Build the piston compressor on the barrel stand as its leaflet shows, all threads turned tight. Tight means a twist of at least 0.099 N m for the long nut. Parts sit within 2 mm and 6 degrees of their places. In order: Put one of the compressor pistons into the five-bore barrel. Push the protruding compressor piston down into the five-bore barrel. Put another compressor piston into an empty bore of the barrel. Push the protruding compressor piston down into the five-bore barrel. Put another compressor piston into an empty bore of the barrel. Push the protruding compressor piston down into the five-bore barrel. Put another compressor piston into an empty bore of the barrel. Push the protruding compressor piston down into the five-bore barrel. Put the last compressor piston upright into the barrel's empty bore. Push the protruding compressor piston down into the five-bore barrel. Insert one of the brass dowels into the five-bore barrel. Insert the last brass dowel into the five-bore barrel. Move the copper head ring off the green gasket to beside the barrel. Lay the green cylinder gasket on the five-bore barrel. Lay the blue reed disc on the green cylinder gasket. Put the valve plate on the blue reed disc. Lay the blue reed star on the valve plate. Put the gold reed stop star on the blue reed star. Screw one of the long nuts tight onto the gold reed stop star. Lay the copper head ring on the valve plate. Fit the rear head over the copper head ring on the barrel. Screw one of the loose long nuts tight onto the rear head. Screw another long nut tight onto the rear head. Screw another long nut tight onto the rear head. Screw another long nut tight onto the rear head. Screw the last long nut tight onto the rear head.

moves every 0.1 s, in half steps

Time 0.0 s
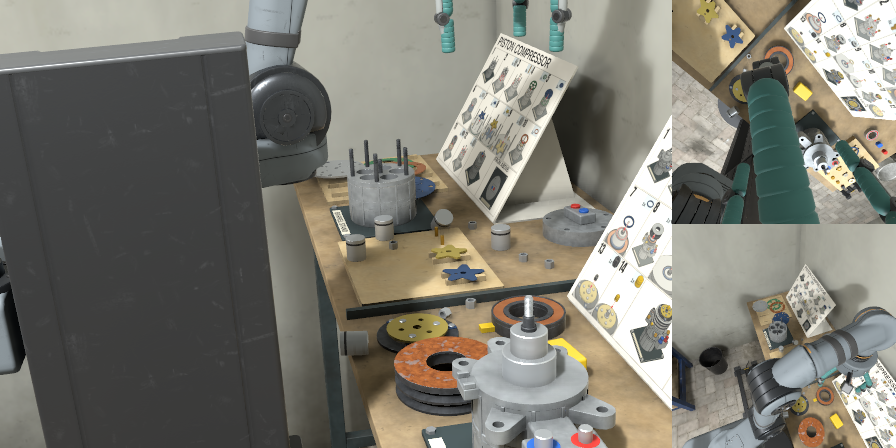C520 R550545517500600500599500514128e494484502

hold
B502500500
B508500500
B517500500
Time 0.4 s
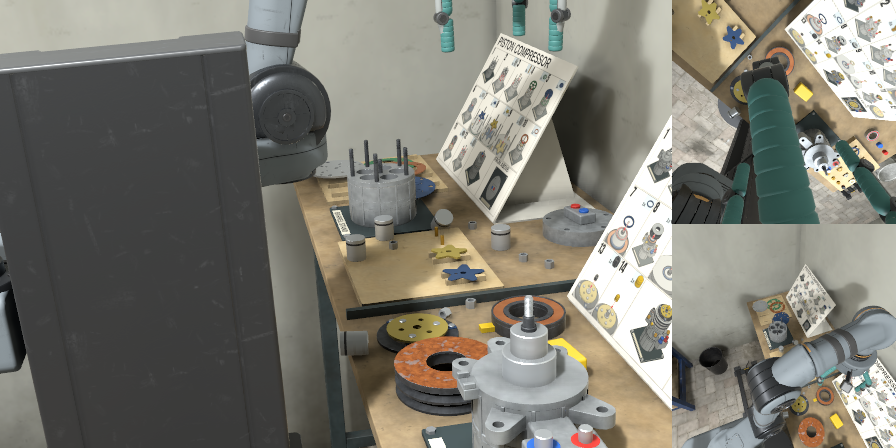C520 R550545519500600500599500514128e494484504

B526500500
B533500500
B540500500
B547500500
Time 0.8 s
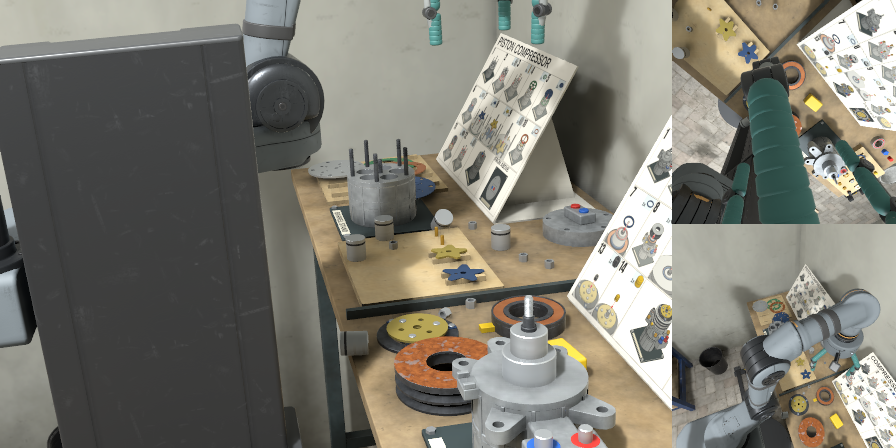C520 R547545535500600500599500514128e492484517

B553499500
B558499500
B562500500
B565500500
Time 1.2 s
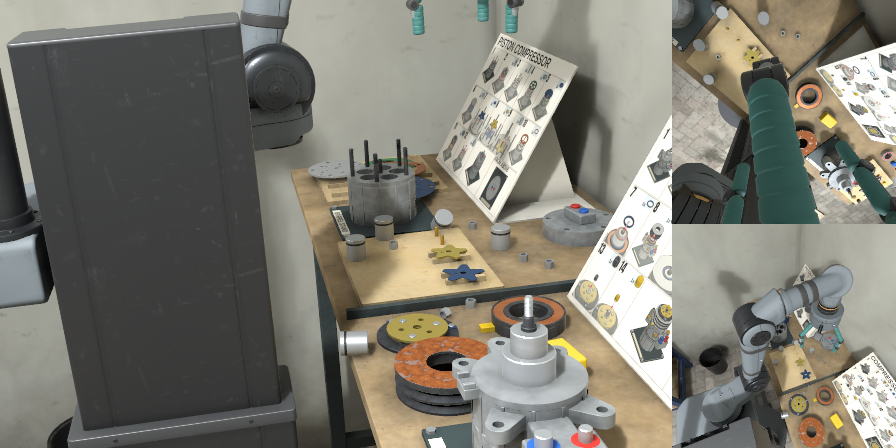C520 R544545557500600500599500514128e489484542

B567500500
B569500500
B570500500
B569499500
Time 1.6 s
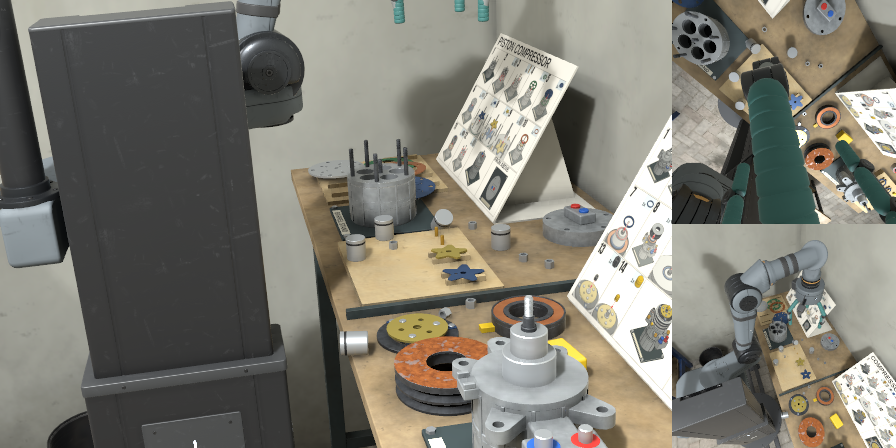C520 R539545591500600500599500514128e485484573

B567499500
B565500500
B561500500
B557500500
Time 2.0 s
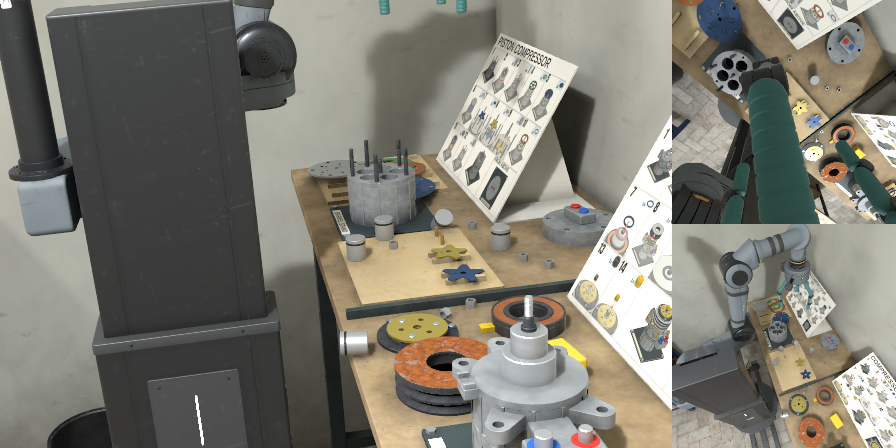C520 R536545620500600500599500514128e481484601

B551500500
B545500500
B539500500
B532500500
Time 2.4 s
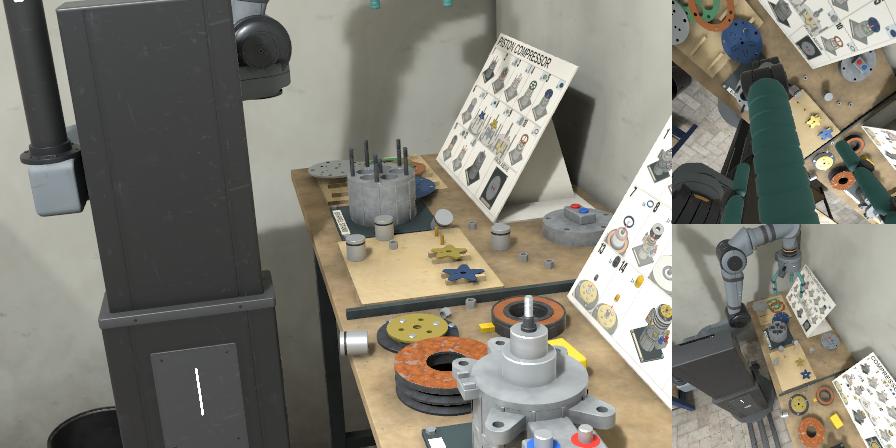C520 R533545637500600500599500514128e478484622

B524500500
B515499500
B507500500
hold
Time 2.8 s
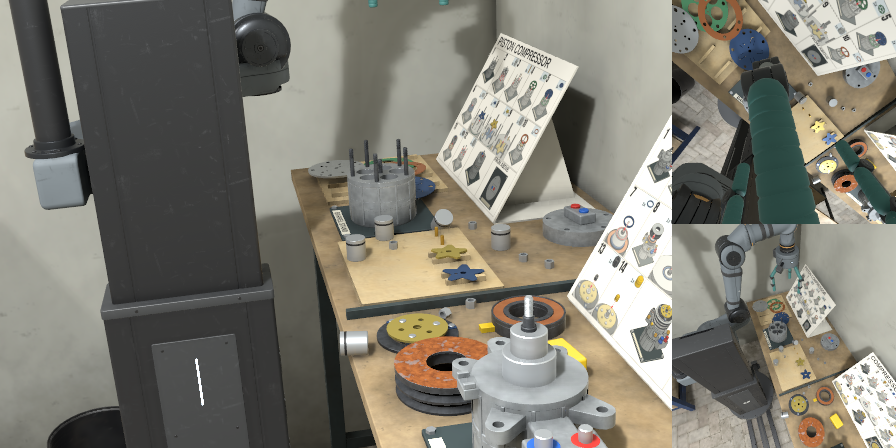C520 R532545644500600500599500514128e477484629

hold
hold
hold
hold
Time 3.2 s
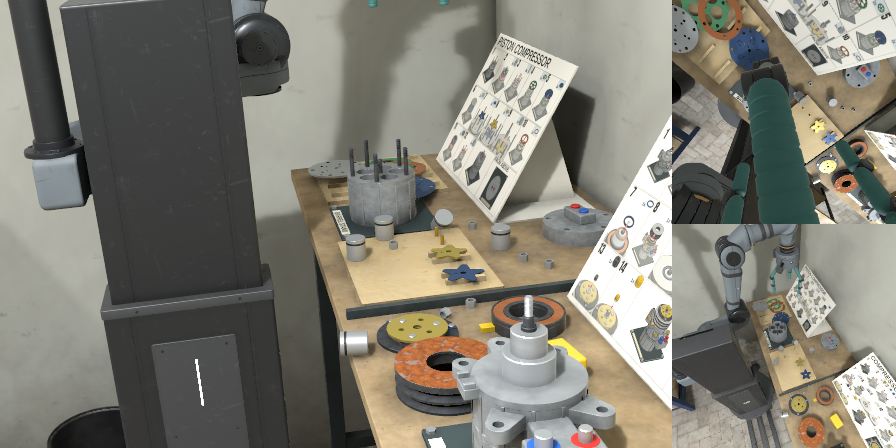C520 R532545644500600500599500514128e477484629

hold
hold
hold
R490500480500498500490
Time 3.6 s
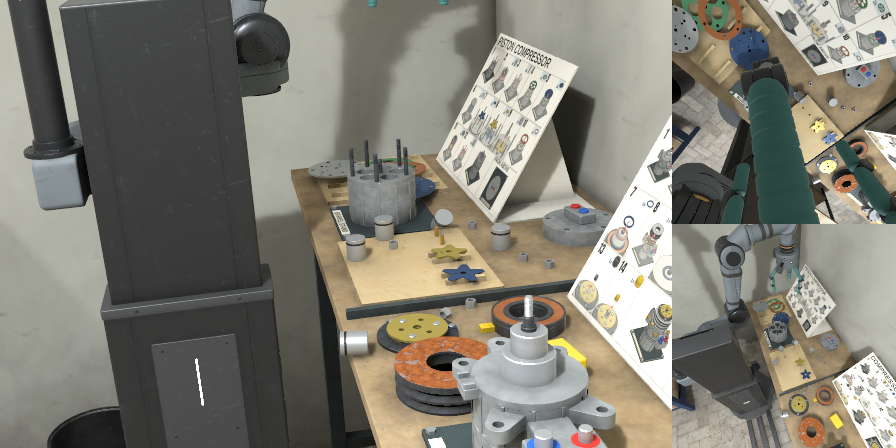C520 R532545644500600500599500515128e477484629

R479500458500496500477
R473498443500496500500
R473498438500496500469
R473500438500496500500
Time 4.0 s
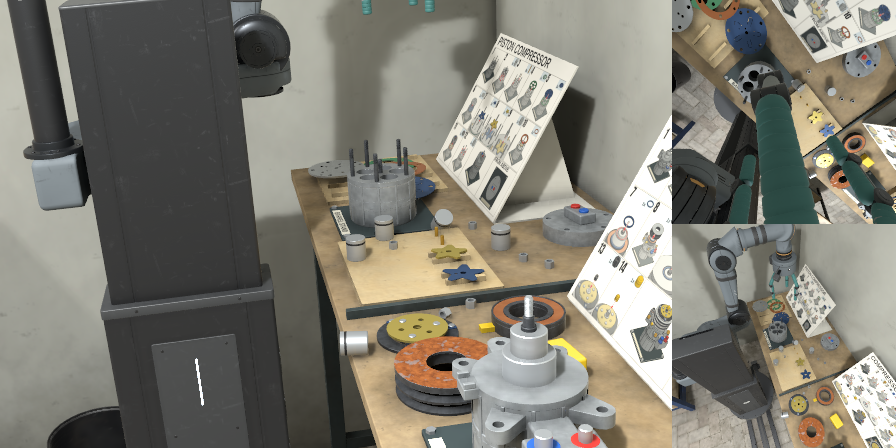C520 R526545631501600501598499518103e470483624

R471502440498496501473
R471504440498496501500
R471512440500496503480
R473534443500496503500
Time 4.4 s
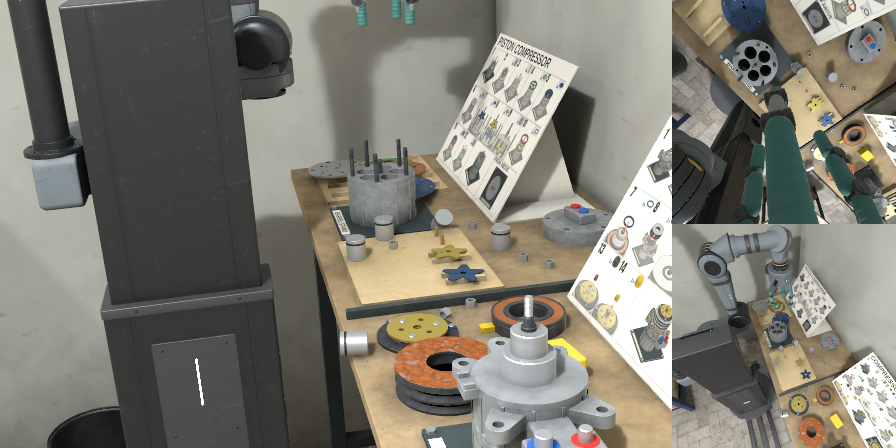C520 R520547618500600501598499521071e462483618

R478560449498496501492
R484582465
R488598479498498501497
R492604486
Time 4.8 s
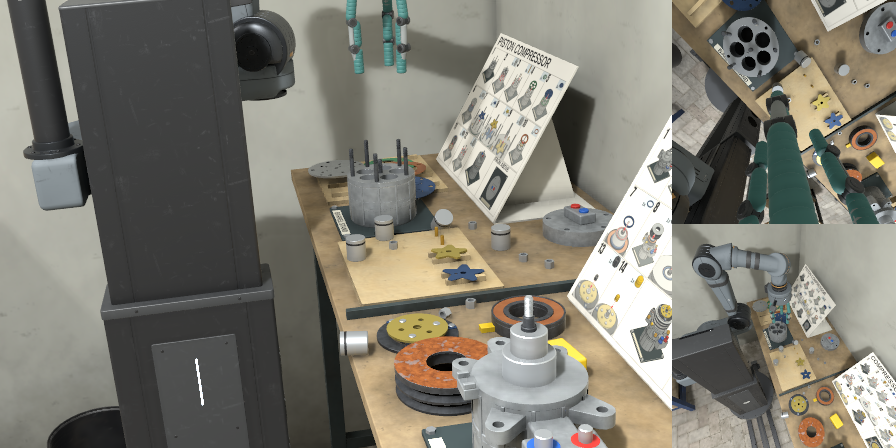C520 R517564611500600500597500523064e459483617

R493604487499500498497
R493604487
R492604486
R495606486
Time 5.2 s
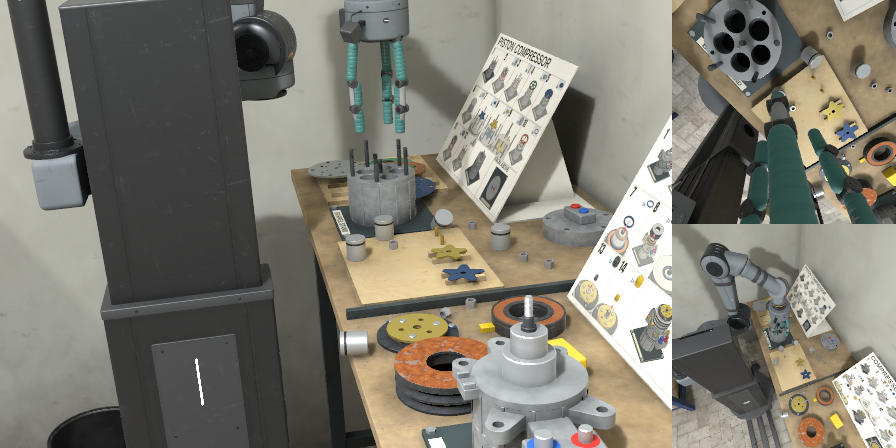C520 R515590608500600500597500523061e466483616

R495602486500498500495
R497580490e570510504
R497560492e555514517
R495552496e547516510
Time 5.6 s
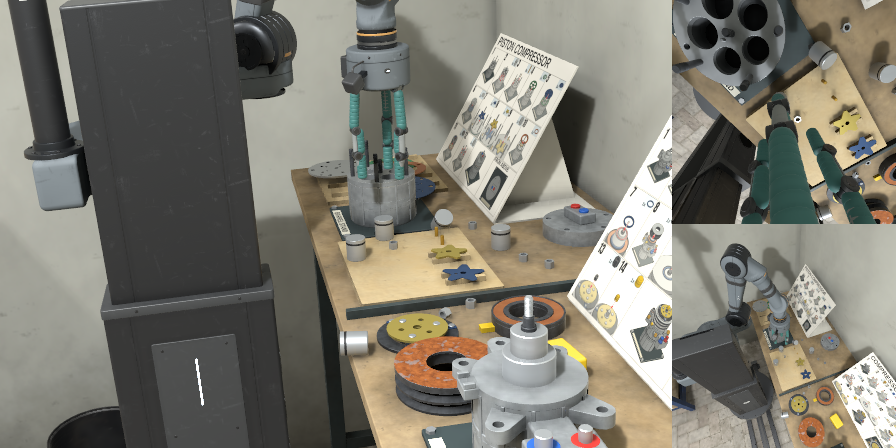C520 R514607605499600501597501524056e482485616

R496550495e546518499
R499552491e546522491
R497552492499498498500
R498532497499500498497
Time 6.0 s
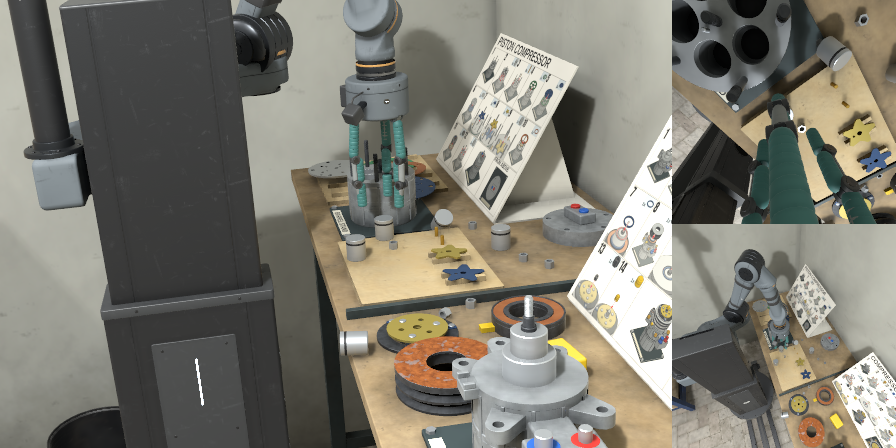C520 R513618604500600501597500525056e492490613

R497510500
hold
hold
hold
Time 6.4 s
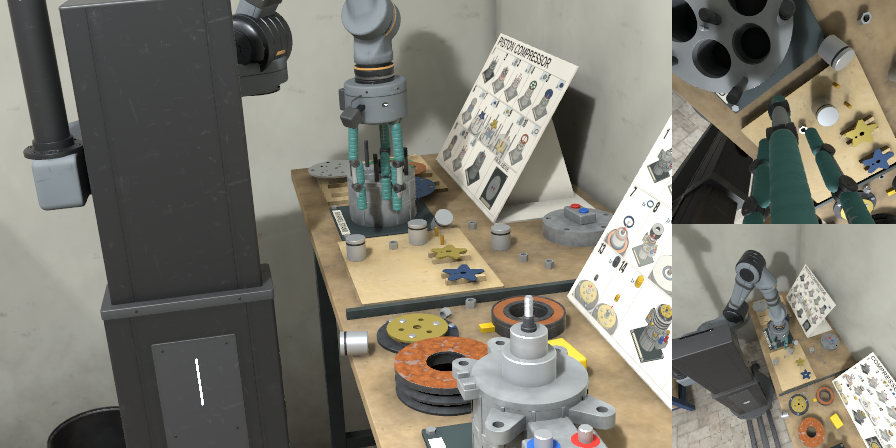C520 R513619604500600500597500524053e493490613

hold
hold
R519506489500498500497
R538512480500498500494e523518491
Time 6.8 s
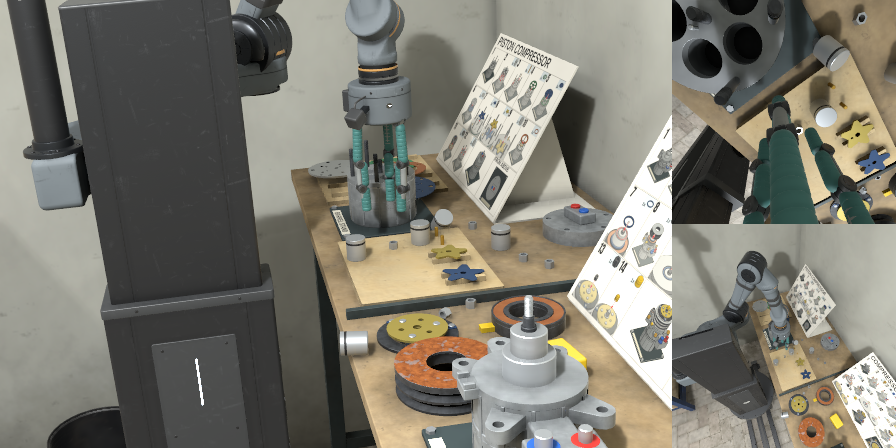C520 R516620602500600500597500525049e494491612

R548516475500500500500e529526489
R552518472e533526484
R544516473e528524484
R534512478
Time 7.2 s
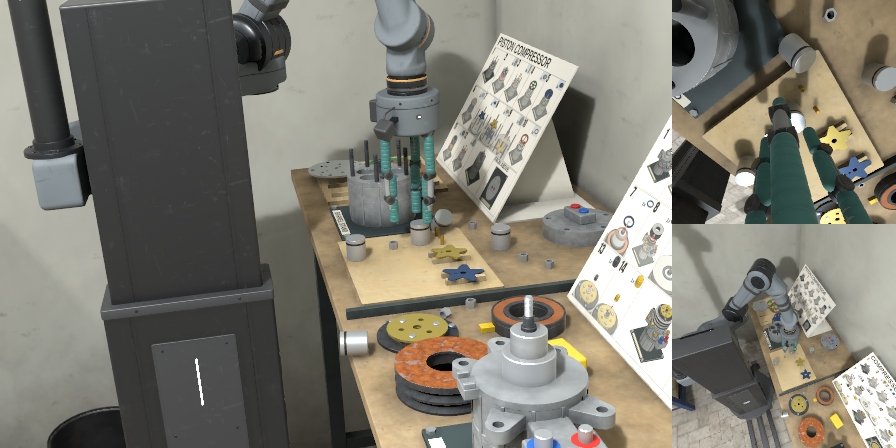C520 R526623597500600500597500525047e501497609

R520508490
R509510496499500498497
R503516498
R502522499
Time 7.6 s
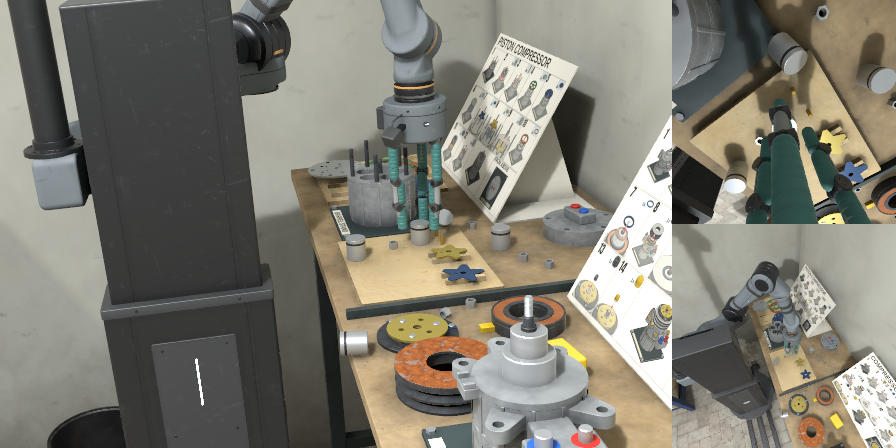C520 R528626596500600500597500525044e504499607

hold
R500504500
hold
R498500501500500500480
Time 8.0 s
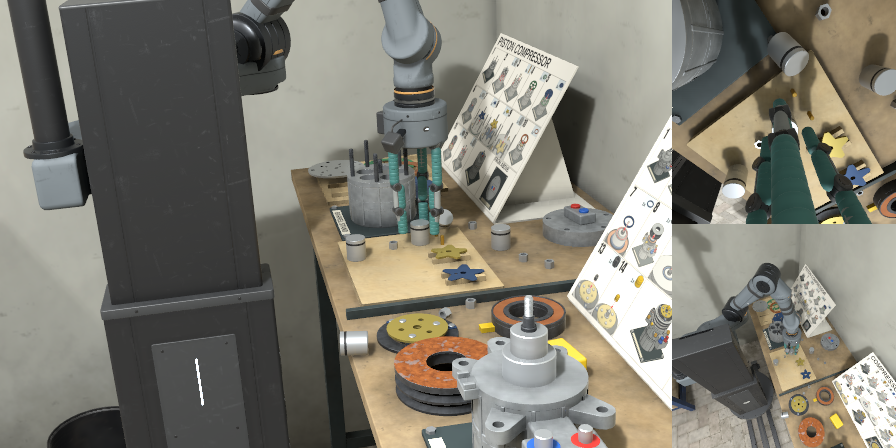C520 R528627596500600500597500525044e505500606

hold
hold
hold
hold
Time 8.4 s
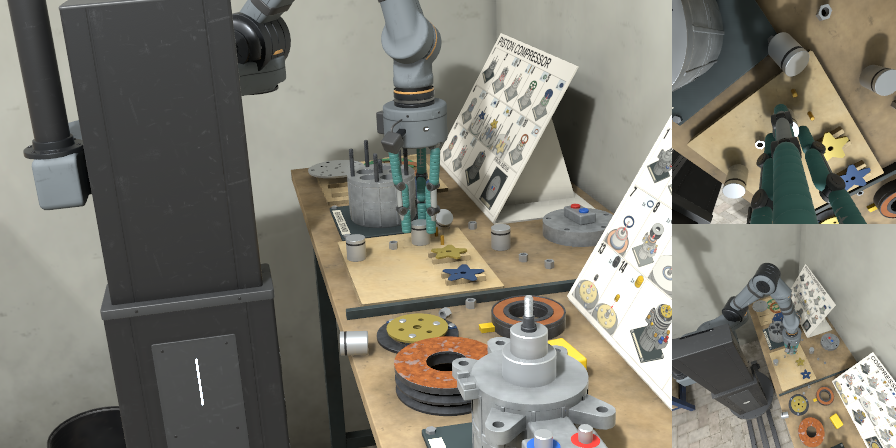C520 R528627596500600500597500525030e505500607

hold
hold
hold
R500500500500500500492
hold
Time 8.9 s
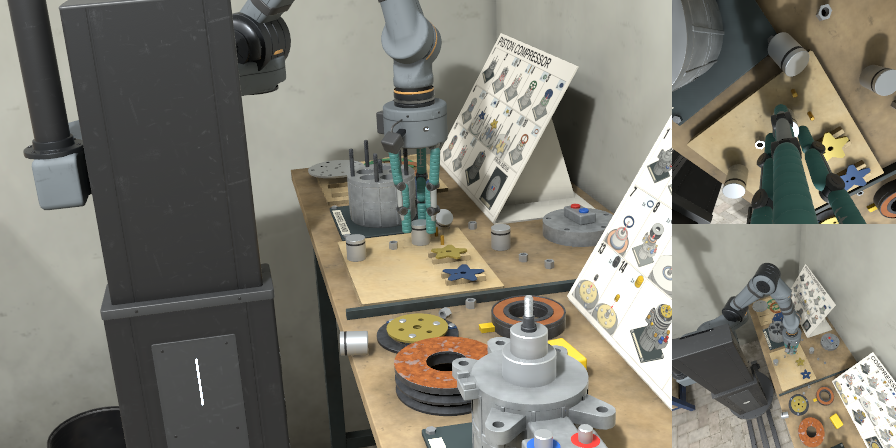C520 R528627596500600500597500525029e505500607

hold
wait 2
R500492500
R501480502
R497466512
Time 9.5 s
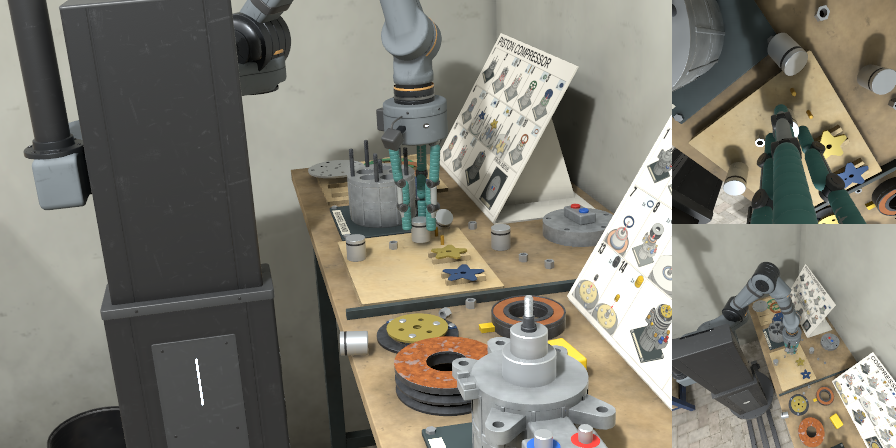C520 R528625596500600500597500525029e504499607

R493454527500498500500
R489442545
R485432558500496500500
R483426565501496502500
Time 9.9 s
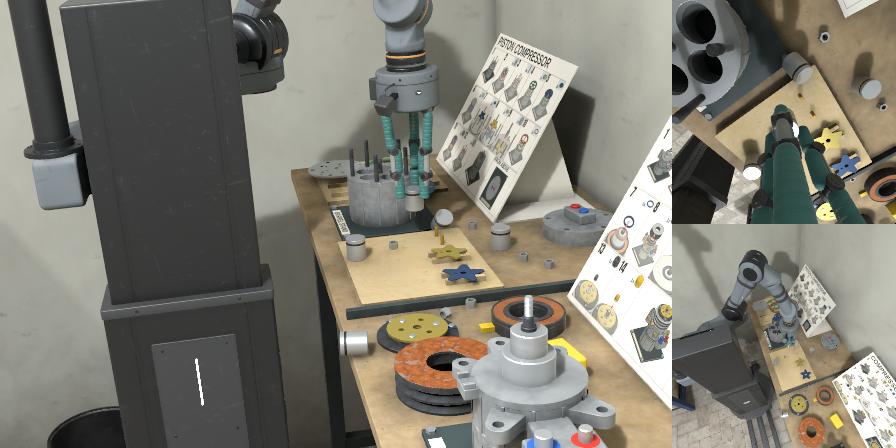C520 R526615603501600499597499526029e493491617

R483426565501496502500
R484428566501496502500
R482432570501496502500
R480446579501496502500
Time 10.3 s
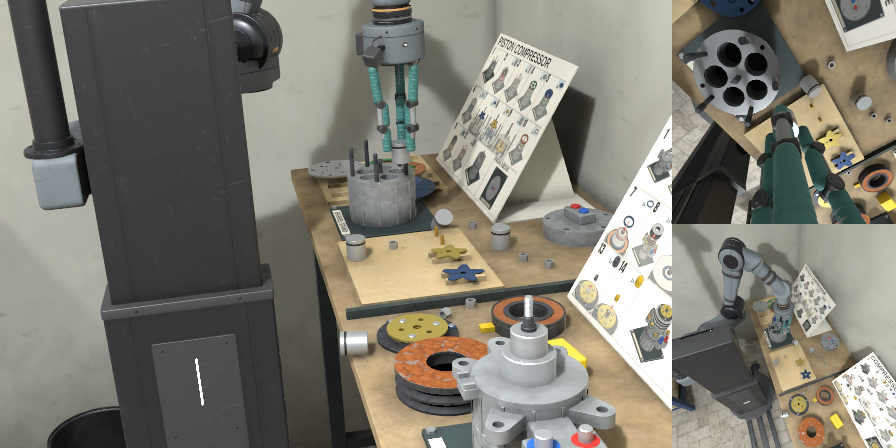C520 R522599618501600499596499529029e477485629

R478464585501496502500
R478482585501496502500
R480498579501496502500
R486514555
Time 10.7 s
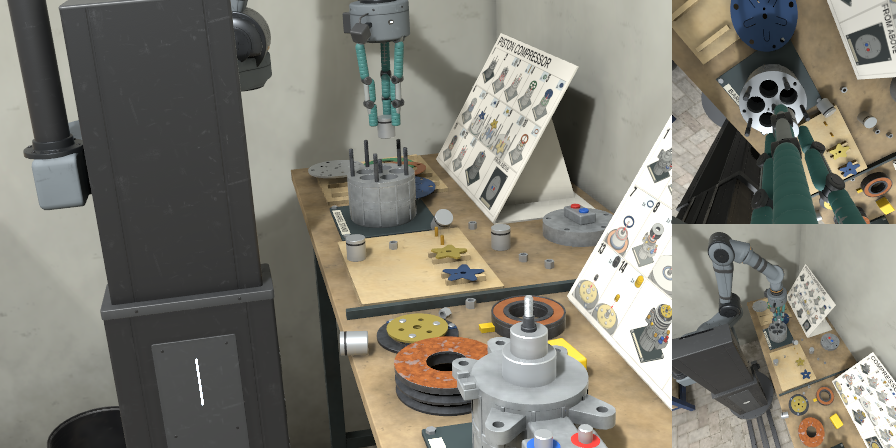C520 R517592638500600499595500532029e469484638

R492528533502498499500
R497540512
R498548501
R500550500
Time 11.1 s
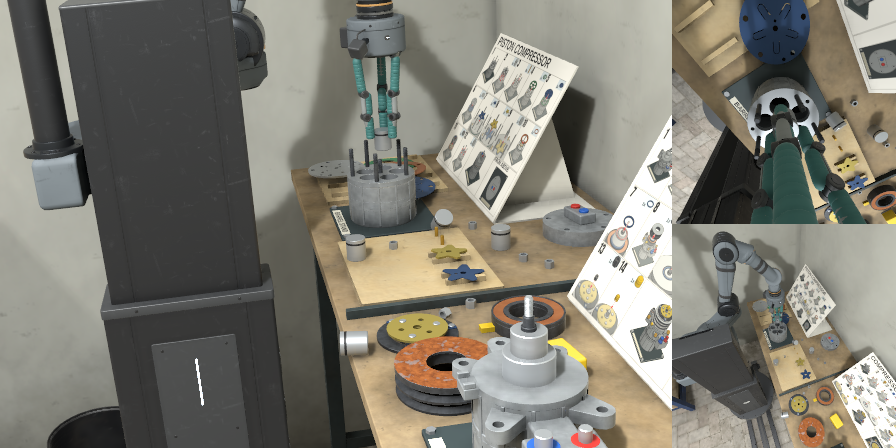C520 R515599642500600500594500533029e474485640

R500544500500500500500
R500524500
hold
hold
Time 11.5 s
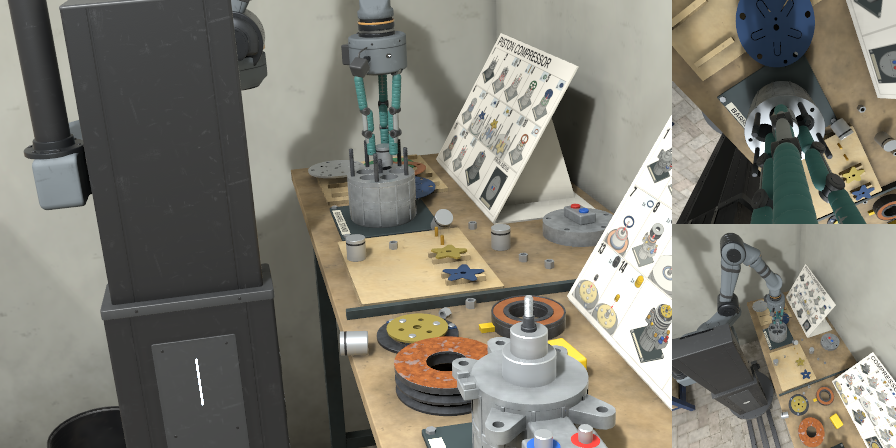C520 R516607642500600500594500533029e479487640

hold
R500500500
R498504501
R496510501
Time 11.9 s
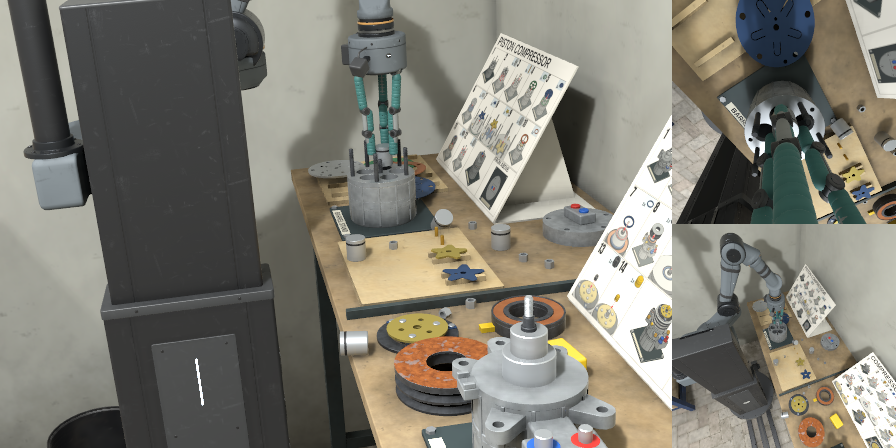C520 R515607642500600500594500533029e479487640

R494516502
R497520502
R500522500
R500528500
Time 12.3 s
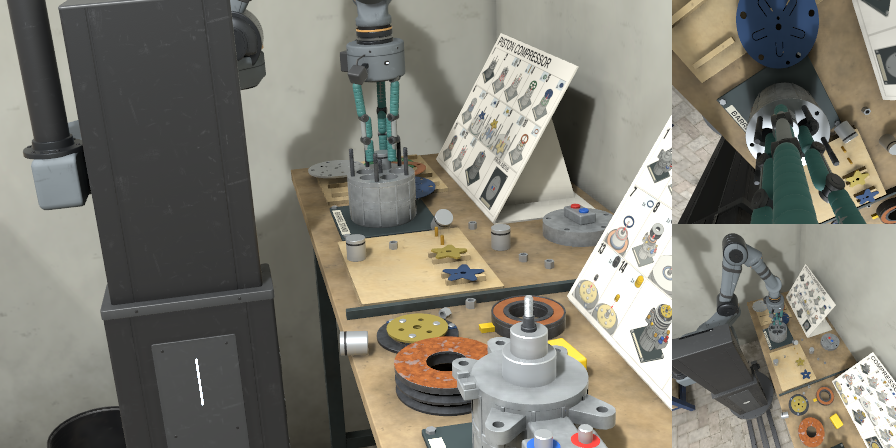C520 R515610642501600500594500533029e481488641

R500528500
hold
hold
hold
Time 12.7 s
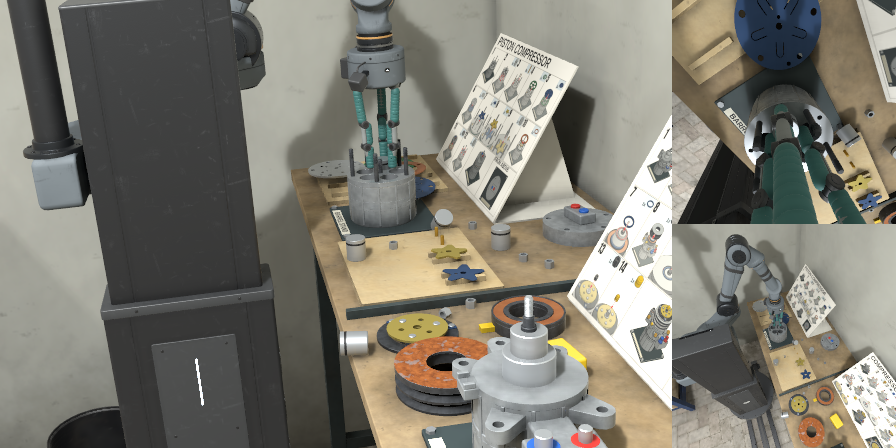C520 R515613642501600500594499533029e484489641

R500508500500500500510
R500508500498500501508
hold
hold
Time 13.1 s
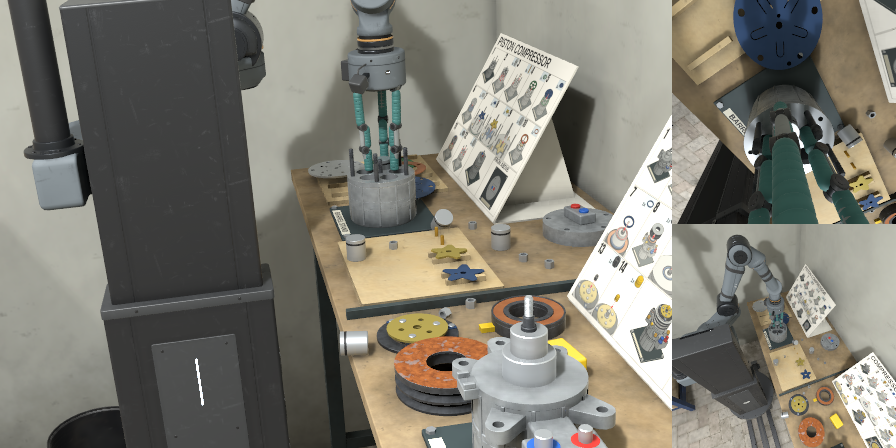C520 R515614642500600499594500533038e484490641

R500490500
R500472500
R500466500
R498476501
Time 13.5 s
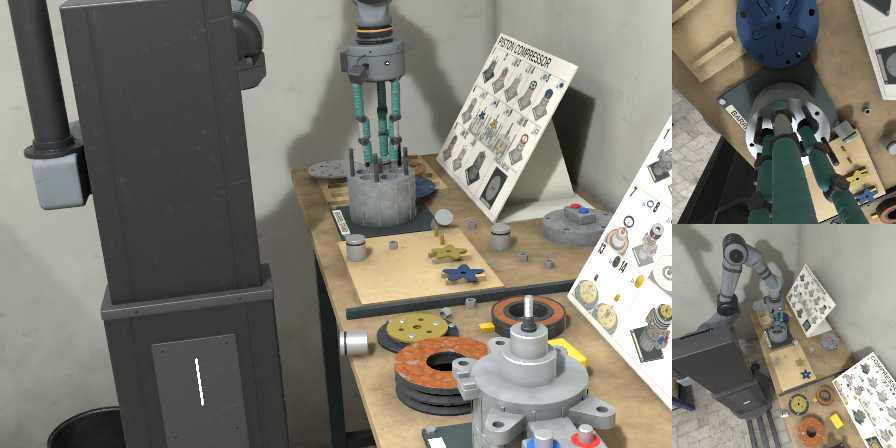C520 R515610642500600499594500533038e480488641

R493488507500500500510
R486494515
R477498519500500500522
R472500523
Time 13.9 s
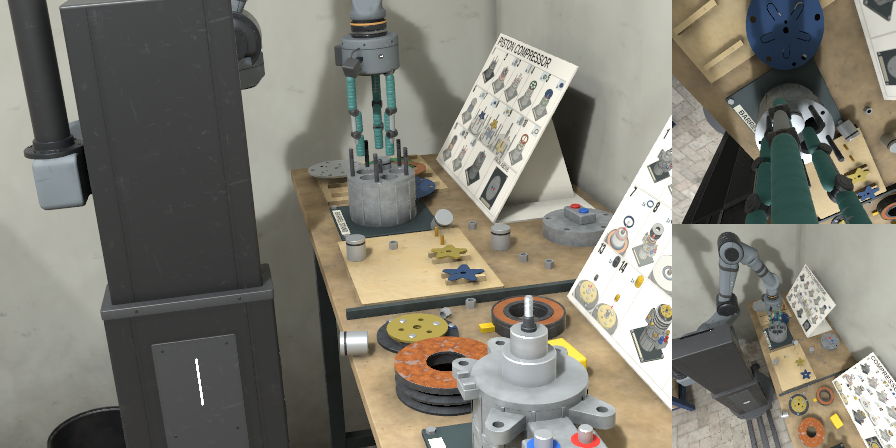C520 R512607645500600499594500533049e476486642

R474502522500500500515e476502518
R482504516e480504517
R489508508e495504511
R495516504e509506506
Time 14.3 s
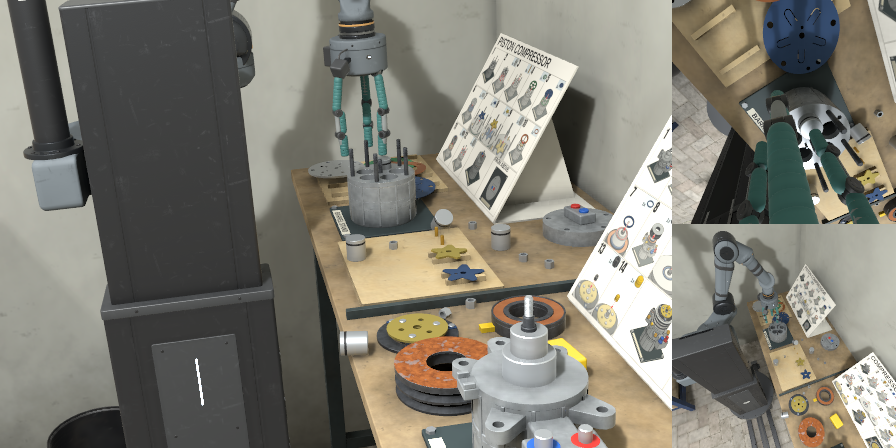C520 R507608649501600499594500533064e473487645

R498524501e517512507
R501530502e523516508
R497536502e525520507
R497542502e526524506
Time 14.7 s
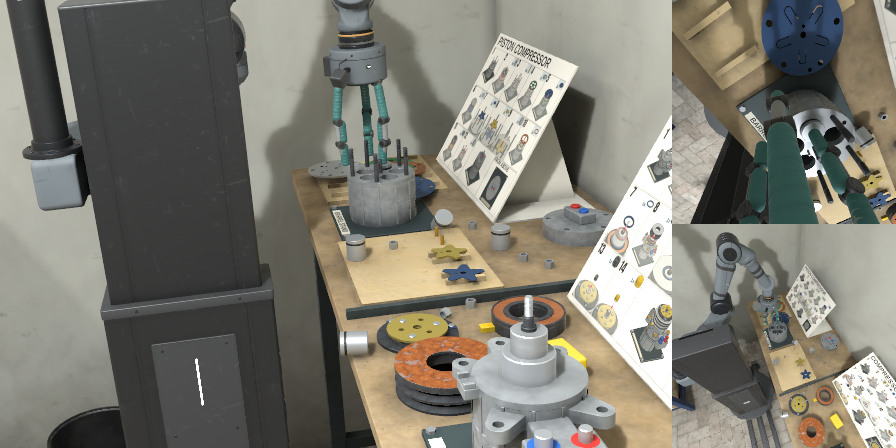C520 R507613649502600499594499533064e476489647

R498534501502500503500e524522502
R498520501
hold
hold
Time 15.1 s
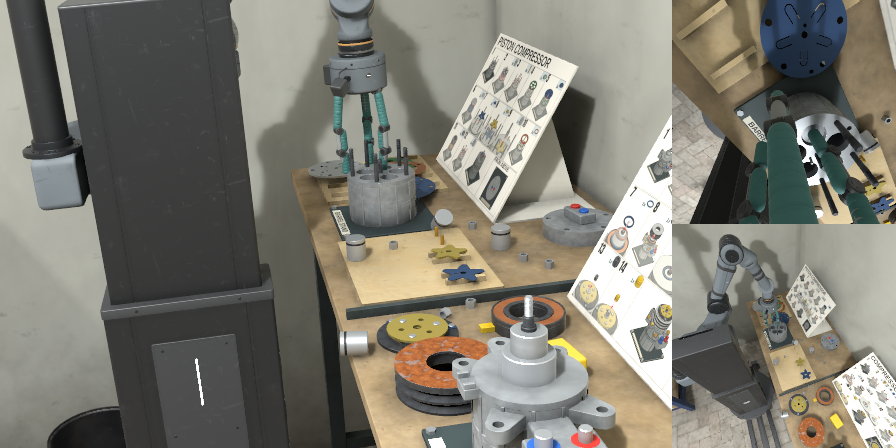C520 R508616648503600499594498533064e477491648

R497488502
R497462502
R501432502
R499418498
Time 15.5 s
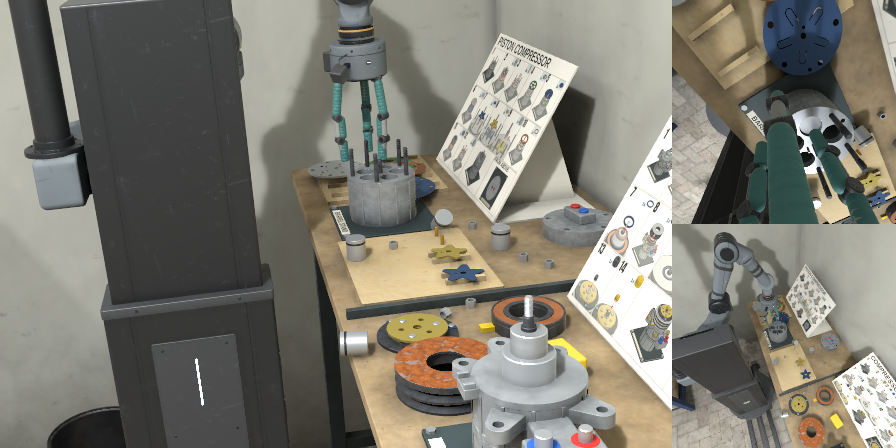C520 R507608649501600499594499533064e470488647

R497436485501502502500
R498462470501504502497
R496484441500508503500
R493494416498512501496
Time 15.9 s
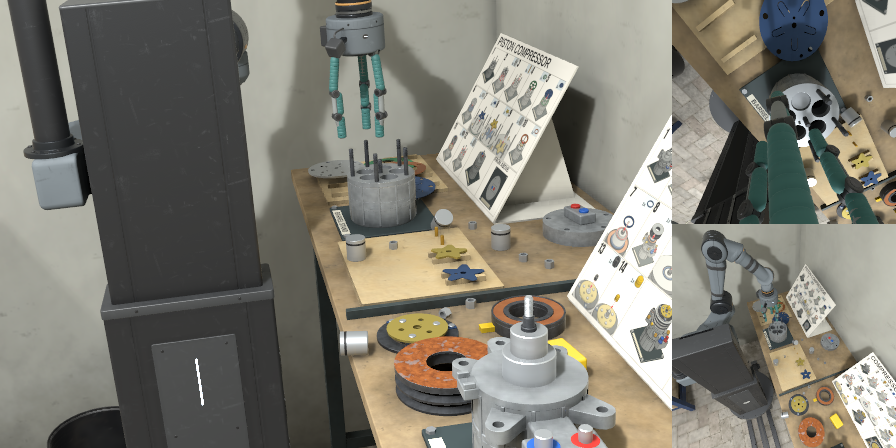C520 R507598642500600500595500530061e463484643

R492498404500512500500
R488500402500512500500
R488506402498514501500
R491512403498514501497
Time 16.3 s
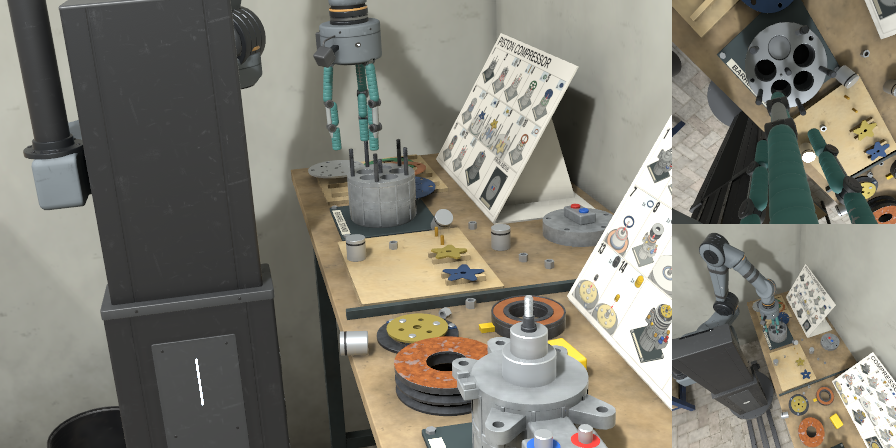C520 R505598623501600501598499522060e465484635

R492524407498514501500e531514460
R491538410498512501500
R489552417496510501500
R492560421496510501500
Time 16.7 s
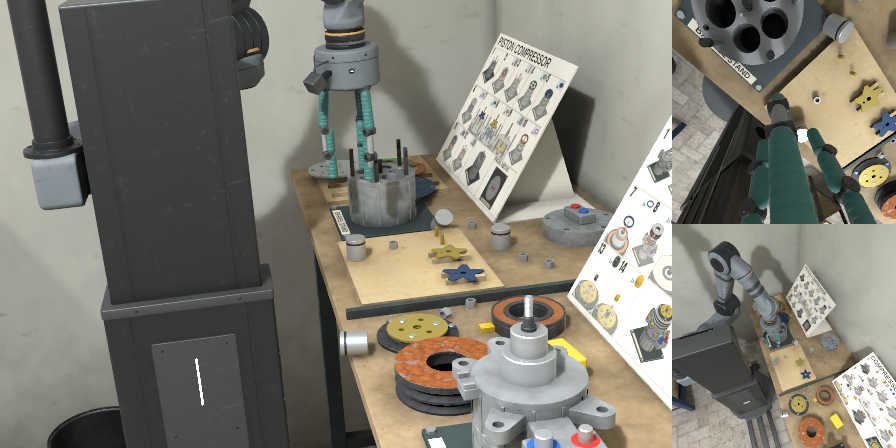C520 R502606601500600501599500511057e473487624

R495562425498510501500
R493558429497510500497
R492548441497508500500
R495534459497506500500
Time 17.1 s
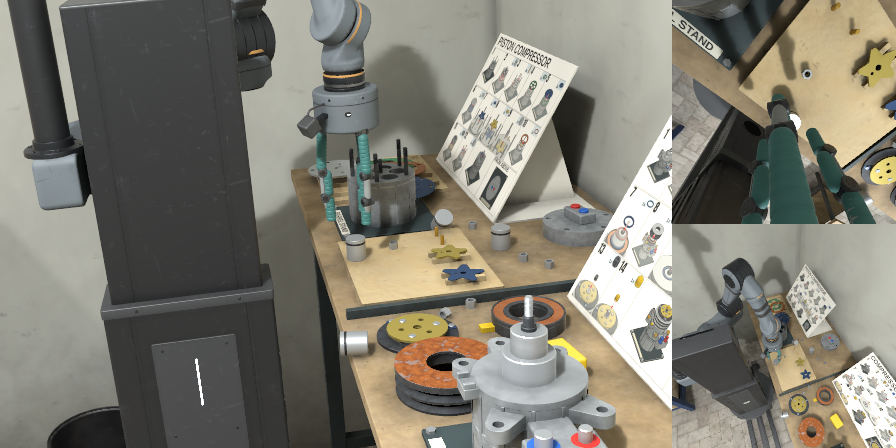C520 R501619586500600501600500504054e482494607

R499518478
hold
hold
hold
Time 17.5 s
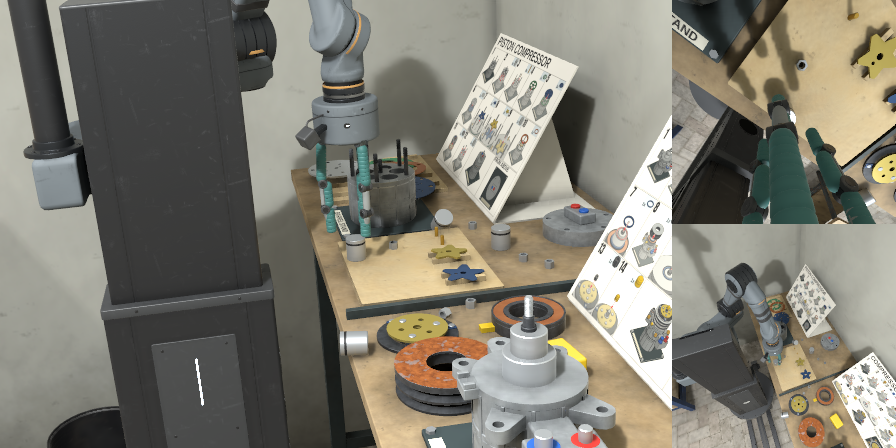C520 R501621583500600500600500503054e483495605

hold
hold
R503512500500500500490
R503526500
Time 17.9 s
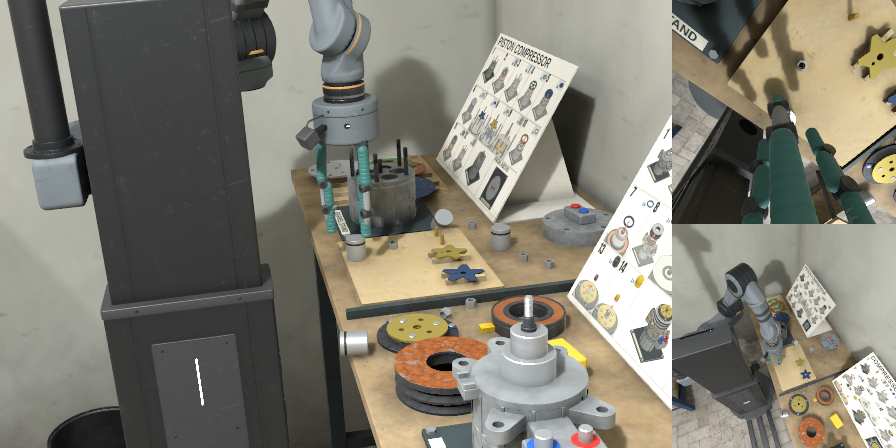C520 R501621583500600499600500503054e483496604

R503530500
R500528500
R500516500
hold
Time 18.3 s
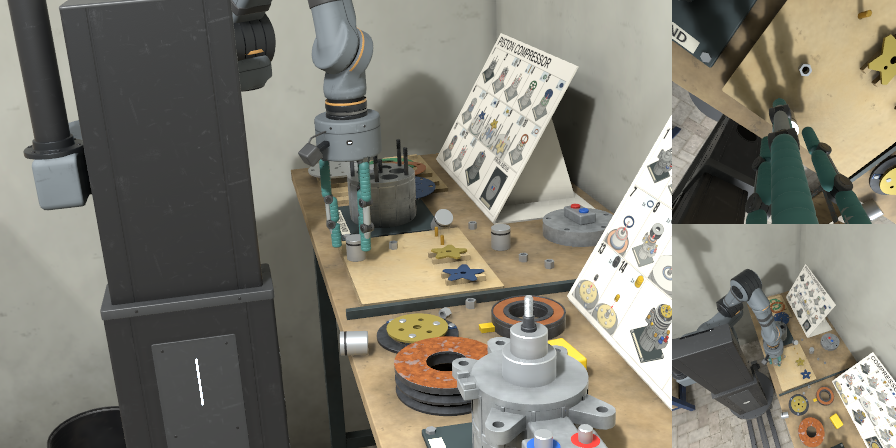C520 R501627583500600500600500503044e486500601

hold
R500500500502500499480
hold
hold
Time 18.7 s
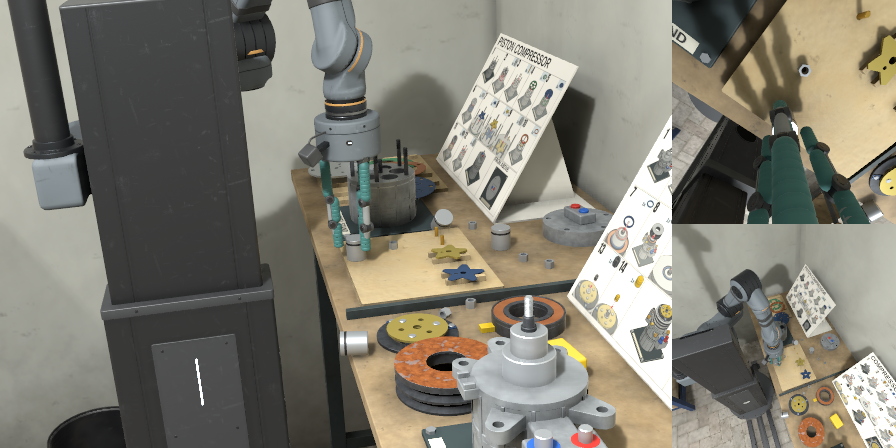C520 R501627583500600500600500503037e486500601

hold
hold
hold
hold
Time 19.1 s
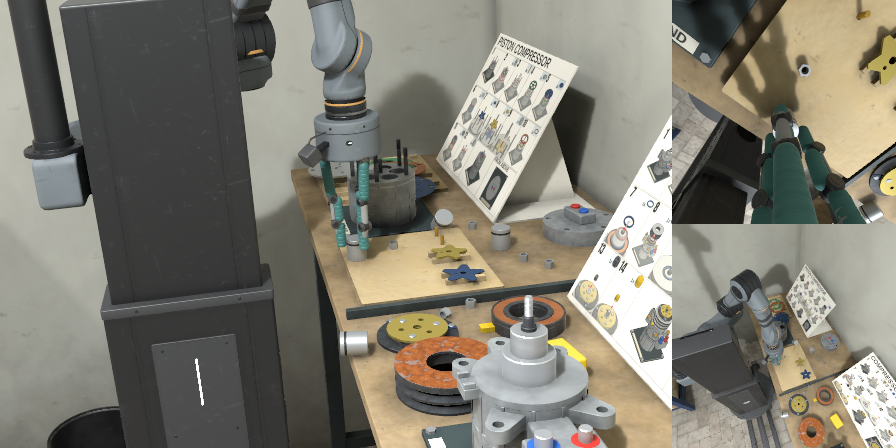C520 R501627583500600500600500503030e486500601

R500500500500500500492
hold
hold
hold
hold
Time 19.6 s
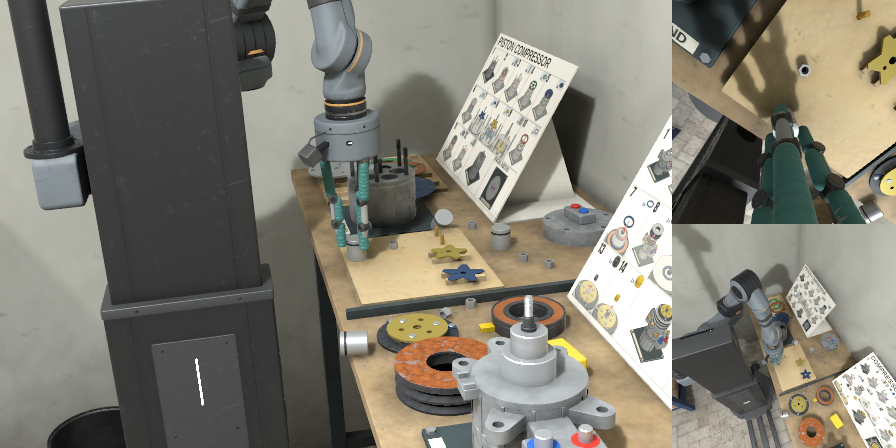C520 R501627583500600500600500503029e486500601

R500492500
R500482503
R503470515
R510458527500502500500
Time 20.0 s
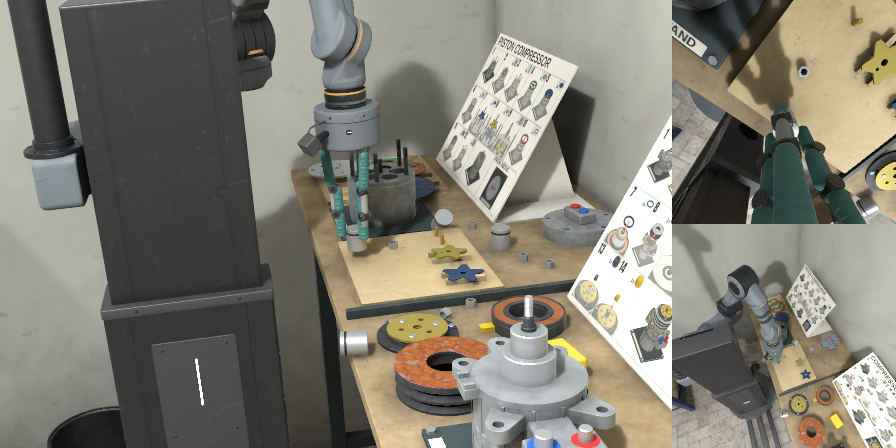C520 R502622585501600500600499503029e484497604

R517446544498504501500
R524438560500504500500
R524434567
R524434567503504500500
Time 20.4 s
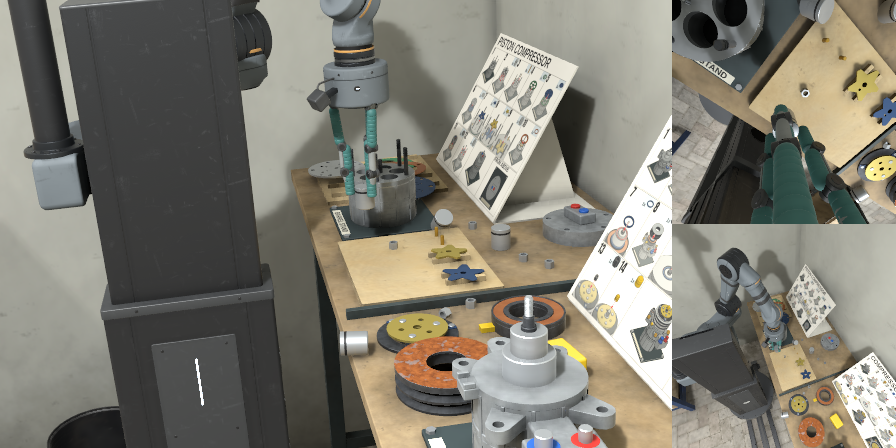C520 R506608598501600499600499500029e478489619

R524434567501504502500
R525436568501504502500
R527442572502504499500
R528450576502504499500
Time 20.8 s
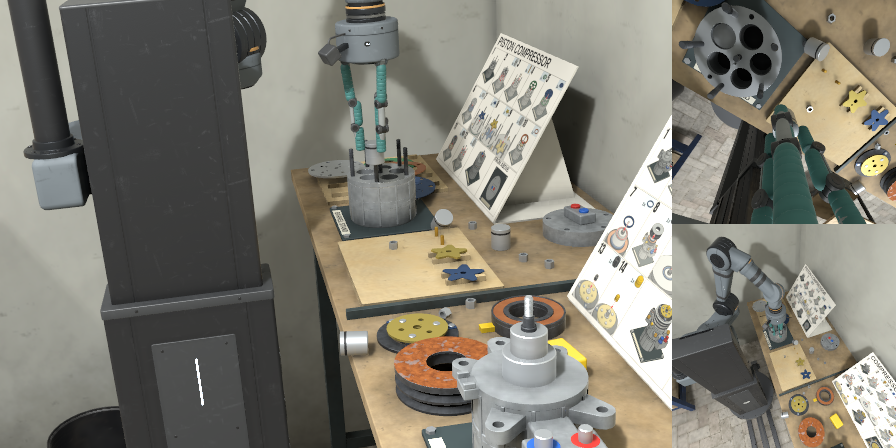C520 R512595614501600499600499496029e470485632

R528468576503504500500
R527490572503506500500
R520512552
R511526529
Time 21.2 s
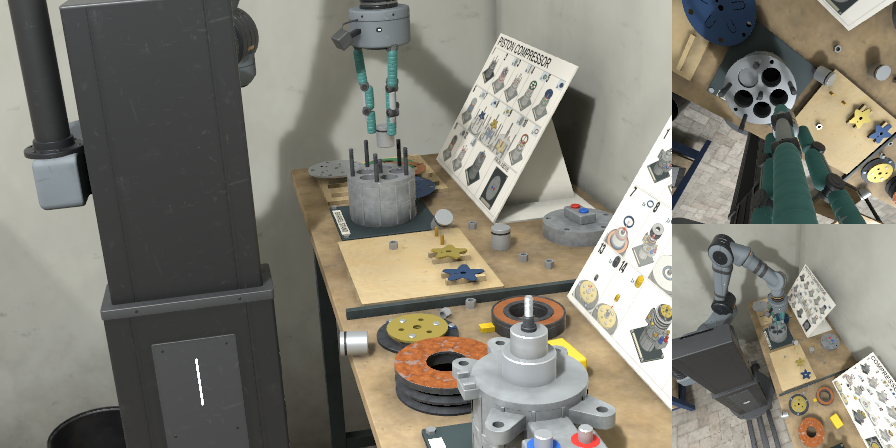C520 R517594627500600500600500494029e470486637

R504540512
R501550504
R500550500
R500542500
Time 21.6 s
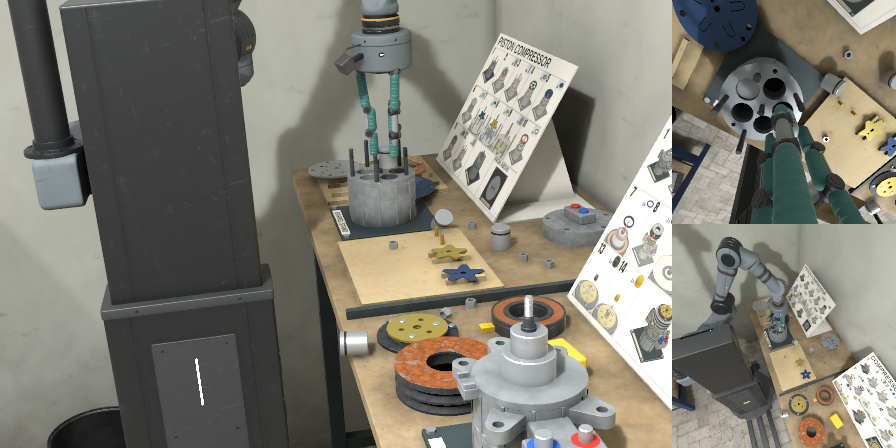C520 R517603628500600500600500494029e476489637

R500524500
hold
R499500498
hold
hold
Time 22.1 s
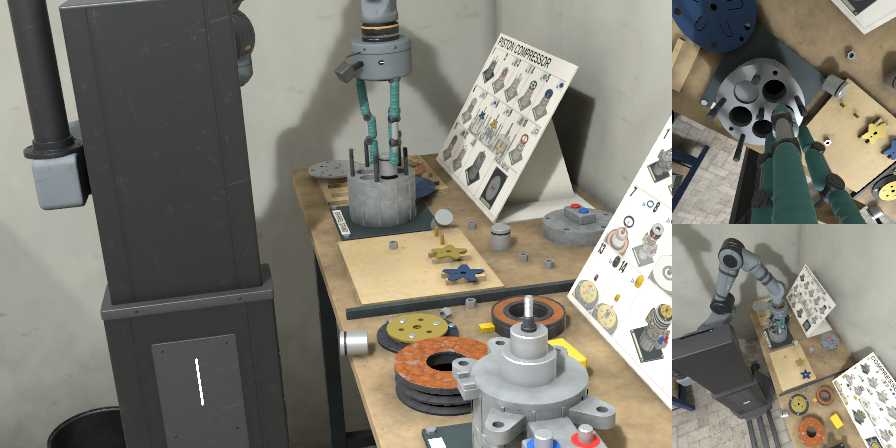C520 R517606628500600500600500494029e478490636

R500506500
R500512500502500499500
R500518500
R500522500
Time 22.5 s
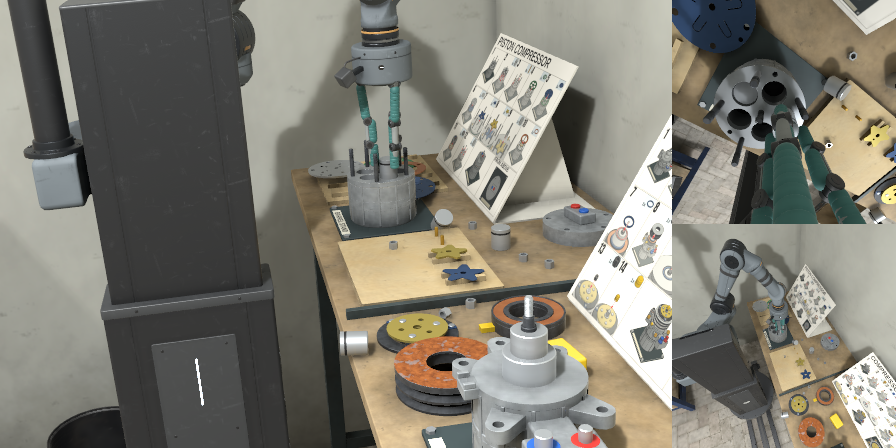C520 R517609628501600501600499493029e479490636

R500526500
R500528500
R500520500
hold
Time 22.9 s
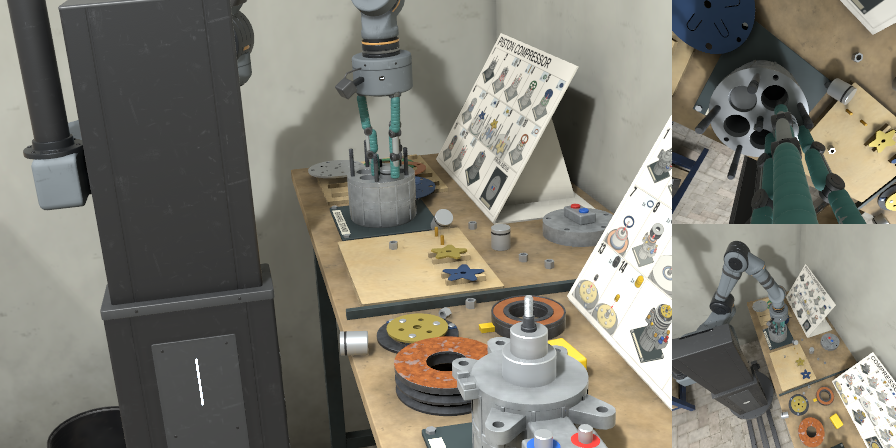C520 R517613628501600501600499494029e482492635

R499506498
hold
R500506500500502500510
R500504500498502501508
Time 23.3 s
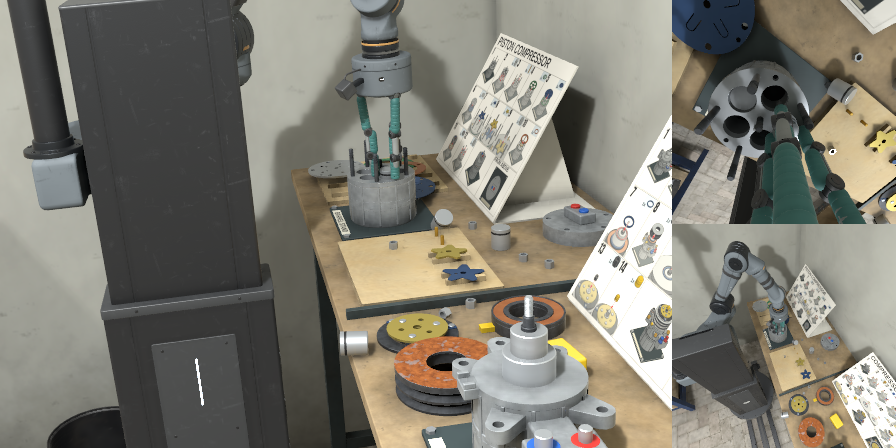C520 R517613628501600501600499493030e482492635

hold
R500500500
R500498500
R500482500
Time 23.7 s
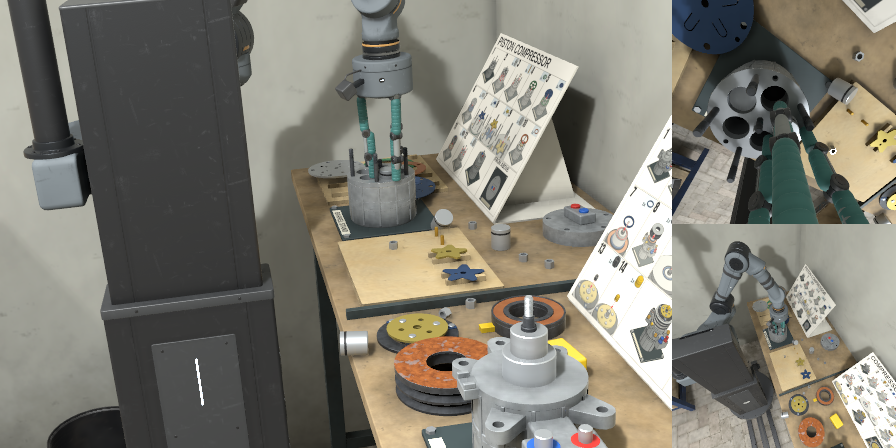C520 R517613628501600501600500493038e483493635

R502470499500500500503
R504474499
R509486499500498500512
R522496499
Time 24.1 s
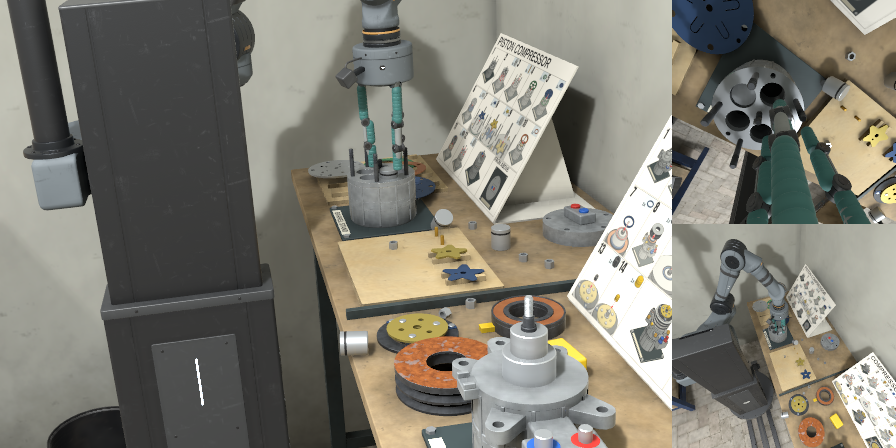C520 R518608628501600500600499493044e480491636

R533500498500500500518
R538500497
R536500499502500499508
R524504500
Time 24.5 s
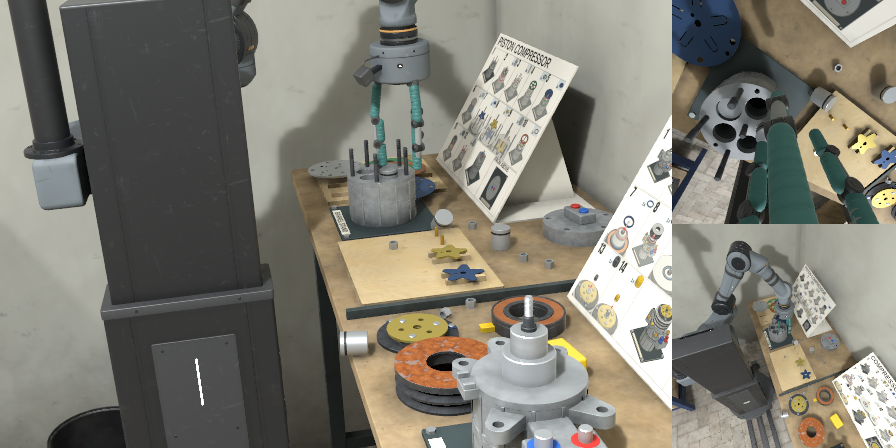C520 R525608627501600500600500493063e485493635

R512510499
R504522499
R500530500
R500534500
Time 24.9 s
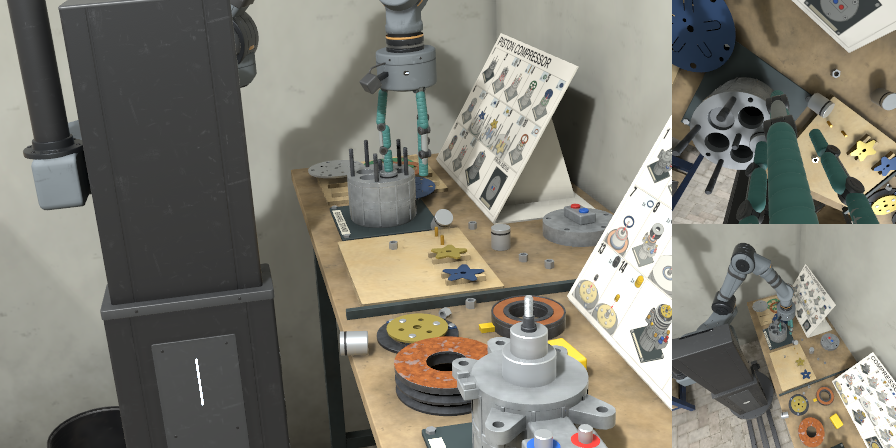C520 R527611627501600501600499493064e488495634

R500536500
R500526500
R500512500499500498500
hold
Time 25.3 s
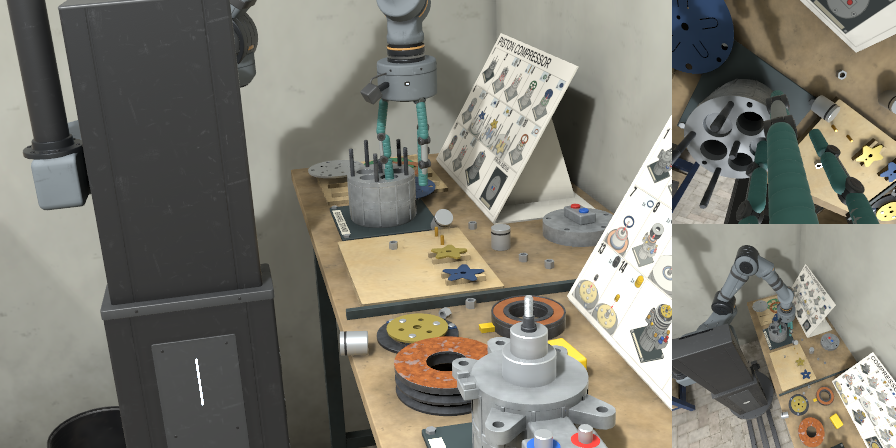C520 R527615627500600501600501493064e491497634

hold
R503496500
R503482498
R510474490
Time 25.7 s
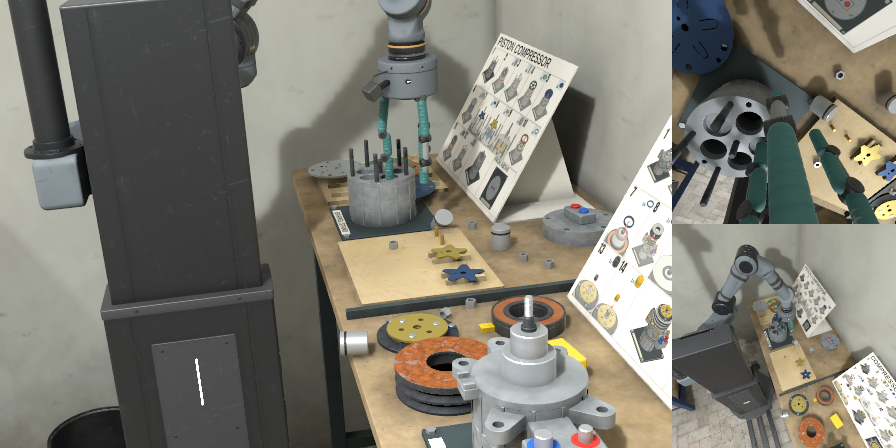C520 R527615627500600501600500493064e490496634

R519474479500502497497
R539488459500504500500
R558504443500506500495
R565520436500506500500
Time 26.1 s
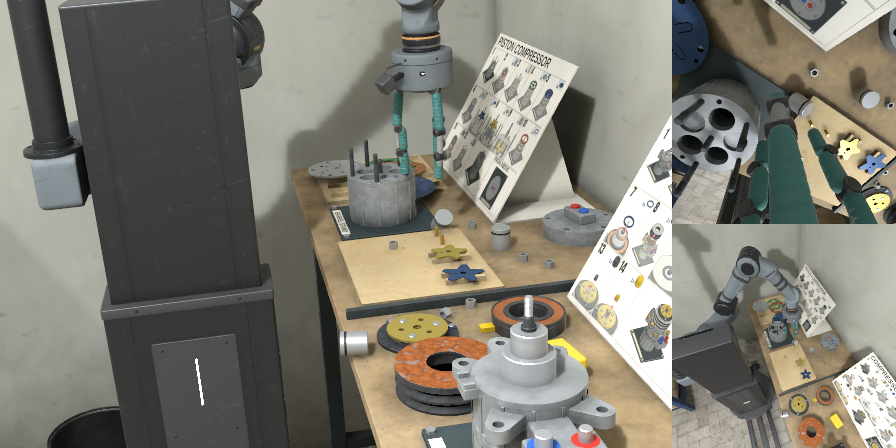C520 R535611619501600501600499490059e494497629

R563528434500506500500
R562530435500506500500
R563532437499504498496
R563534437499504498500
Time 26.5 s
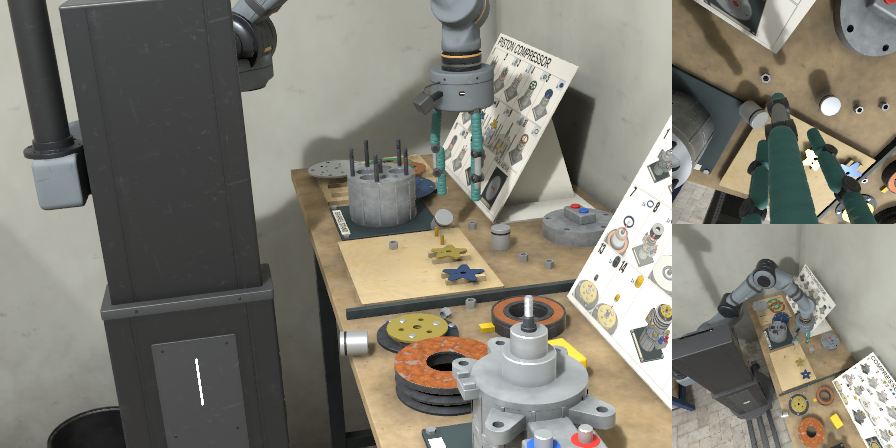C520 R549618604500600501599500486055e507505618

R558534440499506498500
R546528451
R534518465499502498500
R517508483499502498500
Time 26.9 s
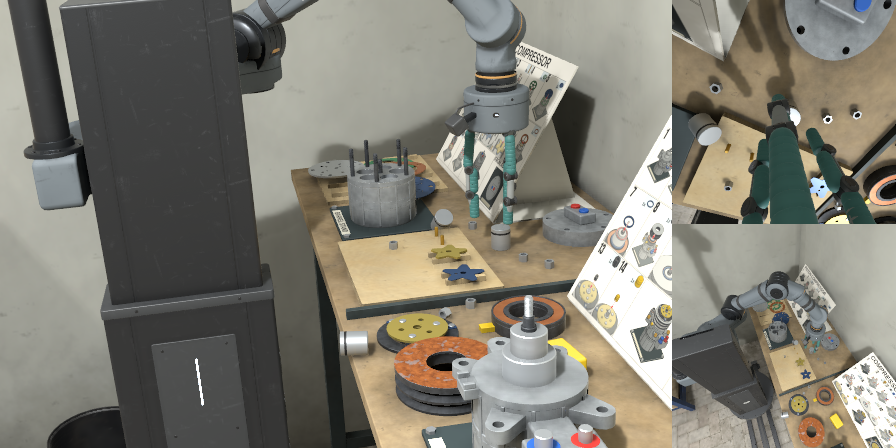C520 R560624594499600500599501483055e517514609

hold
R500500500
hold
R500502500499500498489
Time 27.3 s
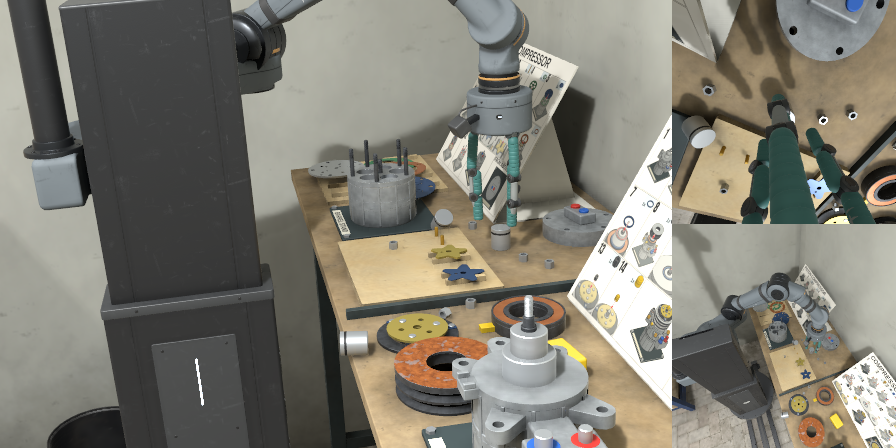C520 R560624593500600500599500483055e517514609

R501514502
R501524502
R500530500
R500528500
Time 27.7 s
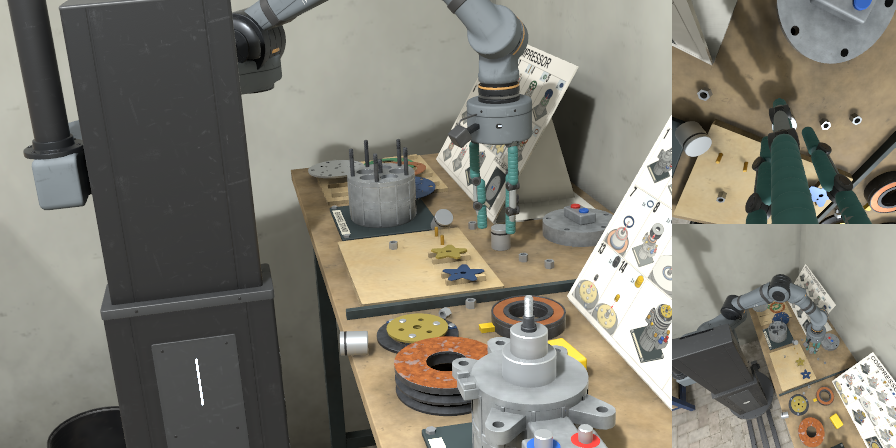C520 R560628593500600499599500483044e518517609

R500516500
R500504500
hold
hold
hold
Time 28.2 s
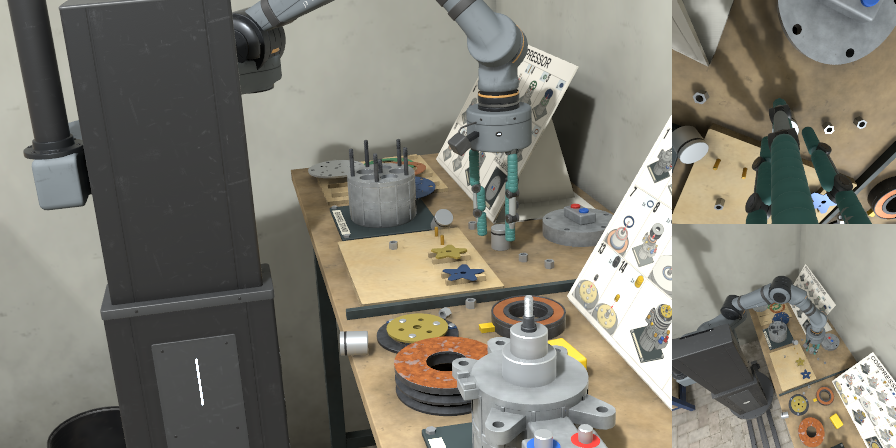C520 R560631593500600499599499483044e519518609

R500500500500500500480
hold
hold
hold
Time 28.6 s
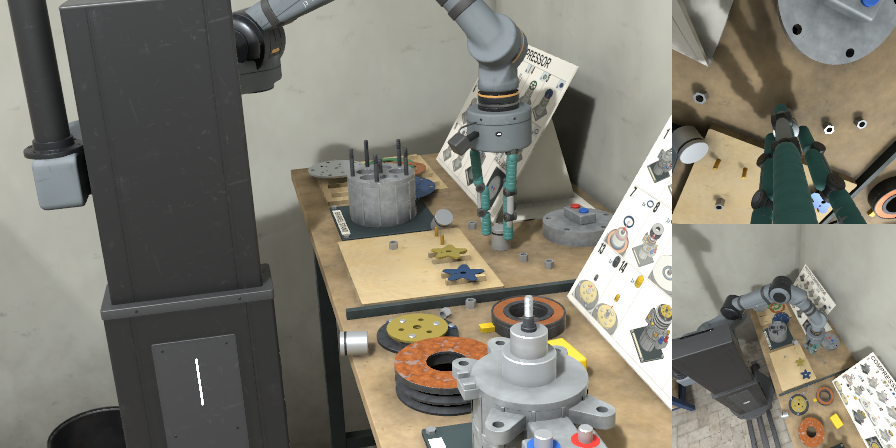C520 R560631593500600499599499483030e519518609

hold
hold
R500500500500500500491
hold
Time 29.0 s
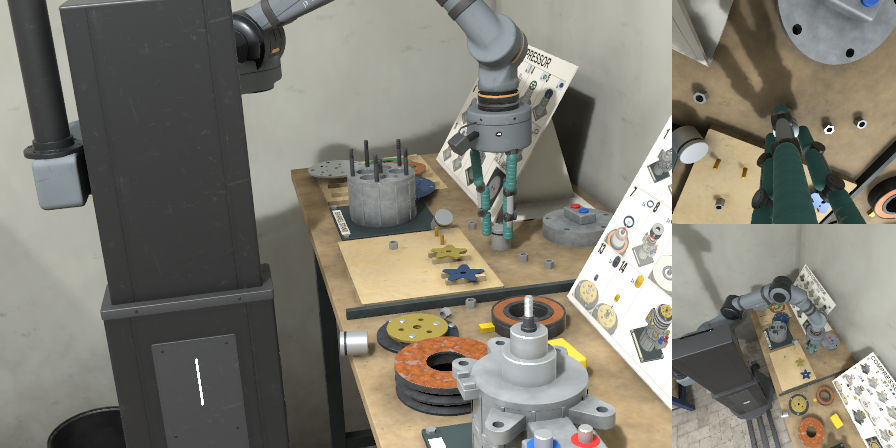C520 R560631593500600499599499483029e519518609

hold
hold
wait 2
R500492500
R500480503
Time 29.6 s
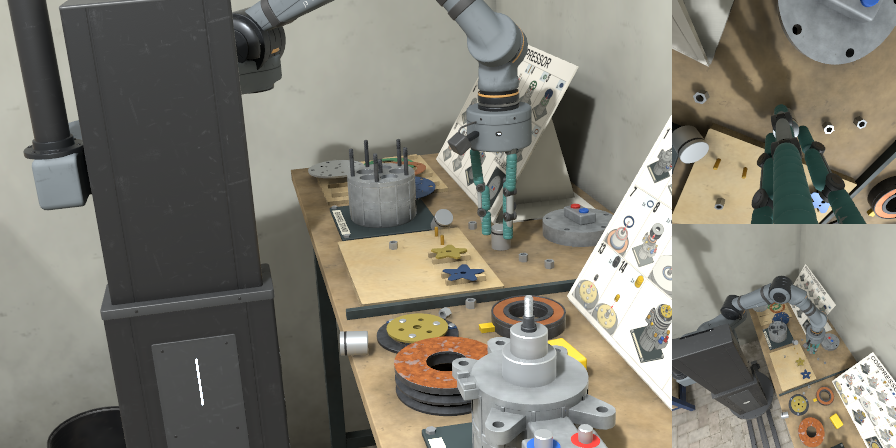C520 R560630593501600499599499483029e519518609

R488470511
R475462520500504500500
R459452535500508500500
R447442546501510502500
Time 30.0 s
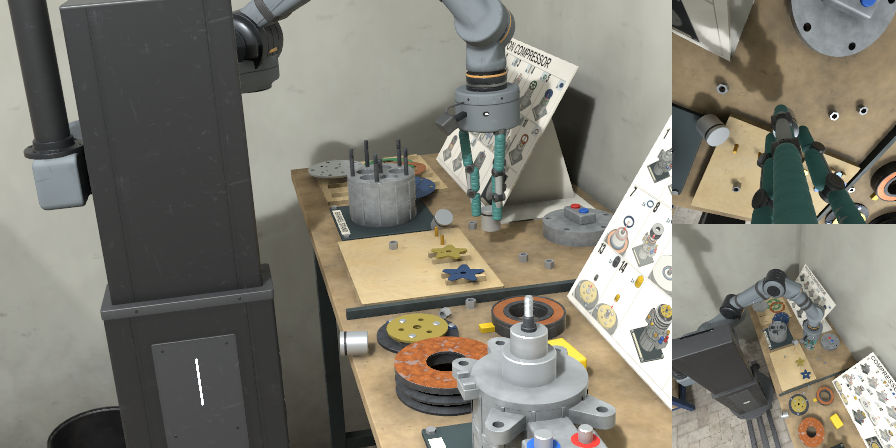C520 R555622597501600500598499480029e512510613

R440438551501510502500
R439438549501510502500
R439438549500510503500
R440438551501510504500
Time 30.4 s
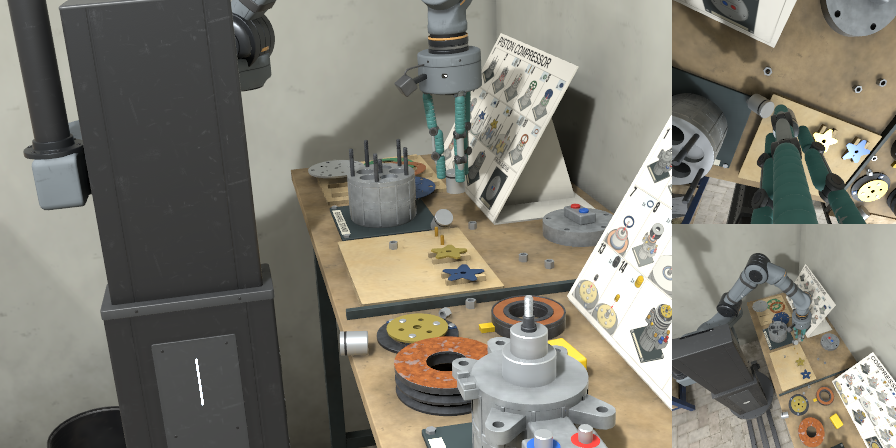C520 R542608608502600500596498472029e497498623

R439440552501510504500
R439440552500510503500
R437446553501510502500
R434456555501512502500
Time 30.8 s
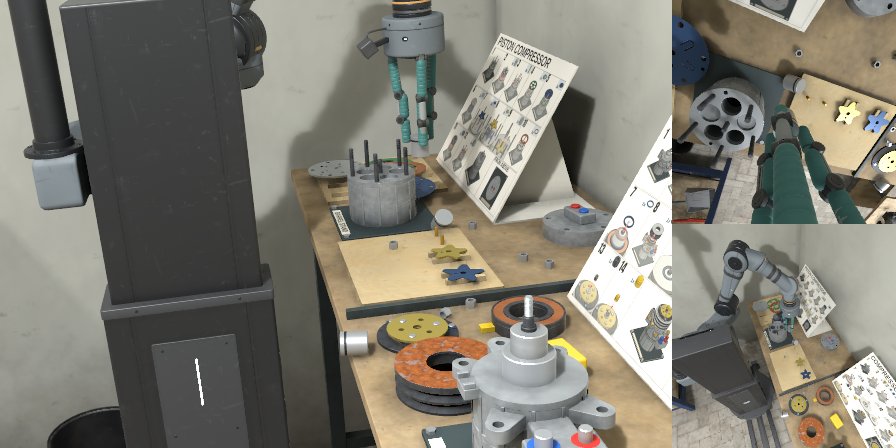C520 R529595620502600500594498465029e480489633

R432480557500512503500
R431504558500512503500
R432520557501512502500
R439528552501510502500
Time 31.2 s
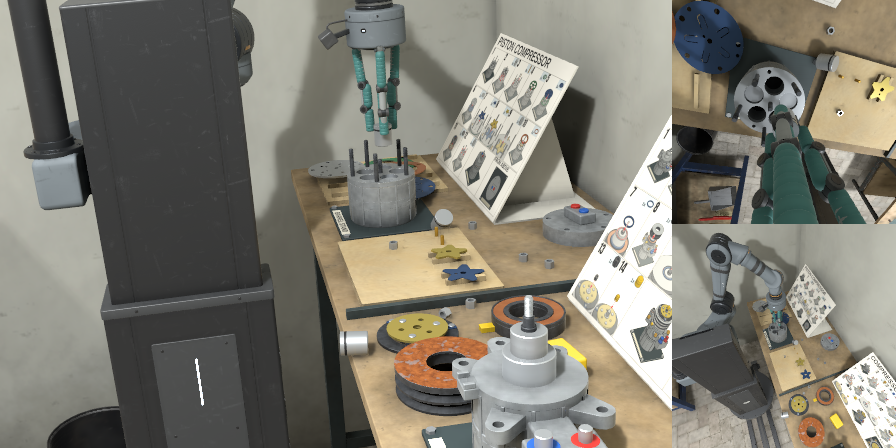C520 R514595632501600500590499456029e467485640

R454534539501506502500
R473540524501504502500
R490542510
R498540501
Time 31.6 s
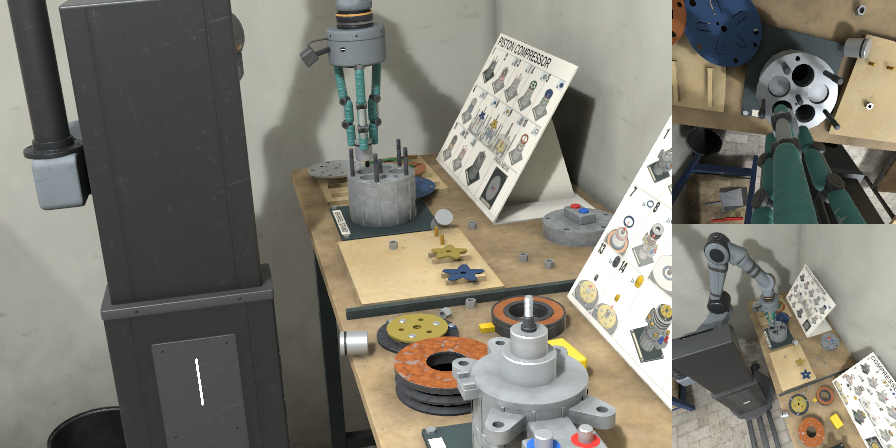C520 R507603638500600500588500453029e467487643

R500524500
R500508500
hold
hold
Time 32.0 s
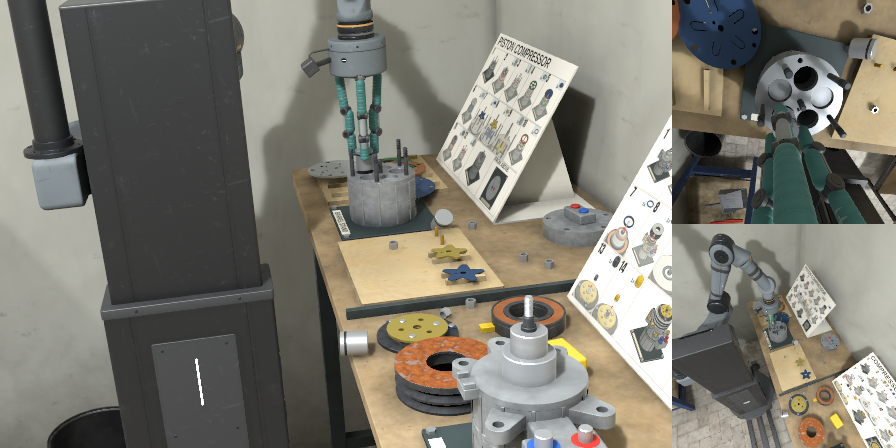C520 R507606638500600500588500453029e469488642

R500506500
R498514501499500498500
R498520501
R500520500
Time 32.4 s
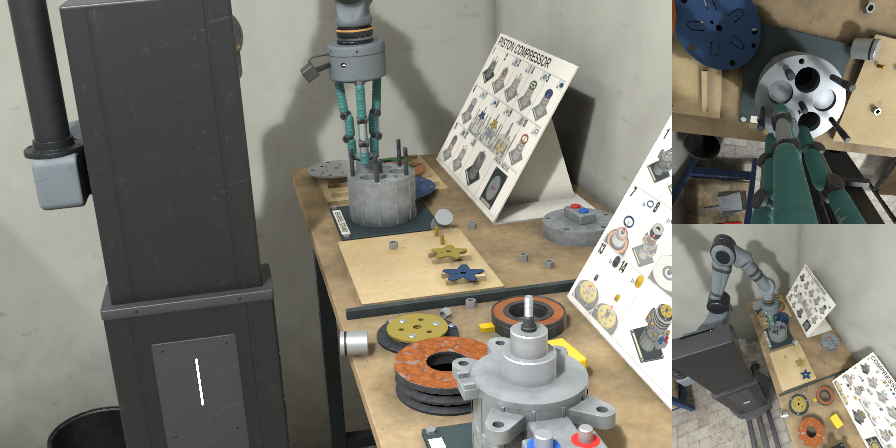C520 R507609638501600500588499453029e471488642

R500524500
R500530500
R500522500
hold
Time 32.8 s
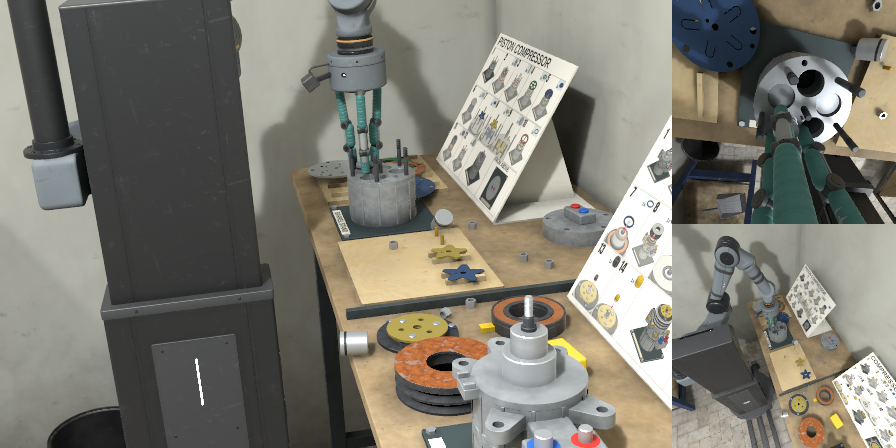C520 R507613638501600500588499453029e474490642

R500506500
hold
R500506500498500501510
R500506500498500501509
hold
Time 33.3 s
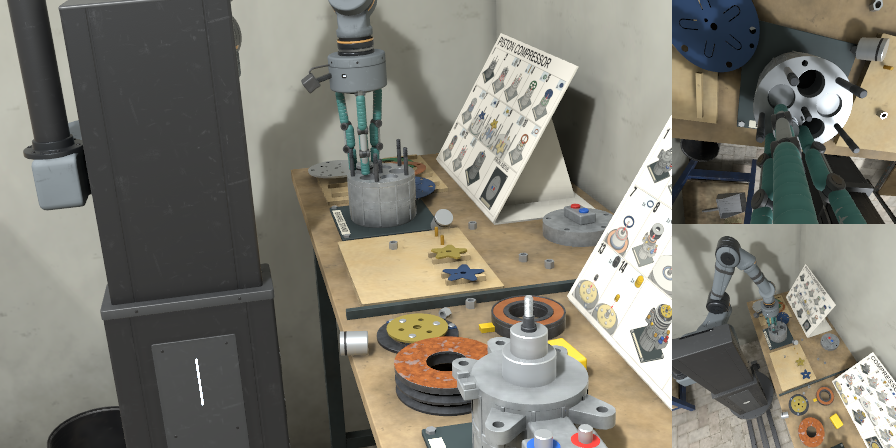C520 R507613638501600499588499453031e475490642

hold
R500498500
R500484500
R500470500
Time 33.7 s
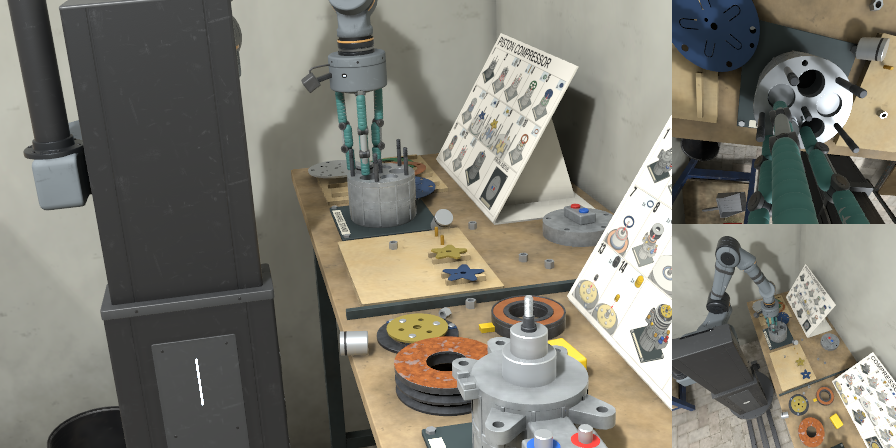C520 R507612639501600499588499453038e473490642

R499472498
R495484496500500500511
R486494491
R477500485500500500522
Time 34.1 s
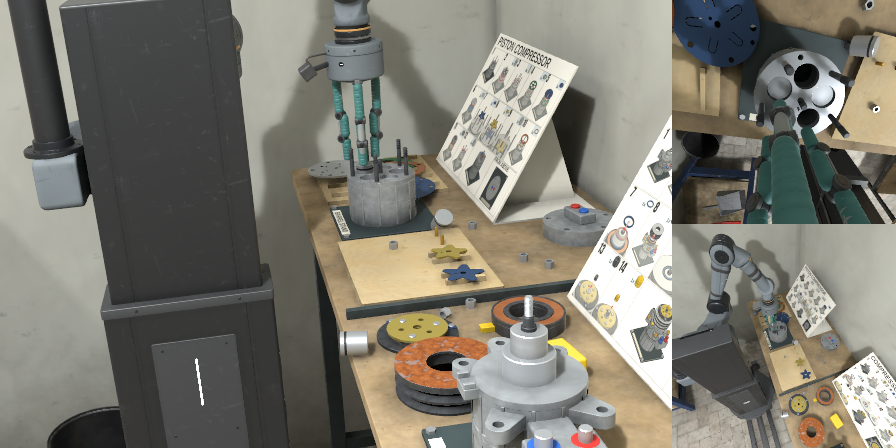C520 R505608638501600499589499454044e469488642

R470500480e476498495
R468500479501500502512e472502496
R475502486
R487506492
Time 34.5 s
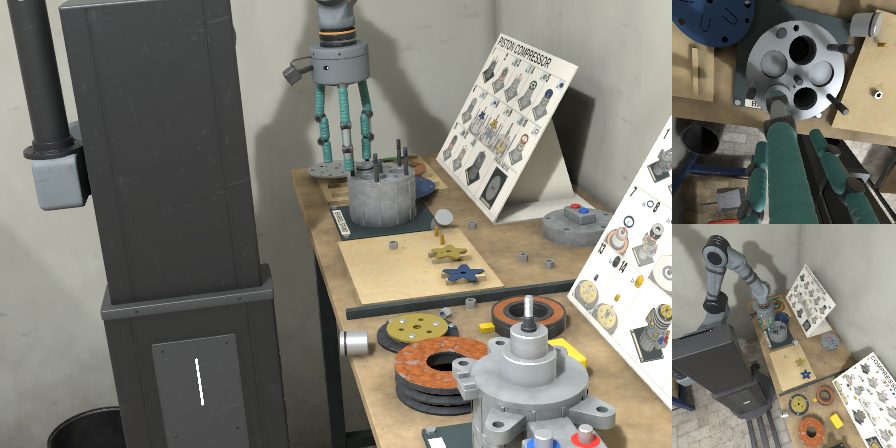C520 R499608634501600500589499454064e464488641

R496514495
R499524498
R500530500
R497534500
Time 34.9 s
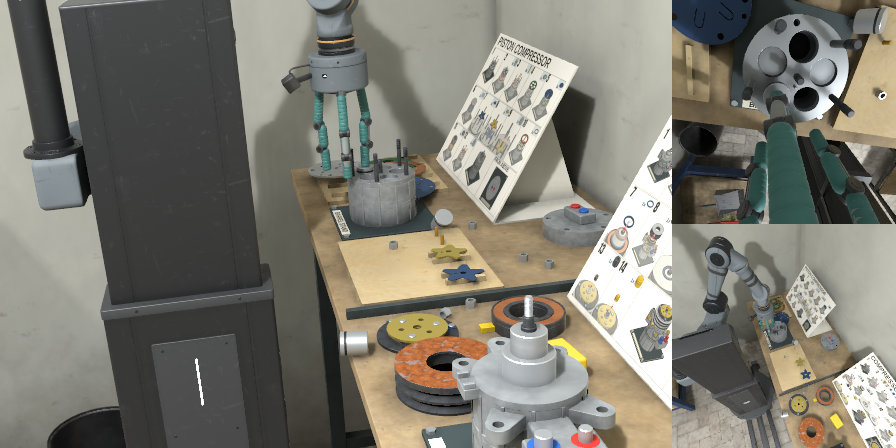C520 R499612633501600500589499454064e467489640

R497538500
R498536501
R498524501
R497512500
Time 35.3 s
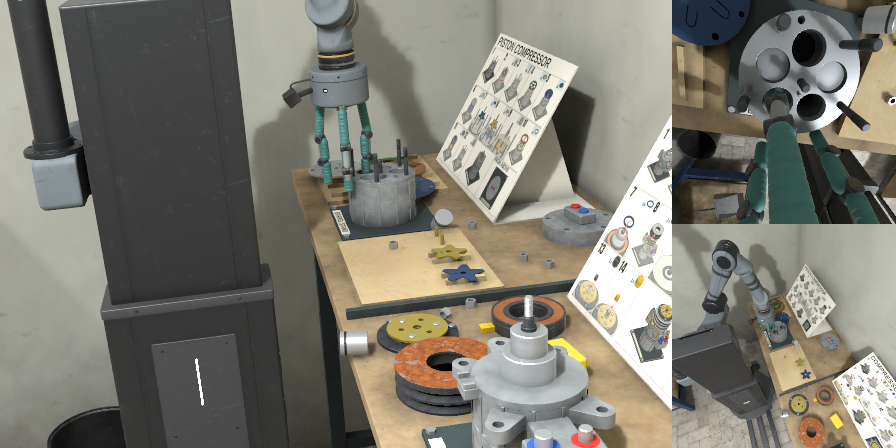C520 R499618633502600500589499454064e471491639

hold
R497510500
R497506500e490512503
R497488500
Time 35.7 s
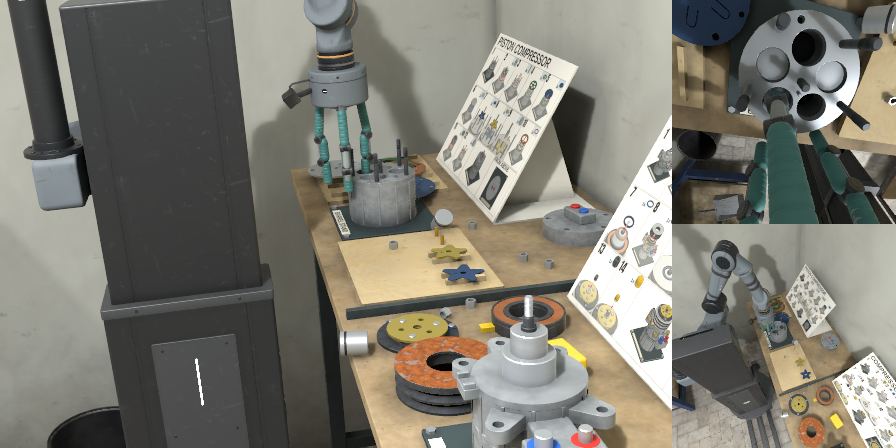C520 R499618633502600501589499454064e470492639

R499466498498502504500
R514440492502508503500
R527428483509516506496
R545430470517526507500
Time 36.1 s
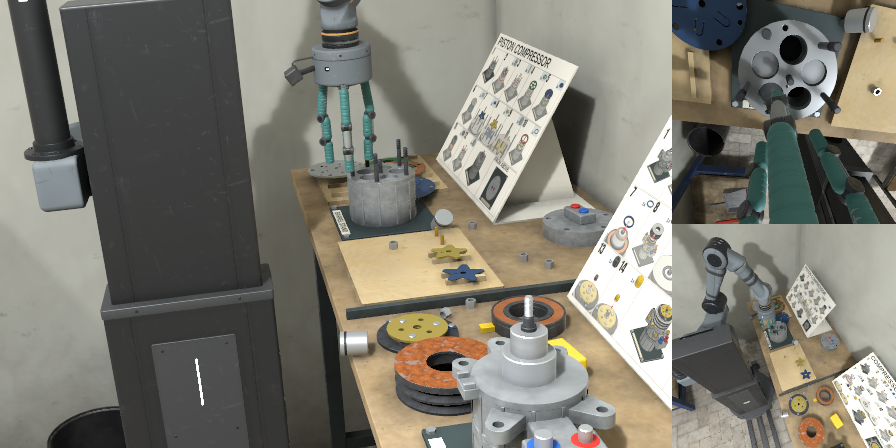C520 R501606631500600503585502448063e464488639

R563440461524534512494
R578464454529540516500
R584492449531544519497
R581518448531544522500
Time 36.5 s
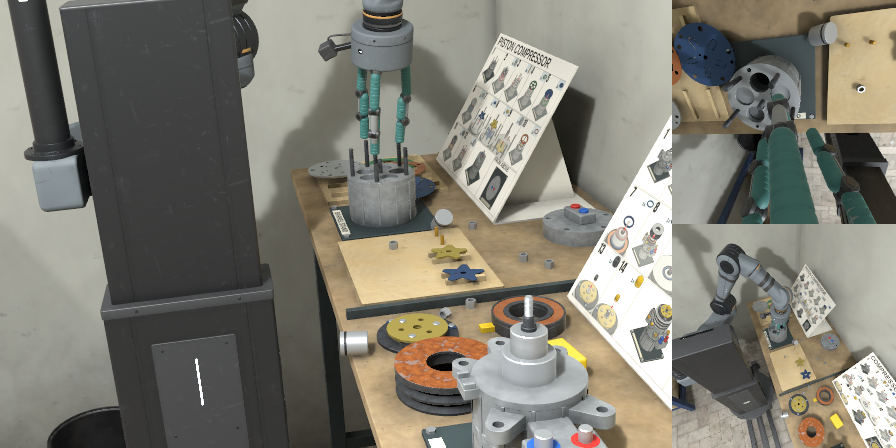C520 R516598622492597524566523428054e480492626

R577538449528542522497
R568560458524538520500
R560574464520532518500
R554580468517528517500
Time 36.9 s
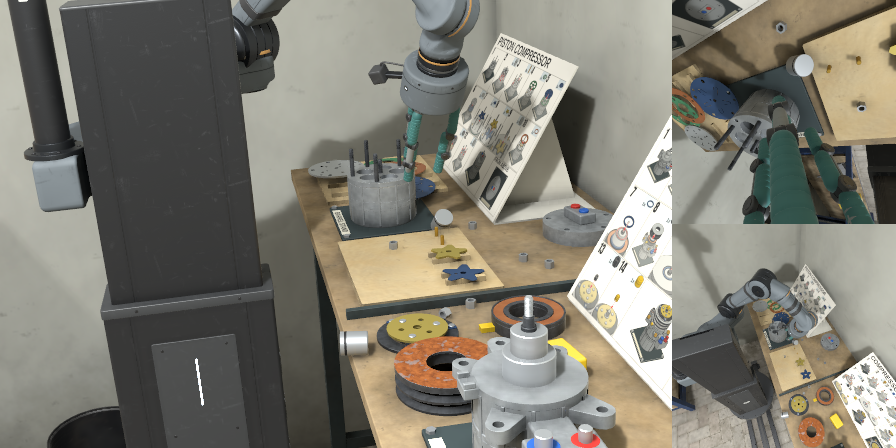C520 R531609612485589544538546420051e503508605

R549576469515526517497
R540562473512520513500
R529544482509514509500
R514524492504508502500
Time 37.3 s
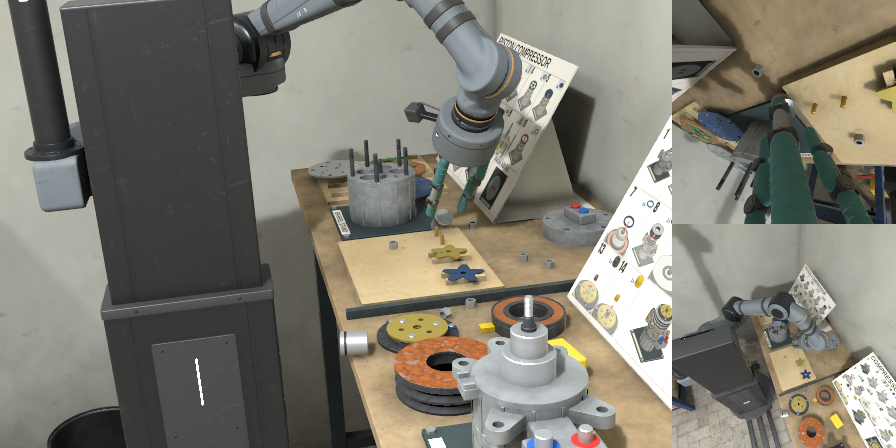C520 R539623606482582555521558421048e516524591

R504508499
R501502502499502498500
hold
hold
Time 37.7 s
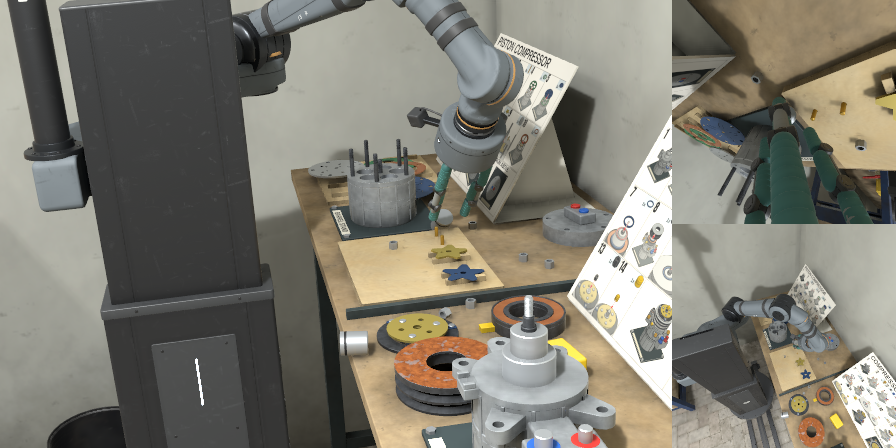C520 R540624606483582555519558421048e516525590

R499504506499500498490
R497508512
R498514511499500498500
R497522507
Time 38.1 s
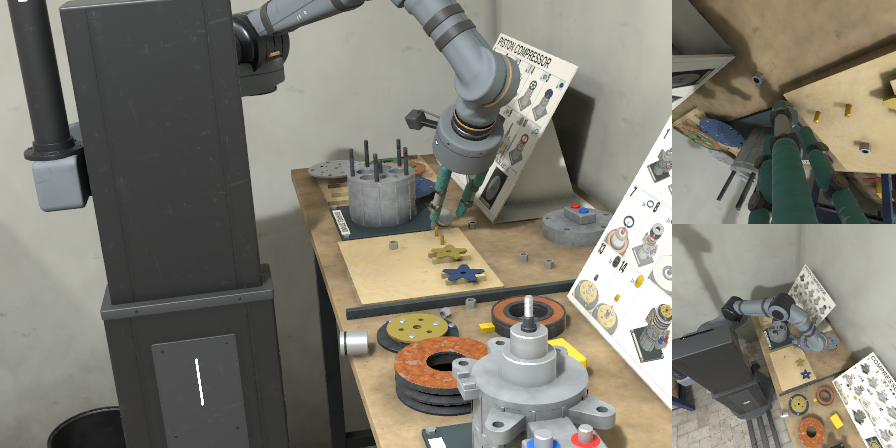C520 R540625608484582555520557420038e516526592

R497526510
R497524512
R497514510
hold
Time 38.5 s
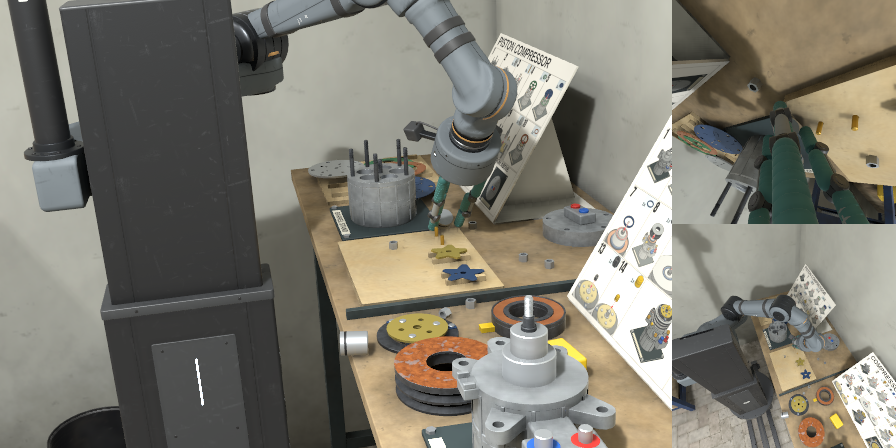C520 R539630610484582555520557420038e517528592

hold
hold
R500500500500500500486
hold
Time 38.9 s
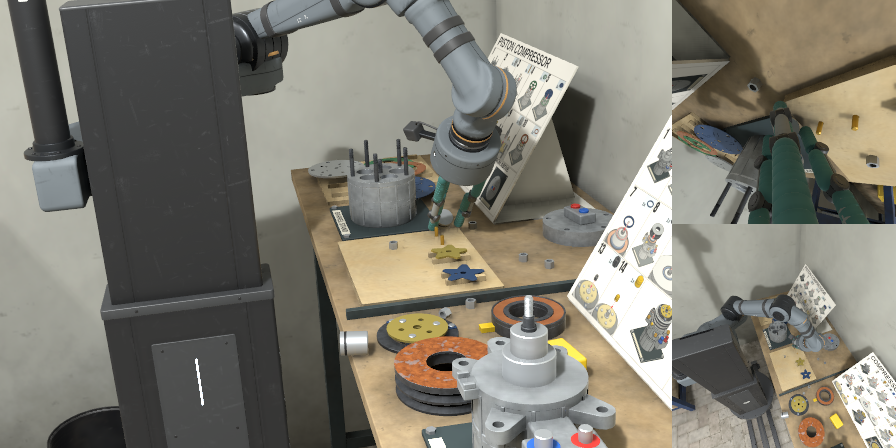C520 R539630610484582554520557420037e517528593

hold
hold
hold
hold
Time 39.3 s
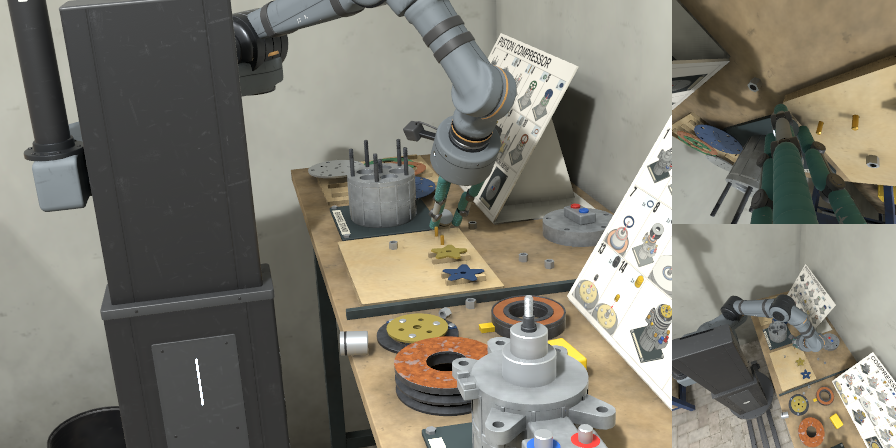C520 R539630610484582555520557420030e517528593

R500502500500500500490
hold
hold
hold
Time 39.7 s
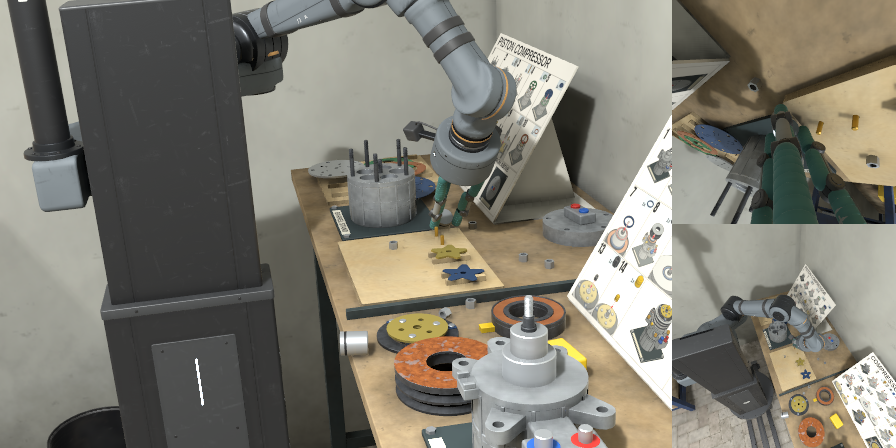C520 R539630610484582555520557420030e517528592

hold
hold
R500484500
R498464501497500500500
R490440507494500499500
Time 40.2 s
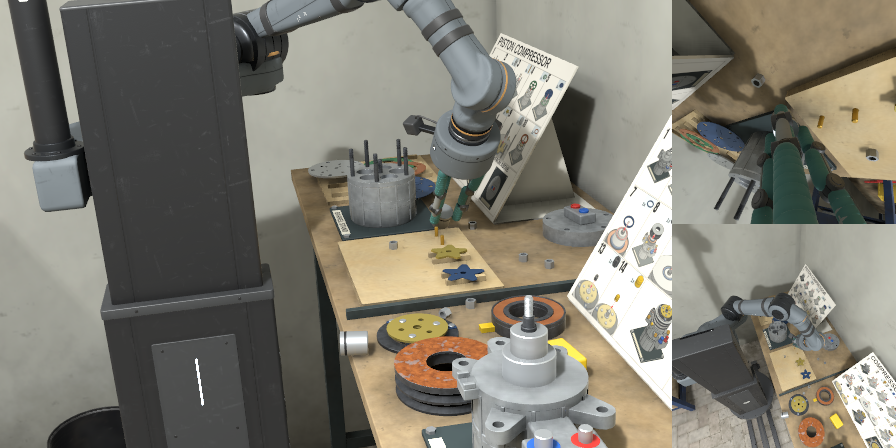C520 R539626610484583554520556420030e515525594

R481420514490500497500
R471408518485500496500
R462404523482498496500
R457404526479498495500
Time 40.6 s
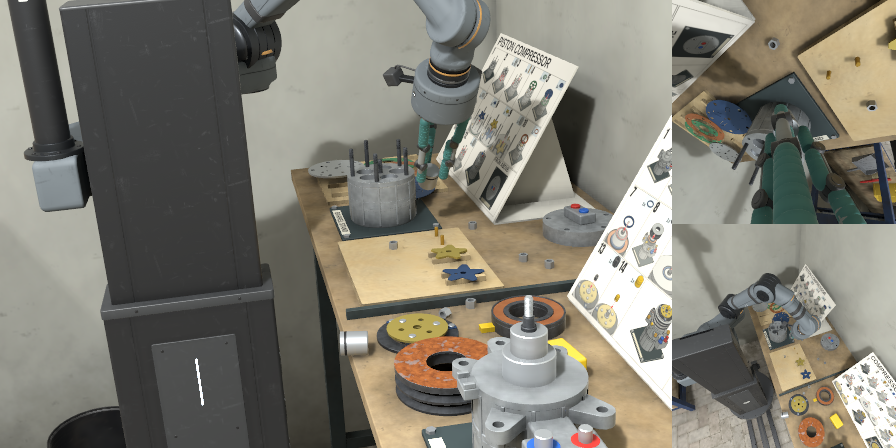C520 R533607614488589544522546414030e502507606

R452410530475500496500
R441430538469500495500
R429452545464500491500
R422476546460500489500
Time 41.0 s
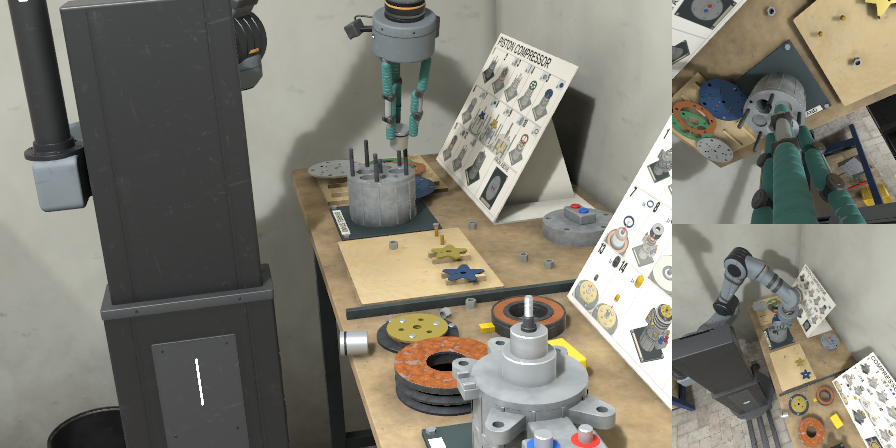C520 R520592622494597523524524406030e479491627

R426496544461500491500
R447514533471500494500
R471528518483500497500
R489542505493500500500
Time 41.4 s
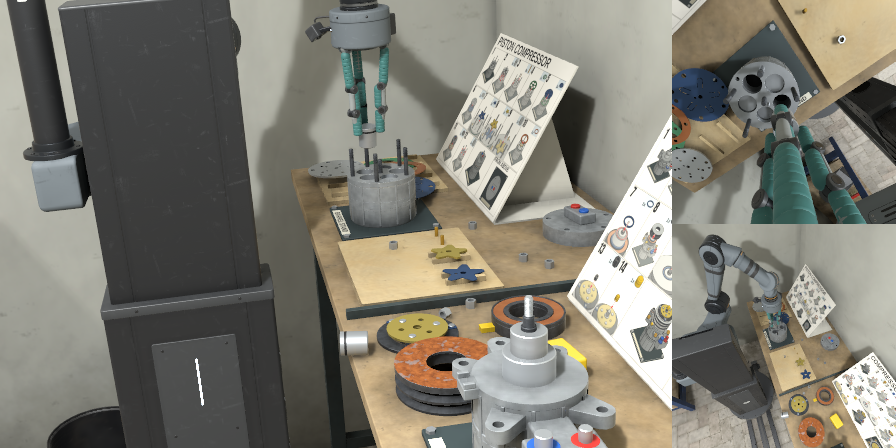C520 R508594629500600501524501403030e462487641

R498552501
R498552501
R498544501
R500526500
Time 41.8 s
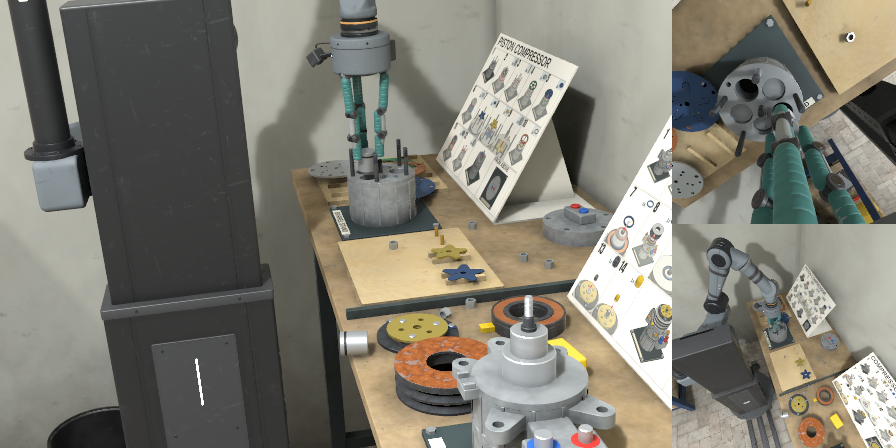C520 R508604629500600500524500403030e468490639

hold
hold
hold
R498504501492500496500
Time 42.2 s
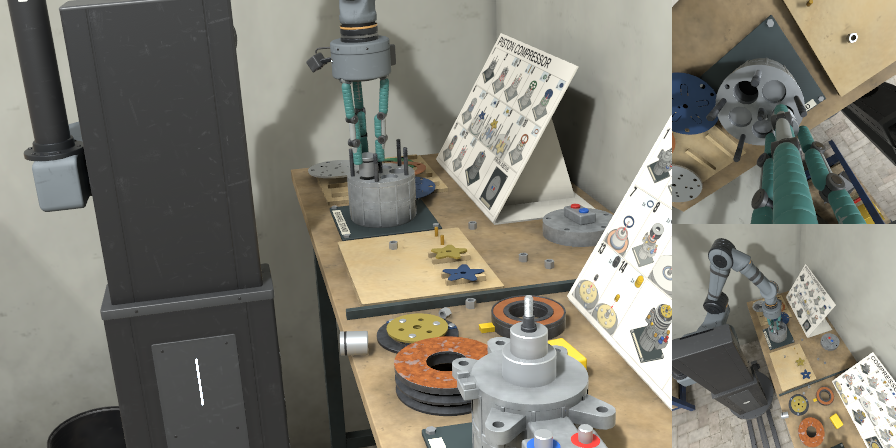C520 R508606629500600500524500403030e469490639

R498512501485500493500
R500518503489500495500
R501522502
R502528499
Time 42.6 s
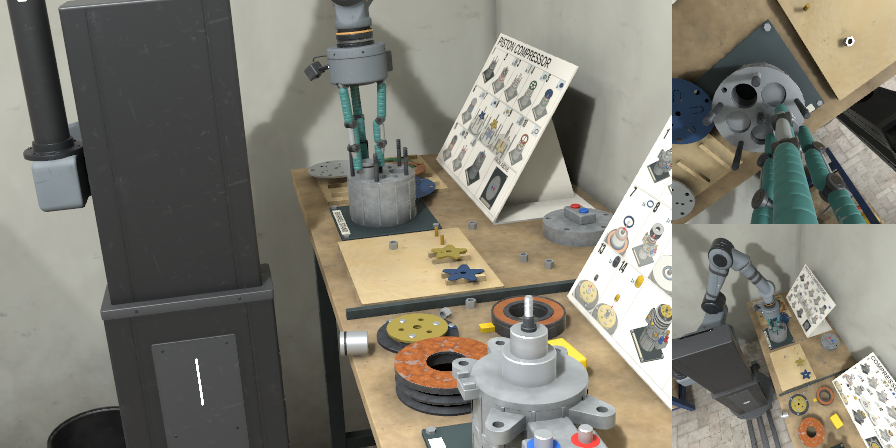C520 R508609630503600493524492403030e469491641

R500530500
R500522500
hold
hold
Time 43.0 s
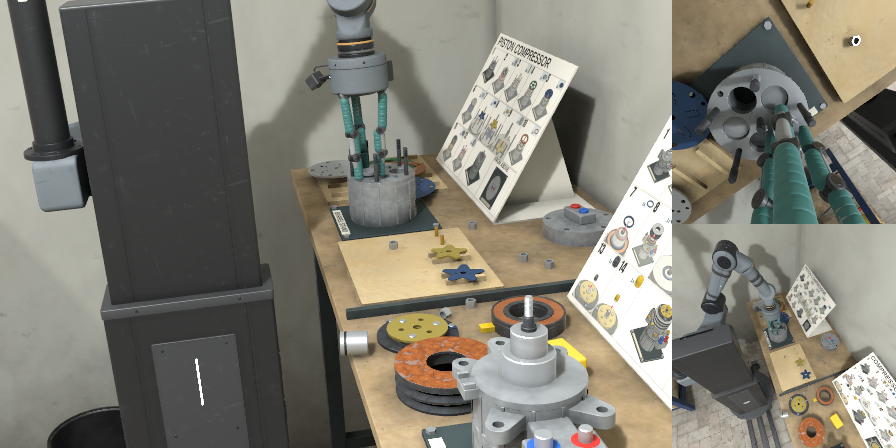C520 R508613630503600493524493403030e471493641

hold
R500502500500500500510
R500502500500500500508
hold
hold
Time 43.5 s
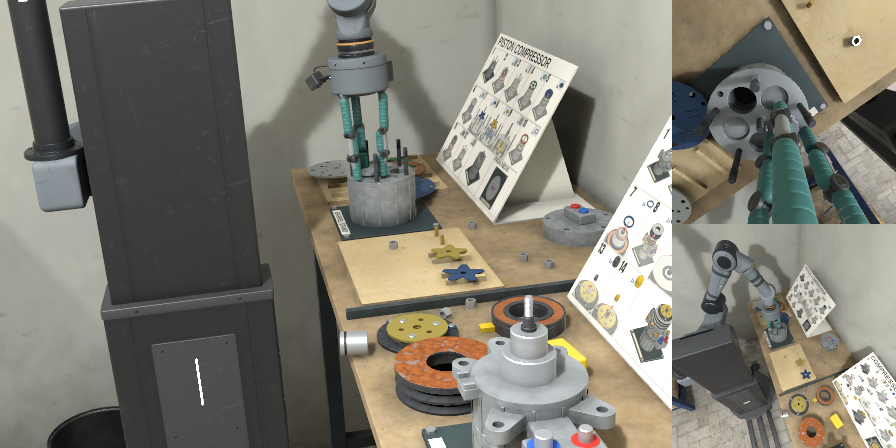C520 R508613630503600493524493403037e471493641

R500494500
R500480500
R502474496500500500504
R503482490
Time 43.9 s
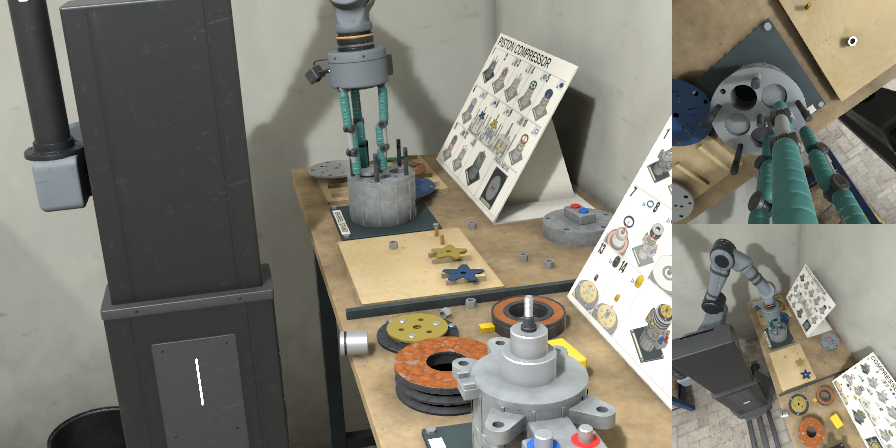C520 R508611630503600493524493403038e469491641

R506492481500500500515
R509498469
R510500463498500501517
R509500464
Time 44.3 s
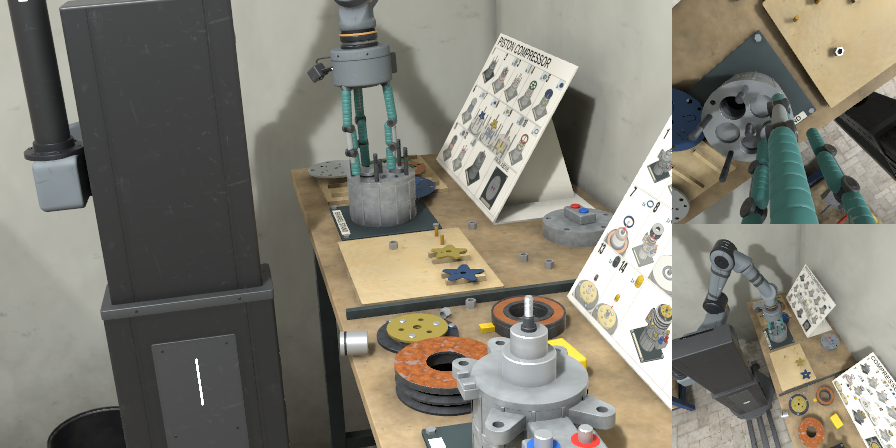C520 R510609623503600493524492403061e470491638

R507504473500500500503
R504512485
R501520494
R499528498
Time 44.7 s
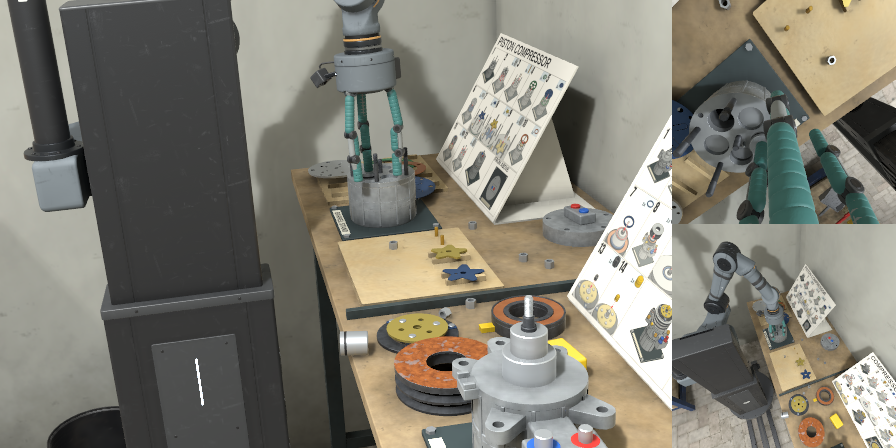C520 R511611620503600493524493403064e473492636

R499536498
R499540498
R499532498
hold
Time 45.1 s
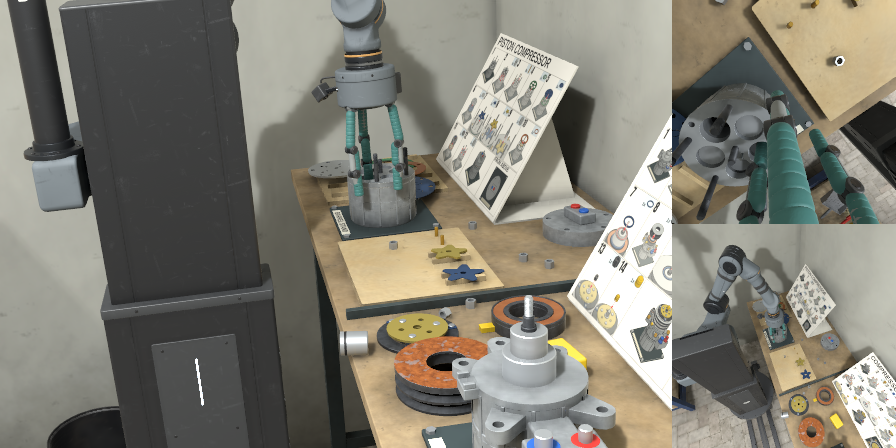C520 R511617620503600494524494403064e477495634

hold
hold
R499486498
R500454497
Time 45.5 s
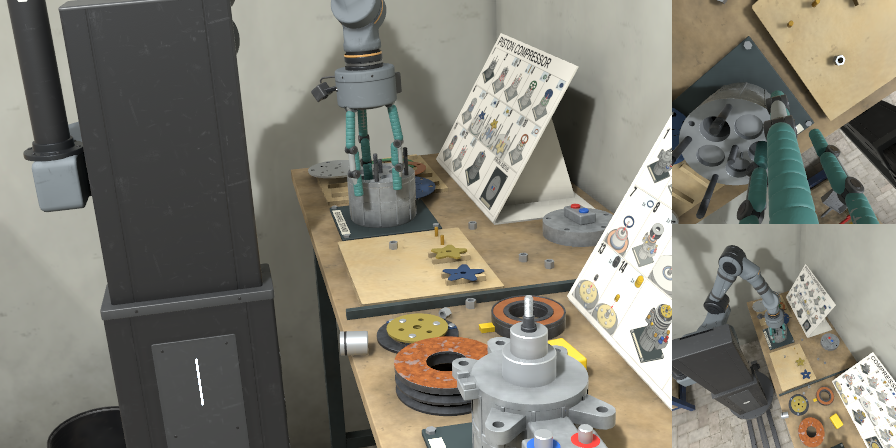C520 R511616619503600495524494403064e476494634

R500422500
R499410498
R499430486
R498460467500502500500
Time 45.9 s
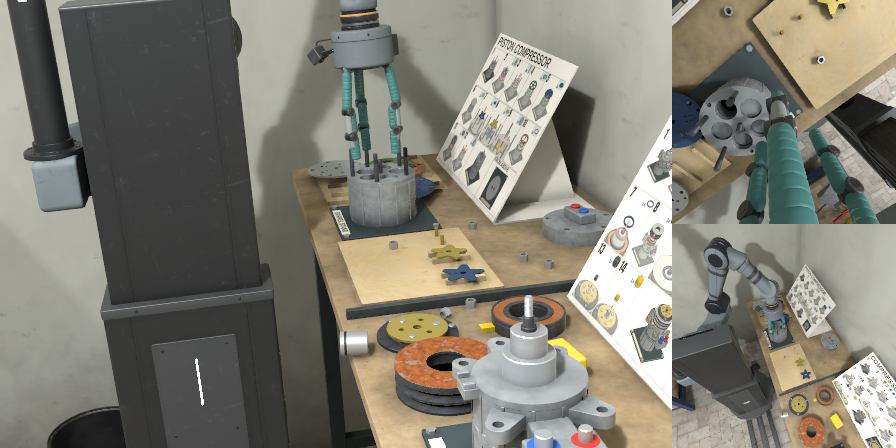C520 R510600619504600493524492403064e466488638

R494488438501506502500
R490508415501508502500
R489520404503508500500
R491526403503508500500
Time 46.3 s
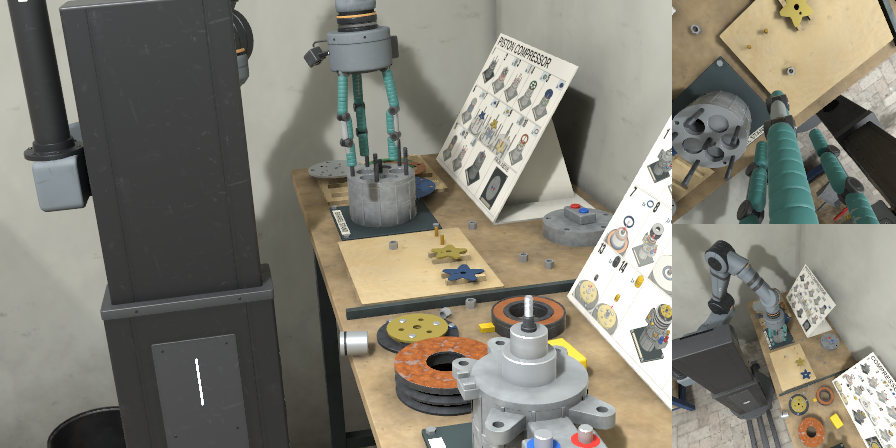C520 R509600601503600494519494402064e469488630

R489528404501506502500
R489528404500506500500
R488528402500508500500
R488528402500508500500
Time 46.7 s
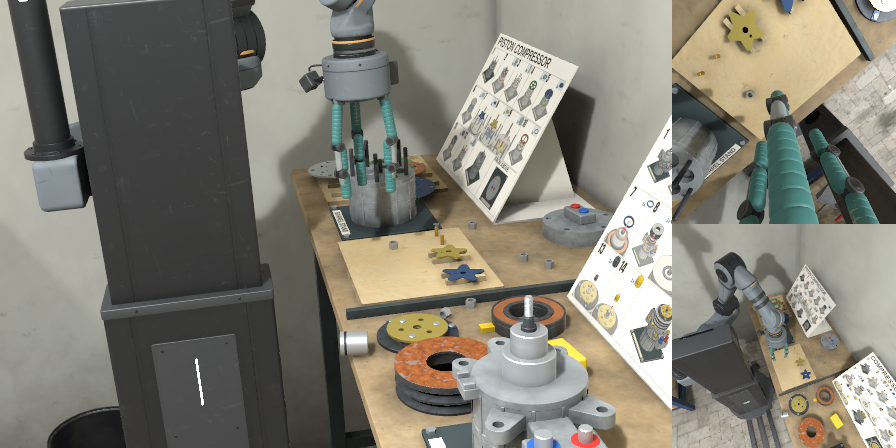C520 R507605583502600496515496401064e476492614

R491528403500508500500
R491528403500508500500
R489528404500508500500
R489528404500508500500
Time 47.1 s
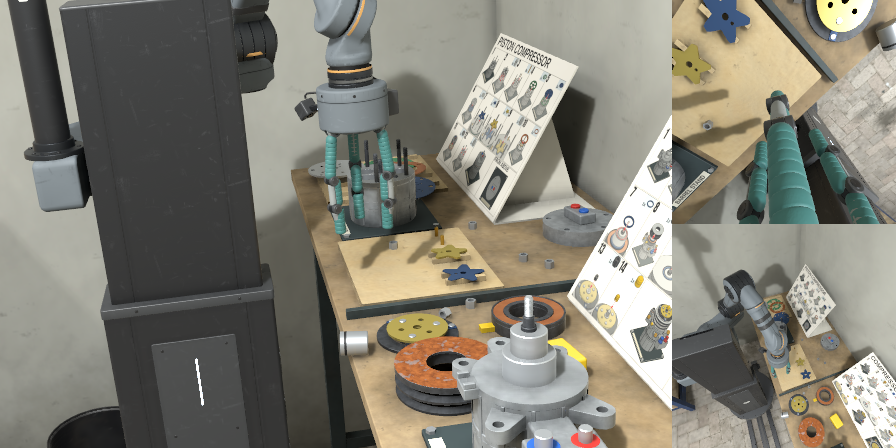C520 R504611561501600497509497400064e481499597

R489528404500506500500
R489528404500506500500
R489528404500508500500
R489528404500508500500
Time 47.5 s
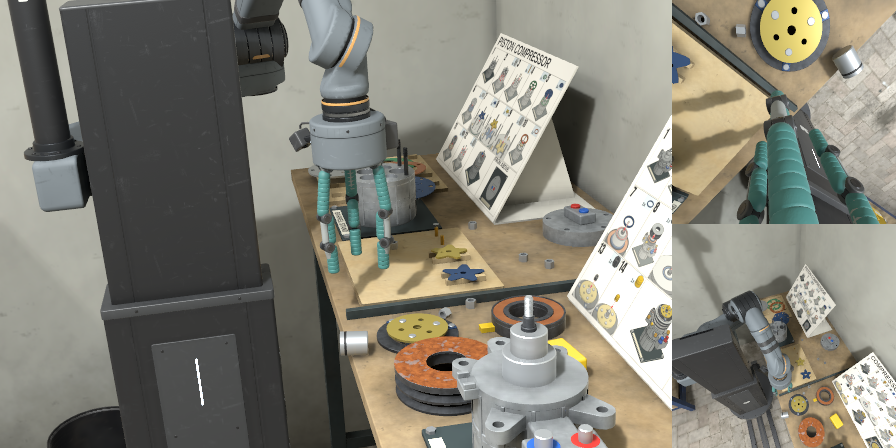C520 R502618537500600499503499400064e483507579

R489528404500508500500
R490528408500506500500
R493522426499506498500
R496516446499504498500
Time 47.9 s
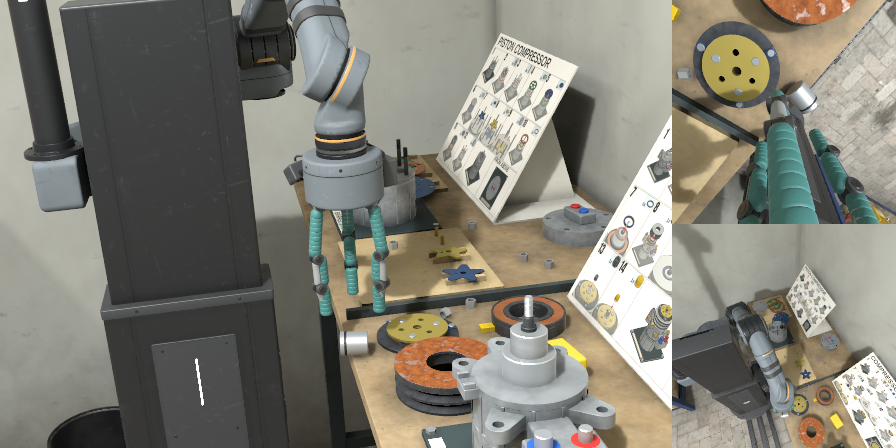C520 R499624517500600500498500400064e484516562

R497508472e499518486
R500502493
hold
hold
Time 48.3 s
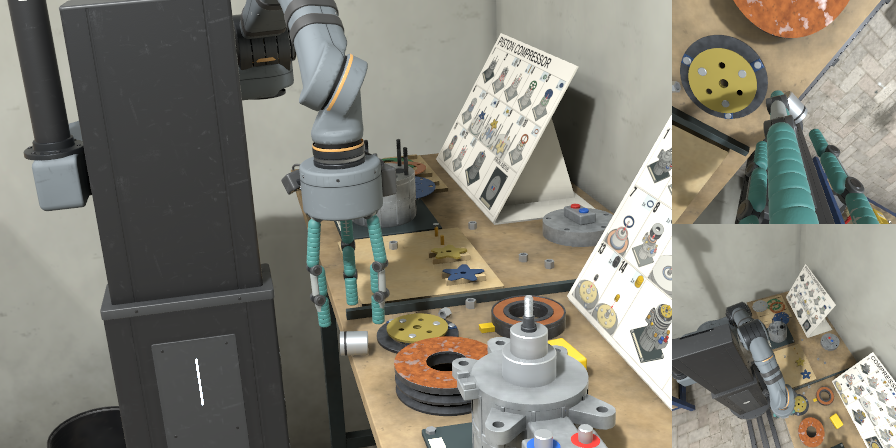C520 R499625514500600500497500400064e484518560

R502514499498500501492
R502526499500500503500
R503530500
R502528499
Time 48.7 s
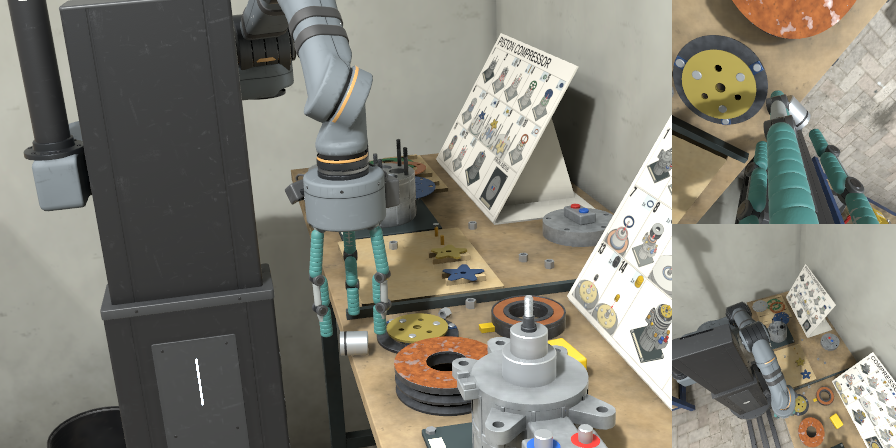C520 R499630514499600500497500400064e485521559

R500518500
hold
hold
R500500500500500500483
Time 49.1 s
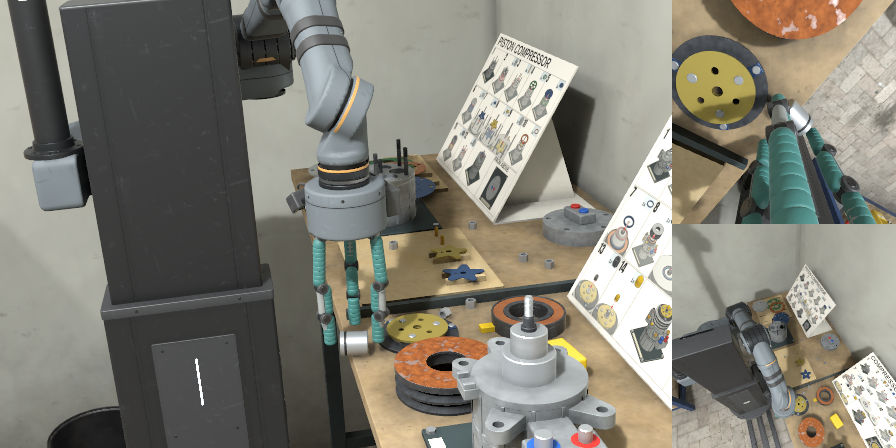C520 R499632514499600500497500400056e485523558

hold
hold
hold
hold
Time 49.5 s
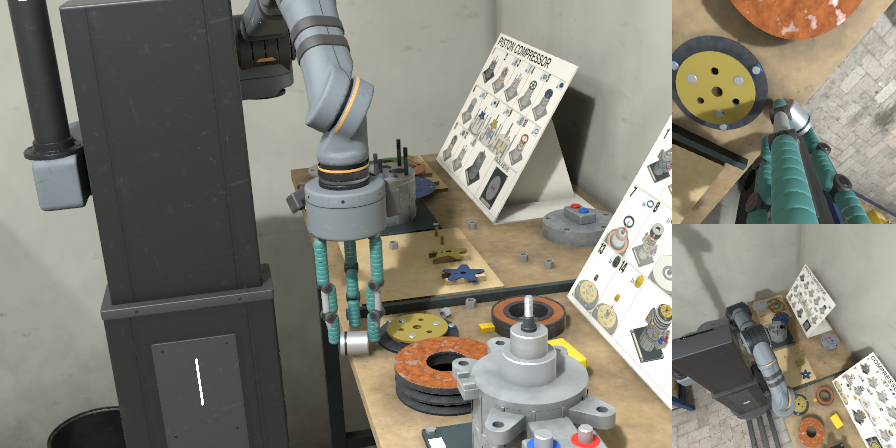C520 R499632514499600500497500400042e485523558

hold
hold
R500500500500500500506
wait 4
R500480500
R500462503
R505464514
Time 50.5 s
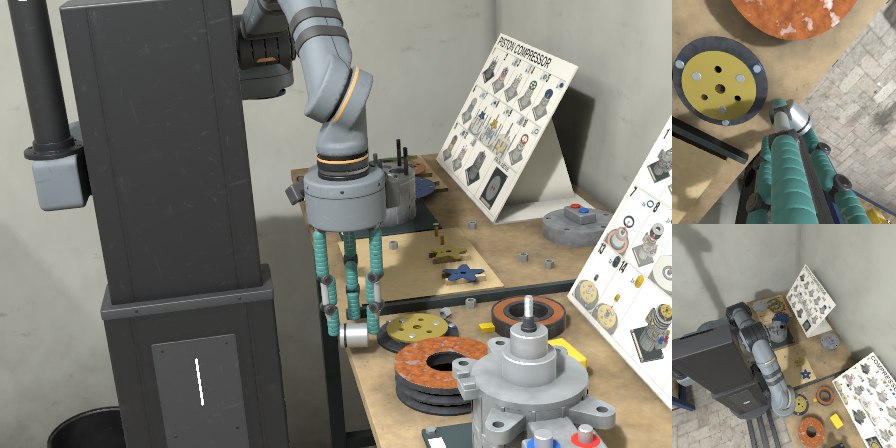C520 R499628514499600499497499400042e485520560

R512478526
R521490549
R529496568
R535498576
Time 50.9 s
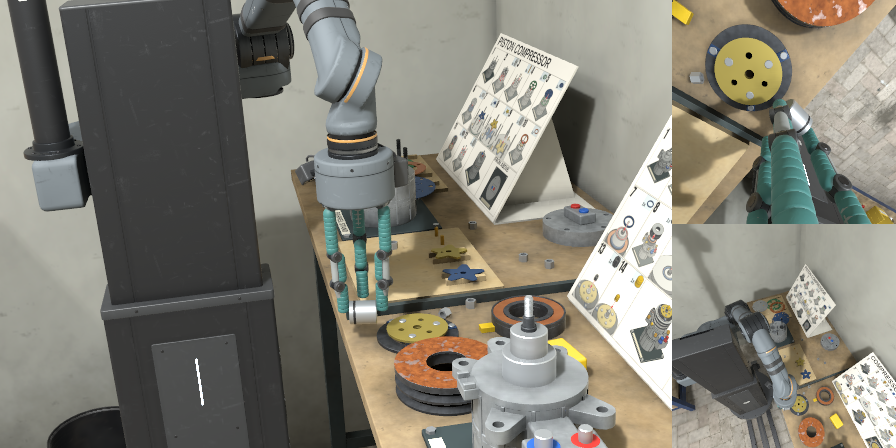C520 R504625524499600499497499400042e487516568

R535500576
R534500577
R532500575502500499500
R534500577
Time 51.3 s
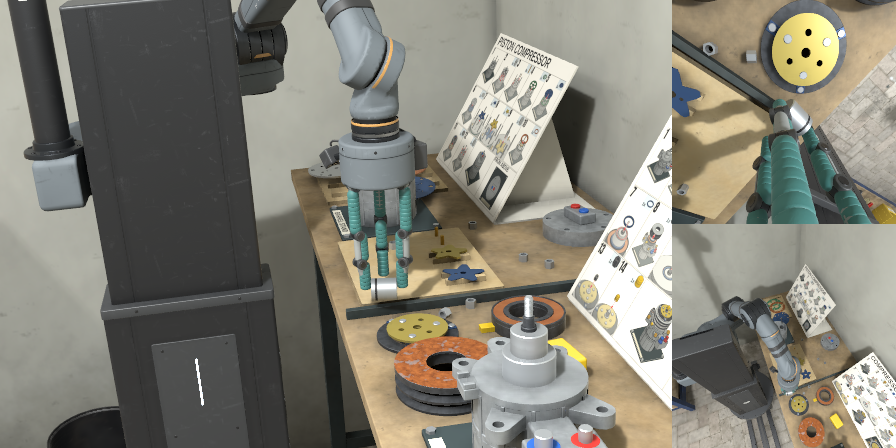C520 R511625541500600499497499400042e490513579

R534500574
R531500566
R526502556
R515504538
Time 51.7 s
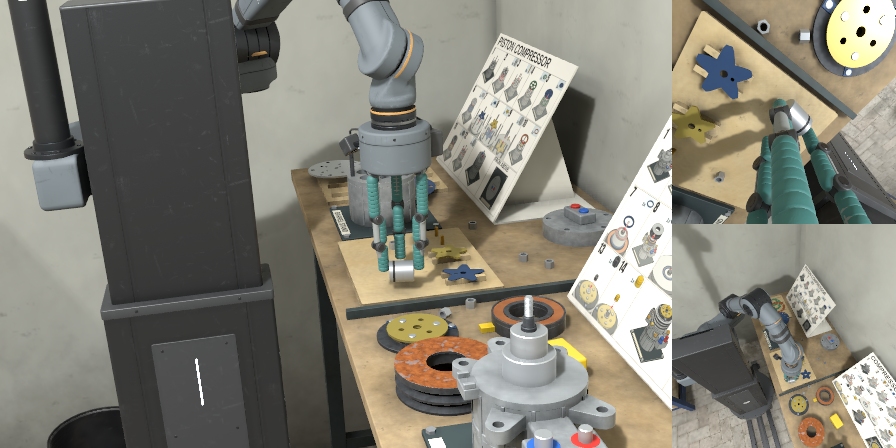C520 R517625554500600500497500400042e492511589

R509508519
R503514508
R501518502
R500514500499500498500
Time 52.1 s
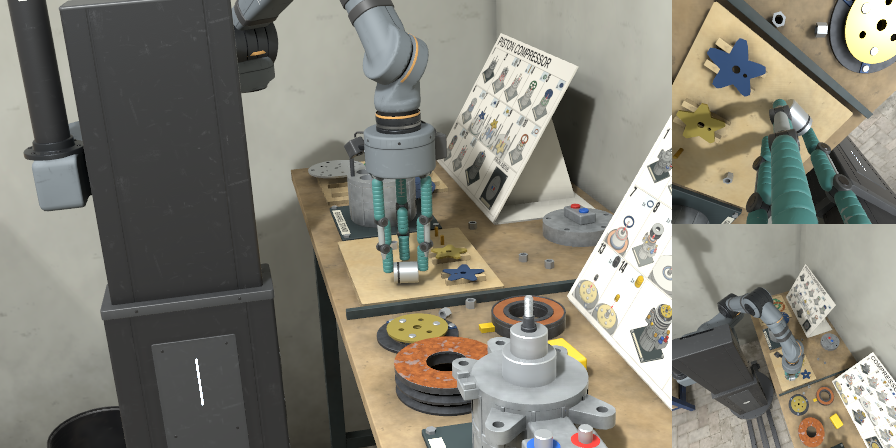C520 R519628558500600500497500400042e494512590

hold
hold
hold
R500500500500500500513
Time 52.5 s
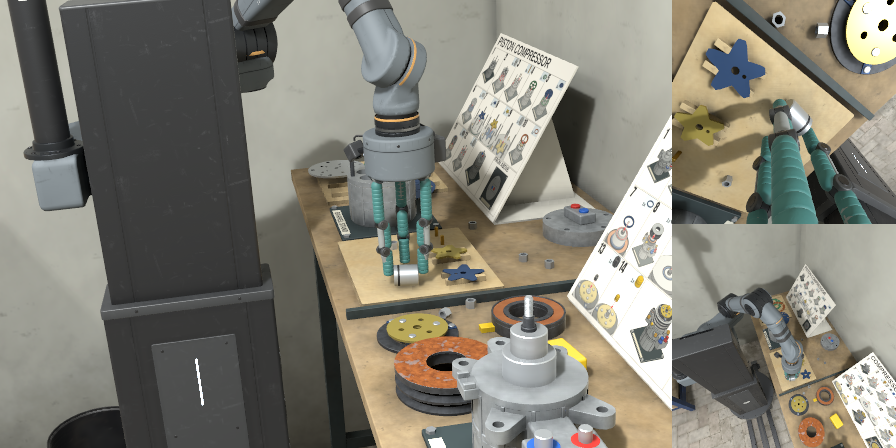C520 R519629558500600499497499400042e493512590

hold
hold
hold
hold
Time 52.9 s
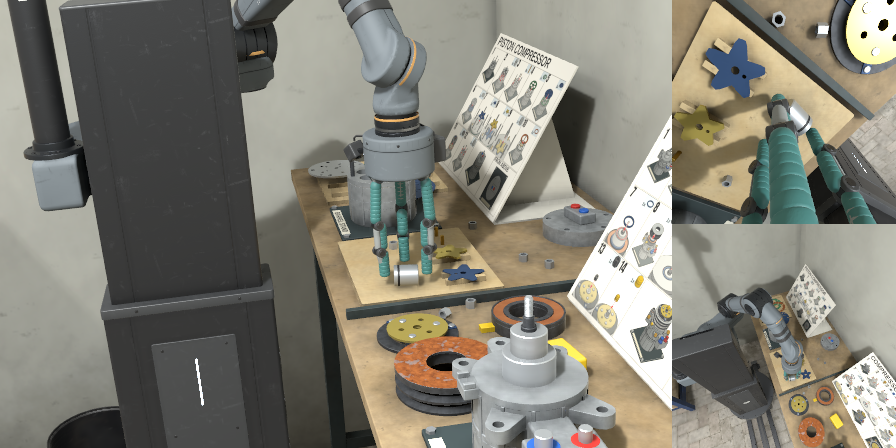C520 R519629558500600499497499400055e493512590

hold
R500484500
R500472500500496500500
R499472498500478500500
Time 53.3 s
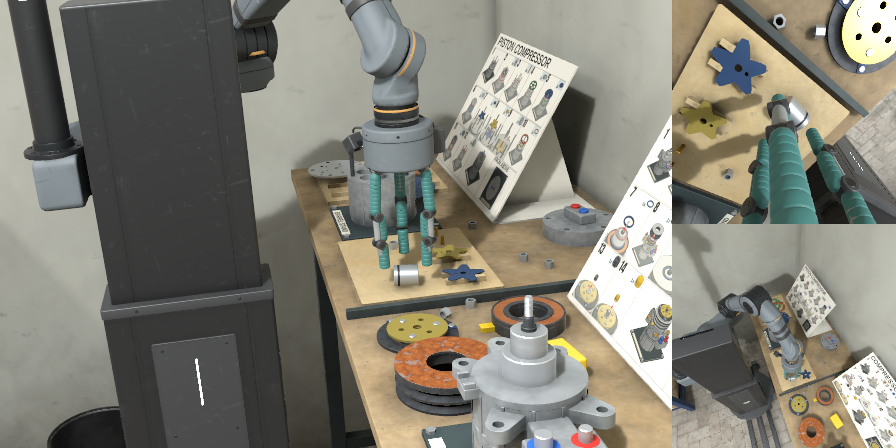C520 R519625558501600499501499400055e492510591

R496480495501456502500
R495488494501436502500
R495494494500424500503
R494496495500418500500
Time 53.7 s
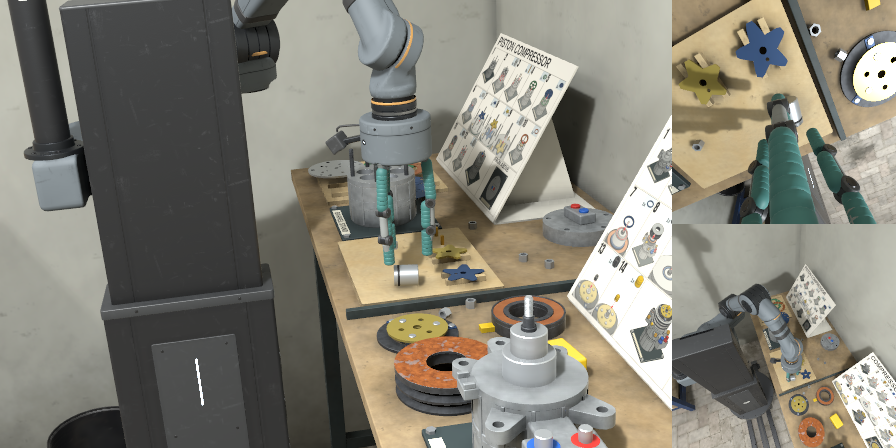C520 R518622557500600500549499413058e492508591

R494496495500418500500
R495498494500418500500
R495500494500418500500
R494500492500422500500
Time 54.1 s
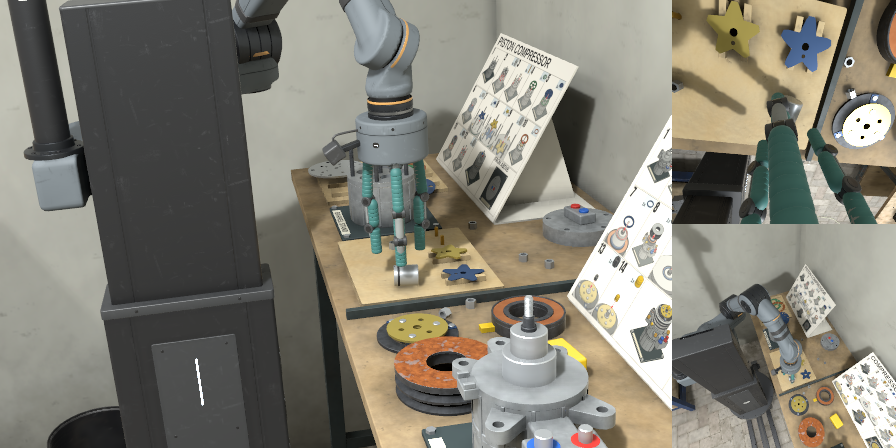C520 R517622556501600500587499451058e491507590

R495500494500426500500
R496500495498442501500
R498500497498460501500
R497500500500478500500
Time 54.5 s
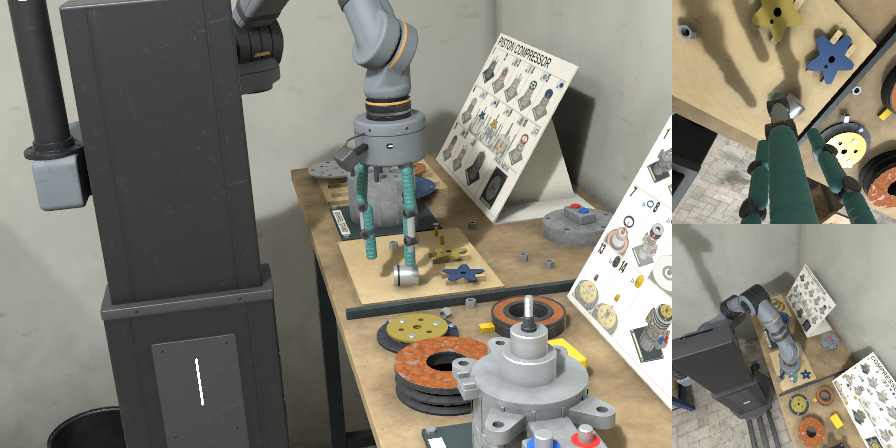C520 R516622555500600499600500496058e491507589

hold
hold
hold
R503510500501502502492
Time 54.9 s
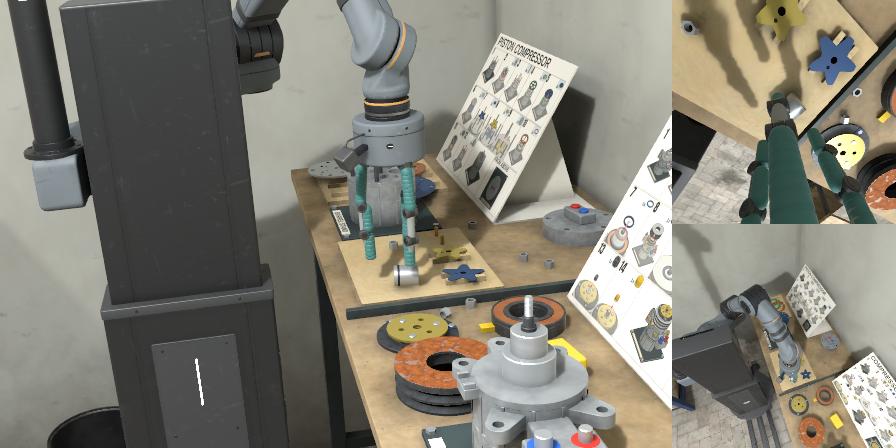C520 R516622555500600500600500497058e491507588

R503522500500502503491
R502528499500502503500
R500528500
R498526501
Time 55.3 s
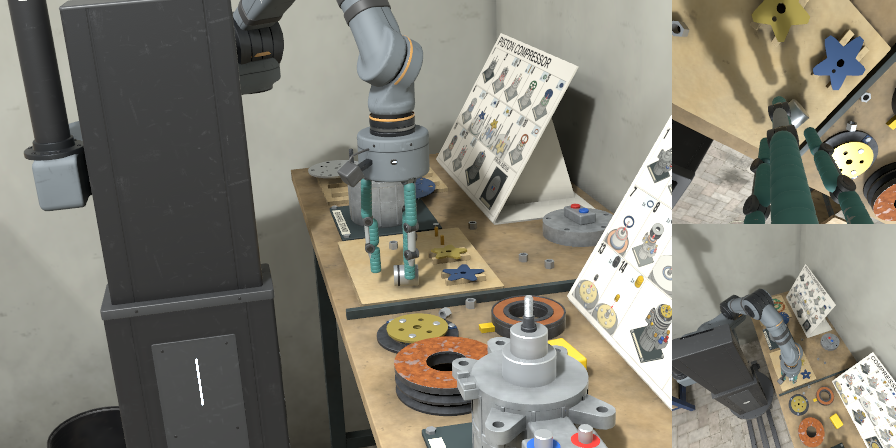C520 R516628555499600500600501496049e493510586

R498524501
R500516500
hold
hold
R500498500500500500484
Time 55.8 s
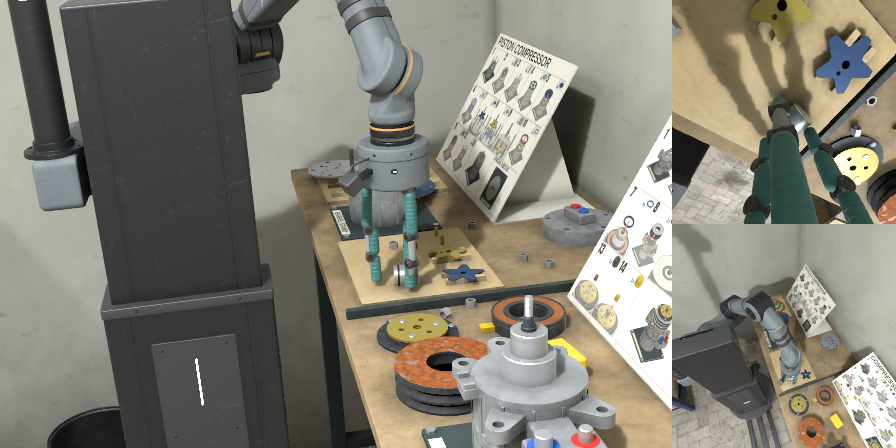C520 R516631555499600500600501496049e494513585

hold
R500500500
hold
hold
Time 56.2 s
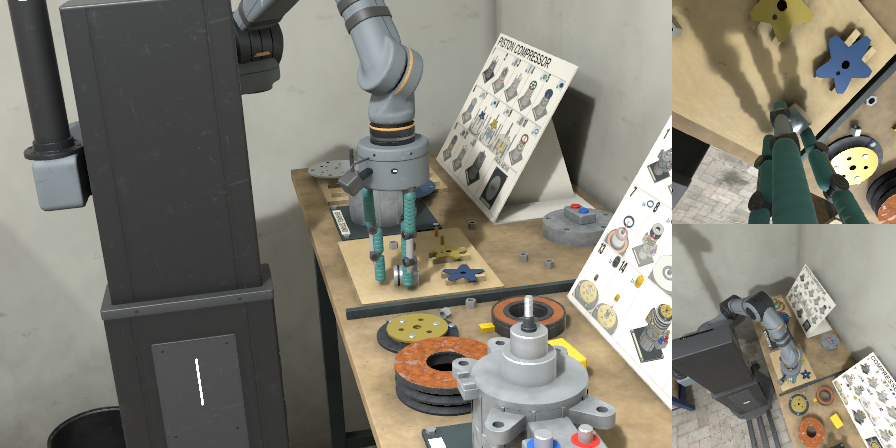C520 R516630555499600500600501496037e494512585

hold
hold
hold
R500484500500500500506
R500470500500500503500
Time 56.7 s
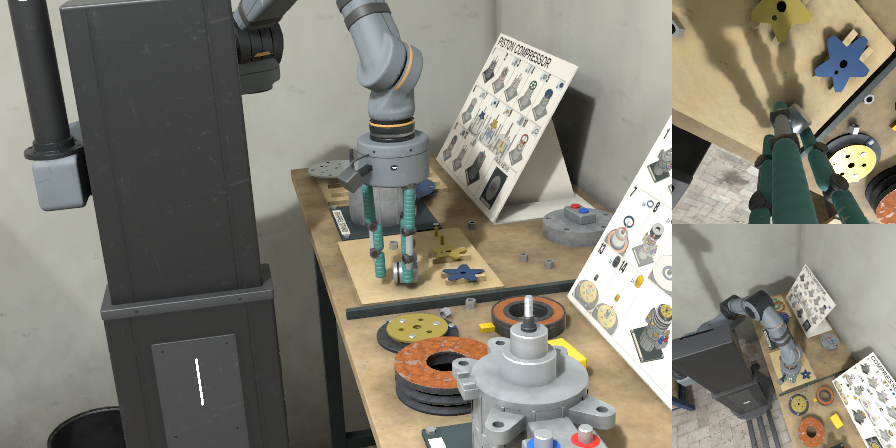C520 R516628554499600500600501496036e494512586

R500470503502500516500
R501482502502500533500
R503490498501500542500
R502496499500500544500
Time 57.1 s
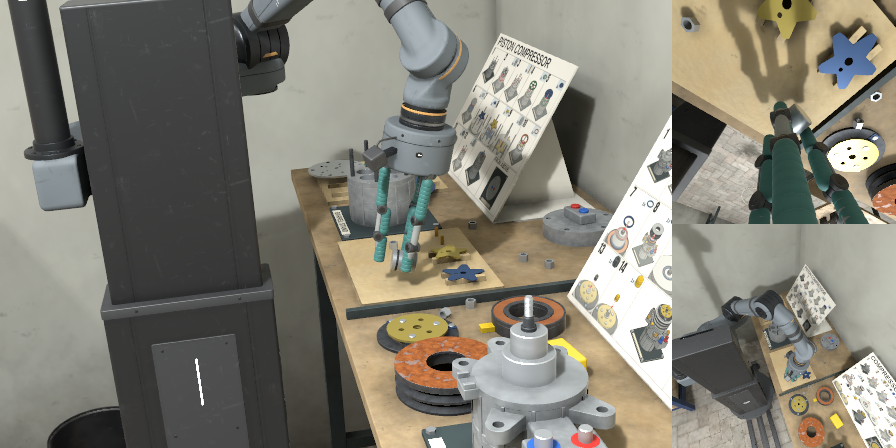C520 R516624555474597501597526496036e502513586

R500496500502500543500
R501498502502500543500
R501498502503500545500
R501500502502500543500
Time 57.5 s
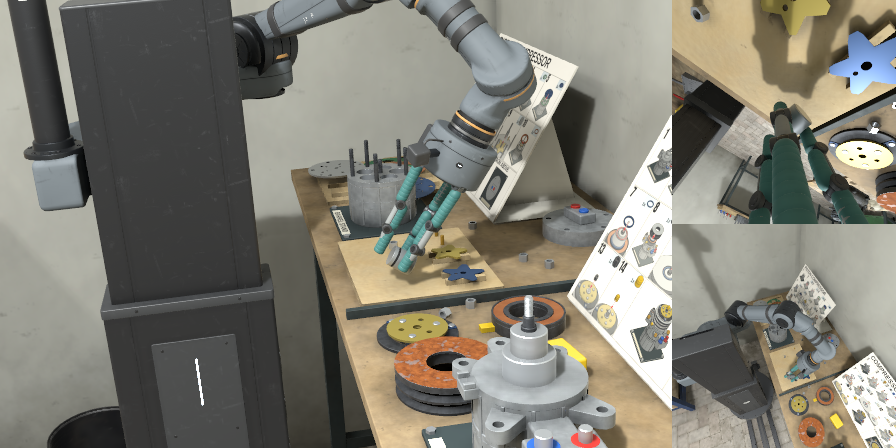C520 R517624555447585502585553496036e518525581

R500502503503500538500
R500506503502500530500
R500516503502500516500
R500524500501500504500
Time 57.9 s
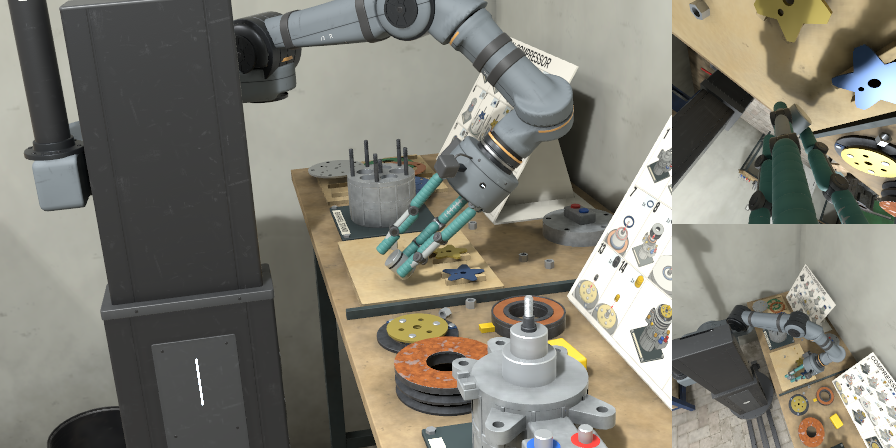C520 R517626555429571503570571497036e528538577

R503520500
R510512500
R516508501
R517510500
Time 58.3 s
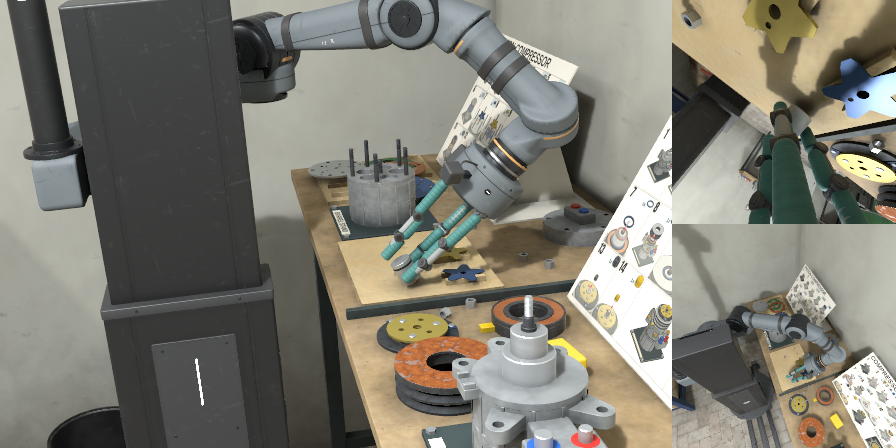C520 R519628555429571503571571497036e529542576

R517512500
R514510499
hold
R504504499
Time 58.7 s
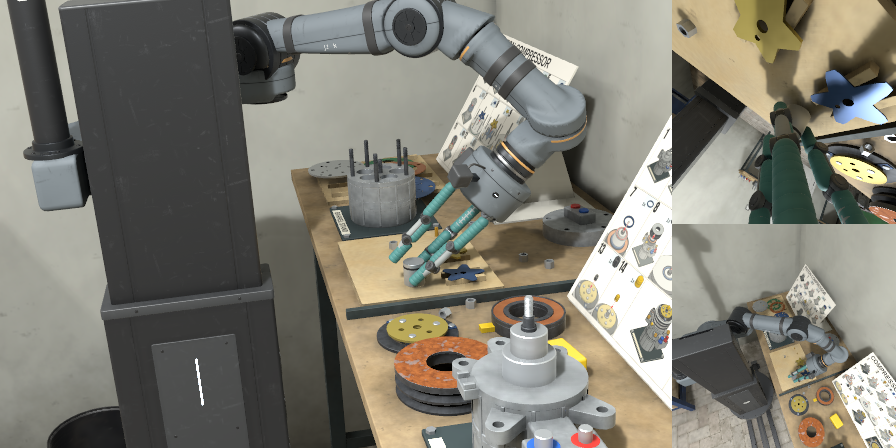C520 R521629555429571503570571496036e530545576

hold
hold
R503504500502498499513
hold
R500504500500500500500
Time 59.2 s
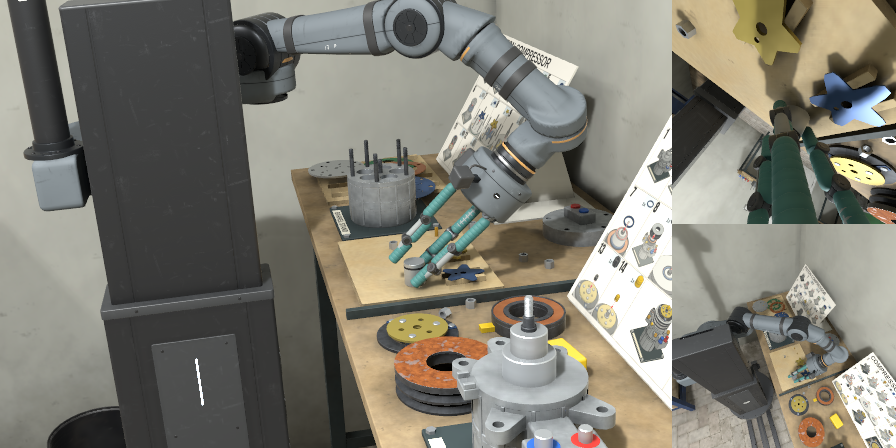C520 R522629555429571503571571497043e531545576

hold
hold
hold
hold
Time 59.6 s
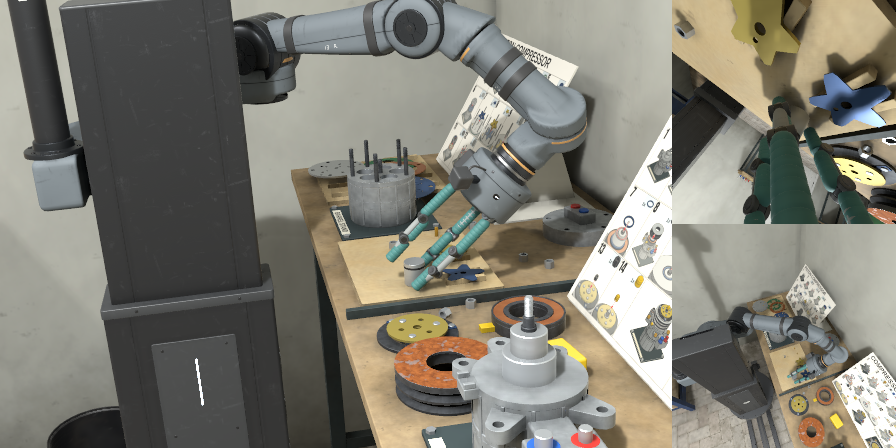C520 R521630555429571503571571497049e531545576

R503486500
R502472499
R500460500
R498454501500500497500
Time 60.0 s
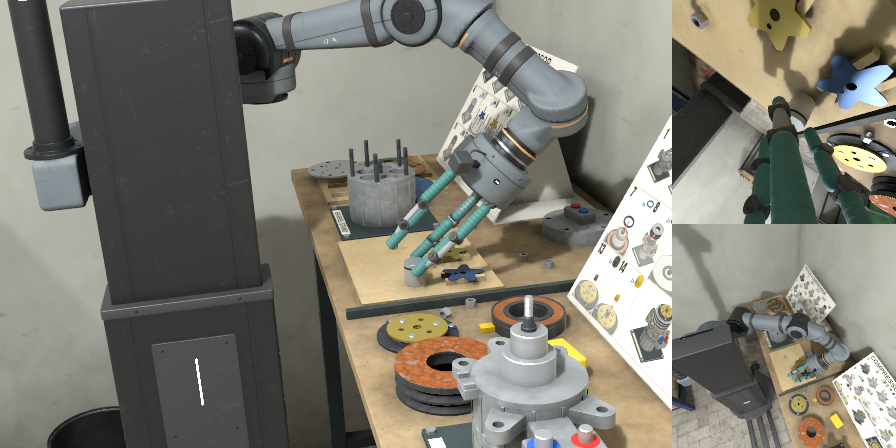C520 R522623555430571503571570497049e530541576

R500462500497502482500
R500474500496504468503e450424529
R501486502496504461500e439424532
R501496502494504458500e437428529
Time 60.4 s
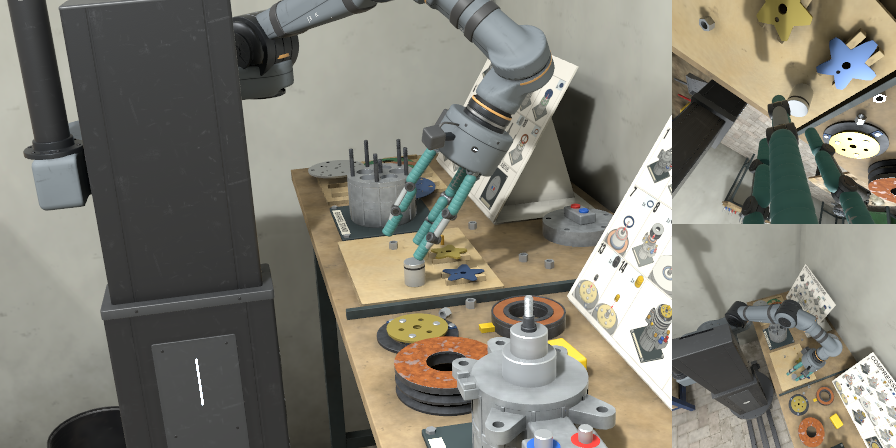C520 R522618555449586502586551494052e521525581

R502500499495506456500
R503500498495506456500
R504502499497506458500
R503504500497504458500
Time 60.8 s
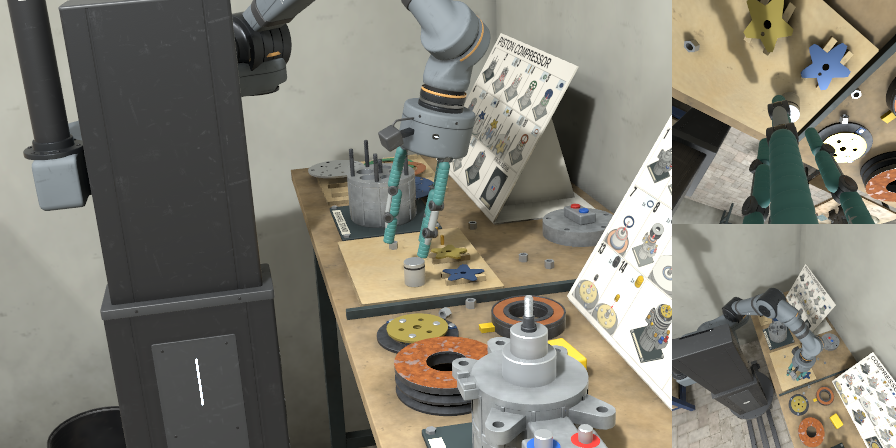C520 R522619555476597501597524489052e505512587

R503508498498504460500
R502512496498504467500
R500508497499502481500
hold
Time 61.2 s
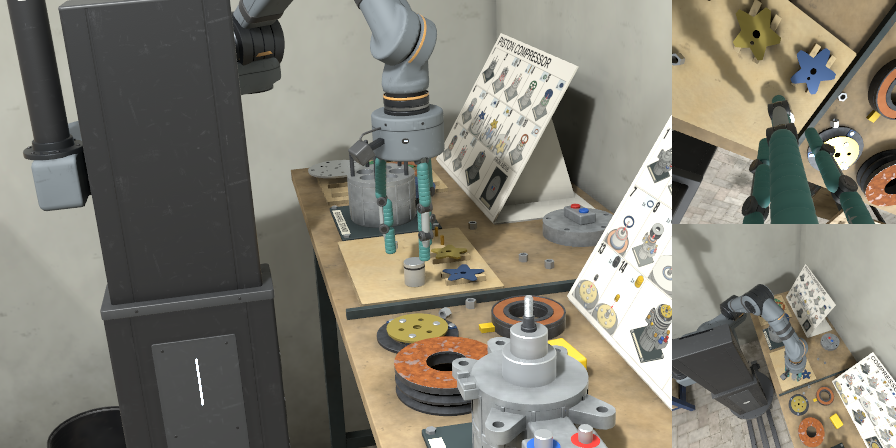C520 R523620555501600500599499486052e495508589

hold
hold
R499514498500500500492
R497526500
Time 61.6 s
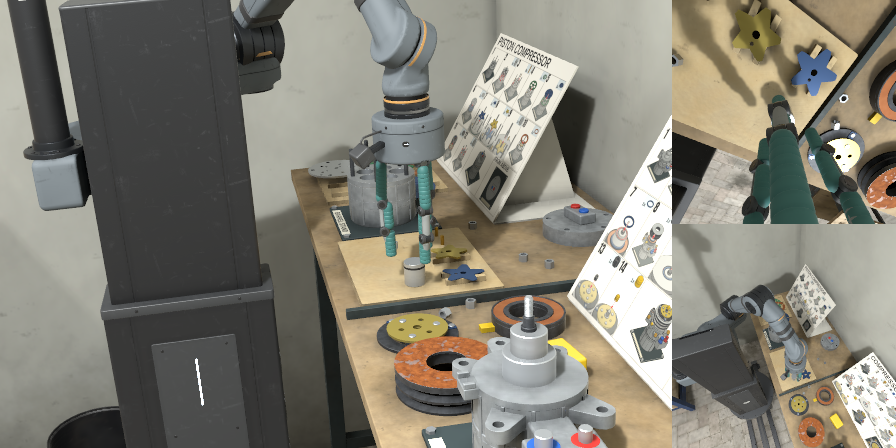C520 R523623555500600500599500486051e495508589

R498530501
R498528501
R500516500
hold
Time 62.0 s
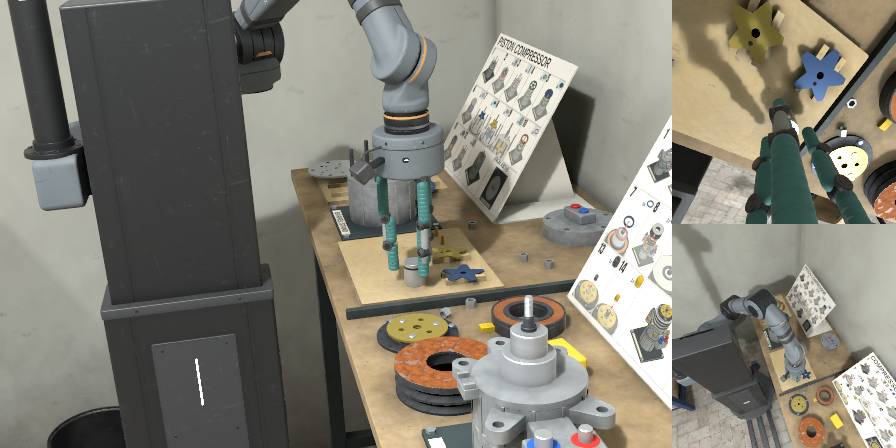C520 R522627555500600500599500486044e496511587

R500500500
R500500500500500500480
hold
hold
hold
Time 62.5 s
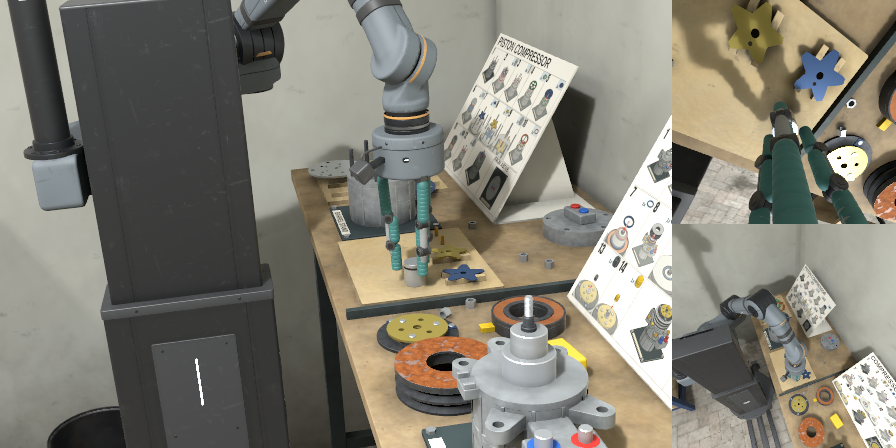C520 R522627555500600500599500486036e496511587

hold
hold
hold
hold
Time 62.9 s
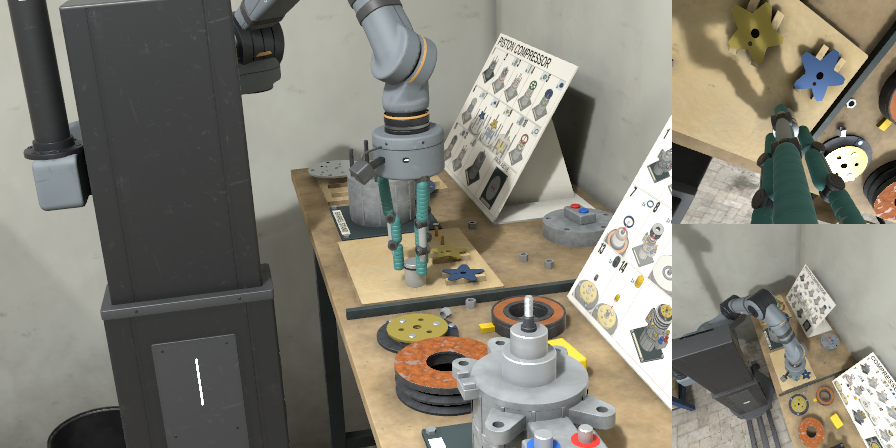C520 R522627555500600500599500486030e496511587

R500500500500500500492
hold
hold
hold
hold
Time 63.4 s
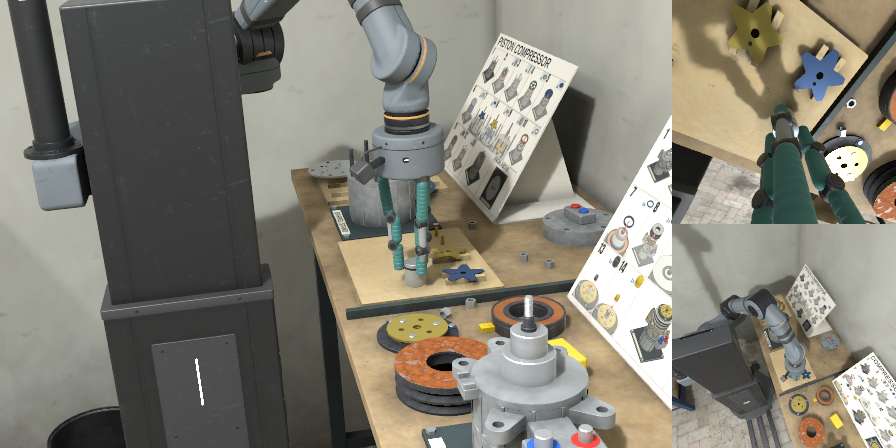C520 R522627555500600500599500486029e496511587

R500492500
R500482503
R499474518500506500500
R499468540500510500500
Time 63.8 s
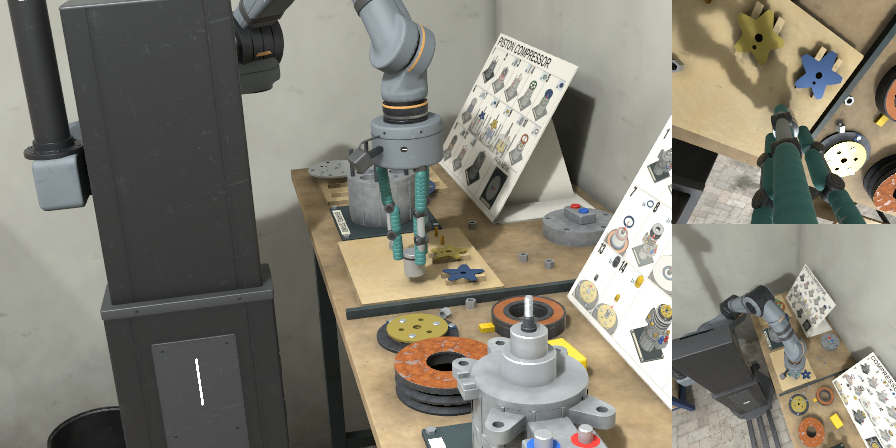C520 R522623558501600500599499483029e495509589

R499462567500516500500
R500458584501524502500
R498456593501526502500
R499454594501526502500
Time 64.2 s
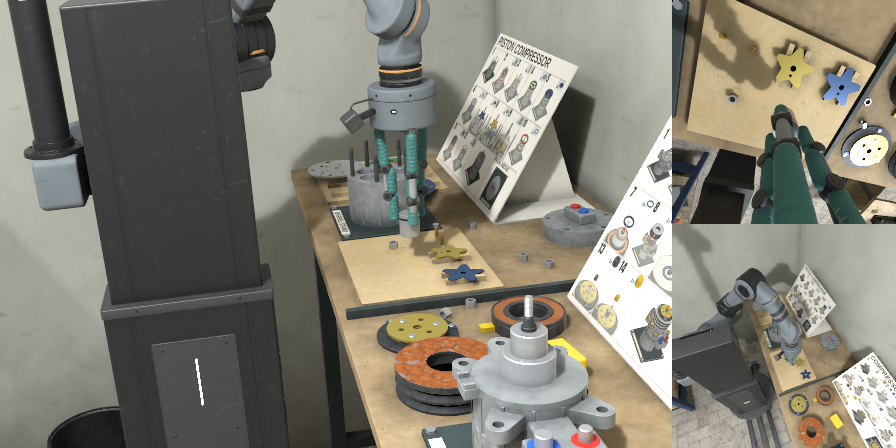C520 R522613576501600499594499466029e490501604

R498454596501526502500
R498456596501524502500
R499456594503526500500
R499456594503526500500
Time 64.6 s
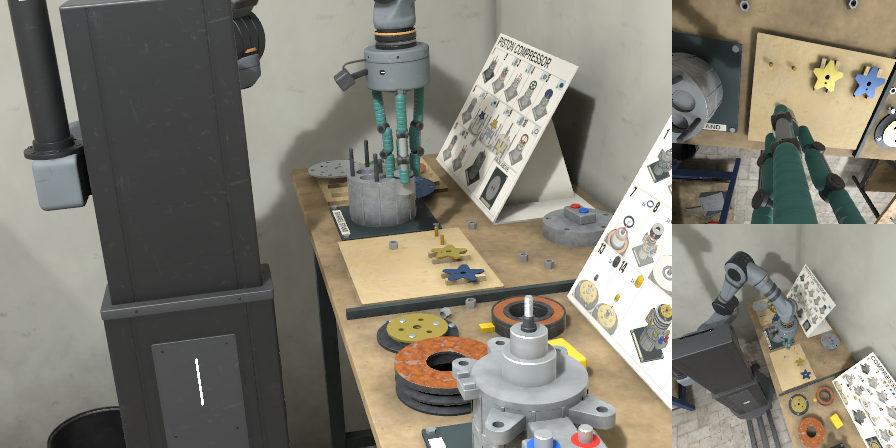C520 R522603597501600500586499448029e483494620

R499456594501526502500
R499456594500526500500
R499458597502526499500
R499464597503526500500
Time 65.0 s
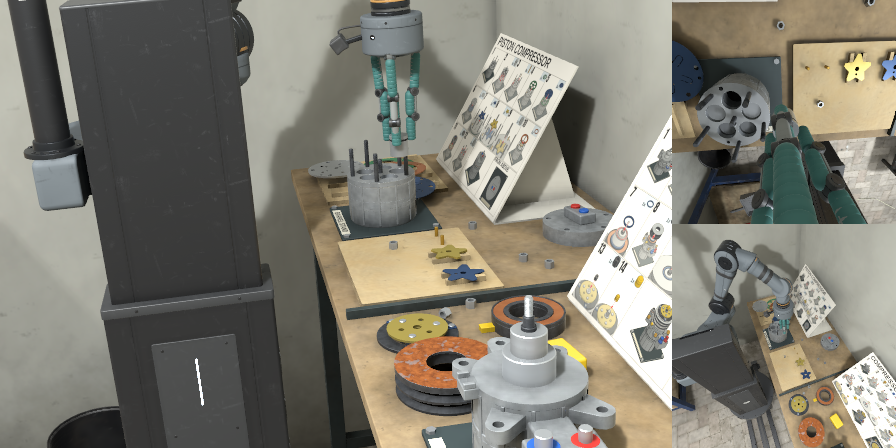C520 R521594619501600499574499432029e475489633

R499478594501526502500
R501494586501524502500
R500512562502516499500
R500526534502510499500
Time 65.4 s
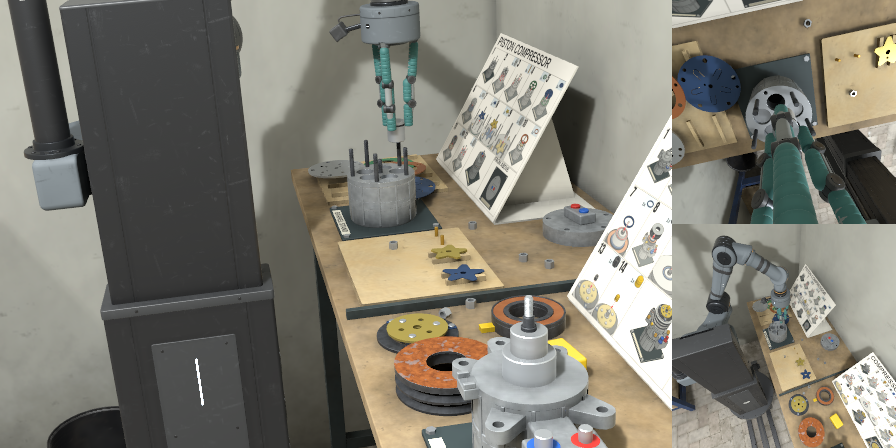C520 R521593634500600499563499423029e472489641

R498540514
R500550503
R502550499
R500542500
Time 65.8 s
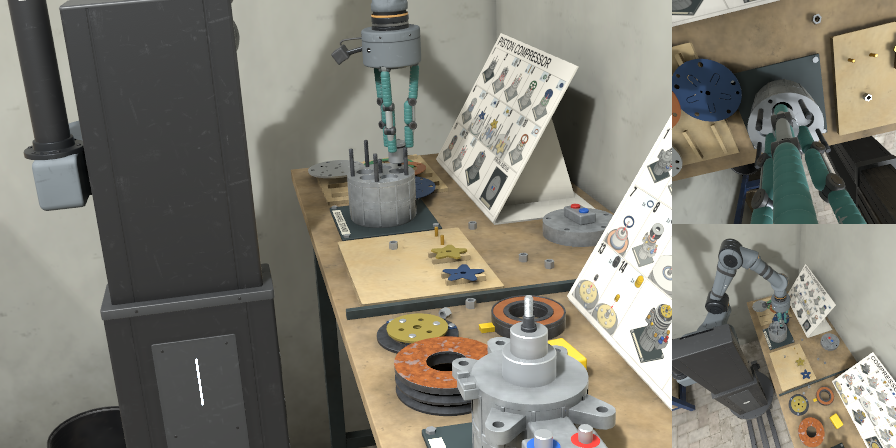C520 R521604636500600500562500421029e476492642

R500524500
hold
hold
hold
R500506500
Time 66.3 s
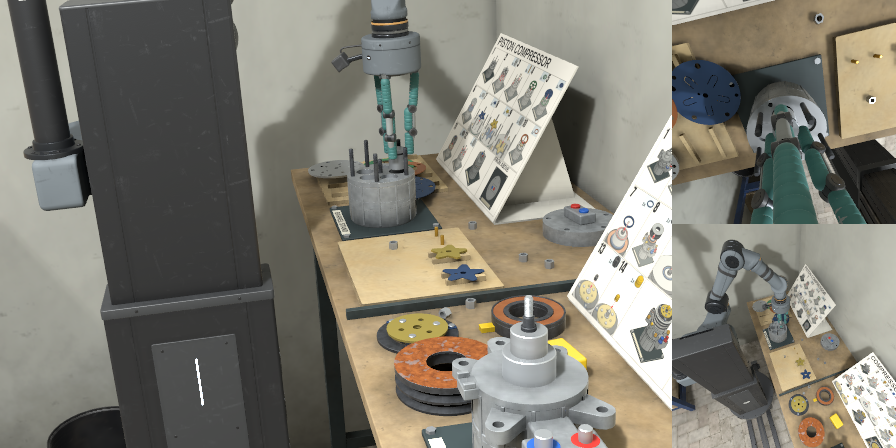C520 R521606636500600500562500421029e478494641

R500514500
R500520500
R500522500
R500526500
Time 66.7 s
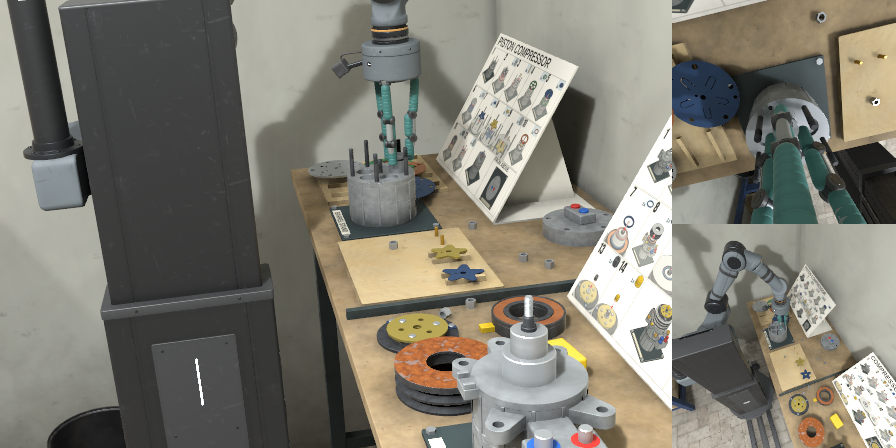C520 R521609636500600500562500421029e480495641

R500530500
R500524500
hold
R500510500
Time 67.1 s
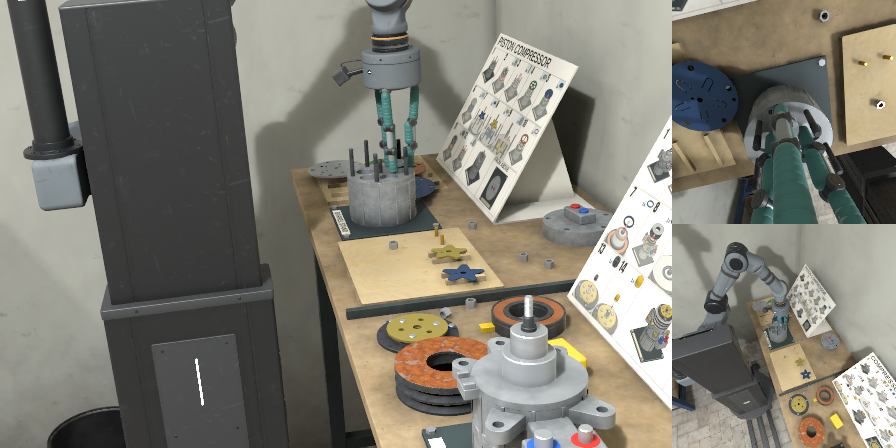C520 R521612636501600500562500421029e481496641

hold
R500508500500500500510
R500508500500500500508
hold
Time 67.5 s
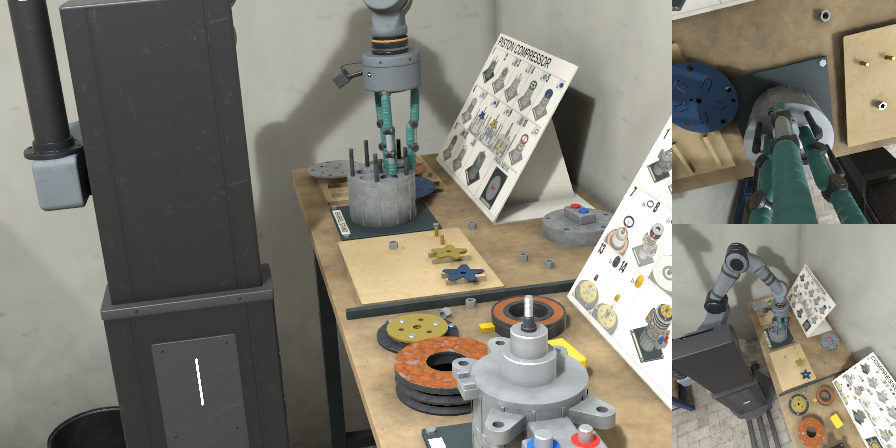C520 R521614636501600500562500421037e481497641

hold
R500496500
R500482500
R501468502
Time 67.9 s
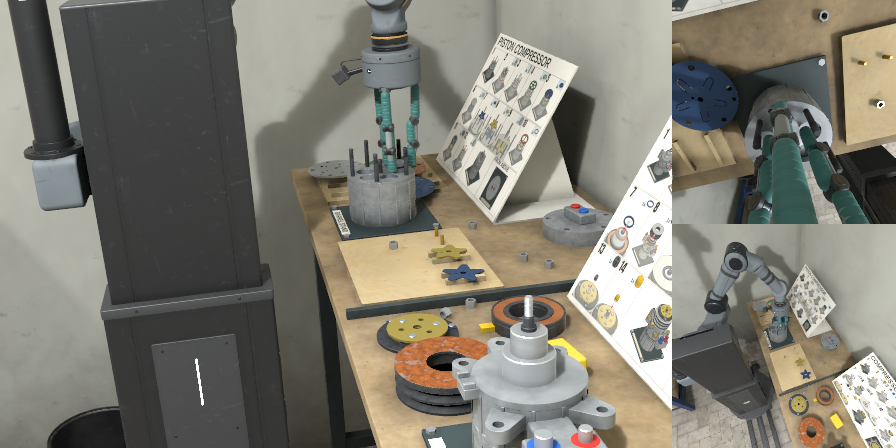C520 R521611636501600500562499421038e480496641

R502470503
R505484506498500501513
R509494519
R511500529500500500524
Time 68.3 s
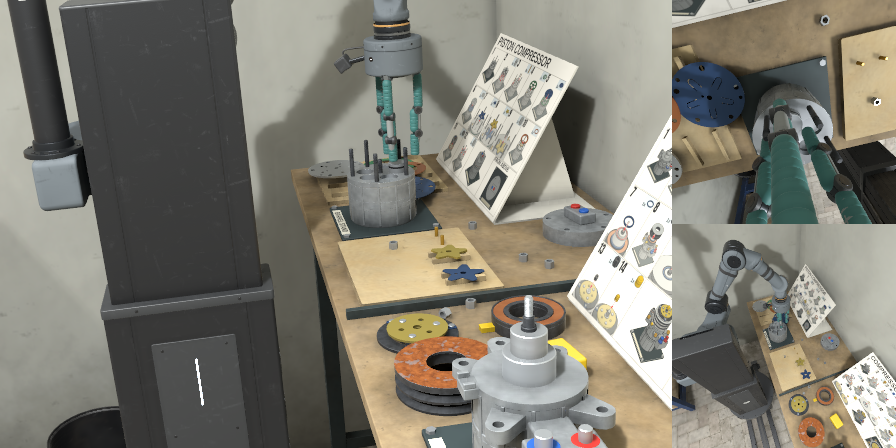C520 R523607639500600499562499421047e479494643

R513502535
R512502533500500500513
R509504523
R507510513
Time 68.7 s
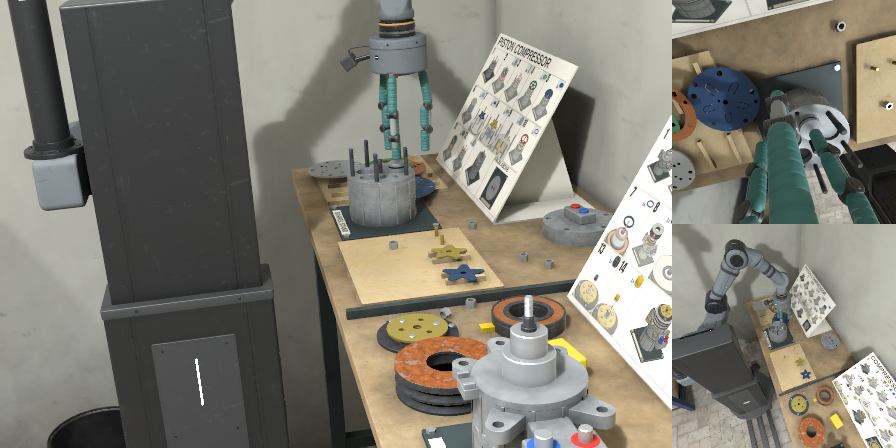C520 R525608645500600499562499421064e480496646

R502520503
R500530500
R498536501
R500540503503500500500
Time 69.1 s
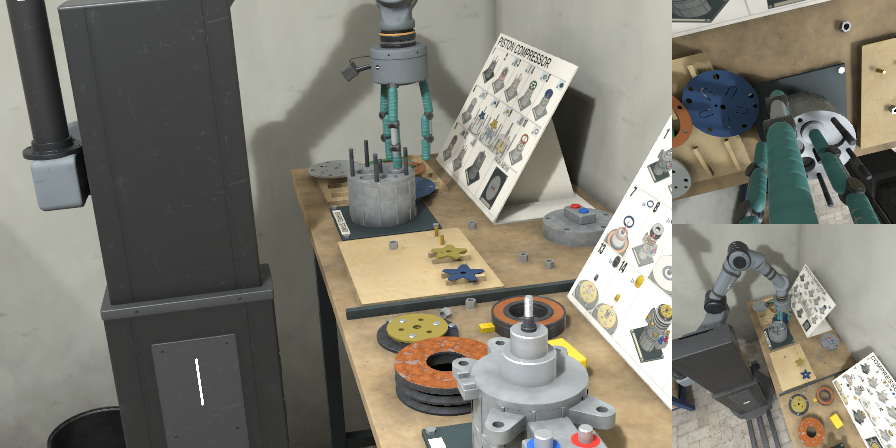C520 R525613645500600498562498421065e483498646

R500530503
hold
hold
R500492503
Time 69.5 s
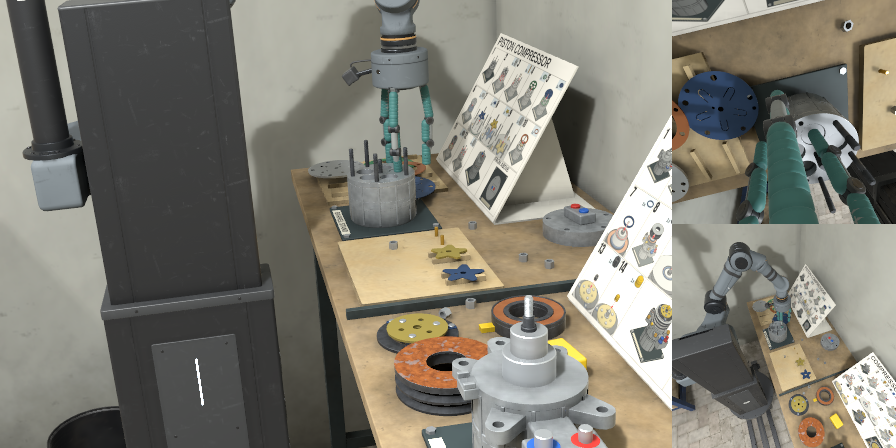C520 R525614645500600498562498421064e484499647

R500466503
R501436502
R500420497502502499496
R504436482502506499500
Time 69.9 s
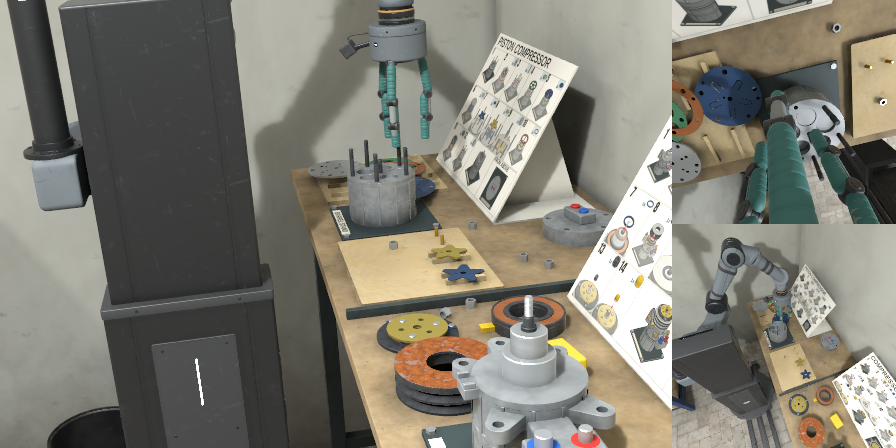C520 R525601645501600499561499421063e478494646

R510464463501512502488
R516486434501522502500
R522498408500532500491
R523514399500536500500
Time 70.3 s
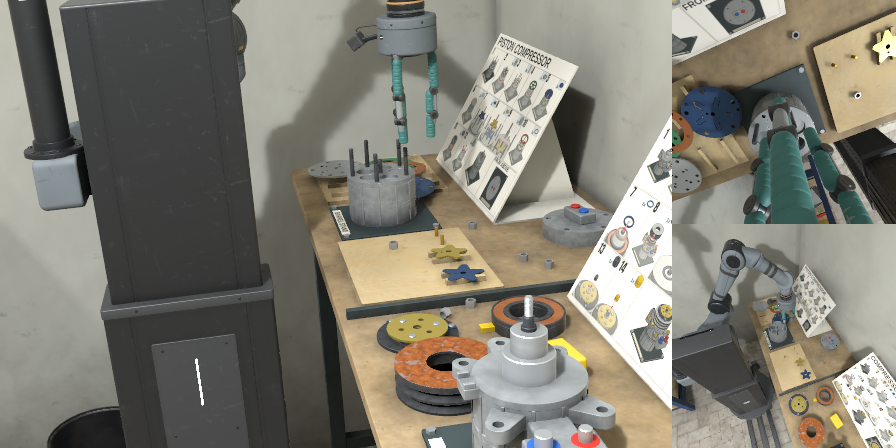C520 R529598629501600500545500411045e479492639

R521532403500534500490
R519558417500528500500e540536453
R517576431500524500493e544546455
R514586441497522500500e548546458
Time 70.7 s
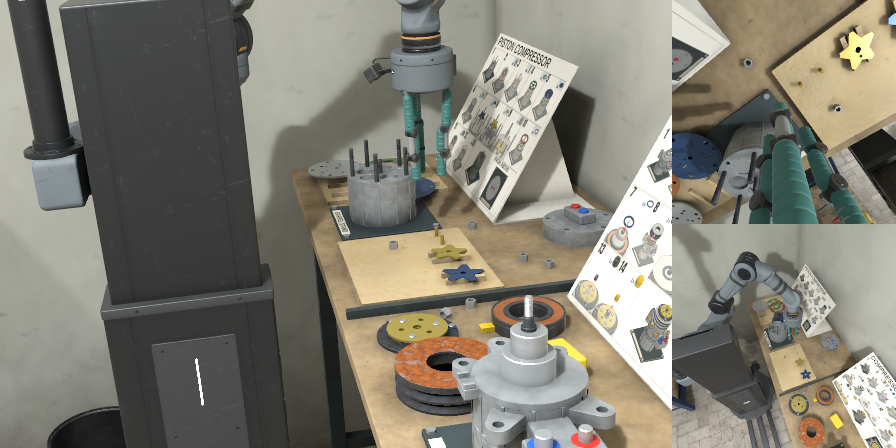C520 R533612611500600501525501403034e489500628

R514586445497520500497
R511572457499514498500
R506552468499510498500
R501526484499506498500
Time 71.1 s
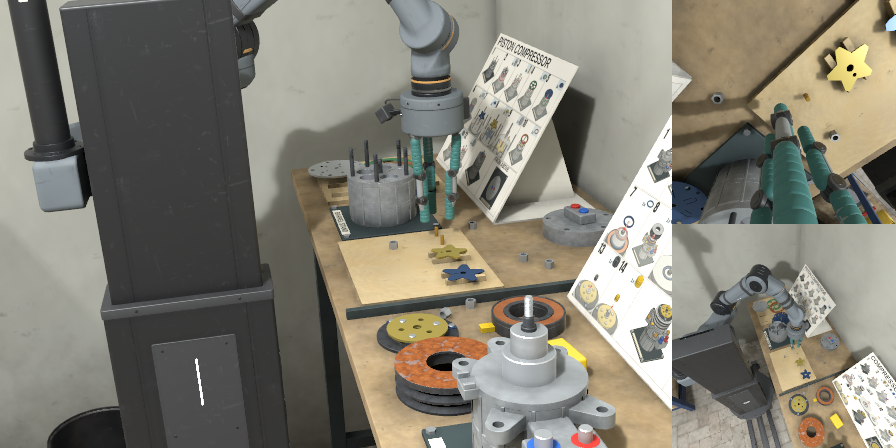C520 R535626602499600500514500401032e498509619

R500508497
hold
hold
R500510500500500500489
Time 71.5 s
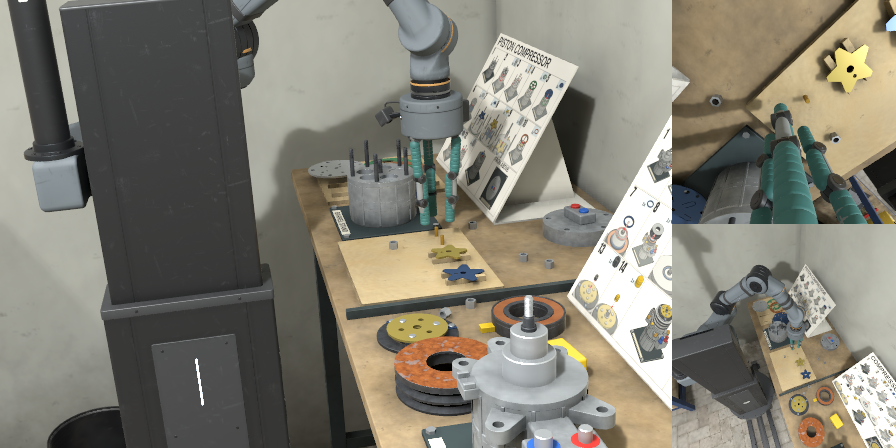C520 R535626602500600500514500401032e498509619

R500520500500500500488
R500526500
R501526502
R500516500
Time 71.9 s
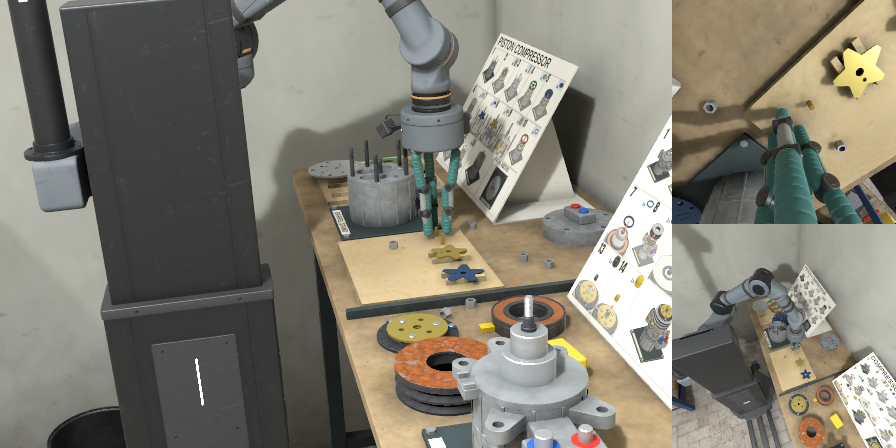C520 R535632603500600500514500401020e500513618

R500504500
R500500500
hold
R500500500500498500480
hold
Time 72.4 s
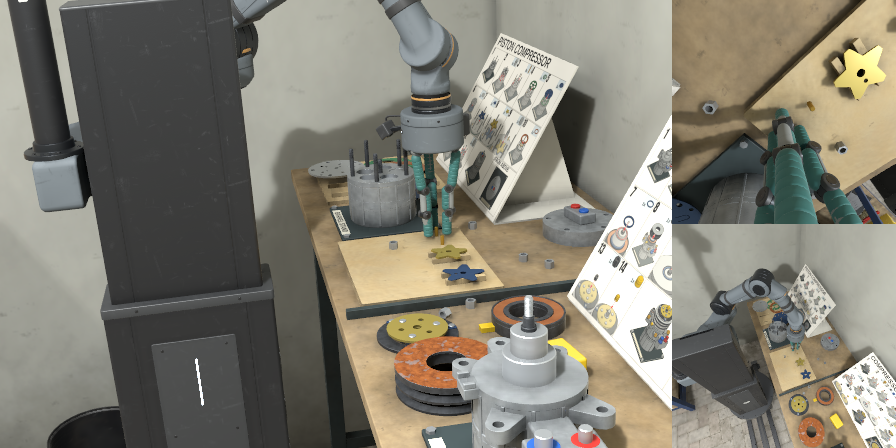C520 R535632603500600500515500401020e501513618

hold
hold
hold
hold
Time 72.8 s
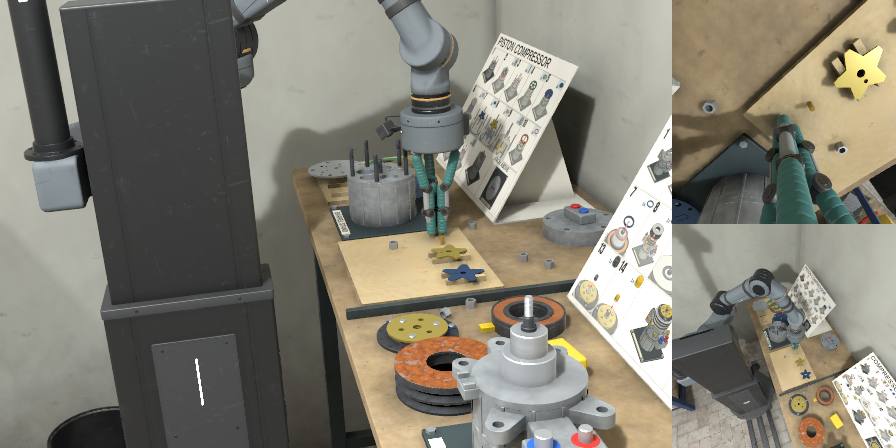C520 R535632602500600500515500401005e501513618

hold
hold
hold
hold
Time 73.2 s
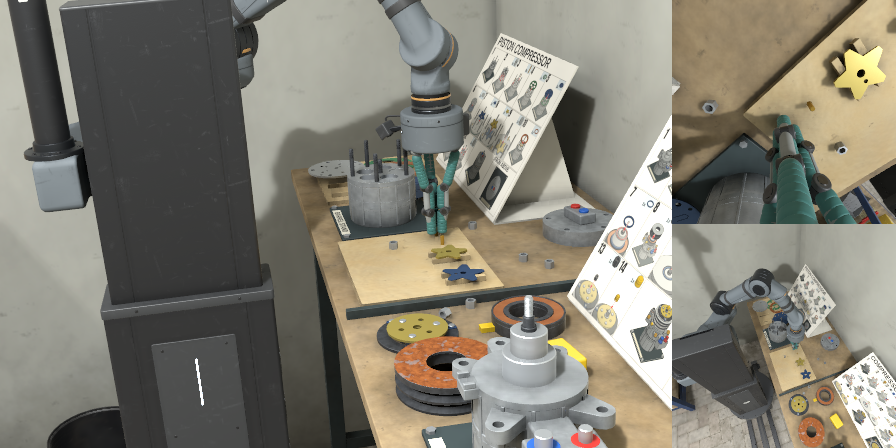C520 R535632602500600500515500401004e501513618

R500480500
R498458501
R488442511500502500500
R476436525
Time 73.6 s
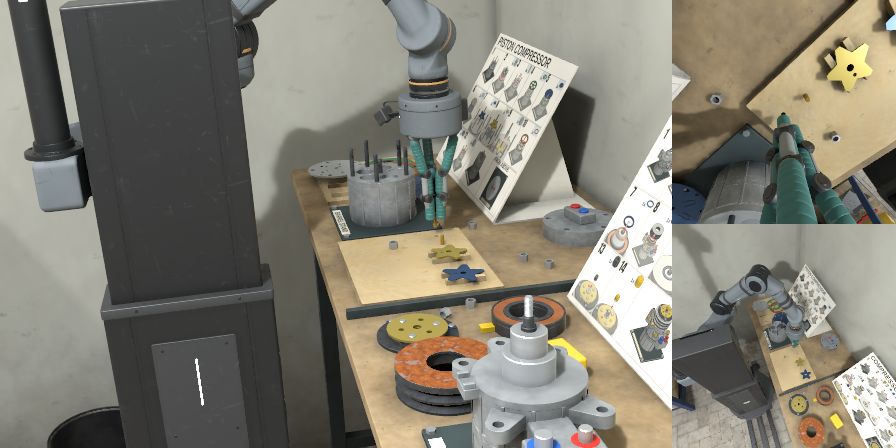C520 R534624603501600500514500401004e497508620

R465432537500502500500
R457430546
R452428547500504503500
R454428549
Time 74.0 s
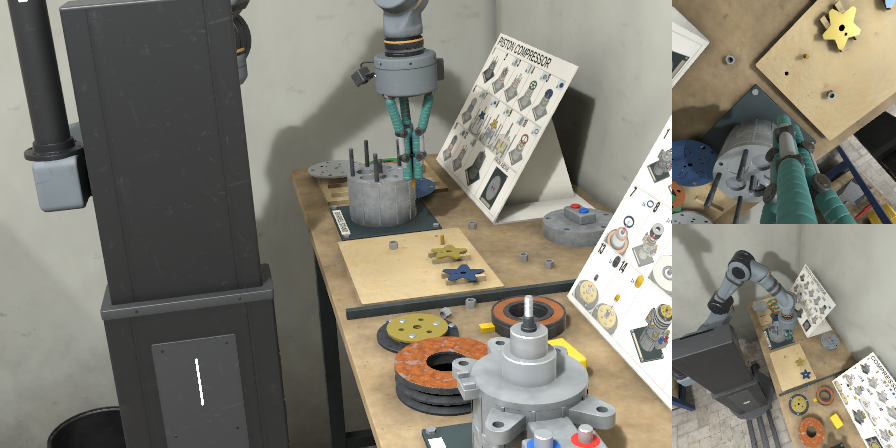C520 R526610611502600500513499401004e483496629

R450434551501504502500
R447442556
R440456561501504502500
R437472566501504504500
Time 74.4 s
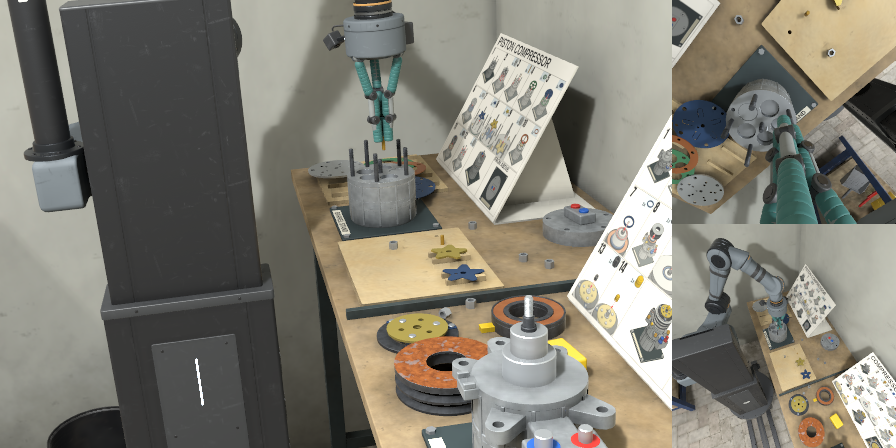C520 R513595625502600500510500400004e466488639

R440488564501504504500
R445500557
R462514540501502502500
R479528522
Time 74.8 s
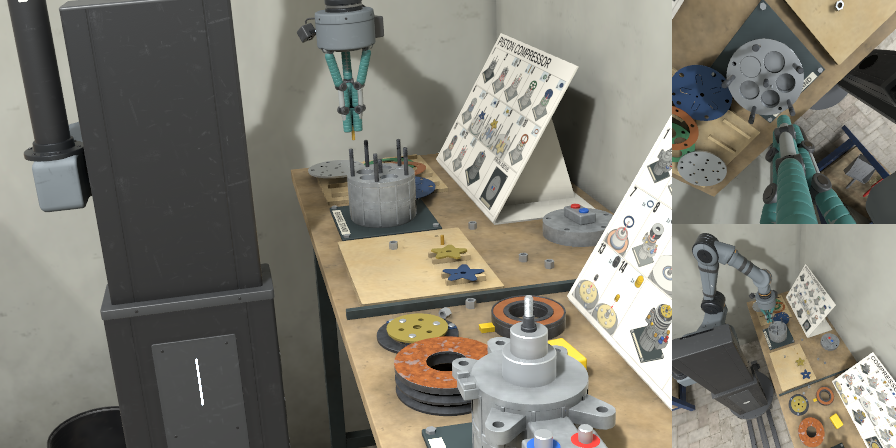C520 R502594636501600500508500400004e455486644

R491542509
R497550502
R500550500
R500544500
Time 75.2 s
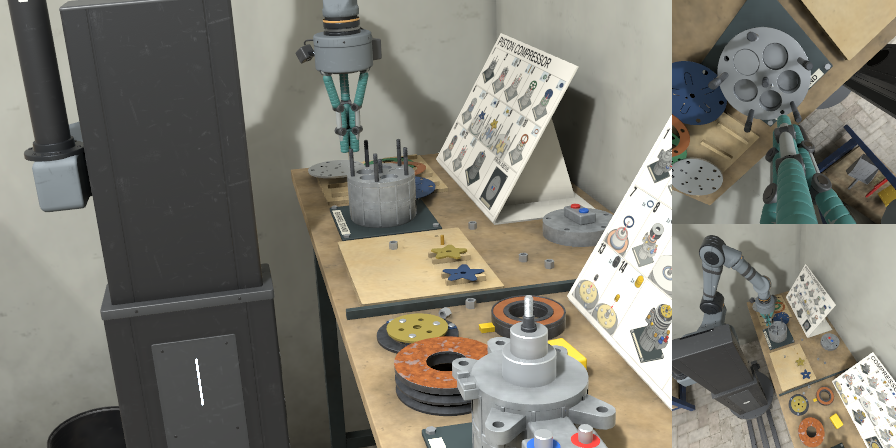C520 R501605638500600500508500400004e461489644

R500526500
hold
hold
hold
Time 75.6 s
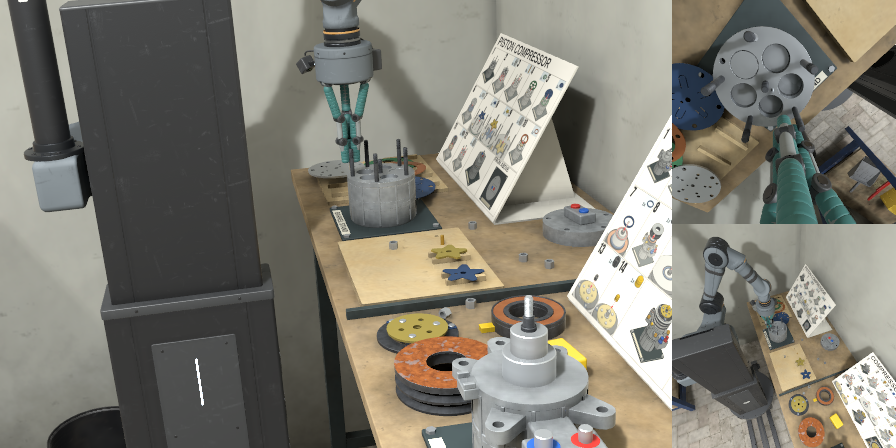C520 R501609638500600500507500400004e463490643

R501506502
R501512502
R500516500
R499518498
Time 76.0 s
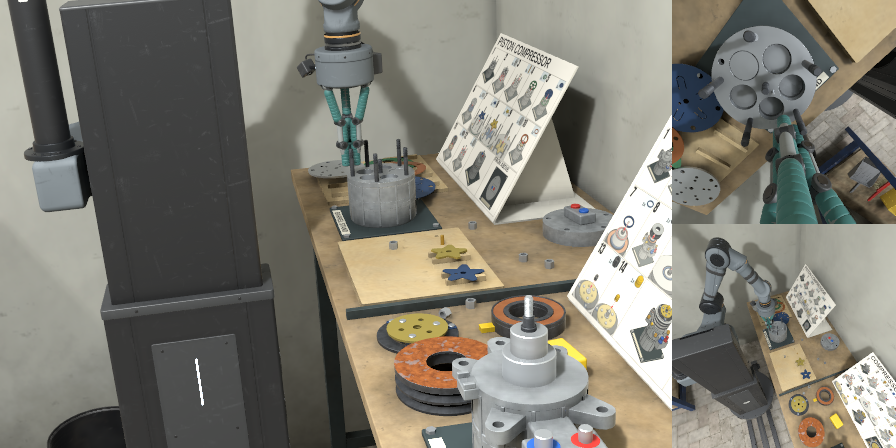C520 R501610638500600500508500400004e465491643

R500522500
R500526500
hold
R500516500
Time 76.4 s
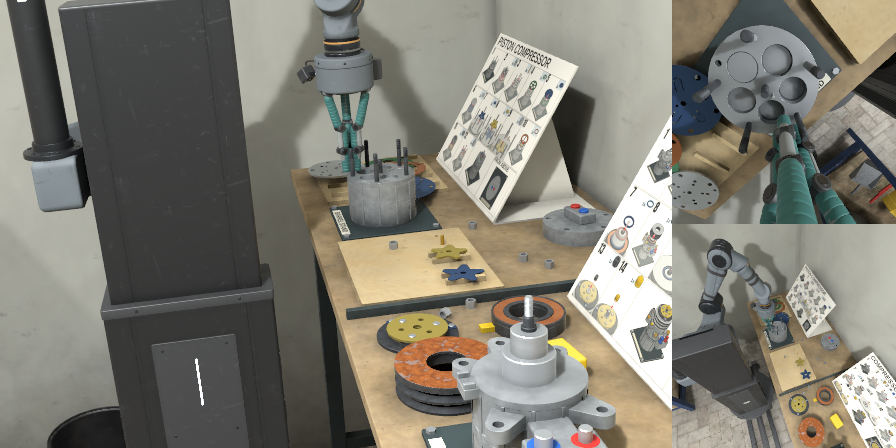C520 R501613638501600500508500400004e467492643

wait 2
R500508500
R500502500
hold
R500502500500500500510
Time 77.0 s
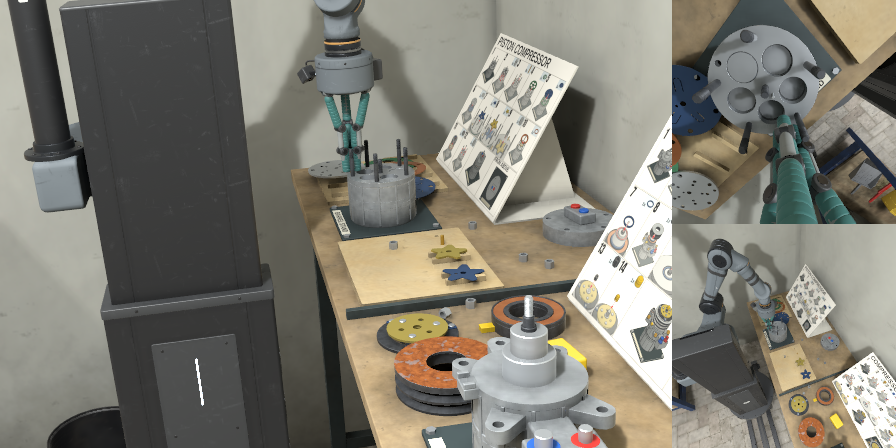C520 R501613638500600500507500400004e466492643

R500502500500500500508
hold
hold
hold
hold
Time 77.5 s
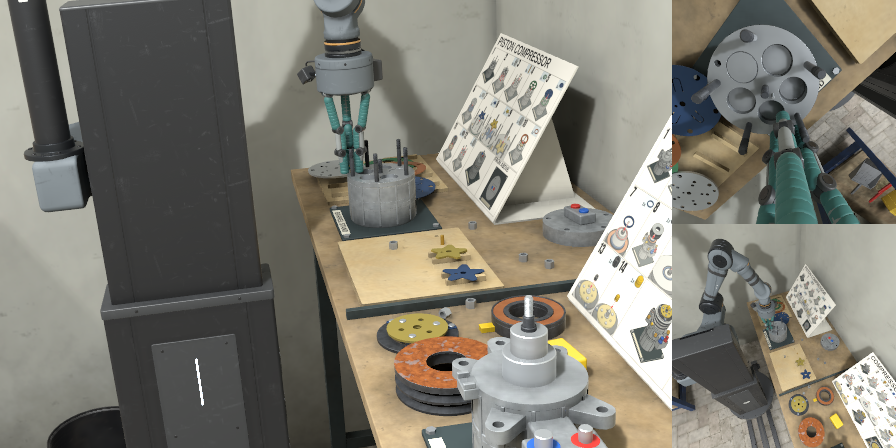C520 R501613638500600500507500400014e467492643

R500482500
R500462500
R500446500
R502440499500502500500
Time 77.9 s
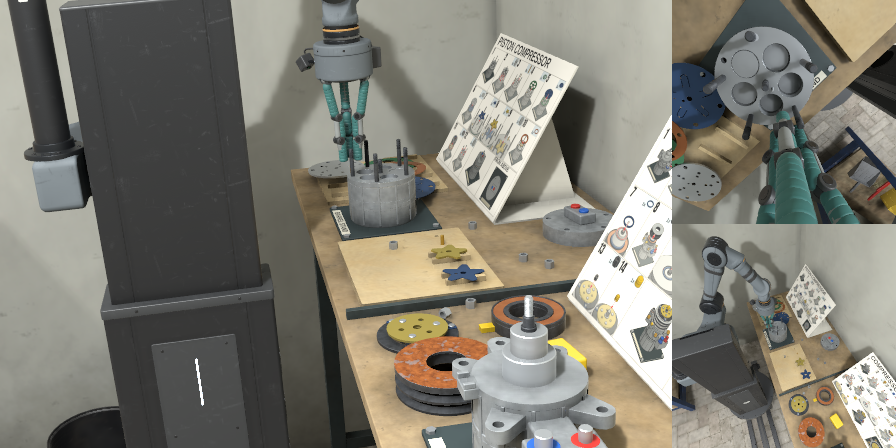C520 R501606638501600500507500400014e461489644

R511450487500504500500
R522468472500508500505
R541486448500512500500
R557500429500518500507
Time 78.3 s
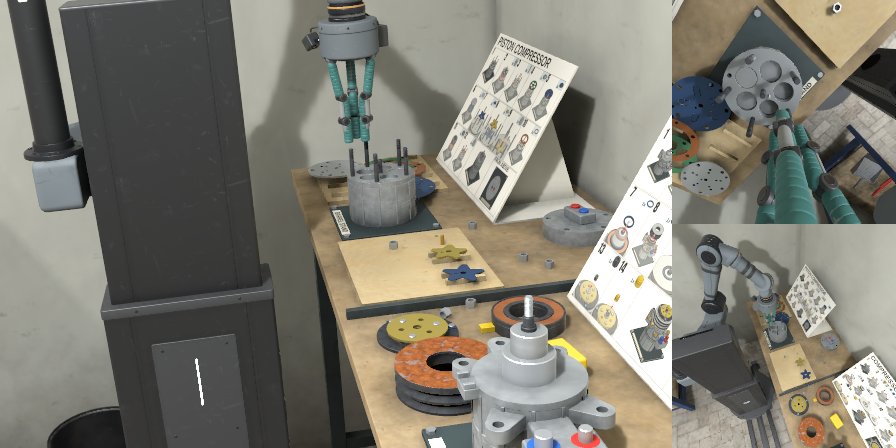C520 R505598632501600500502500400019e460487642

R562516423501520502500
R561530424498520501503
R556544427499520498500
R552556432499518498503
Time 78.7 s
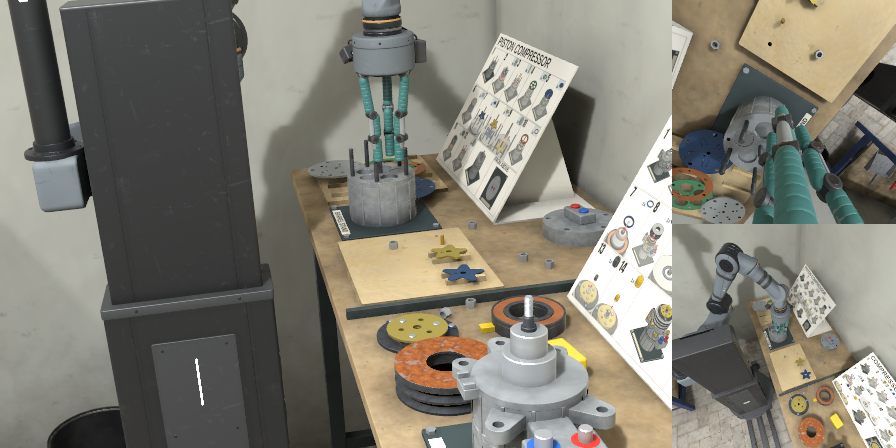C520 R519604615500600500486500401025e477493632

R552562435499518498500
R553564437499518498500
R550564436499516498500
R547562439499514498504
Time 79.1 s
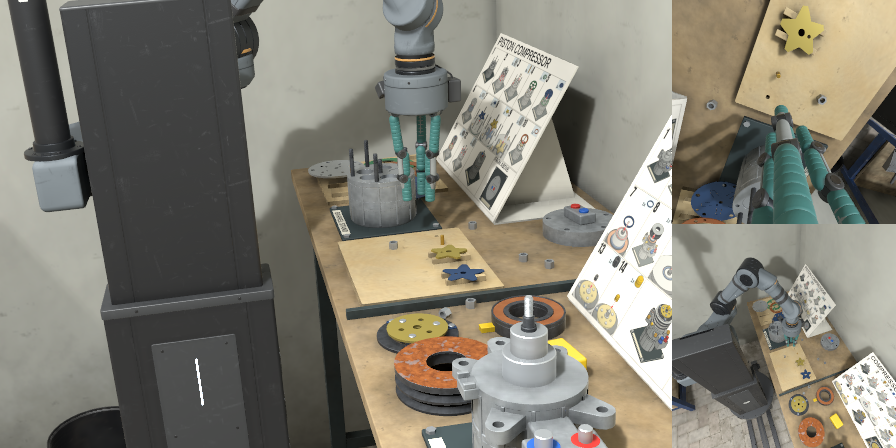C520 R530618601499600500473500404028e493503620

R539550452500514497500
R530536466499510496500
R514518482
R505506496
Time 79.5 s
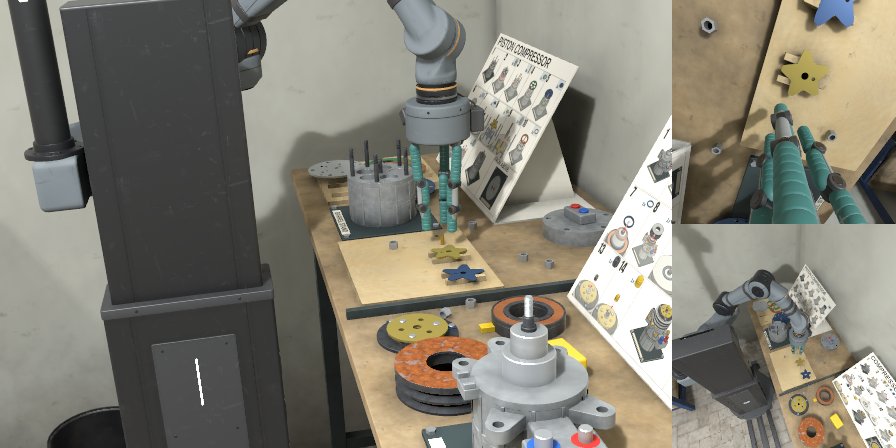C520 R536626593500600500466500406032e500510612

R501500502499500498500
hold
R500502500500500500489
R500510500
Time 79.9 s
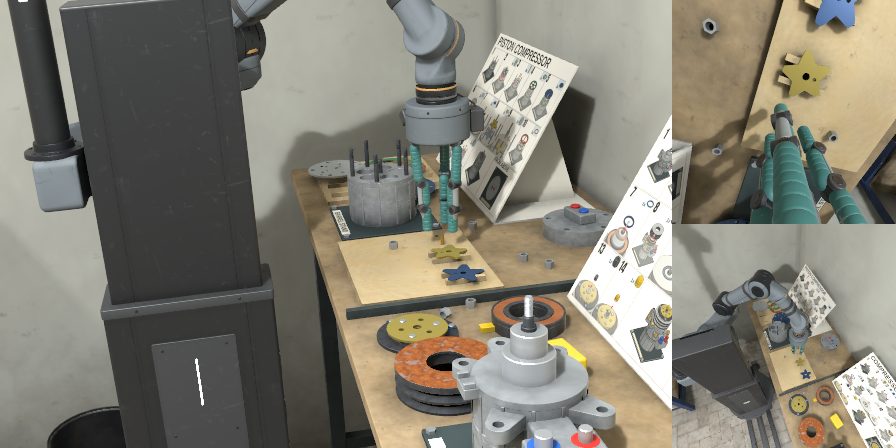C520 R536626593501600500466500406032e500511613

R500518500500500500488
R500526500
R500528500
R500516500
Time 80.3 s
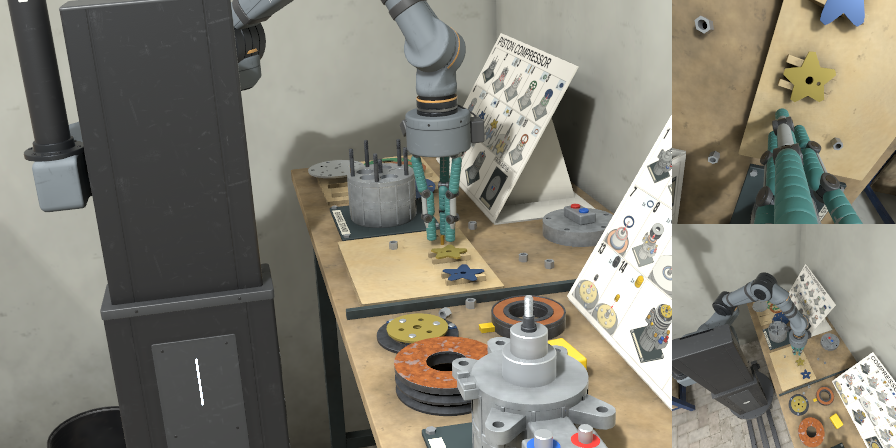C520 R536631593500600500466500406020e502514612

hold
R500500500
R500500500500500500480
hold
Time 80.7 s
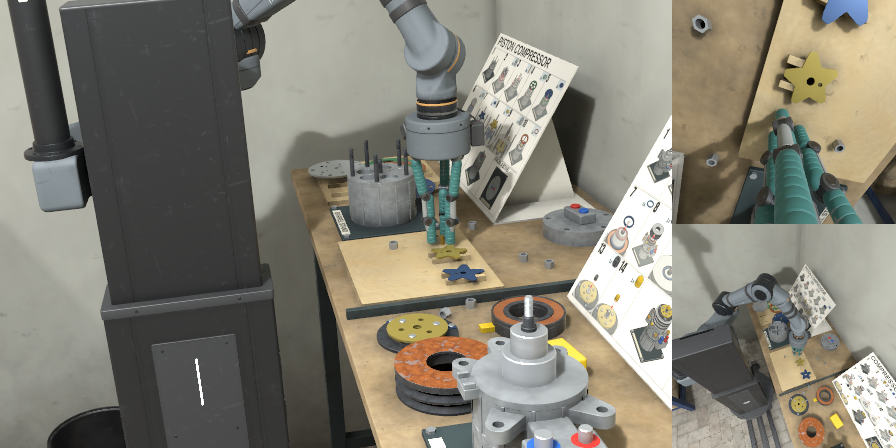C520 R536632593500600500466500406018e502514611

hold
hold
hold
hold
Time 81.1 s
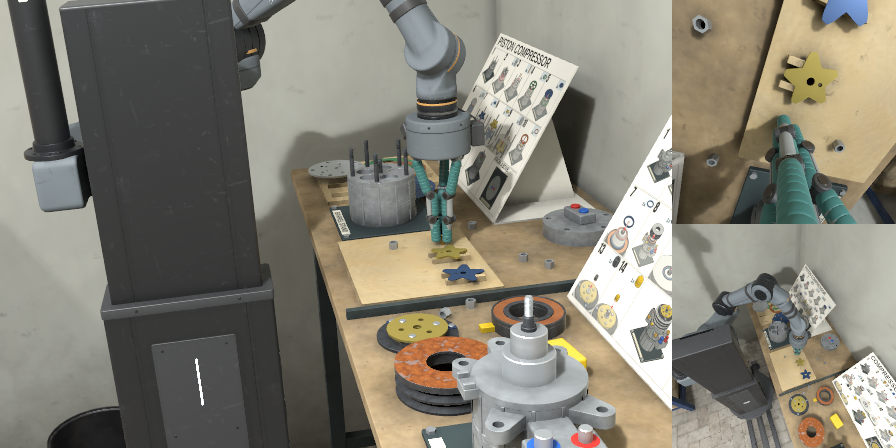C520 R536632593500600500466500406005e502514611

hold
hold
hold
hold
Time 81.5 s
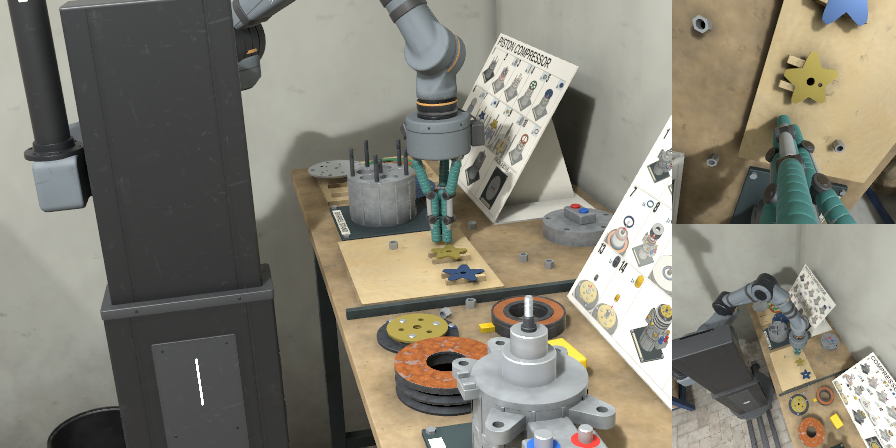C520 R536632593500600500466500406004e502514611

R500480500
R500458503
R494446519
R491440539
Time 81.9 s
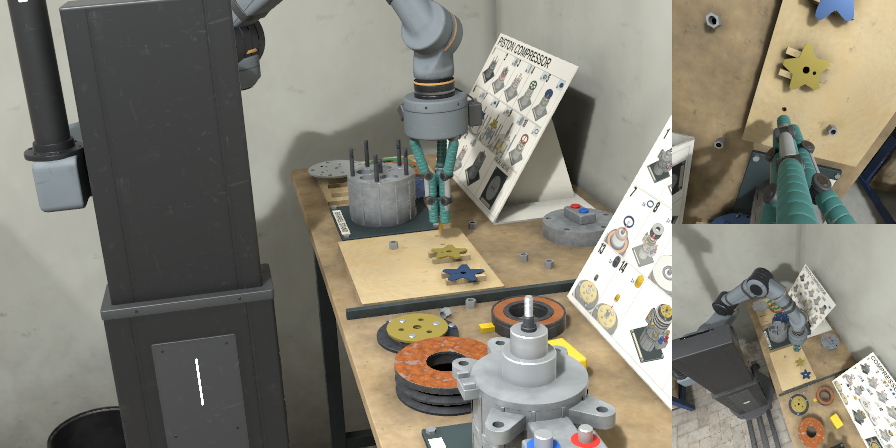C520 R536624594501600500466500406004e499509614

R488436558
R484436573
R482436580
R482434580
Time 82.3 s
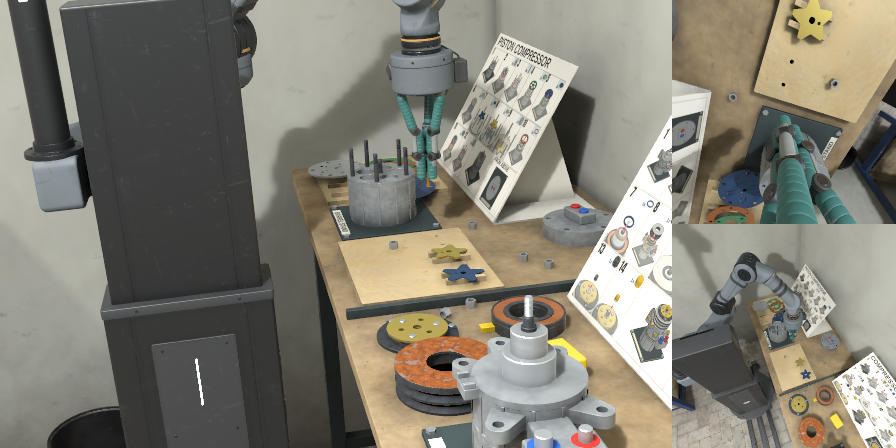C520 R532608611501600500466500406004e489499626

R482434580
R485438578
R486450572
R486464562
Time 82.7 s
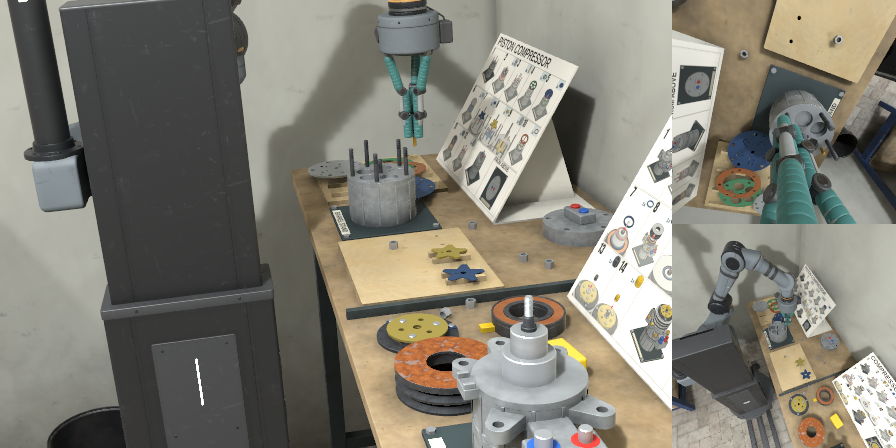C520 R528595628501600500466500406004e479493637

R488490555
R490516554
R491534546
R492544533
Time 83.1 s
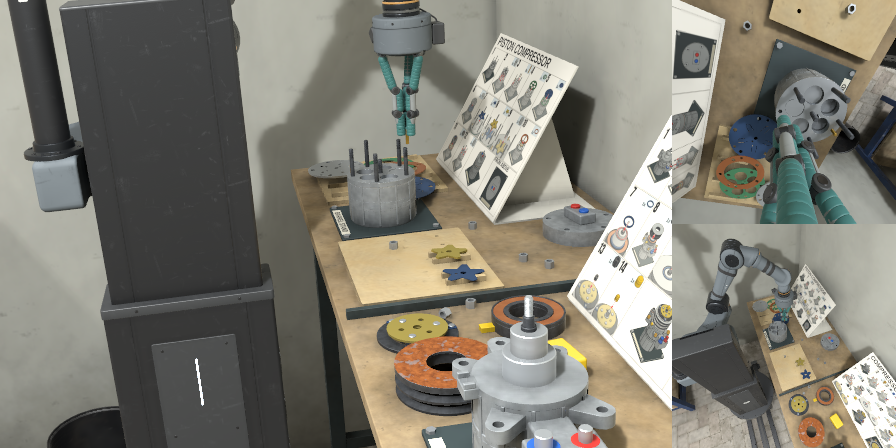C520 R526598638500600500466500406004e477493642

R497542517
R498538504
R499532498
R502524499
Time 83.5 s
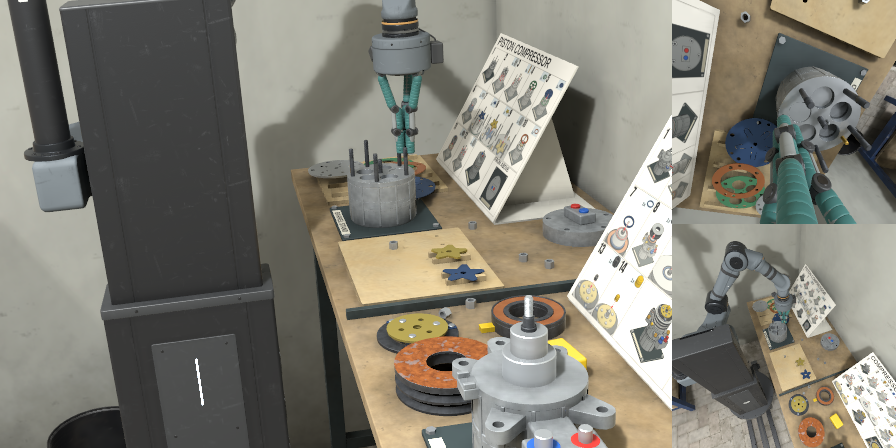C520 R526608640500600500466500406004e480496643

R500514500
hold
hold
hold
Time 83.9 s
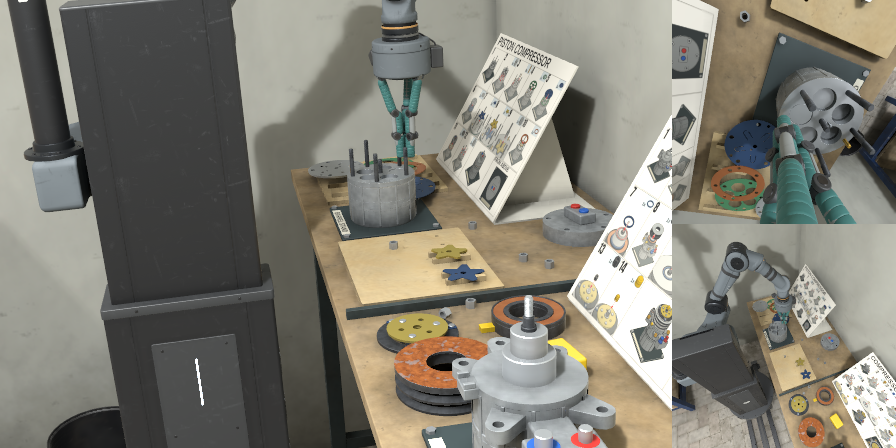C520 R526609640500600500466500406004e481497643

R500506500
R501512502
R500516500
R500518500
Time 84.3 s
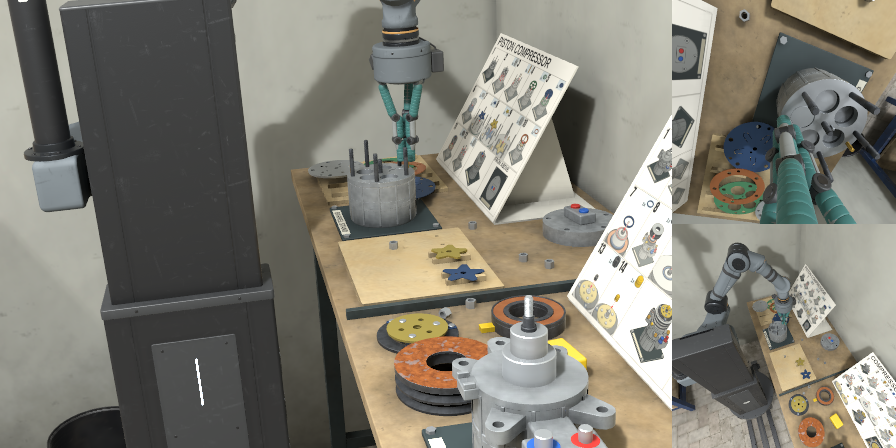C520 R526611640500600500466500406004e482498643

R500522500
R500528500
R500524500
R500518500
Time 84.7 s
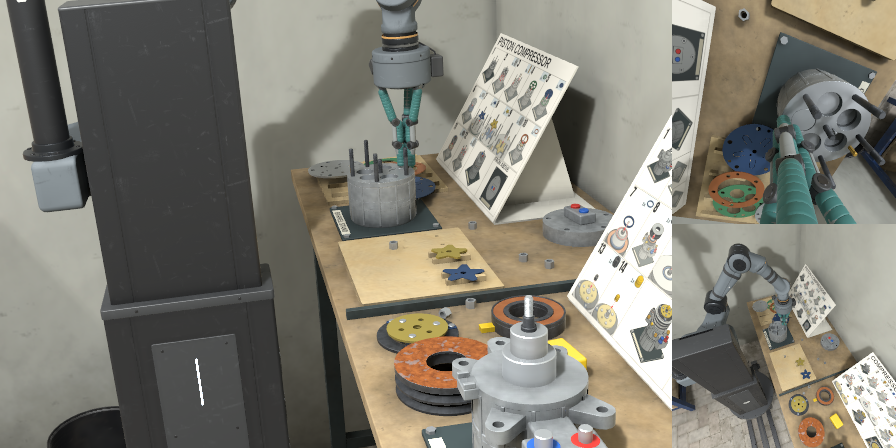C520 R526613640501600500466500406004e483499643

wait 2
R500508500
R500502500
hold
R500502500500500500510
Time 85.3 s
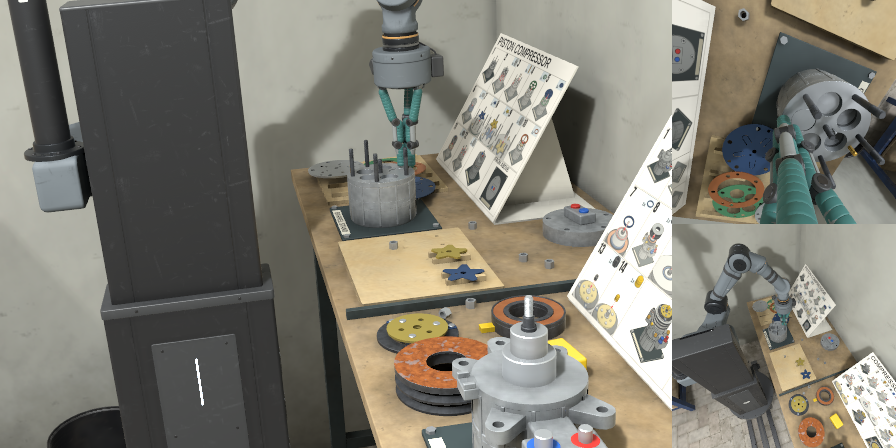C520 R526613640501600500466500406004e483499643

R500502500500500500508
R500500500
hold
hold
hold
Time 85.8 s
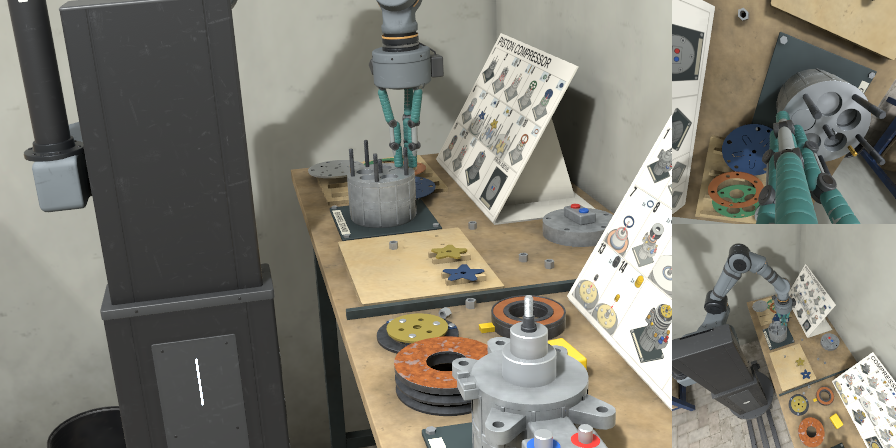C520 R526613640500600500466500406014e483499643

R502486499
R500474500500500500486
R500480500
hold
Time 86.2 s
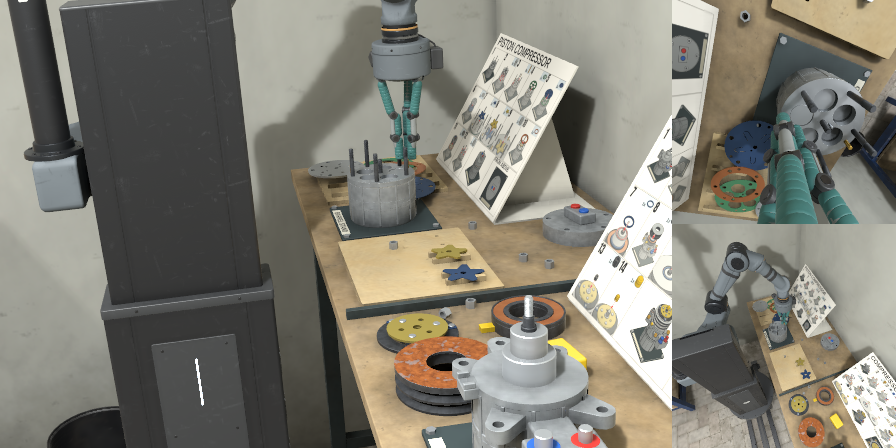C520 R526609640501600500466500406010e481497643

hold
R500502500
R500506500
R498514501
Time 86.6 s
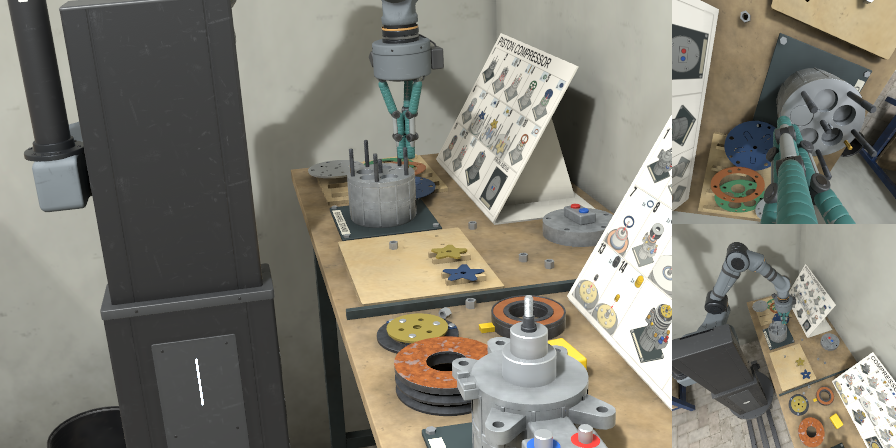C520 R526610640501600500466500406002e482497643

R498518501
R500520500
R500522500
hold
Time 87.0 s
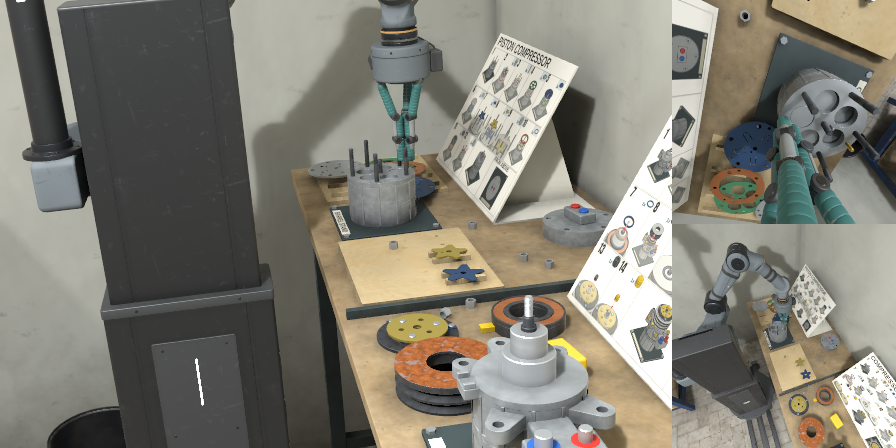C520 R526610640501600500466501406002e482498643

hold
R500510500
R500498500498500501510
R500494500498500501503
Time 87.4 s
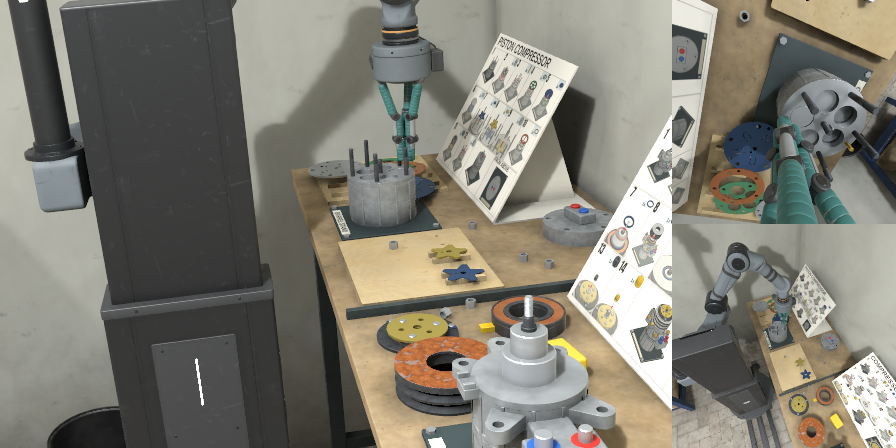C520 R526610640501600500466500406006e482498643

R500494500500500500512
R500494500
R500496500
R500498500
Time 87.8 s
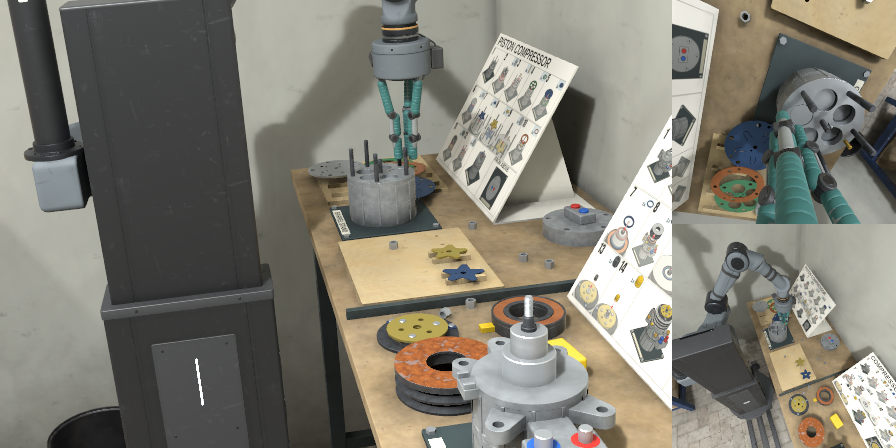C520 R526609640501600500466500406015e481497643

hold
hold
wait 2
R500488500
R500476500
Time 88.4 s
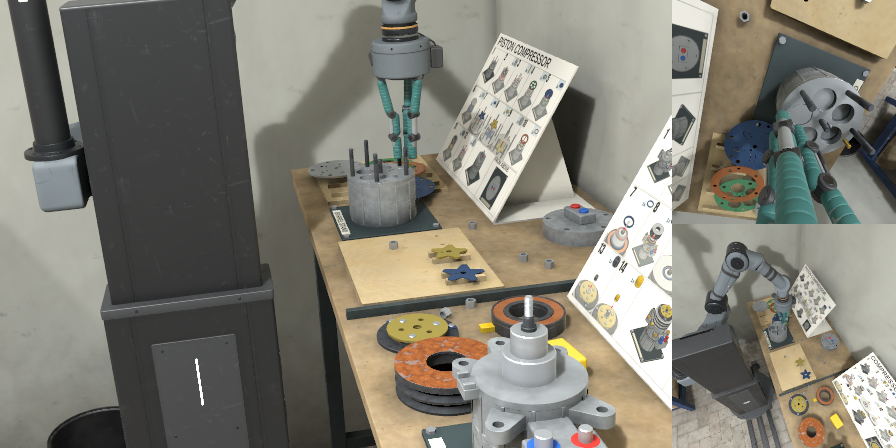C520 R526608640500600500466500406015e481496643

R500464500
R500460503500500500507
R501462514500496500500
R500472527500492500519
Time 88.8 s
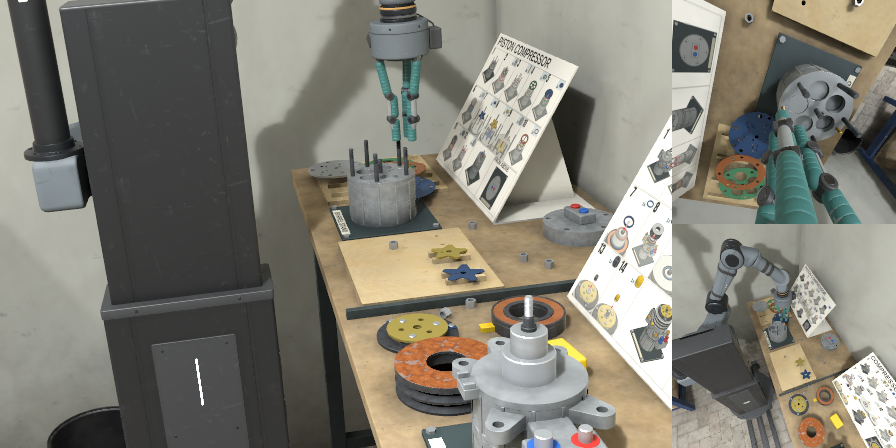C520 R526600641501600500467500405020e477493644

R499490543500486500500
R499510553498484501518
R498524556498482501500
R498530556500482500521
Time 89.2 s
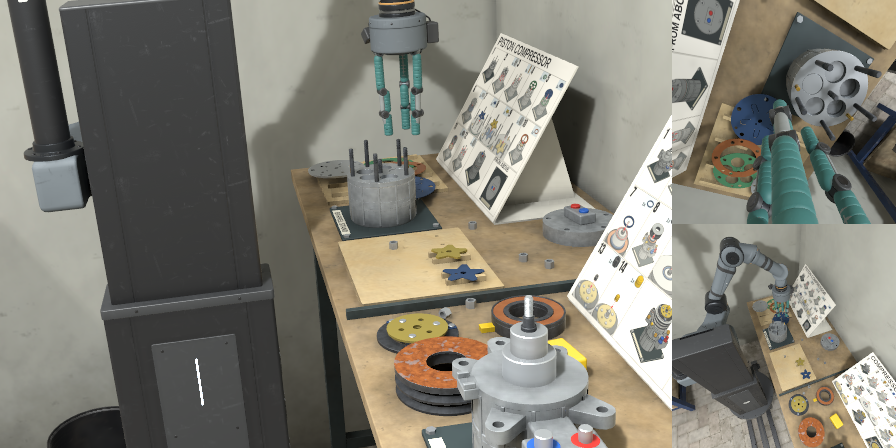C520 R525600650501600499477499403041e477494649

R498534556500482497500
R497536557500482497517
R497538557500484500500
R498536556500484500521
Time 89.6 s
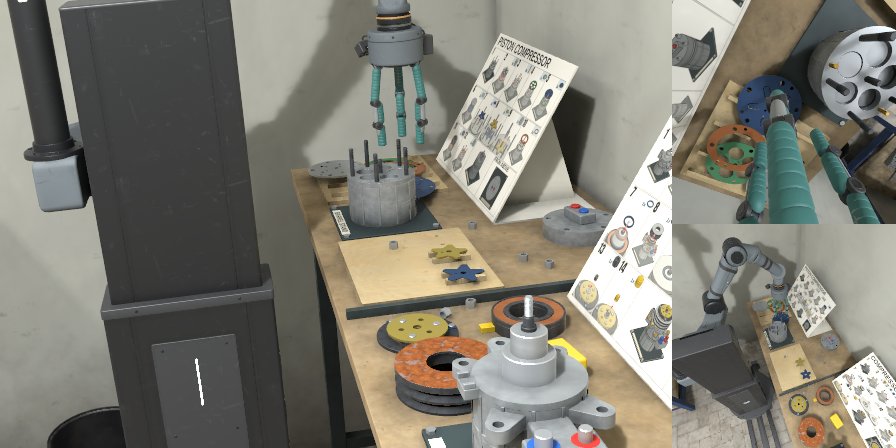C520 R525609664501600499492499400070e479499656

R498536556502482499500
R498536556500482497517
R497536554499482498500
R498536556500482500520
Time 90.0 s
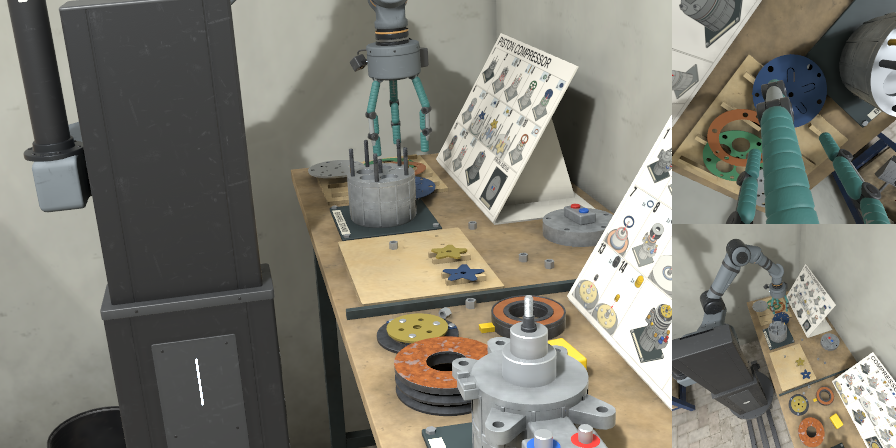C520 R524617676502600498506498400094e482504664

R498538556502482499500
R498538556500482497517
R497536554499482498500
R497534554500484500518
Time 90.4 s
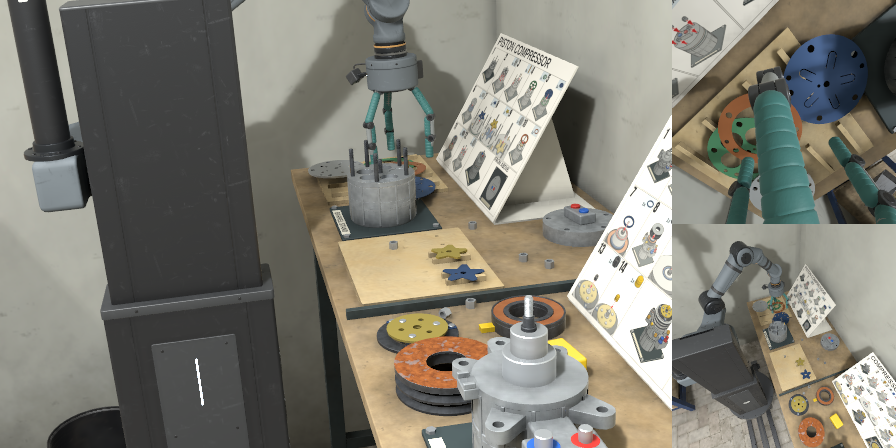C520 R524625689502600497519497402117e485511672

R499532550502486499500
R499526540502488499500
R498514524500492500500
hold
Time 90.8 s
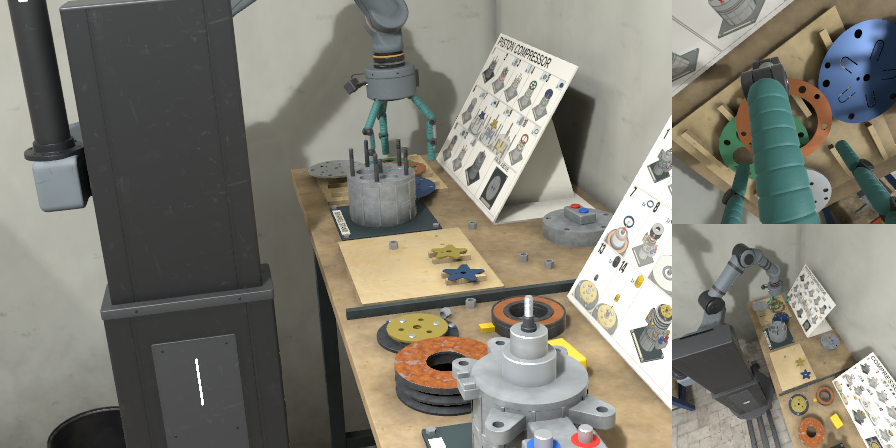C520 R524631697503600497528497404128e486516678

R500500500502500499500
hold
hold
R500508497500506500500e494508499
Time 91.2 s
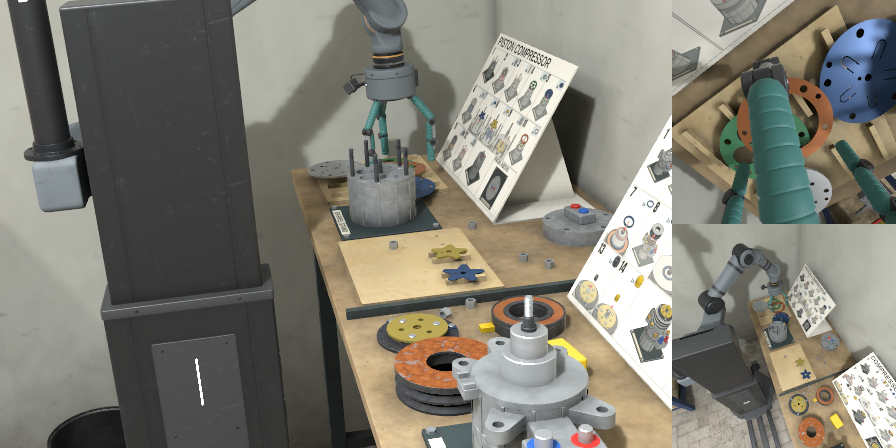C520 R524631697503600498528497404128e486516678

R500516497502510499500
R499520498500508497500
R499520498499506498500
R500512500500504500500
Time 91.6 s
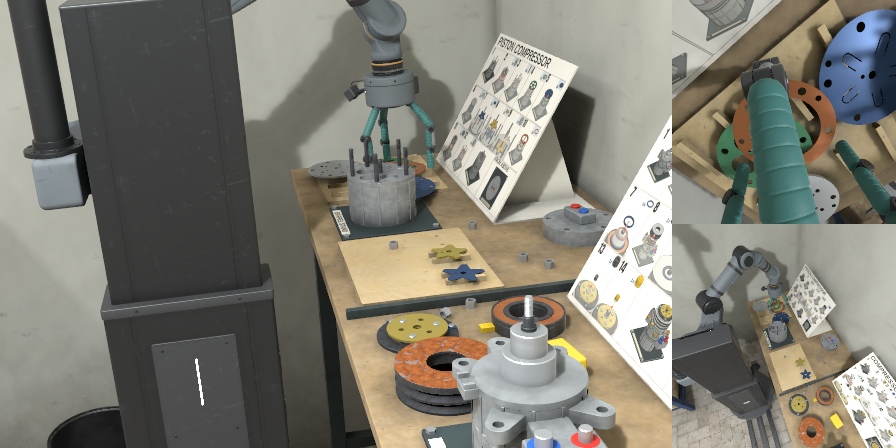C520 R523635697504600498522497402128e485519678

hold
hold
R500500500500500500485
hold
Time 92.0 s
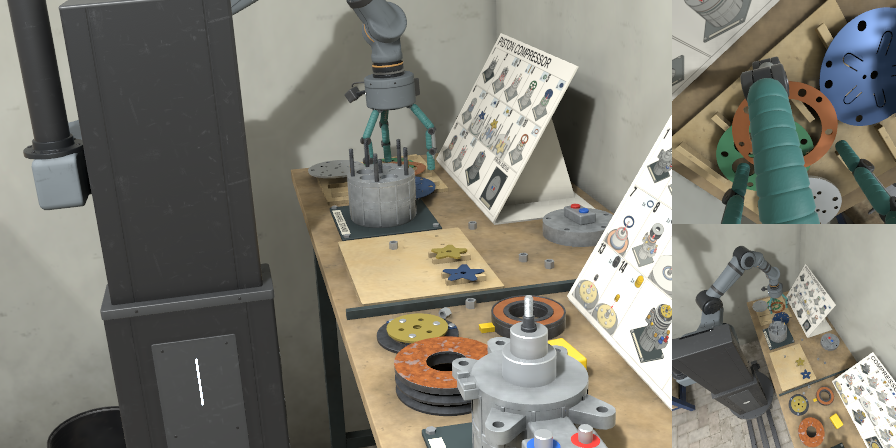C520 R524635697504600498521497402128e486519678

hold
hold
hold
hold
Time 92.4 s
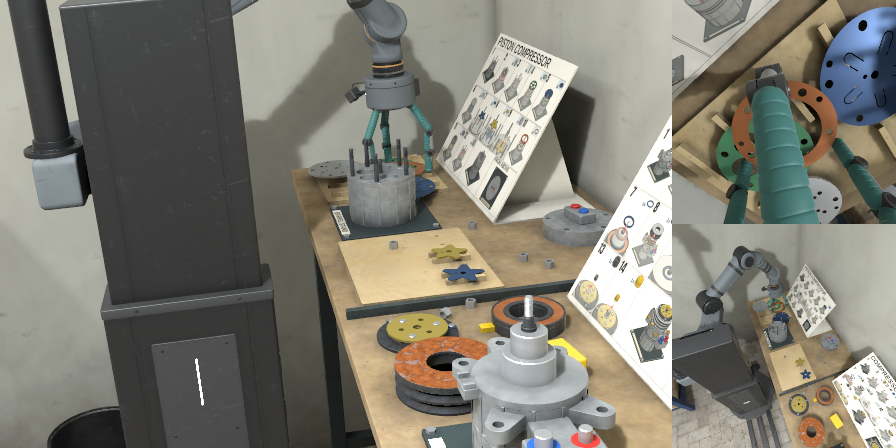C520 R524635697504600498521497402118e486519678

R500500500500500500492
hold
hold
hold
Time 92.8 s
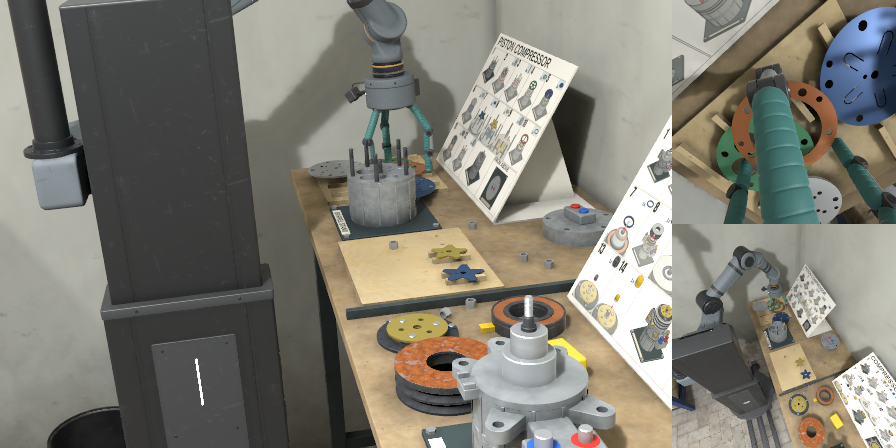C520 R524635697504600498521497402118e486519678

hold
hold
R500492500
R499482498
R490478490499496498500
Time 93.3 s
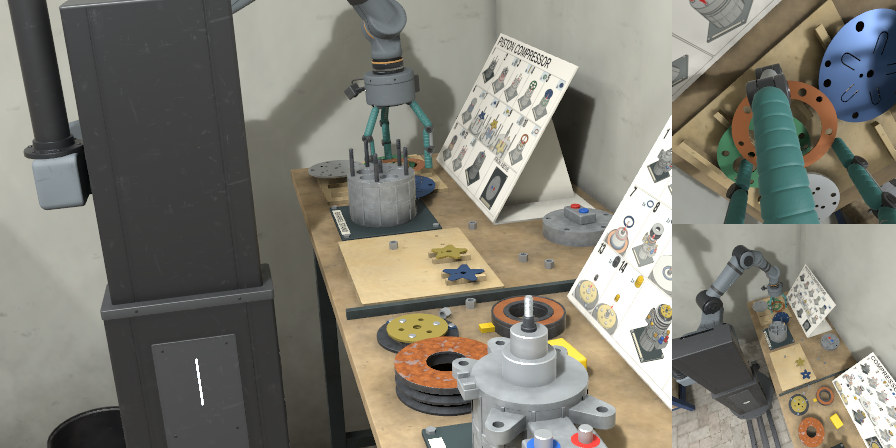C520 R523633697504600498522497402118e485518678

R476478478499490498500
R459484461500484497500
R444490444498480497500
R437494434496478495500
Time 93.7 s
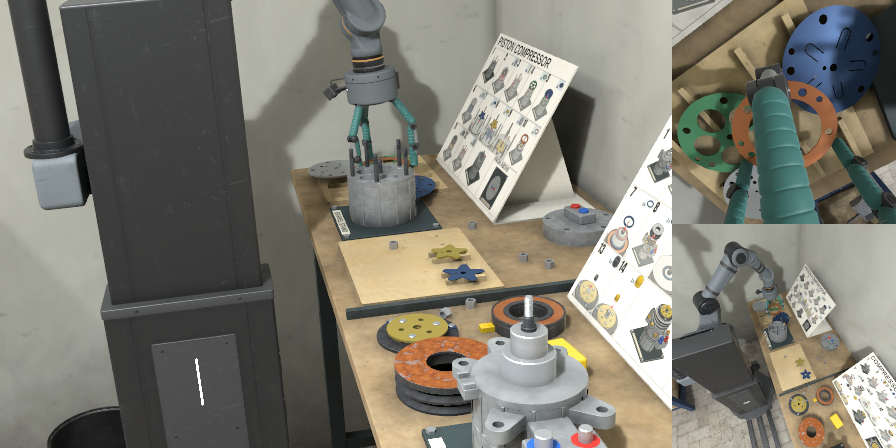C520 R514630687507600499534496406118e478510673

R435496434495476496500
R433498435495474496500
R433500435495476496500
R438502439495478496500
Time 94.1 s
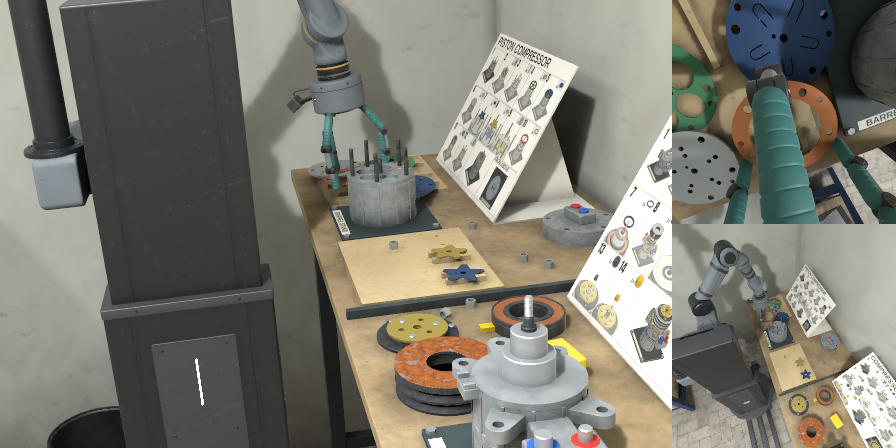C520 R499629672512599498551492414118e468504665

R447508447496482498500
R463518463496488498500
R479528478497492500500
R493530490
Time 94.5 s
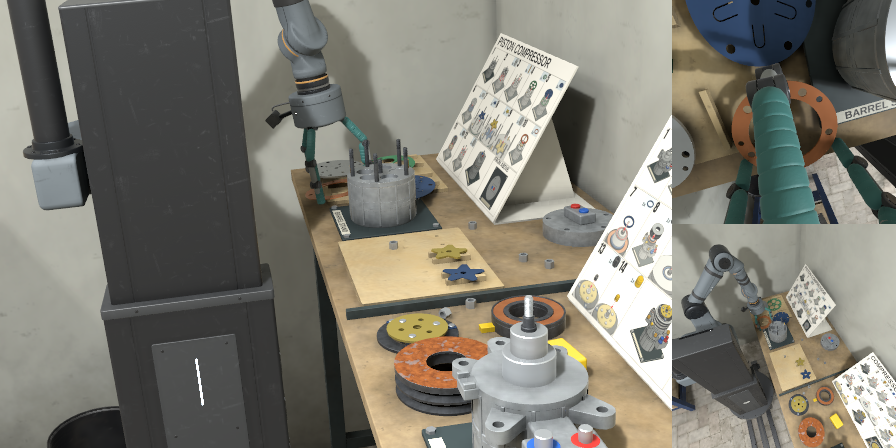C520 R492634665513599498559490420118e462505660

R500526497
R500516500
hold
hold
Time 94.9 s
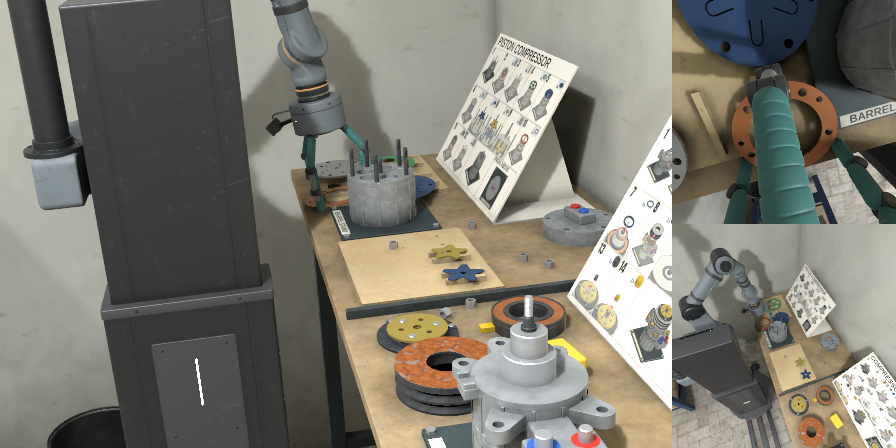C520 R492637665514599498558490419118e462509660

hold
R501502502500500500510
hold
R500500500
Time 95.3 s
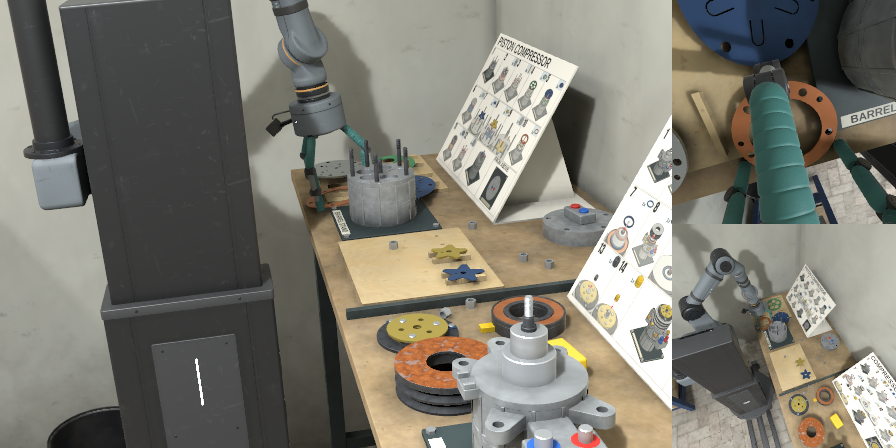C520 R492637665514599498558490419127e462509660

hold
hold
hold
R500492500
R501482502
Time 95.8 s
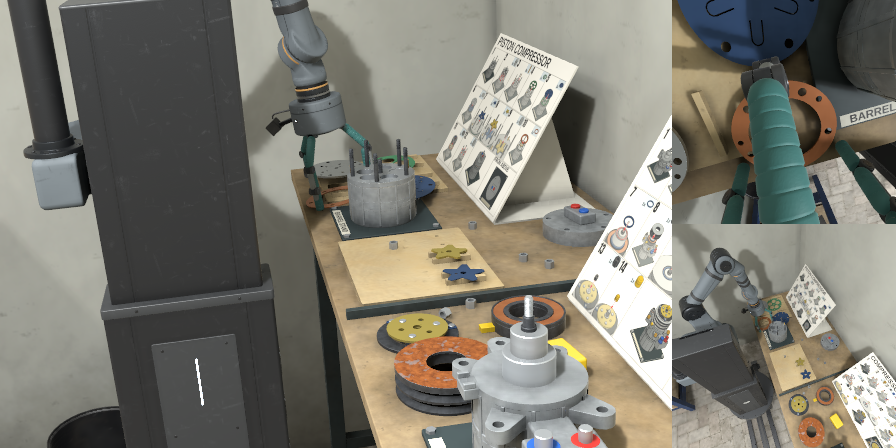C520 R492637665513599498558490419128e462508660

R508474511
R519472526500502503500
R532478548501504504500
R545488569502506506500
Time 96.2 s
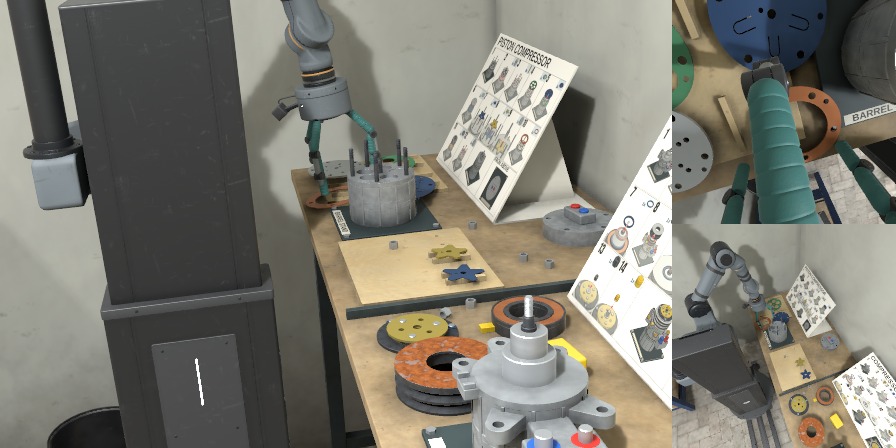C520 R496631671512599497557491419128e465503665

R548494576502508506500
R549498578504508505500
R549502578504508505500
R550502580504506505500
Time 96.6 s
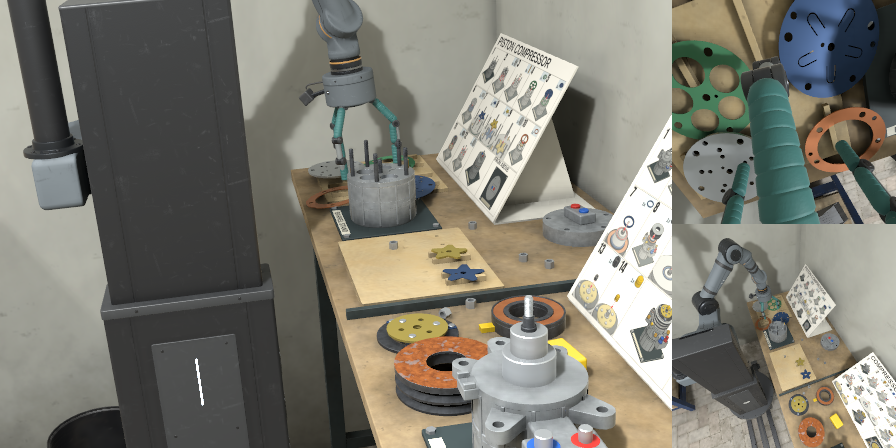C520 R507630688508600497552494415128e474507674

R550506580505506504500
R547508575505506504500
R538508559505506504500
R528506542504504502500
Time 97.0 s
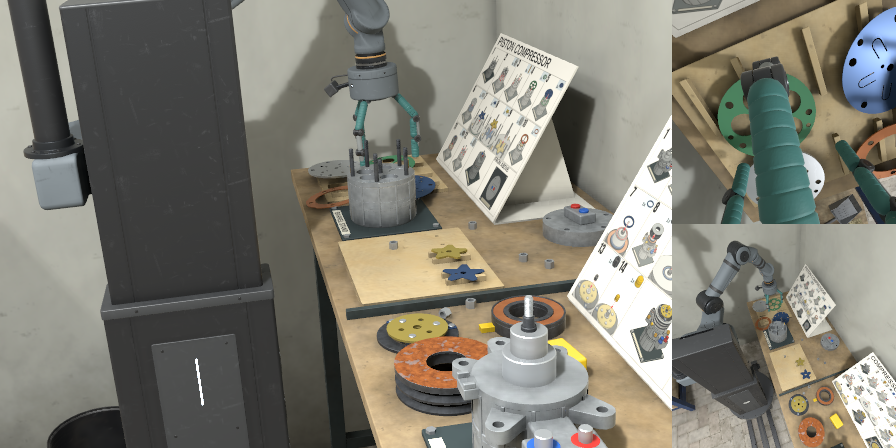C520 R517631704504600499549497413128e481514682

R515504521
hold
hold
R500500500
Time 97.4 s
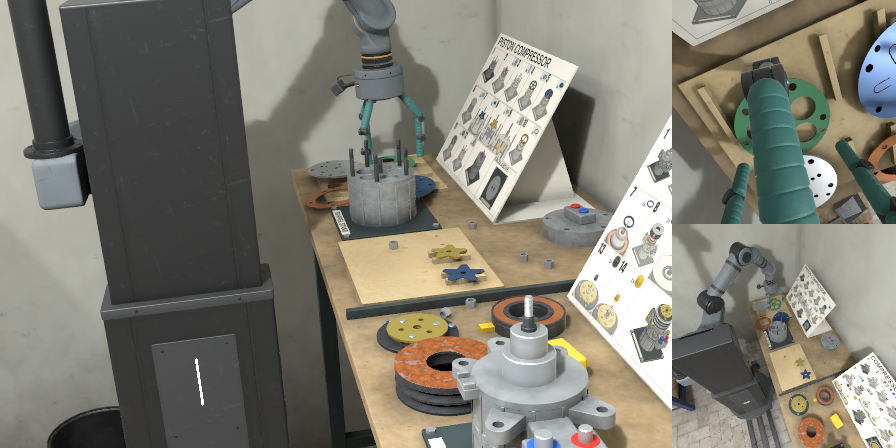C520 R519632707503600500548498412128e483516683

R500500503500500500488
R500498507502494499500
R501496512502488499477
R501496514500486497500
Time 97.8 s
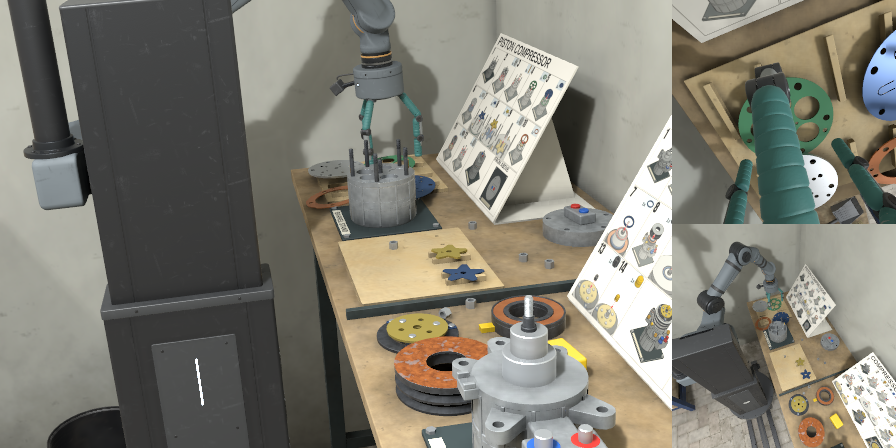C520 R519631708504600501551499414119e482516683

R502496516502486496477
R502496516503484498500
R501496514503484498483
R502496516502486496500
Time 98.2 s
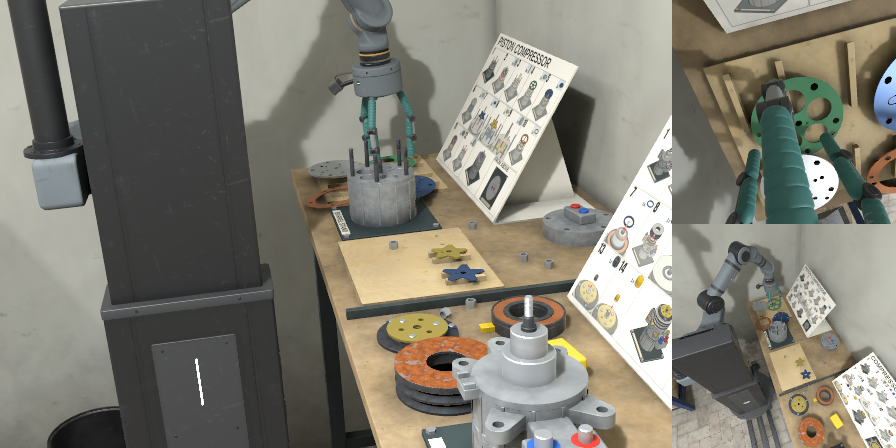C520 R519630711506600503561499421089e481515684

R500498517502486496480
R500498517503486498500
R501496514503486498484
R502496513502486496500
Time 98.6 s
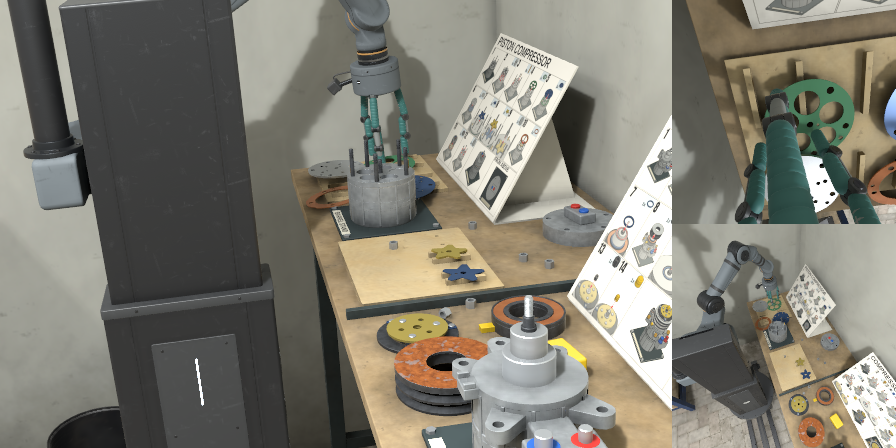C520 R519630715508600506569498428066e480515685

R501498514500486497480
R500498517500486497500
R502498516502486496483
R502500516502486496500
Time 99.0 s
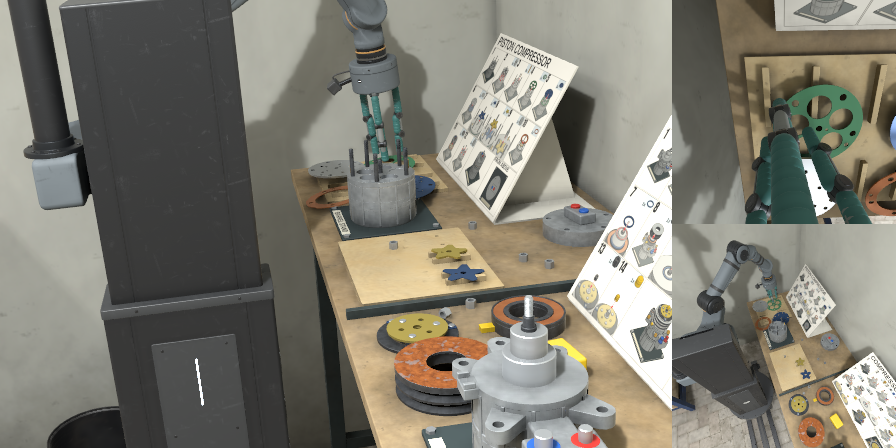C520 R519629718510599507577497436042e480515686

R501502514502486496490
R503510510502490499500
R501518504500496500500
R503514500
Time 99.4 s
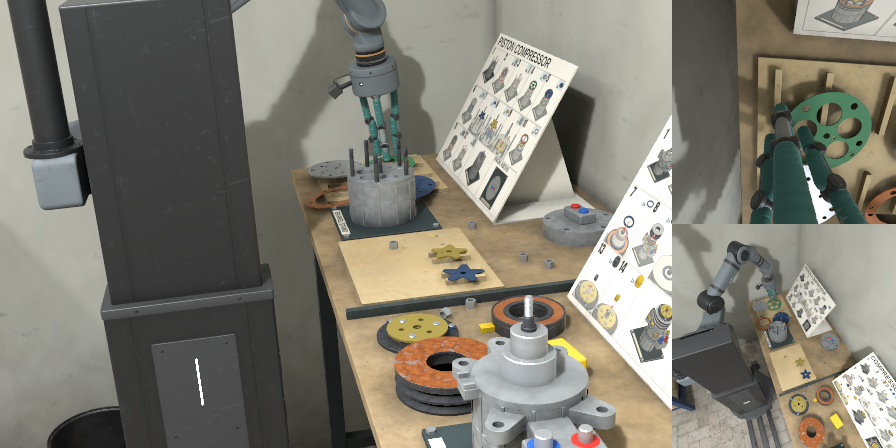C520 R520631721511599509581496442032e480517687

hold
hold
R500498500502500499480
R500500500
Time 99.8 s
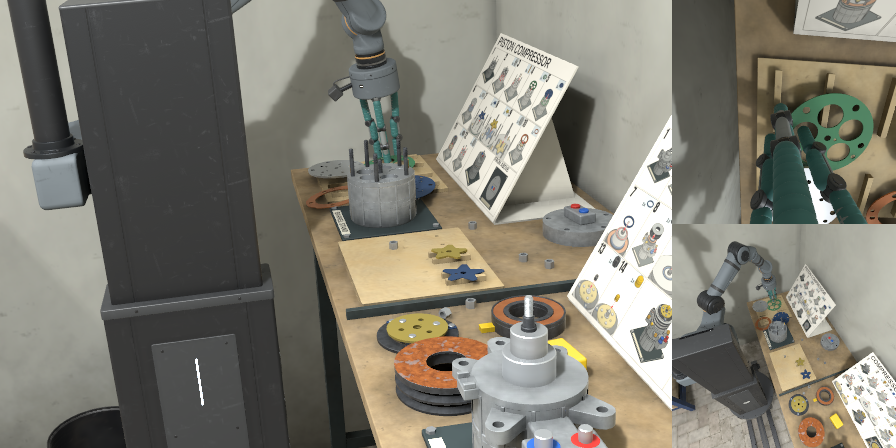C520 R520632721511599509581496442032e480517687

hold
hold
hold
hold
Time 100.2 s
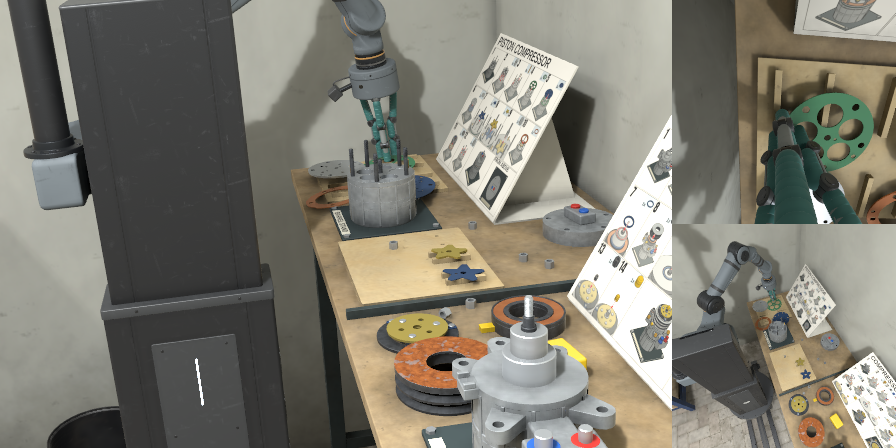C520 R520632721511599509581496442018e480517687

hold
hold
R500500500500500500490
hold
hold
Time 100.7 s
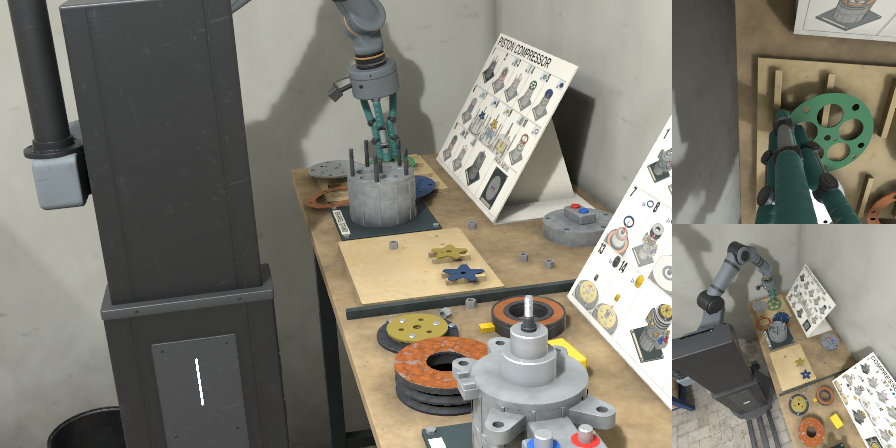C520 R520632721511599509581496442017e480517687

hold
hold
R497496500495500489500
R496492501489502478500
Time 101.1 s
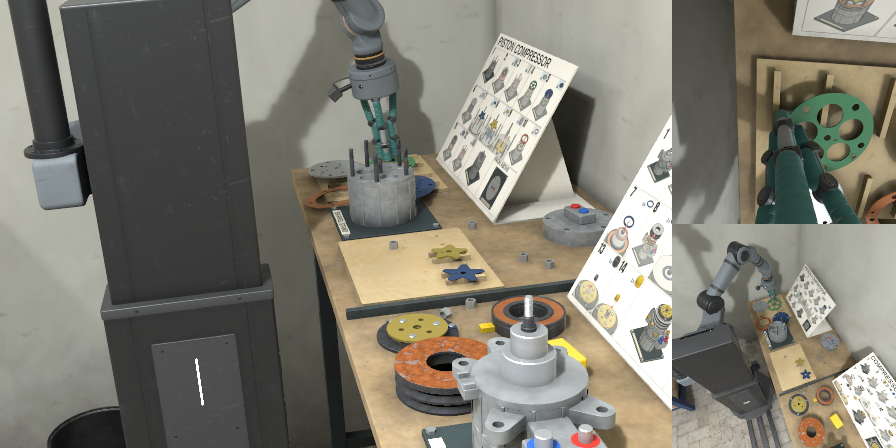C520 R520632720514599508581493442017e478517688

R492488503486502471500
R495490504486502471500
R504492502491502477500
R516494501495502486500
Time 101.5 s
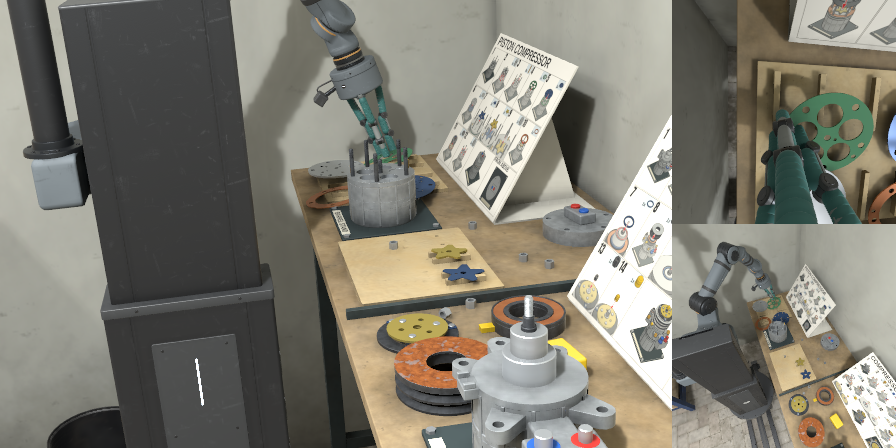C520 R519629721533594500577473442017e467518692

R528496497
R533500498
R522500499
hold
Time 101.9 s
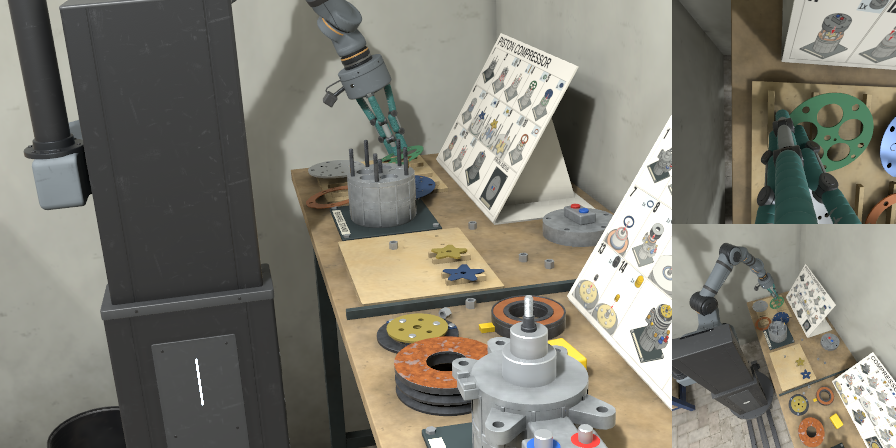C520 R525629721535594499576471442017e469519692

hold
hold
R500490500
R502478499
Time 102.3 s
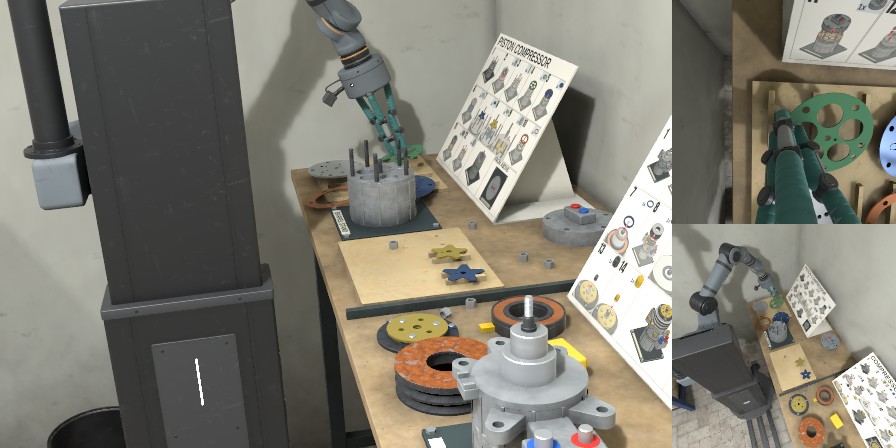C520 R525628721535594499576471442017e469519691

R499464486502506503500
R501456467505516504500
R504452440507526507500
R505450422510534510500
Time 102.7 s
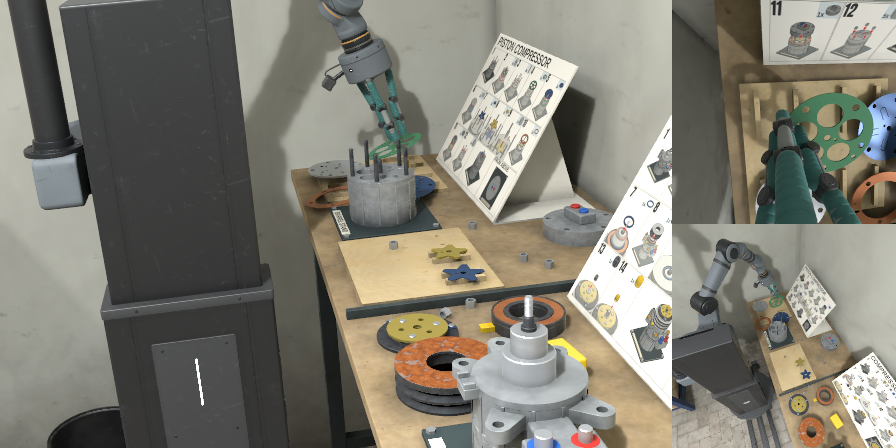C520 R525619714532595499570475433017e468511685

R504450413513536511500
R504452413511538512500
R504450413508540511500
R504450413508540511500
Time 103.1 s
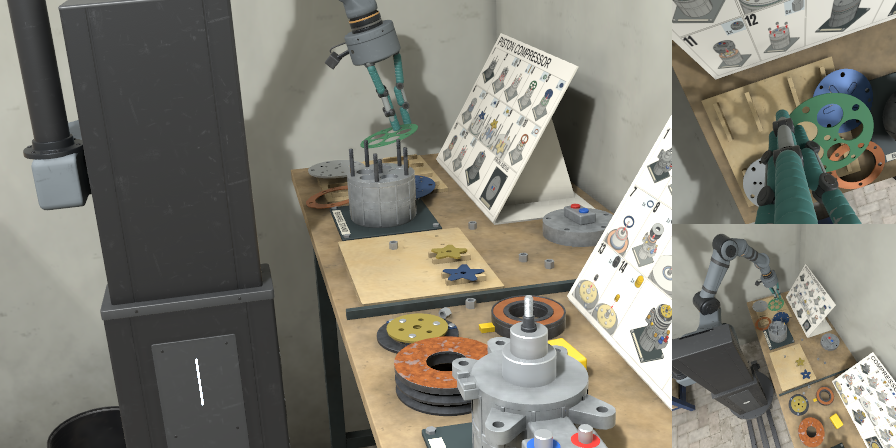C520 R526608695525597500549487414017e468500672

R503452412508538511500
R504452413507538513500
R504456413505540511500
R505466415505540511500
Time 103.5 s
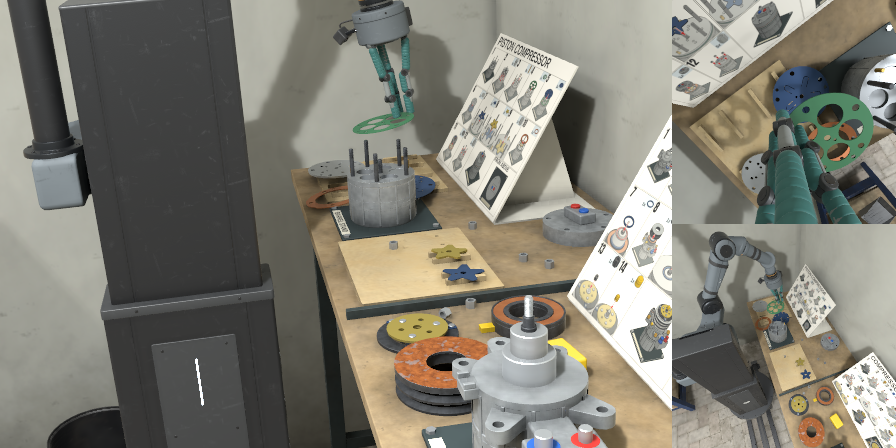C520 R526597676517599500523496403017e467493660

R503482416504538509500
R505498415503538510500
R506508409503540510500
R505512405504542512500
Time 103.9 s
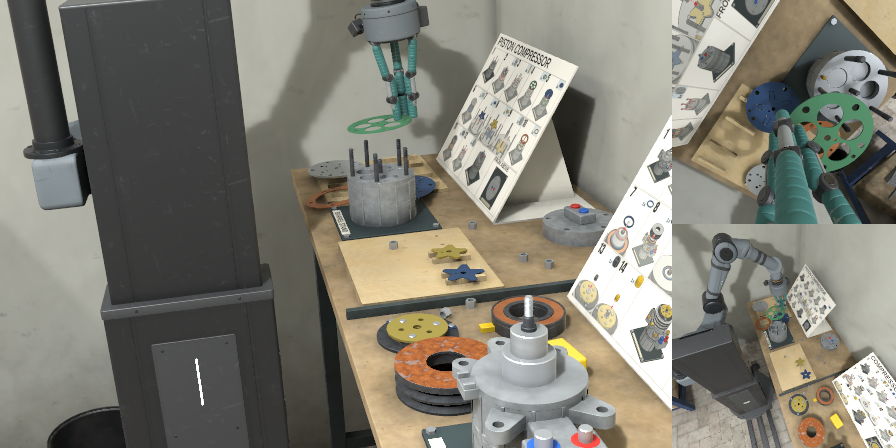C520 R527596657509600499493500400017e471491651

R503512406504542512500
R503512416500540510500
R503516439499528508500
R501518464498516504500
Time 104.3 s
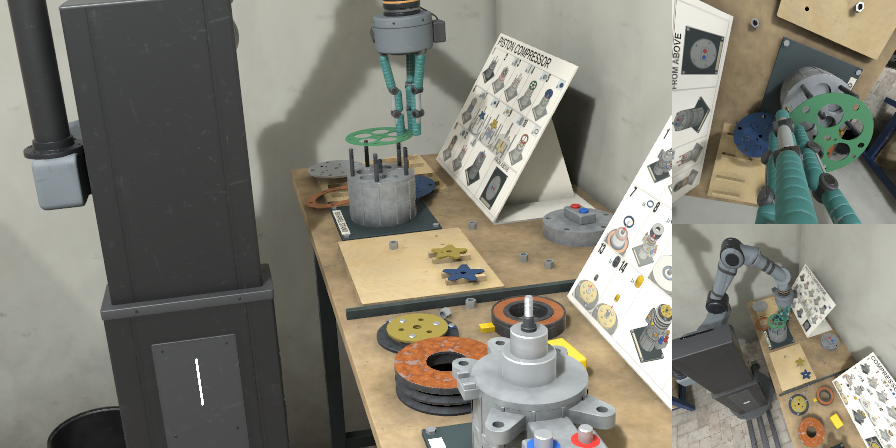C520 R528599639501600500466500406017e478493643

R501512484498508501500
R499504496
hold
hold
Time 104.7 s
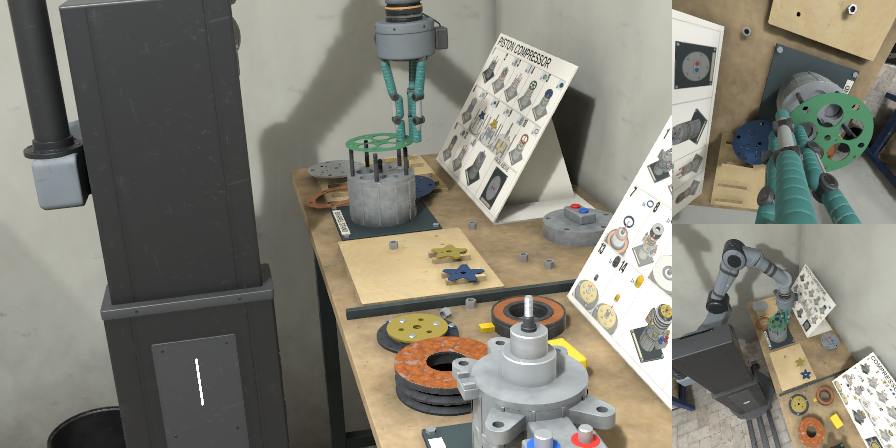C520 R528600637501600499462500407017e479493642

R500506500
R498512501502502499500e500510500
R498520501
R498526501499500498500
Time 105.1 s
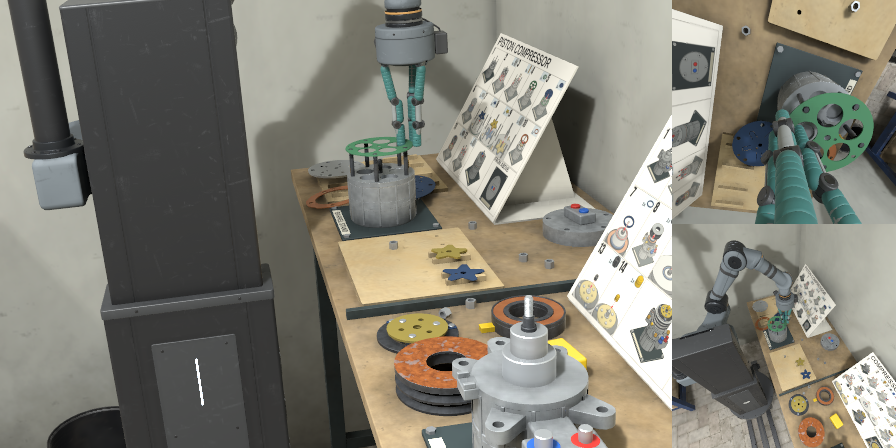C520 R528603637501600500461501408017e480495642

R500532500
R502536499
R500530500
R500522500
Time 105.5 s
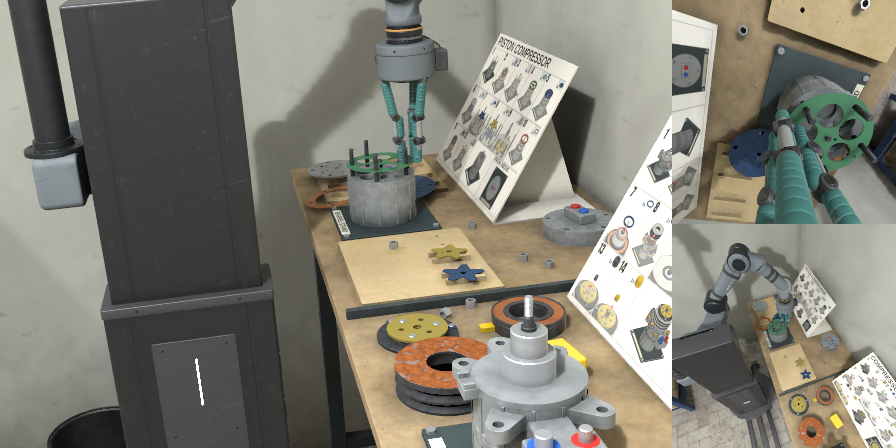C520 R528610637501600499462500408017e483498642

R500520500
R500520500
R500512500
hold
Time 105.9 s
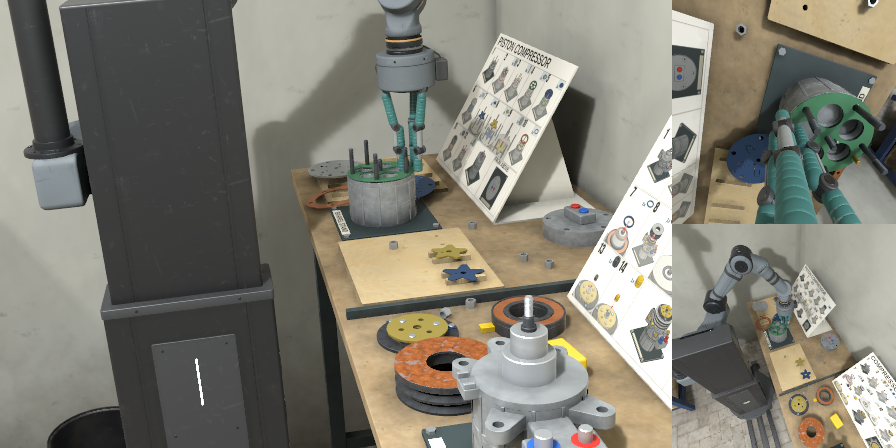C520 R528614637501600499462500408017e485500642

hold
R500500500500500500511
hold
hold
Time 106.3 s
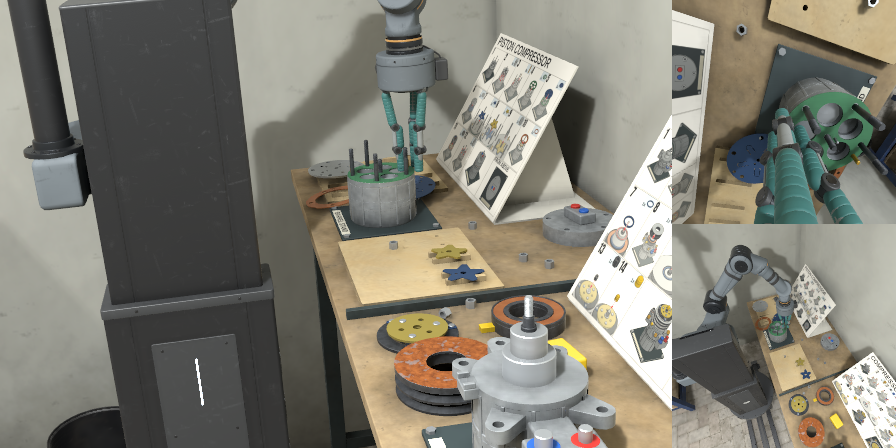C520 R528614637502600499462500408024e485500642

hold
hold
hold
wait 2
R500482500
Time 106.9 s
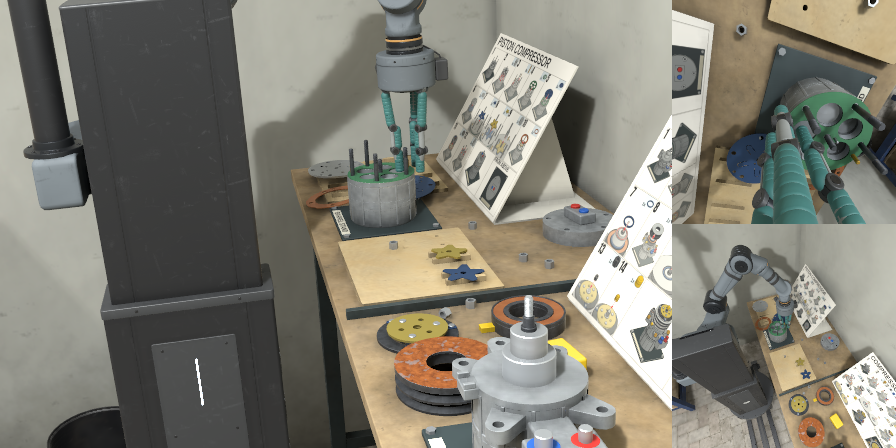C520 R528614637501600499462500408028e485500642

R500460500
R500440500
R500432503501500502508
R500444510501496502500
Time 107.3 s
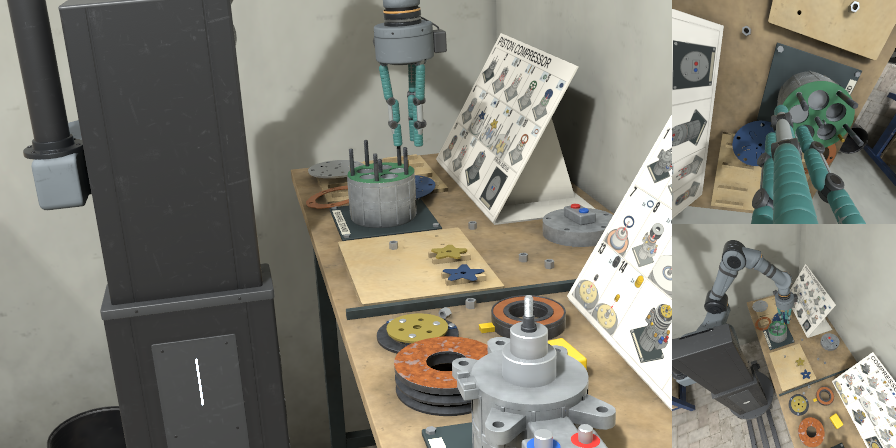C520 R528600637502600500462500407030e479494642

R500466520502492499520
R498486528503492498500
R497496534503490498520
R497500534503488498500
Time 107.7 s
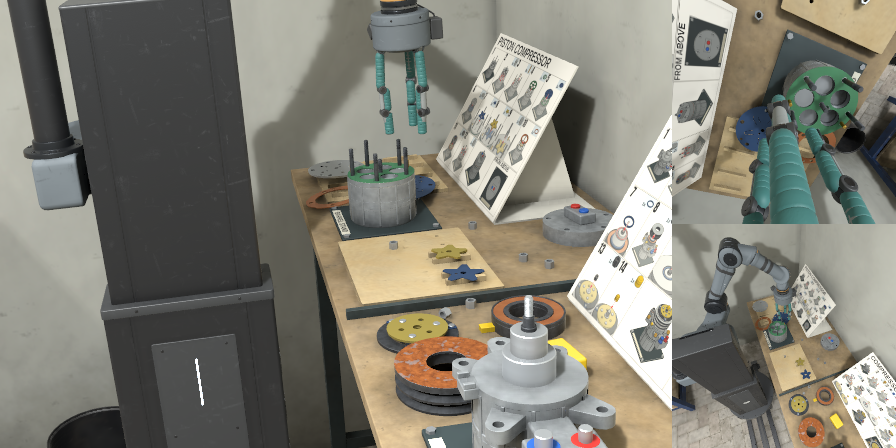C520 R527597643503600502468502405053e476493644

R497502534503488498519
R497508534503490498500
R497514534503490498518
R497522534503490498500
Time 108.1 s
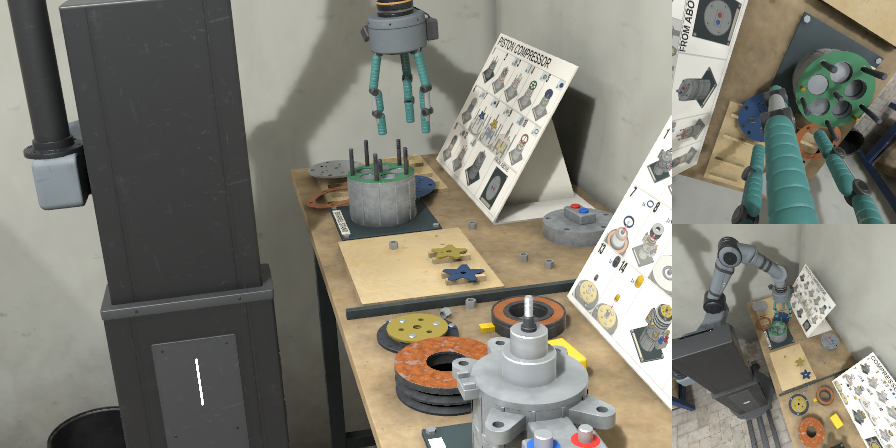C520 R527600651505600504477505403079e475493647

R497532534503490498521
R497544534503488498500
R497556534503488498517
R497562534502490496500
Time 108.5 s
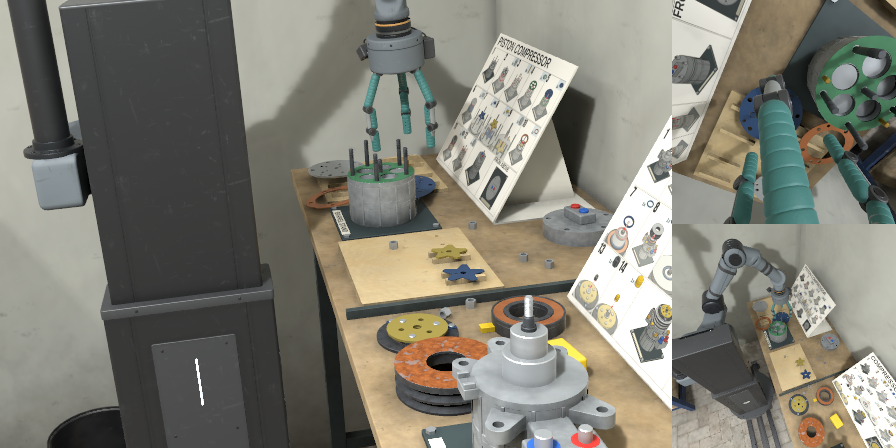C520 R526610659506600507486507401103e478497650

R497566534502490496520
R496566532504490495500
R496564532504490495513
R498556528502490496500
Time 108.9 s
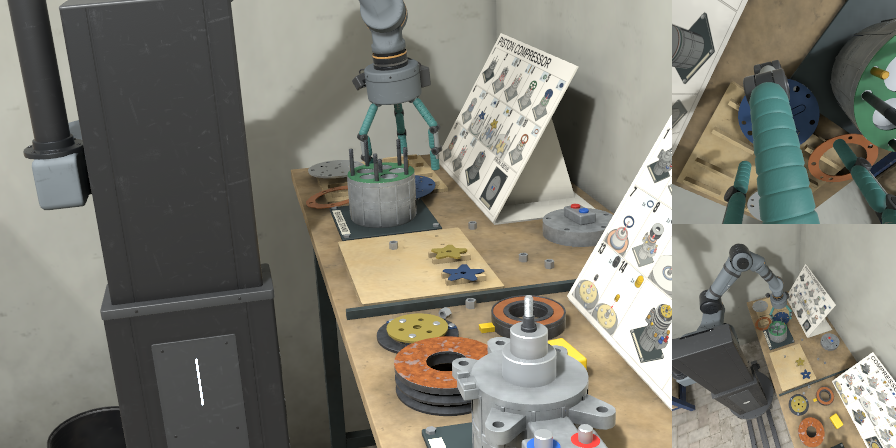C520 R525625666508599509493509401126e484504654

R499546523503492498500
R498526514502496499500
hold
hold
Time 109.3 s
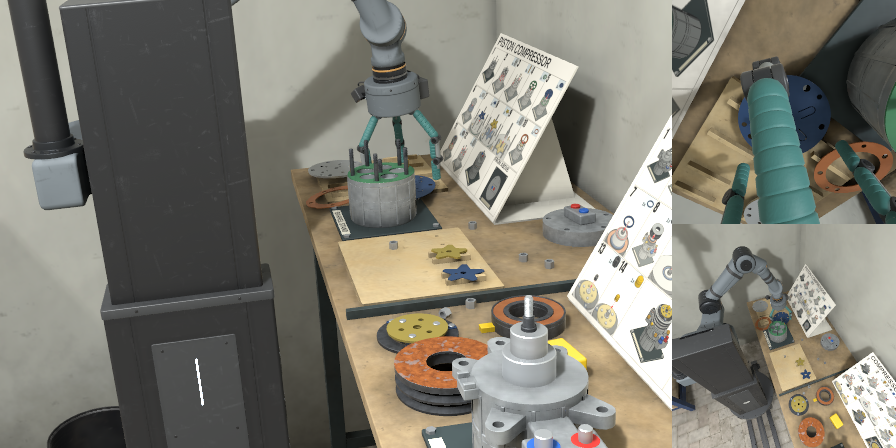C520 R525629668508599510496510401128e486508656

hold
R500514500
R501526502
R502530503
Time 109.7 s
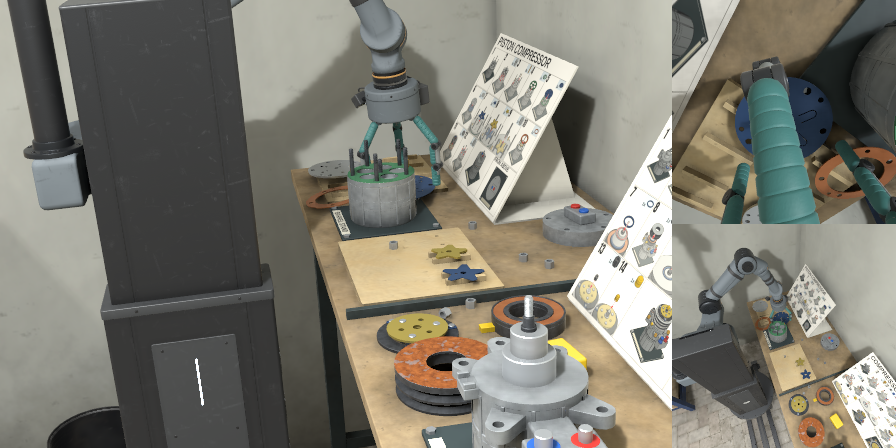C520 R526633669508599510496510401128e487510656

R504528502
R501516502
R500504500
hold
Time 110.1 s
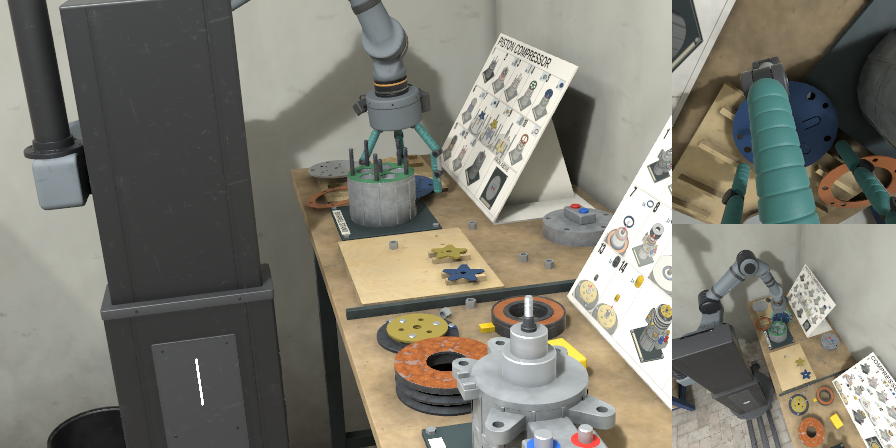C520 R526636669508599510496510401128e489513657

hold
hold
R500500500500500500485
hold
hold
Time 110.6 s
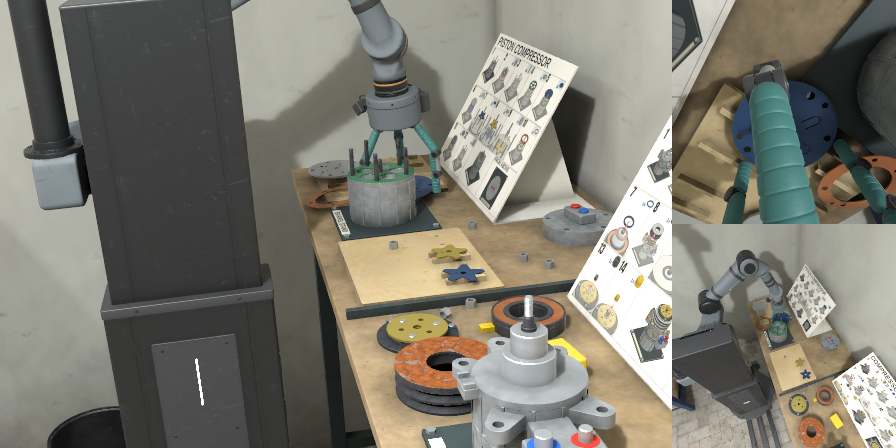C520 R526636669508599510496510401120e489513656

hold
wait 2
R500500500500500500492
hold
hold
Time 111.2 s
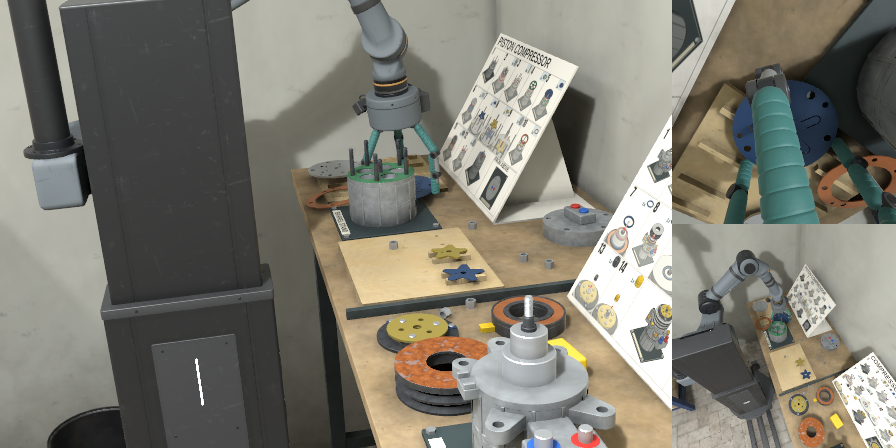C520 R526636669508599510496510401118e489513656

hold
hold
hold
hold
R500482500
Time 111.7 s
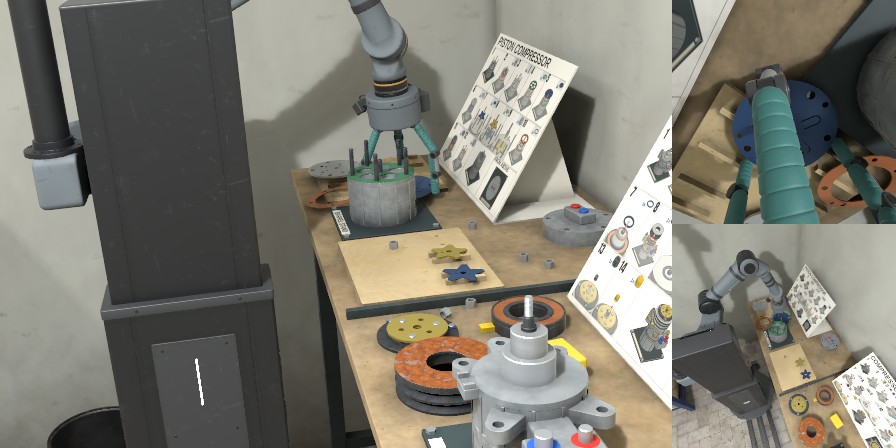C520 R526636669508599510496510401118e489513656

R500458500500498500500
R498434494500490500500
R495416489498482501500
R495404484497474500500
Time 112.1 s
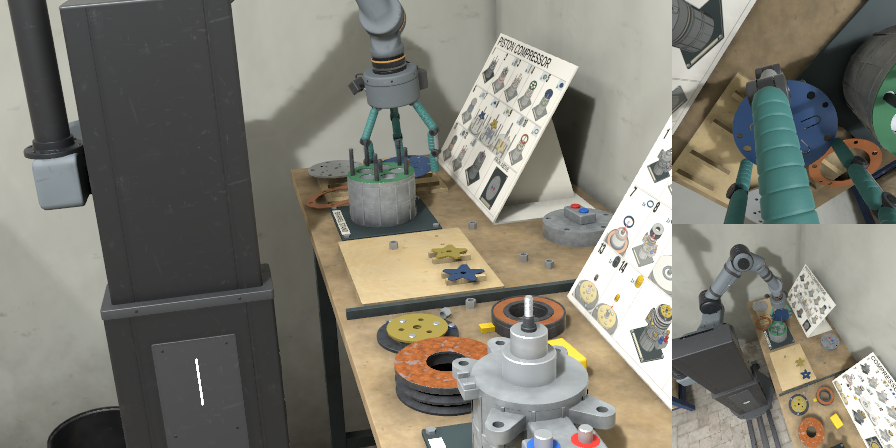C520 R525623668508599510504510401118e483504655

R495400479494464499500
R489406471492446499500
R485420459492430499500
R484448450492418499500
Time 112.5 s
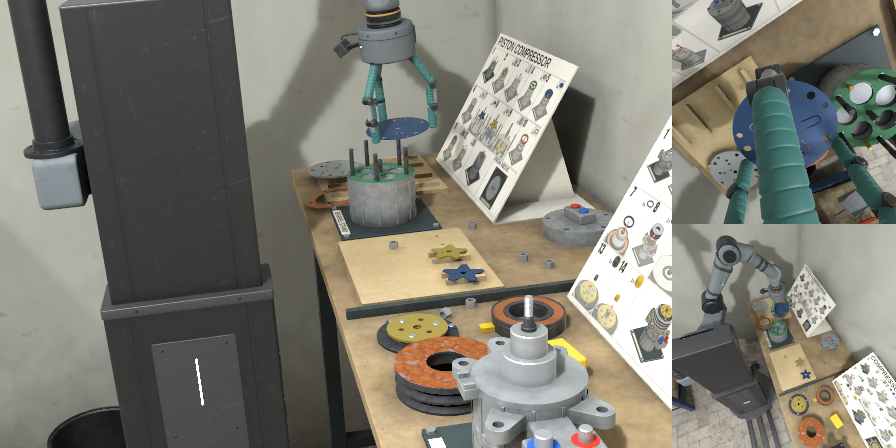C520 R523602661507599508542504409118e472493651

R483474446492410499500
R481494447490408500500
R481500447490408500500
R481502447492406499500
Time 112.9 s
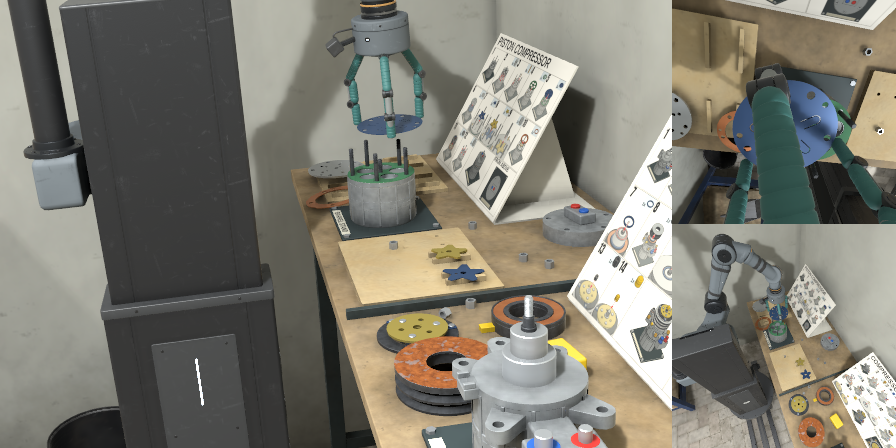C520 R519599650504600505591499458118e470489646

R480504445493406500500
R481504447493410500500
R483506453494414502500
R486512463494434502500
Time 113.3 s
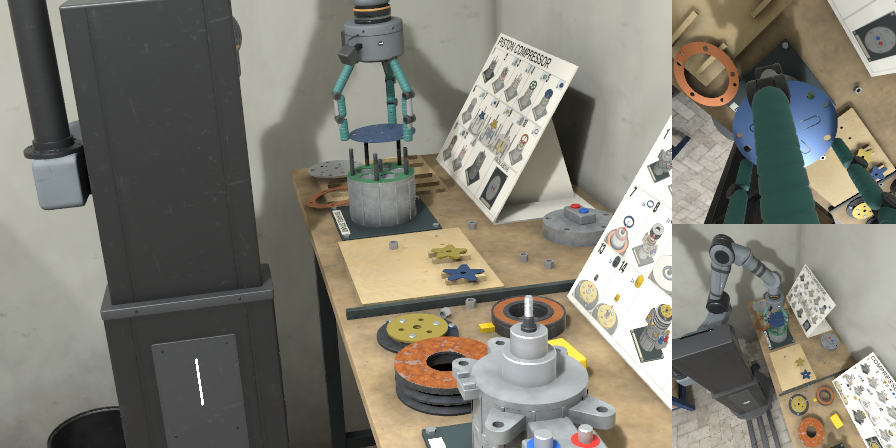C520 R515600639502600502598498518118e470488642

R491518474496456501500
R496514488498478501500
hold
hold
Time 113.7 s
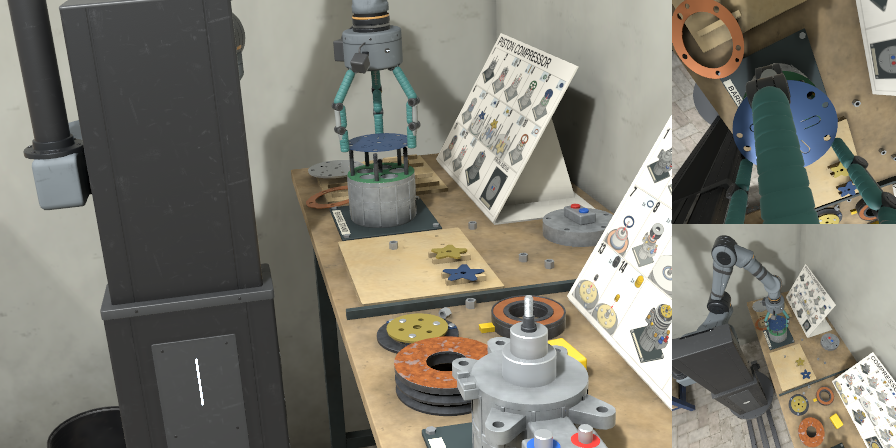C520 R514603635500600501589499545118e472489641

hold
R500506500
R499512498
R499518498
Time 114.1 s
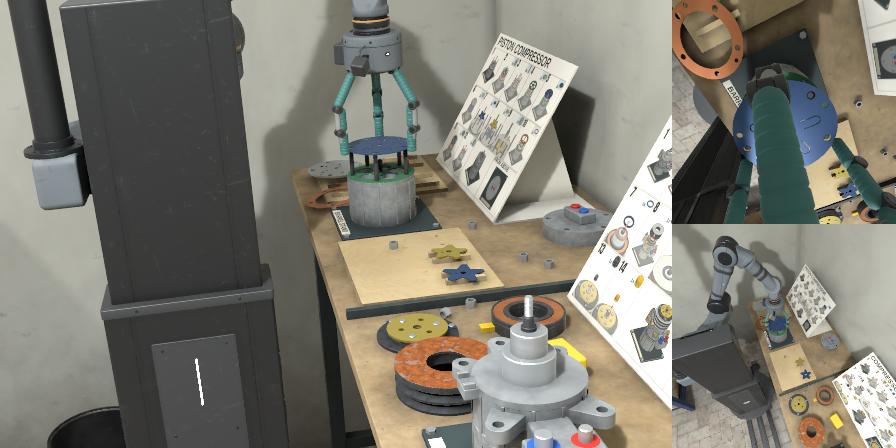C520 R513605635500600501590499545118e473489641

R500522500
R498530501
R500534500
R500530500e516516498
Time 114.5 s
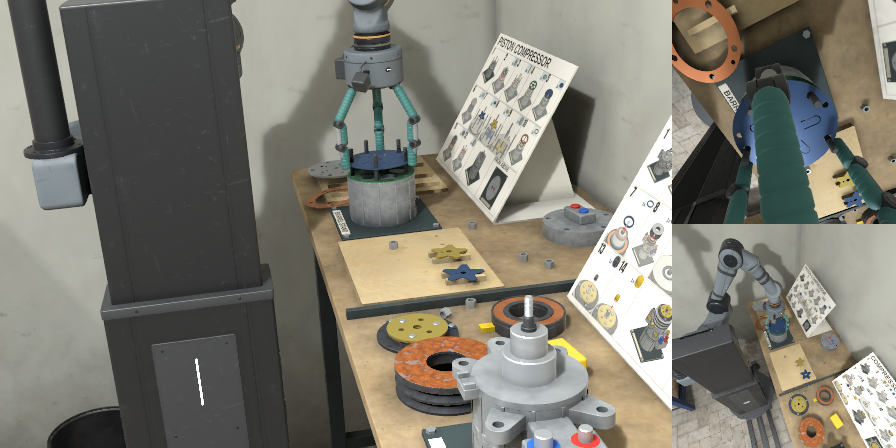C520 R513612635500600501590500544118e477492640

R500522500e506514501
R500518500e507512500
R500518500
R500512500
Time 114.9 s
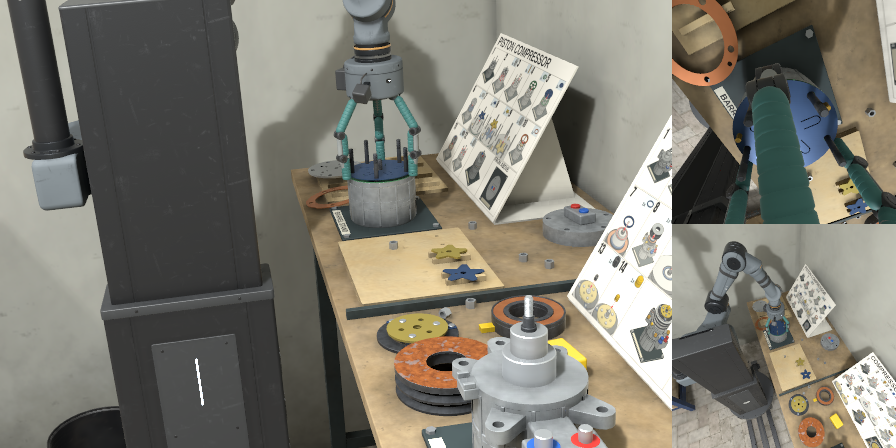C520 R514616635501600501590499545118e479494640

hold
R500502500500500500500
hold
hold
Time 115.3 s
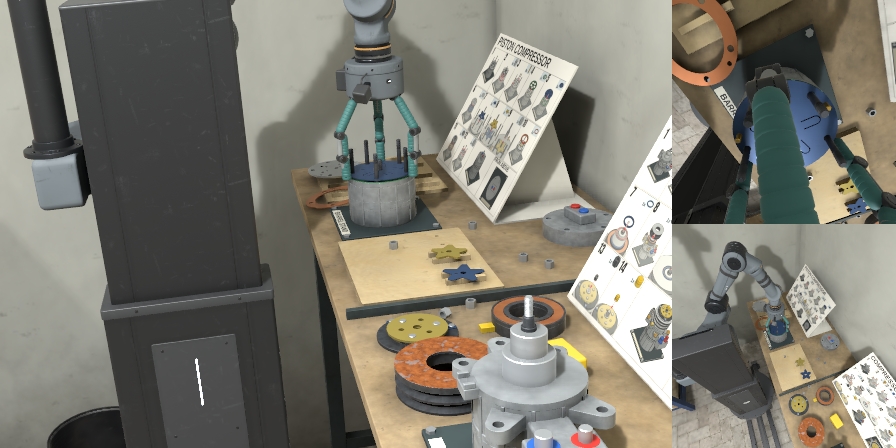C520 R513616635500600500590500544118e480495640

R500502500500500500510
hold
hold
hold
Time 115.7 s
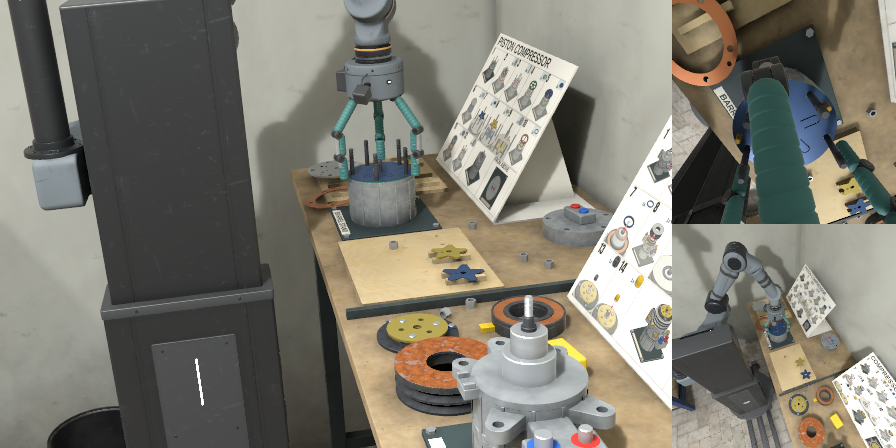C520 R514616635500600500590500544128e480495640

hold
hold
R500482500
R500464500
R500448500
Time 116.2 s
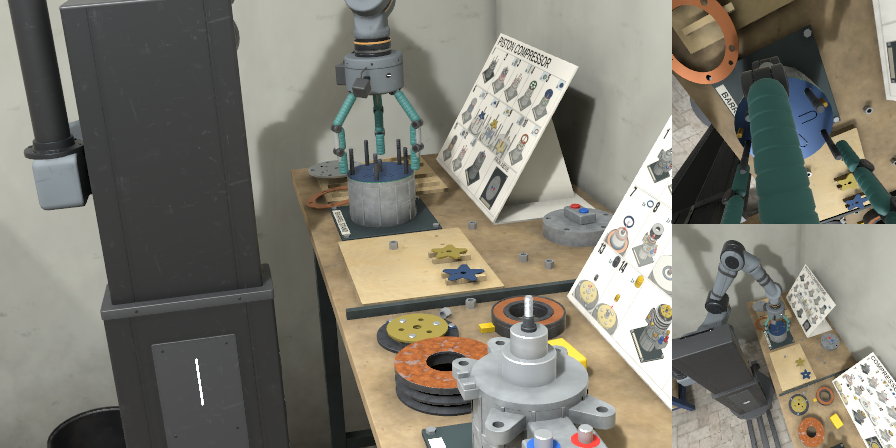C520 R513612635500600500590500544128e477493640

R500440503500502500500
R497450512500512500500
R491468529501526502500
R484484556501546502500
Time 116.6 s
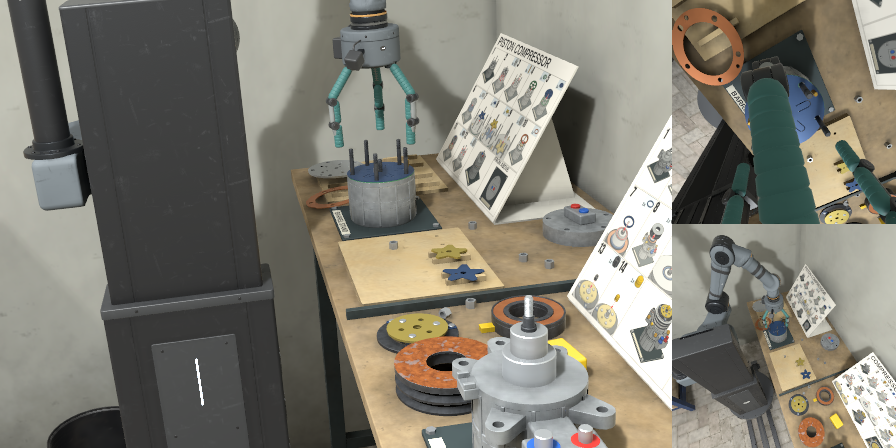C520 R512602638501600500594499535128e469489643

R479496577500564500500
R474500590500578500500
R469502597500584500500
R470512598501586502500
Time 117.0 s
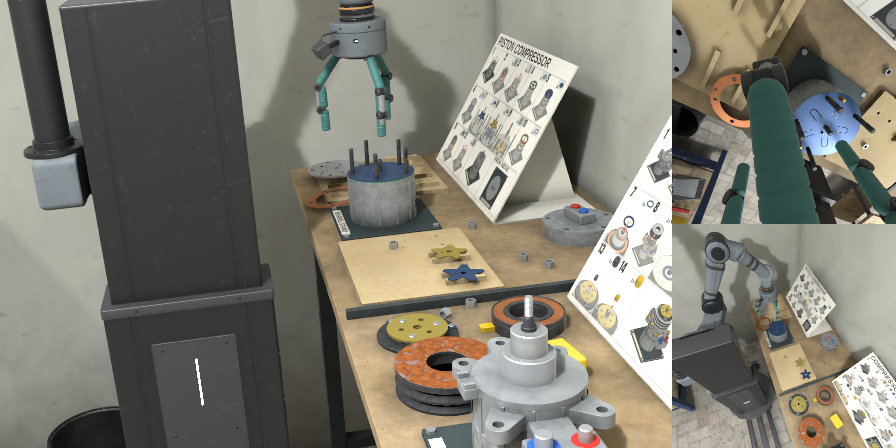C520 R507601657501600499598499480128e463489651

R472524597503586500500
R474536590502582499500
R474548586502576499500
R475556585502574499500
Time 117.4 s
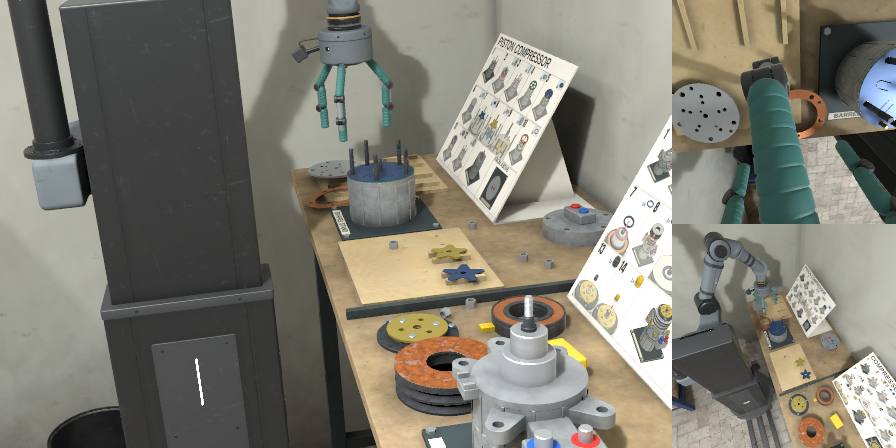C520 R501609677500600499568499427128e462494662

R478558582502572499500
R477558581502572499500
R477558581502572499500
R478556578503568498500
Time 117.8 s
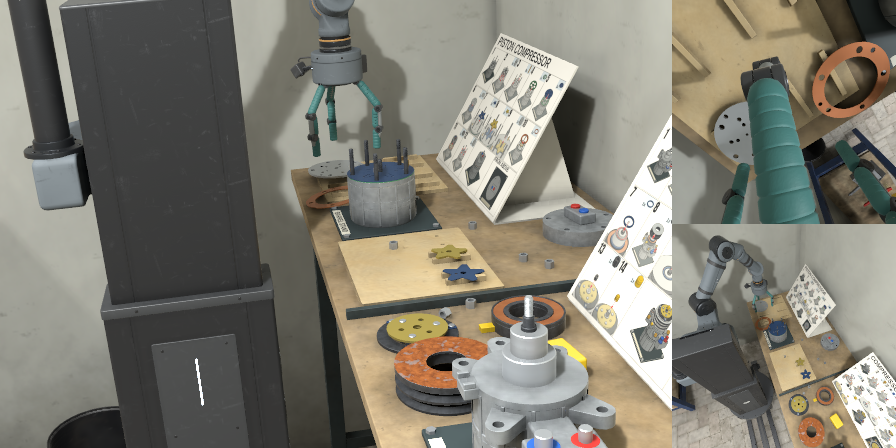C520 R496622695500600499519499402128e464503675

R482552570503562498500
R484538553502548499500
R490526534502532499500
R497512517504516499500
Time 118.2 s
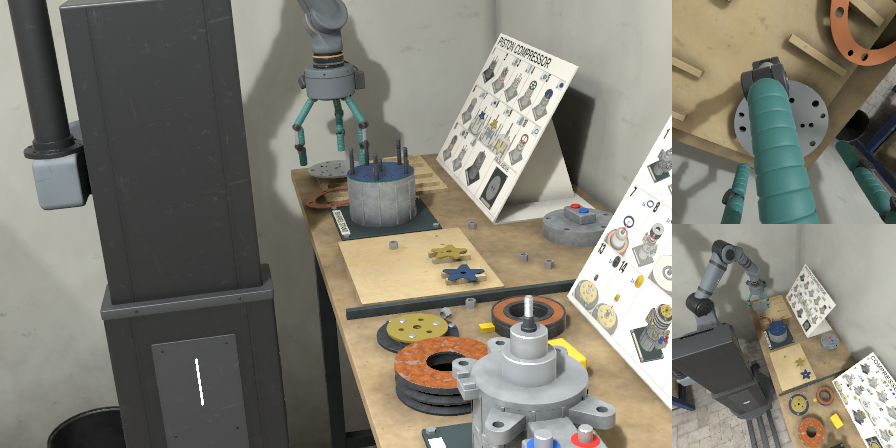C520 R492630707500600499482499402128e463512684

R501504504
hold
hold
R500516500
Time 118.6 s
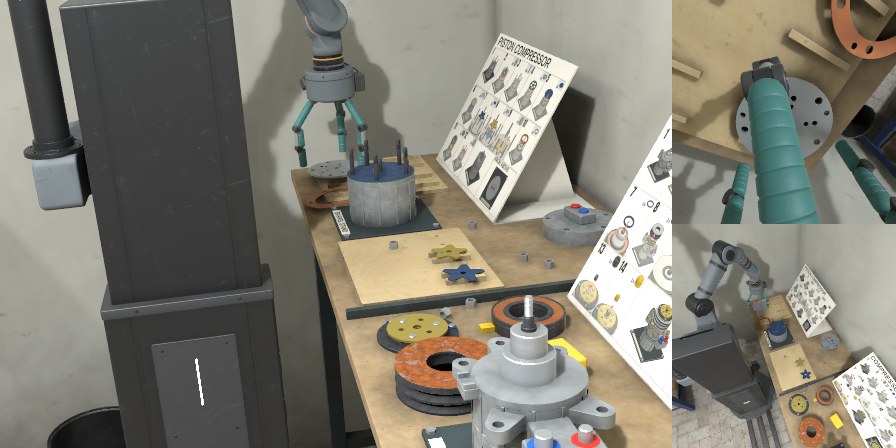C520 R492631708500600501480501402128e464512684

R499530498
R500524500
hold
hold
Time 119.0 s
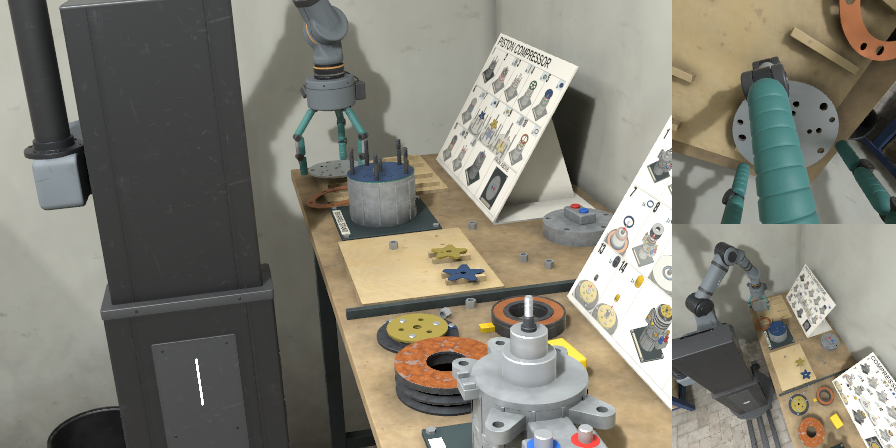C520 R492635708500600501480501402128e465515685

R499500498500500500485
R500500500
R500500500
hold
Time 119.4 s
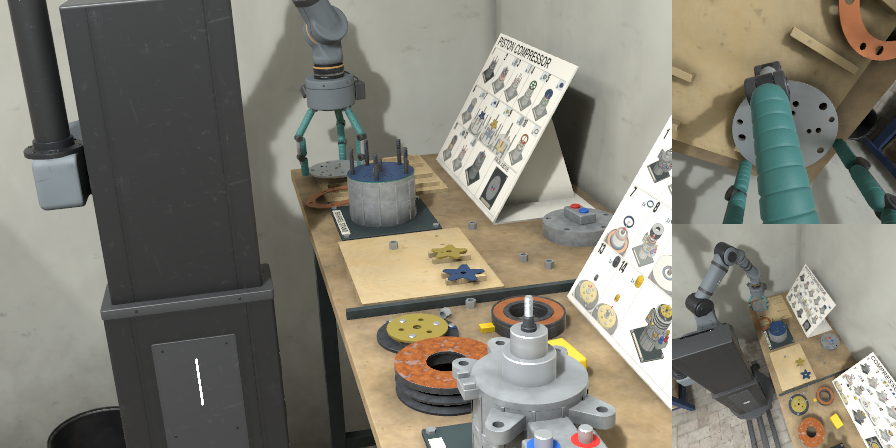C520 R492635708500600501480501402119e465515685

hold
hold
R500500500500498500491
hold
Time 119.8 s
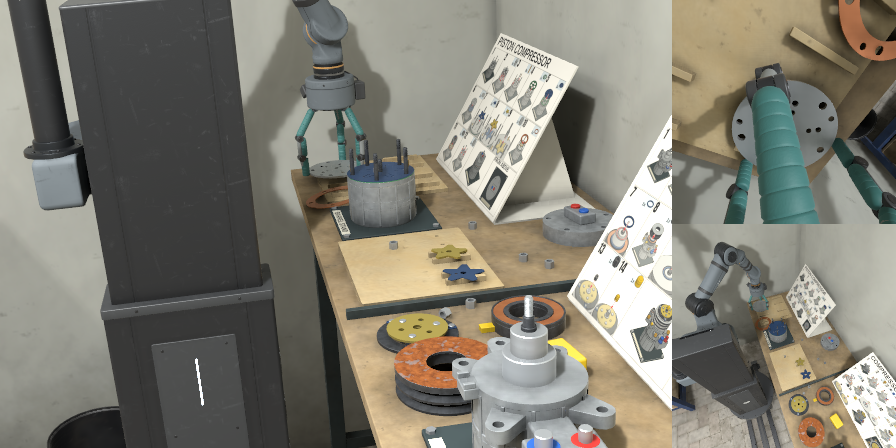C520 R492635708500600501481501402118e465515685

hold
hold
R500492500
R500482497
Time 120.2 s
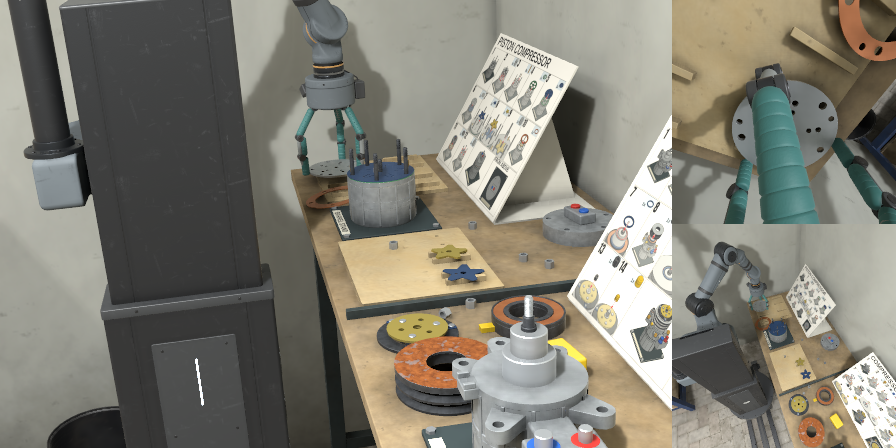C520 R492634708500600501481501402118e465514685

R505470486499488498500
R510462470499470498500
R515450449498448501500
R521440430500430503500
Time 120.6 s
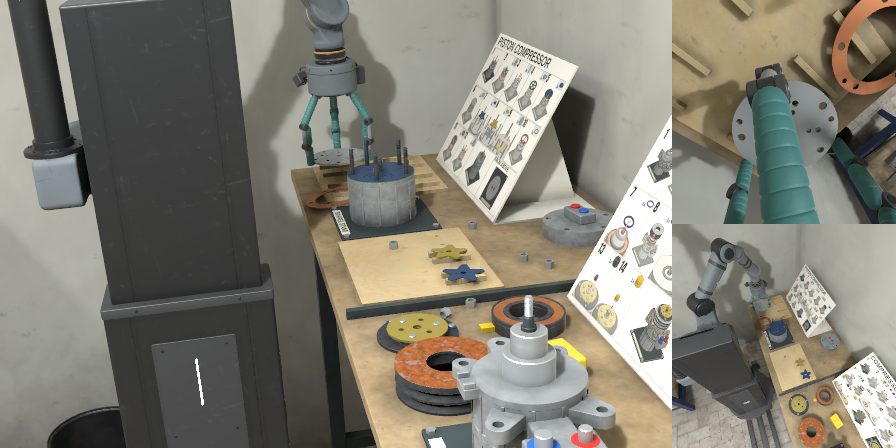C520 R494625700501600500511500401118e464507679

R524436418498420501500
R526434414498416501500
R525434415498414501500
R526436414498414501500
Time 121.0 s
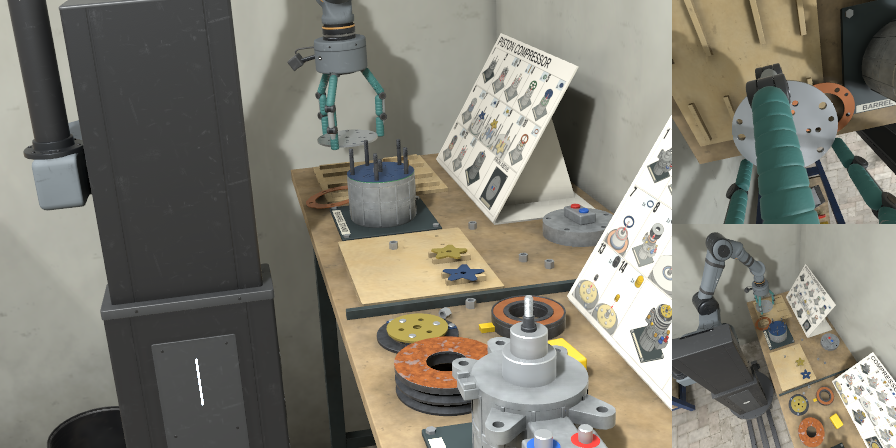C520 R500611681501600501569500428118e463496666

R527440411498412501500
R527446408498408501500
R528460406497406500500
R528474406497406500500
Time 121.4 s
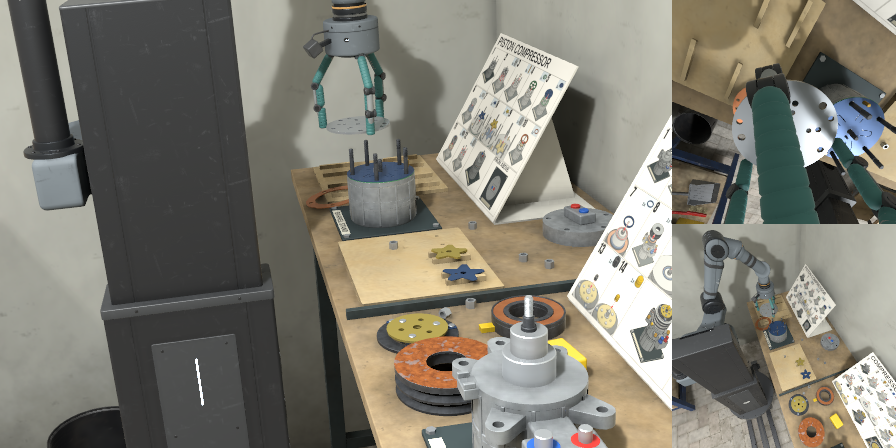C520 R506601661501600501600499490118e462488654

R528488406497406500500
R531496406498406501500
R527498411498410501500e527504466
R524500421497420500500
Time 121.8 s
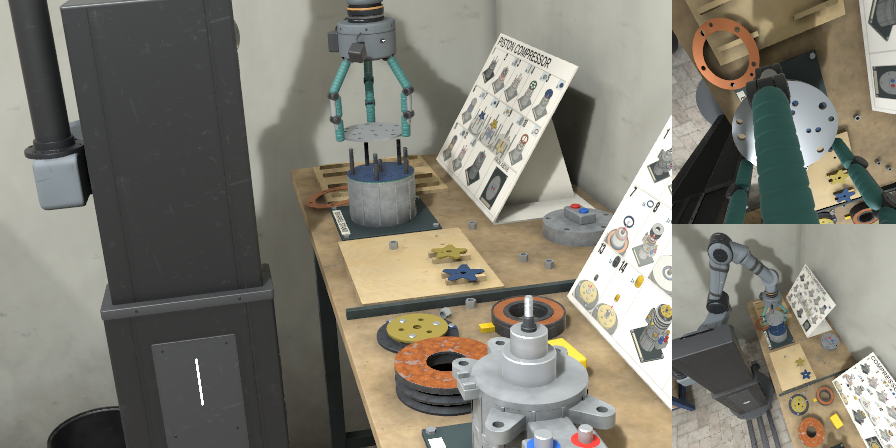C520 R512600641500600501583500556118e467487645

R514508445497442500500
R508514467497466500500
R507510485499484498500
hold
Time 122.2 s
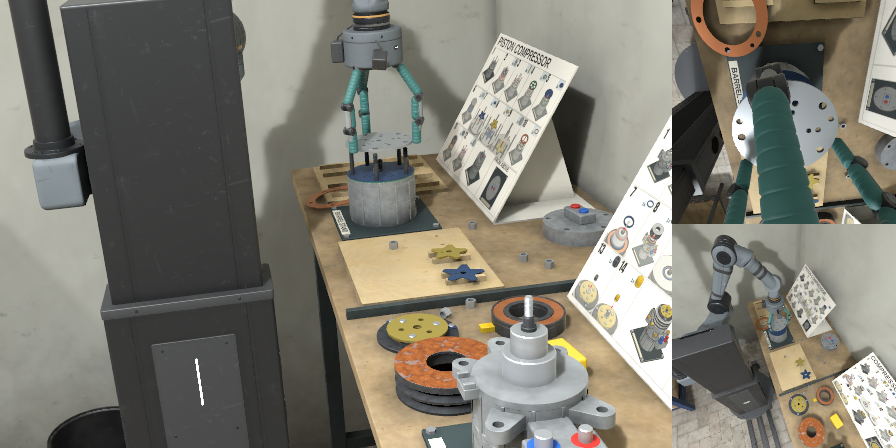C520 R514603635500600500567500574118e471488641

hold
R498504501
R500512500498502501500
R500518500
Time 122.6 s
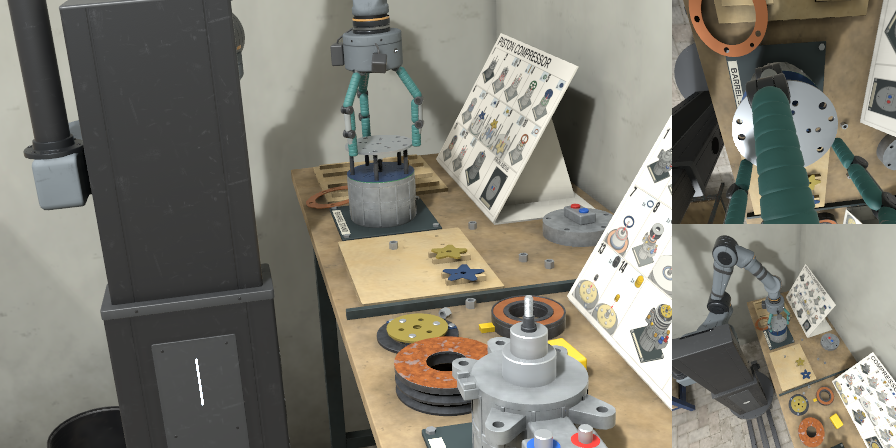C520 R514605635500600499568501573118e472489641

R500522500
R498528501
R500532500
R500528500
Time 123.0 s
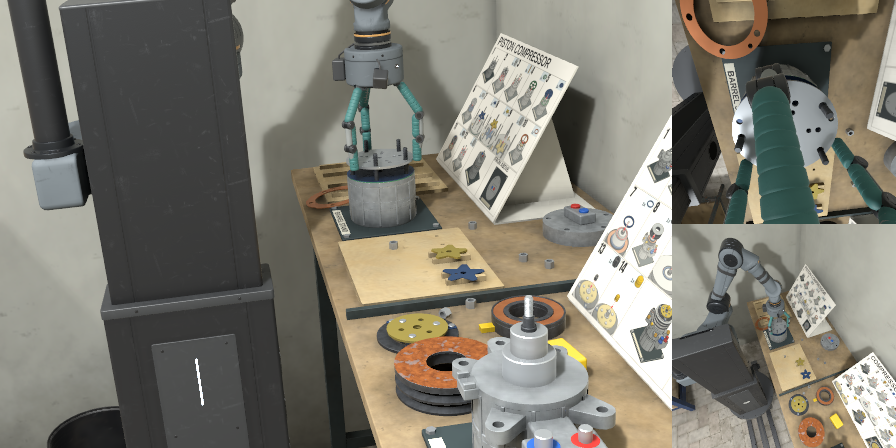C520 R514611635500600499568501573118e477491641

R500520500
R499516498
R499516498
R500510500
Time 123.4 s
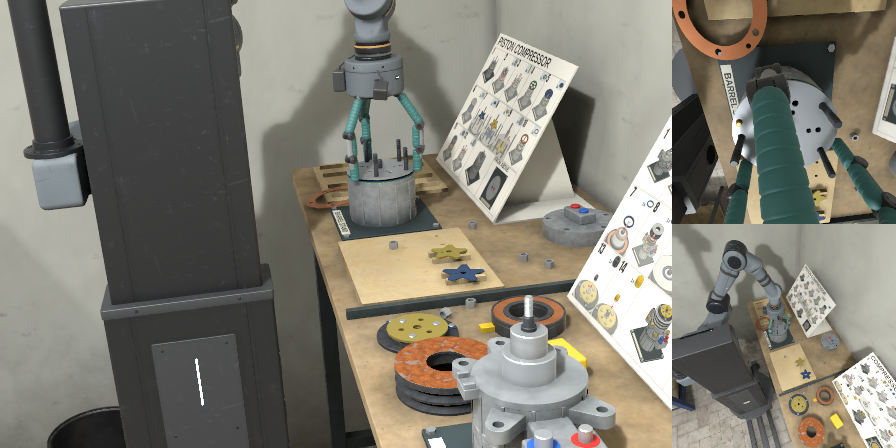C520 R514616635500600499568501573118e480494640

hold
R500500500
hold
R500502500500500500510
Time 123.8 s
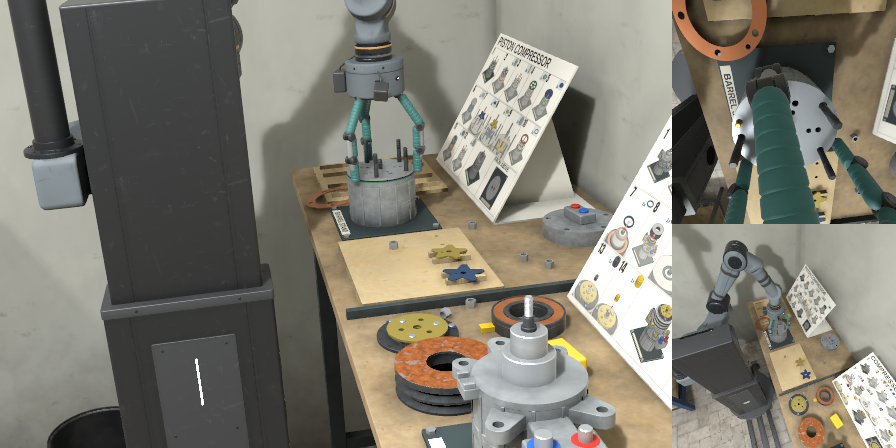C520 R514616635500600499568500573118e480494640

hold
hold
hold
hold
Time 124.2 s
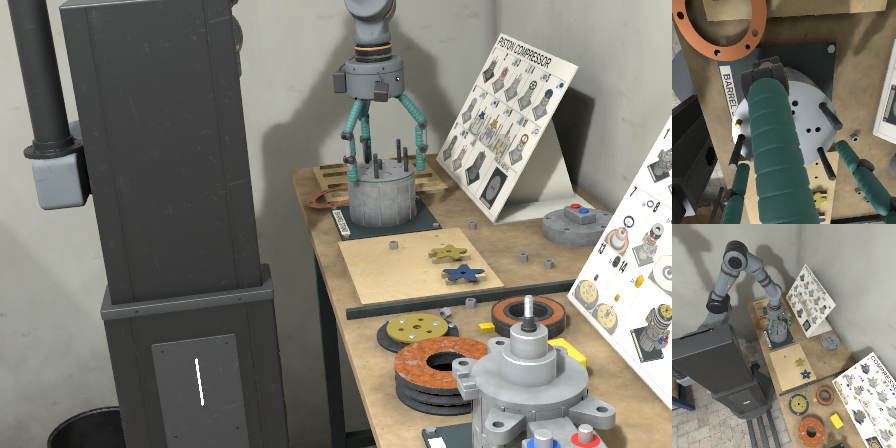C520 R514616635500600499568500573128e481494640

hold
R500480500
R500460500
R500442500
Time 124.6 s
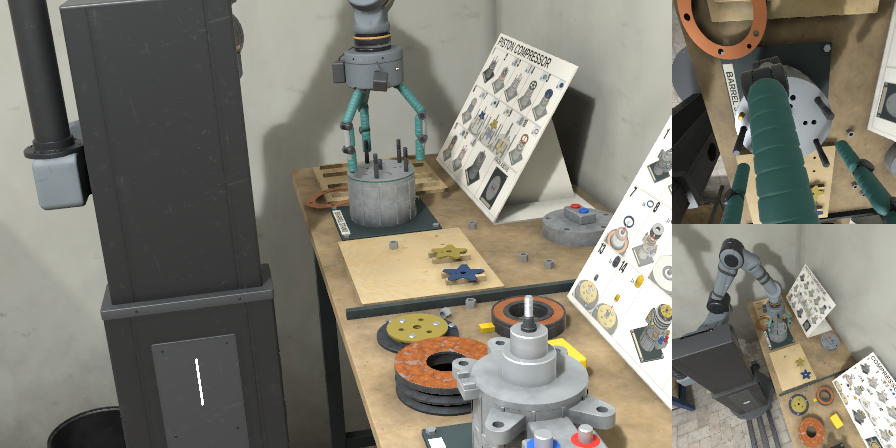C520 R514612635500600499568500573128e477492640

R500434497500502500497
R505446484500510500500
R512466469500520500490
R524484441501536502500
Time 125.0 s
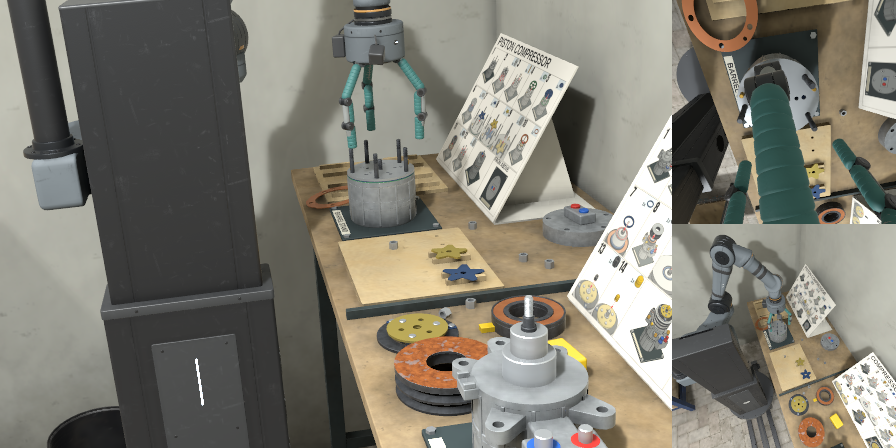C520 R515600630501600499576500565119e471488640

R532496418501552502487
R535506405500560500500
R535512403500562500486
R535522405500560500500
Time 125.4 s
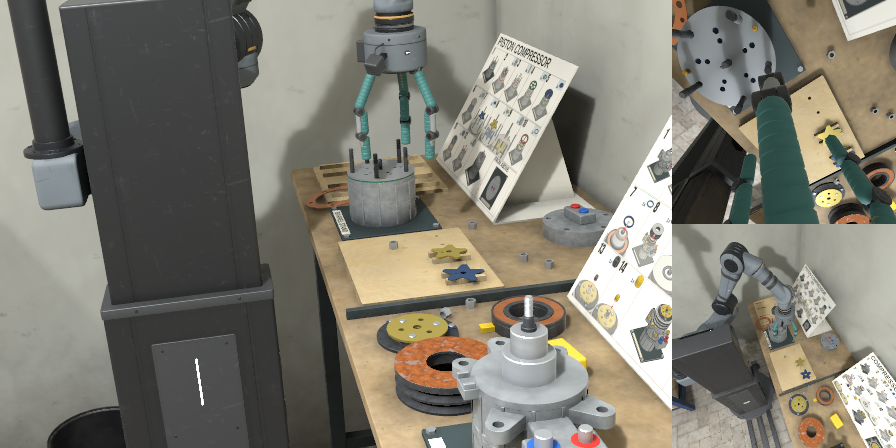C520 R523601609500600500597500525102e480490629

R535534405499558498487
R535540408499558498500
R534542411499556498488
R534544411499556498500
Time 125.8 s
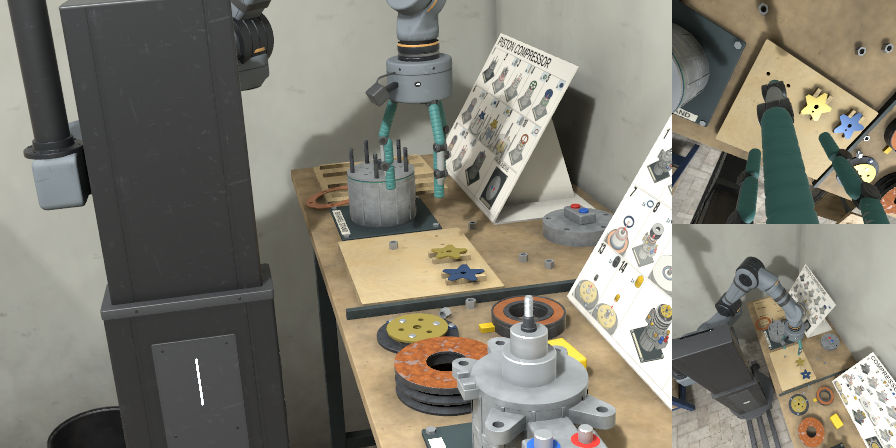C520 R530610589500600500598500481086e492497615

R534546411499556498488
R534546411499556498500
R534544411499556498488
R534542414499554498500
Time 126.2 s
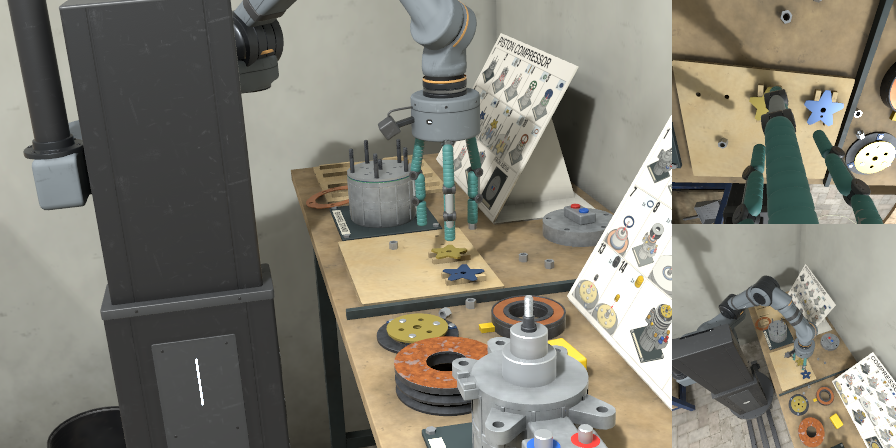C520 R538620569499600501581501441070e502508599

R531540420498550497493
R524532438498540497500
R517522458499526498500
R509510479499514498500
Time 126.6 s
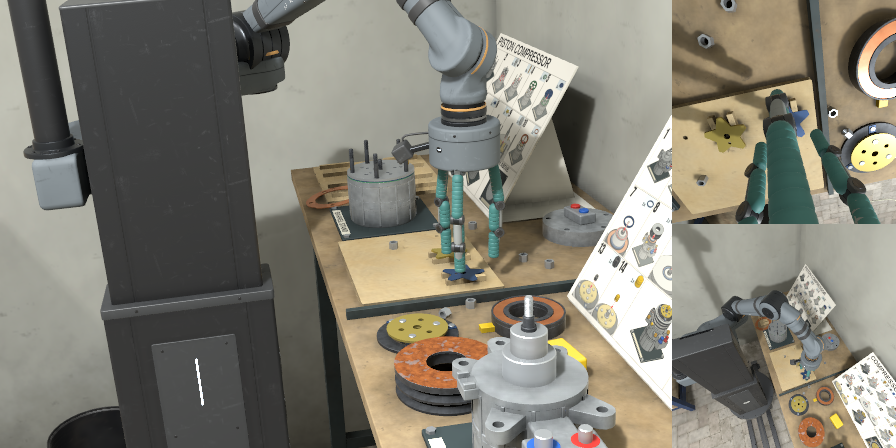C520 R542626557500600500562501422067e508516588

hold
hold
hold
R501518502500500500495
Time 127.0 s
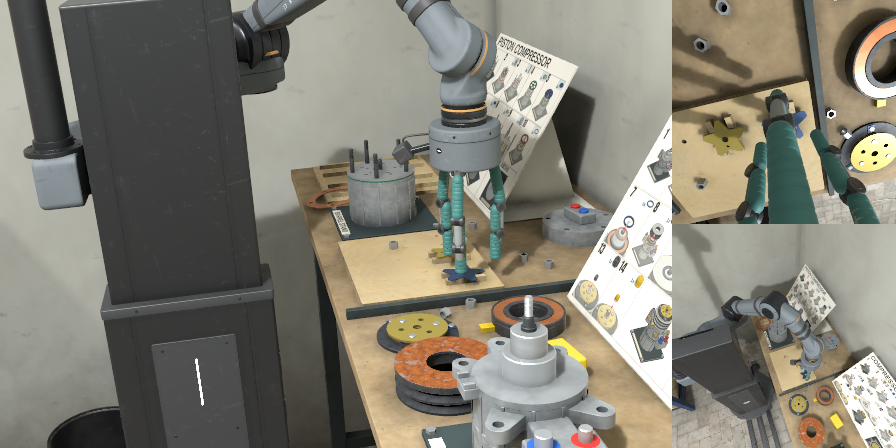C520 R542627557500600500561500421067e508517587

R503534500
R503526500
hold
hold
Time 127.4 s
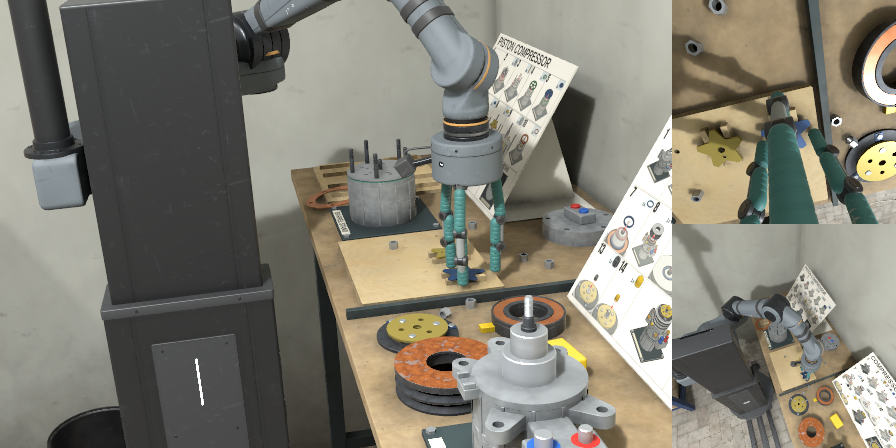C520 R543631557500600500561500421062e509520586

R498498501499500498477
hold
R500500500
hold
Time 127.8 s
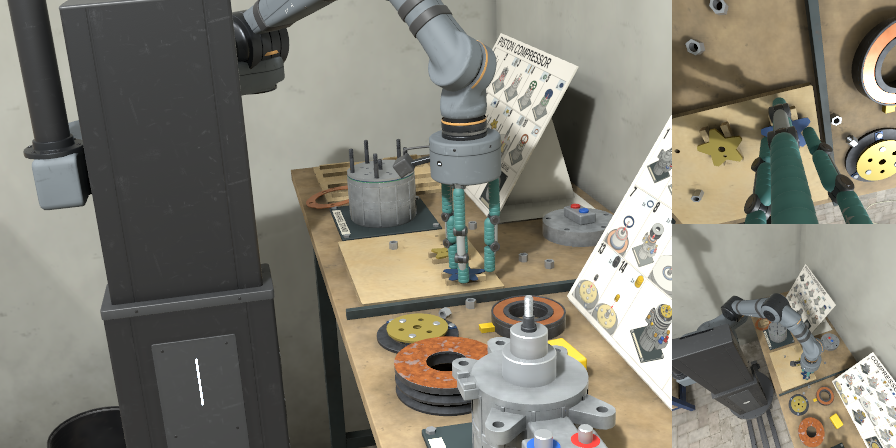C520 R543631557501600500561499421046e509520587

hold
hold
hold
R500500500500500500490
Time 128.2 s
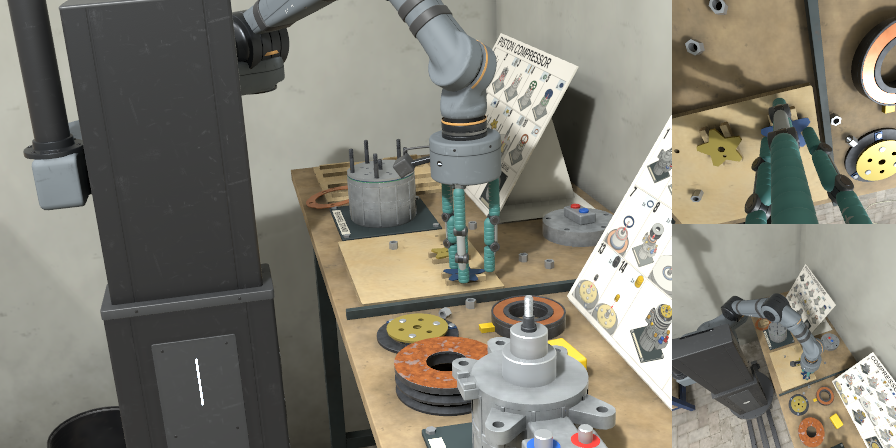C520 R543631557501600500561499421045e509520587

hold
hold
hold
hold
R500492500
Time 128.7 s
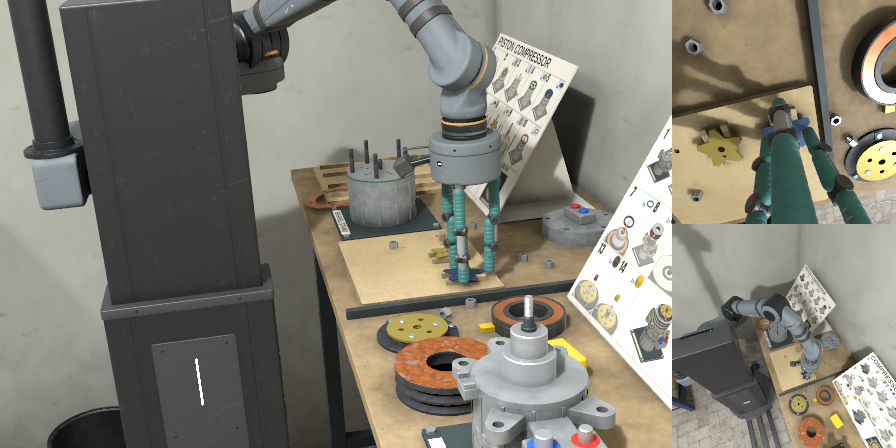C520 R543631557501600500561499421045e509520587

R500482503
R494472519
R485466541
R477458564
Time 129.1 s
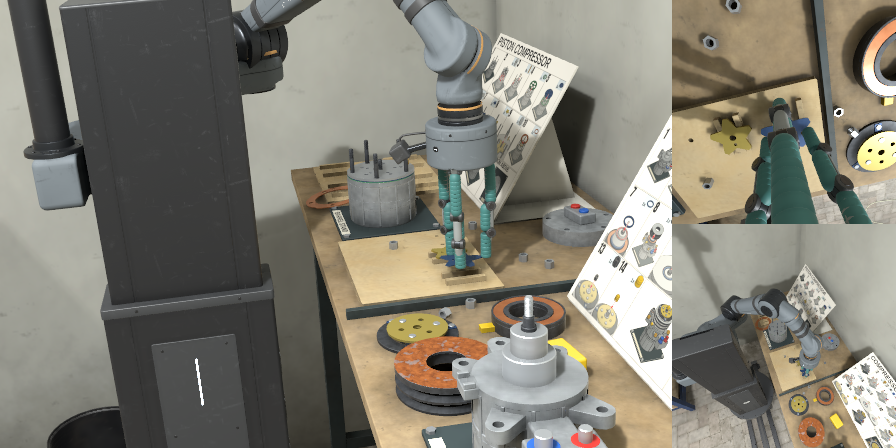C520 R541625561501600500561499421045e506515591

R471456583
R470456591
R468456592
R467454591
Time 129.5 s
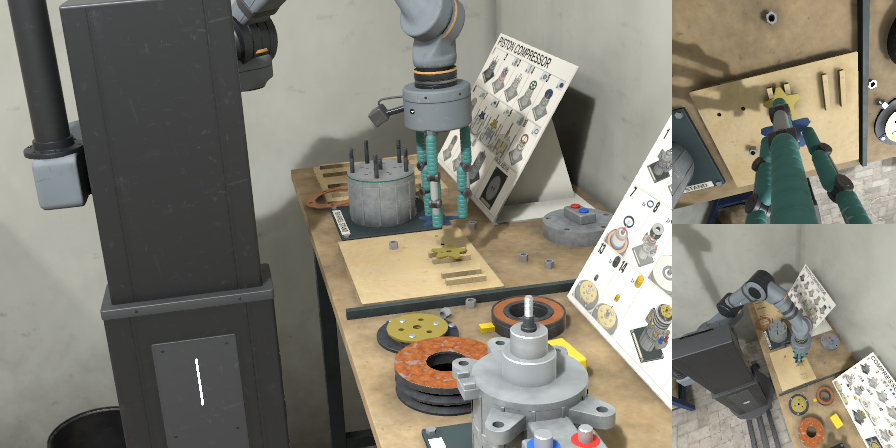C520 R535616580502600499561498421045e497504607

R467454591
R468456592
R470456591
R470456591
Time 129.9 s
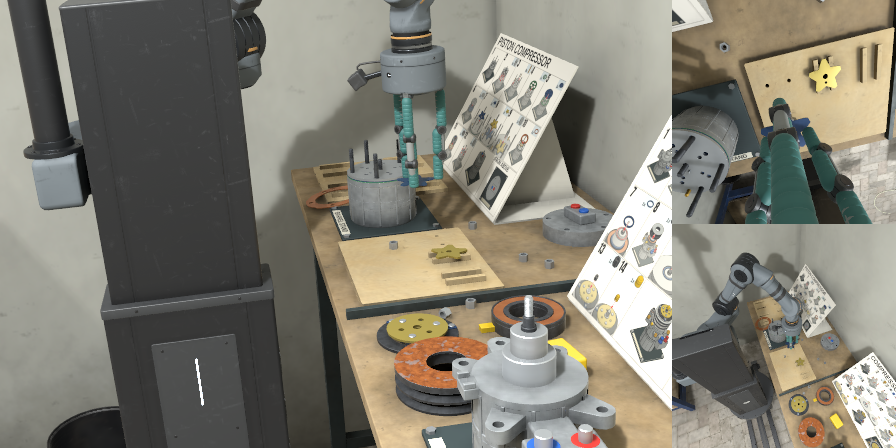C520 R528606600502600499561498421045e486495622

R468458592
R468466595
R467476598
R469488594
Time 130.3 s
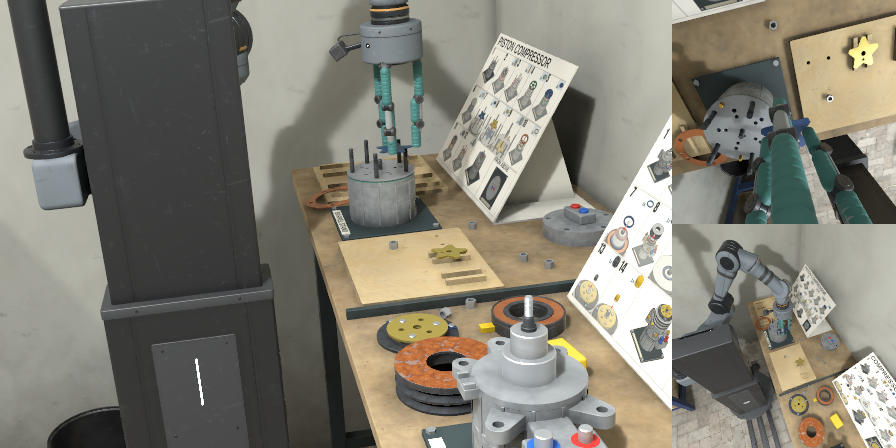C520 R520598621501600499561499421045e475489635

R471500583
R479514560
R489526535
R496538515
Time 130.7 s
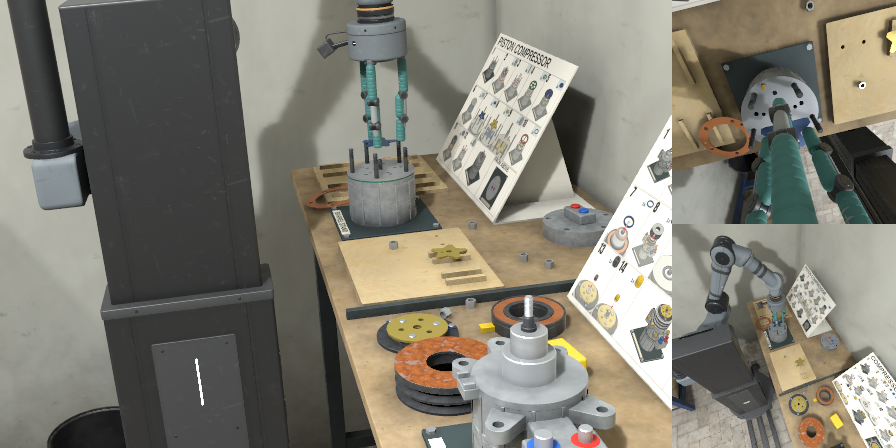C520 R516601635501600499561499421045e471489642

R500540503
R499526498
R499508498
R500500500
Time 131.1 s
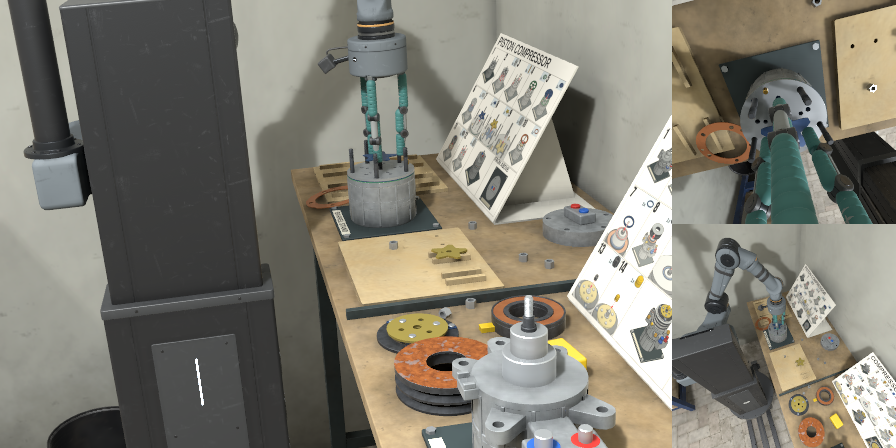C520 R516606635501600500561499421045e474491641

hold
hold
hold
R500506500
R500512500502502499500
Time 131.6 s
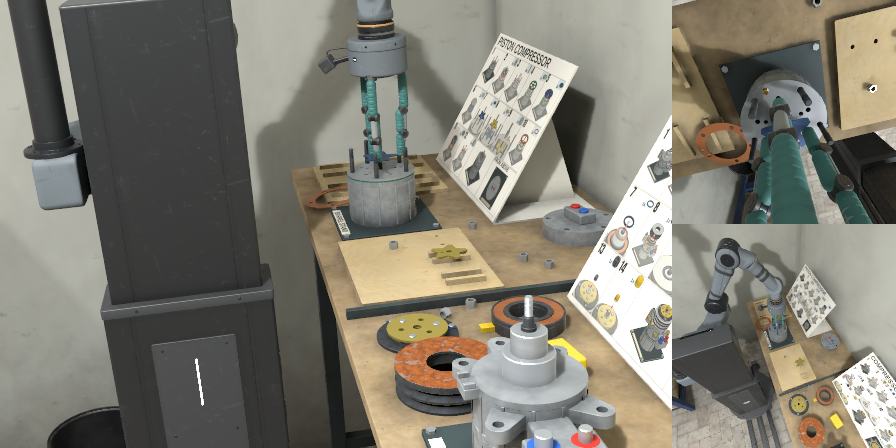C520 R516607635501600500561499421045e474491641

R500516500
R500516500
R500518500
R500518500
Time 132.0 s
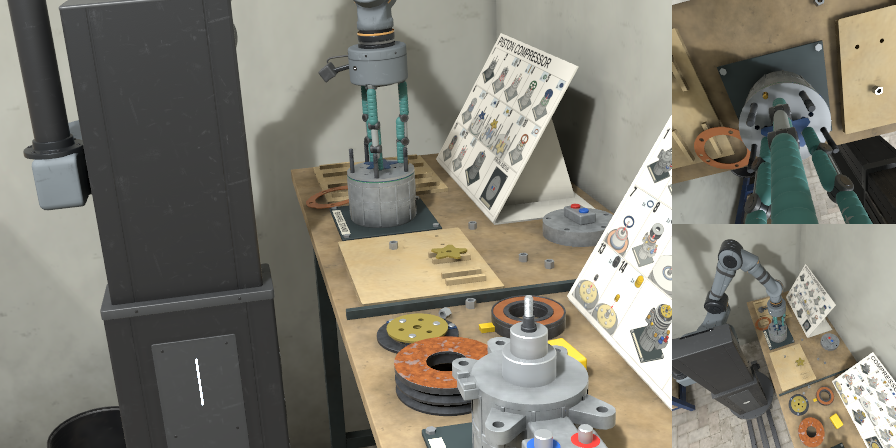C520 R516611635501600500561500420045e476493641

hold
R500502500
hold
hold
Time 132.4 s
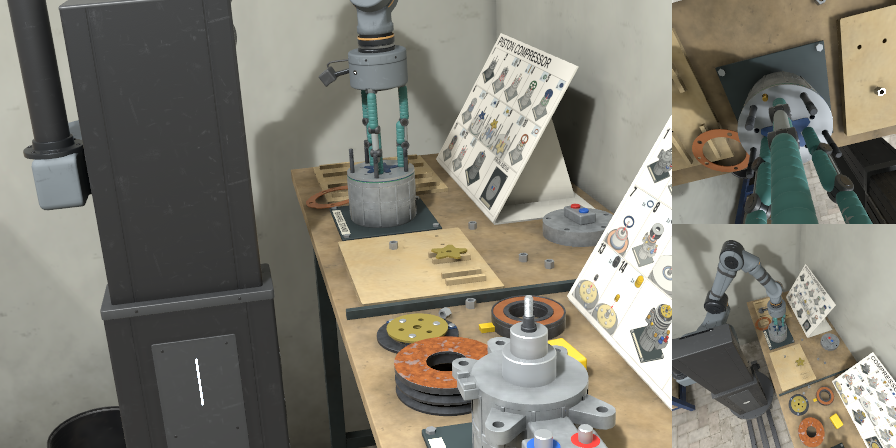C520 R516612635501600500561499420045e477494641

R500502500501500502510
R500502500501500502507
hold
hold
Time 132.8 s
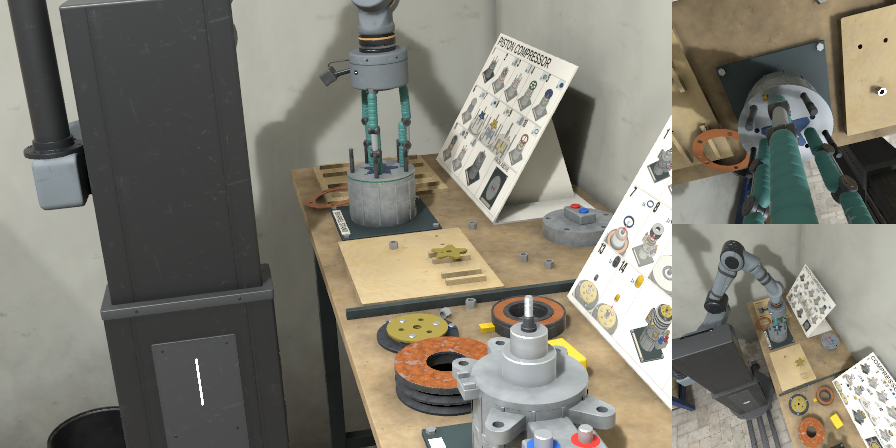C520 R516612635501600501561500421052e478494640

hold
hold
R500486500
R500466500
R500448500
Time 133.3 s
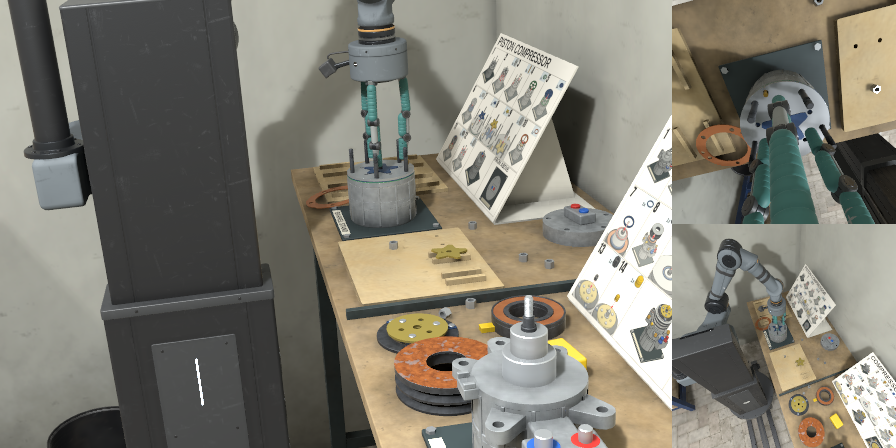C520 R516607635501600501561500420052e475492641

R500442497500498500500
R505452486500494500500
R512470472500488500500
R521486448500478500500
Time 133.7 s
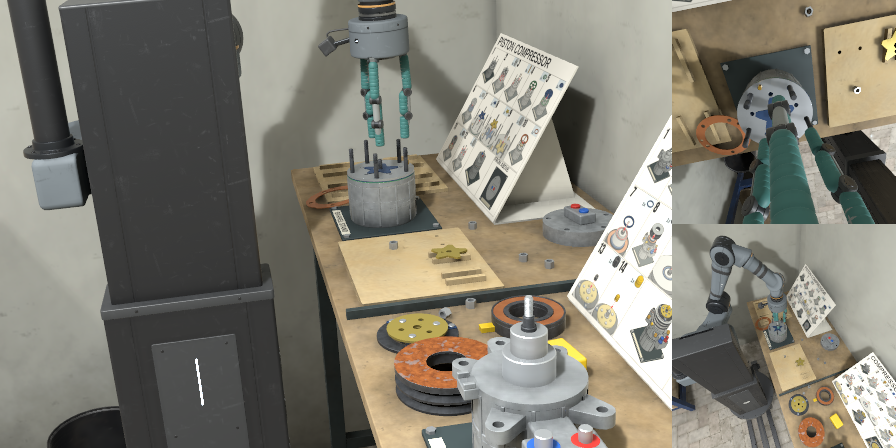C520 R517598631501600501566500425052e470489640

R529498427498470501503
R532512415498466501500
R533524412500466500503
R532536415500466500500
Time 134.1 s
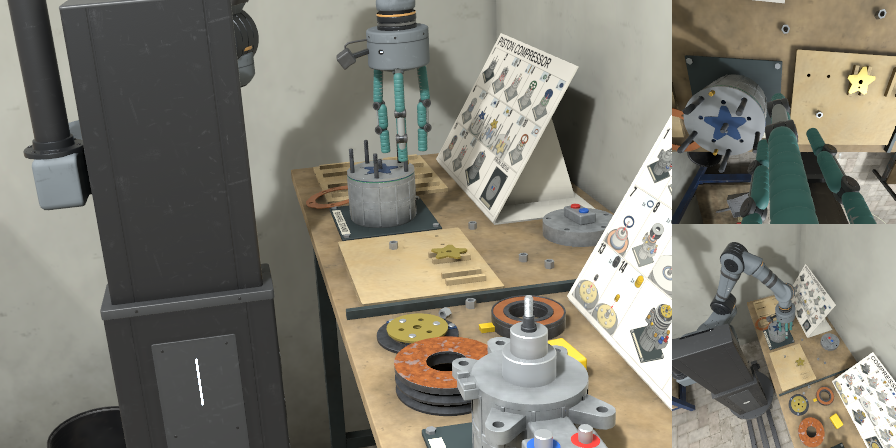C520 R524601612500600501583500444057e480491631

R530546419497468500500
R529550424497468500500
R529552424499468498500
R529552424499468498500
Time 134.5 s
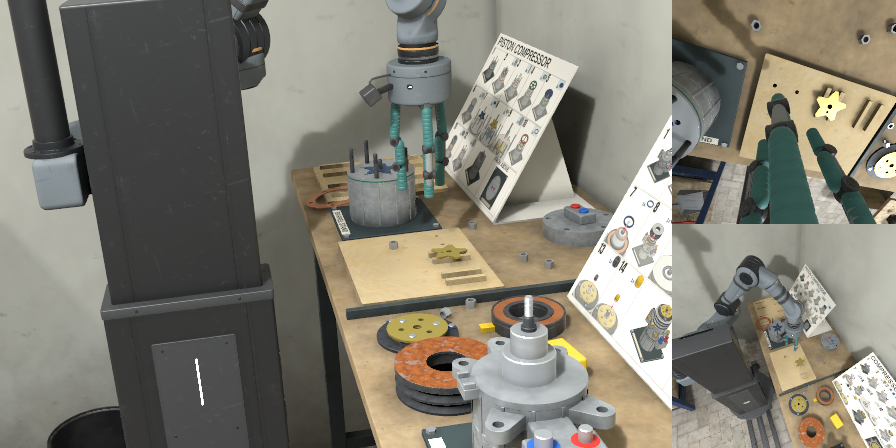C520 R531613595500600500594500466057e492498618

R529552424499468498503
R528552426499470498500
R525548430499472498500e533544446
R522538445499478498500
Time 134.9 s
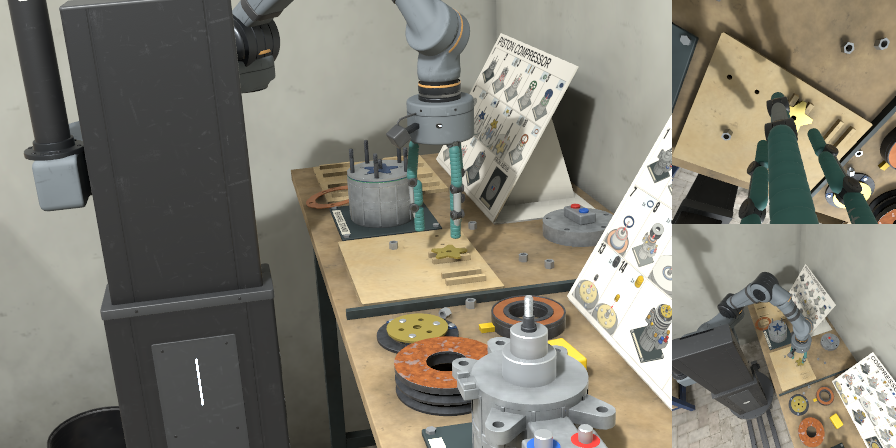C520 R537624579500600500599500488059e502507604

R515526462499484498500
R509512481
R502504496497498500500
hold
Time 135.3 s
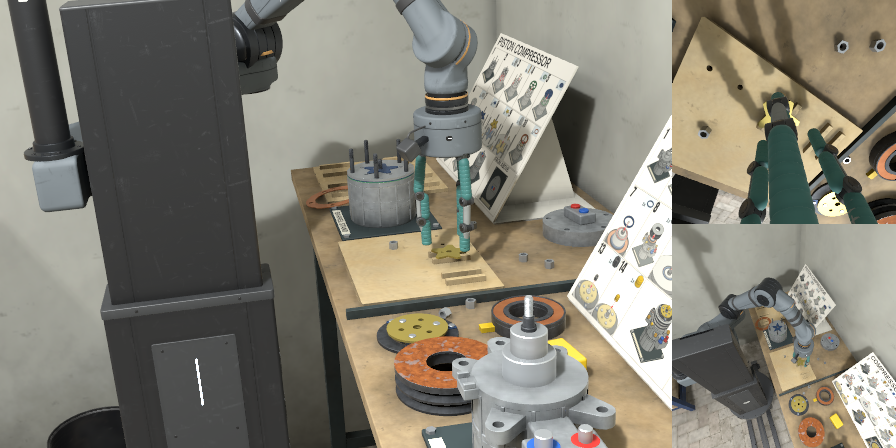C520 R538626576500600500600500494059e504511600

R500498500499500498500
hold
R500500500
R501502502500500500497
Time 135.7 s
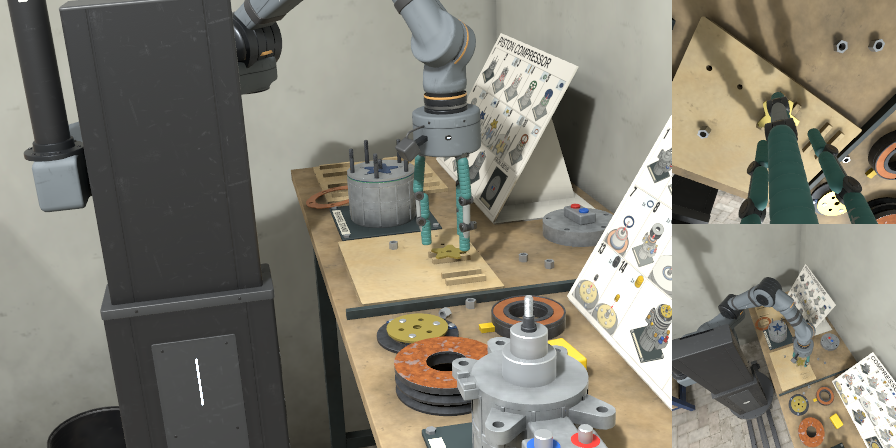C520 R538626576501600499600499494059e504511600

R500510500
R500520500
R500522500
R500520500
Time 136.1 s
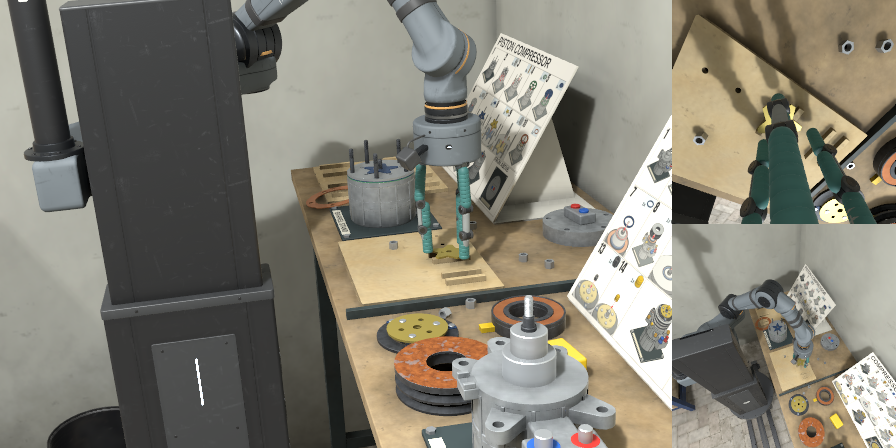C520 R538630575500600499600500493056e505513599

hold
R500504500
hold
R500500500500500500478
hold
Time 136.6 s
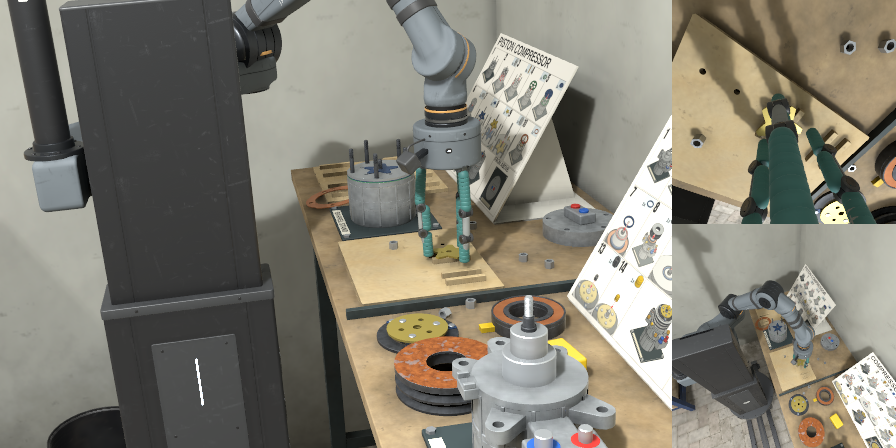C520 R538631575501600499600499493056e506514599

hold
hold
hold
hold
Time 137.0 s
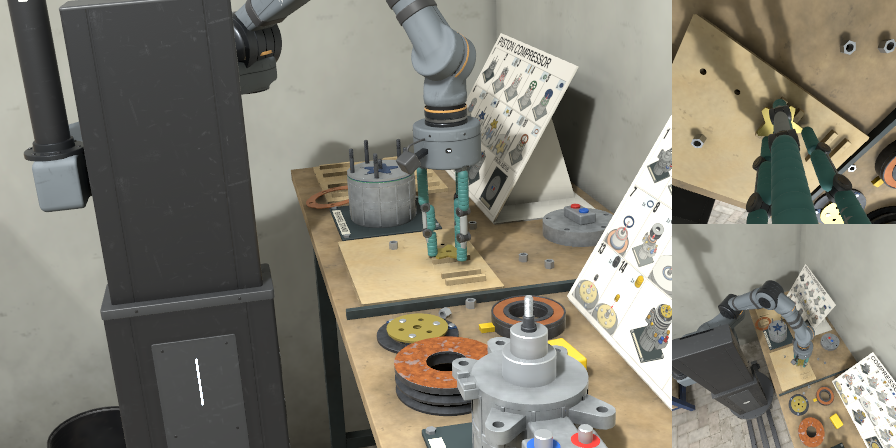C520 R538631575501600499600499493042e506514599

hold
R500502500500500500490
hold
hold
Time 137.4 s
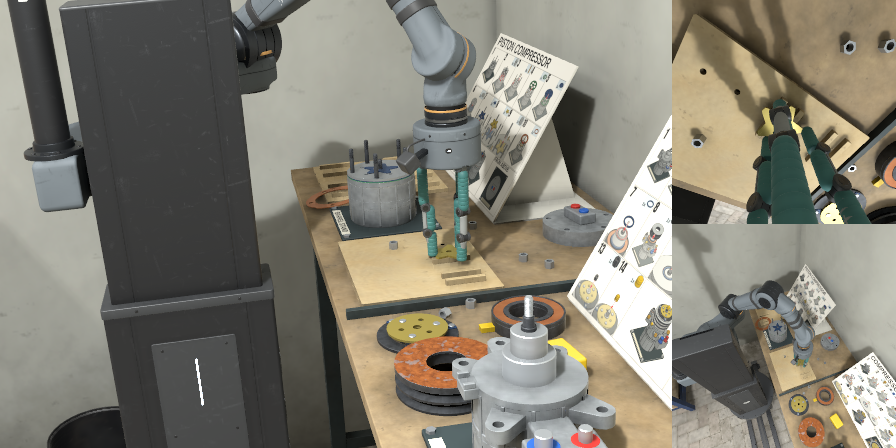C520 R538631575501600500600499493041e506514599

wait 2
R500492500
R500482503
R493470515
R486462532
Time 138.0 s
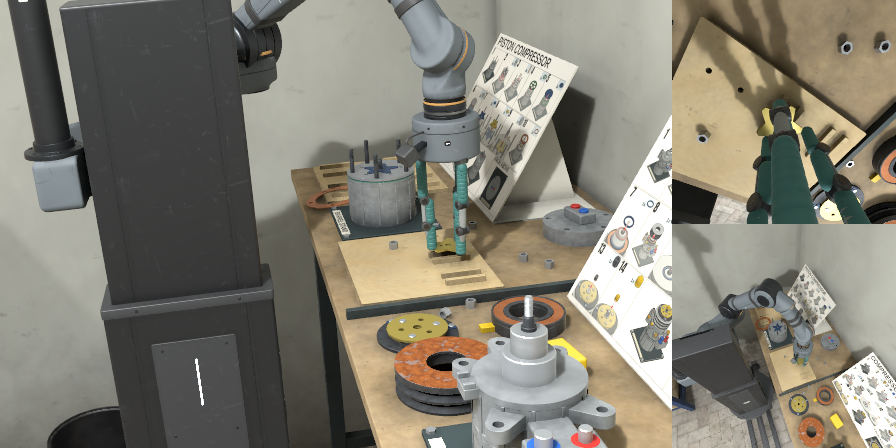C520 R538628576501600499600499493041e504511601

R479454552
R472448567
R468444575
R469444577
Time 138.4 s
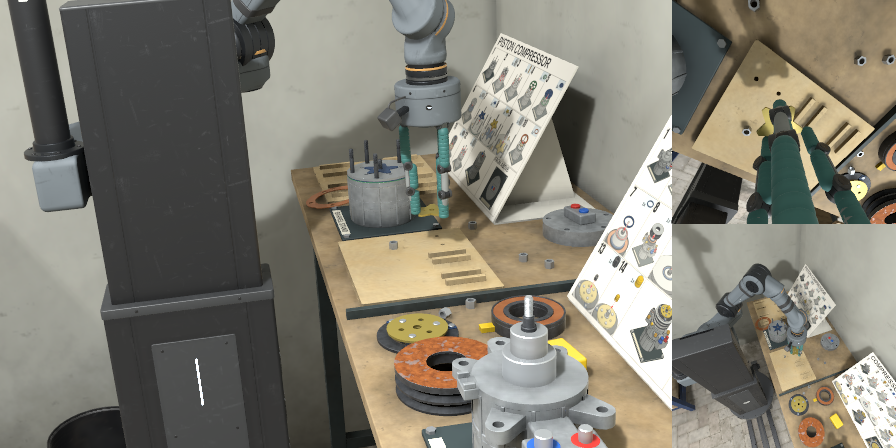C520 R532616590501600499600499493041e495501613

R468444575
R468444575
R469448577
R469452580
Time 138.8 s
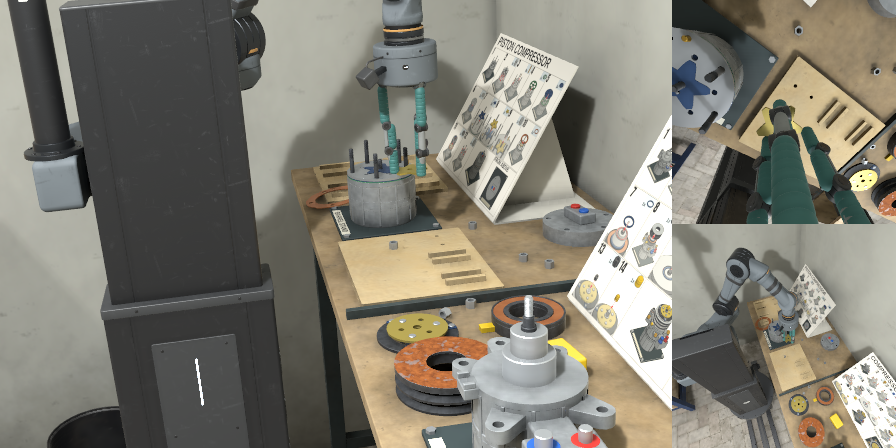C520 R525604607501600499600499493041e483493626

R467462584
R465474585
R466486582
R470498574
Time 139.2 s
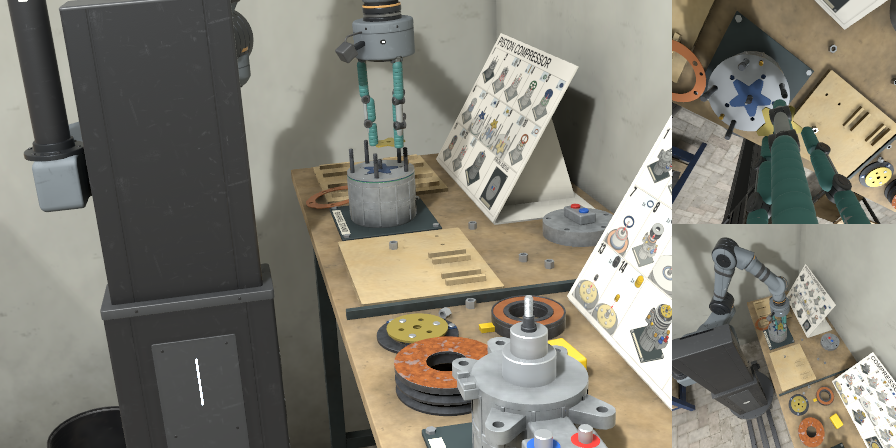C520 R517597625501600499600499493041e471488638

R479514552
R490528530
R497538512
R500540503
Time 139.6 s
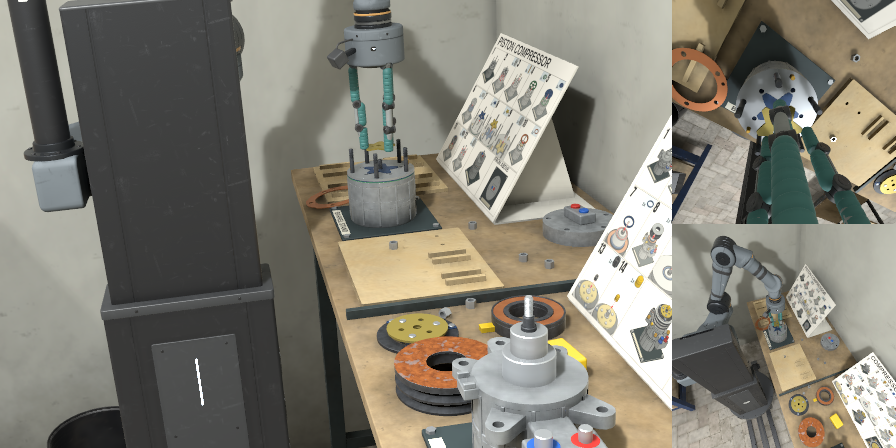C520 R514603633500600499600500493041e472489641

R500524500
hold
R500500500
hold
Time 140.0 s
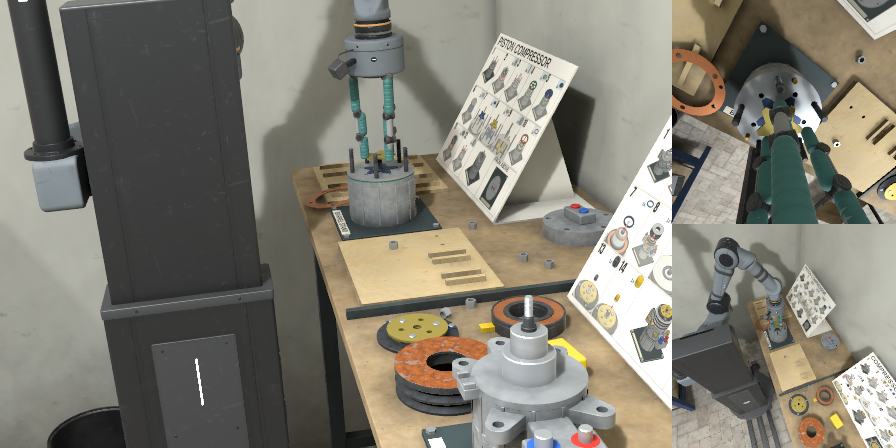C520 R514606633501600500600499493041e473490640

hold
R500506497502502499500
R499512498502504499500
R499514498
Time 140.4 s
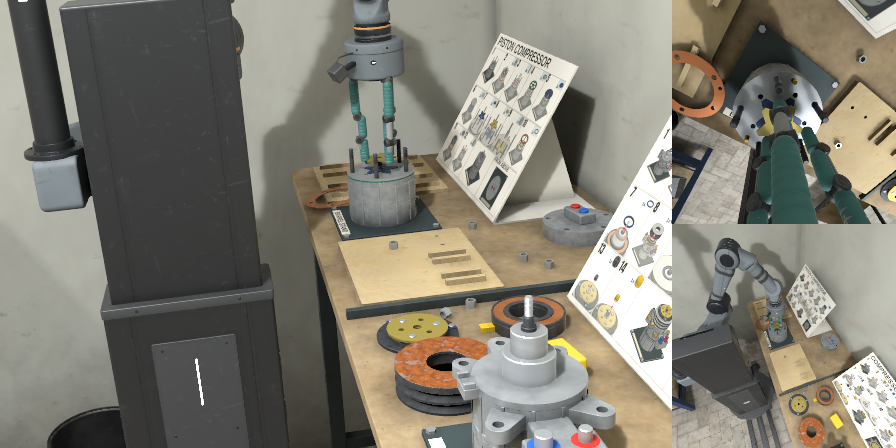C520 R514608633501600500600499492041e474491640

R500514500
R500518500
R500518500
R500512500
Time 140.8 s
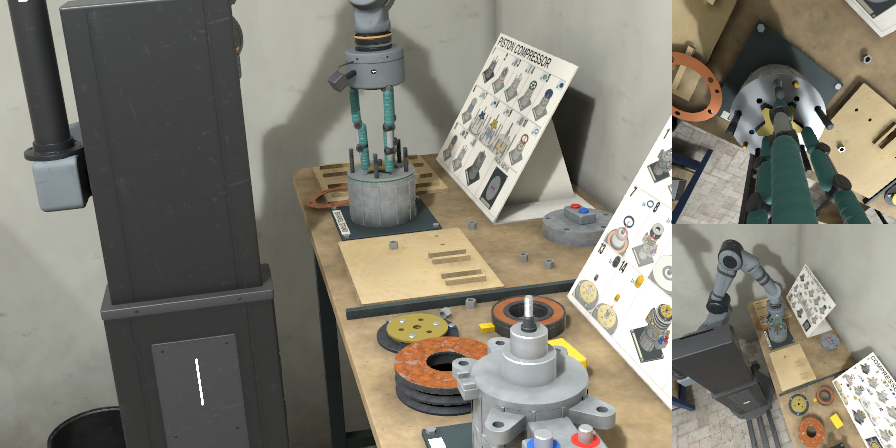C520 R514611633501600500600499492041e477492639

hold
hold
R500500500500500500510
R500500500500500500509
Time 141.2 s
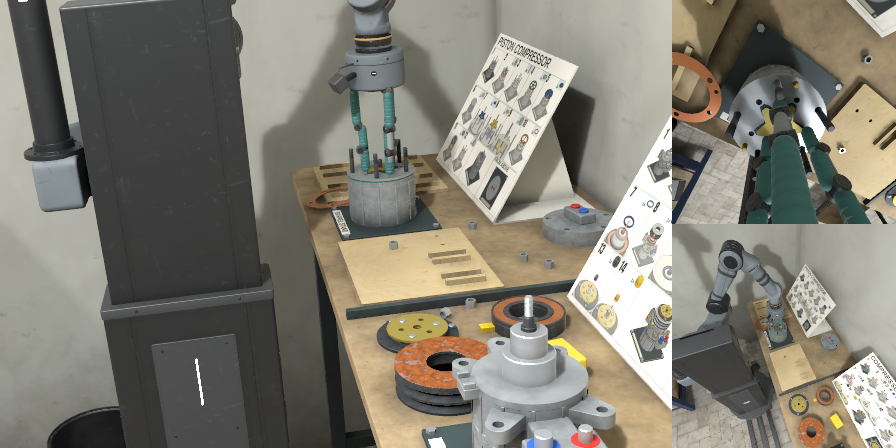C520 R514612633501600500600499492044e477493639

hold
hold
hold
hold
R500486500
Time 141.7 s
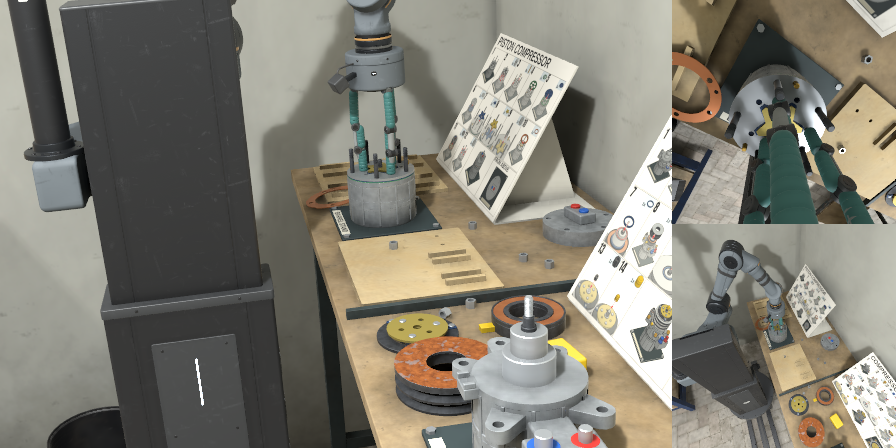C520 R514612633501600500600499492051e477493639

R500468500
R500450500
R503442500
R515452494500494500500
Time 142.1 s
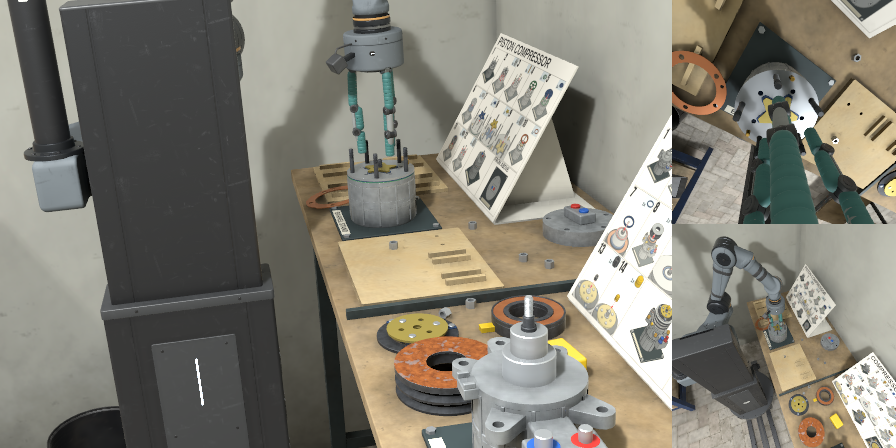C520 R515602633502600500600498492051e470489641

R534470485500486500494
R563490474500476500500
R584508466498466501490
R587534464498464501500
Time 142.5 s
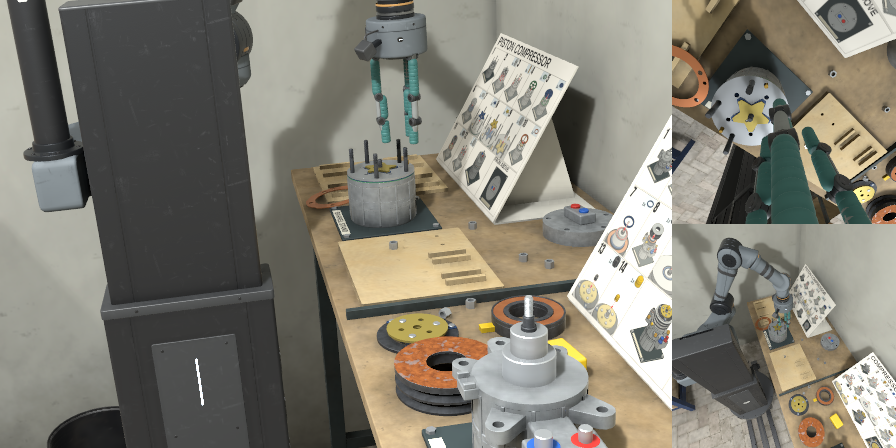C520 R527598628501600500600499509041e479491637

R581556468500466500497
R567574473502472499500
R558586478502476499500
R554590478500476497500
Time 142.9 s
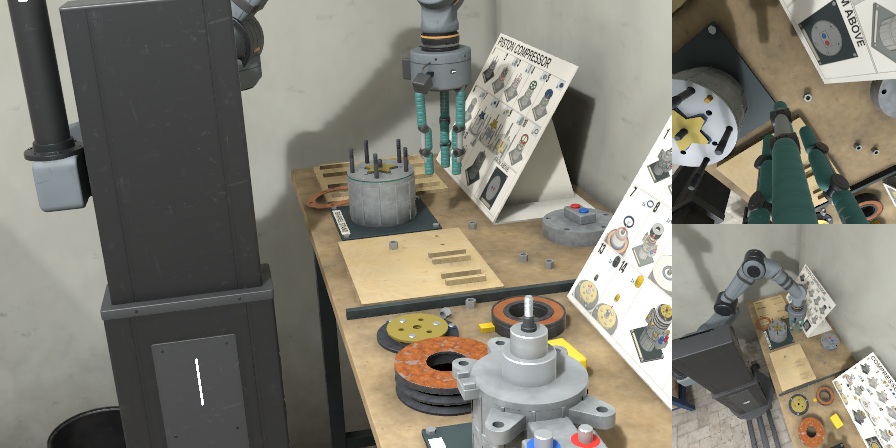C520 R542614622499600500595501531037e499502630

R552586480500478497497
R541570482500482497500
R531552488500488497500
R515526494
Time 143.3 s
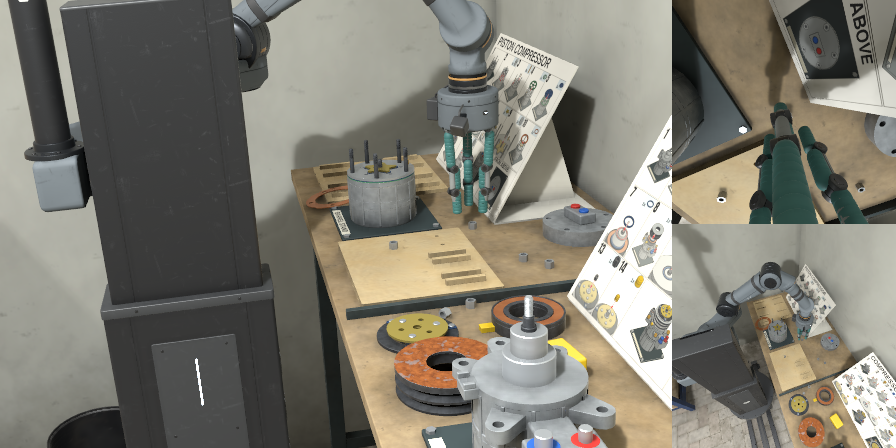C520 R552629618499600500590500544035e512513626

R504508499498498497500
hold
hold
R500508500500516500492
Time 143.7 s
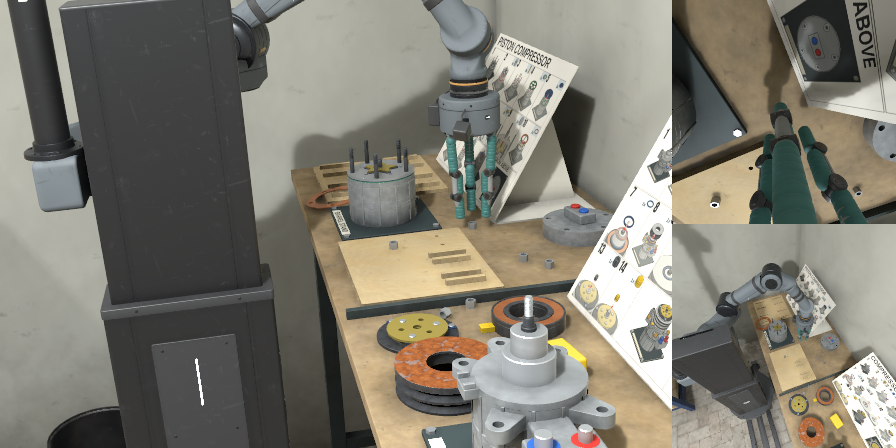C520 R552630618501600499589500545034e512514626

R500518500500532500490
R500526500500528500500
R498528501500514500500
R500518500500506500500
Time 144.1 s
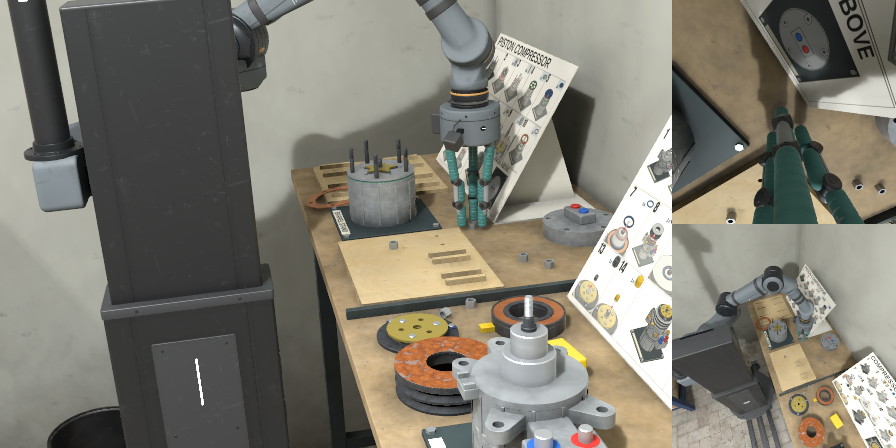C520 R552635618500600499596500529025e514518626

hold
hold
R498498501500500500483
R500500500
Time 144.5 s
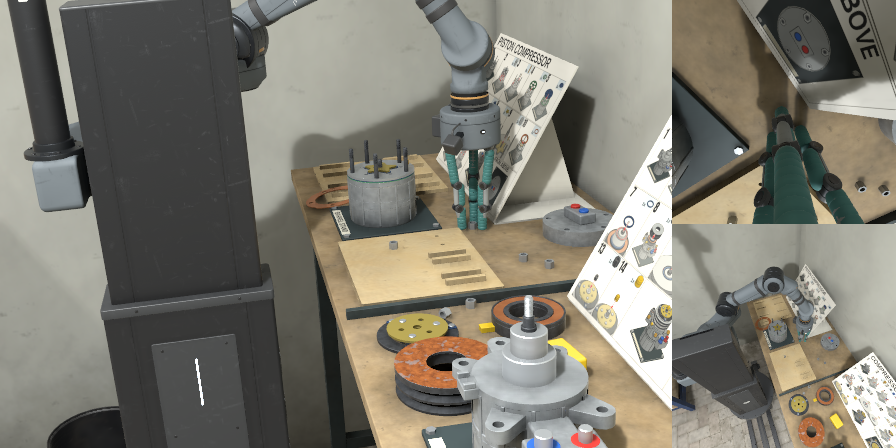C520 R552636618500600499596500527024e514518626

hold
hold
hold
hold
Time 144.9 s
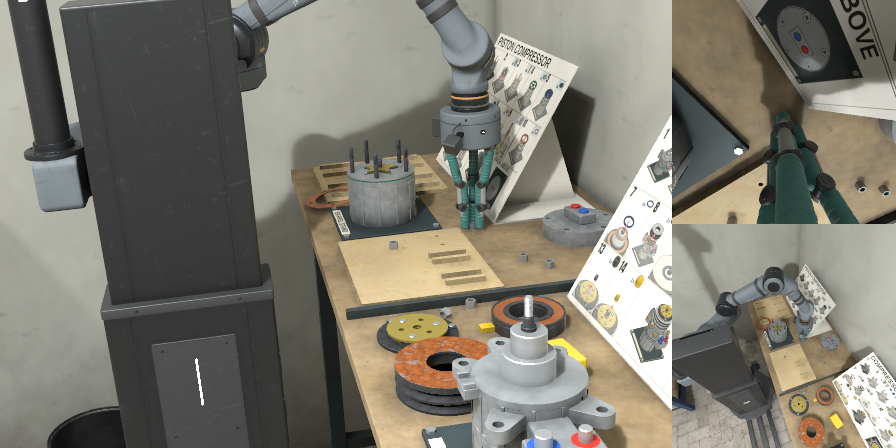C520 R552636618500600499596500527012e514518626

hold
hold
hold
hold
R500490500
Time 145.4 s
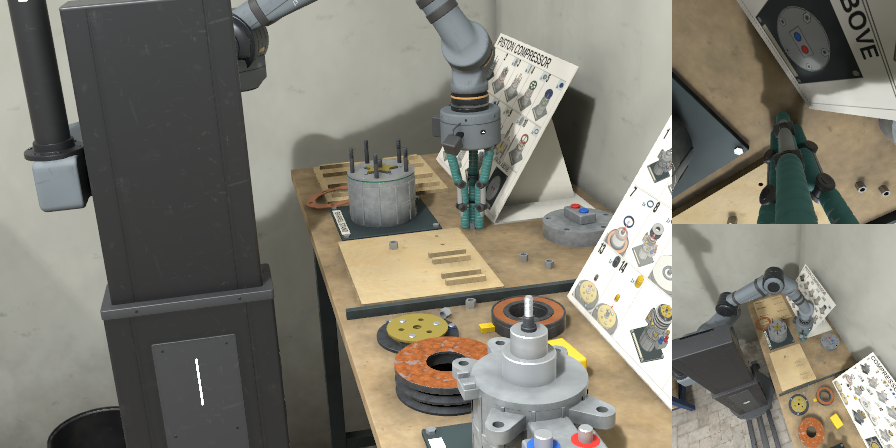C520 R552636618500600499596500527012e514518626

R498480501
R488468504500494500500
R477454509500490500500
R465436516500484500500
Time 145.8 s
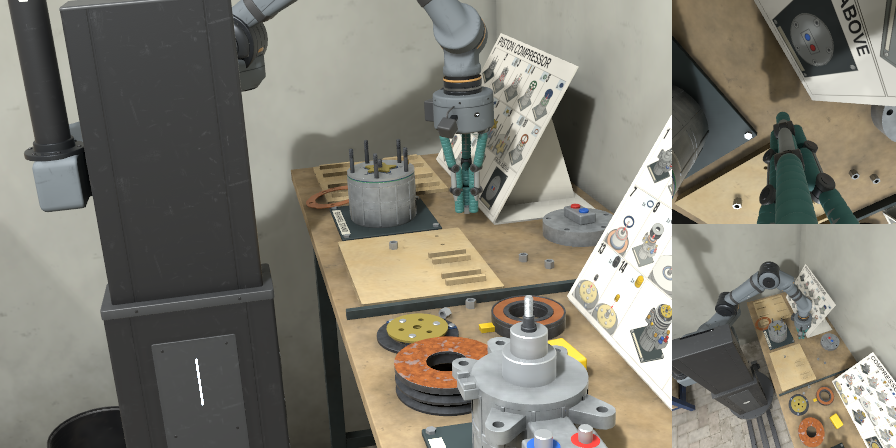C520 R550629619501600500595499531012e510512627

R454426521501480502500
R449420522501478502500
R449420522500478503500
R449422522500476503500
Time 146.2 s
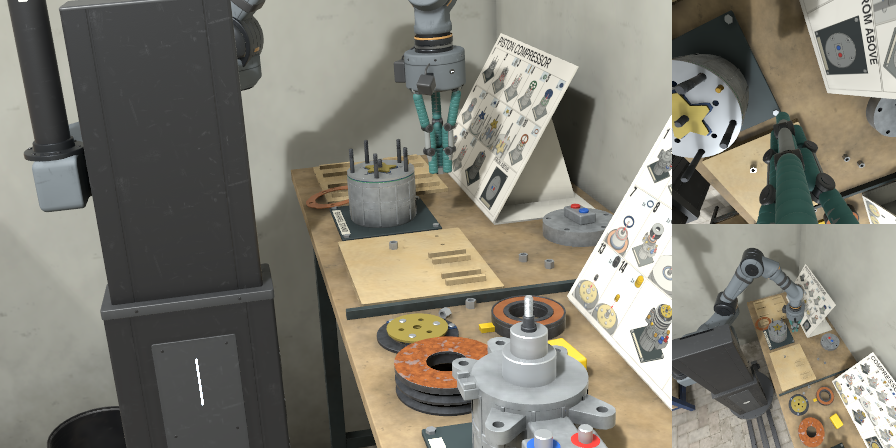C520 R539612623502600500589499546012e495499632

R444426526500474503500
R435438530500470503500
R426454531500466503500
R425476532500466503500
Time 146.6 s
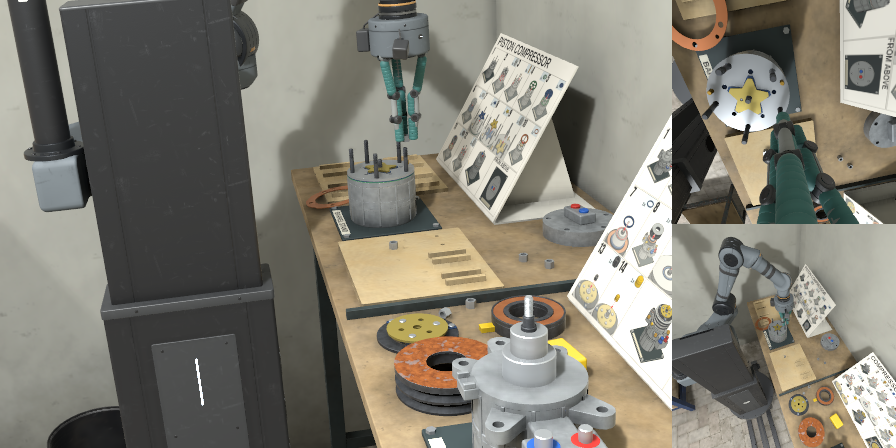C520 R525598630502600500576499565012e478489637

R431496531500470503500
R449514522500478503500
R472526513501486502500
R489536505
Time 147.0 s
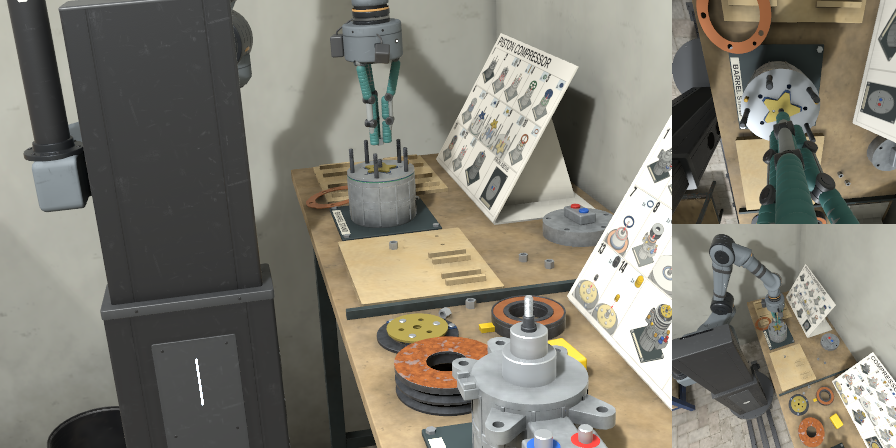C520 R514601635501600500563500578012e470487640

R497540500
R500526500
hold
hold
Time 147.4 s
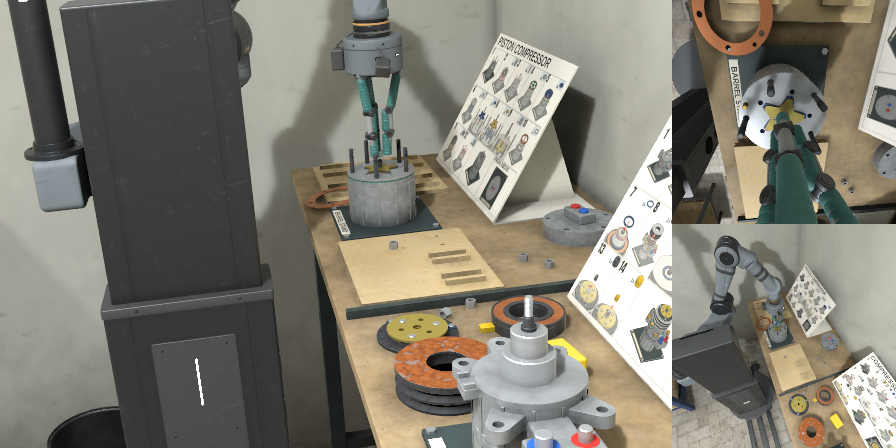C520 R514606635501600500563500577012e474489640

R500500500
R500502500
R500508500
R500514500
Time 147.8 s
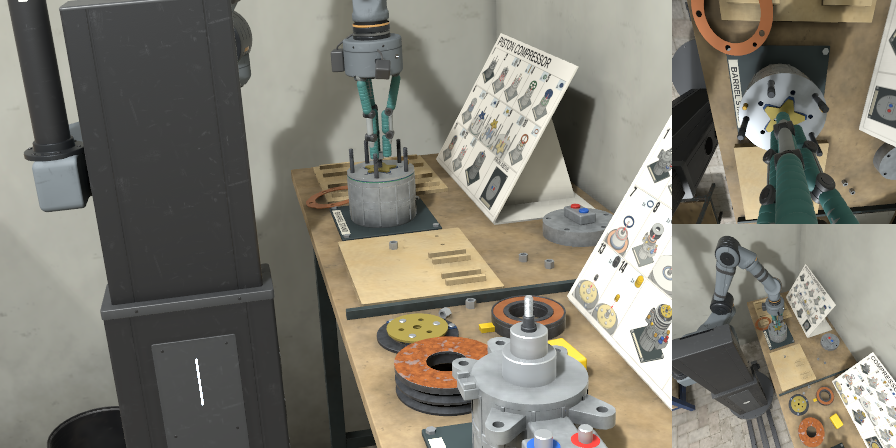C520 R513607635500600500563500577012e474489640

R500518500
R500518500
hold
R500504500
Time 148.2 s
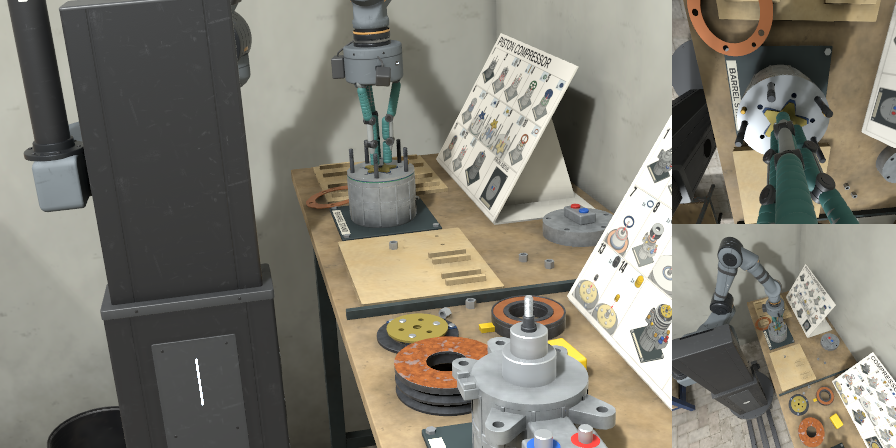C520 R514609635501600500563499577012e477490640

hold
hold
R500504500500548500500
R500504500500596500500
R500504500500614500500
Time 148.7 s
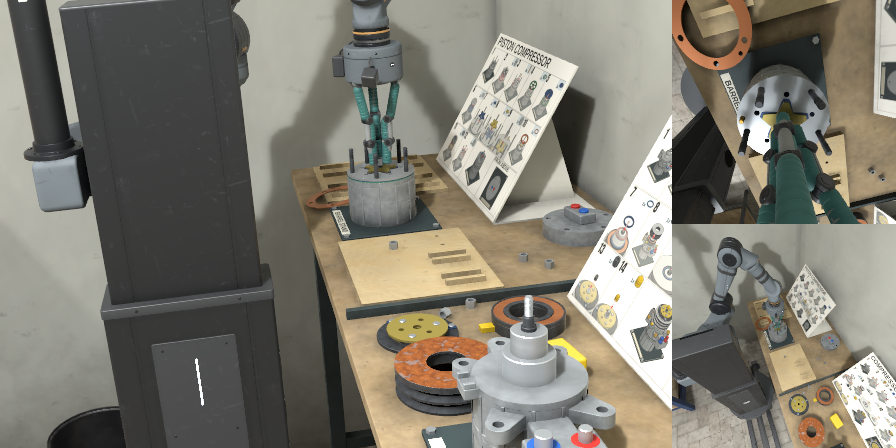C520 R514609635501600500586499551012e476490640

R500504500500618500500
R500502500500618500500
R500502500500616500500
R500502500502616499500
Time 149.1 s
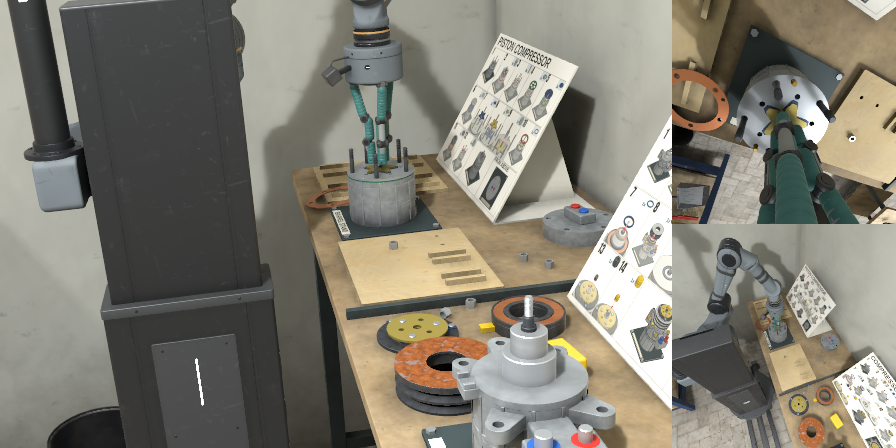C520 R514609635501600499594499466012e475491641

R500502500502616499500
R500502500501618502500
R500502500501618502500
R500502500502616499500
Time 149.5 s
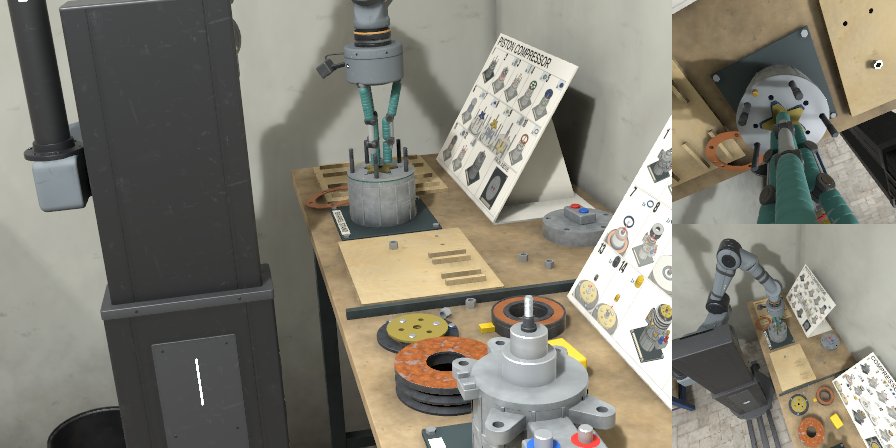C520 R514609635500600500543500410012e475492641

R500502500502616499500
R500502500500616500500
R500502500500616500500
R500502500500616500500
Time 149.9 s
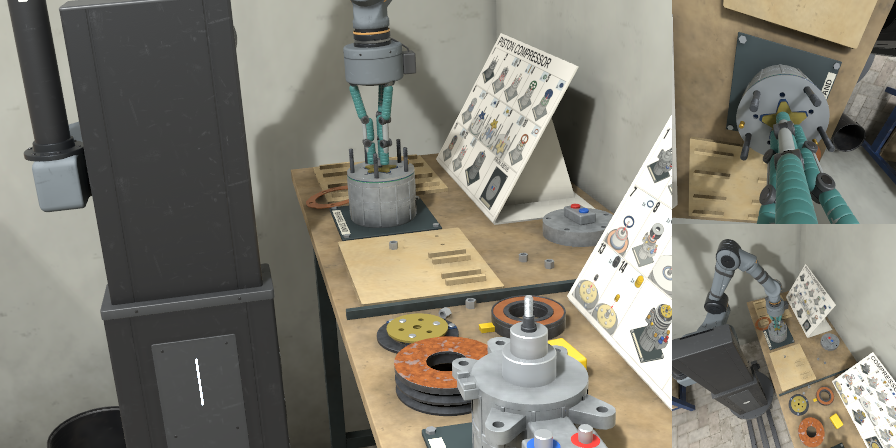C520 R514609635501600500448500414012e474492641

R500502500500616500500
R500502500500616500500
R500502500500616500500
R500502500500616500500
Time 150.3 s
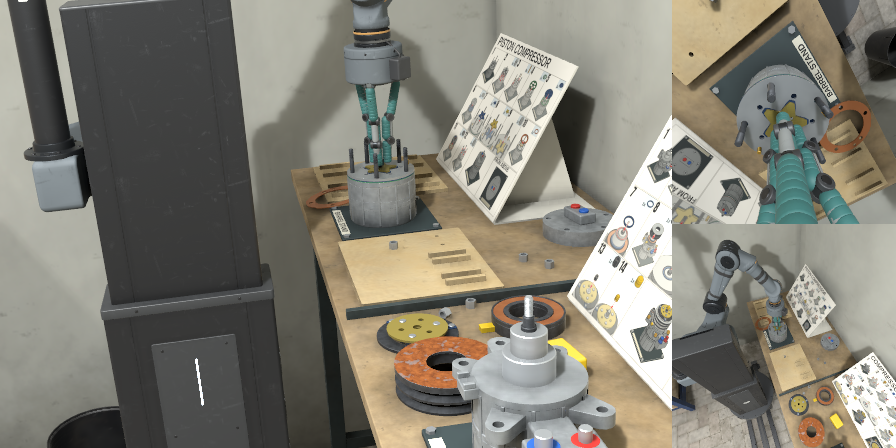C520 R514609635500600500403500474012e474493641

R500502500502616499500
R500500500500616500500
R500500500500616500500
R500500500500616500500
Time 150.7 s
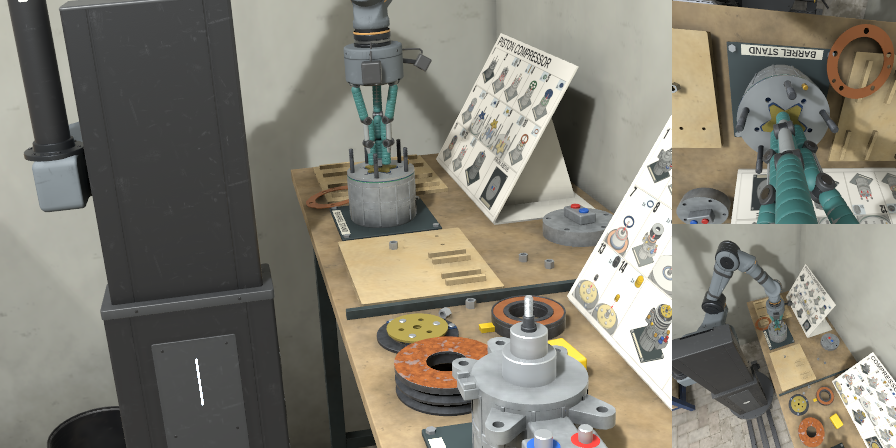C520 R514610635500600500426500567012e473494641

R500500500500616500500
R500500500500616500500
R500500500500608500510
R500500500500568500506
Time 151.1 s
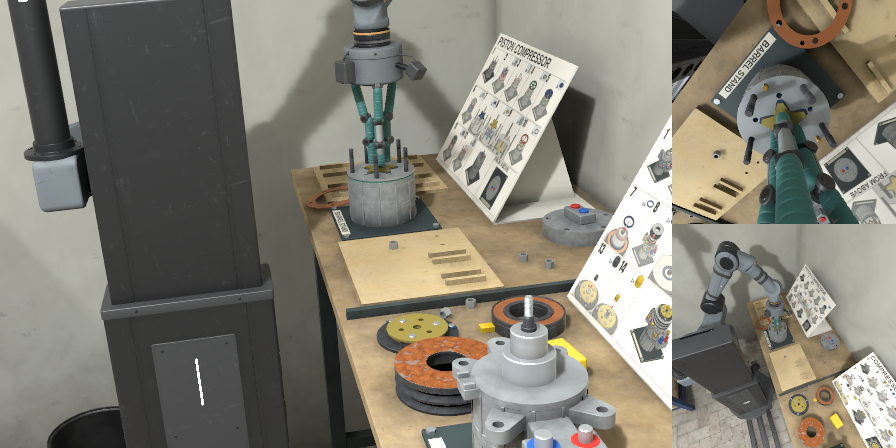C520 R514610635500600500502500600013e472494641

hold
hold
R500500500500492500500
R500500500500452500500
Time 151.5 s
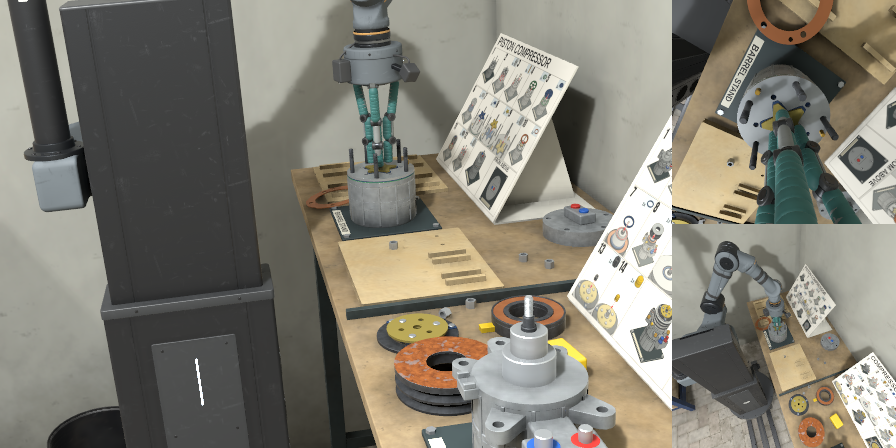C520 R514610635500600500510500599018e472494641

R500500500500408500500
R500500500500388500500
R500500500500386500500
R500500500500386500500
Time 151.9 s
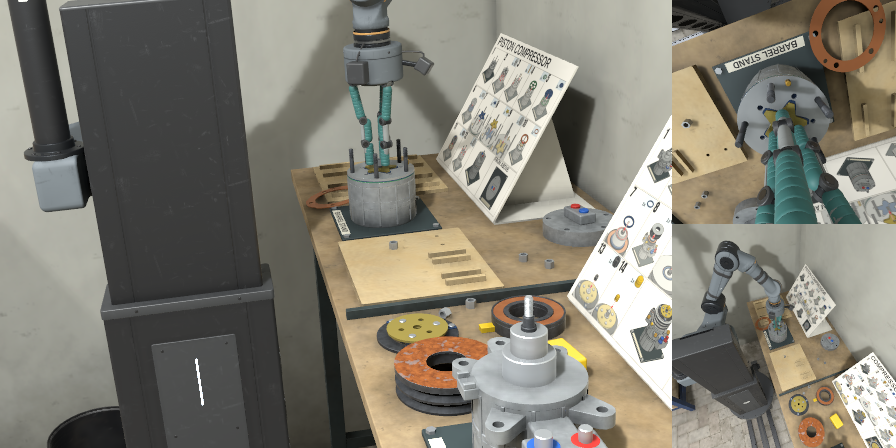C520 R514610635501600500438501578018e473494641

R500500500500384500500
R500500500500384500500
R500500500500386500500
R500500500500386500500
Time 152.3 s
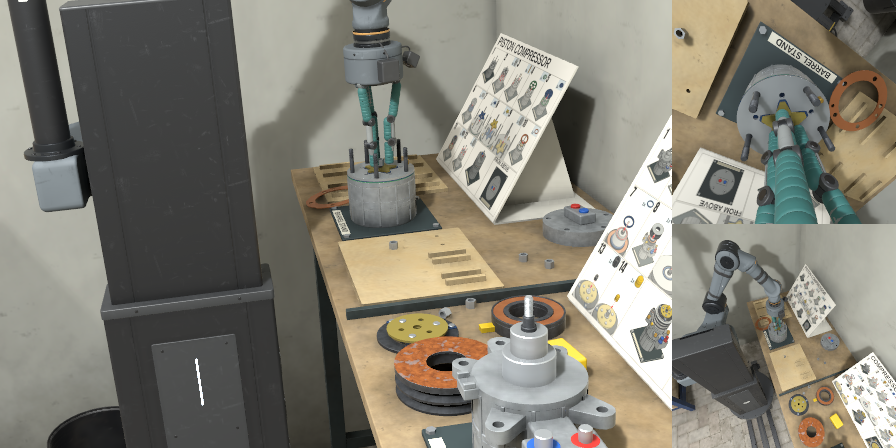C520 R514610635501600500400501503018e473493641

R500500500500386500500
R500500500500386500500
R500500500500384500500
R500500500500384500500
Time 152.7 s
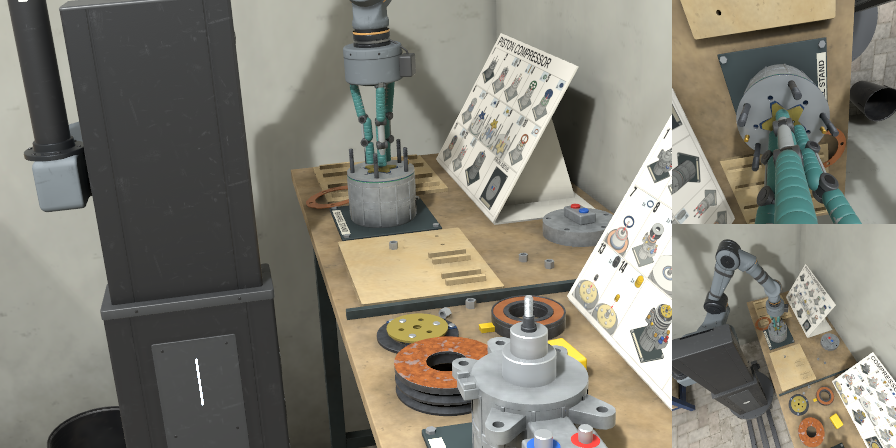C520 R514610635501600500434501425018e474493641

R500500500500386500500
R500500500498386501500
R499500498498386501500
R500500500500386500500
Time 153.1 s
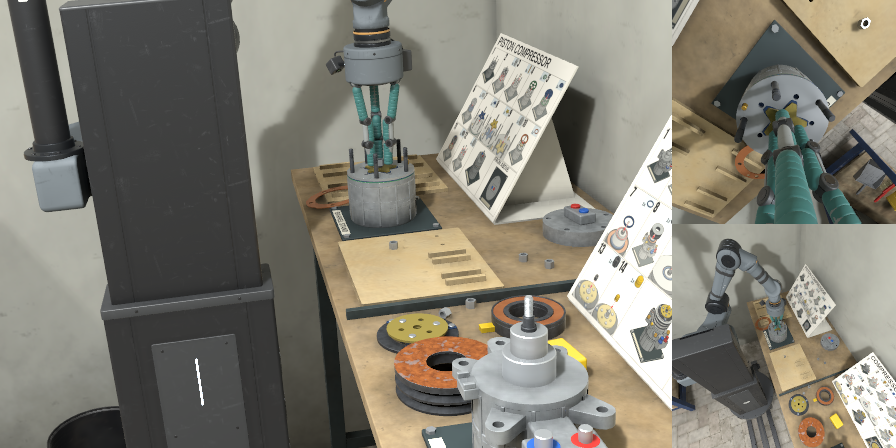C520 R513609635500600500515500401018e475492641

R502500499500386500500
R500500500500386500500e498502501
R500500500500386500500
R498498501500384500500
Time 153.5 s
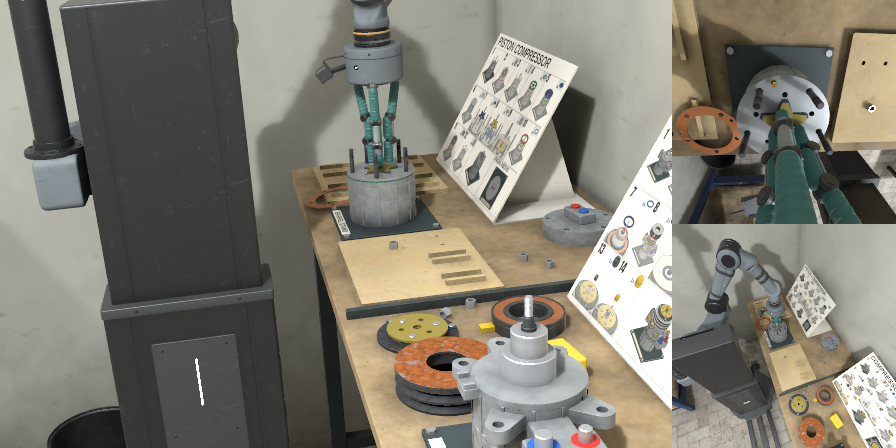C520 R514609635501600500585499447018e475492641

R500500500500384500500
R502500499500386500500
R500500500500394500500
R498500501500434500500
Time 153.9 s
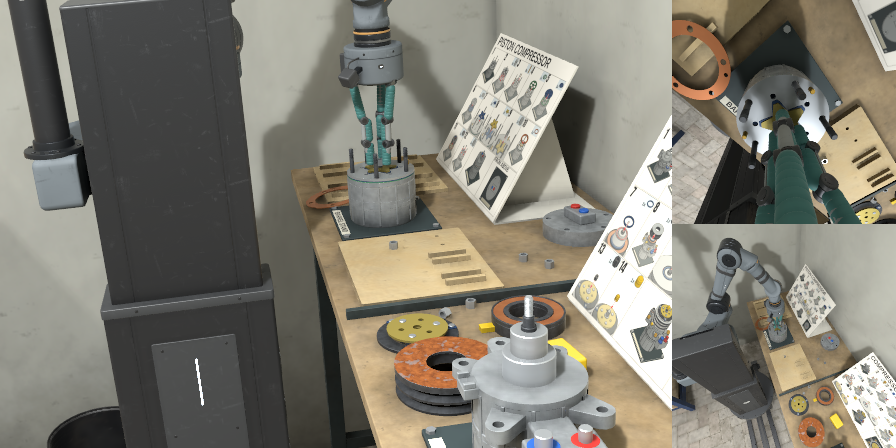C520 R514609635500600500596499530018e476491640

R500500500500486500492
R500500500500544500500
R500500500500592500500
R500500500500612500500
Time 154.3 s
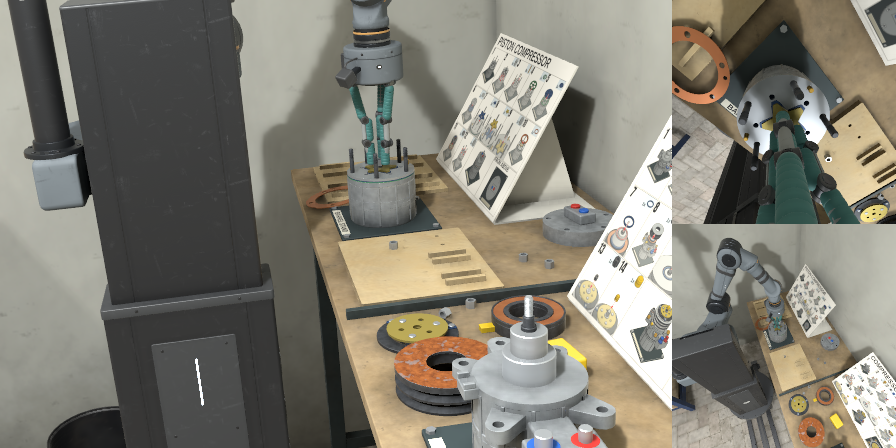C520 R514609635501600500599499515014e475491640

R500500500500614500500
R500500500500614500496
R500500500500616500500
R500500500500616500500
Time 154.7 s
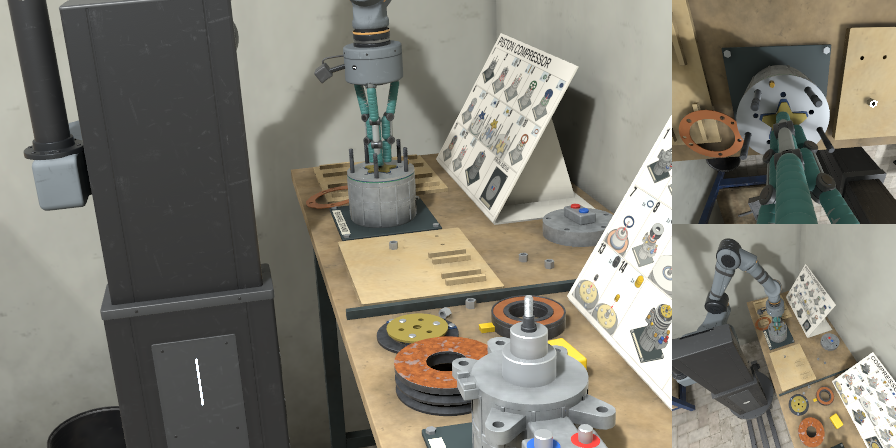C520 R514609635501600500568499426012e475492641

R500500500502614499500
R500500500502614499500
R500500500500614500500
R500500500500614500500
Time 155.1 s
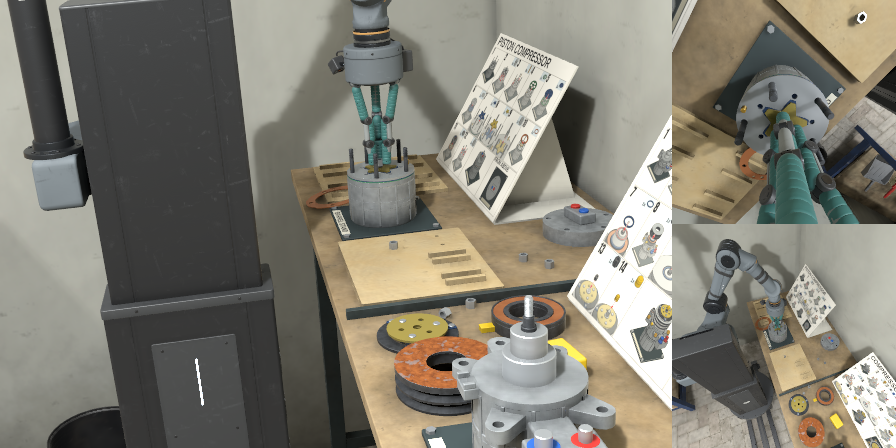C520 R514610635500600499487499401012e474493641

R500500500502616499500
R500500500502616499500
R500500500500614500500
R500500500500614500500
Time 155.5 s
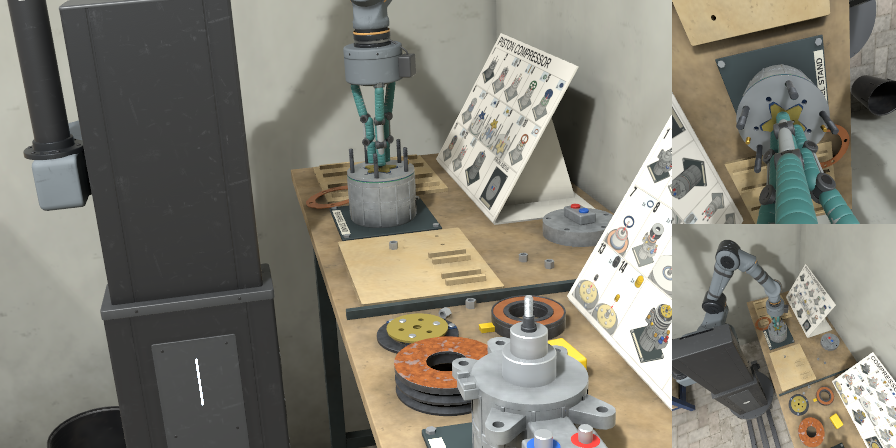C520 R514610635500600500422500438012e474493641

R500500500502614499500
R500500500502614499500
R500500500500616500500
R500500500500616500500
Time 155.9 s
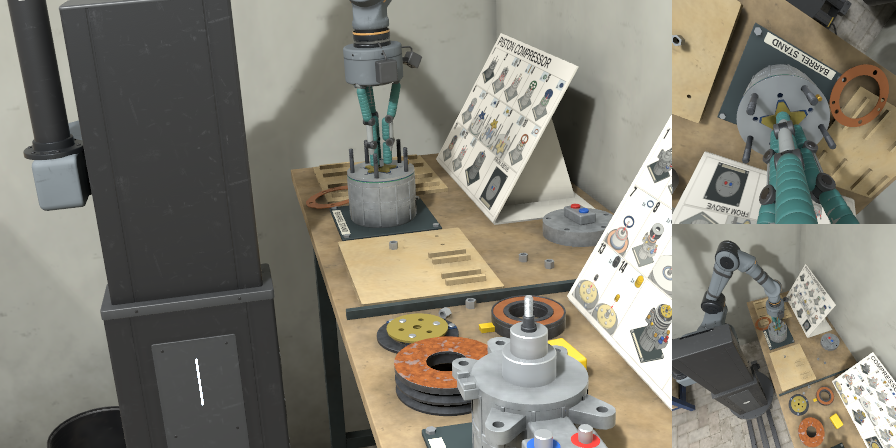C520 R514610635501600500405501530012e473494641

R500500500500614500500
R500500500500614500500
R500500500500614500500
R500500500500614500500
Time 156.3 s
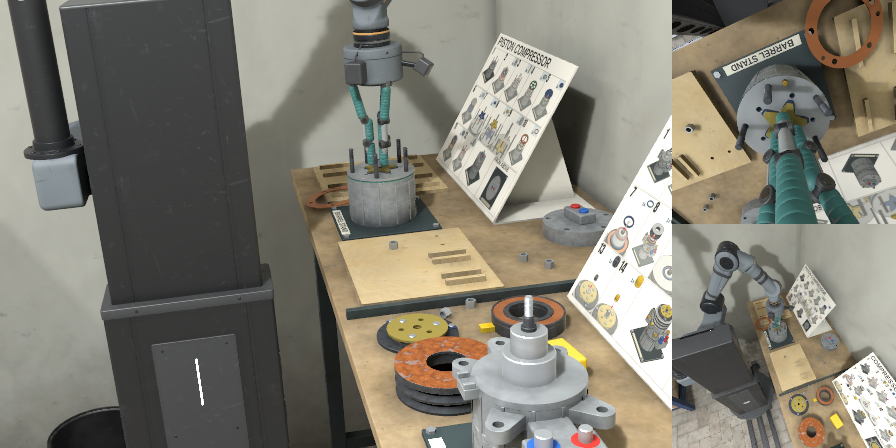C520 R514610635501600500462501592012e473494641

R500500500500606500500
R500500500500566500500
R500500500502524499500
hold
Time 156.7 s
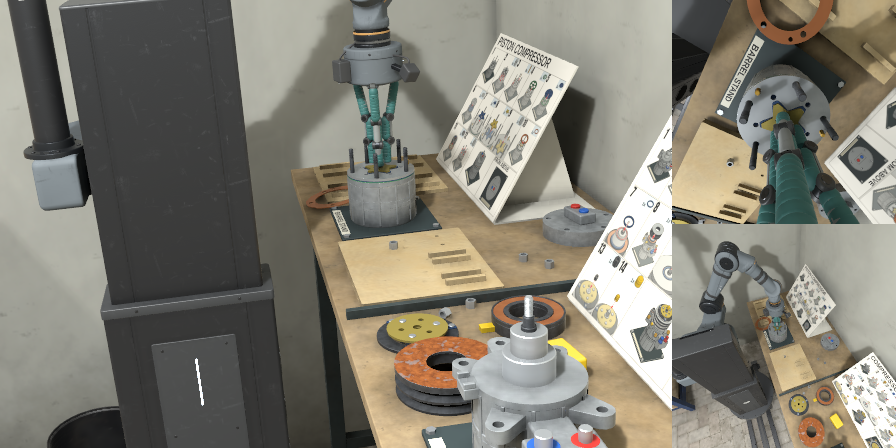C520 R514610635501600500512500599012e472494641

R500500500500500500500
hold
hold
R500500500500452500510
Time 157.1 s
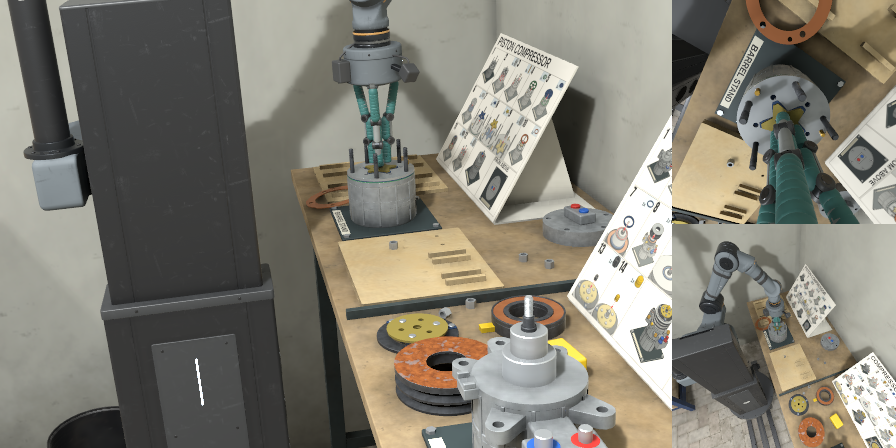C520 R514610635501600500512500599012e472494641

R500500500500402500506
R500500500500386500500
R500500500500386500500
R500500500500386500500
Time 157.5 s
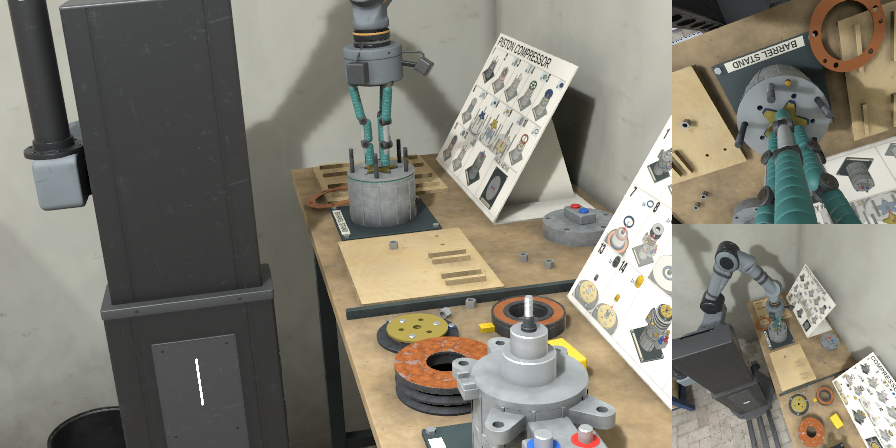C520 R514610635501600500438500578018e473494641

R500500500500386500500
R500500500500386500500
R500500500499384498500
R500500500499384498500
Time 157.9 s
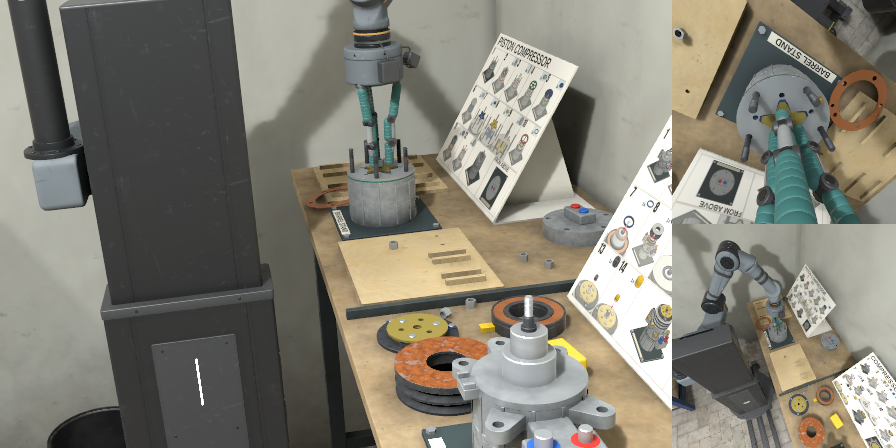C520 R514610635501600500400501502018e473493641

R500500500500386500500
R500500500498386501500
R500500500498386501500
R500500500500386500500
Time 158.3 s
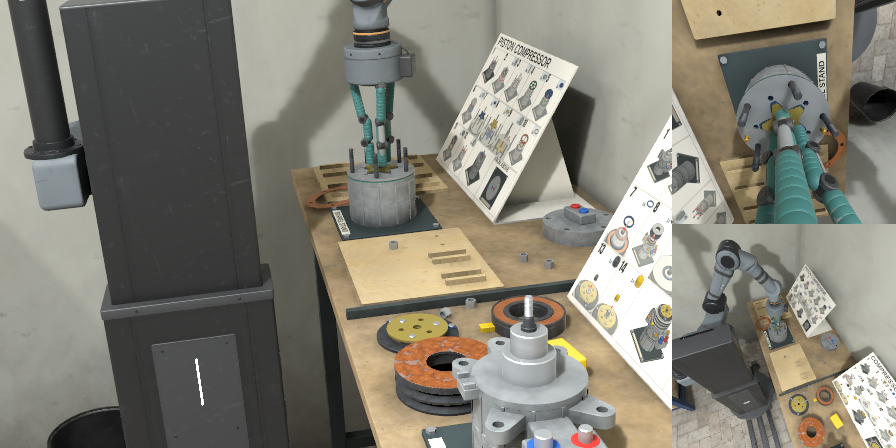C520 R514610635501600500426500433018e474493641

R500500500500386500500
R500500500500386500500
R500500500500386500500
R502500499500384500500
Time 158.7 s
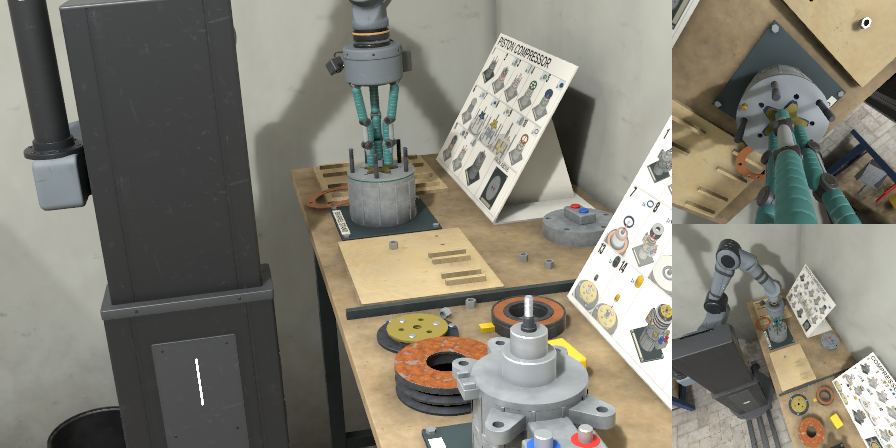C520 R514610635501600500514500401018e474492641

R500500500500384500500
R499500498498386501500
R500500500498386501500
R500500500500386500500
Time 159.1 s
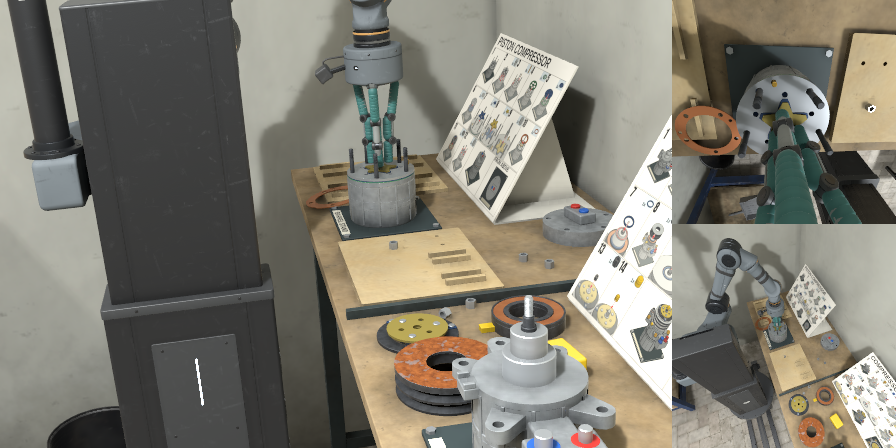C520 R514610635501600500585499448018e475491641

R500500500500386500500
R500500500500386500500
R500500500500394500500
R500500500500434500500
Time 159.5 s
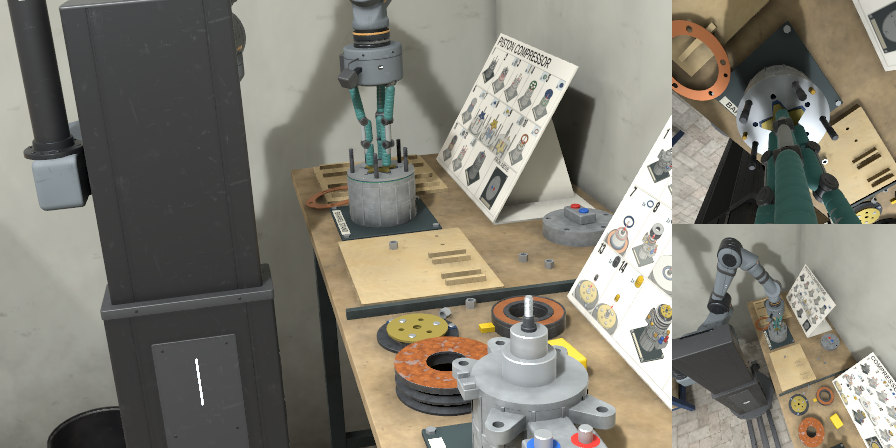C520 R514610635501600500596499529018e476491640

R500500500500484500492
R500500500500544500500
R500500500500592500500
R500500500500612500495
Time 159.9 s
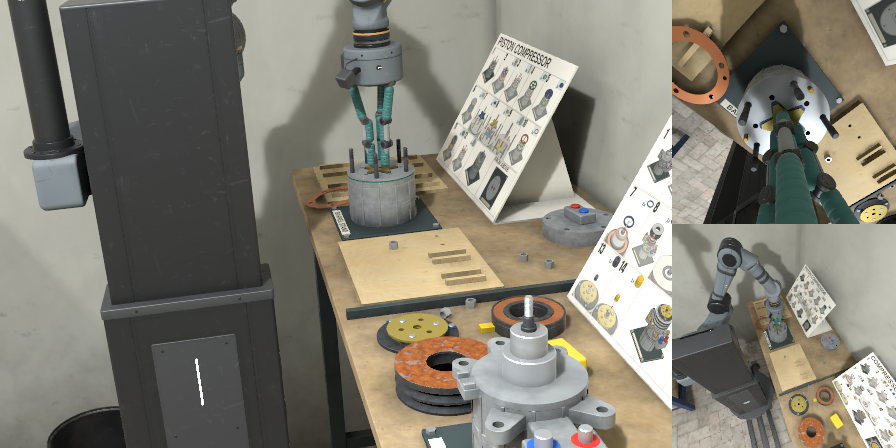C520 R514610635501600500600499505013e476491640

R500500500500616500500
R500500500501616502500
R500500500500614500500
R500500500500614500500
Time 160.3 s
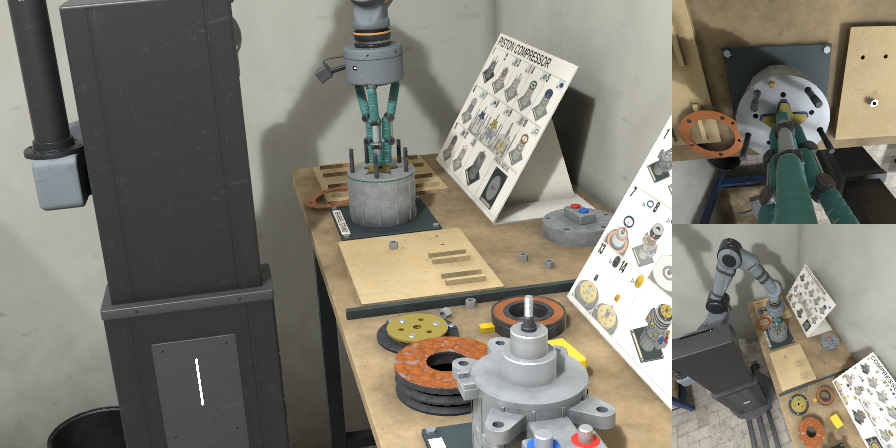C520 R514610635500600500568500426012e475492641

R500500500502614499500
R500500500502616499506
R500500500500614500500
R500500500500614500500
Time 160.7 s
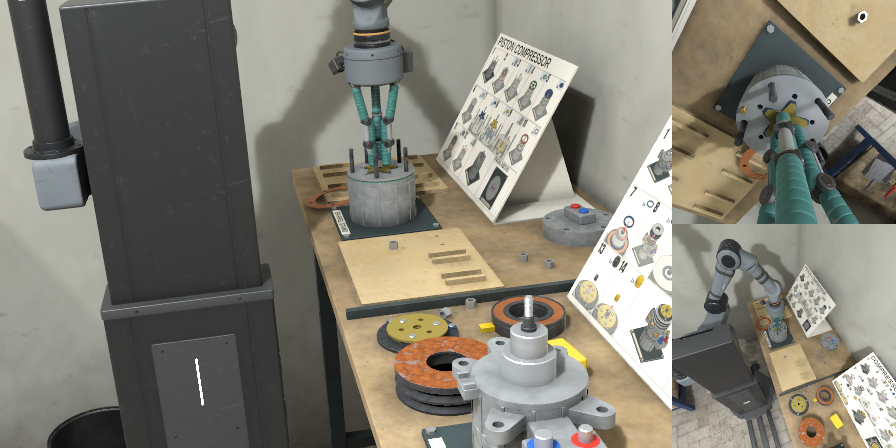C520 R514610635500600500487500401012e475492641

R500500500500614500500
R500500500500614500500
R500500500502616499500
R500500500502616499500
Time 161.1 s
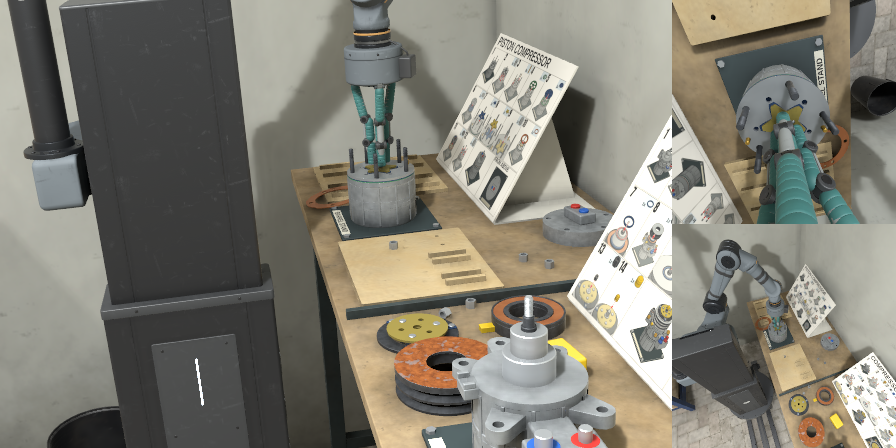C520 R514610635500600500416500446012e474493641

R500500500500614500500
R500500500500614500500
R500500500500614500500
R500500500500614500500
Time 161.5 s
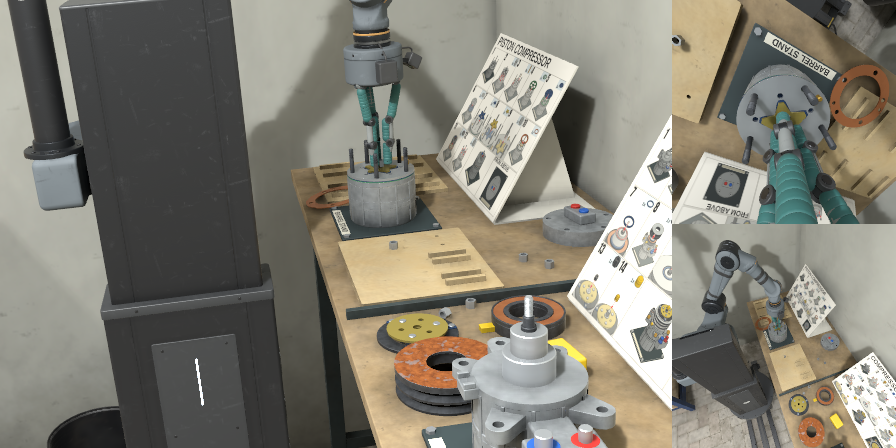C520 R514610635501600500402501519012e474493641

R500500500500616500500
R500500500500616500500
R500500500500614500500
R500500500500614500500
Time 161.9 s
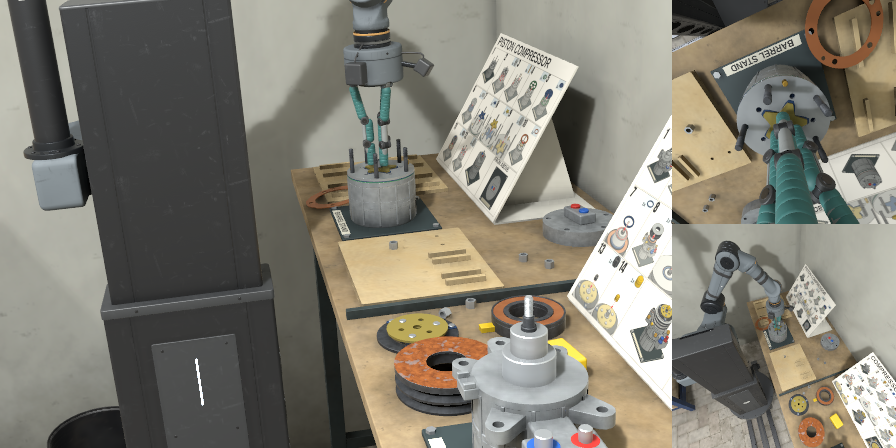C520 R514610635500600500462500592012e473494641

R500500500500606500500
R500500500500566500500
R500500500500516500510
R500500500500456500506
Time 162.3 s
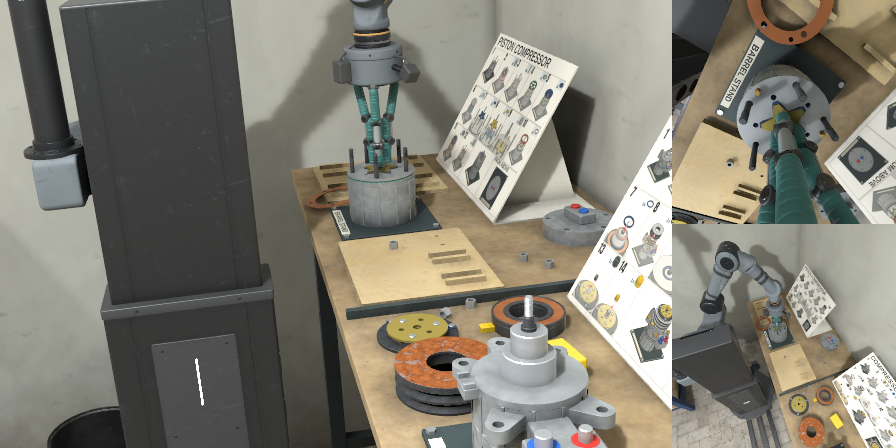C520 R514610635500600500510500599014e473494641

R500500500500408500500
R500500500500388500500
R500500500500386500500
R500500500500386500500
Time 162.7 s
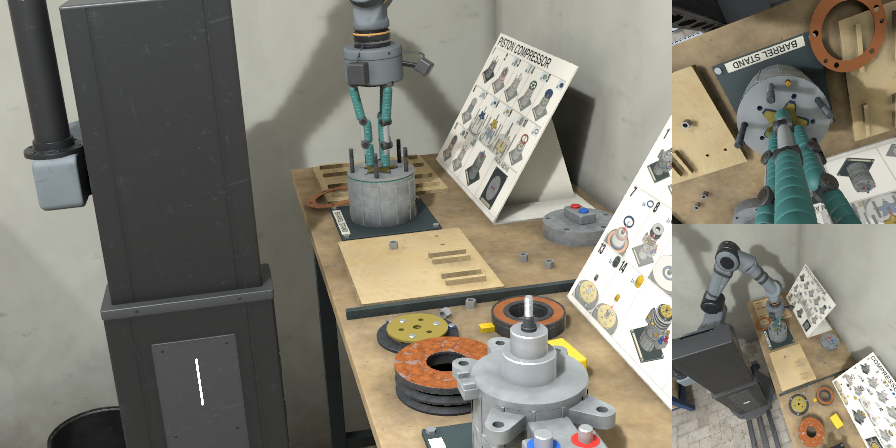C520 R514610635501600500438501578018e473494641

R500500500500384500500
R500500500500384500500
R500500500500386500500
R500500500500386500500
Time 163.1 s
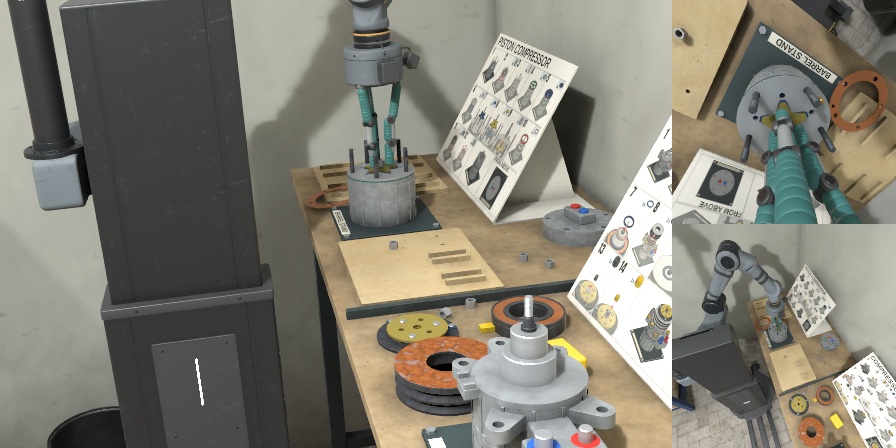C520 R514610635501600500401501513018e474493641

R500500500500386500500
R500500500500386500500e498504501
R500500500500384500500
R499500498500384500500
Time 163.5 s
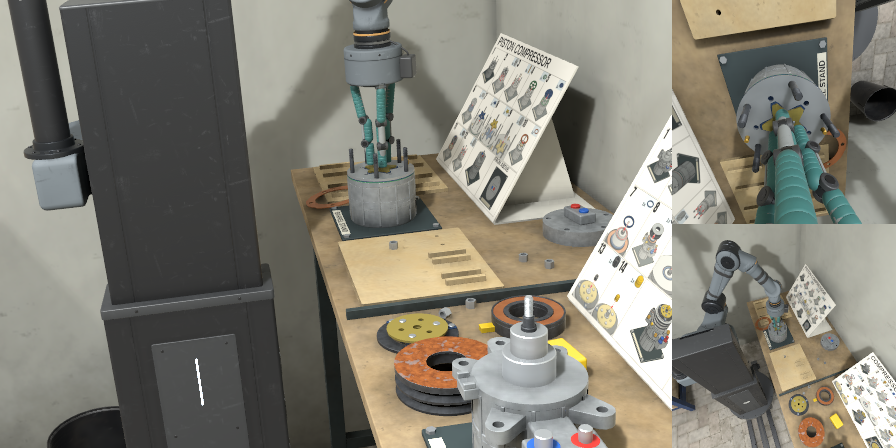C520 R514610635501600500426501433018e474493641

R502500499500386500500
R500500500500386500500
R500500500500386500500
R500500500500386500500
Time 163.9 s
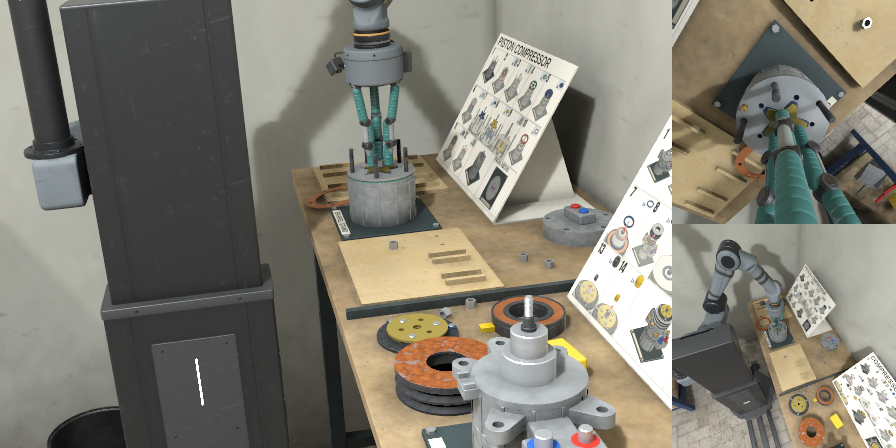C520 R514610635501600500504500400018e474493641

R500500500498386501500
R500500500497386500500
R500500500500384500500
R500500500500384500500
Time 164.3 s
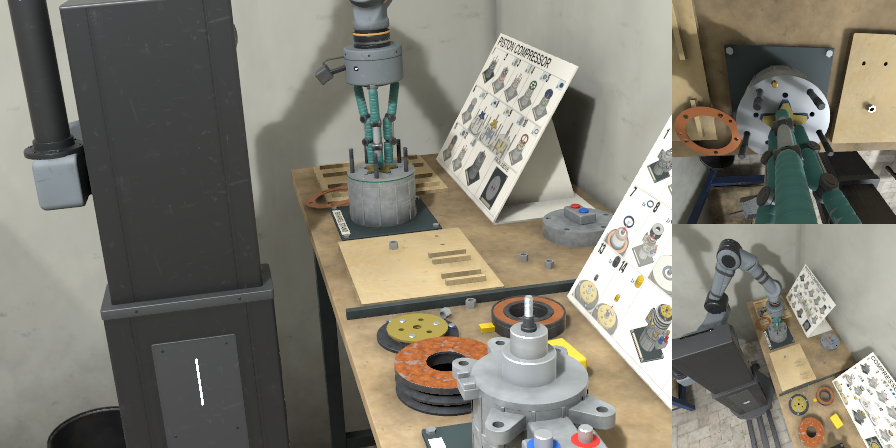C520 R514610635501600500579499439018e475492641

R500500500500386500500
R500500500500386500500
R500500500500394500500
R500500500500434500500
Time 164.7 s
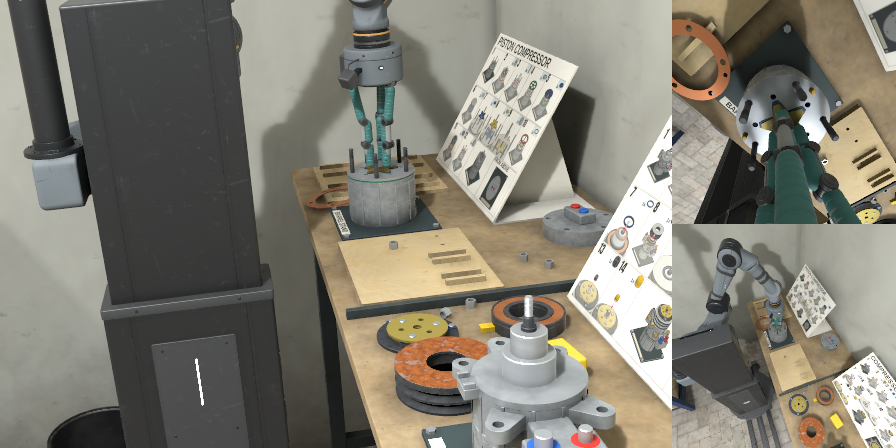C520 R514610635501600500596499530018e476491640

hold
R500500500500496500500
hold
hold
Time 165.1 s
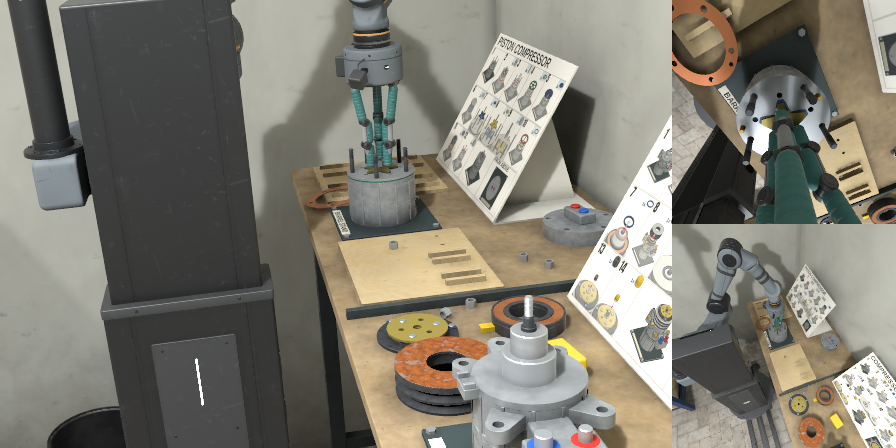C520 R514610635501600500592499540018e476491640

R500500500500550500492
R500500500500598500500
R500500500500614500500
R500500500500614500495
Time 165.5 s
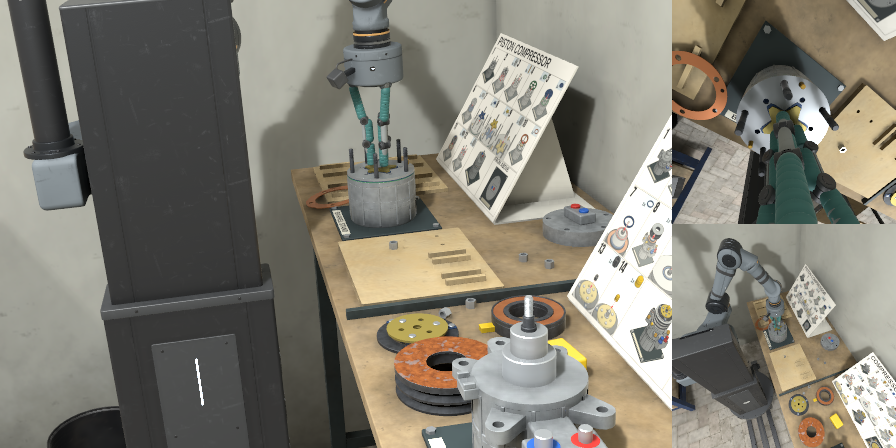C520 R514610635501600500600499494013e476492641

R500500500500616500500
R500500500500616500500
R500500500502614499500
R500500500502614499500
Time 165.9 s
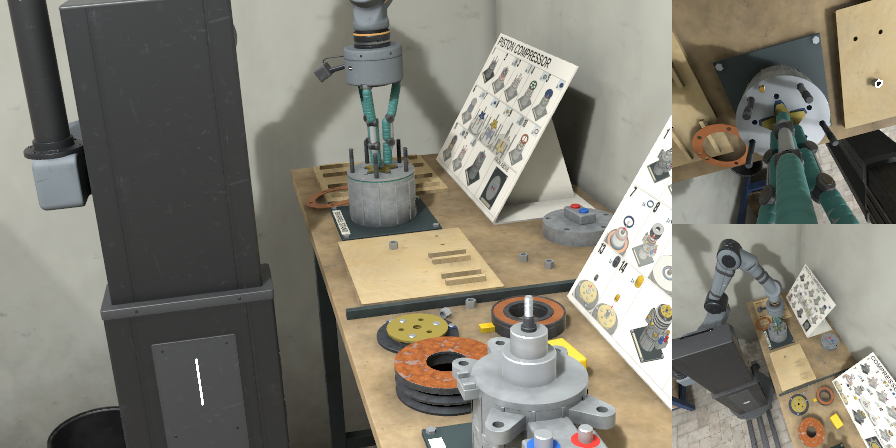C520 R514610635500600499559499419012e475492641

R500500500500614500500
R500500500500614500500
R500500500502616499500
R500500500502616499500
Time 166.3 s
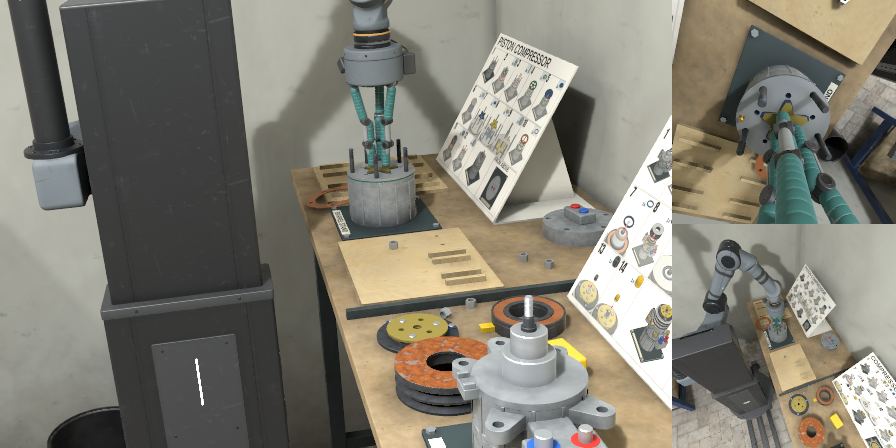C520 R514610635501600500466500406012e474493641

R500500500500614500500
R500500500500614500500
R500500500500614500500
R500500500502614499500
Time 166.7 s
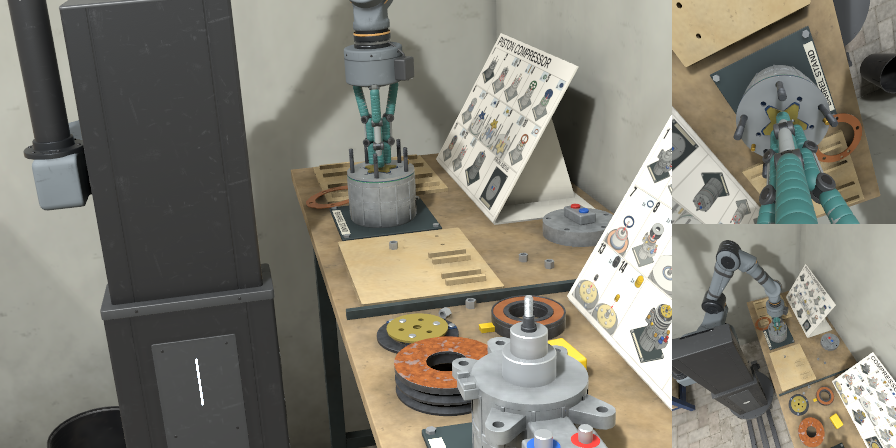C520 R514610635500600500406500466012e474494641

R500500500502616499500
R500500500500616500500
R500500500500614500500
R500500500500614500500
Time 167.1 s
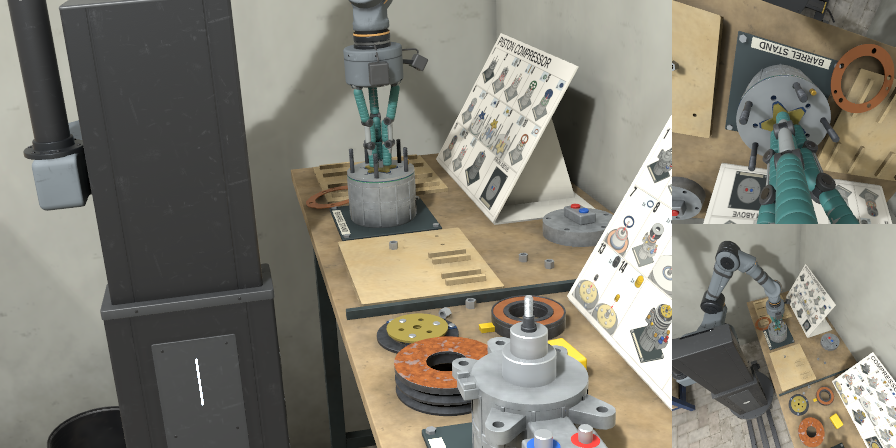C520 R514610635501600500414501550012e473494641

R500500500500614500500
R500500500500614500500
R500500500500614500500
R500500500500606500500
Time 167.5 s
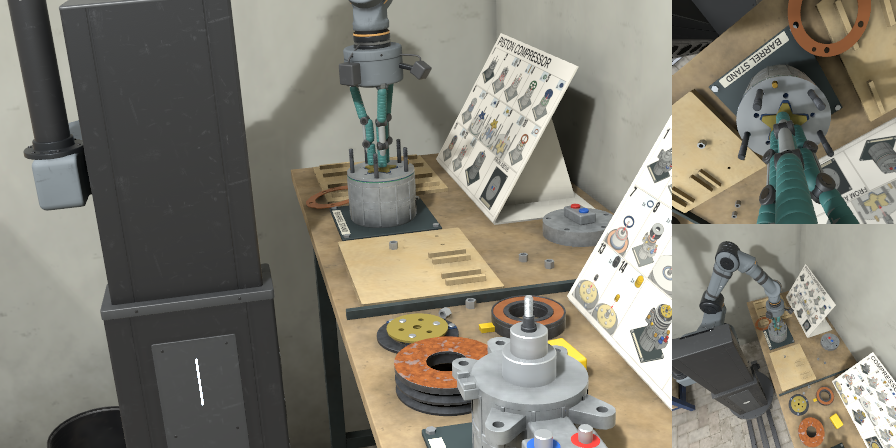C520 R514610635501600500482501598012e473494641

R500500500500568500500
R500500500500516500510
R500500500500454500506
R500500500500408500500
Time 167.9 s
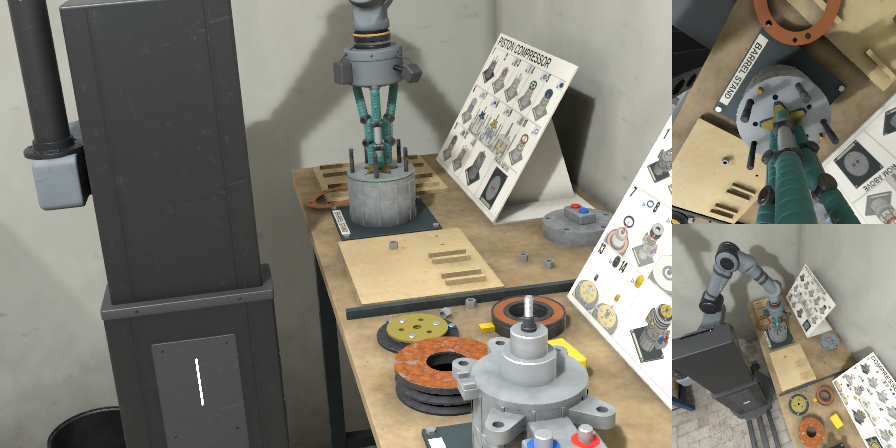C520 R514610635501600499497501600018e473495641

R500500500500390500500
R500500500500386500500
R500500500500384500500
R500500500500384500500
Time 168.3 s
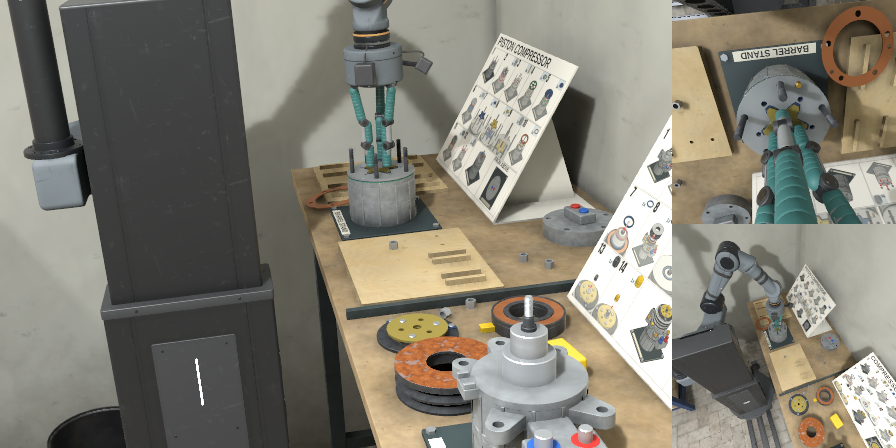C520 R514610635501600500422501563018e473494641

R500500500500386500500
R500500500500386500500
R500500500500386500500
R500500500500386500500
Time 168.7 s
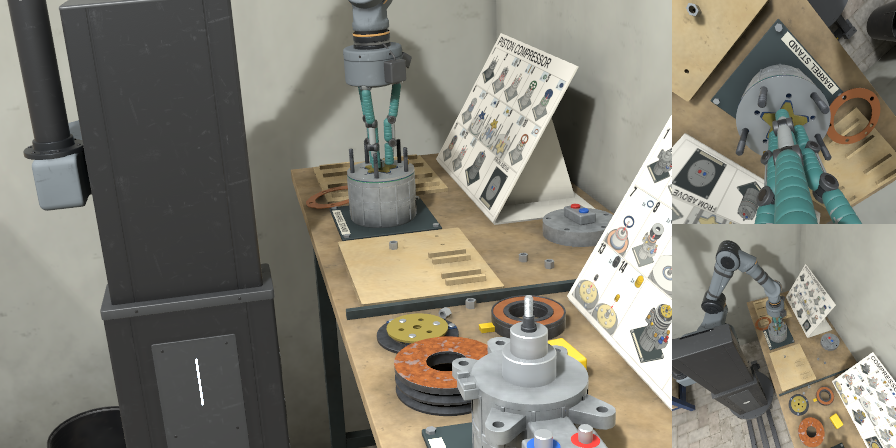C520 R514610635501600500402501481018e474493641

R500500500500384500500
R500500500500384500500
R500500500498386501500
R500500500498386501500
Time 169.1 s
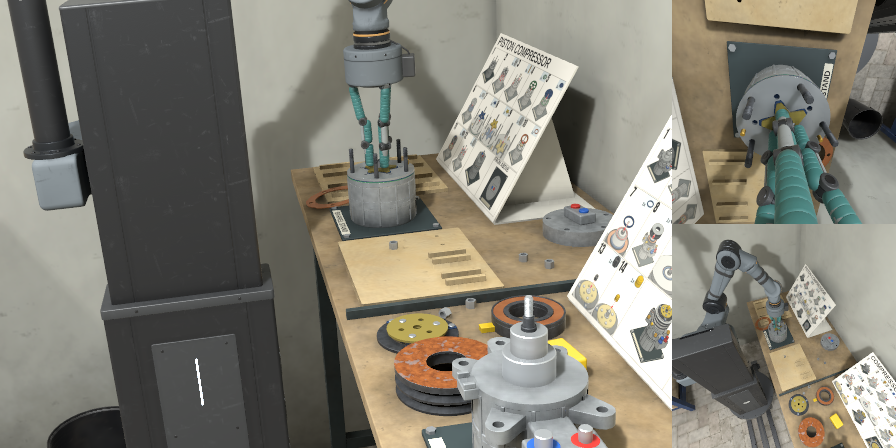C520 R514610635500600500451500413018e475493641

R500500500500386500500
R500500500500386500500
R500500500500386500500
R500500500500384500500
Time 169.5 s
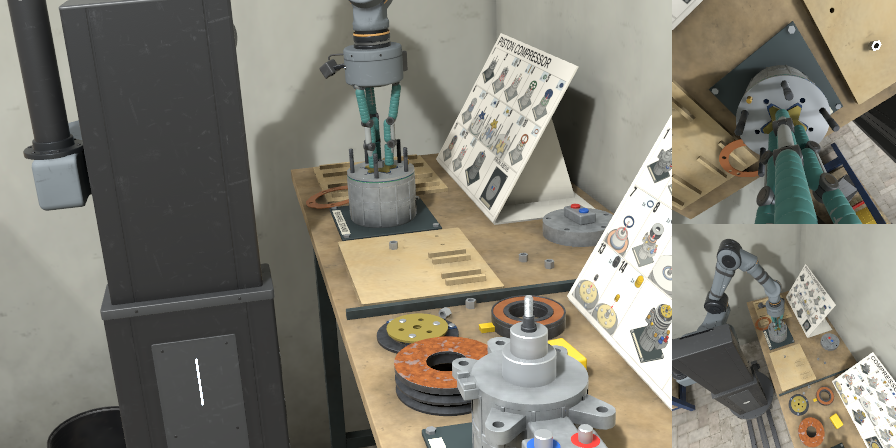C520 R514610635501600500536500407018e475492641

R500500500500386500500
R500500500500386500500
R500500500500386500500e500504500
R500500500498386501500
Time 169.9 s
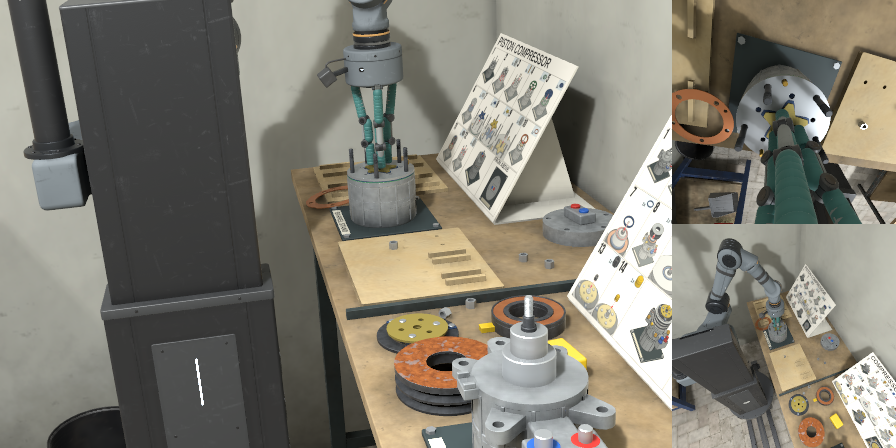C520 R514610635501600500594499467018e475492641

R499500498498386501500
R500500500500392500489
R502500499500434500500
R500500500500478500500
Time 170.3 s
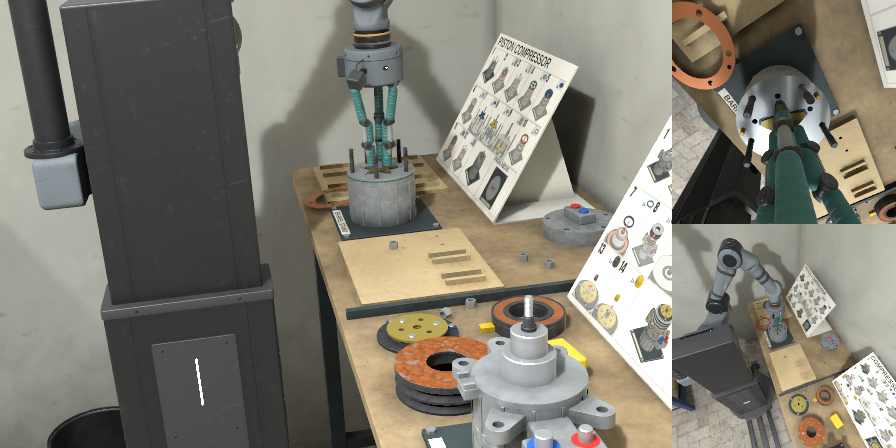C520 R514610635500600500593500538015e476491640

R498500501500496500500
hold
hold
hold
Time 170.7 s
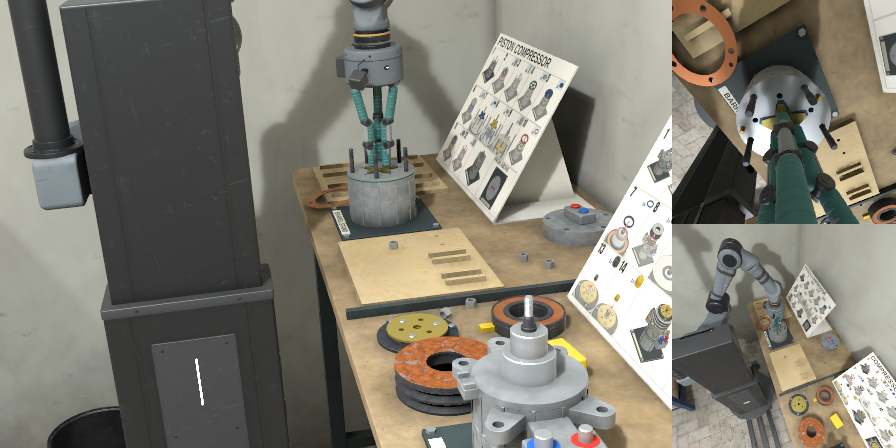C520 R514610635500600500592500539012e476491640

hold
R500500500500508500500
R500500500500546500500
R500500500500588500500
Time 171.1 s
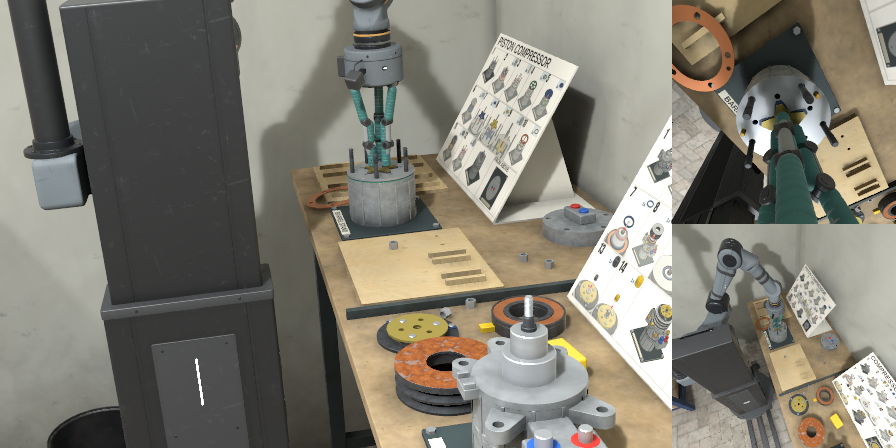C520 R514610635500600500597500525012e476492640

R500500500500606500500
R500500500500608500500
R500500500500608500500
R500500500500610500500
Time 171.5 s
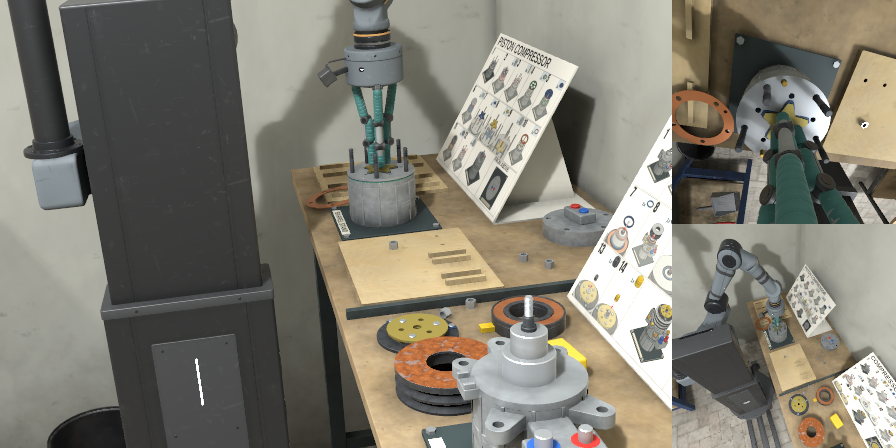C520 R514610635500600500585500447012e475492641

R500500500502610499500
R500500500502608499500
R500500500500608500500
R500500500500610500500
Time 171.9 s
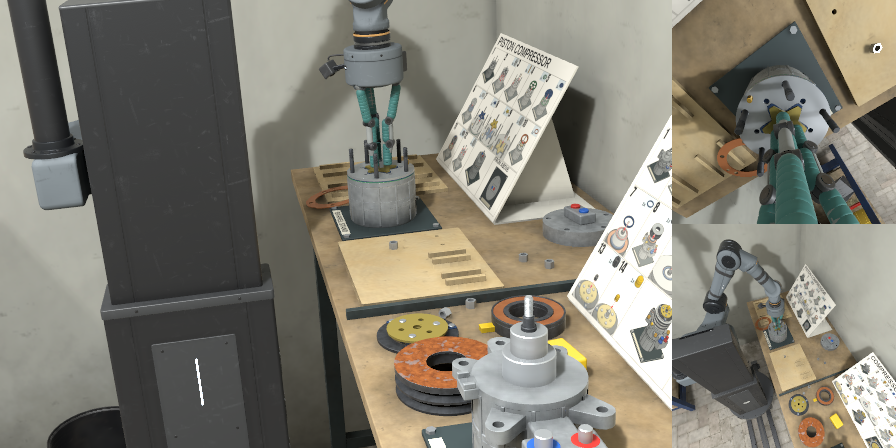C520 R514610635500600500518500402012e475493641

R500500500500610500500
R500500500502610499500
R500500500502610499500
R500500500500608500500
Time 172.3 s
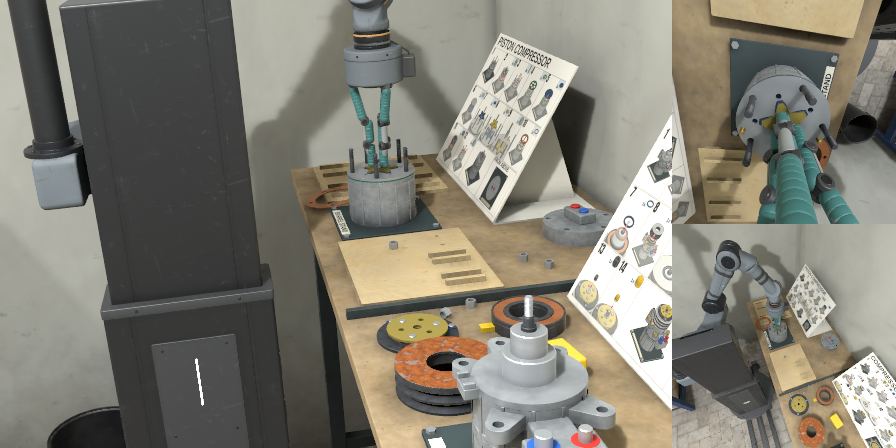C520 R514610635501600500447500415012e474493641

R500500500500608500500
R500500500500610500500
R500500500500610500500
R500500500500608500500
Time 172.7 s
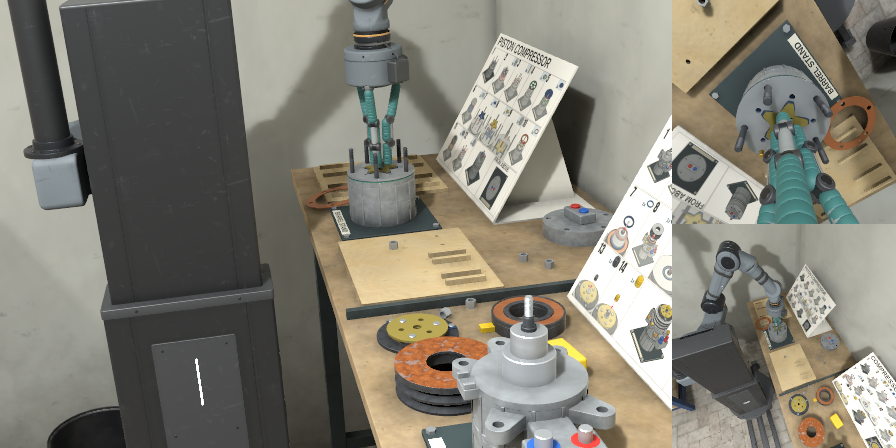C520 R514610635500600500400500492012e474494641

R500500500500608500500
R500500500500602500500
R500500500500566500500
R500500500500526500500
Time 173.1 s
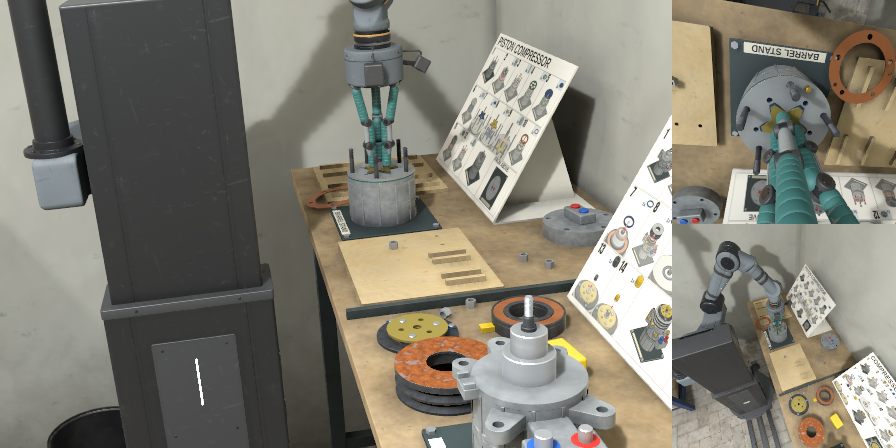C520 R514610635500600500417500555012e473494641

hold
hold
R500500500500502500510
R500500500500502500508
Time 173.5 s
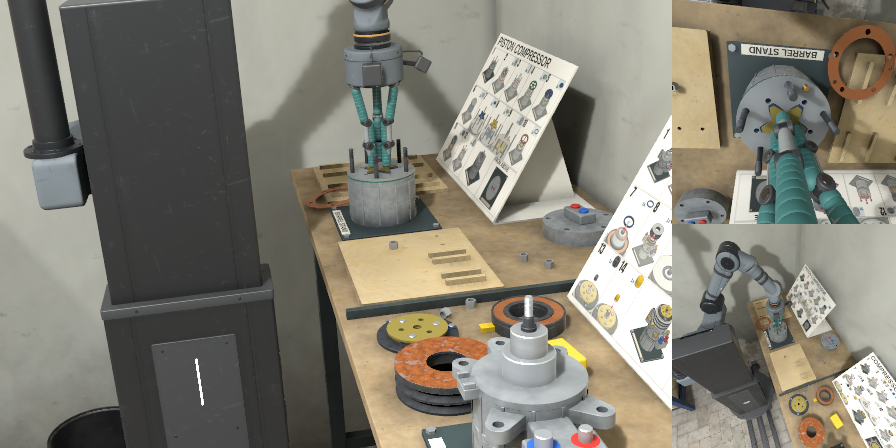C520 R514610635500600500418500557012e473494641

hold
hold
hold
hold
R500486500
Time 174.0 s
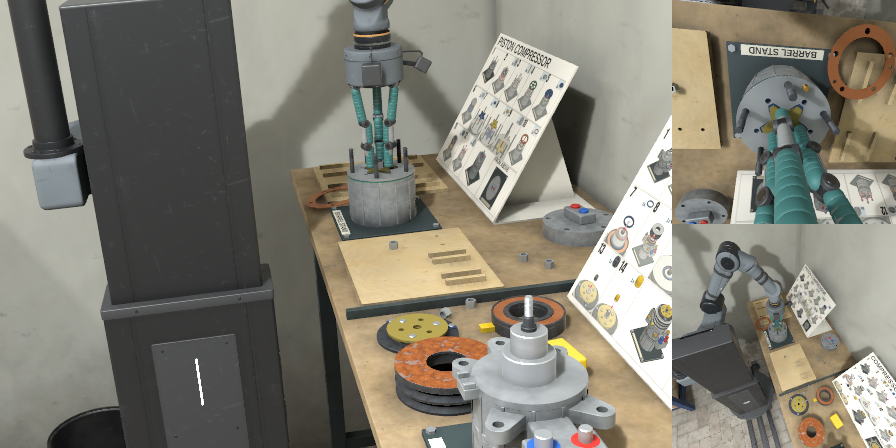C520 R514610635500600500418500558020e473494641

R500470500
R500456500
R498450501500498500508
R493458507500494500500
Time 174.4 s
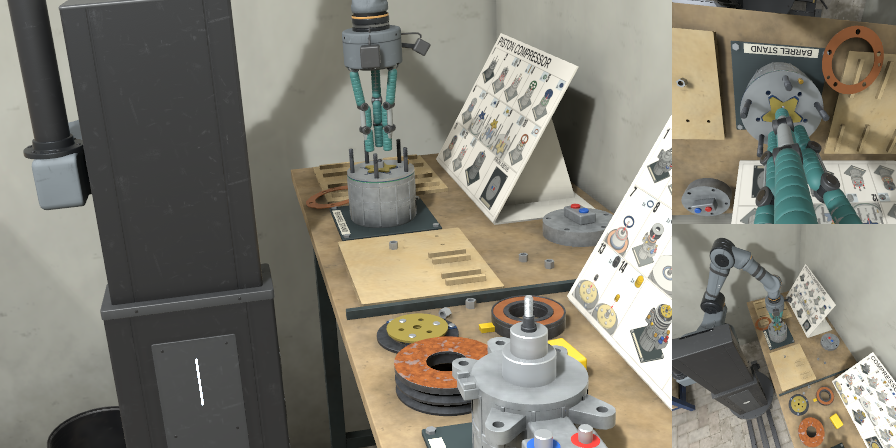C520 R513602635501600500418501557021e468491642

R487470517499488498519
R483484525499482498500
R480494530500478497518
R480500530499478496500
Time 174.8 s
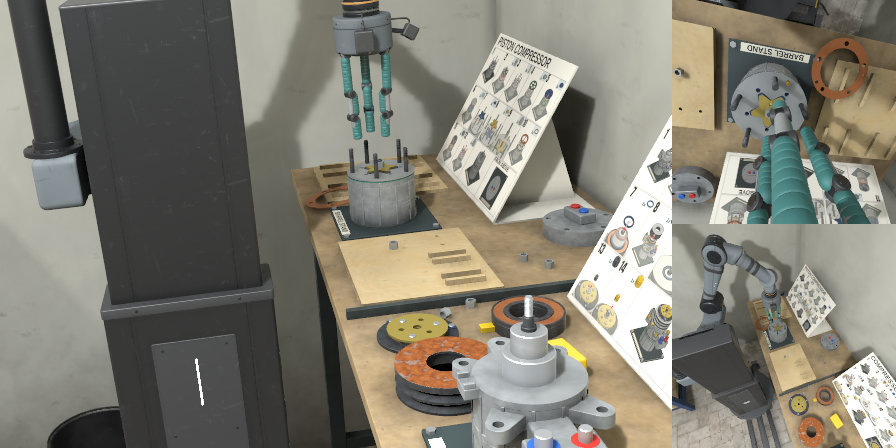C520 R510597640503600500412503547043e462488645

R478502528498480497520
R480506530498480497500
R478512531499478498516
R477518529499478498500
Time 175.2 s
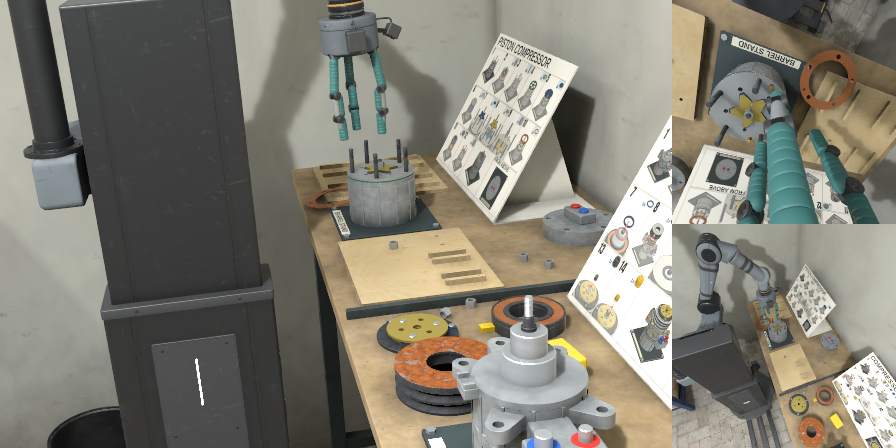C520 R505599646505600499405505532067e456487648

R478524528499480496519
R480534530499480496500
R478544531498478497515
R478554531498478497500
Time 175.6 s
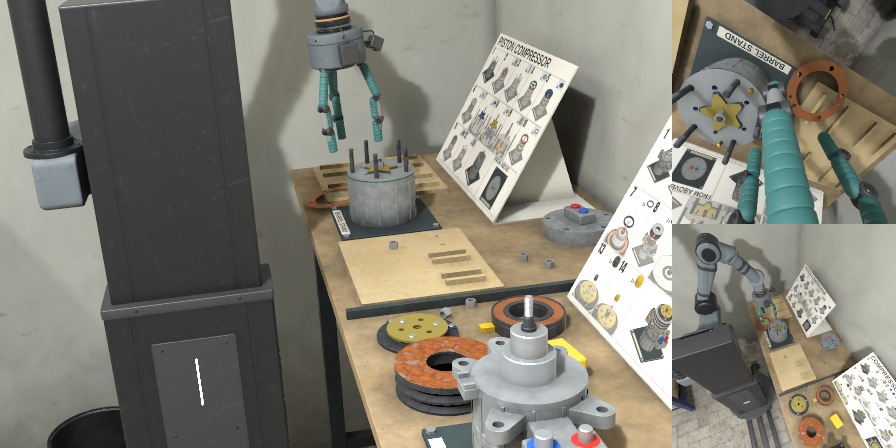C520 R500606653508600498402508516089e456489651

R480560530498478497520
R478562528498480497500
R478562528498480497517
R477562529498478497500
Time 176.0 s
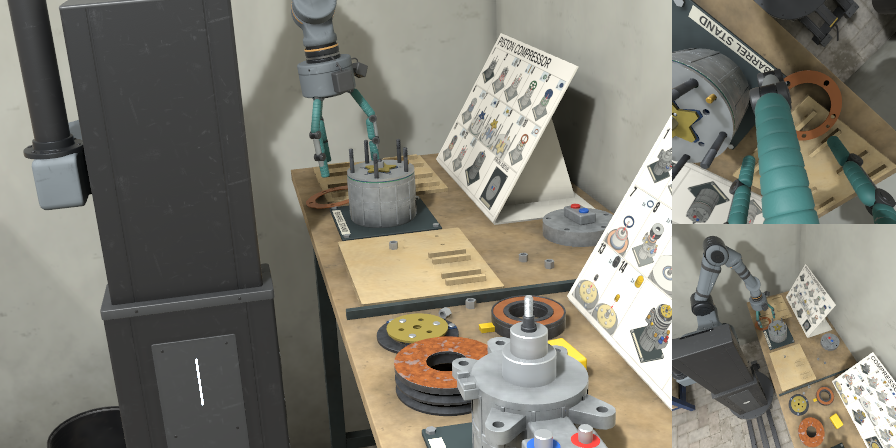C520 R496618659510599497401510502110e461495655

R478562531498478497516
R482554526498482497500
R484540519498486497500
R491522509
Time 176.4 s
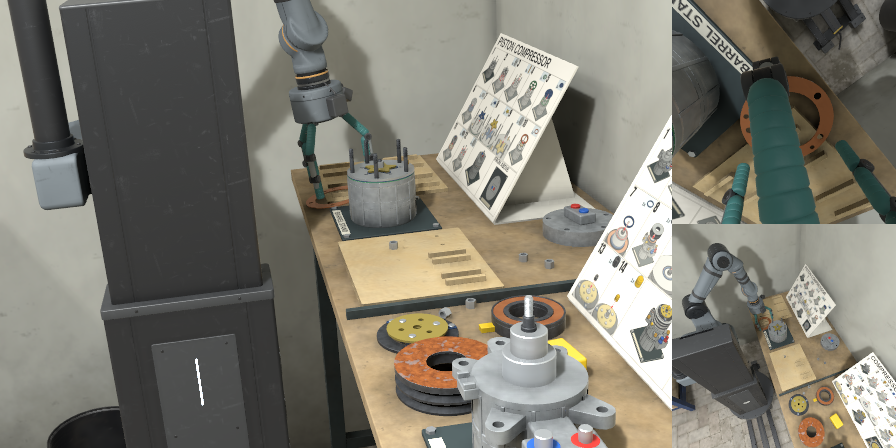C520 R492632665513599497402512485128e461504660

hold
hold
hold
R503516500
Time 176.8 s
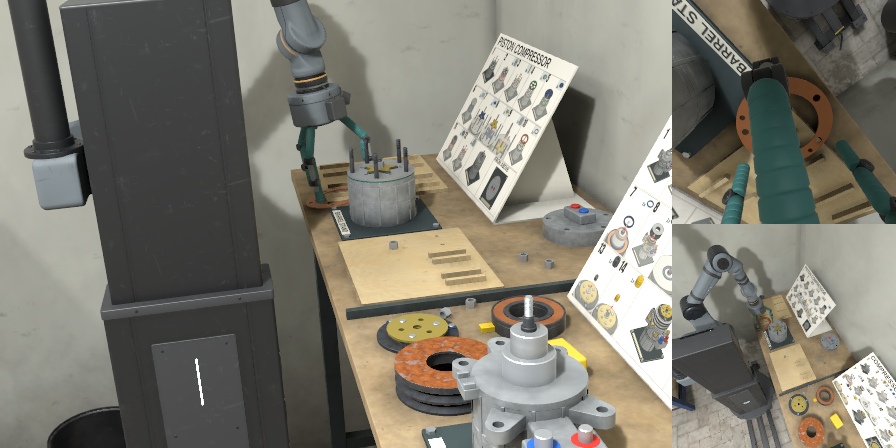C520 R491633665513599497402513484128e460505660

R504530502
R503522500
hold
hold
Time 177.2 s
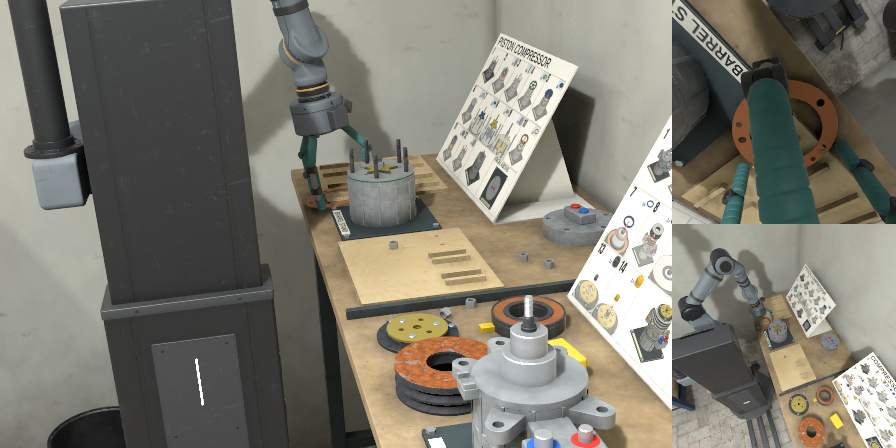C520 R492637665513599497402513484128e462509660

hold
hold
R500500500500500500485
hold
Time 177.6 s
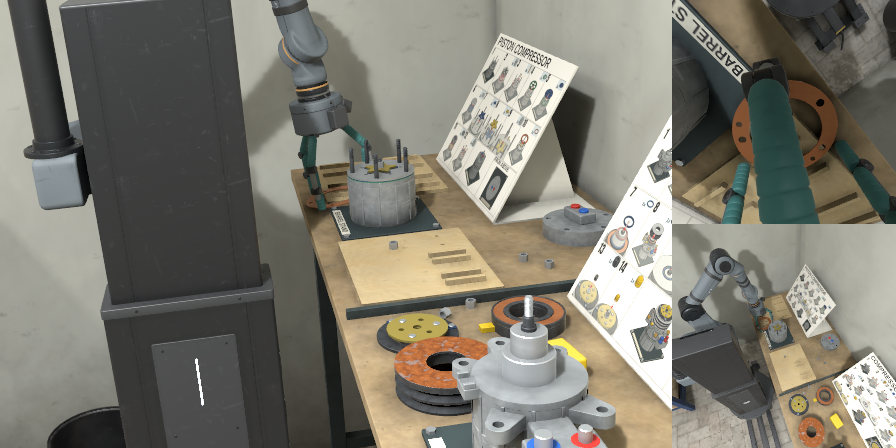C520 R492637665514599497402513484125e461509660

hold
hold
hold
hold
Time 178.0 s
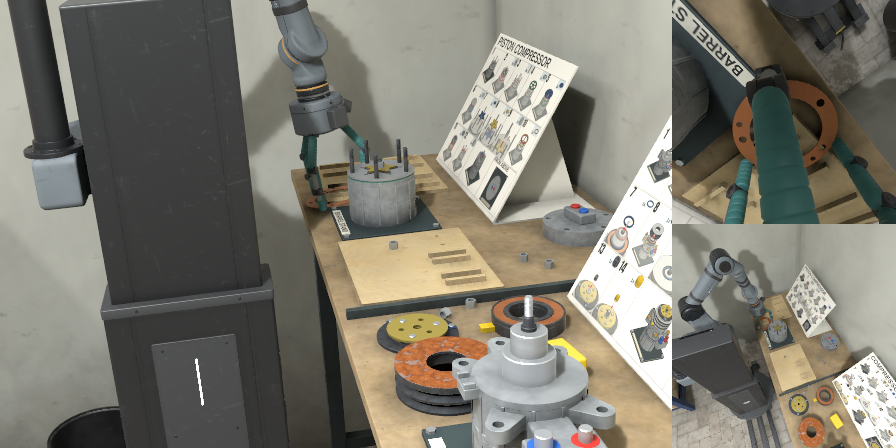C520 R492637665514599497402513484118e461509660

R500500500500500500492
hold
hold
hold
hold
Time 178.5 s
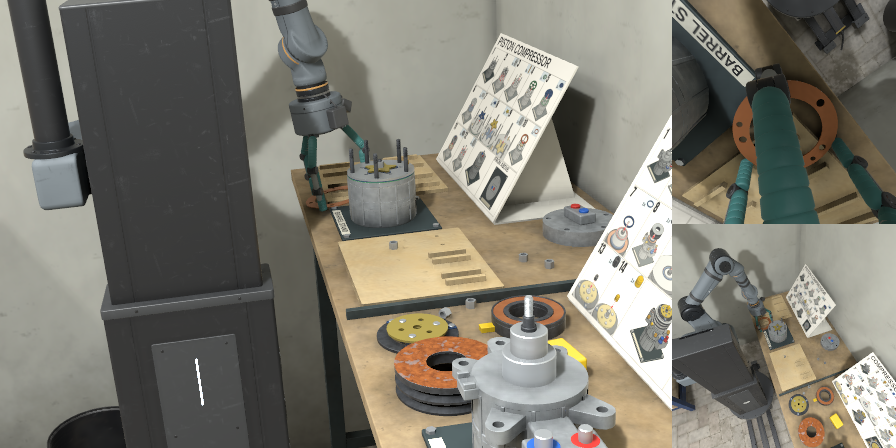C520 R492637665514599497402513484118e461509660

R502500499500500500504
hold
hold
hold
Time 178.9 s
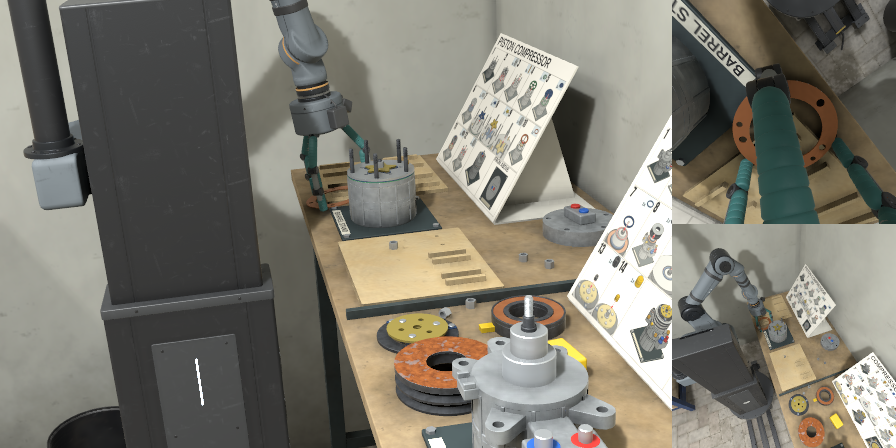C520 R492637665514599497402513484118e461509660

R500486500
R500468500500498500500
R503448498500494500500
R507430493500490503500
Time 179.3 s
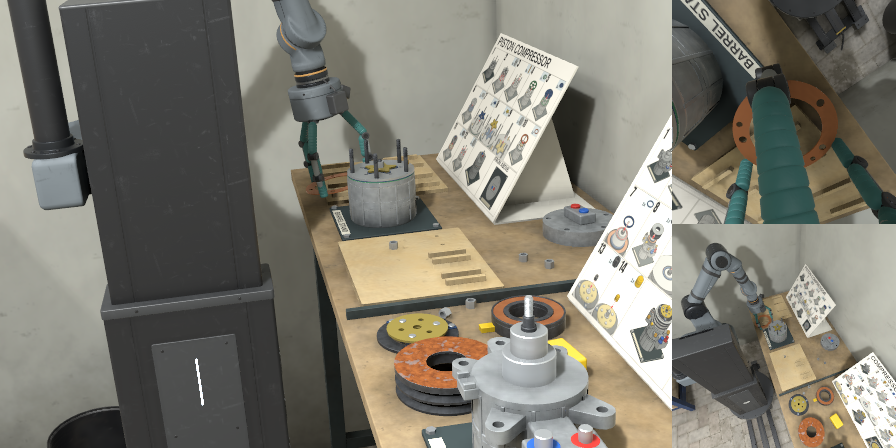C520 R493628665514599497403514481118e460503660

R511416485498484504500
R515410479498478504500e466436473
R517408475497474507500
R519410469497466507500
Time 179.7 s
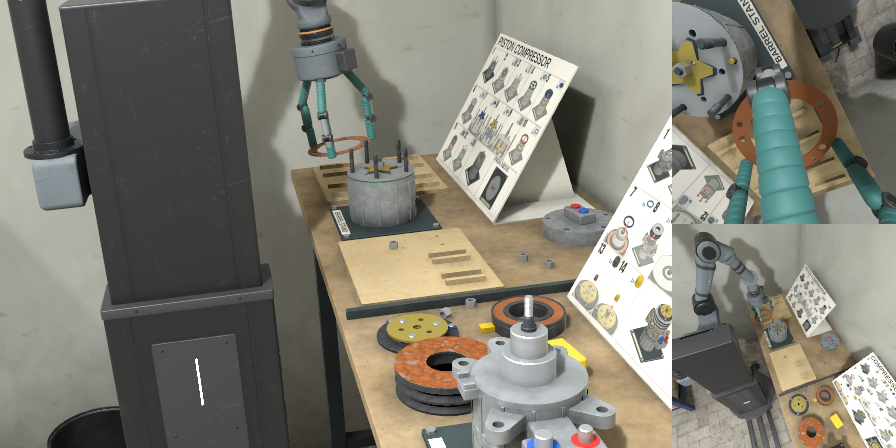C520 R496608660512599498407510464118e453489655

R533430454496448508500
R547456439494430509500
R554480428495420511500
R554496424497418510500
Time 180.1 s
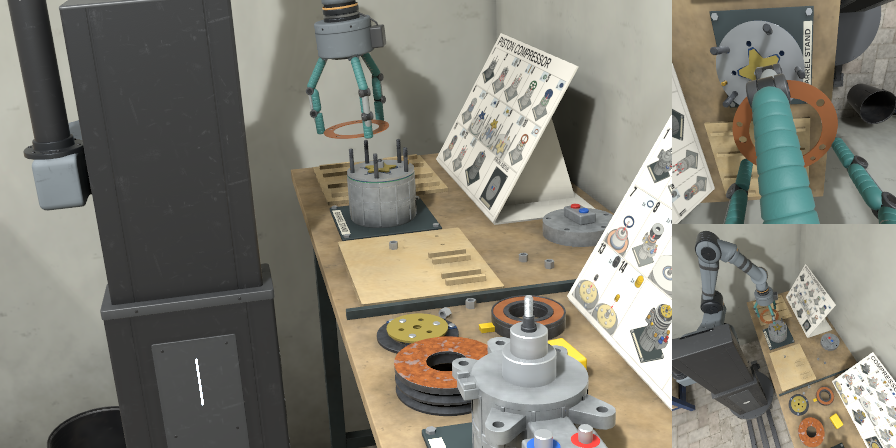C520 R506600646505600500439503421118e456486648

R547502431499424508500
R540506443497434507500
R528514460498454504500
R516520478498474501500
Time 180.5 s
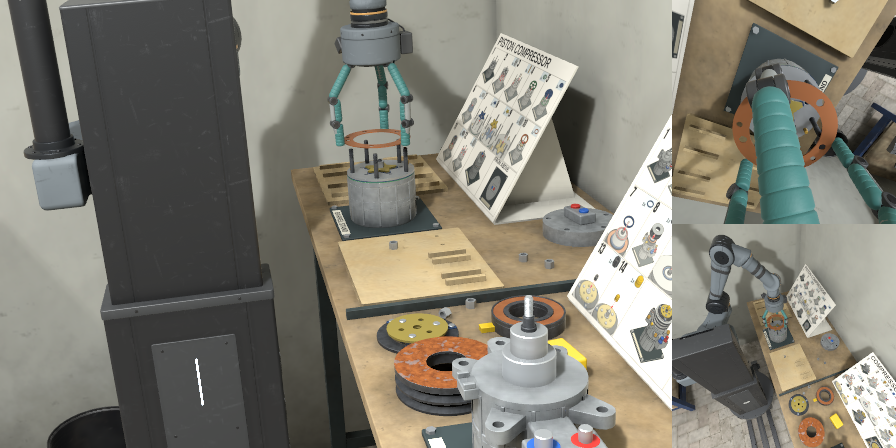C520 R513602635500600500477500403118e469488642

R506512491500488500500
R500504497
hold
hold
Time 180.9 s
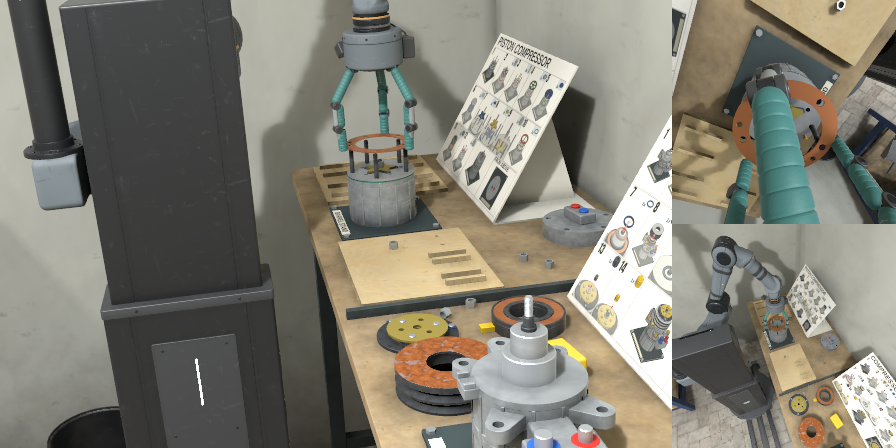C520 R514603635500600500480500402118e472489641

R498504501499502498500
R500512503498500497500
R500522503
R500528500
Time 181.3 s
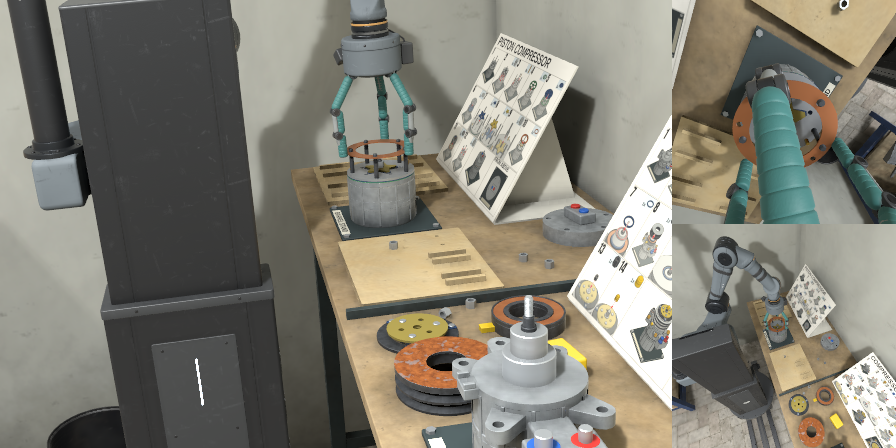C520 R514607635502600499480499402118e472490641

R502534499
R500536500
R500530500
R500520500
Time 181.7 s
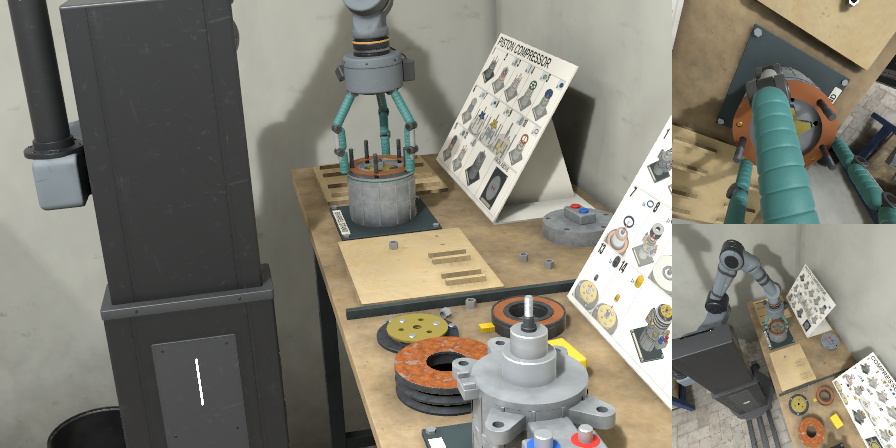C520 R514614635502600499480500402118e477493641

R500510500
hold
hold
R500500500500500500510
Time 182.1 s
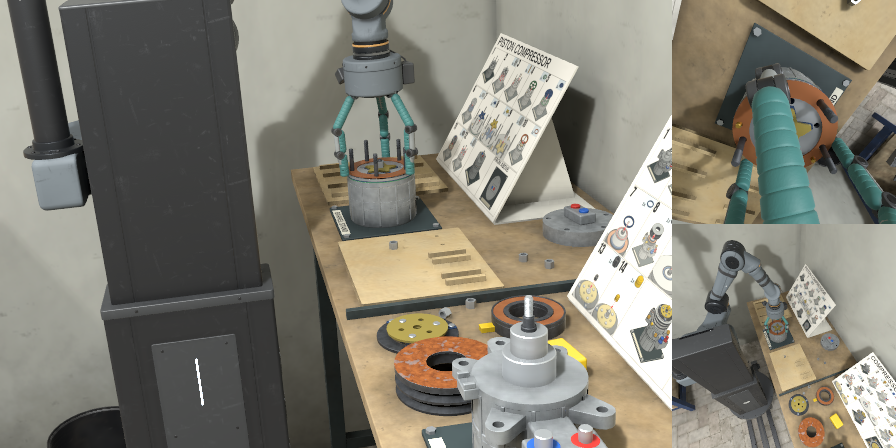C520 R514615635502600500480500402118e478494640

hold
hold
R500500500
hold
hold
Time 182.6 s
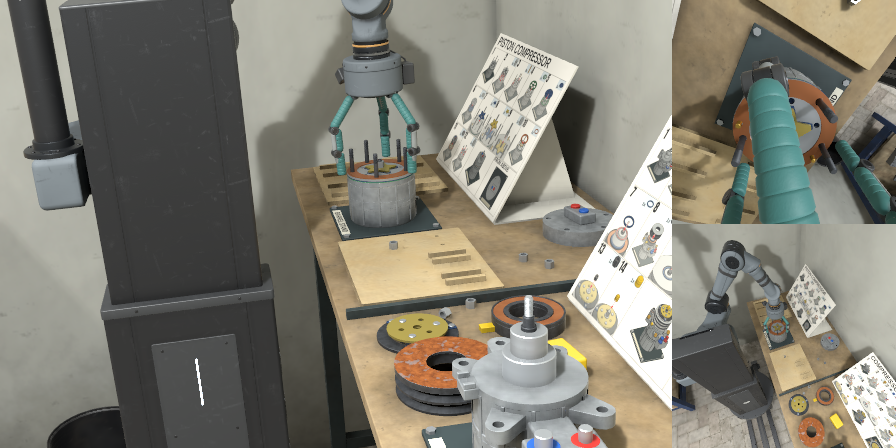C520 R514615635502600500480500402128e478494640

R500482500
R500462500
R500446500
R502438499500502500500
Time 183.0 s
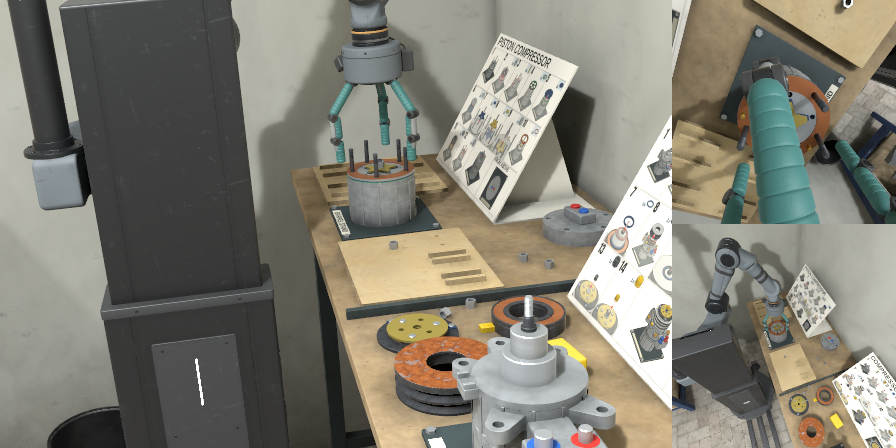C520 R514607635502600500480500402128e473490641

R514450495500508500500
R531468488500516500500
R558486478500526503500
R581496468501538502500
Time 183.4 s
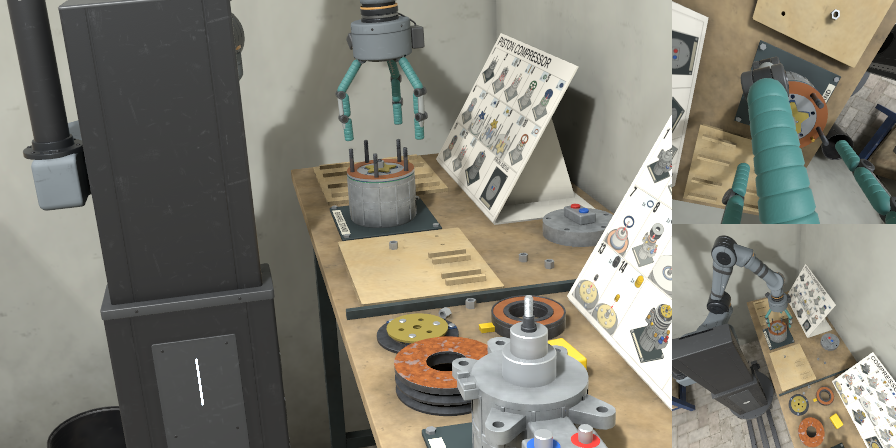C520 R520599632502600499468500405128e474489640

R593502462501544502500
R596502462502546499500
R596500462500546497500
R596500462500546497500
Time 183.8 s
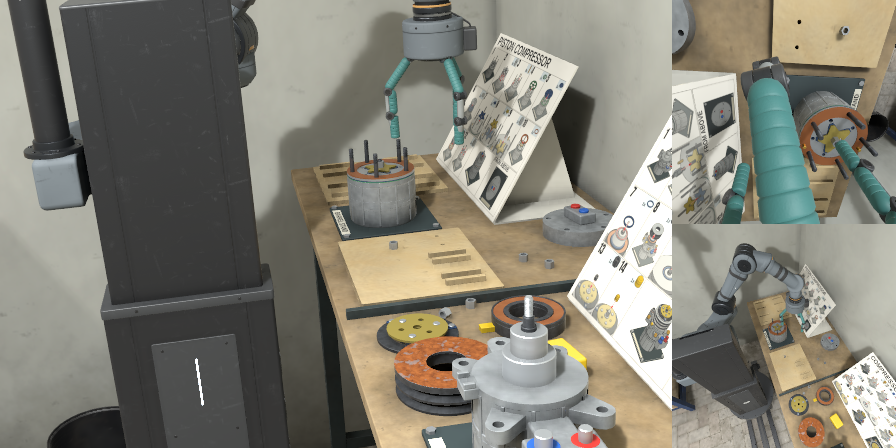C520 R541599624500600499438500422128e491496634

R596502462502546499500
R596502462502546499500
R596500462500544497500
R596500462500544497500
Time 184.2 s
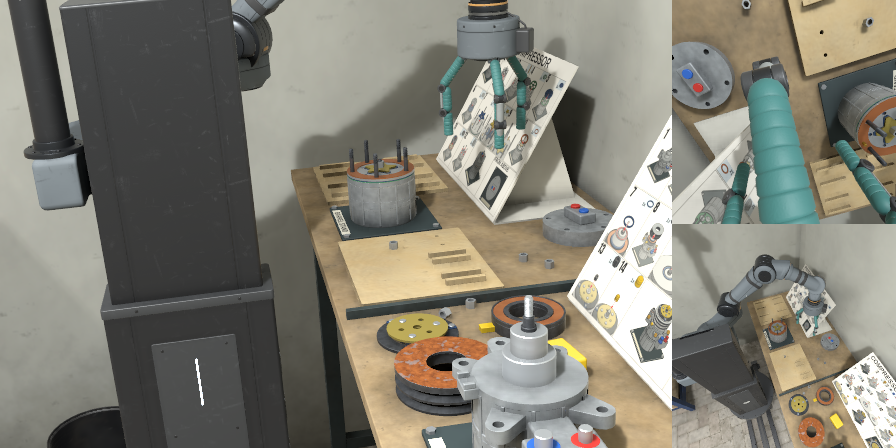C520 R562599616500600499415499448128e508506626

R596500462500546497500
R598502461500546497500
R596508462500544497500
R591512466500542497500
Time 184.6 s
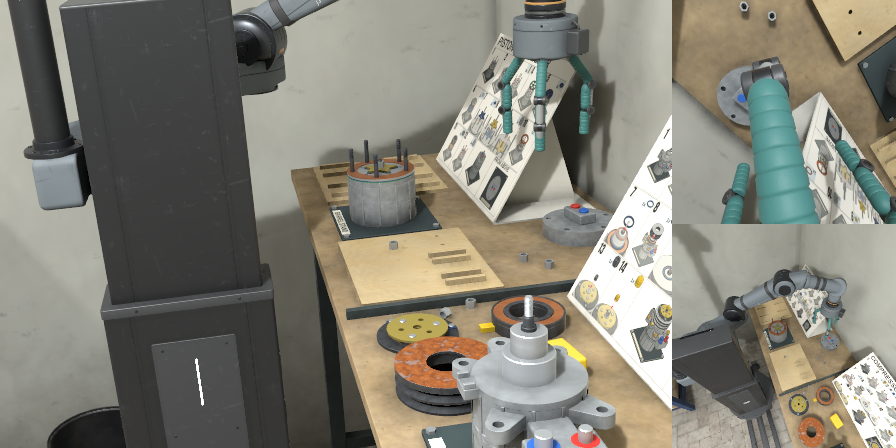C520 R583600607499600499402499481128e526520616

R572512473500532497500
R550512481500522497500
R526508491
R509502499502502496500
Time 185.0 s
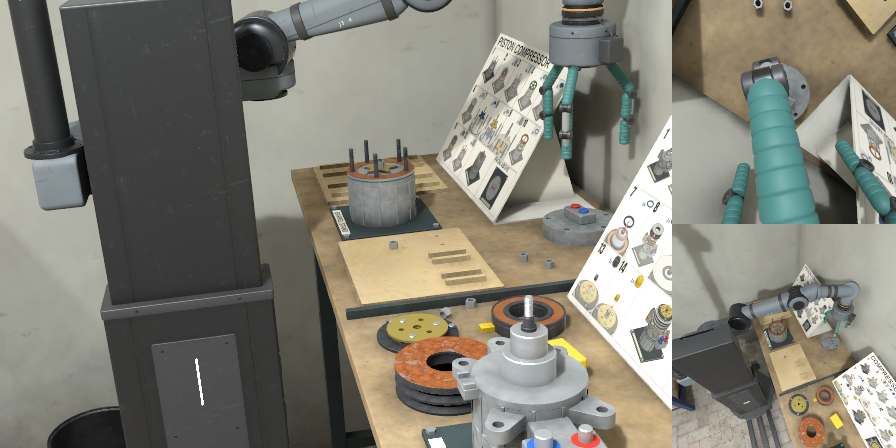C520 R594602603499600499400499499128e536533608

hold
hold
R502526499500500500500
R502552499
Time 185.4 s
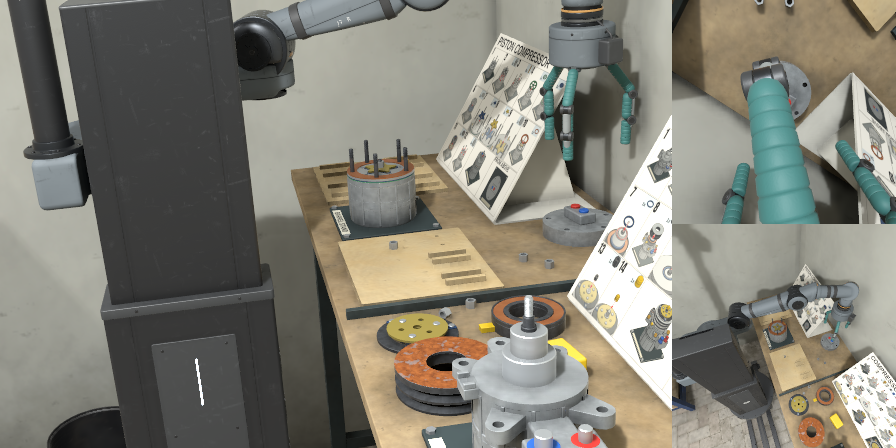C520 R594604603501600500400501499128e536533609

R501570502
R501574502
R501576502
R502574499
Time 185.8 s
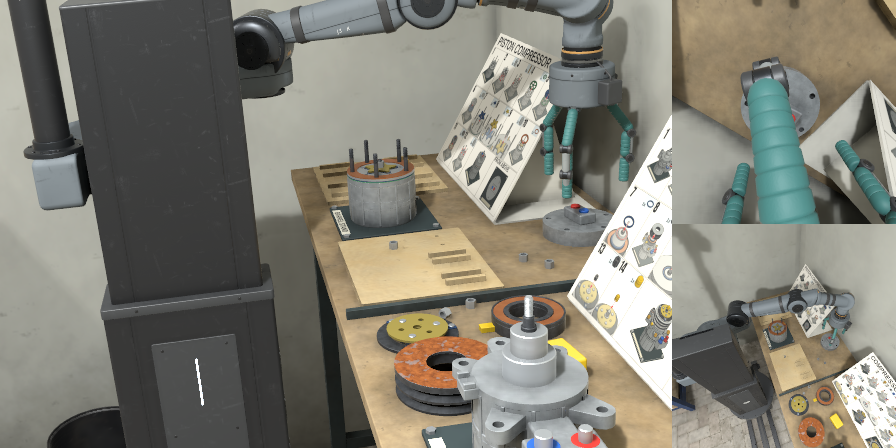C520 R594620603500600500400500499128e536541610

R502562499
R502548499
R501538502
R501536502
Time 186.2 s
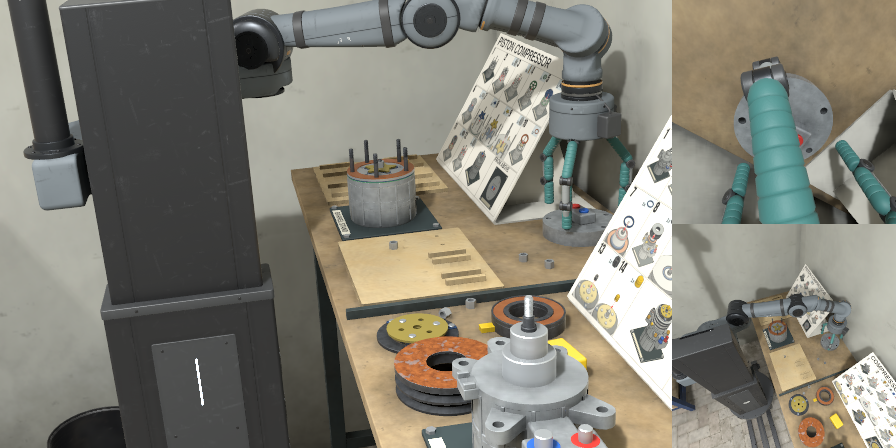C520 R595632603500600500400500499128e537548611

R500534500
R500530500
R500518500
hold
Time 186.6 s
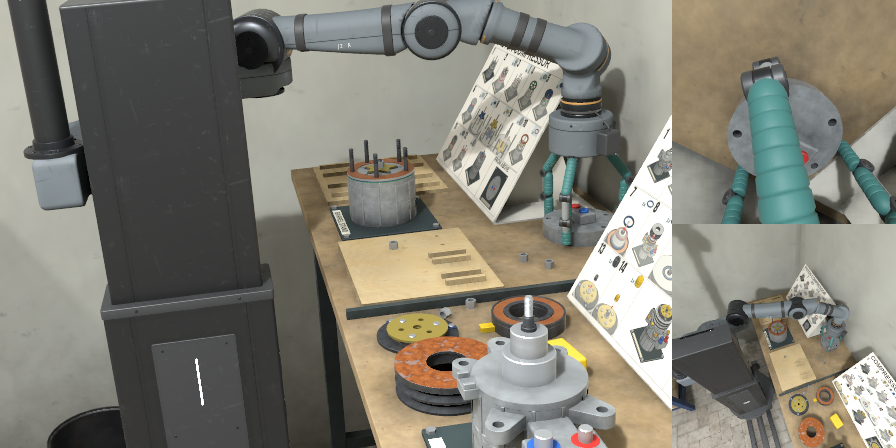C520 R594638603500600500400500499128e537552611

hold
hold
hold
R500500500500500500483
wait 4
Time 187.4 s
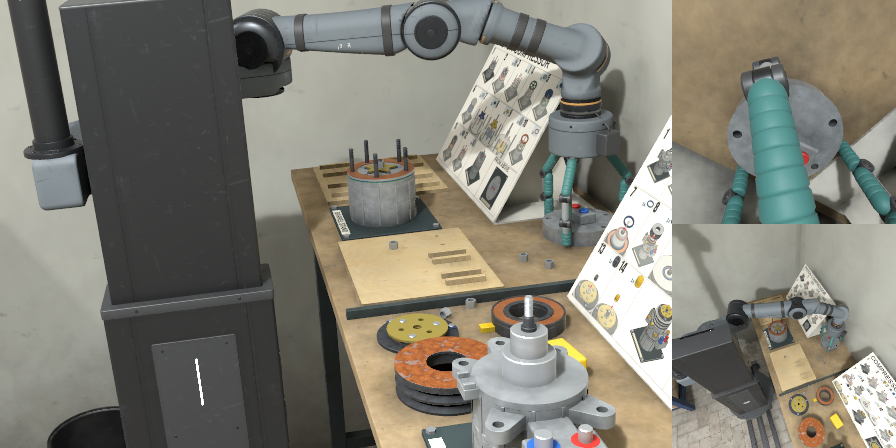C520 R595638603501600500400501499127e537552611

hold
hold
hold
hold
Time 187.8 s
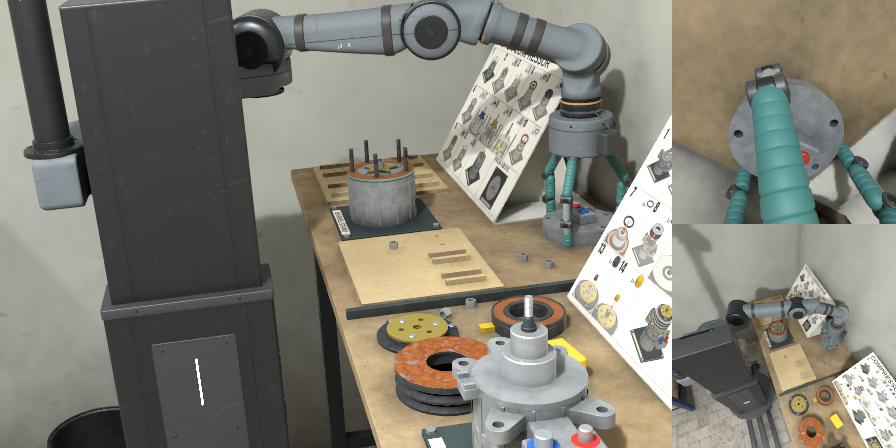C520 R595638603501600500400501499118e537552611

hold
R500500500500500500490
hold
hold
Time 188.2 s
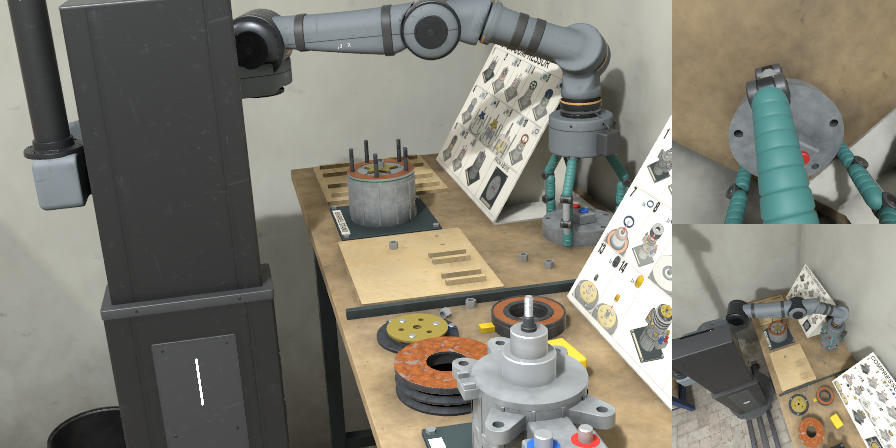C520 R595638603501600500400501499118e537552611

hold
hold
R500480500
R500458500
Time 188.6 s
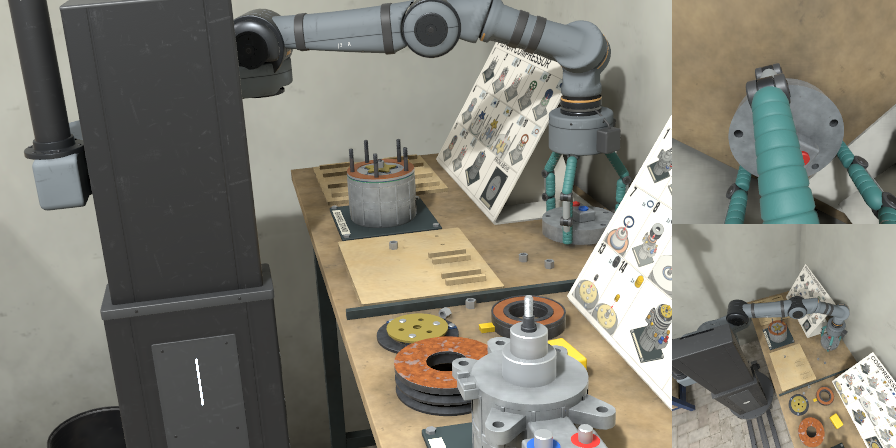C520 R595636603501600500400501499118e537551611

R501430502
R500412500
R500404497
R499408498
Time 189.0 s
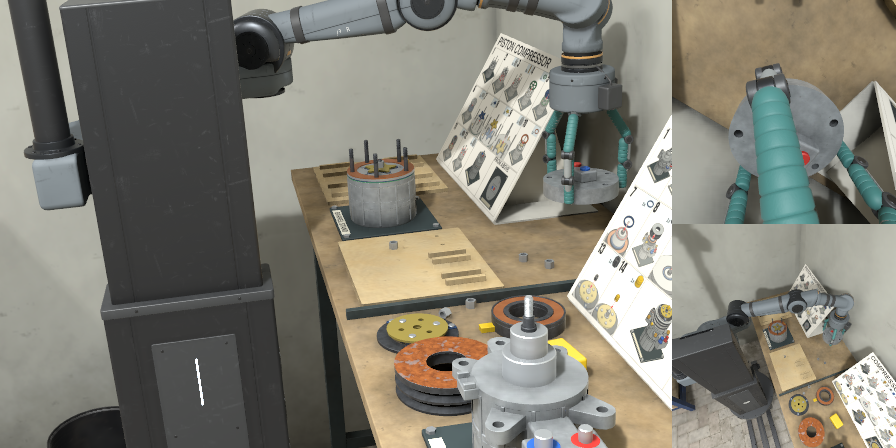C520 R595617603501600500400501499118e536540611

R500410500
R497416502501498502500
R485432506501486502500
R471448511500468500500
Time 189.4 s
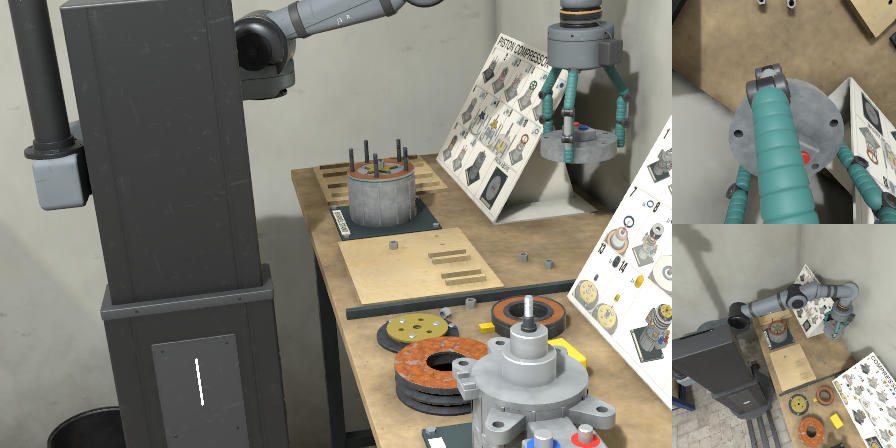C520 R593602604500600501400500491118e535531609

R449458522500448500500
R431462528498432501500
R432470525498434501500
R441478521498444501500
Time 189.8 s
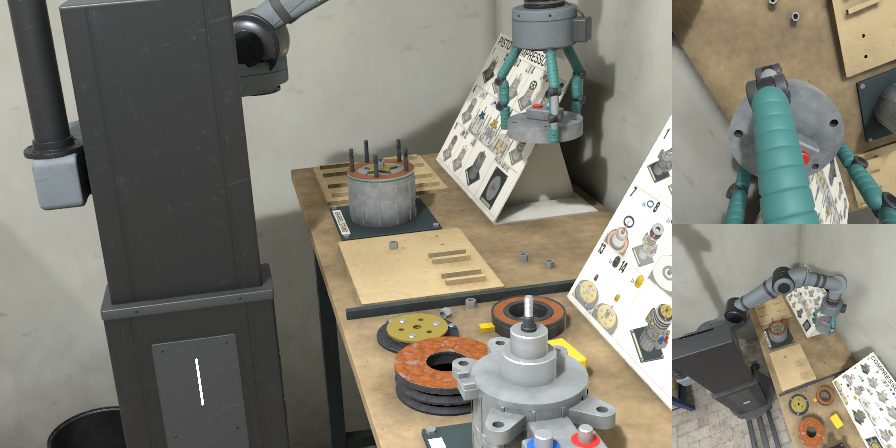C520 R580595609501600500416501446118e523514617

R445490520500444503500
R441498521500438503500
R428502527501428502500
R418502533500416500500
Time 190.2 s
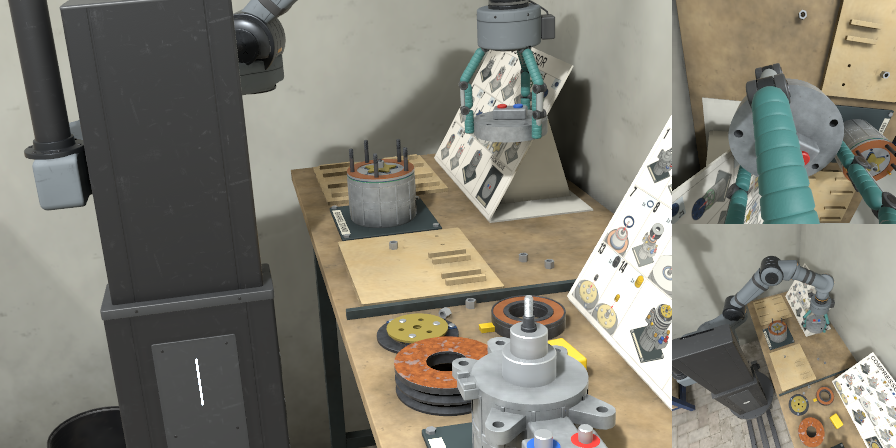C520 R566595615501600501454501411118e512504622

R413502534498412501500
R413502534498412504500e441464531
R415502532500412503500e442472530
R415502532500410503500e442470525
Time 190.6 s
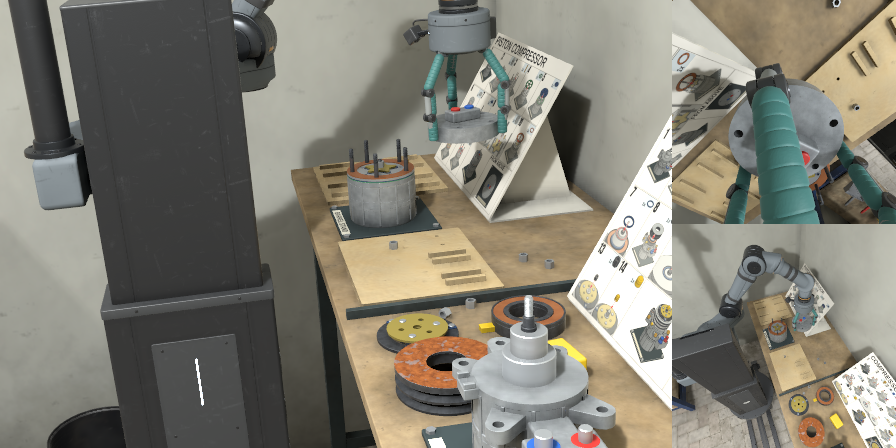C520 R549596621501600500512500401118e497495629

R413502534500410503500
R414504531500410503500
R415504532500412503500
R415502532500412503500
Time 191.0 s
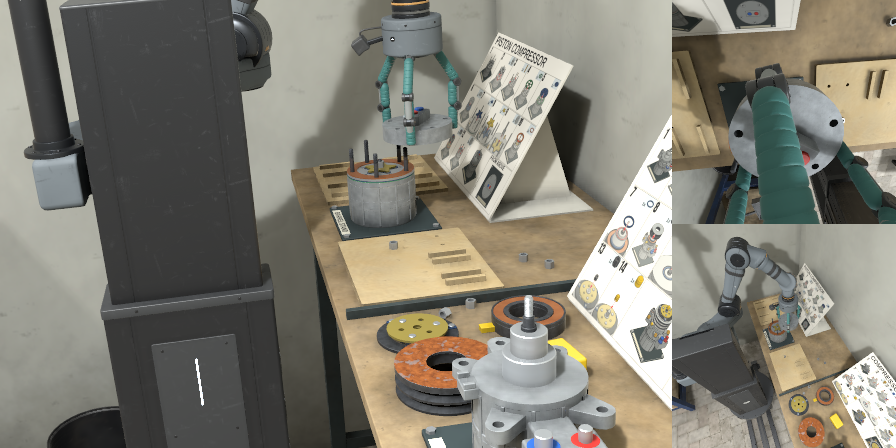C520 R528598629501600500578499438118e483488634

R421502530500418503500
R430504526500428503500
R450510519500448503500
R471514511500468500500
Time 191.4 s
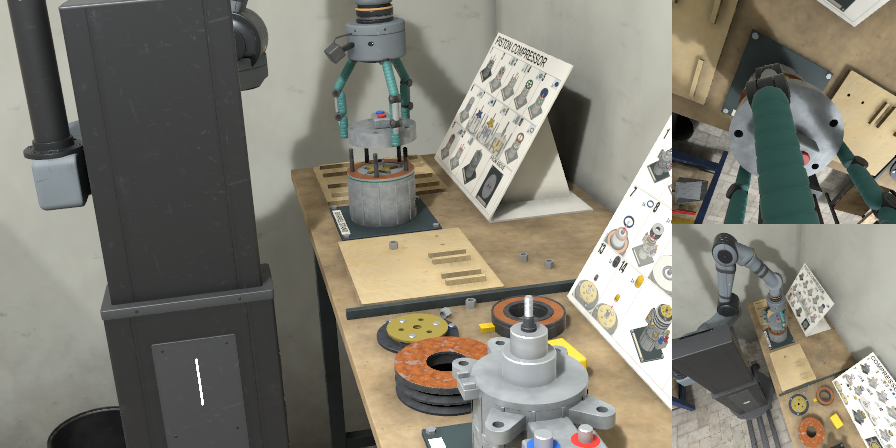C520 R514600635500600500598500481118e473485637

R488508504501486502500
R496500501
R500498500500500500500
hold
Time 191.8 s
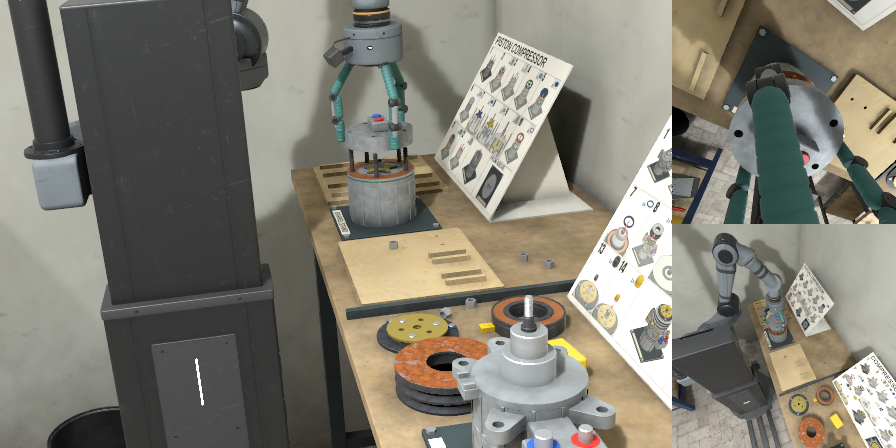C520 R514601635500600500599500485118e473485637

hold
R499502498
R499508498498498501500
R497512500
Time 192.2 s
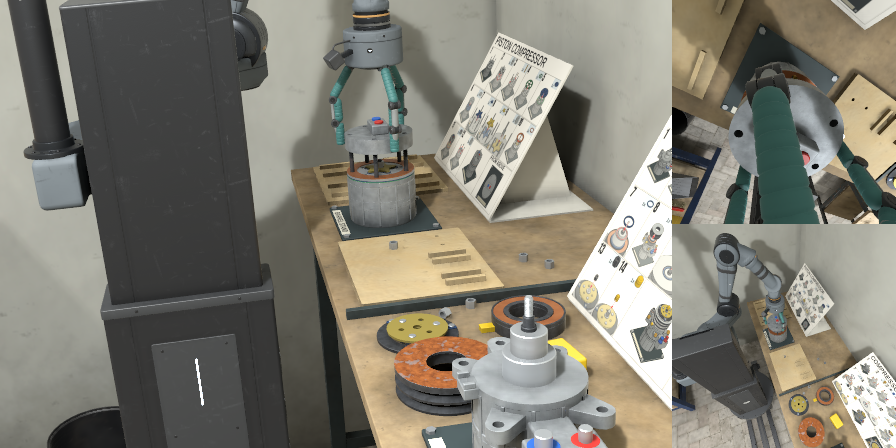C520 R514603635500600500599500486118e474485637

R498514501
R500522500
R500528500
R500528500
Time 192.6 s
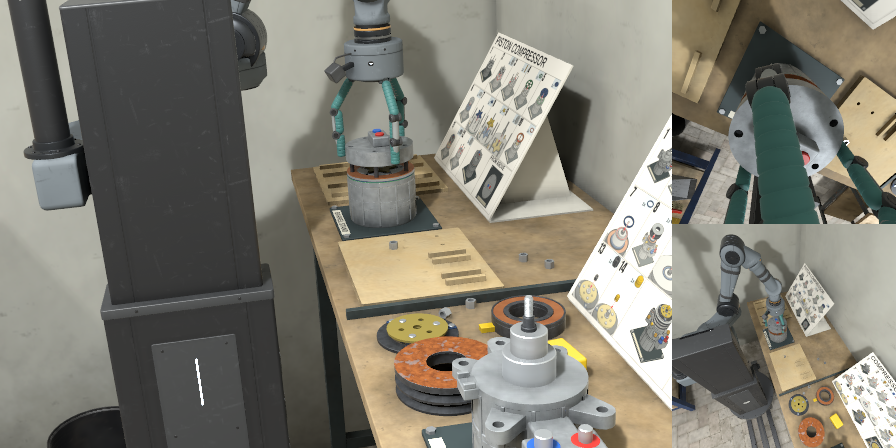C520 R513609635500600500599500486118e479487637

R500522500e517512503
R499518498e511512505
R497514500e508510504
R500506500e504506502
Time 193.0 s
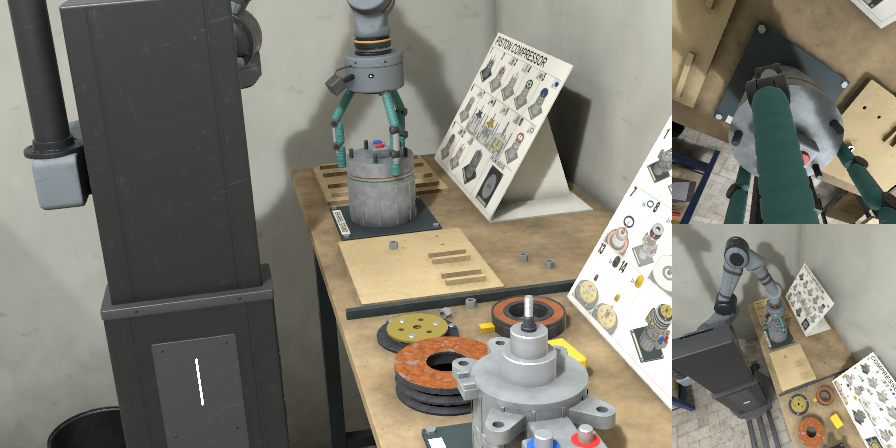C520 R513613635500600500599500486118e482490638

hold
hold
hold
R498500501500500500510
hold
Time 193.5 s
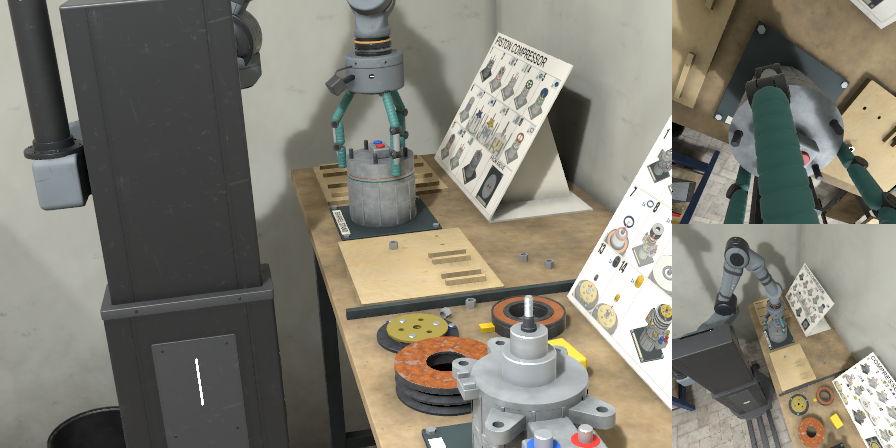C520 R514613635500600500599500486119e483490638

hold
R500500500
hold
hold
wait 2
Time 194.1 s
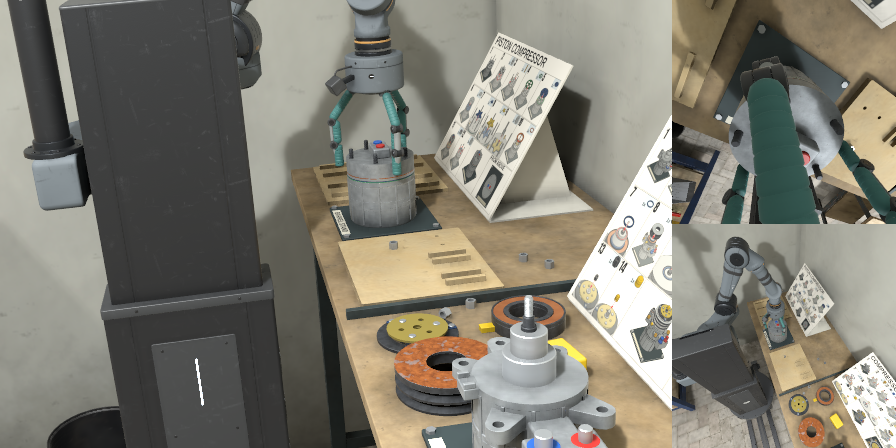C520 R513613635500600500599500486128e483490638

R500484500
R500466500
R500448500
R500440497500500500493
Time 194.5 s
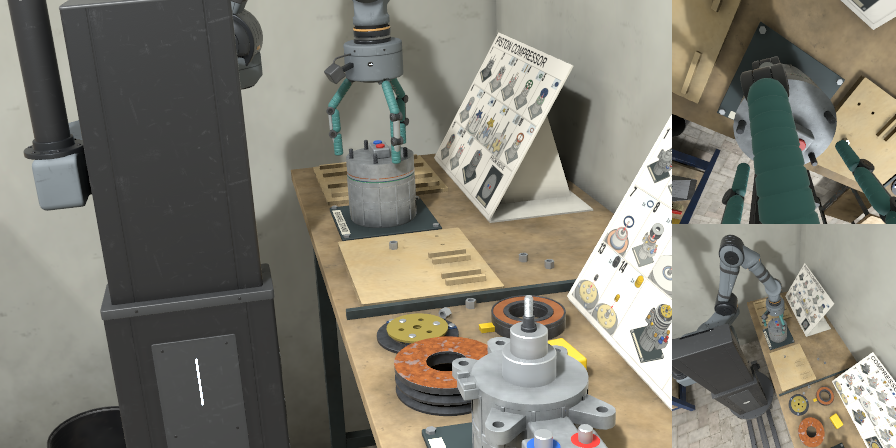C520 R513606635500600500599500486128e477487638

R501450487500502500500
R501468474500504500482
R503484463500506500500
R504496455501506502470
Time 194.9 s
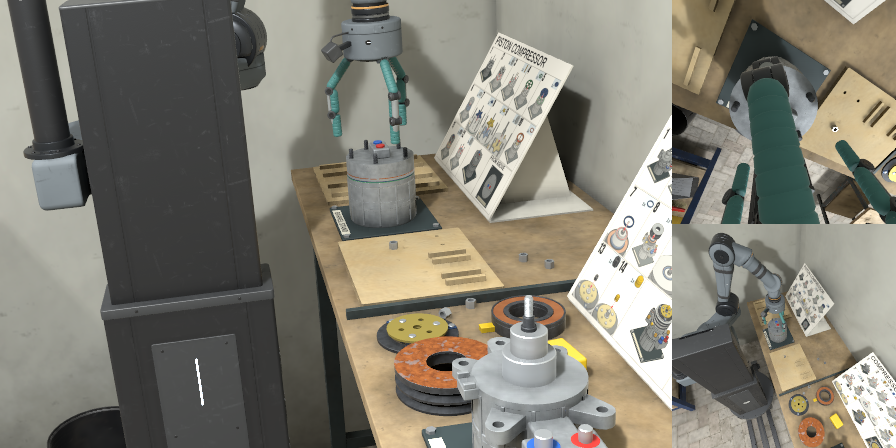C520 R514598630501600500599499483127e471485636

R505500452500508503500
R504502450498508501465
R502508452499506498500
R501514454500506500470
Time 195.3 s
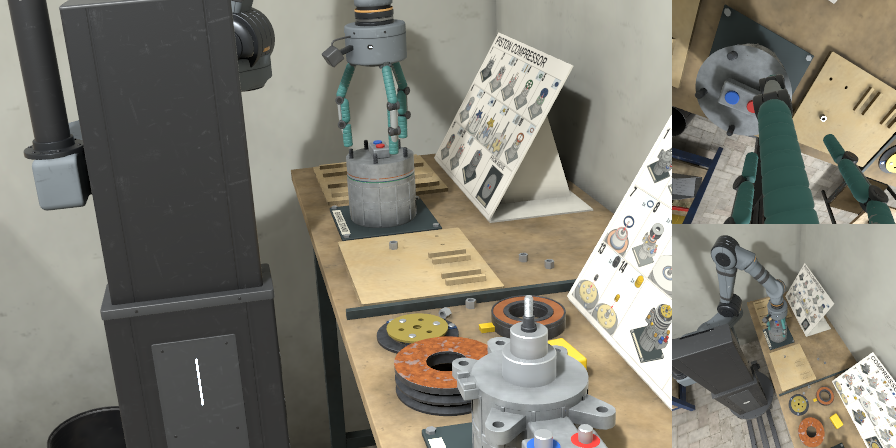C520 R514599619500600500598500478096e474485631

R503522453500508500500
R505530452500508500477
R503540453499506498500
R503548453497506500484
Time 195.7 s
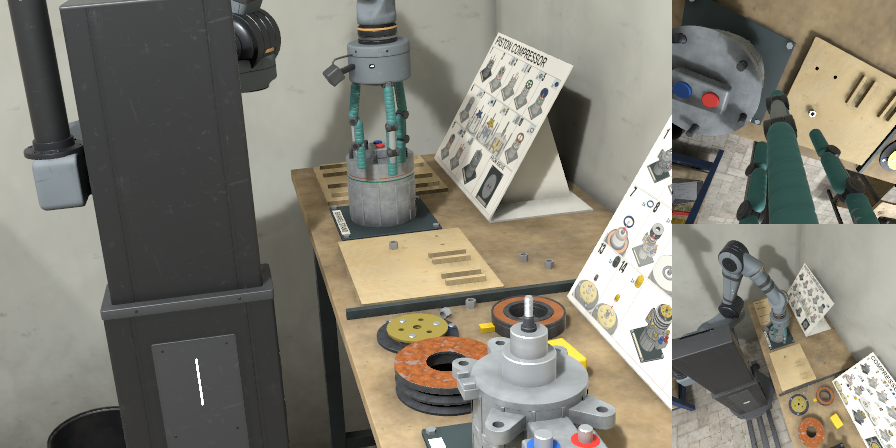C520 R515606609500600500596500473064e481487624

R501554454498508501500
R503558453500508500481
R504558450499506498500
R503556453499506498489
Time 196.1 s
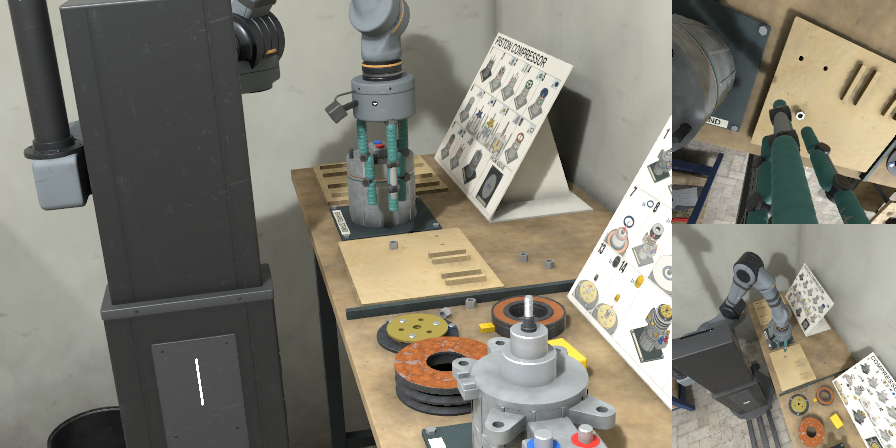C520 R516619598500600500595500468042e492493613

R502548462499506498500
R500538470
R500520483499502498500
hold
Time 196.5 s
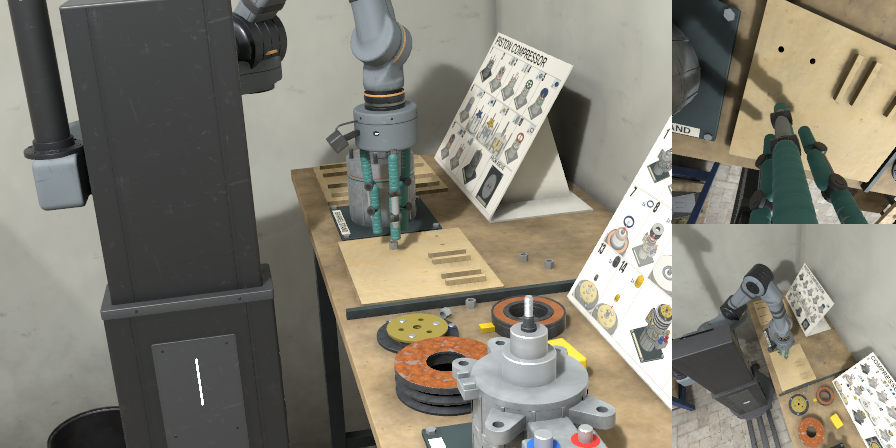C520 R516627592500600500594500465034e498499604

hold
hold
R502510499500494500491
R502522499500488500490
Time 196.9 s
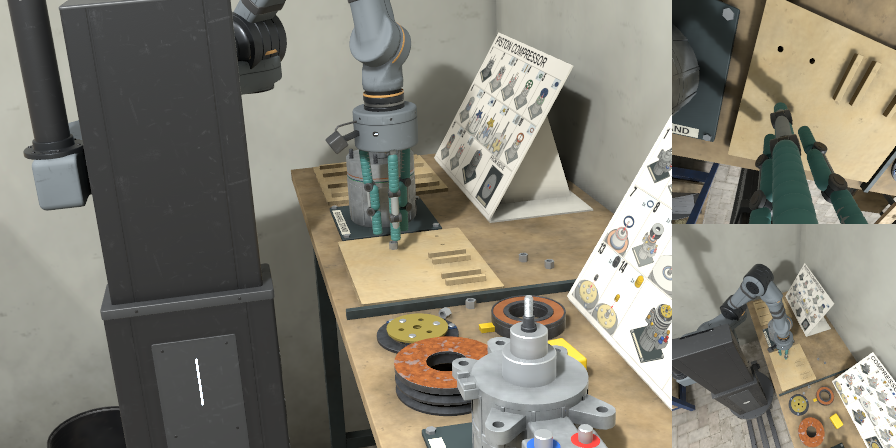C520 R516628592501600500594499466034e498499604

R501526502500490500500
R500524503
R498516501
hold
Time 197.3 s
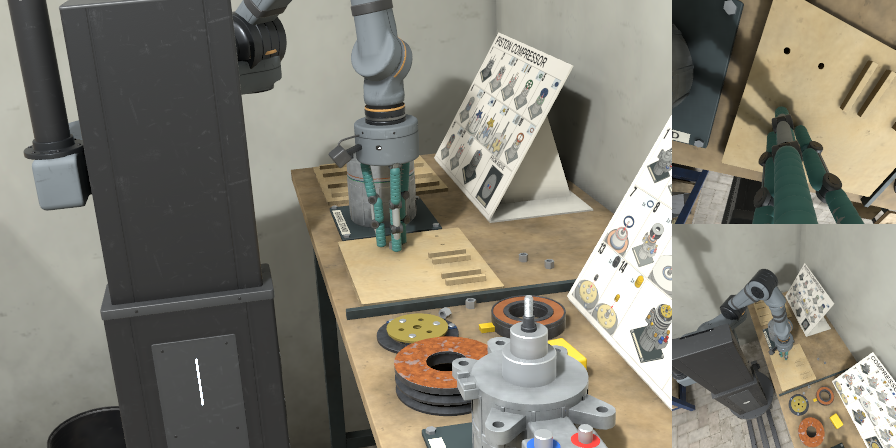C520 R516633592501600500596499471024e501503602

hold
R500498500500500500483
hold
R500500500
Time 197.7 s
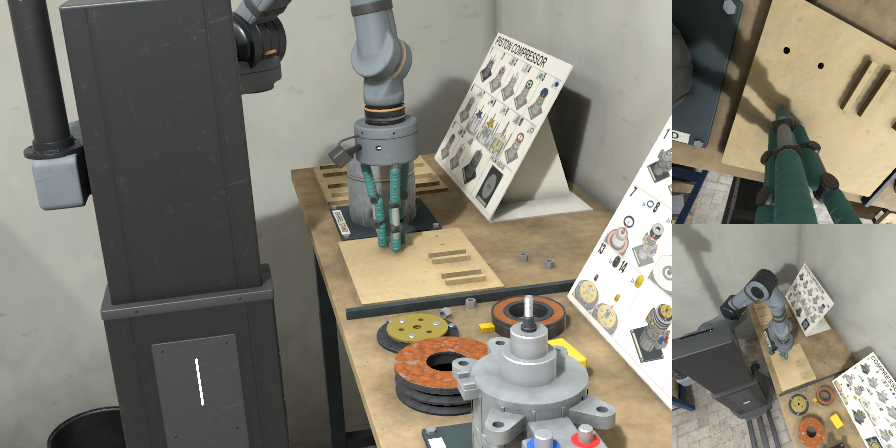C520 R516633592501600500596499471015e501503602

hold
hold
hold
hold
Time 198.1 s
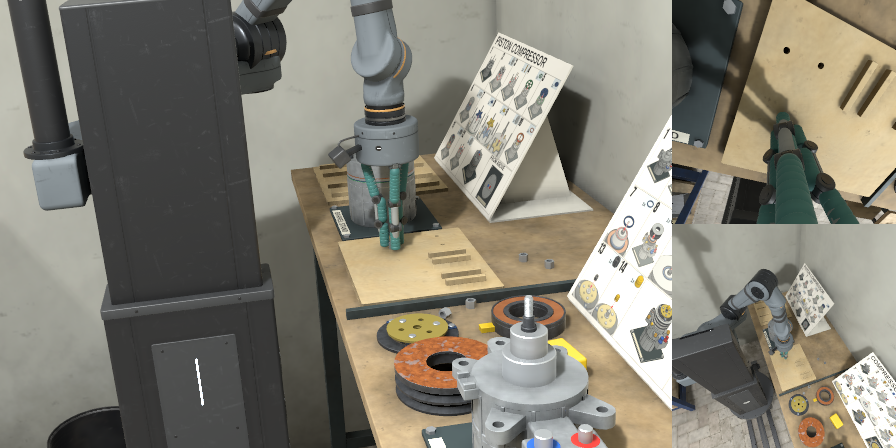C520 R516633592501600500596499471012e501503602

hold
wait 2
R500492500
R501482502500498500500
R497468510498490501500
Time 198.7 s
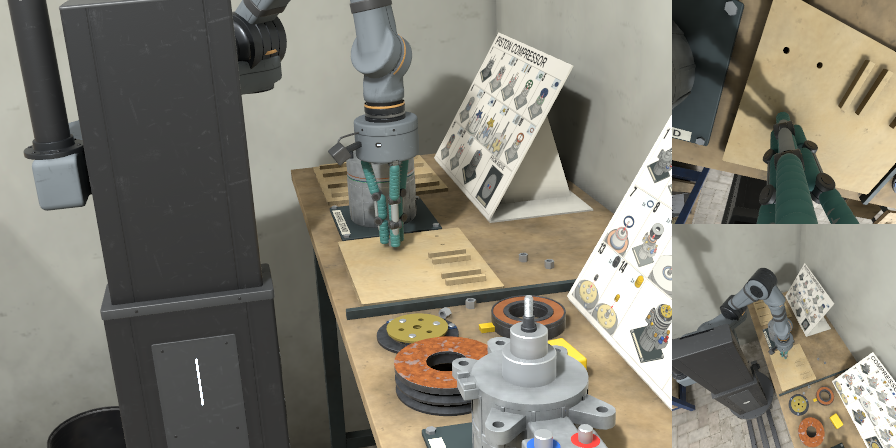C520 R516631592501600500596499471012e500501603

R492456520498482501500
R485442538500470500500
R482432550501460502500e438456567
R480426554501456502500e425462577
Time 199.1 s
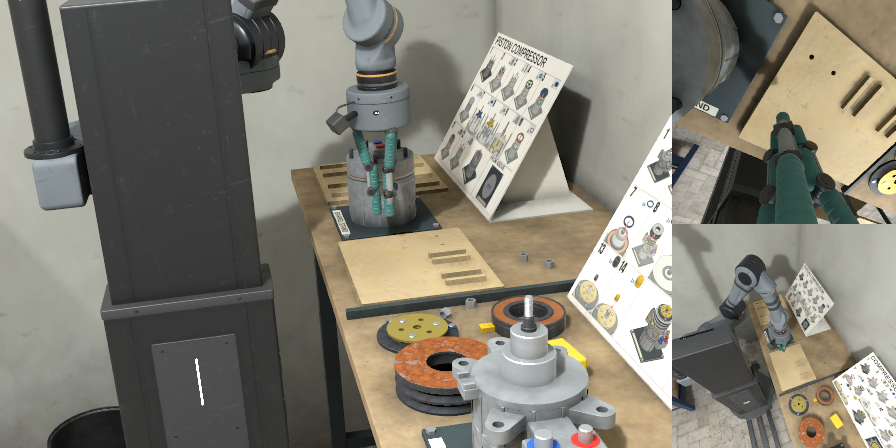C520 R514618599501600499600499493012e490492614

R480424557501454502500e422464574
R479426560501450502500
R476432562501446502500
R473446572501440502500
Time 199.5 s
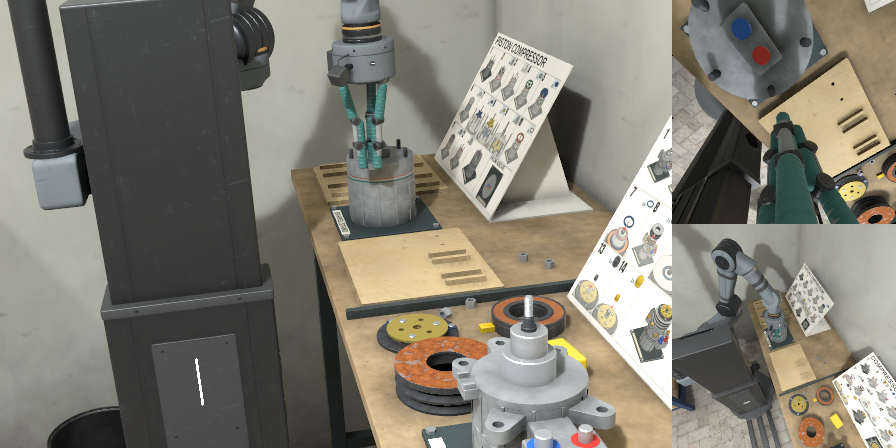C520 R509602612501600499595499530012e472485630

R470464581501434502500
R472482580501436502500
R475498570501444502500
R484508549501460502500e482504526
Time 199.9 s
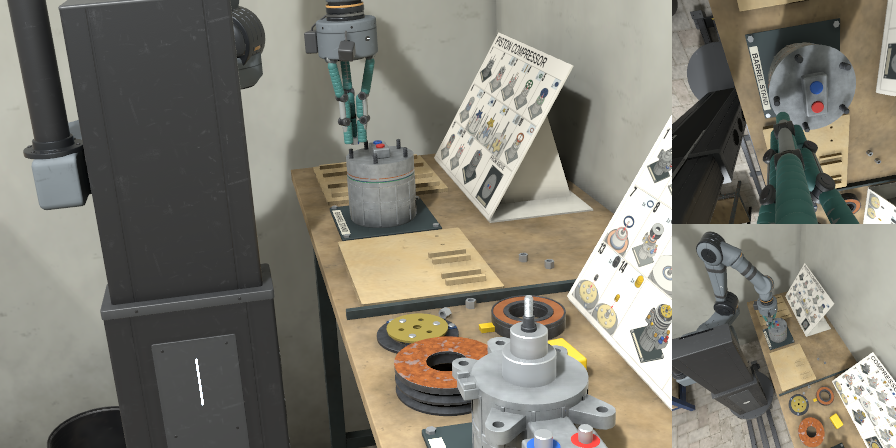C520 R502597629500600499572500570012e461483639

R491514529502474499500e494506519
R494510512502488499500e500504507
hold
R502500499
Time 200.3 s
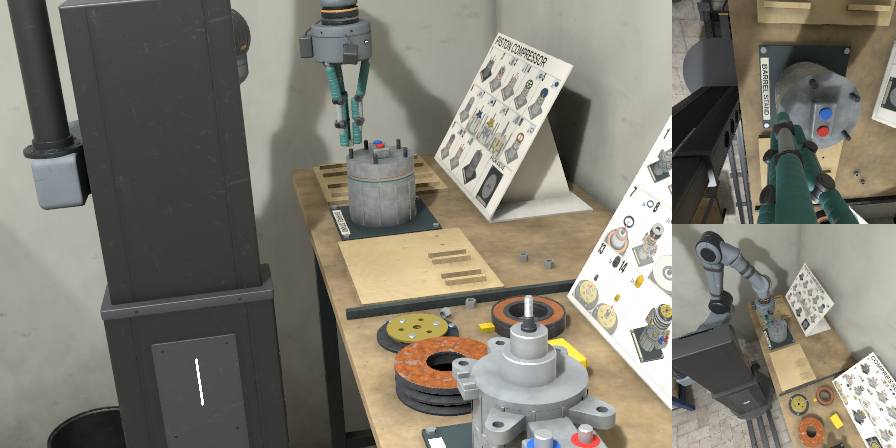C520 R501599633501600500563500578012e460484641

hold
hold
R500506500
R500512500
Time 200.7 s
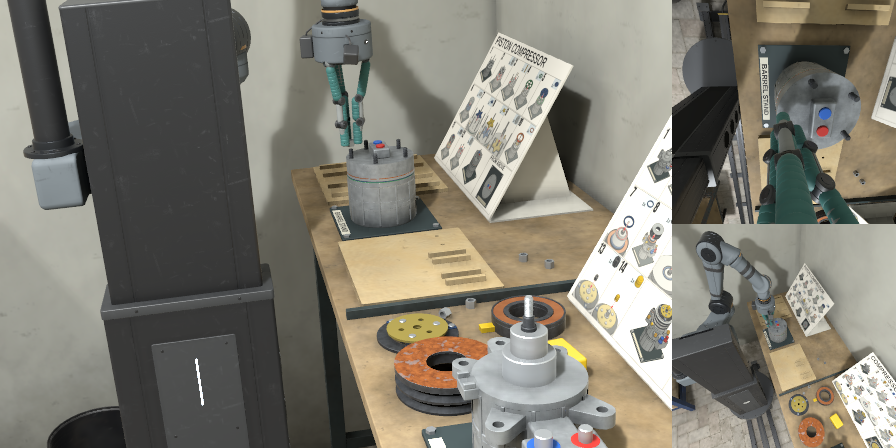C520 R501600633501600500563500578012e461484641

R501512502
R500512500
R500516500
R500516500
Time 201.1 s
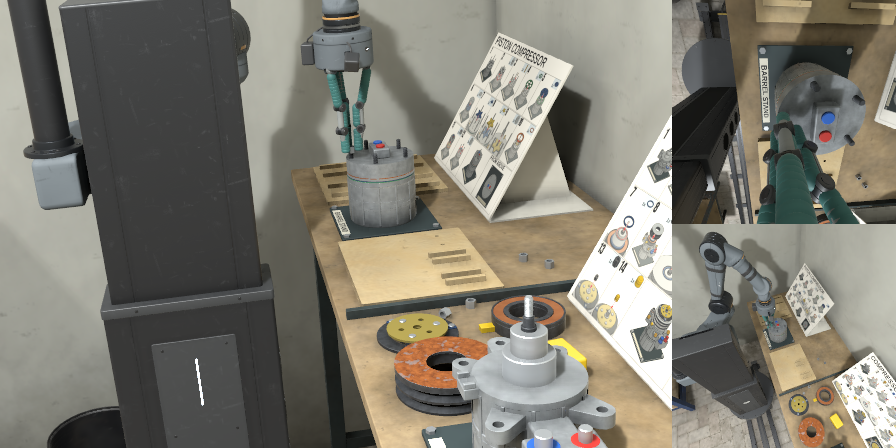C520 R501602633500600500563500578012e463485641

R500510500
hold
hold
R500504500500546500500
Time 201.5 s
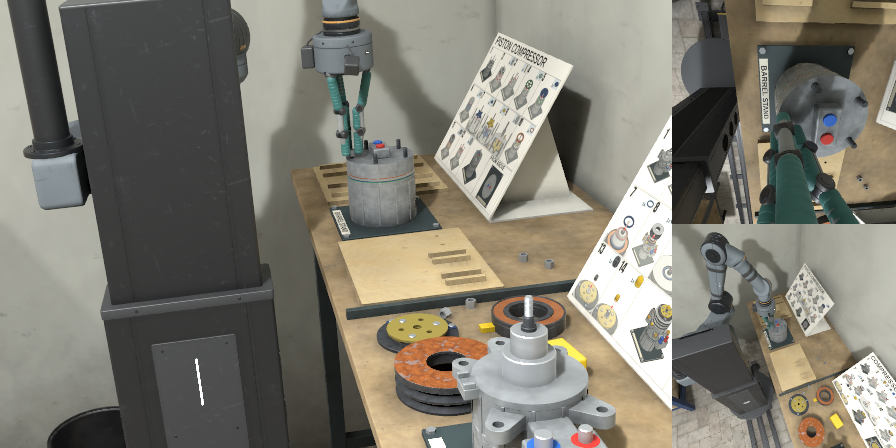C520 R501604633501600500566500575012e464485641

R500504500500592500500e492510506
R500504500500608500500
R500504500500610500500
R500504500500610500500
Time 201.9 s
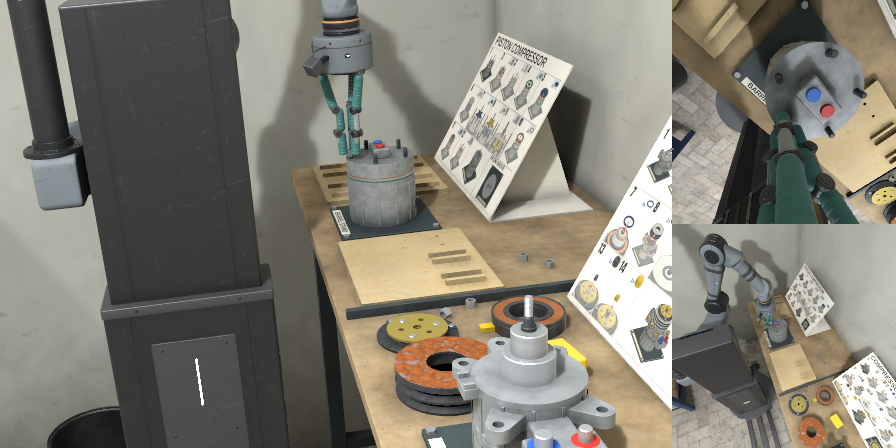C520 R501604633501600500599499514012e463486641

R500504500500610500500
R500502500500610500500
R500502500501610502500
R500502500502610499500
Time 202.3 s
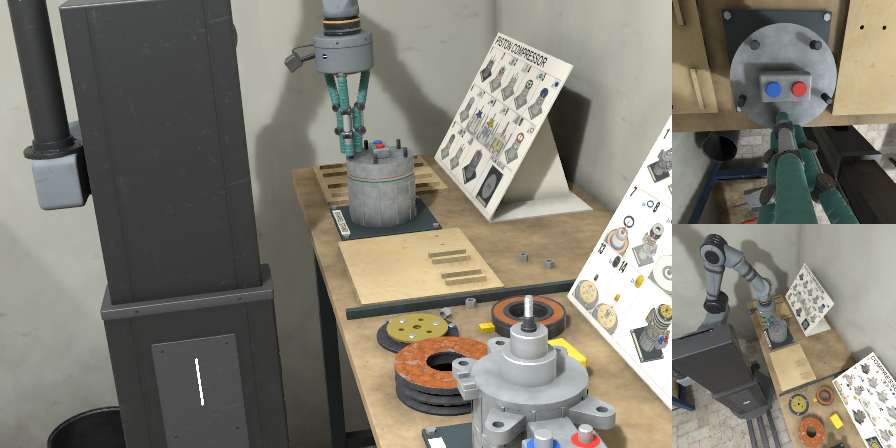C520 R501604633500600500570500429012e462487642

R500502500502610499500
R500502500500610500500
R500502500500610500500
R500502500502610499500
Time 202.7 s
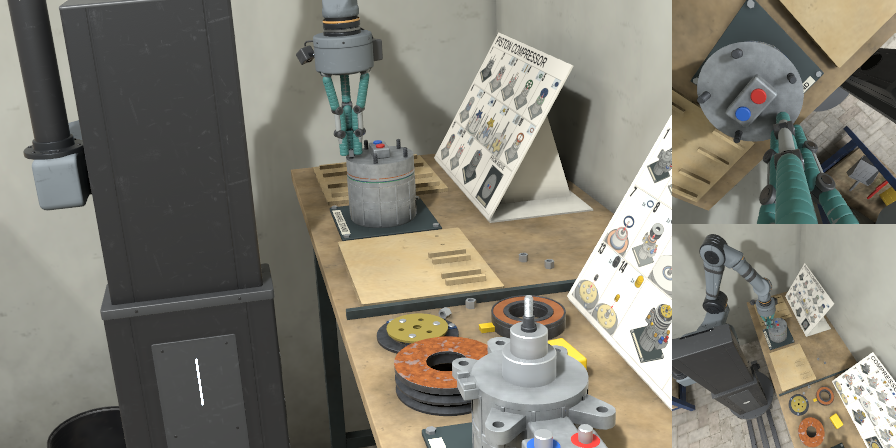C520 R501604633501600500495500400012e462487642

R500502500502610499500
R500502500500610500500
R500502500500610500500
R500502500502610499500
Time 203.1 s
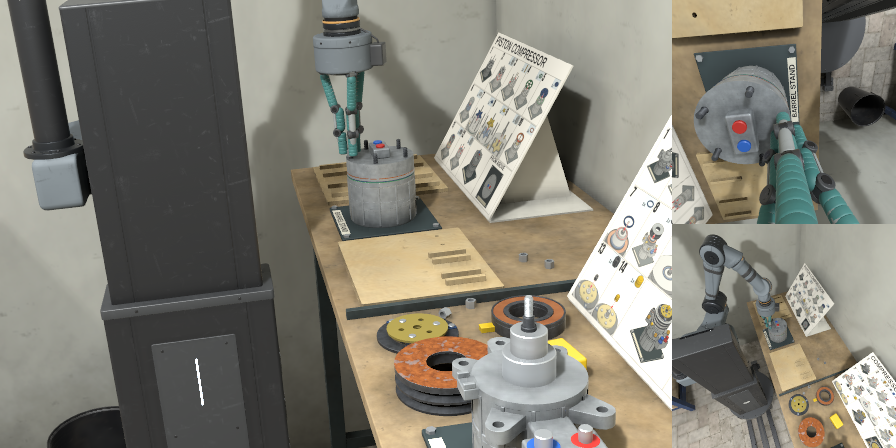C520 R501604633500600500430500428012e462487642

R500502500502610499500
R500502500500610500500
R500502500500610500500
R500500500500610500500
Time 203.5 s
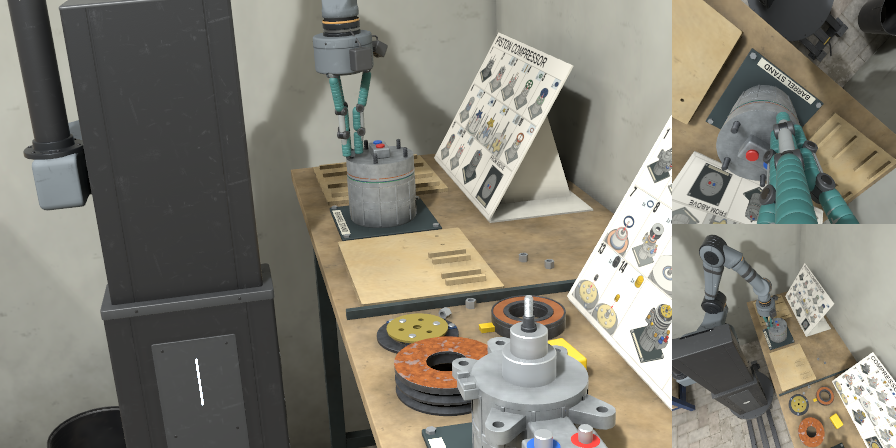C520 R501604633501600500400501503012e461487642

R500500500500610500500
R500500500500610500500
R500500500500610500500
R500500500502608499500
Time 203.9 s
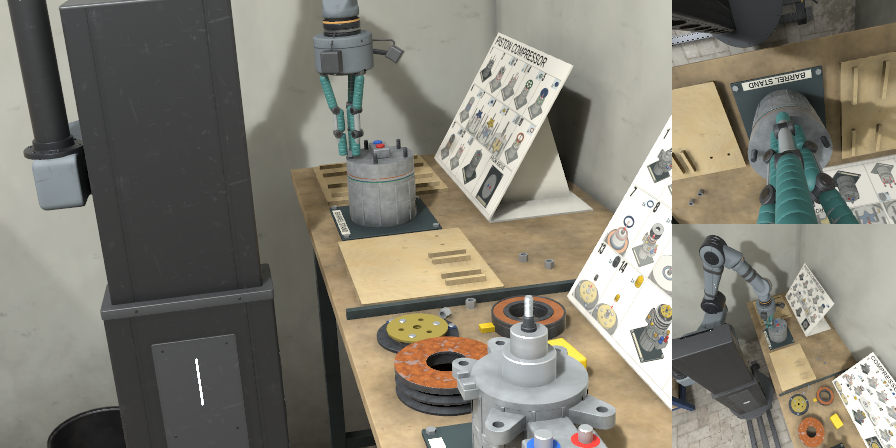C520 R501604633500600500444501583012e461488642

R500500500502608499500
R500500500500608500500
R500500500500602500510
R500500500500564500506
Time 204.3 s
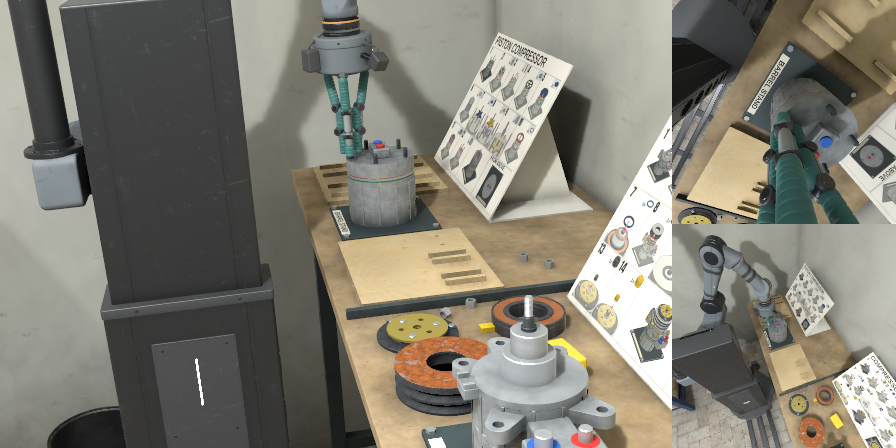C520 R501604633501600500516500599013e461488642

R500500500501522502500
hold
R500500500500492500500
R500500500500452500500
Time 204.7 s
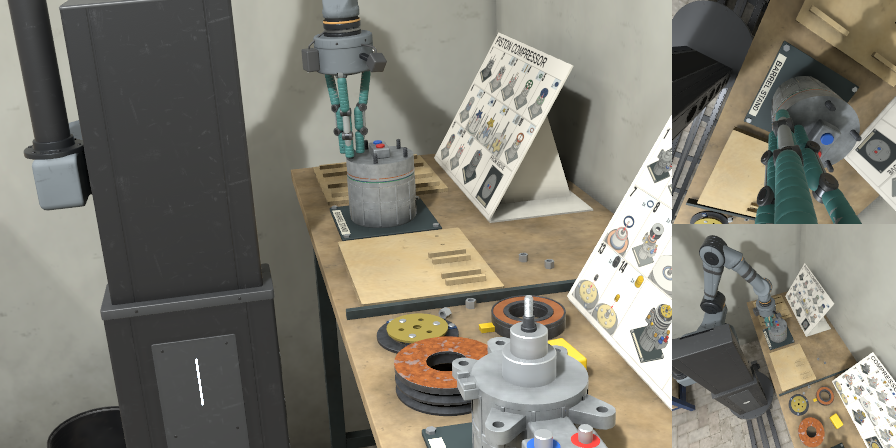C520 R501604633500600500513500599018e461488642

R500500500500408500500
R500500500500388500500
R500500500500386500500
R500500500500386500500
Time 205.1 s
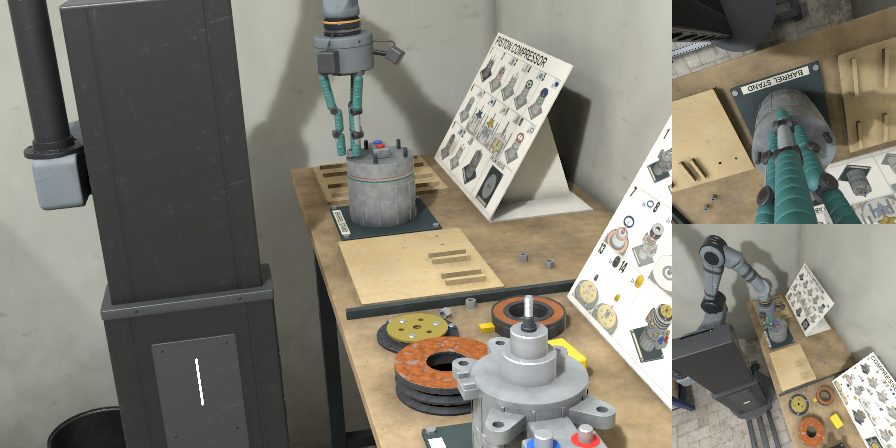C520 R501604633500600500436500577018e462488642

R500500500500384500500
R500500500500384500500
R500500500500386500500
R500500500500386500500
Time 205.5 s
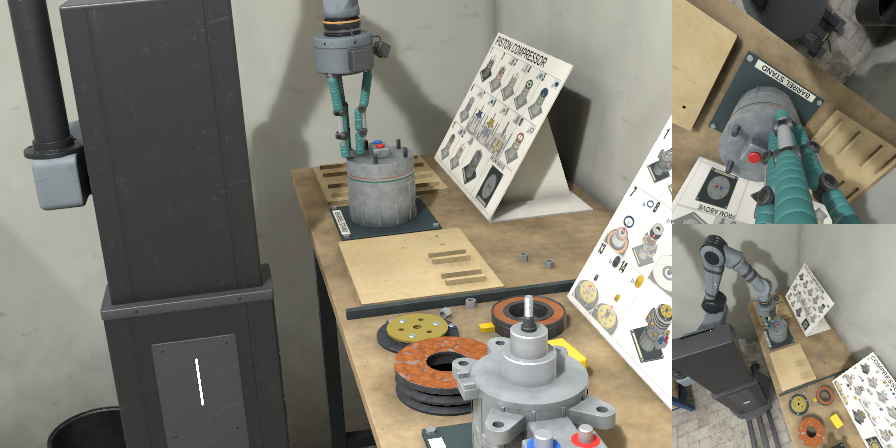C520 R501604633500600500400500500018e462487642

R500500500500386500500
R500500500500386500500
R500500500500386500500
R500500500500386500500
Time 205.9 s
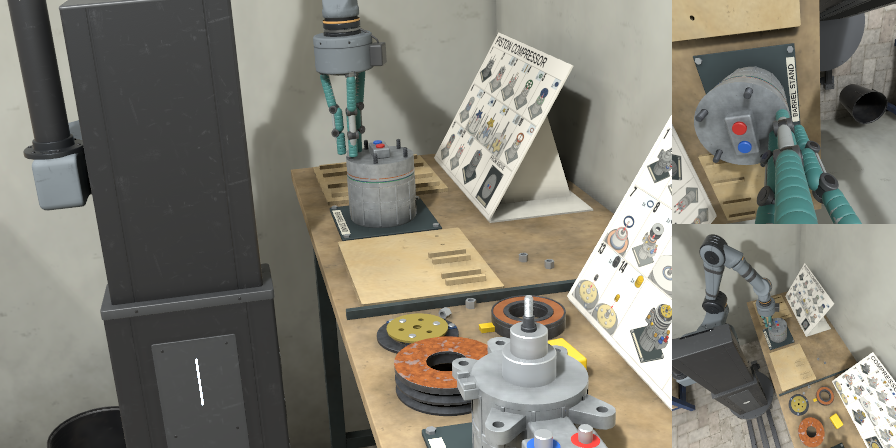C520 R501604633500600499436500423018e462487642

R500500500500384500500
R500500500500384500500
R500500500500386500500
R500500500500386500500
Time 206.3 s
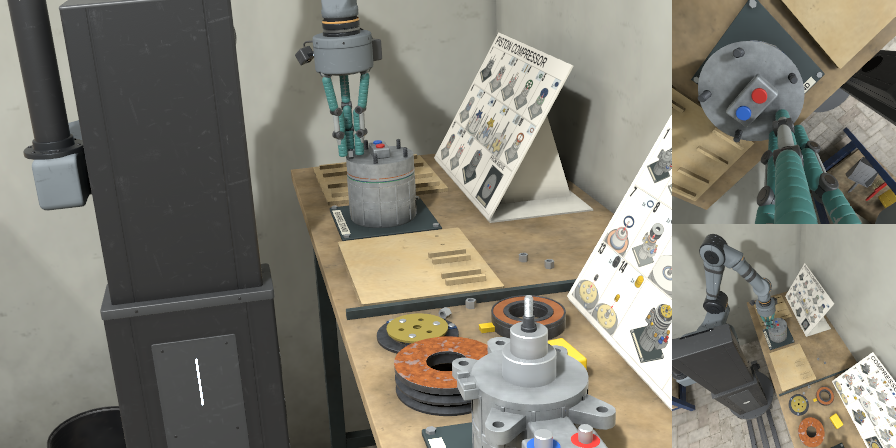C520 R501604633501600500518500402018e462487642

R500500500500386500500
R500500500498386501500
R500500500498386501500
R500500500500386500500
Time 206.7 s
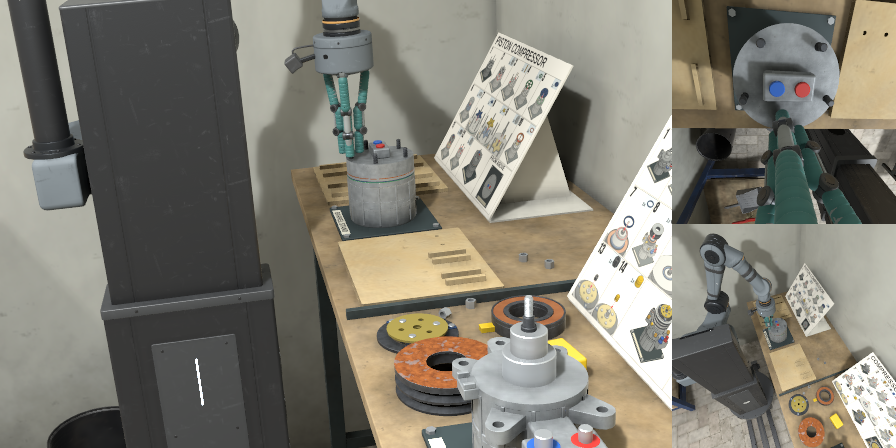C520 R501604633501600500587499450018e462486642

R502500499500384500500
R500500500500384500500
R500500500498394501500
R500500500498434501500
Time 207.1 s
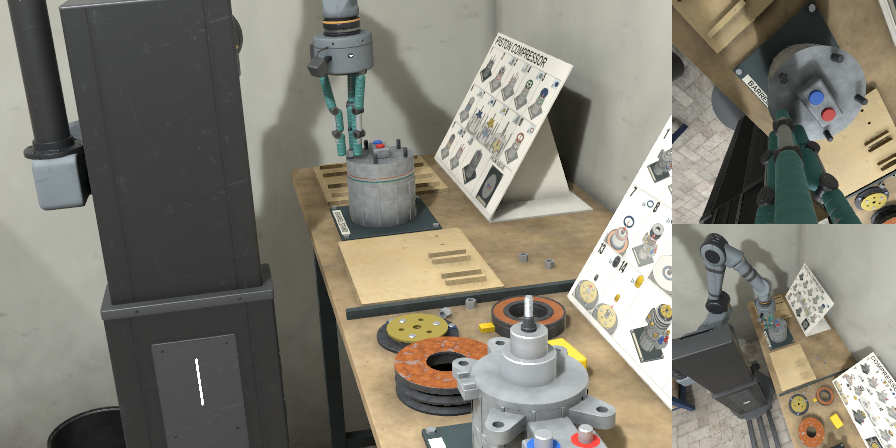C520 R501604633500600500596500528018e463486641

R500500500500484500492
R500500500500546500500
R499500498500594500500
R500500500500612500500
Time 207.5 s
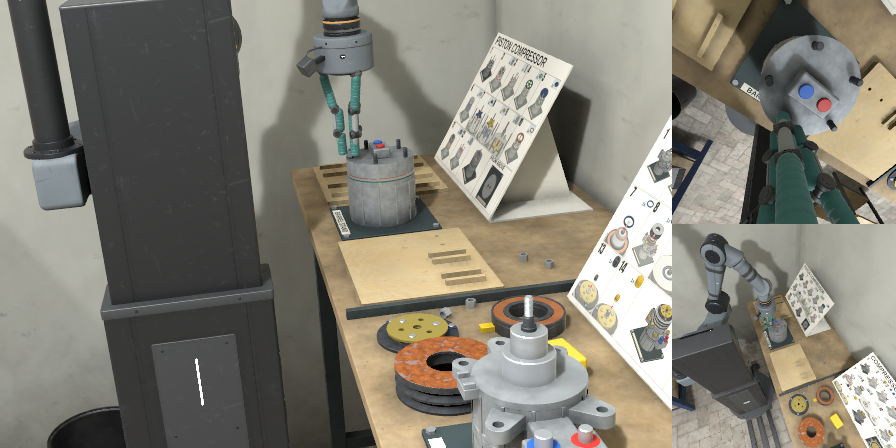C520 R501604633500600500599500486013e463486641

R500500500500614500500
R500500500502614499496
R500500500502614499500
R500500500500616500500
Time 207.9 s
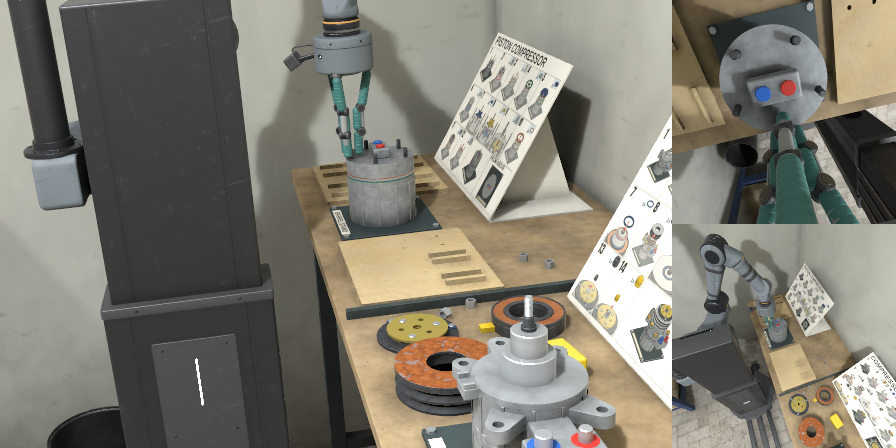C520 R501604633500600500553500415012e463486641

R500500500500616500500
R500500500500614500500
R500500500502614499500
R500500500502614499500
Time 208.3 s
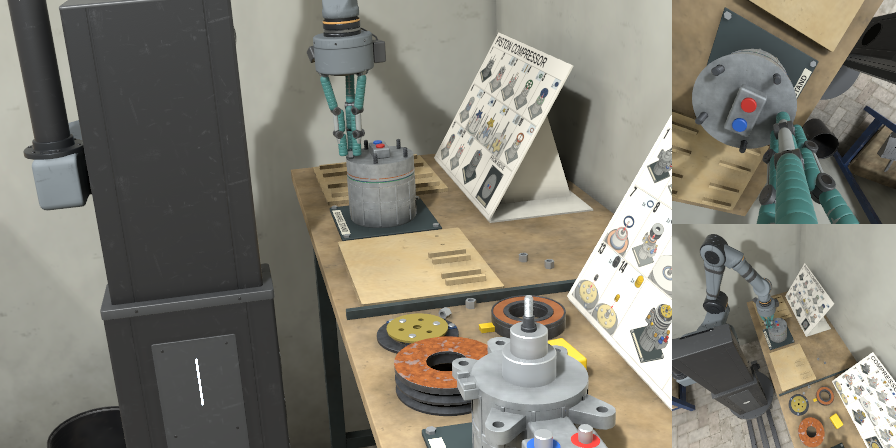C520 R501604633501600500469500405012e462487642

R500500500500614500500
R500500500500616500500
R500500500500616500500
R500500500500614500500
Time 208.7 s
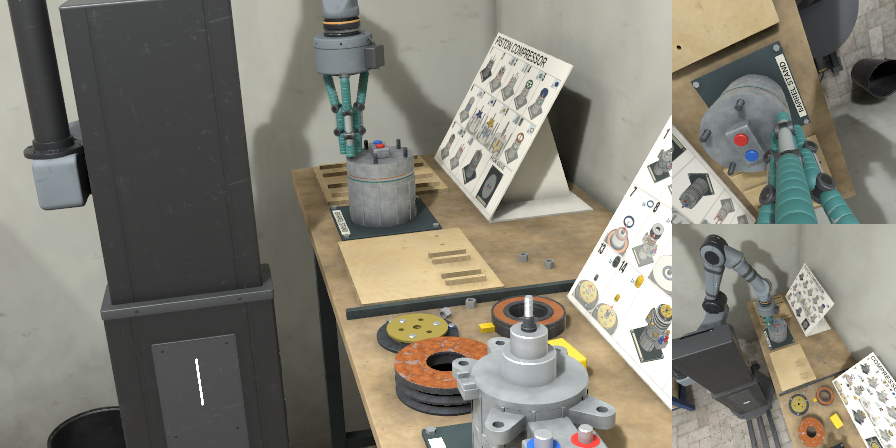C520 R501604633500600500407500463012e462487642

R500500500500614500500
R500500500500614500500
R500500500500614500500
R500500500500614500500
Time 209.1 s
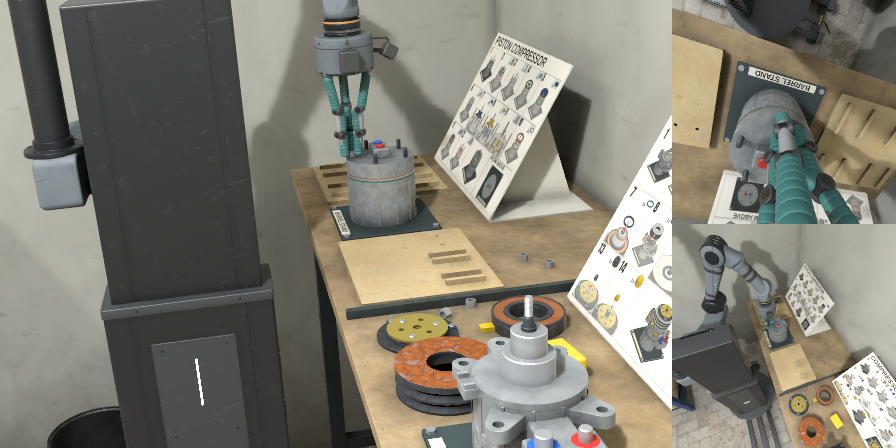C520 R501604633500600500412500547012e462487642

R500500500500614500500
R500500500500616500500
R500500500500616500500
R500500500500614500500
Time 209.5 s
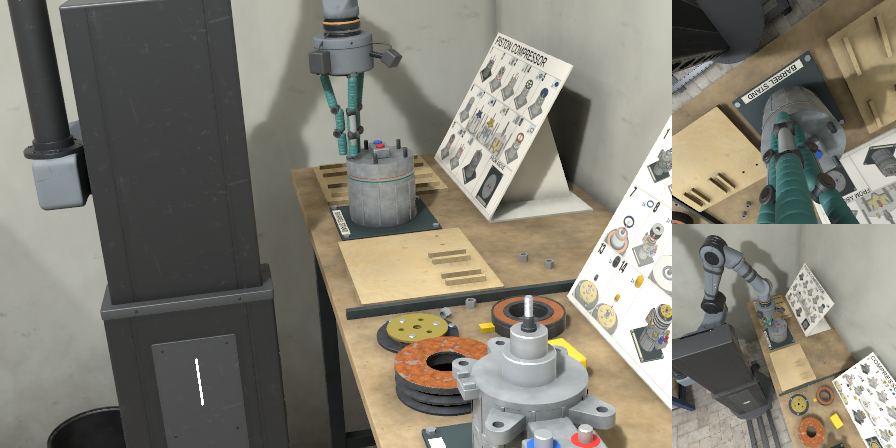C520 R501604633500600500480500598012e462488642

R500500500500606500500
R500500500500566500500
R500500500500524500500
hold
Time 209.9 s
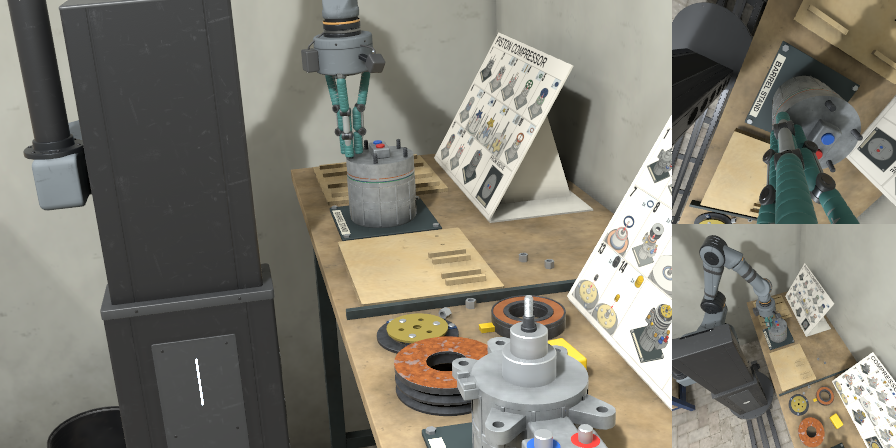C520 R501604633500600500520500598012e462488642

hold
R500500500500450500510
R500500500500402500506
R500500500500386500500
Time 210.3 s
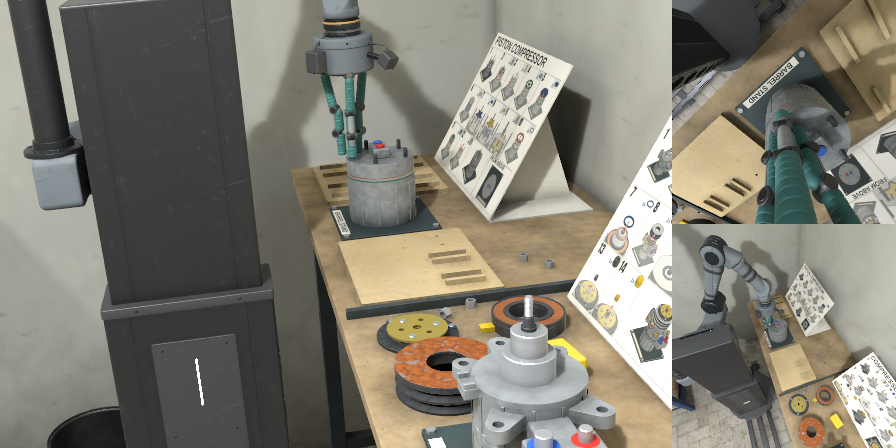C520 R501604633500600500474500596018e462488642

R500500500500386500500
R500500500500386500500
R500500500500386500500
R500500500500386500500
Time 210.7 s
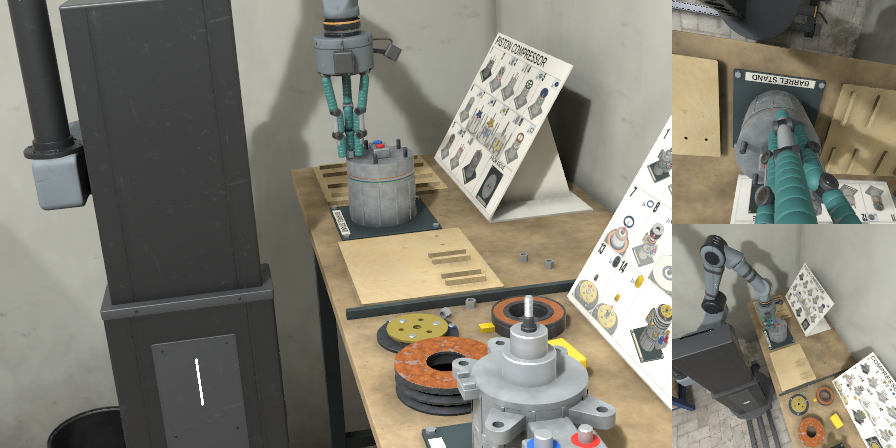C520 R501604633500600500414500552018e462487642

R500500500500384500500
R500500500500384500500
R500500500500386500500
R500500500500386500500
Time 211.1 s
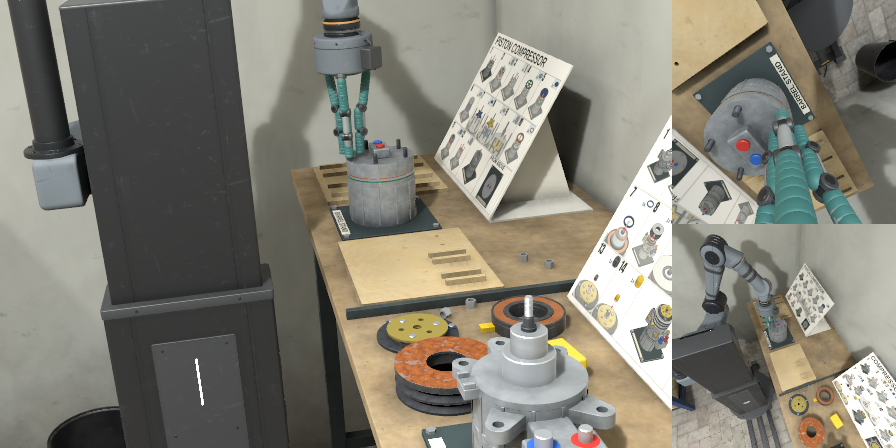C520 R501604633500600500410500457018e462487642

R500500500500386500500
R500500500500386500500
R500500500500386500500
R500500500500386500500
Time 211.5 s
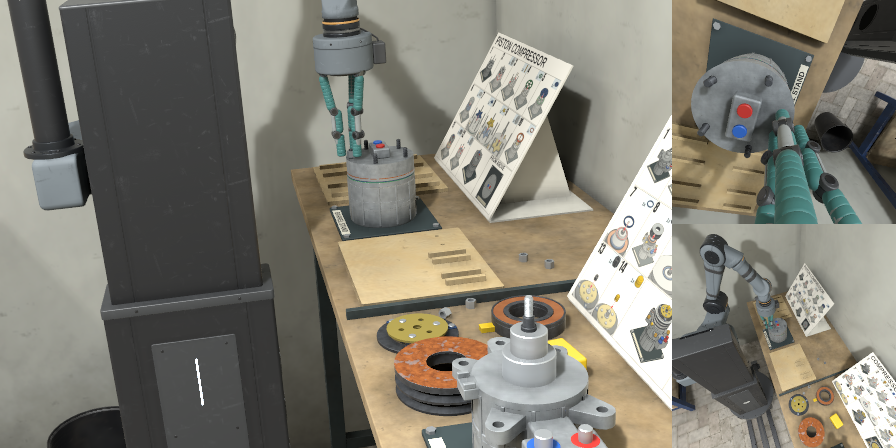C520 R501604633501600500474500403018e462487642

R500500500500386500500
R502500499500384500500
R502500499498384501500
R500500500498386501500
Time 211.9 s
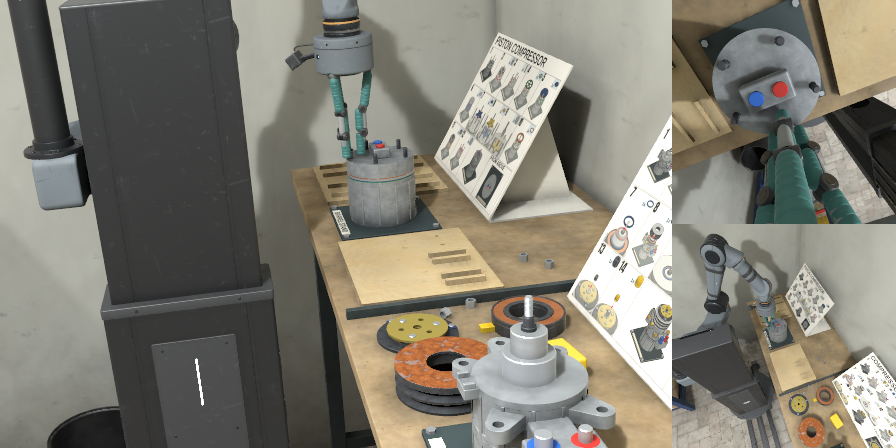C520 R501604633501600500558499418018e463486641

R498500501500386500500
R500500500500386500500
R499500498500386500500
R500500500498386501500
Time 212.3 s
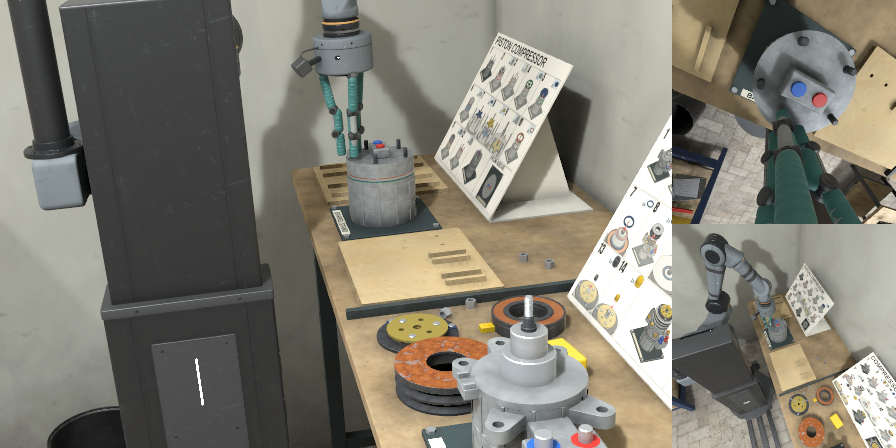C520 R501604633501600500600499492018e463486641

R500500500498392501500
R500500500500434500500
R500500500500486500492
R500500500500544500500
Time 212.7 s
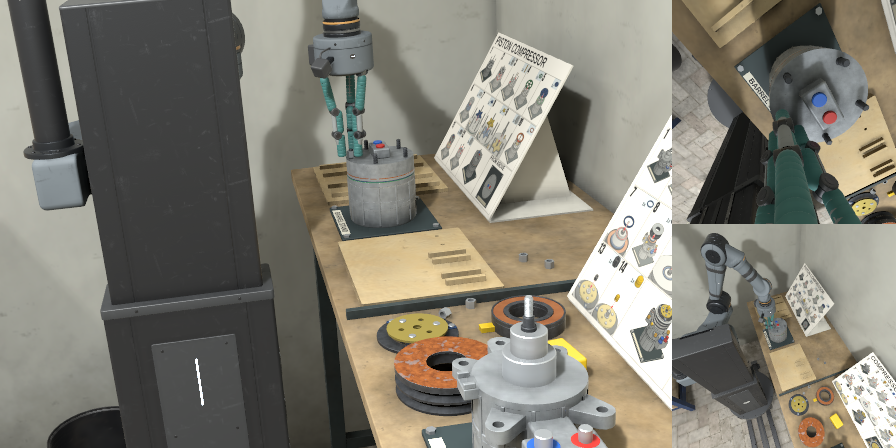C520 R501604633501600500597500525016e463486641

R500500500500592500500
R500500500500612500500
R500500500500614500495
R500500500502614499500
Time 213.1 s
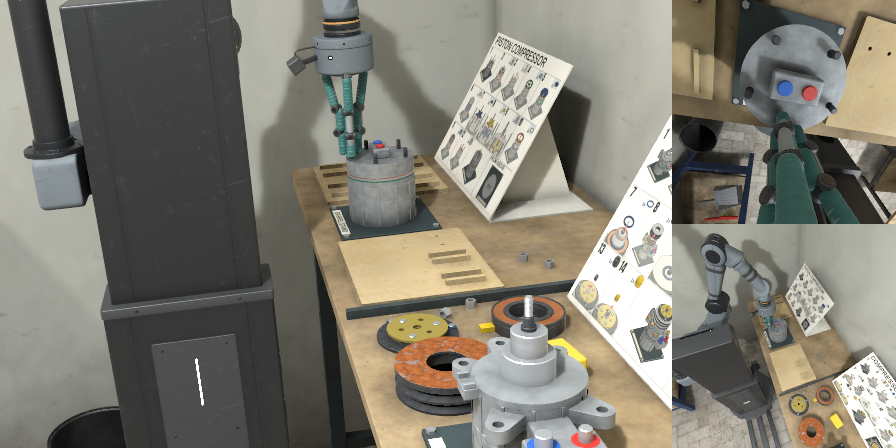C520 R501604633500600499589499455013e463486641

R500500500502616499500
R500500500500616500500
R500500500500614500500
R500500500502614499500
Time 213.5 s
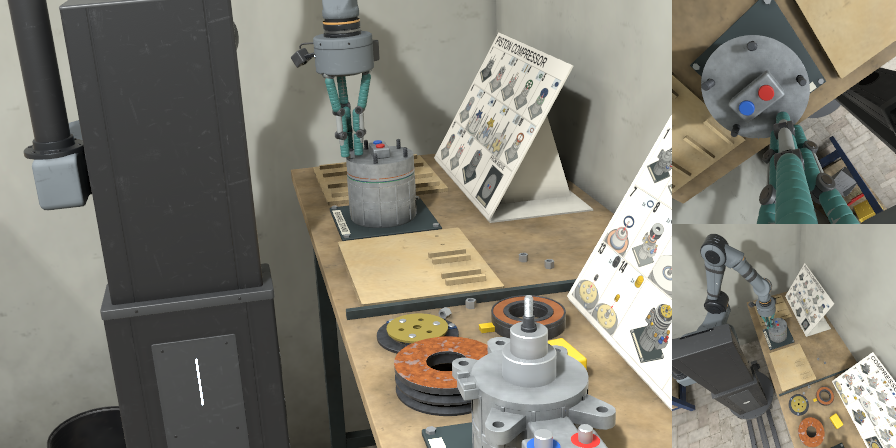C520 R501604633500600499523499403012e463487642

R500500500502614499500
R500500500500614500500
R500500500500616500500
R500500500500616500500
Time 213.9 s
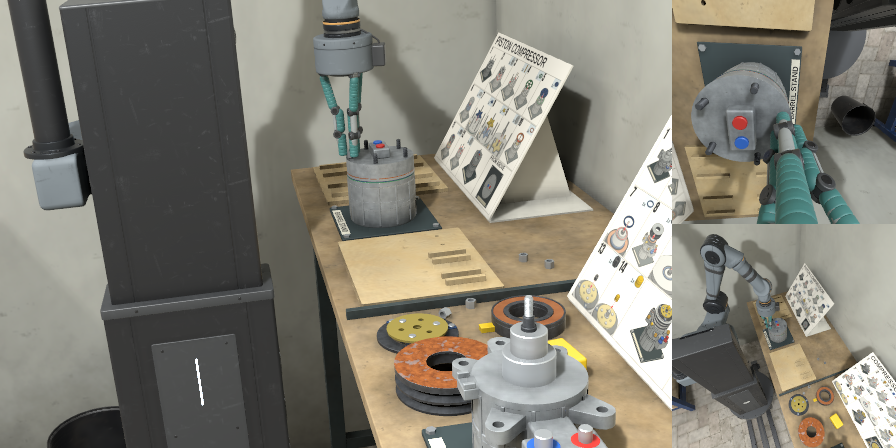C520 R501604633500600500431500427012e463487642

R500500500500614500500
R500500500502614499500
R500500500502614499500
R500500500500614500500
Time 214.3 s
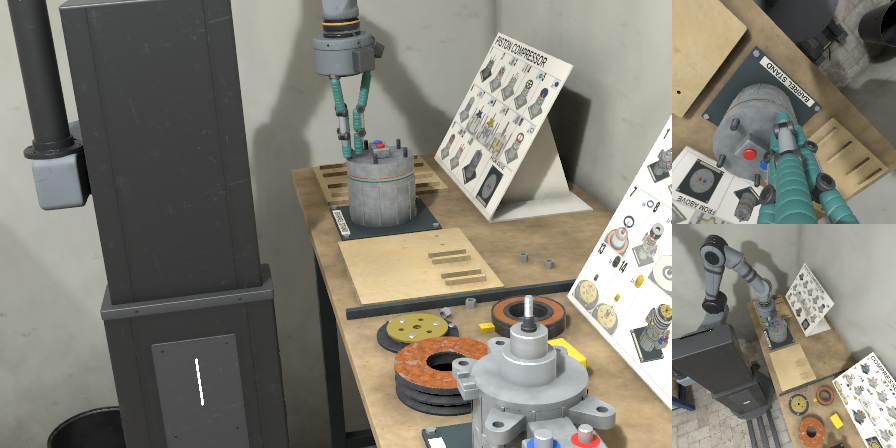C520 R501604633501600500400501505012e462487641

R500500500500616500500
R500500500500616500500
R500500500500614500500
R500500500500614500506
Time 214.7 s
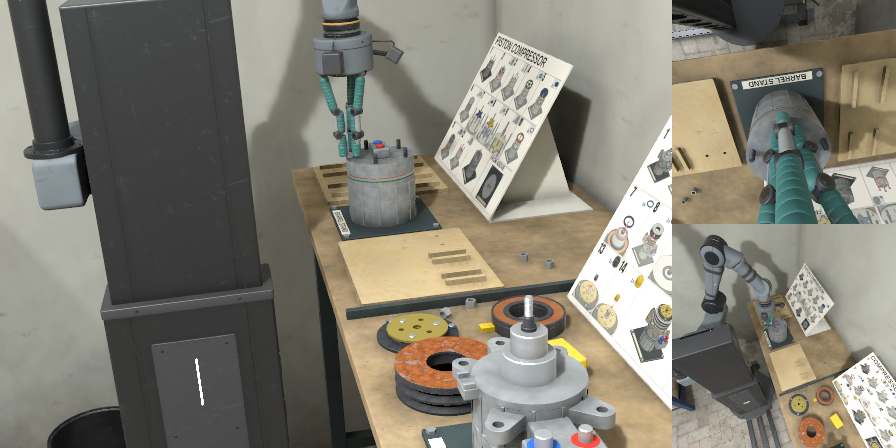C520 R501604633501600500440500580012e462487642

R500500500500614500500
R500500500500614500500
R500500500500606500500
R500500500500566500500
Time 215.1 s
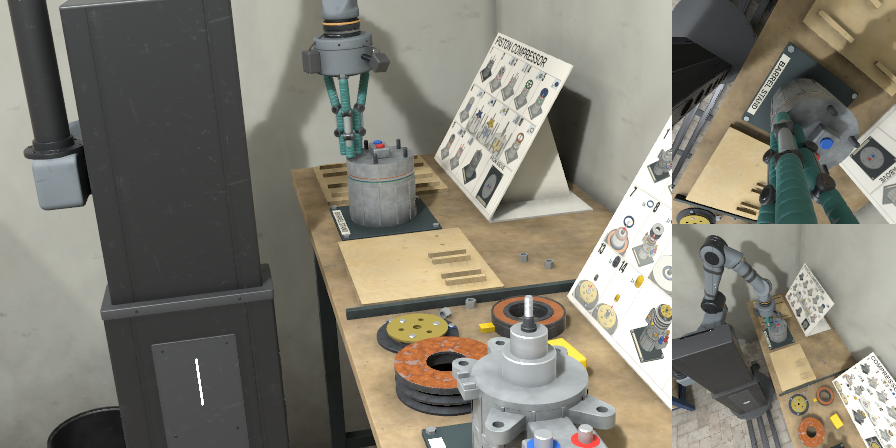C520 R501604633500600500515500599012e462488642

R500500500500516500510
R500500500500456500506
R500500500500408500500
R500500500500388500500
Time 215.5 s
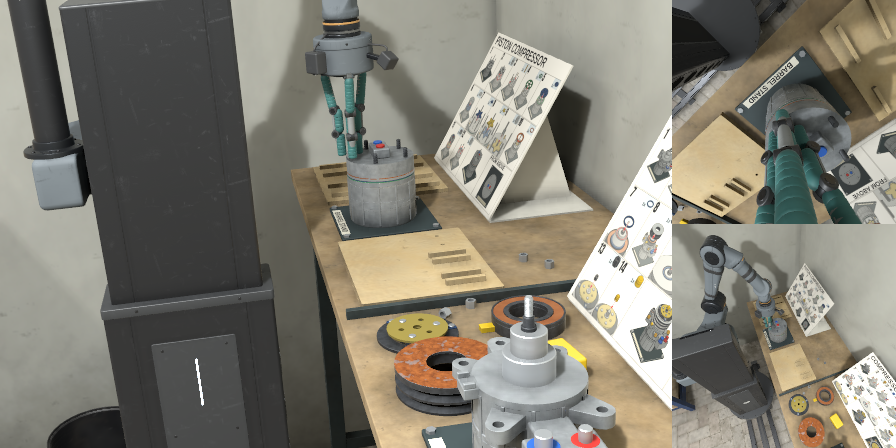C520 R501604633501600500474500596018e462488642

R500500500500386500500
R500500500500386500500
R500500500500386500500
R500500500500386500500
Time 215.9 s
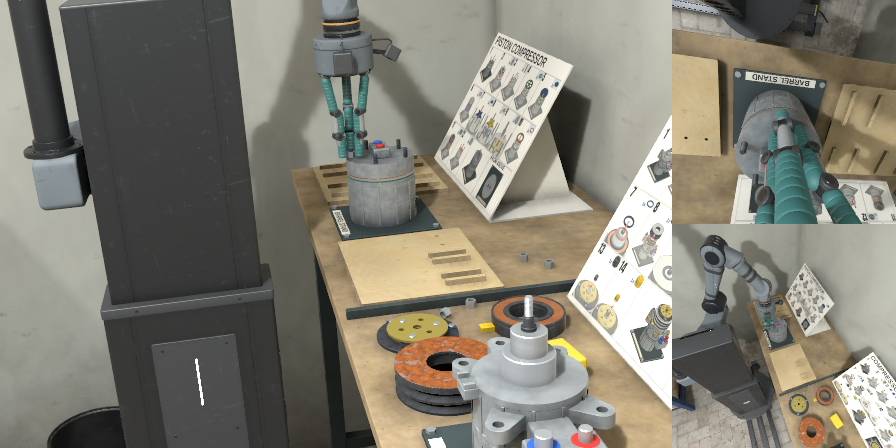C520 R501604633501600500409501542018e462487642

R500500500500384500500
R500500500500384500500
R500500500500386500500
R500500500500386500500
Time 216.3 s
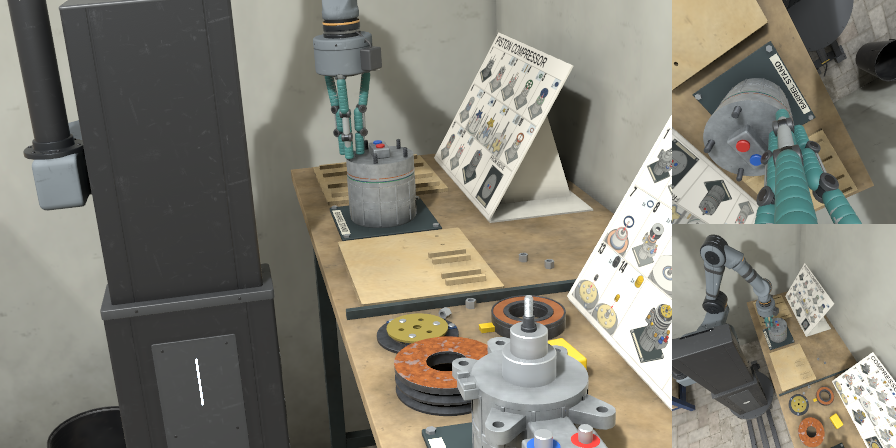C520 R501604633501600500410501457018e462487641

R500500500500386500500
R500500500500386500500
R500500500500386500500
R500500500500386500500
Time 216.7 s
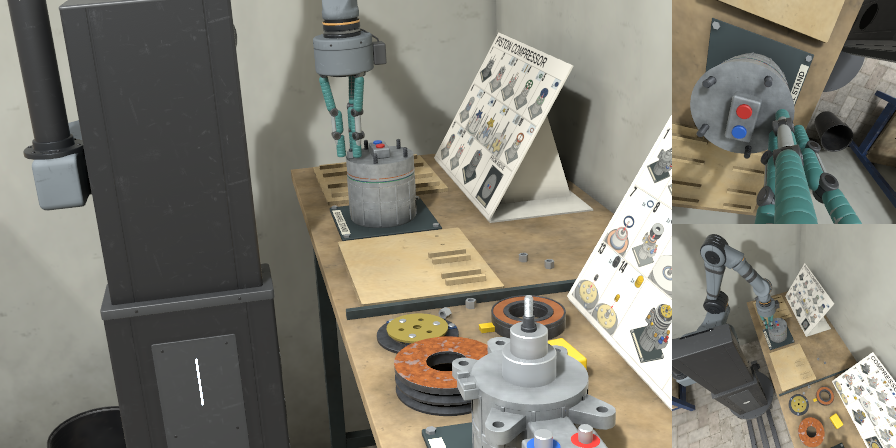C520 R501604633500600500474500403018e463487641

R500500500500384500500
R500500500500384500500
R502500499500386500500
R500500500500386500500
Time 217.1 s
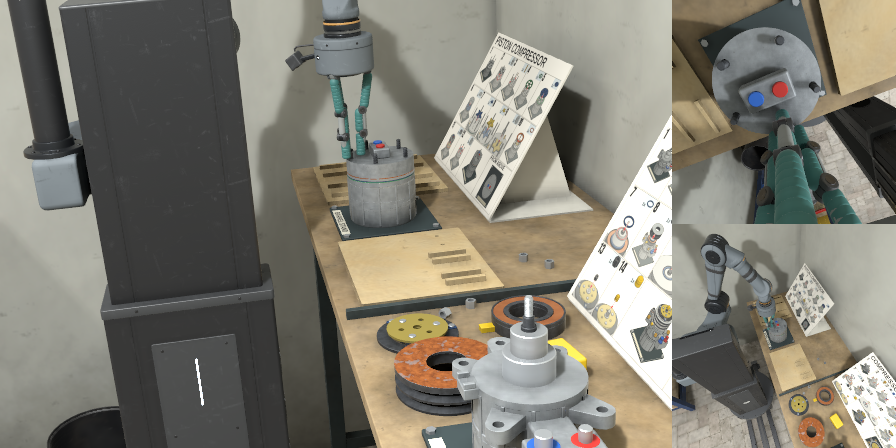C520 R501604633500600500549500413018e463486641

R500500500500386500500
R500500500499386498500
R500500500499386498500e497506502
R500500500498386501500
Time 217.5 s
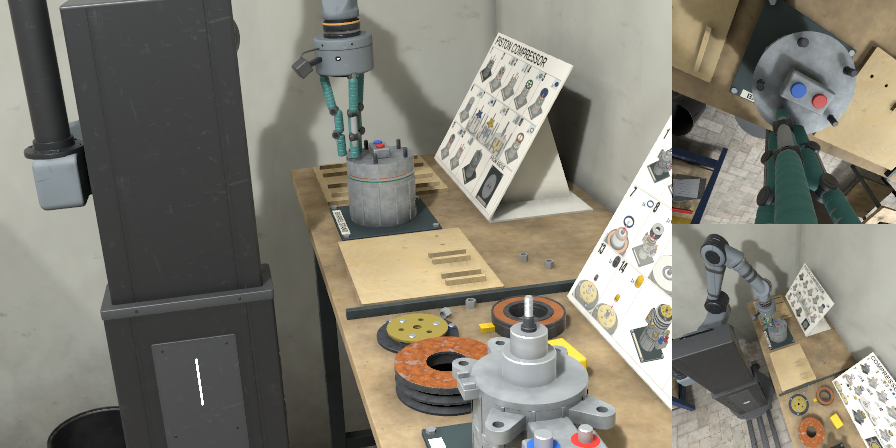C520 R501604633501600500598499481018e463486641

R498500501498392501500
R502500499500432500500
hold
R500500500500498500500
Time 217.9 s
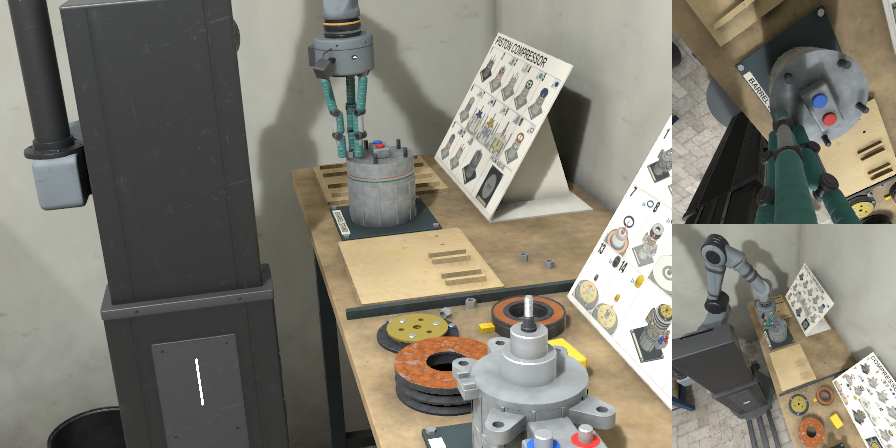C520 R501604633500600500595500532018e463487641

R498500501
R498500501500508500492
R500500500500548500500
R500500500500592500500
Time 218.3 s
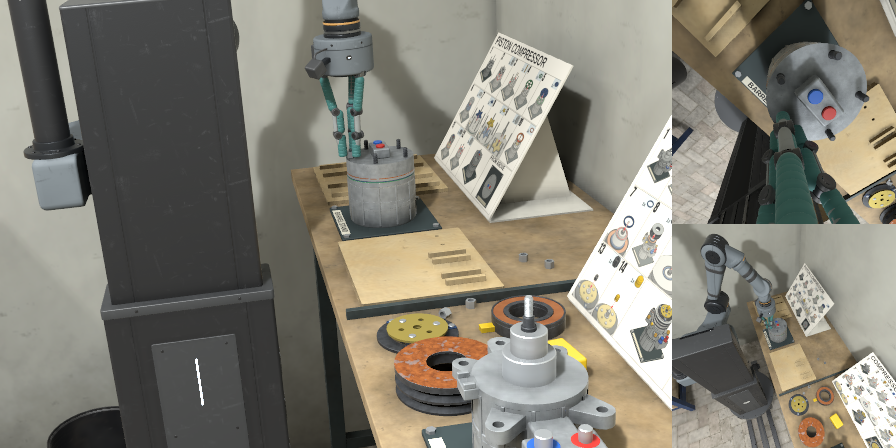C520 R501604633500600500600500507013e463487641

R500500500500612500495
R500500500500614500500
R500500500500614500500
R500500500500616500505
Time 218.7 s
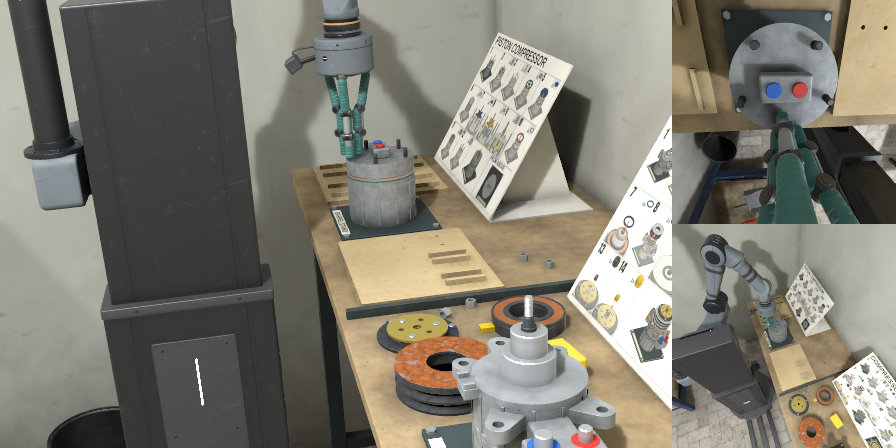C520 R501605633500600499570499429012e463487642

R500500500502616499500
R500500500502614499500
R500500500500614500500
R500500500500614500500
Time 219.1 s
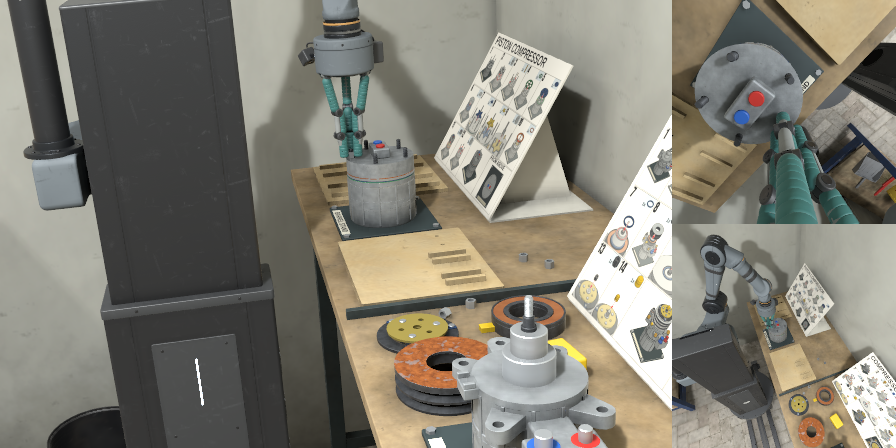C520 R501605633500600500490500400012e463487642

R500500500500614500500
R500500500502616499500
R500500500502616499500
R500500500500614500500
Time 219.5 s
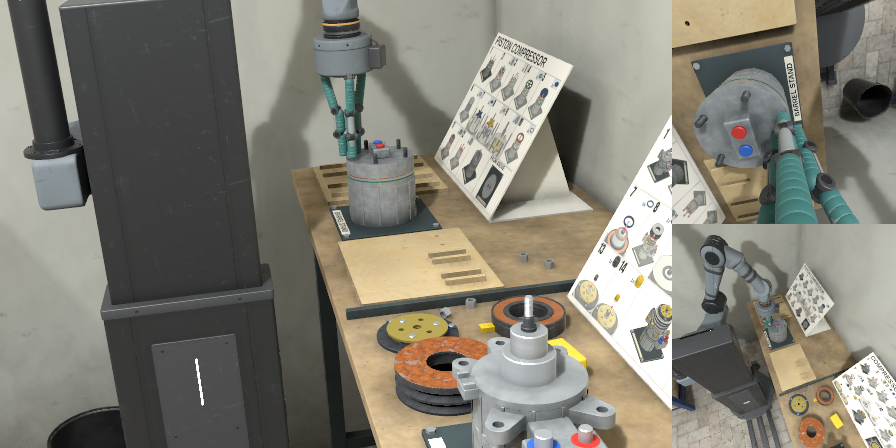C520 R501605633500600500417500444012e462487641

R500500500500614500500
R500500500500614500500
R500500500500614500500
R500500500500616500500
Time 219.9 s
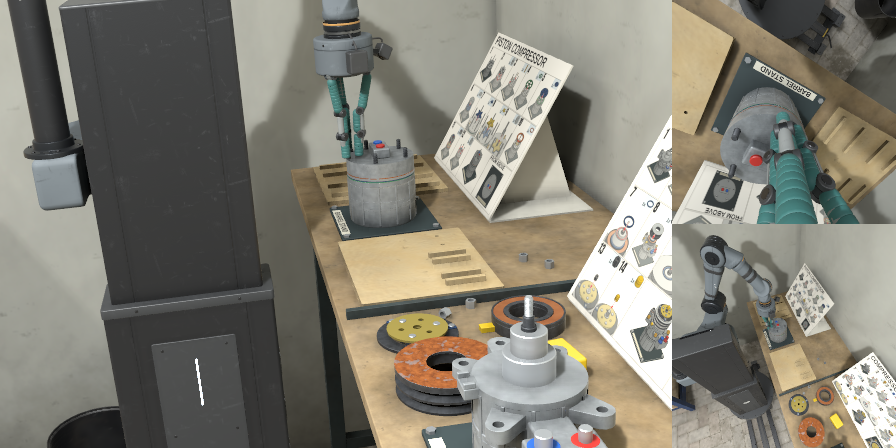C520 R501605633500600500404500527012e462488642

R500500500500616500500
R500500500500614500500
R500500500500614500500
R500500500500614500500
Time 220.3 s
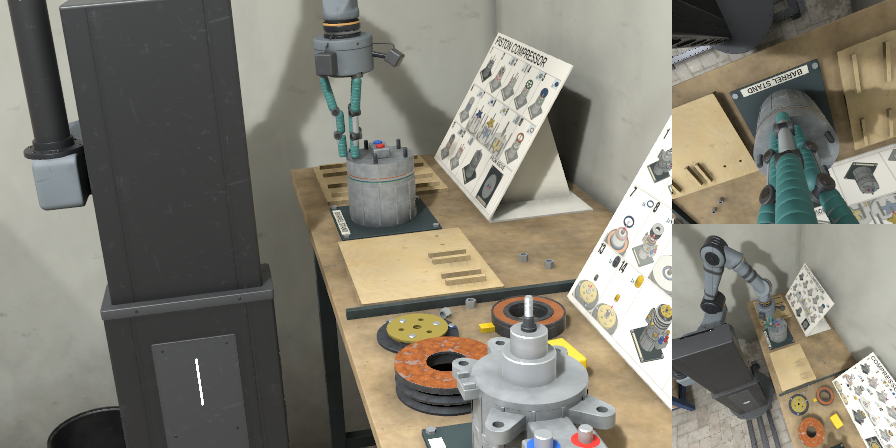C520 R501605633500600500459500591012e462488642

R500500500500614500500
R500500500500608500500
R500500500500566500500
R500498500500514500510
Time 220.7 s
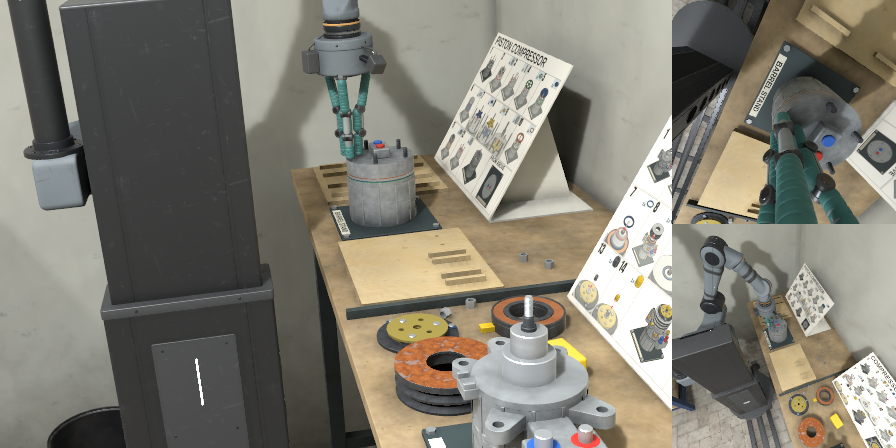C520 R501605633500600500519500598012e462488642

R500498500500456500506
R500500500500408500500
R500502500500388500500
R500500500500386500500
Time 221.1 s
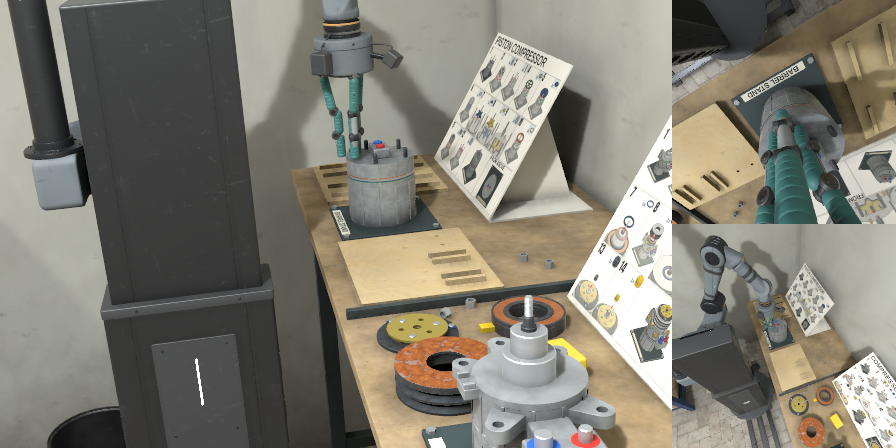C520 R501605633500600500453500588018e462488642

R500500500500386500500
R500500500500386500500
R500500500500386500500
R500500500500384500500
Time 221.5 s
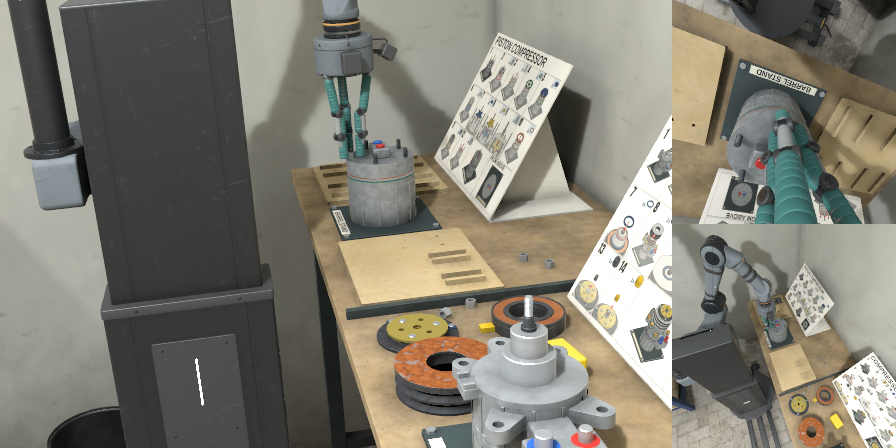C520 R501605633500600500402500521018e462488642

R500500500500384500500
R500500500500386500500
R500500500500386500500
R500500500500386500500
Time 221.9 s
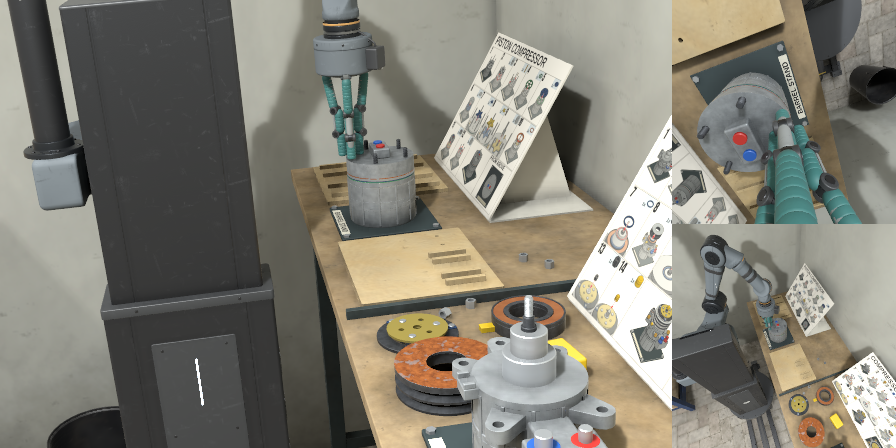C520 R501605633501600500415500448018e462487642

R500500500500386500500
R500500500500386500500
R500500500500386500500
R500500500500384500500
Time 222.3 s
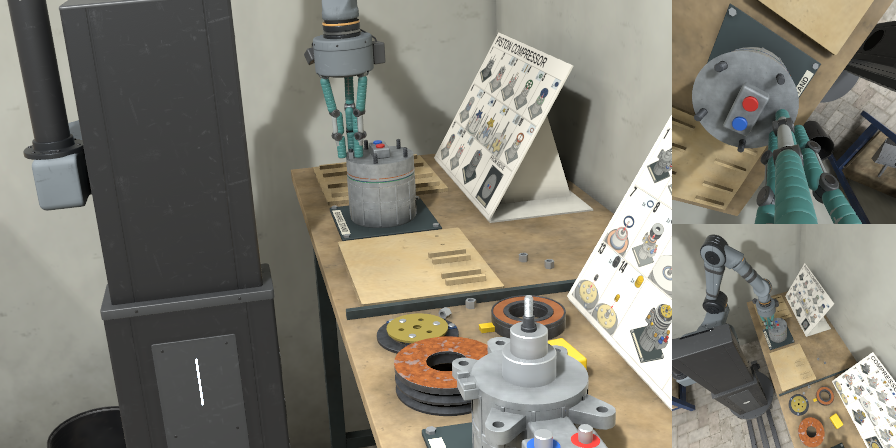C520 R501605633501600500496500400018e463487641

R500500500498384501500
R500500500498386501500
R500500500500386500500
R500500500500386500500
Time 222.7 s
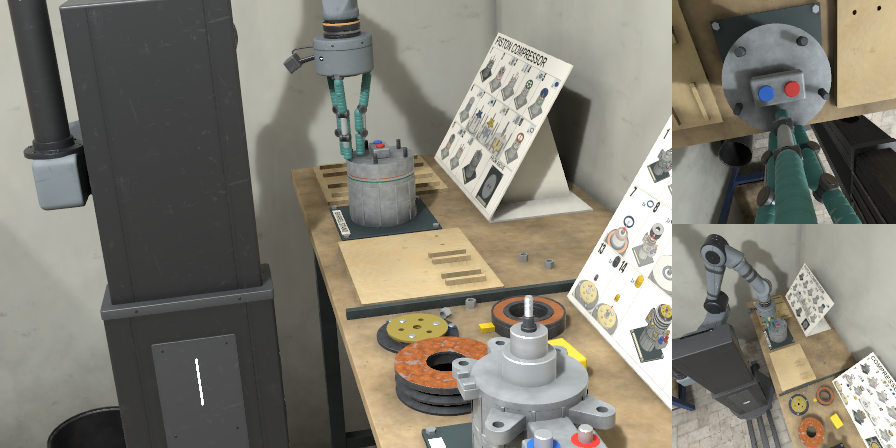C520 R501605633501600500574499433018e463487641

R500500500500386500500
R500500500500386500500
R500500500500384500500
R500500500500392500489
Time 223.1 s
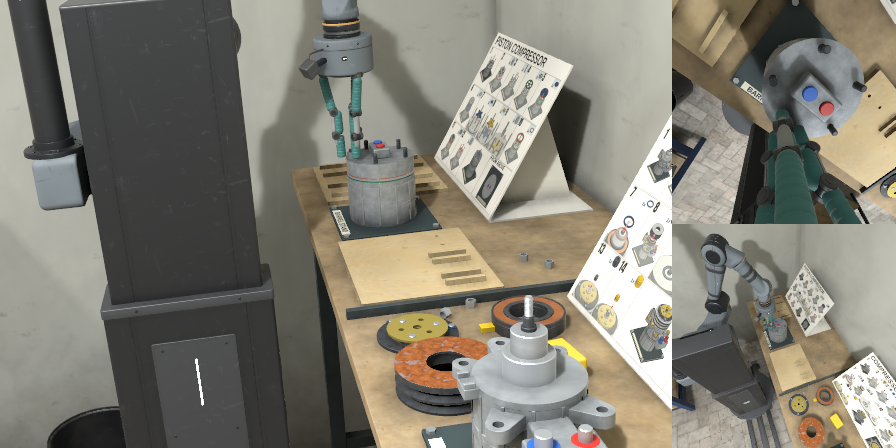C520 R501605633501600500599499513018e463486641

R500500500500434500500
hold
R500500500
R500500500498500501500
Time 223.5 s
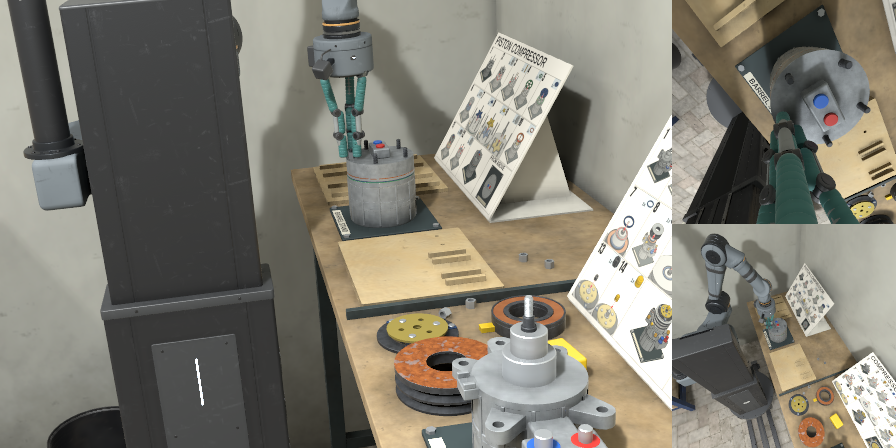C520 R501605633501600500595499532012e464486641

hold
R500500500500500500500
hold
R500500500500508500500
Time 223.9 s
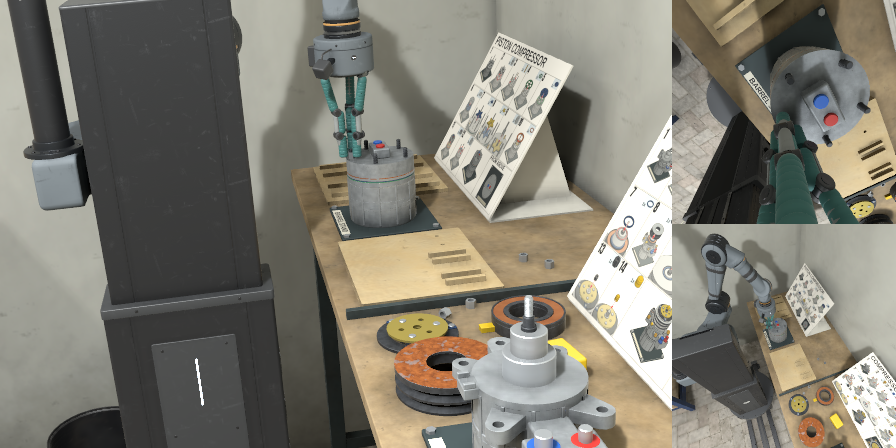C520 R501605633500600500595500531012e464486641

R500500500500548500500
R500500500500590500500
R500500500500608500500
R500500500500612500500
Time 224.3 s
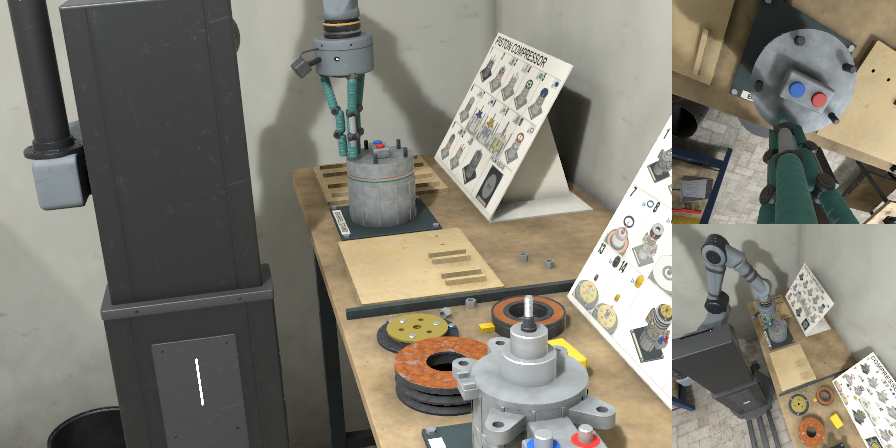C520 R501605633500600500594500466012e464487641

R500500500500612500500
R500500500502612499500
R500500500500614500500
R500500500500614500500
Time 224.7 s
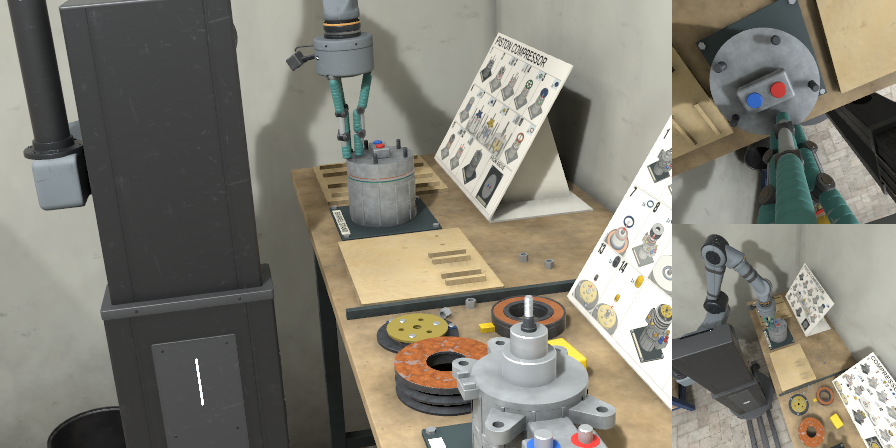C520 R501605633500600500535500406012e463487641

R500500500500612500500
R500500500500612500500
R500500500500612500500
R500500500500612500500
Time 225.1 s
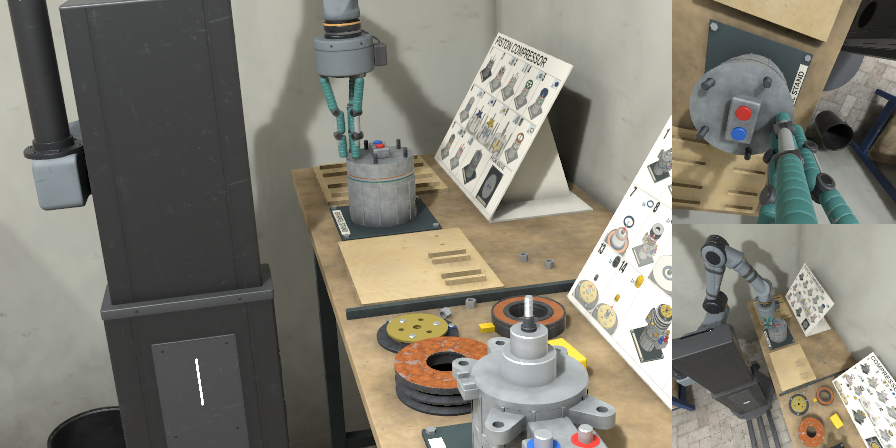C520 R501605633500600500453500412012e463487641

R500500500499612498500
R500500500499614498500
R500500500500614500500
R500500500502612499500
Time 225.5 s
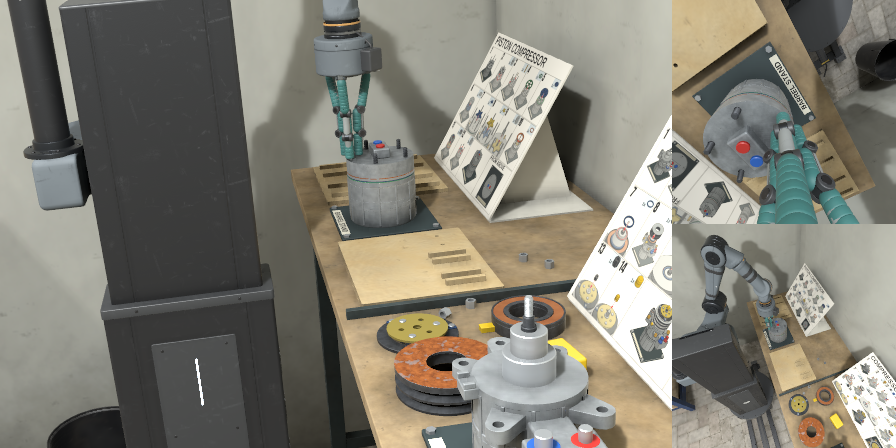C520 R501605633500600500405500468012e463488642

R500500500502612499500
R500500500500612500500
R500500500500614500500
R500500500500606500500
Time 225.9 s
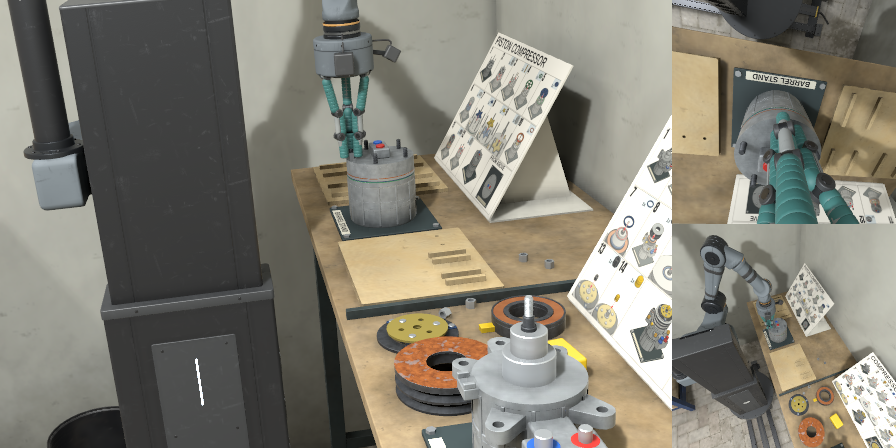C520 R501605633501600500419501558012e462488642

R500500500500568500500
hold
hold
hold
R500500500500502500510
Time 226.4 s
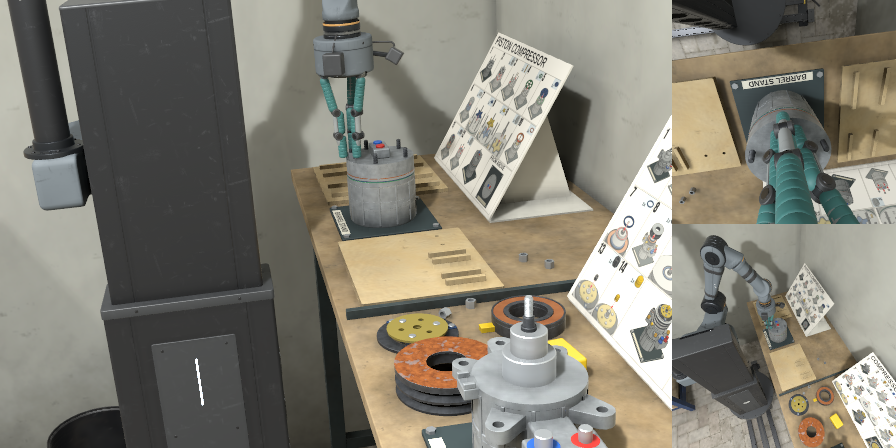C520 R501605633501600500431501572012e462488642

R500500500500502500507
hold
hold
hold
hold
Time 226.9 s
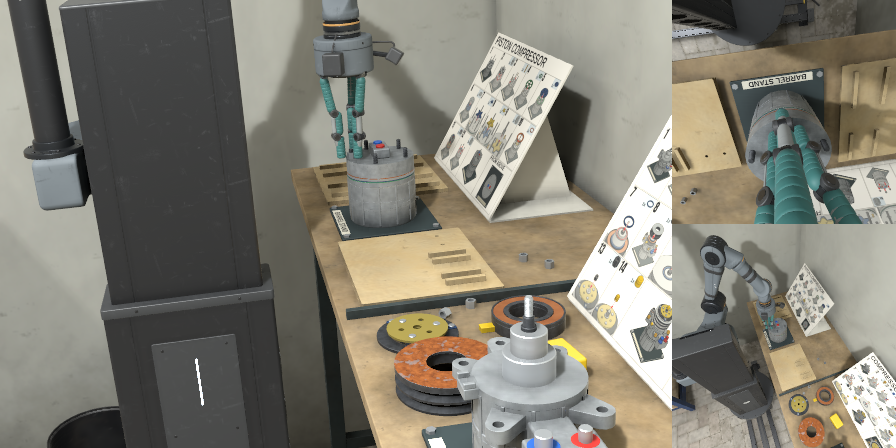C520 R501605633501600500432501573020e462488642

R500480500
R502460499
R511460492500490500500
R523472481500478500503
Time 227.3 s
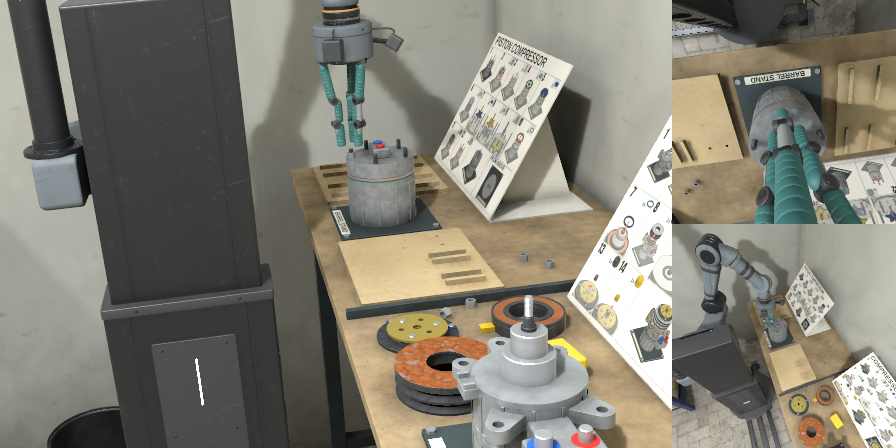C520 R501599633501600500431501572020e459486642

R543486464500460500500
R560498449501444502504
R569510442501434502500
R574520439500428500500
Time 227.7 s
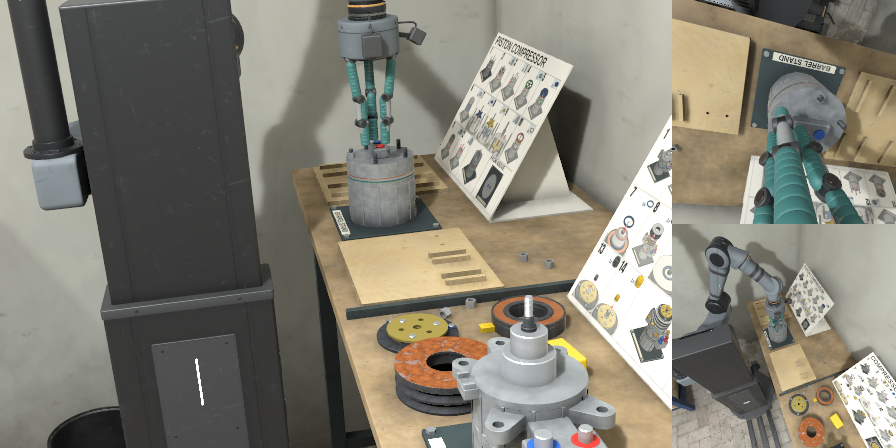C520 R514597622500600500408500539024e470488637

R573530440499428498500
R571538441499430498503
R569544442500432497500
R569546442500434497500
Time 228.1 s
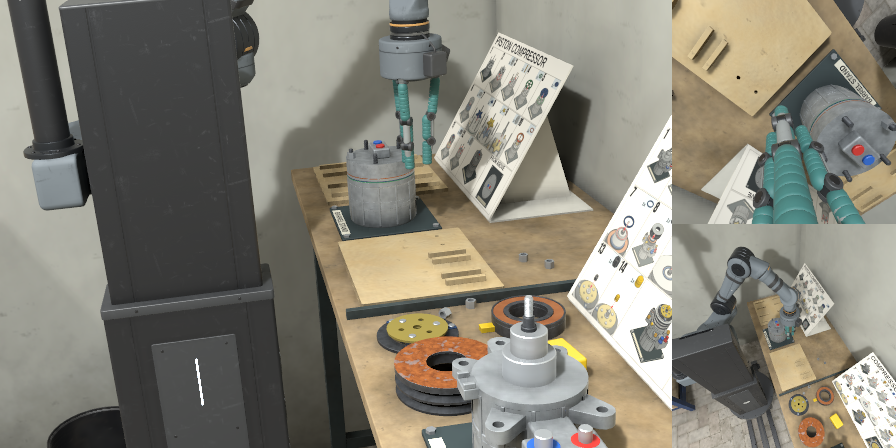C520 R529605609499600500401499486027e487495626

R569546442500434497500
R569546442500434497504
R569546442500434497500
R569546442498432497500
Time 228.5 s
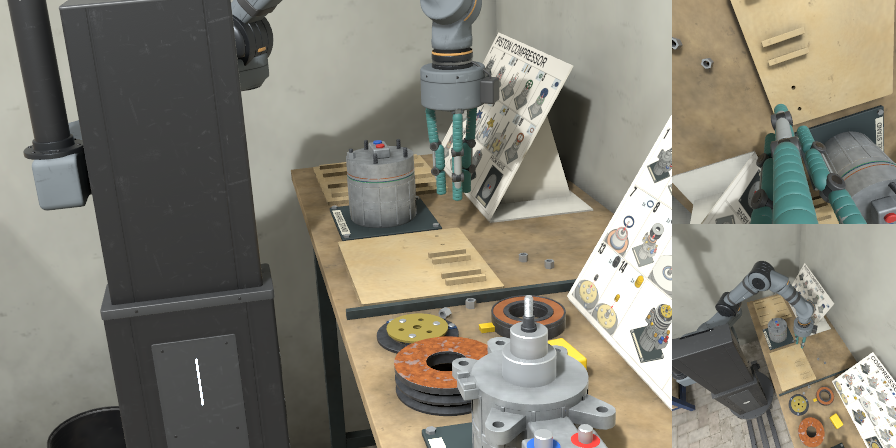C520 R545615596499600500420499440031e503505615

R569546442498432497500
R569546445500434497503
R566544447500438497500
R561540451500444497500
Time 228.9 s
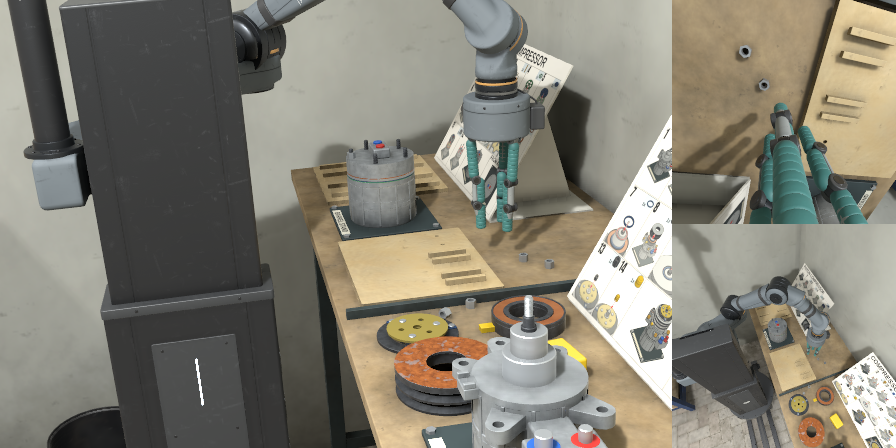C520 R559625584499600500458499409034e517517604

R546530461500456497500
R530520476500470497500
R515508489499484496500
R506502498
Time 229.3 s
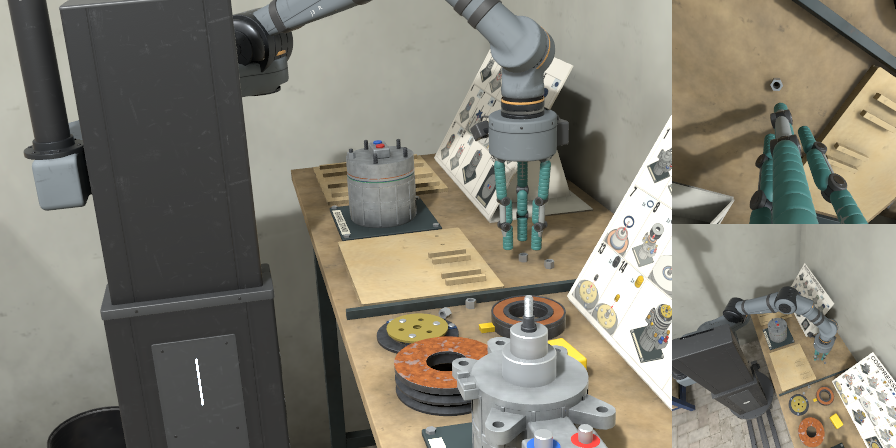C520 R566630578500600500482500402034e522523598

R501500502499500498500
hold
R500502500500498500492
R500508500500488500500
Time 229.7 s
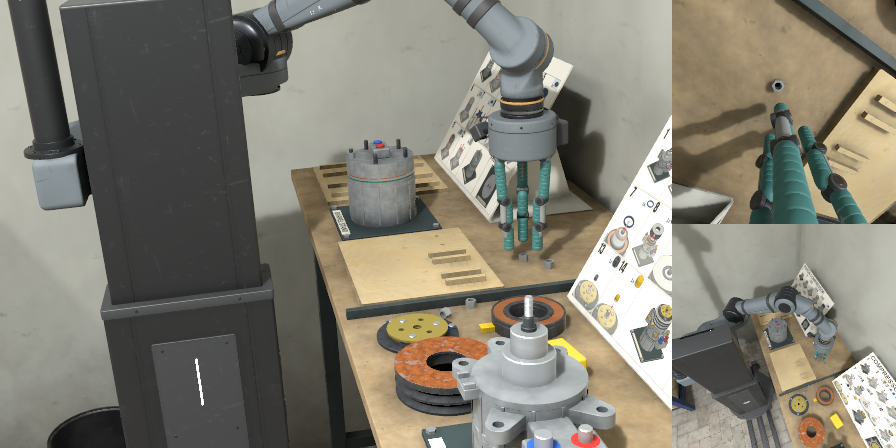C520 R566630578500600500482500402034e522523598

R501518502500478500490
R501526502500482500500
R500526500500490500500
R500516500
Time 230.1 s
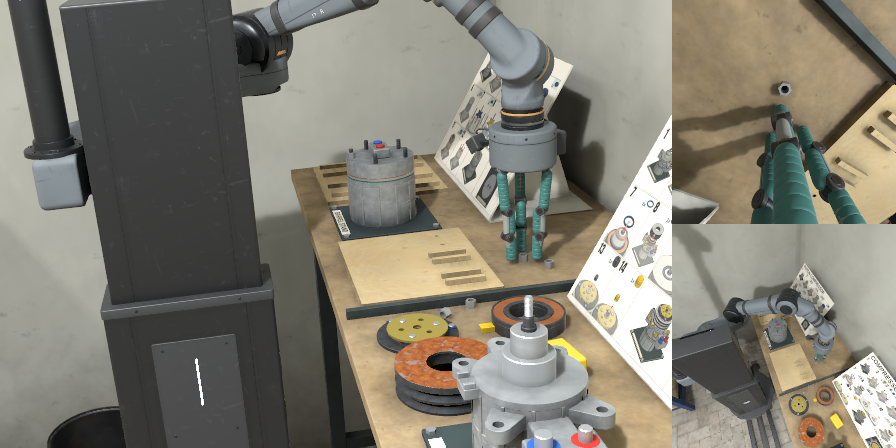C520 R567635578500600500495500400026e524526597

hold
hold
R500500500500500500484
hold
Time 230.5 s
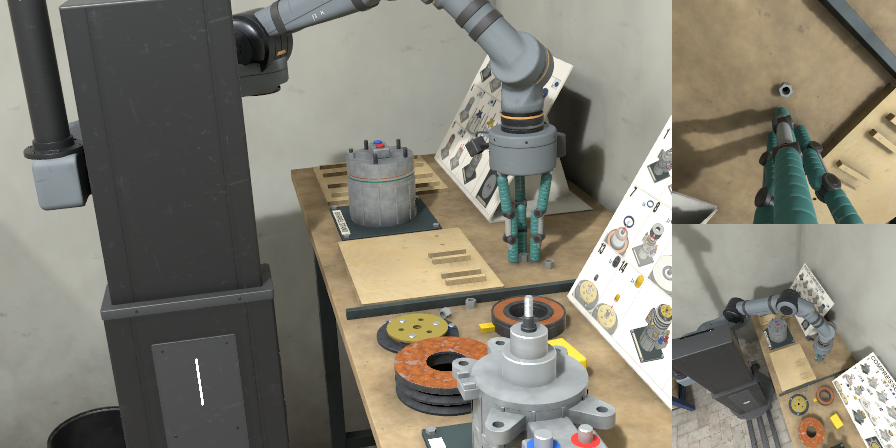C520 R567636578500600500495500400020e524526597

hold
hold
hold
hold
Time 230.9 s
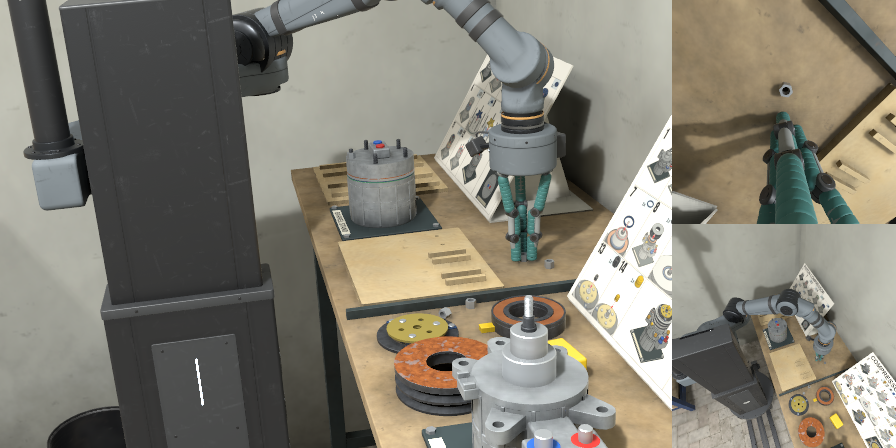C520 R567636578500600500495500400012e524526597

hold
hold
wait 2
R500492500
R498482501500498500500
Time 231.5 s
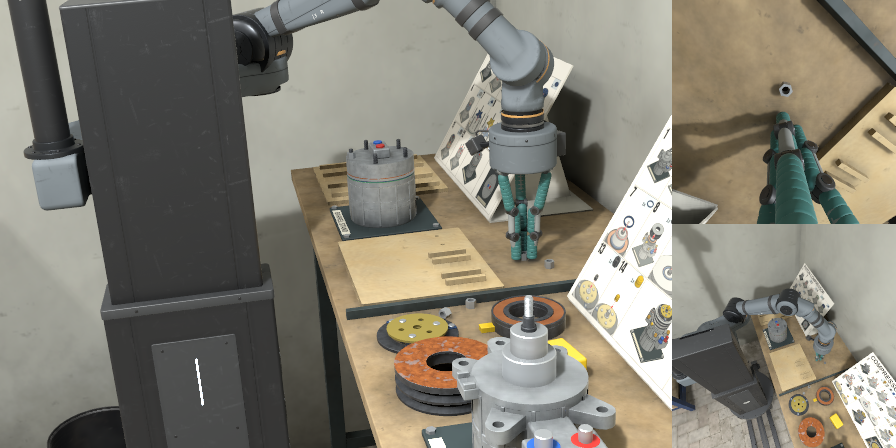C520 R567635578500600500495500400012e524526598

R491476509500488500500
R484470519500474500500
R471466536500452503500
R459460549500432503500
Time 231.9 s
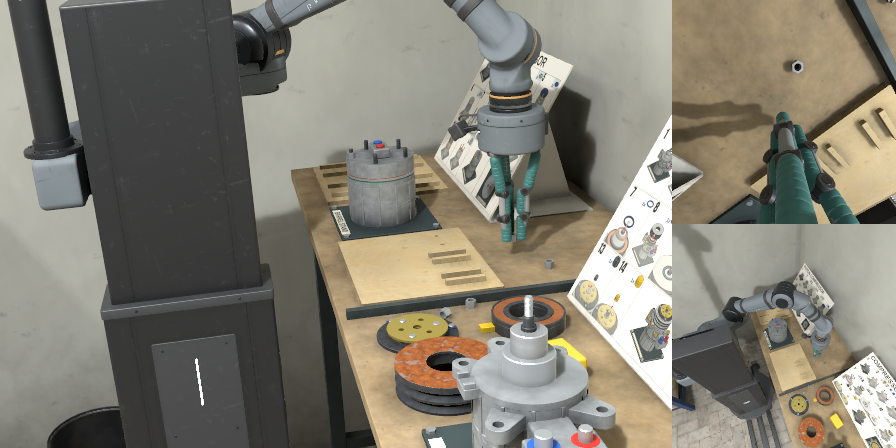C520 R562628584500600500523499403012e520519601

R452456560501420502500
R449452562501414502500
R447452563500412503500
R447452563500412503500
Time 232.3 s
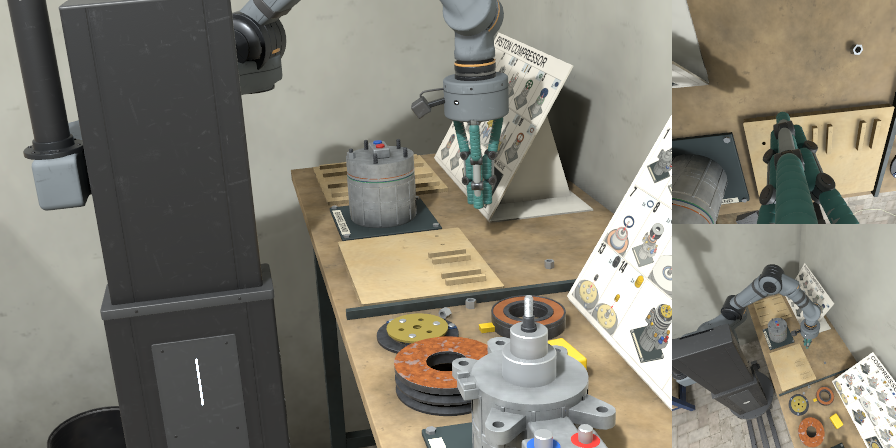C520 R551617598501600499578499437012e511506611

R447452563501412502500
R447452563501412502500
R448450565500412503500
R448452565500412503500
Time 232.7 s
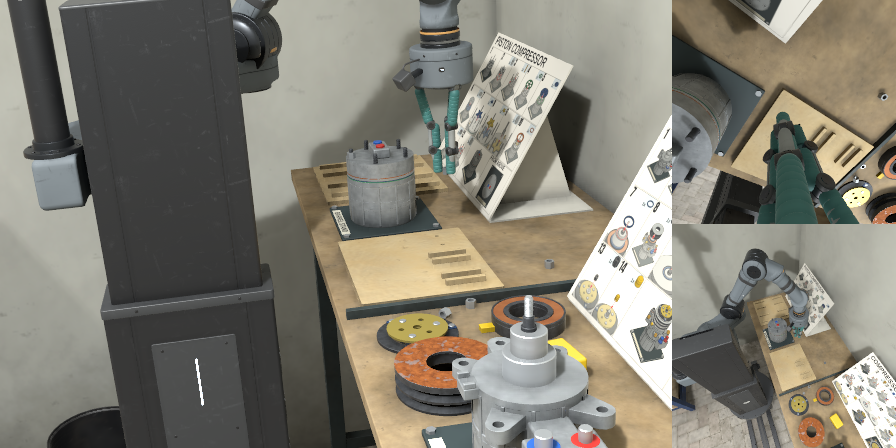C520 R539606611501600499600499499012e498495622

R448454565500410503500
R448456565500412503500
R452464557500420503500
R458476551501430502500
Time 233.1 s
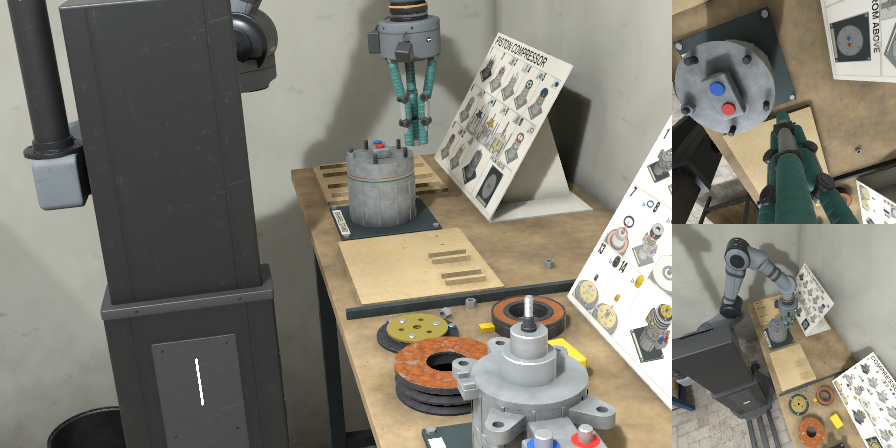C520 R528598625501600499581499559012e484487630

R470496537501448502500
R484510522501468502500
R495510511501486502500
R498504504
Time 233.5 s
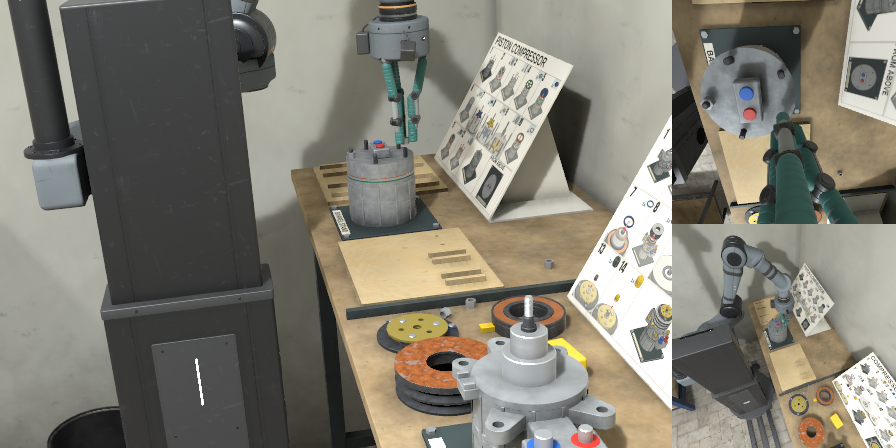C520 R525599629500600500567500574012e481486633

hold
hold
R502506499
R502512499
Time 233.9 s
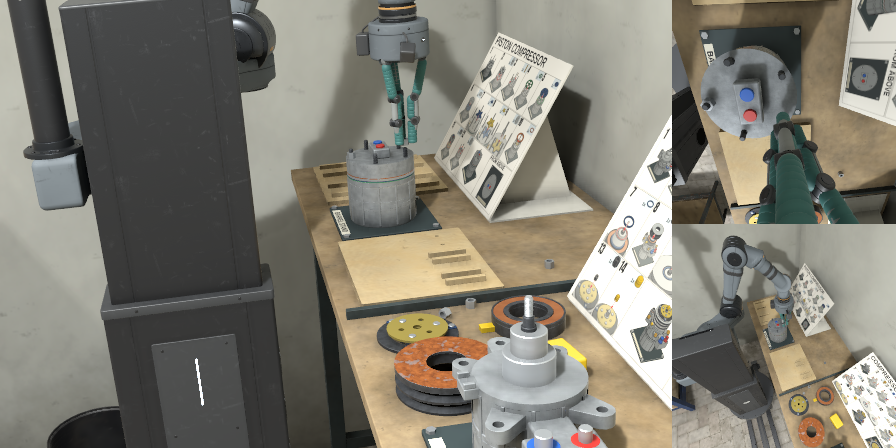C520 R525600629500600500567500574012e481486633

R502514499
R500514500
R500516500
R500516500
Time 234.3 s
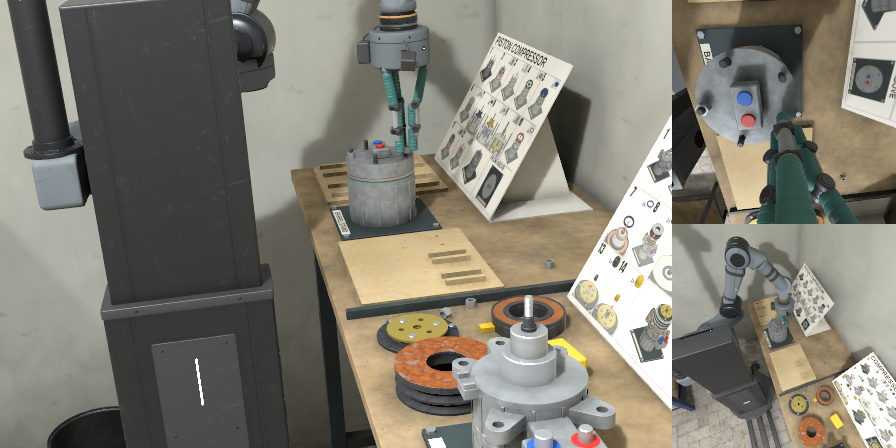C520 R525603629500600500567500574012e484487633

hold
R500502500
hold
hold
R500502500500548500500
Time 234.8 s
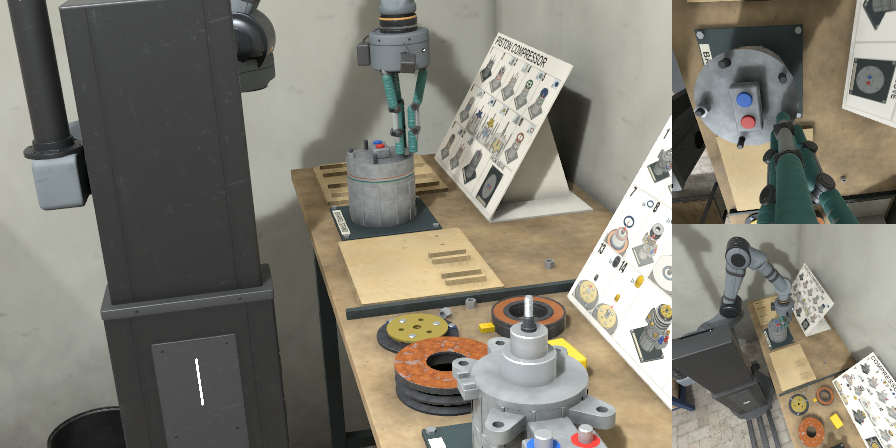C520 R525604629500600500571500571012e484488633

R500502500500596500500
R500502500500612500500
R500502500500614500500
R500502500500616500500
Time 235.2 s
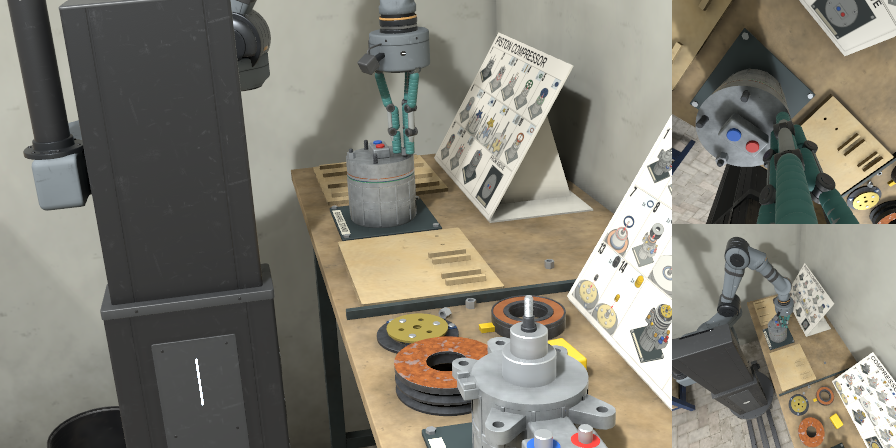C520 R525604629500600500600499494012e483488634

R500502500500616500500
R500502500500616500500
R500502500500616500500
R500502500502616499500
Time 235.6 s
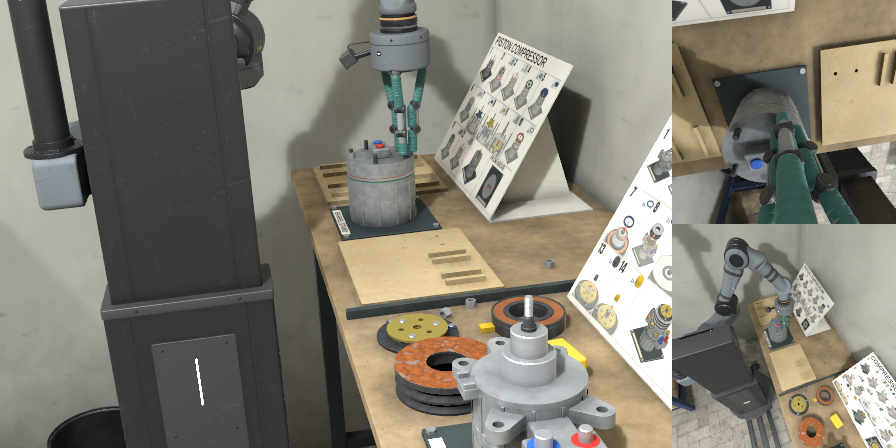C520 R525604629500600499568499427012e483489635

R500502500502614499500
R500502500500614500500
R500502500500616500500
R500502500500616500500
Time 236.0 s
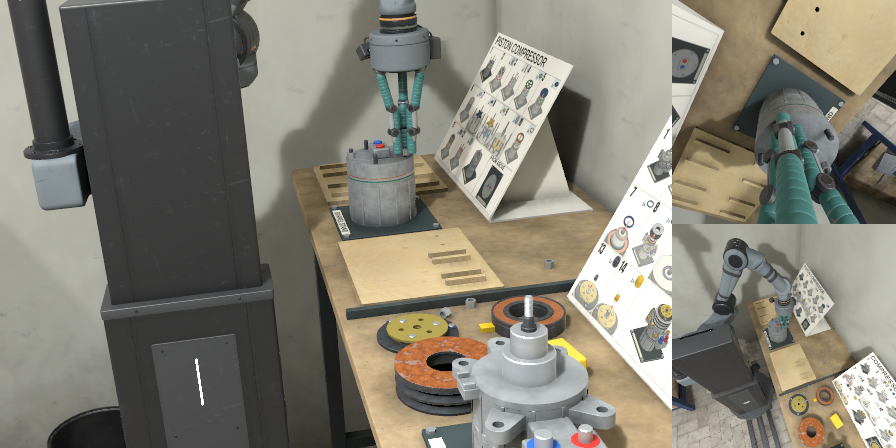C520 R525604629500600500477500403012e482490636

R500502500500616500500
R500502500502614499500
R500502500502614499500
R500502500500616500500
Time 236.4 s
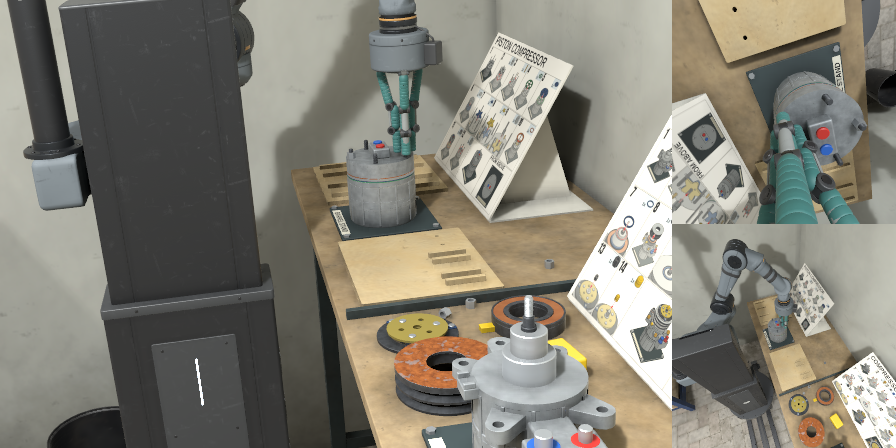C520 R525604629501600500411501454012e481491637

R500500500500616500500
R500500500500616500500
R500500500500614500500
R500500500500614500500
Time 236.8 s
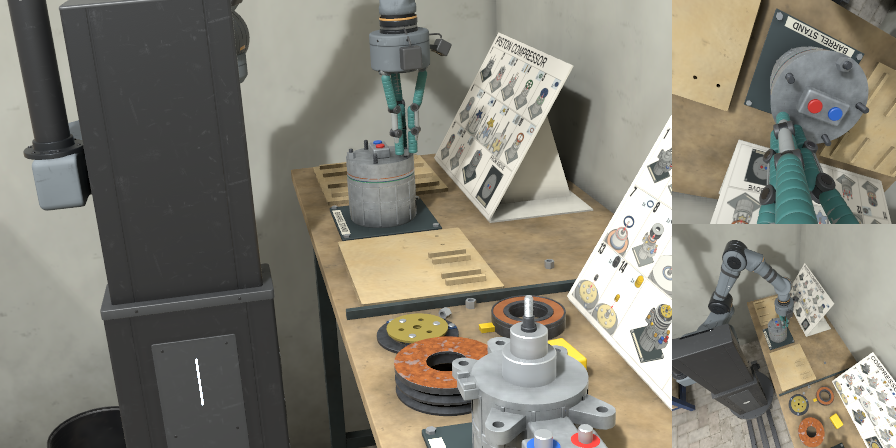C520 R525604629500600500408500539012e480492637

R500500500500614500500
R500500500500614500500
R500500500500614500500
R500500500500614500500
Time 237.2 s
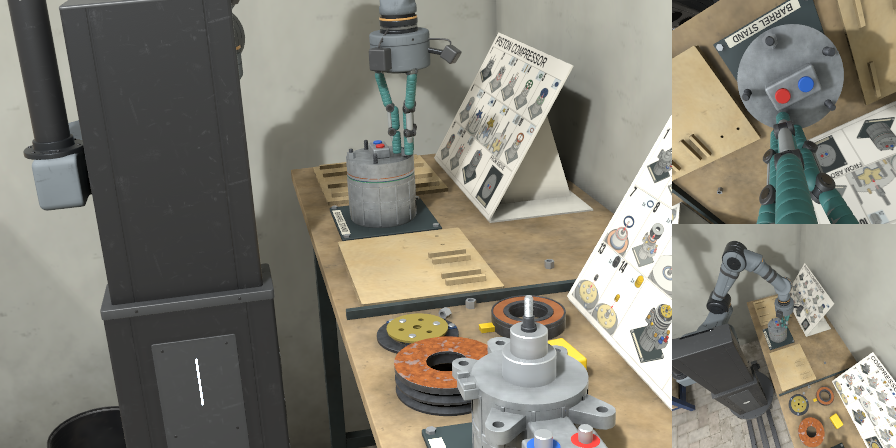C520 R525604629500600500470500595012e480493638

R500500500500606500510
R500500500500566500506
hold
R500500500500502500500
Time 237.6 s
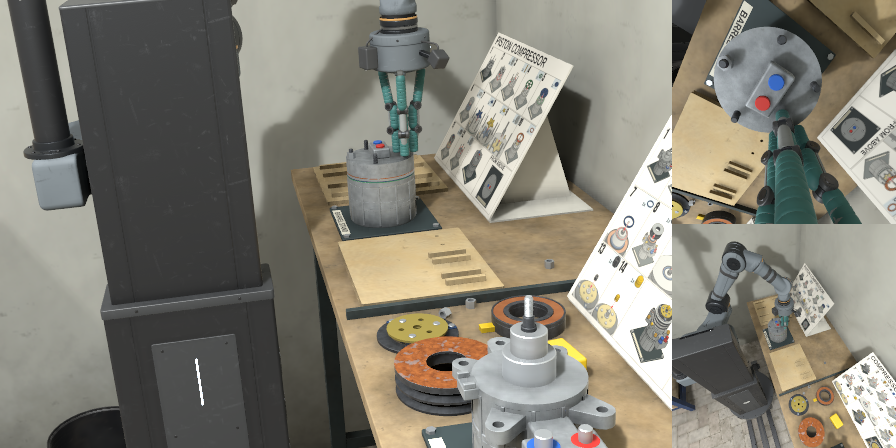C520 R525604629500600500510500600018e480494638

R500500500500492500500
R500500500500452500500
R500500500500408500500
R500500500500388500500
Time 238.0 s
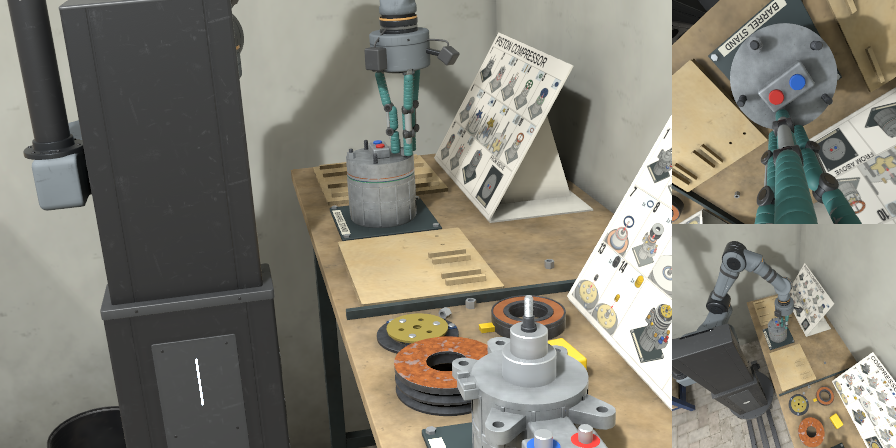C520 R525604629500600500464500593018e480494638

R500500500500386500500
R500500500500386500500
R500500500500386500500
R500500500500386500500
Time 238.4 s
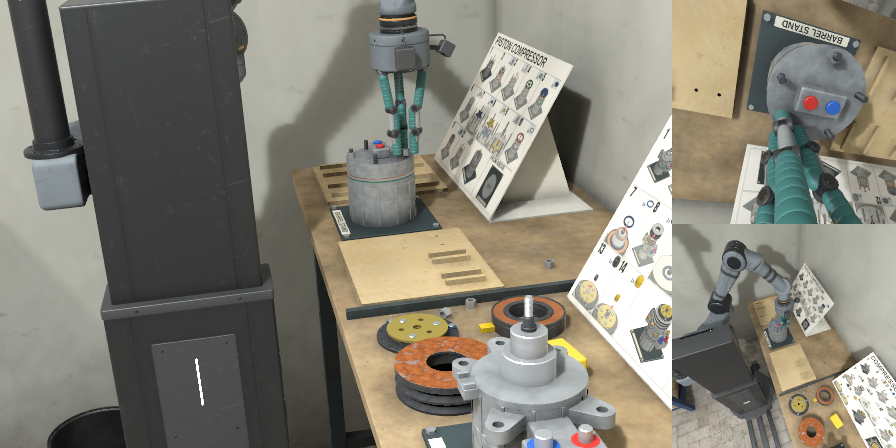C520 R525604629500600500410501543018e480493638

R500500500500384500500
R500500500500384500500
R500500500500386500500
R502500499500386500500
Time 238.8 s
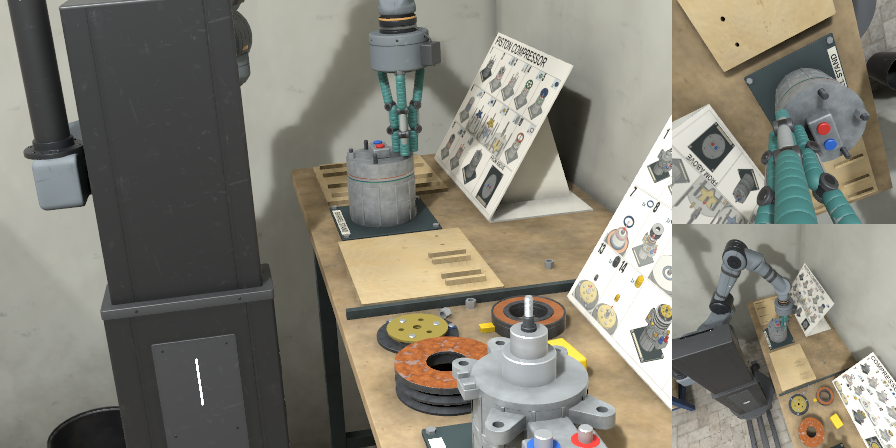C520 R525604629501600500414501448018e481492637

R500500500501386502500
R500500500501386502500
R500500500500386500500
R500500500500386500500
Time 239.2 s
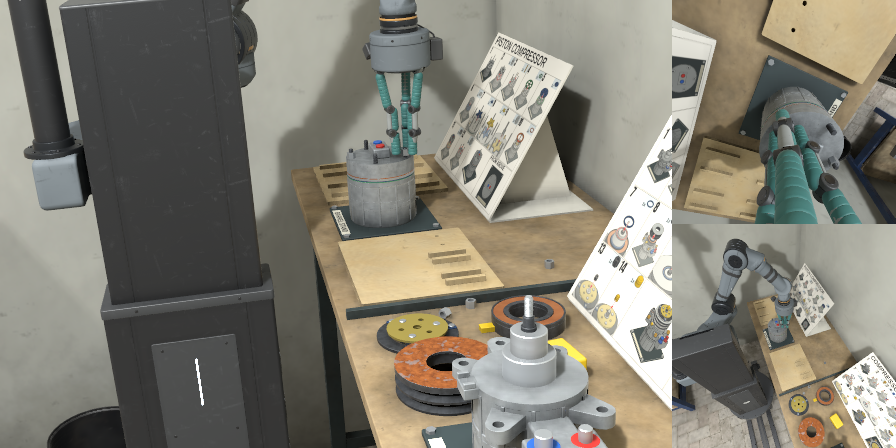C520 R525604629500600500484500401018e482491637

R500500500500386500500
R500500500500384500500
R500500500500384500500
R500500500500386500500
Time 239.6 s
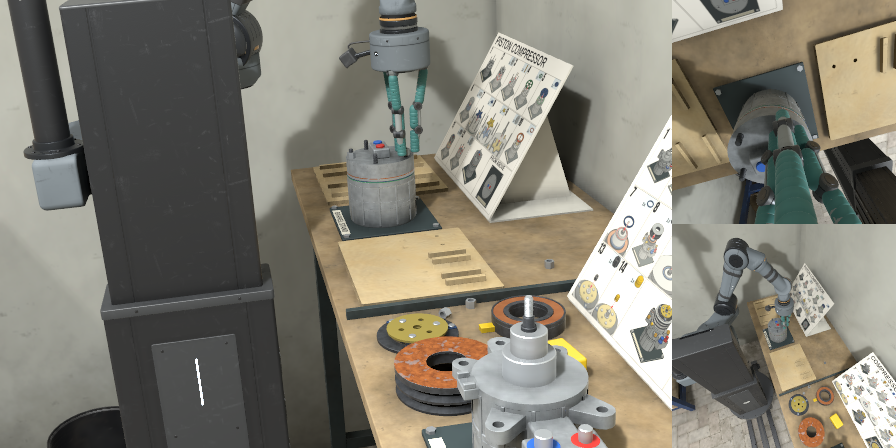C520 R525604629501600500566500425018e482490636

R500500500500386500500
R500500500500386500500
R500500500500386500500
R500500500500386500500
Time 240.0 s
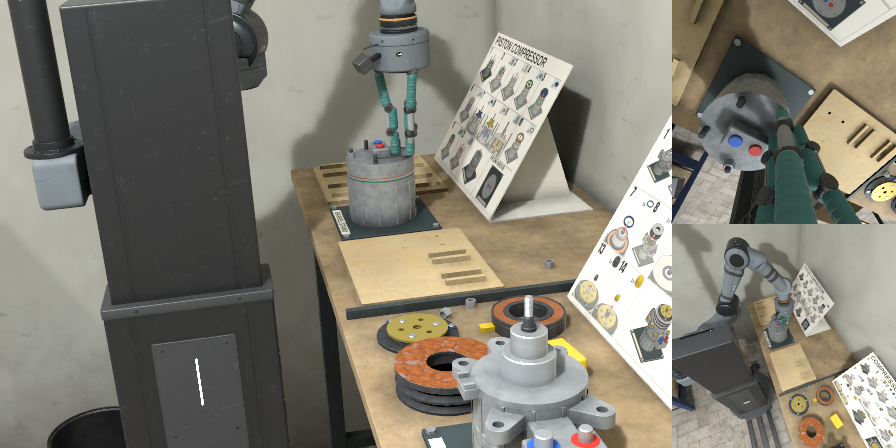C520 R525604629501600500600499502018e483489635

R500500500500394500500
R500500500500434500500
R500500500500484500492
R500500500500546500500
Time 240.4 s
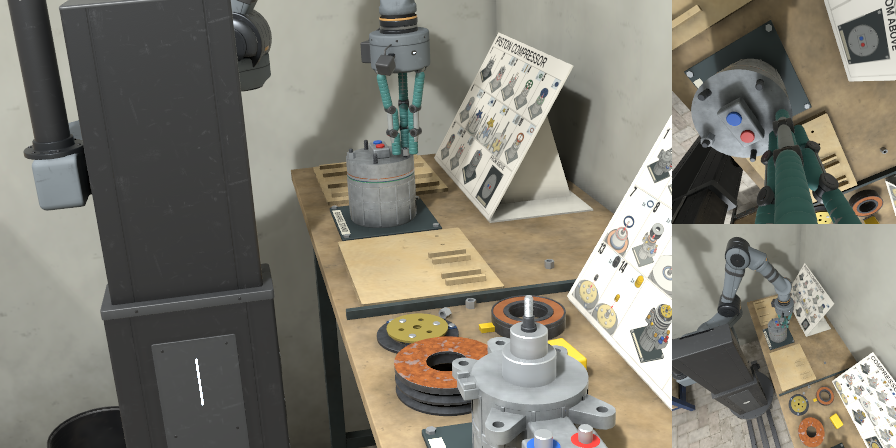C520 R525604629500600500592500540018e484488634

R500500500500592500500
R500500500500612500500
R500500500500614500496
R500500500500614500496
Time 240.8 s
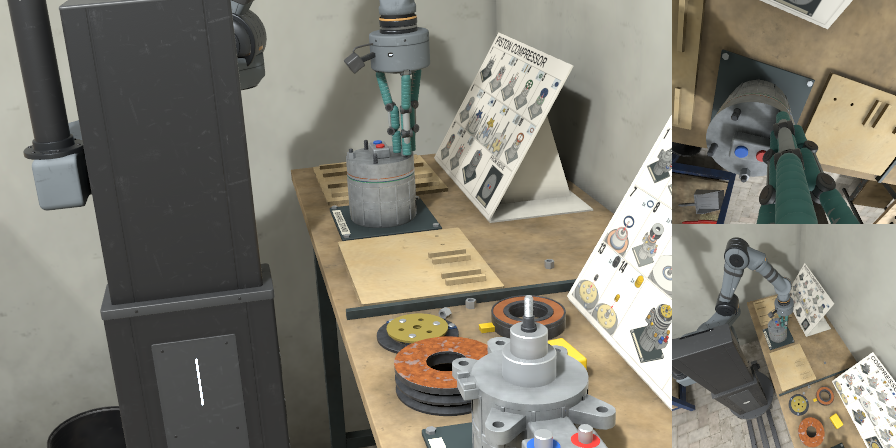C520 R525604629500600500589500454012e483489635

R500500500500616500500
R500500500500616500500
R500500500500614500500
R500500500502614499500
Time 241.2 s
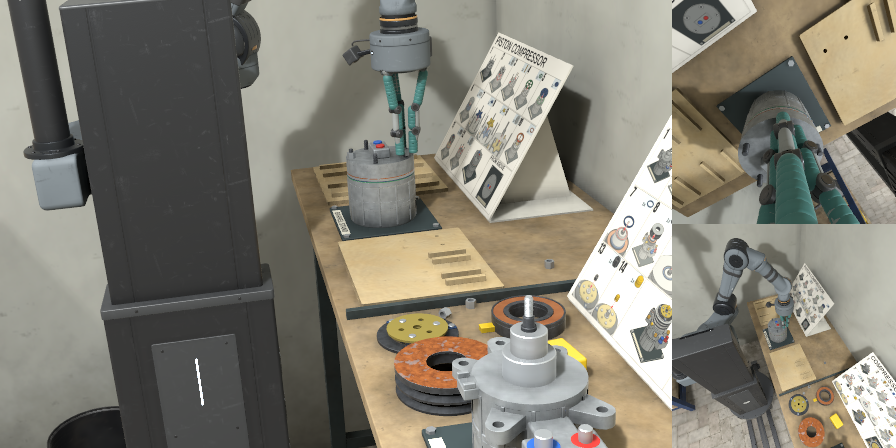C520 R525604629500600500532500405012e482490636

R500500500502614499500
R500500500500614500500
R500500500500614500500
R500500500500614500500
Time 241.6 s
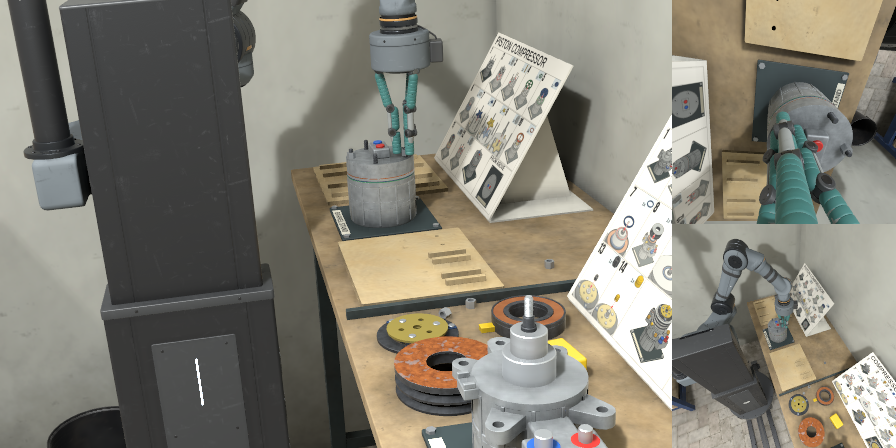C520 R525604629500600500448500414012e481491637

R500500500500616500500
R500500500500616500500
R500500500500614500500
R500500500500614500500
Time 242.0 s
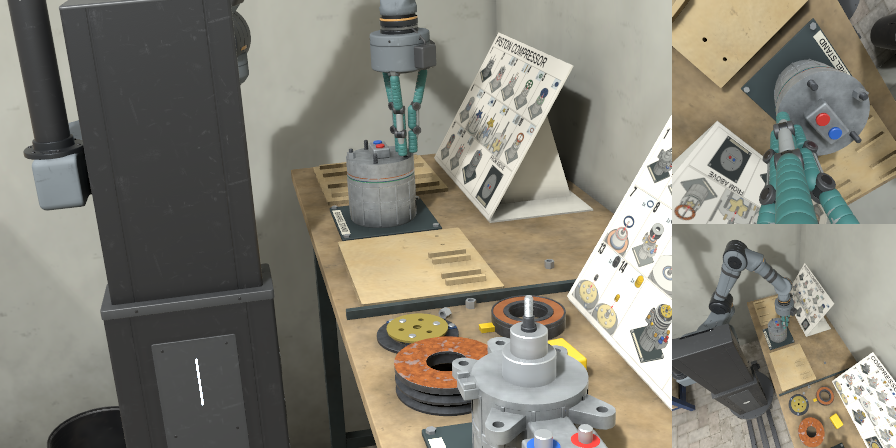C520 R525604629500600500400500495012e481492637

R500500500500614500500
R500500500500614500500
R500500500500616500500
R500500500500614500500
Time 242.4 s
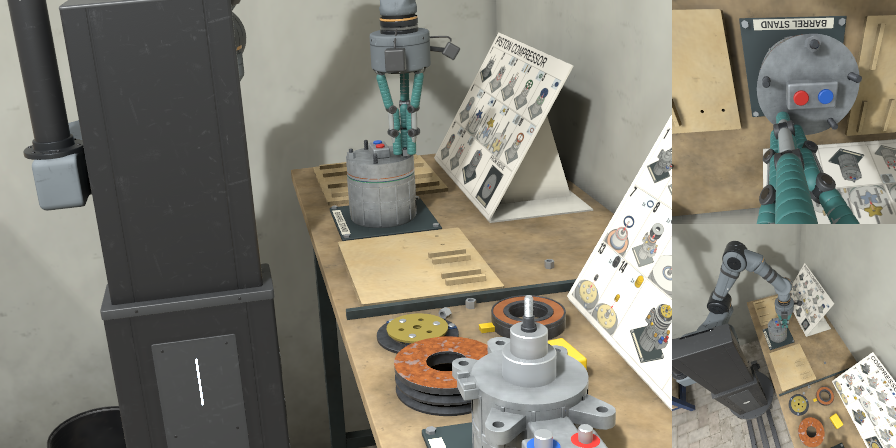C520 R525604629500600500425500566012e480493638

R500500500500614500500
R500500500500614500500
R500500500500606500500
R500500500500566500500
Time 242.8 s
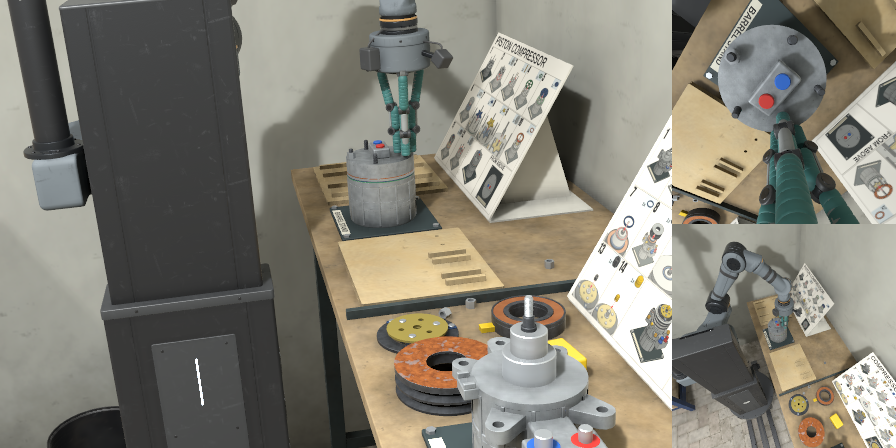C520 R525604629500600500505500600012e479494638

R500500500500524500500
hold
hold
R500500500500452500510
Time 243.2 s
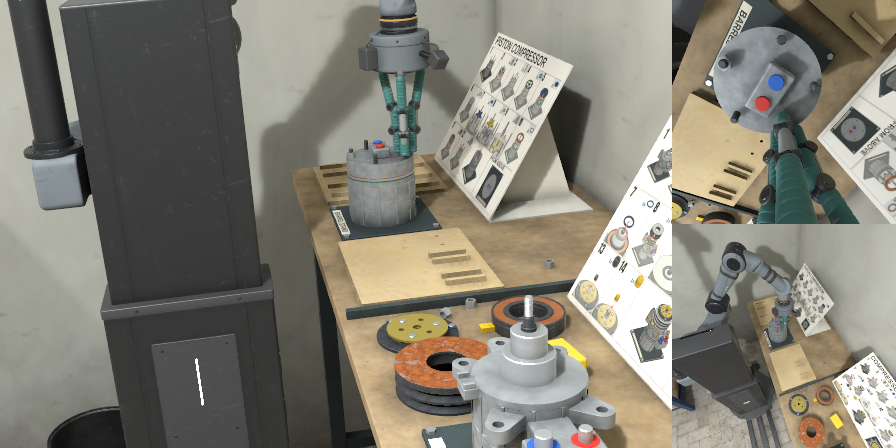C520 R525604629500600500505500600012e479494638

R500500500500402500506
R500500500500386500500
R500500500500386500500
R500500500500386500500
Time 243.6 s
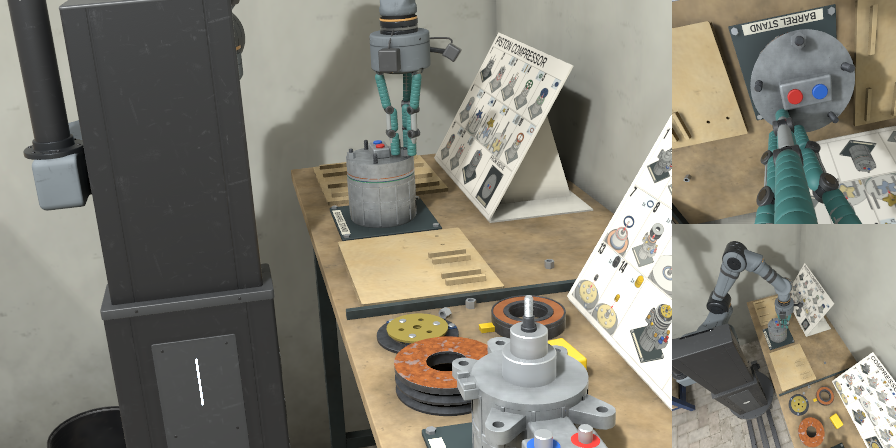C520 R525604629500600500428500570018e480493638

R500500500500384500500
R500500500500384500500
R500500500500386500500
R500500500500386500500
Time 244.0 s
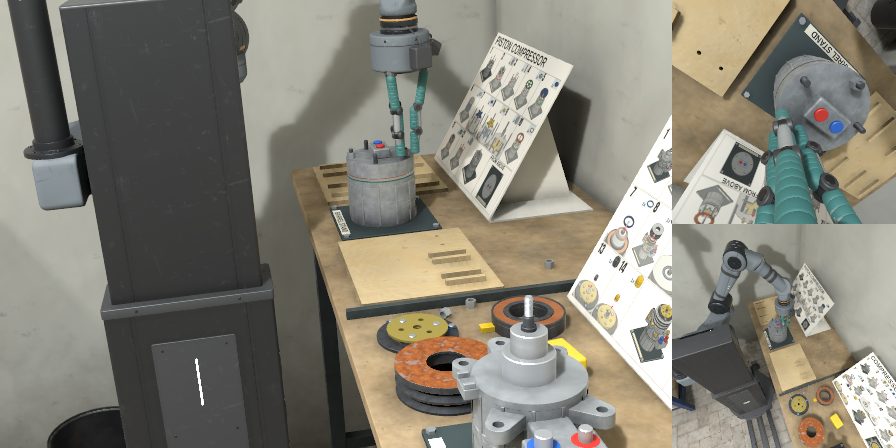C520 R525604629500600500401500489018e481493638

R500500500500386500500
R500500500500386500500
R500500500500386500500
R500500500500386500500
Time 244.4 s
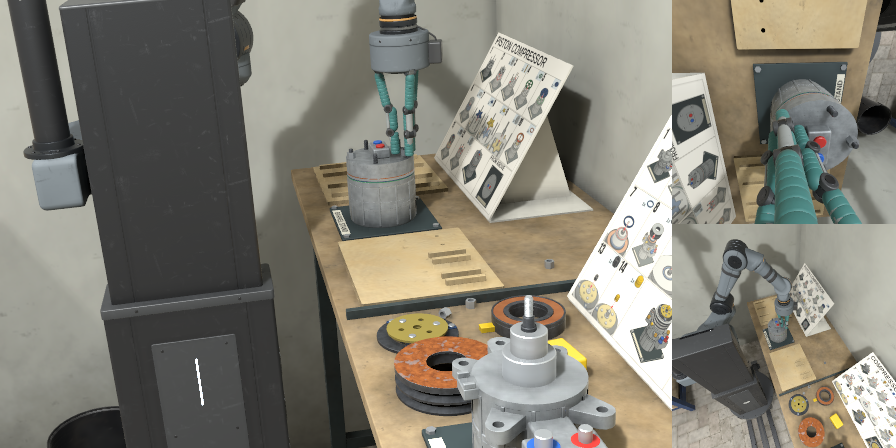C520 R525604629501600499436500424018e481492637

R500500500500386500500
R500500500500386500500
R500500500500384500500
R500500500501384502500
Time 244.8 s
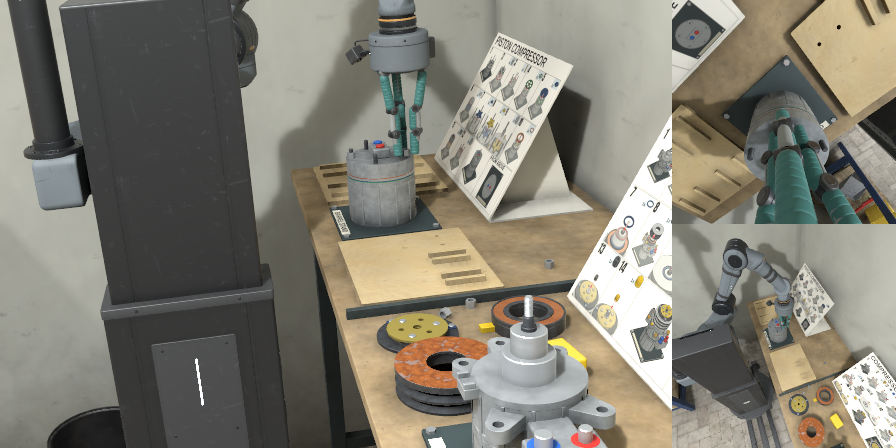C520 R525604629501600500528500404018e482491636

R500500500500386503500
R500500500500386500500
R500500500500386500500
R499500498500386500500
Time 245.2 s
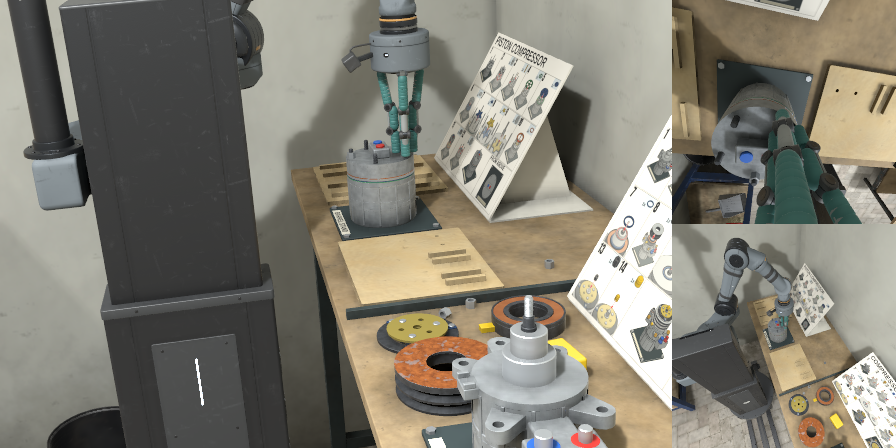C520 R525604629500600500591500460018e483490635

R502500499500386500500
R500500500500386500500
R500500500500394500500
R500500500500434500500
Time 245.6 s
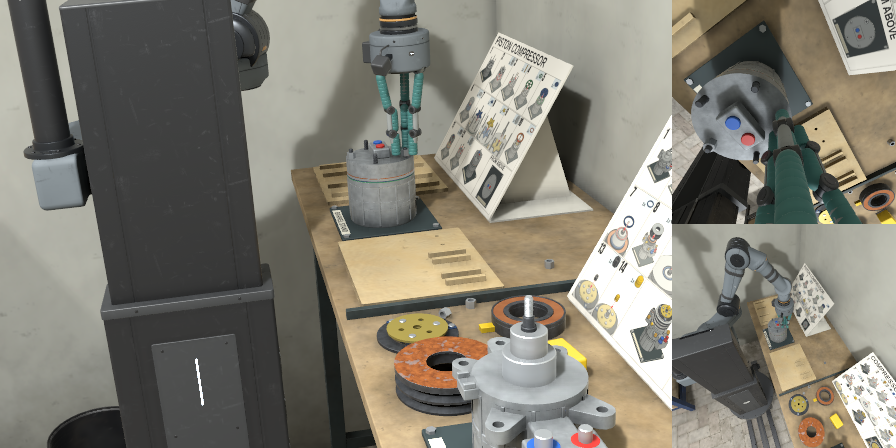C520 R525604629500600500593500537018e484489634

R500500500500484500491
R500500500500544500500
R500500500500592500500
R500500500500612500500
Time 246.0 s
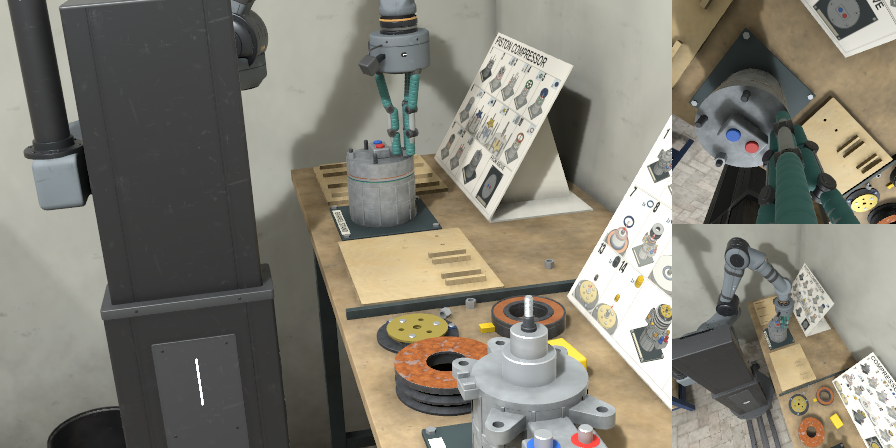C520 R525604629500600500600500507014e483489635

R500500500500616500500
R500500500500616500495
R500500500500614500500
R500500500500614500505
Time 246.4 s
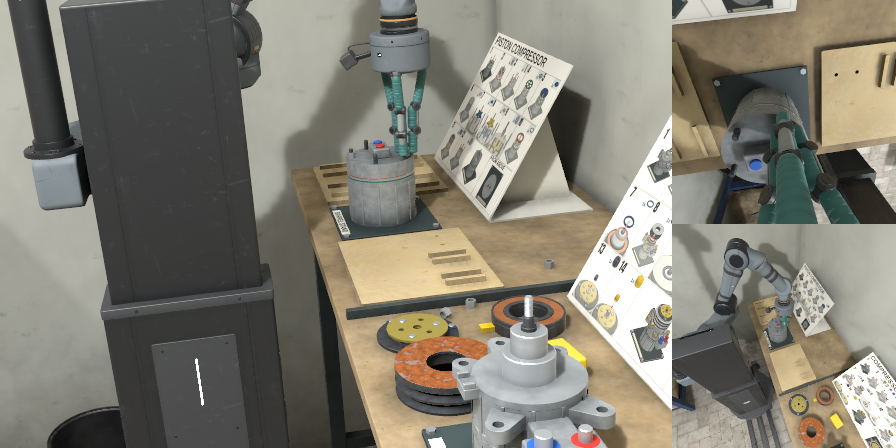C520 R525604629500600500561500421012e483490636

R500500500502614499500
R500500500502614499500
R500500500500614500500
R500500500500616500500
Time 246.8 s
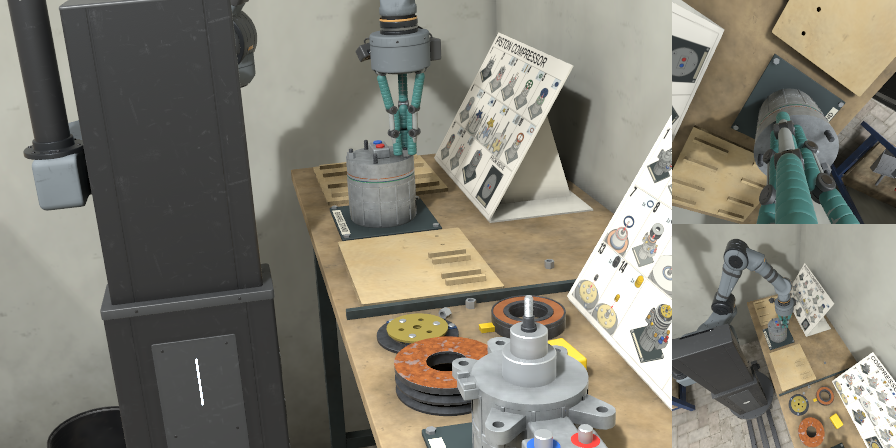C520 R525604629500600500479500402012e482491637

R500500500500616500500
R500500500500614500500
R500500500500614500500
R500500500500614500500
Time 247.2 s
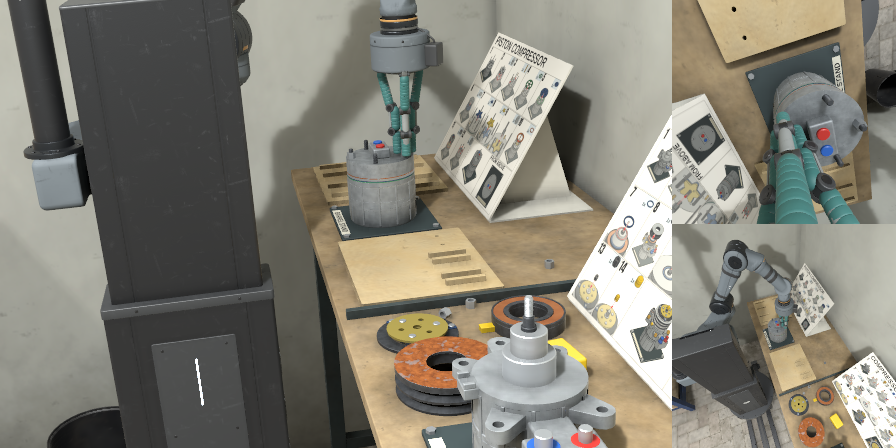C520 R525604629500600500411500454012e481492637

R500500500500614500500
R500500500500614500500
R500500500500614500500
R500500500500616500500
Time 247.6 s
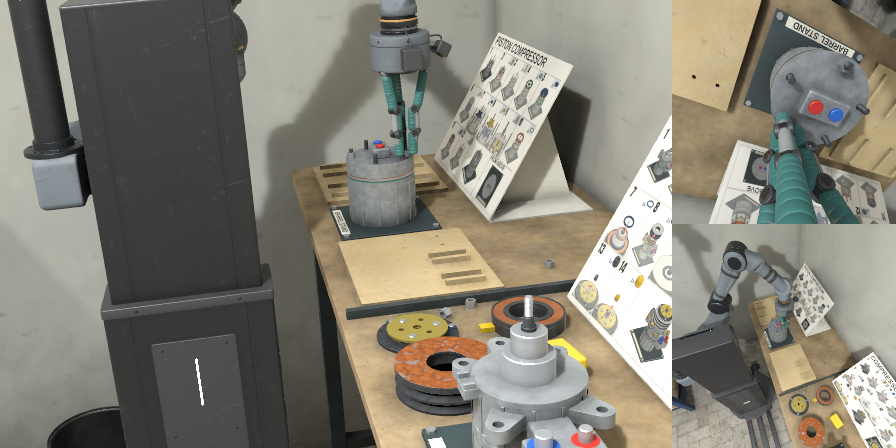C520 R525604629500600500408500538012e481493637

R500500500500616500500
R500500500500614500500
R500500500500614500500
R500500500500614500500
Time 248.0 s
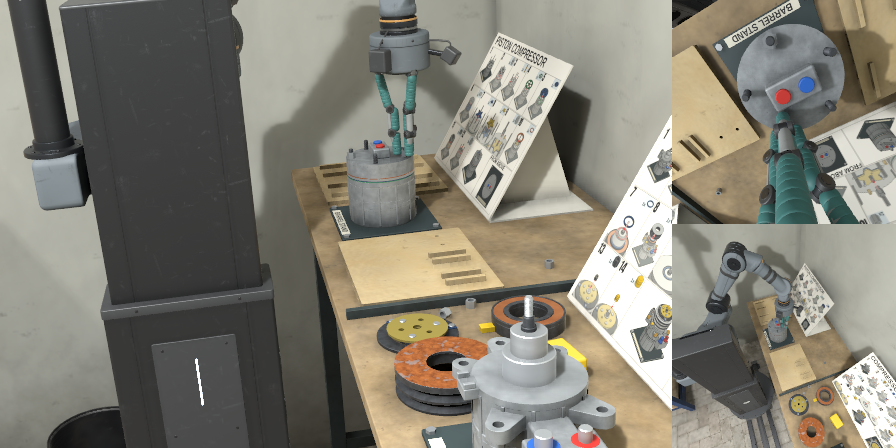C520 R525604629500600500460500592012e480494638

R500500500500606500500
R500500500500566500500
R500500500500516500510
R500500500500456500506
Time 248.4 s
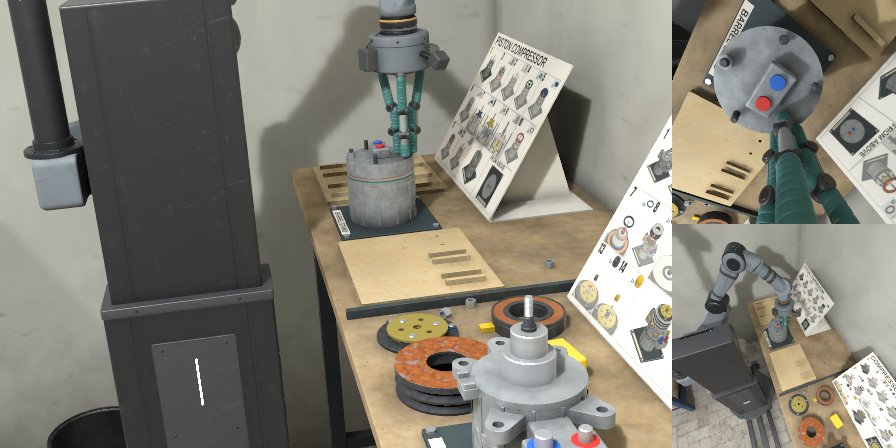C520 R525604629501600500503500600016e479494638

R500500500500408500500
R500500500500388500500
R500500500500386500500
R500500500500386500500
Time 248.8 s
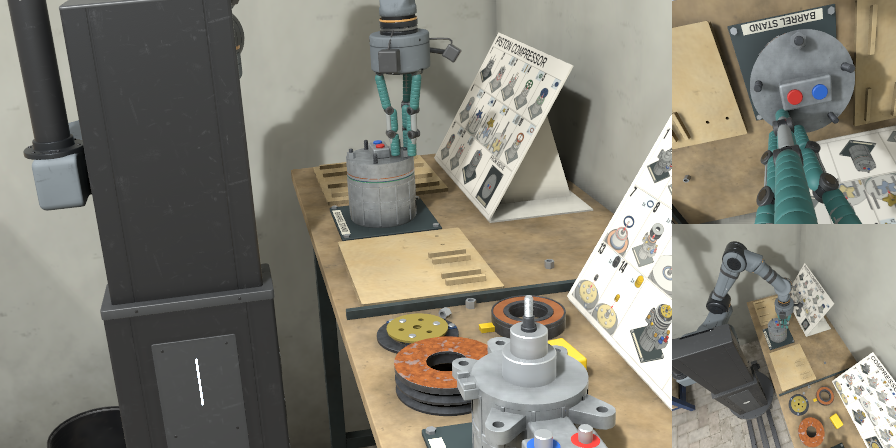C520 R525604629500600500428500570018e480494638

R500500500499384498500
R500500500499384498500
R500498500500386500500
R500500500500386500500
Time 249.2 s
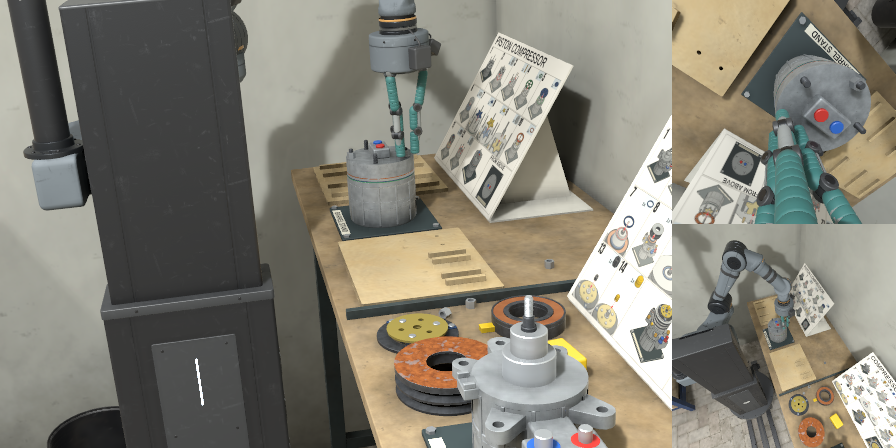C520 R525604629501600500400501500018e480493637

R500500500500386500500
R500500500498386501500
R500500500498384501500
R502500499500386500500
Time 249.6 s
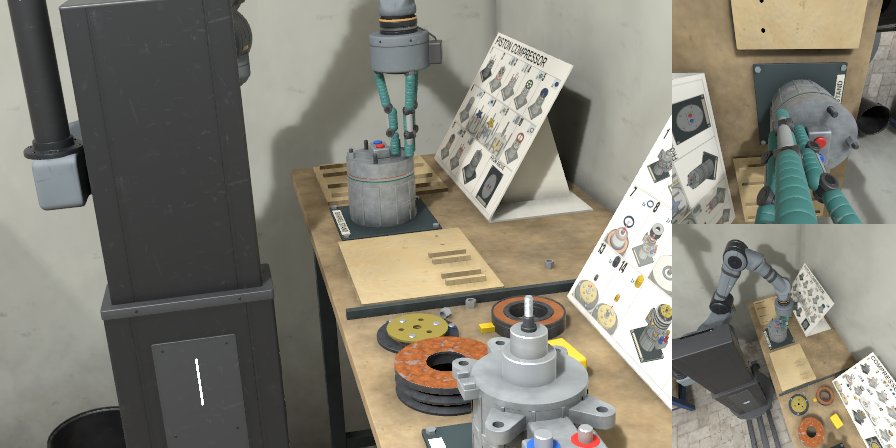C520 R525604629501600499445500417018e481492637

R500500500501386502500
R500500500500386500500
R500500500500386500500
R500500500500386500500
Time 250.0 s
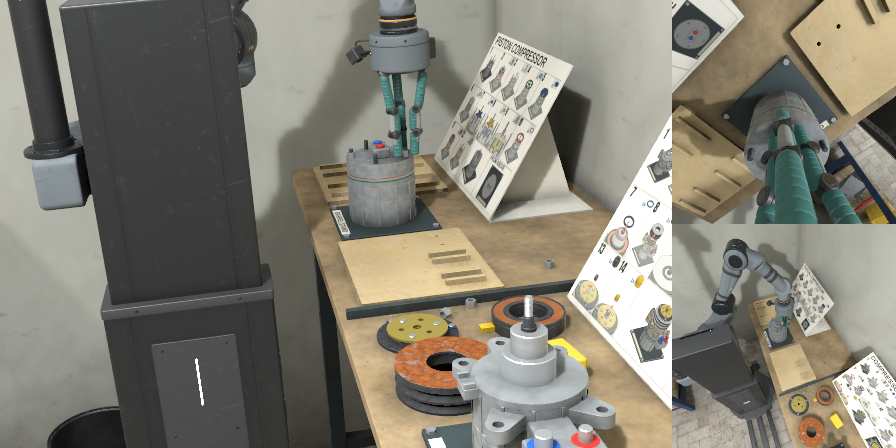C520 R525604629501600500528500404018e482491637

R500500500500384500500
R499500498500384500500
R500500500500386500500
R500500500498386501500
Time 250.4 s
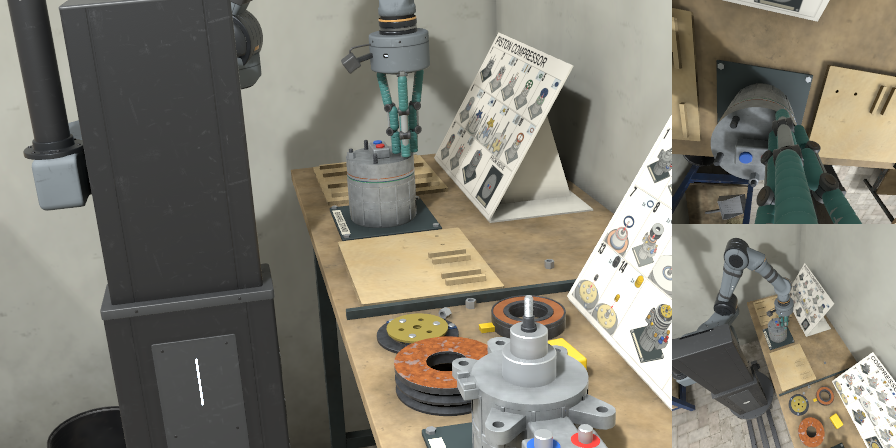C520 R525604629501600500591499460018e482490636

R500500500498386501500
R500500500500386500500
R500500500500394500500
R500500500500434500500
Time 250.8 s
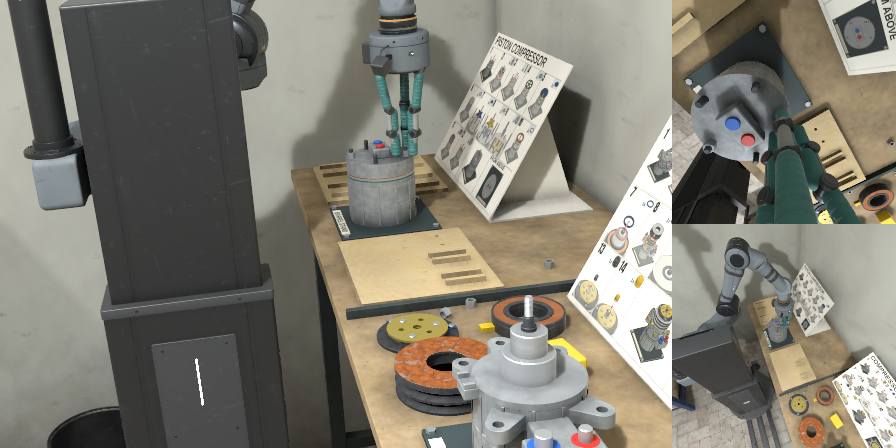C520 R525604629501600500595499532018e483489635

hold
R500500500500496500500
R500500500500500500500
R500500500500510500492
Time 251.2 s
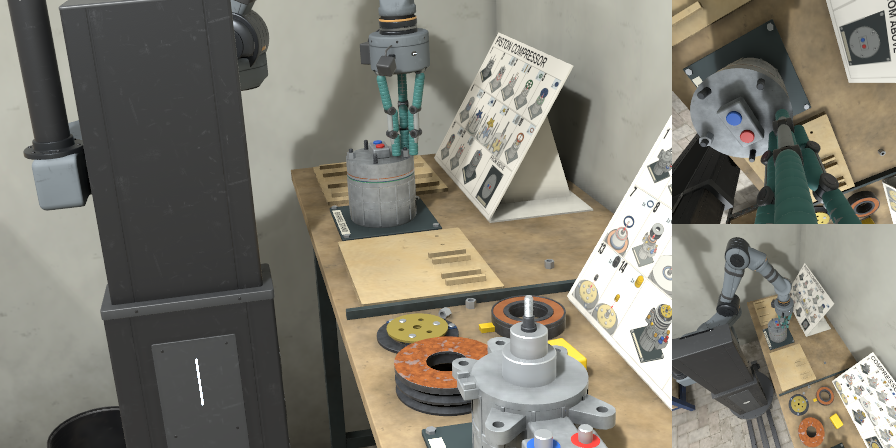C520 R525604629501600500591499541018e483489634

R500500500500550500500
R500500500500592500500
R500500500500610500500
R500500500500614500496
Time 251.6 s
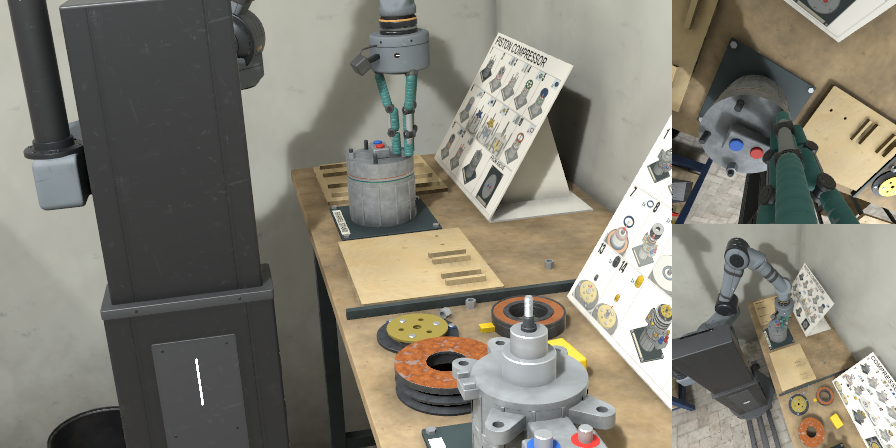C520 R525604629501600500597499474013e483489635

R500500500500614500496
R500500500502614499500
R500500500502614499500
R500500500500616500500
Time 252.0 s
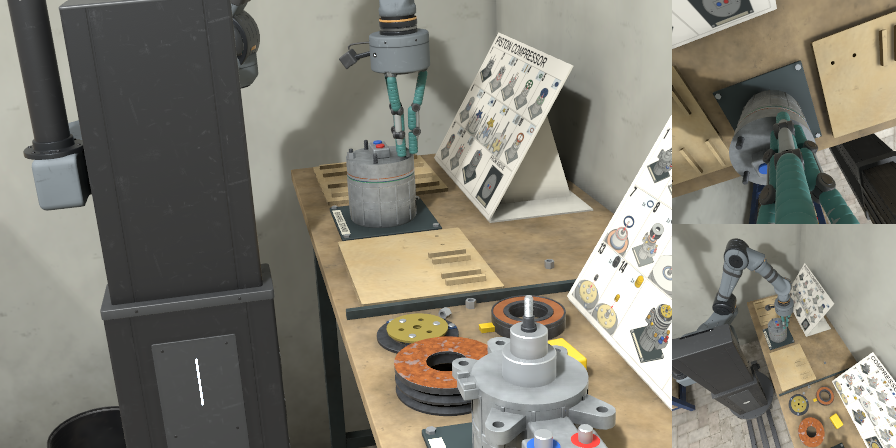C520 R525604629500600500543500409012e482490636

R500500500500616500500
R500500500502614499500
R500500500502614499500
R500500500500614500500
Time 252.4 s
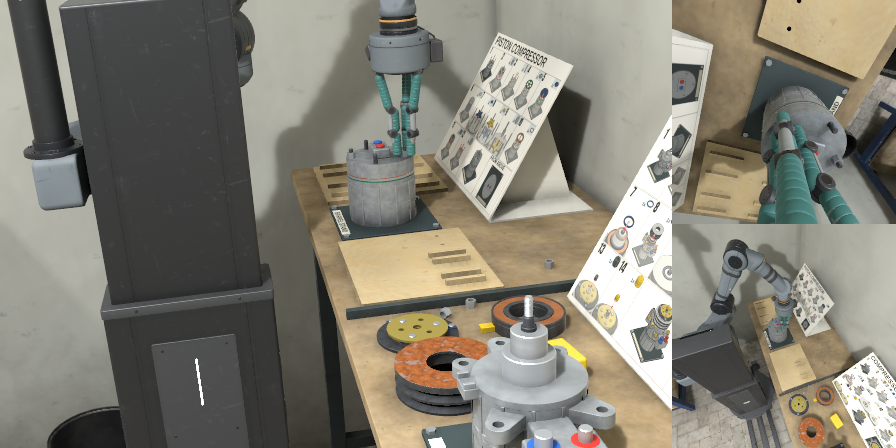C520 R525604629500600500458500409012e482492637

R500500500500614500500
R500500500500614500500
R500500500500616500500
R500500500500616500500
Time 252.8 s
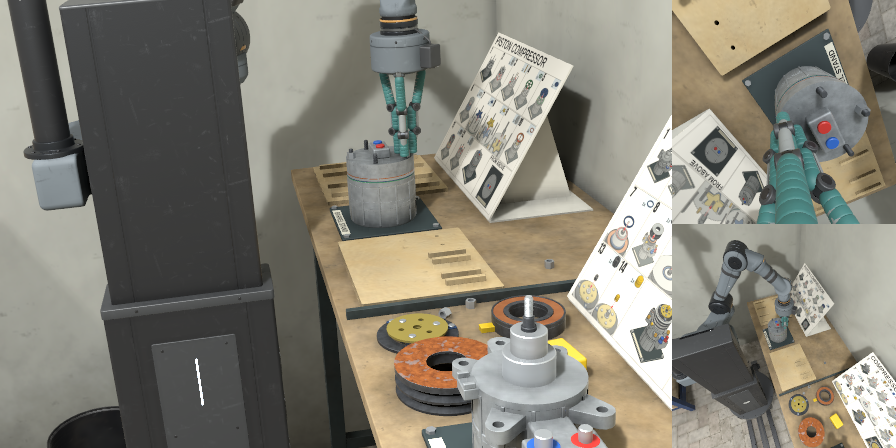C520 R525604629500600500403500474012e481493637

R500500500500614500500
R500500500500614500500
R500500500500614500500
R500500500500614500500
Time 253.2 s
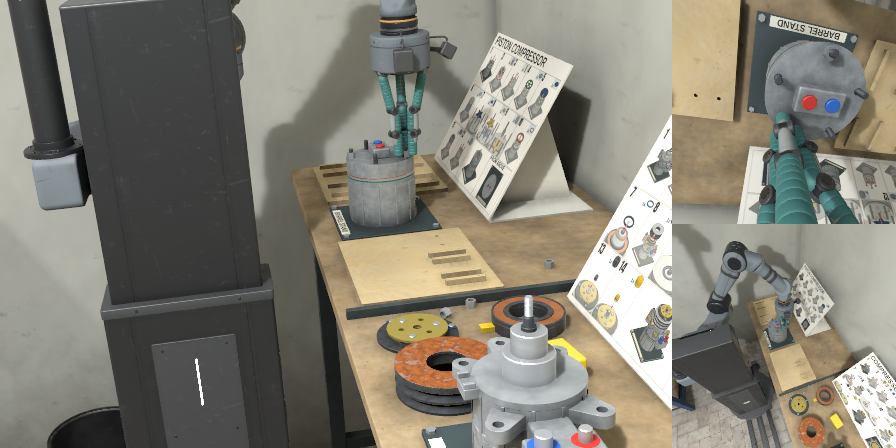C520 R525604629500600500418500557012e480493638

R500500500500614500500
R500500500500614500500
R500500500500616500500
R500500500500608500500
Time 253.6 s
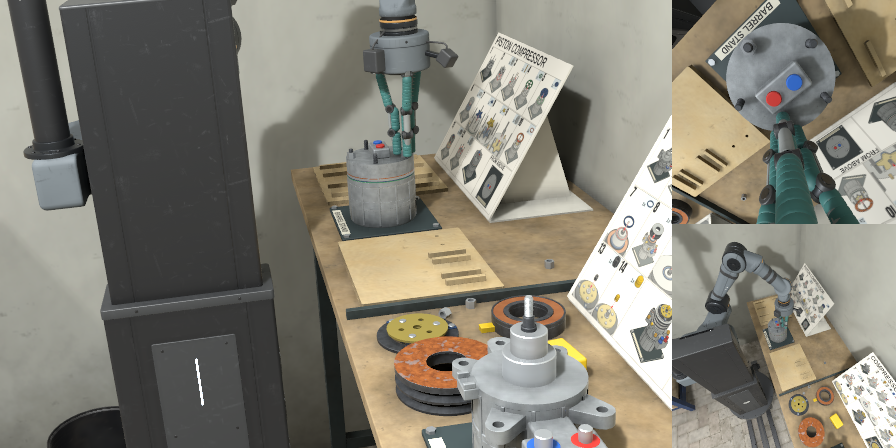C520 R525605629500600500491500600012e480494638

R500500500500566500500
R500500500500514500510
R500500500500454500506
R500500500500408500500
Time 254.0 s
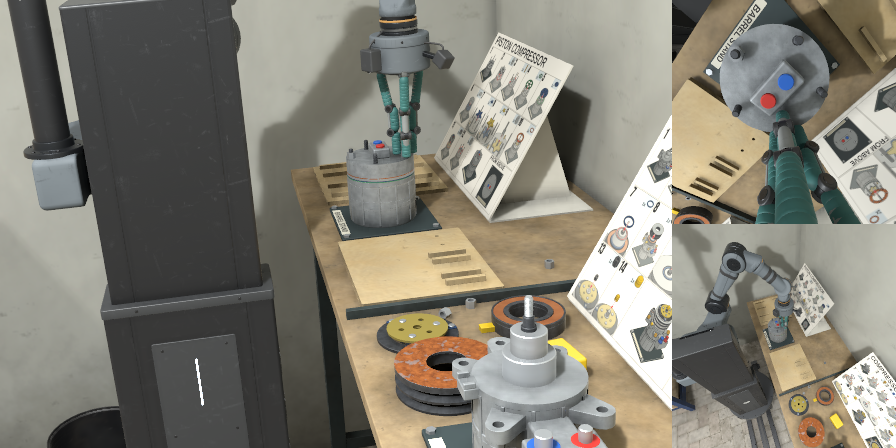C520 R525605629500600500484500599018e479494638

R500500500500390500500
R500500500500386500500
R500500500500384500500
R500500500500384500500
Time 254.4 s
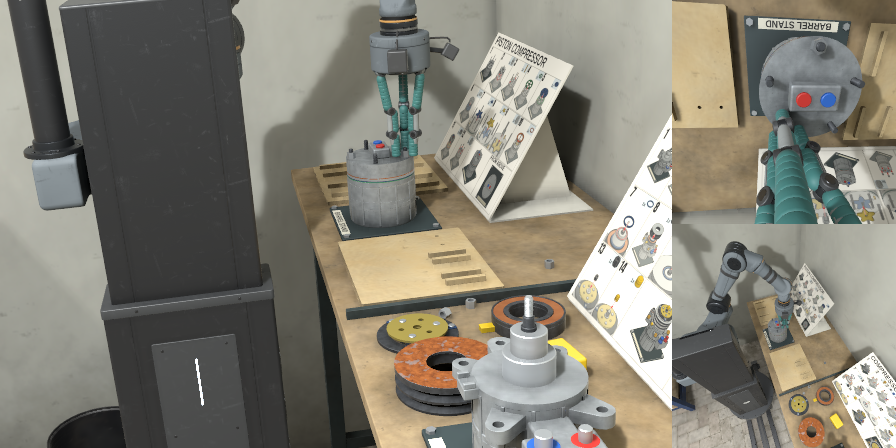C520 R525605629500600500415500552018e480494638

R500500500500386500500
R500500500500386500500
R500500500500386500500
R500500500500386500500
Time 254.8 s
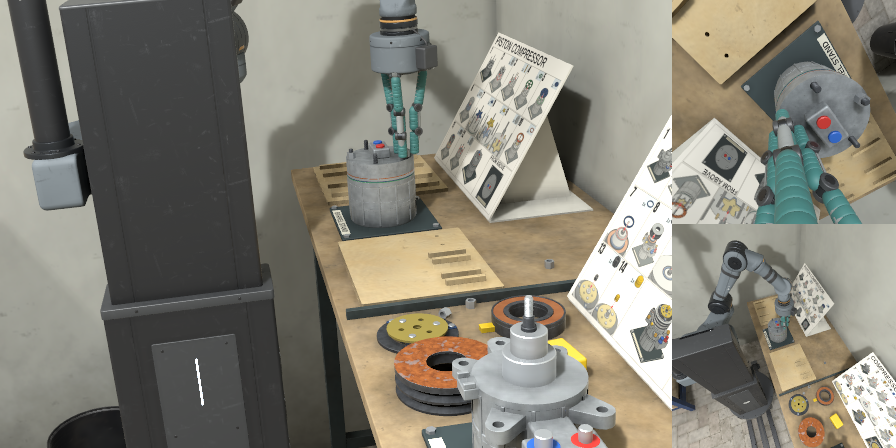C520 R525605629500600500405500468018e481493638

R500500500500386500500
R500500500500386500500
R502500499500386500500
R500500500500384500500
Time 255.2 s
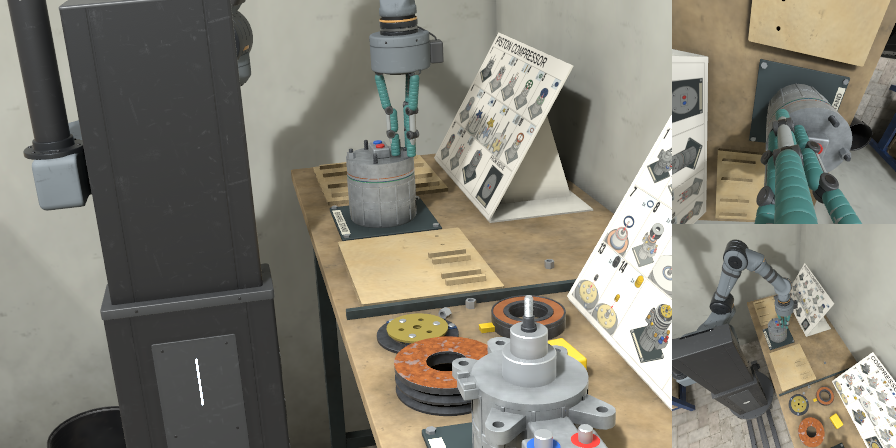C520 R525605629501600500463500407018e481492637

R500500500500384500500
R500500500500386500500
R499500498500386500500
R500500500500386500500
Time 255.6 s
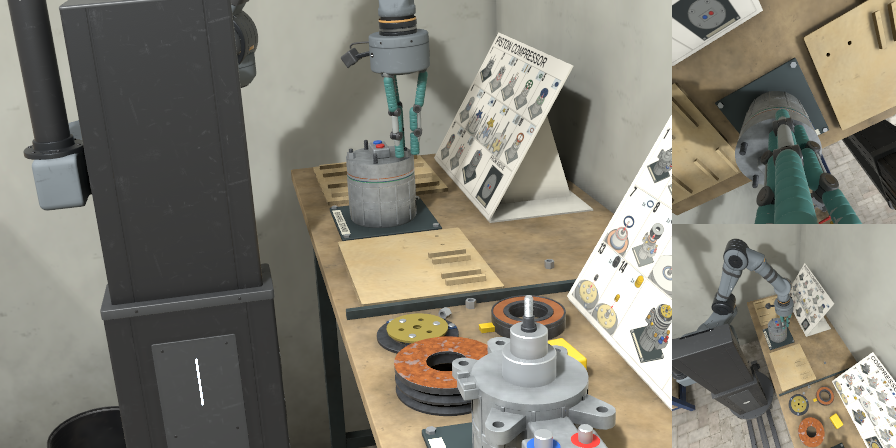C520 R525605629501600500538500408018e482491636

R500500500498386501500
R500500500498386501500
R500500500500386500500
R500500500500386500500
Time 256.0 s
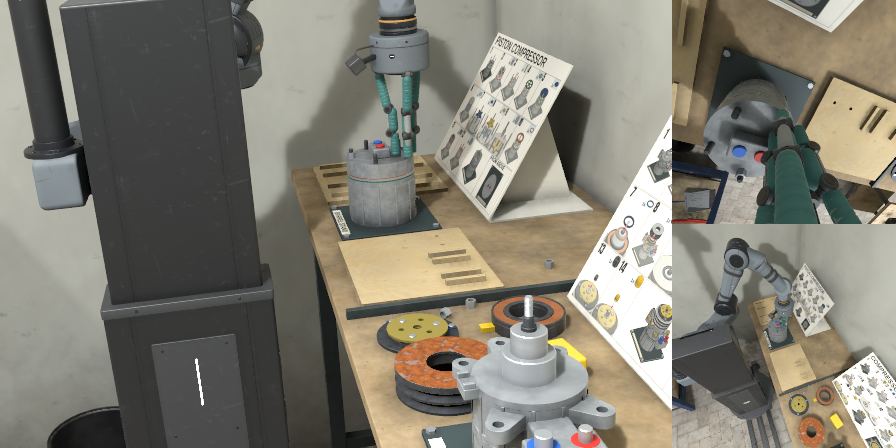C520 R525605629501600500598499480018e483490636

R500500500500386500500
R500500500500392500489
R500500500500434500500
R500500500498478501500
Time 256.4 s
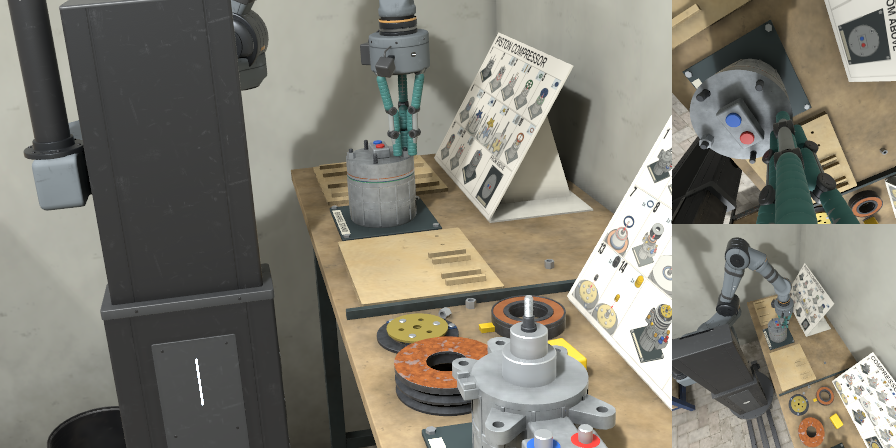C520 R525605629501600500591499541013e483489635

hold
R500500500500500500500
hold
hold
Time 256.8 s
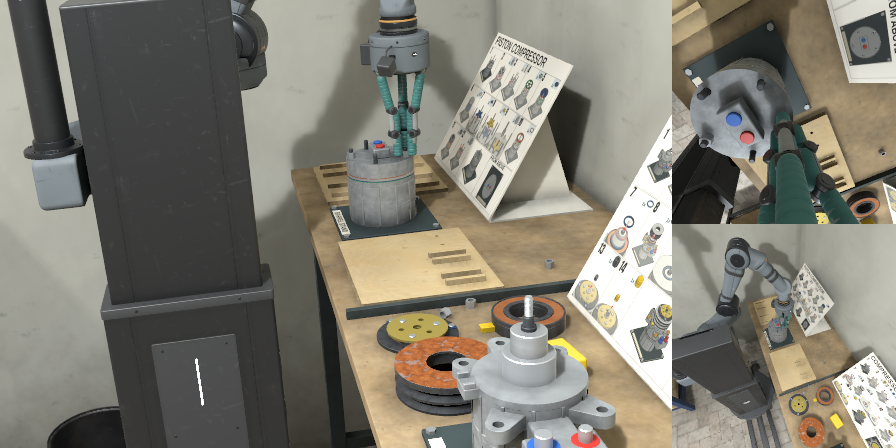C520 R525605629501600500591500542012e484489635

hold
R500500500500508500500
R500500500500546500500
R500500500500584500500
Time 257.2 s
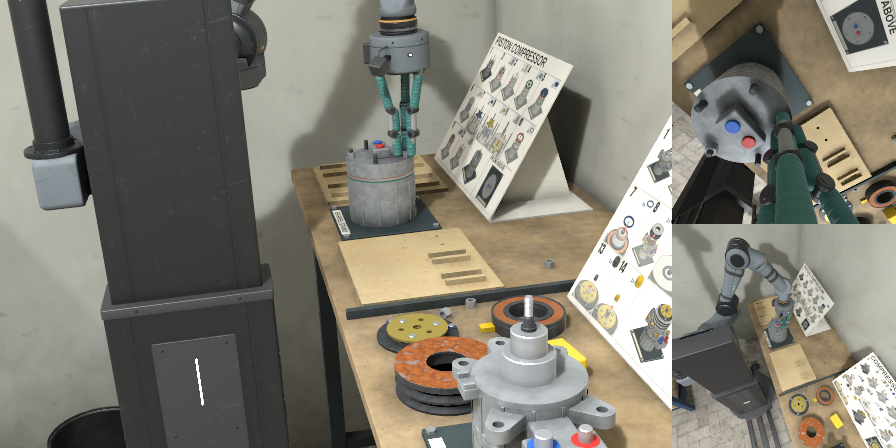C520 R525605629500600500596500527012e483489635

R500500500500602500500
R500500500502606499500
R500500500502606499500
R500500500500606500500
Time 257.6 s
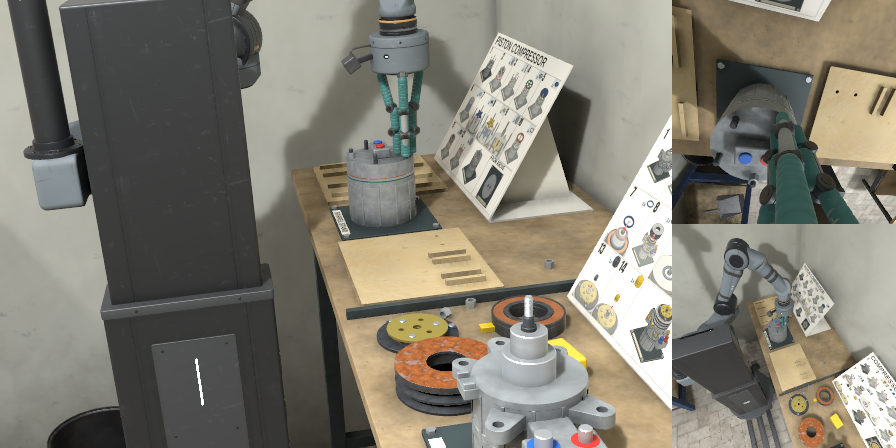C520 R525605629501600500582499442012e483490636

R500500500500606500500
R500500500500606500500
R500500500502606499500
R500500500502606499500
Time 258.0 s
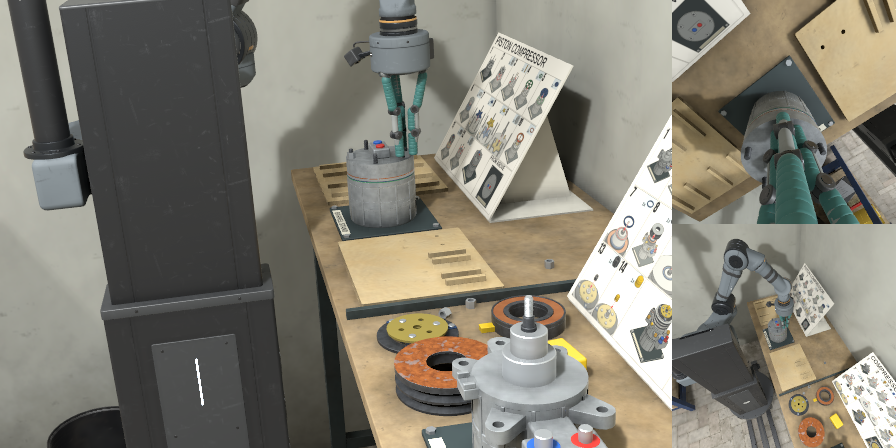C520 R525605629501600500515500401012e482491636

R500500500500606500500
R500500500500606500500
R500500500500606500500
R500500500500606500500
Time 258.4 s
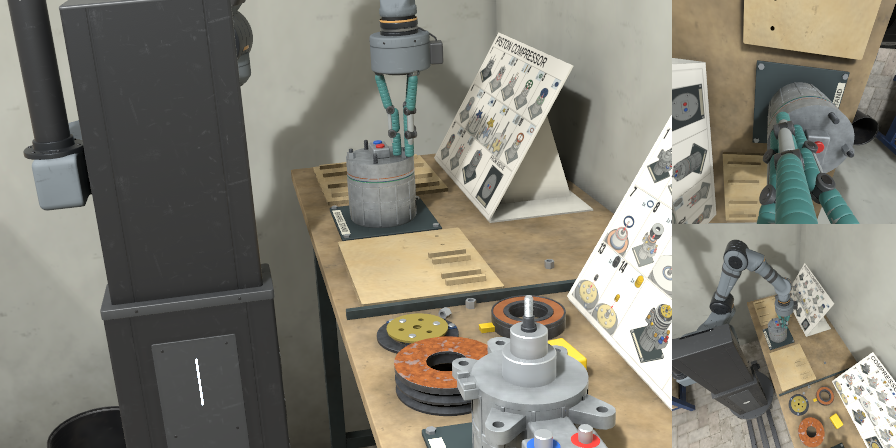C520 R525605629500600500439500421012e482492637

R500500500502606499500
R500500500502606499500
R500500500500606500500
R500500500500604500500
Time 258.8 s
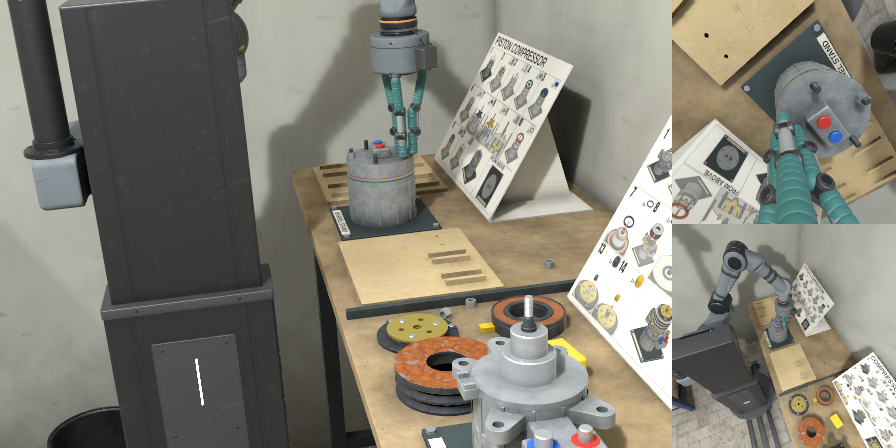C520 R525605629500600500401500490012e481493637

R500500500500606500500
R500500500500606500500
R500500500500606500500
R500500500500600500500
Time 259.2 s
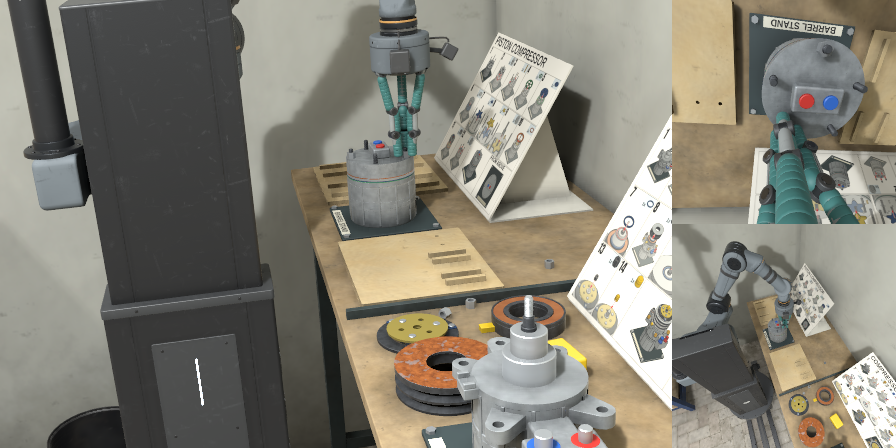C520 R525605629500600500422500563012e480494638

R500500500500564500500
hold
R500500500500508500500
R500500500500504500500
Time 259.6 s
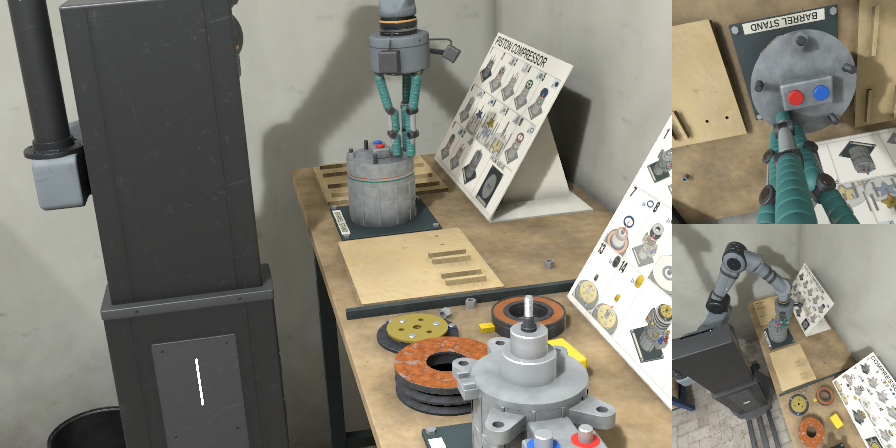C520 R525605629500600500435500576012e480494638

hold
R500500500500502500510
R500500500500502500507
hold
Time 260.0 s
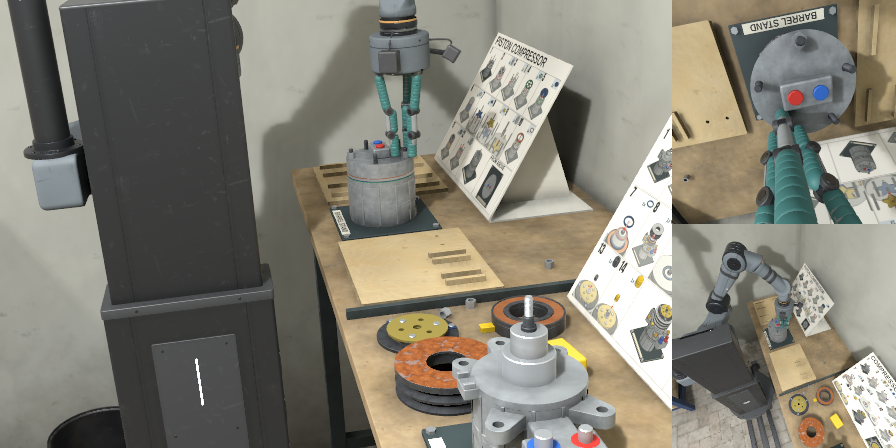C520 R525605629500600500436500577020e480494638

hold
hold
hold
R500480500
R502462499
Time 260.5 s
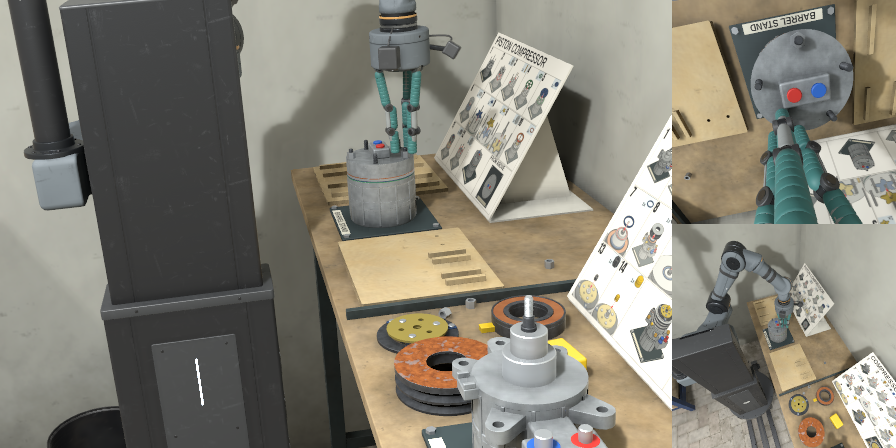C520 R525603629501600500436500577020e479493638

R505460494500496500500
R513474483500492500500
R530498466500486500500
R542520449501478502504
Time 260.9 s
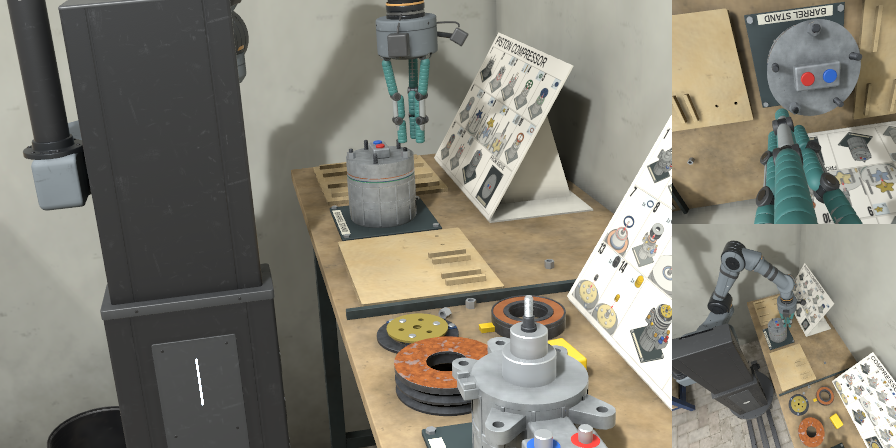C520 R529598624501600500430501571020e480492636

R553534437501472502500
R561542431500470500506
R561544428499468498500
R561542428499468498508
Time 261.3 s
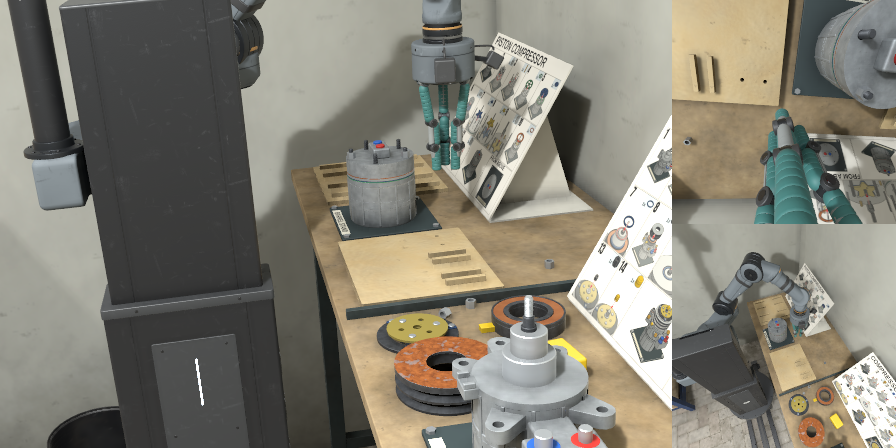C520 R542607608499600500415499553020e495500626

R561542428500468497500
R561542428500468497509
R561542428500468497500
R561542428499466498500
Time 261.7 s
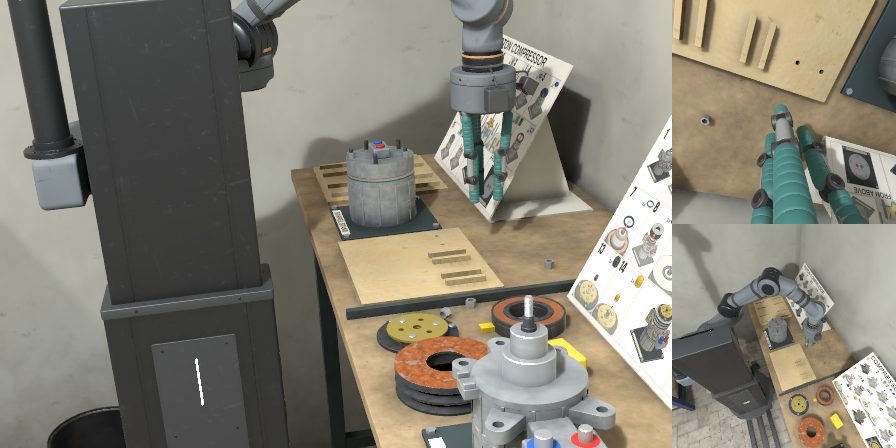C520 R555617593499600500405499530030e509510613

R561544428498466497500
R563544427499468496503
R561542428500470497500
R559540432500470497500
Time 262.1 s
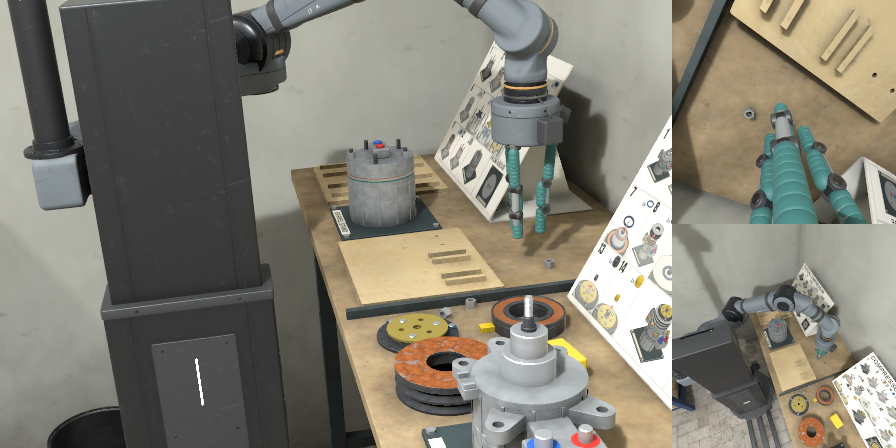C520 R569626577499600500400499506033e521523600

R547532446500474497500
R533522464500482497500
R519510481
R506502495498498497500
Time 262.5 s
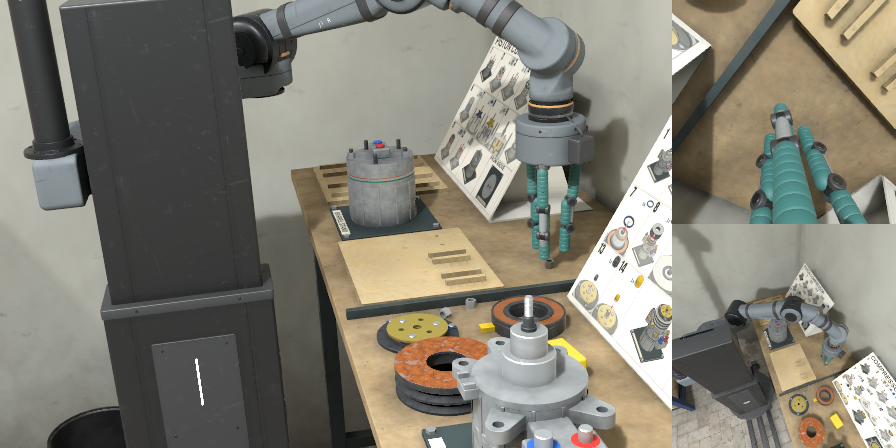C520 R575630570500600500400500495033e527531592

hold
hold
R502512499500502500492
R502522499500504500500
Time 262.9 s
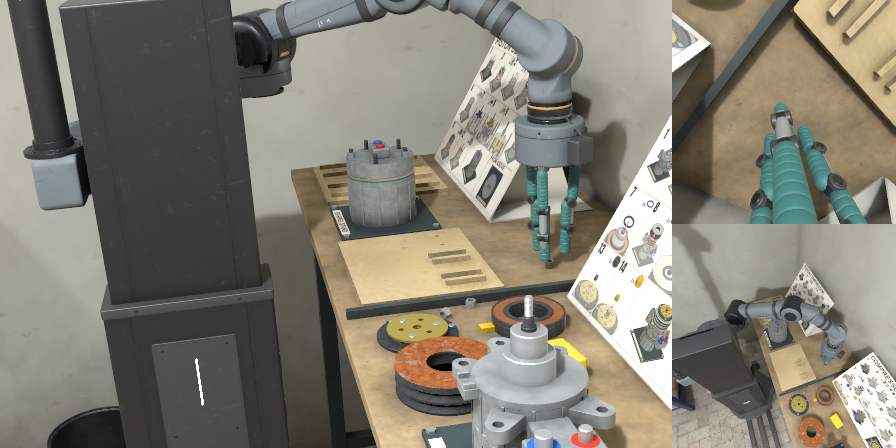C520 R575632570500600500400500496031e527531592

R502528499
R502524499500502500500
R500514500
R500504500
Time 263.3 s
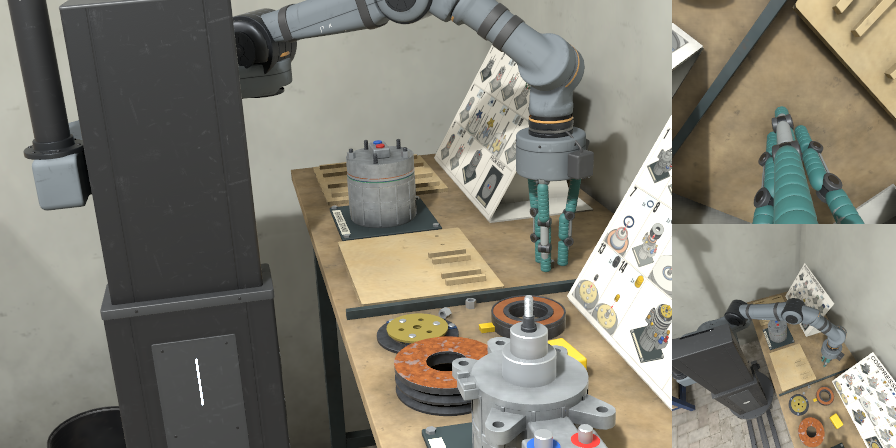C520 R575636570500600500400500497025e528535592

hold
hold
hold
R500500500500500500483
hold
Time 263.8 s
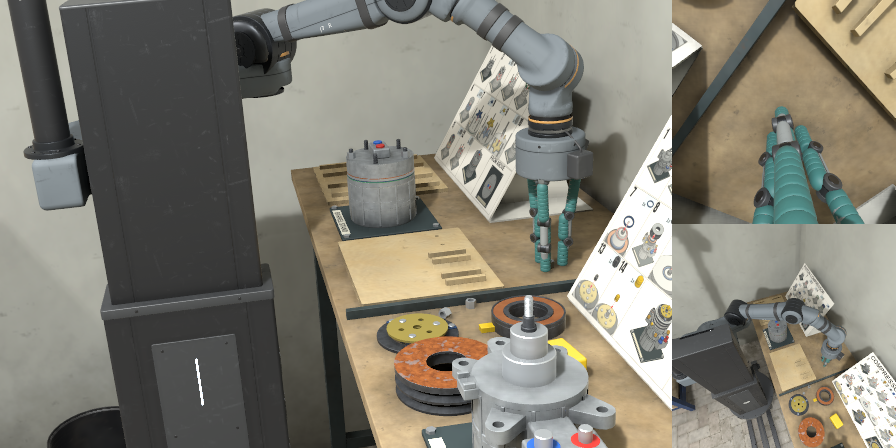C520 R575636570500600500400500497025e528535592

hold
hold
hold
hold
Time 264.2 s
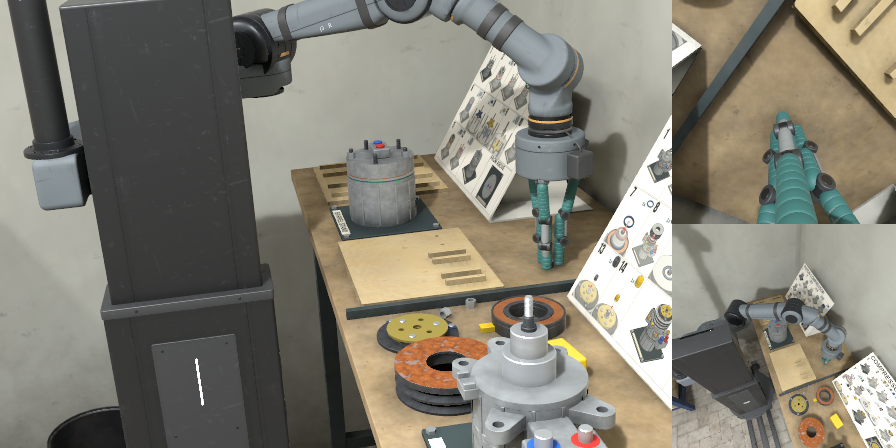C520 R575636570500600500400500497012e528535592

hold
hold
hold
hold
R500492500
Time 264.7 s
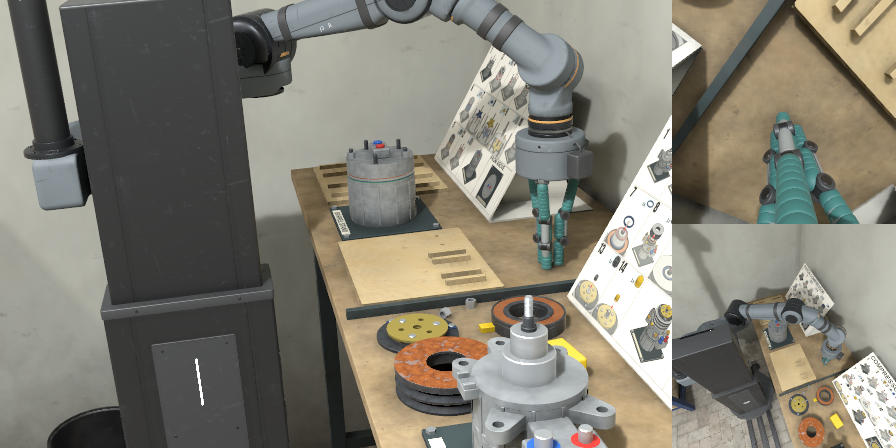C520 R575636570500600500400500497012e528535592

R498482501
R488472514500498500500
R474468529500496500500
R458462551500494500500
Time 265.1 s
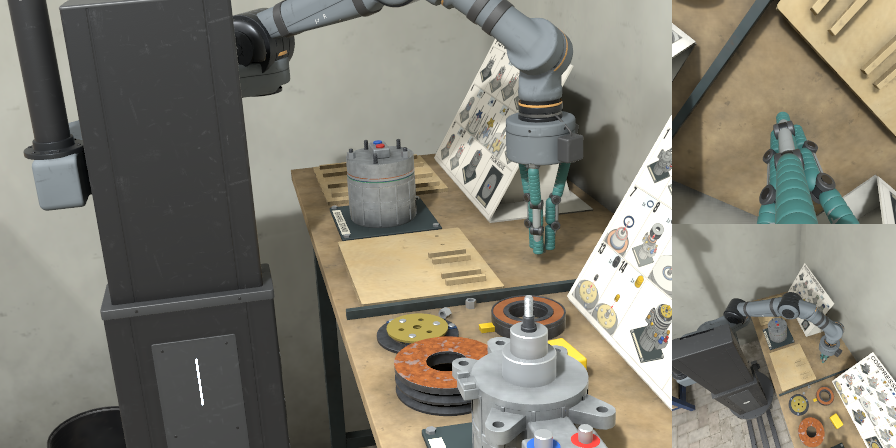C520 R571630574501600500400501495012e525529595

R444456566501492502500
R437452570500492503500
R437454570500492503500
R437454570500492503500
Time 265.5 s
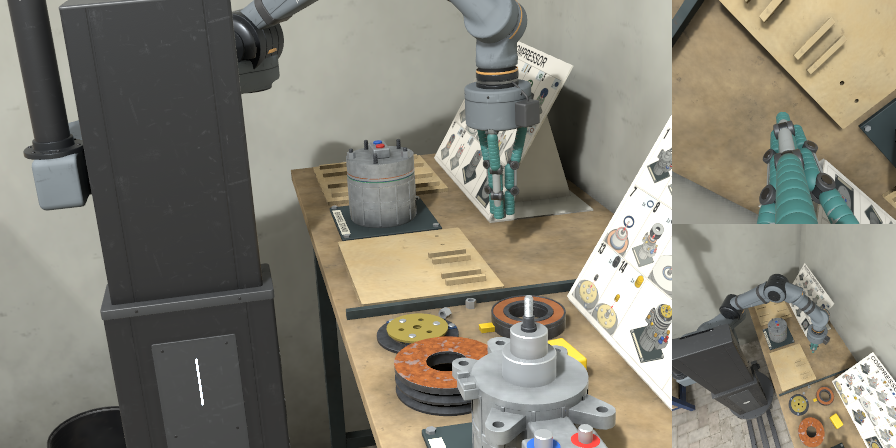C520 R558619590502600499401501489012e514514608

R437454570500492503500
R437454573502492503500
R437454573502492503500
R437454570500492503500
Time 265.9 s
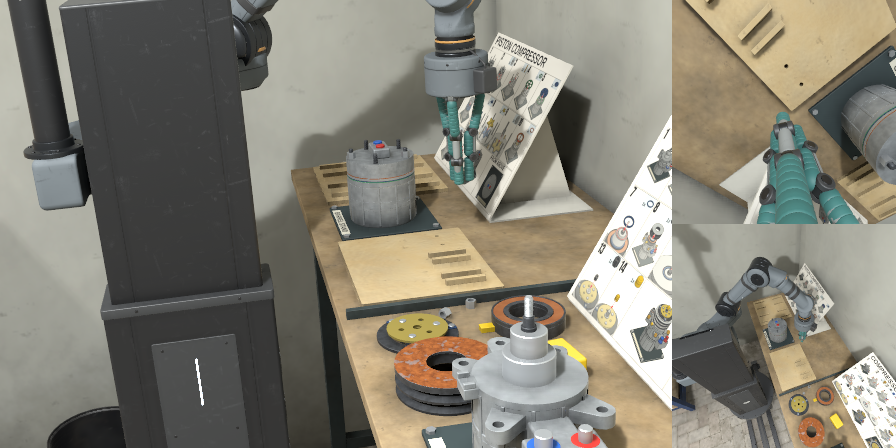C520 R546610603502600500401501484012e500502620

R437454570500492503500
R437454573501492504500
R437456573502492503500
R437462573501492502500
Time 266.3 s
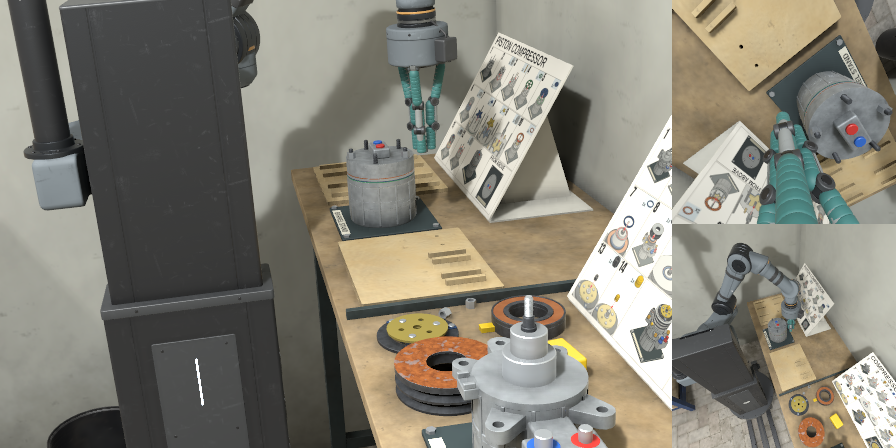C520 R530599621501600500403501477012e485493632

R434470575500492503500
R432482577500492503500
R433492578501492502500
R437498573501492502500
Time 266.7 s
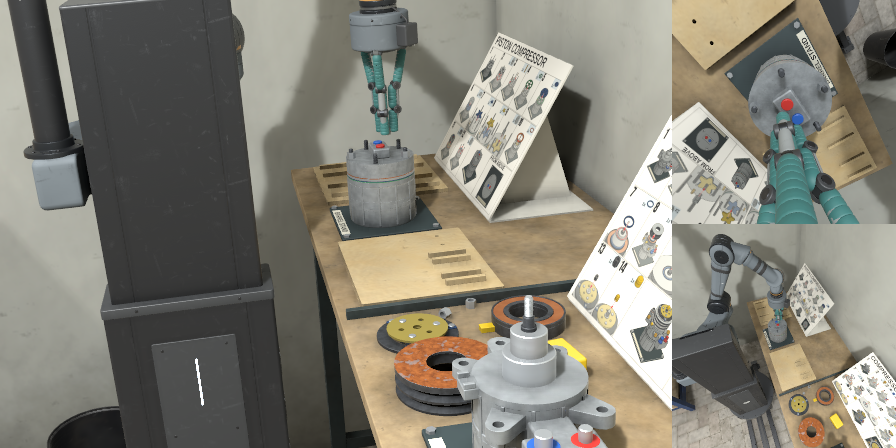C520 R515596638501600500404501471012e469488642

R444502563501492502500
R460512544
R480522524501498502500
R494516509
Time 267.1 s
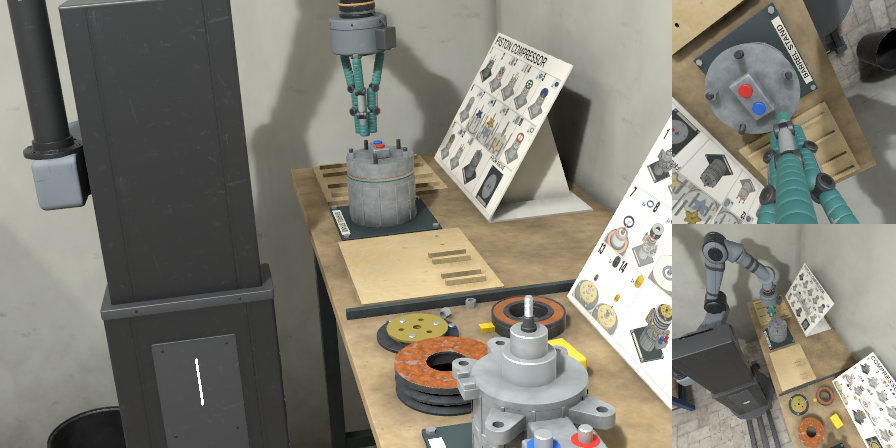C520 R508599646500600500405500468012e463487646

R500506503
hold
hold
R500504500
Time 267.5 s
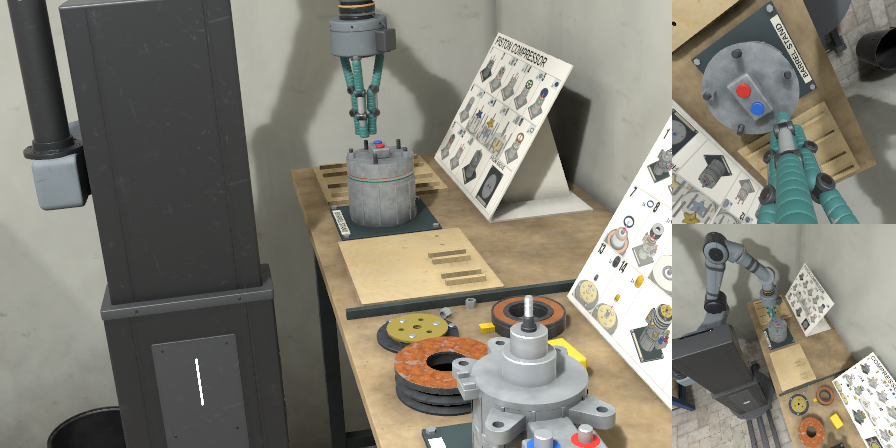C520 R508599646500600500405500468012e464487647

R502510499
R499514498
R499514498
R500514500
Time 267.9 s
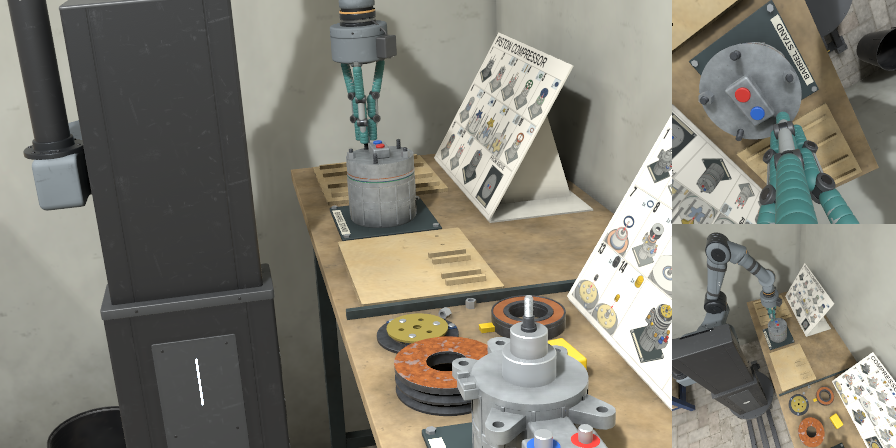C520 R508602646500600500405500468012e465488646

R500516500
hold
R500504500
hold
hold
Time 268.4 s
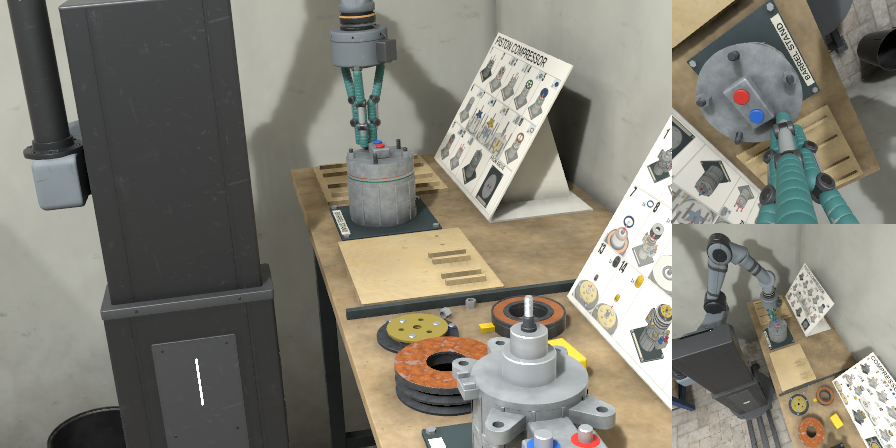C520 R508604646500600500405500468012e467488646

R500502500500538500500
R500502500500576500500
R500502500500590500500
R500500500500592500500
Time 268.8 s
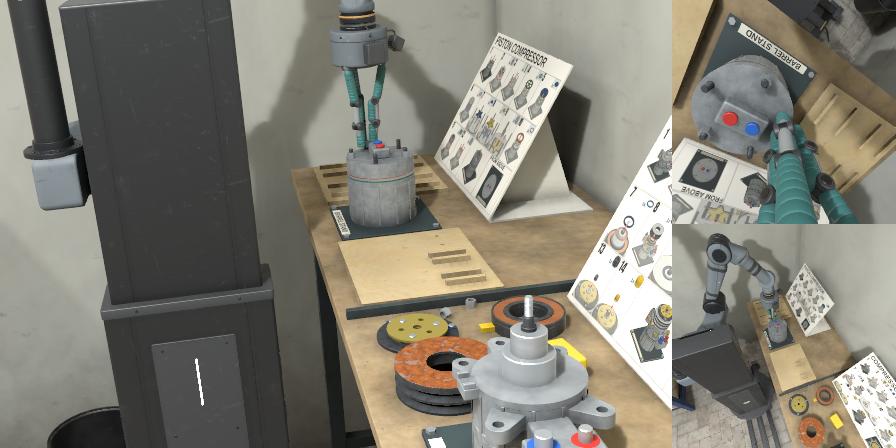C520 R508604646500600500401500512012e466489647

R500500500500594500500
R500500500500586500510
R500500500500554500505
hold
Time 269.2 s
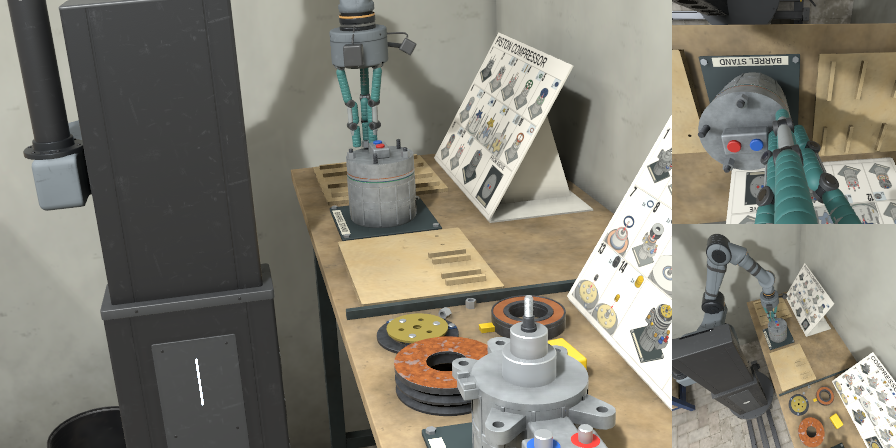C520 R508604646501600500425500566017e466489647

hold
R500500500500492500500
R500500500500460500500
R500498500500426500500
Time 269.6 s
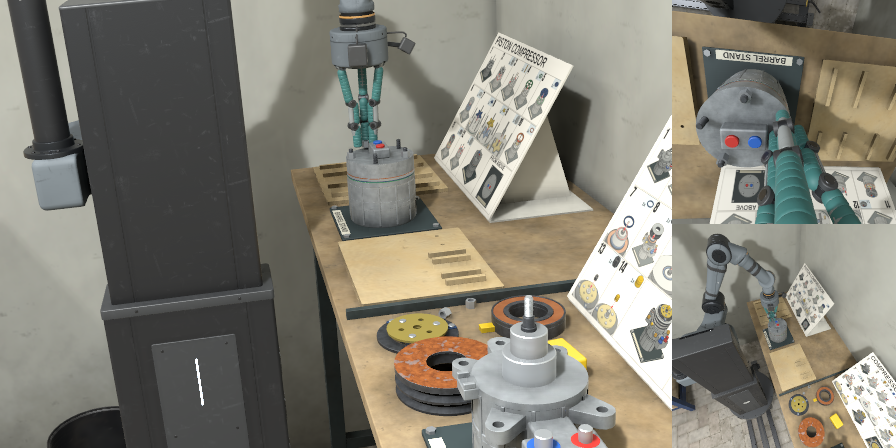C520 R508604646500600500413500549017e466489647

R500498500500412500500
R500500500500410500500
R500500500500408500500
R500500500500414500500
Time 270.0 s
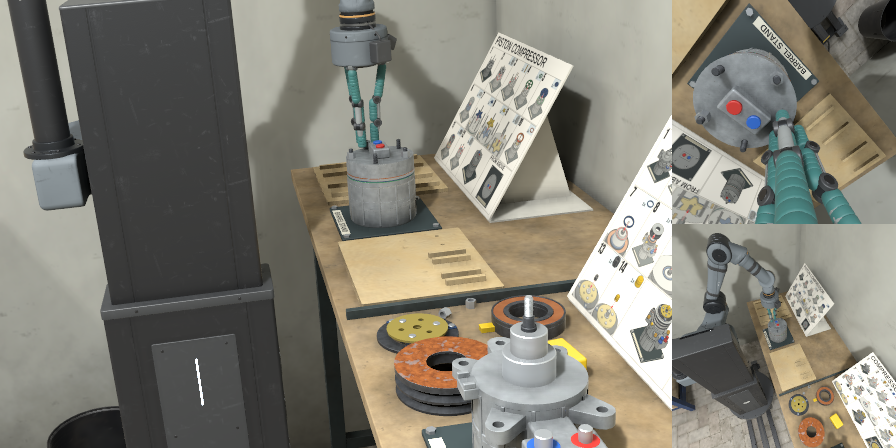C520 R508603646500600500402500482017e466489647

R500500500500448500500
R500500500500488500493
R500500500500536500500
R500500500500574500500
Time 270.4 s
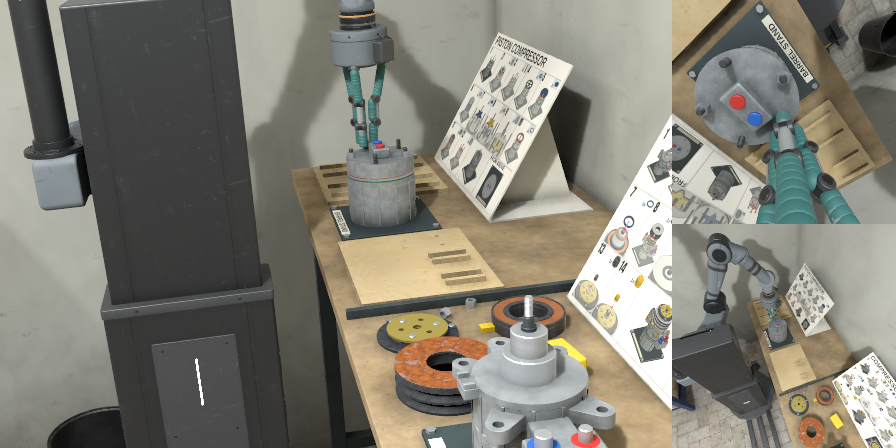C520 R508604646500600500401500487013e466488647

R500500500500590500495
R500500500500592500500
R500500500500592500500
R500500500500586500500
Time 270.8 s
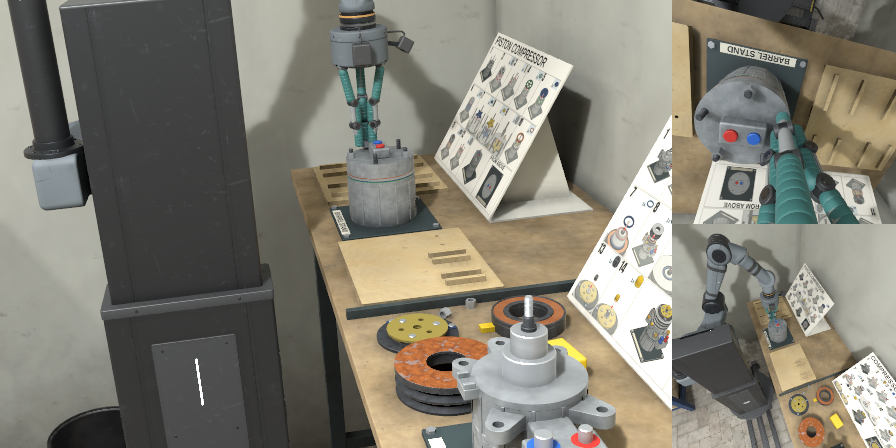C520 R508604646500600500415500553012e466489647

R500500500500552500500
R500500500500512500510
R500500500500464500505
R500500500500426500500
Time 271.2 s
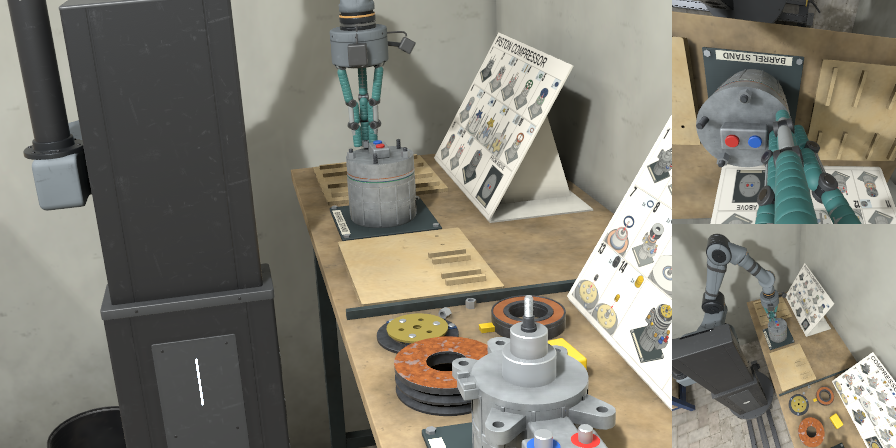C520 R508604646500600500413500549017e466489647

R500500500500410500500
R500500500500408500500
R500500500500408500500
R500500500500416500500
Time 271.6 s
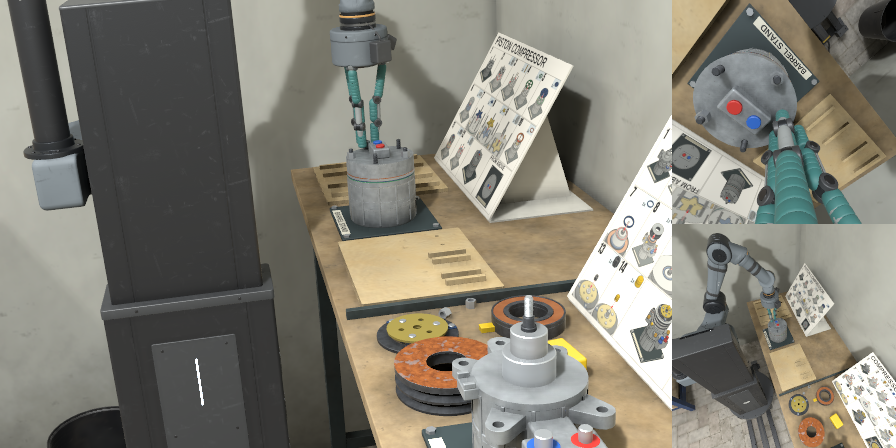C520 R508604646500600500400500490017e466489647

R500500500500448500500
R500500500500488500492
R500500500500536500500
R500500500500574500500
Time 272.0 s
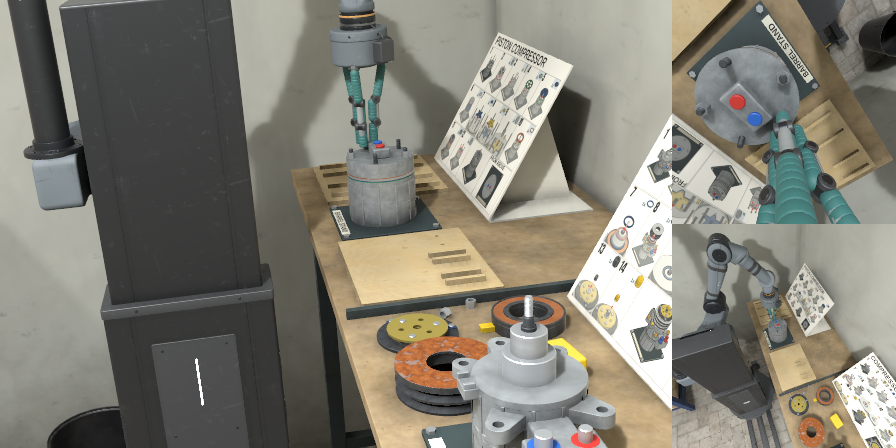C520 R508604646500600500401500487013e466489647

R500500500500590500500
R500500500500592500500
R500500500500592500496
R500500500500584500500
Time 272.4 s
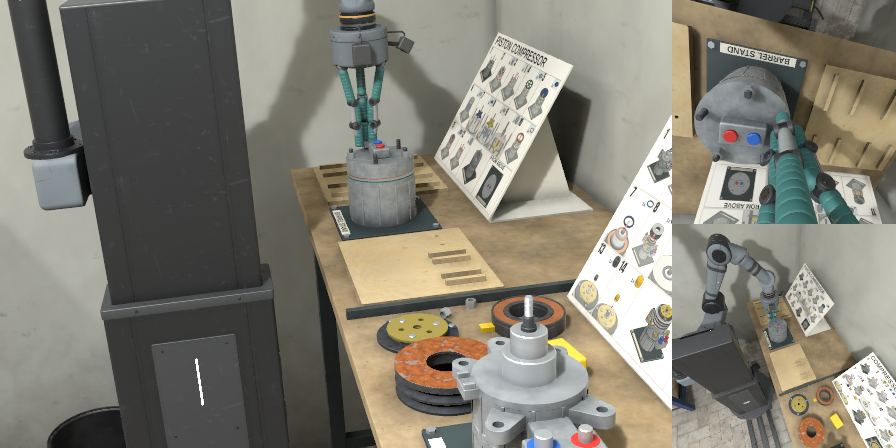C520 R508604646500600500411500546012e466489647

R500500500500552500500
R500500500500512500510
R500500500500464500505
R500500500500426500500
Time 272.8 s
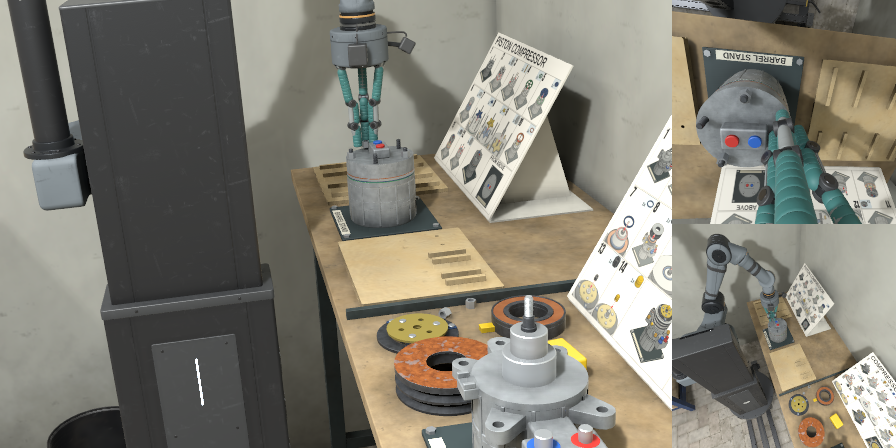C520 R508604646500600500413500549017e466489647

R500500500500410500500
R500500500500408500500
R500500500500410500500
R500500500500416500500
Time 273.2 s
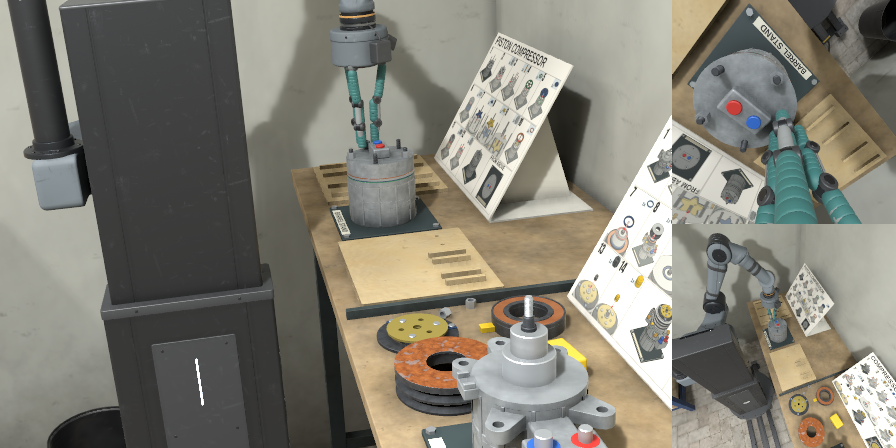C520 R508604646500600500402500483017e466489647

R500500500500446500500
R500500500500488500492
R500500500500536500500
R500500500500574500500
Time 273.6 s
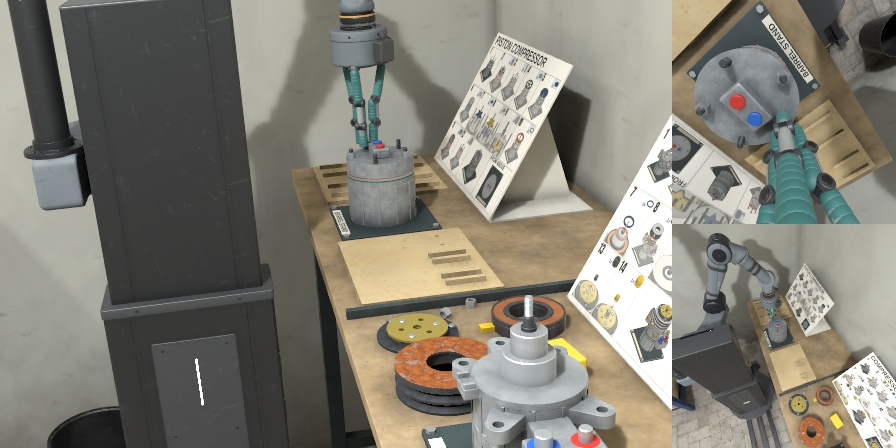C520 R508604646500600500401500487013e466489647

R500500500500590500500
R500500500500592500500
R500500500500592500497
R500500500500586500497
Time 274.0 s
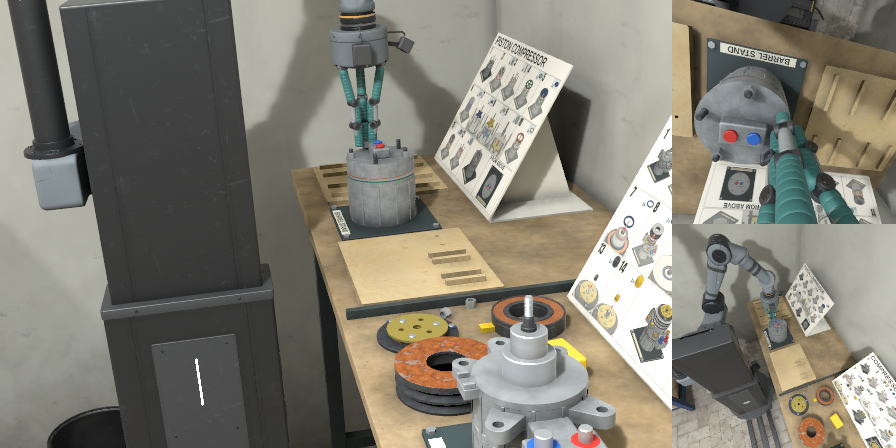C520 R508604646500600500415500553012e466489647

R500500500500552500497
R500500500500512500505
R500500500500464500500
R500500500500426500500
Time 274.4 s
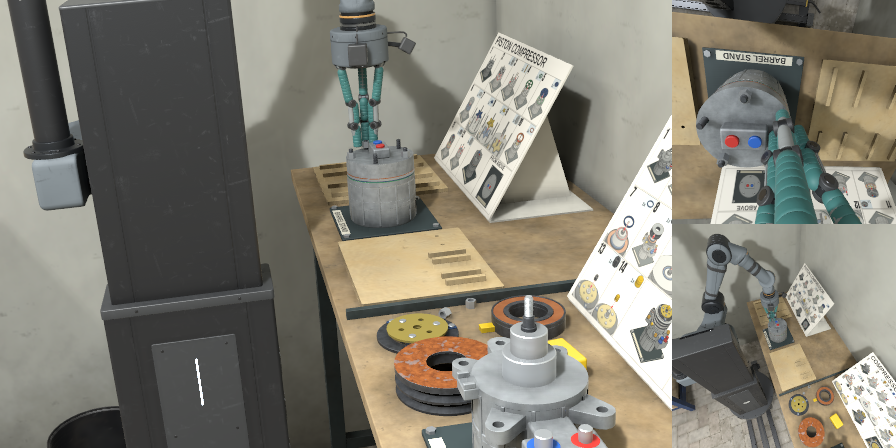C520 R508604646500600500413500549017e466489647

R500500500500410500500
R500500500500408500500
R500500500500408500500
R500500500500416500500
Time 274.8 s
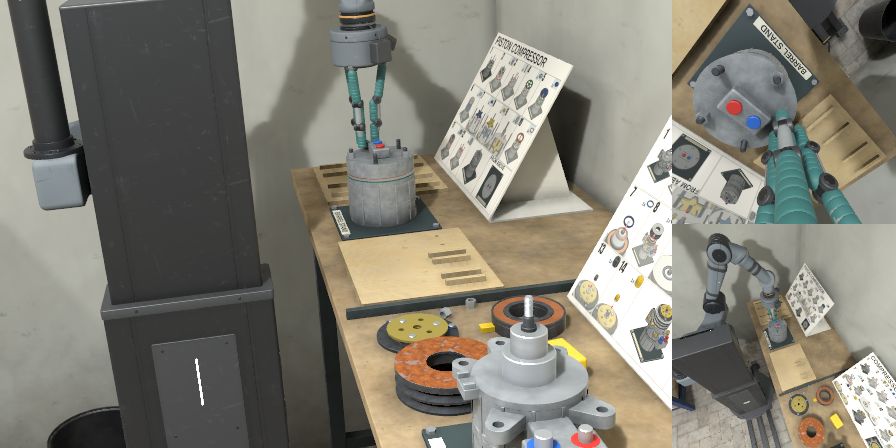C520 R508604646500600500402500482017e466489647

R500500500500448500500
R500500500500488500492
R500500500500536500500
R500500500500574500500
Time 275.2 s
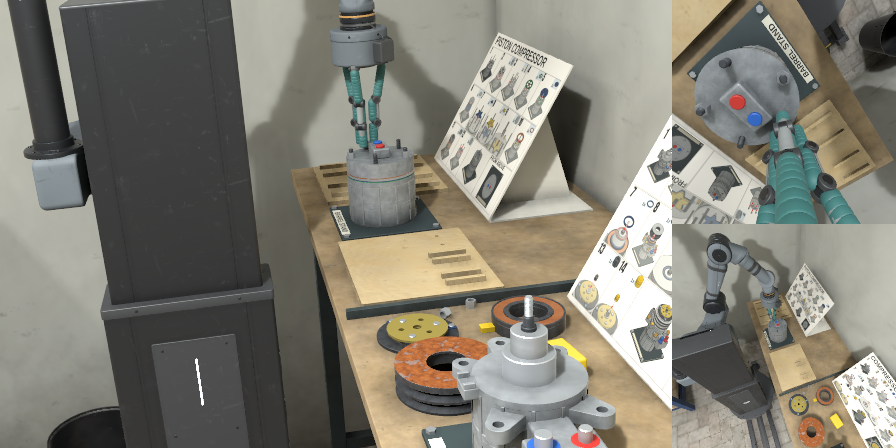C520 R508604646500600500402500479014e466489647

R500500500500590500500
R500500500500592500500
R500500500500592500496
R500500500500584500500
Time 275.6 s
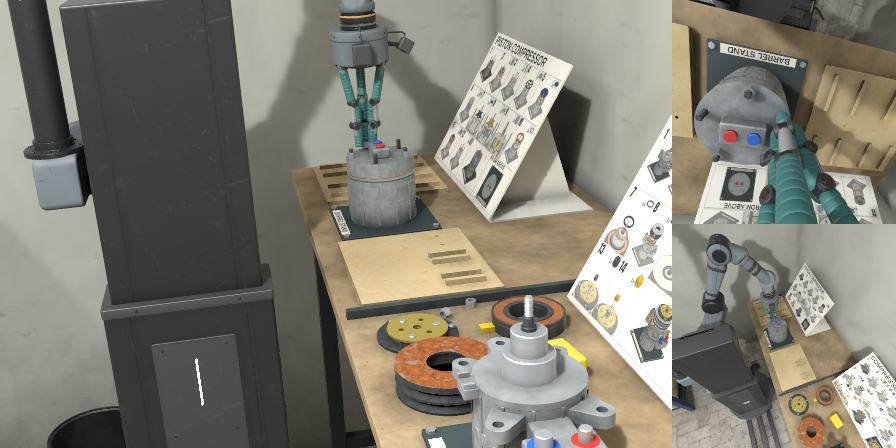C520 R508604646500600500415500553012e466489647

R500500500500552500500
R500500500500512500510
R500500500500464500505
R500500500500426500500
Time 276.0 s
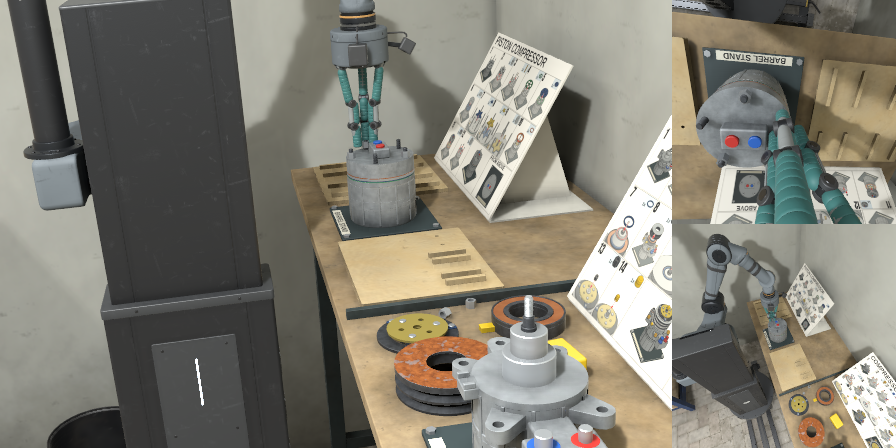C520 R508604646500600500413500549017e466489647

R500500500500410500500
R500500500500408500500
R500500500500408500500
R500500500500416500500
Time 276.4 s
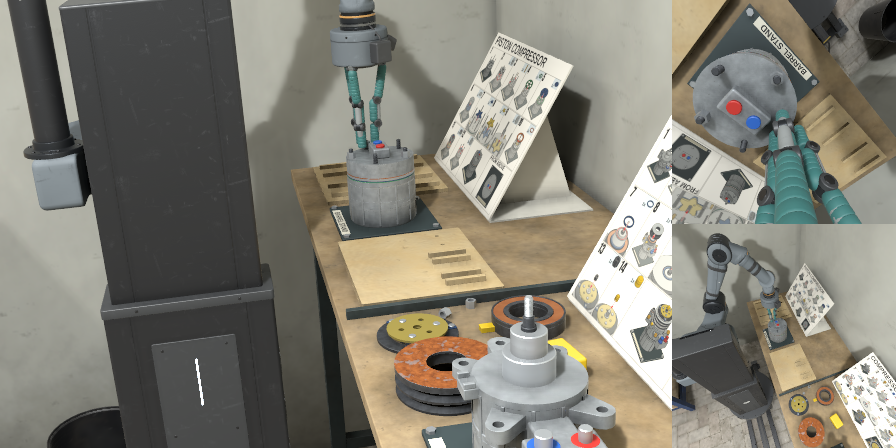C520 R508604646500600500402500482017e466489647

R500500500500448500500
hold
hold
R500500500500500500500
hold
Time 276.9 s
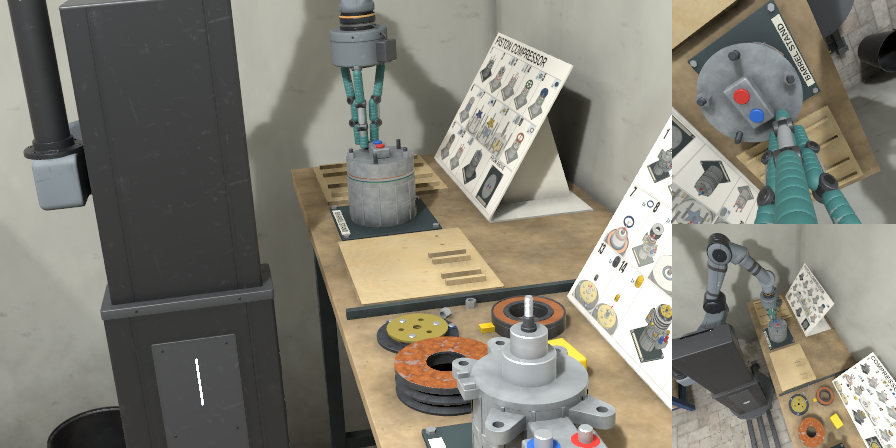C520 R508604646500600500406500467017e466489647

R500500500500506500492
R500500500500540500500
R500500500500574500500
R500500500500588500500
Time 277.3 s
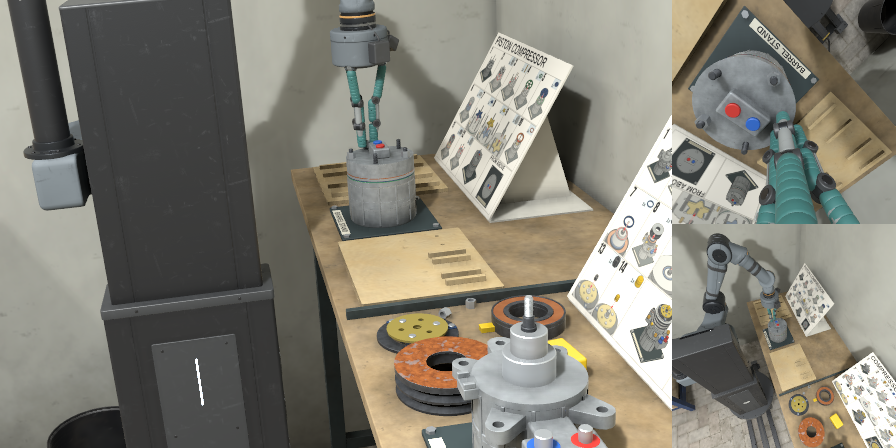C520 R508604646500600500400500496013e466489647

R500500500502592499500
R500500500502592499496
R500500500500584500500
R500500500498552501500
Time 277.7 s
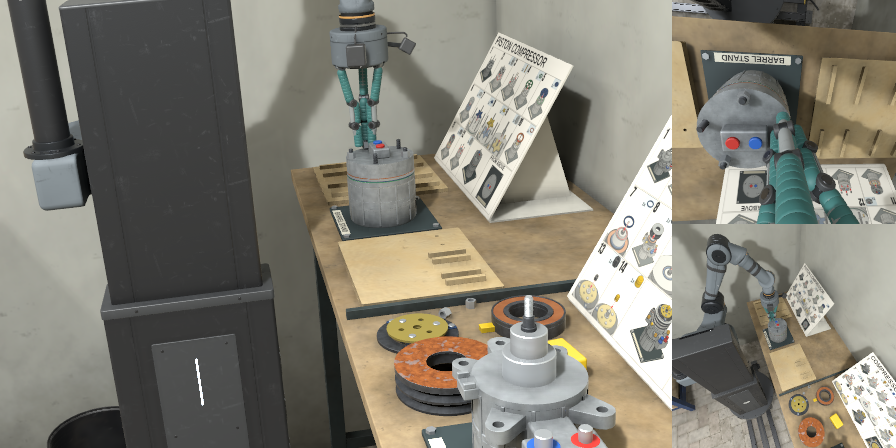C520 R508604646501600500419500559012e465489647

R500500500500512500510
R500500500500464500505
R500500500500426500500
R500500500500410500500
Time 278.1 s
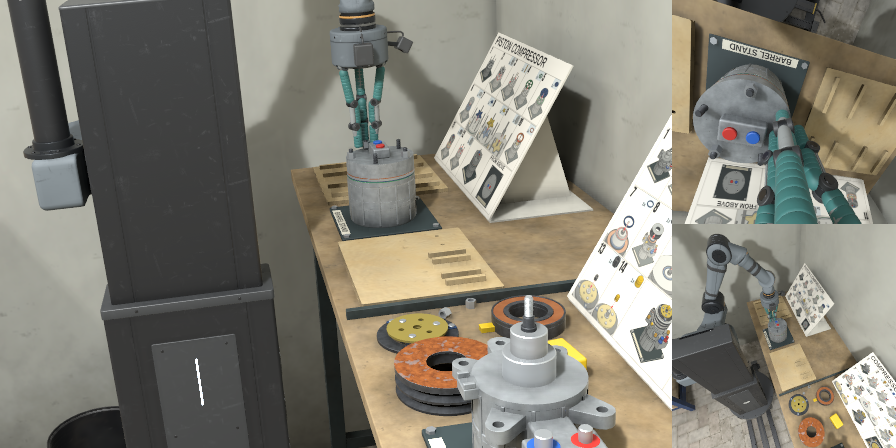C520 R508604646500600500409500541017e466489647

R500500500500408500500
R500500500500410500500
R500500500500416500500
R500500500500448500500
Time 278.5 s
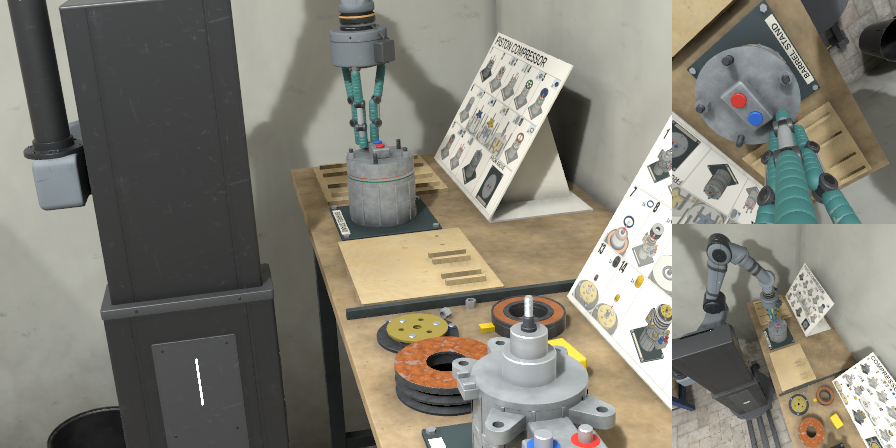C520 R508604646501600500404501471017e466489647

R500500500500488500492
R500500500500536500500
R500500500500574500500
R500500500500590500500
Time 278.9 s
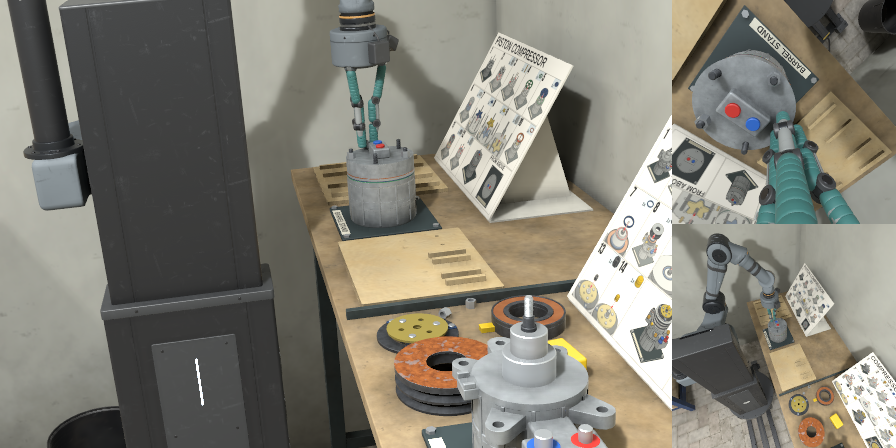C520 R508604646501600500400501504013e466489647

R500500500500592500500
R500500500500592500496
R500500500500584500500
R500500500500552500500
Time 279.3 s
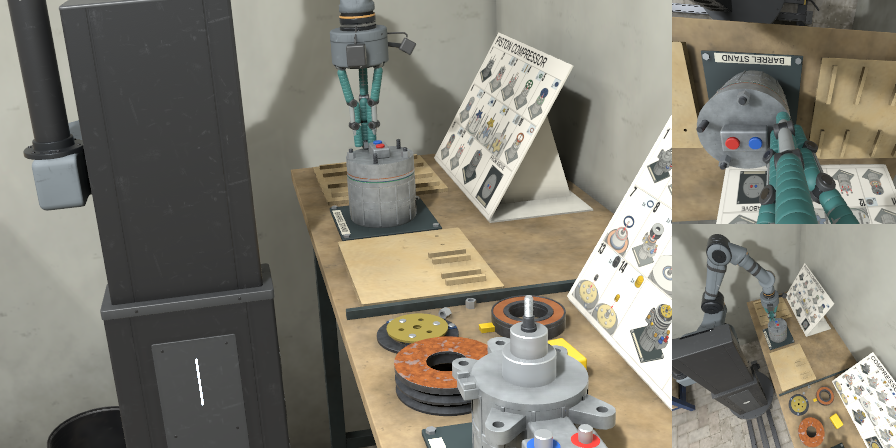C520 R508604646500600500419500559012e466489647

R500500500500512500510
R500500500500464500505
R500500500500426500500
R500500500500410500500
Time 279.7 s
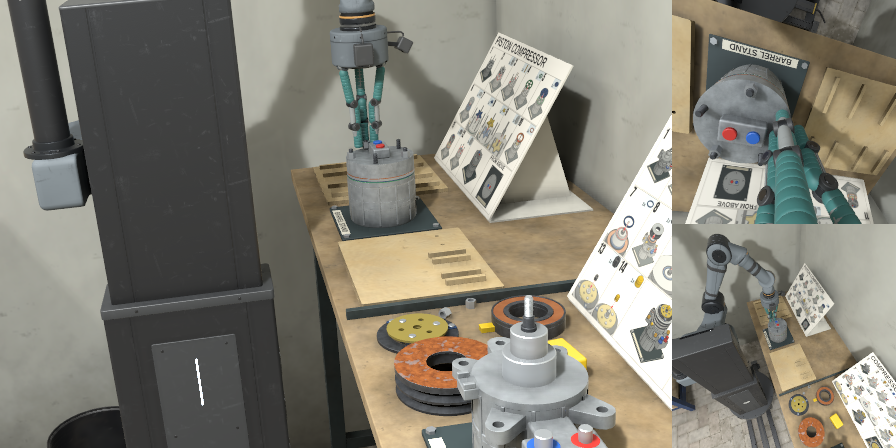C520 R508604646500600500406500533017e466489647

R500500500500408500500
R500500500500408500500
R500500500500416500500
R500500500500448500500
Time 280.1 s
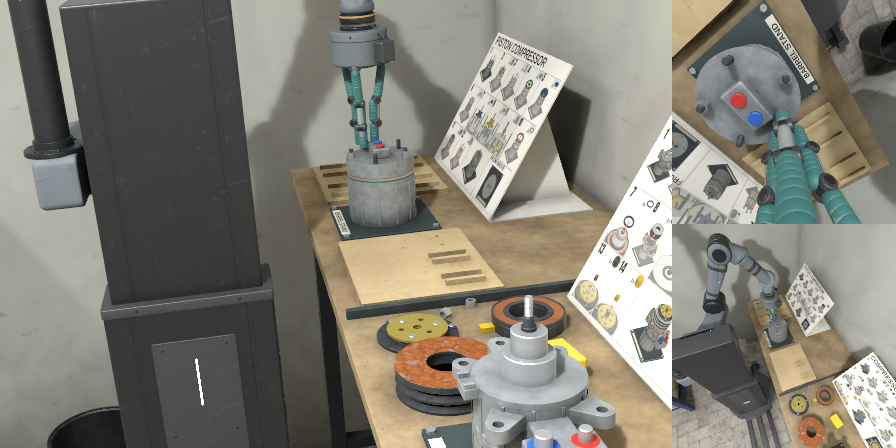C520 R508604646501600500403500475017e466489647

R500500500500488500492
R500500500500536500500
R500500500500574500500
R500500500500590500500
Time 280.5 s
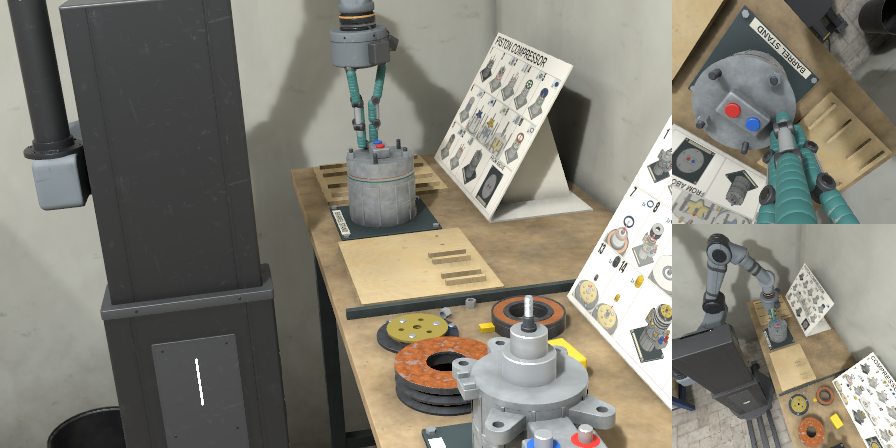C520 R508604646500600500400500504013e466489647

R500500500500592500500
R500500500500592500497
R500500500500584500497
R500500500500552500497
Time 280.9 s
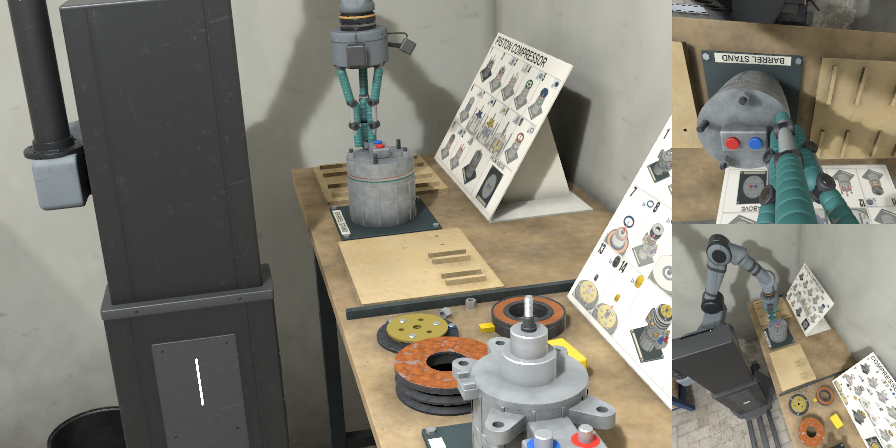C520 R508604646500600500422500563012e466490647

R500500500500512500505
R500500500500464500500
R500500500500426500500
R500500500500410500500
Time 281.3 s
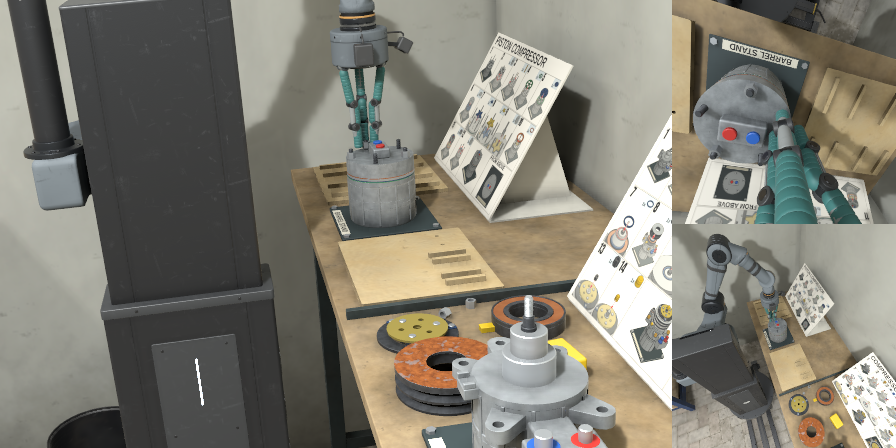C520 R508604646500600500406500533017e466489647

R500500500500408500500
R500500500500410500500
R500500500500416500500
R500500500500446500500
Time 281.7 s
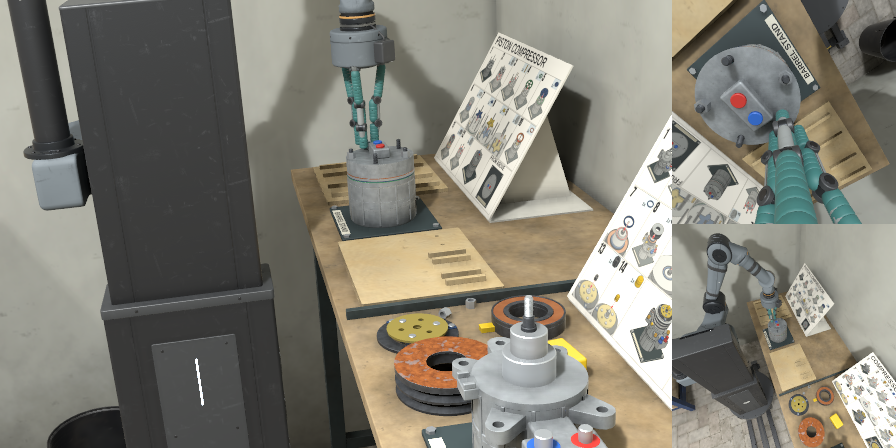C520 R508604646501600500404500470017e466489647

R500500500500488500492
R500500500500536500500
R500500500500574500500
R500500500500590500500
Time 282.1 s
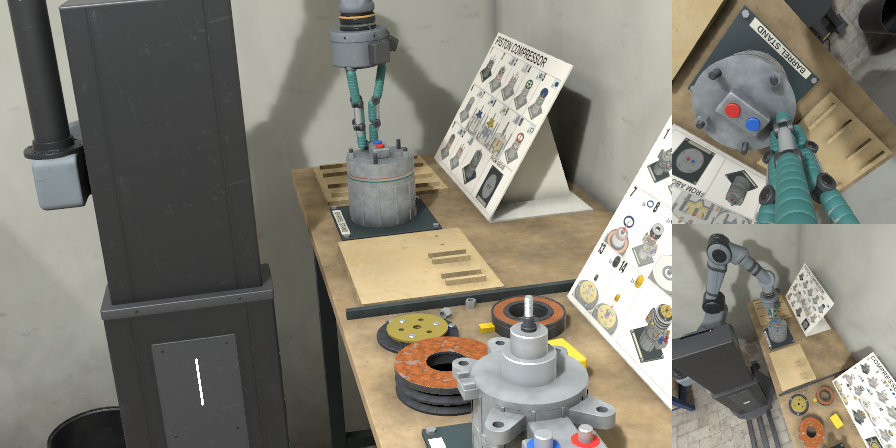C520 R508604646500600500400500504013e466489647

R500500500500592500500
R500500500500592500496
R500500500500586500500
R500500500500552500500
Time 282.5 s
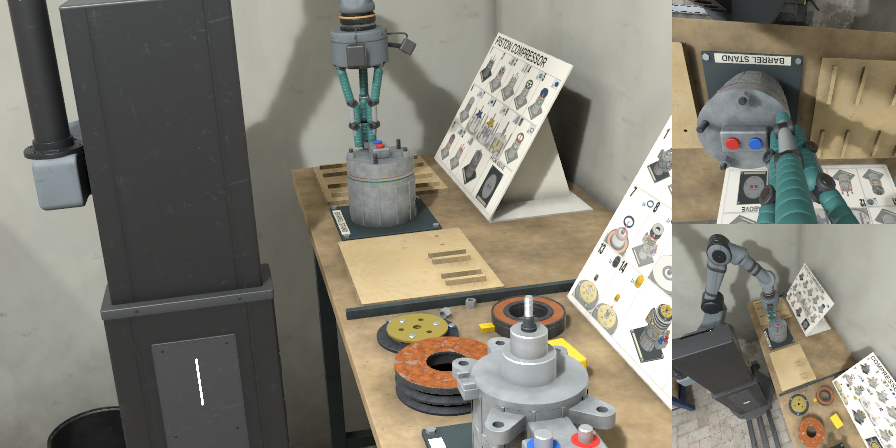C520 R508604646500600500423500563012e466490647

R500500500500512500510
R500500500500464500505
R500500500500426500500
R500500500500410500500
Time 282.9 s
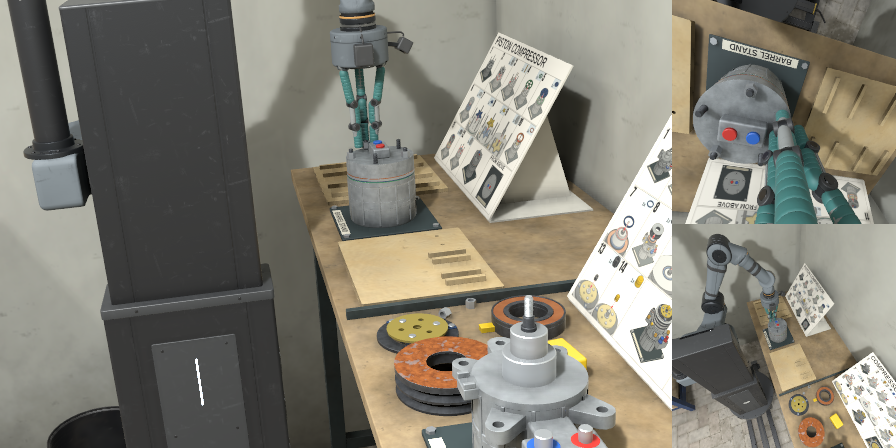C520 R508604646500600500406500533017e466489647

R500500500500408500500
R500500500500408500500
R500500500500416500500
R500500500500448500500
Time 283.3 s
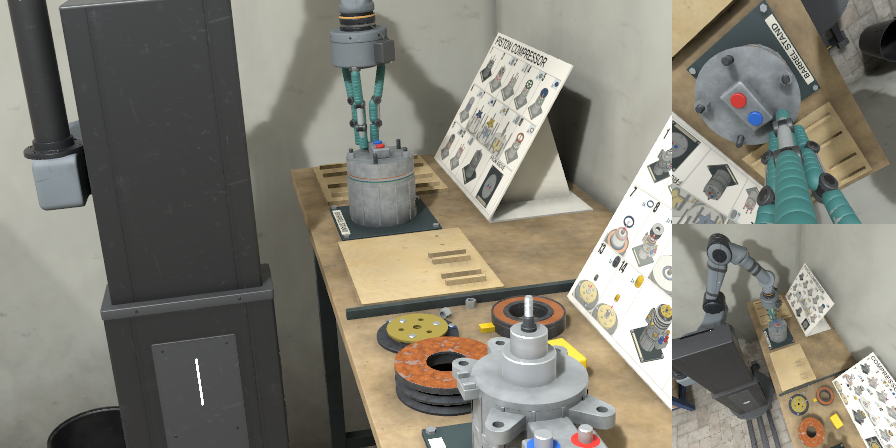C520 R508604646501600500404500471017e466489647

R500500500500488500492
R500500500500536500500
R500500500500574500500
R500500500500590500500
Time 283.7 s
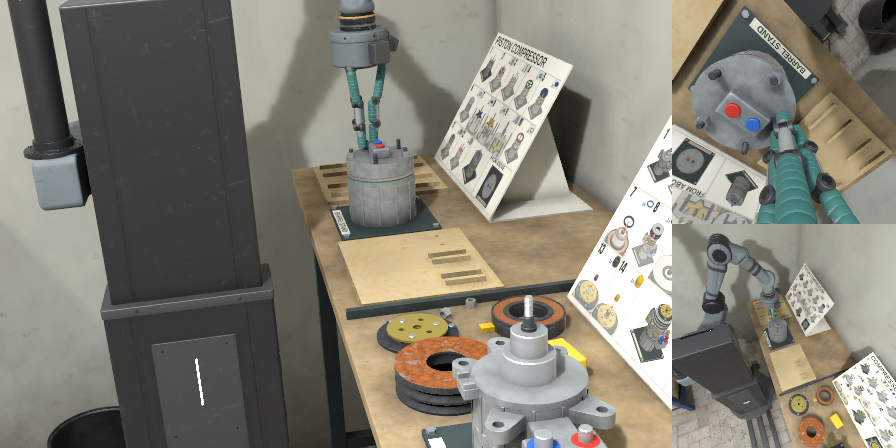C520 R508604646500600500400500504012e466489647

R500500500500592500500
R500500500500592500497
R500500500502584499497
R500500500500552500497
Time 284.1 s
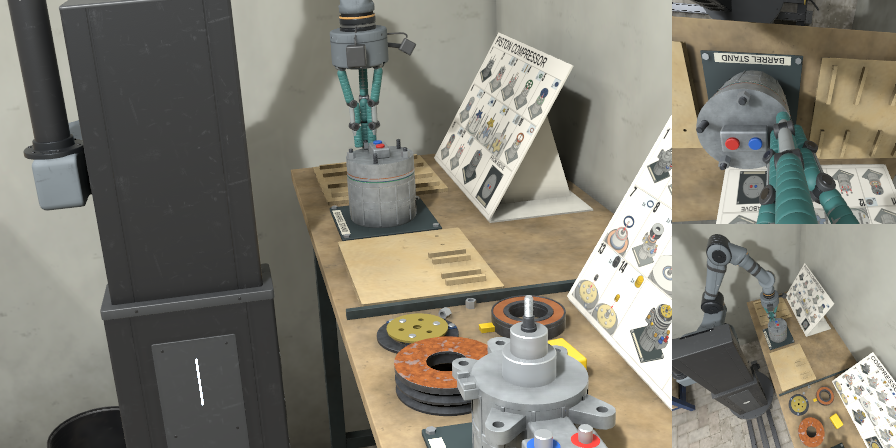C520 R508604646500600500419500559012e466490647

R500500500500512500510
R500500500500464500505
R500500500500426500500
R500500500500410500500
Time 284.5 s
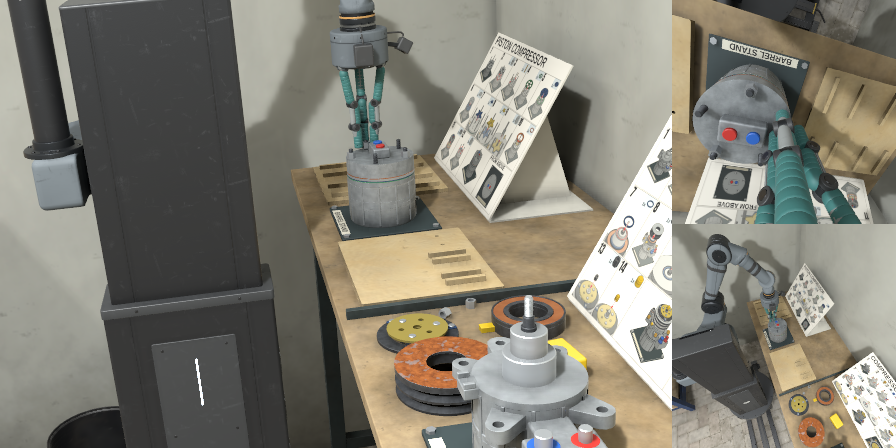C520 R508604646500600500409500541017e466489647

R500500500500408500500
R500500500500410500500
R500498500500416500500
R500498500500448500500
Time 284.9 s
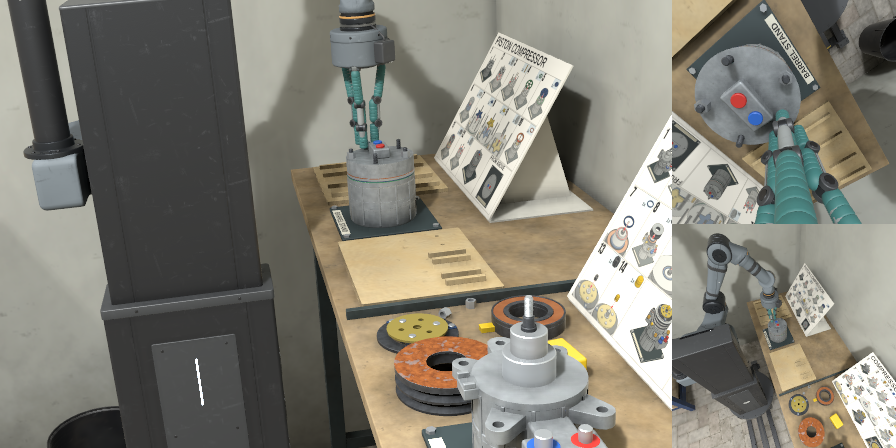C520 R508604646501600500404501471017e466489647

R500500500500482500500
hold
hold
R500500500500538500492
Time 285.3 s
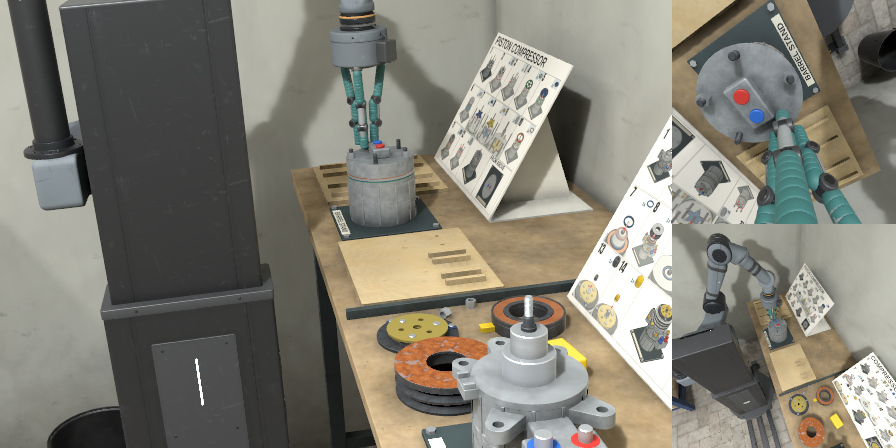C520 R508604646501600500404500471017e466489647

R500500500500578500500
R500500500500592500500
R500500500500592500500
R500500500500592500500
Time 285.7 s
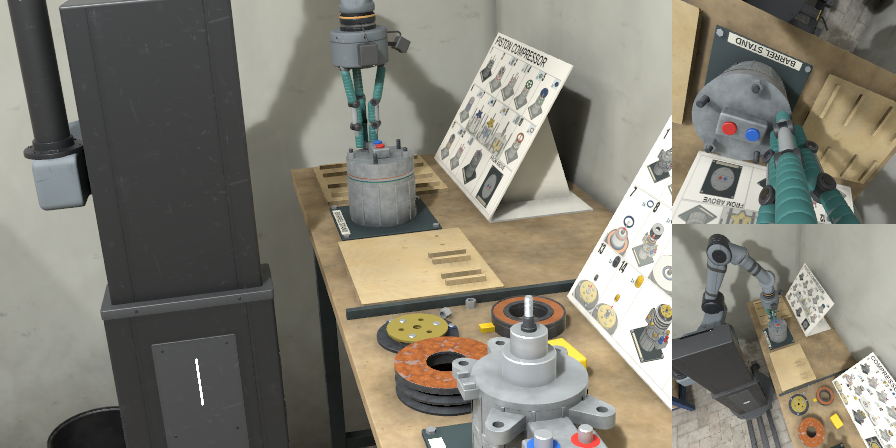C520 R508604646500600500408500538013e466489647

R500500500500584500495
R500500500500552500500
R500500500500512500510
R500500500500464500505
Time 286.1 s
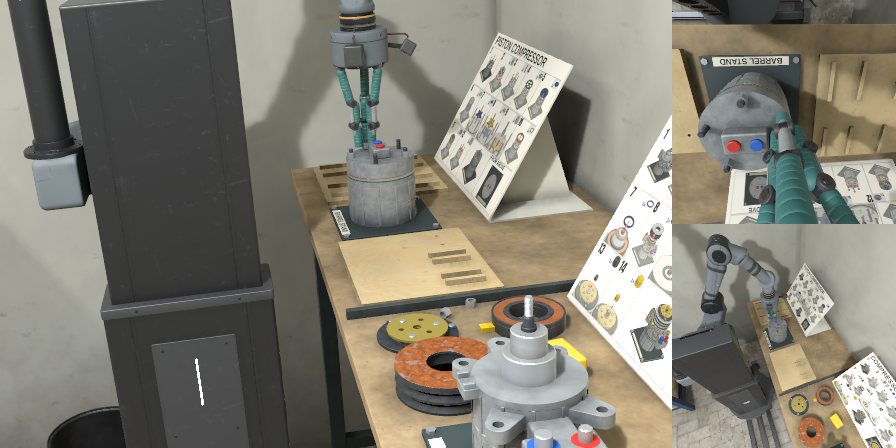C520 R508604646500600500421500561014e466490647

R500500500500426500500
R500500500500410500500
R500500500500408500500
R500500500500408500500
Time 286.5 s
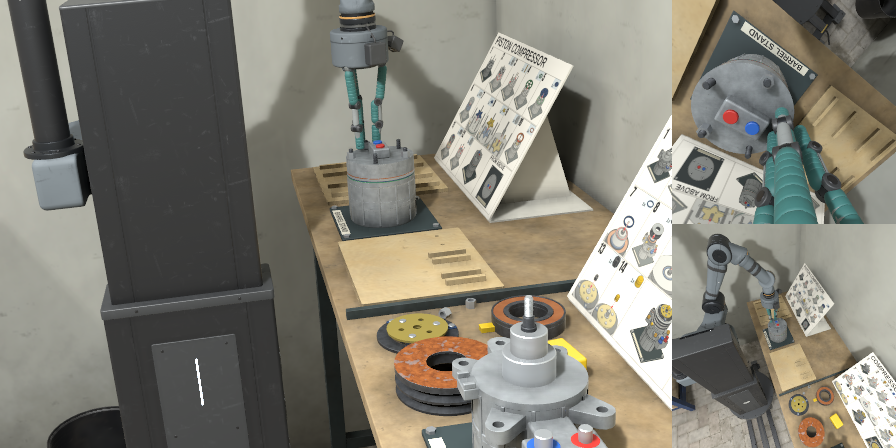C520 R508604646500600500400500499021e466489647

R500500500500416500500
R500500500500448500500
R500500500500488500492
R500500500500536500500
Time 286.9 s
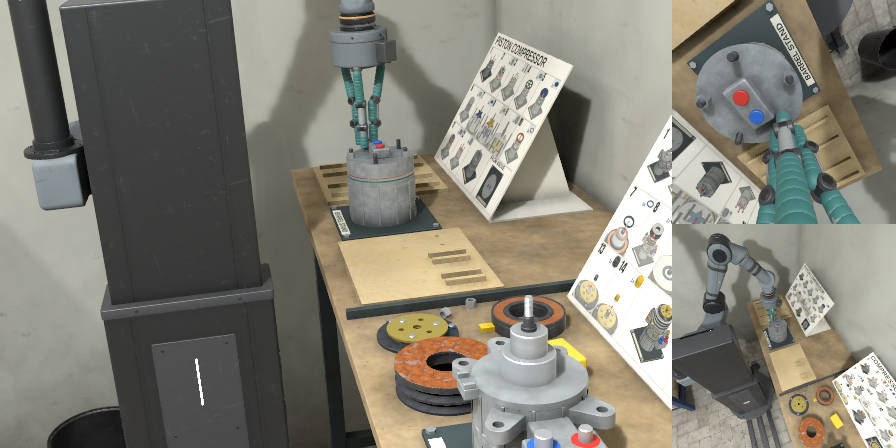C520 R508604646500600500405500469014e466489647

R500500500500574500500
R500500500500590500500
R500500500500592500496
R500500500500592500500
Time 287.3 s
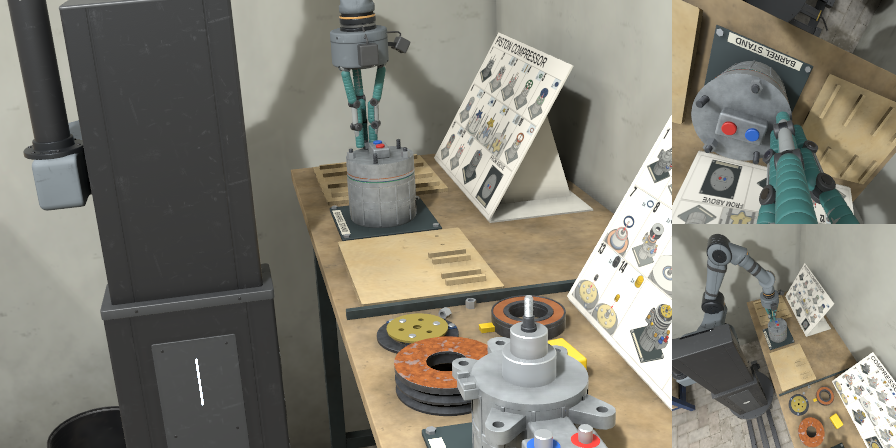C520 R508604646500600500408500538012e466489647

R500500500500586500500
R500500500500552500500
R500500500500512500510
R500500500500464500505
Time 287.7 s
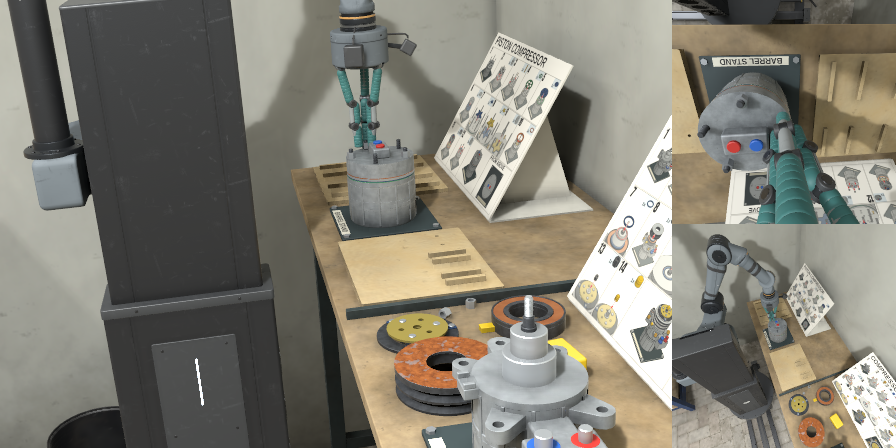C520 R508604646500600500421500562012e466490647

R500500500500426500500
R500500500500410500500
R500500500500408500500
R500500500500408500500
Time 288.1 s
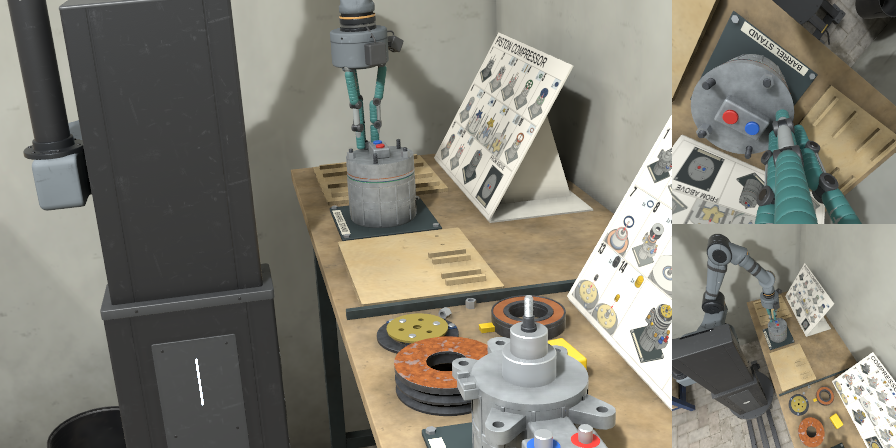C520 R508604646500600500400500499017e466489647

R500500500500414500500
R500500500500448500500
R500500500500490500492
R500500500500536500500
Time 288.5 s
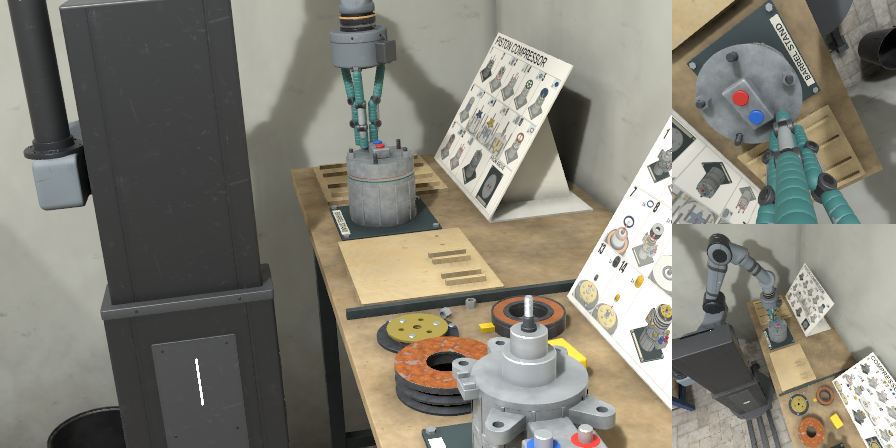C520 R508604646500600500404500473015e466489647

R500500500500574500500
R500500500500590500500
R500500500500592500494
R500500500500592500504
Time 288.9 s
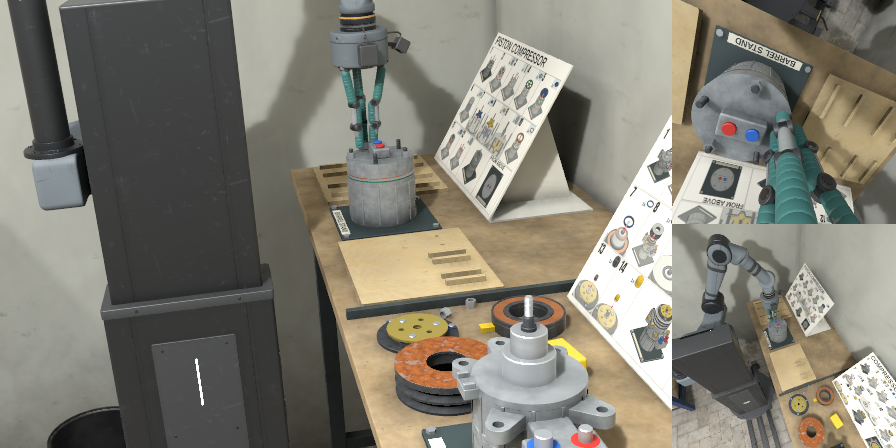C520 R508604646500600500405500530014e466489647

R500500500500584500500
R500500500500552500500
R500500500500512500510
R500500500500464500503
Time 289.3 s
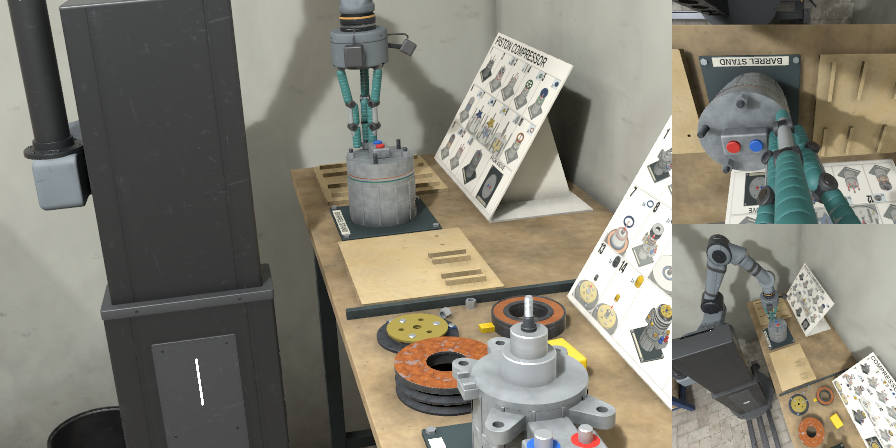C520 R508604646500600500421500561020e466490647

R500500500500426500500
R500500500500410500500
R500500500500408500500
R500500500500408500500
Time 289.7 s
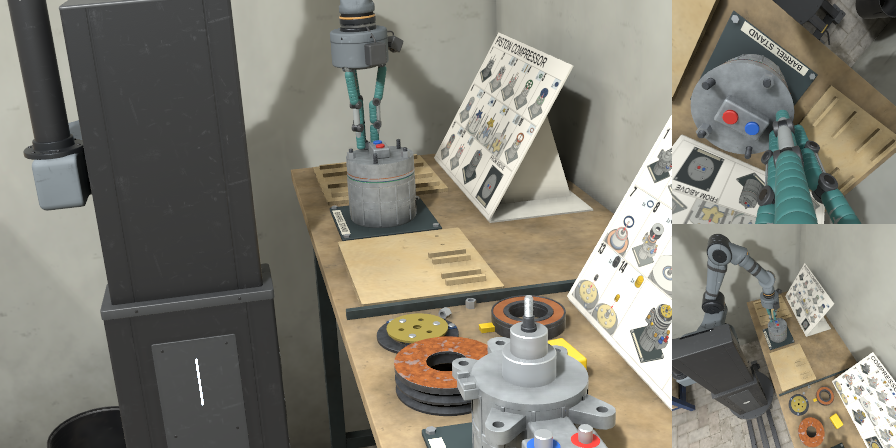C520 R508604646500600500400500499017e466489647

R500500500500416500500
R500500500500448500500
R500500500500488500493
R500500500500536500500
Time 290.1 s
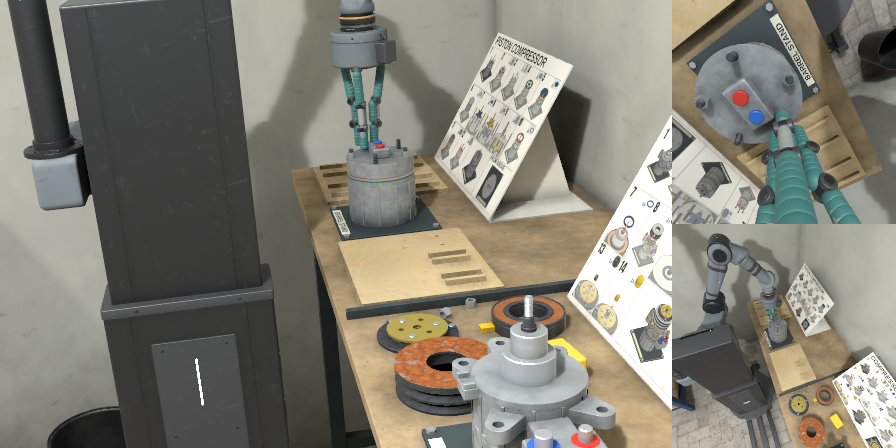C520 R508604646500600500404500473016e466489647

R500500500500574500500
R500500500500590500500
R500500500500592500500
R500500500500592500495
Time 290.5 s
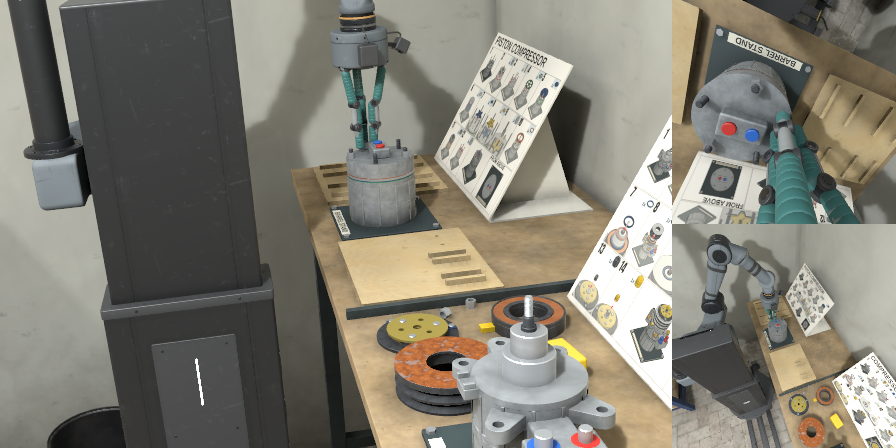C520 R508604646500600500408500538013e466490647

R500500500500586500500
R500500500500552500500
R500498500500510500510
R500498500500464500504
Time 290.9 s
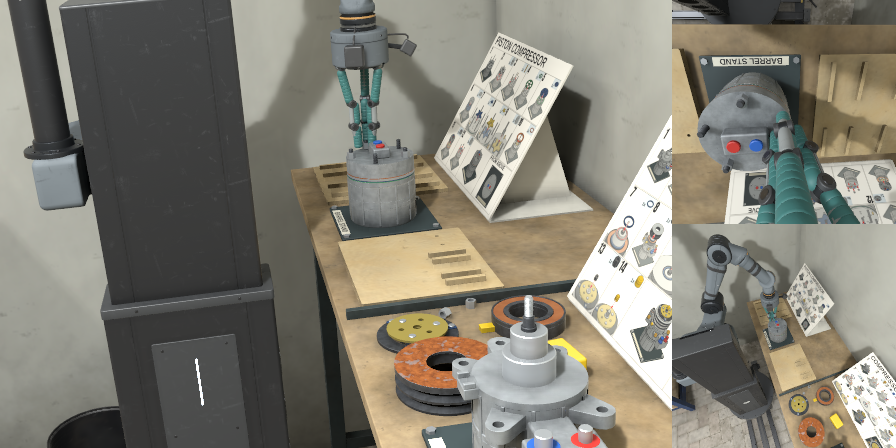C520 R508604646500600500421500561016e466490647

R500500500500426500500
R500502500500410500500
R500500500500408500500
R500500500500410500500
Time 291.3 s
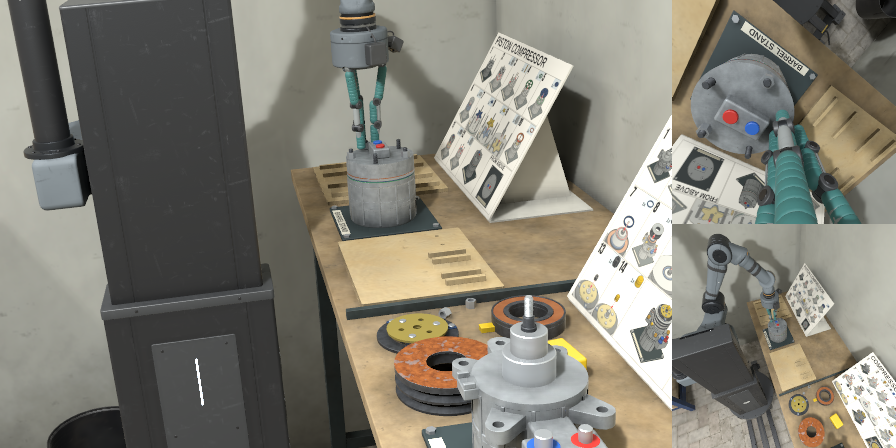C520 R508604646500600500400500507017e466489647

R500500500500416500500
R500500500500448500500
R500500500500488500493
R500500500500536500500
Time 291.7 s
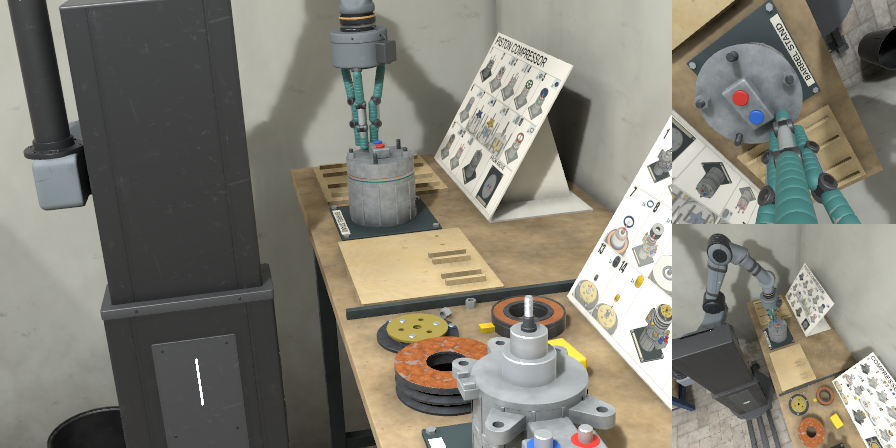C520 R508604646500600500404500473014e466489647

R500500500500574500500
R500500500500590500495
R500500500500592500500
R500500500500592500500
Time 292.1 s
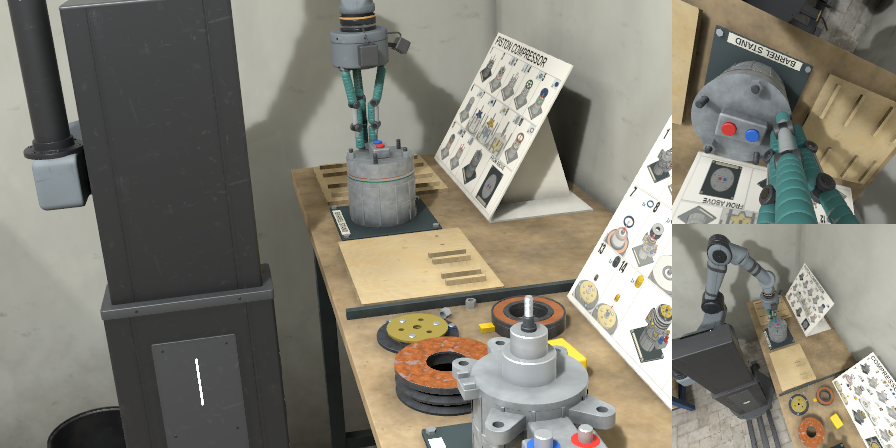C520 R508604646500600500408500538012e466490647

R500500500500584500500
R500500500500552500500
R500498500500512500510
R500498500500464500505
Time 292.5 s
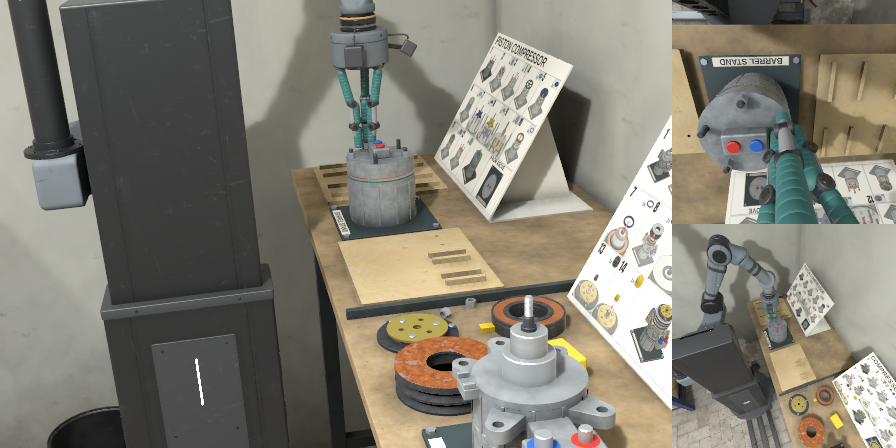C520 R508604646500600500423500564012e466490647

R500500500500426500500
R500500500500410500500
R500500500500408500500
R500500500500408500500
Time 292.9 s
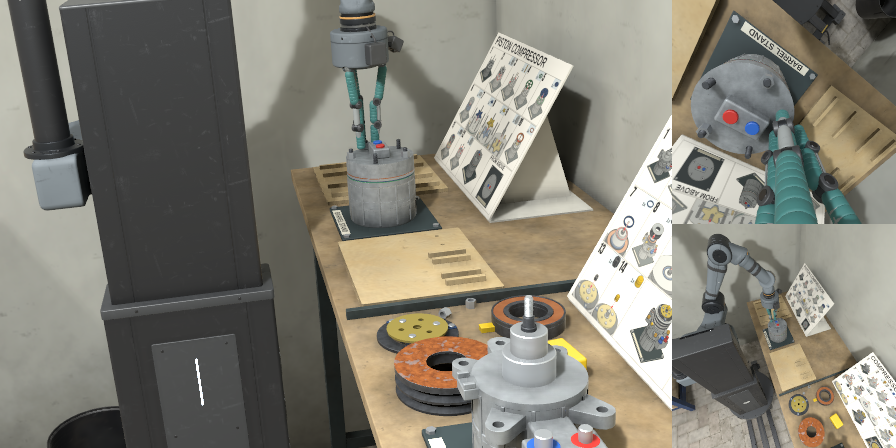C520 R508604646500600500400500499017e466489647

R500500500500416500500
R500500500500448500500e508494497
R500500500500482500500
hold
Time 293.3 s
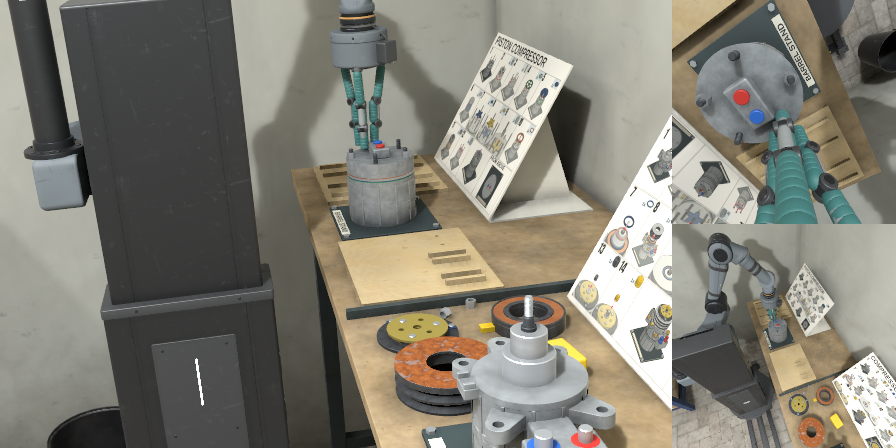C520 R508604646500600500406500467017e467488647

hold
R500500500500540500493
R500500500500578500500
R500500500500590500500
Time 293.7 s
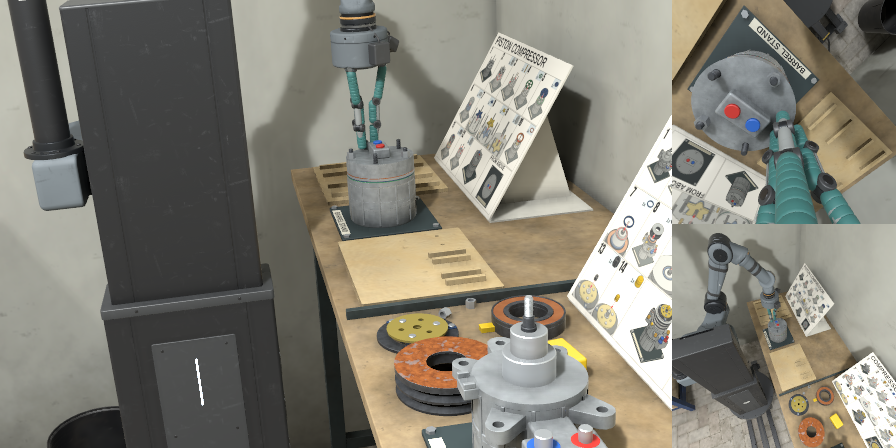C520 R508604646500600500400500504014e467489647

R500500500502592499500
R500500500502592499495
R500500500500584500496
R500500500498552501505
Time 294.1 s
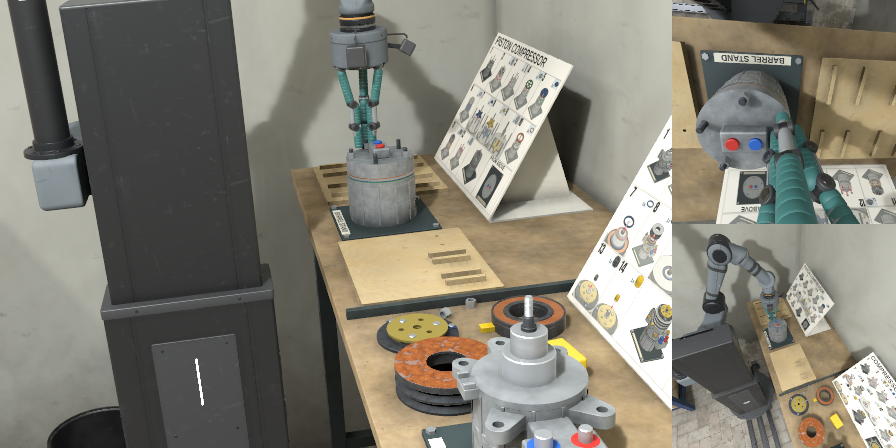C520 R508604646500600500422500563012e466489647

R500500500500512500510
R500500500500464500505
R500500500500426500500
R500500500500410500500
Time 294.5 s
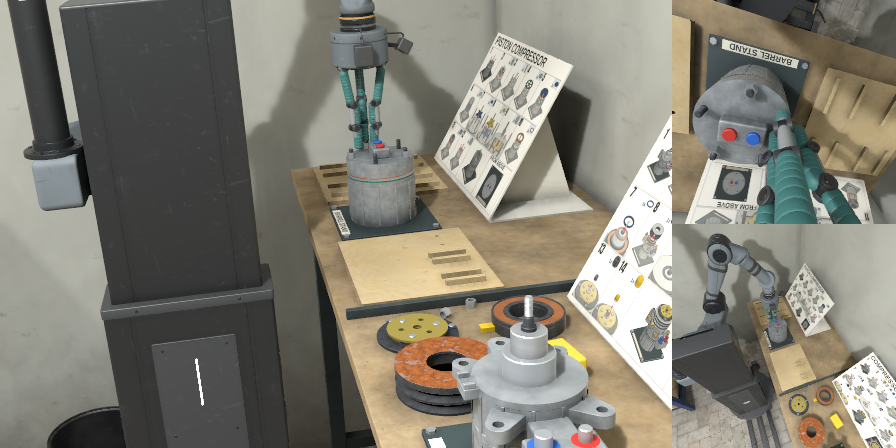C520 R508604646500600500406500533017e466489647

R500500500500408500500
R500500500500410500500
R500500500500416500500
R500500500500446500500
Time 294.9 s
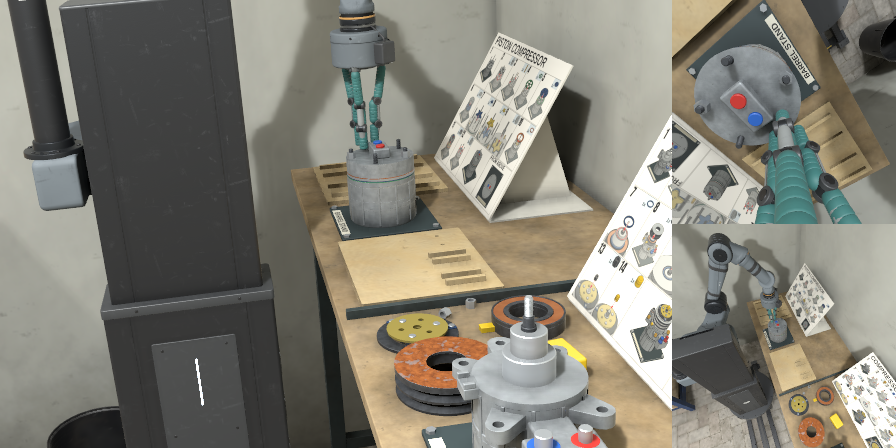C520 R508604646501600500403501475017e467488646

R500500500500488500492
R500500500500536500500
R500500500500574500500
R500500500500590500500
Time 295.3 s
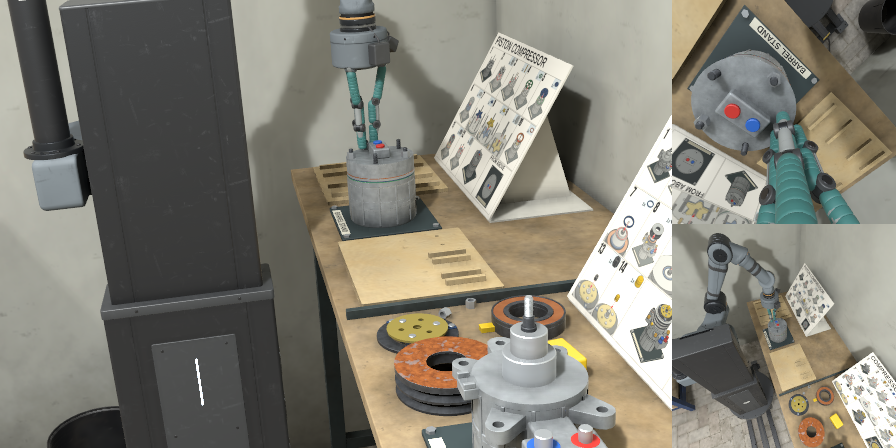C520 R508604646500600500400500504012e467489647

R500500500500592500500
R500500500500592500497
R500500500500586500497
R500500500500552500497
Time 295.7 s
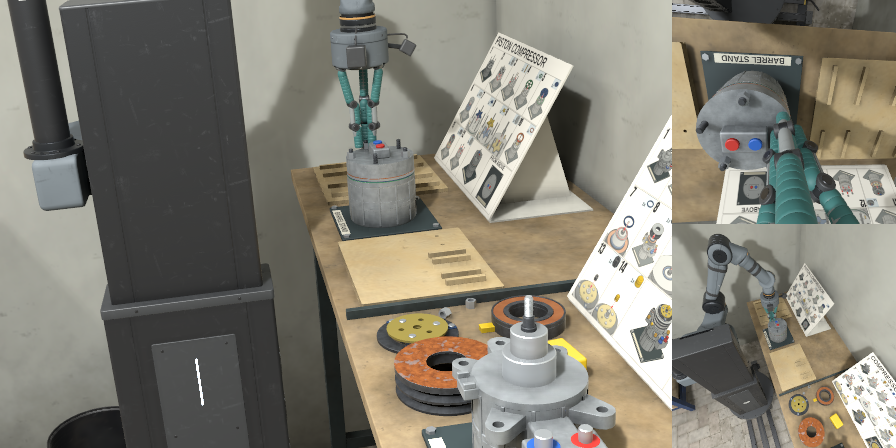C520 R508604646500600500423500563012e466489647

R500500500500512500505
R500500500500464500500
R500500500500426500500
R500500500500410500500
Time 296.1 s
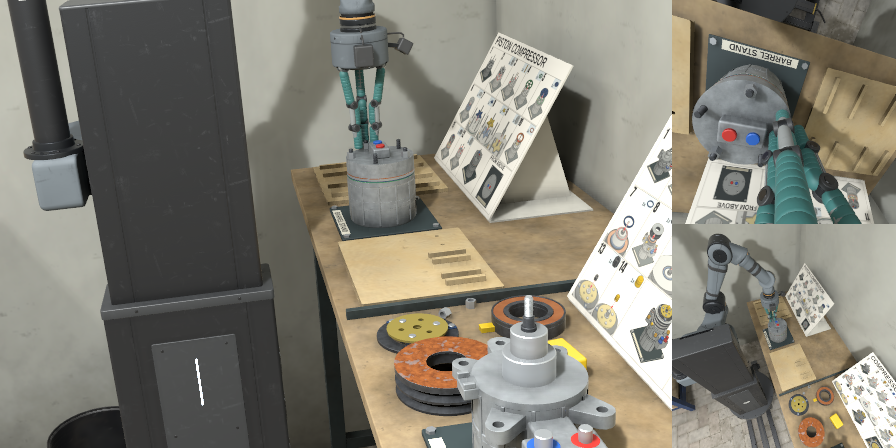C520 R508604646500600500406500533017e466489647

R500500500500408500500
R500500500500408500500
R500500500500416500500
R500500500500448500500
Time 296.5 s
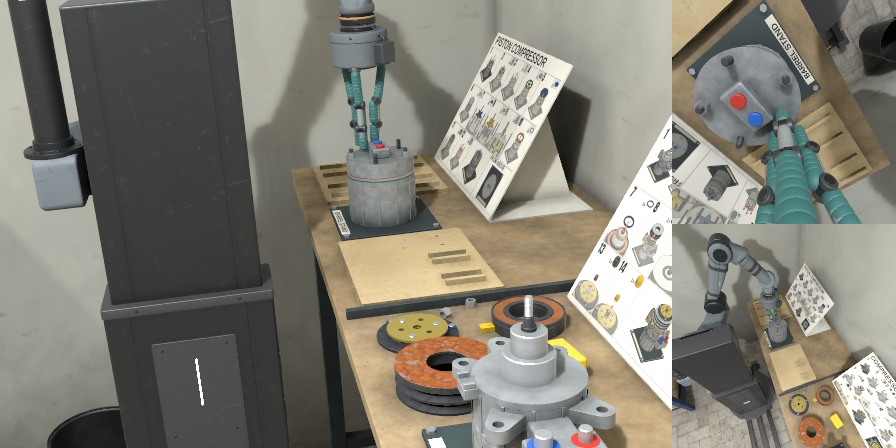C520 R508604646501600500404500471017e467489647

R500500500500488500492
R500500500500536500500
R500500500500574500500
R500500500500590500500
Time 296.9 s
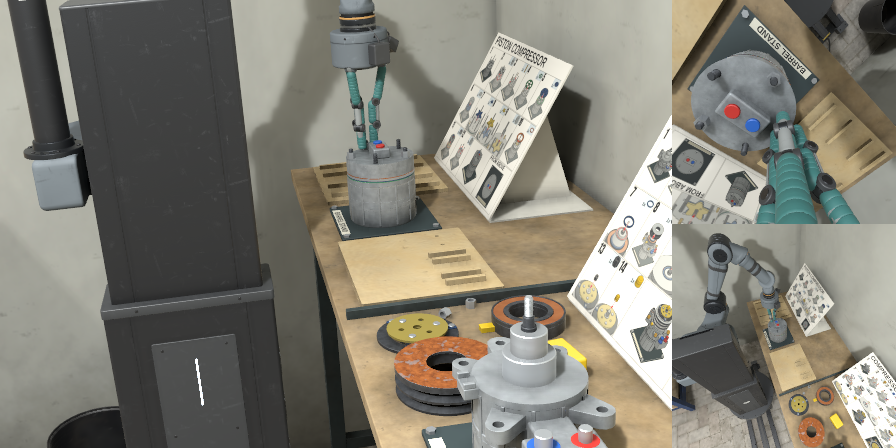C520 R508604646500600500400500495013e467489647

R500500500500592500500
R500500500500592500496
R500500500500584500500
R500500500500552500500
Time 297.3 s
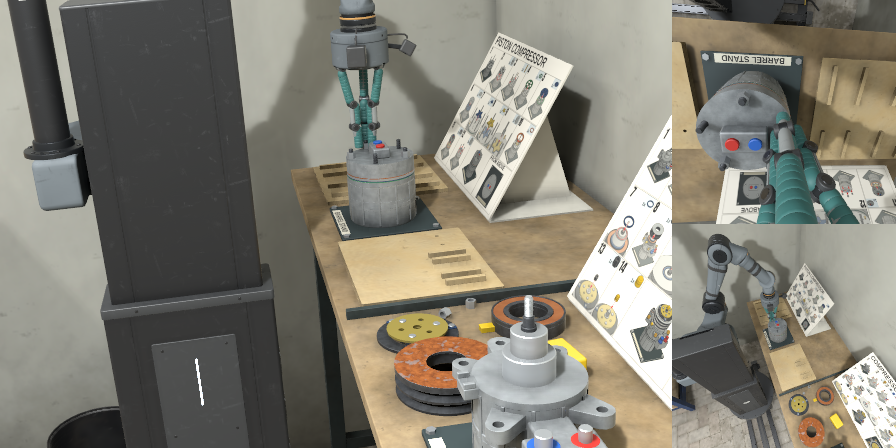C520 R508604646500600500422500563012e466489647

R500500500500512500510
R500500500500464500505
R500500500500426500500
R500500500500410500500
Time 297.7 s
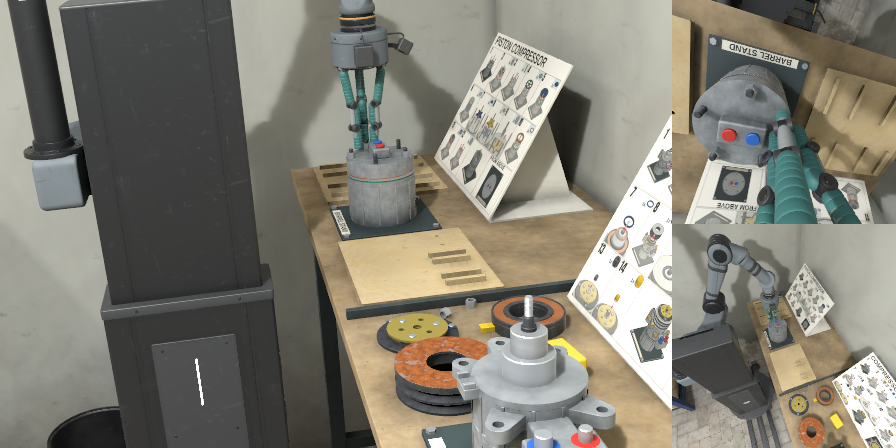C520 R508604646500600500409500541017e466489647

R500500500500408500500
R500500500500408500500
R500500500500416500500
R500500500500448500500
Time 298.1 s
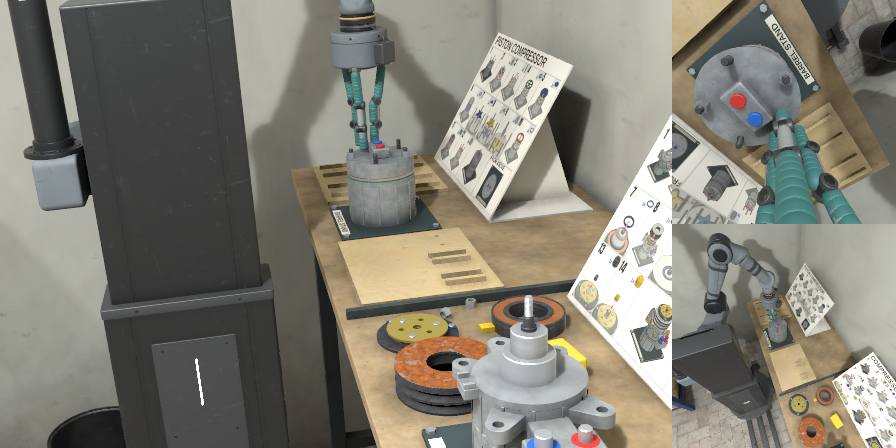C520 R508604646500600500403500475017e467489647

R500500500500488500492
R500500500500536500500
R500500500500574500500
R500500500500590500500
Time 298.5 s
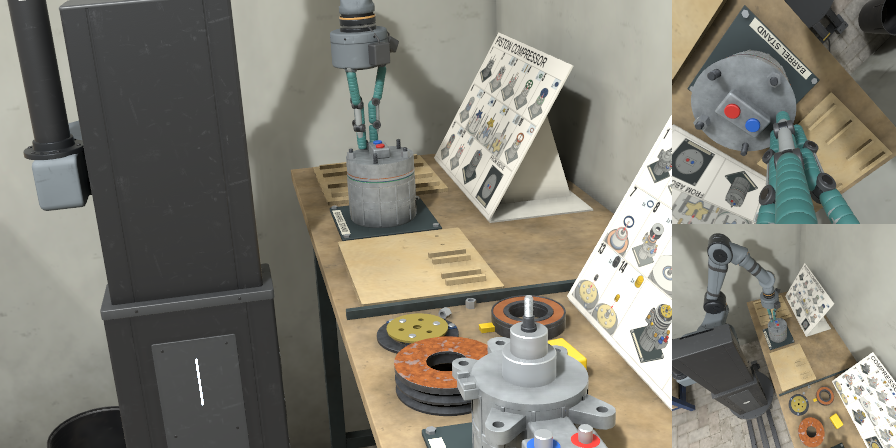C520 R508604646500600500400500504013e467489647

R500500500502592499500
R500500500502592499496
R500500500500586500500
R500500500500552500500
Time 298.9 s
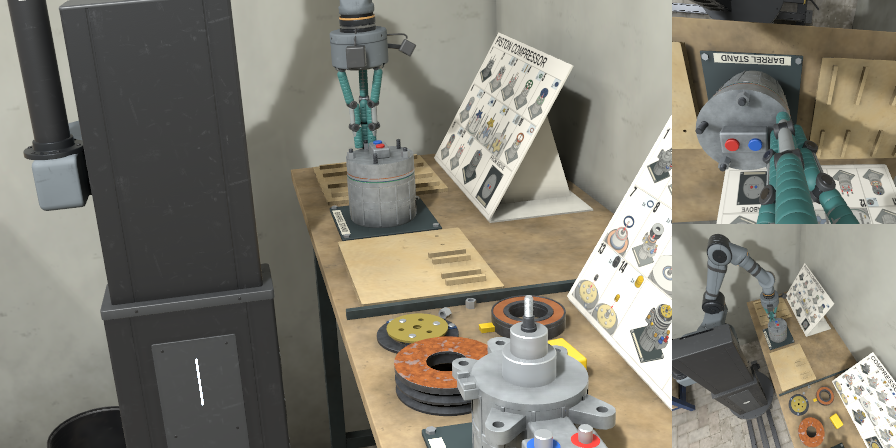C520 R508605646501600500422500563012e466489647

R500500500500512500510
R500500500500464500505
R500500500500426500500
R500500500500410500500
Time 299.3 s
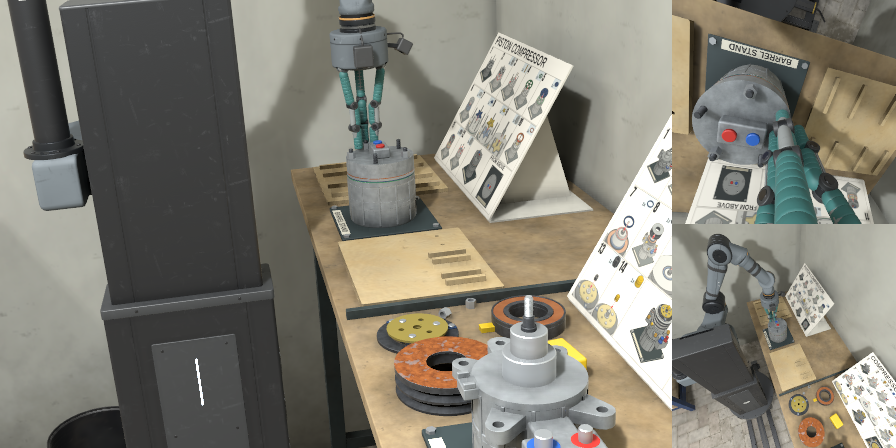C520 R508605646501600500406500533017e466489647

R500500500500408500500
R500500500500408500500
R500500500500416500500
R500500500500448500500
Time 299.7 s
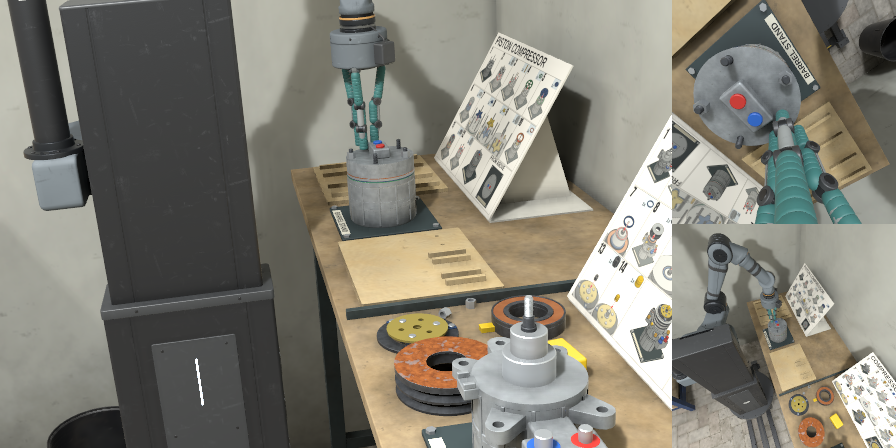C520 R508604646501600500404501471017e467489647

R500500500500488500492
R500500500500536500500
R500500500500574500500
R500500500500590500500
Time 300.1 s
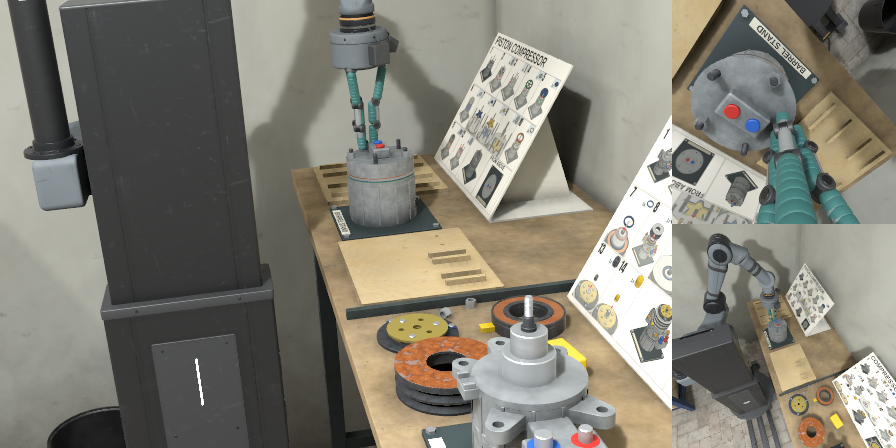C520 R508605646501600500400501504012e467489647

R500500500500592500500
R500500500500592500497
R500500500500584500497
R500500500500552500497
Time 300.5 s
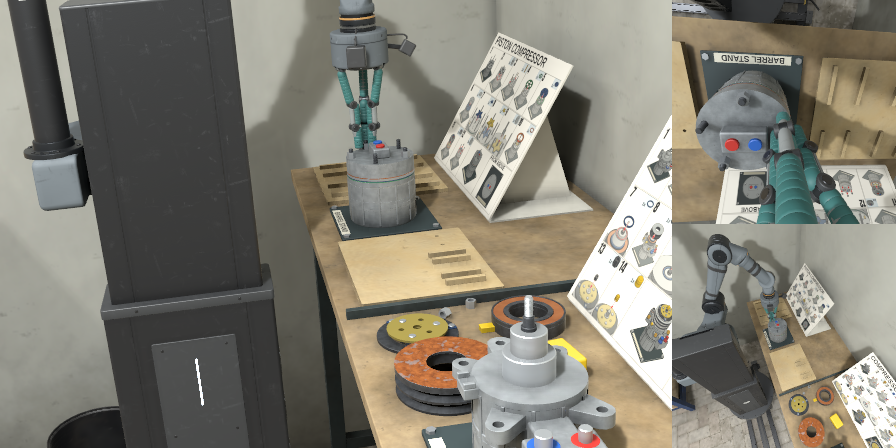C520 R508605646501600500422500563012e466489647

R500500500500512500510
R500500500500464500505
R500500500500426500500
R500500500500412500500
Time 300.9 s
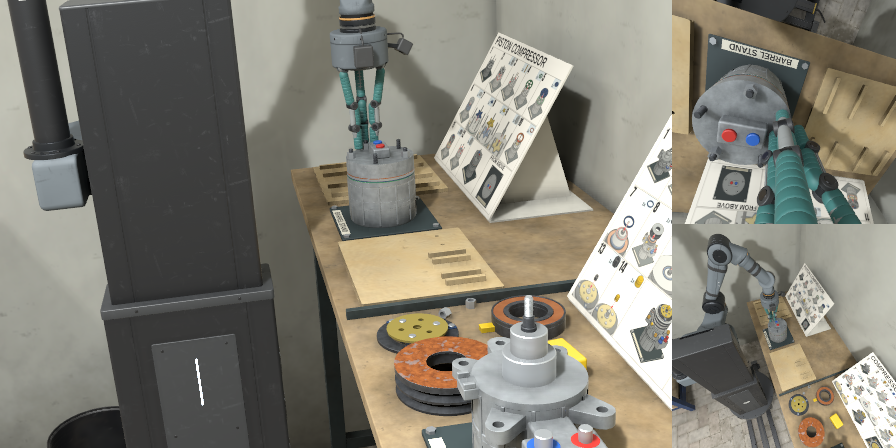C520 R508605646500600500406500533017e466489647

R500500500500408500500
R500500500500408500500
R500500500500416500500
R500500500500448500500
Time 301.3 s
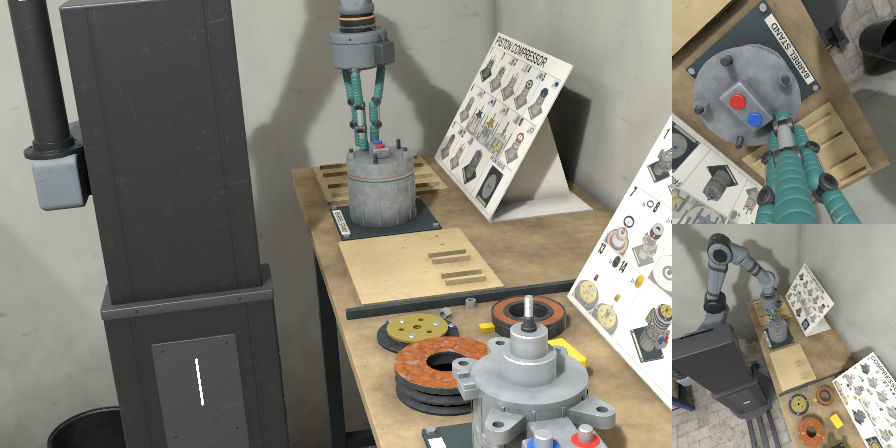C520 R508605646501600500404501471017e467489647

R500500500500482500500
hold
hold
R500500500500538500492
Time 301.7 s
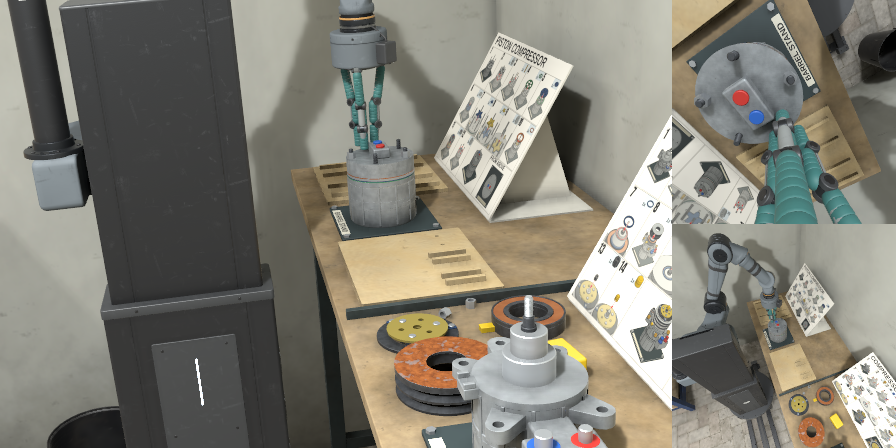C520 R508605646501600500404501471017e467489647

R500500500500578500500
R500500500500592500500
R500500500500592500500
R500500500500592500500
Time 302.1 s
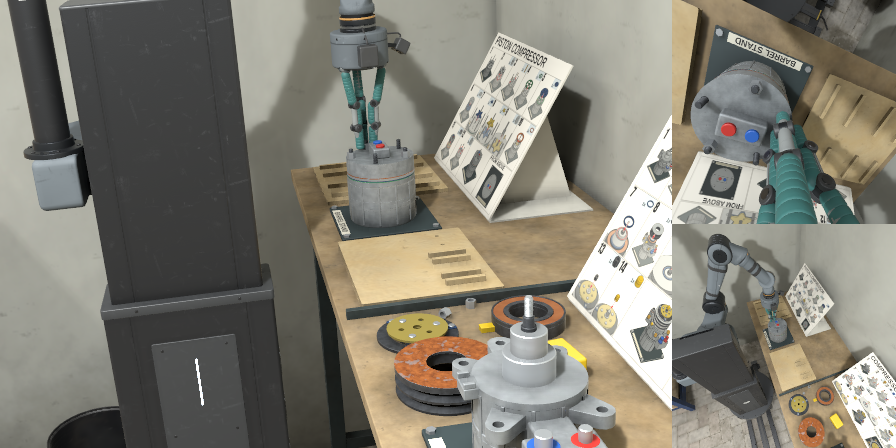C520 R508605646500600500408500538012e466489647

R500500500500584500496
R500500500500552500500
R500500500500512500510
R500500500500464500505
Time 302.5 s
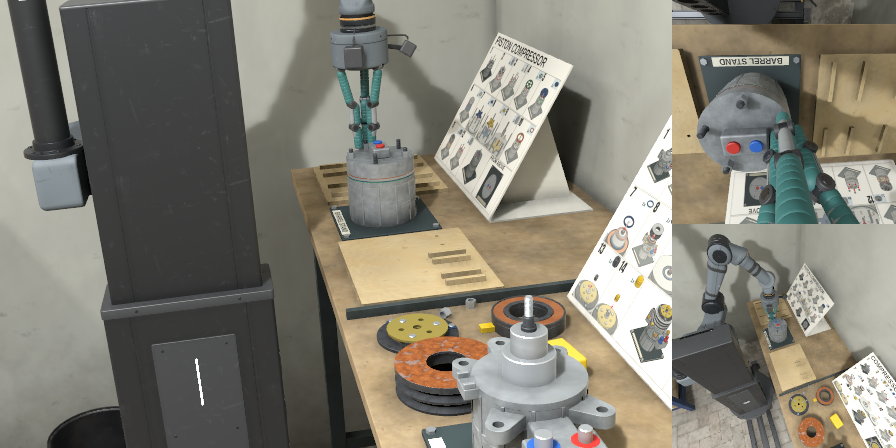C520 R508605646500600500421500561013e466490647

R500500500500426500500
R500500500500410500500
R500500500500408500500
R500500500500408500500
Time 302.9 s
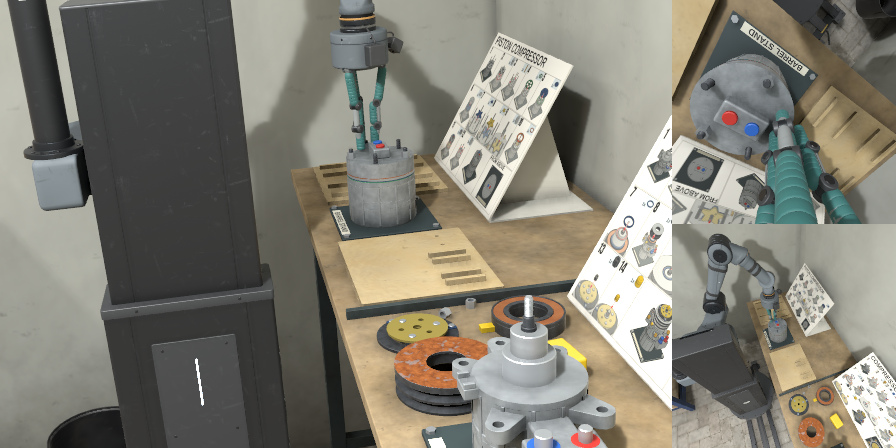C520 R508605646500600500400500499017e467489647

R500500500500416500500
R500500500500448500500
R500500500500488500492
R500500500500536500500
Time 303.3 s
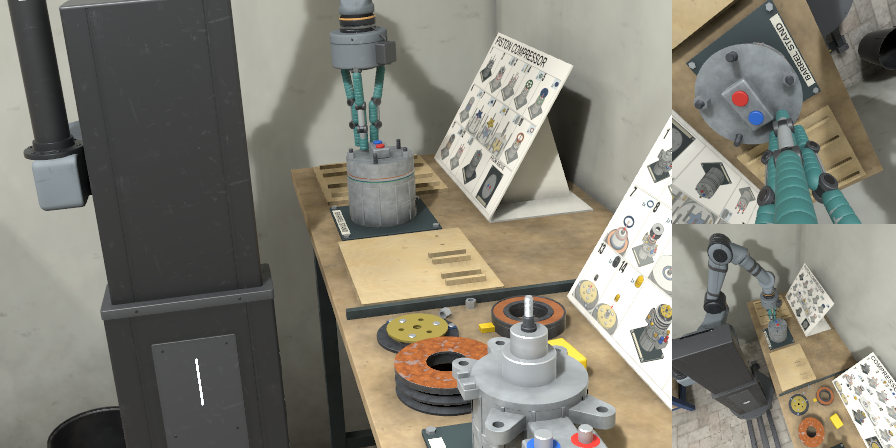C520 R508605646500600500404500472015e467489647

R500500500500574500500
R500500500500590500500
R500500500500592500500
R500500500500592500496
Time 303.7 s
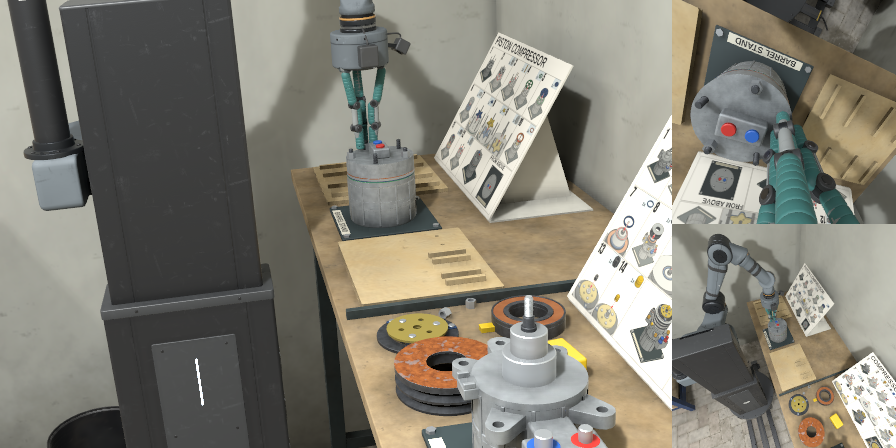C520 R508605646500600500408500538012e466489647

R500500500500586500500
R500500500500552500500
R500500500500512500510
R500500500500464500505
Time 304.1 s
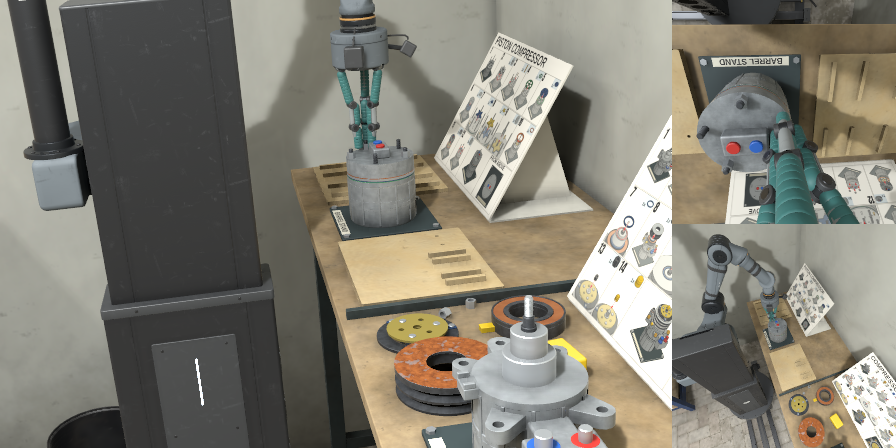C520 R508605646500600500421500562014e466490647

R500500500500426500500
R500500500500410500500
R500498500500408500500
R500498500500408500500
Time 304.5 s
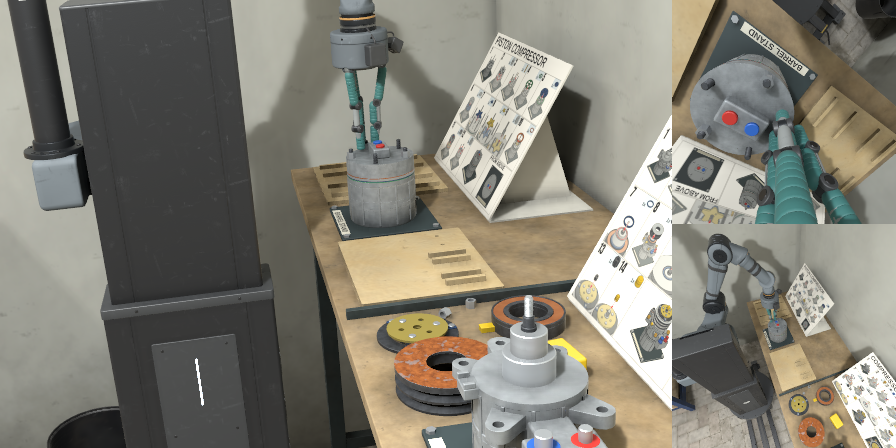C520 R508604646500600500400500499017e466489647

R500500500500414500500
R500502500500448500500
R500500500500490500492
R500500500500536500500
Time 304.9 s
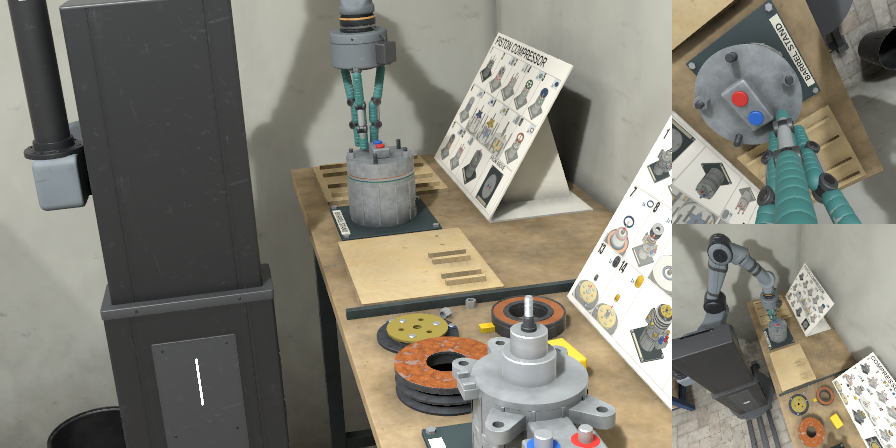C520 R508605646500600500404500473015e467489647

R500500500500574500500
R500500500500590500500
R500500500500592500500
R500500500500592500496
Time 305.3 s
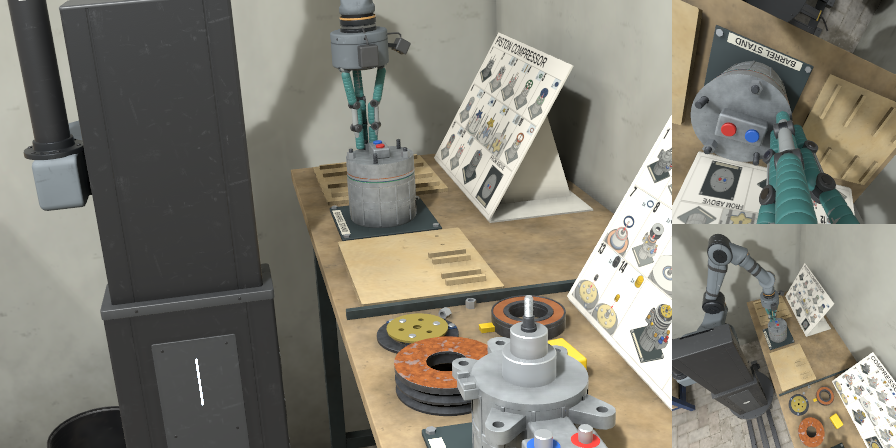C520 R508605646500600500408500538012e466489647

R500500500500584500500
R500500500500552500500
R500500500500512500510
R500500500500464500505
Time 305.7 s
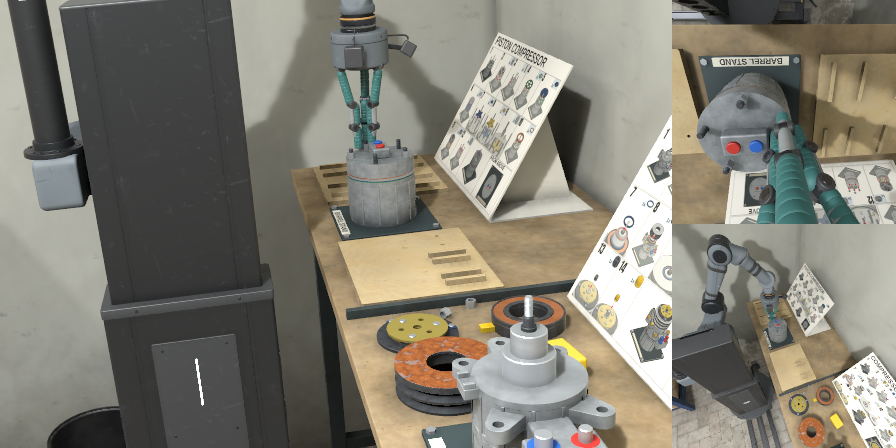C520 R508605646500600500421500561014e466490647

R500500500500426500500
R500500500500410500500
R500500500500408500500
R500500500500408500500
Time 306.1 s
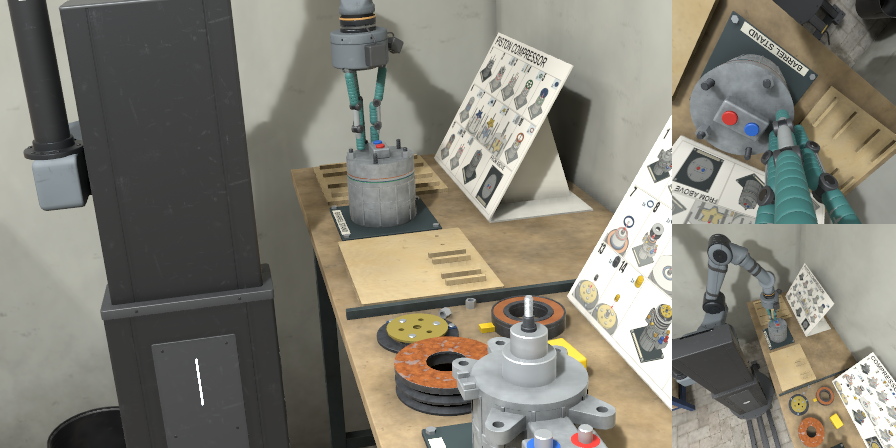C520 R508605646500600500400500499017e467489647

R500500500500416500500
R500500500500448500500
R500500500500488500492
R500500500500536500500
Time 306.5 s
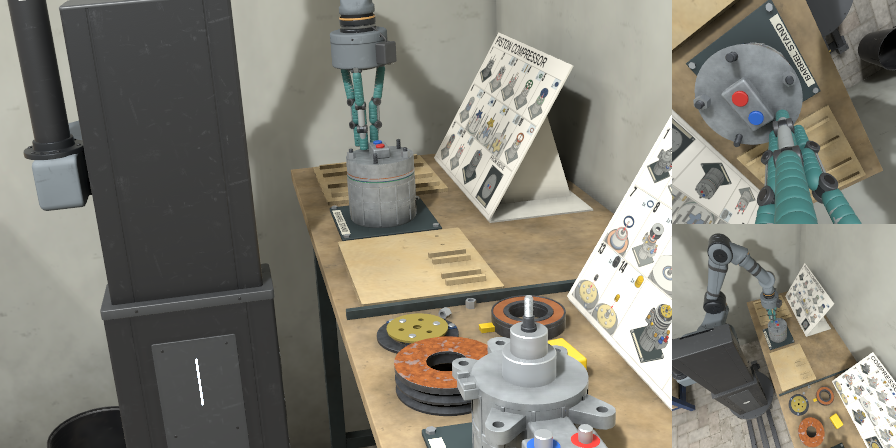C520 R508605646500600500404500473015e467489647

R500500500500574500500
R500500500500590500500
R500500500500592500500
R500500500500592500496
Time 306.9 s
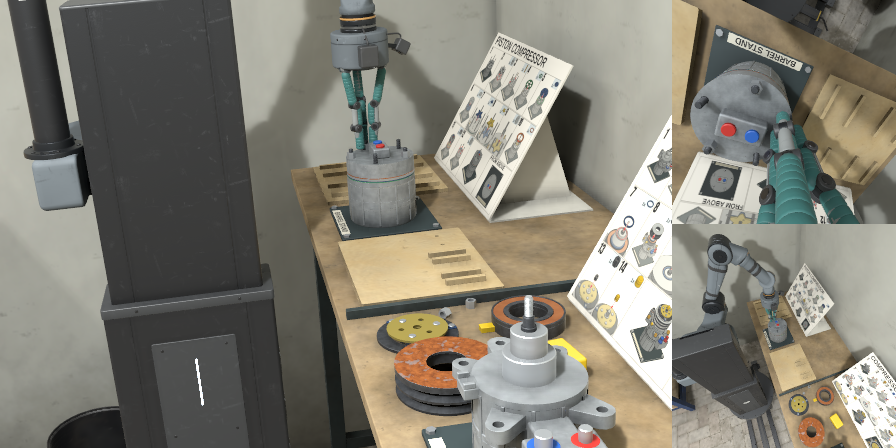C520 R508605646500600500408500538012e466490647

R500500500500584500500
R500500500500552500500
R500500500500512500510
R500500500500464500505
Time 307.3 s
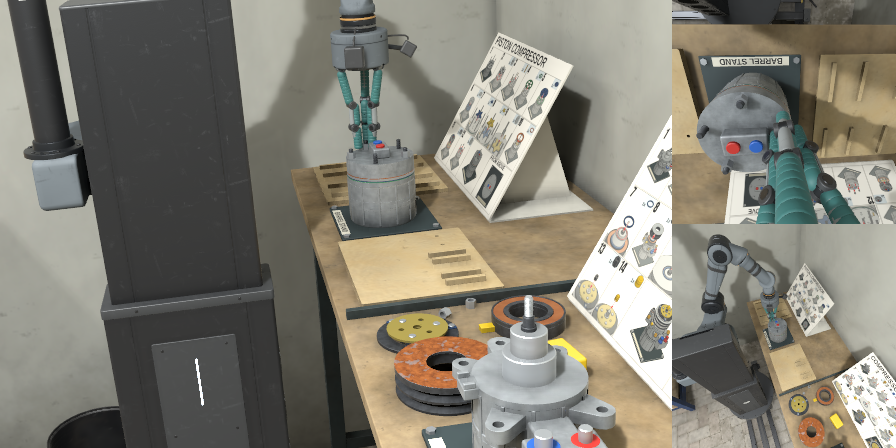C520 R508605646500600500421500561017e466490647

R500500500500426500500
R500500500500412500500
R500500500500410500500
R500500500500408500500
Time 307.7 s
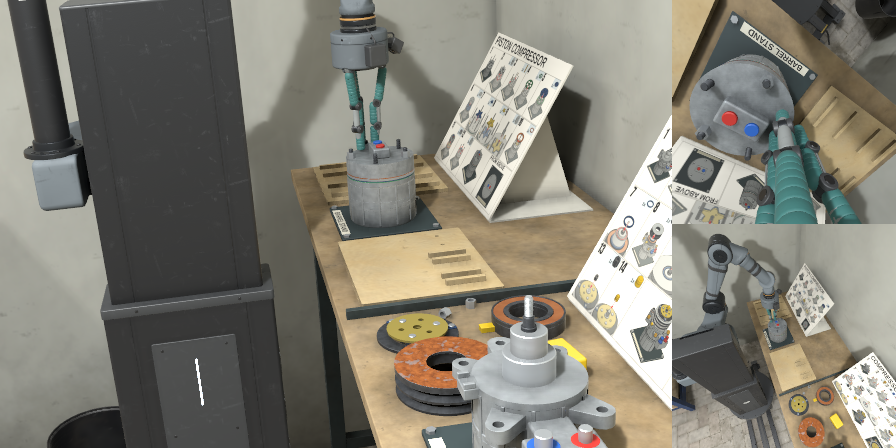C520 R508605646500600500400500499017e467489647

R500500500500414500490
R500500500500448500500
R500500500500482500500
hold
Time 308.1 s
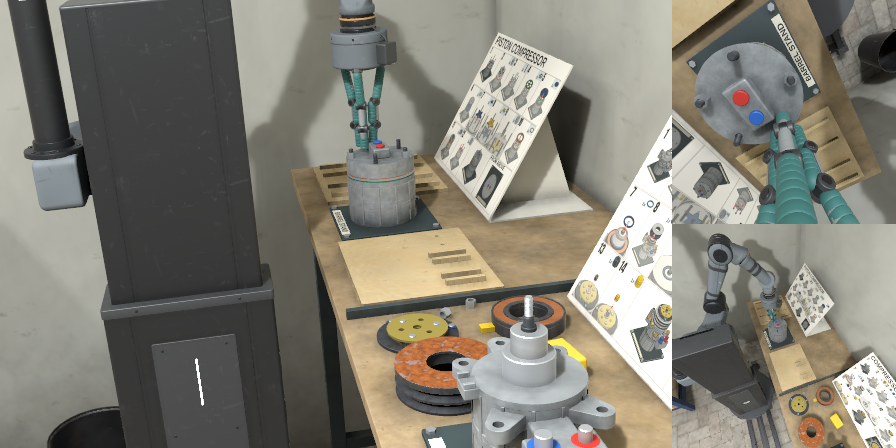C520 R508605646500600500406500467012e467489647

hold
hold
R500500500500508500500
R500500500500540500500
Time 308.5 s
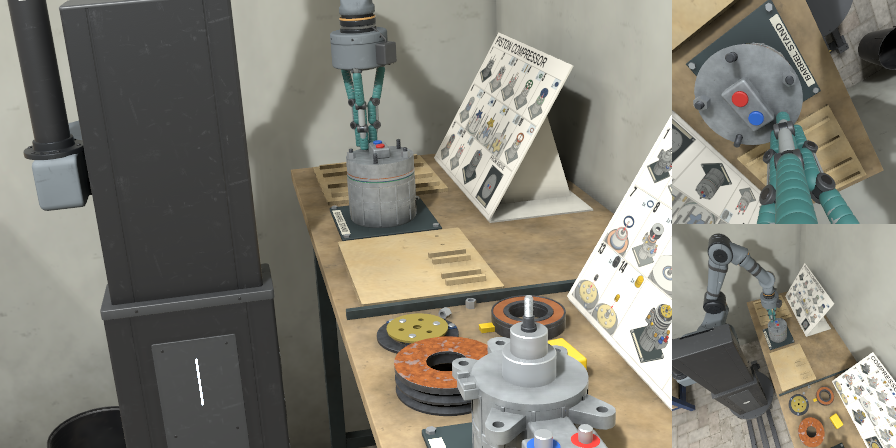C520 R508605646500600500404500473012e467489647

R500500500500574500500
R500500500500588500500
R500500500502592499500
R500500500502594499500
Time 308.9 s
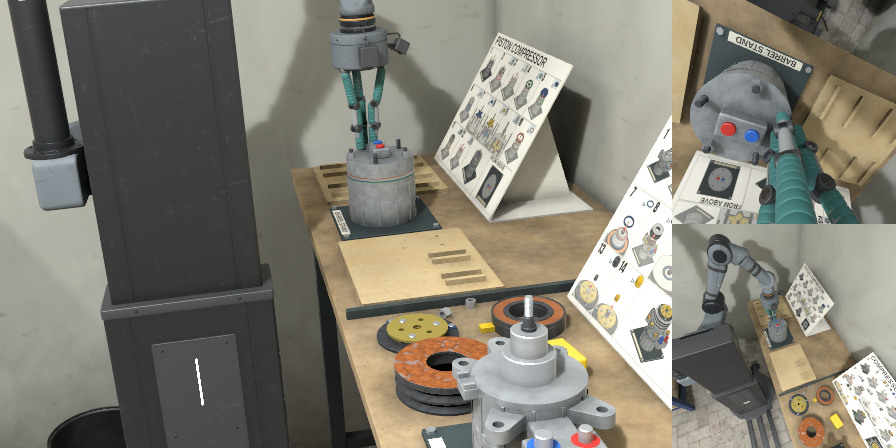C520 R508605646501600500407501537013e466489647

R500500500500588500500
R500500500498558501500
hold
hold
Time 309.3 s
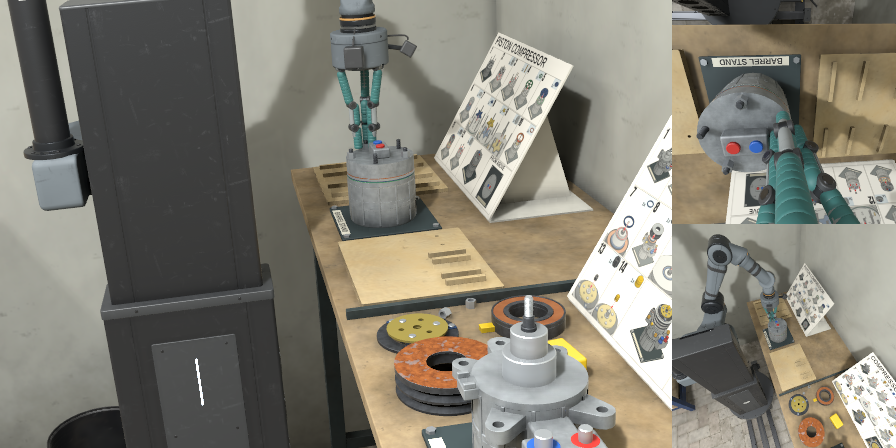C520 R508605646500600500424500565013e466490647

hold
R500500500500502500510
R500500500500502500503
hold
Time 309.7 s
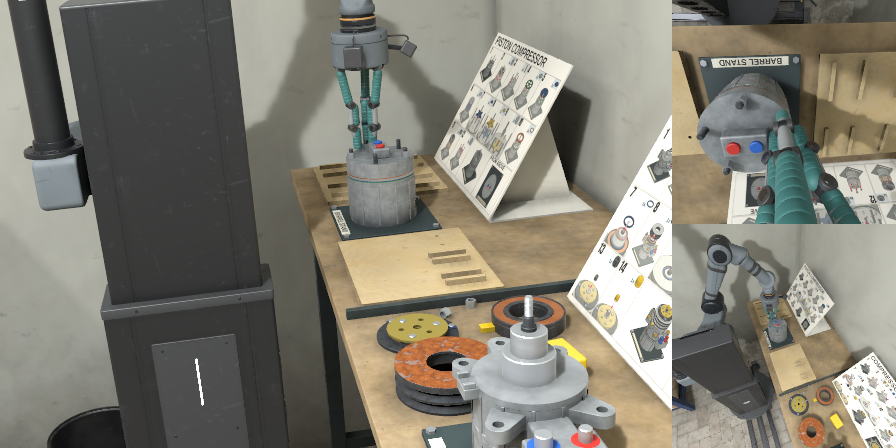C520 R508605646500600500424500566017e466490647

hold
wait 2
R500480500
R500462497
R504460485502494499500
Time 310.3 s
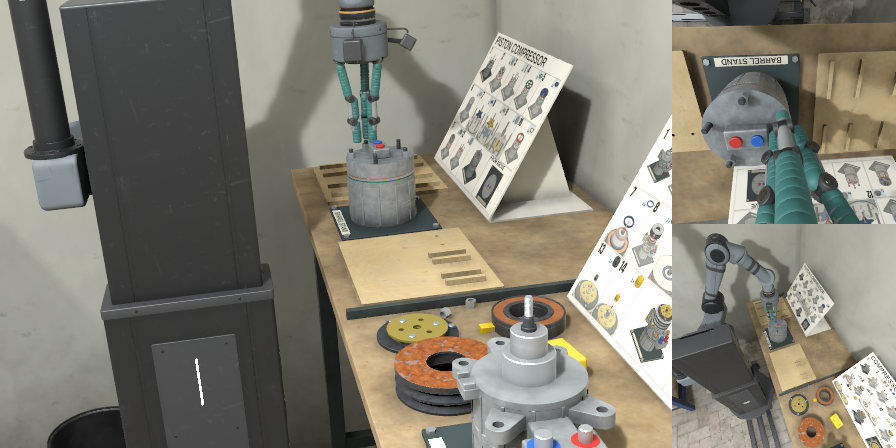C520 R508601646500600500425501566017e463488647

R506470468500486500503
R514486441501476502500
R520496416501468502503
R524502404500464500500
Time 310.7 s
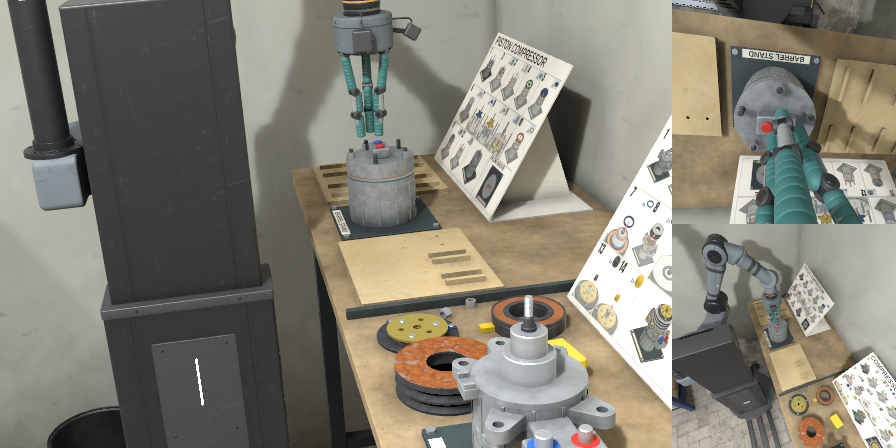C520 R511596634500600501414500552020e465487642

R523504402498462501500
R520510401498462501500
R521520403499460498504
R521528403499462498500
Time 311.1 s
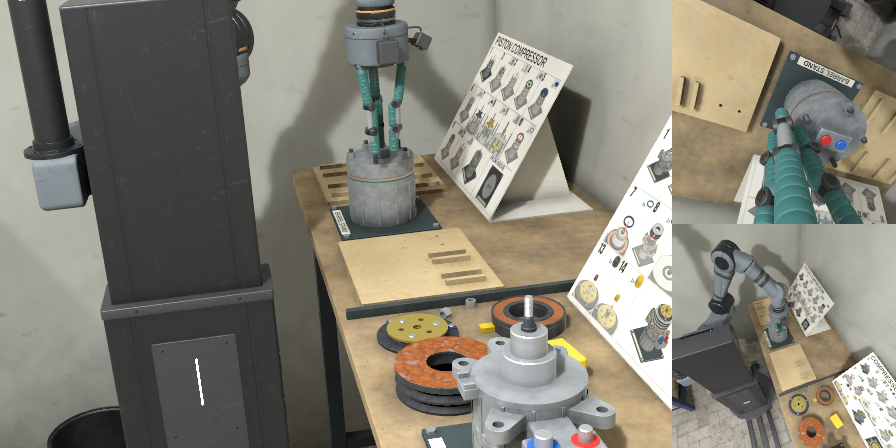C520 R515598615500600500404500529022e474489631

R521532406499464498500
R522536408499464498500
R520538409497462500503
R519536407497462500500
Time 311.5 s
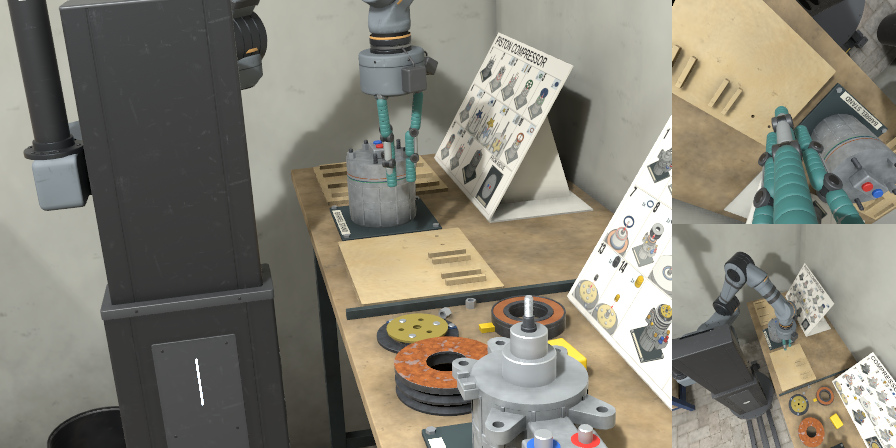C520 R520606594500600501400500501026e484494617

R522536408499464498500
R522536408500464500500
R520538409499464498504
R520538409499464498500
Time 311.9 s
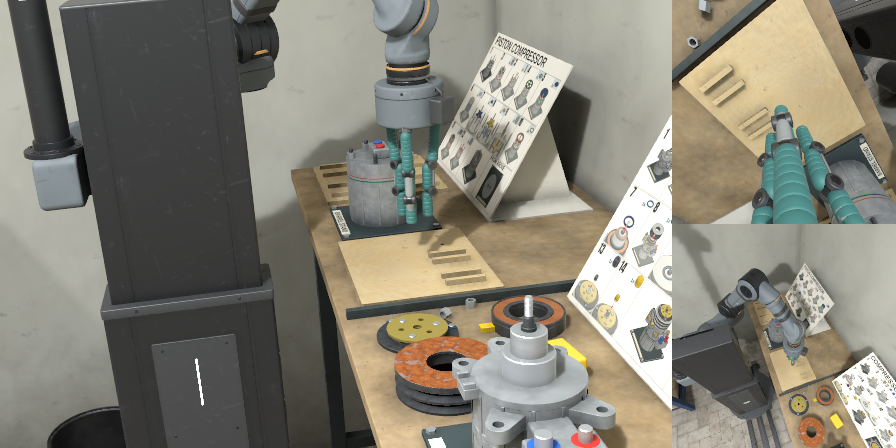C520 R525615571500600500405500470031e493502600

R520536409499464498500
R522536408499464498500
R522536408499462498503
R520536409499464498500e525534425
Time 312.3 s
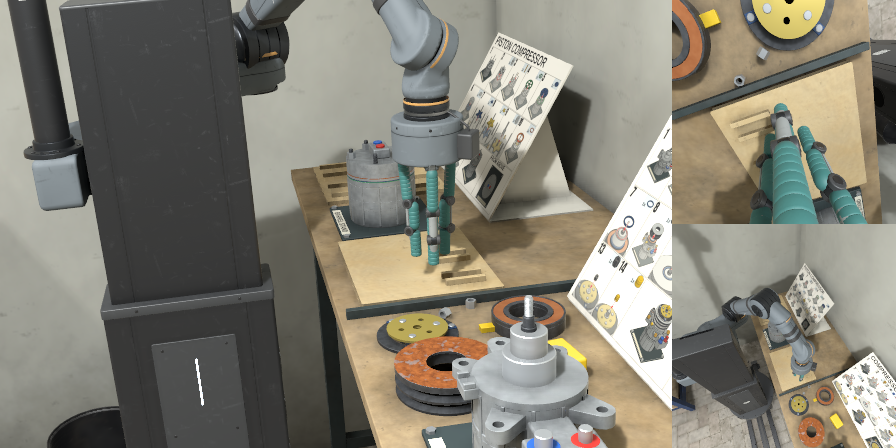C520 R529623550499600501417500444035e500512584

R518534415499466498500
R517528431499474498500
R513518453498482497500
R506508478498490497500
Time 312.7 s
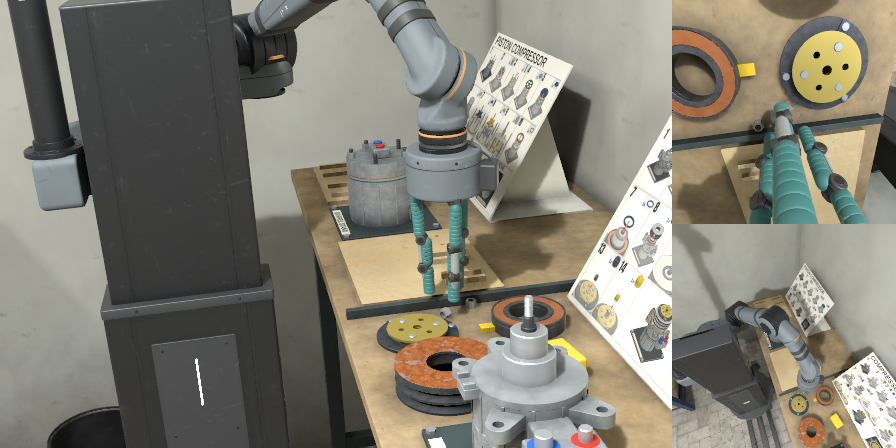C520 R533629535500600500430500429035e504519570

hold
hold
hold
hold
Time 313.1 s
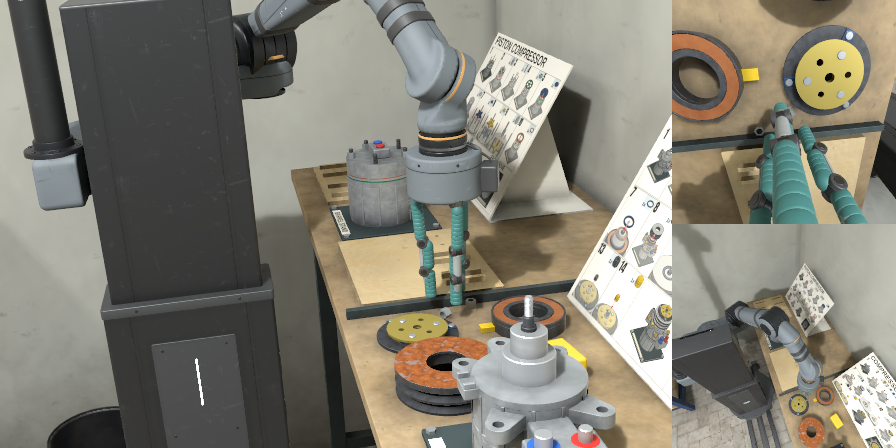C520 R533630534501600500431500428035e504519570

R500512500500502500491
R500524500
R502528499498502501500
R502526499
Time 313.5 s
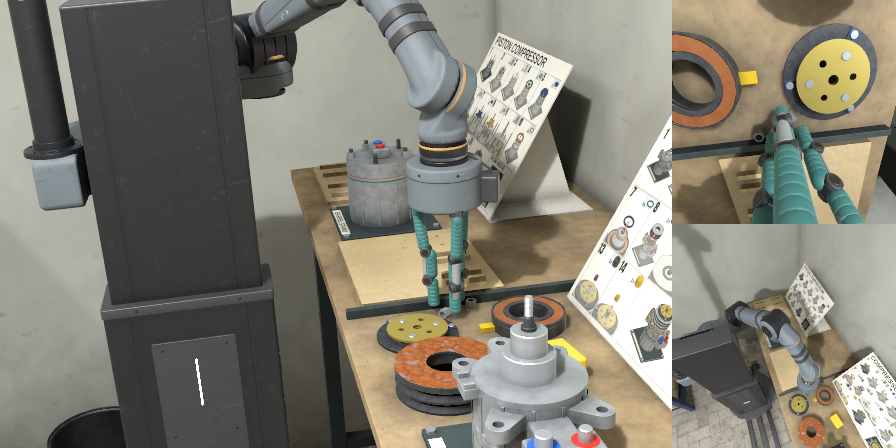C520 R533633534500600500430500428027e505522569

R500516500500500500500
hold
hold
hold
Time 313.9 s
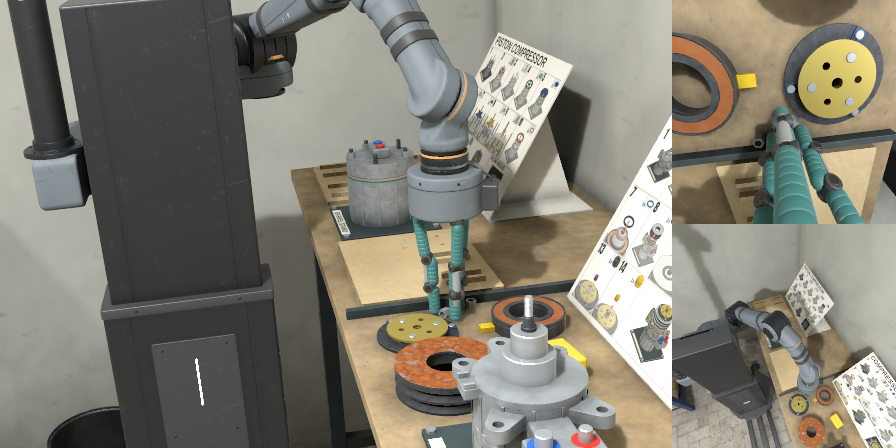C520 R533636534500600500430500429026e506523569

R500500500500500500489
hold
hold
hold
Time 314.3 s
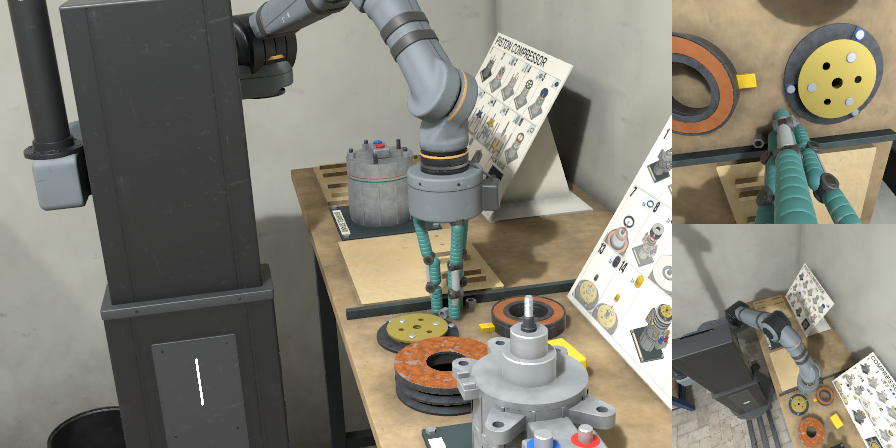C520 R533636534500600500430500428019e506523569

hold
hold
R500500500500500500506
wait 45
R500486500
R500472503
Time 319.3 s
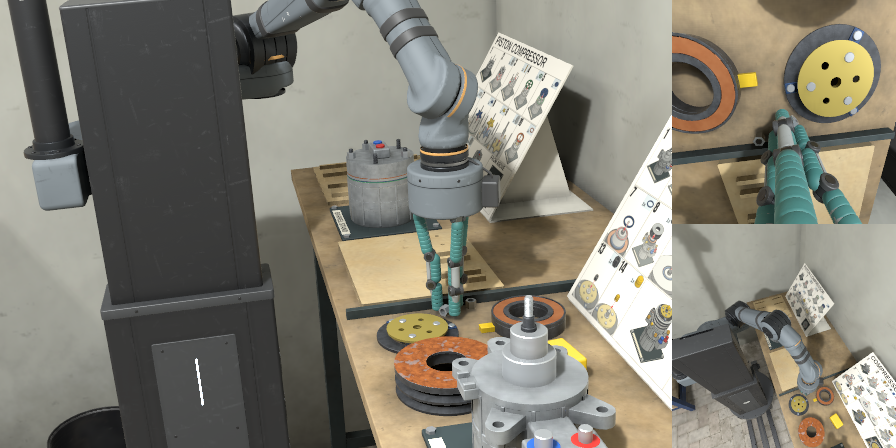C520 R533635534500600499430500428018e505522569

R503468518508498497500
R506470532515494494500
R508476556525490490500
R512482578533488484500
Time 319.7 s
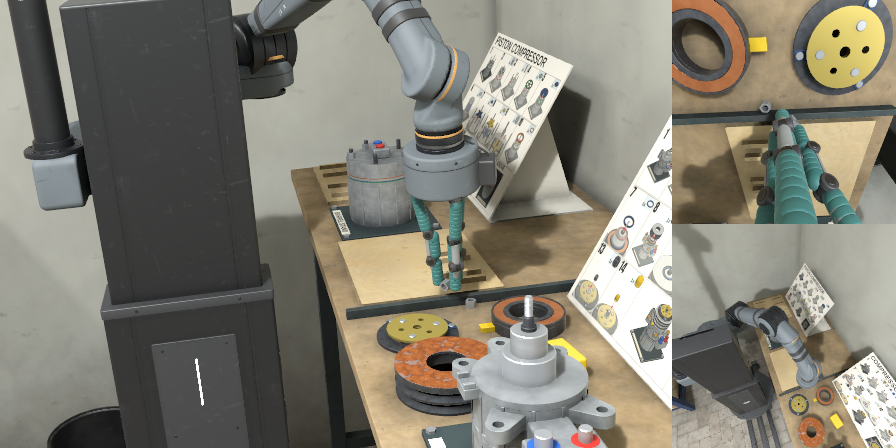C520 R534628544506599513435514426018e503517570

R515486588536488481500
R513490589538486480500
R513494589538486477500
R514498591537486476500
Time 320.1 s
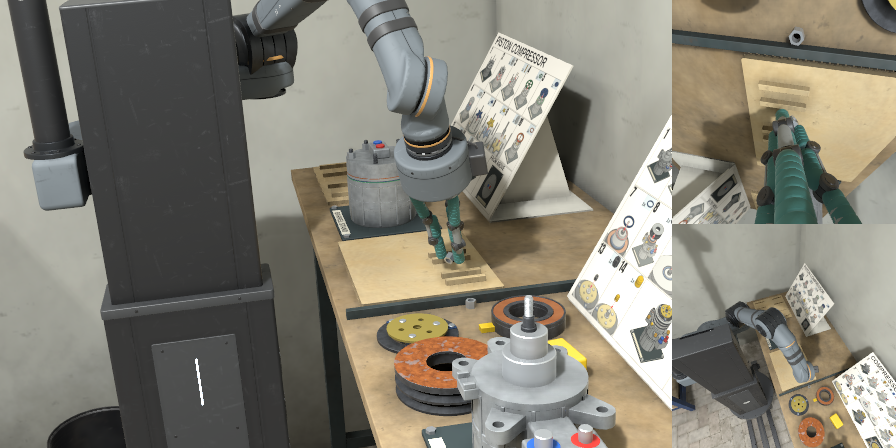C520 R537626563518590540447543427018e501517568

R514498591537488476500
R514498591537488476500
R513500589536488474500
R512504588534490475500
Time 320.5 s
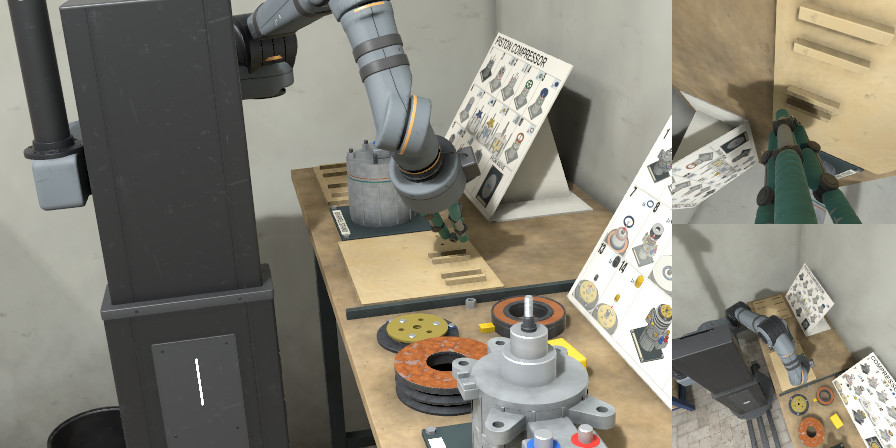C520 R540626583529572564464569438018e501523564

R510508579531492478500
R509510567526494478500
R507510544518496484500
R502512523510498493500
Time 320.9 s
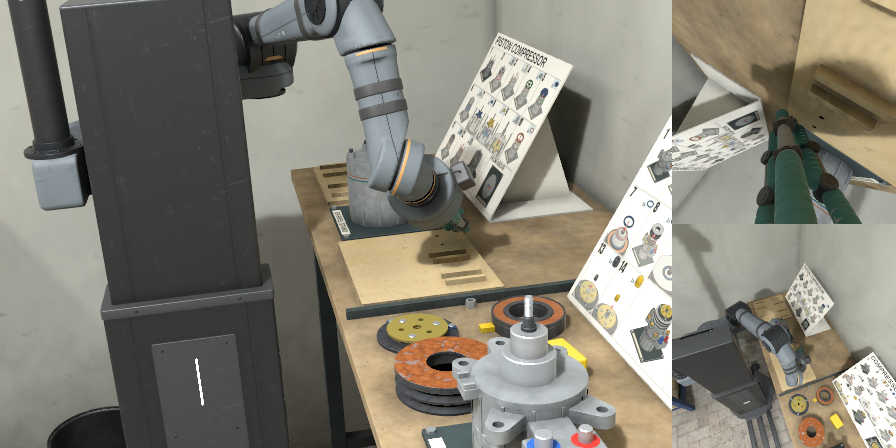C520 R542628595534556576477583450018e503533561

R500516510503498498500
R500520503
R500514500
R500506500
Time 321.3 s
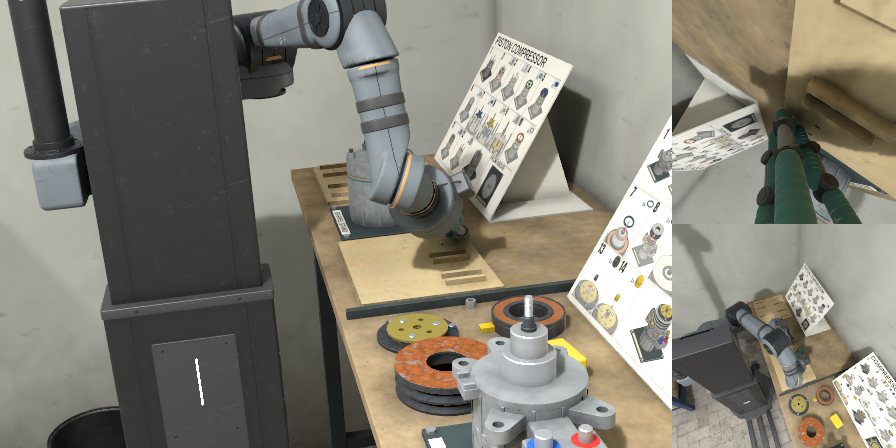C520 R542631596534555576477584450018e503537560

hold
R498500501500500500500
R500500500500500500513
hold
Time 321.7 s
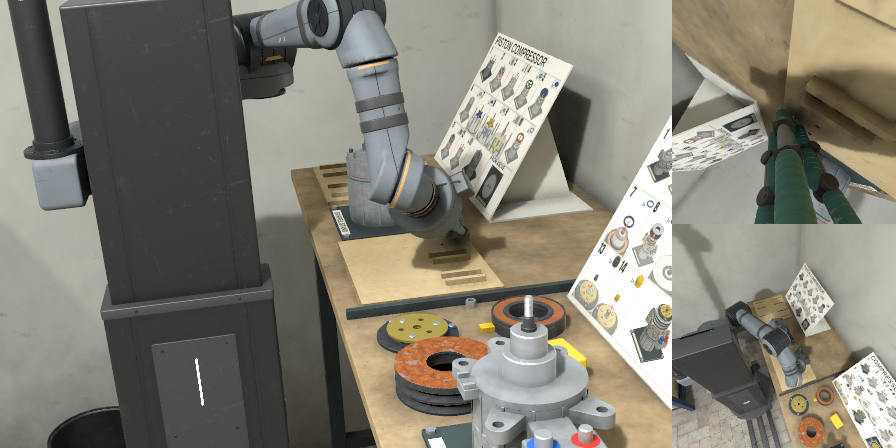C520 R542631596534555576478584450020e503537560

hold
hold
hold
hold
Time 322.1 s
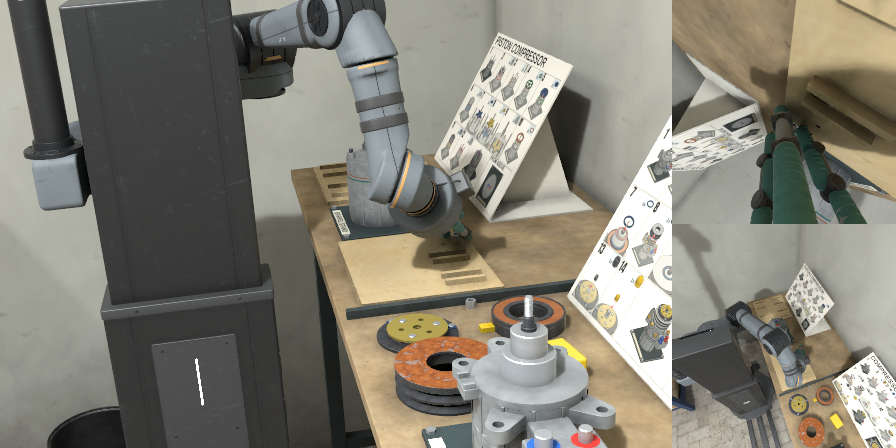C520 R542631596534555576478584450031e503537560

R500486500
R500470500497500502500
R500468500483500507500
R498478501471500514500
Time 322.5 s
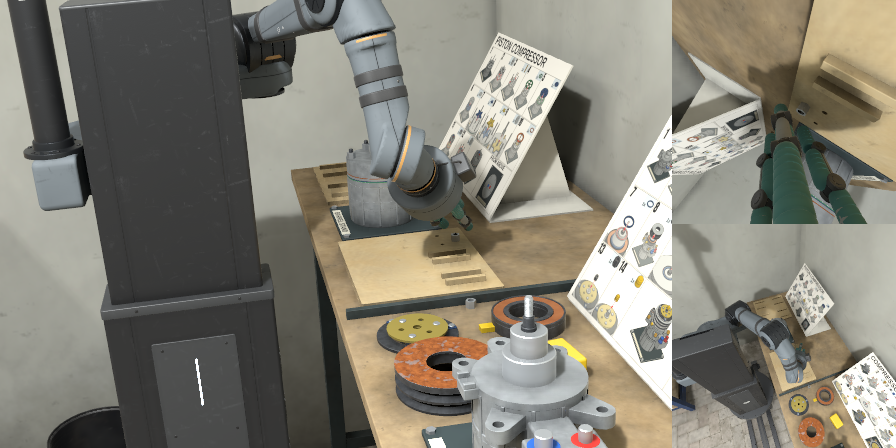C520 R542625596532562571474578443031e502530564

R501490504463500517500
R501498502460498519500
R500500500460498519500
R500502500459500518500
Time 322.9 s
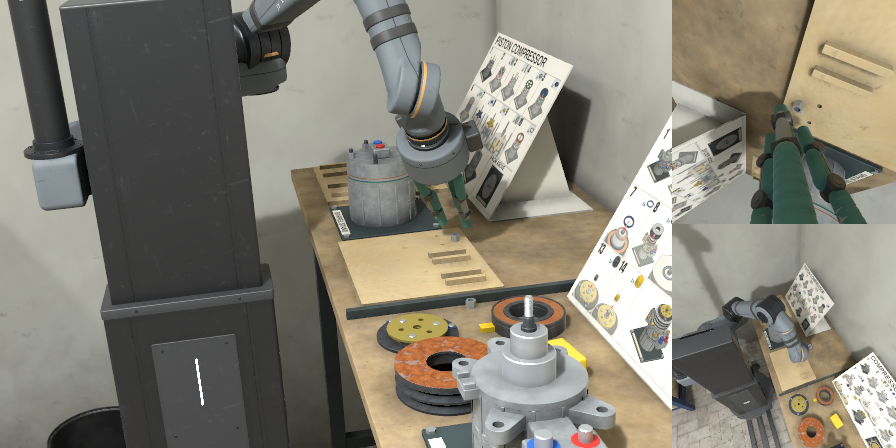C520 R542625596523582552466557425031e503516582

R500504500459500518500
R498504501458500521500
R499504498458500521500
R500504497459500518503
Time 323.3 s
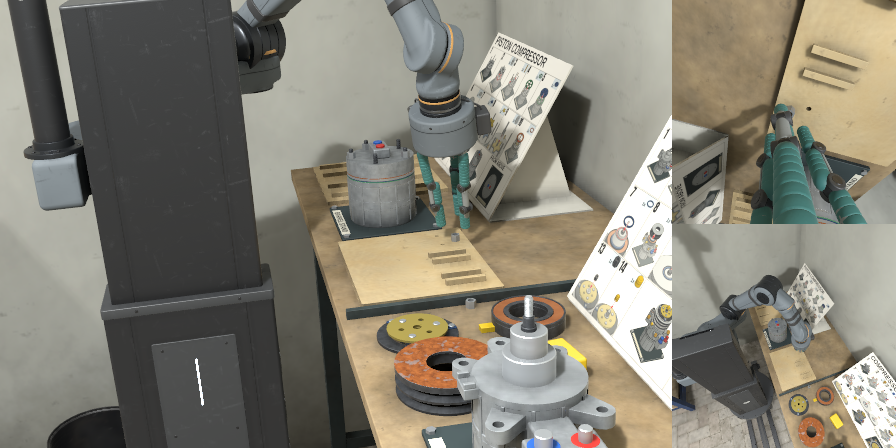C520 R542626596509598520460522411031e505508599

R500506500461500518500
R498508501466500515500
R502506499479500508500
hold
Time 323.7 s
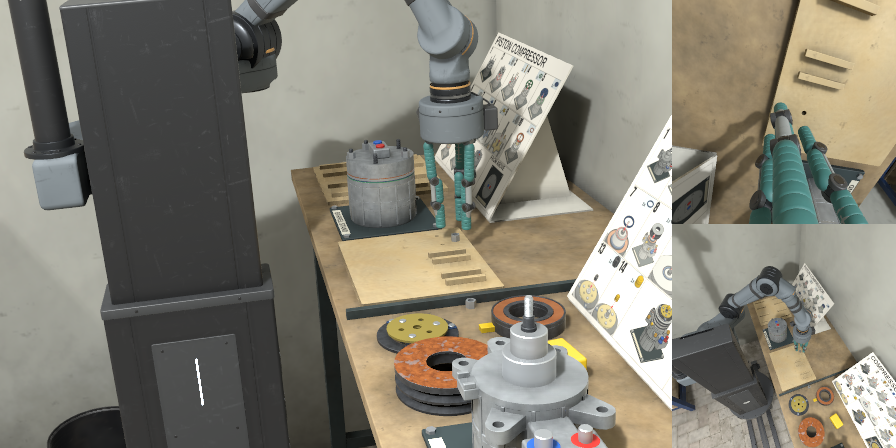C520 R542627596501600500459501409034e508507611

hold
hold
hold
hold
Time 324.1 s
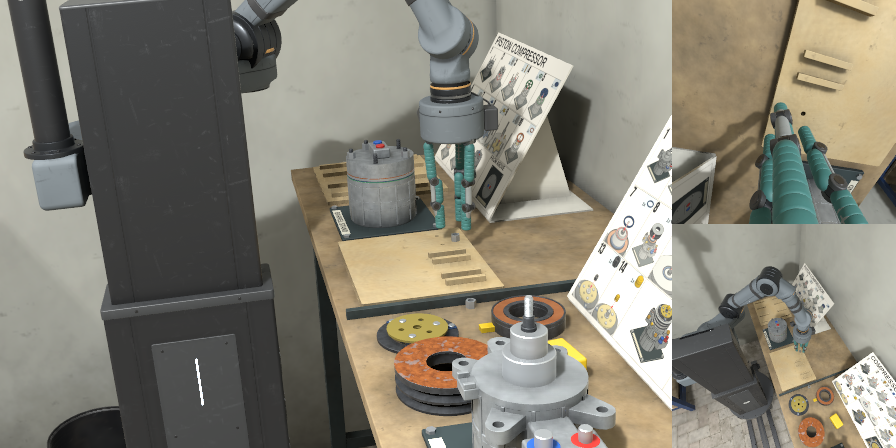C520 R542627596501600500459500409034e508507611

R497512500498504501491
R496522498500506503490
R499526498501504502500
R502524499
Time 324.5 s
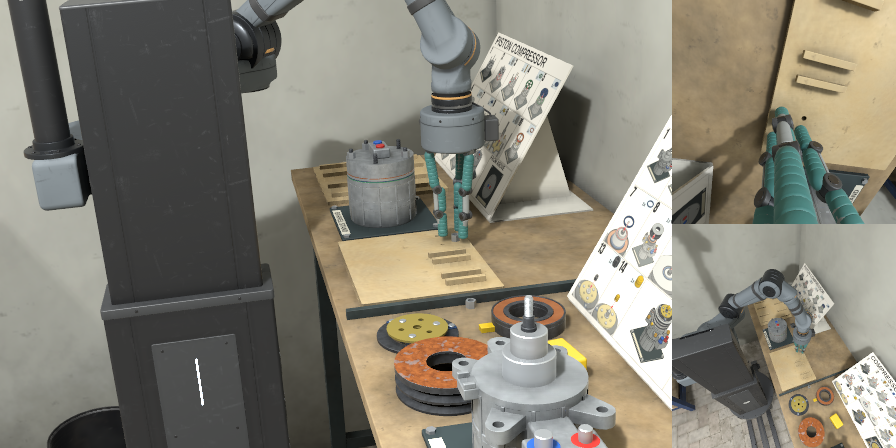C520 R542631596499600500456500410024e510510610

R500516500500502500500
hold
hold
hold
R500500500500500500483
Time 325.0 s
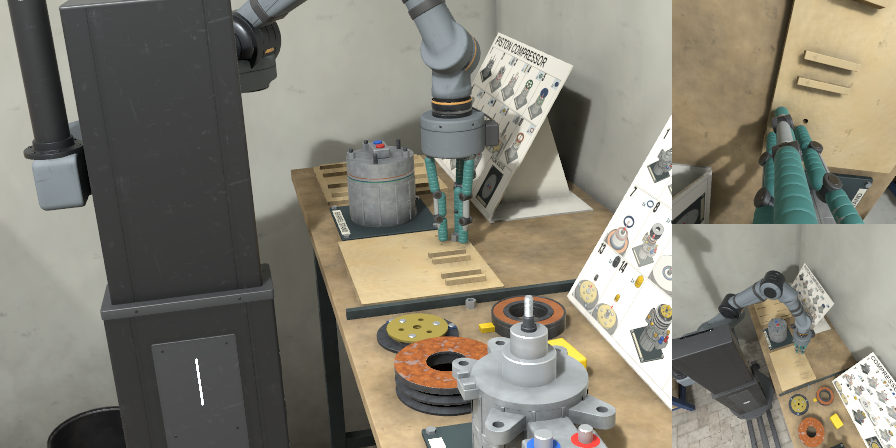C520 R542633596499600500455500410024e511511610

hold
hold
hold
hold
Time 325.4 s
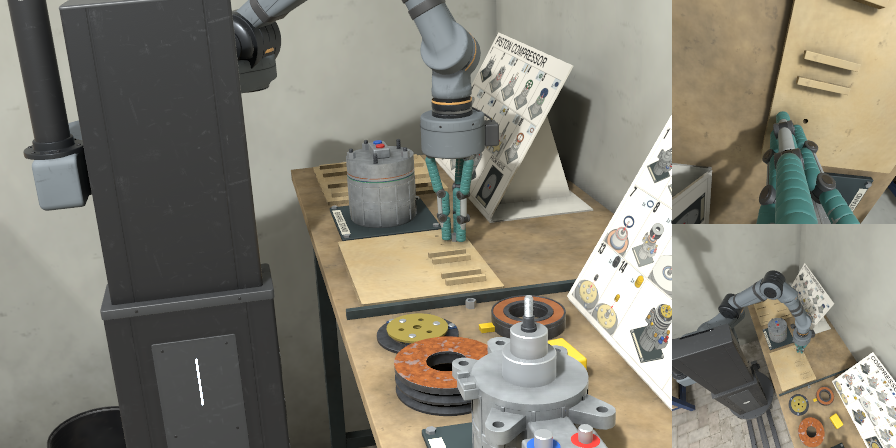C520 R542633596499600500455500410012e511511610

hold
hold
hold
hold
hold
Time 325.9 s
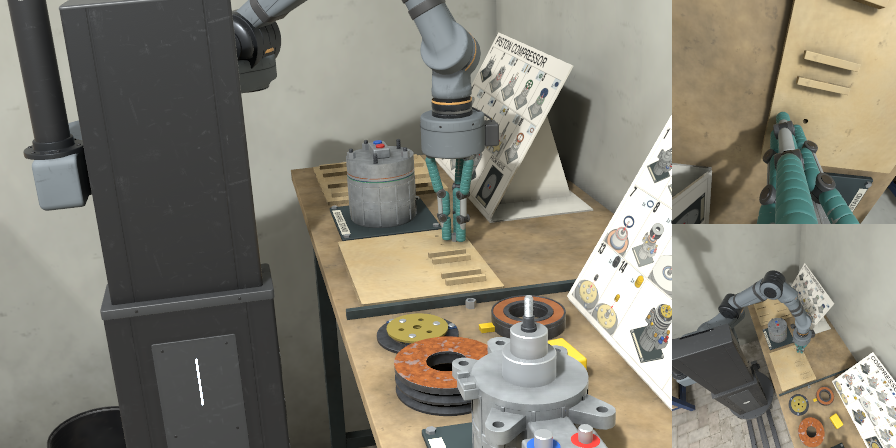C520 R542633596499600500455500410012e511511610

R500490500
R497480502
R487468509
R475456520500502500500
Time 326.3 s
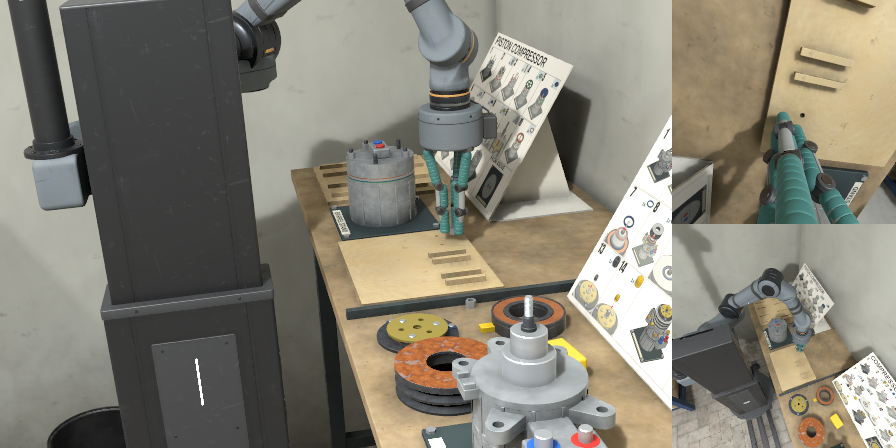C520 R541628597500600500455500410012e508508611

R460442537500506500500
R446432549500506500500
R440428551500506500500
R440428551501506502500
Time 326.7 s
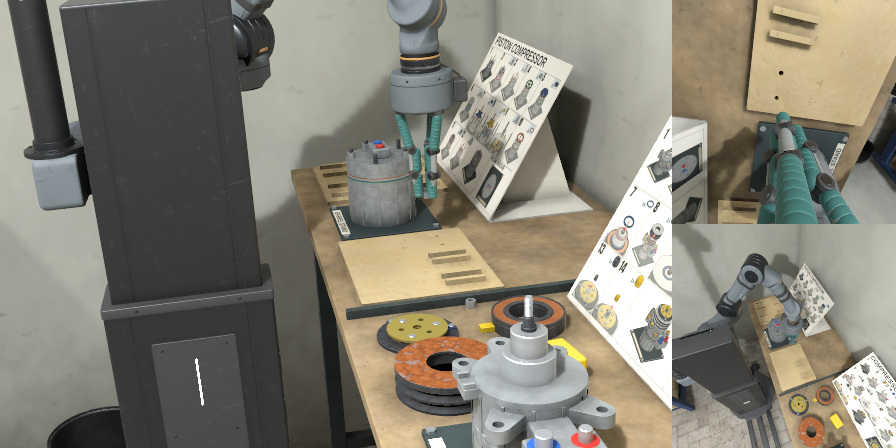C520 R530614606502600500452500412012e494496621

R440428551501506504500
R440430551501506504500
R444442548500506503500
R449460545501506502500
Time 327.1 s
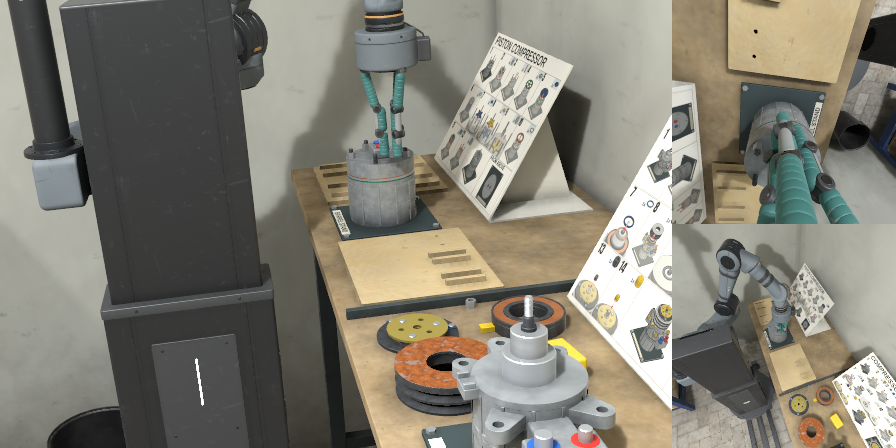C520 R517599617501600500448500415012e475487632

R460490534501504502500
R476512522500504503500
R491512509
R498504501
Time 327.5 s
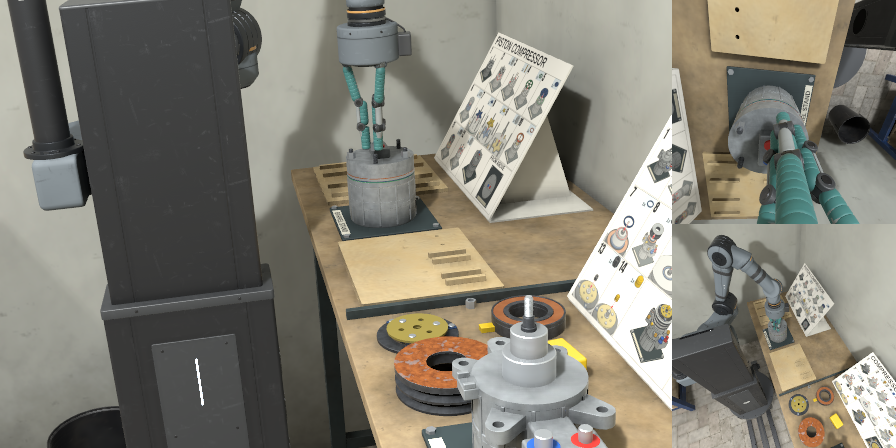C520 R511599622500600499445500416012e470486636

hold
R500500500
hold
R500506500
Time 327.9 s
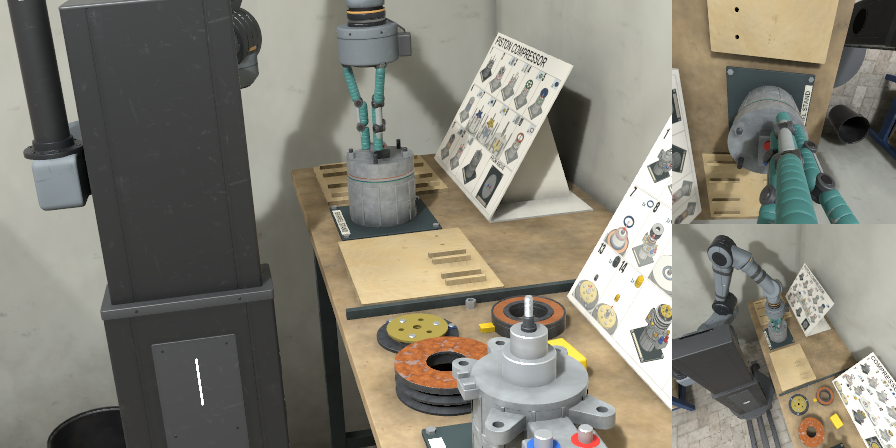C520 R511599622500600500445500416012e470486635

R500512500
R500514500502500499500
R500512500
R500514500
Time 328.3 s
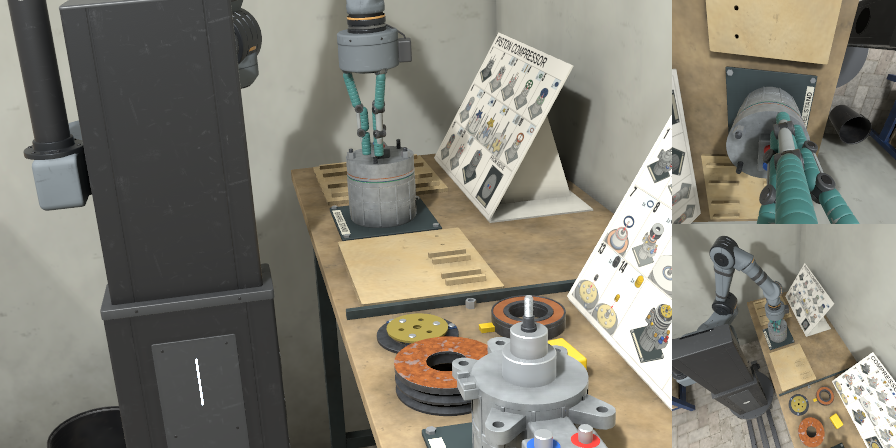C520 R511602622500600500446500416012e472486635

R500516500
R500510500
hold
hold
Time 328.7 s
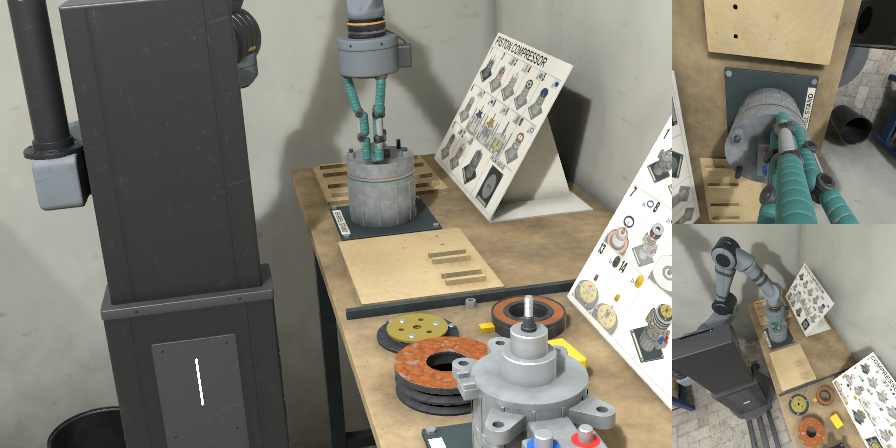C520 R511604622501600500445500416012e473487634

R500502500500538500500
R500502500500576500500
R500502500500590500500
R500502500500592500500
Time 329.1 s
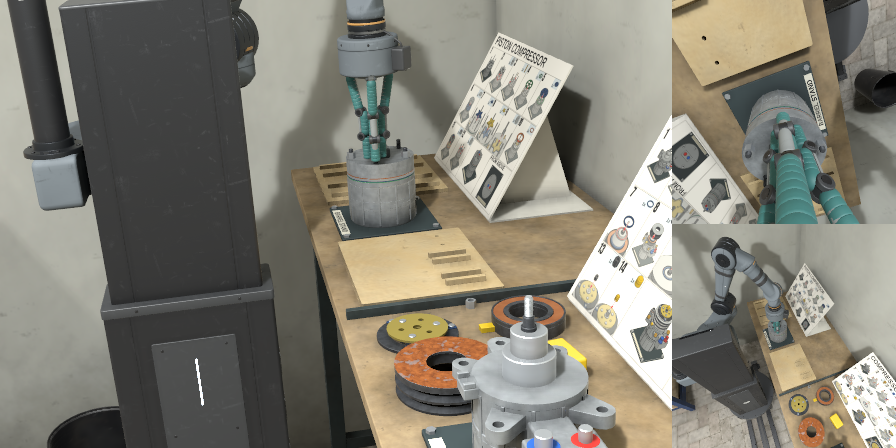C520 R511604622501600500410500456012e473487635

R500500500500594500500
R500500500500588500510
R500500500500554500505
hold
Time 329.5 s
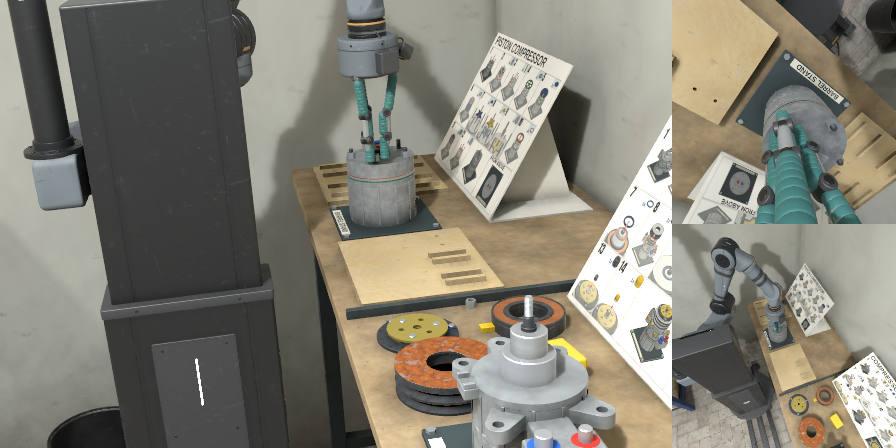C520 R511604622500600500400500505017e473488635

R500500500500502500500
R500500500500494500500
R500500500500460500500
R500498500500426500500
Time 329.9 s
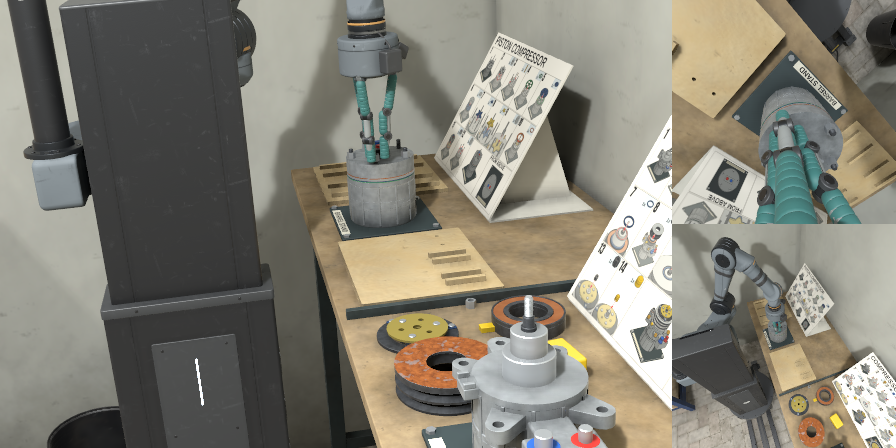C520 R511604622500600500401500485017e473488635

R500498500500412500500
R500500500500408500500
R500500500500408500500
R500500500500416500500
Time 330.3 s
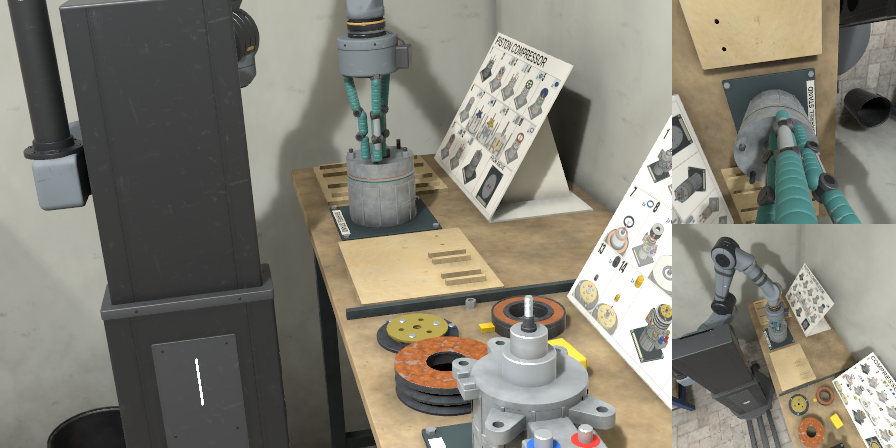C520 R511604622501600500433500426017e473487635

R500500500500448500500
R500500500500488500493
R500500500500536500500
R500500500500574500500
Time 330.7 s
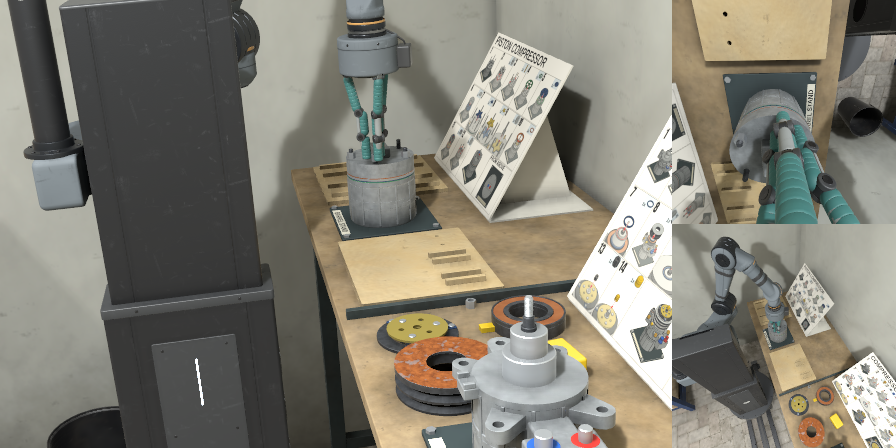C520 R511604622501600500430500429013e473487635

R500500500500588500500
R500500500500592500500
R500500500500592500496
R500500500500586500500
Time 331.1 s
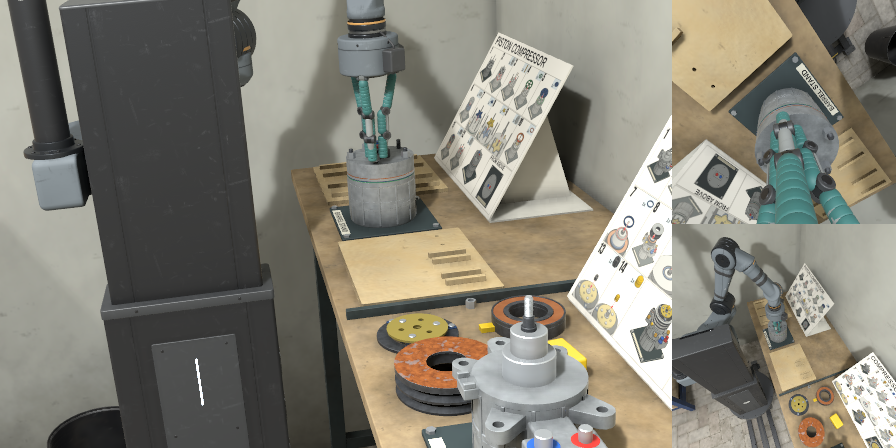C520 R511604622500600500402500482012e473488635

R500500500500552500500
R500500500500512500510
R500500500500464500505
R500500500500426500500
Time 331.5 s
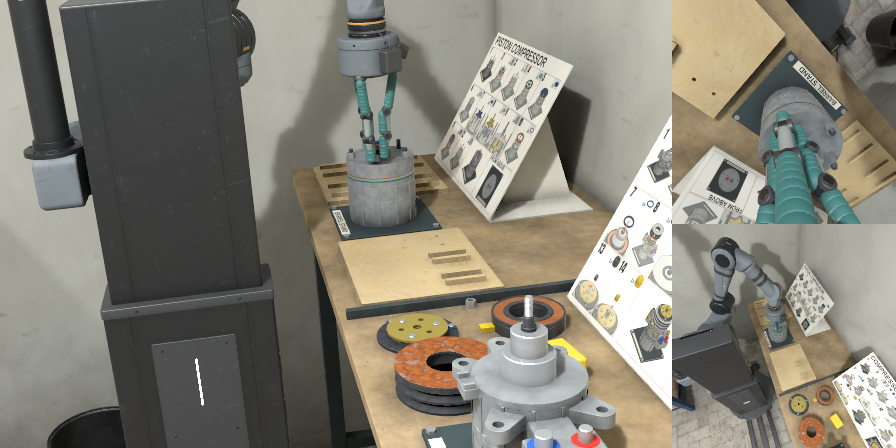C520 R511604622500600500401500485017e472488635

R500500500500410500500
R500500500500408500500
R500500500500410500500
R500500500500416500500
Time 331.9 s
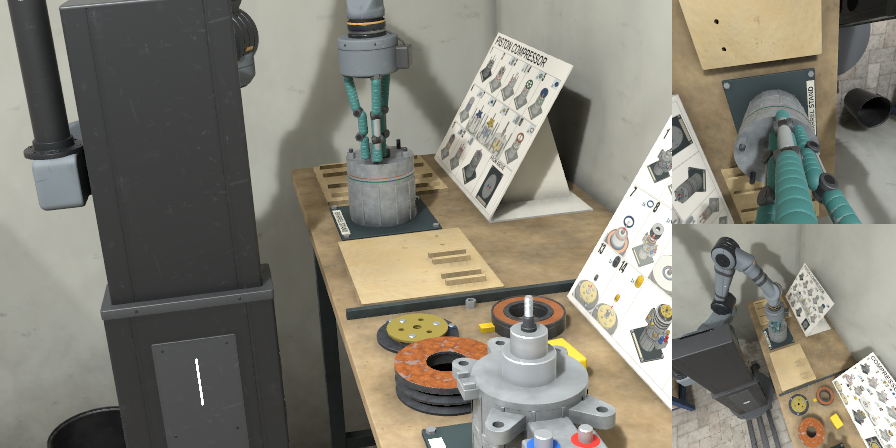C520 R511604622501600500433500426017e473487635

R500500500500446500500
R500500500500488500492
R500500500500536500500
R500500500500574500500
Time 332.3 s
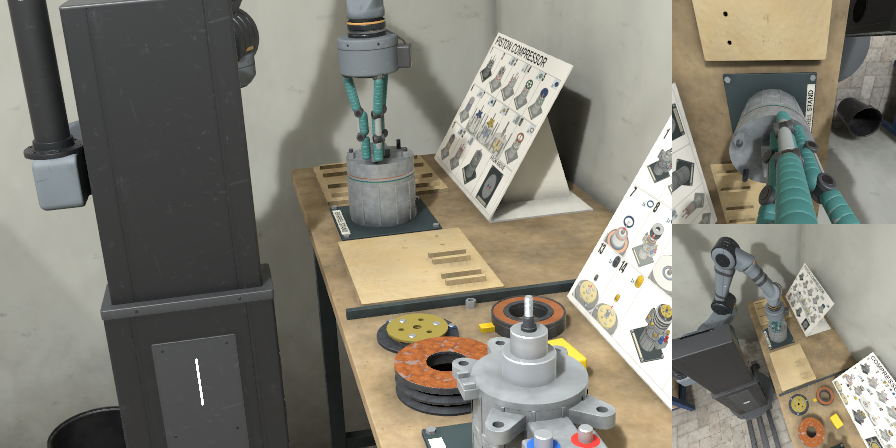C520 R511604622501600500436500423013e473487635

R500500500500590500500
R500500500500592500500
R500500500500592500496
R500500500500586500500
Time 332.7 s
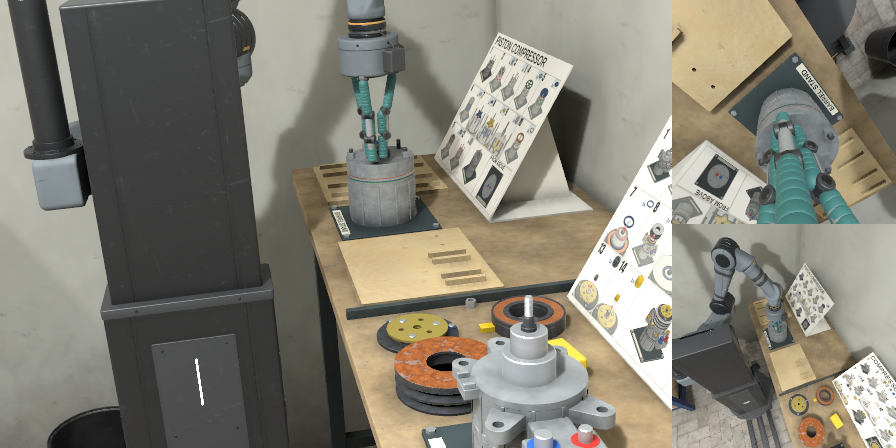C520 R511604622500600500402500482012e473488635

R500500500500552500500
R500500500500512500510
R500500500500464500505
R500500500500426500500
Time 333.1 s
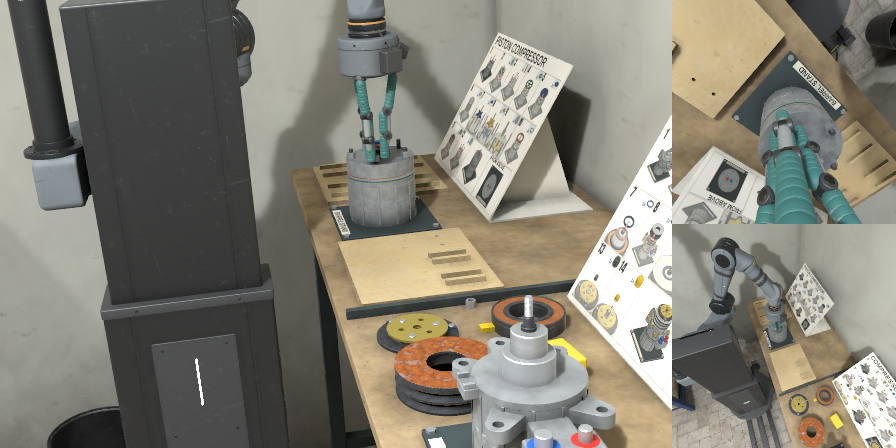C520 R511604622500600500401500485017e473488635

R500500500500410500500
R500500500500408500500
R500500500500408500500
R500500500500416500500
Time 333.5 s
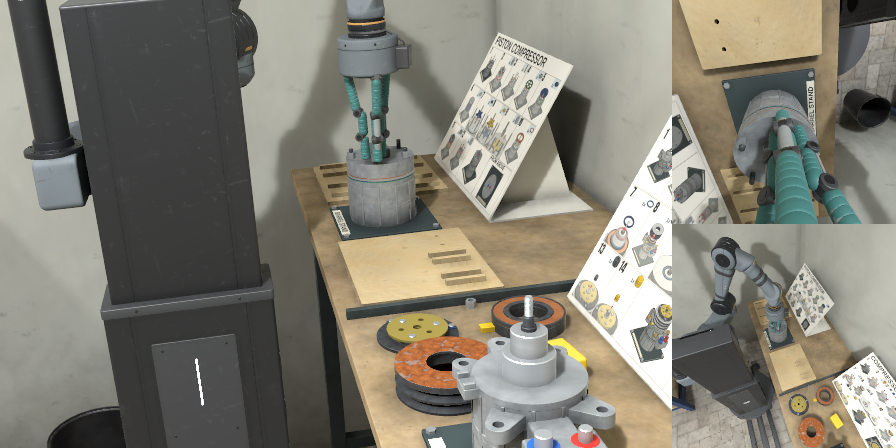C520 R511604622500600500433500425017e473487635

R500500500500448500500
R500500500500488500492
R500500500500536500500
R500500500500574500500
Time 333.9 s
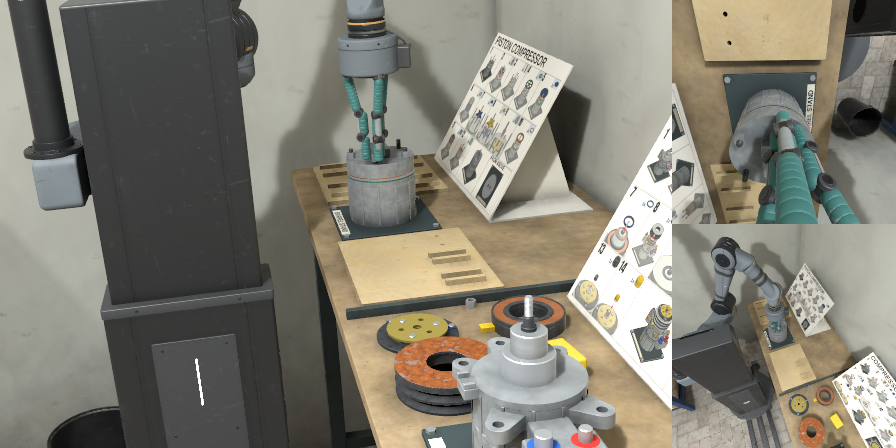C520 R511604622500600500430500429014e473487635

R500500500500590500500
R500500500500592500500
R500500500500592500496
R500500500500586500500
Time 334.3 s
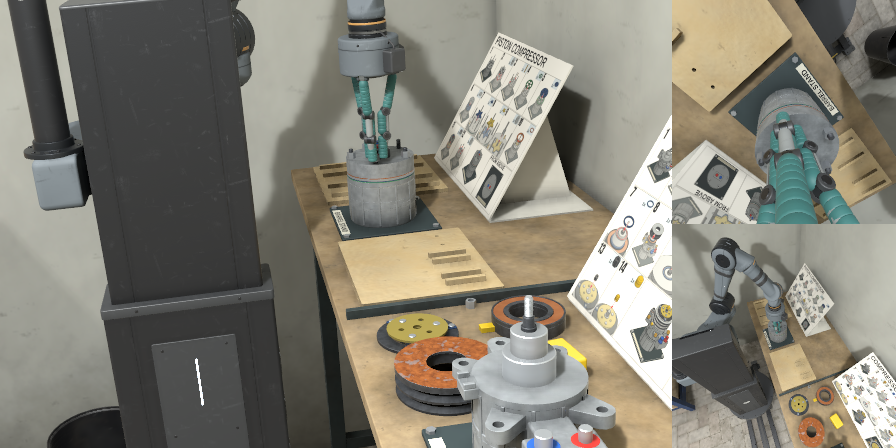C520 R511604622500600500401500490012e473488635

R500500500500552500500
R500500500502512499510
R500500500500464500505
R500500500500426500500
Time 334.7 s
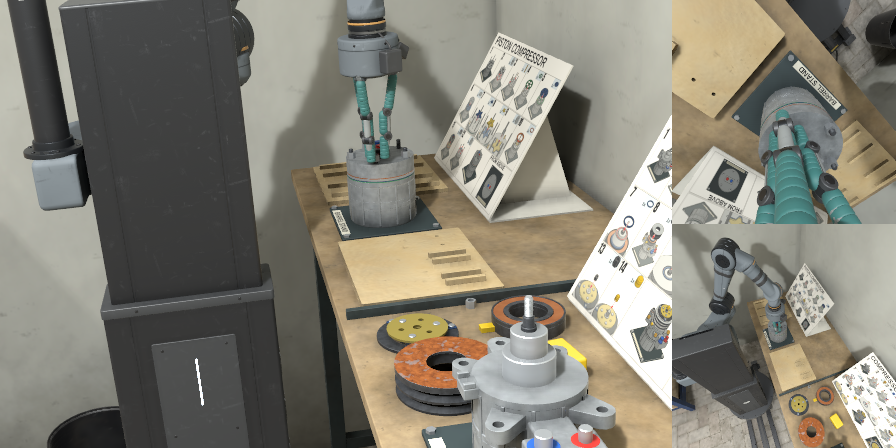C520 R511604622500600500401500485017e472488635

R500500500500410500500
R500500500500408500500
R500500500500408500500
R500500500500416500500
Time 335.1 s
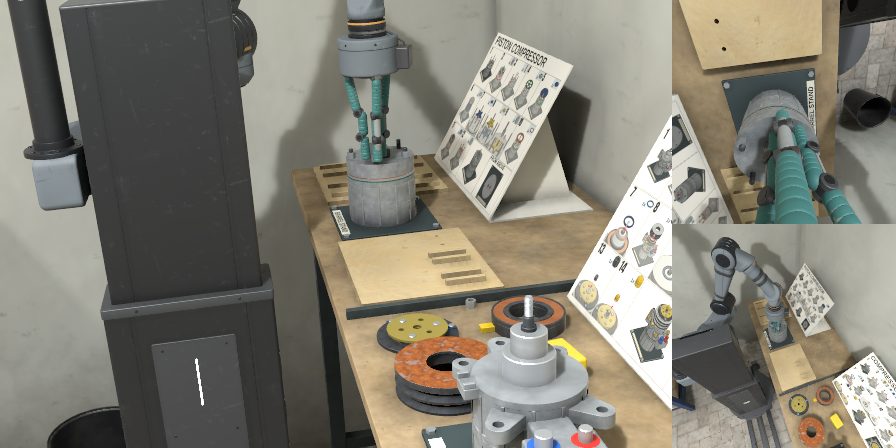C520 R511604622500600500433500425017e473488635

R500500500500448500500
R500500500500488500492
R500500500500536500500
R500498500500574500500
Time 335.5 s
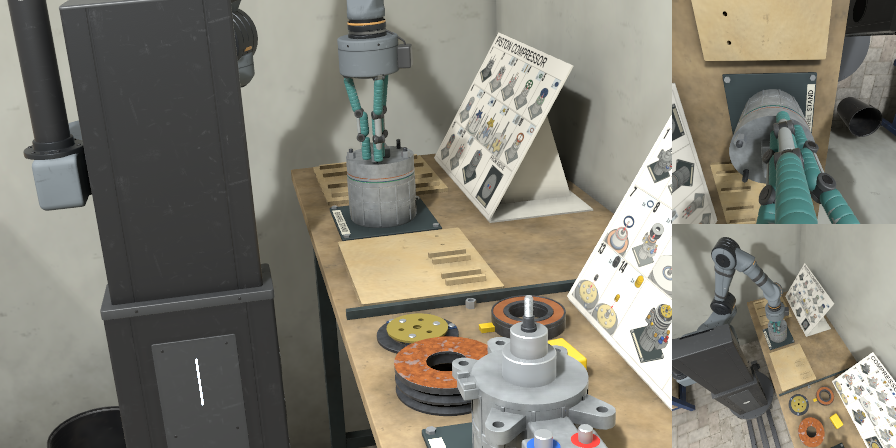C520 R511604622500600500430500429013e473488635

R500498500500590500500
R500500500500592500500
R500500500500592500496
R500500500500584500500
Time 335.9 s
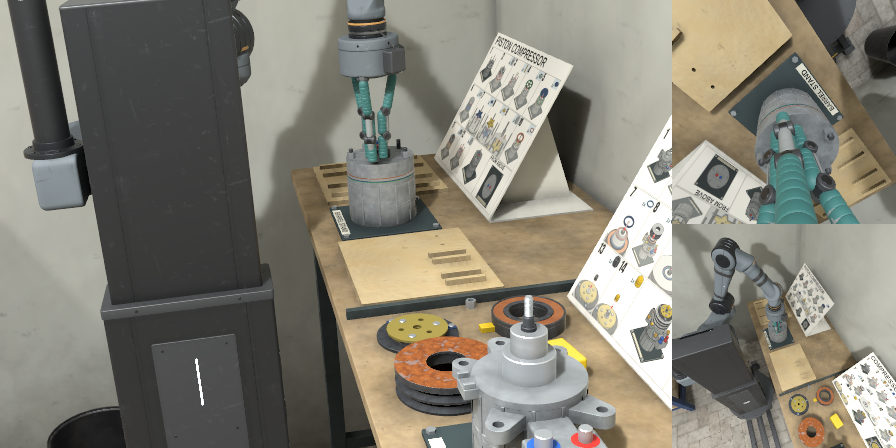C520 R511604622500600500401500490012e473488635

R500498500500552500500
R500498500500512500510
R500498500500464500505
R500498500500426500500
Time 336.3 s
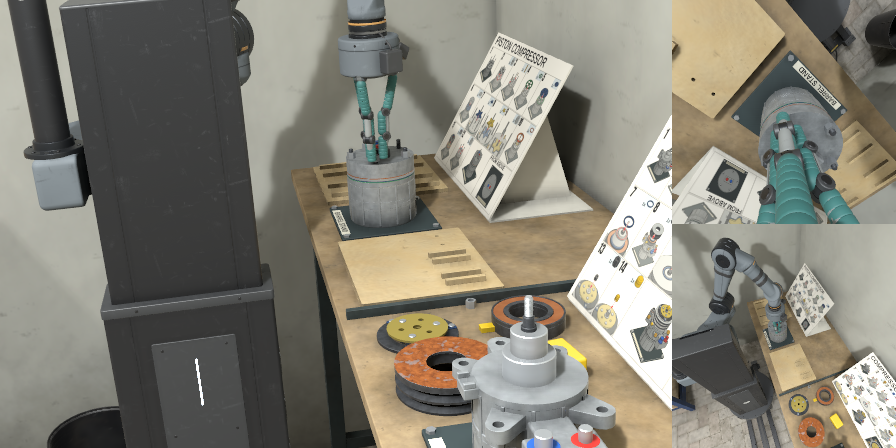C520 R511604622500600500400500493012e473488635

R500498500500410500500
R500498500500408500500
R500500500500410500500
R500500500500416500500
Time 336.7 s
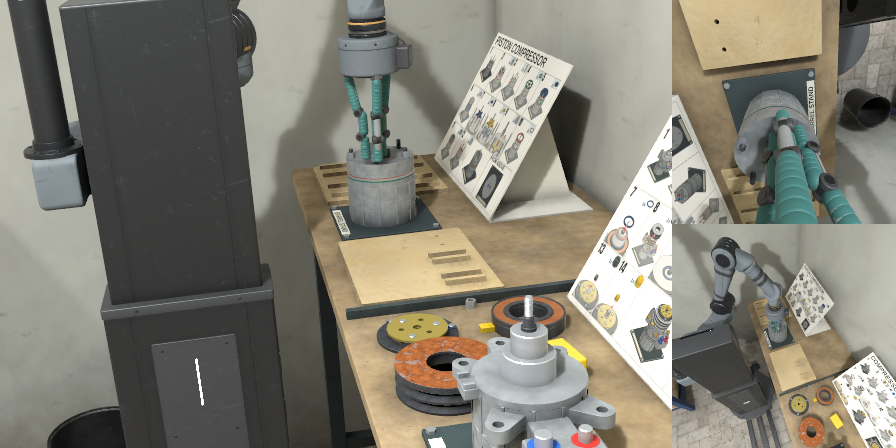C520 R511604622500600500433500426017e473488635

R500500500500448500500
R500500500500482500500
hold
hold
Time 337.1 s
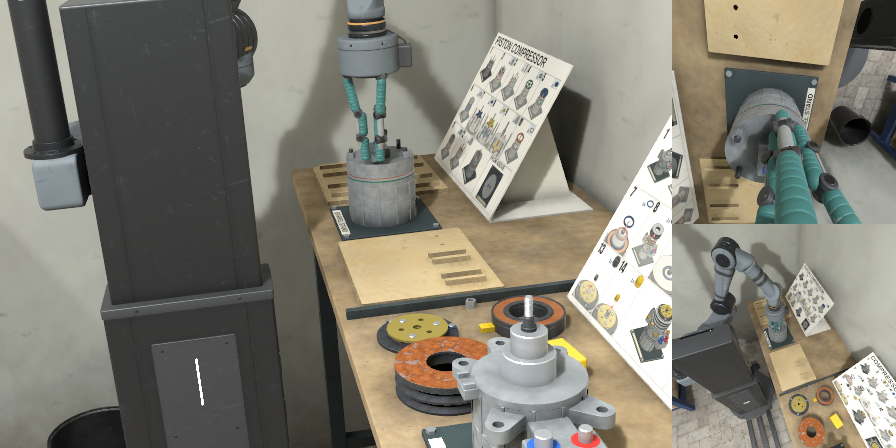C520 R511604622500600500446500416017e473487635

R500500500500538500492
R500500500500578500500
R500500500500592500500
R500500500502592499500
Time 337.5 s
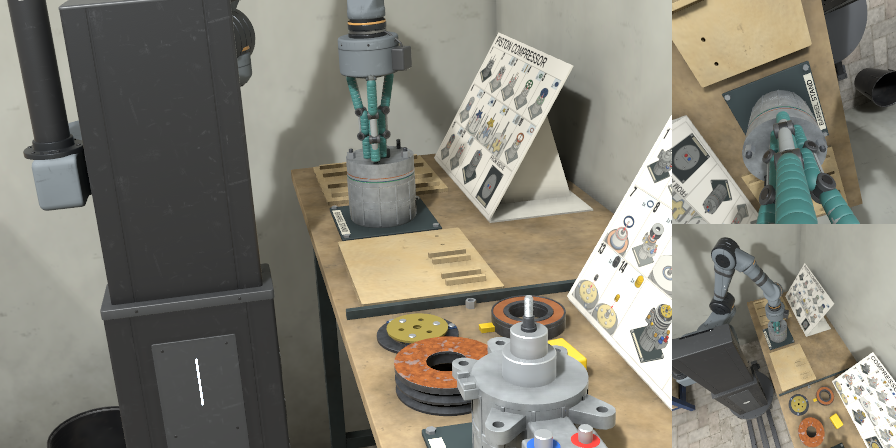C520 R511604622500600500410500457012e473488635

R500500500502590499500
R500500500500584500500
R500500500500552500500
R500500500500512500505
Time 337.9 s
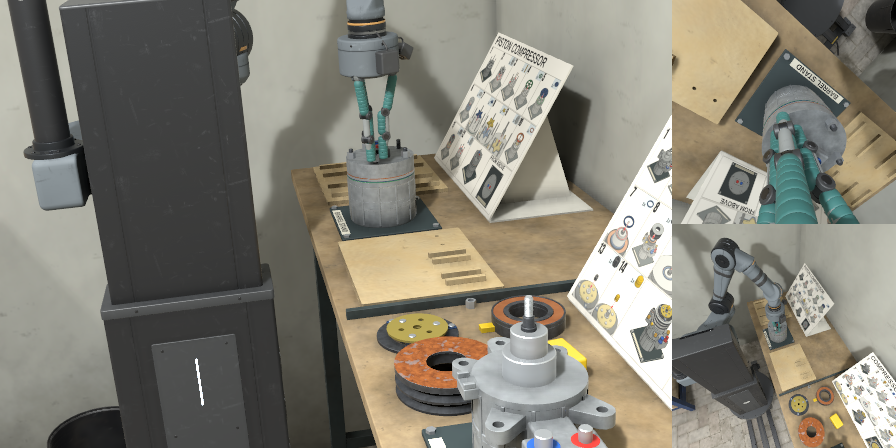C520 R511604622501600500400501504012e472488635

R500500500500464500500
R500500500500426500500
R500500500500410500500
R500500500500408500500
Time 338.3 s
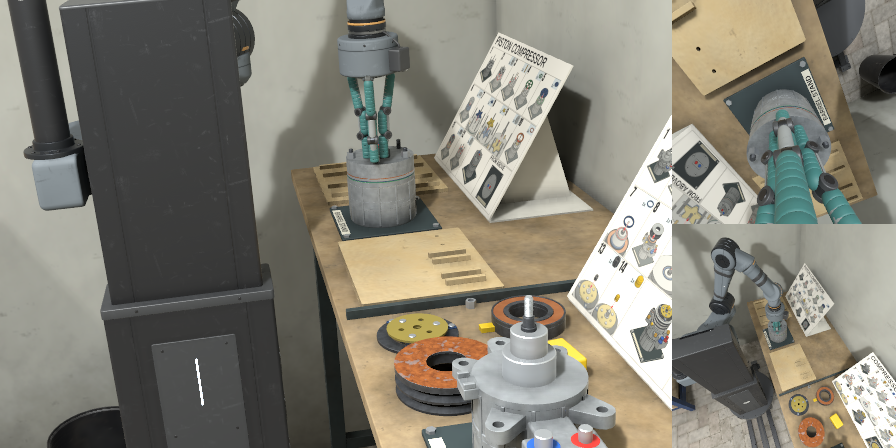C520 R511604622500600500408500460017e472488635

R500500500500410500500e506492495
R500500500500416500500
R502500499500448500500
R500500500500488500493
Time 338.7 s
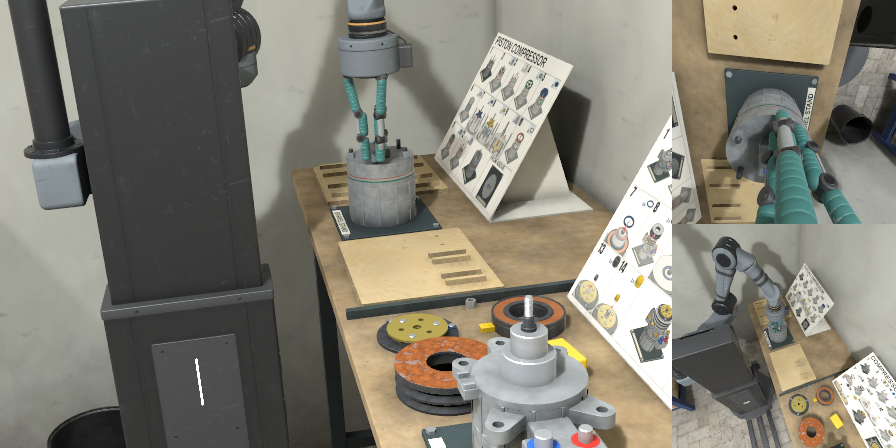C520 R512604622500600500445500417017e473487634

R498500501500536500500
R500500500500574500500
R500500500500590500500
R500500500500592500496
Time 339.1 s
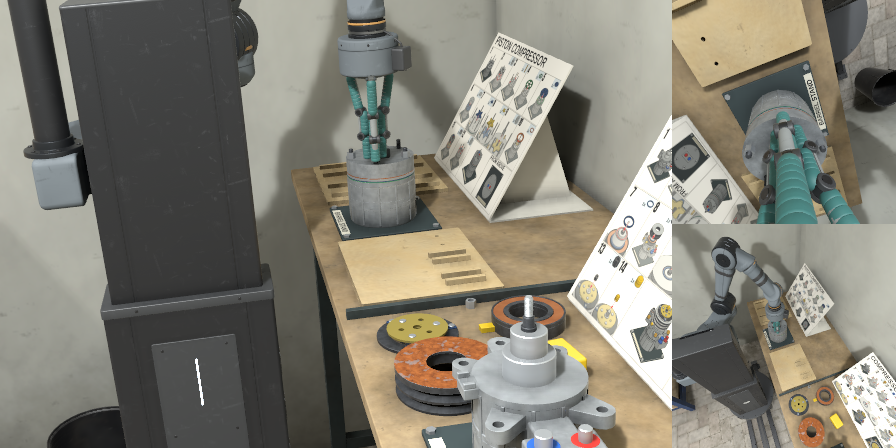C520 R511604622500600500410500457012e473487635

R500500500500592500500
R500500500500584500500
R500500500500552500500
R500500500500512500510
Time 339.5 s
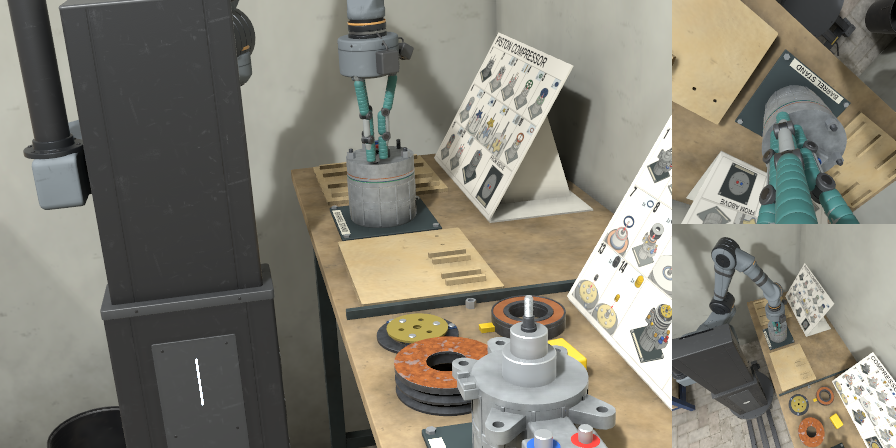C520 R511604622500600500400500504012e473488635

R500500500500464500505
R500500500500426500500
R500500500500410500500
R500500500500408500500
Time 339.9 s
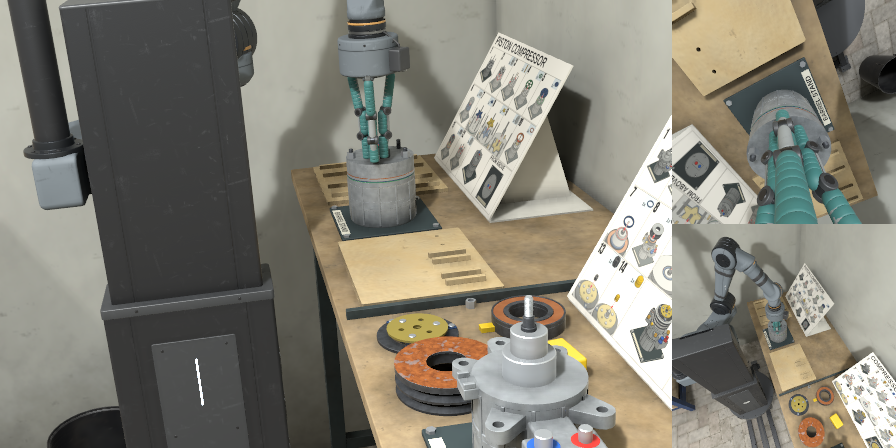C520 R511604622500600500412500452017e473487635

R500500500500410500500
R500500500500416500500
R500500500500446500500
R500500500500488500492
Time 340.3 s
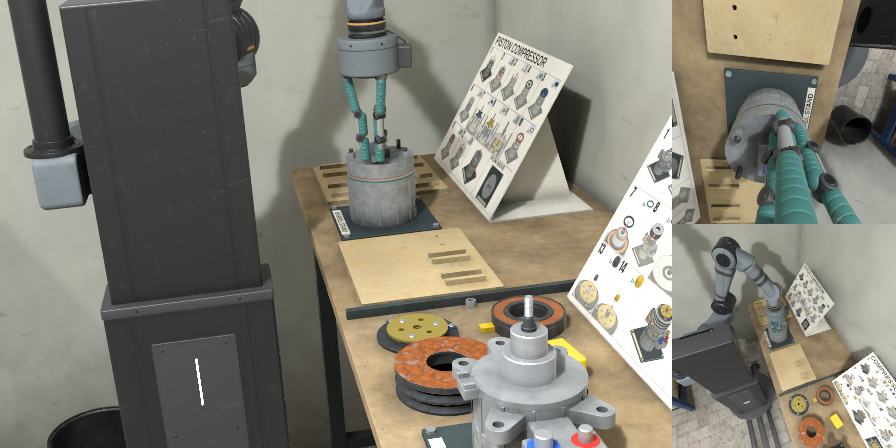C520 R511604622500600500445500416017e473487635

R500500500500536500500
R500500500500574500500
R500500500500590500500
R500500500500592500500
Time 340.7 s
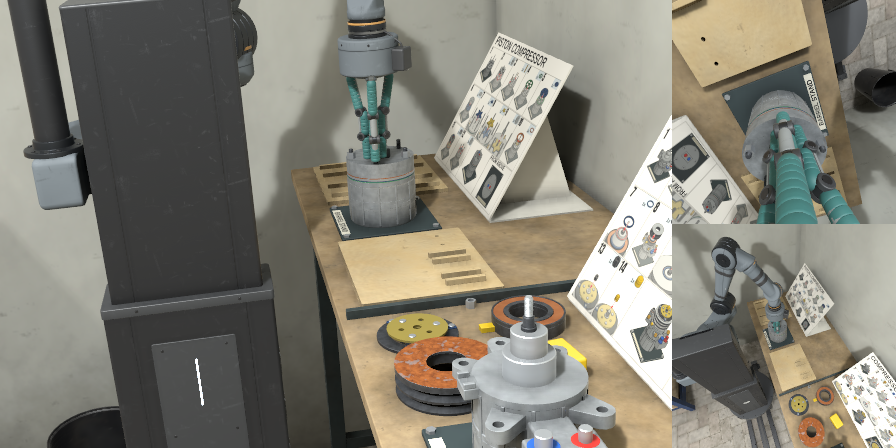C520 R511604622500600500410500457012e473487635

R500500500500592500496
R500500500500586500500
R500500500500552500500
R500500500500512500510
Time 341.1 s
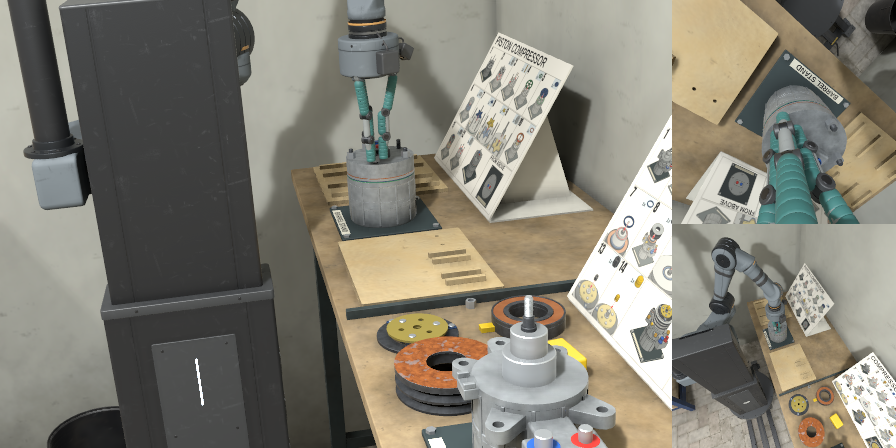C520 R511604622500600500400500504012e473488635

R500500500500464500505
R500500500500426500500
R500500500500410500500
R500500500500408500500
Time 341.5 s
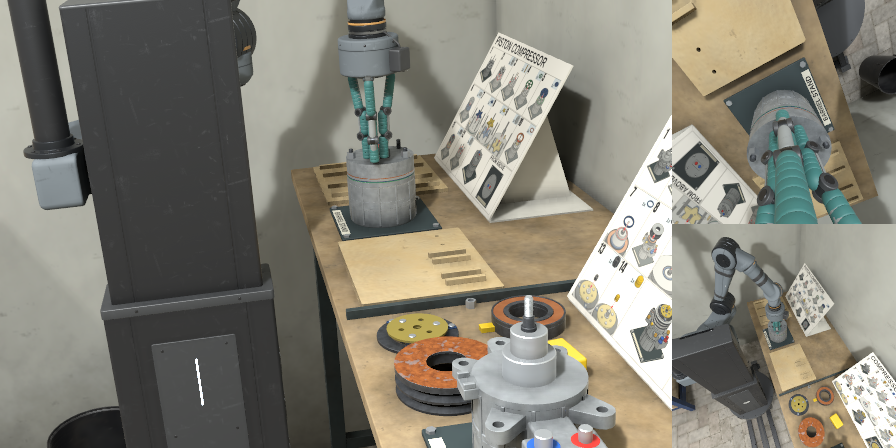C520 R511604622500600500412500452017e473488635

R500500500500410500500
R500500500500416500500
R500500500500446500500
R500500500500488500492
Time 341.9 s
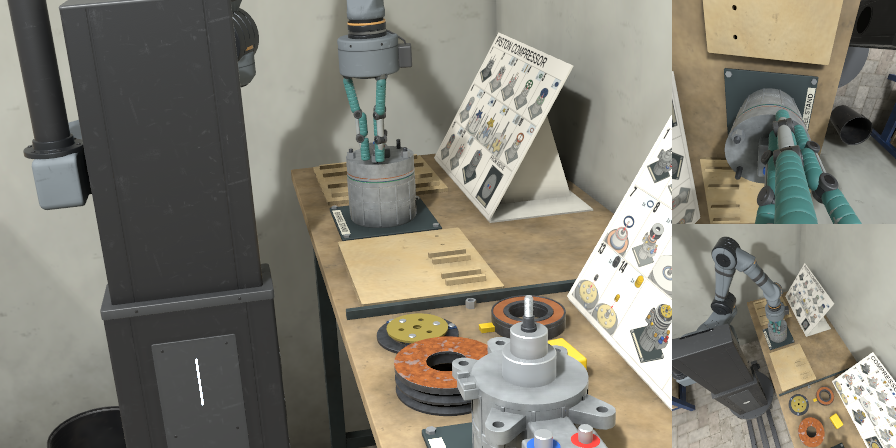C520 R511604622500600500445500416017e473487635

R500500500500536500500
R500500500500574500500
R500500500500590500500
R500500500500592500500
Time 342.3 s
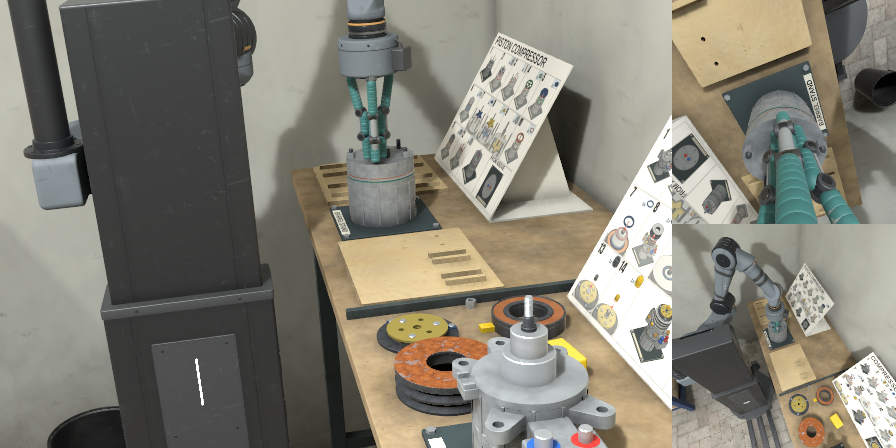C520 R511604622500600500410500457012e473488635

R500500500502592499496
R500500500502586499500
R500500500500552500500
R500500500498512501510
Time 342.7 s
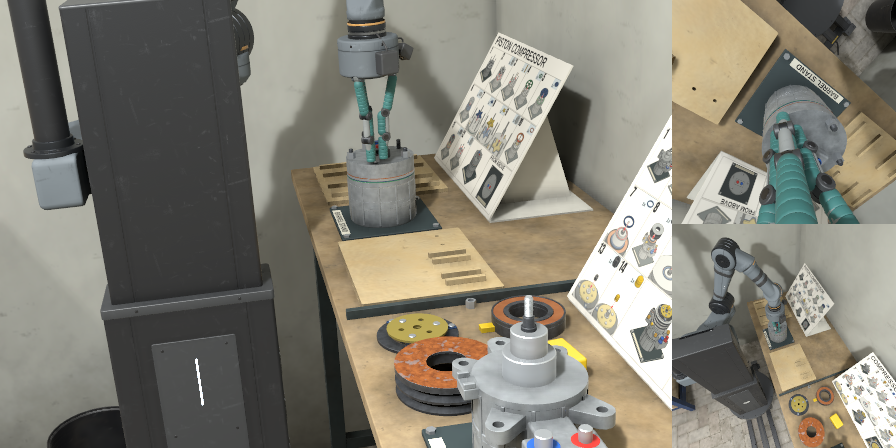C520 R511604622501600500400501504012e473488635

R500500500500464500505
R500500500500426500500
R500500500500410500500
R500500500500408500500
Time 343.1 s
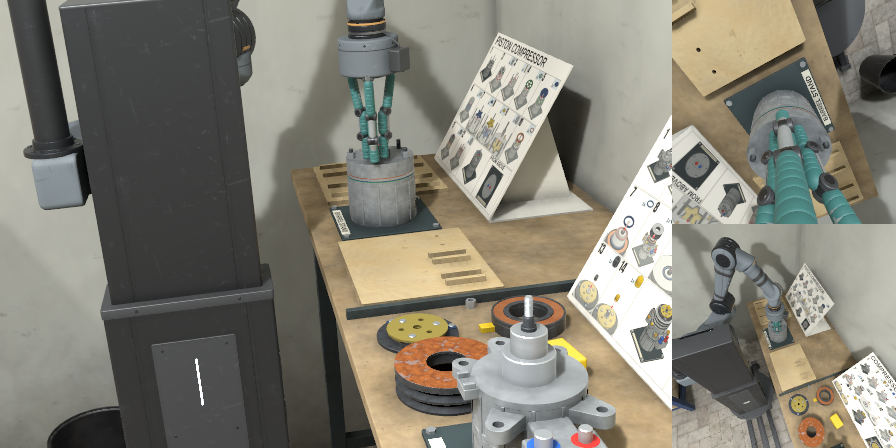C520 R511604622500600500412500452017e473488635

R500500500500408500500
R500500500500414500500
R500500500500448500500
R500500500500488500492
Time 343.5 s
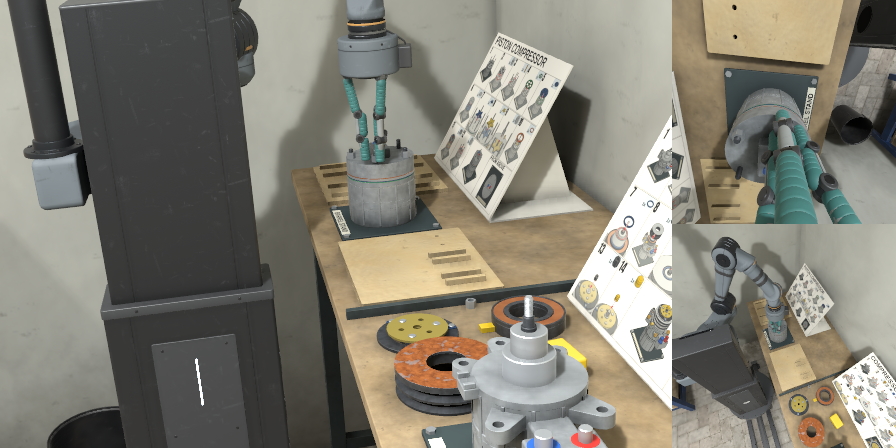C520 R511604622500600500445500416017e473487635

R500500500500536500500
R500500500500574500500
R500500500500590500500
R500500500500592500500
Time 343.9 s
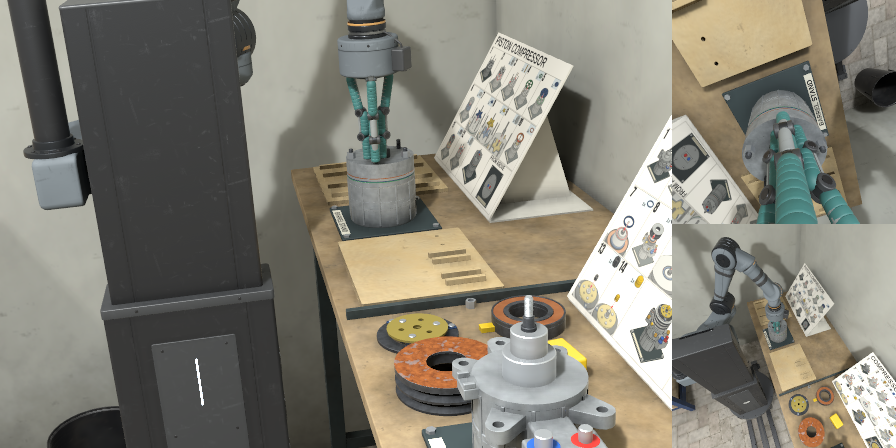C520 R511604622500600500410500457012e473488635

R500500500500592500496
R500500500500586500500
R500500500500554500500
R500500500500512500510
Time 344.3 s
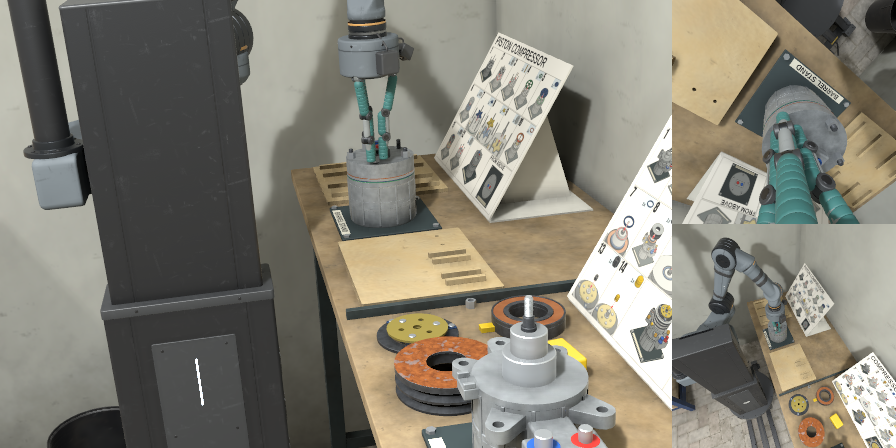C520 R511604622500600500400500505012e473488635

R500500500500462500505
R500500500500426500500
R500500500500412500500
R500500500500408500500
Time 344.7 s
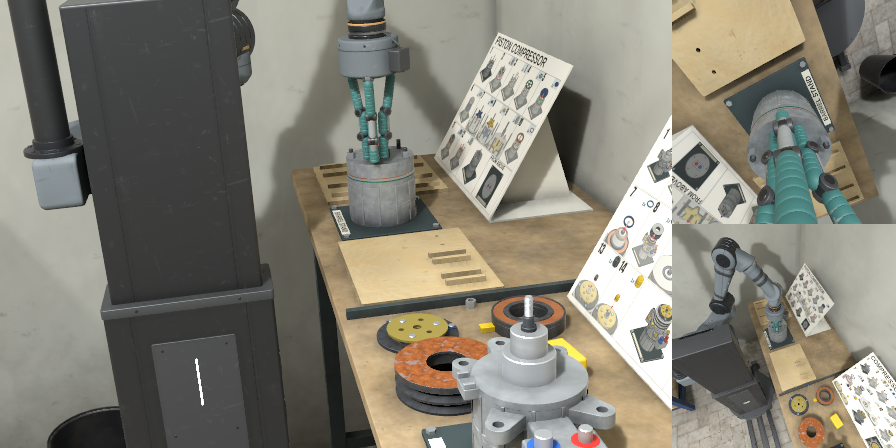C520 R511604622500600500412500452017e473488635

R500500500500408500500
R500500500500414500500
R500500500500448500500
R500500500500482500500
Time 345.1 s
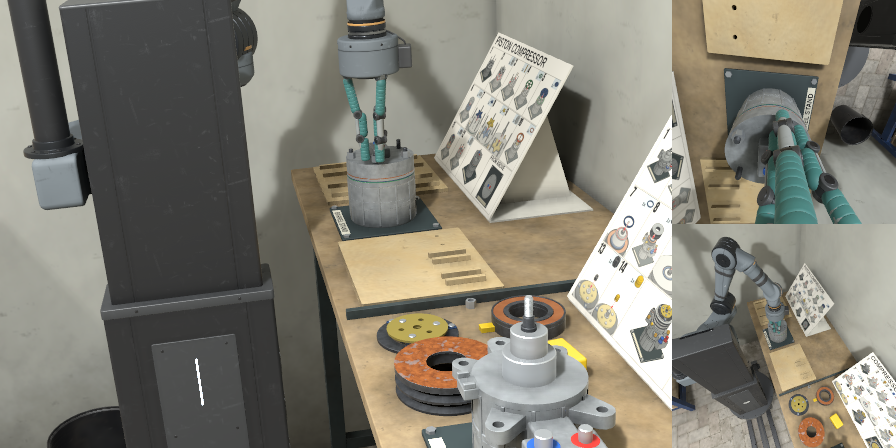C520 R511604622500600500445500416017e473487635

hold
hold
R500500500500540500492
R500500500500578500500
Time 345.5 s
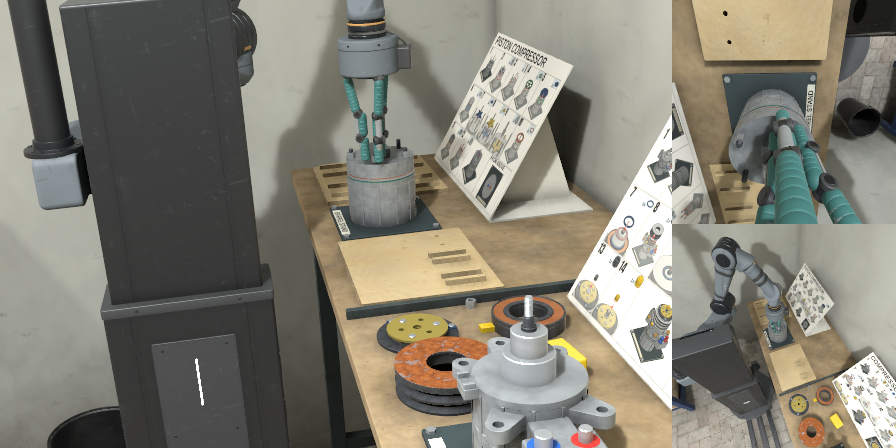C520 R511604622500600500430500429016e473487635

R500500500500592500500
R500500500500592500500
R500500500500592500500
R500500500500586500500
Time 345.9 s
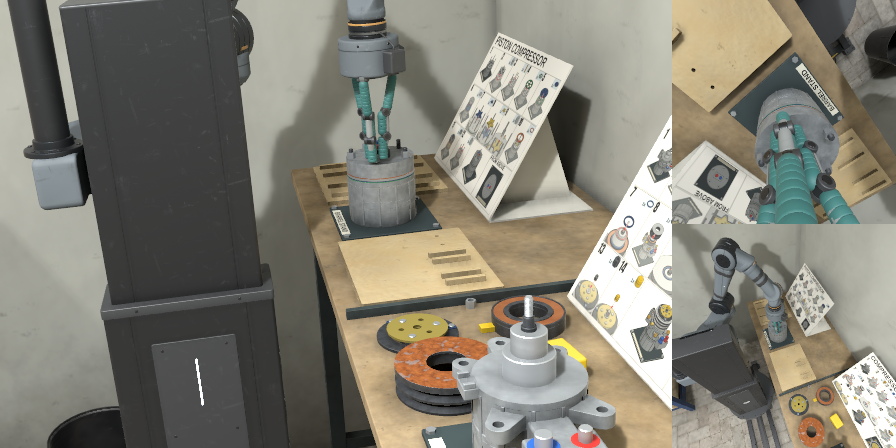C520 R511604622500600500400500490012e473488635

R500500500500552500500
R500500500500510500505
R500500500500464500500
R500500500500426500500
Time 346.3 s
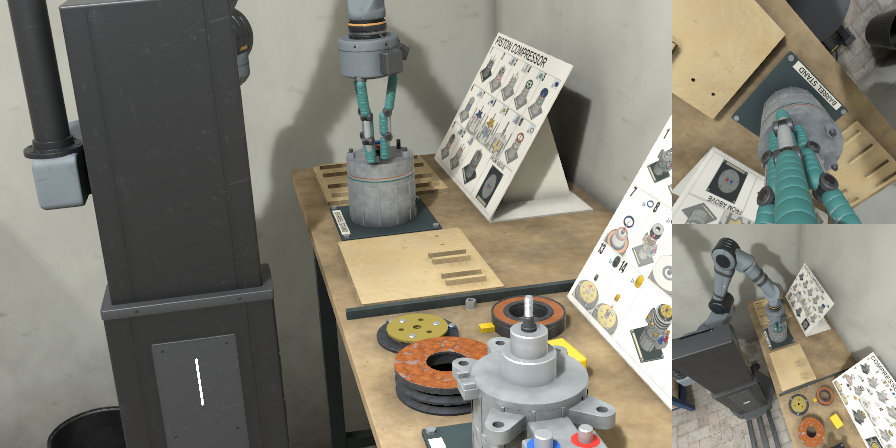C520 R511604622500600500401500485017e473488635

R500500500500410500500
R500500500500408500500
R500500500500410500500
R500500500500416500500
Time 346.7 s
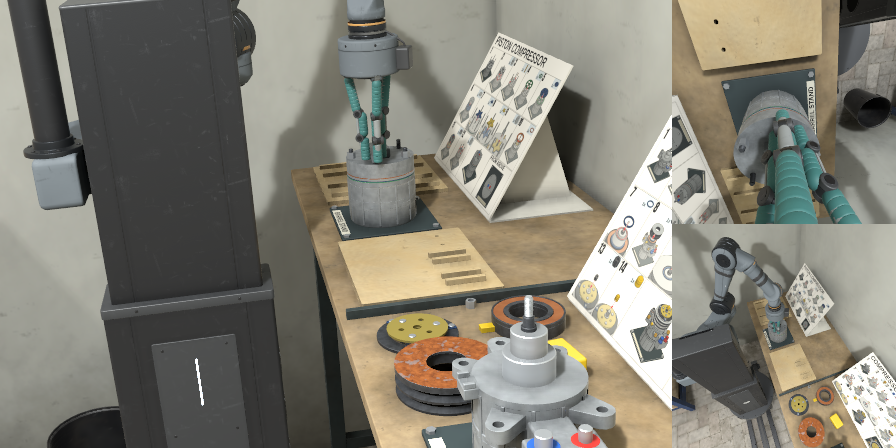C520 R511604622500600500433500426017e473488635

R500500500500446500500
R500500500500488500492
R500500500500536500500
R500500500500574500500
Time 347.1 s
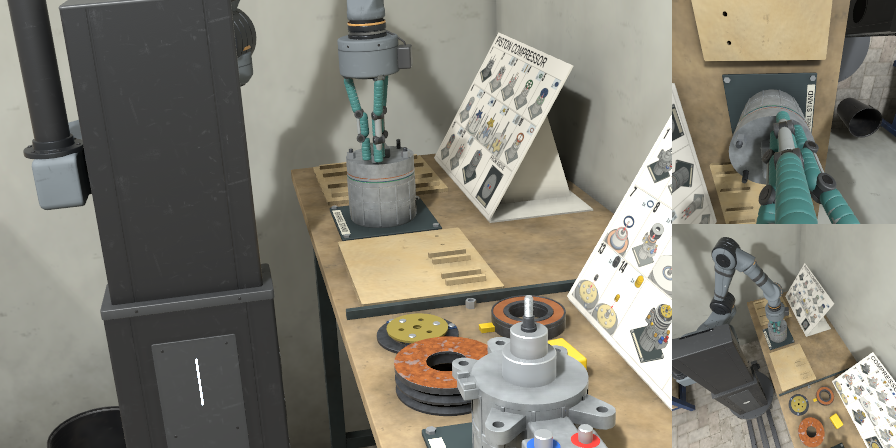C520 R511604622500600500436500423013e473488635

R500500500502590499500
R500500500502592499500
R500500500500592500496
R500500500500586500500
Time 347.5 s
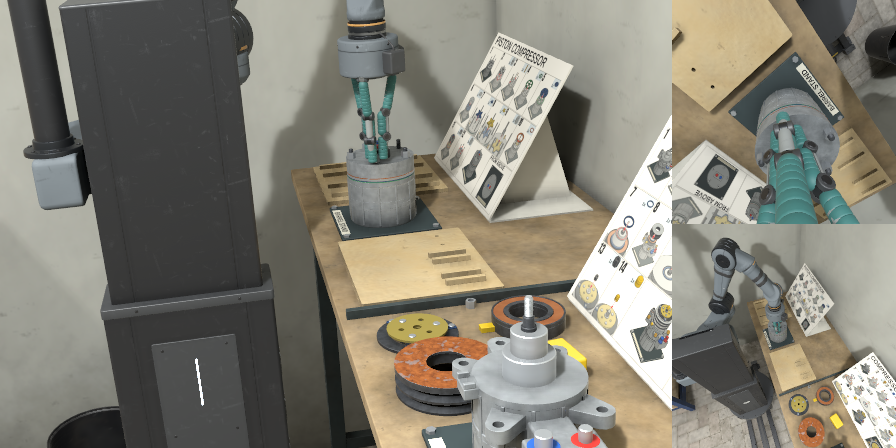C520 R511604622500600500402500482012e473488635

R500500500500552500500
R500500500500512500510
R500500500500464500505
R500500500500426500500
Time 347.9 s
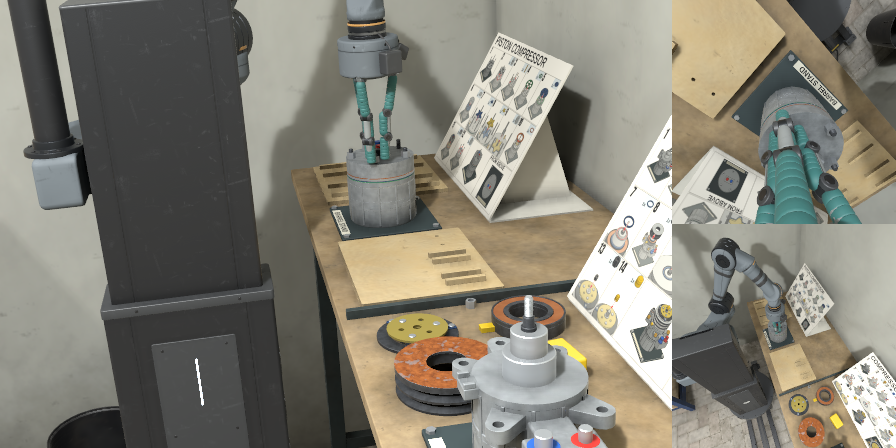C520 R511604622501600500400501493017e473488635

R500500500500410500500
R500500500500408500500
R500500500500408500500
R500500500500416500500
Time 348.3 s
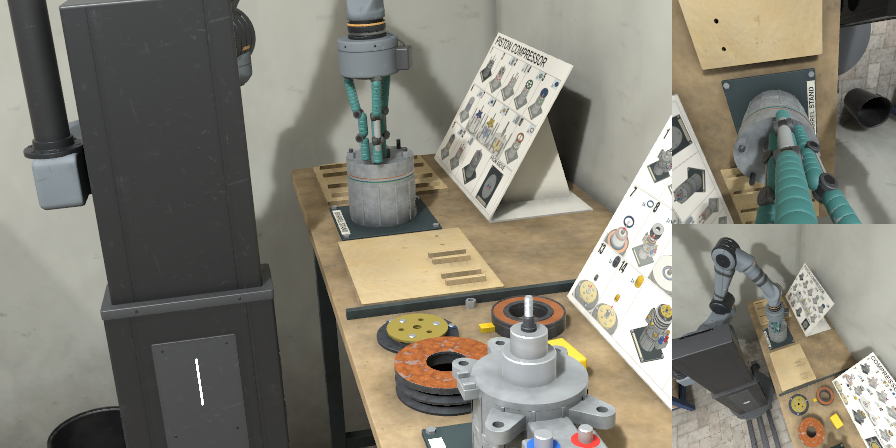C520 R511604622501600500433500425017e473488635

R500500500500448500500
R500500500500488500492
R500500500500536500500
R500500500500574500500
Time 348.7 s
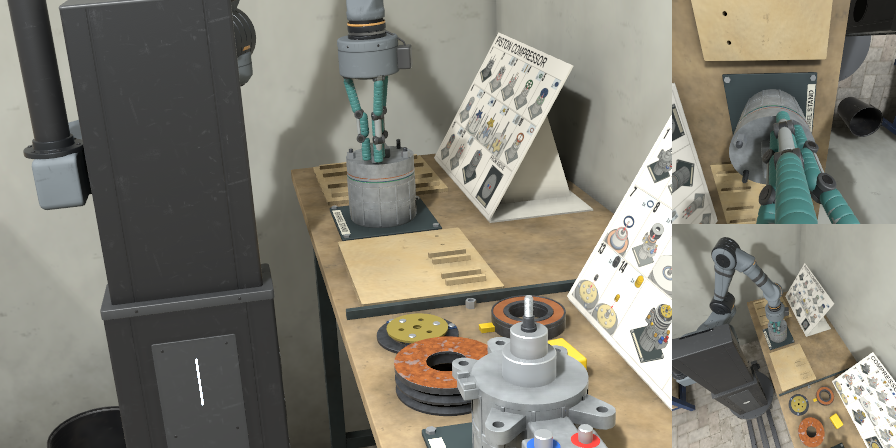C520 R511604622501600500430500429013e473488635

R500500500500590500500
R500500500500592500500
R500500500500592500496
R500500500500584500500
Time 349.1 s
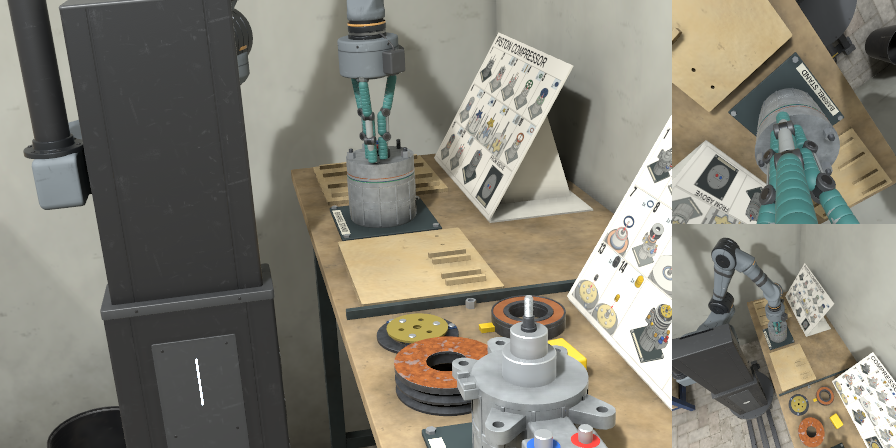C520 R511604622500600500402500482012e473488635

R500500500500552500500
R500500500500512500510
R500500500500464500505
R500500500500426500500
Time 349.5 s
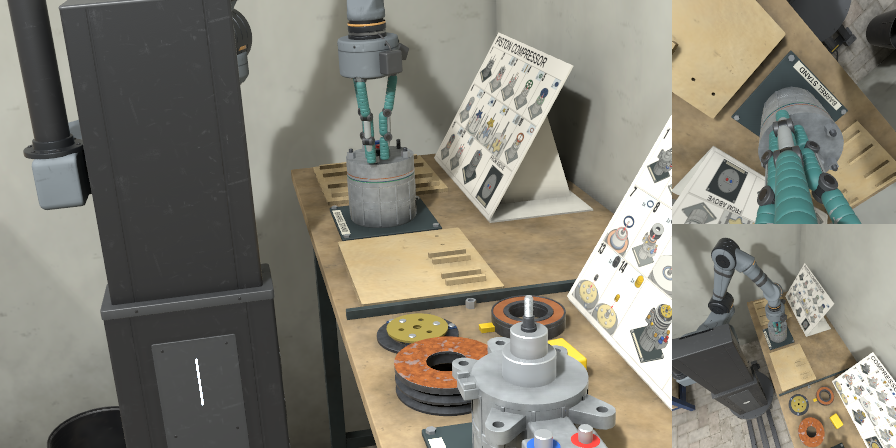C520 R511604622500600500401500485017e473488635

R500500500500412500500
R500500500500408500500
R500500500500408500500
R500500500500416500500
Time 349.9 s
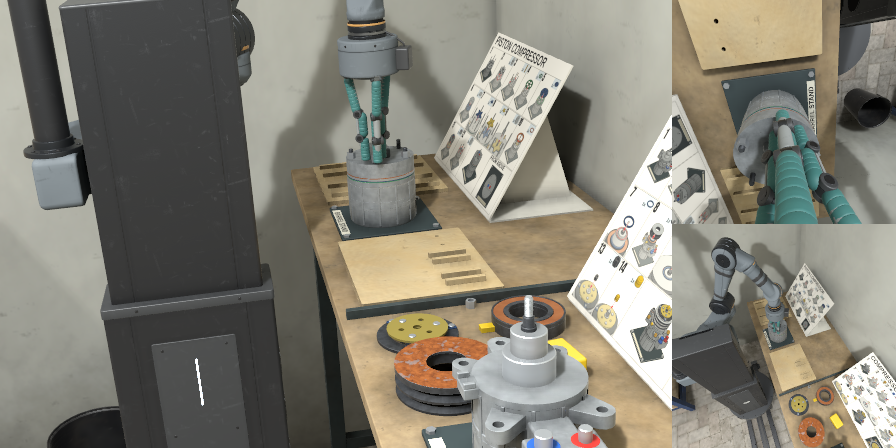C520 R511604622500600500428500431017e473488635

R500500500500448500500
R500500500500488500492
R500500500500536500500
R500500500500574500500
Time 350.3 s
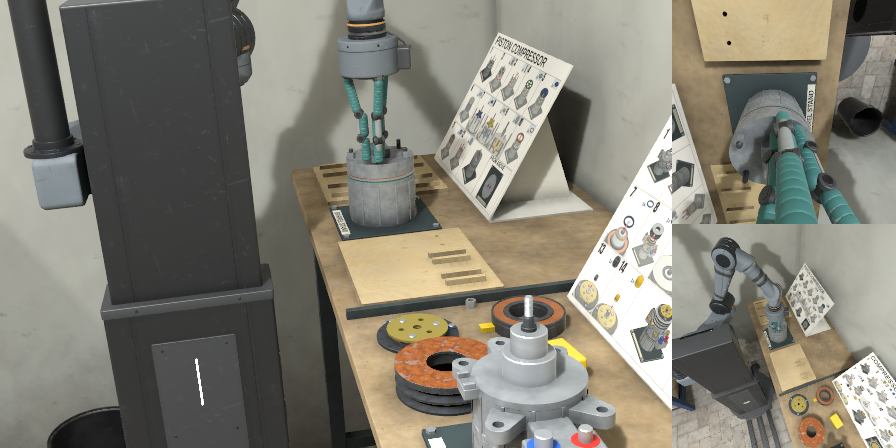C520 R511604622501600500436500423014e473488635

R500500500500590500500
R500500500500592500500
R500500500500590500496
R500500500500584500500
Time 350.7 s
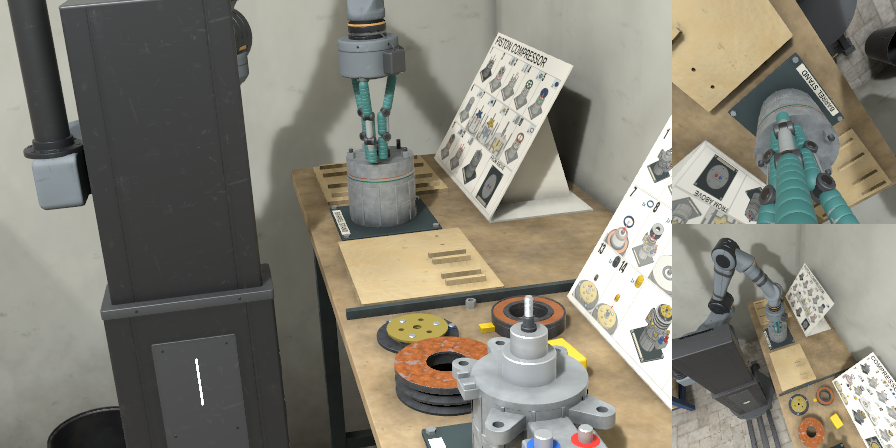C520 R511604622500600500401500489012e473488635

R500500500500554500500
R500500500500512500510
R500500500500464500505
R500500500500426500500
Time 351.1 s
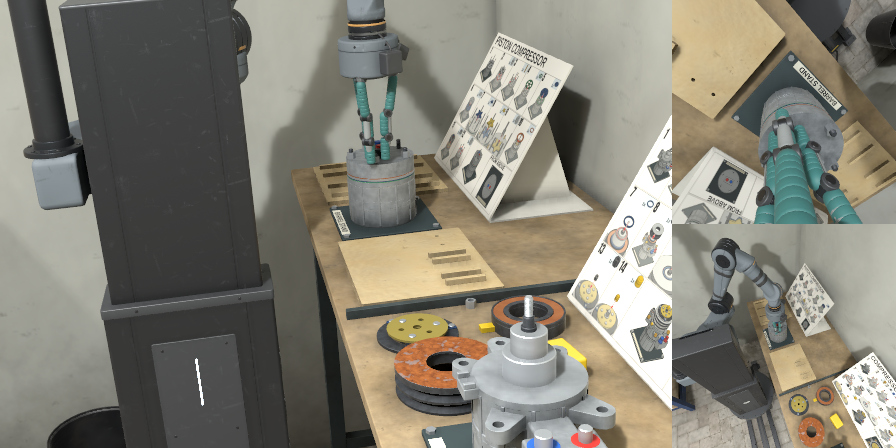C520 R511604622500600500401500485022e473488635

R500500500500410500500
R500500500500408500500
R500500500500410500500
R500500500500416500500e505492494
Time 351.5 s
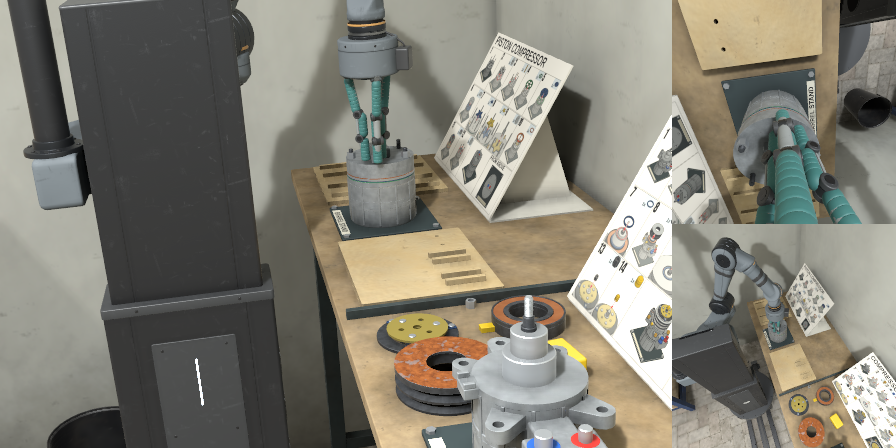C520 R511604623501600500433500426017e473488635

R500500500500448500500
R502500499501488502492
R500500500501536502500
R498500501500574500500
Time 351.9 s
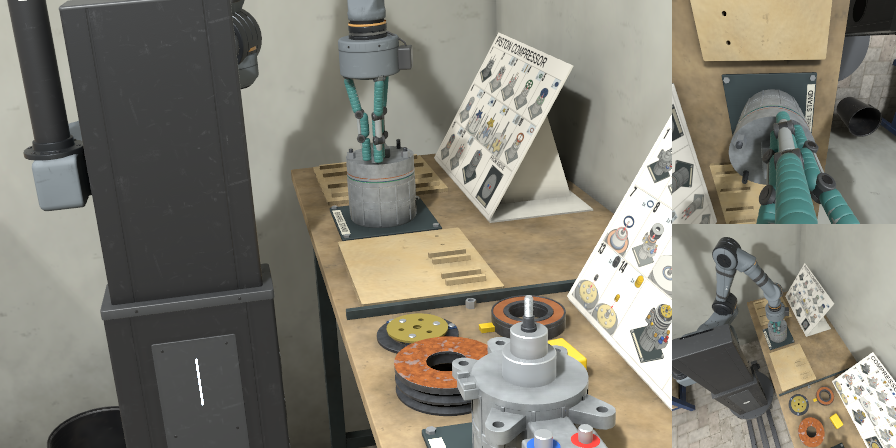C520 R511604622500600500430500429013e474487634

R500500500500590500500
R500500500500592500500
R500500500499592498497
R500500500499584498497
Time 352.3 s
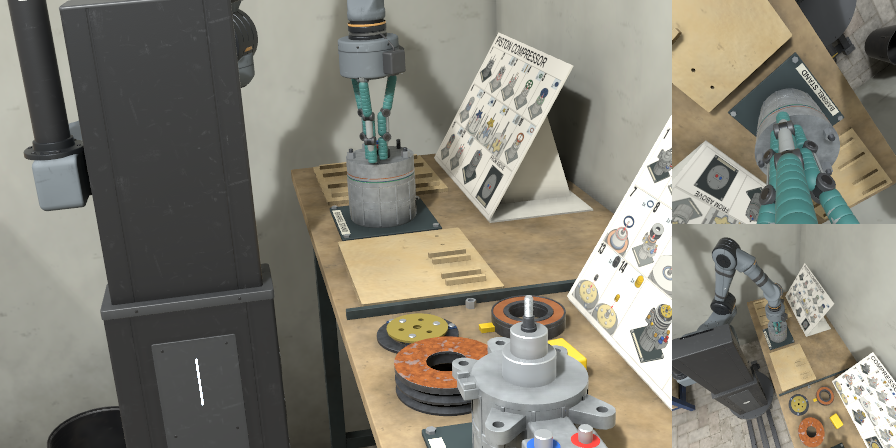C520 R511604622500600500401500490012e473488635

R500500500500552500497
R500500500500512500505
R500500500500464500500
R500500500500426500500
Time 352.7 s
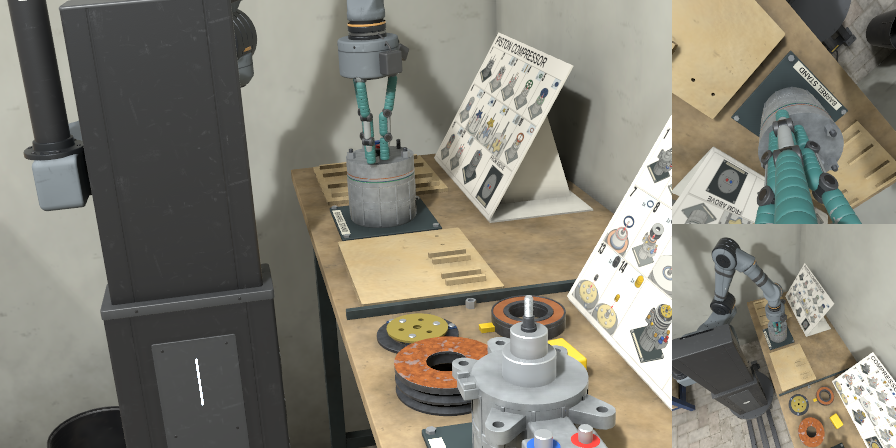C520 R511604622500600500401500485017e473488635

R500500500500410500500
R500500500500408500500
R500500500500408500500
R500500500500416500500
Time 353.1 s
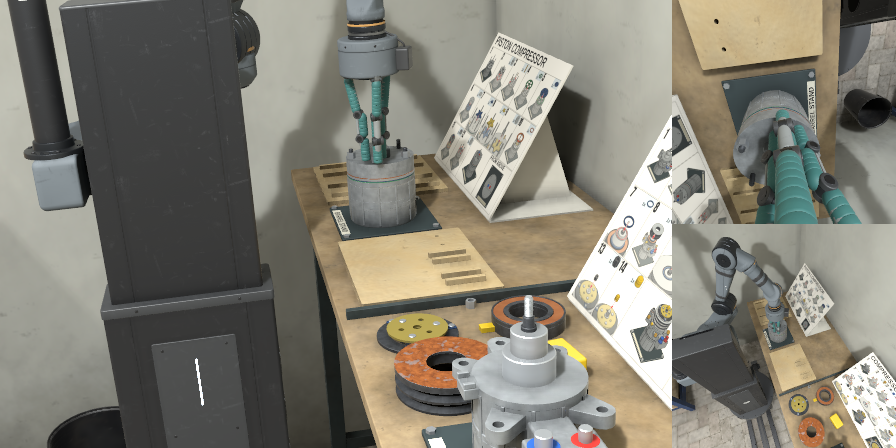C520 R511604622501600500428500431017e473487635

R500500500500448500500
R500500500500482500500
hold
hold
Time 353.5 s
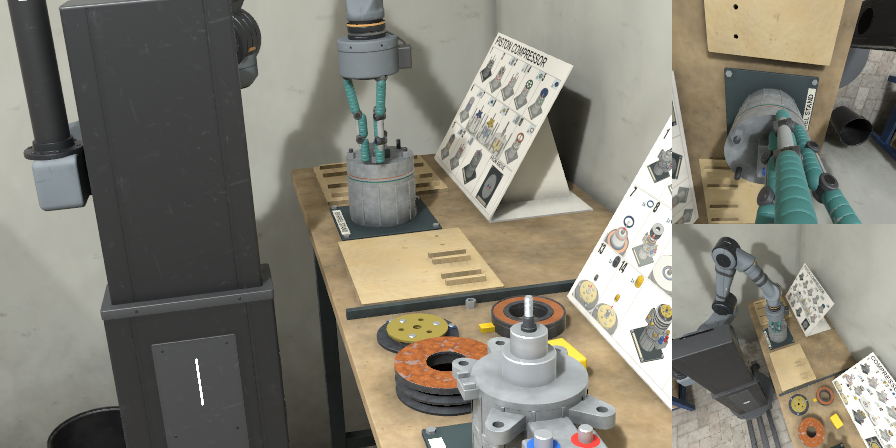C520 R511604622501600500446500416017e473487634

R500500500501540502492
R500500500501578502500
R500500500500590500500
R500500500499590498500
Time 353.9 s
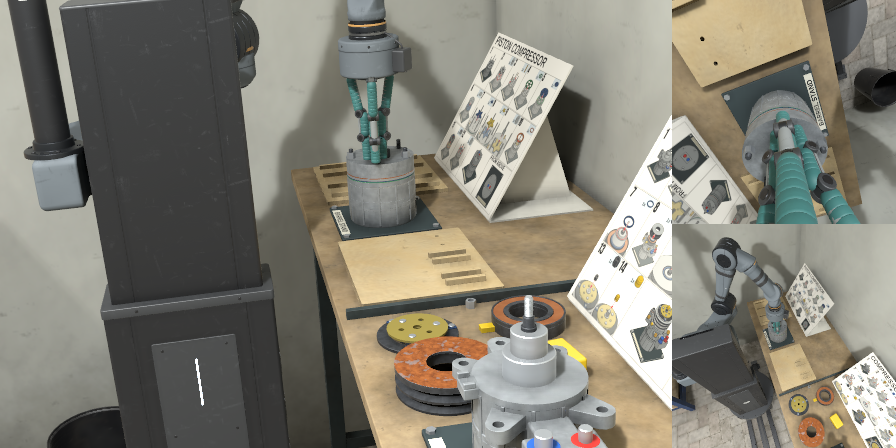C520 R511604622500600500410500457014e473488635

R500500500500592500500
R500500500500586500495
R500498500500554500500
R500498500500512500510
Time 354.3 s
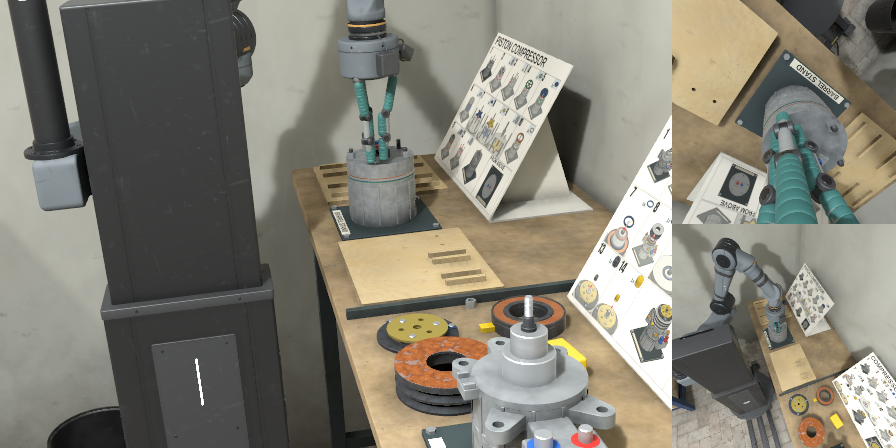C520 R511604622500600500400500504012e473488635

R500498500500464500505
R500498500500426500500
R500500500500410500500
R500502500500408500500
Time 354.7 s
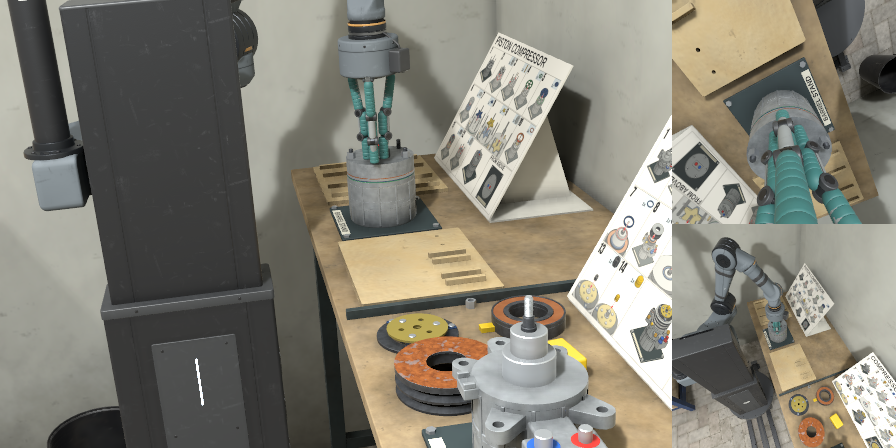C520 R511604622500600500412500452017e473488635

R500500500500408500500
R500500500500414500500
R500500500500448500500
R500500500500488500492
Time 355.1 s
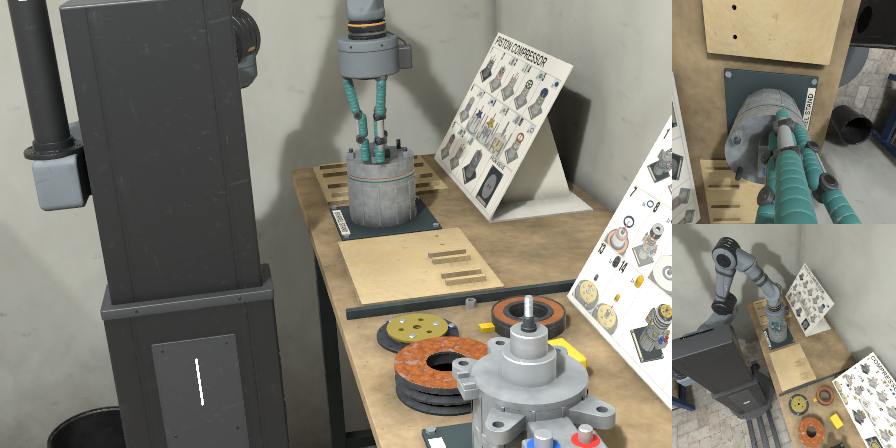C520 R511604622500600500445500416017e473487634

R500500500500536500500
R500500500500574500500
R500500500500590500500
R500500500500592500500
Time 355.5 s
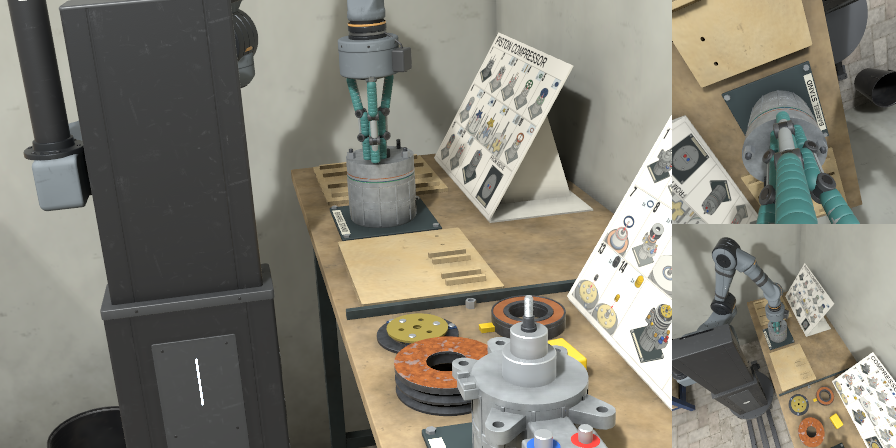C520 R511604622500600500414500449013e473488635

R500500500500592500496
R500500500500586500500
R500500500500554500500
R500500500500512500510
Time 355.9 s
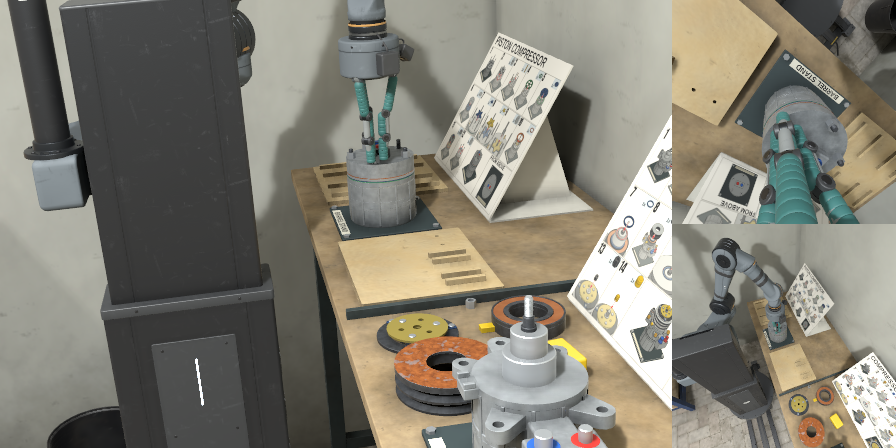C520 R511604622500600500400500505012e473488635

R500500500500462500505
R500500500500426500500
R500500500500412500500
R500500500500408500500
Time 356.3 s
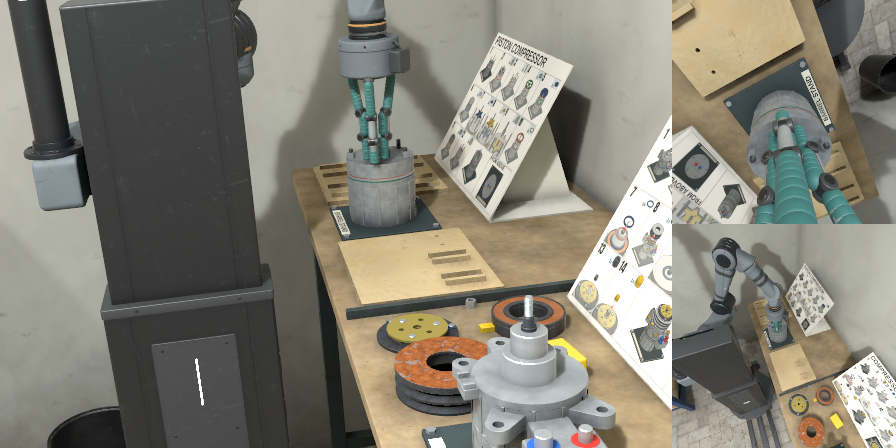C520 R511604622500600500412500453017e473488635

R500500500500408500500
R500500500500414500500
R500500500500448500500
R500500500500488500492
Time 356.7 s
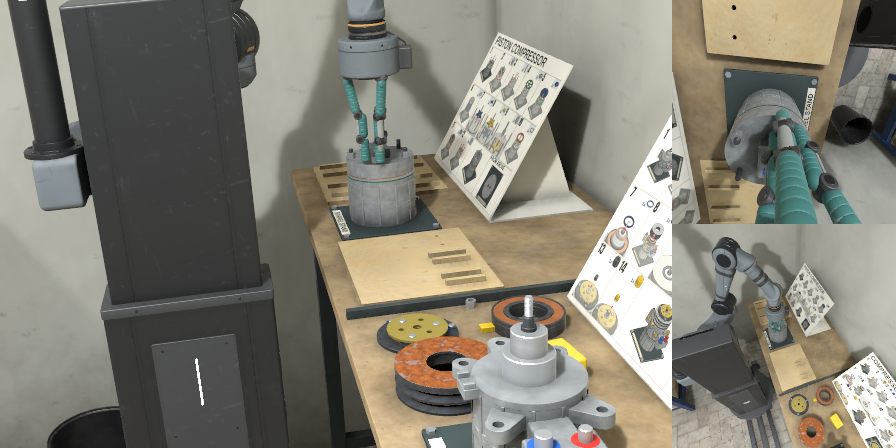C520 R511604622500600500445500417017e473488635

R500500500500536500500
R500500500500574500500
R500500500502590499500
R500500500502592499500
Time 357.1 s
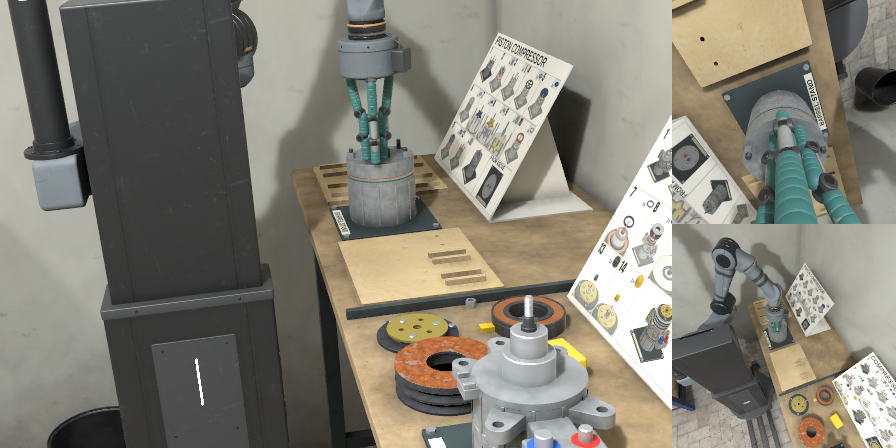C520 R511604622500600500414500449017e473488635

R500500500500590500500
R500500500500584500500
R500500500500552500500
R500500500500512500504
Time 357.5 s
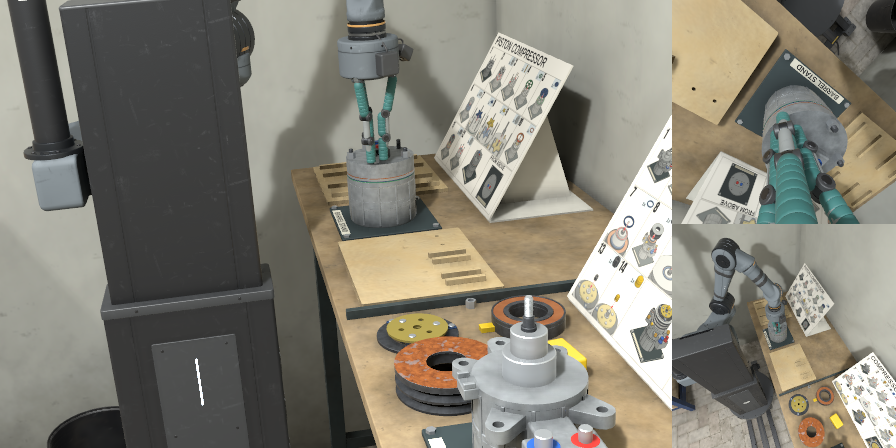C520 R511604622500600500400500504012e473488635

R500500500500464500500
R500500500500426500500
R500500500500410500500
R500500500500408500500
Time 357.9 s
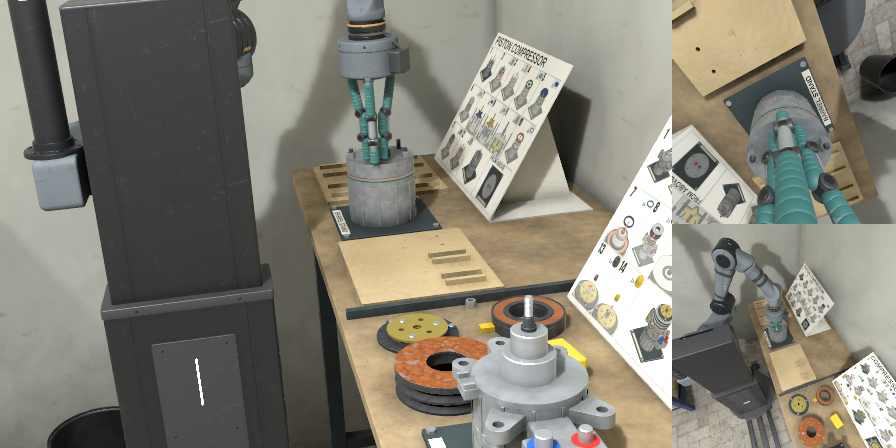C520 R511604622500600500412500452017e473488635

R500500500500410500500
R500500500500416500500
R500500500500446500500
R500500500500488500493
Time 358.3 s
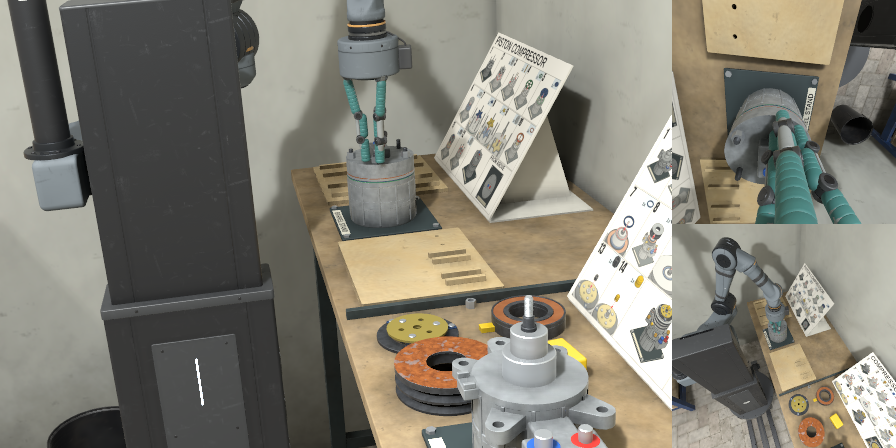C520 R511604622500600500445500416016e473488635

R500500500500536500500
R500500500500574500500
R500500500500590500500
R500500500500592500500
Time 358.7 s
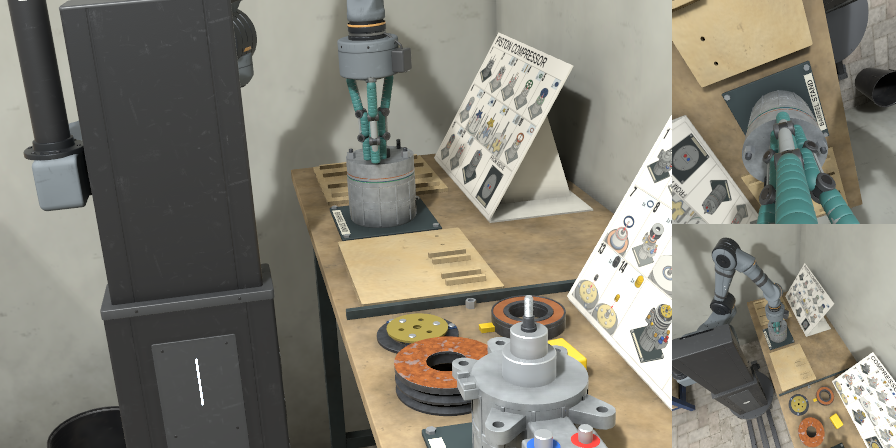C520 R511605622500600500410500457012e473488635

R500500500500592500497
R500500500500586500497
R500500500500552500500
R500500500500512500505
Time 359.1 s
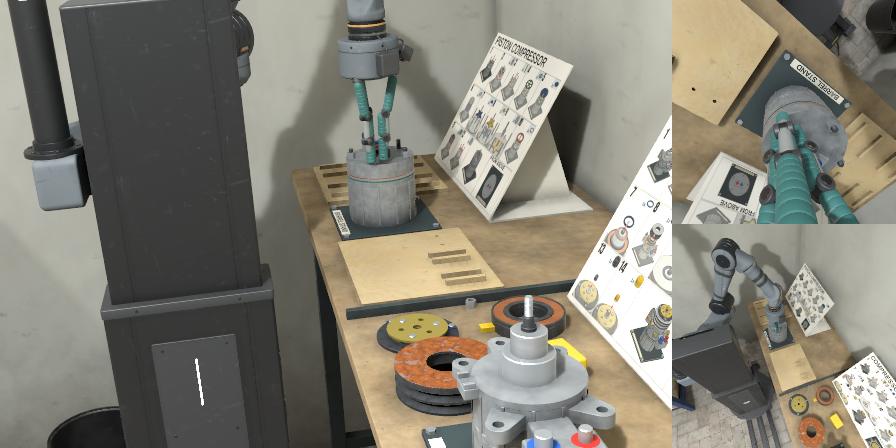C520 R511605622500600500400500504012e473488635

R500500500500464500500
R500500500500426500500
R500500500500410500500
R500500500500408500500
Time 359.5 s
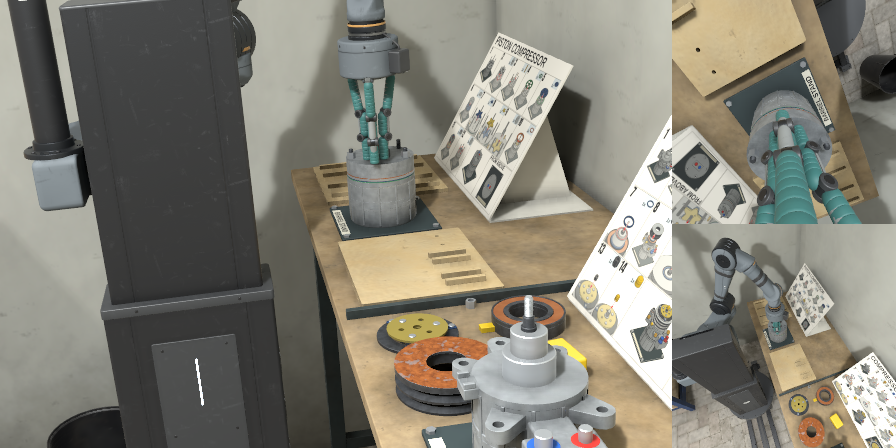C520 R511605622500600500412500452017e473488635

R500500500500408500500
R500500500500416500500
R500500500500448500500
R500500500500488500493
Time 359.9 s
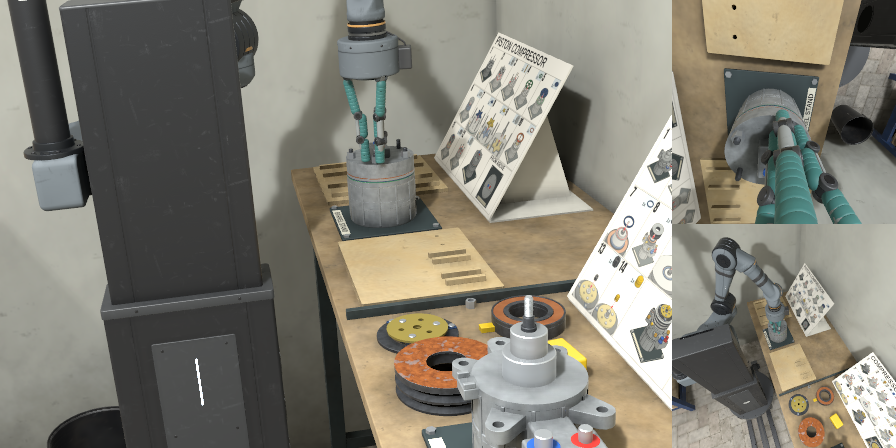C520 R511605622501600500445500416017e473488635

R500500500500536500500
R500500500500574500500
R500500500500590500496
R500500500500592500500
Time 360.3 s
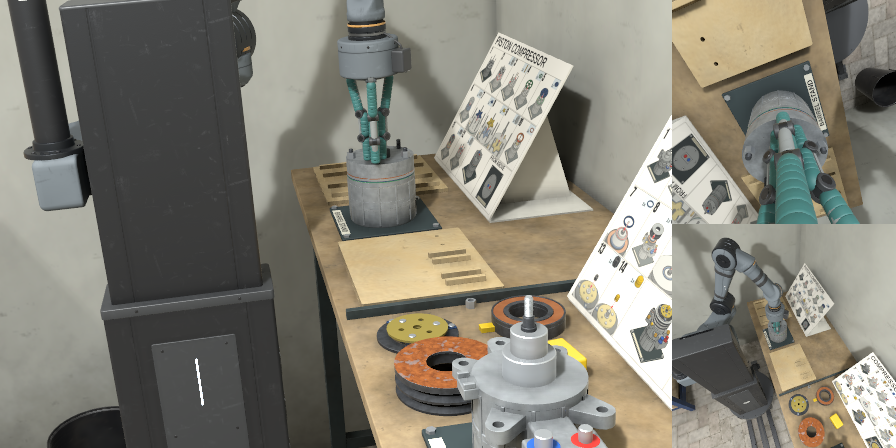C520 R511605622500600500410500457012e473488635

R500500500500592500500
R500500500500584500500
R500500500500552500500
R500500500500512500510
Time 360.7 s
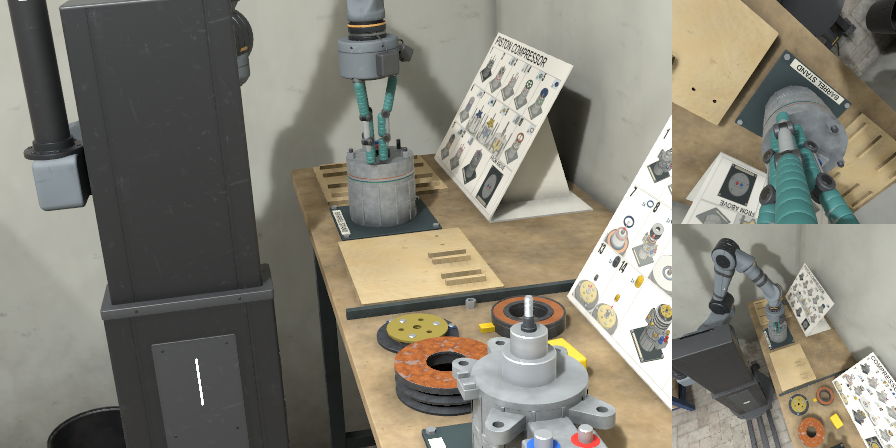C520 R511605622500600500400500504012e473489635

R500500500500464500505
R500500500500426500500
R500500500500412500500
R500500500500410500500
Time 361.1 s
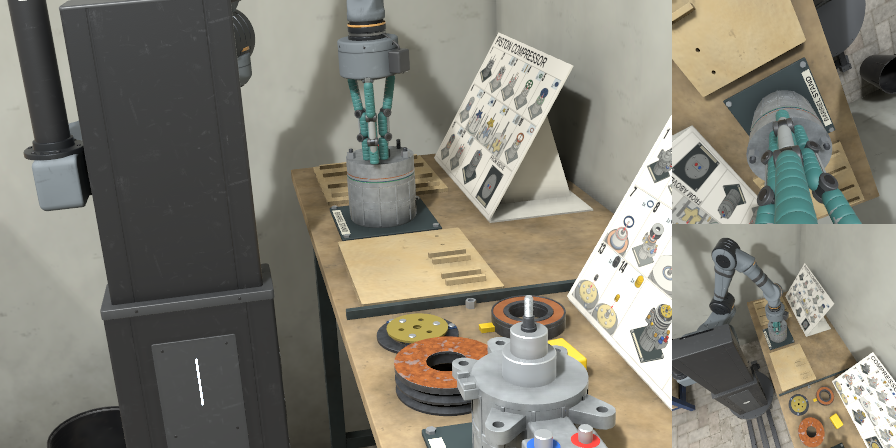C520 R511605622500600500412500453017e473488635

R500500500500408500500
R500500500500414500500
R500500500500446500500
hold
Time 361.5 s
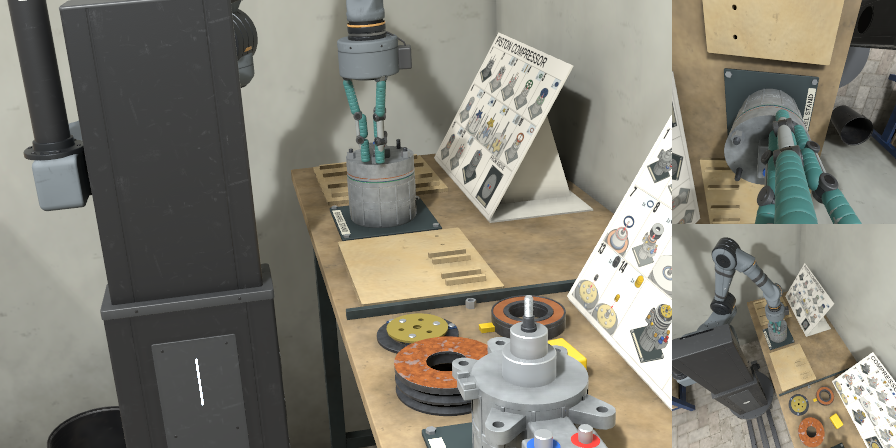C520 R511605622501600500446500416017e473488635

hold
hold
R500500500500540500492
R500500500500578500500
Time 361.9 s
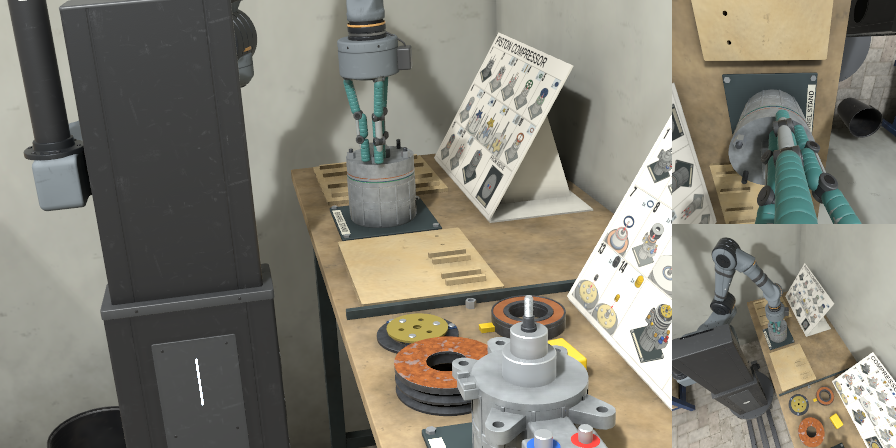C520 R511605622501600500430500429015e473488635

R500500500500590500500
R500500500500592500500
R500500500500592500500
R500500500500584500496
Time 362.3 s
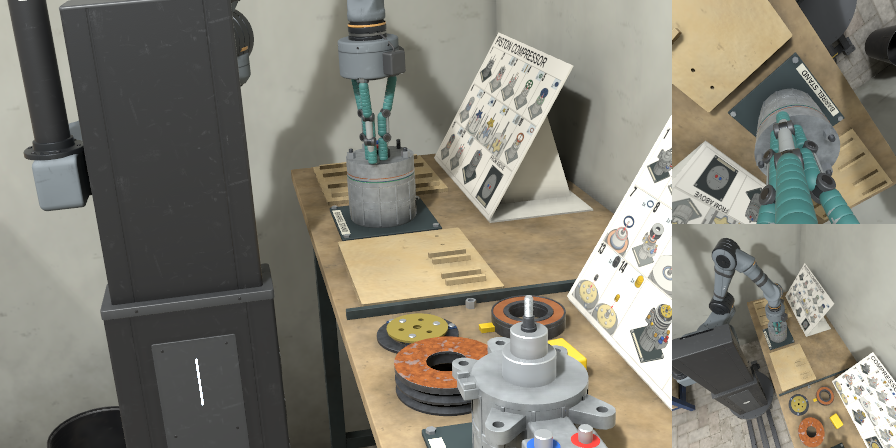C520 R511605622500600500402500482012e473488635

R500500500500552500500
R500500500500512500510
R500500500500464500505
R500500500500426500500
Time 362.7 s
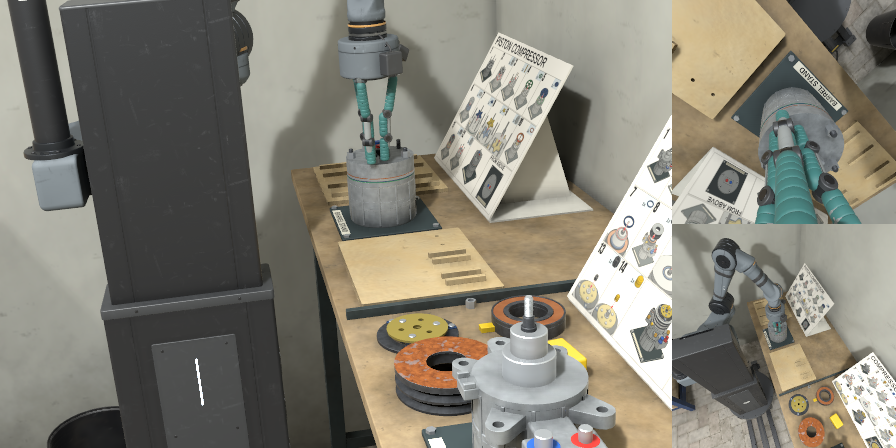C520 R511605622500600500401500485017e473489635

R500500500500412500500
R500500500500408500500
R500500500500408500500
R500500500500416500500
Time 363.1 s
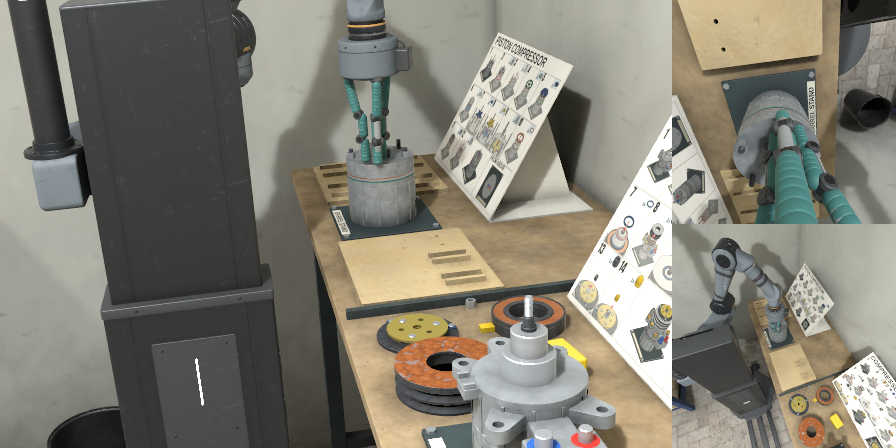C520 R511605622500600500428500431017e473488635

R500500500500448500500
R500500500500488500492
R500500500500536500500
R500500500500574500500
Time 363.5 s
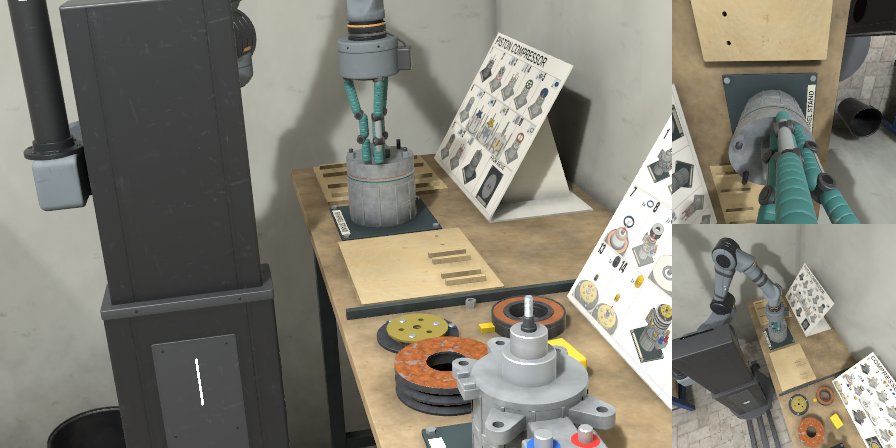C520 R511605622500600500430500429013e473488635

R500500500500590500500
R500500500500592500500
R500500500502592499496
R500500500502584499500
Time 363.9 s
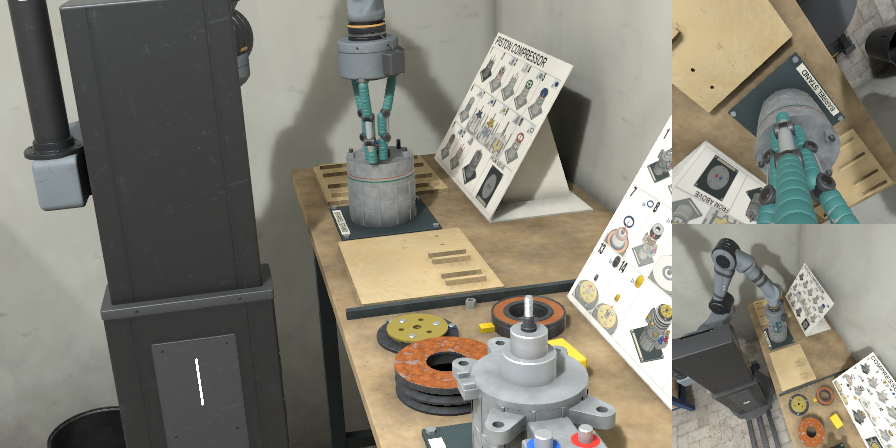C520 R511605622501600500401501490012e473489635

R500500500500552500500
R500500500500512500510
R500500500500464500505
R500500500500426500500
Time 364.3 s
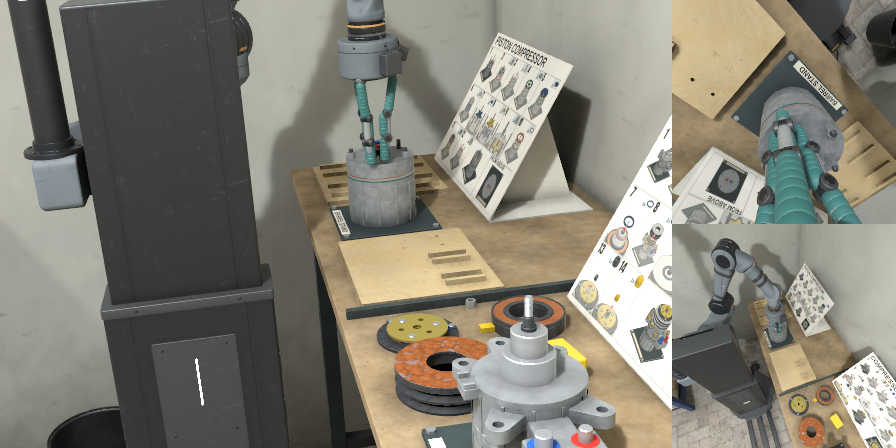C520 R511605622501600500401501485017e473489635

R500500500500410500500
R500500500500408500500e506492495
R500500500500408500500
R502500499500416500500
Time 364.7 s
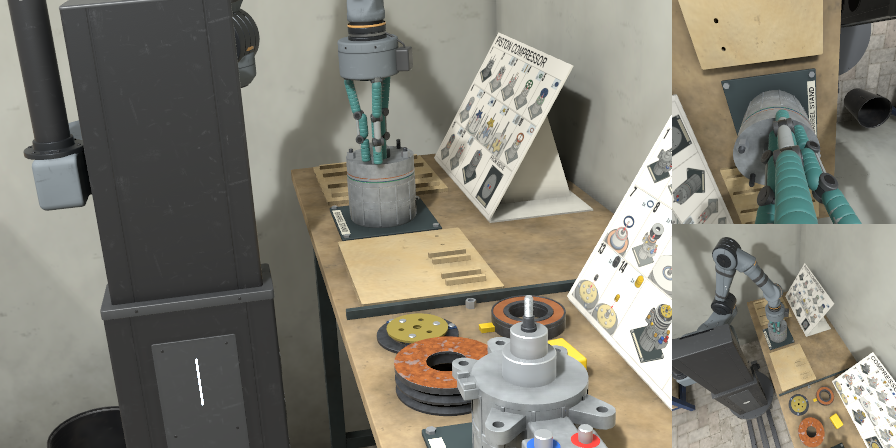C520 R511605622500600500433500425017e474487634

R500500500500448500500
R498500501500488500492
R500500500500536500500
R500500500500574500500
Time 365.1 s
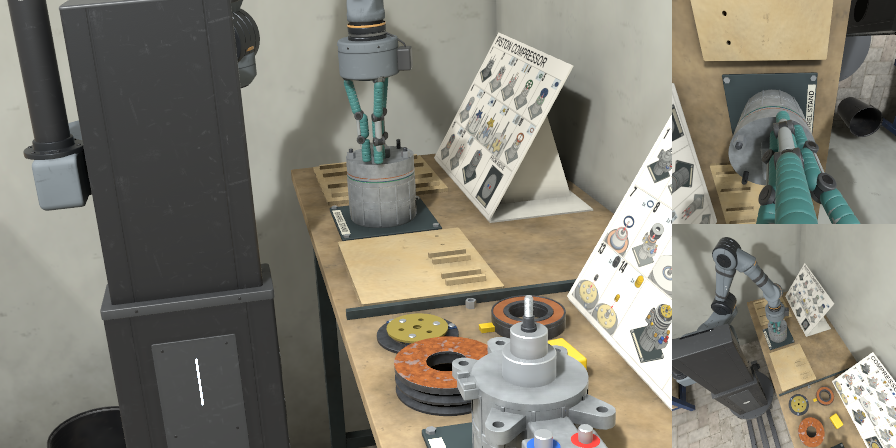C520 R511605622501600500436500423014e474487634

R500500500500590500500
R500500500500592500500
R500500500500592500496
R500500500500586500500
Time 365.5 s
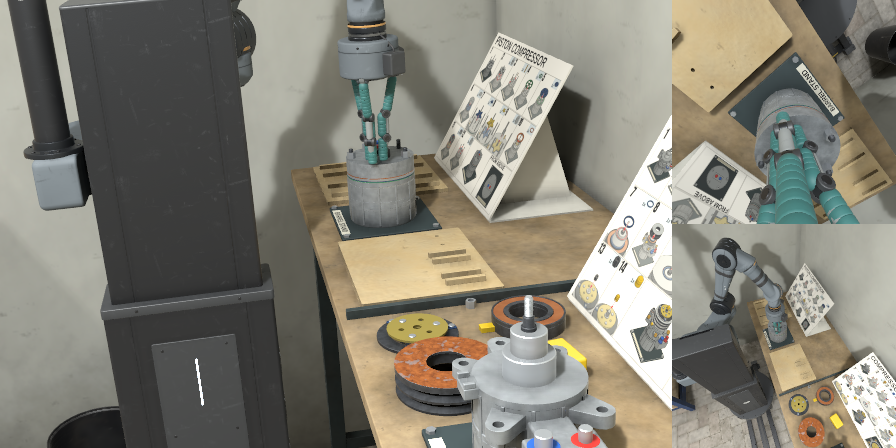C520 R511605622500600500401500490012e473488635

R500498500500552500500
R500498500500512500510
R500498500500464500505
R500498500500426500500
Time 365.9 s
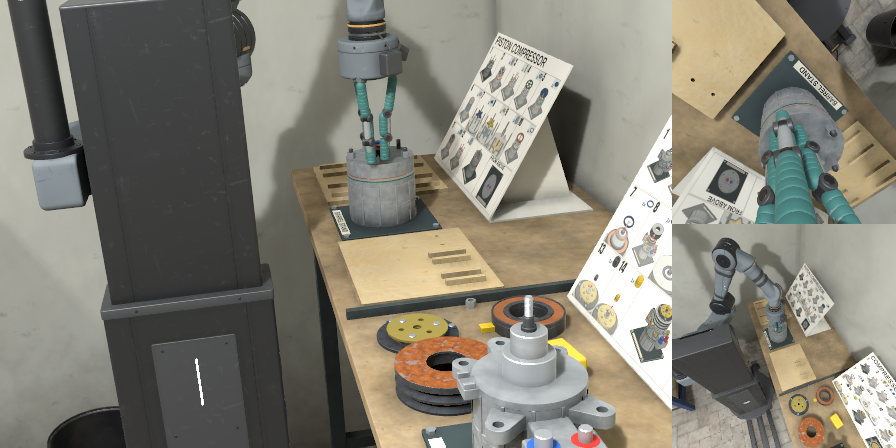C520 R511605622500600500401500485017e473488635

R500500500500410500500
R500502500500408500500
R500502500500408500500
R500500500500416500500
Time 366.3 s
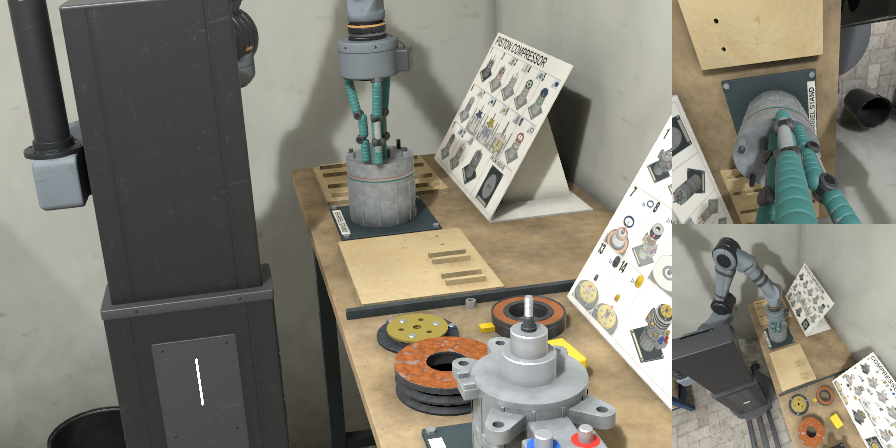C520 R511605622501600500433500425017e474488635

R500500500500448500500
R500500500500488500492
R500500500500536500500
R500500500500574500500
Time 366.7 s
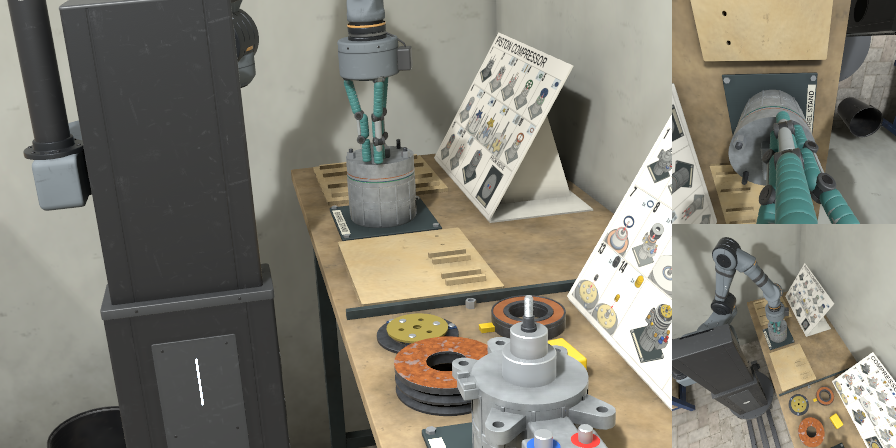C520 R511605622500600500430500429013e474488635

R500500500500590500500
R500500500500592500500
R500500500500592500497
R500500500500584500497
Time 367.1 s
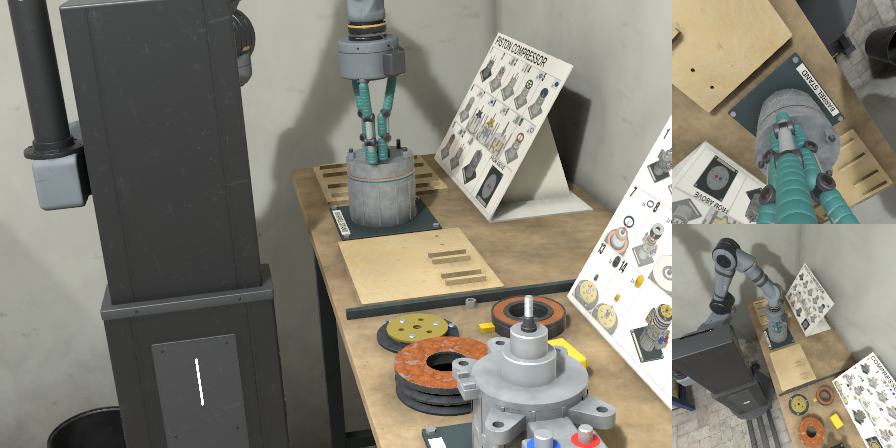C520 R511605622500600500402500482012e473488635

R500500500500552500497
R500500500500512500510
R500500500500464500505
R500500500500426500500
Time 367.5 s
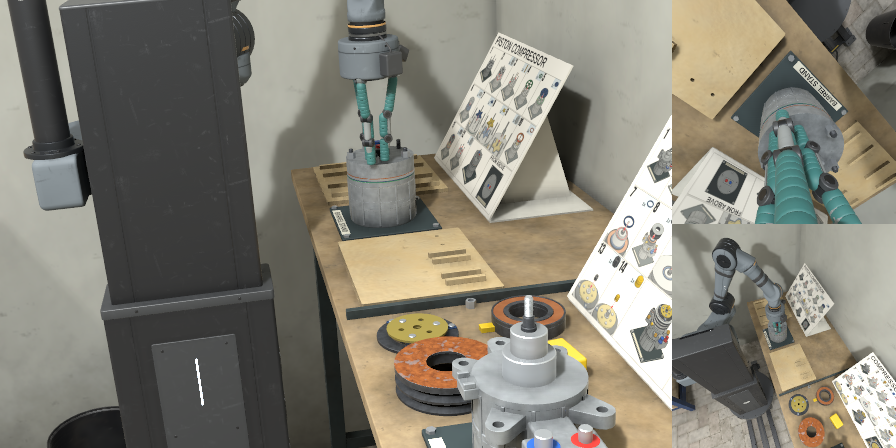C520 R511605622500600500401500485017e473488635

R500500500500412500500
R500500500500408500500
R500500500500408500500
R500500500500416500490
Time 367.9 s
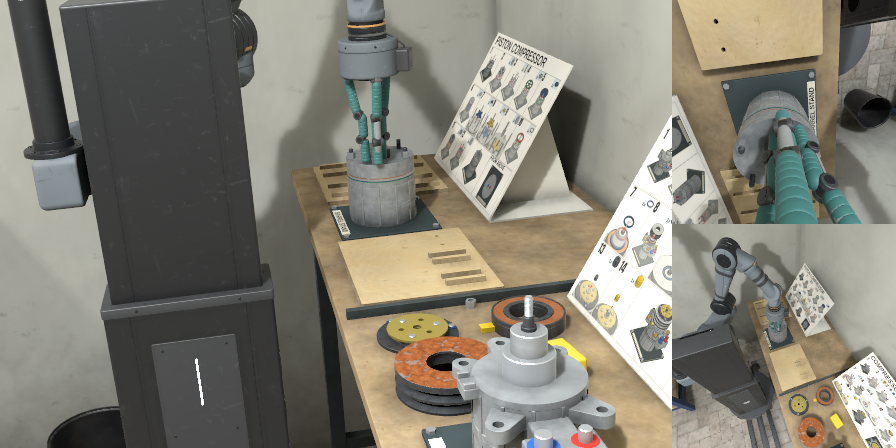C520 R511605622500600500433500426016e473488635

R500500500500448500500
R500500500500482500500
hold
hold
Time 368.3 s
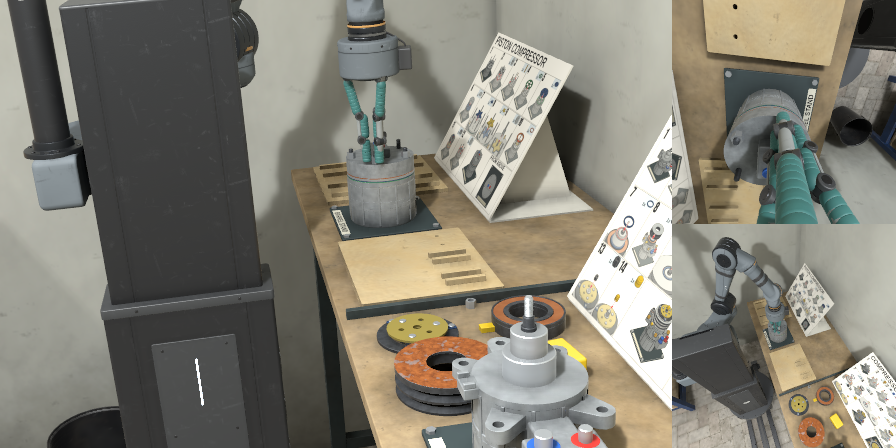C520 R511605622501600500446500416012e474488635

hold
R500500500500506500500
R500500500500538500500
R500500500500574500500
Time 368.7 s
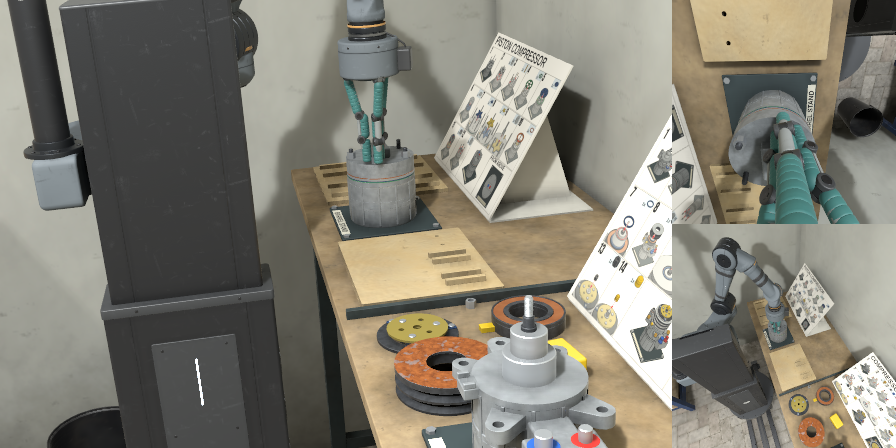C520 R511605622500600500430500429012e474488635

R500500500500588500500
R500500500500590500500
R500498500500592500500
R500498500500586500500
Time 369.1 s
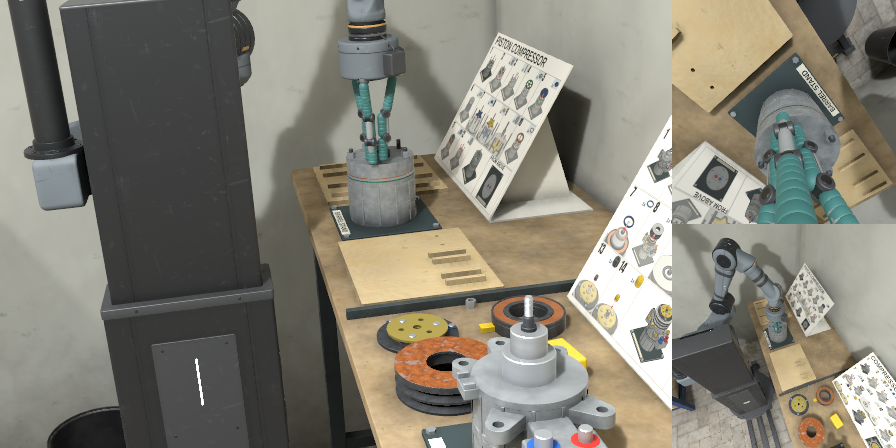C520 R511605622500600500401500490012e473488635

R500498500502554499500
hold
R500498500500502500500
hold
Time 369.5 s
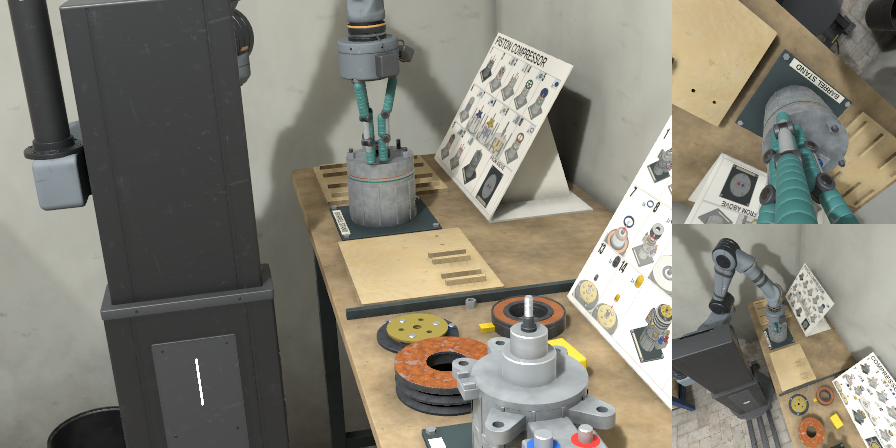C520 R511605622500600500400500506012e473488635

hold
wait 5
R500496500500500500510
R500496500500500500505
hold
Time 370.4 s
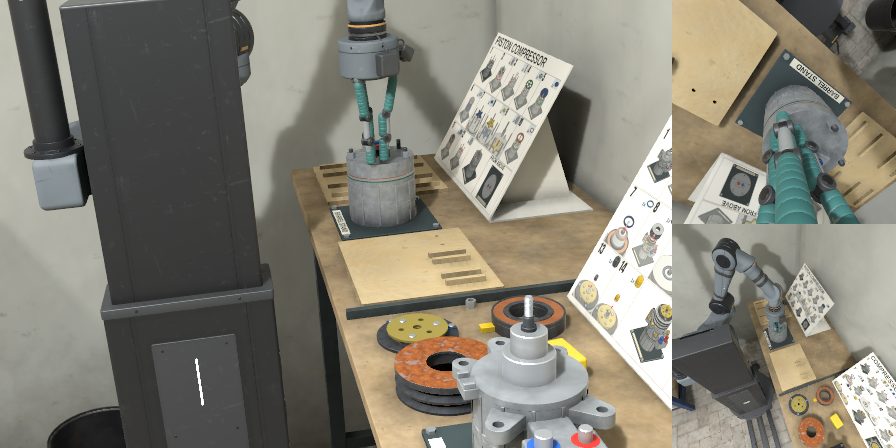C520 R512604622500600500400500505017e473488635

hold
R500502500500480500500
R500502500500442500500
R500500500500416500500
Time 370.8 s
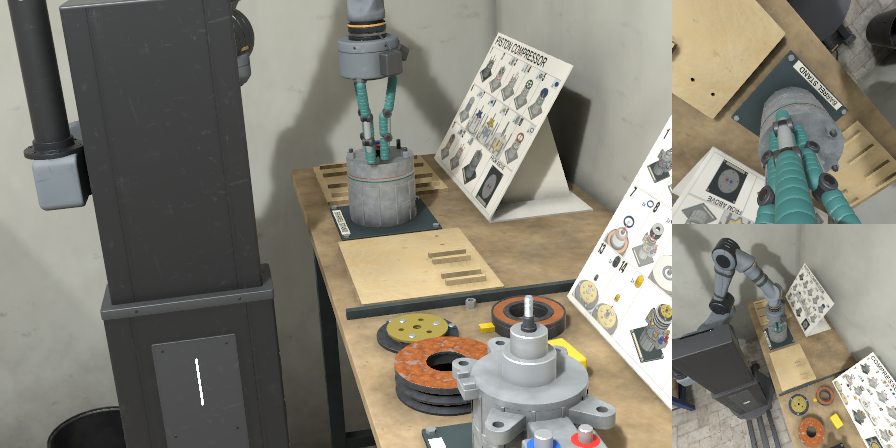C520 R511605622500600500401500485017e473488635

R500500500500410500500
R500500500500408500500
R500500500500408500500
R499500498500430500491
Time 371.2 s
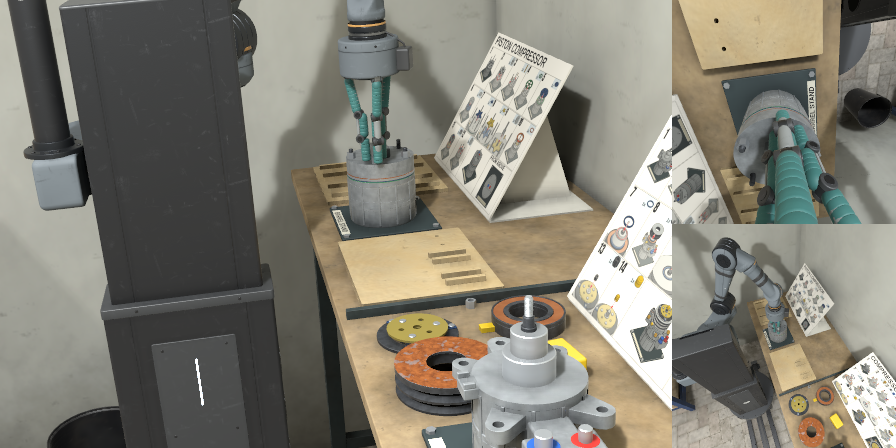C520 R511604622500600500434500425017e473488635

R500500500500466500500
hold
hold
R500500500
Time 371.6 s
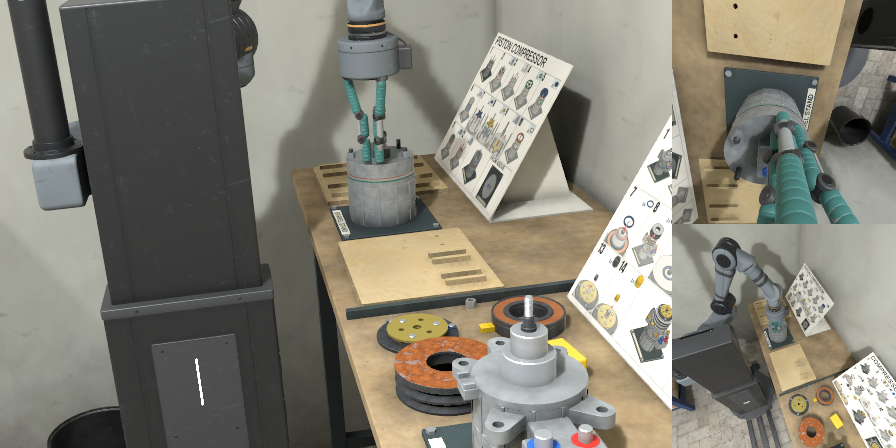C520 R511605622500600500446500416012e473488635

hold
hold
hold
R500500500500522500500
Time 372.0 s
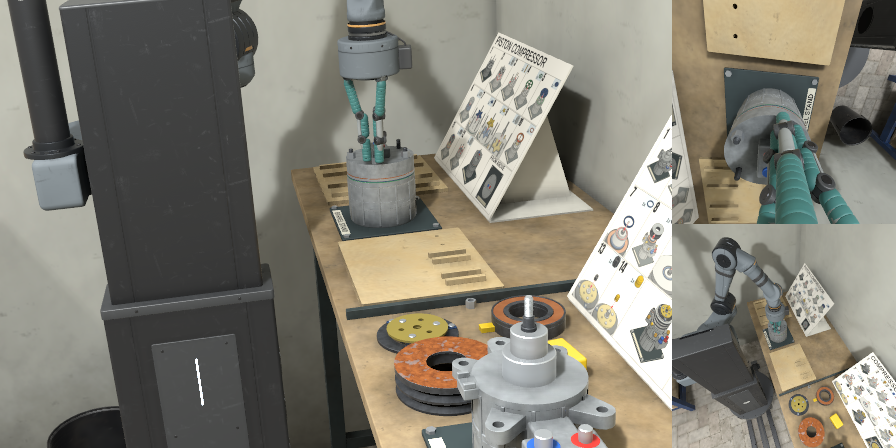C520 R511605622500600500444500417012e473488635

R500500500500558500500
R500500500500582500500
R500500500500590500500
R500500500500592500500
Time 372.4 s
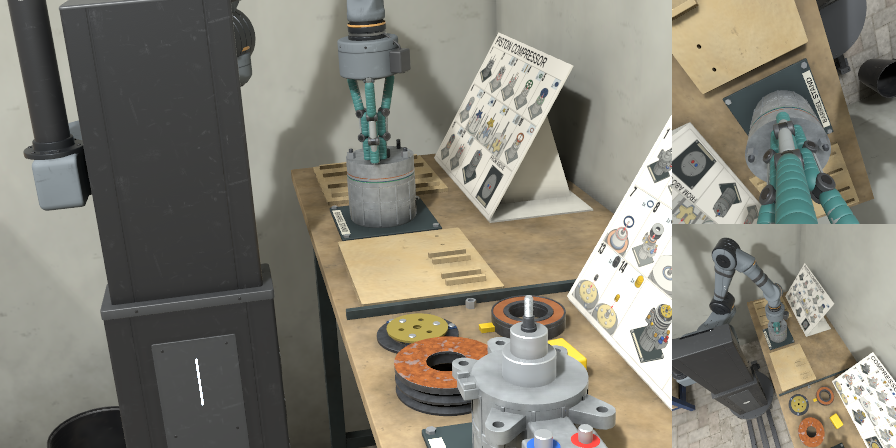C520 R511605622500600500406500465012e473488635

R500500500500592500500
R500500500500570500500
R500500500500534500500
hold
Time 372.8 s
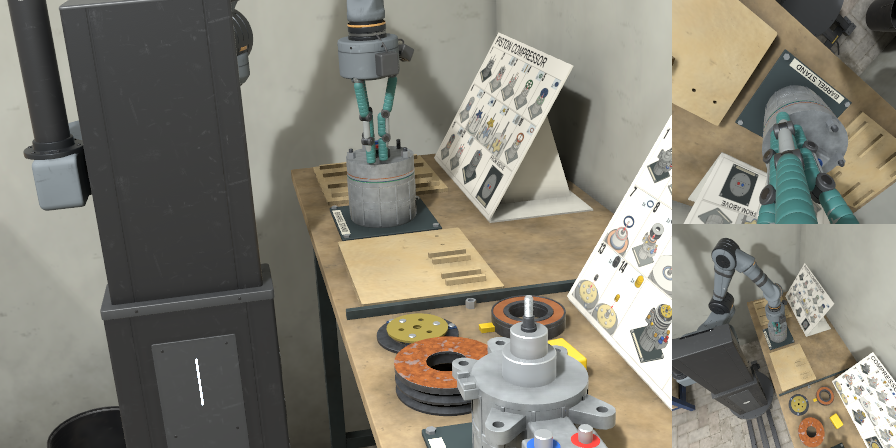C520 R511605622500600500400500506012e473488635

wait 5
R500502500
hold
hold
R500502500500500500510
R500502500500500500505
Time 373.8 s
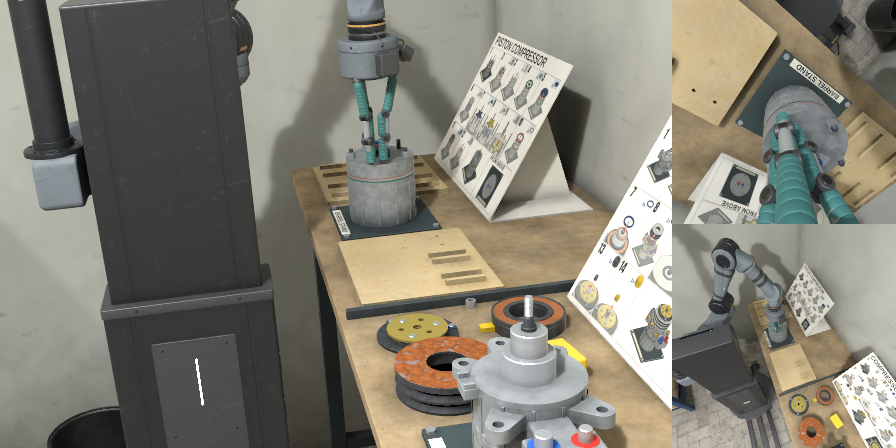C520 R511605622500600500400500505013e473488635

hold
R500500500
R500500500500478500500
R500500500500442500500
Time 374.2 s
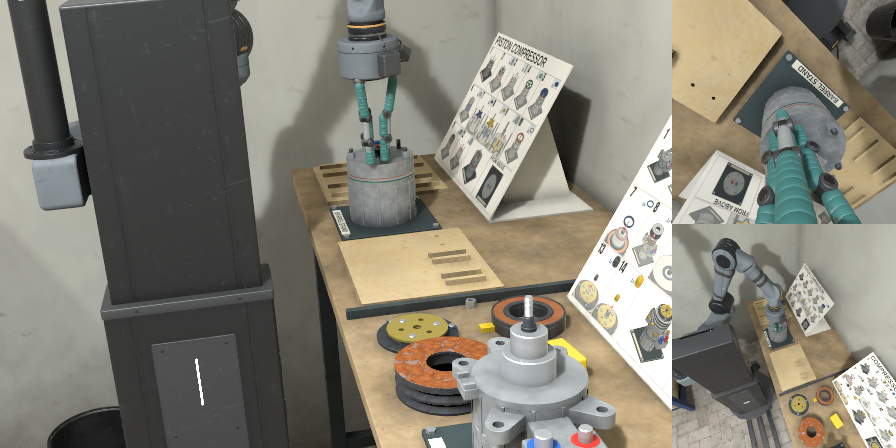C520 R511605622500600500400500492017e473488635

R500500500500418500500
R500500500500410500500
R500500500500408500500
R500500500500408500500
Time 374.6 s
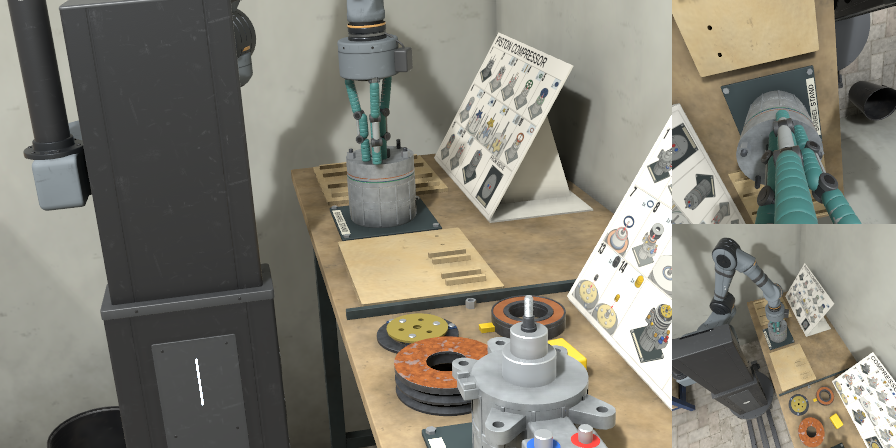C520 R511605622500600500428500431017e473488635

R500500500500430500491
R500500500500466500500
hold
hold
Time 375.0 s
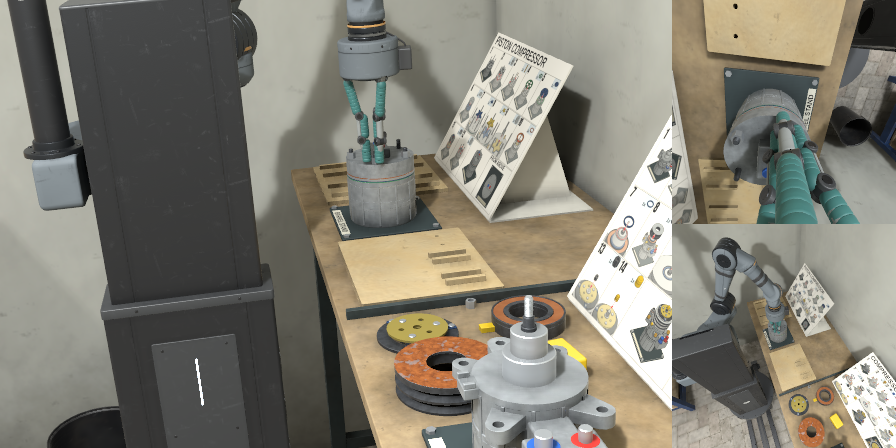C520 R511605622501600500446500416012e473488635

hold
hold
hold
hold
R500500500500522500490
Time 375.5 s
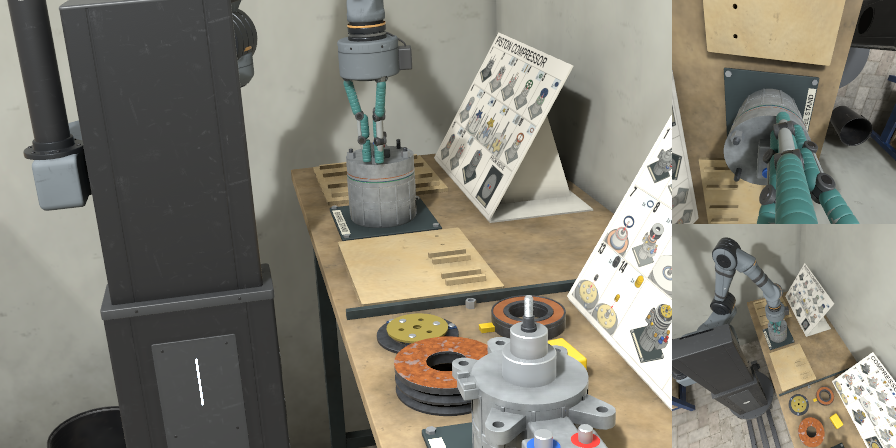C520 R511605622500600500446500416012e473488635

R500500500500558500500
R500500500500582500500
R500500500500590500500
R500500500500594500500
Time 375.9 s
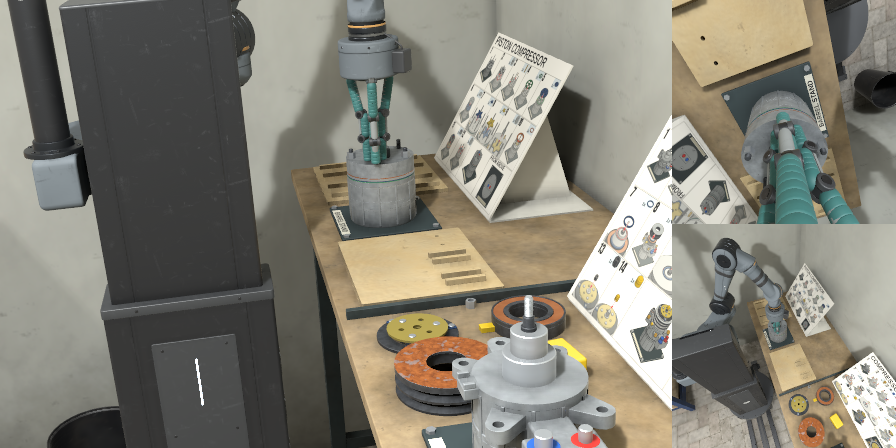C520 R511605622500600500410500455012e473488635

R500500500500596500500
R500500500500574500500
R500500500500538500500
hold
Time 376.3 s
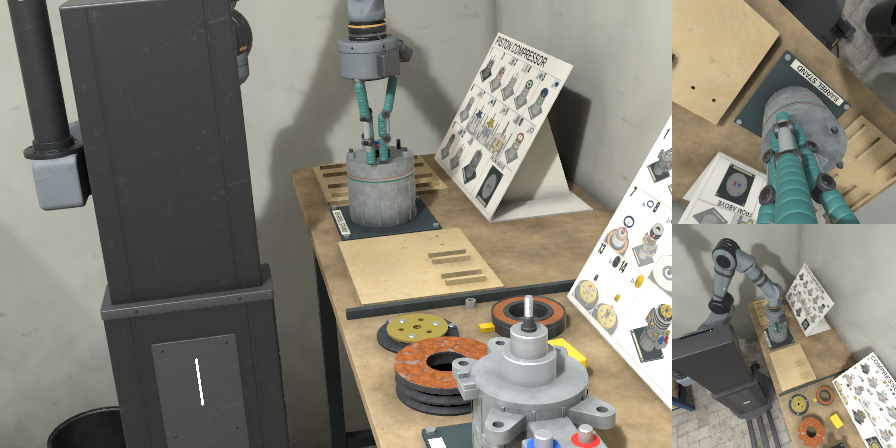C520 R511605622500600500400500502013e473489635

hold
R500500500500504500510
R500500500500502500504
hold
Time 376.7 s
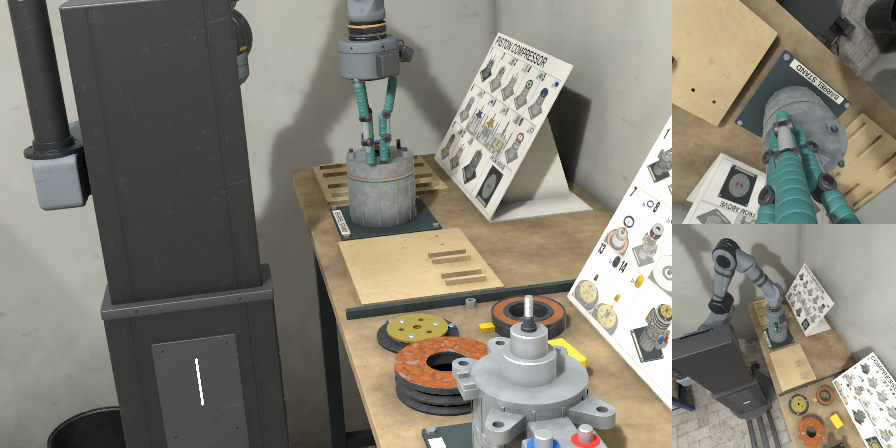C520 R511605622500600500400500504017e473489635

hold
hold
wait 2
R500480500
R500462497
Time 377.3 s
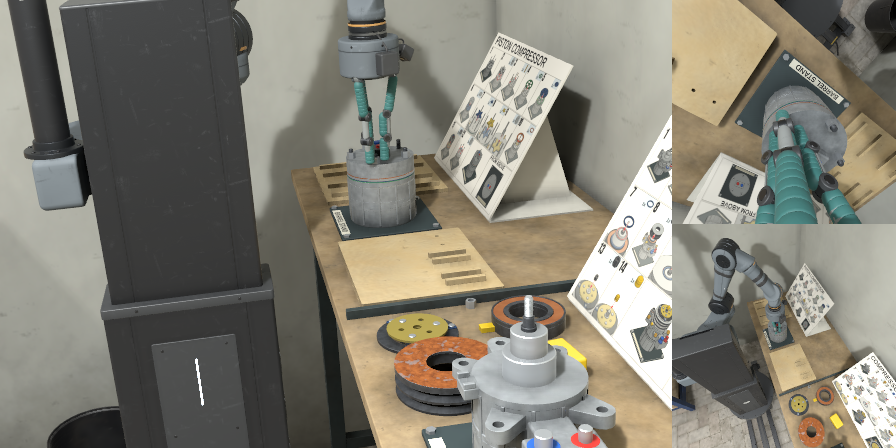C520 R511603622500600500400500505017e472488635

R503460488500498500500
R507472475500494500500
R516498454500488500500
R524518431500482500500
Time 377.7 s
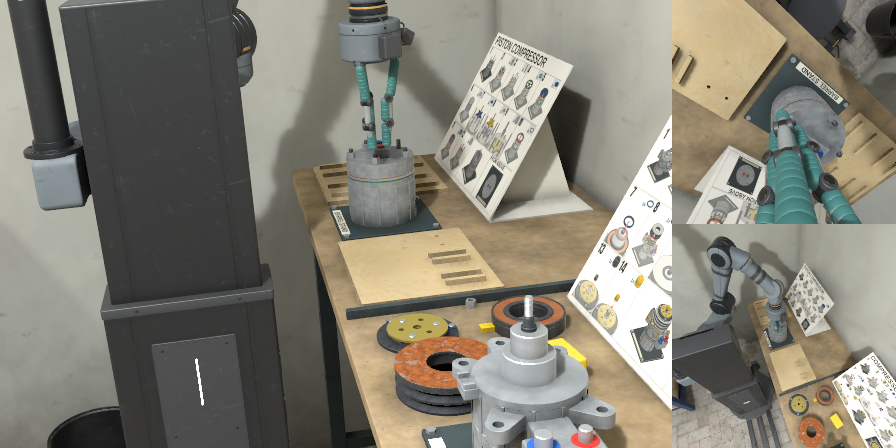C520 R513598617500600500400500500017e471487634

R528530416500478500500
R527536408500476500503
R527536408500476500500
R527536408500478500500
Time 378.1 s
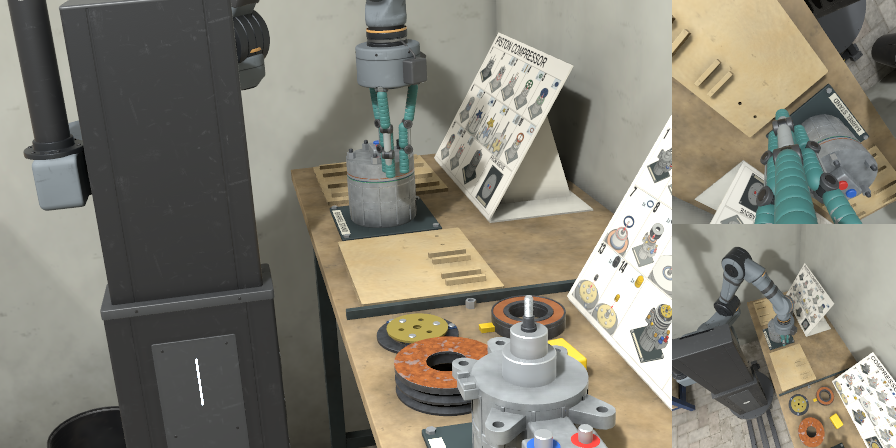C520 R519605597500600500402500482020e483492620

R529536410499476498500
R529536410499476498500
R529536410499476498500
R527538408499476498500e542530422
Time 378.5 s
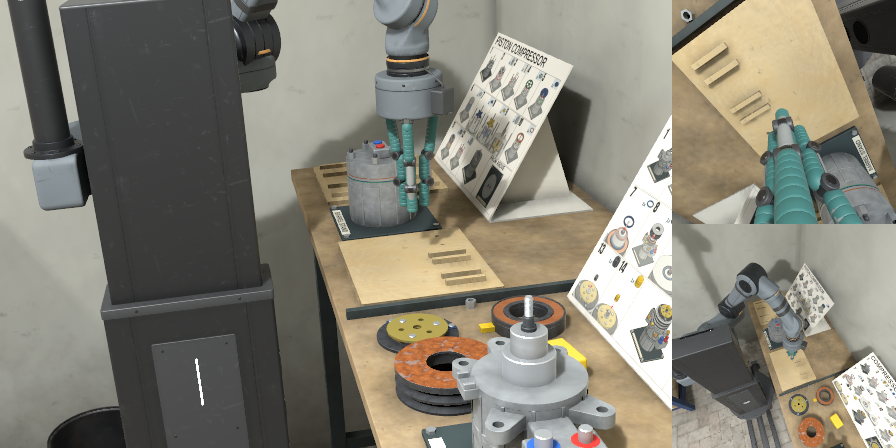C520 R525613577499600501406500465020e493499604

R529536410499476498500e539530425
R530536409499476498500
R529536410499476498500
R527536411499478498503
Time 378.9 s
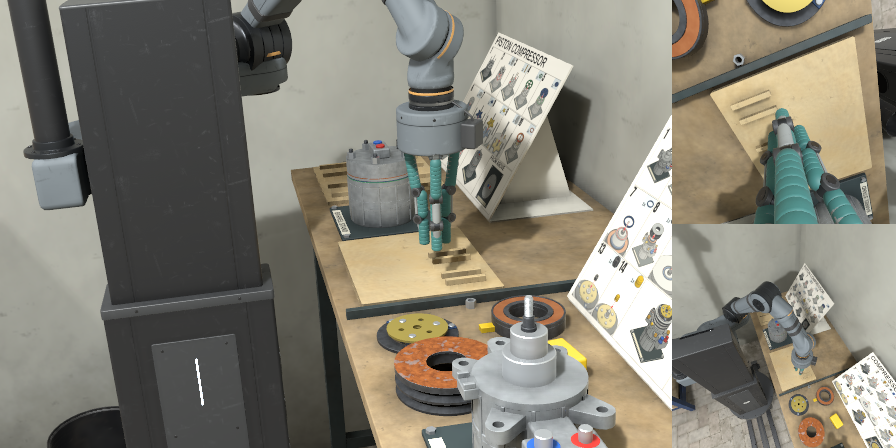C520 R532621557499600501415500448020e502507587

R529536410499478498500
R528534416498478497500
R522528432498482497500
R515518452499486498500
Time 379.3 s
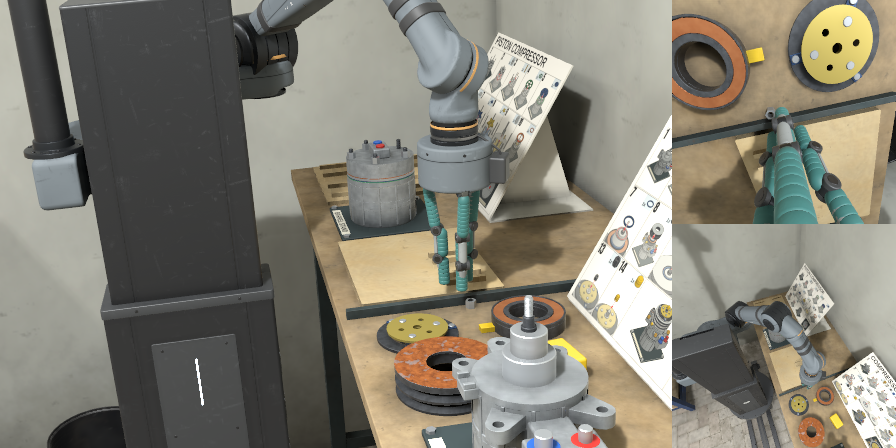C520 R537629539499600500424500435023e507517572

R510508476
hold
R501500502
hold
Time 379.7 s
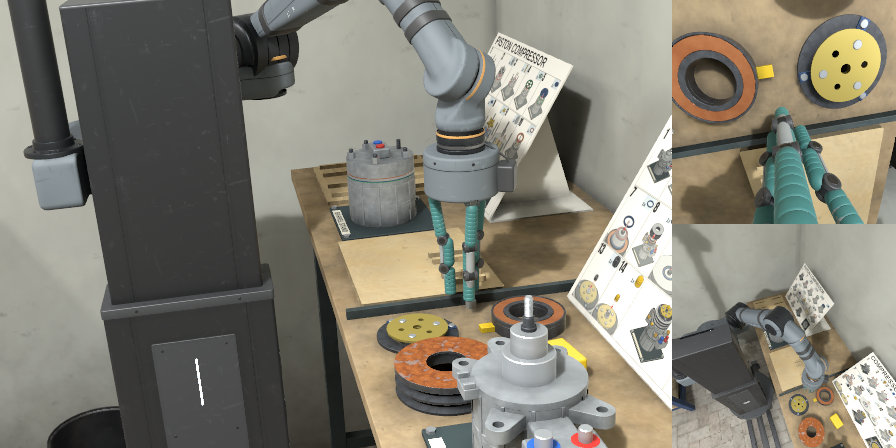C520 R538630536500600500426500433023e508519570

R500500500502496499500
R503502500509482499500
R504502502520462500503
R504504502530440498500
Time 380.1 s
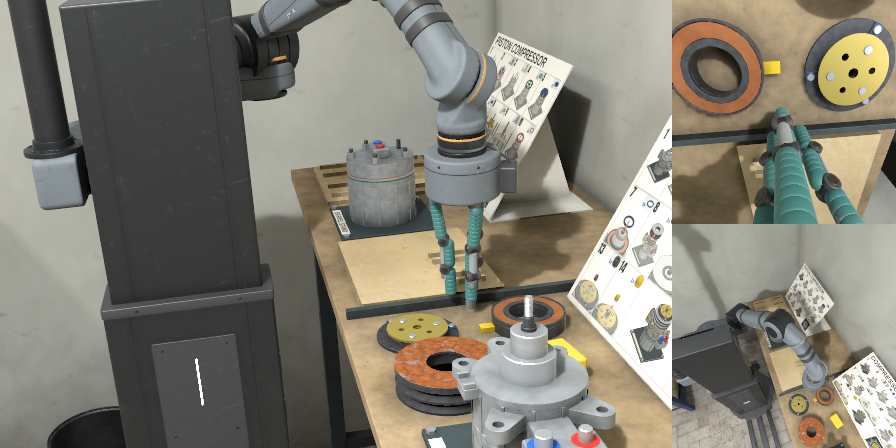C520 R539630536499600507437505423024e509520565

R505506504540426493504e510550429
R506506505545420484500e505576429
R507504507545424480500e505584435
R504502505527454486500e504568465
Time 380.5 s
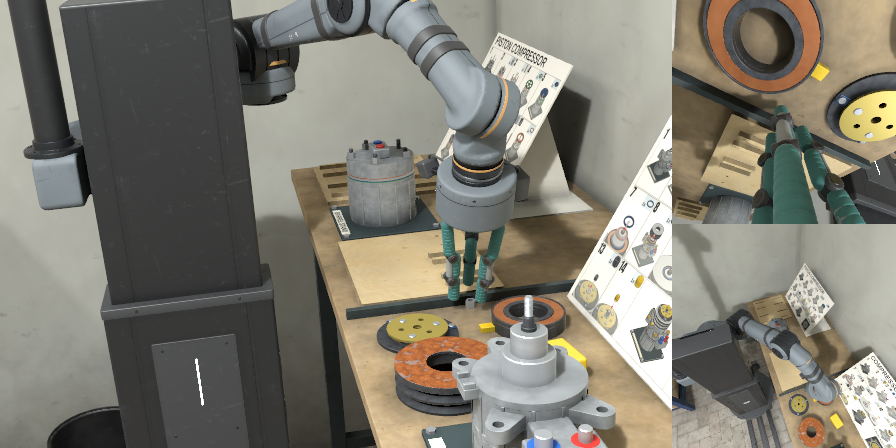C520 R540631537496593536490535407028e510534550

R501502502511484495500e497548502
Re496544515
Re496542518
Re496538515
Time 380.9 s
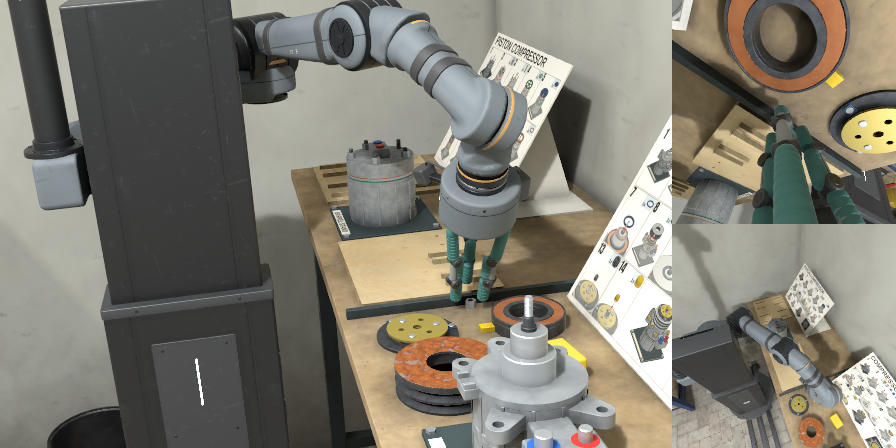C520 R540631538495592540497540408028e510545552

Re496540515
Re496542515
Re496550515
Re495556514
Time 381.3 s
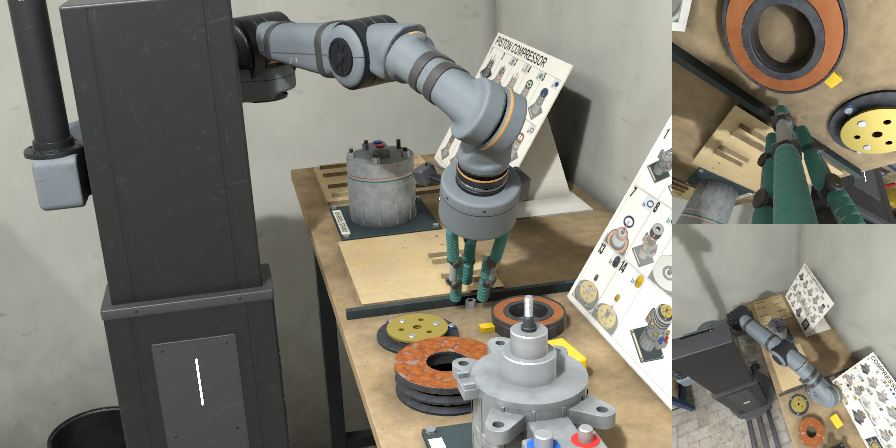C520 R540631537495592540497540408028e510550554

R501502502506490495500
R502504503521468485500
R502508506526460481500
R499516506516474488500
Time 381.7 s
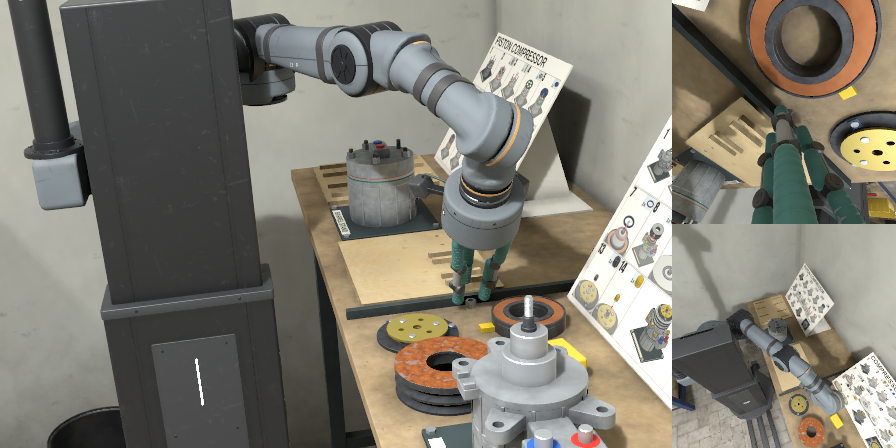C520 R540632538494587549517550415028e510552547

R500514510506490495500
R500508510
R501502504500500500485
Re497556512
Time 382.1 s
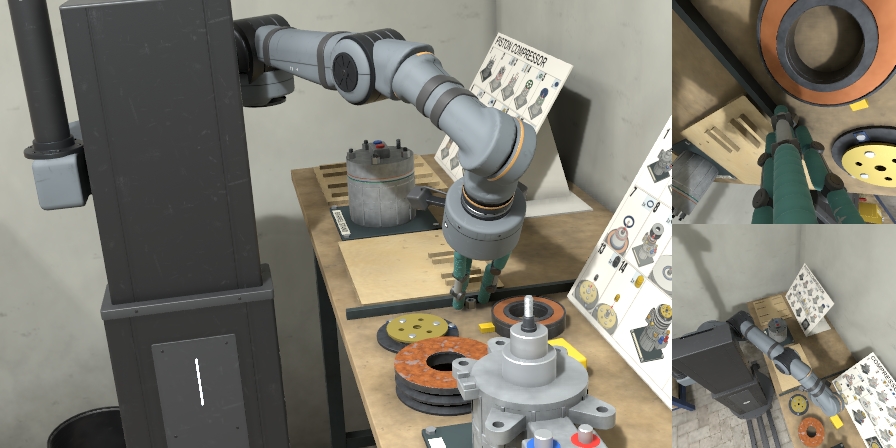C520 R540634540494585552522552417027e511554546

R500500500
hold
hold
hold
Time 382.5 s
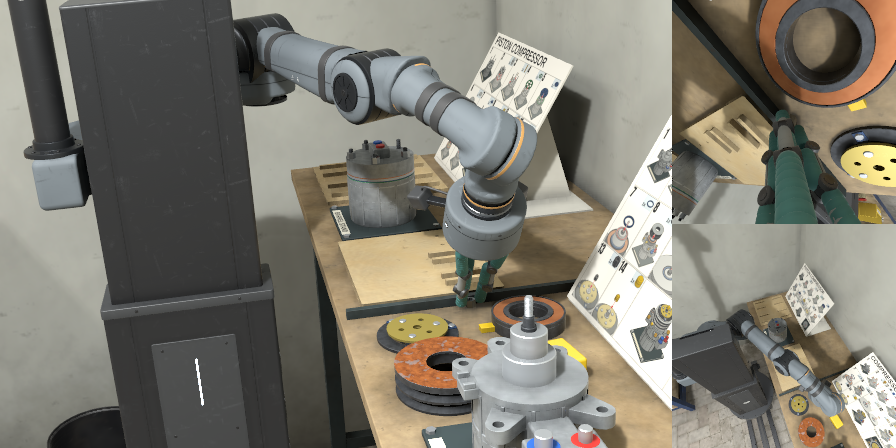C520 R540634539494585552522552417016e510561547

hold
R500500503500500500506
hold
hold
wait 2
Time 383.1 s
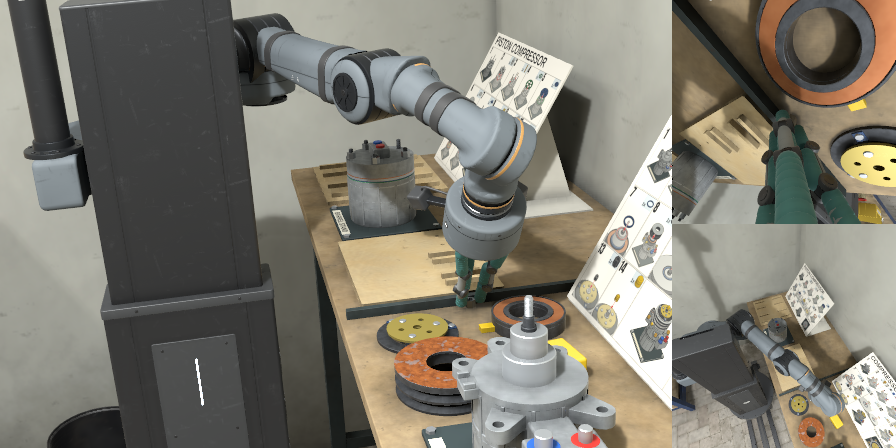C520 R540634539494586551522551417016e510561548

R500478503
R498456504
R487460507503506500500
R475476510507512503500
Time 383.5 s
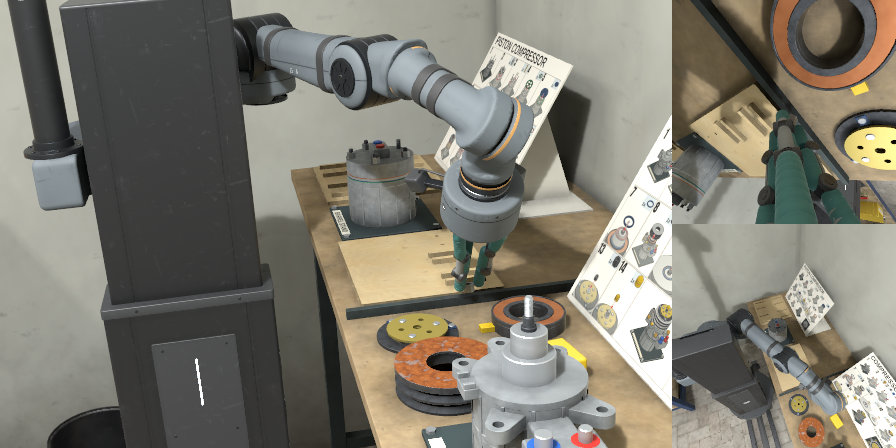C520 R539627540495585552521552417016e509555549

R456488522514522505500e466496507
R441496531519530509500e452504512
R436500534519532509500
R441504531519528509500
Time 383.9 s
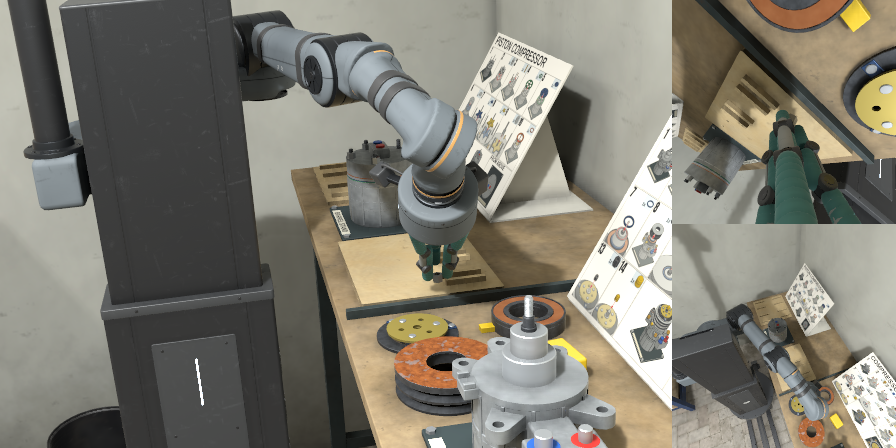C520 R528626546503579561502561421016e499555551

R461510521515518507500
R483514510508508504500
R495520504502502503500
R497522500
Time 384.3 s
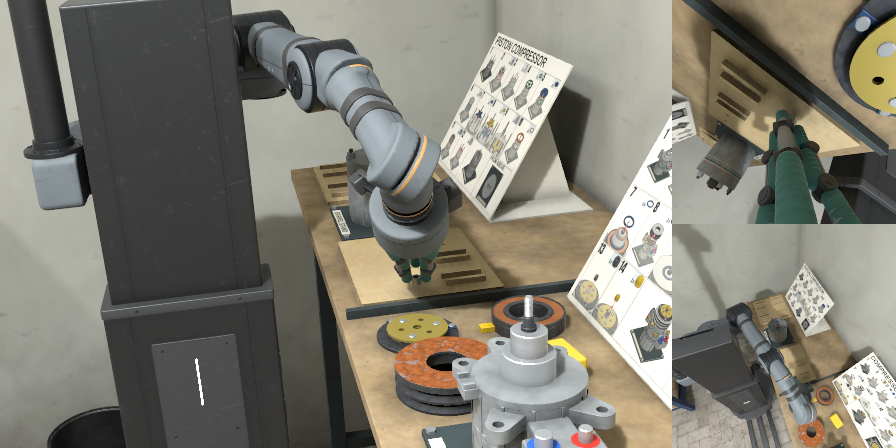C520 R523628549507575566493567426016e495557551

R498514501
hold
R500502500
hold
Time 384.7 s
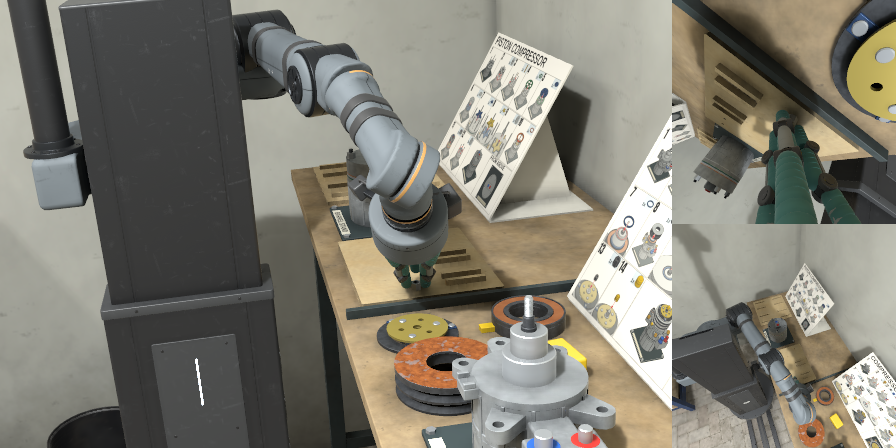C520 R522631549506575566493567426016e495558551

R500502500500500500513
hold
hold
R502500499
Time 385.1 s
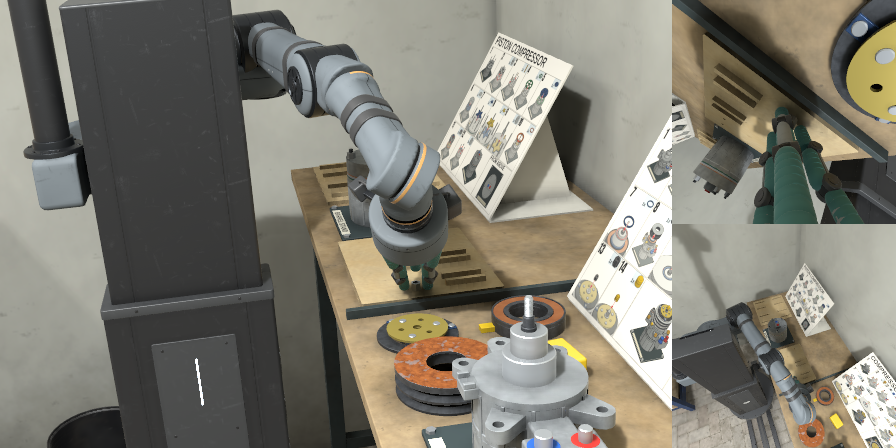C520 R522631549507575566493567426027e495558551

hold
hold
hold
hold
R499486498
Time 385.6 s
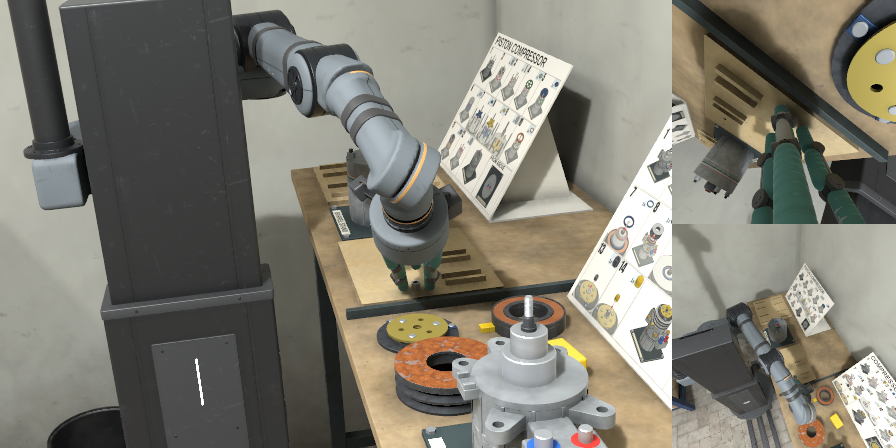C520 R522631549506575566493567426029e495558551

R500472500498500501500
R501472502485502503500
R502478503470506507500
R501486504464508509500
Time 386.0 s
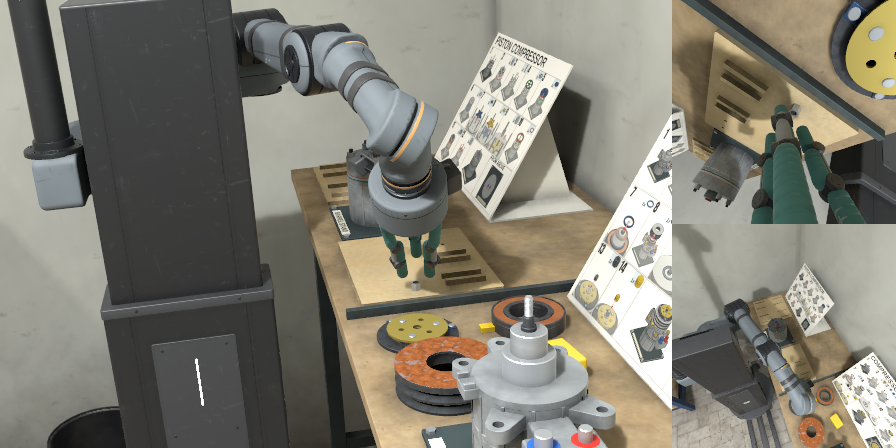C520 R523625549506584554488554417029e494552559

R498496504463508510503
R500502500460508509500e481502586
R501502502459508508504
R500502503460508507500
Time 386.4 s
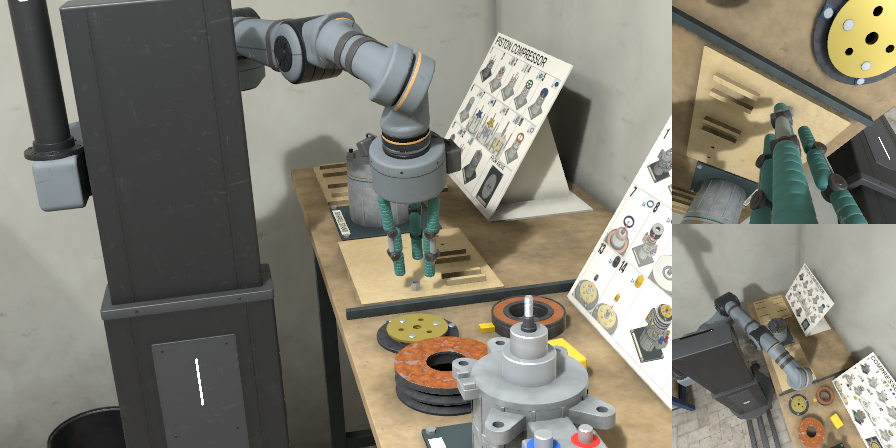C520 R522625549503597526479526406034e489551578

R500502503460508507500
R501506502463508507500
R501508502469506505500
R501506502482504503500e485504533
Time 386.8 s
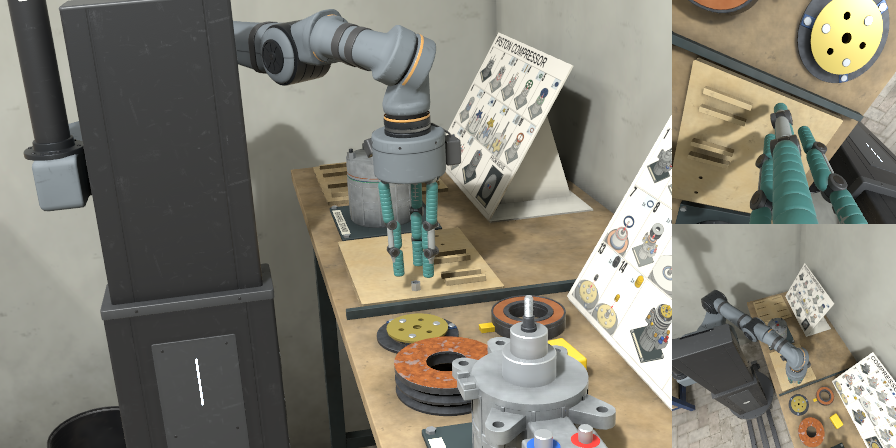C520 R522626550501600503474503404033e483554592

hold
hold
hold
R501500502500500500500
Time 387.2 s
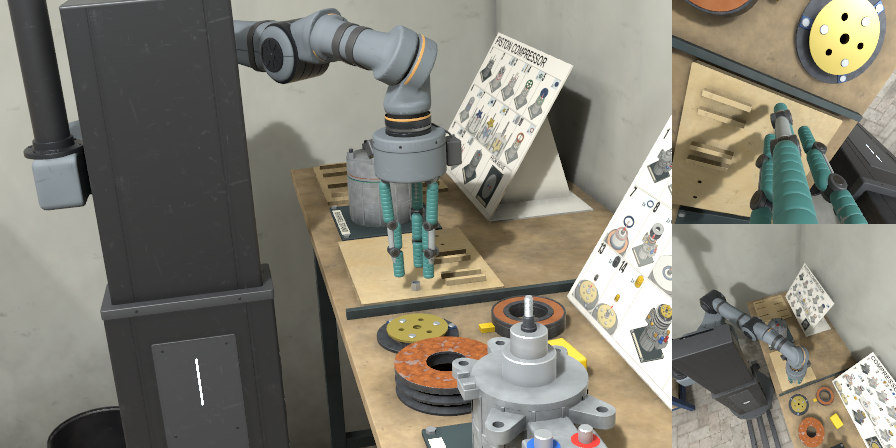C520 R523626550500600500473500404033e483554593

hold
R500502500500490500500
R500504500500476500500
R498506501500456500494
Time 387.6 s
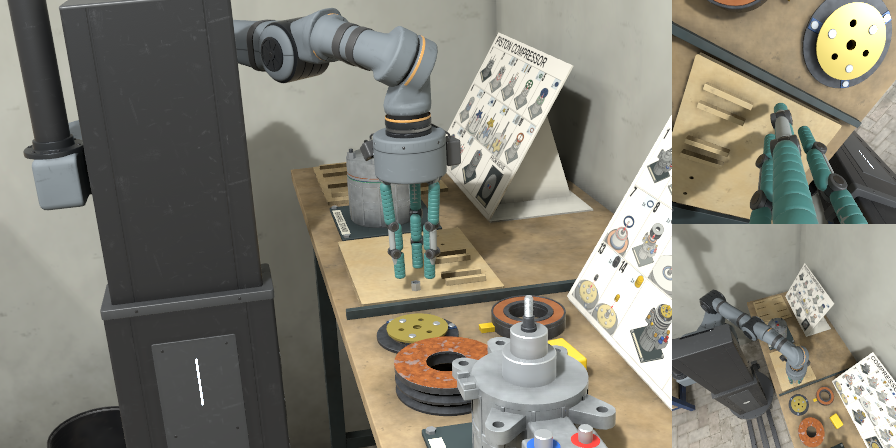C520 R523627550500600500485500401033e483554593

R498510501500438500500
R500512503500430500493
R501512502500430500500
R500514500500446500500e500504500
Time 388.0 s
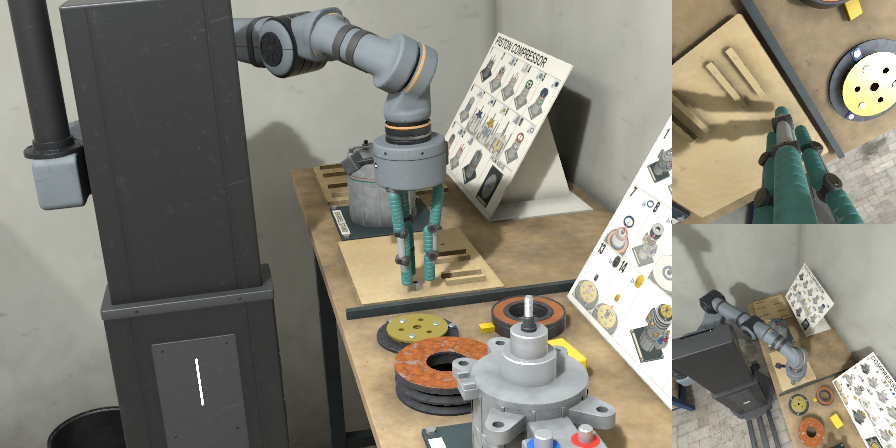C520 R522629550500600500536500407025e483552593

R500520500500470500500
R498518501500488500500
R500508500
R500502500500500500483
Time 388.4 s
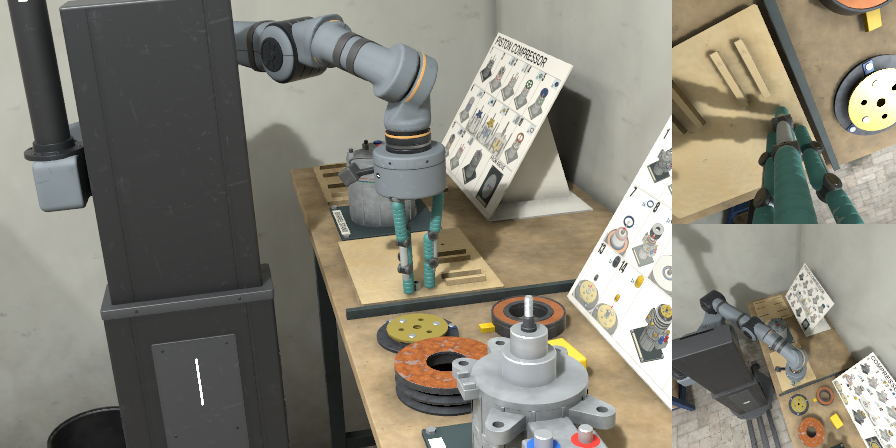C520 R522632550500600500544500410025e483554593

hold
hold
hold
hold
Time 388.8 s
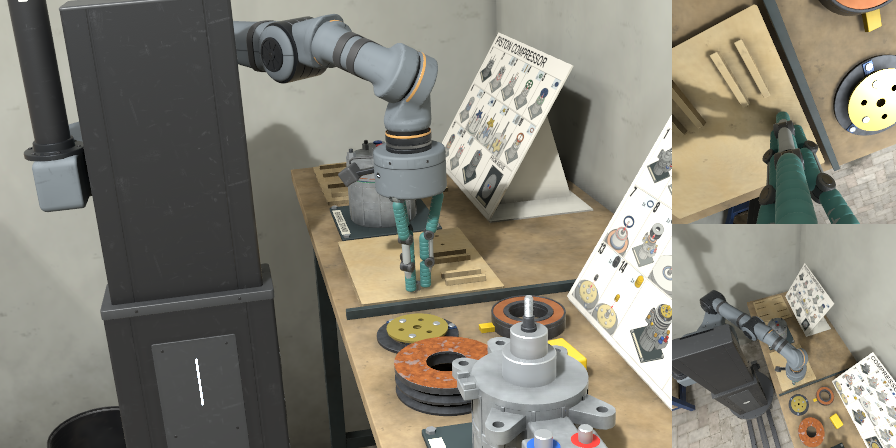C520 R522632550500600500544500410012e483554593

hold
hold
hold
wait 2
R500492500
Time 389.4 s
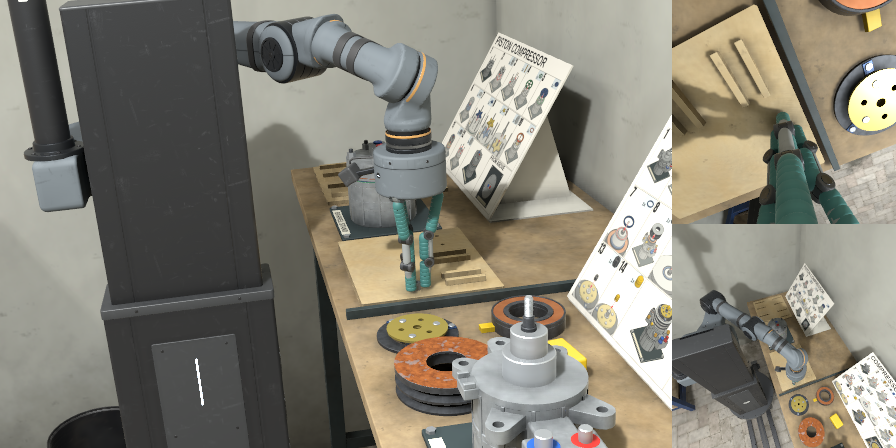C520 R522632550500600500544500410012e483554593

R500482503
R499476516500492500500
R501474532500484500500
R499472550500474500500
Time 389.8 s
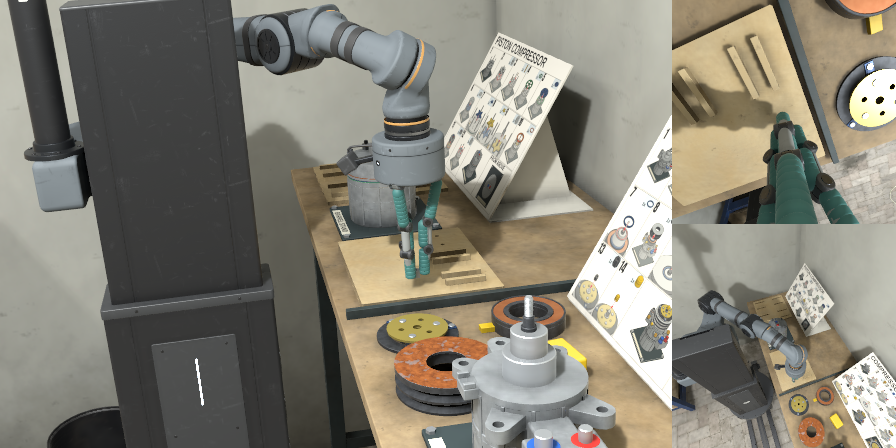C520 R522628553501600500549499413012e481550596

R500470562501468502500e483432535
R501468573501464502500e492398540
R501464583500458500500e485400548
R498462593501454502500e484416553
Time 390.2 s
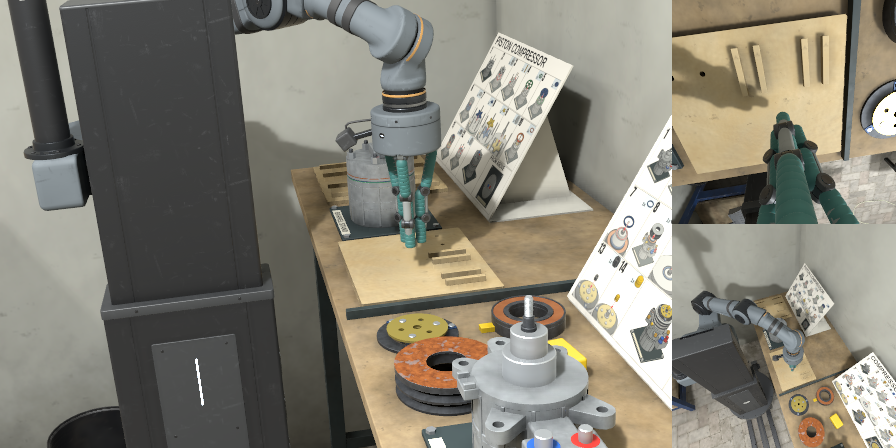C520 R523621569501600500572499430012e477532605

R497456594501454502500e490418554
R499460594501454502500e493426555
R501462593501454502500e494434554
R499462594501454502500e496438555
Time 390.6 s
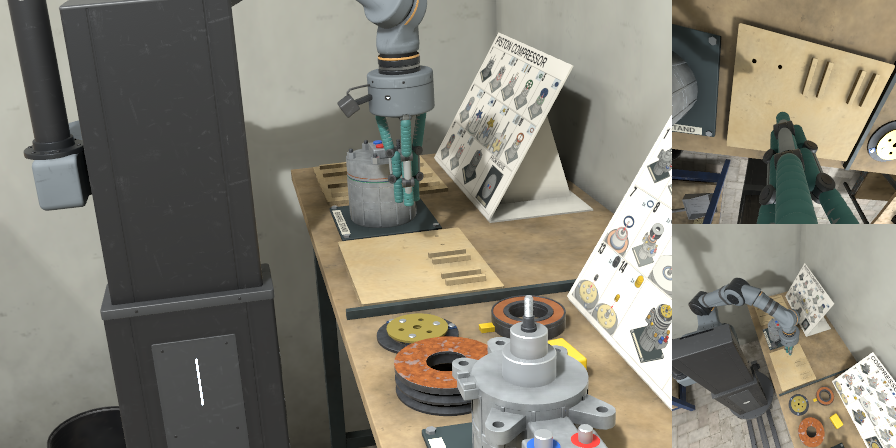C520 R523611590501600499592499460012e475516617

R499460594501454502500e496442555
R499460594501454502500e492454553
R501462593501452502500e485468551
R500462592501452502500e482478547
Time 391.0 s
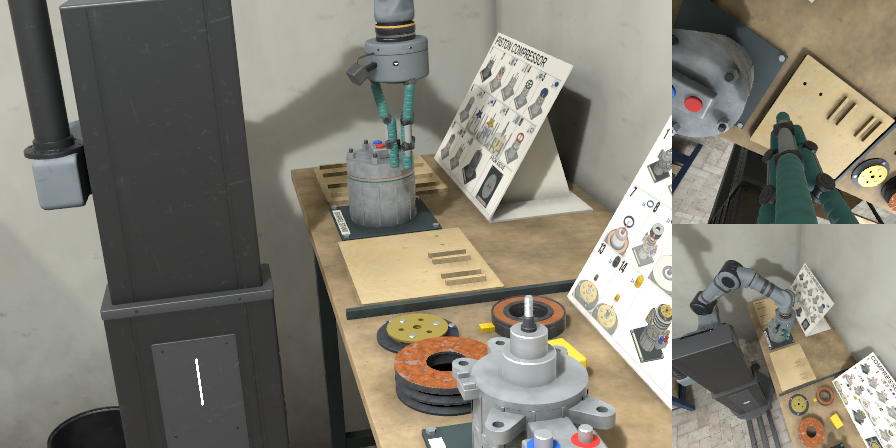C520 R523603611501600499600499495012e472505629

R498462593501454502500e482478547
R500470584501458502500
R502482570500466500500
R501492566502468499500
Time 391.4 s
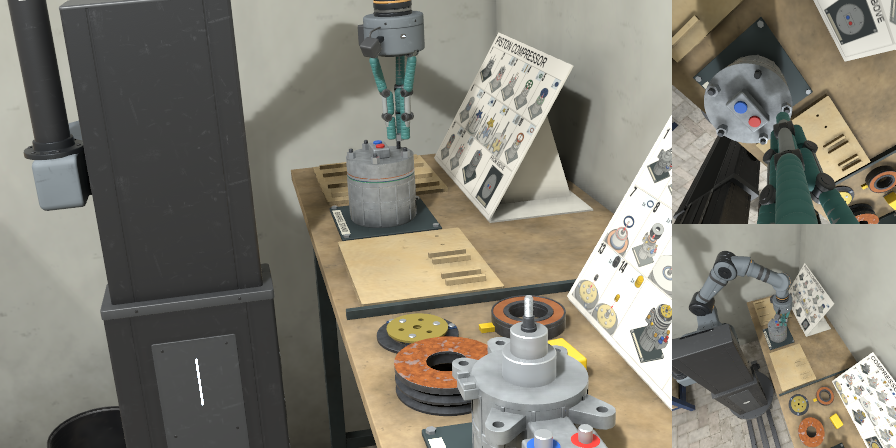C520 R523596629500600499596500526012e468501639

R499500570503464500500
R499508567501466502500
R501518549500476500500
R502518526502486499500
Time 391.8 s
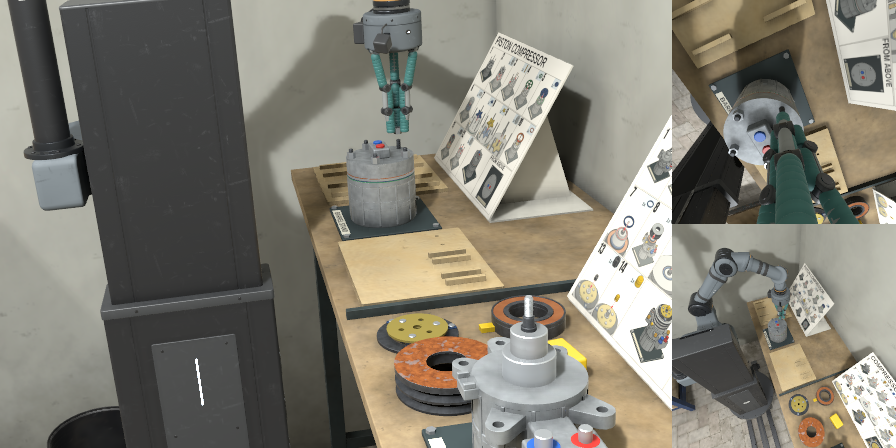C520 R523598643500600500587500549012e468502645

R500508510
hold
hold
R499506498
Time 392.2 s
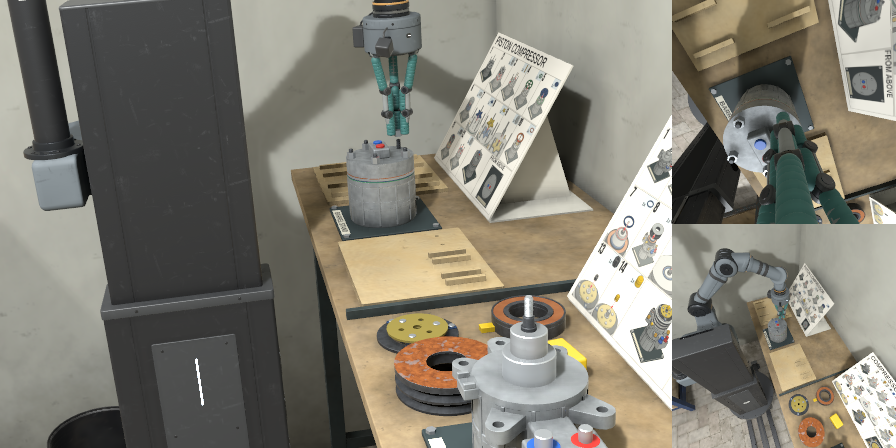C520 R523599644500600501586499550012e468502645

R500510497
R502512499
R500514500
R500516500
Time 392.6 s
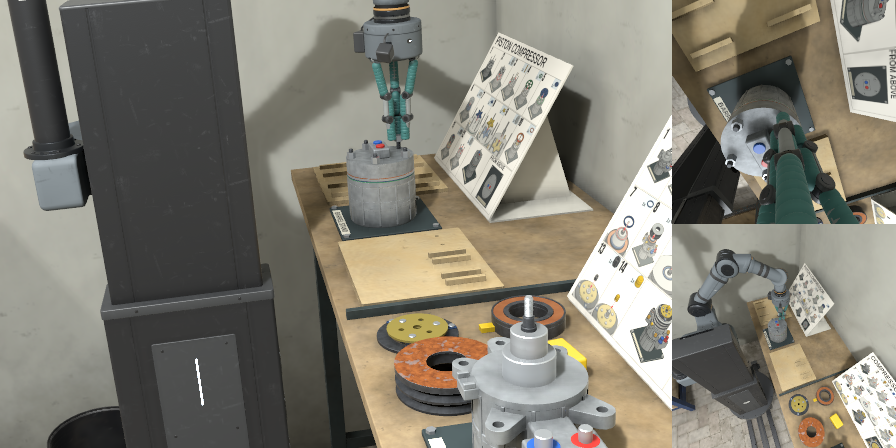C520 R523602644500600501586500550012e469504645

R500516500
hold
R500504500
hold
hold
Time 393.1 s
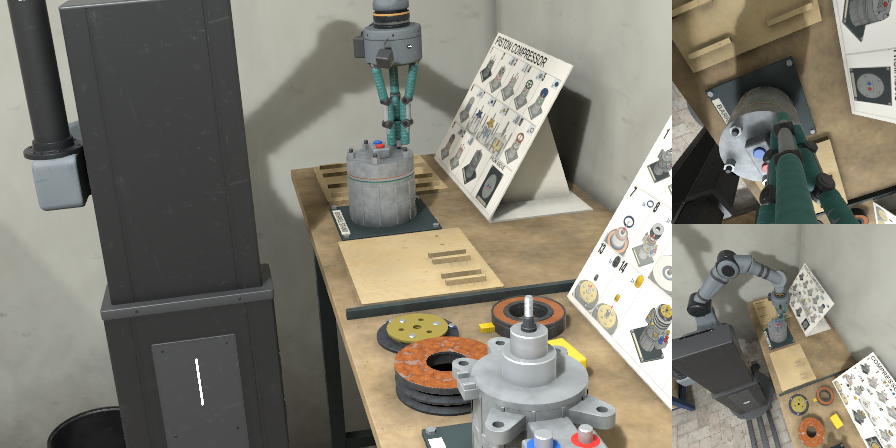C520 R523603644500600501586499550012e470504645

R500502500498546501500
R500502500498592501500
R500502500500608500500
R500502500500610500500e496508498
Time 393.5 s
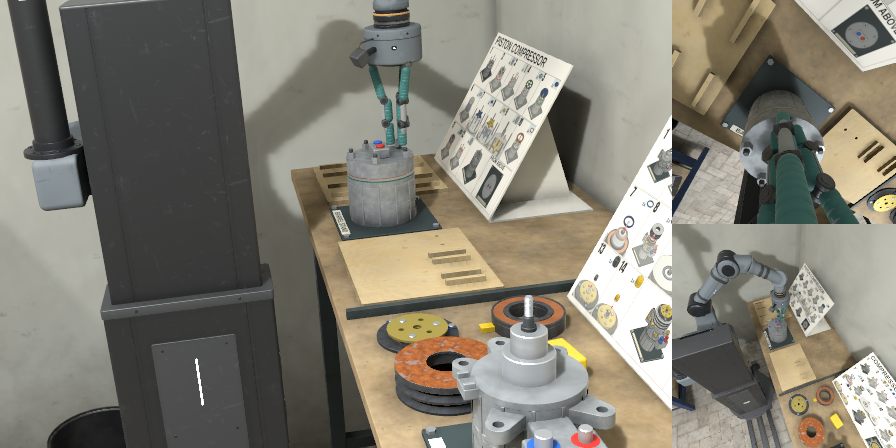C520 R523603644500600500599500488012e470504645

R500502500500610500500
R500502500502610499500
R500502500500610500500
R500502500500610500500
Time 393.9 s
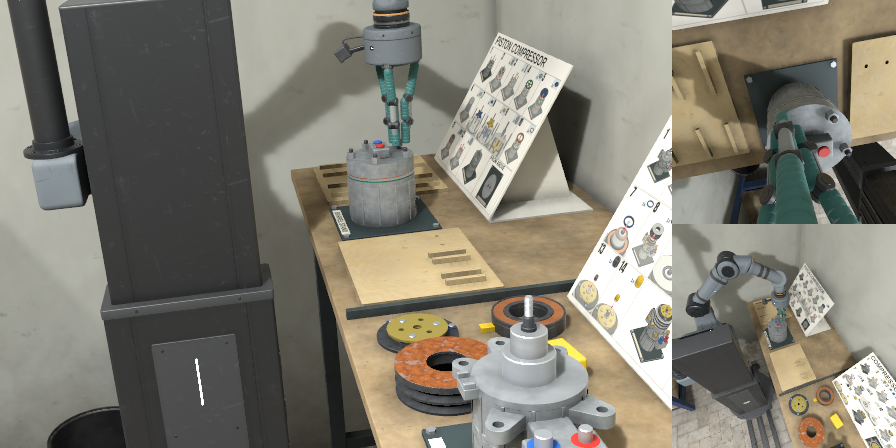C520 R523603644500600500566499425012e469505645

R500502500500608500500
R500502500502608499500
R500502500502610499500
R500502500500610500500e499510498
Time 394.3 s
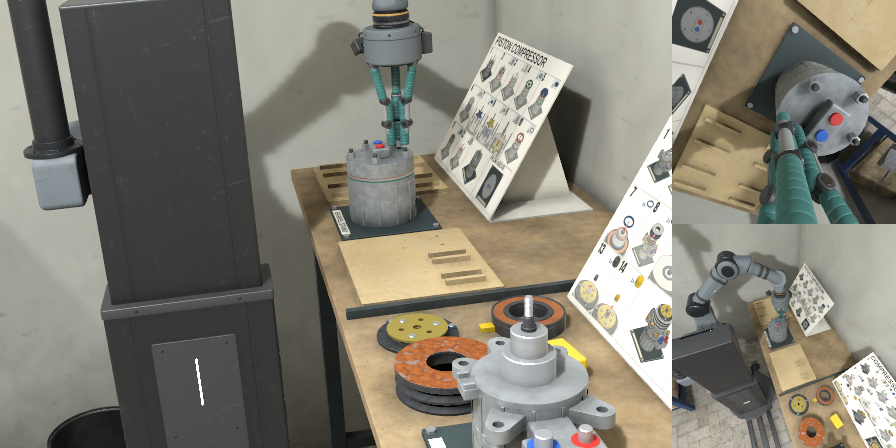C520 R523603644501600500478500402012e469505645

R500502500501610502500
R500502500502610499500
R500502500500608500500
R500500500500608500500
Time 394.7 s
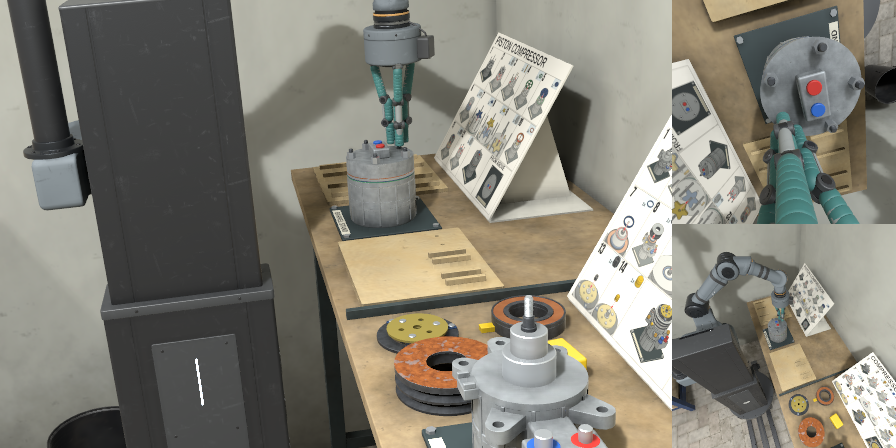C520 R523604644500600500419500441012e469506644

R500500500500610500500
R500500500500610500500
R500500500500608500500
R500500500500608500500e496508498
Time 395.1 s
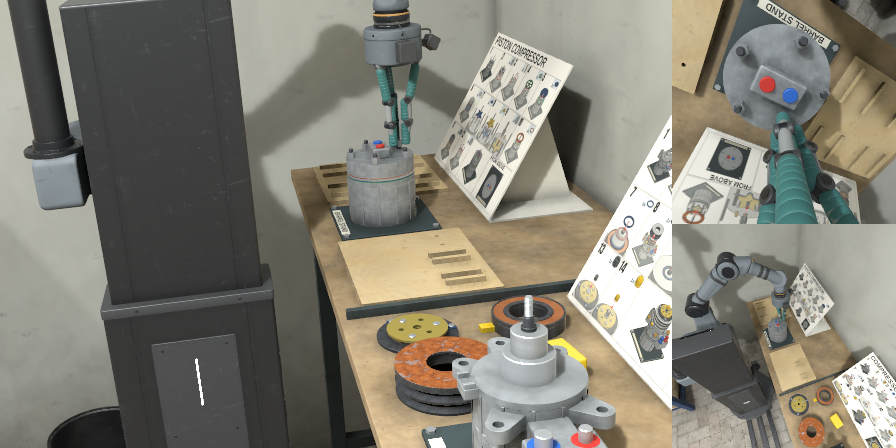C520 R523604644500600500405500530012e469506645

R500500500500608500500
R500500500500610500500
R500500500500610500500
R500500500500608500500
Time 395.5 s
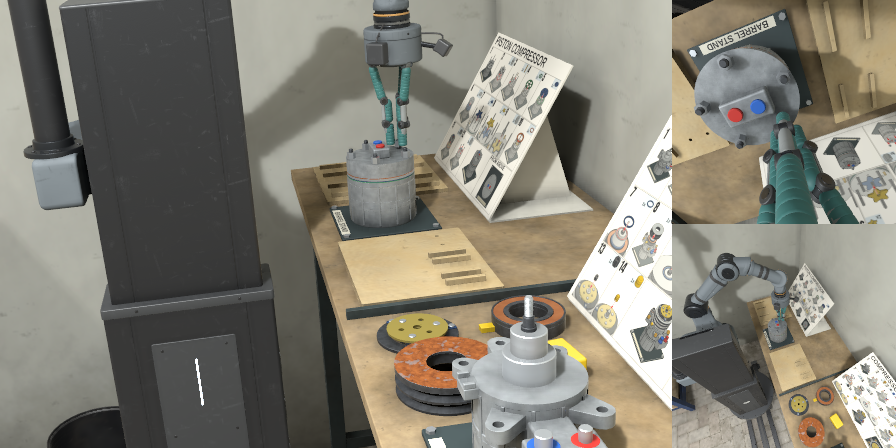C520 R523604644500600500458500591012e468507644

R500500500500608500500
R500500500500602500510
R500500500500564500506
R500500500500522500500
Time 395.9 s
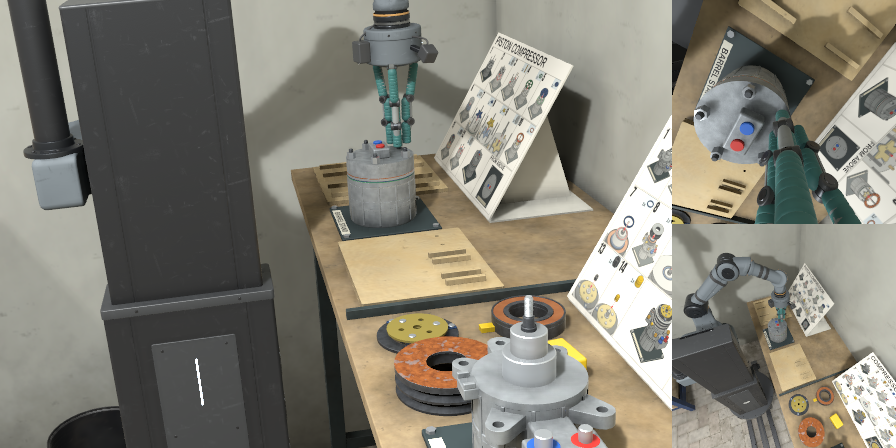C520 R523604644500600500516500599018e468507644

R500500500500504500500
R500500500500492500500
R500500500500450500500
R500500500500408500500e499506498
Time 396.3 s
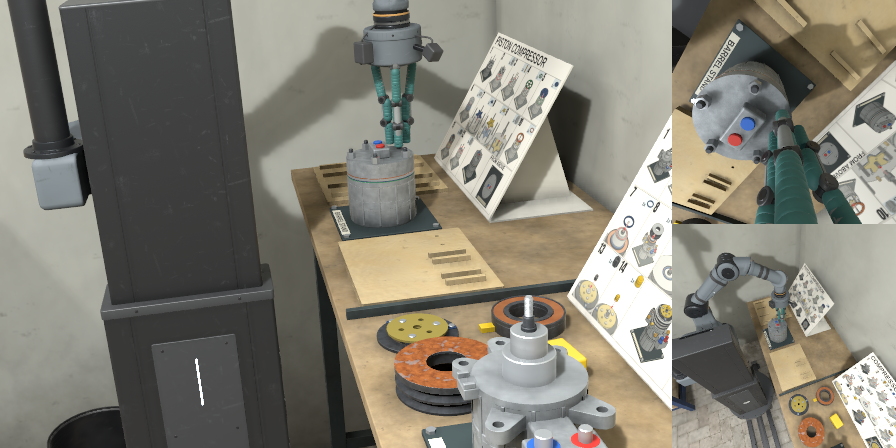C520 R523604644500600500491500600018e469507644

R500500500500390500500
R499500498500386500500
R500500500500384500500
R501500502500384500500
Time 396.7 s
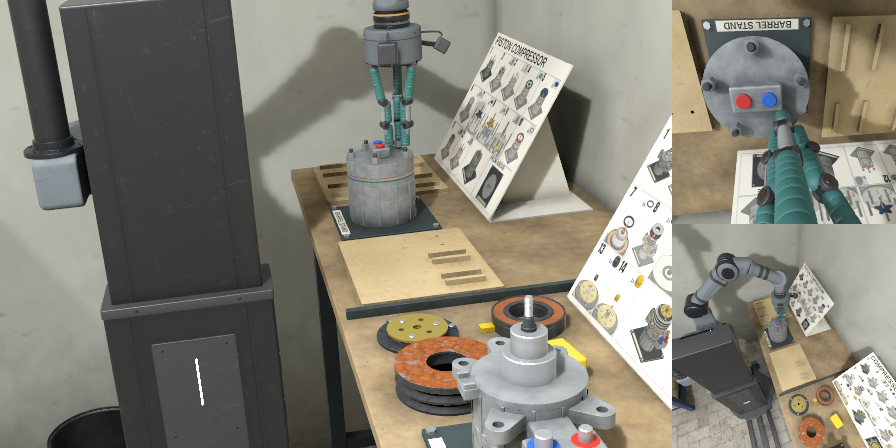C520 R523604644500600500418500557018e468507644

R500500500500386500500
R500500500500386500500
R500500500500386500500
R500500500500386500500
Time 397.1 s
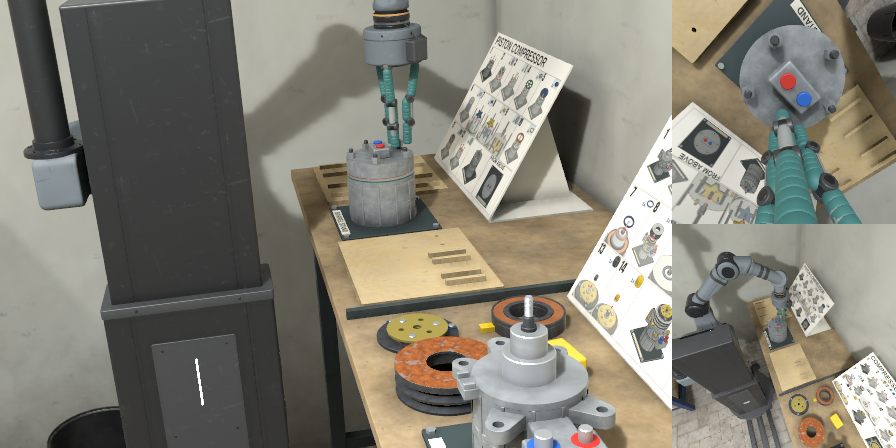C520 R523604644500600500403500475018e469506645

R500500500500386500500e499506498
R500500500500386500500
R500500500500384500500
R500500500500384500500
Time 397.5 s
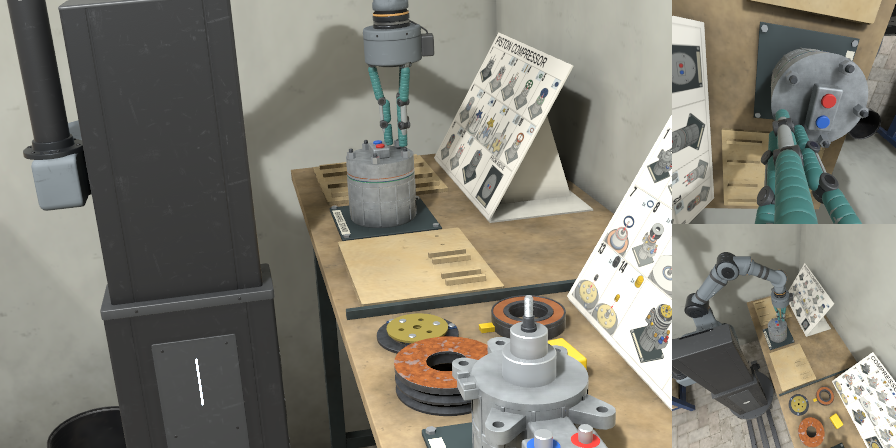C520 R522604644500600500458500409018e469506645

R500500500500386500500
R500500500500386500500
R500500500500386500500
R500500500500386500500
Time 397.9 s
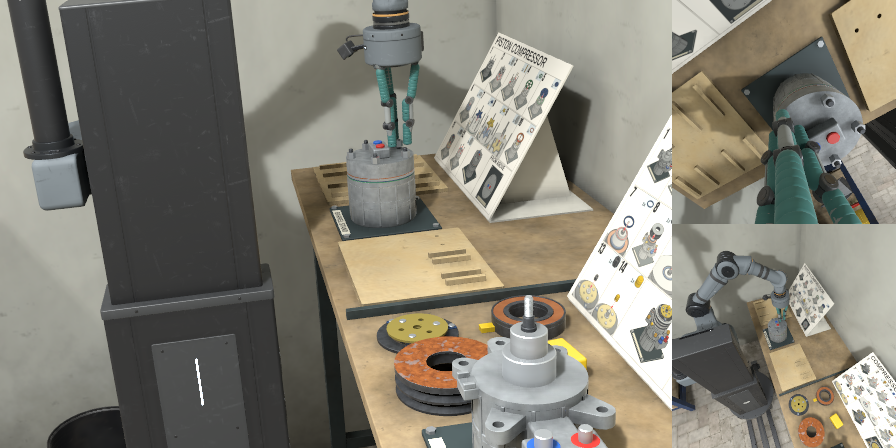C520 R523604644501600500542500409018e469505645

R500500500500386500500
R500500500498386501500e498504501
R500500500498384501500
R500500500500384500500
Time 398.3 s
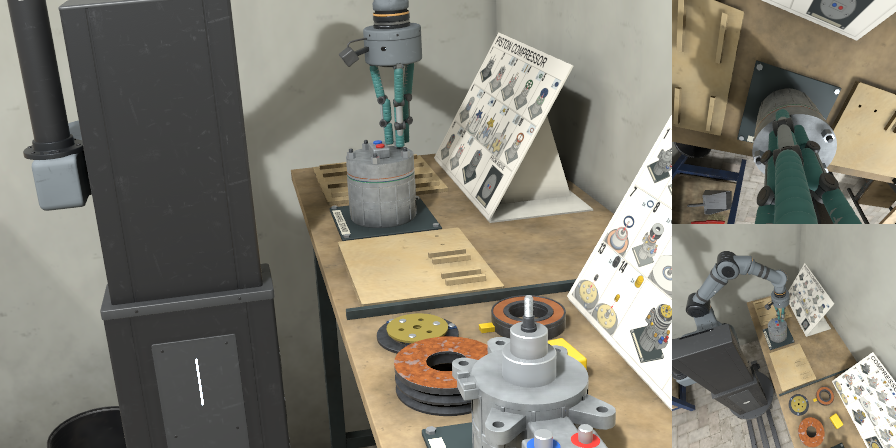C520 R522604644500600500597500474018e469505645

R500500500500386500500
R500500500500394500500
R500500500500434500500
R500500500500486500492
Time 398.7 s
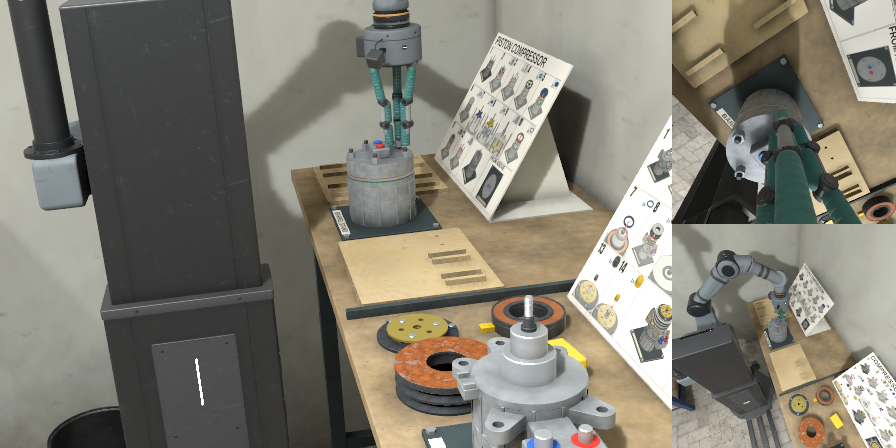C520 R523604644500600500594500534018e470504645

R502500499500546500500
R502500499500592500500
R500500500500610500495
R500500500500614500500e496510498
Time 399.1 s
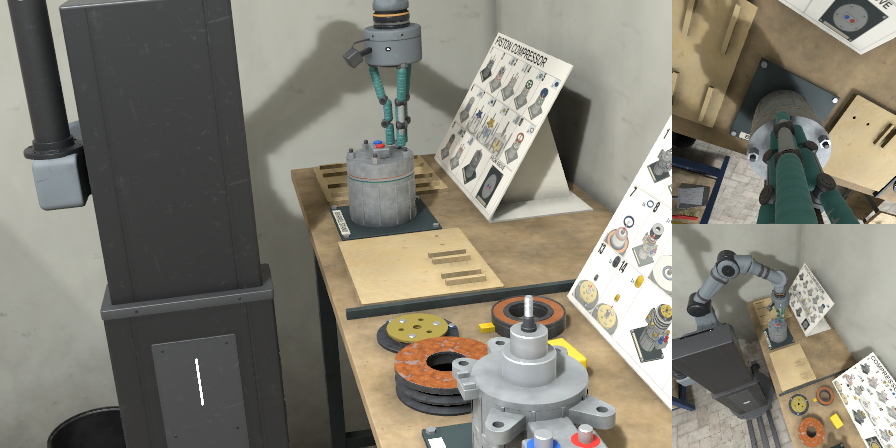C520 R523604644500600500595500468012e470504645

R500500500500616500500
R500500500500616500500
R500500500500614500500
R500500500500614500500
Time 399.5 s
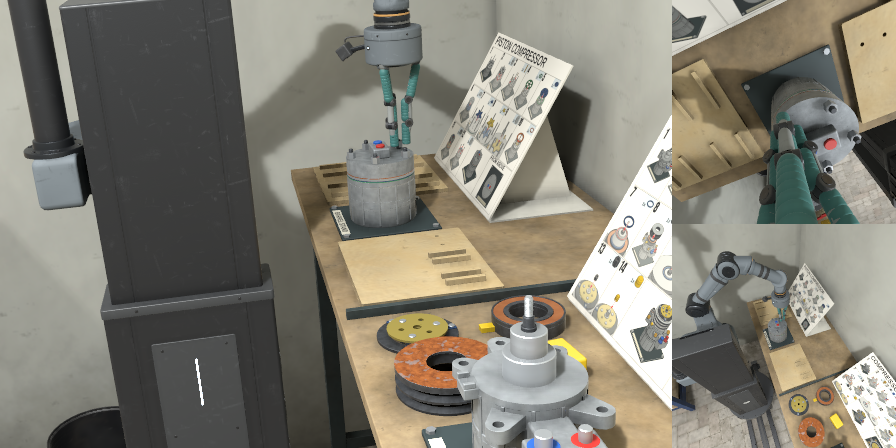C520 R523604644500600500536500407012e469506645

R500500500502614499500
R500500500502614499500
R500500500500614500500
R500500500500616500500
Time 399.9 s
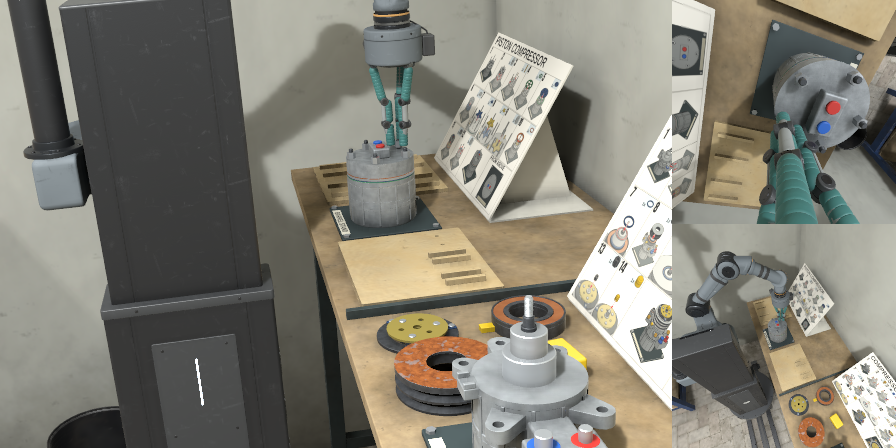C520 R523604644500600500452500412012e469506645

R500500500500616500500e496508498
R500500500500614500500
R500500500500614500500
R500500500500614500500
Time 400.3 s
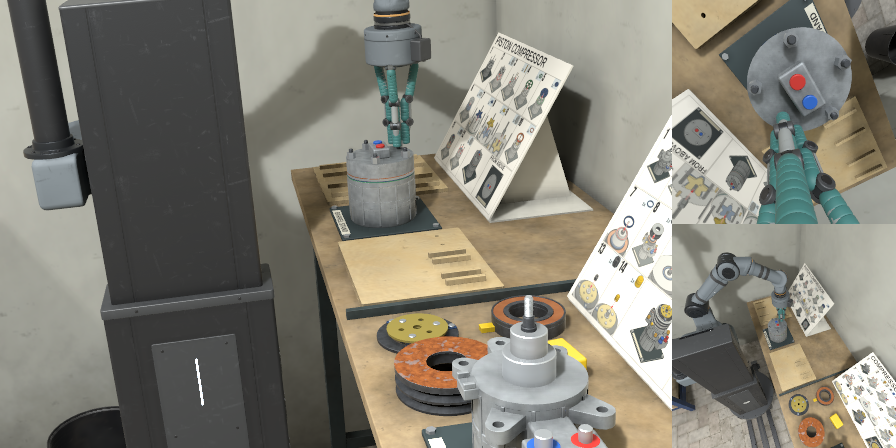C520 R523604644500600500402500481012e469507644

R500500500500614500500
R500500500500614500500
R500500500500616500500
R500500500500616500500
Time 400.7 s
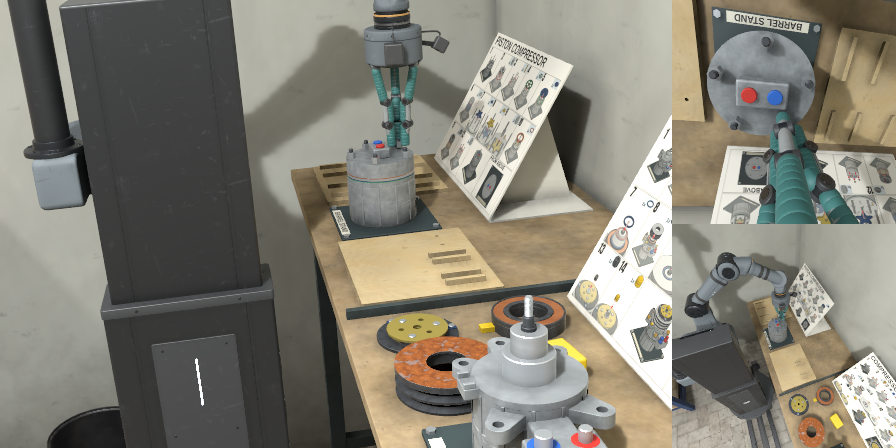C520 R523604644500600500422500563012e469507644

R500500500500614500500e496506498
R500500500500614500500
R500500500500614500500
R500500500500606500500
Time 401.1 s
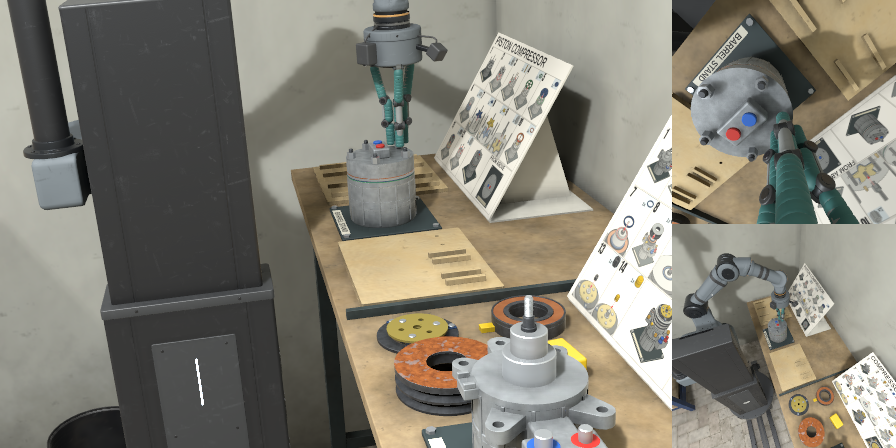C520 R523604644500600500497500600012e469507644

R500500500500566500500
R500500500500524500500
hold
hold
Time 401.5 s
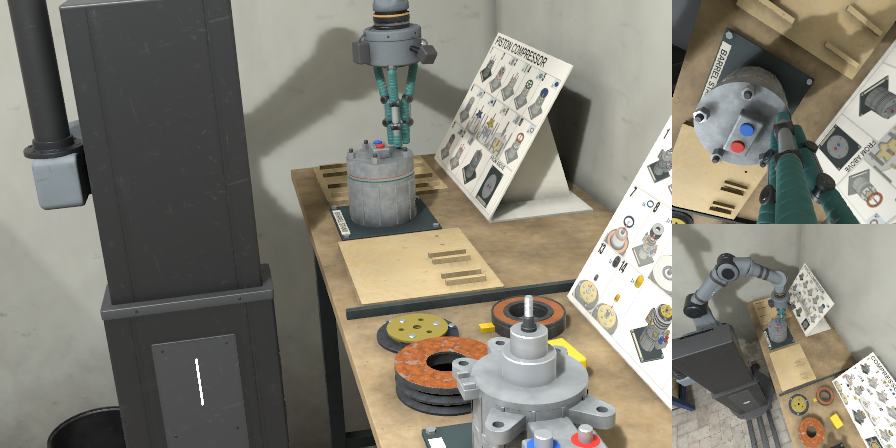C520 R523604644500600500517500599012e468507644

R500500500500450500510
R500500500500402500506
R500500500500386500500e500502500
R500500500500386500500
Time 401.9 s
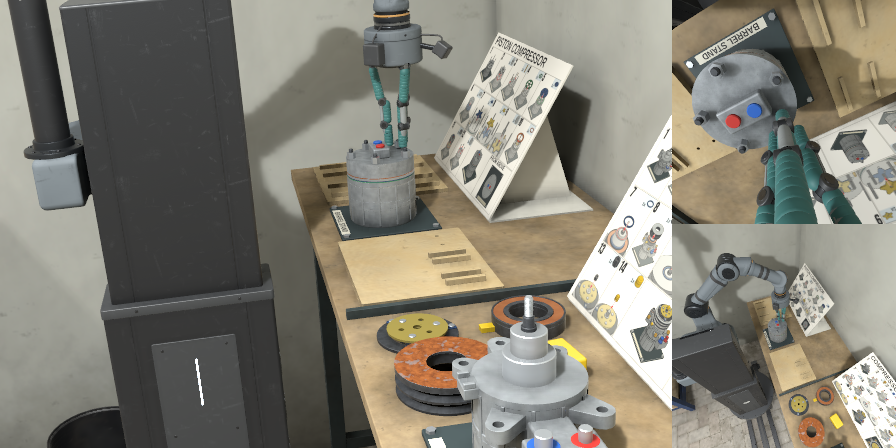C520 R523604644500600500450500587018e469507644

R500498500500386500500
R502498499499386498500
R500500500500386500500
R498500501500386500500
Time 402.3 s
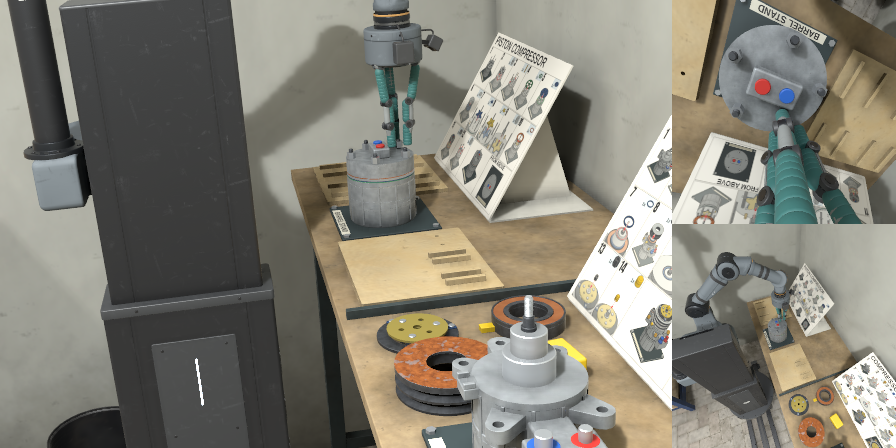C520 R522604644500600500402500518018e469506645

R500500500500386500500e499504498
R502500499500384500500
R500500500500384500500
R500500500500386500500
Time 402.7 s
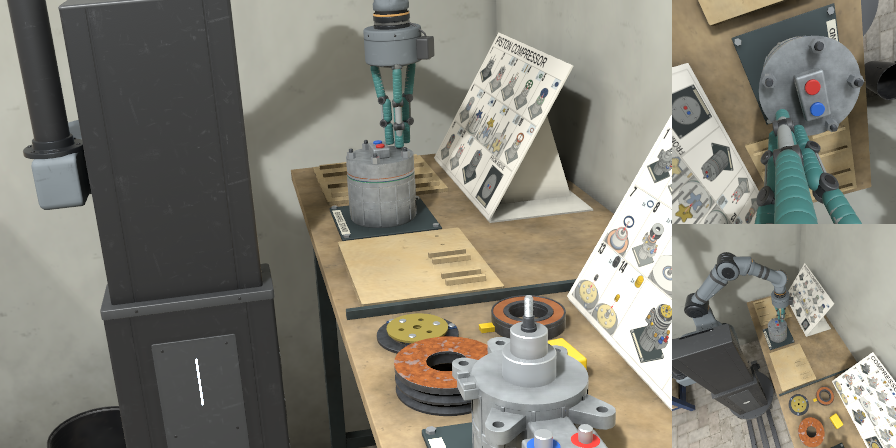C520 R523604644500600500423500436018e469506644

R500500500500386500500
R500500500500386500500
R500500500500386500500
R500502500500386500500
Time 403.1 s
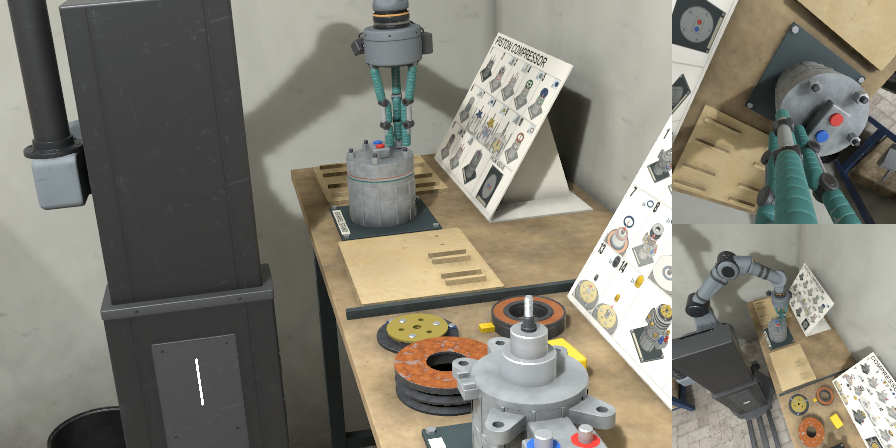C520 R523604644501600500499500400018e469505645

R500500500500386500500e499506498
R500500500500384500500
R499500498500384500500
R500500500500386500500
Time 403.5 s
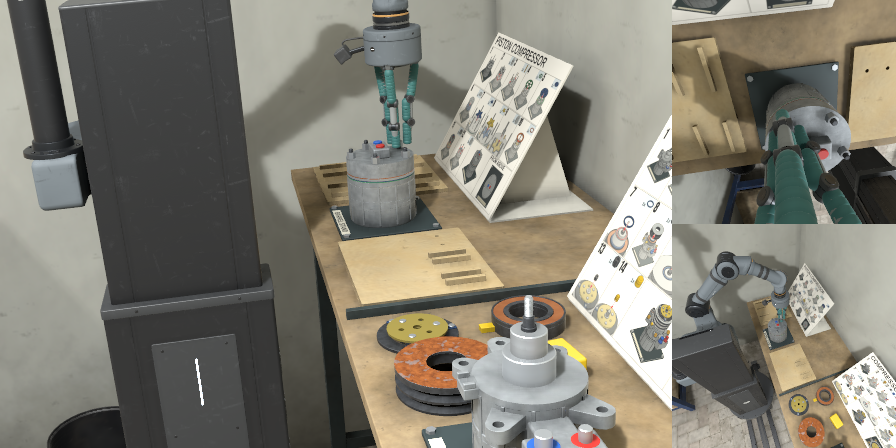C520 R523604644501600500569500428018e469506644

R501500502498386501500
R500500500498386501500
R500500500500386500500
R500500500500394500500
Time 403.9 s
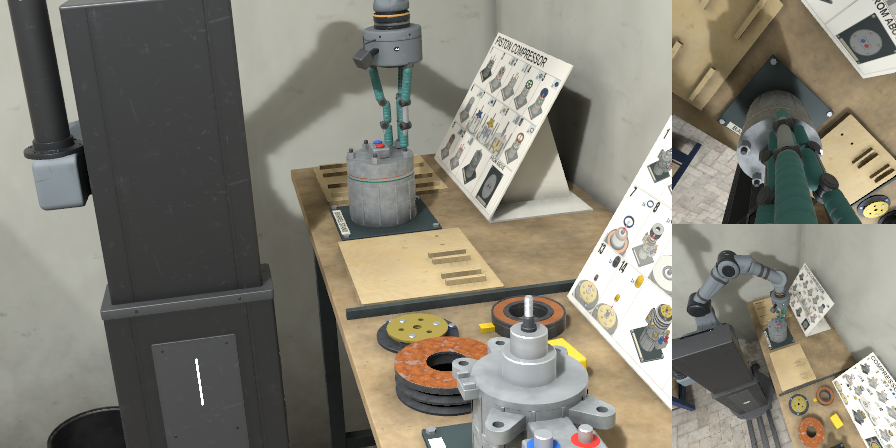C520 R523604644500600500599500516018e470505645

R500500500500434500500
R500500500500484500492
R500500500500544500500
R500500500500592500500e496508498
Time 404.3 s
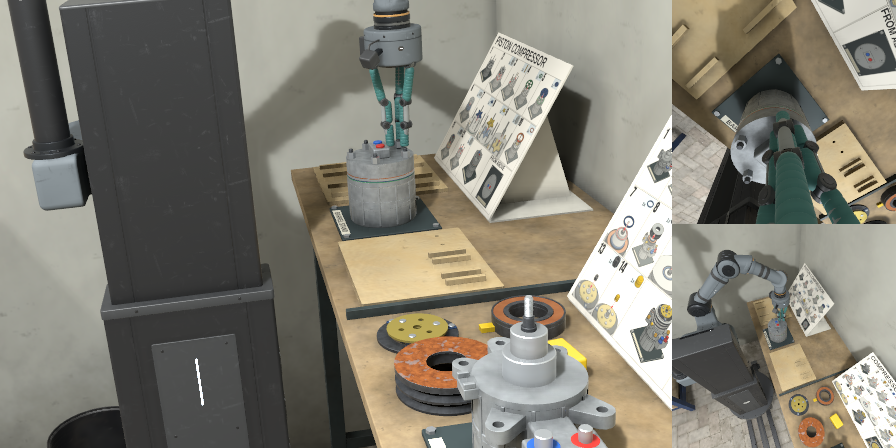C520 R523604644500600500599500511014e470504645

R500500500500612500494
R500500500500616500500
R500500500500616500500
R500500500500614500500
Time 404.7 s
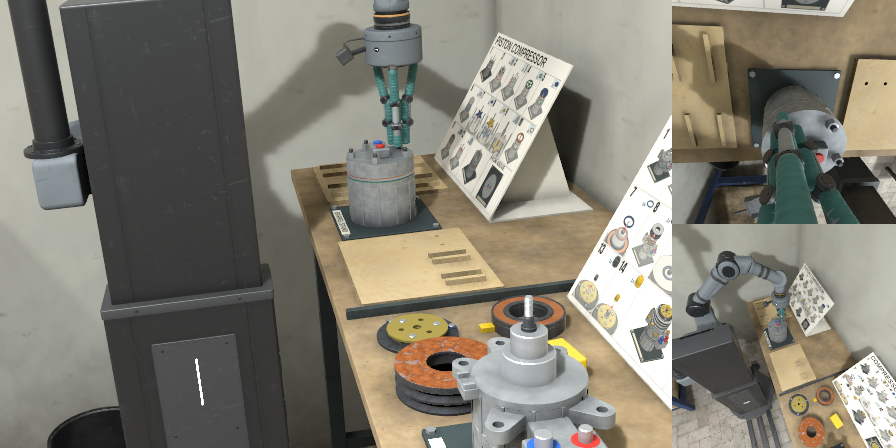C520 R523604644500600500572500431012e470505645

R500500500502614499506
R500500500502614499500
R500500500500614500500e494504499
R500500500500616500500
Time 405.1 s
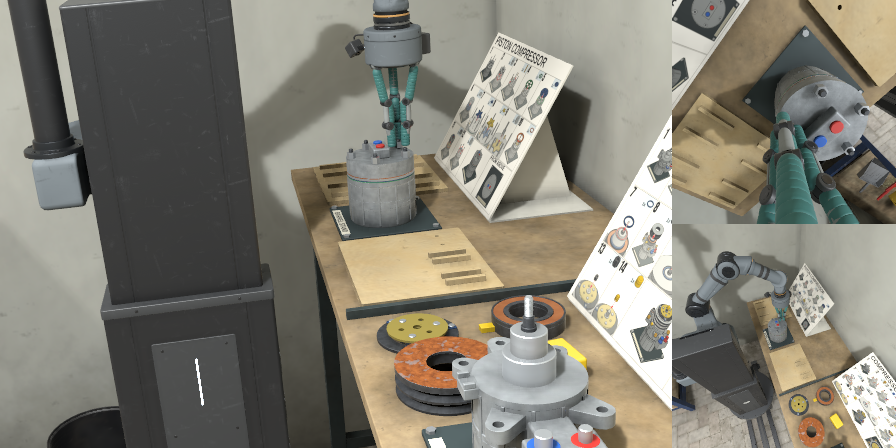C520 R523604644500600500494500400012e469506645

R500500500500616500500
R500500500500614500500
R500500500500614500500
R500500500500614500500
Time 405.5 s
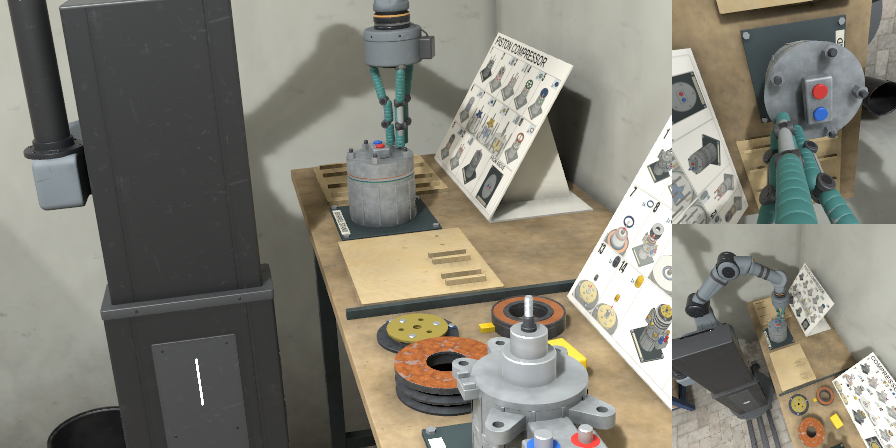C520 R523604644500600500419500441012e469506645

R500500500500614500500e496508498
R500500500500614500500
R500500500500616500500
R500500500500616500500
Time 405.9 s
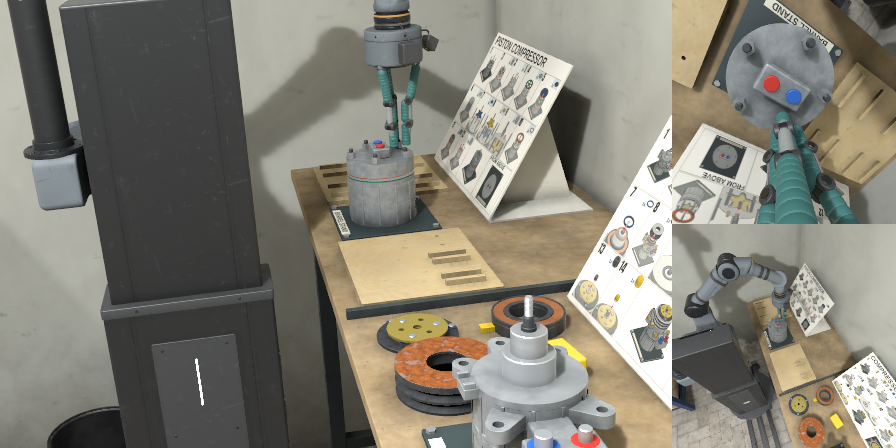C520 R523604644500600500403500524012e469507644

R500500500500614500500
R500500500500614500500
R500500500500614500500
R500500500500614500500
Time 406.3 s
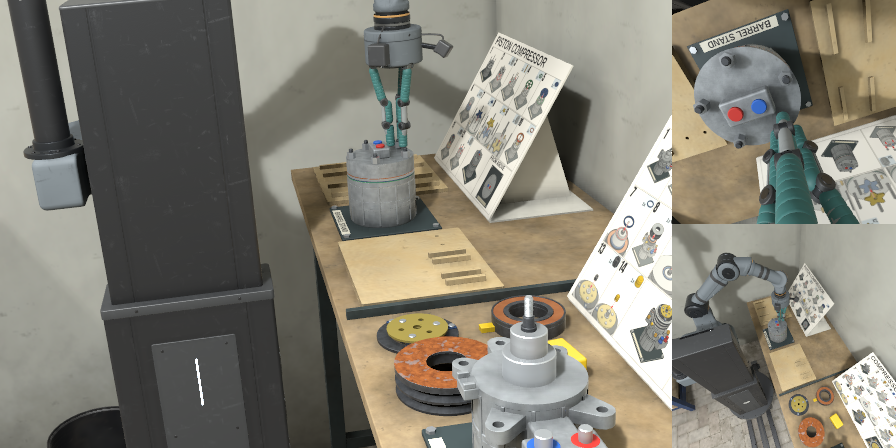C520 R523604644500600500456500590012e469507644

R500500500500614500500e496506498
R500500500500608500500
R500500500500568500500
R500500500500514500510
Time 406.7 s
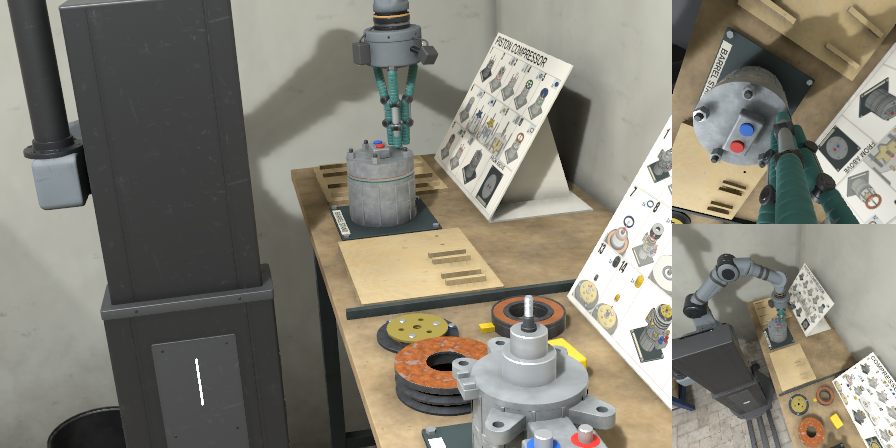C520 R523604644500600500516500599012e469508644

R500500500500454500506
R500500500500408500500
R500500500500388500500
R500500500500386500500
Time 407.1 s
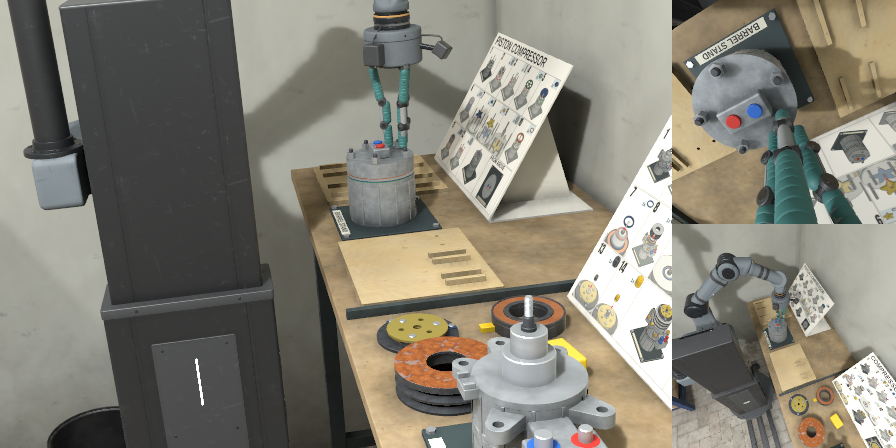C520 R523604644500600500450500587018e469507644

R500500500500386500500
R500500500500386500500e497504500
R500500500500386500500
R500500500500386500500
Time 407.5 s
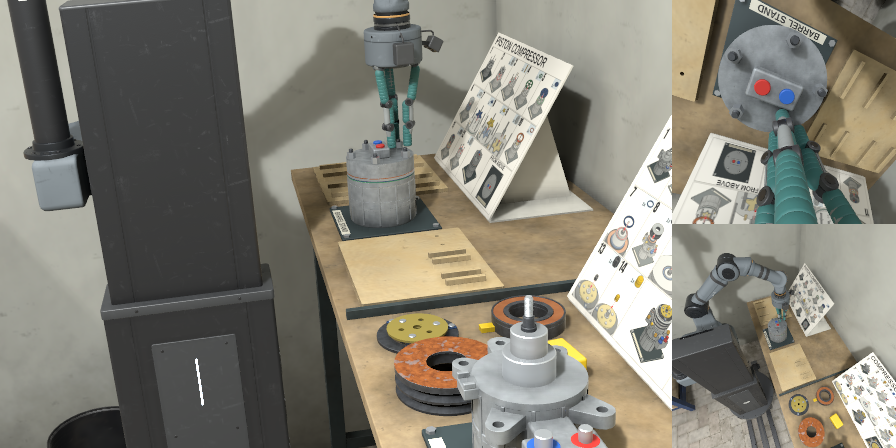C520 R523604644500600500402500518018e469507644

R500500500500384500500
R500500500500384500500
R500500500500386500500
R500500500500386500500
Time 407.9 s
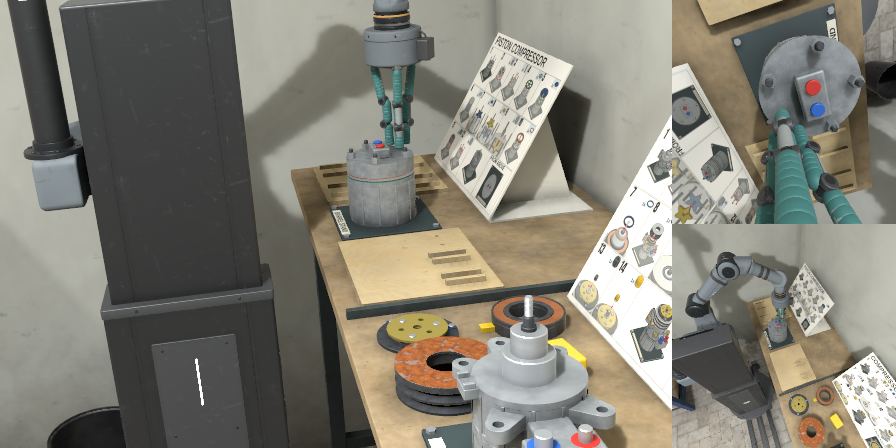C520 R523604644500600500423500436018e469506645

R500500500500386500500e499504498
R500500500500386500500
R499500498500386500500
R500500500500386500500
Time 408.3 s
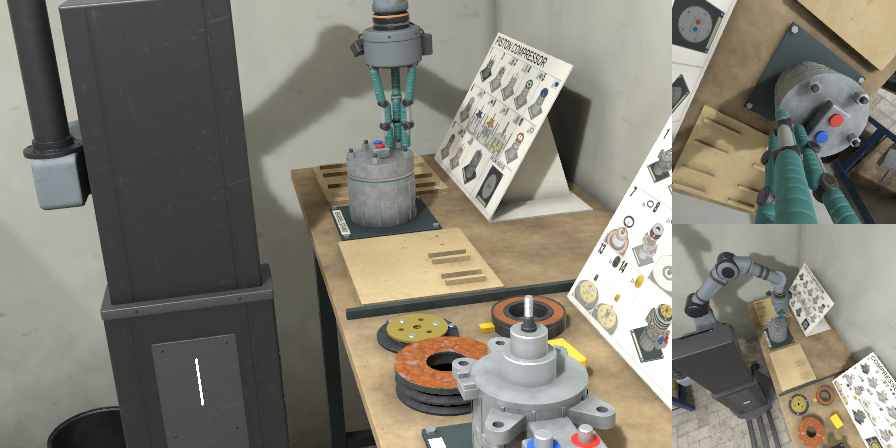C520 R523604644501600500499500400018e469506644

R501500502500386500500
R500500500500384500500
R500500500500384500500
R500500500500386500500
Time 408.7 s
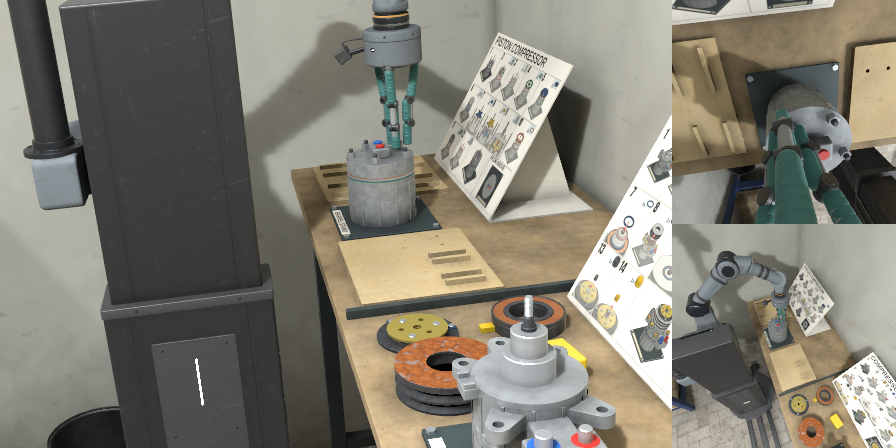C520 R523604644501600500576500436018e469505645

R500500500498386501500e501502502
R500500500498386501500
R500500500500386500500
R500500500500394500500
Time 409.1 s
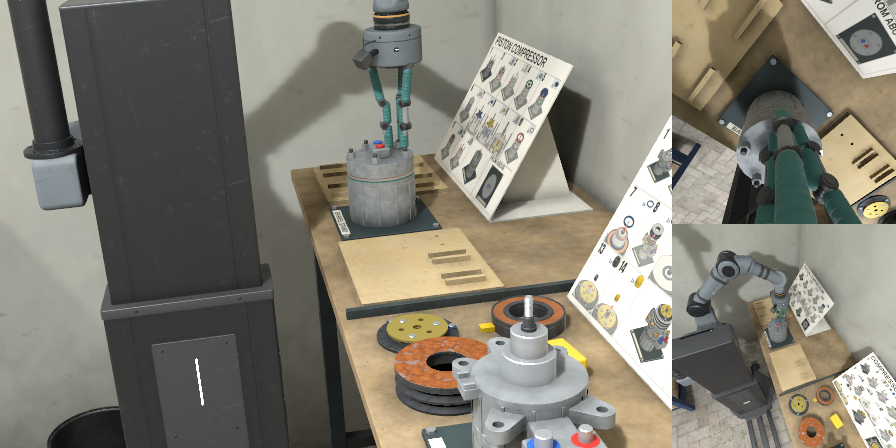C520 R523604644500600500599500516018e470505645

R500500500500434500500
R500500500500476500500
hold
hold
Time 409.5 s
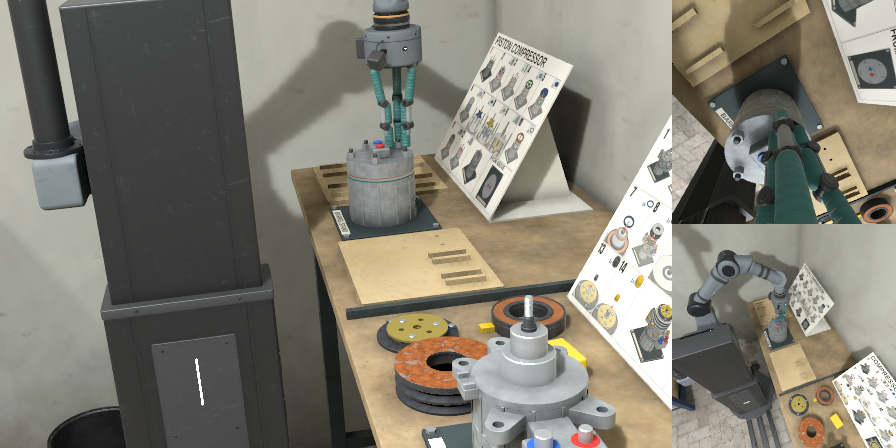C520 R523604644500600500593500535018e470505645

R500500500500550500491
R500500500500598500500e494504499
R500500500500614500500
R500500500500614500500
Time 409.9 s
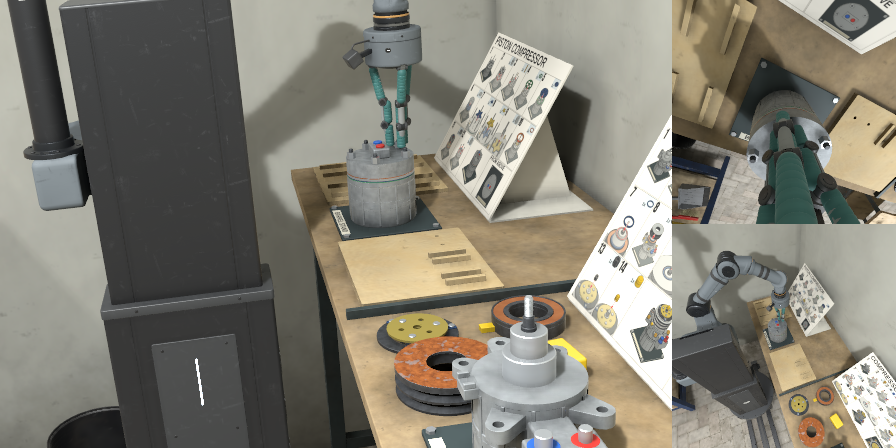C520 R523604644500600500595500468014e470505645

R500500500500614500500
R500500500500616500495
R500500500502616499500
R500498500502614499500e495506496
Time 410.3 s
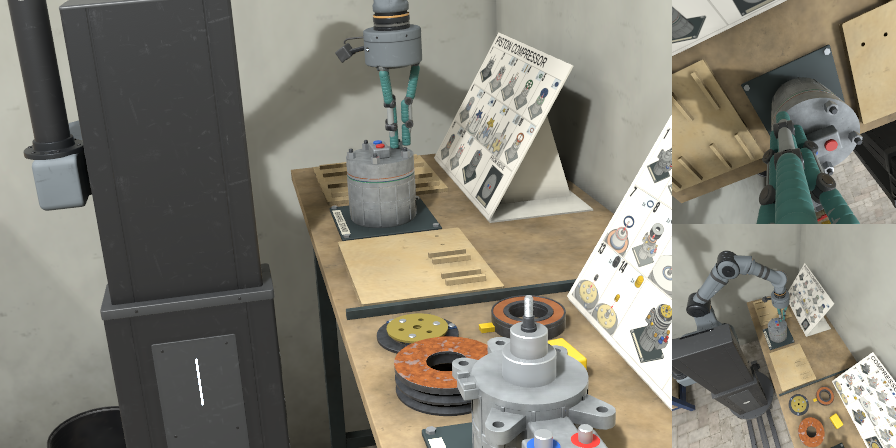C520 R523604644501600500536500407013e470505645

R500498500500614500500
R500498500500614500500
R500500500502614499500
R500500500502616499500
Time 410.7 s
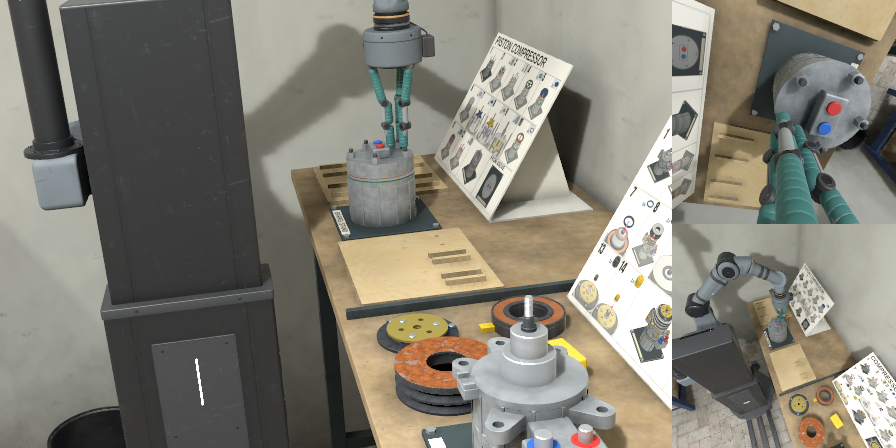C520 R523604644501600500452500412012e469506645

R500498500500616500500
R500498500500614500500
R500498500500614500500e496508498
R500498500500614500500
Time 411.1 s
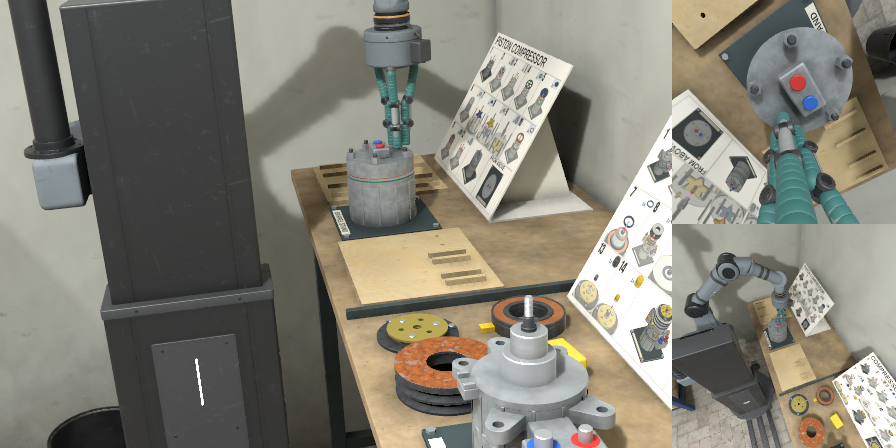C520 R523604644500600500402500481012e469507644

R500498500500614500500
R500498500500614500500
R500500500500616500500
R500500500500616500500
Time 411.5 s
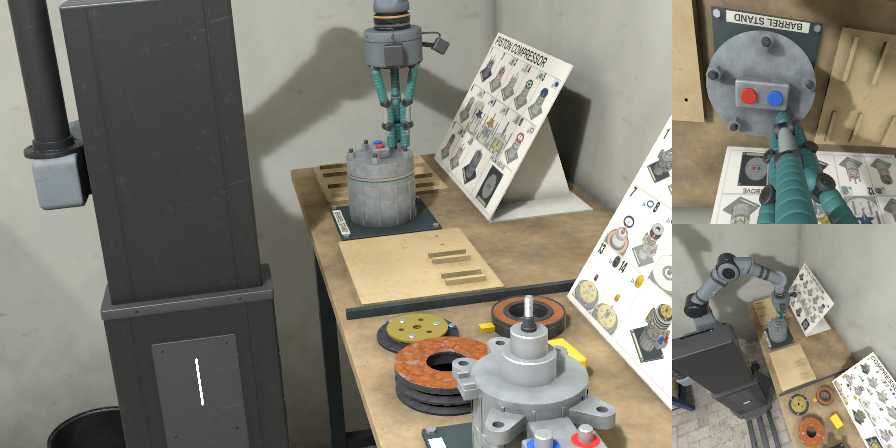C520 R523604644500600500422500563012e469507644

R500500500500614500500
R500500500500614500500
R500500500500614500500e496506498
R500500500500606500500
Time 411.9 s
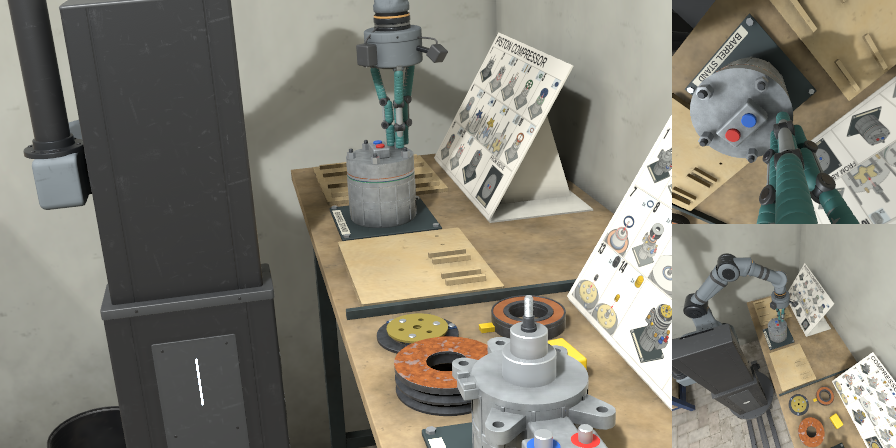C520 R523604644500600500497500600012e469508644

R500500500500566500500
R500498500500516500510
R500498500500456500506
R500500500500408500500
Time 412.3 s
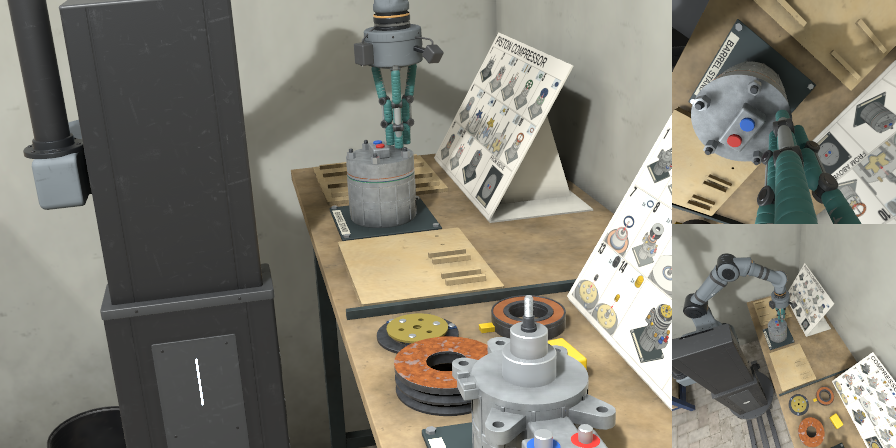C520 R523604644500600500492500600018e469507644

R500502500500388500500
R500500500500386500500
R500500500500386500500
R500500500500386500500e497504500
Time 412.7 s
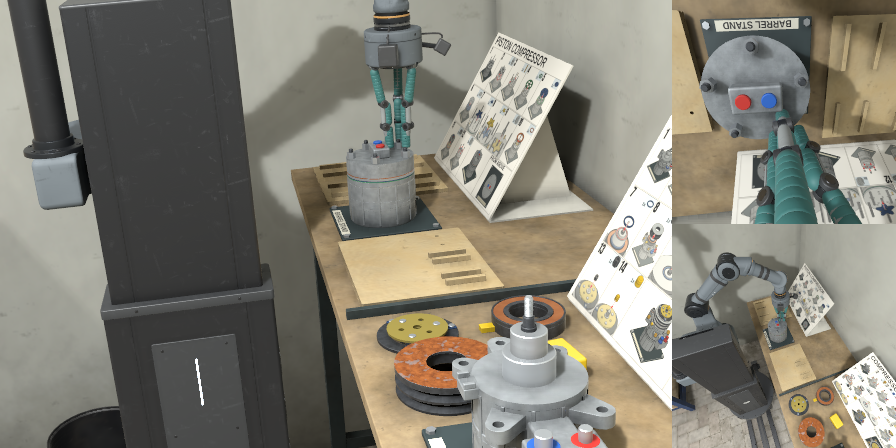C520 R523604644500600500419500558018e469507644

R500500500500384500500
R500500500500384500500
R500500500500386500500
R500500500500386500500
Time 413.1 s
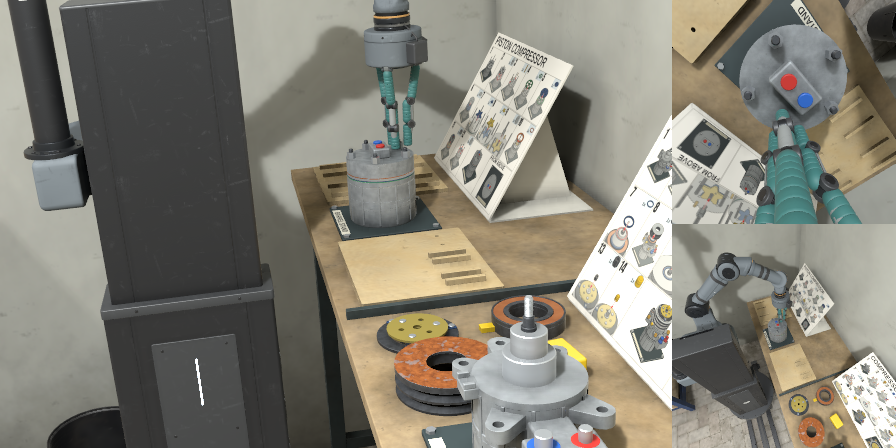C520 R523604644500600500403500475018e469507644

R500500500500386500500
R500500500500386500500
R500500500500386500500e499502498
R500500500500386500500
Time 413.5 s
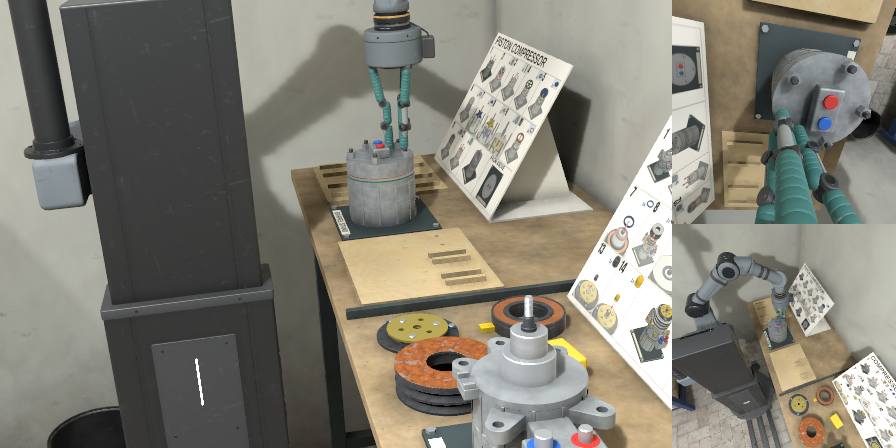C520 R523604644500600500457500410018e469506645

R499500498500384500500
R500500500500384500500
R501500502500386500500
R500500500500386500500
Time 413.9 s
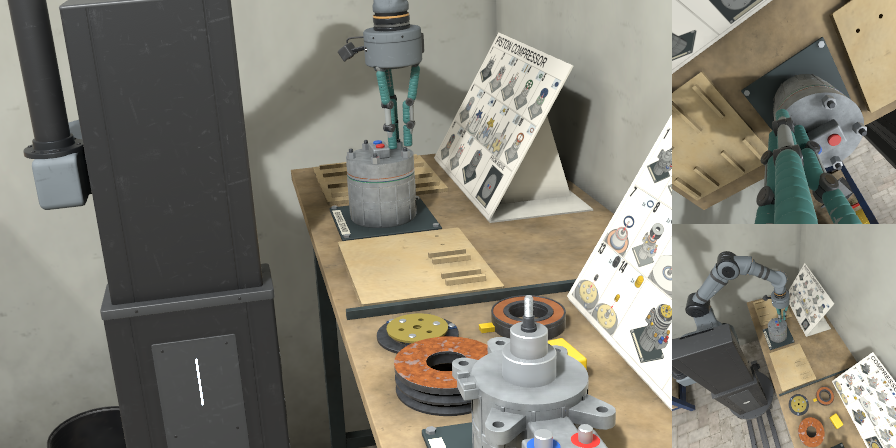C520 R523604644501600500542500409018e469505645

R500500500500386500500
R500500500498386501500e501504502
R500500500498386501500
R500500500500386500500
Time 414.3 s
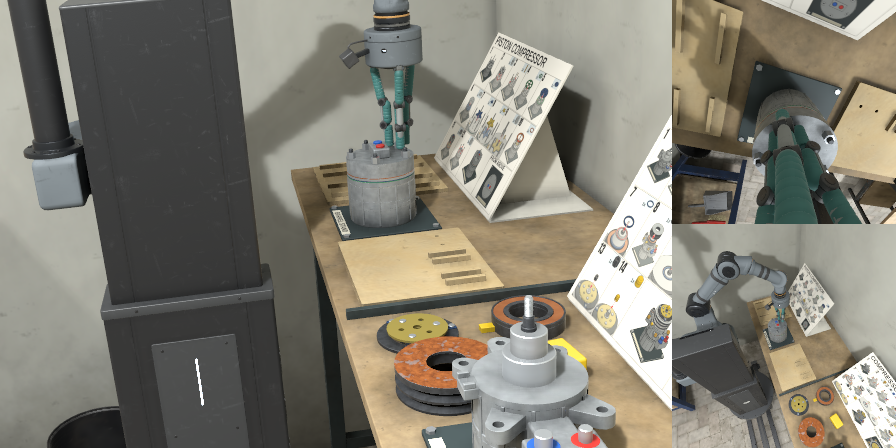C520 R523604644500600500596500473018e470506645

R500500500500384500500
R500500500500392500489
R500500500500434500500
R500500500500478500500
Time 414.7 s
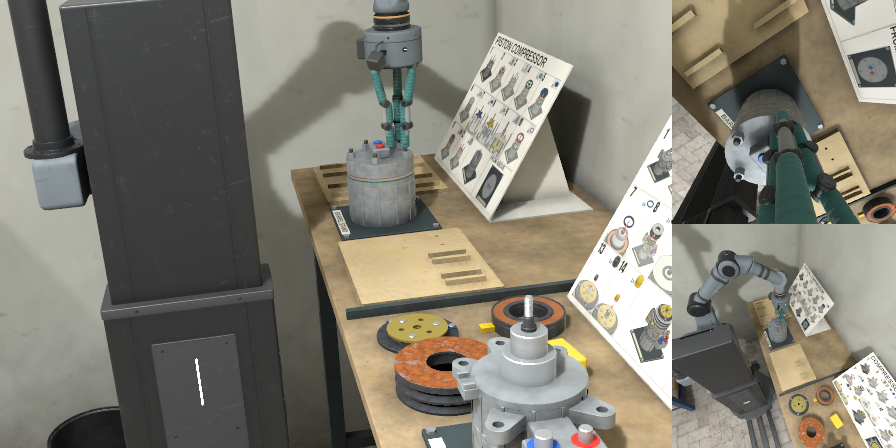C520 R523604644500600500594500535013e470505645

hold
hold
hold
hold
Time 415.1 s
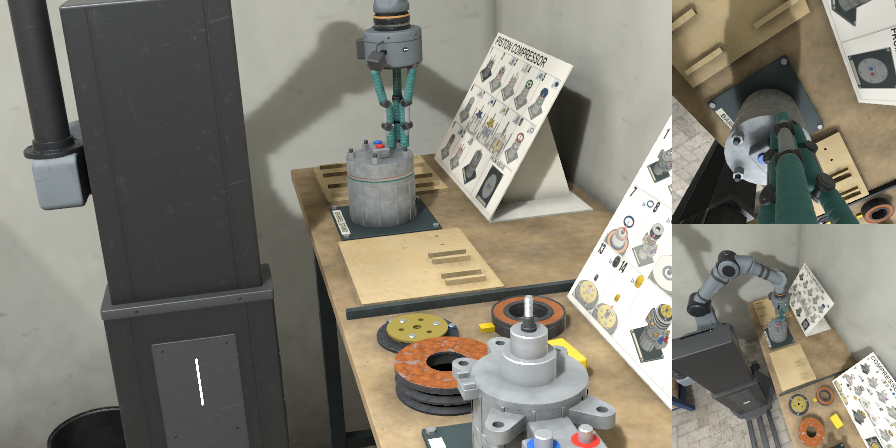C520 R523604644500600500594500535012e470505645

hold
R500498500500508500500
R500498500500546500500
R500498500500588500500e496508498
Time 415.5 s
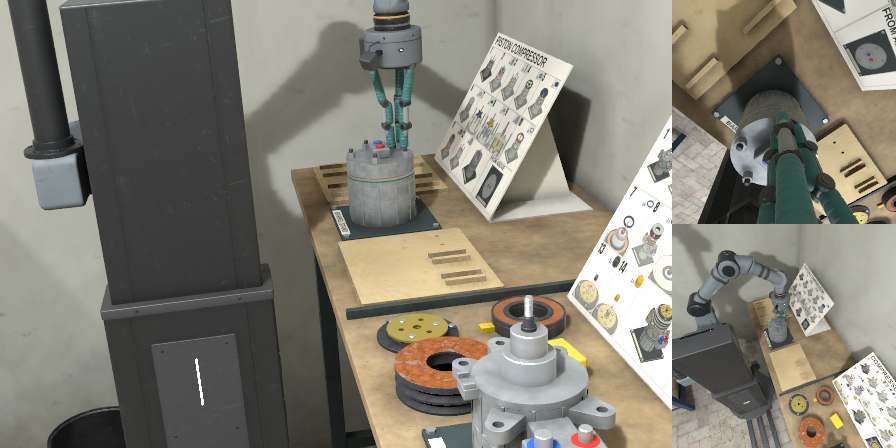C520 R523604644500600500599500511012e470505645

R500498500500608500500
R500498500500612500500
R500498500500612500500
R500498500500612500500
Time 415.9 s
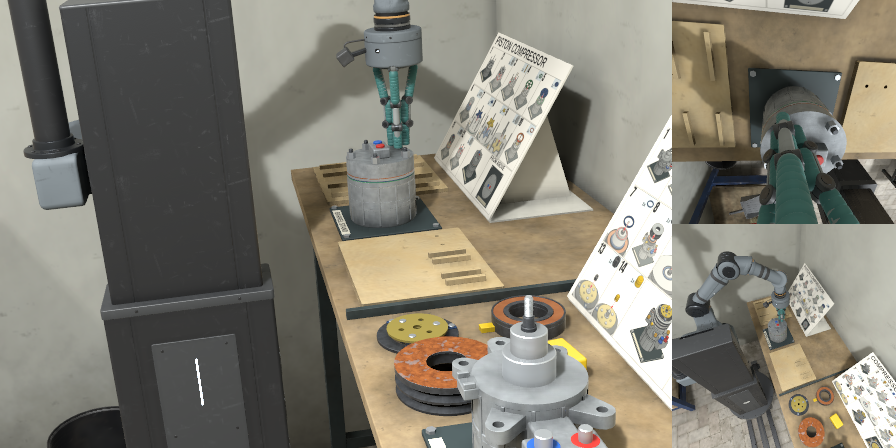C520 R523605644500600500574500433012e470506645

R500500500500612500500
R500500500500612500500
R500498500500612500500
R500498500500612500500
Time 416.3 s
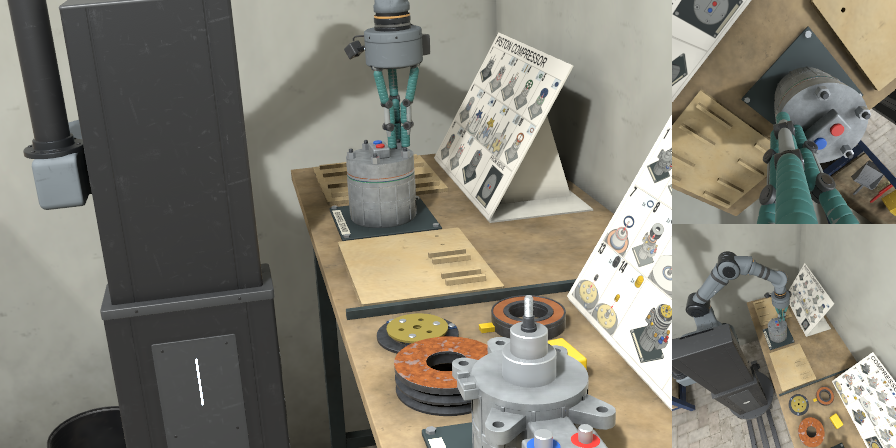C520 R523605644500600500509500400012e470506645

R500498500500612500500e493508497
R500498500500612500500
R500498500499612498500
R500498500499612498500
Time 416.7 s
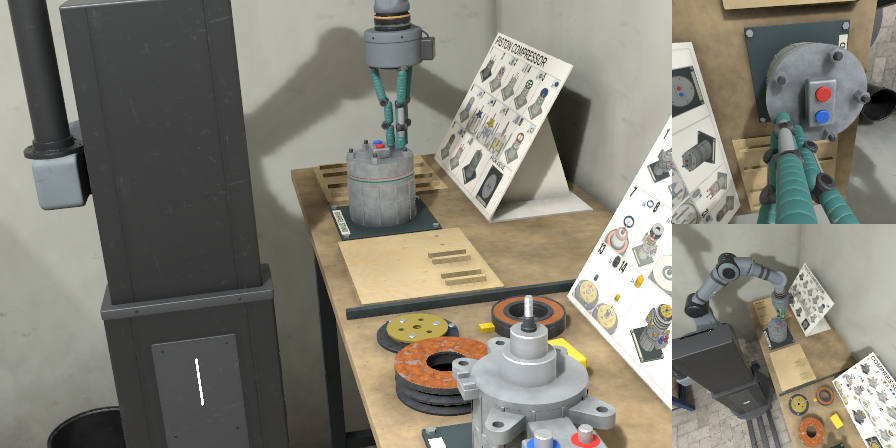C520 R523605644500600500423500436012e469507644

R500498500500612500500
R500500500502612499500
R500498500500610500500
R500498500500610500500
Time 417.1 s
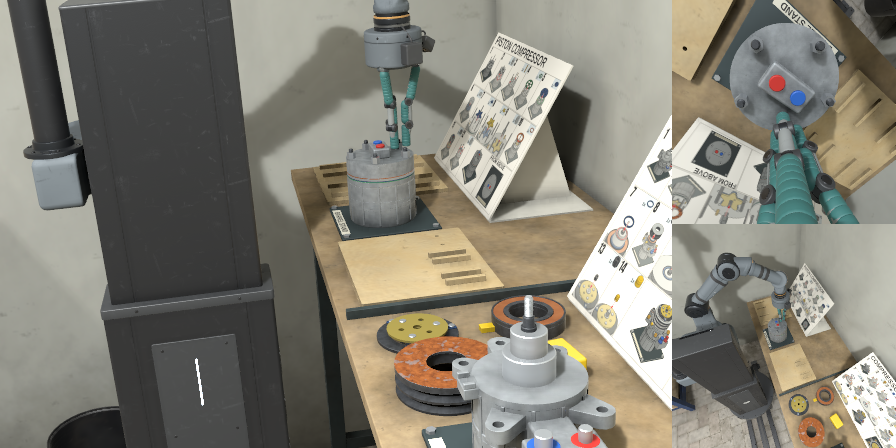C520 R523605644500600500401500515012e469507644

R500498500500612500500
R500498500500612500500
R500498500500612500500e496508498
R500498500500604500500
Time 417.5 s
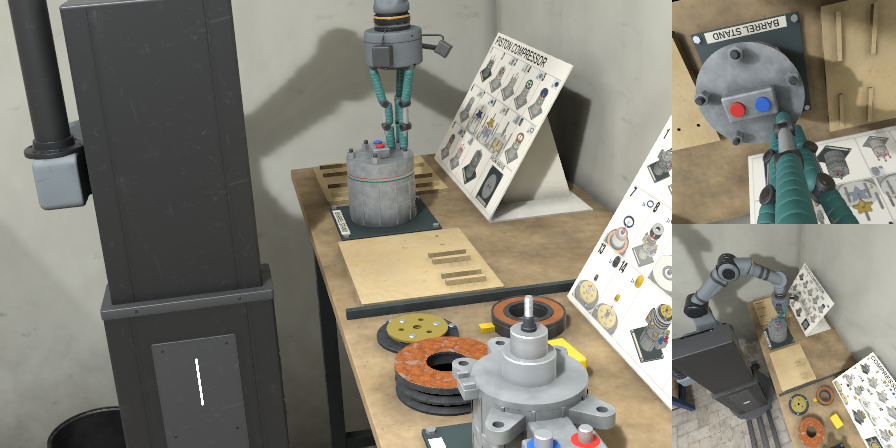C520 R523605644500600500445500583012e469507644

R500500500500566500500
R500500500500526500500
hold
hold
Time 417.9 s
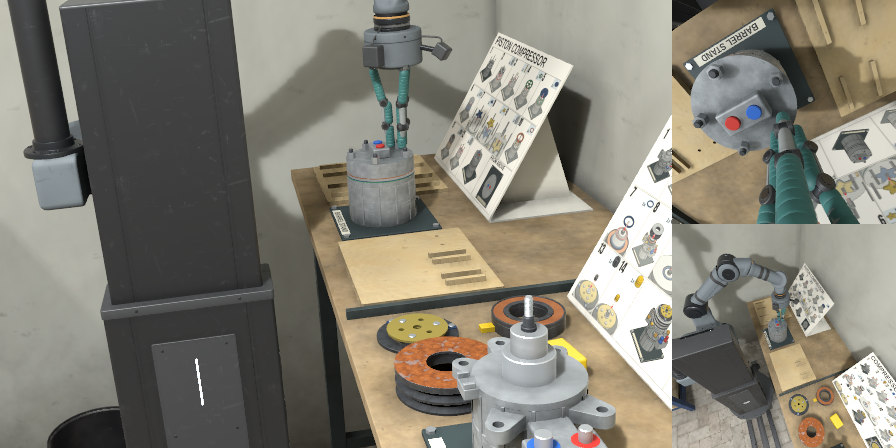C520 R523605644500600500462500592012e469508644

R500500500500502500510
R500500500500502500507
hold
hold
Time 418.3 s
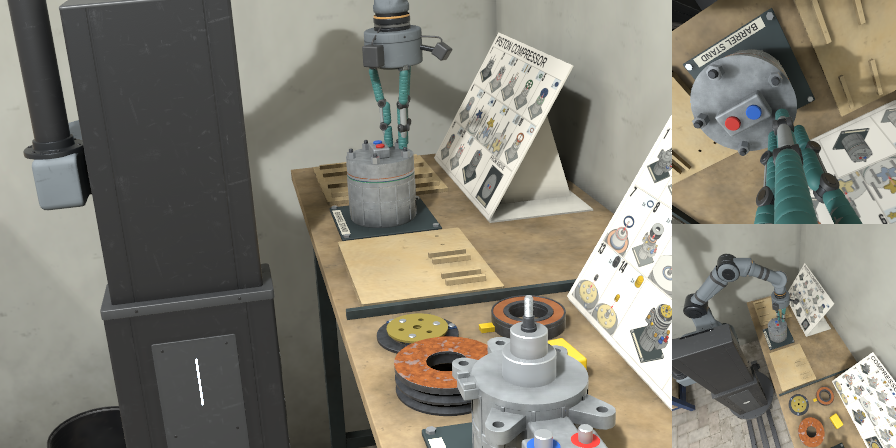C520 R523605644500600500462500593019e469508644

hold
hold
R500476500
R500452500500500500512
R500442500
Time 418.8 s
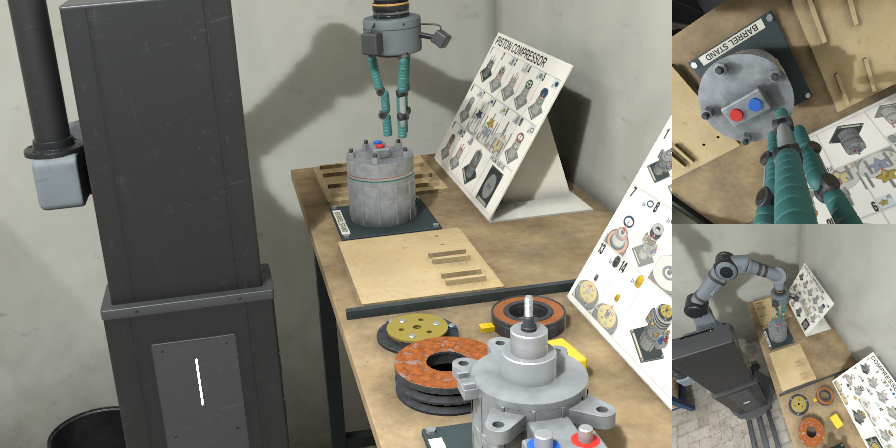C520 R523598644501600500462500593024e467505644

R500440500500500500523
R502440499
R502442499500500500520
R500444500
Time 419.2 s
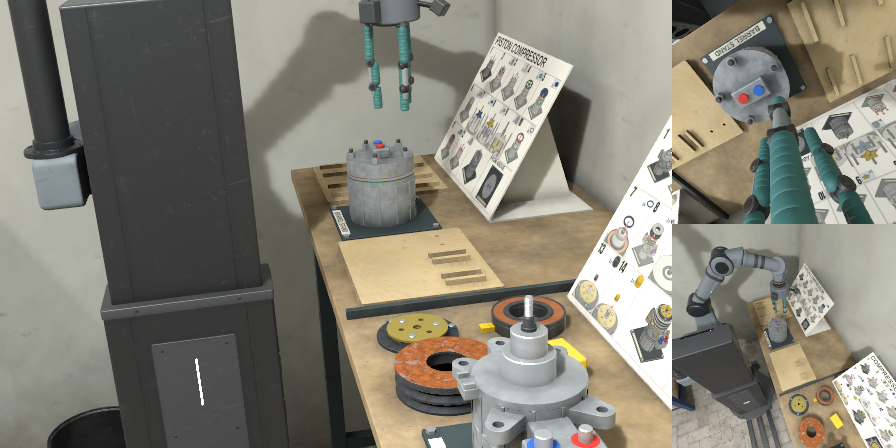C520 R523585644501600500462500593054e465500645

R500446500500500503514
R500450500
R501458502
R500476500500500500500
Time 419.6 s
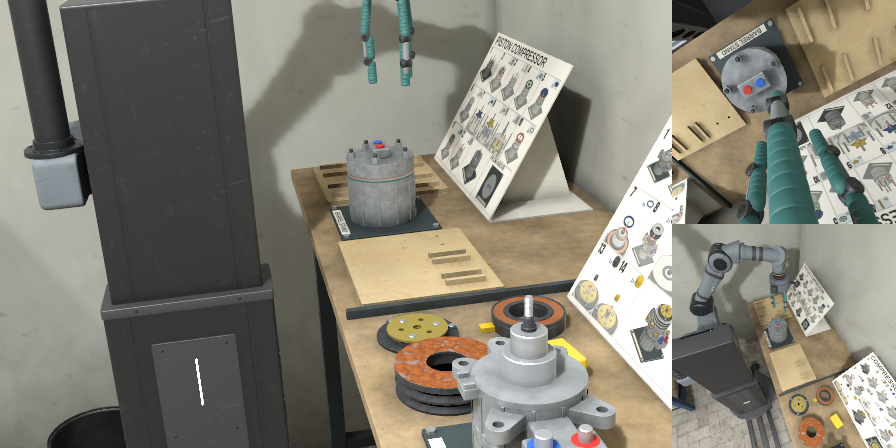C520 R523574644500600500462500593064e464497646

R500492500
hold
hold
hold
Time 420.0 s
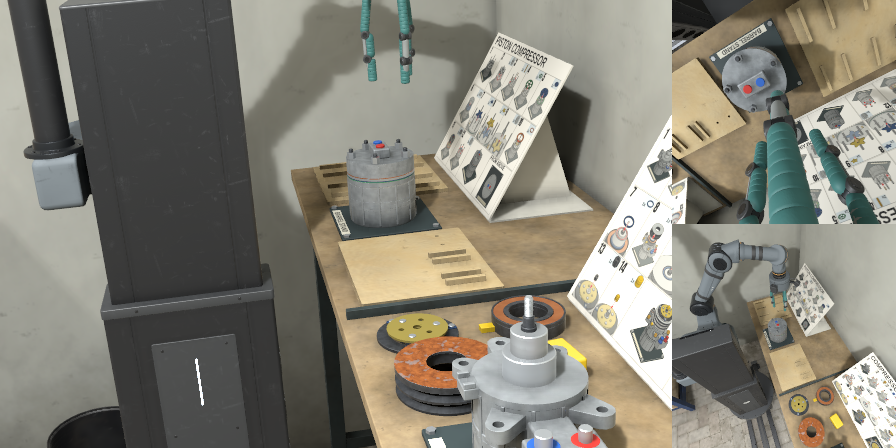C520 R523574644500600500462500593064e464497646

hold
hold
hold
hold
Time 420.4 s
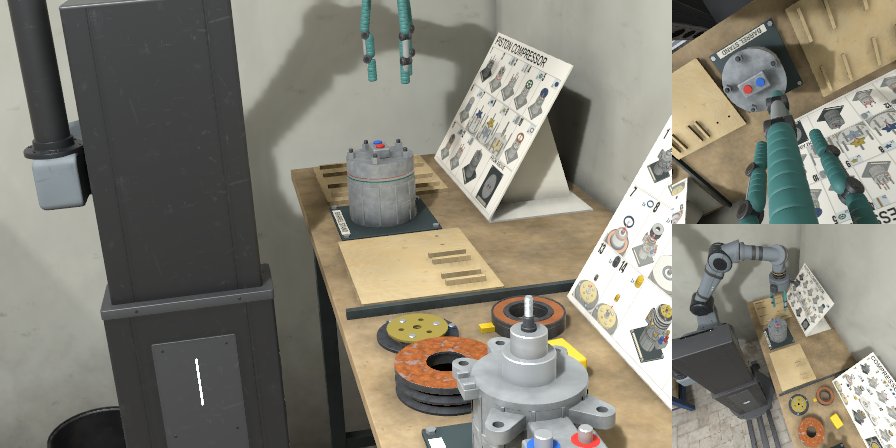C520 R523574644500600500462500593064e464497646

hold
hold
hold
hold
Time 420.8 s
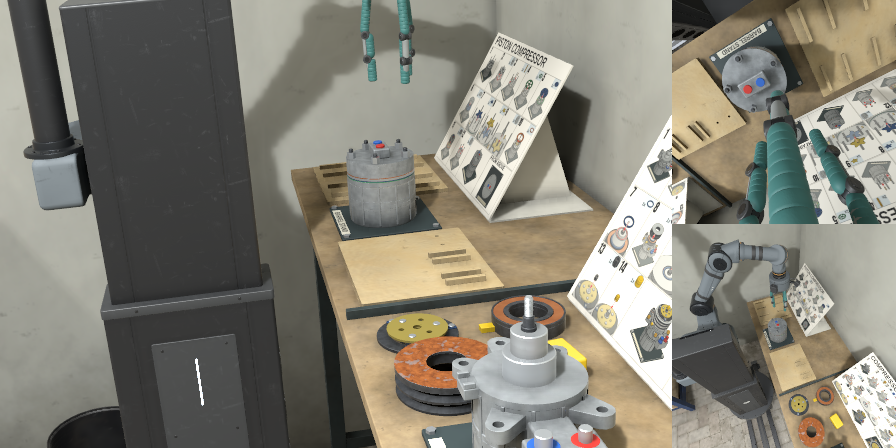C520 R523574644500600500462500593064e464497646

done
